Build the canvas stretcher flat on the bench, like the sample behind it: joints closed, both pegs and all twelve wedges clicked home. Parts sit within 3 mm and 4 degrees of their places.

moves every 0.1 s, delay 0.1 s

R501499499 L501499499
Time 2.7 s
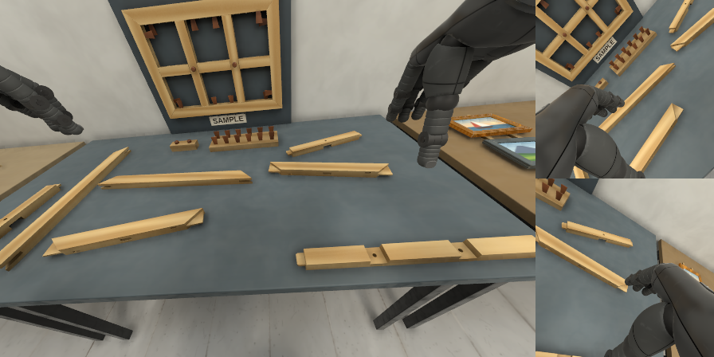C540 R545529306500600500523500597096t515488623i521606624m504606625r487607622l472604602e605507245 L432519292500600500477500403096t515512623i521394624m504394625r487393622l472396602e374527257 E515521

R500495498 L501495497
R500486496501500500500e498498504 L500486496501500500500e500489498
R500476495e497493505 L500477495e500481497
R500470495501500500500e495488504 L500471495501500500500e501476499
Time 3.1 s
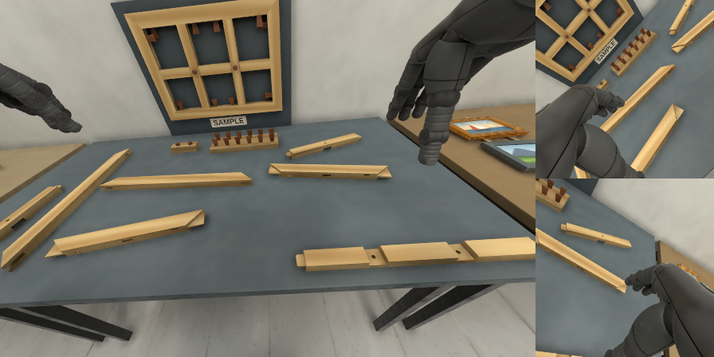C539 R546528306500600500523500597096t515488623i521606624m504606625r487607622l472604602e605510247 L432518293500600501477501403096t515512623i521394624m504394625r487393622l472396602e375528258 E515521

R500475497e495486502 L500475497e501479501
R501479500e496484499 L501478500e501480500
R501482501e497485498 L501481501e500482500
R502482501e497485498 L502481501e501481500
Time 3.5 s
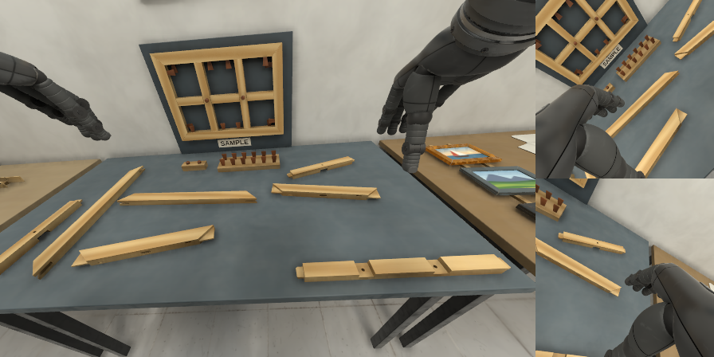C535 R548531314500600501524499597096t515488623i521606624m504606625r487607622l472604602e606517256 L434521301500600501476501403096t515512623i521394624m504394625r487393622l472396602e378532268 E515521

R502484501e497485498 L502483501e500482499
R502492502499500500500e499490499 L502490502e498487497
R501499502e499497501 L501497502499500500500
Re500503502
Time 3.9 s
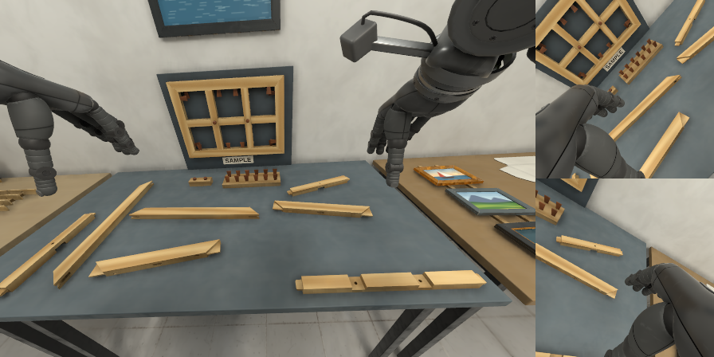C532 R551539323500600500524500597096t515488623i521606624m504606625r487607622l472604602e607524262 L437528310500600501476501403096t515512623i521394624m504394625r487393622l472396602e379537275 E515521

hold
hold
hold
E494507
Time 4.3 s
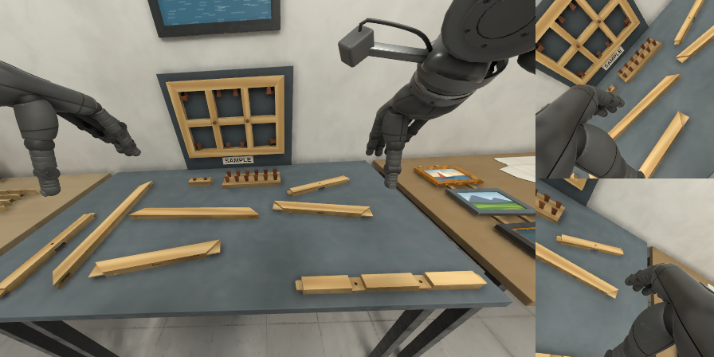C532 R550539322500600500524500597096t515488623i521606624m504606625r487607622l472604602e606524262 L437528310500600500476500403096t515512623i521394624m504394625r487393622l472396602e379537275 E515521

E476527
L501499499 E455552
E442567
E448560
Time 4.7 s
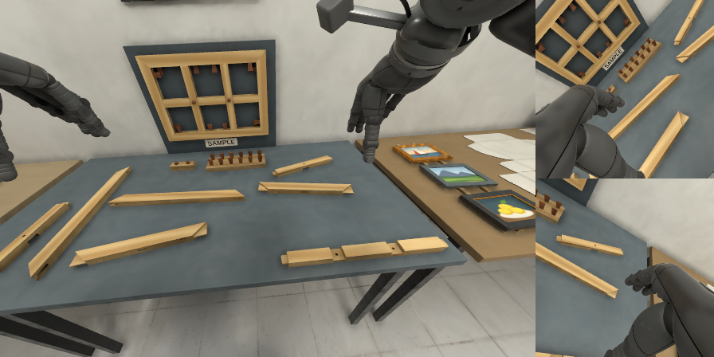C540 R540536328500600500513500599096t515488623i521606624m504606625r487607622l472604602e602521275 L428525303500600500487500401096t515512623i521394624m504394625r487393622l472396602e375534262 E508529

hold
hold
hold
hold
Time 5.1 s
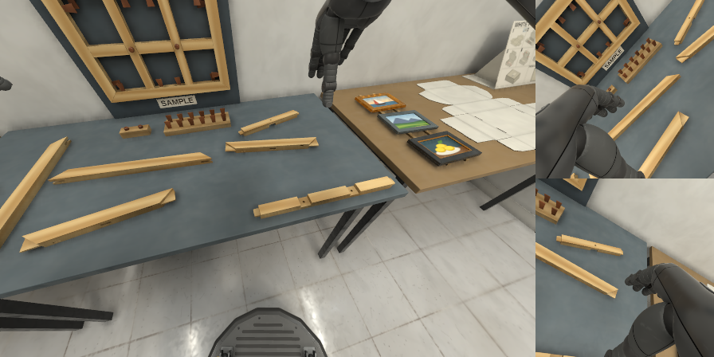C550 R525532335500600500499500600096t515488623i521606624m504606625r487607622l472604602e594517290 L418521294500600500501500400096t515512623i521394624m504394625r487393622l472396602e371531245 E500538

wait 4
Li501500500r500507501l500501500
Li502500500m501500500r500533498l502518507
Lm502500500r502561474l505549500
Li502500500r502554453l507562474
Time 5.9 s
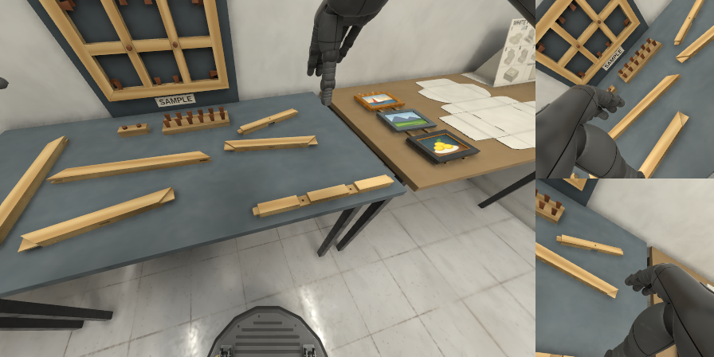C550 R525532335501600500499500600096t515488623i521606624m504606625r487607622l472604602e594517290 L418521294500600500501500400096t515512623i522395624m504394625r487406623l472401605e371530245 E500538

Lr504529453l505542454
hold
Ll501500481
Lr500500494l501499493
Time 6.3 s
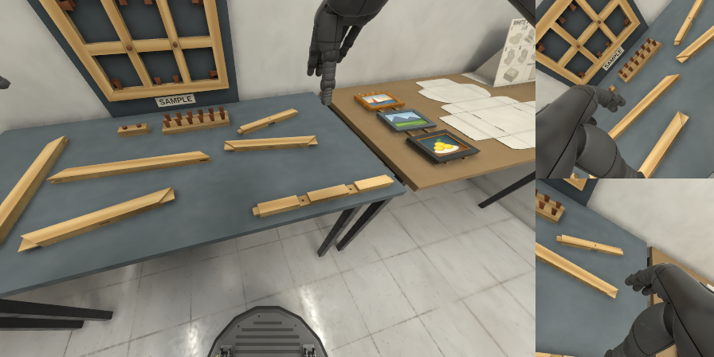C550 R525532335501600500499500600096t515488623i521606624m504606625r487607622l472604602e594517290 L418521294500600500501500400096t515512623i524395624m506394625r490460572l478461567e371530245 E500538

R505499499 L503501503t500495501i500508501m500505500
R513499499e511495491 L506505510t500490501i500514501m500511500
R526499498e522495484 L512512522499499499500t500489501i500514500m500512500
R542499495501501499500 L520519536498498498500t500487500i500511500m500512500
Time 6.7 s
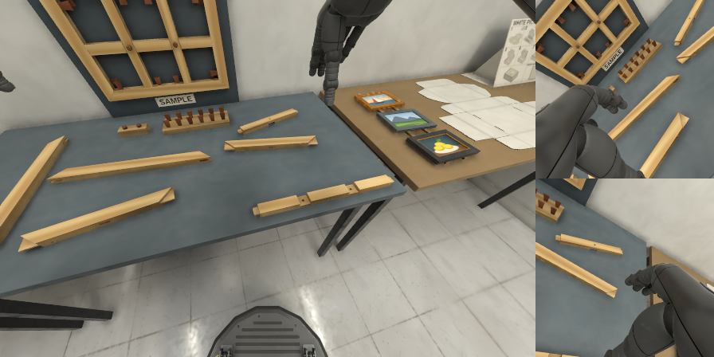C550 R527532335501600500499500600096t515488623i521606624m504606625r487607622l472604602e596517289 L419523296501600500501500400091t515507624i524403626m506399625r490460566l479460560e372531246 E500538

R555500493 L526525547498497497500t500487500i500511500m500512500
R564501490500501498500 L529529553498497497500t500488500i500506500m500512500
R566501486 L530531554499497497500t500494500i500505500m500505500e515499530
R565500481500501499500 L531531554499497498500t499500500i500501500
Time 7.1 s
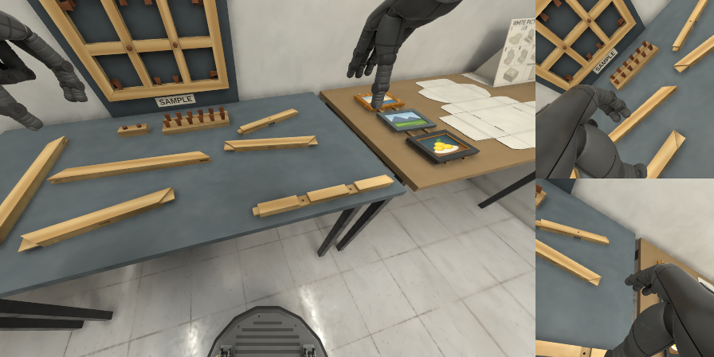C550 R547533333502600501500499600096t515488623i521606624m504606625r487607622l472604602e611520279 L428533314504600496505496400060t515491624i524417625m506415625r490460566l479460560e375531256 E500538

R564500477 L532531553500496499500t500492500i500505500m500503500r500499499l500500499
R563500474500500501500 L534532552500496499500t500499500i500501500m501502500r500499500l500501500
R559501472 L535533550500497499500t501494500i500503500m500504500
R554500470500499501500 L537533548500497500500t500502500i500498500m500501500
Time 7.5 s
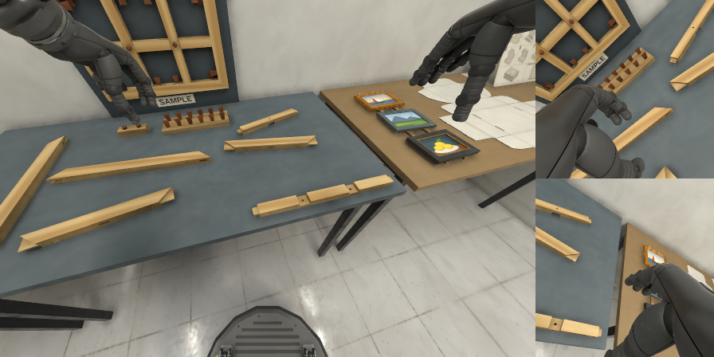C550 R577533323502600501500499600096t515488623i521606624m504606625r487607622l472604602e631532259 L442548339507600494510494401051t515486624i524421625m506419625r490460566l479461559e387532275 E500538

R544500472500499502500 L538534547e535506536
R531500478 L540535545501498501500i500498500m500499500e538507534
R517499487 L541536542502497501500e541508532
R506498494499499500500 L543537539502498502500
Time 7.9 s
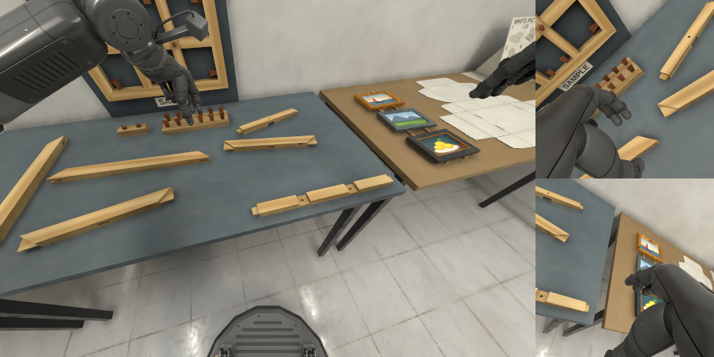C550 R593534314499600501500499600096t515488623i521606624m504606625r487607622l472604602e636537248 L456561357506600494513493401052t515487624i524419625m506420625r490459566l479461560e398534286 E500538

L545538535502499502500
R499499499500500500500 L548539530503500502500
L549539526504501502500
L548537520504502503500e547515515
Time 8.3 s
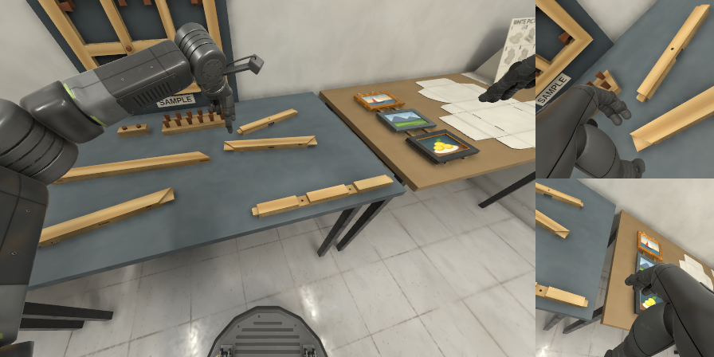C550 R595534312499600500499500600096t515488623i521606624m504606625r487607622l472604602e637538246 L475578372503600495514495401053t515487624i524419625m506419625r490459566l479461560e417540298 E500538

L541532514504502502500
L530523508503502501500
L517514504502501501500
hold
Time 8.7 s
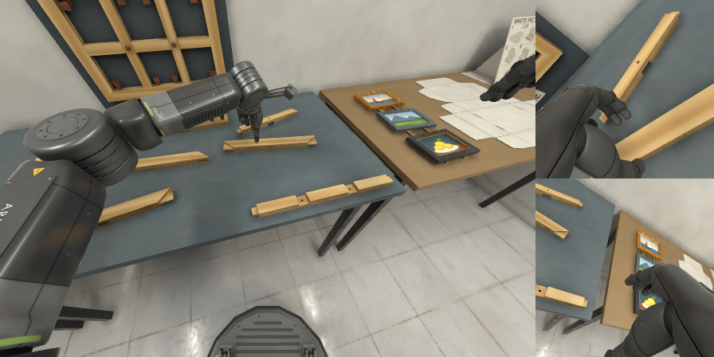C550 R595534312499600501499499600096t515488623i521606624m504606625r487607622l472604602e636538246 L492592379500600499511499401053t515487624i524419625m506419625r490459566l479461560e434546303 E500538

L501500499
hold
hold
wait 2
R498498498 L498497499
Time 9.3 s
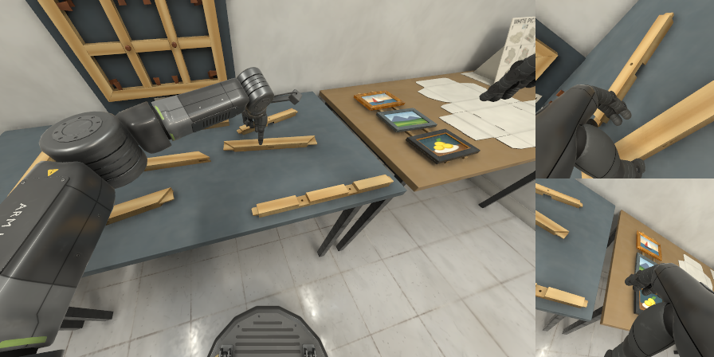C550 R595534312499600501499499600096t515488623i521606624m504606625r487607622l472604602e636538246 L494594380499600500511500401053t515487624i524419625m506419625r490459566l479461560e436547304 E500538

R498497498
hold
hold
hold
L500503498
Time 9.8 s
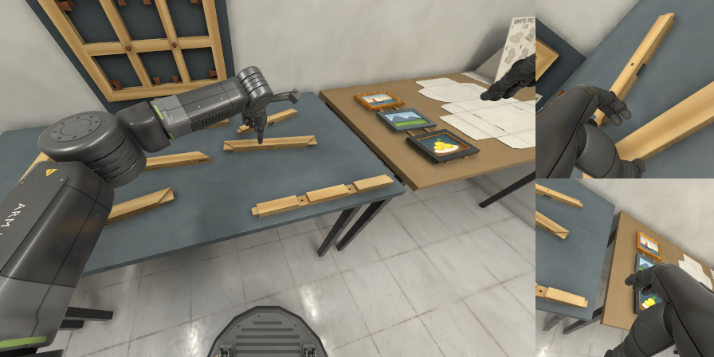C550 R595533312499600501499499600096t515488623i521606624m504606625r487607622l472604602e636538246 L494593380499600500511500401053t515487624i524419625m506419625r490459566l479461560e436547304 E500538

L500507498
L500512499
L499514499
L499515499
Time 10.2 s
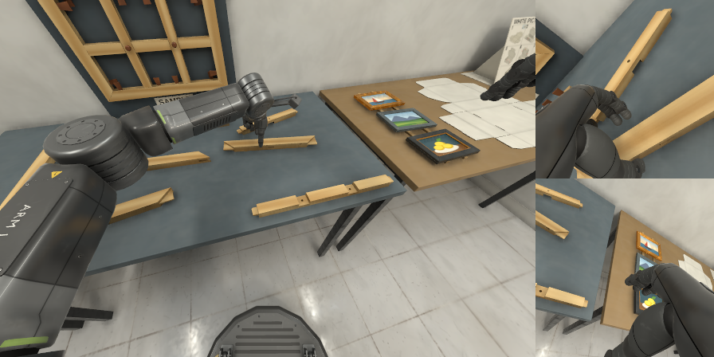C550 R595533312499600501499499600096t515488623i521606624m504606625r487607622l472604602e636538246 L494597380499600500511500401053t515487624i524419625m506419625r490459566l479461560e436548304 E500538

L499513498
L499509499
L499505499
L499502499
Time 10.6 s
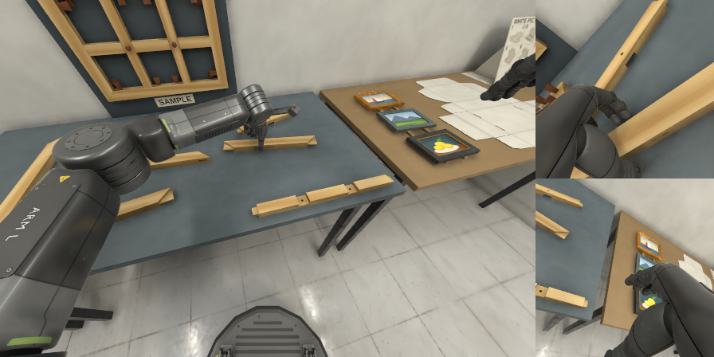C550 R595533312499600501499499600096t515488623i521606624m504606625r487607622l472604602e636538246 L494602380499600500511500401053t515487624i524419625m506419625r490459566l479461560e436551304 E500538

hold
R499499499
Lt500495500i500505500m500505500
hold
Lt500495500i500505500m500505500
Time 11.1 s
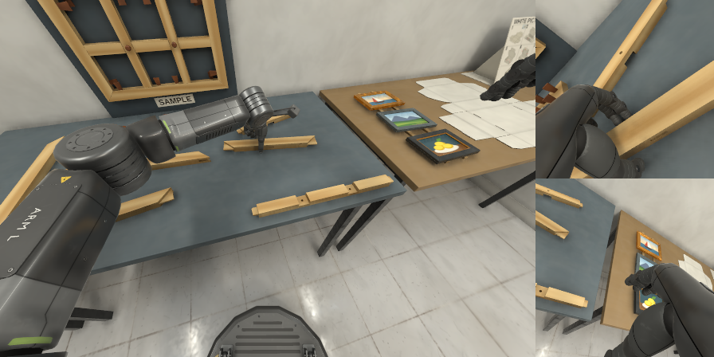C550 R595534312499600501499499600096t515488623i521606624m504606625r487607622l472604602e636538246 L494603380499600500511500401048t515485624i524422625m506422625r490459566l479461560e436552304 E500538

Lt500496500i500505500m500505500
Lt500496500i500505500m500505500
Lt500496500i500505500m500505500
Lt500496500i500505500m500505500
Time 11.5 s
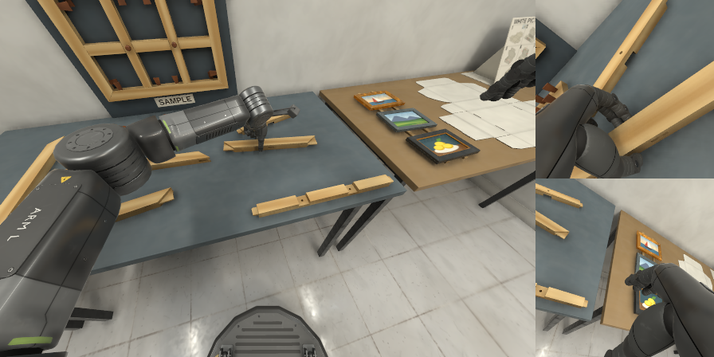C550 R595534312499600501499499600096t515488623i521606624m504606625r487607622l472604602e636538246 L494603380499600500511500401037t515480625i524428625m506428625r490459566l479461560e435552304 E500538

Lt500500499i500501500m500501500
Lt501488498i499505499m500505498r500500499l500499499
Lt502476494i499510497m500510496r500500497l501500497
Lt503468490i498515496m500514495l501500497
Lr500500497l501500497
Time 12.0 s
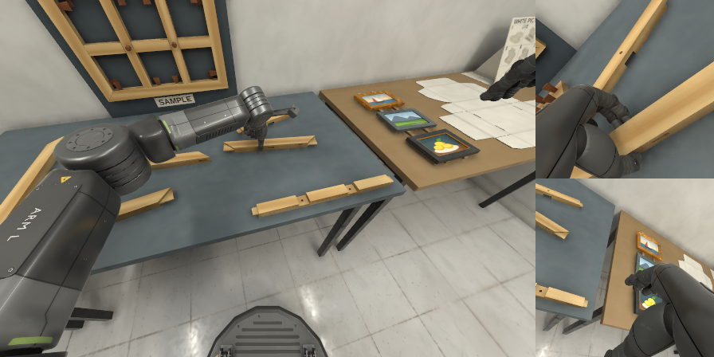C550 R595534312499600501499499600096t515488623i521606624m504606625r487607622l472604602e636538246 L494603380499600500511500401033t515478624i524430625m506430625r490459565l479461558e435552304 E500538

L499497499t503469490i498516496m499516495r500500497l501500497
L499496499m499516494
L499491499r500500497l500500498
L500485499e502490500
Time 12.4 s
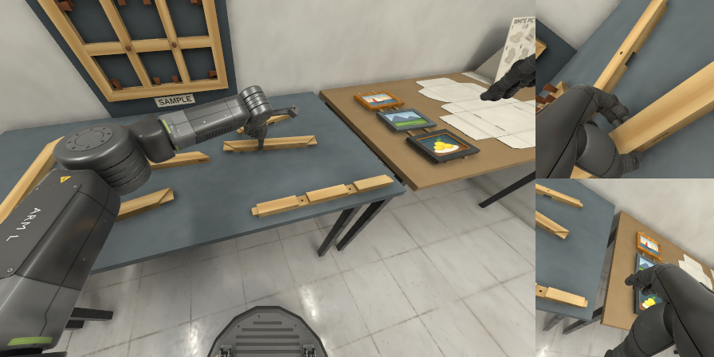C550 R595534312499600501499499600096t515488623i521606624m504606625r487607622l472604602e636538246 L494602380499600500511500401032t515477624i524430625m506430625r490460561l479461555e435552304 E500538

L500478499r500499497l500499498
L500474499
L499476499
L499480499r500499498l500499499
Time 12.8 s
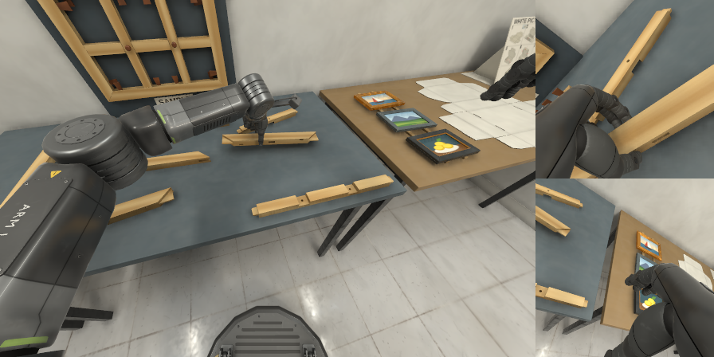C550 R595534312499600501499499600096t515488623i521606624m504606625r487607622l472604602e636538246 L494595380499600500511500401032t515477624i524430625m506431625r490459558l479460553e436547304 E500538

L499488499
L499494499
Lr499499499l500499499
hold
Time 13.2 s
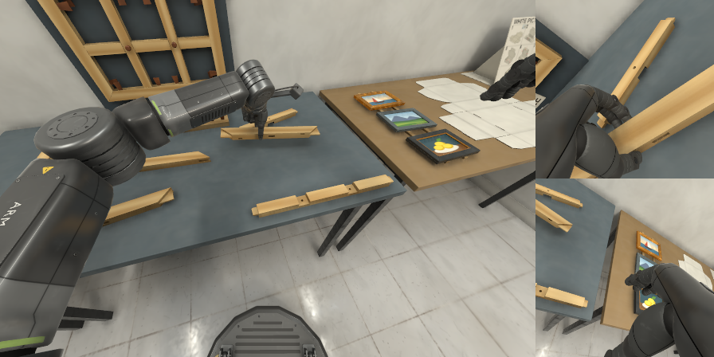C550 R595534312499600501499499600096t515488623i521606624m504606625r487607622l472604602e636538246 L494590380499600500511500401032t515478624i524430625m506431625r490458556l479459551e436545304 E500538

hold
L490498499
L479498498500499499500
L462498497
L448497496500498499500e458499490
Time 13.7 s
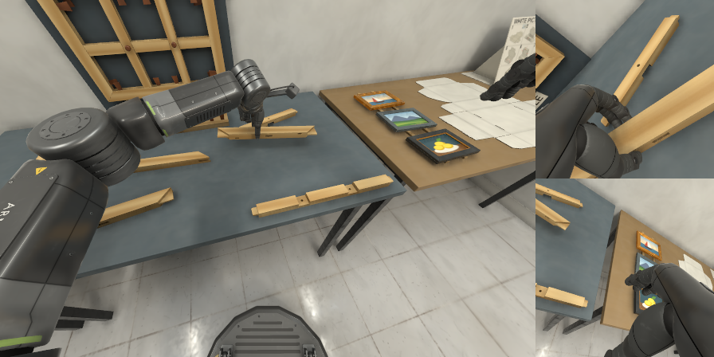C550 R595534312499600501499499600096t515488623i521606624m504606625r487607622l472604602e636538246 L491590379499600500512500401032t515478624i524430625m506431625r490458556l478458551e432545303 E500538

L438497495500497499500e453498486
L434498495500497499500e452500482
L433498495500497499500e453503479
L433498495500498499500e456503477
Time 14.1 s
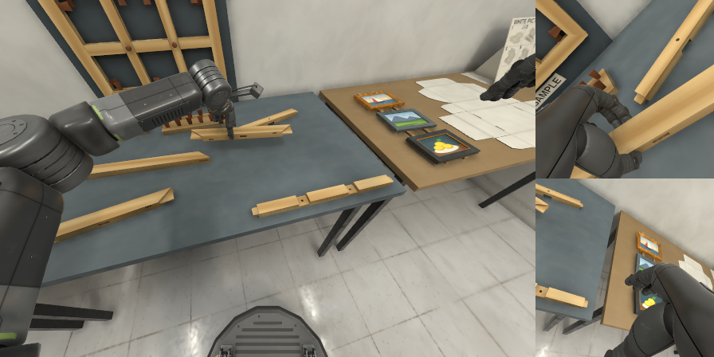C550 R595534312499600501499499600096t515488623i521606624m504606625r487607622l472604602e636538246 L467589378500600500515500401032t515478624i524430625m506431625r490458556l478458551e413545297 E500538

L433498495500498499500e460503476
L433498496500497499500e464503475
L433499495500497499500e468503475
L433499495500497499500e471503475
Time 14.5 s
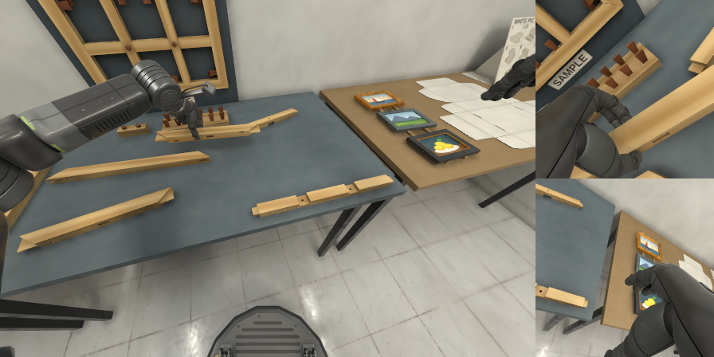C550 R595533312499600501499499600096t515488623i521606624m504606625r487607622l472604602e637538246 L439589376502600501519500402032t515478624i524430625m506431625r490458556l478458551e396546287 E500538

L433498495500497499500e475503476
L434500495500497499500e479504478
L437502496500497499500e483504480
L440506495t502469490m499515495r500499500e486505483
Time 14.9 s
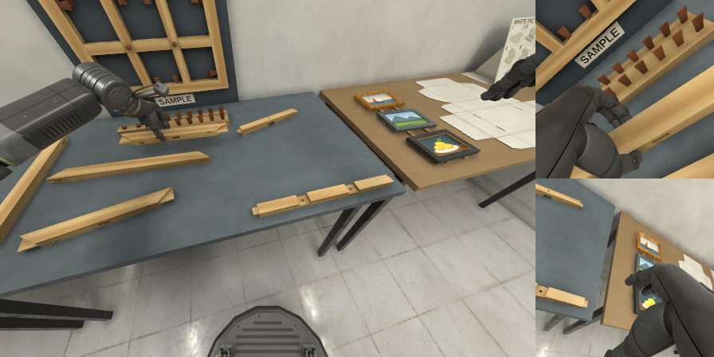C550 R595533312499600501499499600096t515488623i521606624m504606625r487607622l472604602e637538246 L412589374503600501523500403032t515477624i524430625m506431625r490458556l478458551e385548276 E500538

L452508496500498499500e490505488
L467510497
L483513498
L493513499
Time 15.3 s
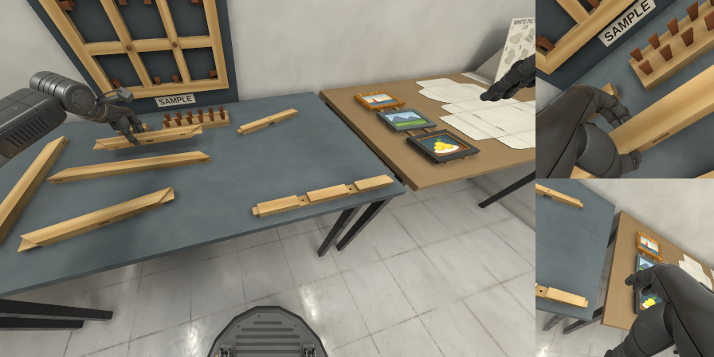C550 R595533312499600501499499600096t515488623i521606624m504606625r487607622l472604602e637538246 L391593372504600500526499403032t515477624i523430625m505430625r490457556l478458551e381550271 E500538

L499512499
L501510499
L501505499
hold
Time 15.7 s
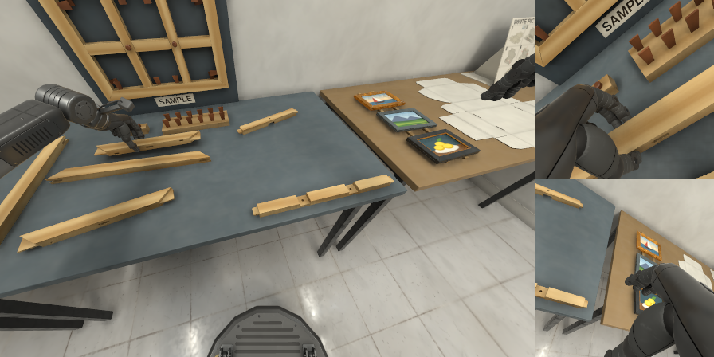C550 R595533312499600501499499600096t515488623i521606624m504606625r487607622l472604602e637538246 L389599372504600501526499403032t515477624i523430626m505430625r490457556l478458551e380552270 E500538

hold
hold
hold
L501499499
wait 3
L501500500
L501502500
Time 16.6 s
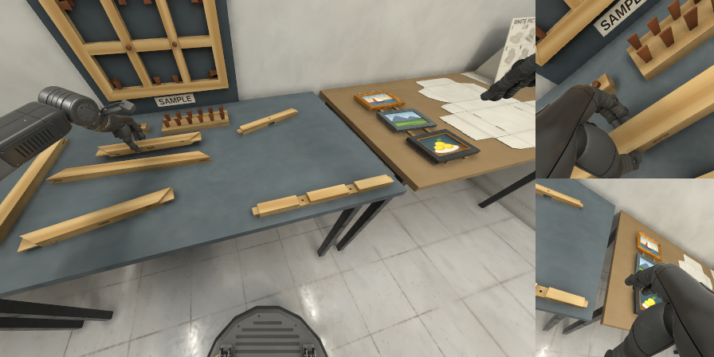C550 R595533312499600501499499600096t515488623i521606624m504606625r487607622l472604602e637538246 L390599372504600501526499403032t515477624i523430626m505430625r490457556l478458551e380552270 E500538

L501504500
L500504500501499500500
L500503499
L500502499t501476493i499512497m500511496
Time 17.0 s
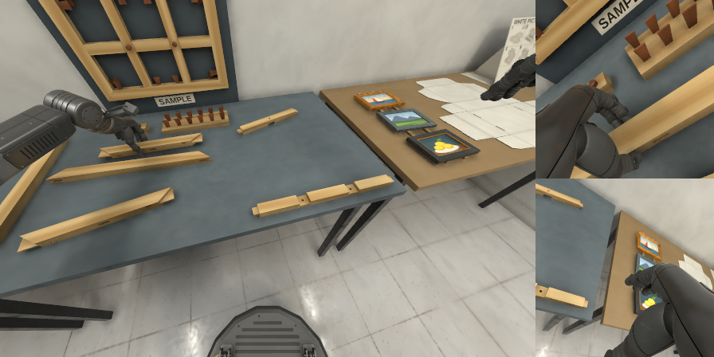C550 R595533312499600501499499600096t515488623i521606624m504606625r487607622l472604602e637538246 L390602373504600501526500404032t515477624i523430626m505430625r490457556l478458551e381553270 E500538

L500500499t500492498i500504499m500504499
Lt500501500i500499500m500499500
Lt500501500m500499500
Lt500501500i500498500m500498500
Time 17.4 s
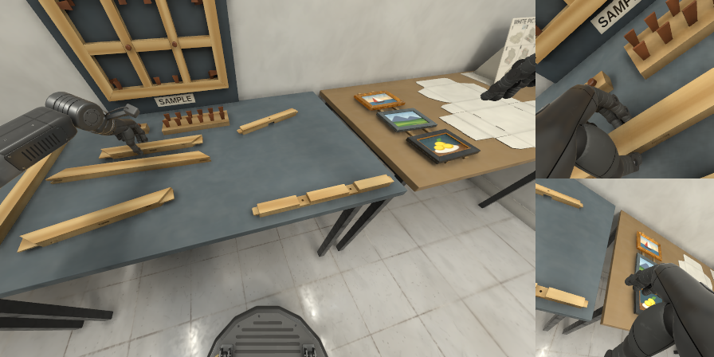C550 R595533312499600501499499600096t515488623i521606624m504606625r487607622l472604602e637538246 L390602373504600501526500404035t514480624i524429626m506429625r490457556l478458551e381553270 E500538

Lt500501500i500498500m500498500
L500498499t501505500i500495500m500495500r500501501l500501501
Lt501507500i500493500m500493500r500500503
Lt500505500r500501504l501502505
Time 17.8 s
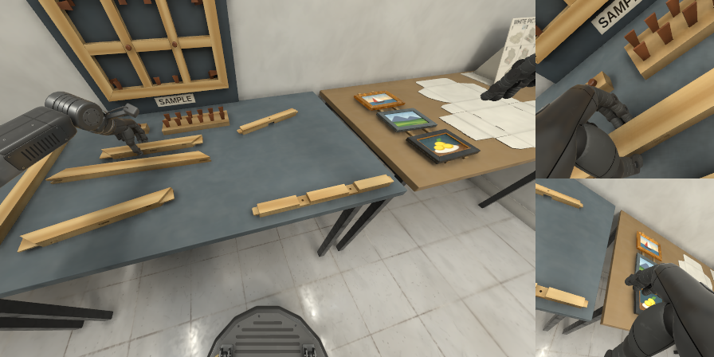C550 R595533312499600501499499600096t515488623i521606624m504606625r487607622l472604602e637538246 L390602373504600501526500404043t515483624i524425626m506425626r490457557l478459551e381553270 E500538

Lt500502500r500501503l501501504
Lm501499500r500503504l501502504
Lr500502504l501502503
L500498499
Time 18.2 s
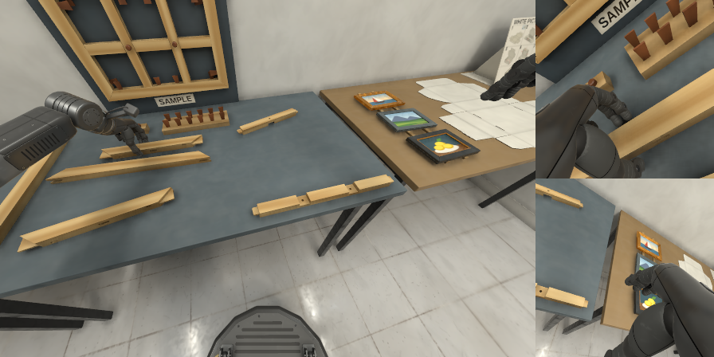C550 R595533312499600501499499600096t515488623i521606624m504606625r487607622l472604602e637538246 L390602373504600501526500404050t515486624i524421626m506421626r490460562l479461556e381553270 E500538

L500495499r500500502l500500502
L500491499r500500502
L500484499r500500502
L500478499l500499501
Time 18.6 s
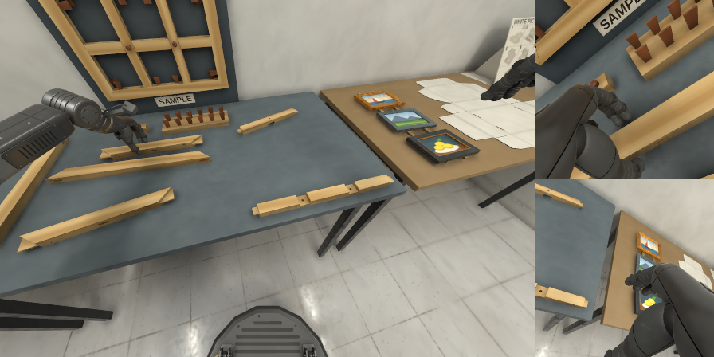C550 R595533312499600501499499600096t515488623i521606624m504606625r487607622l472604602e637538246 L390600372504600501527500404050t515486624i524421626m507421626r490460565l479462559e381553270 E500538

L500478499
L500483499
L500490499
hold
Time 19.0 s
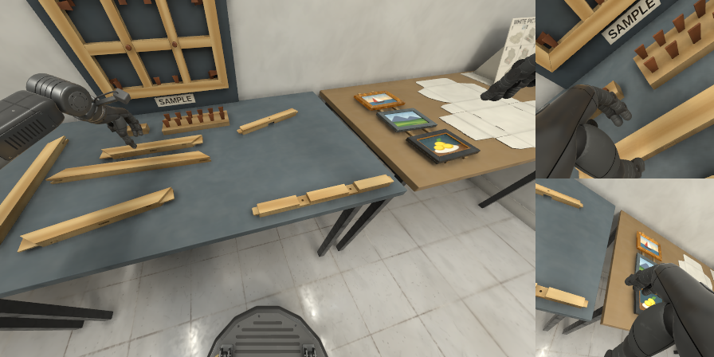C550 R595533312499600501499499600096t515488623i521606624m504606625r487607622l472604602e637538246 L390592372504600501526500404050t515486624i524421626m507421626r490460566l478461559e381551270 E500538

hold
hold
L502492496499501500500
L505482492499503499500e498491496
L510469484500507497500
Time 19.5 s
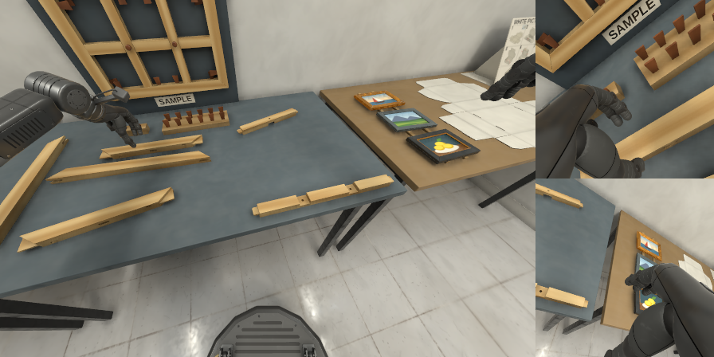C550 R595533312499600501499499600096t515488623i521606624m504606625r487607622l472604602e637538246 L390591372504600501526500403050t515486624i524421626m507421626r490460566l478461559e381550270 E500538

L515460475500510496500
L519457465499514496500
L521455458500517496500
L520455454500518497500
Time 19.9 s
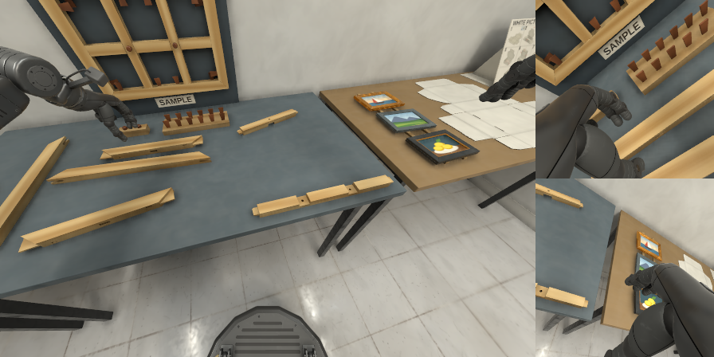C550 R595534312499600501499499600096t515488623i521606624m504606625r487607622l472604602e637538246 L396577363509600500513498401050t515486624i524421626m507421626r490460566l478461559e377546264 E500538

L518455452500518498500
L516456450500518500500
L514457449501518501500
L512458448501518502500e492492479
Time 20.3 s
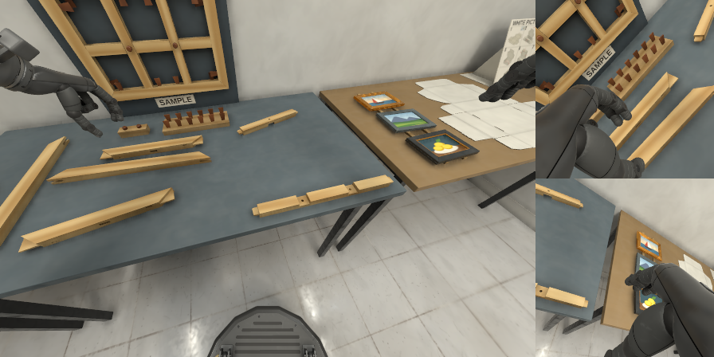C550 R595534312499600501499499600096t515488623i521606624m504606625r487607622l472604602e637538246 L404559343510599498487499401050t515486624i524421626m507421626r490460566l478461559e372543254 E500538

L510459447502518504500e494492481
L509461447502517505500e497492483
L507465452501515505500
L504473464501512504500
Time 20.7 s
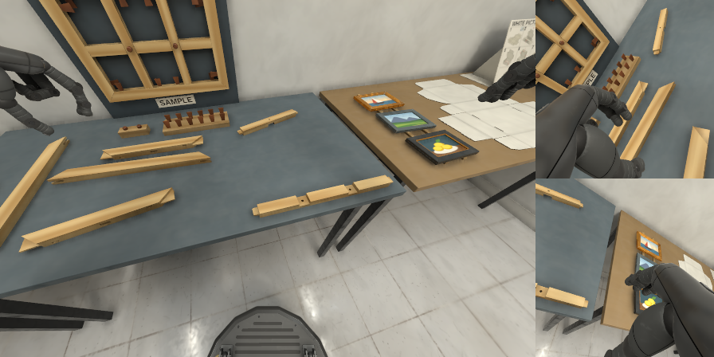C550 R595534313499600501499499600096t515488623i521606624m504606625r487607622l472604602e637538246 L409542322504600500462501407050t515486624i524421626m507421626r490460566l478461559e369541245 E500538

L502482476501508503500
L501491488500504501500
L501496495
hold
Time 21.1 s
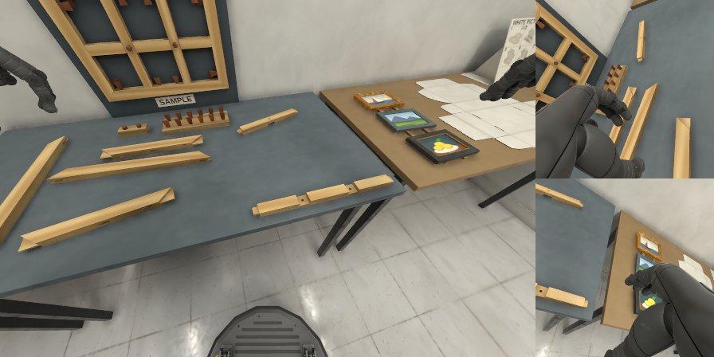C550 R595533312499600501499499600096t515488623i521606624m504606625r487607622l472604602e637538246 L410534311500600501451501413050t515486624i524421626m507421626r490460566l478461559e368539243 E500538

hold
hold
B502505506
B505514518
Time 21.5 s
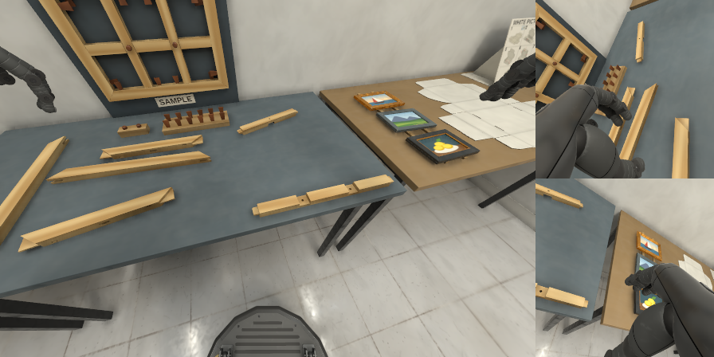C550 R595534312499600501499499600096t515488623i521606624m504606625r487607622l472604602e637538246 L410534311500600500451500413050t515486624i524421626m507421626r490460566l478461559e369539243 E500538

B508525531
B510535543
B513545553
B515552562
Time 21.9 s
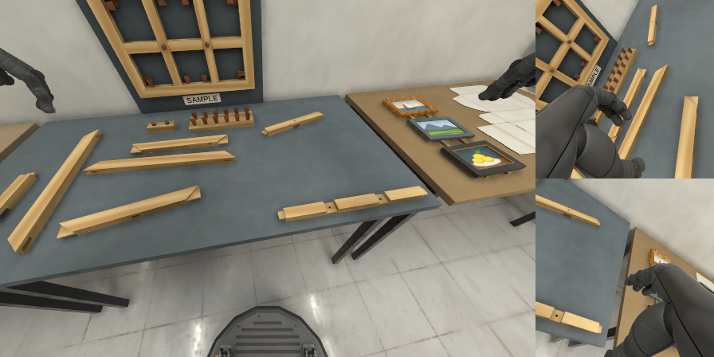C550 R594534312499600501499499600096t515488623i521606624m504606625r487607622l472604602e639538243 L409534311500600500451500413050t515486624i524421626m507421626r490460566l478461559e370539245 E500538

B516556569
B516560574
B516562576
B516563577
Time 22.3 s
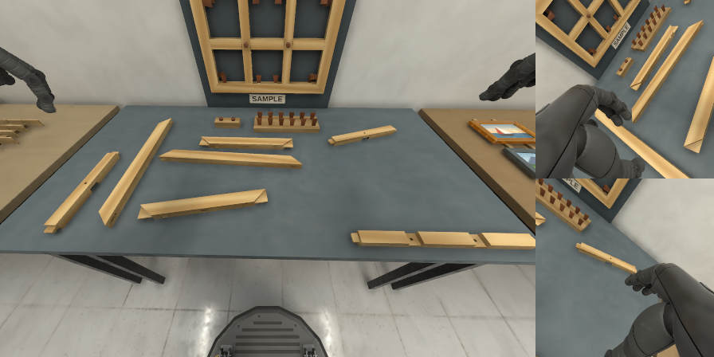C550 R595534312499600501499499600096t515488623i521606624m504606625r487607622l472604602e641538241 L410534311500600500451500413050t515486624i524421626m507421626r490460566l478461559e373539245 E500538

B516561574
B516557570
B515552564
B513545556
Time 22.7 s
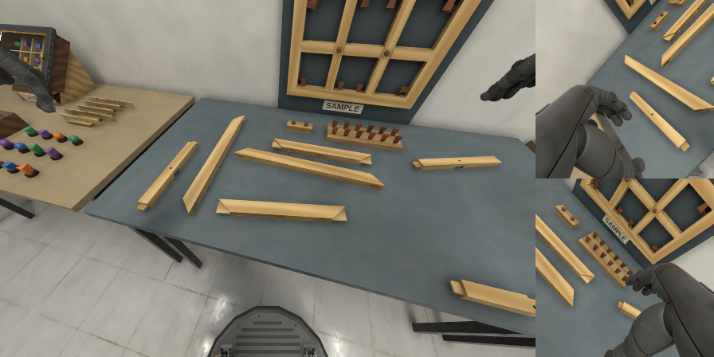C550 R595533312499600501499499600096t515488623i521606624m504606625r487607622l472604602e641538241 L410534311500600500451500413050t515486624i524421626m507421626r490460566l478461559e373539245 E500538

B511537545
B508528534
B505518522
L503498499 B502507510
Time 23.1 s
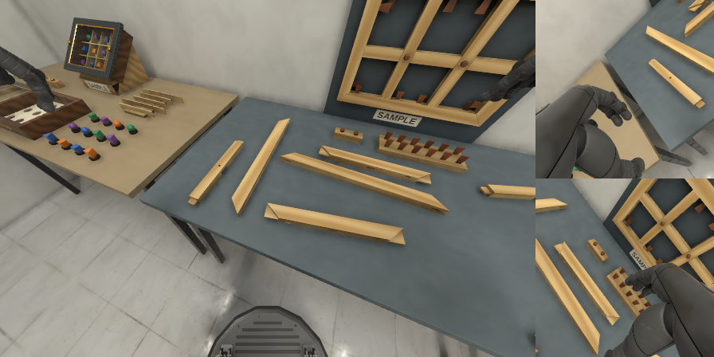C550 R595533312500600501499499600096t515488623i521606624m504606625r487607622l472604602e639538244 L411534310501600500451501413050t515486624i524421626m507421626r490460566l478461559e371539243 E500538

hold
hold
hold
hold
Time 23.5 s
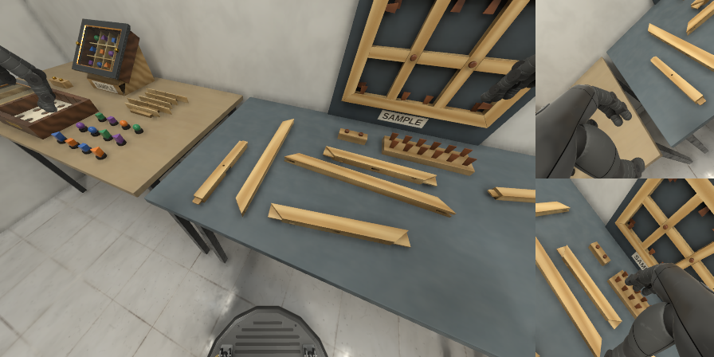C550 R595534312499600501499499600096t515488623i521606624m504606625r487607622l472604602e636538246 L410534311500600500451500413050t515486624i524421626m507421626r490460566l478461559e368539243 E500538

hold
hold
hold
hold
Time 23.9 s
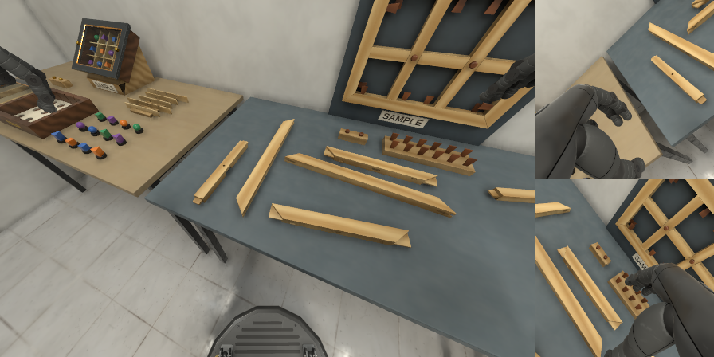C550 R595533312499600501499499600096t515488623i521606624m504606625r487607622l472604602e637538246 L410534311500600500451500413050t515486624i524421626m507421626r490460566l478461559e369539243 E500538

hold
Ri501500500r500494501l500499500
Ri502500500m501500500r500467498l502482507
Rm502500500r502439474l505451500
Ri502500500m502500500r502446453l507438474
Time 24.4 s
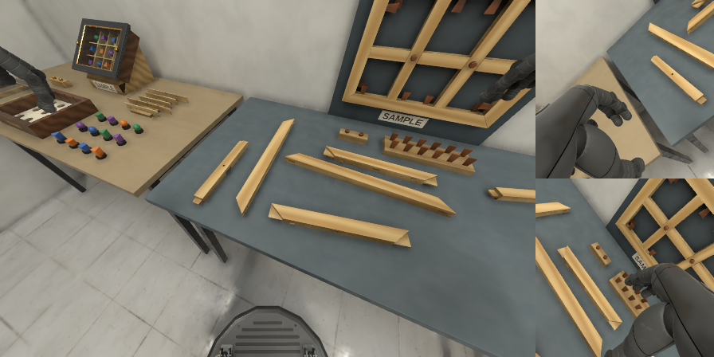C550 R595534312499600501499499600096t515488623i522605624m504606625r487595623l472599605e637538246 L410534311500600500451500413050t515486624i524421626m507421626r490460566l478461559e369539243 E500538

Rr504471452l505458454
Rr502493474
Rr500499492l501500481
Rr500500495l501501493
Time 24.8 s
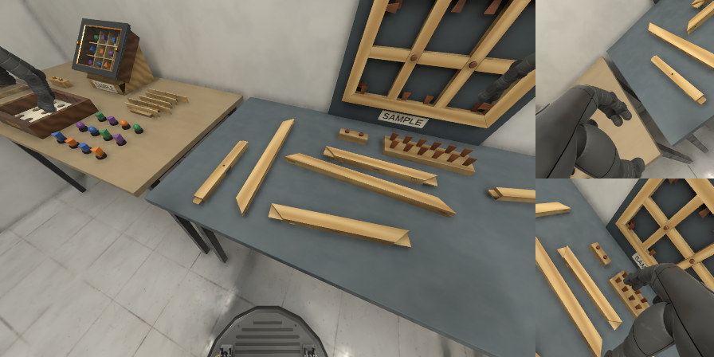C550 R595534312499600501499499600096t515488623i524605624m506606625r490540572l478539567e637538246 L410534311500600500451500413050t515486624i524421626m507421626r490460566l478461559e369539243 E500538

hold
R498500500500500501500r500501497
R494501501499499503500
R489502502498499505500r500500499
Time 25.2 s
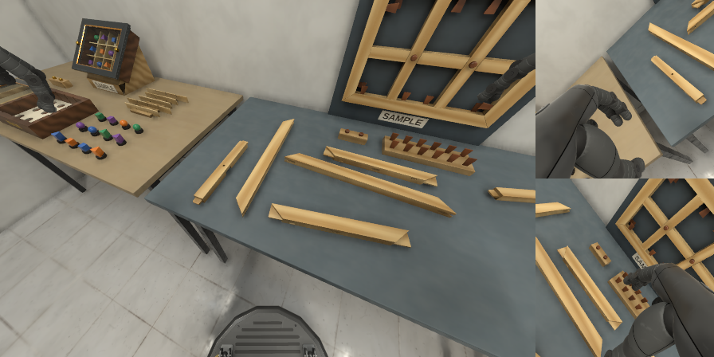C550 R595534312499600501499499600096t515488623i524605624m506606625r490540567l479540560e637538246 L410534311500600500451500413050t515486624i524421626m507421626r490460566l478461559e369539243 E500538

R484503503496499507500
R479505504495498510500
R475506504494498512500
R470505504493498514500e497498508
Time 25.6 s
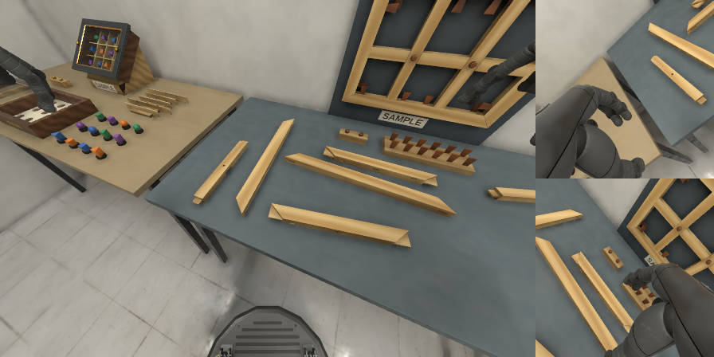C550 R587536314487599494496505600096t515488623i524605624m506606625r490540566l479540560e636538250 L410534311500600500451500413050t515486624i524421626m507421626r490460566l478461559e369539243 E500538

R465505503491498517500e496497510
R462505503488499519500e495497512
R459504502486500521500e494497514
R456503501483501522500e493498516
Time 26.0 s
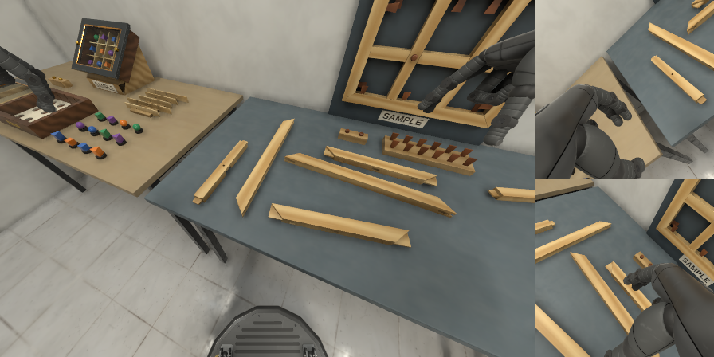C550 R573538315467592482492517598096t515488623i524605624m506606625r490540566l479540560e634536254 L410534311500600500451500413050t515486624i524421626m507421626r490460566l478461559e369539243 E500538

R454500500480503524500e492500518
R452497501476504526500e490501519
R452493501473505526500e491500520
R452491503470507527500e489501521
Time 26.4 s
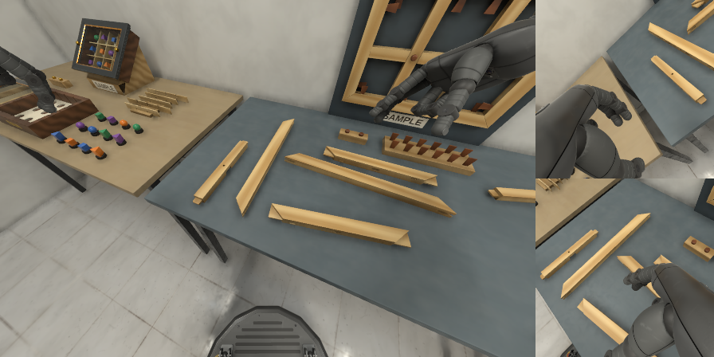C550 R552537314438567459485541590096t515488623i524605624m506606625r490540566l479540560e631536261 L410534311500600500451500413050t515486624i524421626m507421626r490460566l478461559e369539243 E500538

R453488505466509527500e489502520
R456485509462510526500e488505521
R459483515457510525500e485505524
R462485522453511524500e484507524
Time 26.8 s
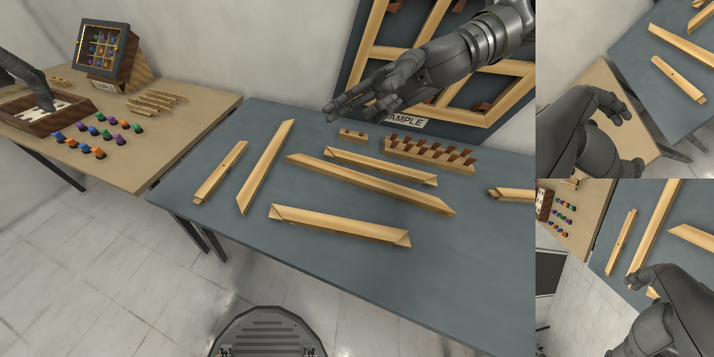C550 R531530316416515447473572564096t515488623i524605624m506606625r490540566l479540560e626537270 L410534311500600500451500413050t515486624i524421626m507421626r490460566l478461559e369539243 E500538

R465486529450512523500e484507522
R468489535447512522500e483508522
R472494540445512520500e482510522
R475498545442511519500e481510521
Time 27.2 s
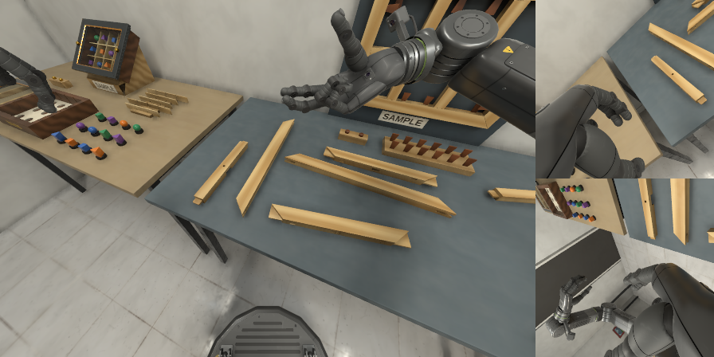C550 R516523329414456474452587509096t515488623i524605624m506606625r490540566l479540560e619540279 L410534311500600500451500413050t515486624i524421626m507421626r490460566l478461559e369539242 E500538

R477502547440509520500e480511520
R480508546440508519500e480513519
R481514545439506519500e480513518
R481517541439504520500e480512516
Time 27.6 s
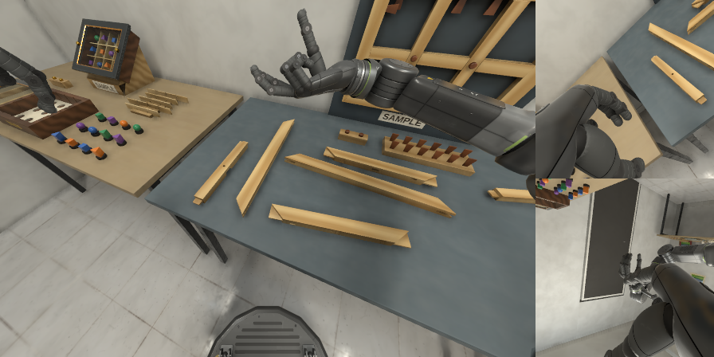C550 R506524352430438535429552452096t515488623i524605624m506606625r490540566l479540560e610544288 L410534311500600500451500413050t515486624i524421626m507421626r490460566l478461559e369539242 E500538

R480521537438502520500e480513515
R480523530439500520500e480513514
R478526522440498521500e480513513
R476526515440497521500e481512511
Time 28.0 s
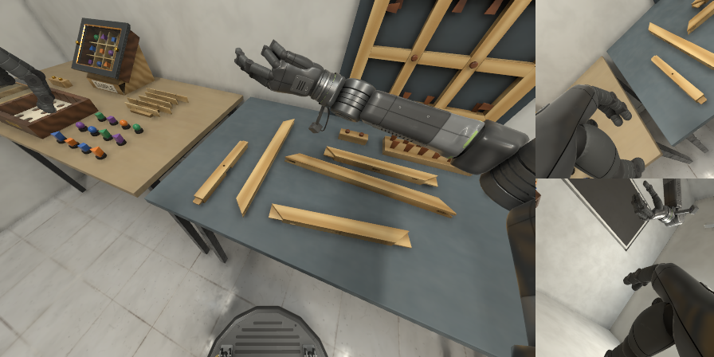C550 R497534369444476580423478440096t515488623i524605624m506606625r490540566l479540560e602549294 L410534311500600500451500413050t515486624i524421626m507421626r490460566l478461559e369539242 E500538

R473528508440495521500e479513511
R470529500441494521500e479513510
R468531492441493520500e479513509
R466530486442492518500e479513508
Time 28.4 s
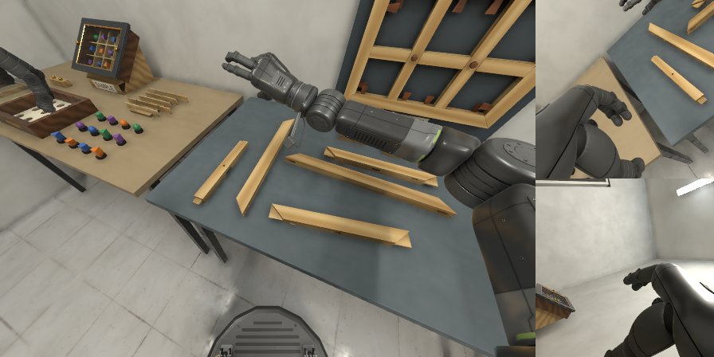C550 R485549374438531572442420484096t515488623i524605624m506606625r490540566l479540560e593554299 L410534311500600500451500413050t515486624i524421626m507421626r490460566l478461559e369539242 E500538

R464528480442492516500e478512508
R461527474442491512500e475511508
R460523468446490506500e472508508
R464518468458489499500e471504508
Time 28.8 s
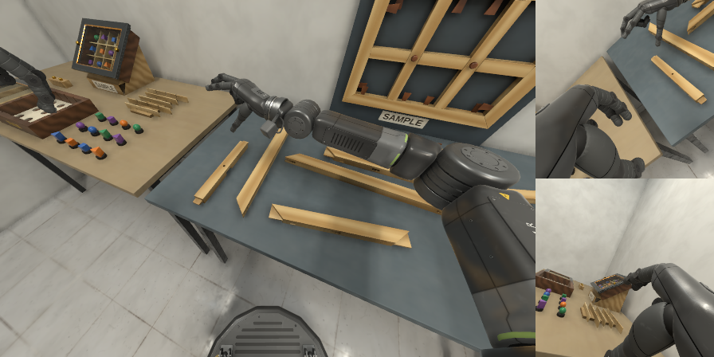C550 R469564364422558522458424550096t515488623i524605624m506606625r490540566l479540560e584559302 L410534311500600500451500413050t515486624i524421626m507421626r490460566l478461559e369539242 E500538

R472513474472489491500e472499507
R481511481486489486500e474496506
R490508489498490483500e476493505
R497507495505491481500e478491504
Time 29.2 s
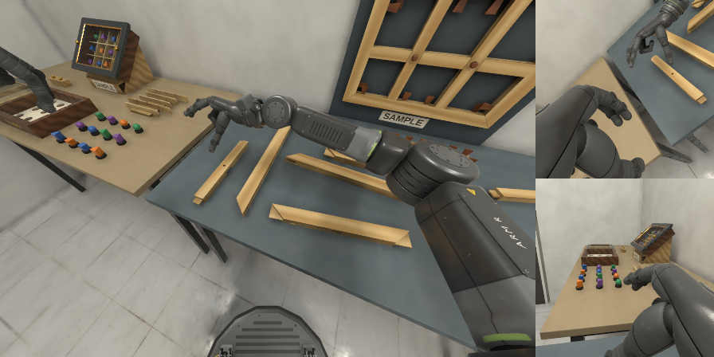C550 R457571351428567482442457569096t515488623i524605624m506606625r490540566l479540560e573559305 L410534311500600500451500413050t515486624i524421626m507421626r490460566l478461559e369539242 E500538

R502507499509491479500e479490503
R506506503511492479500e480490503
R510505506511492480500e482489502
R512504507510493481500e483490501
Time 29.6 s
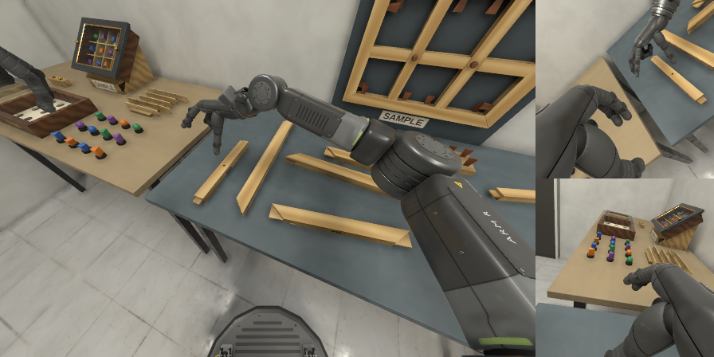C550 R457575351453587482423470557096t515488623i524605624m506606625r490540566l479540560e564555306 L410534310500600500451500413050t515486624i524421626m507421626r490460566l478461559e369539242 E500538

R513502507510494482500e484490500
R513501506509494484500e486491500
R514500506507495485500e487492500
R513500506506496487500e488493500
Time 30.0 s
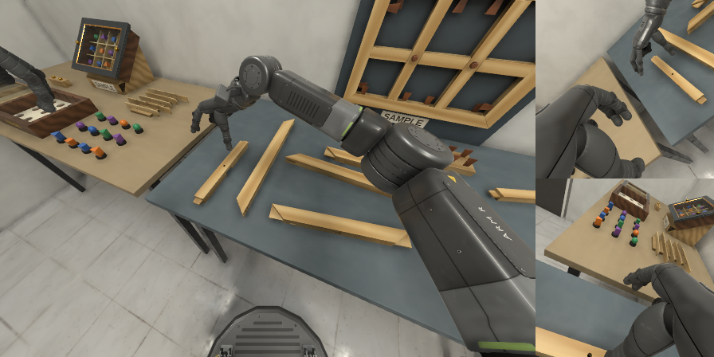C550 R463577355478597492412484546096t515488623i524605624m506606625r490540566l479540560e559551306 L410534311500600500451500413050t515486624i524421626m507421626r490460566l478461559e369539242 E500538

R511499504505496489500e490494499
R510498502503497491500e491495499
R508498501502498493500e492497500
R506498502502499495500
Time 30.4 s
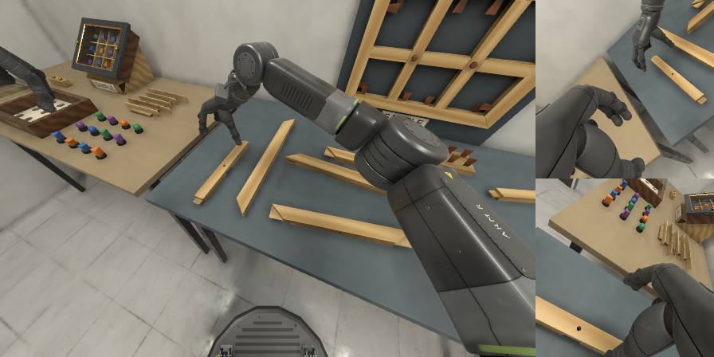C550 R468578357495600498408497540096t515488623i524605624m506606625r490540566l479540560e555549306 L410534311500600500451500413050t515486624i524421626m507421626r490460566l478461559e369539242 E500538

hold
R502498499501499499500
hold
R501499499500500500500
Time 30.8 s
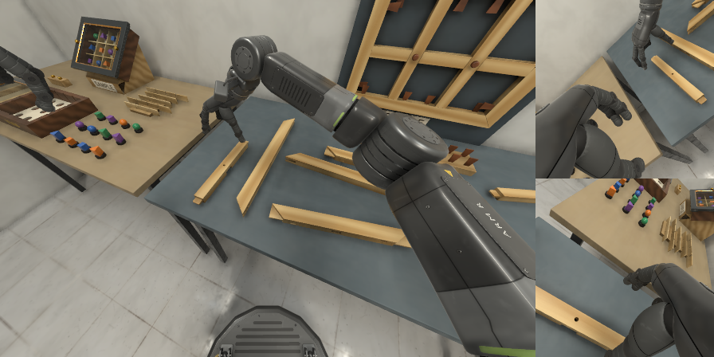C550 R470577358500600500408500538096t515488623i524605624m506606625r490540566l479540560e554548306 L410534310500600500451500413050t515486624i524421626m507421626r490460566l478461559e369539242 E500538

R501499499
R501500499t500502501i500495501m500498500
R501506499t500507501i500489501m500492500
R501513499t500511501i500486501m500488500
R502525499t500513501i500488500m500488500
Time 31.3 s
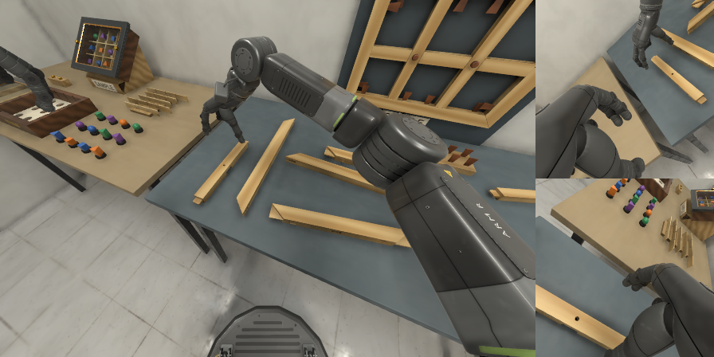C550 R470578358500600500408500538095t515491624i524599625m506603625r490540566l479540560e554548306 L410534310500600500451500413050t515486624i524421626m507421626r490460566l478461559e369539242 E500538

R502533499t500512500i500489500m500488500
R502531499t500512500i500490500m500488500
R501521499t500510500i500496500m500490500
R501510499t500505500i500497500m500495500
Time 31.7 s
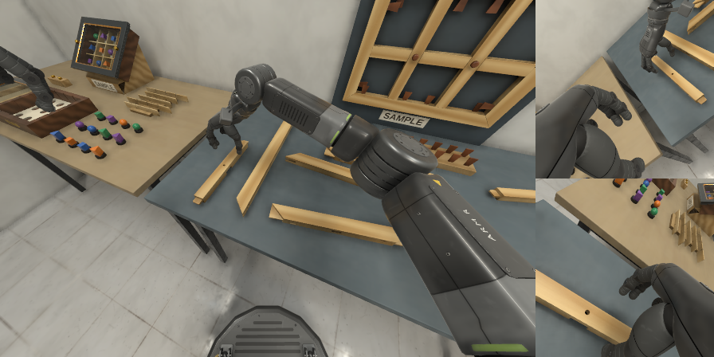C550 R470591358500600500408500538064t515506624i524584626m506587625r490540566l479540560e555556306 L410534310500600500451500413050t515486624i524421626m507421626r490460566l478461559e369539242 E500538

hold
R501499499t500513499i499491499m500494499r500500498l500500498
Rt500501500i500499500m500499500r500501500l500499500
Ri500502500r500500501
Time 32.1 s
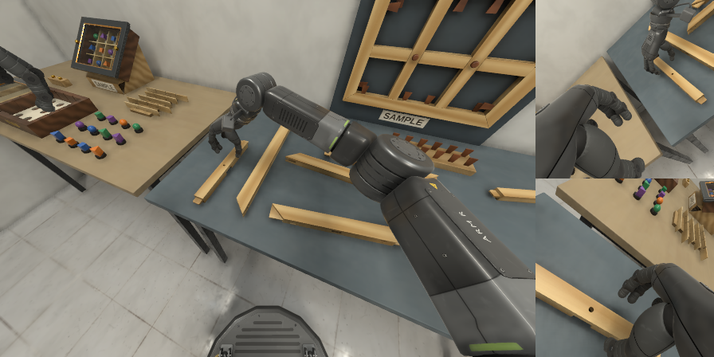C550 R470593358500600500408500538051t515514624i524579625m506581625r490540566l479540559e556558306 L410534310500600500451500413050t515486624i524421626m507421626r490460566l478461559e369539242 E500538

Rr500500501
R502498499
hold
hold
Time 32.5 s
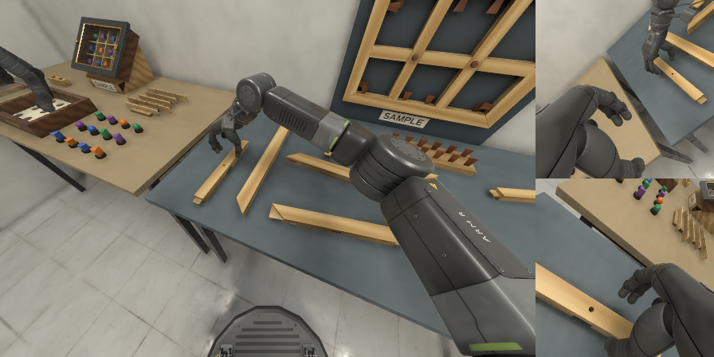C550 R470594358500600500408500538053t515513625i524581625m506581625r490540566l479539560e556558306 L410534310500600500451500413050t515486624i524421626m507421626r490460566l478461559e369539242 E500538

hold
R501505498t500501500m500499500
R501511498t500509499i500496500m500496499r500500499l500501499
R501516499t500503500i500498500m500498500r499500500l500501500
R501517499t500507500i500496500m500497500r500500499
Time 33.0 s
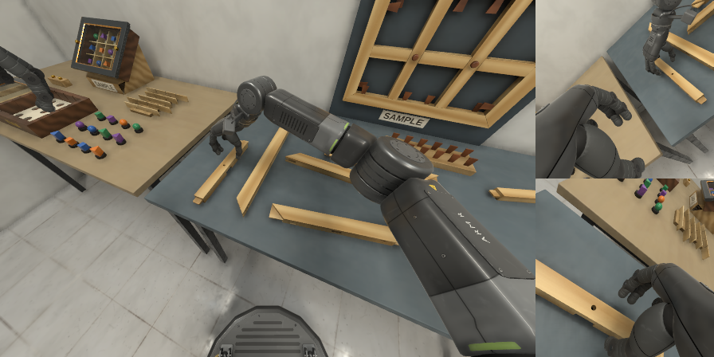C550 R471596358500600500408500538050t515515624i524580625m506580625r490540566l479539559e556559306 L410534310500600500451500413050t515486624i524421626m507421626r490460566l478461559e369539242 E500538

R501514499t501516497i499491499m500491499r500501498l500500498
R501509499t500502500i500498500m500498500r501500500l500499500
R501504499t500494500i500502500m500501500r500500501
Rm500504501
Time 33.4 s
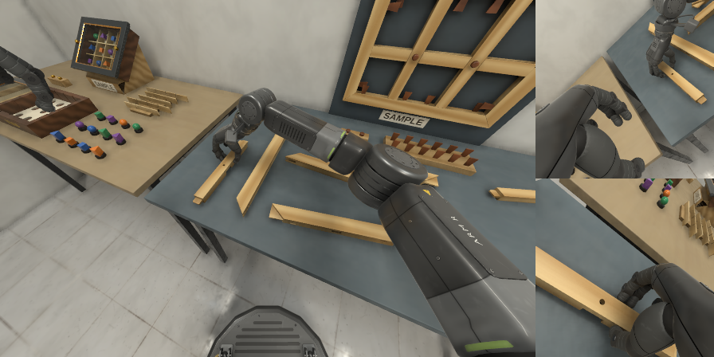C550 R471602358500600500408500538031t516527623i523573625m506573625r490540565l478539558e556562305 L410534310500600500451500413050t515486624i524421626m507421626r490460566l478461559e369539242 E500538

hold
Rt500502500i500497500m500498500
Rt500505500i500495500m500495500
Rm500495500
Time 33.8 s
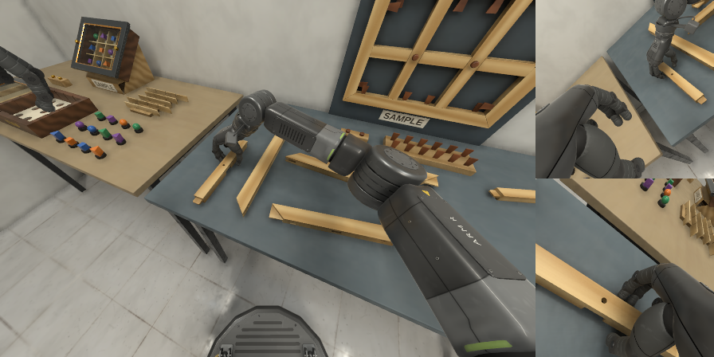C550 R471603358500600500408500538043t515518624i523576625m506576625r490540566l478539559e556563305 L410534310500600500451500413050t515486624i524421626m507421626r490460566l478461559e369539242 E500538

Rt500504500i500495500m500495500
Ri500495500m500495500
Rt499503500i500495500m500495500
Rt499503500i500495500m500495500
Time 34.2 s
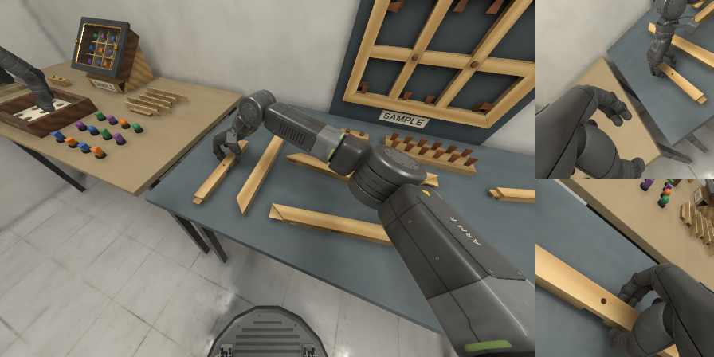C550 R471603358500600500408500538031t516523624i523570625m506570625r490540566l478539559e556563305 L410534310500600500451500413050t515486624i524421626m507421626r490460566l478461559e369539242 E500538

Ri500495500m500495500
Rt500504500i500498500m500498499
Rt502516496i499494498m500493497r500500498l501501498
Rt503528491i498489496m500489495r500500497
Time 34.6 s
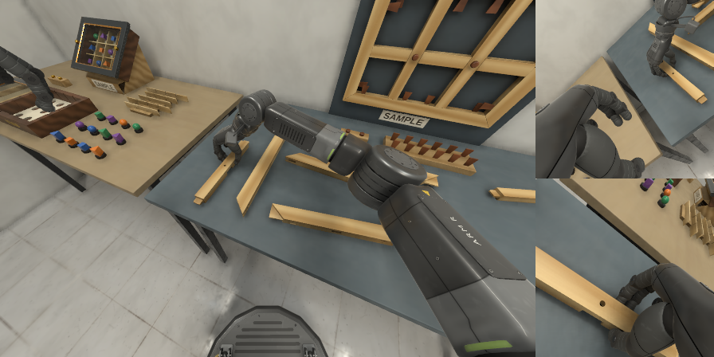C550 R471603358500600500408500538027t515524624i524566626m506566626r490540566l478539559e556563305 L410534310500600500451500413050t515486624i524421626m507421626r490460566l478461559e369539242 E500538

Rt503530489i498486495m499486494r500500497l501501497
R501498499t503530489i498484495m499484493r500500497
R501496499r500500497l500500498e500495500
R501491499r500500497l500500498
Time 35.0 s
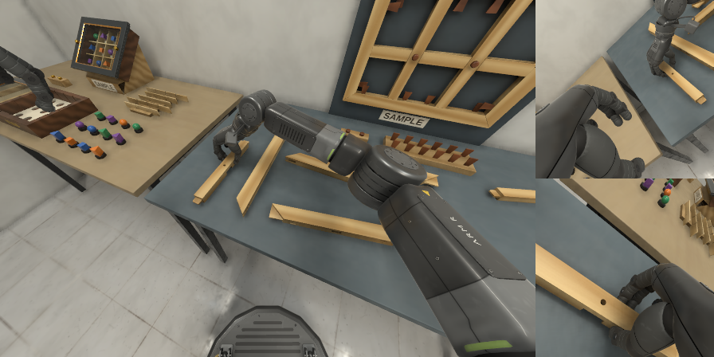C550 R471603358500600500408500538024t515527624i523566625m506566625r490540562l479540556e556563305 L410534310500600500451500413050t515486624i524421626m507421626r490460566l478461559e369539242 E500538

R501482499m500485494r500500497l500500498
R501474499
R501466499r500501497l500501498
R501463499
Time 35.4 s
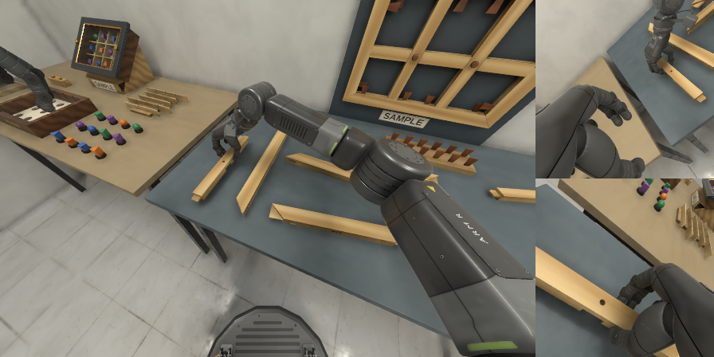C550 R471597358500600500408500538024t515527624i523566625m507566625r490540559l479540554e557559306 L410534310500600500451500413050t515486624i524421626m507421626r490460566l478461559e369539242 E500538

R501470498
R501479498500500501500r499501499l500501499
R501489499
hold
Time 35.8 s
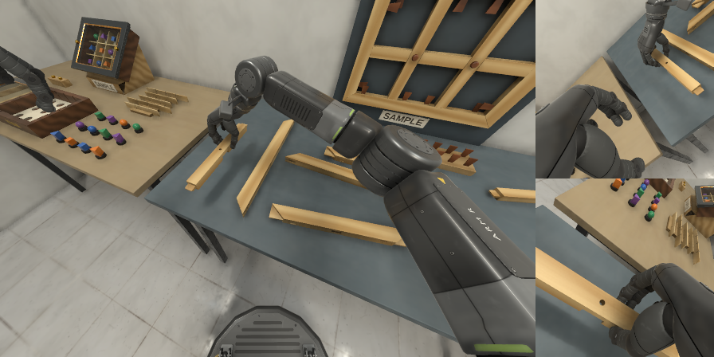C550 R471585358500600500408500538024t515527624i523566625m507566625r490541557l478541552e556553306 L410534310500600500451500413050t515486624i524421626m507421626r490460566l478461559e369539242 E500538

Rr500502499l500500499
hold
hold
B501495493
B501487481
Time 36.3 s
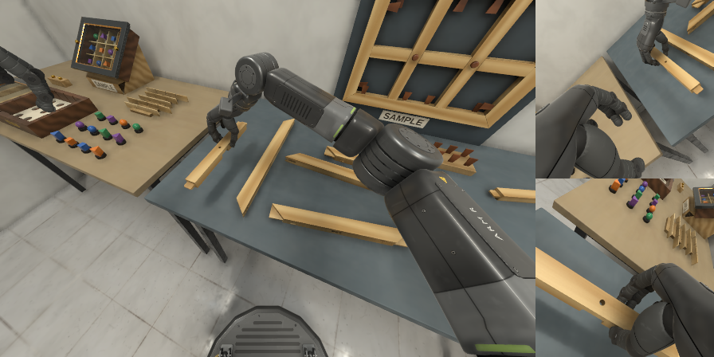C550 R471584358500600500408500538024t515527624i523566625m507566625r490543556l478541551e556553306 L410534310500600500451500413050t515486624i524421626m507421626r490460566l478461559e369539242 E500538

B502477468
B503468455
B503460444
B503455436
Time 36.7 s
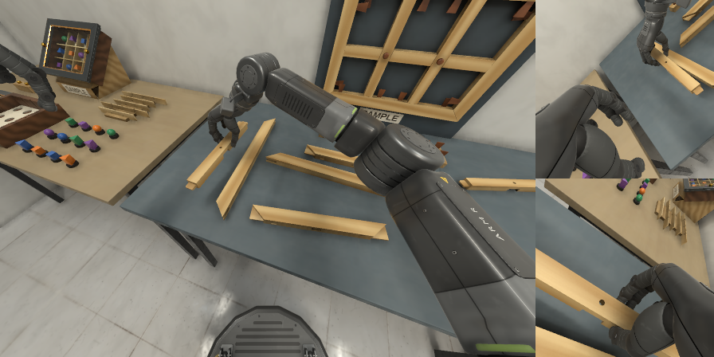C550 R472584358500600500408500539024t515526624i523566625m507565625r490543556l478541551e558553306 L411534311501600500451501413050t515486624i524421626m507421626r490460566l478461559e371539243 E500538

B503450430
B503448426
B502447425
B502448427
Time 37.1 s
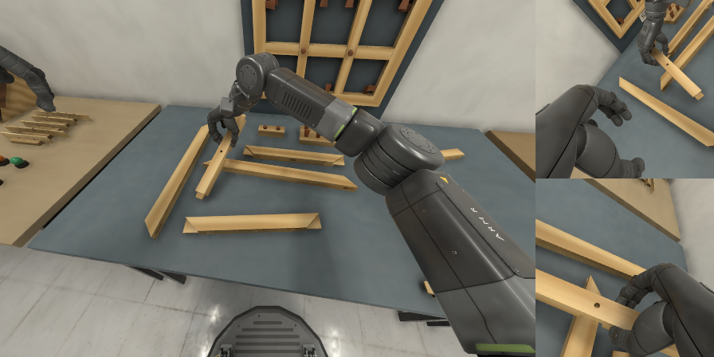C550 R471584357500600500408500539024t515526624i523565625m507565625r490543556l478541551e557553306 L411534310500600500451500413050t515486624i524421626m507421626r490460566l478461559e370539242 E500538

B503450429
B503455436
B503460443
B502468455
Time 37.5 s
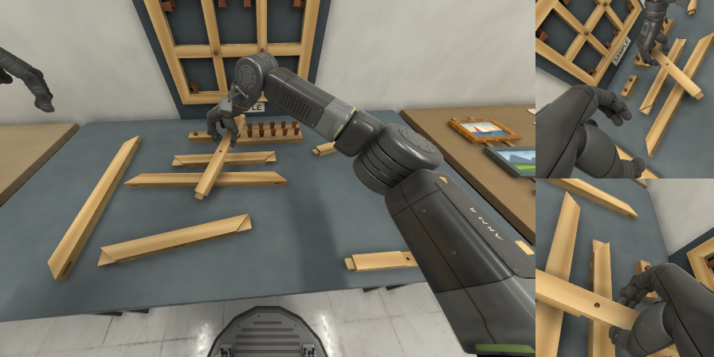C550 R470584357499600500408499538024t515526624i523565625m507565625r490543556l478541551e555553306 L410534310500600500451500413050t515486624i524421626m507421626r490460566l478461559e369539242 E500538

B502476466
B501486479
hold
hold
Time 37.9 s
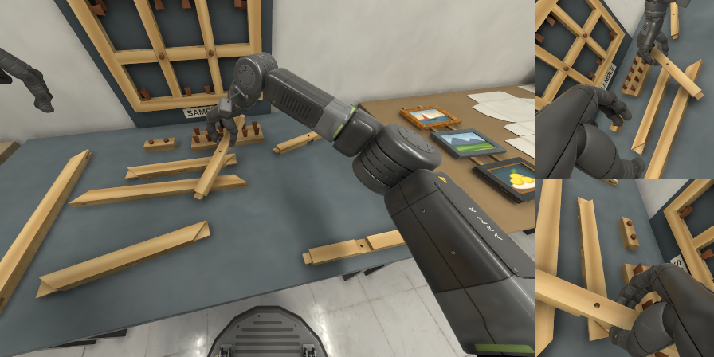C550 R470584357499600500408499538024t515526624i523565625m507565625r490543556l478541551e554553306 L410533310500600500451500413050t515486624i524421626m507421626r490460566l478461559e368539242 E500538

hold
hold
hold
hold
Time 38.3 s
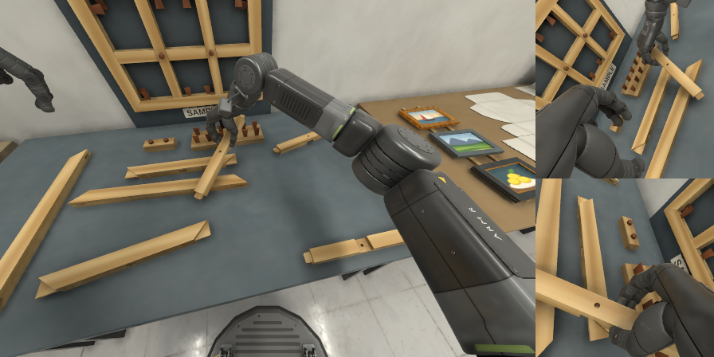C550 R471584358500600500408500538024t515526624i523565625m507565625r490543556l478541551e556553306 L410534310501600500451501413050t515486624i524421626m507421626r490460566l478461559e370539242 E500538

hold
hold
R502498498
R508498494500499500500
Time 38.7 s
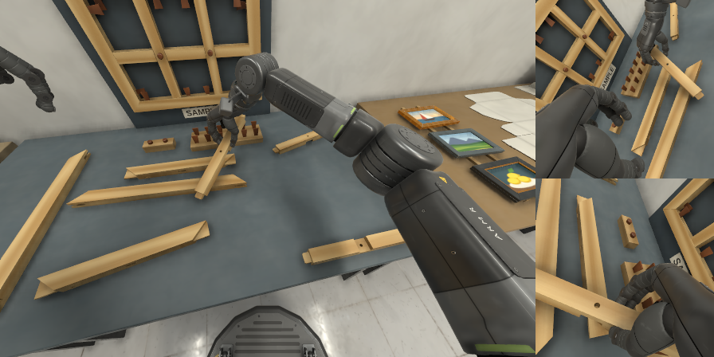C550 R471584358499600500408500538024t515526624i523565625m507565625r490543556l478541551e556553306 L410534310500600500451500413050t515486624i524421626m507421626r490460566l478461559e369539242 E500538

R516498489500497501500
R528498479500494502500
R540498471500491502500
R548498465500490502500
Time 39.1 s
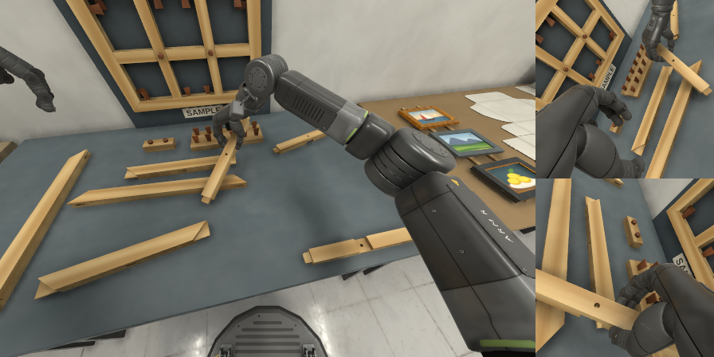C550 R477584353498600500406498534024t515526624i523565625m507565625r490543556l478541551e565555306 L410534310500600500451500413050t515486624i524421626m507421626r490460566l478461559e369539242 E500538

R551498461500489502500e557511486
R553499460500489502500e556510481
R553499460500488502500e553510477
R552499461499488502500
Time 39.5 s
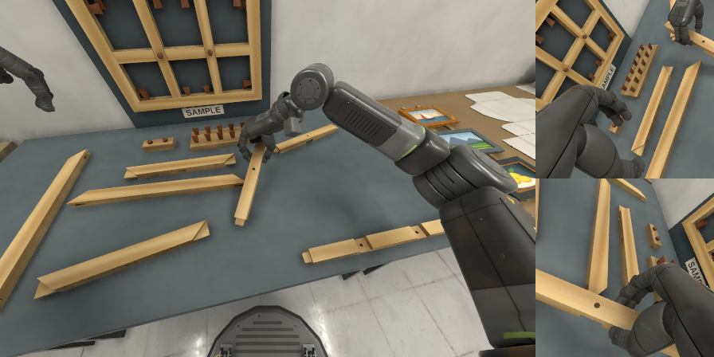C550 R497584338495600501402495520024t515526624i523565625m507565625r490543556l478541551e588560300 L410534310500600500451500413050t515486624i524421626m507421626r490460566l478461559e369539242 E500538

R552500461499488502500
R553499461500488502500
R553499460500488502500
R553499460500489502500
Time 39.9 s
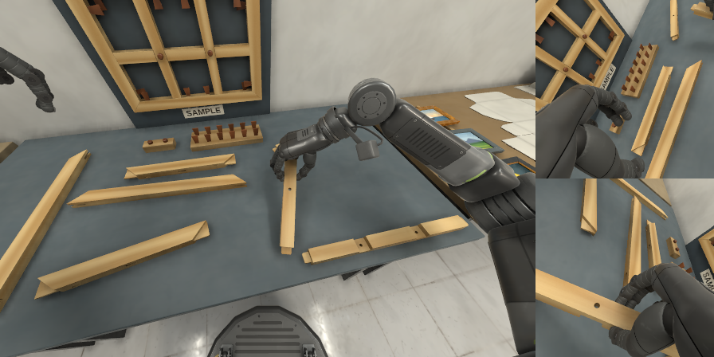C550 R519584323492600501400492503024t515526624i523565625m507565625r490543556l478541551e609565288 L410534311500600500451500413050t515486624i524421626m507421626r490460566l478461559e369539242 E500538

R552500461500489502500e540498455
R551504463500489502500
R548510465500489502500
R541519470500490501500
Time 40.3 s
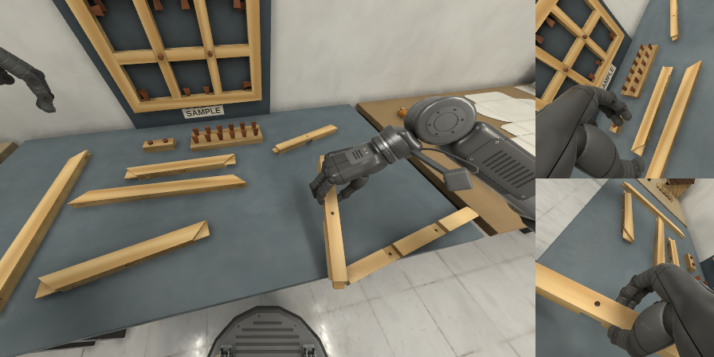C550 R540585307489599501401489488024t517526624i523566625m507565625r490543556l478541551e626565269 L410534311500600500451500413050t515486624i524421626m507421626r490460566l478461559e369539242 E500538

R532524476500492501500
R521521484
R512514491500498500500t500530488i499485495
R505507497
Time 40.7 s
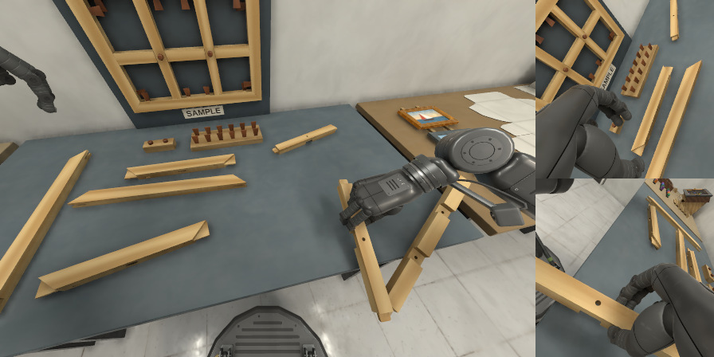C550 R554594297487599499403487477024t517526624i523566625m507565625r490543556l478541551e635564253 L410534311500600500451500413050t515486624i524421626m507421626r490460566l478461559e369539243 E500538

R501502499
hold
R500498499501499500500
hold
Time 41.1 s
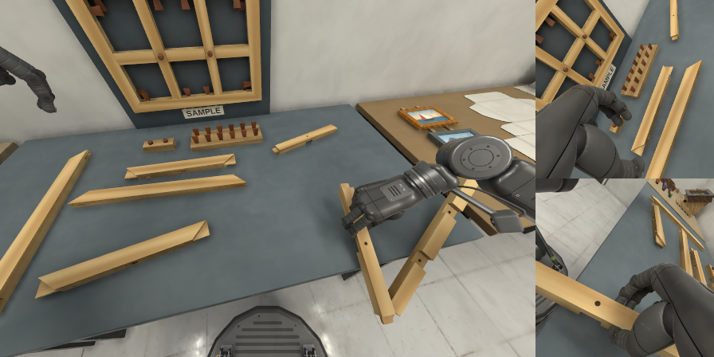C550 R555596297487599499404488477024t516526624i524566625m507565625r490543556l478541551e635564251 L410534311500600500451500413050t515486624i524421626m507421626r490460566l478461559e369539243 E500538

hold
hold
hold
hold
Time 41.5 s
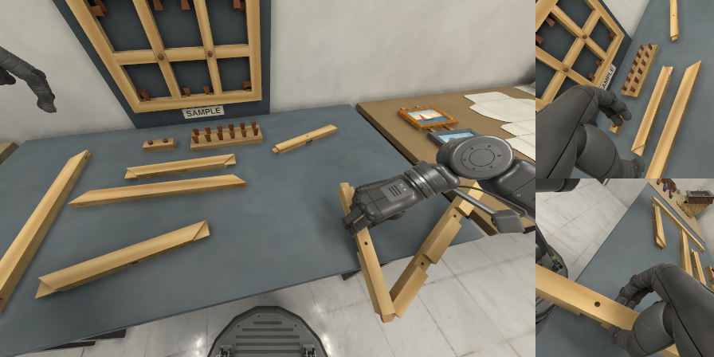C550 R555595297487599500404488476024t516526624i524565625m507565625r490543556l478541551e635564251 L410534311500600500451500413050t515486624i524421626m507421626r490460566l478461559e369539243 E500538

hold
hold
hold
hold
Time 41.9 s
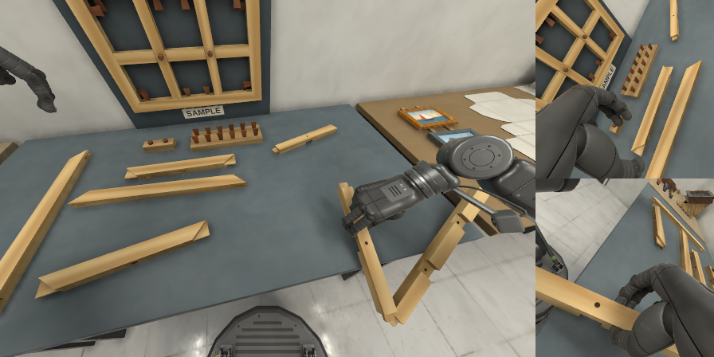C550 R555595297487599500404488476024t515526624i524565625m507565625r490543556l478541551e635564251 L410534311500600500451500413050t515486624i524421626m507421626r490460566l478461559e369539243 E500538

hold
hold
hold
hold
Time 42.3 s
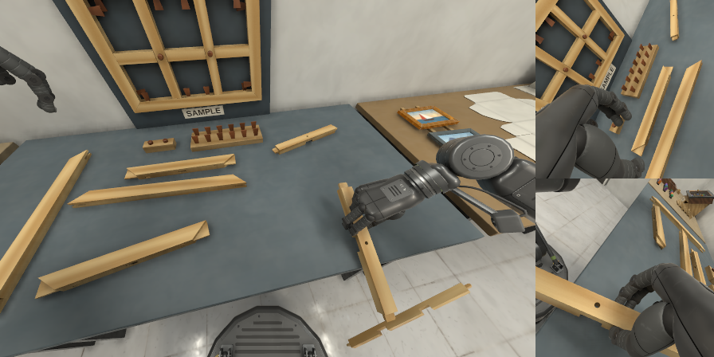C550 R555595297487599500404488476024t515526624i524565625m507565625r490543556l478541551e635564251 L410534311500600500451500413050t515486624i524421626m507421626r490460566l478461559e369539243 E500538

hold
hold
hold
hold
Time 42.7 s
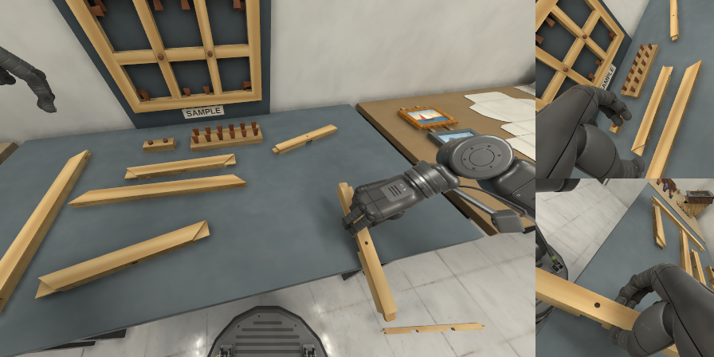C550 R555595297487599500404488476024t515526624i524565625m507565625r490543556l478541551e635564251 L410534311500600500451500413050t515486624i524421626m507421626r490460566l478461559e369539243 E500538

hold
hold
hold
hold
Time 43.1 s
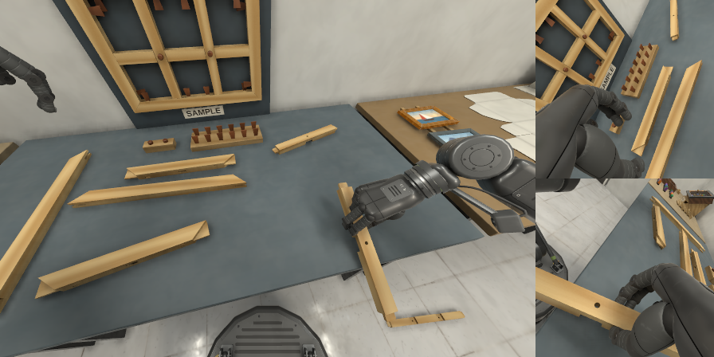C550 R555595297487599500404488476024t515526624i524565625m507565625r490543556l478541551e635564251 L410534311500600500451500413050t515486624i524421626m507421626r490460566l478461559e369539243 E500538

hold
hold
R501497500
R501494500499500500500
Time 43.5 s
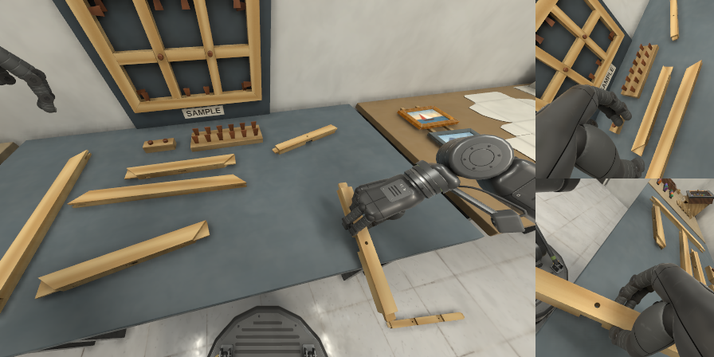C550 R555595297487599500404488476024t515526624i524565625m507565625r490543556l478541551e635564251 L410534311500600500451500413050t515486624i524421626m507421626r490460566l478461559e369539243 E500538

R500488500496500499500
R499483500494500497500
R499480501490500495500
R499478502486501493500
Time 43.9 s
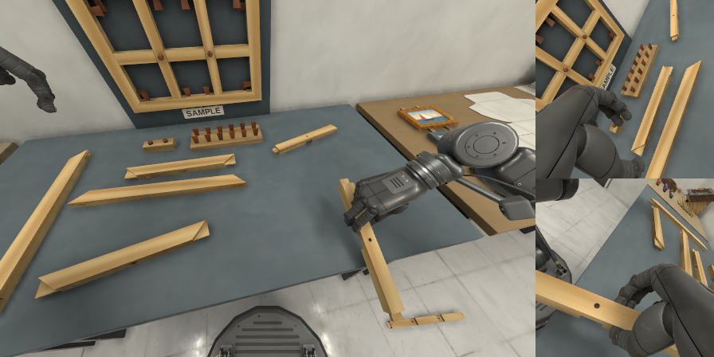C550 R555590297490599494403489477024t515526624i524565625m507565625r490543556l478541551e634564254 L410534311500600500451500413050t515486624i524421626m507421626r490460566l478461559e369539243 E500538

R499478504485503493500
R499478508486506494500e489494524
R498481519489514496500e492492517
R497484530493524498500t504530489i499486496m498485494
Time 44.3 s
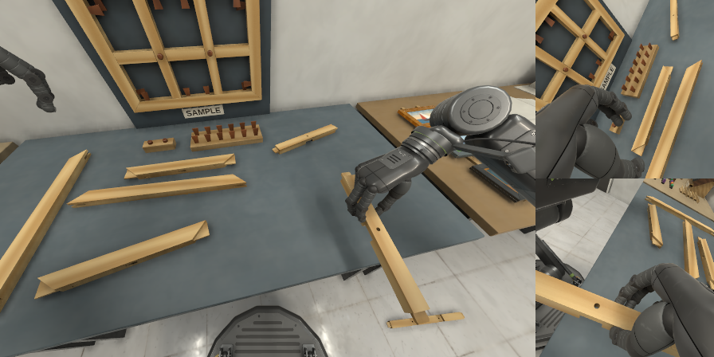C550 R554580300498596472401494489024t515526624i524565625m507565625r490543556l478541551e628562267 L410534311500600500451500413050t515486624i524421626m507421626r490460566l478461559e369539243 E500538

R497489541496533499500
R497495547499538500500
R496498550501540500500 L501499499
R496499550501541500500
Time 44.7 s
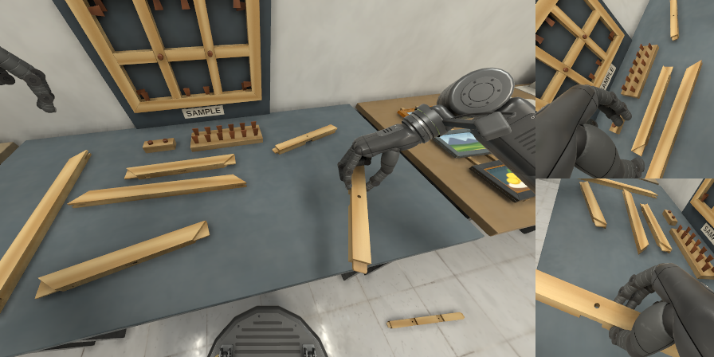C550 R552578317486595472406496533024t515526624i525565625m506565625r490543556l478541551e627561268 L410534311500600500451500413050t515486624i524421626m507421626r490460566l478461559e369539243 E500538

R495498550501541500500
R495500550501541500500e496493508
R495505547501538500500
R496512543502535500500
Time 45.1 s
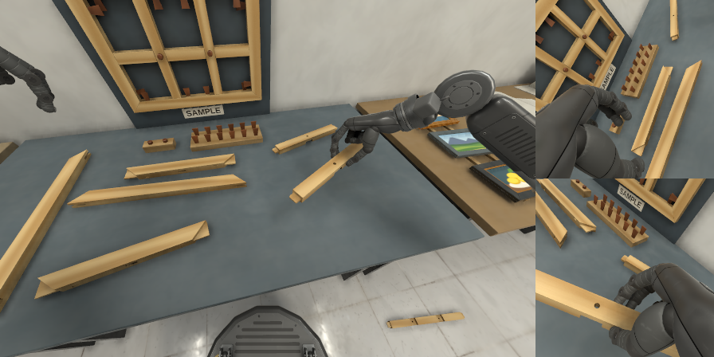C550 R549578338473595484440496580024t515526624i525565626m505565625r490543556l478541551e626559271 L410534311500600500451500413050t515486624i524421626m507421626r490460566l478461559e369539242 E500538

R496525535502529500500
R497535525501522500500
R498539516501515500500
R499536509501509499500
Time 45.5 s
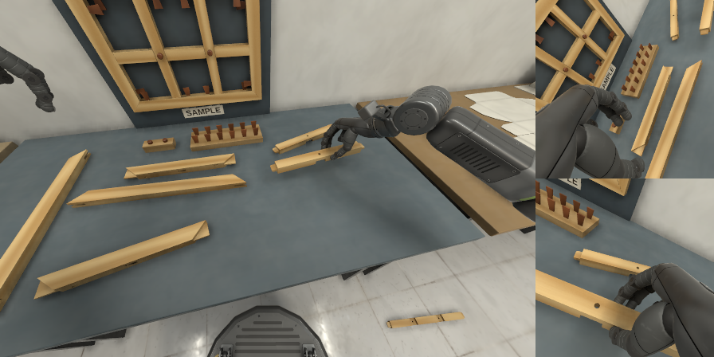C550 R547590352469595496474496596024t515526624i525565626m505565625r490543556l478541551e623561275 L410534311500600500451500413050t515486624i524421626m507421626r490460566l478461559e369539242 E500538

R500525503
R500514500
R501505499
hold
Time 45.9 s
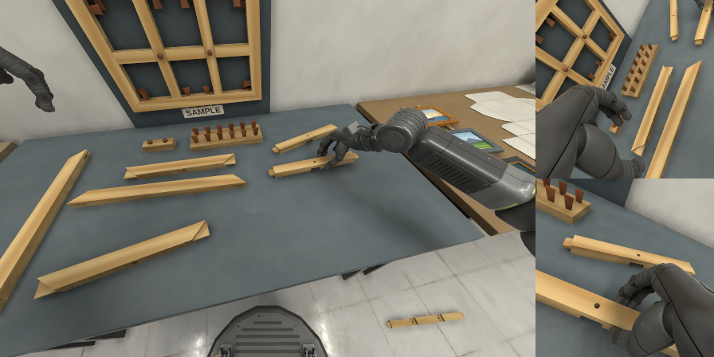C550 R547599354470595498479496598024t515526624i525565626m505565625r490543556l478541551e622566275 L410534310500600500451500413050t515486624i524421626m507421626r490460566l478461559e369539242 E500538

hold
hold
R500500499500500502500
R501502499500500503500
R502504499500500504500t504530489i497485495
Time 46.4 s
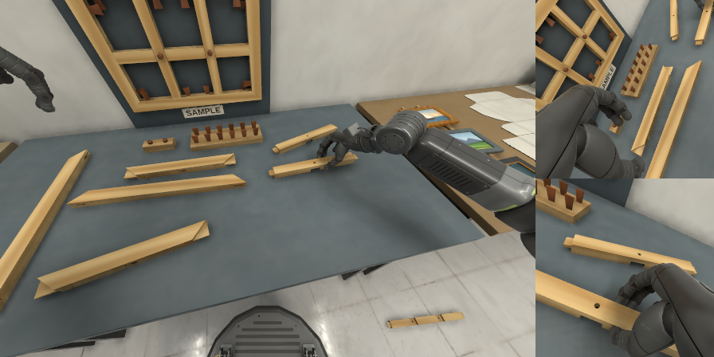C550 R547600354468595498479495598024t515526624i525565626m505565625r490543556l478541551e622566275 L410534310500600500451500413050t515486624i524421626m507421626r490460566l478461559e369539242 E500538

R501504499500499505500
R501503499
R501502499t503523493i498488497m500489496
Rt501508498i500496499m500496499
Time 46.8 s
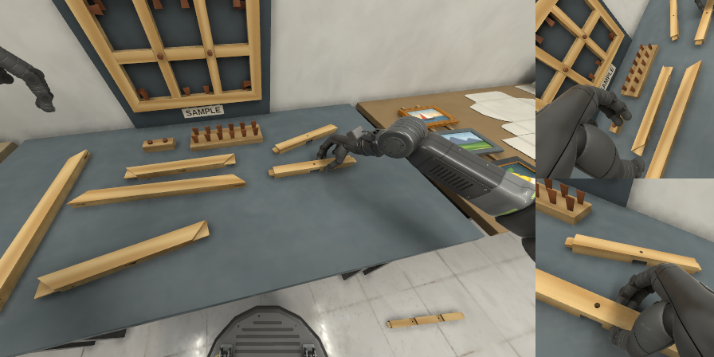C550 R547602354464593497478494597024t515526624i524566626m505565625r490543556l478541551e623568273 L410534310500600500451500413050t515486624i524421626m507421626r490460566l478461559e369539242 E500538

Rt500499500i500501500m500501500
Rt500499500i500501500m500501500
Rt500499500i500502500m500502500
Rt500499500i500502500m500502500
Rt500495500i500505500m500505500r500499501l500499501
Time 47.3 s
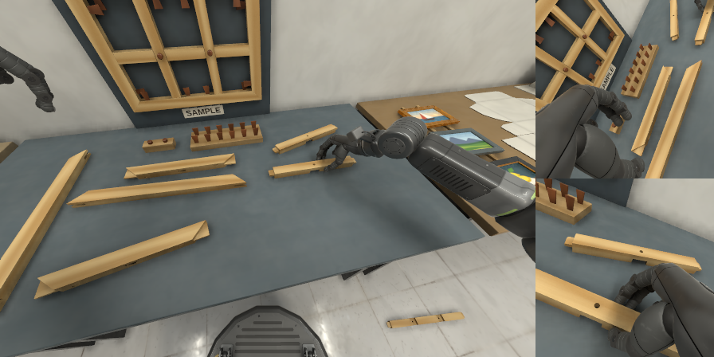C550 R547602354464593497478494597029t515524624i524568626m506568626r490543556l478541551e623568273 L410534311500600500451500413050t515486624i524421626m507421626r490460566l478461559e369539242 E500538

Rt500493500i500507500m500508500r500500503
Rt500495500r500499504l501498505
Rt500498500r500498507l501499504
hold
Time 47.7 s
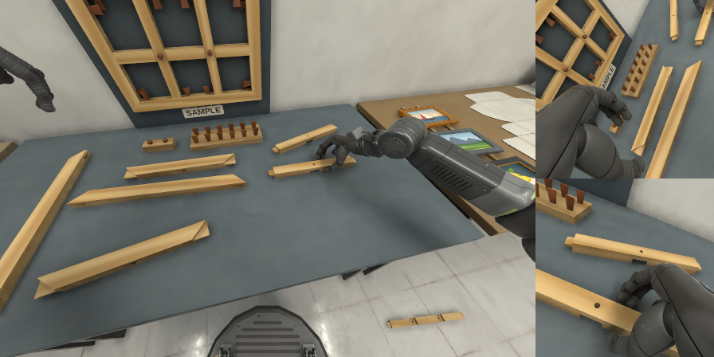C550 R547602354464593497478494597042t515518624i524575626m506575626r490542559l478540554e623568273 L410534311500600500451500413050t515486624i524421626m507421626r490460566l478461559e369539242 E500538

Ri499500499m501500499r500500503l500500502
Rr500500502
R500495499r500500502l500500502
R500491499
R500483499r500499501l501500502
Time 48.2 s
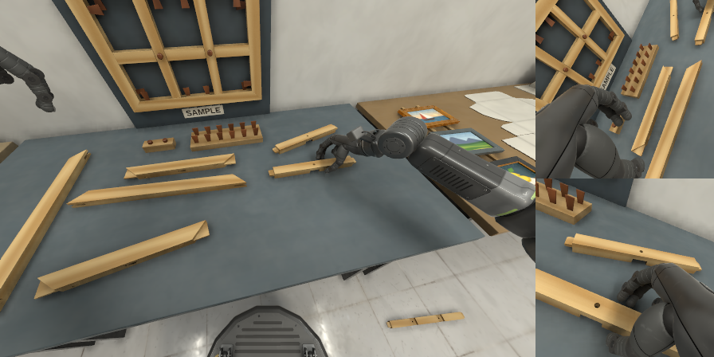C550 R547602354464593497478494597042t515518624i524575625m507576625r490541565l478539557e623568273 L410534311500600500451500413050t515486624i524421626m507421626r490460566l478461559e369539242 E500538

R501479499e501489502
R501479499
R501483499l500500501
R500490499
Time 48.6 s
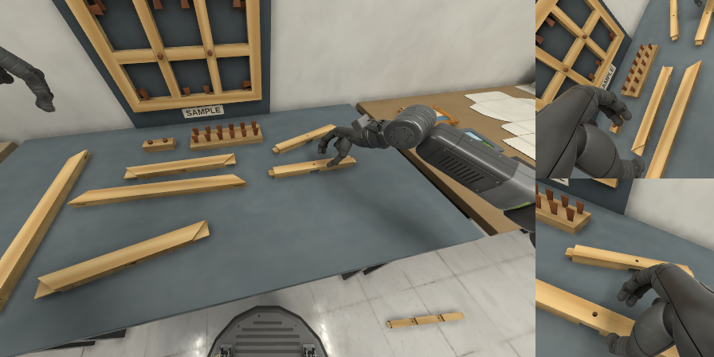C550 R547594354464593497478494597042t515518624i524575625m507576625r490540566l479539559e623564274 L410534311500600500451500413050t515486624i524421626m507421626r490460566l478461559e369539242 E500538

hold
hold
E499500
E485502
E458504
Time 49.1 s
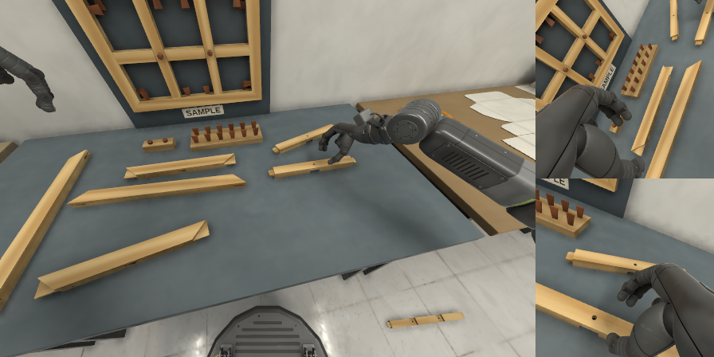C550 R547592354464593497478494597042t515518624i524575625m507576625r490540566l478539559e623563275 L410534310500600500451500413050t515486624i524421626m507421626r490460566l478461559e369539242 E500538

E424508
E393511
E369514
E357515
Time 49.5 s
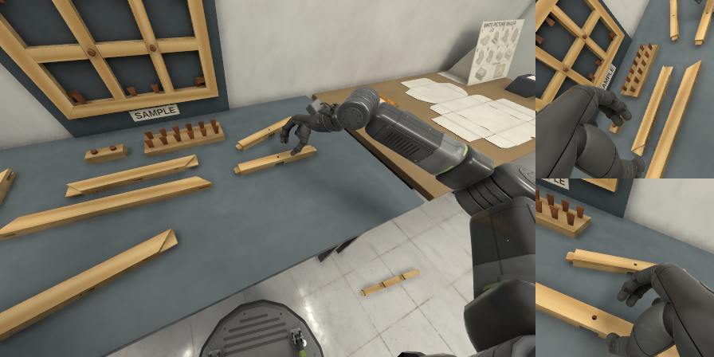C551 R514592362466593488454494589042t515518624i524575625m507576625r490540566l478539559e607563304 L392533285500600500475500403050t515486624i524421626m507421626r490460566l478461559e370538208 E485540

E356515
E369513
E392511
E425507
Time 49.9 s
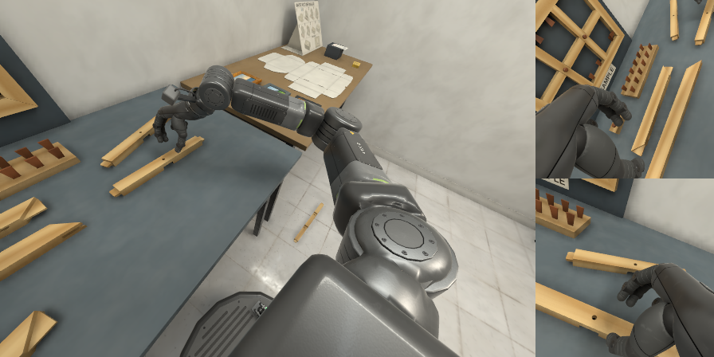C550 R437592345479593471412494547042t515518624i524575625m507576625r490540566l478539559e547563351 L381533213500600500534500406050t515486624i524421626m507421626r490460566l478461559e406538137 E450543

hold
hold
hold
hold
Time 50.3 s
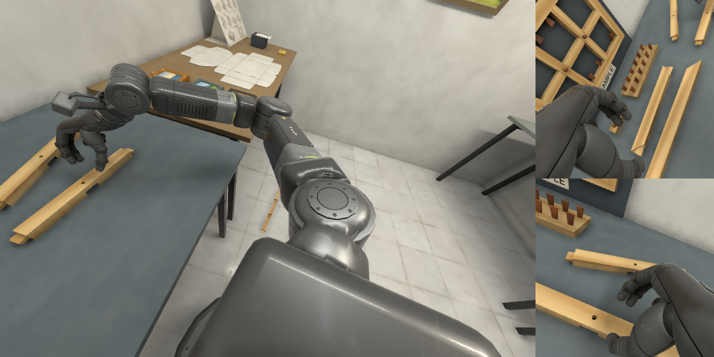C549 R410592325487593466403494523042t515518624i524575625m507576625r490540566l478539559e515563358 L389534183500600500557500418050t515486624i524421626m507421626r490460566l478461559e433539116 E435545

hold
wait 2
B499499500
B497497503
B494494506
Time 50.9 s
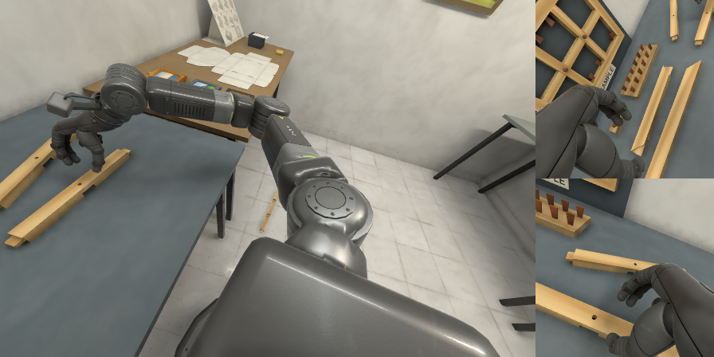C548 R410592325487593466403494522042t515518624i524575625m507576625r490540566l478539559e514563358 L390534182500600500558500418050t515486624i524421626m507421626r490460566l478461559e433539115 E435545

B490490510
R502498501 B486486513
B483482516
B480479519
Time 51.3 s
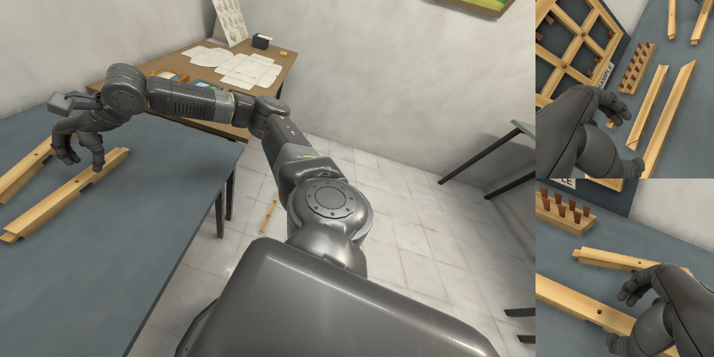C548 R410592325487593466403494522042t515518624i524575625m507576625r490540566l478539559e514563358 L390534182500600500558500418050t515486624i524421626m507421626r490460566l478461559e432539116 E435545

B476476523
B473473526
B471470528
B468466531
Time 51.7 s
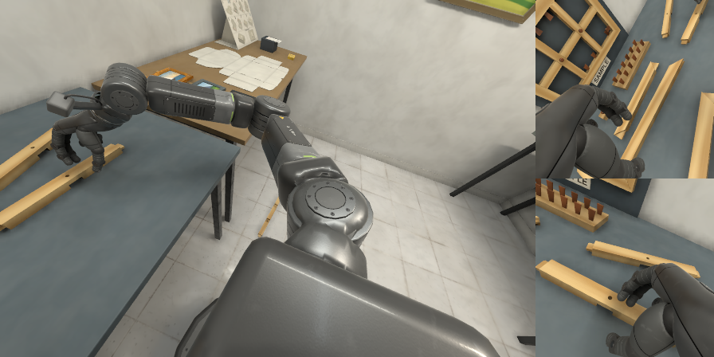C548 R410592325487593466403494522042t515518624i524575625m507576625r490540566l478539559e514563358 L390534182500600500558500418050t515486624i524421626m507421626r490460566l478461559e430539116 E435545

B465463534
B462460537
B461459539
B459456541
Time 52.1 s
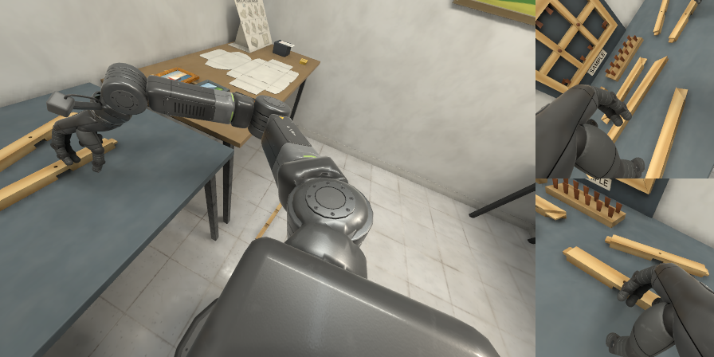C548 R410592325487593466403494522042t515518624i524575625m507576625r490540566l478539559e514563358 L390533182500600500558500418050t515486624i524421626m507421626r490460566l478461559e429539116 E435545

B457453543
B454451545
B453449546
B452449547
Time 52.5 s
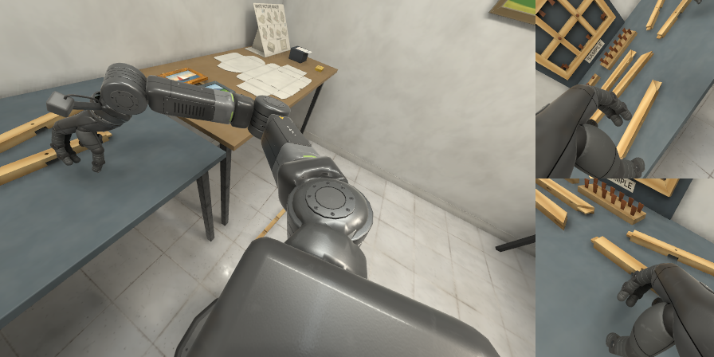C548 R410592325487593466403495522042t515518624i524575625m507576625r490540566l478539559e513563358 L390534182500600500558500418050t515486624i524421626m507421626r490460566l478461559e428539116 E435545

B451448548
B450446549
B450445550
B450445551
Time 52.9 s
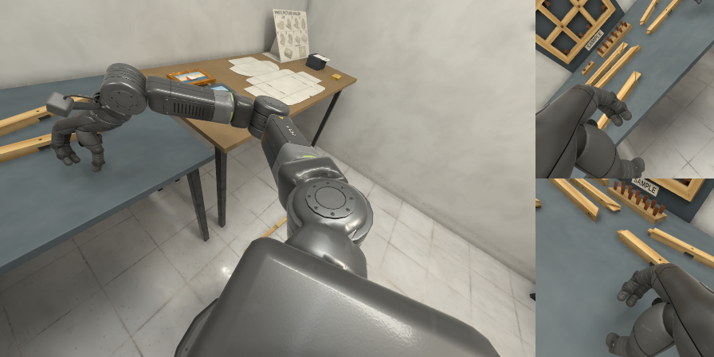C548 R410592325487593466403494522042t515518624i524575625m507576625r490540566l478539559e514563359 L390534182500600501558500418050t515486624i524421626m507421626r490460566l478461559e433539116 E435545

B450445550
B449445550
B449446550
B450446550
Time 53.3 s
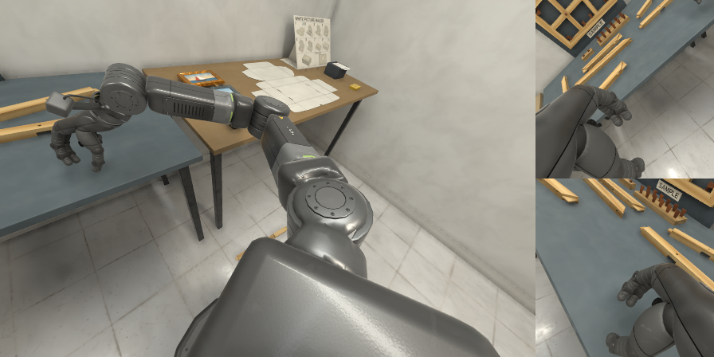C548 R409592325487593466403494522042t515518624i524575625m507576625r490540566l478539559e513563357 L390534182500600500558500418050t515486624i524421626m507421626r490460566l478461559e427539116 E435545

B450446550
B452448548
B453449547
B454450545
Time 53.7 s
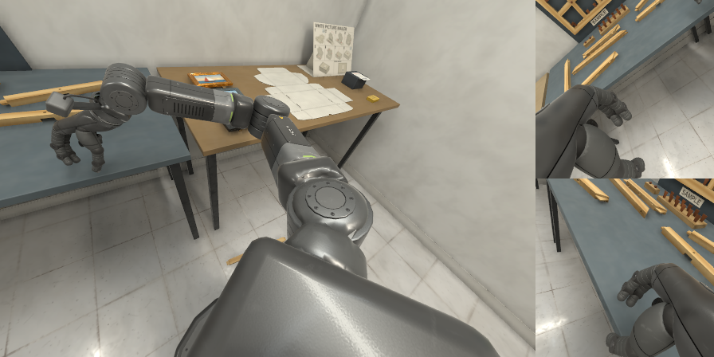C548 R409592325487593466403494522042t515518624i524575625m507576625r490540566l478539559e512563357 L389533182500600500558501418050t515486624i524421626m507421626r490460566l478461559e428539116 E435545

B455452544
B457455542
B460457540
B462459538
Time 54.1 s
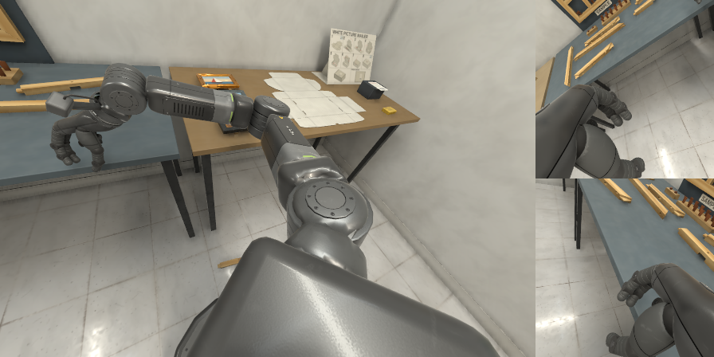C549 R409592325487593466403494522042t515518624i524575625m507576625r490540566l478539559e513563358 L389533182500600500558501418050t515486624i524421626m507421626r490460566l478461559e428539116 E435545

B464461536
B466465532
B468468530
B472471527
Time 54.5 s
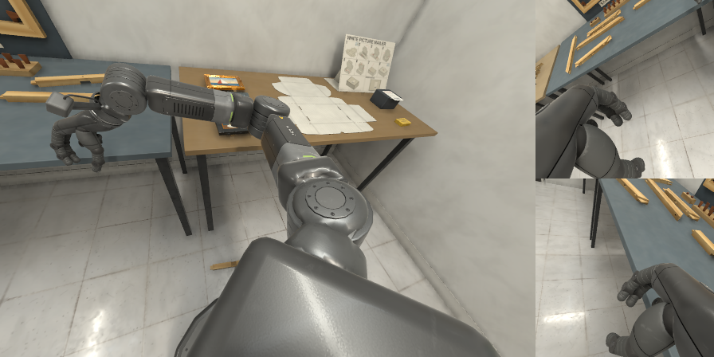C549 R409592325487593466403494522042t515518624i524575625m507576625r490540566l478539559e513563358 L390533182500600500558500418050t515486624i524421626m507421626r490460566l478461559e429539116 E435545

B475474524
B478478521
B482482518
B485484515
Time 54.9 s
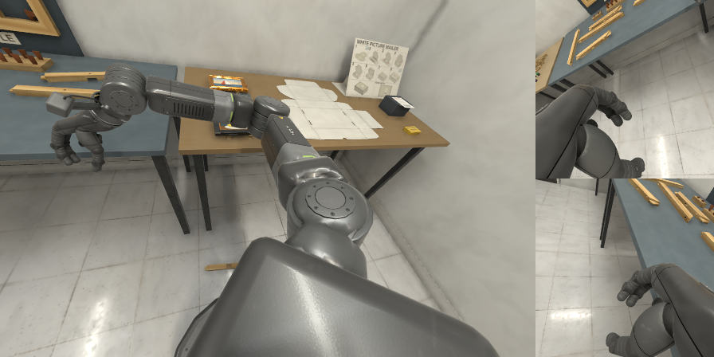C549 R409592325487593466403494522042t515518624i524575625m507576625r490540566l478539559e513563358 L389533182500600500558500418050t515486624i524421626m507421626r490460566l478461559e431539115 E435545

B488488511
B492492508
B496495504
hold
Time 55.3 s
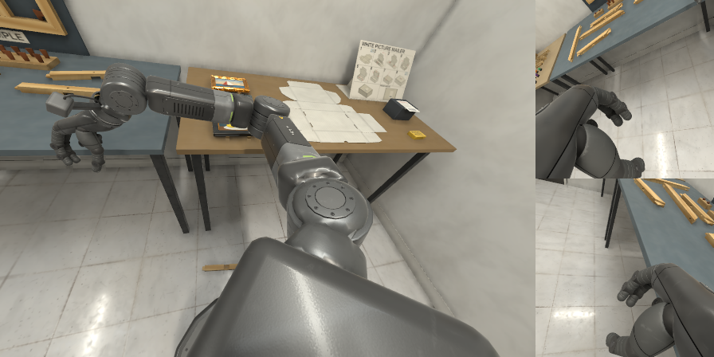C549 R409592325487593466403494522042t515518624i524575625m507576625r490540566l478539559e513563358 L389533182500600500558500418050t515486624i524421626m507421626r490460566l478461559e432539115 E435545

hold
hold
hold
hold
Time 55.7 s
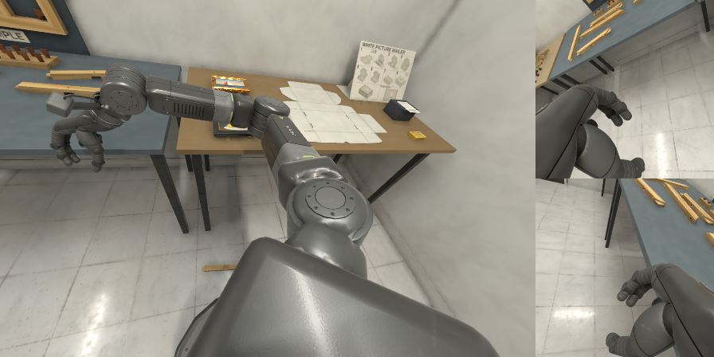C548 R410592325487593466403495522042t515518624i524575625m507576625r490540566l478539559e514563358 L390534182500600500558500418050t515486624i524421626m507421626r490460566l478461559e433539116 E435545

hold
hold
hold
R498506492503502500500t500496500i500505500m500505500
R494514482506506499500
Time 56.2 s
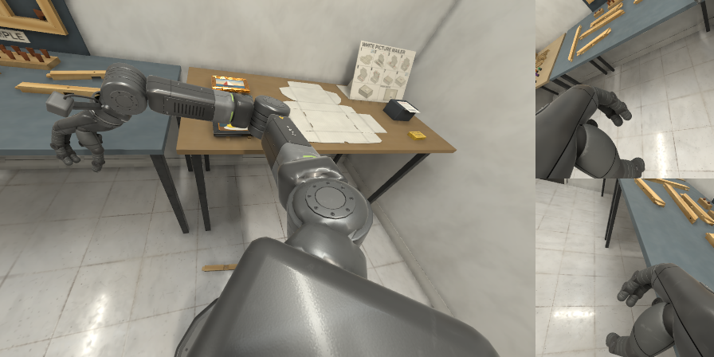C548 R410592325487593466403494522042t515518624i524575625m507576625r490540566l478539559e514563358 L390534182500600500558500418050t515486624i524421626m507421626r490460566l478461559e433539115 E435545

R489525468511510499500
R485534457516513499500
R482541449518515499500
R483544450518517499500
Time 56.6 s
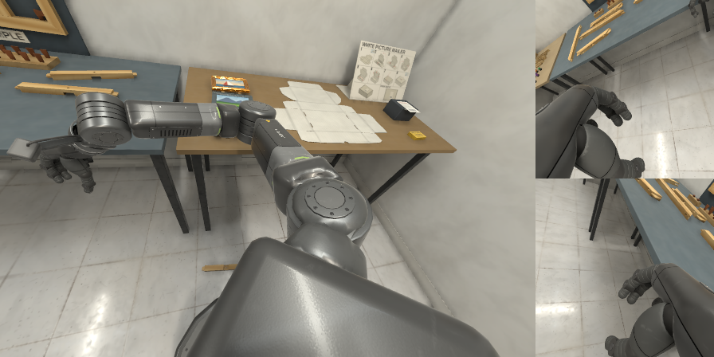C549 R405602313485597483406492533051t515514624i524580625m507580625r490540566l478539559e503567354 L390533182500600500558500418050t515486624i524421626m507421626r490460566l478461559e433539115 E435545

R492548458515517499500e451527462
R503553469510516499500e467529466
R515558484504514498500e488532476
R524564493500513497500e503535483
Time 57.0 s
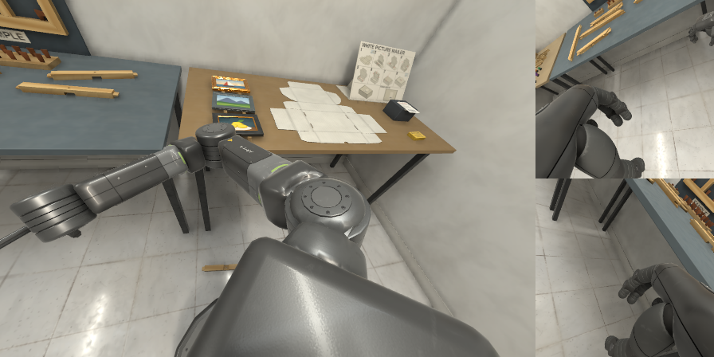C548 R402623297486599506416484552051t515514624i524580625m507581625r490540566l478539559e484579340 L390534182500600500558500418050t515486624i524421626m507421626r490460566l478461559e434539116 E435545

R527564498499513497500e510534487
R529565499498513498500e512534486
R530564500498513498500e515532486
R533562502497513498500e517530487
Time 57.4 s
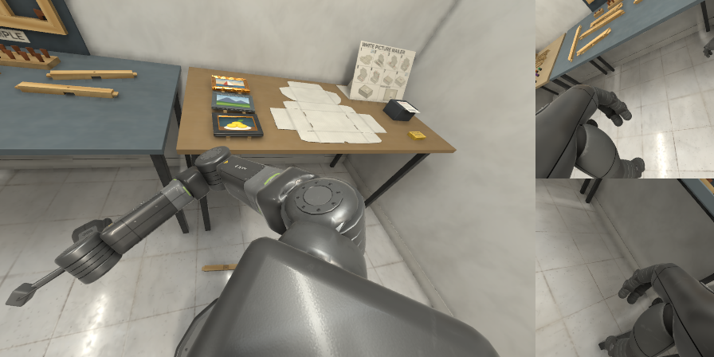C548 R412650295491599508427488567051t515514624i524580625m507581625r490540566l478539559e487593334 L390533182500600500558500418050t515486624i524421626m507421626r490460566l478461559e433539116 E435545

R537557506497513498500e522526492
R542554512497512498500e526523497
R545550516497512498500e530518501
R549550518496512498500e532516502
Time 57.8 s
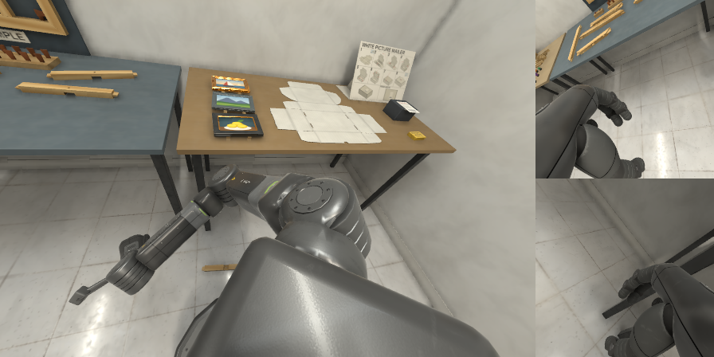C548 R427675298495600505441493580051t515514624i524580625m507581625r490540566l478539559e496604330 L390534182500600500558500418050t515486624i524421626m507421626r490460566l478461559e433539116 E435545

R549548518496512498500e531514501
R549549518496512498500e530513500
R548547518496512498500e528512498
R550548519496512498500e528511497
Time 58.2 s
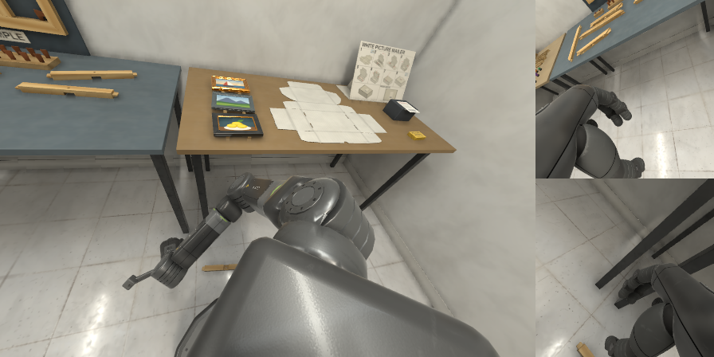C548 R447696305499600500456499590051t515514624i524580625m507581625r490540566l478539559e509611331 L390534182500600500558500418050t515486624i524421626m507421626r490460566l478461559e433539116 E435545

R550545518496511498500e527510496
R553543519497510498500e527508497
R556539519497509499500e527506498
R559537519497508500500e528504499
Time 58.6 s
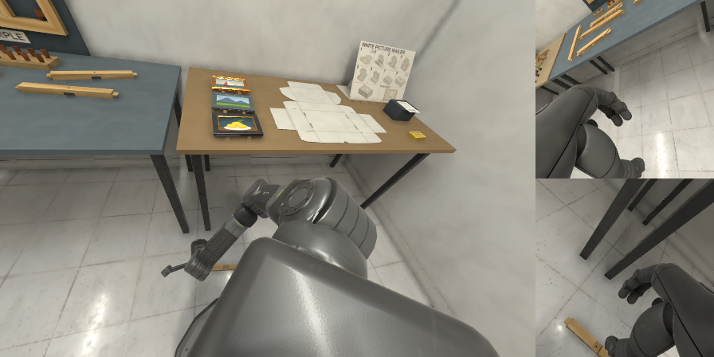C548 R468716313502600495471506596051t515514624i524580625m507581625r490540566l478539559e520615329 L390534182500600500558500418050t515486624i524421626m507421626r490460566l478461559e433539116 E435545

R558534518497507500500e526503498
R559535519497507499500
R556535518497507499500
R552535516497506500500
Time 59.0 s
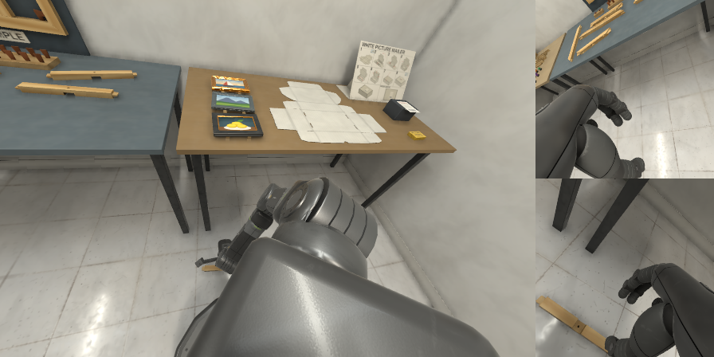C548 R493731321502599490482510598051t515514624i524580625m507581625r490540566l478539559e531617328 L390533182500600500558500418050t515486624i524421626m507421626r490460566l478461559e433539116 E435545

R540536512498505500500
R527536509499504499500
R512528504
R504518502500500500500
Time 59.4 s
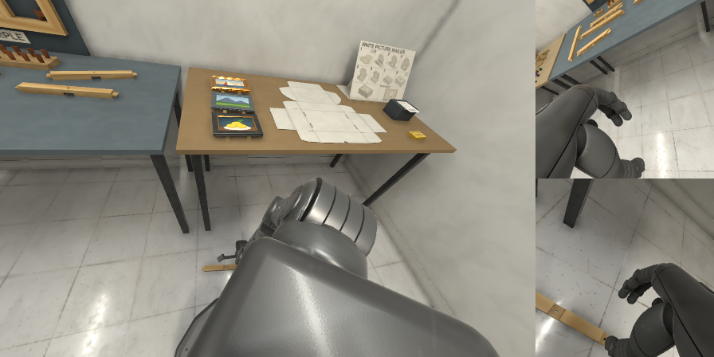C548 R510747326501599486489514598051t515514624i524580625m507581625r490540566l478539559e535623319 L390533182500600500558500418050t515486624i524421626m507421626r490460566l478461559e433539116 E435545

R501509500
R500503500
hold
hold
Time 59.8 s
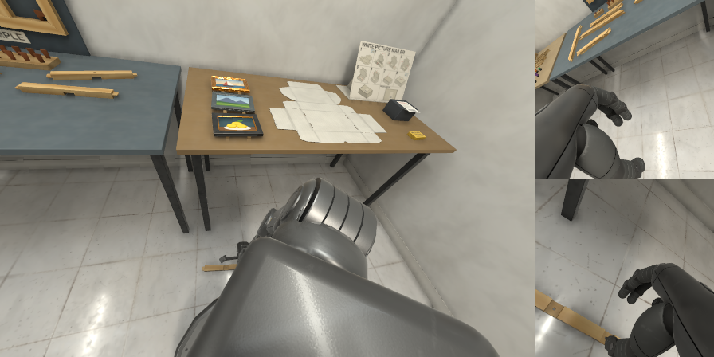C548 R511752326501599486489514598051t515514624i524580625m507581625r490540566l478539559e533626312 L390533182500600500558500418050t515486624i524421626m507421626r490460566l478461559e433539116 E435545

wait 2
R499500501
hold
R499500500
hold
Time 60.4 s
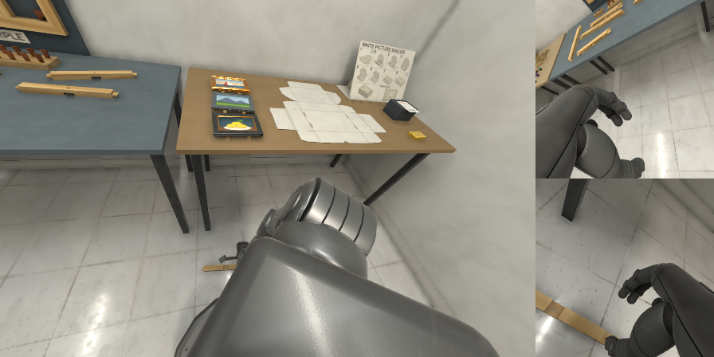C548 R511752327501599486489514598051t515514624i524580625m507581625r490540566l478539559e532626311 L390533182500600500558500418050t515486624i524421626m507421626r490460566l478461559e433539116 E435545

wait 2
R501502500 L500501501
R502507499e505508499 L499507501e494512503
R504514498499500499500e512516500 L499515502500500499500e488524507
R504521499e514523499 L498522502e486532508
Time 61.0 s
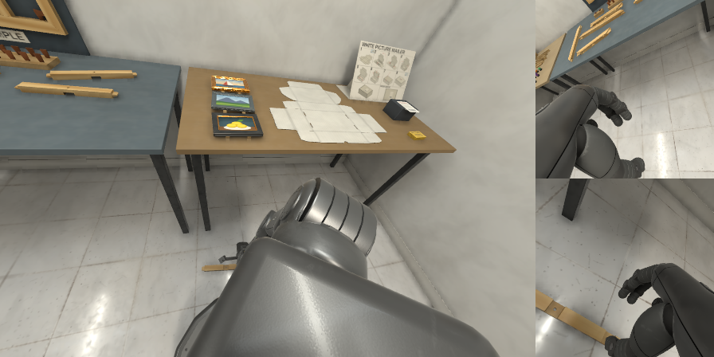C549 R511753326501599486489514598051t515514624i524580625m507581625r490540566l478539559e533627310 L390534182499600500558501418050t515486624i524421626m507421626r490460566l478461559e433540116 E435545

R502526500e509527494 L498526502499500499500e488534506
R502527499500500500500e507528493 L499527501e489534505
R501524499e508526498 L500523501e489532505
R501521499e510524502 L501520501e488530506
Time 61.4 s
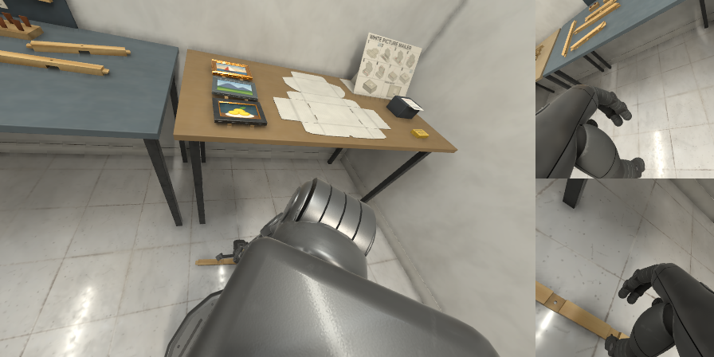C549 R520752322503599485490515598051t515514624i524580625m507581625r490540566l478539559e544627305 L395534180501600500557499418050t515486624i524421626m507421626r490460566l478461559e433542116 E435545

R500520500500500500500e510523503 L501519501e487529507
R501520500e510524502 L501520501e487530507
R501520500e510524501 L500520501e486530508
R500520500e510524500 L501519500e486529508
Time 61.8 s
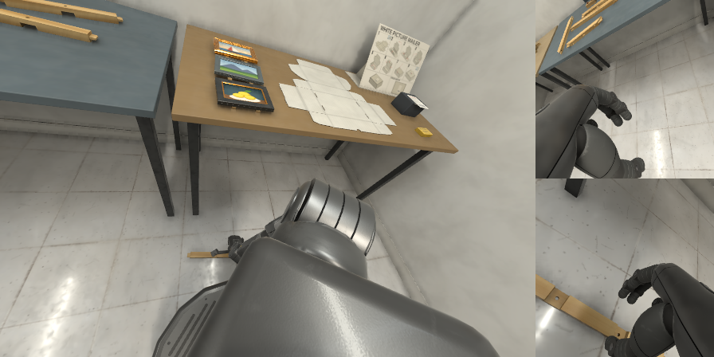C550 R529748318503599485491515598051t515514624i524580625m507581625r490540566l478539559e556624302 L402531178501600500557499418050t515486624i524421626m507421626r490460566l478461559e435542115 E435545

R500521500e510525498 L501520500e485530509
R499520500e510525497 L502519500e485530510
R498519501e510524496 L502517500e488526507
R498518502501500501500e511524492 L503516499e492522503
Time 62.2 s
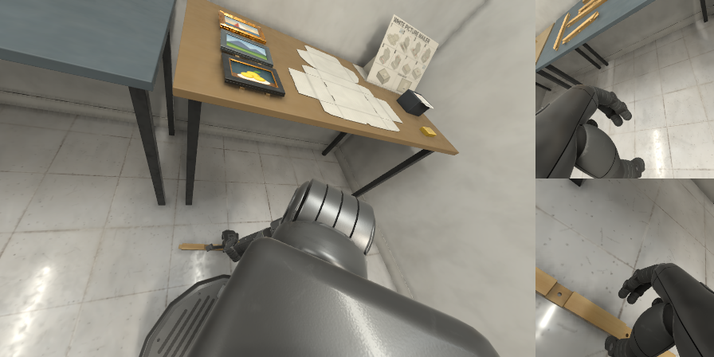C550 R538743314503599485492515599051t515514624i524580625m507581625r490540566l478539559e569620296 L409525175501600500556499417050t515486624i524421626m507421626r490460566l478461559e435541115 E435545

R496515502e513523490 L504513498500500501500e493519503
R495510502501500502500e514519488 L505507498e492515505
R495503503e509511487 L505500499501500501500
Re503503490
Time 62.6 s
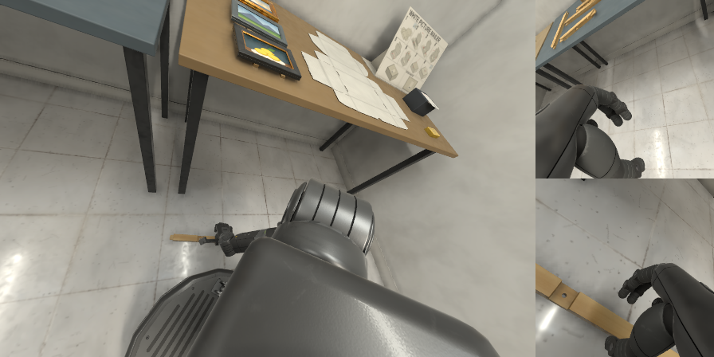C549 R546735310502599486494514599051t515514624i524580625m507581625r490540566l478539559e583615287 L417517171500600500554500416050t515486624i524421626m507421626r490460566l478461559e438535114 E435545

hold
L500501500
hold
Rt500502500i500498500m500498500
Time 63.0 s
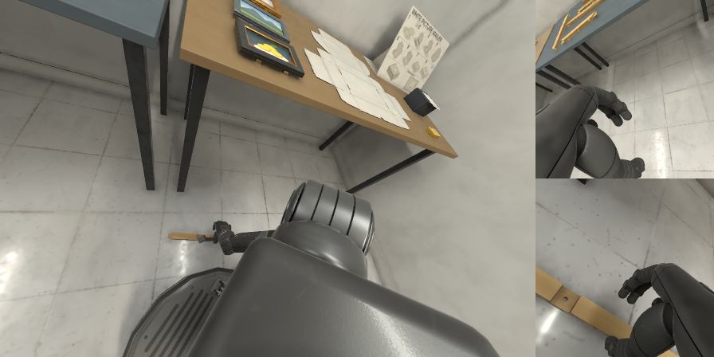C549 R545734310501599486494514599051t515514624i524580625m507581625r490540566l478539559e584615284 L418515171500600501554501416050t515486624i524421626m507421626r490460566l478461559e438534114 E435545

R501505499501501500500t500505500
R502510499503501500500t501514498i500494500m500494499r500501498l501500498
R503517498504500501500t500502500i500500501m500499500r500501500l501500500
R504521497505500501500t500497501i500500501m500500501r500500501
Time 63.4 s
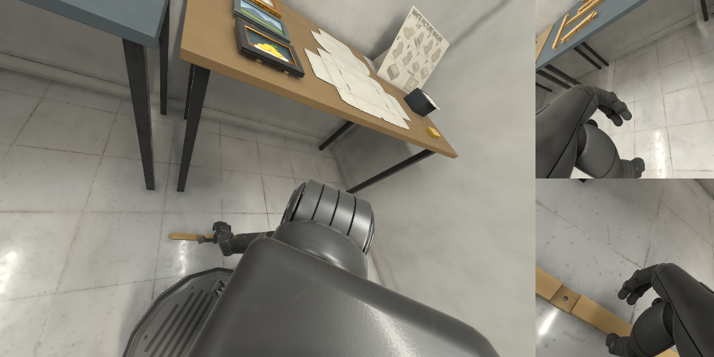C549 R546736310501599488495512599043t515520624i524577625m507578625r490540565l479539559e582616283 L418515171500600501554501416050t515486624i524421626m507421626r490460566l478461559e438534114 E435545

R503520497504500500500t499493501i500501500l500500501
R501516498
R501513499501500500500
R501511499
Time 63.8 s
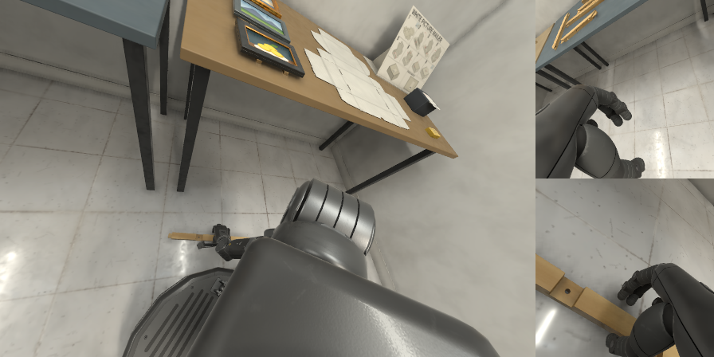C549 R547744309500600493494507600046t515517624i524577625m507578626r490540566l479539559e572621279 L418515171500600501554501416050t515486624i524421626m507421626r490460566l478461559e438534114 E435545

R500509499
R500506501
hold
hold
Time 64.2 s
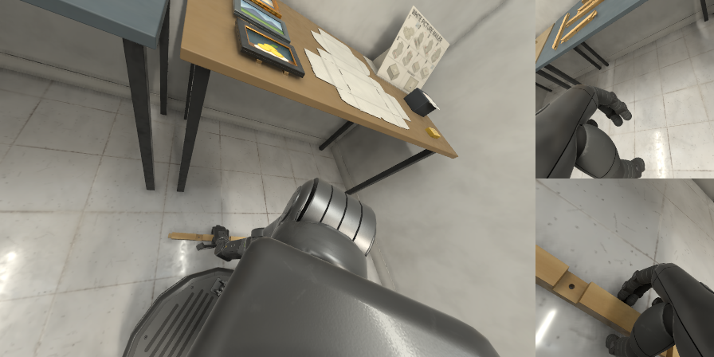C549 R547748309500600494494506600046t515516624i524577625m507577625r490540566l479539559e563623280 L418515171500600501554501416050t515486624i524421626m507421626r490460566l478461559e438534114 E435545

R500500499
Rt500503500i500498500m500497500
Rt500506500i500495500m500495500
Rm500495500
Rt500505500i500496500m500495500
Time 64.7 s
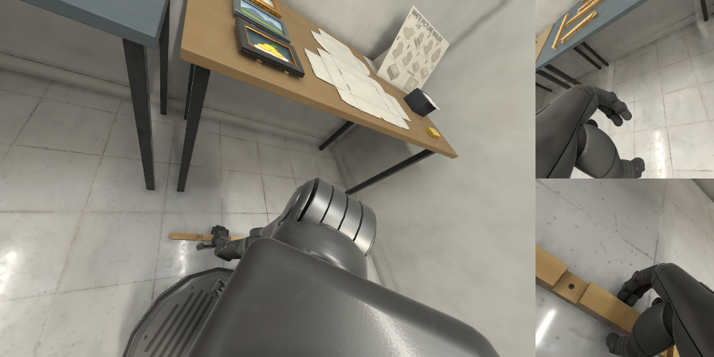C549 R547748309500600494494506600041t515519624i524575625m507575625r490540566l479539559e563623280 L418515171500600501554501416050t515486624i524421626m507421626r490460566l478461559e438534114 E435545

Rt500504500i500496500m500495500
Rt500504500i500496500m500495500
Rt500504500i500496500m500495500
Rt500504500i500496500m500494500
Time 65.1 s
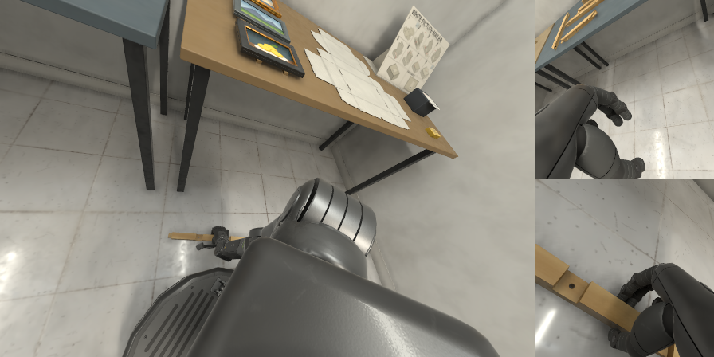C549 R547748309500600494494506600030t515524624i524569625m507569626r490540566l479539559e563623279 L418515171500600501554501416050t515486624i524421626m507421626r490460566l478461559e438534114 E435545

Rt500500499i500501500m500499500
Rt501512497i499495499m499494498r500500498l500500499
Rt502525492i499489497m499489495r500500497l500500497
Rt503533488i498484495m499484493r500500497
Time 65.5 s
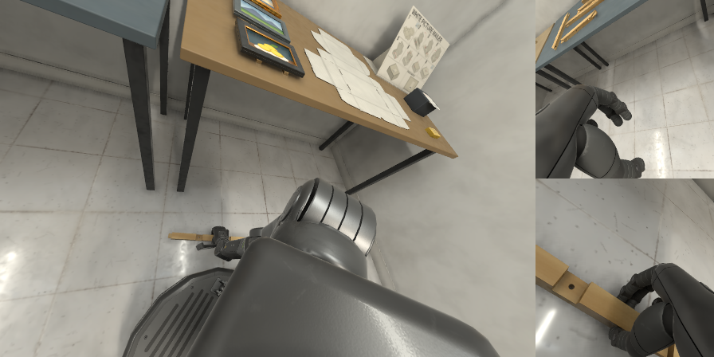C549 R547748309500600494494506600026t515526624i523567625m506567626r490540565l479539559e563623279 L418515171500600501554501416050t515486624i524421626m507421626r490460566l478461559e438534114 E435545

Rr500500497l501500497
R500497500t503532488i498484495m499483493r500500497
R500493500r500500497l501501498
R501483500r500500497l500501498
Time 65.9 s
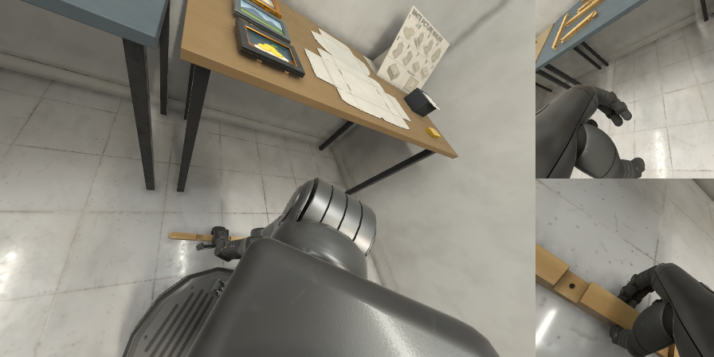C549 R547748309500600494494506600024t515528624i523567625m506567625r490540561l479539555e564623279 L418515171500600501554501416050t515486624i524421626m507421626r490460566l478461559e438534114 E435545

R501473501
R501464502r500501497l500500498
R500462500
R499468499l500501498
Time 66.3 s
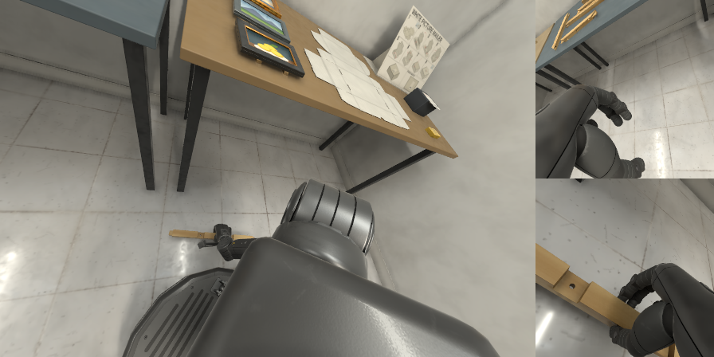C549 R547734309501600494495506600024t515528624i523567625m506567625r490541558l479540553e585615278 L418515171500600501554501416050t515486624i524421626m507421626r490460566l478461559e438534114 E435545

R499478500
R499489500r499501499
hold
hold
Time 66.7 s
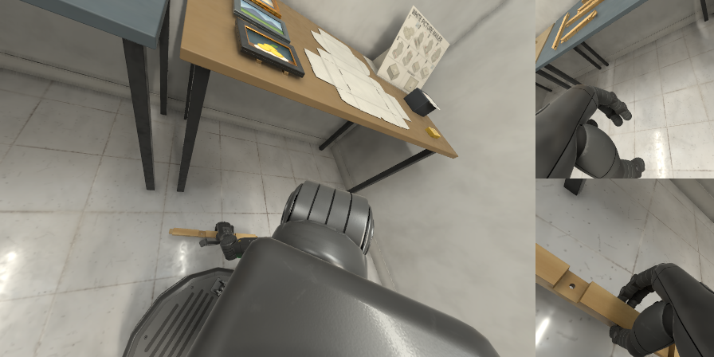C549 R547728309500600494495506600024t515528624i523567625m506567625r490541557l478541551e590612279 L418515171500600501554501416050t515486624i524421626m507421626r490460566l478461559e438534114 E435545

Rr500502499
L502498500
R498495501e499497496 L503493500e502495499
R496488503500500501500e498491487 L504485499500500501500e503488499
R496480503e496484481 L505478498e506480498
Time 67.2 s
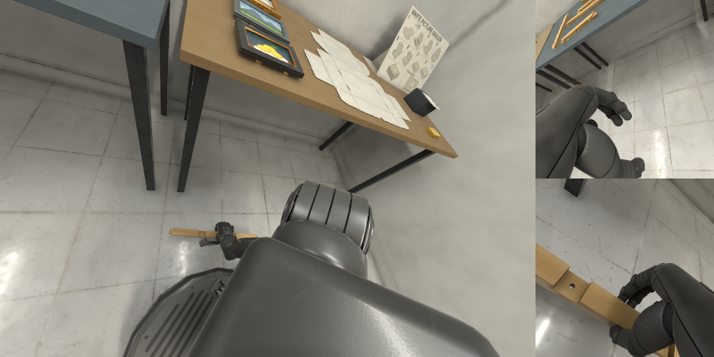C549 R546728310500600494494506600024t515528624i523567625m506567625r490543556l478541551e589614278 L417515171500600501554501416050t515486624i524421626m507421626r490460566l478461559e438534114 E435545

R499476501501500501500e496480479 L504474499500500501500e506476499
R499471500e498477480 L503470499e503474503
R500473500e498477483 L501472500e503475502
R500476500e496478487 L500476501500500500500e506476499
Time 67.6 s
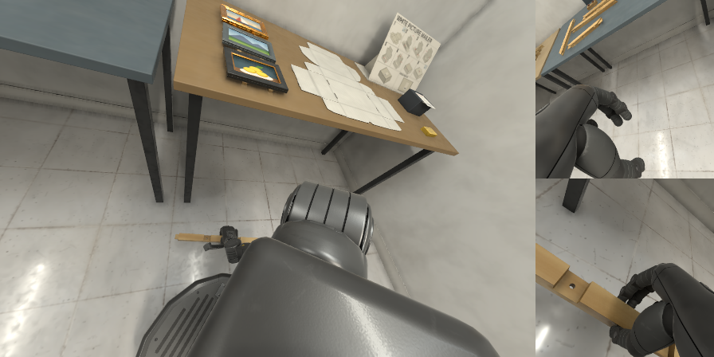C550 R534732315499600495492505600024t515528624i523567625m506567625r490543556l478541551e579620276 L412518173498600501555502417050t515486624i524421626m507421626r490460566l478461559e433539117 E435545

R501479500e495479490 L500479501e508478497
R501479500e495479491 L501479501e508478497
R501479500e495479491 L501478501e508477497
R501479499e495479492 L501479501e507478498
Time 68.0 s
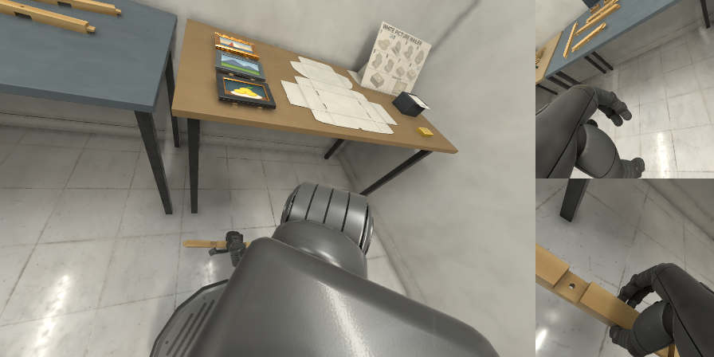C550 R526737320499600495491505599024t515528624i523567625m506567625r490543556l478541551e569625276 L404523176498600501556502417050t515486624i524421626m507421626r490460566l478461559e429543120 E435545

R501478499e495478493 L500479501e506478499
R502478499e495478492 L500478501e506478500
R502479500e494478494 L499479501500500500500e506478499
R503480499499500499500e494478494 L499480502e505479500
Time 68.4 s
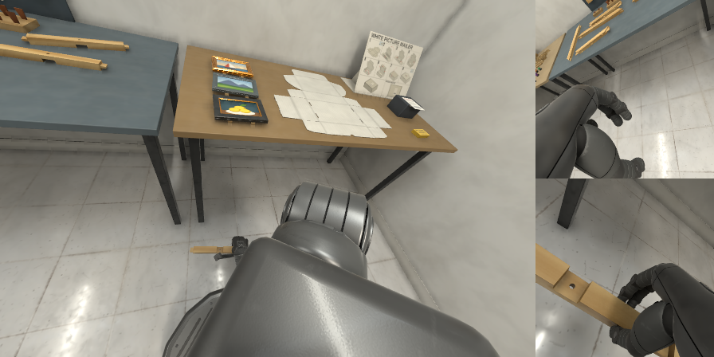C549 R518741323499600495490505599024t515528624i523567625m506567625r490543556l478541551e559629277 L397527179498600501557502418050t515486624i524421626m507421626r490460566l478461559e425547123 E435545

R503482499e492479495 L498483502e506480500
R503487498e488481498 L499488502499500499500e506484499
R503494499500500499500e490490498 L499496502e502493501
R502499500 L499500502
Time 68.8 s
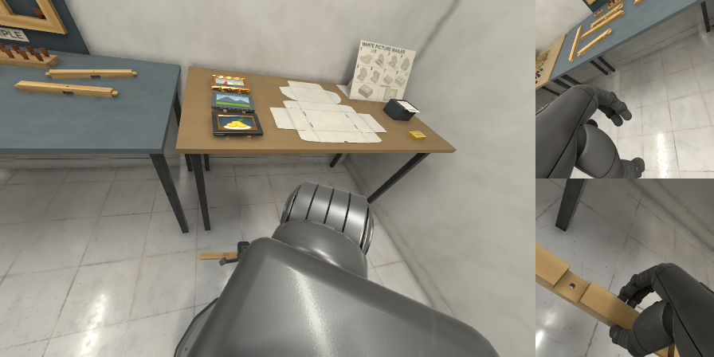C548 R511747326500600494490506599024t515528624i523567625m506567625r490543556l478541551e548632279 L390533182500600500558500418050t515486624i524421626m507421626r490460566l478461559e421550126 E435545

hold
hold
hold
hold
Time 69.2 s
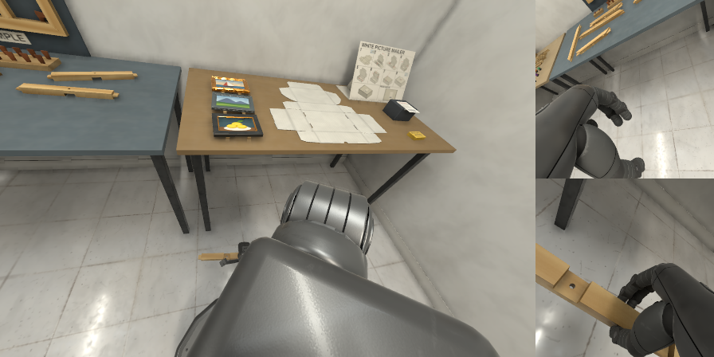C548 R512747326501600494490506599024t515528624i523567625m506567625r490543556l478541551e547631279 L389534182500600500558500418050t515486624i524421626m507421626r490460566l478461559e422550126 E435545

Re504499504
Re507499512
Rt502531488e509498517
Re508497519
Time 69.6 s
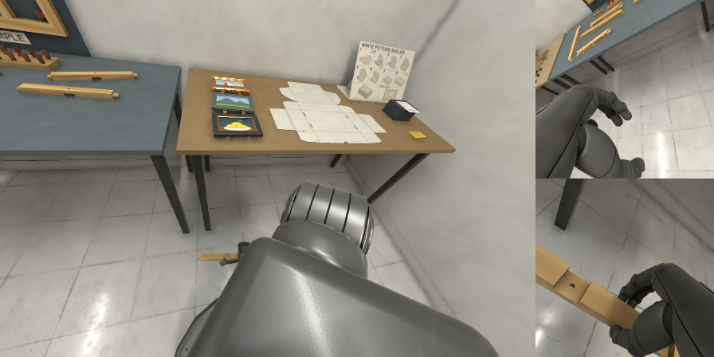C548 R512747326501600494490506599024t515528624i523567625m506567625r490543556l478541551e548631281 L389534182500600500558500418050t515486624i524421626m507421626r490460566l478461559e422550126 E435545

Re506497519
Re505497520
Re503497520
Re502497520
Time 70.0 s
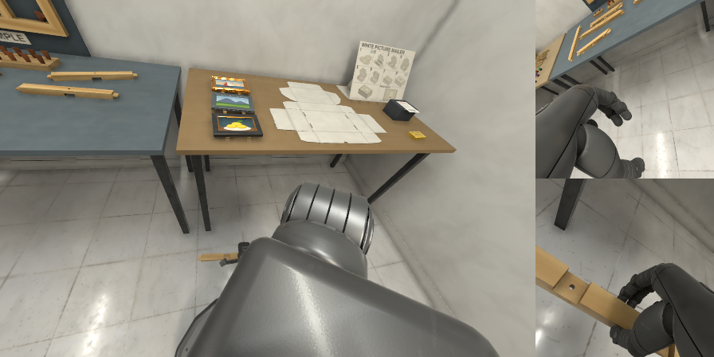C548 R512747326501600495490505599024t514528624i523567625m506567625r490543556l478541551e551630289 L389534182500600500558500418050t515486624i524421626m507421626r490460566l478461559e421550126 E435545

R500499500499500500500e500496520
Re499496520
Re497496519
Re496497519
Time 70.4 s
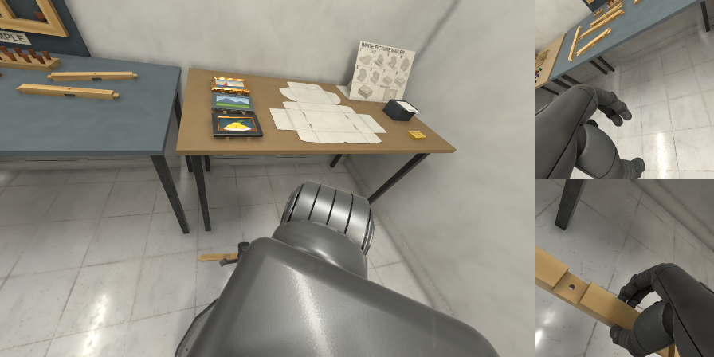C548 R512747326501600494490506599024t514528624i523567625m506567625r490543556l478541551e551629297 L389534182500600500558500418050t515486624i524421626m507421626r490460566l478461559e421550126 E435545

Re494497518
Re493497518
Re492497517
Re491497516
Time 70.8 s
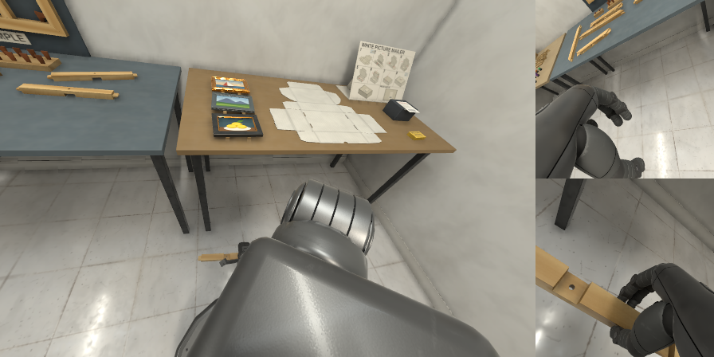C548 R512747326501600494490506599024t514528624i523567625m506567625r490543556l478541551e548627304 L389534182500600500558500418050t515486624i524421626m507421626r490460566l478461559e422550126 E435545

Re489497515
Re488497514
R495494500
R487487497e499495513
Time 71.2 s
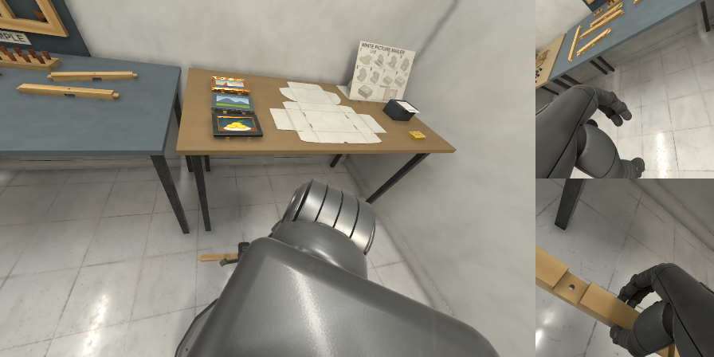C548 R512747326501600494490506599024t514528624i523567625m506567625r490543556l478541551e544626310 L389534182500600500558500418050t515486624i524421626m507421626r490460566l478461559e421550126 E435545

R474476494500498500500e501492517
R462466492501497500500e500491520
R453458490501497500500e497491519
R449455489501497501500e492492517
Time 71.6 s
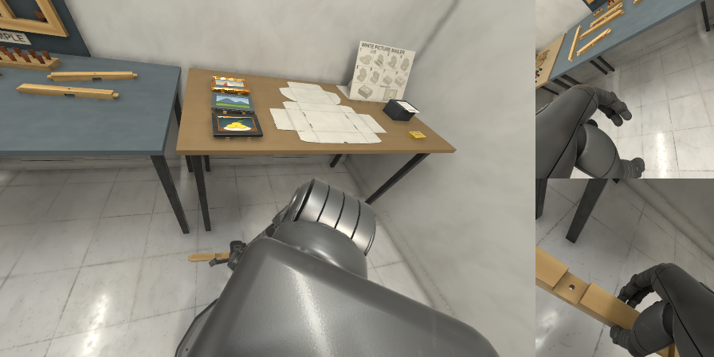C548 R500736323501600495487505599024t514528624i523567625m506567625r490543556l478541551e544623317 L389534182500600500558500418050t515486624i524421626m507421626r490460566l478461559e422550126 E435545

R447453488501496501500
R448453488501496500500
R449453487501496500500
R451454486501496501500e478499505
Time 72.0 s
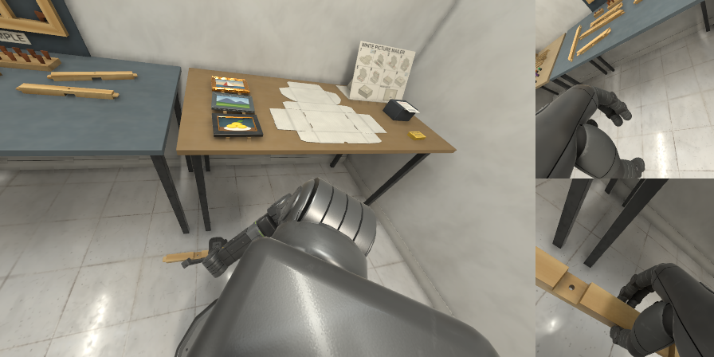C548 R478716318501600497482504598024t514528624i523567625m506567625r490543556l478541551e539620323 L389534182500600500558500418050t515486624i524421626m507421626r490460566l478461559e422550126 E435545

R452455484501496501500e474499503
R454455484502495501500e472500500
R454455484502495501500e470501498
R454455484502496501500e467501496
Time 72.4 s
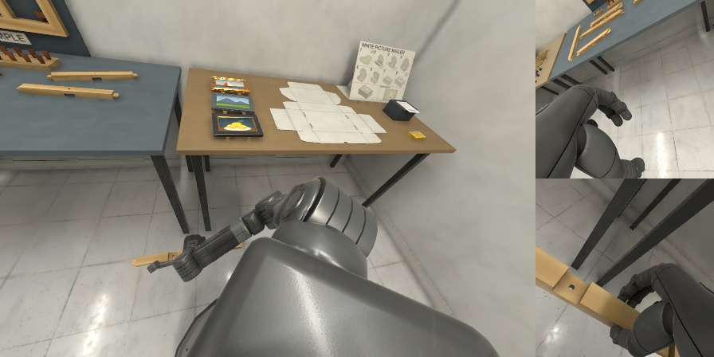C548 R458697311500600499476501597024t514528624i523567625m506567625r490543556l478541551e529620324 L389534182500600500558500418050t515486624i524421626m507421626r490460566l478461559e422550126 E435545

R454455484502496501500e464499494
R455454484503495501500e463497492
R456454484503495501500e461495492
R457453485502496501500e460493492
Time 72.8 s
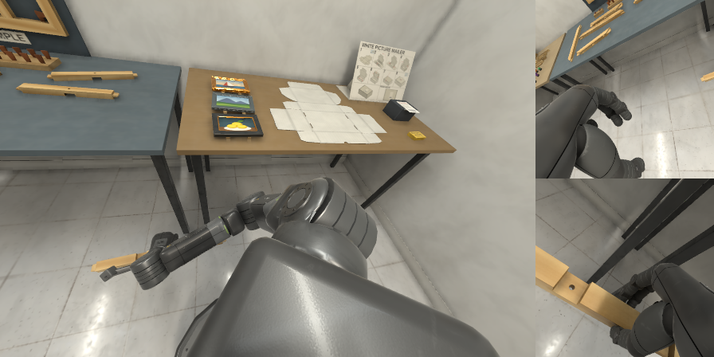C548 R438678304499600503469497595024t514528624i523567625m506567625r490543556l478541551e515619322 L389534182500600500558500418050t515486624i524421626m507421626r490460566l478461559e422550126 E435545

R460450487502496501500e461490493
R463447490502496501500e463487494
R467444492501497501500e464484496
R469443493501497501500e464480497
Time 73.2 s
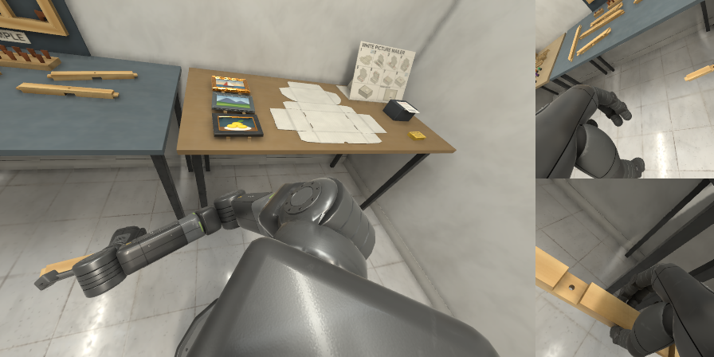C548 R422657299498600506464494593024t514528624i523567625m506567625r490543556l478541551e499615319 L390534182500600500558500418050t515486624i524421626m507421626r490460566l478461559e422550126 E435545

R469441494501497501500e462474499
R470441495501497500500e462471498
R472440495501496500500e462463504
R476439496500495501500e462444515
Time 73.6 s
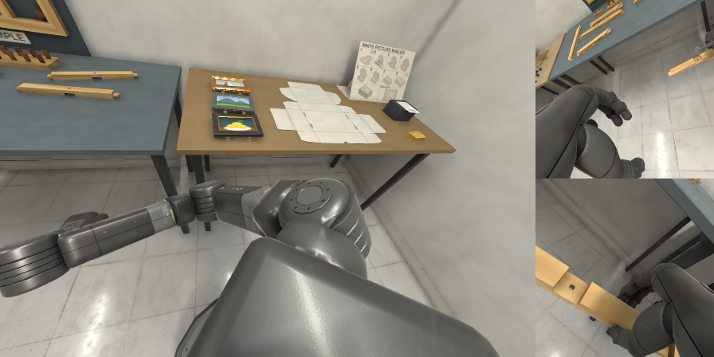C548 R409633296497600507460493591024t514528624i523567625m506567625r490543556l478541551e483605318 L390534182500600500558500418050t515486624i524421626m507421626r490460566l478461559e422550126 E435545

R483437498500495500500e467431523
R490435502499495500500e476429523
R496435503498493499500t504532488i498483495e485433521
R498435505498492499500e493432519
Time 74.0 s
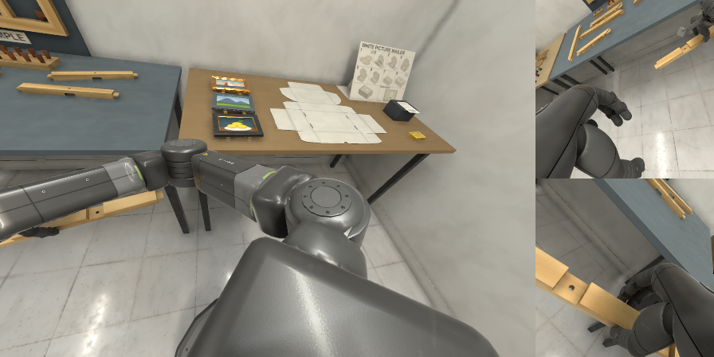C548 R402607295496600506453493588024t514528624i523567625m506567625r490543556l478541551e470579325 L390534182500600500558500418050t515486624i524421626m507421626r490460566l478461559e422550126 E435545

R505442511498489499500e506436524
R514452519498486499500e522443531
R526465529497482498500e539453539
R534474537497479497500e554467544
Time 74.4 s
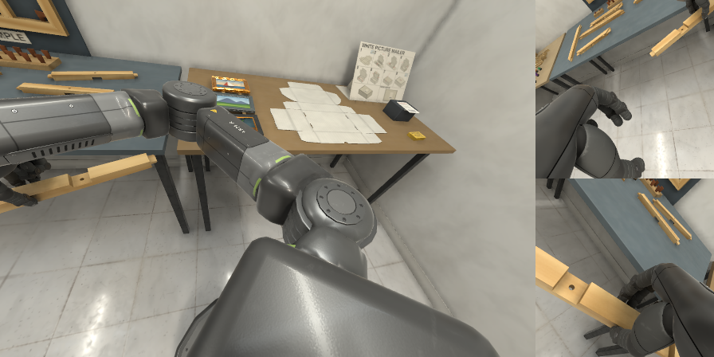C548 R405585301497600503438496578024t514528624i523566625m506567625r490543556l478541551e473553336 L390534182500600500558500418050t515486624i524421626m507421626r490460566l478461559e422550126 E435545

R537482541497478497500
R536484539497479497500 L501498501
R529486531497483497500
R520490521498488498500
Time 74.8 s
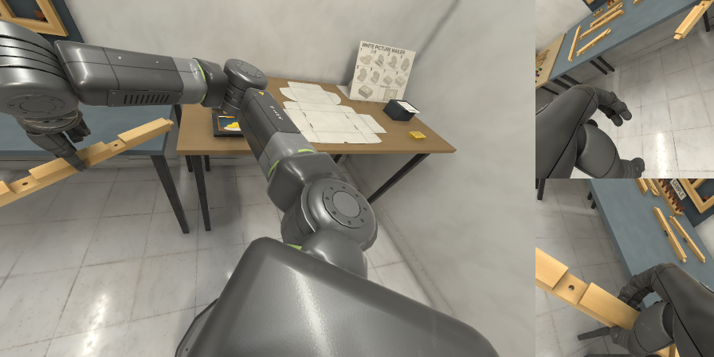C548 R419578316501600499417502556024t514527624i523566625m506567625r490543556l478541551e496545353 L390534182500600500558500418050t515486624i524421626m507421626r490460566l478461559e422550125 E435545

R511494512499493499500
hold
hold
hold
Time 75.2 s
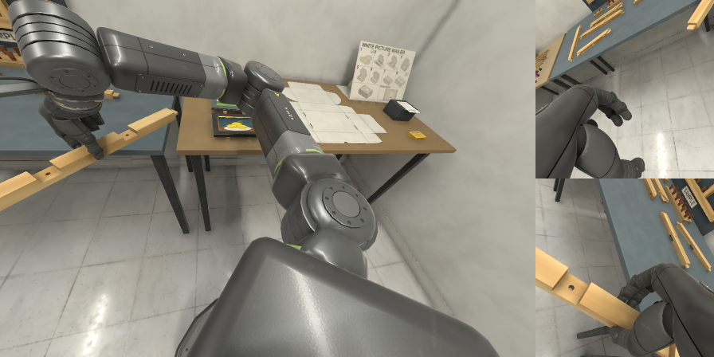C548 R423576321503600498412504548024t514528624i523566625m506567625r490543556l478541551e505546357 L390534182500600500558500418050t515486624i524421626m507421626r490460566l478461559e422550126 E435545

R501499500
hold
hold
R502499500
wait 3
E511499
E534497
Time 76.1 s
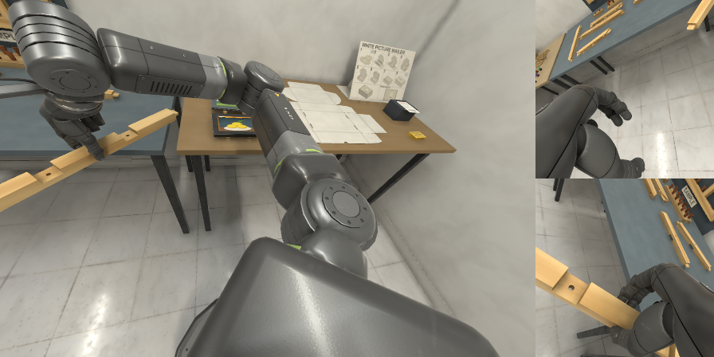C548 R423576321503600498413504548024t514528624i523566625m506567625r490543556l478541551e505546357 L390534182500600500558500418050t515486624i524421626m507421626r490460566l478461559e422550126 E435545

E567493
E600489
E625486
E639485
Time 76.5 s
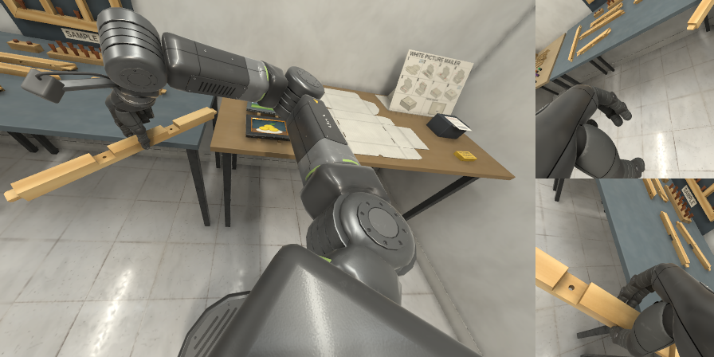C550 R446576336502600497426504567024t514528624i523566625m506567625r490543556l478541551e534545353 L381533209500600500537500407050t515486624i524421626m507421626r490460566l478461559e400550147 E448544

E639485
E626486
E600489
E566493
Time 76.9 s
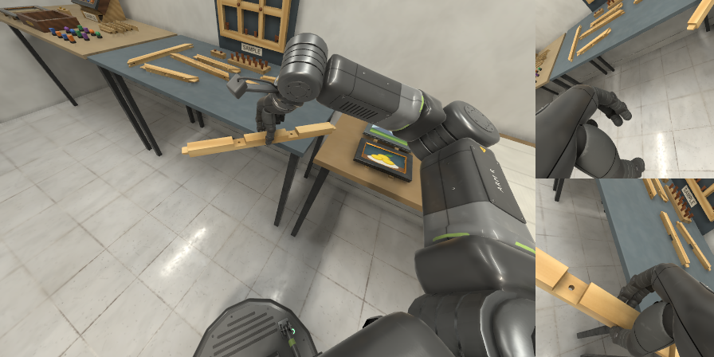C551 R514576349500600496475504597024t514528624i523566625m506567625r490543556l478541551e596546314 L390533279500600500480500402050t515486624i524421626m507421626r490460566l478461559e371550217 E482540

hold
hold
hold
hold
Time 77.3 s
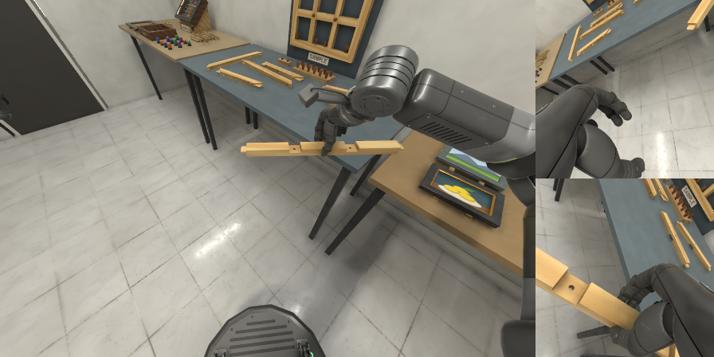C550 R540576344500600496497504600024t514528624i523566625m506567625r490543556l478541551e613546291 L403534302500600500459500409050t515486624i524421626m507421626r490460566l478461559e371550246 E495538

hold
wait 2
B501501499
B504503497
B508506495
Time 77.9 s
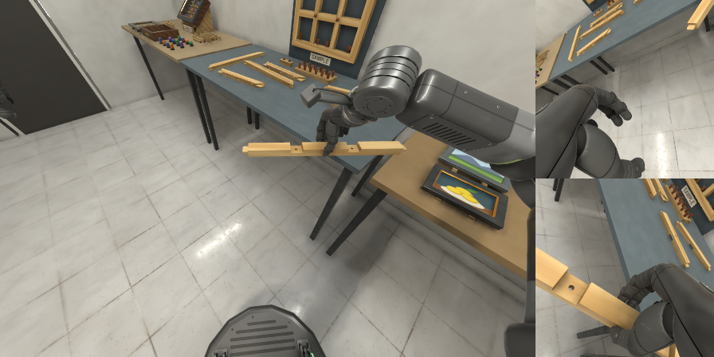C550 R540576344499600496498504600024t514528624i523566625m506567625r490543556l478541551e613546291 L404534303500600500459500409050t515486624i524421626m507421626r490460566l478461559e371550246 E495538

R500499500 B512510492
B516513489
B519516487
B523518485
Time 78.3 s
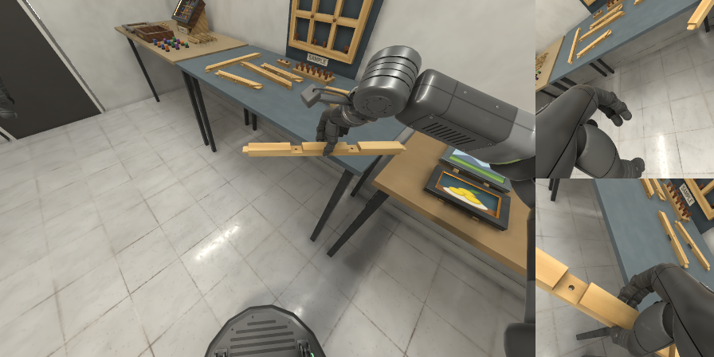C550 R540576344499600496498504600024t514528624i523566625m506567625r490543556l478541551e613546291 L404534303500600500459500409050t515486624i524421626m507421626r490460566l478461559e372550245 E495538

B526521482
B530523479
B533526477
B536528476
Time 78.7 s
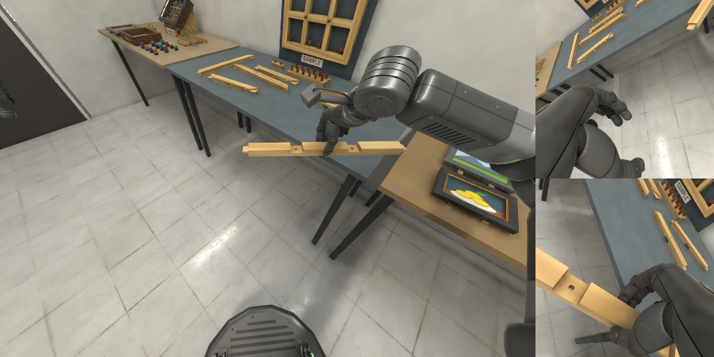C550 R540576344499600496498504600024t514528624i523566625m506567625r490543556l478541551e613546291 L404534303500600500459500409050t515486624i524421626m507421626r490460566l478461559e372550244 E495538

B539530474
B542533471
B545535469
B547537468
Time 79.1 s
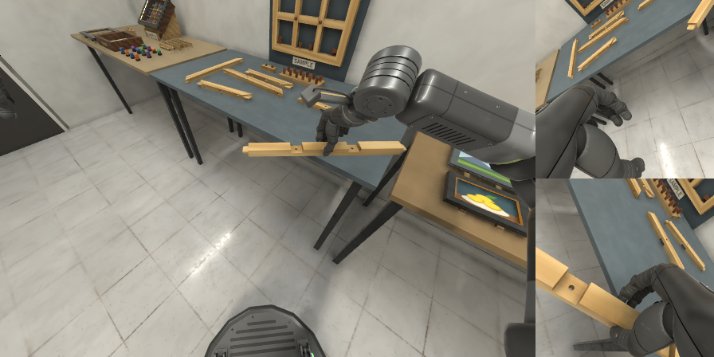C550 R540576344499600496498504600024t514528624i523566625m506567625r490543556l478541551e614546290 L404534303500600500459500409050t515486624i524421626m507421626r490460566l478461559e373550243 E495538

B549538467
B552540465
B554541463
B555542462
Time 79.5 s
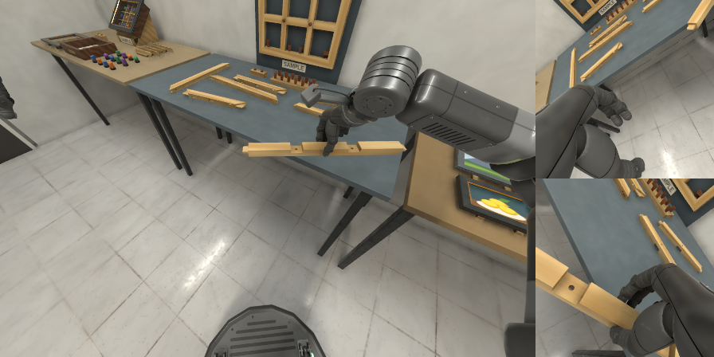C550 R540576344499600496498504600024t514528624i523566625m506567625r490543556l478541551e614546290 L404534303500600500459500409050t515486624i524421626m507421626r490460566l478461559e373550242 E495538

B556543462
B558544461
B559545460
B559545460
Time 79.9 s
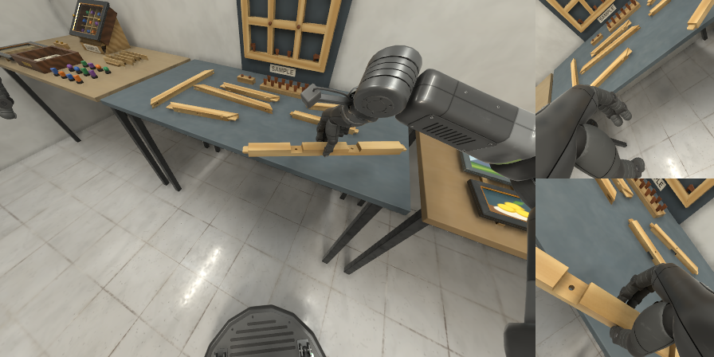C550 R540576344500600496498504600024t514528624i523566625m506567625r490543556l478541551e614546290 L404534303500600500459500409050t515486624i524421626m507421626r490460566l478461559e373550242 E495538

B559545460
B561546459
B561546459
B560545460
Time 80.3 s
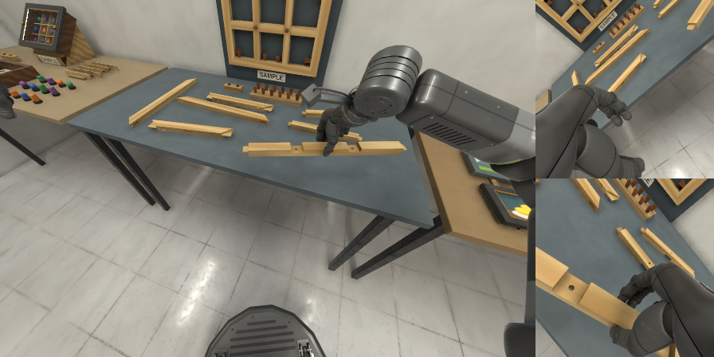C550 R541576344500600496498504600024t514528624i523566625m506567625r490543556l478541551e615546290 L404534303500600500459500409050t515486624i524421626m507421626r490460566l478461559e374550242 E495538

Ri498483493m500484493 B559545460
B558544460
B557544461
B556543462
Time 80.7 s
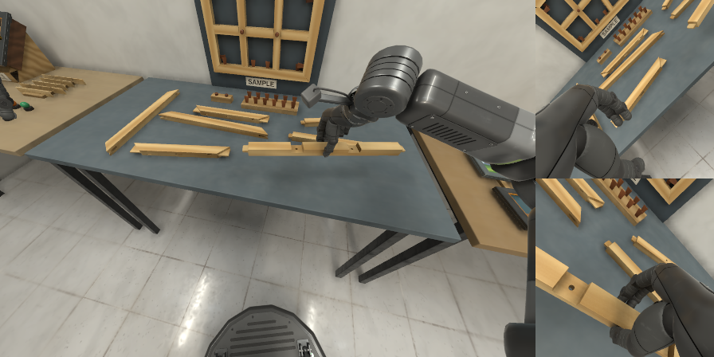C550 R541576343500600496498504600024t514527624i523566625m507567625r490543556l478541551e615546290 L404534303500600500459500409050t515486624i524421626m507421626r490460566l478461559e374550242 E495538

B553541464
B552540464
B551539465
B549537467
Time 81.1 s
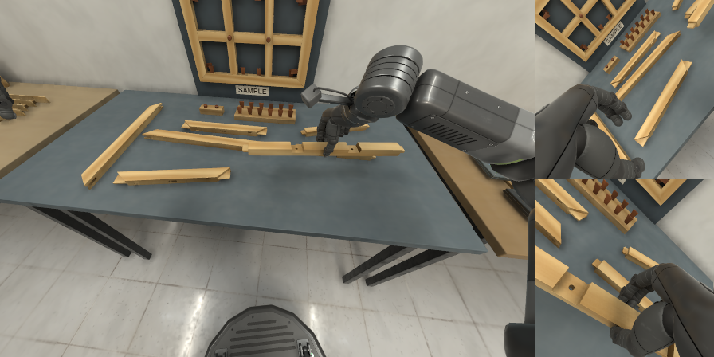C550 R541576343500600496498504600024t514527624i523566625m507567625r490543556l478541551e614546290 L404534303500600500459500409050t515486624i524421626m507421626r490460566l478461559e373550242 E495538

B545535469
B542533471
B540532473
B537529475
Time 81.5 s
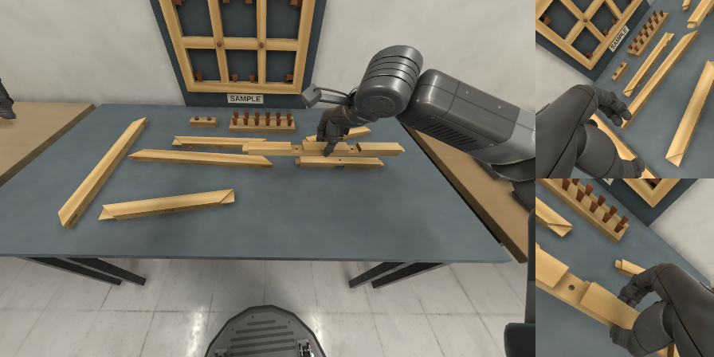C550 R541576343500600496498504600024t514527624i523566625m507567625r490543556l478541551e613546290 L404534303500600500459500409050t515486624i524421626m507421626r490460566l478461559e371550246 E495538

B534527477
B531524479
B527521482
B524519483
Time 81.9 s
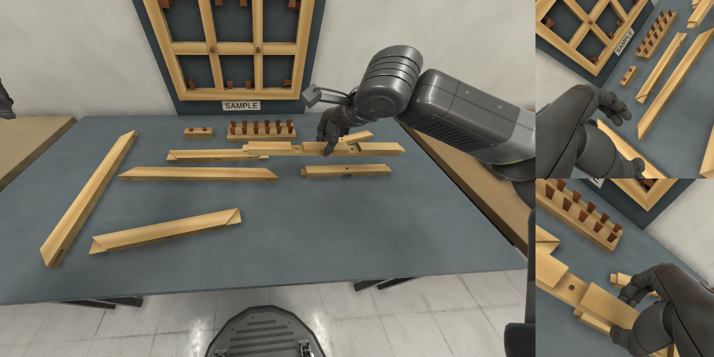C550 R541576343500600496498504600024t514527624i523566625m507567625r490543556l478541551e614546290 L404534303500600500459500409050t515486624i524421626m507421626r490460566l478461559e373550244 E495538

Rt505532487i498483494 B520516486
B516513488
B513510491
B509508494
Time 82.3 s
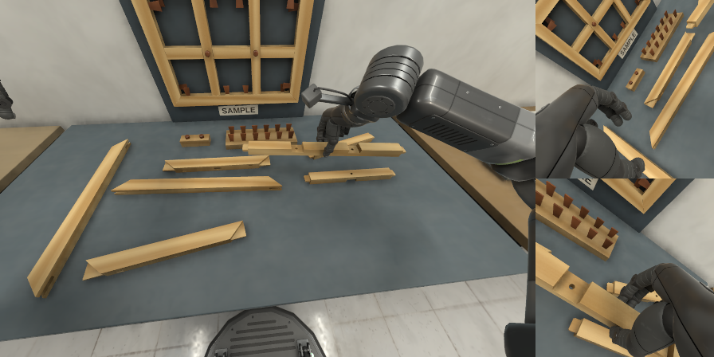C550 R541576343500600496498504600024t515527624i523566625m507566625r490543556l478541551e614546290 L404534302500600500459500409050t515486624i524421626m507421626r490460566l478461559e372550245 E495538

B505505497
hold
hold
hold
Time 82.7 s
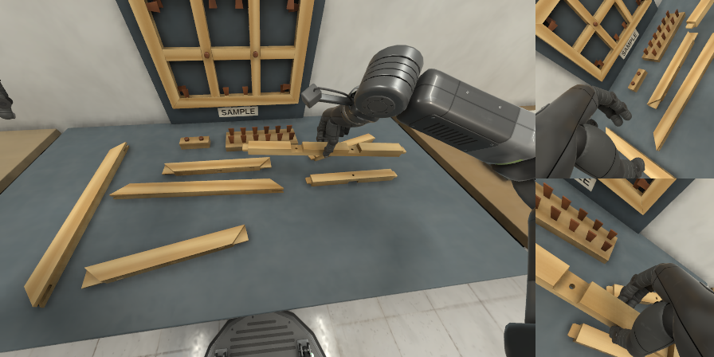C550 R541576343500600496498504600024t515527624i523566625m507566625r490543556l478541551e613546291 L404534302500600500459500409050t515486624i524421626m507421626r490460566l478461559e371550246 E495538

hold
hold
hold
hold
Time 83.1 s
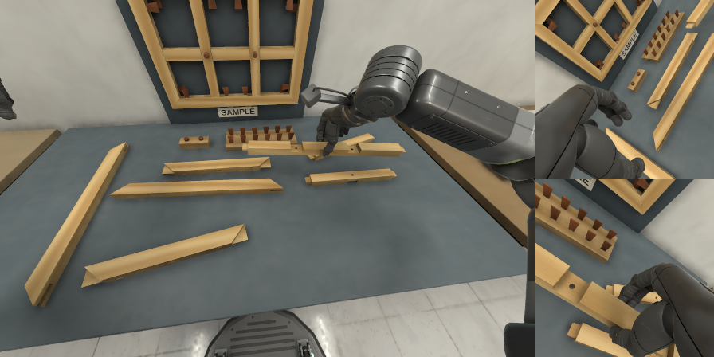C550 R540576343500600496498504600024t515527624i523566625m507566625r490543556l478541551e613546291 L404534303500600500459500409050t515486624i524421626m507421626r490460566l478461559e371550246 E495538

hold
R508500495
R516502489500499500500
R528505481500498500500
R538507474500497500500
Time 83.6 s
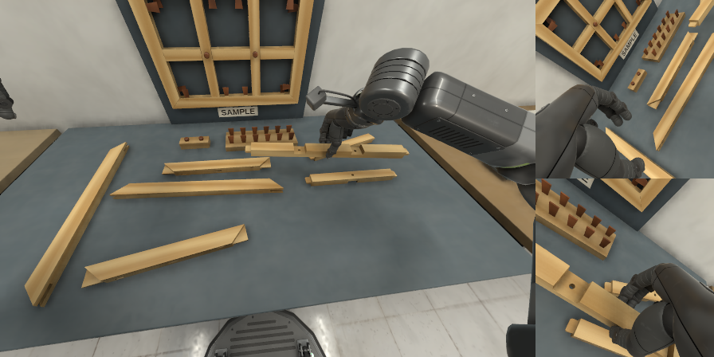C550 R543577342500600496497504600024t515527624i523566625m507566625r490543556l478541551e616546288 L404534303500600500459500409050t515486624i524421626m507421626r490460566l478461559e371550246 E495538

R545509470500497500500
R547510469499496500500
R548510468499496500500
R547510468499496500500
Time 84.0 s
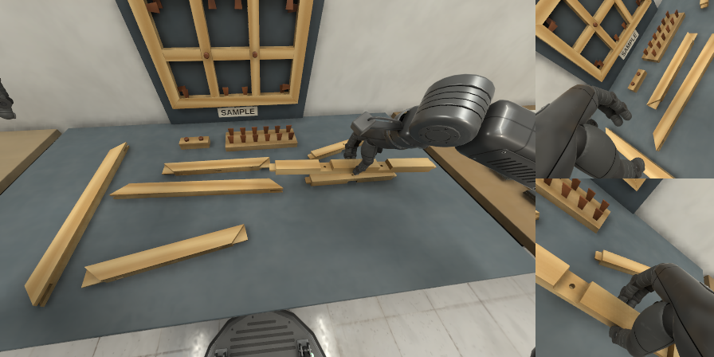C550 R561581330500600496493504600024t515527624i523566625m507566625r490543556l478541551e630550270 L404534303500600500459500409050t515486624i524421626m507421626r490460566l478461559e371550246 E495538

R543511471500497499500
R539514474500497499500
R527519482
R517523489499499500500
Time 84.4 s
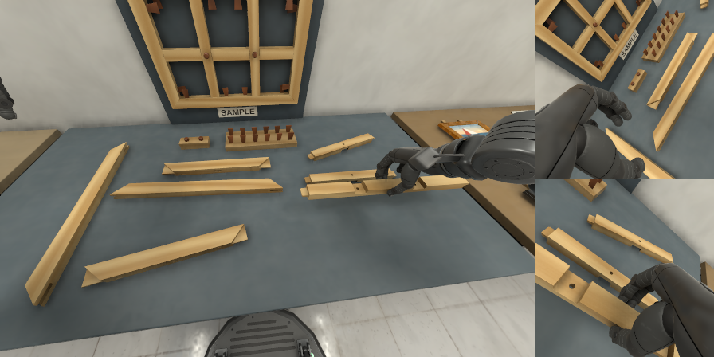C550 R579586319501600496488504599024t515527624i523566625m507566625r490543556l478541551e640550244 L404534303500600500459500409050t515486624i524421626m507421626r490460566l478461559e371550247 E495538

R507526495
R502526498
R500521499t503532487i498484495
R500513499
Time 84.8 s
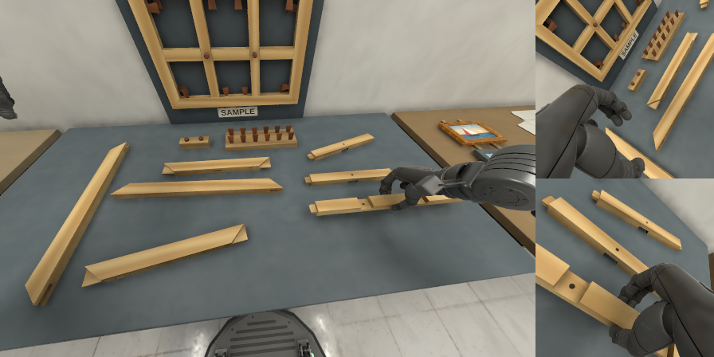C550 R584597316501600495487505599024t515527624i523566625m507566625r490543556l478541551e641550236 L404534303500600500459500409050t515486624i524421626m507421626r490460566l478461559e371550247 E495538

R500505500
hold
hold
R500499499
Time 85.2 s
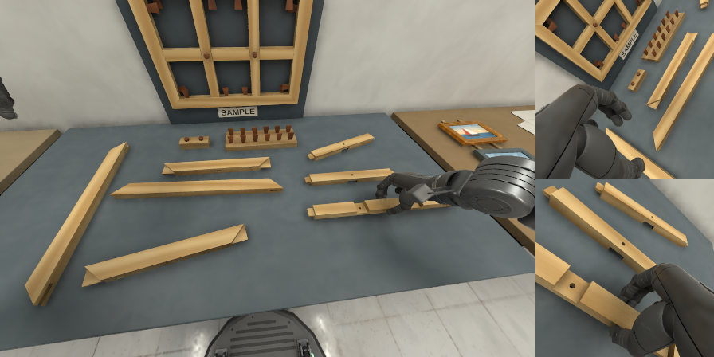C550 R584601316501600495487505599024t515528624i522567625m507567625r490543556l478541551e641550236 L404534303500600500459500409050t515486624i524421626m507421626r490460566l478461559e371550247 E495538

hold
R500500499
R500502499
R500504499501499501500
R500504499
R500503499
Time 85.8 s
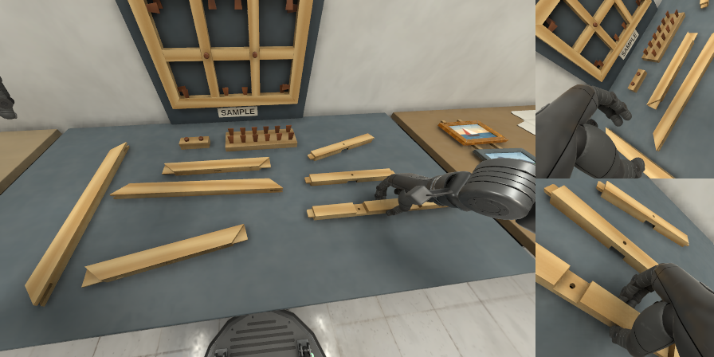C550 R583602316500600496486505599024t515528624i522567625m507567625r490543556l478541551e641550236 L404534303500600500459500409050t515486624i524421626m507421626r490460566l478461559e371550247 E495538

R500502499t501524491i499487496m499488495
R500500500t500508498i500496499m500496499
Rt500499500i500501500m500501500
Rt500499500
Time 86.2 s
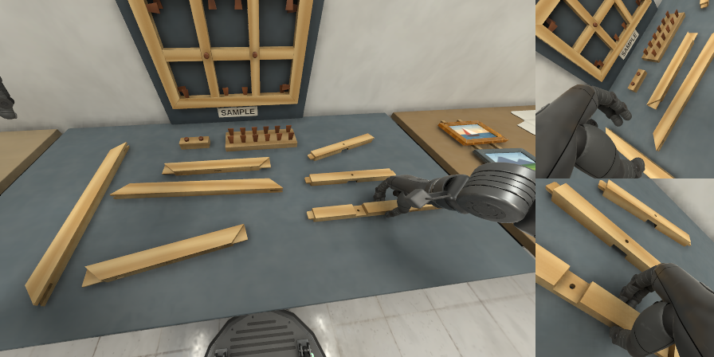C550 R584604316500600496486504599025t515526624i523567625m506567625r490543556l478541551e641550236 L404534303500600500459500409050t515486624i524421626m507421626r490460566l478461559e371550247 E495538

Rt500499500i500502500m500502500
Rt500499500i500502500m500502500
Rt500494500i500506500m500505500r500499501l500499501
Rt500492500i500507500m500506500r500500503l500499504
Rt500494500i501505500r500499504l500499503
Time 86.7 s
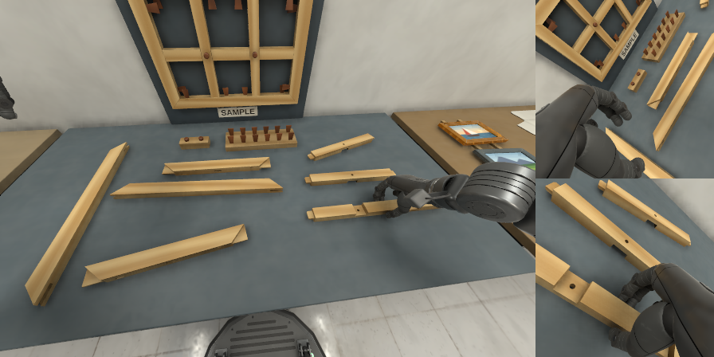C550 R583604316500600496486504599032t515523624i523571625m506571626r490543556l478541551e641550236 L404534303500600500459500409050t515486624i524421626m507421626r490460566l478461559e371550247 E495538

Ri501501500r500497505l501499506
R500498499r500497504
R500495499r500498504l501499504
R500491499t500501500r500500502
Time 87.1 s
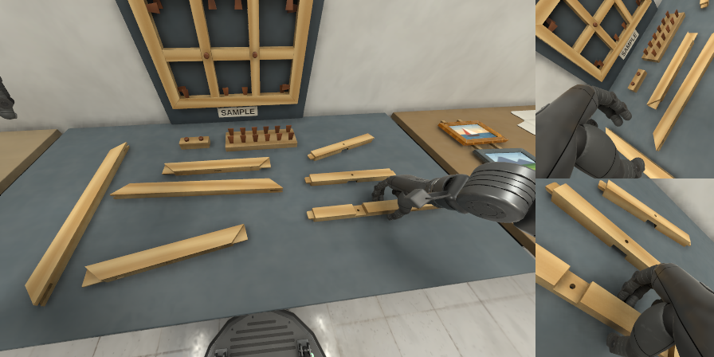C550 R583603316500600496486504599042t515518624i523575625m506575626r490540562l479539558e641550236 L404534303500600500459500409050t515486624i524421626m507421626r490460566l478461559e371550247 E495538

R500484499r500500502l500500501
R500479499
R500480500r500500502
R500484500
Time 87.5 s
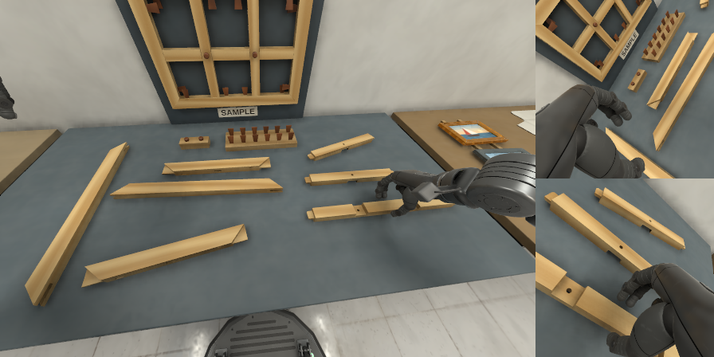C550 R583598316500600496486504599042t515518624i524575625m506575626r490540565l479539559e641549235 L404534303500600500459500409050t515486624i524421626m507421626r490460566l478461559e371550247 E495538

R500490499r500501501
R500496499
hold
hold
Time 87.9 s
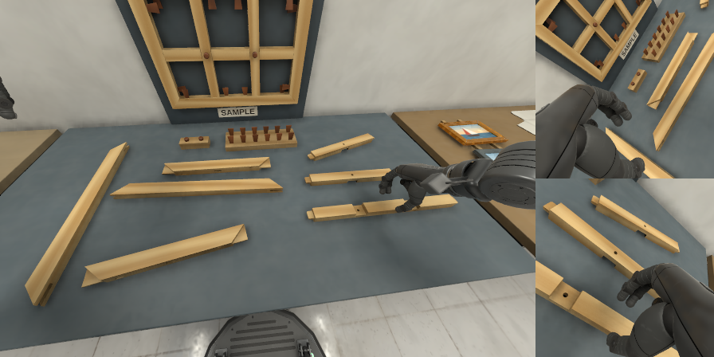C550 R583593316500600496486504599042t515518624i524575625m506575626r490540566l479539560e641549236 L404534303500600500459500409050t515486624i524421626m507421626r490460566l478461559e371550247 E495538

hold
hold
R500499500
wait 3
R499492506t500498500i500502500m500502500
R498485516
R495480531502500500500
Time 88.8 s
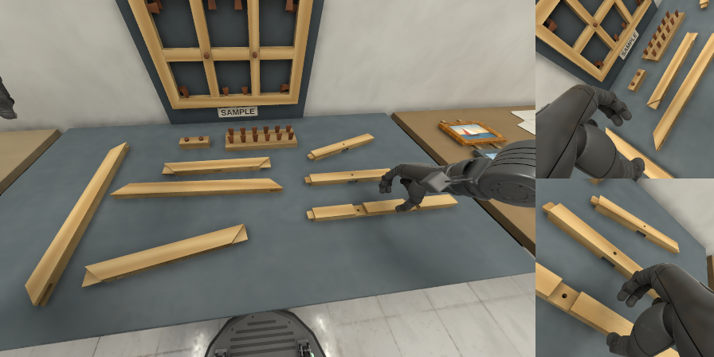C550 R583592317500600496486504599042t515518624i524575625m506576626r490540566l479539560e641549237 L404534303500600500459500409050t515486624i524421626m507421626r490460566l478461559e371550247 E495538

R492482544503501499500
R489497549e490503547
R488512547502501500500
R490518535
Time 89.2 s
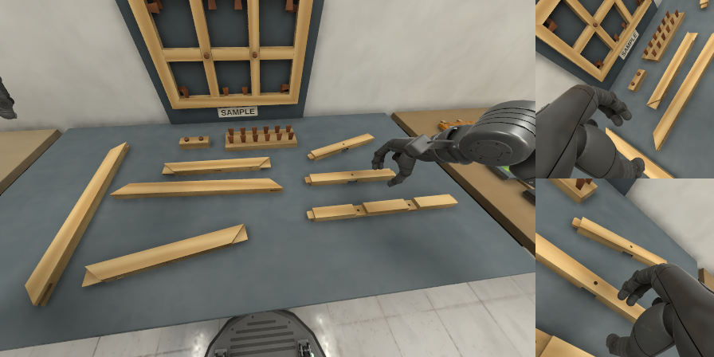C550 R580587333500600498487502599045t514517624i524577625m506577626r490540566l479539560e637551254 L404534303500600500459500409050t515486624i524421626m507421626r490460566l478461559e371550247 E495538

R493519521
R497511508
hold
R501499499501501500500
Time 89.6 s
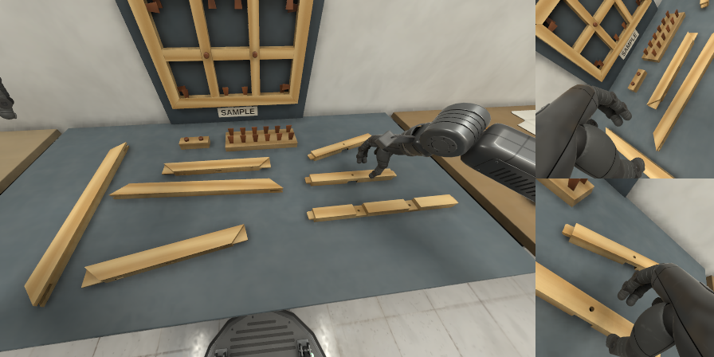C550 R577594344500600499487501599045t515517624i524577625m506577626r490540566l479539560e634553262 L404534303500600500459500409050t515486624i524421626m507421626r490460566l478461559e371550246 E495538

hold
hold
R500505499
R500511499
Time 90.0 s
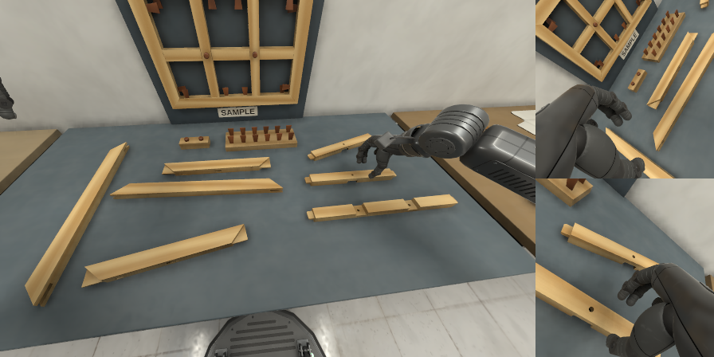C550 R577594344500600500488500599045t515517624i524577625m506577626r490540566l479539560e634553262 L404534303500600500459500409050t515486624i524421626m507421626r490460566l478461559e371550247 E495538

R500516499
R500517499
R500514499
R500509499
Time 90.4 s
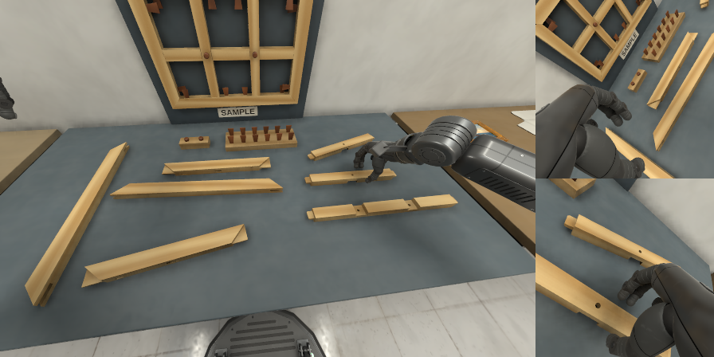C550 R577600344500600500488500599045t515517624i524577625m506577626r490540566l479539560e634554262 L404534303500600500459500409050t515486624i524421626m507421626r490460566l478461559e371550247 E495538

R500504499 L500499499
hold
hold
Rt500503500i500498500m500497500
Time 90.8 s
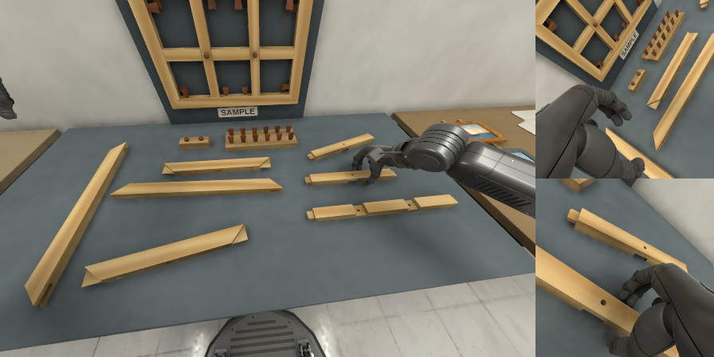C550 R577603344500600500488500599045t515517624i524577625m506577626r490540566l479539560e634555262 L404534303500600500459500409050t515486624i524421626m507421626r490460566l478461559e371550247 E495538

Rt500505500i500496500m500494500
Ri500496500
Rt500504500i500496500m500494500
Rt500504500i500496500m500494500
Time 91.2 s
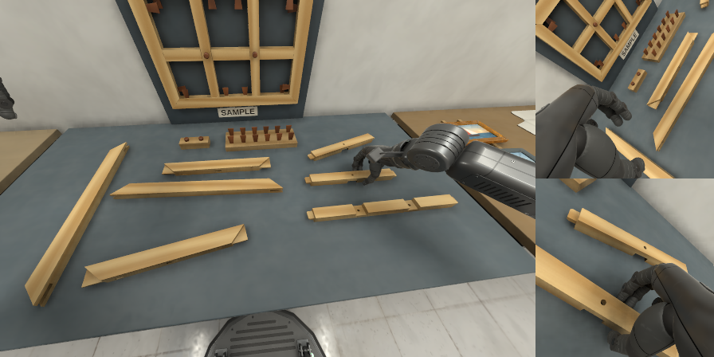C550 R577603344500600500488500599036t515521624i524573625m506572626r490540566l479539560e634555262 L404534303500600500459500409050t515486624i524421626m507421626r490460566l478461559e371550247 E495538

Ri500496500m500494500
Rt500504500i500496500m500494499
Rt500499500i500496500m500499499
Ri500496500
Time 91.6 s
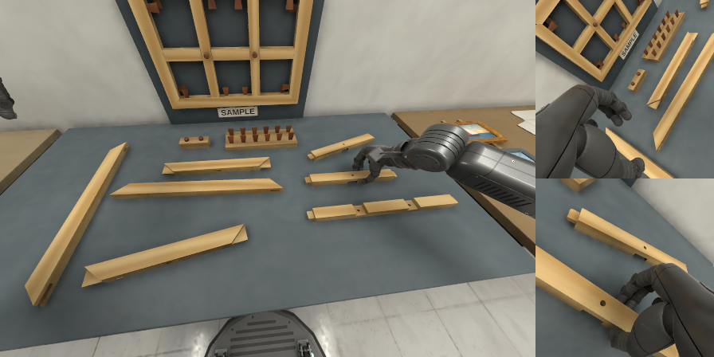C550 R577603344500600500488500599028t515524624i524568625m507566626r490540566l479539560e634555262 L404534303500600500459500409050t515486624i524421626m507421626r490460566l478461559e371550247 E495538

Ri500496500
Ri500496500
Rt501512498i499496499m500495499r500500499l500500499
Rt502524493i499492497m499490496r500500497l500500497
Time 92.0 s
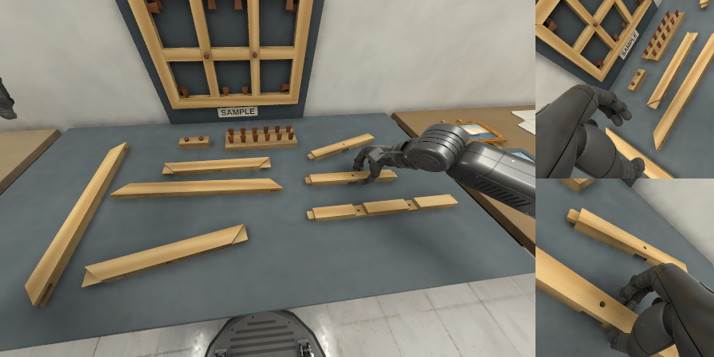C550 R577603344500600500488500599028t515522624i524565625m506566625r490540566l479539559e634555262 L404534303500600500459500409050t515486624i524421626m507421626r490460566l478461559e371550247 E495538

Rt503533488i498487495m499487494l501500497
Rt503530489m499487494r500500497
R500497499i498485495m499485494r500500497l501501498
R500494499t503529490l501501498
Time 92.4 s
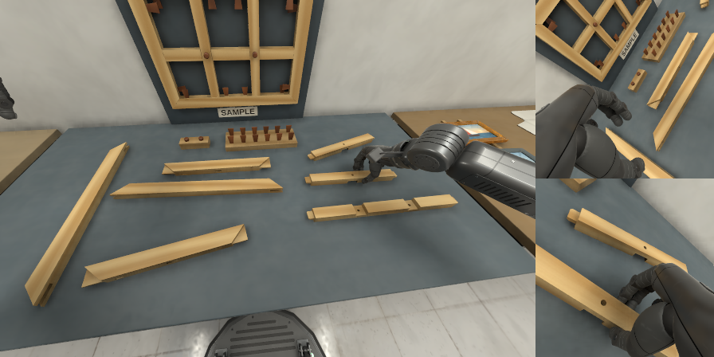C550 R577603344500600500488500599024t515526624i523565625m506565625r490540563l479539556e634555262 L404534303500600500459500409050t515486624i524421626m507421626r490460566l478461559e371550247 E495538

R500487499r500500497l500500498
R500481499r500500497l500500498
R500476499
R500475500r500501497l500501498
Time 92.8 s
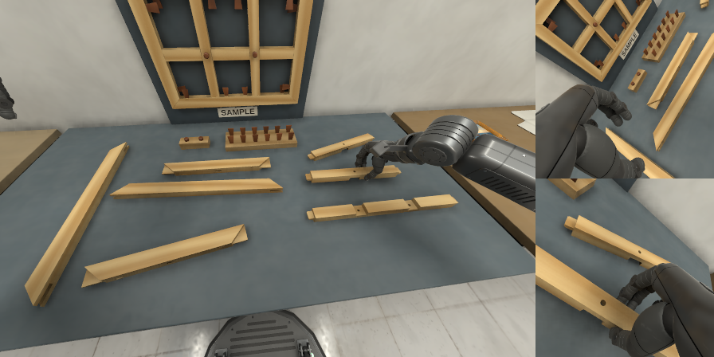C550 R577598344500600500488500599024t515526624i523565625m505565625r490540559l479540554e634554262 L404534303500600500459500409050t515486624i524421626m507421626r490460566l478461559e371550247 E495538

R500479499
R501485499
R501491499m500486494r499501499l500501499
hold
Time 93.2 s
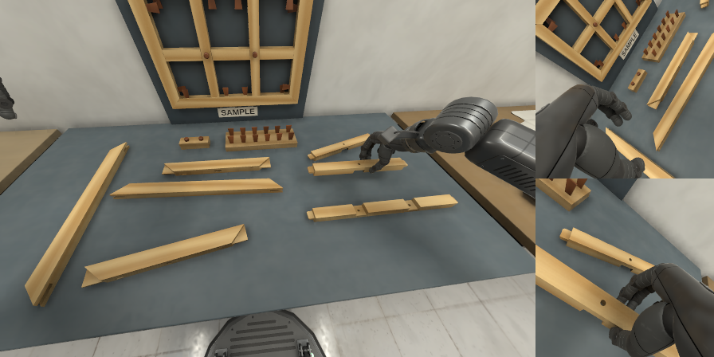C550 R577590344500600500488500599024t515526624i523565625m505565625r490541557l479541552e634553262 L404534303500600500459500409050t515486624i524421626m507421626r490460566l478461559e371550247 E495538

hold
Rr500502499
R499498499500499501500
R499492497500496501500
R498484495500492501500
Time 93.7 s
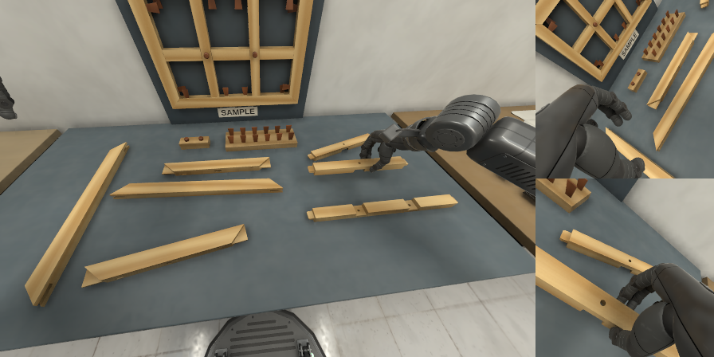C550 R577590344500600500487500599024t515526624i523565625m506565625r490543556l478542551e634553262 L404534303500600500459500409050t515486624i524421626m507421626r490460566l478461559e371550247 E495538

R496477490501483501500
R493475486501474502500
R491481482501466503500
R490490480502461504500
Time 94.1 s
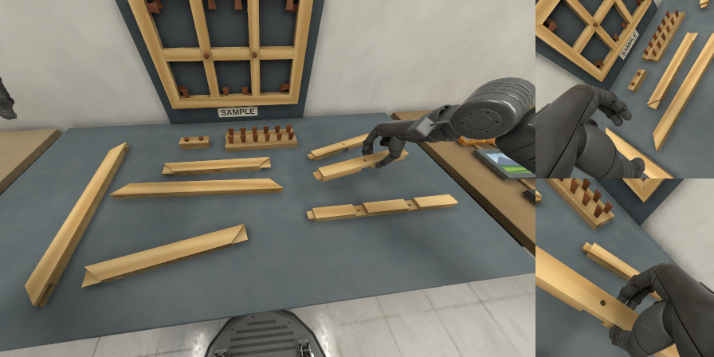C550 R574581340498600500459499591024t515526624i523565625m506565625r490543556l478542551e635551260 L404534303500600500459500409050t515486624i524421626m507421626r490460566l478461559e371550247 E495538

R489497479502459504500
R489498479503458503500e501499498
R488499478504458503500
R488499478504459503500
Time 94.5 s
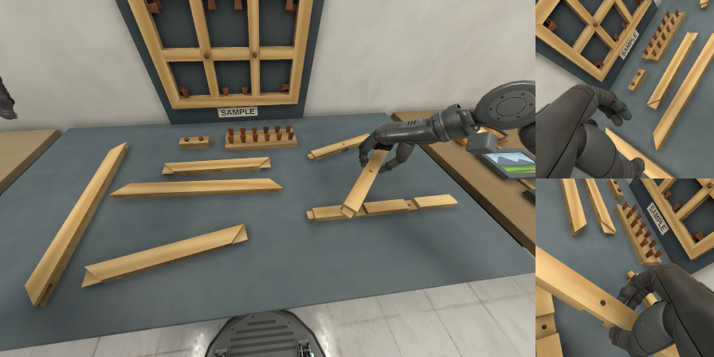C550 R570580331493600501415493553024t515526624i523565625m506565625r490543556l478542551e636551257 L404534303500600500459500409050t515486624i524421626m507421626r490460566l478461559e371550247 E495538

R488501478504459503500
R490504480504461503500
R492513484503469502500
R494522488503479502500
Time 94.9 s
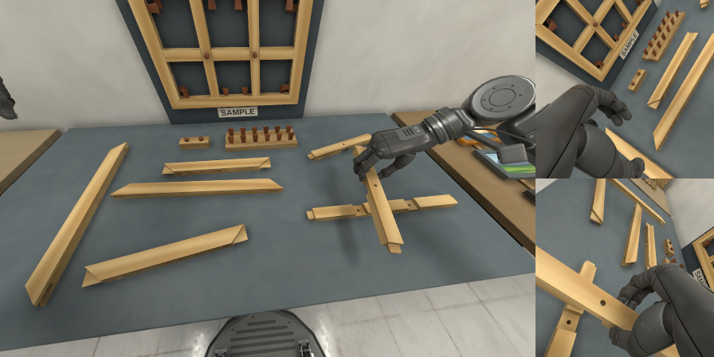C550 R565581323487599502401488498024t515526624i523565625m506565625r490543556l478542551e635553261 L404534303500600500459500409050t515486624i524421626m507421626r490460566l478461559e371550247 E495538

R497528493501489501500
R499530497
R500523499t502529490
R500514499500500500500
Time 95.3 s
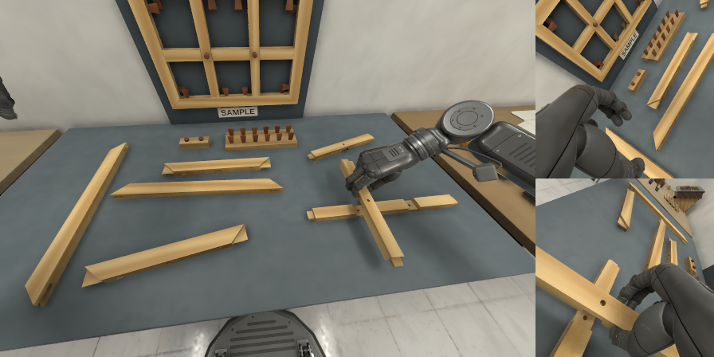C550 R564593320486599501402486484024t515526624i523565625m506565625r490543556l478542551e634556263 L404534303500600500459500409050t515486624i524421626m507421626r490460566l478461559e371550247 E495538

R500505499
hold
R501499499
hold
hold
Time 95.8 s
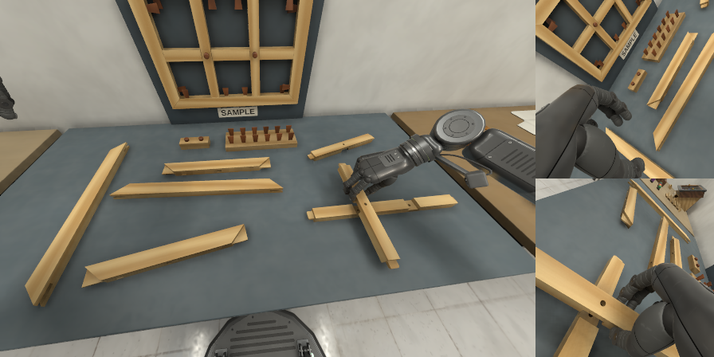C550 R564596320486599501402486484024t514526624i523565625m506565625r490543556l478542551e634557262 L404534303500600500459500409050t515486624i524421626m507421626r490460566l478461559e371550247 E495538

R500500500
R500501500
R500501499500501500500
R500501499
R500502499
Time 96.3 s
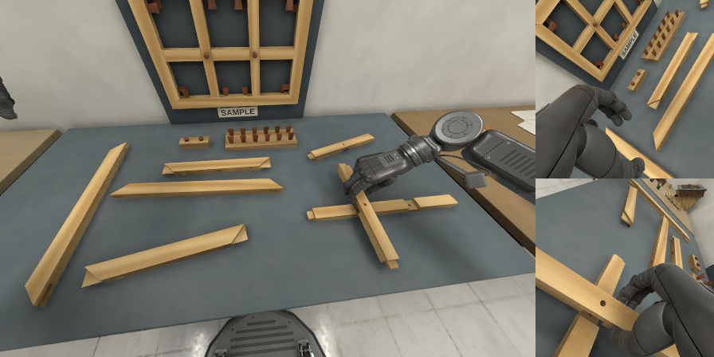C550 R564597321486599501402486485024t514526624i523565625m506565625r490543556l478542551e634557262 L404534303500600500459500409050t515486624i524421626m507421626r490460566l478461559e371550246 E495538

R500502499
R502501499
hold
R502499499
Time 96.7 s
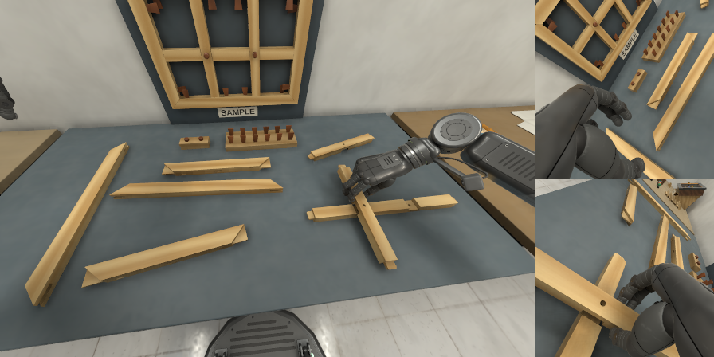C550 R564598320486599501402486485024t514526624i523565625m506565625r490543556l478542551e634557262 L404534303500600500459500409050t515486624i524421626m507421626r490460566l478461559e371550247 E495538

hold
R500501499501500496500e499496503
R499503499501501492500
R497503499501501492500
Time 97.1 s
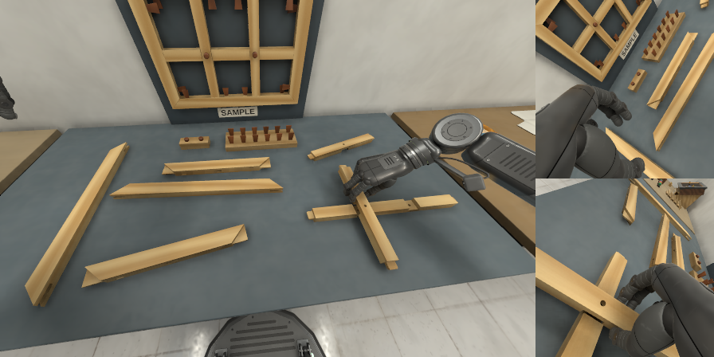C550 R565598320488599502402488485024t514526624i523565625m506565625r490543556l478542551e634557262 L404534303500600500459500409050t515486624i524421626m507421626r490460566l478461559e371550247 E495538

R497503499501501493500
R498502500
R499501500
R500500501
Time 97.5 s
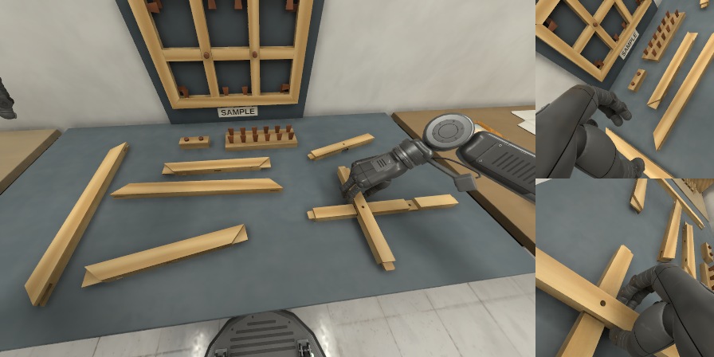C550 R564600321498600503401498486024t514526624i523565625m506565625r490543556l478542551e633556264 L404534303500600500459500409050t515486624i524421626m507421626r490460566l478461559e371550247 E495538

R500499502
R500499501
R500500500499500499500
R500502500497500499500
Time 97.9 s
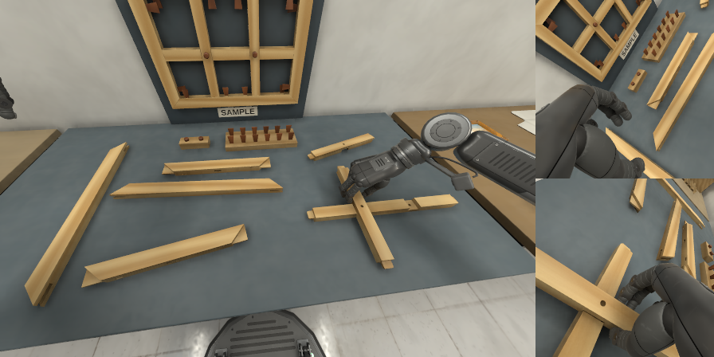C550 R564600321498600503401498486024t514526624i523565625m506565625r490543556l478542551e633556264 L404534303500600500459500409050t515486624i524421626m507421626r490460566l478461559e371550247 E495538

R500503501496500500500
R500502500497500500500
hold
hold
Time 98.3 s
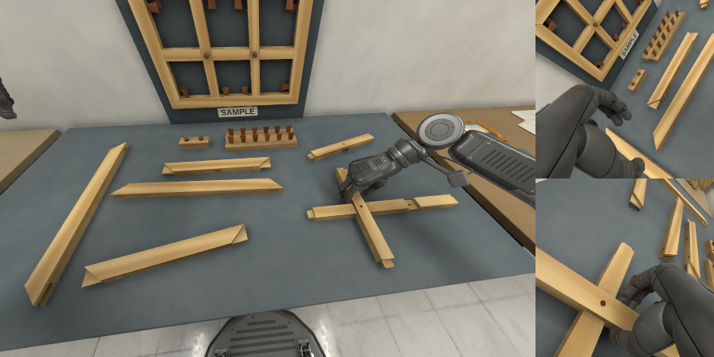C550 R564601322498600499401498486024t514526624i523565625m506565625r490543556l478542551e632557266 L404534303500600500459500409050t515486624i524421626m507421626r490460566l478461559e371550246 E495538

hold
hold
R500501500499500500500
R500502500
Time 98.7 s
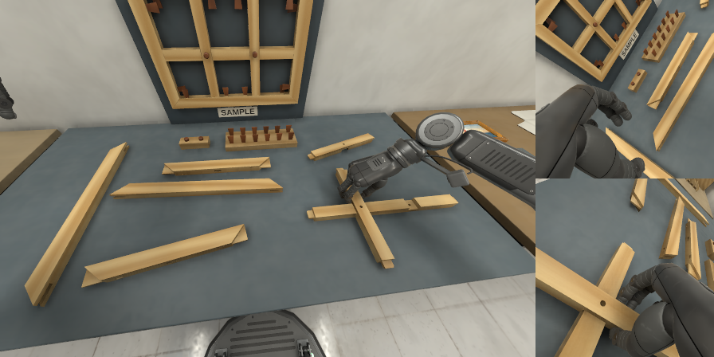C550 R564602322499600499401498486024t514526624i523565625m506565625r490543556l478542551e632557266 L404534303500600500459500409050t515486624i524421626m507421626r490460566l478461559e371550247 E495538

R500503499499500500500
R500503499t501522494i499488497m500489496
Rt500508499i500496499m500496499
Rt500499500i500501500m500501500
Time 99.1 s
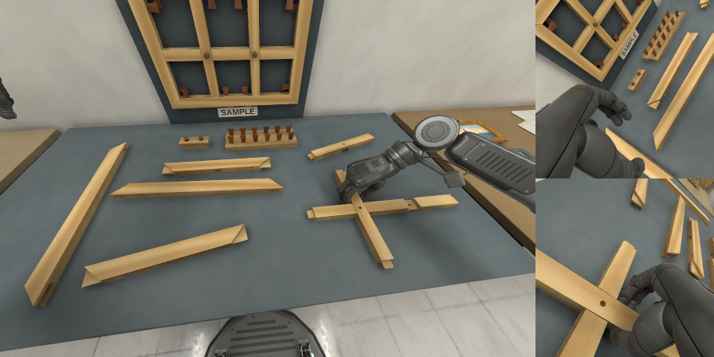C550 R564603322499600498401498486024t514525624i524565625m506565625r490543556l478542551e632558267 L404534303500600500459500409050t515486624i524421626m507421626r490460566l478461559e371550247 E495538

Ri500502500
Rt500499500i500502500m500502500
Rt500499500i500502500m500502500
Rt500495500i500505500m500506500r500499501l500499501
Rt501494500i500507500m500507500r500500503l500500503
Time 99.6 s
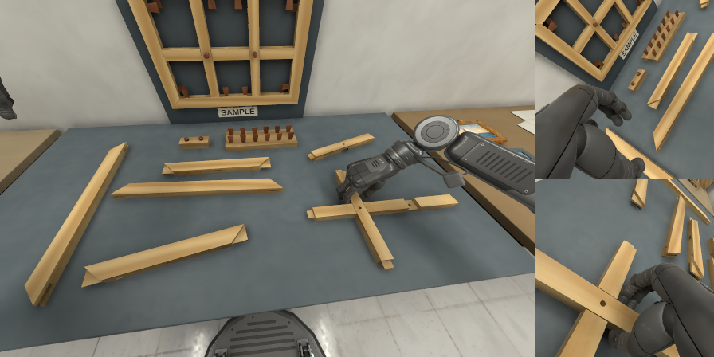C550 R564603322499600498401498486030t514523624i524568625m506568625r490543556l478542551e632558267 L404534303500600500459500409050t515486624i524421626m507421626r490460566l478461559e371550247 E495538

Rt501496500i500506500m500506500r500499504l500499503
Rr500498507l501497504
R501498500l501498505
R501495500r500500503
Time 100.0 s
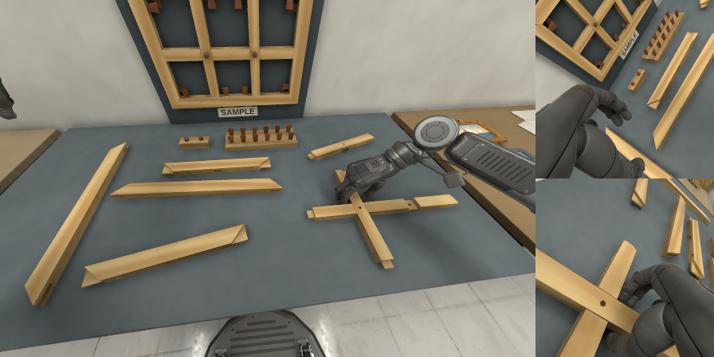C550 R564603322499600498401498486041t515518624i524575625m506575625r490542561l478540555e632558267 L404534303500600500459500409050t515486624i524421626m507421626r490460566l478461559e371550247 E495538

R500491499r500500502l500501503
R500484499l500500502
R500479499
R500479499r500499501
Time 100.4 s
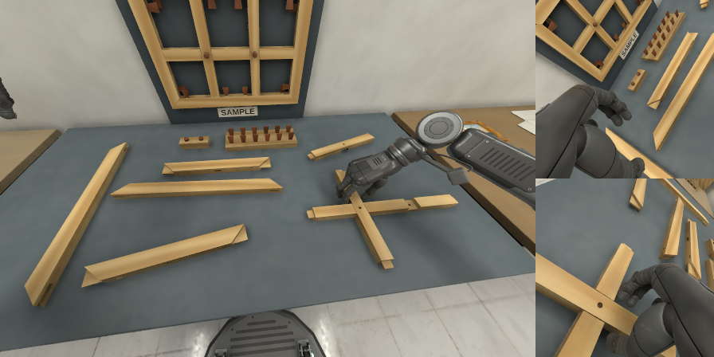C550 R564600322499600498401498486042t515518624i524575625m506575625r490541565l478539559e632557267 L404534303500600500459500409050t515486624i524421626m507421626r490460566l478461559e371550247 E495538

R500483499
R500490499
hold
hold
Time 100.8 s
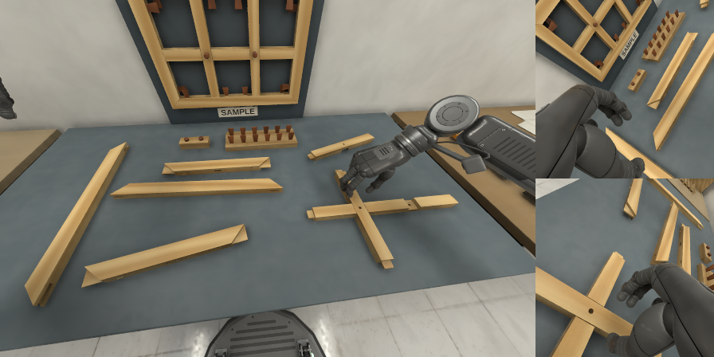C550 R564593322499600498401498486042t515518624i524575625m506575625r490540566l478539560e631556267 L404534303500600500459500409050t515486624i524421626m507421626r490460566l478461559e371550247 E495538

R502495508499506499500t500499500i500502500m500502500
R503489520499512498500
R506483537499521497500e492492515
R509480552499530496500e488490521
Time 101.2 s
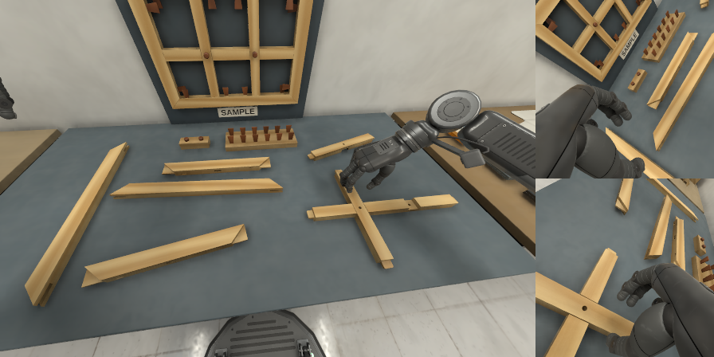C550 R564591326500600497400500494044t515517624i524576625m506577625r490540566l478539560e630555269 L404534303500600500459500409050t515486624i524421626m507421626r490460566l478461559e371550247 E495538

R512482562500536496500e486491523
R514489566500539497500e484493523
R517497567501541498500e483494523
R520504566503541499500e483496522
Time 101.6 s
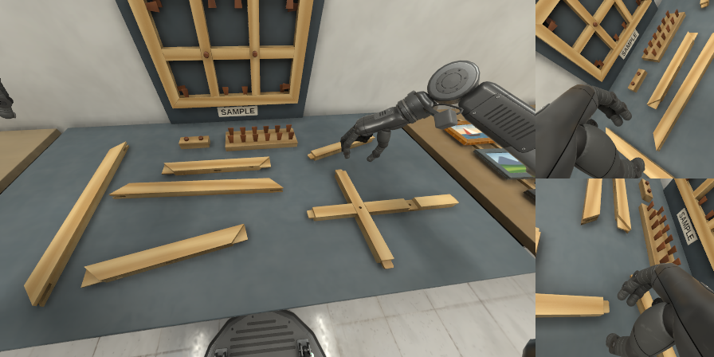C550 R569585350503600494409505542045t515517624i524577625m506577625r490540566l478539560e625551278 L404534303500600500459500409050t515486624i524421626m507421626r490460566l478461559e371550246 E495538

R521514561504538499500
R520519555505534500500
R516520539505525500500
R511515525504516500500
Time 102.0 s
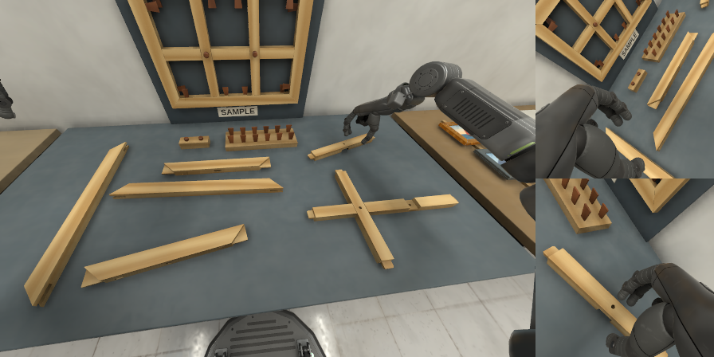C550 R577590376500600496444503583045t515517624i524577625m506577625r490540566l478539560e617551287 L404534303500600500459500409050t515486624i524421626m507421626r490460566l478461559e371550246 E495538

R506508512503509500500
hold
hold
hold
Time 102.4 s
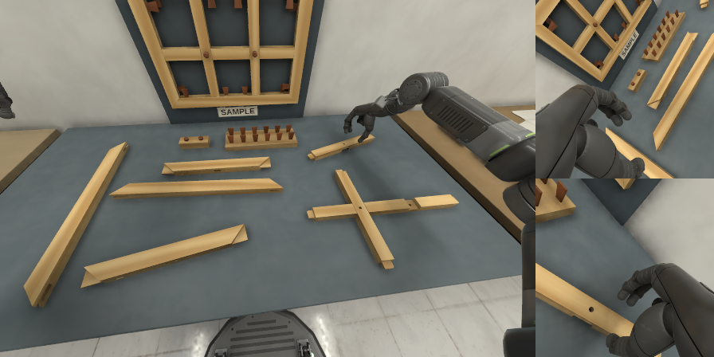C550 R579594383500600500458500591045t515517624i524577625m506577625r490540566l478539560e615553288 L404534303500600500459500409050t515486624i524421626m507421626r490460566l478461559e371550246 E495538

R500506499
R500512499
R501516499
R501516499
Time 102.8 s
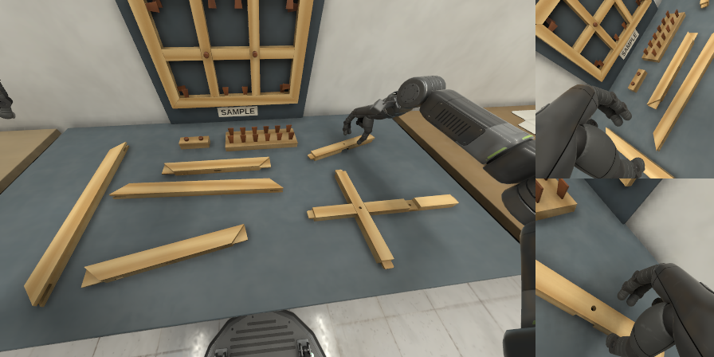C550 R579596383500600500458500591045t515517624i524577625m506577625r490540566l478539560e616554288 L404534303500600500459500409050t515486624i524421626m507421626r490460566l478461559e371550246 E495538

R500514499
R500510499
R500504499
hold
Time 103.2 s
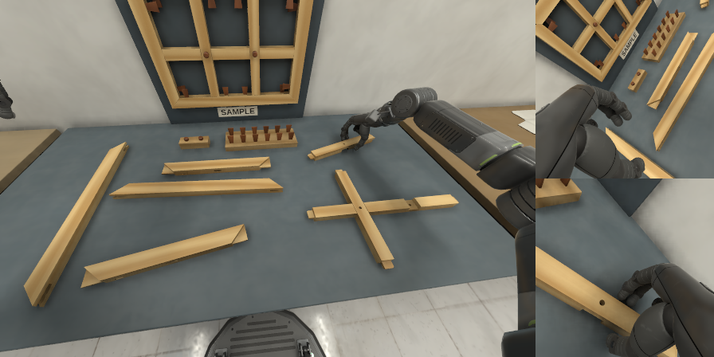C550 R579603383500600500458500591045t515517624i524577625m506577625r490540566l478539560e616557288 L404534303500600500459500409050t515486624i524421626m507421626r490460566l478461559e371550246 E495538

hold
Rt500503500i500497500m500498500
Rt500505500i500495500m500496500
Rt500505500i500495500m500496500
Rt500504500i500495500m500496500
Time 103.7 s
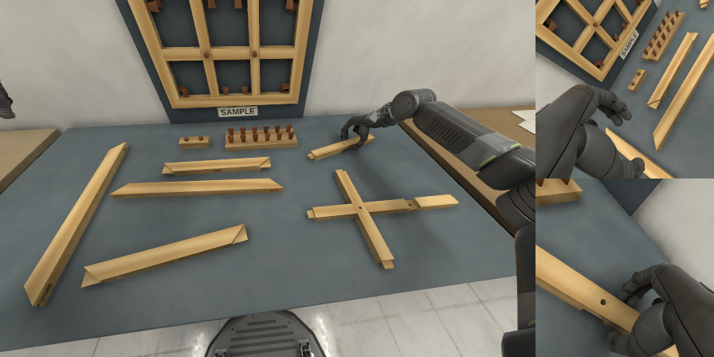C550 R579603383500600500458500591038t515520624i524573625m506574625r490540566l478539560e616557288 L404534303500600500459500409050t515486624i524421626m507421626r490460566l478461559e371550246 E495538

Rt500504500i500495500m500496500
Rt500504500i500495500m500496500
Rt500504500i500495500m500496500
Rt500504500i500497500m500496500
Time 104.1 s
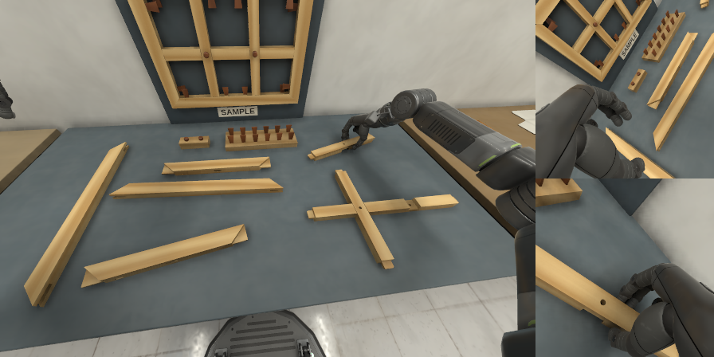C550 R579603383500600500458500591029t515525624i524568626m506569625r490540566l478539560e616557288 L404534303500600500459500409050t515486624i524421626m507421626r490460566l478461559e371550246 E495538

Rt500499500i500500499m500496500
Rt500501499i500498499m501500500
Rt501513497i499493499m500496499r500500499l501500499
Rt502526492i498488497m500491496r500500497l501500497
Rt503533488i498484495m499486494
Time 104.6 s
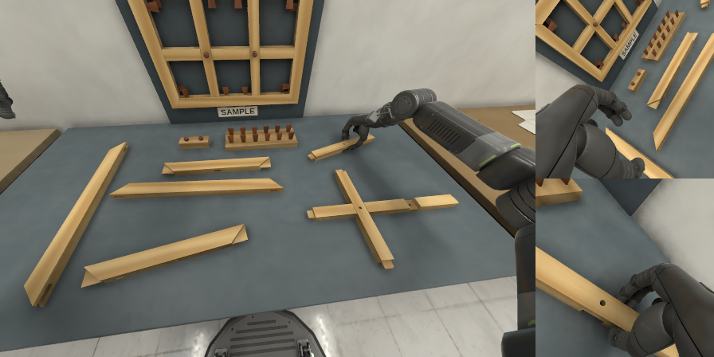C550 R579603383500600500458500591026t515526624i524566625m506567625r490540565l479539559e616557288 L404534303500600500459500409050t515486624i524421626m507421626r490460566l478461559e371550246 E495538

R500496499t504531489r500500497l501500497
R500492499i498483495r500500497l501500497
R500483499e499491502
R501474499r500500497l500500498e499487502
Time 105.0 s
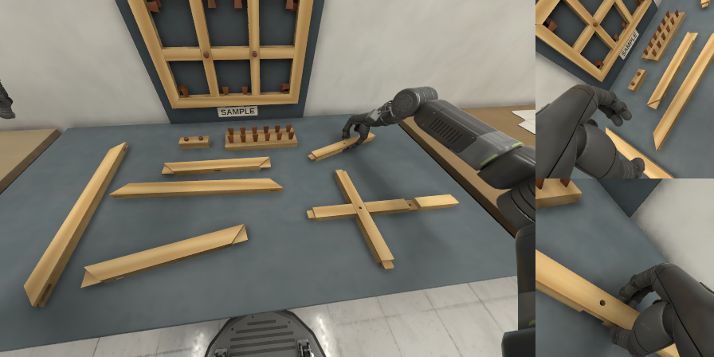C550 R579600383500600500458500591024t514527624i524566626m506567625r490540561l479539555e616555288 L404534303500600500459500409050t515486624i524421626m507421626r490460566l478461559e371550246 E495538

R500465499l500500498
R500464499r500501497l500501498
R500469500
R500479499
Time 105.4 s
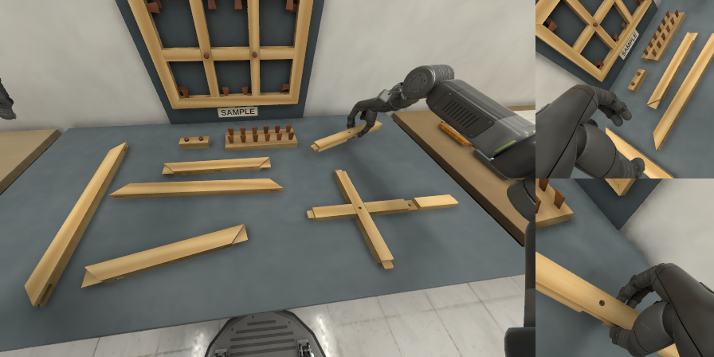C550 R579588383500600500458500591024t514527624i524566626m506566625r491540558l479540553e615551289 L404534303500600500459500409050t515486624i524421626m507421626r490460566l478461559e371550246 E495538

R500489499r499501499l500501499
hold
hold
Rr500501499l500501499
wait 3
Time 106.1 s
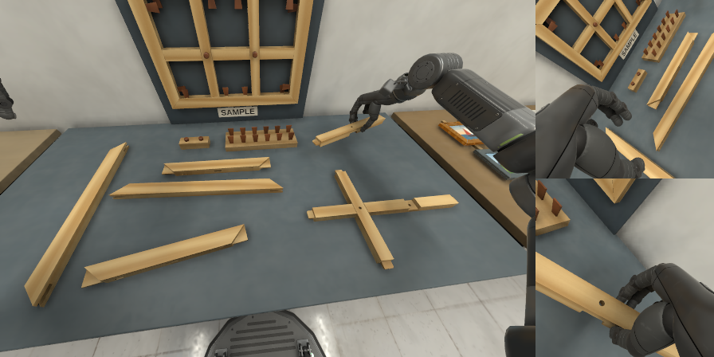C550 R579584383500600500458500591024t514527624i524566626m506566625r490542556l478542551e615549289 L404534303500600500459500409050t515486624i524421626m507421626r490460566l478461559e371550246 E495538

R500499498
hold
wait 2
R503494492500496501500
R506490483500490501500
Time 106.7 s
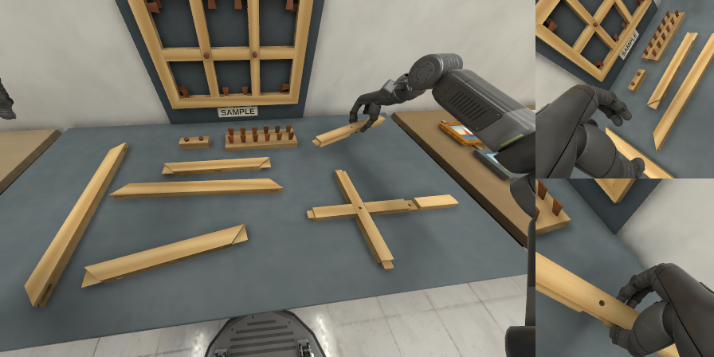C550 R579585383500600500458500591024t514527624i524566626m506566625r490542556l478542551e615549289 L404534303500600500459500409050t515486624i524421626m507421626r490460566l478461559e371550246 E495538

R512487469500481502500
R517488456500473503500
R522492446501467504500e525504469
R523496439501463504500e524504467
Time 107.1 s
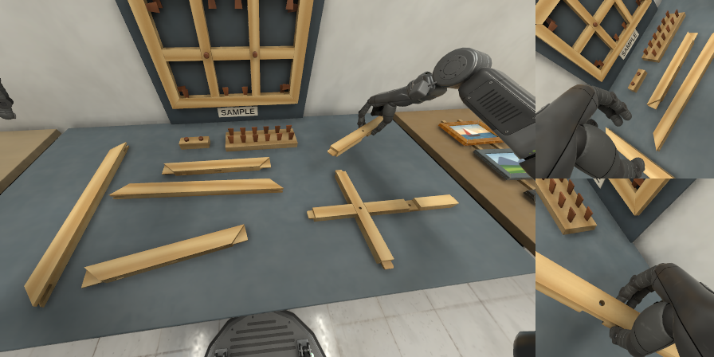C550 R584580372498600500437499577024t514527624i524566626m506566625r490542556l478542551e622550282 L404534303500600500459500409050t515486624i524421626m507421626r490460566l478461559e371550246 E495538

R523498437501461505500e520504469
R523500437501461505500
R523500439502462505500
R521503442503464504500
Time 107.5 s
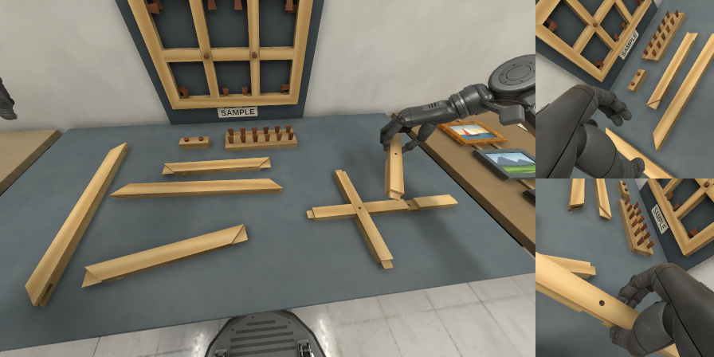C550 R593580347492600500406492534024t514527624i524566626m506566625r490542556l478542551e631552268 L404534303500600500459500409050t515486624i524421626m507421626r490460566l478461559e371550246 E495538

R517512453502471503500
R512521467501480502500
R506529482500489501500
R502531493499495501500
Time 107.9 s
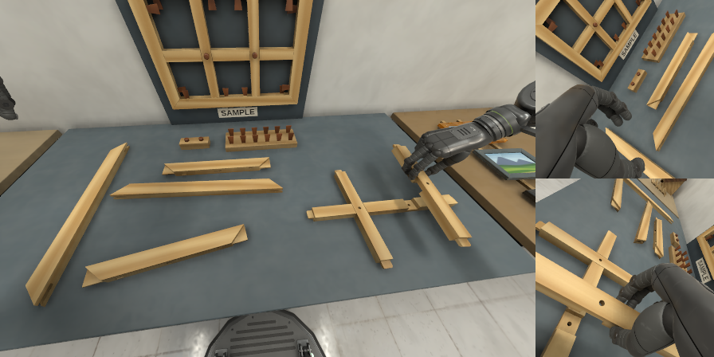C550 R601585328488599500401488492024t514527624i524566626m506566625r490542556l478542551e635554259 L404534303500600500459500409050t515486624i524421626m507421626r490460566l478461559e371550247 E495538

R500524498
R500514499
R500505498
Rt506530488r500501500
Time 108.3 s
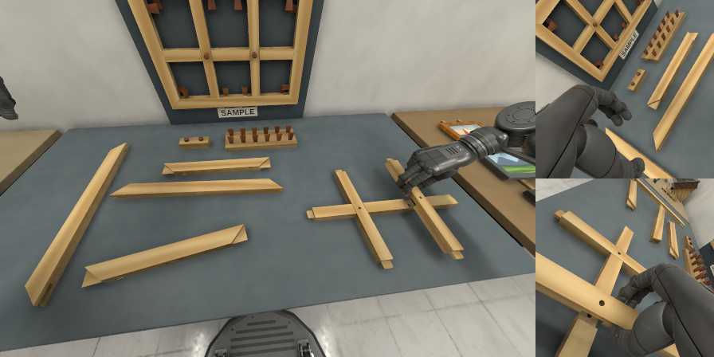C550 R601595326487599498402486488024t514527624i524566626m506566625r490542556l478542551e636556257 L404534303500600500459500409050t515486624i524421626m507421626r490460566l478461559e371550246 E495538

hold
hold
hold
hold
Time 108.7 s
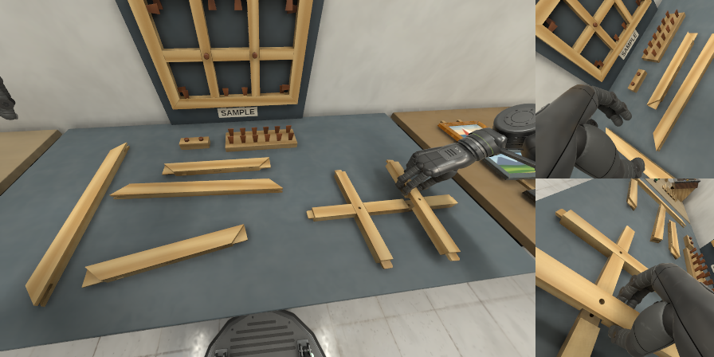C550 R601596326487599499402487488024t516527624i524566626m506566625r490543556l478542551e636556257 L404534303500600500459500409050t515486624i524421626m507421626r490460566l478461559e371550247 E495538

R499498500t503529489i497482494
hold
hold
hold
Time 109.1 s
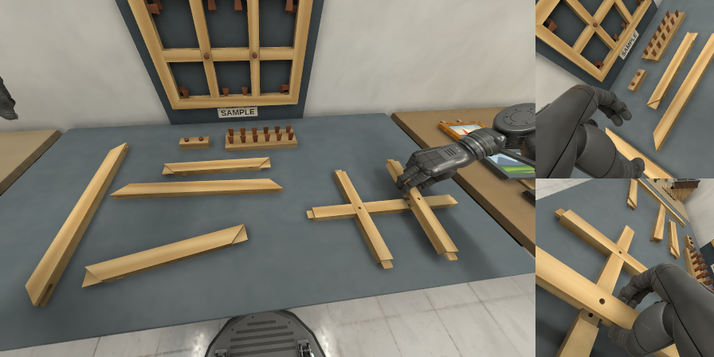C550 R601596326487599499402487488024t516527624i523566626m506566625r490543556l478542551e636556258 L404534303500600500459500409050t515486624i524421626m507421626r490460566l478461559e371550247 E495538

R500500499500499500500
R500501500500497500500
R500501500500496500500
R500501500500496500500
R500501499
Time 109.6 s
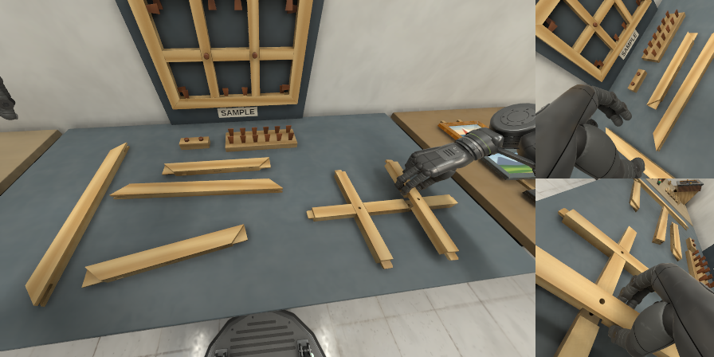C550 R601597326487599498402487484024t516527624i523566626m506566625r490543556l478542551e635556259 L404534303500600500459500409050t515486624i524421626m507421626r490460566l478461559e371550247 E495538

R500502499
R501501499t502529489
R502500499
R502499499
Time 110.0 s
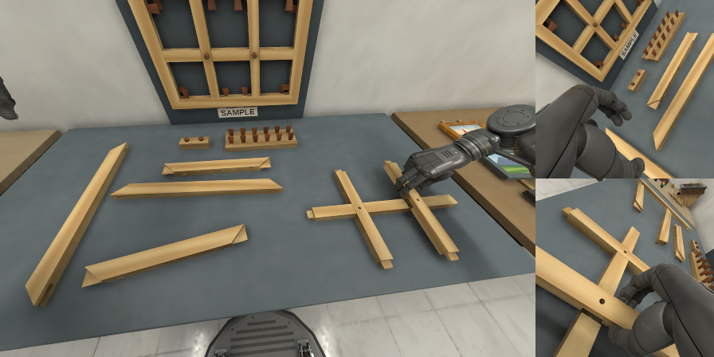C550 R601598326487599498402487483024t516527624i523566626m506566625r490543556l478542551e635556259 L404534303500600500459500409050t515486624i524421626m507421626r490460566l478461559e371550247 E495538

R501499499500500499500
R499500499500500496500
R498502499501500493500
R497503499501501492500
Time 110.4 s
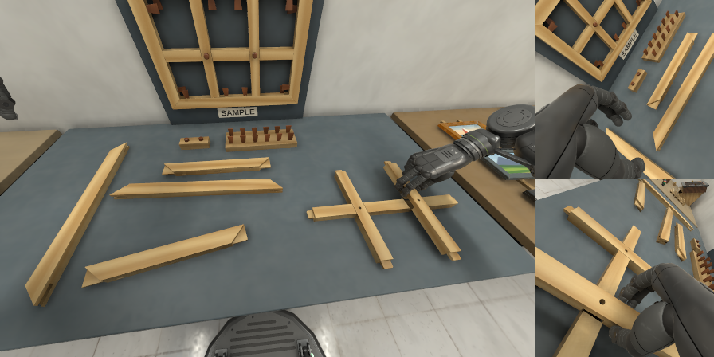C550 R602598326489599498402489483024t515527624i523566626m506566625r490543556l478542551e635556259 L404534303500600500459500409050t515486624i524421626m507421626r490460566l478461559e371550247 E495538

R497503499501501493500
R498502500501500495500
R499501500
R499500501500500500500
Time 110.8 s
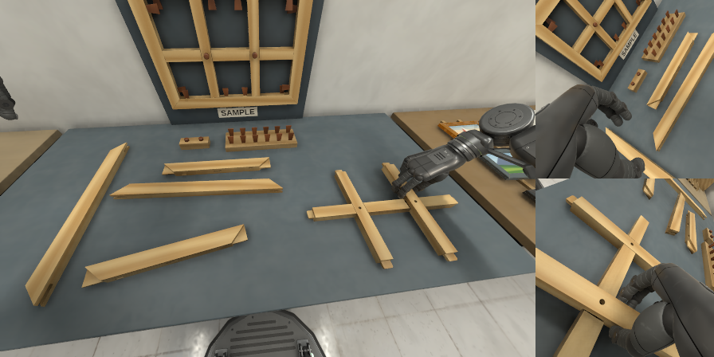C550 R601600326499600499401499483024t515527624i523566626m506566625r490543556l478542551e635556259 L404534303500600500459500409050t515486624i524421626m507421626r490460566l478461559e371550247 E495538

R499500502e499497504
R500499501499500500500
R500499501
R499501500497500500500t502529490i499482494
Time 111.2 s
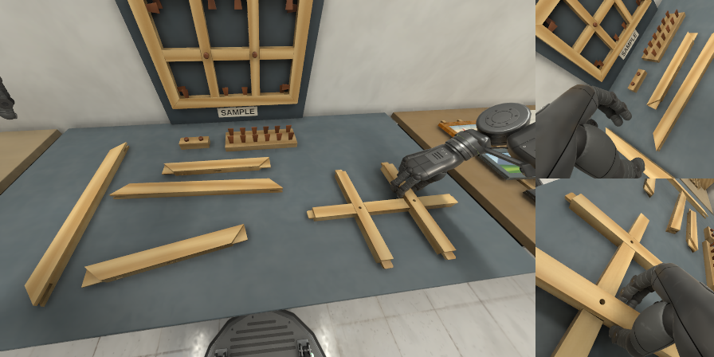C550 R601600327499600499401499483024t515527624i523566626m506566625r490543556l478542551e635555260 L404534303500600500459500409050t515486624i524421626m507421626r490460566l478461559e371550247 E495538

R499503500496500500500
hold
R500500499499500499500
hold
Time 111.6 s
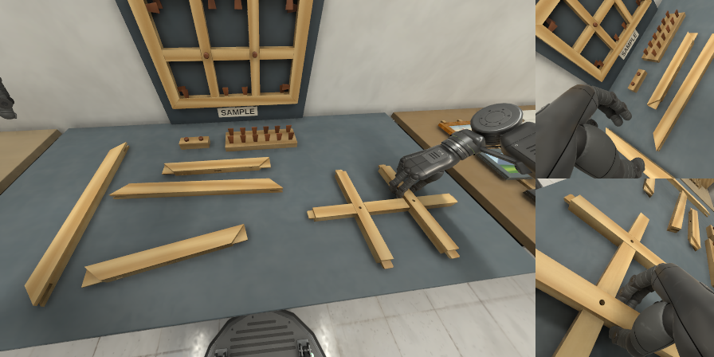C550 R601601327499600495401498483024t515527624i524566626m506566625r490543556l478542551e634556262 L404534303500600500459500409050t515486624i524421626m507421626r490460566l478461559e371550247 E495538

hold
R500500499500501500500
R500502499
R500503499500502500500
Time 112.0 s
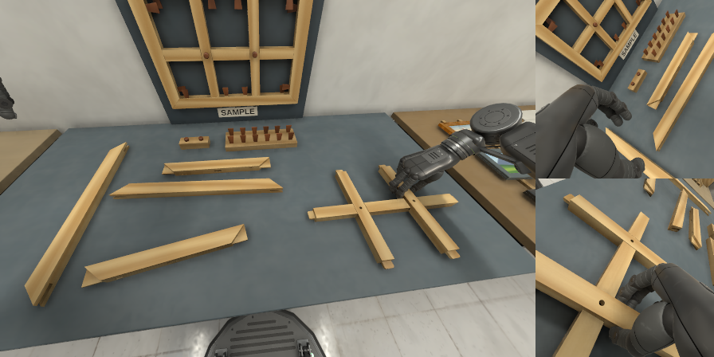C550 R601602327500600494401499484024t515527624i524566626m506566625r490543556l478542551e634556262 L404534303500600500459500409050t515486624i524421626m507421626r490460566l478461559e371550247 E495538

R500504499t502523493i498488496m500490497
Rt500508498i499496499m500497499
Rt500499500i500501500m500501500
R500499500t500499500i500501500m500501500
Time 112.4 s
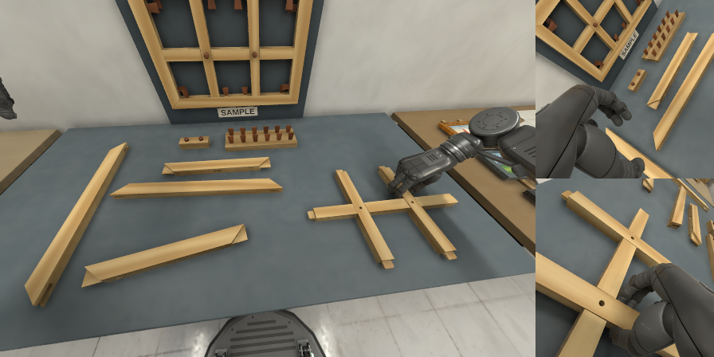C550 R601603327500600494401499486025t514526624i524566626m506566625r490543556l478542551e634556262 L404534303500600500459500409050t515486624i524421626m507421626r490460566l478461559e371550247 E495538

Rt500499500i500502500m500502500
Rt500498500i500502500m500502500
Rt500495500i500506500m500506500r500499501l500499501
Rt500493500i500508500m500508500r500499504
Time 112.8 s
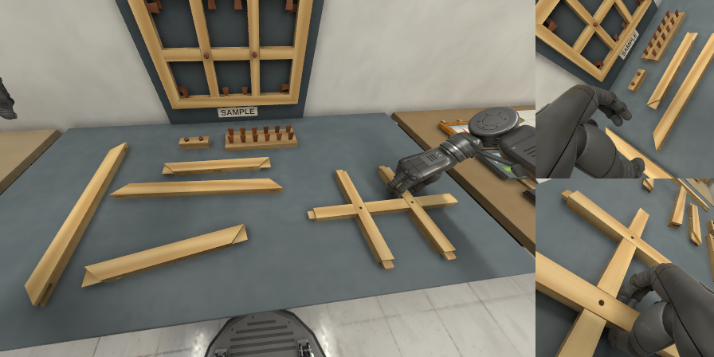C550 R601603327500600494401499486030t514524625i524568626m506569625r490543556l478542551e634556262 L404534303500600500459500409050t515486624i524421626m507421626r490460566l478461559e371550247 E495538

Rt501495500i500506500m500505500l501498505
Rr500499507l501499504
Ri499500500l501498504
Rr500499505l501499503
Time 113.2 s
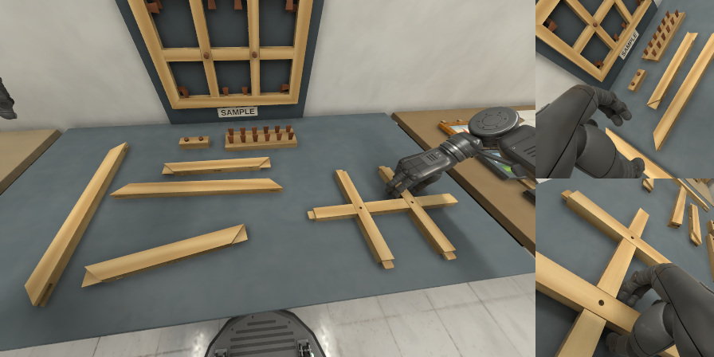C550 R601603327500600494401499486043t515518625i524576626m506576625r490541561l479540555e634556262 L404534303500600500459500409050t515486624i524421626m507421626r490460566l478461559e371550247 E495538

R500498499r500500502l500499502
R500495499t500501500l500500502
R500491499r500500501
R499484499
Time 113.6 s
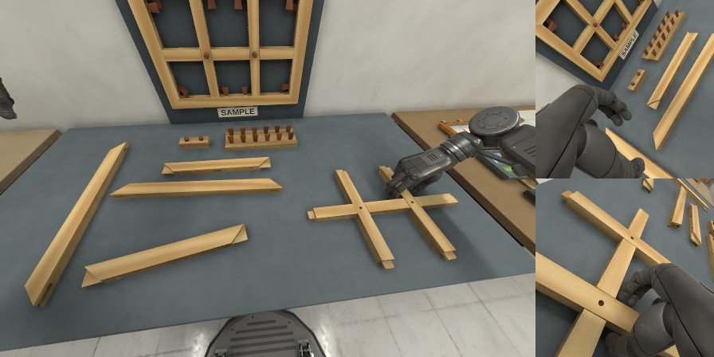C550 R601603327500600494401499486043t515518625i523575626m506576625r490541565l479538558e634556262 L404534303500600500459500409050t515486624i524421626m507421626r490460566l478461559e371550247 E495538

R499478499l500501501
R500478499
R500484499
R500490499
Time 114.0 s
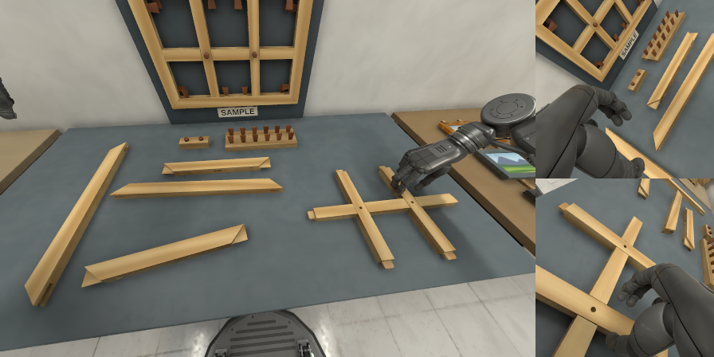C550 R601595327500600495401499486042t515518625i523575626m506576625r490540566l479539559e634555262 L404534303500600500459500409050t515486624i524421626m507421626r490460566l478461559e371550247 E495538

hold
hold
hold
hold
R498491500500502499500 L497508503499505501500t500501500i500498500m500498500e498501495
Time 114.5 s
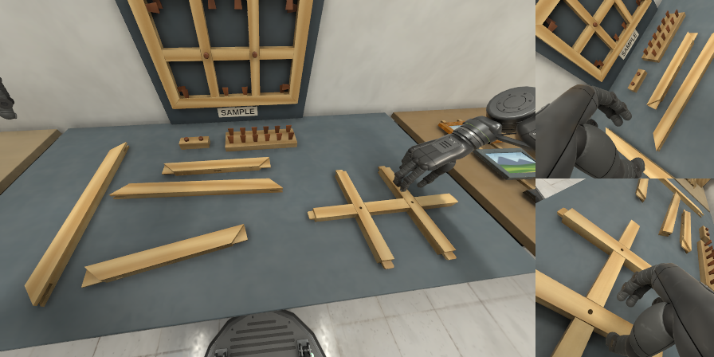C550 R601593327500600494401499486042t515518625i523575626m506576625r490540566l479539560e634554262 L404534303500600500459500409050t515486624i524421626m507421626r490460566l478461559e371550247 E495538

R496481501501504499500 L494519508497512502500e497501492
R492464503501508499500 L489535514495521503500m500499500e496504488
R488451503501512498500 L485547518494528503500e498508494
R484441501502516498500 L481557519495531501500e501516502
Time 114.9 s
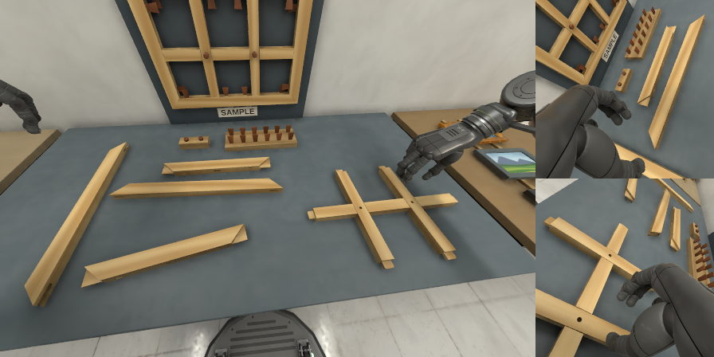C550 R599583328501600495400500494042t515518625i523575626m506576625r490540566l479539560e634553262 L400545307496600495440494420053t515487624i524419626m507419626r490460566l478461559e370551244 E495538

R482437498502518498500 L479562519497532499500e503522506
R482434494502518499500 L478562515499531498500e503520503
R484435490502518500500 L477563511501529497500
R486439486502518501500 L476559507504526496500
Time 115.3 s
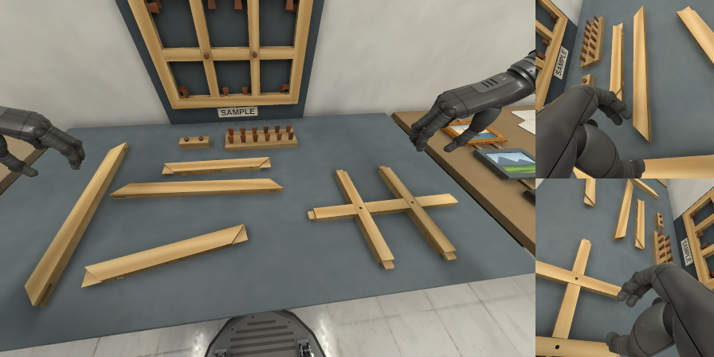C550 R591553327502600498403502523042t515518625i523575626m506576625r490540566l479539560e633545264 L390574315495600493409493460053t515487624i524419626m507419626r490460566l478461559e371561245 E495538

R487445484502516501500 L478555504505522496500
R490458486501512501500 L483542501505516497500
R494473490501508501500 L489527500503510498500
R498487495500504501500 L495512499502505499500
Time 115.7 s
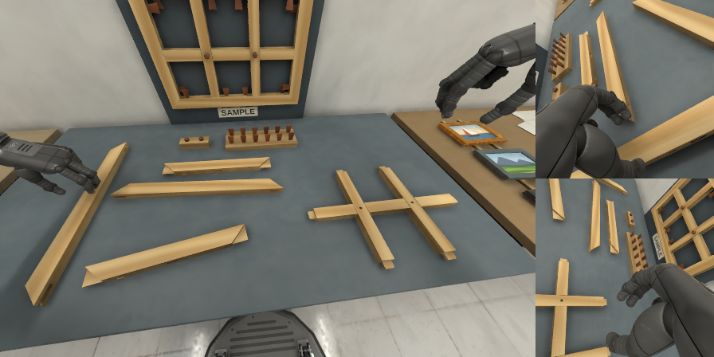C550 R587535322501600500409500540042t515518625i523575626m506576625r490540566l479539560e632541265 L383593317500600500401500483053t515487624i524419626m507419626r490460566l478461559e372567245 E495538

L499503499
R501499499
Re502498498
hold
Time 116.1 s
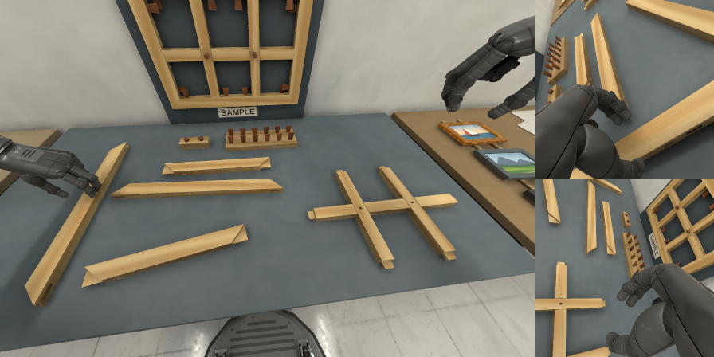C550 R587534321500600500409500541042t515518625i523575626m506576625r490540566l479539560e632540265 L382594317500600500401500484053t515487624i524419626m507419626r490460566l478461559e372567245 E495538

hold
L500505499
L500511499
L500516499
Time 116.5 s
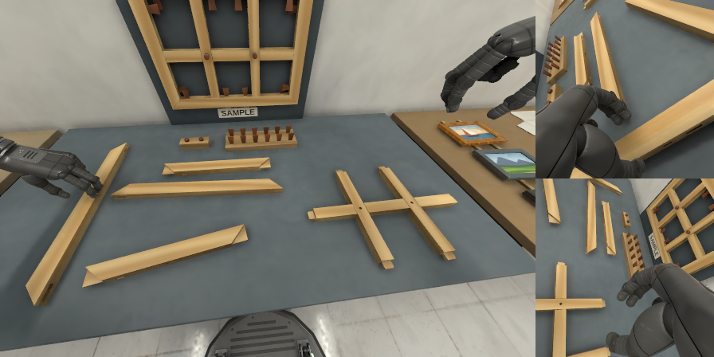C550 R587534321500600500409500541042t515518625i523575626m506576625r490540566l479539560e632540265 L382597317500600500401500484053t515487624i524419626m507419626r490460566l478461559e372568244 E495538

L500517499
L500514499
L500509499
L500504499
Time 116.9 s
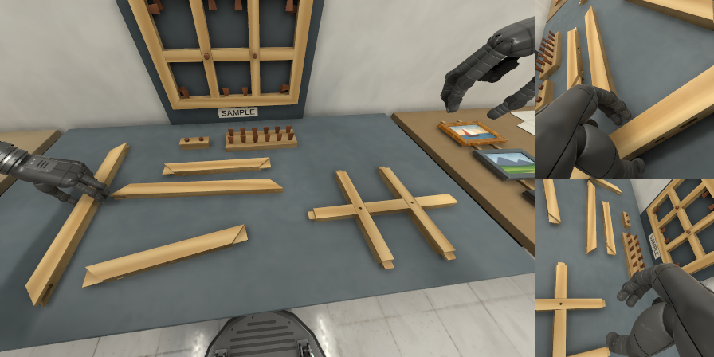C550 R587534321500600500409500541042t515518625i523575626m506576625r490540566l479539560e632540265 L382602317500600500401500484053t515487624i524419626m507419626r490460566l478461559e372569244 E495538

hold
hold
Lt500497500i500503500m500503500
Lt500495500i500505500m500505500
Lt500495500i500505500m500505500
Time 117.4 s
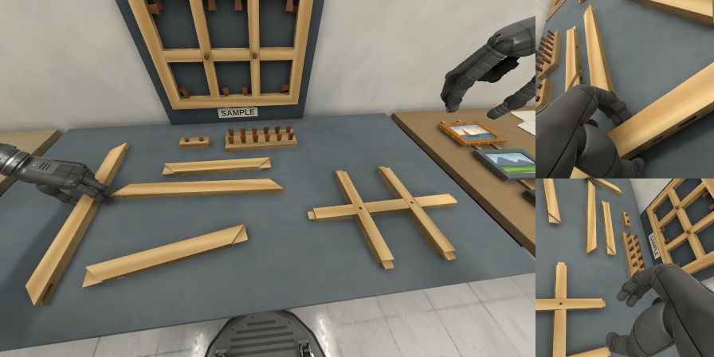C550 R587534321500600500409500541042t515518625i523575626m506576625r490540566l479539560e632540265 L382603317500600500401500484050t515486624i524421626m507421626r490460566l478461559e372570243 E495538

Lt500496500i500506500m500506500
Lt500496500i500506500m500506500
Lt500496500i500506500m500506500
Lt500496500i500506500m500506500
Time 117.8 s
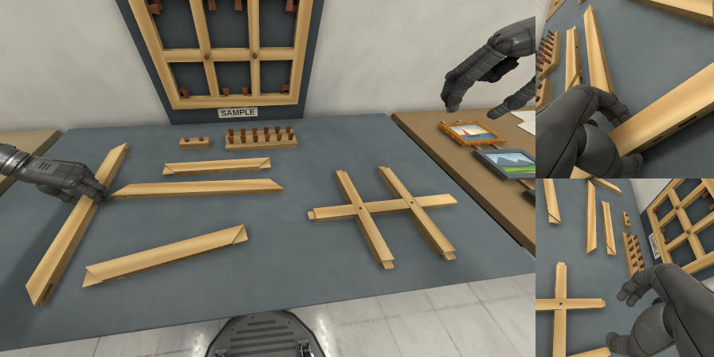C550 R587534321500600500409500541042t515518625i523575626m506576625r490540566l479539560e632540265 L382603317500600500401500484037t515480624i524428626m507428626r490460566l478461559e372570243 E495538

Lt500501500i500503500m500501500
Lt501488498i499506499m499505498r500500499l501500499
Lt502476494i499510497m499510496r500500497l501500497
Lt503467489i498515495m499514494
L500497499t503469490r500500497l501500497
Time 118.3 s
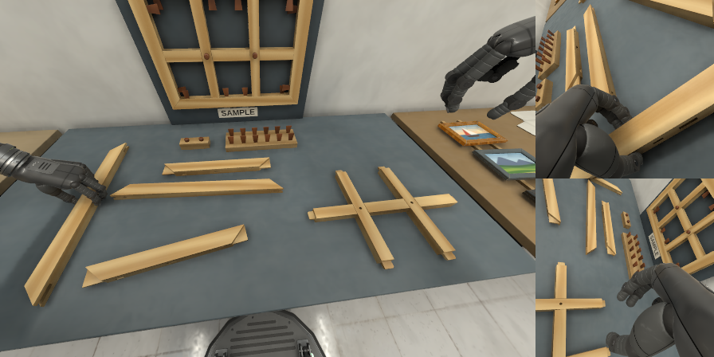C550 R587534321500600500409500541042t515518625i523575626m506576625r490540566l479539560e632540265 L382603317500600500401500484033t515479624i524431626m506431625r490460565l479461558e372570243 E495538

L500493499t503468490i498517495m500516494r500500497l501500498
L500485499l501500498
L501478499r500500497l500500498
L501469500
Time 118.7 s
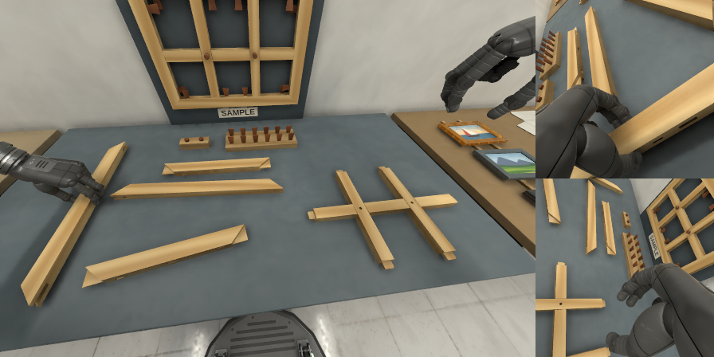C550 R587534321500600500409500541042t515518625i523575626m506576625r490540566l479539560e632540265 L382601316500600500401500484032t515478624i524431625m507431625r490460561l479461555e372569243 E495538

L501463500i498516495r500499497l500499498
L500462499
L501465499
L501473499r500499499l500499499e500488507
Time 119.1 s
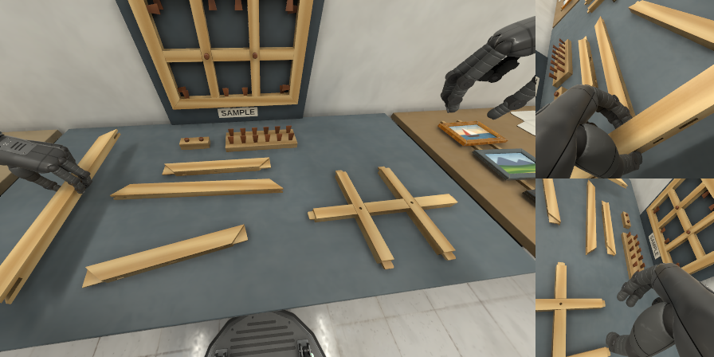C550 R587534321500600500409500541042t515518625i523575626m506576625r490540566l479539560e632540265 L382588317500600501401500484032t515478624i524431625m507431625r490460558l479460553e372565247 E495538

L500482499e499489503
L499491499
Lr499499499l500499499
L501498499
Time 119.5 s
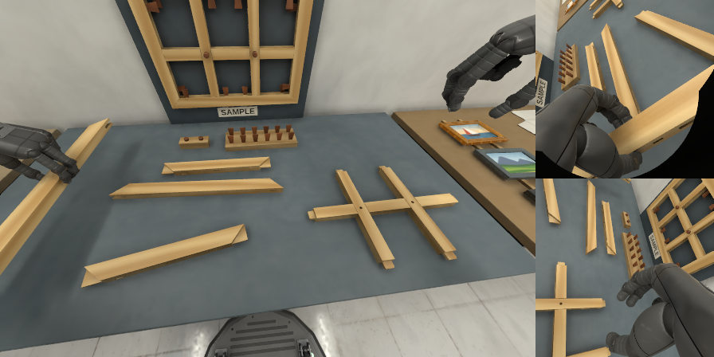C550 R587534321500600500409500541042t515518625i523575626m506576625r490540566l479539560e632540265 L382579316500600500401500484032t515478624i524431625m507431625r490459557l479459552e372561248 E495538

hold
L501498498t503468489r500498499
L501498494
L501499489
L502499483
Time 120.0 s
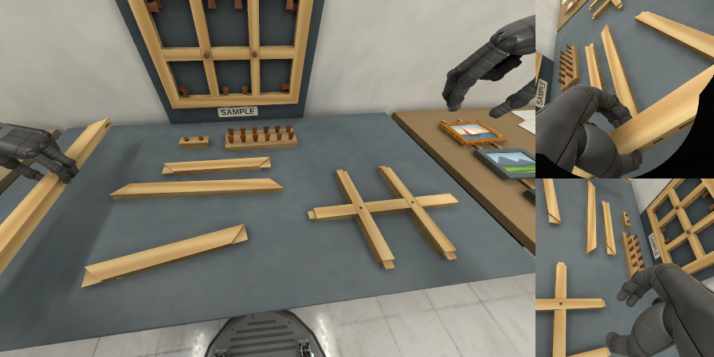C550 R587534321500600500409500541042t515518625i523575626m506576625r490540566l479539560e632540265 L382579316500600500401500484032t515478624i524431625m507431625r490457556l478458551e372561247 E495538

L503499480
L503498481
L502498485
L501498491
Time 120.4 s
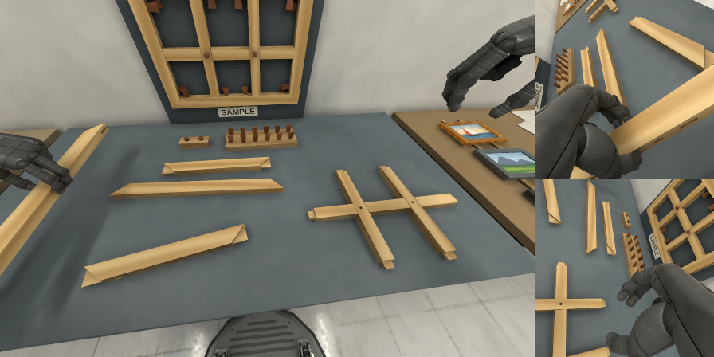C550 R587534321500600500409500541042t515518625i523575626m506576625r490540566l479539560e632540265 L383579309500600501401500484032t515478624i524431625m507431625r490457556l478458551e369561239 E495538

L501499496499500500500
hold
hold
B500499499
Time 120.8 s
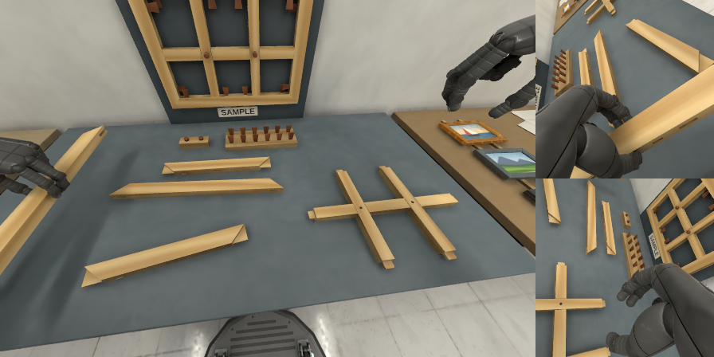C550 R587534321500600500409500541042t515518625i523575626m506576625r490540566l479539560e632540265 L384579306500600500401500484032t515478624i524431625m507431625r490457556l478458551e369560237 E495538

B500495491
B499488476
B497479459
B496471445
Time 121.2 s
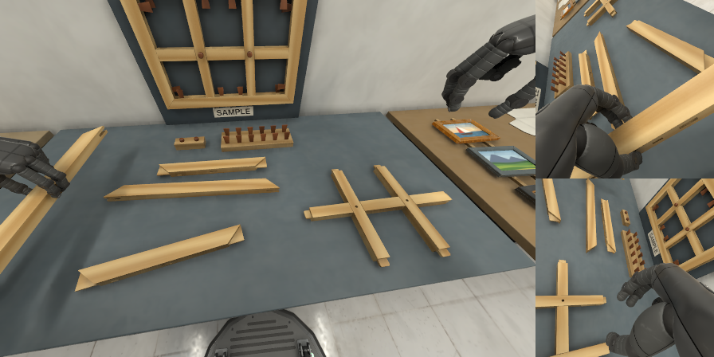C550 R587534321501600500409501541042t515518625i523575626m506576625r490540566l479539560e633540265 L384580306500600500401500484032t515478624i524431625m507431625r490457556l478458551e370560237 E495538

B496466436
B495465432
B495466434
B495469439
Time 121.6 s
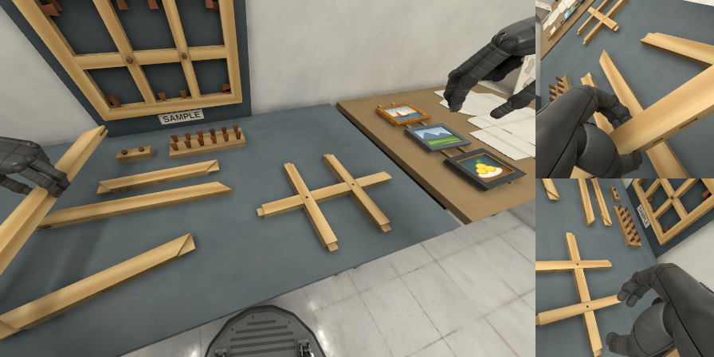C550 R587534321500600500409500541042t515518625i523575626m506576625r490540566l479539560e635540261 L384579306500600500401500484032t515478624i524431625m507431625r490457556l478458551e371560240 E495538

B497475451
R498499499 B498482465
B499491482
hold
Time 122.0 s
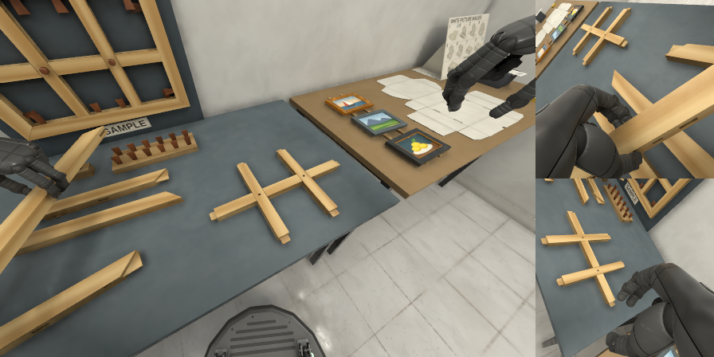C550 R587534321500600500409500541042t515518625i523575626m506576625r490540566l479539560e631540265 L383579306499600500401499484032t515478624i524431625m507431625r490457556l478458551e368561237 E495538

hold
hold
hold
hold
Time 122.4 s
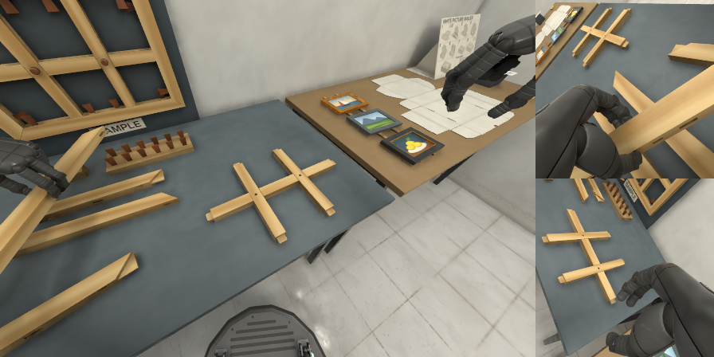C550 R587534321500600500409500541042t515518625i523575626m506576625r490540566l479539560e633540265 L384579306500600500401500484032t515478624i524431625m507431625r490457556l478458551e369560237 E495538

hold
hold
hold
L507499503500496500500
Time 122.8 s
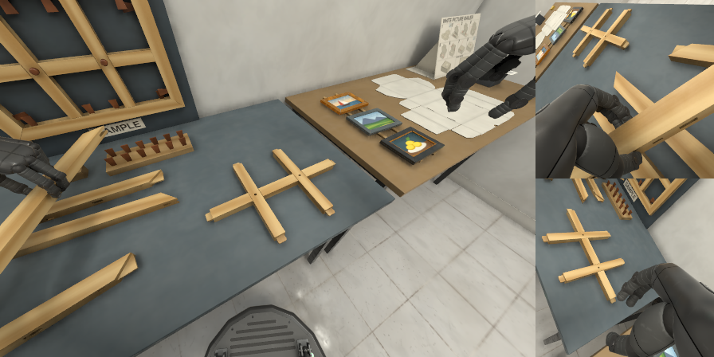C550 R587534321500600500409500541042t515518625i523575626m506576625r490540566l479539560e632540265 L384579306500600500401500484032t515478624i524431625m507431625r490457556l478458551e369560237 E495538

L517501509500491500500
L532503517500484500500
L544504523500478500500
L552505528500474500500
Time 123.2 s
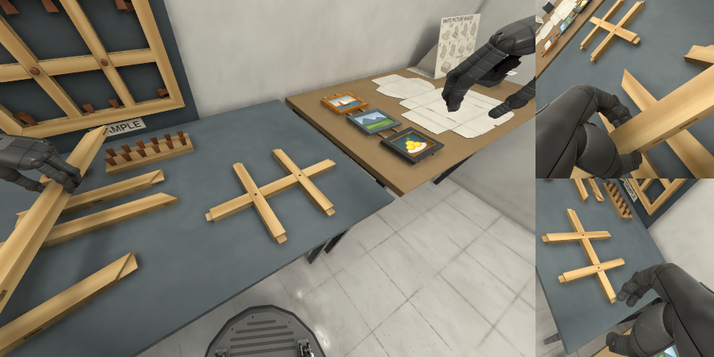C550 R587534321500600500409500541042t515518625i523575626m506576625r490540566l479539560e632540265 L393581312500600499405500468032t515478624i524431625m507431625r490457556l478458551e369562238 E495538

L555505530501471500500
L557506532501470500500
L557505532501470500500
L558504532501470500500
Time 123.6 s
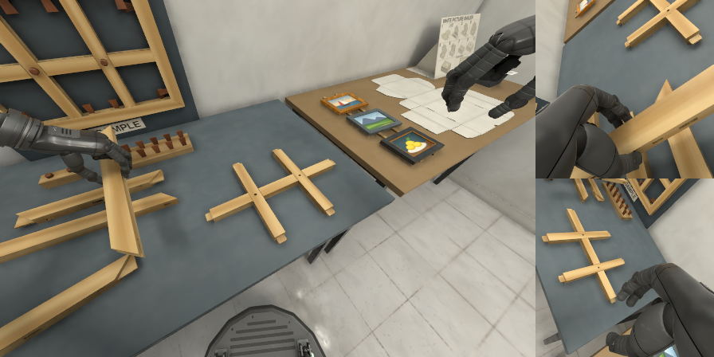C550 R587534321500600500409500541042t515518625i523575626m506576625r490540566l479539560e632540265 L413583323499600499423499437032t515478624i524431625m507431625r490457556l478458551e371565243 E495538

L558503532501470500500e522506542
L557501532501470500500
L557499532501470500500
L557499531501470500500
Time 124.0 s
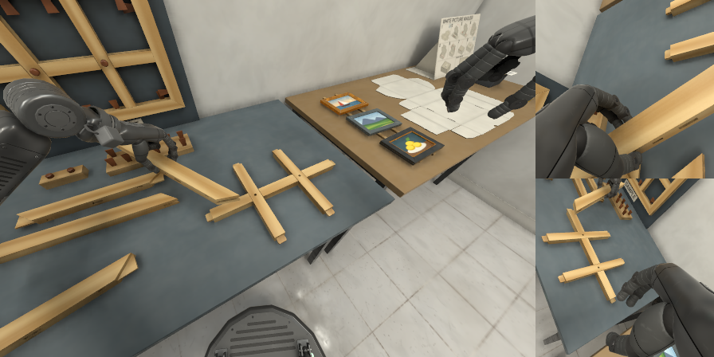C550 R587534321500600500409500541042t515518625i523575626m506576625r490540566l479539560e632540265 L436586338500600499456499410032t515478624i524431625m507431625r490457556l478458551e380568261 E495538

L557498532501470500500
L557498532501470501500t504468489
L556498532501470501500
L557499532501469501500e572488541
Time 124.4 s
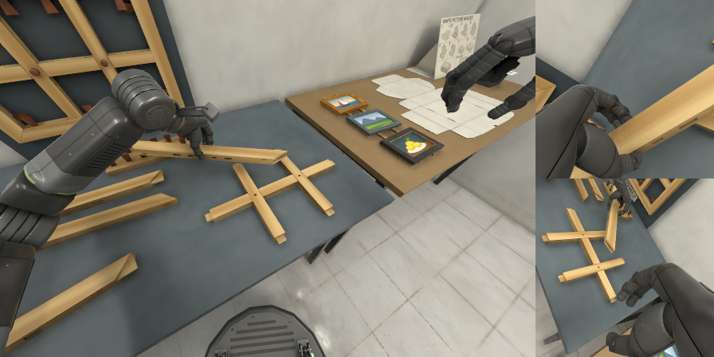C550 R587535321500600500409500541042t515518625i523575626m506576625r490540566l479539560e632540264 L463586353500600499502499400032t515478624i524431625m507431625r490457556l478458551e408568288 E495538

L556500531501470501500e573479534
L549502527501474501500e568476524
L539504522501478501500e560483514
L524510513501486500500e541495507
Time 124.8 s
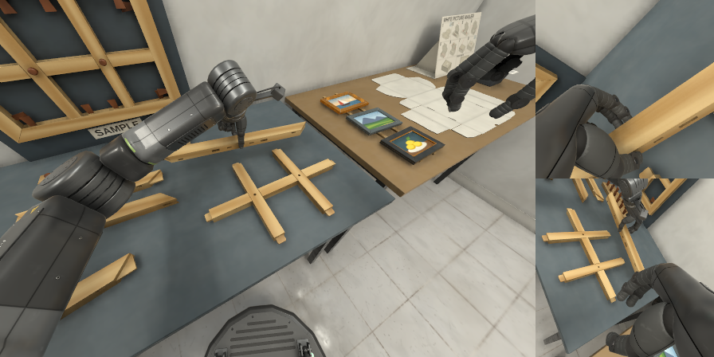C550 R587534321500600500409500541042t515518625i523575626m506576625r490540566l479539560e631540264 L483587364500600499538499407032t516478624i524431625m507431625r490457556l478458551e429561297 E495538

L512516506500493500500
L502522502500497500500
L499525500
L499521499
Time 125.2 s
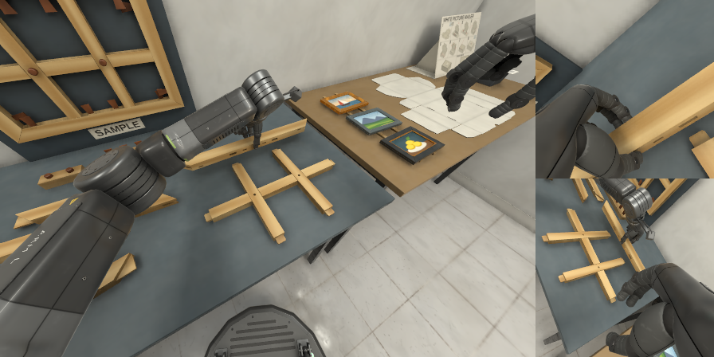C550 R586534321500600500409500541042t515518625i523575626m506576625r490540566l479539560e631540264 L490594368500600499550499413032t516478624i524431625m507431625r490457556l478458551e441562299 E495538

L499513499
L499504499
hold
hold
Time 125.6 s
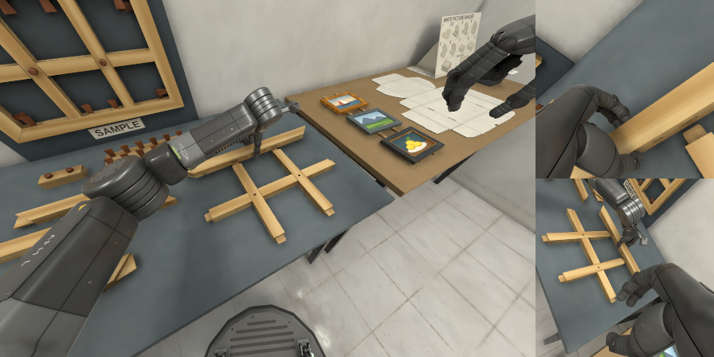C550 R586534321500600500409500541042t515518625i523575626m506576625r490540566l479539560e631540264 L490600369499600499550500414032t516478624i524431625m507431625r490457556l478458551e440566298 E495538

hold
hold
Lm499515495
L498498499
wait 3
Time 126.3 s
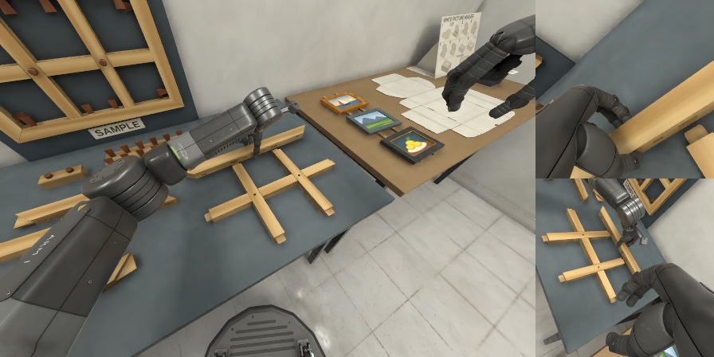C550 R586534321500600500409500541042t515518625i523575626m506576625r490540566l479539560e631540264 L489600369500600499550500414032t516478624i524431625m507431626r490457556l478458551e440566298 E495538

L499501499500502501500
L498504499500503501500
L498505499500503501500
L499504499500503501500
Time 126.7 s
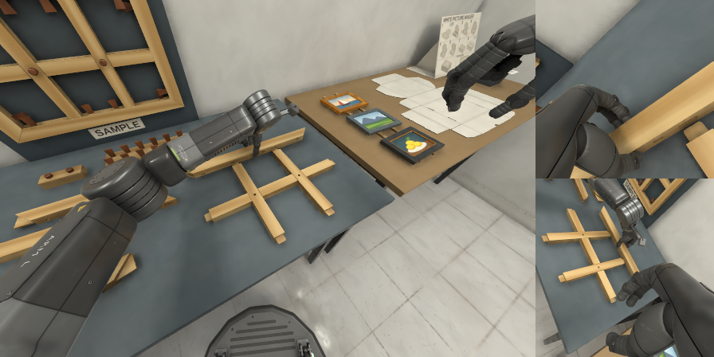C550 R586534321500600500409500541042t515518625i523575626m506576625r490540566l479539560e631540264 L489602369498600499548500412032t516478624i524431625m507431626r490457556l478458551e440566298 E495538

L501502497
L501500496
L501499495
L501499496
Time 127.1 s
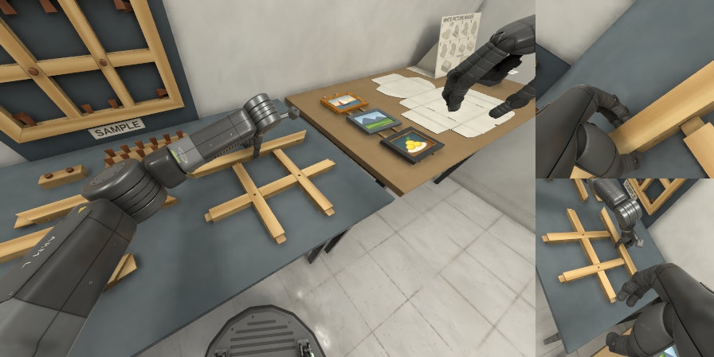C550 R586534321500600500409500541042t515518625i523575626m506576625r490540566l479539560e631540264 L489603368497600499546500411032t516478624i524431625m507431626r490457556l478458551e439567298 E495538

L501499497
L501499499
L501499499
hold
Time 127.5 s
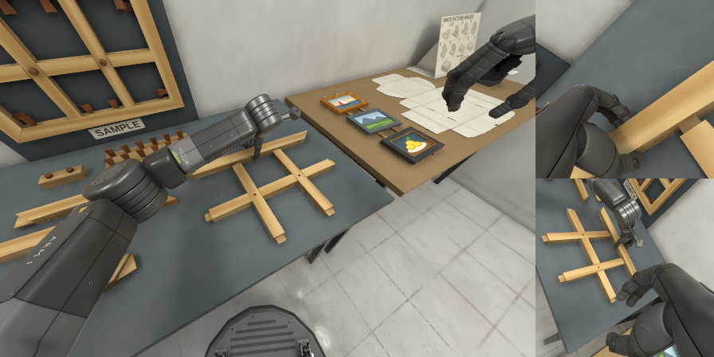C550 R586534321500600500409500541042t515518625i523575626m506576625r490540566l479539560e631540265 L490603368497600499546500411032t516478624i524431625m507431626r490457556l478458551e440567298 E495538

hold
L500499498500499500500
L500499497500498500500
L500499497500498500500
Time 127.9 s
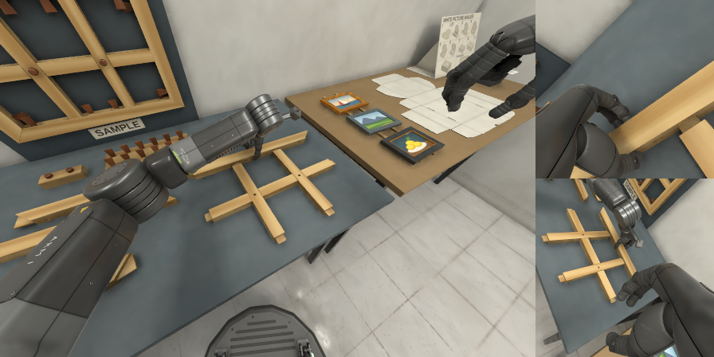C550 R586534321500600500409500541042t515518625i523575626m506576625r490540566l479539560e631540264 L490603367497600499547500412032t516478624i524431625m507431626r490457556l478458551e440567298 E495538

L501499495
L501499493500499500500
L501499493
L501500494t501476493i498513497m499512496
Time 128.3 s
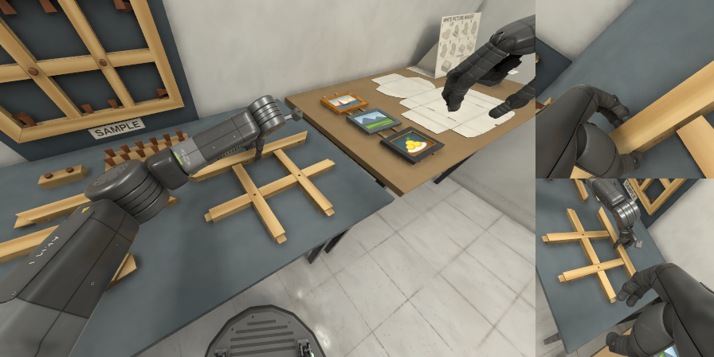C550 R586534321500600500409500541042t515518625i523575626m506576625r490540566l479539560e631540264 L491603365497600499548500413032t516478624i524431625m507431626r490457556l478458551e440568298 E495538

Lt500492498i499504499m500504499
L500499498t500501500i500499500m500499500
Lt500501500i500499500
Lt500501500i500498500m500498500
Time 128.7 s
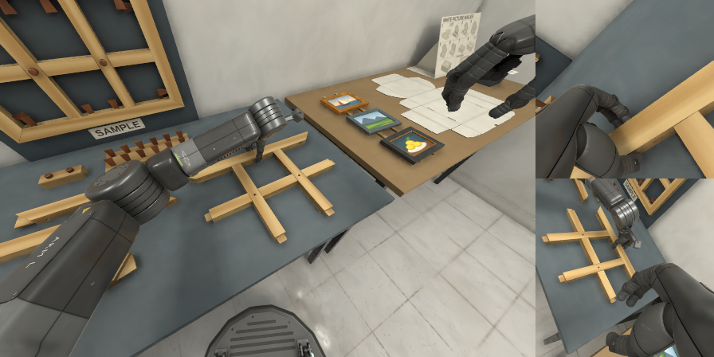C550 R586534321500600500409500541042t515518625i523575626m506576625r490540566l479539560e631540265 L492603365497600499548500413035t516480624i524429626m507429626r490457556l478458551e440568298 E495538

Lt500501500i500498500m500498500
Lt500504500i500495500m500494500r500501501l500501501
Lt500507500i500493500m500492500r500501502
Lt500505500r500502506l501502505
Lt499502500r500501504l500501504
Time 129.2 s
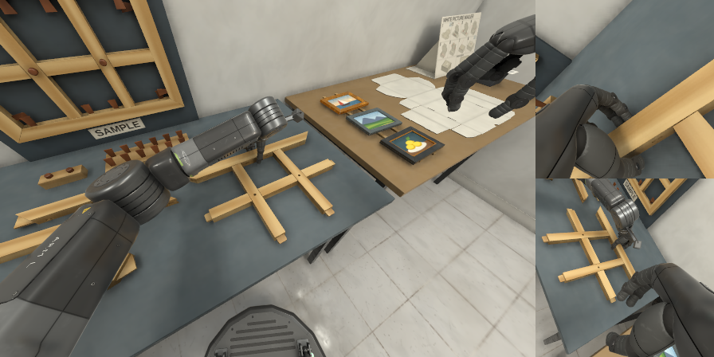C550 R586534321500600500409500541042t515518625i523575626m506576625r490540566l479539560e631540265 L492603365497600499548500412048t516485624i524423626m507422626r490458557l478459552e440568298 E495538

Lm499500499r500501506
Lr500501505l500501504
Lr500502503l501501504
L499495499r500500502
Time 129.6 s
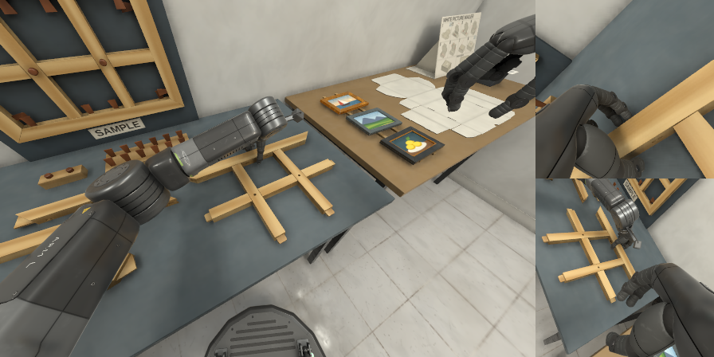C550 R586534321500600500409500541042t515518625i523575626m506576625r490540566l479539560e631540265 L492603365497600499548500412050t515486624i524421626m506421625r490460565l478461557e440568298 E495538

L499491499r500500501
L499483499
L500478498e502486503
L500478499
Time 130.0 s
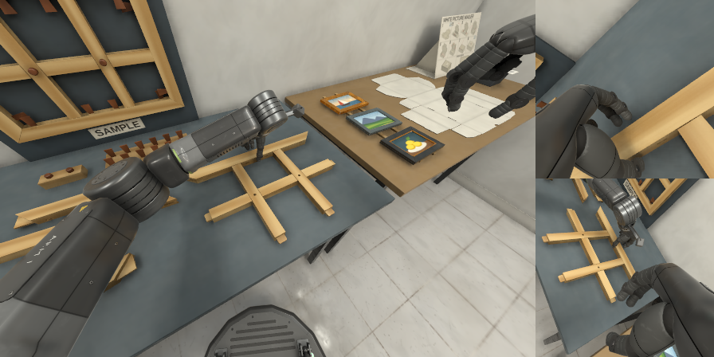C550 R586534321500600500409500541042t515518625i523575626m506576625r490540566l479539560e631540264 L491598365497600499549500413050t515486624i524421626m506421625r490460566l479461559e440566298 E495538

L499483499
L499490499
hold
hold
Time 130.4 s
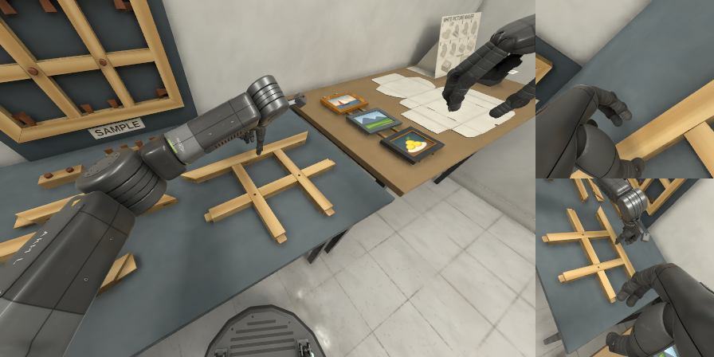C550 R586534321500600500409500541042t515518625i523575626m506576625r490540566l479539560e631540265 L492593364497600499548500413050t515486624i524421626m506421625r490460566l479461559e441562299 E495538

B500501500
B496506503
B490516509
B483527516
B477537521
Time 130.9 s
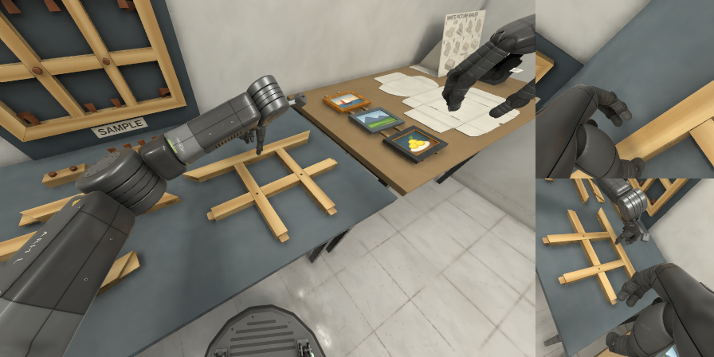C550 R586535321500600499409500541042t515518625i523575626m506576625r490540566l479539560e630539263 L491593364497600498548500412050t515486624i524421626m506421625r490460566l479461559e439562298 E495538

B472545525
L498499498500500499500 B469550528
B466553530
B466553530
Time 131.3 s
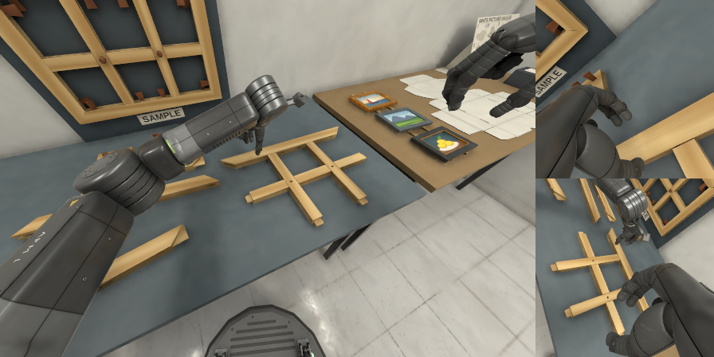C550 R586534320500600500409500541042t515518625i523575626m506576625r490540566l479539560e631539264 L491593364498600499549500413050t515486624i524421626m506421625r490460566l479461559e440562299 E495538

B468551529
B471545526
B476537522
B482529517
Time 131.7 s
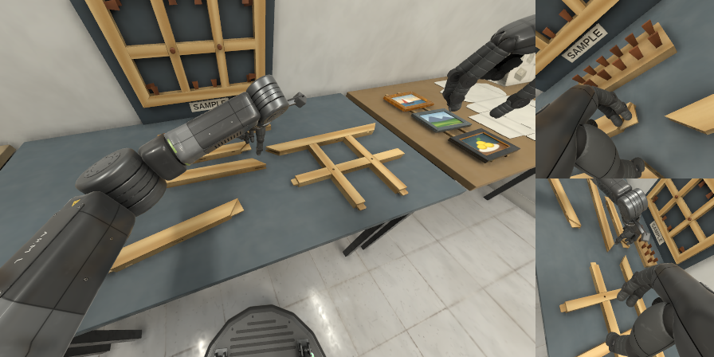C550 R587534321500600500409500541042t515518625i523575626m506576625r490540566l479539560e633540265 L492593365498600499548500413050t515486624i524421626m506421625r490460566l479461559e442562299 E495538

L502499500 B489519511
hold
hold
hold
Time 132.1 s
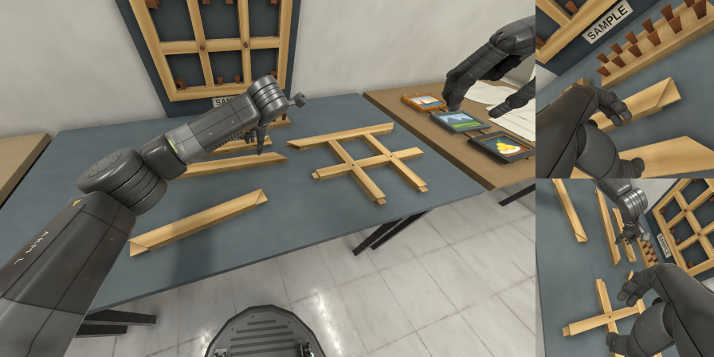C550 R587534321501600500409501541042t515518625i523575626m506576625r490540566l479539560e633540265 L492593365498600499548500413050t515486624i524421626m506421625r490460566l479461559e442562300 E495538

hold
hold
hold
hold
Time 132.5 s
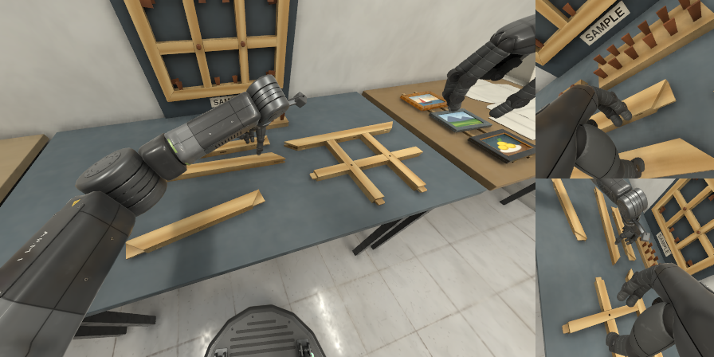C550 R586534321500600500409500541042t515518625i523575626m506576625r490540566l479539560e631540264 L492593364498600499548500413050t515486624i524421626m506421625r490460566l479461559e440562299 E495538

hold
hold
hold
hold
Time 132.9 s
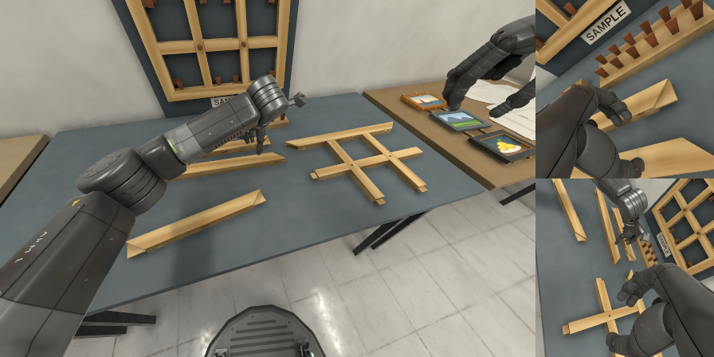C550 R586534321500600500409500541042t515518625i523575626m506576625r490540566l479539560e631540264 L492593364498600498548500413050t515486624i524421626m506421625r490460566l479461559e441562299 E495538

R492502505499502499500t500495500i500505500m500505501 L492493499500501500500
R484506513497505498500t500494500 L483487500499502500500
R471513525494510496500m500504500 L469478500498503500500
R461518534492514495500 L458472499497504501500e467478497
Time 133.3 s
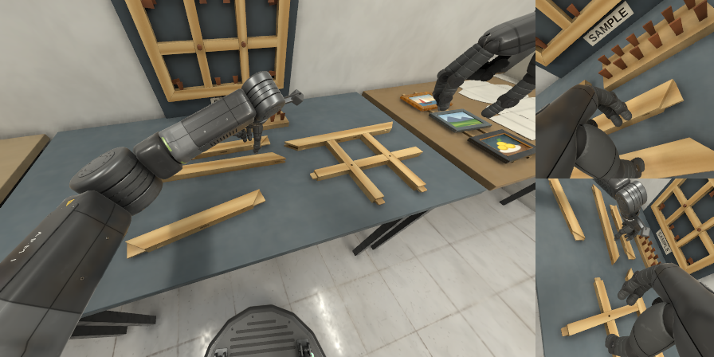C550 R583536323501600498410502544049t515515625i523579626m506579626r490540566l479539560e630539267 L488591365498600498547499412050t515486624i524421626m506421625r490460566l479461559e438561299 E495538

R452523538491516494500 L447469497496505501500e457475493
R448524538492516494500 L440470494496507501500e453481488
R446525535494516494500 L438473488496508500500e451490483
R445525532496516494500 L439474483497508499500e452493480
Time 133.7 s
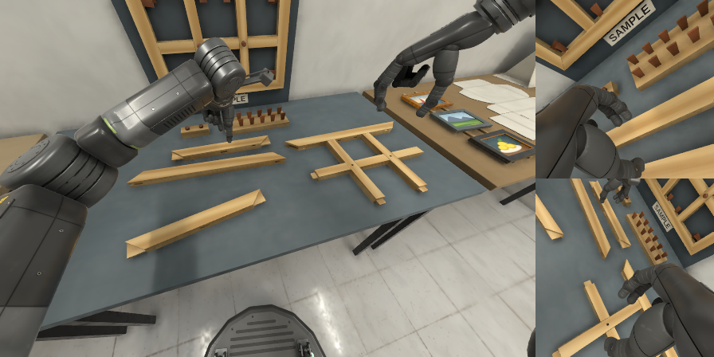C550 R566545338507598484422516561052t515513625i523580626m506581625r490540566l479539560e620537281 L468579363496600493541495409050t515486624i524421626m506421625r490460566l479461559e421553295 E495538

R443526528498516494500 L442474478497509499500e454494477
R441527525500516494500 L443471474498509499500e455493473
R440526521501514495500 L446470470498509499500e457492470
R439526518502513496500 L449469465499509499500
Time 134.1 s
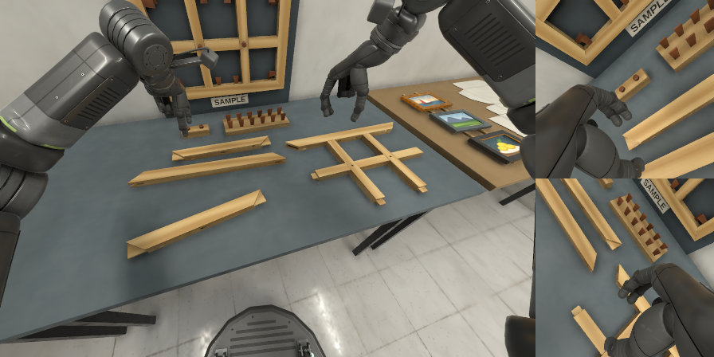C550 R543556350512597477440525576053t515513625i523580626m506581625r490540566l479539560e604535295 L444568355496599490529492405050t515486624i524421626m506421625r490460566l479461559e401551285 E495538

R439527514504513497500 L453469462500510499500
R438527510505512498500e454501520 L455469458500511498500
R438527505506511499500e455501516 L459470455501511498500
R438526502507510499500 L462469452502511498500
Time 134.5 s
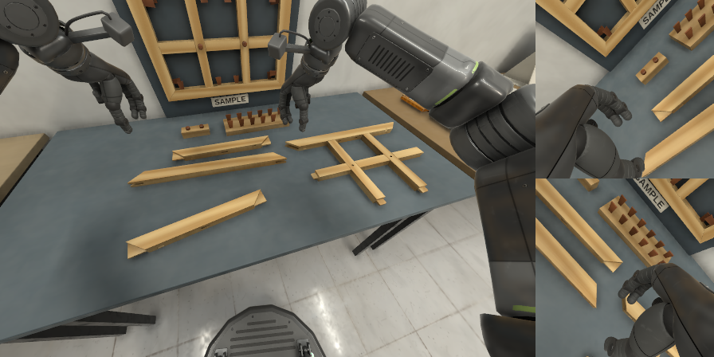C550 R517568356513597478457525587053t515513625i523580626m506581625r490540566l479539560e586535304 L424556339497599491514491401050t515486624i524421626m506421625r490460566l479461559e385548270 E495538

R439526498507509501500 L466469449502511498500
R439526495508507502500 L470469448503512498500
R440525491508506503500 L474470449504512498500
R441524488508506504500e455510503 L479473452504511498500
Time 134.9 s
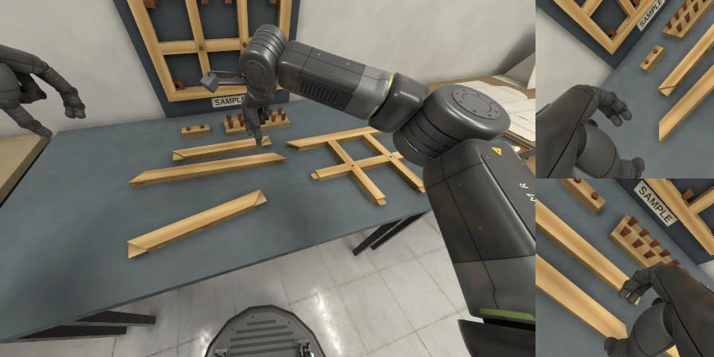C550 R491580357510599486468516594053t515513625i523580626m506581625r490540566l479539560e567538310 L409543318498600495497495400050t515486624i524421626m506421625r490460566l479461559e374547251 E495538

R444524486508505506500e460508500 L486480462502508499500
R450523485508503506500e462511499 L492486475501505499500
R463518487506502505500 L497492488
R476513491503502503500 L500497496500501500500
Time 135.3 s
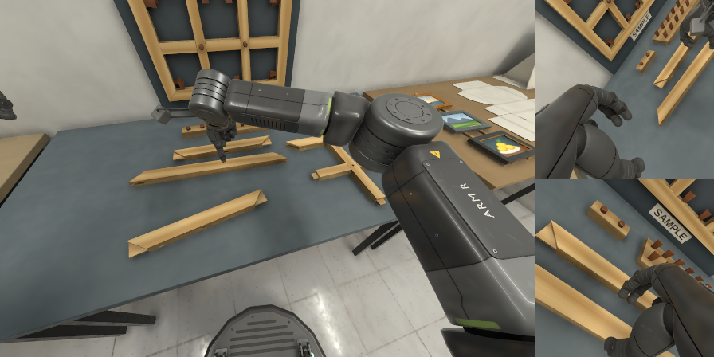C550 R467590352503600497474504597053t515513625i523580626m506581625r490540566l479539560e550542310 L402535302500600500485500401050t515486624i524421626m506421625r490460566l479461559e370546239 E495538

R489505496
R497501498501500501500
hold
hold
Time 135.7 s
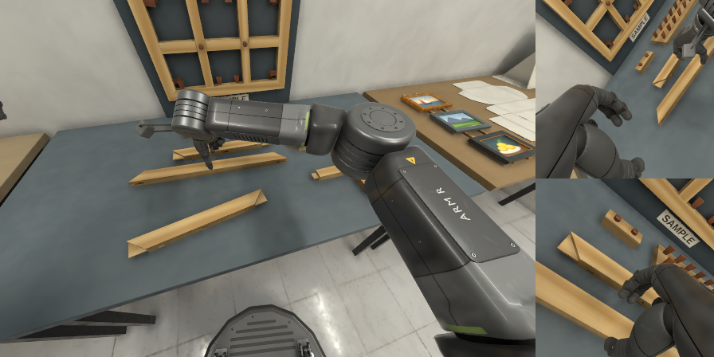C550 R460594350500600500476500597053t515513625i523580626m506581625r490540566l479539560e544545309 L402534301500600500484500401050t515486624i524421626m506421625r490460566l479461559e369546238 E495538

hold
hold
R502498499 L502498499
L503498499
R502498499
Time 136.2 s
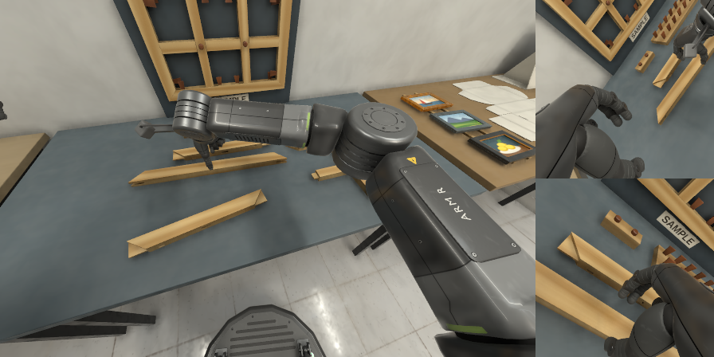C550 R460593349500600500476500597053t515513625i523580626m506581625r490540566l479539560e545545309 L402534301500600500484500401050t515486624i524421626m506421625r490460566l479461559e369546238 E495538

R502499499
hold
hold
R501505499
R501511499
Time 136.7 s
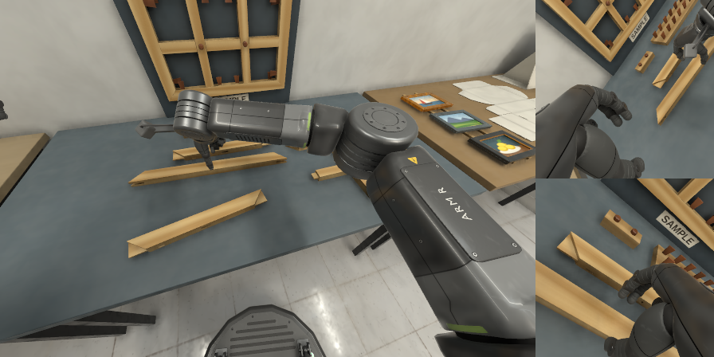C550 R460594349500600500476500597053t515513625i523580626m506581625r490540566l479539560e545545309 L402534301500600500484500401050t515486624i524421626m506421625r490460566l479461559e369546238 E495538

R502516499
R502517499500500500500
R501515499
R501509499
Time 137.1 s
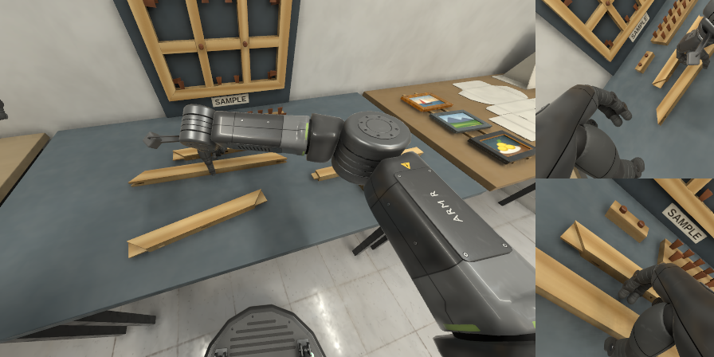C550 R460601349500600500476500597053t515513625i523580626m506581625r490540566l479539560e545548310 L402534301500600500484500401050t515486624i524421626m506421625r490460566l479461559e369546238 E495538

R501504499
hold
R501499499
Rt500504500i500497500m500497500
Rt500506500i500495500m500495500
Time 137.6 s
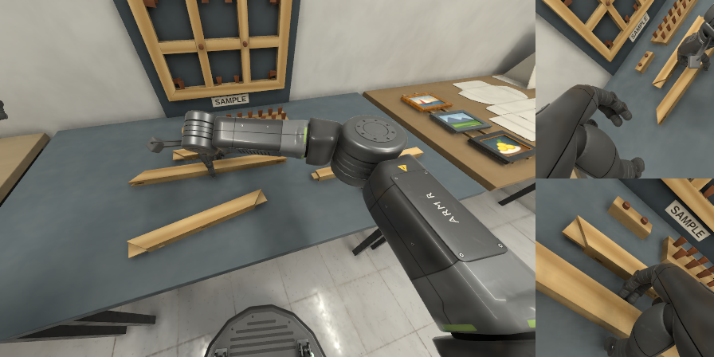C550 R460603349500600500476500597053t515513625i523580626m506581625r490540566l479539560e545550310 L402534301500600500484500401050t515486624i524421626m506421625r490460566l479461559e369546238 E495538

Rt500506500i500495500m500495500
Rt500505500i500494500m500495500
Rt500504500i500494500m500495500
Rt500504500i500494500m500495500
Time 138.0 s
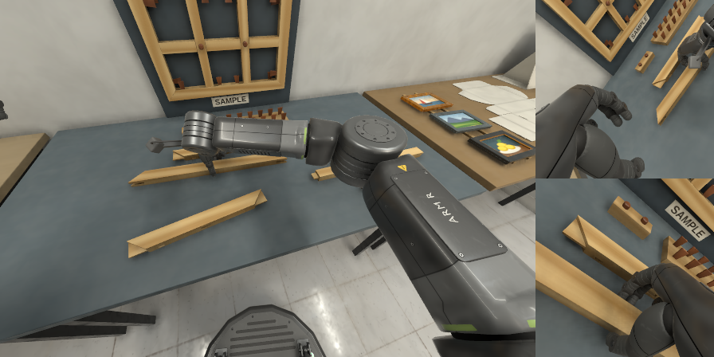C550 R460603349500600500476500597041t515519625i523574626m506575625r490540566l479539560e545550310 L402534301500600500484500401050t515486624i524421626m506421625r490460566l479461559e369546238 E495538

Rt500505500m500495500
Rt499500500i500499500m500495500
Rt500512497i500493498m500495498r500500499l500500499
Rt502524493i499487496m499491496r500500497l500500497
Rt503533489i498483495m499487494l501500497
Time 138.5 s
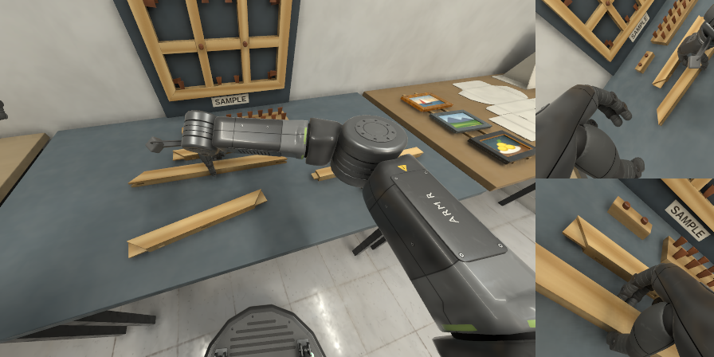C550 R460603349500600500476500597034t515520625i524570626m506570626r490540566l479539559e545550310 L402534301500600500484500401050t515486624i524421626m506421625r490460566l479461559e369546238 E495538

R501496499r500500497
R501493499i498483495m500486495r500500497l501501498
R501487499l501500498e498490499
R501482499r500500497l500500498
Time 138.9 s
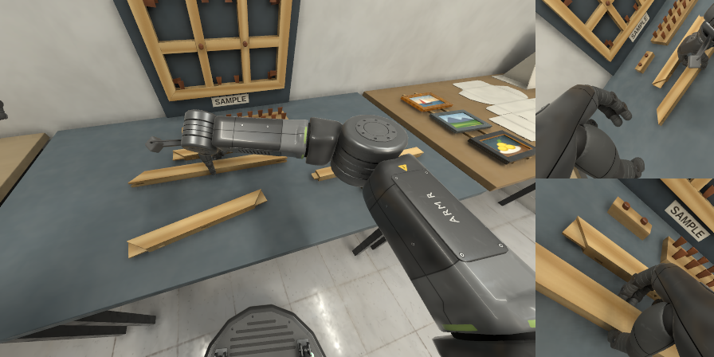C550 R460602349500600500476500597032t515523624i524569625m506570625r490540562l479540556e545550309 L402534301500600500484500401050t515486624i524421626m506421625r490460566l479461559e369546238 E495538

R501476499r500500497l500500498
R501474499
R501477500r500501497l500501498
R501484499
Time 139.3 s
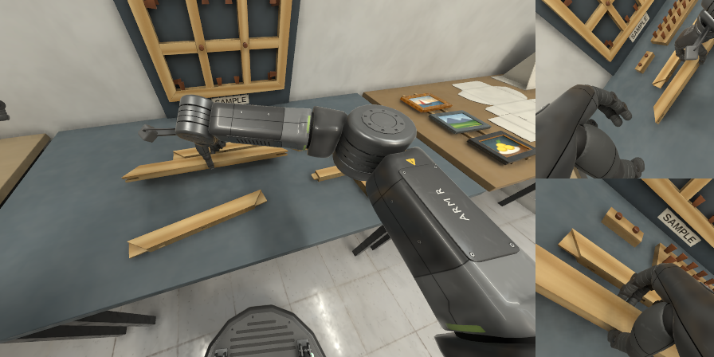C550 R460594349500600500476500597032t515523624i524569625m507570625r491540559l479540554e545545309 L402535302500600500484500401050t515486624i524421626m506421625r490460566l479461559e369546238 E495538

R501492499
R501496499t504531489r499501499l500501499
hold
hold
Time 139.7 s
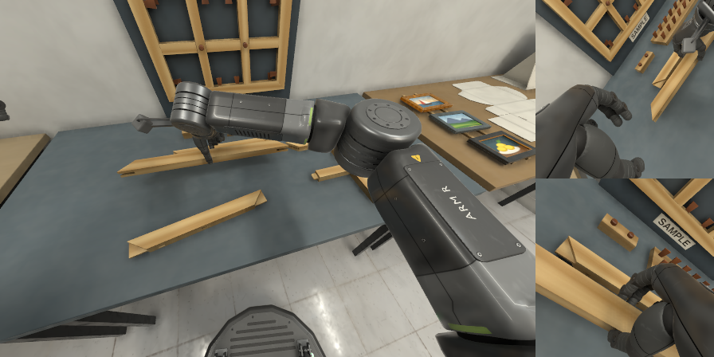C550 R460590349500600500476500597032t515523624i524569625m507570625r490542557l478541552e545543309 L402535302500600500484500401050t515486624i524421626m506421625r490460566l479461559e369546238 E495538

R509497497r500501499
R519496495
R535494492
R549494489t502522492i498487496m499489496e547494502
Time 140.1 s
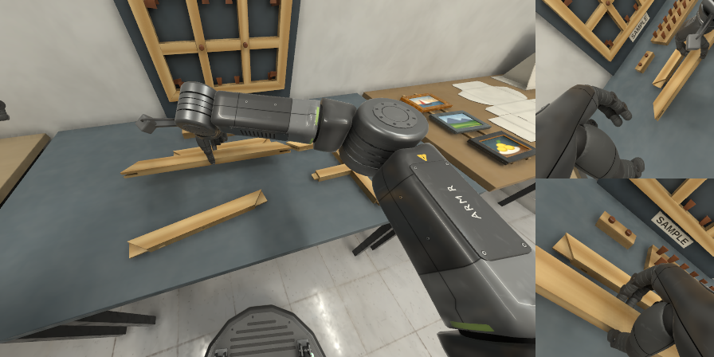C550 R464590349500600500476500597015t516533622i523563624m506564623r490542556l478542551e549543310 L402535302500600500484500401050t515486624i524421626m506421625r490460566l479461559e370546238 E495538

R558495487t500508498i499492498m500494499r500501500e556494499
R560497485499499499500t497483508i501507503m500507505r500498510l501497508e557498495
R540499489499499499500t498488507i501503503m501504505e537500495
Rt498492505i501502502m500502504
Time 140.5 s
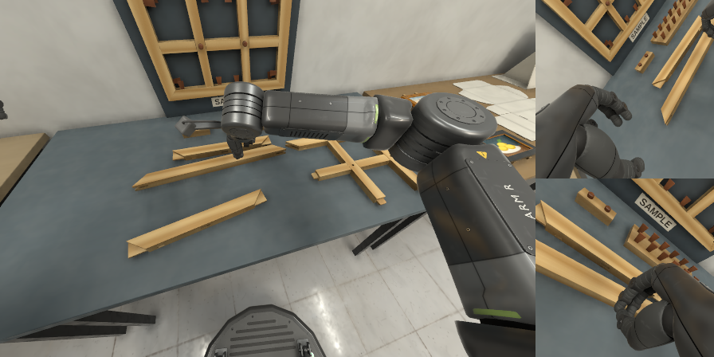C550 R486588344500600500475500597000t517546619i523557623m506555621r490542558l479541553e571541309 L402534301500600500484500401050t515486624i524421626m506421625r490460566l479461559e369546238 E495538

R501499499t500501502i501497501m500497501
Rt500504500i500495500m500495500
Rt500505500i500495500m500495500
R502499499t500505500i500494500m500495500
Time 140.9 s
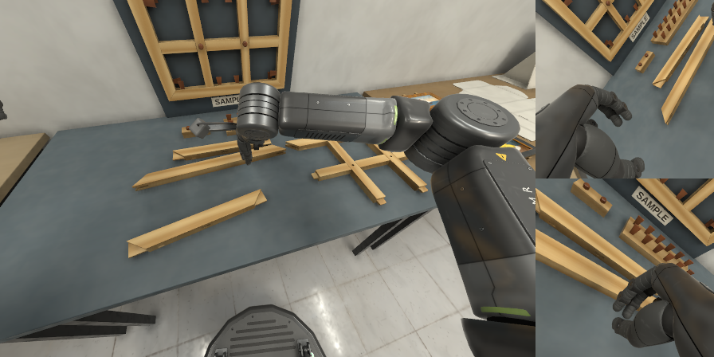C550 R489588343501600500475500597003t515539624i524557626m506556625r490540566l479539559e575541309 L402534301500600500484500401050t515486624i524421626m506421625r490460566l479461559e369546238 E495538

R499498500t500494500i500504500m500505500
R491495503500499500500t500487500i500511500m500512500 L501499499
R480493508500497500500t500482500i500518500m500517500
R466493514500495500500t500481500i500518500m500518500
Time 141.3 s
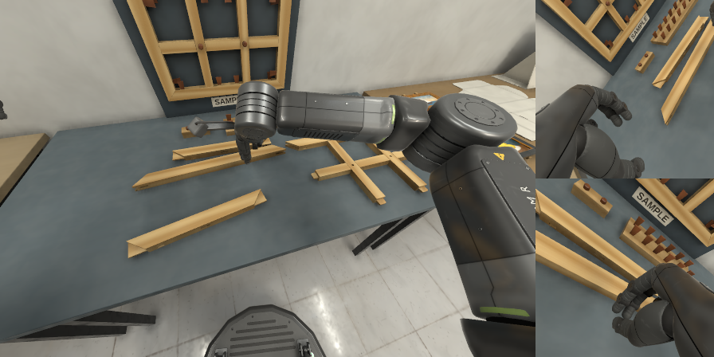C550 R487587344501600500474500597007t515536624i524558626m506559625r490540566l479539559e573541309 L402534301500600500484500401050t515486624i524421626m506421625r490460566l479461559e369546238 E495538

R456497517500494501500t500483500i500516500m500517500
R453508516500494501500m500511500e455506502
R460517514501495501500t500494500
R473520509501496501500
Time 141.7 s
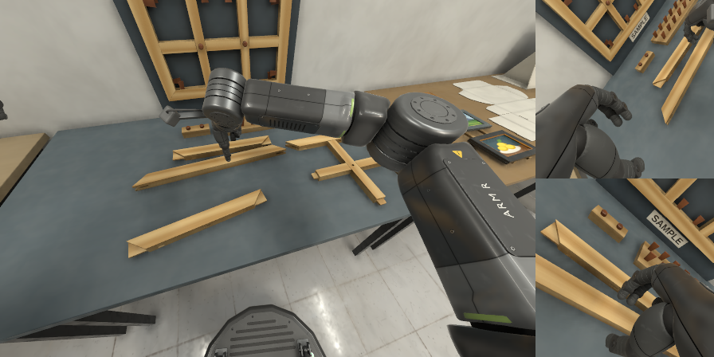C550 R471587350500600499467501594049t515515624i524579626m506580625r490540566l479539559e557541310 L402534301500600500484500401050t515486624i524421626m506421625r490460566l479461559e369546238 E495538

R485515504
R494508501
R499502500501500500500
hold
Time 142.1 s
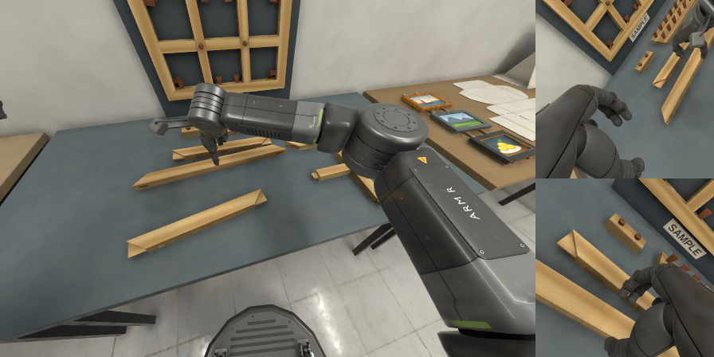C550 R462593353500600499463500593053t515513625i524580626m506581625r490540566l479539559e549545310 L402534301500600500484500401050t515486624i524421626m506421625r490460566l479461559e369546238 E495538

hold
R501505499
R501511499
R501516499
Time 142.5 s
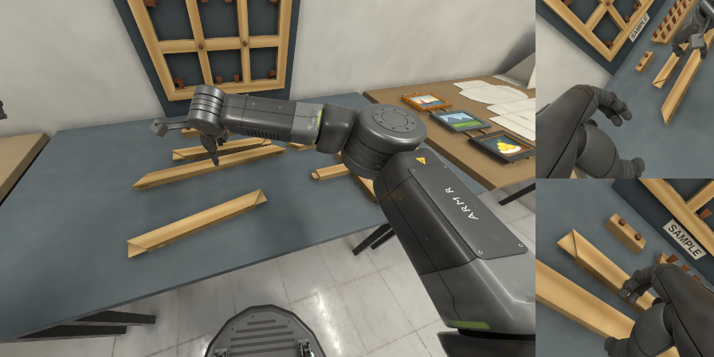C550 R462594353500600500463500593053t515513625i524580626m506581625r490540566l479539559e549546310 L402534301500600500484500401050t515486624i524421626m506421625r490460566l479461559e369546238 E495538

R501516499
R501513499
R501509499
R501505499
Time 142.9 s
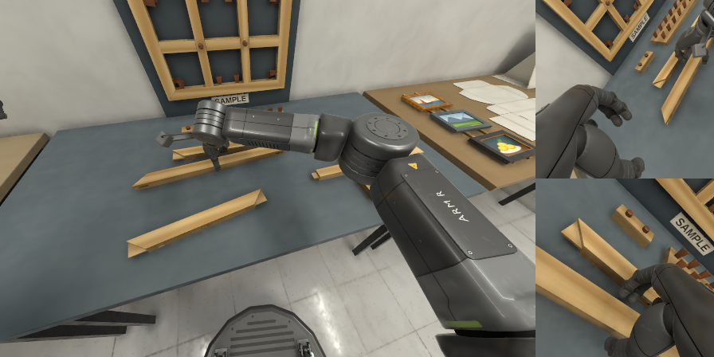C550 R462601353500600500463500593053t515513625i524580626m506581625r490540566l479539559e549550310 L402534301500600500484500401050t515486624i524421626m506421625r490460566l479461559e369546238 E495538

hold
hold
Rt500505500i500497500m500497500
Rt500507500i500495500m500495500
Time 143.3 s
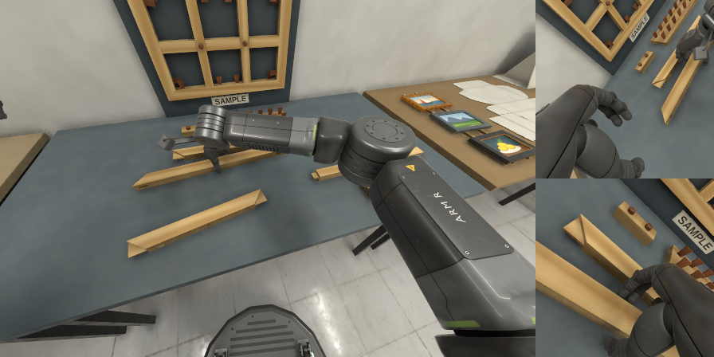C550 R462603353500600500463500593052t515513625i524580626m506581625r490540566l479539559e549551310 L402534301500600500484500401050t515486624i524421626m506421625r490460566l479461559e369546238 E495538

Ri500495500m500495500
Rt500505500i500494500m500495500
Rt500504500i500494500m500495500
Rt500504500i500494500m500495500
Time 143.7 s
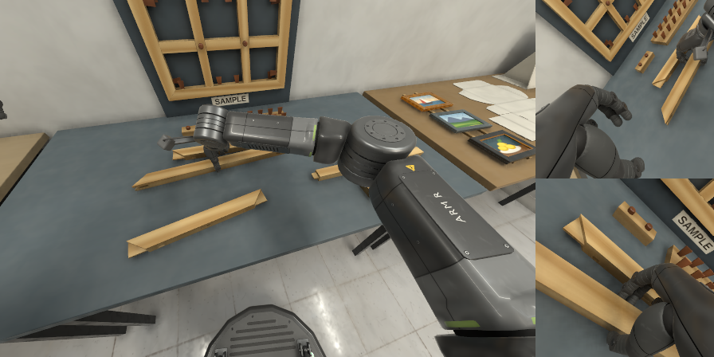C550 R462603353500600500463500593038t515520625i524573626m506574625r490540566l479539559e549551310 L402534301500600500484500401050t515486624i524421626m506421625r490460566l479461559e369546238 E495538

Rt500504500i500499500m500495500
Rt500501500i500498500m500499500
Rt501512497i499492498m500495498r500500499l500501499
Rt502524493i498486496m500490496r500500497l500500498
Rt503532489i498483495m499486494l501500497
R501496499m499486495r500500497l501500497
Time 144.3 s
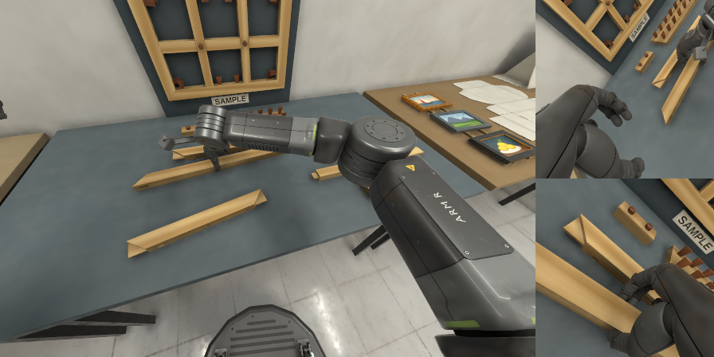C550 R462603353500600500463500593032t515523624i524570625m507571625r490540564l479539558e549551310 L402534301500600500484500401050t515486624i524421626m506421625r490460566l479461559e369546238 E495538

R501493499i498483495r500500497
R501487500r500500497l500500498e500491499
R501481499r500500497l500500498
R501475499
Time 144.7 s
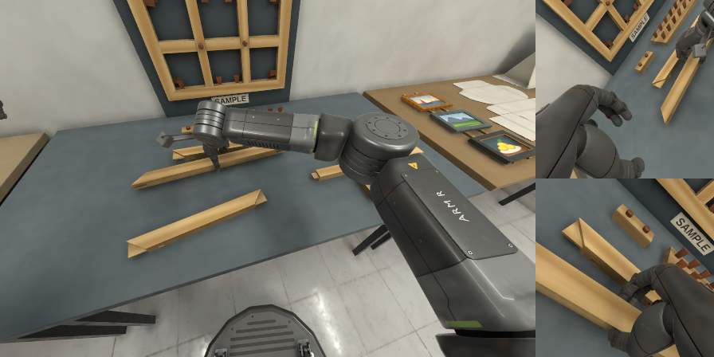C550 R462600353500600500463500593032t515523624i524570625m506570625r490540560l479539555e549549310 L402534301500600500484500401050t515486624i524421626m506421625r490460566l479461559e369546238 E495538

R501474499r500501497l500501498
R501478500
R501485499
R501491499r499501498l500501499
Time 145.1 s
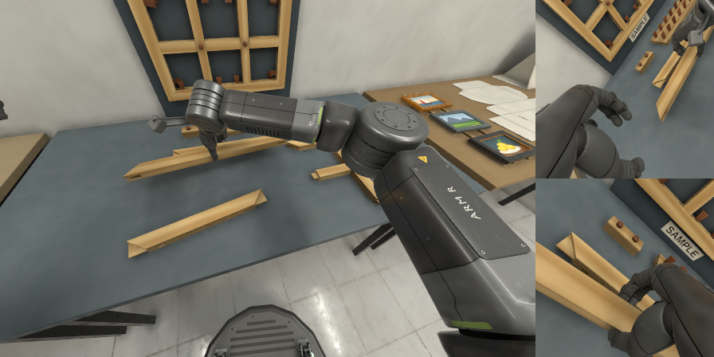C550 R462591353500600500464500593032t515523624i524570625m506570625r490541558l479540552e549545310 L402534301500600500484500401050t515486624i524421626m506421625r490460566l479461559e369546238 E495538

hold
hold
Rr500502499l500501499
R502498498
R509497497
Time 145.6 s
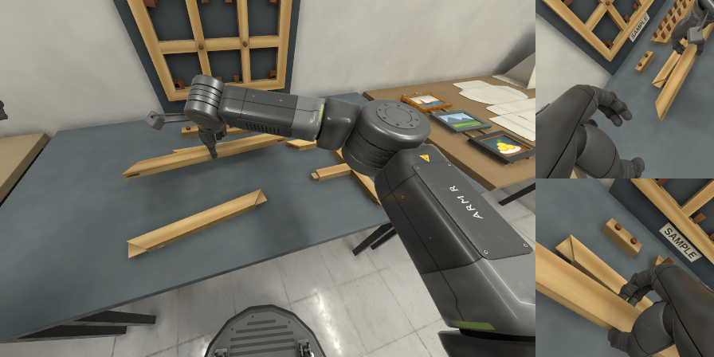C550 R462590353500600500463500593032t515523624i524570625m506570625r490543556l478541551e549544310 L402534301500600500484500401050t515486624i524421626m506421625r490460566l479461559e369546238 E495538

R518496495
R534495491e534495501
R548494487e547495500
R558494485500501500500e557496496
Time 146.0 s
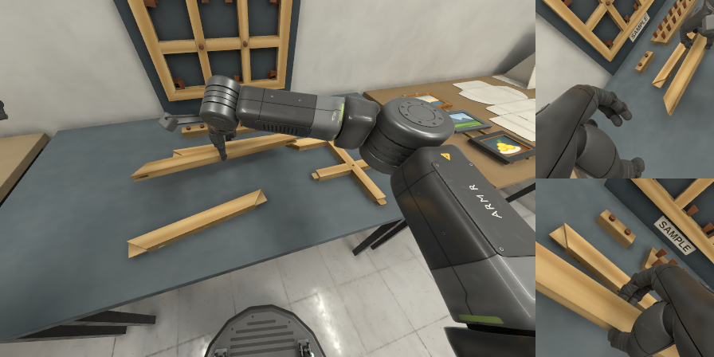C550 R472589350500600500463500593032t515523624i524570625m506570625r490543556l478542551e557543310 L402534301500600500484500401050t515486624i524421626m506421625r490460566l479461559e370546238 E495538

R562496484e559499492
R564497483e561500486
R563498483499501500500e559502482
R563498483e557502477
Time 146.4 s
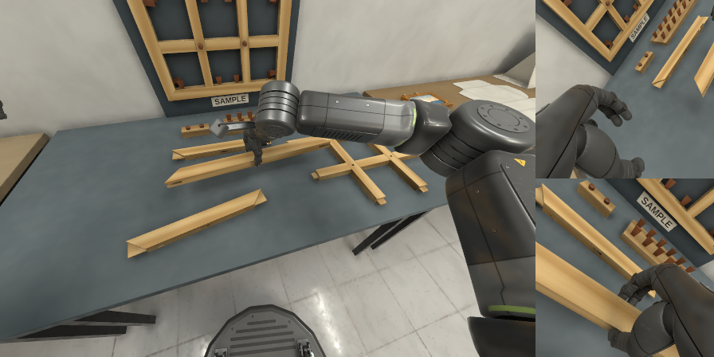C550 R497588344500600501464499593032t515523624i524570625m506570625r490543556l478542551e582542307 L402534301500600500484500401050t515486624i524421626m506421625r490460566l479461559e369546238 E495538

R564500483e558503471
R564499483500501500500e555504466
R563499483e553504461
R563499483e549504456
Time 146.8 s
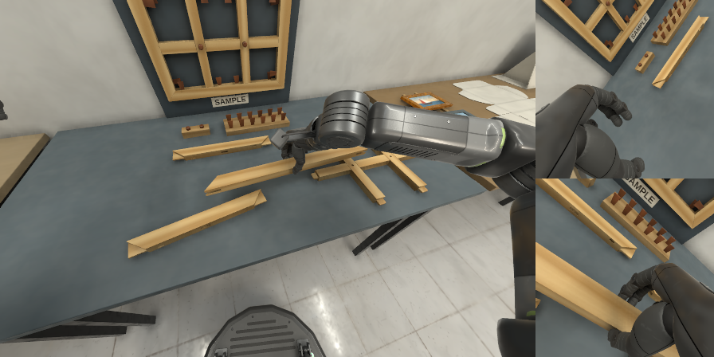C550 R523588338499600501466499594032t515523624i524570625m506570625r490543556l478542551e606544296 L402534301500600500484500401050t515486624i524421626m506421625r490460566l479461559e369546238 E495538

R564498483499501499500
R563499483
R562499484
R562499484500501500500
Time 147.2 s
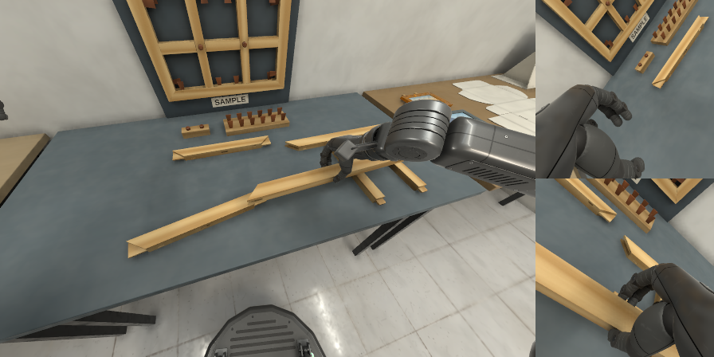C550 R550588332500600500467500594032t515523624i524570625m506570625r490543556l478542551e627546275 L402534302500600500484500401050t515486624i524421626m506421625r490460566l479461559e369546238 E495538

R563499484
R563499483500501500500
R562498484
R562499484499501500500
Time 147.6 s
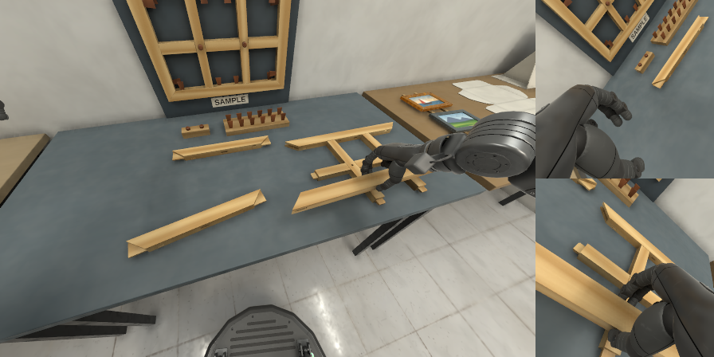C550 R576588325500600501468499595032t515523624i524570625m506570625r490543556l478542551e638549250 L402534302500600500484500401050t515486624i524421626m506421625r490460566l479461559e368546238 E495538

R560500484e505506450
R550507486e502507460
R538515490
R522522494
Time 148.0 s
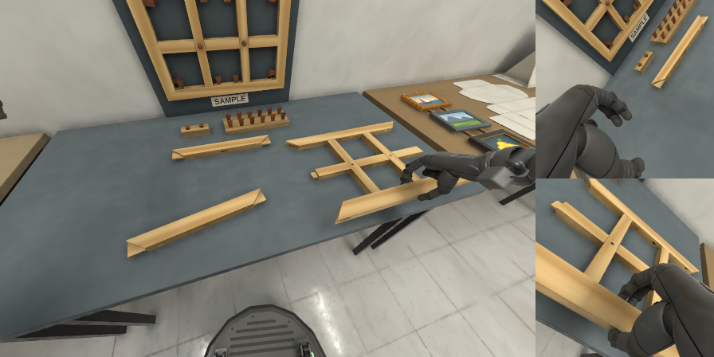C550 R599590320499600500469500595032t515523624i524570625m506570625r490543556l478542551e641552229 L402534302500600500484500401050t515486624i524421626m506421625r490460566l479461559e368546238 E495538

R510526497500501499500
R503521499
R500513500
hold
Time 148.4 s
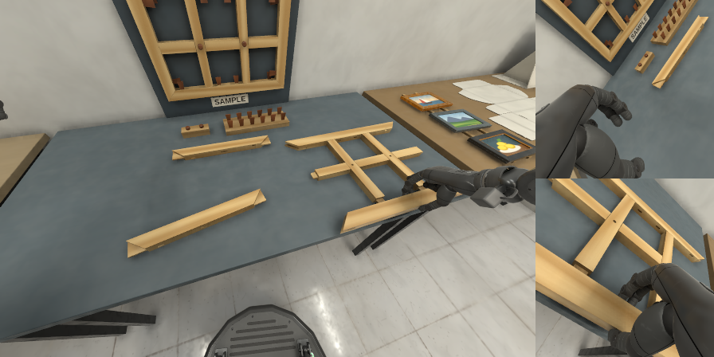C550 R603600319500600500470500595032t515523624i524570625m506570625r490543556l478542551e641552224 L402534302500600500484500401050t515486624i524421626m506421625r490460566l479461559e368546238 E495538

R499500499
Rt502531489
hold
hold
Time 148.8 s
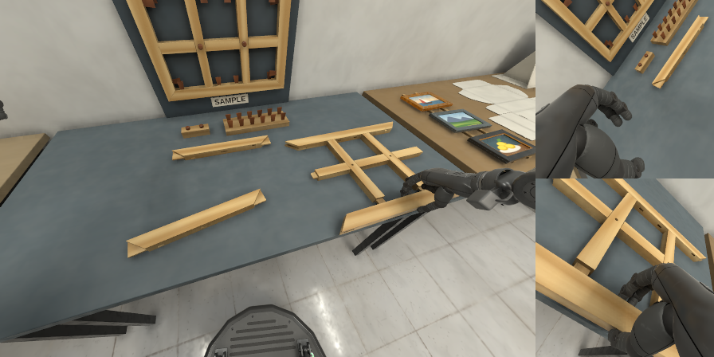C550 R603600319500600500470500595032t515523624i524570625m506571625r490543556l478542551e641552224 L402534302500600500484500401050t515486624i524421626m506421625r490460566l479461559e368546238 E495538

hold
R499499500
hold
R498499500
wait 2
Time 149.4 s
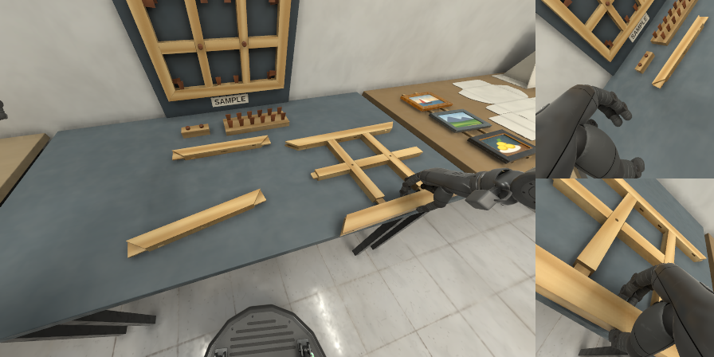C550 R603601319500600500470500595032t514523624i524570625m506571625r490543556l478542551e641552224 L402534302500600500484500401050t515486624i524421626m506421625r490460566l479461559e368546238 E495538

hold
R500501500
R500503500500501501500
R500504501500502501500
R499503502
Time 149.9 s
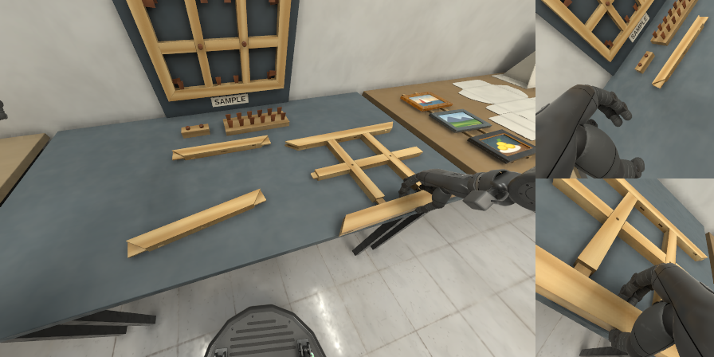C550 R603602319499600500471500596032t514523624i524570625m506571625r490543556l478542551e641552224 L402534302500600500484500401050t515486624i524421626m506421625r490460566l479461559e368546238 E495538

R498502503
R498500505
R498499507
R497499509t504531489
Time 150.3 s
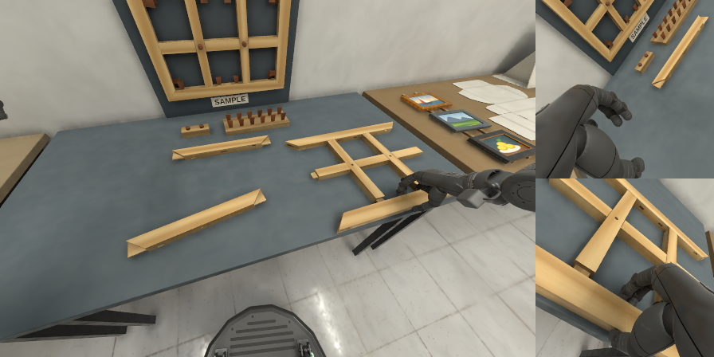C550 R602603321499600500471500596032t514523624i524570625m506571625r490543556l478542551e641551227 L402534302500600500484500401050t515486624i524421626m506421625r490460566l479461559e368546238 E495538

R497499508
R498499506t503524493i499487497m500489497
Rt501508498i500496499m500496499
Rt499500500i500501500m500501500
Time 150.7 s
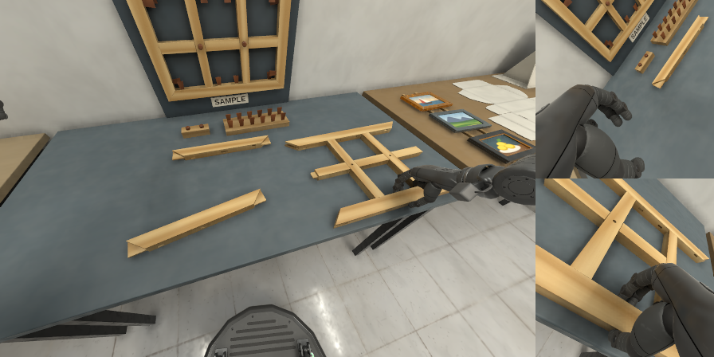C550 R601603324499600500471500596032t514523624i524570625m506571625r490543556l478542551e641551229 L402534302500600500484500401050t515486624i524421626m506421625r490460566l479461559e368546238 E495538

Rt500499500i500502500m500501500
Rt500499500i500502500m500502500
Rt500499500i500502500m500503500
Rt500495500i500505500m500506500r500499501l500499501
Rt500492500i500507500m500507500r500499502
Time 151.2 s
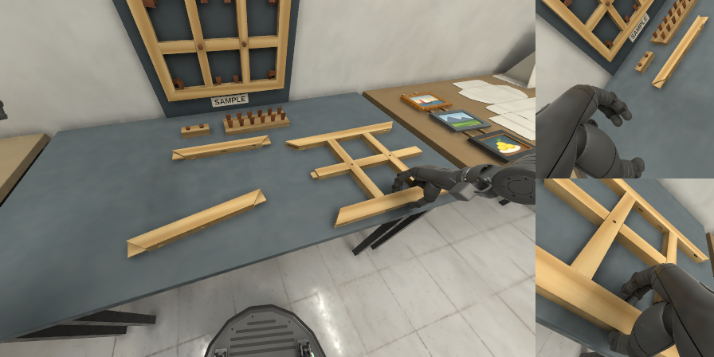C550 R601603324499600500471500596039t514520624i524573626m506574625r490543556l478542551e641551230 L402534302500600500484500401050t515486624i524421626m506421625r490460566l479461559e368546238 E495538

Rt501494500m500504500r500498506l501498505
Rt501498500r500499504l501499504
R500498500r500499506l501499506
R500495500r500499505
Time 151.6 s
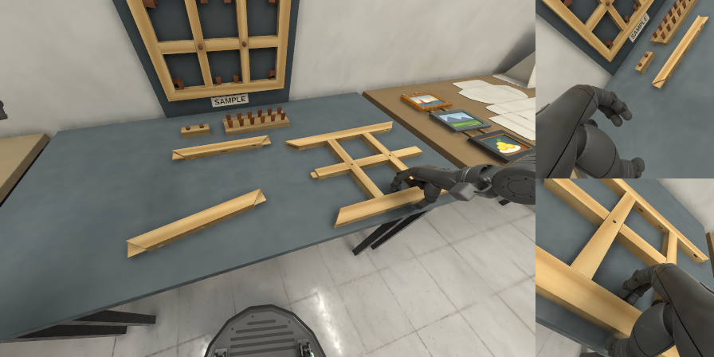C550 R601603324499600500471500596051t515514624i524579626m506579625r490541561l478540555e641551230 L402534302500600500484500401050t515486624i524421626m506421625r490460566l479461559e368546238 E495538

R500491500r500498503l500500503
R500484499r500500502
R499479499r500500501l500500501
R499479499
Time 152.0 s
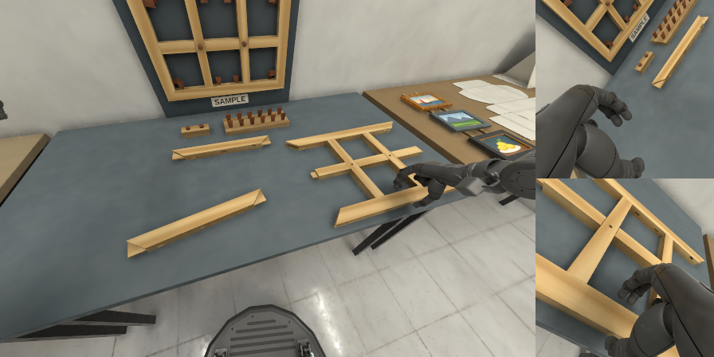C550 R601598324499600500471500596050t515514624i524579625m506579625r490540565l478539559e641551229 L402534302500600500484500401050t515486624i524421626m506421625r490460566l479461559e368546238 E495538

R499484499
R500491500
R500496500
hold
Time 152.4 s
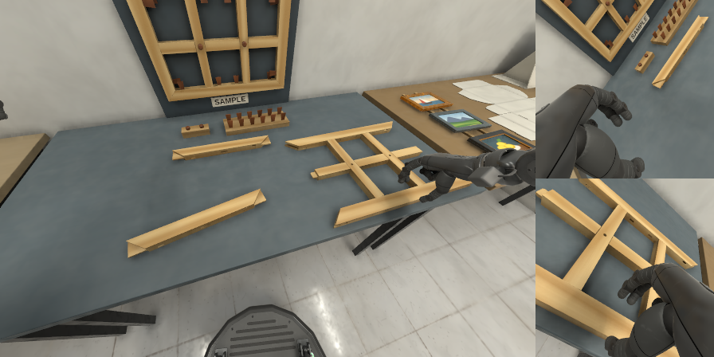C550 R601593324499600500471500596050t515514624i524579625m506579625r490540566l478539559e641551230 L402534302500600500484500401050t515486624i524421626m506421625r490460566l479461559e369546238 E495538

hold
R491497504499500500500t500499500i500501500m500502500
R480493509498499500500
R464489515497497499500
R450486519496496499500
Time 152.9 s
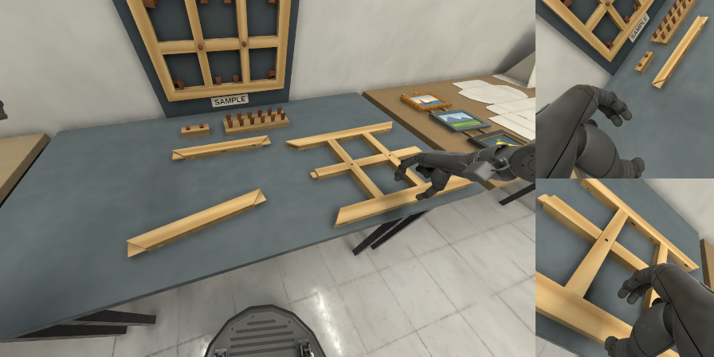C550 R597592326499600499471501596052t515513624i524580625m506581625r490540566l478539559e641551234 L402534302500600500484500401050t515486624i524421626m506421625r490460566l479461559e368546238 E495538

R440485520496496499500e488491561
R436485518496497499500e482488562
R433487514497497499500e476486561
R431492510497497499500
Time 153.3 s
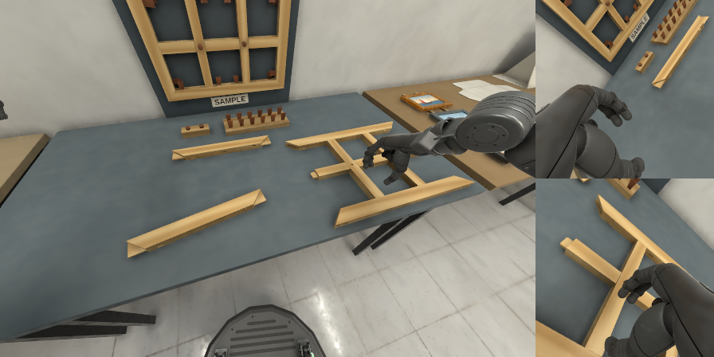C550 R574586333501600493466507594052t515513624i524580625m506581625r490540566l478539559e636547258 L402534302500600500484500401050t515486624i524421626m506421625r490460566l479461559e369546238 E495538

R431495506498497499500
R431497501499497499500
R430498496500497498500e457488549
R430499492501497499500e454487544
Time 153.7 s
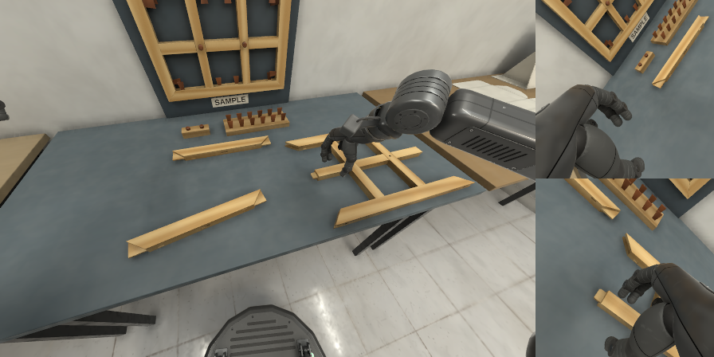C550 R545584336504599489462511592052t515513624i524580625m506581625r490540566l478539559e622543281 L402535302500600500484500401050t515486624i524421626m506421625r490460566l479461559e369546238 E495538

R431500488502498499500e453487539
R433501484502498500500
R434504479503498501500
R435506475503498502500
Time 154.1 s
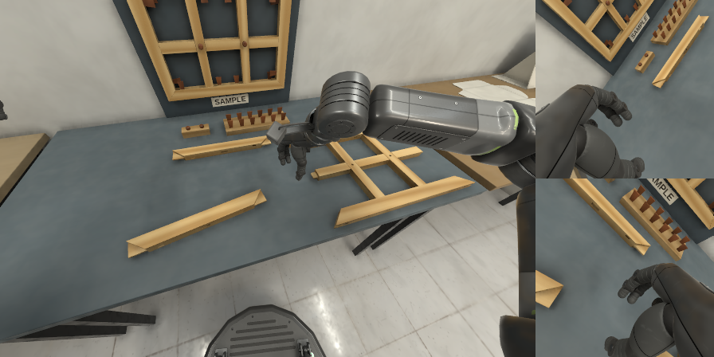C550 R516584331506599491459511591052t515513624i524580625m506581625r490540566l478539559e601538298 L402534301500600500484500401050t515486624i524421626m506421625r490460566l479461559e369546238 E495538

R439510471503498502500e444498522
R442512469504498502500e442498517
R446514467504498503500e445503513
R452514467503498503500e448507509
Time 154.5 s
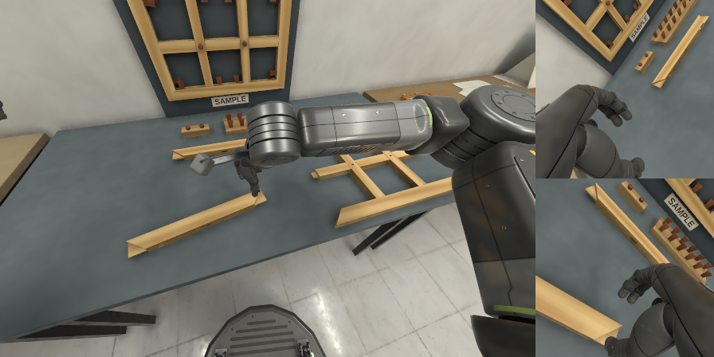C550 R489588320504600496456505590052t515513624i524580625m506581625r490540566l478539559e578537308 L402534301500600500484500401050t515486624i524421626m506421625r490460566l479461559e369546238 E495538

R464511473502498503500e459506505
R477507482502499502500
R490503491
hold
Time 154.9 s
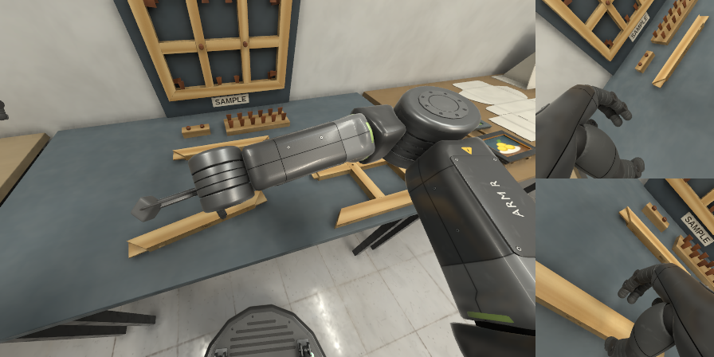C550 R473594309501600500454501589052t515513624i524580625m506581625r490540566l478539559e560539310 L402535301500600500484500401050t515486624i524421626m506421625r490460566l479461559e369546238 E495538

hold
hold
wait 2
R502499499
hold
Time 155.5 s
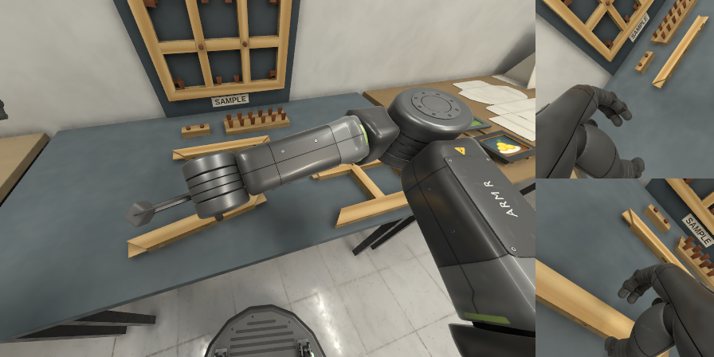C550 R472594308501600500454500589052t515513624i524580625m506581625r490540566l478539559e559539310 L402534301500600500484500401050t515486624i524421626m506421625r490460566l479461559e369546238 E495538

hold
hold
R501505499
R501511498
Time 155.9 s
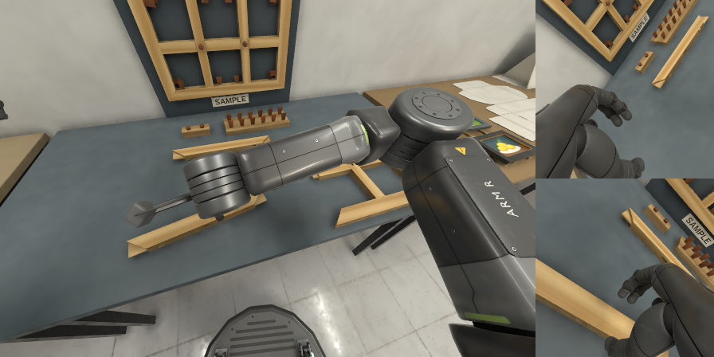C550 R472594308501600500454500589052t515513624i524580625m506581625r490540566l478539559e559539310 L402534301500600500484500401050t515486624i524421626m506421625r490460566l479461559e369546238 E495538

R501516498
R501516499500500501500
R501514499
R501509500
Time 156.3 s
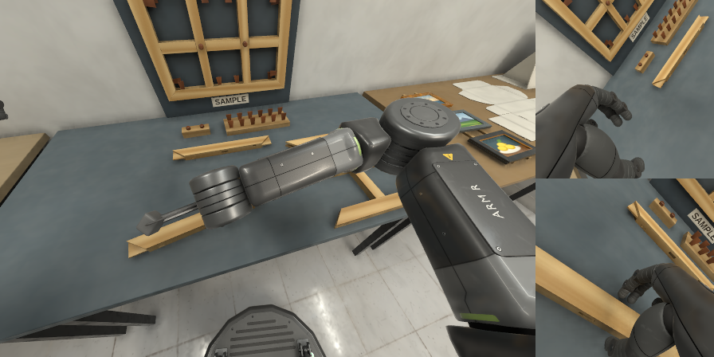C550 R472601308500600500454500589052t515513624i524580625m506581625r490540566l478539559e559543311 L402534301500600500484500401050t515486624i524421626m506421625r490460566l479461559e369546238 E495538

R501504500
R501501499
hold
R501499499t500505500i500495500m500495500
hold
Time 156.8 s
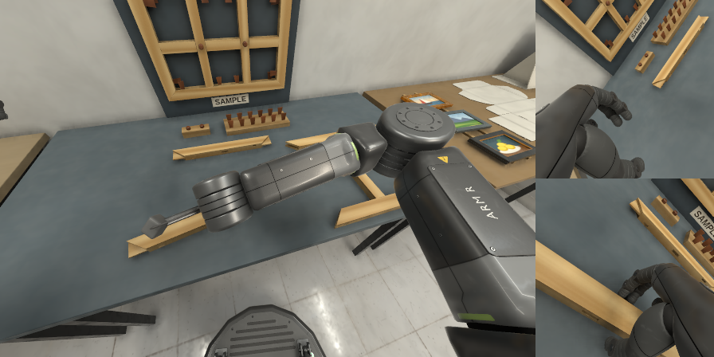C550 R472603308500600500454500589052t515513624i524580625m506581625r490540566l478539559e559545311 L402534301500600500484500401050t515486624i524421626m506421625r490460566l479461559e369546238 E495538

Rt500505500i500495500m500495500
Rt500504500i500494500m500495500
Rt500504500i500494500m500495500
Rt500504500i500494500m500495500
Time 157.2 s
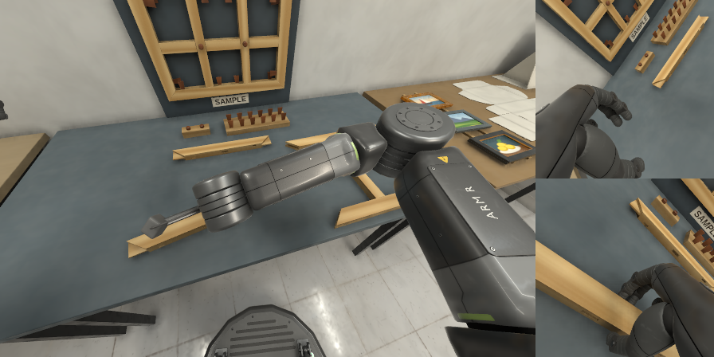C550 R472603308500600500454500589039t515519624i524573626m506574625r490540566l478539559e559545311 L402534301500600500484500401050t515486624i524421626m506421625r490460566l479461559e369546238 E495538

Rt500504500i499500500m500495500
Rt500499500m500495500
Rt500506499i499495499m500498499
Rt501519496i499489498m500493497r500500498l501500498
Rt502530491i499484496m499488495r500500497
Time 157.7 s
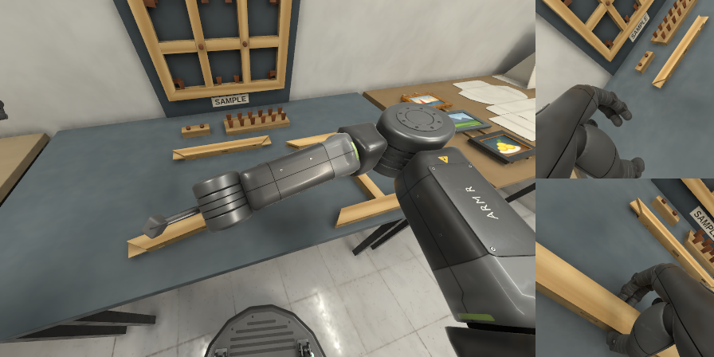C550 R472603308500600500454500589035t515520625i523571626m506570626r490540566l478539559e559545311 L402534301500600500484500401050t515486624i524421626m506421625r490460566l479461559e369546238 E495538

Rt503532490i499484496m499486495l501500497
R501498499t503532490i498483495m499485495r500500497
R501496499r500500497l501500498
R501491499r500500497l500500498
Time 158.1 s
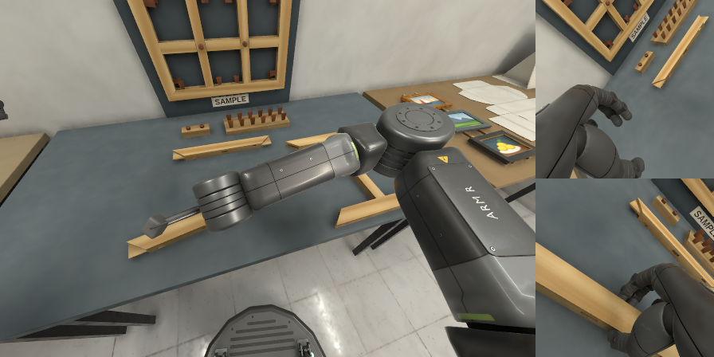C550 R472603308500600500454500589032t515522624i524569625m506569625r490540562l479539556e559545311 L402534301500600500484500401050t515486624i524421626m506421625r490460566l479461559e369546238 E495538

R501485500t503532489r500500497l500500498
R501479500e501487499
R501474499r500501497l500501498e500483498
R500475499
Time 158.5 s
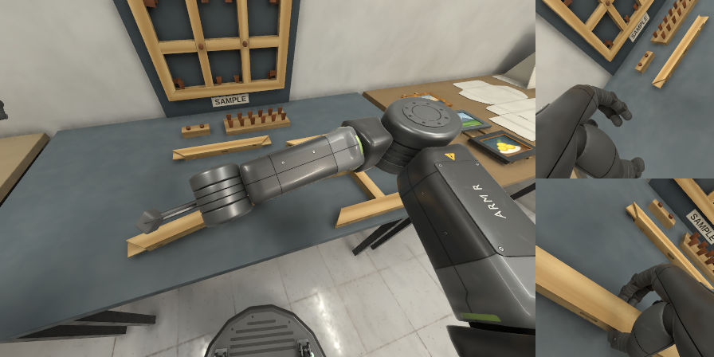C550 R472598308500600500454500589032t515522624i523569625m506569625r490540559l479539554e560542310 L402534301500600500484500401050t515486624i524421626m506421625r490460566l479461559e369546238 E495538

R500481499
R501489499r499501499l500501498
hold
hold
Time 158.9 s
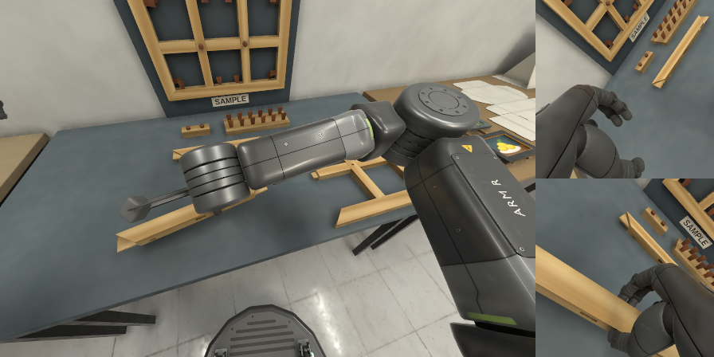C550 R472590308500600500454500589032t515522624i523569625m506569625r490541557l478541552e560537310 L402534301500600500484500401050t515486624i524421626m506421625r490460566l479461559e369546238 E495538

Rr500502499
R501498499
R503494501500498500500
R506488503500496500500
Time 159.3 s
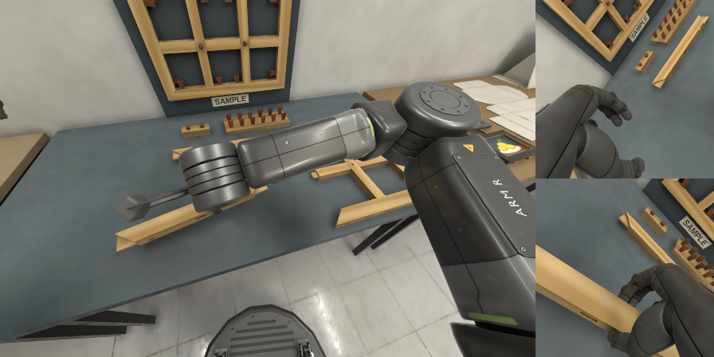C550 R472590308500600500454500589032t515522624i523569625m506569625r490543556l478541551e560537310 L402534301500600500484500401050t515486624i524421626m506421625r490460566l479461559e369546238 E495538

R514481509500490500500
R525476517499482500500
R535477525499475501500
R541484530499469501500
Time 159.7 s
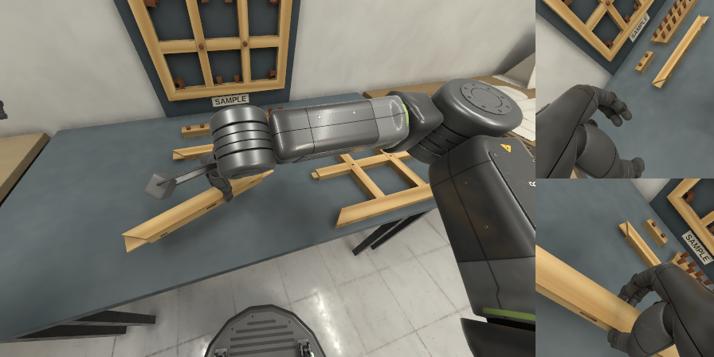C550 R480582313501600499438501578032t515522624i523569625m506569625r490543556l478541551e570536309 L402534301500600500484500401050t515486624i524421626m506421625r490460566l479461559e369546238 E495538

R544492532498466500500
R545497532499465500500e544518485
R544498532499465501500
R544498532499466501500e518525493
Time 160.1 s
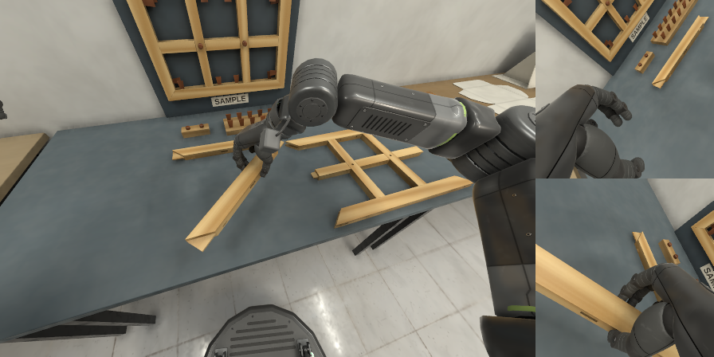C550 R497579327501600497409502540032t515522624i523569625m506569625r490543556l478541551e593542303 L402534301500600500484500401050t515486624i524421626m506421625r490460566l479461559e369546238 E495538

R545499533499465501500e505527498
R545500532499465501500
R543499531499466501500
R535502524499472501500
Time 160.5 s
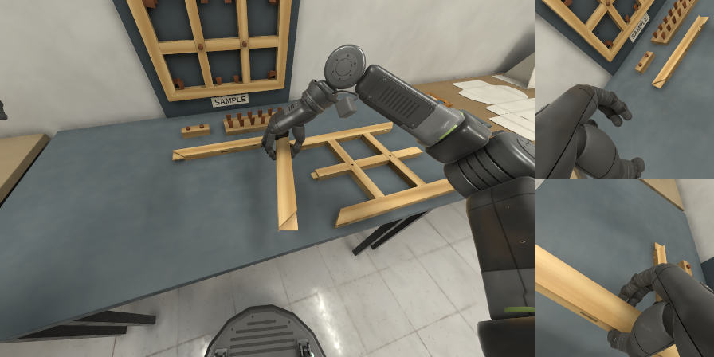C550 R515579341501600496400500493032t515522624i523569625m506569625r490543556l478541551e597552302 L402534301500600500484500401050t515486624i524421626m506421625r490460566l479461559e369546238 E495538

R523507515499481500500
R512518507500489499500
R505529502
R502537500
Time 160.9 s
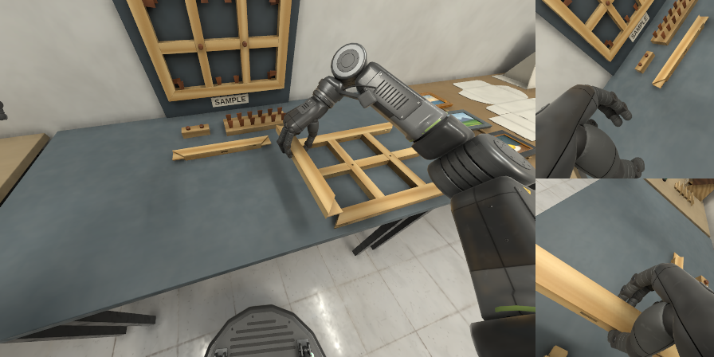C550 R524585347501600495405499468032t515522624i523569625m506569625r490543556l478541551e593554304 L402534301500600500484500401050t515486624i524421626m506421625r490460566l479461559e369546238 E495538

R501536500e502515498
R500528499
R500518499
R501507499
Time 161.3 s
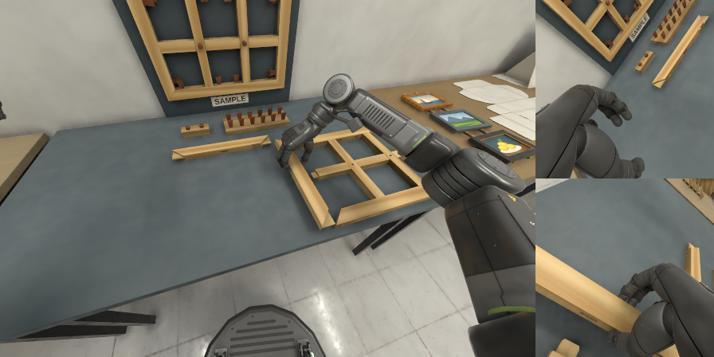C550 R524598347501600495405500468032t515522624i523569625m506569625r490543556l478541551e593561303 L402534301500600500484500401050t515486624i524421626m506421625r490460566l479461559e369546238 E495538

R501502499
R501499499
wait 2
R501500499
R501502499
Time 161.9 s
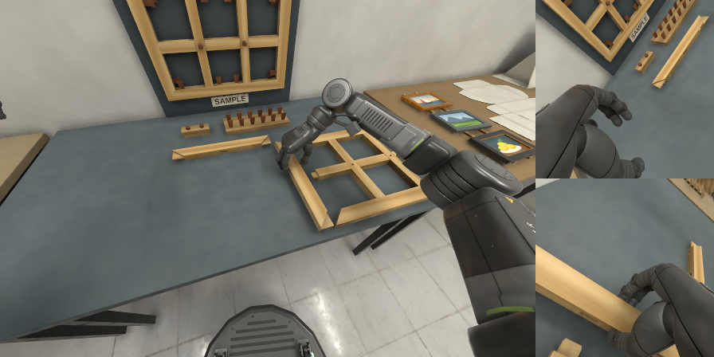C550 R524600348502600495405500468032t515522624i523569625m506569625r490543556l478541551e594562302 L402534301500600500484500401050t515486624i524421626m506421625r490460566l479461559e369546238 E495538

R501504499
R502504500
R503503500
R505501500
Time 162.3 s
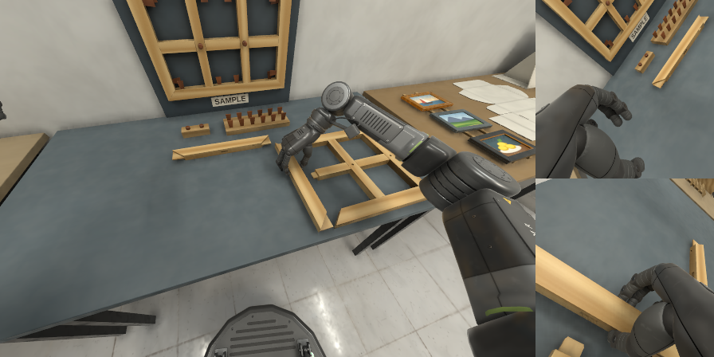C550 R524602348502600495405500469032t515522624i523569625m506569625r490543556l478541551e594563302 L402534301500600500484500401050t515486624i524421626m506421625r490460566l479461559e369546238 E495538

R507500501
R509499502
R510499502
R511499502
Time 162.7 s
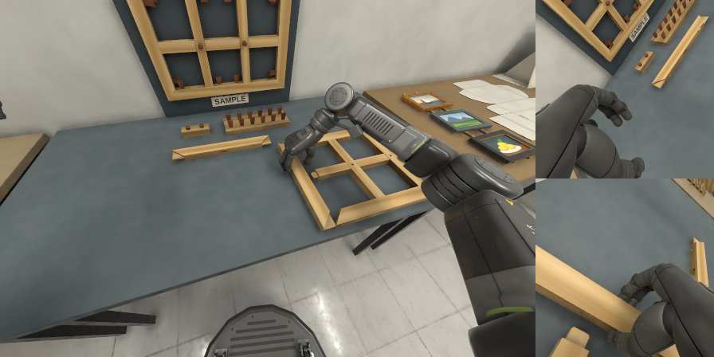C550 R527603349501600495405500469032t515522624i523569625m506569625r490543556l478541551e594563302 L402534301500600500484500401050t515486624i524421626m506421625r490460566l479461559e369546238 E495538

R511499502
R510498502
R509498502
R509498502
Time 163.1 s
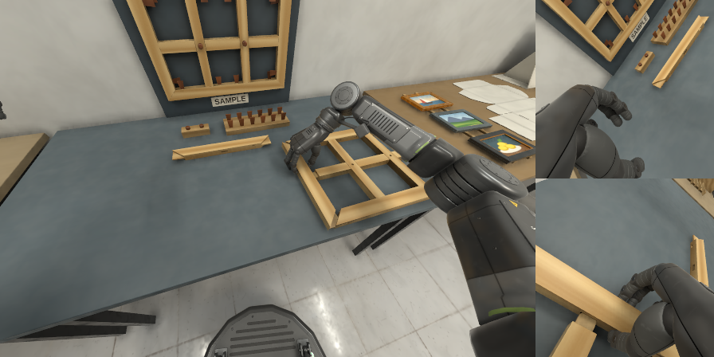C550 R531603350501600495405500469032t515522624i523569625m506569625r490543556l478541551e596563301 L402534301500600500484500401050t515486624i524421626m506421625r490460566l479461559e369546238 E495538

R509499501
R508499501t503530490m500486495
Rt501515497i499492498m500493498
Rt500499500i500501500m499500500
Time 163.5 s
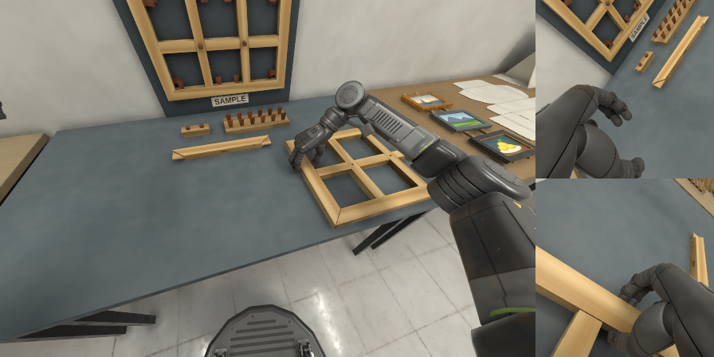C550 R534603351501600495405500469032t515522624i523569625m506569625r490543556l478541551e597563301 L402534301500600500484500401050t515486624i524421626m506421625r490460566l479461559e369546238 E495538

R501498499m500501500
Rt500499500i500502500m500502500
Rt500499500i500502500m500502500
Rt500497500i500503500m500503500
Rt500493500i500508500m500508500r500499502l501498502
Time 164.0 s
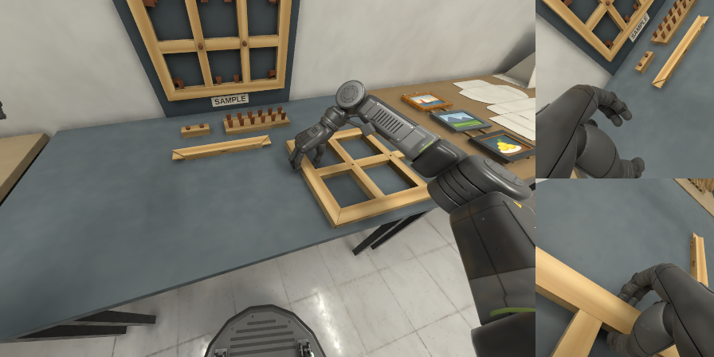C550 R534602351502600495405500469037t515520625i523572626m506572625r490543556l478541551e597563301 L402534301500600500484500401050t515486624i524421626m506421625r490460566l479461559e369546238 E495538

Rt500494500i500506500m500506500r500498506l501498505
Rt500497500r500499504l500499504
Rr500497504l500500503
R500497499r500498504l500500502
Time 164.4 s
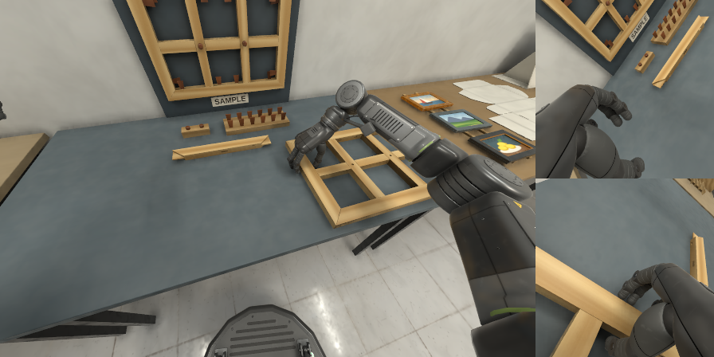C550 R534602351502600495405500469050t514514625i523579626m506579625r490541560l479539555e597563301 L402534301500600500484500401050t515486624i524421626m506421625r490460566l479461559e369546238 E495538

R501494499
R501487499l500500502
R501480499r500501502e499488502
R500477499l501500502
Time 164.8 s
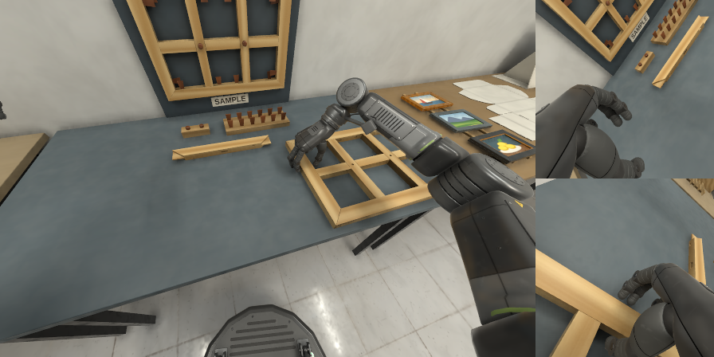C550 R534600351502600495405500469050t514514625i523579626m506579625r490539564l478539557e597562301 L402534301500600500484500401050t515486624i524421626m506421625r490460566l479461559e369546238 E495538

R501481499
R501488499
Rl500500501
hold
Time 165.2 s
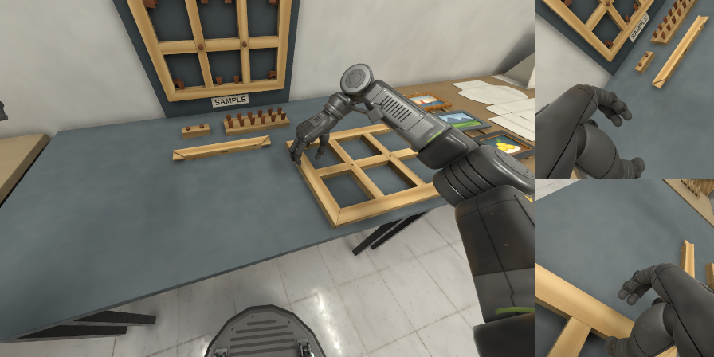C550 R534593351502600495405500469050t514514625i523579626m506579625r490540566l479539559e597558302 L402535301500600500484500401050t515486624i524421626m506421625r490460566l479461559e369546238 E495538

R501499499
Rm500501500
R497495501500504498500t501499500i501502500m500502500
R491490505499509494500
R480483510498519489500t500499500
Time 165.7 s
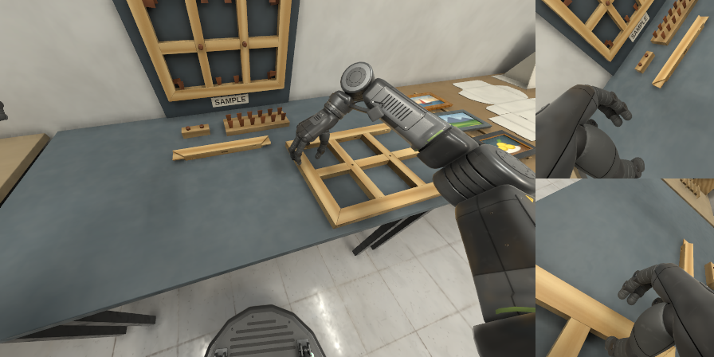C550 R534592351502600495404501470051t515514625i523579626m506580625r490540566l479539560e596558302 L402534301500600500484500401050t515486624i524421626m506421625r490460566l479461559e369546238 E495538

R469477516497530485500
R458476521499539484500
R451481524501544485500e456469513
R446489525505547488500e454472510
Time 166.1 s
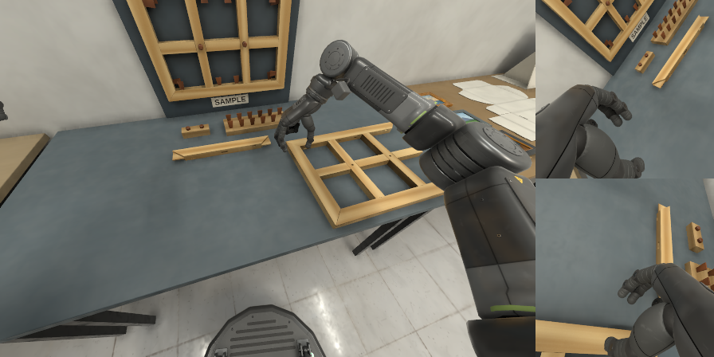C550 R522584357518597487402520509053t515513625i524581626m506581625r490540566l479539560e585549307 L402534301500600500484500401050t515486624i524421626m506421625r490460566l479461559e369546238 E495538

R444496525508547493500e453479507
R444504523511543499500
R444511522514540503500
R447518518515535506500
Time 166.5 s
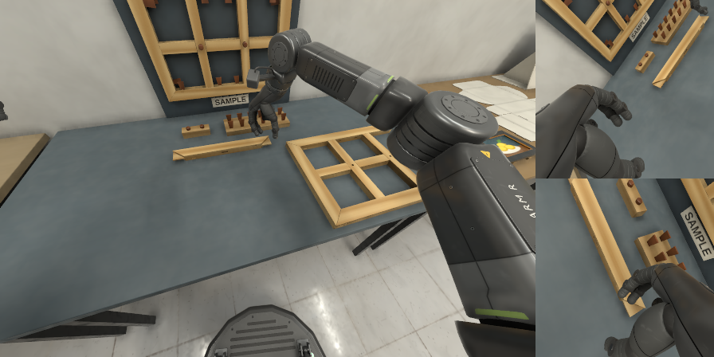C550 R499583368519597482431526568053t515513625i524581626m506581625r490540566l479539560e566540310 L402535301500600500484500401050t515486624i524421626m506421625r490460566l479461559e369546238 E495538

R451522515514529509500
R461522510512522509500
R473518506509514507500
R486509503505508504500e487504499
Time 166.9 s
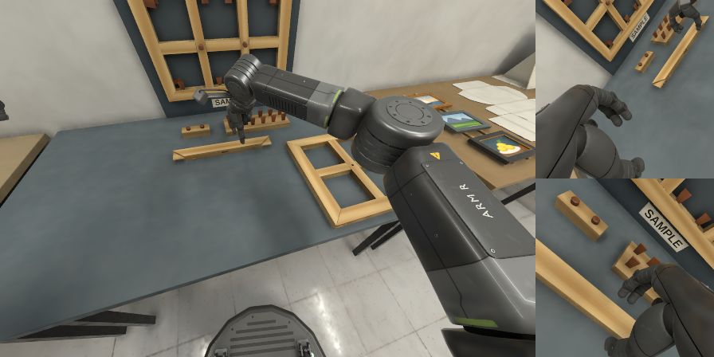C550 R478591375504600495465506594053t515513625i524581626m506581625r490540566l479539560e552543310 L402535301500600500484500401050t515486624i524421626m506421625r490460566l479461559e369546238 E495538

R496503501502503502500e495500499
hold
hold
R501500499
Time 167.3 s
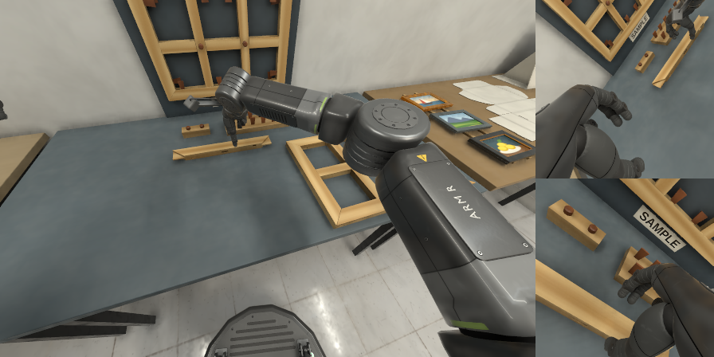C550 R474594376500600500472500596053t515513625i524581626m506581625r490540566l479539560e549544310 L402534301500600500484500401050t515486624i524421626m506421625r490460566l479461559e369546238 E495538

R501505499
R501511498
R501516498
R501517499
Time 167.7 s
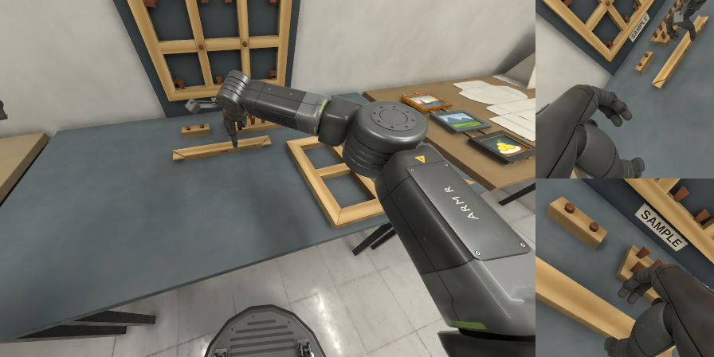C550 R474596376500600500471500596053t515513625i524581626m506581625r490540566l479539560e549545310 L402534301500600500484500401050t515486624i524421626m506421625r490460566l479461559e369546238 E495538

R501514499
R501509499
R501504499
hold
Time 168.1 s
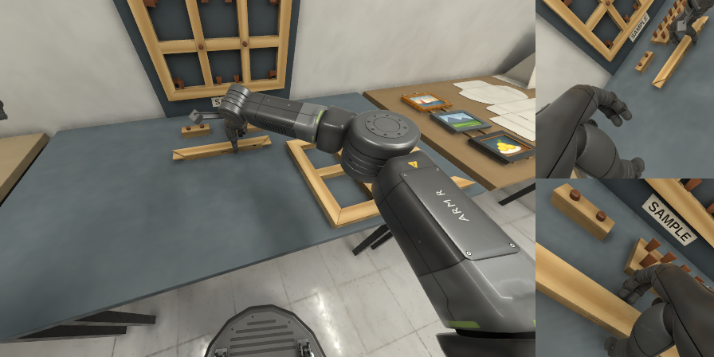C550 R474602375500600500471500596053t515513625i524581626m506581625r490540566l479539560e549548310 L402534301500600500484500401050t515486624i524421626m506421625r490460566l479461559e369546238 E495538

hold
Rt500503500i500497500m500497500
Rt500505500i500495500m500495500
Rt500505500i500495500m500495500
Rt500505500i500494500m500495500
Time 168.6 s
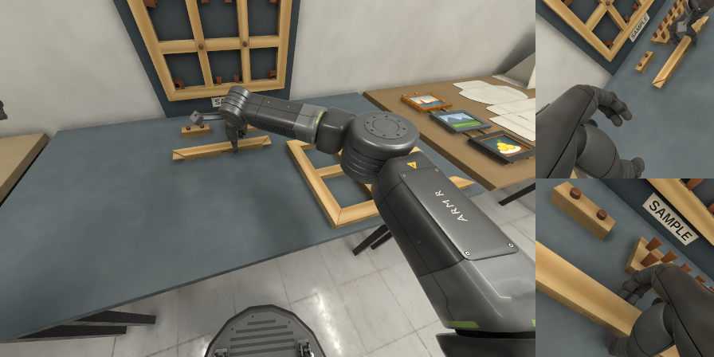C550 R474603376500600500471500596046t515516625i524577626m506577625r490540566l479539560e549549310 L402534301500600500484500401050t515486624i524421626m506421625r490460566l479461559e369546238 E495538

Rt500504500i500494500m500495500
Rt500504500i500494500m500495500
Rt500505500i500494500m500495500
Rt500500499i499499500m500495500
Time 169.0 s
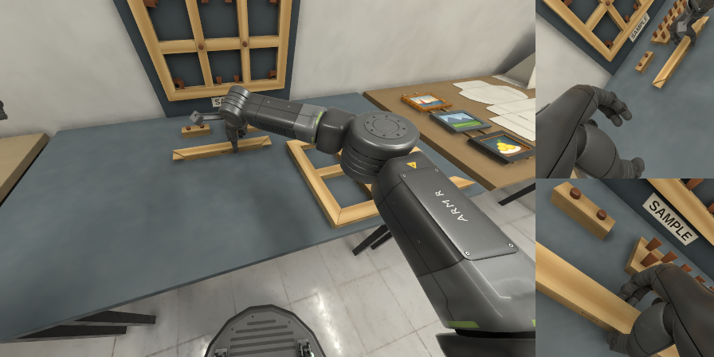C550 R474603376500600500471500596036t515520625i524571626m506571626r490540566l479539560e549549310 L402534301500600500484500401050t515486624i524421626m506421625r490460566l479461559e369546238 E495538

Rt500506499i499496499m500497499
Rt501519495i499490497m500493497r500500498l500500498
Rt503531491i499486496m500489495r500500497l501500497
Rt503533489i498484495m500487494r500500497
Rt503532490m500486495r500500497l501501497
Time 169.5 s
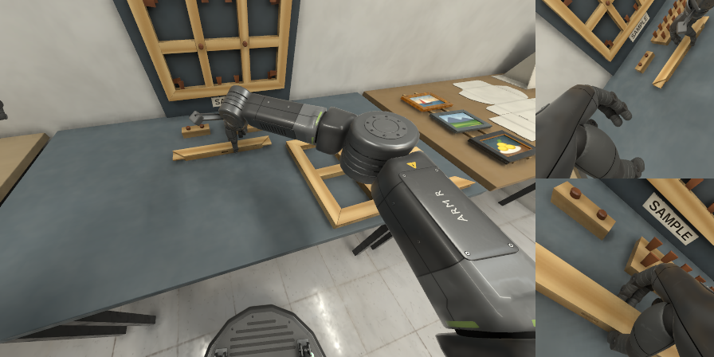C550 R474603375500600500471500596032t515522624i524569625m506569625r490540564l479539558e549549310 L402534301500600500484500401050t515486624i524421626m506421625r490460566l479461559e369546238 E495538

R501496499m499486495r500500497
R501493499r500500497l500500498
R501486499r500500497l500500498
R501478499
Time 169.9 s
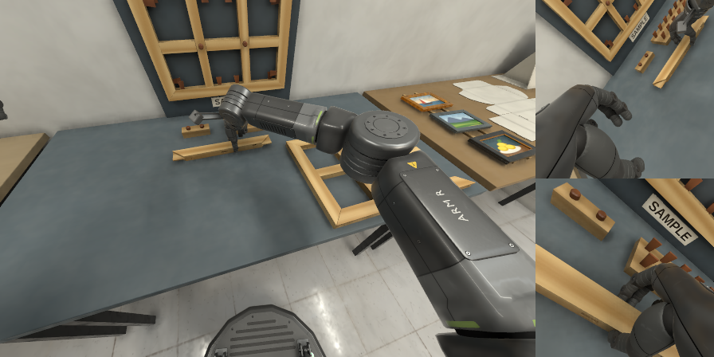C550 R474602375500600500471500596032t515522624i524569625m506569625r490540560l479540555e549548310 L402534301500600500484500401050t515486624i524421626m506421625r490460566l479461559e369546238 E495538

R501468499r500501497l500501498
R501463499e497480498
R501462499
R501465499r499501499l500501499
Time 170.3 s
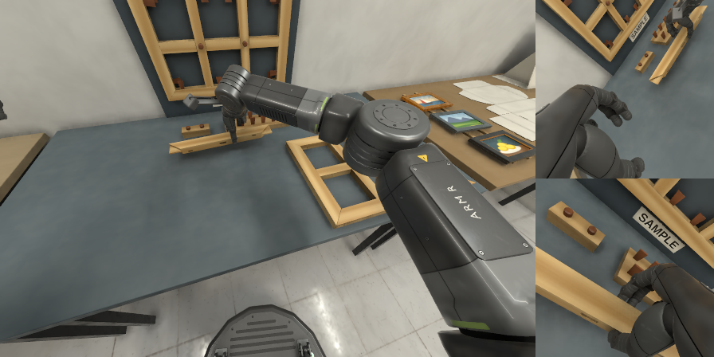C550 R474590375500600500471500596032t515522624i524569625m506569625r490541557l479541552e549542309 L402534301500600500484500401050t515486624i524421626m506421625r490460566l479461559e369546238 E495538

R501472499
R501482498
R501491499r500502499
hold
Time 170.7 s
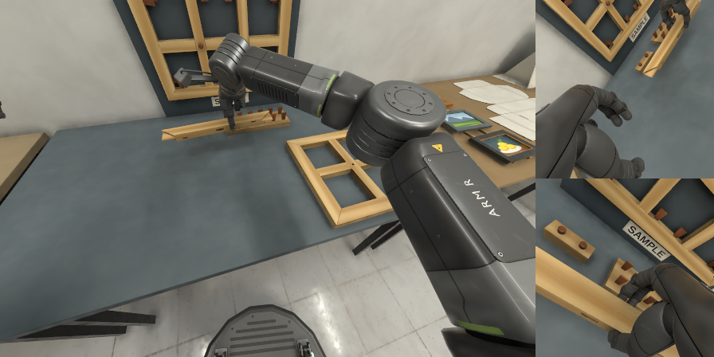C550 R474579375500600500471500596032t515522624i524569625m506569625r490541556l478542551e548537309 L402534301500600500484500401050t515486624i524421626m506421625r490460566l479461559e369545238 E495538

hold
hold
B501497495
B504487481
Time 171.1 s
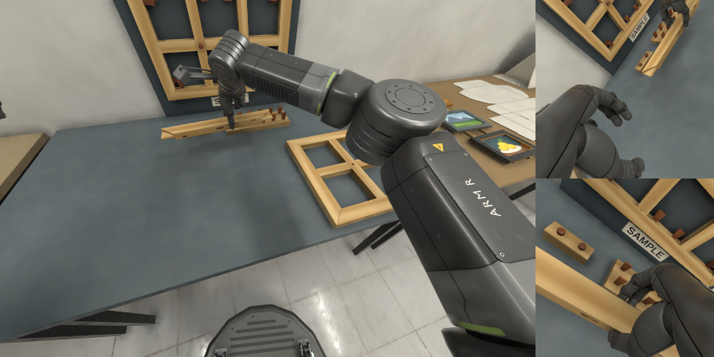C550 R474579375500600500471500596032t515522624i524569625m506569625r490543556l478542551e548536309 L402534301500600500484500401050t515486624i524421626m506421625r490460566l479461559e369546238 E495538

B509474463
B512464449
R508500502 B513460443
B511462446
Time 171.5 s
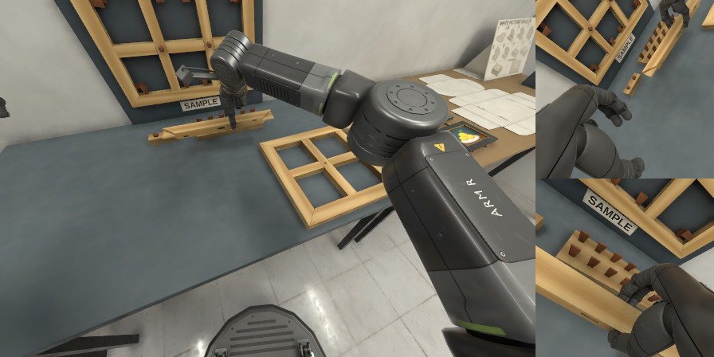C550 R475579376500600500472500596032t515522624i524569625m506569625r490543556l478542551e545537309 L404534302500600500484500401050t515486624i524421626m506421625r490460566l479461559e368545235 E495538

B509471460
B505485478
hold
hold
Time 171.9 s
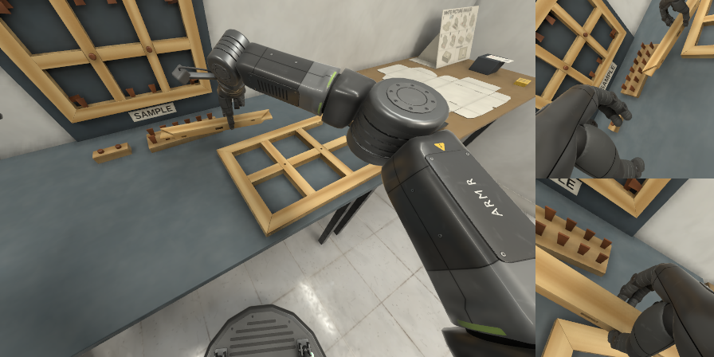C550 R473578375499600500471500596032t515522624i524569625m506569625r490543556l478542551e546536308 L402533300499600500484500401050t515486624i524421626m506421625r490460566l479461559e367545236 E495538

hold
hold
hold
hold
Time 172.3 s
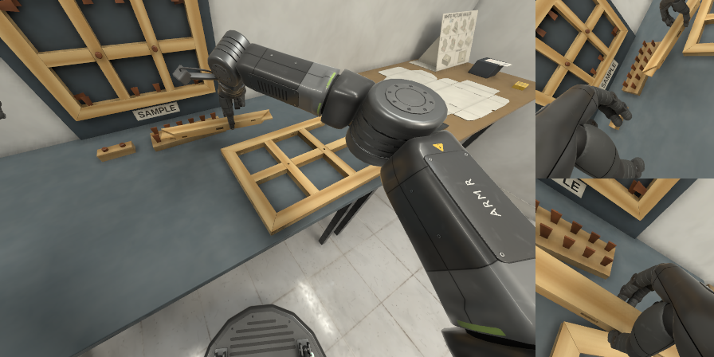C550 R474579375500600500471500596032t515522624i524569625m506569625r490543556l478542551e548536309 L402534301500600500484500401050t515486624i524421626m506421625r490460566l479461559e370546238 E495538

hold
hold
hold
hold
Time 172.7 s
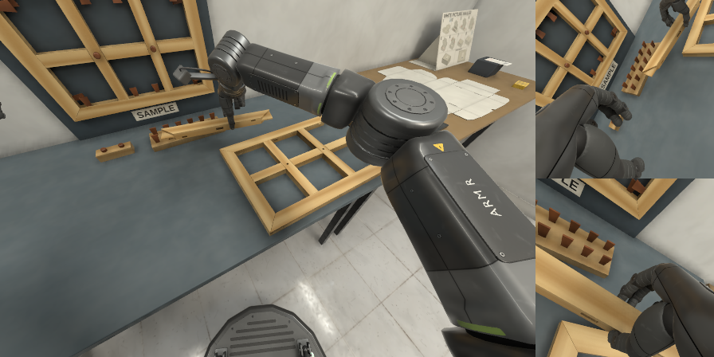C550 R474579375500600500471500596032t515522624i524569625m506569625r490543556l478542551e548536309 L402534301500600500484500401050t515486624i524421626m506421625r490460566l479461559e369546238 E495538

R510499500500503500500
R520499500500506500500
R537499502500511501500
R550499503500515501500
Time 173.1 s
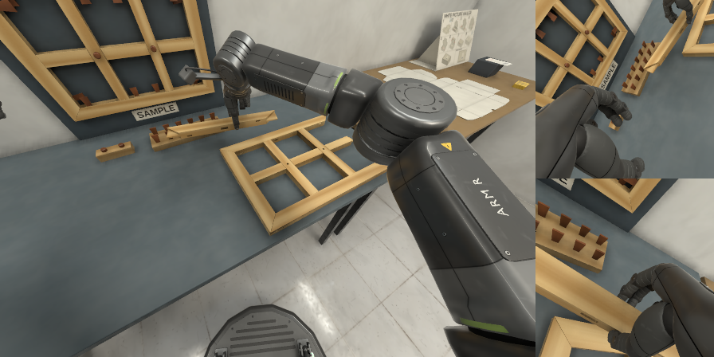C550 R479579375500600500477500597032t515522624i524569625m506569625r490543556l478542551e551536309 L402534301500600500484500401050t515486624i524421626m506421625r490460566l479461559e369545238 E495538

R561499504501518501500e542496499
R564499504501519501500e541495497
R565498504500520501500e540496494
R565498504500520500500e536497493
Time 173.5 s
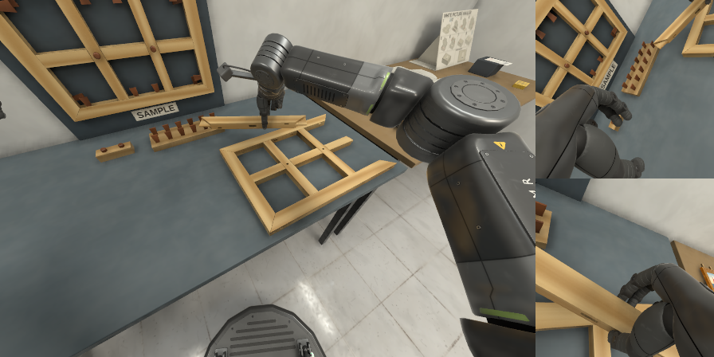C550 R504579378499600501503499600032t515522624i524569625m506569625r490543556l478542551e568535309 L402534301500600500484500401050t515486624i524421626m506421625r490460566l479461559e369545238 E495538

R565498504500520500500e533498492
R565499504500520501500e532500491
R565499504500519501500e531502490
R565499505500519500500e527502490
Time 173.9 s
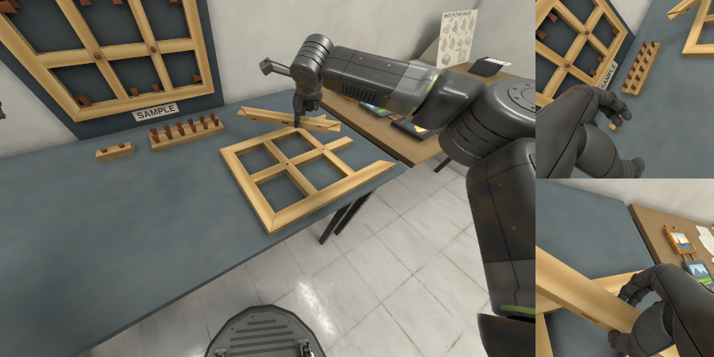C550 R531579380498600502532499595032t515522624i524569625m506569625r490543556l478542551e584534305 L402534301500600500484500401050t515486624i524421626m506421625r490460566l479461559e369546238 E495538

R565498505500520500500e524501490
R565498504500520501500e522500490
R565499504500520501500e521501489
R565498505501520501500
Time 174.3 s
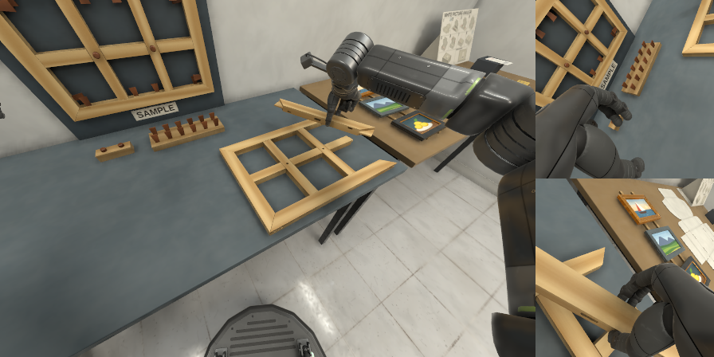C550 R558579383498600502558499582032t515522624i524569625m506569625r490543556l478542551e595535301 L402534301500600500484500401050t515486624i524421626m506421625r490460566l479461559e369546238 E495538

R565500504500520501500
R565500504500520501500
R559504504500518501500
R550510503501515500500e505505498
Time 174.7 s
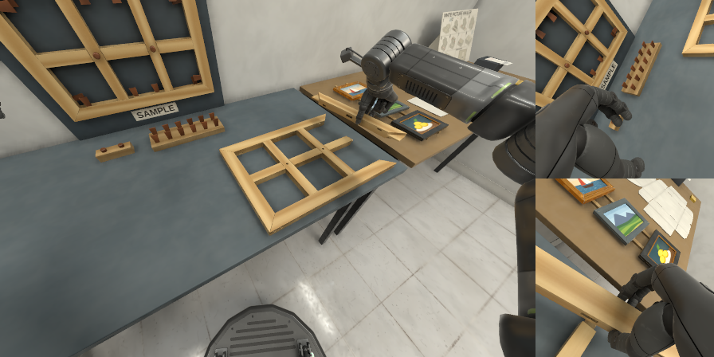C550 R585579386497600503579501562032t515522624i524569625m506569625r490543556l478542551e602536297 L402534301500600500484500401050t515486624i524421626m506421625r490460566l479461559e369546238 E495538

R534522502501510500500e504509499
R519532501500506500500e502514500
R507537500e501517501
R502533500e500514501
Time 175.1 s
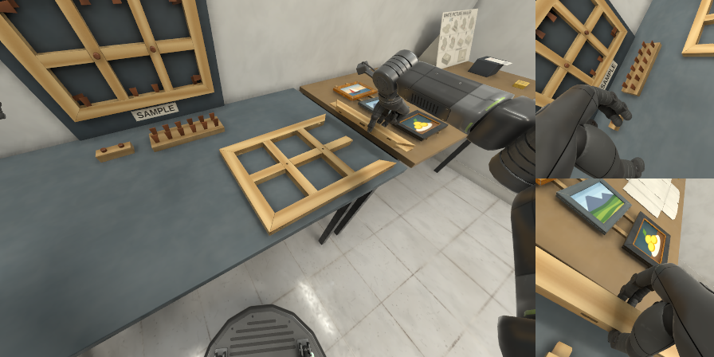C550 R597592387497600503586501551032t515522624i524569625m506569625r490543556l478542551e604542297 L402534301500600500484500401050t515486624i524421626m506421625r490460566l479461559e369546238 E495538

R500524499501500500500
R500514498
hold
R500500499
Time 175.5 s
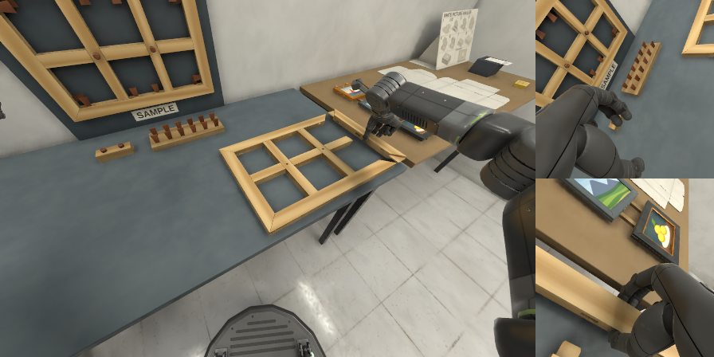C550 R597600387497600504586501551032t515522624i524569625m506569625r490543556l478542551e604545297 L402534301500600500484500401050t515486624i524421626m506421625r490460566l479461559e369546238 E495538

hold
hold
R499501499
R499503499
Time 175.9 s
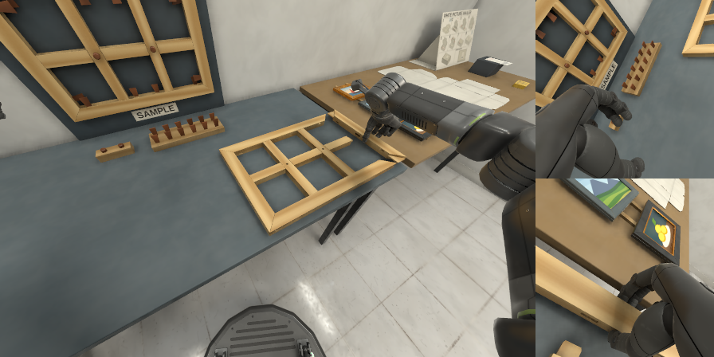C550 R597600387497600504586501551032t515522624i524569625m506569625r490543556l478542551e604545297 L402534301500600500484500401050t515486624i524421626m506421625r490460566l479461559e369546238 E495538

R499504499
R498503499500500500500
R497502498
R496500497
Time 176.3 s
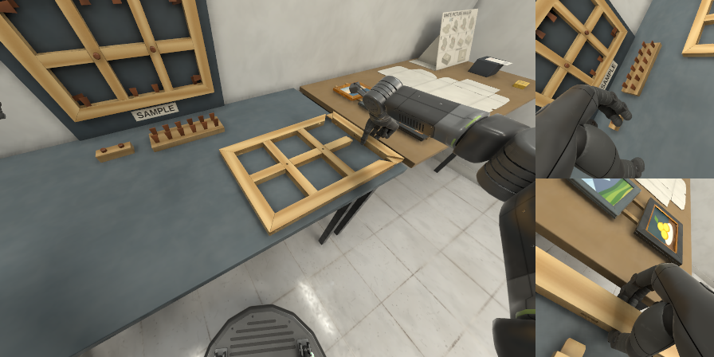C550 R596602387497600504586501550032t515522624i524569625m506569625r490543556l478542551e604546297 L402534301500600500484500401050t515486624i524421626m506421625r490460566l479461559e369546238 E495538

R494499495
R492498494
R490498493
R490498493
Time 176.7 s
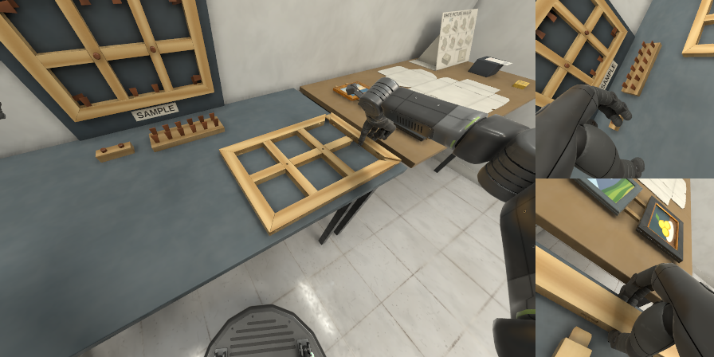C550 R593602385497600504586501551032t515522624i524569625m506569625r490543556l478542551e604546297 L402534301500600500484500401050t515486624i524421626m506421625r490460566l479461559e369546238 E495538

R491499494500500500500
R493499495
R493499495
R492498494
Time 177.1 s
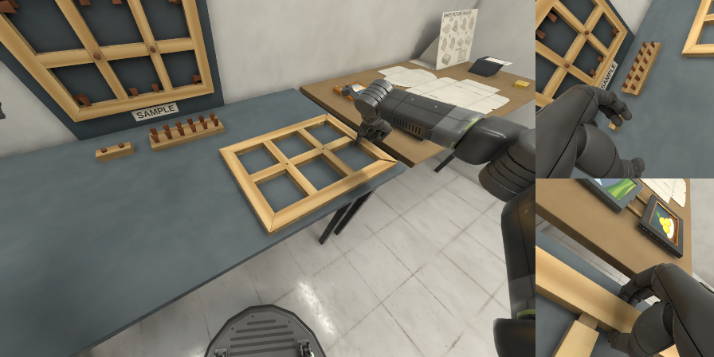C550 R590603383497600504586500550032t515522624i524569625m506569625r490543556l478542551e604546297 L402534301500600500484500401050t515486624i524421626m506421625r490460566l479461559e369546238 E495538

R493498495
R495499496t503524493i499488497m500489497
Rt501508498i500496499m500496499
R499498498t500499500i500501500m500501500
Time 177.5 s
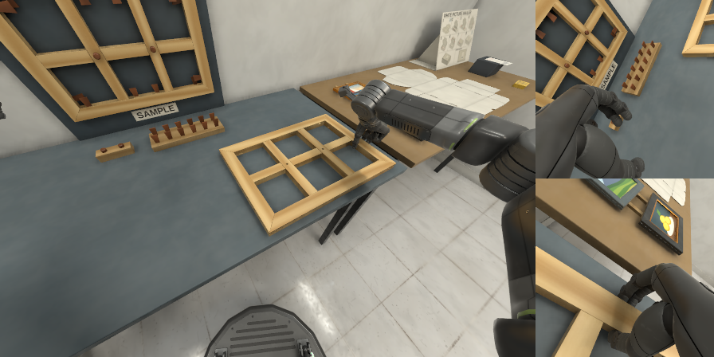C550 R587603381497600504586500550032t515522624i524569625m506570625r490543556l478542551e605546297 L402534301500600500484500401050t515486624i524421626m506421625r490460566l479461559e369546238 E495538

Rt500499500
Rt500498500i499501500m500501500
Rt500498500i500502500m500502500
R500499499t500495500i500505500m500505500r500499501l500499501
Rt500494500i500508500m500508500r500499502l500500503
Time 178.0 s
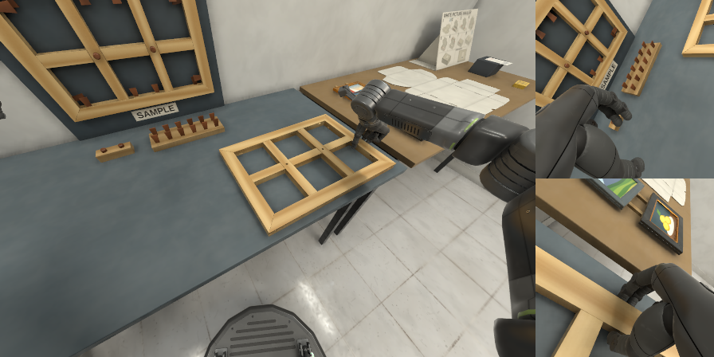C550 R587602381497600504586501551038t515519624i524572626m506572625r490543556l478542551e605546297 L402534301500600500484500401050t515486624i524421626m506421625r490460566l479461559e369546238 E495538

Ri500506500m500506500r500498506l501498505
Rr500499504l500499503
Rt501500500r500499507l501498504
R501495499
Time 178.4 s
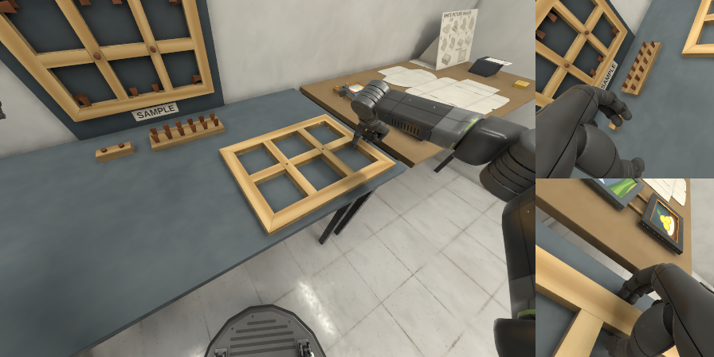C550 R587602381497600504586501551050t514514624i524579626m506580625r490541561l478540556e605546297 L402534301500600500484500401050t515486624i524421626m506421625r490460566l479461559e369546238 E495538

R500491499r500499503l501499503
R500483499r500500501
R500478499r500500501e499488499
R501478499
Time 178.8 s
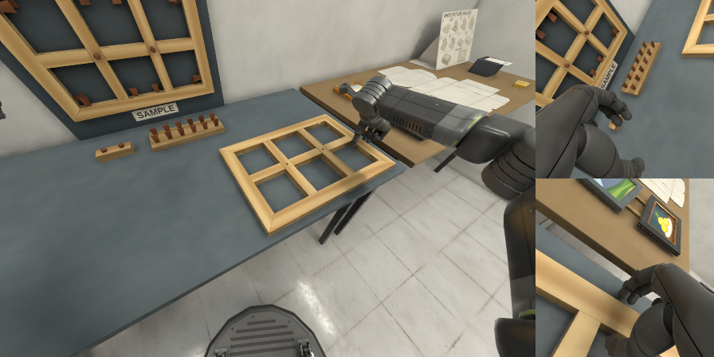C550 R587599381497600504586501551050t515514624i524580626m506580625r490540565l479539559e605545297 L402534301500600500484500401050t515486624i524421626m506421625r490460566l479461559e369546238 E495538

R501483499
R500491499
hold
R501499499
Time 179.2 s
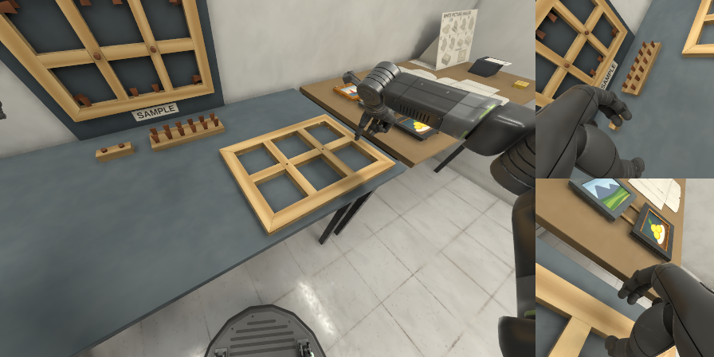C550 R587592381497600504586501551050t515514624i524580626m506580625r490540566l479539559e605541296 L402534301500600500484500401050t515486624i524421626m506421625r490460566l479461559e369546238 E495538

hold
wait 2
Li499498500
Lt500506501i498492501m499510497
Lt500515501i495483501m499528479
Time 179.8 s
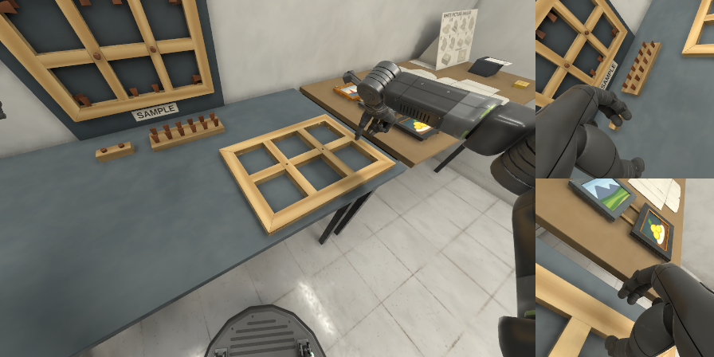C550 R587592381497600504586501551050t515514624i524580626m506580625r490540566l479539559e605541296 L402534301500600500484500401050t515486624i524420626m506421625r490460566l479461559e369546238 E495538

Lt500522499i494478498m500533460
Lt501519498i494483497m500521461
Lt500512498m501508475
Li498497499m501501489
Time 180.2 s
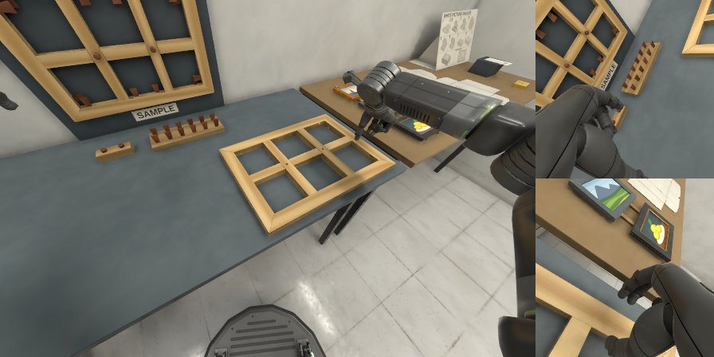C550 R587592381497600504586501551050t515514624i524580626m506580625r490540566l479539559e605541296 L402534301500600500484500401069t515509624i517396624m505456583r490460566l479461559e369546238 E495538

Lm501501494
Lm500500496
Lm500500498
hold
hold
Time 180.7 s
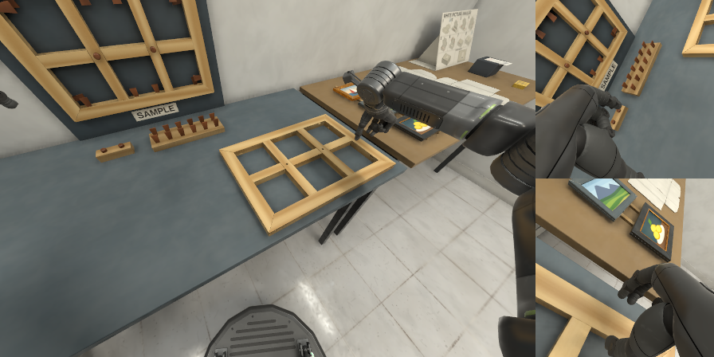C550 R587592381497600504586501551050t515514624i524580626m506580625r490540566l479539559e605541296 L402534301500600500484500401071t515512623i515395624m506456574r490460566l479461559e369546238 E495538

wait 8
R500492496499498501500 L498504506500498499500t500491502i499510502
R499483492498495502500 L496511516500496497500t500486501i499516501
R499470484498490504500 L492521529500492495500t500485499i500516496
R498460475497484505500 L488530541501489494500t500489495i500511491
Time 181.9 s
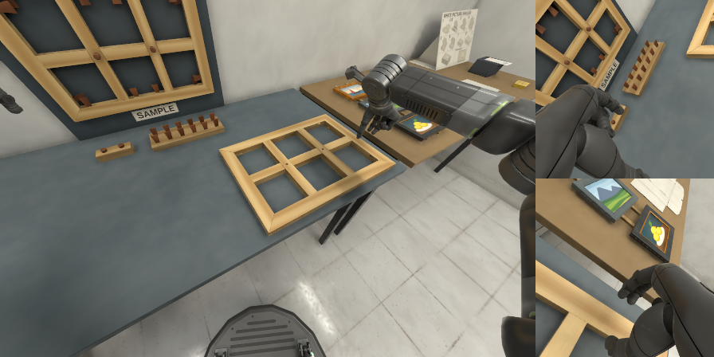C550 R587588379495600502584503555050t515514624i524580626m506580625r490540566l479539559e606540295 L401537306503600500488500401054t515501625i515408625m506456574r490460566l479461559e369547238 E495538

R498453465496479506500 L485536548501487495500t500491489i501511483
R497453459496475506500e530486467 L482538550501486495500t501489484i501510487
R498454455498473505500 L480539550500485496500t501490487i501508492
R498455452499473504500 L478541549500485497500i500503498
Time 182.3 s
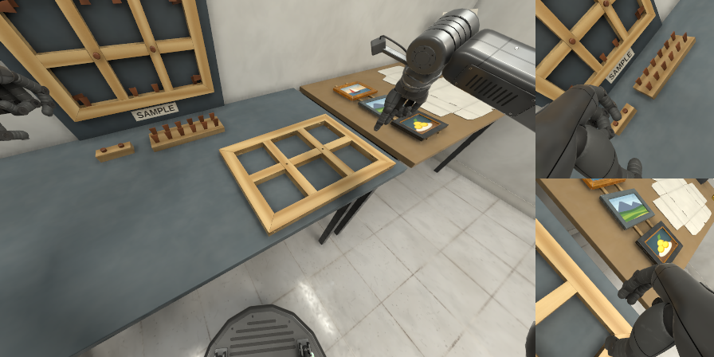C550 R585569364488599494562512578050t515514624i524580626m506580625r490540566l479539559e618534284 L394552326511599502507501400031t516486611i516423608m506456574r490460566l479461559e370551241 E495538

R499456451501474502500 L477541547500485499500t500497498i500502500e508510520
R500457450502474500500 L474543545500484501500t500498499
R501458449504475498500 L472543542499484504500t500495499i500504499m500500499r500500499l500500499
R502459447505475496500 L471546540498484505500t500498500i500501500m499500500r500500501l500500501
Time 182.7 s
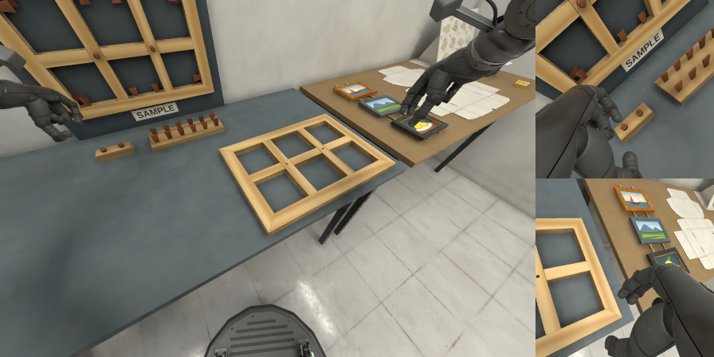C550 R585551344489599493529510595050t515514624i524580626m506580625r490540566l479539559e628533269 L383570346512599503529499404025t516481606i516426608m506456574r490460566l479461559e373556250 E495538

R503462449505476495500 L471546534498486507500t500497500i500503499m500500499r500500499l501500500
R503466453505478495500 L473543527499488508500t501501500i500499500m500500501r500500501l500500501
R502475464504484496500 L480533517499491507500t500501500
R501483476502490497500e504499489 L488522509499494504500
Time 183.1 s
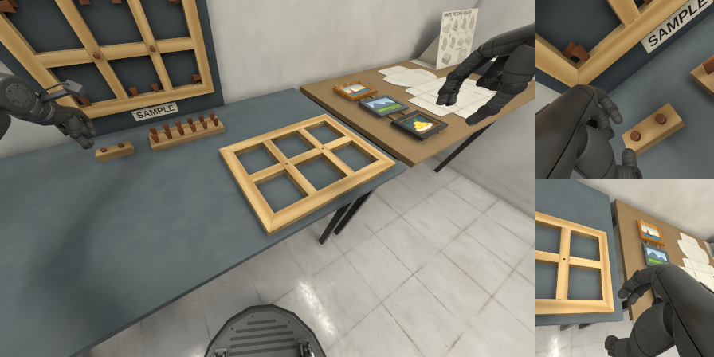C550 R587536324498600499497501600050t515514624i524580626m506580625r490540566l479539559e634535258 L371589359503600500546499411022t517479606i517428607m506456574r490460566l479461560e378561260 E495538

R501491488500495499500 L494511504500497503500
hold
hold
R500499500500500500500
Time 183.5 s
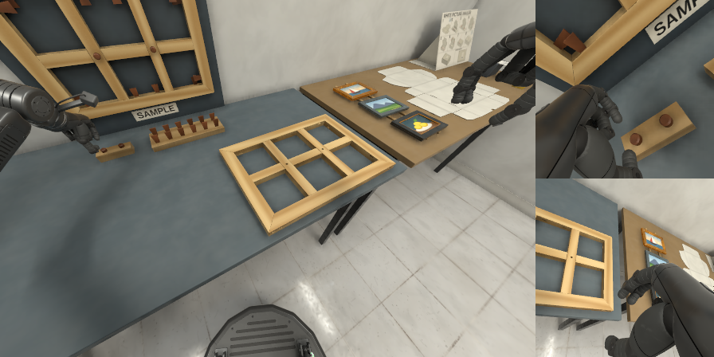C550 R587534320500600500490500600050t515514624i524580626m506580625r490540566l479539559e635535255 L369594361500600500550500413023t516480606i517427607m506456575r490460566l478461560e380563262 E495538

hold
hold
L499498499
R499499499
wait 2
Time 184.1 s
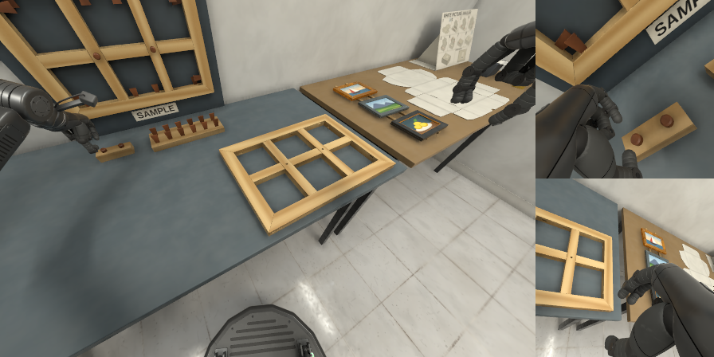C550 R587534320500600500490500600050t515514624i524580626m506580625r490540566l479539559e635535255 L368594361499600500550500413023t516480606i517427607m506456575r490460566l478461560e380563262 E495538

hold
L500502499t501495500i501504500
L500505499
L500510499i500504501
L500512499500500499500t500498500i500503501
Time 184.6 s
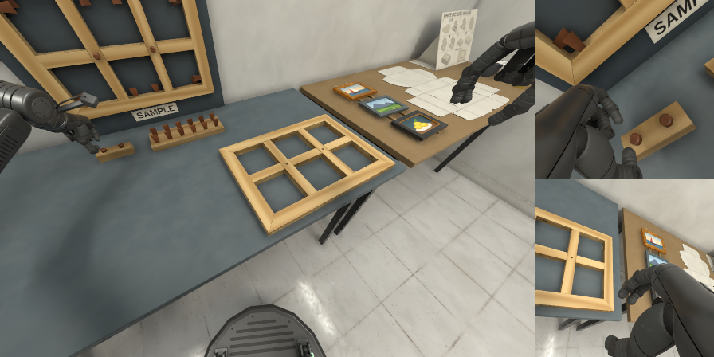C550 R587534320500600500490500600050t515514624i524580626m506580625r490540566l479539559e635535255 L368595361500600500550500413018t517476606i517430607m506456575r490460566l478461560e380564262 E495538

L500512499t500498500
L500510499t500498500
L501507499t500500499i500503499m500500499r500500499l501500499
L501504499t501500500i500503500l501500500
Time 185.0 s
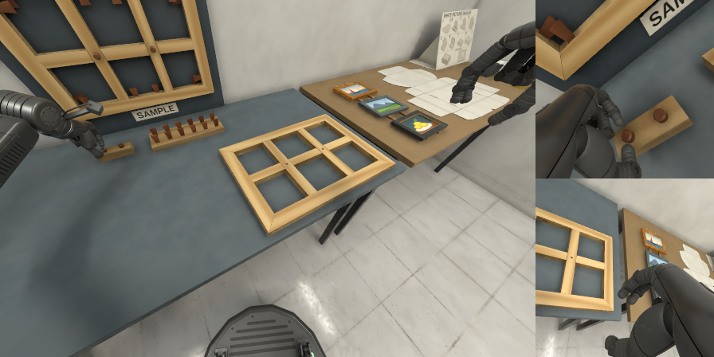C550 R587534320500600500490500600050t515514624i524580626m506580625r490540566l479539559e635535255 L368600361500600500550500413014t517473606i517433608m506456575r490460566l478461560e380566262 E495538

Lt500497500i500505500
Li500505500
L500500499t500496500i501505500m500500501
Lt500497500i500505500
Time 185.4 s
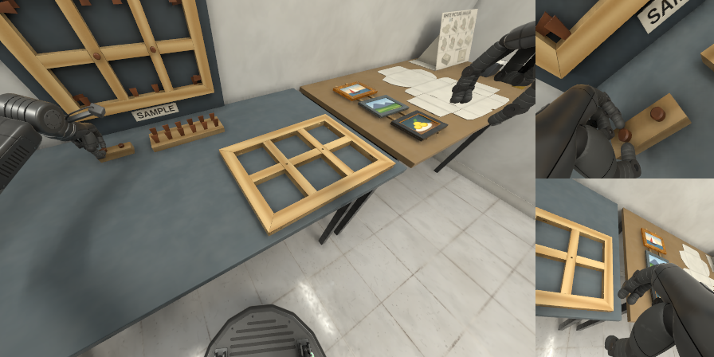C550 R587534320500600500490500600050t515514624i524580626m506580625r490540566l479539559e635535255 L369601361500600500550500413009t517471606i518437608m506457574r490460566l479461560e380566261 E495538

Lt500497500i500505500
Li500499500
Lt500500499i500501499m500500499l500500499
Lt501498498i501504498m500500497r500499498l500500498
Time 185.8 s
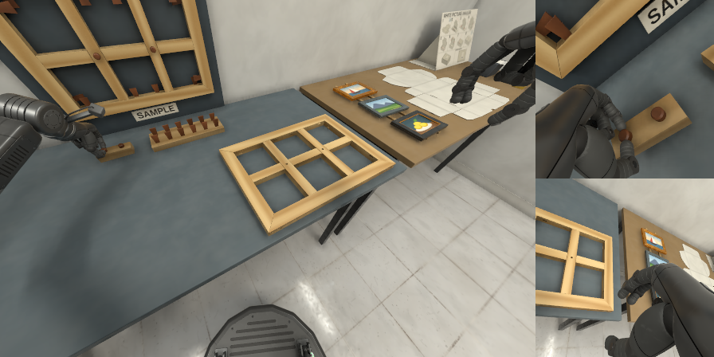C550 R587534320500600500490500600050t515514624i524580626m506580625r490540566l479539559e635535255 L368601361500600500550500413005t517468606i518440608m506457574r490460566l479461560e380566262 E495538

Lt501496498i501506498r500500497l500500497
L500499499m500500497r500500497
L500497499t500495498i501506498m500500497r500500497l501499497
L500494499i501507498m500500497r500500497
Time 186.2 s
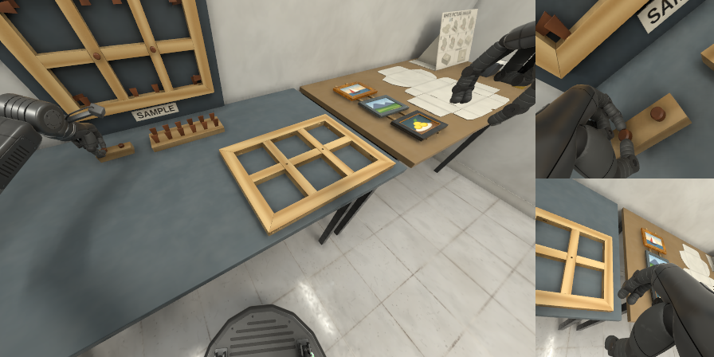C550 R587534320500600500490500600050t515514624i524580626m506580625r490540566l479539559e635535255 L368601361500600500550500413004t518467606i518441607m506457571r490460563l479461557e380566261 E495538

L500490499i501507497m500500497r500500497l501499498
L501485499m500500497r500500497l500500498
L501481499
L503478500m500500497r500499497l500500498
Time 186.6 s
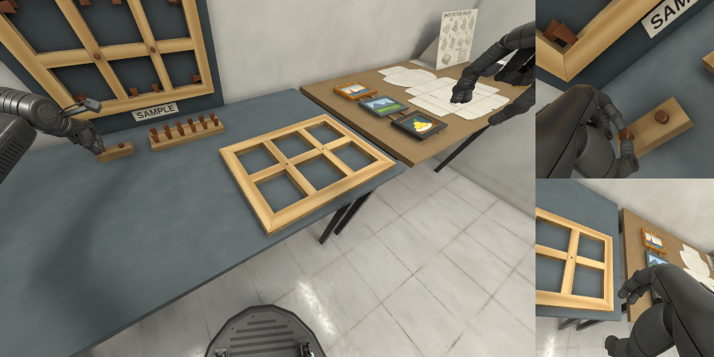C550 R587534320500600500490500600050t515514624i524580626m506580625r490540566l479539559e635535255 L369597361500600500550500413003t518467606i518441608m506457567r491460559l479460554e380565262 E495538

L512478503499501500500e504489509
L524479508499503500500e507489513
L540483513499505499500m500499498r499499499l500499499
L554487516499507499500
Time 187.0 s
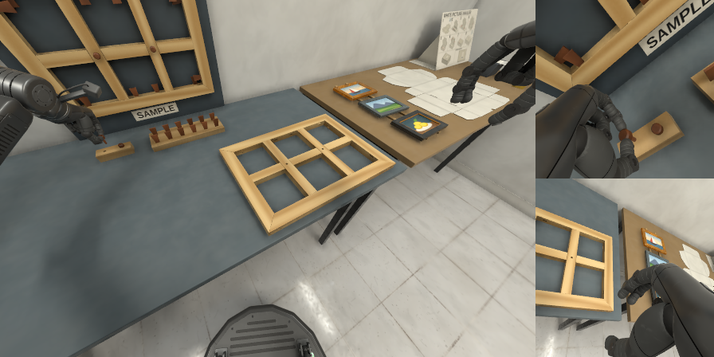C550 R587534320500600500490500600050t515514624i524580626m506580625r490540566l479539559e635535255 L376589363501600499547499412003t518467606i518441608m506457564r491459557l479460552e382561265 E495538

L563490517499507499500
L566492516499507499500m500499499r500498499l500499499
L567494513499508499500
L567495510499508500500e525497523
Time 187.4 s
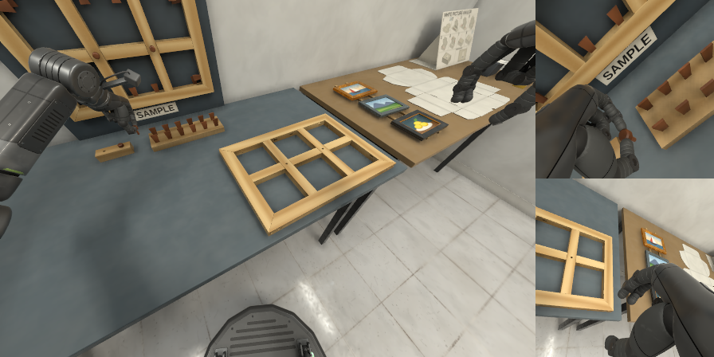C550 R587533320500600500490500600050t515514624i524580626m506580625r490540566l479539559e635535255 L402585370502600497538497407004t518467606i518441608m506455562r490457556l478458551e390561275 E495538

L567496507499508500500e525496521
L567497504499508499500
L568499501499508499500
L568499498500508500500
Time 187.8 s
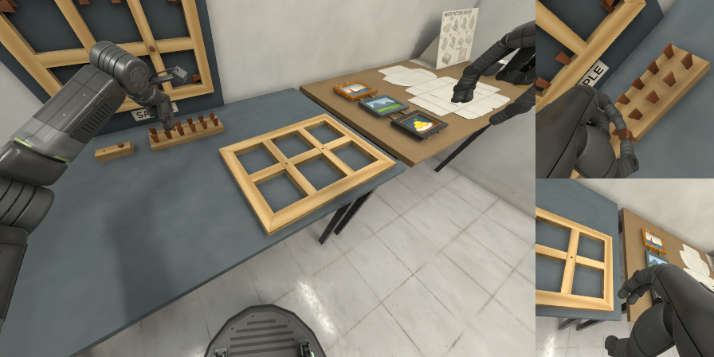C550 R587533320500600500490500600050t515514624i524580626m506580625r490540566l479539559e635535255 L430584374502600495526495404004t518467606i518441608m506455562r490457556l478458551e400560284 E495538

L568498495500508500500
L567499492500507500500e530499515
L567499489501507499500e530498514
L566499486501508499500
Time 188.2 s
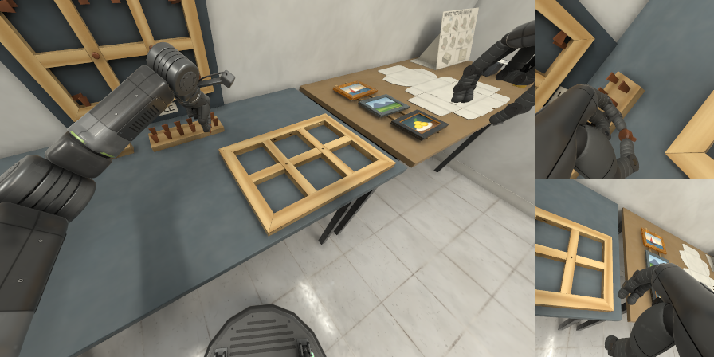C550 R587534320500600500490500600050t515514624i524580626m506580625r490540566l479539559e635535255 L459584372501600495516495401004t518467606i518441608m506455562r490457556l478458551e413560291 E495538

L565500483501508500500
L565502480501508500500
L564503478502508500500
L563504475502508500500e533502507
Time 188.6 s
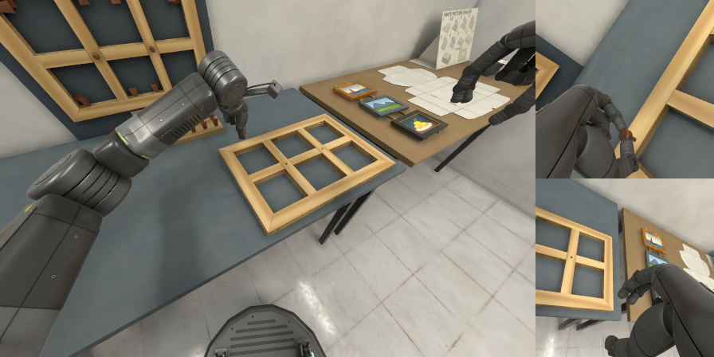C550 R587534320500600500490500600050t515514624i524580626m506580625r490540566l479539559e635535255 L487585365500600497504497400004t518467606i518441608m506455562r490457556l478458551e426561296 E495538

L560506472502508500500e532502505
L554508472501507499500e531504503
L542511476501505500500
L529513483501504500500
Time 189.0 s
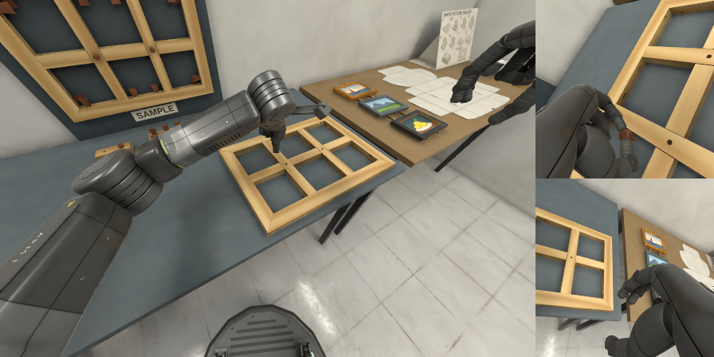C550 R586534320500600500490500600050t515514624i524580626m506580625r490540566l479539559e634535255 L511589355500600499494499400004t518467606i518441608m506455562r490457556l478458551e439562299 E495538

L515512491
L504508496
L499504499
L499501499
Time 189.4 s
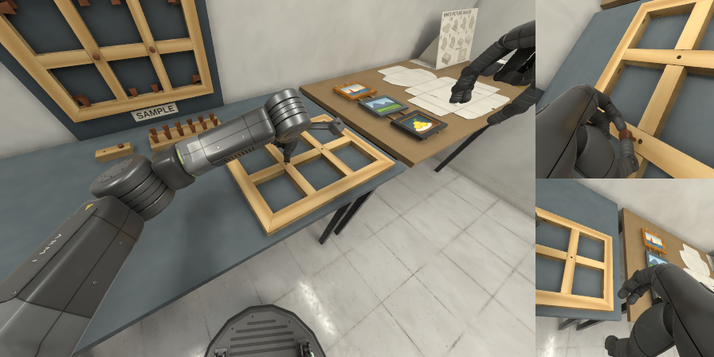C550 R586534320500600500490500600050t515514624i524580626m506580625r490540566l479539559e634535255 L517593352500600500491500400004t518467606i518441608m506455562r490457556l478458551e444565299 E495538

hold
Lt499496499i501508496
hold
hold
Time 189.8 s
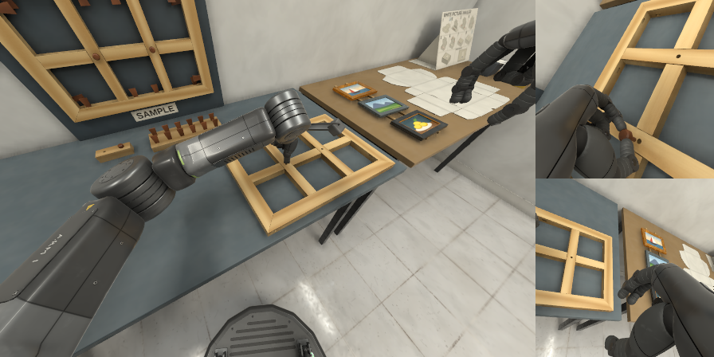C550 R586534320500600500490500600050t515514624i524580626m506580625r490540566l479539559e634535255 L517594352500600500491500400004t518467606i518441608m506455562r490457556l478458551e444566299 E495538

L498499499
hold
L498499499
hold
hold
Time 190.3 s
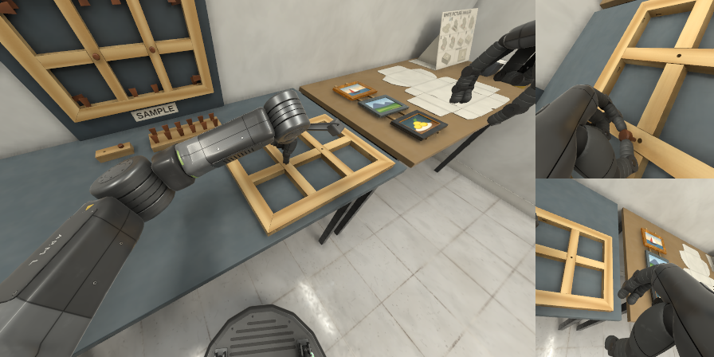C550 R586534320500600500490500600050t515514624i524580626m506580625r490540566l479539559e634535255 L517594352500600500491500400004t517467607i518441608m506455562r490457556l478458551e443566298 E495538

hold
L499500500
L499501500
L500503500
L500505500
L500506500
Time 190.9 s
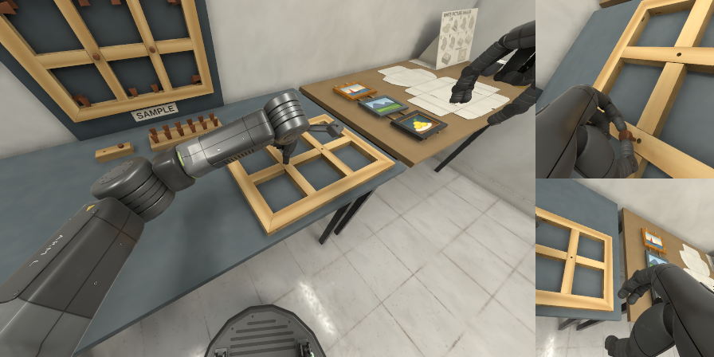C550 R586534320500600500490500600050t515514624i524580626m506580625r490540566l479539559e634535255 L517595352500600500491500400004t517467607i518441608m506455562r490457556l478458551e443566298 E495538

L499505499
L499505499
L499504499
L499503499
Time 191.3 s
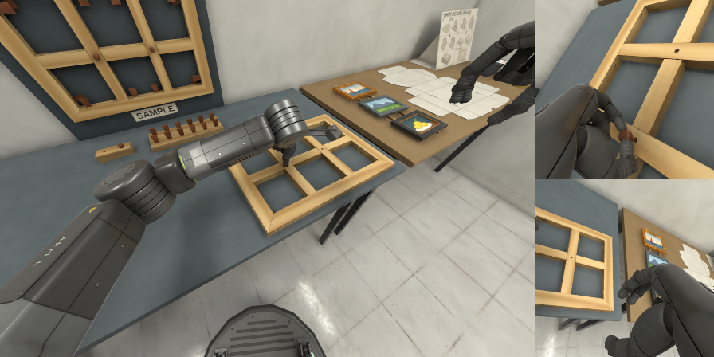C550 R586534320500600500490500600050t515514624i524580626m506580625r490540566l479539559e634535255 L517598352500600500491500400004t517467607i518441608m506455562r490457556l478458551e443568298 E495538

hold
hold
hold
L499500499
L499501499
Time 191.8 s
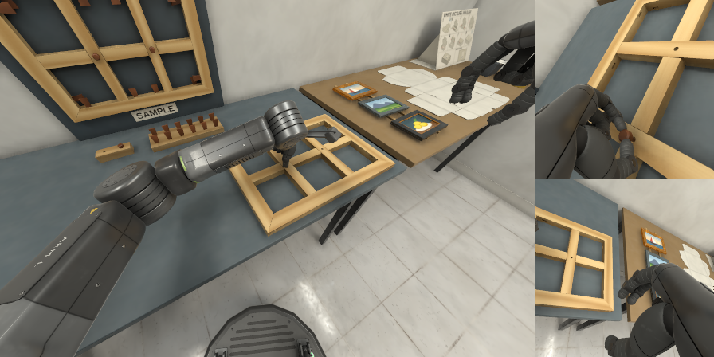C550 R586534320500600500490500600050t515514624i524580626m506580625r490540566l479539559e634535255 L517599352500600500491500400004t517467607i518441608m506455562r490457556l478458551e443569298 E495538

L499502499
L499502499
hold
hold
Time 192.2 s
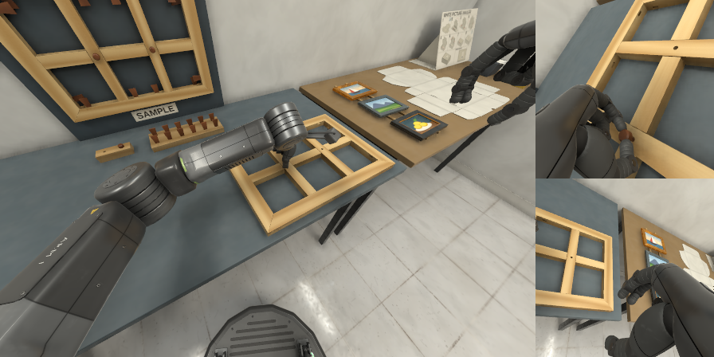C550 R586534320500600500490500600050t515514624i524580626m506580625r490540566l479539559e634535255 L517599352500600500491500400004t517467607i518441608m506455562r490457556l478458551e443569298 E495538

L499499499
Lt500497498i501506497
L499498499t500499499i500502499
Lt500501500i500499500
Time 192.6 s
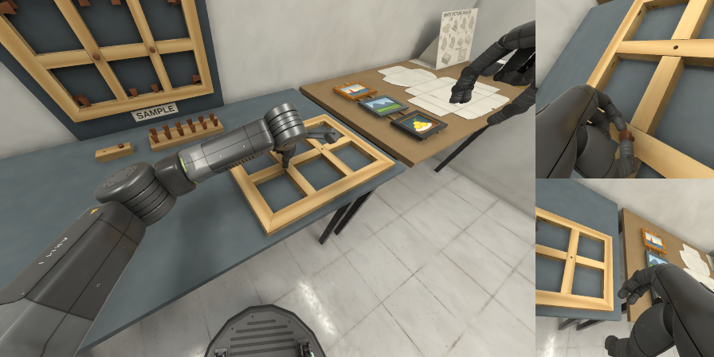C550 R586534320500600500490500600050t515514624i524580626m506580625r490540566l479539559e634535255 L517599352500600500491500400004t517467607i518441608m506455562r490457556l478458551e443569298 E495538

Lt500502500i500499500
Lt500503500i500498499
Lt500503500
Lt500505501i499494500m500501502r500501501l500501501
Lt500505500i499493500m500501506r500501502
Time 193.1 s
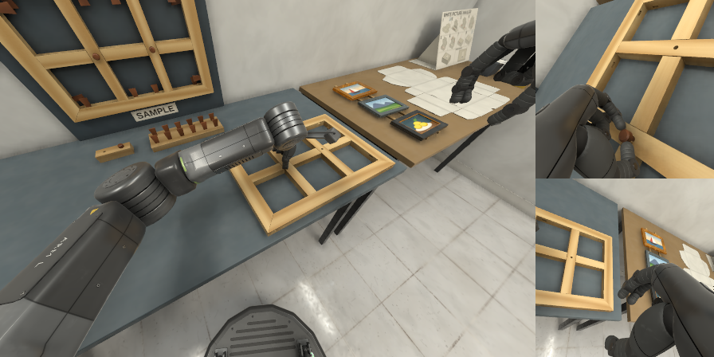C550 R586534320500600500490500600050t515514624i524580626m506580625r490540566l479539559e634535255 L517599352500600500491500400009t517471607i518438607m506455562r490457556l478458551e443569298 E495538

Lt500503500r500502506l501502505
Lm500500506r500501504l501501504
Lm500500506r500501506l501502504
L500496499r500501505l500501504
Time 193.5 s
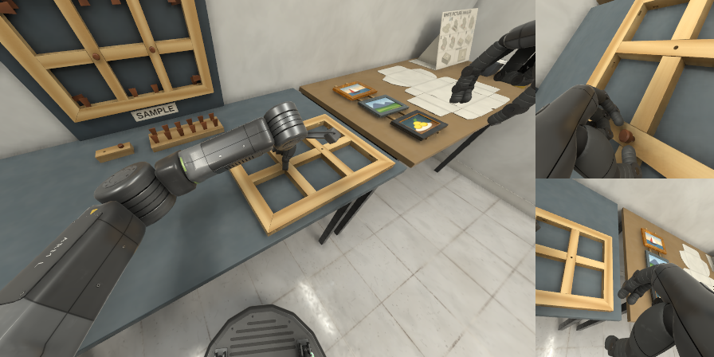C550 R586534320500600500490500600050t515514624i524580626m506580625r490540566l479539559e634535255 L517599352500600500491500400016t517475607i517432608m506456570r490459561l479460555e443569298 E495538

L500492499m500500503l500500504
L499484499
L499478499r500500501
L499478499m500500501
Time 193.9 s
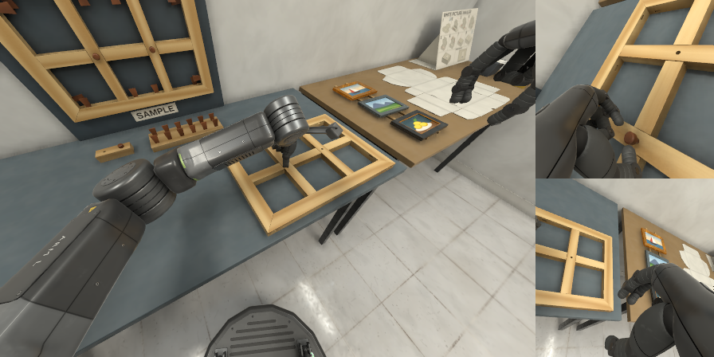C550 R586534320500600500490500600050t515514624i524580626m506580625r490540566l479539559e634535255 L517595352500600500491500400016t517475607i517432608m506456573r490460565l478461559e443568298 E495538

L499482499e502488502
L499490499
hold
hold
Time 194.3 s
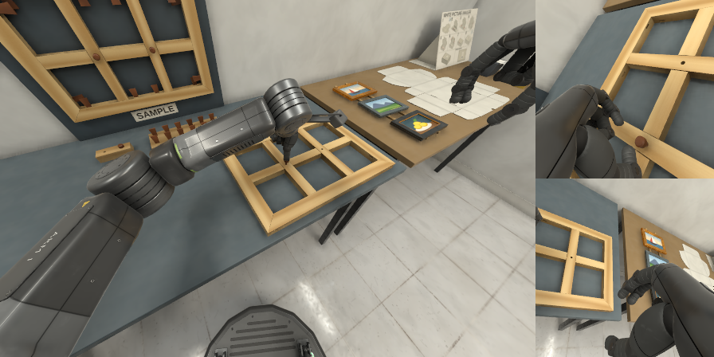C550 R586534320500600500490500600050t515514624i524580626m506580625r490540566l479539559e634535255 L517589352500600500491500400016t517475607i517432608m506456574r490460566l478461559e444563299 E495538

hold
L492496503500499500500t500498499i500502500
L482494509500498500500t500497499i500502499m500500499
L467491517499496500500t500498500i500501500m500501500
L455489522499494500500t500498500i500502500
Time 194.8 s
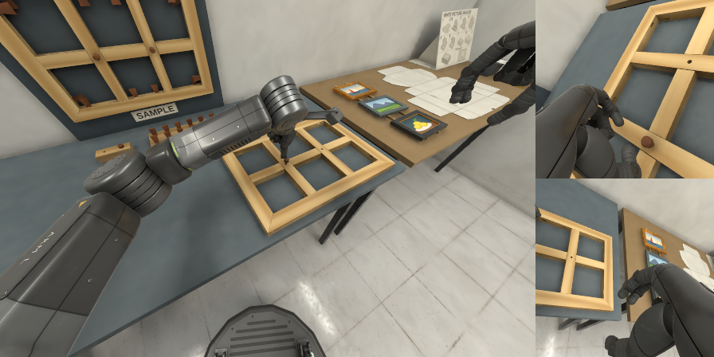C550 R586534320500600500490500600050t515514624i524580626m506580625r490540566l479539559e634535255 L514588354500600500492500400014t517473606i517433607m506456574r490460566l478461559e442563299 E495538

L446486525499492500500t500496499i500504499m500500498r500500498l501500498
L441486525499492500500t500500499i500501500m500499500r499500500l501500500e471491497
L438488523499492499500t500501500i500499500r500500501e469491495
L437491521499492500500r500500501l500500501e470494493
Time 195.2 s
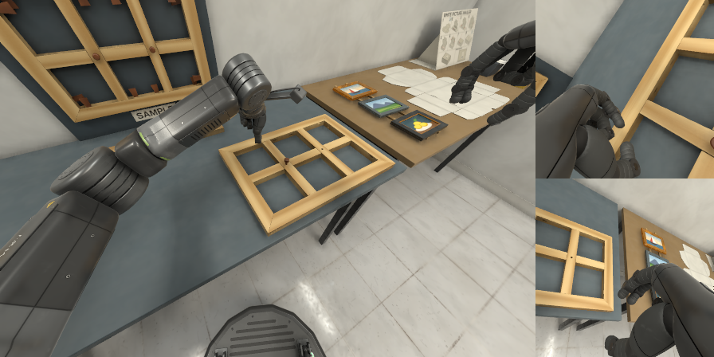C550 R586534320500600500490500600050t515514624i524580626m506580625r490540566l479539559e634535255 L493583364500600498503498400009t517470606i518436607m506457573r490460565l479461559e431560298 E495538

L435494518499492500500t500501501m500500501e471496492
L434496516500492500500e471498491
L433497513500491500500e471499489
L433499510500491500500e472500488
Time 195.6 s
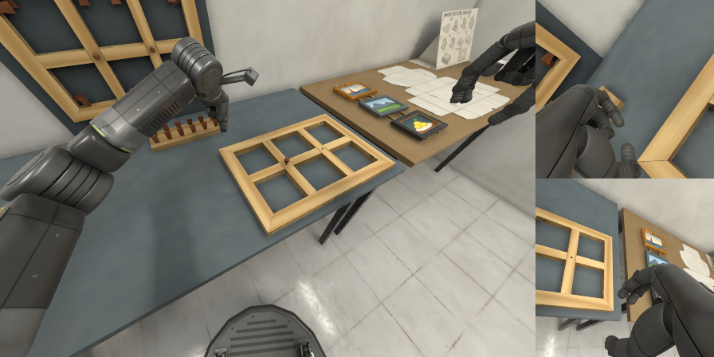C550 R587534320500600500490500600050t515514624i524580626m506580625r490540566l479539559e635535255 L466581372501600496514496401012t517472606i517434607m506456574r490460566l479461559e418558294 E495538

L434500506500492500500e472500487
L434500503501492500500e473500486
L433500501501492500500e473500484
L434502499501492500500
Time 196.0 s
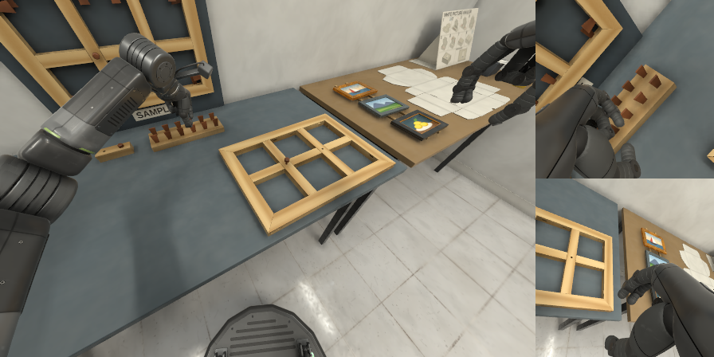C550 R587534320500600500490500600050t515514624i524580626m506580625r490540566l479539559e635535255 L438581375501600496526496404012t517472606i517434607m506456574r490460566l479461560e406558288 E495538

L434507496501492501500
L433510493501492501500
L435514490501492500500
L437517488501492500500
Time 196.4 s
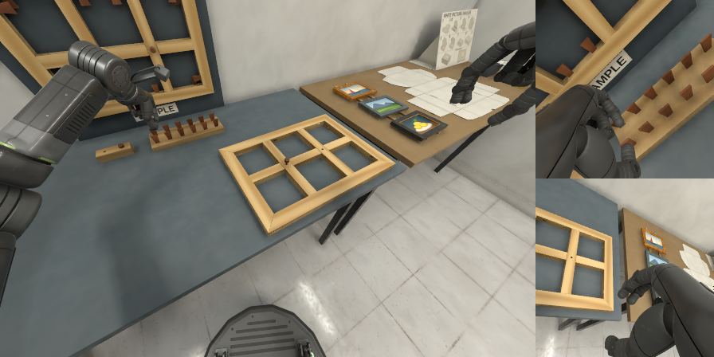C550 R587534320500600500490500600050t515514624i524580626m506580625r490540566l479539559e635535255 L411584374501600498537498407012t517472606i517434607m506456574r490460566l479461560e396560281 E495538

L442518487501493501500e479505479
L447517487501494501500
L461513489501495501500
L475508492501496501500
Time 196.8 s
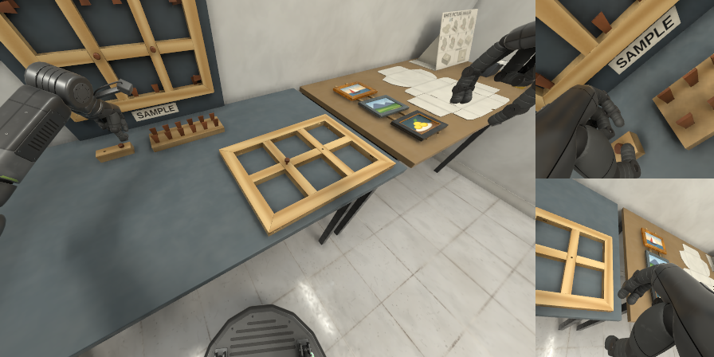C550 R587534320500600500490500600050t515514624i524580626m506580625r490540566l479539559e635535255 L386592369501600499546499411012t517472606i517434607m506456574r490460566l479461560e387562271 E495538

L488503496
hold
hold
hold
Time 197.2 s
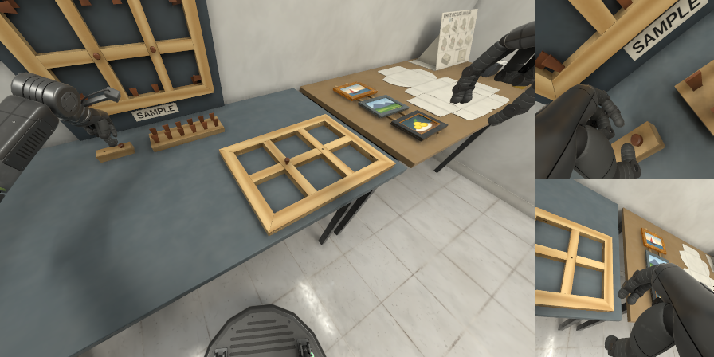C550 R587534320500600500490500600050t515514624i524580626m506580625r490540566l479539559e635535255 L379594367500600500550500413012t517472606i517434607m506456574r490460566l479461560e385564269 E495538

hold
hold
L501499499
L502499499
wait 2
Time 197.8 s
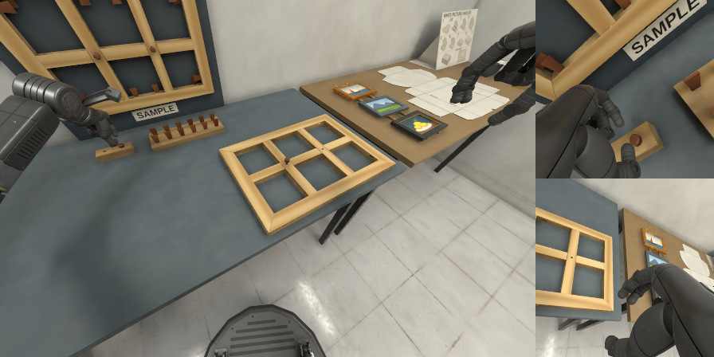C550 R587534320500600500490500600050t515514624i524580626m506580625r490540566l479539559e635535255 L380594367500600500550500413012t517472606i517434607m506456574r490460566l479461560e385564269 E495538

hold
L499501499
L499505499
L499509498
L500512498
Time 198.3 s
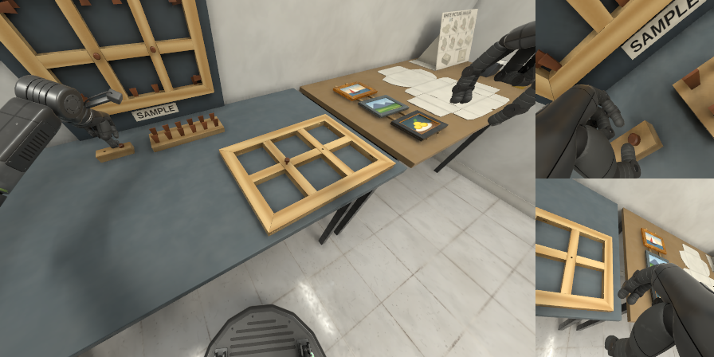C550 R587534320500600500490500600050t515514624i524580626m506580625r490540566l479539559e635535255 L379596367500600500550500413012t517472606i517434607m506456574r490460566l479461560e385564269 E495538

L500512499
L500510499
L500506499
L500503499t500497500i500502501
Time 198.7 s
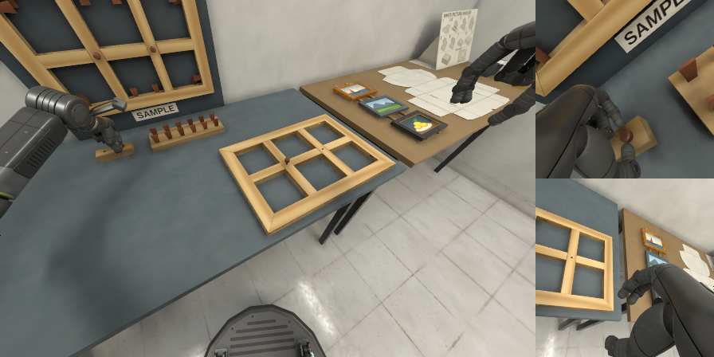C550 R587534320500600500490500600050t515514624i524580626m506580625r490540566l479539559e635535255 L379601367500600500550500413012t517472606i517434607m506456574r490460566l479461560e385566268 E495538

L500501499t500495500i500504501
Li500505500
Li501505500
R500499499 Li501505500
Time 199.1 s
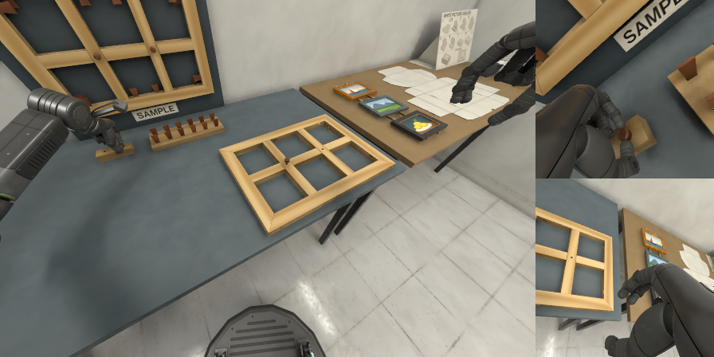C550 R587534320500600500490500600050t515514624i524580626m506580625r490540566l479539559e635535255 L379601367500600500550500413006t517468607i518438608m506456574r490460566l479461560e385567268 E495538

Li500502500
Lt501501499i500501499m500500499
Lt501498498i500503498m500500497r500500497l500500498
Lt501496497i501505497
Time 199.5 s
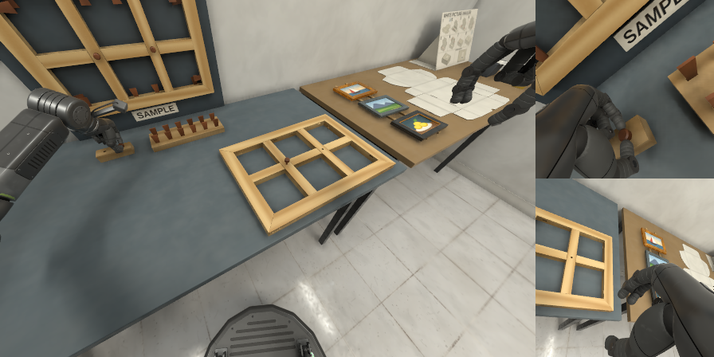C550 R587534320500600500490500600050t515514624i524580626m506580625r490540566l479539559e635535255 L379601367500600500550500413006t517468606i518439607m506456574r490460566l479461559e385567268 E495538

L500497499i501504499m500500497r500500497l501500497
L500494499t500497500m500500497r500500497
L500489499t500499500i500502500m500500497r500500497l501499498
L500485499m500500497r500500497l500500498
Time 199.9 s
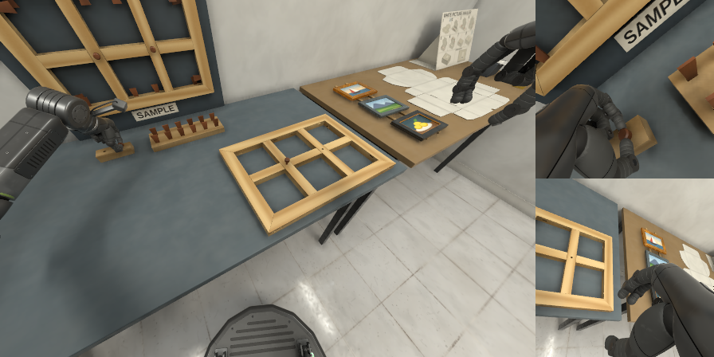C550 R587534320500600500490500600050t515514624i524580626m506580625r490540566l479539559e635535255 L379600367500600500550500413004t518467606i519440607m506456570r490460562l479461556e385566268 E495538

L501480499m500500497r500499498l500500498
L504477500l500499499
L515476503499502499500
L528477507499504499500e510489514
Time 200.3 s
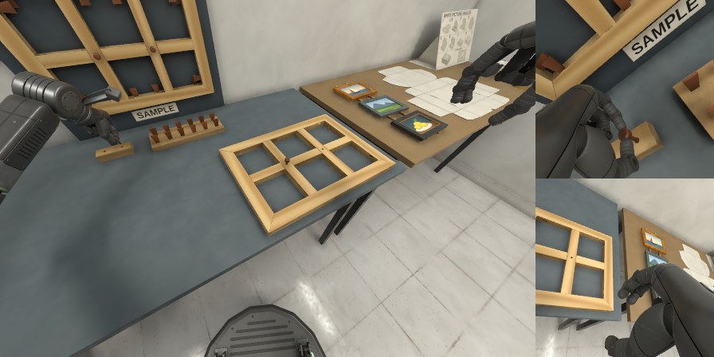C550 R587534320500600500490500600050t515514624i524580626m506580625r490540566l479539559e635535255 L381593367500600500549500413004t518467606i518440608m507456566r490459559l479460554e385564269 E495538

L545481512499506499500e515491518
L558486513499507500500e520494522
L567490513499508499500e524497523
L569491511500508499500e526497522
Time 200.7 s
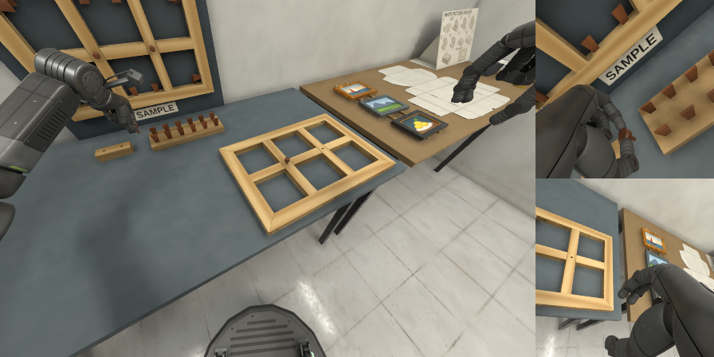C550 R587533320500600500490500600050t515514624i524580626m506580625r490540566l479539559e635535255 L401585372501600498541498409004t518467606i518440608m507456566r490459559l479459554e391560276 E495538

L569493507500508499500
L570495504500509499500
L569498501499509499500
L570499498499509500500
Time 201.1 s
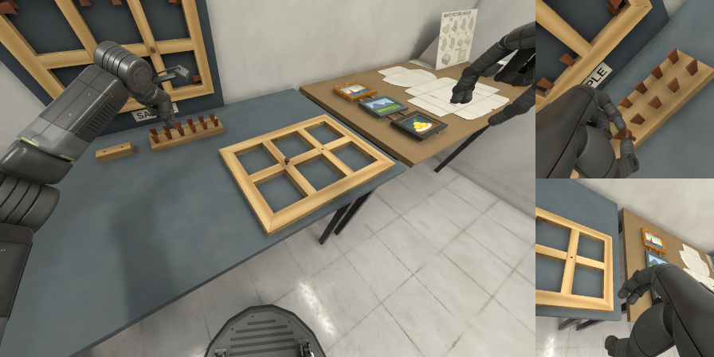C550 R587534320500600500490500600050t515514624i524580626m506580625r490540566l479539559e635535255 L430584376502600497530497405004t518467606i518440608m507456566r490459559l479459554e402560285 E495538

L569499494500509500500e529499516
L570499491501509500500e529498515
L568498488501508499500t499499500i501503499m500500501
L568498485500508499500t499500500
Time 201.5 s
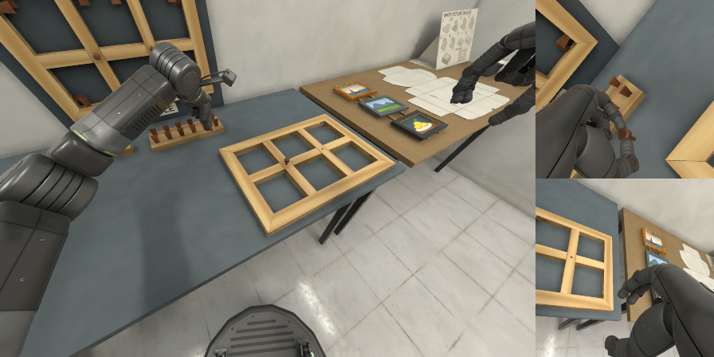C550 R587534320500600500490500600050t515514624i524580626m506580625r490540566l479539559e635535255 L460584374501600497517497402004t518467606i518440608m507456566r490459559l479459554e414560292 E495538

L567498482500509500500
L567497478501509500500
L566496475501509500500e534497508
L563496472501509500500e534495507
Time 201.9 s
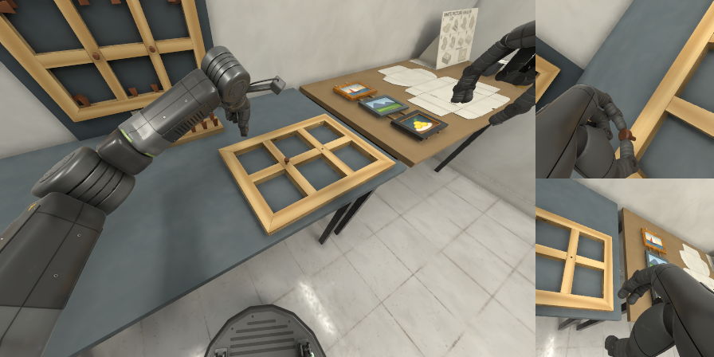C550 R587534320500600500490500600050t515514624i524580626m506580625r490540566l479539559e635535255 L489583366501600498505498400004t517468606i519440608m506456567r490459559l479459554e427560297 E495538

L560495470502509500500
L555496470502508500500
L540496477501505500500
L526497484500504500500
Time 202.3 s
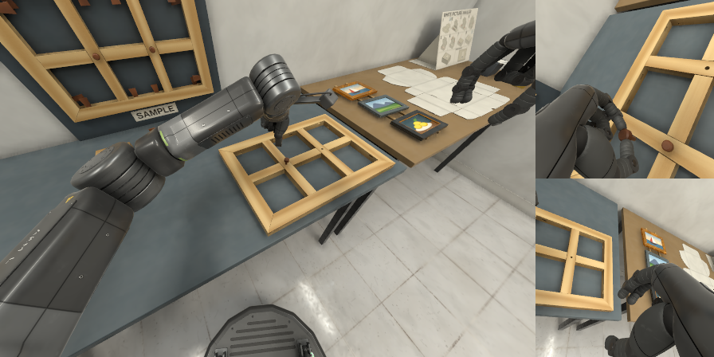C550 R586534320500600500490500600050t515514624i524580626m506580625r490540566l479539559e634535255 L513582355500600500493500400004t517468606i519440608m506456567r490459559l479459554e441559299 E495538

L512498491
hold
hold
hold
hold
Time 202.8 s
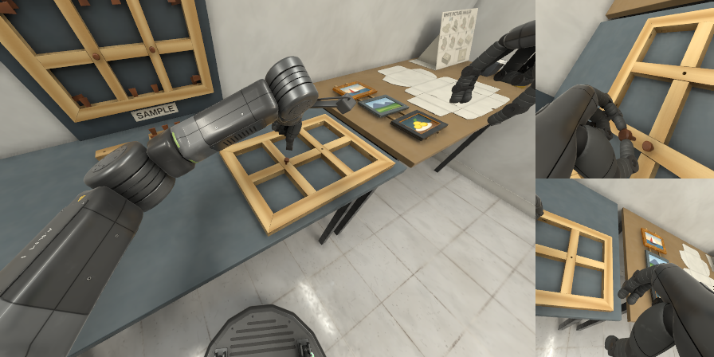C550 R586534320500600500490500600050t515514624i524580626m506580625r490540566l479539559e634535255 L518581352500600500490500400004t517468606i519440608m506456567r490459559l479459554e446559300 E495538

hold
hold
L498499499
hold
L498499499
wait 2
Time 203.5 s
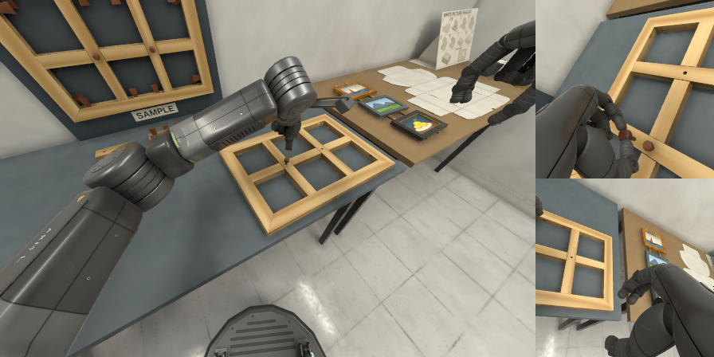C550 R586534320500600500490500600050t515514624i524580626m506580625r490540566l479539559e634535255 L518581352500600500490500400004t517468606i519440608m506456567r490459559l479459554e445559300 E495538

B502497500
B506487500
B512473501
L504500501500500501500 B517461501
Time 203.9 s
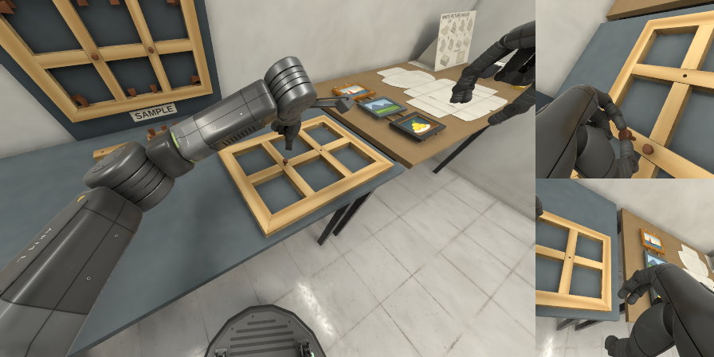C550 R587533320500600500490500600050t515514624i524580626m506580625r490540566l479539559e635535255 L518581353501600500490500400004t517468606i519440608m506456567r490459559l479459554e446559300 E495538

B521454501
B522451500
B521453501
B518461501
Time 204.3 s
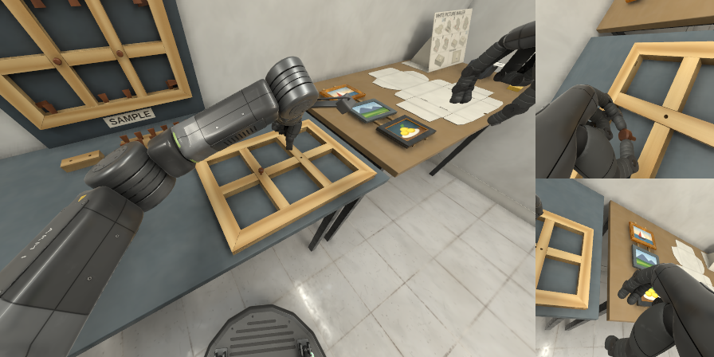C550 R587534320499600500490500600050t515514624i524580626m506580625r490540566l479539559e631535253 L518582352499600499490499400004t517468606i519440608m506456567r490459559l479459554e443559298 E495538

B513472501
B507485500
hold
hold
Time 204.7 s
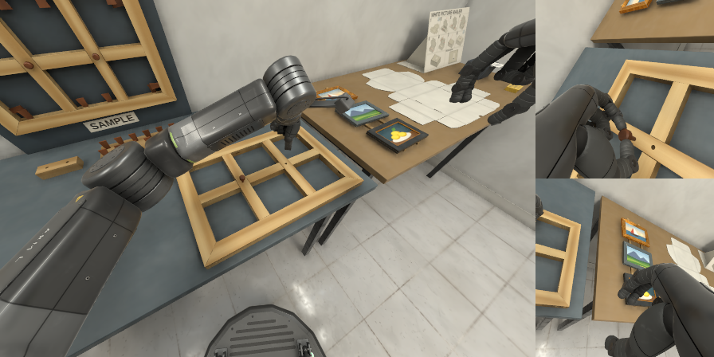C550 R585534319500600500490500600050t515514624i524580626m506580625r490540566l479539559e633534255 L517581352499600500490499400004t517468606i519440608m506456567r490459559l479459554e443559299 E495538

hold
hold
hold
hold
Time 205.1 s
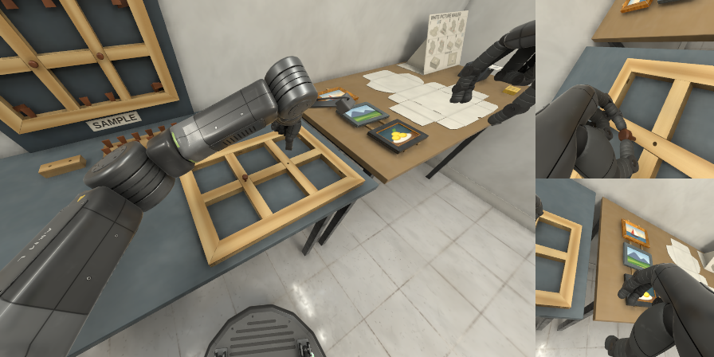C550 R587534320500600500490500600050t515514624i524580626m506580625r490540566l479539559e635535255 L518581352500600500490500400004t517468606i519440608m506456567r490459559l479459554e446559300 E495538

hold
hold
L499502499t501499499
R500499499 L500507499
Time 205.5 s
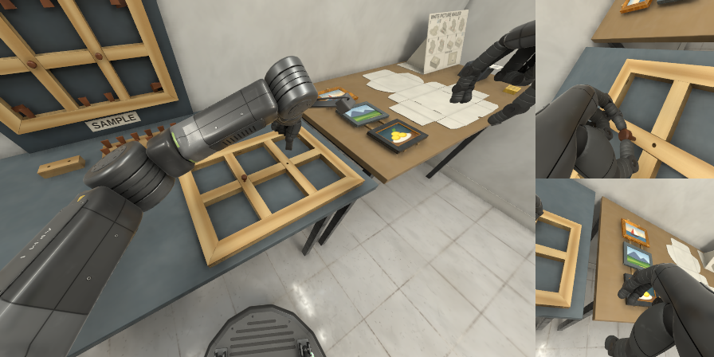C550 R586534320500600500490500600050t515514624i524580626m506580625r490540566l479539559e634535255 L518581352500600500490500400004t517468606i519440608m506456567r490459559l479459554e446559300 E495538

L500513499
L499517499
L498520499
L498519499
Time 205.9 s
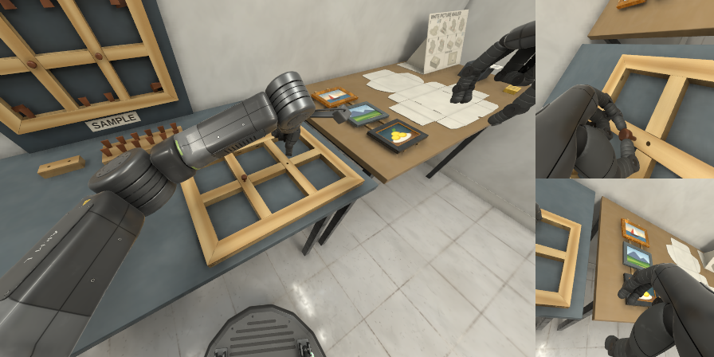C550 R587534320500600500490500600050t515514624i524580626m506580625r490540566l479539559e634535255 L518588352500600500490500400004t518468606i519440608m506456567r490459559l479459554e445562299 E495538

L499514499
L500509498501500500500
L500504498
L499500499
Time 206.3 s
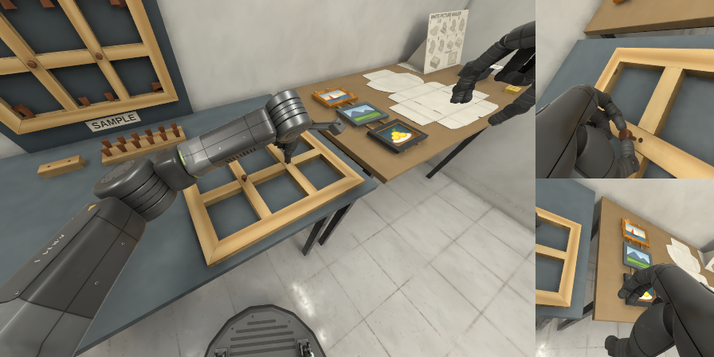C550 R587534320500600500490500600050t515514624i524580626m506580625r490540566l479539559e634535255 L518594352500600500490500400004t518468606i519440608m506456567r490459559l479459554e444566298 E495538

hold
hold
L499500500
L499501500
L499503500
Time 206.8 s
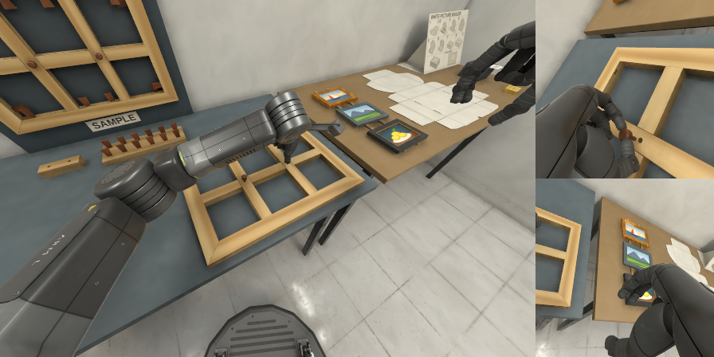C550 R587534320500600500490500600050t515514624i524580626m506580625r490540566l479539559e634535255 L518594353500600500490500400004t518468606i519440608m506456567r490459559l479459554e444567298 E495538

L499504500
L499506499
L499506499
L499505499
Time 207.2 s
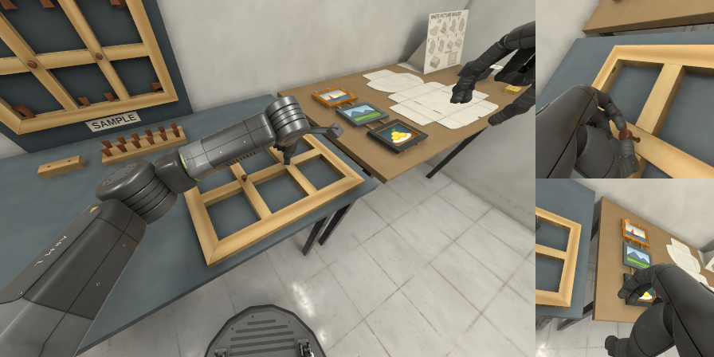C550 R587534320500600500490500600050t515514624i524580626m506580625r490540566l479539559e634535255 L518596353500600500490500400004t518468606i519440608m506456567r490459559l479459554e444568298 E495538

L499503499
L500502499
L500501499
hold
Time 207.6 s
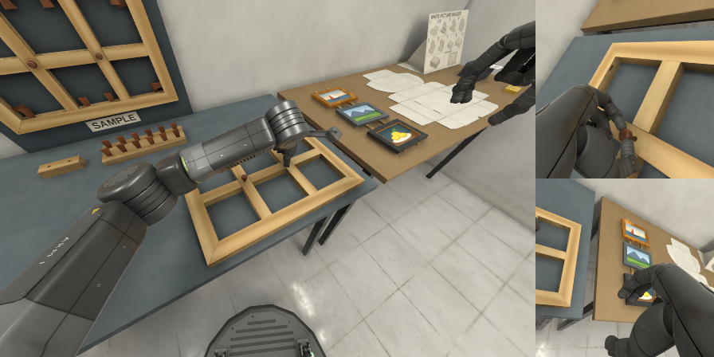C550 R587534320500600500490500600050t515514624i524580626m506580625r490540566l479539559e634535255 L518598353500600500490500400004t518468606i519440608m506456567r490459559l479459554e444569298 E495538

L499499499
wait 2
L499500499
L499501499
L499501499
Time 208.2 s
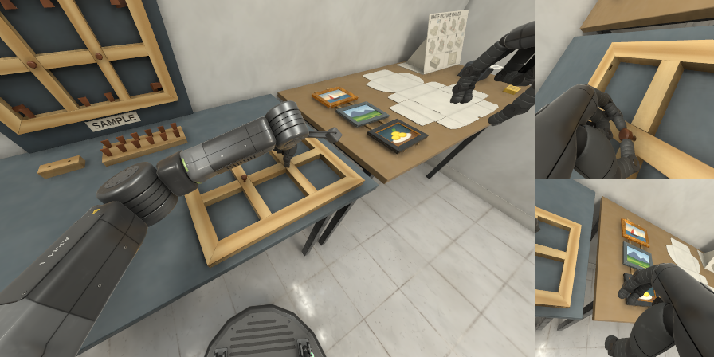C550 R587534320500600500490500600050t515514624i524580626m506580625r490540566l479539559e634535255 L518599353500600500490500400004t518467606i519440608m506456567r490459559l479459554e444569298 E495538

L499501499
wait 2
L499499499
L499498499
Li500501500
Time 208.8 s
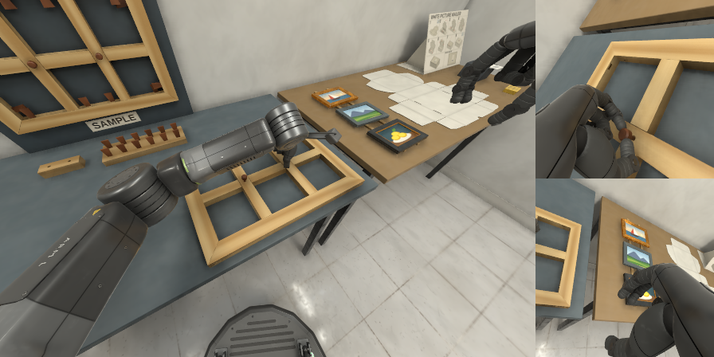C550 R587534320500600500490500600050t515514624i524580626m506580625r490540566l479539559e634535255 L518599353500600500490500400004t518467606i519440607m506456567r490459559l479459554e444570298 E495538

Lt500501500i500499500
Lt500502500
Lt500503500i500498499
Lt500503501i500497500
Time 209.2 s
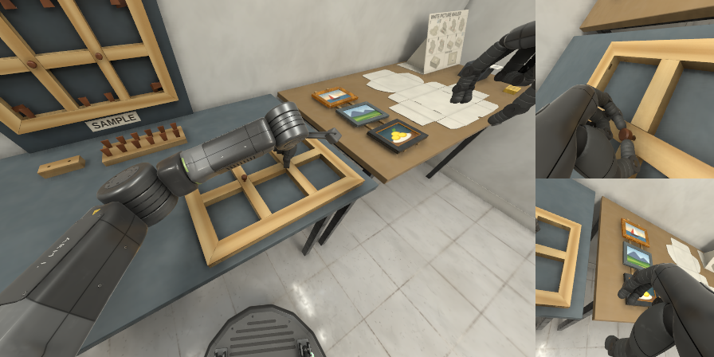C550 R587534320500600500490500600050t515514624i524580626m506580625r490540566l479539559e634535255 L518599353500600500490500400006t518469606i519439608m506456567r490459559l479459554e444570298 E495538

Lt499505500i499494500m500500501r500500501l500500501
Li499494500m500500504r500501503l500501502
Lt499503500i499496500m500500505r500501505l500502503
Lm500500505l500502503
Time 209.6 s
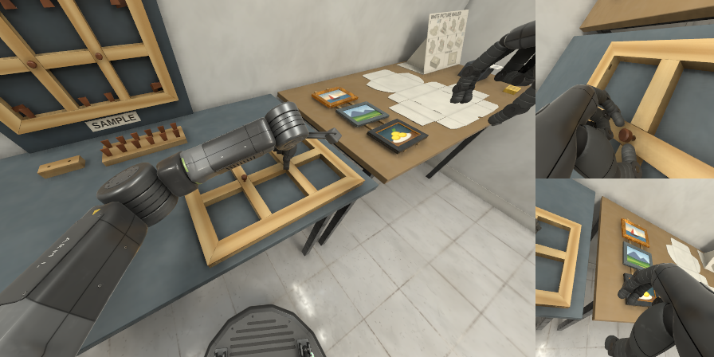C550 R587534320500600500490500600050t515514624i524580626m506580625r490540566l479539559e634535255 L518599353500600500490500400014t518474606i518433607m506456570r490460562l479460556e444570298 E495538

hold
L499496499r500500502l501500502
L499491499m500500501
L500483499
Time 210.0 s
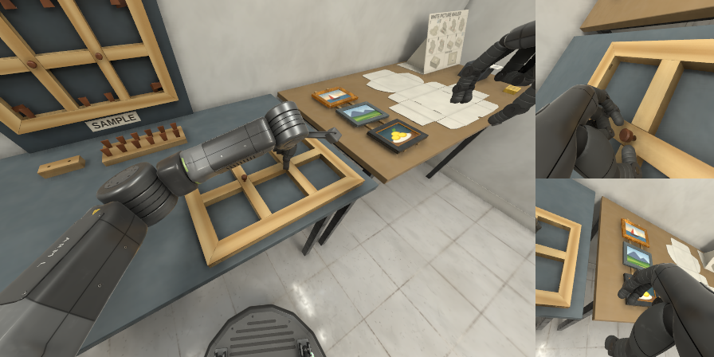C550 R587534320500600500490500600050t515514624i524580626m506580625r490540566l479539559e634535255 L518598353500600500490500400015t517475606i517432607m506456573r490460565l479461559e444569298 E495538

L500478499l500500501e502486503
L499479498
L499483499
L499490499
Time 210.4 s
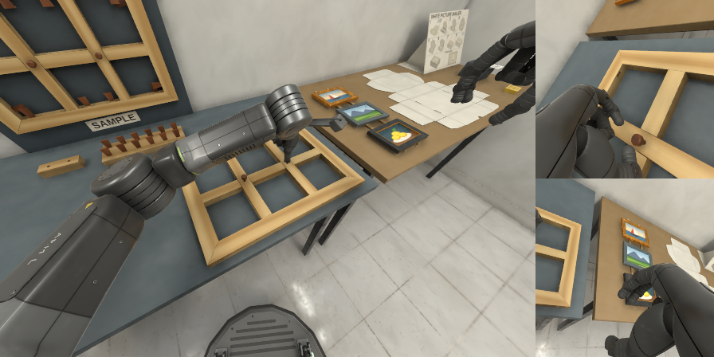C550 R587534320500600500490500600050t515514624i524580626m506580625r490540566l479539559e634535255 L518591353500600500490500400015t517475606i517432607m506456574r490460566l479461560e444565299 E495538

L499495499
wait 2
Li500499501
Lt513493503i499491505m499500505r500500501
Lt536476500i500469510m498490532r499500517l500501504
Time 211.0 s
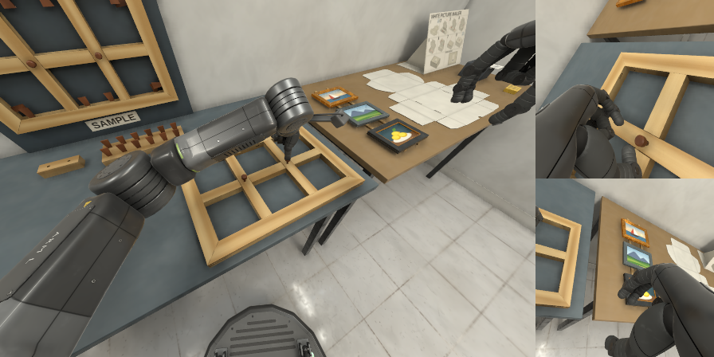C550 R587534320500600500490500600050t515514624i524580626m506580625r490540566l479539559e634535255 L518589353500600500490500400016t517475606i517432608m506456574r491460566l479461560e445563299 E495538

Lt546457489i502445501m497447551r495473548l496492529
Lt535445475i507443489m498403528r493421546l487458544
Lt505444467i509459480m500404493r493403514l479424523
Lt490461474i507481486r497425483l485426495
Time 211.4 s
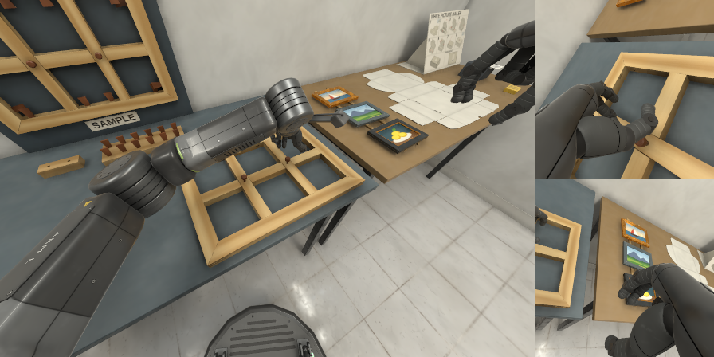C550 R587534320500600500490500600050t515514624i524580626m506580625r490540566l479539559e634535255 L518589353500600500490500400029t567435599i519377612m503404627r486432617l475452592e445563299 E495538

Lt492482485i503496496m501489492r500476488l494463487
Lt495498500i498508508m500507506r500497497l499489491
Lt497515511i492538525m499546520r501521512l500505503
Lt488529515i491570527m500588500r504569509l507539514
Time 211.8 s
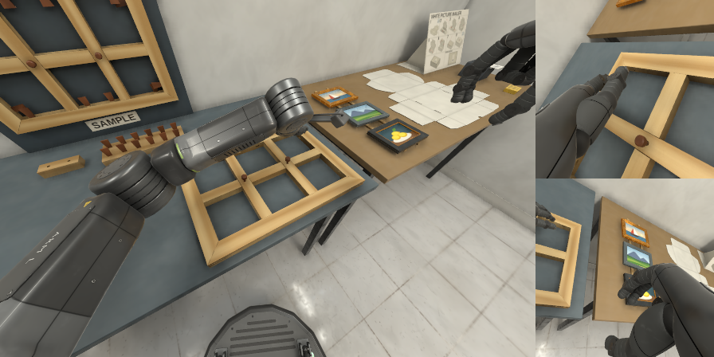C550 R587534320500600500490500600050t515514624i524580626m506580625r490540566l479539559e634535255 L518589353500600500490500400025t560398573i525361602m504355610r483363605l459383591e445563299 E495538

Lt477541509i495576515m502588467r506591475l516573496
Lt469543496i500555501m503554452r506569451l516568467
Li501526496m502516468r502526455l505537460
Lt486516494i501510497r501504480l505508474
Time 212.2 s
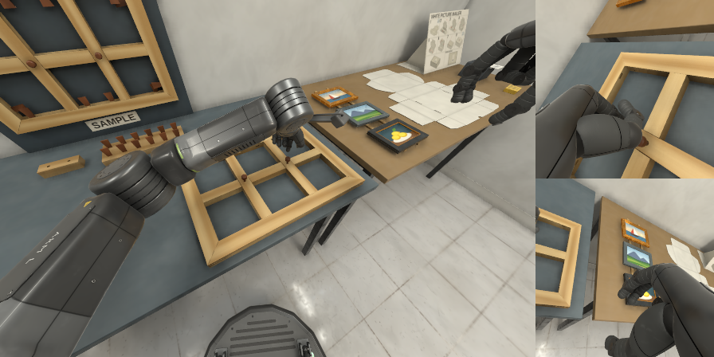C550 R587534320500600500490500600050t515514624i524580626m506580625r490540566l479539559e634535255 L518589353500600500490500400000t536439587i517442627m506453589r489457587l472454588e445563299 E495538

Lt494503497i500504499m500501494r500500494l504500493
L499498499501500499500t498502499l501500496
L499496498508500499500t498501500
L499496496516500498500
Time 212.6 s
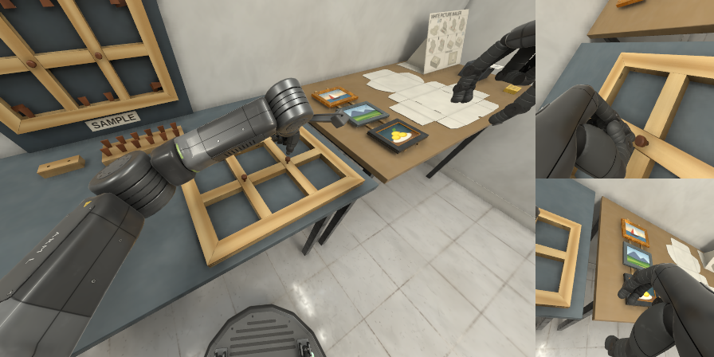C550 R587534320500600500490500600050t515514624i524580626m506580625r490540566l479539559e634535255 L518589353500600501490501400000t523455580i517452625m506456575r490460567l478462562e444564299 E495538

L499502495518500498500
L499508495515500498500
L500510497509500499500
L500509498
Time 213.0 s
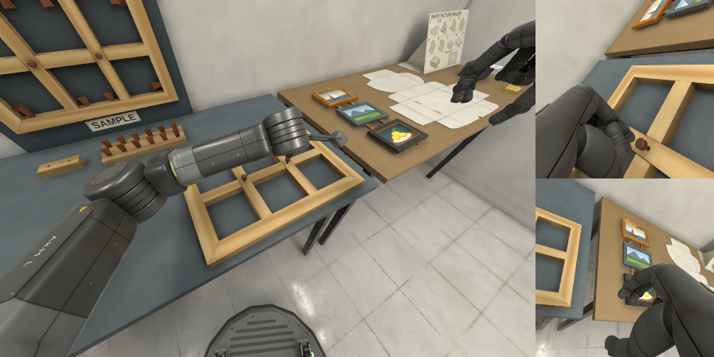C550 R587534320500600500490500600050t515514624i524580626m506580625r490540566l479539559e634535255 L518590352502597523491523403000t521456581i517452625m506457574r490460567l478462560e439568298 E495538

L500508499
L499507499
L499509499499500500500i500501500
L498511499498500500500e500502499
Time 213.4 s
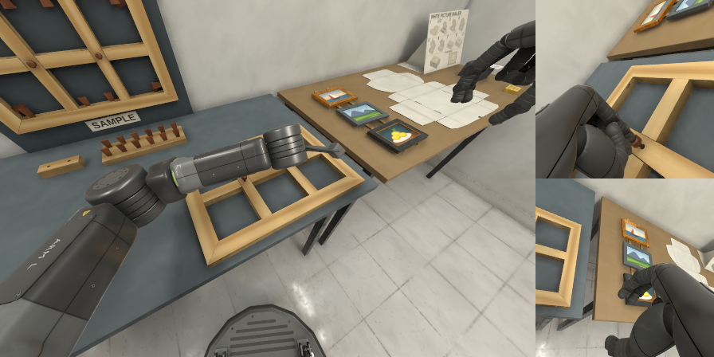C550 R587534320500600500490500600050t515514624i524580626m506580625r490540566l479539559e634535255 L518593352503596526491526404000t521456581i517451625m506457574r490460567l478462560e439570297 E495538

L498512499497499501500
L496515499496499502500
L496519499496499502500i500503499
L496518499496500501500
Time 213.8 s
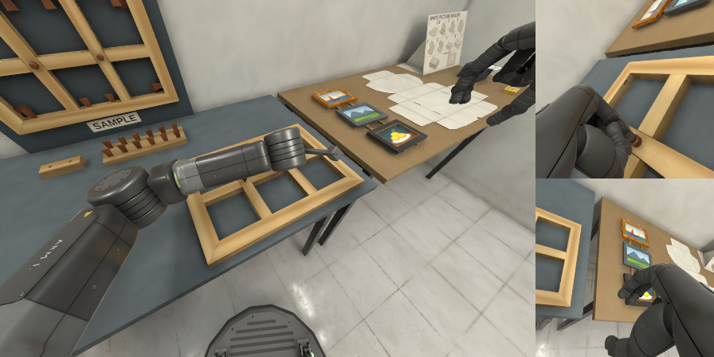C550 R587534320500600500490500600050t515514624i524580626m506580625r490540566l479539559e634535256 L518597353502597524491524403000t521456581i517450625m506457574r490460567l478462560e439571298 E495538

L496520498496500502500i501503499
L496521499496499502500i501504499
L496522499496499502500
hold
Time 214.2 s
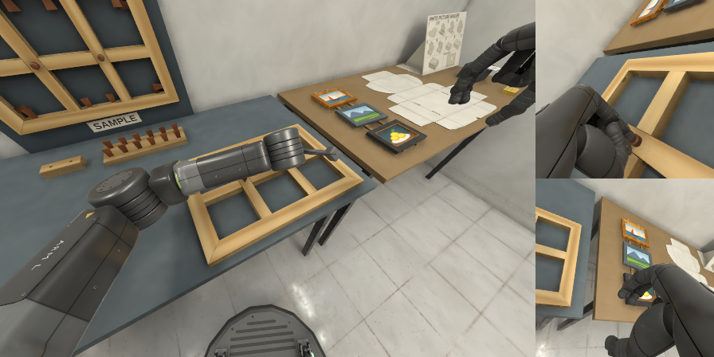C550 R587534321500600500490500600050t515514624i524580626m506580625r490540566l479539559e634535256 L518597354502597524491524403000t521456581i517450625m506457574r490460567l478462560e439572298 E495538

Li500504499
hold
L496521498i500504499
L496516498497500502500
L498509498499500501500i501505498
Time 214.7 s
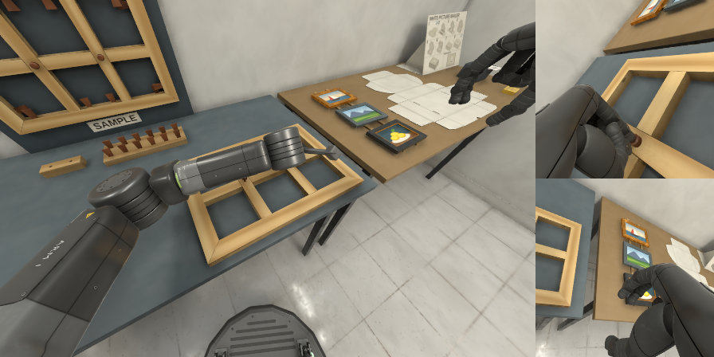C550 R587534320500600500490500600050t515514624i524580626m506580625r490540566l479539559e634535256 L518597353502597523491523403000t521456581i517451625m506457574r490460567l478462560e439572298 E495538

L499498498501500500500
L499485497502501499500i500503499
L491473493i501504499e491486502
L479467489i500501500e481483501
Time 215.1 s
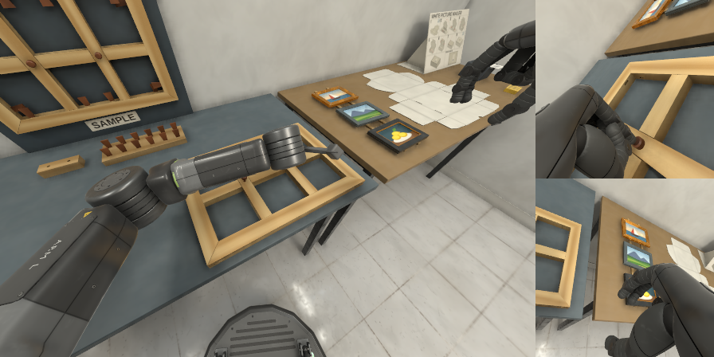C550 R587534320500600500490500600050t515514624i524580626m506580625r490540566l479539559e634535255 L517591351503597525491525404000t521456581i518455623m506457574r490460567l478462560e437569297 E495538

L461476480i500498501e464492495
L446487473500500499500e450501488
L441498467e443507481
L445508465500500500500i499498501e447510477
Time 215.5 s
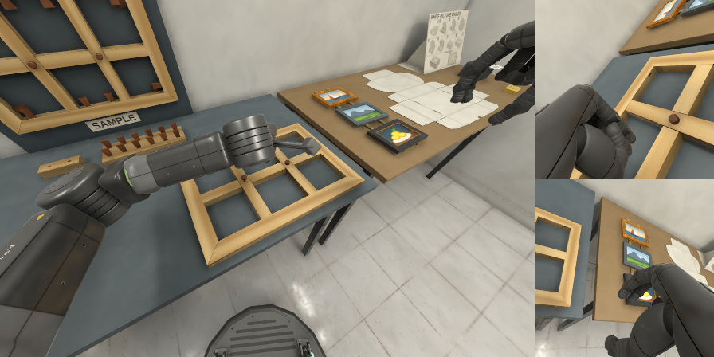C550 R587534320500600500490500600050t515514624i524580626m506580625r490540566l479539559e634535255 L500585343504596526491526404000t521456581i518454624m506457574r490460567l478462560e424567295 E495538

L461515472
L477518482499500501500
L490516492
L496512497
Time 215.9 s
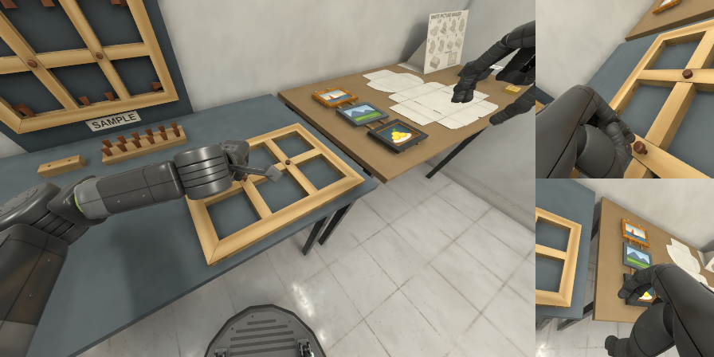C550 R587533320500600500490500600050t515514624i524580626m506580625r490540566l479539559e635535255 L487590333503596526491526404000t521456581i517453624m506457574r490460567l478462560e407572286 E495538

L498510499
R498499499 L499509500
L498511499498500501500
L497513499497500501500
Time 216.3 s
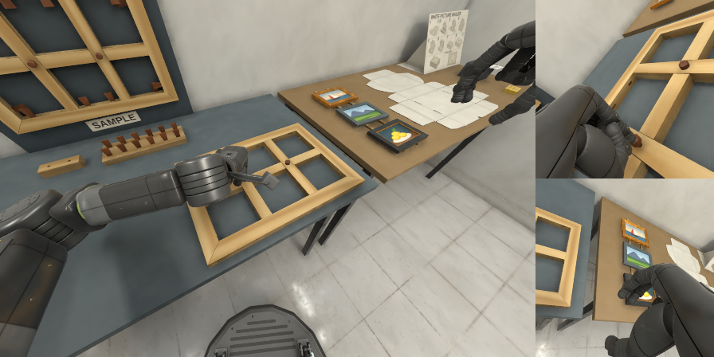C550 R587534320500600500490500600050t515514624i524580626m506580625r490540566l479539559e635535255 L486594333503596526491526404000t521456581i517453624m506457574r490460567l478462560e406574285 E495538

L497516498496500502500
L496517498495499502500
L496519498495499502500i500498501
L496521498495500502500i500498501
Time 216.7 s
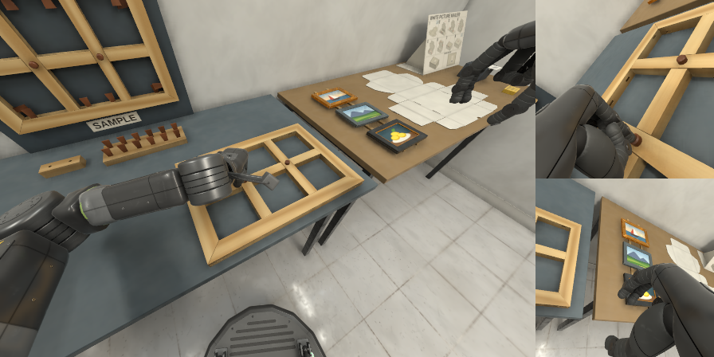C550 R587534320500600500490500600050t515514624i524580626m506580625r490540566l479539559e634535256 L485596334502597523491523403000t521456581i517452624m506457574r490460567l478462560e406575285 E495538

L496522499
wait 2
Li499499500
L496521499
L497518500497499502500i499498501
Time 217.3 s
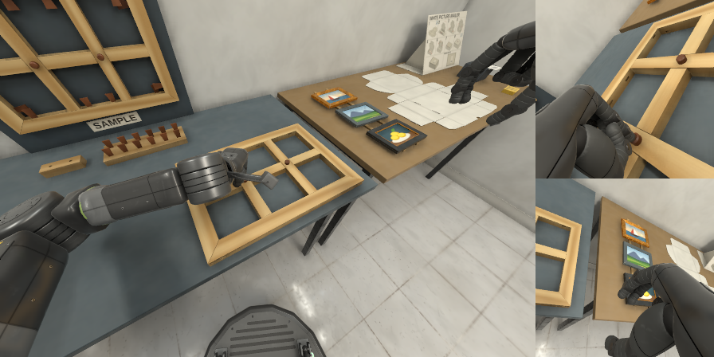C550 R587534320500600500490500600050t515514624i524580626m506580625r490540566l479539559e634535257 L485596334503597523491523403000t521456581i517452625m506457574r490460567l478462560e406576286 E495538

L497513500498499501500
L498503500500500501500e500497501
L499493501501500501500i500499500e500492503
L495481502502500500500
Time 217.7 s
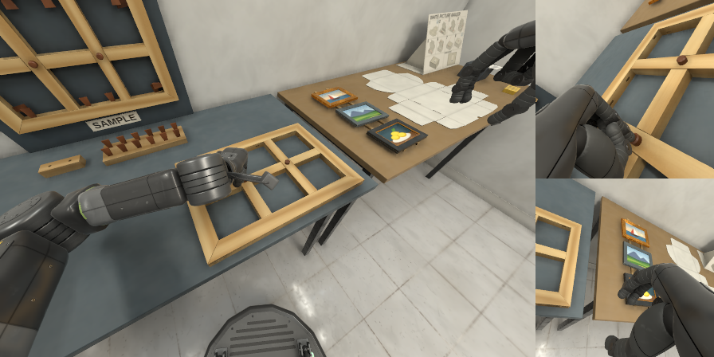C550 R587534320500600500490500600050t515514624i524580626m506580625r490540566l479539559e634535256 L486596333503597524491524403000t521456581i517451625m506457574r490460567l478462560e406575285 E495538

L492471501i500501500
L489475499i500501500
L489483499i500502500
L492492500
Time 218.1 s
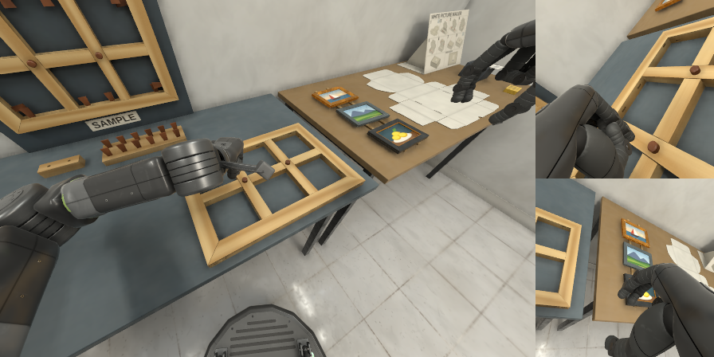C550 R587534320500600500490500600050t515514624i524580626m506580625r490540566l479539559e635535255 L483587333503597526491526404000t521456581i517451625m506457574r490460567l478462560e404570285 E495538

L496497500
hold
hold
B500501501
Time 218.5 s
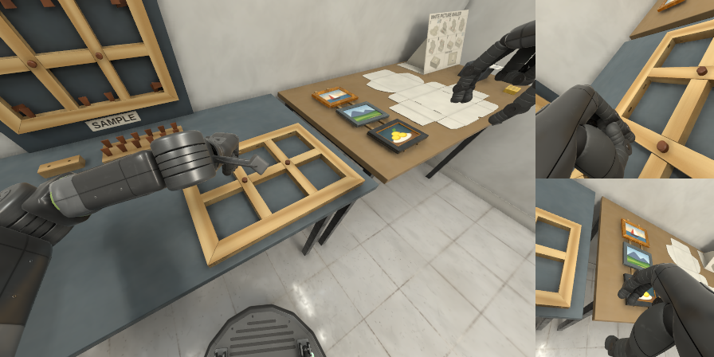C550 R587534320500600500490500600050t515514624i524580626m506580625r490540566l479539559e635535255 L481585334502597525491525404000t521456581i517452624m506457574r490460567l478462560e403569284 E495538

B498507507
B496518518
B493531531
B489542543
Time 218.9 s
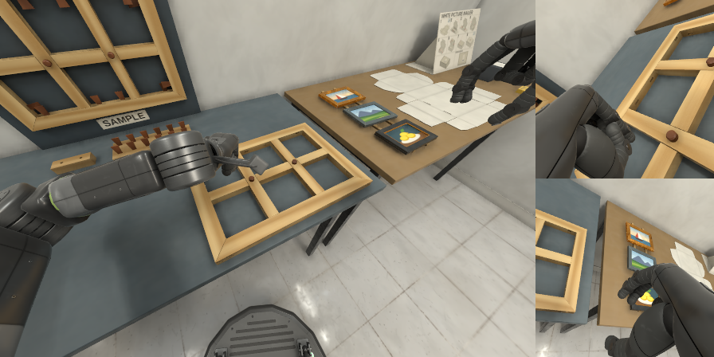C550 R586534320499600500490500600050t515514624i524580626m506580625r490540566l479539559e635535254 L480585333502597525491525404000t521456581i517452624m506457574r490460567l478462560e403569285 E495538

B486551553
B484558559
B483561562
B483560562
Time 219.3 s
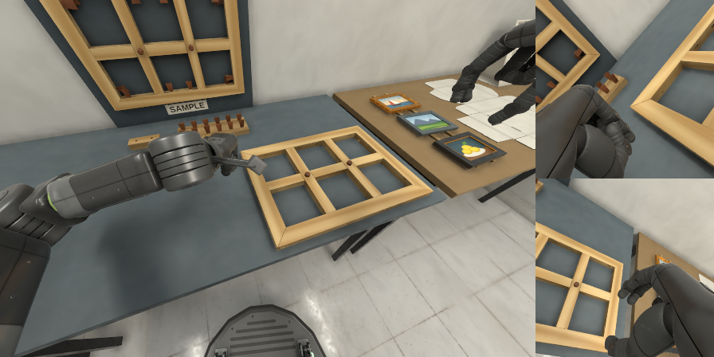C550 R586534320500600500490500600050t515514624i524580626m506580625r490540566l479539559e639534253 L480585333503597525491525404000t521456581i517452624m506457574r490460567l478462560e407569287 E495538

B485556559
B486551553
B489543544
B492532534
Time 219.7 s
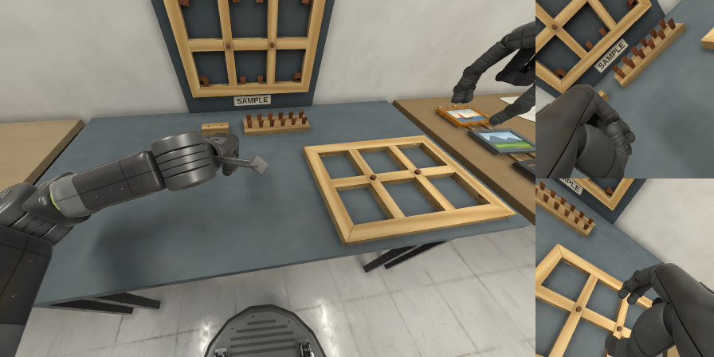C550 R587533320500600500490500600050t515514624i524580626m506580625r490540566l479539559e639535254 L481585334503597525491526404000t521456581i517452624m506457574r490460567l478462560e408569287 E495538

B495520521
hold
hold
hold
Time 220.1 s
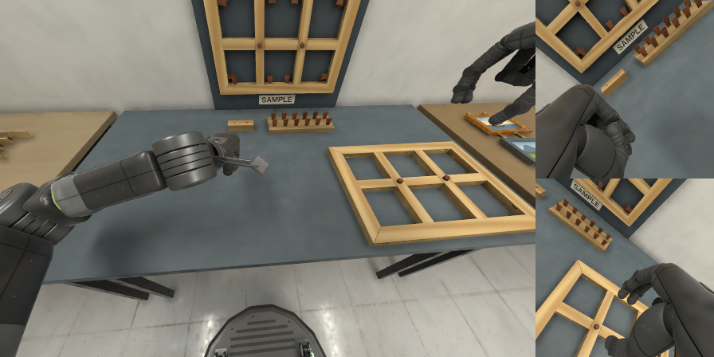C550 R587533320500600500490500600050t515514624i524580626m506580625r490540566l479539559e636535256 L482585334503597525491526404000t521456581i517452624m506457574r490460567l478462560e404569285 E495538

hold
hold
hold
hold
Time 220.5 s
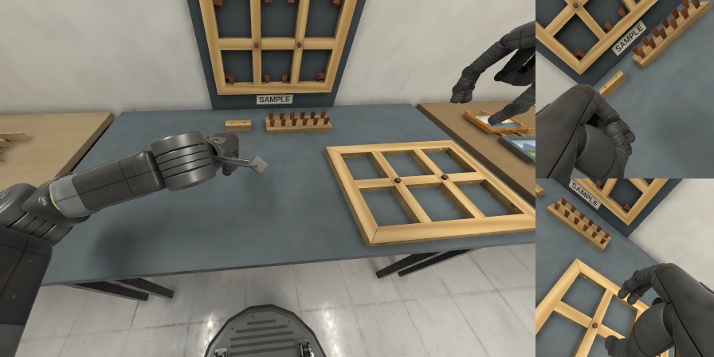C550 R587534320500600500490500600050t515514624i524580626m506580625r490540566l479539559e635535255 L481585334502597525491526404000t521456581i517452624m506457574r490460567l478462560e403569284 E495538

hold
R500499499
Rt500499500i500502500m500498499
Rt500493501i498509501m499486493
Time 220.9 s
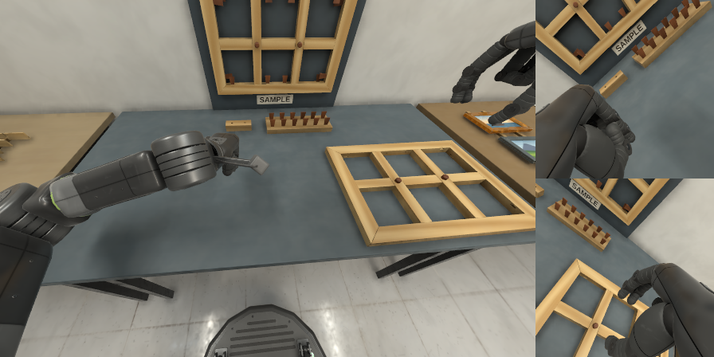C550 R587534320500600500490500600050t515514624i524580626m506580625r490540566l479539559e635535255 L481585334502597525491525404000t521456581i517452624m506457574r490460567l478462560e403569284 E495538

Rt500483501i495518500m499474479
Rt500478499i494521498m500470462
Rt500481498i494516497m501479462
Rm501491473
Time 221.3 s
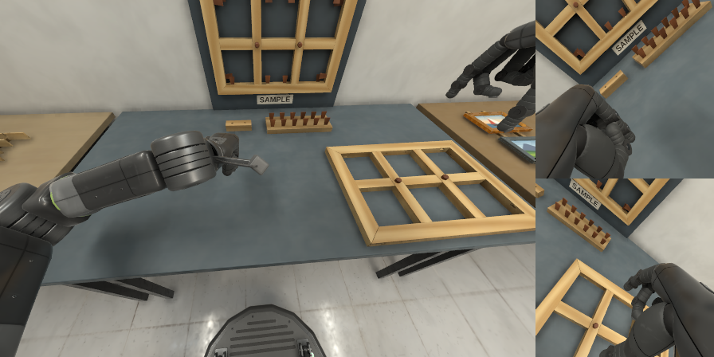C550 R587534320500600500490500600064t515495625i518600625m505548594r490540566l479539559e635535255 L481585334503597525491525404000t521456581i517452624m506457574r490460567l478462560e403569284 E495538

Ri498503499
Rm500500495
hold
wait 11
R496504506501494498500t500509502i499489502 L492494500499500501500
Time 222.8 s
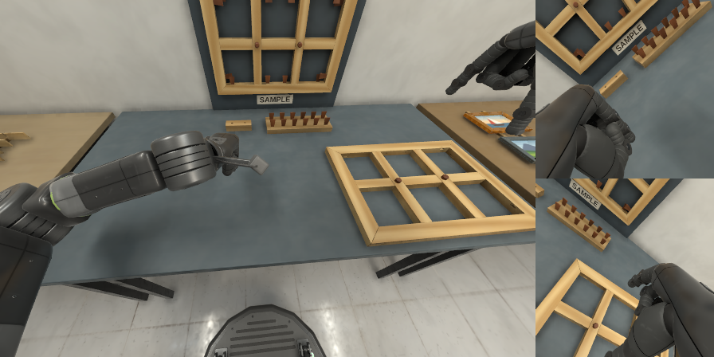C550 R587534320500600500490500600072t515488623i516606624m506544575r490540566l479539559e635535255 L481585334502597525491525404000t521456581i517452624m506457574r490460567l478462560e403569284 E495538

R492510516501486497500t500515502i499484502 L483489502498499503500
R487518530503475494500t500515501i500484501 L469482504497498506500
R482525541505466493500t500511500i500488500 L456477506495497509500
R480530548508463492500t500509500i500489500 L446472504493496510500
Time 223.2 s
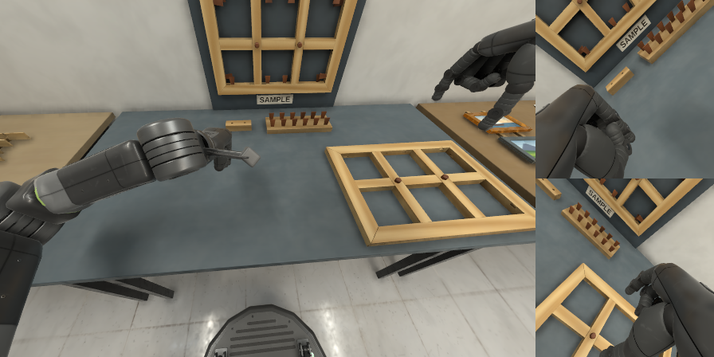C550 R584538327504600502471499596051t515501625i515590626m506544575r490540566l479539559e634536258 L474581335498597523491523403000t521456581i517452624m506457574r490460567l478462560e400566283 E495538

R479531551510463493500t500511500i500488500 L443471501493497509500e475475483
R480531553512464493500t500510500i500495500e489505525 L442469496493497507500e474476479
R480531555515466494500t500503500e486506528 L441467492492497505500e475478476
R481529554517470496500t500505499i501491499m500500499r500500499e485510528 L443466486492498503500
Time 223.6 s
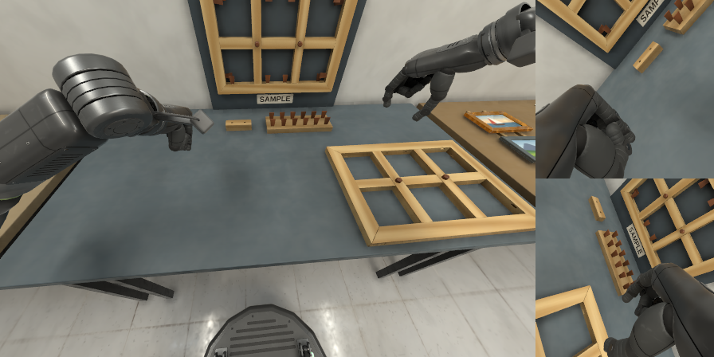C550 R576551349510598519426495567032t515514625i515577625m506544575r490540566l479539559e630538268 L451570335484598512494511401000t521456581i517452624m506457574r490460567l478462560e389556275 E495538

R482530554518472496500t500499500i500497500r500499500e482515531 L445466481493499501500
R483531554519475496500t500503500r500500501e479518532 L448465476494500499500
R484532555521477496500m500500501r500500501e477521531 L450464471494501497500
R486533554522480495500 L453463466496503495500
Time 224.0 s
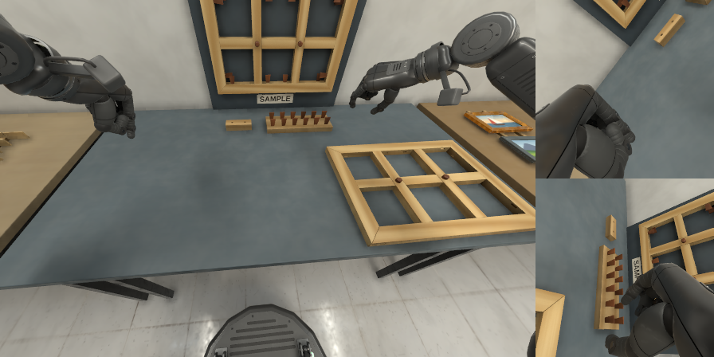C550 R568564373503590544405489529028t515516625i515574625m506544574r490540566l479539559e622543280 L428556327483599502495501400000t521456581i517452624m506457574r490460567l478462560e379549263 E495538

R488537553523482494500 L457464462497504493500
R490536551524485493500 L462464460499505492500
R493535545523489493500 L468468461500506491500
R496527533518493493500 L477476469501505493500
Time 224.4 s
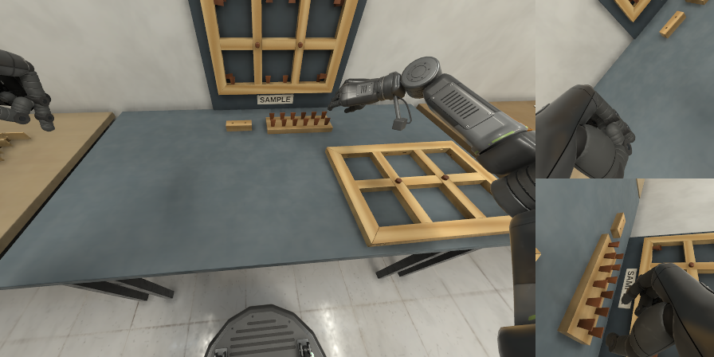C550 R562579397494571570400492499026t515518625i515575625m506544575r490540566l479539559e611555292 L410541311492600499489498401000t521456581i517452624m506457574r490460567l478462560e372546247 E495538

R499519521512495495500 L485484478501504495500
R500508510507498497500 L494492489
L499496496
hold
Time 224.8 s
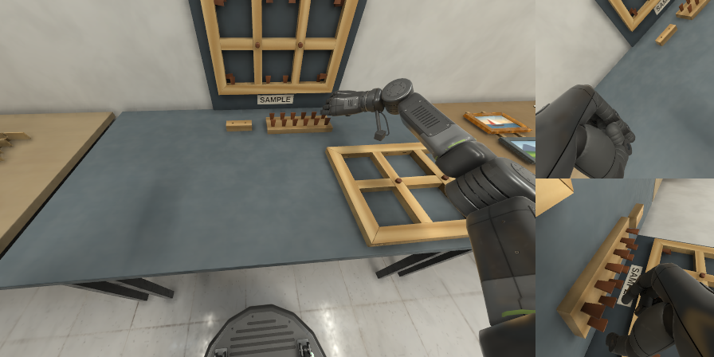C550 R561587408492558581400500491026t515518625i515575625m506544575r490540566l479539559e603562297 L403534302500600501483501401000t521456581i517452624m506457574r490460567l478462560e369545239 E495538

R501499499
hold
hold
L501500499
L502500499
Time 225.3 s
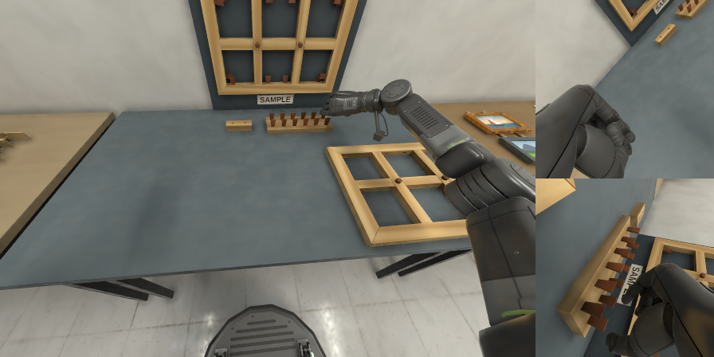C550 R561587408493557582400500491026t515518625i515575625m506544575r490540566l479539559e603562297 L403534302500600500483500401000t521456581i517452624m506457574r490460567l478462560e369545239 E495538

hold
hold
hold
R501502499t500506500i500495500
R501505499
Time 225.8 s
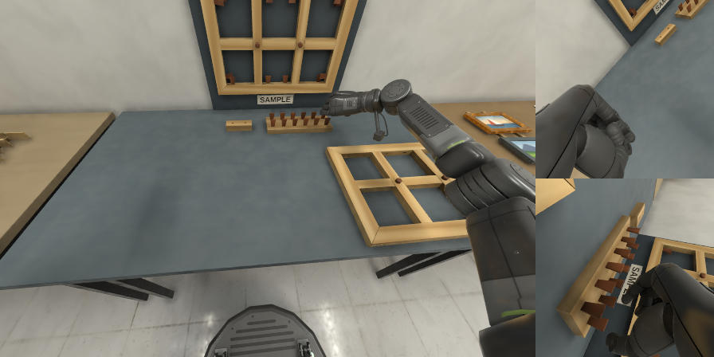C550 R561587408493557582400500491026t515518625i515575625m506544575r490540566l479539559e603562297 L404534302500600500483500401000t521456581i517452624m506457574r490460567l478462560e369545239 E495538

R501509499t500506500i500495500
R501511499t500503499i500497499m500500499r500500499e499503501
R501512498t500508498i500492498m500500498r500500498l500501499
R501510498t500502500i500498500m500500499r500500499l500501500
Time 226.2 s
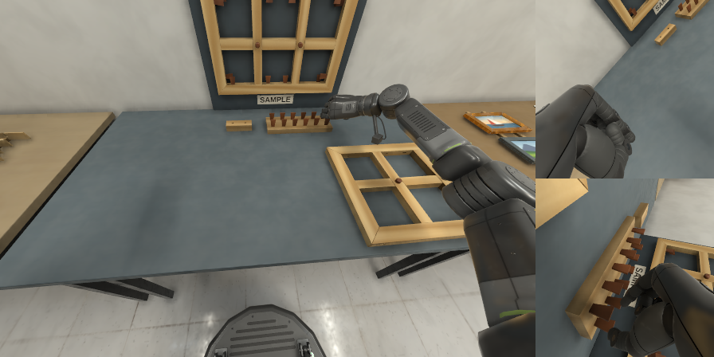C550 R561591408493557582400500491017t515524625i515570625m506544574r490540566l479539559e603563297 L404534302500600500483500401000t521456581i517452624m506457574r490460567l478462560e369545239 E495538

R500507499t500505499i500495499m500500499r500500499l500500499
R500504499t500498501i500502501m500500501r500500501l500500501
Rt500502501i500498501
R501500499t500502501
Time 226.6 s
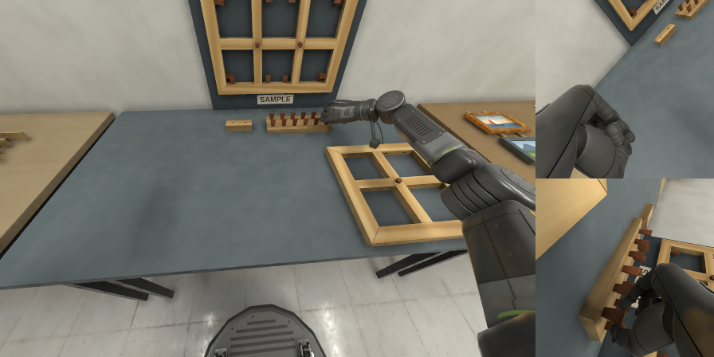C550 R561595407493557582400500491011t515528624i516566625m506543573r490540565l478539559e603565297 L404534302500600500483500401000t521456581i517452624m506457574r490460567l478462560e369545239 E495538

Rt500505500i500496500m500500501
Rt500506500i500494500
Rt499505500i500494500
Rt500502499i500497499
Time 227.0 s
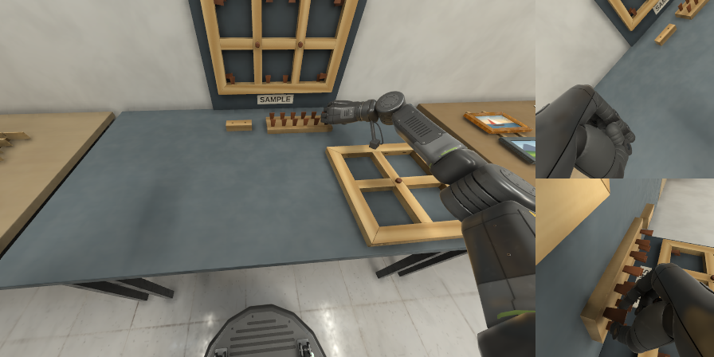C550 R561595408493557582400500491006t515532625i516564626m506543574r490540566l478539559e603565297 L404534302500600500483500401000t521456581i517452624m506457574r490460567l478462560e369545239 E495538

Rt501507497i501493497m500500498r500500498l501500499
Rt502513495i502488495m500500497r500500497l501500497
Rm500500497r500500497
R500498499t501513496m500500497r500500497l501500497
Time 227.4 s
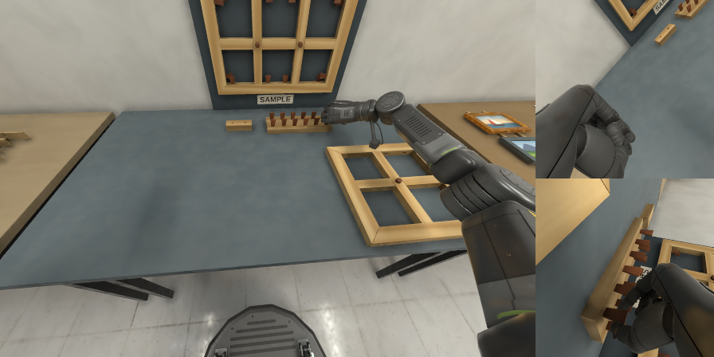C550 R561595408493557582400500491005t515533624i516562625m506544573r490540564l479539558e603565297 L404534302500600500483500401000t521456581i517452624m506457574r490460567l478462560e369545239 E495538

R500496499m500500497r500500497
R500493499m500500497r500500497l500500498
R501487499m500500497r500500497l500500498
R501481498499500500500
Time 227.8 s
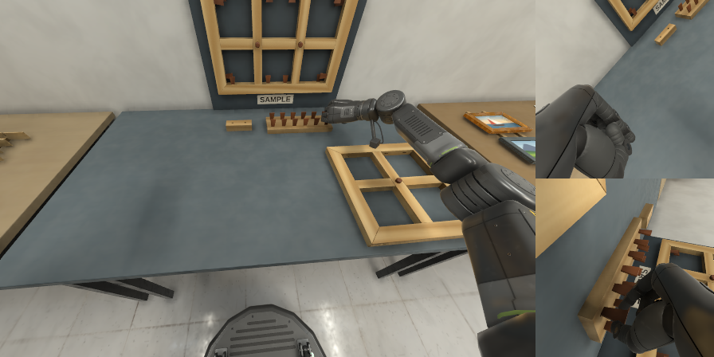C550 R561594408493557582400500491004t515533624i516562625m506544569r490540561l479540555e603565297 L404534302500600500483500401000t521456581i517452624m506457574r490460567l478462560e369545239 E495538

R499474495496501501500m500500497r500501497l500501498
R497469491492503502500
R494469481483508504500m500500497l500501498e506472498
R492473470473513506500e507467497
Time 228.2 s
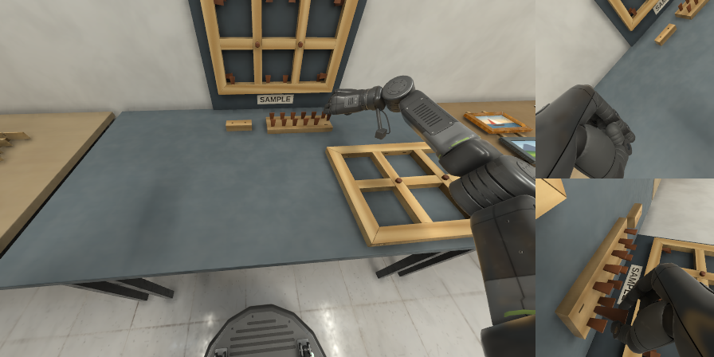C550 R561585406494562578400499493005t515533624i516562625m506544566r491541558l479540553e604559297 L404534302500600500483500401000t521456581i517452624m506457574r490460567l478462560e369545239 E495538

R492479461467519507500m500501498r499501499l500501499e508466495
R494486458464525506500
R497490457464531505500
R499495458466535503500r500502499
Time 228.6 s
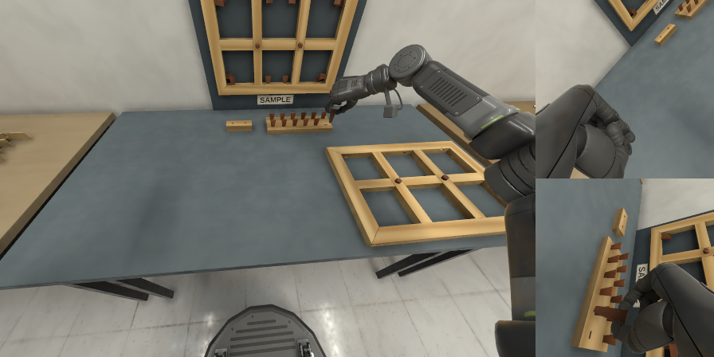C550 R558577390504589545402494521005t515533624i516562625m506545563r490541557l478541551e607546295 L404534302500600500483500401000t521456581i517452624m506457574r490460567l478462560e369545239 E495538

R503498460470540502500
R505501463473545501500e505479492
R507502466479549500500e506481491
R509501470484551499500e506482490
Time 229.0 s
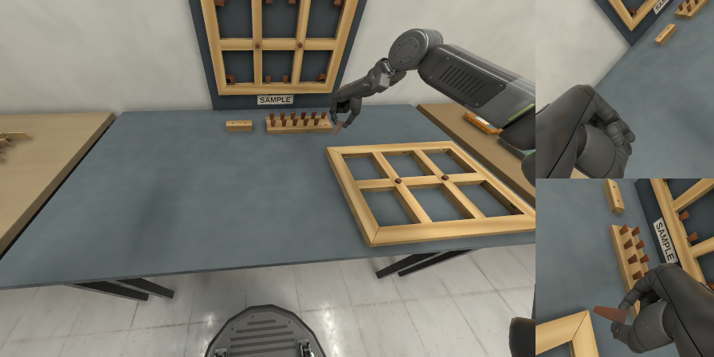C550 R560577372513599497429511570005t515533624i516562625m506545563r490543556l478542551e610537291 L404534302500600500483500401000t521456581i517452624m506457574r490460567l478462560e369545239 E495538

R511500474490552499500e506486491
R511499479496553499500e506488491
R512502483502553500500e507492490
R513503486507552501500e508493489
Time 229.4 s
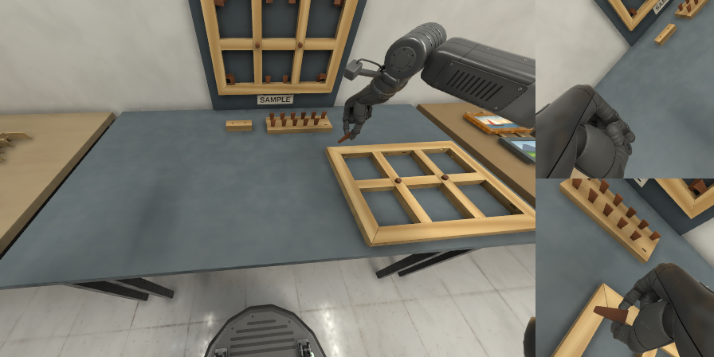C550 R564578360502597475495525597005t515533624i516562625m506545563r490543556l478542551e614531287 L404534302500600500483500401000t521456581i517452624m506457574r490460567l478462560e369545239 E495538

R515510488512551502500e508498491
R517514491517550503500e508504493
R517519492521547505500e508509494 Le500498499
R517524492524545506500e507512498
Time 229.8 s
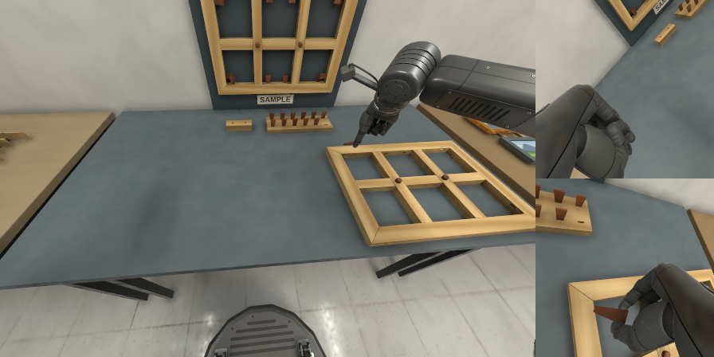C550 R569581356487599496562511578005t515533624i516562625m506545563r490543556l478542551e617529283 L404534302500600500483500401000t521456581i517452624m506457574r490460567l478462560e369545239 E495538

R513525493522536506500
R510526495517526505500
R506520498510514503500
R503513499504506502500
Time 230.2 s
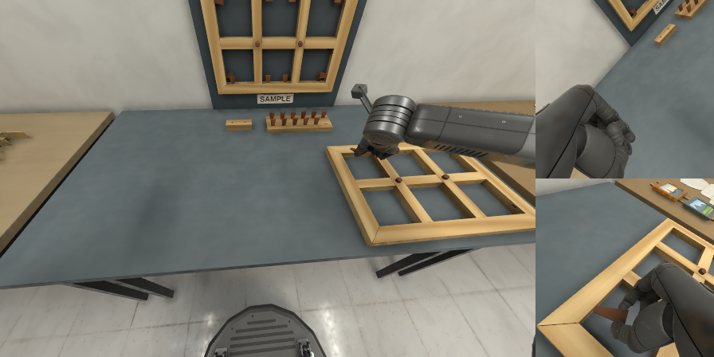C550 R575592355487593533593500538005t515533624i516562625m506545563r490543556l478542551e620535282 L404533302500600500483500401000t521456581i517452624m506457574r490460567l478462560e369545239 E495538

R501506499501502501500
R500502499
hold
R500499499
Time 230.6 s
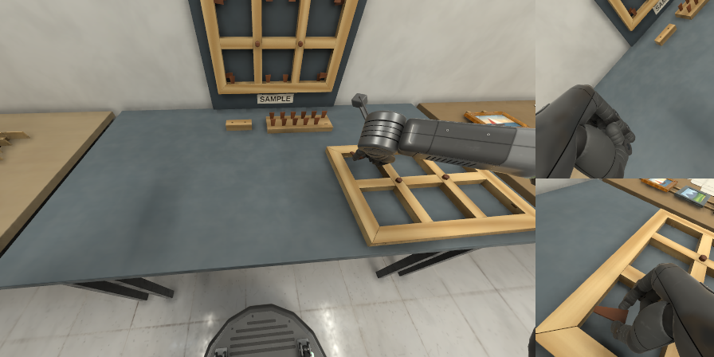C550 R576596355487592537595500533005t515533624i516562625m506545563r490543556l478542551e620537282 L404533302500600500483500401000t521456581i517452624m506457574r490460567l478462560e369545239 E495538

hold
R500500499
R500503500
R500508500
R500511500501501499500
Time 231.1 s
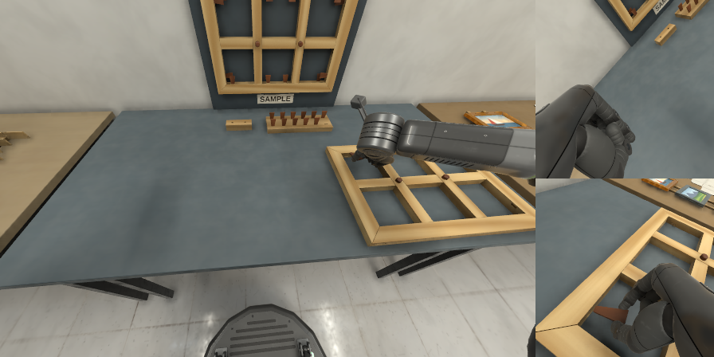C550 R575597355487592537595500533005t515533624i516562625m506545563r490543556l478542551e619537283 L404534302500600500483500401000t521456581i517452624m506457574r490460567l478462560e369545239 E495538

R499511500
R499508501
R500505502500501500500
R500503502
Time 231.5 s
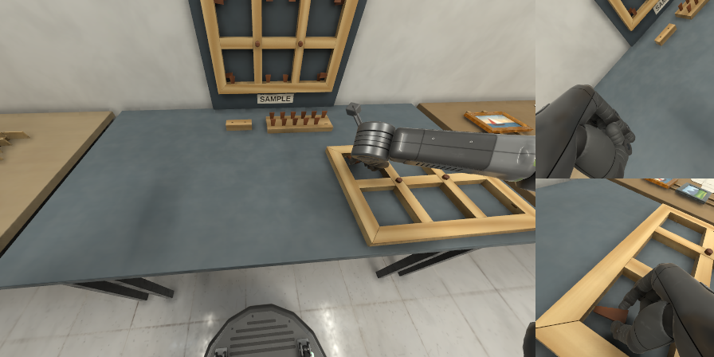C550 R575601356489592538595499531005t515533624i516562625m506545563r490543556l478542551e618539285 L404534302500600500483500401000t521456581i517452624m506457574r490460567l478462560e369545239 E495538

R499501502
R499500503
R499500503
R499501503e495497504
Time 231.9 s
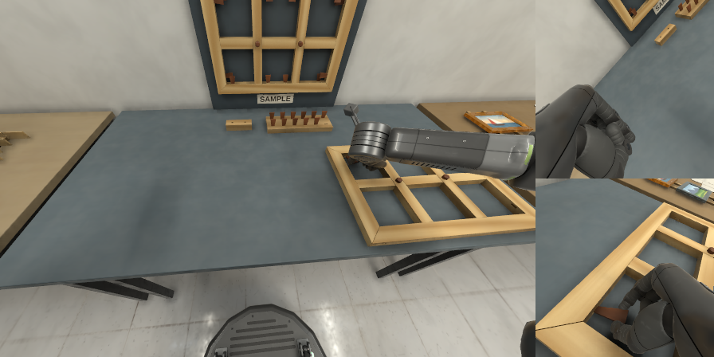C550 R575602357489592538595499531005t515533624i516562625m506545563r490543556l478542551e617540286 L404534302500600500483500401000t521456581i517452624m506457574r490460567l478462560e369545239 E495538

R499500502
R500499501
R500500500
hold
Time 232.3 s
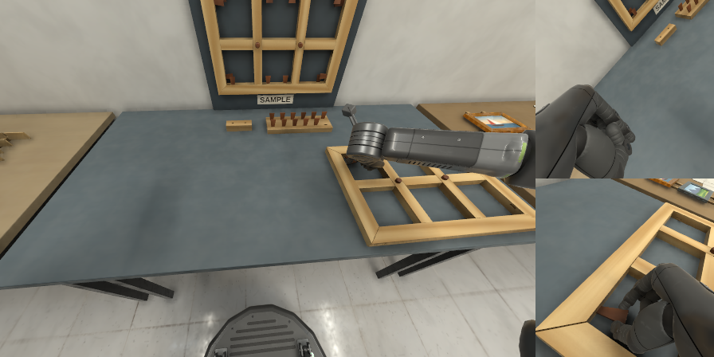C550 R574603358489592538595499531005t515533624i516562625m506545563r490543556l478542551e616539287 L404534302500600500483500401000t521456581i517452624m506457574r490460567l478462560e369545239 E495538

hold
hold
Rt501508498i501492498
Rt500502500i500498500
R501498500t500499500i500501500
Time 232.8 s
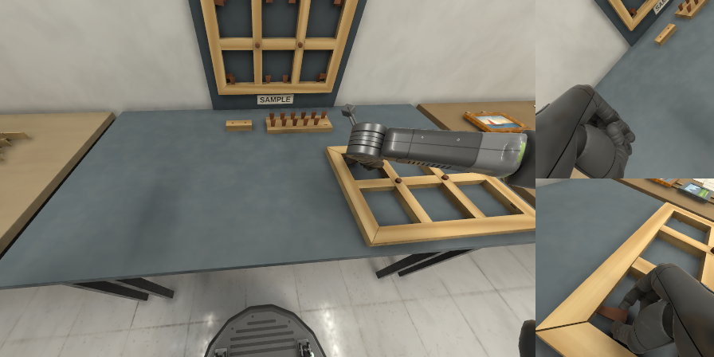C550 R574603358489592538595499531005t515533624i515562625m506545563r490543556l478542551e616539287 L404534302500600500483500401000t521456581i517452624m506457574r490460567l478462560e369545239 E495538

Rt500499500i500501500
Rt500498500i500502500
Rt500498500i500502500
hold
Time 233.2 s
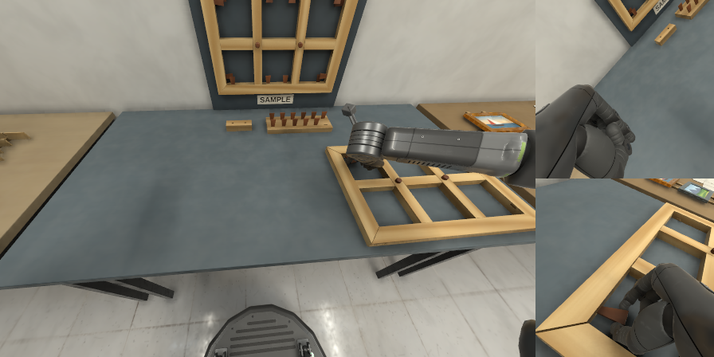C550 R574603359489592538595499531009t515531624i515565625m506545563r490543556l478542551e616539287 L404534302500600500483500401000t521456581i517452624m506457574r490460567l478462560e369545239 E495538

Rt500497500m500498503r500498504l500499501
Rm500497505r500499504l501498505
Rt500498500i500501500m500499507r500498507l500499504
Rl500499503
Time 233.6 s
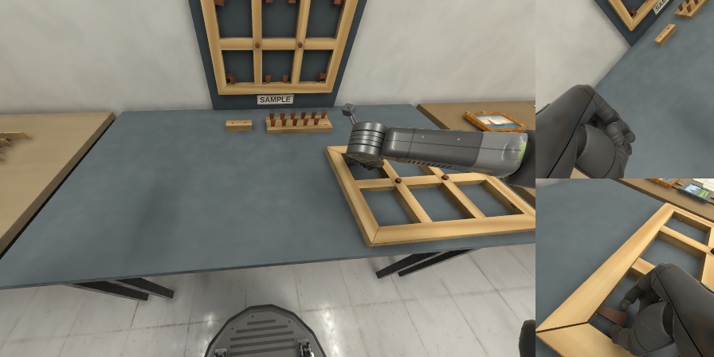C550 R574603359489592538595499531011t515528624i515566625m506542567r490542559l479540554e616539287 L404534302500600500483500401000t521456581i517452624m506457574r490460567l478462560e369545239 E495538

Rr500501503l500500502
R500497499m500500502r500500502
R500494499m500500502r500500502l500500502
R500489499m500500502
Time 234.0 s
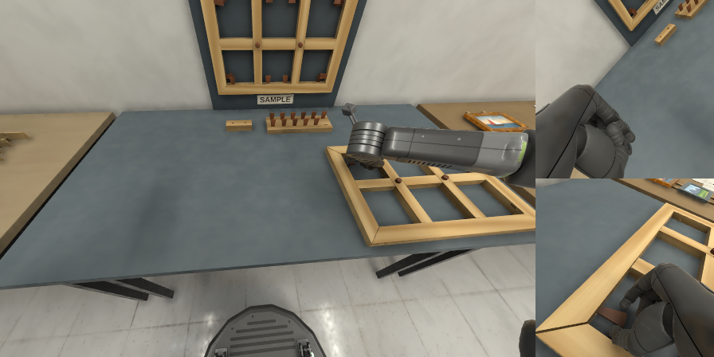C550 R574602359489592538595499531012t515527624i515567625m507543571r490541564l478540557e616539287 L404534302500600500483500401000t521456581i517452624m506457574r490460567l478462560e369545239 E495538

R501481499m500500502r500499501l500500502
R501475499m500501502r500499501
R500476499l501500501
R500482499
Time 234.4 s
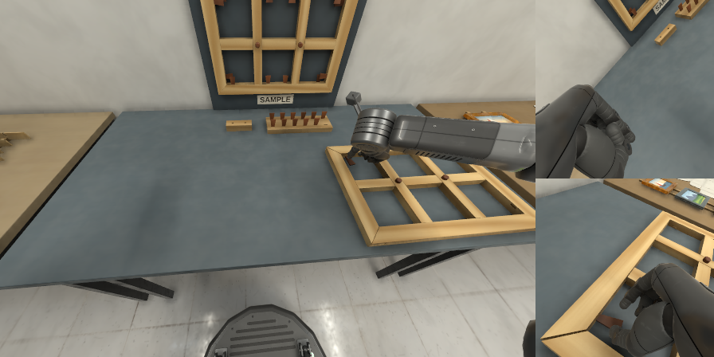C550 R574594358489592538595499531012t515527624i515567625m507543574r490540566l478540559e617537286 L404534302500600500483500401000t521456581i517452624m506457574r490460567l478462560e369545239 E495538

R501490499l501499501
hold
hold
hold
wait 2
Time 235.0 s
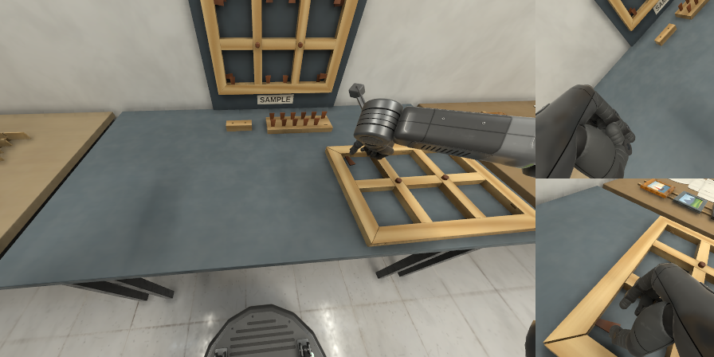C550 R574591358489592538595499531013t515527624i515567625m507544574r490540566l479539560e617535285 L404534302500600500483500401000t521456581i517452624m506457574r490460567l478462560e369545239 E495538

Rt500497501i500503501m499500502
Rt500488502i500514502m499502516
Rt500474501i504527501m498514536
Rt500467499i504529499m499545546
Rt501473497i506524497m500558533
Ri505513497m502543513
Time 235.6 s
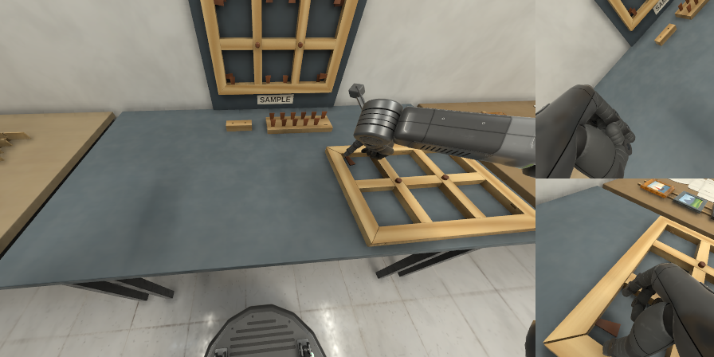C550 R574591358489592538595499531058t515503626i518593627m504559612r490540566l479539560e617535285 L404534302500600500483500401000t521456581i517452624m506457574r490460567l478462560e369545239 E495538

Rt500494498m502523500
Rm501508499
Ri501501500
hold
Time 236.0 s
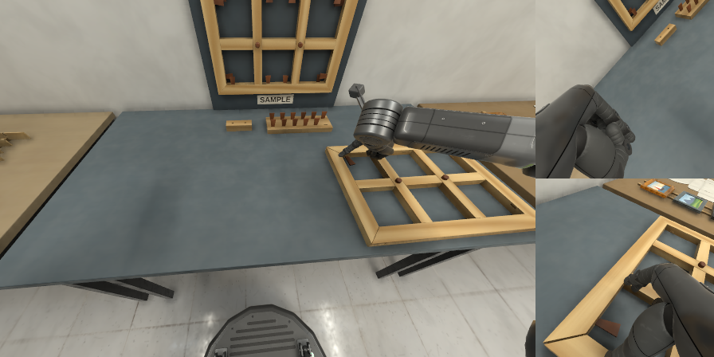C550 R574591358489592538595499531096t515488623i523605624m506605625r490540566l479539560e617535285 L404534302500600500483500401000t521456581i517452624m506457574r490460567l478462560e369545239 E495538

hold
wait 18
R498495500495490499500t500508502i500493501m500496500
R495490502489479498500m500495500e505493493
R493486503484465496500t500506501m500495500e507489490
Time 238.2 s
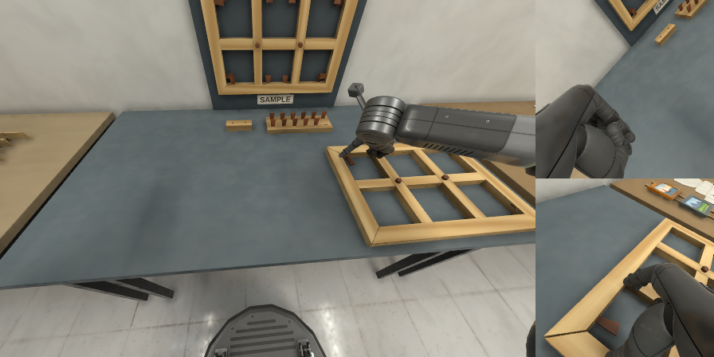C550 R573590358486594532592500540096t515491624i524601625m506604625r490540566l479539560e618535284 L404534302500600500483500401000t521456581i517452624m506457574r490460567l478462560e369545239 E495538

R492487504483455495500t500504501m500498500e507493489
R494490506486449494500t500511501i500495501m500495500r500501498l500501498e510500490
R496497509492446493500t500499500i500499500m500498500r500501500l500501500e509504492
R501507512500446491500t500497499i500501500e509510492
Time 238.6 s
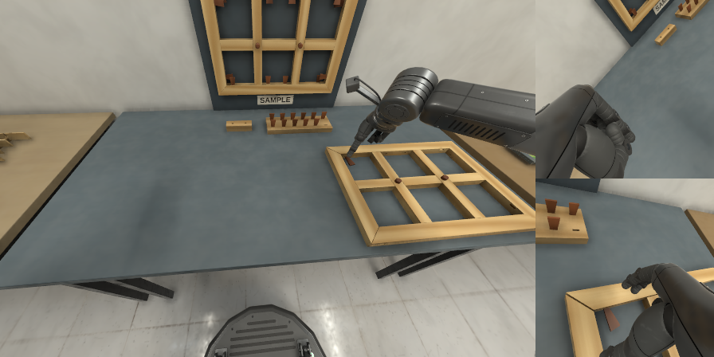C550 R570586360484599500549508587082t515501625i524596626m506598625r490540565l479539559e620533281 L404534302500600500483500401000t521456581i517452624m506457574r490460567l478462560e369545239 E495538

R505516515506448490500r500500501l500499501e508514494
R507525514508459491500
R506528511508471494500
R504528505506484497500 L500499499
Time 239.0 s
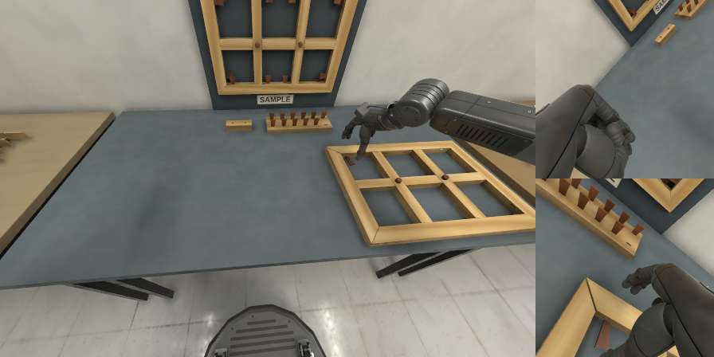C550 R572594366497600501486499599088t515495624i524599625m506598625r490540566l479539560e624537278 L404534302500600500483500401000t521456581i517452624m506457574r490460567l478462560e369545239 E495538

R502522501
R500514499
R500507499t500504500i500497500m500497500
R500503499t500506500i500495500m500495500
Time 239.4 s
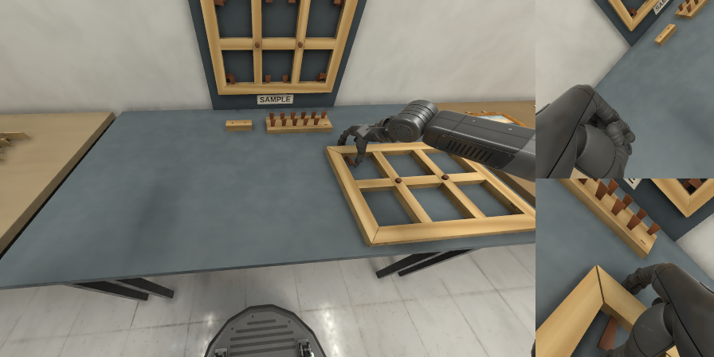C550 R573602367499600504477495597088t515495624i524599625m506598625r490540566l479539560e624542278 L404534302500600500483500401000t521456581i517452624m506457574r490460567l478462560e369545239 E495538

Rt500506500m500495500
R500500499500501499500t500506500i500496500m500495500
R499500499500502499500t500506500i500496500m500495500
R498501500500504500500t500506500i500496500m500495500
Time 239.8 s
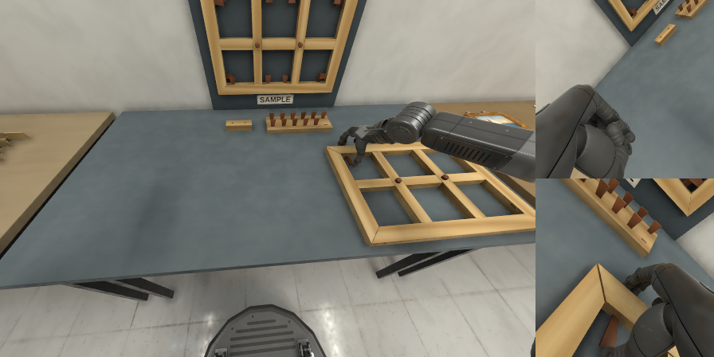C550 R573603367500600504478496597075t515502624i524593626m506592625r490540566l479539560e624542278 L404534302500600500483500401000t521456581i517452624m506457574r490460567l478462560e369545239 E495538

R498501500500505500500t500506500i500496500m500495500
R498501500500505500500t501506500i500495500m500495500
R498502501500505500500t501501500i500495500m500499500
R498502501501505501500t502506501i500499500m500498500
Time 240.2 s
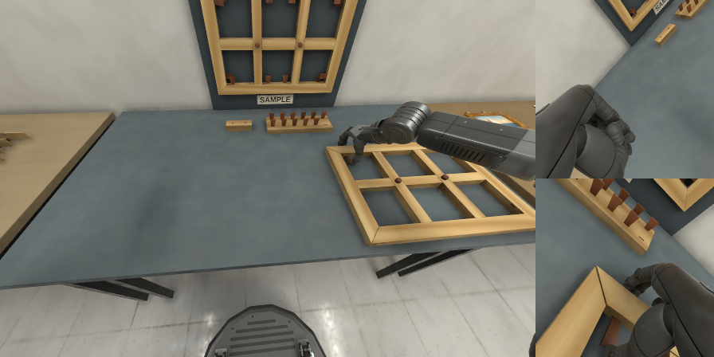C550 R572603368500600504484496599068t513505624i524588625m506587625r490540566l479539560e623542279 L404534302500600500483500401000t521456581i517452624m506457574r490460567l478462560e369545239 E495538

R498502500501505500500t503521500i499494500m500492499r500500498l500501498
R499502499500504500500t504516500i500498500m500495499r500500497
R499502500500503500500t504510500m500497500l501501498
Rt502506500i500495500m500494500
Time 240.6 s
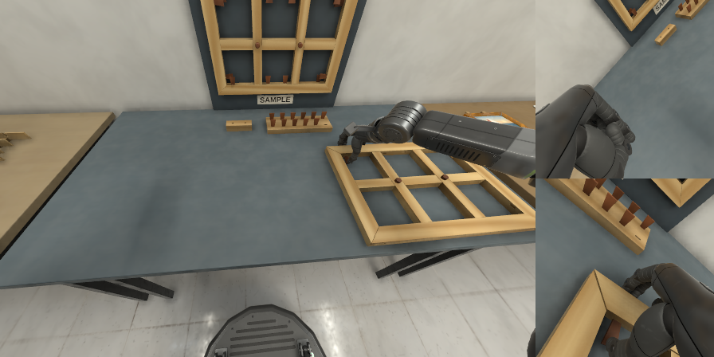C550 R571603368500600504490496599057t514514624i523586625m506585625r490540564l478540558e623542281 L404534302500600500483500401000t521456581i517452624m506457574r490460567l478462560e369545239 E495538

R500504499501502500500t501507500i500494500m500493500l500500499
Rt502509500r500500499l500500499
Rt502512499i500495500m500493499
R500503499t503514499i500494500m500492499l500500499
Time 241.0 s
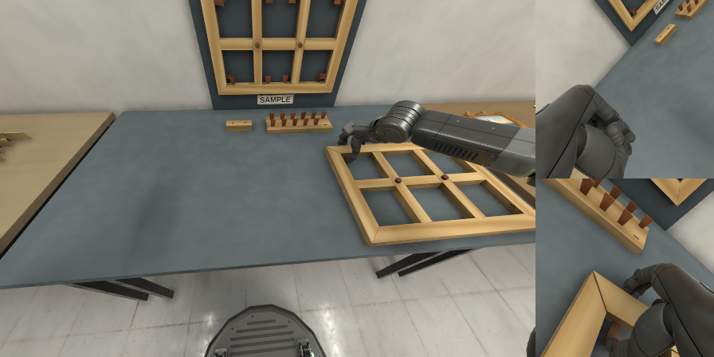C550 R571603368500600504492496600055t513513624i524583626m506584626r490540562l479540556e622542281 L404534302500600500483500401000t521456581i517452624m506457574r490460567l478462560e369545239 E495538

R500502499t503515499r500501499
R500501499t504516498i499493499m500491498
R500500498t504518498i499493499m500491498
Rt504519497i499492499m500490498l500500499
R501499499t504520497m500489498r499500499e501497498
R501498499t504521497i499491500
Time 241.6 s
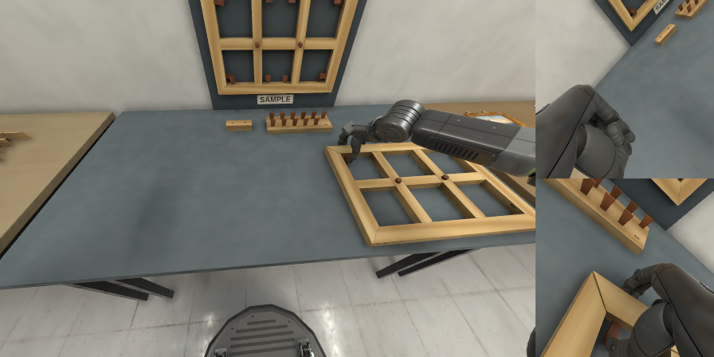C550 R571603368500600504492496600054t514513624i524583625m507583625r490541562l478540556e622542281 L404534302500600500483500401000t521456581i517452624m506457574r490460567l478462560e369545239 E495538

Rt504522497i499490500m499488498r500500499
Rt503523496i499489499
Rt503524496m499487498
Rt503526495i499489499m500486497r500500499l501501499
R500500499t504527495i499488499
Rt504528494
Rt503522496i499491499m499489497
Rt501507500i500497500m500496500
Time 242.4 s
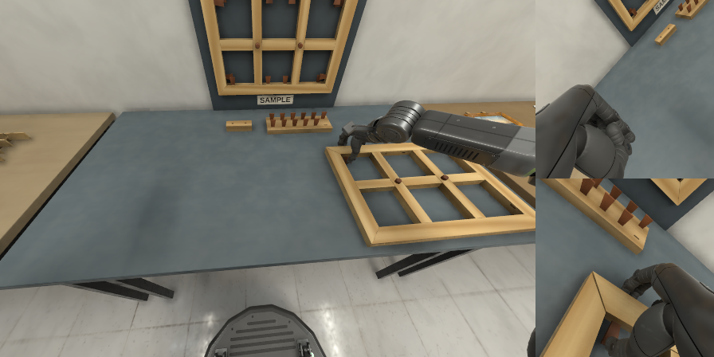C550 R571603368500600504492496600054t514513624i524582626m506583626r490541560l479541554e622541281 L404534302500600500483500401000t521456581i517452624m506457574r490460567l478462560e369545239 E495538

Rt500499500i500501500m500501500
R501500499t500498500i500501500m500501500
Rt500498500i500502500m500502500
Rt500497500i500503500m500502500
Rt500492500i500506500m500505500r500500501l500499501
Rt501488500i500507500m500507500r500499503
Rt501488500i500504500m500505500r500499505l500500502
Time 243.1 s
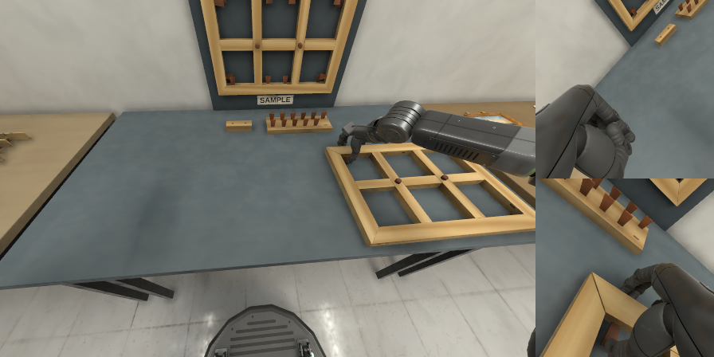C550 R571603368500600504492496600061t514511624i524587626m507586626r490541560l479540554e622541281 L404534302500600500483500401000t521456581i517452624m506457574r490460567l478462560e369545239 E495538

Rt501491500l500500502
Rt501497500i500502500m500502500
R500495499t500501500r500500502l500500502
R500491499t500503500
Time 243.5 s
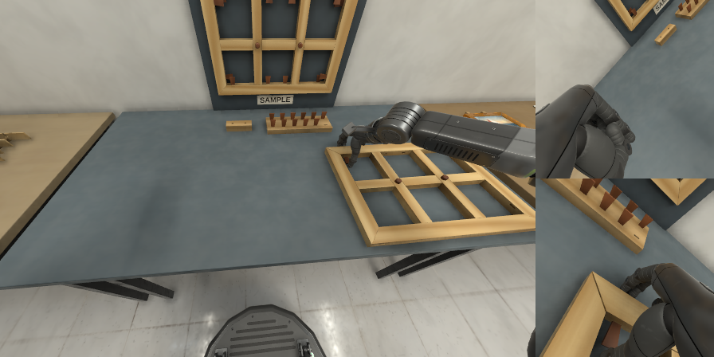C550 R571603368500600504492496600078t515498624i524591626m507592626r490540565l478540557e622541281 L404534302500600500483500401000t521456581i517452624m506457574r490460567l478462560e369545239 E495538

R500482500l500500502
R500474500
R501473499
R501479499l501499501
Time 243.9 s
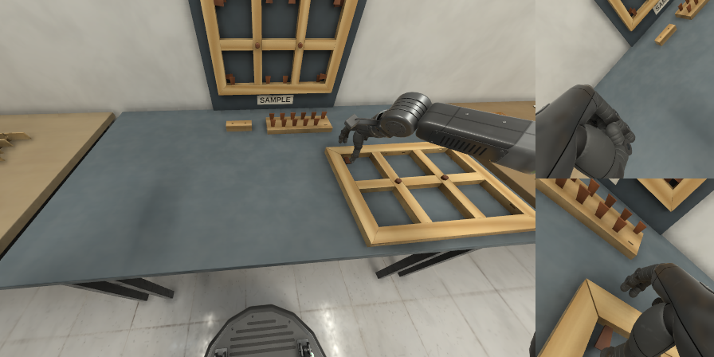C550 R571596368500600505492495600077t515501624i524592626m507593626r490540566l478540559e622539280 L404534302500600500483500401000t521456581i517452624m506457574r490460567l478462560e369545239 E495538

R500488499
hold
hold
hold
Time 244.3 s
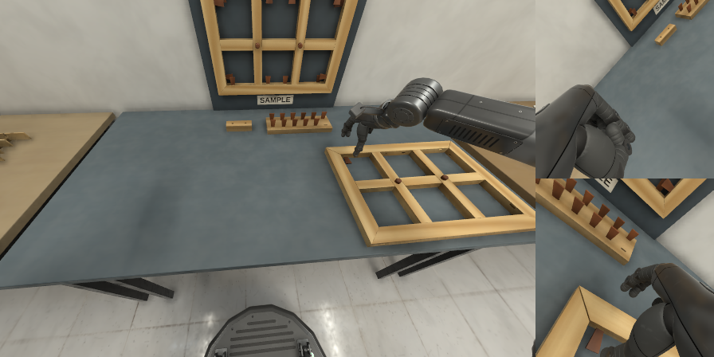C550 R571591368500600504492496600077t515501624i524592626m507593626r490540566l479539560e622538279 L404534302500600500483500401000t521456581i517452624m506457574r490460567l478462560e369545239 E495538

R500504498500499500500t500498500i500502500m500502500
R500511497500497500500
R501519497e501504500
R501523498
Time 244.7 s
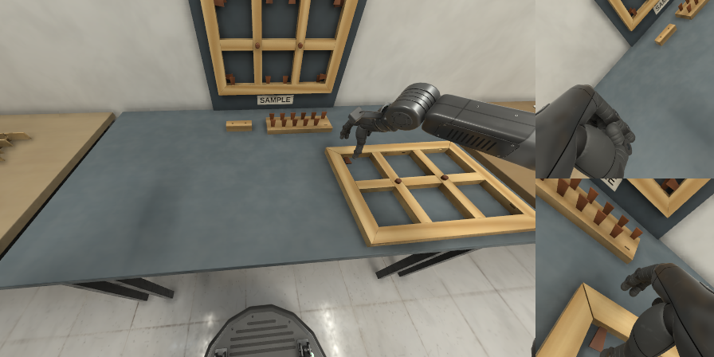C550 R571594368500600504490496599080t515499624i524594626m507594626r490540566l479539560e623539279 L404534302500600500483500401000t521456581i517452624m506457574r490460567l478462560e369545239 E495538

R500520498500499501500
R499515499
R500508499
R500504499t500503500i500499500m500498500
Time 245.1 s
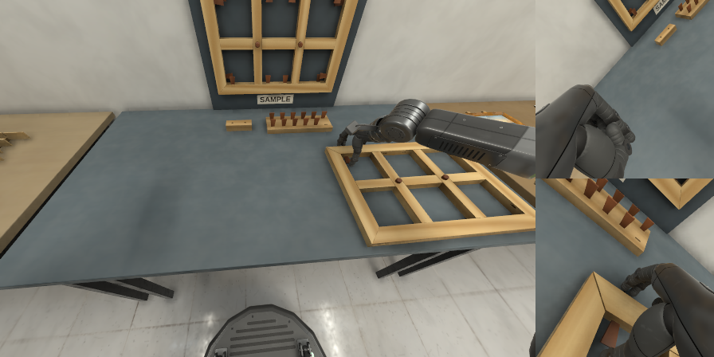C550 R571602367499600504489496599080t515499624i524594626m507594626r490540566l479539560e623541279 L404534302500600500483500401000t521456581i517452624m506457574r490460567l478462560e369545239 E495538

R501501499t500505500i500497500m500496500
R500501499i500497500
Rt500505500i500497500m500496500
R500501500t500505500i500497500m500495500
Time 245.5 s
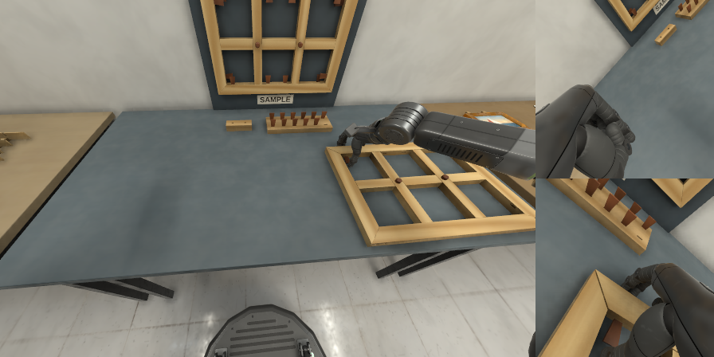C550 R571603367499600504489496599074t515502624i524592626m507591626r490540566l479539560e623541280 L404534302500600500483500401000t521456581i517452624m506457574r490460567l478462560e369545239 E495538

R501502500t500506500i500497499
R501502500t500506500i500496499m500495499
R501503500t500506500i500495500m500495499
Rt500507500i500494500m500495499
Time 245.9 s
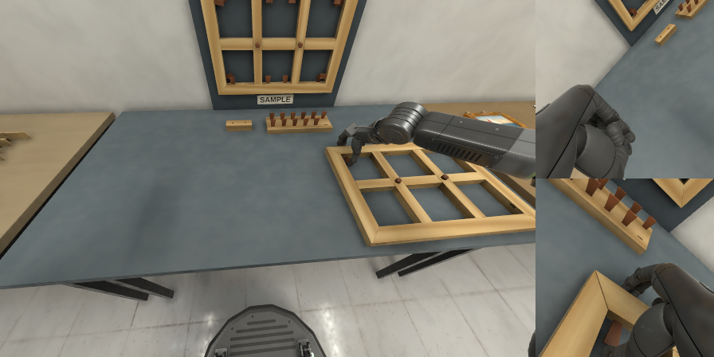C550 R571603367499600504489496599067t515504624i524587625m507585625r490540566l479539560e623541280 L404534302500600500483500401000t521456581i517452624m506457574r490460567l478462560e369545239 E495538

R501504500t500502500i500494500m499500500
Ri500495500m500501500
Rt501514500m500495499r500500499l500500499
R501504499t502532497i499488499m500486498r500500497l500500498
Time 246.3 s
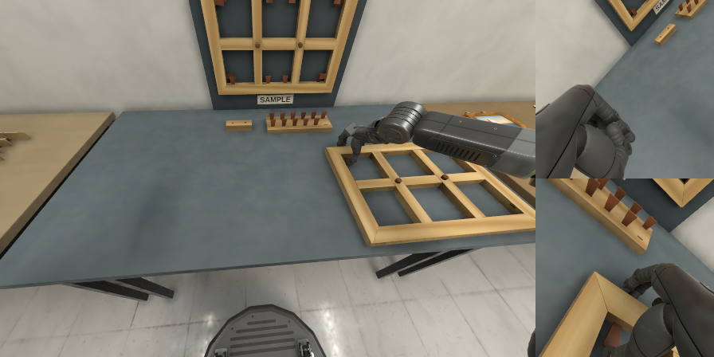C550 R571603368499600504489496599065t515503624i524582625m506583625r490540566l479539560e623542281 L404534302500600500483500401000t521456581i517452624m506457574r490460567l478462560e369545239 E495538

Rt504549490i498480497m499479495l500500497
Rt504551487i498477496m499478494r500500497l501500497
Rt505548484i498474494m499475492r500500497
Rt505549484i498473494r500500497l501501498
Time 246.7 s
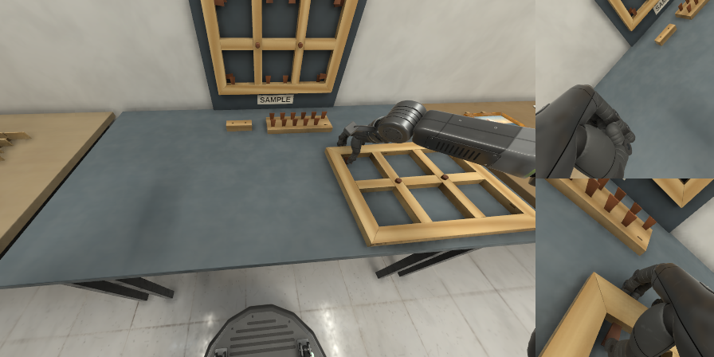C550 R571603368499600503489497599053t514512624i524580625m506580625r491540563l479539556e622541281 L404534302500600500483500401000t521456581i517452624m506457574r490460567l478462560e369545239 E495538

R501504499r500500497l500500498
R501503499r500500497l500500498
R501502498i498475494r500500497l500500498
R501501498l500501498
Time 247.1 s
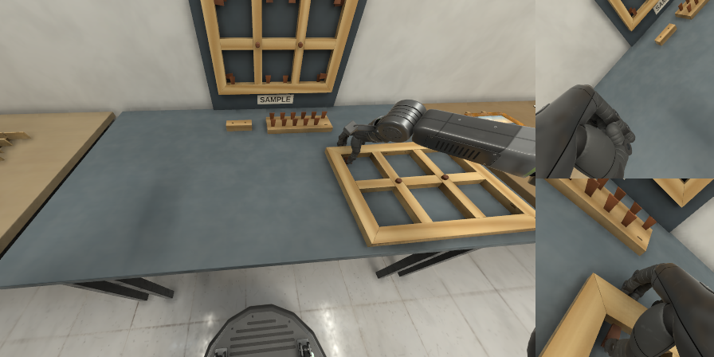C550 R571603368499600503489497599052t514511625i524578625m506579625r491540559l479539554e622541281 L404534302500600500483500401000t521456581i517452624m506457574r490460567l478462560e369545239 E495538

R502500498m500477493r499501498l500501498
R501499498t506549483i497476494
R501498498r499501499l500501499
R501498499m498476492r500502499
Rl500501499
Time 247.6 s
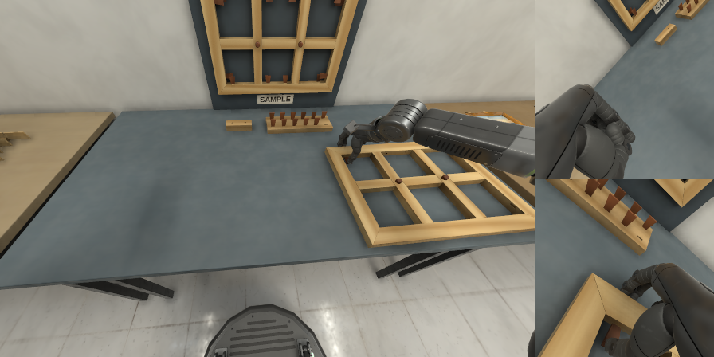C550 R571602367499600502489498599051t514512624i524578625m507579625r490541557l479541552e622541280 L404534302500600500483500401000t521456581i517452624m506457574r490460567l478462560e369545239 E495538

hold
R501499499r500501499
R501500499
hold
Rt504538491i498481497m500482495
Rt501513499i499494500m500494499
Rt500499500i500501500m500501500
Rt500499500i500501500
R501501499t500498500i500502500m500502500
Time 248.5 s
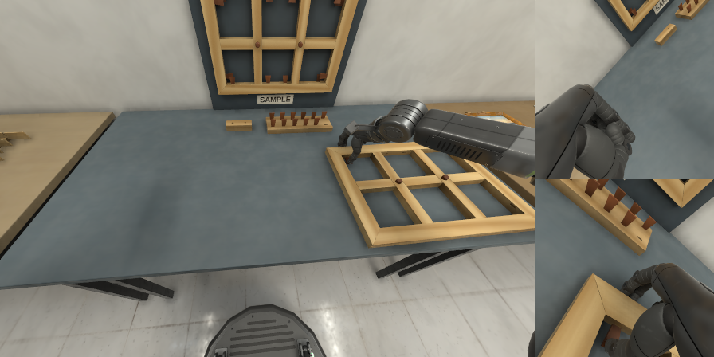C550 R571602367499600503489497599053t514511624i523579626m506580626r490543556l478542551e622541280 L404534302500600500483500401000t521456581i517452624m506457574r490460567l478462560e369545239 E495538

Rt500498500i500502500m500502500
Rt501494500i500505500m500505500r500499502l500499501
Rt501489499i500510500m500510500r500499504l501497503
Rt501487499i500511500m500511500l500499504
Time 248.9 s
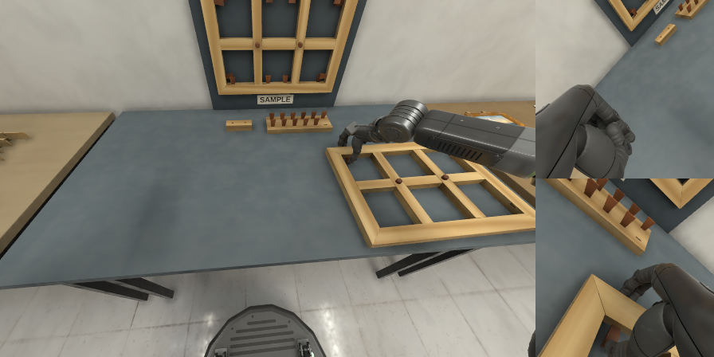C550 R571602368499600504489496599058t514509624i523582626m506583625r490542556l478541551e623541280 L404534302500600500483500401000t521456581i517452624m506457574r490460567l478462560e369545239 E495538

Ri500506500m500506500r500499506l500499503
Rt501495500i500503500m500503500l500500505
R500496499t500501501r500500503
R500491499t500503501r500500502l501500504
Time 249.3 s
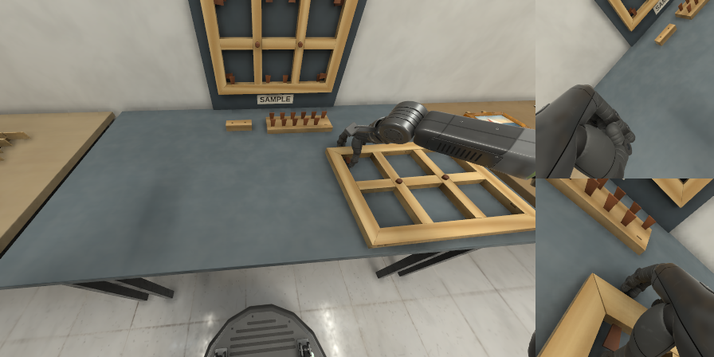C550 R571603367499600504489496599080t515497623i524592626m506592625r490541563l478539556e623542280 L404534302500600500483500401000t521456581i517452624m506457574r490460567l478462560e369545239 E495538

R500481500t500504501r500500502
R500474499e499489499
R500473499r500499501
R500478499
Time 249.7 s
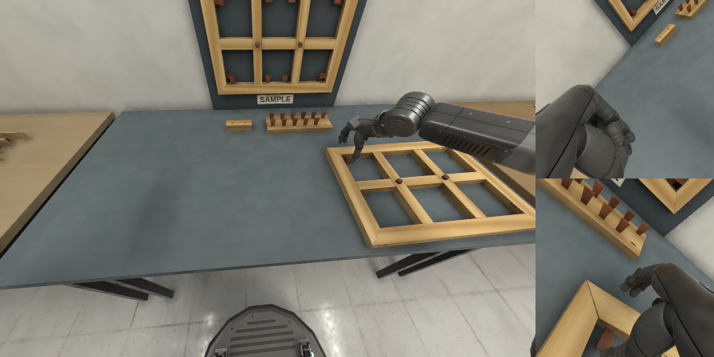C550 R571596367499600504489496599078t515500625i524593626m506593626r490541565l479539559e623539279 L404534302500600500483500401000t521456581i517452624m506457574r490460567l478462560e369545239 E495538

R500488499
hold
hold
hold
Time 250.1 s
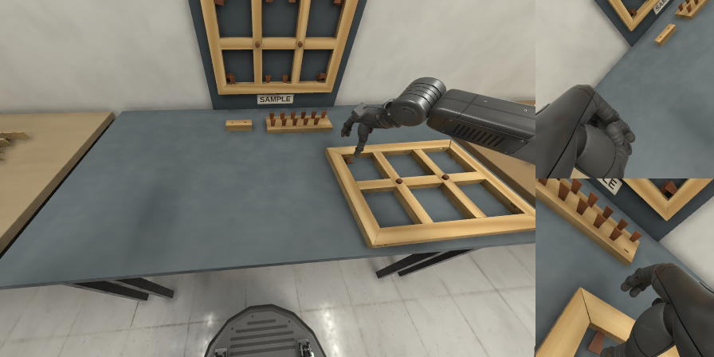C550 R571591367499600504489496599078t515500625i524593626m506593626r490540566l479539560e623537279 L404534302500600500483500401000t521456581i517452624m506457574r490460567l478462560e369545239 E495538

Rt500499500i499502500m500494499
Rt500495500i496506500m499477491
Rt500491499i494510499m499456470
Rt500489498i493509498m500460456
Rm501478464
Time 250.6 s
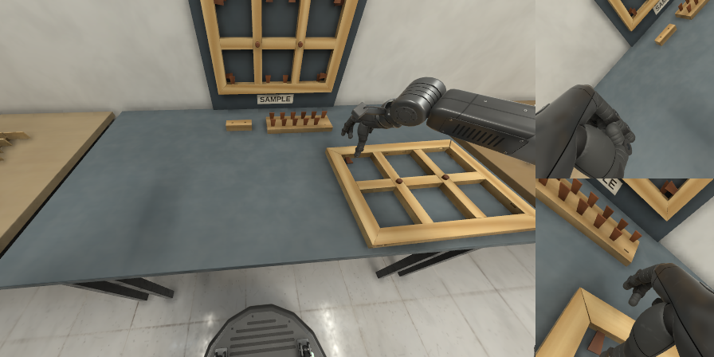C550 R571591367499600504489496599073t515495625i520600626m505566614r490540566l479539560e623537279 L404534302500600500483500401000t521456581i517452624m506457574r490460567l478462560e369545239 E495538

Ri498502499m501494482
Rm501498493
Rm500499495
Rm500500497
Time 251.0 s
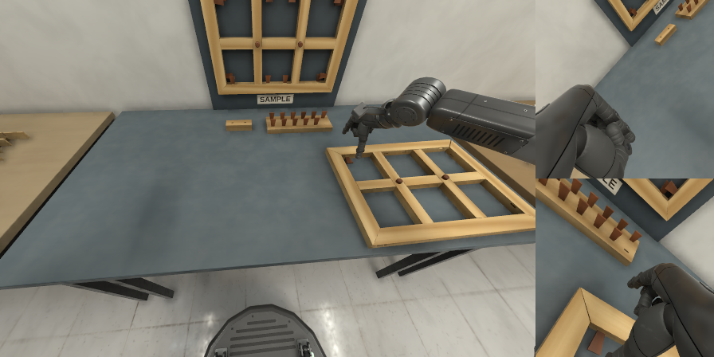C550 R571591367499600504489496599071t515488623i515604624m506544578r490540566l479539560e623537279 L404534302500600500483500401000t521456581i517452624m506457574r490460567l478462560e369545239 E495538

hold
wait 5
R500498500500499499500t500502501i499499500
R497493504501494497500t500512502i499494501
R493488509502486494500t500517502i500489501
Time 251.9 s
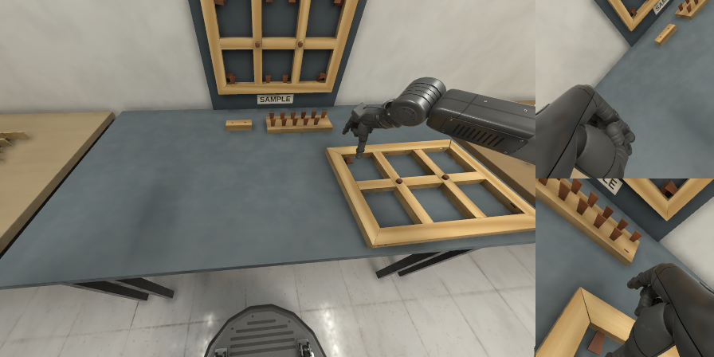C550 R571591367500600504488496599070t515488623i515603625m506543575r490540566l479539560e623537279 L404534302500600500483500401000t521456581i517452624m506457574r490460567l478462560e369545239 E495538

R488482516504474490500i500491500
R483479522507465486500t500509500
R480481527510460485500t500509499i500493499e481497520
R480487529512459485500t500510499i500491499e480502521
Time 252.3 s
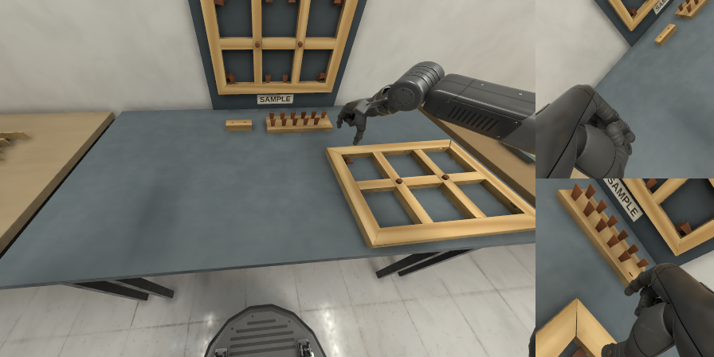C550 R566584374511599512455494589047t515505625i515590626m506543575r490540566l479539560e618535284 L404534302500600500484500401000t521456581i517452624m506457574r490460567l478462560e369545239 E495538

R481493530516459486500t500510500i500490500e482510520
R481498530519460487500t500503500i500495500e484519518
R484503530522463489500t500502500i500495500e486528517
R485507531525465490500t500502500i500496500e485538516
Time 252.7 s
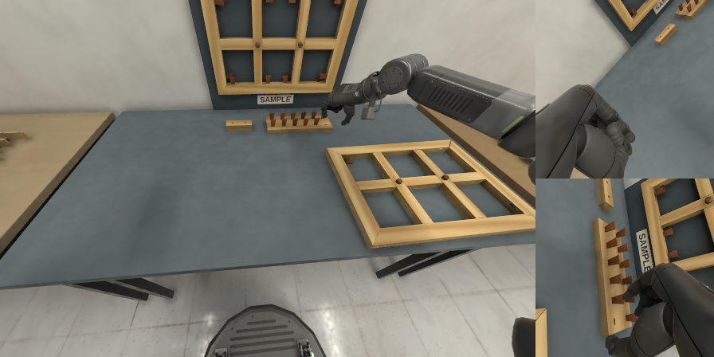C550 R558581388515590540413493548031t515516624i515580626m506543575r490540566l479539560e611539292 L404534302500600500483500401000t521456581i517452624m506457574r490460567l478462560e369545239 E495538

R489512530526469491500t500499500i500499500e484545514
R493515528526473492500t501508499i501491499m500500499l500500499
R497515521522480494500t500501500i500499500l500499500
R498509514516487496500t500506499i500494499l500499500
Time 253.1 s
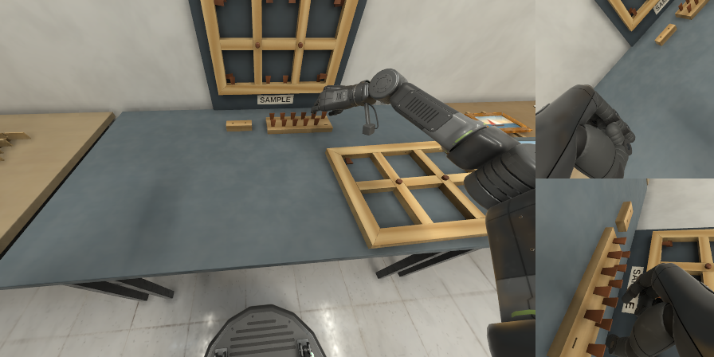C550 R552585402499569572400496503027t515517624i515575625m506543574r490540566l479539559e604556297 L404534302500600500483500401000t521456581i517452624m506457574r490460567l478462560e369545239 E495538

R499503507510494498500t500498500i500503500l500500501
R500500502504498499500i500502500m500500501
R500499499
hold
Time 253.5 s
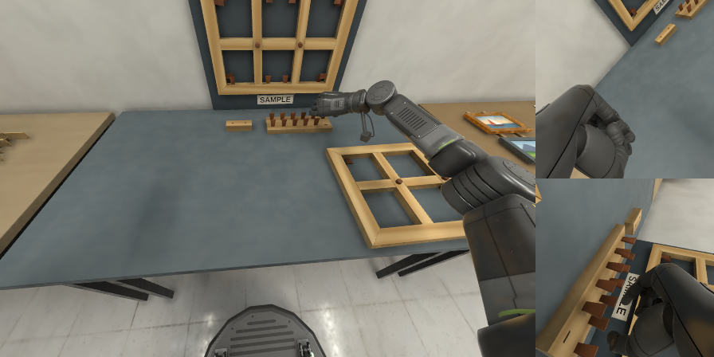C550 R551588407492557582400500491024t515519624i515574625m506543574r490540566l479539560e601562298 L404534302500600500483500401000t521456581i517452624m506457574r490460567l478462560e369545238 E495538

Rt500501500
R501501499t500505500i500496500
R501504499
R501508499i500496500
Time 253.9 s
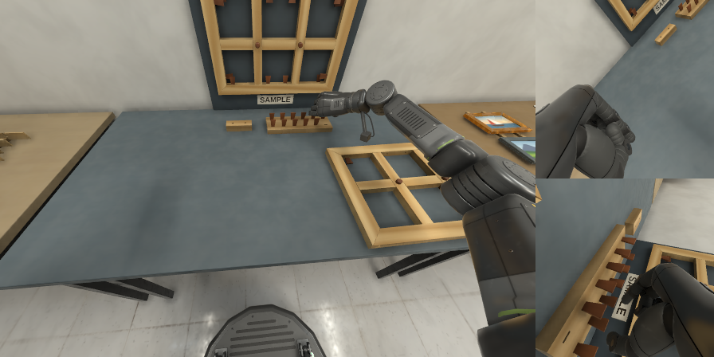C550 R551588407492557582400500490024t515520624i515574625m506543575r490540566l479539560e601562298 L404534302500600500484500401000t521456581i517452624m506457574r490460567l478462560e369545238 E495538

R500511499t500503500i500496500
R500512499i500497500m500500499l500500499
R501511499t500499500i499500500
R501508499t499500500i500499500
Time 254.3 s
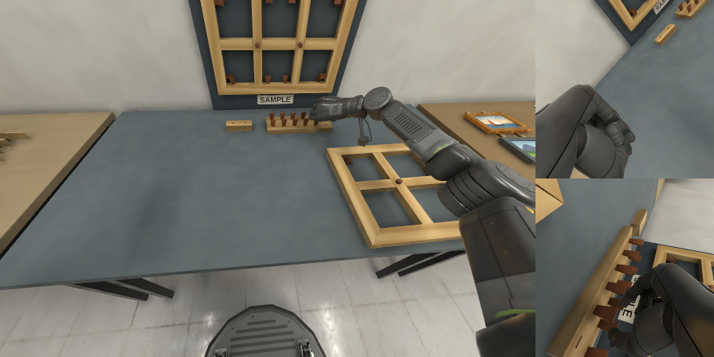C550 R551592407492557581400500490017t515524624i516569625m506543574r490540566l479539560e601564298 L404534302500600500483500401000t521456581i517452624m506457574r490460567l478462560e369545238 E495538

R501505498t500505499i500495499m500500499r500501499l500500499
Rt500503500i500497500m500500501r500500501l501500500
Rt500503500i500497500m500500501
Rt500502501i500498501l500500501
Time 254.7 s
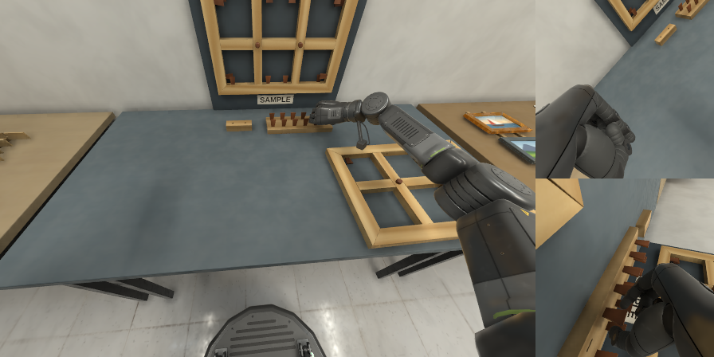C550 R551595406492557581400500491013t515527624i516566625m506543573r490540565l479539559e601566298 L404534302500600500483500401000t521456581i517452624m506457574r490460567l478462560e369545238 E495538

Ri500497500
Rt500503500i500496500
Rt500505500i500495500
hold
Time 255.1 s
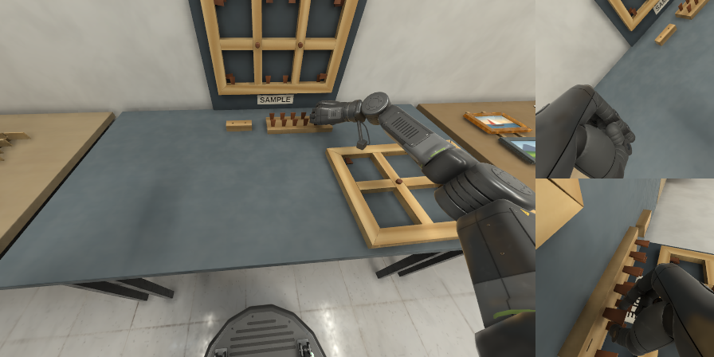C550 R551595406492557581400500491009t515529624i516564625m506543574r490540566l478539560e601566298 L404534302500600500483500401000t521456581i517452624m506457574r490460567l478462560e369545238 E495538

Rt500501500i500499500
Rt500505498i501494498m500500499r500501499l501500499
R500499499t501510497i502489496m500500497r500500497l501500497
Rt501512496i502488495
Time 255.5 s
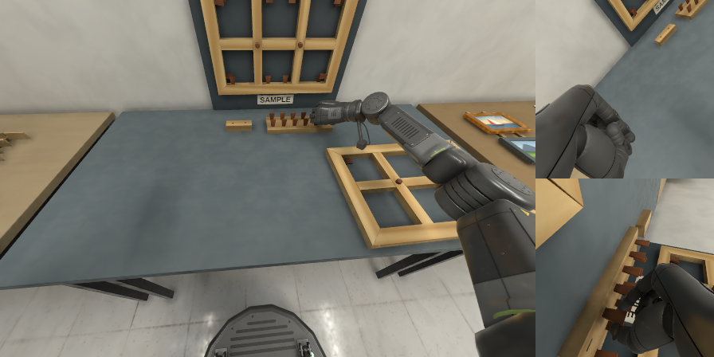C550 R551595406492557581400500491006t515531624i516561625m506543574r490540566l479539559e601566298 L404534302500600500483500401000t521456581i517452624m506457574r490460567l478462560e369545239 E495538

Ri502489496m500500497r500500497l501500497
R501497499t501513496i502489496m500500497r500500497l501500497
R501494499m500500497
R501487499i501488497m500500497r500500497l500500498
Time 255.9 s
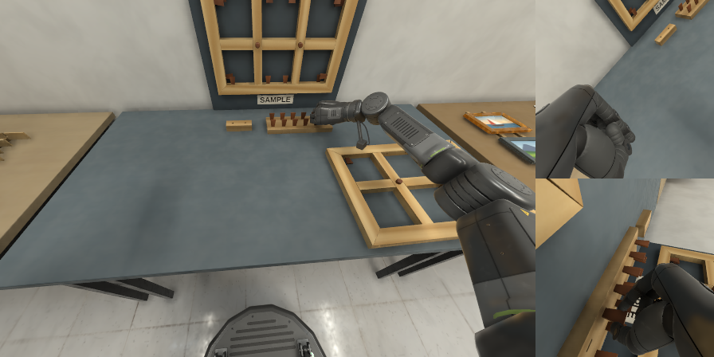C550 R551595406492557581400500491005t515532624i517560625m506544570r491540562l480539555e601565298 L404534302500600500483500401000t521456581i517452624m506457574r490460567l478462560e369545238 E495538

R500481499
R502473497498502502500m500500497r499500497l500500498e504484501
R505468493494504504500e507479499
R513466483486511510500i502488496m500500497r500501498l500501498
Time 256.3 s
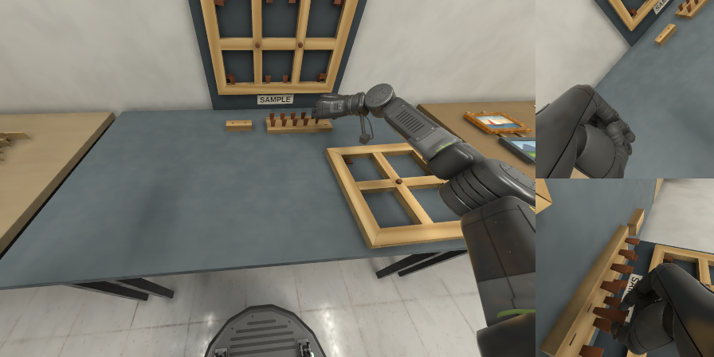C550 R551588406493558581400499491005t515532624i516561626m506544567r491540559l479539554e602562298 L404534302500600500483500401000t521456581i517452624m506457574r490460567l478462560e369545238 E495538

R521470473477518516500
R527478464470525521500
R528486459466530524500m500501498r499501499l500501499
R528495456465534526500e531482471
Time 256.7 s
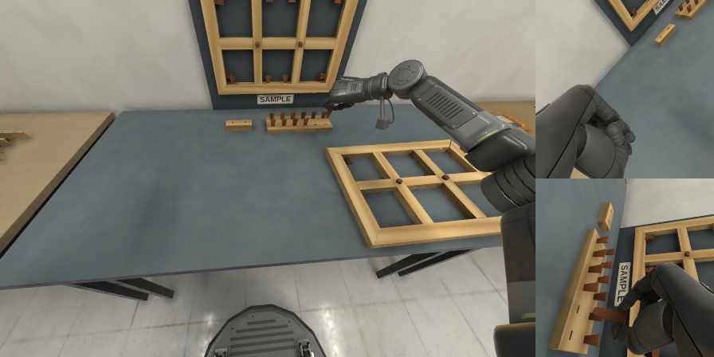C550 R559577396496579562404481518005t515532624i516561625m507544564r491541557l479540552e611552292 L404534302500600500483500401000t521456581i517452624m506457574r490460567l478462560e369545239 E495538

R526501456466536526500
R524508457468537526500r500502499l500501500
R522514457469538526500
R520522459472539525500
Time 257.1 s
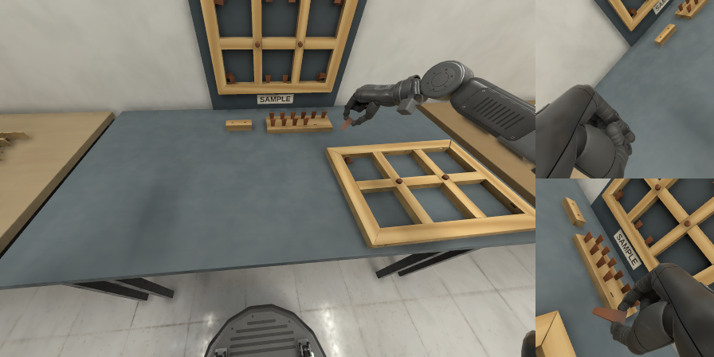C550 R569578376484596522437473573006t515532624i516561625m507545563r490542556l478541551e624547278 L404534302500600500483500401000t521456581i517452624m506457574r490460567l478462560e369545239 E495538

R518528462475539524500
R514532469480533520500
R510531477486524515500
R505524487492514509500
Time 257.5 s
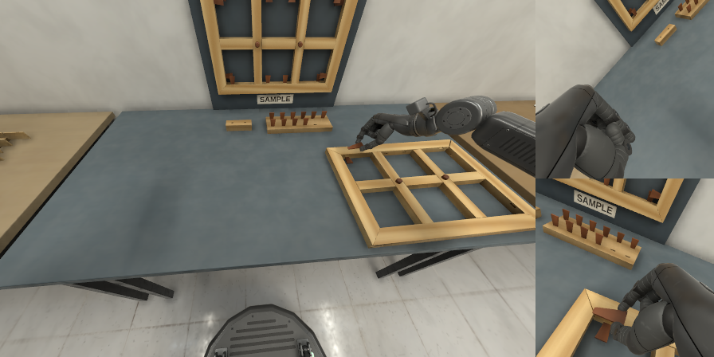C550 R576589360459591503491492599006t515532624i516561625m507545563r490543556l478542551e633549264 L404534302500600500483500401000t521456581i517452624m506457574r490460567l478462560e369545239 E495538

R502515494496506504500
R500506499e500497500
hold
hold
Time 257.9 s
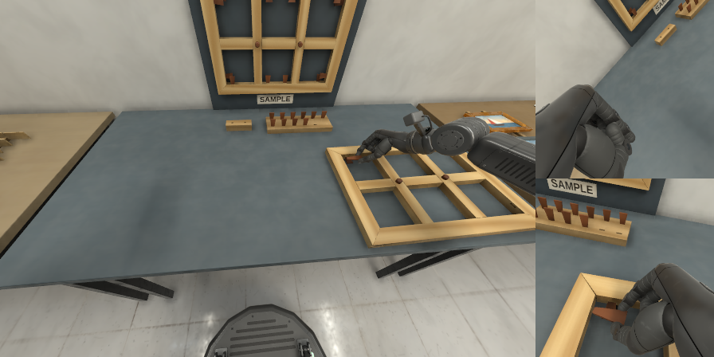C550 R577597357452588502504500600006t515532624i516561625m507545563r490543556l478542551e635550261 L404534302500600500483500401000t521456581i517452624m506457574r490460567l478462560e369545239 E495538

hold
R500502499500501500500
R499505499501502500500
R498507499502502501500
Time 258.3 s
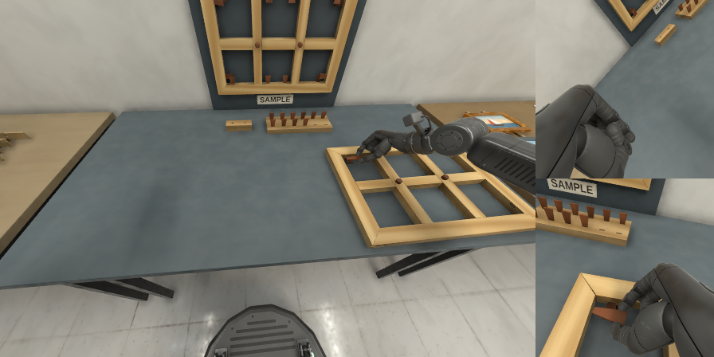C550 R577597357452588502504500600006t515532624i516561625m507545563r490543556l478542551e635550261 L404534302500600500483500401000t521456581i517452624m506457574r490460567l478462560e369545239 E495538

R498506499502502501500
R498504499t502512497
R497502499
R496501500
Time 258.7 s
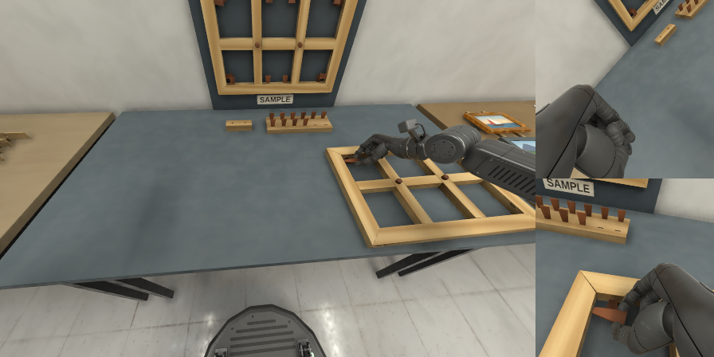C550 R577600357451587505507498600006t515532624i516561625m507545563r490543556l478542551e635550260 L404534302500600500483500401000t521456581i517452624m506457574r490460567l478462560e369545239 E495538

R496500500
R495499499
R495499499
R495500499
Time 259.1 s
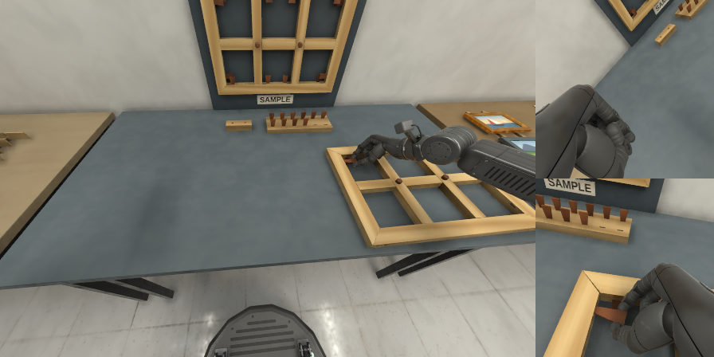C550 R575601357451587505507498600006t516532624i516560625m507545563r490543556l478542551e634551261 L404534302500600500483500401000t521456581i517452624m506457574r490460567l478462560e369545239 E495538

R496500500
R496500500
hold
R499499499
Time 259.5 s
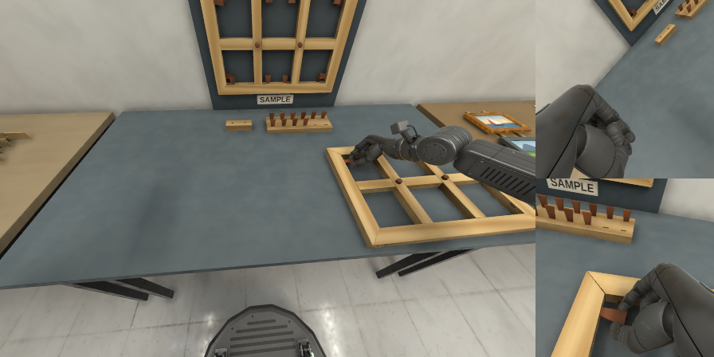C550 R573601357451587505507498600006t516532624i516560625m507545563r490543556l478542551e634551262 L404534302500600500483500401000t521456581i517452624m506457574r490460567l478462560e369545239 E495538

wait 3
Rt501506498i501494498
Rt499500500i500499500
R500498499t500499500i500501500
Rt500499500i500502500
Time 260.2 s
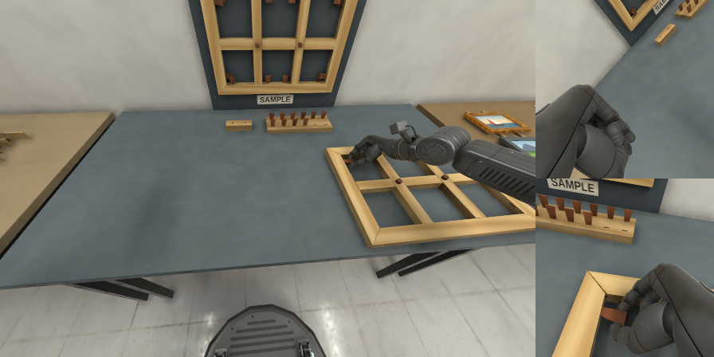C550 R573601357451587505507498600008t515530624i516561626m507545563r490543556l478542551e634551262 L404534302500600500483500401000t521456581i517452624m506457574r490460567l478462560e369545239 E495538

Rt501498500i500502500
Rt501497500i500502500
Rt500497500i499503500m500500501
Rt499499500i499503500m500499505r500498503l500500503
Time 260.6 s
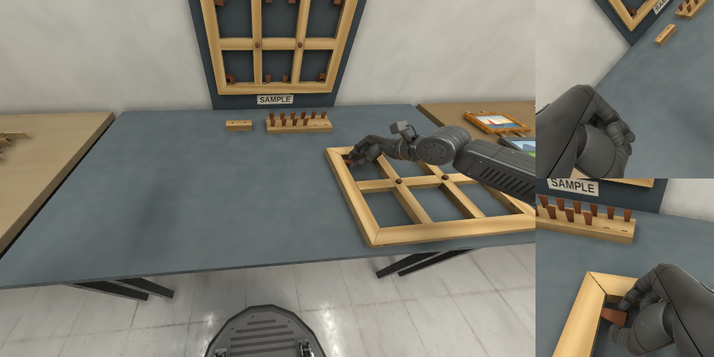C550 R573601357451587505507498600011t516528624i516564626m507545563r490543556l478542551e634551262 L404534302500600500483500401000t521456581i517452624m506457574r490460567l478462560e369545239 E495538

Rm500499506r500498506l500499504
Rm500499507r500499504l501498506
Rm500500504r500500502l500499503
R500498499m500501504r500500502
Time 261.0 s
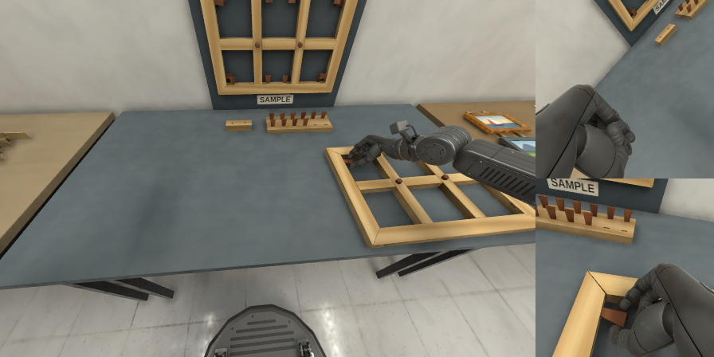C550 R573601357451587505507498600013t515527624i515567626m507543570r490541561l478540556e634551262 L404534302500600500483500401000t521456581i517452624m506457574r490460567l478462560e369545239 E495538

R500496499m500500502l500500502
R500493499m500500502r500500502
R500487499m499500502r500500502
R500478499r500500502
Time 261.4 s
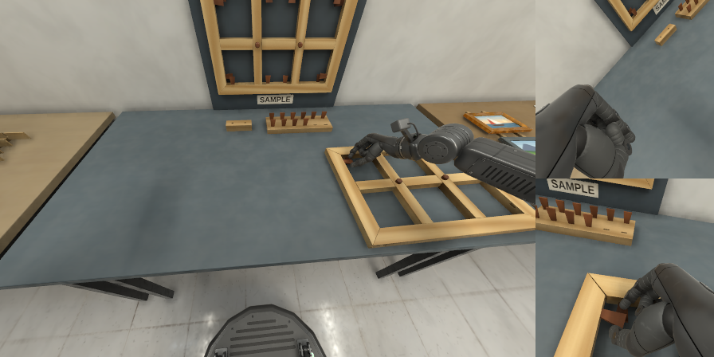C550 R573599357451587505507498600013t515527624i515567626m507543572r490541563l478540558e634550262 L404534302500600500483500401000t521456581i517452624m506457574r490460567l478462560e369545239 E495538

R500474499r500500502l501499501
R500476499m500500501
R499484499r500499501
hold
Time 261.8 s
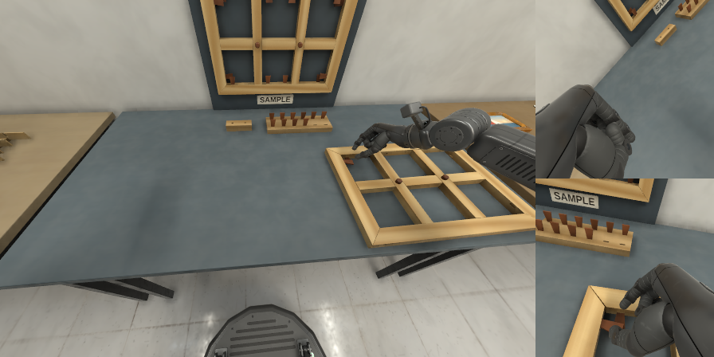C550 R573590357451587505507498600013t515527624i515567626m506543574r490541565l479539559e634549262 L404534302500600500483500401000t521456581i517452624m506457574r490460567l478462560e369545239 E495538

hold
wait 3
Rt500499500i500502500m500500501
Rt500491502i500512502m500501512
Rt500477502i503523502m499513534
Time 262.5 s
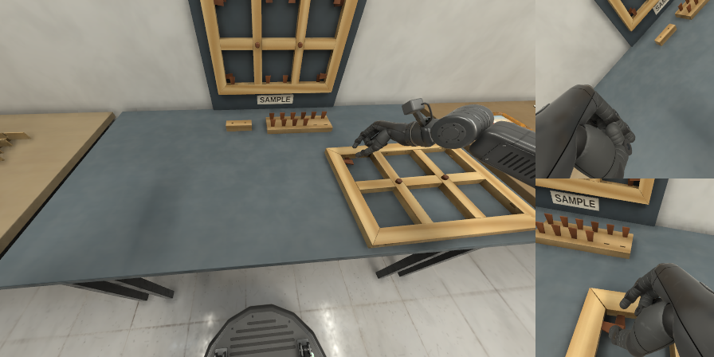C550 R573589357451587505507498600017t515525625i515571627m506543578r490540566l479539559e634549262 L404534302500600500483500401000t521456581i517452624m506457574r490460567l478462560e369545239 E495538

Rt500467499i506531499m499543546
Rt500470497i506525497m500553536
Ri506515497m501546516
Rm501526502
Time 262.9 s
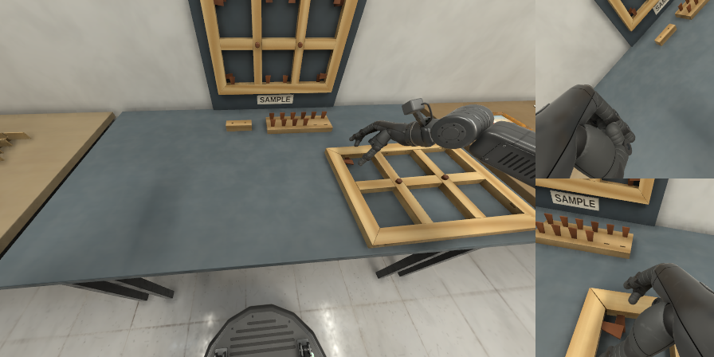C550 R573589357451587505507498600089t515492624i521602625m505589625r490540566l479539559e634549262 L404534302500600500483500401000t521456581i517452624m506457574r490460567l478462560e369545239 E495538

hold
hold
hold
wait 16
R501496500499492493500t500509501i500493501m500495500
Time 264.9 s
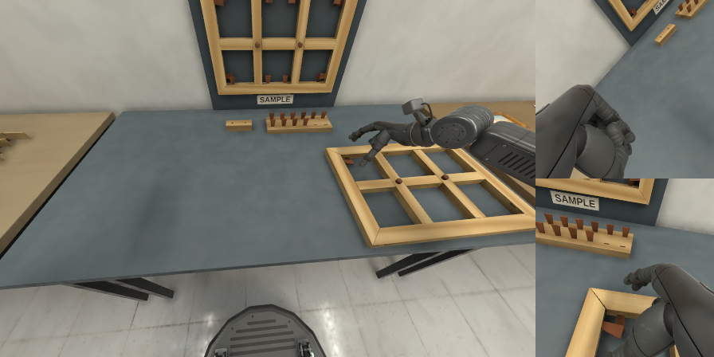C550 R573589357451587505507498600096t515488623i524605624m506606625r490540566l479539559e634549262 L404534302500600500483500401000t521456581i517452624m506457574r490460567l478462560e369545239 E495538

R502493502499483486500i500492501
R501490503499471481500t500507501i500493500m500495500
R500490502499461477500m500495500e484489529
R497491500501454479500i500499500e482489529
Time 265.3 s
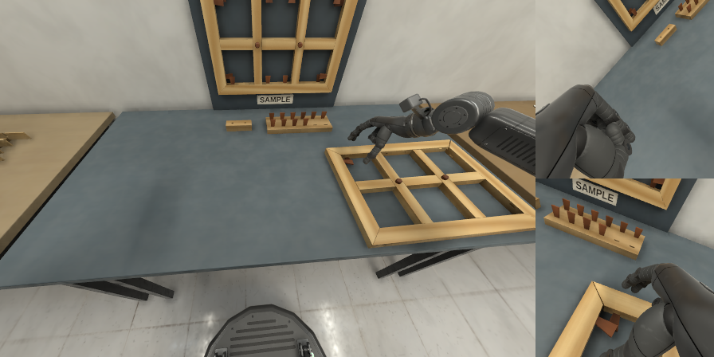C550 R574588358467594495484500599088t515496624i524597625m506601625r490540566l479539559e631547267 L404534302500600500484500401000t521456581i517452624m506457574r490460567l478462560e369545239 E495538

R493494497502451484500e481493528
R490499496504450490500
R487504497506448494500
R484510498508449500500
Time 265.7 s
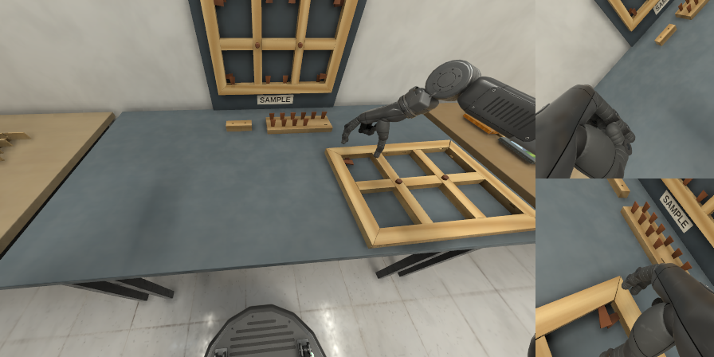C550 R572586357498599486425508566085t515497624i524596625m506597625r490540566l479539559e624544279 L404534302500600500483500401000t521456581i517452624m506457574r490460567l478462560e369545239 E495538

R483517498509452504500
R487522498507464505500e485513516
R491523498505477505500e490511510
R496521498503488503500e495509505
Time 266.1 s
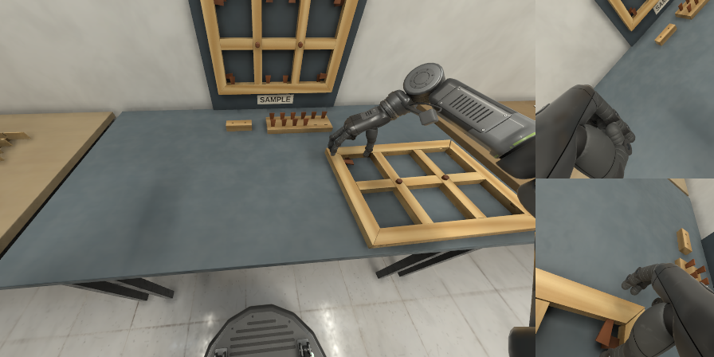C550 R566593357501600497400501507085t515497624i524596625m506597625r490540566l479539559e616549288 L404534302500600500483500401000t521456581i517452624m506457574r490460567l478462560e369545239 E495538

R499518499
R501512500
R501506500t500503500i500497500m500497500
R501502499t500505500i500495500m500495500
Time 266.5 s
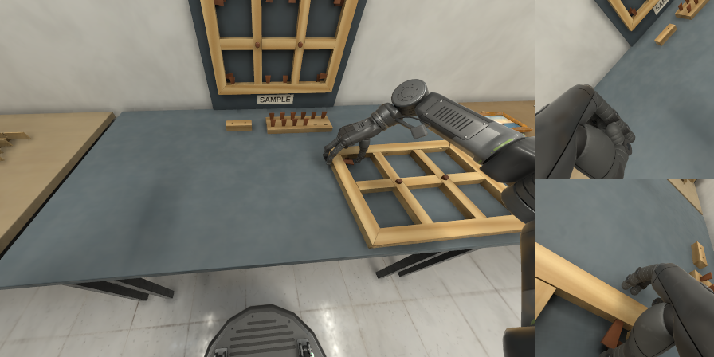C550 R565600357498600500400498496085t515497624i524596625m506597625r490540566l479539559e615553289 L404534302500600500483500401000t521456581i517452624m506457574r490460567l478462560e369545239 E495538

R500501499t500505500i500495500m500495500
Rt500505500i500495500m500495500
R500499499500499500500t500505500i500495500m500495500
R500499500500498500500t500505500i500495500m500495500
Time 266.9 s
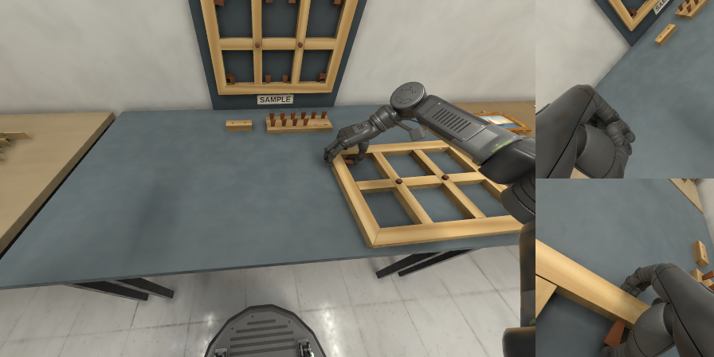C550 R565602357498600500400498496073t515502624i524590625m506592625r490540566l479539559e615553289 L404534302500600500483500401000t521456581i517452624m506457574r490460567l478462560e369545239 E495538

R500498500500498500500t500505500i500495500m500495500
R500498500500497500500t500499500i500495500m500495500
Rt500503500i500498500m500499500
R500498500500498500500t500517499i499493500m500494499r500501498l500500499
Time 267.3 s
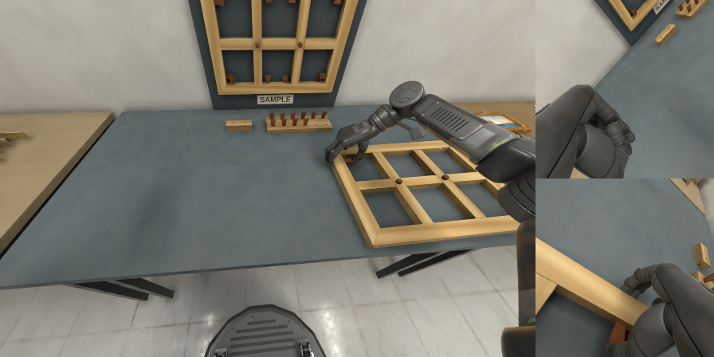C550 R565601357498600500400498493065t515506624i524586625m506587625r490540566l479539559e614553290 L404534302500600500483500401000t521456581i517452624m506457574r490460567l478462560e369545239 E495538

R500498500500498500500t501533495i499486499m500487497r500500497l500500497
R500498500501498500500t503543491i499479498m500481496r500500497l501500497
R500498500501498500500m500481496r500500497l501501497
Rt502542489i498475496m500477495r500500497l501501498
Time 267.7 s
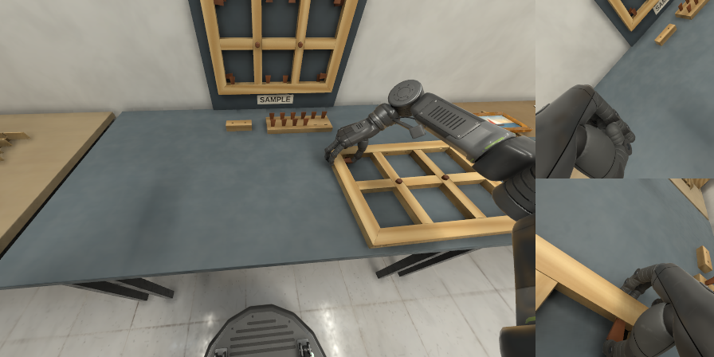C550 R564601357499600500401499490060t516510624i524585625m506585625r490540563l479539557e613553291 L404534302500600500483500401000t521456581i517452624m506457574r490460567l478462560e369545239 E495538

R500498499500499500500r500500497l500500498
R500498499r500500497l500500498
Rm500478495l500500498
Rr500501498l500501498
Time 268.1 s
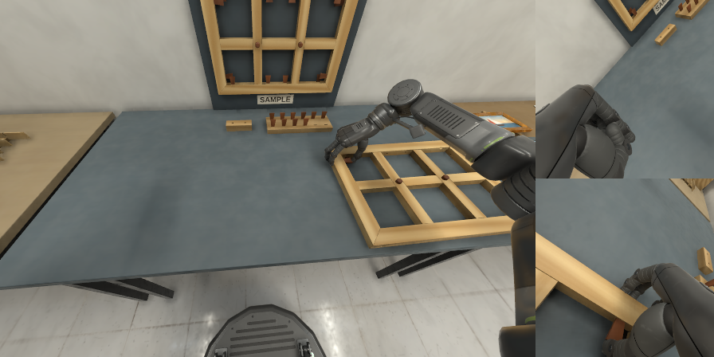C550 R564601357499600500401499489059t516510625i523584625m506585625r490540560l479540554e613553291 L404534302500600500483500401000t521456581i517452624m506457574r490460567l478462560e369545239 E495538

Rr500501498l500501498
hold
Rr499501499l500501499
Rl500501499
Rt500533493i499482498m500484497
R500499499t500511499i500494500m500494499r501500500
Rt500499500i500501500m500501500l500499501
Rt500499500
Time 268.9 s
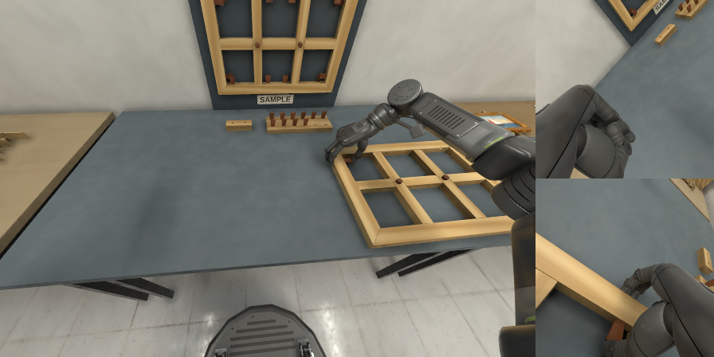C550 R564601357499600500401499489061t516508624i524585625m506585625r490542557l478542551e613553291 L404534302500600500483500401000t521456581i517452624m506457574r490460567l478462560e369545239 E495538

Rt500499500i500502500m500502500
Rt500499500i500502500m500502500
Rt500495500i500506500m500505500r500499502l501500501
Rt499493500i500507500m500507500r500498503l500500503
Rt499496500i500504500m500504500r499499506l500499503
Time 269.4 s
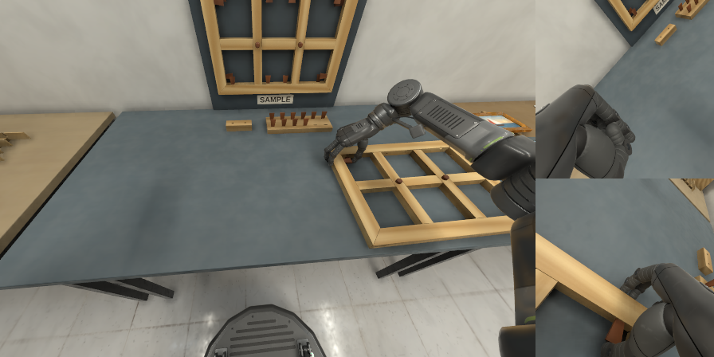C550 R564601357499600500401499489068t517505625i524589625m506588625r491541557l478541552e612553291 L404534302500600500483500401000t521456581i517452624m506457574r490460567l478462560e369545239 E495538

R501499499t499500500i500499500m500501500r499500504
Rm500498500r500500502l501498503
Rr500500502l501499503
Rt500499500i500502500m500501500r500501503
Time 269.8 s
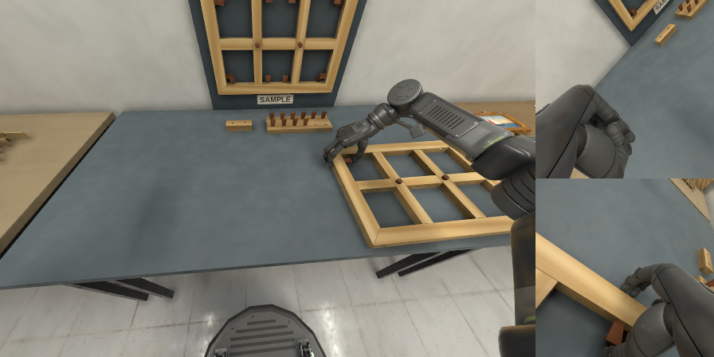C550 R564601357499600500401499488075t516502625i524591625m506592625r490540562l478539556e612553291 L404534302500600500483500401000t521456581i517452624m506457574r490460567l478462560e369545239 E495538

R500496499i500502500r500500502l500500502
R500491499r500500502
R500481499l500500501
R501474499
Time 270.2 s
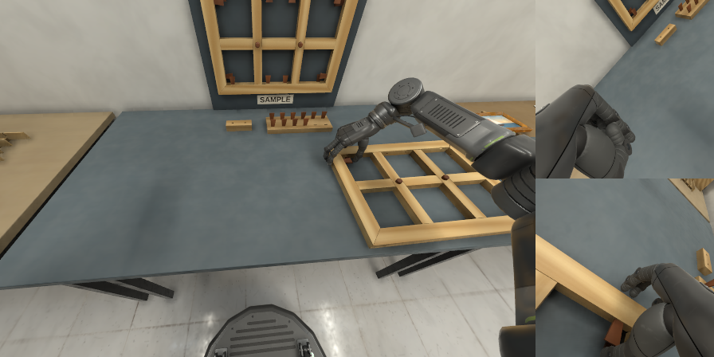C550 R564599357499600500401499488077t515501625i524593625m506593625r490540565l479539559e612552291 L404534302500600500483500401000t521456581i517452624m506457574r490460567l478462560e369545239 E495538

R500474500
R500479499
R500488499
hold
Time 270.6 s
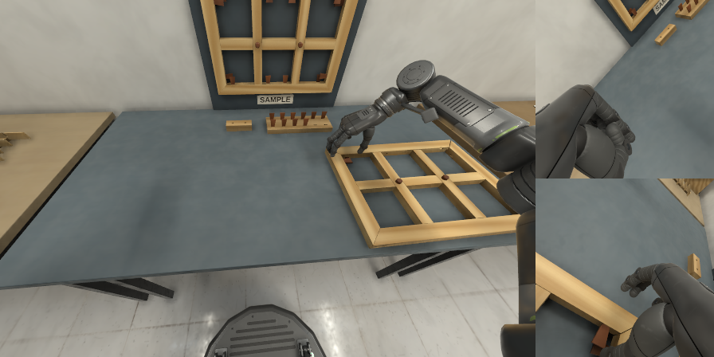C550 R564590357499600500401499488077t515501625i524593625m506593625r490540566l478539559e612549291 L404534302500600500483500401000t521456581i517452624m506457574r490460567l478462560e369545239 E495538

hold
R500499499
hold
Ri500501500m500499500
Rt500497500i498504500m499488499
Rt500492500i495509500m498462481
Rt500489499i493511499m499456462
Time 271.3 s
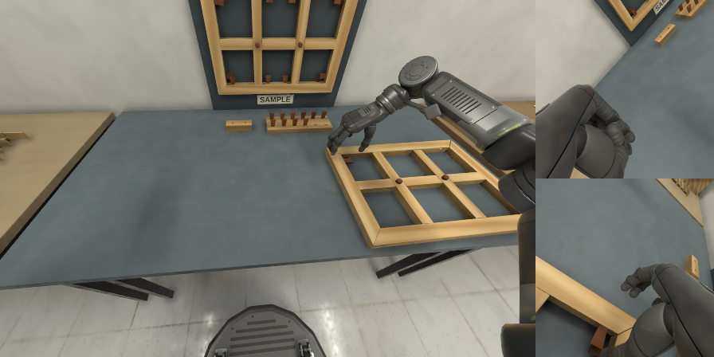C550 R564589357499600500401499488077t515500625i523594625m506590625r490540566l478539559e612549291 L404534302500600500483500401000t521456581i517452624m506457574r490460567l478462560e369545239 E495538

Rt500491498i494507498m501468458
hold
hold
Rm501499494
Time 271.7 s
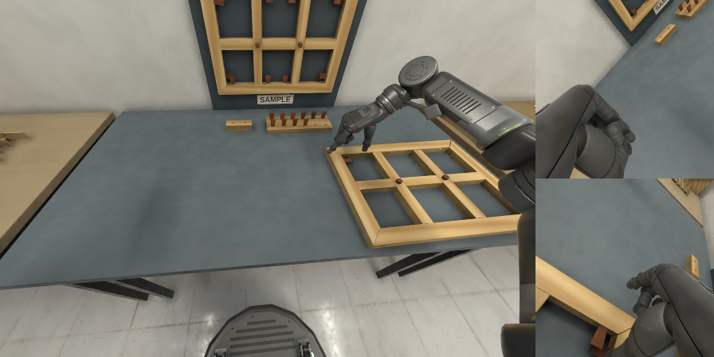C550 R564589357499600500401499488069t515489623i516602625m506544580r490540566l478539559e612549291 L404534302500600500483500401000t521456581i517452624m506457574r490460567l478462560e369545239 E495538

Rm501500495
Rm500500496
hold
hold
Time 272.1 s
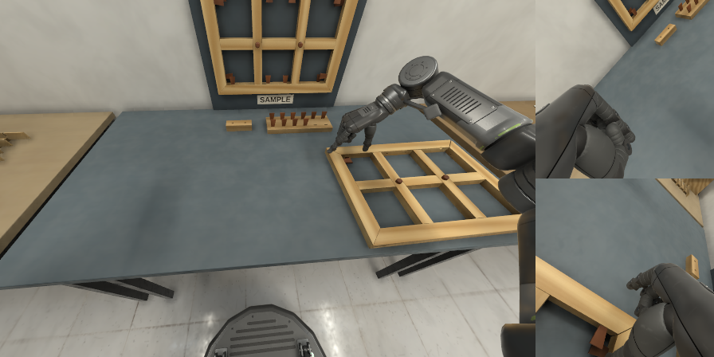C550 R564589357499600500401499488069t515488623i516602625m506543574r490540566l478539559e612549291 L404534302500600500483500401000t521456581i517452624m506457574r490460567l478462560e369545239 E495538

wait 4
R497495505503500501500t500509502i500497501
R493490513507500502500t500515502i500491501e495494504
R486485524514500503500t500516501i500489500
R480482533519500503500t499512500i499491499
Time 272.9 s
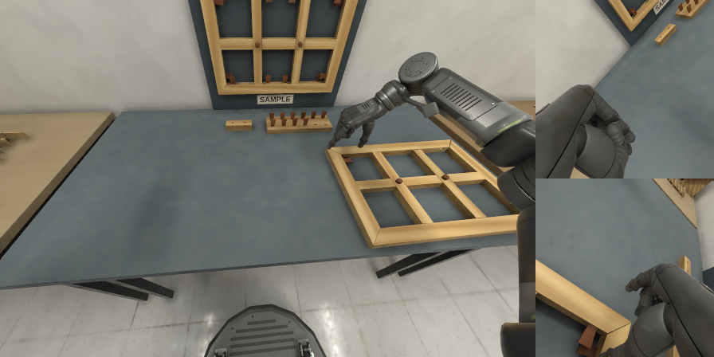C550 R562587361497600507401497488055t515499625i516595626m506543574r490540566l478539559e611548292 L404534302500600500483500401000t521456581i517452624m506457574r490460567l478462560e369545239 E495538

R475484542524500504500t499511500i499492499
R473489547528500504500t500513500i500489500
R473497550531501503500i500488500e488509508
R475503551533501503500t500503500i500495500e488513508
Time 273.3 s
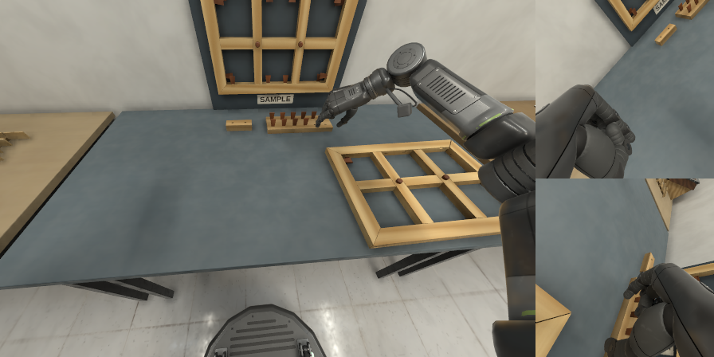C550 R551581381491591541401496487033t515514625i515582625m506543574r490540566l478539559e606548296 L404534302500600500483500401000t521456581i517452624m506457574r490460567l478462560e369545239 E495538

R477511547532502502500t500502500i500495500
R481516542530503501500t500500499i500496500
R486515530523502500500t501514497i502483497m500500498r500500498l500501499
R492511519516502500500t500502500i500497500m500501500r499500500l500500501
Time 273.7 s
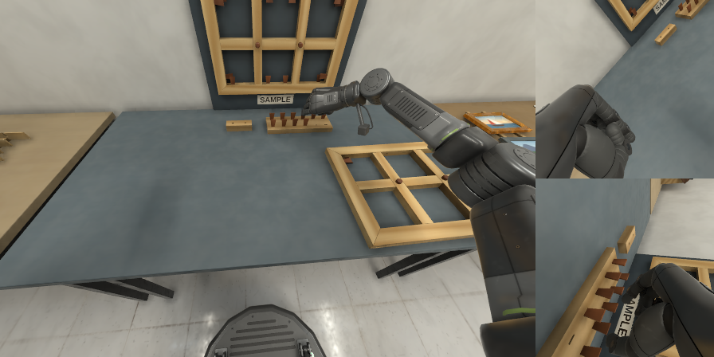C550 R542585401491566575401499489026t515518624i515575625m506543574r490540566l478539559e601556299 L404534302500600500483500401000t521456581i517452624m506457574r490460567l478462560e369545239 E495538

R497505509508501500500t500498501i500504501m500500501r500500501
R499502502503500500500i499508501m500500501
hold
hold
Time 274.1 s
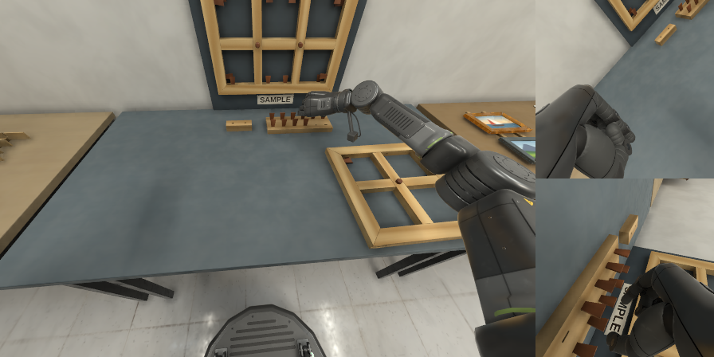C550 R540587405492557581401500490025t515519625i515575625m506543574r490540566l478539560e599560300 L404534302500600500483500401000t521456581i517452624m506457574r490460567l478462560e369545238 E495538

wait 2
R501502499t500507500i500496500
R501505499
R501509499i500496500
R500512499i500496500
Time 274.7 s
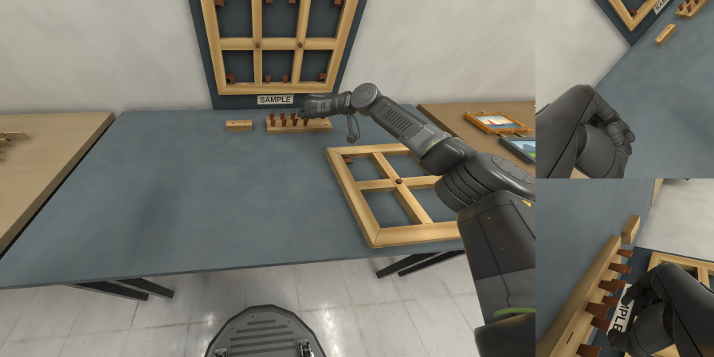C550 R540589406492557581401500490018t515524625i515572625m506543574r490540566l478539560e599561300 L404534302500600500483500401000t521456581i517452624m506457574r490460567l478462560e369545239 E495538

R500512499t500504499r500500499l501500499
R501510499t500501500i500499500r499500500l501500500
R501507499t500502500i500498500
R501504499t500506499i500494499m500500498r500500498l500501498
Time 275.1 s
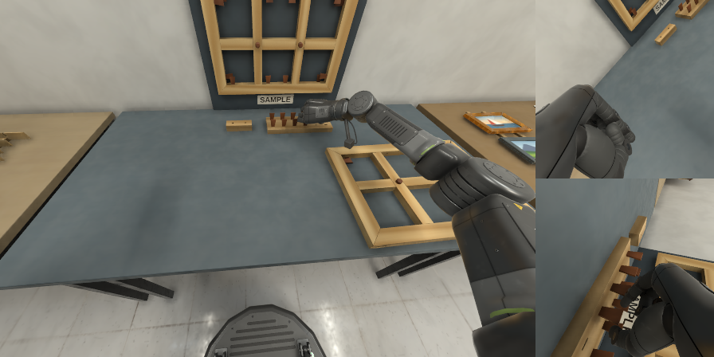C550 R540594405492558581401500490015t515527624i516569625m506543574r490540566l479539560e598564300 L404534302500600500483500401000t521456581i517452624m506457574r490460567l478462560e369545238 E495538

Rt500504500i500496500m500501500r501500500l500501500
Rt500504500i500496500m500500501
Rr500500501l500500501
Rt500503500i500496500
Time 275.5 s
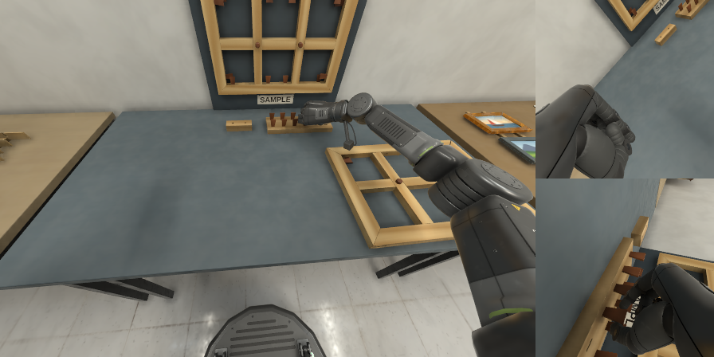C550 R540595406492557581401500490007t515531624i516565625m506543574r491540566l479540560e598565300 L404534302500600500483500401000t521456581i517452624m506457574r490460567l478462560e369545239 E495538

Rt500504500i500496500
Rt500501500i500499500
Rt500506498i500495498m500500499r500500499l500500499
Rt501510496i501490496m500500497r500500497l500500497
Rt501512496i502488496l501500497
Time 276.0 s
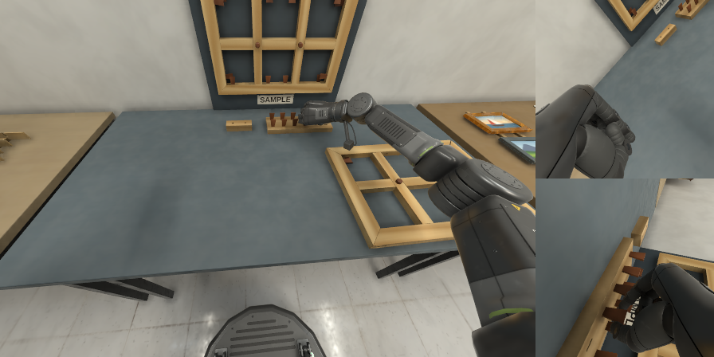C550 R540595406492557581401500490006t515532624i516564625m506543574r490540566l478540559e598565300 L404534302500600500483500401000t521456581i517452624m506457574r490460567l478462560e369545239 E495538

Ri502489497m500500497r500500497
R501497499m500500497r500500497l501501498
R500493499m500500497l500500498e501493501
R500486499m500500497r500500497l500500498e501489501
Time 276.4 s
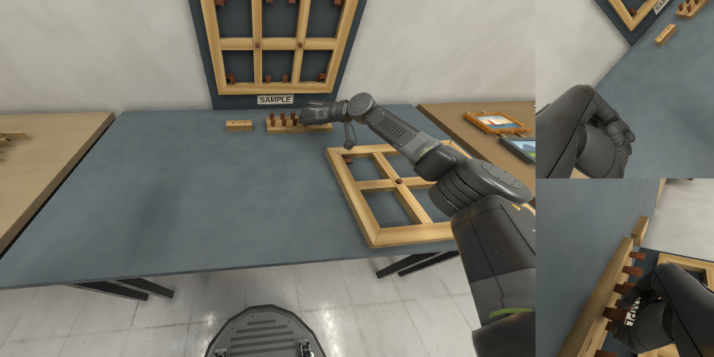C550 R540595406492557581401500490004t515533624i516562625m506543570r490540562l479540556e598565300 L404534302500600500483500401000t521456581i517452624m506457574r490460567l478462560e369545238 E495538

R501479498499501500500m500500497r500500497l500500498
R504472495496503501500
R508468490491506503500m500500497r500501498l500501498
R516468480481513507500
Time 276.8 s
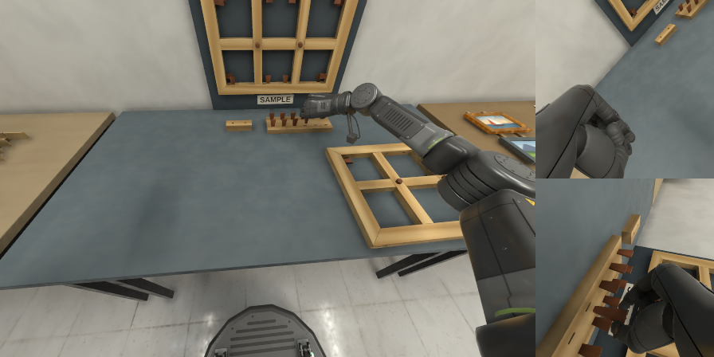C550 R541587405493559580400499492004t515533624i516562625m506543567r490540559l479540553e599559300 L404534302500600500483500401000t521456581i517452624m506457574r490460567l478462560e369545238 E495538

R525473471472521511500
R531480464467529513500m500501498r499501499l500501499
R535486461465535513500e522468481
R537491462466540513500
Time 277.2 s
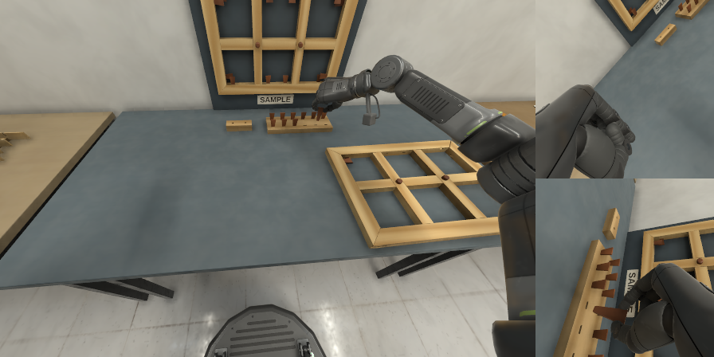C550 R550577393503583555403489522005t515533624i516562625m506544564r490541557l478541552e607547295 L404534302500600500483500401000t521456581i517452624m506457574r490460567l478462560e369545238 E495538

R538496464469544513500m500501499r500501499l500500499
R538500467474548512500
R538502470479550511500e519487477
R539503473484552511500e519491476
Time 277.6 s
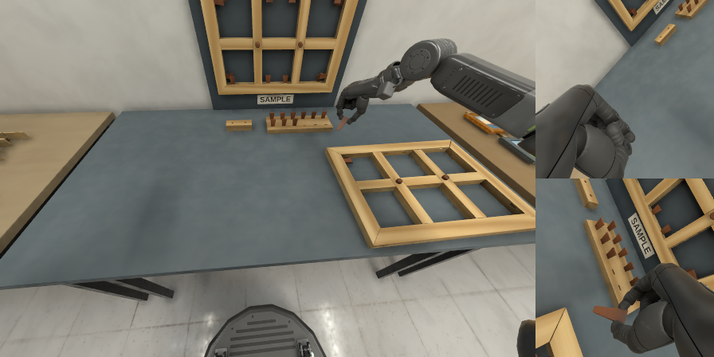C550 R568577375505600506445498583005t515533624i516562625m506545562r490542556l478542551e618536284 L404534302500600500483500401000t521456581i517452624m506457574r490460567l478462560e369545239 E495538

R539503476489553511500e518495477
R539504479495554511500e518499477
R540506481500554510500e517503477
R541512483505554510500e516508477
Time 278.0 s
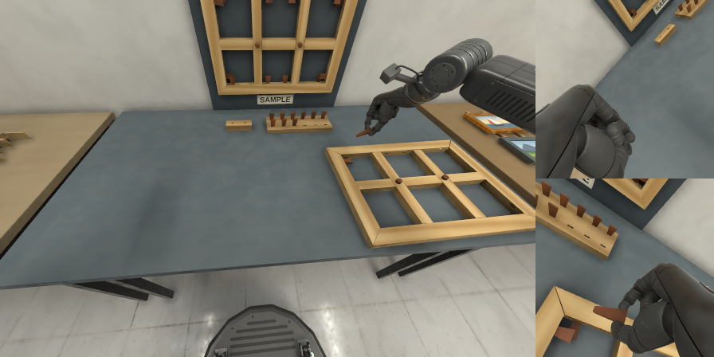C550 R582578366490599494508507599005t515533624i516562625m506545562r490542556l478542551e625535276 L404534302500600500483500401000t521456581i517452624m506457574r490460567l478462560e369545239 E495538

R541517485510553510500e514512477
R541522486515551510500e514515478
R539525486518548510500
R532527488517539508500
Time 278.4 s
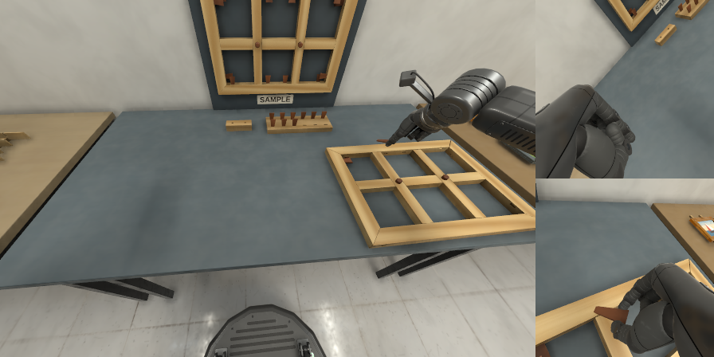C550 R599585361479596520574502567005t515534624i516562625m506545562r490542556l478542551e631540266 L404534302500600500483500401000t521456581i517452624m506457574r490460567l478462560e369545239 E495538

R523525491514527505500
R513519495508516503500
R505512498
R500505499501502500500
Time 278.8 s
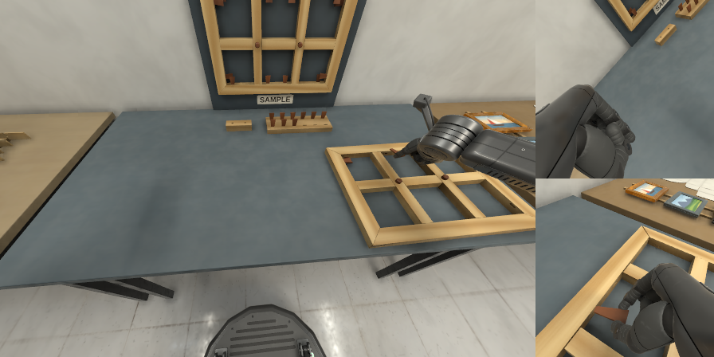C550 R610595358485588546595500530005t515534624i516562625m506545562r490542556l478542551e634546262 L404534302500600500483500401000t521456581i517452624m506457574r490460567l478462560e369545239 E495538

hold
hold
hold
R500502500
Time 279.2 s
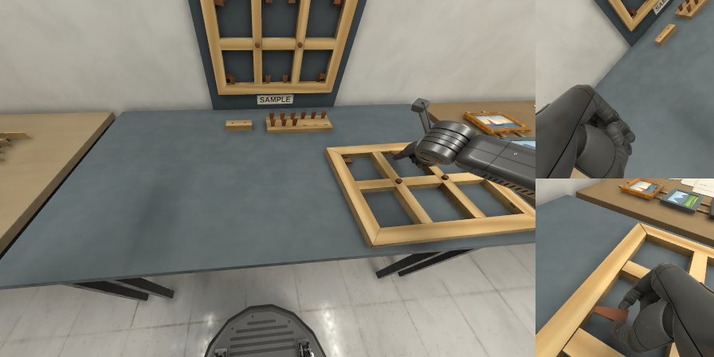C550 R610597358486587547596500529005t515534624i516562625m506545562r490542556l478542551e634546262 L404534302500600500483500401000t521456581i517452624m506457574r490460567l478462560e369545239 E495538

R499506501500501500500
R499509501500503500500
R498509501500503500500
R498507501
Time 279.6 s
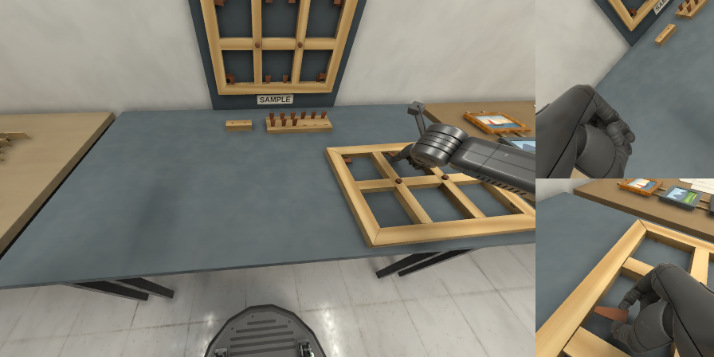C550 R610600359487587547597500526005t515534624i516562625m506545562r490542556l478542551e633546263 L404534302500600500484500401000t521456581i517452624m506457574r490460567l478462560e369545239 E495538

R499503502
R499501503
R499500503
R498500504
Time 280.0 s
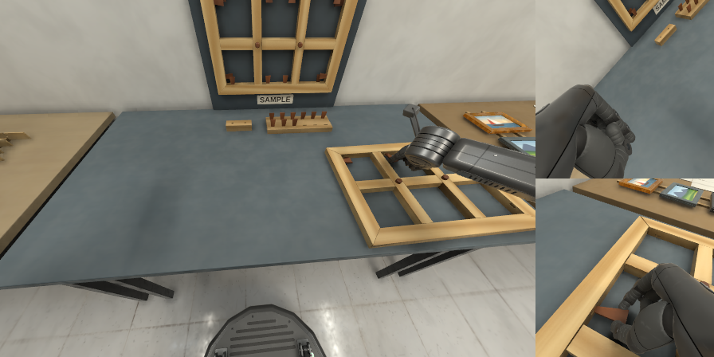C550 R609602361488587547597500526005t515534624i516562625m506545562r490542556l478542551e632547266 L404534302500600500483500401000t521456581i517452624m506457574r490460567l478462560e369545239 E495538

R498500504
R498500504
R499499504
R499499503e497496505
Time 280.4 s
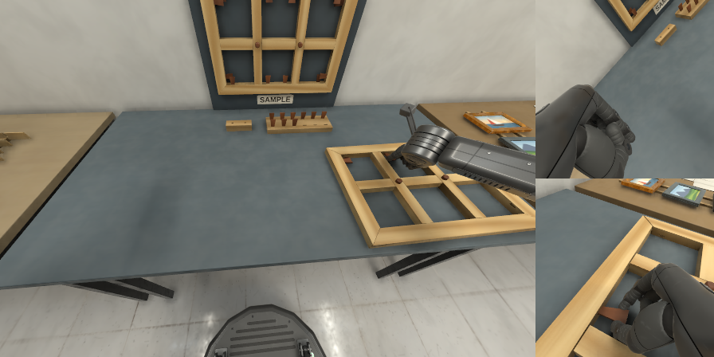C550 R608603362488587547597500526005t515534624i516562625m506545562r490542556l478542551e631547267 L404534302500600500483500401000t521456581i517452624m506457574r490460567l478462560e369545239 E495538

hold
R500499500
hold
R500499500
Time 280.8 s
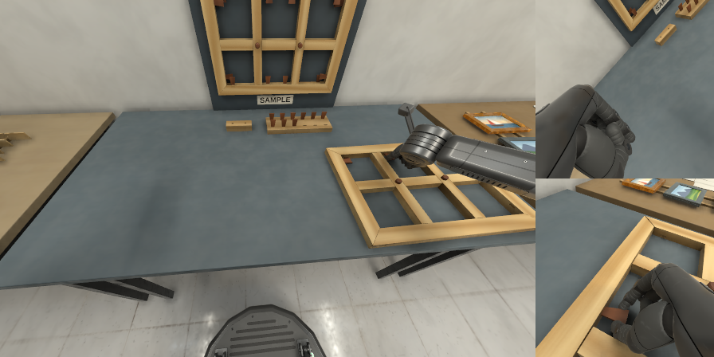C550 R608603363488587547597500525005t515534624i516562625m506545562r490542556l478542551e631546268 L404534302500600500483500401000t521456581i517452624m506457574r490460567l478462560e369545239 E495538

hold
Rt502508498i501492498r500501500
Rt500503499i500497499
R500498499t500499500i500501500r500499500
Rt500499500i500501500r500499500
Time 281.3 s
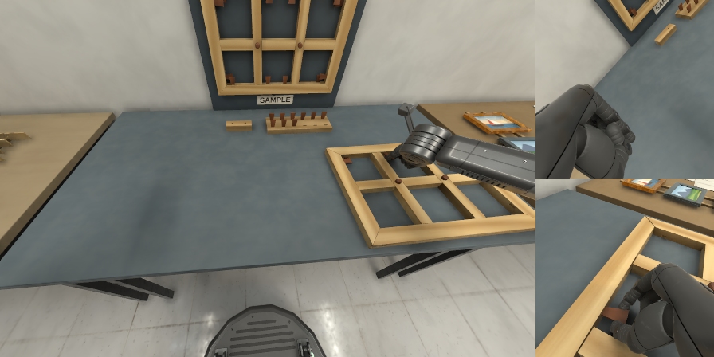C550 R608603363488587547597500526006t515533624i516563625m506545562r490543556l478542551e631546269 L404534302500600500484500401000t521456581i517452624m506457574r490460567l478462560e369545239 E495538

Rt500498500i500502500
Rt500498500i500502500
hold
Rt500497500m500499503r500499502l500499501
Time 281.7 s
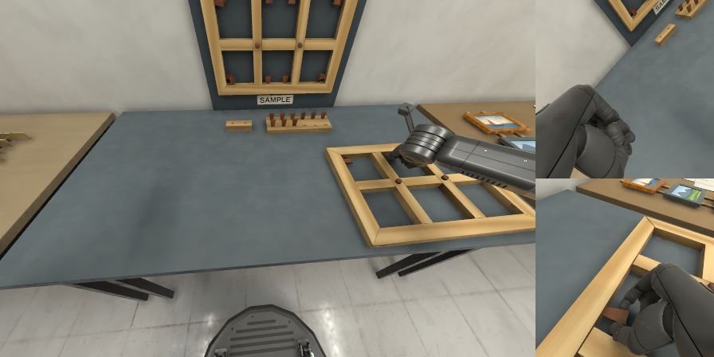C550 R608603363488587547597500526009t515531624i516565625m506545562r490542556l478542551e631546269 L404534302500600500483500401000t521456581i517452624m506457574r490460567l478462560e369545239 E495538

hold
Ri500499500l500500501
R500497499t500498500m500500501r500500501l501500501
R500494499t500497500l501500501
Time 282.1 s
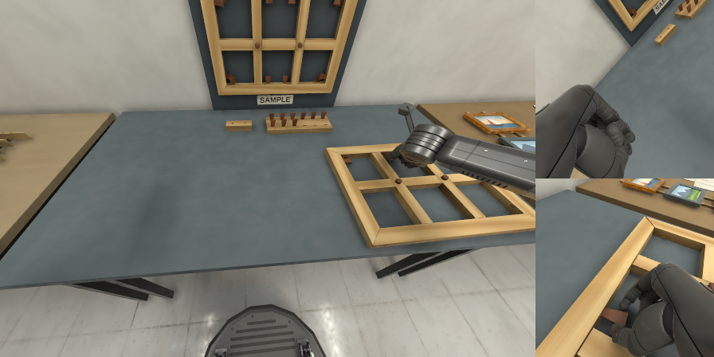C550 R608603363488587547597500526010t515529624i516566625m506544565r490541558l478541552e631546268 L404534302500600500483500401000t521456581i517452624m506457574r490460567l478462560e369545239 E495538

R500490499
R500482499t500500501i500501500m500500502r500500502l500500502
R500475499m500501504r500500504l500500503
R500475499t500500501i499501500m500501504r500499504l500499503
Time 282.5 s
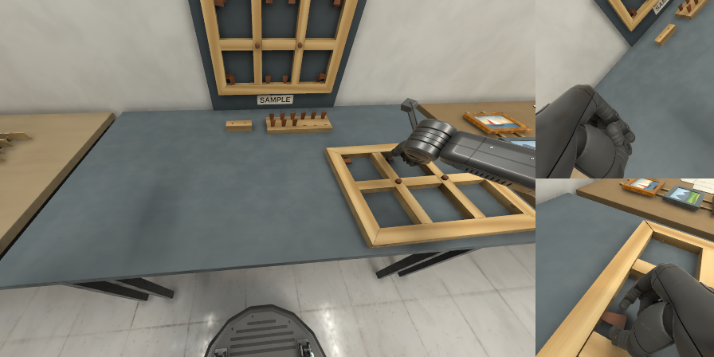C550 R608599363488587547597500526013t515527624i516565625m506544566r490541559l478541553e631545268 L404534302500600500483500401000t521456581i517452624m506457574r490460567l478462560e369545239 E495538

R500481499m500501504r500499504l500500503
R500489500m500500502r500500502l500500502
Rm500500502r500500502l500500502
Rm500500502r500500502
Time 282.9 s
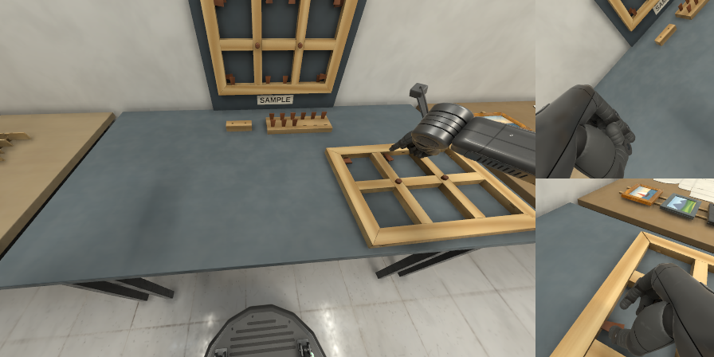C550 R608591363488587547597500526014t515527625i515567625m506545571r490540564l478540557e631544267 L404534302500600500483500401000t521456581i517452624m506457574r490460567l478462560e369545239 E495538

hold
Rm500499502l501499502
Rt500496500i500506501m499499506
Rt500484502i501518503m499503523
Rt500471501i504529501m498526544
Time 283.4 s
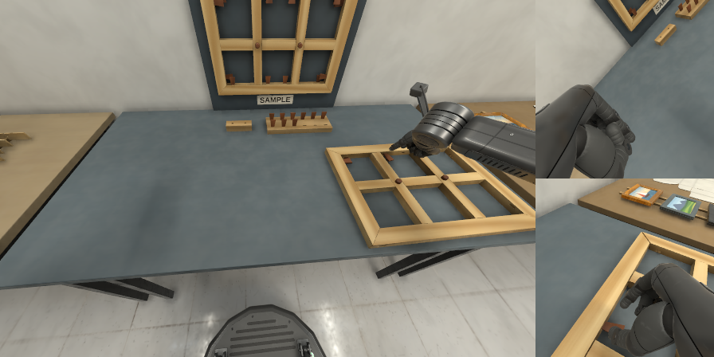C550 R608591364488587547597500526017t515525625i515570626m506543577r490540566l479539560e631544267 L404534302500600500483500401000t521456581i517452624m506457574r490460567l478462560e369545239 E495538

Rt500468498i507530498m499551545
Rt500477496i506521496m500549527
Ri505510497m502534506
Rm502518499
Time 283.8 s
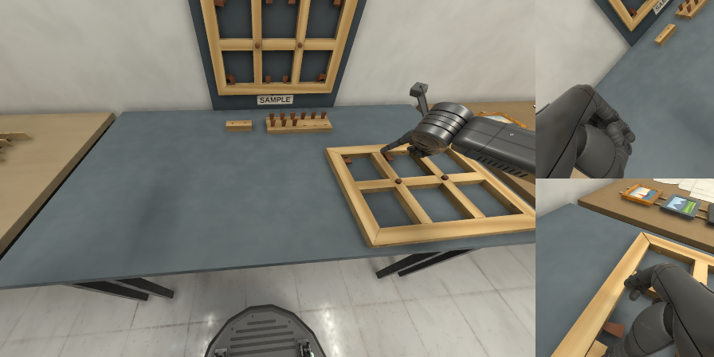C550 R608591364488587547597500526093t515491624i522604625m505593626r490540566l479539560e631544267 L404534302500600500483500401000t521456581i517452624m506457574r490460567l478462560e369545239 E495538

hold
hold
R498495499495493498500t500502500i500493501m500496500
R496491500489484497500t500508501i500490501m500494500
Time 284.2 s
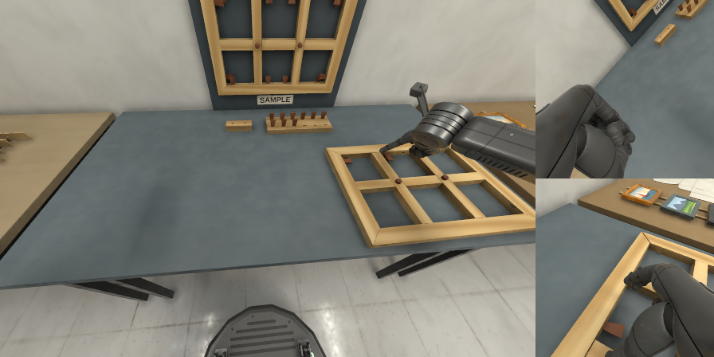C550 R608591363488588546596500526096t515488623i524605624m506606625r490540566l479539560e631544267 L404534302500600500483500401000t521456581i517452624m506457574r490460567l478462560e369545239 E495538

R494487502483472495500t500509501i500492501m500494500e500490499
R493486503479462494500m500494501e497488503
R493488504481455493500t500510502i500495501m500495501r500500499l500500499e497491504
R494492505486453492500t500501500i500500501m500497500r500501500l500499500
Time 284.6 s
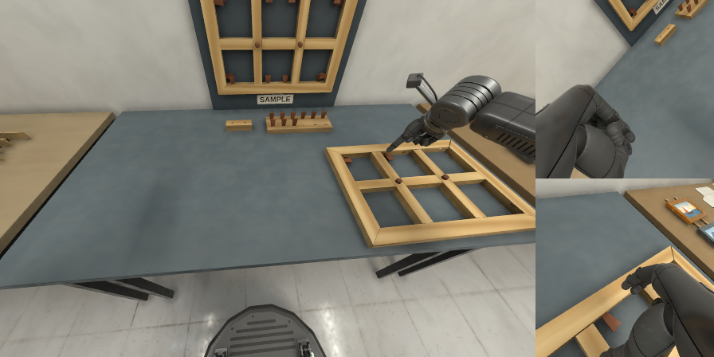C550 R605586363481597515576505565084t515497624i524596625m506597625r490540566l479539560e631540267 L404534302500600500483500401000t521456581i517452624m506457574r490460567l478462560e369545239 E495538

R497499506492453492500i500501500l500499500
R500504509497453492500r500500501l500500501
R503514512502454491500l500501500
R505523513506458491500
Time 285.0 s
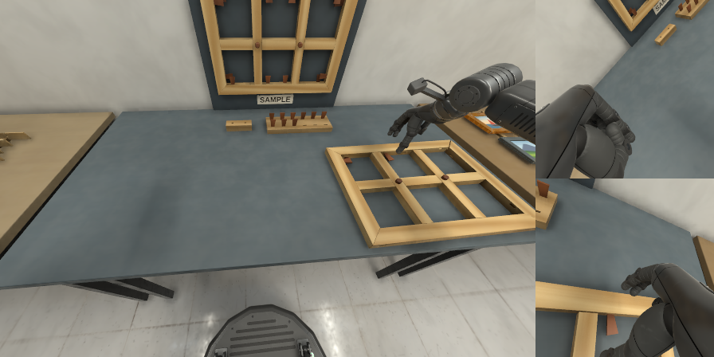C550 R605587366490599495519507598082t515498624i524596626m506595625r490540566l479539560e630540269 L404534302500600500483500401000t521456581i517452624m506457574r490460567l478462560e369545239 E495538

R506528510507470493500e500510502
R505528506506482495500
R502523502504491497500
R500517499
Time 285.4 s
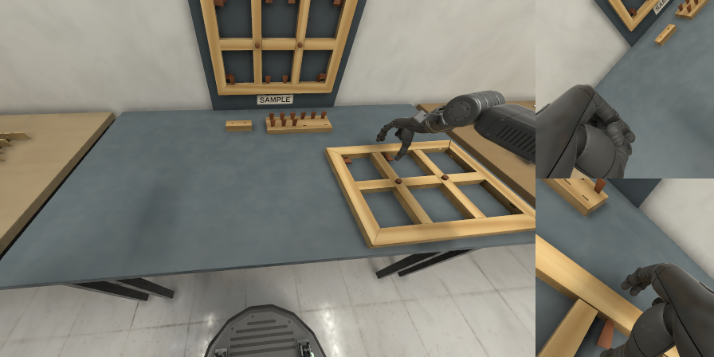C550 R607599371500600501481499598082t515498624i524596625m506595625r490540566l479539560e629544271 L404534302500600500483500401000t521456581i517452624m506457574r490460567l478462560e369545239 E495538

R500510499
R500505499t500504500i500498500m500497500
R500502499t500506500i500495500m500495500
R500501499t500506500m500495500
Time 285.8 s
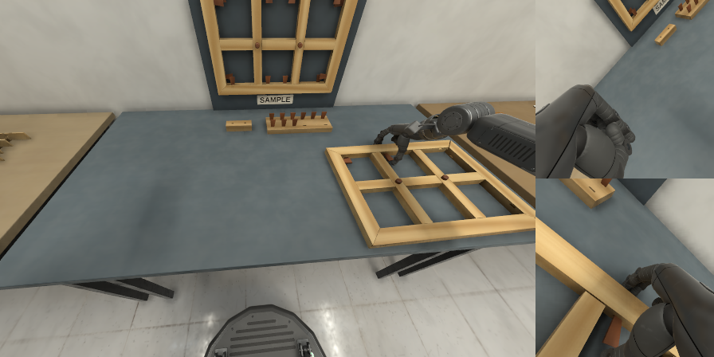C550 R607603371500600502480498598079t515500624i524594625m506594625r490540566l479539560e629546271 L404534302500600500483500401000t521456581i517452624m506457574r490460567l478462560e369545239 E495538

R500500499500501500500t500505500i500495500m500495500
R499499499t500505500i500495500m500495500
R499499499500502500500t500506500i500495500m500495500
R499499499500502500500t500506500i500495500m500495500
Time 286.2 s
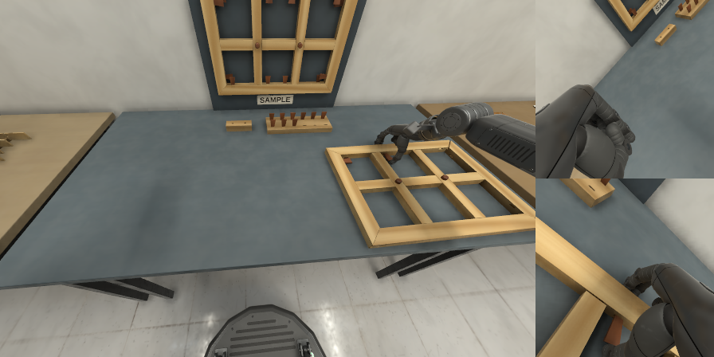C550 R607603371500600502481498598067t515505624i524588625m506587625r490540566l479539560e629546271 L404534302500600500483500401000t521456581i517452624m506457574r490460567l478462560e369545239 E495538

R499499499500502500500t500501500i501500500m500499500
R499499499500502500500t501511500i500496500m500496499r500500499l500500499
R499499499500503500500t502526498i499489500m500489498r500500497l500500497
R499499499t504540492i498481498m500482496l501500497
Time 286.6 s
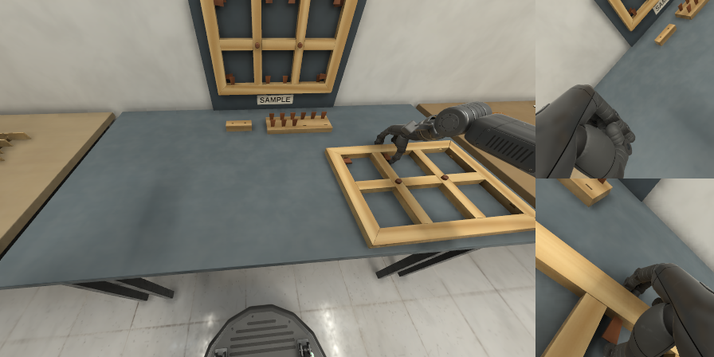C550 R606603371500600501484499599064t514507624i524586625m506586625r490540566l478539559e629546271 L404534302500600500483500401000t521456581i517452624m506457574r490460567l478462560e369545239 E495538

R499499499501502500500t505542491i498479498m499480496r500500497
R499498499t505543489i498477497m499478495r500500497l501501498
R499498499500501500500t506542489i498477497m499477495r500500497l500500498
R499498499500501500500r500500497l500500498
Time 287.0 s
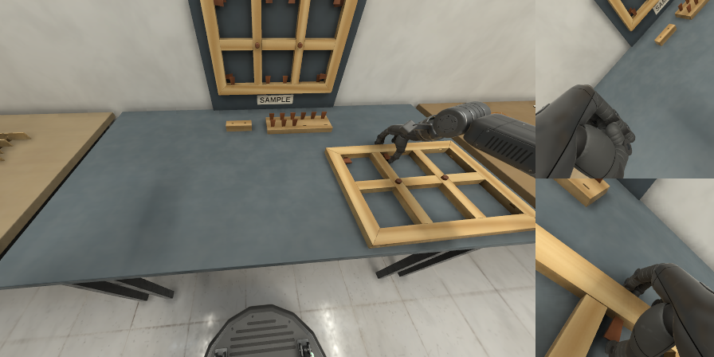C550 R606603370500600501487499599060t513510624i524585625m506585625r490540562l479540556e630546271 L404534302500600500483500401000t521456581i517452624m506457574r490460567l478462560e369545239 E495538

Rt507542489r500500497l500500498
Rl500501498
R500497499r500501497l500501498
Rl500501498
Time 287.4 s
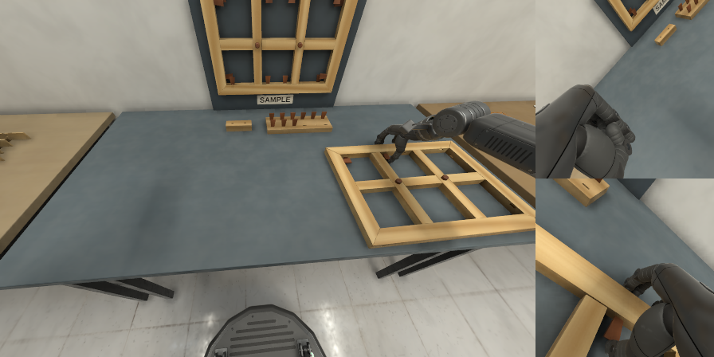C550 R606603370500600501487499599060t513510624i524585625m506585625r491540559l479540553e629546271 L404534302500600500483500401000t521456581i517452624m506457574r490460567l478462560e369545239 E495538

hold
Rr499501499l500501499
R500498499t507542489
R500499499t505533493i499482498m499482496
Rt502511499i499494500m500494499r501500500
Rt500499500i500501500m500501500l500499500
Rt500499500
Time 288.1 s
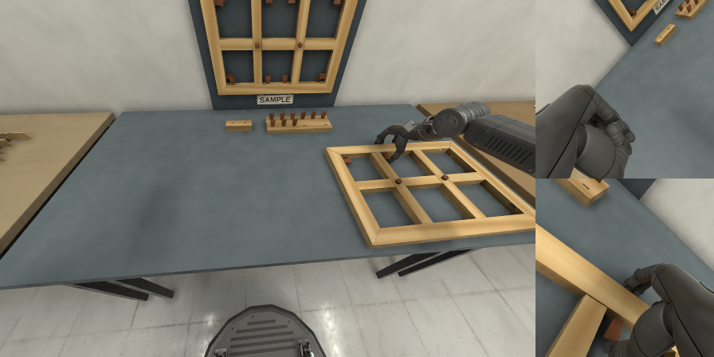C550 R606603370500600501487499599060t514510624i524585625m506585625r490541556l478542551e629546270 L404534302500600500483500401000t521456581i517452624m506457574r490460567l478462560e369545239 E495538

Rt500499500i500502500m500502500
Rt500499500i500502500m500502500
Rt501495500i500506500m500505500r500499502l501500501
Rt501492500i500507500m500507500r500498503l501499503
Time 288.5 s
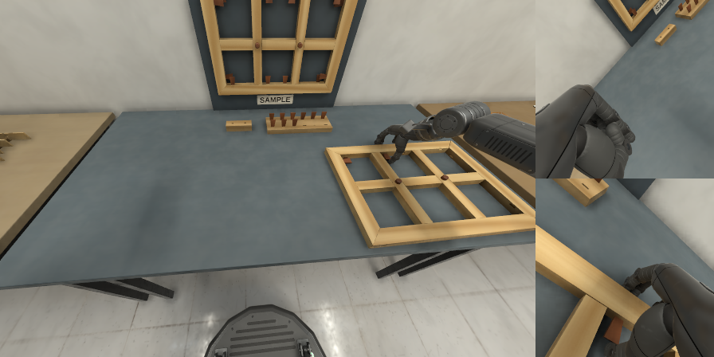C550 R606603371500600501487499599066t513507624i524588625m506588625r491541557l478541551e629546271 L404534302500600500484500401000t521456581i517452624m506457574r490460567l478462560e369545239 E495538

Rt501495500i500504500m500504500r499499506
Rt501499500i500499500m499500500l500499506
Ri500497500m500497500
Rm500498500r500500502
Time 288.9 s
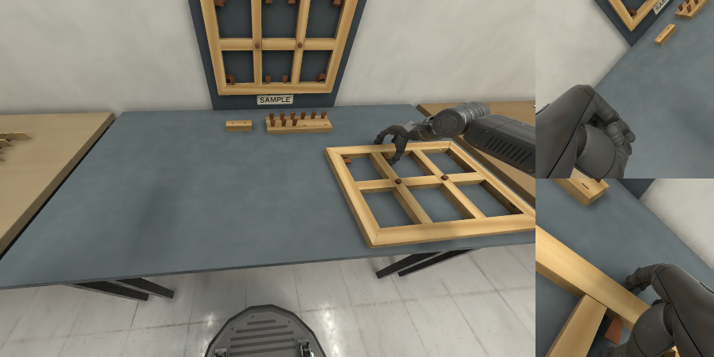C550 R606603371500600501487499599076t514501624i524593626m506593625r490540562l479539556e630546271 L404534302500600500483500401000t521456581i517452624m506457574r490460567l478462560e369545239 E495538

R500498499t501499500i500501500m500501500r500500502l500500502
R500495499r500500502
R500491499r500500502
R500482499
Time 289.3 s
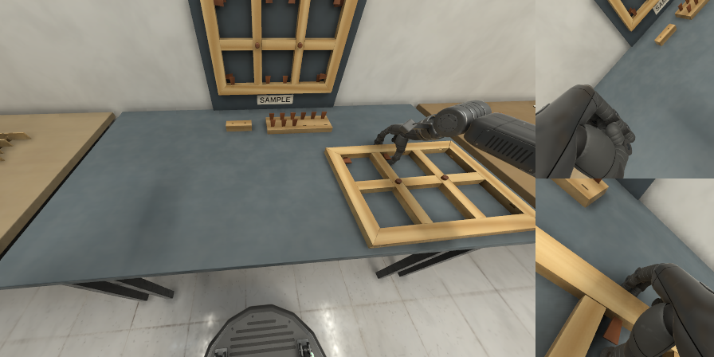C550 R606602370500600501487499599076t515501624i524593626m506593625r490540565l478539559e630546270 L404534302500600500483500401000t521456581i517452624m506457574r490460567l478462560e369545239 E495538

R500474499
R500473499
R500478499e499492501
R500487500
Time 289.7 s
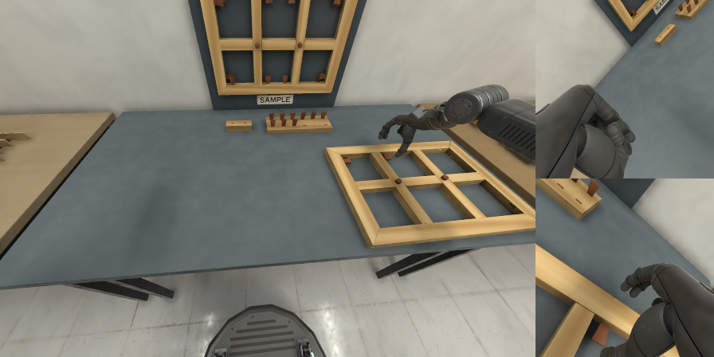C550 R606593370500600502487498599077t515501624i524593626m506593625r490540566l478539559e630544270 L404534302500600500483500401000t521456581i517452624m506457574r490460567l478462560e369545239 E495538

hold
hold
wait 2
Rt500499500i499502500m500494499
Rt500495500i496506500m499474491
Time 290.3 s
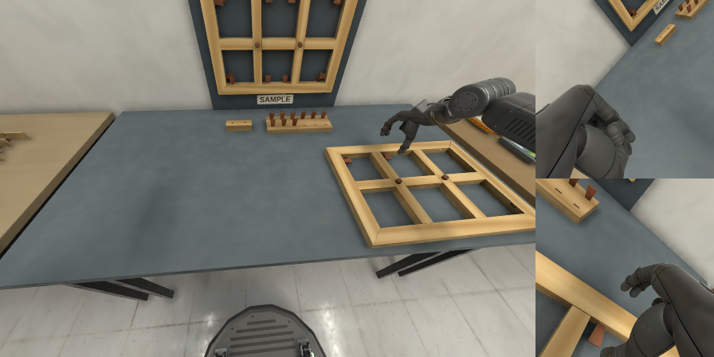C550 R606591370500600501487499599077t515501624i524593626m506593625r490540566l478539559e629542270 L404534302500600500483500401000t521456581i517452624m506457574r490460567l478462560e369545239 E495538

Rt500490499i493510499m499459473
Rt500489499i493510498m500463458
Rt500492499m501478461
Rm501493482
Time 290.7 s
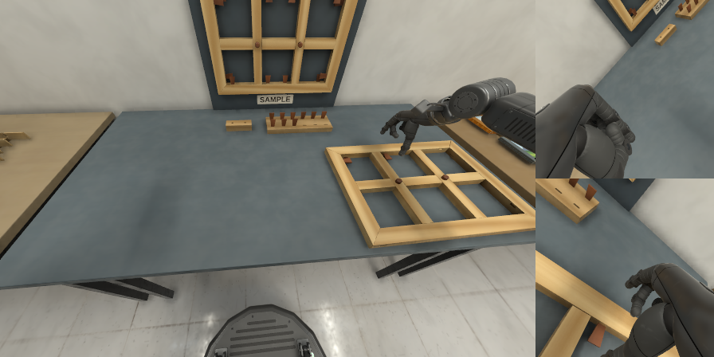C550 R606591370500600501487499599071t515491624i518603625m505551598r490540566l478539559e629542270 L404534302500600500483500401000t521456581i517452624m506457574r490460567l478462560e369545239 E495538

Rm501498493
Rm500499496
hold
Rm500500498
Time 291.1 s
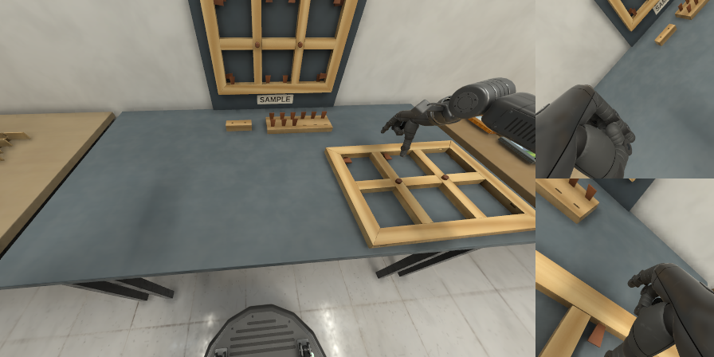C550 R606591370500600501487499599072t515488623i516606624m506544576r490540566l478539559e629542270 L404534302500600500483500401000t521456581i517452624m506457574r490460567l478462560e369545239 E495538

hold
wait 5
R493494503502495498500t500505502i500489502
R485489509503489495500t500511502i500483502
R472483517506479492500t500512501i500484501
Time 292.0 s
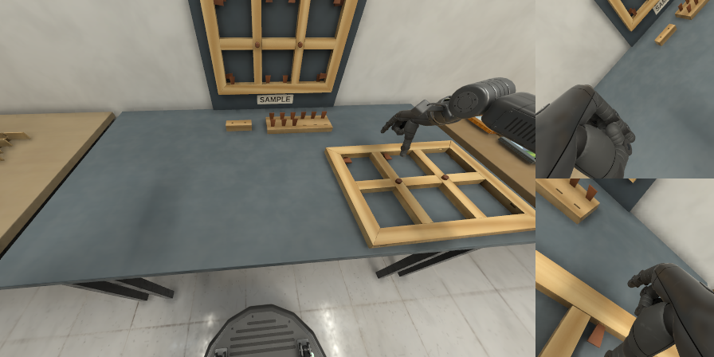C550 R605590371501600502485498599070t515489623i516603624m506544574r490540566l478539559e629542270 L404534302500600500483500401000t521456581i517452624m506457574r490460567l478462560e369545239 E495538

R461480523508471489500t500511500i500489500
R452481527511466486500i500489500
R447485528513465485500i500488500e477497528
R444490527515465486500t499503499i499496500e476499527
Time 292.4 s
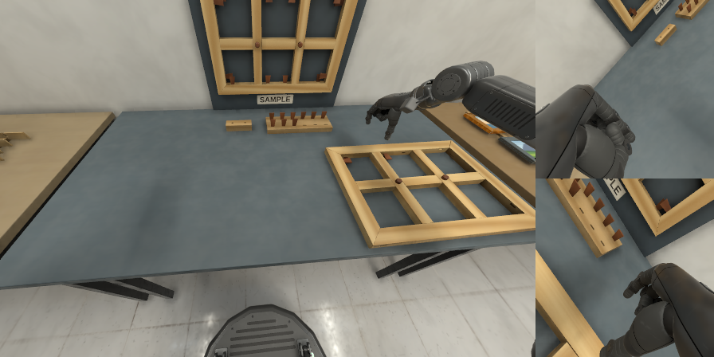C550 R591583381513598516448493585045t515504626i516584626m506544574r490540566l478539559e623541279 L404534302500600500483500401000t521456581i517452624m506457574r490460567l478462560e369545239 E495538

R442495526517465487500t499509500i499496500e475504527
R443499524518467488500t500511500e475511526
R442502522519469489500t500509500e474513525
R441506519520471490500t501501499i501495499
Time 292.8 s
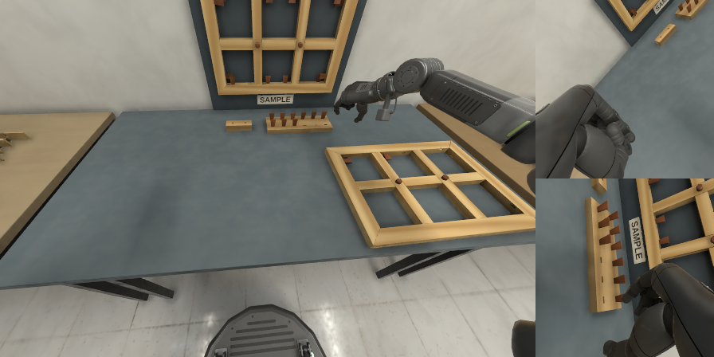C550 R567581393516588546413491548034t515511625i515576626m506544574r490540566l478539559e612542291 L404534302500600500483500401000t521456581i517452624m506457574r490460567l478462560e369545239 E495538

R442509517520473491500t501513498i502483497m500500498r500501498l501500499
R445512514520475492500t500503500i500501500m500499500r500501500l501500500
R450513512519478494500t500509499i500497499m500500499
R463511508515484496500t500498501i499509501m500500501r500500501
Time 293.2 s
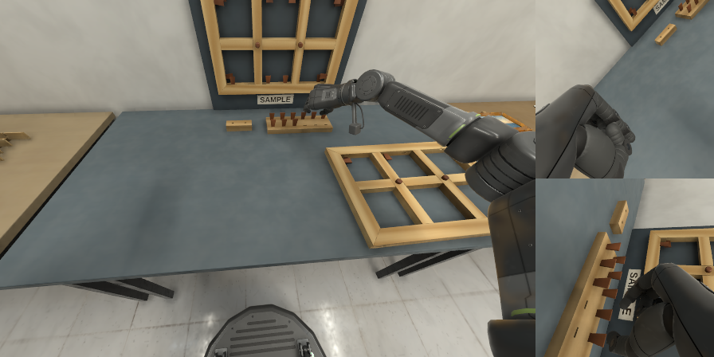C550 R541584401502570572400495508019t516521624i516566624m506543573r490541565l479539559e601551299 L404534302500600500483500401000t521456581i517452624m506457574r490460567l478462560e369545239 E495538

R476507505510490497500e485513507
R489502501506495498500e493504503
Rt500498500
hold
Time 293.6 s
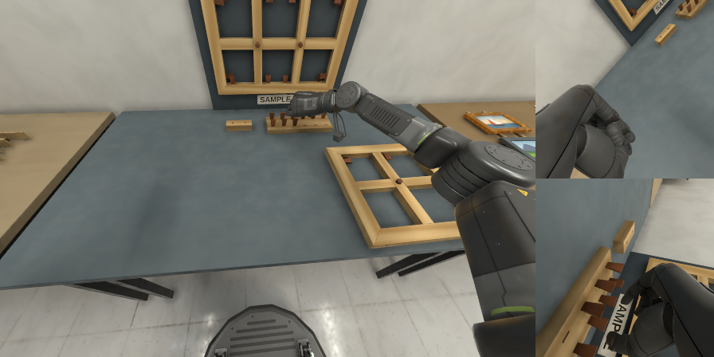C550 R529587404492557582400500491025t515519625i515575625m506543574r490541566l479539559e595557302 L404534302500600500483500401000t521456581i517452624m506457574r490460567l478462560e369545238 E495538

hold
hold
hold
R502499499
hold
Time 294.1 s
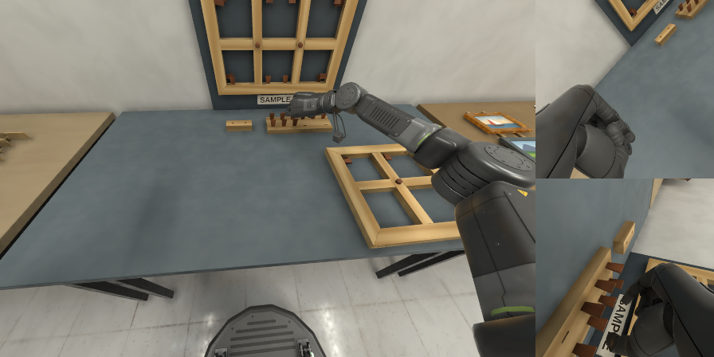C550 R529587404492557582400500490026t515518624i515575625m506543574r490541566l479539559e595557302 L404534302500600500484500401000t521456581i517452624m506457574r490460567l478462560e369545238 E495538

hold
hold
R501502499t500506500i500495500
R501505499
R500510499i500495500
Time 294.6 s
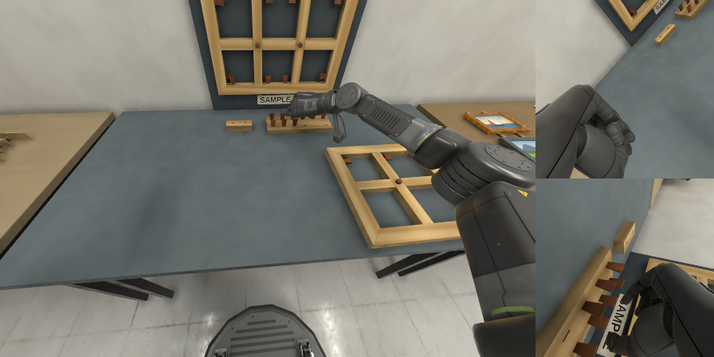C550 R530588404492557582400500490024t515519624i515574625m506543574r490541566l479539559e595557302 L404534302500600500483500401000t521456581i517452624m506457574r490460567l478462560e369545239 E495538

R500512499i500498500
R500512499t500506499i500494499m500500499r500500499l500500499
R501509499t500501500i500499500m499500500r500499500l500499500
R501507499t500505499i500495499m500500499r500500499
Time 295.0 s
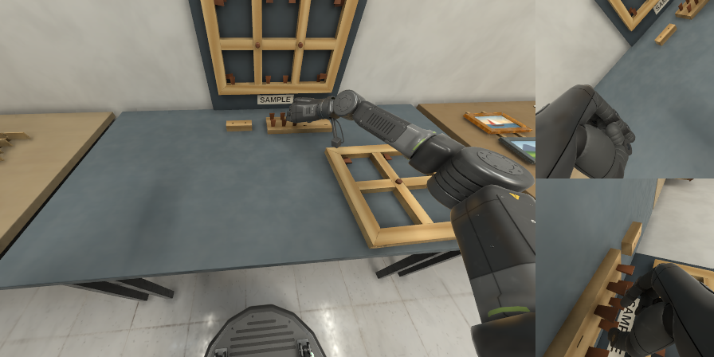C550 R529593404492557582400500490016t515525624i515569625m506543574r490540566l479539559e595560302 L404534302500600500483500401000t521456581i517452624m506457574r490460567l478462560e369545238 E495538

R501504499t499500500i500500501m500500501r500500501l500500501
Rt500503500i500497500
Ri500497501
Rt500503501i500495500
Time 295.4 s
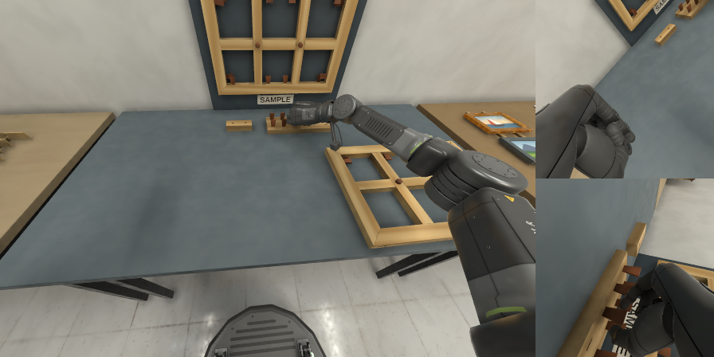C550 R530595404492557582400500490012t515528624i515566625m506543574r490540566l479539560e595562302 L404534302500600500483500401000t521456581i517452624m506457574r490460567l478462560e369545238 E495538

Rt500503500i500495500
Rt500504500i501494500
Rt500502499i500497499
Rt500507498i501493497m500500498r500500499l500500499
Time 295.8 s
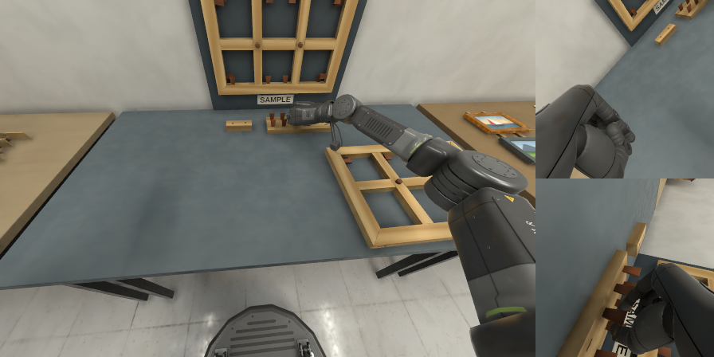C550 R530595404492557582400500490007t515530625i516562626m506543574r490540566l479539560e595562302 L404534302500600500483500401000t521456581i517452624m506457574r490460567l478462560e369545239 E495538

Rt501512497i502489496m500500497r500500497l500500497
Rt501514496i502488496m500500497l501500497
Rt501513496m500500497r500500497
R501497499i501488496m500500497r500500497l501501497
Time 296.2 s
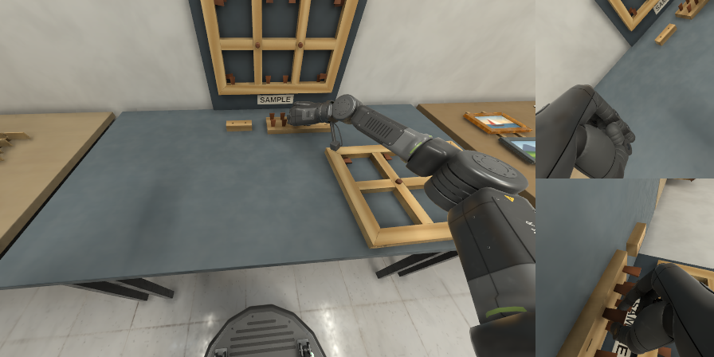C550 R529595404492557582400500490005t515532624i516561625m506543572r490540564l479539557e595562302 L404534302500600500483500401000t521456581i517452624m506457574r490460567l478462560e369545238 E495538

R501494499m500500497
R501487499m500500497r500500497l500500498
R501481499m500500497r500500497l500500498
R504474497498501501500
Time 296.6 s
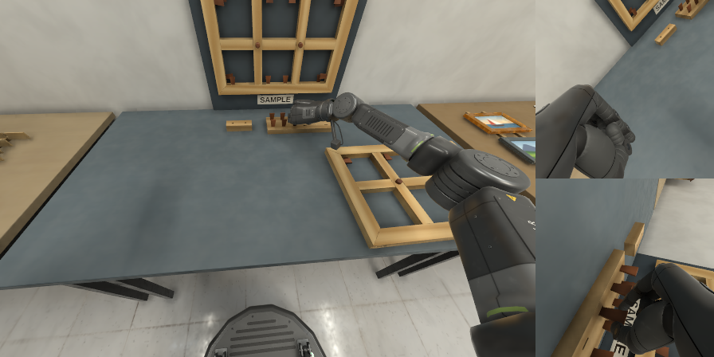C550 R530593404492557582400500490005t515532624i515561625m506544568r491540560l479540555e595561302 L404534302500600500483500401000t521456581i517452624m506457574r490460567l478462560e369545238 E495538

R509471493496502503500m500500497r499501498l500501498e509481497
R521471485492505506500
R533475476486509509500
R543481467481512513500m500501498r500501499l500501499
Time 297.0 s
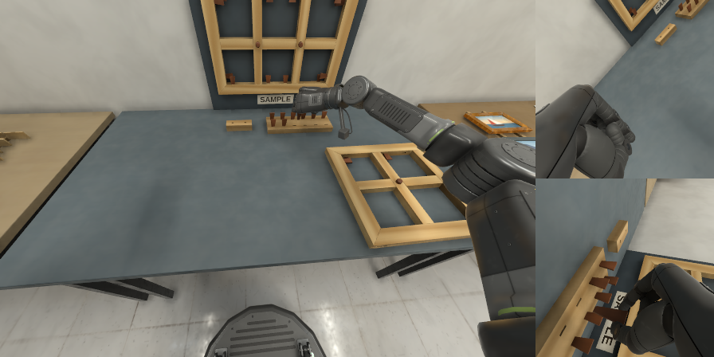C550 R534582401493562578400496494005t515532624i515561625m506544565r490541558l479541552e600553300 L404534302500600500483500401000t521456581i517452624m506457574r490460567l478462560e369545238 E495538

R548487460479514515500
R547492455478515515500e540490465
R545495452477515514500r500501499l500500499e538490460
R541498449477516514500
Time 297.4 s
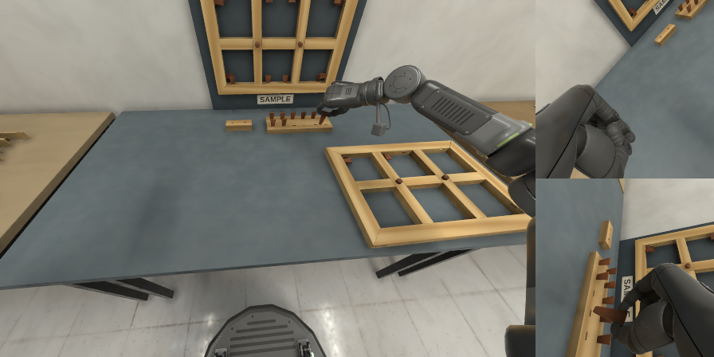C550 R554577383492583556405476521006t515532624i515561625m507545563r490542557l478542551e620547283 L404534302500600500483500401000t521456581i517452624m506457574r490460567l478462560e369545239 E495538

R538501446478517513500
R534503444478517513500
R531504442478517512500
R528506440477518512500
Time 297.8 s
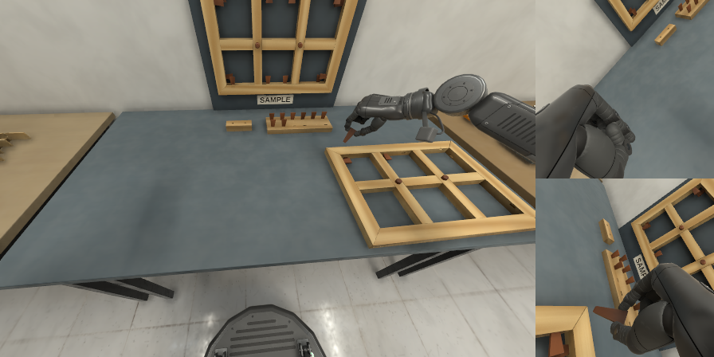C550 R568578363486593533417471548006t515532624i515561625m507545563r490542556l478542551e631547269 L404534302500600500483500401000t521456581i517452624m506457574r490460567l478462560e369545239 E495538

R524508440478518511500
R520511438478519511500
R516514439478519510500
R512519440479519509500
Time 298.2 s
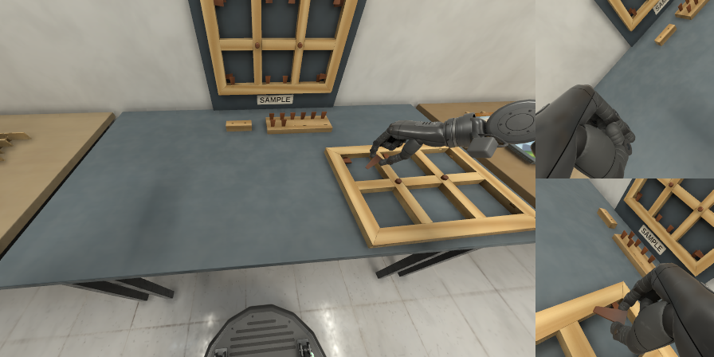C550 R578582337476597508438479576006t515532624i515561625m507545563r490542556l478542551e639550246 L404534302500600500483500401000t521456581i517452624m506457574r490460567l478462560e369545239 E495538

R508522444481518508500e504509450
R505522456485514506500e500509460
R503521470489510504500
R501518484
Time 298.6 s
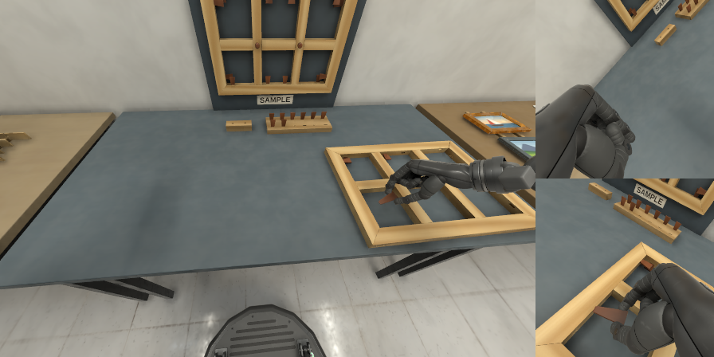C550 R582590314465593490461495592006t515532624i515561625m507545563r490542556l478542551e641553226 L404534302500600500483500401000t521456581i517452624m506457574r490460567l478462560e369545239 E495538

R500511494497501500500
R500505499499500500500
R500501500
hold
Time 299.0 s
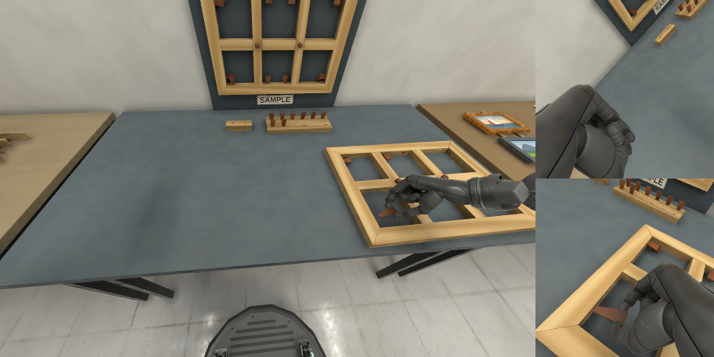C550 R582596309463592486466500594006t515532624i515561625m507545563r490542556l478542551e641553222 L404534302500600500483500401000t521456581i517452624m506457574r490460567l478462560e369545239 E495538

hold
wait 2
R499500501
hold
hold
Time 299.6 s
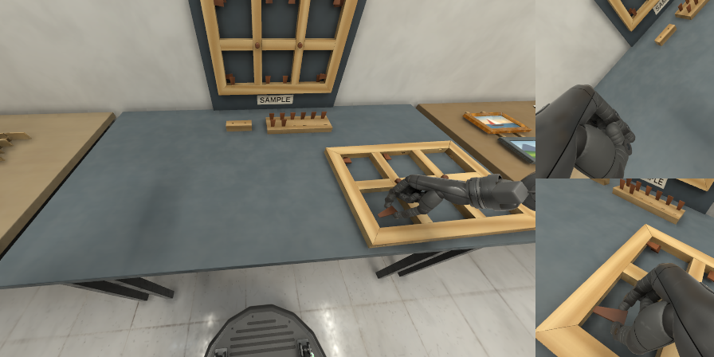C550 R582596309463592486466500594006t515532624i515561625m507545563r490542556l478542551e641553222 L404534302500600500483500401000t521456581i517452624m506457574r490460567l478462560e369545239 E495538

hold
R500502500
R500506500
R499510499500501499500
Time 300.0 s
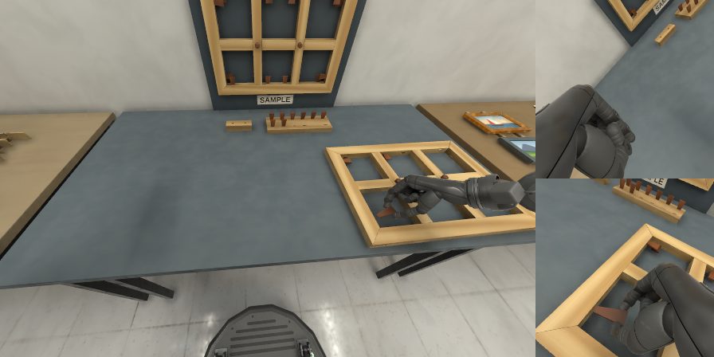C550 R582597310463592486466500594006t515532624i515561625m507545563r490542556l478542551e641553223 L404534302500600500483500401000t521456581i517452624m506457574r490460567l478462560e369545239 E495538

R499512499
R498510499500501499500
R498506499
R497503499
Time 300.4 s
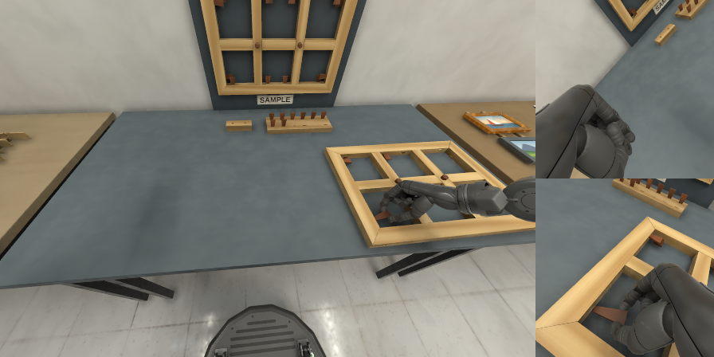C550 R582602309464592486467501594006t515532624i515561625m507545563r490542556l478542551e641553223 L404534302500600500483500401000t521456581i517452624m506457574r490460567l478462560e369545239 E495538

R496501498
R495501498
R496501498
R496501499
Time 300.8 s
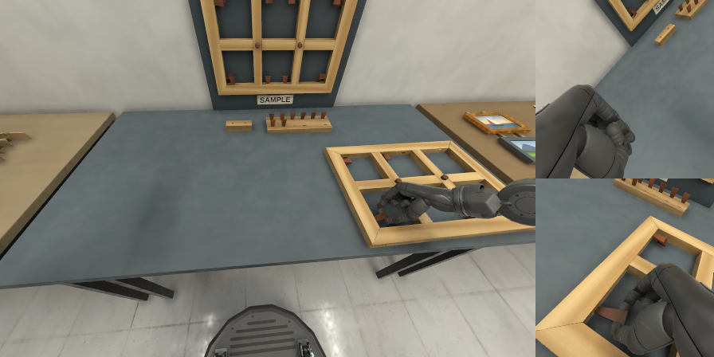C550 R580603309464592487467501594006t515532624i515561625m507545563r490542556l478542551e641553223 L404534302500600500483500401000t521456581i517452624m506457574r490460567l478462560e369545239 E495538

R497501499
hold
hold
hold
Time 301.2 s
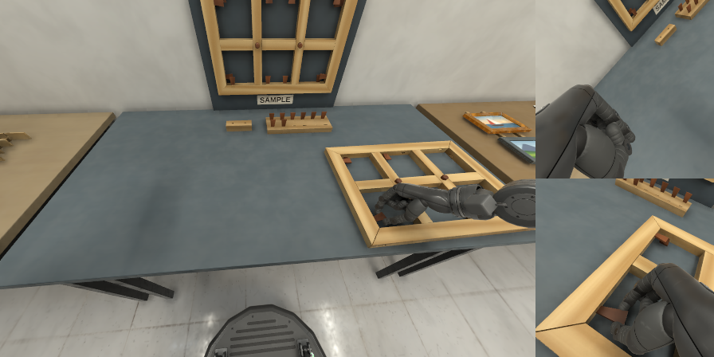C550 R579603309464592486467501594006t515532624i515561625m507545563r490542556l478542551e641552223 L404534302500600500483500401000t521456581i517452624m506457574r490460567l478462560e369545239 E495538

Rt501506498i501494498
R500498499t500501500i500499500
Rt500499500i500501500
Rt500499500i500501500
Rt500498500i500502500
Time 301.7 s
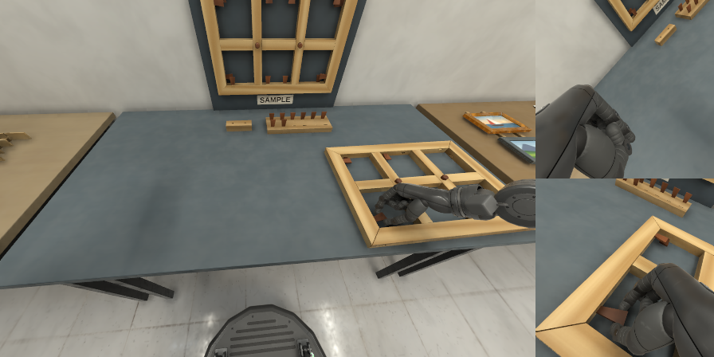C550 R579603308464592486467501594008t515530624i515563625m507545563r490542556l478542551e641552223 L404534302500600500483500401000t521456581i517452624m506457574r490460567l478462560e369545239 E495538

Rt500497500i500502500
Ri500502500
Ri500502500m500498503r500500503l500499503
Rm500497505r500499504
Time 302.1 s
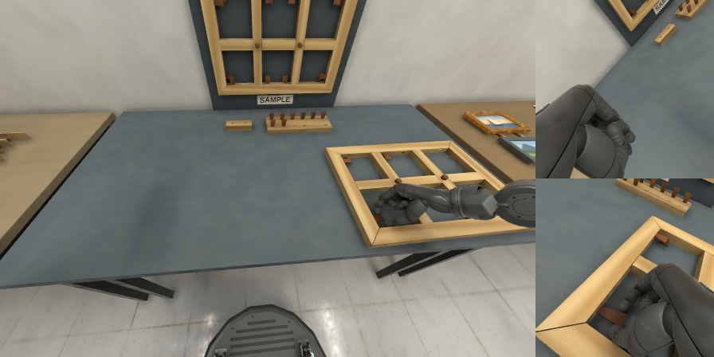C550 R579603308464592486467501594012t515527624i515565625m507544564r490542557l478541551e641552223 L404534302500600500483500401000t521456581i517452624m506457574r490460567l478462560e369545239 E495538

Rm500499507r500497505l501498506
Ri500501500r500499505l501500504
R500499500m500500503r500500504l500500503
R500497500m500500502r500501503l500500502
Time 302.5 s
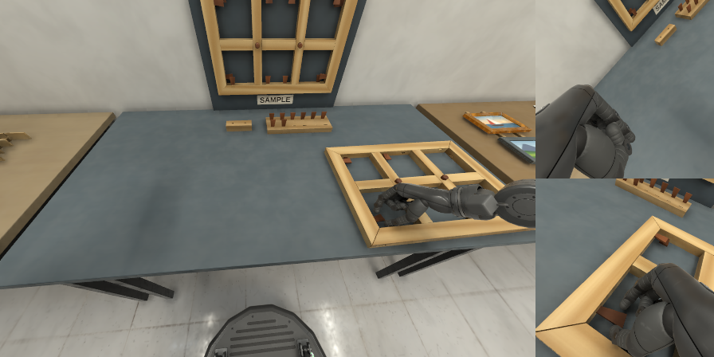C550 R579603308464592486467501594012t515527624i515567626m507543570r490540563l479540557e641552223 L404534302500600500483500401000t521456581i517452624m506457574r490460567l478462560e369545239 E495538

R500493500m500500502r500500502
R500487499m500500502r500500502
R500478499m500500502l500500501
R500474500m500501502
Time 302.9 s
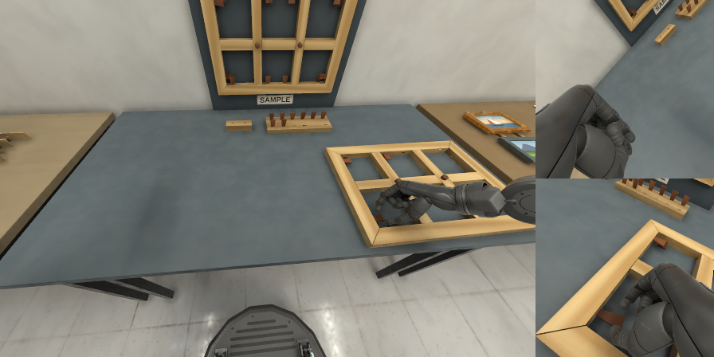C550 R579599308464592486467501594012t515527624i515567626m507542572r490541565l478540558e641552223 L404534302500600500483500401000t521456581i517452624m506457574r490460567l478462560e369545239 E495538

R500477500
R499485500l501499501
R500493500
R500498500
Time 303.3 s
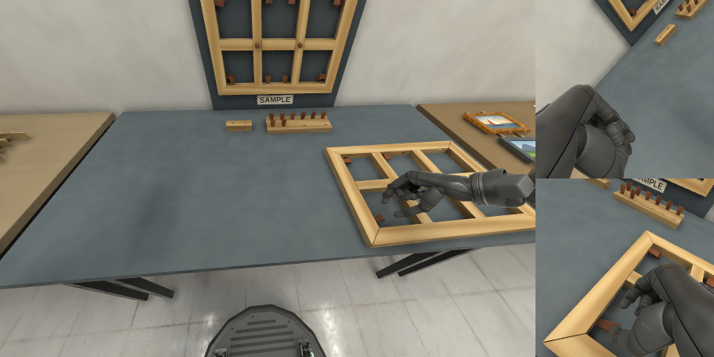C550 R579591308464592487467501594013t515527624i515567626m507543574r490541566l479539560e641552223 L404534302500600500483500401000t521456581i517452624m506457574r490460567l478462560e369545239 E495538

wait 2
Rt500498500i500502500m499500501
Rt500490502i500511502m499501512
Rt500477502i503524502m498513534
Rt500468499i506531499m498544546
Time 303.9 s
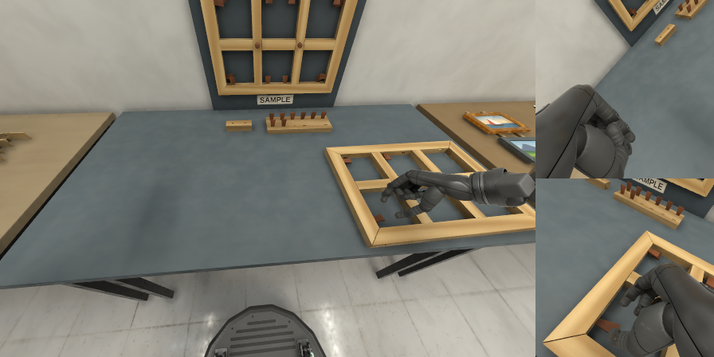C550 R579591309464592486467501594023t515521625i516575627m506543582r490541566l479539560e641552223 L404534302500600500483500401000t521456581i517452624m506457574r490460567l478462560e369545239 E495538

Rt500471497i506525497m499557536
Ri505515497m502546516
Ri503506498m502525502
hold
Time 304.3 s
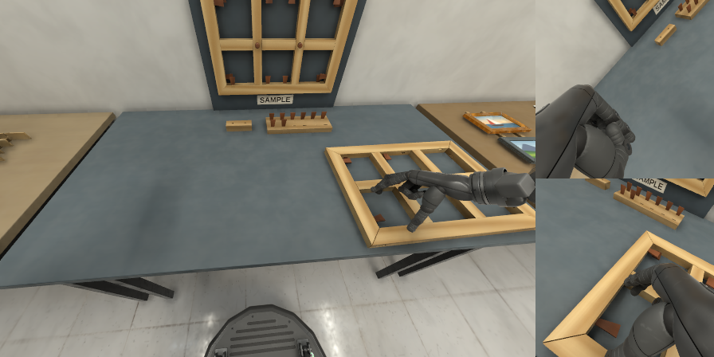C550 R579591309464592486467501594096t515488623i523605625m506603626r490541566l479539560e641552223 L404534302500600500483500401000t521456581i517452624m506457574r490460567l478462560e369545239 E495538

hold
R498496498501490496500t500504501i501497500m500496499
R495492497503478493500m500495500
R492490497506464490500t500506501i500499499m500495500
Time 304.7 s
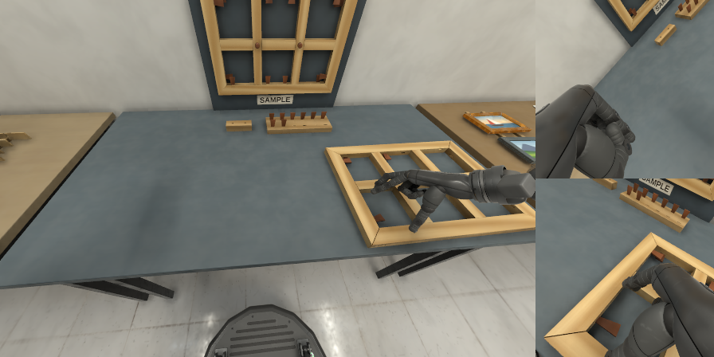C550 R579590308469594484458501591096t515490624i524598627m506604625r490541566l479539560e641552224 L404534302500600500483500401000t521456581i517452624m506457574r490460567l478462560e369545239 E495538

R491492496508455489500i500502498m500496500
R489496496510449491500i500504498
R489501496511448495500
R488508497512448498500t500505501i500506498m500498500l500500499
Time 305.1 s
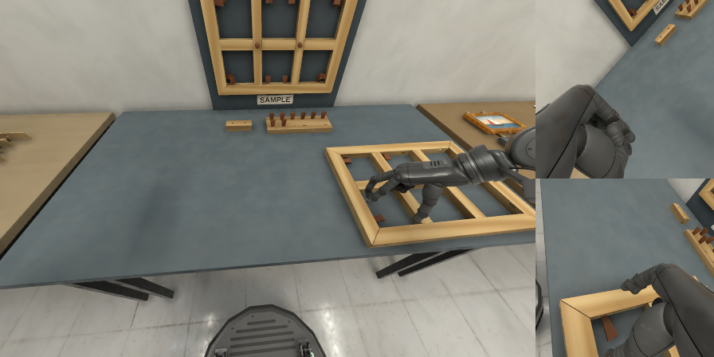C550 R576588306493598484411501546087t515495624i523595627m506599625r490541566l479539560e641551237 L404534302500600500483500401000t521456581i517452624m506457574r490460567l478462560e369545239 E495538

R488514499512450501500t501500500i500507498m501500500l500501500
R491520500510461503500t500499500i501504498l500501500
R493524500507473503500m500501500l500500501e497500516
R497523499504486502500e498499508
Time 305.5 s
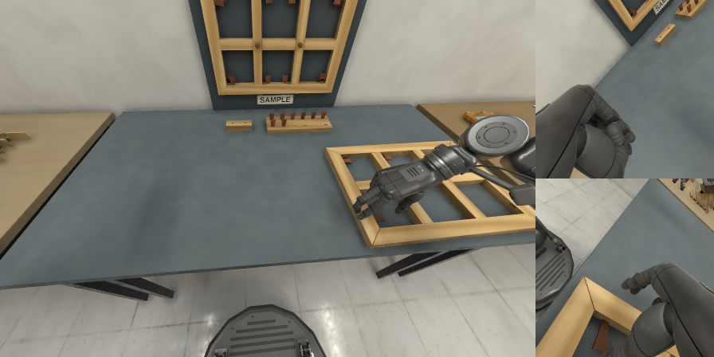C550 R572595306497600497401497484087t515495625i523597627m507598625r490541566l479540560e638550250 L404534302500600500483500401000t521456581i517452624m506457574r490460567l478462560e369545239 E495538

R499518499i500503498
R500512499i500504498
R500507499t500503500i500508498m500497500l500500499
R501503500t500505500m500495500
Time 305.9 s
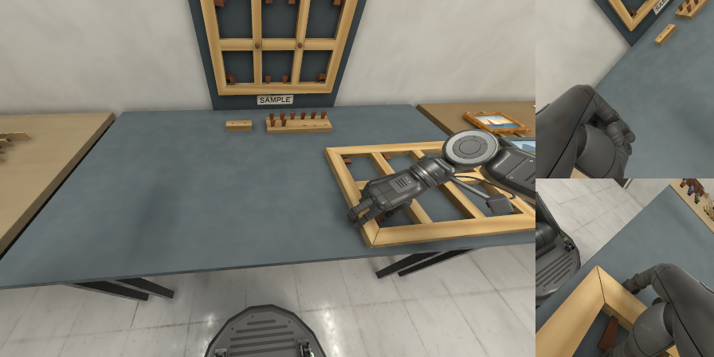C550 R571603307496600498403496476087t515495624i523596627m506599625r490541566l479539560e638551253 L404534302500600500483500401000t521456581i517452624m506457574r490460567l478462560e369545239 E495538

Ri500507498m500495500
R500500499500501500500t500504500m500495500
R499500498500502500500t500505500m500495500
R499501497500503500500t500505500m500495500
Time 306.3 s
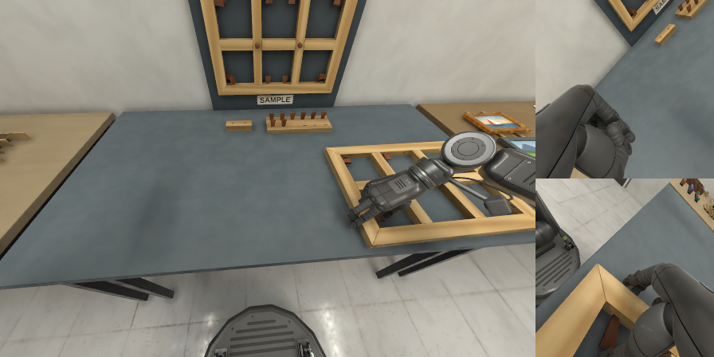C550 R571603307496600499403496477084t515498624i523604625m506592625r490541566l479539559e638551253 L404534302500600500483500401000t521456581i517452624m506457574r490460567l478462560e369545239 E495538

R499501497500504500500t500506500m500495500
R498501497500505501500t501506500m500495500
R498501497500505501500t502507500m500495500
R498502497500505501500t502507501m500495500
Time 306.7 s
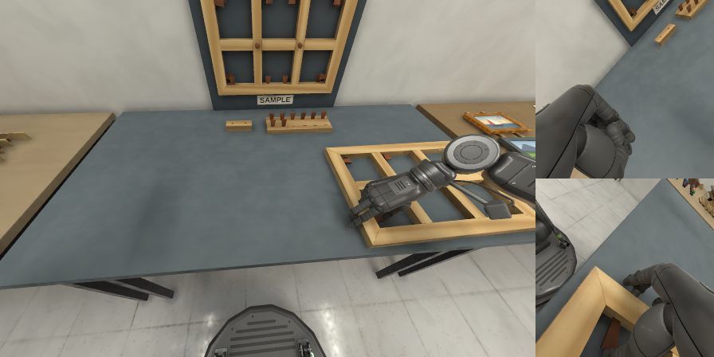C550 R570603306496600499402496483079t513501624i523604625m506586625r490541566l479539559e638551251 L404534302500600500483500401000t521456581i517452624m506457574r490460567l478462560e369545239 E495538

R498502497500504501500i500498501m500498500
R499502497500503501500t503522500i500491503m500492499r500500498l500500499
R499502497499503501500t505540496i499482504m500485497r500500497l501500497
Rt506552488i499476503m500478494r500500497
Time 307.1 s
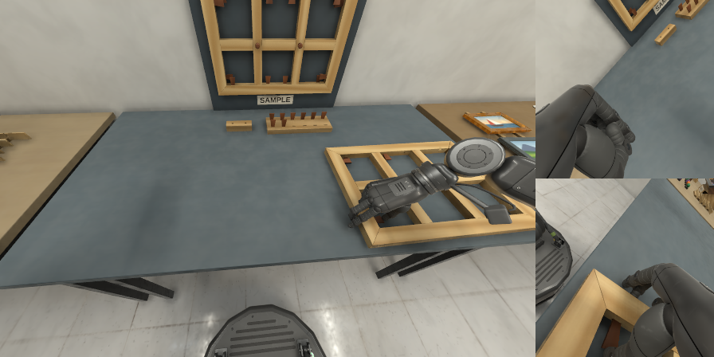C550 R570603306497600500401497488070t513506624i523598627m506584625r490541565l478539559e639551249 L404534302500600500483500401000t521456581i517452624m506457574r490460567l478462560e369545239 E495538

R499504498499502501500t505541489r500500497l501501497
R499504498t506543485i499484497m499473492r500500497l501500498
Rt507545484i499485497m499471492r500500497l500500498
R499503498t507546483i499484496m499469491r500500497l500500498
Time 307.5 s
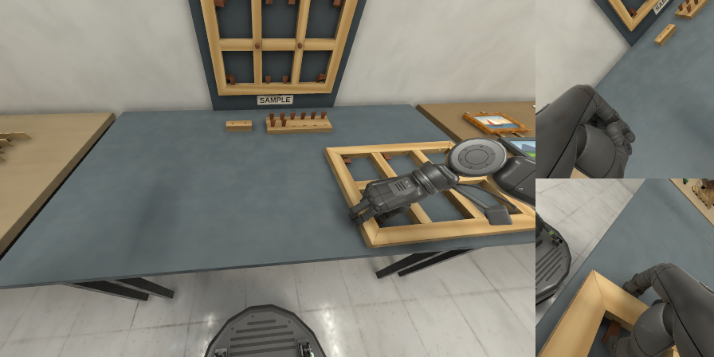C550 R570603306498600500400498490052t513516624i523583628m506583625r490540561l479539555e639551249 L404534302500600500483500401000t521456581i517452624m506457574r490460567l478462560e369545239 E495538

R499502498l500500498
Ri499486498r500501497l500501498
R500501498l500501498
R500500498
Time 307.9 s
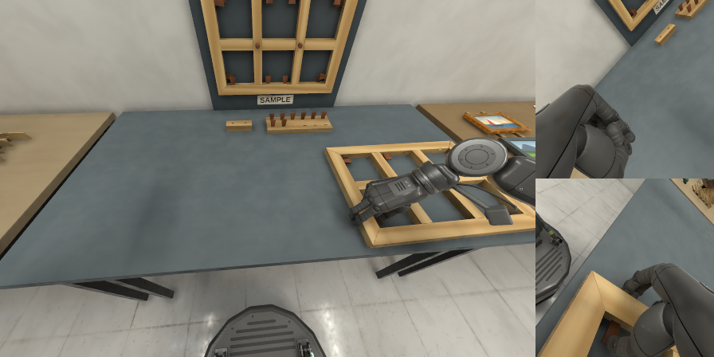C550 R570603305498600500400498491052t513515625i523582626m507582626r491541558l479540552e639551249 L404534302500600500483500401000t521456581i517452624m506457574r490460567l478462560e369545239 E495538

Rr499501499l500501499
R500499498
Rr499501499l500501499
Rr500501499
Rr500501499
hold
R500500499
hold
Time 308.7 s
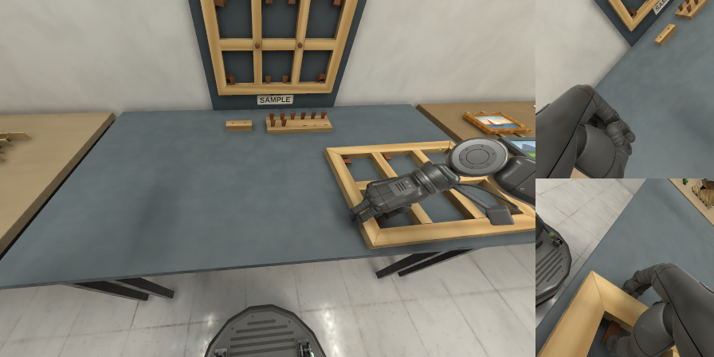C550 R570603305498600499400498490052t513515625i523582626m507582626r490543556l478542551e639551249 L404534302500600500483500401000t521456581i517452624m506457574r490460567l478462560e369545239 E495538

R500501499t504536490i500490500m499477494
Rt501513498i500497500m499492499
Rt500499500i500501500m500501500
Rt500499500m500501500
Rt500498500i500502500m500502500
Rt500498500i500503500m500502500
Rt501494500i500506500m500505500r500499501l500499501
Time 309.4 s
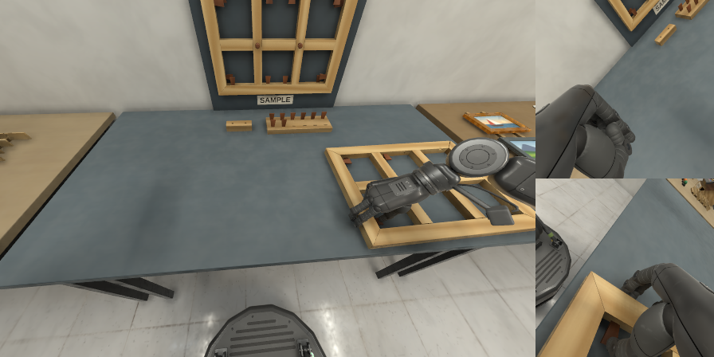C550 R570603305497600499401497490055t513514624i523584627m507584626r490543556l478542551e639551249 L404534302500600500483500401000t521456581i517452624m506457574r490460567l478462560e369545239 E495538

Rt502484499i500513499m500510499r500499502
Rt503483499i500512499m500508499r500500505l500499504
Rt503484499i500507499m499503499r500499504l501497505
R500499500t501495500r500499507l501499506
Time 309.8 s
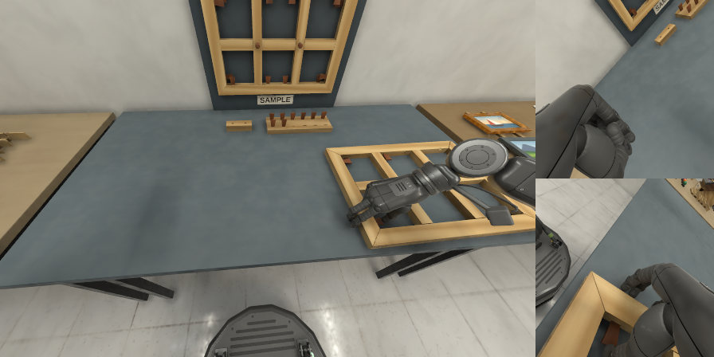C550 R570603305496600499401496490078t514501624i523596626m507593625r490542558l478541552e639551248 L404534302500600500483500401000t521456581i517452624m506457574r490460567l478462560e369545239 E495538

R500495499t500502501i500499500
R500491499t499505501i500498500r500499504l500501503
R500482499i500497500r500500502l500500502
R500475500i501496499r500500501
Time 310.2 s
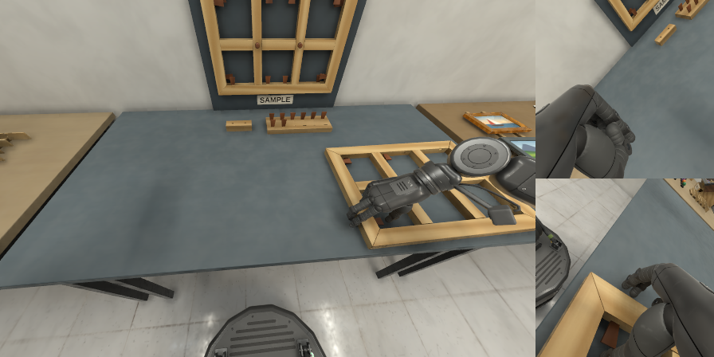C550 R570602305496600499401496490081t515498624i523597626m506593625r490540565l478540558e639551248 L404534302500600500483500401000t521456581i517452624m506457574r490460567l478462560e369545239 E495538

R500474499i501497500
R500479499
R500488499
hold
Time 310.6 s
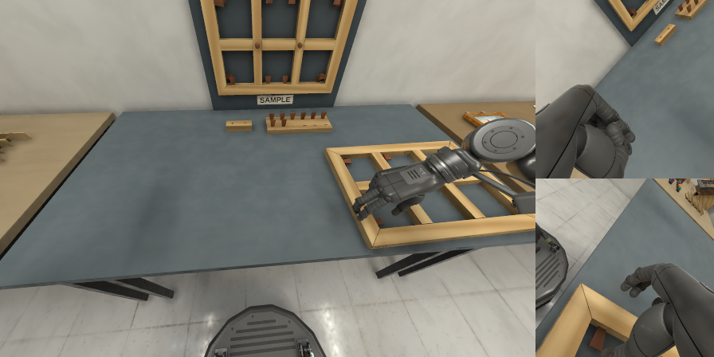C550 R570592305496600499401496490077t515500624i524593626m506593625r490540566l478539560e639550248 L404534302500600500483500401000t521456581i517452624m506457574r490460567l478462560e369545239 E495538

R500499500
hold
hold
Rt500499500i498502500m500494499
Rt500495500i496506500m499474491
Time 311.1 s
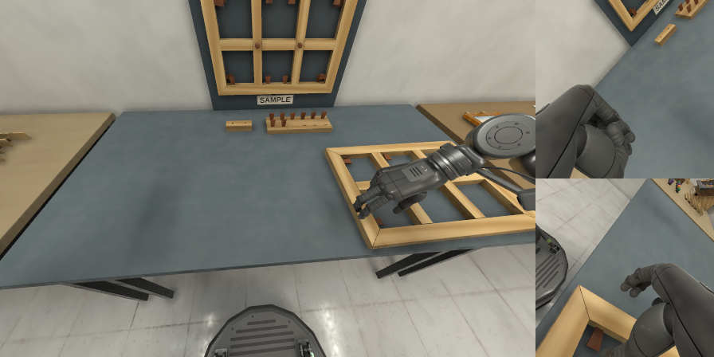C550 R570591305496600499401496490077t515500624i524593626m506592625r490540566l478539560e639550249 L404534302500600500483500401000t521456581i517452624m506457574r490460567l478462560e369545239 E495538

Rt500491499i493510499m499460474
Rt500490499i493510498m500461460
Rt500492499m501478461
Rm501492481
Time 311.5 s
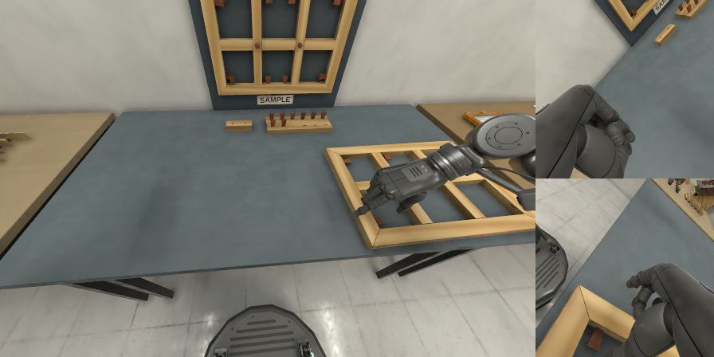C550 R570591305496600499401496490071t515490624i516605624m505547591r490540566l478539560e639550249 L404534302500600500483500401000t521456581i517452624m506457574r490460567l478462560e369545239 E495538

Rm501498493
Rm500500496
R500499500501500500500t500508502i500498501
R498496507502500500500t501514502i500492502
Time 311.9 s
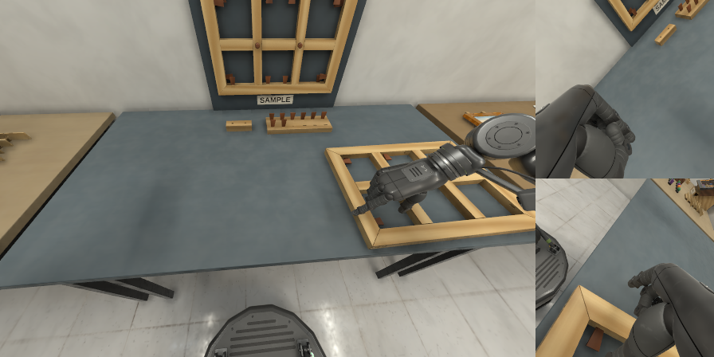C550 R570591305496600499401496490072t515488623i515605624m506543576r490540566l478539560e639550249 L404534302500600500483500401000t521456581i517452624m506457574r490460567l478462560e369545239 E495538

R496493517504500501500t500516501i500489501
R492488531508501501500t500511500i500488501
R489485543511501501500t500510500i500489500
R486483552513500501500t500512500i500488500e488491534
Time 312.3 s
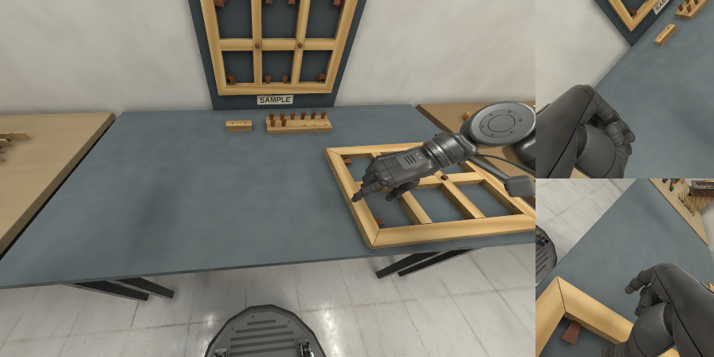C550 R567588315495600507401496491048t515505625i515592626m506544575r490540566l478539560e637549253 L404534302500600500483500401000t521456581i517452624m506457574r490460567l478462560e369545239 E495538

R483484556514500501500t500512500i500489500e485491536
R481487558515501501500t500504500i500489500e483491535
R479491557515501502500t500502500i500495500
R478495557516500502500t500502500i500496500
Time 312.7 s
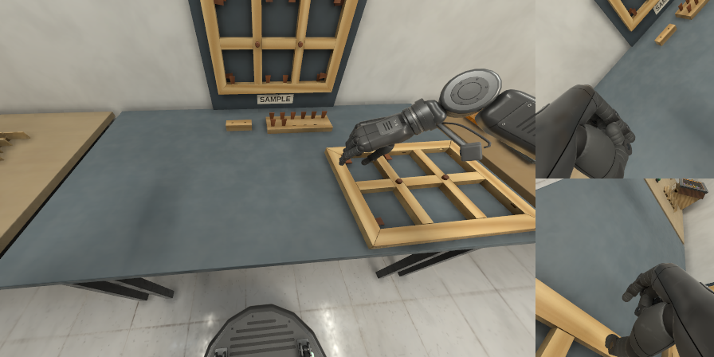C550 R560582339493596526401496490030t515516625i515578626m506544574r490540566l478539560e631546268 L404534302500600500483500401000t521456581i517452624m506457574r490460567l478462560e369545239 E495538

R475498557517500501500
R473500557517501501500t500503499i500495499e475500533
R471500555517501501500t501511498i501487498m500500497r500500498l501500498e473501532
R469501554517500501500t500501500i500501500m501500500r500499500l501500500e470504532
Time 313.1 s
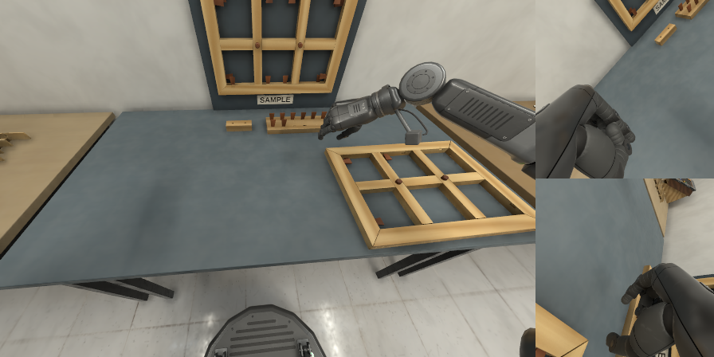C550 R548581364491588547401496490024t515519624i515573625m506544574r490540566l478539560e621545282 L404534302500600500484500401000t521456581i517452624m506457574r490460567l478462560e369545239 E495538

R466503552518500500500t499497501i499504501m500500501r500500501e467507532
R464506551518501500500t499495501r500500501e465510529
R462509548518501500500e463513527
R462512544518501500500e462515525
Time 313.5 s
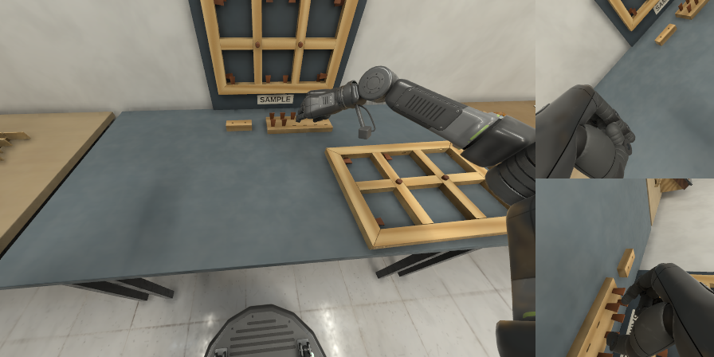C550 R534582387491574567401498490025t515519625i515575626m506544574r490540566l479539559e608548295 L404534302500600500483500401000t521456581i517452624m506457574r490460567l478462560e369545239 E495538

R465514538516501500500e463516521
R473511528512501500500
R482507517508500500500
R492503507505500500500
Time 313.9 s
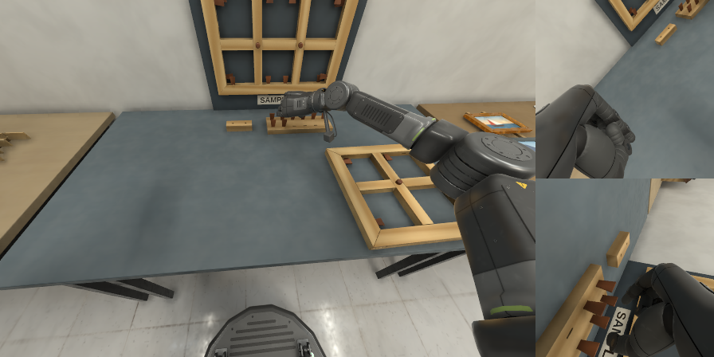C550 R520587402492560580400500490025t515519625i515575626m506544574r490540566l479539559e593553303 L404534302500600500483500401000t521456581i517452624m506457574r490460567l478462560e369545238 E495538

hold
hold
R501499499
Rt500504500i500496500
R500502499t500506500i500493500
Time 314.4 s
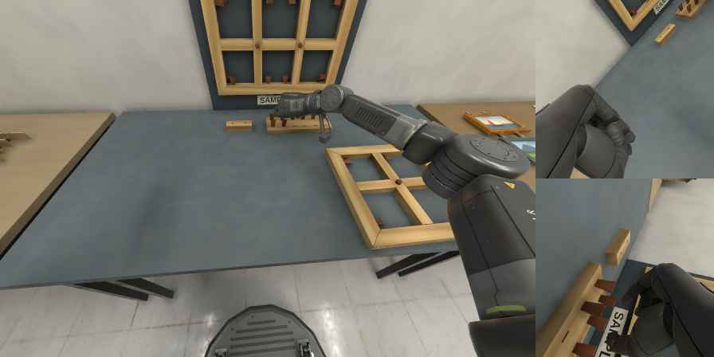C550 R519587404492557582400500490025t515519625i515575626m506544574r490540566l479539559e590555305 L404534302500600500483500401000t521456581i517452624m506457574r490460567l478462560e369545239 E495538

R501505499t500502500i500498500
R501510499t501506499i501493499m500500499r500500499l500500499
R501512499t500502500i500498500m500500499r499500500l500499500
R501513499t500504499i500494499r500500499l500499500
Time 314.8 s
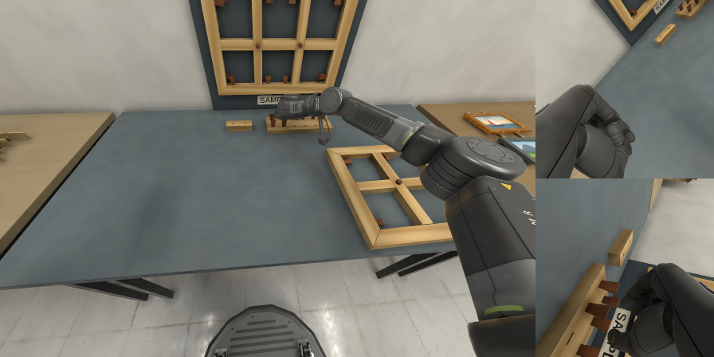C550 R519590404492557582400500490018t515523624i515570626m506544574r490540566l479539559e590556305 L404534302500600500483500401000t521456581i517452624m506457574r490460567l478462560e369545238 E495538

R501510499t499500500i500501500m500500501r500500501l500500501
R501507499i500501500m500500501
R501504499t500501500i500498500
Rt500504500i499496500
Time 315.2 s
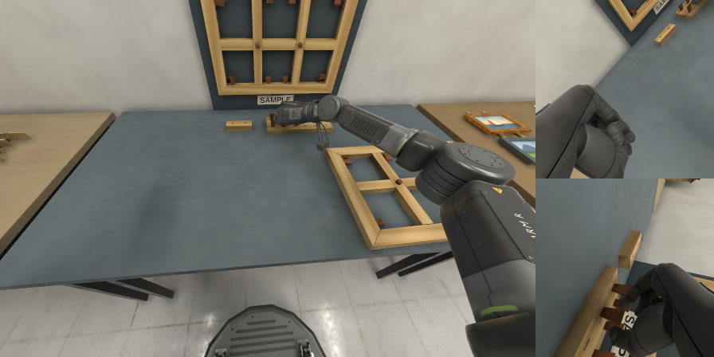C550 R519595404492557582400500490014t515526624i516568625m506543574r490540566l479539560e590559304 L404534302500600500483500401000t521456581i517452624m506457574r490460567l478462560e369545238 E495538

Ri499495500
Rt500504500i500495500
Rt500503500i501495500
Rt500503500i501494500
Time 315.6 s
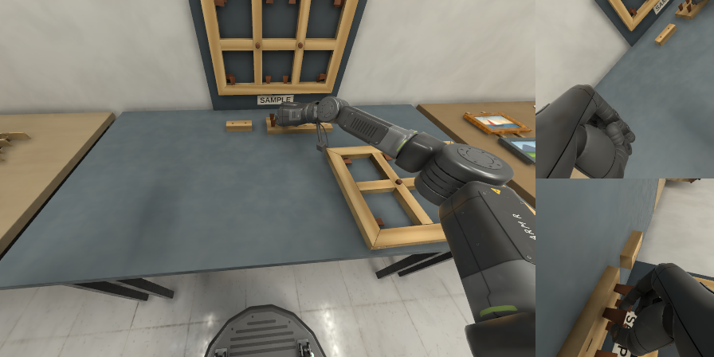C550 R519595404492557582400500490008t515530624i515563626m506543574r490540566l479539560e590560304 L404534302500600500483500401000t521456581i517452624m506457574r490460567l478462560e369545238 E495538

Ri501496498r500500499l500500499
Rt501508498i501492497m500500497r500500497l500500497
Rt502513496i502488495l501500497
R501497499i501489497m500500497r500500497
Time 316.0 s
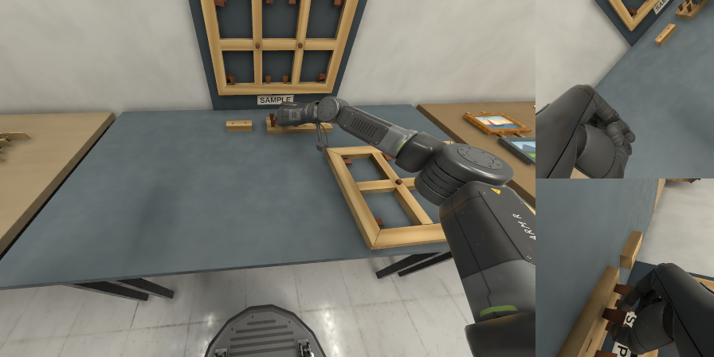C550 R519595404492557582400500490007t515530625i516560625m506544574r490540565l478539559e590560304 L404534302500600500483500401000t521456581i517452624m506457574r490460567l478462560e369545238 E495538

R501493499t501513496i501488496m500500497r500500497l501501497
R501486499i502488496m500500497r500500497
R502479498499501500500m500500497r500500497l500500498
R505472496496503501500m500500497r500500497l500500498e503479501
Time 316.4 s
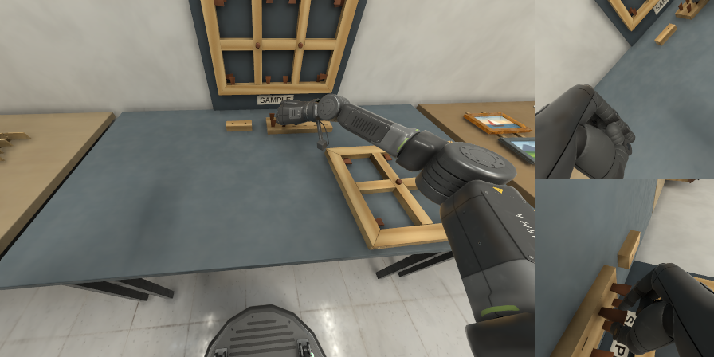C550 R519593404492557582400500490005t515532624i516560625m506544570r490540561l479540555e590559304 L404534302500600500483500401000t521456581i517452624m506457574r490460567l478462560e369545238 E495538

R510468492492506503500e507473498
R521469485482513506500m500500497r500501497l500501498e513467493
R533473477472521510500e517464490
R543480471466530512500m500500497l500501498
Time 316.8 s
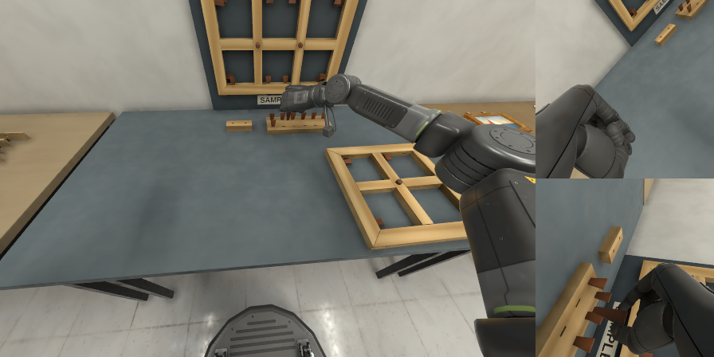C550 R523581400497568574400495500005t515532624i516560625m506544566r490540558l479540553e593547303 L404534302500600500483500401000t521456581i517452624m506457574r490460567l478462560e369545238 E495538

R548485469465536513500
R551491469466541513500m500501498r500501499l500501499
R551496471470544512500e520478481
R551500473474547511500e519479481
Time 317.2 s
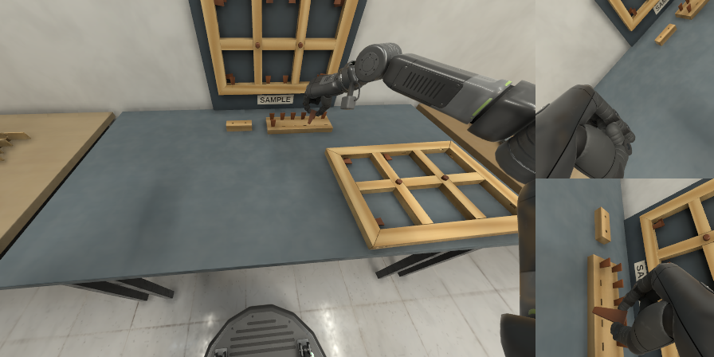C550 R543576387508595531415491551006t515532624i516560625m507544563r490541557l478541551e603535296 L404534302500600500483500401000t521456581i517452624m506457574r490460567l478462560e369545239 E495538

R551501475479550510500t502512497r499502499e518482480
R551502478484551509500e517487481
R552500480488552508500e517488479
R552503482493553507500e516493481
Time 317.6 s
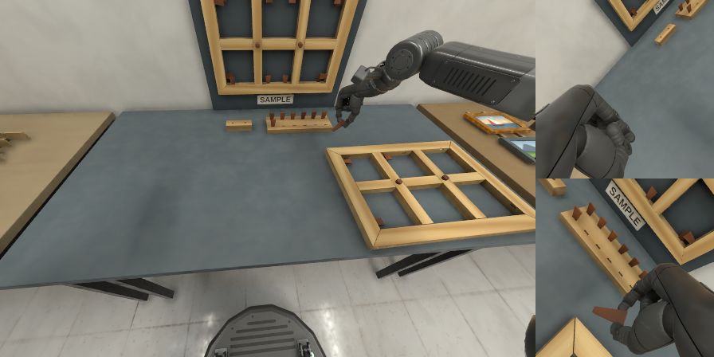C550 R564577375502600495470505595006t515531624i516560625m507545563r490543556l478542551e612527287 L404534302500600500483500401000t521456581i517452624m506457574r490460567l478462560e369545239 E495538

R552502484498554507500e516494480
R553506484502554506500e518504481
R554509484507554505500e519513483
R556515484512554504500e519514481
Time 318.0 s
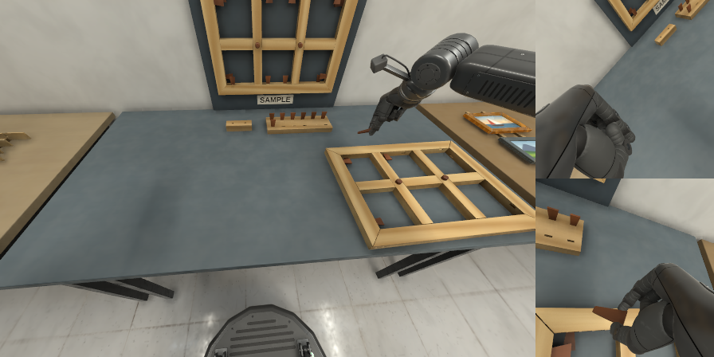C550 R586579368486599495544511589006t515531624i516560625m507545563r490543556l478542551e620526278 L404534302500600500483500401000t521456581i517452624m506457574r490460567l478462560e369545239 E495538

R555518484515552504500e518520483
R554522483519550503500e518525483
R550524482521546502500e514523486
R540524484519537501500
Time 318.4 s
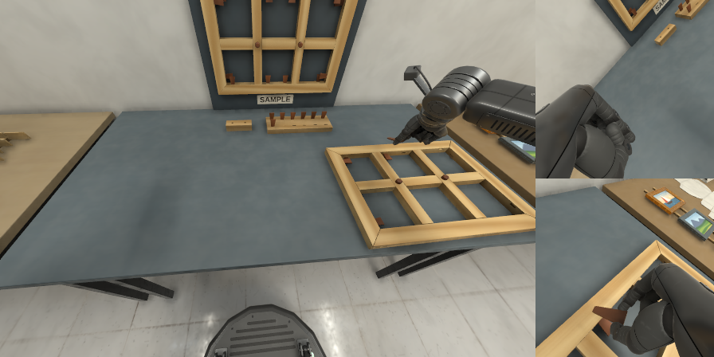C550 R609586363487595527593502536006t515531624i516560625m507545563r490543556l478542551e628534270 L404534302500600500483500401000t521456581i517452624m506457574r490460567l478462560e369545239 E495538

R528522488514526500500
R515518494508514499500
R505511497503506500500e500510502
R500505499
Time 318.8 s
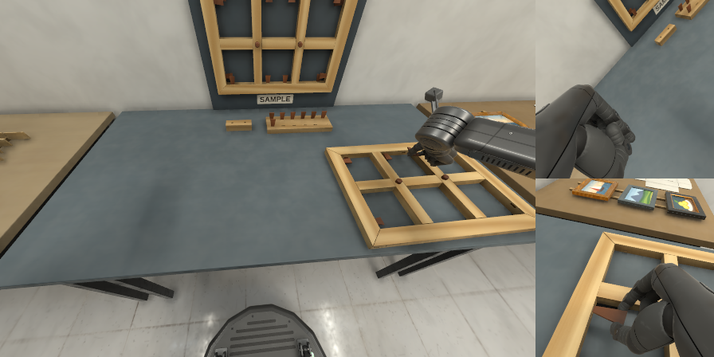C550 R622595359502587549600499497006t515531624i516560625m507545563r490543556l478542551e631540267 L404534302500600500483500401000t521456581i517452624m506457574r490460567l478462560e369545239 E495538

R500501499
hold
hold
hold
hold
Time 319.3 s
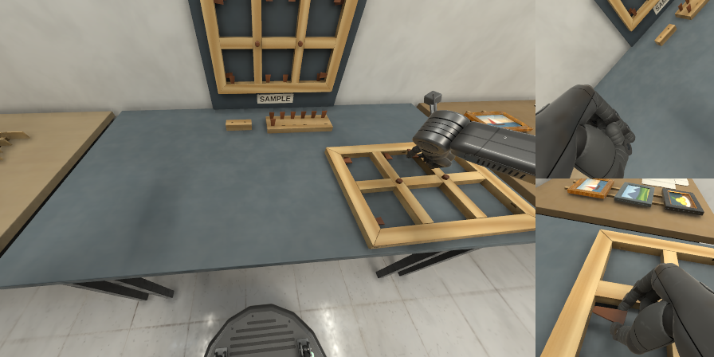C550 R623597359502587549600500495006t515531624i516560625m507545563r490543556l478542551e631541267 L404533302500600500483500401000t521456581i517452624m506457574r490460567l478462560e369545239 E495538

R500502500500500501500
R501505500500500502500
R501509500500499503500
R501510501500499503500
R501507502
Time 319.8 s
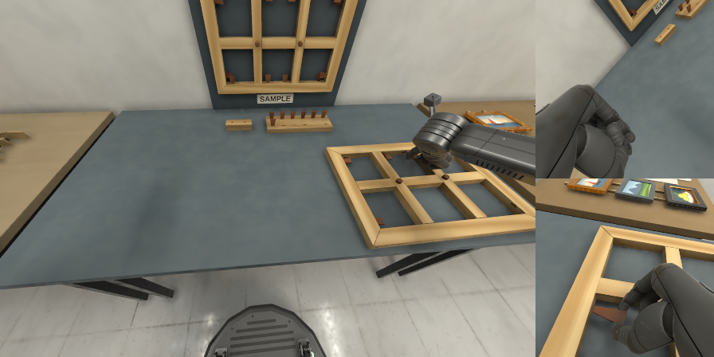C550 R623599359500587549600502496006t515531624i516560625m507545563r490543556l478542551e631542267 L404533302500600500483500401000t521456581i517452624m506457574r490460567l478462560e369545239 E495538

R500503502
R500501503
R500500503
R500500504
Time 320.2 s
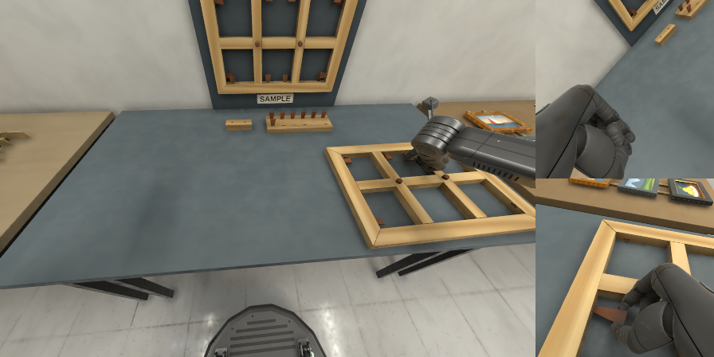C550 R623602360499587549600504496006t515531624i516560625m507545563r490543556l478542551e631543268 L404533302500600500483500401000t521456581i517452624m506457574r490460567l478462560e369545239 E495538

R500500504
R500499504
R500499504
R501500503
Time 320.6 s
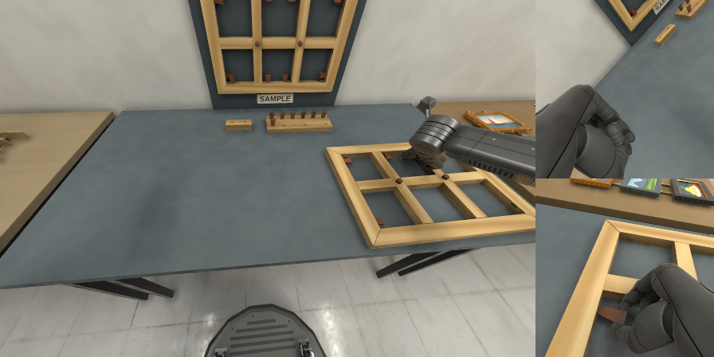C550 R623602362498587549600504496006t515531624i516560625m507545563r490543556l478542551e630543270 L404533302500600500483500401000t521456581i517452624m506457574r490460567l478462560e369545239 E495538

R501500502
hold
hold
hold
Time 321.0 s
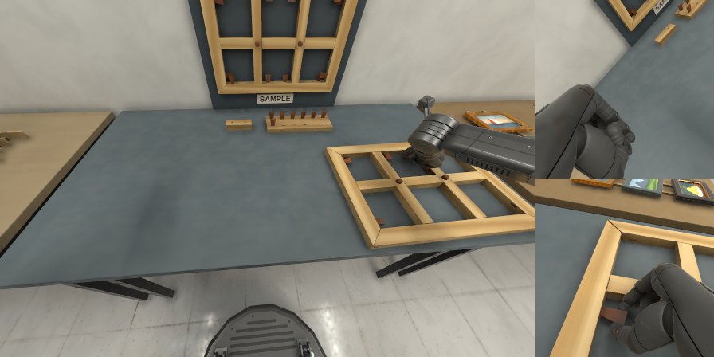C550 R623602364499587549600504496006t515531624i516560625m507545563r490543556l478542551e629543271 L404533302500600500483500401000t521456581i517452624m506457574r490460567l478462560e369545239 E495538

hold
hold
hold
R500498498
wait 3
Rt501507498i501494498
Rt501500500i500499500
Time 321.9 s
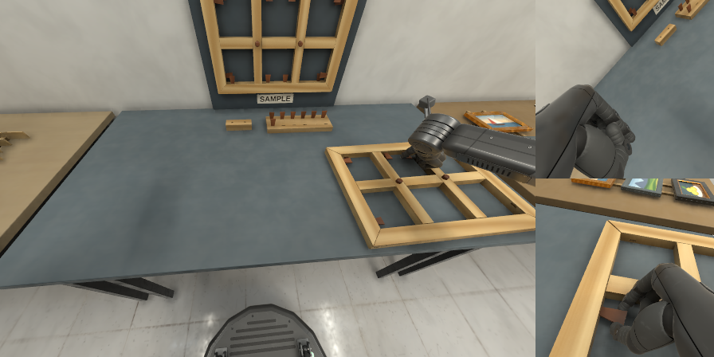C550 R623602363499587549600504496006t515531624i516560625m507545563r490543556l478542551e629543270 L404533302500600500483500401000t521456581i517452624m506457574r490460567l478462560e369545239 E495538

Rt500499500i500501500
Rt500498500i500502500
Rt500498500i500502500
Rt500498500i500503500
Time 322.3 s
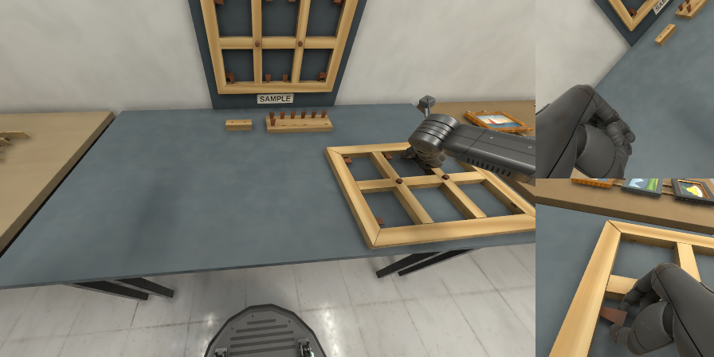C550 R623602363499587549600504496009t515529625i516561625m507545563r490543556l478542551e629543270 L404533302500600500483500401000t521456581i517452624m506457574r490460567l478462560e369545239 E495538

Rt500498500i499504500
Ri499505500
hold
hold
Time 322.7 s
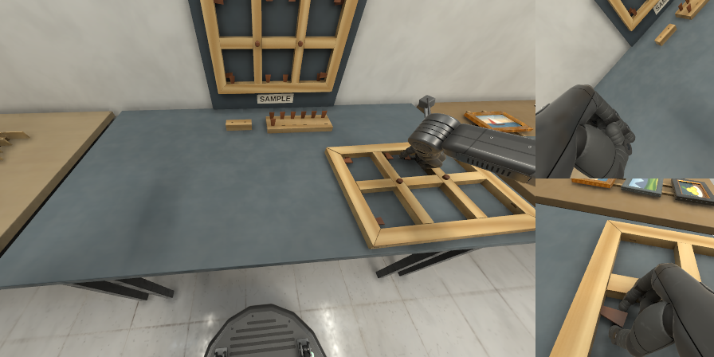C550 R623602363499587549600504496013t515527624i516564625m507545563r490543556l478542551e629542271 L404533302500600500483500401000t521456581i517452624m506457574r490460567l478462560e369545239 E495538

Ri500504501
R501498499
R500496499
R500493499i500502500
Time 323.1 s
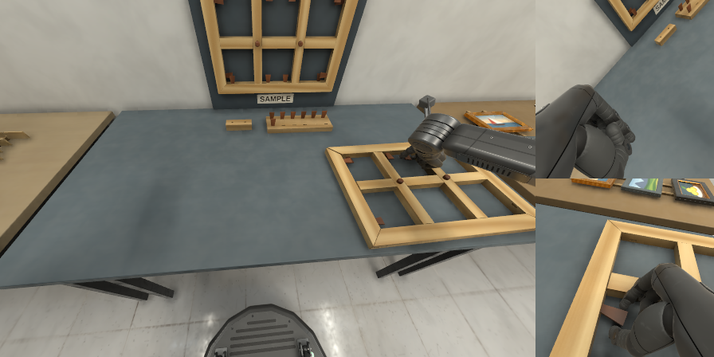C550 R623602363499587549600504496014t515526624i516566625m507545563r490543556l478542551e629542270 L404533302500600500483500401000t521456581i517452624m506457574r490460567l478462560e369545239 E495538

R500486499
R500477500i500499500m500499504r500499502l500499501
R500474500m500498507r500498506l501498505
R500477499m500498507r500499504l500499504e500492498
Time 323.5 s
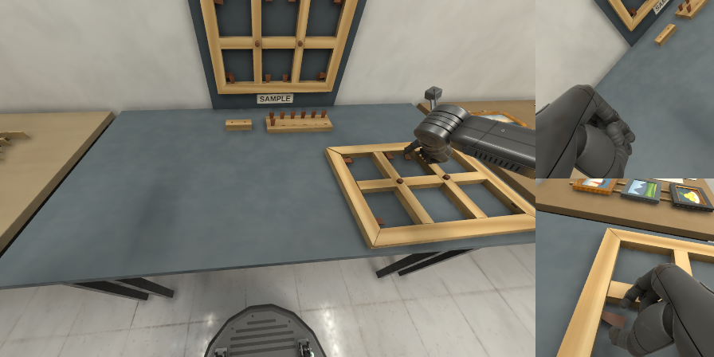C550 R623595364499587549600504496014t515526624i516567626m507544565r490542557l478541551e629541270 L404533302500600500483500401000t521456581i517452624m506457574r490460567l478462560e369545239 E495538

R500484499m500500506r500497504l501498504e500493498
Ri499500500m500501504r500498504l501498503
Rm500500502l501499503
Rm500500502
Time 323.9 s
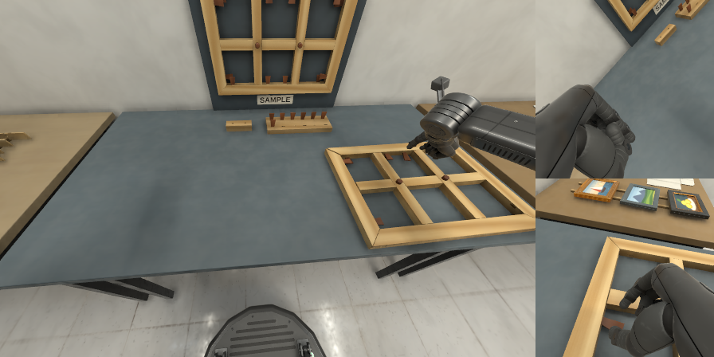C550 R623591364498587549600504496014t515526624i515567626m507543572r490539563l479538557e630540269 L404534302500600500484500401000t521456581i517452624m506457574r490460567l478462560e369545239 E495538

Rr500500502l500500501
Rt500499500i500502500m500501502
Rt500491502i500511502m499501512
Rt500478502i504525502m498512533l501500501
Rt500468499i504528499m497542546r500501501
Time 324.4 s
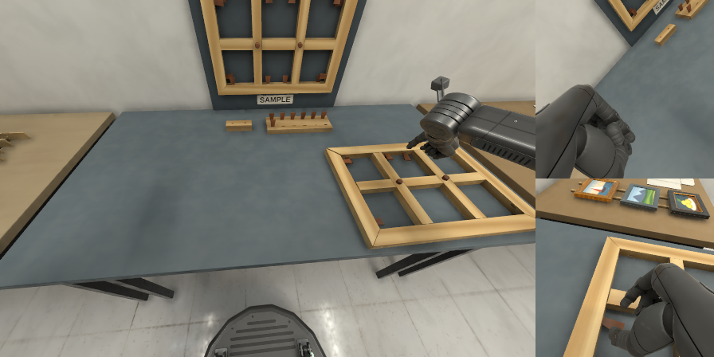C550 R623591364498587549600504496018t515524625i515571626m506543577r490539565l478538558e630540269 L404534302500600500483500401000t521456581i517452624m506457574r490460567l478462560e369545239 E495538

Rt500471496i507525496m499553537l500501501
Ri506515497m502543518
Rt500492498m502525502
Rm502513499
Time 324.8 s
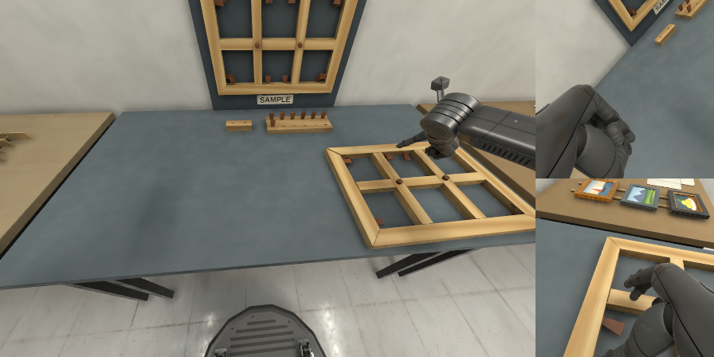C550 R623591364498587549600504496093t515490623i522604625m505594626r490540566l478539560e630540269 L404534302500600500483500401000t521456581i517452624m506457574r490460567l478462560e369545239 E495538

hold
hold
hold
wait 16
R499498499499499500500t500503501i500498501m500499500
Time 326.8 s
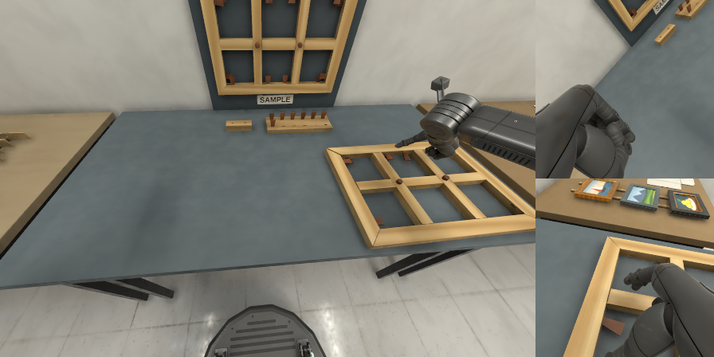C550 R623591364498587549600504496096t515488623i524606624m507606625r490540566l478539560e630540269 L404534302500600500483500401000t521456581i517452624m506457574r490460567l478462560e369545239 E495538

R498494500495492501500t500509502i500492501m500495500
R496490501489483501500i500493501
R494486502483470500500i500497500m500495500
R491484504479459499500m500495500
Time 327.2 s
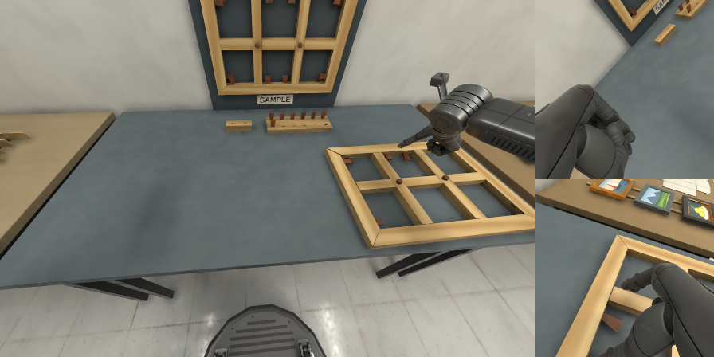C550 R622589364490592538599505513088t515496625i523595627m507602625r490540566l478539560e630539269 L404534302500600500483500401000t521456581i517452624m506457574r490460567l478462560e369545239 E495538

R492487505481453498500e498494500
R493493506486451497500e497495501
R498498507492450495500
R502504509497450493500
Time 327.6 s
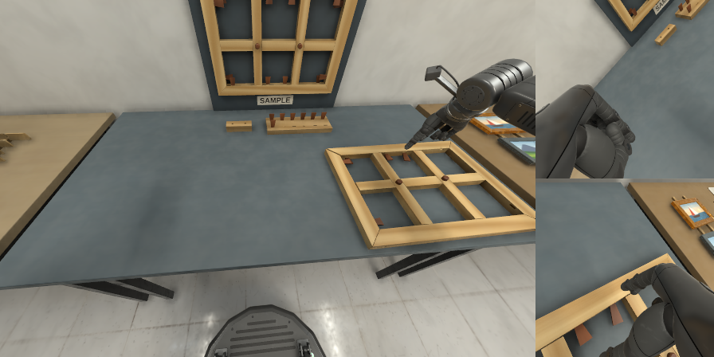C550 R618585365480598503570512570085t515497625i523595627m507598625r490540566l478539560e629537269 L404534302500600500484500401000t521456581i517452624m506457574r490460567l478462560e369545239 E495538

R507514512502451490500t500503500i500507498m500498500
R510523513506456488500t500515502i500501500m500492500r500500498l501500498
R511529510508466490500t500499499i500503498m499500500r500500499l501500500
R508529507507478493500t500495499i501502498m500503500r500500501e501509501
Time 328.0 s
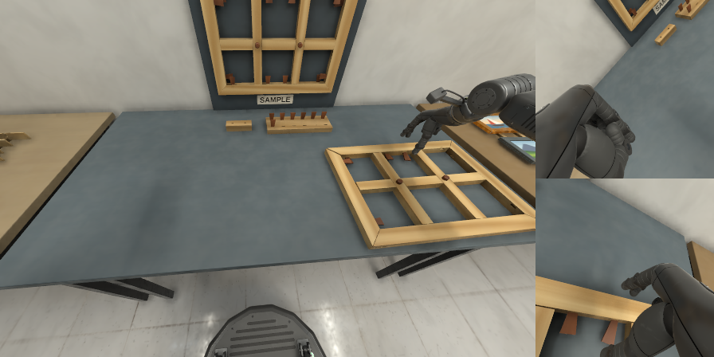C550 R621592371495600498513503599075t515504626i523597627m506593625r490540565l479539559e630541269 L404534302500600500483500401000t521456581i517452624m506457574r490460567l478462560e369545239 E495538

R504525503504490496500i501503498m500504500r500500501l500500501e500506501
R501518500i501504498
R499512498i500504498
R499505499500500500500t500503500i500504498m500498500
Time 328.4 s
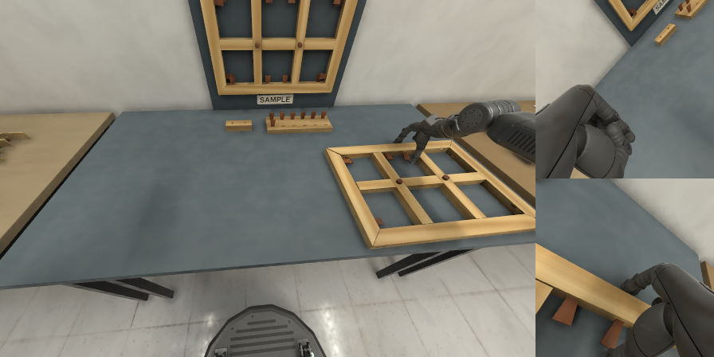C550 R623602372500600502499498600084t515497624i524595627m506597625r490540566l479539560e630544269 L404534302500600500483500401000t521456581i517452624m506457574r490460567l478462560e369545239 E495538

R500503499t500505500i500509498m500495500
R500501499
R500500499500499500500t500504500m500495500
R500499499500498500500t500505500m500495500
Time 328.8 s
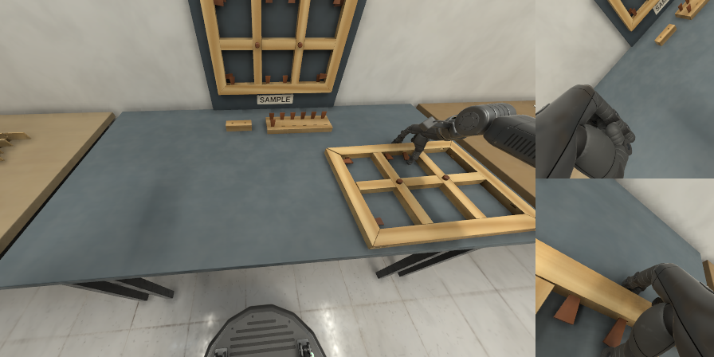C550 R623603372500600502499498600081t515501624i523601626m506592625r490540566l479539560e630545270 L404534302500600500483500401000t521456581i517452624m506457574r490460567l478462560e369545239 E495538

R501499499500498500500t500505500m500495500
R501499500500497500500t500505500m500499500
R501499500500496500500t500501500m500499500
R501499500501496500500t500512500i500496501m500494499r500500498l500500499
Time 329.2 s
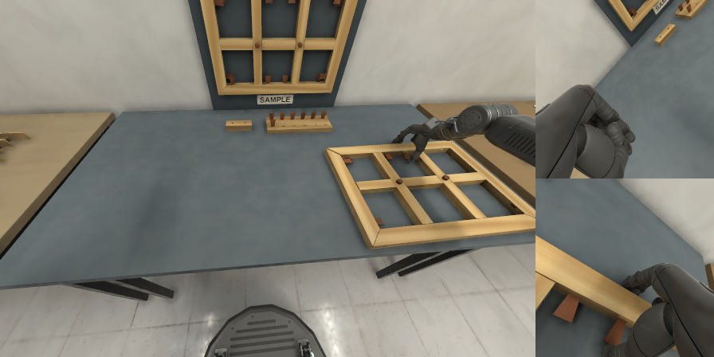C550 R623603372499600501495499600076t515504624i523602626m506589625r490540566l479539560e630545270 L404534302500600500483500401000t521456581i517452624m506457574r490460567l478462560e369545239 E495538

R501499499501496500500t501526498i499489503m500487498r500500497l500500497
R502499499500497500500t502540493i499482503m500481496r500500497l501500497
R502499500500498500500t502538492i499485502m500480496r500500497
R501499500501498499500t502539490i500485500m499474495r500500497l501501498
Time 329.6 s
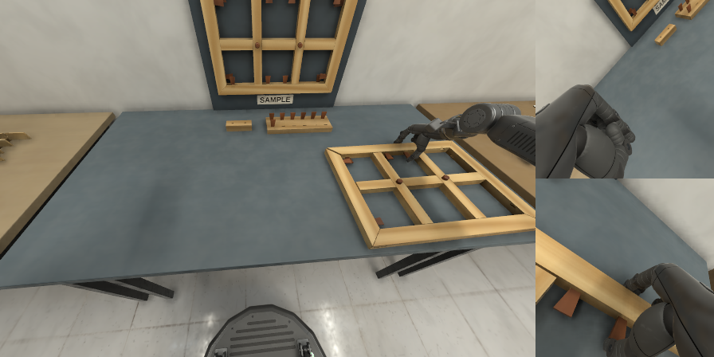C550 R624603372499600501490499599062t516512625i523591628m506588625r490540563l479539557e630546270 L404534302500600500483500401000t521456581i517452624m506457574r490460567l478462560e369545239 E495538

R500498500i500485499m499473494r500500497l501501498
R501498500500499500500t501539489r500500497l500500498
Ri500489499m500473493r500500497l500500498
hold
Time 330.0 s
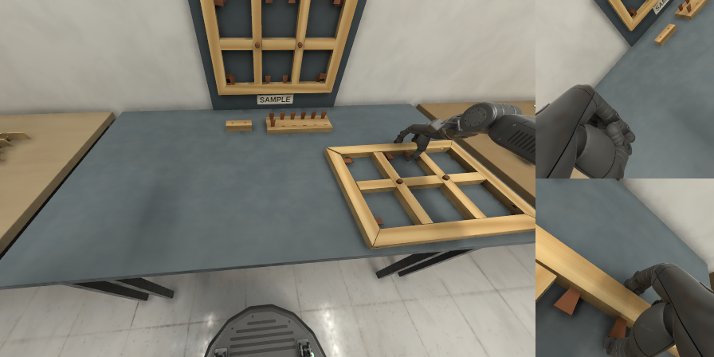C550 R624603372500600501488499599059t517513625i523588627m506587625r490540560l479540554e629546271 L404534302500600500483500401000t521456581i517452624m506457574r490460567l478462560e369545239 E495538

R500497499t500539489r500501498l500501498
Rr500501498l500501498
Rt499538489
Rr500501499l500501499
hold
Rr499502499
R500498499
Rt499538489
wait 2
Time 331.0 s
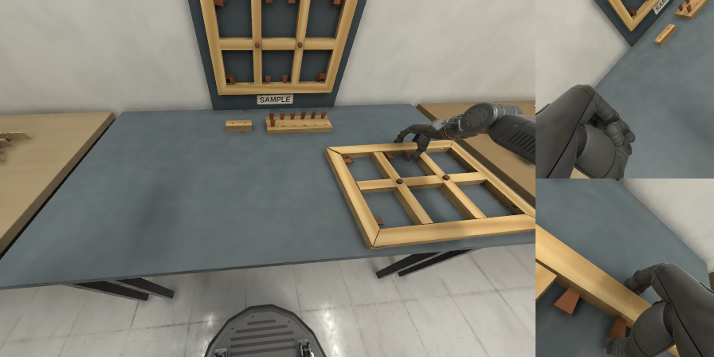C550 R624603372500600502488498599059t517514624i523588627m506587625r490543556l478542551e630546270 L404534302500600500483500401000t521456581i517452624m506457574r490460567l478462560e369545239 E495538

Rt498538489
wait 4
R499498499
R499497499500499500500t498538489
hold
Ri500488500
R499497499
hold
Rt498538489
R499498499t498529493i500491500m500479496
Rt499510499i500497500m500493499
Rt500499500i500501500m500501500
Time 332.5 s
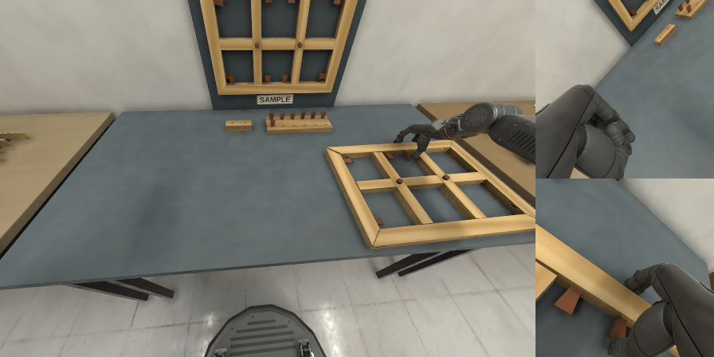C550 R624603372500600502488498599059t516513624i523588627m506587625r490543556l478542551e630546270 L404534302500600500483500401000t521456581i517452624m506457574r490460567l478462560e369545239 E495538

Rt500499500i500501500m500501500
Rt500499500i500502500m500501500
Rt500499500i500502501m500502500
Rt500495499i500506500m500505500r500499501l500499501
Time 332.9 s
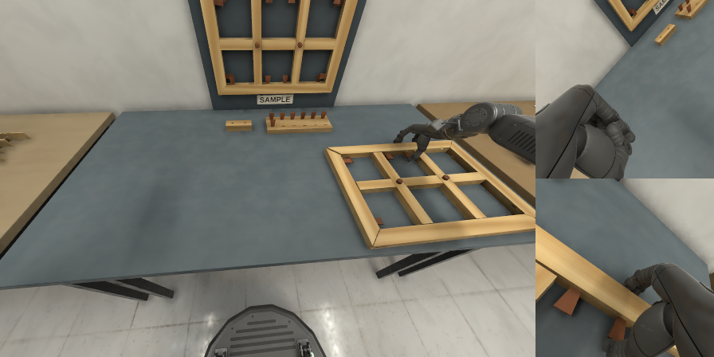C550 R624603372500600502488498599064t516510625i524590627m506589625r490543556l478542551e630546270 L404534302500600500483500401000t521456581i517452624m506457574r490460567l478462560e369545239 E495538

Rt499490499i500507499m500505500r500497503l500500503
Rt499490500i500508498m500504500r500498506l500499504
R500496499t499495500m500501500r500499504l501497504
R500491499i500502499m500498500r500500503l501498504
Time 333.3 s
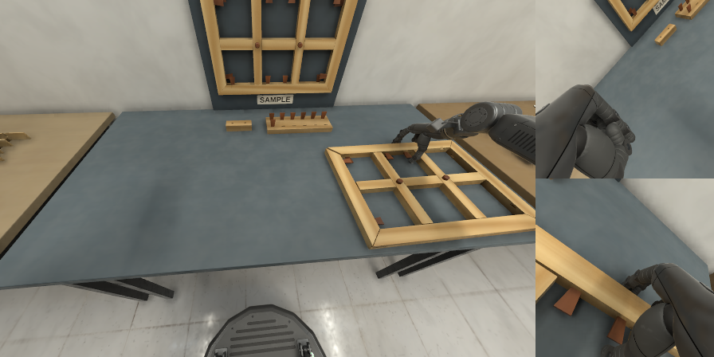C550 R624603372500600502487498599080t516501624i524598626m506595625r490540559l478541554e630546270 L404534302500600500483500401000t521456581i517452624m506457574r490460567l478462560e369545239 E495538

R500481499t500501500i500499500r500500502l501499504
R500474499i500497500r500500502
R500473499i500497500r500500502
R499479499i500496500r500500502
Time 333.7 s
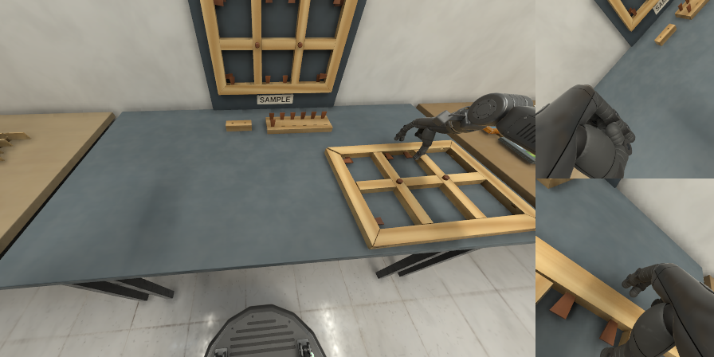C550 R624597372500600502487498599080t515501624i524599626m506593625r490540563l479539559e630545270 L404534302500600500483500401000t521456581i517452624m506457574r490460567l478462560e369545239 E495538

R499487499i500496500r500500502
hold
hold
hold
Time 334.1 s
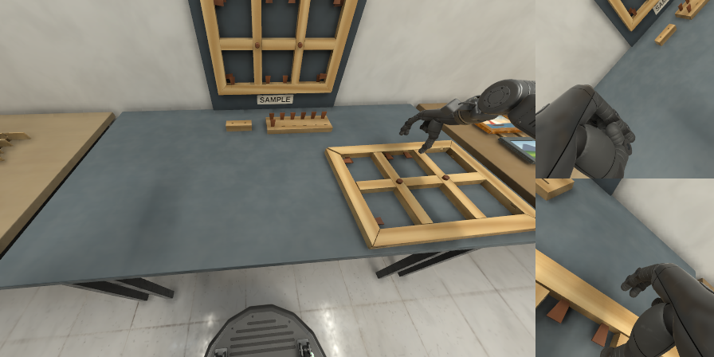C550 R624591372500600501487499599077t515501624i524593626m506593625r490540566l479539559e630543270 L404534302500600500483500401000t521456581i517452624m506457574r490460567l478462560e369545239 E495538

Rm500499500
Rt500497500i498504500m499488499
Rt500492500i495508499m498468484
Rt500489499i493510498m499456462
Rt500491499i494508498m501466457
Rm501485472
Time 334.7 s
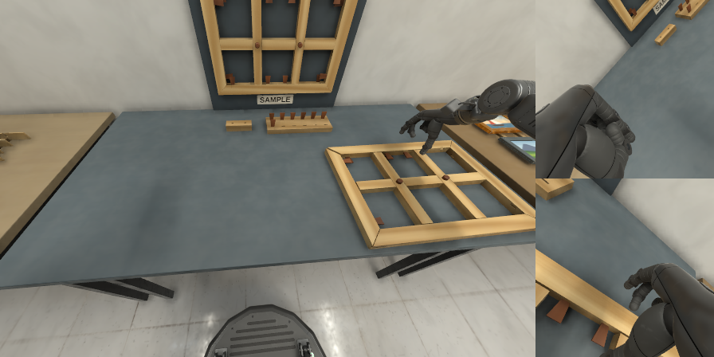C550 R624591372500600501487498599072t515493624i519601625m505558607r490540566l479539559e630543270 L404534302500600500483500401000t521456581i517452624m506457574r490460567l478462560e369545239 E495538

Rm501496489
Rm501499494
Rm500500495
hold
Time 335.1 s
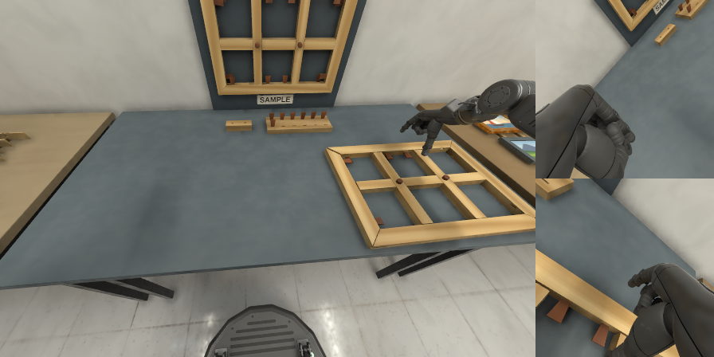C550 R624591372500600501487498599071t515488623i515606623m506543578r490540566l479539559e630543270 L404534302500600500483500401000t521456581i517452624m506457574r490460567l478462560e369545239 E495538

hold
hold
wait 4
R492495504502496498500t500501500i500496501
R482491511503491495500t500506501i500487502
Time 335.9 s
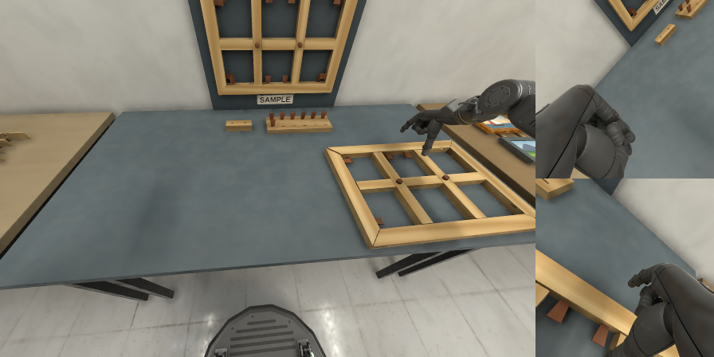C550 R624591372500600502487498599071t515488623i515606623m506543575r490540566l479539559e630543270 L404534302500600500483500401000t521456581i517452624m506457574r490460567l478462560e369545239 E495538

R467485520505484492500t500511501i500482502
R455481527508478489500t500515501i500485501e484491522
R445481530510474487500t500513500i500488500e480490526
R441483529510473487500t500512500i500489500
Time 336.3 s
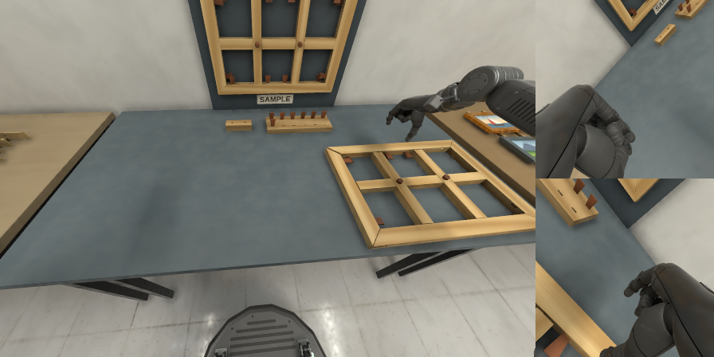C550 R609585382511599512461493592048t515502625i515586626m506543575r490540566l479539559e625541276 L404534302500600500483500401000t521456581i517452624m506457574r490460567l478462560e369545239 E495538

R437488527511473488500t500513500i500489500
R436495524511474488500t500512500i500495500
R435497522512474489500t500510500i500495500e475503525
R434499519512475490500t500506499i500490498m500500499e474503524
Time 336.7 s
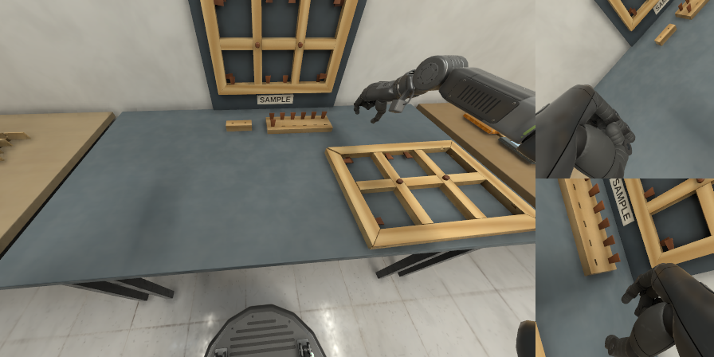C550 R583581394520592533428491569028t515517624i515576626m506543575r490540566l479539559e616540287 L404534302500600500483500401000t521456581i517452624m506457574r490460567l478462560e369545239 E495538

R434500515513476491500t500499500i500498500e475505521
R433500513513477492500t500499500i500499500e474507520
R433502510513477492500t501514498i501488498m500500499r500500499l500500499e472508520
R433505507514478492500t500502500i499501500m500500501r500500501l500500501
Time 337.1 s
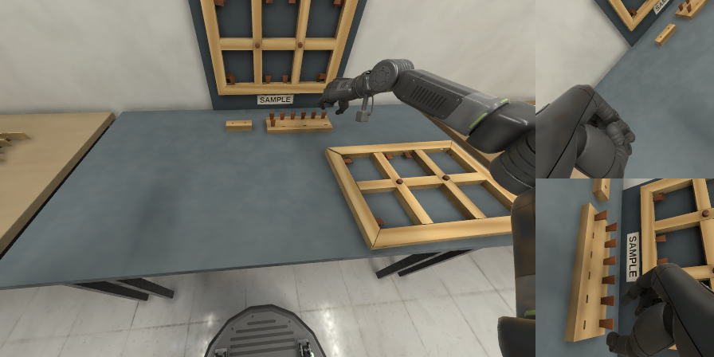C550 R554581401515582556408492538023t515519624i516571625m506543574r490540566l479539559e605541296 L404534302500600500483500401000t521456581i517452624m506457574r490460567l478462560e369545239 E495538

R433507503514479494500r500500501
R433510500514480495500
R438511498514482495500e473516513
R443511497513484496500e473514512
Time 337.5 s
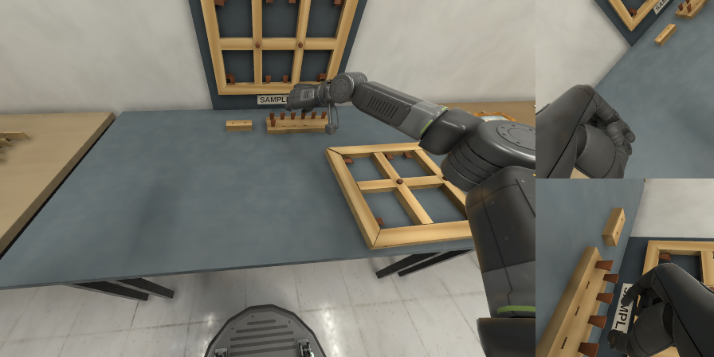C550 R525584403503567574400496507021t515521624i515572625m506543574r490540566l478539560e593548303 L404534302500600500483500401000t521456581i517452624m506457574r490460567l478462560e369545239 E495538

R457508496510488497500
R471506496506492499500
R487500498503496500500
R497500498501498500500
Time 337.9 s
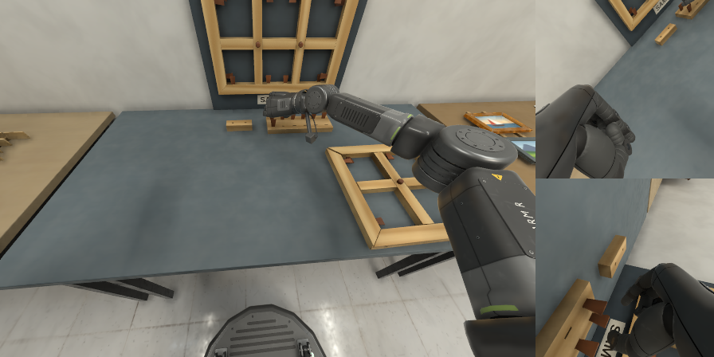C550 R508587402493558581400500491022t515521624i515573625m506543575r490540566l478539560e585552307 L404534302500600500483500401000t521456581i517452624m506457574r490460567l478462560e369545239 E495538

hold
hold
hold
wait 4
R502501499t500501500i500498500
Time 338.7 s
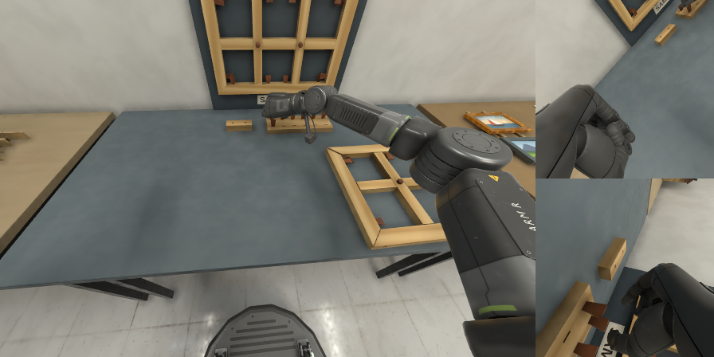C550 R508588402492557581400500490022t515521624i515573625m506543575r490540566l478539560e584553307 L404534302500600500483500401000t521456581i517452624m506457574r490460567l478462560e369545239 E495538

R501505499t500505499i500495499m500500499r500500499l501500499
R501509499t500502500i500498500m500501500r500501500
R500511498t500501500i500499500m500501500
R501512498t501505499i501495499m500500499r500500499l500500499
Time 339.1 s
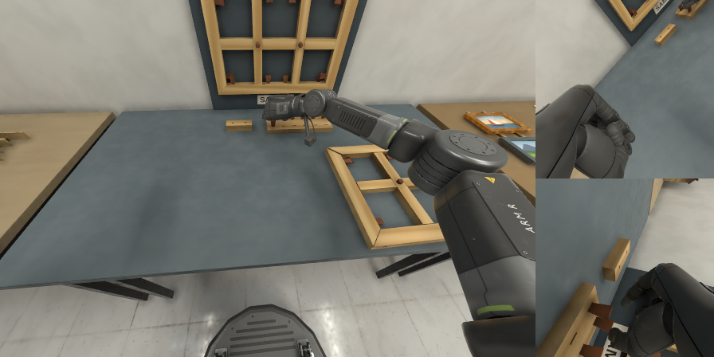C550 R508591402492557581400500490018t515524624i515570625m506544574r490540566l479539559e584554307 L404534302500600500483500401000t521456581i517452624m506457574r490460567l478462560e369545239 E495538

R501510499t500499500i500501500m500500501r500499500l500500501
R501507499t500503500i500496500m500500499r500500499l500500499
R501504499t499499501i499501501m500500501r500500501l500500501
R501501499t500503501i500497501
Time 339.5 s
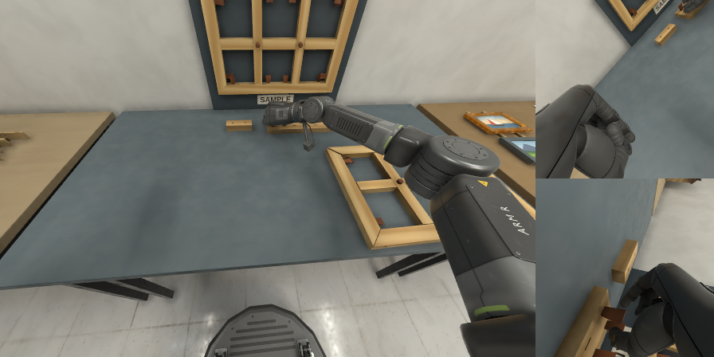C550 R508595402492557581400500490015t515526624i515568625m506544574r490540565l479539559e584557307 L404534302500600500483500401000t521456581i517452624m506457574r490460567l478462560e369545239 E495538

Rt500503500i500496500
Rt500505500i500494500
Rt500505500i500494500
Ri500494500
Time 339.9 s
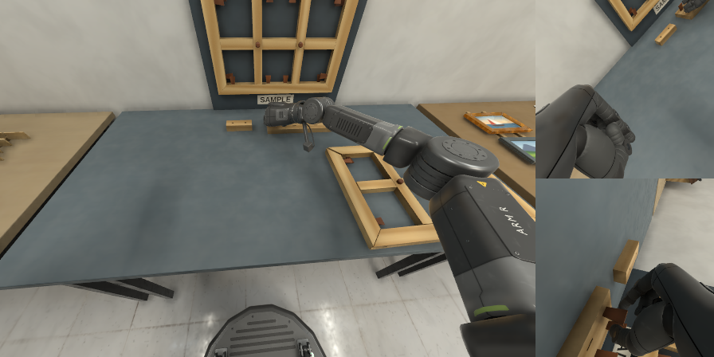C550 R508595402492557582400500490009t515529624i515564626m506543574r490540566l479539560e584558307 L404534302500600500483500401000t521456581i517452624m506457574r490460567l478462560e369545239 E495538

Rt500504500
Rt500504499i501494498m500500499r500500499l500500499
Rt501509497i502490496m500500497r500500497l501500497
Rt501513495i502487495
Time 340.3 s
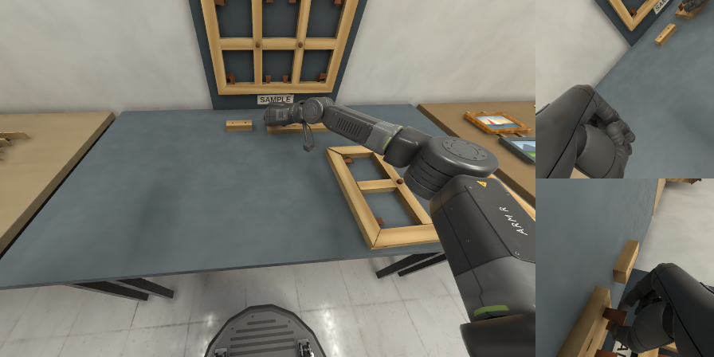C550 R508595402492557581400500490007t515531625i515561626m506544574r490540566l478539559e584558307 L404534302500600500483500401000t521456581i517452624m506457574r490460567l478462560e369545239 E495538

Rm500500497r500500497l501501497
R501496499t501513496m500500497r500500497l501500497
R501493499m500500497r500500497l501500498
R501487498m500500497r500500497l500500498
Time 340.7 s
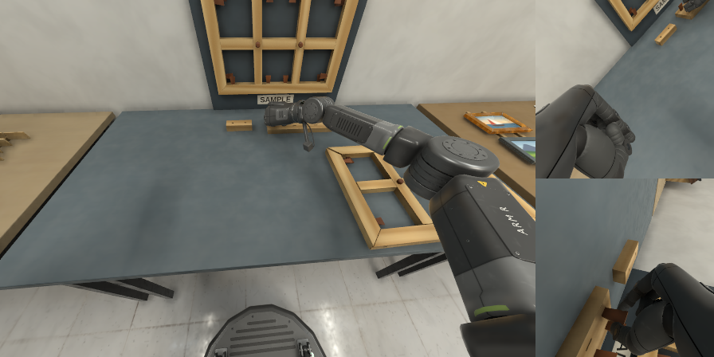C550 R508595402492557581400500490005t515531624i516560625m506544570r490540562l479539556e584558307 L404534302500600500483500401000t521456581i517452624m506457574r490460567l478462560e369545239 E495538

R501482498
R501475495498500500500m500500497r500501497l500500498e502483500
R500470489495499501500e504479499
R500471475489498502500m500500497r500501498l500501498
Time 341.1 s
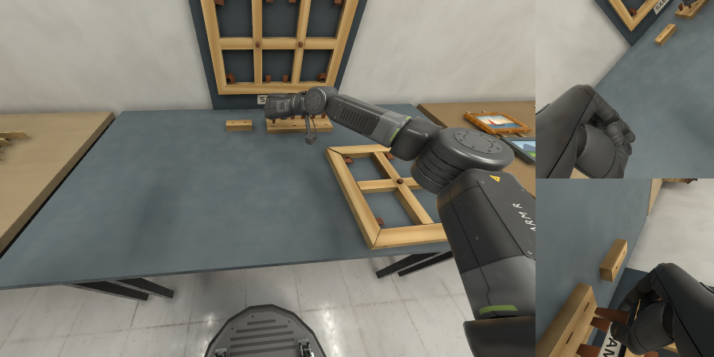C550 R508586401492559580400500490005t515532624i516560625m506544567r490540559l479539553e585553307 L404534302500600500483500401000t521456581i517452624m506457574r490460567l478462560e369545238 E495538

R501476461482497502500
R503484449476497502500m500500497r499501499
R504489440473496501500e518484491
R505494436472495500500m500501498r500501499l500501499e518486490
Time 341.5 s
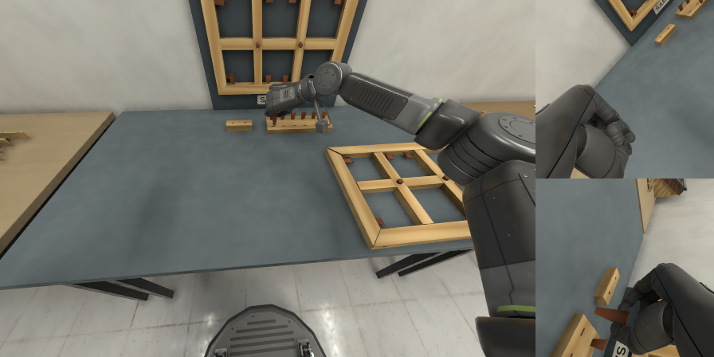C550 R508579383488578561401494487005t515532624i516560625m506544564r490541557l478541552e591545304 L404534302500600500483500401000t521456581i517452624m506457574r490460567l478462560e369545239 E495538

R507496435472496499500e517490490
R510498435472496498500e517494490
R512499436474496497500r500501499e516495490
R514500437475496496500e516497490
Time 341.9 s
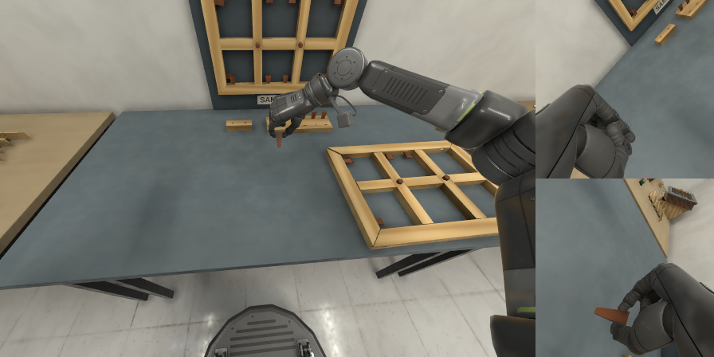C550 R512578355487596526402491484006t515532624i516560625m506545562r490542556l478541551e599540300 L404534302500600500483500401000t521456581i517452624m506457574r490460567l478462560e369545239 E495538

R515499437475496495500e515498490
R517502436476495494500e515500490
R518503438477495494500e515500489
R521506438477495493500e516502488
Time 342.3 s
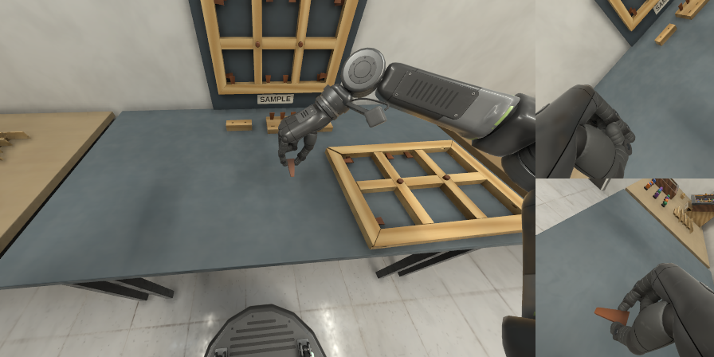C550 R519579328494600493402493481006t515532624i516560625m506545562r490543556l478541551e606539295 L404534302500600500483500401000t521456581i517452624m506457574r490460567l478462560e369545239 E495538

R522508439477495492500e513504490
R522511443479495491500e512507491
R521512449481495492500e513508490
R517510460486496494500e510507492
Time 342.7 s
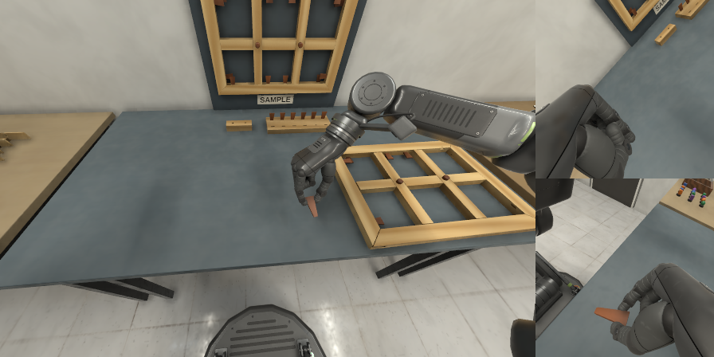C550 R528583303508593464403498475006t515532624i516560625m506545562r490543556l478541551e612540290 L404534302500600500483500401000t521456581i517452624m506457574r490460567l478462560e369545239 E495538

R512506473490497496500e506504495
R506503487495498498500
hold
hold
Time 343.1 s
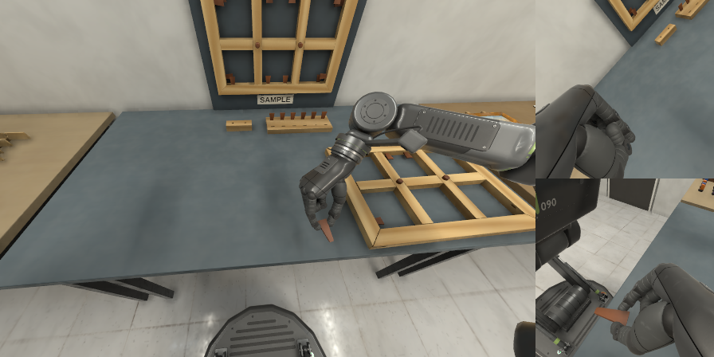C550 R533585293514587453404500472006t515532624i516560625m506545562r490543556l478541551e616542288 L404534302500600500483500401000t521456581i517452624m506457574r490460567l478462560e369545239 E495538

hold
hold
hold
B501495500
B502486500
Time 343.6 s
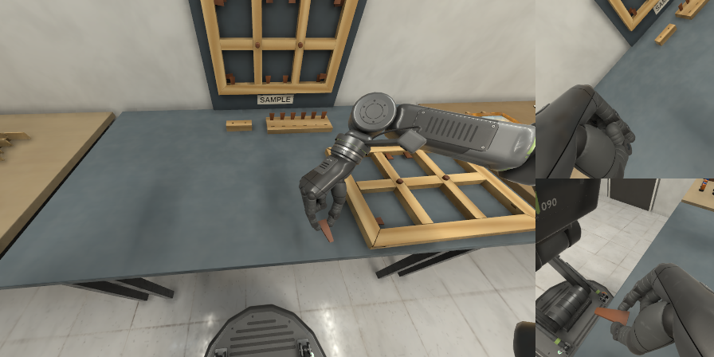C550 R533585293514587453404500472006t515532624i516560625m506545562r490543556l478541551e616542288 L404534302500600500483500401000t521456581i517452624m506457574r490460567l478462560e369545239 E495538

B503476500
B505466500
B506457500
B507450501
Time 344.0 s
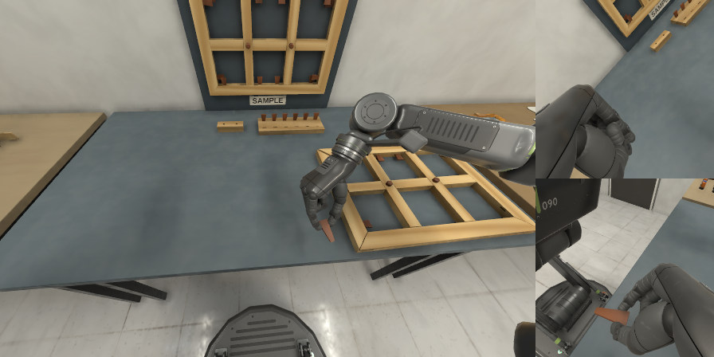C550 R533585294514587453404500472006t515532624i516560625m506545562r490543556l478541551e614542287 L405534302500600500483500401000t521456581i517452624m506457574r490460567l478462560e368545239 E495538

B508444501
B509439500
B510435500
B510434500
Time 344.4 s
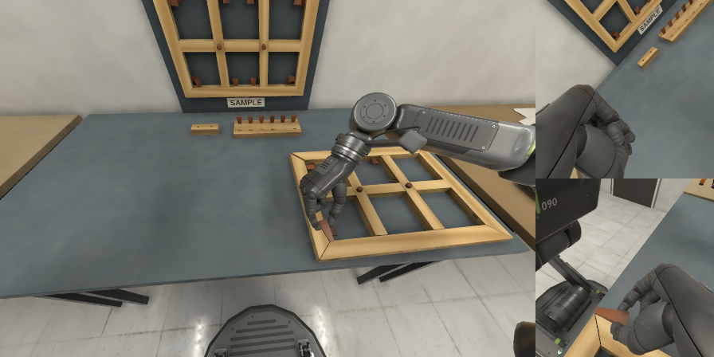C550 R533585293514587453404500472006t515532624i516560625m506545562r490543556l478541551e613542287 L404534302500600500483500401000t521456581i517452624m506457574r490460567l478462560e366545238 E495538

B510432501
B509433501
B509436501
B509440500
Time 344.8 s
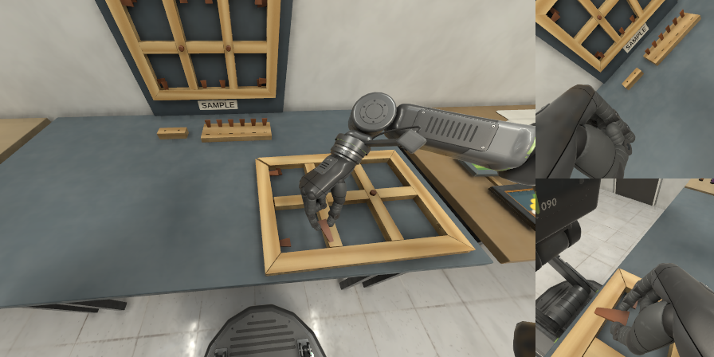C550 R532585293514587453404500472006t515532624i516560625m506545562r490543556l478541551e612542287 L404534302500600500483500401000t521456581i517452624m506457574r490460567l478462560e365545238 E495538

B508445500
B507452500
B506459500
B504468500
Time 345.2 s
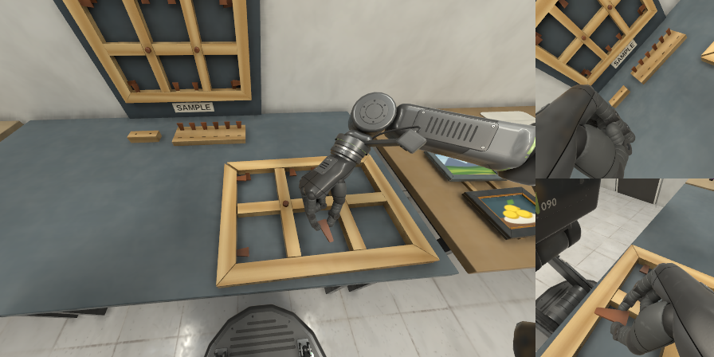C550 R532585293514587453404500472006t515532624i516560625m506545562r490543556l478541551e612542287 L404534302500600500484500401000t521456581i517452624m506457574r490460567l478462560e366545238 E495538

B503477500
B502487500
hold
hold
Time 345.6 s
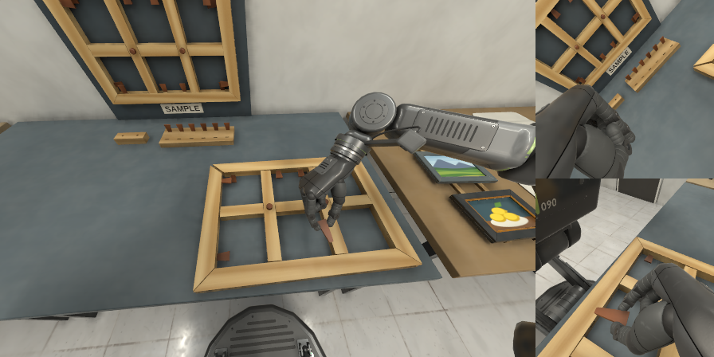C550 R532585293514587453404500472006t515532624i516560625m506545562r490543556l478541551e614542288 L403534302500600500483500401000t521456581i517452624m506457574r490460567l478462560e368545238 E495538

hold
hold
hold
R502503499
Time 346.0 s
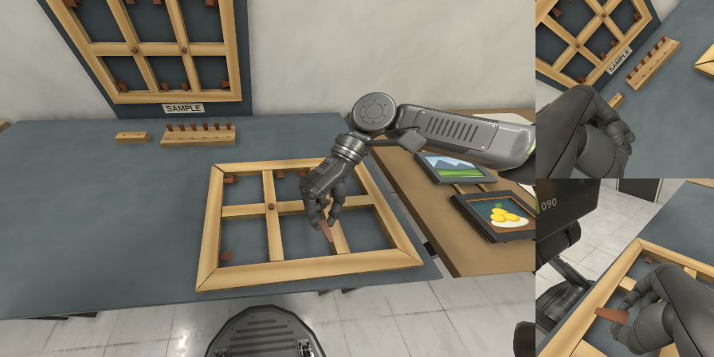C550 R533585293514587453404500472006t515532624i516560625m506545562r490543556l478541551e616542288 L404534302500600500484500401000t521456581i517452624m506457574r490460567l478462560e369545239 E495538

R501507499
R501513499
R502517499
R502520499
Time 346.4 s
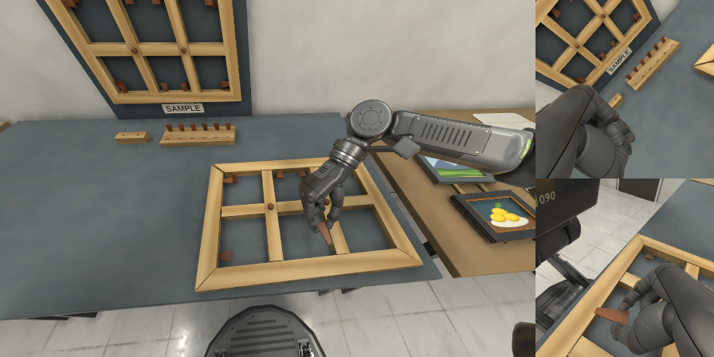C550 R533589293514587453404500472006t515532624i516560625m506545562r490543556l478541551e616544288 L404534302500600500483500401000t521456581i517452624m506457574r490460567l478462560e369545239 E495538

R502519499
R502515499
R501509499
R500504499
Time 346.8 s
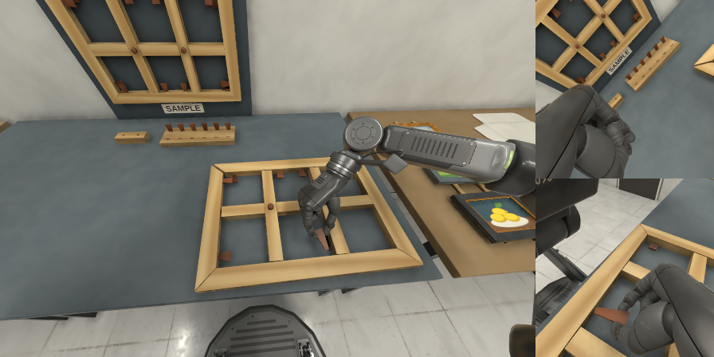C550 R533597293514587453404500472006t515532624i516560625m506545562r490543556l478541551e616547288 L404534302500600500483500401000t521456581i517452624m506457574r490460567l478462560e369545239 E495538

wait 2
R501499499
hold
R501502499500501501500
R501506498500502501500
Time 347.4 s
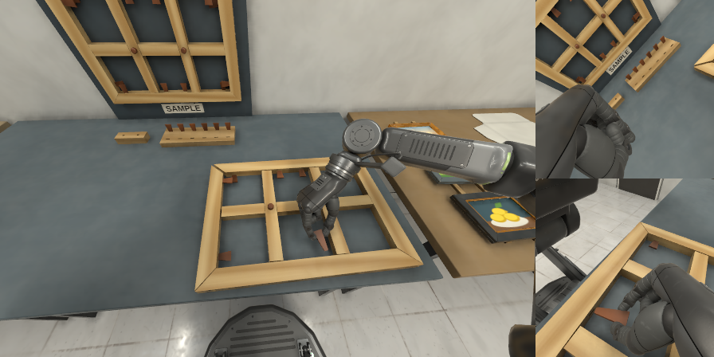C550 R533597293514587453404500472006t515532624i516560625m506545562r490543556l478541551e616548288 L404534302500600500483500401000t521456581i517452624m506457574r490460567l478462560e369545239 E495538

R502509496501502501500e504501496
R502509495501502501500
R502507495501502501500
R501504496
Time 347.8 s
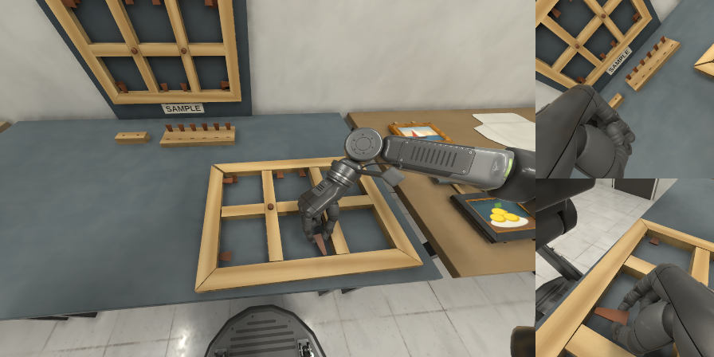C550 R533601292511588454403499475006t515532624i516560625m506545562r490543556l478541551e617549287 L404534302500600500483500401000t521456581i517452624m506457574r490460567l478462560e369545239 E495538

R502502496
R502500495
R502500494
R501500495
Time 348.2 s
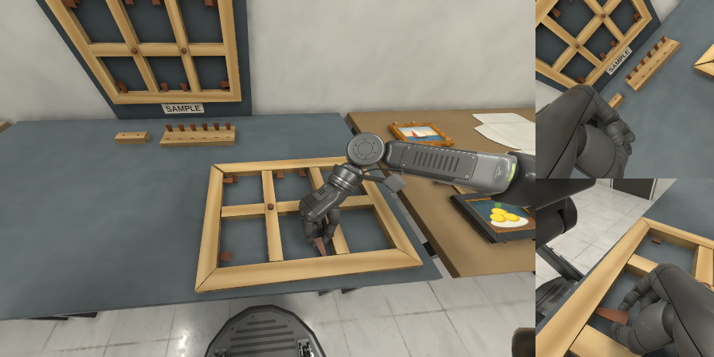C550 R534602290511588454403499475006t515532624i516560625m506545562r490543556l478541551e619550286 L404534302500600500484500401000t521456581i517452624m506457574r490460567l478462560e369545239 E495538

R502500495
R502500495
R502500495
R501500496
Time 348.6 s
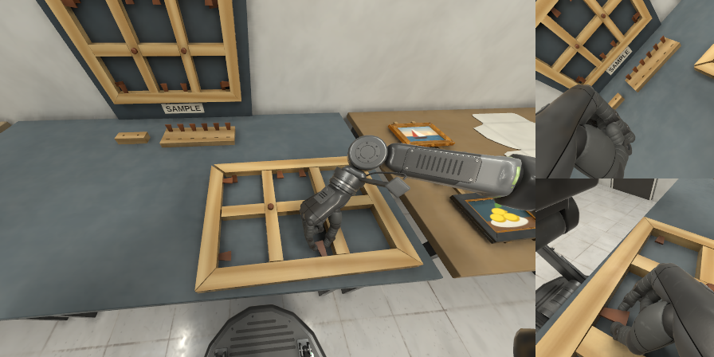C550 R534603289511588454403499475006t515532624i516560625m506545562r490543556l478541551e620550285 L404534302500600500483500401000t521456581i517452624m506457574r490460567l478462560e369545239 E495538

hold
hold
hold
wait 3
R500500499
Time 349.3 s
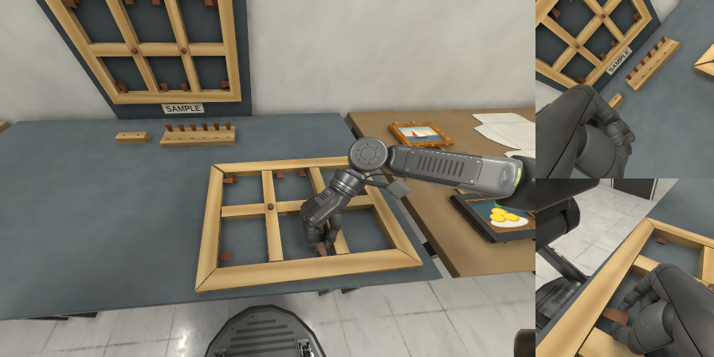C550 R534603288511588454403499475006t515532624i516560625m506545562r490543556l478541551e620550284 L404534302500600500483500401000t521456581i517452624m506457574r490460567l478462560e369545239 E495538

hold
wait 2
Rt501507498i501494498
R501498499t499500500i500499500
Rt500499500i500501500
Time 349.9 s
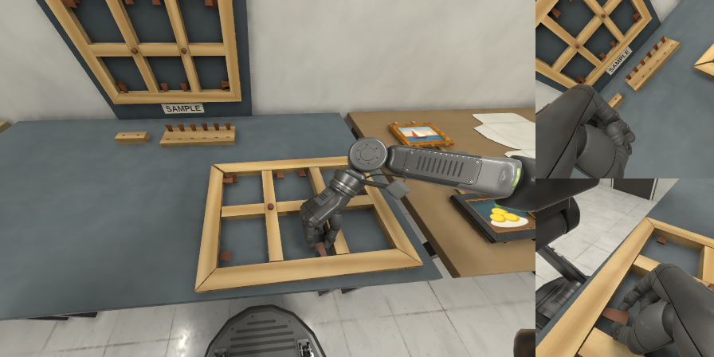C550 R534603288511588454403499475006t515532624i516560625m506545562r490543556l478541551e620550284 L404534302500600500483500401000t521456581i517452624m506457574r490460567l478462560e369545239 E495538

Rt500498500i500501500
Rt500498500i500502500
Rt500497500i500502500
Ri500502500
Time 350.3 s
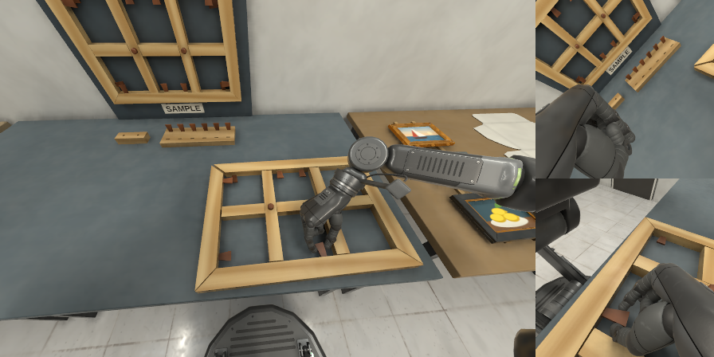C550 R534603288511588454403499475009t515530624i515562625m506545562r490543556l478541551e620550284 L404534302500600500483500401000t521456581i517452624m506457574r490460567l478462560e369545239 E495538

Rt500497500
Rt500496500
hold
hold
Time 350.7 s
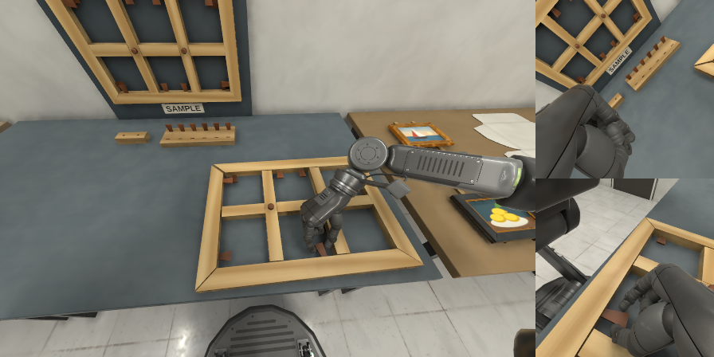C550 R534603288511588454403499475011t515529624i515564625m506545562r490543556l478541551e620550284 L404534302500600500483500401000t521456581i517452624m506457574r490460567l478462560e369545239 E495538

R501499500
R501497500
R501493499t500497501
R501486499
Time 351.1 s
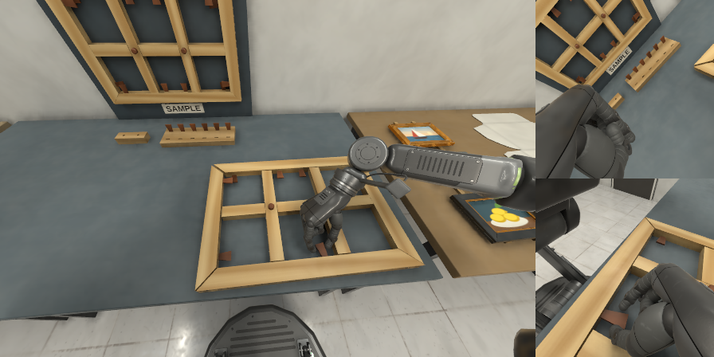C550 R534602288511588454403499475012t515527623i515564625m506545562r490543556l478541551e620550284 L404534302500600500483500401000t521456581i517452624m506457574r490460567l478462560e369545239 E495538

R500478499t500500501i500501500m500500502r500499501l500499501
R500475499t500502500i500502500r500497503l501498503e500488499
R501477499m500500505r500498506l501498505
R501484499m500499508
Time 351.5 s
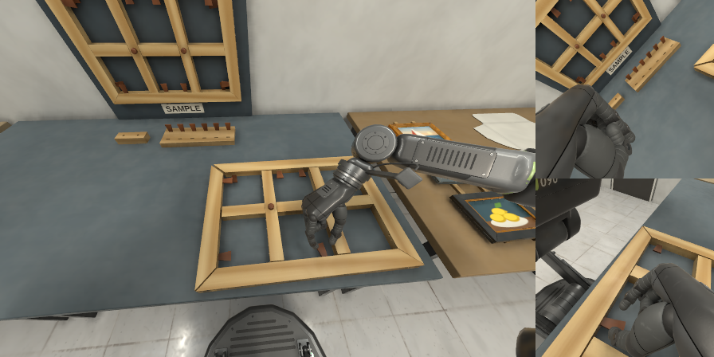C550 R534595288511588454403499475014t515526625i516565625m506545564r490541557l478540552e620547284 L404534302500600500483500401000t521456581i517452624m506457574r490460567l478462560e369545239 E495538

Rr500500503
Rm500501504r500500502l500500502
Rm500500502r500500502
Rm500500502r500500502l500500502
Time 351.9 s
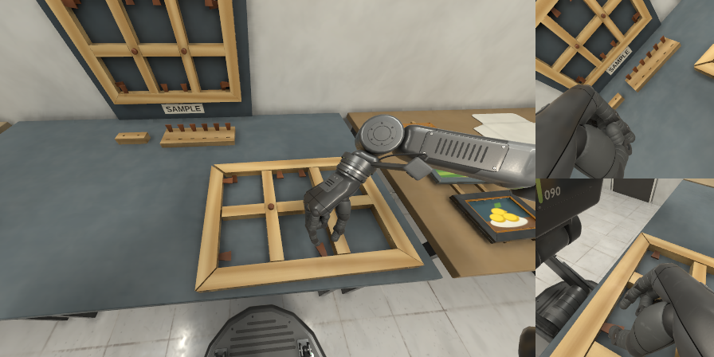C550 R534591288511588454403499475014t515527624i516566625m507545571r490540563l479539557e620545284 L404534302500600500484500401000t521456581i517452624m506457574r490460567l478462560e369545239 E495538

Rt500499500i500502500m500500502
Rt499491502i500512502m499500512
Rt499477502i503524502m498511533r500500501
Rt500468499i506531499m497536547
Rt501471496i505524497m500558537r500500502l500500501
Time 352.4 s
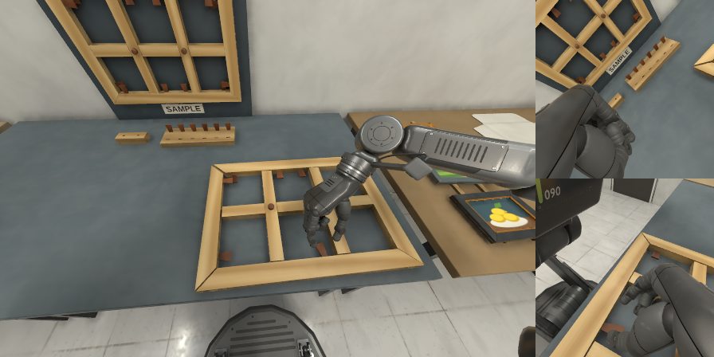C550 R534591288511588454403499475030t515517626i516580628m506544588r490540564l478539558e620545284 L404534302500600500483500401000t521456581i517452624m506457574r490460567l478462560e369545239 E495538

Rt501482497i505515497m502545517
Rm502527502
Rm501511500
hold
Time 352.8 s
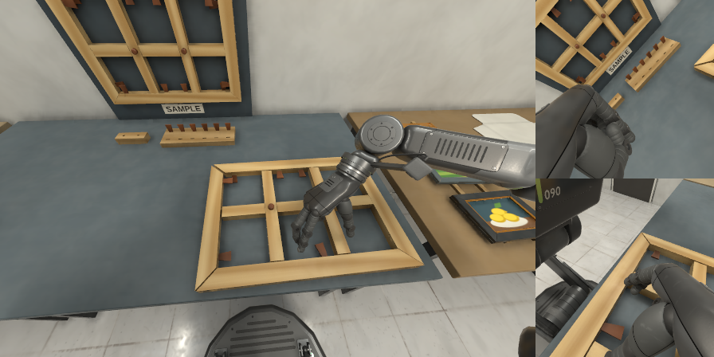C550 R534591288511588454403499475096t515488623i523605624m506600625r490540566l478539559e620545284 L404534302500600500483500401000t521456581i517452624m506457574r490460567l478462560e369545239 E495538

hold
hold
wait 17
R501497496503490502500t499509501i500493501m500495500
R502495492507478505500m500490500
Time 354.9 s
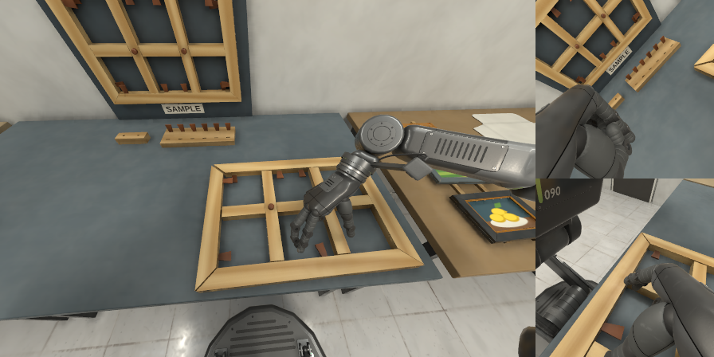C550 R535591288512589456404498471096t515490624i523603625m506605625r490540566l478539559e620545284 L404534302500600500483500401000t521456581i517452624m506457574r490460567l478462560e369545239 E495538

R503494488511464509500t500508501i500494500m500495500e487496514
R504494486513455511500i501497500m500495500
R504496487513450513500t500508501i500497501r500500499
R504499489511449514500t499500500i500499500m500498500r499500500e479501518
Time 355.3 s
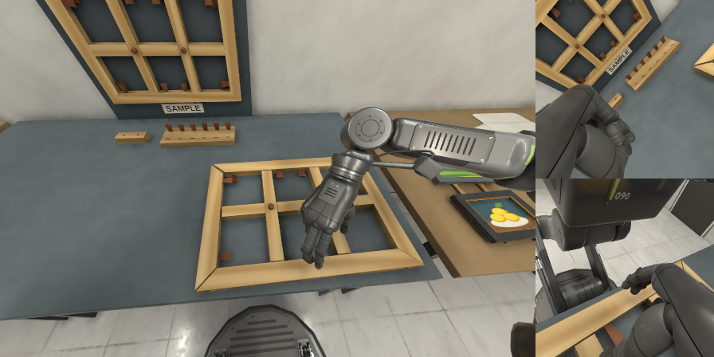C550 R536589284517596478432495427084t515498624i524597625m506598625r490540566l478539559e615544289 L404534302500600500483500401000t521456581i517452624m506457574r490460567l478462560e369545239 E495538

R503505490508447515500t500498500e478503518
R502511492505450514500e478507517
R501518494503460511500e482513514
R501523496501471508500e486515510
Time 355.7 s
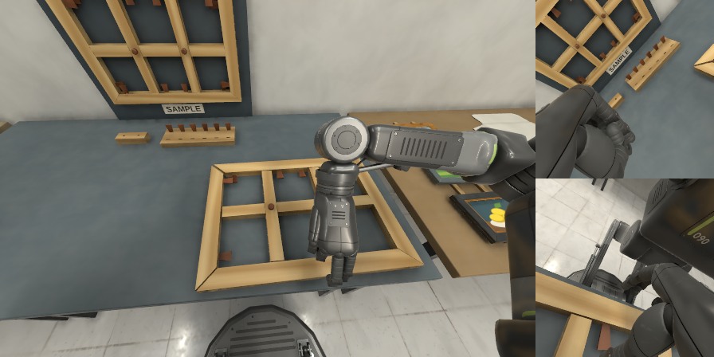C550 R536593281505600497499497400084t515497625i523596625m506596625r490540566l478539559e606546296 L404534302500600500483500401000t521456581i517452624m506457574r490460567l478462560e369545239 E495538

R501523498500484504500
R501519499
R501513499
R501507499t500502500i500497500m500497500
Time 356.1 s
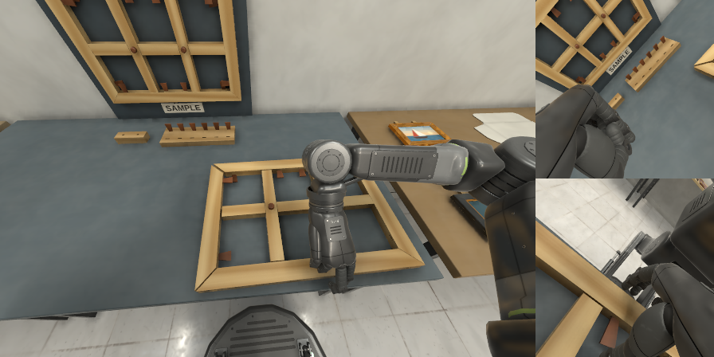C550 R536602281500600498520498402084t515497625i523596625m506596625r490540566l478539559e603552298 L404534302500600500483500401000t521456581i517452624m506457574r490460567l478462560e369545239 E495538

R500503499t500504500i500495500m500495500
Ri500495500
R501500500t500504500i500495500m500495500
R502500500500501500500t500504500i500495500m500495500
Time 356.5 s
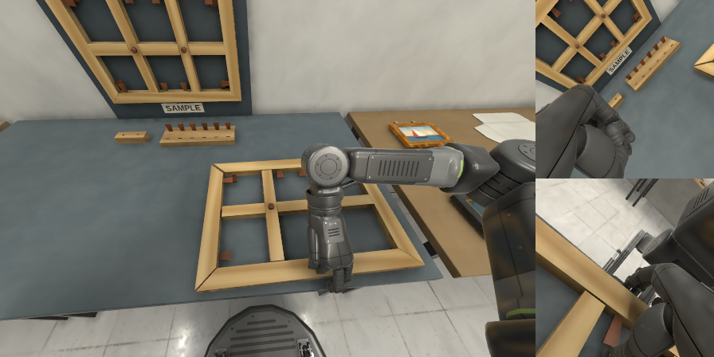C550 R536603281501600498519498402076t515500625i523591625m506592625r490540566l478539559e603553298 L404534302500600500483500401000t521456581i517452624m506457574r490460567l478462560e369545239 E495538

R502500499500502500500t500504500i500495500m500495500
R502500499500503500500t500504500i500499500m500495500
R502500499500503500500t500505500i500501500m500495500
Rt501505500m500495500
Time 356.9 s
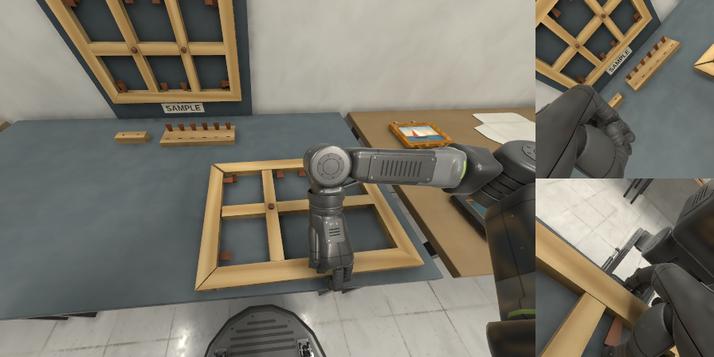C550 R536603281501600498516498401069t514503624i523587625m506586625r490540566l478539559e604553298 L404534302500600500484500401000t521456581i517452624m506457574r490460567l478462560e369545239 E495538

R502499500500502500500t501505500m501500500
R502499500500502500500t501505500
R502499500500502501500t501509500i500495500m500495499r501500499
R501499499500502501500t501522499i499487500m499486498r501500497l501500498
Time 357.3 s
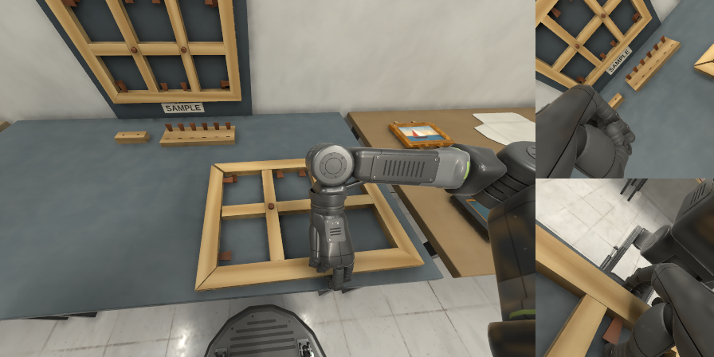C550 R537603281501600498514498401066t515506624i523588625m507586626r490540566l478539559e605553297 L404534302500600500483500401000t521456581i517452624m506457574r490460567l478462560e369545239 E495538

R501499499t503536494i499480499m499478495
R501498499500501500500t504541491i499480498m499477494r500500497l501501497
Rt504542490i499479497m500476493r500500497
Rl501500498
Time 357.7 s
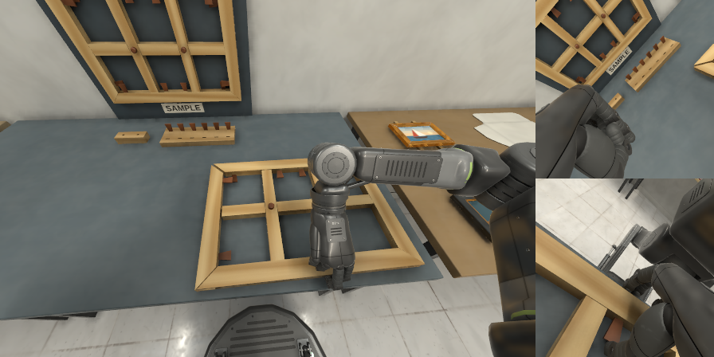C550 R537603281500600498512498401060t514509624i524584626m506584625r490540563l479540556e605553297 L404534302500600500483500401000t521456581i517452624m506457574r490460567l478462560e369545239 E495538

Rt505542490r500500497l500500498
Rm499476493l500500498
Rr500500497l500500498
Rr499501497l500501498
Rl500501498
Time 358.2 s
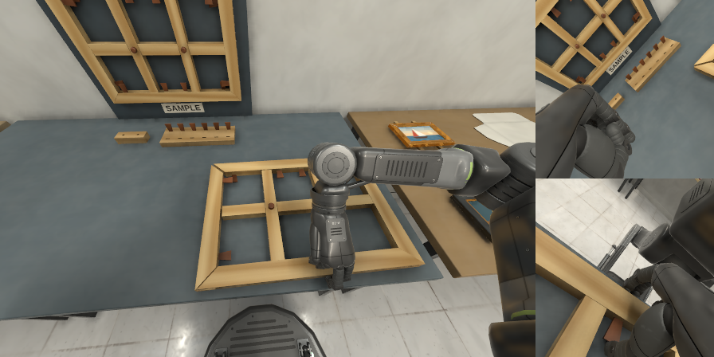C550 R537603281500600498512498401059t514509625i524584626m507584625r491540558l479540553e605553297 L404534302500600500483500401000t521456581i517452624m506457574r490460567l478462560e369545239 E495538

Rt504532494i498484498m499481496r500501499
Rt501511499i499495500m499493499r500500501l500499501
Rt500499500i500501500m500501500r501499501
R501500500t500499500i500501500m500501500
Rt500499500i500502500m500502500
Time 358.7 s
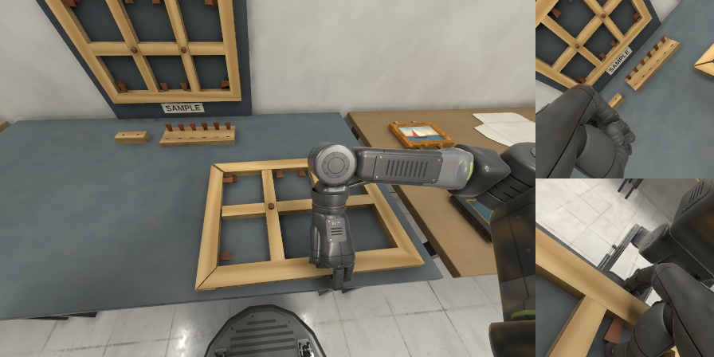C550 R537603281500600498512498401063t513507624i524585626m507585626r491540558l478540553e605553297 L404534302500600500483500401000t521456581i517452624m506457574r490460567l478462560e369545239 E495538

Rt500499500i500502500m500502500
R501499499t501494500i500505500m500505500r500500502l501500501
Ri500507500m500506500l501500504
Rt501497500i500504500m500504500r499501504
Rt501500500i500500499m499500500r499500504l500499504
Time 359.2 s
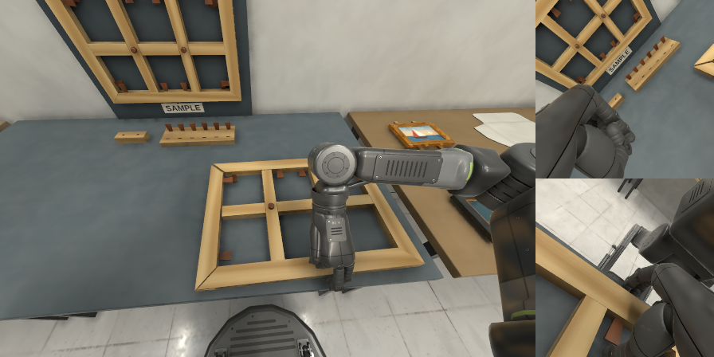C550 R537603281500600498512498401074t514502625i524591626m507591626r491540560l479540554e606553297 L404534302500600500483500401000t521456581i517452624m506457574r490460567l478462560e369545239 E495538

Rt501499500i499500500m499501500r499500504
R501496499i500501500l500500502
R501491499r500500502
R501482499r500500502l500500501
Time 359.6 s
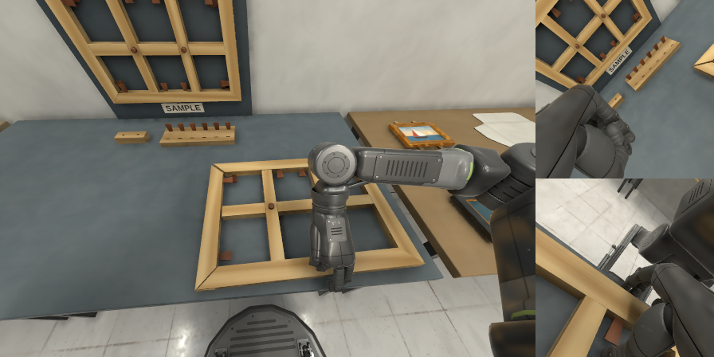C550 R537602281500600498512498401077t515501624i523593625m506592626r490540564l479539559e606553297 L404534302500600500483500401000t521456581i517452624m506457574r490460567l478462560e369545239 E495538

R501475499e499485500
R501475499
R500479499
R500488499
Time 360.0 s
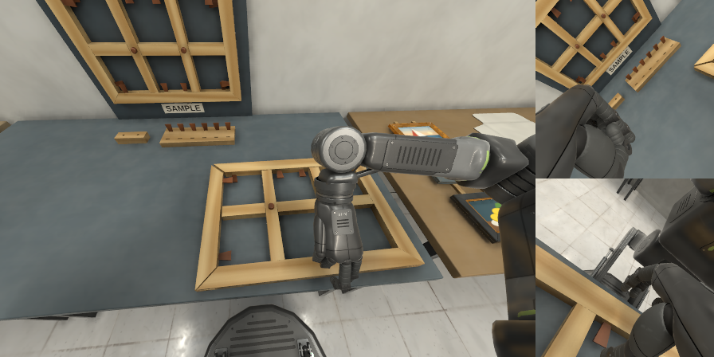C550 R537594281500600498512499401077t515500624i524593625m506593626r490540566l478539560e606548297 L404534302500600500483500401000t521456581i517452624m506457574r490460567l478462560e369545239 E495538

hold
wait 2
Ri499501500m500499500
Rt500497500i498504500m499487497
Rt500493500i495509500m499464482
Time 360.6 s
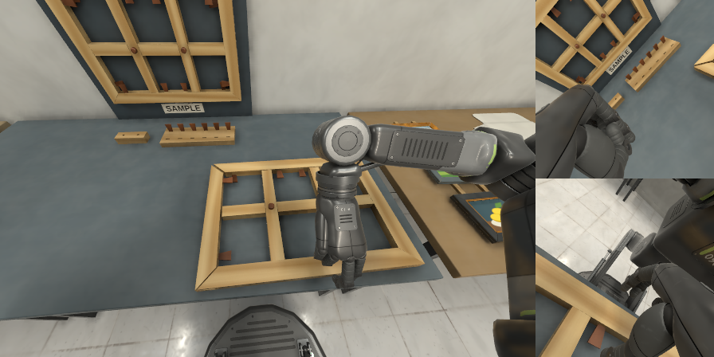C550 R537591281500600498512498401077t515500624i524593625m506593626r490540566l478539560e605547297 L404534302500600500483500401000t521456581i517452624m506457574r490460567l478462560e369545239 E495538

Rt500490499i493510499m500458463
Rt501491498i494507498m501468455
Rt500494499
hold
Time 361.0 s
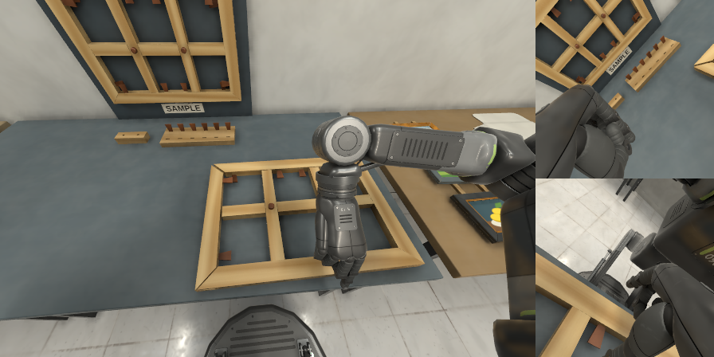C550 R537591281500600498512498401070t515491624i517604624m505547589r490540566l478539560e605547297 L404534302500600500483500401000t521456581i517452624m506457574r490460567l478462560e369545239 E495538

Rt500499500m500499496
Rm500500498
hold
hold
R495496506501503501500t500505501i500495500
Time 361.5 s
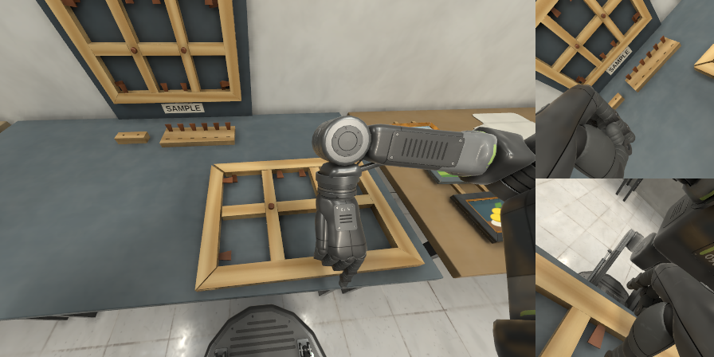C550 R537591281500600498512498401070t515488623i516602625m506543574r490540566l478539560e605547297 L404534302500600500483500401000t521456581i517452624m506457574r490460567l478462560e369545239 E495538

R486493514503508502500t500511501i500489500
R474489525506514504500t500512501i500490500
R464486535508519505500t500513500e484488509
R458484543509521506500t500512500i500493499e479487511
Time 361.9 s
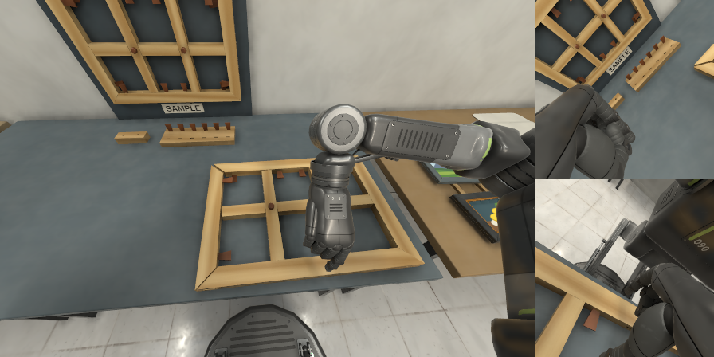C550 R529588289496600504497504400052t515500624i516590626m506543574r490540566l478539560e601544299 L404534302500600500484500401000t521456581i517452624m506457574r490460567l478462560e369545239 E495538

R456484547509522507500t500513500i500489500e478488511
R457487549510523508500t500512500i500488500e478491510
R459490551510523508500t500511500i500488500e479494509
R460493553510523509500t500509500i500495500e477495509
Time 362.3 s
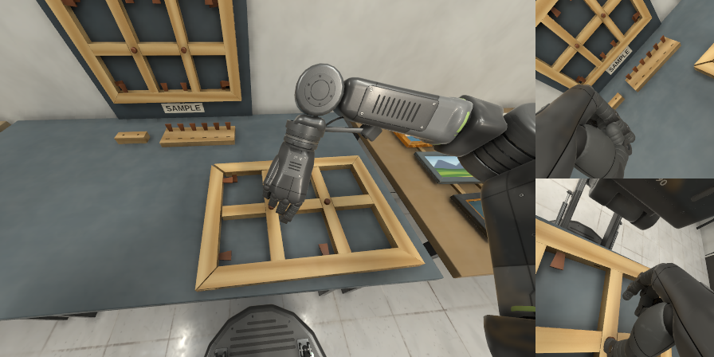C550 R512583306491598517469513406033t515513624i516580626m506543574r490540566l478539560e594540303 L404534302500600500484500401000t521456581i517452624m506457574r490460567l478462560e369545239 E495538

R461496555511523509500t500503500i500495500e476497509
R464498556511522509500t500502500i500496500e477498508
R466499557511521510500t500499500i500498500e478500507
R468500558512521510500t501510498i501489498m500500499r500501499l500500499
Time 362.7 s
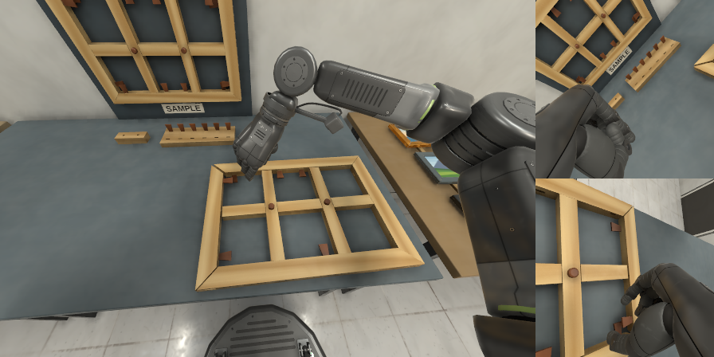C550 R495581330488593534439520424022t515520624i516572626m506543574r490540566l478539560e584539306 L404534302500600500484500401000t521456581i517452624m506457574r490460567l478462560e369545239 E495538

R469500559513521511500t500502500i499499500m500500501r500501500l501500500
R471501560513521512500t500507499i500494499m500501500
R472502561514520512500t499497501i499504501m500500501r500500501e474507505
R475505561515520513500e473508505
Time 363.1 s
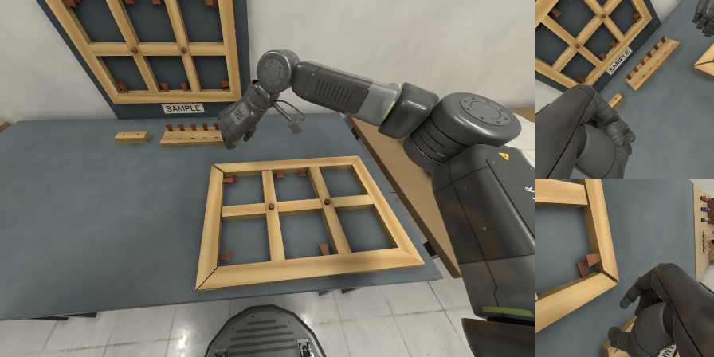C550 R481581356488585552416519449015t515525624i516567625m506543574r490541566l479539559e573541309 L404534302500600500484500401000t521456581i517452624m506457574r490460567l478462560e369545239 E495538

R476509562516519514500e471513504
R479513559517517514500e471518503
R481513554517516513500i500501500
R486512540514512511500
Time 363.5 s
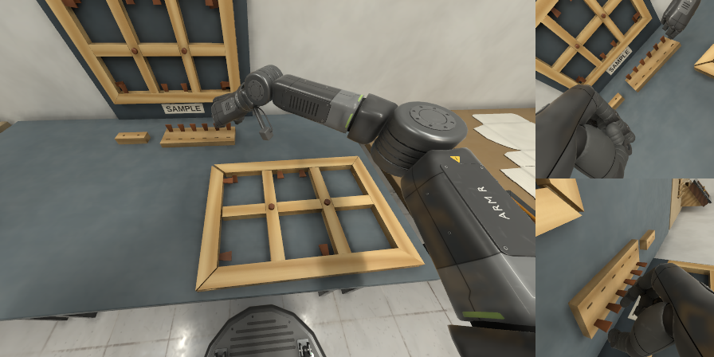C550 R471584382490570571403509477018t515523625i515570626m506543575r490540566l479539560e561546311 L404534302500600500483500401000t521456581i517452624m506457574r490460567l478462560e369545239 E495538

R491508526510507508500
R497503513506503504500
hold
R502499499
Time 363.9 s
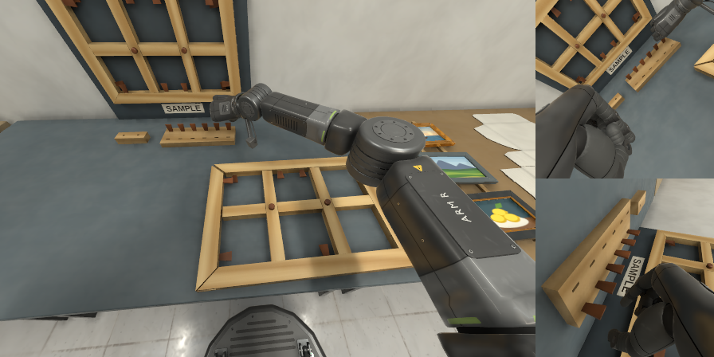C550 R466587395492558581401500490019t515523625i515570626m506543575r490540566l479539560e553551310 L404534302500600500484500401000t521456581i517452624m506457574r490460567l478462560e370545239 E495538

hold
hold
hold
R501502499t500504499i500496499
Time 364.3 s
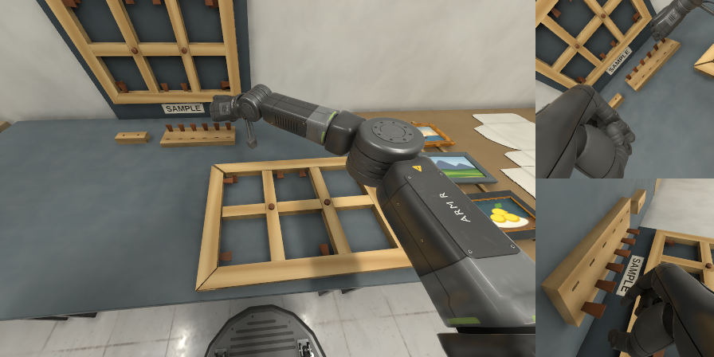C550 R466588396492558581401500490019t515523625i515570626m506543575r490540566l479539560e553552310 L404534302500600500483500401000t521456581i517452624m506457574r490460567l478462560e370545239 E495538

R501505499t501508498i501492498m500500498r500500498l500500499
R501510499t500503500i500498500m500500499r500500499l499500500
R501512499t500505499i500496499m500500499r500500499l500500499
R501512499t501508498i501492498m500500497r500500497l501500497
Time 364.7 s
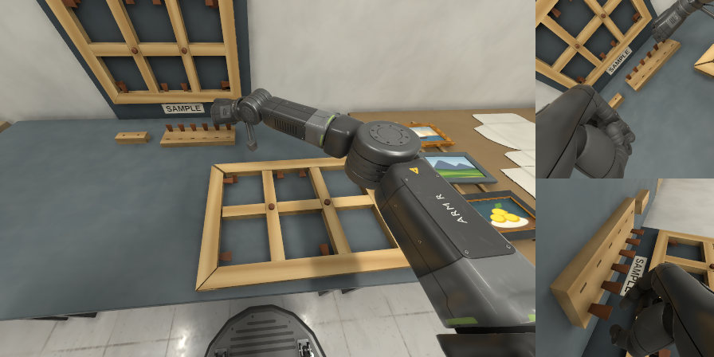C550 R466591396492558581401500490012t515528624i516566625m506543573r490540565l478539559e553553310 L404534302500600500483500401000t521456581i517452624m506457574r490460567l478462560e370545239 E495538

R501510499t500497501i499502501m500500501r500500501l501500500
R501507498500501500500
R501506498t500497501i499503501l500500502
Rt500506499i500494499m500501500r500500499l500501500
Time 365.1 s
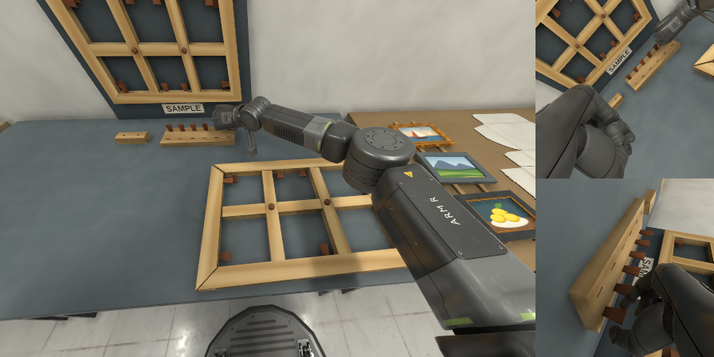C550 R466596396493558581400500491014t515526624i515567626m506543574r490540566l479539559e552556310 L404534302500600500483500401000t521456581i517452624m506457574r490460567l478462560e370545239 E495538

Rt501512497i502488497m500500497r500500497l500500498
Rt500504500i500495500m500500501r500500501l500500501
Rt500498500i500501500r500500501l500500501
Rt500503500i500496499m500500501l500500501
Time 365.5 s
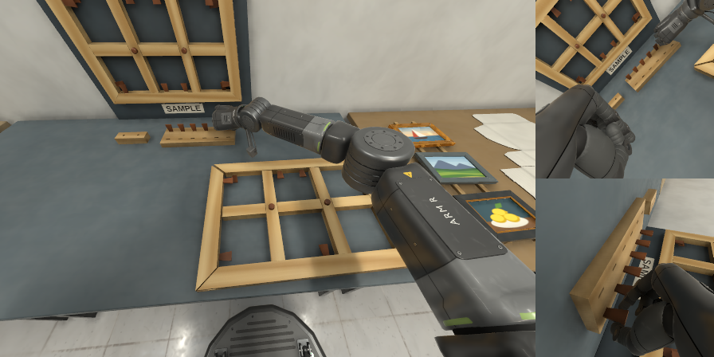C550 R466596396493558581400500491007t515531624i516562625m506543573r490540565l479539559e552556310 L404534302500600500483500401000t521456581i517452624m506457574r490460567l478462560e370545239 E495538

Rt501509498i501491497m500500497r500500497l500500497
Rt501511497i501490497l501500497
Rt501512497i502489497m500500497r500500497
R502496499t501511497m500500497r500500497l501501498
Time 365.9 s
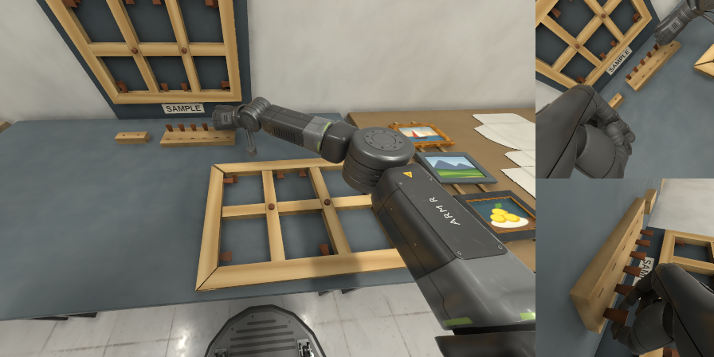C550 R466596396493558581400500491005t515532624i516561625m507543571r490540563l479539557e552556310 L404534302500600500483500401000t521456581i517452624m506457574r490460567l478462560e370545239 E495538

R502493499m500500497l501500498
R501487498m500500497r500500497l500500498
R501480498m500500497r500500497l500500498
R506473498499500500500e504483501
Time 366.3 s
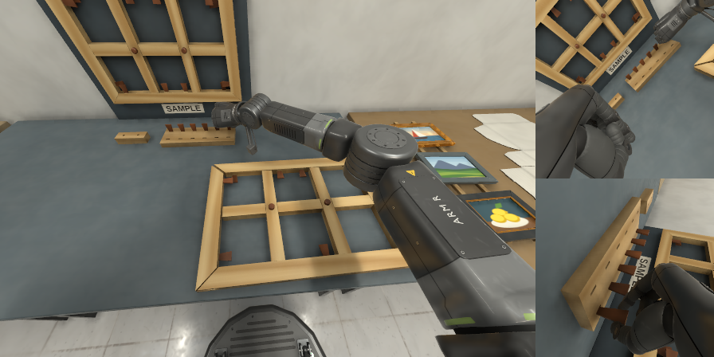C550 R466592396493558581400500491005t515532624i516561625m507543568r490540560l479539554e553555310 L404534302500600500483500401000t521456581i517452624m506457574r490460567l478462560e370545239 E495538

R514471497497501499500m500500497r500501498l500501498
R530473494492502497500
R544479490487503495500
R556484485484503494500m500501498r499501499l500501499
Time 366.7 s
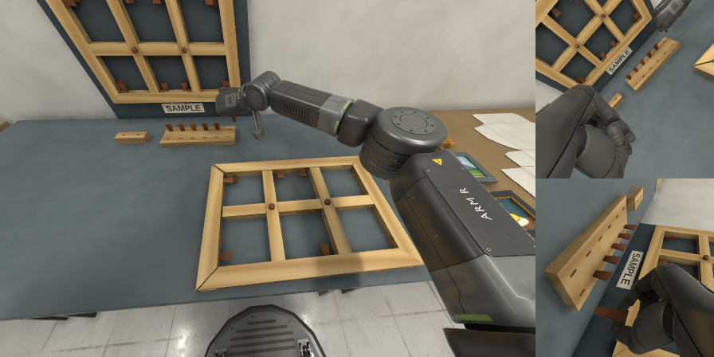C550 R475581394496564577400503493005t515532624i516561625m507543565r491541558l479540552e558547311 L404534302500600500483500401000t521456581i517452624m506457574r490460567l478462560e370545239 E495538

R562489480482503494500e540483495
R564492474481503494500
R563494469480502494500r500501499l500501499
R559497465480502494500
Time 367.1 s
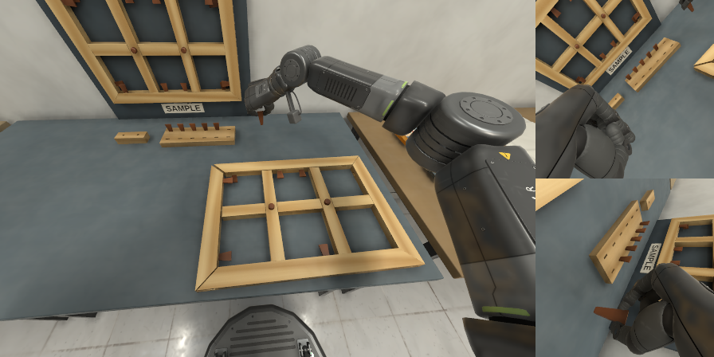C550 R503578383506583556401511495005t515532624i516561625m507544563r490542557l478542551e580539307 L404534302500600500483500401000t521456581i517452624m506457574r490460567l478462560e369545239 E495538

R557500461480501495500
R554501457480500495500e537495484
R552502454480500496500e537497482
R549502451480499497500e535499481
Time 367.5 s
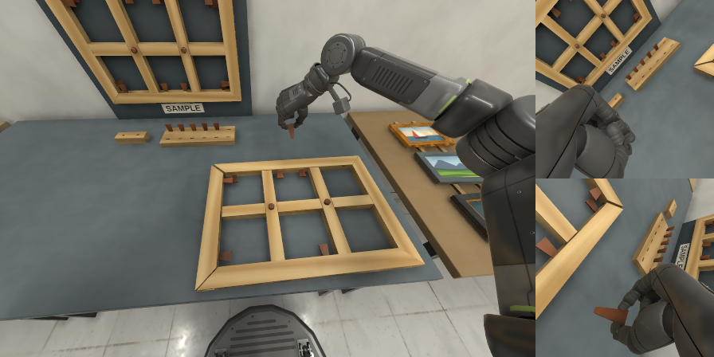C550 R523578368512593535402516492005t515532624i516561625m507544563r490542556l478542551e593538303 L404534302500600500483500401000t521456581i517452624m506457574r490460567l478462560e369545239 E495538

R547504449480499497500e534503480
R544503447480498498500e533504478
R542505444480497499500e532505476
R539506443481497499500
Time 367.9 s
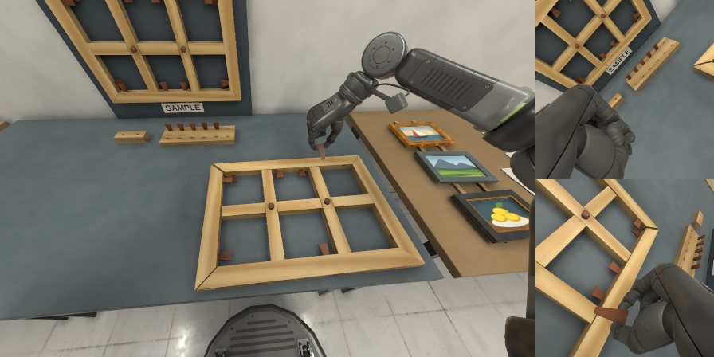C550 R542580346515599509402516486005t515532624i516561625m507544563r490542556l478542551e608538294 L404534302500600500483500401000t521456581i517452624m506457574r490460567l478462560e369545239 E495538

R536508442481496500500
R534511441480495501500
R533513441481495502500
R530516441482495502500e526512467
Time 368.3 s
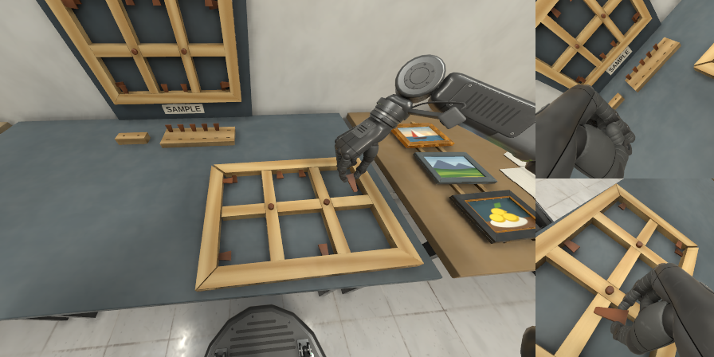C550 R557584322515598484404511476005t515532624i516561625m507544563r490542556l478542551e621543283 L404534302500600500484500401000t521456581i517452624m506457574r490460567l478462560e369545239 E495538

R527519444483494502500e522510469
R520520455486495502500
R514520468490497502500
R507516482494498501500
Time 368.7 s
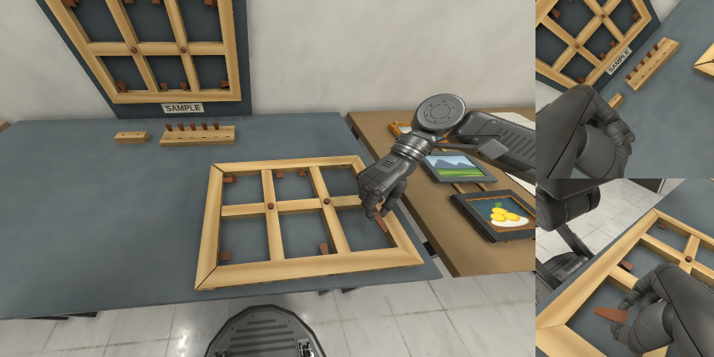C550 R567591300514593465405502468005t515532624i516561625m507544563r490542556l478542551e630547270 L404534302500600500483500401000t521456581i517452624m506457574r490460567l478462560e369545239 E495538

R503512493
R500506498
R500501499
hold
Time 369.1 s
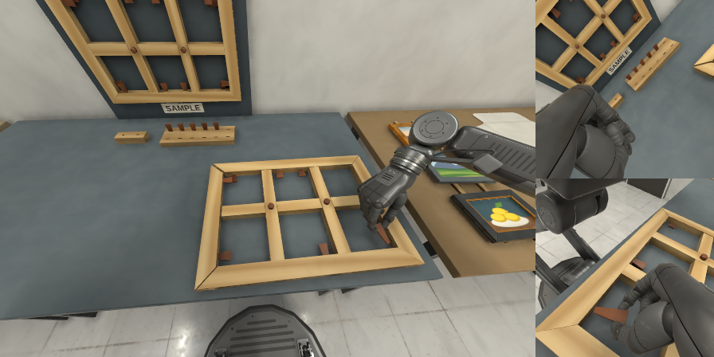C550 R568596297514591462406500466005t515532624i516561625m507544563r490542556l478542551e631550268 L404534302500600500483500401000t521456581i517452624m506457574r490460567l478462560e369545239 E495538

hold
R500502499
R500505499501501500500
R501509498501502500500
R501511497501503500500
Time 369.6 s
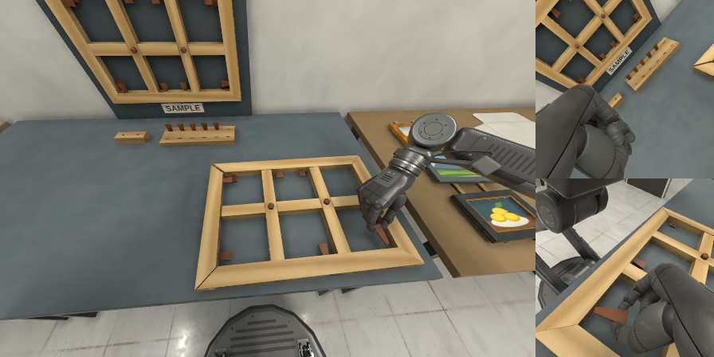C550 R568597297514592462406500467005t515532624i516561625m507544563r490542556l478542551e632550267 L404534302500600500483500401000t521456581i517452624m506457574r490460567l478462560e369545239 E495538

R501511497
R501508497500502500500
R501505497
R501502496t502511497m500501500r500501500
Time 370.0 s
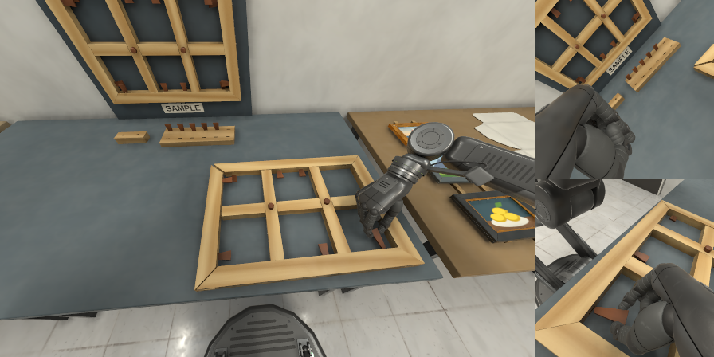C550 R569601296513592462405501470005t515532624i516561625m507544563r490542556l478542551e632551266 L404534302500600500483500401000t521456581i517452624m506457574r490460567l478462560e369545239 E495538

R501501496
R501500495
R502501495
R502501496
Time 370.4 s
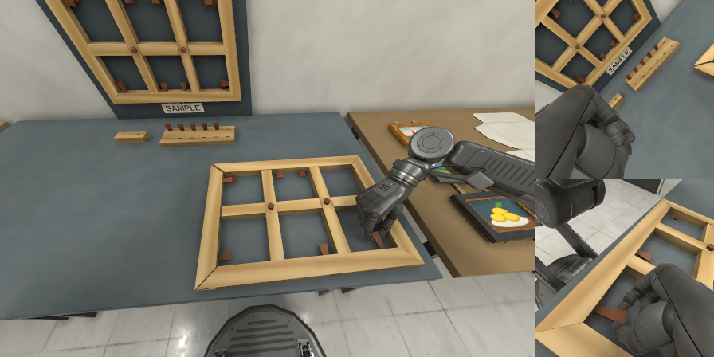C550 R569602295512592462404501470006t516532624i516561625m507545563r490543556l478542551e633551264 L404534302500600500483500401000t521456581i517452624m506457574r490460567l478462560e369545239 E495538

R501501496
hold
hold
hold
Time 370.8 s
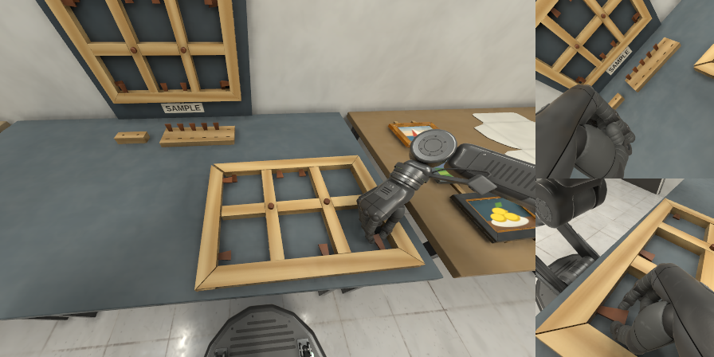C550 R569603294512592462404501471006t516532624i516561625m507545563r490543556l478542551e634552263 L404534302500600500483500401000t521456581i517452624m506457574r490460567l478462560e369545239 E495538

Rt501505499i501495499
Rt500499500i500499500
R501498499i500501500
Rt500499500i500502500
R500499499t500498500i500502500
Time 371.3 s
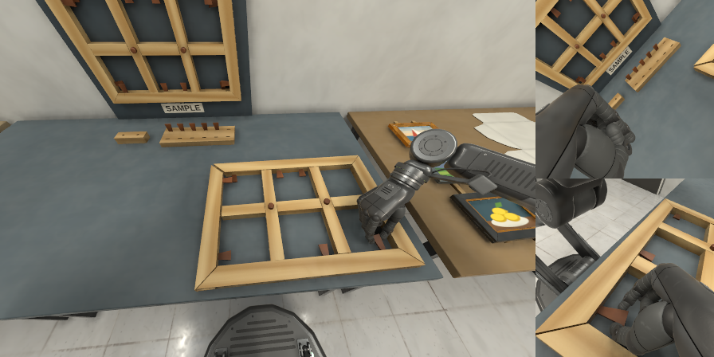C550 R570603294512592462404501470008t516531624i516563625m507545563r490543556l478542551e634552263 L404534302500600500483500401000t521456581i517452624m506457574r490460567l478462560e369545239 E495538

Ri500502500
Rt500498500m500500501r500500501l500500501
Rt500498500i500502500m500499505r500498503l500498504
Ri499502500m500498507r500499503l501497504
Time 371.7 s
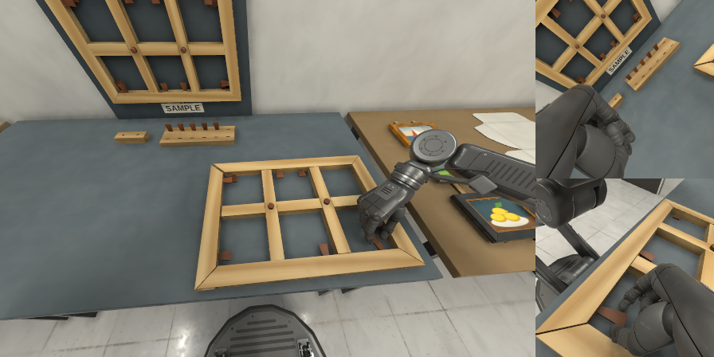C550 R569603294512592462404501470011t516529624i516565625m507545563r490543557l478542551e634552263 L404534302500600500483500401000t521456581i517452624m506457574r490460567l478462560e369545239 E495538

R500498499t499499500m500498508r500498506l500499503
R501496499m500499504l500500502
R501493499m500500502r500499505l500500502
R500487499m499500502r500500502
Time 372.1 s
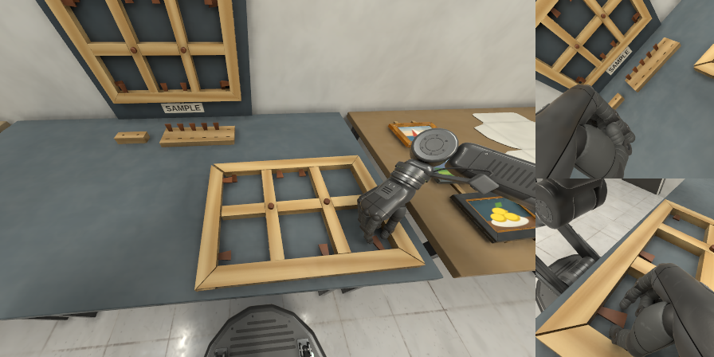C550 R570602294512592462404501470012t515528624i515567625m507543571r490540563l478540555e634551263 L404534302500600500483500401000t521456581i517452624m506457574r490460567l478462560e369545239 E495538

R500478499t500499500r500500502l500500502
R500474499
R500477499m500501501l501500502
R500485499m500501501r500500501l501499502
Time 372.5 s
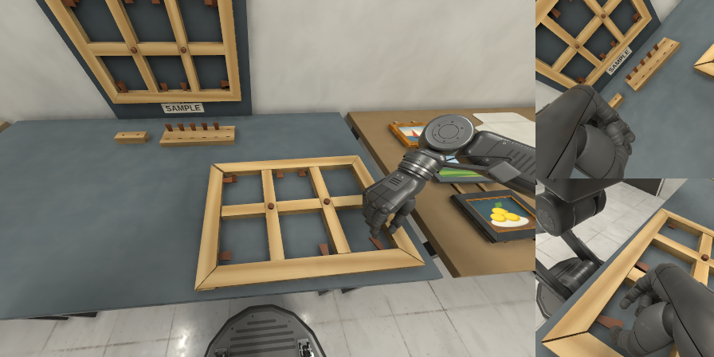C550 R569594294512592462404501470013t515527624i515567625m506543573r490540565l478540558e634550263 L404534302500600500483500401000t521456581i517452624m506457574r490460567l478462560e369545239 E495538

Rl501500501
R501498499l500499501
hold
hold
R500499499t500499500i500502500m500500501
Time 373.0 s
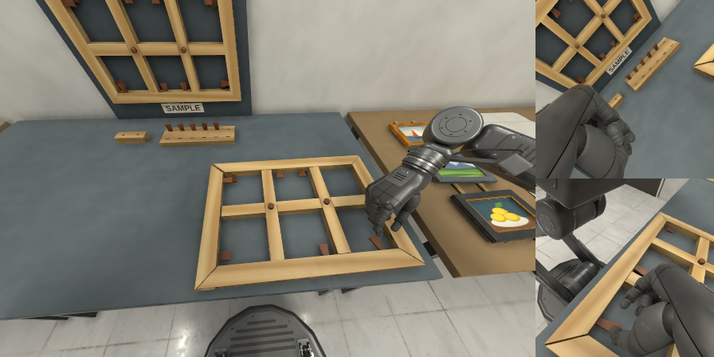C550 R570591294512592462404501470013t515527624i515567625m506544574r490540566l478539560e634549263 L404534302500600500483500401000t521456581i517452624m506457574r490460567l478462560e369545239 E495538

Rt500491502i500511502m500501512
Rt500477502i501524502m499513534
Rt500468500i504531499m497544547
Rt500471497i508526497m498556537
Rm501547515
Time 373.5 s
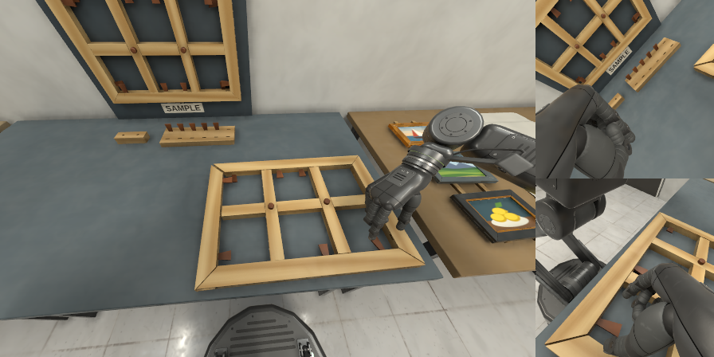C550 R569591294512592462404501470054t515505626i517591627m505557610r490540566l478539560e634549263 L404534302500600500483500401000t521456581i517452624m506457574r490460567l478462560e369545239 E495538

Rm503525501
hold
hold
Rm500501500
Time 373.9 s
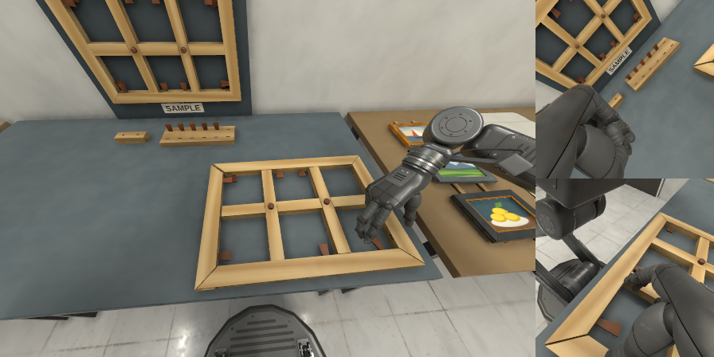C550 R569591294512592462404501470096t515488623i523605624m506606625r490540566l478539560e634549263 L404534302500600500483500401000t521456581i517452624m506457574r490460567l478462560e369545239 E495538

R499498498502495501500t500504501i500493501m500494500e499495502
R498495496505485503500m500494500
R496493494509472506500t500505501m500495500
R496492491511459509500t500506501
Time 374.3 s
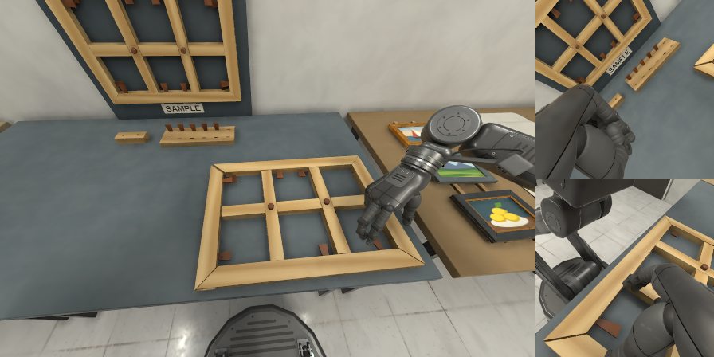C550 R569591293514593466408500462094t515491624i523599625m507602625r490540566l478539560e633548264 L404534302500600500483500401000t521456581i517452624m506457574r490460567l478462560e369545239 E495538

R497493489511451511500t501513502i500495501m500495501r500500498l501501498
R500496488509448512500t500501500i501500500m500499500r499500500l501500500e490496517
R503503488506448512500
R507509488502448512500t500494499r500500501l500500501
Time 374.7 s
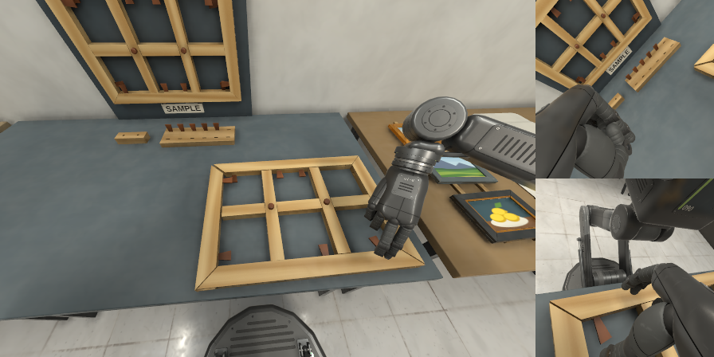C550 R568589290513599491451498413081t515501625i523596626m506598626r490540565l479539559e630548271 L404534302500600500483500401000t521456581i517452624m506457574r490460567l478462560e369545239 E495538

R508516488499454510500
R507521491498466507500
R505523494498479504500
R503522497499491502500e498505502
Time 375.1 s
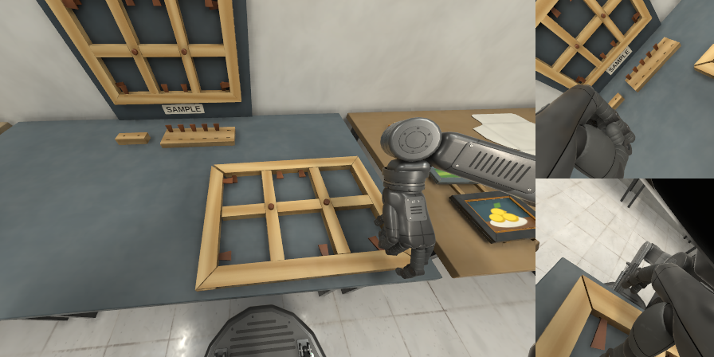C550 R570596287502600497514496401089t515495624i524598625m507599625r490540566l479539560e627551275 L404534303500600500483500401000t521456581i517452624m506457574r490460567l478462560e369545239 E495538

R501516498
R500509499
R500504499t500505500i500495500m500495500
R500502499
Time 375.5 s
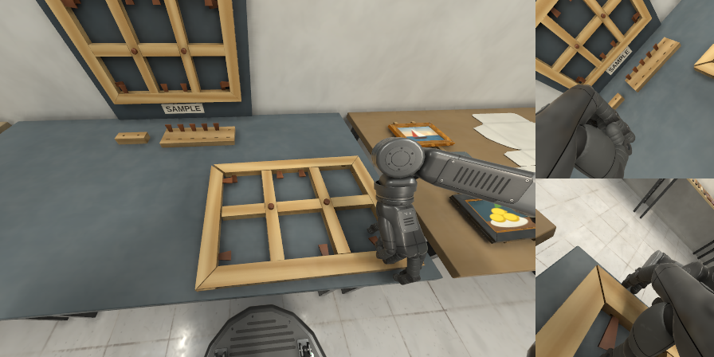C550 R571603286501600496522496403089t515495624i524598625m507599625r490540566l479539560e627552275 L404534302500600500483500401000t521456581i517452624m506457574r490460567l478462560e369545239 E495538

R501501499t500504500i500495500m500495500
R501500499500501500500t500504500i500496500m500495500
R502500499500503500500t500505500i500495500m500495500
R502501498500504500500i500495500m500495500
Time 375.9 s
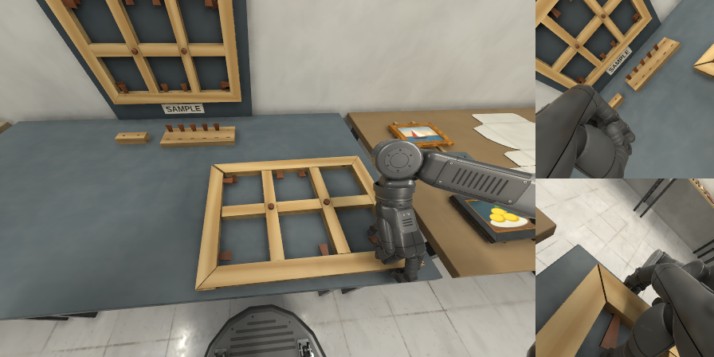C550 R571603286501600496521496402079t515498624i524592625m506593625r490540566l479539560e627553275 L404534302500600500483500401000t521456581i517452624m506457574r490460567l478462560e369545239 E495538

R503501498500504500500t501505500i500495500m500495500
R503502497500504500500t501506500i499500500m500495500
R503502497499505500500t501506500i500501500m500495500
R503502498499505500500t502507501m500495500
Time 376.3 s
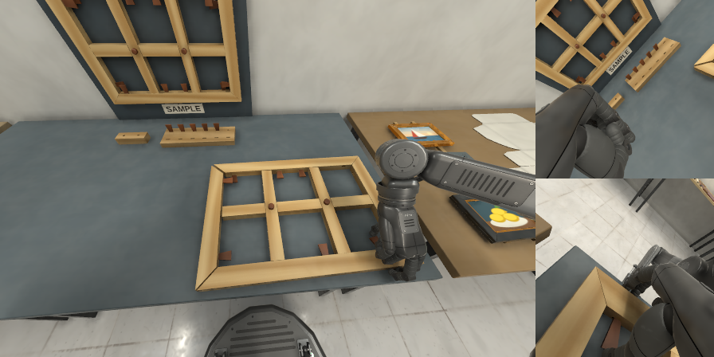C550 R572604286500600497516497401071t513501624i524587625m506587625r490540566l479539560e629553273 L404534303500600500483500401000t521456581i517452624m506457574r490460567l478462560e369545239 E495538

R503502498499504500500i500498500m500498500
R502502498499503500500t504522500i499490500m500492499r500500498l500500498
R502502498t506540496i499482499m499484497r500500497
R502502498498502500500t507552489i498477497m499477494r500500497l501500497
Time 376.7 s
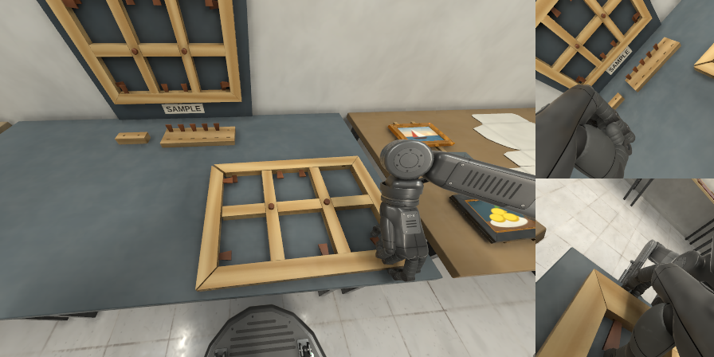C550 R572604285500600497511497401068t511502624i524585626m507584625r490540566l479539559e630553271 L404534303500600500483500401000t521456581i517452624m506457574r490460567l478462560e369545239 E495538

R502503498r500500497
R502503498498501499500t506547484i498474494m499473492r500500497l501501497
Rt507548483i498474494m499472491r500500497
R501502499t508549483i498474494r500500497l500500498
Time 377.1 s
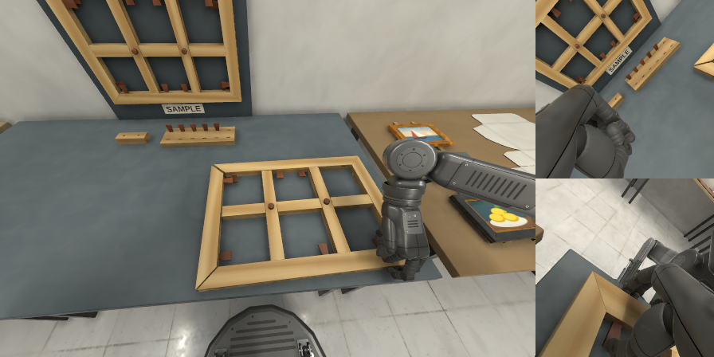C550 R573603285500600498509498400053t512513624i523580625m506581625r490540562l479539556e630553270 L404534303500600500483500401000t521456581i517452624m506457574r490460567l478462560e369545239 E495538

R501501499m500473492r500500497l500500498
R501500499l500500498
Rr500501498l500501498
R501499500
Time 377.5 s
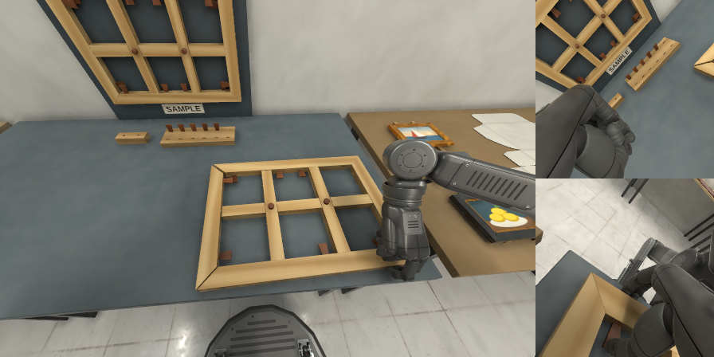C550 R573603285500600498509498400051t512512625i523579625m507579625r490540558l479540553e630553270 L404534302500600500483500401000t521456581i517452624m506457574r490460567l478462560e369545239 E495538

R501498500498500500500r500501499l500501499
Rr499501499l500501499
Rl500501499
R500499499r500501499
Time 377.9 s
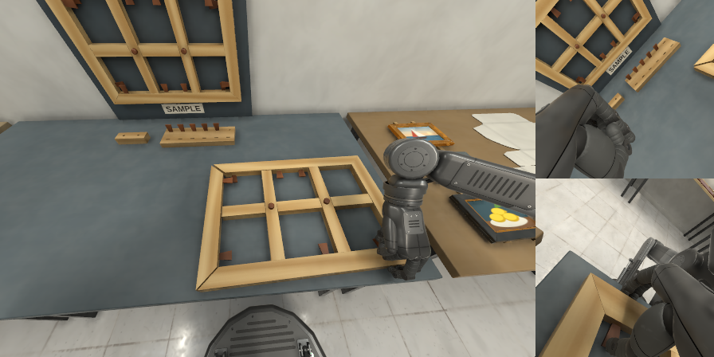C550 R573603285500600498508498400051t513513625i523578625m507579626r490542557l478542551e630552270 L404534302500600500483500401000t521456581i517452624m506457574r490460567l478462560e369545239 E495538

Rr500502499
R500500499
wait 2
R500500499t503527495i499488498m499487496
Rt500501500i500501500m500499500
Rt500499500m500501500
Rt500498500i500502500m500502500
Rt500498500i500502500m500502500
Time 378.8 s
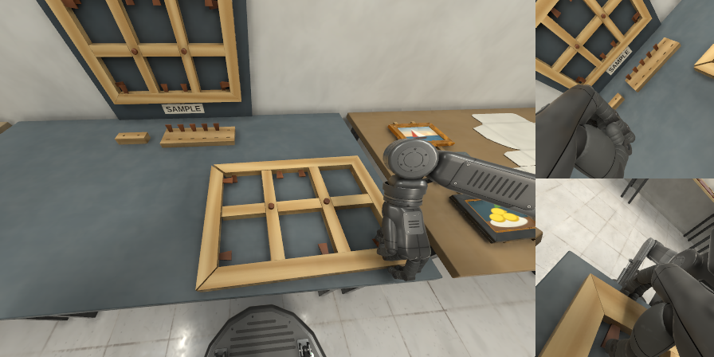C550 R572603285500600497508497400054t513511625i523580625m507580626r490543556l478542551e630553270 L404534303500600500483500401000t521456581i517452624m506457574r490460567l478462560e369545239 E495538

Rt500497500i500503500m500503500
Rt501491499i500508500m500507500r500498503l500499503
Rt502487499i500513500m500512499r500499503
Rt502487499i500510500m499509499r500498506l501498506
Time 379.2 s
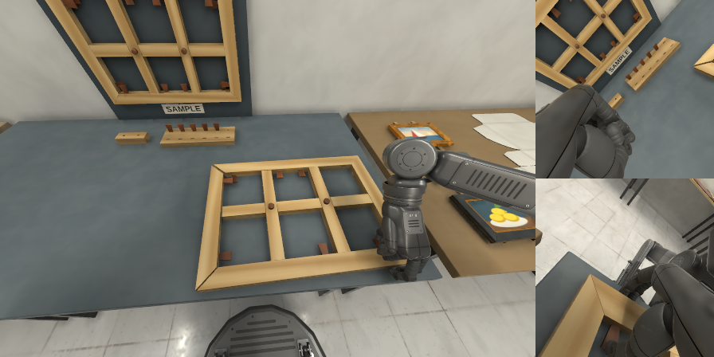C550 R572603285500600496509496400060t513509624i523584625m507584626r490543557l478541551e630553271 L404534302500600500483500401000t521456581i517452624m506457574r490460567l478462560e369545239 E495538

Rt502491500i500504500m499503500l500499504
R501498500t501498500i500501500m500501500l500500503
R501495500t500503501i500499500r500500502l500500502
R500487499m500501500r500500502
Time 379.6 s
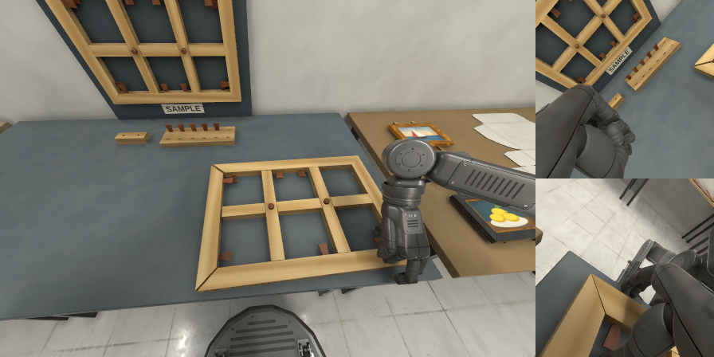C550 R573603285500600496509496400081t515496624i523593626m506592625r490541562l478540557e630553271 L404534302500600500483500401000t521456581i517452624m506457574r490460567l478462560e369545239 E495538

R500478499t500503501r500500502
R500473499t500502500r500500502l501500501
R500476499
R500484499
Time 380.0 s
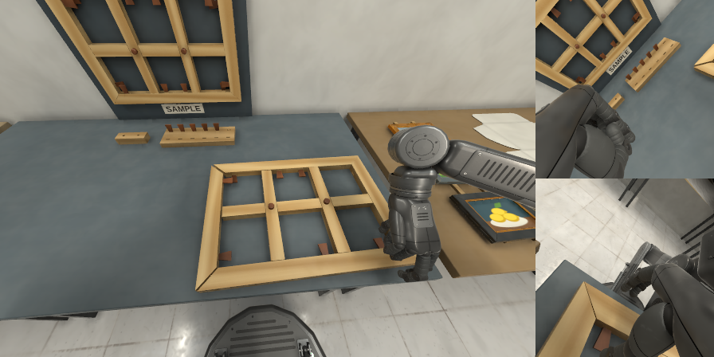C550 R573595285500600496509496400078t515500625i523592626m506593625r490541565l478540558e630551271 L404534302500600500483500401000t521456581i517452624m506457574r490460567l478462560e369545239 E495538

R501492499l500499501
hold
hold
hold
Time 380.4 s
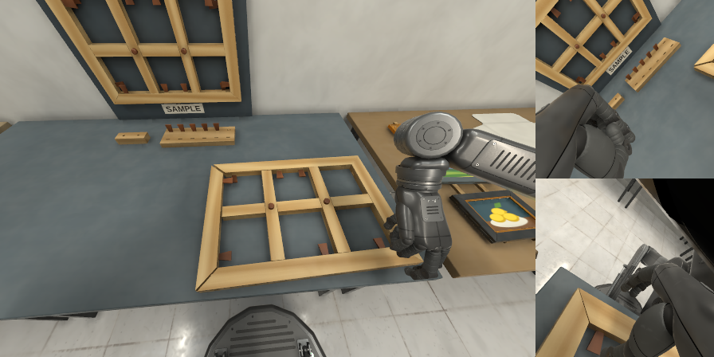C550 R573591285500600496509496400077t515501624i523592626m506593625r490541566l478539560e630549271 L404534302500600500483500401000t521456581i517452624m506457574r490460567l478462560e369545239 E495538

Lt500500502i500497501
Lt499502517i498483504
Lt496519538i497462504
Lt495542540i498452499l501499500
Lt496552523i500461495
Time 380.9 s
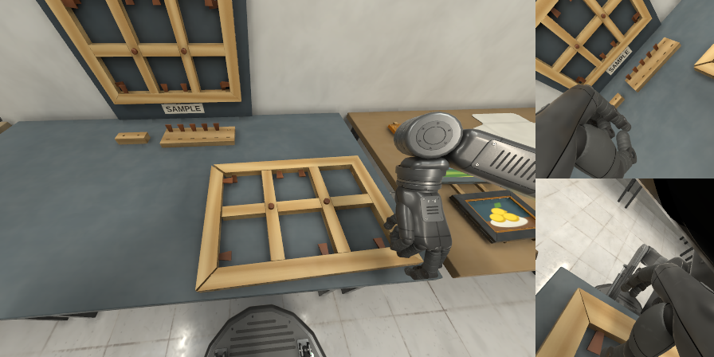C550 R573591285500600496509496400077t515501624i523592626m506593625r490541566l478539560e630550271 L404534302500600500483500401008t519465610i515425629m506457574r490460567l478462560e369545239 E495538

Lt498537506
Lt499518498
Lt499506498
hold
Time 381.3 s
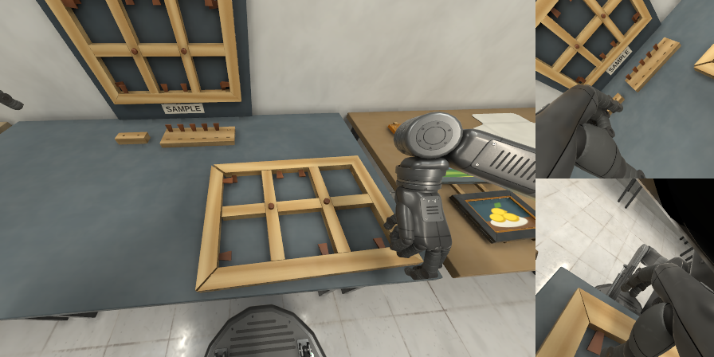C550 R573591285500600496509496400077t515501624i523592626m506593625r490541566l478539560e630550271 L404534302500600500483500401067t515510624i515399625m506457574r490460567l478461560e369545239 E495538

hold
Lt500501500
hold
hold
hold
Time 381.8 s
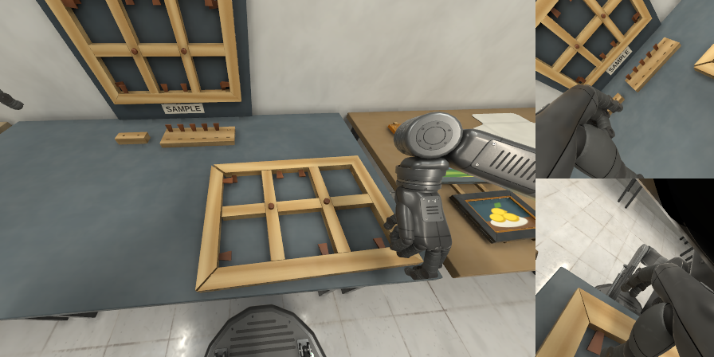C550 R573591285500600496509496400077t515501624i523592626m506593625r490541566l478539560e630550271 L404534302500600500483500401069t515512623i515399625m506457574r490460567l478461560e369545239 E495538

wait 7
R500493503501504499500 L502503506501505501500t500491501i500503500
R501484509503510498500 L504509516503512501500t500485501i500509500
R503472519505519496500e500487499 L506517531505520502500t500485501i500509500
R505463527507529494500 L507523543507527503500t500487500i500506499
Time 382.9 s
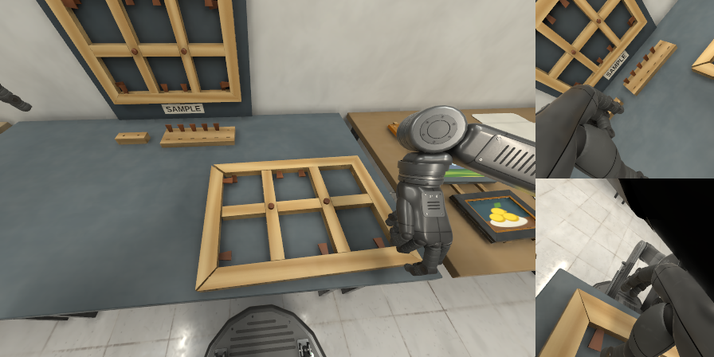C550 R573588287502600498502498400077t515501624i523592626m506593625r490541566l478539560e630549271 L404536306499600502475502403058t515504624i515404627m506457574r490460567l478461560e369546240 E495538

R507456534509538493500 L509528551510531504500t500487500i500507499
R509453537509544494500 L510529554513531505500t500486500i500510499
R511450536508547496500 L509529555515529505500t500495500i500511500
R513448533506548498500e501483497 L509529555517526505500t500497500i500505500
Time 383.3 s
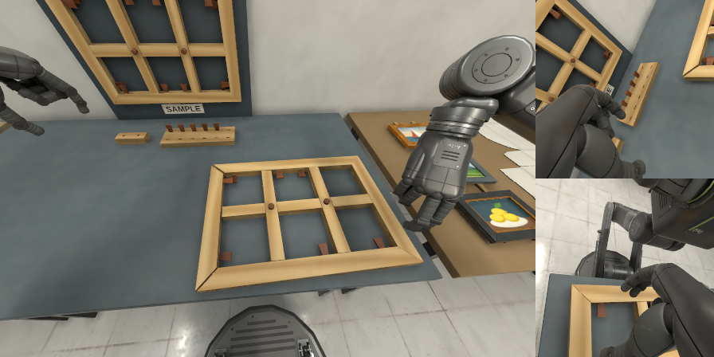C550 R576571301512599506452511413077t515501624i523592626m506593625r490541566l478539560e630542270 L407547327497599516438510423035t515487624i515416625m506457574r490460567l478461560e372553248 E495538

R515446531505550502500e501483493 L508531556518524506500t500498500i500505500
R517447527504549505500e502486491 L507531555519521506500
R519449523503547508500e503489490 L507532555520519507500t500501500i500502500
R518456517502542510500e504493489 L506534553521517509500t500495499i500506499m500500499r500500498l501500498
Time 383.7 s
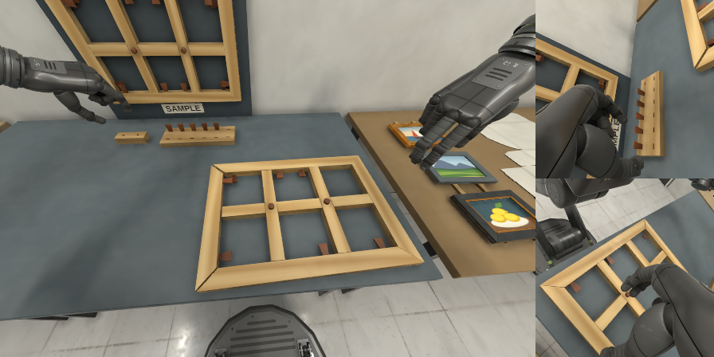C550 R582548314513599503407513466077t515501624i523592626m506593625r490541566l478539560e630535267 L410560351499592540414519453028t515483624i515423625m506457574r490460567l478461560e378561260 E495538

R514467511501532509500 L505536552522515511500t500499500i500501500m500499500r500500499l501500499
R510479506500521506500 L503539551522513513500t500495500i500504500m500500499
R505489503500510503500 L502538549522510514500t500501501i500498501m500500501r500500501l500500501e524515521
L501536543520508515500t500501500e523513519
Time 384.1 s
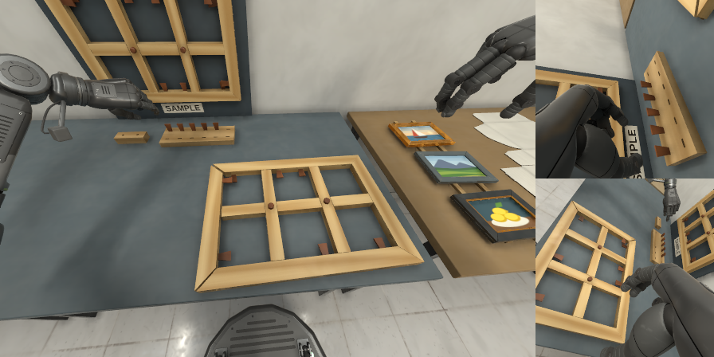C550 R587534320501600500401501514077t515501624i523592626m506593625r490541566l478539560e631533264 L412575375498576565403515479024t515481624i515426625m506456574r490460565l479461559e387569270 E495538

R499499498 L500527531516506513500
L500518520511504509500
R499498498 L499507510506502505500
hold
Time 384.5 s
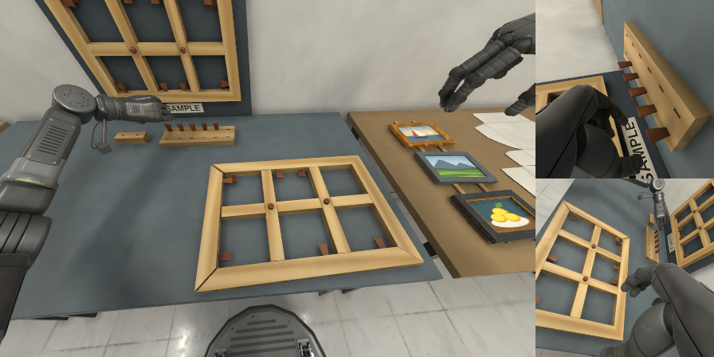C550 R588534320500600500401500516077t515501624i523592626m506593625r490541566l478539560e631533263 L412587390493559581400501490026t515482624i515425626m506457574r490460566l479461560e395574276 E495538

hold
hold
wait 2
R499499499 L499498499
R498499499
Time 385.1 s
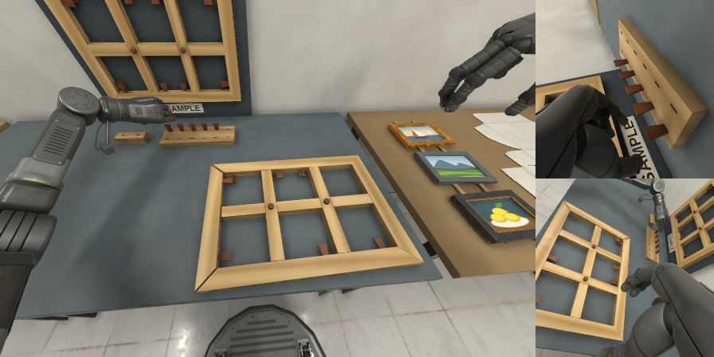C550 R587533320500600500401500516077t515501624i523592626m506593625r490541566l478539560e631533263 L412588391492557582400500491026t515482624i515425626m506457574r490460566l479461560e396574277 E495538

L499498498
hold
hold
hold
L499501499t500495500i499506499
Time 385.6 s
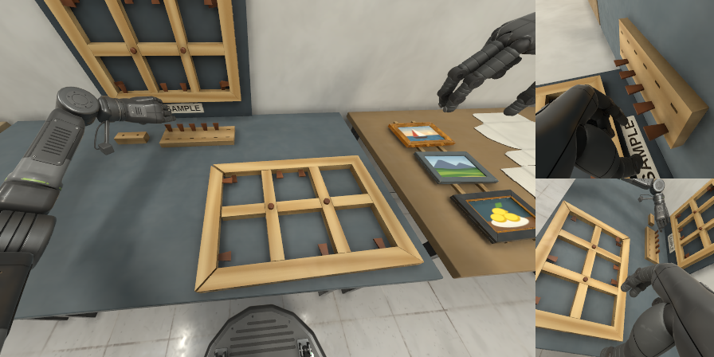C550 R587534320500600500401500516077t515501624i523592626m506593625r490541566l478539560e631533263 L412587391492557582400500491026t515482624i515425626m506457574r490460566l479461560e396574277 E495538

L499505499
L499509499t500495500i500506500
L499512499t500501500i501500500
L499512499t501496499i501504499m500500499r500500499l500500499
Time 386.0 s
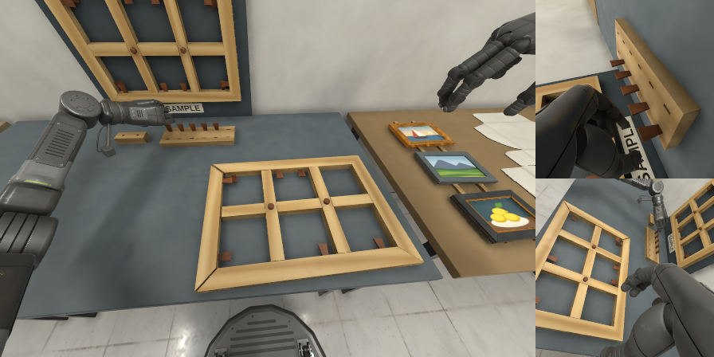C550 R587534320500600500401500516077t515501624i523592626m506593625r490541566l478539560e631533263 L412590391492557582400500491018t515477624i515430625m506457574r490460566l479461560e396575277 E495538

L500511499t500499500i500502500m500499500r501500500l501500500
L500507499t500498500i500502500m500499500r500500499
L500505499t500495499i500506499m500500498r500500498l500500498
Lt500497500i500503500m500500501r499500500l500501500
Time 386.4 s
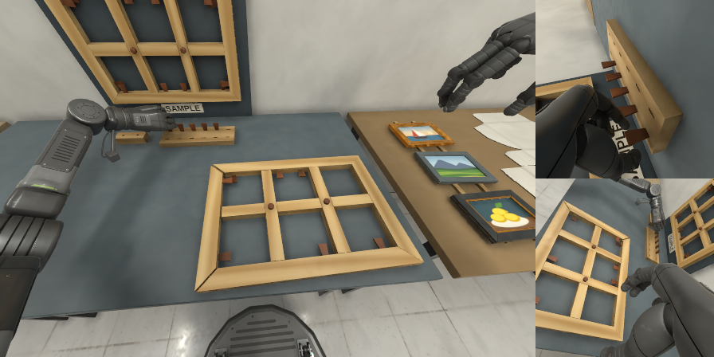C550 R587534320500600500401500516077t515501624i523592626m506593625r490541566l478539560e631533263 L411595391493557582400500491016t515475624i516432625m506456574r490460566l479461560e396577276 E495538

Lt500497501i499502501m500500501r500500501l500500501
Li500501501
Lt500497500i500504500
Lt500495500i501506500
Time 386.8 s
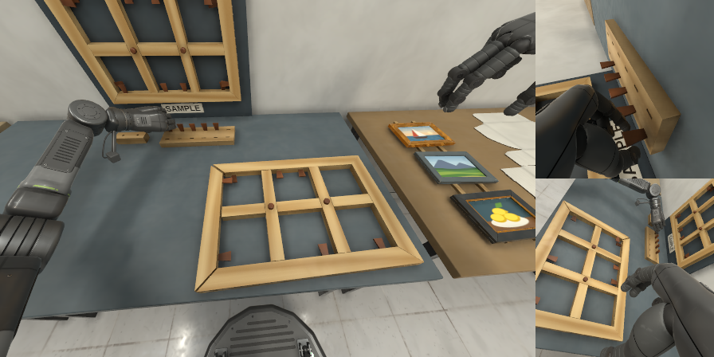C550 R587534320500600500401500516077t515501624i523592626m506593625r490541566l478539560e631533263 L412595391493557582400500491011t515472625i516436626m506456574r490460566l479461560e397577276 E495538

Lt500495500i500505500
Lt500499500i500502500
Lt500495498i500506498m500500499r500500499l500500499
Lt501490497i502511496m500500497r500500497l500500497
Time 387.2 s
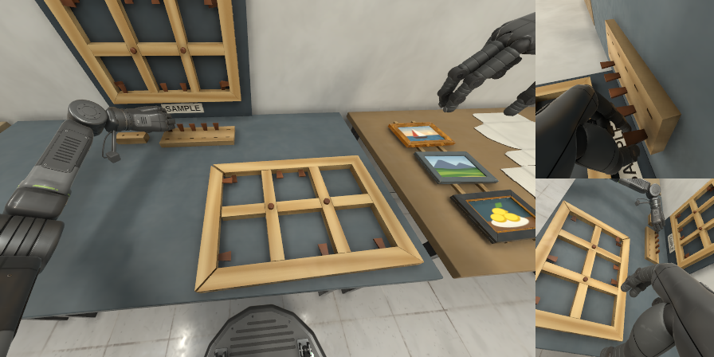C550 R587534320500600500401500516077t515501624i523592626m506593625r490541566l478539560e631533263 L412595391493557582400500491008t515470625i516438626m506456574r490460566l479461560e397577276 E495538

Lt501487496i502512495l501500497
L499497499m500500497r500500497
L499494499t501486496i502512496m500500497r500500497l501499497
L500487499m500500497
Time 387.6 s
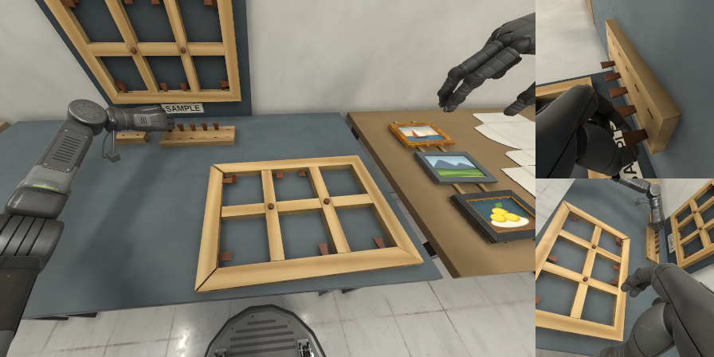C550 R587534320500600500401500516077t515501624i523592626m506593625r490541566l478539560e631533263 L411594391493557582400500491006t515469624i516440625m506456571r490460563l479461557e397577276 E495538

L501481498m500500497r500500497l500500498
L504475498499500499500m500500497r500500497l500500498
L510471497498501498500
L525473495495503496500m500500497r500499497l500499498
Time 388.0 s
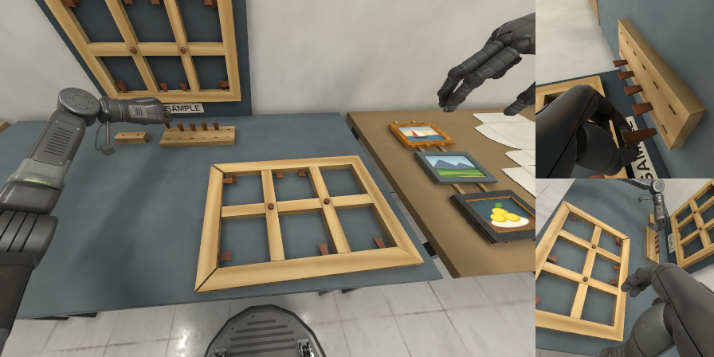C550 R587534320500600500401500516077t515501624i523592626m506593625r490541566l478539560e631533263 L413586391493558581400501491006t515468624i516440625m506456567r490460559l479460554e396574277 E495538

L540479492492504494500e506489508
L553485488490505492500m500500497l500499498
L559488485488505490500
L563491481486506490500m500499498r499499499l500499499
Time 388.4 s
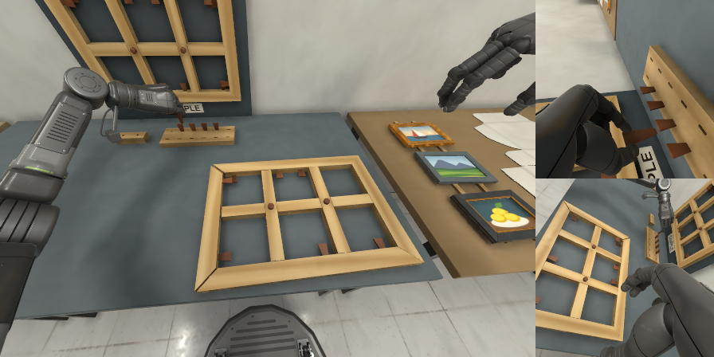C550 R587534320500600500401500516077t515501624i523592626m506593625r490541566l478539560e631533263 L431579387504567574401509496006t515468624i516440625m506456564r490459557l478459551e398570280 E495538

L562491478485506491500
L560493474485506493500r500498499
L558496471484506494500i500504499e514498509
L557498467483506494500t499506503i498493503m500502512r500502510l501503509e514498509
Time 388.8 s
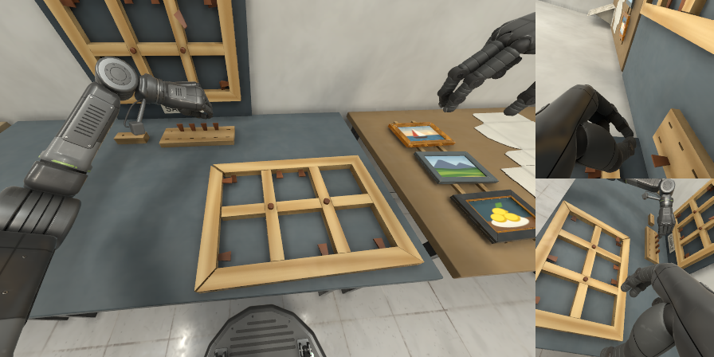C550 R587534320500600500401500516077t515501624i523592626m506593625r490541566l478539560e631533263 L458577377518580557402521501000t516460622i517448623m506455562r490458556l478458551e404570284 E495538

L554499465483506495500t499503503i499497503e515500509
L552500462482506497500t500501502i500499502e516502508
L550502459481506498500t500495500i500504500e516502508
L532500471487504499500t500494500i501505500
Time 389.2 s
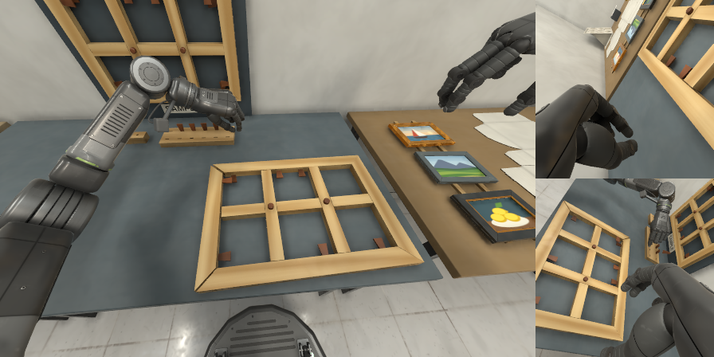C550 R587534320500600500401500516077t515501624i523592626m506593625r490541566l478539560e631533263 L482577361527591532404527503000t515462625i516445626m507457574r490460566l479461560e410570288 E495538

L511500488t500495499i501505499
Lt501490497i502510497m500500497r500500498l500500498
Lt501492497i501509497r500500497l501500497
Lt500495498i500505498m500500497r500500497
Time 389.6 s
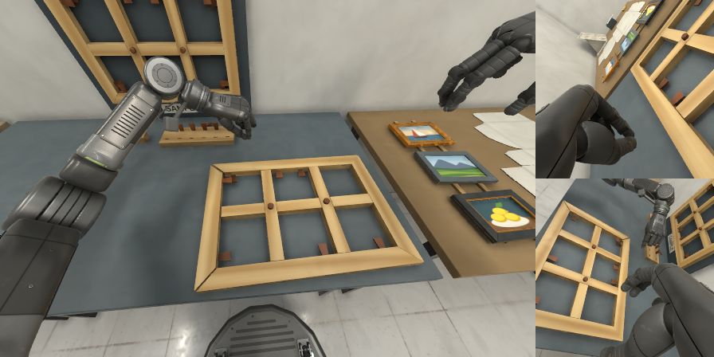C550 R587533320500600500401500516077t515501624i523592626m506593625r490541566l478539560e631533263 L487578356528593524404528503000t515458624i517448626m506457573r490460565l479461559e412570289 E495538

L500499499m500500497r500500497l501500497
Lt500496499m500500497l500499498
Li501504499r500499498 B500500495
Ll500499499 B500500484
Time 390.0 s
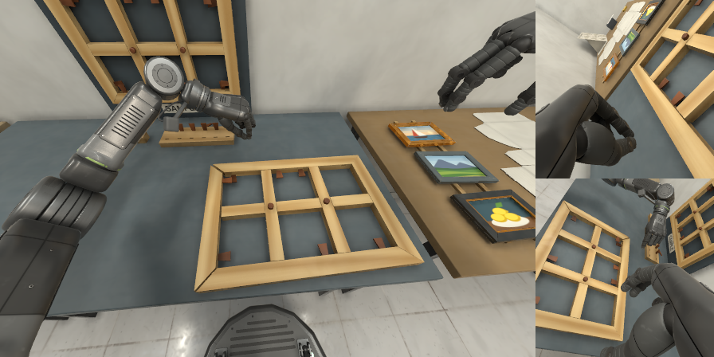C550 R587533320500600500401500516077t515501624i523592626m506593625r490541566l478539560e631533263 L488578356528593524404528503000t515459624i517448625m507457569r490460561l479461555e412570289 E495538

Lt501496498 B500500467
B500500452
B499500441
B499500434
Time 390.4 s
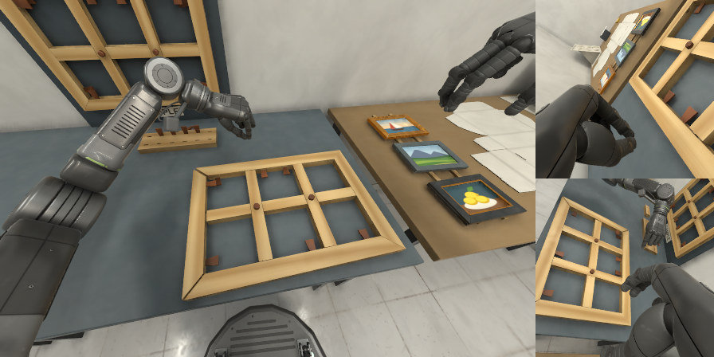C550 R587533320500600500401500516077t515501624i523592626m506593625r490541566l478539560e630533266 L488578356528593524404528503000t515459624i517448626m507457568r490459560l479460555e411570287 E495538

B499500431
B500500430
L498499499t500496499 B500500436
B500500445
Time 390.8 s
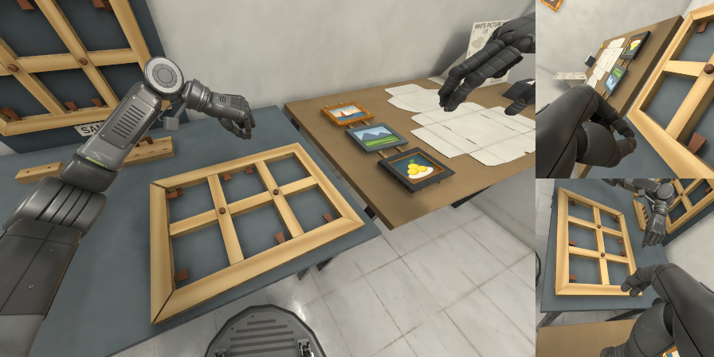C550 R587533320500600500401500516077t515501624i523592626m506593625r490541566l478539560e629533266 L487578356528593524404528503000t515459624i517448626m507457568r490459560l479460555e410570287 E495538

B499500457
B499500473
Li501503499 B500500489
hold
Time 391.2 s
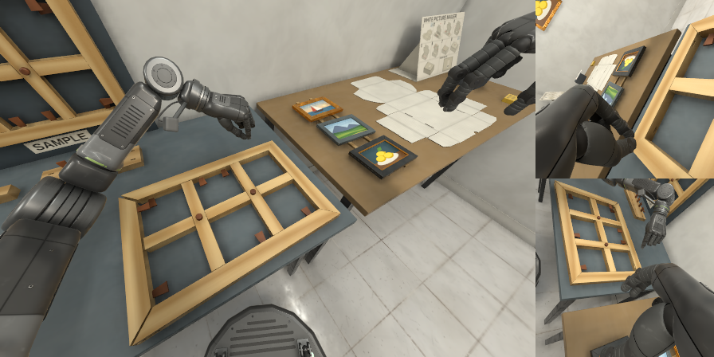C550 R587533320500600500401500516077t515501624i523592626m506593625r490541566l478539560e630533264 L487578356528593524404528503000t515459624i517448626m507457568r490459560l479460555e412570289 E495538

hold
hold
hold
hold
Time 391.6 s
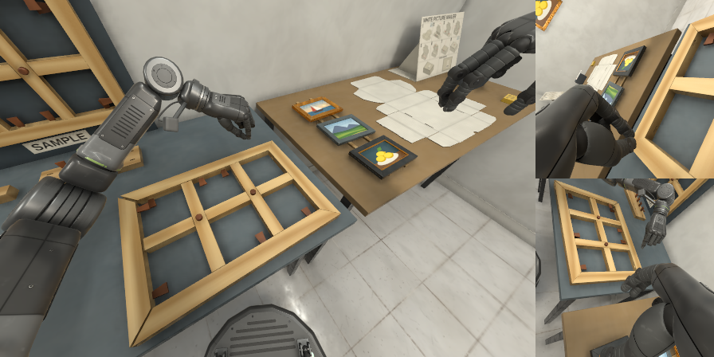C550 R587533320500600500401500516077t515501624i523592626m506593625r490541566l478539560e631533263 L487578356528593524404528503000t515459624i518448626m507457568r490459560l479460555e412570289 E495538

Lt500497499
hold
hold
L490499502499498501500t500499499i500501499
L480500506498495501500t500509500i499491501m500500502r500500502l500500502
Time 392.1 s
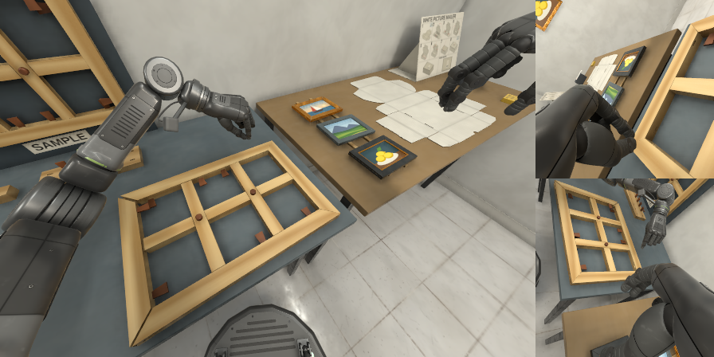C550 R587533320500600500401500516077t515501624i523592626m506593625r490541566l478539560e631533263 L487578356528593524404528503000t515459624i518448626m507457568r490459560l479460555e412570289 E495538

L464501511497490502500t500519500i498480501m500500505r500501505
L450503515496487503500t500521500i498478500m500500505
L440502516495485504500m500500502r500500502l500500502
L436503515494484504500i499494499m500500502r500500501
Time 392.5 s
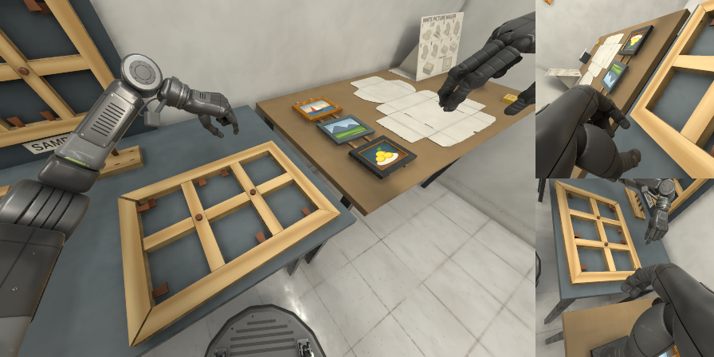C550 R587533320500600500401500516077t515501624i523592626m506593625r490541566l478539560e631533263 L470579361521595523404524487021t515478624i516428626m507457573r490460565l478460557e407569287 E495538

L435503512494484504500t500502500r500500501e479489488
L434503508495483504500l500500501
L433503505495483504500t500499501i500501500
L433503502494483503500l500501501
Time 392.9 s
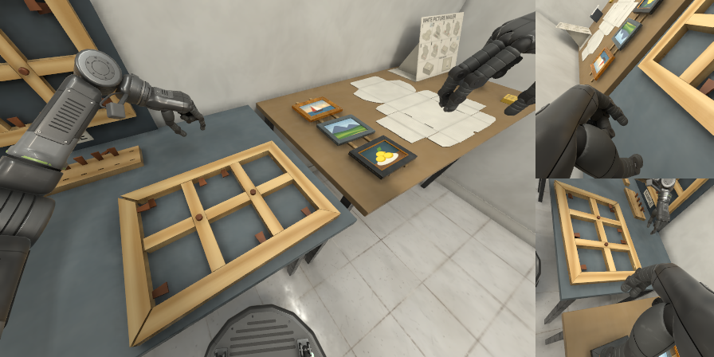C550 R587533320500600500401500516077t515501624i523592626m506593625r490541566l478539560e631533263 L442581366510598519409517462026t515482624i515425626m507457575r490460566l478460558e398565282 E495538

L433503498494484502500
L433503495495484503500l501501501
L433503492495483502500e481492483
L434503489495483502500e482491483
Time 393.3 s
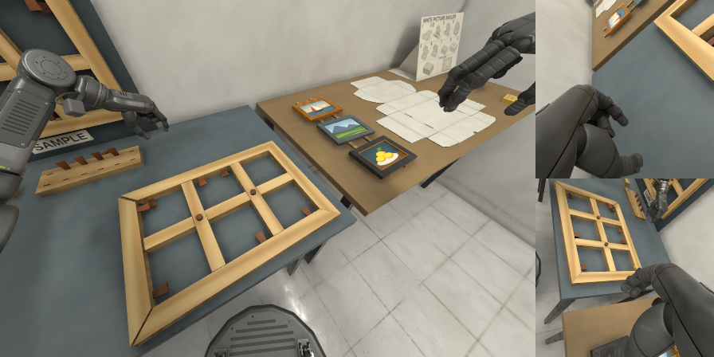C550 R587533320500600500401500516077t515501624i523592626m506593625r490541566l478539560e631533263 L414583365504599512420510440024t515481625i515426626m507457575r490460566l479461560e391563275 E495538

L435504485495483501500e483493482
L436503482495483501500
L438503480495484501500
L446503480496486500500
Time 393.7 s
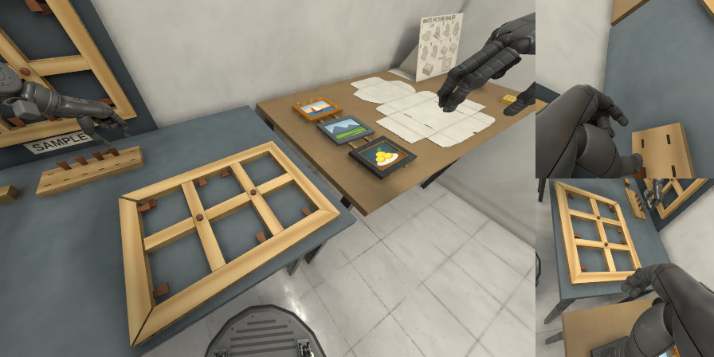C550 R587534320500600500401500516077t515501624i523592626m506593625r490541566l478539560e631533264 L386585358501600505438504422024t515481625i515426626m507457575r490460566l479461560e383560267 E495538

L459502484497489500500
L473501489498492501500
L487499494499496501500
hold
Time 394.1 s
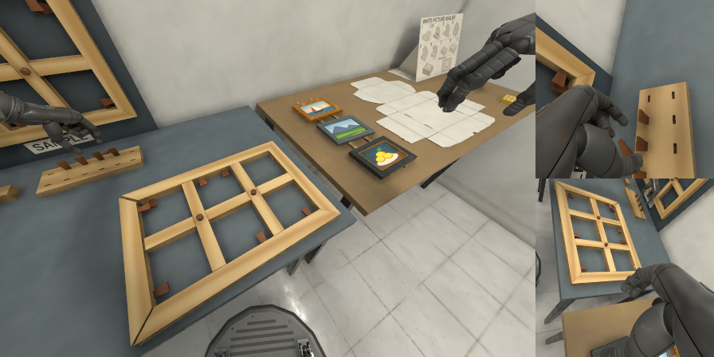C550 R587534320500600500401500516077t515501624i523592626m506593625r490541566l478539560e631533264 L371586352500600501450501413024t515481625i515426626m507457575r490460566l479461560e380559262 E495538

L501499499
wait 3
L501499499
hold
L501499499
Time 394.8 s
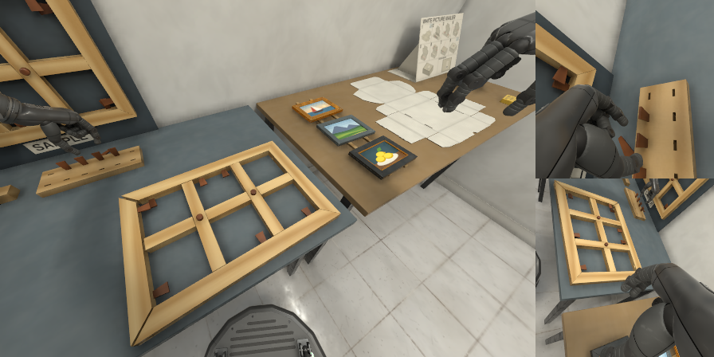C550 R587534320500600500401500516077t515501624i523592626m506593625r490541566l478539560e631533264 L371586352500600501450500413024t515481625i515426626m507457575r490460566l479461560e379559262 E495538

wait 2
Lt505498500i500496500
Lt529484497i501477499m499500514r500500505l500500501
Lt549463485i504456491m497471545r498490535l500500514
Lt546444468i508447480m497419544r493448553l492478540
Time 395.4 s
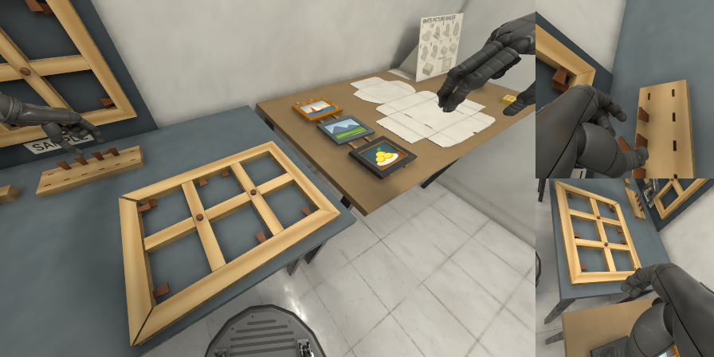C550 R587534320500600500401500516077t515501624i523592626m506593625r490541566l478539560e631533264 L371586352500600501450500413023t534472624i515411626m506458584r490461570l479461561e379559262 E495538

Lt519437457i509456474m499399513r493405529l482436536
Lt493450463i508475481m501425485r495413499l482422511
Lt485472480i504490490r499451482l485443487
Lt491492496i500501501m500493495r500489492
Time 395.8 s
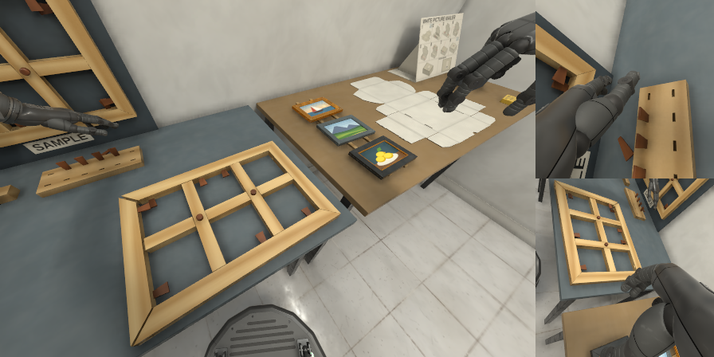C550 R587534320500600500401500516077t515501624i523592626m506593625r490541566l478539560e631533264 L371586352500600500450500413031t565403578i526358599m504355610r483368608l461392598e379559262 E495538

Lt497507506i494523519m499522513r500506504l497496496
Lt493522512i491552527m499569515r502546516l503520512
Lt483535511i493577519m501596481r505585495l512558511
Lt471543500i497562506m503574454r507583458l519575480
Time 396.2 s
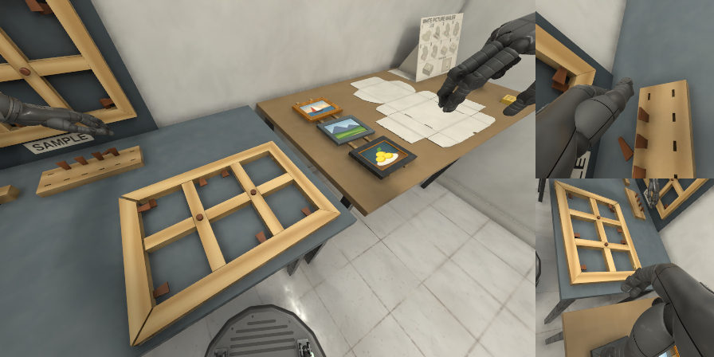C550 R587534320500600500401500516077t515501624i523592626m506593625r490541566l478539560e631533264 L371586352500600501450500413000t554412586i518398625m503403625r484393618l459395598e379559262 E495538

Lt471537493m502533456r506547452l515554459
Lt482522494i500506499m501506479l510520463
Lt492508497i500503499m500501493r500502492l503502484
Lt495502497m500500497r500500494l501500495
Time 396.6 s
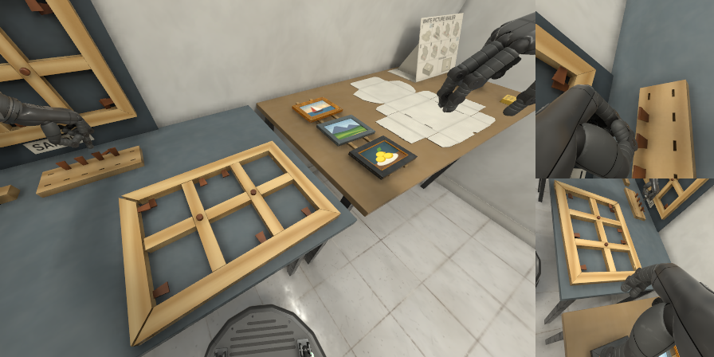C550 R587534320500600500401500516077t515501624i523592626m506593625r490541566l478539560e631533264 L371586352500600501450500413000t525454583i517447626m506456576r490460572l477462563e379559262 E495538

L499499498t497502498i500504499
L497499497t498502498
L496499496
L495500496499500500500
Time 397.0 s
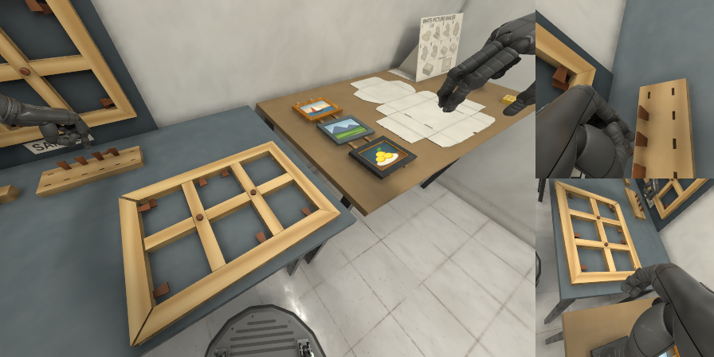C550 R587534320500600500401500516077t515501624i523592626m506593625r490541566l478539560e631533264 L370586351500600501450500413000t521456580i517451625m506456574r490460567l478462560e379559262 E495538

L496500497
hold
hold
hold
B498504500
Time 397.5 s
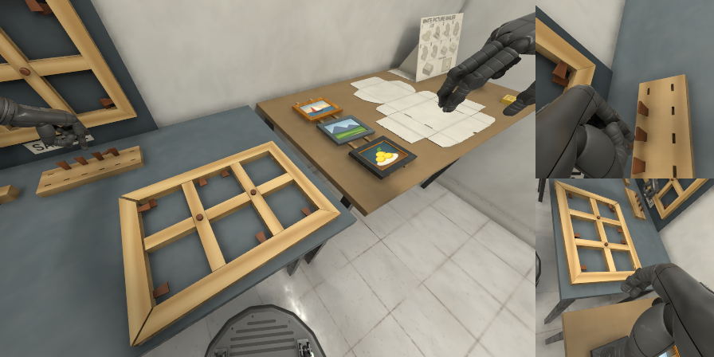C550 R587534320500600500401500516077t515501624i523592626m506593625r490541566l478539560e631533264 L369587350500600500450500413000t521456580i517452625m506456574r490460566l478462560e379559262 E495538

B494514501
B488527502
B482540502
B478548502
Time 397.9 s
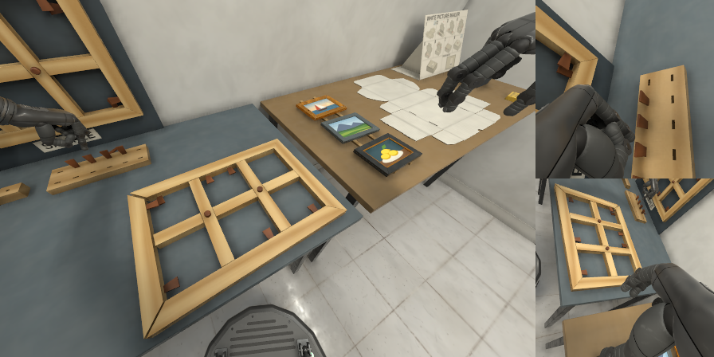C550 R587534320500600500401500516077t515501624i523592626m506593625r490541566l478539560e632533264 L368586350499600499450499414000t521456580i517452625m506456574r490460566l478462560e379559262 E495538

B476551503
B478547503
B482539502
B488527501
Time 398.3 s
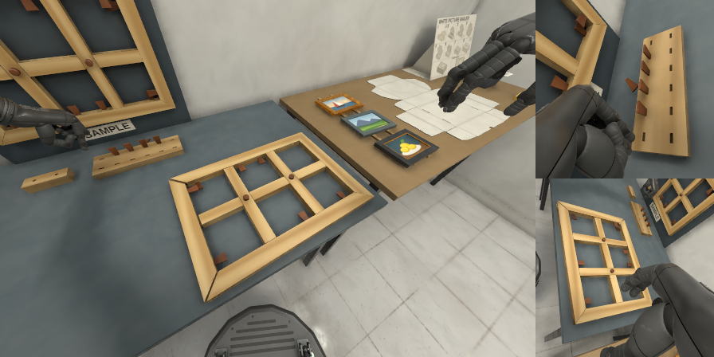C550 R587533320501600500401501516077t515501624i523592626m506593625r490541566l478539560e635533265 L369587351500600500450500413000t521456580i517452625m506456574r490460566l478462560e382559264 E495538

L504498501 B495512501
hold
hold
hold
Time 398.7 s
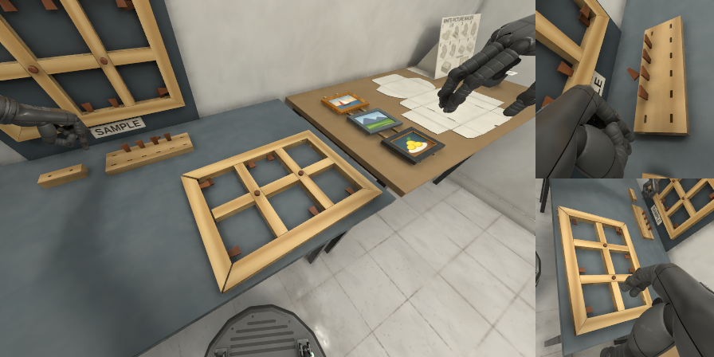C550 R588534320500600500401500516077t515501624i523592626m506593625r490541566l478539560e632533264 L369587351500600500450500414000t521456580i517452625m506456574r490460566l478462560e379559262 E495538

hold
hold
hold
hold
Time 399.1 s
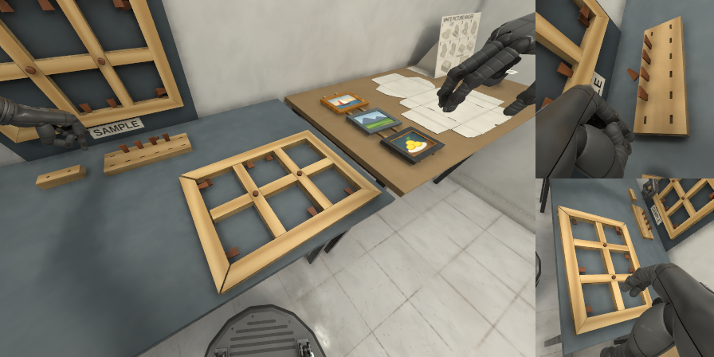C550 R587533320500600500401500516077t515501624i523592626m506593625r490541566l478539560e632533264 L369587350500600500450500413000t521456580i517452625m506456574r490460566l478462560e379559262 E495538

hold
Lt500500501i500499500
Lt499501513i498487503
Lt497514535i497466504
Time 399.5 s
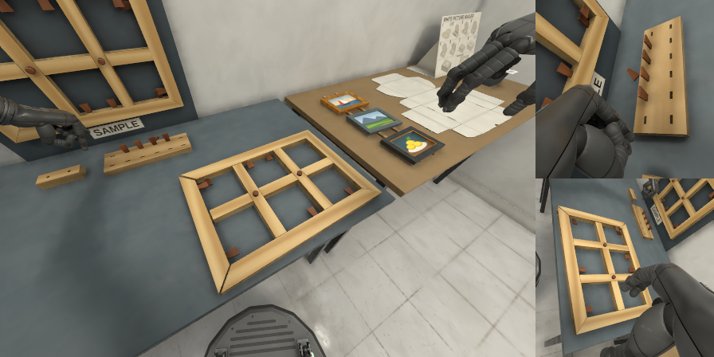C550 R587534320500600500401500516077t515501624i523592626m506593625r490541566l478539560e631533264 L369587350500600500450499413000t521456581i517451625m506456574r490460566l478462560e379559262 E495538

Lt495541542i498452500
Lt495552528i499458496l501499500
Lt498539509i501475495
Lt499520498
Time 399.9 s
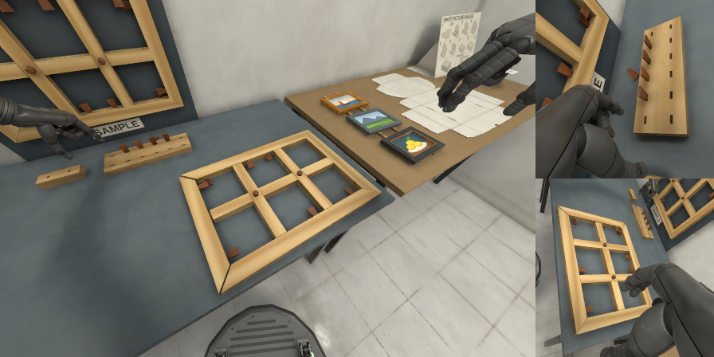C550 R587534320500600500401500516077t515501624i523592626m506593625r490541566l478539560e631533264 L369587350500600500450500413056t515500626i514400625m506456574r490460566l478461560e379559262 E495538

Lt500508498
hold
hold
hold
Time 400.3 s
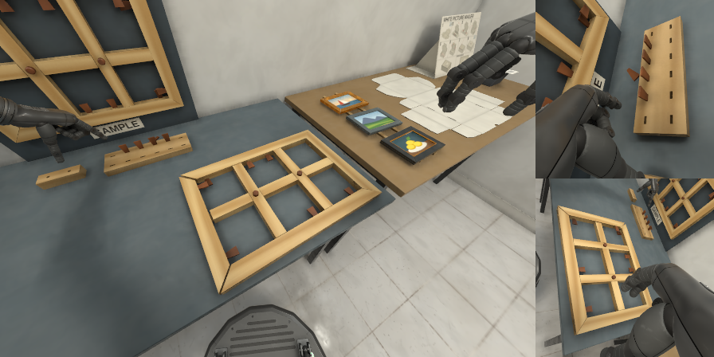C550 R587534320500600500401500516077t515501624i523592626m506593625r490541566l478539560e631533264 L369587350500600500450500413072t515512623i515395624m506456574r490460566l479461560e379559262 E495538

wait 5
L500495502504502504500t500493502i500507502
L501491506508505509500t500488502i500513502
L505488510515510517500t500485501i500516501
L510488514521514523500t500489500i500511500
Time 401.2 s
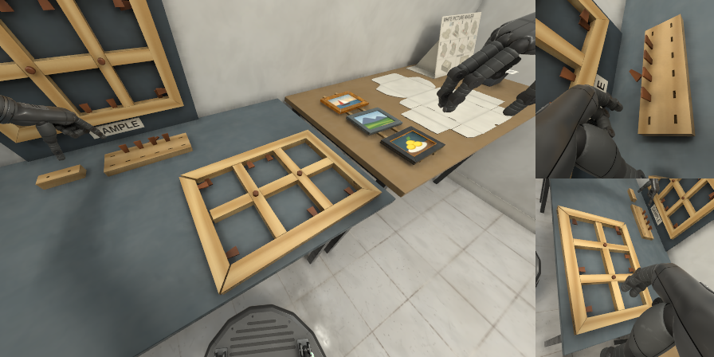C550 R587534320500600500401500516077t515501624i523592626m506593625r490541566l478539560e631533264 L369585352494600505447501415062t515506625i515402626m506456574r490460566l479461560e379559261 E495538

L518494514526518527500t500491499i500510499
L526502511528520527500t500489500i500511500
L532510506527521525500t500487500i500511500
L534513502524519521500i500505500
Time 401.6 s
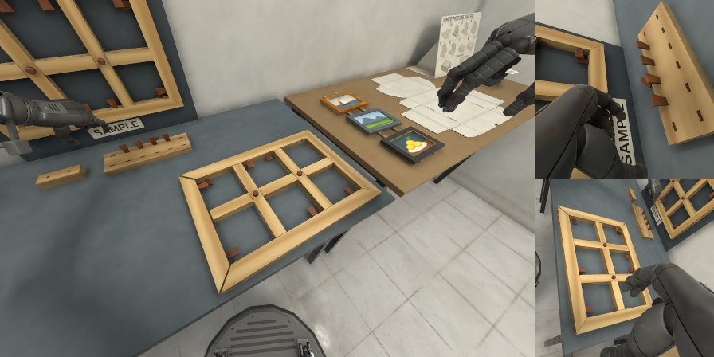C550 R587534320500600500401500516077t515501624i523592626m506593625r490541566l478539560e631533264 L374583359464583543427504432040t515492624i515418625m506456574r490460566l479461560e374564251 E495538

L530514499518515515500t500498500i500503500
L521511498512510509500t500498500
L510505499506505504500t500500499i500503500r500500499l500500499
Lt500494499i500508499m500500498r500499498l500500498
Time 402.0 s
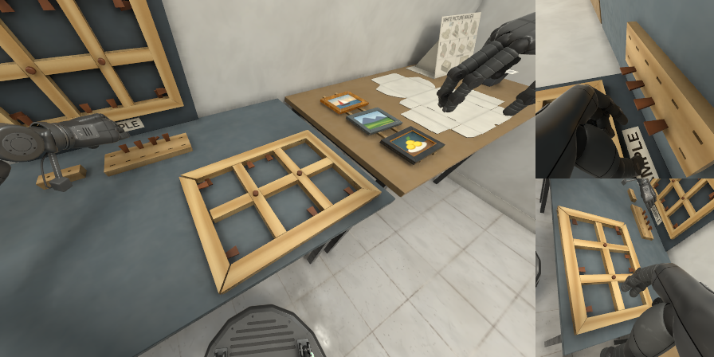C550 R587534320500600500401500516077t515501624i523592626m506593625r490541566l478539560e631533264 L386587361460559570413500450028t515484625i515424625m506456574r490460566l479461560e371569242 E495538

Lt500499500i500501500m501500500r500499500l500501500
L500499499i500498500m500500501r500500501l500500501
L500499499t500499500i500501500m500500501
L500502499t500496500i500504500
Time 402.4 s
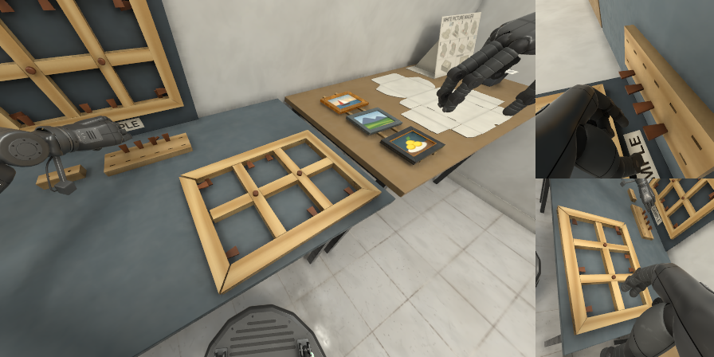C550 R587534320500600500401500516077t515501624i523592626m506593625r490541566l478539560e631533264 L387588361460557572413500451025t515481624i515427625m507457574r490459566l478461560e371569241 E495538

L500505499t500495500
L500509499t500496500i500503500
L499511499t500499500i500501500e500500500
L499512499t500495499i500505499m500500499r500500499l501500499
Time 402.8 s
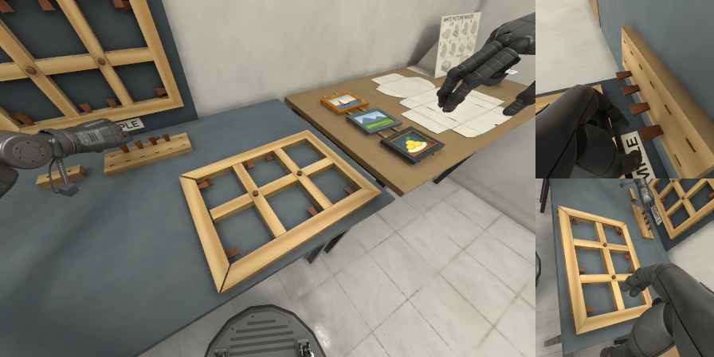C550 R587534320500600500401500516077t515501624i523592626m506593625r490541566l478539560e631533264 L387590361460557572413500451018t516477624i516430625m506457574r490460566l478461560e371570241 E495538

L499510499t499500500i499500500m499500500
L500508499499500500500t500496499i500504499m500500499
L501504499t500500501i500500501m500500501
L501500499500500500500t500497501i500503501r500500501
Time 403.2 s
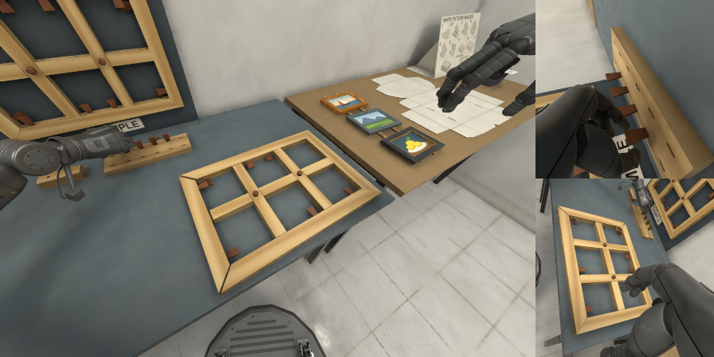C550 R587534320500600500401500516077t515501624i523592626m506593625r490541566l478539560e631533264 L386595361460557571413500451015t515474624i515433625m506457574r490460566l479461559e372570241 E495538

Li500503501
Lt500495500i500506500
Lt499494500i500507500
L500499500t500494500i501507500
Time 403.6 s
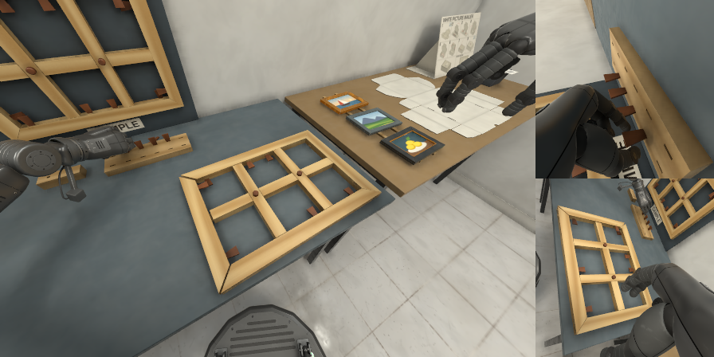C550 R587534320500600500401500516077t515501624i523592626m506593625r490541566l478539560e631533264 L387595361460558571413500451009t515471625i516436626m506457574r490460566l479461559e372570241 E495538

Lt500498499i500504499
L500499499t501493498i501508497m500500498r500500498l500500499
Lt502488496i502512495m500500497r500500497l500500497
Lt501486495i502513495m500500497
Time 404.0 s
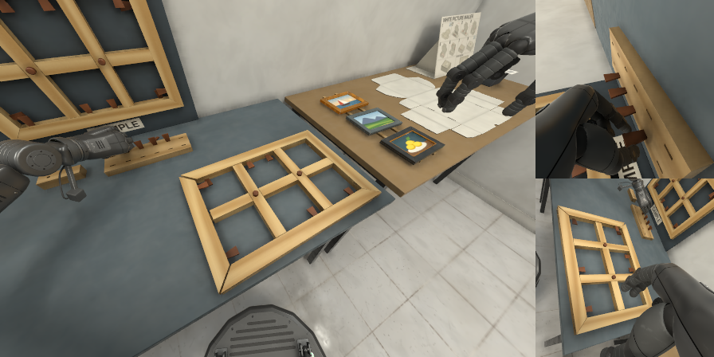C550 R587534320500600500401500516077t515501624i523592626m506593625r490541566l478539560e631533264 L387595361460558571413500451007t515470625i515440626m506457574r490460566l479461559e372571241 E495538

Lt501486496m500500497r500500497l501500497
L500496499t501487496m500500497r500500497
L500493499m500500497r500500497l500499498
L500487499m500500497r500500497l500500498
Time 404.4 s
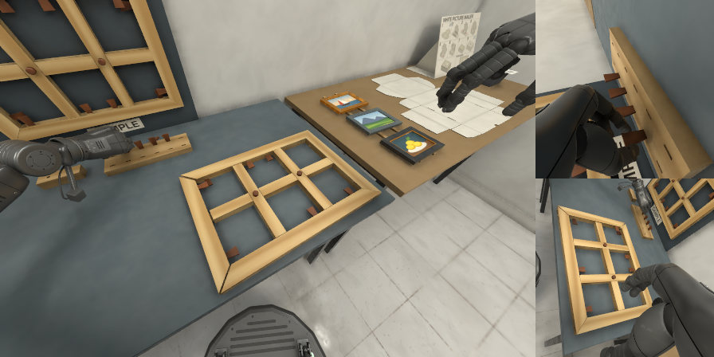C550 R587534320500600500401500516077t515501624i523592626m506593625r490541566l478539560e631533264 L387595361460558571413500451005t515469624i516440625m506456570r491460562l479461555e372570241 E495538

L501482499
L504475499499500499500m500500497r500499497l500499498
L510471498498501497500
L525473496496502493500m500500497l500499498
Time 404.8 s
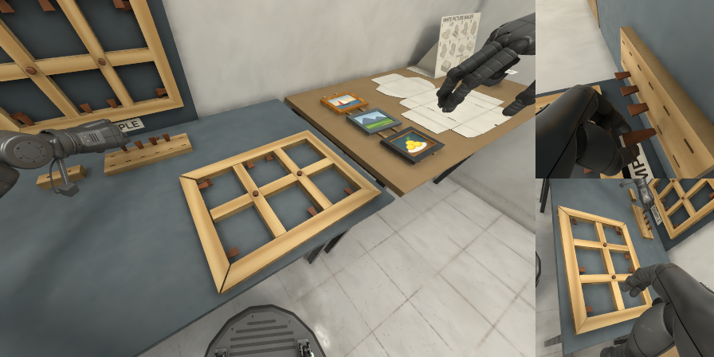C550 R587534320500600500401500516077t515501624i523592626m506593625r490541566l478539560e631533264 L387588361460558571413500451005t515469624i516440625m506456567r491460559l479460553e371569241 E495538

L540479494493504488500m500500497r499499499l500499499
L552485491489505485500
L560489487487505483500
L563492483486505483500m500499499r500499499e508499519
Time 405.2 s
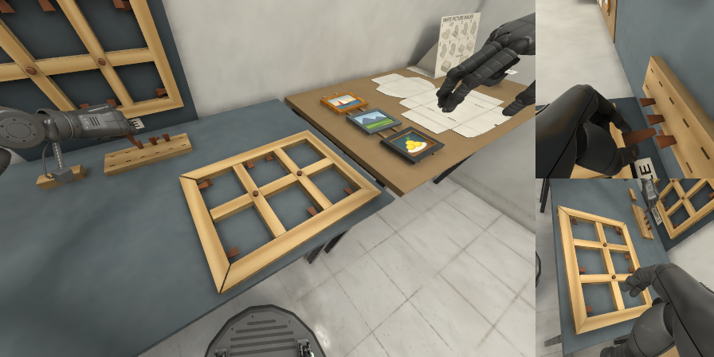C550 R587534320500600500401500516077t515501624i523592626m506593625r490541566l478539560e631533264 L403580359474570566411509455006t515469624i516440625m507456563r490459557l478459551e373568247 E495538

L562494480485505483500e508499518
L560497476483506484500e509501518
L558500473482506486500
L557501469481506487500
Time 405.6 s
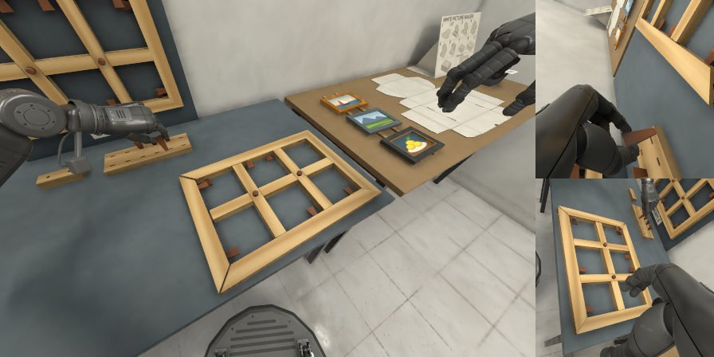C550 R587534320500600500401500516077t515501624i523592626m506593625r490541566l478539560e631533264 L430578351497586550412521458006t515469624i516440625m507455562r490458556l478458551e376568254 E495538

L554502466481505489500
L552503462480505490500
L550503459479506491500
L547504456477506493500
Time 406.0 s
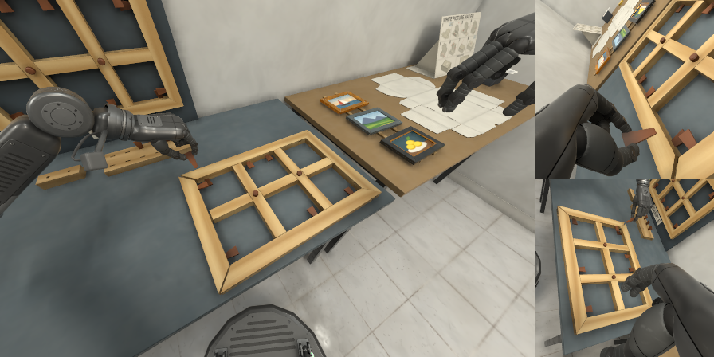C550 R587534320500600500401500516077t515501624i523592626m506593625r490541566l478539560e631533264 L454580336515596524412525459006t515469624i516440625m507455562r490458556l478458551e380570261 E495538

L543506453477505495500e511501514
L540509450477505497500
L535513449477506499500
L530518449477506501500
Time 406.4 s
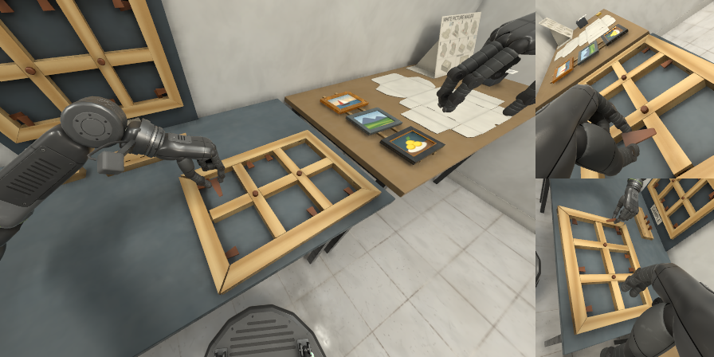C550 R587534320500600500401500516077t515501624i523592626m506593625r490541566l478539560e631533264 L473583316524597491411518458006t515469624i516440625m507455562r490458556l478458551e385571266 E495538

L525522451478505502500
L518523460482503503500
L511522471488502502500
L505517485494501501500
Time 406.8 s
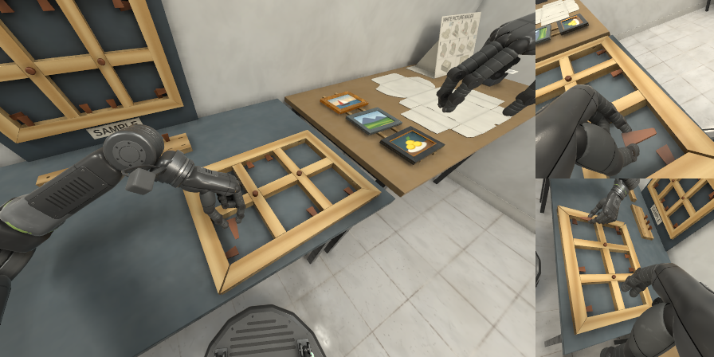C550 R587534320500600500401500516077t515501624i523592626m506593625r490541566l478539560e631533264 L485592295519590460408503461006t515469624i516440625m507455562r490458556l478458551e389576269 E495538

L501511494
L499505499
hold
hold
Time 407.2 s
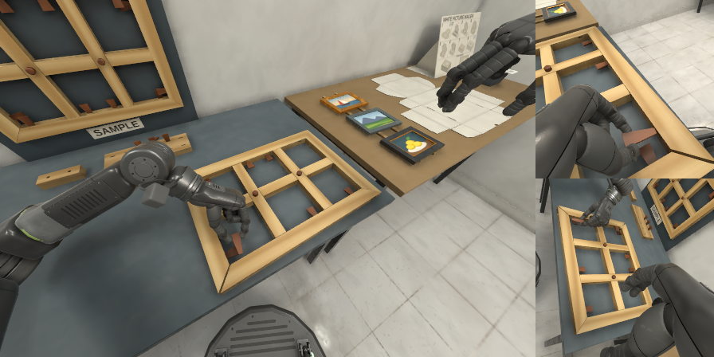C550 R587534320500600500401500516077t515501624i523592626m506593625r490541566l478539560e631533264 L486597291518587455407500462006t515469624i516440625m507455562r490458556l478458551e390579269 E495538

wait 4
L498499499
hold
hold
hold
L500501499501500501500
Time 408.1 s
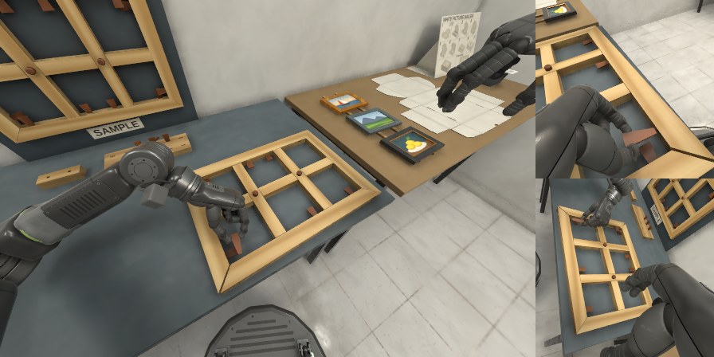C550 R587534320500600500401500516077t515501624i523592626m506593625r490541566l478539560e631533264 L486597291518587455407500462006t515469624i516440625m507455562r490458556l478458551e389579268 E495538

L501504498502500501500
L502505497502500501500
L501506497501500501500e499498500
L501504496501500501500e499498500
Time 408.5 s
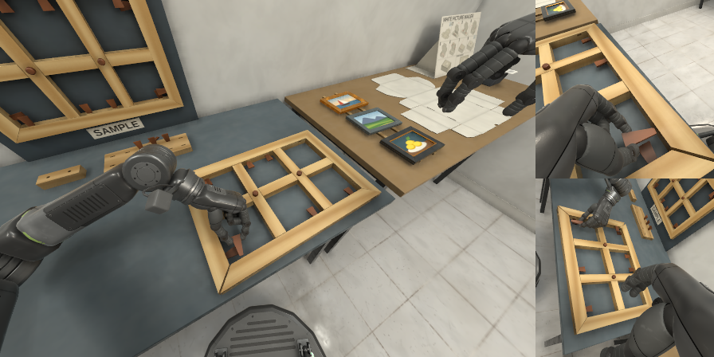C550 R587534320500600500401500516077t515501624i523592626m506593625r490541566l478539560e631533264 L486599291517589457407499462006t515469624i516440625m507455562r490458556l478458551e389579268 E495538

L500501496
L501500495
L501500495
L501501495
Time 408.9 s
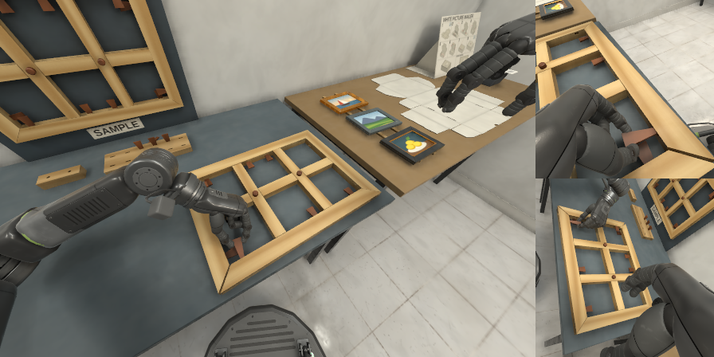C550 R587534320500600500401500516077t515501624i523592626m506593625r490541566l478539560e631533264 L487600289516589457407499462006t515469624i516440625m507455562r490458556l478458551e389579268 E495538

L500500495
L500500495
L501500495
L501500496
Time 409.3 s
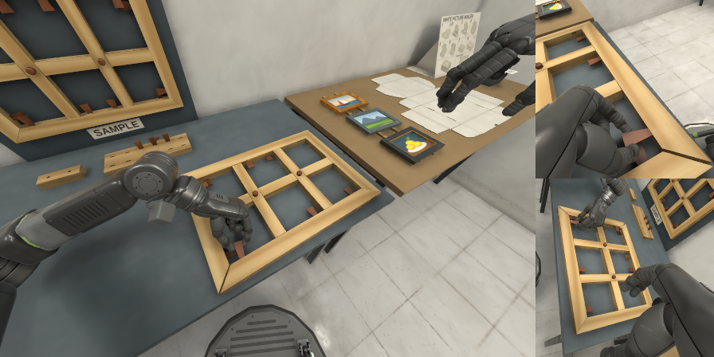C550 R587534320500600500401500516077t515501624i523592626m506593625r490541566l478539560e631533264 L487601288516589457407499462006t515469624i516440625m507455562r490458556l478458551e389579268 E495538

L500500497
hold
hold
L500499499
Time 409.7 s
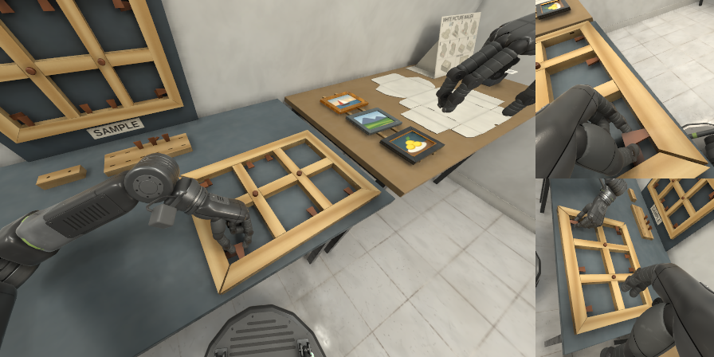C550 R587534320500600500401500516077t515501624i523592626m506593625r490541566l478539560e631533264 L488601287516589457407499462006t515469624i516440625m507455562r490458556l478458551e389580268 E495538

hold
Lt501490497i502509497r500499499
L499498499t500497499i500503499r500499500
Lt500501500i500499500r500501500
Lt500501500r500501500
Lt500502500i500499500
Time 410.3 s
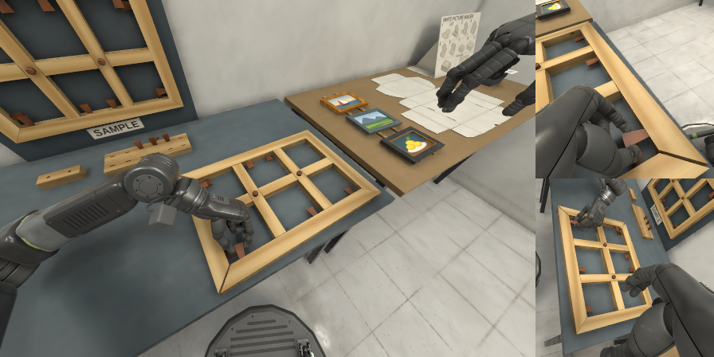C550 R587534320500600500401500516077t515501624i523592626m506593625r490541566l478539560e631533264 L488601287516589457407499462009t515470624i515438626m507455562r490458556l478458551e389580268 E495538

Lt500502500i499498500
Lt500504500i499497500
Lt500502500i500496500m500500502r500500502l500501501
Lr500502503l500502504
Lm500501507r500501505l500501503
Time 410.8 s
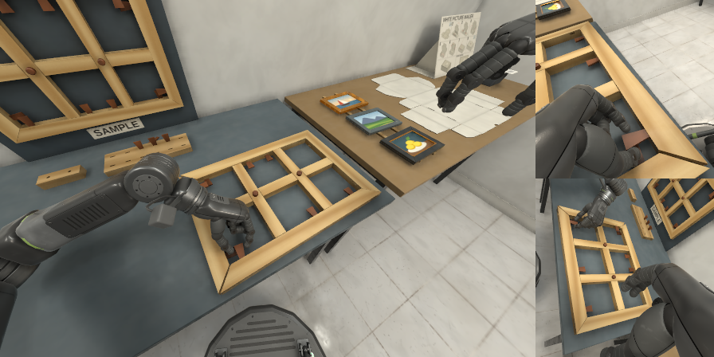C550 R587534320500600500401500516077t515501624i523592626m506593625r490541566l478539560e631533264 L488601287516589457407499462013t515474624i515435626m507455563r490458557l478459552e389580268 E495538

Lm500501504l501502503
Lm500501507r500500502l501501504
L499498499m500500505r500500502
L499495499m500500505r500500502l500499503
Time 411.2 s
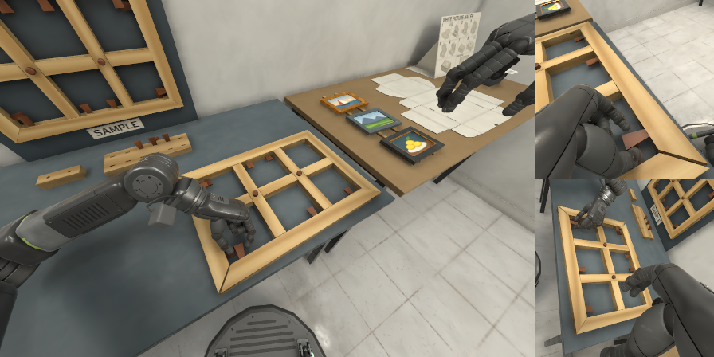C550 R587534320500600500401500516077t515501624i523592626m506593625r490541566l478539560e631533264 L488601287516589457407499462014t515474624i515433626m507456569r490460562l479461556e389580268 E495538

L499490499r500500502l500500502
L500482499r500500502
L500475499r500500502
L499475499r500500502
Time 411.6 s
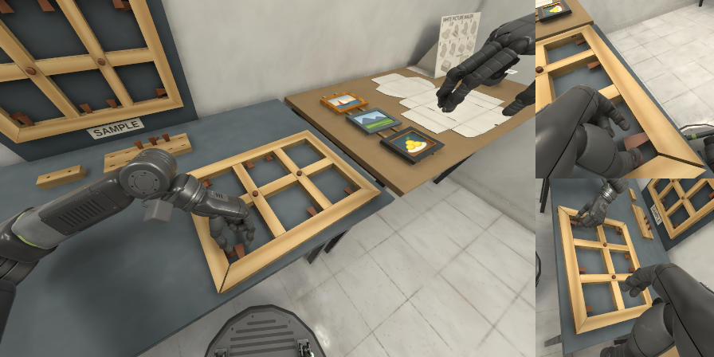C550 R587534320500600500401500516077t515501624i523592626m506593625r490541566l478539560e631533264 L488597287516589457408499462014t515474624i515433626m507457574r490460564l479461559e389578269 E495538

L499480499
L499489499
hold
hold
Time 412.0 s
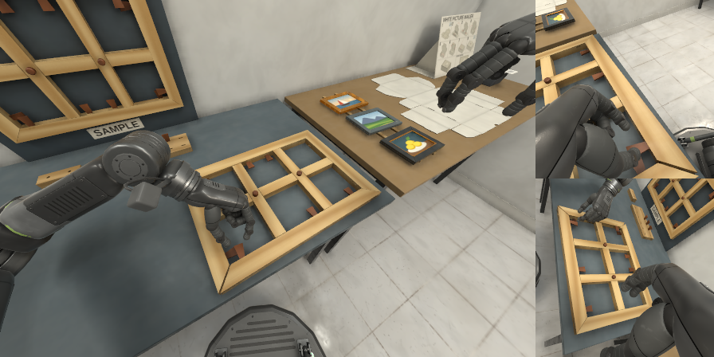C550 R587534320500600500401500516077t515501624i523592626m506593625r490541566l478539560e631533264 L488589287516589457407499462014t515474624i515433626m507457574r490460566l479461559e390574271 E495538

hold
Lt500501500i500498500m499500501
Lt500509502i500488502m499499512
Lt500522502i501476502m498487534
Lt500532500i504469499m498456547
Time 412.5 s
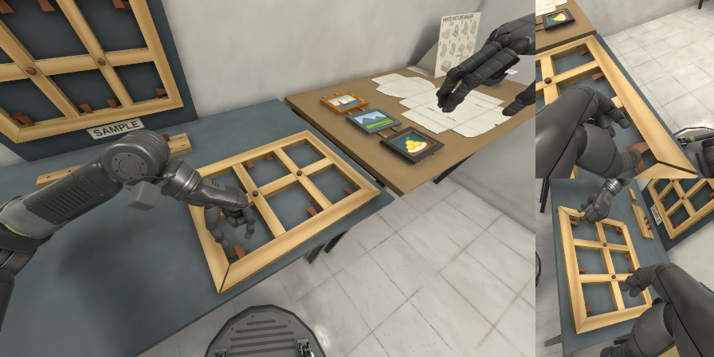C550 R587534320500600500401500516077t515501624i523592626m506593625r490541566l478539560e631533264 L488589287516589457407499462023t515479626i515425627m506457582r490460566l479461559e390574271 E495538

Lt500529497i507475497m498443536
Li507485497m502454516
Lm503475501
Lm502491499
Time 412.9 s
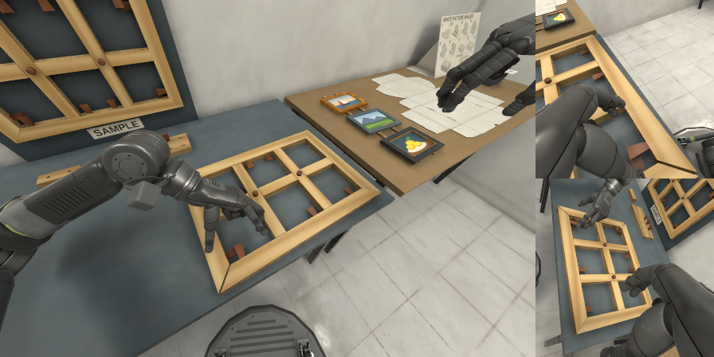C550 R587534320500600500401500516077t515501624i523592626m506593625r490541566l478539560e631533264 L488589287516589457407499462096t515511623i523395625m505399626r490460566l479461559e390574271 E495538

hold
L500499497502506500500t500495501i500505501m500505500
L501498494506515500500t500491501
L502497492511528500500i500505500m500505500
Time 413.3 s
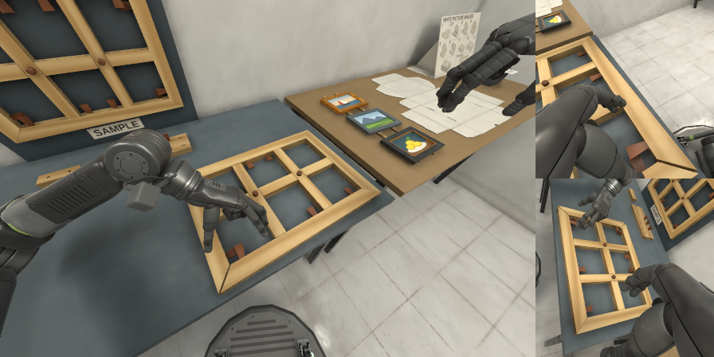C550 R587534320500600500401500516077t515501624i523592626m506593625r490541566l478539560e631533264 L488589286514590458405499468096t515509624i523398625m506397625r490460566l479461559e390575272 E495538

L503497489516540499500i500505500m500505500
L503498487518548497500t500495501i500503500m500503500
L503499488517551495500t501484501i500507501m500508500r500500498l500499498e531499524
L503502489515552493500t500501500i500501500m500502500r499500500l501500500e532500522
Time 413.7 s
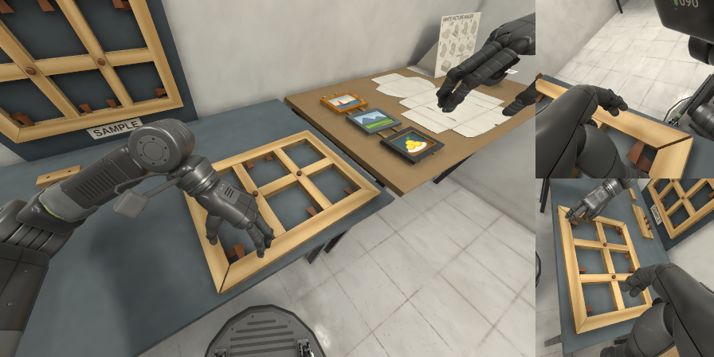C550 R587534320500600500401500516077t515501624i523592626m506593625r490541566l478539560e631533264 L489589283496597477404503526083t515501625i523403625m506403625r490460566l479461559e399575280 E495538

L504505490512552492500t500505499r500500501l500500501e533504518
L504511492509546492500m500498500r500500501e529509512
L503518494507535493500
L501521496504521495500t500501500
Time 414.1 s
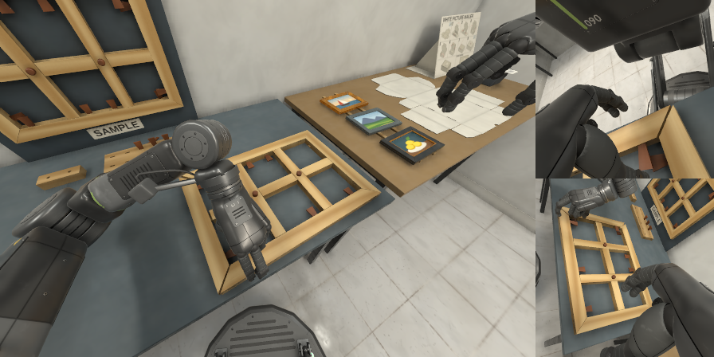C550 R587534320500600500401500516077t515501624i523592626m506593625r490541566l478539560e631533264 L491594280499600497447502585083t515502624i523404625m506404625r490460566l478461560e414578288 E495538

L500520498
L499516499500502499500
L499510500
L499504499t500494500i500505500m500505500
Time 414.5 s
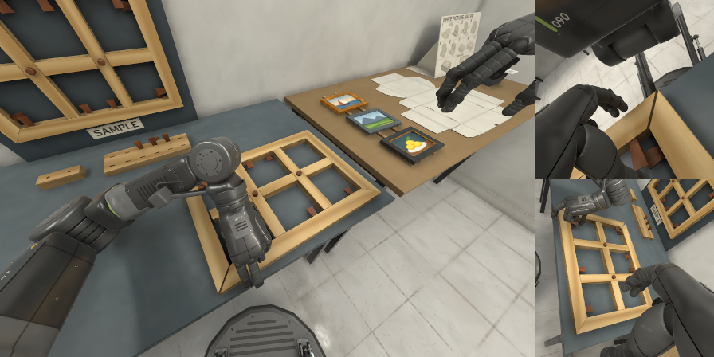C550 R587534320500600500401500516077t515501624i523592626m506593625r490541566l478539560e631533264 L491601280501600498455502589083t515503624i523404625m506404625r490460566l478461560e414582287 E495538

L500502499
Lt500495500i500505500m500505500
L499500499500499500500t500495500i500505500m500505500
Lt500495500i500505500m500505500
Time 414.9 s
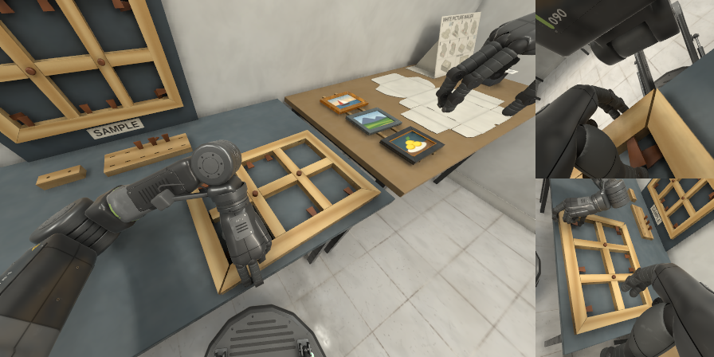C550 R587534320500600500401500516077t515501624i523592626m506593625r490541566l478539560e631533264 L491602280501600498454502589072t515497624i523410625m506410625r490460566l478461560e414583286 E495538

L498499499500498500500t500495500i500505500m500505500
L499498499500498500500t500495500i501500500m500505500
L499498499500497500500t500499500i501500500m500501500
L499498498t501490500i500505500m500504499r500500499l501500499
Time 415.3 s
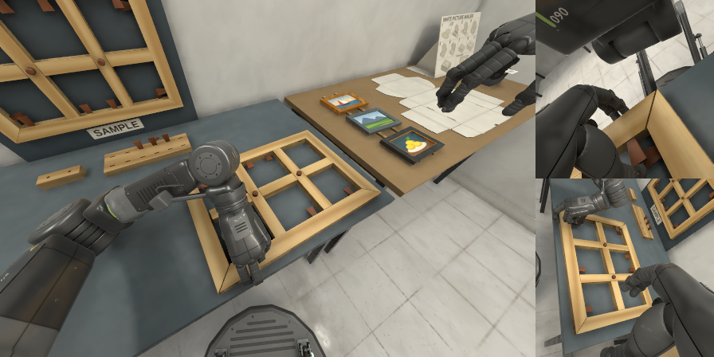C550 R587534320500600500401500516077t515501624i523592626m506593625r490541566l478539560e631533264 L491602280501600498452502588065t515493624i524413625m506414625r490460566l478461560e414583286 E495538

L498498498501498500500t502475498i499513500m500512498r500500497l501500497
L498498498501498500500t503461492i498520498m500519496
Lt504459490i498521497m499521495r500500497l501500497
L499498499500499500500t505458489i498523496m499523494r500500497l501500497
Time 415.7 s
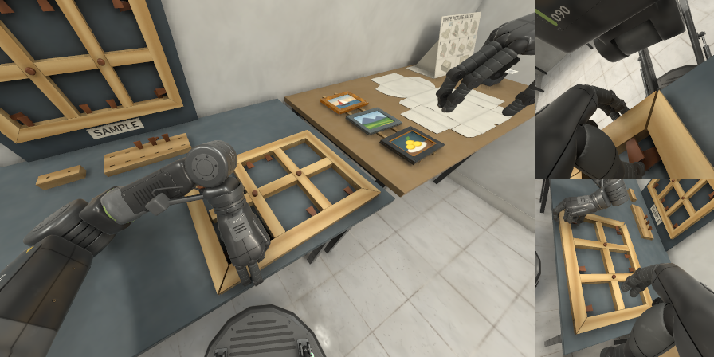C550 R587534320500600500401500516077t515501624i523592626m506593625r490541566l478539560e631533264 L490602279501600499449501586059t514489624i524415625m507415625r490460563l479461557e413583285 E495538

L499498499500499500500i498523497r500500497
Lr500500497l500500498
Lr500500497l500500498
Ll500500498
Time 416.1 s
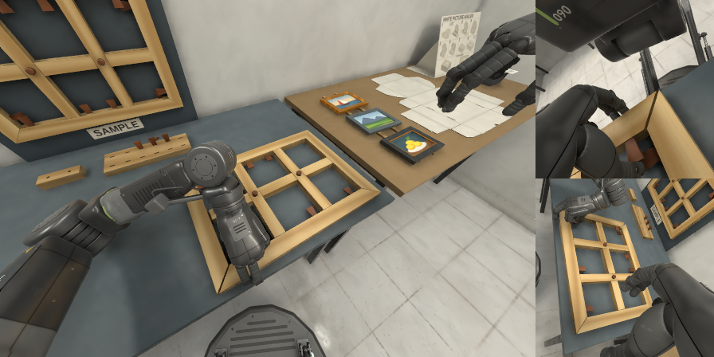C550 R587534320500600500401500516077t515501624i523592626m506593625r490541566l478539560e631533264 L490602279501600498449502586059t513489624i524415625m506415625r490460560l479461554e412583285 E495538

L499498499t506459489r500499498l500499498
hold
L499497499r499499499l500499499
L499498499r499499499l500499499
L499499499l500499499
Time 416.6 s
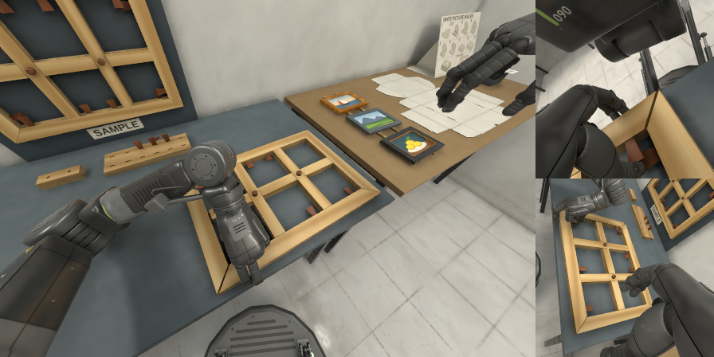C550 R587534320500600500401500516077t515501624i523592626m506593625r490541566l478539560e631533264 L490601279501600498449502586059t514489624i524415625m506415625r490459557l479460552e412583285 E495538

L499500499t503478497i499512499m499512498
Lt499500500i500501500m500501500r501501501l500501501
Lt500501500i500499500m500499500l500501501
Lt500501500i500498500m500498500
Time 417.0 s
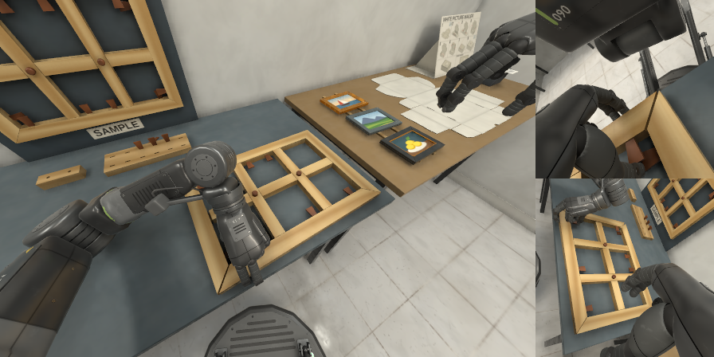C550 R587534320500600500401500516077t515501624i523592626m506593625r490541566l478539560e631533264 L490602279501600498449502586062t513492624i524414625m506414625r490459557l478459552e412583285 E495538

Lt501500500i500498500m500498500
Lt501501500i500497500m500498500
Lt501509499i500493500m500493500r500501502l501500502
Lt501506500i500494500r499499504l500500503
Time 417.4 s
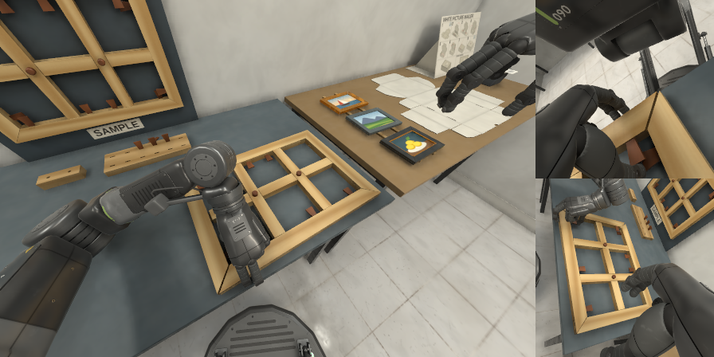C550 R587534320500600500401500516077t515501624i523592626m506593625r490541566l478539560e631533264 L490602279501600499449502586067t514493624i524411625m506412625r491460558l478460552e412583285 E495538

Lt501503500i500498500m500497500r499499505l500501503
Li500502500m500501500r500501503l501502503
L499497499t501500500i500501500m500501500r500501503l501502503
L499494499r500500502
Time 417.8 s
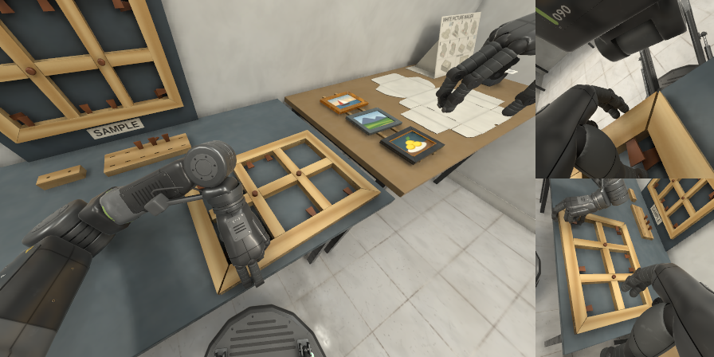C550 R587534320500600500401500516077t515501624i523592626m506593625r490541566l478539560e631533264 L490601279501600499449502586076t515498624i524408625m506407625r490460563l479461556e412583285 E495538

L500487499r500500502
L500478499r500500502l500499501
L499474499
L499476499l500499501
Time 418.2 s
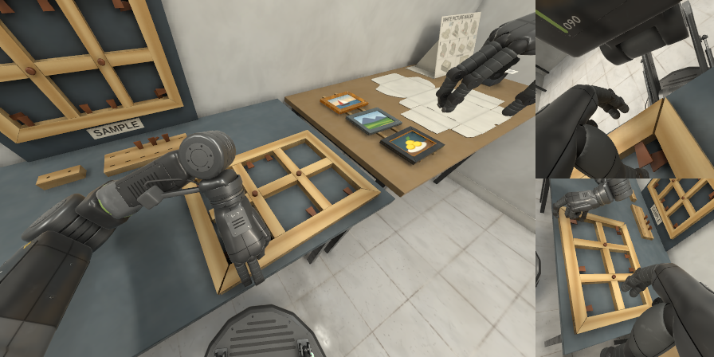C550 R587534320500600500401500516077t515501624i523592626m506593625r490541566l478539560e631533264 L490595279501600499449501586076t515499624i524408625m506407625r490460565l479462558e413580287 E495538

L499483499l500500501
Ll500500501
hold
hold
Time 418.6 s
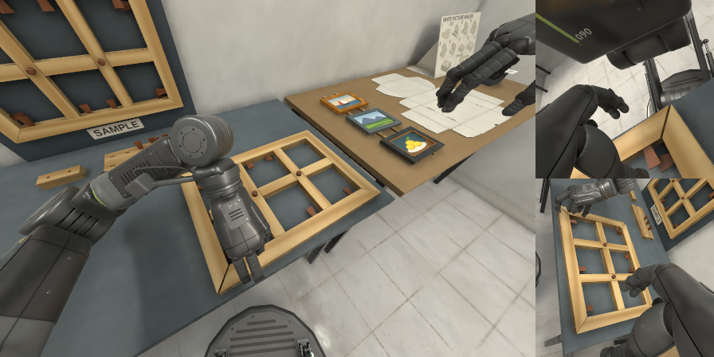C550 R587534320500600500401500516077t515501624i523592626m506593625r490541566l478539560e631533264 L490590279501600499449502586076t515499624i524408625m506407625r490460566l479461559e414576289 E495538

Lt500501500i499499500m500501500
Lt500504500i497495500m499512499
Lt500508500i495491500m498532484
Lt500511499i493489499m499544461
Lt500509499i494493498m501532457
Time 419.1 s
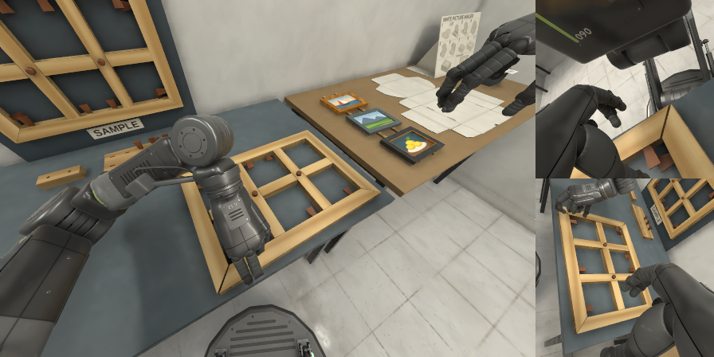C550 R587534320500600500401500516077t515501624i523592626m506593625r490541566l478539560e631533264 L490590279501600499449502586074t515505624i520400625m505433615r490460566l479461559e414576289 E495538

Lm501515472
hold
Lm500501493
hold
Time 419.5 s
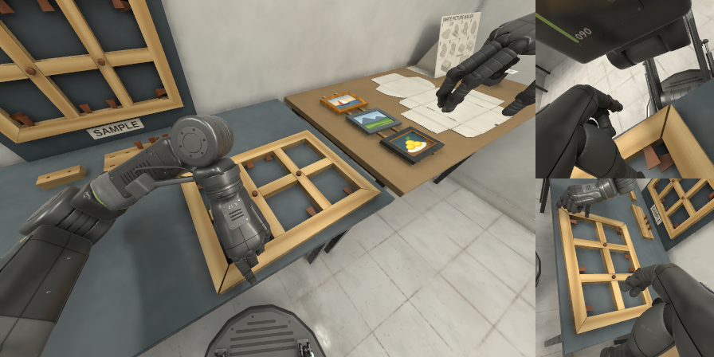C550 R587534320500600500401500516077t515501624i523592626m506593625r490541566l478539560e631533264 L490590279501600499449502586069t515512623i515399625m506457579r490460566l479461559e414576289 E495538

L499497504500497499500t500495501i500504500
L500494512501493497500t500489501i500510500
L499490525503486495500t500486501i500509500
L497486539505478492500t500487500
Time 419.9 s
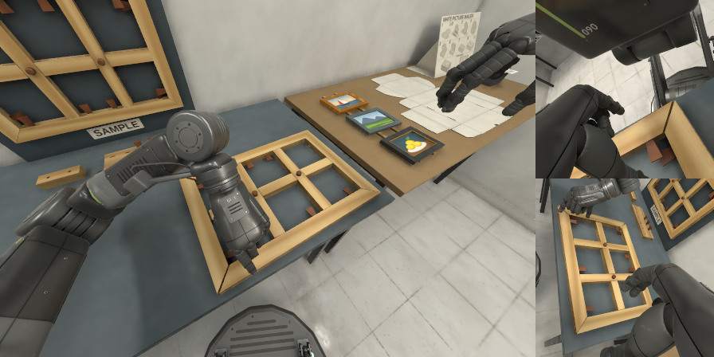C550 R587534320500600500401500516077t515501624i523592626m506593625r490541566l478539560e631533264 L491588283504600500443502582057t515504624i515408627m506456574r490460566l479461559e413576288 E495538

L493485551507473491500t500488500i500507499e477492491
L488486557508471491500t500488500i500510500e476492489
L481489558509471491500t500488500i500511500
L475492557510473493500t500489500i500511500
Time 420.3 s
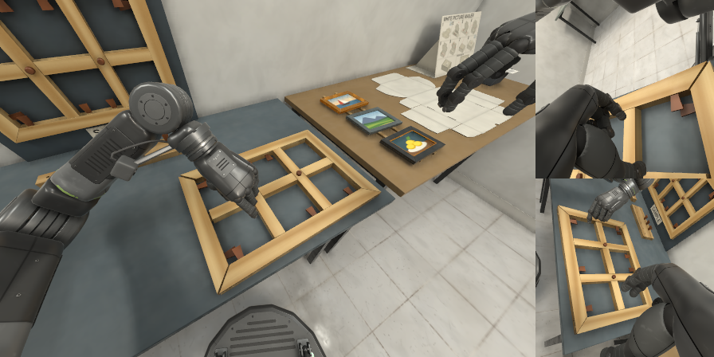C550 R587534320500600500401500516077t515501624i523592626m506593625r490541566l478539560e631533264 L487582305513598513416504554036t515488624i515418626m506456574r490460566l479461559e405573284 E495538

L469496555512475494500t500491500i500510500
L465498552512477496500t500493499i500509499r500499499l500500499
L460500549512478497500t500502500i500502500r500499500l501500500
L456500545512479498500t500499500i500501500
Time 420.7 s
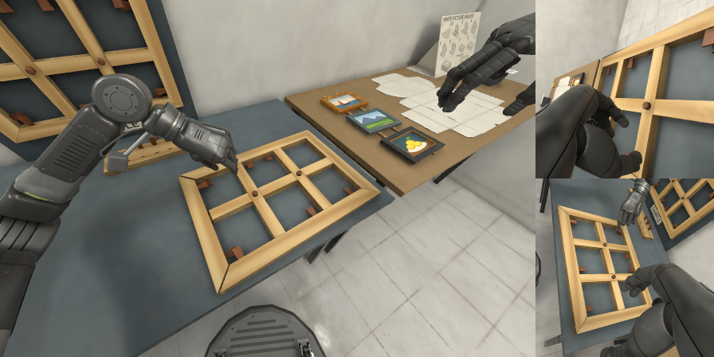C550 R587534320500600500401500516077t515501624i523592626m506593625r490541566l478539560e631533264 L474581329512594533403505522019t515477624i516429625m506456574r490460565l478461559e396573278 E495538

L452501542513480499500t501489498i501513497m500500499r500500499l500500499
L450500538513482500500t500499500i499501500m501500500r500501500l500500501e481498481
L447501535513482502500t500501500m500500501l500500501
L445502532513483503500m500500501r500500501l500500501
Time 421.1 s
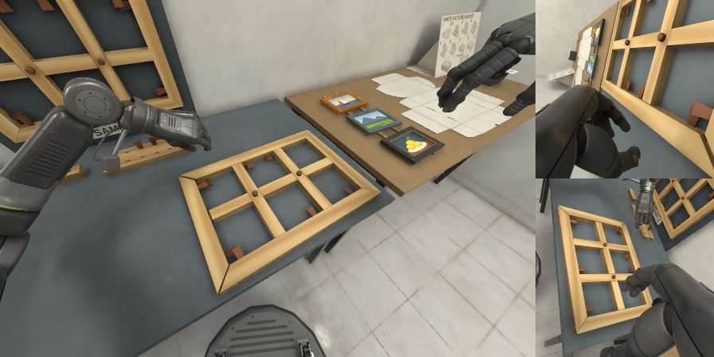C550 R587534320500600500401500516077t515501624i523592626m506593625r490541566l478539560e631533264 L453581347501586551400505495014t515474624i515434625m506456573r490460565l479461559e389573270 E495538

L443504528512484503500
L441506524512484503500i500499500
L440507520513485504500
L439509517513486506500
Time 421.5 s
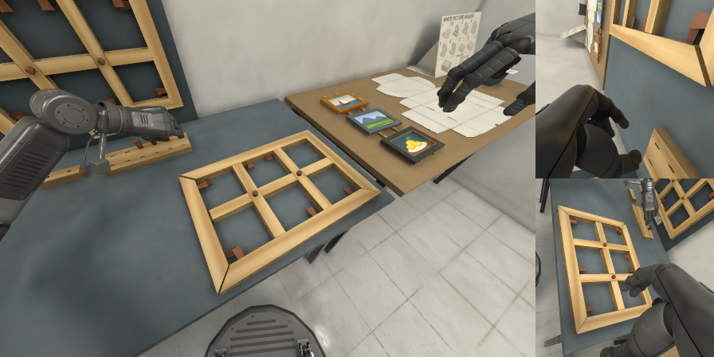C550 R587534320500600500401500516077t515501624i523592626m506593625r490541566l478539560e631533264 L428583359484576563404503472019t515477624i515430626m506456574r490460566l479461560e382574261 E495538

L440509514512487507500
L443509511511488507500
L452507507510490505500
L467504504507493504500
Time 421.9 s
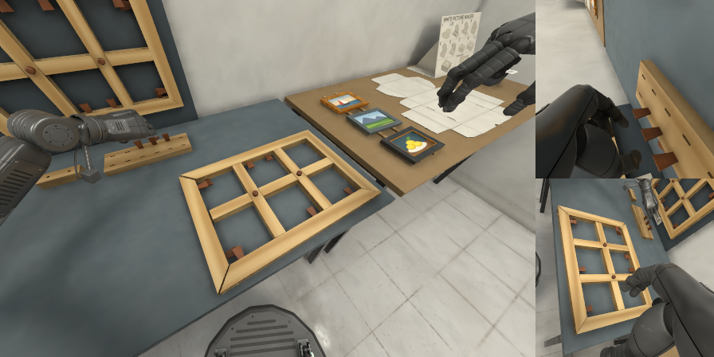C550 R587534320500600500401500516077t515501624i523592626m506593625r490541566l478539560e631533264 L403586365465562570410500455019t515477624i515429626m506456574r490460566l479461560e378575252 E495538

L481502502504496503500
hold
hold
hold
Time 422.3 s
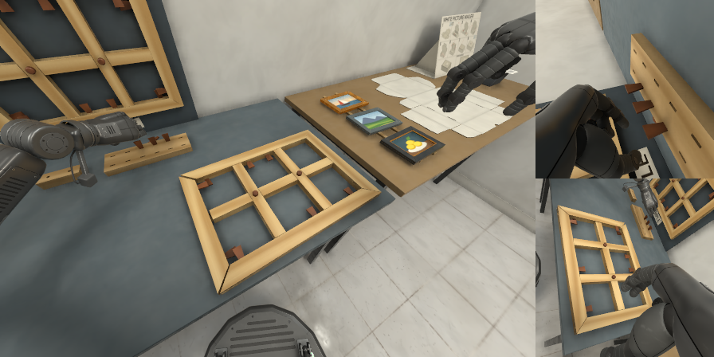C550 R587534320500600500401500516077t515501624i523592626m506593625r490541566l478539560e631533264 L396587366460557571413500451019t515477624i515429626m506456574r490460566l479461560e376576249 E495538

L500499499
Le498495499
Le496489499
Le494483498
Le494481498
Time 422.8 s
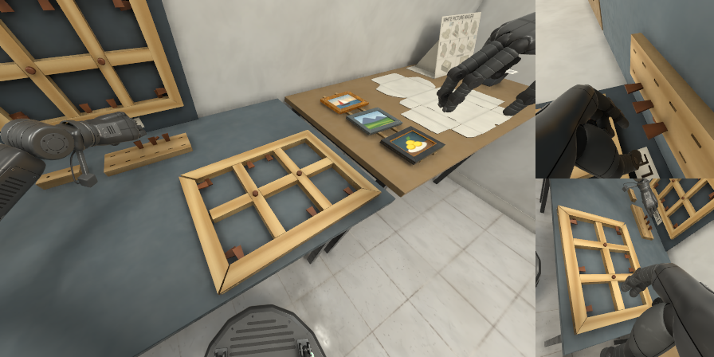C550 R587534320500600500401500516077t515501624i523592626m506593625r490541566l478539560e631533264 L396588366460557571413500451019t515477624i515429626m506456574r490460566l479461560e375574248 E495538

Le494481498
Le495481499
Le496483499
Le497483499
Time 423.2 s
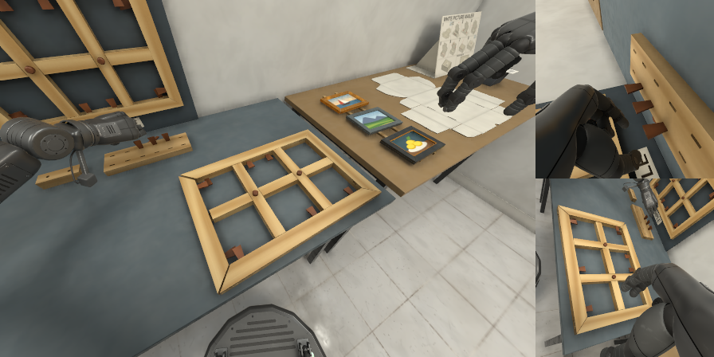C550 R587533320500600500401500516077t515501624i523592626m506593625r490541566l478539560e631533264 L396587366460557571413500451019t515477624i515429626m506456574r490460566l479461560e373565248 E495538

Le498484500
Le498483500
Le499485501
Le499488500
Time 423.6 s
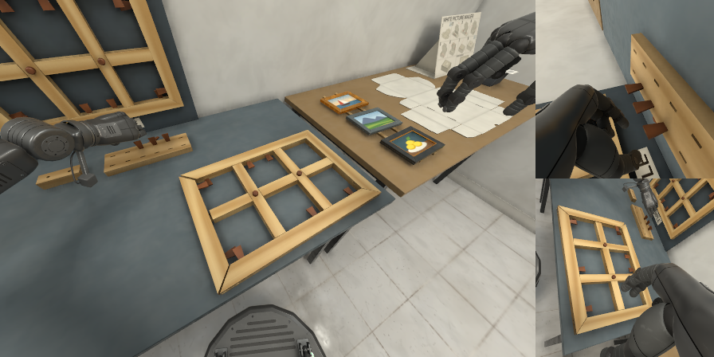C550 R587533320500600500401500516077t515501624i523592626m506593625r490541566l478539560e631533264 L396587366460557571413500451019t515477624i515429626m506456574r490460566l479461560e372558247 E495538

hold
hold
hold
hold
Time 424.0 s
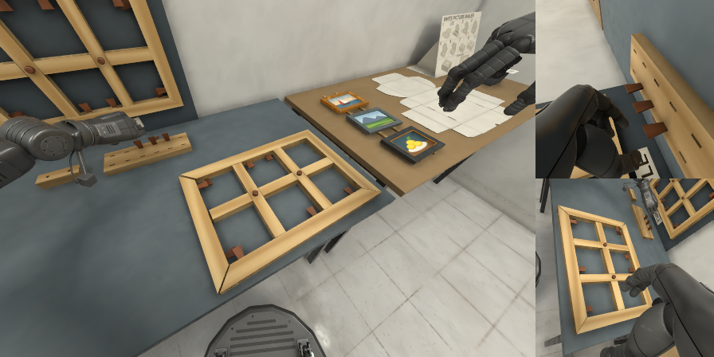C550 R587533320500600500401500516077t515501624i523592626m506593625r490541566l478539560e631533264 L396587366460557571413500451019t515477624i515429626m506456574r490460566l479461560e371555247 E495538

L500502499t500498501i500502500
L501505499t500498500i500504499l500500499
L501509499t500493499i501509498m500500498r500500498l500499498
L501511500t500498500i500502500m500501500r499500500l501500500
L500512500t500495499i500504499m500500499r500500499l501500500
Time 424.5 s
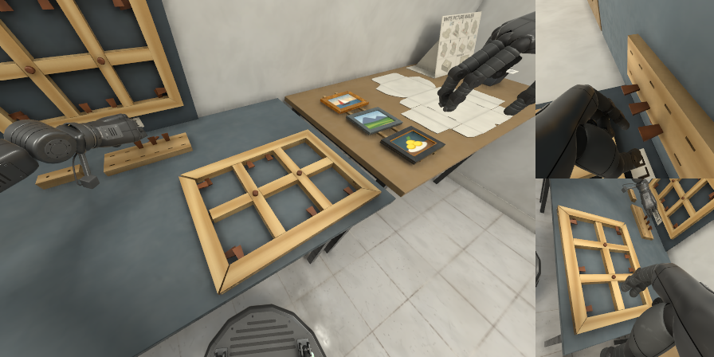C550 R587533320500600500401500516077t515501624i523592626m506593625r490541566l478539560e631533264 L396590366460558571413500451014t515474624i515434625m506456574r490460566l478461559e372556247 E495538

L500511499t499502501i499496501m500500501r500500501l500500501
L500507499t500503501
L500504499t500500501i500499501
Lt500494500i500504500
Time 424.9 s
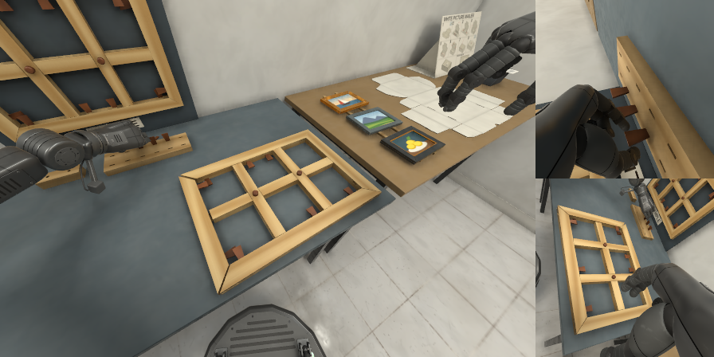C550 R587533320500600500401500516077t515501624i523592626m506593625r490541566l478539560e631533264 L396594366460557571413500451014t515473624i515433625m506457574r490460566l479461559e372558247 E495538

Li500505500
Lt500494500i500505500
Lt500495500i500505500
Lt500497499i500503499
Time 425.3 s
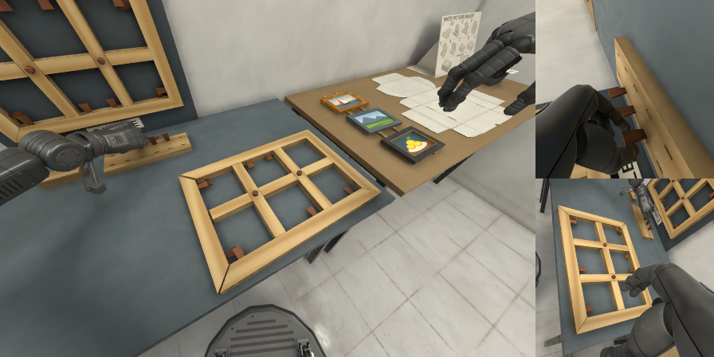C550 R587533320500600500401500516077t515501624i523592626m506593625r490541566l478539560e631533264 L396595366460557571413500451007t515468625i515436626m506457574r490460566l479461560e372558248 E495538

Lt501493497i501508497m500500498r500500498l500500499
Lt501488496i502512496m500500497r500500497l501500497
Lt501487496i502512496m500500497r500500497
L500496499m500500497r500500497l501499497
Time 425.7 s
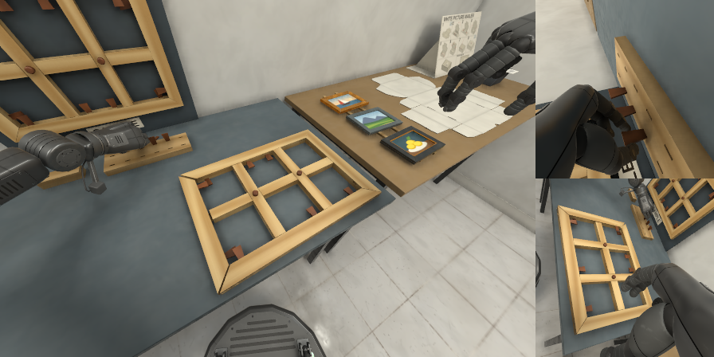C550 R587533320500600500401500516077t515501624i523592626m506593625r490541566l478539560e631533264 L396595366460557571413500451005t515467624i515438625m506457572r490460564l479461558e372558248 E495538

L500493499m500500497r500500497
L500486499m500500497r500500497l500500498
L501480499m500500497r500500497l500500498
L506473499499500498500
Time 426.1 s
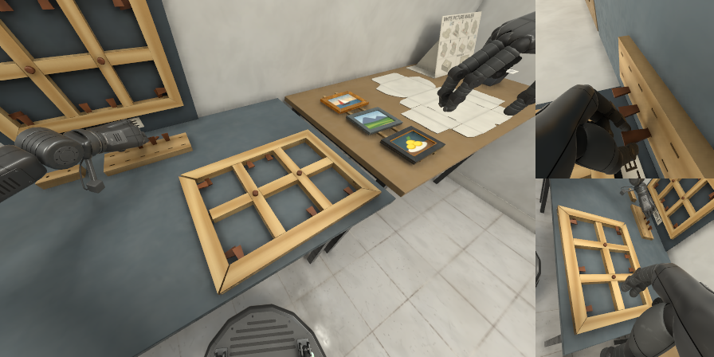C550 R587533320500600500401500516077t515501624i523592626m506593625r490541566l478539560e631533264 L396593366460558571413500451005t515467624i516438625m506456569r490460561l479460555e372557247 E495538

L514471499497501496500m500500497r500499497l500499498
L531473500494502492500
L547480499491503488500m500500497l500499498e509491520
R500499499 L560487497488504485500m500499498r499499499e512491525
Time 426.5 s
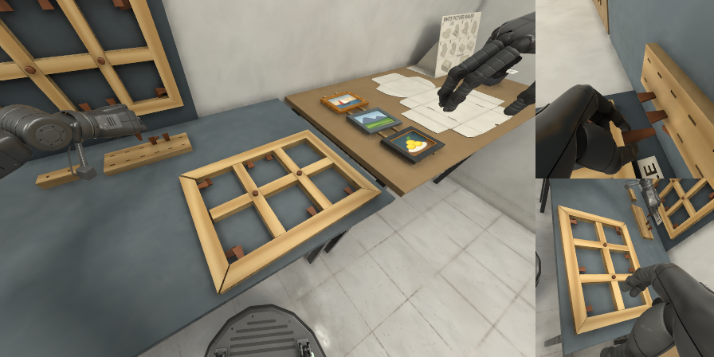C550 R587533320500600500401500516077t515501624i523592626m506593625r490541566l478539560e631533264 L403582367465563569412503452005t515467624i516438625m507456565r490459558l479459553e373554250 E495538

L565491495486504484500e515493528
L568495491484505484500e517496529
L566495488484505485500m500499499r500499499l500499499e517497527
L566497483483504486500e518498526
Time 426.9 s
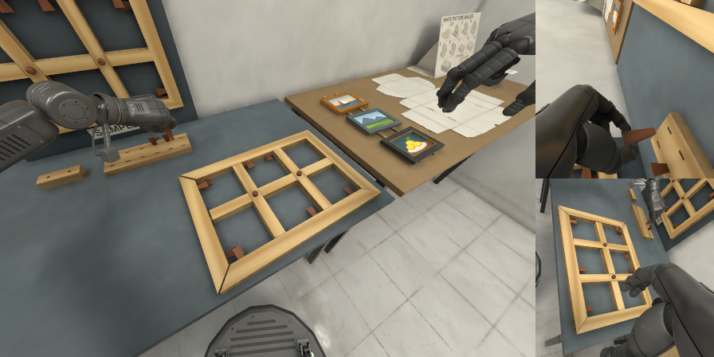C550 R587534320500600500401500516077t515501624i523592626m506593625r490541566l478539560e631533264 L430579365485581557411514456005t515467624i516438625m507455563r490459557l478459552e378552261 E495538

L565499480482504487500e519498525
L564500476482505488500e520498524
L563503473481505489500e521500523
L561503469480504490500e522501522
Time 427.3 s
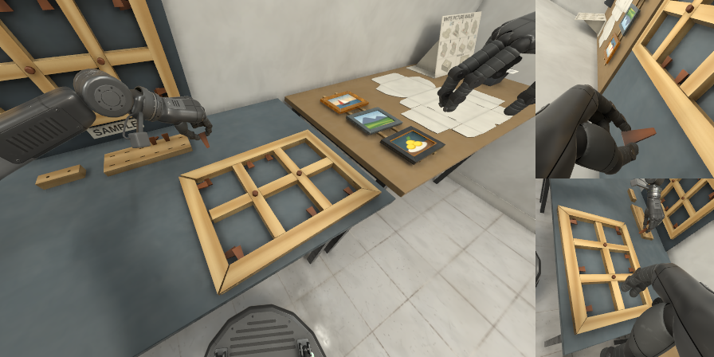C550 R587533320500600500401500516077t515501624i523592626m506593625r490541566l478539560e631533264 L459579356505594534412520457006t515467624i516438625m507455563r490458556l478458551e386550272 E495538

L558503466479504492500e523501522
L556503463479505493500e524501521
L554505460478505494500e525502520
L552508457478505496500e526504519
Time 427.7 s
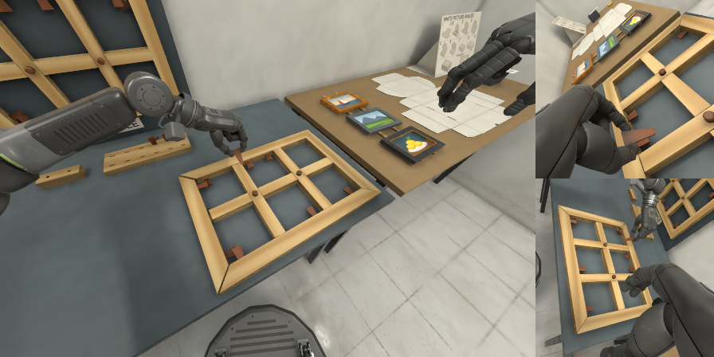C550 R587534320500600500401500516077t515501624i523592626m506593625r490541566l478539560e631533263 L484581342518598505412518457005t515467624i516438625m507455563r490458556l478458551e395550281 E495538

L548513454478506498500e527508518
L545517453478506499500e526511516
L539520455480505500500e525513514
L530523462484504501500e521515511
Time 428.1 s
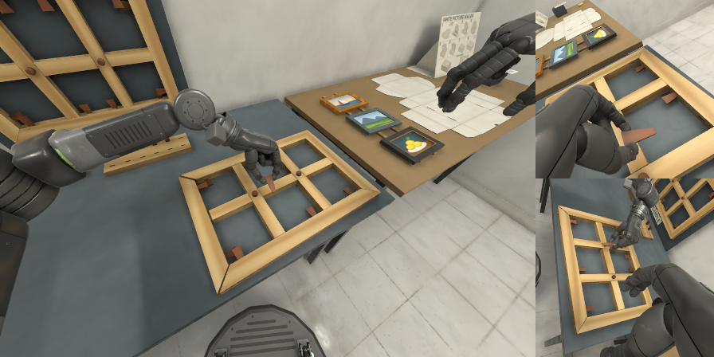C550 R587534320500600500401500516077t515501624i523592626m506593625r490541566l478539560e631533264 L506587322521594472409508460005t515467624i516438625m507455563r490458556l478458551e406553289 E495538

L520523473489503501500e516515507
L510518485494502500500e509512503
L503512494
L500505498
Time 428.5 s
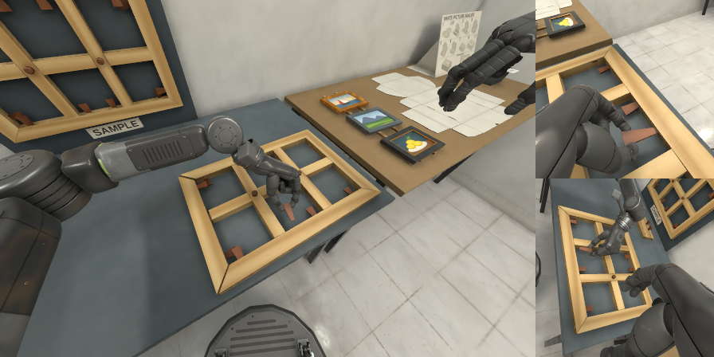C550 R587533320500600500401500516077t515501624i523592626m506593625r490541566l478539560e631533263 L515596309518587454407500463005t515467624i516438625m507454563r490458556l478458551e413558292 E495538

hold
hold
L499502499499499500500
L499505499499499499500
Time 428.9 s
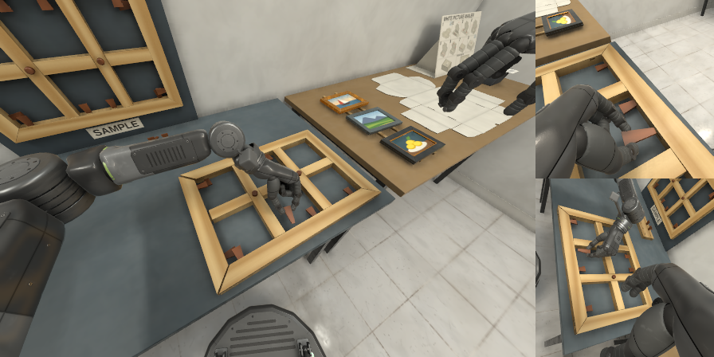C550 R587533320500600500401500516077t515501624i523592626m506593625r490541566l478539560e631533264 L516597309518587454407500463005t515467624i516438625m507455563r490458556l478458551e413559292 E495538

L498508498499498499500
L499509497
L500507496500499499500
L500504496
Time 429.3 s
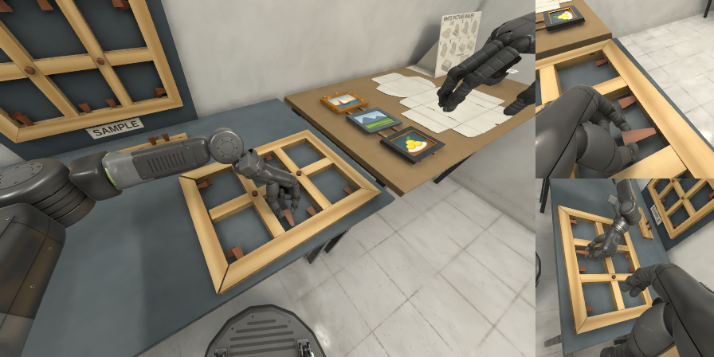C550 R587533320500600500401500516077t515501624i523592626m506593625r490541566l478539560e631533264 L516601309520586453408500461005t515467624i516438625m507455563r490458556l478458551e412561291 E495538

L500501496
L501500495
L501500495
L501500495500500500500t502487496r500499500
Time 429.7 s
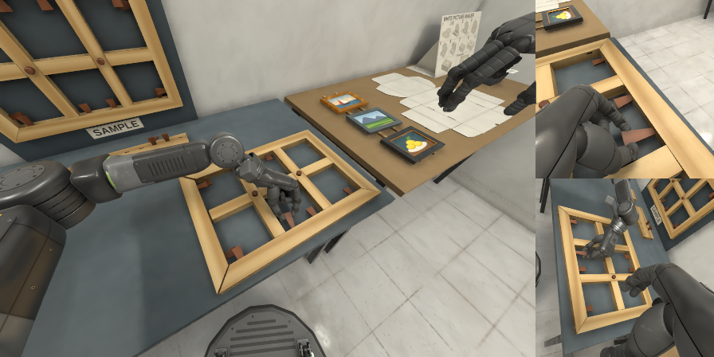C550 R587533320500600500401500516077t515501624i523592626m506593625r490541566l478539560e631533264 L516602307521586453408501461005t515467624i516438625m507455563r490458556l478458551e412562291 E495538

L501500494
L501500494
L501500495
hold
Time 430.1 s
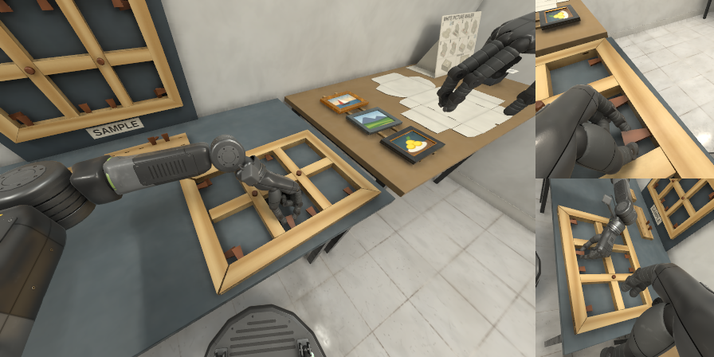C550 R587533320500600500401500516077t515501624i523592626m506593625r490541566l478539560e631533264 L517603305520586453408501461005t515467624i515438625m507455563r490457556l478458551e412563291 E495538

L500499498
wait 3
Lt501494498i501506498
L499498499t499500500i500501500
Lt500501500i500499500
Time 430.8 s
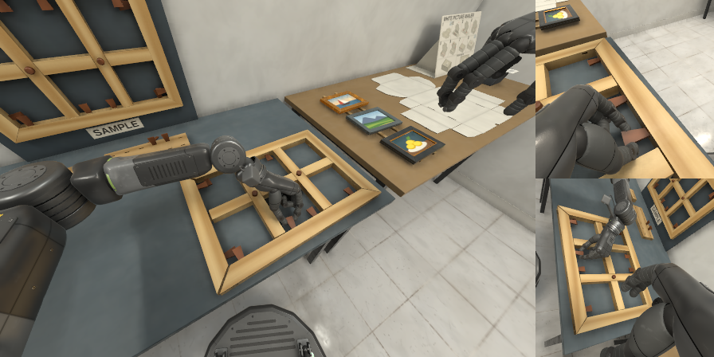C550 R587533320500600500401500516077t515501624i523592626m506593625r490541566l478539560e631533264 L517603305520586453408501461006t515467624i515438625m507455563r490457556l478458551e412563291 E495538

Lt500501500i500498500
Lt500502500i500498500
Lt500503500i500498500
hold
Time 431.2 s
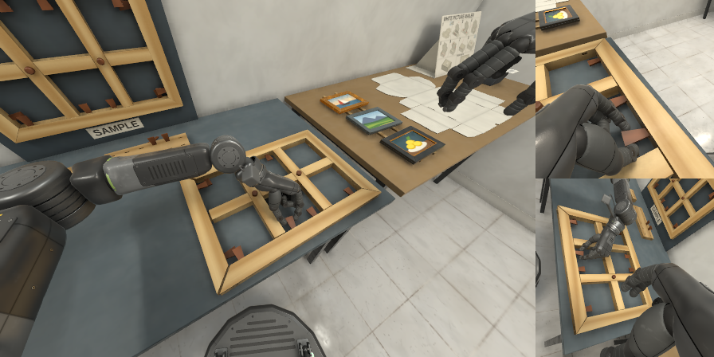C550 R587533320500600500401500516077t515501624i523592626m506593625r490541566l478539560e631533264 L517602305521586453408501461009t515469624i515435625m507455563r490457556l478458551e412563291 E495538

Li500500499
Lt500503500i500501500
hold
Lt500503500
L499498499t500503500
L499496499
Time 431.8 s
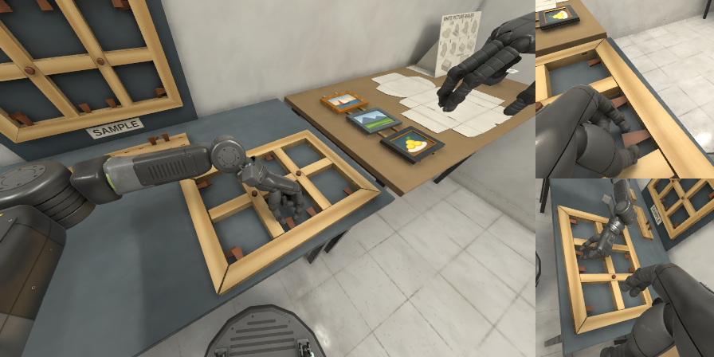C550 R587533320500600500401500516077t515501624i523592626m506593625r490541566l478539560e631533264 L517602305520586453408501461010t515470624i515435625m507455562r490457556l478458551e412563291 E495538

L499493499t500503501
L499487499
L499478499t500500501e500486502
L499474499t500500499i500499500m500501505r500502504l500502503
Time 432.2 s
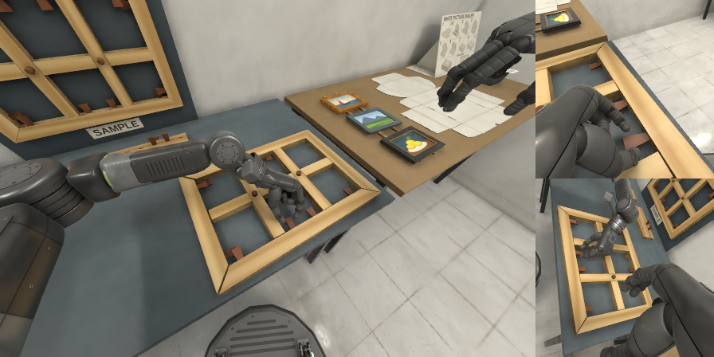C550 R587533320500600500401500516077t515501624i523592626m506593625r490541566l478539560e631533264 L517599305520586453408501461013t515473624i515435625m507455562r490457556l478458551e412561291 E495538

L499477499t500500499m500502507r500501503l501503505
L499485499i500499500m500503506r500502507l501502506
L499492499t500500501i500499500m500500505
Lm500500505r500500504l500500504
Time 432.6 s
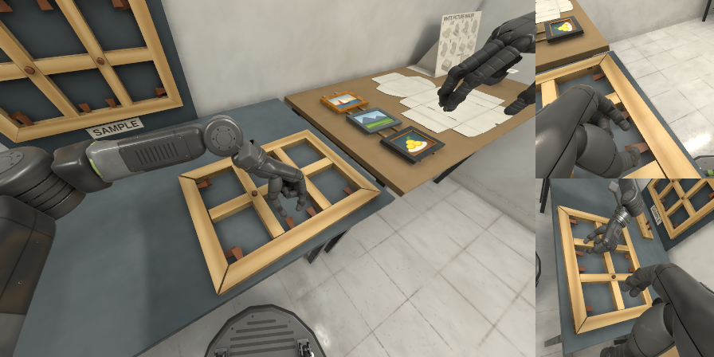C550 R587533320500600500401500516077t515501624i523592626m506593625r490541566l478539560e631533264 L517591305520586453408501461013t515473624i515434625m507457570r490460563l479461557e411556291 E495538

Lm500499504r500500502l500500502
Lr500500502
Lt500501500i500498501m499500502
Lt500509501i500488502m499499512
Lt499523502i503476502m498487534
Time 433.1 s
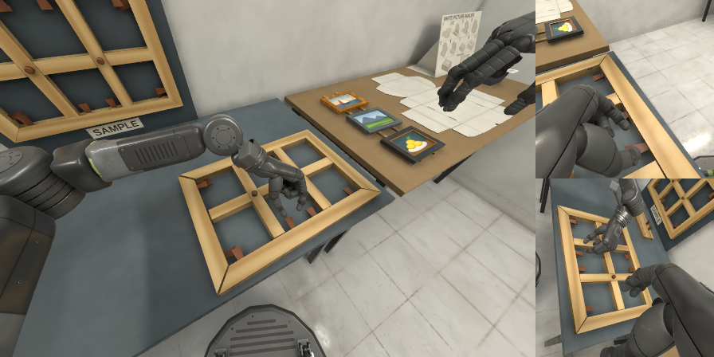C550 R587533320500600500401500516077t515501624i523592626m506593625r490541566l478539560e631533264 L517590305520586453408501461013t515473625i516432626m506457574r490459565l478461559e411556291 E495538

Lt500533499i506469499m499457547l500500501
Lt500529497i505476497m499443537
Lt501518496i505486496m502456515
Lt500508498i503494498m502475501
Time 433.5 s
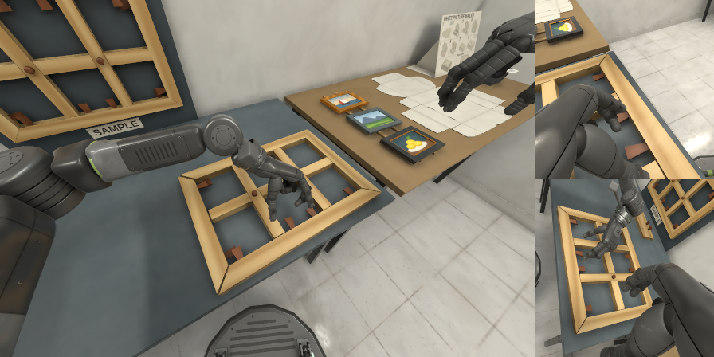C550 R587533320500600500401500516077t515501624i523592626m506593625r490541566l478539560e631533264 L517591305520586453408501461080t515504625i520400626m504419624r490459566l478461559e411556291 E495538

hold
hold
Lm500498500
L500498498503505500500t500495501i501504500m500506500
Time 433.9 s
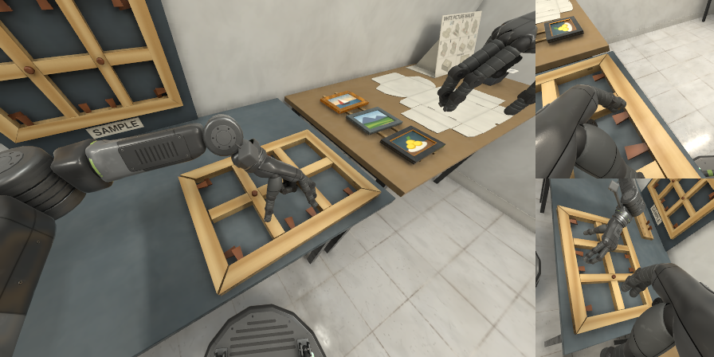C550 R587533320500600500401500516077t515501624i523592626m506593625r490541566l478539560e631533264 L517591305520586453408501461096t515512623i523397625m506394625r490459566l478461560e411556291 E495538

L501495495507515501500i501504500m500506500
L502493492513528502500t500495501i500502500m500506500
L502492490519540501500t500495500m500505500e530494512
L503494488521548499500e535495512
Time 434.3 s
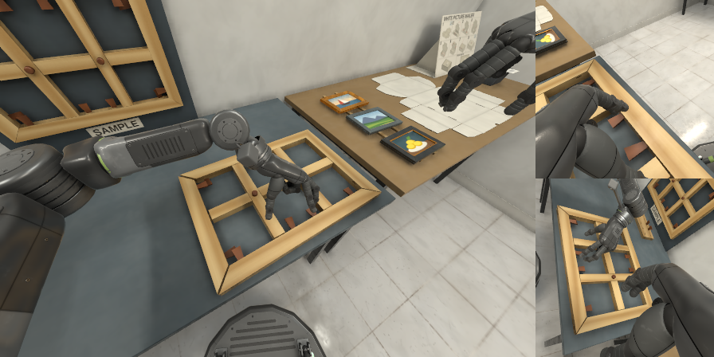C550 R587533320500600500401500516077t515501624i523592626m506593625r490541566l478539560e631533264 L517589303510591459402502481090t515507624i524404627m506400625r490459566l478461560e416556294 E495538

L503497488519552497500t500497500i501495498e538499511
L504503488516553494500t500490501i500497499m500505500l501500499e537505508
L505508489513553491500t500499500i501493498m500500501l501500500e537509506
L505515490510548490500t500502500i500496498m500499500e532512504
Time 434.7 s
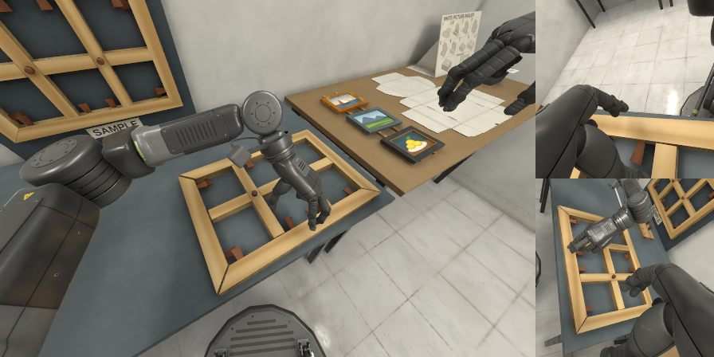C550 R587533320500600500401500516077t515501624i523592626m506593625r490541566l478539560e630533264 L518589300493599485414502552082t515501624i523405627m506405625r490459566l478461559e430555298 E495538

L504522493506537492500e523515501
L502524495504523495500t500502500
L501522497502510497500
L500517498i501496498
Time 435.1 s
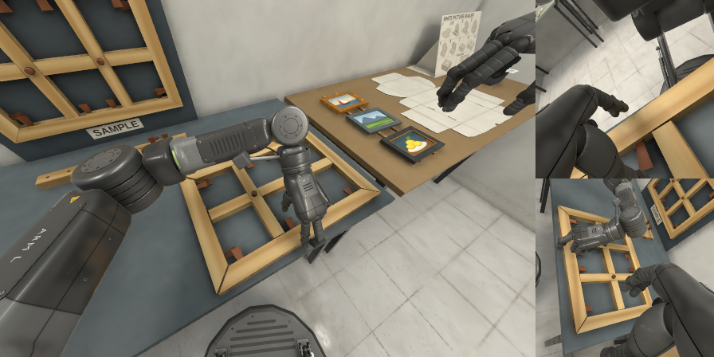C550 R587534320500600500401500516077t515501624i523592626m506593625r490541566l478539560e630533264 L520598298500600498454502589084t515503624i523405627m506404625r490459566l479461559e440561299 E495538

L499510500t500496500i501493498m500502500
L499504500t501485501i500498499m500508500r500500499l500500498
L499501499t500496500i500497498m500505500r500500501l500501500
L499500499t500497499i500497498m500505500
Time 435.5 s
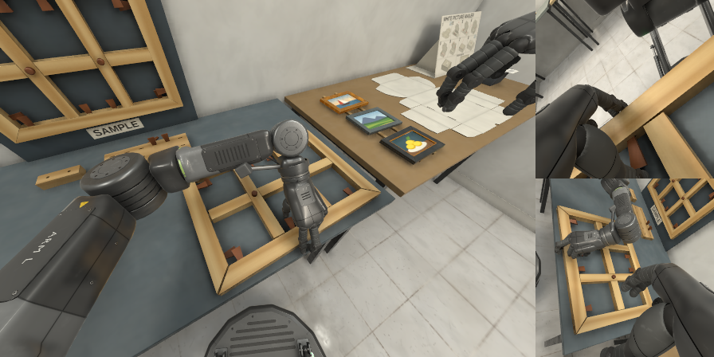C550 R587534320500600500401500516077t515501624i523592626m506593625r490541566l478539560e630533264 L521603298501600498456502590078t515498625i523403627m506407625r490459565l479461559e441564299 E495538

L499500499500499500500t500503499i501491497m500505500r500500501l500500501
L498500499500498500500
L498500499500497500500m500505500
L498499499500497500500m500505500
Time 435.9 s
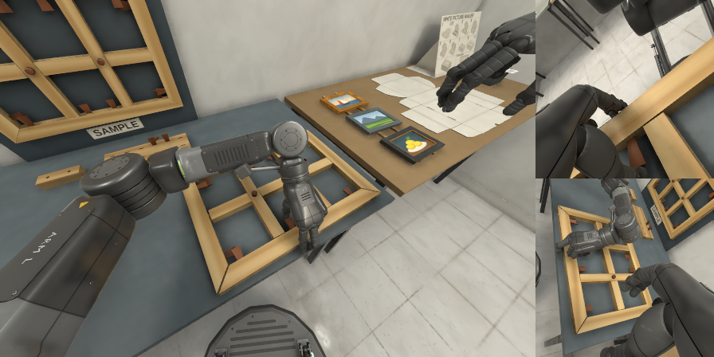C550 R587534320500600500401500516077t515501624i523592626m506593625r490541566l478539560e630533264 L521603298501600499455502589075t515497624i524401626m506413625r490460566l479461560e440564299 E495538

L498499498500497500500t501490501i500499500m500503500r500500499
L498499499500497500500t501473499i499508502m500510499r500500497l500500498
L498499499500497500500t503458493i499516502m500518496l501500497
Lt503459491i499517502m500521495r500500497
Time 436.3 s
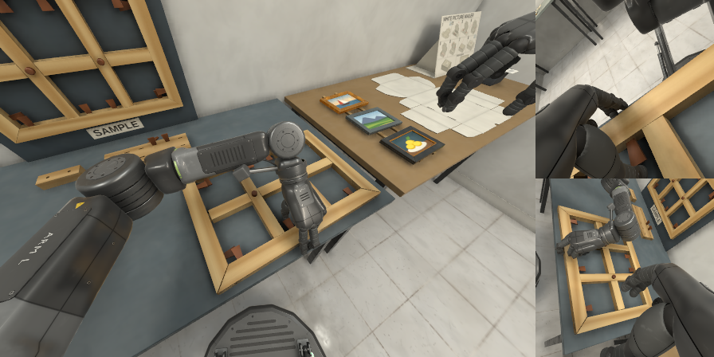C550 R587534320500600500401500516077t515501624i523592626m506593625r490541566l478539560e630533264 L520603298501600499451501587069t515493625i523402627m506415625r490459565l479461559e439564298 E495538

L499499497499498500500t504461490i499513501m499527493r500500497l501499497
Lt503462489i500513499m499530492r500500497
Lr500500497l500500498
L499499499500499499500t504461489r500500497l500500498
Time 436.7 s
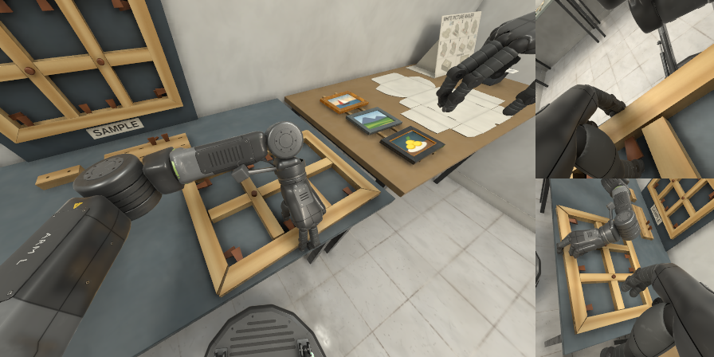C550 R587534320500600500401500516077t515501624i523592626m506593625r490541566l478539560e630533264 L520603297500600498449502586059t514487624i523411628m506413625r490460561l479460555e438565298 E495538

L499498499
Li499510500r500499497l500499498
L499498499t505462489l500499498
hold
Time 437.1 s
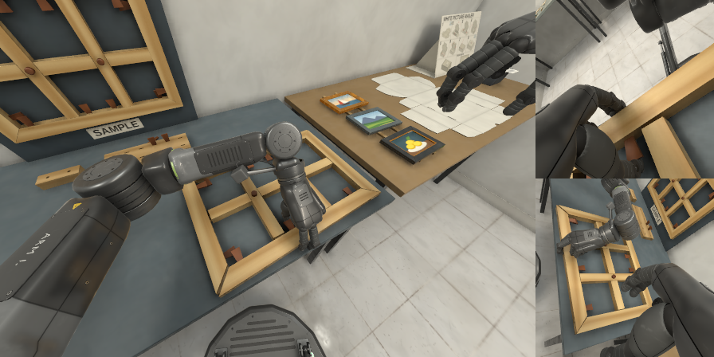C550 R587534320500600500401500516077t515501624i523592626m506593625r490541566l478539560e630533264 L520603297501600498449502586059t514487624i523412627m507413625r491459558l479460553e437565298 E495538

Lr499499499l500499499
Lt505462490
Lr499499499
L499499499500500500500r500499499
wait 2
Lr500499500
L499498498501499500500
hold
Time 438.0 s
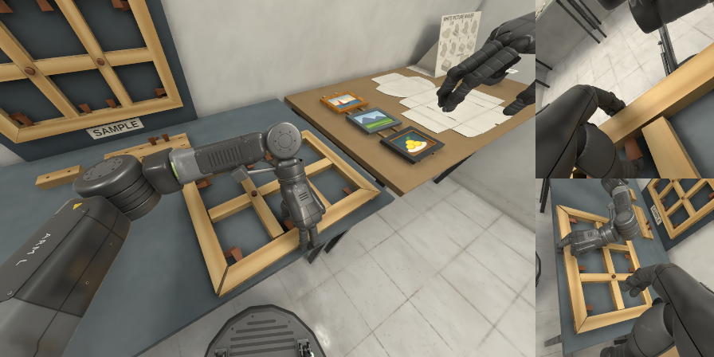C550 R587534320500600500401500516077t515501624i523592626m506593625r490541566l478539560e630533264 L520603297501600498449502586059t515487624i523412627m507413625r490457556l478458551e438565298 E495538

L499498499500499500500
hold
hold
hold
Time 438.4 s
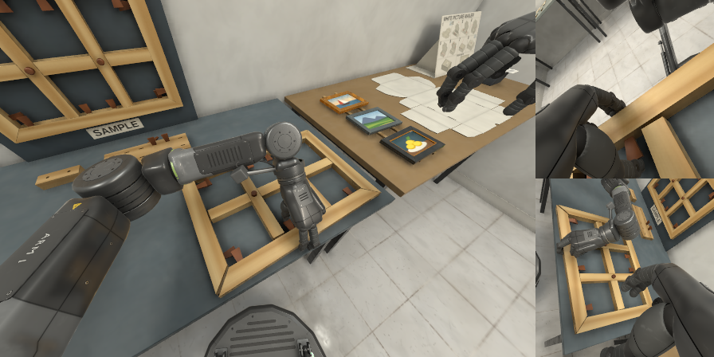C550 R587534320500600500401500516077t515501624i523592626m506593625r490541566l478539560e630533264 L520603297501600498449502586059t515487624i523412627m507413625r490457556l478458551e437565298 E495538

L499499499t503471494i500508500m499523495
Lt501490499i500503500m500508499
Lt500501500i500499500m500499500
Lt500501500i500499500m500499500
Lt500501500i500498501m500499500
Lt500501500i500498501m500498500
Lt501505500i500494500m500495500r500501501l500501501
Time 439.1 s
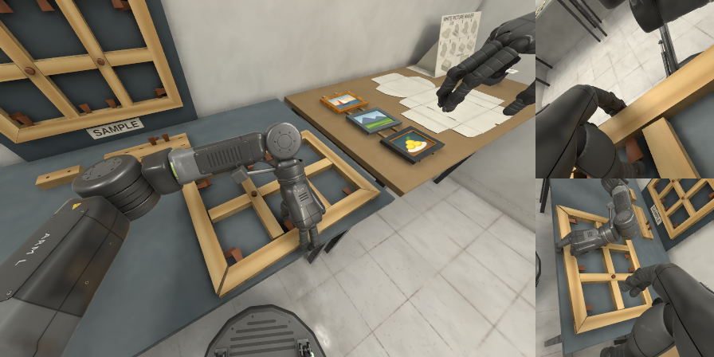C550 R587534320500600500401500516077t515501624i523592626m506593625r490541566l478539560e630533264 L520603297501600499448502586065t514490624i523409628m507411625r490457556l478458551e437565298 E495538

Lt501510500i500491499r500500503l500500503
Lt501511500i500488497m500496500r500502506l500501503
L499496499t500506500i500493498m499499500r500501503l501502506
L499491499t500501500i500497499m499501500r500503504
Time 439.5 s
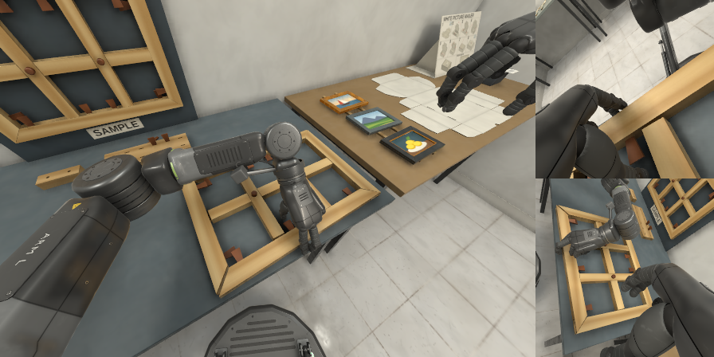C550 R587534320500600500401500516077t515501624i523592626m506593625r490541566l478539560e630533264 L520603297501600499448502586083t515500624i523399626m507406626r490458560l478459554e437565298 E495538

L499481499i500501500r500502504l500500503
L499474498i500503500m500501500l500500502
L499474498i500503500
L500479499i500503500r500499501
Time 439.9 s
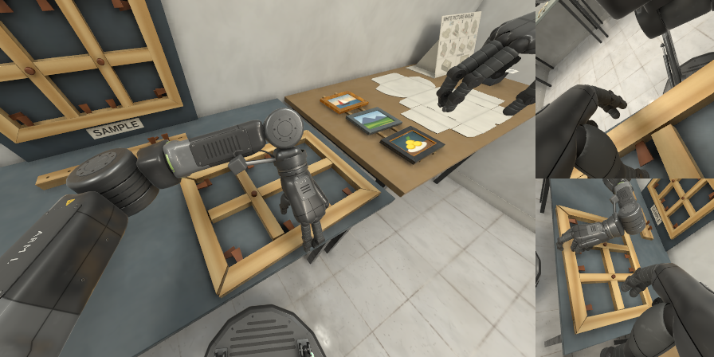C550 R587534320500600500401500516077t515501624i523592626m506593625r490541566l478539560e630533264 L520595297501600499448502586081t515500624i523400625m506407625r490461565l478461559e438562299 E495538

L500488499i500504500r500499501
Li500504500
L499499499i500504500
hold
hold
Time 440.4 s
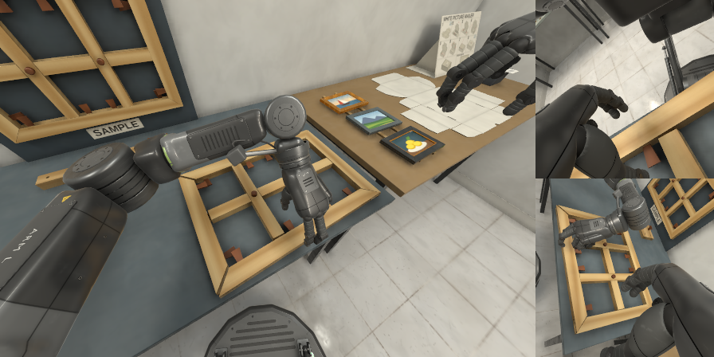C550 R587534320500600500401500516077t515501624i523592626m506593625r490541566l478539560e630533264 L520591297501600499448502586078t515500624i523406626m506407626r490460566l478461559e438559299 E495538

Lt500501500i500499500m500506499
Lt500505500i497494500m499527490
Lt500509499i494490499m499541473
Lt500510499i493491498m500537458
Lt500508499i495495498m501522462
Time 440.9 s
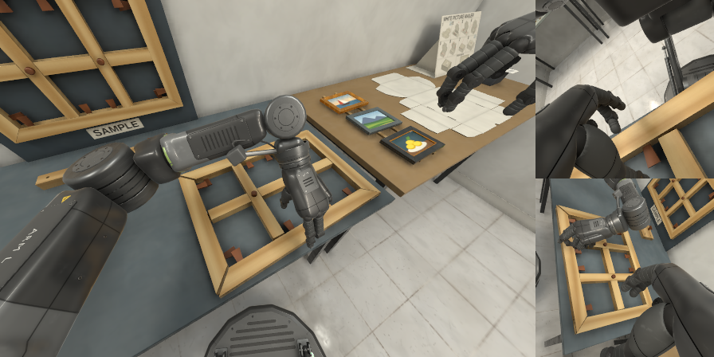C550 R587534320500600500401500516077t515501624i523592626m506593625r490541566l478539560e630533264 L520591297501600499448502586071t515506624i519398625m505443606r490460566l478461559e438559299 E495538

Lm500508478
Lm501502493
Lm500500497
hold
hold
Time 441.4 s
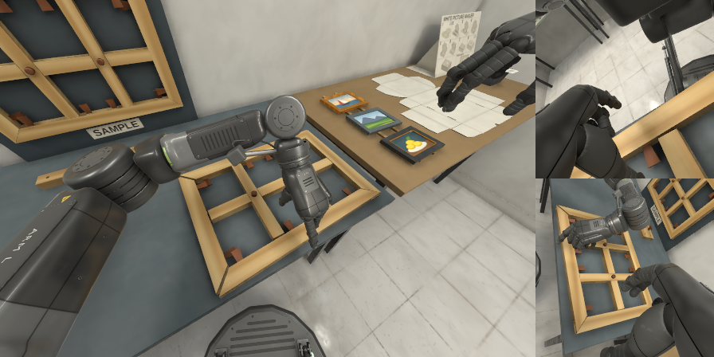C550 R587534320500600500401500516077t515501624i523592626m506593625r490541566l478539560e630533264 L520591297501600499448502586072t515512623i515395623m506456575r490460566l478461559e438559299 E495538

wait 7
L496496508502496499500t500492501i500510502
L492492518503491497500t500487501i500516502e486493499
L485486532506484495500t500485501i500517501
L479483543508478494500t500487500i500513500
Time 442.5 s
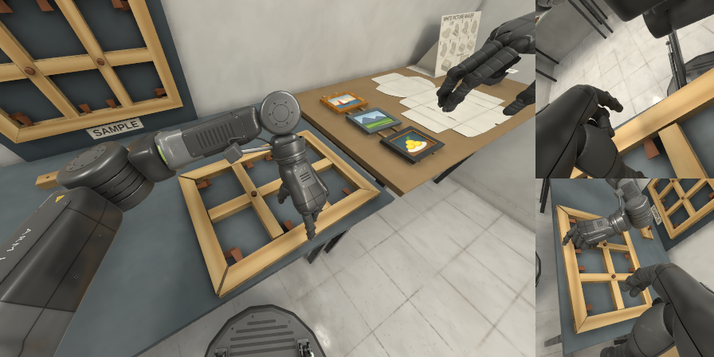C550 R587534320500600500401500516077t515501624i523592626m506593625r490541566l478539560e630533264 L519590301503600501443501582060t515505624i515404625m506456575r490460566l478461559e435558299 E495538

L473482551510475493500t500487500i500512500
L468484554511474493500t500487500i500513500e464491490
L464488553511474494500t500488500i500512500e464492488
L460492550511475495500t500490500i500510500
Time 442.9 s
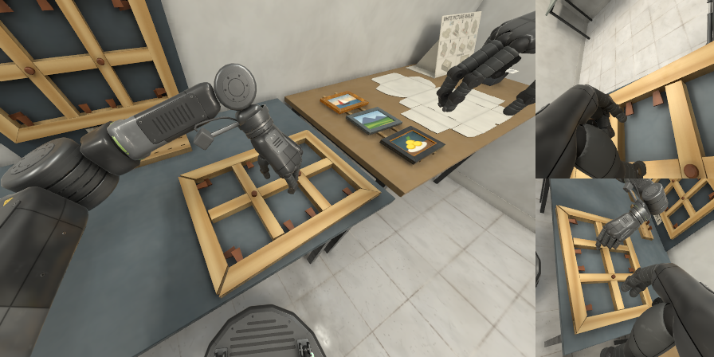C550 R587534320500600500401500516077t515501624i523592626m506593625r490541566l478539560e631533264 L508583322509598516419498558034t515488624i515422625m506456575r490460566l478461559e421555295 E495538

L455496548512477496500t500491500i500505500
L452498545512478496500t500499500i500503500
L449499541512479497500t501487497i502516496m500500498r500500499l501500499
L446499537512480498500t500498500i500501500m500501500r500500501l501500500e469501481
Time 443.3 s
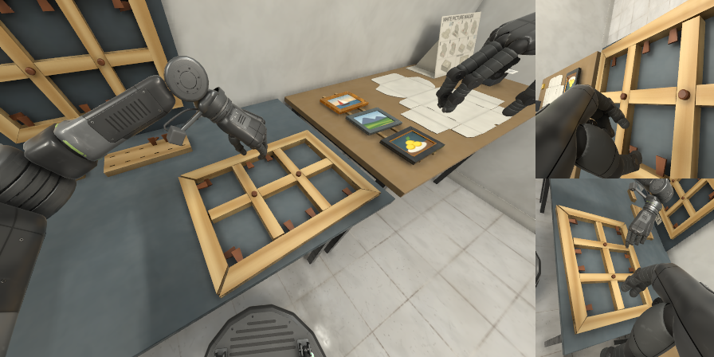C550 R587534320500600500401500516077t515501624i523592626m506593625r490541566l478539560e631533264 L490581343506594535404497526019t515478624i516430625m506456575r490460566l478461559e407555289 E495538

L445499534512481498500t501490498i501508498m500500499r500500499e470500479
L442500531513481499500t499503502i498493502m500500501r500500501l500500501
L440501527513482500500t500503501
L439502523513484501500
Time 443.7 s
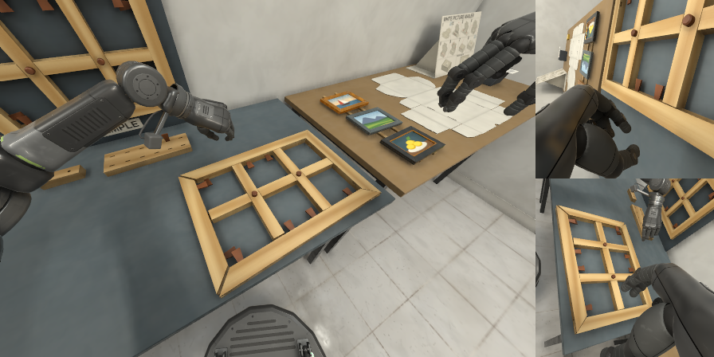C550 R587533320500600500401500516077t515501624i523592626m506593625r490541566l478539560e631533263 L466581359496586551400497497008t516470623i516438624m506456574r490460565l479461559e394555280 E495538

L438504520513485501500t500502500
L436506517513484502500i500499500e477505474
L435508513513485503500e478505472
L436509509513486503500e480506472
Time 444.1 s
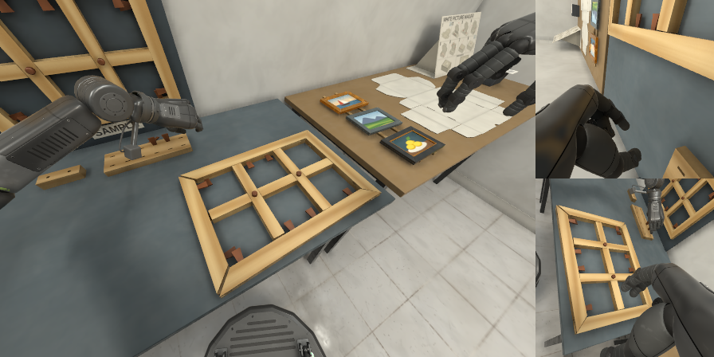C550 R587534320500600500401500516077t515501624i523592626m506593625r490541566l478539560e631533263 L440583368481575563404498473015t515475624i515432626m506456574r490460566l479461560e384558269 E495538

L439510505512487504500
L442509503512489504500
L456506501509492504500
L471504500506494503500
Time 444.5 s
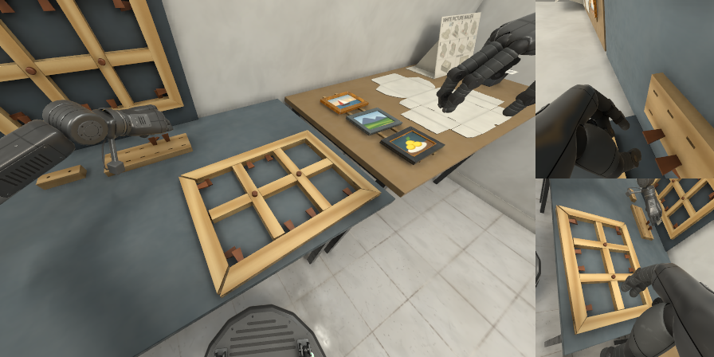C550 R587534320500600500401500516077t515501624i523592626m506593625r490541566l478539560e631533264 L413586372466562570410500456015t515475624i515432626m506456574r490460566l479461560e377561258 E495538

L487501500
hold
L500499499
hold
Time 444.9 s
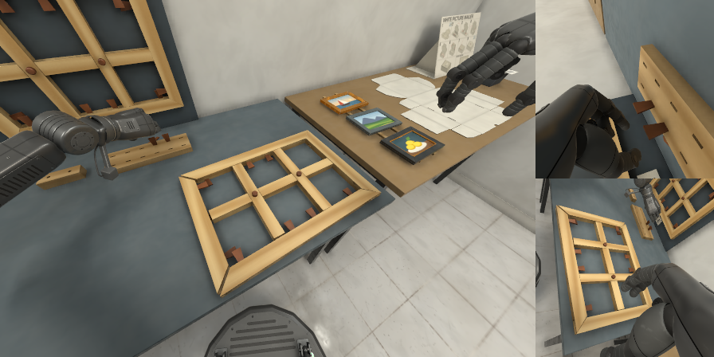C550 R587534320500600500401500516077t515501624i523592626m506593625r490541566l478539560e631533264 L405588372460557572413500451015t515475624i515432626m506456574r490460566l479461560e375562255 E495538

hold
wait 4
L500502499
L500505499
L500510499
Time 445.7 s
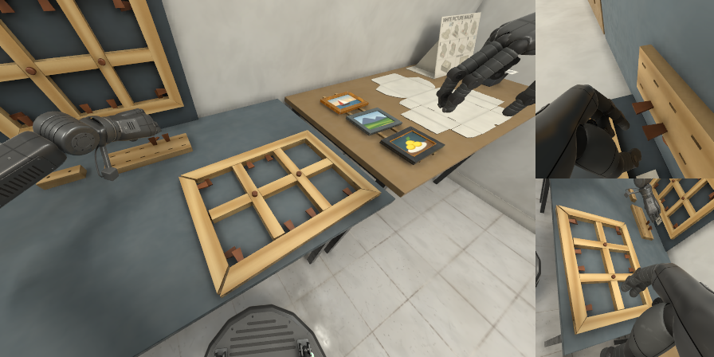C550 R587534320500600500401500516077t515501624i523592626m506593625r490541566l478539560e631533264 L405588372460557571413500451015t515475624i515432626m506456574r490460566l479461560e375562255 E495538

L500512499
L500512499
L500510499
L500507499
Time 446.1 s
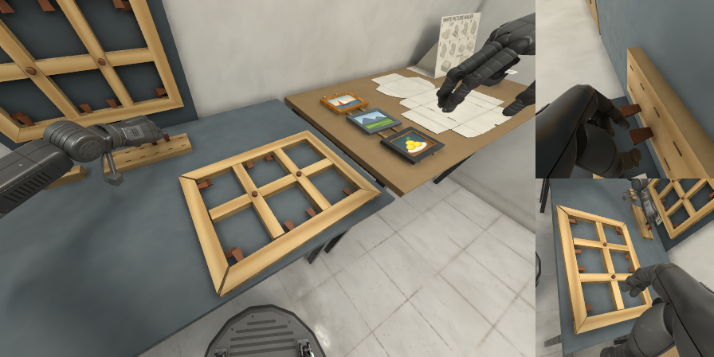C550 R587534320500600500401500516077t515501624i523592626m506593625r490541566l478539560e631533264 L405594372460558571413500451015t515475624i515432626m506456574r490460566l479461560e376564254 E495538

L500504499t500497500i500503500
Lt500495500i500506500
Lt500495500
Lt499495500i500506500
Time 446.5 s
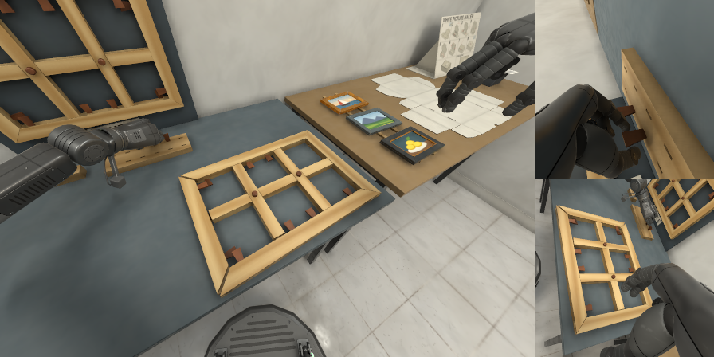C550 R587534320500600500401500516077t515501624i523592626m506593625r490541566l478539560e631533264 L405596372460557571413500451010t515471624i515436626m506456574r490460566l479461560e376565254 E495538

Lt500496500i501506500
Lt500499499i500503499
Lt501495498i501507497m500500499r500500499l500500499
Lt501489497i502511496m500500497r500500497l500500497
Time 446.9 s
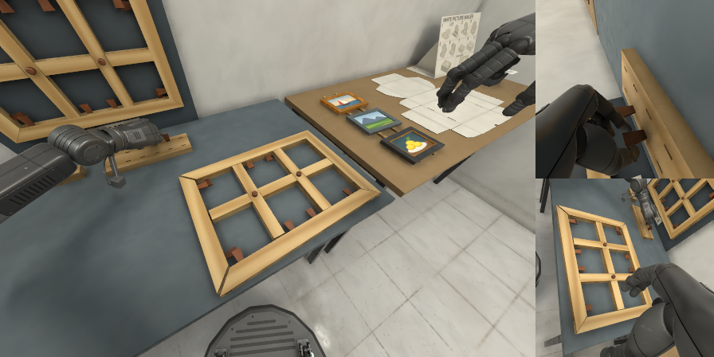C550 R587534320500600500401500516077t515501624i523592626m506593625r490541566l478539560e631533264 L405596372460558571413500451007t515470624i515439626m506456574r490460566l479461560e376565254 E495538

L500498499t501486496i502512496
L500496499m500500497r500500497l501500497
L500493499m500500497r500500497l501499498
L500487499m500500497r500500497l501499498
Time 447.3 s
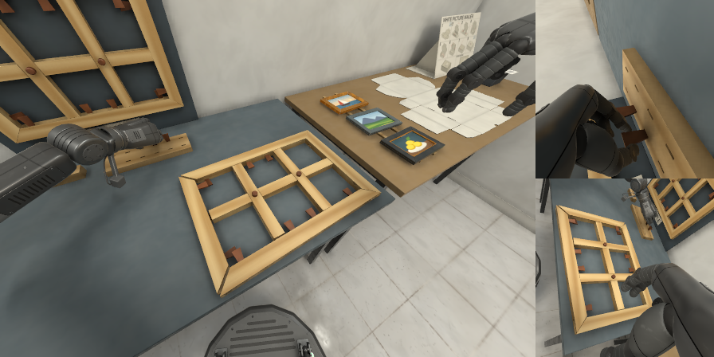C550 R587534320500600500401500516077t515501624i523592626m506593625r490541566l478539560e631533264 L405595372460558571413500451005t515469624i516440625m506456571r490460563l479461556e376565254 E495538

L501480499500500499500t501488497m500500497r500500497l500500498
L505472499499499497500
L513467500496497494500m500500497r500499497l500500498
L529468502491492488500e511487522
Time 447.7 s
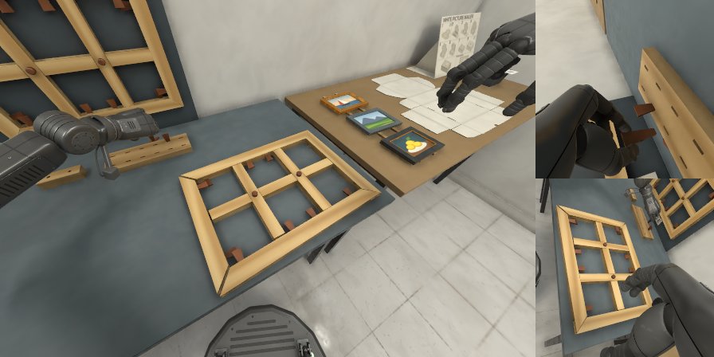C550 R587534320500600500401500516077t515501624i523592626m506593625r490541566l478539560e631533264 L407586372461560570413502450006t515469624i516440625m506456568r491460559l479460554e376563255 E495538

L545472503486488482500m500500497l500499498e519486533
L558479503483483478500m500500497r499499498e527488541
L566484501481479475500
L568490499482476475500
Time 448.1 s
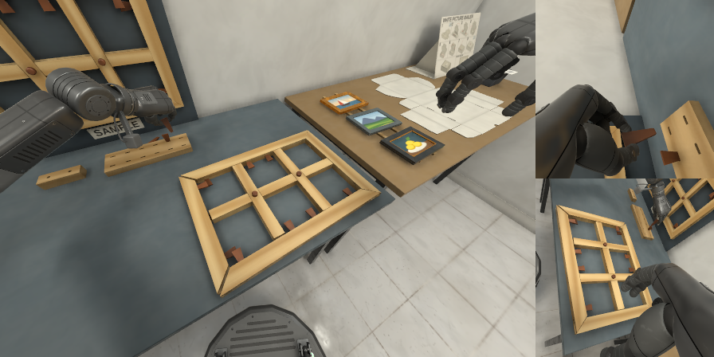C550 R587534320500600500401500516077t515501624i523592626m506593625r490541566l478539560e631533264 L427577373469582549427512433006t515469624i516440625m506456564r490459557l479459552e383557267 E495538

L568494497483473476500t502488496m500499499r500498499l500499499
L567499494485471477500
L568502493487468478500e544497531
L567504492490466479500e545498528
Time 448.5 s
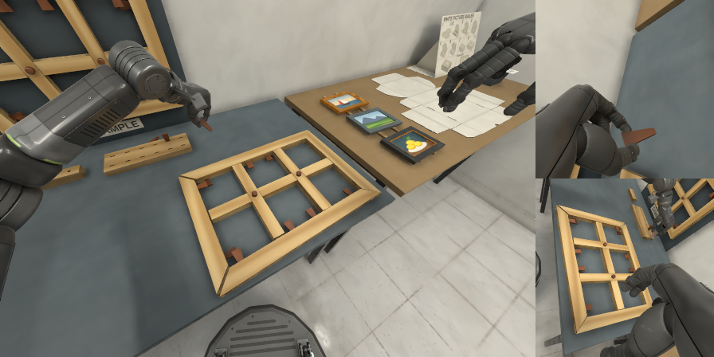C550 R587534320500600500401500516077t515501624i523592626m506593625r490541566l478539560e631533263 L457576370488597519463513408006t516468624i516440625m506455563r490457556l478458551e399556284 E495538

L567504490493464479500
L565507488496461479500
L565508486498459478500
L562509484502460479500
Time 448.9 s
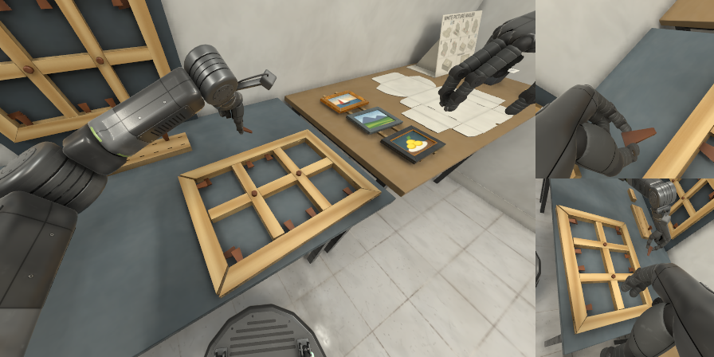C550 R587533320500600500401500516077t515501624i523592626m506593625r490541566l478539560e631533263 L489579365515598510527506404006t516468624i516440625m506455563r490457556l478458551e424558296 E495538

L556510483505462480500e554513509
L543508485505469484500e543511504
L527506489504478489500e531508501
L512503494502489494500
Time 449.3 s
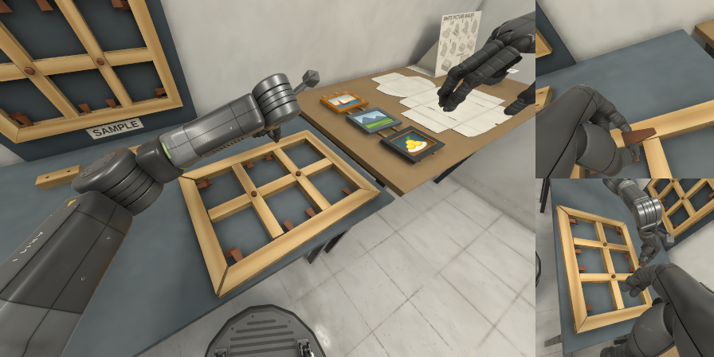C550 R587533320500600500401500516077t515501624i523592626m506593625r490541566l478539560e630533264 L508583361528593525564501423006t516468624i516440625m506455563r490457556l478458551e439562299 E495538

hold
L499499499
hold
B500499500
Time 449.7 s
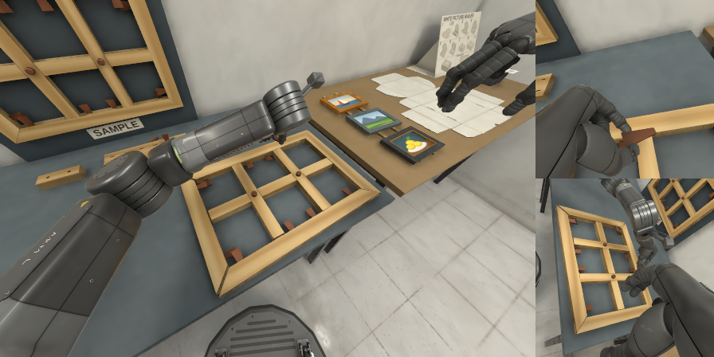C550 R587534320500600500401500516077t515501624i523592626m506593625r490541566l478539560e631533264 L510583360529591528569500427006t516468624i516440625m506455563r490457556l478458551e443563299 E495538

B503492500
B509478499
B514465499
B517458499
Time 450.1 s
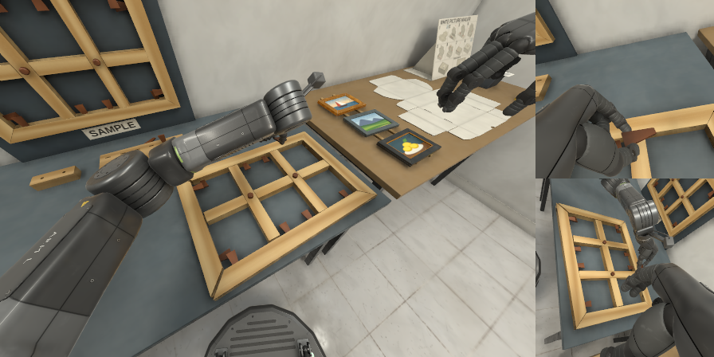C550 R587533320501600501401501516077t515501624i523592626m506593625r490541566l478539560e631533264 L511583361530591528568500427006t516468624i516440625m506455563r490457556l478458551e444563299 E495538

B517457499
B514464499
B509477500
B503492500
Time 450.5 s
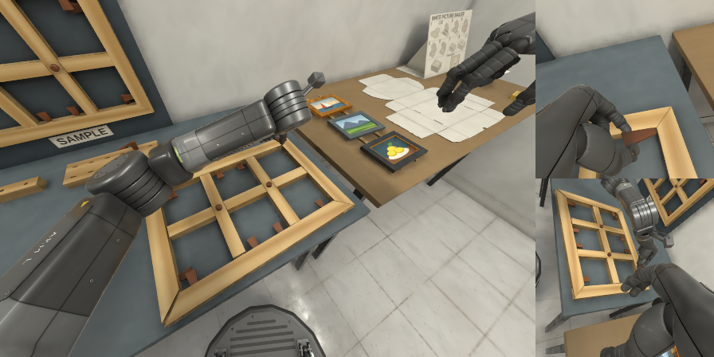C550 R586534320499600500401500516077t515501624i523592626m506593625r490541566l478539560e628533263 L509584360529592527568500427006t516468624i516440625m506455563r490457556l478458551e441563298 E495538

hold
hold
hold
L504500501500500500500
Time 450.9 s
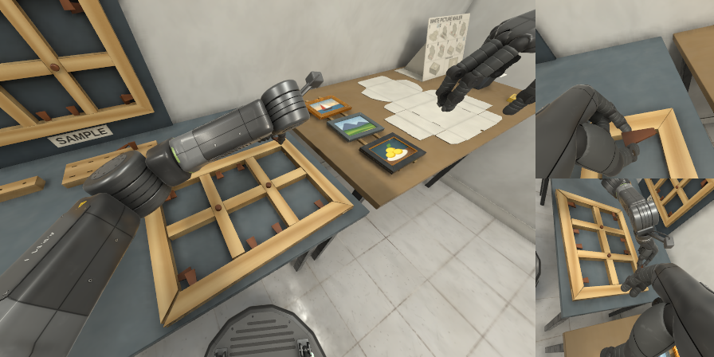C550 R586533320501600501401501516077t515501624i523592626m506593625r490541566l478539560e631533264 L510583360530591528568500427006t516468624i516440625m506455563r490457556l478458551e443563299 E495538

hold
hold
hold
hold
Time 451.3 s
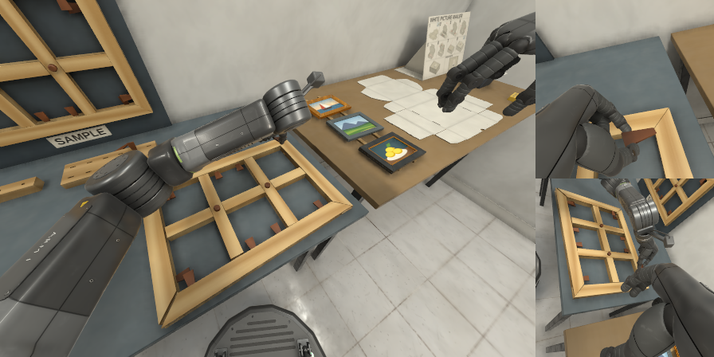C550 R587534320500600500401500516077t515501624i523592626m506593625r490541566l478539560e630533263 L510583360530591528569500427006t516468624i516440625m506455563r490457556l478458551e443563299 E495538

hold
L499502499
L499507499
L499513499
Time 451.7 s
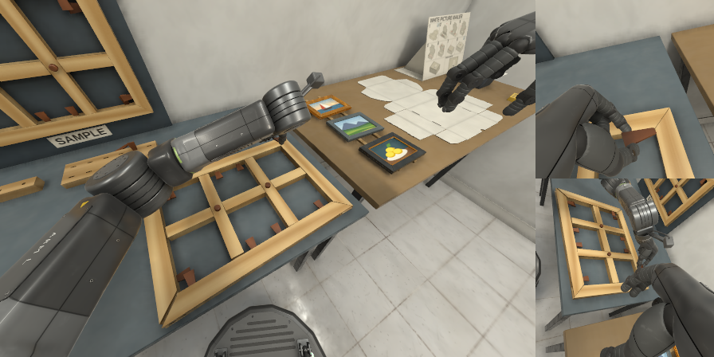C550 R587534320500600500401500516077t515501624i523592626m506593625r490541566l478539560e630533264 L510584361530591528569500427006t516468624i516440625m506455563r490457556l478458551e443563299 E495538

L498518500
L498520500
L498520499
L499515499
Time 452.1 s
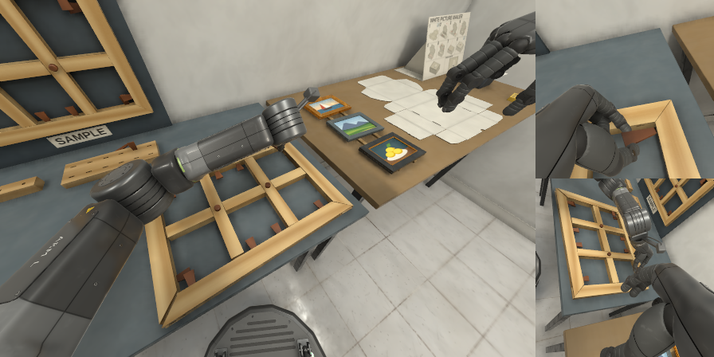C550 R587534320500600500401500516077t515501624i523592626m506593625r490541566l478539560e630533264 L509592361530591528569500427006t516468624i516440625m506455563r490457556l478458551e442568298 E495538

L499509499
L499504499
hold
hold
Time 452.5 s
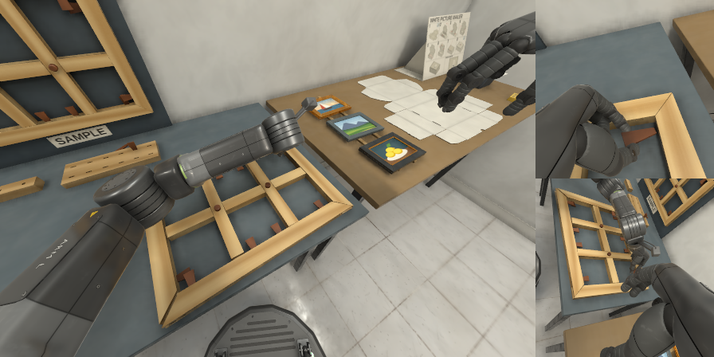C550 R587534320500600500401500516077t515501624i523592626m506593625r490541566l478539560e630533264 L509596361530591528569500427006t516468624i516440625m506455563r490457556l478458551e442571297 E495538

hold
hold
hold
L499498499
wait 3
L499501499
L499504499
L500509500500500501500
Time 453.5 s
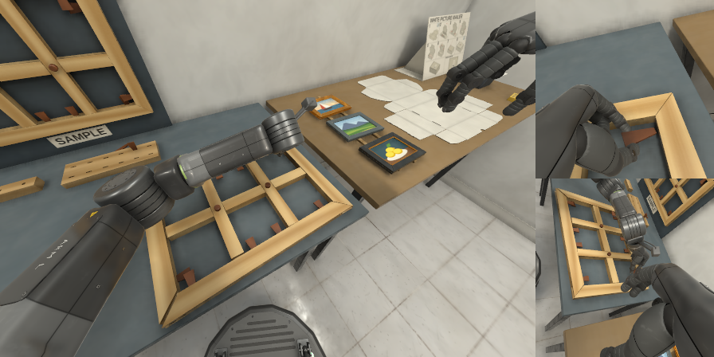C550 R587534320500600500401500516077t515501624i523592626m506593625r490541566l478539560e630533264 L509597361530591528569500427006t516468624i516440625m506455563r490457556l478458551e442571297 E495538

L500511500t500488497e501503499
L500511500e501503499
L500508500501500500500e501503499
L501505500
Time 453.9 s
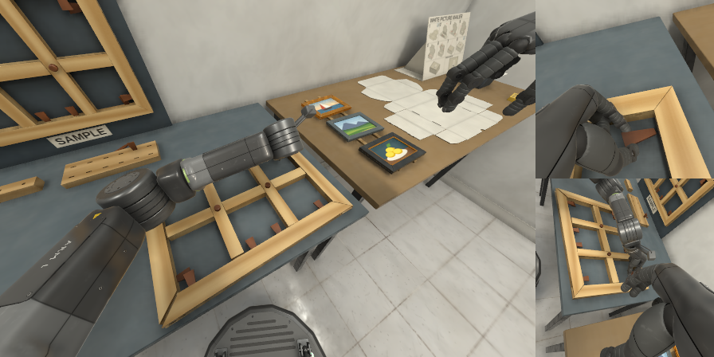C550 R587534320500600500401500516077t515501624i523592626m506593625r490541566l478539560e630533264 L509601361529592528568500427006t515469624i516440625m506455563r490457556l478458551e442573297 E495538

L502502501
L502500502
L502500502
L502500502
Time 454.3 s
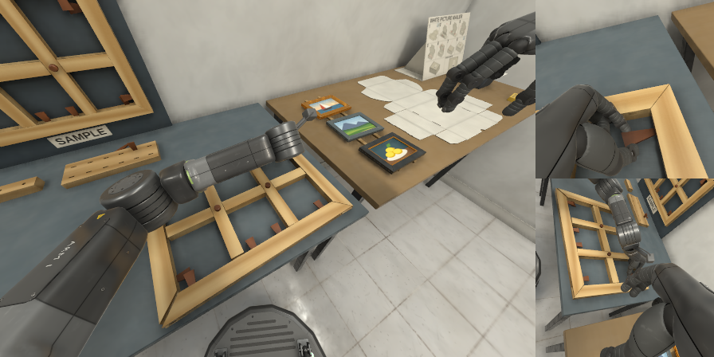C550 R587534320500600500401500516077t515501624i523592626m506593625r490541566l478539560e630533264 L510603362529592528568501427006t515469624i516440625m506455563r490457556l478458551e443573297 E495538

L502500501
L501500501
L501500500
hold
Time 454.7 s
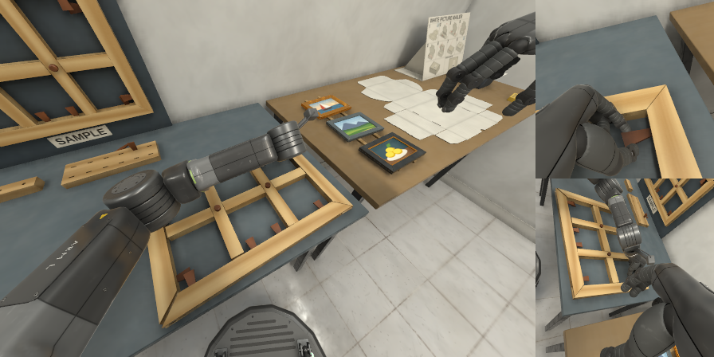C550 R587534320500600500401500516077t515501624i523592626m506593625r490541566l478539560e630533264 L511603363529592528569501427006t515469624i516440625m506455563r490457556l478458551e444573297 E495538

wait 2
Lt501494498i501506498
Lt500501500i500501500
Li500499500
Lt500502500i500499500
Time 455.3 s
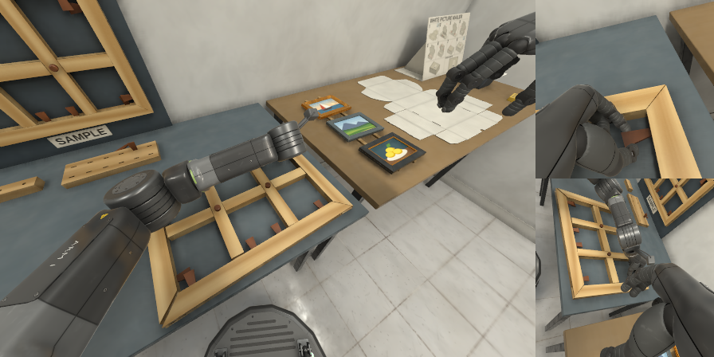C550 R587534320500600500401500516077t515501624i523592626m506593625r490541566l478539560e631533264 L512603363529592528568501427007t515469624i516438626m506455563r490457556l478458551e445573297 E495538

Lt500503500i500498499
Lt500504500
Lt500505501i500497500
Li500498500
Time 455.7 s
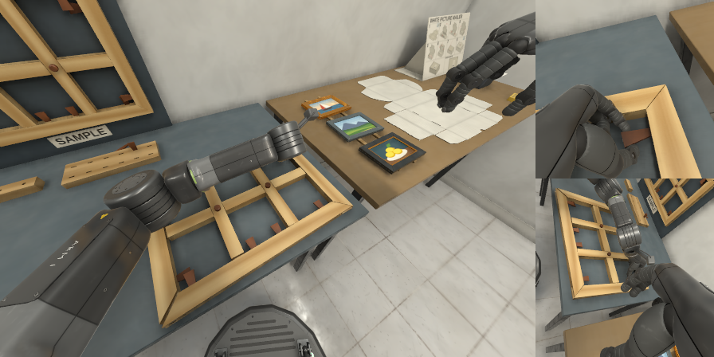C550 R587534320500600500401500516077t515501624i523592626m506593625r490541566l478539560e630533264 L512603363529592528568501427010t515471624i516436625m506455563r490457556l478458551e445573297 E495538

L499498499t499505500
Lt499504500
L499496500
L499493499
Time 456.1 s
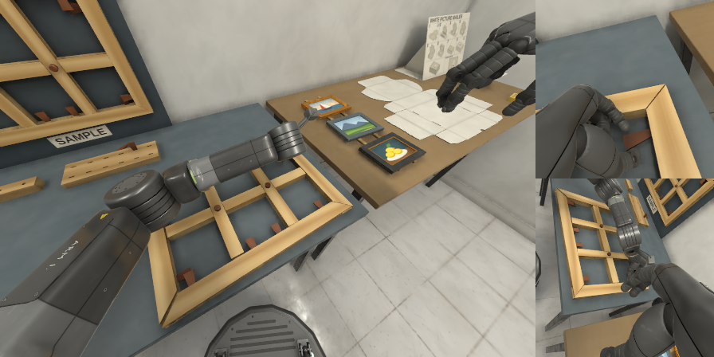C550 R587534320500600500401500516077t515501624i523592626m506593625r490541566l478539560e630533264 L512603363529592528568501427015t515475624i516435625m506455563r490457556l478458551e444573297 E495538

L499486499t500499500i500499500m500500501r500501501l500500501
L500477499t500498500m500501505r500502504l500502504
L500473499m500500506l500501503
L499477499m500501504r500501506l501502505
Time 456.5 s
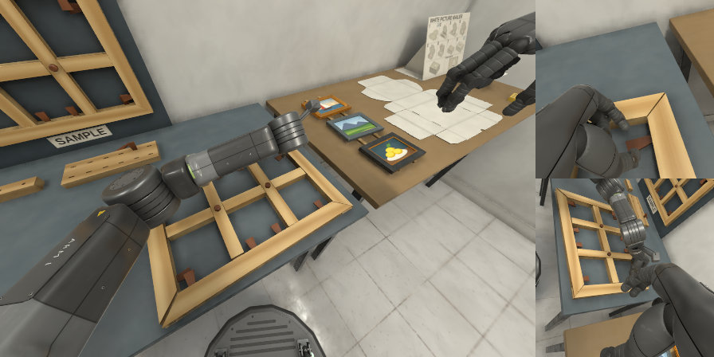C550 R587534320500600500401500516077t515501624i523592626m506593625r490541566l478539560e631533264 L512597363529591528568501427014t515474624i516434625m506456566r490459558l478460553e445571297 E495538

L499485499m500500502r500501505l501500503
L499492499m500500502r500500504l500500503
L499497499m500500502r500500502l500500502
Lm500500502r500500502
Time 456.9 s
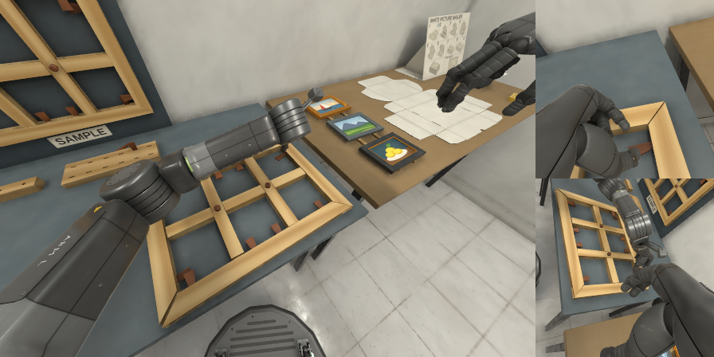C550 R587534320500600500401500516077t515501624i523592626m506593625r490541566l478539560e630533264 L512592363529592528568501427014t515474624i516433625m506456570r490459564l478460558e445568298 E495538

Lm500500502
Lt500501501i499498501m500500502l500500501
Lt500509502i500488503m499501512
Lt500522502i503475502m498488536
Lt500532499i507468499m499458549
Lt500529497i506475497m500445539l501500501
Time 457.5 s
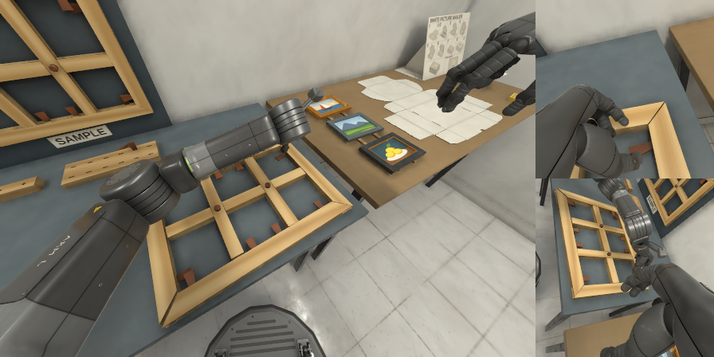C550 R587534320500600500401500516077t515501624i523592626m506593625r490541566l478539560e630533264 L512592363529592528568501427030t515483626i516420628m506457587r490459565l478460559e445568298 E495538

Li505486497m502452517
Lm502473502
Lm501489499
hold
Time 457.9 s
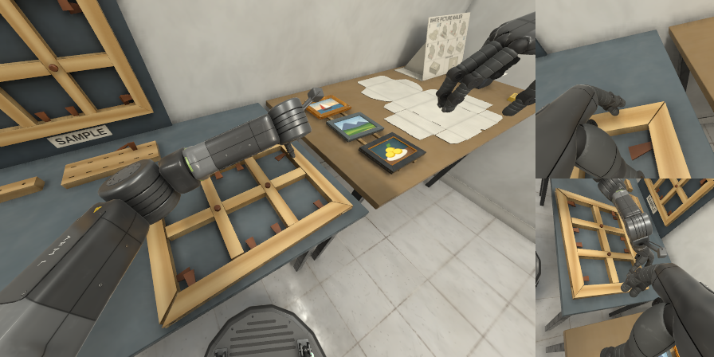C550 R587534320500600500401500516077t515501624i523592626m506593625r490541566l478539560e630533264 L512592363529592528568501427096t515511623i523395625m506398626r490459566l479460560e445568298 E495538

L500497499498505501500t500496501i501505501m500505500l500501500e499493502
L502493499494513505500m500505500
L504488499491524509500t500494501i500503500m500505500
L508484497487537512500m500503500
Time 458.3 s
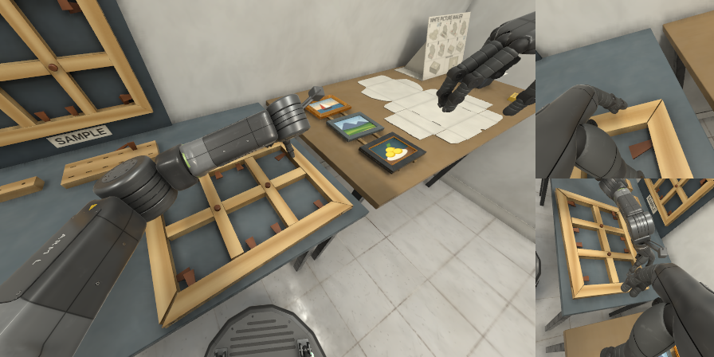C550 R587534320500600500401500516077t515501624i523592626m506593625r490541566l478539560e630533263 L512591363528593522562500422093t515509624i524402627m507398625r490460566l479461560e445565299 E495538

L509485498487545512500i500497498
L509489498490550511500i500495498
L507495500496551508500t500494501m500503500l500500499
L506499503501552505500t500501500i501493498m500501500l500499500e498497500
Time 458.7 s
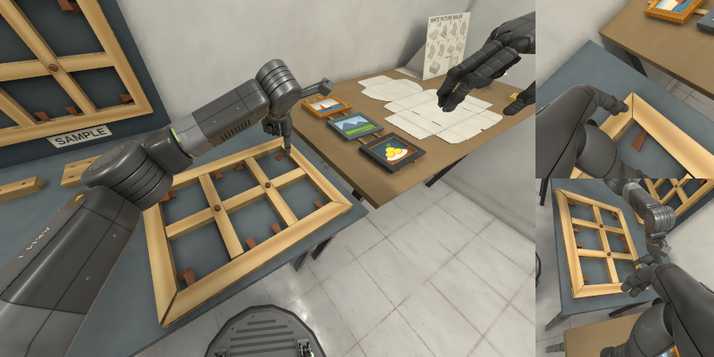C550 R587534320500600500401500516077t515501624i523592626m506593625r490541566l478539560e630533264 L515586361515598492508490401087t515505624i523405627m506401625r490460566l479461560e445558300 E495538

L505508507506551503500t500501500i501496498e498504499
L504518511511549501500i501497498m500499500
L503526511513541499500i500498499m500499500
L501528509511529498500i500497498l500501500
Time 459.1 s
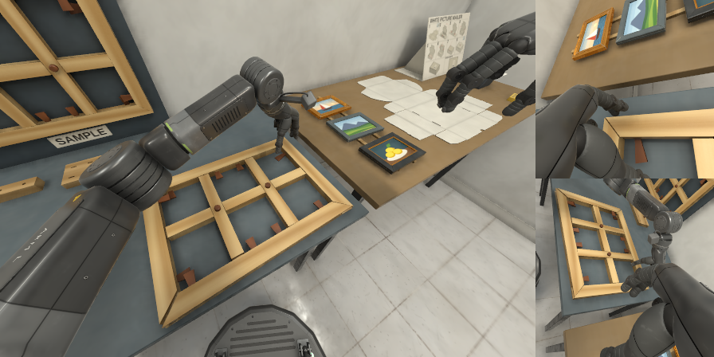C550 R587534320500600500401500516077t515501624i523592626m506593625r490541566l478539560e631533264 L518591365502600494434497425086t515505625i524404627m506402625r490460566l478460560e444562299 E495538

L500526505508517498500i500496498
L500522502t500498500i500493498m500501500
L499515499t500489501i500497499m500505500r500500499l501500498
L499508498t501481502i500502501m500510500r500500497l501499497
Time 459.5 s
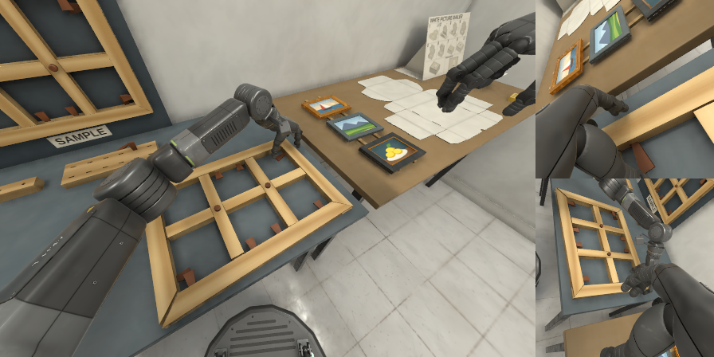C550 R587534320500600500401500516077t515501624i523592626m506593625r490541566l478539560e631533263 L518600368504600503419504441086t515504625i523404627m506402625r490460566l478461560e444568298 E495538

L499503499t500499499i501498498m500503500r500500501l501500500
L499501499t500508499i501496498m500505500
L499502499i500498498m499500500l500500502
L499501500500501500500i500503499m500499500
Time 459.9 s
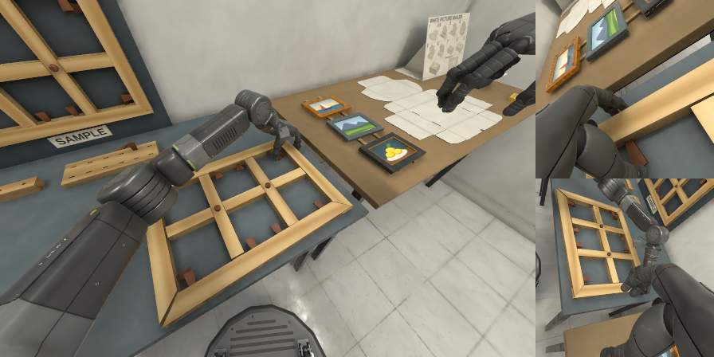C550 R587534320500600500401500516077t515501624i523592626m506593625r490541566l478539560e631533264 L518603368504600503419505441077t515497625i524403626m506408625r490460566l479461559e444569298 E495538

L499501500500503500500i500504500m500498500
L499501500500503500500t500502499i500505500
L499502501500504500500t499502499i500506500
L499502502500504500500
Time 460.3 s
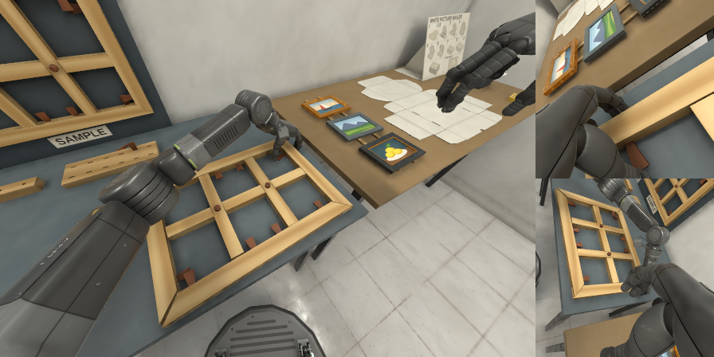C550 R587534320500600500401500516077t515501624i523592626m506593625r490541566l478539560e630533264 L519603368503600502418504443080t516502625i524407625m506407625r490460566l479461560e445569298 E495538

L498502502501504499500t498501500i500505500
L498502501501504499500i500506500e501497501
L498502501500503500500
L498502501500503500500i500505500e502495501
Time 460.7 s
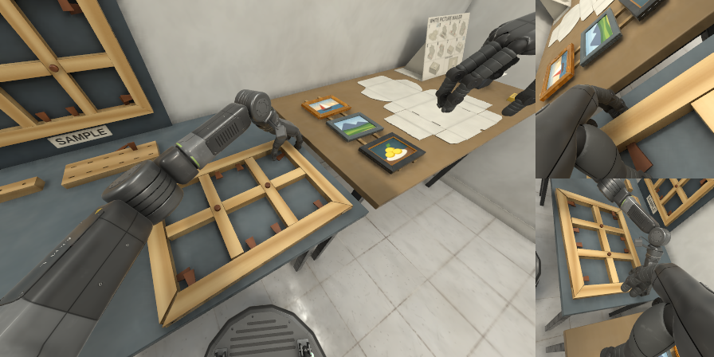C550 R587534320500600500401500516077t515501624i523592626m506593625r490541566l478539560e630533264 L519603369504600502415504448079t518505624i524414625m506407625r490460566l479461560e447568298 E495538

Lt498490501m500504500r500500499e500496501
L498501501501502499500t498471501i499511499m500512499r500500497l500500498
Lt500453497i499519498m500520497
Lt501449492i498523496m500520496r500500497l501500497
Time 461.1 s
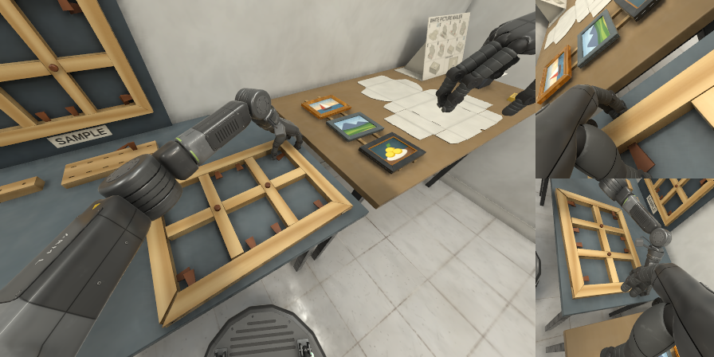C550 R587534320500600500401500516077t515501624i523592626m506593625r490541566l478539560e630533264 L519603370503600502413504451071t517501625i524418625m506412625r490460565l479461559e447565299 E495538

Lt502456492i498527495m499517496r500500497e498499500
L499503500t503456487m499518495r500500497l501499497
L498502500t503454486i498527494m499518495r500500497
L498501499t504453486i498527494m500519495r500500497l500500498
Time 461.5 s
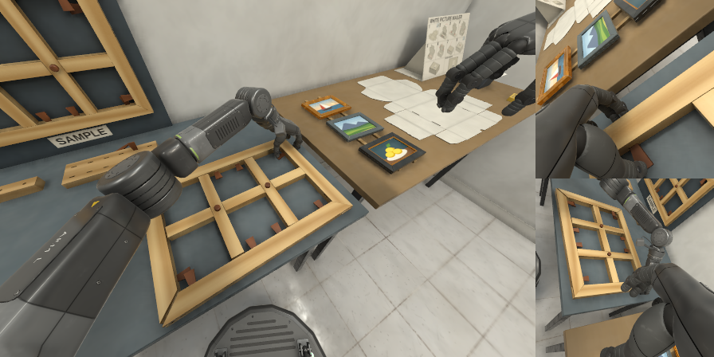C550 R587534320500600500401500516077t515501624i523592626m506593625r490541566l478539560e630533264 L519603370503600501413503451053t514489625i524421625m506421624r490460561l479460555e448563299 E495538

L498501499t506454485i497529493m500520494r500500497l500500498
L498500499m499521494l500500498
Lr499499498l500499498
L498499499t507455485
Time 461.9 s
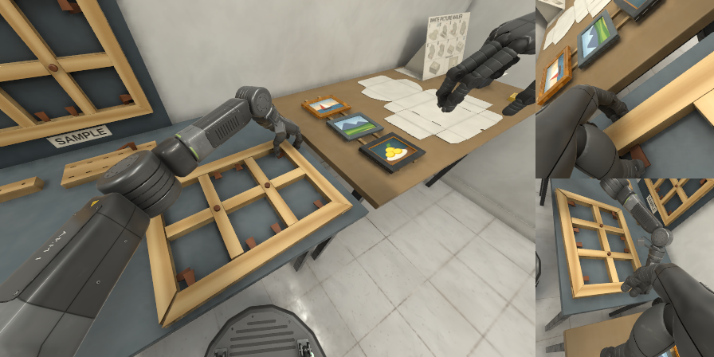C550 R587534320500600500401500516077t515501624i523592626m506593625r490541566l478539560e630533264 L519603370503600501413503451052t514488625i524421626m506421625r491460558l479460553e447563299 E495538

Lt507454485l500499499
Lr500499499l500499499
Lt507454485m500519494
L499500499r500498499
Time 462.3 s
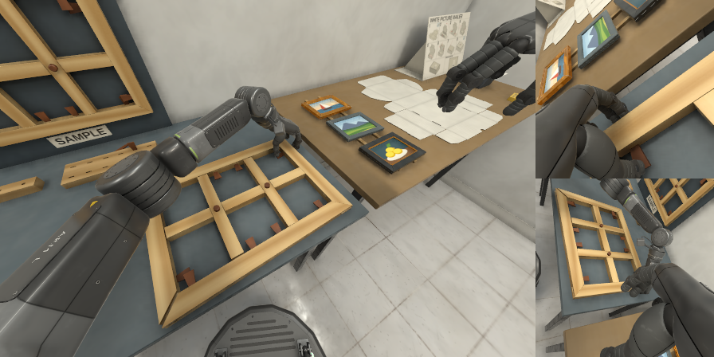C550 R587534320500600500401500516077t515501624i523592626m506593625r490541566l478539560e630533263 L519603370503600501413503451052t514489625i523422626m506422625r490458556l478458551e447563299 E495538

Lt508454485
Lm499519494
L499501499t504475496i499515497m499510497
Lt499500500i499500500m500501500r500501500
Lt500501500i500499500m500499500
Lt500501500i500498500m500498500
Lt500502500i500498500m500498500
Lt500503500i500497500m500497500
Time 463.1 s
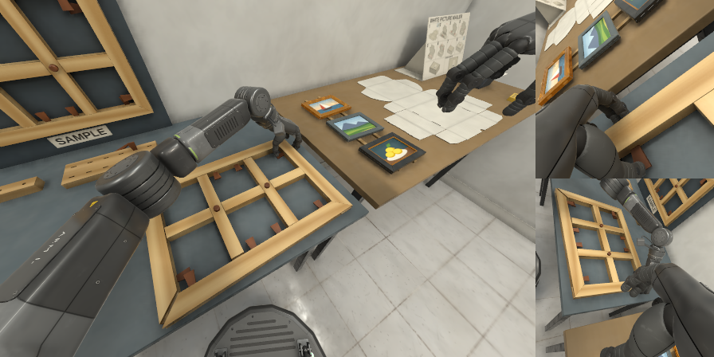C550 R587534320500600500401500516077t515501624i523592626m506593625r490541566l478539560e630533264 L519602370503600502413504451055t514490624i524420626m506420625r490458556l478458551e447563299 E495538

Lt501509499i500493500m500492500r500501504l500501503
Lt501513499i500488499m500487500
Lt502512499i500492499m500490500r500501507l501503504
Li500497500m500496500l501501504
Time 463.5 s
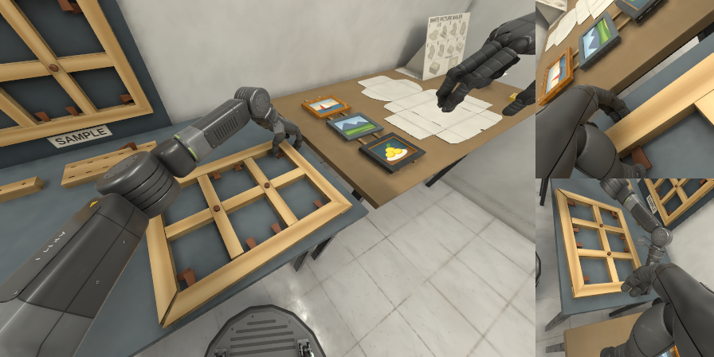C550 R587534320500600500401500516077t515501624i523592626m506593625r490541566l478539560e630533264 L519603370504600502413504451074t514499624i524410625m506410625r490459560l478459554e446564299 E495538

L500497498t500501500i500498500m500499500r500500504l500500503
L500493498t500498501r500500502l500500503
L500486499t500497501i500499500r500500502
L499476499
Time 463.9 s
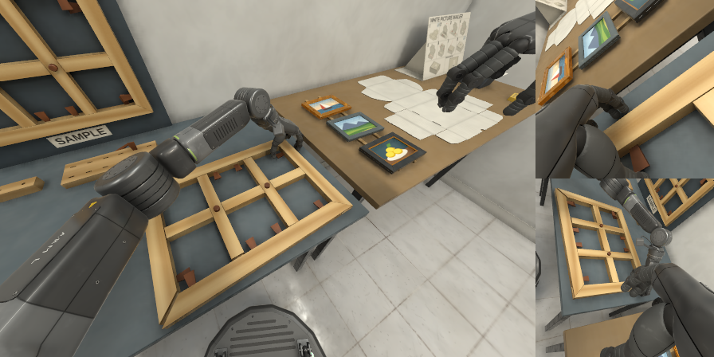C550 R587534320500600500401500516077t515501624i523592626m506593625r490541566l478539560e631533263 L519602370504600502413504451080t515502624i524407625m506407625r490459564l478461558e446564299 E495538

L499473498t500498500l500500501e501481502
L499476498e500479502
L499483499e501484502
L499492499
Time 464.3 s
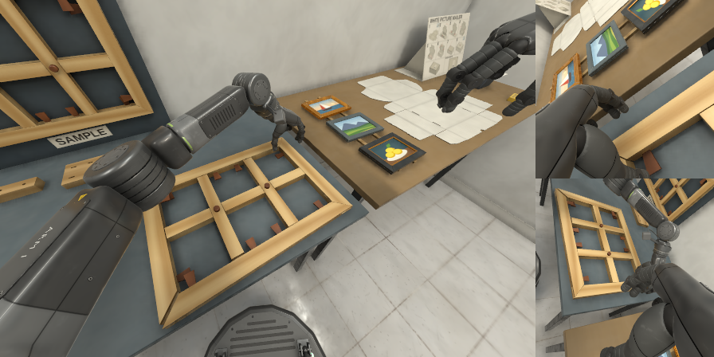C550 R587534320500600500401500516077t515501624i523592626m506593625r490541566l478539560e631533264 L519592370504600502413505451077t515499624i524407625m506407625r490459566l478461559e446556300 E495538

hold
hold
L499498499
hold
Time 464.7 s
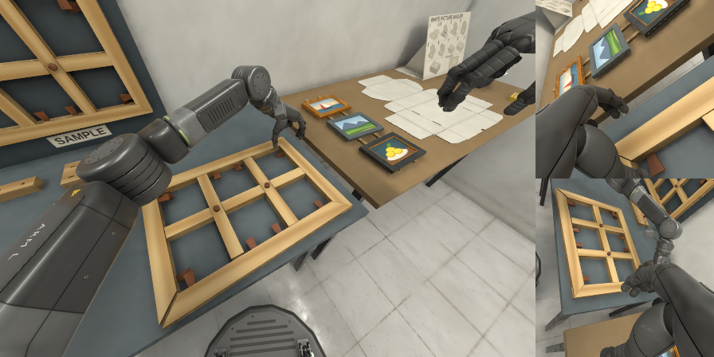C550 R587533320500600500401500516077t515501624i523592626m506593625r490541566l478539560e630533263 L519591370504600502413505451077t515499624i524407625m506407625r490459566l478461559e446555300 E495538

hold
B500499502
B500496510
B501491521
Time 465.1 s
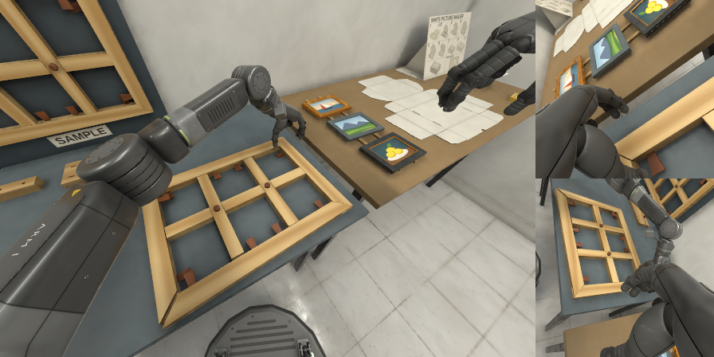C550 R587533320500600500401500516077t515501624i523592626m506593625r490541566l478539560e631533263 L519591370504600502413505451077t515499624i524407625m506407625r490459566l478461559e446555300 E495538

B501486533
B501481543
B502478552
B503474560
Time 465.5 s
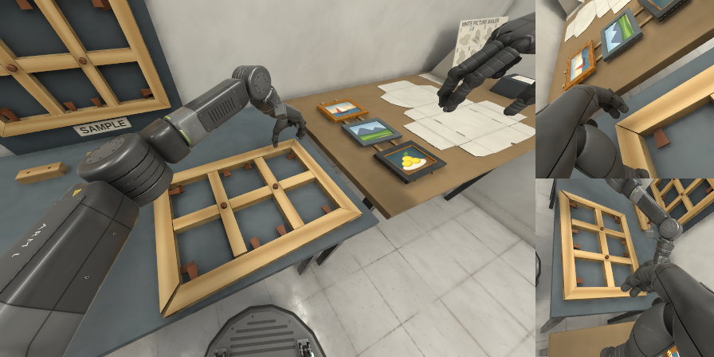C550 R587534320500600500401500516077t515501624i523592626m506593625r490541566l478539560e631533261 L519591370504600502413504451077t515499624i524407625m506407625r490459566l478461559e447555301 E495538

L498499499 B503471567
B503469572
B504468576
B504467578
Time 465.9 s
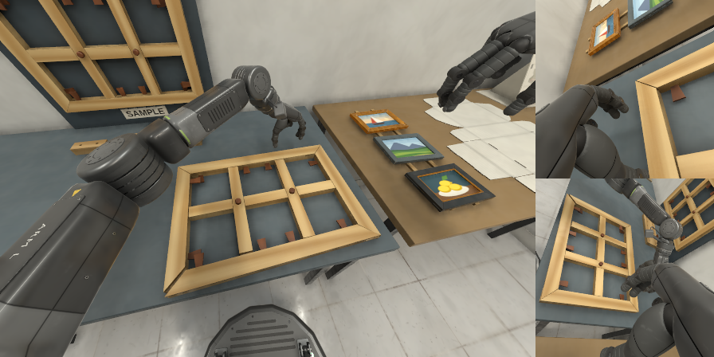C550 R587534320500600500401500516077t515501624i523592626m506593625r490541566l478539560e630533260 L519591370504600502413505451077t515499624i524407625m506407625r490459566l478461559e447555301 E495538

B504467579
B504467578
B504468575
B503470571
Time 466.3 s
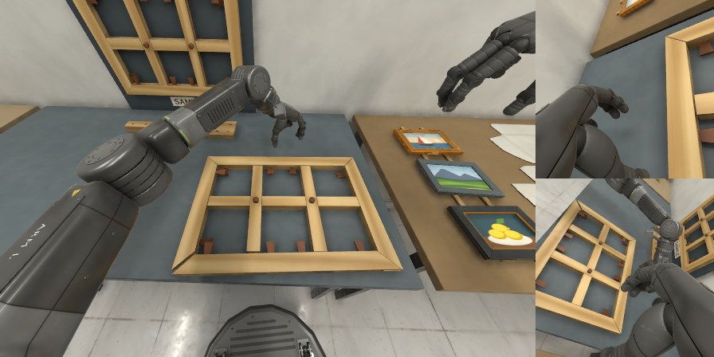C550 R587533320500600500401500516077t515501624i523592626m506593625r490541566l478539560e630533260 L519591370504600502413505451077t515499624i524407625m506407625r490459566l478461559e447555301 E495538

B503472565
B503475557
B502479549
B501484539
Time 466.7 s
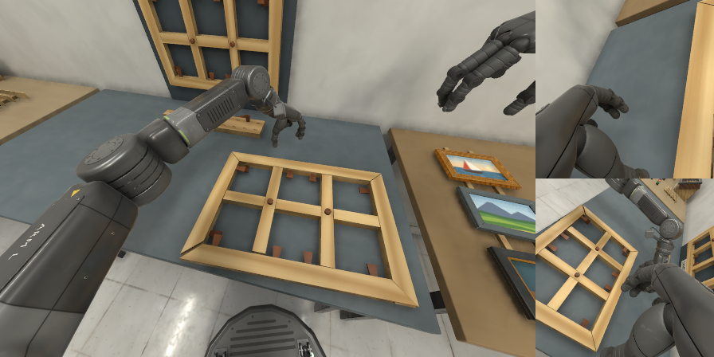C550 R586533320500600500401500516077t515501624i523592626m506593625r490541566l478539560e630533261 L519591370504600502413505451077t515499624i524407625m506407625r490459566l478461559e446555301 E495538

B501488530
B501492519
hold
hold
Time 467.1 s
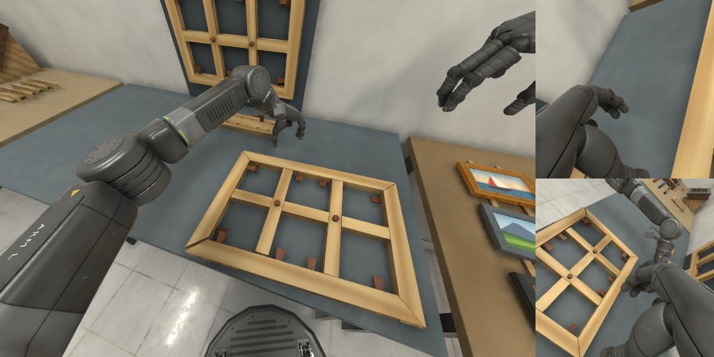C550 R586533320500600500401500516077t515501624i523592626m506593625r490541566l478539560e630533263 L519591370504600502413505451077t515499624i524407625m506407625r490459566l478461559e445555300 E495538

hold
hold
hold
hold
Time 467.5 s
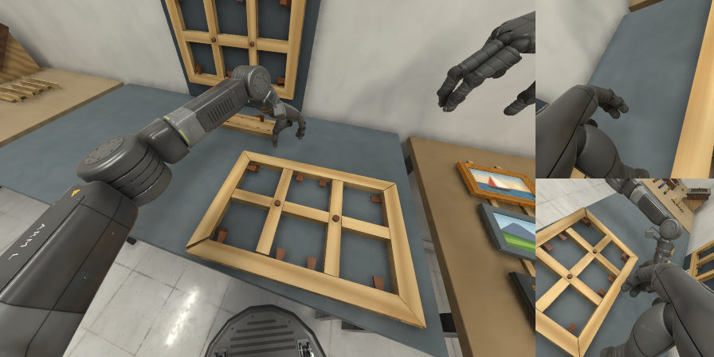C550 R587533320500600500401500516077t515501624i523592626m506593625r490541566l478539560e631533263 L519591370504600502413505451077t515499624i524407625m506407625r490459566l478461559e446555300 E495538

Ri500501500m500499500
Rt500497500i498504500m499486497
Rt500492500i495509500m498467484
Rt500489499i493511499m499456462
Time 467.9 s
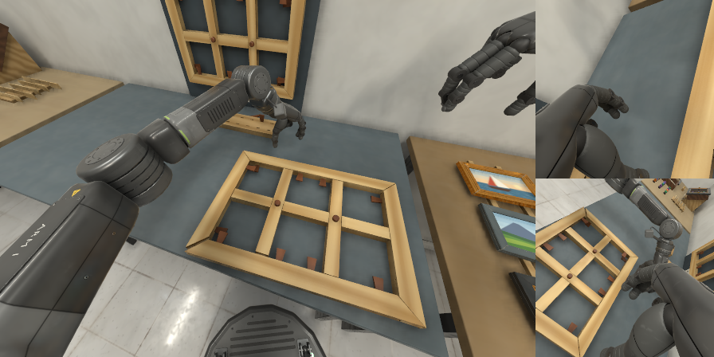C550 R587534320500600500401500516075t515499624i522596626m506584623r490541566l478539560e631533263 L519591370504600502413505451077t515499624i524407625m506407625r490459566l478461559e446555300 E495538

Rt500491499i494508498m501469458
Rt500495499m501485472
Rm501497489
Rm501499493
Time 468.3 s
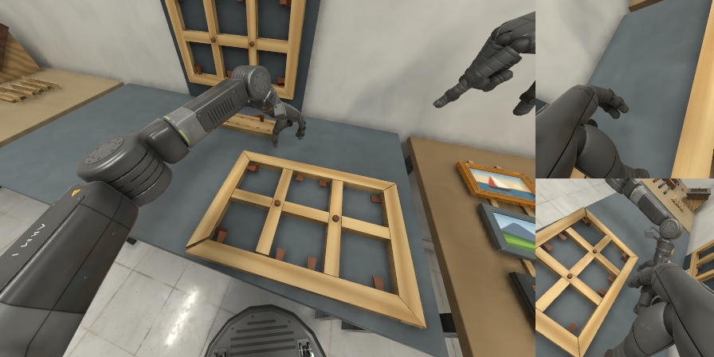C550 R587533320500600500401500516071t515488623i515605624m506544580r490541566l478539560e630533263 L519591370504600502413505451077t515499624i524407625m506407625r490459566l478461559e446555300 E495538

hold
R497500503500501499500t500505501i500495501 L495496499
R494503511501503499500t500511501i500489502 L487491500500499500500
R488507524502506498500t500512501i500489501 L474484501500497500500
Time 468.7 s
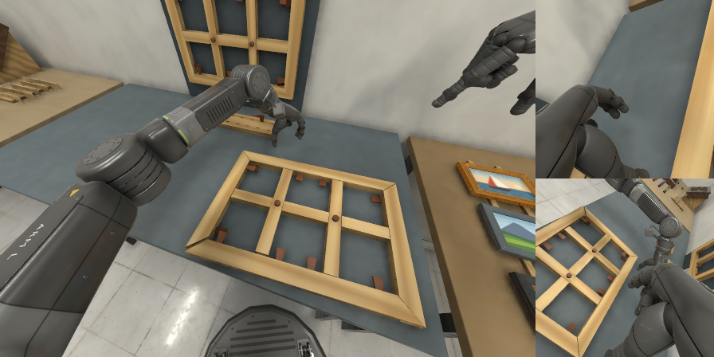C550 R586534321501600500401501517067t515491624i515602625m507544574r490541566l478539560e630533264 L518590370504600502413504451077t515499624i524407625m506407625r490459566l478461559e445555300 E495538

R482512539503509496500t500512500i500488500 L458476502500495500500
R477516550505510495500t500512500i500488500 L445472501500493501500
R474519555506511494500t500512500i500488500e481493526 L437473499500493501500e455488492
R474520556508512494500t500513500i500487500e479493527 L435477494499493501500e453490488
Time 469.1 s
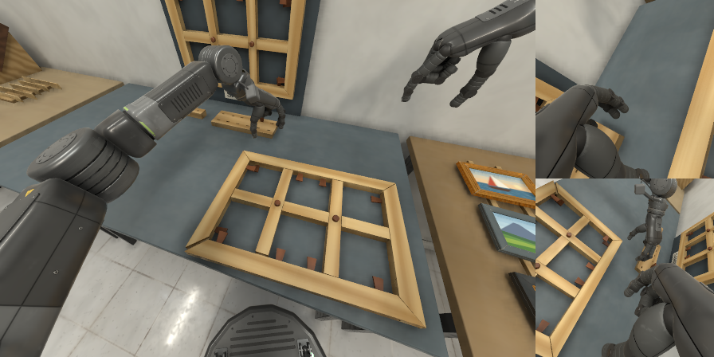C550 R579540339506600505405505529042t515507624i515586625m507544574r490541566l478539560e626531271 L499581370503600503417504444077t515499624i524407625m506407625r490459566l478461559e433552298 E495538

R473520557509511493500t500511500i500488500e476495528 L433478489499492501500e451493484
R472522556510509493500t500508500i500495500e474497530 L434478484500492501500e451495480
R470522555511508493500t500501500i500497500e472499529 L436478480500492501500e453494477
R468523554513507493500t500502500e470501529 L438475476499492500500e455492473
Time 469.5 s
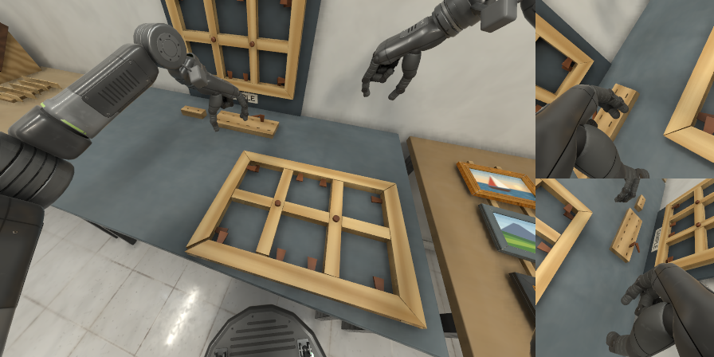C550 R568549363517597514411509544024t515520625i515574625m507544574r490541566l478539560e616529283 L472572365502600503424503435077t515499624i524407625m506407625r490459566l478461559e411549291 E495538

R466524552514506493500t500506499i500491499m500500499l500500499e469503527 L440473471499492500500
R463525549514504493500t500501500i500499500m499500500l501500500 L442472467500492501500
R460527546515502492500t499500500 L444474464499492501500
R457527543516500493500t500498500m500500501 L447473462499492501500
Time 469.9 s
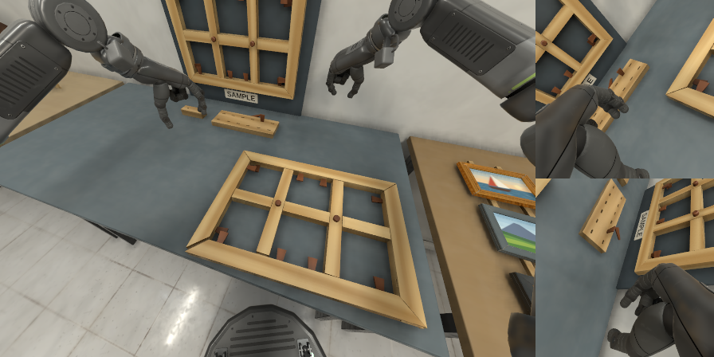C550 R554559385528591530415509552020t515522624i515570625m506544574r490541566l479539559e603529294 L447561353501600503432503426077t515499624i524407625m506407625r490459566l478461559e393546278 E495538

R454527539516498493500 L449473458499492500500
R450528534516496494500e461513520 L452473454499492500500e471492458
R447528528517493494500e461514518 L454473452499492500500
R444528523517491495500e461518516 L457472450499492501500
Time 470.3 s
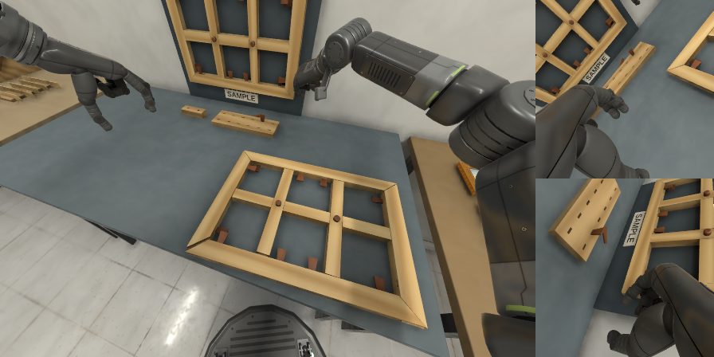C550 R534571402535579550414506551022t515521624i515572625m506544574r490541566l479539560e587534304 L426551335500600502442502419077t515499624i524407625m506407625r490459566l478461559e379544261 E495538

R443527517516490496500e462519513 L461473449499491500500
R443526512514490497500 L465473448499491500500
R444524507513489497500 L468473447499492500500
R453519503511490498500 L475477455498493500500
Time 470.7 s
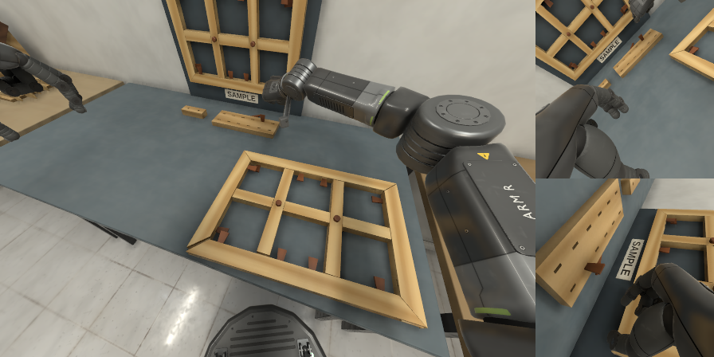C550 R510582410531565569408502539022t515521624i515572625m506544574r490541566l479539560e571541309 L410540313500600502453502412077t515499624i524407625m506407625r490459566l478461559e371542242 E495538

R467513500508493499500 L483483468498495500500
R482508500504496500500 L492489482499497500500
R493503500502498500500 L498495492
hold
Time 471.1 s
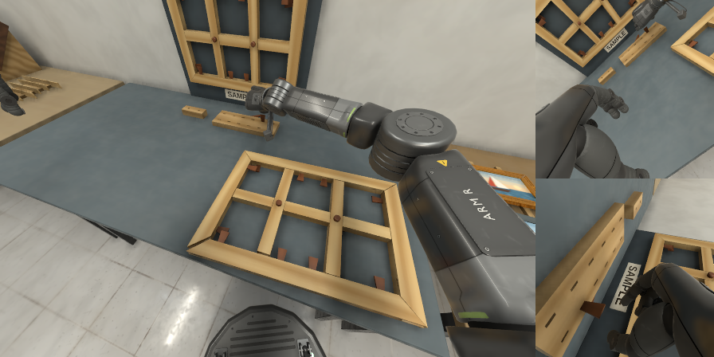C550 R497587411525558578405500531022t515521624i515572625m506544574r490541566l479539560e562548311 L403534301500600501459501409077t515499624i524407625m506407625r490459566l478461559e369542233 E495538

hold
hold
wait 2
R503498498 L503499500
R504498498
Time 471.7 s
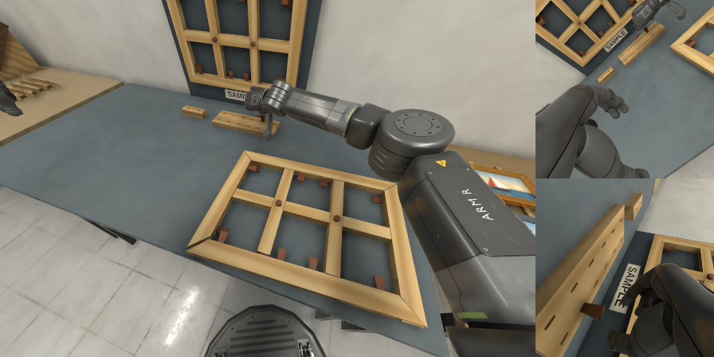C550 R497587411525557578405500530022t515521624i515572625m506544574r490541566l479539560e562548311 L403534301500600500459501409077t515499624i524407625m506407625r490459566l478461559e368542233 E495538

hold
hold
hold
R501502499t500504500i500496500
R501505499m500500499
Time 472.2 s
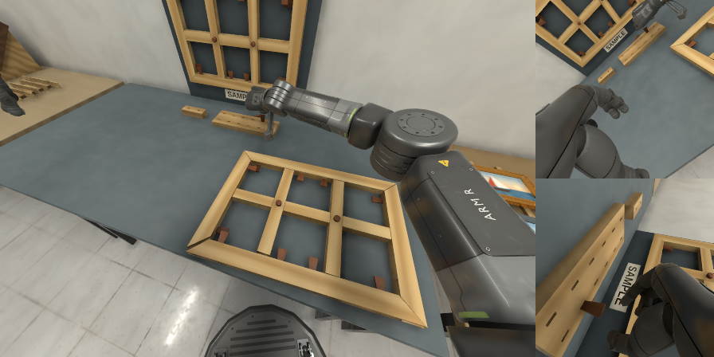C550 R498587410525557578405500530022t515521624i515572625m506544574r490541566l479539560e563548311 L404534302500600500459501409077t515499624i524407625m506407625r490459566l478461559e368542233 E495538

R501510498t500502500i500498500m500499500
R500512498t500501500i500498500
R501512498t500506499i500493499m500500499r500500499l500501499
R501511498t500501500i500499500m500501500r500499500l500501500e497503500
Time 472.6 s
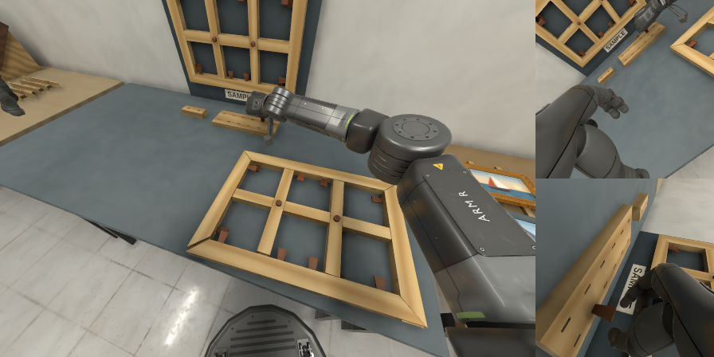C550 R497592410525557578405500530016t515524624i516568625m506543574r490541566l479539560e562550311 L404534302500600500459501409077t515499624i524407625m506407625r490459566l478461559e368542233 E495538

R501507499e496501500
R500503499t500500501i500499501m500500501r500500501l500500501e496502500
Rt500503500i500496500
Rt500504500i500494500
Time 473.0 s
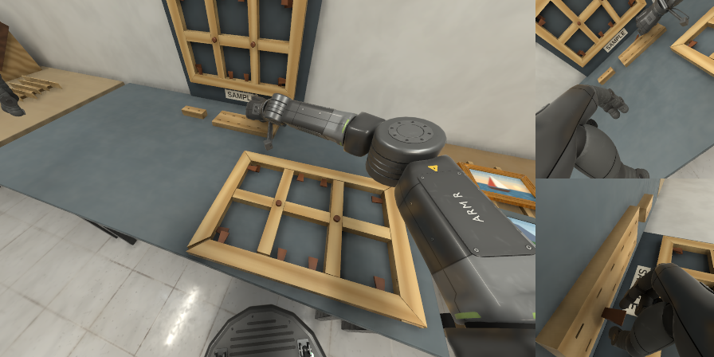C550 R497595410525557578405500530013t515526624i516566626m507544574r490540566l479539560e562551311 L404534302500600500459501409077t515499624i524407625m506407625r490459566l478461559e368542233 E495538

R502499499t500505500i500494500
Ri500494500
Rt499500500i500498499
Rt500504499i501493498m500500499r500500499l500500499
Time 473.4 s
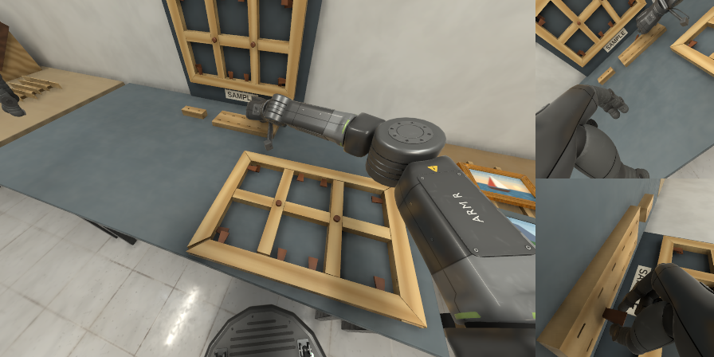C550 R497595410525557578405500530007t515530625i515561626m507544575r490540566l479539560e562552311 L404534302500600500459501409077t515499624i524407625m506407625r490459566l478461559e368542233 E495538

Rt501510497i502489496m500500497r500500497l500500497
Rt501514496i502487496l501500497
R501496499t501513496i502488496m500500497r500500497
R501493499t501513496i502487496m500500497r500500497l501501498
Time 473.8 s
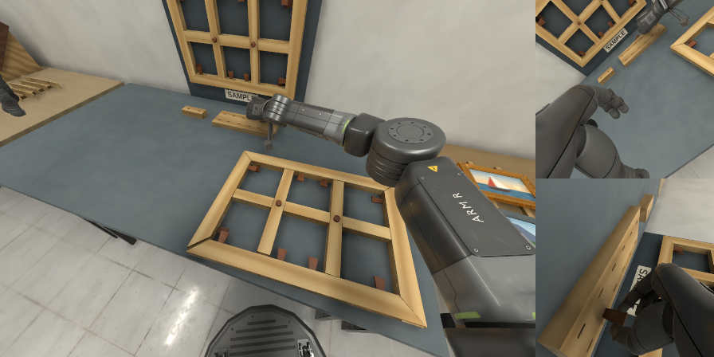C550 R497595410525557578405500530006t515531624i516560625m507544572r490540563l479539557e562552311 L404534302500600500459501409077t515499624i524407625m506407625r490459566l478461559e368542233 E495538

R501486499m500500497l500500498
R501480498m500500497r500500497l500500498
R503473494498499499500m500500497r500500497l500500498
R508470488495499497500
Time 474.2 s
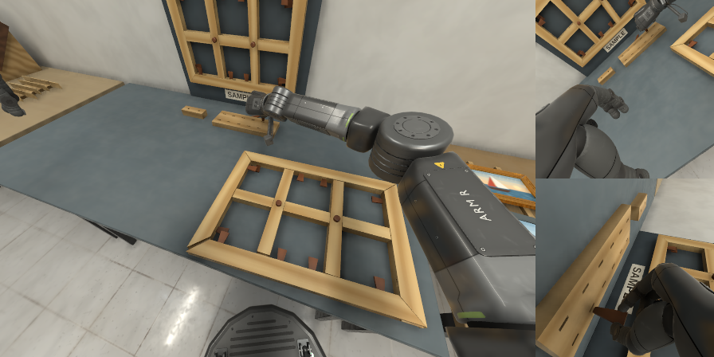C550 R498590410525557578405500530006t515531624i516560626m507544568r490540560l479540555e562549311 L404534302500600500459501409077t515499624i524407625m506407625r490459566l478461559e368542233 E495538

R516471476489499494500m500500497r500501497l500501498
R523478463483498492500
R529484451478495490500m500500497l500501498
R531490442475493488500e529476490
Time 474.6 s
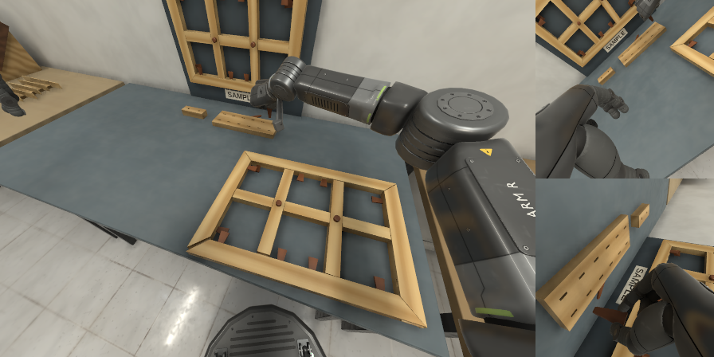C550 R505580398529568568405515526006t515531624i516560626m507544565r490541557l479541552e570539309 L404534302500600500459501409077t515499624i524407625m506407625r490459566l478461559e368542233 E495538

R530494438476492488500m500501498r499501499l500501499
R529497437476491489500 L501498499
R528500437476490490500
R527503436477489491500r500502499e523494490
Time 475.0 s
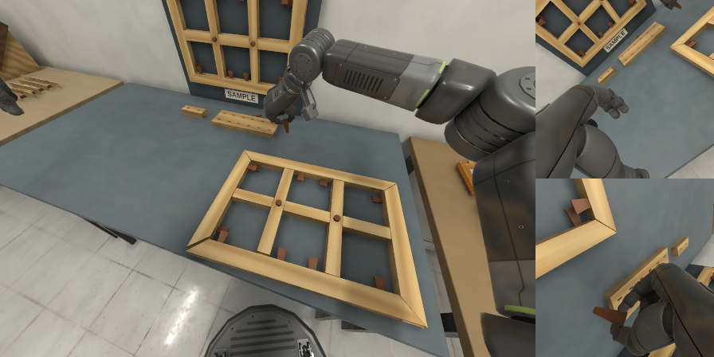C550 R517578372534582547407536506006t515531624i516560626m507545563r490542556l478542551e583531305 L404534301500600500459501409077t515499624i524407625m506407625r490459566l478461559e368542233 E495538

R527503435478489492500e523494489 L501499499
R526503436478488493500e522500490
R526503437478487493500e521502490
R526504436478486494500e521505490
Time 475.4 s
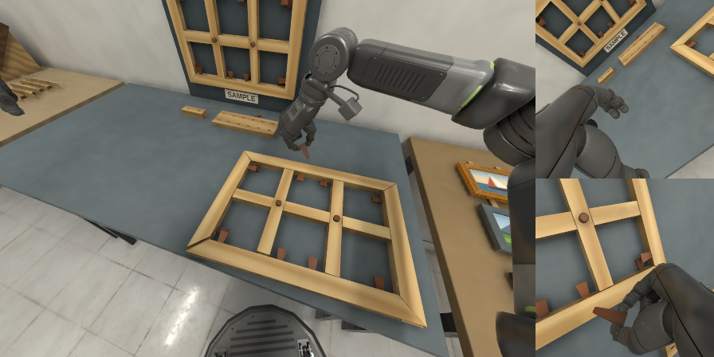C550 R528580345537589527413544477006t515531624i516560626m507545563r490543556l478542551e594529300 L404534302500600500459501409077t515499624i524407625m506407625r490459566l478461559e368542233 E495538

R527503436479486495500e521504489
R527504436479485496500e521508489
R527506437479484496500e521511489
R528508438478484497500e520513489
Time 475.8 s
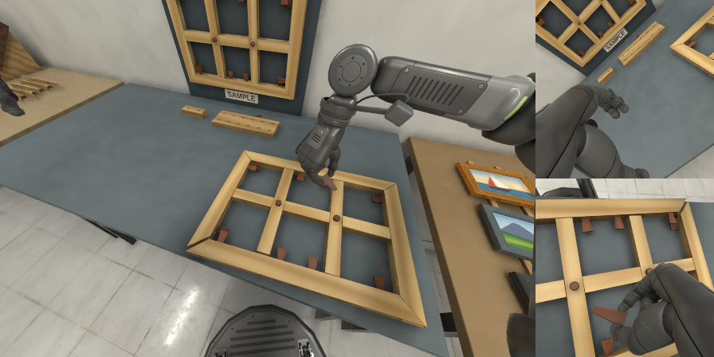C550 R539581318540591509425539446006t515531624i516560626m507545563r490543555l478542551e603531295 L404534302500600500459501409077t515499624i524407625m506407625r490459566l478461559e368542233 E495538

R528512438478484498500e520513488
R529514439478483499500
R529516442478483500500
R528519445479484500500
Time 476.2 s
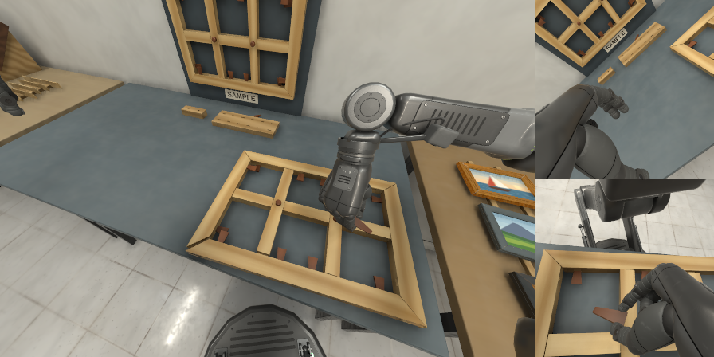C550 R551586292542590492442520421006t515531624i516560626m507545563r490543555l478542551e612537290 L404534302500600500459501409077t515499624i524407625m506407625r490459566l478461559e368542233 E495538

R523521455483487501500e511519491
R516521469487490501500e506514495
R509517483
R504512493497498500500
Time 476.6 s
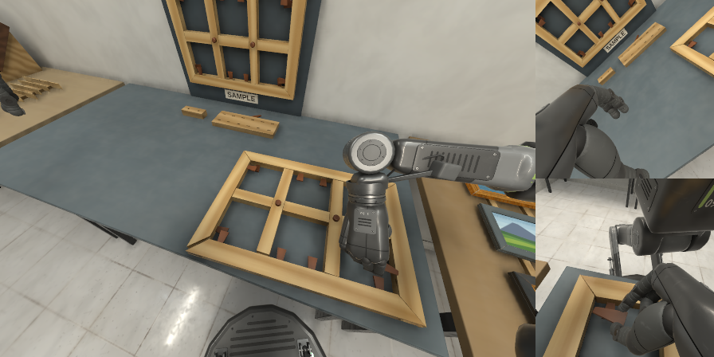C550 R560595276544588480458501409006t515531624i516560626m507545563r490543555l478542551e618544286 L404534302500600500459501409077t515499624i524407625m506407625r490459566l478461559e368542233 E495538

R501506498
R500502499
hold
hold
hold
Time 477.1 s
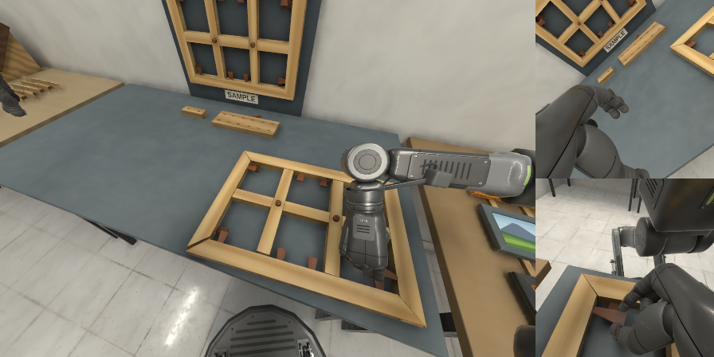C550 R560597275544587480459500409006t515531624i516560626m507545563r490543555l478542551e618546286 L404534302500600500459500409077t515499624i524407625m506407625r490459566l478461559e368542233 E495538

hold
hold
R500500500
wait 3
R501502499
R501504498499499500500
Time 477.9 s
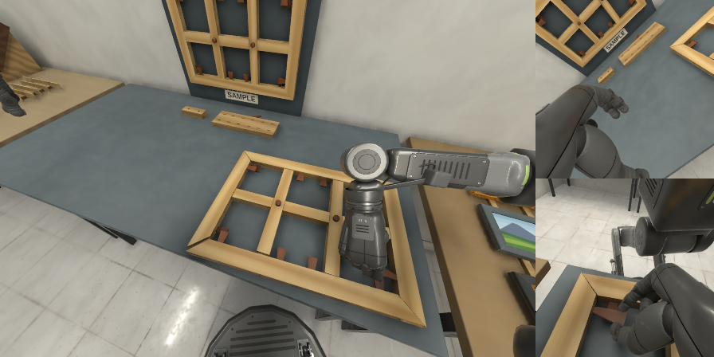C550 R560597275544587479458500409006t515531624i516560626m507545563r490543555l478542551e618546287 L404534302500600500459501409077t515499624i524407625m506407625r490459566l478461559e368542233 E495538

R501506497498499500500
R502506498498499500500
R503505498
R504502498
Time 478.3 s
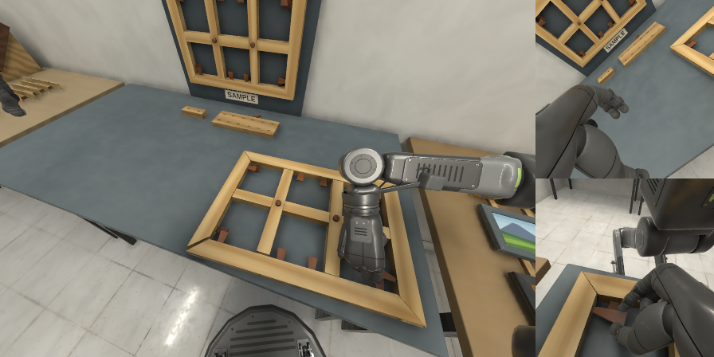C550 R560600275545587478459498409006t515531624i516560626m507545563r490543555l478542551e617548287 L404534302500600500459501409077t515499624i524407625m506407625r490459566l478461559e368542233 E495538

R504501497
R504500497
R505500497
R505500497
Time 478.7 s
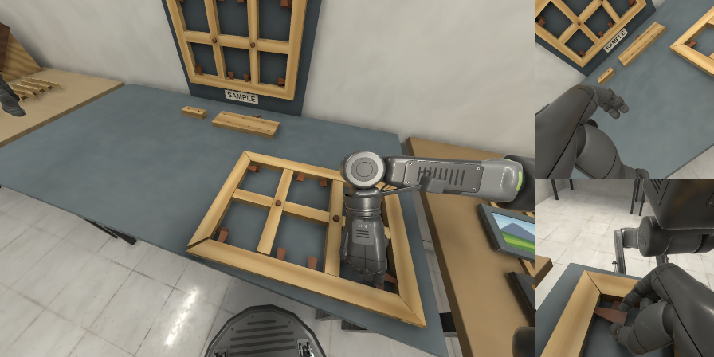C550 R561601274545587478460498409006t515531624i516560626m507545563r490543555l478542551e618549286 L404534302500600500459501409077t515499624i524407625m506407625r490459566l478461559e368542233 E495538

R505501497
R504501498
R504500498
hold
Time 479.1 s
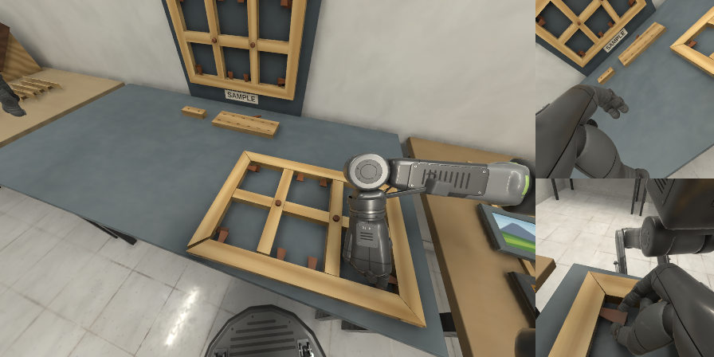C550 R563601273545587478460497409006t515531624i516560626m507545563r490543555l478542551e620549284 L404534302500600500459501409077t515499624i524407625m506407625r490459566l478461559e368542233 E495538

hold
hold
Rt501509498i502489497
R501499499t500503499i500496499
Rt500499500i500501500
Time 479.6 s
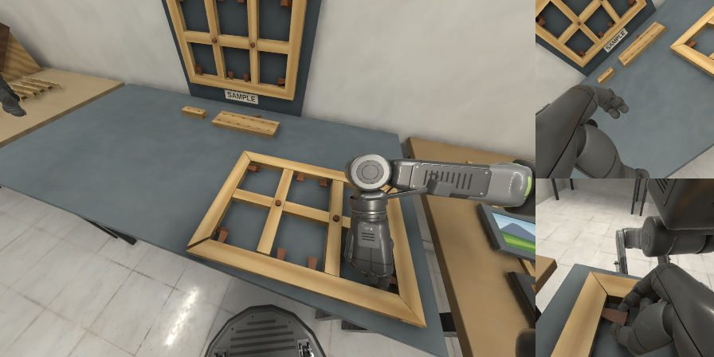C550 R564601273545587478460497409006t515531624i516560626m507545563r490543555l478542551e620549284 L404534302500600500459500409077t515499624i524407625m506407625r490459566l478461559e368542233 E495538

Rt500499500
Rt500499500i500502500
Rt500498500i499502500
Rt500496500i499504500
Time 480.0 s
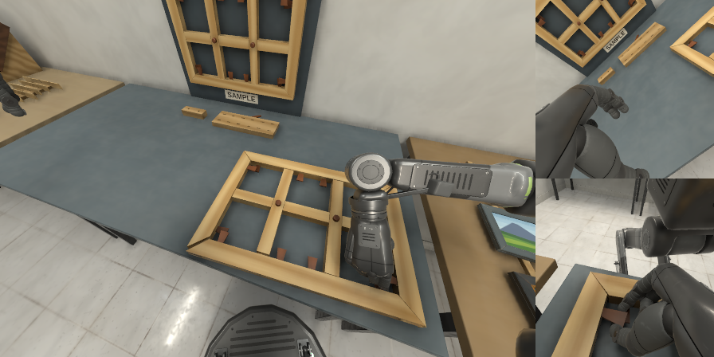C550 R564601273545587478460498409009t515529624i516562626m507545563r490543555l478542551e620549284 L404534302500600500459500409077t515499624i524407625m506407625r490459566l478461559e368542233 E495538

Rt500497500i499504500m500500502r500499501l500499501
Rt500499500i500504499r500499502l500500503
Rt500501500m500499507r500498506l500499504
Rm500499504r500499504
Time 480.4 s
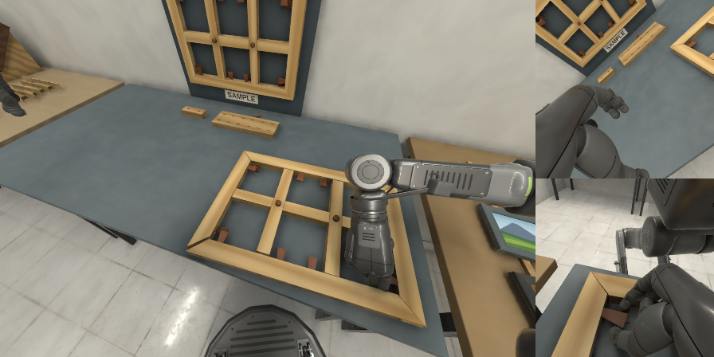C550 R564601273545587478460498409015t515526624i515566626m507545564r490542557l478541552e620549284 L404534302500600500459500409077t515499624i524407625m506407625r490459566l478461559e368542233 E495538

Rl500500502
R501497499m499500502r500500502l500500502
R501495499
R500491499i500499500m500501503r500500502
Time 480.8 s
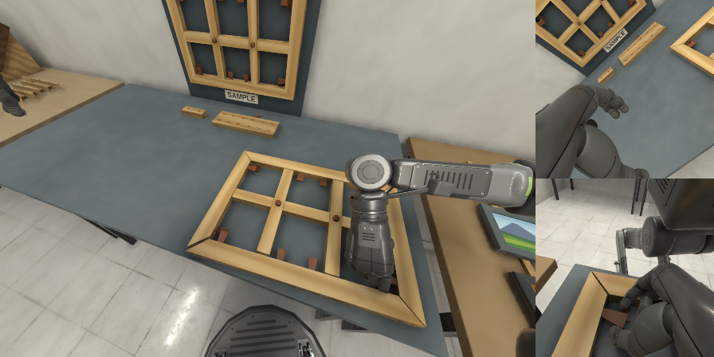C550 R564601273545587478460497409014t515527624i515567625m507544569r490541561l478541556e620549284 L404534302500600500459501409077t515499624i524407625m506407625r490459566l478461559e368542233 E495538

R500483499m500500502r500500502l501500501
R501475499m500500502r500500502
R501475499m500500502r500500502
R501481499m500500502l500499501e500489499
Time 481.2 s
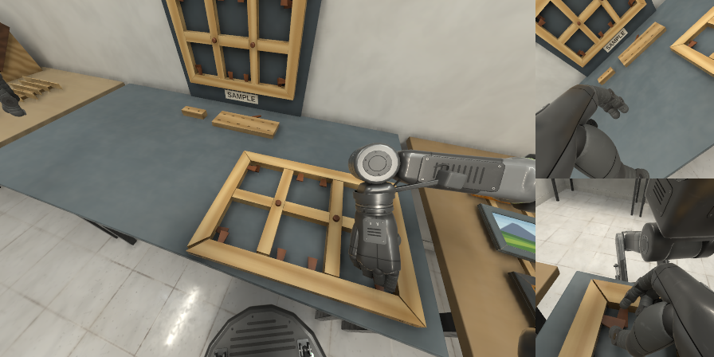C550 R564594273545587478460498409014t515527624i515567625m506544572r490541564l478541557e621546283 L404534302500600500459500409077t515499624i524407625m506407625r490459566l478461559e368542233 E495538

R501489499m500500502r500499501
R500496500r500499501
Rr500499501l501499501
hold
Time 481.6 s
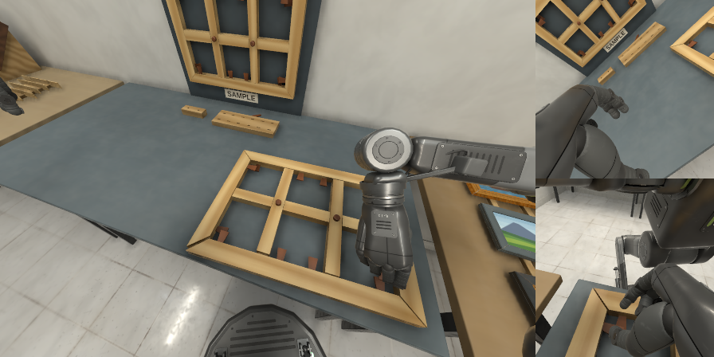C550 R564589273545587478460498409013t515527624i515567625m506544574r490540565l478540558e621543282 L404534302500600500459501409077t515499624i524407625m506407625r490459566l478461559e368542233 E495538

R501498499
R501492504503503499500
R501484512507509498500
R502473525513519497500
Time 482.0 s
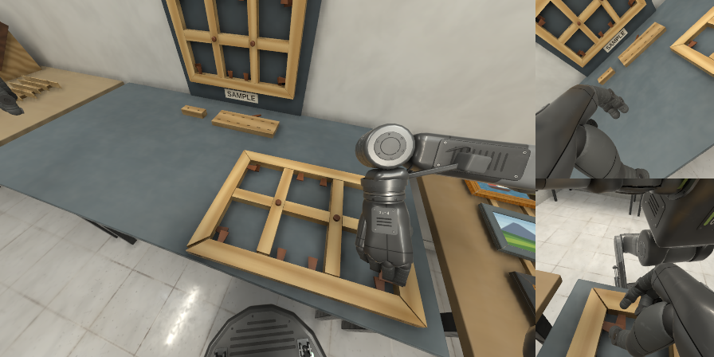C550 R564587274545587479457500410013t515527624i515567625m506544574r490540566l479539559e621542282 L404534302500600500459501409077t515499624i524407625m506407625r490459566l478461559e368542233 E495538

R504463536518528496500
R507456544522536496500
R511454548523541497500e509480479
R516453547522543499500
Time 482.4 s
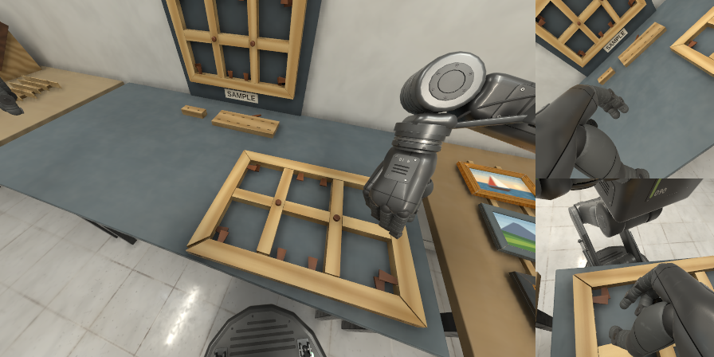C550 R565571290541590484424524440013t515527624i515567625m506544574r490540566l479539559e625536276 L404534302500600500459501409077t515499624i524407625m506407625r490459566l478461559e368542233 E495538

R520450545521545502500
R526450541520546506500
R531450537519547510500
R536451530517546513500
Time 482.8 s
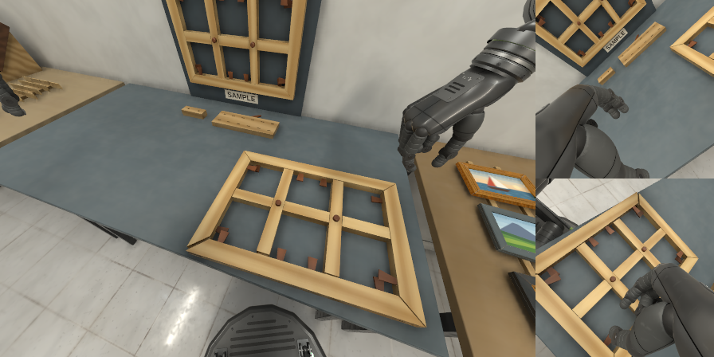C550 R574551310526596488404527507013t515527624i515567625m506544574r490540566l479539559e630532267 L404534302500600500459500409077t515499624i524407625m506407625r490459566l478461559e368542233 E495538

R537455523515541515500
R530465515511532513500e509503478
R521477508507521509500
R510489503504510504500
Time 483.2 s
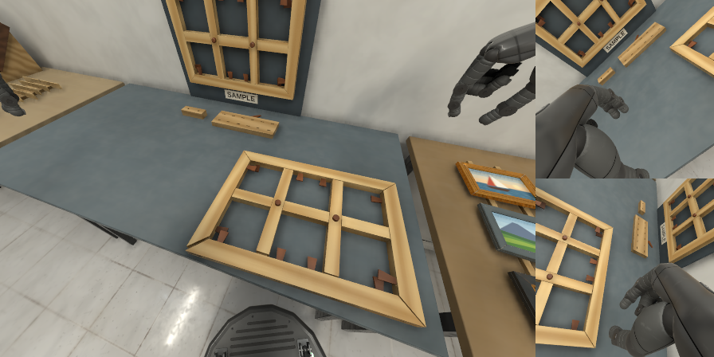C550 R586535319502600498420503559013t515527624i515567625m506544574r490540566l479539559e634534257 L403534302500600500459500409077t515499624i524407625m506407625r490459566l478461559e368542233 E495538

R503496501
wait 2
R500500499500500500500
hold
B499501497
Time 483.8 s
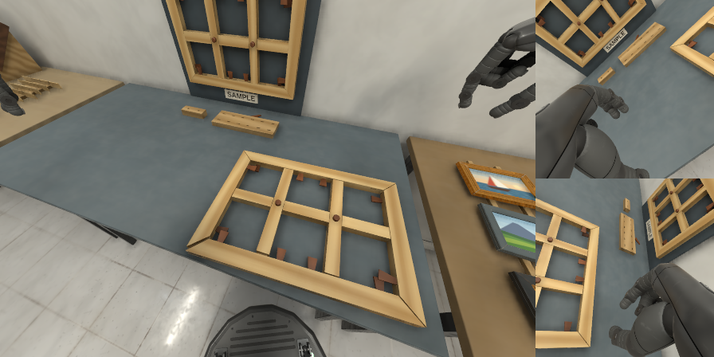C550 R587533320500600500423500564013t515527624i515567625m506544574r490540566l479539559e635534255 L404534302500600500459500409077t515499624i524407625m506407625r490459566l478461559e368542233 E495538

B497502490
B494505478
B491508467
B488510456
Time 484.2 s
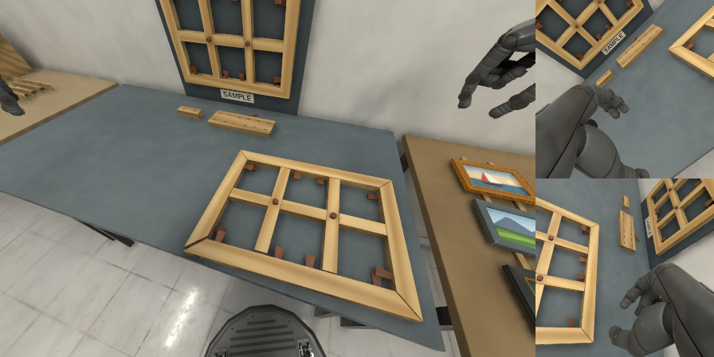C550 R587534320500600500423500564013t515527624i515567625m506544574r490540566l479539559e635534254 L404534302500600500459500409077t515499624i524407625m506407625r490459566l478461559e368542233 E495538

B486512447
B484514438
B482516432
R499499499 B480517426
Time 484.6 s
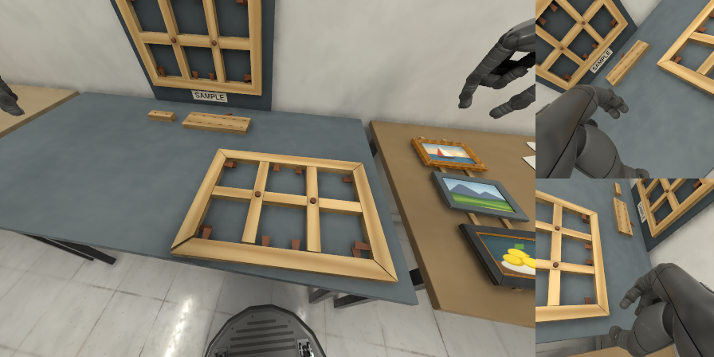C550 R587533320500600500423500564013t515527624i515567625m506544574r490540566l479539559e635534254 L404534302500600501459501409077t515499624i524407625m506407625r490459566l478461559e368542233 E495538

B480518422
B480518422
B480518422
B480518423
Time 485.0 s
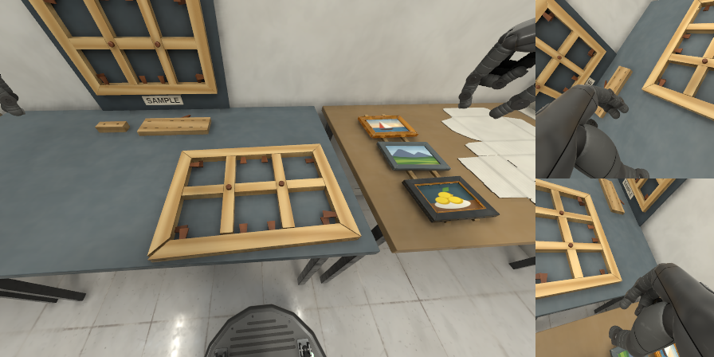C550 R587533320500600500423500564013t515527624i515567625m506544574r490540566l479539559e636534249 L403534302500600500459500409077t515499624i524407625m506407625r490459566l478461559e368542236 E495538

B481517427
B482516433
B484514440
B486512448
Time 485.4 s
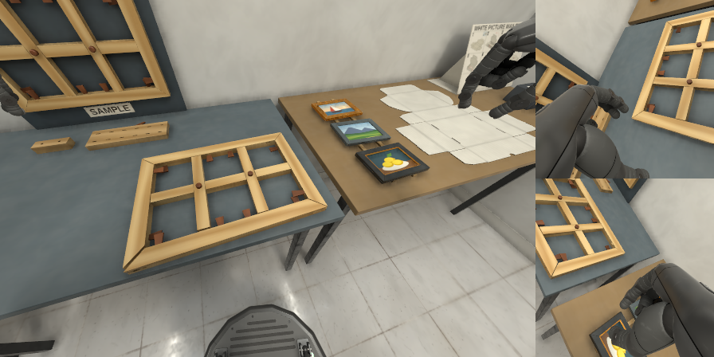C550 R587533320500600500423500564013t515527624i515567625m506544574r490540566l479539559e635534255 L404534302500600500459500409077t515499624i524407625m506407625r490459566l478461559e368542234 E495538

B488510457
B491507467
B495504479
B498502491
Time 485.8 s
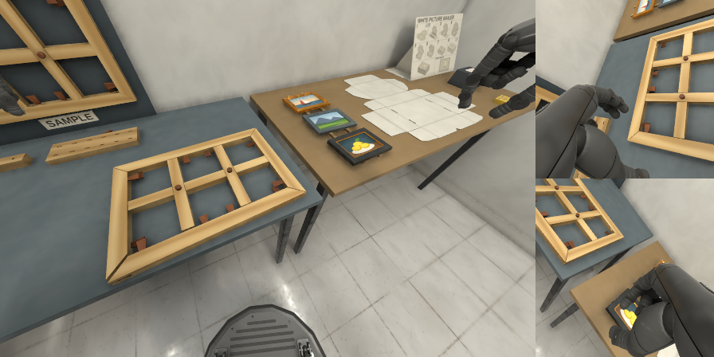C550 R587533320500600500423500564013t515527624i515567625m506544574r490540566l479539559e635534255 L404534302500600500459501409077t515499624i524407625m506407625r490459566l478461559e368542234 E495538

hold
hold
hold
hold
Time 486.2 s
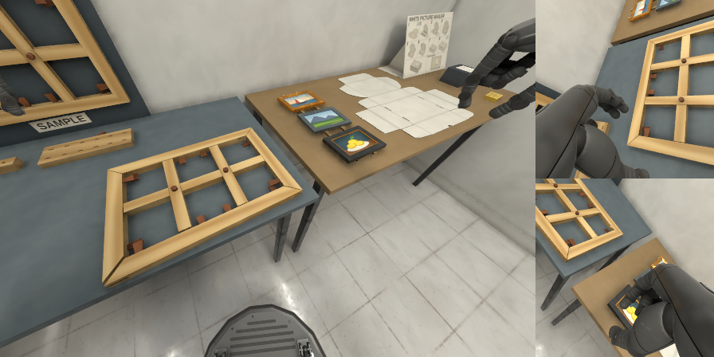C550 R587533320500600500423500564013t515527624i515567625m506544574r490540566l479539559e635534254 L404534302500600500459500409077t515499624i524407625m506407625r490459566l478461559e368542233 E495538

hold
Rt500497501i500504501m500500503
Rt500487502i501515502m499502517
Rt500474502i504527502m498521540
Rt500468498i508532498m498549545
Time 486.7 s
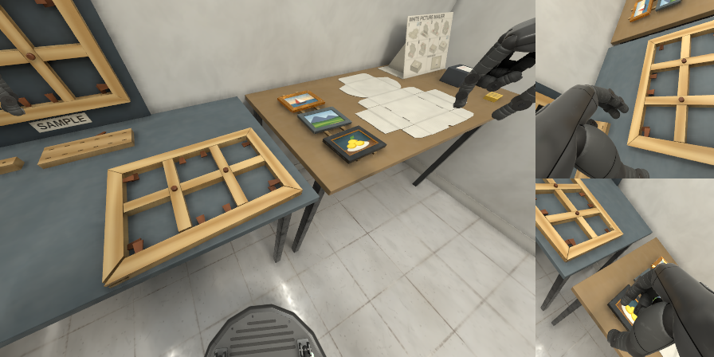C550 R587533320500600500423500564027t515519626i516577627m506544586r490540566l479539559e635534254 L404534302500600500459500409077t515499624i524407625m506407625r490459566l478461559e368542233 E495538

Rt500474496i506523496m501551530
Ri505511497m502539510
Ri502506498m502521501
hold
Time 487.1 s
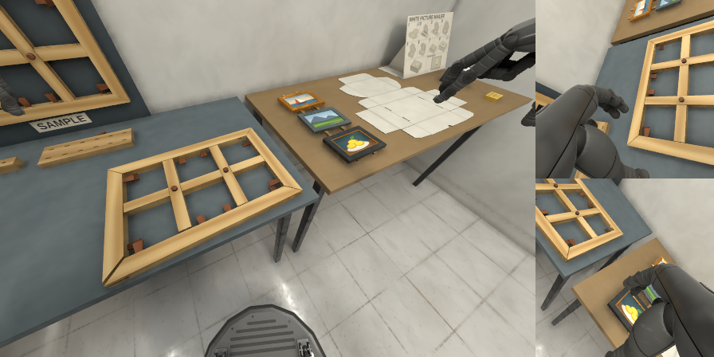C550 R587533320500600500423500564096t515489623i523603625m506599625r490540566l479539559e635534255 L404534302500600500459500409077t515499624i524407625m506407625r490459566l478461559e368542233 E495538

hold
hold
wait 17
R488504504494507499500t500510502i500496500m500494500
R474510510487515498500i500496500m500490500
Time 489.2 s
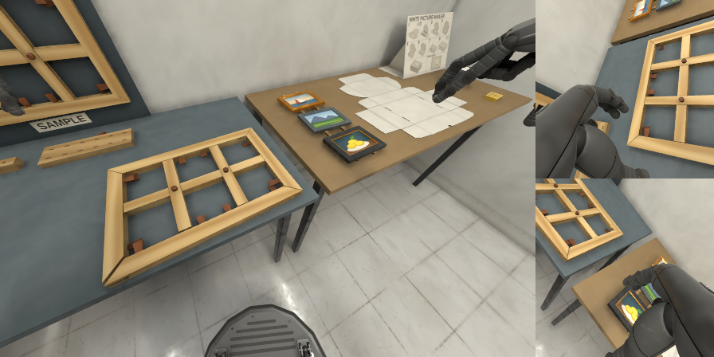C550 R587533320500600500423500564096t515487623i523603625m506606625r490540566l479539559e635534255 L404534302500600500459500409077t515499624i524407625m506407625r490459566l478461559e368542233 E495538

R457518517480525496500i500498500m500495500
R445524521476533494500m500495500
R440528521477537491500i501504498e465468542
R441530519481540489500i501505498e458467541
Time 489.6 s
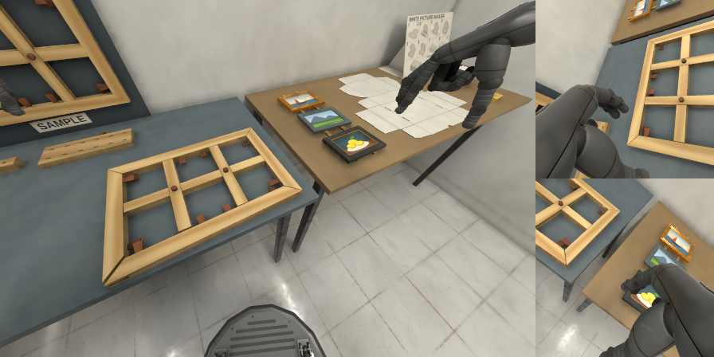C550 R571541325501596473448523582085t515497625i523595627m506598625r490540566l479539559e627526267 L404534302500600500459500409077t515499624i524407625m506407625r490459566l478461559e368542233 E495538

R443532516487542487500t500509501i500503499m500496500r500500499
R445536514492542486500t500501500i500507498m500500501r500501500
R448539512498542485500t500499499i500504498m500501500r500500501
R449542510503542484500t500496499i501504498r500500501e441484533
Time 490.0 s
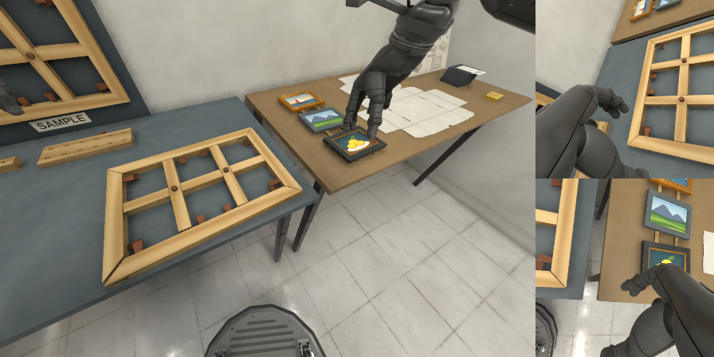C550 R547554331496589454507546588078t515502625i523595627m506594625r490540566l479539559e609514283 L404534302500600500459500409077t515499624i524407625m506407625r490459566l478461559e368542233 E495538

R452545508509541484500e437487529
R455548506515540484500e433493526
R458552502521538485500i500504498e431500523
R462552500525535487500t500505501i500506498m500497500r500500499e429506519
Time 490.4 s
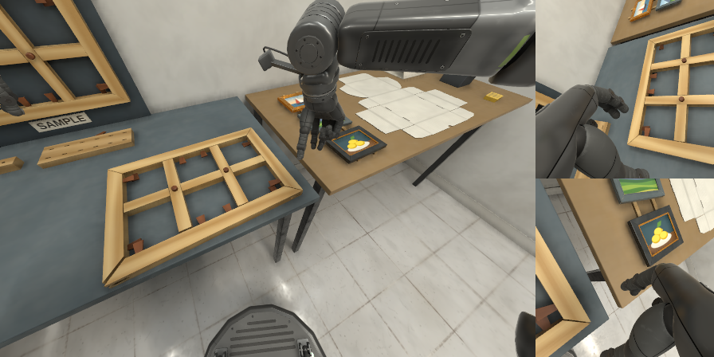C550 R526574335494594467564529571082t515498624i524595627m506596625r490540566l479539559e583509296 L404534302500600500459500409077t515499624i524407625m506407625r490459566l478461559e368542233 E495538

R471547499522526491500t501519501i500499500m500491500r500500497l500500498
R482540499516516495500t500499500i500504498m500501500r499500500l500500501
R492530499509508498500t500493499r500500501l500500501
R499521499m500505500e491515507
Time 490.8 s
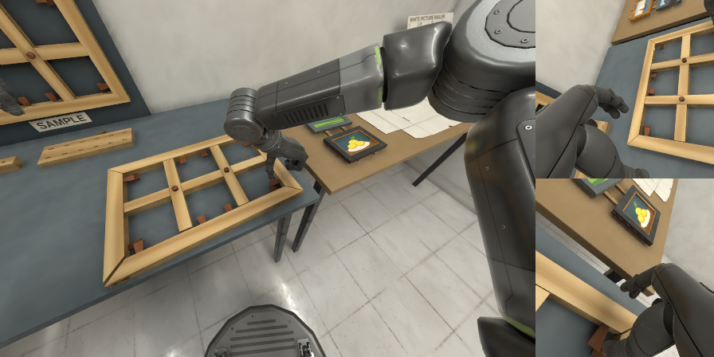C550 R514594337501600498589500545068t515509625i523593628m506591625r490540565l479539558e559514302 L404534302500600500459501409077t515499624i524407625m506407625r490459566l478461559e369542233 E495538

R501511499i501505498e501513506
R501506499t500501500i501504498m500497500e503514506
Rt500505500i501504498m500495500
R501501499i500509498m500495500
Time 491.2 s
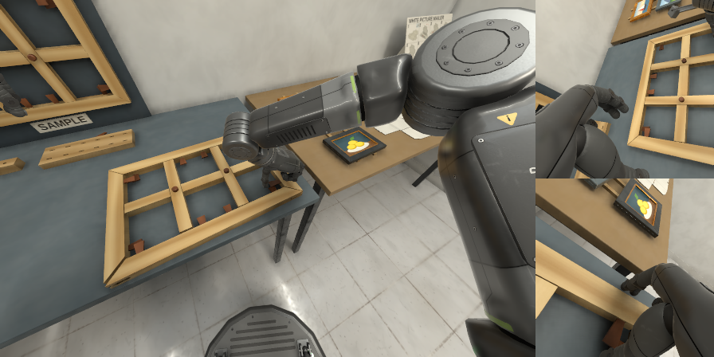C550 R513601337502600501590498543082t515498624i523595627m506595625r490540566l479539560e557520305 L404534302500600500459501409077t515499624i524407625m506407625r490459566l478461559e368542233 E495538

Rt500505500m500495500
Rt500505500m500495500
R502499499500498500500t500505500m500495500
R502499499t500504500m500495500
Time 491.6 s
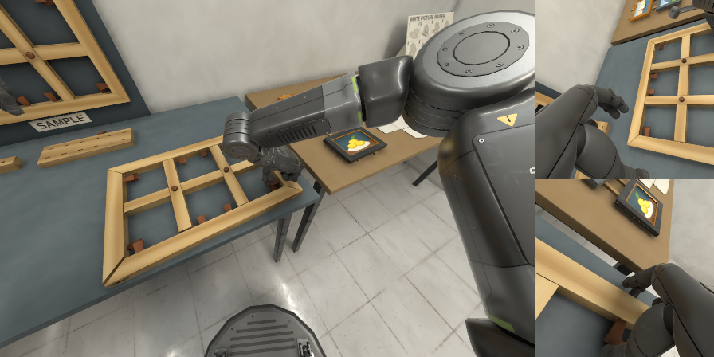C550 R513601336502600501590498543075t515505624i523601626m506589625r490540566l479539560e557520305 L404534301500600500459501409077t515499624i524407625m506407625r490459566l478461559e369542233 E495538

R502498498500498500500t500505500i500499500m500498500r500500499
R501498498500497500500t501518499i500493502m500492499r500500497l500500498
R501498498500497500500t502533495i499486503m500485497l501500497
R501498499500498500500t502540491i499483502m499479495r500500497
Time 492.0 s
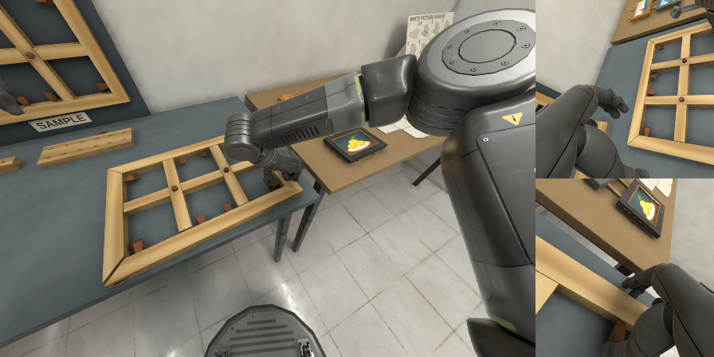C550 R513601336502600501589498546068t516509624i523597627m506587625r490540565l479539559e558520305 L404534301500600500459501409077t515499624i524407625m506407625r490459566l478461559e369542233 E495538

R501498499500498500500t501535492m499476495r500500497l501501497
Rt501537490i500486499m499471493r500500497
Rt501537490i500486499m500470493r500500497l500500498
R501498498501499500500i500487499m500471493r500500497l500500498
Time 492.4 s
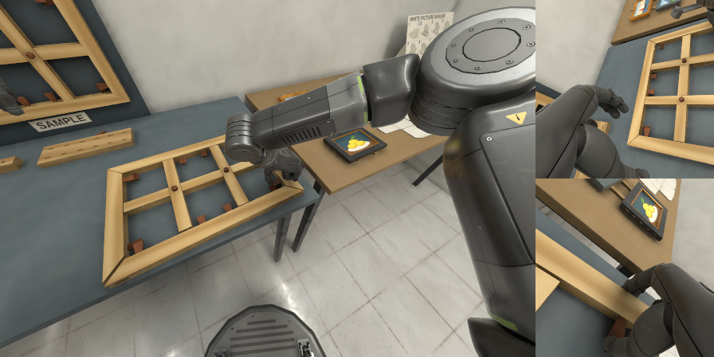C550 R513601336502600500587498549060t517514625i522589628m506588625r490540561l479540555e559520305 L404534301500600500459500409077t515499624i524407625m506407625r490459566l478461559e369542233 E495538

Rt501538489i500488500l500500498
R501498499i500489500r500501498l500501498
Rt500538489r499501498l500501498
hold
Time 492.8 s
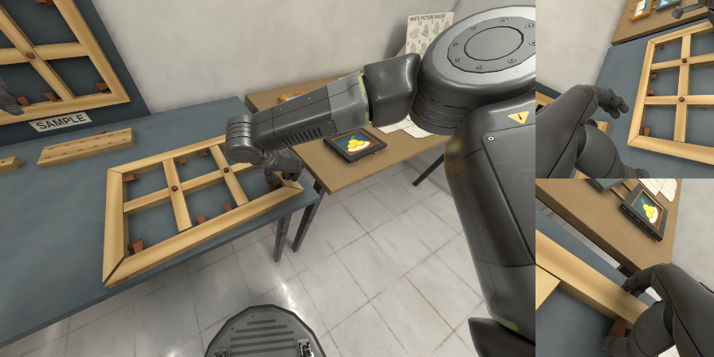C550 R514601336502600501587498550060t516513625i523588627m506588625r490541557l479541552e559519304 L404534301500600500459501409077t515499624i524407625m506407625r490459566l478461559e369542233 E495538

Rr500501499l500501499
Rt500538489l500501499
Rr500502499
R501499499t499529494i500491501m500478496r500501499
Rt500510499i500497500m500492499r500499500
Rt500499500i500501500m500501500l500500501
Rt500499500m500501500
Rt500499500i500502500m500502500
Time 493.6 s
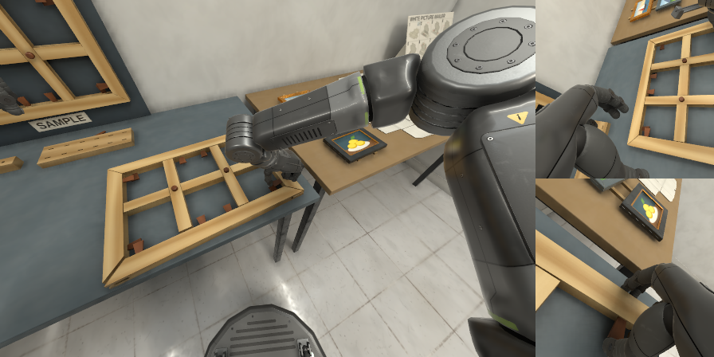C550 R514601336502600501587498549063t517511625i523590627m506589625r490541556l478542551e559519305 L404534301500600500459501409077t515499624i524407625m506407625r490459566l478461559e369542233 E495538

Rt500499500i500502501m500502500
Rt500494500i500508500m500506500r500500502l500499501
R501496499t499489499i500509498l500500503
R501491499t499491500i500507498m500502500r500499506l501498505
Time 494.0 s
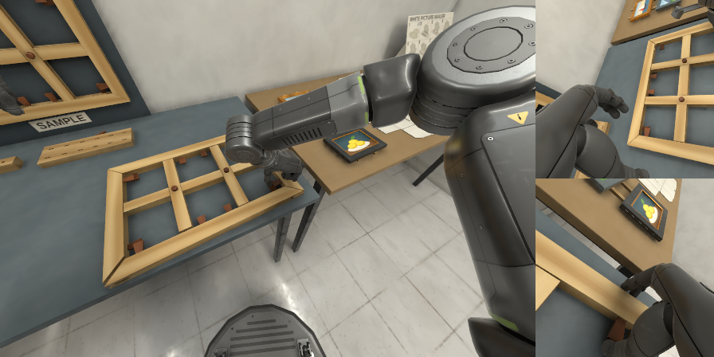C550 R514601336502600501587498550073t516507625i523596627m506594626r490541558l478541552e559519305 L404534301500600500459501409077t515499624i524407625m506407625r490459566l478461559e369542233 E495538

R501482499m500498500r500499504l500500503
R501474499t499499500i501504499l501498503
R501474499i501502499r500500502l501499503
R501479500t500501500i500500499
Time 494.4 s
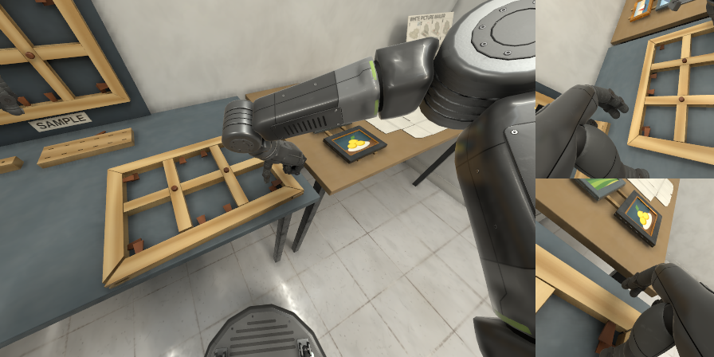C550 R513593336502600501587498550081t515500624i524599627m506593626r491540562l478540557e560516303 L404534301500600500459501409077t515499624i524407625m506407625r490459566l478461559e369542233 E495538

R501487500i500501499r500500502l500500502
Ri500499498r500500502
Ri501502498
Ri500497498
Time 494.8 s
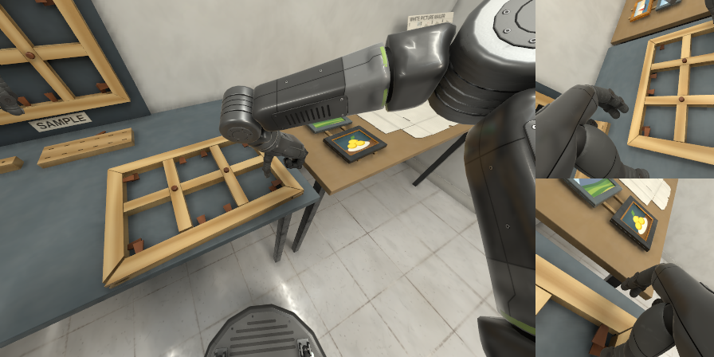C550 R514589336502600501587498550078t515501624i523595627m506593626r491540565l479539559e561514302 L404534302500600500459501409077t515499624i524407625m506407625r490459566l478461559e369542233 E495538

Ri500498499
B501504504
B503512512
B505522521
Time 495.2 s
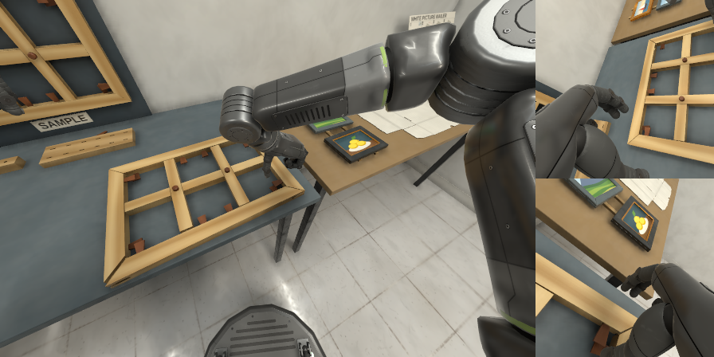C550 R513589336502600501587498550077t515501624i524593625m506593626r491540565l479539559e561514302 L404534302500600500459500409077t515499624i524407625m506407625r490459566l478461559e368542234 E495538

B507531529
B509539535
B511545542
B511550548
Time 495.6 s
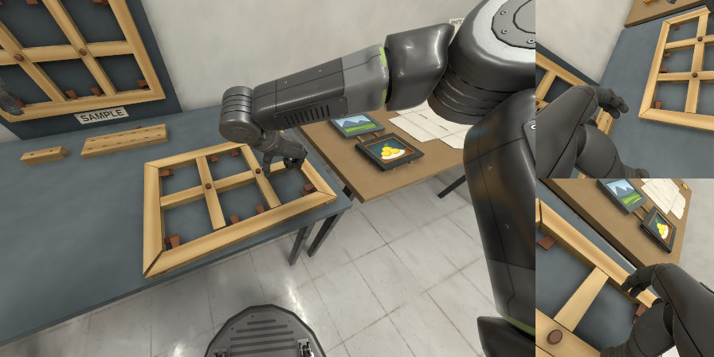C550 R513589336502600501587498550077t515501624i524593625m506593626r491540565l479539559e564514301 L403534302500600500459500409077t515499624i524407625m506407625r490459566l478461559e371542235 E495538

B512555553
B512559555
B512561557
B512562558
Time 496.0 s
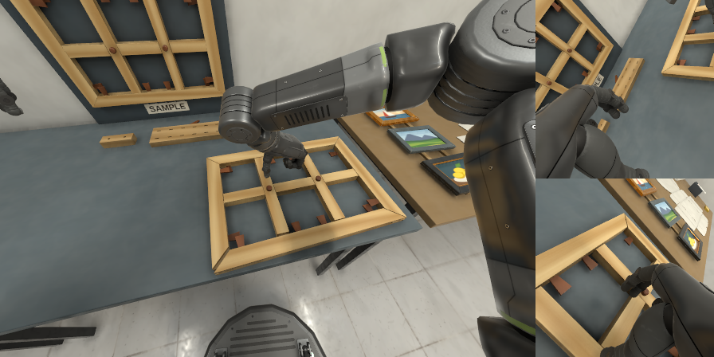C550 R513589336502600501587498550077t515501624i524593625m506593626r491540565l479539559e566514300 L404534301500600500459500409077t515499624i524407625m506407625r490459566l478461559e372542235 E495538

B513562558
B513558555
B512555552
B510551548
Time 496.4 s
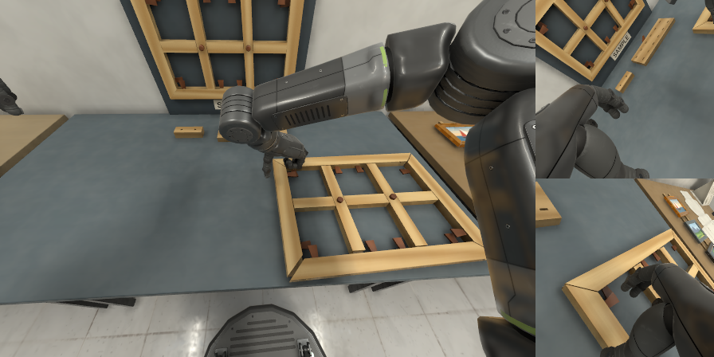C550 R514589336502600501587498550077t515501624i524593625m506593626r491540565l479539559e567514300 L404534301501600500459501409077t515499624i524407625m506407625r490459566l478461559e373542235 E495538

B509545543
B509538537
B507531529
B505522521
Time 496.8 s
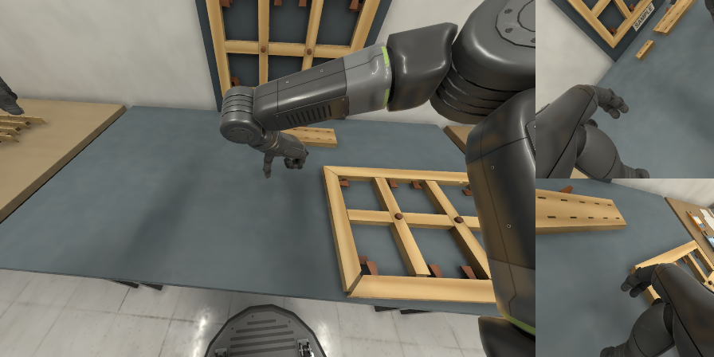C550 R514589336502600501587497550077t515501624i524593625m506593626r491540565l479539559e565514301 L404534301501600501459501409077t515499624i524407625m506407625r490459566l478461559e372542235 E495538

B503513513
hold
hold
hold
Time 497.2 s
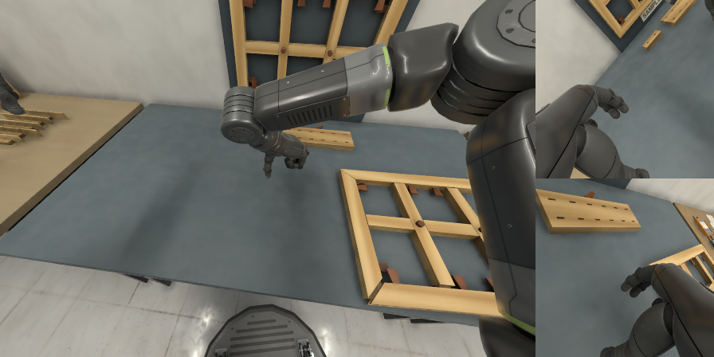C550 R514589336502600501587498549077t515501624i524593625m506593626r491540565l479539559e562514302 L405534301500600500459501409077t515499624i524407625m506407625r490459566l478461559e369541234 E495538

hold
hold
hold
hold
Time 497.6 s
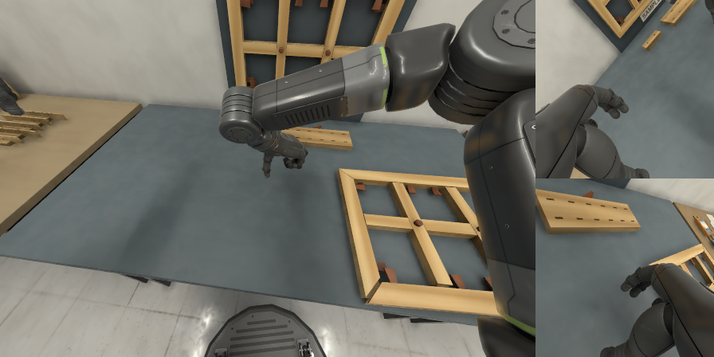C550 R513589336502600501587498549077t515501624i524593625m506593626r491540565l479539559e561514302 L404534302500600500459501409077t515499624i524407625m506407625r490459566l478461559e369542233 E495538

hold
Ri500501500
Rt519510501i501510498m501505500r500500502 L501499499
Rt547536493i502525492m500519499r499501520l501497506
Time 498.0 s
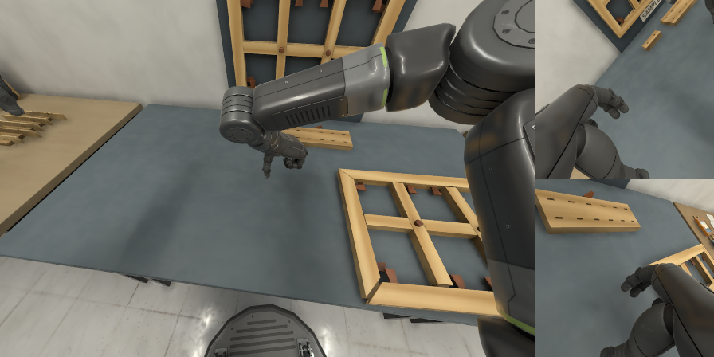C550 R514589336502600501587498550077t516501625i524594625m506593626r491540565l479539559e561514302 L404534302500600500459501409077t515499624i524407625m506407625r490459566l478461559e368542233 E495538

Rt555562476i502534485m499540492r495530550l496510532
Rt533577458i502535478m498546483r493583543l485548543
Rt494571455i501524482m498533482r493601509l479579520
Rt481544470i501513488r497573481l484570493
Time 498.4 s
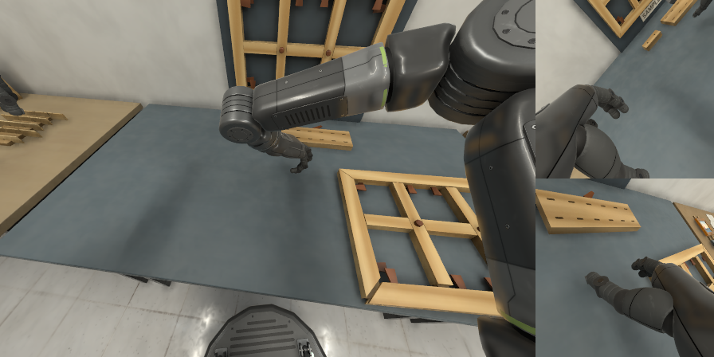C550 R514589336502600501587498550049t577573594i526634607m505639614r484595622l469566603e561514302 L404534302500600500459501409077t515499624i524407625m506407625r490459566l478461559e369542233 E495538

Rt485519487i500505494m500506495l492534485
Rt495501501i496490510m500492506r500501499l498508493
Rt498485510i490459526m499450519r501473516l501491507
Rt489470514i490427528m500408498r504424511l509455514
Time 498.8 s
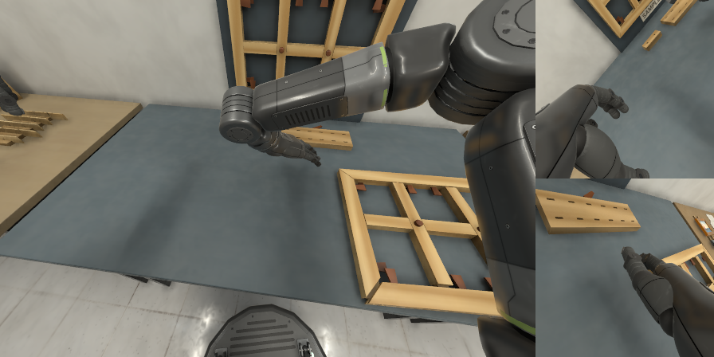C550 R514589336502600501587498550022t558601576i524636606m504642612r483639605l457618590e561514302 L404534302500600500459501409077t515499624i524407625m506407625r490459566l478461559e369542233 E495538

Rt477458508i496426514m502413464r507406472l517426492
Rt469457496i500447500m503450451r506434446l517436465
Rt477471496r503477455l516470461
Rt488487495l506495479
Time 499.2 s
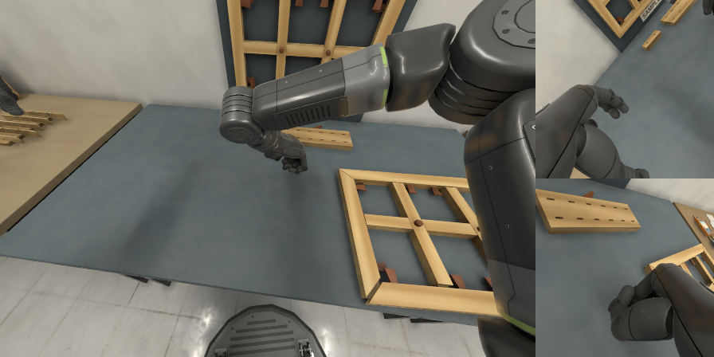C550 R514589336502600501587498549000t531554585i517553626m506544581r490540576l476540575e561514302 L404534302500600500459501409077t515499624i524407625m506407625r490459566l478461559e369542233 E495538

Rt496496498i500498499m500500496r500500496l501499493
R501498501t498498499i500498499l500500495
R500495508498497502500t498498499r500500499
R500491519496493505500t498498498i500499500
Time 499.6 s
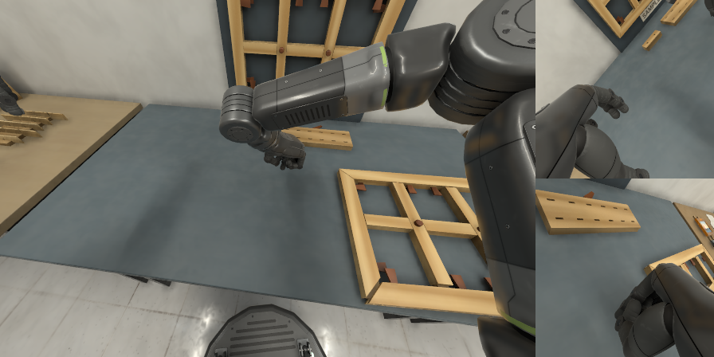C550 R513589337502600501587498550000t523545582i517549625m506544574r490540567l478538561e561514302 L404534302500600500459501409077t515499624i524407625m506407625r490459566l478461559e369542233 E495538

R501487534494488508500i500499500
R504485547494485510500i500498500
R511486556495482510500i500499500e516510503
R517488559497480509500
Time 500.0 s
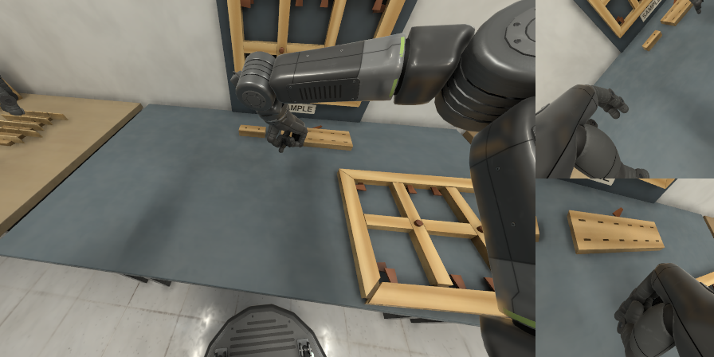C550 R513584352491599491576512564000t522544580i517548624m506544574r490540566l478538560e567516303 L404534302500600500459501409077t515499624i524407625m506407625r490459566l478461559e368542233 E495538

R525492558500480506500
R532497555503481504500
R538502552505483501500
R543506547507484499500e513515503
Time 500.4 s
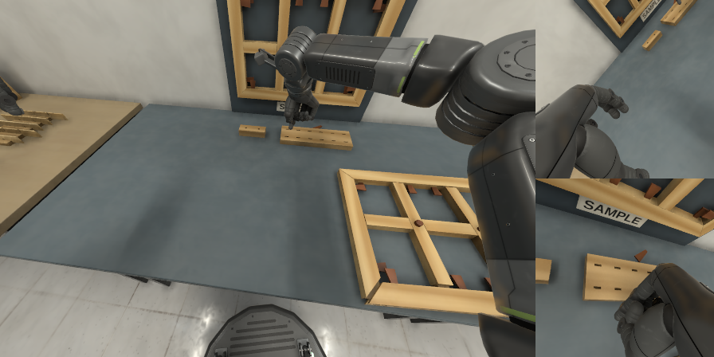C550 R524581376487598487554518582000t521544580i517548625m506544574r490540566l478538560e573523305 L404534301500600500459501409077t515499624i524407625m506407625r490459566l478461559e368542233 E495538

R546511542507486497500
R548513538507487496500
R547517533507488494500
R543516527507490494500
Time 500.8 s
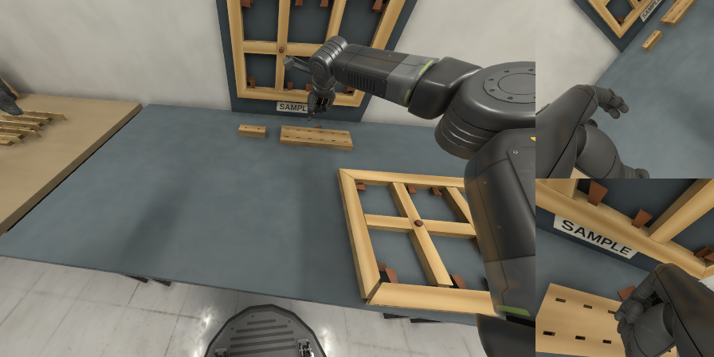C550 R543586394493600494536508593000t521544580i517548625m506544574r490540566l478538560e578530306 L404534301500600500459501409077t515499624i524407625m506407625r490459566l478461559e368542233 E495538

R532513518505493495500
R521508511504496497500
R510503505
hold
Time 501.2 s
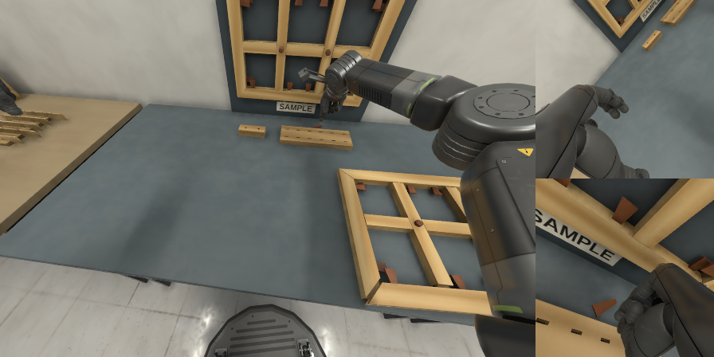C550 R554592402500600500528500596000t521544580i517548625m506544574r490540566l478538560e581536306 L404534301500600500459501409077t515499624i524407625m506407625r490459566l478461559e368542233 E495538

hold
hold
hold
R499502499505502499500e501495499
R498504500510506497500
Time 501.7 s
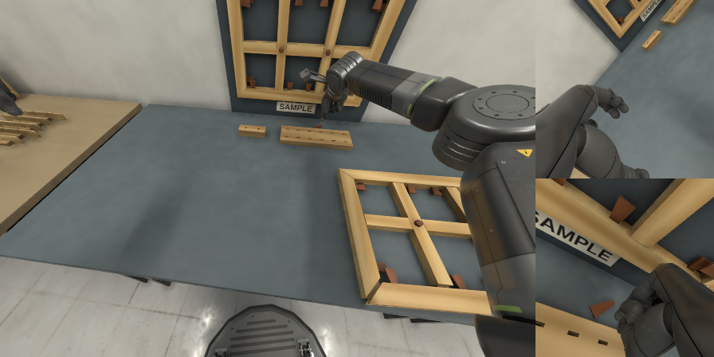C550 R555592402500600501528499596000t521544580i517548625m506544574r490540566l478538560e582537306 L404534301500600500459501409077t515499624i524407625m506407625r490459566l478461559e368542233 E495538

R498507502515510495500
R496510503519513495500
R495512503521513495500e493510504
R496512503520513496500e490517506
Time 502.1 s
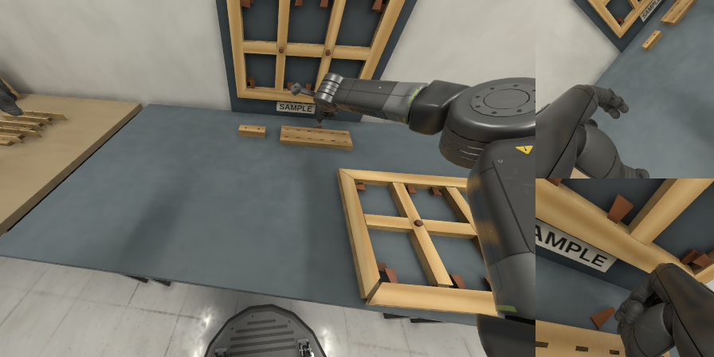C550 R553596404508597523541475588000t521544580i517548625m506544574r490540566l478538560e581535306 L404534301500600500459501409077t515499624i524407625m506407625r490459566l478461559e368542233 E495538

R497513503514509497500
R499512503507504498500
R501510502503502499500
R501508501
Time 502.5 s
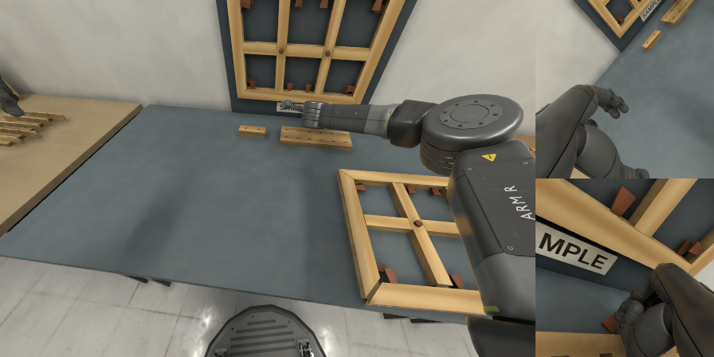C550 R552601407515591538549460577000t521544580i517548625m506544574r490540566l478538560e578541308 L404534302500600500459500409077t515499624i524407625m506407625r490459566l478461559e368542233 E495538

R501506500
R502503499
R505501498500498500500
R509501498500496500500
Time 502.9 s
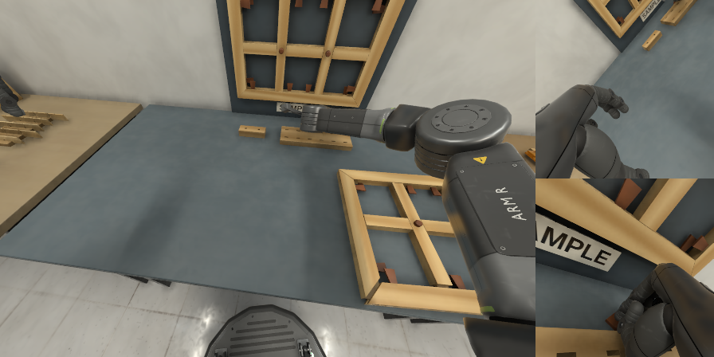C550 R552603407516591539549459577000t521544580i517548625m506544574r490540566l478538560e577543308 L404534302500600500459501409077t515499624i524407625m506407625r490459566l478461559e368542233 E495538

R514501498499495500500t499500500
R518501497499493499500
R520501497500492498500e524504493
R520501497500492499500e525505492
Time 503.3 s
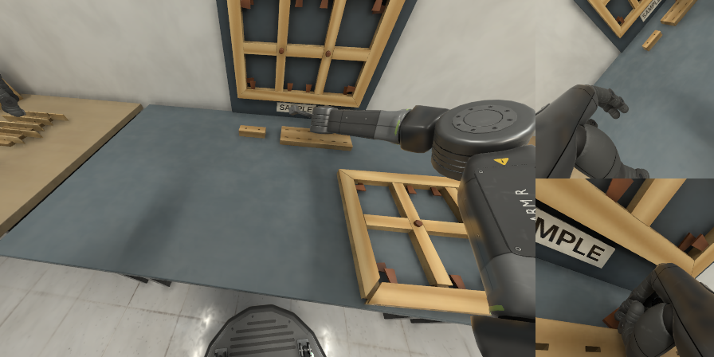C550 R558603407513591539542459581000t521544580i517548625m506544574r490540566l478538560e583542307 L404534302500600500459501409077t515499624i524407625m506407625r490459566l478461559e368542233 E495538

R519501497500493499500
R519501497500492499500i500499500
R520501497500492498500
R521500497499492498500
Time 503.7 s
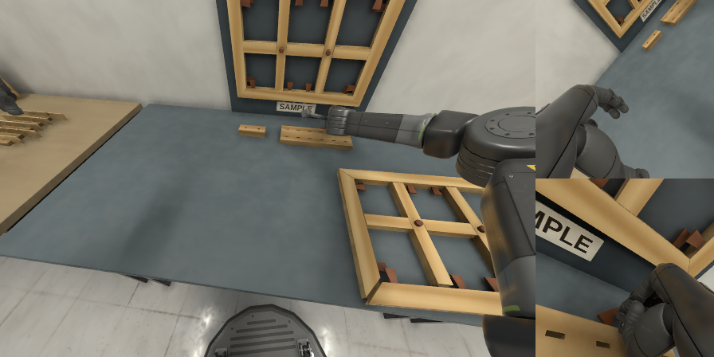C550 R565603406510591541532458585000t521544580i517548625m506544574r490540566l478538560e593542303 L404534301500600500459501409077t515499624i524407625m506407625r490459566l478461559e368542233 E495538

R520501497499492499500
R520500497500492499500i500501500
R520500497500492499500
R520500497500492499500
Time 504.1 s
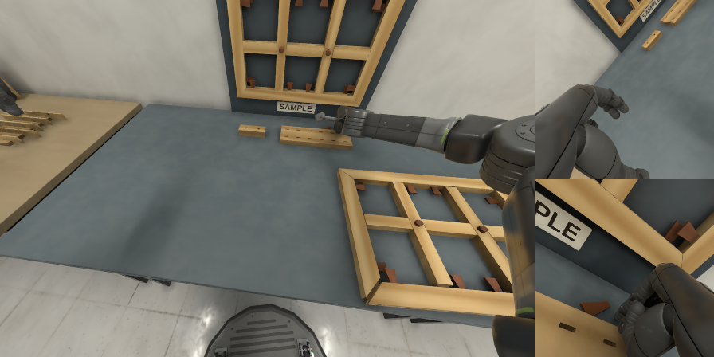C550 R572603405508591541521458588000t521544580i518546624m506544574r490540566l478538560e600542299 L404534301500600500459501409077t515499624i524407625m506407625r490459566l478461559e368542233 E495538

R520501497500492499500e516506490
R520501497500492498500
R520501497500493498500t500500501
R520500497501492499500
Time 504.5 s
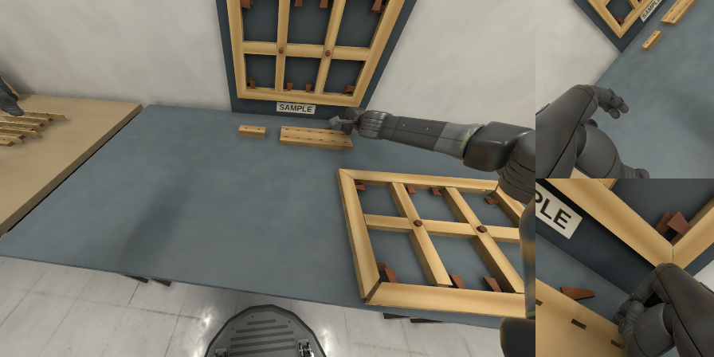C550 R580603404505591541509458591000t521544580i518546624m506544574r490540566l478538560e608543295 L403534302500600500459501409077t515499624i524407625m506407625r490459566l478461559e368542233 E495538

R519500496500491499500
R519501494499490499500t500500501
R516499491499489498500e511496490
R514498489499488498500t500501500e510495491
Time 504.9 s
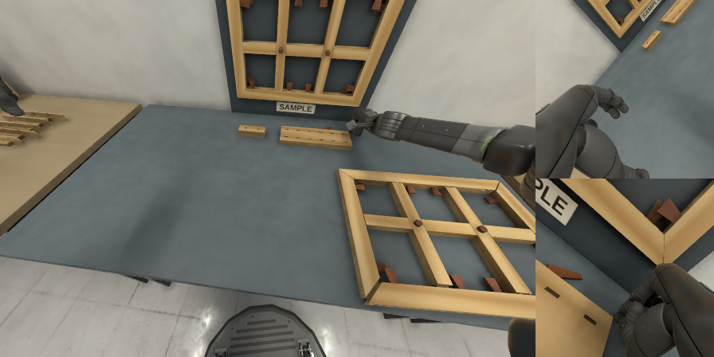C550 R587604402501591541498459591000t521544581i518545624m506544574r490540566l478538560e611543291 L403534302500600500459500409077t515499624i524407625m506407625r490459566l478461559e368542233 E495538

R509498490499490499500e505492495
R506498493499493500500e501490497
R503500493498494500500e498489500
R502501493498494499500e495487502
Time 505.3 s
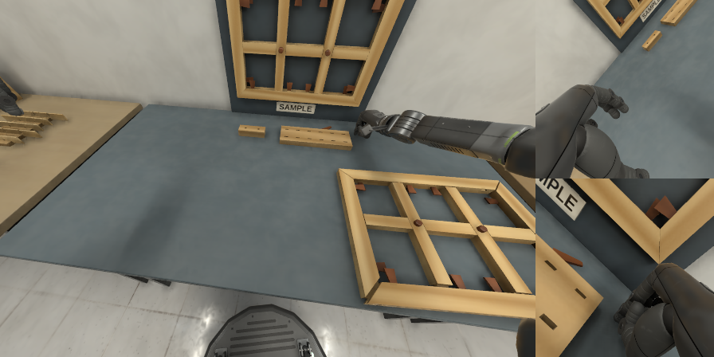C550 R590604399497592539485461591000t521544580i518545624m506544574r490540566l478538560e614539288 L403534301500600500459501409077t515499624i524407625m506407625r490459566l478461559e368542233 E495538

R504499494499494499500e494487500
R503500495499495499500i500501500e507511494
R504500494499494499500i500502501e518529488
R506498491498492499500e519531485
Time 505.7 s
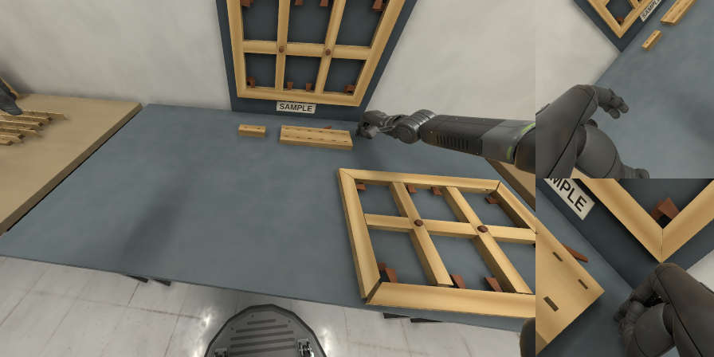C550 R591604397495593537478463590000t521544580i518546624m506544574r490540566l478538560e615537288 L404534301500600500459501409077t515499624i524407625m506407625r490459566l478461559e368542233 E495538

R507498490499491499500i499502501e514524488
R505498488498489499500i499502500
R505499486497486499500i500501500
R505498484497484499500
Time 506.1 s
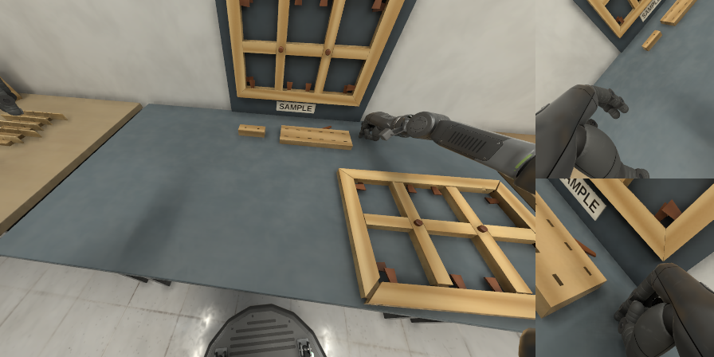C550 R593603393492594534464466587000t521544580i517547624m506544574r490540566l478538560e621548282 L403534301500600500459500409077t515499624i524407625m506407625r490459566l478461559e368542233 E495538

R505499483497483499500
R504498483497484499500
R504498483497484500500i499502501
R503499483496484500500
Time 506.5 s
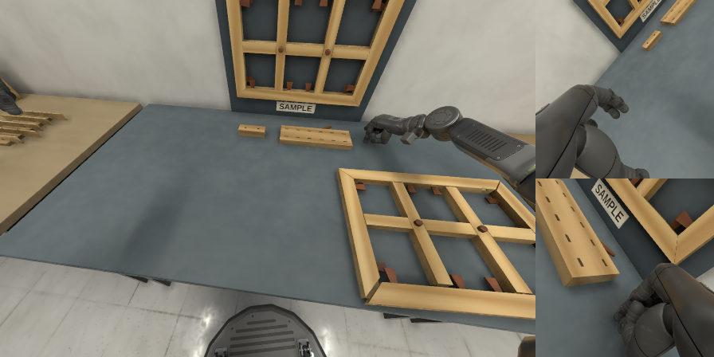C550 R595603386486595527445470578000t521544580i518546624m506544574r490540566l478538560e623554279 L403534301500600500459501409077t515499624i524407625m506407625r490459566l478461559e368542233 E495538

R503499483496484500500
R502498485497486500500
R502499488498490500500
R501497493498494500500
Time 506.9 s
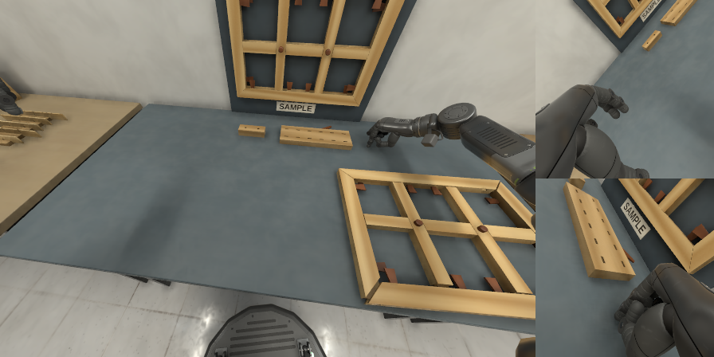C550 R596603379481596519430473566000t521545580i517548625m506544574r490540566l478538560e623556280 L403534301500600500459500409077t515499624i524407625m506407625r490459566l478461559e368542233 E495538

R500494497
R500489499499504499500
R499486499498511499500
R499485498496519499500e510482487
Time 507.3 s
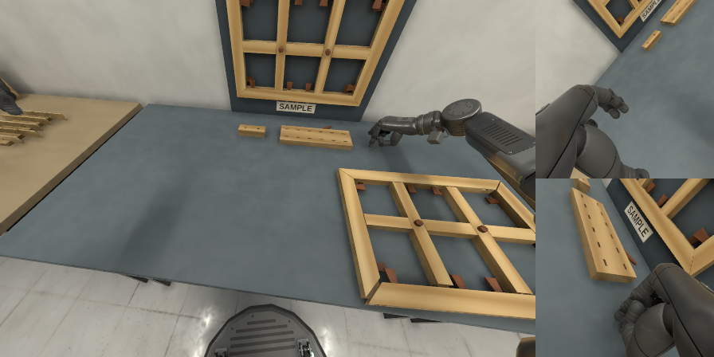C550 R597600378482597517432476569000t521545580i517548625m506544574r490540566l478538560e624554278 L403534301500600500459500409077t515499624i524407625m506407625r490459566l478461559e368542233 E495538

R499488498494526499500
R499490499494530499500
R498493499494531499500
R497492500494532499500
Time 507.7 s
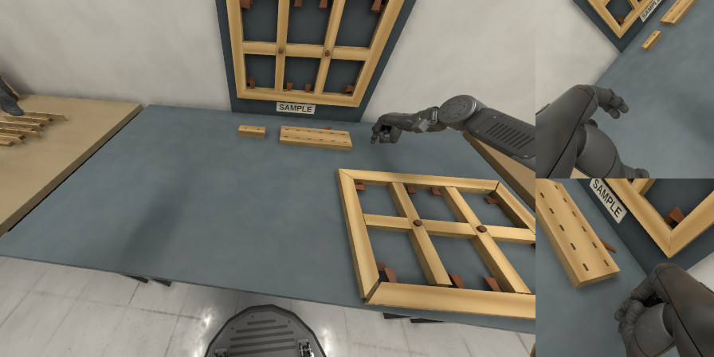C550 R596597378489598514459483590000t521545580i517548625m506544574r490540566l478538560e627548275 L403534302500600500459500409077t515499624i524407625m506407625r490459566l478461559e368542233 E495538

R498493499493531499500
R498493499493533499500
R499492500492538498500
R500491501492540498500
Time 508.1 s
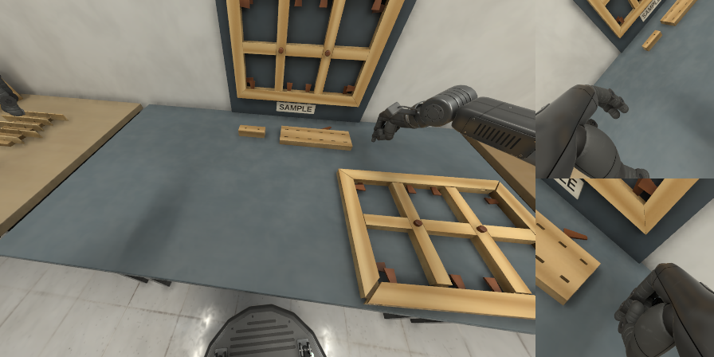C550 R596594377496600507504493600000t521545580i517548625m506544574r490540566l478538560e626541275 L403534302500600500459500409077t515499624i524407625m506407625r490459566l478461559e368542233 E495538

R500492501494532498500
R500495500496521499500
R500497499498511500500
hold
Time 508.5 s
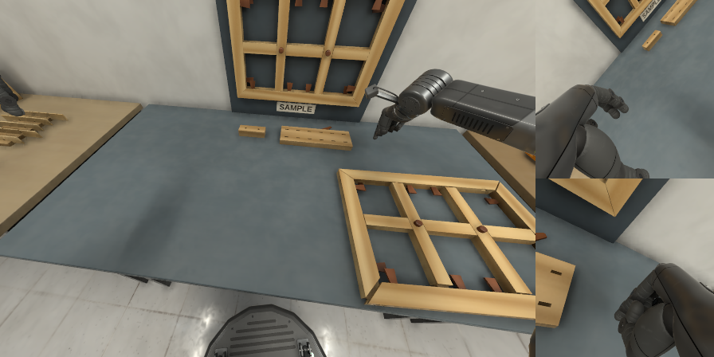C550 R596592378500600500543500590000t521545580i517548625m506544574r490540566l478538560e619536282 L404534302500600500459500409077t515499624i524407625m506407625r490459566l478461559e368542233 E495538

hold
hold
R495500503500499500500
R489500507500498500500
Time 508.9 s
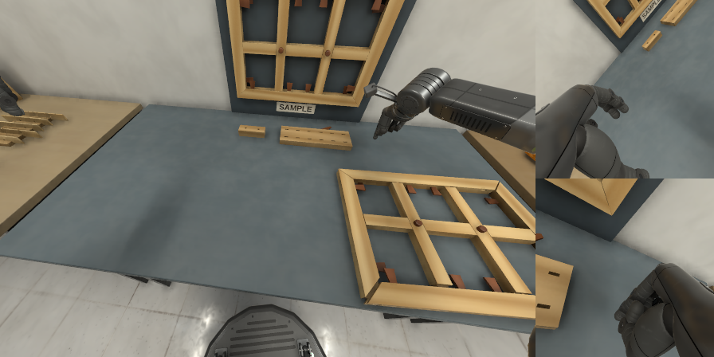C550 R596592378500600500544500590000t521545580i517548625m506544574r490540566l478538560e619536283 L403534302500600500459501409077t515499624i524407625m506407625r490459566l478461559e368542233 E495538

R480501514500497500500
R472502519500496500500
R466502524500495500500
R463502526500494500500
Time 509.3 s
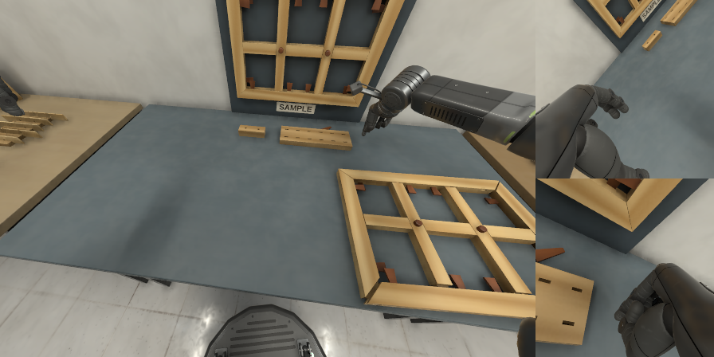C550 R586593384500600500540500592000t521545580i517548625m506544574r490540566l478538560e613536289 L403534302500600500459500409077t515499624i524407625m506407625r490459566l478461559e368542233 E495538

R462502526500494500500
R463503526501494500500
R466502524501495500500e463504522
R470502522501496500500
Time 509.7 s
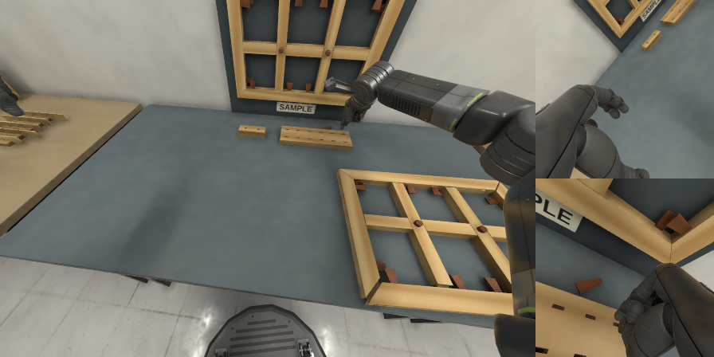C550 R571595396500600500532501595000t521545580i517548625m506544574r490540566l478538560e599538299 L404534301500600500459500409077t515499624i524407625m506407625r490459566l478461559e368542233 E495538

R477500516501497500500
R485500510500498500500
R494499504
hold
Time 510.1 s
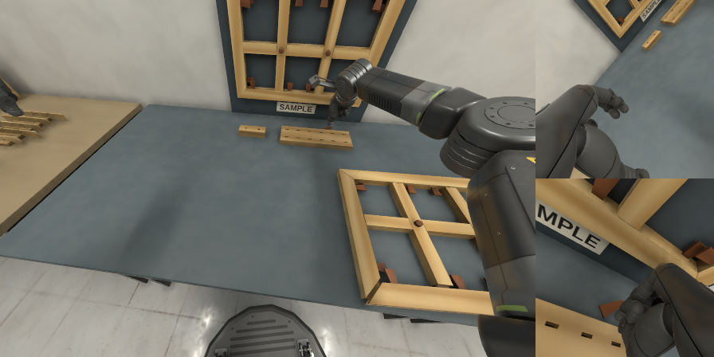C550 R562595402500600499528501596000t521545580i517548625m506544574r490540566l478538560e587540305 L404534301500600500459501409077t515499624i524407625m506407625r490459566l478461559e368542233 E495538

R502499499501500500500
hold
hold
R499501501506500499500
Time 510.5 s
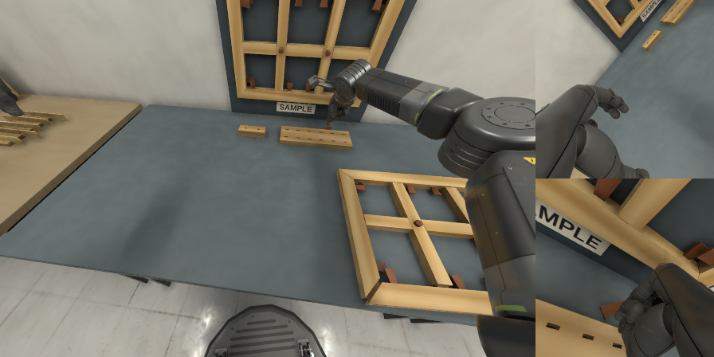C550 R561595402500600500528500596000t521545580i517548625m506544574r490540566l478538560e586540305 L404534301500600500459501409077t515499624i524407625m506407625r490459566l478461559e368542233 E495538

R496503502512500497500
R494506503519500495500
R492508504523500494500
R492512503520500496500
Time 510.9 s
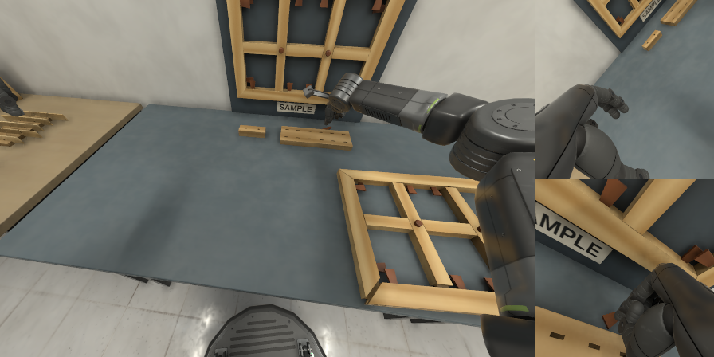C550 R560597404505598520527479594000t521545580i517548625m506544574r490540566l478538560e590540304 L404534301500600500459501409077t515499624i524407625m506407625r490459566l478461559e368542233 E495538

R494513502514500498500e500508501
R499511501507500499500
R500508500
R501506499
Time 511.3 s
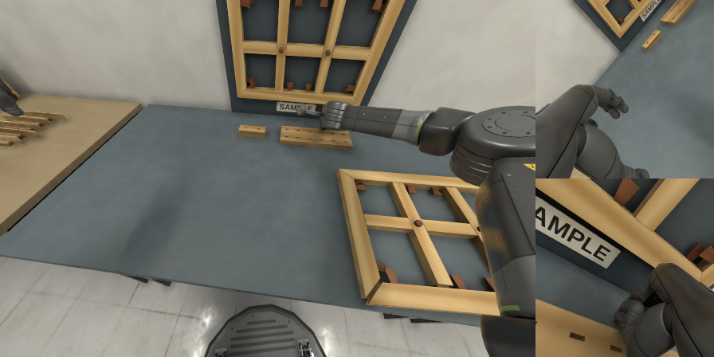C550 R558602406508593536526463589000t521545580i517548625m506544574r490540566l478538560e591542304 L404534301500600500459500409077t515499624i524407625m506407625r490459566l478461559e368542233 E495538

R501503499
R503502499
R505502499i500499500
R509502499
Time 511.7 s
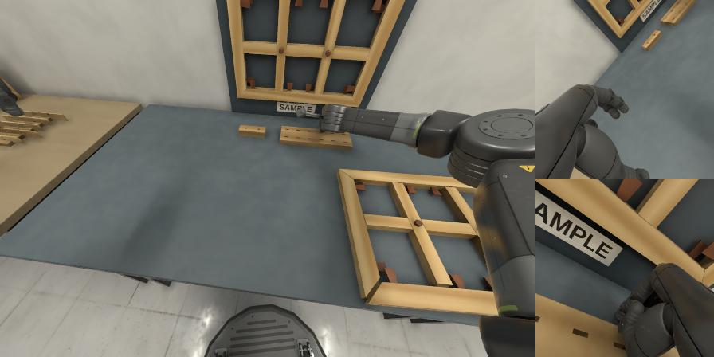C550 R558603406508593537526462589000t521545580i517548625m506544574r490540566l478538560e591544304 L404534301500600501459501409077t515499624i524407625m506407625r490459566l478461559e368542233 E495538

R512501498
R513501497
R513501497
R514501498
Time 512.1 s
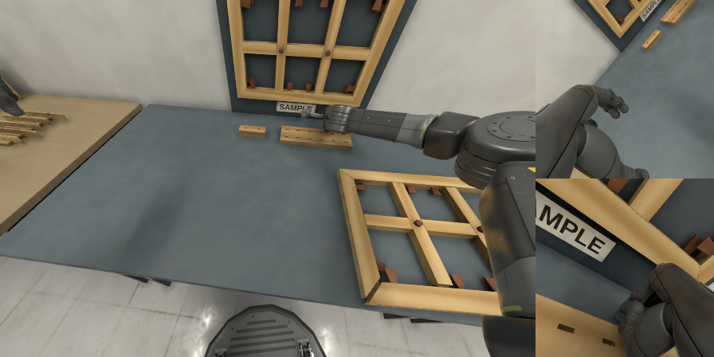C550 R562603406508593537526463589000t521545580i517547624m506544574r490540566l478538560e594544303 L404534302500600500459500409077t515499624i524407625m506407625r490459566l478461559e368542233 E495538

R514501498
R514501498
R514501497i500501500
R514501497i500502501e505499498
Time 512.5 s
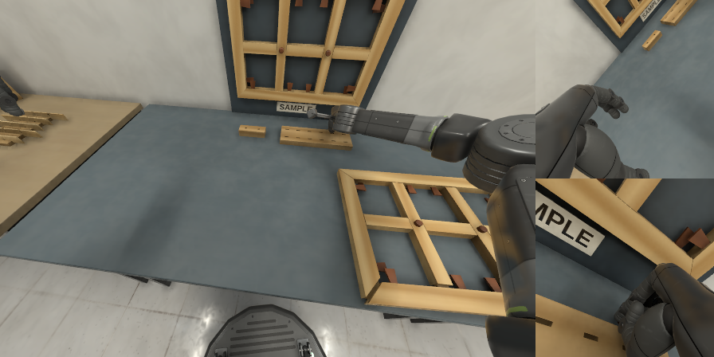C550 R567603405508593537526463589000t521545580i517547624m506544574r490540566l478538560e597544302 L404534302500600500459501409077t515499624i524407625m506407625r490459566l478461559e368542233 E495538

R514501498e505497497
R514501498
R514501497i499502501
R514501497
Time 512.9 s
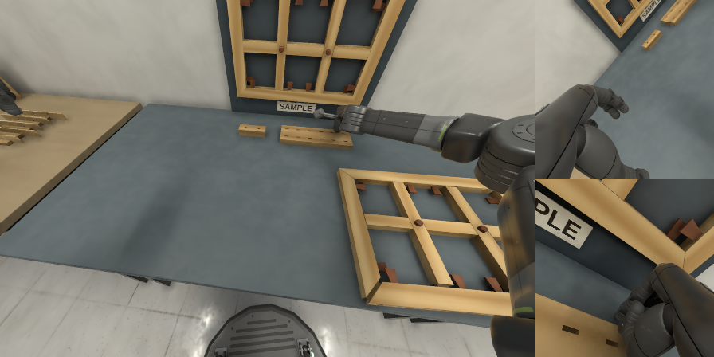C550 R571603404508593536526463589000t521545580i518548625m506544574r490540566l478538560e599543300 L404534301500600500459501409077t515499624i524407625m506407625r490459566l478461559e368542233 E495538

R514500498t500499500i499500500
R514500498i500499500
R514500498
R513501498t500499501
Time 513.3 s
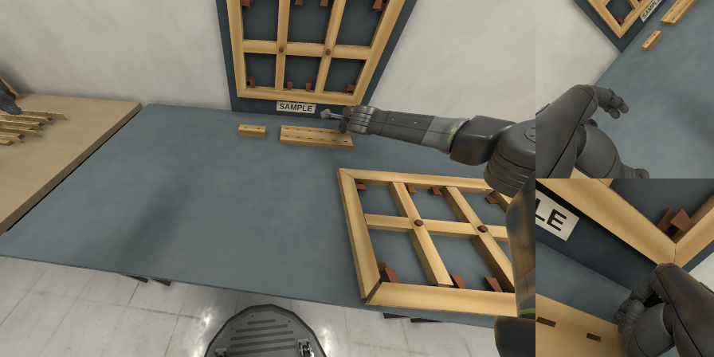C550 R576603404508593536526463589000t521545580i517548625m506544574r490540566l478538560e602543298 L404534301500600500459501409077t515499624i524407625m506407625r490459566l478461559e368542233 E495538

R513501498
R514501497
R514501497t499499501
R514501498
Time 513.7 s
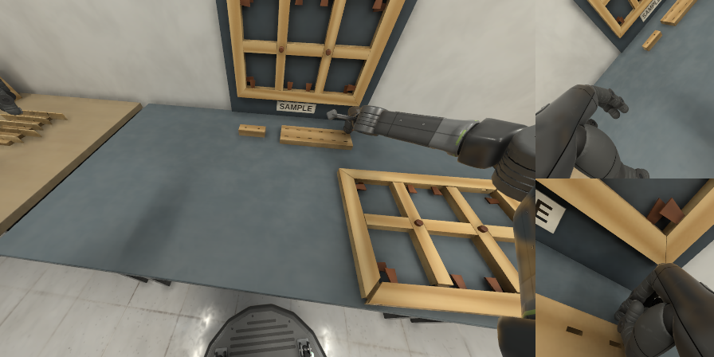C550 R581603403508593536526463589000t522545580i517548624m506544574r490540566l478538560e605543296 L404534301500600500459501409077t515499624i524407625m506407625r490459566l478461559e368542233 E495538

R514501498
R514501498t499498501e504498496
R512501498
R509499498t501500500
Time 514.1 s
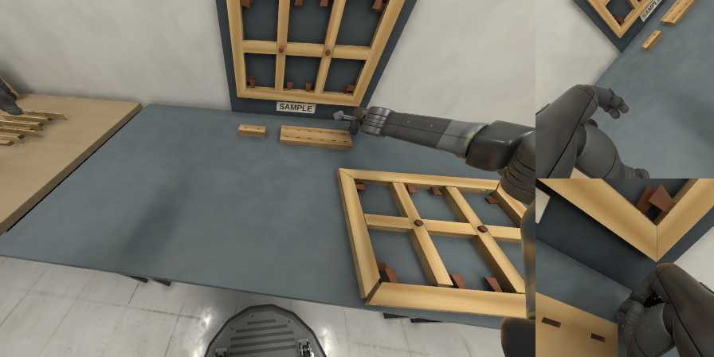C550 R586604403508593536526463589000t520543581i517548624m506544574r490540566l478538560e607544295 L404534301500600500459501409077t515499624i524407625m506407625r490459566l478461559e368542233 E495538

R506499498t501501499
hold
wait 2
R501497499
R501494499
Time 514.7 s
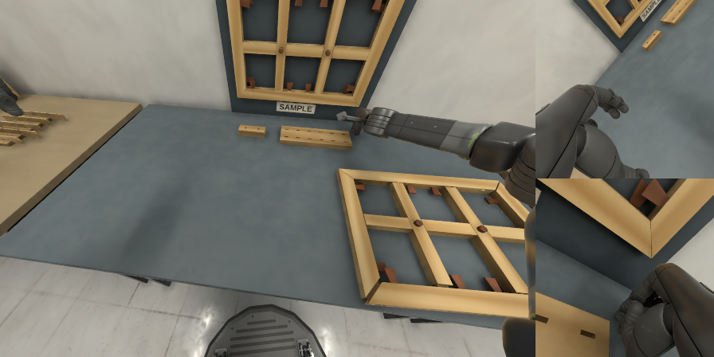C550 R588604403508593536526463589000t521544580i517548624m506544574r490540566l478538560e608543294 L403534301500600500459500409077t515499624i524407625m506407625r490459566l478461559e368542233 E495538

R503489499497500500500
R505486498494500501500
R509485497489500503500
R513486496485500504500
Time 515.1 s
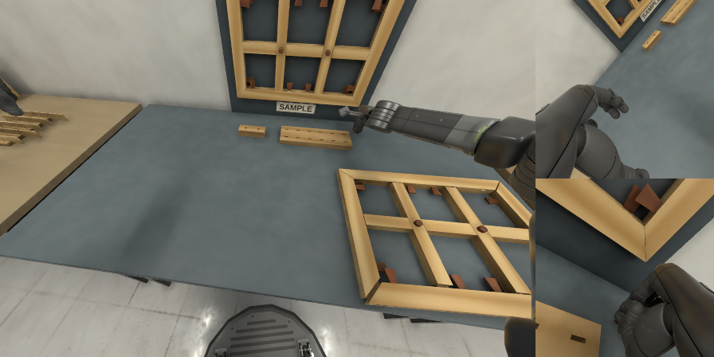C550 R589601402508594532526467591000t521544580i517548624m506544574r490540566l478538560e608541294 L403534301500600500459500409077t515499624i524407625m506407625r490459566l478461559e368542233 E495538

R515487495482500504500
R514489495482500504500
R510492496486500504500
R506495497491499503500
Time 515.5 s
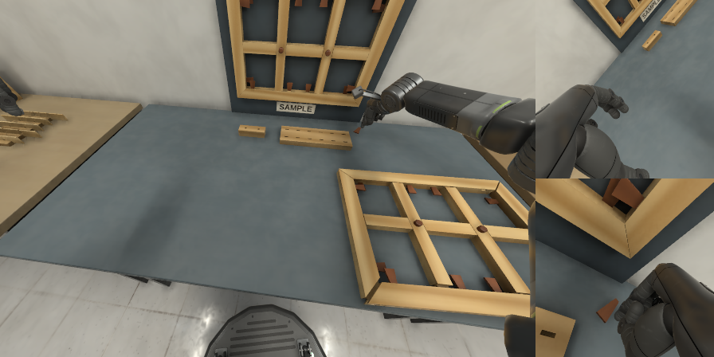C550 R595595400502600506528493596000t521544580i517548624m506544574r490540566l478538560e604538297 L403534301500600500459501409077t515499624i524407625m506407625r490459566l478461559e368542233 E495538

R503497497495499501500
hold
hold
hold
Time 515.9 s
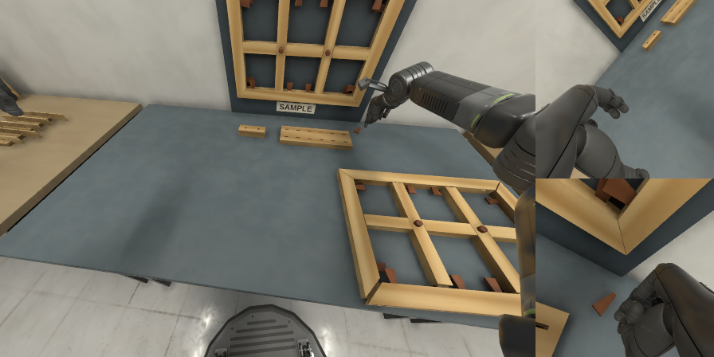C550 R596595399500600500527500596000t521544580i517548624m506544574r490540566l478538560e602539297 L403534301500600500459500409077t515499624i524407625m506407625r490459566l478461559e368542233 E495538

R499501500505501499500
R497503502511501498500e509495493
R495505504518501496500
R493506504522500495500
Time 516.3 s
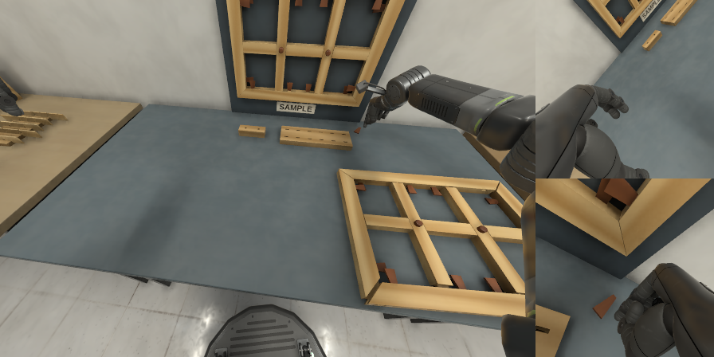C550 R596596400502600507528493596000t521544580i517548624m506544574r490540566l478538560e604538296 L403534301500600500459500409077t515499624i524407625m506407625r490459566l478461559e368542233 E495538

R491509504523500495500
R491509505523500496500
R493510505518500497500
R497510504511500498500
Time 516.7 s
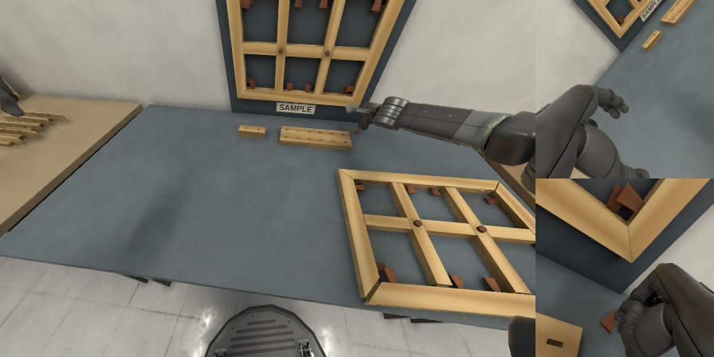C550 R592599403509592538527461588000t521544580i517548624m506544574r490540566l478538560e609540293 L403534302500600500459501409077t515499624i524407625m506407625r490459566l478461559e368542233 E495538

R499509503505500499500
R500508501
R500505500
R501503499
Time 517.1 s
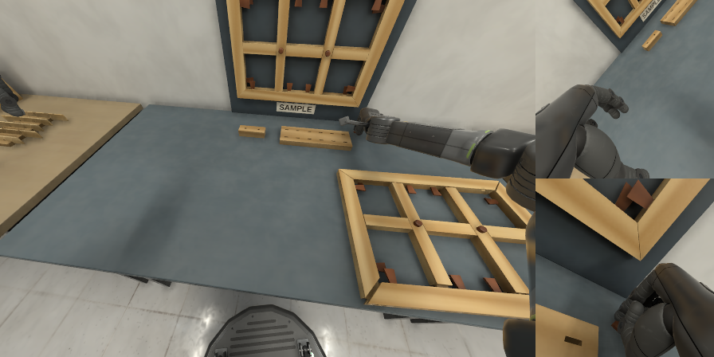C550 R591603405510588547526452584000t521544580i517548624m506544574r490540566l478538560e610545293 L403534302500600500459500409077t515499624i524407625m506407625r490459566l478461559e368542233 E495538

R501502497
R502502495
R503502492499500501500
R504501490498500501500
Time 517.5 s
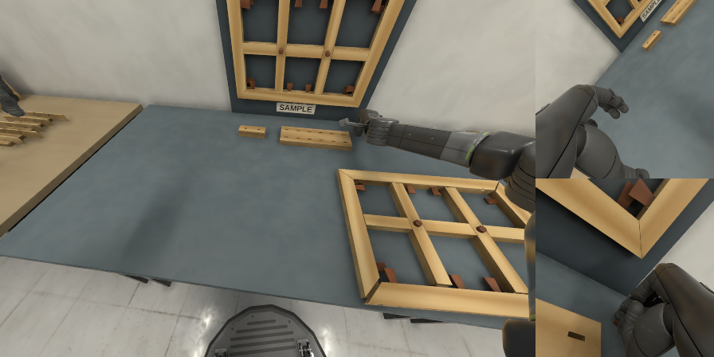C550 R591604405510588547526452584000t521544580i517550625m506544574r490540566l478538560e610546293 L403534302500600500459501409077t515499624i524407625m506407625r490459566l478461559e368542233 E495538

R504501488498500500500
R503501488498500500500i501497499e506494494
R503501487497500500500i501496499
R504501487
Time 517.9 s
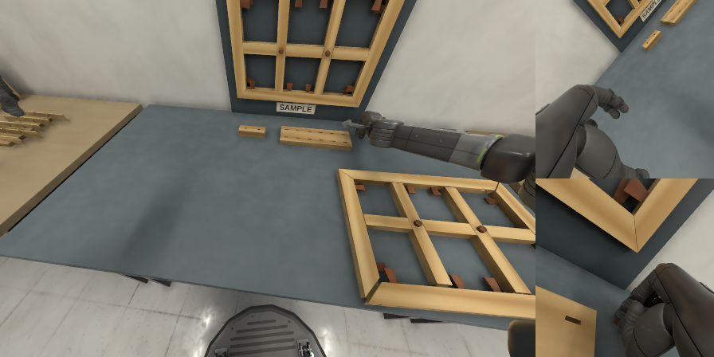C550 R592604400509588546526453585000t521544580i517550625m506544574r490540566l478538560e613544290 L403534302500600500459500409077t515499624i524407625m506407625r490459566l478461559e368542233 E495538

R504501487498500500500
R504501488498500500500i500496498
R504502488497500500500i500496499
R505502488497500501500i500496499
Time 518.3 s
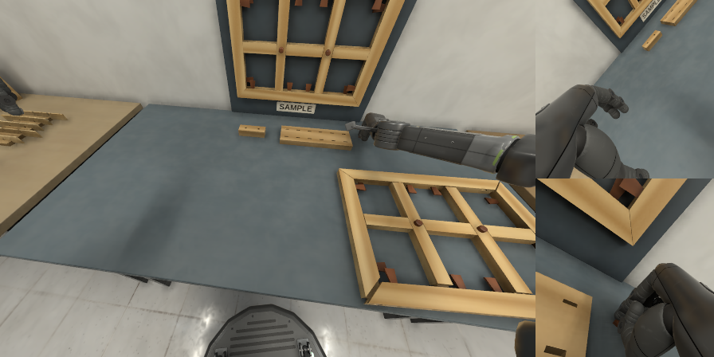C550 R593603396509590543526456586000t521544580i517549625m506544574r490540566l478538560e616543287 L403534302500600500459501409077t515499624i524407625m506407625r490459566l478461559e368542233 E495538

R506502488497500501500i500498499e508503492
R506502488i501496499e509505491
R505502488497500500500i500498499e508503491
R505502488e507501492
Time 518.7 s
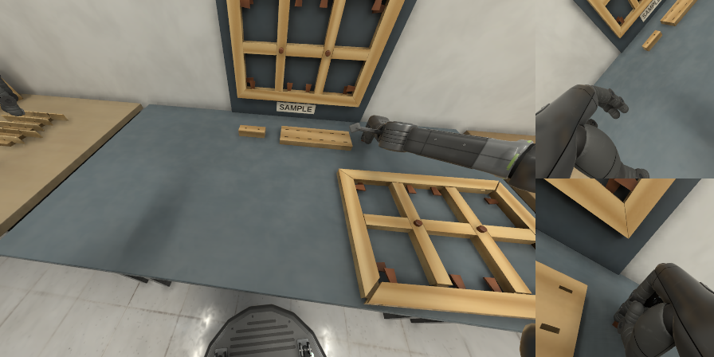C550 R595603391509591541526458587000t521544580i518546624m506544574r490540566l478538560e620544284 L403534302500600500459501409077t515499624i524407625m506407625r490459566l478461559e368542233 E495538

R506502488498500500500i500498499
R507503489498500500500i500499500
R508503489
R508503489498500500500
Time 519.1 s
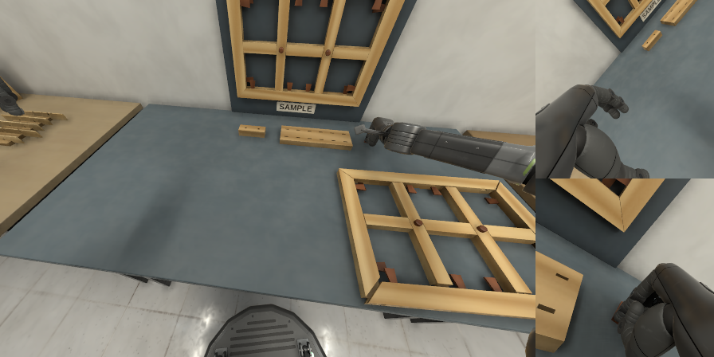C550 R597603387508592539526460588000t521544580i517547624m506544574r490540566l478538560e623543280 L403534302500600500459501409077t515499624i524407625m506407625r490459566l478461559e368542233 E495538

R508503489
R509502489498501500500
R508503490
R506502493i500499500
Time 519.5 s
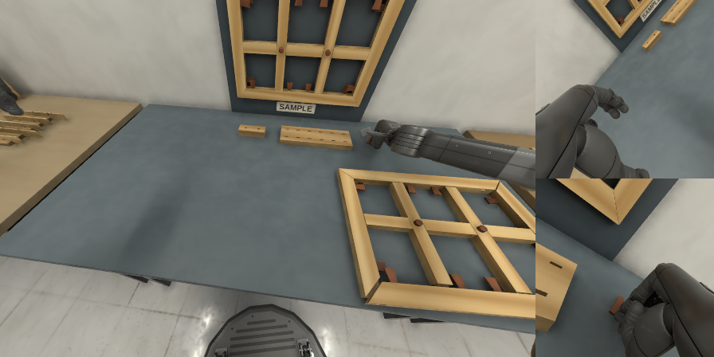C550 R600603383508592537526462589000t521544580i517547624m506544574r490540566l478538560e626544277 L403534302500600500459501409077t515499624i524407625m506407625r490459566l478461559e368542233 E495538

R503497496i500501500
R501494498
R501490499498501501500
R503486499495502502500
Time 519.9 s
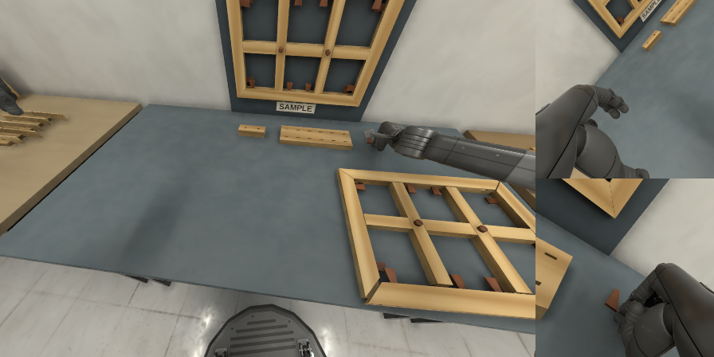C550 R601603381509593536527463589000t521544580i518545624m506544574r490540566l478538560e627544275 L403534302500600500459500409077t515499624i524407625m506407625r490459566l478461559e368542233 E495538

R506484499490505503500
R508484499485507505500e490481510
R508485500482508506500
R508487499482508506500
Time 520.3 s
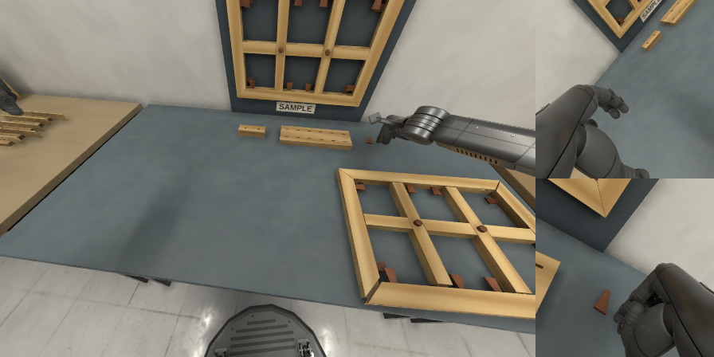C550 R603598381506597523534476591000t521544580i518545623m506544574r490540566l478538560e625539277 L403534302500600500459501409077t515499624i524407625m506407625r490459566l478461559e368542233 E495538

R506492499485507505500
R505494499490505503500
R503496499495502502500
hold
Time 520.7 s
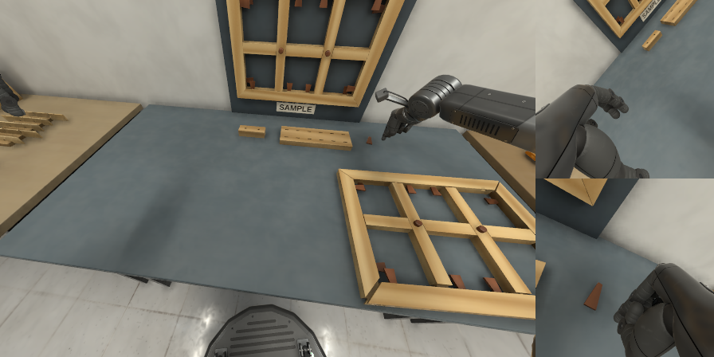C550 R606595380501600501544498590000t521544580i518545623m506544574r490540566l478538560e619535282 L403534302500600500459500409077t515499624i524407625m506407625r490459566l478461559e368542233 E495538

hold
hold
R495502503504500498500
R489504507508500496500
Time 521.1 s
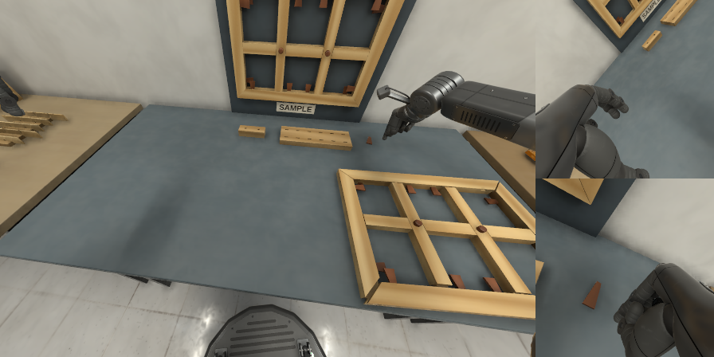C550 R606594380500600500544500590000t521544580i518545623m506544574r490540566l478538560e619535282 L403534302500600500459501409077t515499624i524407625m506407625r490459566l478461559e368542233 E495538

R483508512513500494500
R479510516517501493500e495513509
R480512515516500493500e494514510
R485512511512500495500
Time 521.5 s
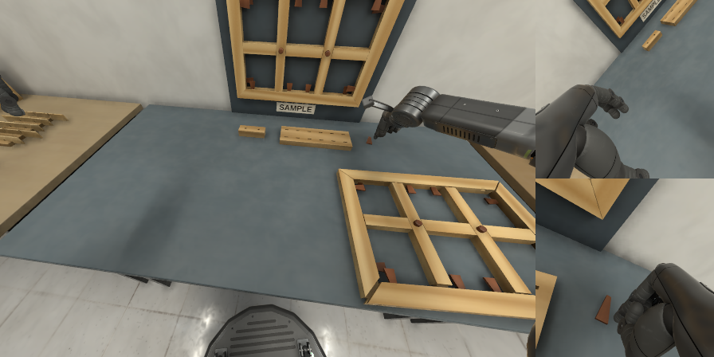C550 R600597386508598517544481588000t521544580i518545623m506544574r490540566l478538560e618537285 L403534302500600500459500409077t515499624i524407625m506407625r490459566l478461559e368542233 E495538

R492512505507500497500
R497510501
R500507499
R501505499
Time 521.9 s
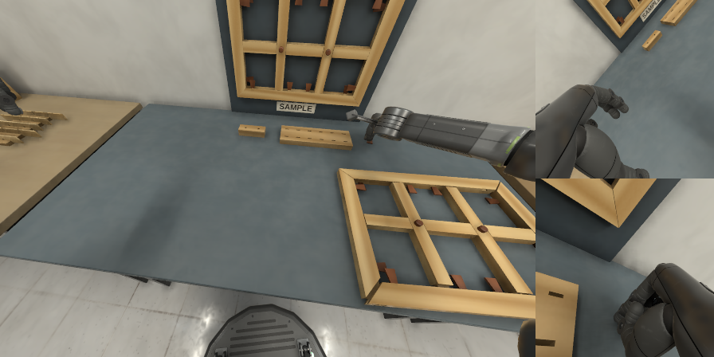C550 R596602389512595528542469585000t521544580i518545623m506544574r490540566l478538560e616540287 L404534301500600500459500409077t515499624i524407625m506407625r490459566l478461559e368542233 E495538

R502503498
R503500496
R506499493
R507499492
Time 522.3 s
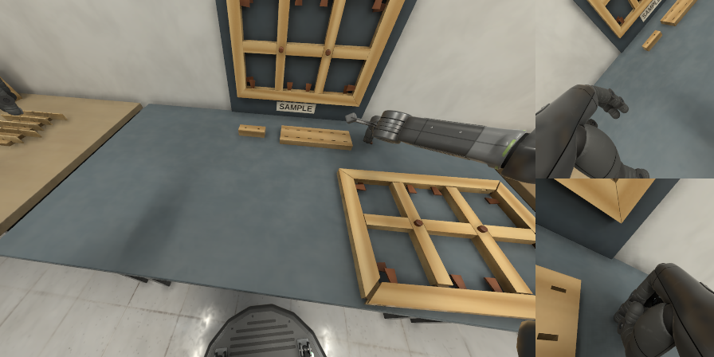C550 R596604388512595528542469585000t521544580i518545623m506544574r490540566l478538560e616541287 L404534301500600500459501409077t515499624i524407625m506407625r490459566l478461559e368542233 E495538

R508499492
R509499492i499503501
R510499493
R509499494
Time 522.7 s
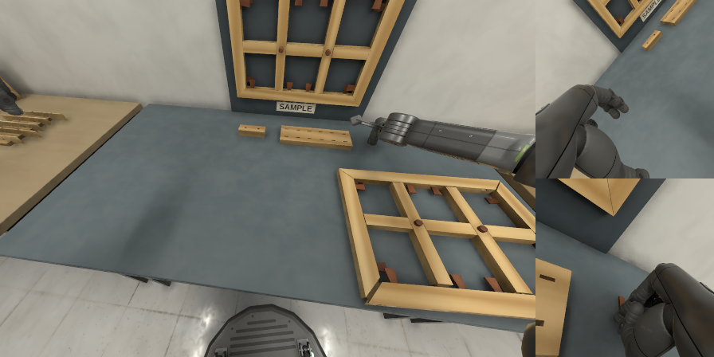C550 R600604385512595528542469585000t521544580i518545624m506544574r490540566l478538560e619542284 L403534301500600500459500409077t515499624i524407625m506407625r490459566l478461559e368542233 E495538

R509499495
R510499495i499503501
R510499496
R511499497i499503501
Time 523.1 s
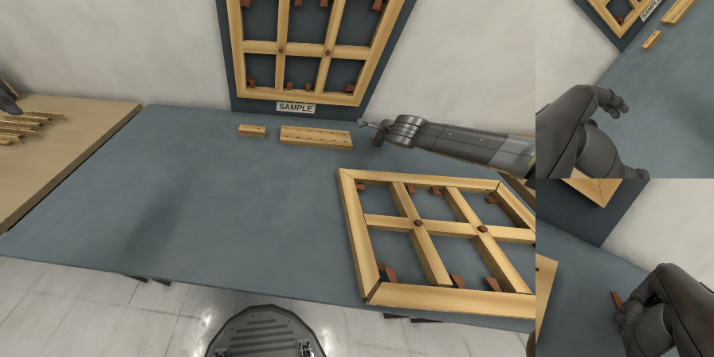C550 R603604384512595528542469585000t521544580i517547624m506544574r490540566l478538560e622542281 L403534301500600500459500409077t515499624i524407625m506407625r490459566l478461559e368542233 E495538

R509499497e502497497
R506499498i500501500
R503496499
R502493499i500499500
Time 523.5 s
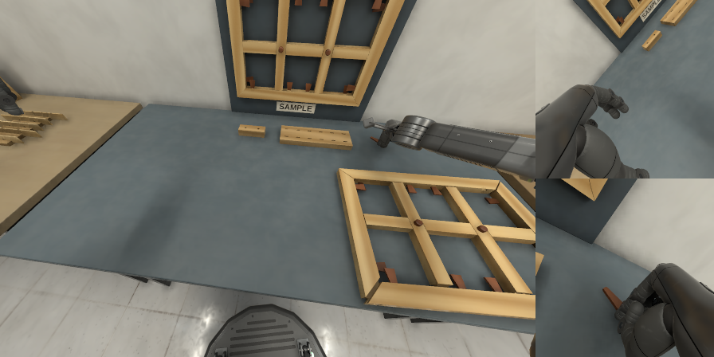C550 R607604383512595528542469585000t521544580i517549625m506544574r490540566l478538560e623541279 L403534301500600500459500409077t515499624i524407625m506407625r490459566l478461559e368542233 E495538

R501488500498503502500i500498500
R502485502495506503500
R504483505492511505500
R505485507489515507500i500501500
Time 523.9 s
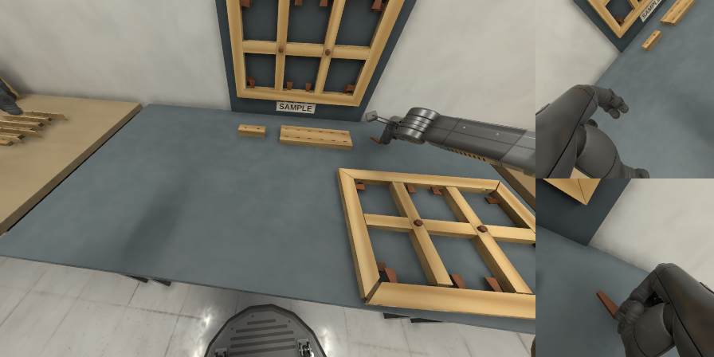C550 R608600383511596524547473584000t521544580i517547624m506544574r490540566l478538560e622540280 L403534301500600500459500409077t515499624i524407625m506407625r490459566l478461559e368542233 E495538

R506486508488517509500
R506488507488516508500
R505491505490512506500i500502501
R503494502494508504500i500502501
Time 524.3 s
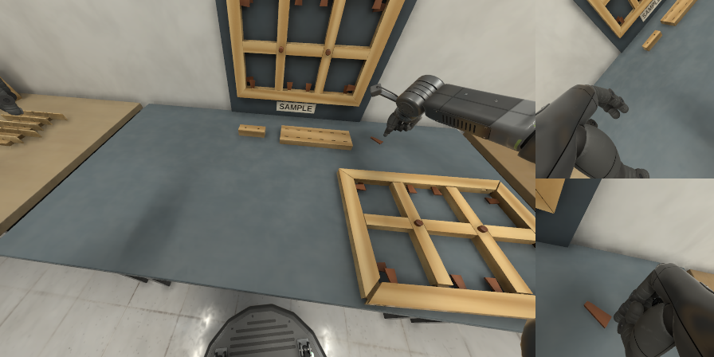C550 R610595386504600506567493574000t521544580i518546624m506544574r490540566l478538560e614536288 L404534301500600500459500409077t515499624i524407625m506407625r490459566l478461559e368542233 E495538

R502496500497504502500
hold
hold
hold
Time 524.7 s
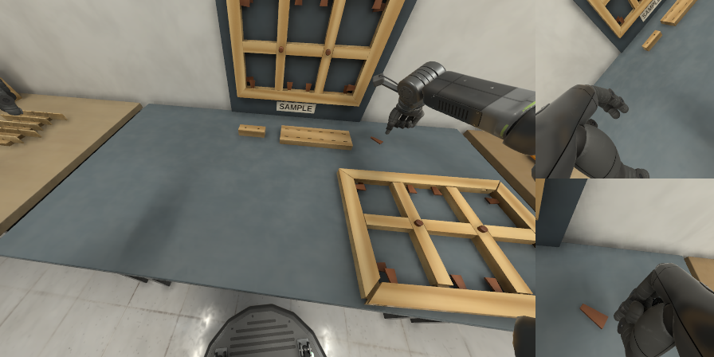C550 R611593386500600500572500569000t521544580i518547624m506544574r490540566l478538560e610536291 L404534301500600500459501409077t515499624i524407625m506407625r490459566l478461559e368542233 E495538

Rt500501502i499503501
Rt499498518i498518504
Rt496481538i497538503
Rt495458540i498548499l501501500
Rt495448523i499540495
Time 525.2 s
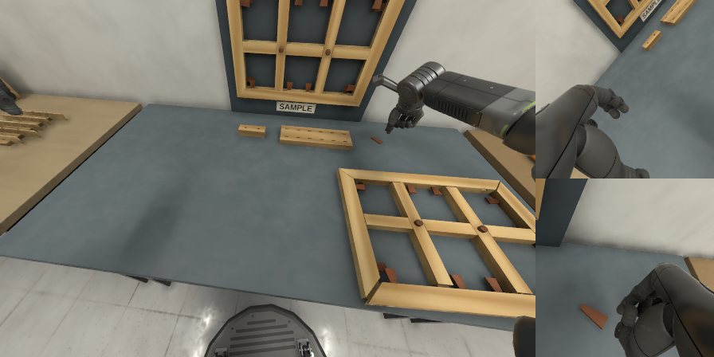C550 R611593386500600500572500569000t520541600i516566628m506544574r490540566l478538560e610536291 L403534301500600500459500409077t515499624i524407625m506407625r490459566l478461559e368542233 E495538

Rt498463506
Rt499482498i500511497
Rt500493498
Rt500497499
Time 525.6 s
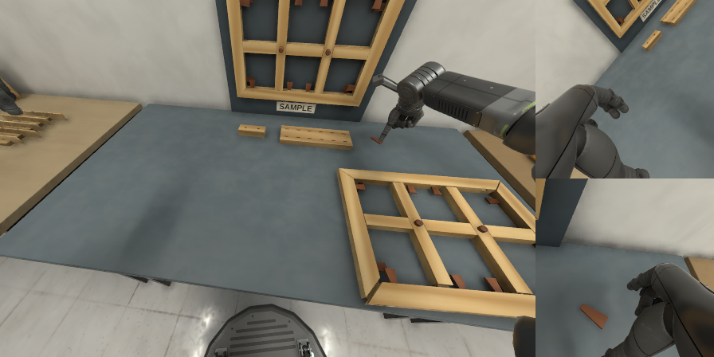C550 R611593386500600500572500569067t515491624i515602625m506544574r490540566l478539560e610536291 L403534301500600500459500409077t515499624i524407625m506407625r490459566l478461559e368542233 E495538

hold
hold
hold
R499503500503503503500t500511502i501495502
R499507501506505505500t500517502i501489502
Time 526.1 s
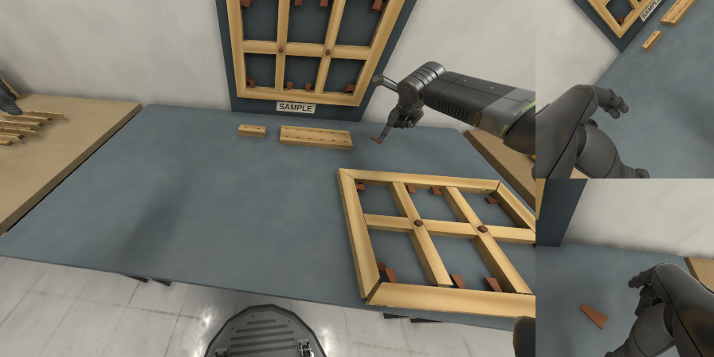C550 R611593386500600500572500569072t515488623i515605624m506544574r490540566l479539560e610536291 L404534301500600500459500409077t515499624i524407625m506407625r490459566l478461559e368542233 E495538

R499510501508505506500t500515501i500488501
R499509500507505506500t500511500i500488500
R499505500504503504500t500510500i500490500e502501498
Rt500513500i500488500
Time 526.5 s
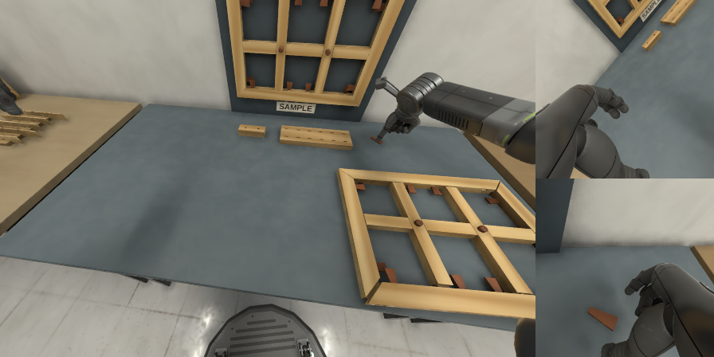C550 R609597387492599510577500563045t515506625i515590625m506544574r490540566l479539560e613539289 L403534301500600500459500409077t515499624i524407625m506407625r490459566l478461559e368542233 E495538

Rt500512500i500489500
Rt500510500i500489500
Rt500508500i500488500
Rt500503499i500493499l500500499
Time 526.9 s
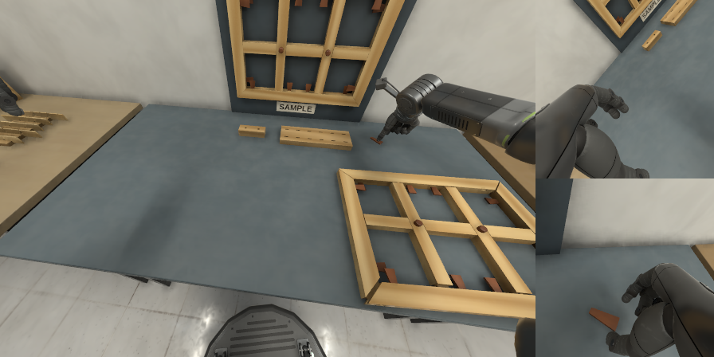C550 R609598388491599511577500563024t515520625i515576626m506544574r490540566l479539560e613538290 L403534301500600500459500409077t515499624i524407625m506407625r490459566l478461559e368542233 E495538

Rt501518495i502480495m500500498r500501498l500500498
R501500499t500502500i500498500m500500501r500501500l501500500
R501503499t500508498i500492498m500500499r500500499l501500499
R501507499t499493502i498507502m500500501r500500501l500500501
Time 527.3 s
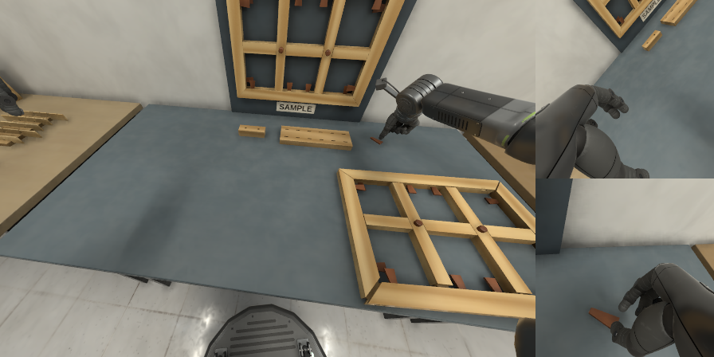C550 R610598388491599511577500563008t516530623i516564624m506544573r490541565l479539559e613538290 L403534301500600500459500409077t515499624i524407625m506407625r490459566l478461559e368542233 E495538

R500510499i499505501m500500501l500500501
R500511499r500500501
R500509499
R500506499t500504500i500498500
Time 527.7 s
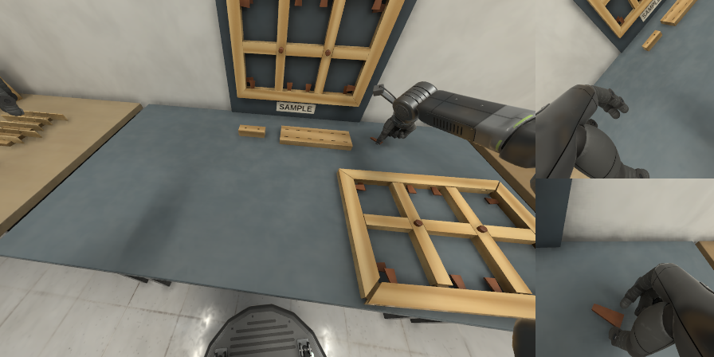C550 R610603388491599511577500563016t515525624i515568625m506544574r490541566l479539560e613540290 L403534301500600500459500409077t515499624i524407625m506407625r490459566l478461559e368542233 E495538

Rt500506500i500496500
hold
Rt501506500i500496500
Rt501506500i500496500
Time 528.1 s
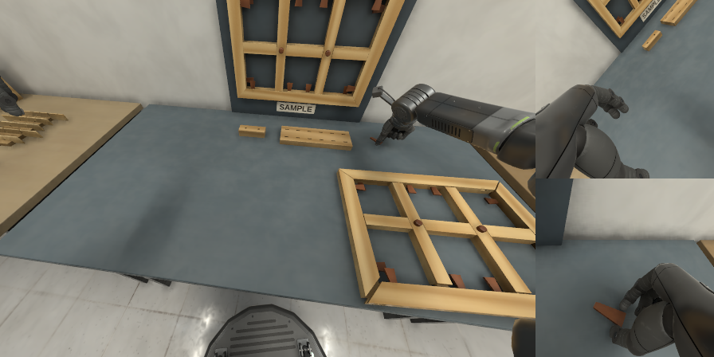C550 R609603388491599511577500563011t514528625i515565625m506544574r490540566l479539560e613541290 L403534302500600500459501409077t515499624i524407625m506407625r490459566l478461559e368542233 E495538

R502502499t501506500i500496500
Rt500507499i500496500
Rt500507499i500495500
Rt500507499i500495500
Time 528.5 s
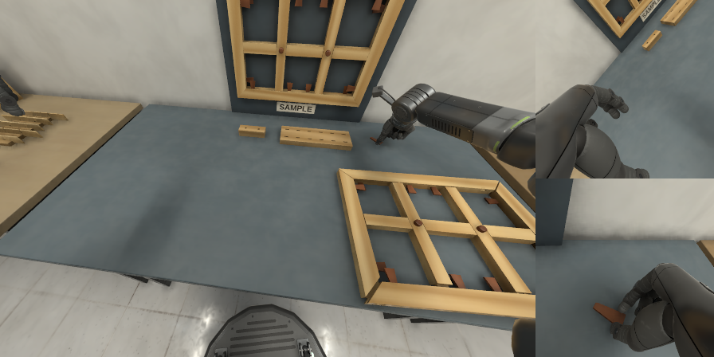C550 R610603388491599511577500563004t515532625i516560625m506544574r490540566l479539560e613541290 L403534302500600500459501409077t515499624i524407625m506407625r490459566l478461559e368542233 E495538

Rt500504499i500498499
Rt501508498i501494498m500500498r500500498l500500498
Rt501508497m500500497r500500497
Rt501509497i501494498m500500497l501500497
R501501499t500508498i501494498m500500497r500500497
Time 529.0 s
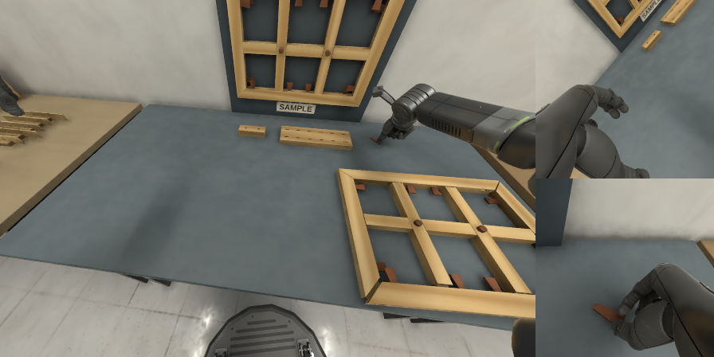C550 R610603388491599511577500563000t516537624i516556625m506544572r490540564l478539558e613541290 L403534302500600500459501409077t515499624i524407625m506407625r490459566l478461559e368542233 E495538

R501498499t500508498i501494498m500500497r500500497l501501498
R501491499i501493498m500500497r500500497l500500498
R501483497m500500497r500500497l500500498
R502475491499502502500m500500497l500500498
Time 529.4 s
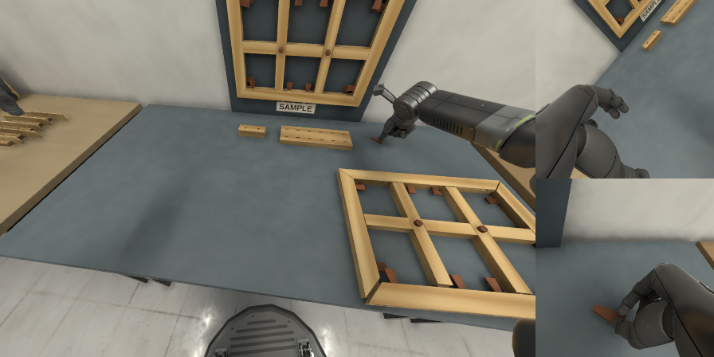C550 R610601387491599510577500563000t515538624i516556625m506544569r490540561l479540555e613540290 L403534302500600500459500409077t515499624i524407625m506407625r490459566l478461559e368542233 E495538

R505472482498505505500t501508497m500500497r500501497l500501498e509486489
R511474468496510508500
R519479455494515510500m500500497l500501498
R528485446494518509500r499501498
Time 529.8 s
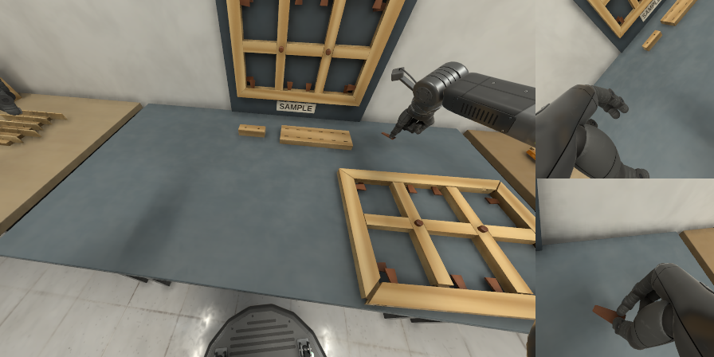C550 R613590378484598508583509555000t515538624i516556625m506544566r490541558l478540553e618535284 L404534301500600500459501409077t515499624i524407625m506407625r490459566l478461559e368542233 E495538

R535491443495520507500
R541497444497520503500m500501499r500501499l500501499e525505460
R544500447498520500500
R545504449500520496500
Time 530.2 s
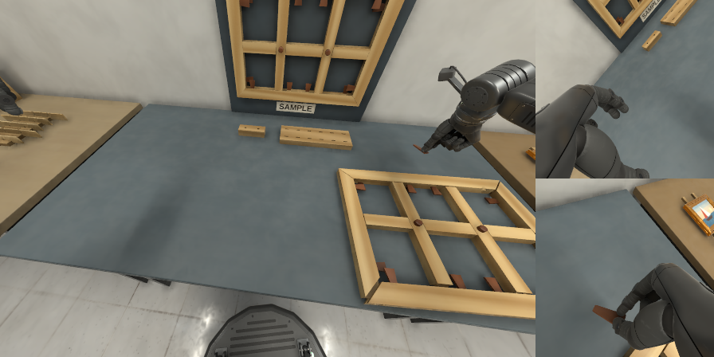C550 R628588355479597508594518529000t515538624i516556625m506545563r490542556l478542551e630537268 L403534302500600500459501409077t515499624i524407625m506407625r490459566l478461559e368542233 E495538

R546508450501520493500
R543512453502518491500
R538513457502516490500
R528512468502512491500
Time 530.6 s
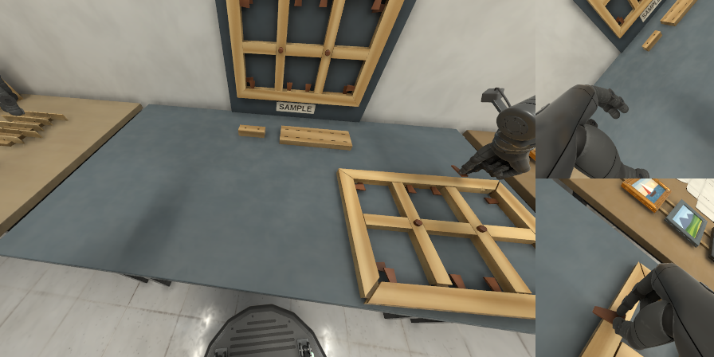C550 R647592336492599515600508502000t515538623i516556625m506545563r490542556l478542551e638545251 L403534302500600500459500409077t515499624i524407625m506407625r490459566l478461559e368542233 E495538

R519508479501508493500
R509504490
R502501496500501499500
hold
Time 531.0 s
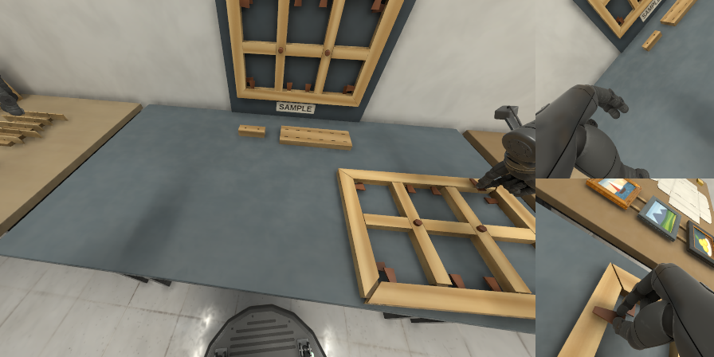C550 R654595329501599517600500493000t515538623i516556625m506545563r490542556l478542551e640550244 L403534302500600500459500409077t515499624i524407625m506407625r490459566l478461559e368542233 E495538

hold
R500499500501502499500
R500500500503504499500
R500502500503504500500
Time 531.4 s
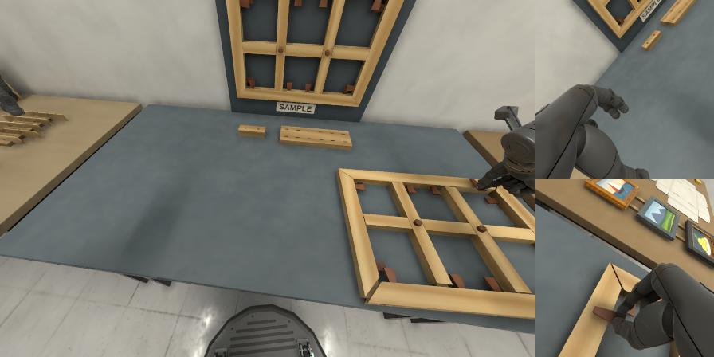C550 R654595329502598518600499491000t515538623i516556625m506545563r490542556l478542551e640550244 L403534302500600500459500409077t515499624i524407625m506407625r490459566l478461559e368542233 E495538

R500503500503503500500
R500503500502502500500
Rt501507498r499501500
Rt501502499i501498498m500500502r500500501l500499501
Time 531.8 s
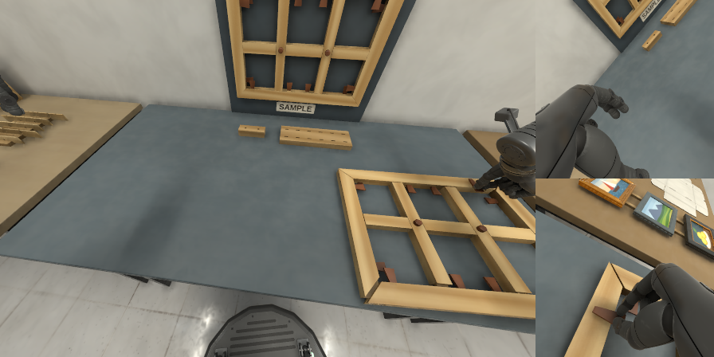C550 R654597329503598522599500487000t515538624i516556625m506545563r490542556l478542551e640550244 L403534302500600500459500409077t515499624i524407625m506407625r490459566l478461559e368542233 E495538

Rt500493500i499507500m500500504r500498506l501499503
Rt500487501i499513501m500499506l501497506
Rt500487501i499513501m500498508r500499508l501498507
Rm500499506
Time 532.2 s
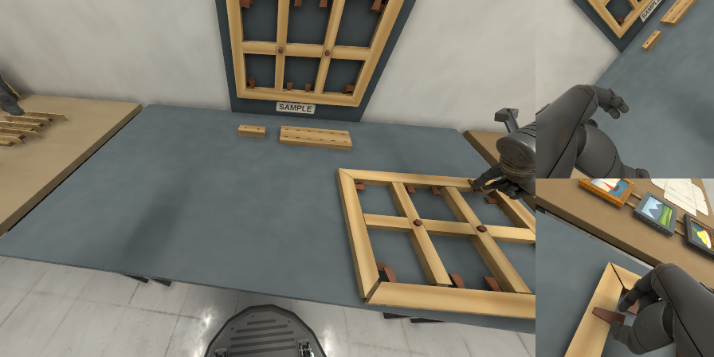C550 R654597329503598522599500487010t515530624i516564625m506544568r490540562l479539556e640550244 L403534302500600500459500409077t515499624i524407625m506407625r490459566l478461559e368542233 E495538

Ri499503500m500499504r500500502
Rm500500502r500500501l500500501
hold
R500498499501500500500
R500496498502500499500
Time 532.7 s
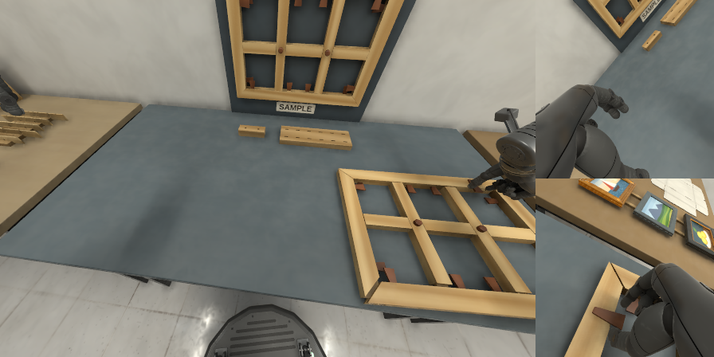C550 R654597329503598522599500487017t515524624i515570625m506543574r490540566l479539559e640550243 L403534302500600500459500409077t515499624i524407625m506407625r490459566l478461559e368542233 E495538

R499495495507499499500
R499495492513498498500
R499497489520497498500
R499499488523497498500e499529455
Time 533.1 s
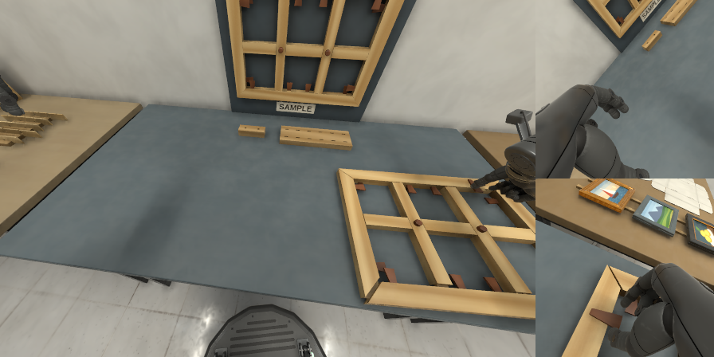C550 R654595328504594535599500489017t515524624i515570625m506543574r490540566l479539559e641553238 L403534302500600500459500409077t515499624i524407625m506407625r490459566l478461559e368542233 E495538

R498500489519497498500e497526462
R498500493513498498500e496520476
R499500497506499499500e498508488
hold
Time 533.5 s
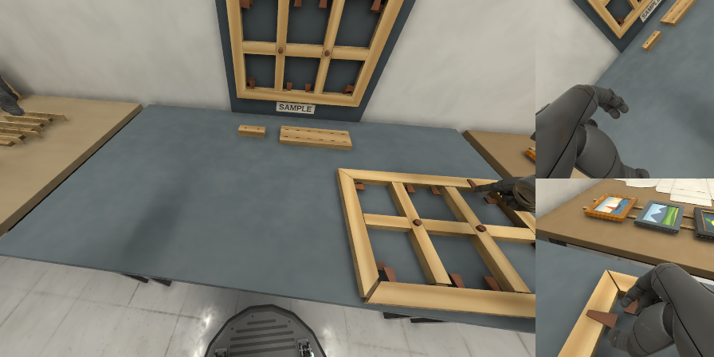C550 R654595325505583556600500492017t515524624i515570625m506543574r490540566l479539559e640563223 L403534302500600500459501409077t515499624i524407625m506407625r490459566l478461559e368542234 E495538

hold
R500499500500500500500
hold
R500501502
R500504505
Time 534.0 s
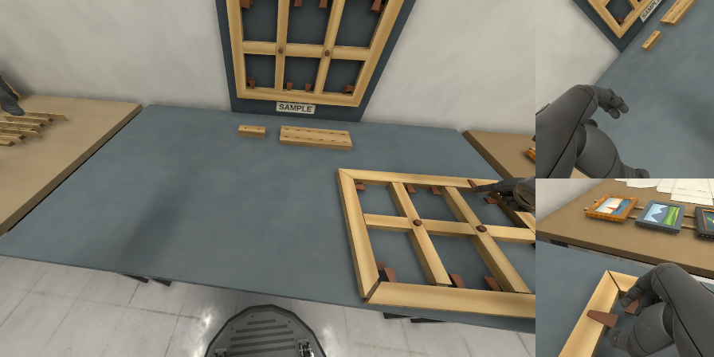C550 R654595325505582557600500492017t515524624i515570625m506543574r490540566l479539559e640563222 L403534302500600500459501409077t515499624i524407625m506407625r490459566l478461559e368542234 E495538

R500507507
R500509506
R501508503
R500505501
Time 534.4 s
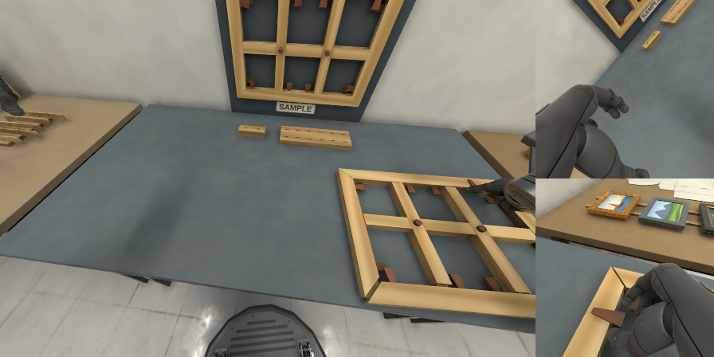C550 R654598328505582557600500492017t515524624i515570625m506543574r490540566l479539559e640562224 L403534302500600500459500409077t515499624i524407625m506407625r490459566l478461559e368542233 E495538

hold
hold
hold
R500499500t500505500i500495500
hold
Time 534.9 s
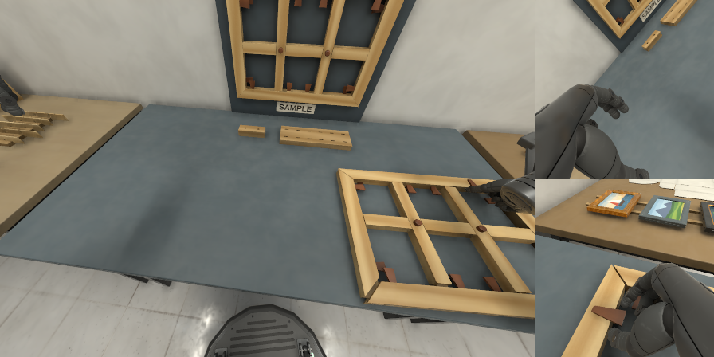C550 R654599328505582557600500492017t515524624i515570625m506543574r490540566l479539559e640562225 L403534302500600500459501409077t515499624i524407625m506407625r490459566l478461559e368542233 E495538

Rt500505500i500495500
Rt500504500i501495500
Rt500504500i501495500
Rt500504500i501494500
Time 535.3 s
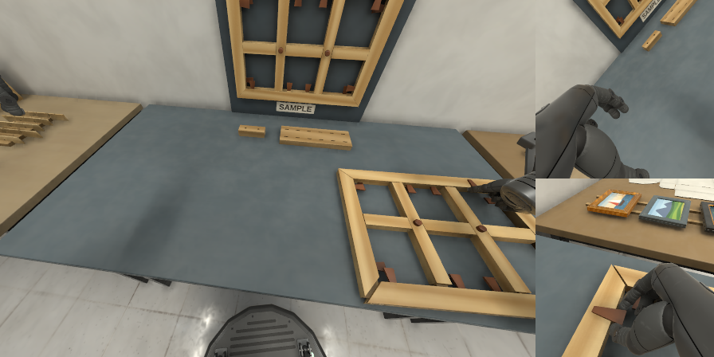C550 R654600328505582557600500492008t515530624i516563626m506543574r490540566l479539559e640562225 L403534302500600500459501409077t515499624i524407625m506407625r490459566l478461559e368542233 E495538

Rt500502499i500497499
Rt500507498i500493497m500500498r500500498l500500499
Rt501512496i502488496m500500497r500500497l501500497
Rt501513496i502488496m500500497
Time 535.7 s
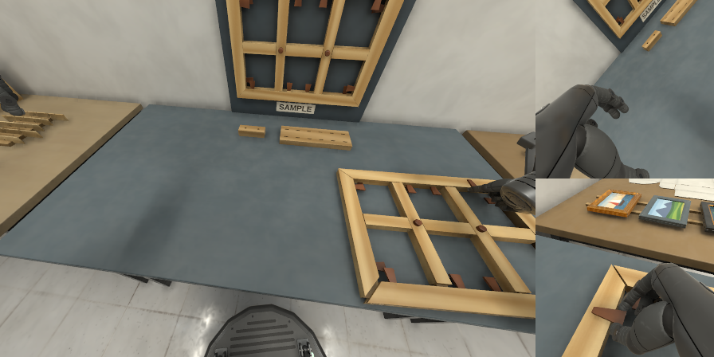C550 R654599328505582557600500492006t515531624i515561625m506544573r490540565l479539559e640562225 L403534302500600500459501409077t515499624i524407625m506407625r490459566l478461559e368542233 E495538

Rm500500497r500500497l501501497
R500497500m500500497r500500497l501501497
R500494499500501500500m500500497
R500492497m500500497r500500497l500500498
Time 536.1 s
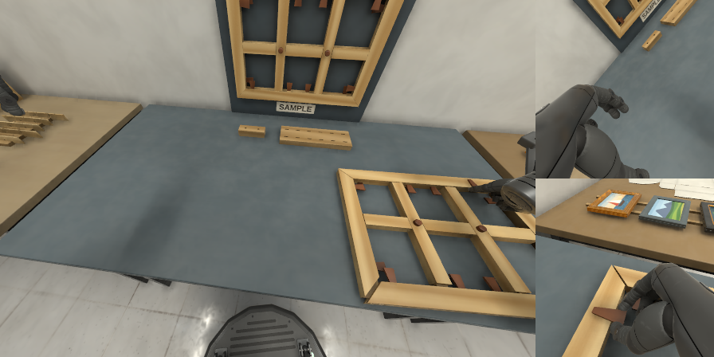C550 R654599328505582557600500492005t515532624i516561625m506544569r490540561l479540555e640561225 L403534302500600500459501409077t515499624i524407625m506407625r490459566l478461559e368542233 E495538

R502492494499503500500
R505494490497505501500m500500497r500501497l500500498
R506496487495507501500
R508498483494508501500m500500497l500501499
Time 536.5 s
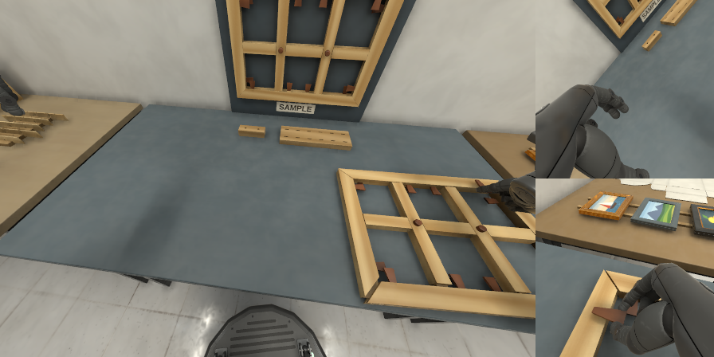C550 R656597325507584554599500487005t515532624i516561625m507544566r490541558l479540553e640562224 L403534302500600500459501409077t515499624i524407625m506407625r490459566l478461559e368542234 E495538

R507499485495507500500r499501499l500501499
R505500489496506500500
R503500494m500501499l500501499
R501499498499501501500m500501499r500501499
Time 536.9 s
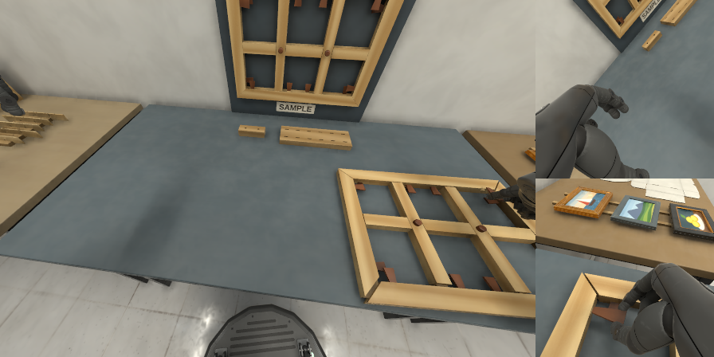C550 R659597319512587547597499477005t515532624i516561625m507544564r490542557l479541551e640561224 L403534302500600500459501409077t515499624i524407625m506407625r490459566l478461559e368542234 E495538

hold
hold
R500499499
R500500500500501499500
R500503500500502500500
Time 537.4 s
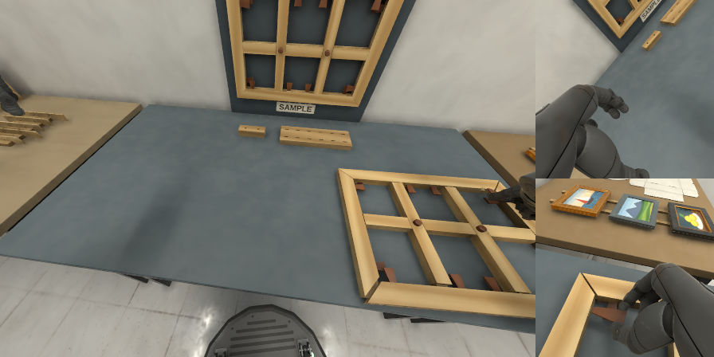C550 R659597319511588547597500477006t515532624i516561625m507545563r490542556l478542551e640561224 L403534302500600500459501409077t515499624i524407625m506407625r490459566l478461559e368542233 E495538

R500505501500502500500
R500507501500502500500
R500506502
R501503503
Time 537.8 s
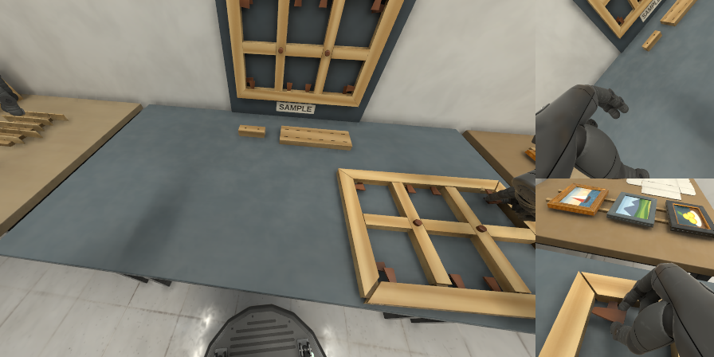C550 R659599319513588547597500474006t515532624i516561625m507545563r490542556l478542551e640560226 L403534302500600500459501409077t515499624i524407625m506407625r490459566l478461559e368542234 E495538

R501501503
R500500504
R500500504
R501500504
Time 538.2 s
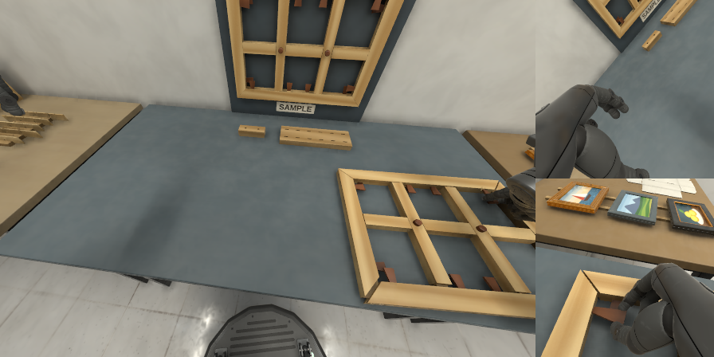C550 R659600321513588546597500474006t515532624i516561625m507545563r490542556l478542551e640559227 L403534302500600500459501409077t515499624i524407625m506407625r490459566l478461559e368542234 E495538

R501500504
R501500504
R501500503
R500500502
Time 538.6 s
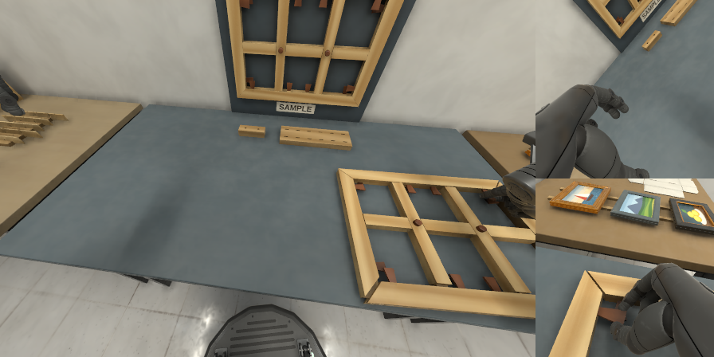C550 R660601323513588546597500474006t515532624i516561625m507545563r490542556l478542551e641558229 L403534302500600500459501409077t515499624i524407625m506407625r490459566l478461559e368542233 E495538

R500499502
hold
hold
hold
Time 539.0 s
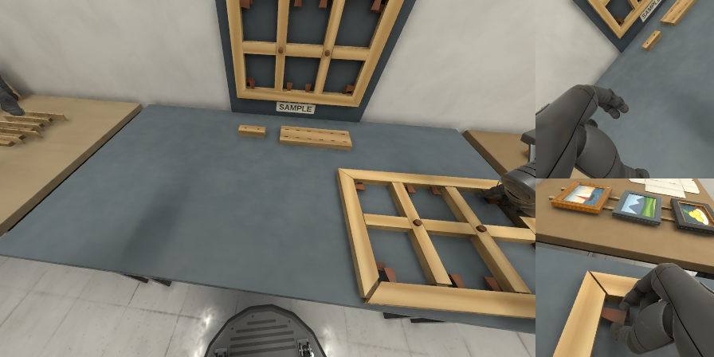C550 R660601324513588546597500474006t515532624i516561625m507545563r490542556l478542551e641558230 L403534302500600500459500409077t515499624i524407625m506407625r490459566l478461559e368542233 E495538

hold
hold
R499499499
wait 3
Rt501506498i501494498
R500498500t500501500i500499500
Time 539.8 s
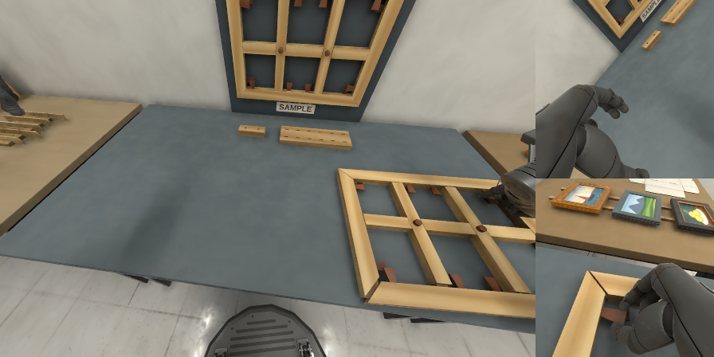C550 R660601323513588546597500474006t515532624i516561625m507545563r490542556l478542551e641558230 L403534302500600500459500409077t515499624i524407625m506407625r490459566l478461559e368542233 E495538

Rt500499500i500501500
Rt500499500i500502500
Rt500498500i500502500
Rt500498500i500502500
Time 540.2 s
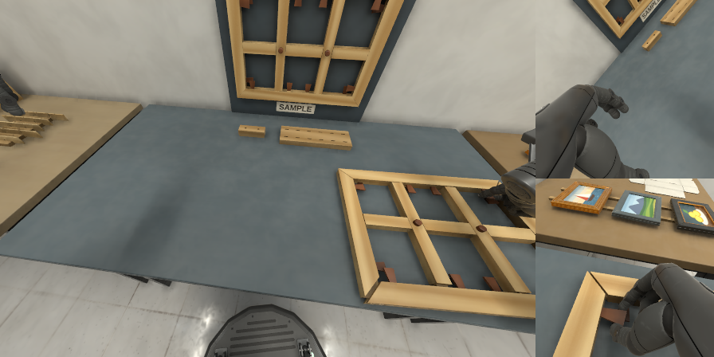C550 R660601323513588546597500474009t515530624i516563625m507545563r490542556l478542551e641558230 L403534302500600500459500409077t515499624i524407625m506407625r490459566l478461559e368542233 E495538

Ri500502500m500500501
Rm500500502r500498503l501498503
Rt500499500i499502500m500500506r500498506l500498505
Rt500499500m500500506l500499504
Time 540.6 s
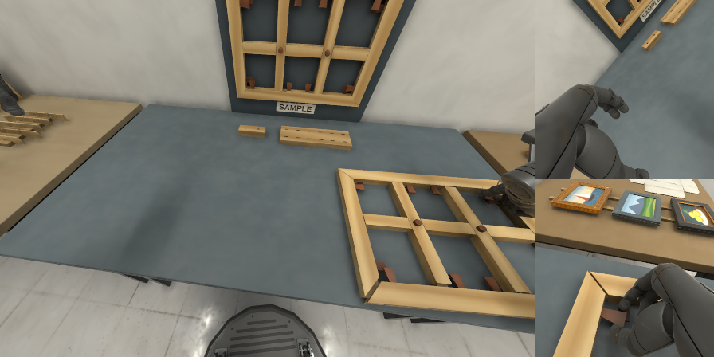C550 R660601323513588546597500474012t515528624i515566625m507545565r490541559l479540554e641558230 L403534302500600500459500409077t515499624i524407625m506407625r490459566l478461559e368542233 E495538

Rm500500503r500500502l500500502
R499498499m500498504r500500502l501500502
R499496499m500498504r500500502
R500493500
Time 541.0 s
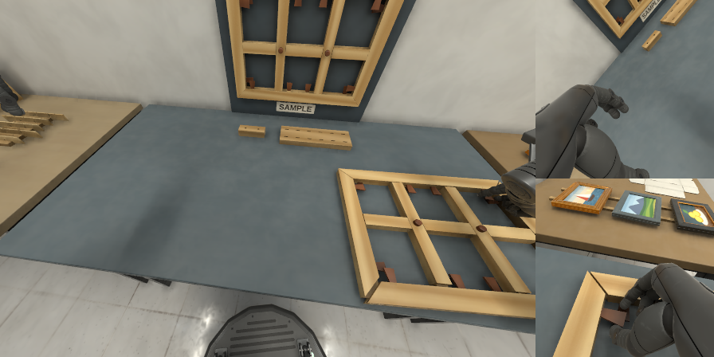C550 R660600323513588546597500474012t515528624i515567625m507543571r490540562l479540556e641558230 L403534302500600500459500409077t515499624i524407625m506407625r490459566l478461559e368542233 E495538

R500487500m499500502r500500502l500500502e499505500
R500478499r500500502e500503501
R499474499m500501501r500500502l500500502e500500501
R499477500t500499500m500501501e500499502
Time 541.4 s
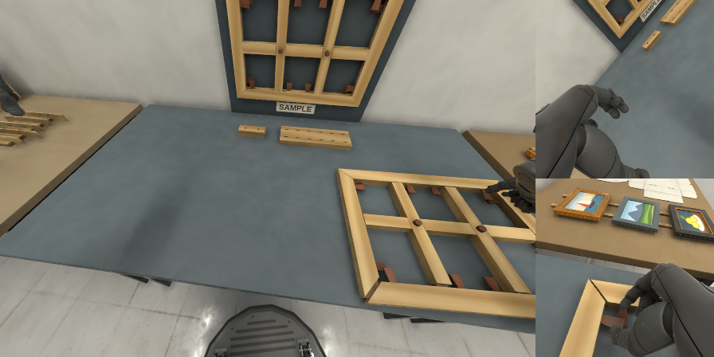C550 R660594323513588547597500474012t515528624i515567626m506543573r490540565l478539559e641559230 L403534302500600500459500409077t515499624i524407625m506407625r490459566l478461559e368542233 E495538

R499484500m500501501
R500493500
hold
hold
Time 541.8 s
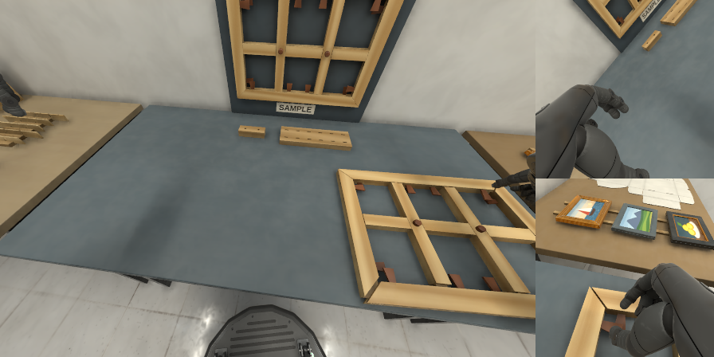C550 R660589324513588546597500474013t515527624i515567626m506543574r490540566l478539559e641559231 L403534302500600500459500409077t515499624i524407625m506407625r490459566l478461559e368542233 E495538

R500499499
Rt500499500i500502500m500500501
Rt500491502i500511502m499501512
Rt500477502i504525502m498513534
Rt500468500i507532499m499543547
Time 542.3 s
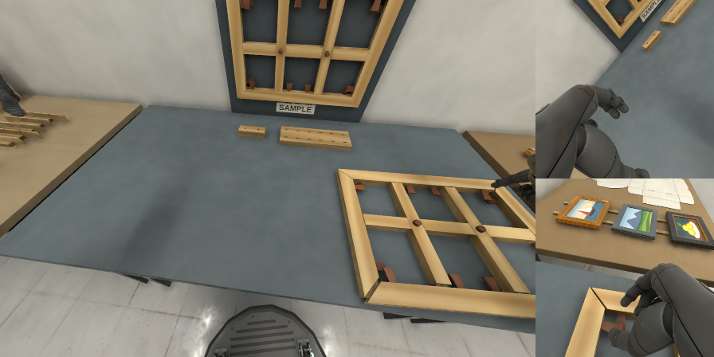C550 R660589324513588546597500474023t514521625i515575627m506543582r490540566l478539559e641559231 L403534302500600500459500409077t515499624i524407625m506407625r490459566l478461559e368542233 E495538

Rt501471497i507525497m499557536
Ri505514497m502543515
Rm502525502
Rm501510499
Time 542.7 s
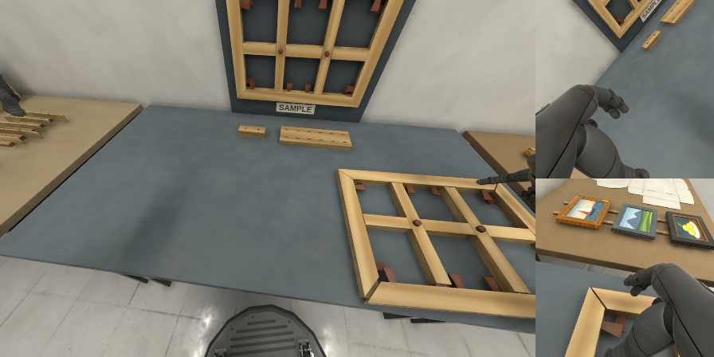C550 R660589324513588546597500474096t515489623i523605625m506599626r490540566l478539559e641559231 L403534302500600500459501409077t515499624i524407625m506407625r490459566l478461559e368542233 E495538

hold
hold
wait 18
R499499500500499500500t500503501i500498501m500499500
R498496501495492502500t500509501i500492501m500494500
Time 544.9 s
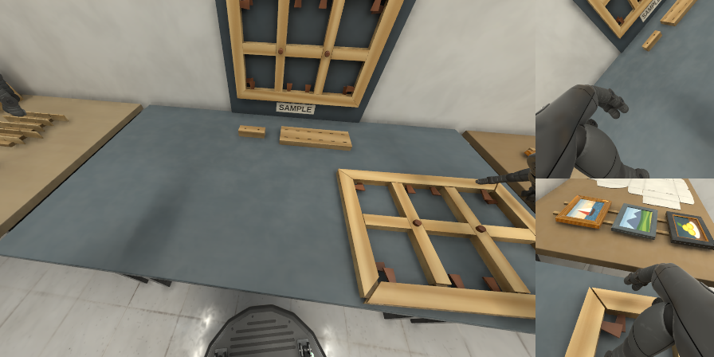C550 R660589324513588546597500474096t515488623i523606624m506606625r490540566l478539559e641559231 L403534302500600500459500409077t515499624i524407625m506407625r490459566l478461559e368542233 E495538

R497494503488483503500i500492501
R495491505482470505500i500496500m500494500
R494490506479459505500i501502498m500495500
R495490506480453504500i501505498
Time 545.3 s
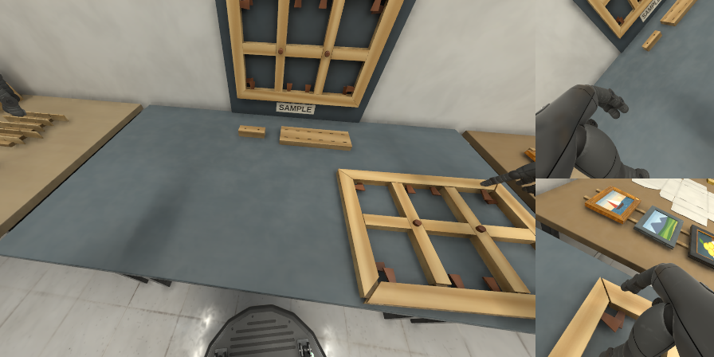C550 R658587325495595530600503506085t515497624i523595627m506599625r490540566l478539559e641558231 L403534302500600500459501409077t515499624i524407625m506407625r490459566l478461559e368542233 E495538

R496493507484450502500i501505498
R498497508490449498500e500499504
R502502509495448495500i500504498e500502502
R506510510500449492500i500502498e499505499
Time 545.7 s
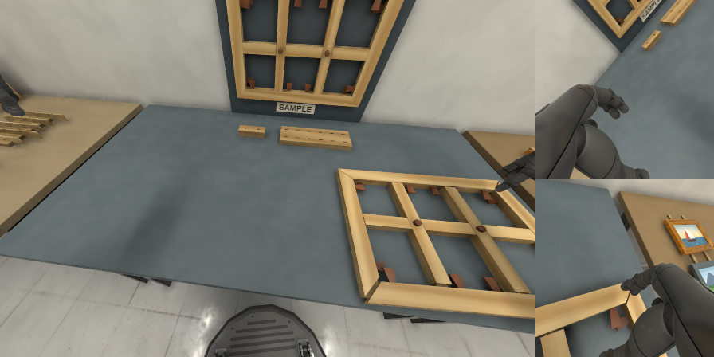C550 R656585327484599501572511569084t515497624i524595627m506596625r490540566l478539559e641556233 L403534302500600500459500409077t515499624i524407625m506407625r490459566l478461559e368542233 E495538

R510517511504452489500i500504498
R510524508506464490500
R508527505506477492500i500500499
R504524502503488495500
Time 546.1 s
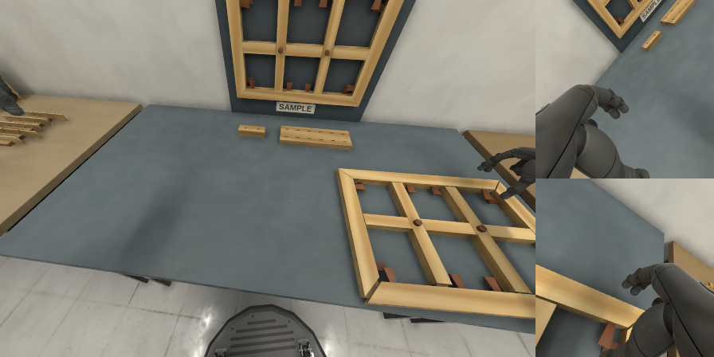C550 R660593331497600500521501598085t515497624i524599626m506596625r490540566l478539559e641557233 L403534302500600500459501409077t515499624i524407625m506407625r490459566l478461559e368542233 E495538

R501519500501496498500
R500511500
R499507499t500504500i500497500m500497500
R499502500t500507500i500495500m500494500
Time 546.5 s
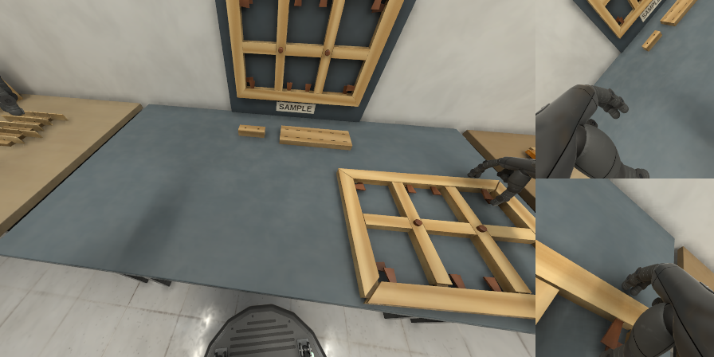C550 R661601331500600502514498599083t515498624i523596625m506596625r490540566l478539559e641558231 L403534302500600500459500409077t515499624i524407625m506407625r490459566l478461559e368542233 E495538

R499501499i500495500
R500500500500499500500t500506500i500495500m500495500
Rt499506500i500495500m500495500
R500498500500499500500t499502500i500495500m500495500
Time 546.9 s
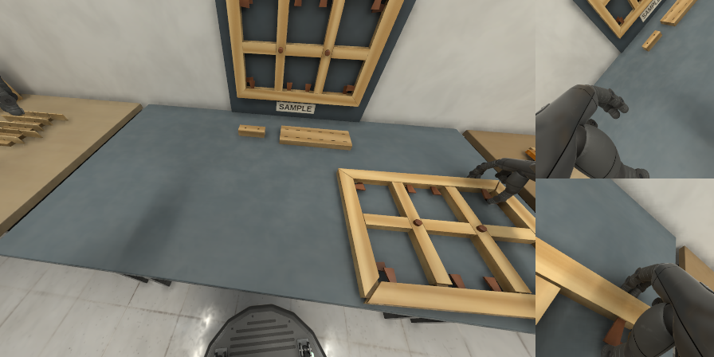C550 R661601332500600502514498599070t515504624i523590625m506590625r490540566l478539559e641558231 L403534302500600500459500409077t515499624i524407625m506407625r490459566l478461559e368542233 E495538

R500498499500498500500i500495500m500495500
Rt500499500i500495500m501500500
R500498499500498500500i500495500
R500498500500498500500t500507500i500498500m500498500
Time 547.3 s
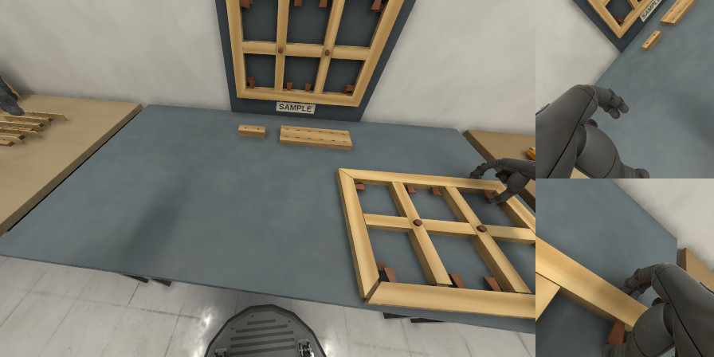C550 R661601331500600502512498599066t515505624i523585625m506587625r490540566l478539559e641557232 L403534302500600500459500409077t515499624i524407625m506407625r490459566l478461559e368542233 E495538

R500498500500498500500t501520499i500493500m500491499r500500498l501500498
R500498499501498500500t502535495i499485498m499484497r500500497
Rt503543490i499478497m499480495r500500497l501500497
R500497499500499500500t502541491r500500497
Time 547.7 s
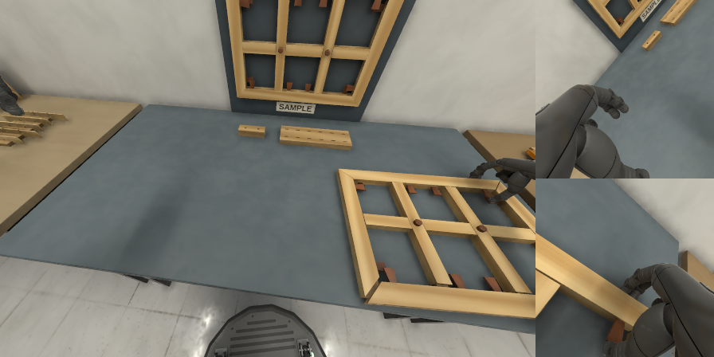C550 R662601331500600502509498600061t516509624i523584625m506585625r490540564l479539558e641557232 L403534302500600500459500409077t515499624i524407625m506407625r490459566l478461559e368542233 E495538

Rt502543489i498476496m500478495r500500497l500500498
Rt502542489r500500497l500500498
Rr500500497l500500498
Rr500501497l500501498
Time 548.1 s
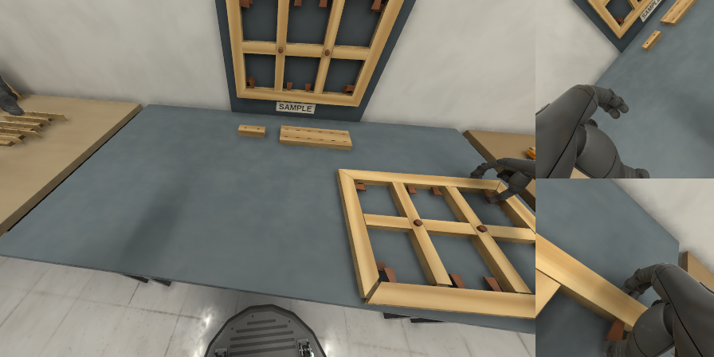C550 R662601331500600502508498600059t516509624i523584625m506584625r490540560l479540555e641557232 L403534302500600500459500409077t515499624i524407625m506407625r490459566l478461559e368542233 E495538

Rl500501498
Rt501543489r500501498l500501498
Rl500501498
Rr499501499
R499499499t501533494i499482498m500484497
Rt500511500i500494500m500494500r500500501
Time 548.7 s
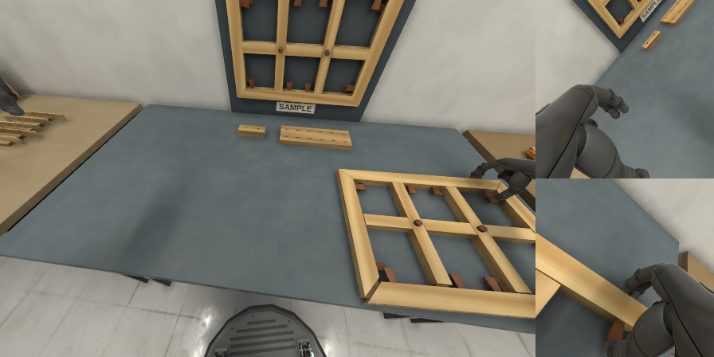C550 R662601331500600502508498600059t516509624i523584625m506584625r490542557l478541551e641557232 L403534302500600500459500409077t515499624i524407625m506407625r490459566l478461559e368542233 E495538

Rt500499500i500501500m500501500r501499501l500499501
Rt500499500i500501500m500501500
Rt500499500i500502500m500502500
Rt500499500i500502500m500502500
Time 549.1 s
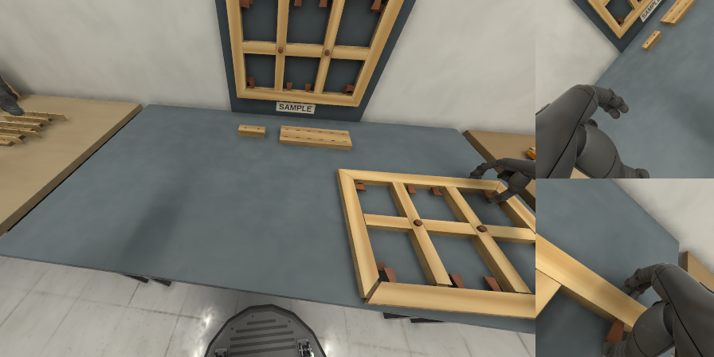C550 R662601331500600502508498600064t516506625i523586625m506586625r491541558l478540552e641557232 L403534302500600500459500409077t515499624i524407625m506407625r490459566l478461559e368542233 E495538

Rt500495499i500506500m500505500r500500501l501500501
R500499500t499493499i500507500m500507500r500499503l501499504
Rt499496500i500504500m500505500r499499506l500499503
Rt499500500i501500500m500501500
R499498499t500500501i501500500m500501500r499501503l500500502
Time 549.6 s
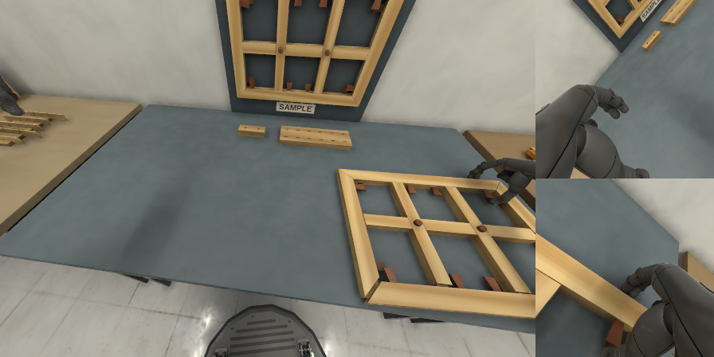C550 R662601332500600502508498600077t515500624i523593625m506593625r491540561l479539555e641557232 L403534302500600500459500409077t515499624i524407625m506407625r490459566l478461559e368542233 E495538

R499495499i500501500m499500500r500500502
R499491499m500501500r500500502
R500482500l500500502
R500474500r500500501
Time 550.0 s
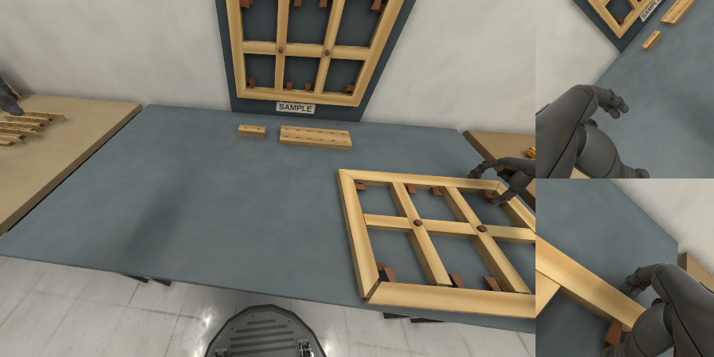C550 R662600331500600502508498600077t515500625i524593625m506593625r490540565l478539557e641557232 L403534302500600500459500409077t515499624i524407625m506407625r490459566l478461559e368542233 E495538

R499473499
R499478499l501500501
R499488500m500499500
R500495500
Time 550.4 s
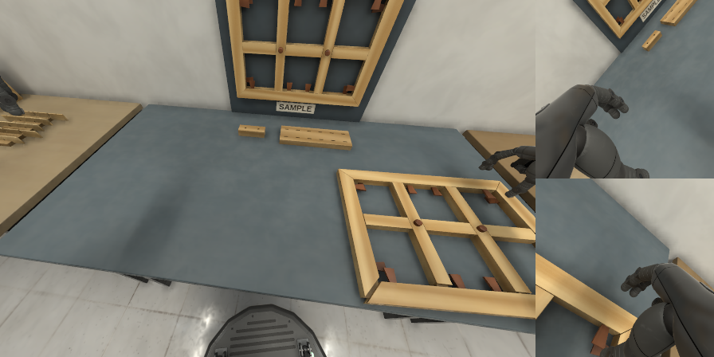C550 R662589331500600502508498600078t515500625i523593625m506593625r490540566l479539559e641556233 L403534302500600500459500409077t515499624i524407625m506407625r490459566l478461559e368542233 E495538

hold
hold
R492497504500499499500
R483495510500498499500
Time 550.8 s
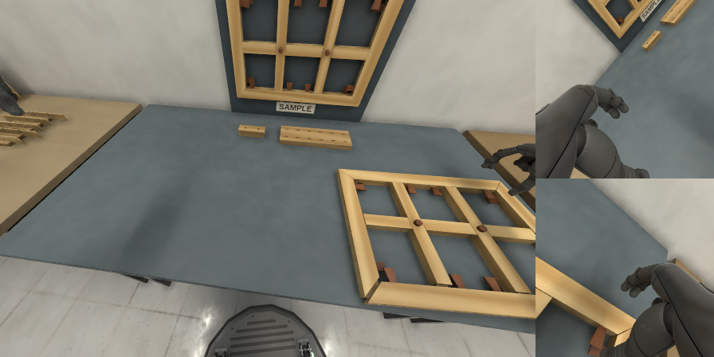C550 R662589331500600502508498600077t515500625i523593625m506593625r490540566l479539559e641556233 L403534302500600500459500409077t515499624i524407625m506407625r490459566l478461559e368542233 E495538

R469492519501496498500
R458491525501495498500
R447490529501494498500
R441490528501493498500
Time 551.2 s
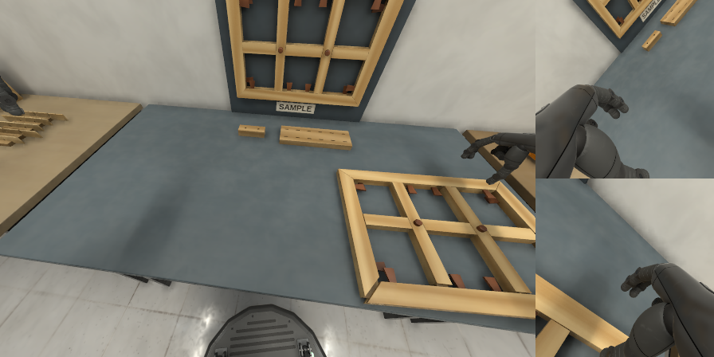C550 R648586340502600503502497600077t515500625i523593625m506593625r490540566l479539559e640553238 L403534302500600500459500409077t515499624i524407625m506407625r490459566l478461559e368542233 E495538

R437491526501493498500
R436493522501493498500e495484523
R435495518501493499500e494482523 Le499498498
R435497513501492499500
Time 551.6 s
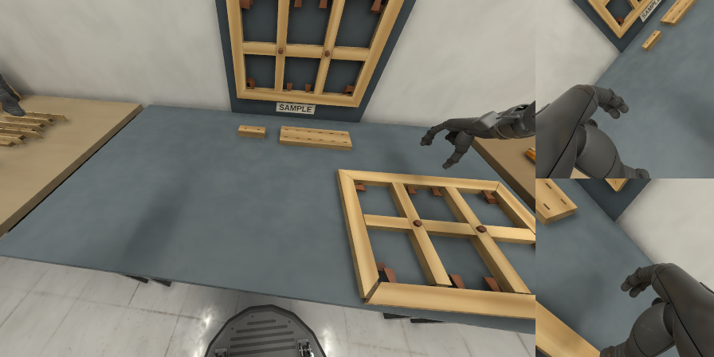C550 R621584351505600504492496600077t515500625i523593625m506593625r490540566l479539559e639547248 L403535302500600500459500409077t515499624i524407625m506407625r490459566l478461559e368542233 E495538

R435498509501492500500
R433499506501492500500
R433499501500492500500
R433498497500492500500
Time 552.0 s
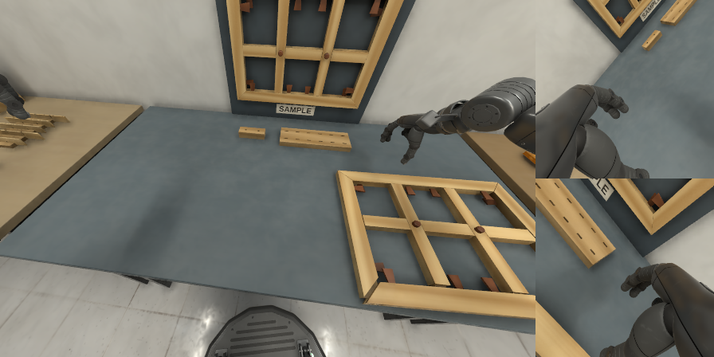C550 R593585355506600506480496598077t515500625i523593625m506593625r490540566l479539559e635542258 L403535302500600500459500409077t515499624i524407625m506407625r490459566l478461559e368543233 E495538

R435498493500492501500
R435499488500491501500
R435500484499491501500
R437501480498491501500e479470522 Le499500500
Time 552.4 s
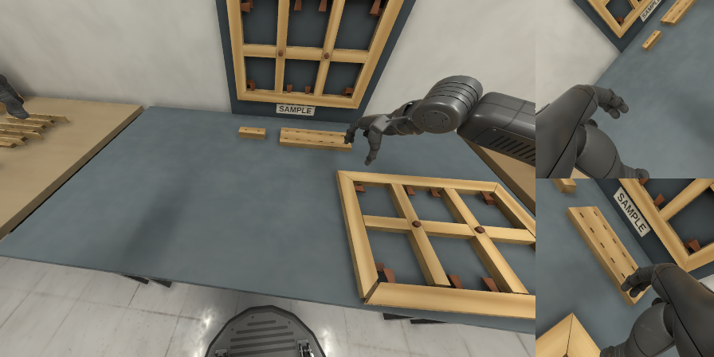C550 R566584351505600506468496595077t515500625i523593625m506593625r490540566l479539559e630538269 L403535302500600500459500409077t515499624i524407625m506407625r490459566l478461559e368543233 E495538

R438501475498491502500e477466520
R442499472498491502500
R446502469497491502500
R452500470498492502500
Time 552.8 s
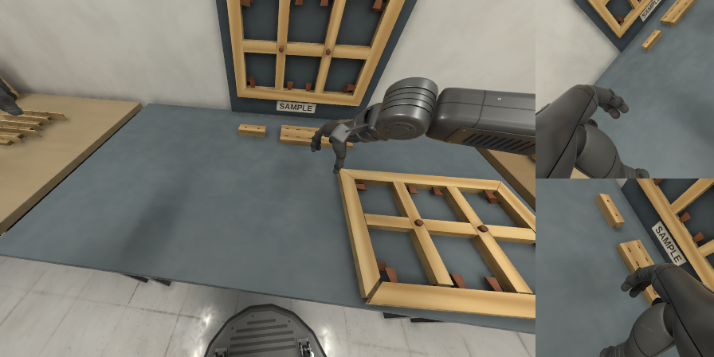C550 R540584339502600503456498590077t515500625i523593625m506593625r490540566l479539559e621527278 L404534301500600500459500409077t515499624i524407625m506407625r490459566l478461559e368542233 E495538

R464500475498494502500
R478499483498496501500
R490500491499498501500e494496504
Re498498501
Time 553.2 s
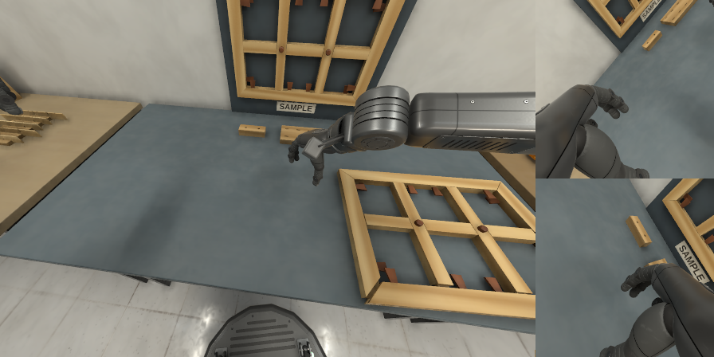C550 R527584330501600500449500586077t515500625i523593625m506593625r490540566l479539559e614524284 L404534301500600500459501409077t515499624i524407625m506407625r490459566l478461559e368542233 E495538

hold
hold
hold
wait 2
R502499499
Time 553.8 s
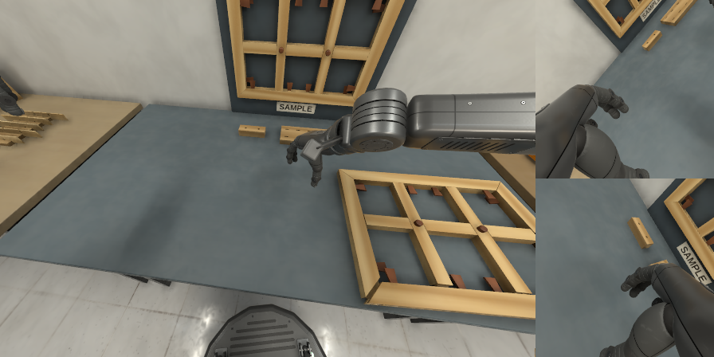C550 R526585330500600500449500586077t515500625i523593625m506593625r490540566l479539559e614524284 L403534302500600500459501409077t515499624i524407625m506407625r490459566l478461559e368542233 E495538

hold
hold
hold
B499499497
B496496488
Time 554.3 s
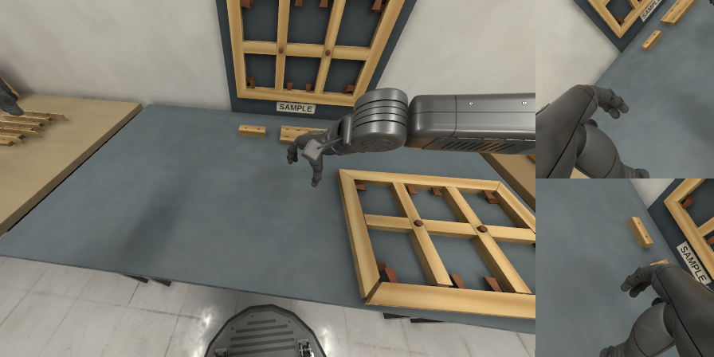C550 R527585330500600500449500586077t515500625i523593625m506593625r490540566l479539559e614524284 L403534302500600500459501409077t515499624i524407625m506407625r490459566l478461559e368542233 E495538

B491493474
B487489460
B483486449
B479483440
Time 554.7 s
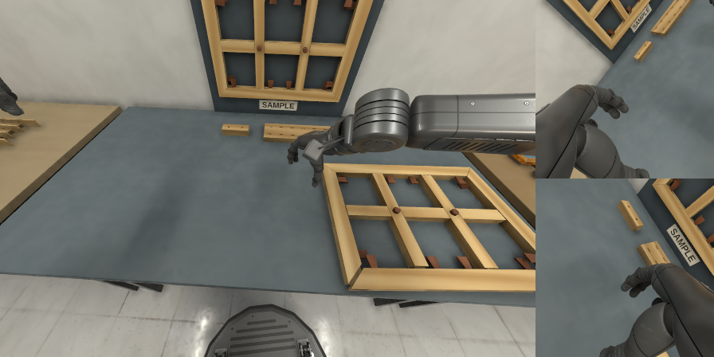C550 R527585330500600500449500586077t515500625i523593625m506593625r490540566l479539559e612524286 L404534301501600500459501409077t515499624i524407625m506407625r490459566l478461559e367542231 E495538

B477481432
B475480427
B475480425
B474480425
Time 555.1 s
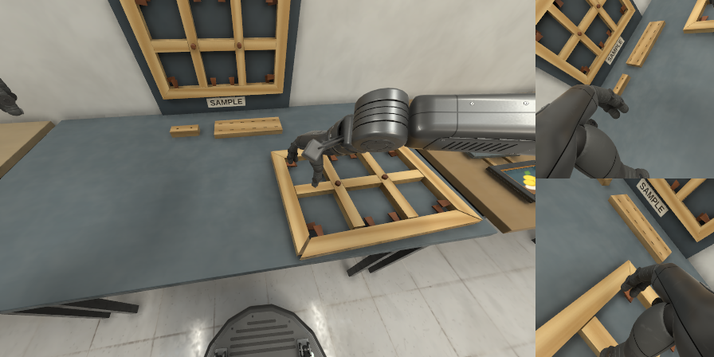C550 R527585330500600500449500586077t515500625i523593625m506593625r490540566l479539559e610524288 L404534301500600500459500409077t515499624i524407625m506407625r490459566l478461559e366542230 E495538

B475481429
B478482435
B481484442
B484487451
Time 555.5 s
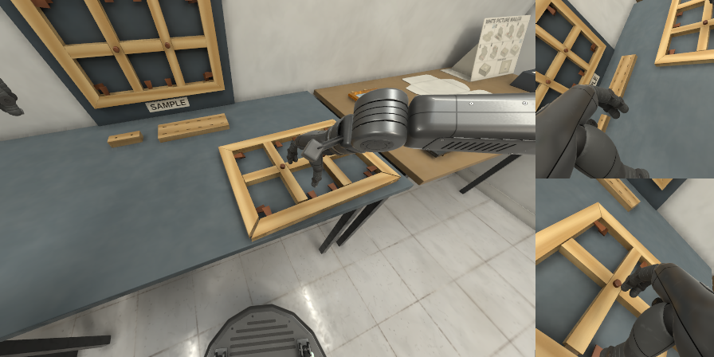C550 R526584330500600501449499586077t515500625i523593625m506593625r490540566l479539559e611524288 L403534302500600501459501409077t515499624i524407625m506407625r490459566l478461559e366542231 E495538

B487490462
B492493476
B497497490
hold
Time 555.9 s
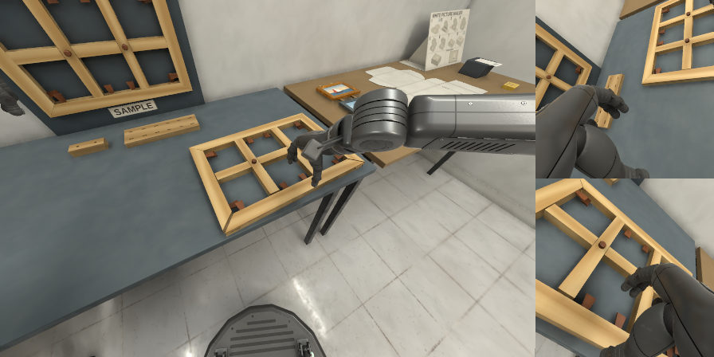C550 R526585330500600501449499586077t515500625i523593625m506593625r490540566l479539559e613524285 L403534302500600500459500409077t515499624i524407625m506407625r490459566l478461559e367542234 E495538

hold
hold
hold
hold
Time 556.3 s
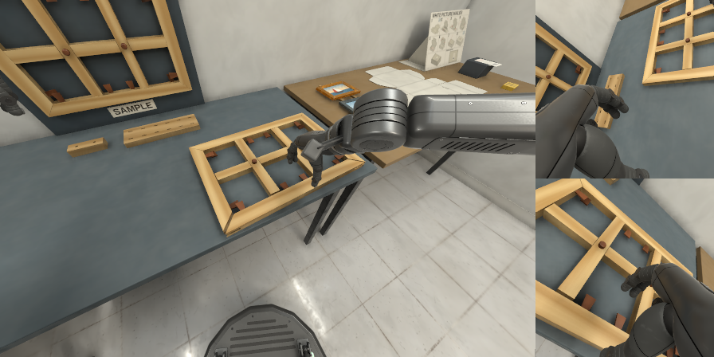C550 R527585330500600500449500586077t515500625i523593625m506593625r490540566l479539559e614524284 L404534302500600500459500409077t515499624i524407625m506407625r490459566l478461559e368542233 E495538

R501508495t500503500i500495500m500495500
R500518491t500509500i500489500m500489500
R499529490500501500500t500510499i500488500m500488500
R499532492t500509499i500495500m500495500
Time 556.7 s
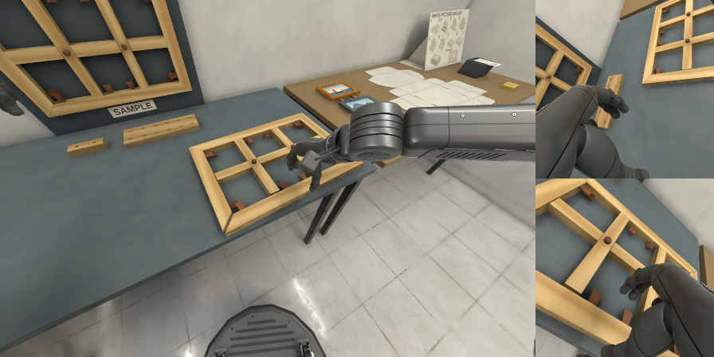C550 R526590328500600500449500586064t515506625i523585625m506585625r490540566l479539559e614526285 L403534302500600500459501409077t515499624i524407625m506407625r490459566l478461559e368542233 E495538

R499529495t500499500
R500522499t500509500i500493500m500494499r500500499l500500499e497509506
R499513503t500502500i500498500m500498500r500501500l500500501
R497506506t500509499i500496499m500496499l500499500
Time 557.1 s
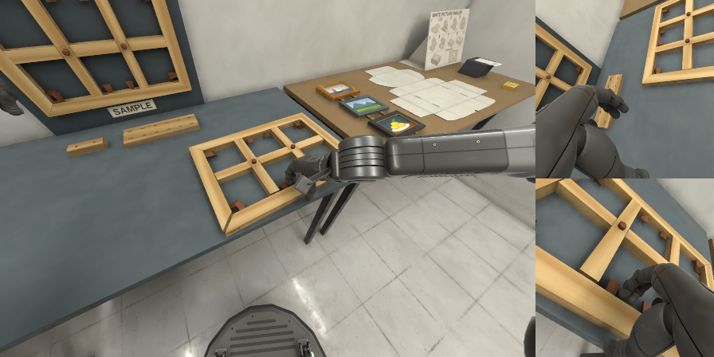C550 R526601327500600500450500587050t515514625i523579625m506579625r490540566l479539559e613531288 L403534301500600500459500409077t515499624i524407625m506407625r490459566l478461559e368542233 E495538

R496501507t500499500i500501500m500501501r500500501l500500501
R496499507i500501500
R497499505
R498499504t499500500m500501500
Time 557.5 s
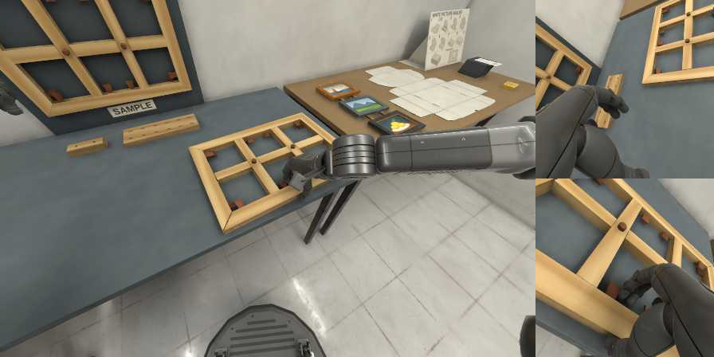C550 R524602330500600500450500587051t516513624i523578625m506579626r490540566l478539560e611531290 L404534301500600500459501409077t515499624i524407625m506407625r490459566l478461559e368542233 E495538

R500496501t499502500
R501492499i501501500
R503484500t499504500
R505476505500500499500t500501500i500504500m500503500 L502500500t500496500i500503500m500503500
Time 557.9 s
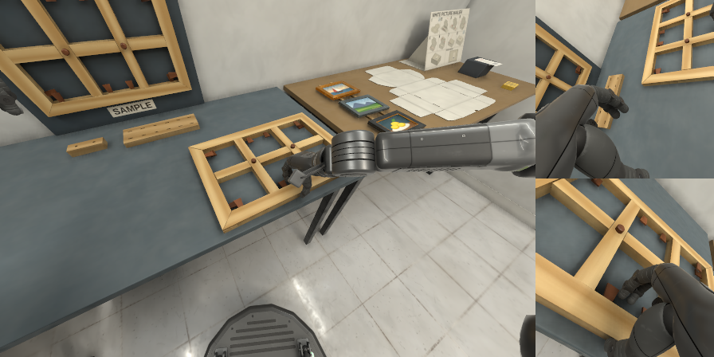C550 R524600330500600500450500587052t515512624i524579625m506580626r490540566l478539560e610531290 L403534301500600500459500409077t515499624i524407625m506407625r490459566l478461559e368542233 E495538

R509472518500501498500t500498500i500505500m500505500e498484495 L507505504497496500500t500494500i500506500m500505500
R514473532500502496500 L515513510494492500500t500494500m500505500
R520477546500503494500t500497500 L526524519490485500500t499495500i500505500m500505500
R525481554499503493500 L536535525487480500500t500494500m500503500l501500500
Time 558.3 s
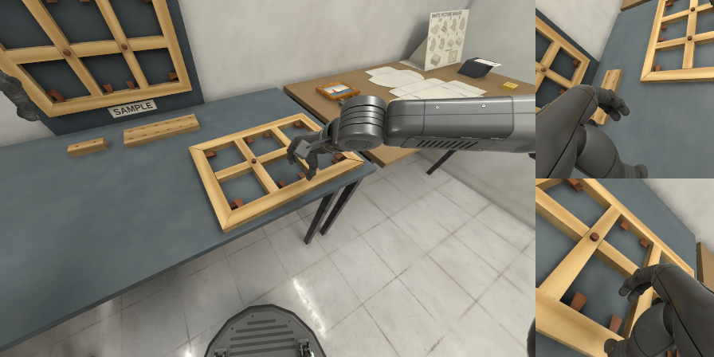C550 R528590340504600500452502588058t515511625i524584625m506584626r490540566l478539560e610526288 L407538305501600495466495406066t516494624i524413625m506412625r490459566l478461559e369542236 E495538

R529486556498502493500e486497510 L543542527487476501500t501482499i500509500m500508499r500500498l501500498
R534489554497502494500e486500511 L546545524489475502500t500496500i500502500m500502500r500501500l501500500
R539492551497502496500e489506511 L546546519492475503500t499504500i500499500r500500501l500500501
R543495549496501497500e489510512 L546549516494475503500
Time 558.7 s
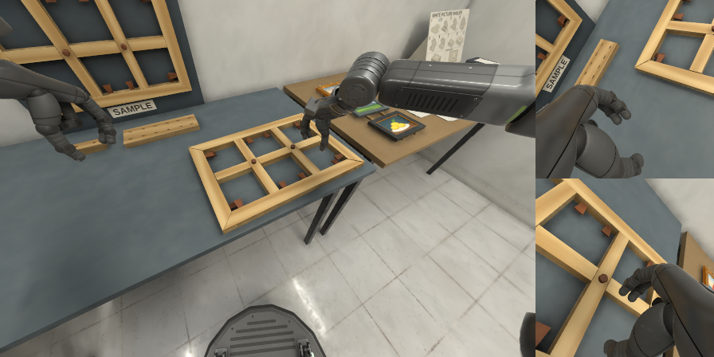C550 R541584363514599496455510589059t515510625i524584625m506584626r490540566l478539560e605525291 L425557315504597477500477403050t516483624i524418625m506417625r490460565l479461559e374542251 E495538

R547501545494499499500e488515513 L546551512497476503500
R550507540493498501500 L546551509500477503500t500502500
R549514532494498502500 L543549504503479503500
R545522523495498503500 L539549501504482502500e523516528
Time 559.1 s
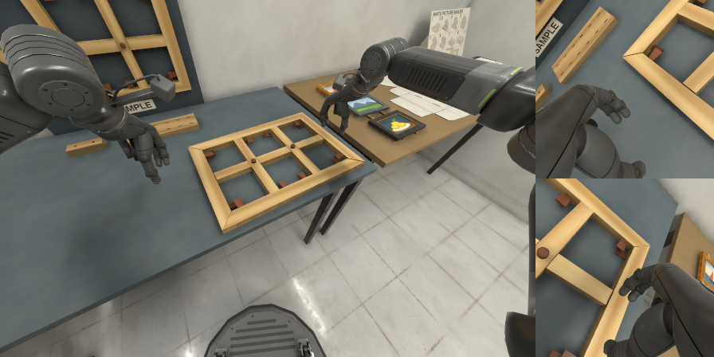C550 R560586381514598486454519587059t515510625i524584625m506584626r490540566l478539560e600530296 L444578320508597476533475409059t515490624i524416625m506416625r490459566l479461560e382545266 E495538

R533526514497498503500 L530544499504487501500e517516520
R519525507499498502500 L519536499503492500500
R506520501 L510528499502495500500
R499514499500500500500 L505519500
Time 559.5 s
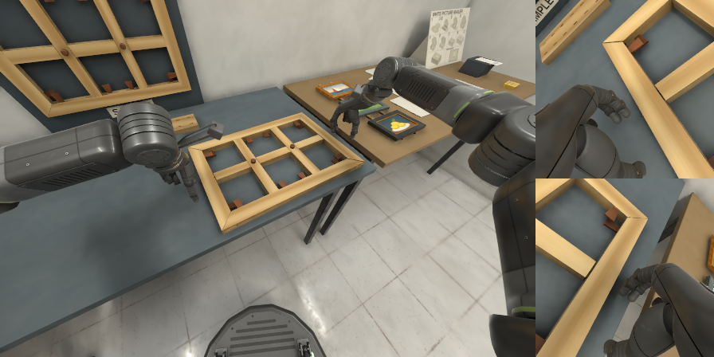C550 R571597387510598482451521585059t515510625i524584625m506584626r490540566l478539560e597540300 L455596320510598482548479415059t515490624i524416625m506416625r490459566l479461560e390552275 E495538

R496507497 L503510501
R496503497 L503504501
R497500497
R498499498 L501499500
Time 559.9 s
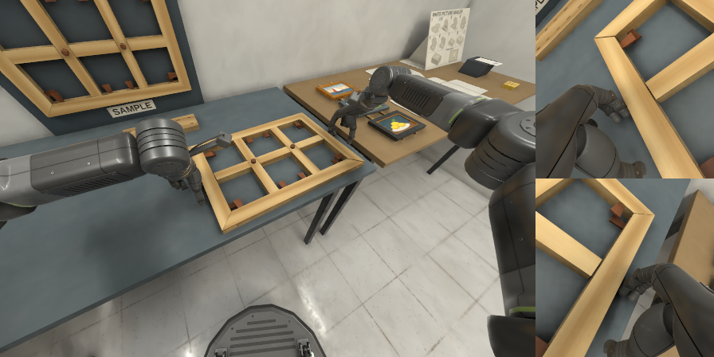C550 R570600387510598482451521585059t515510625i524584625m506584626r490540566l478539560e597542300 L457600321510598482549480415059t515490624i524416625m506416625r490459566l479461560e392555277 E495538

R498498498 L501498501
R497498497 L502498501
R497499497 L503499501
R497499497
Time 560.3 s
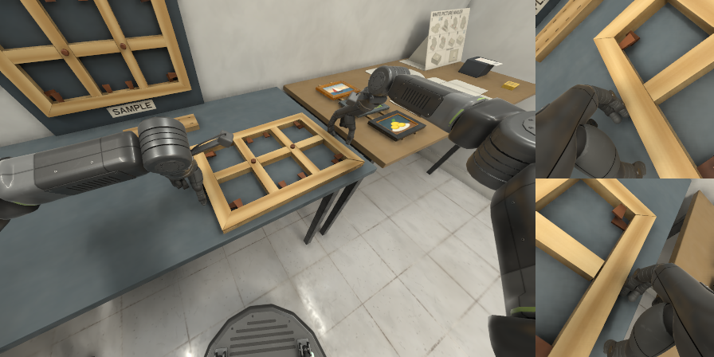C550 R569600386510598482451521585059t515510625i524584625m506584626r490540566l478539560e598542300 L457600322510598482549480415059t515490624i523416625m506416625r490459566l479461560e392555278 E495538

R497499497 L502499500
hold
L501499500i501500500
R499498499
R500498499 L499498499
R501495500 L498496498i502499500
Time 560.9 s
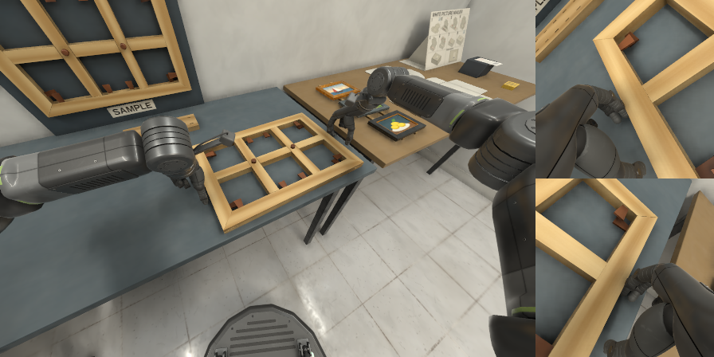C550 R568600386510598482451521585059t515510625i524584625m506584626r490540566l478539560e598542300 L458600322510598483550480416059t515490624i523416625m506416625r490459566l479461560e393555279 E495538

R503487501 L497488497
R504477501 L496478496
R503468500e495486501 L496469496e498480498
R501463499e493483501 L498464498i499500500e499470498
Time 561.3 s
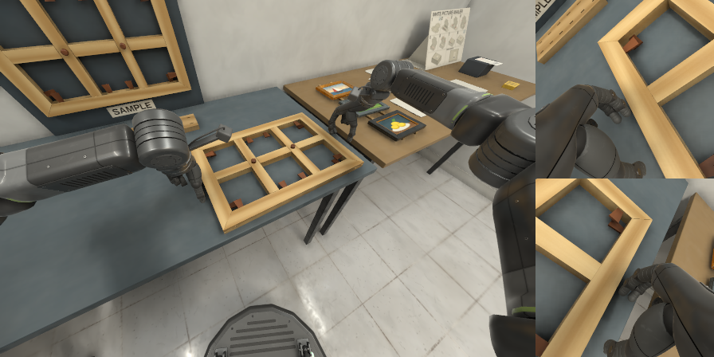C550 R570596386510598482451521585059t515510625i524584625m506584626r490540566l478539560e597540300 L457596321510598482549480415060t515491624i525415625m506416625r490459566l479461560e392553278 E495538

R500468499 L499468499e501473499
R500478499 L500478499e501480499
R499490499 L500490499e499490499
hold
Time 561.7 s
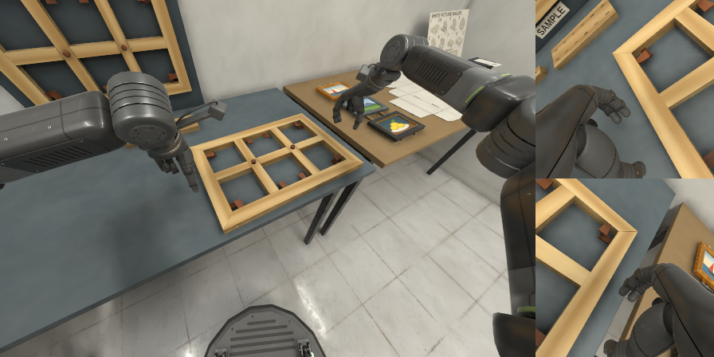C550 R570584387510598482451521585059t515510625i524584625m506584626r490540566l478539560e596535300 L457584321510598483549480415060t515491624i524415625m506416625r490459566l479461560e392543277 E495538

hold
hold
hold
hold
L499499499
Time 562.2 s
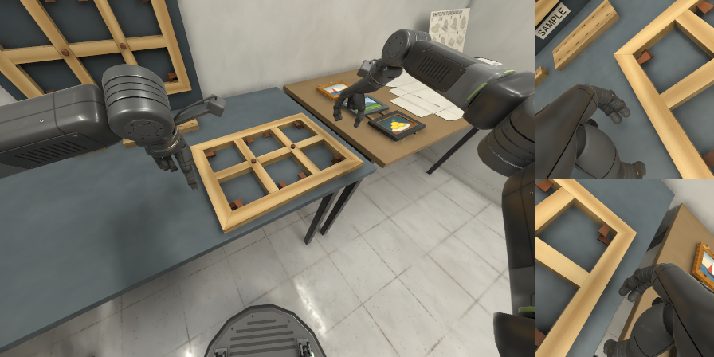C550 R570583386510598482451521585059t515510625i524584625m506584626r490540566l478539560e595534300 L457583321510598482549480415060t515491624i524415625m506416625r490459566l479461560e392541277 E495538

R499498498
L499499499
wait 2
R501493494500499501500t500497500i500502500m500502500 L493494499500501500500t500503500i500498500m500497500
R504486487500498503500t500494500i500505500m500505500 L485486500501503501500t500505500i500495500m500494500
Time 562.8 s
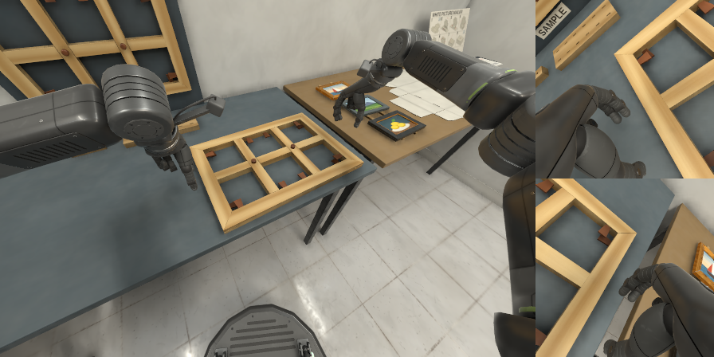C550 R570583386510598482451521585059t515510625i524584625m506584626r490540566l478539560e596534300 L456583321510598482549480415060t515491624i524415625m506416625r490459566l479461560e392541277 E495538

R507475476501496505500 L473475499501505502500i500496500
R510467465501495506500 L463466497501506502500
R513460456501493507500e538489468 L454459494502508502500
R513459452501492507500e535491465 L451457490503509503500
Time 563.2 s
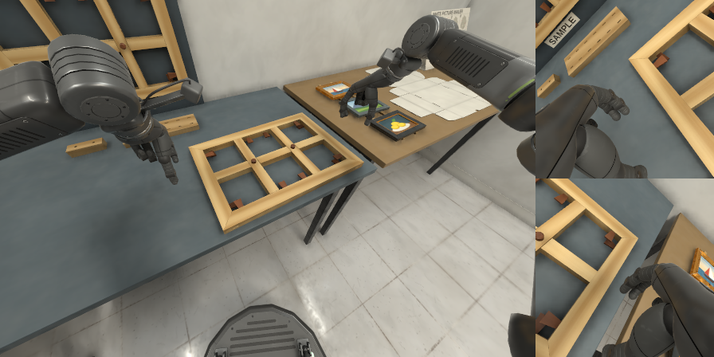C550 R572574377505598483446517582069t514504625i524589625m506589626r490540566l478539560e606531292 L446574321507598483544482412069t515495624i524411625m506411625r490459566l479461560e386539270 E495538

R513460449502492506500e534495464 L451456486504510502500
R513461448503492504500e532500462 L452455483504511501500
R513462446504492503500e529501461 L454455478505512501500
R513464445504492502500e525503463 L455455474506512501500
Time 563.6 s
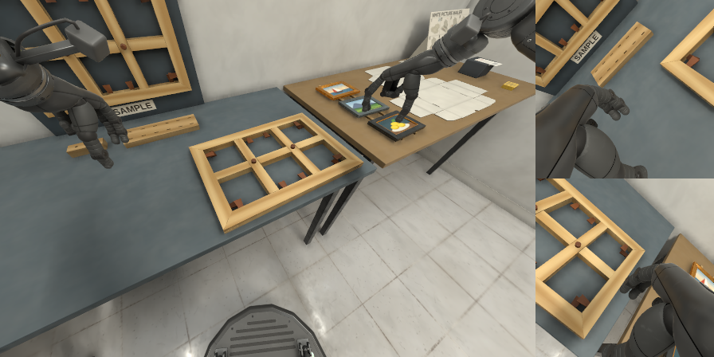C550 R578558358499599487436509576070t514504625i524589625m506589626r490540566l478539560e622529277 L426556316502599488532487406069t515495624i524411625m506410625r490459566l479461560e376536253 E495538

R513465445504492502500e521505466 L459458472507512501500
R513465445504492501500e518506467 L463461473507511500500
R512467448504493499500 L473471478505509500500
R511471453504494499500 L482481485503506500500t500496500i500503500m500503500
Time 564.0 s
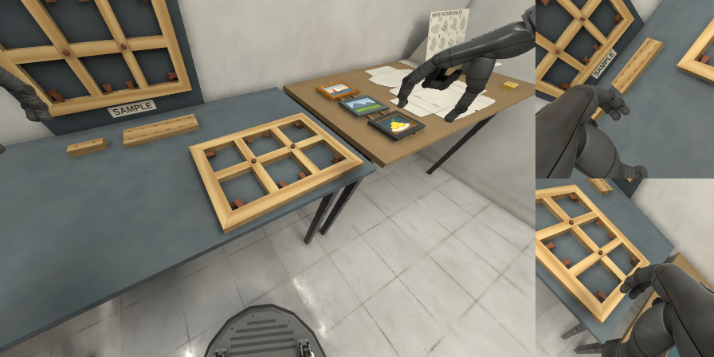C550 R584543335498600495427502569070t514504625i524589625m506589626r490540566l478539560e632531262 L408538306500600497515497401069t515495624i524411625m506410625r490459566l479461560e369537237 E495538

R508478465503496499500 L492491493502503501500t501494500m500502500
R505485477502497499500 L498497498t501479499i499510500m500510499r500500498l500500498
R502492488 L500499500500500500500t500499500i500502500m500503500r500501500l501500500
hold
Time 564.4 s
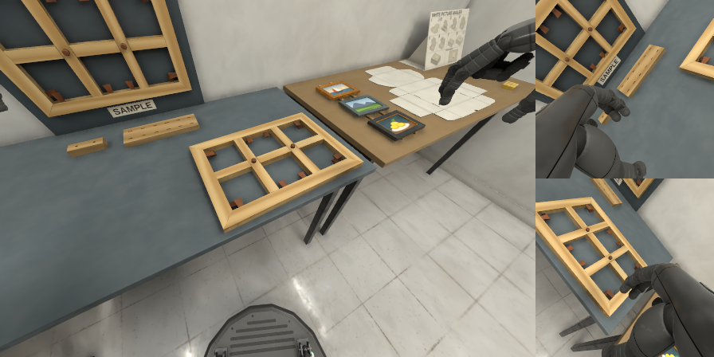C550 R588534321500600500423499564070t514504625i524589625m506589626r490540566l478539560e635534254 L403533302499600501509501400057t515487624i524416625m506414625r490459566l479461559e368538234 E495538

Lm500498501r500500501l500500501
Li500499500
Lt500501500
hold
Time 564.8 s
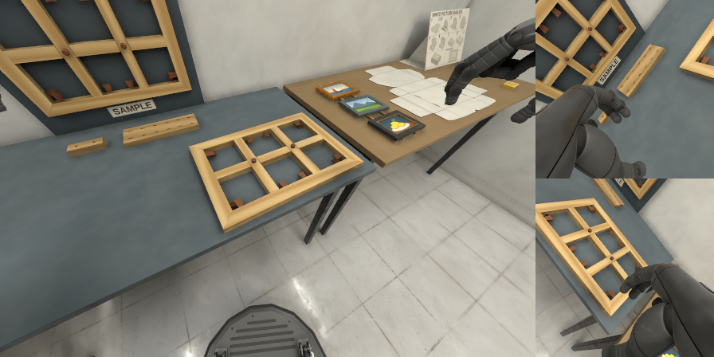C550 R588533319500600500423500563070t514504625i524589625m506589626r490540566l478539560e635534254 L403533302500600500509500400060t515491624i524416625m506415625r490460566l479461560e368538233 E495538

hold
hold
hold
hold
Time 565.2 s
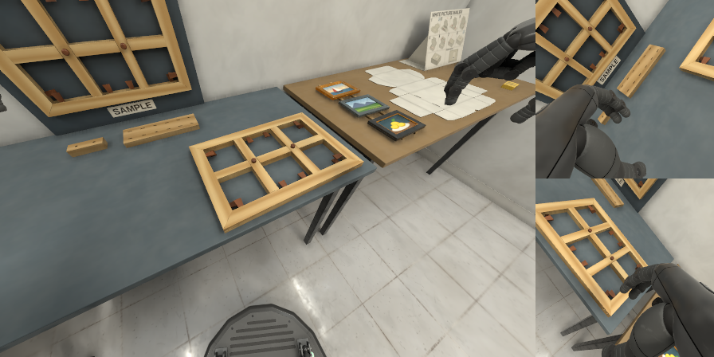C550 R588533319500600500423500564070t514504625i524589625m506589626r490540566l478539560e635534254 L403533302500600500509500400060t515491624i524415625m506415625r490460566l479461560e368538233 E495538

hold
hold
hold
hold
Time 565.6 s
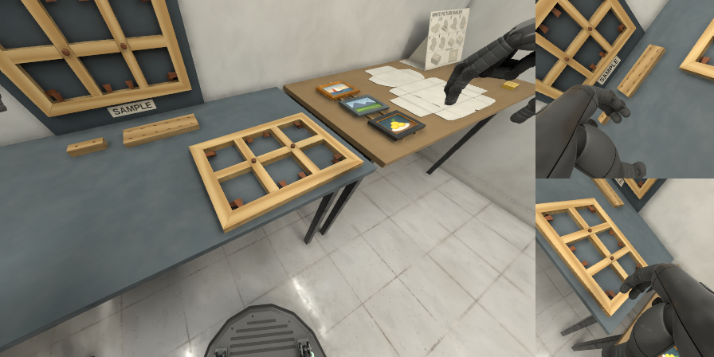C550 R588533319500600500423500564070t514504625i524589625m506589626r490540566l478539560e635534254 L404533302500600500509500400060t515491624i524415625m506415625r490460566l479461560e368538233 E495538

done
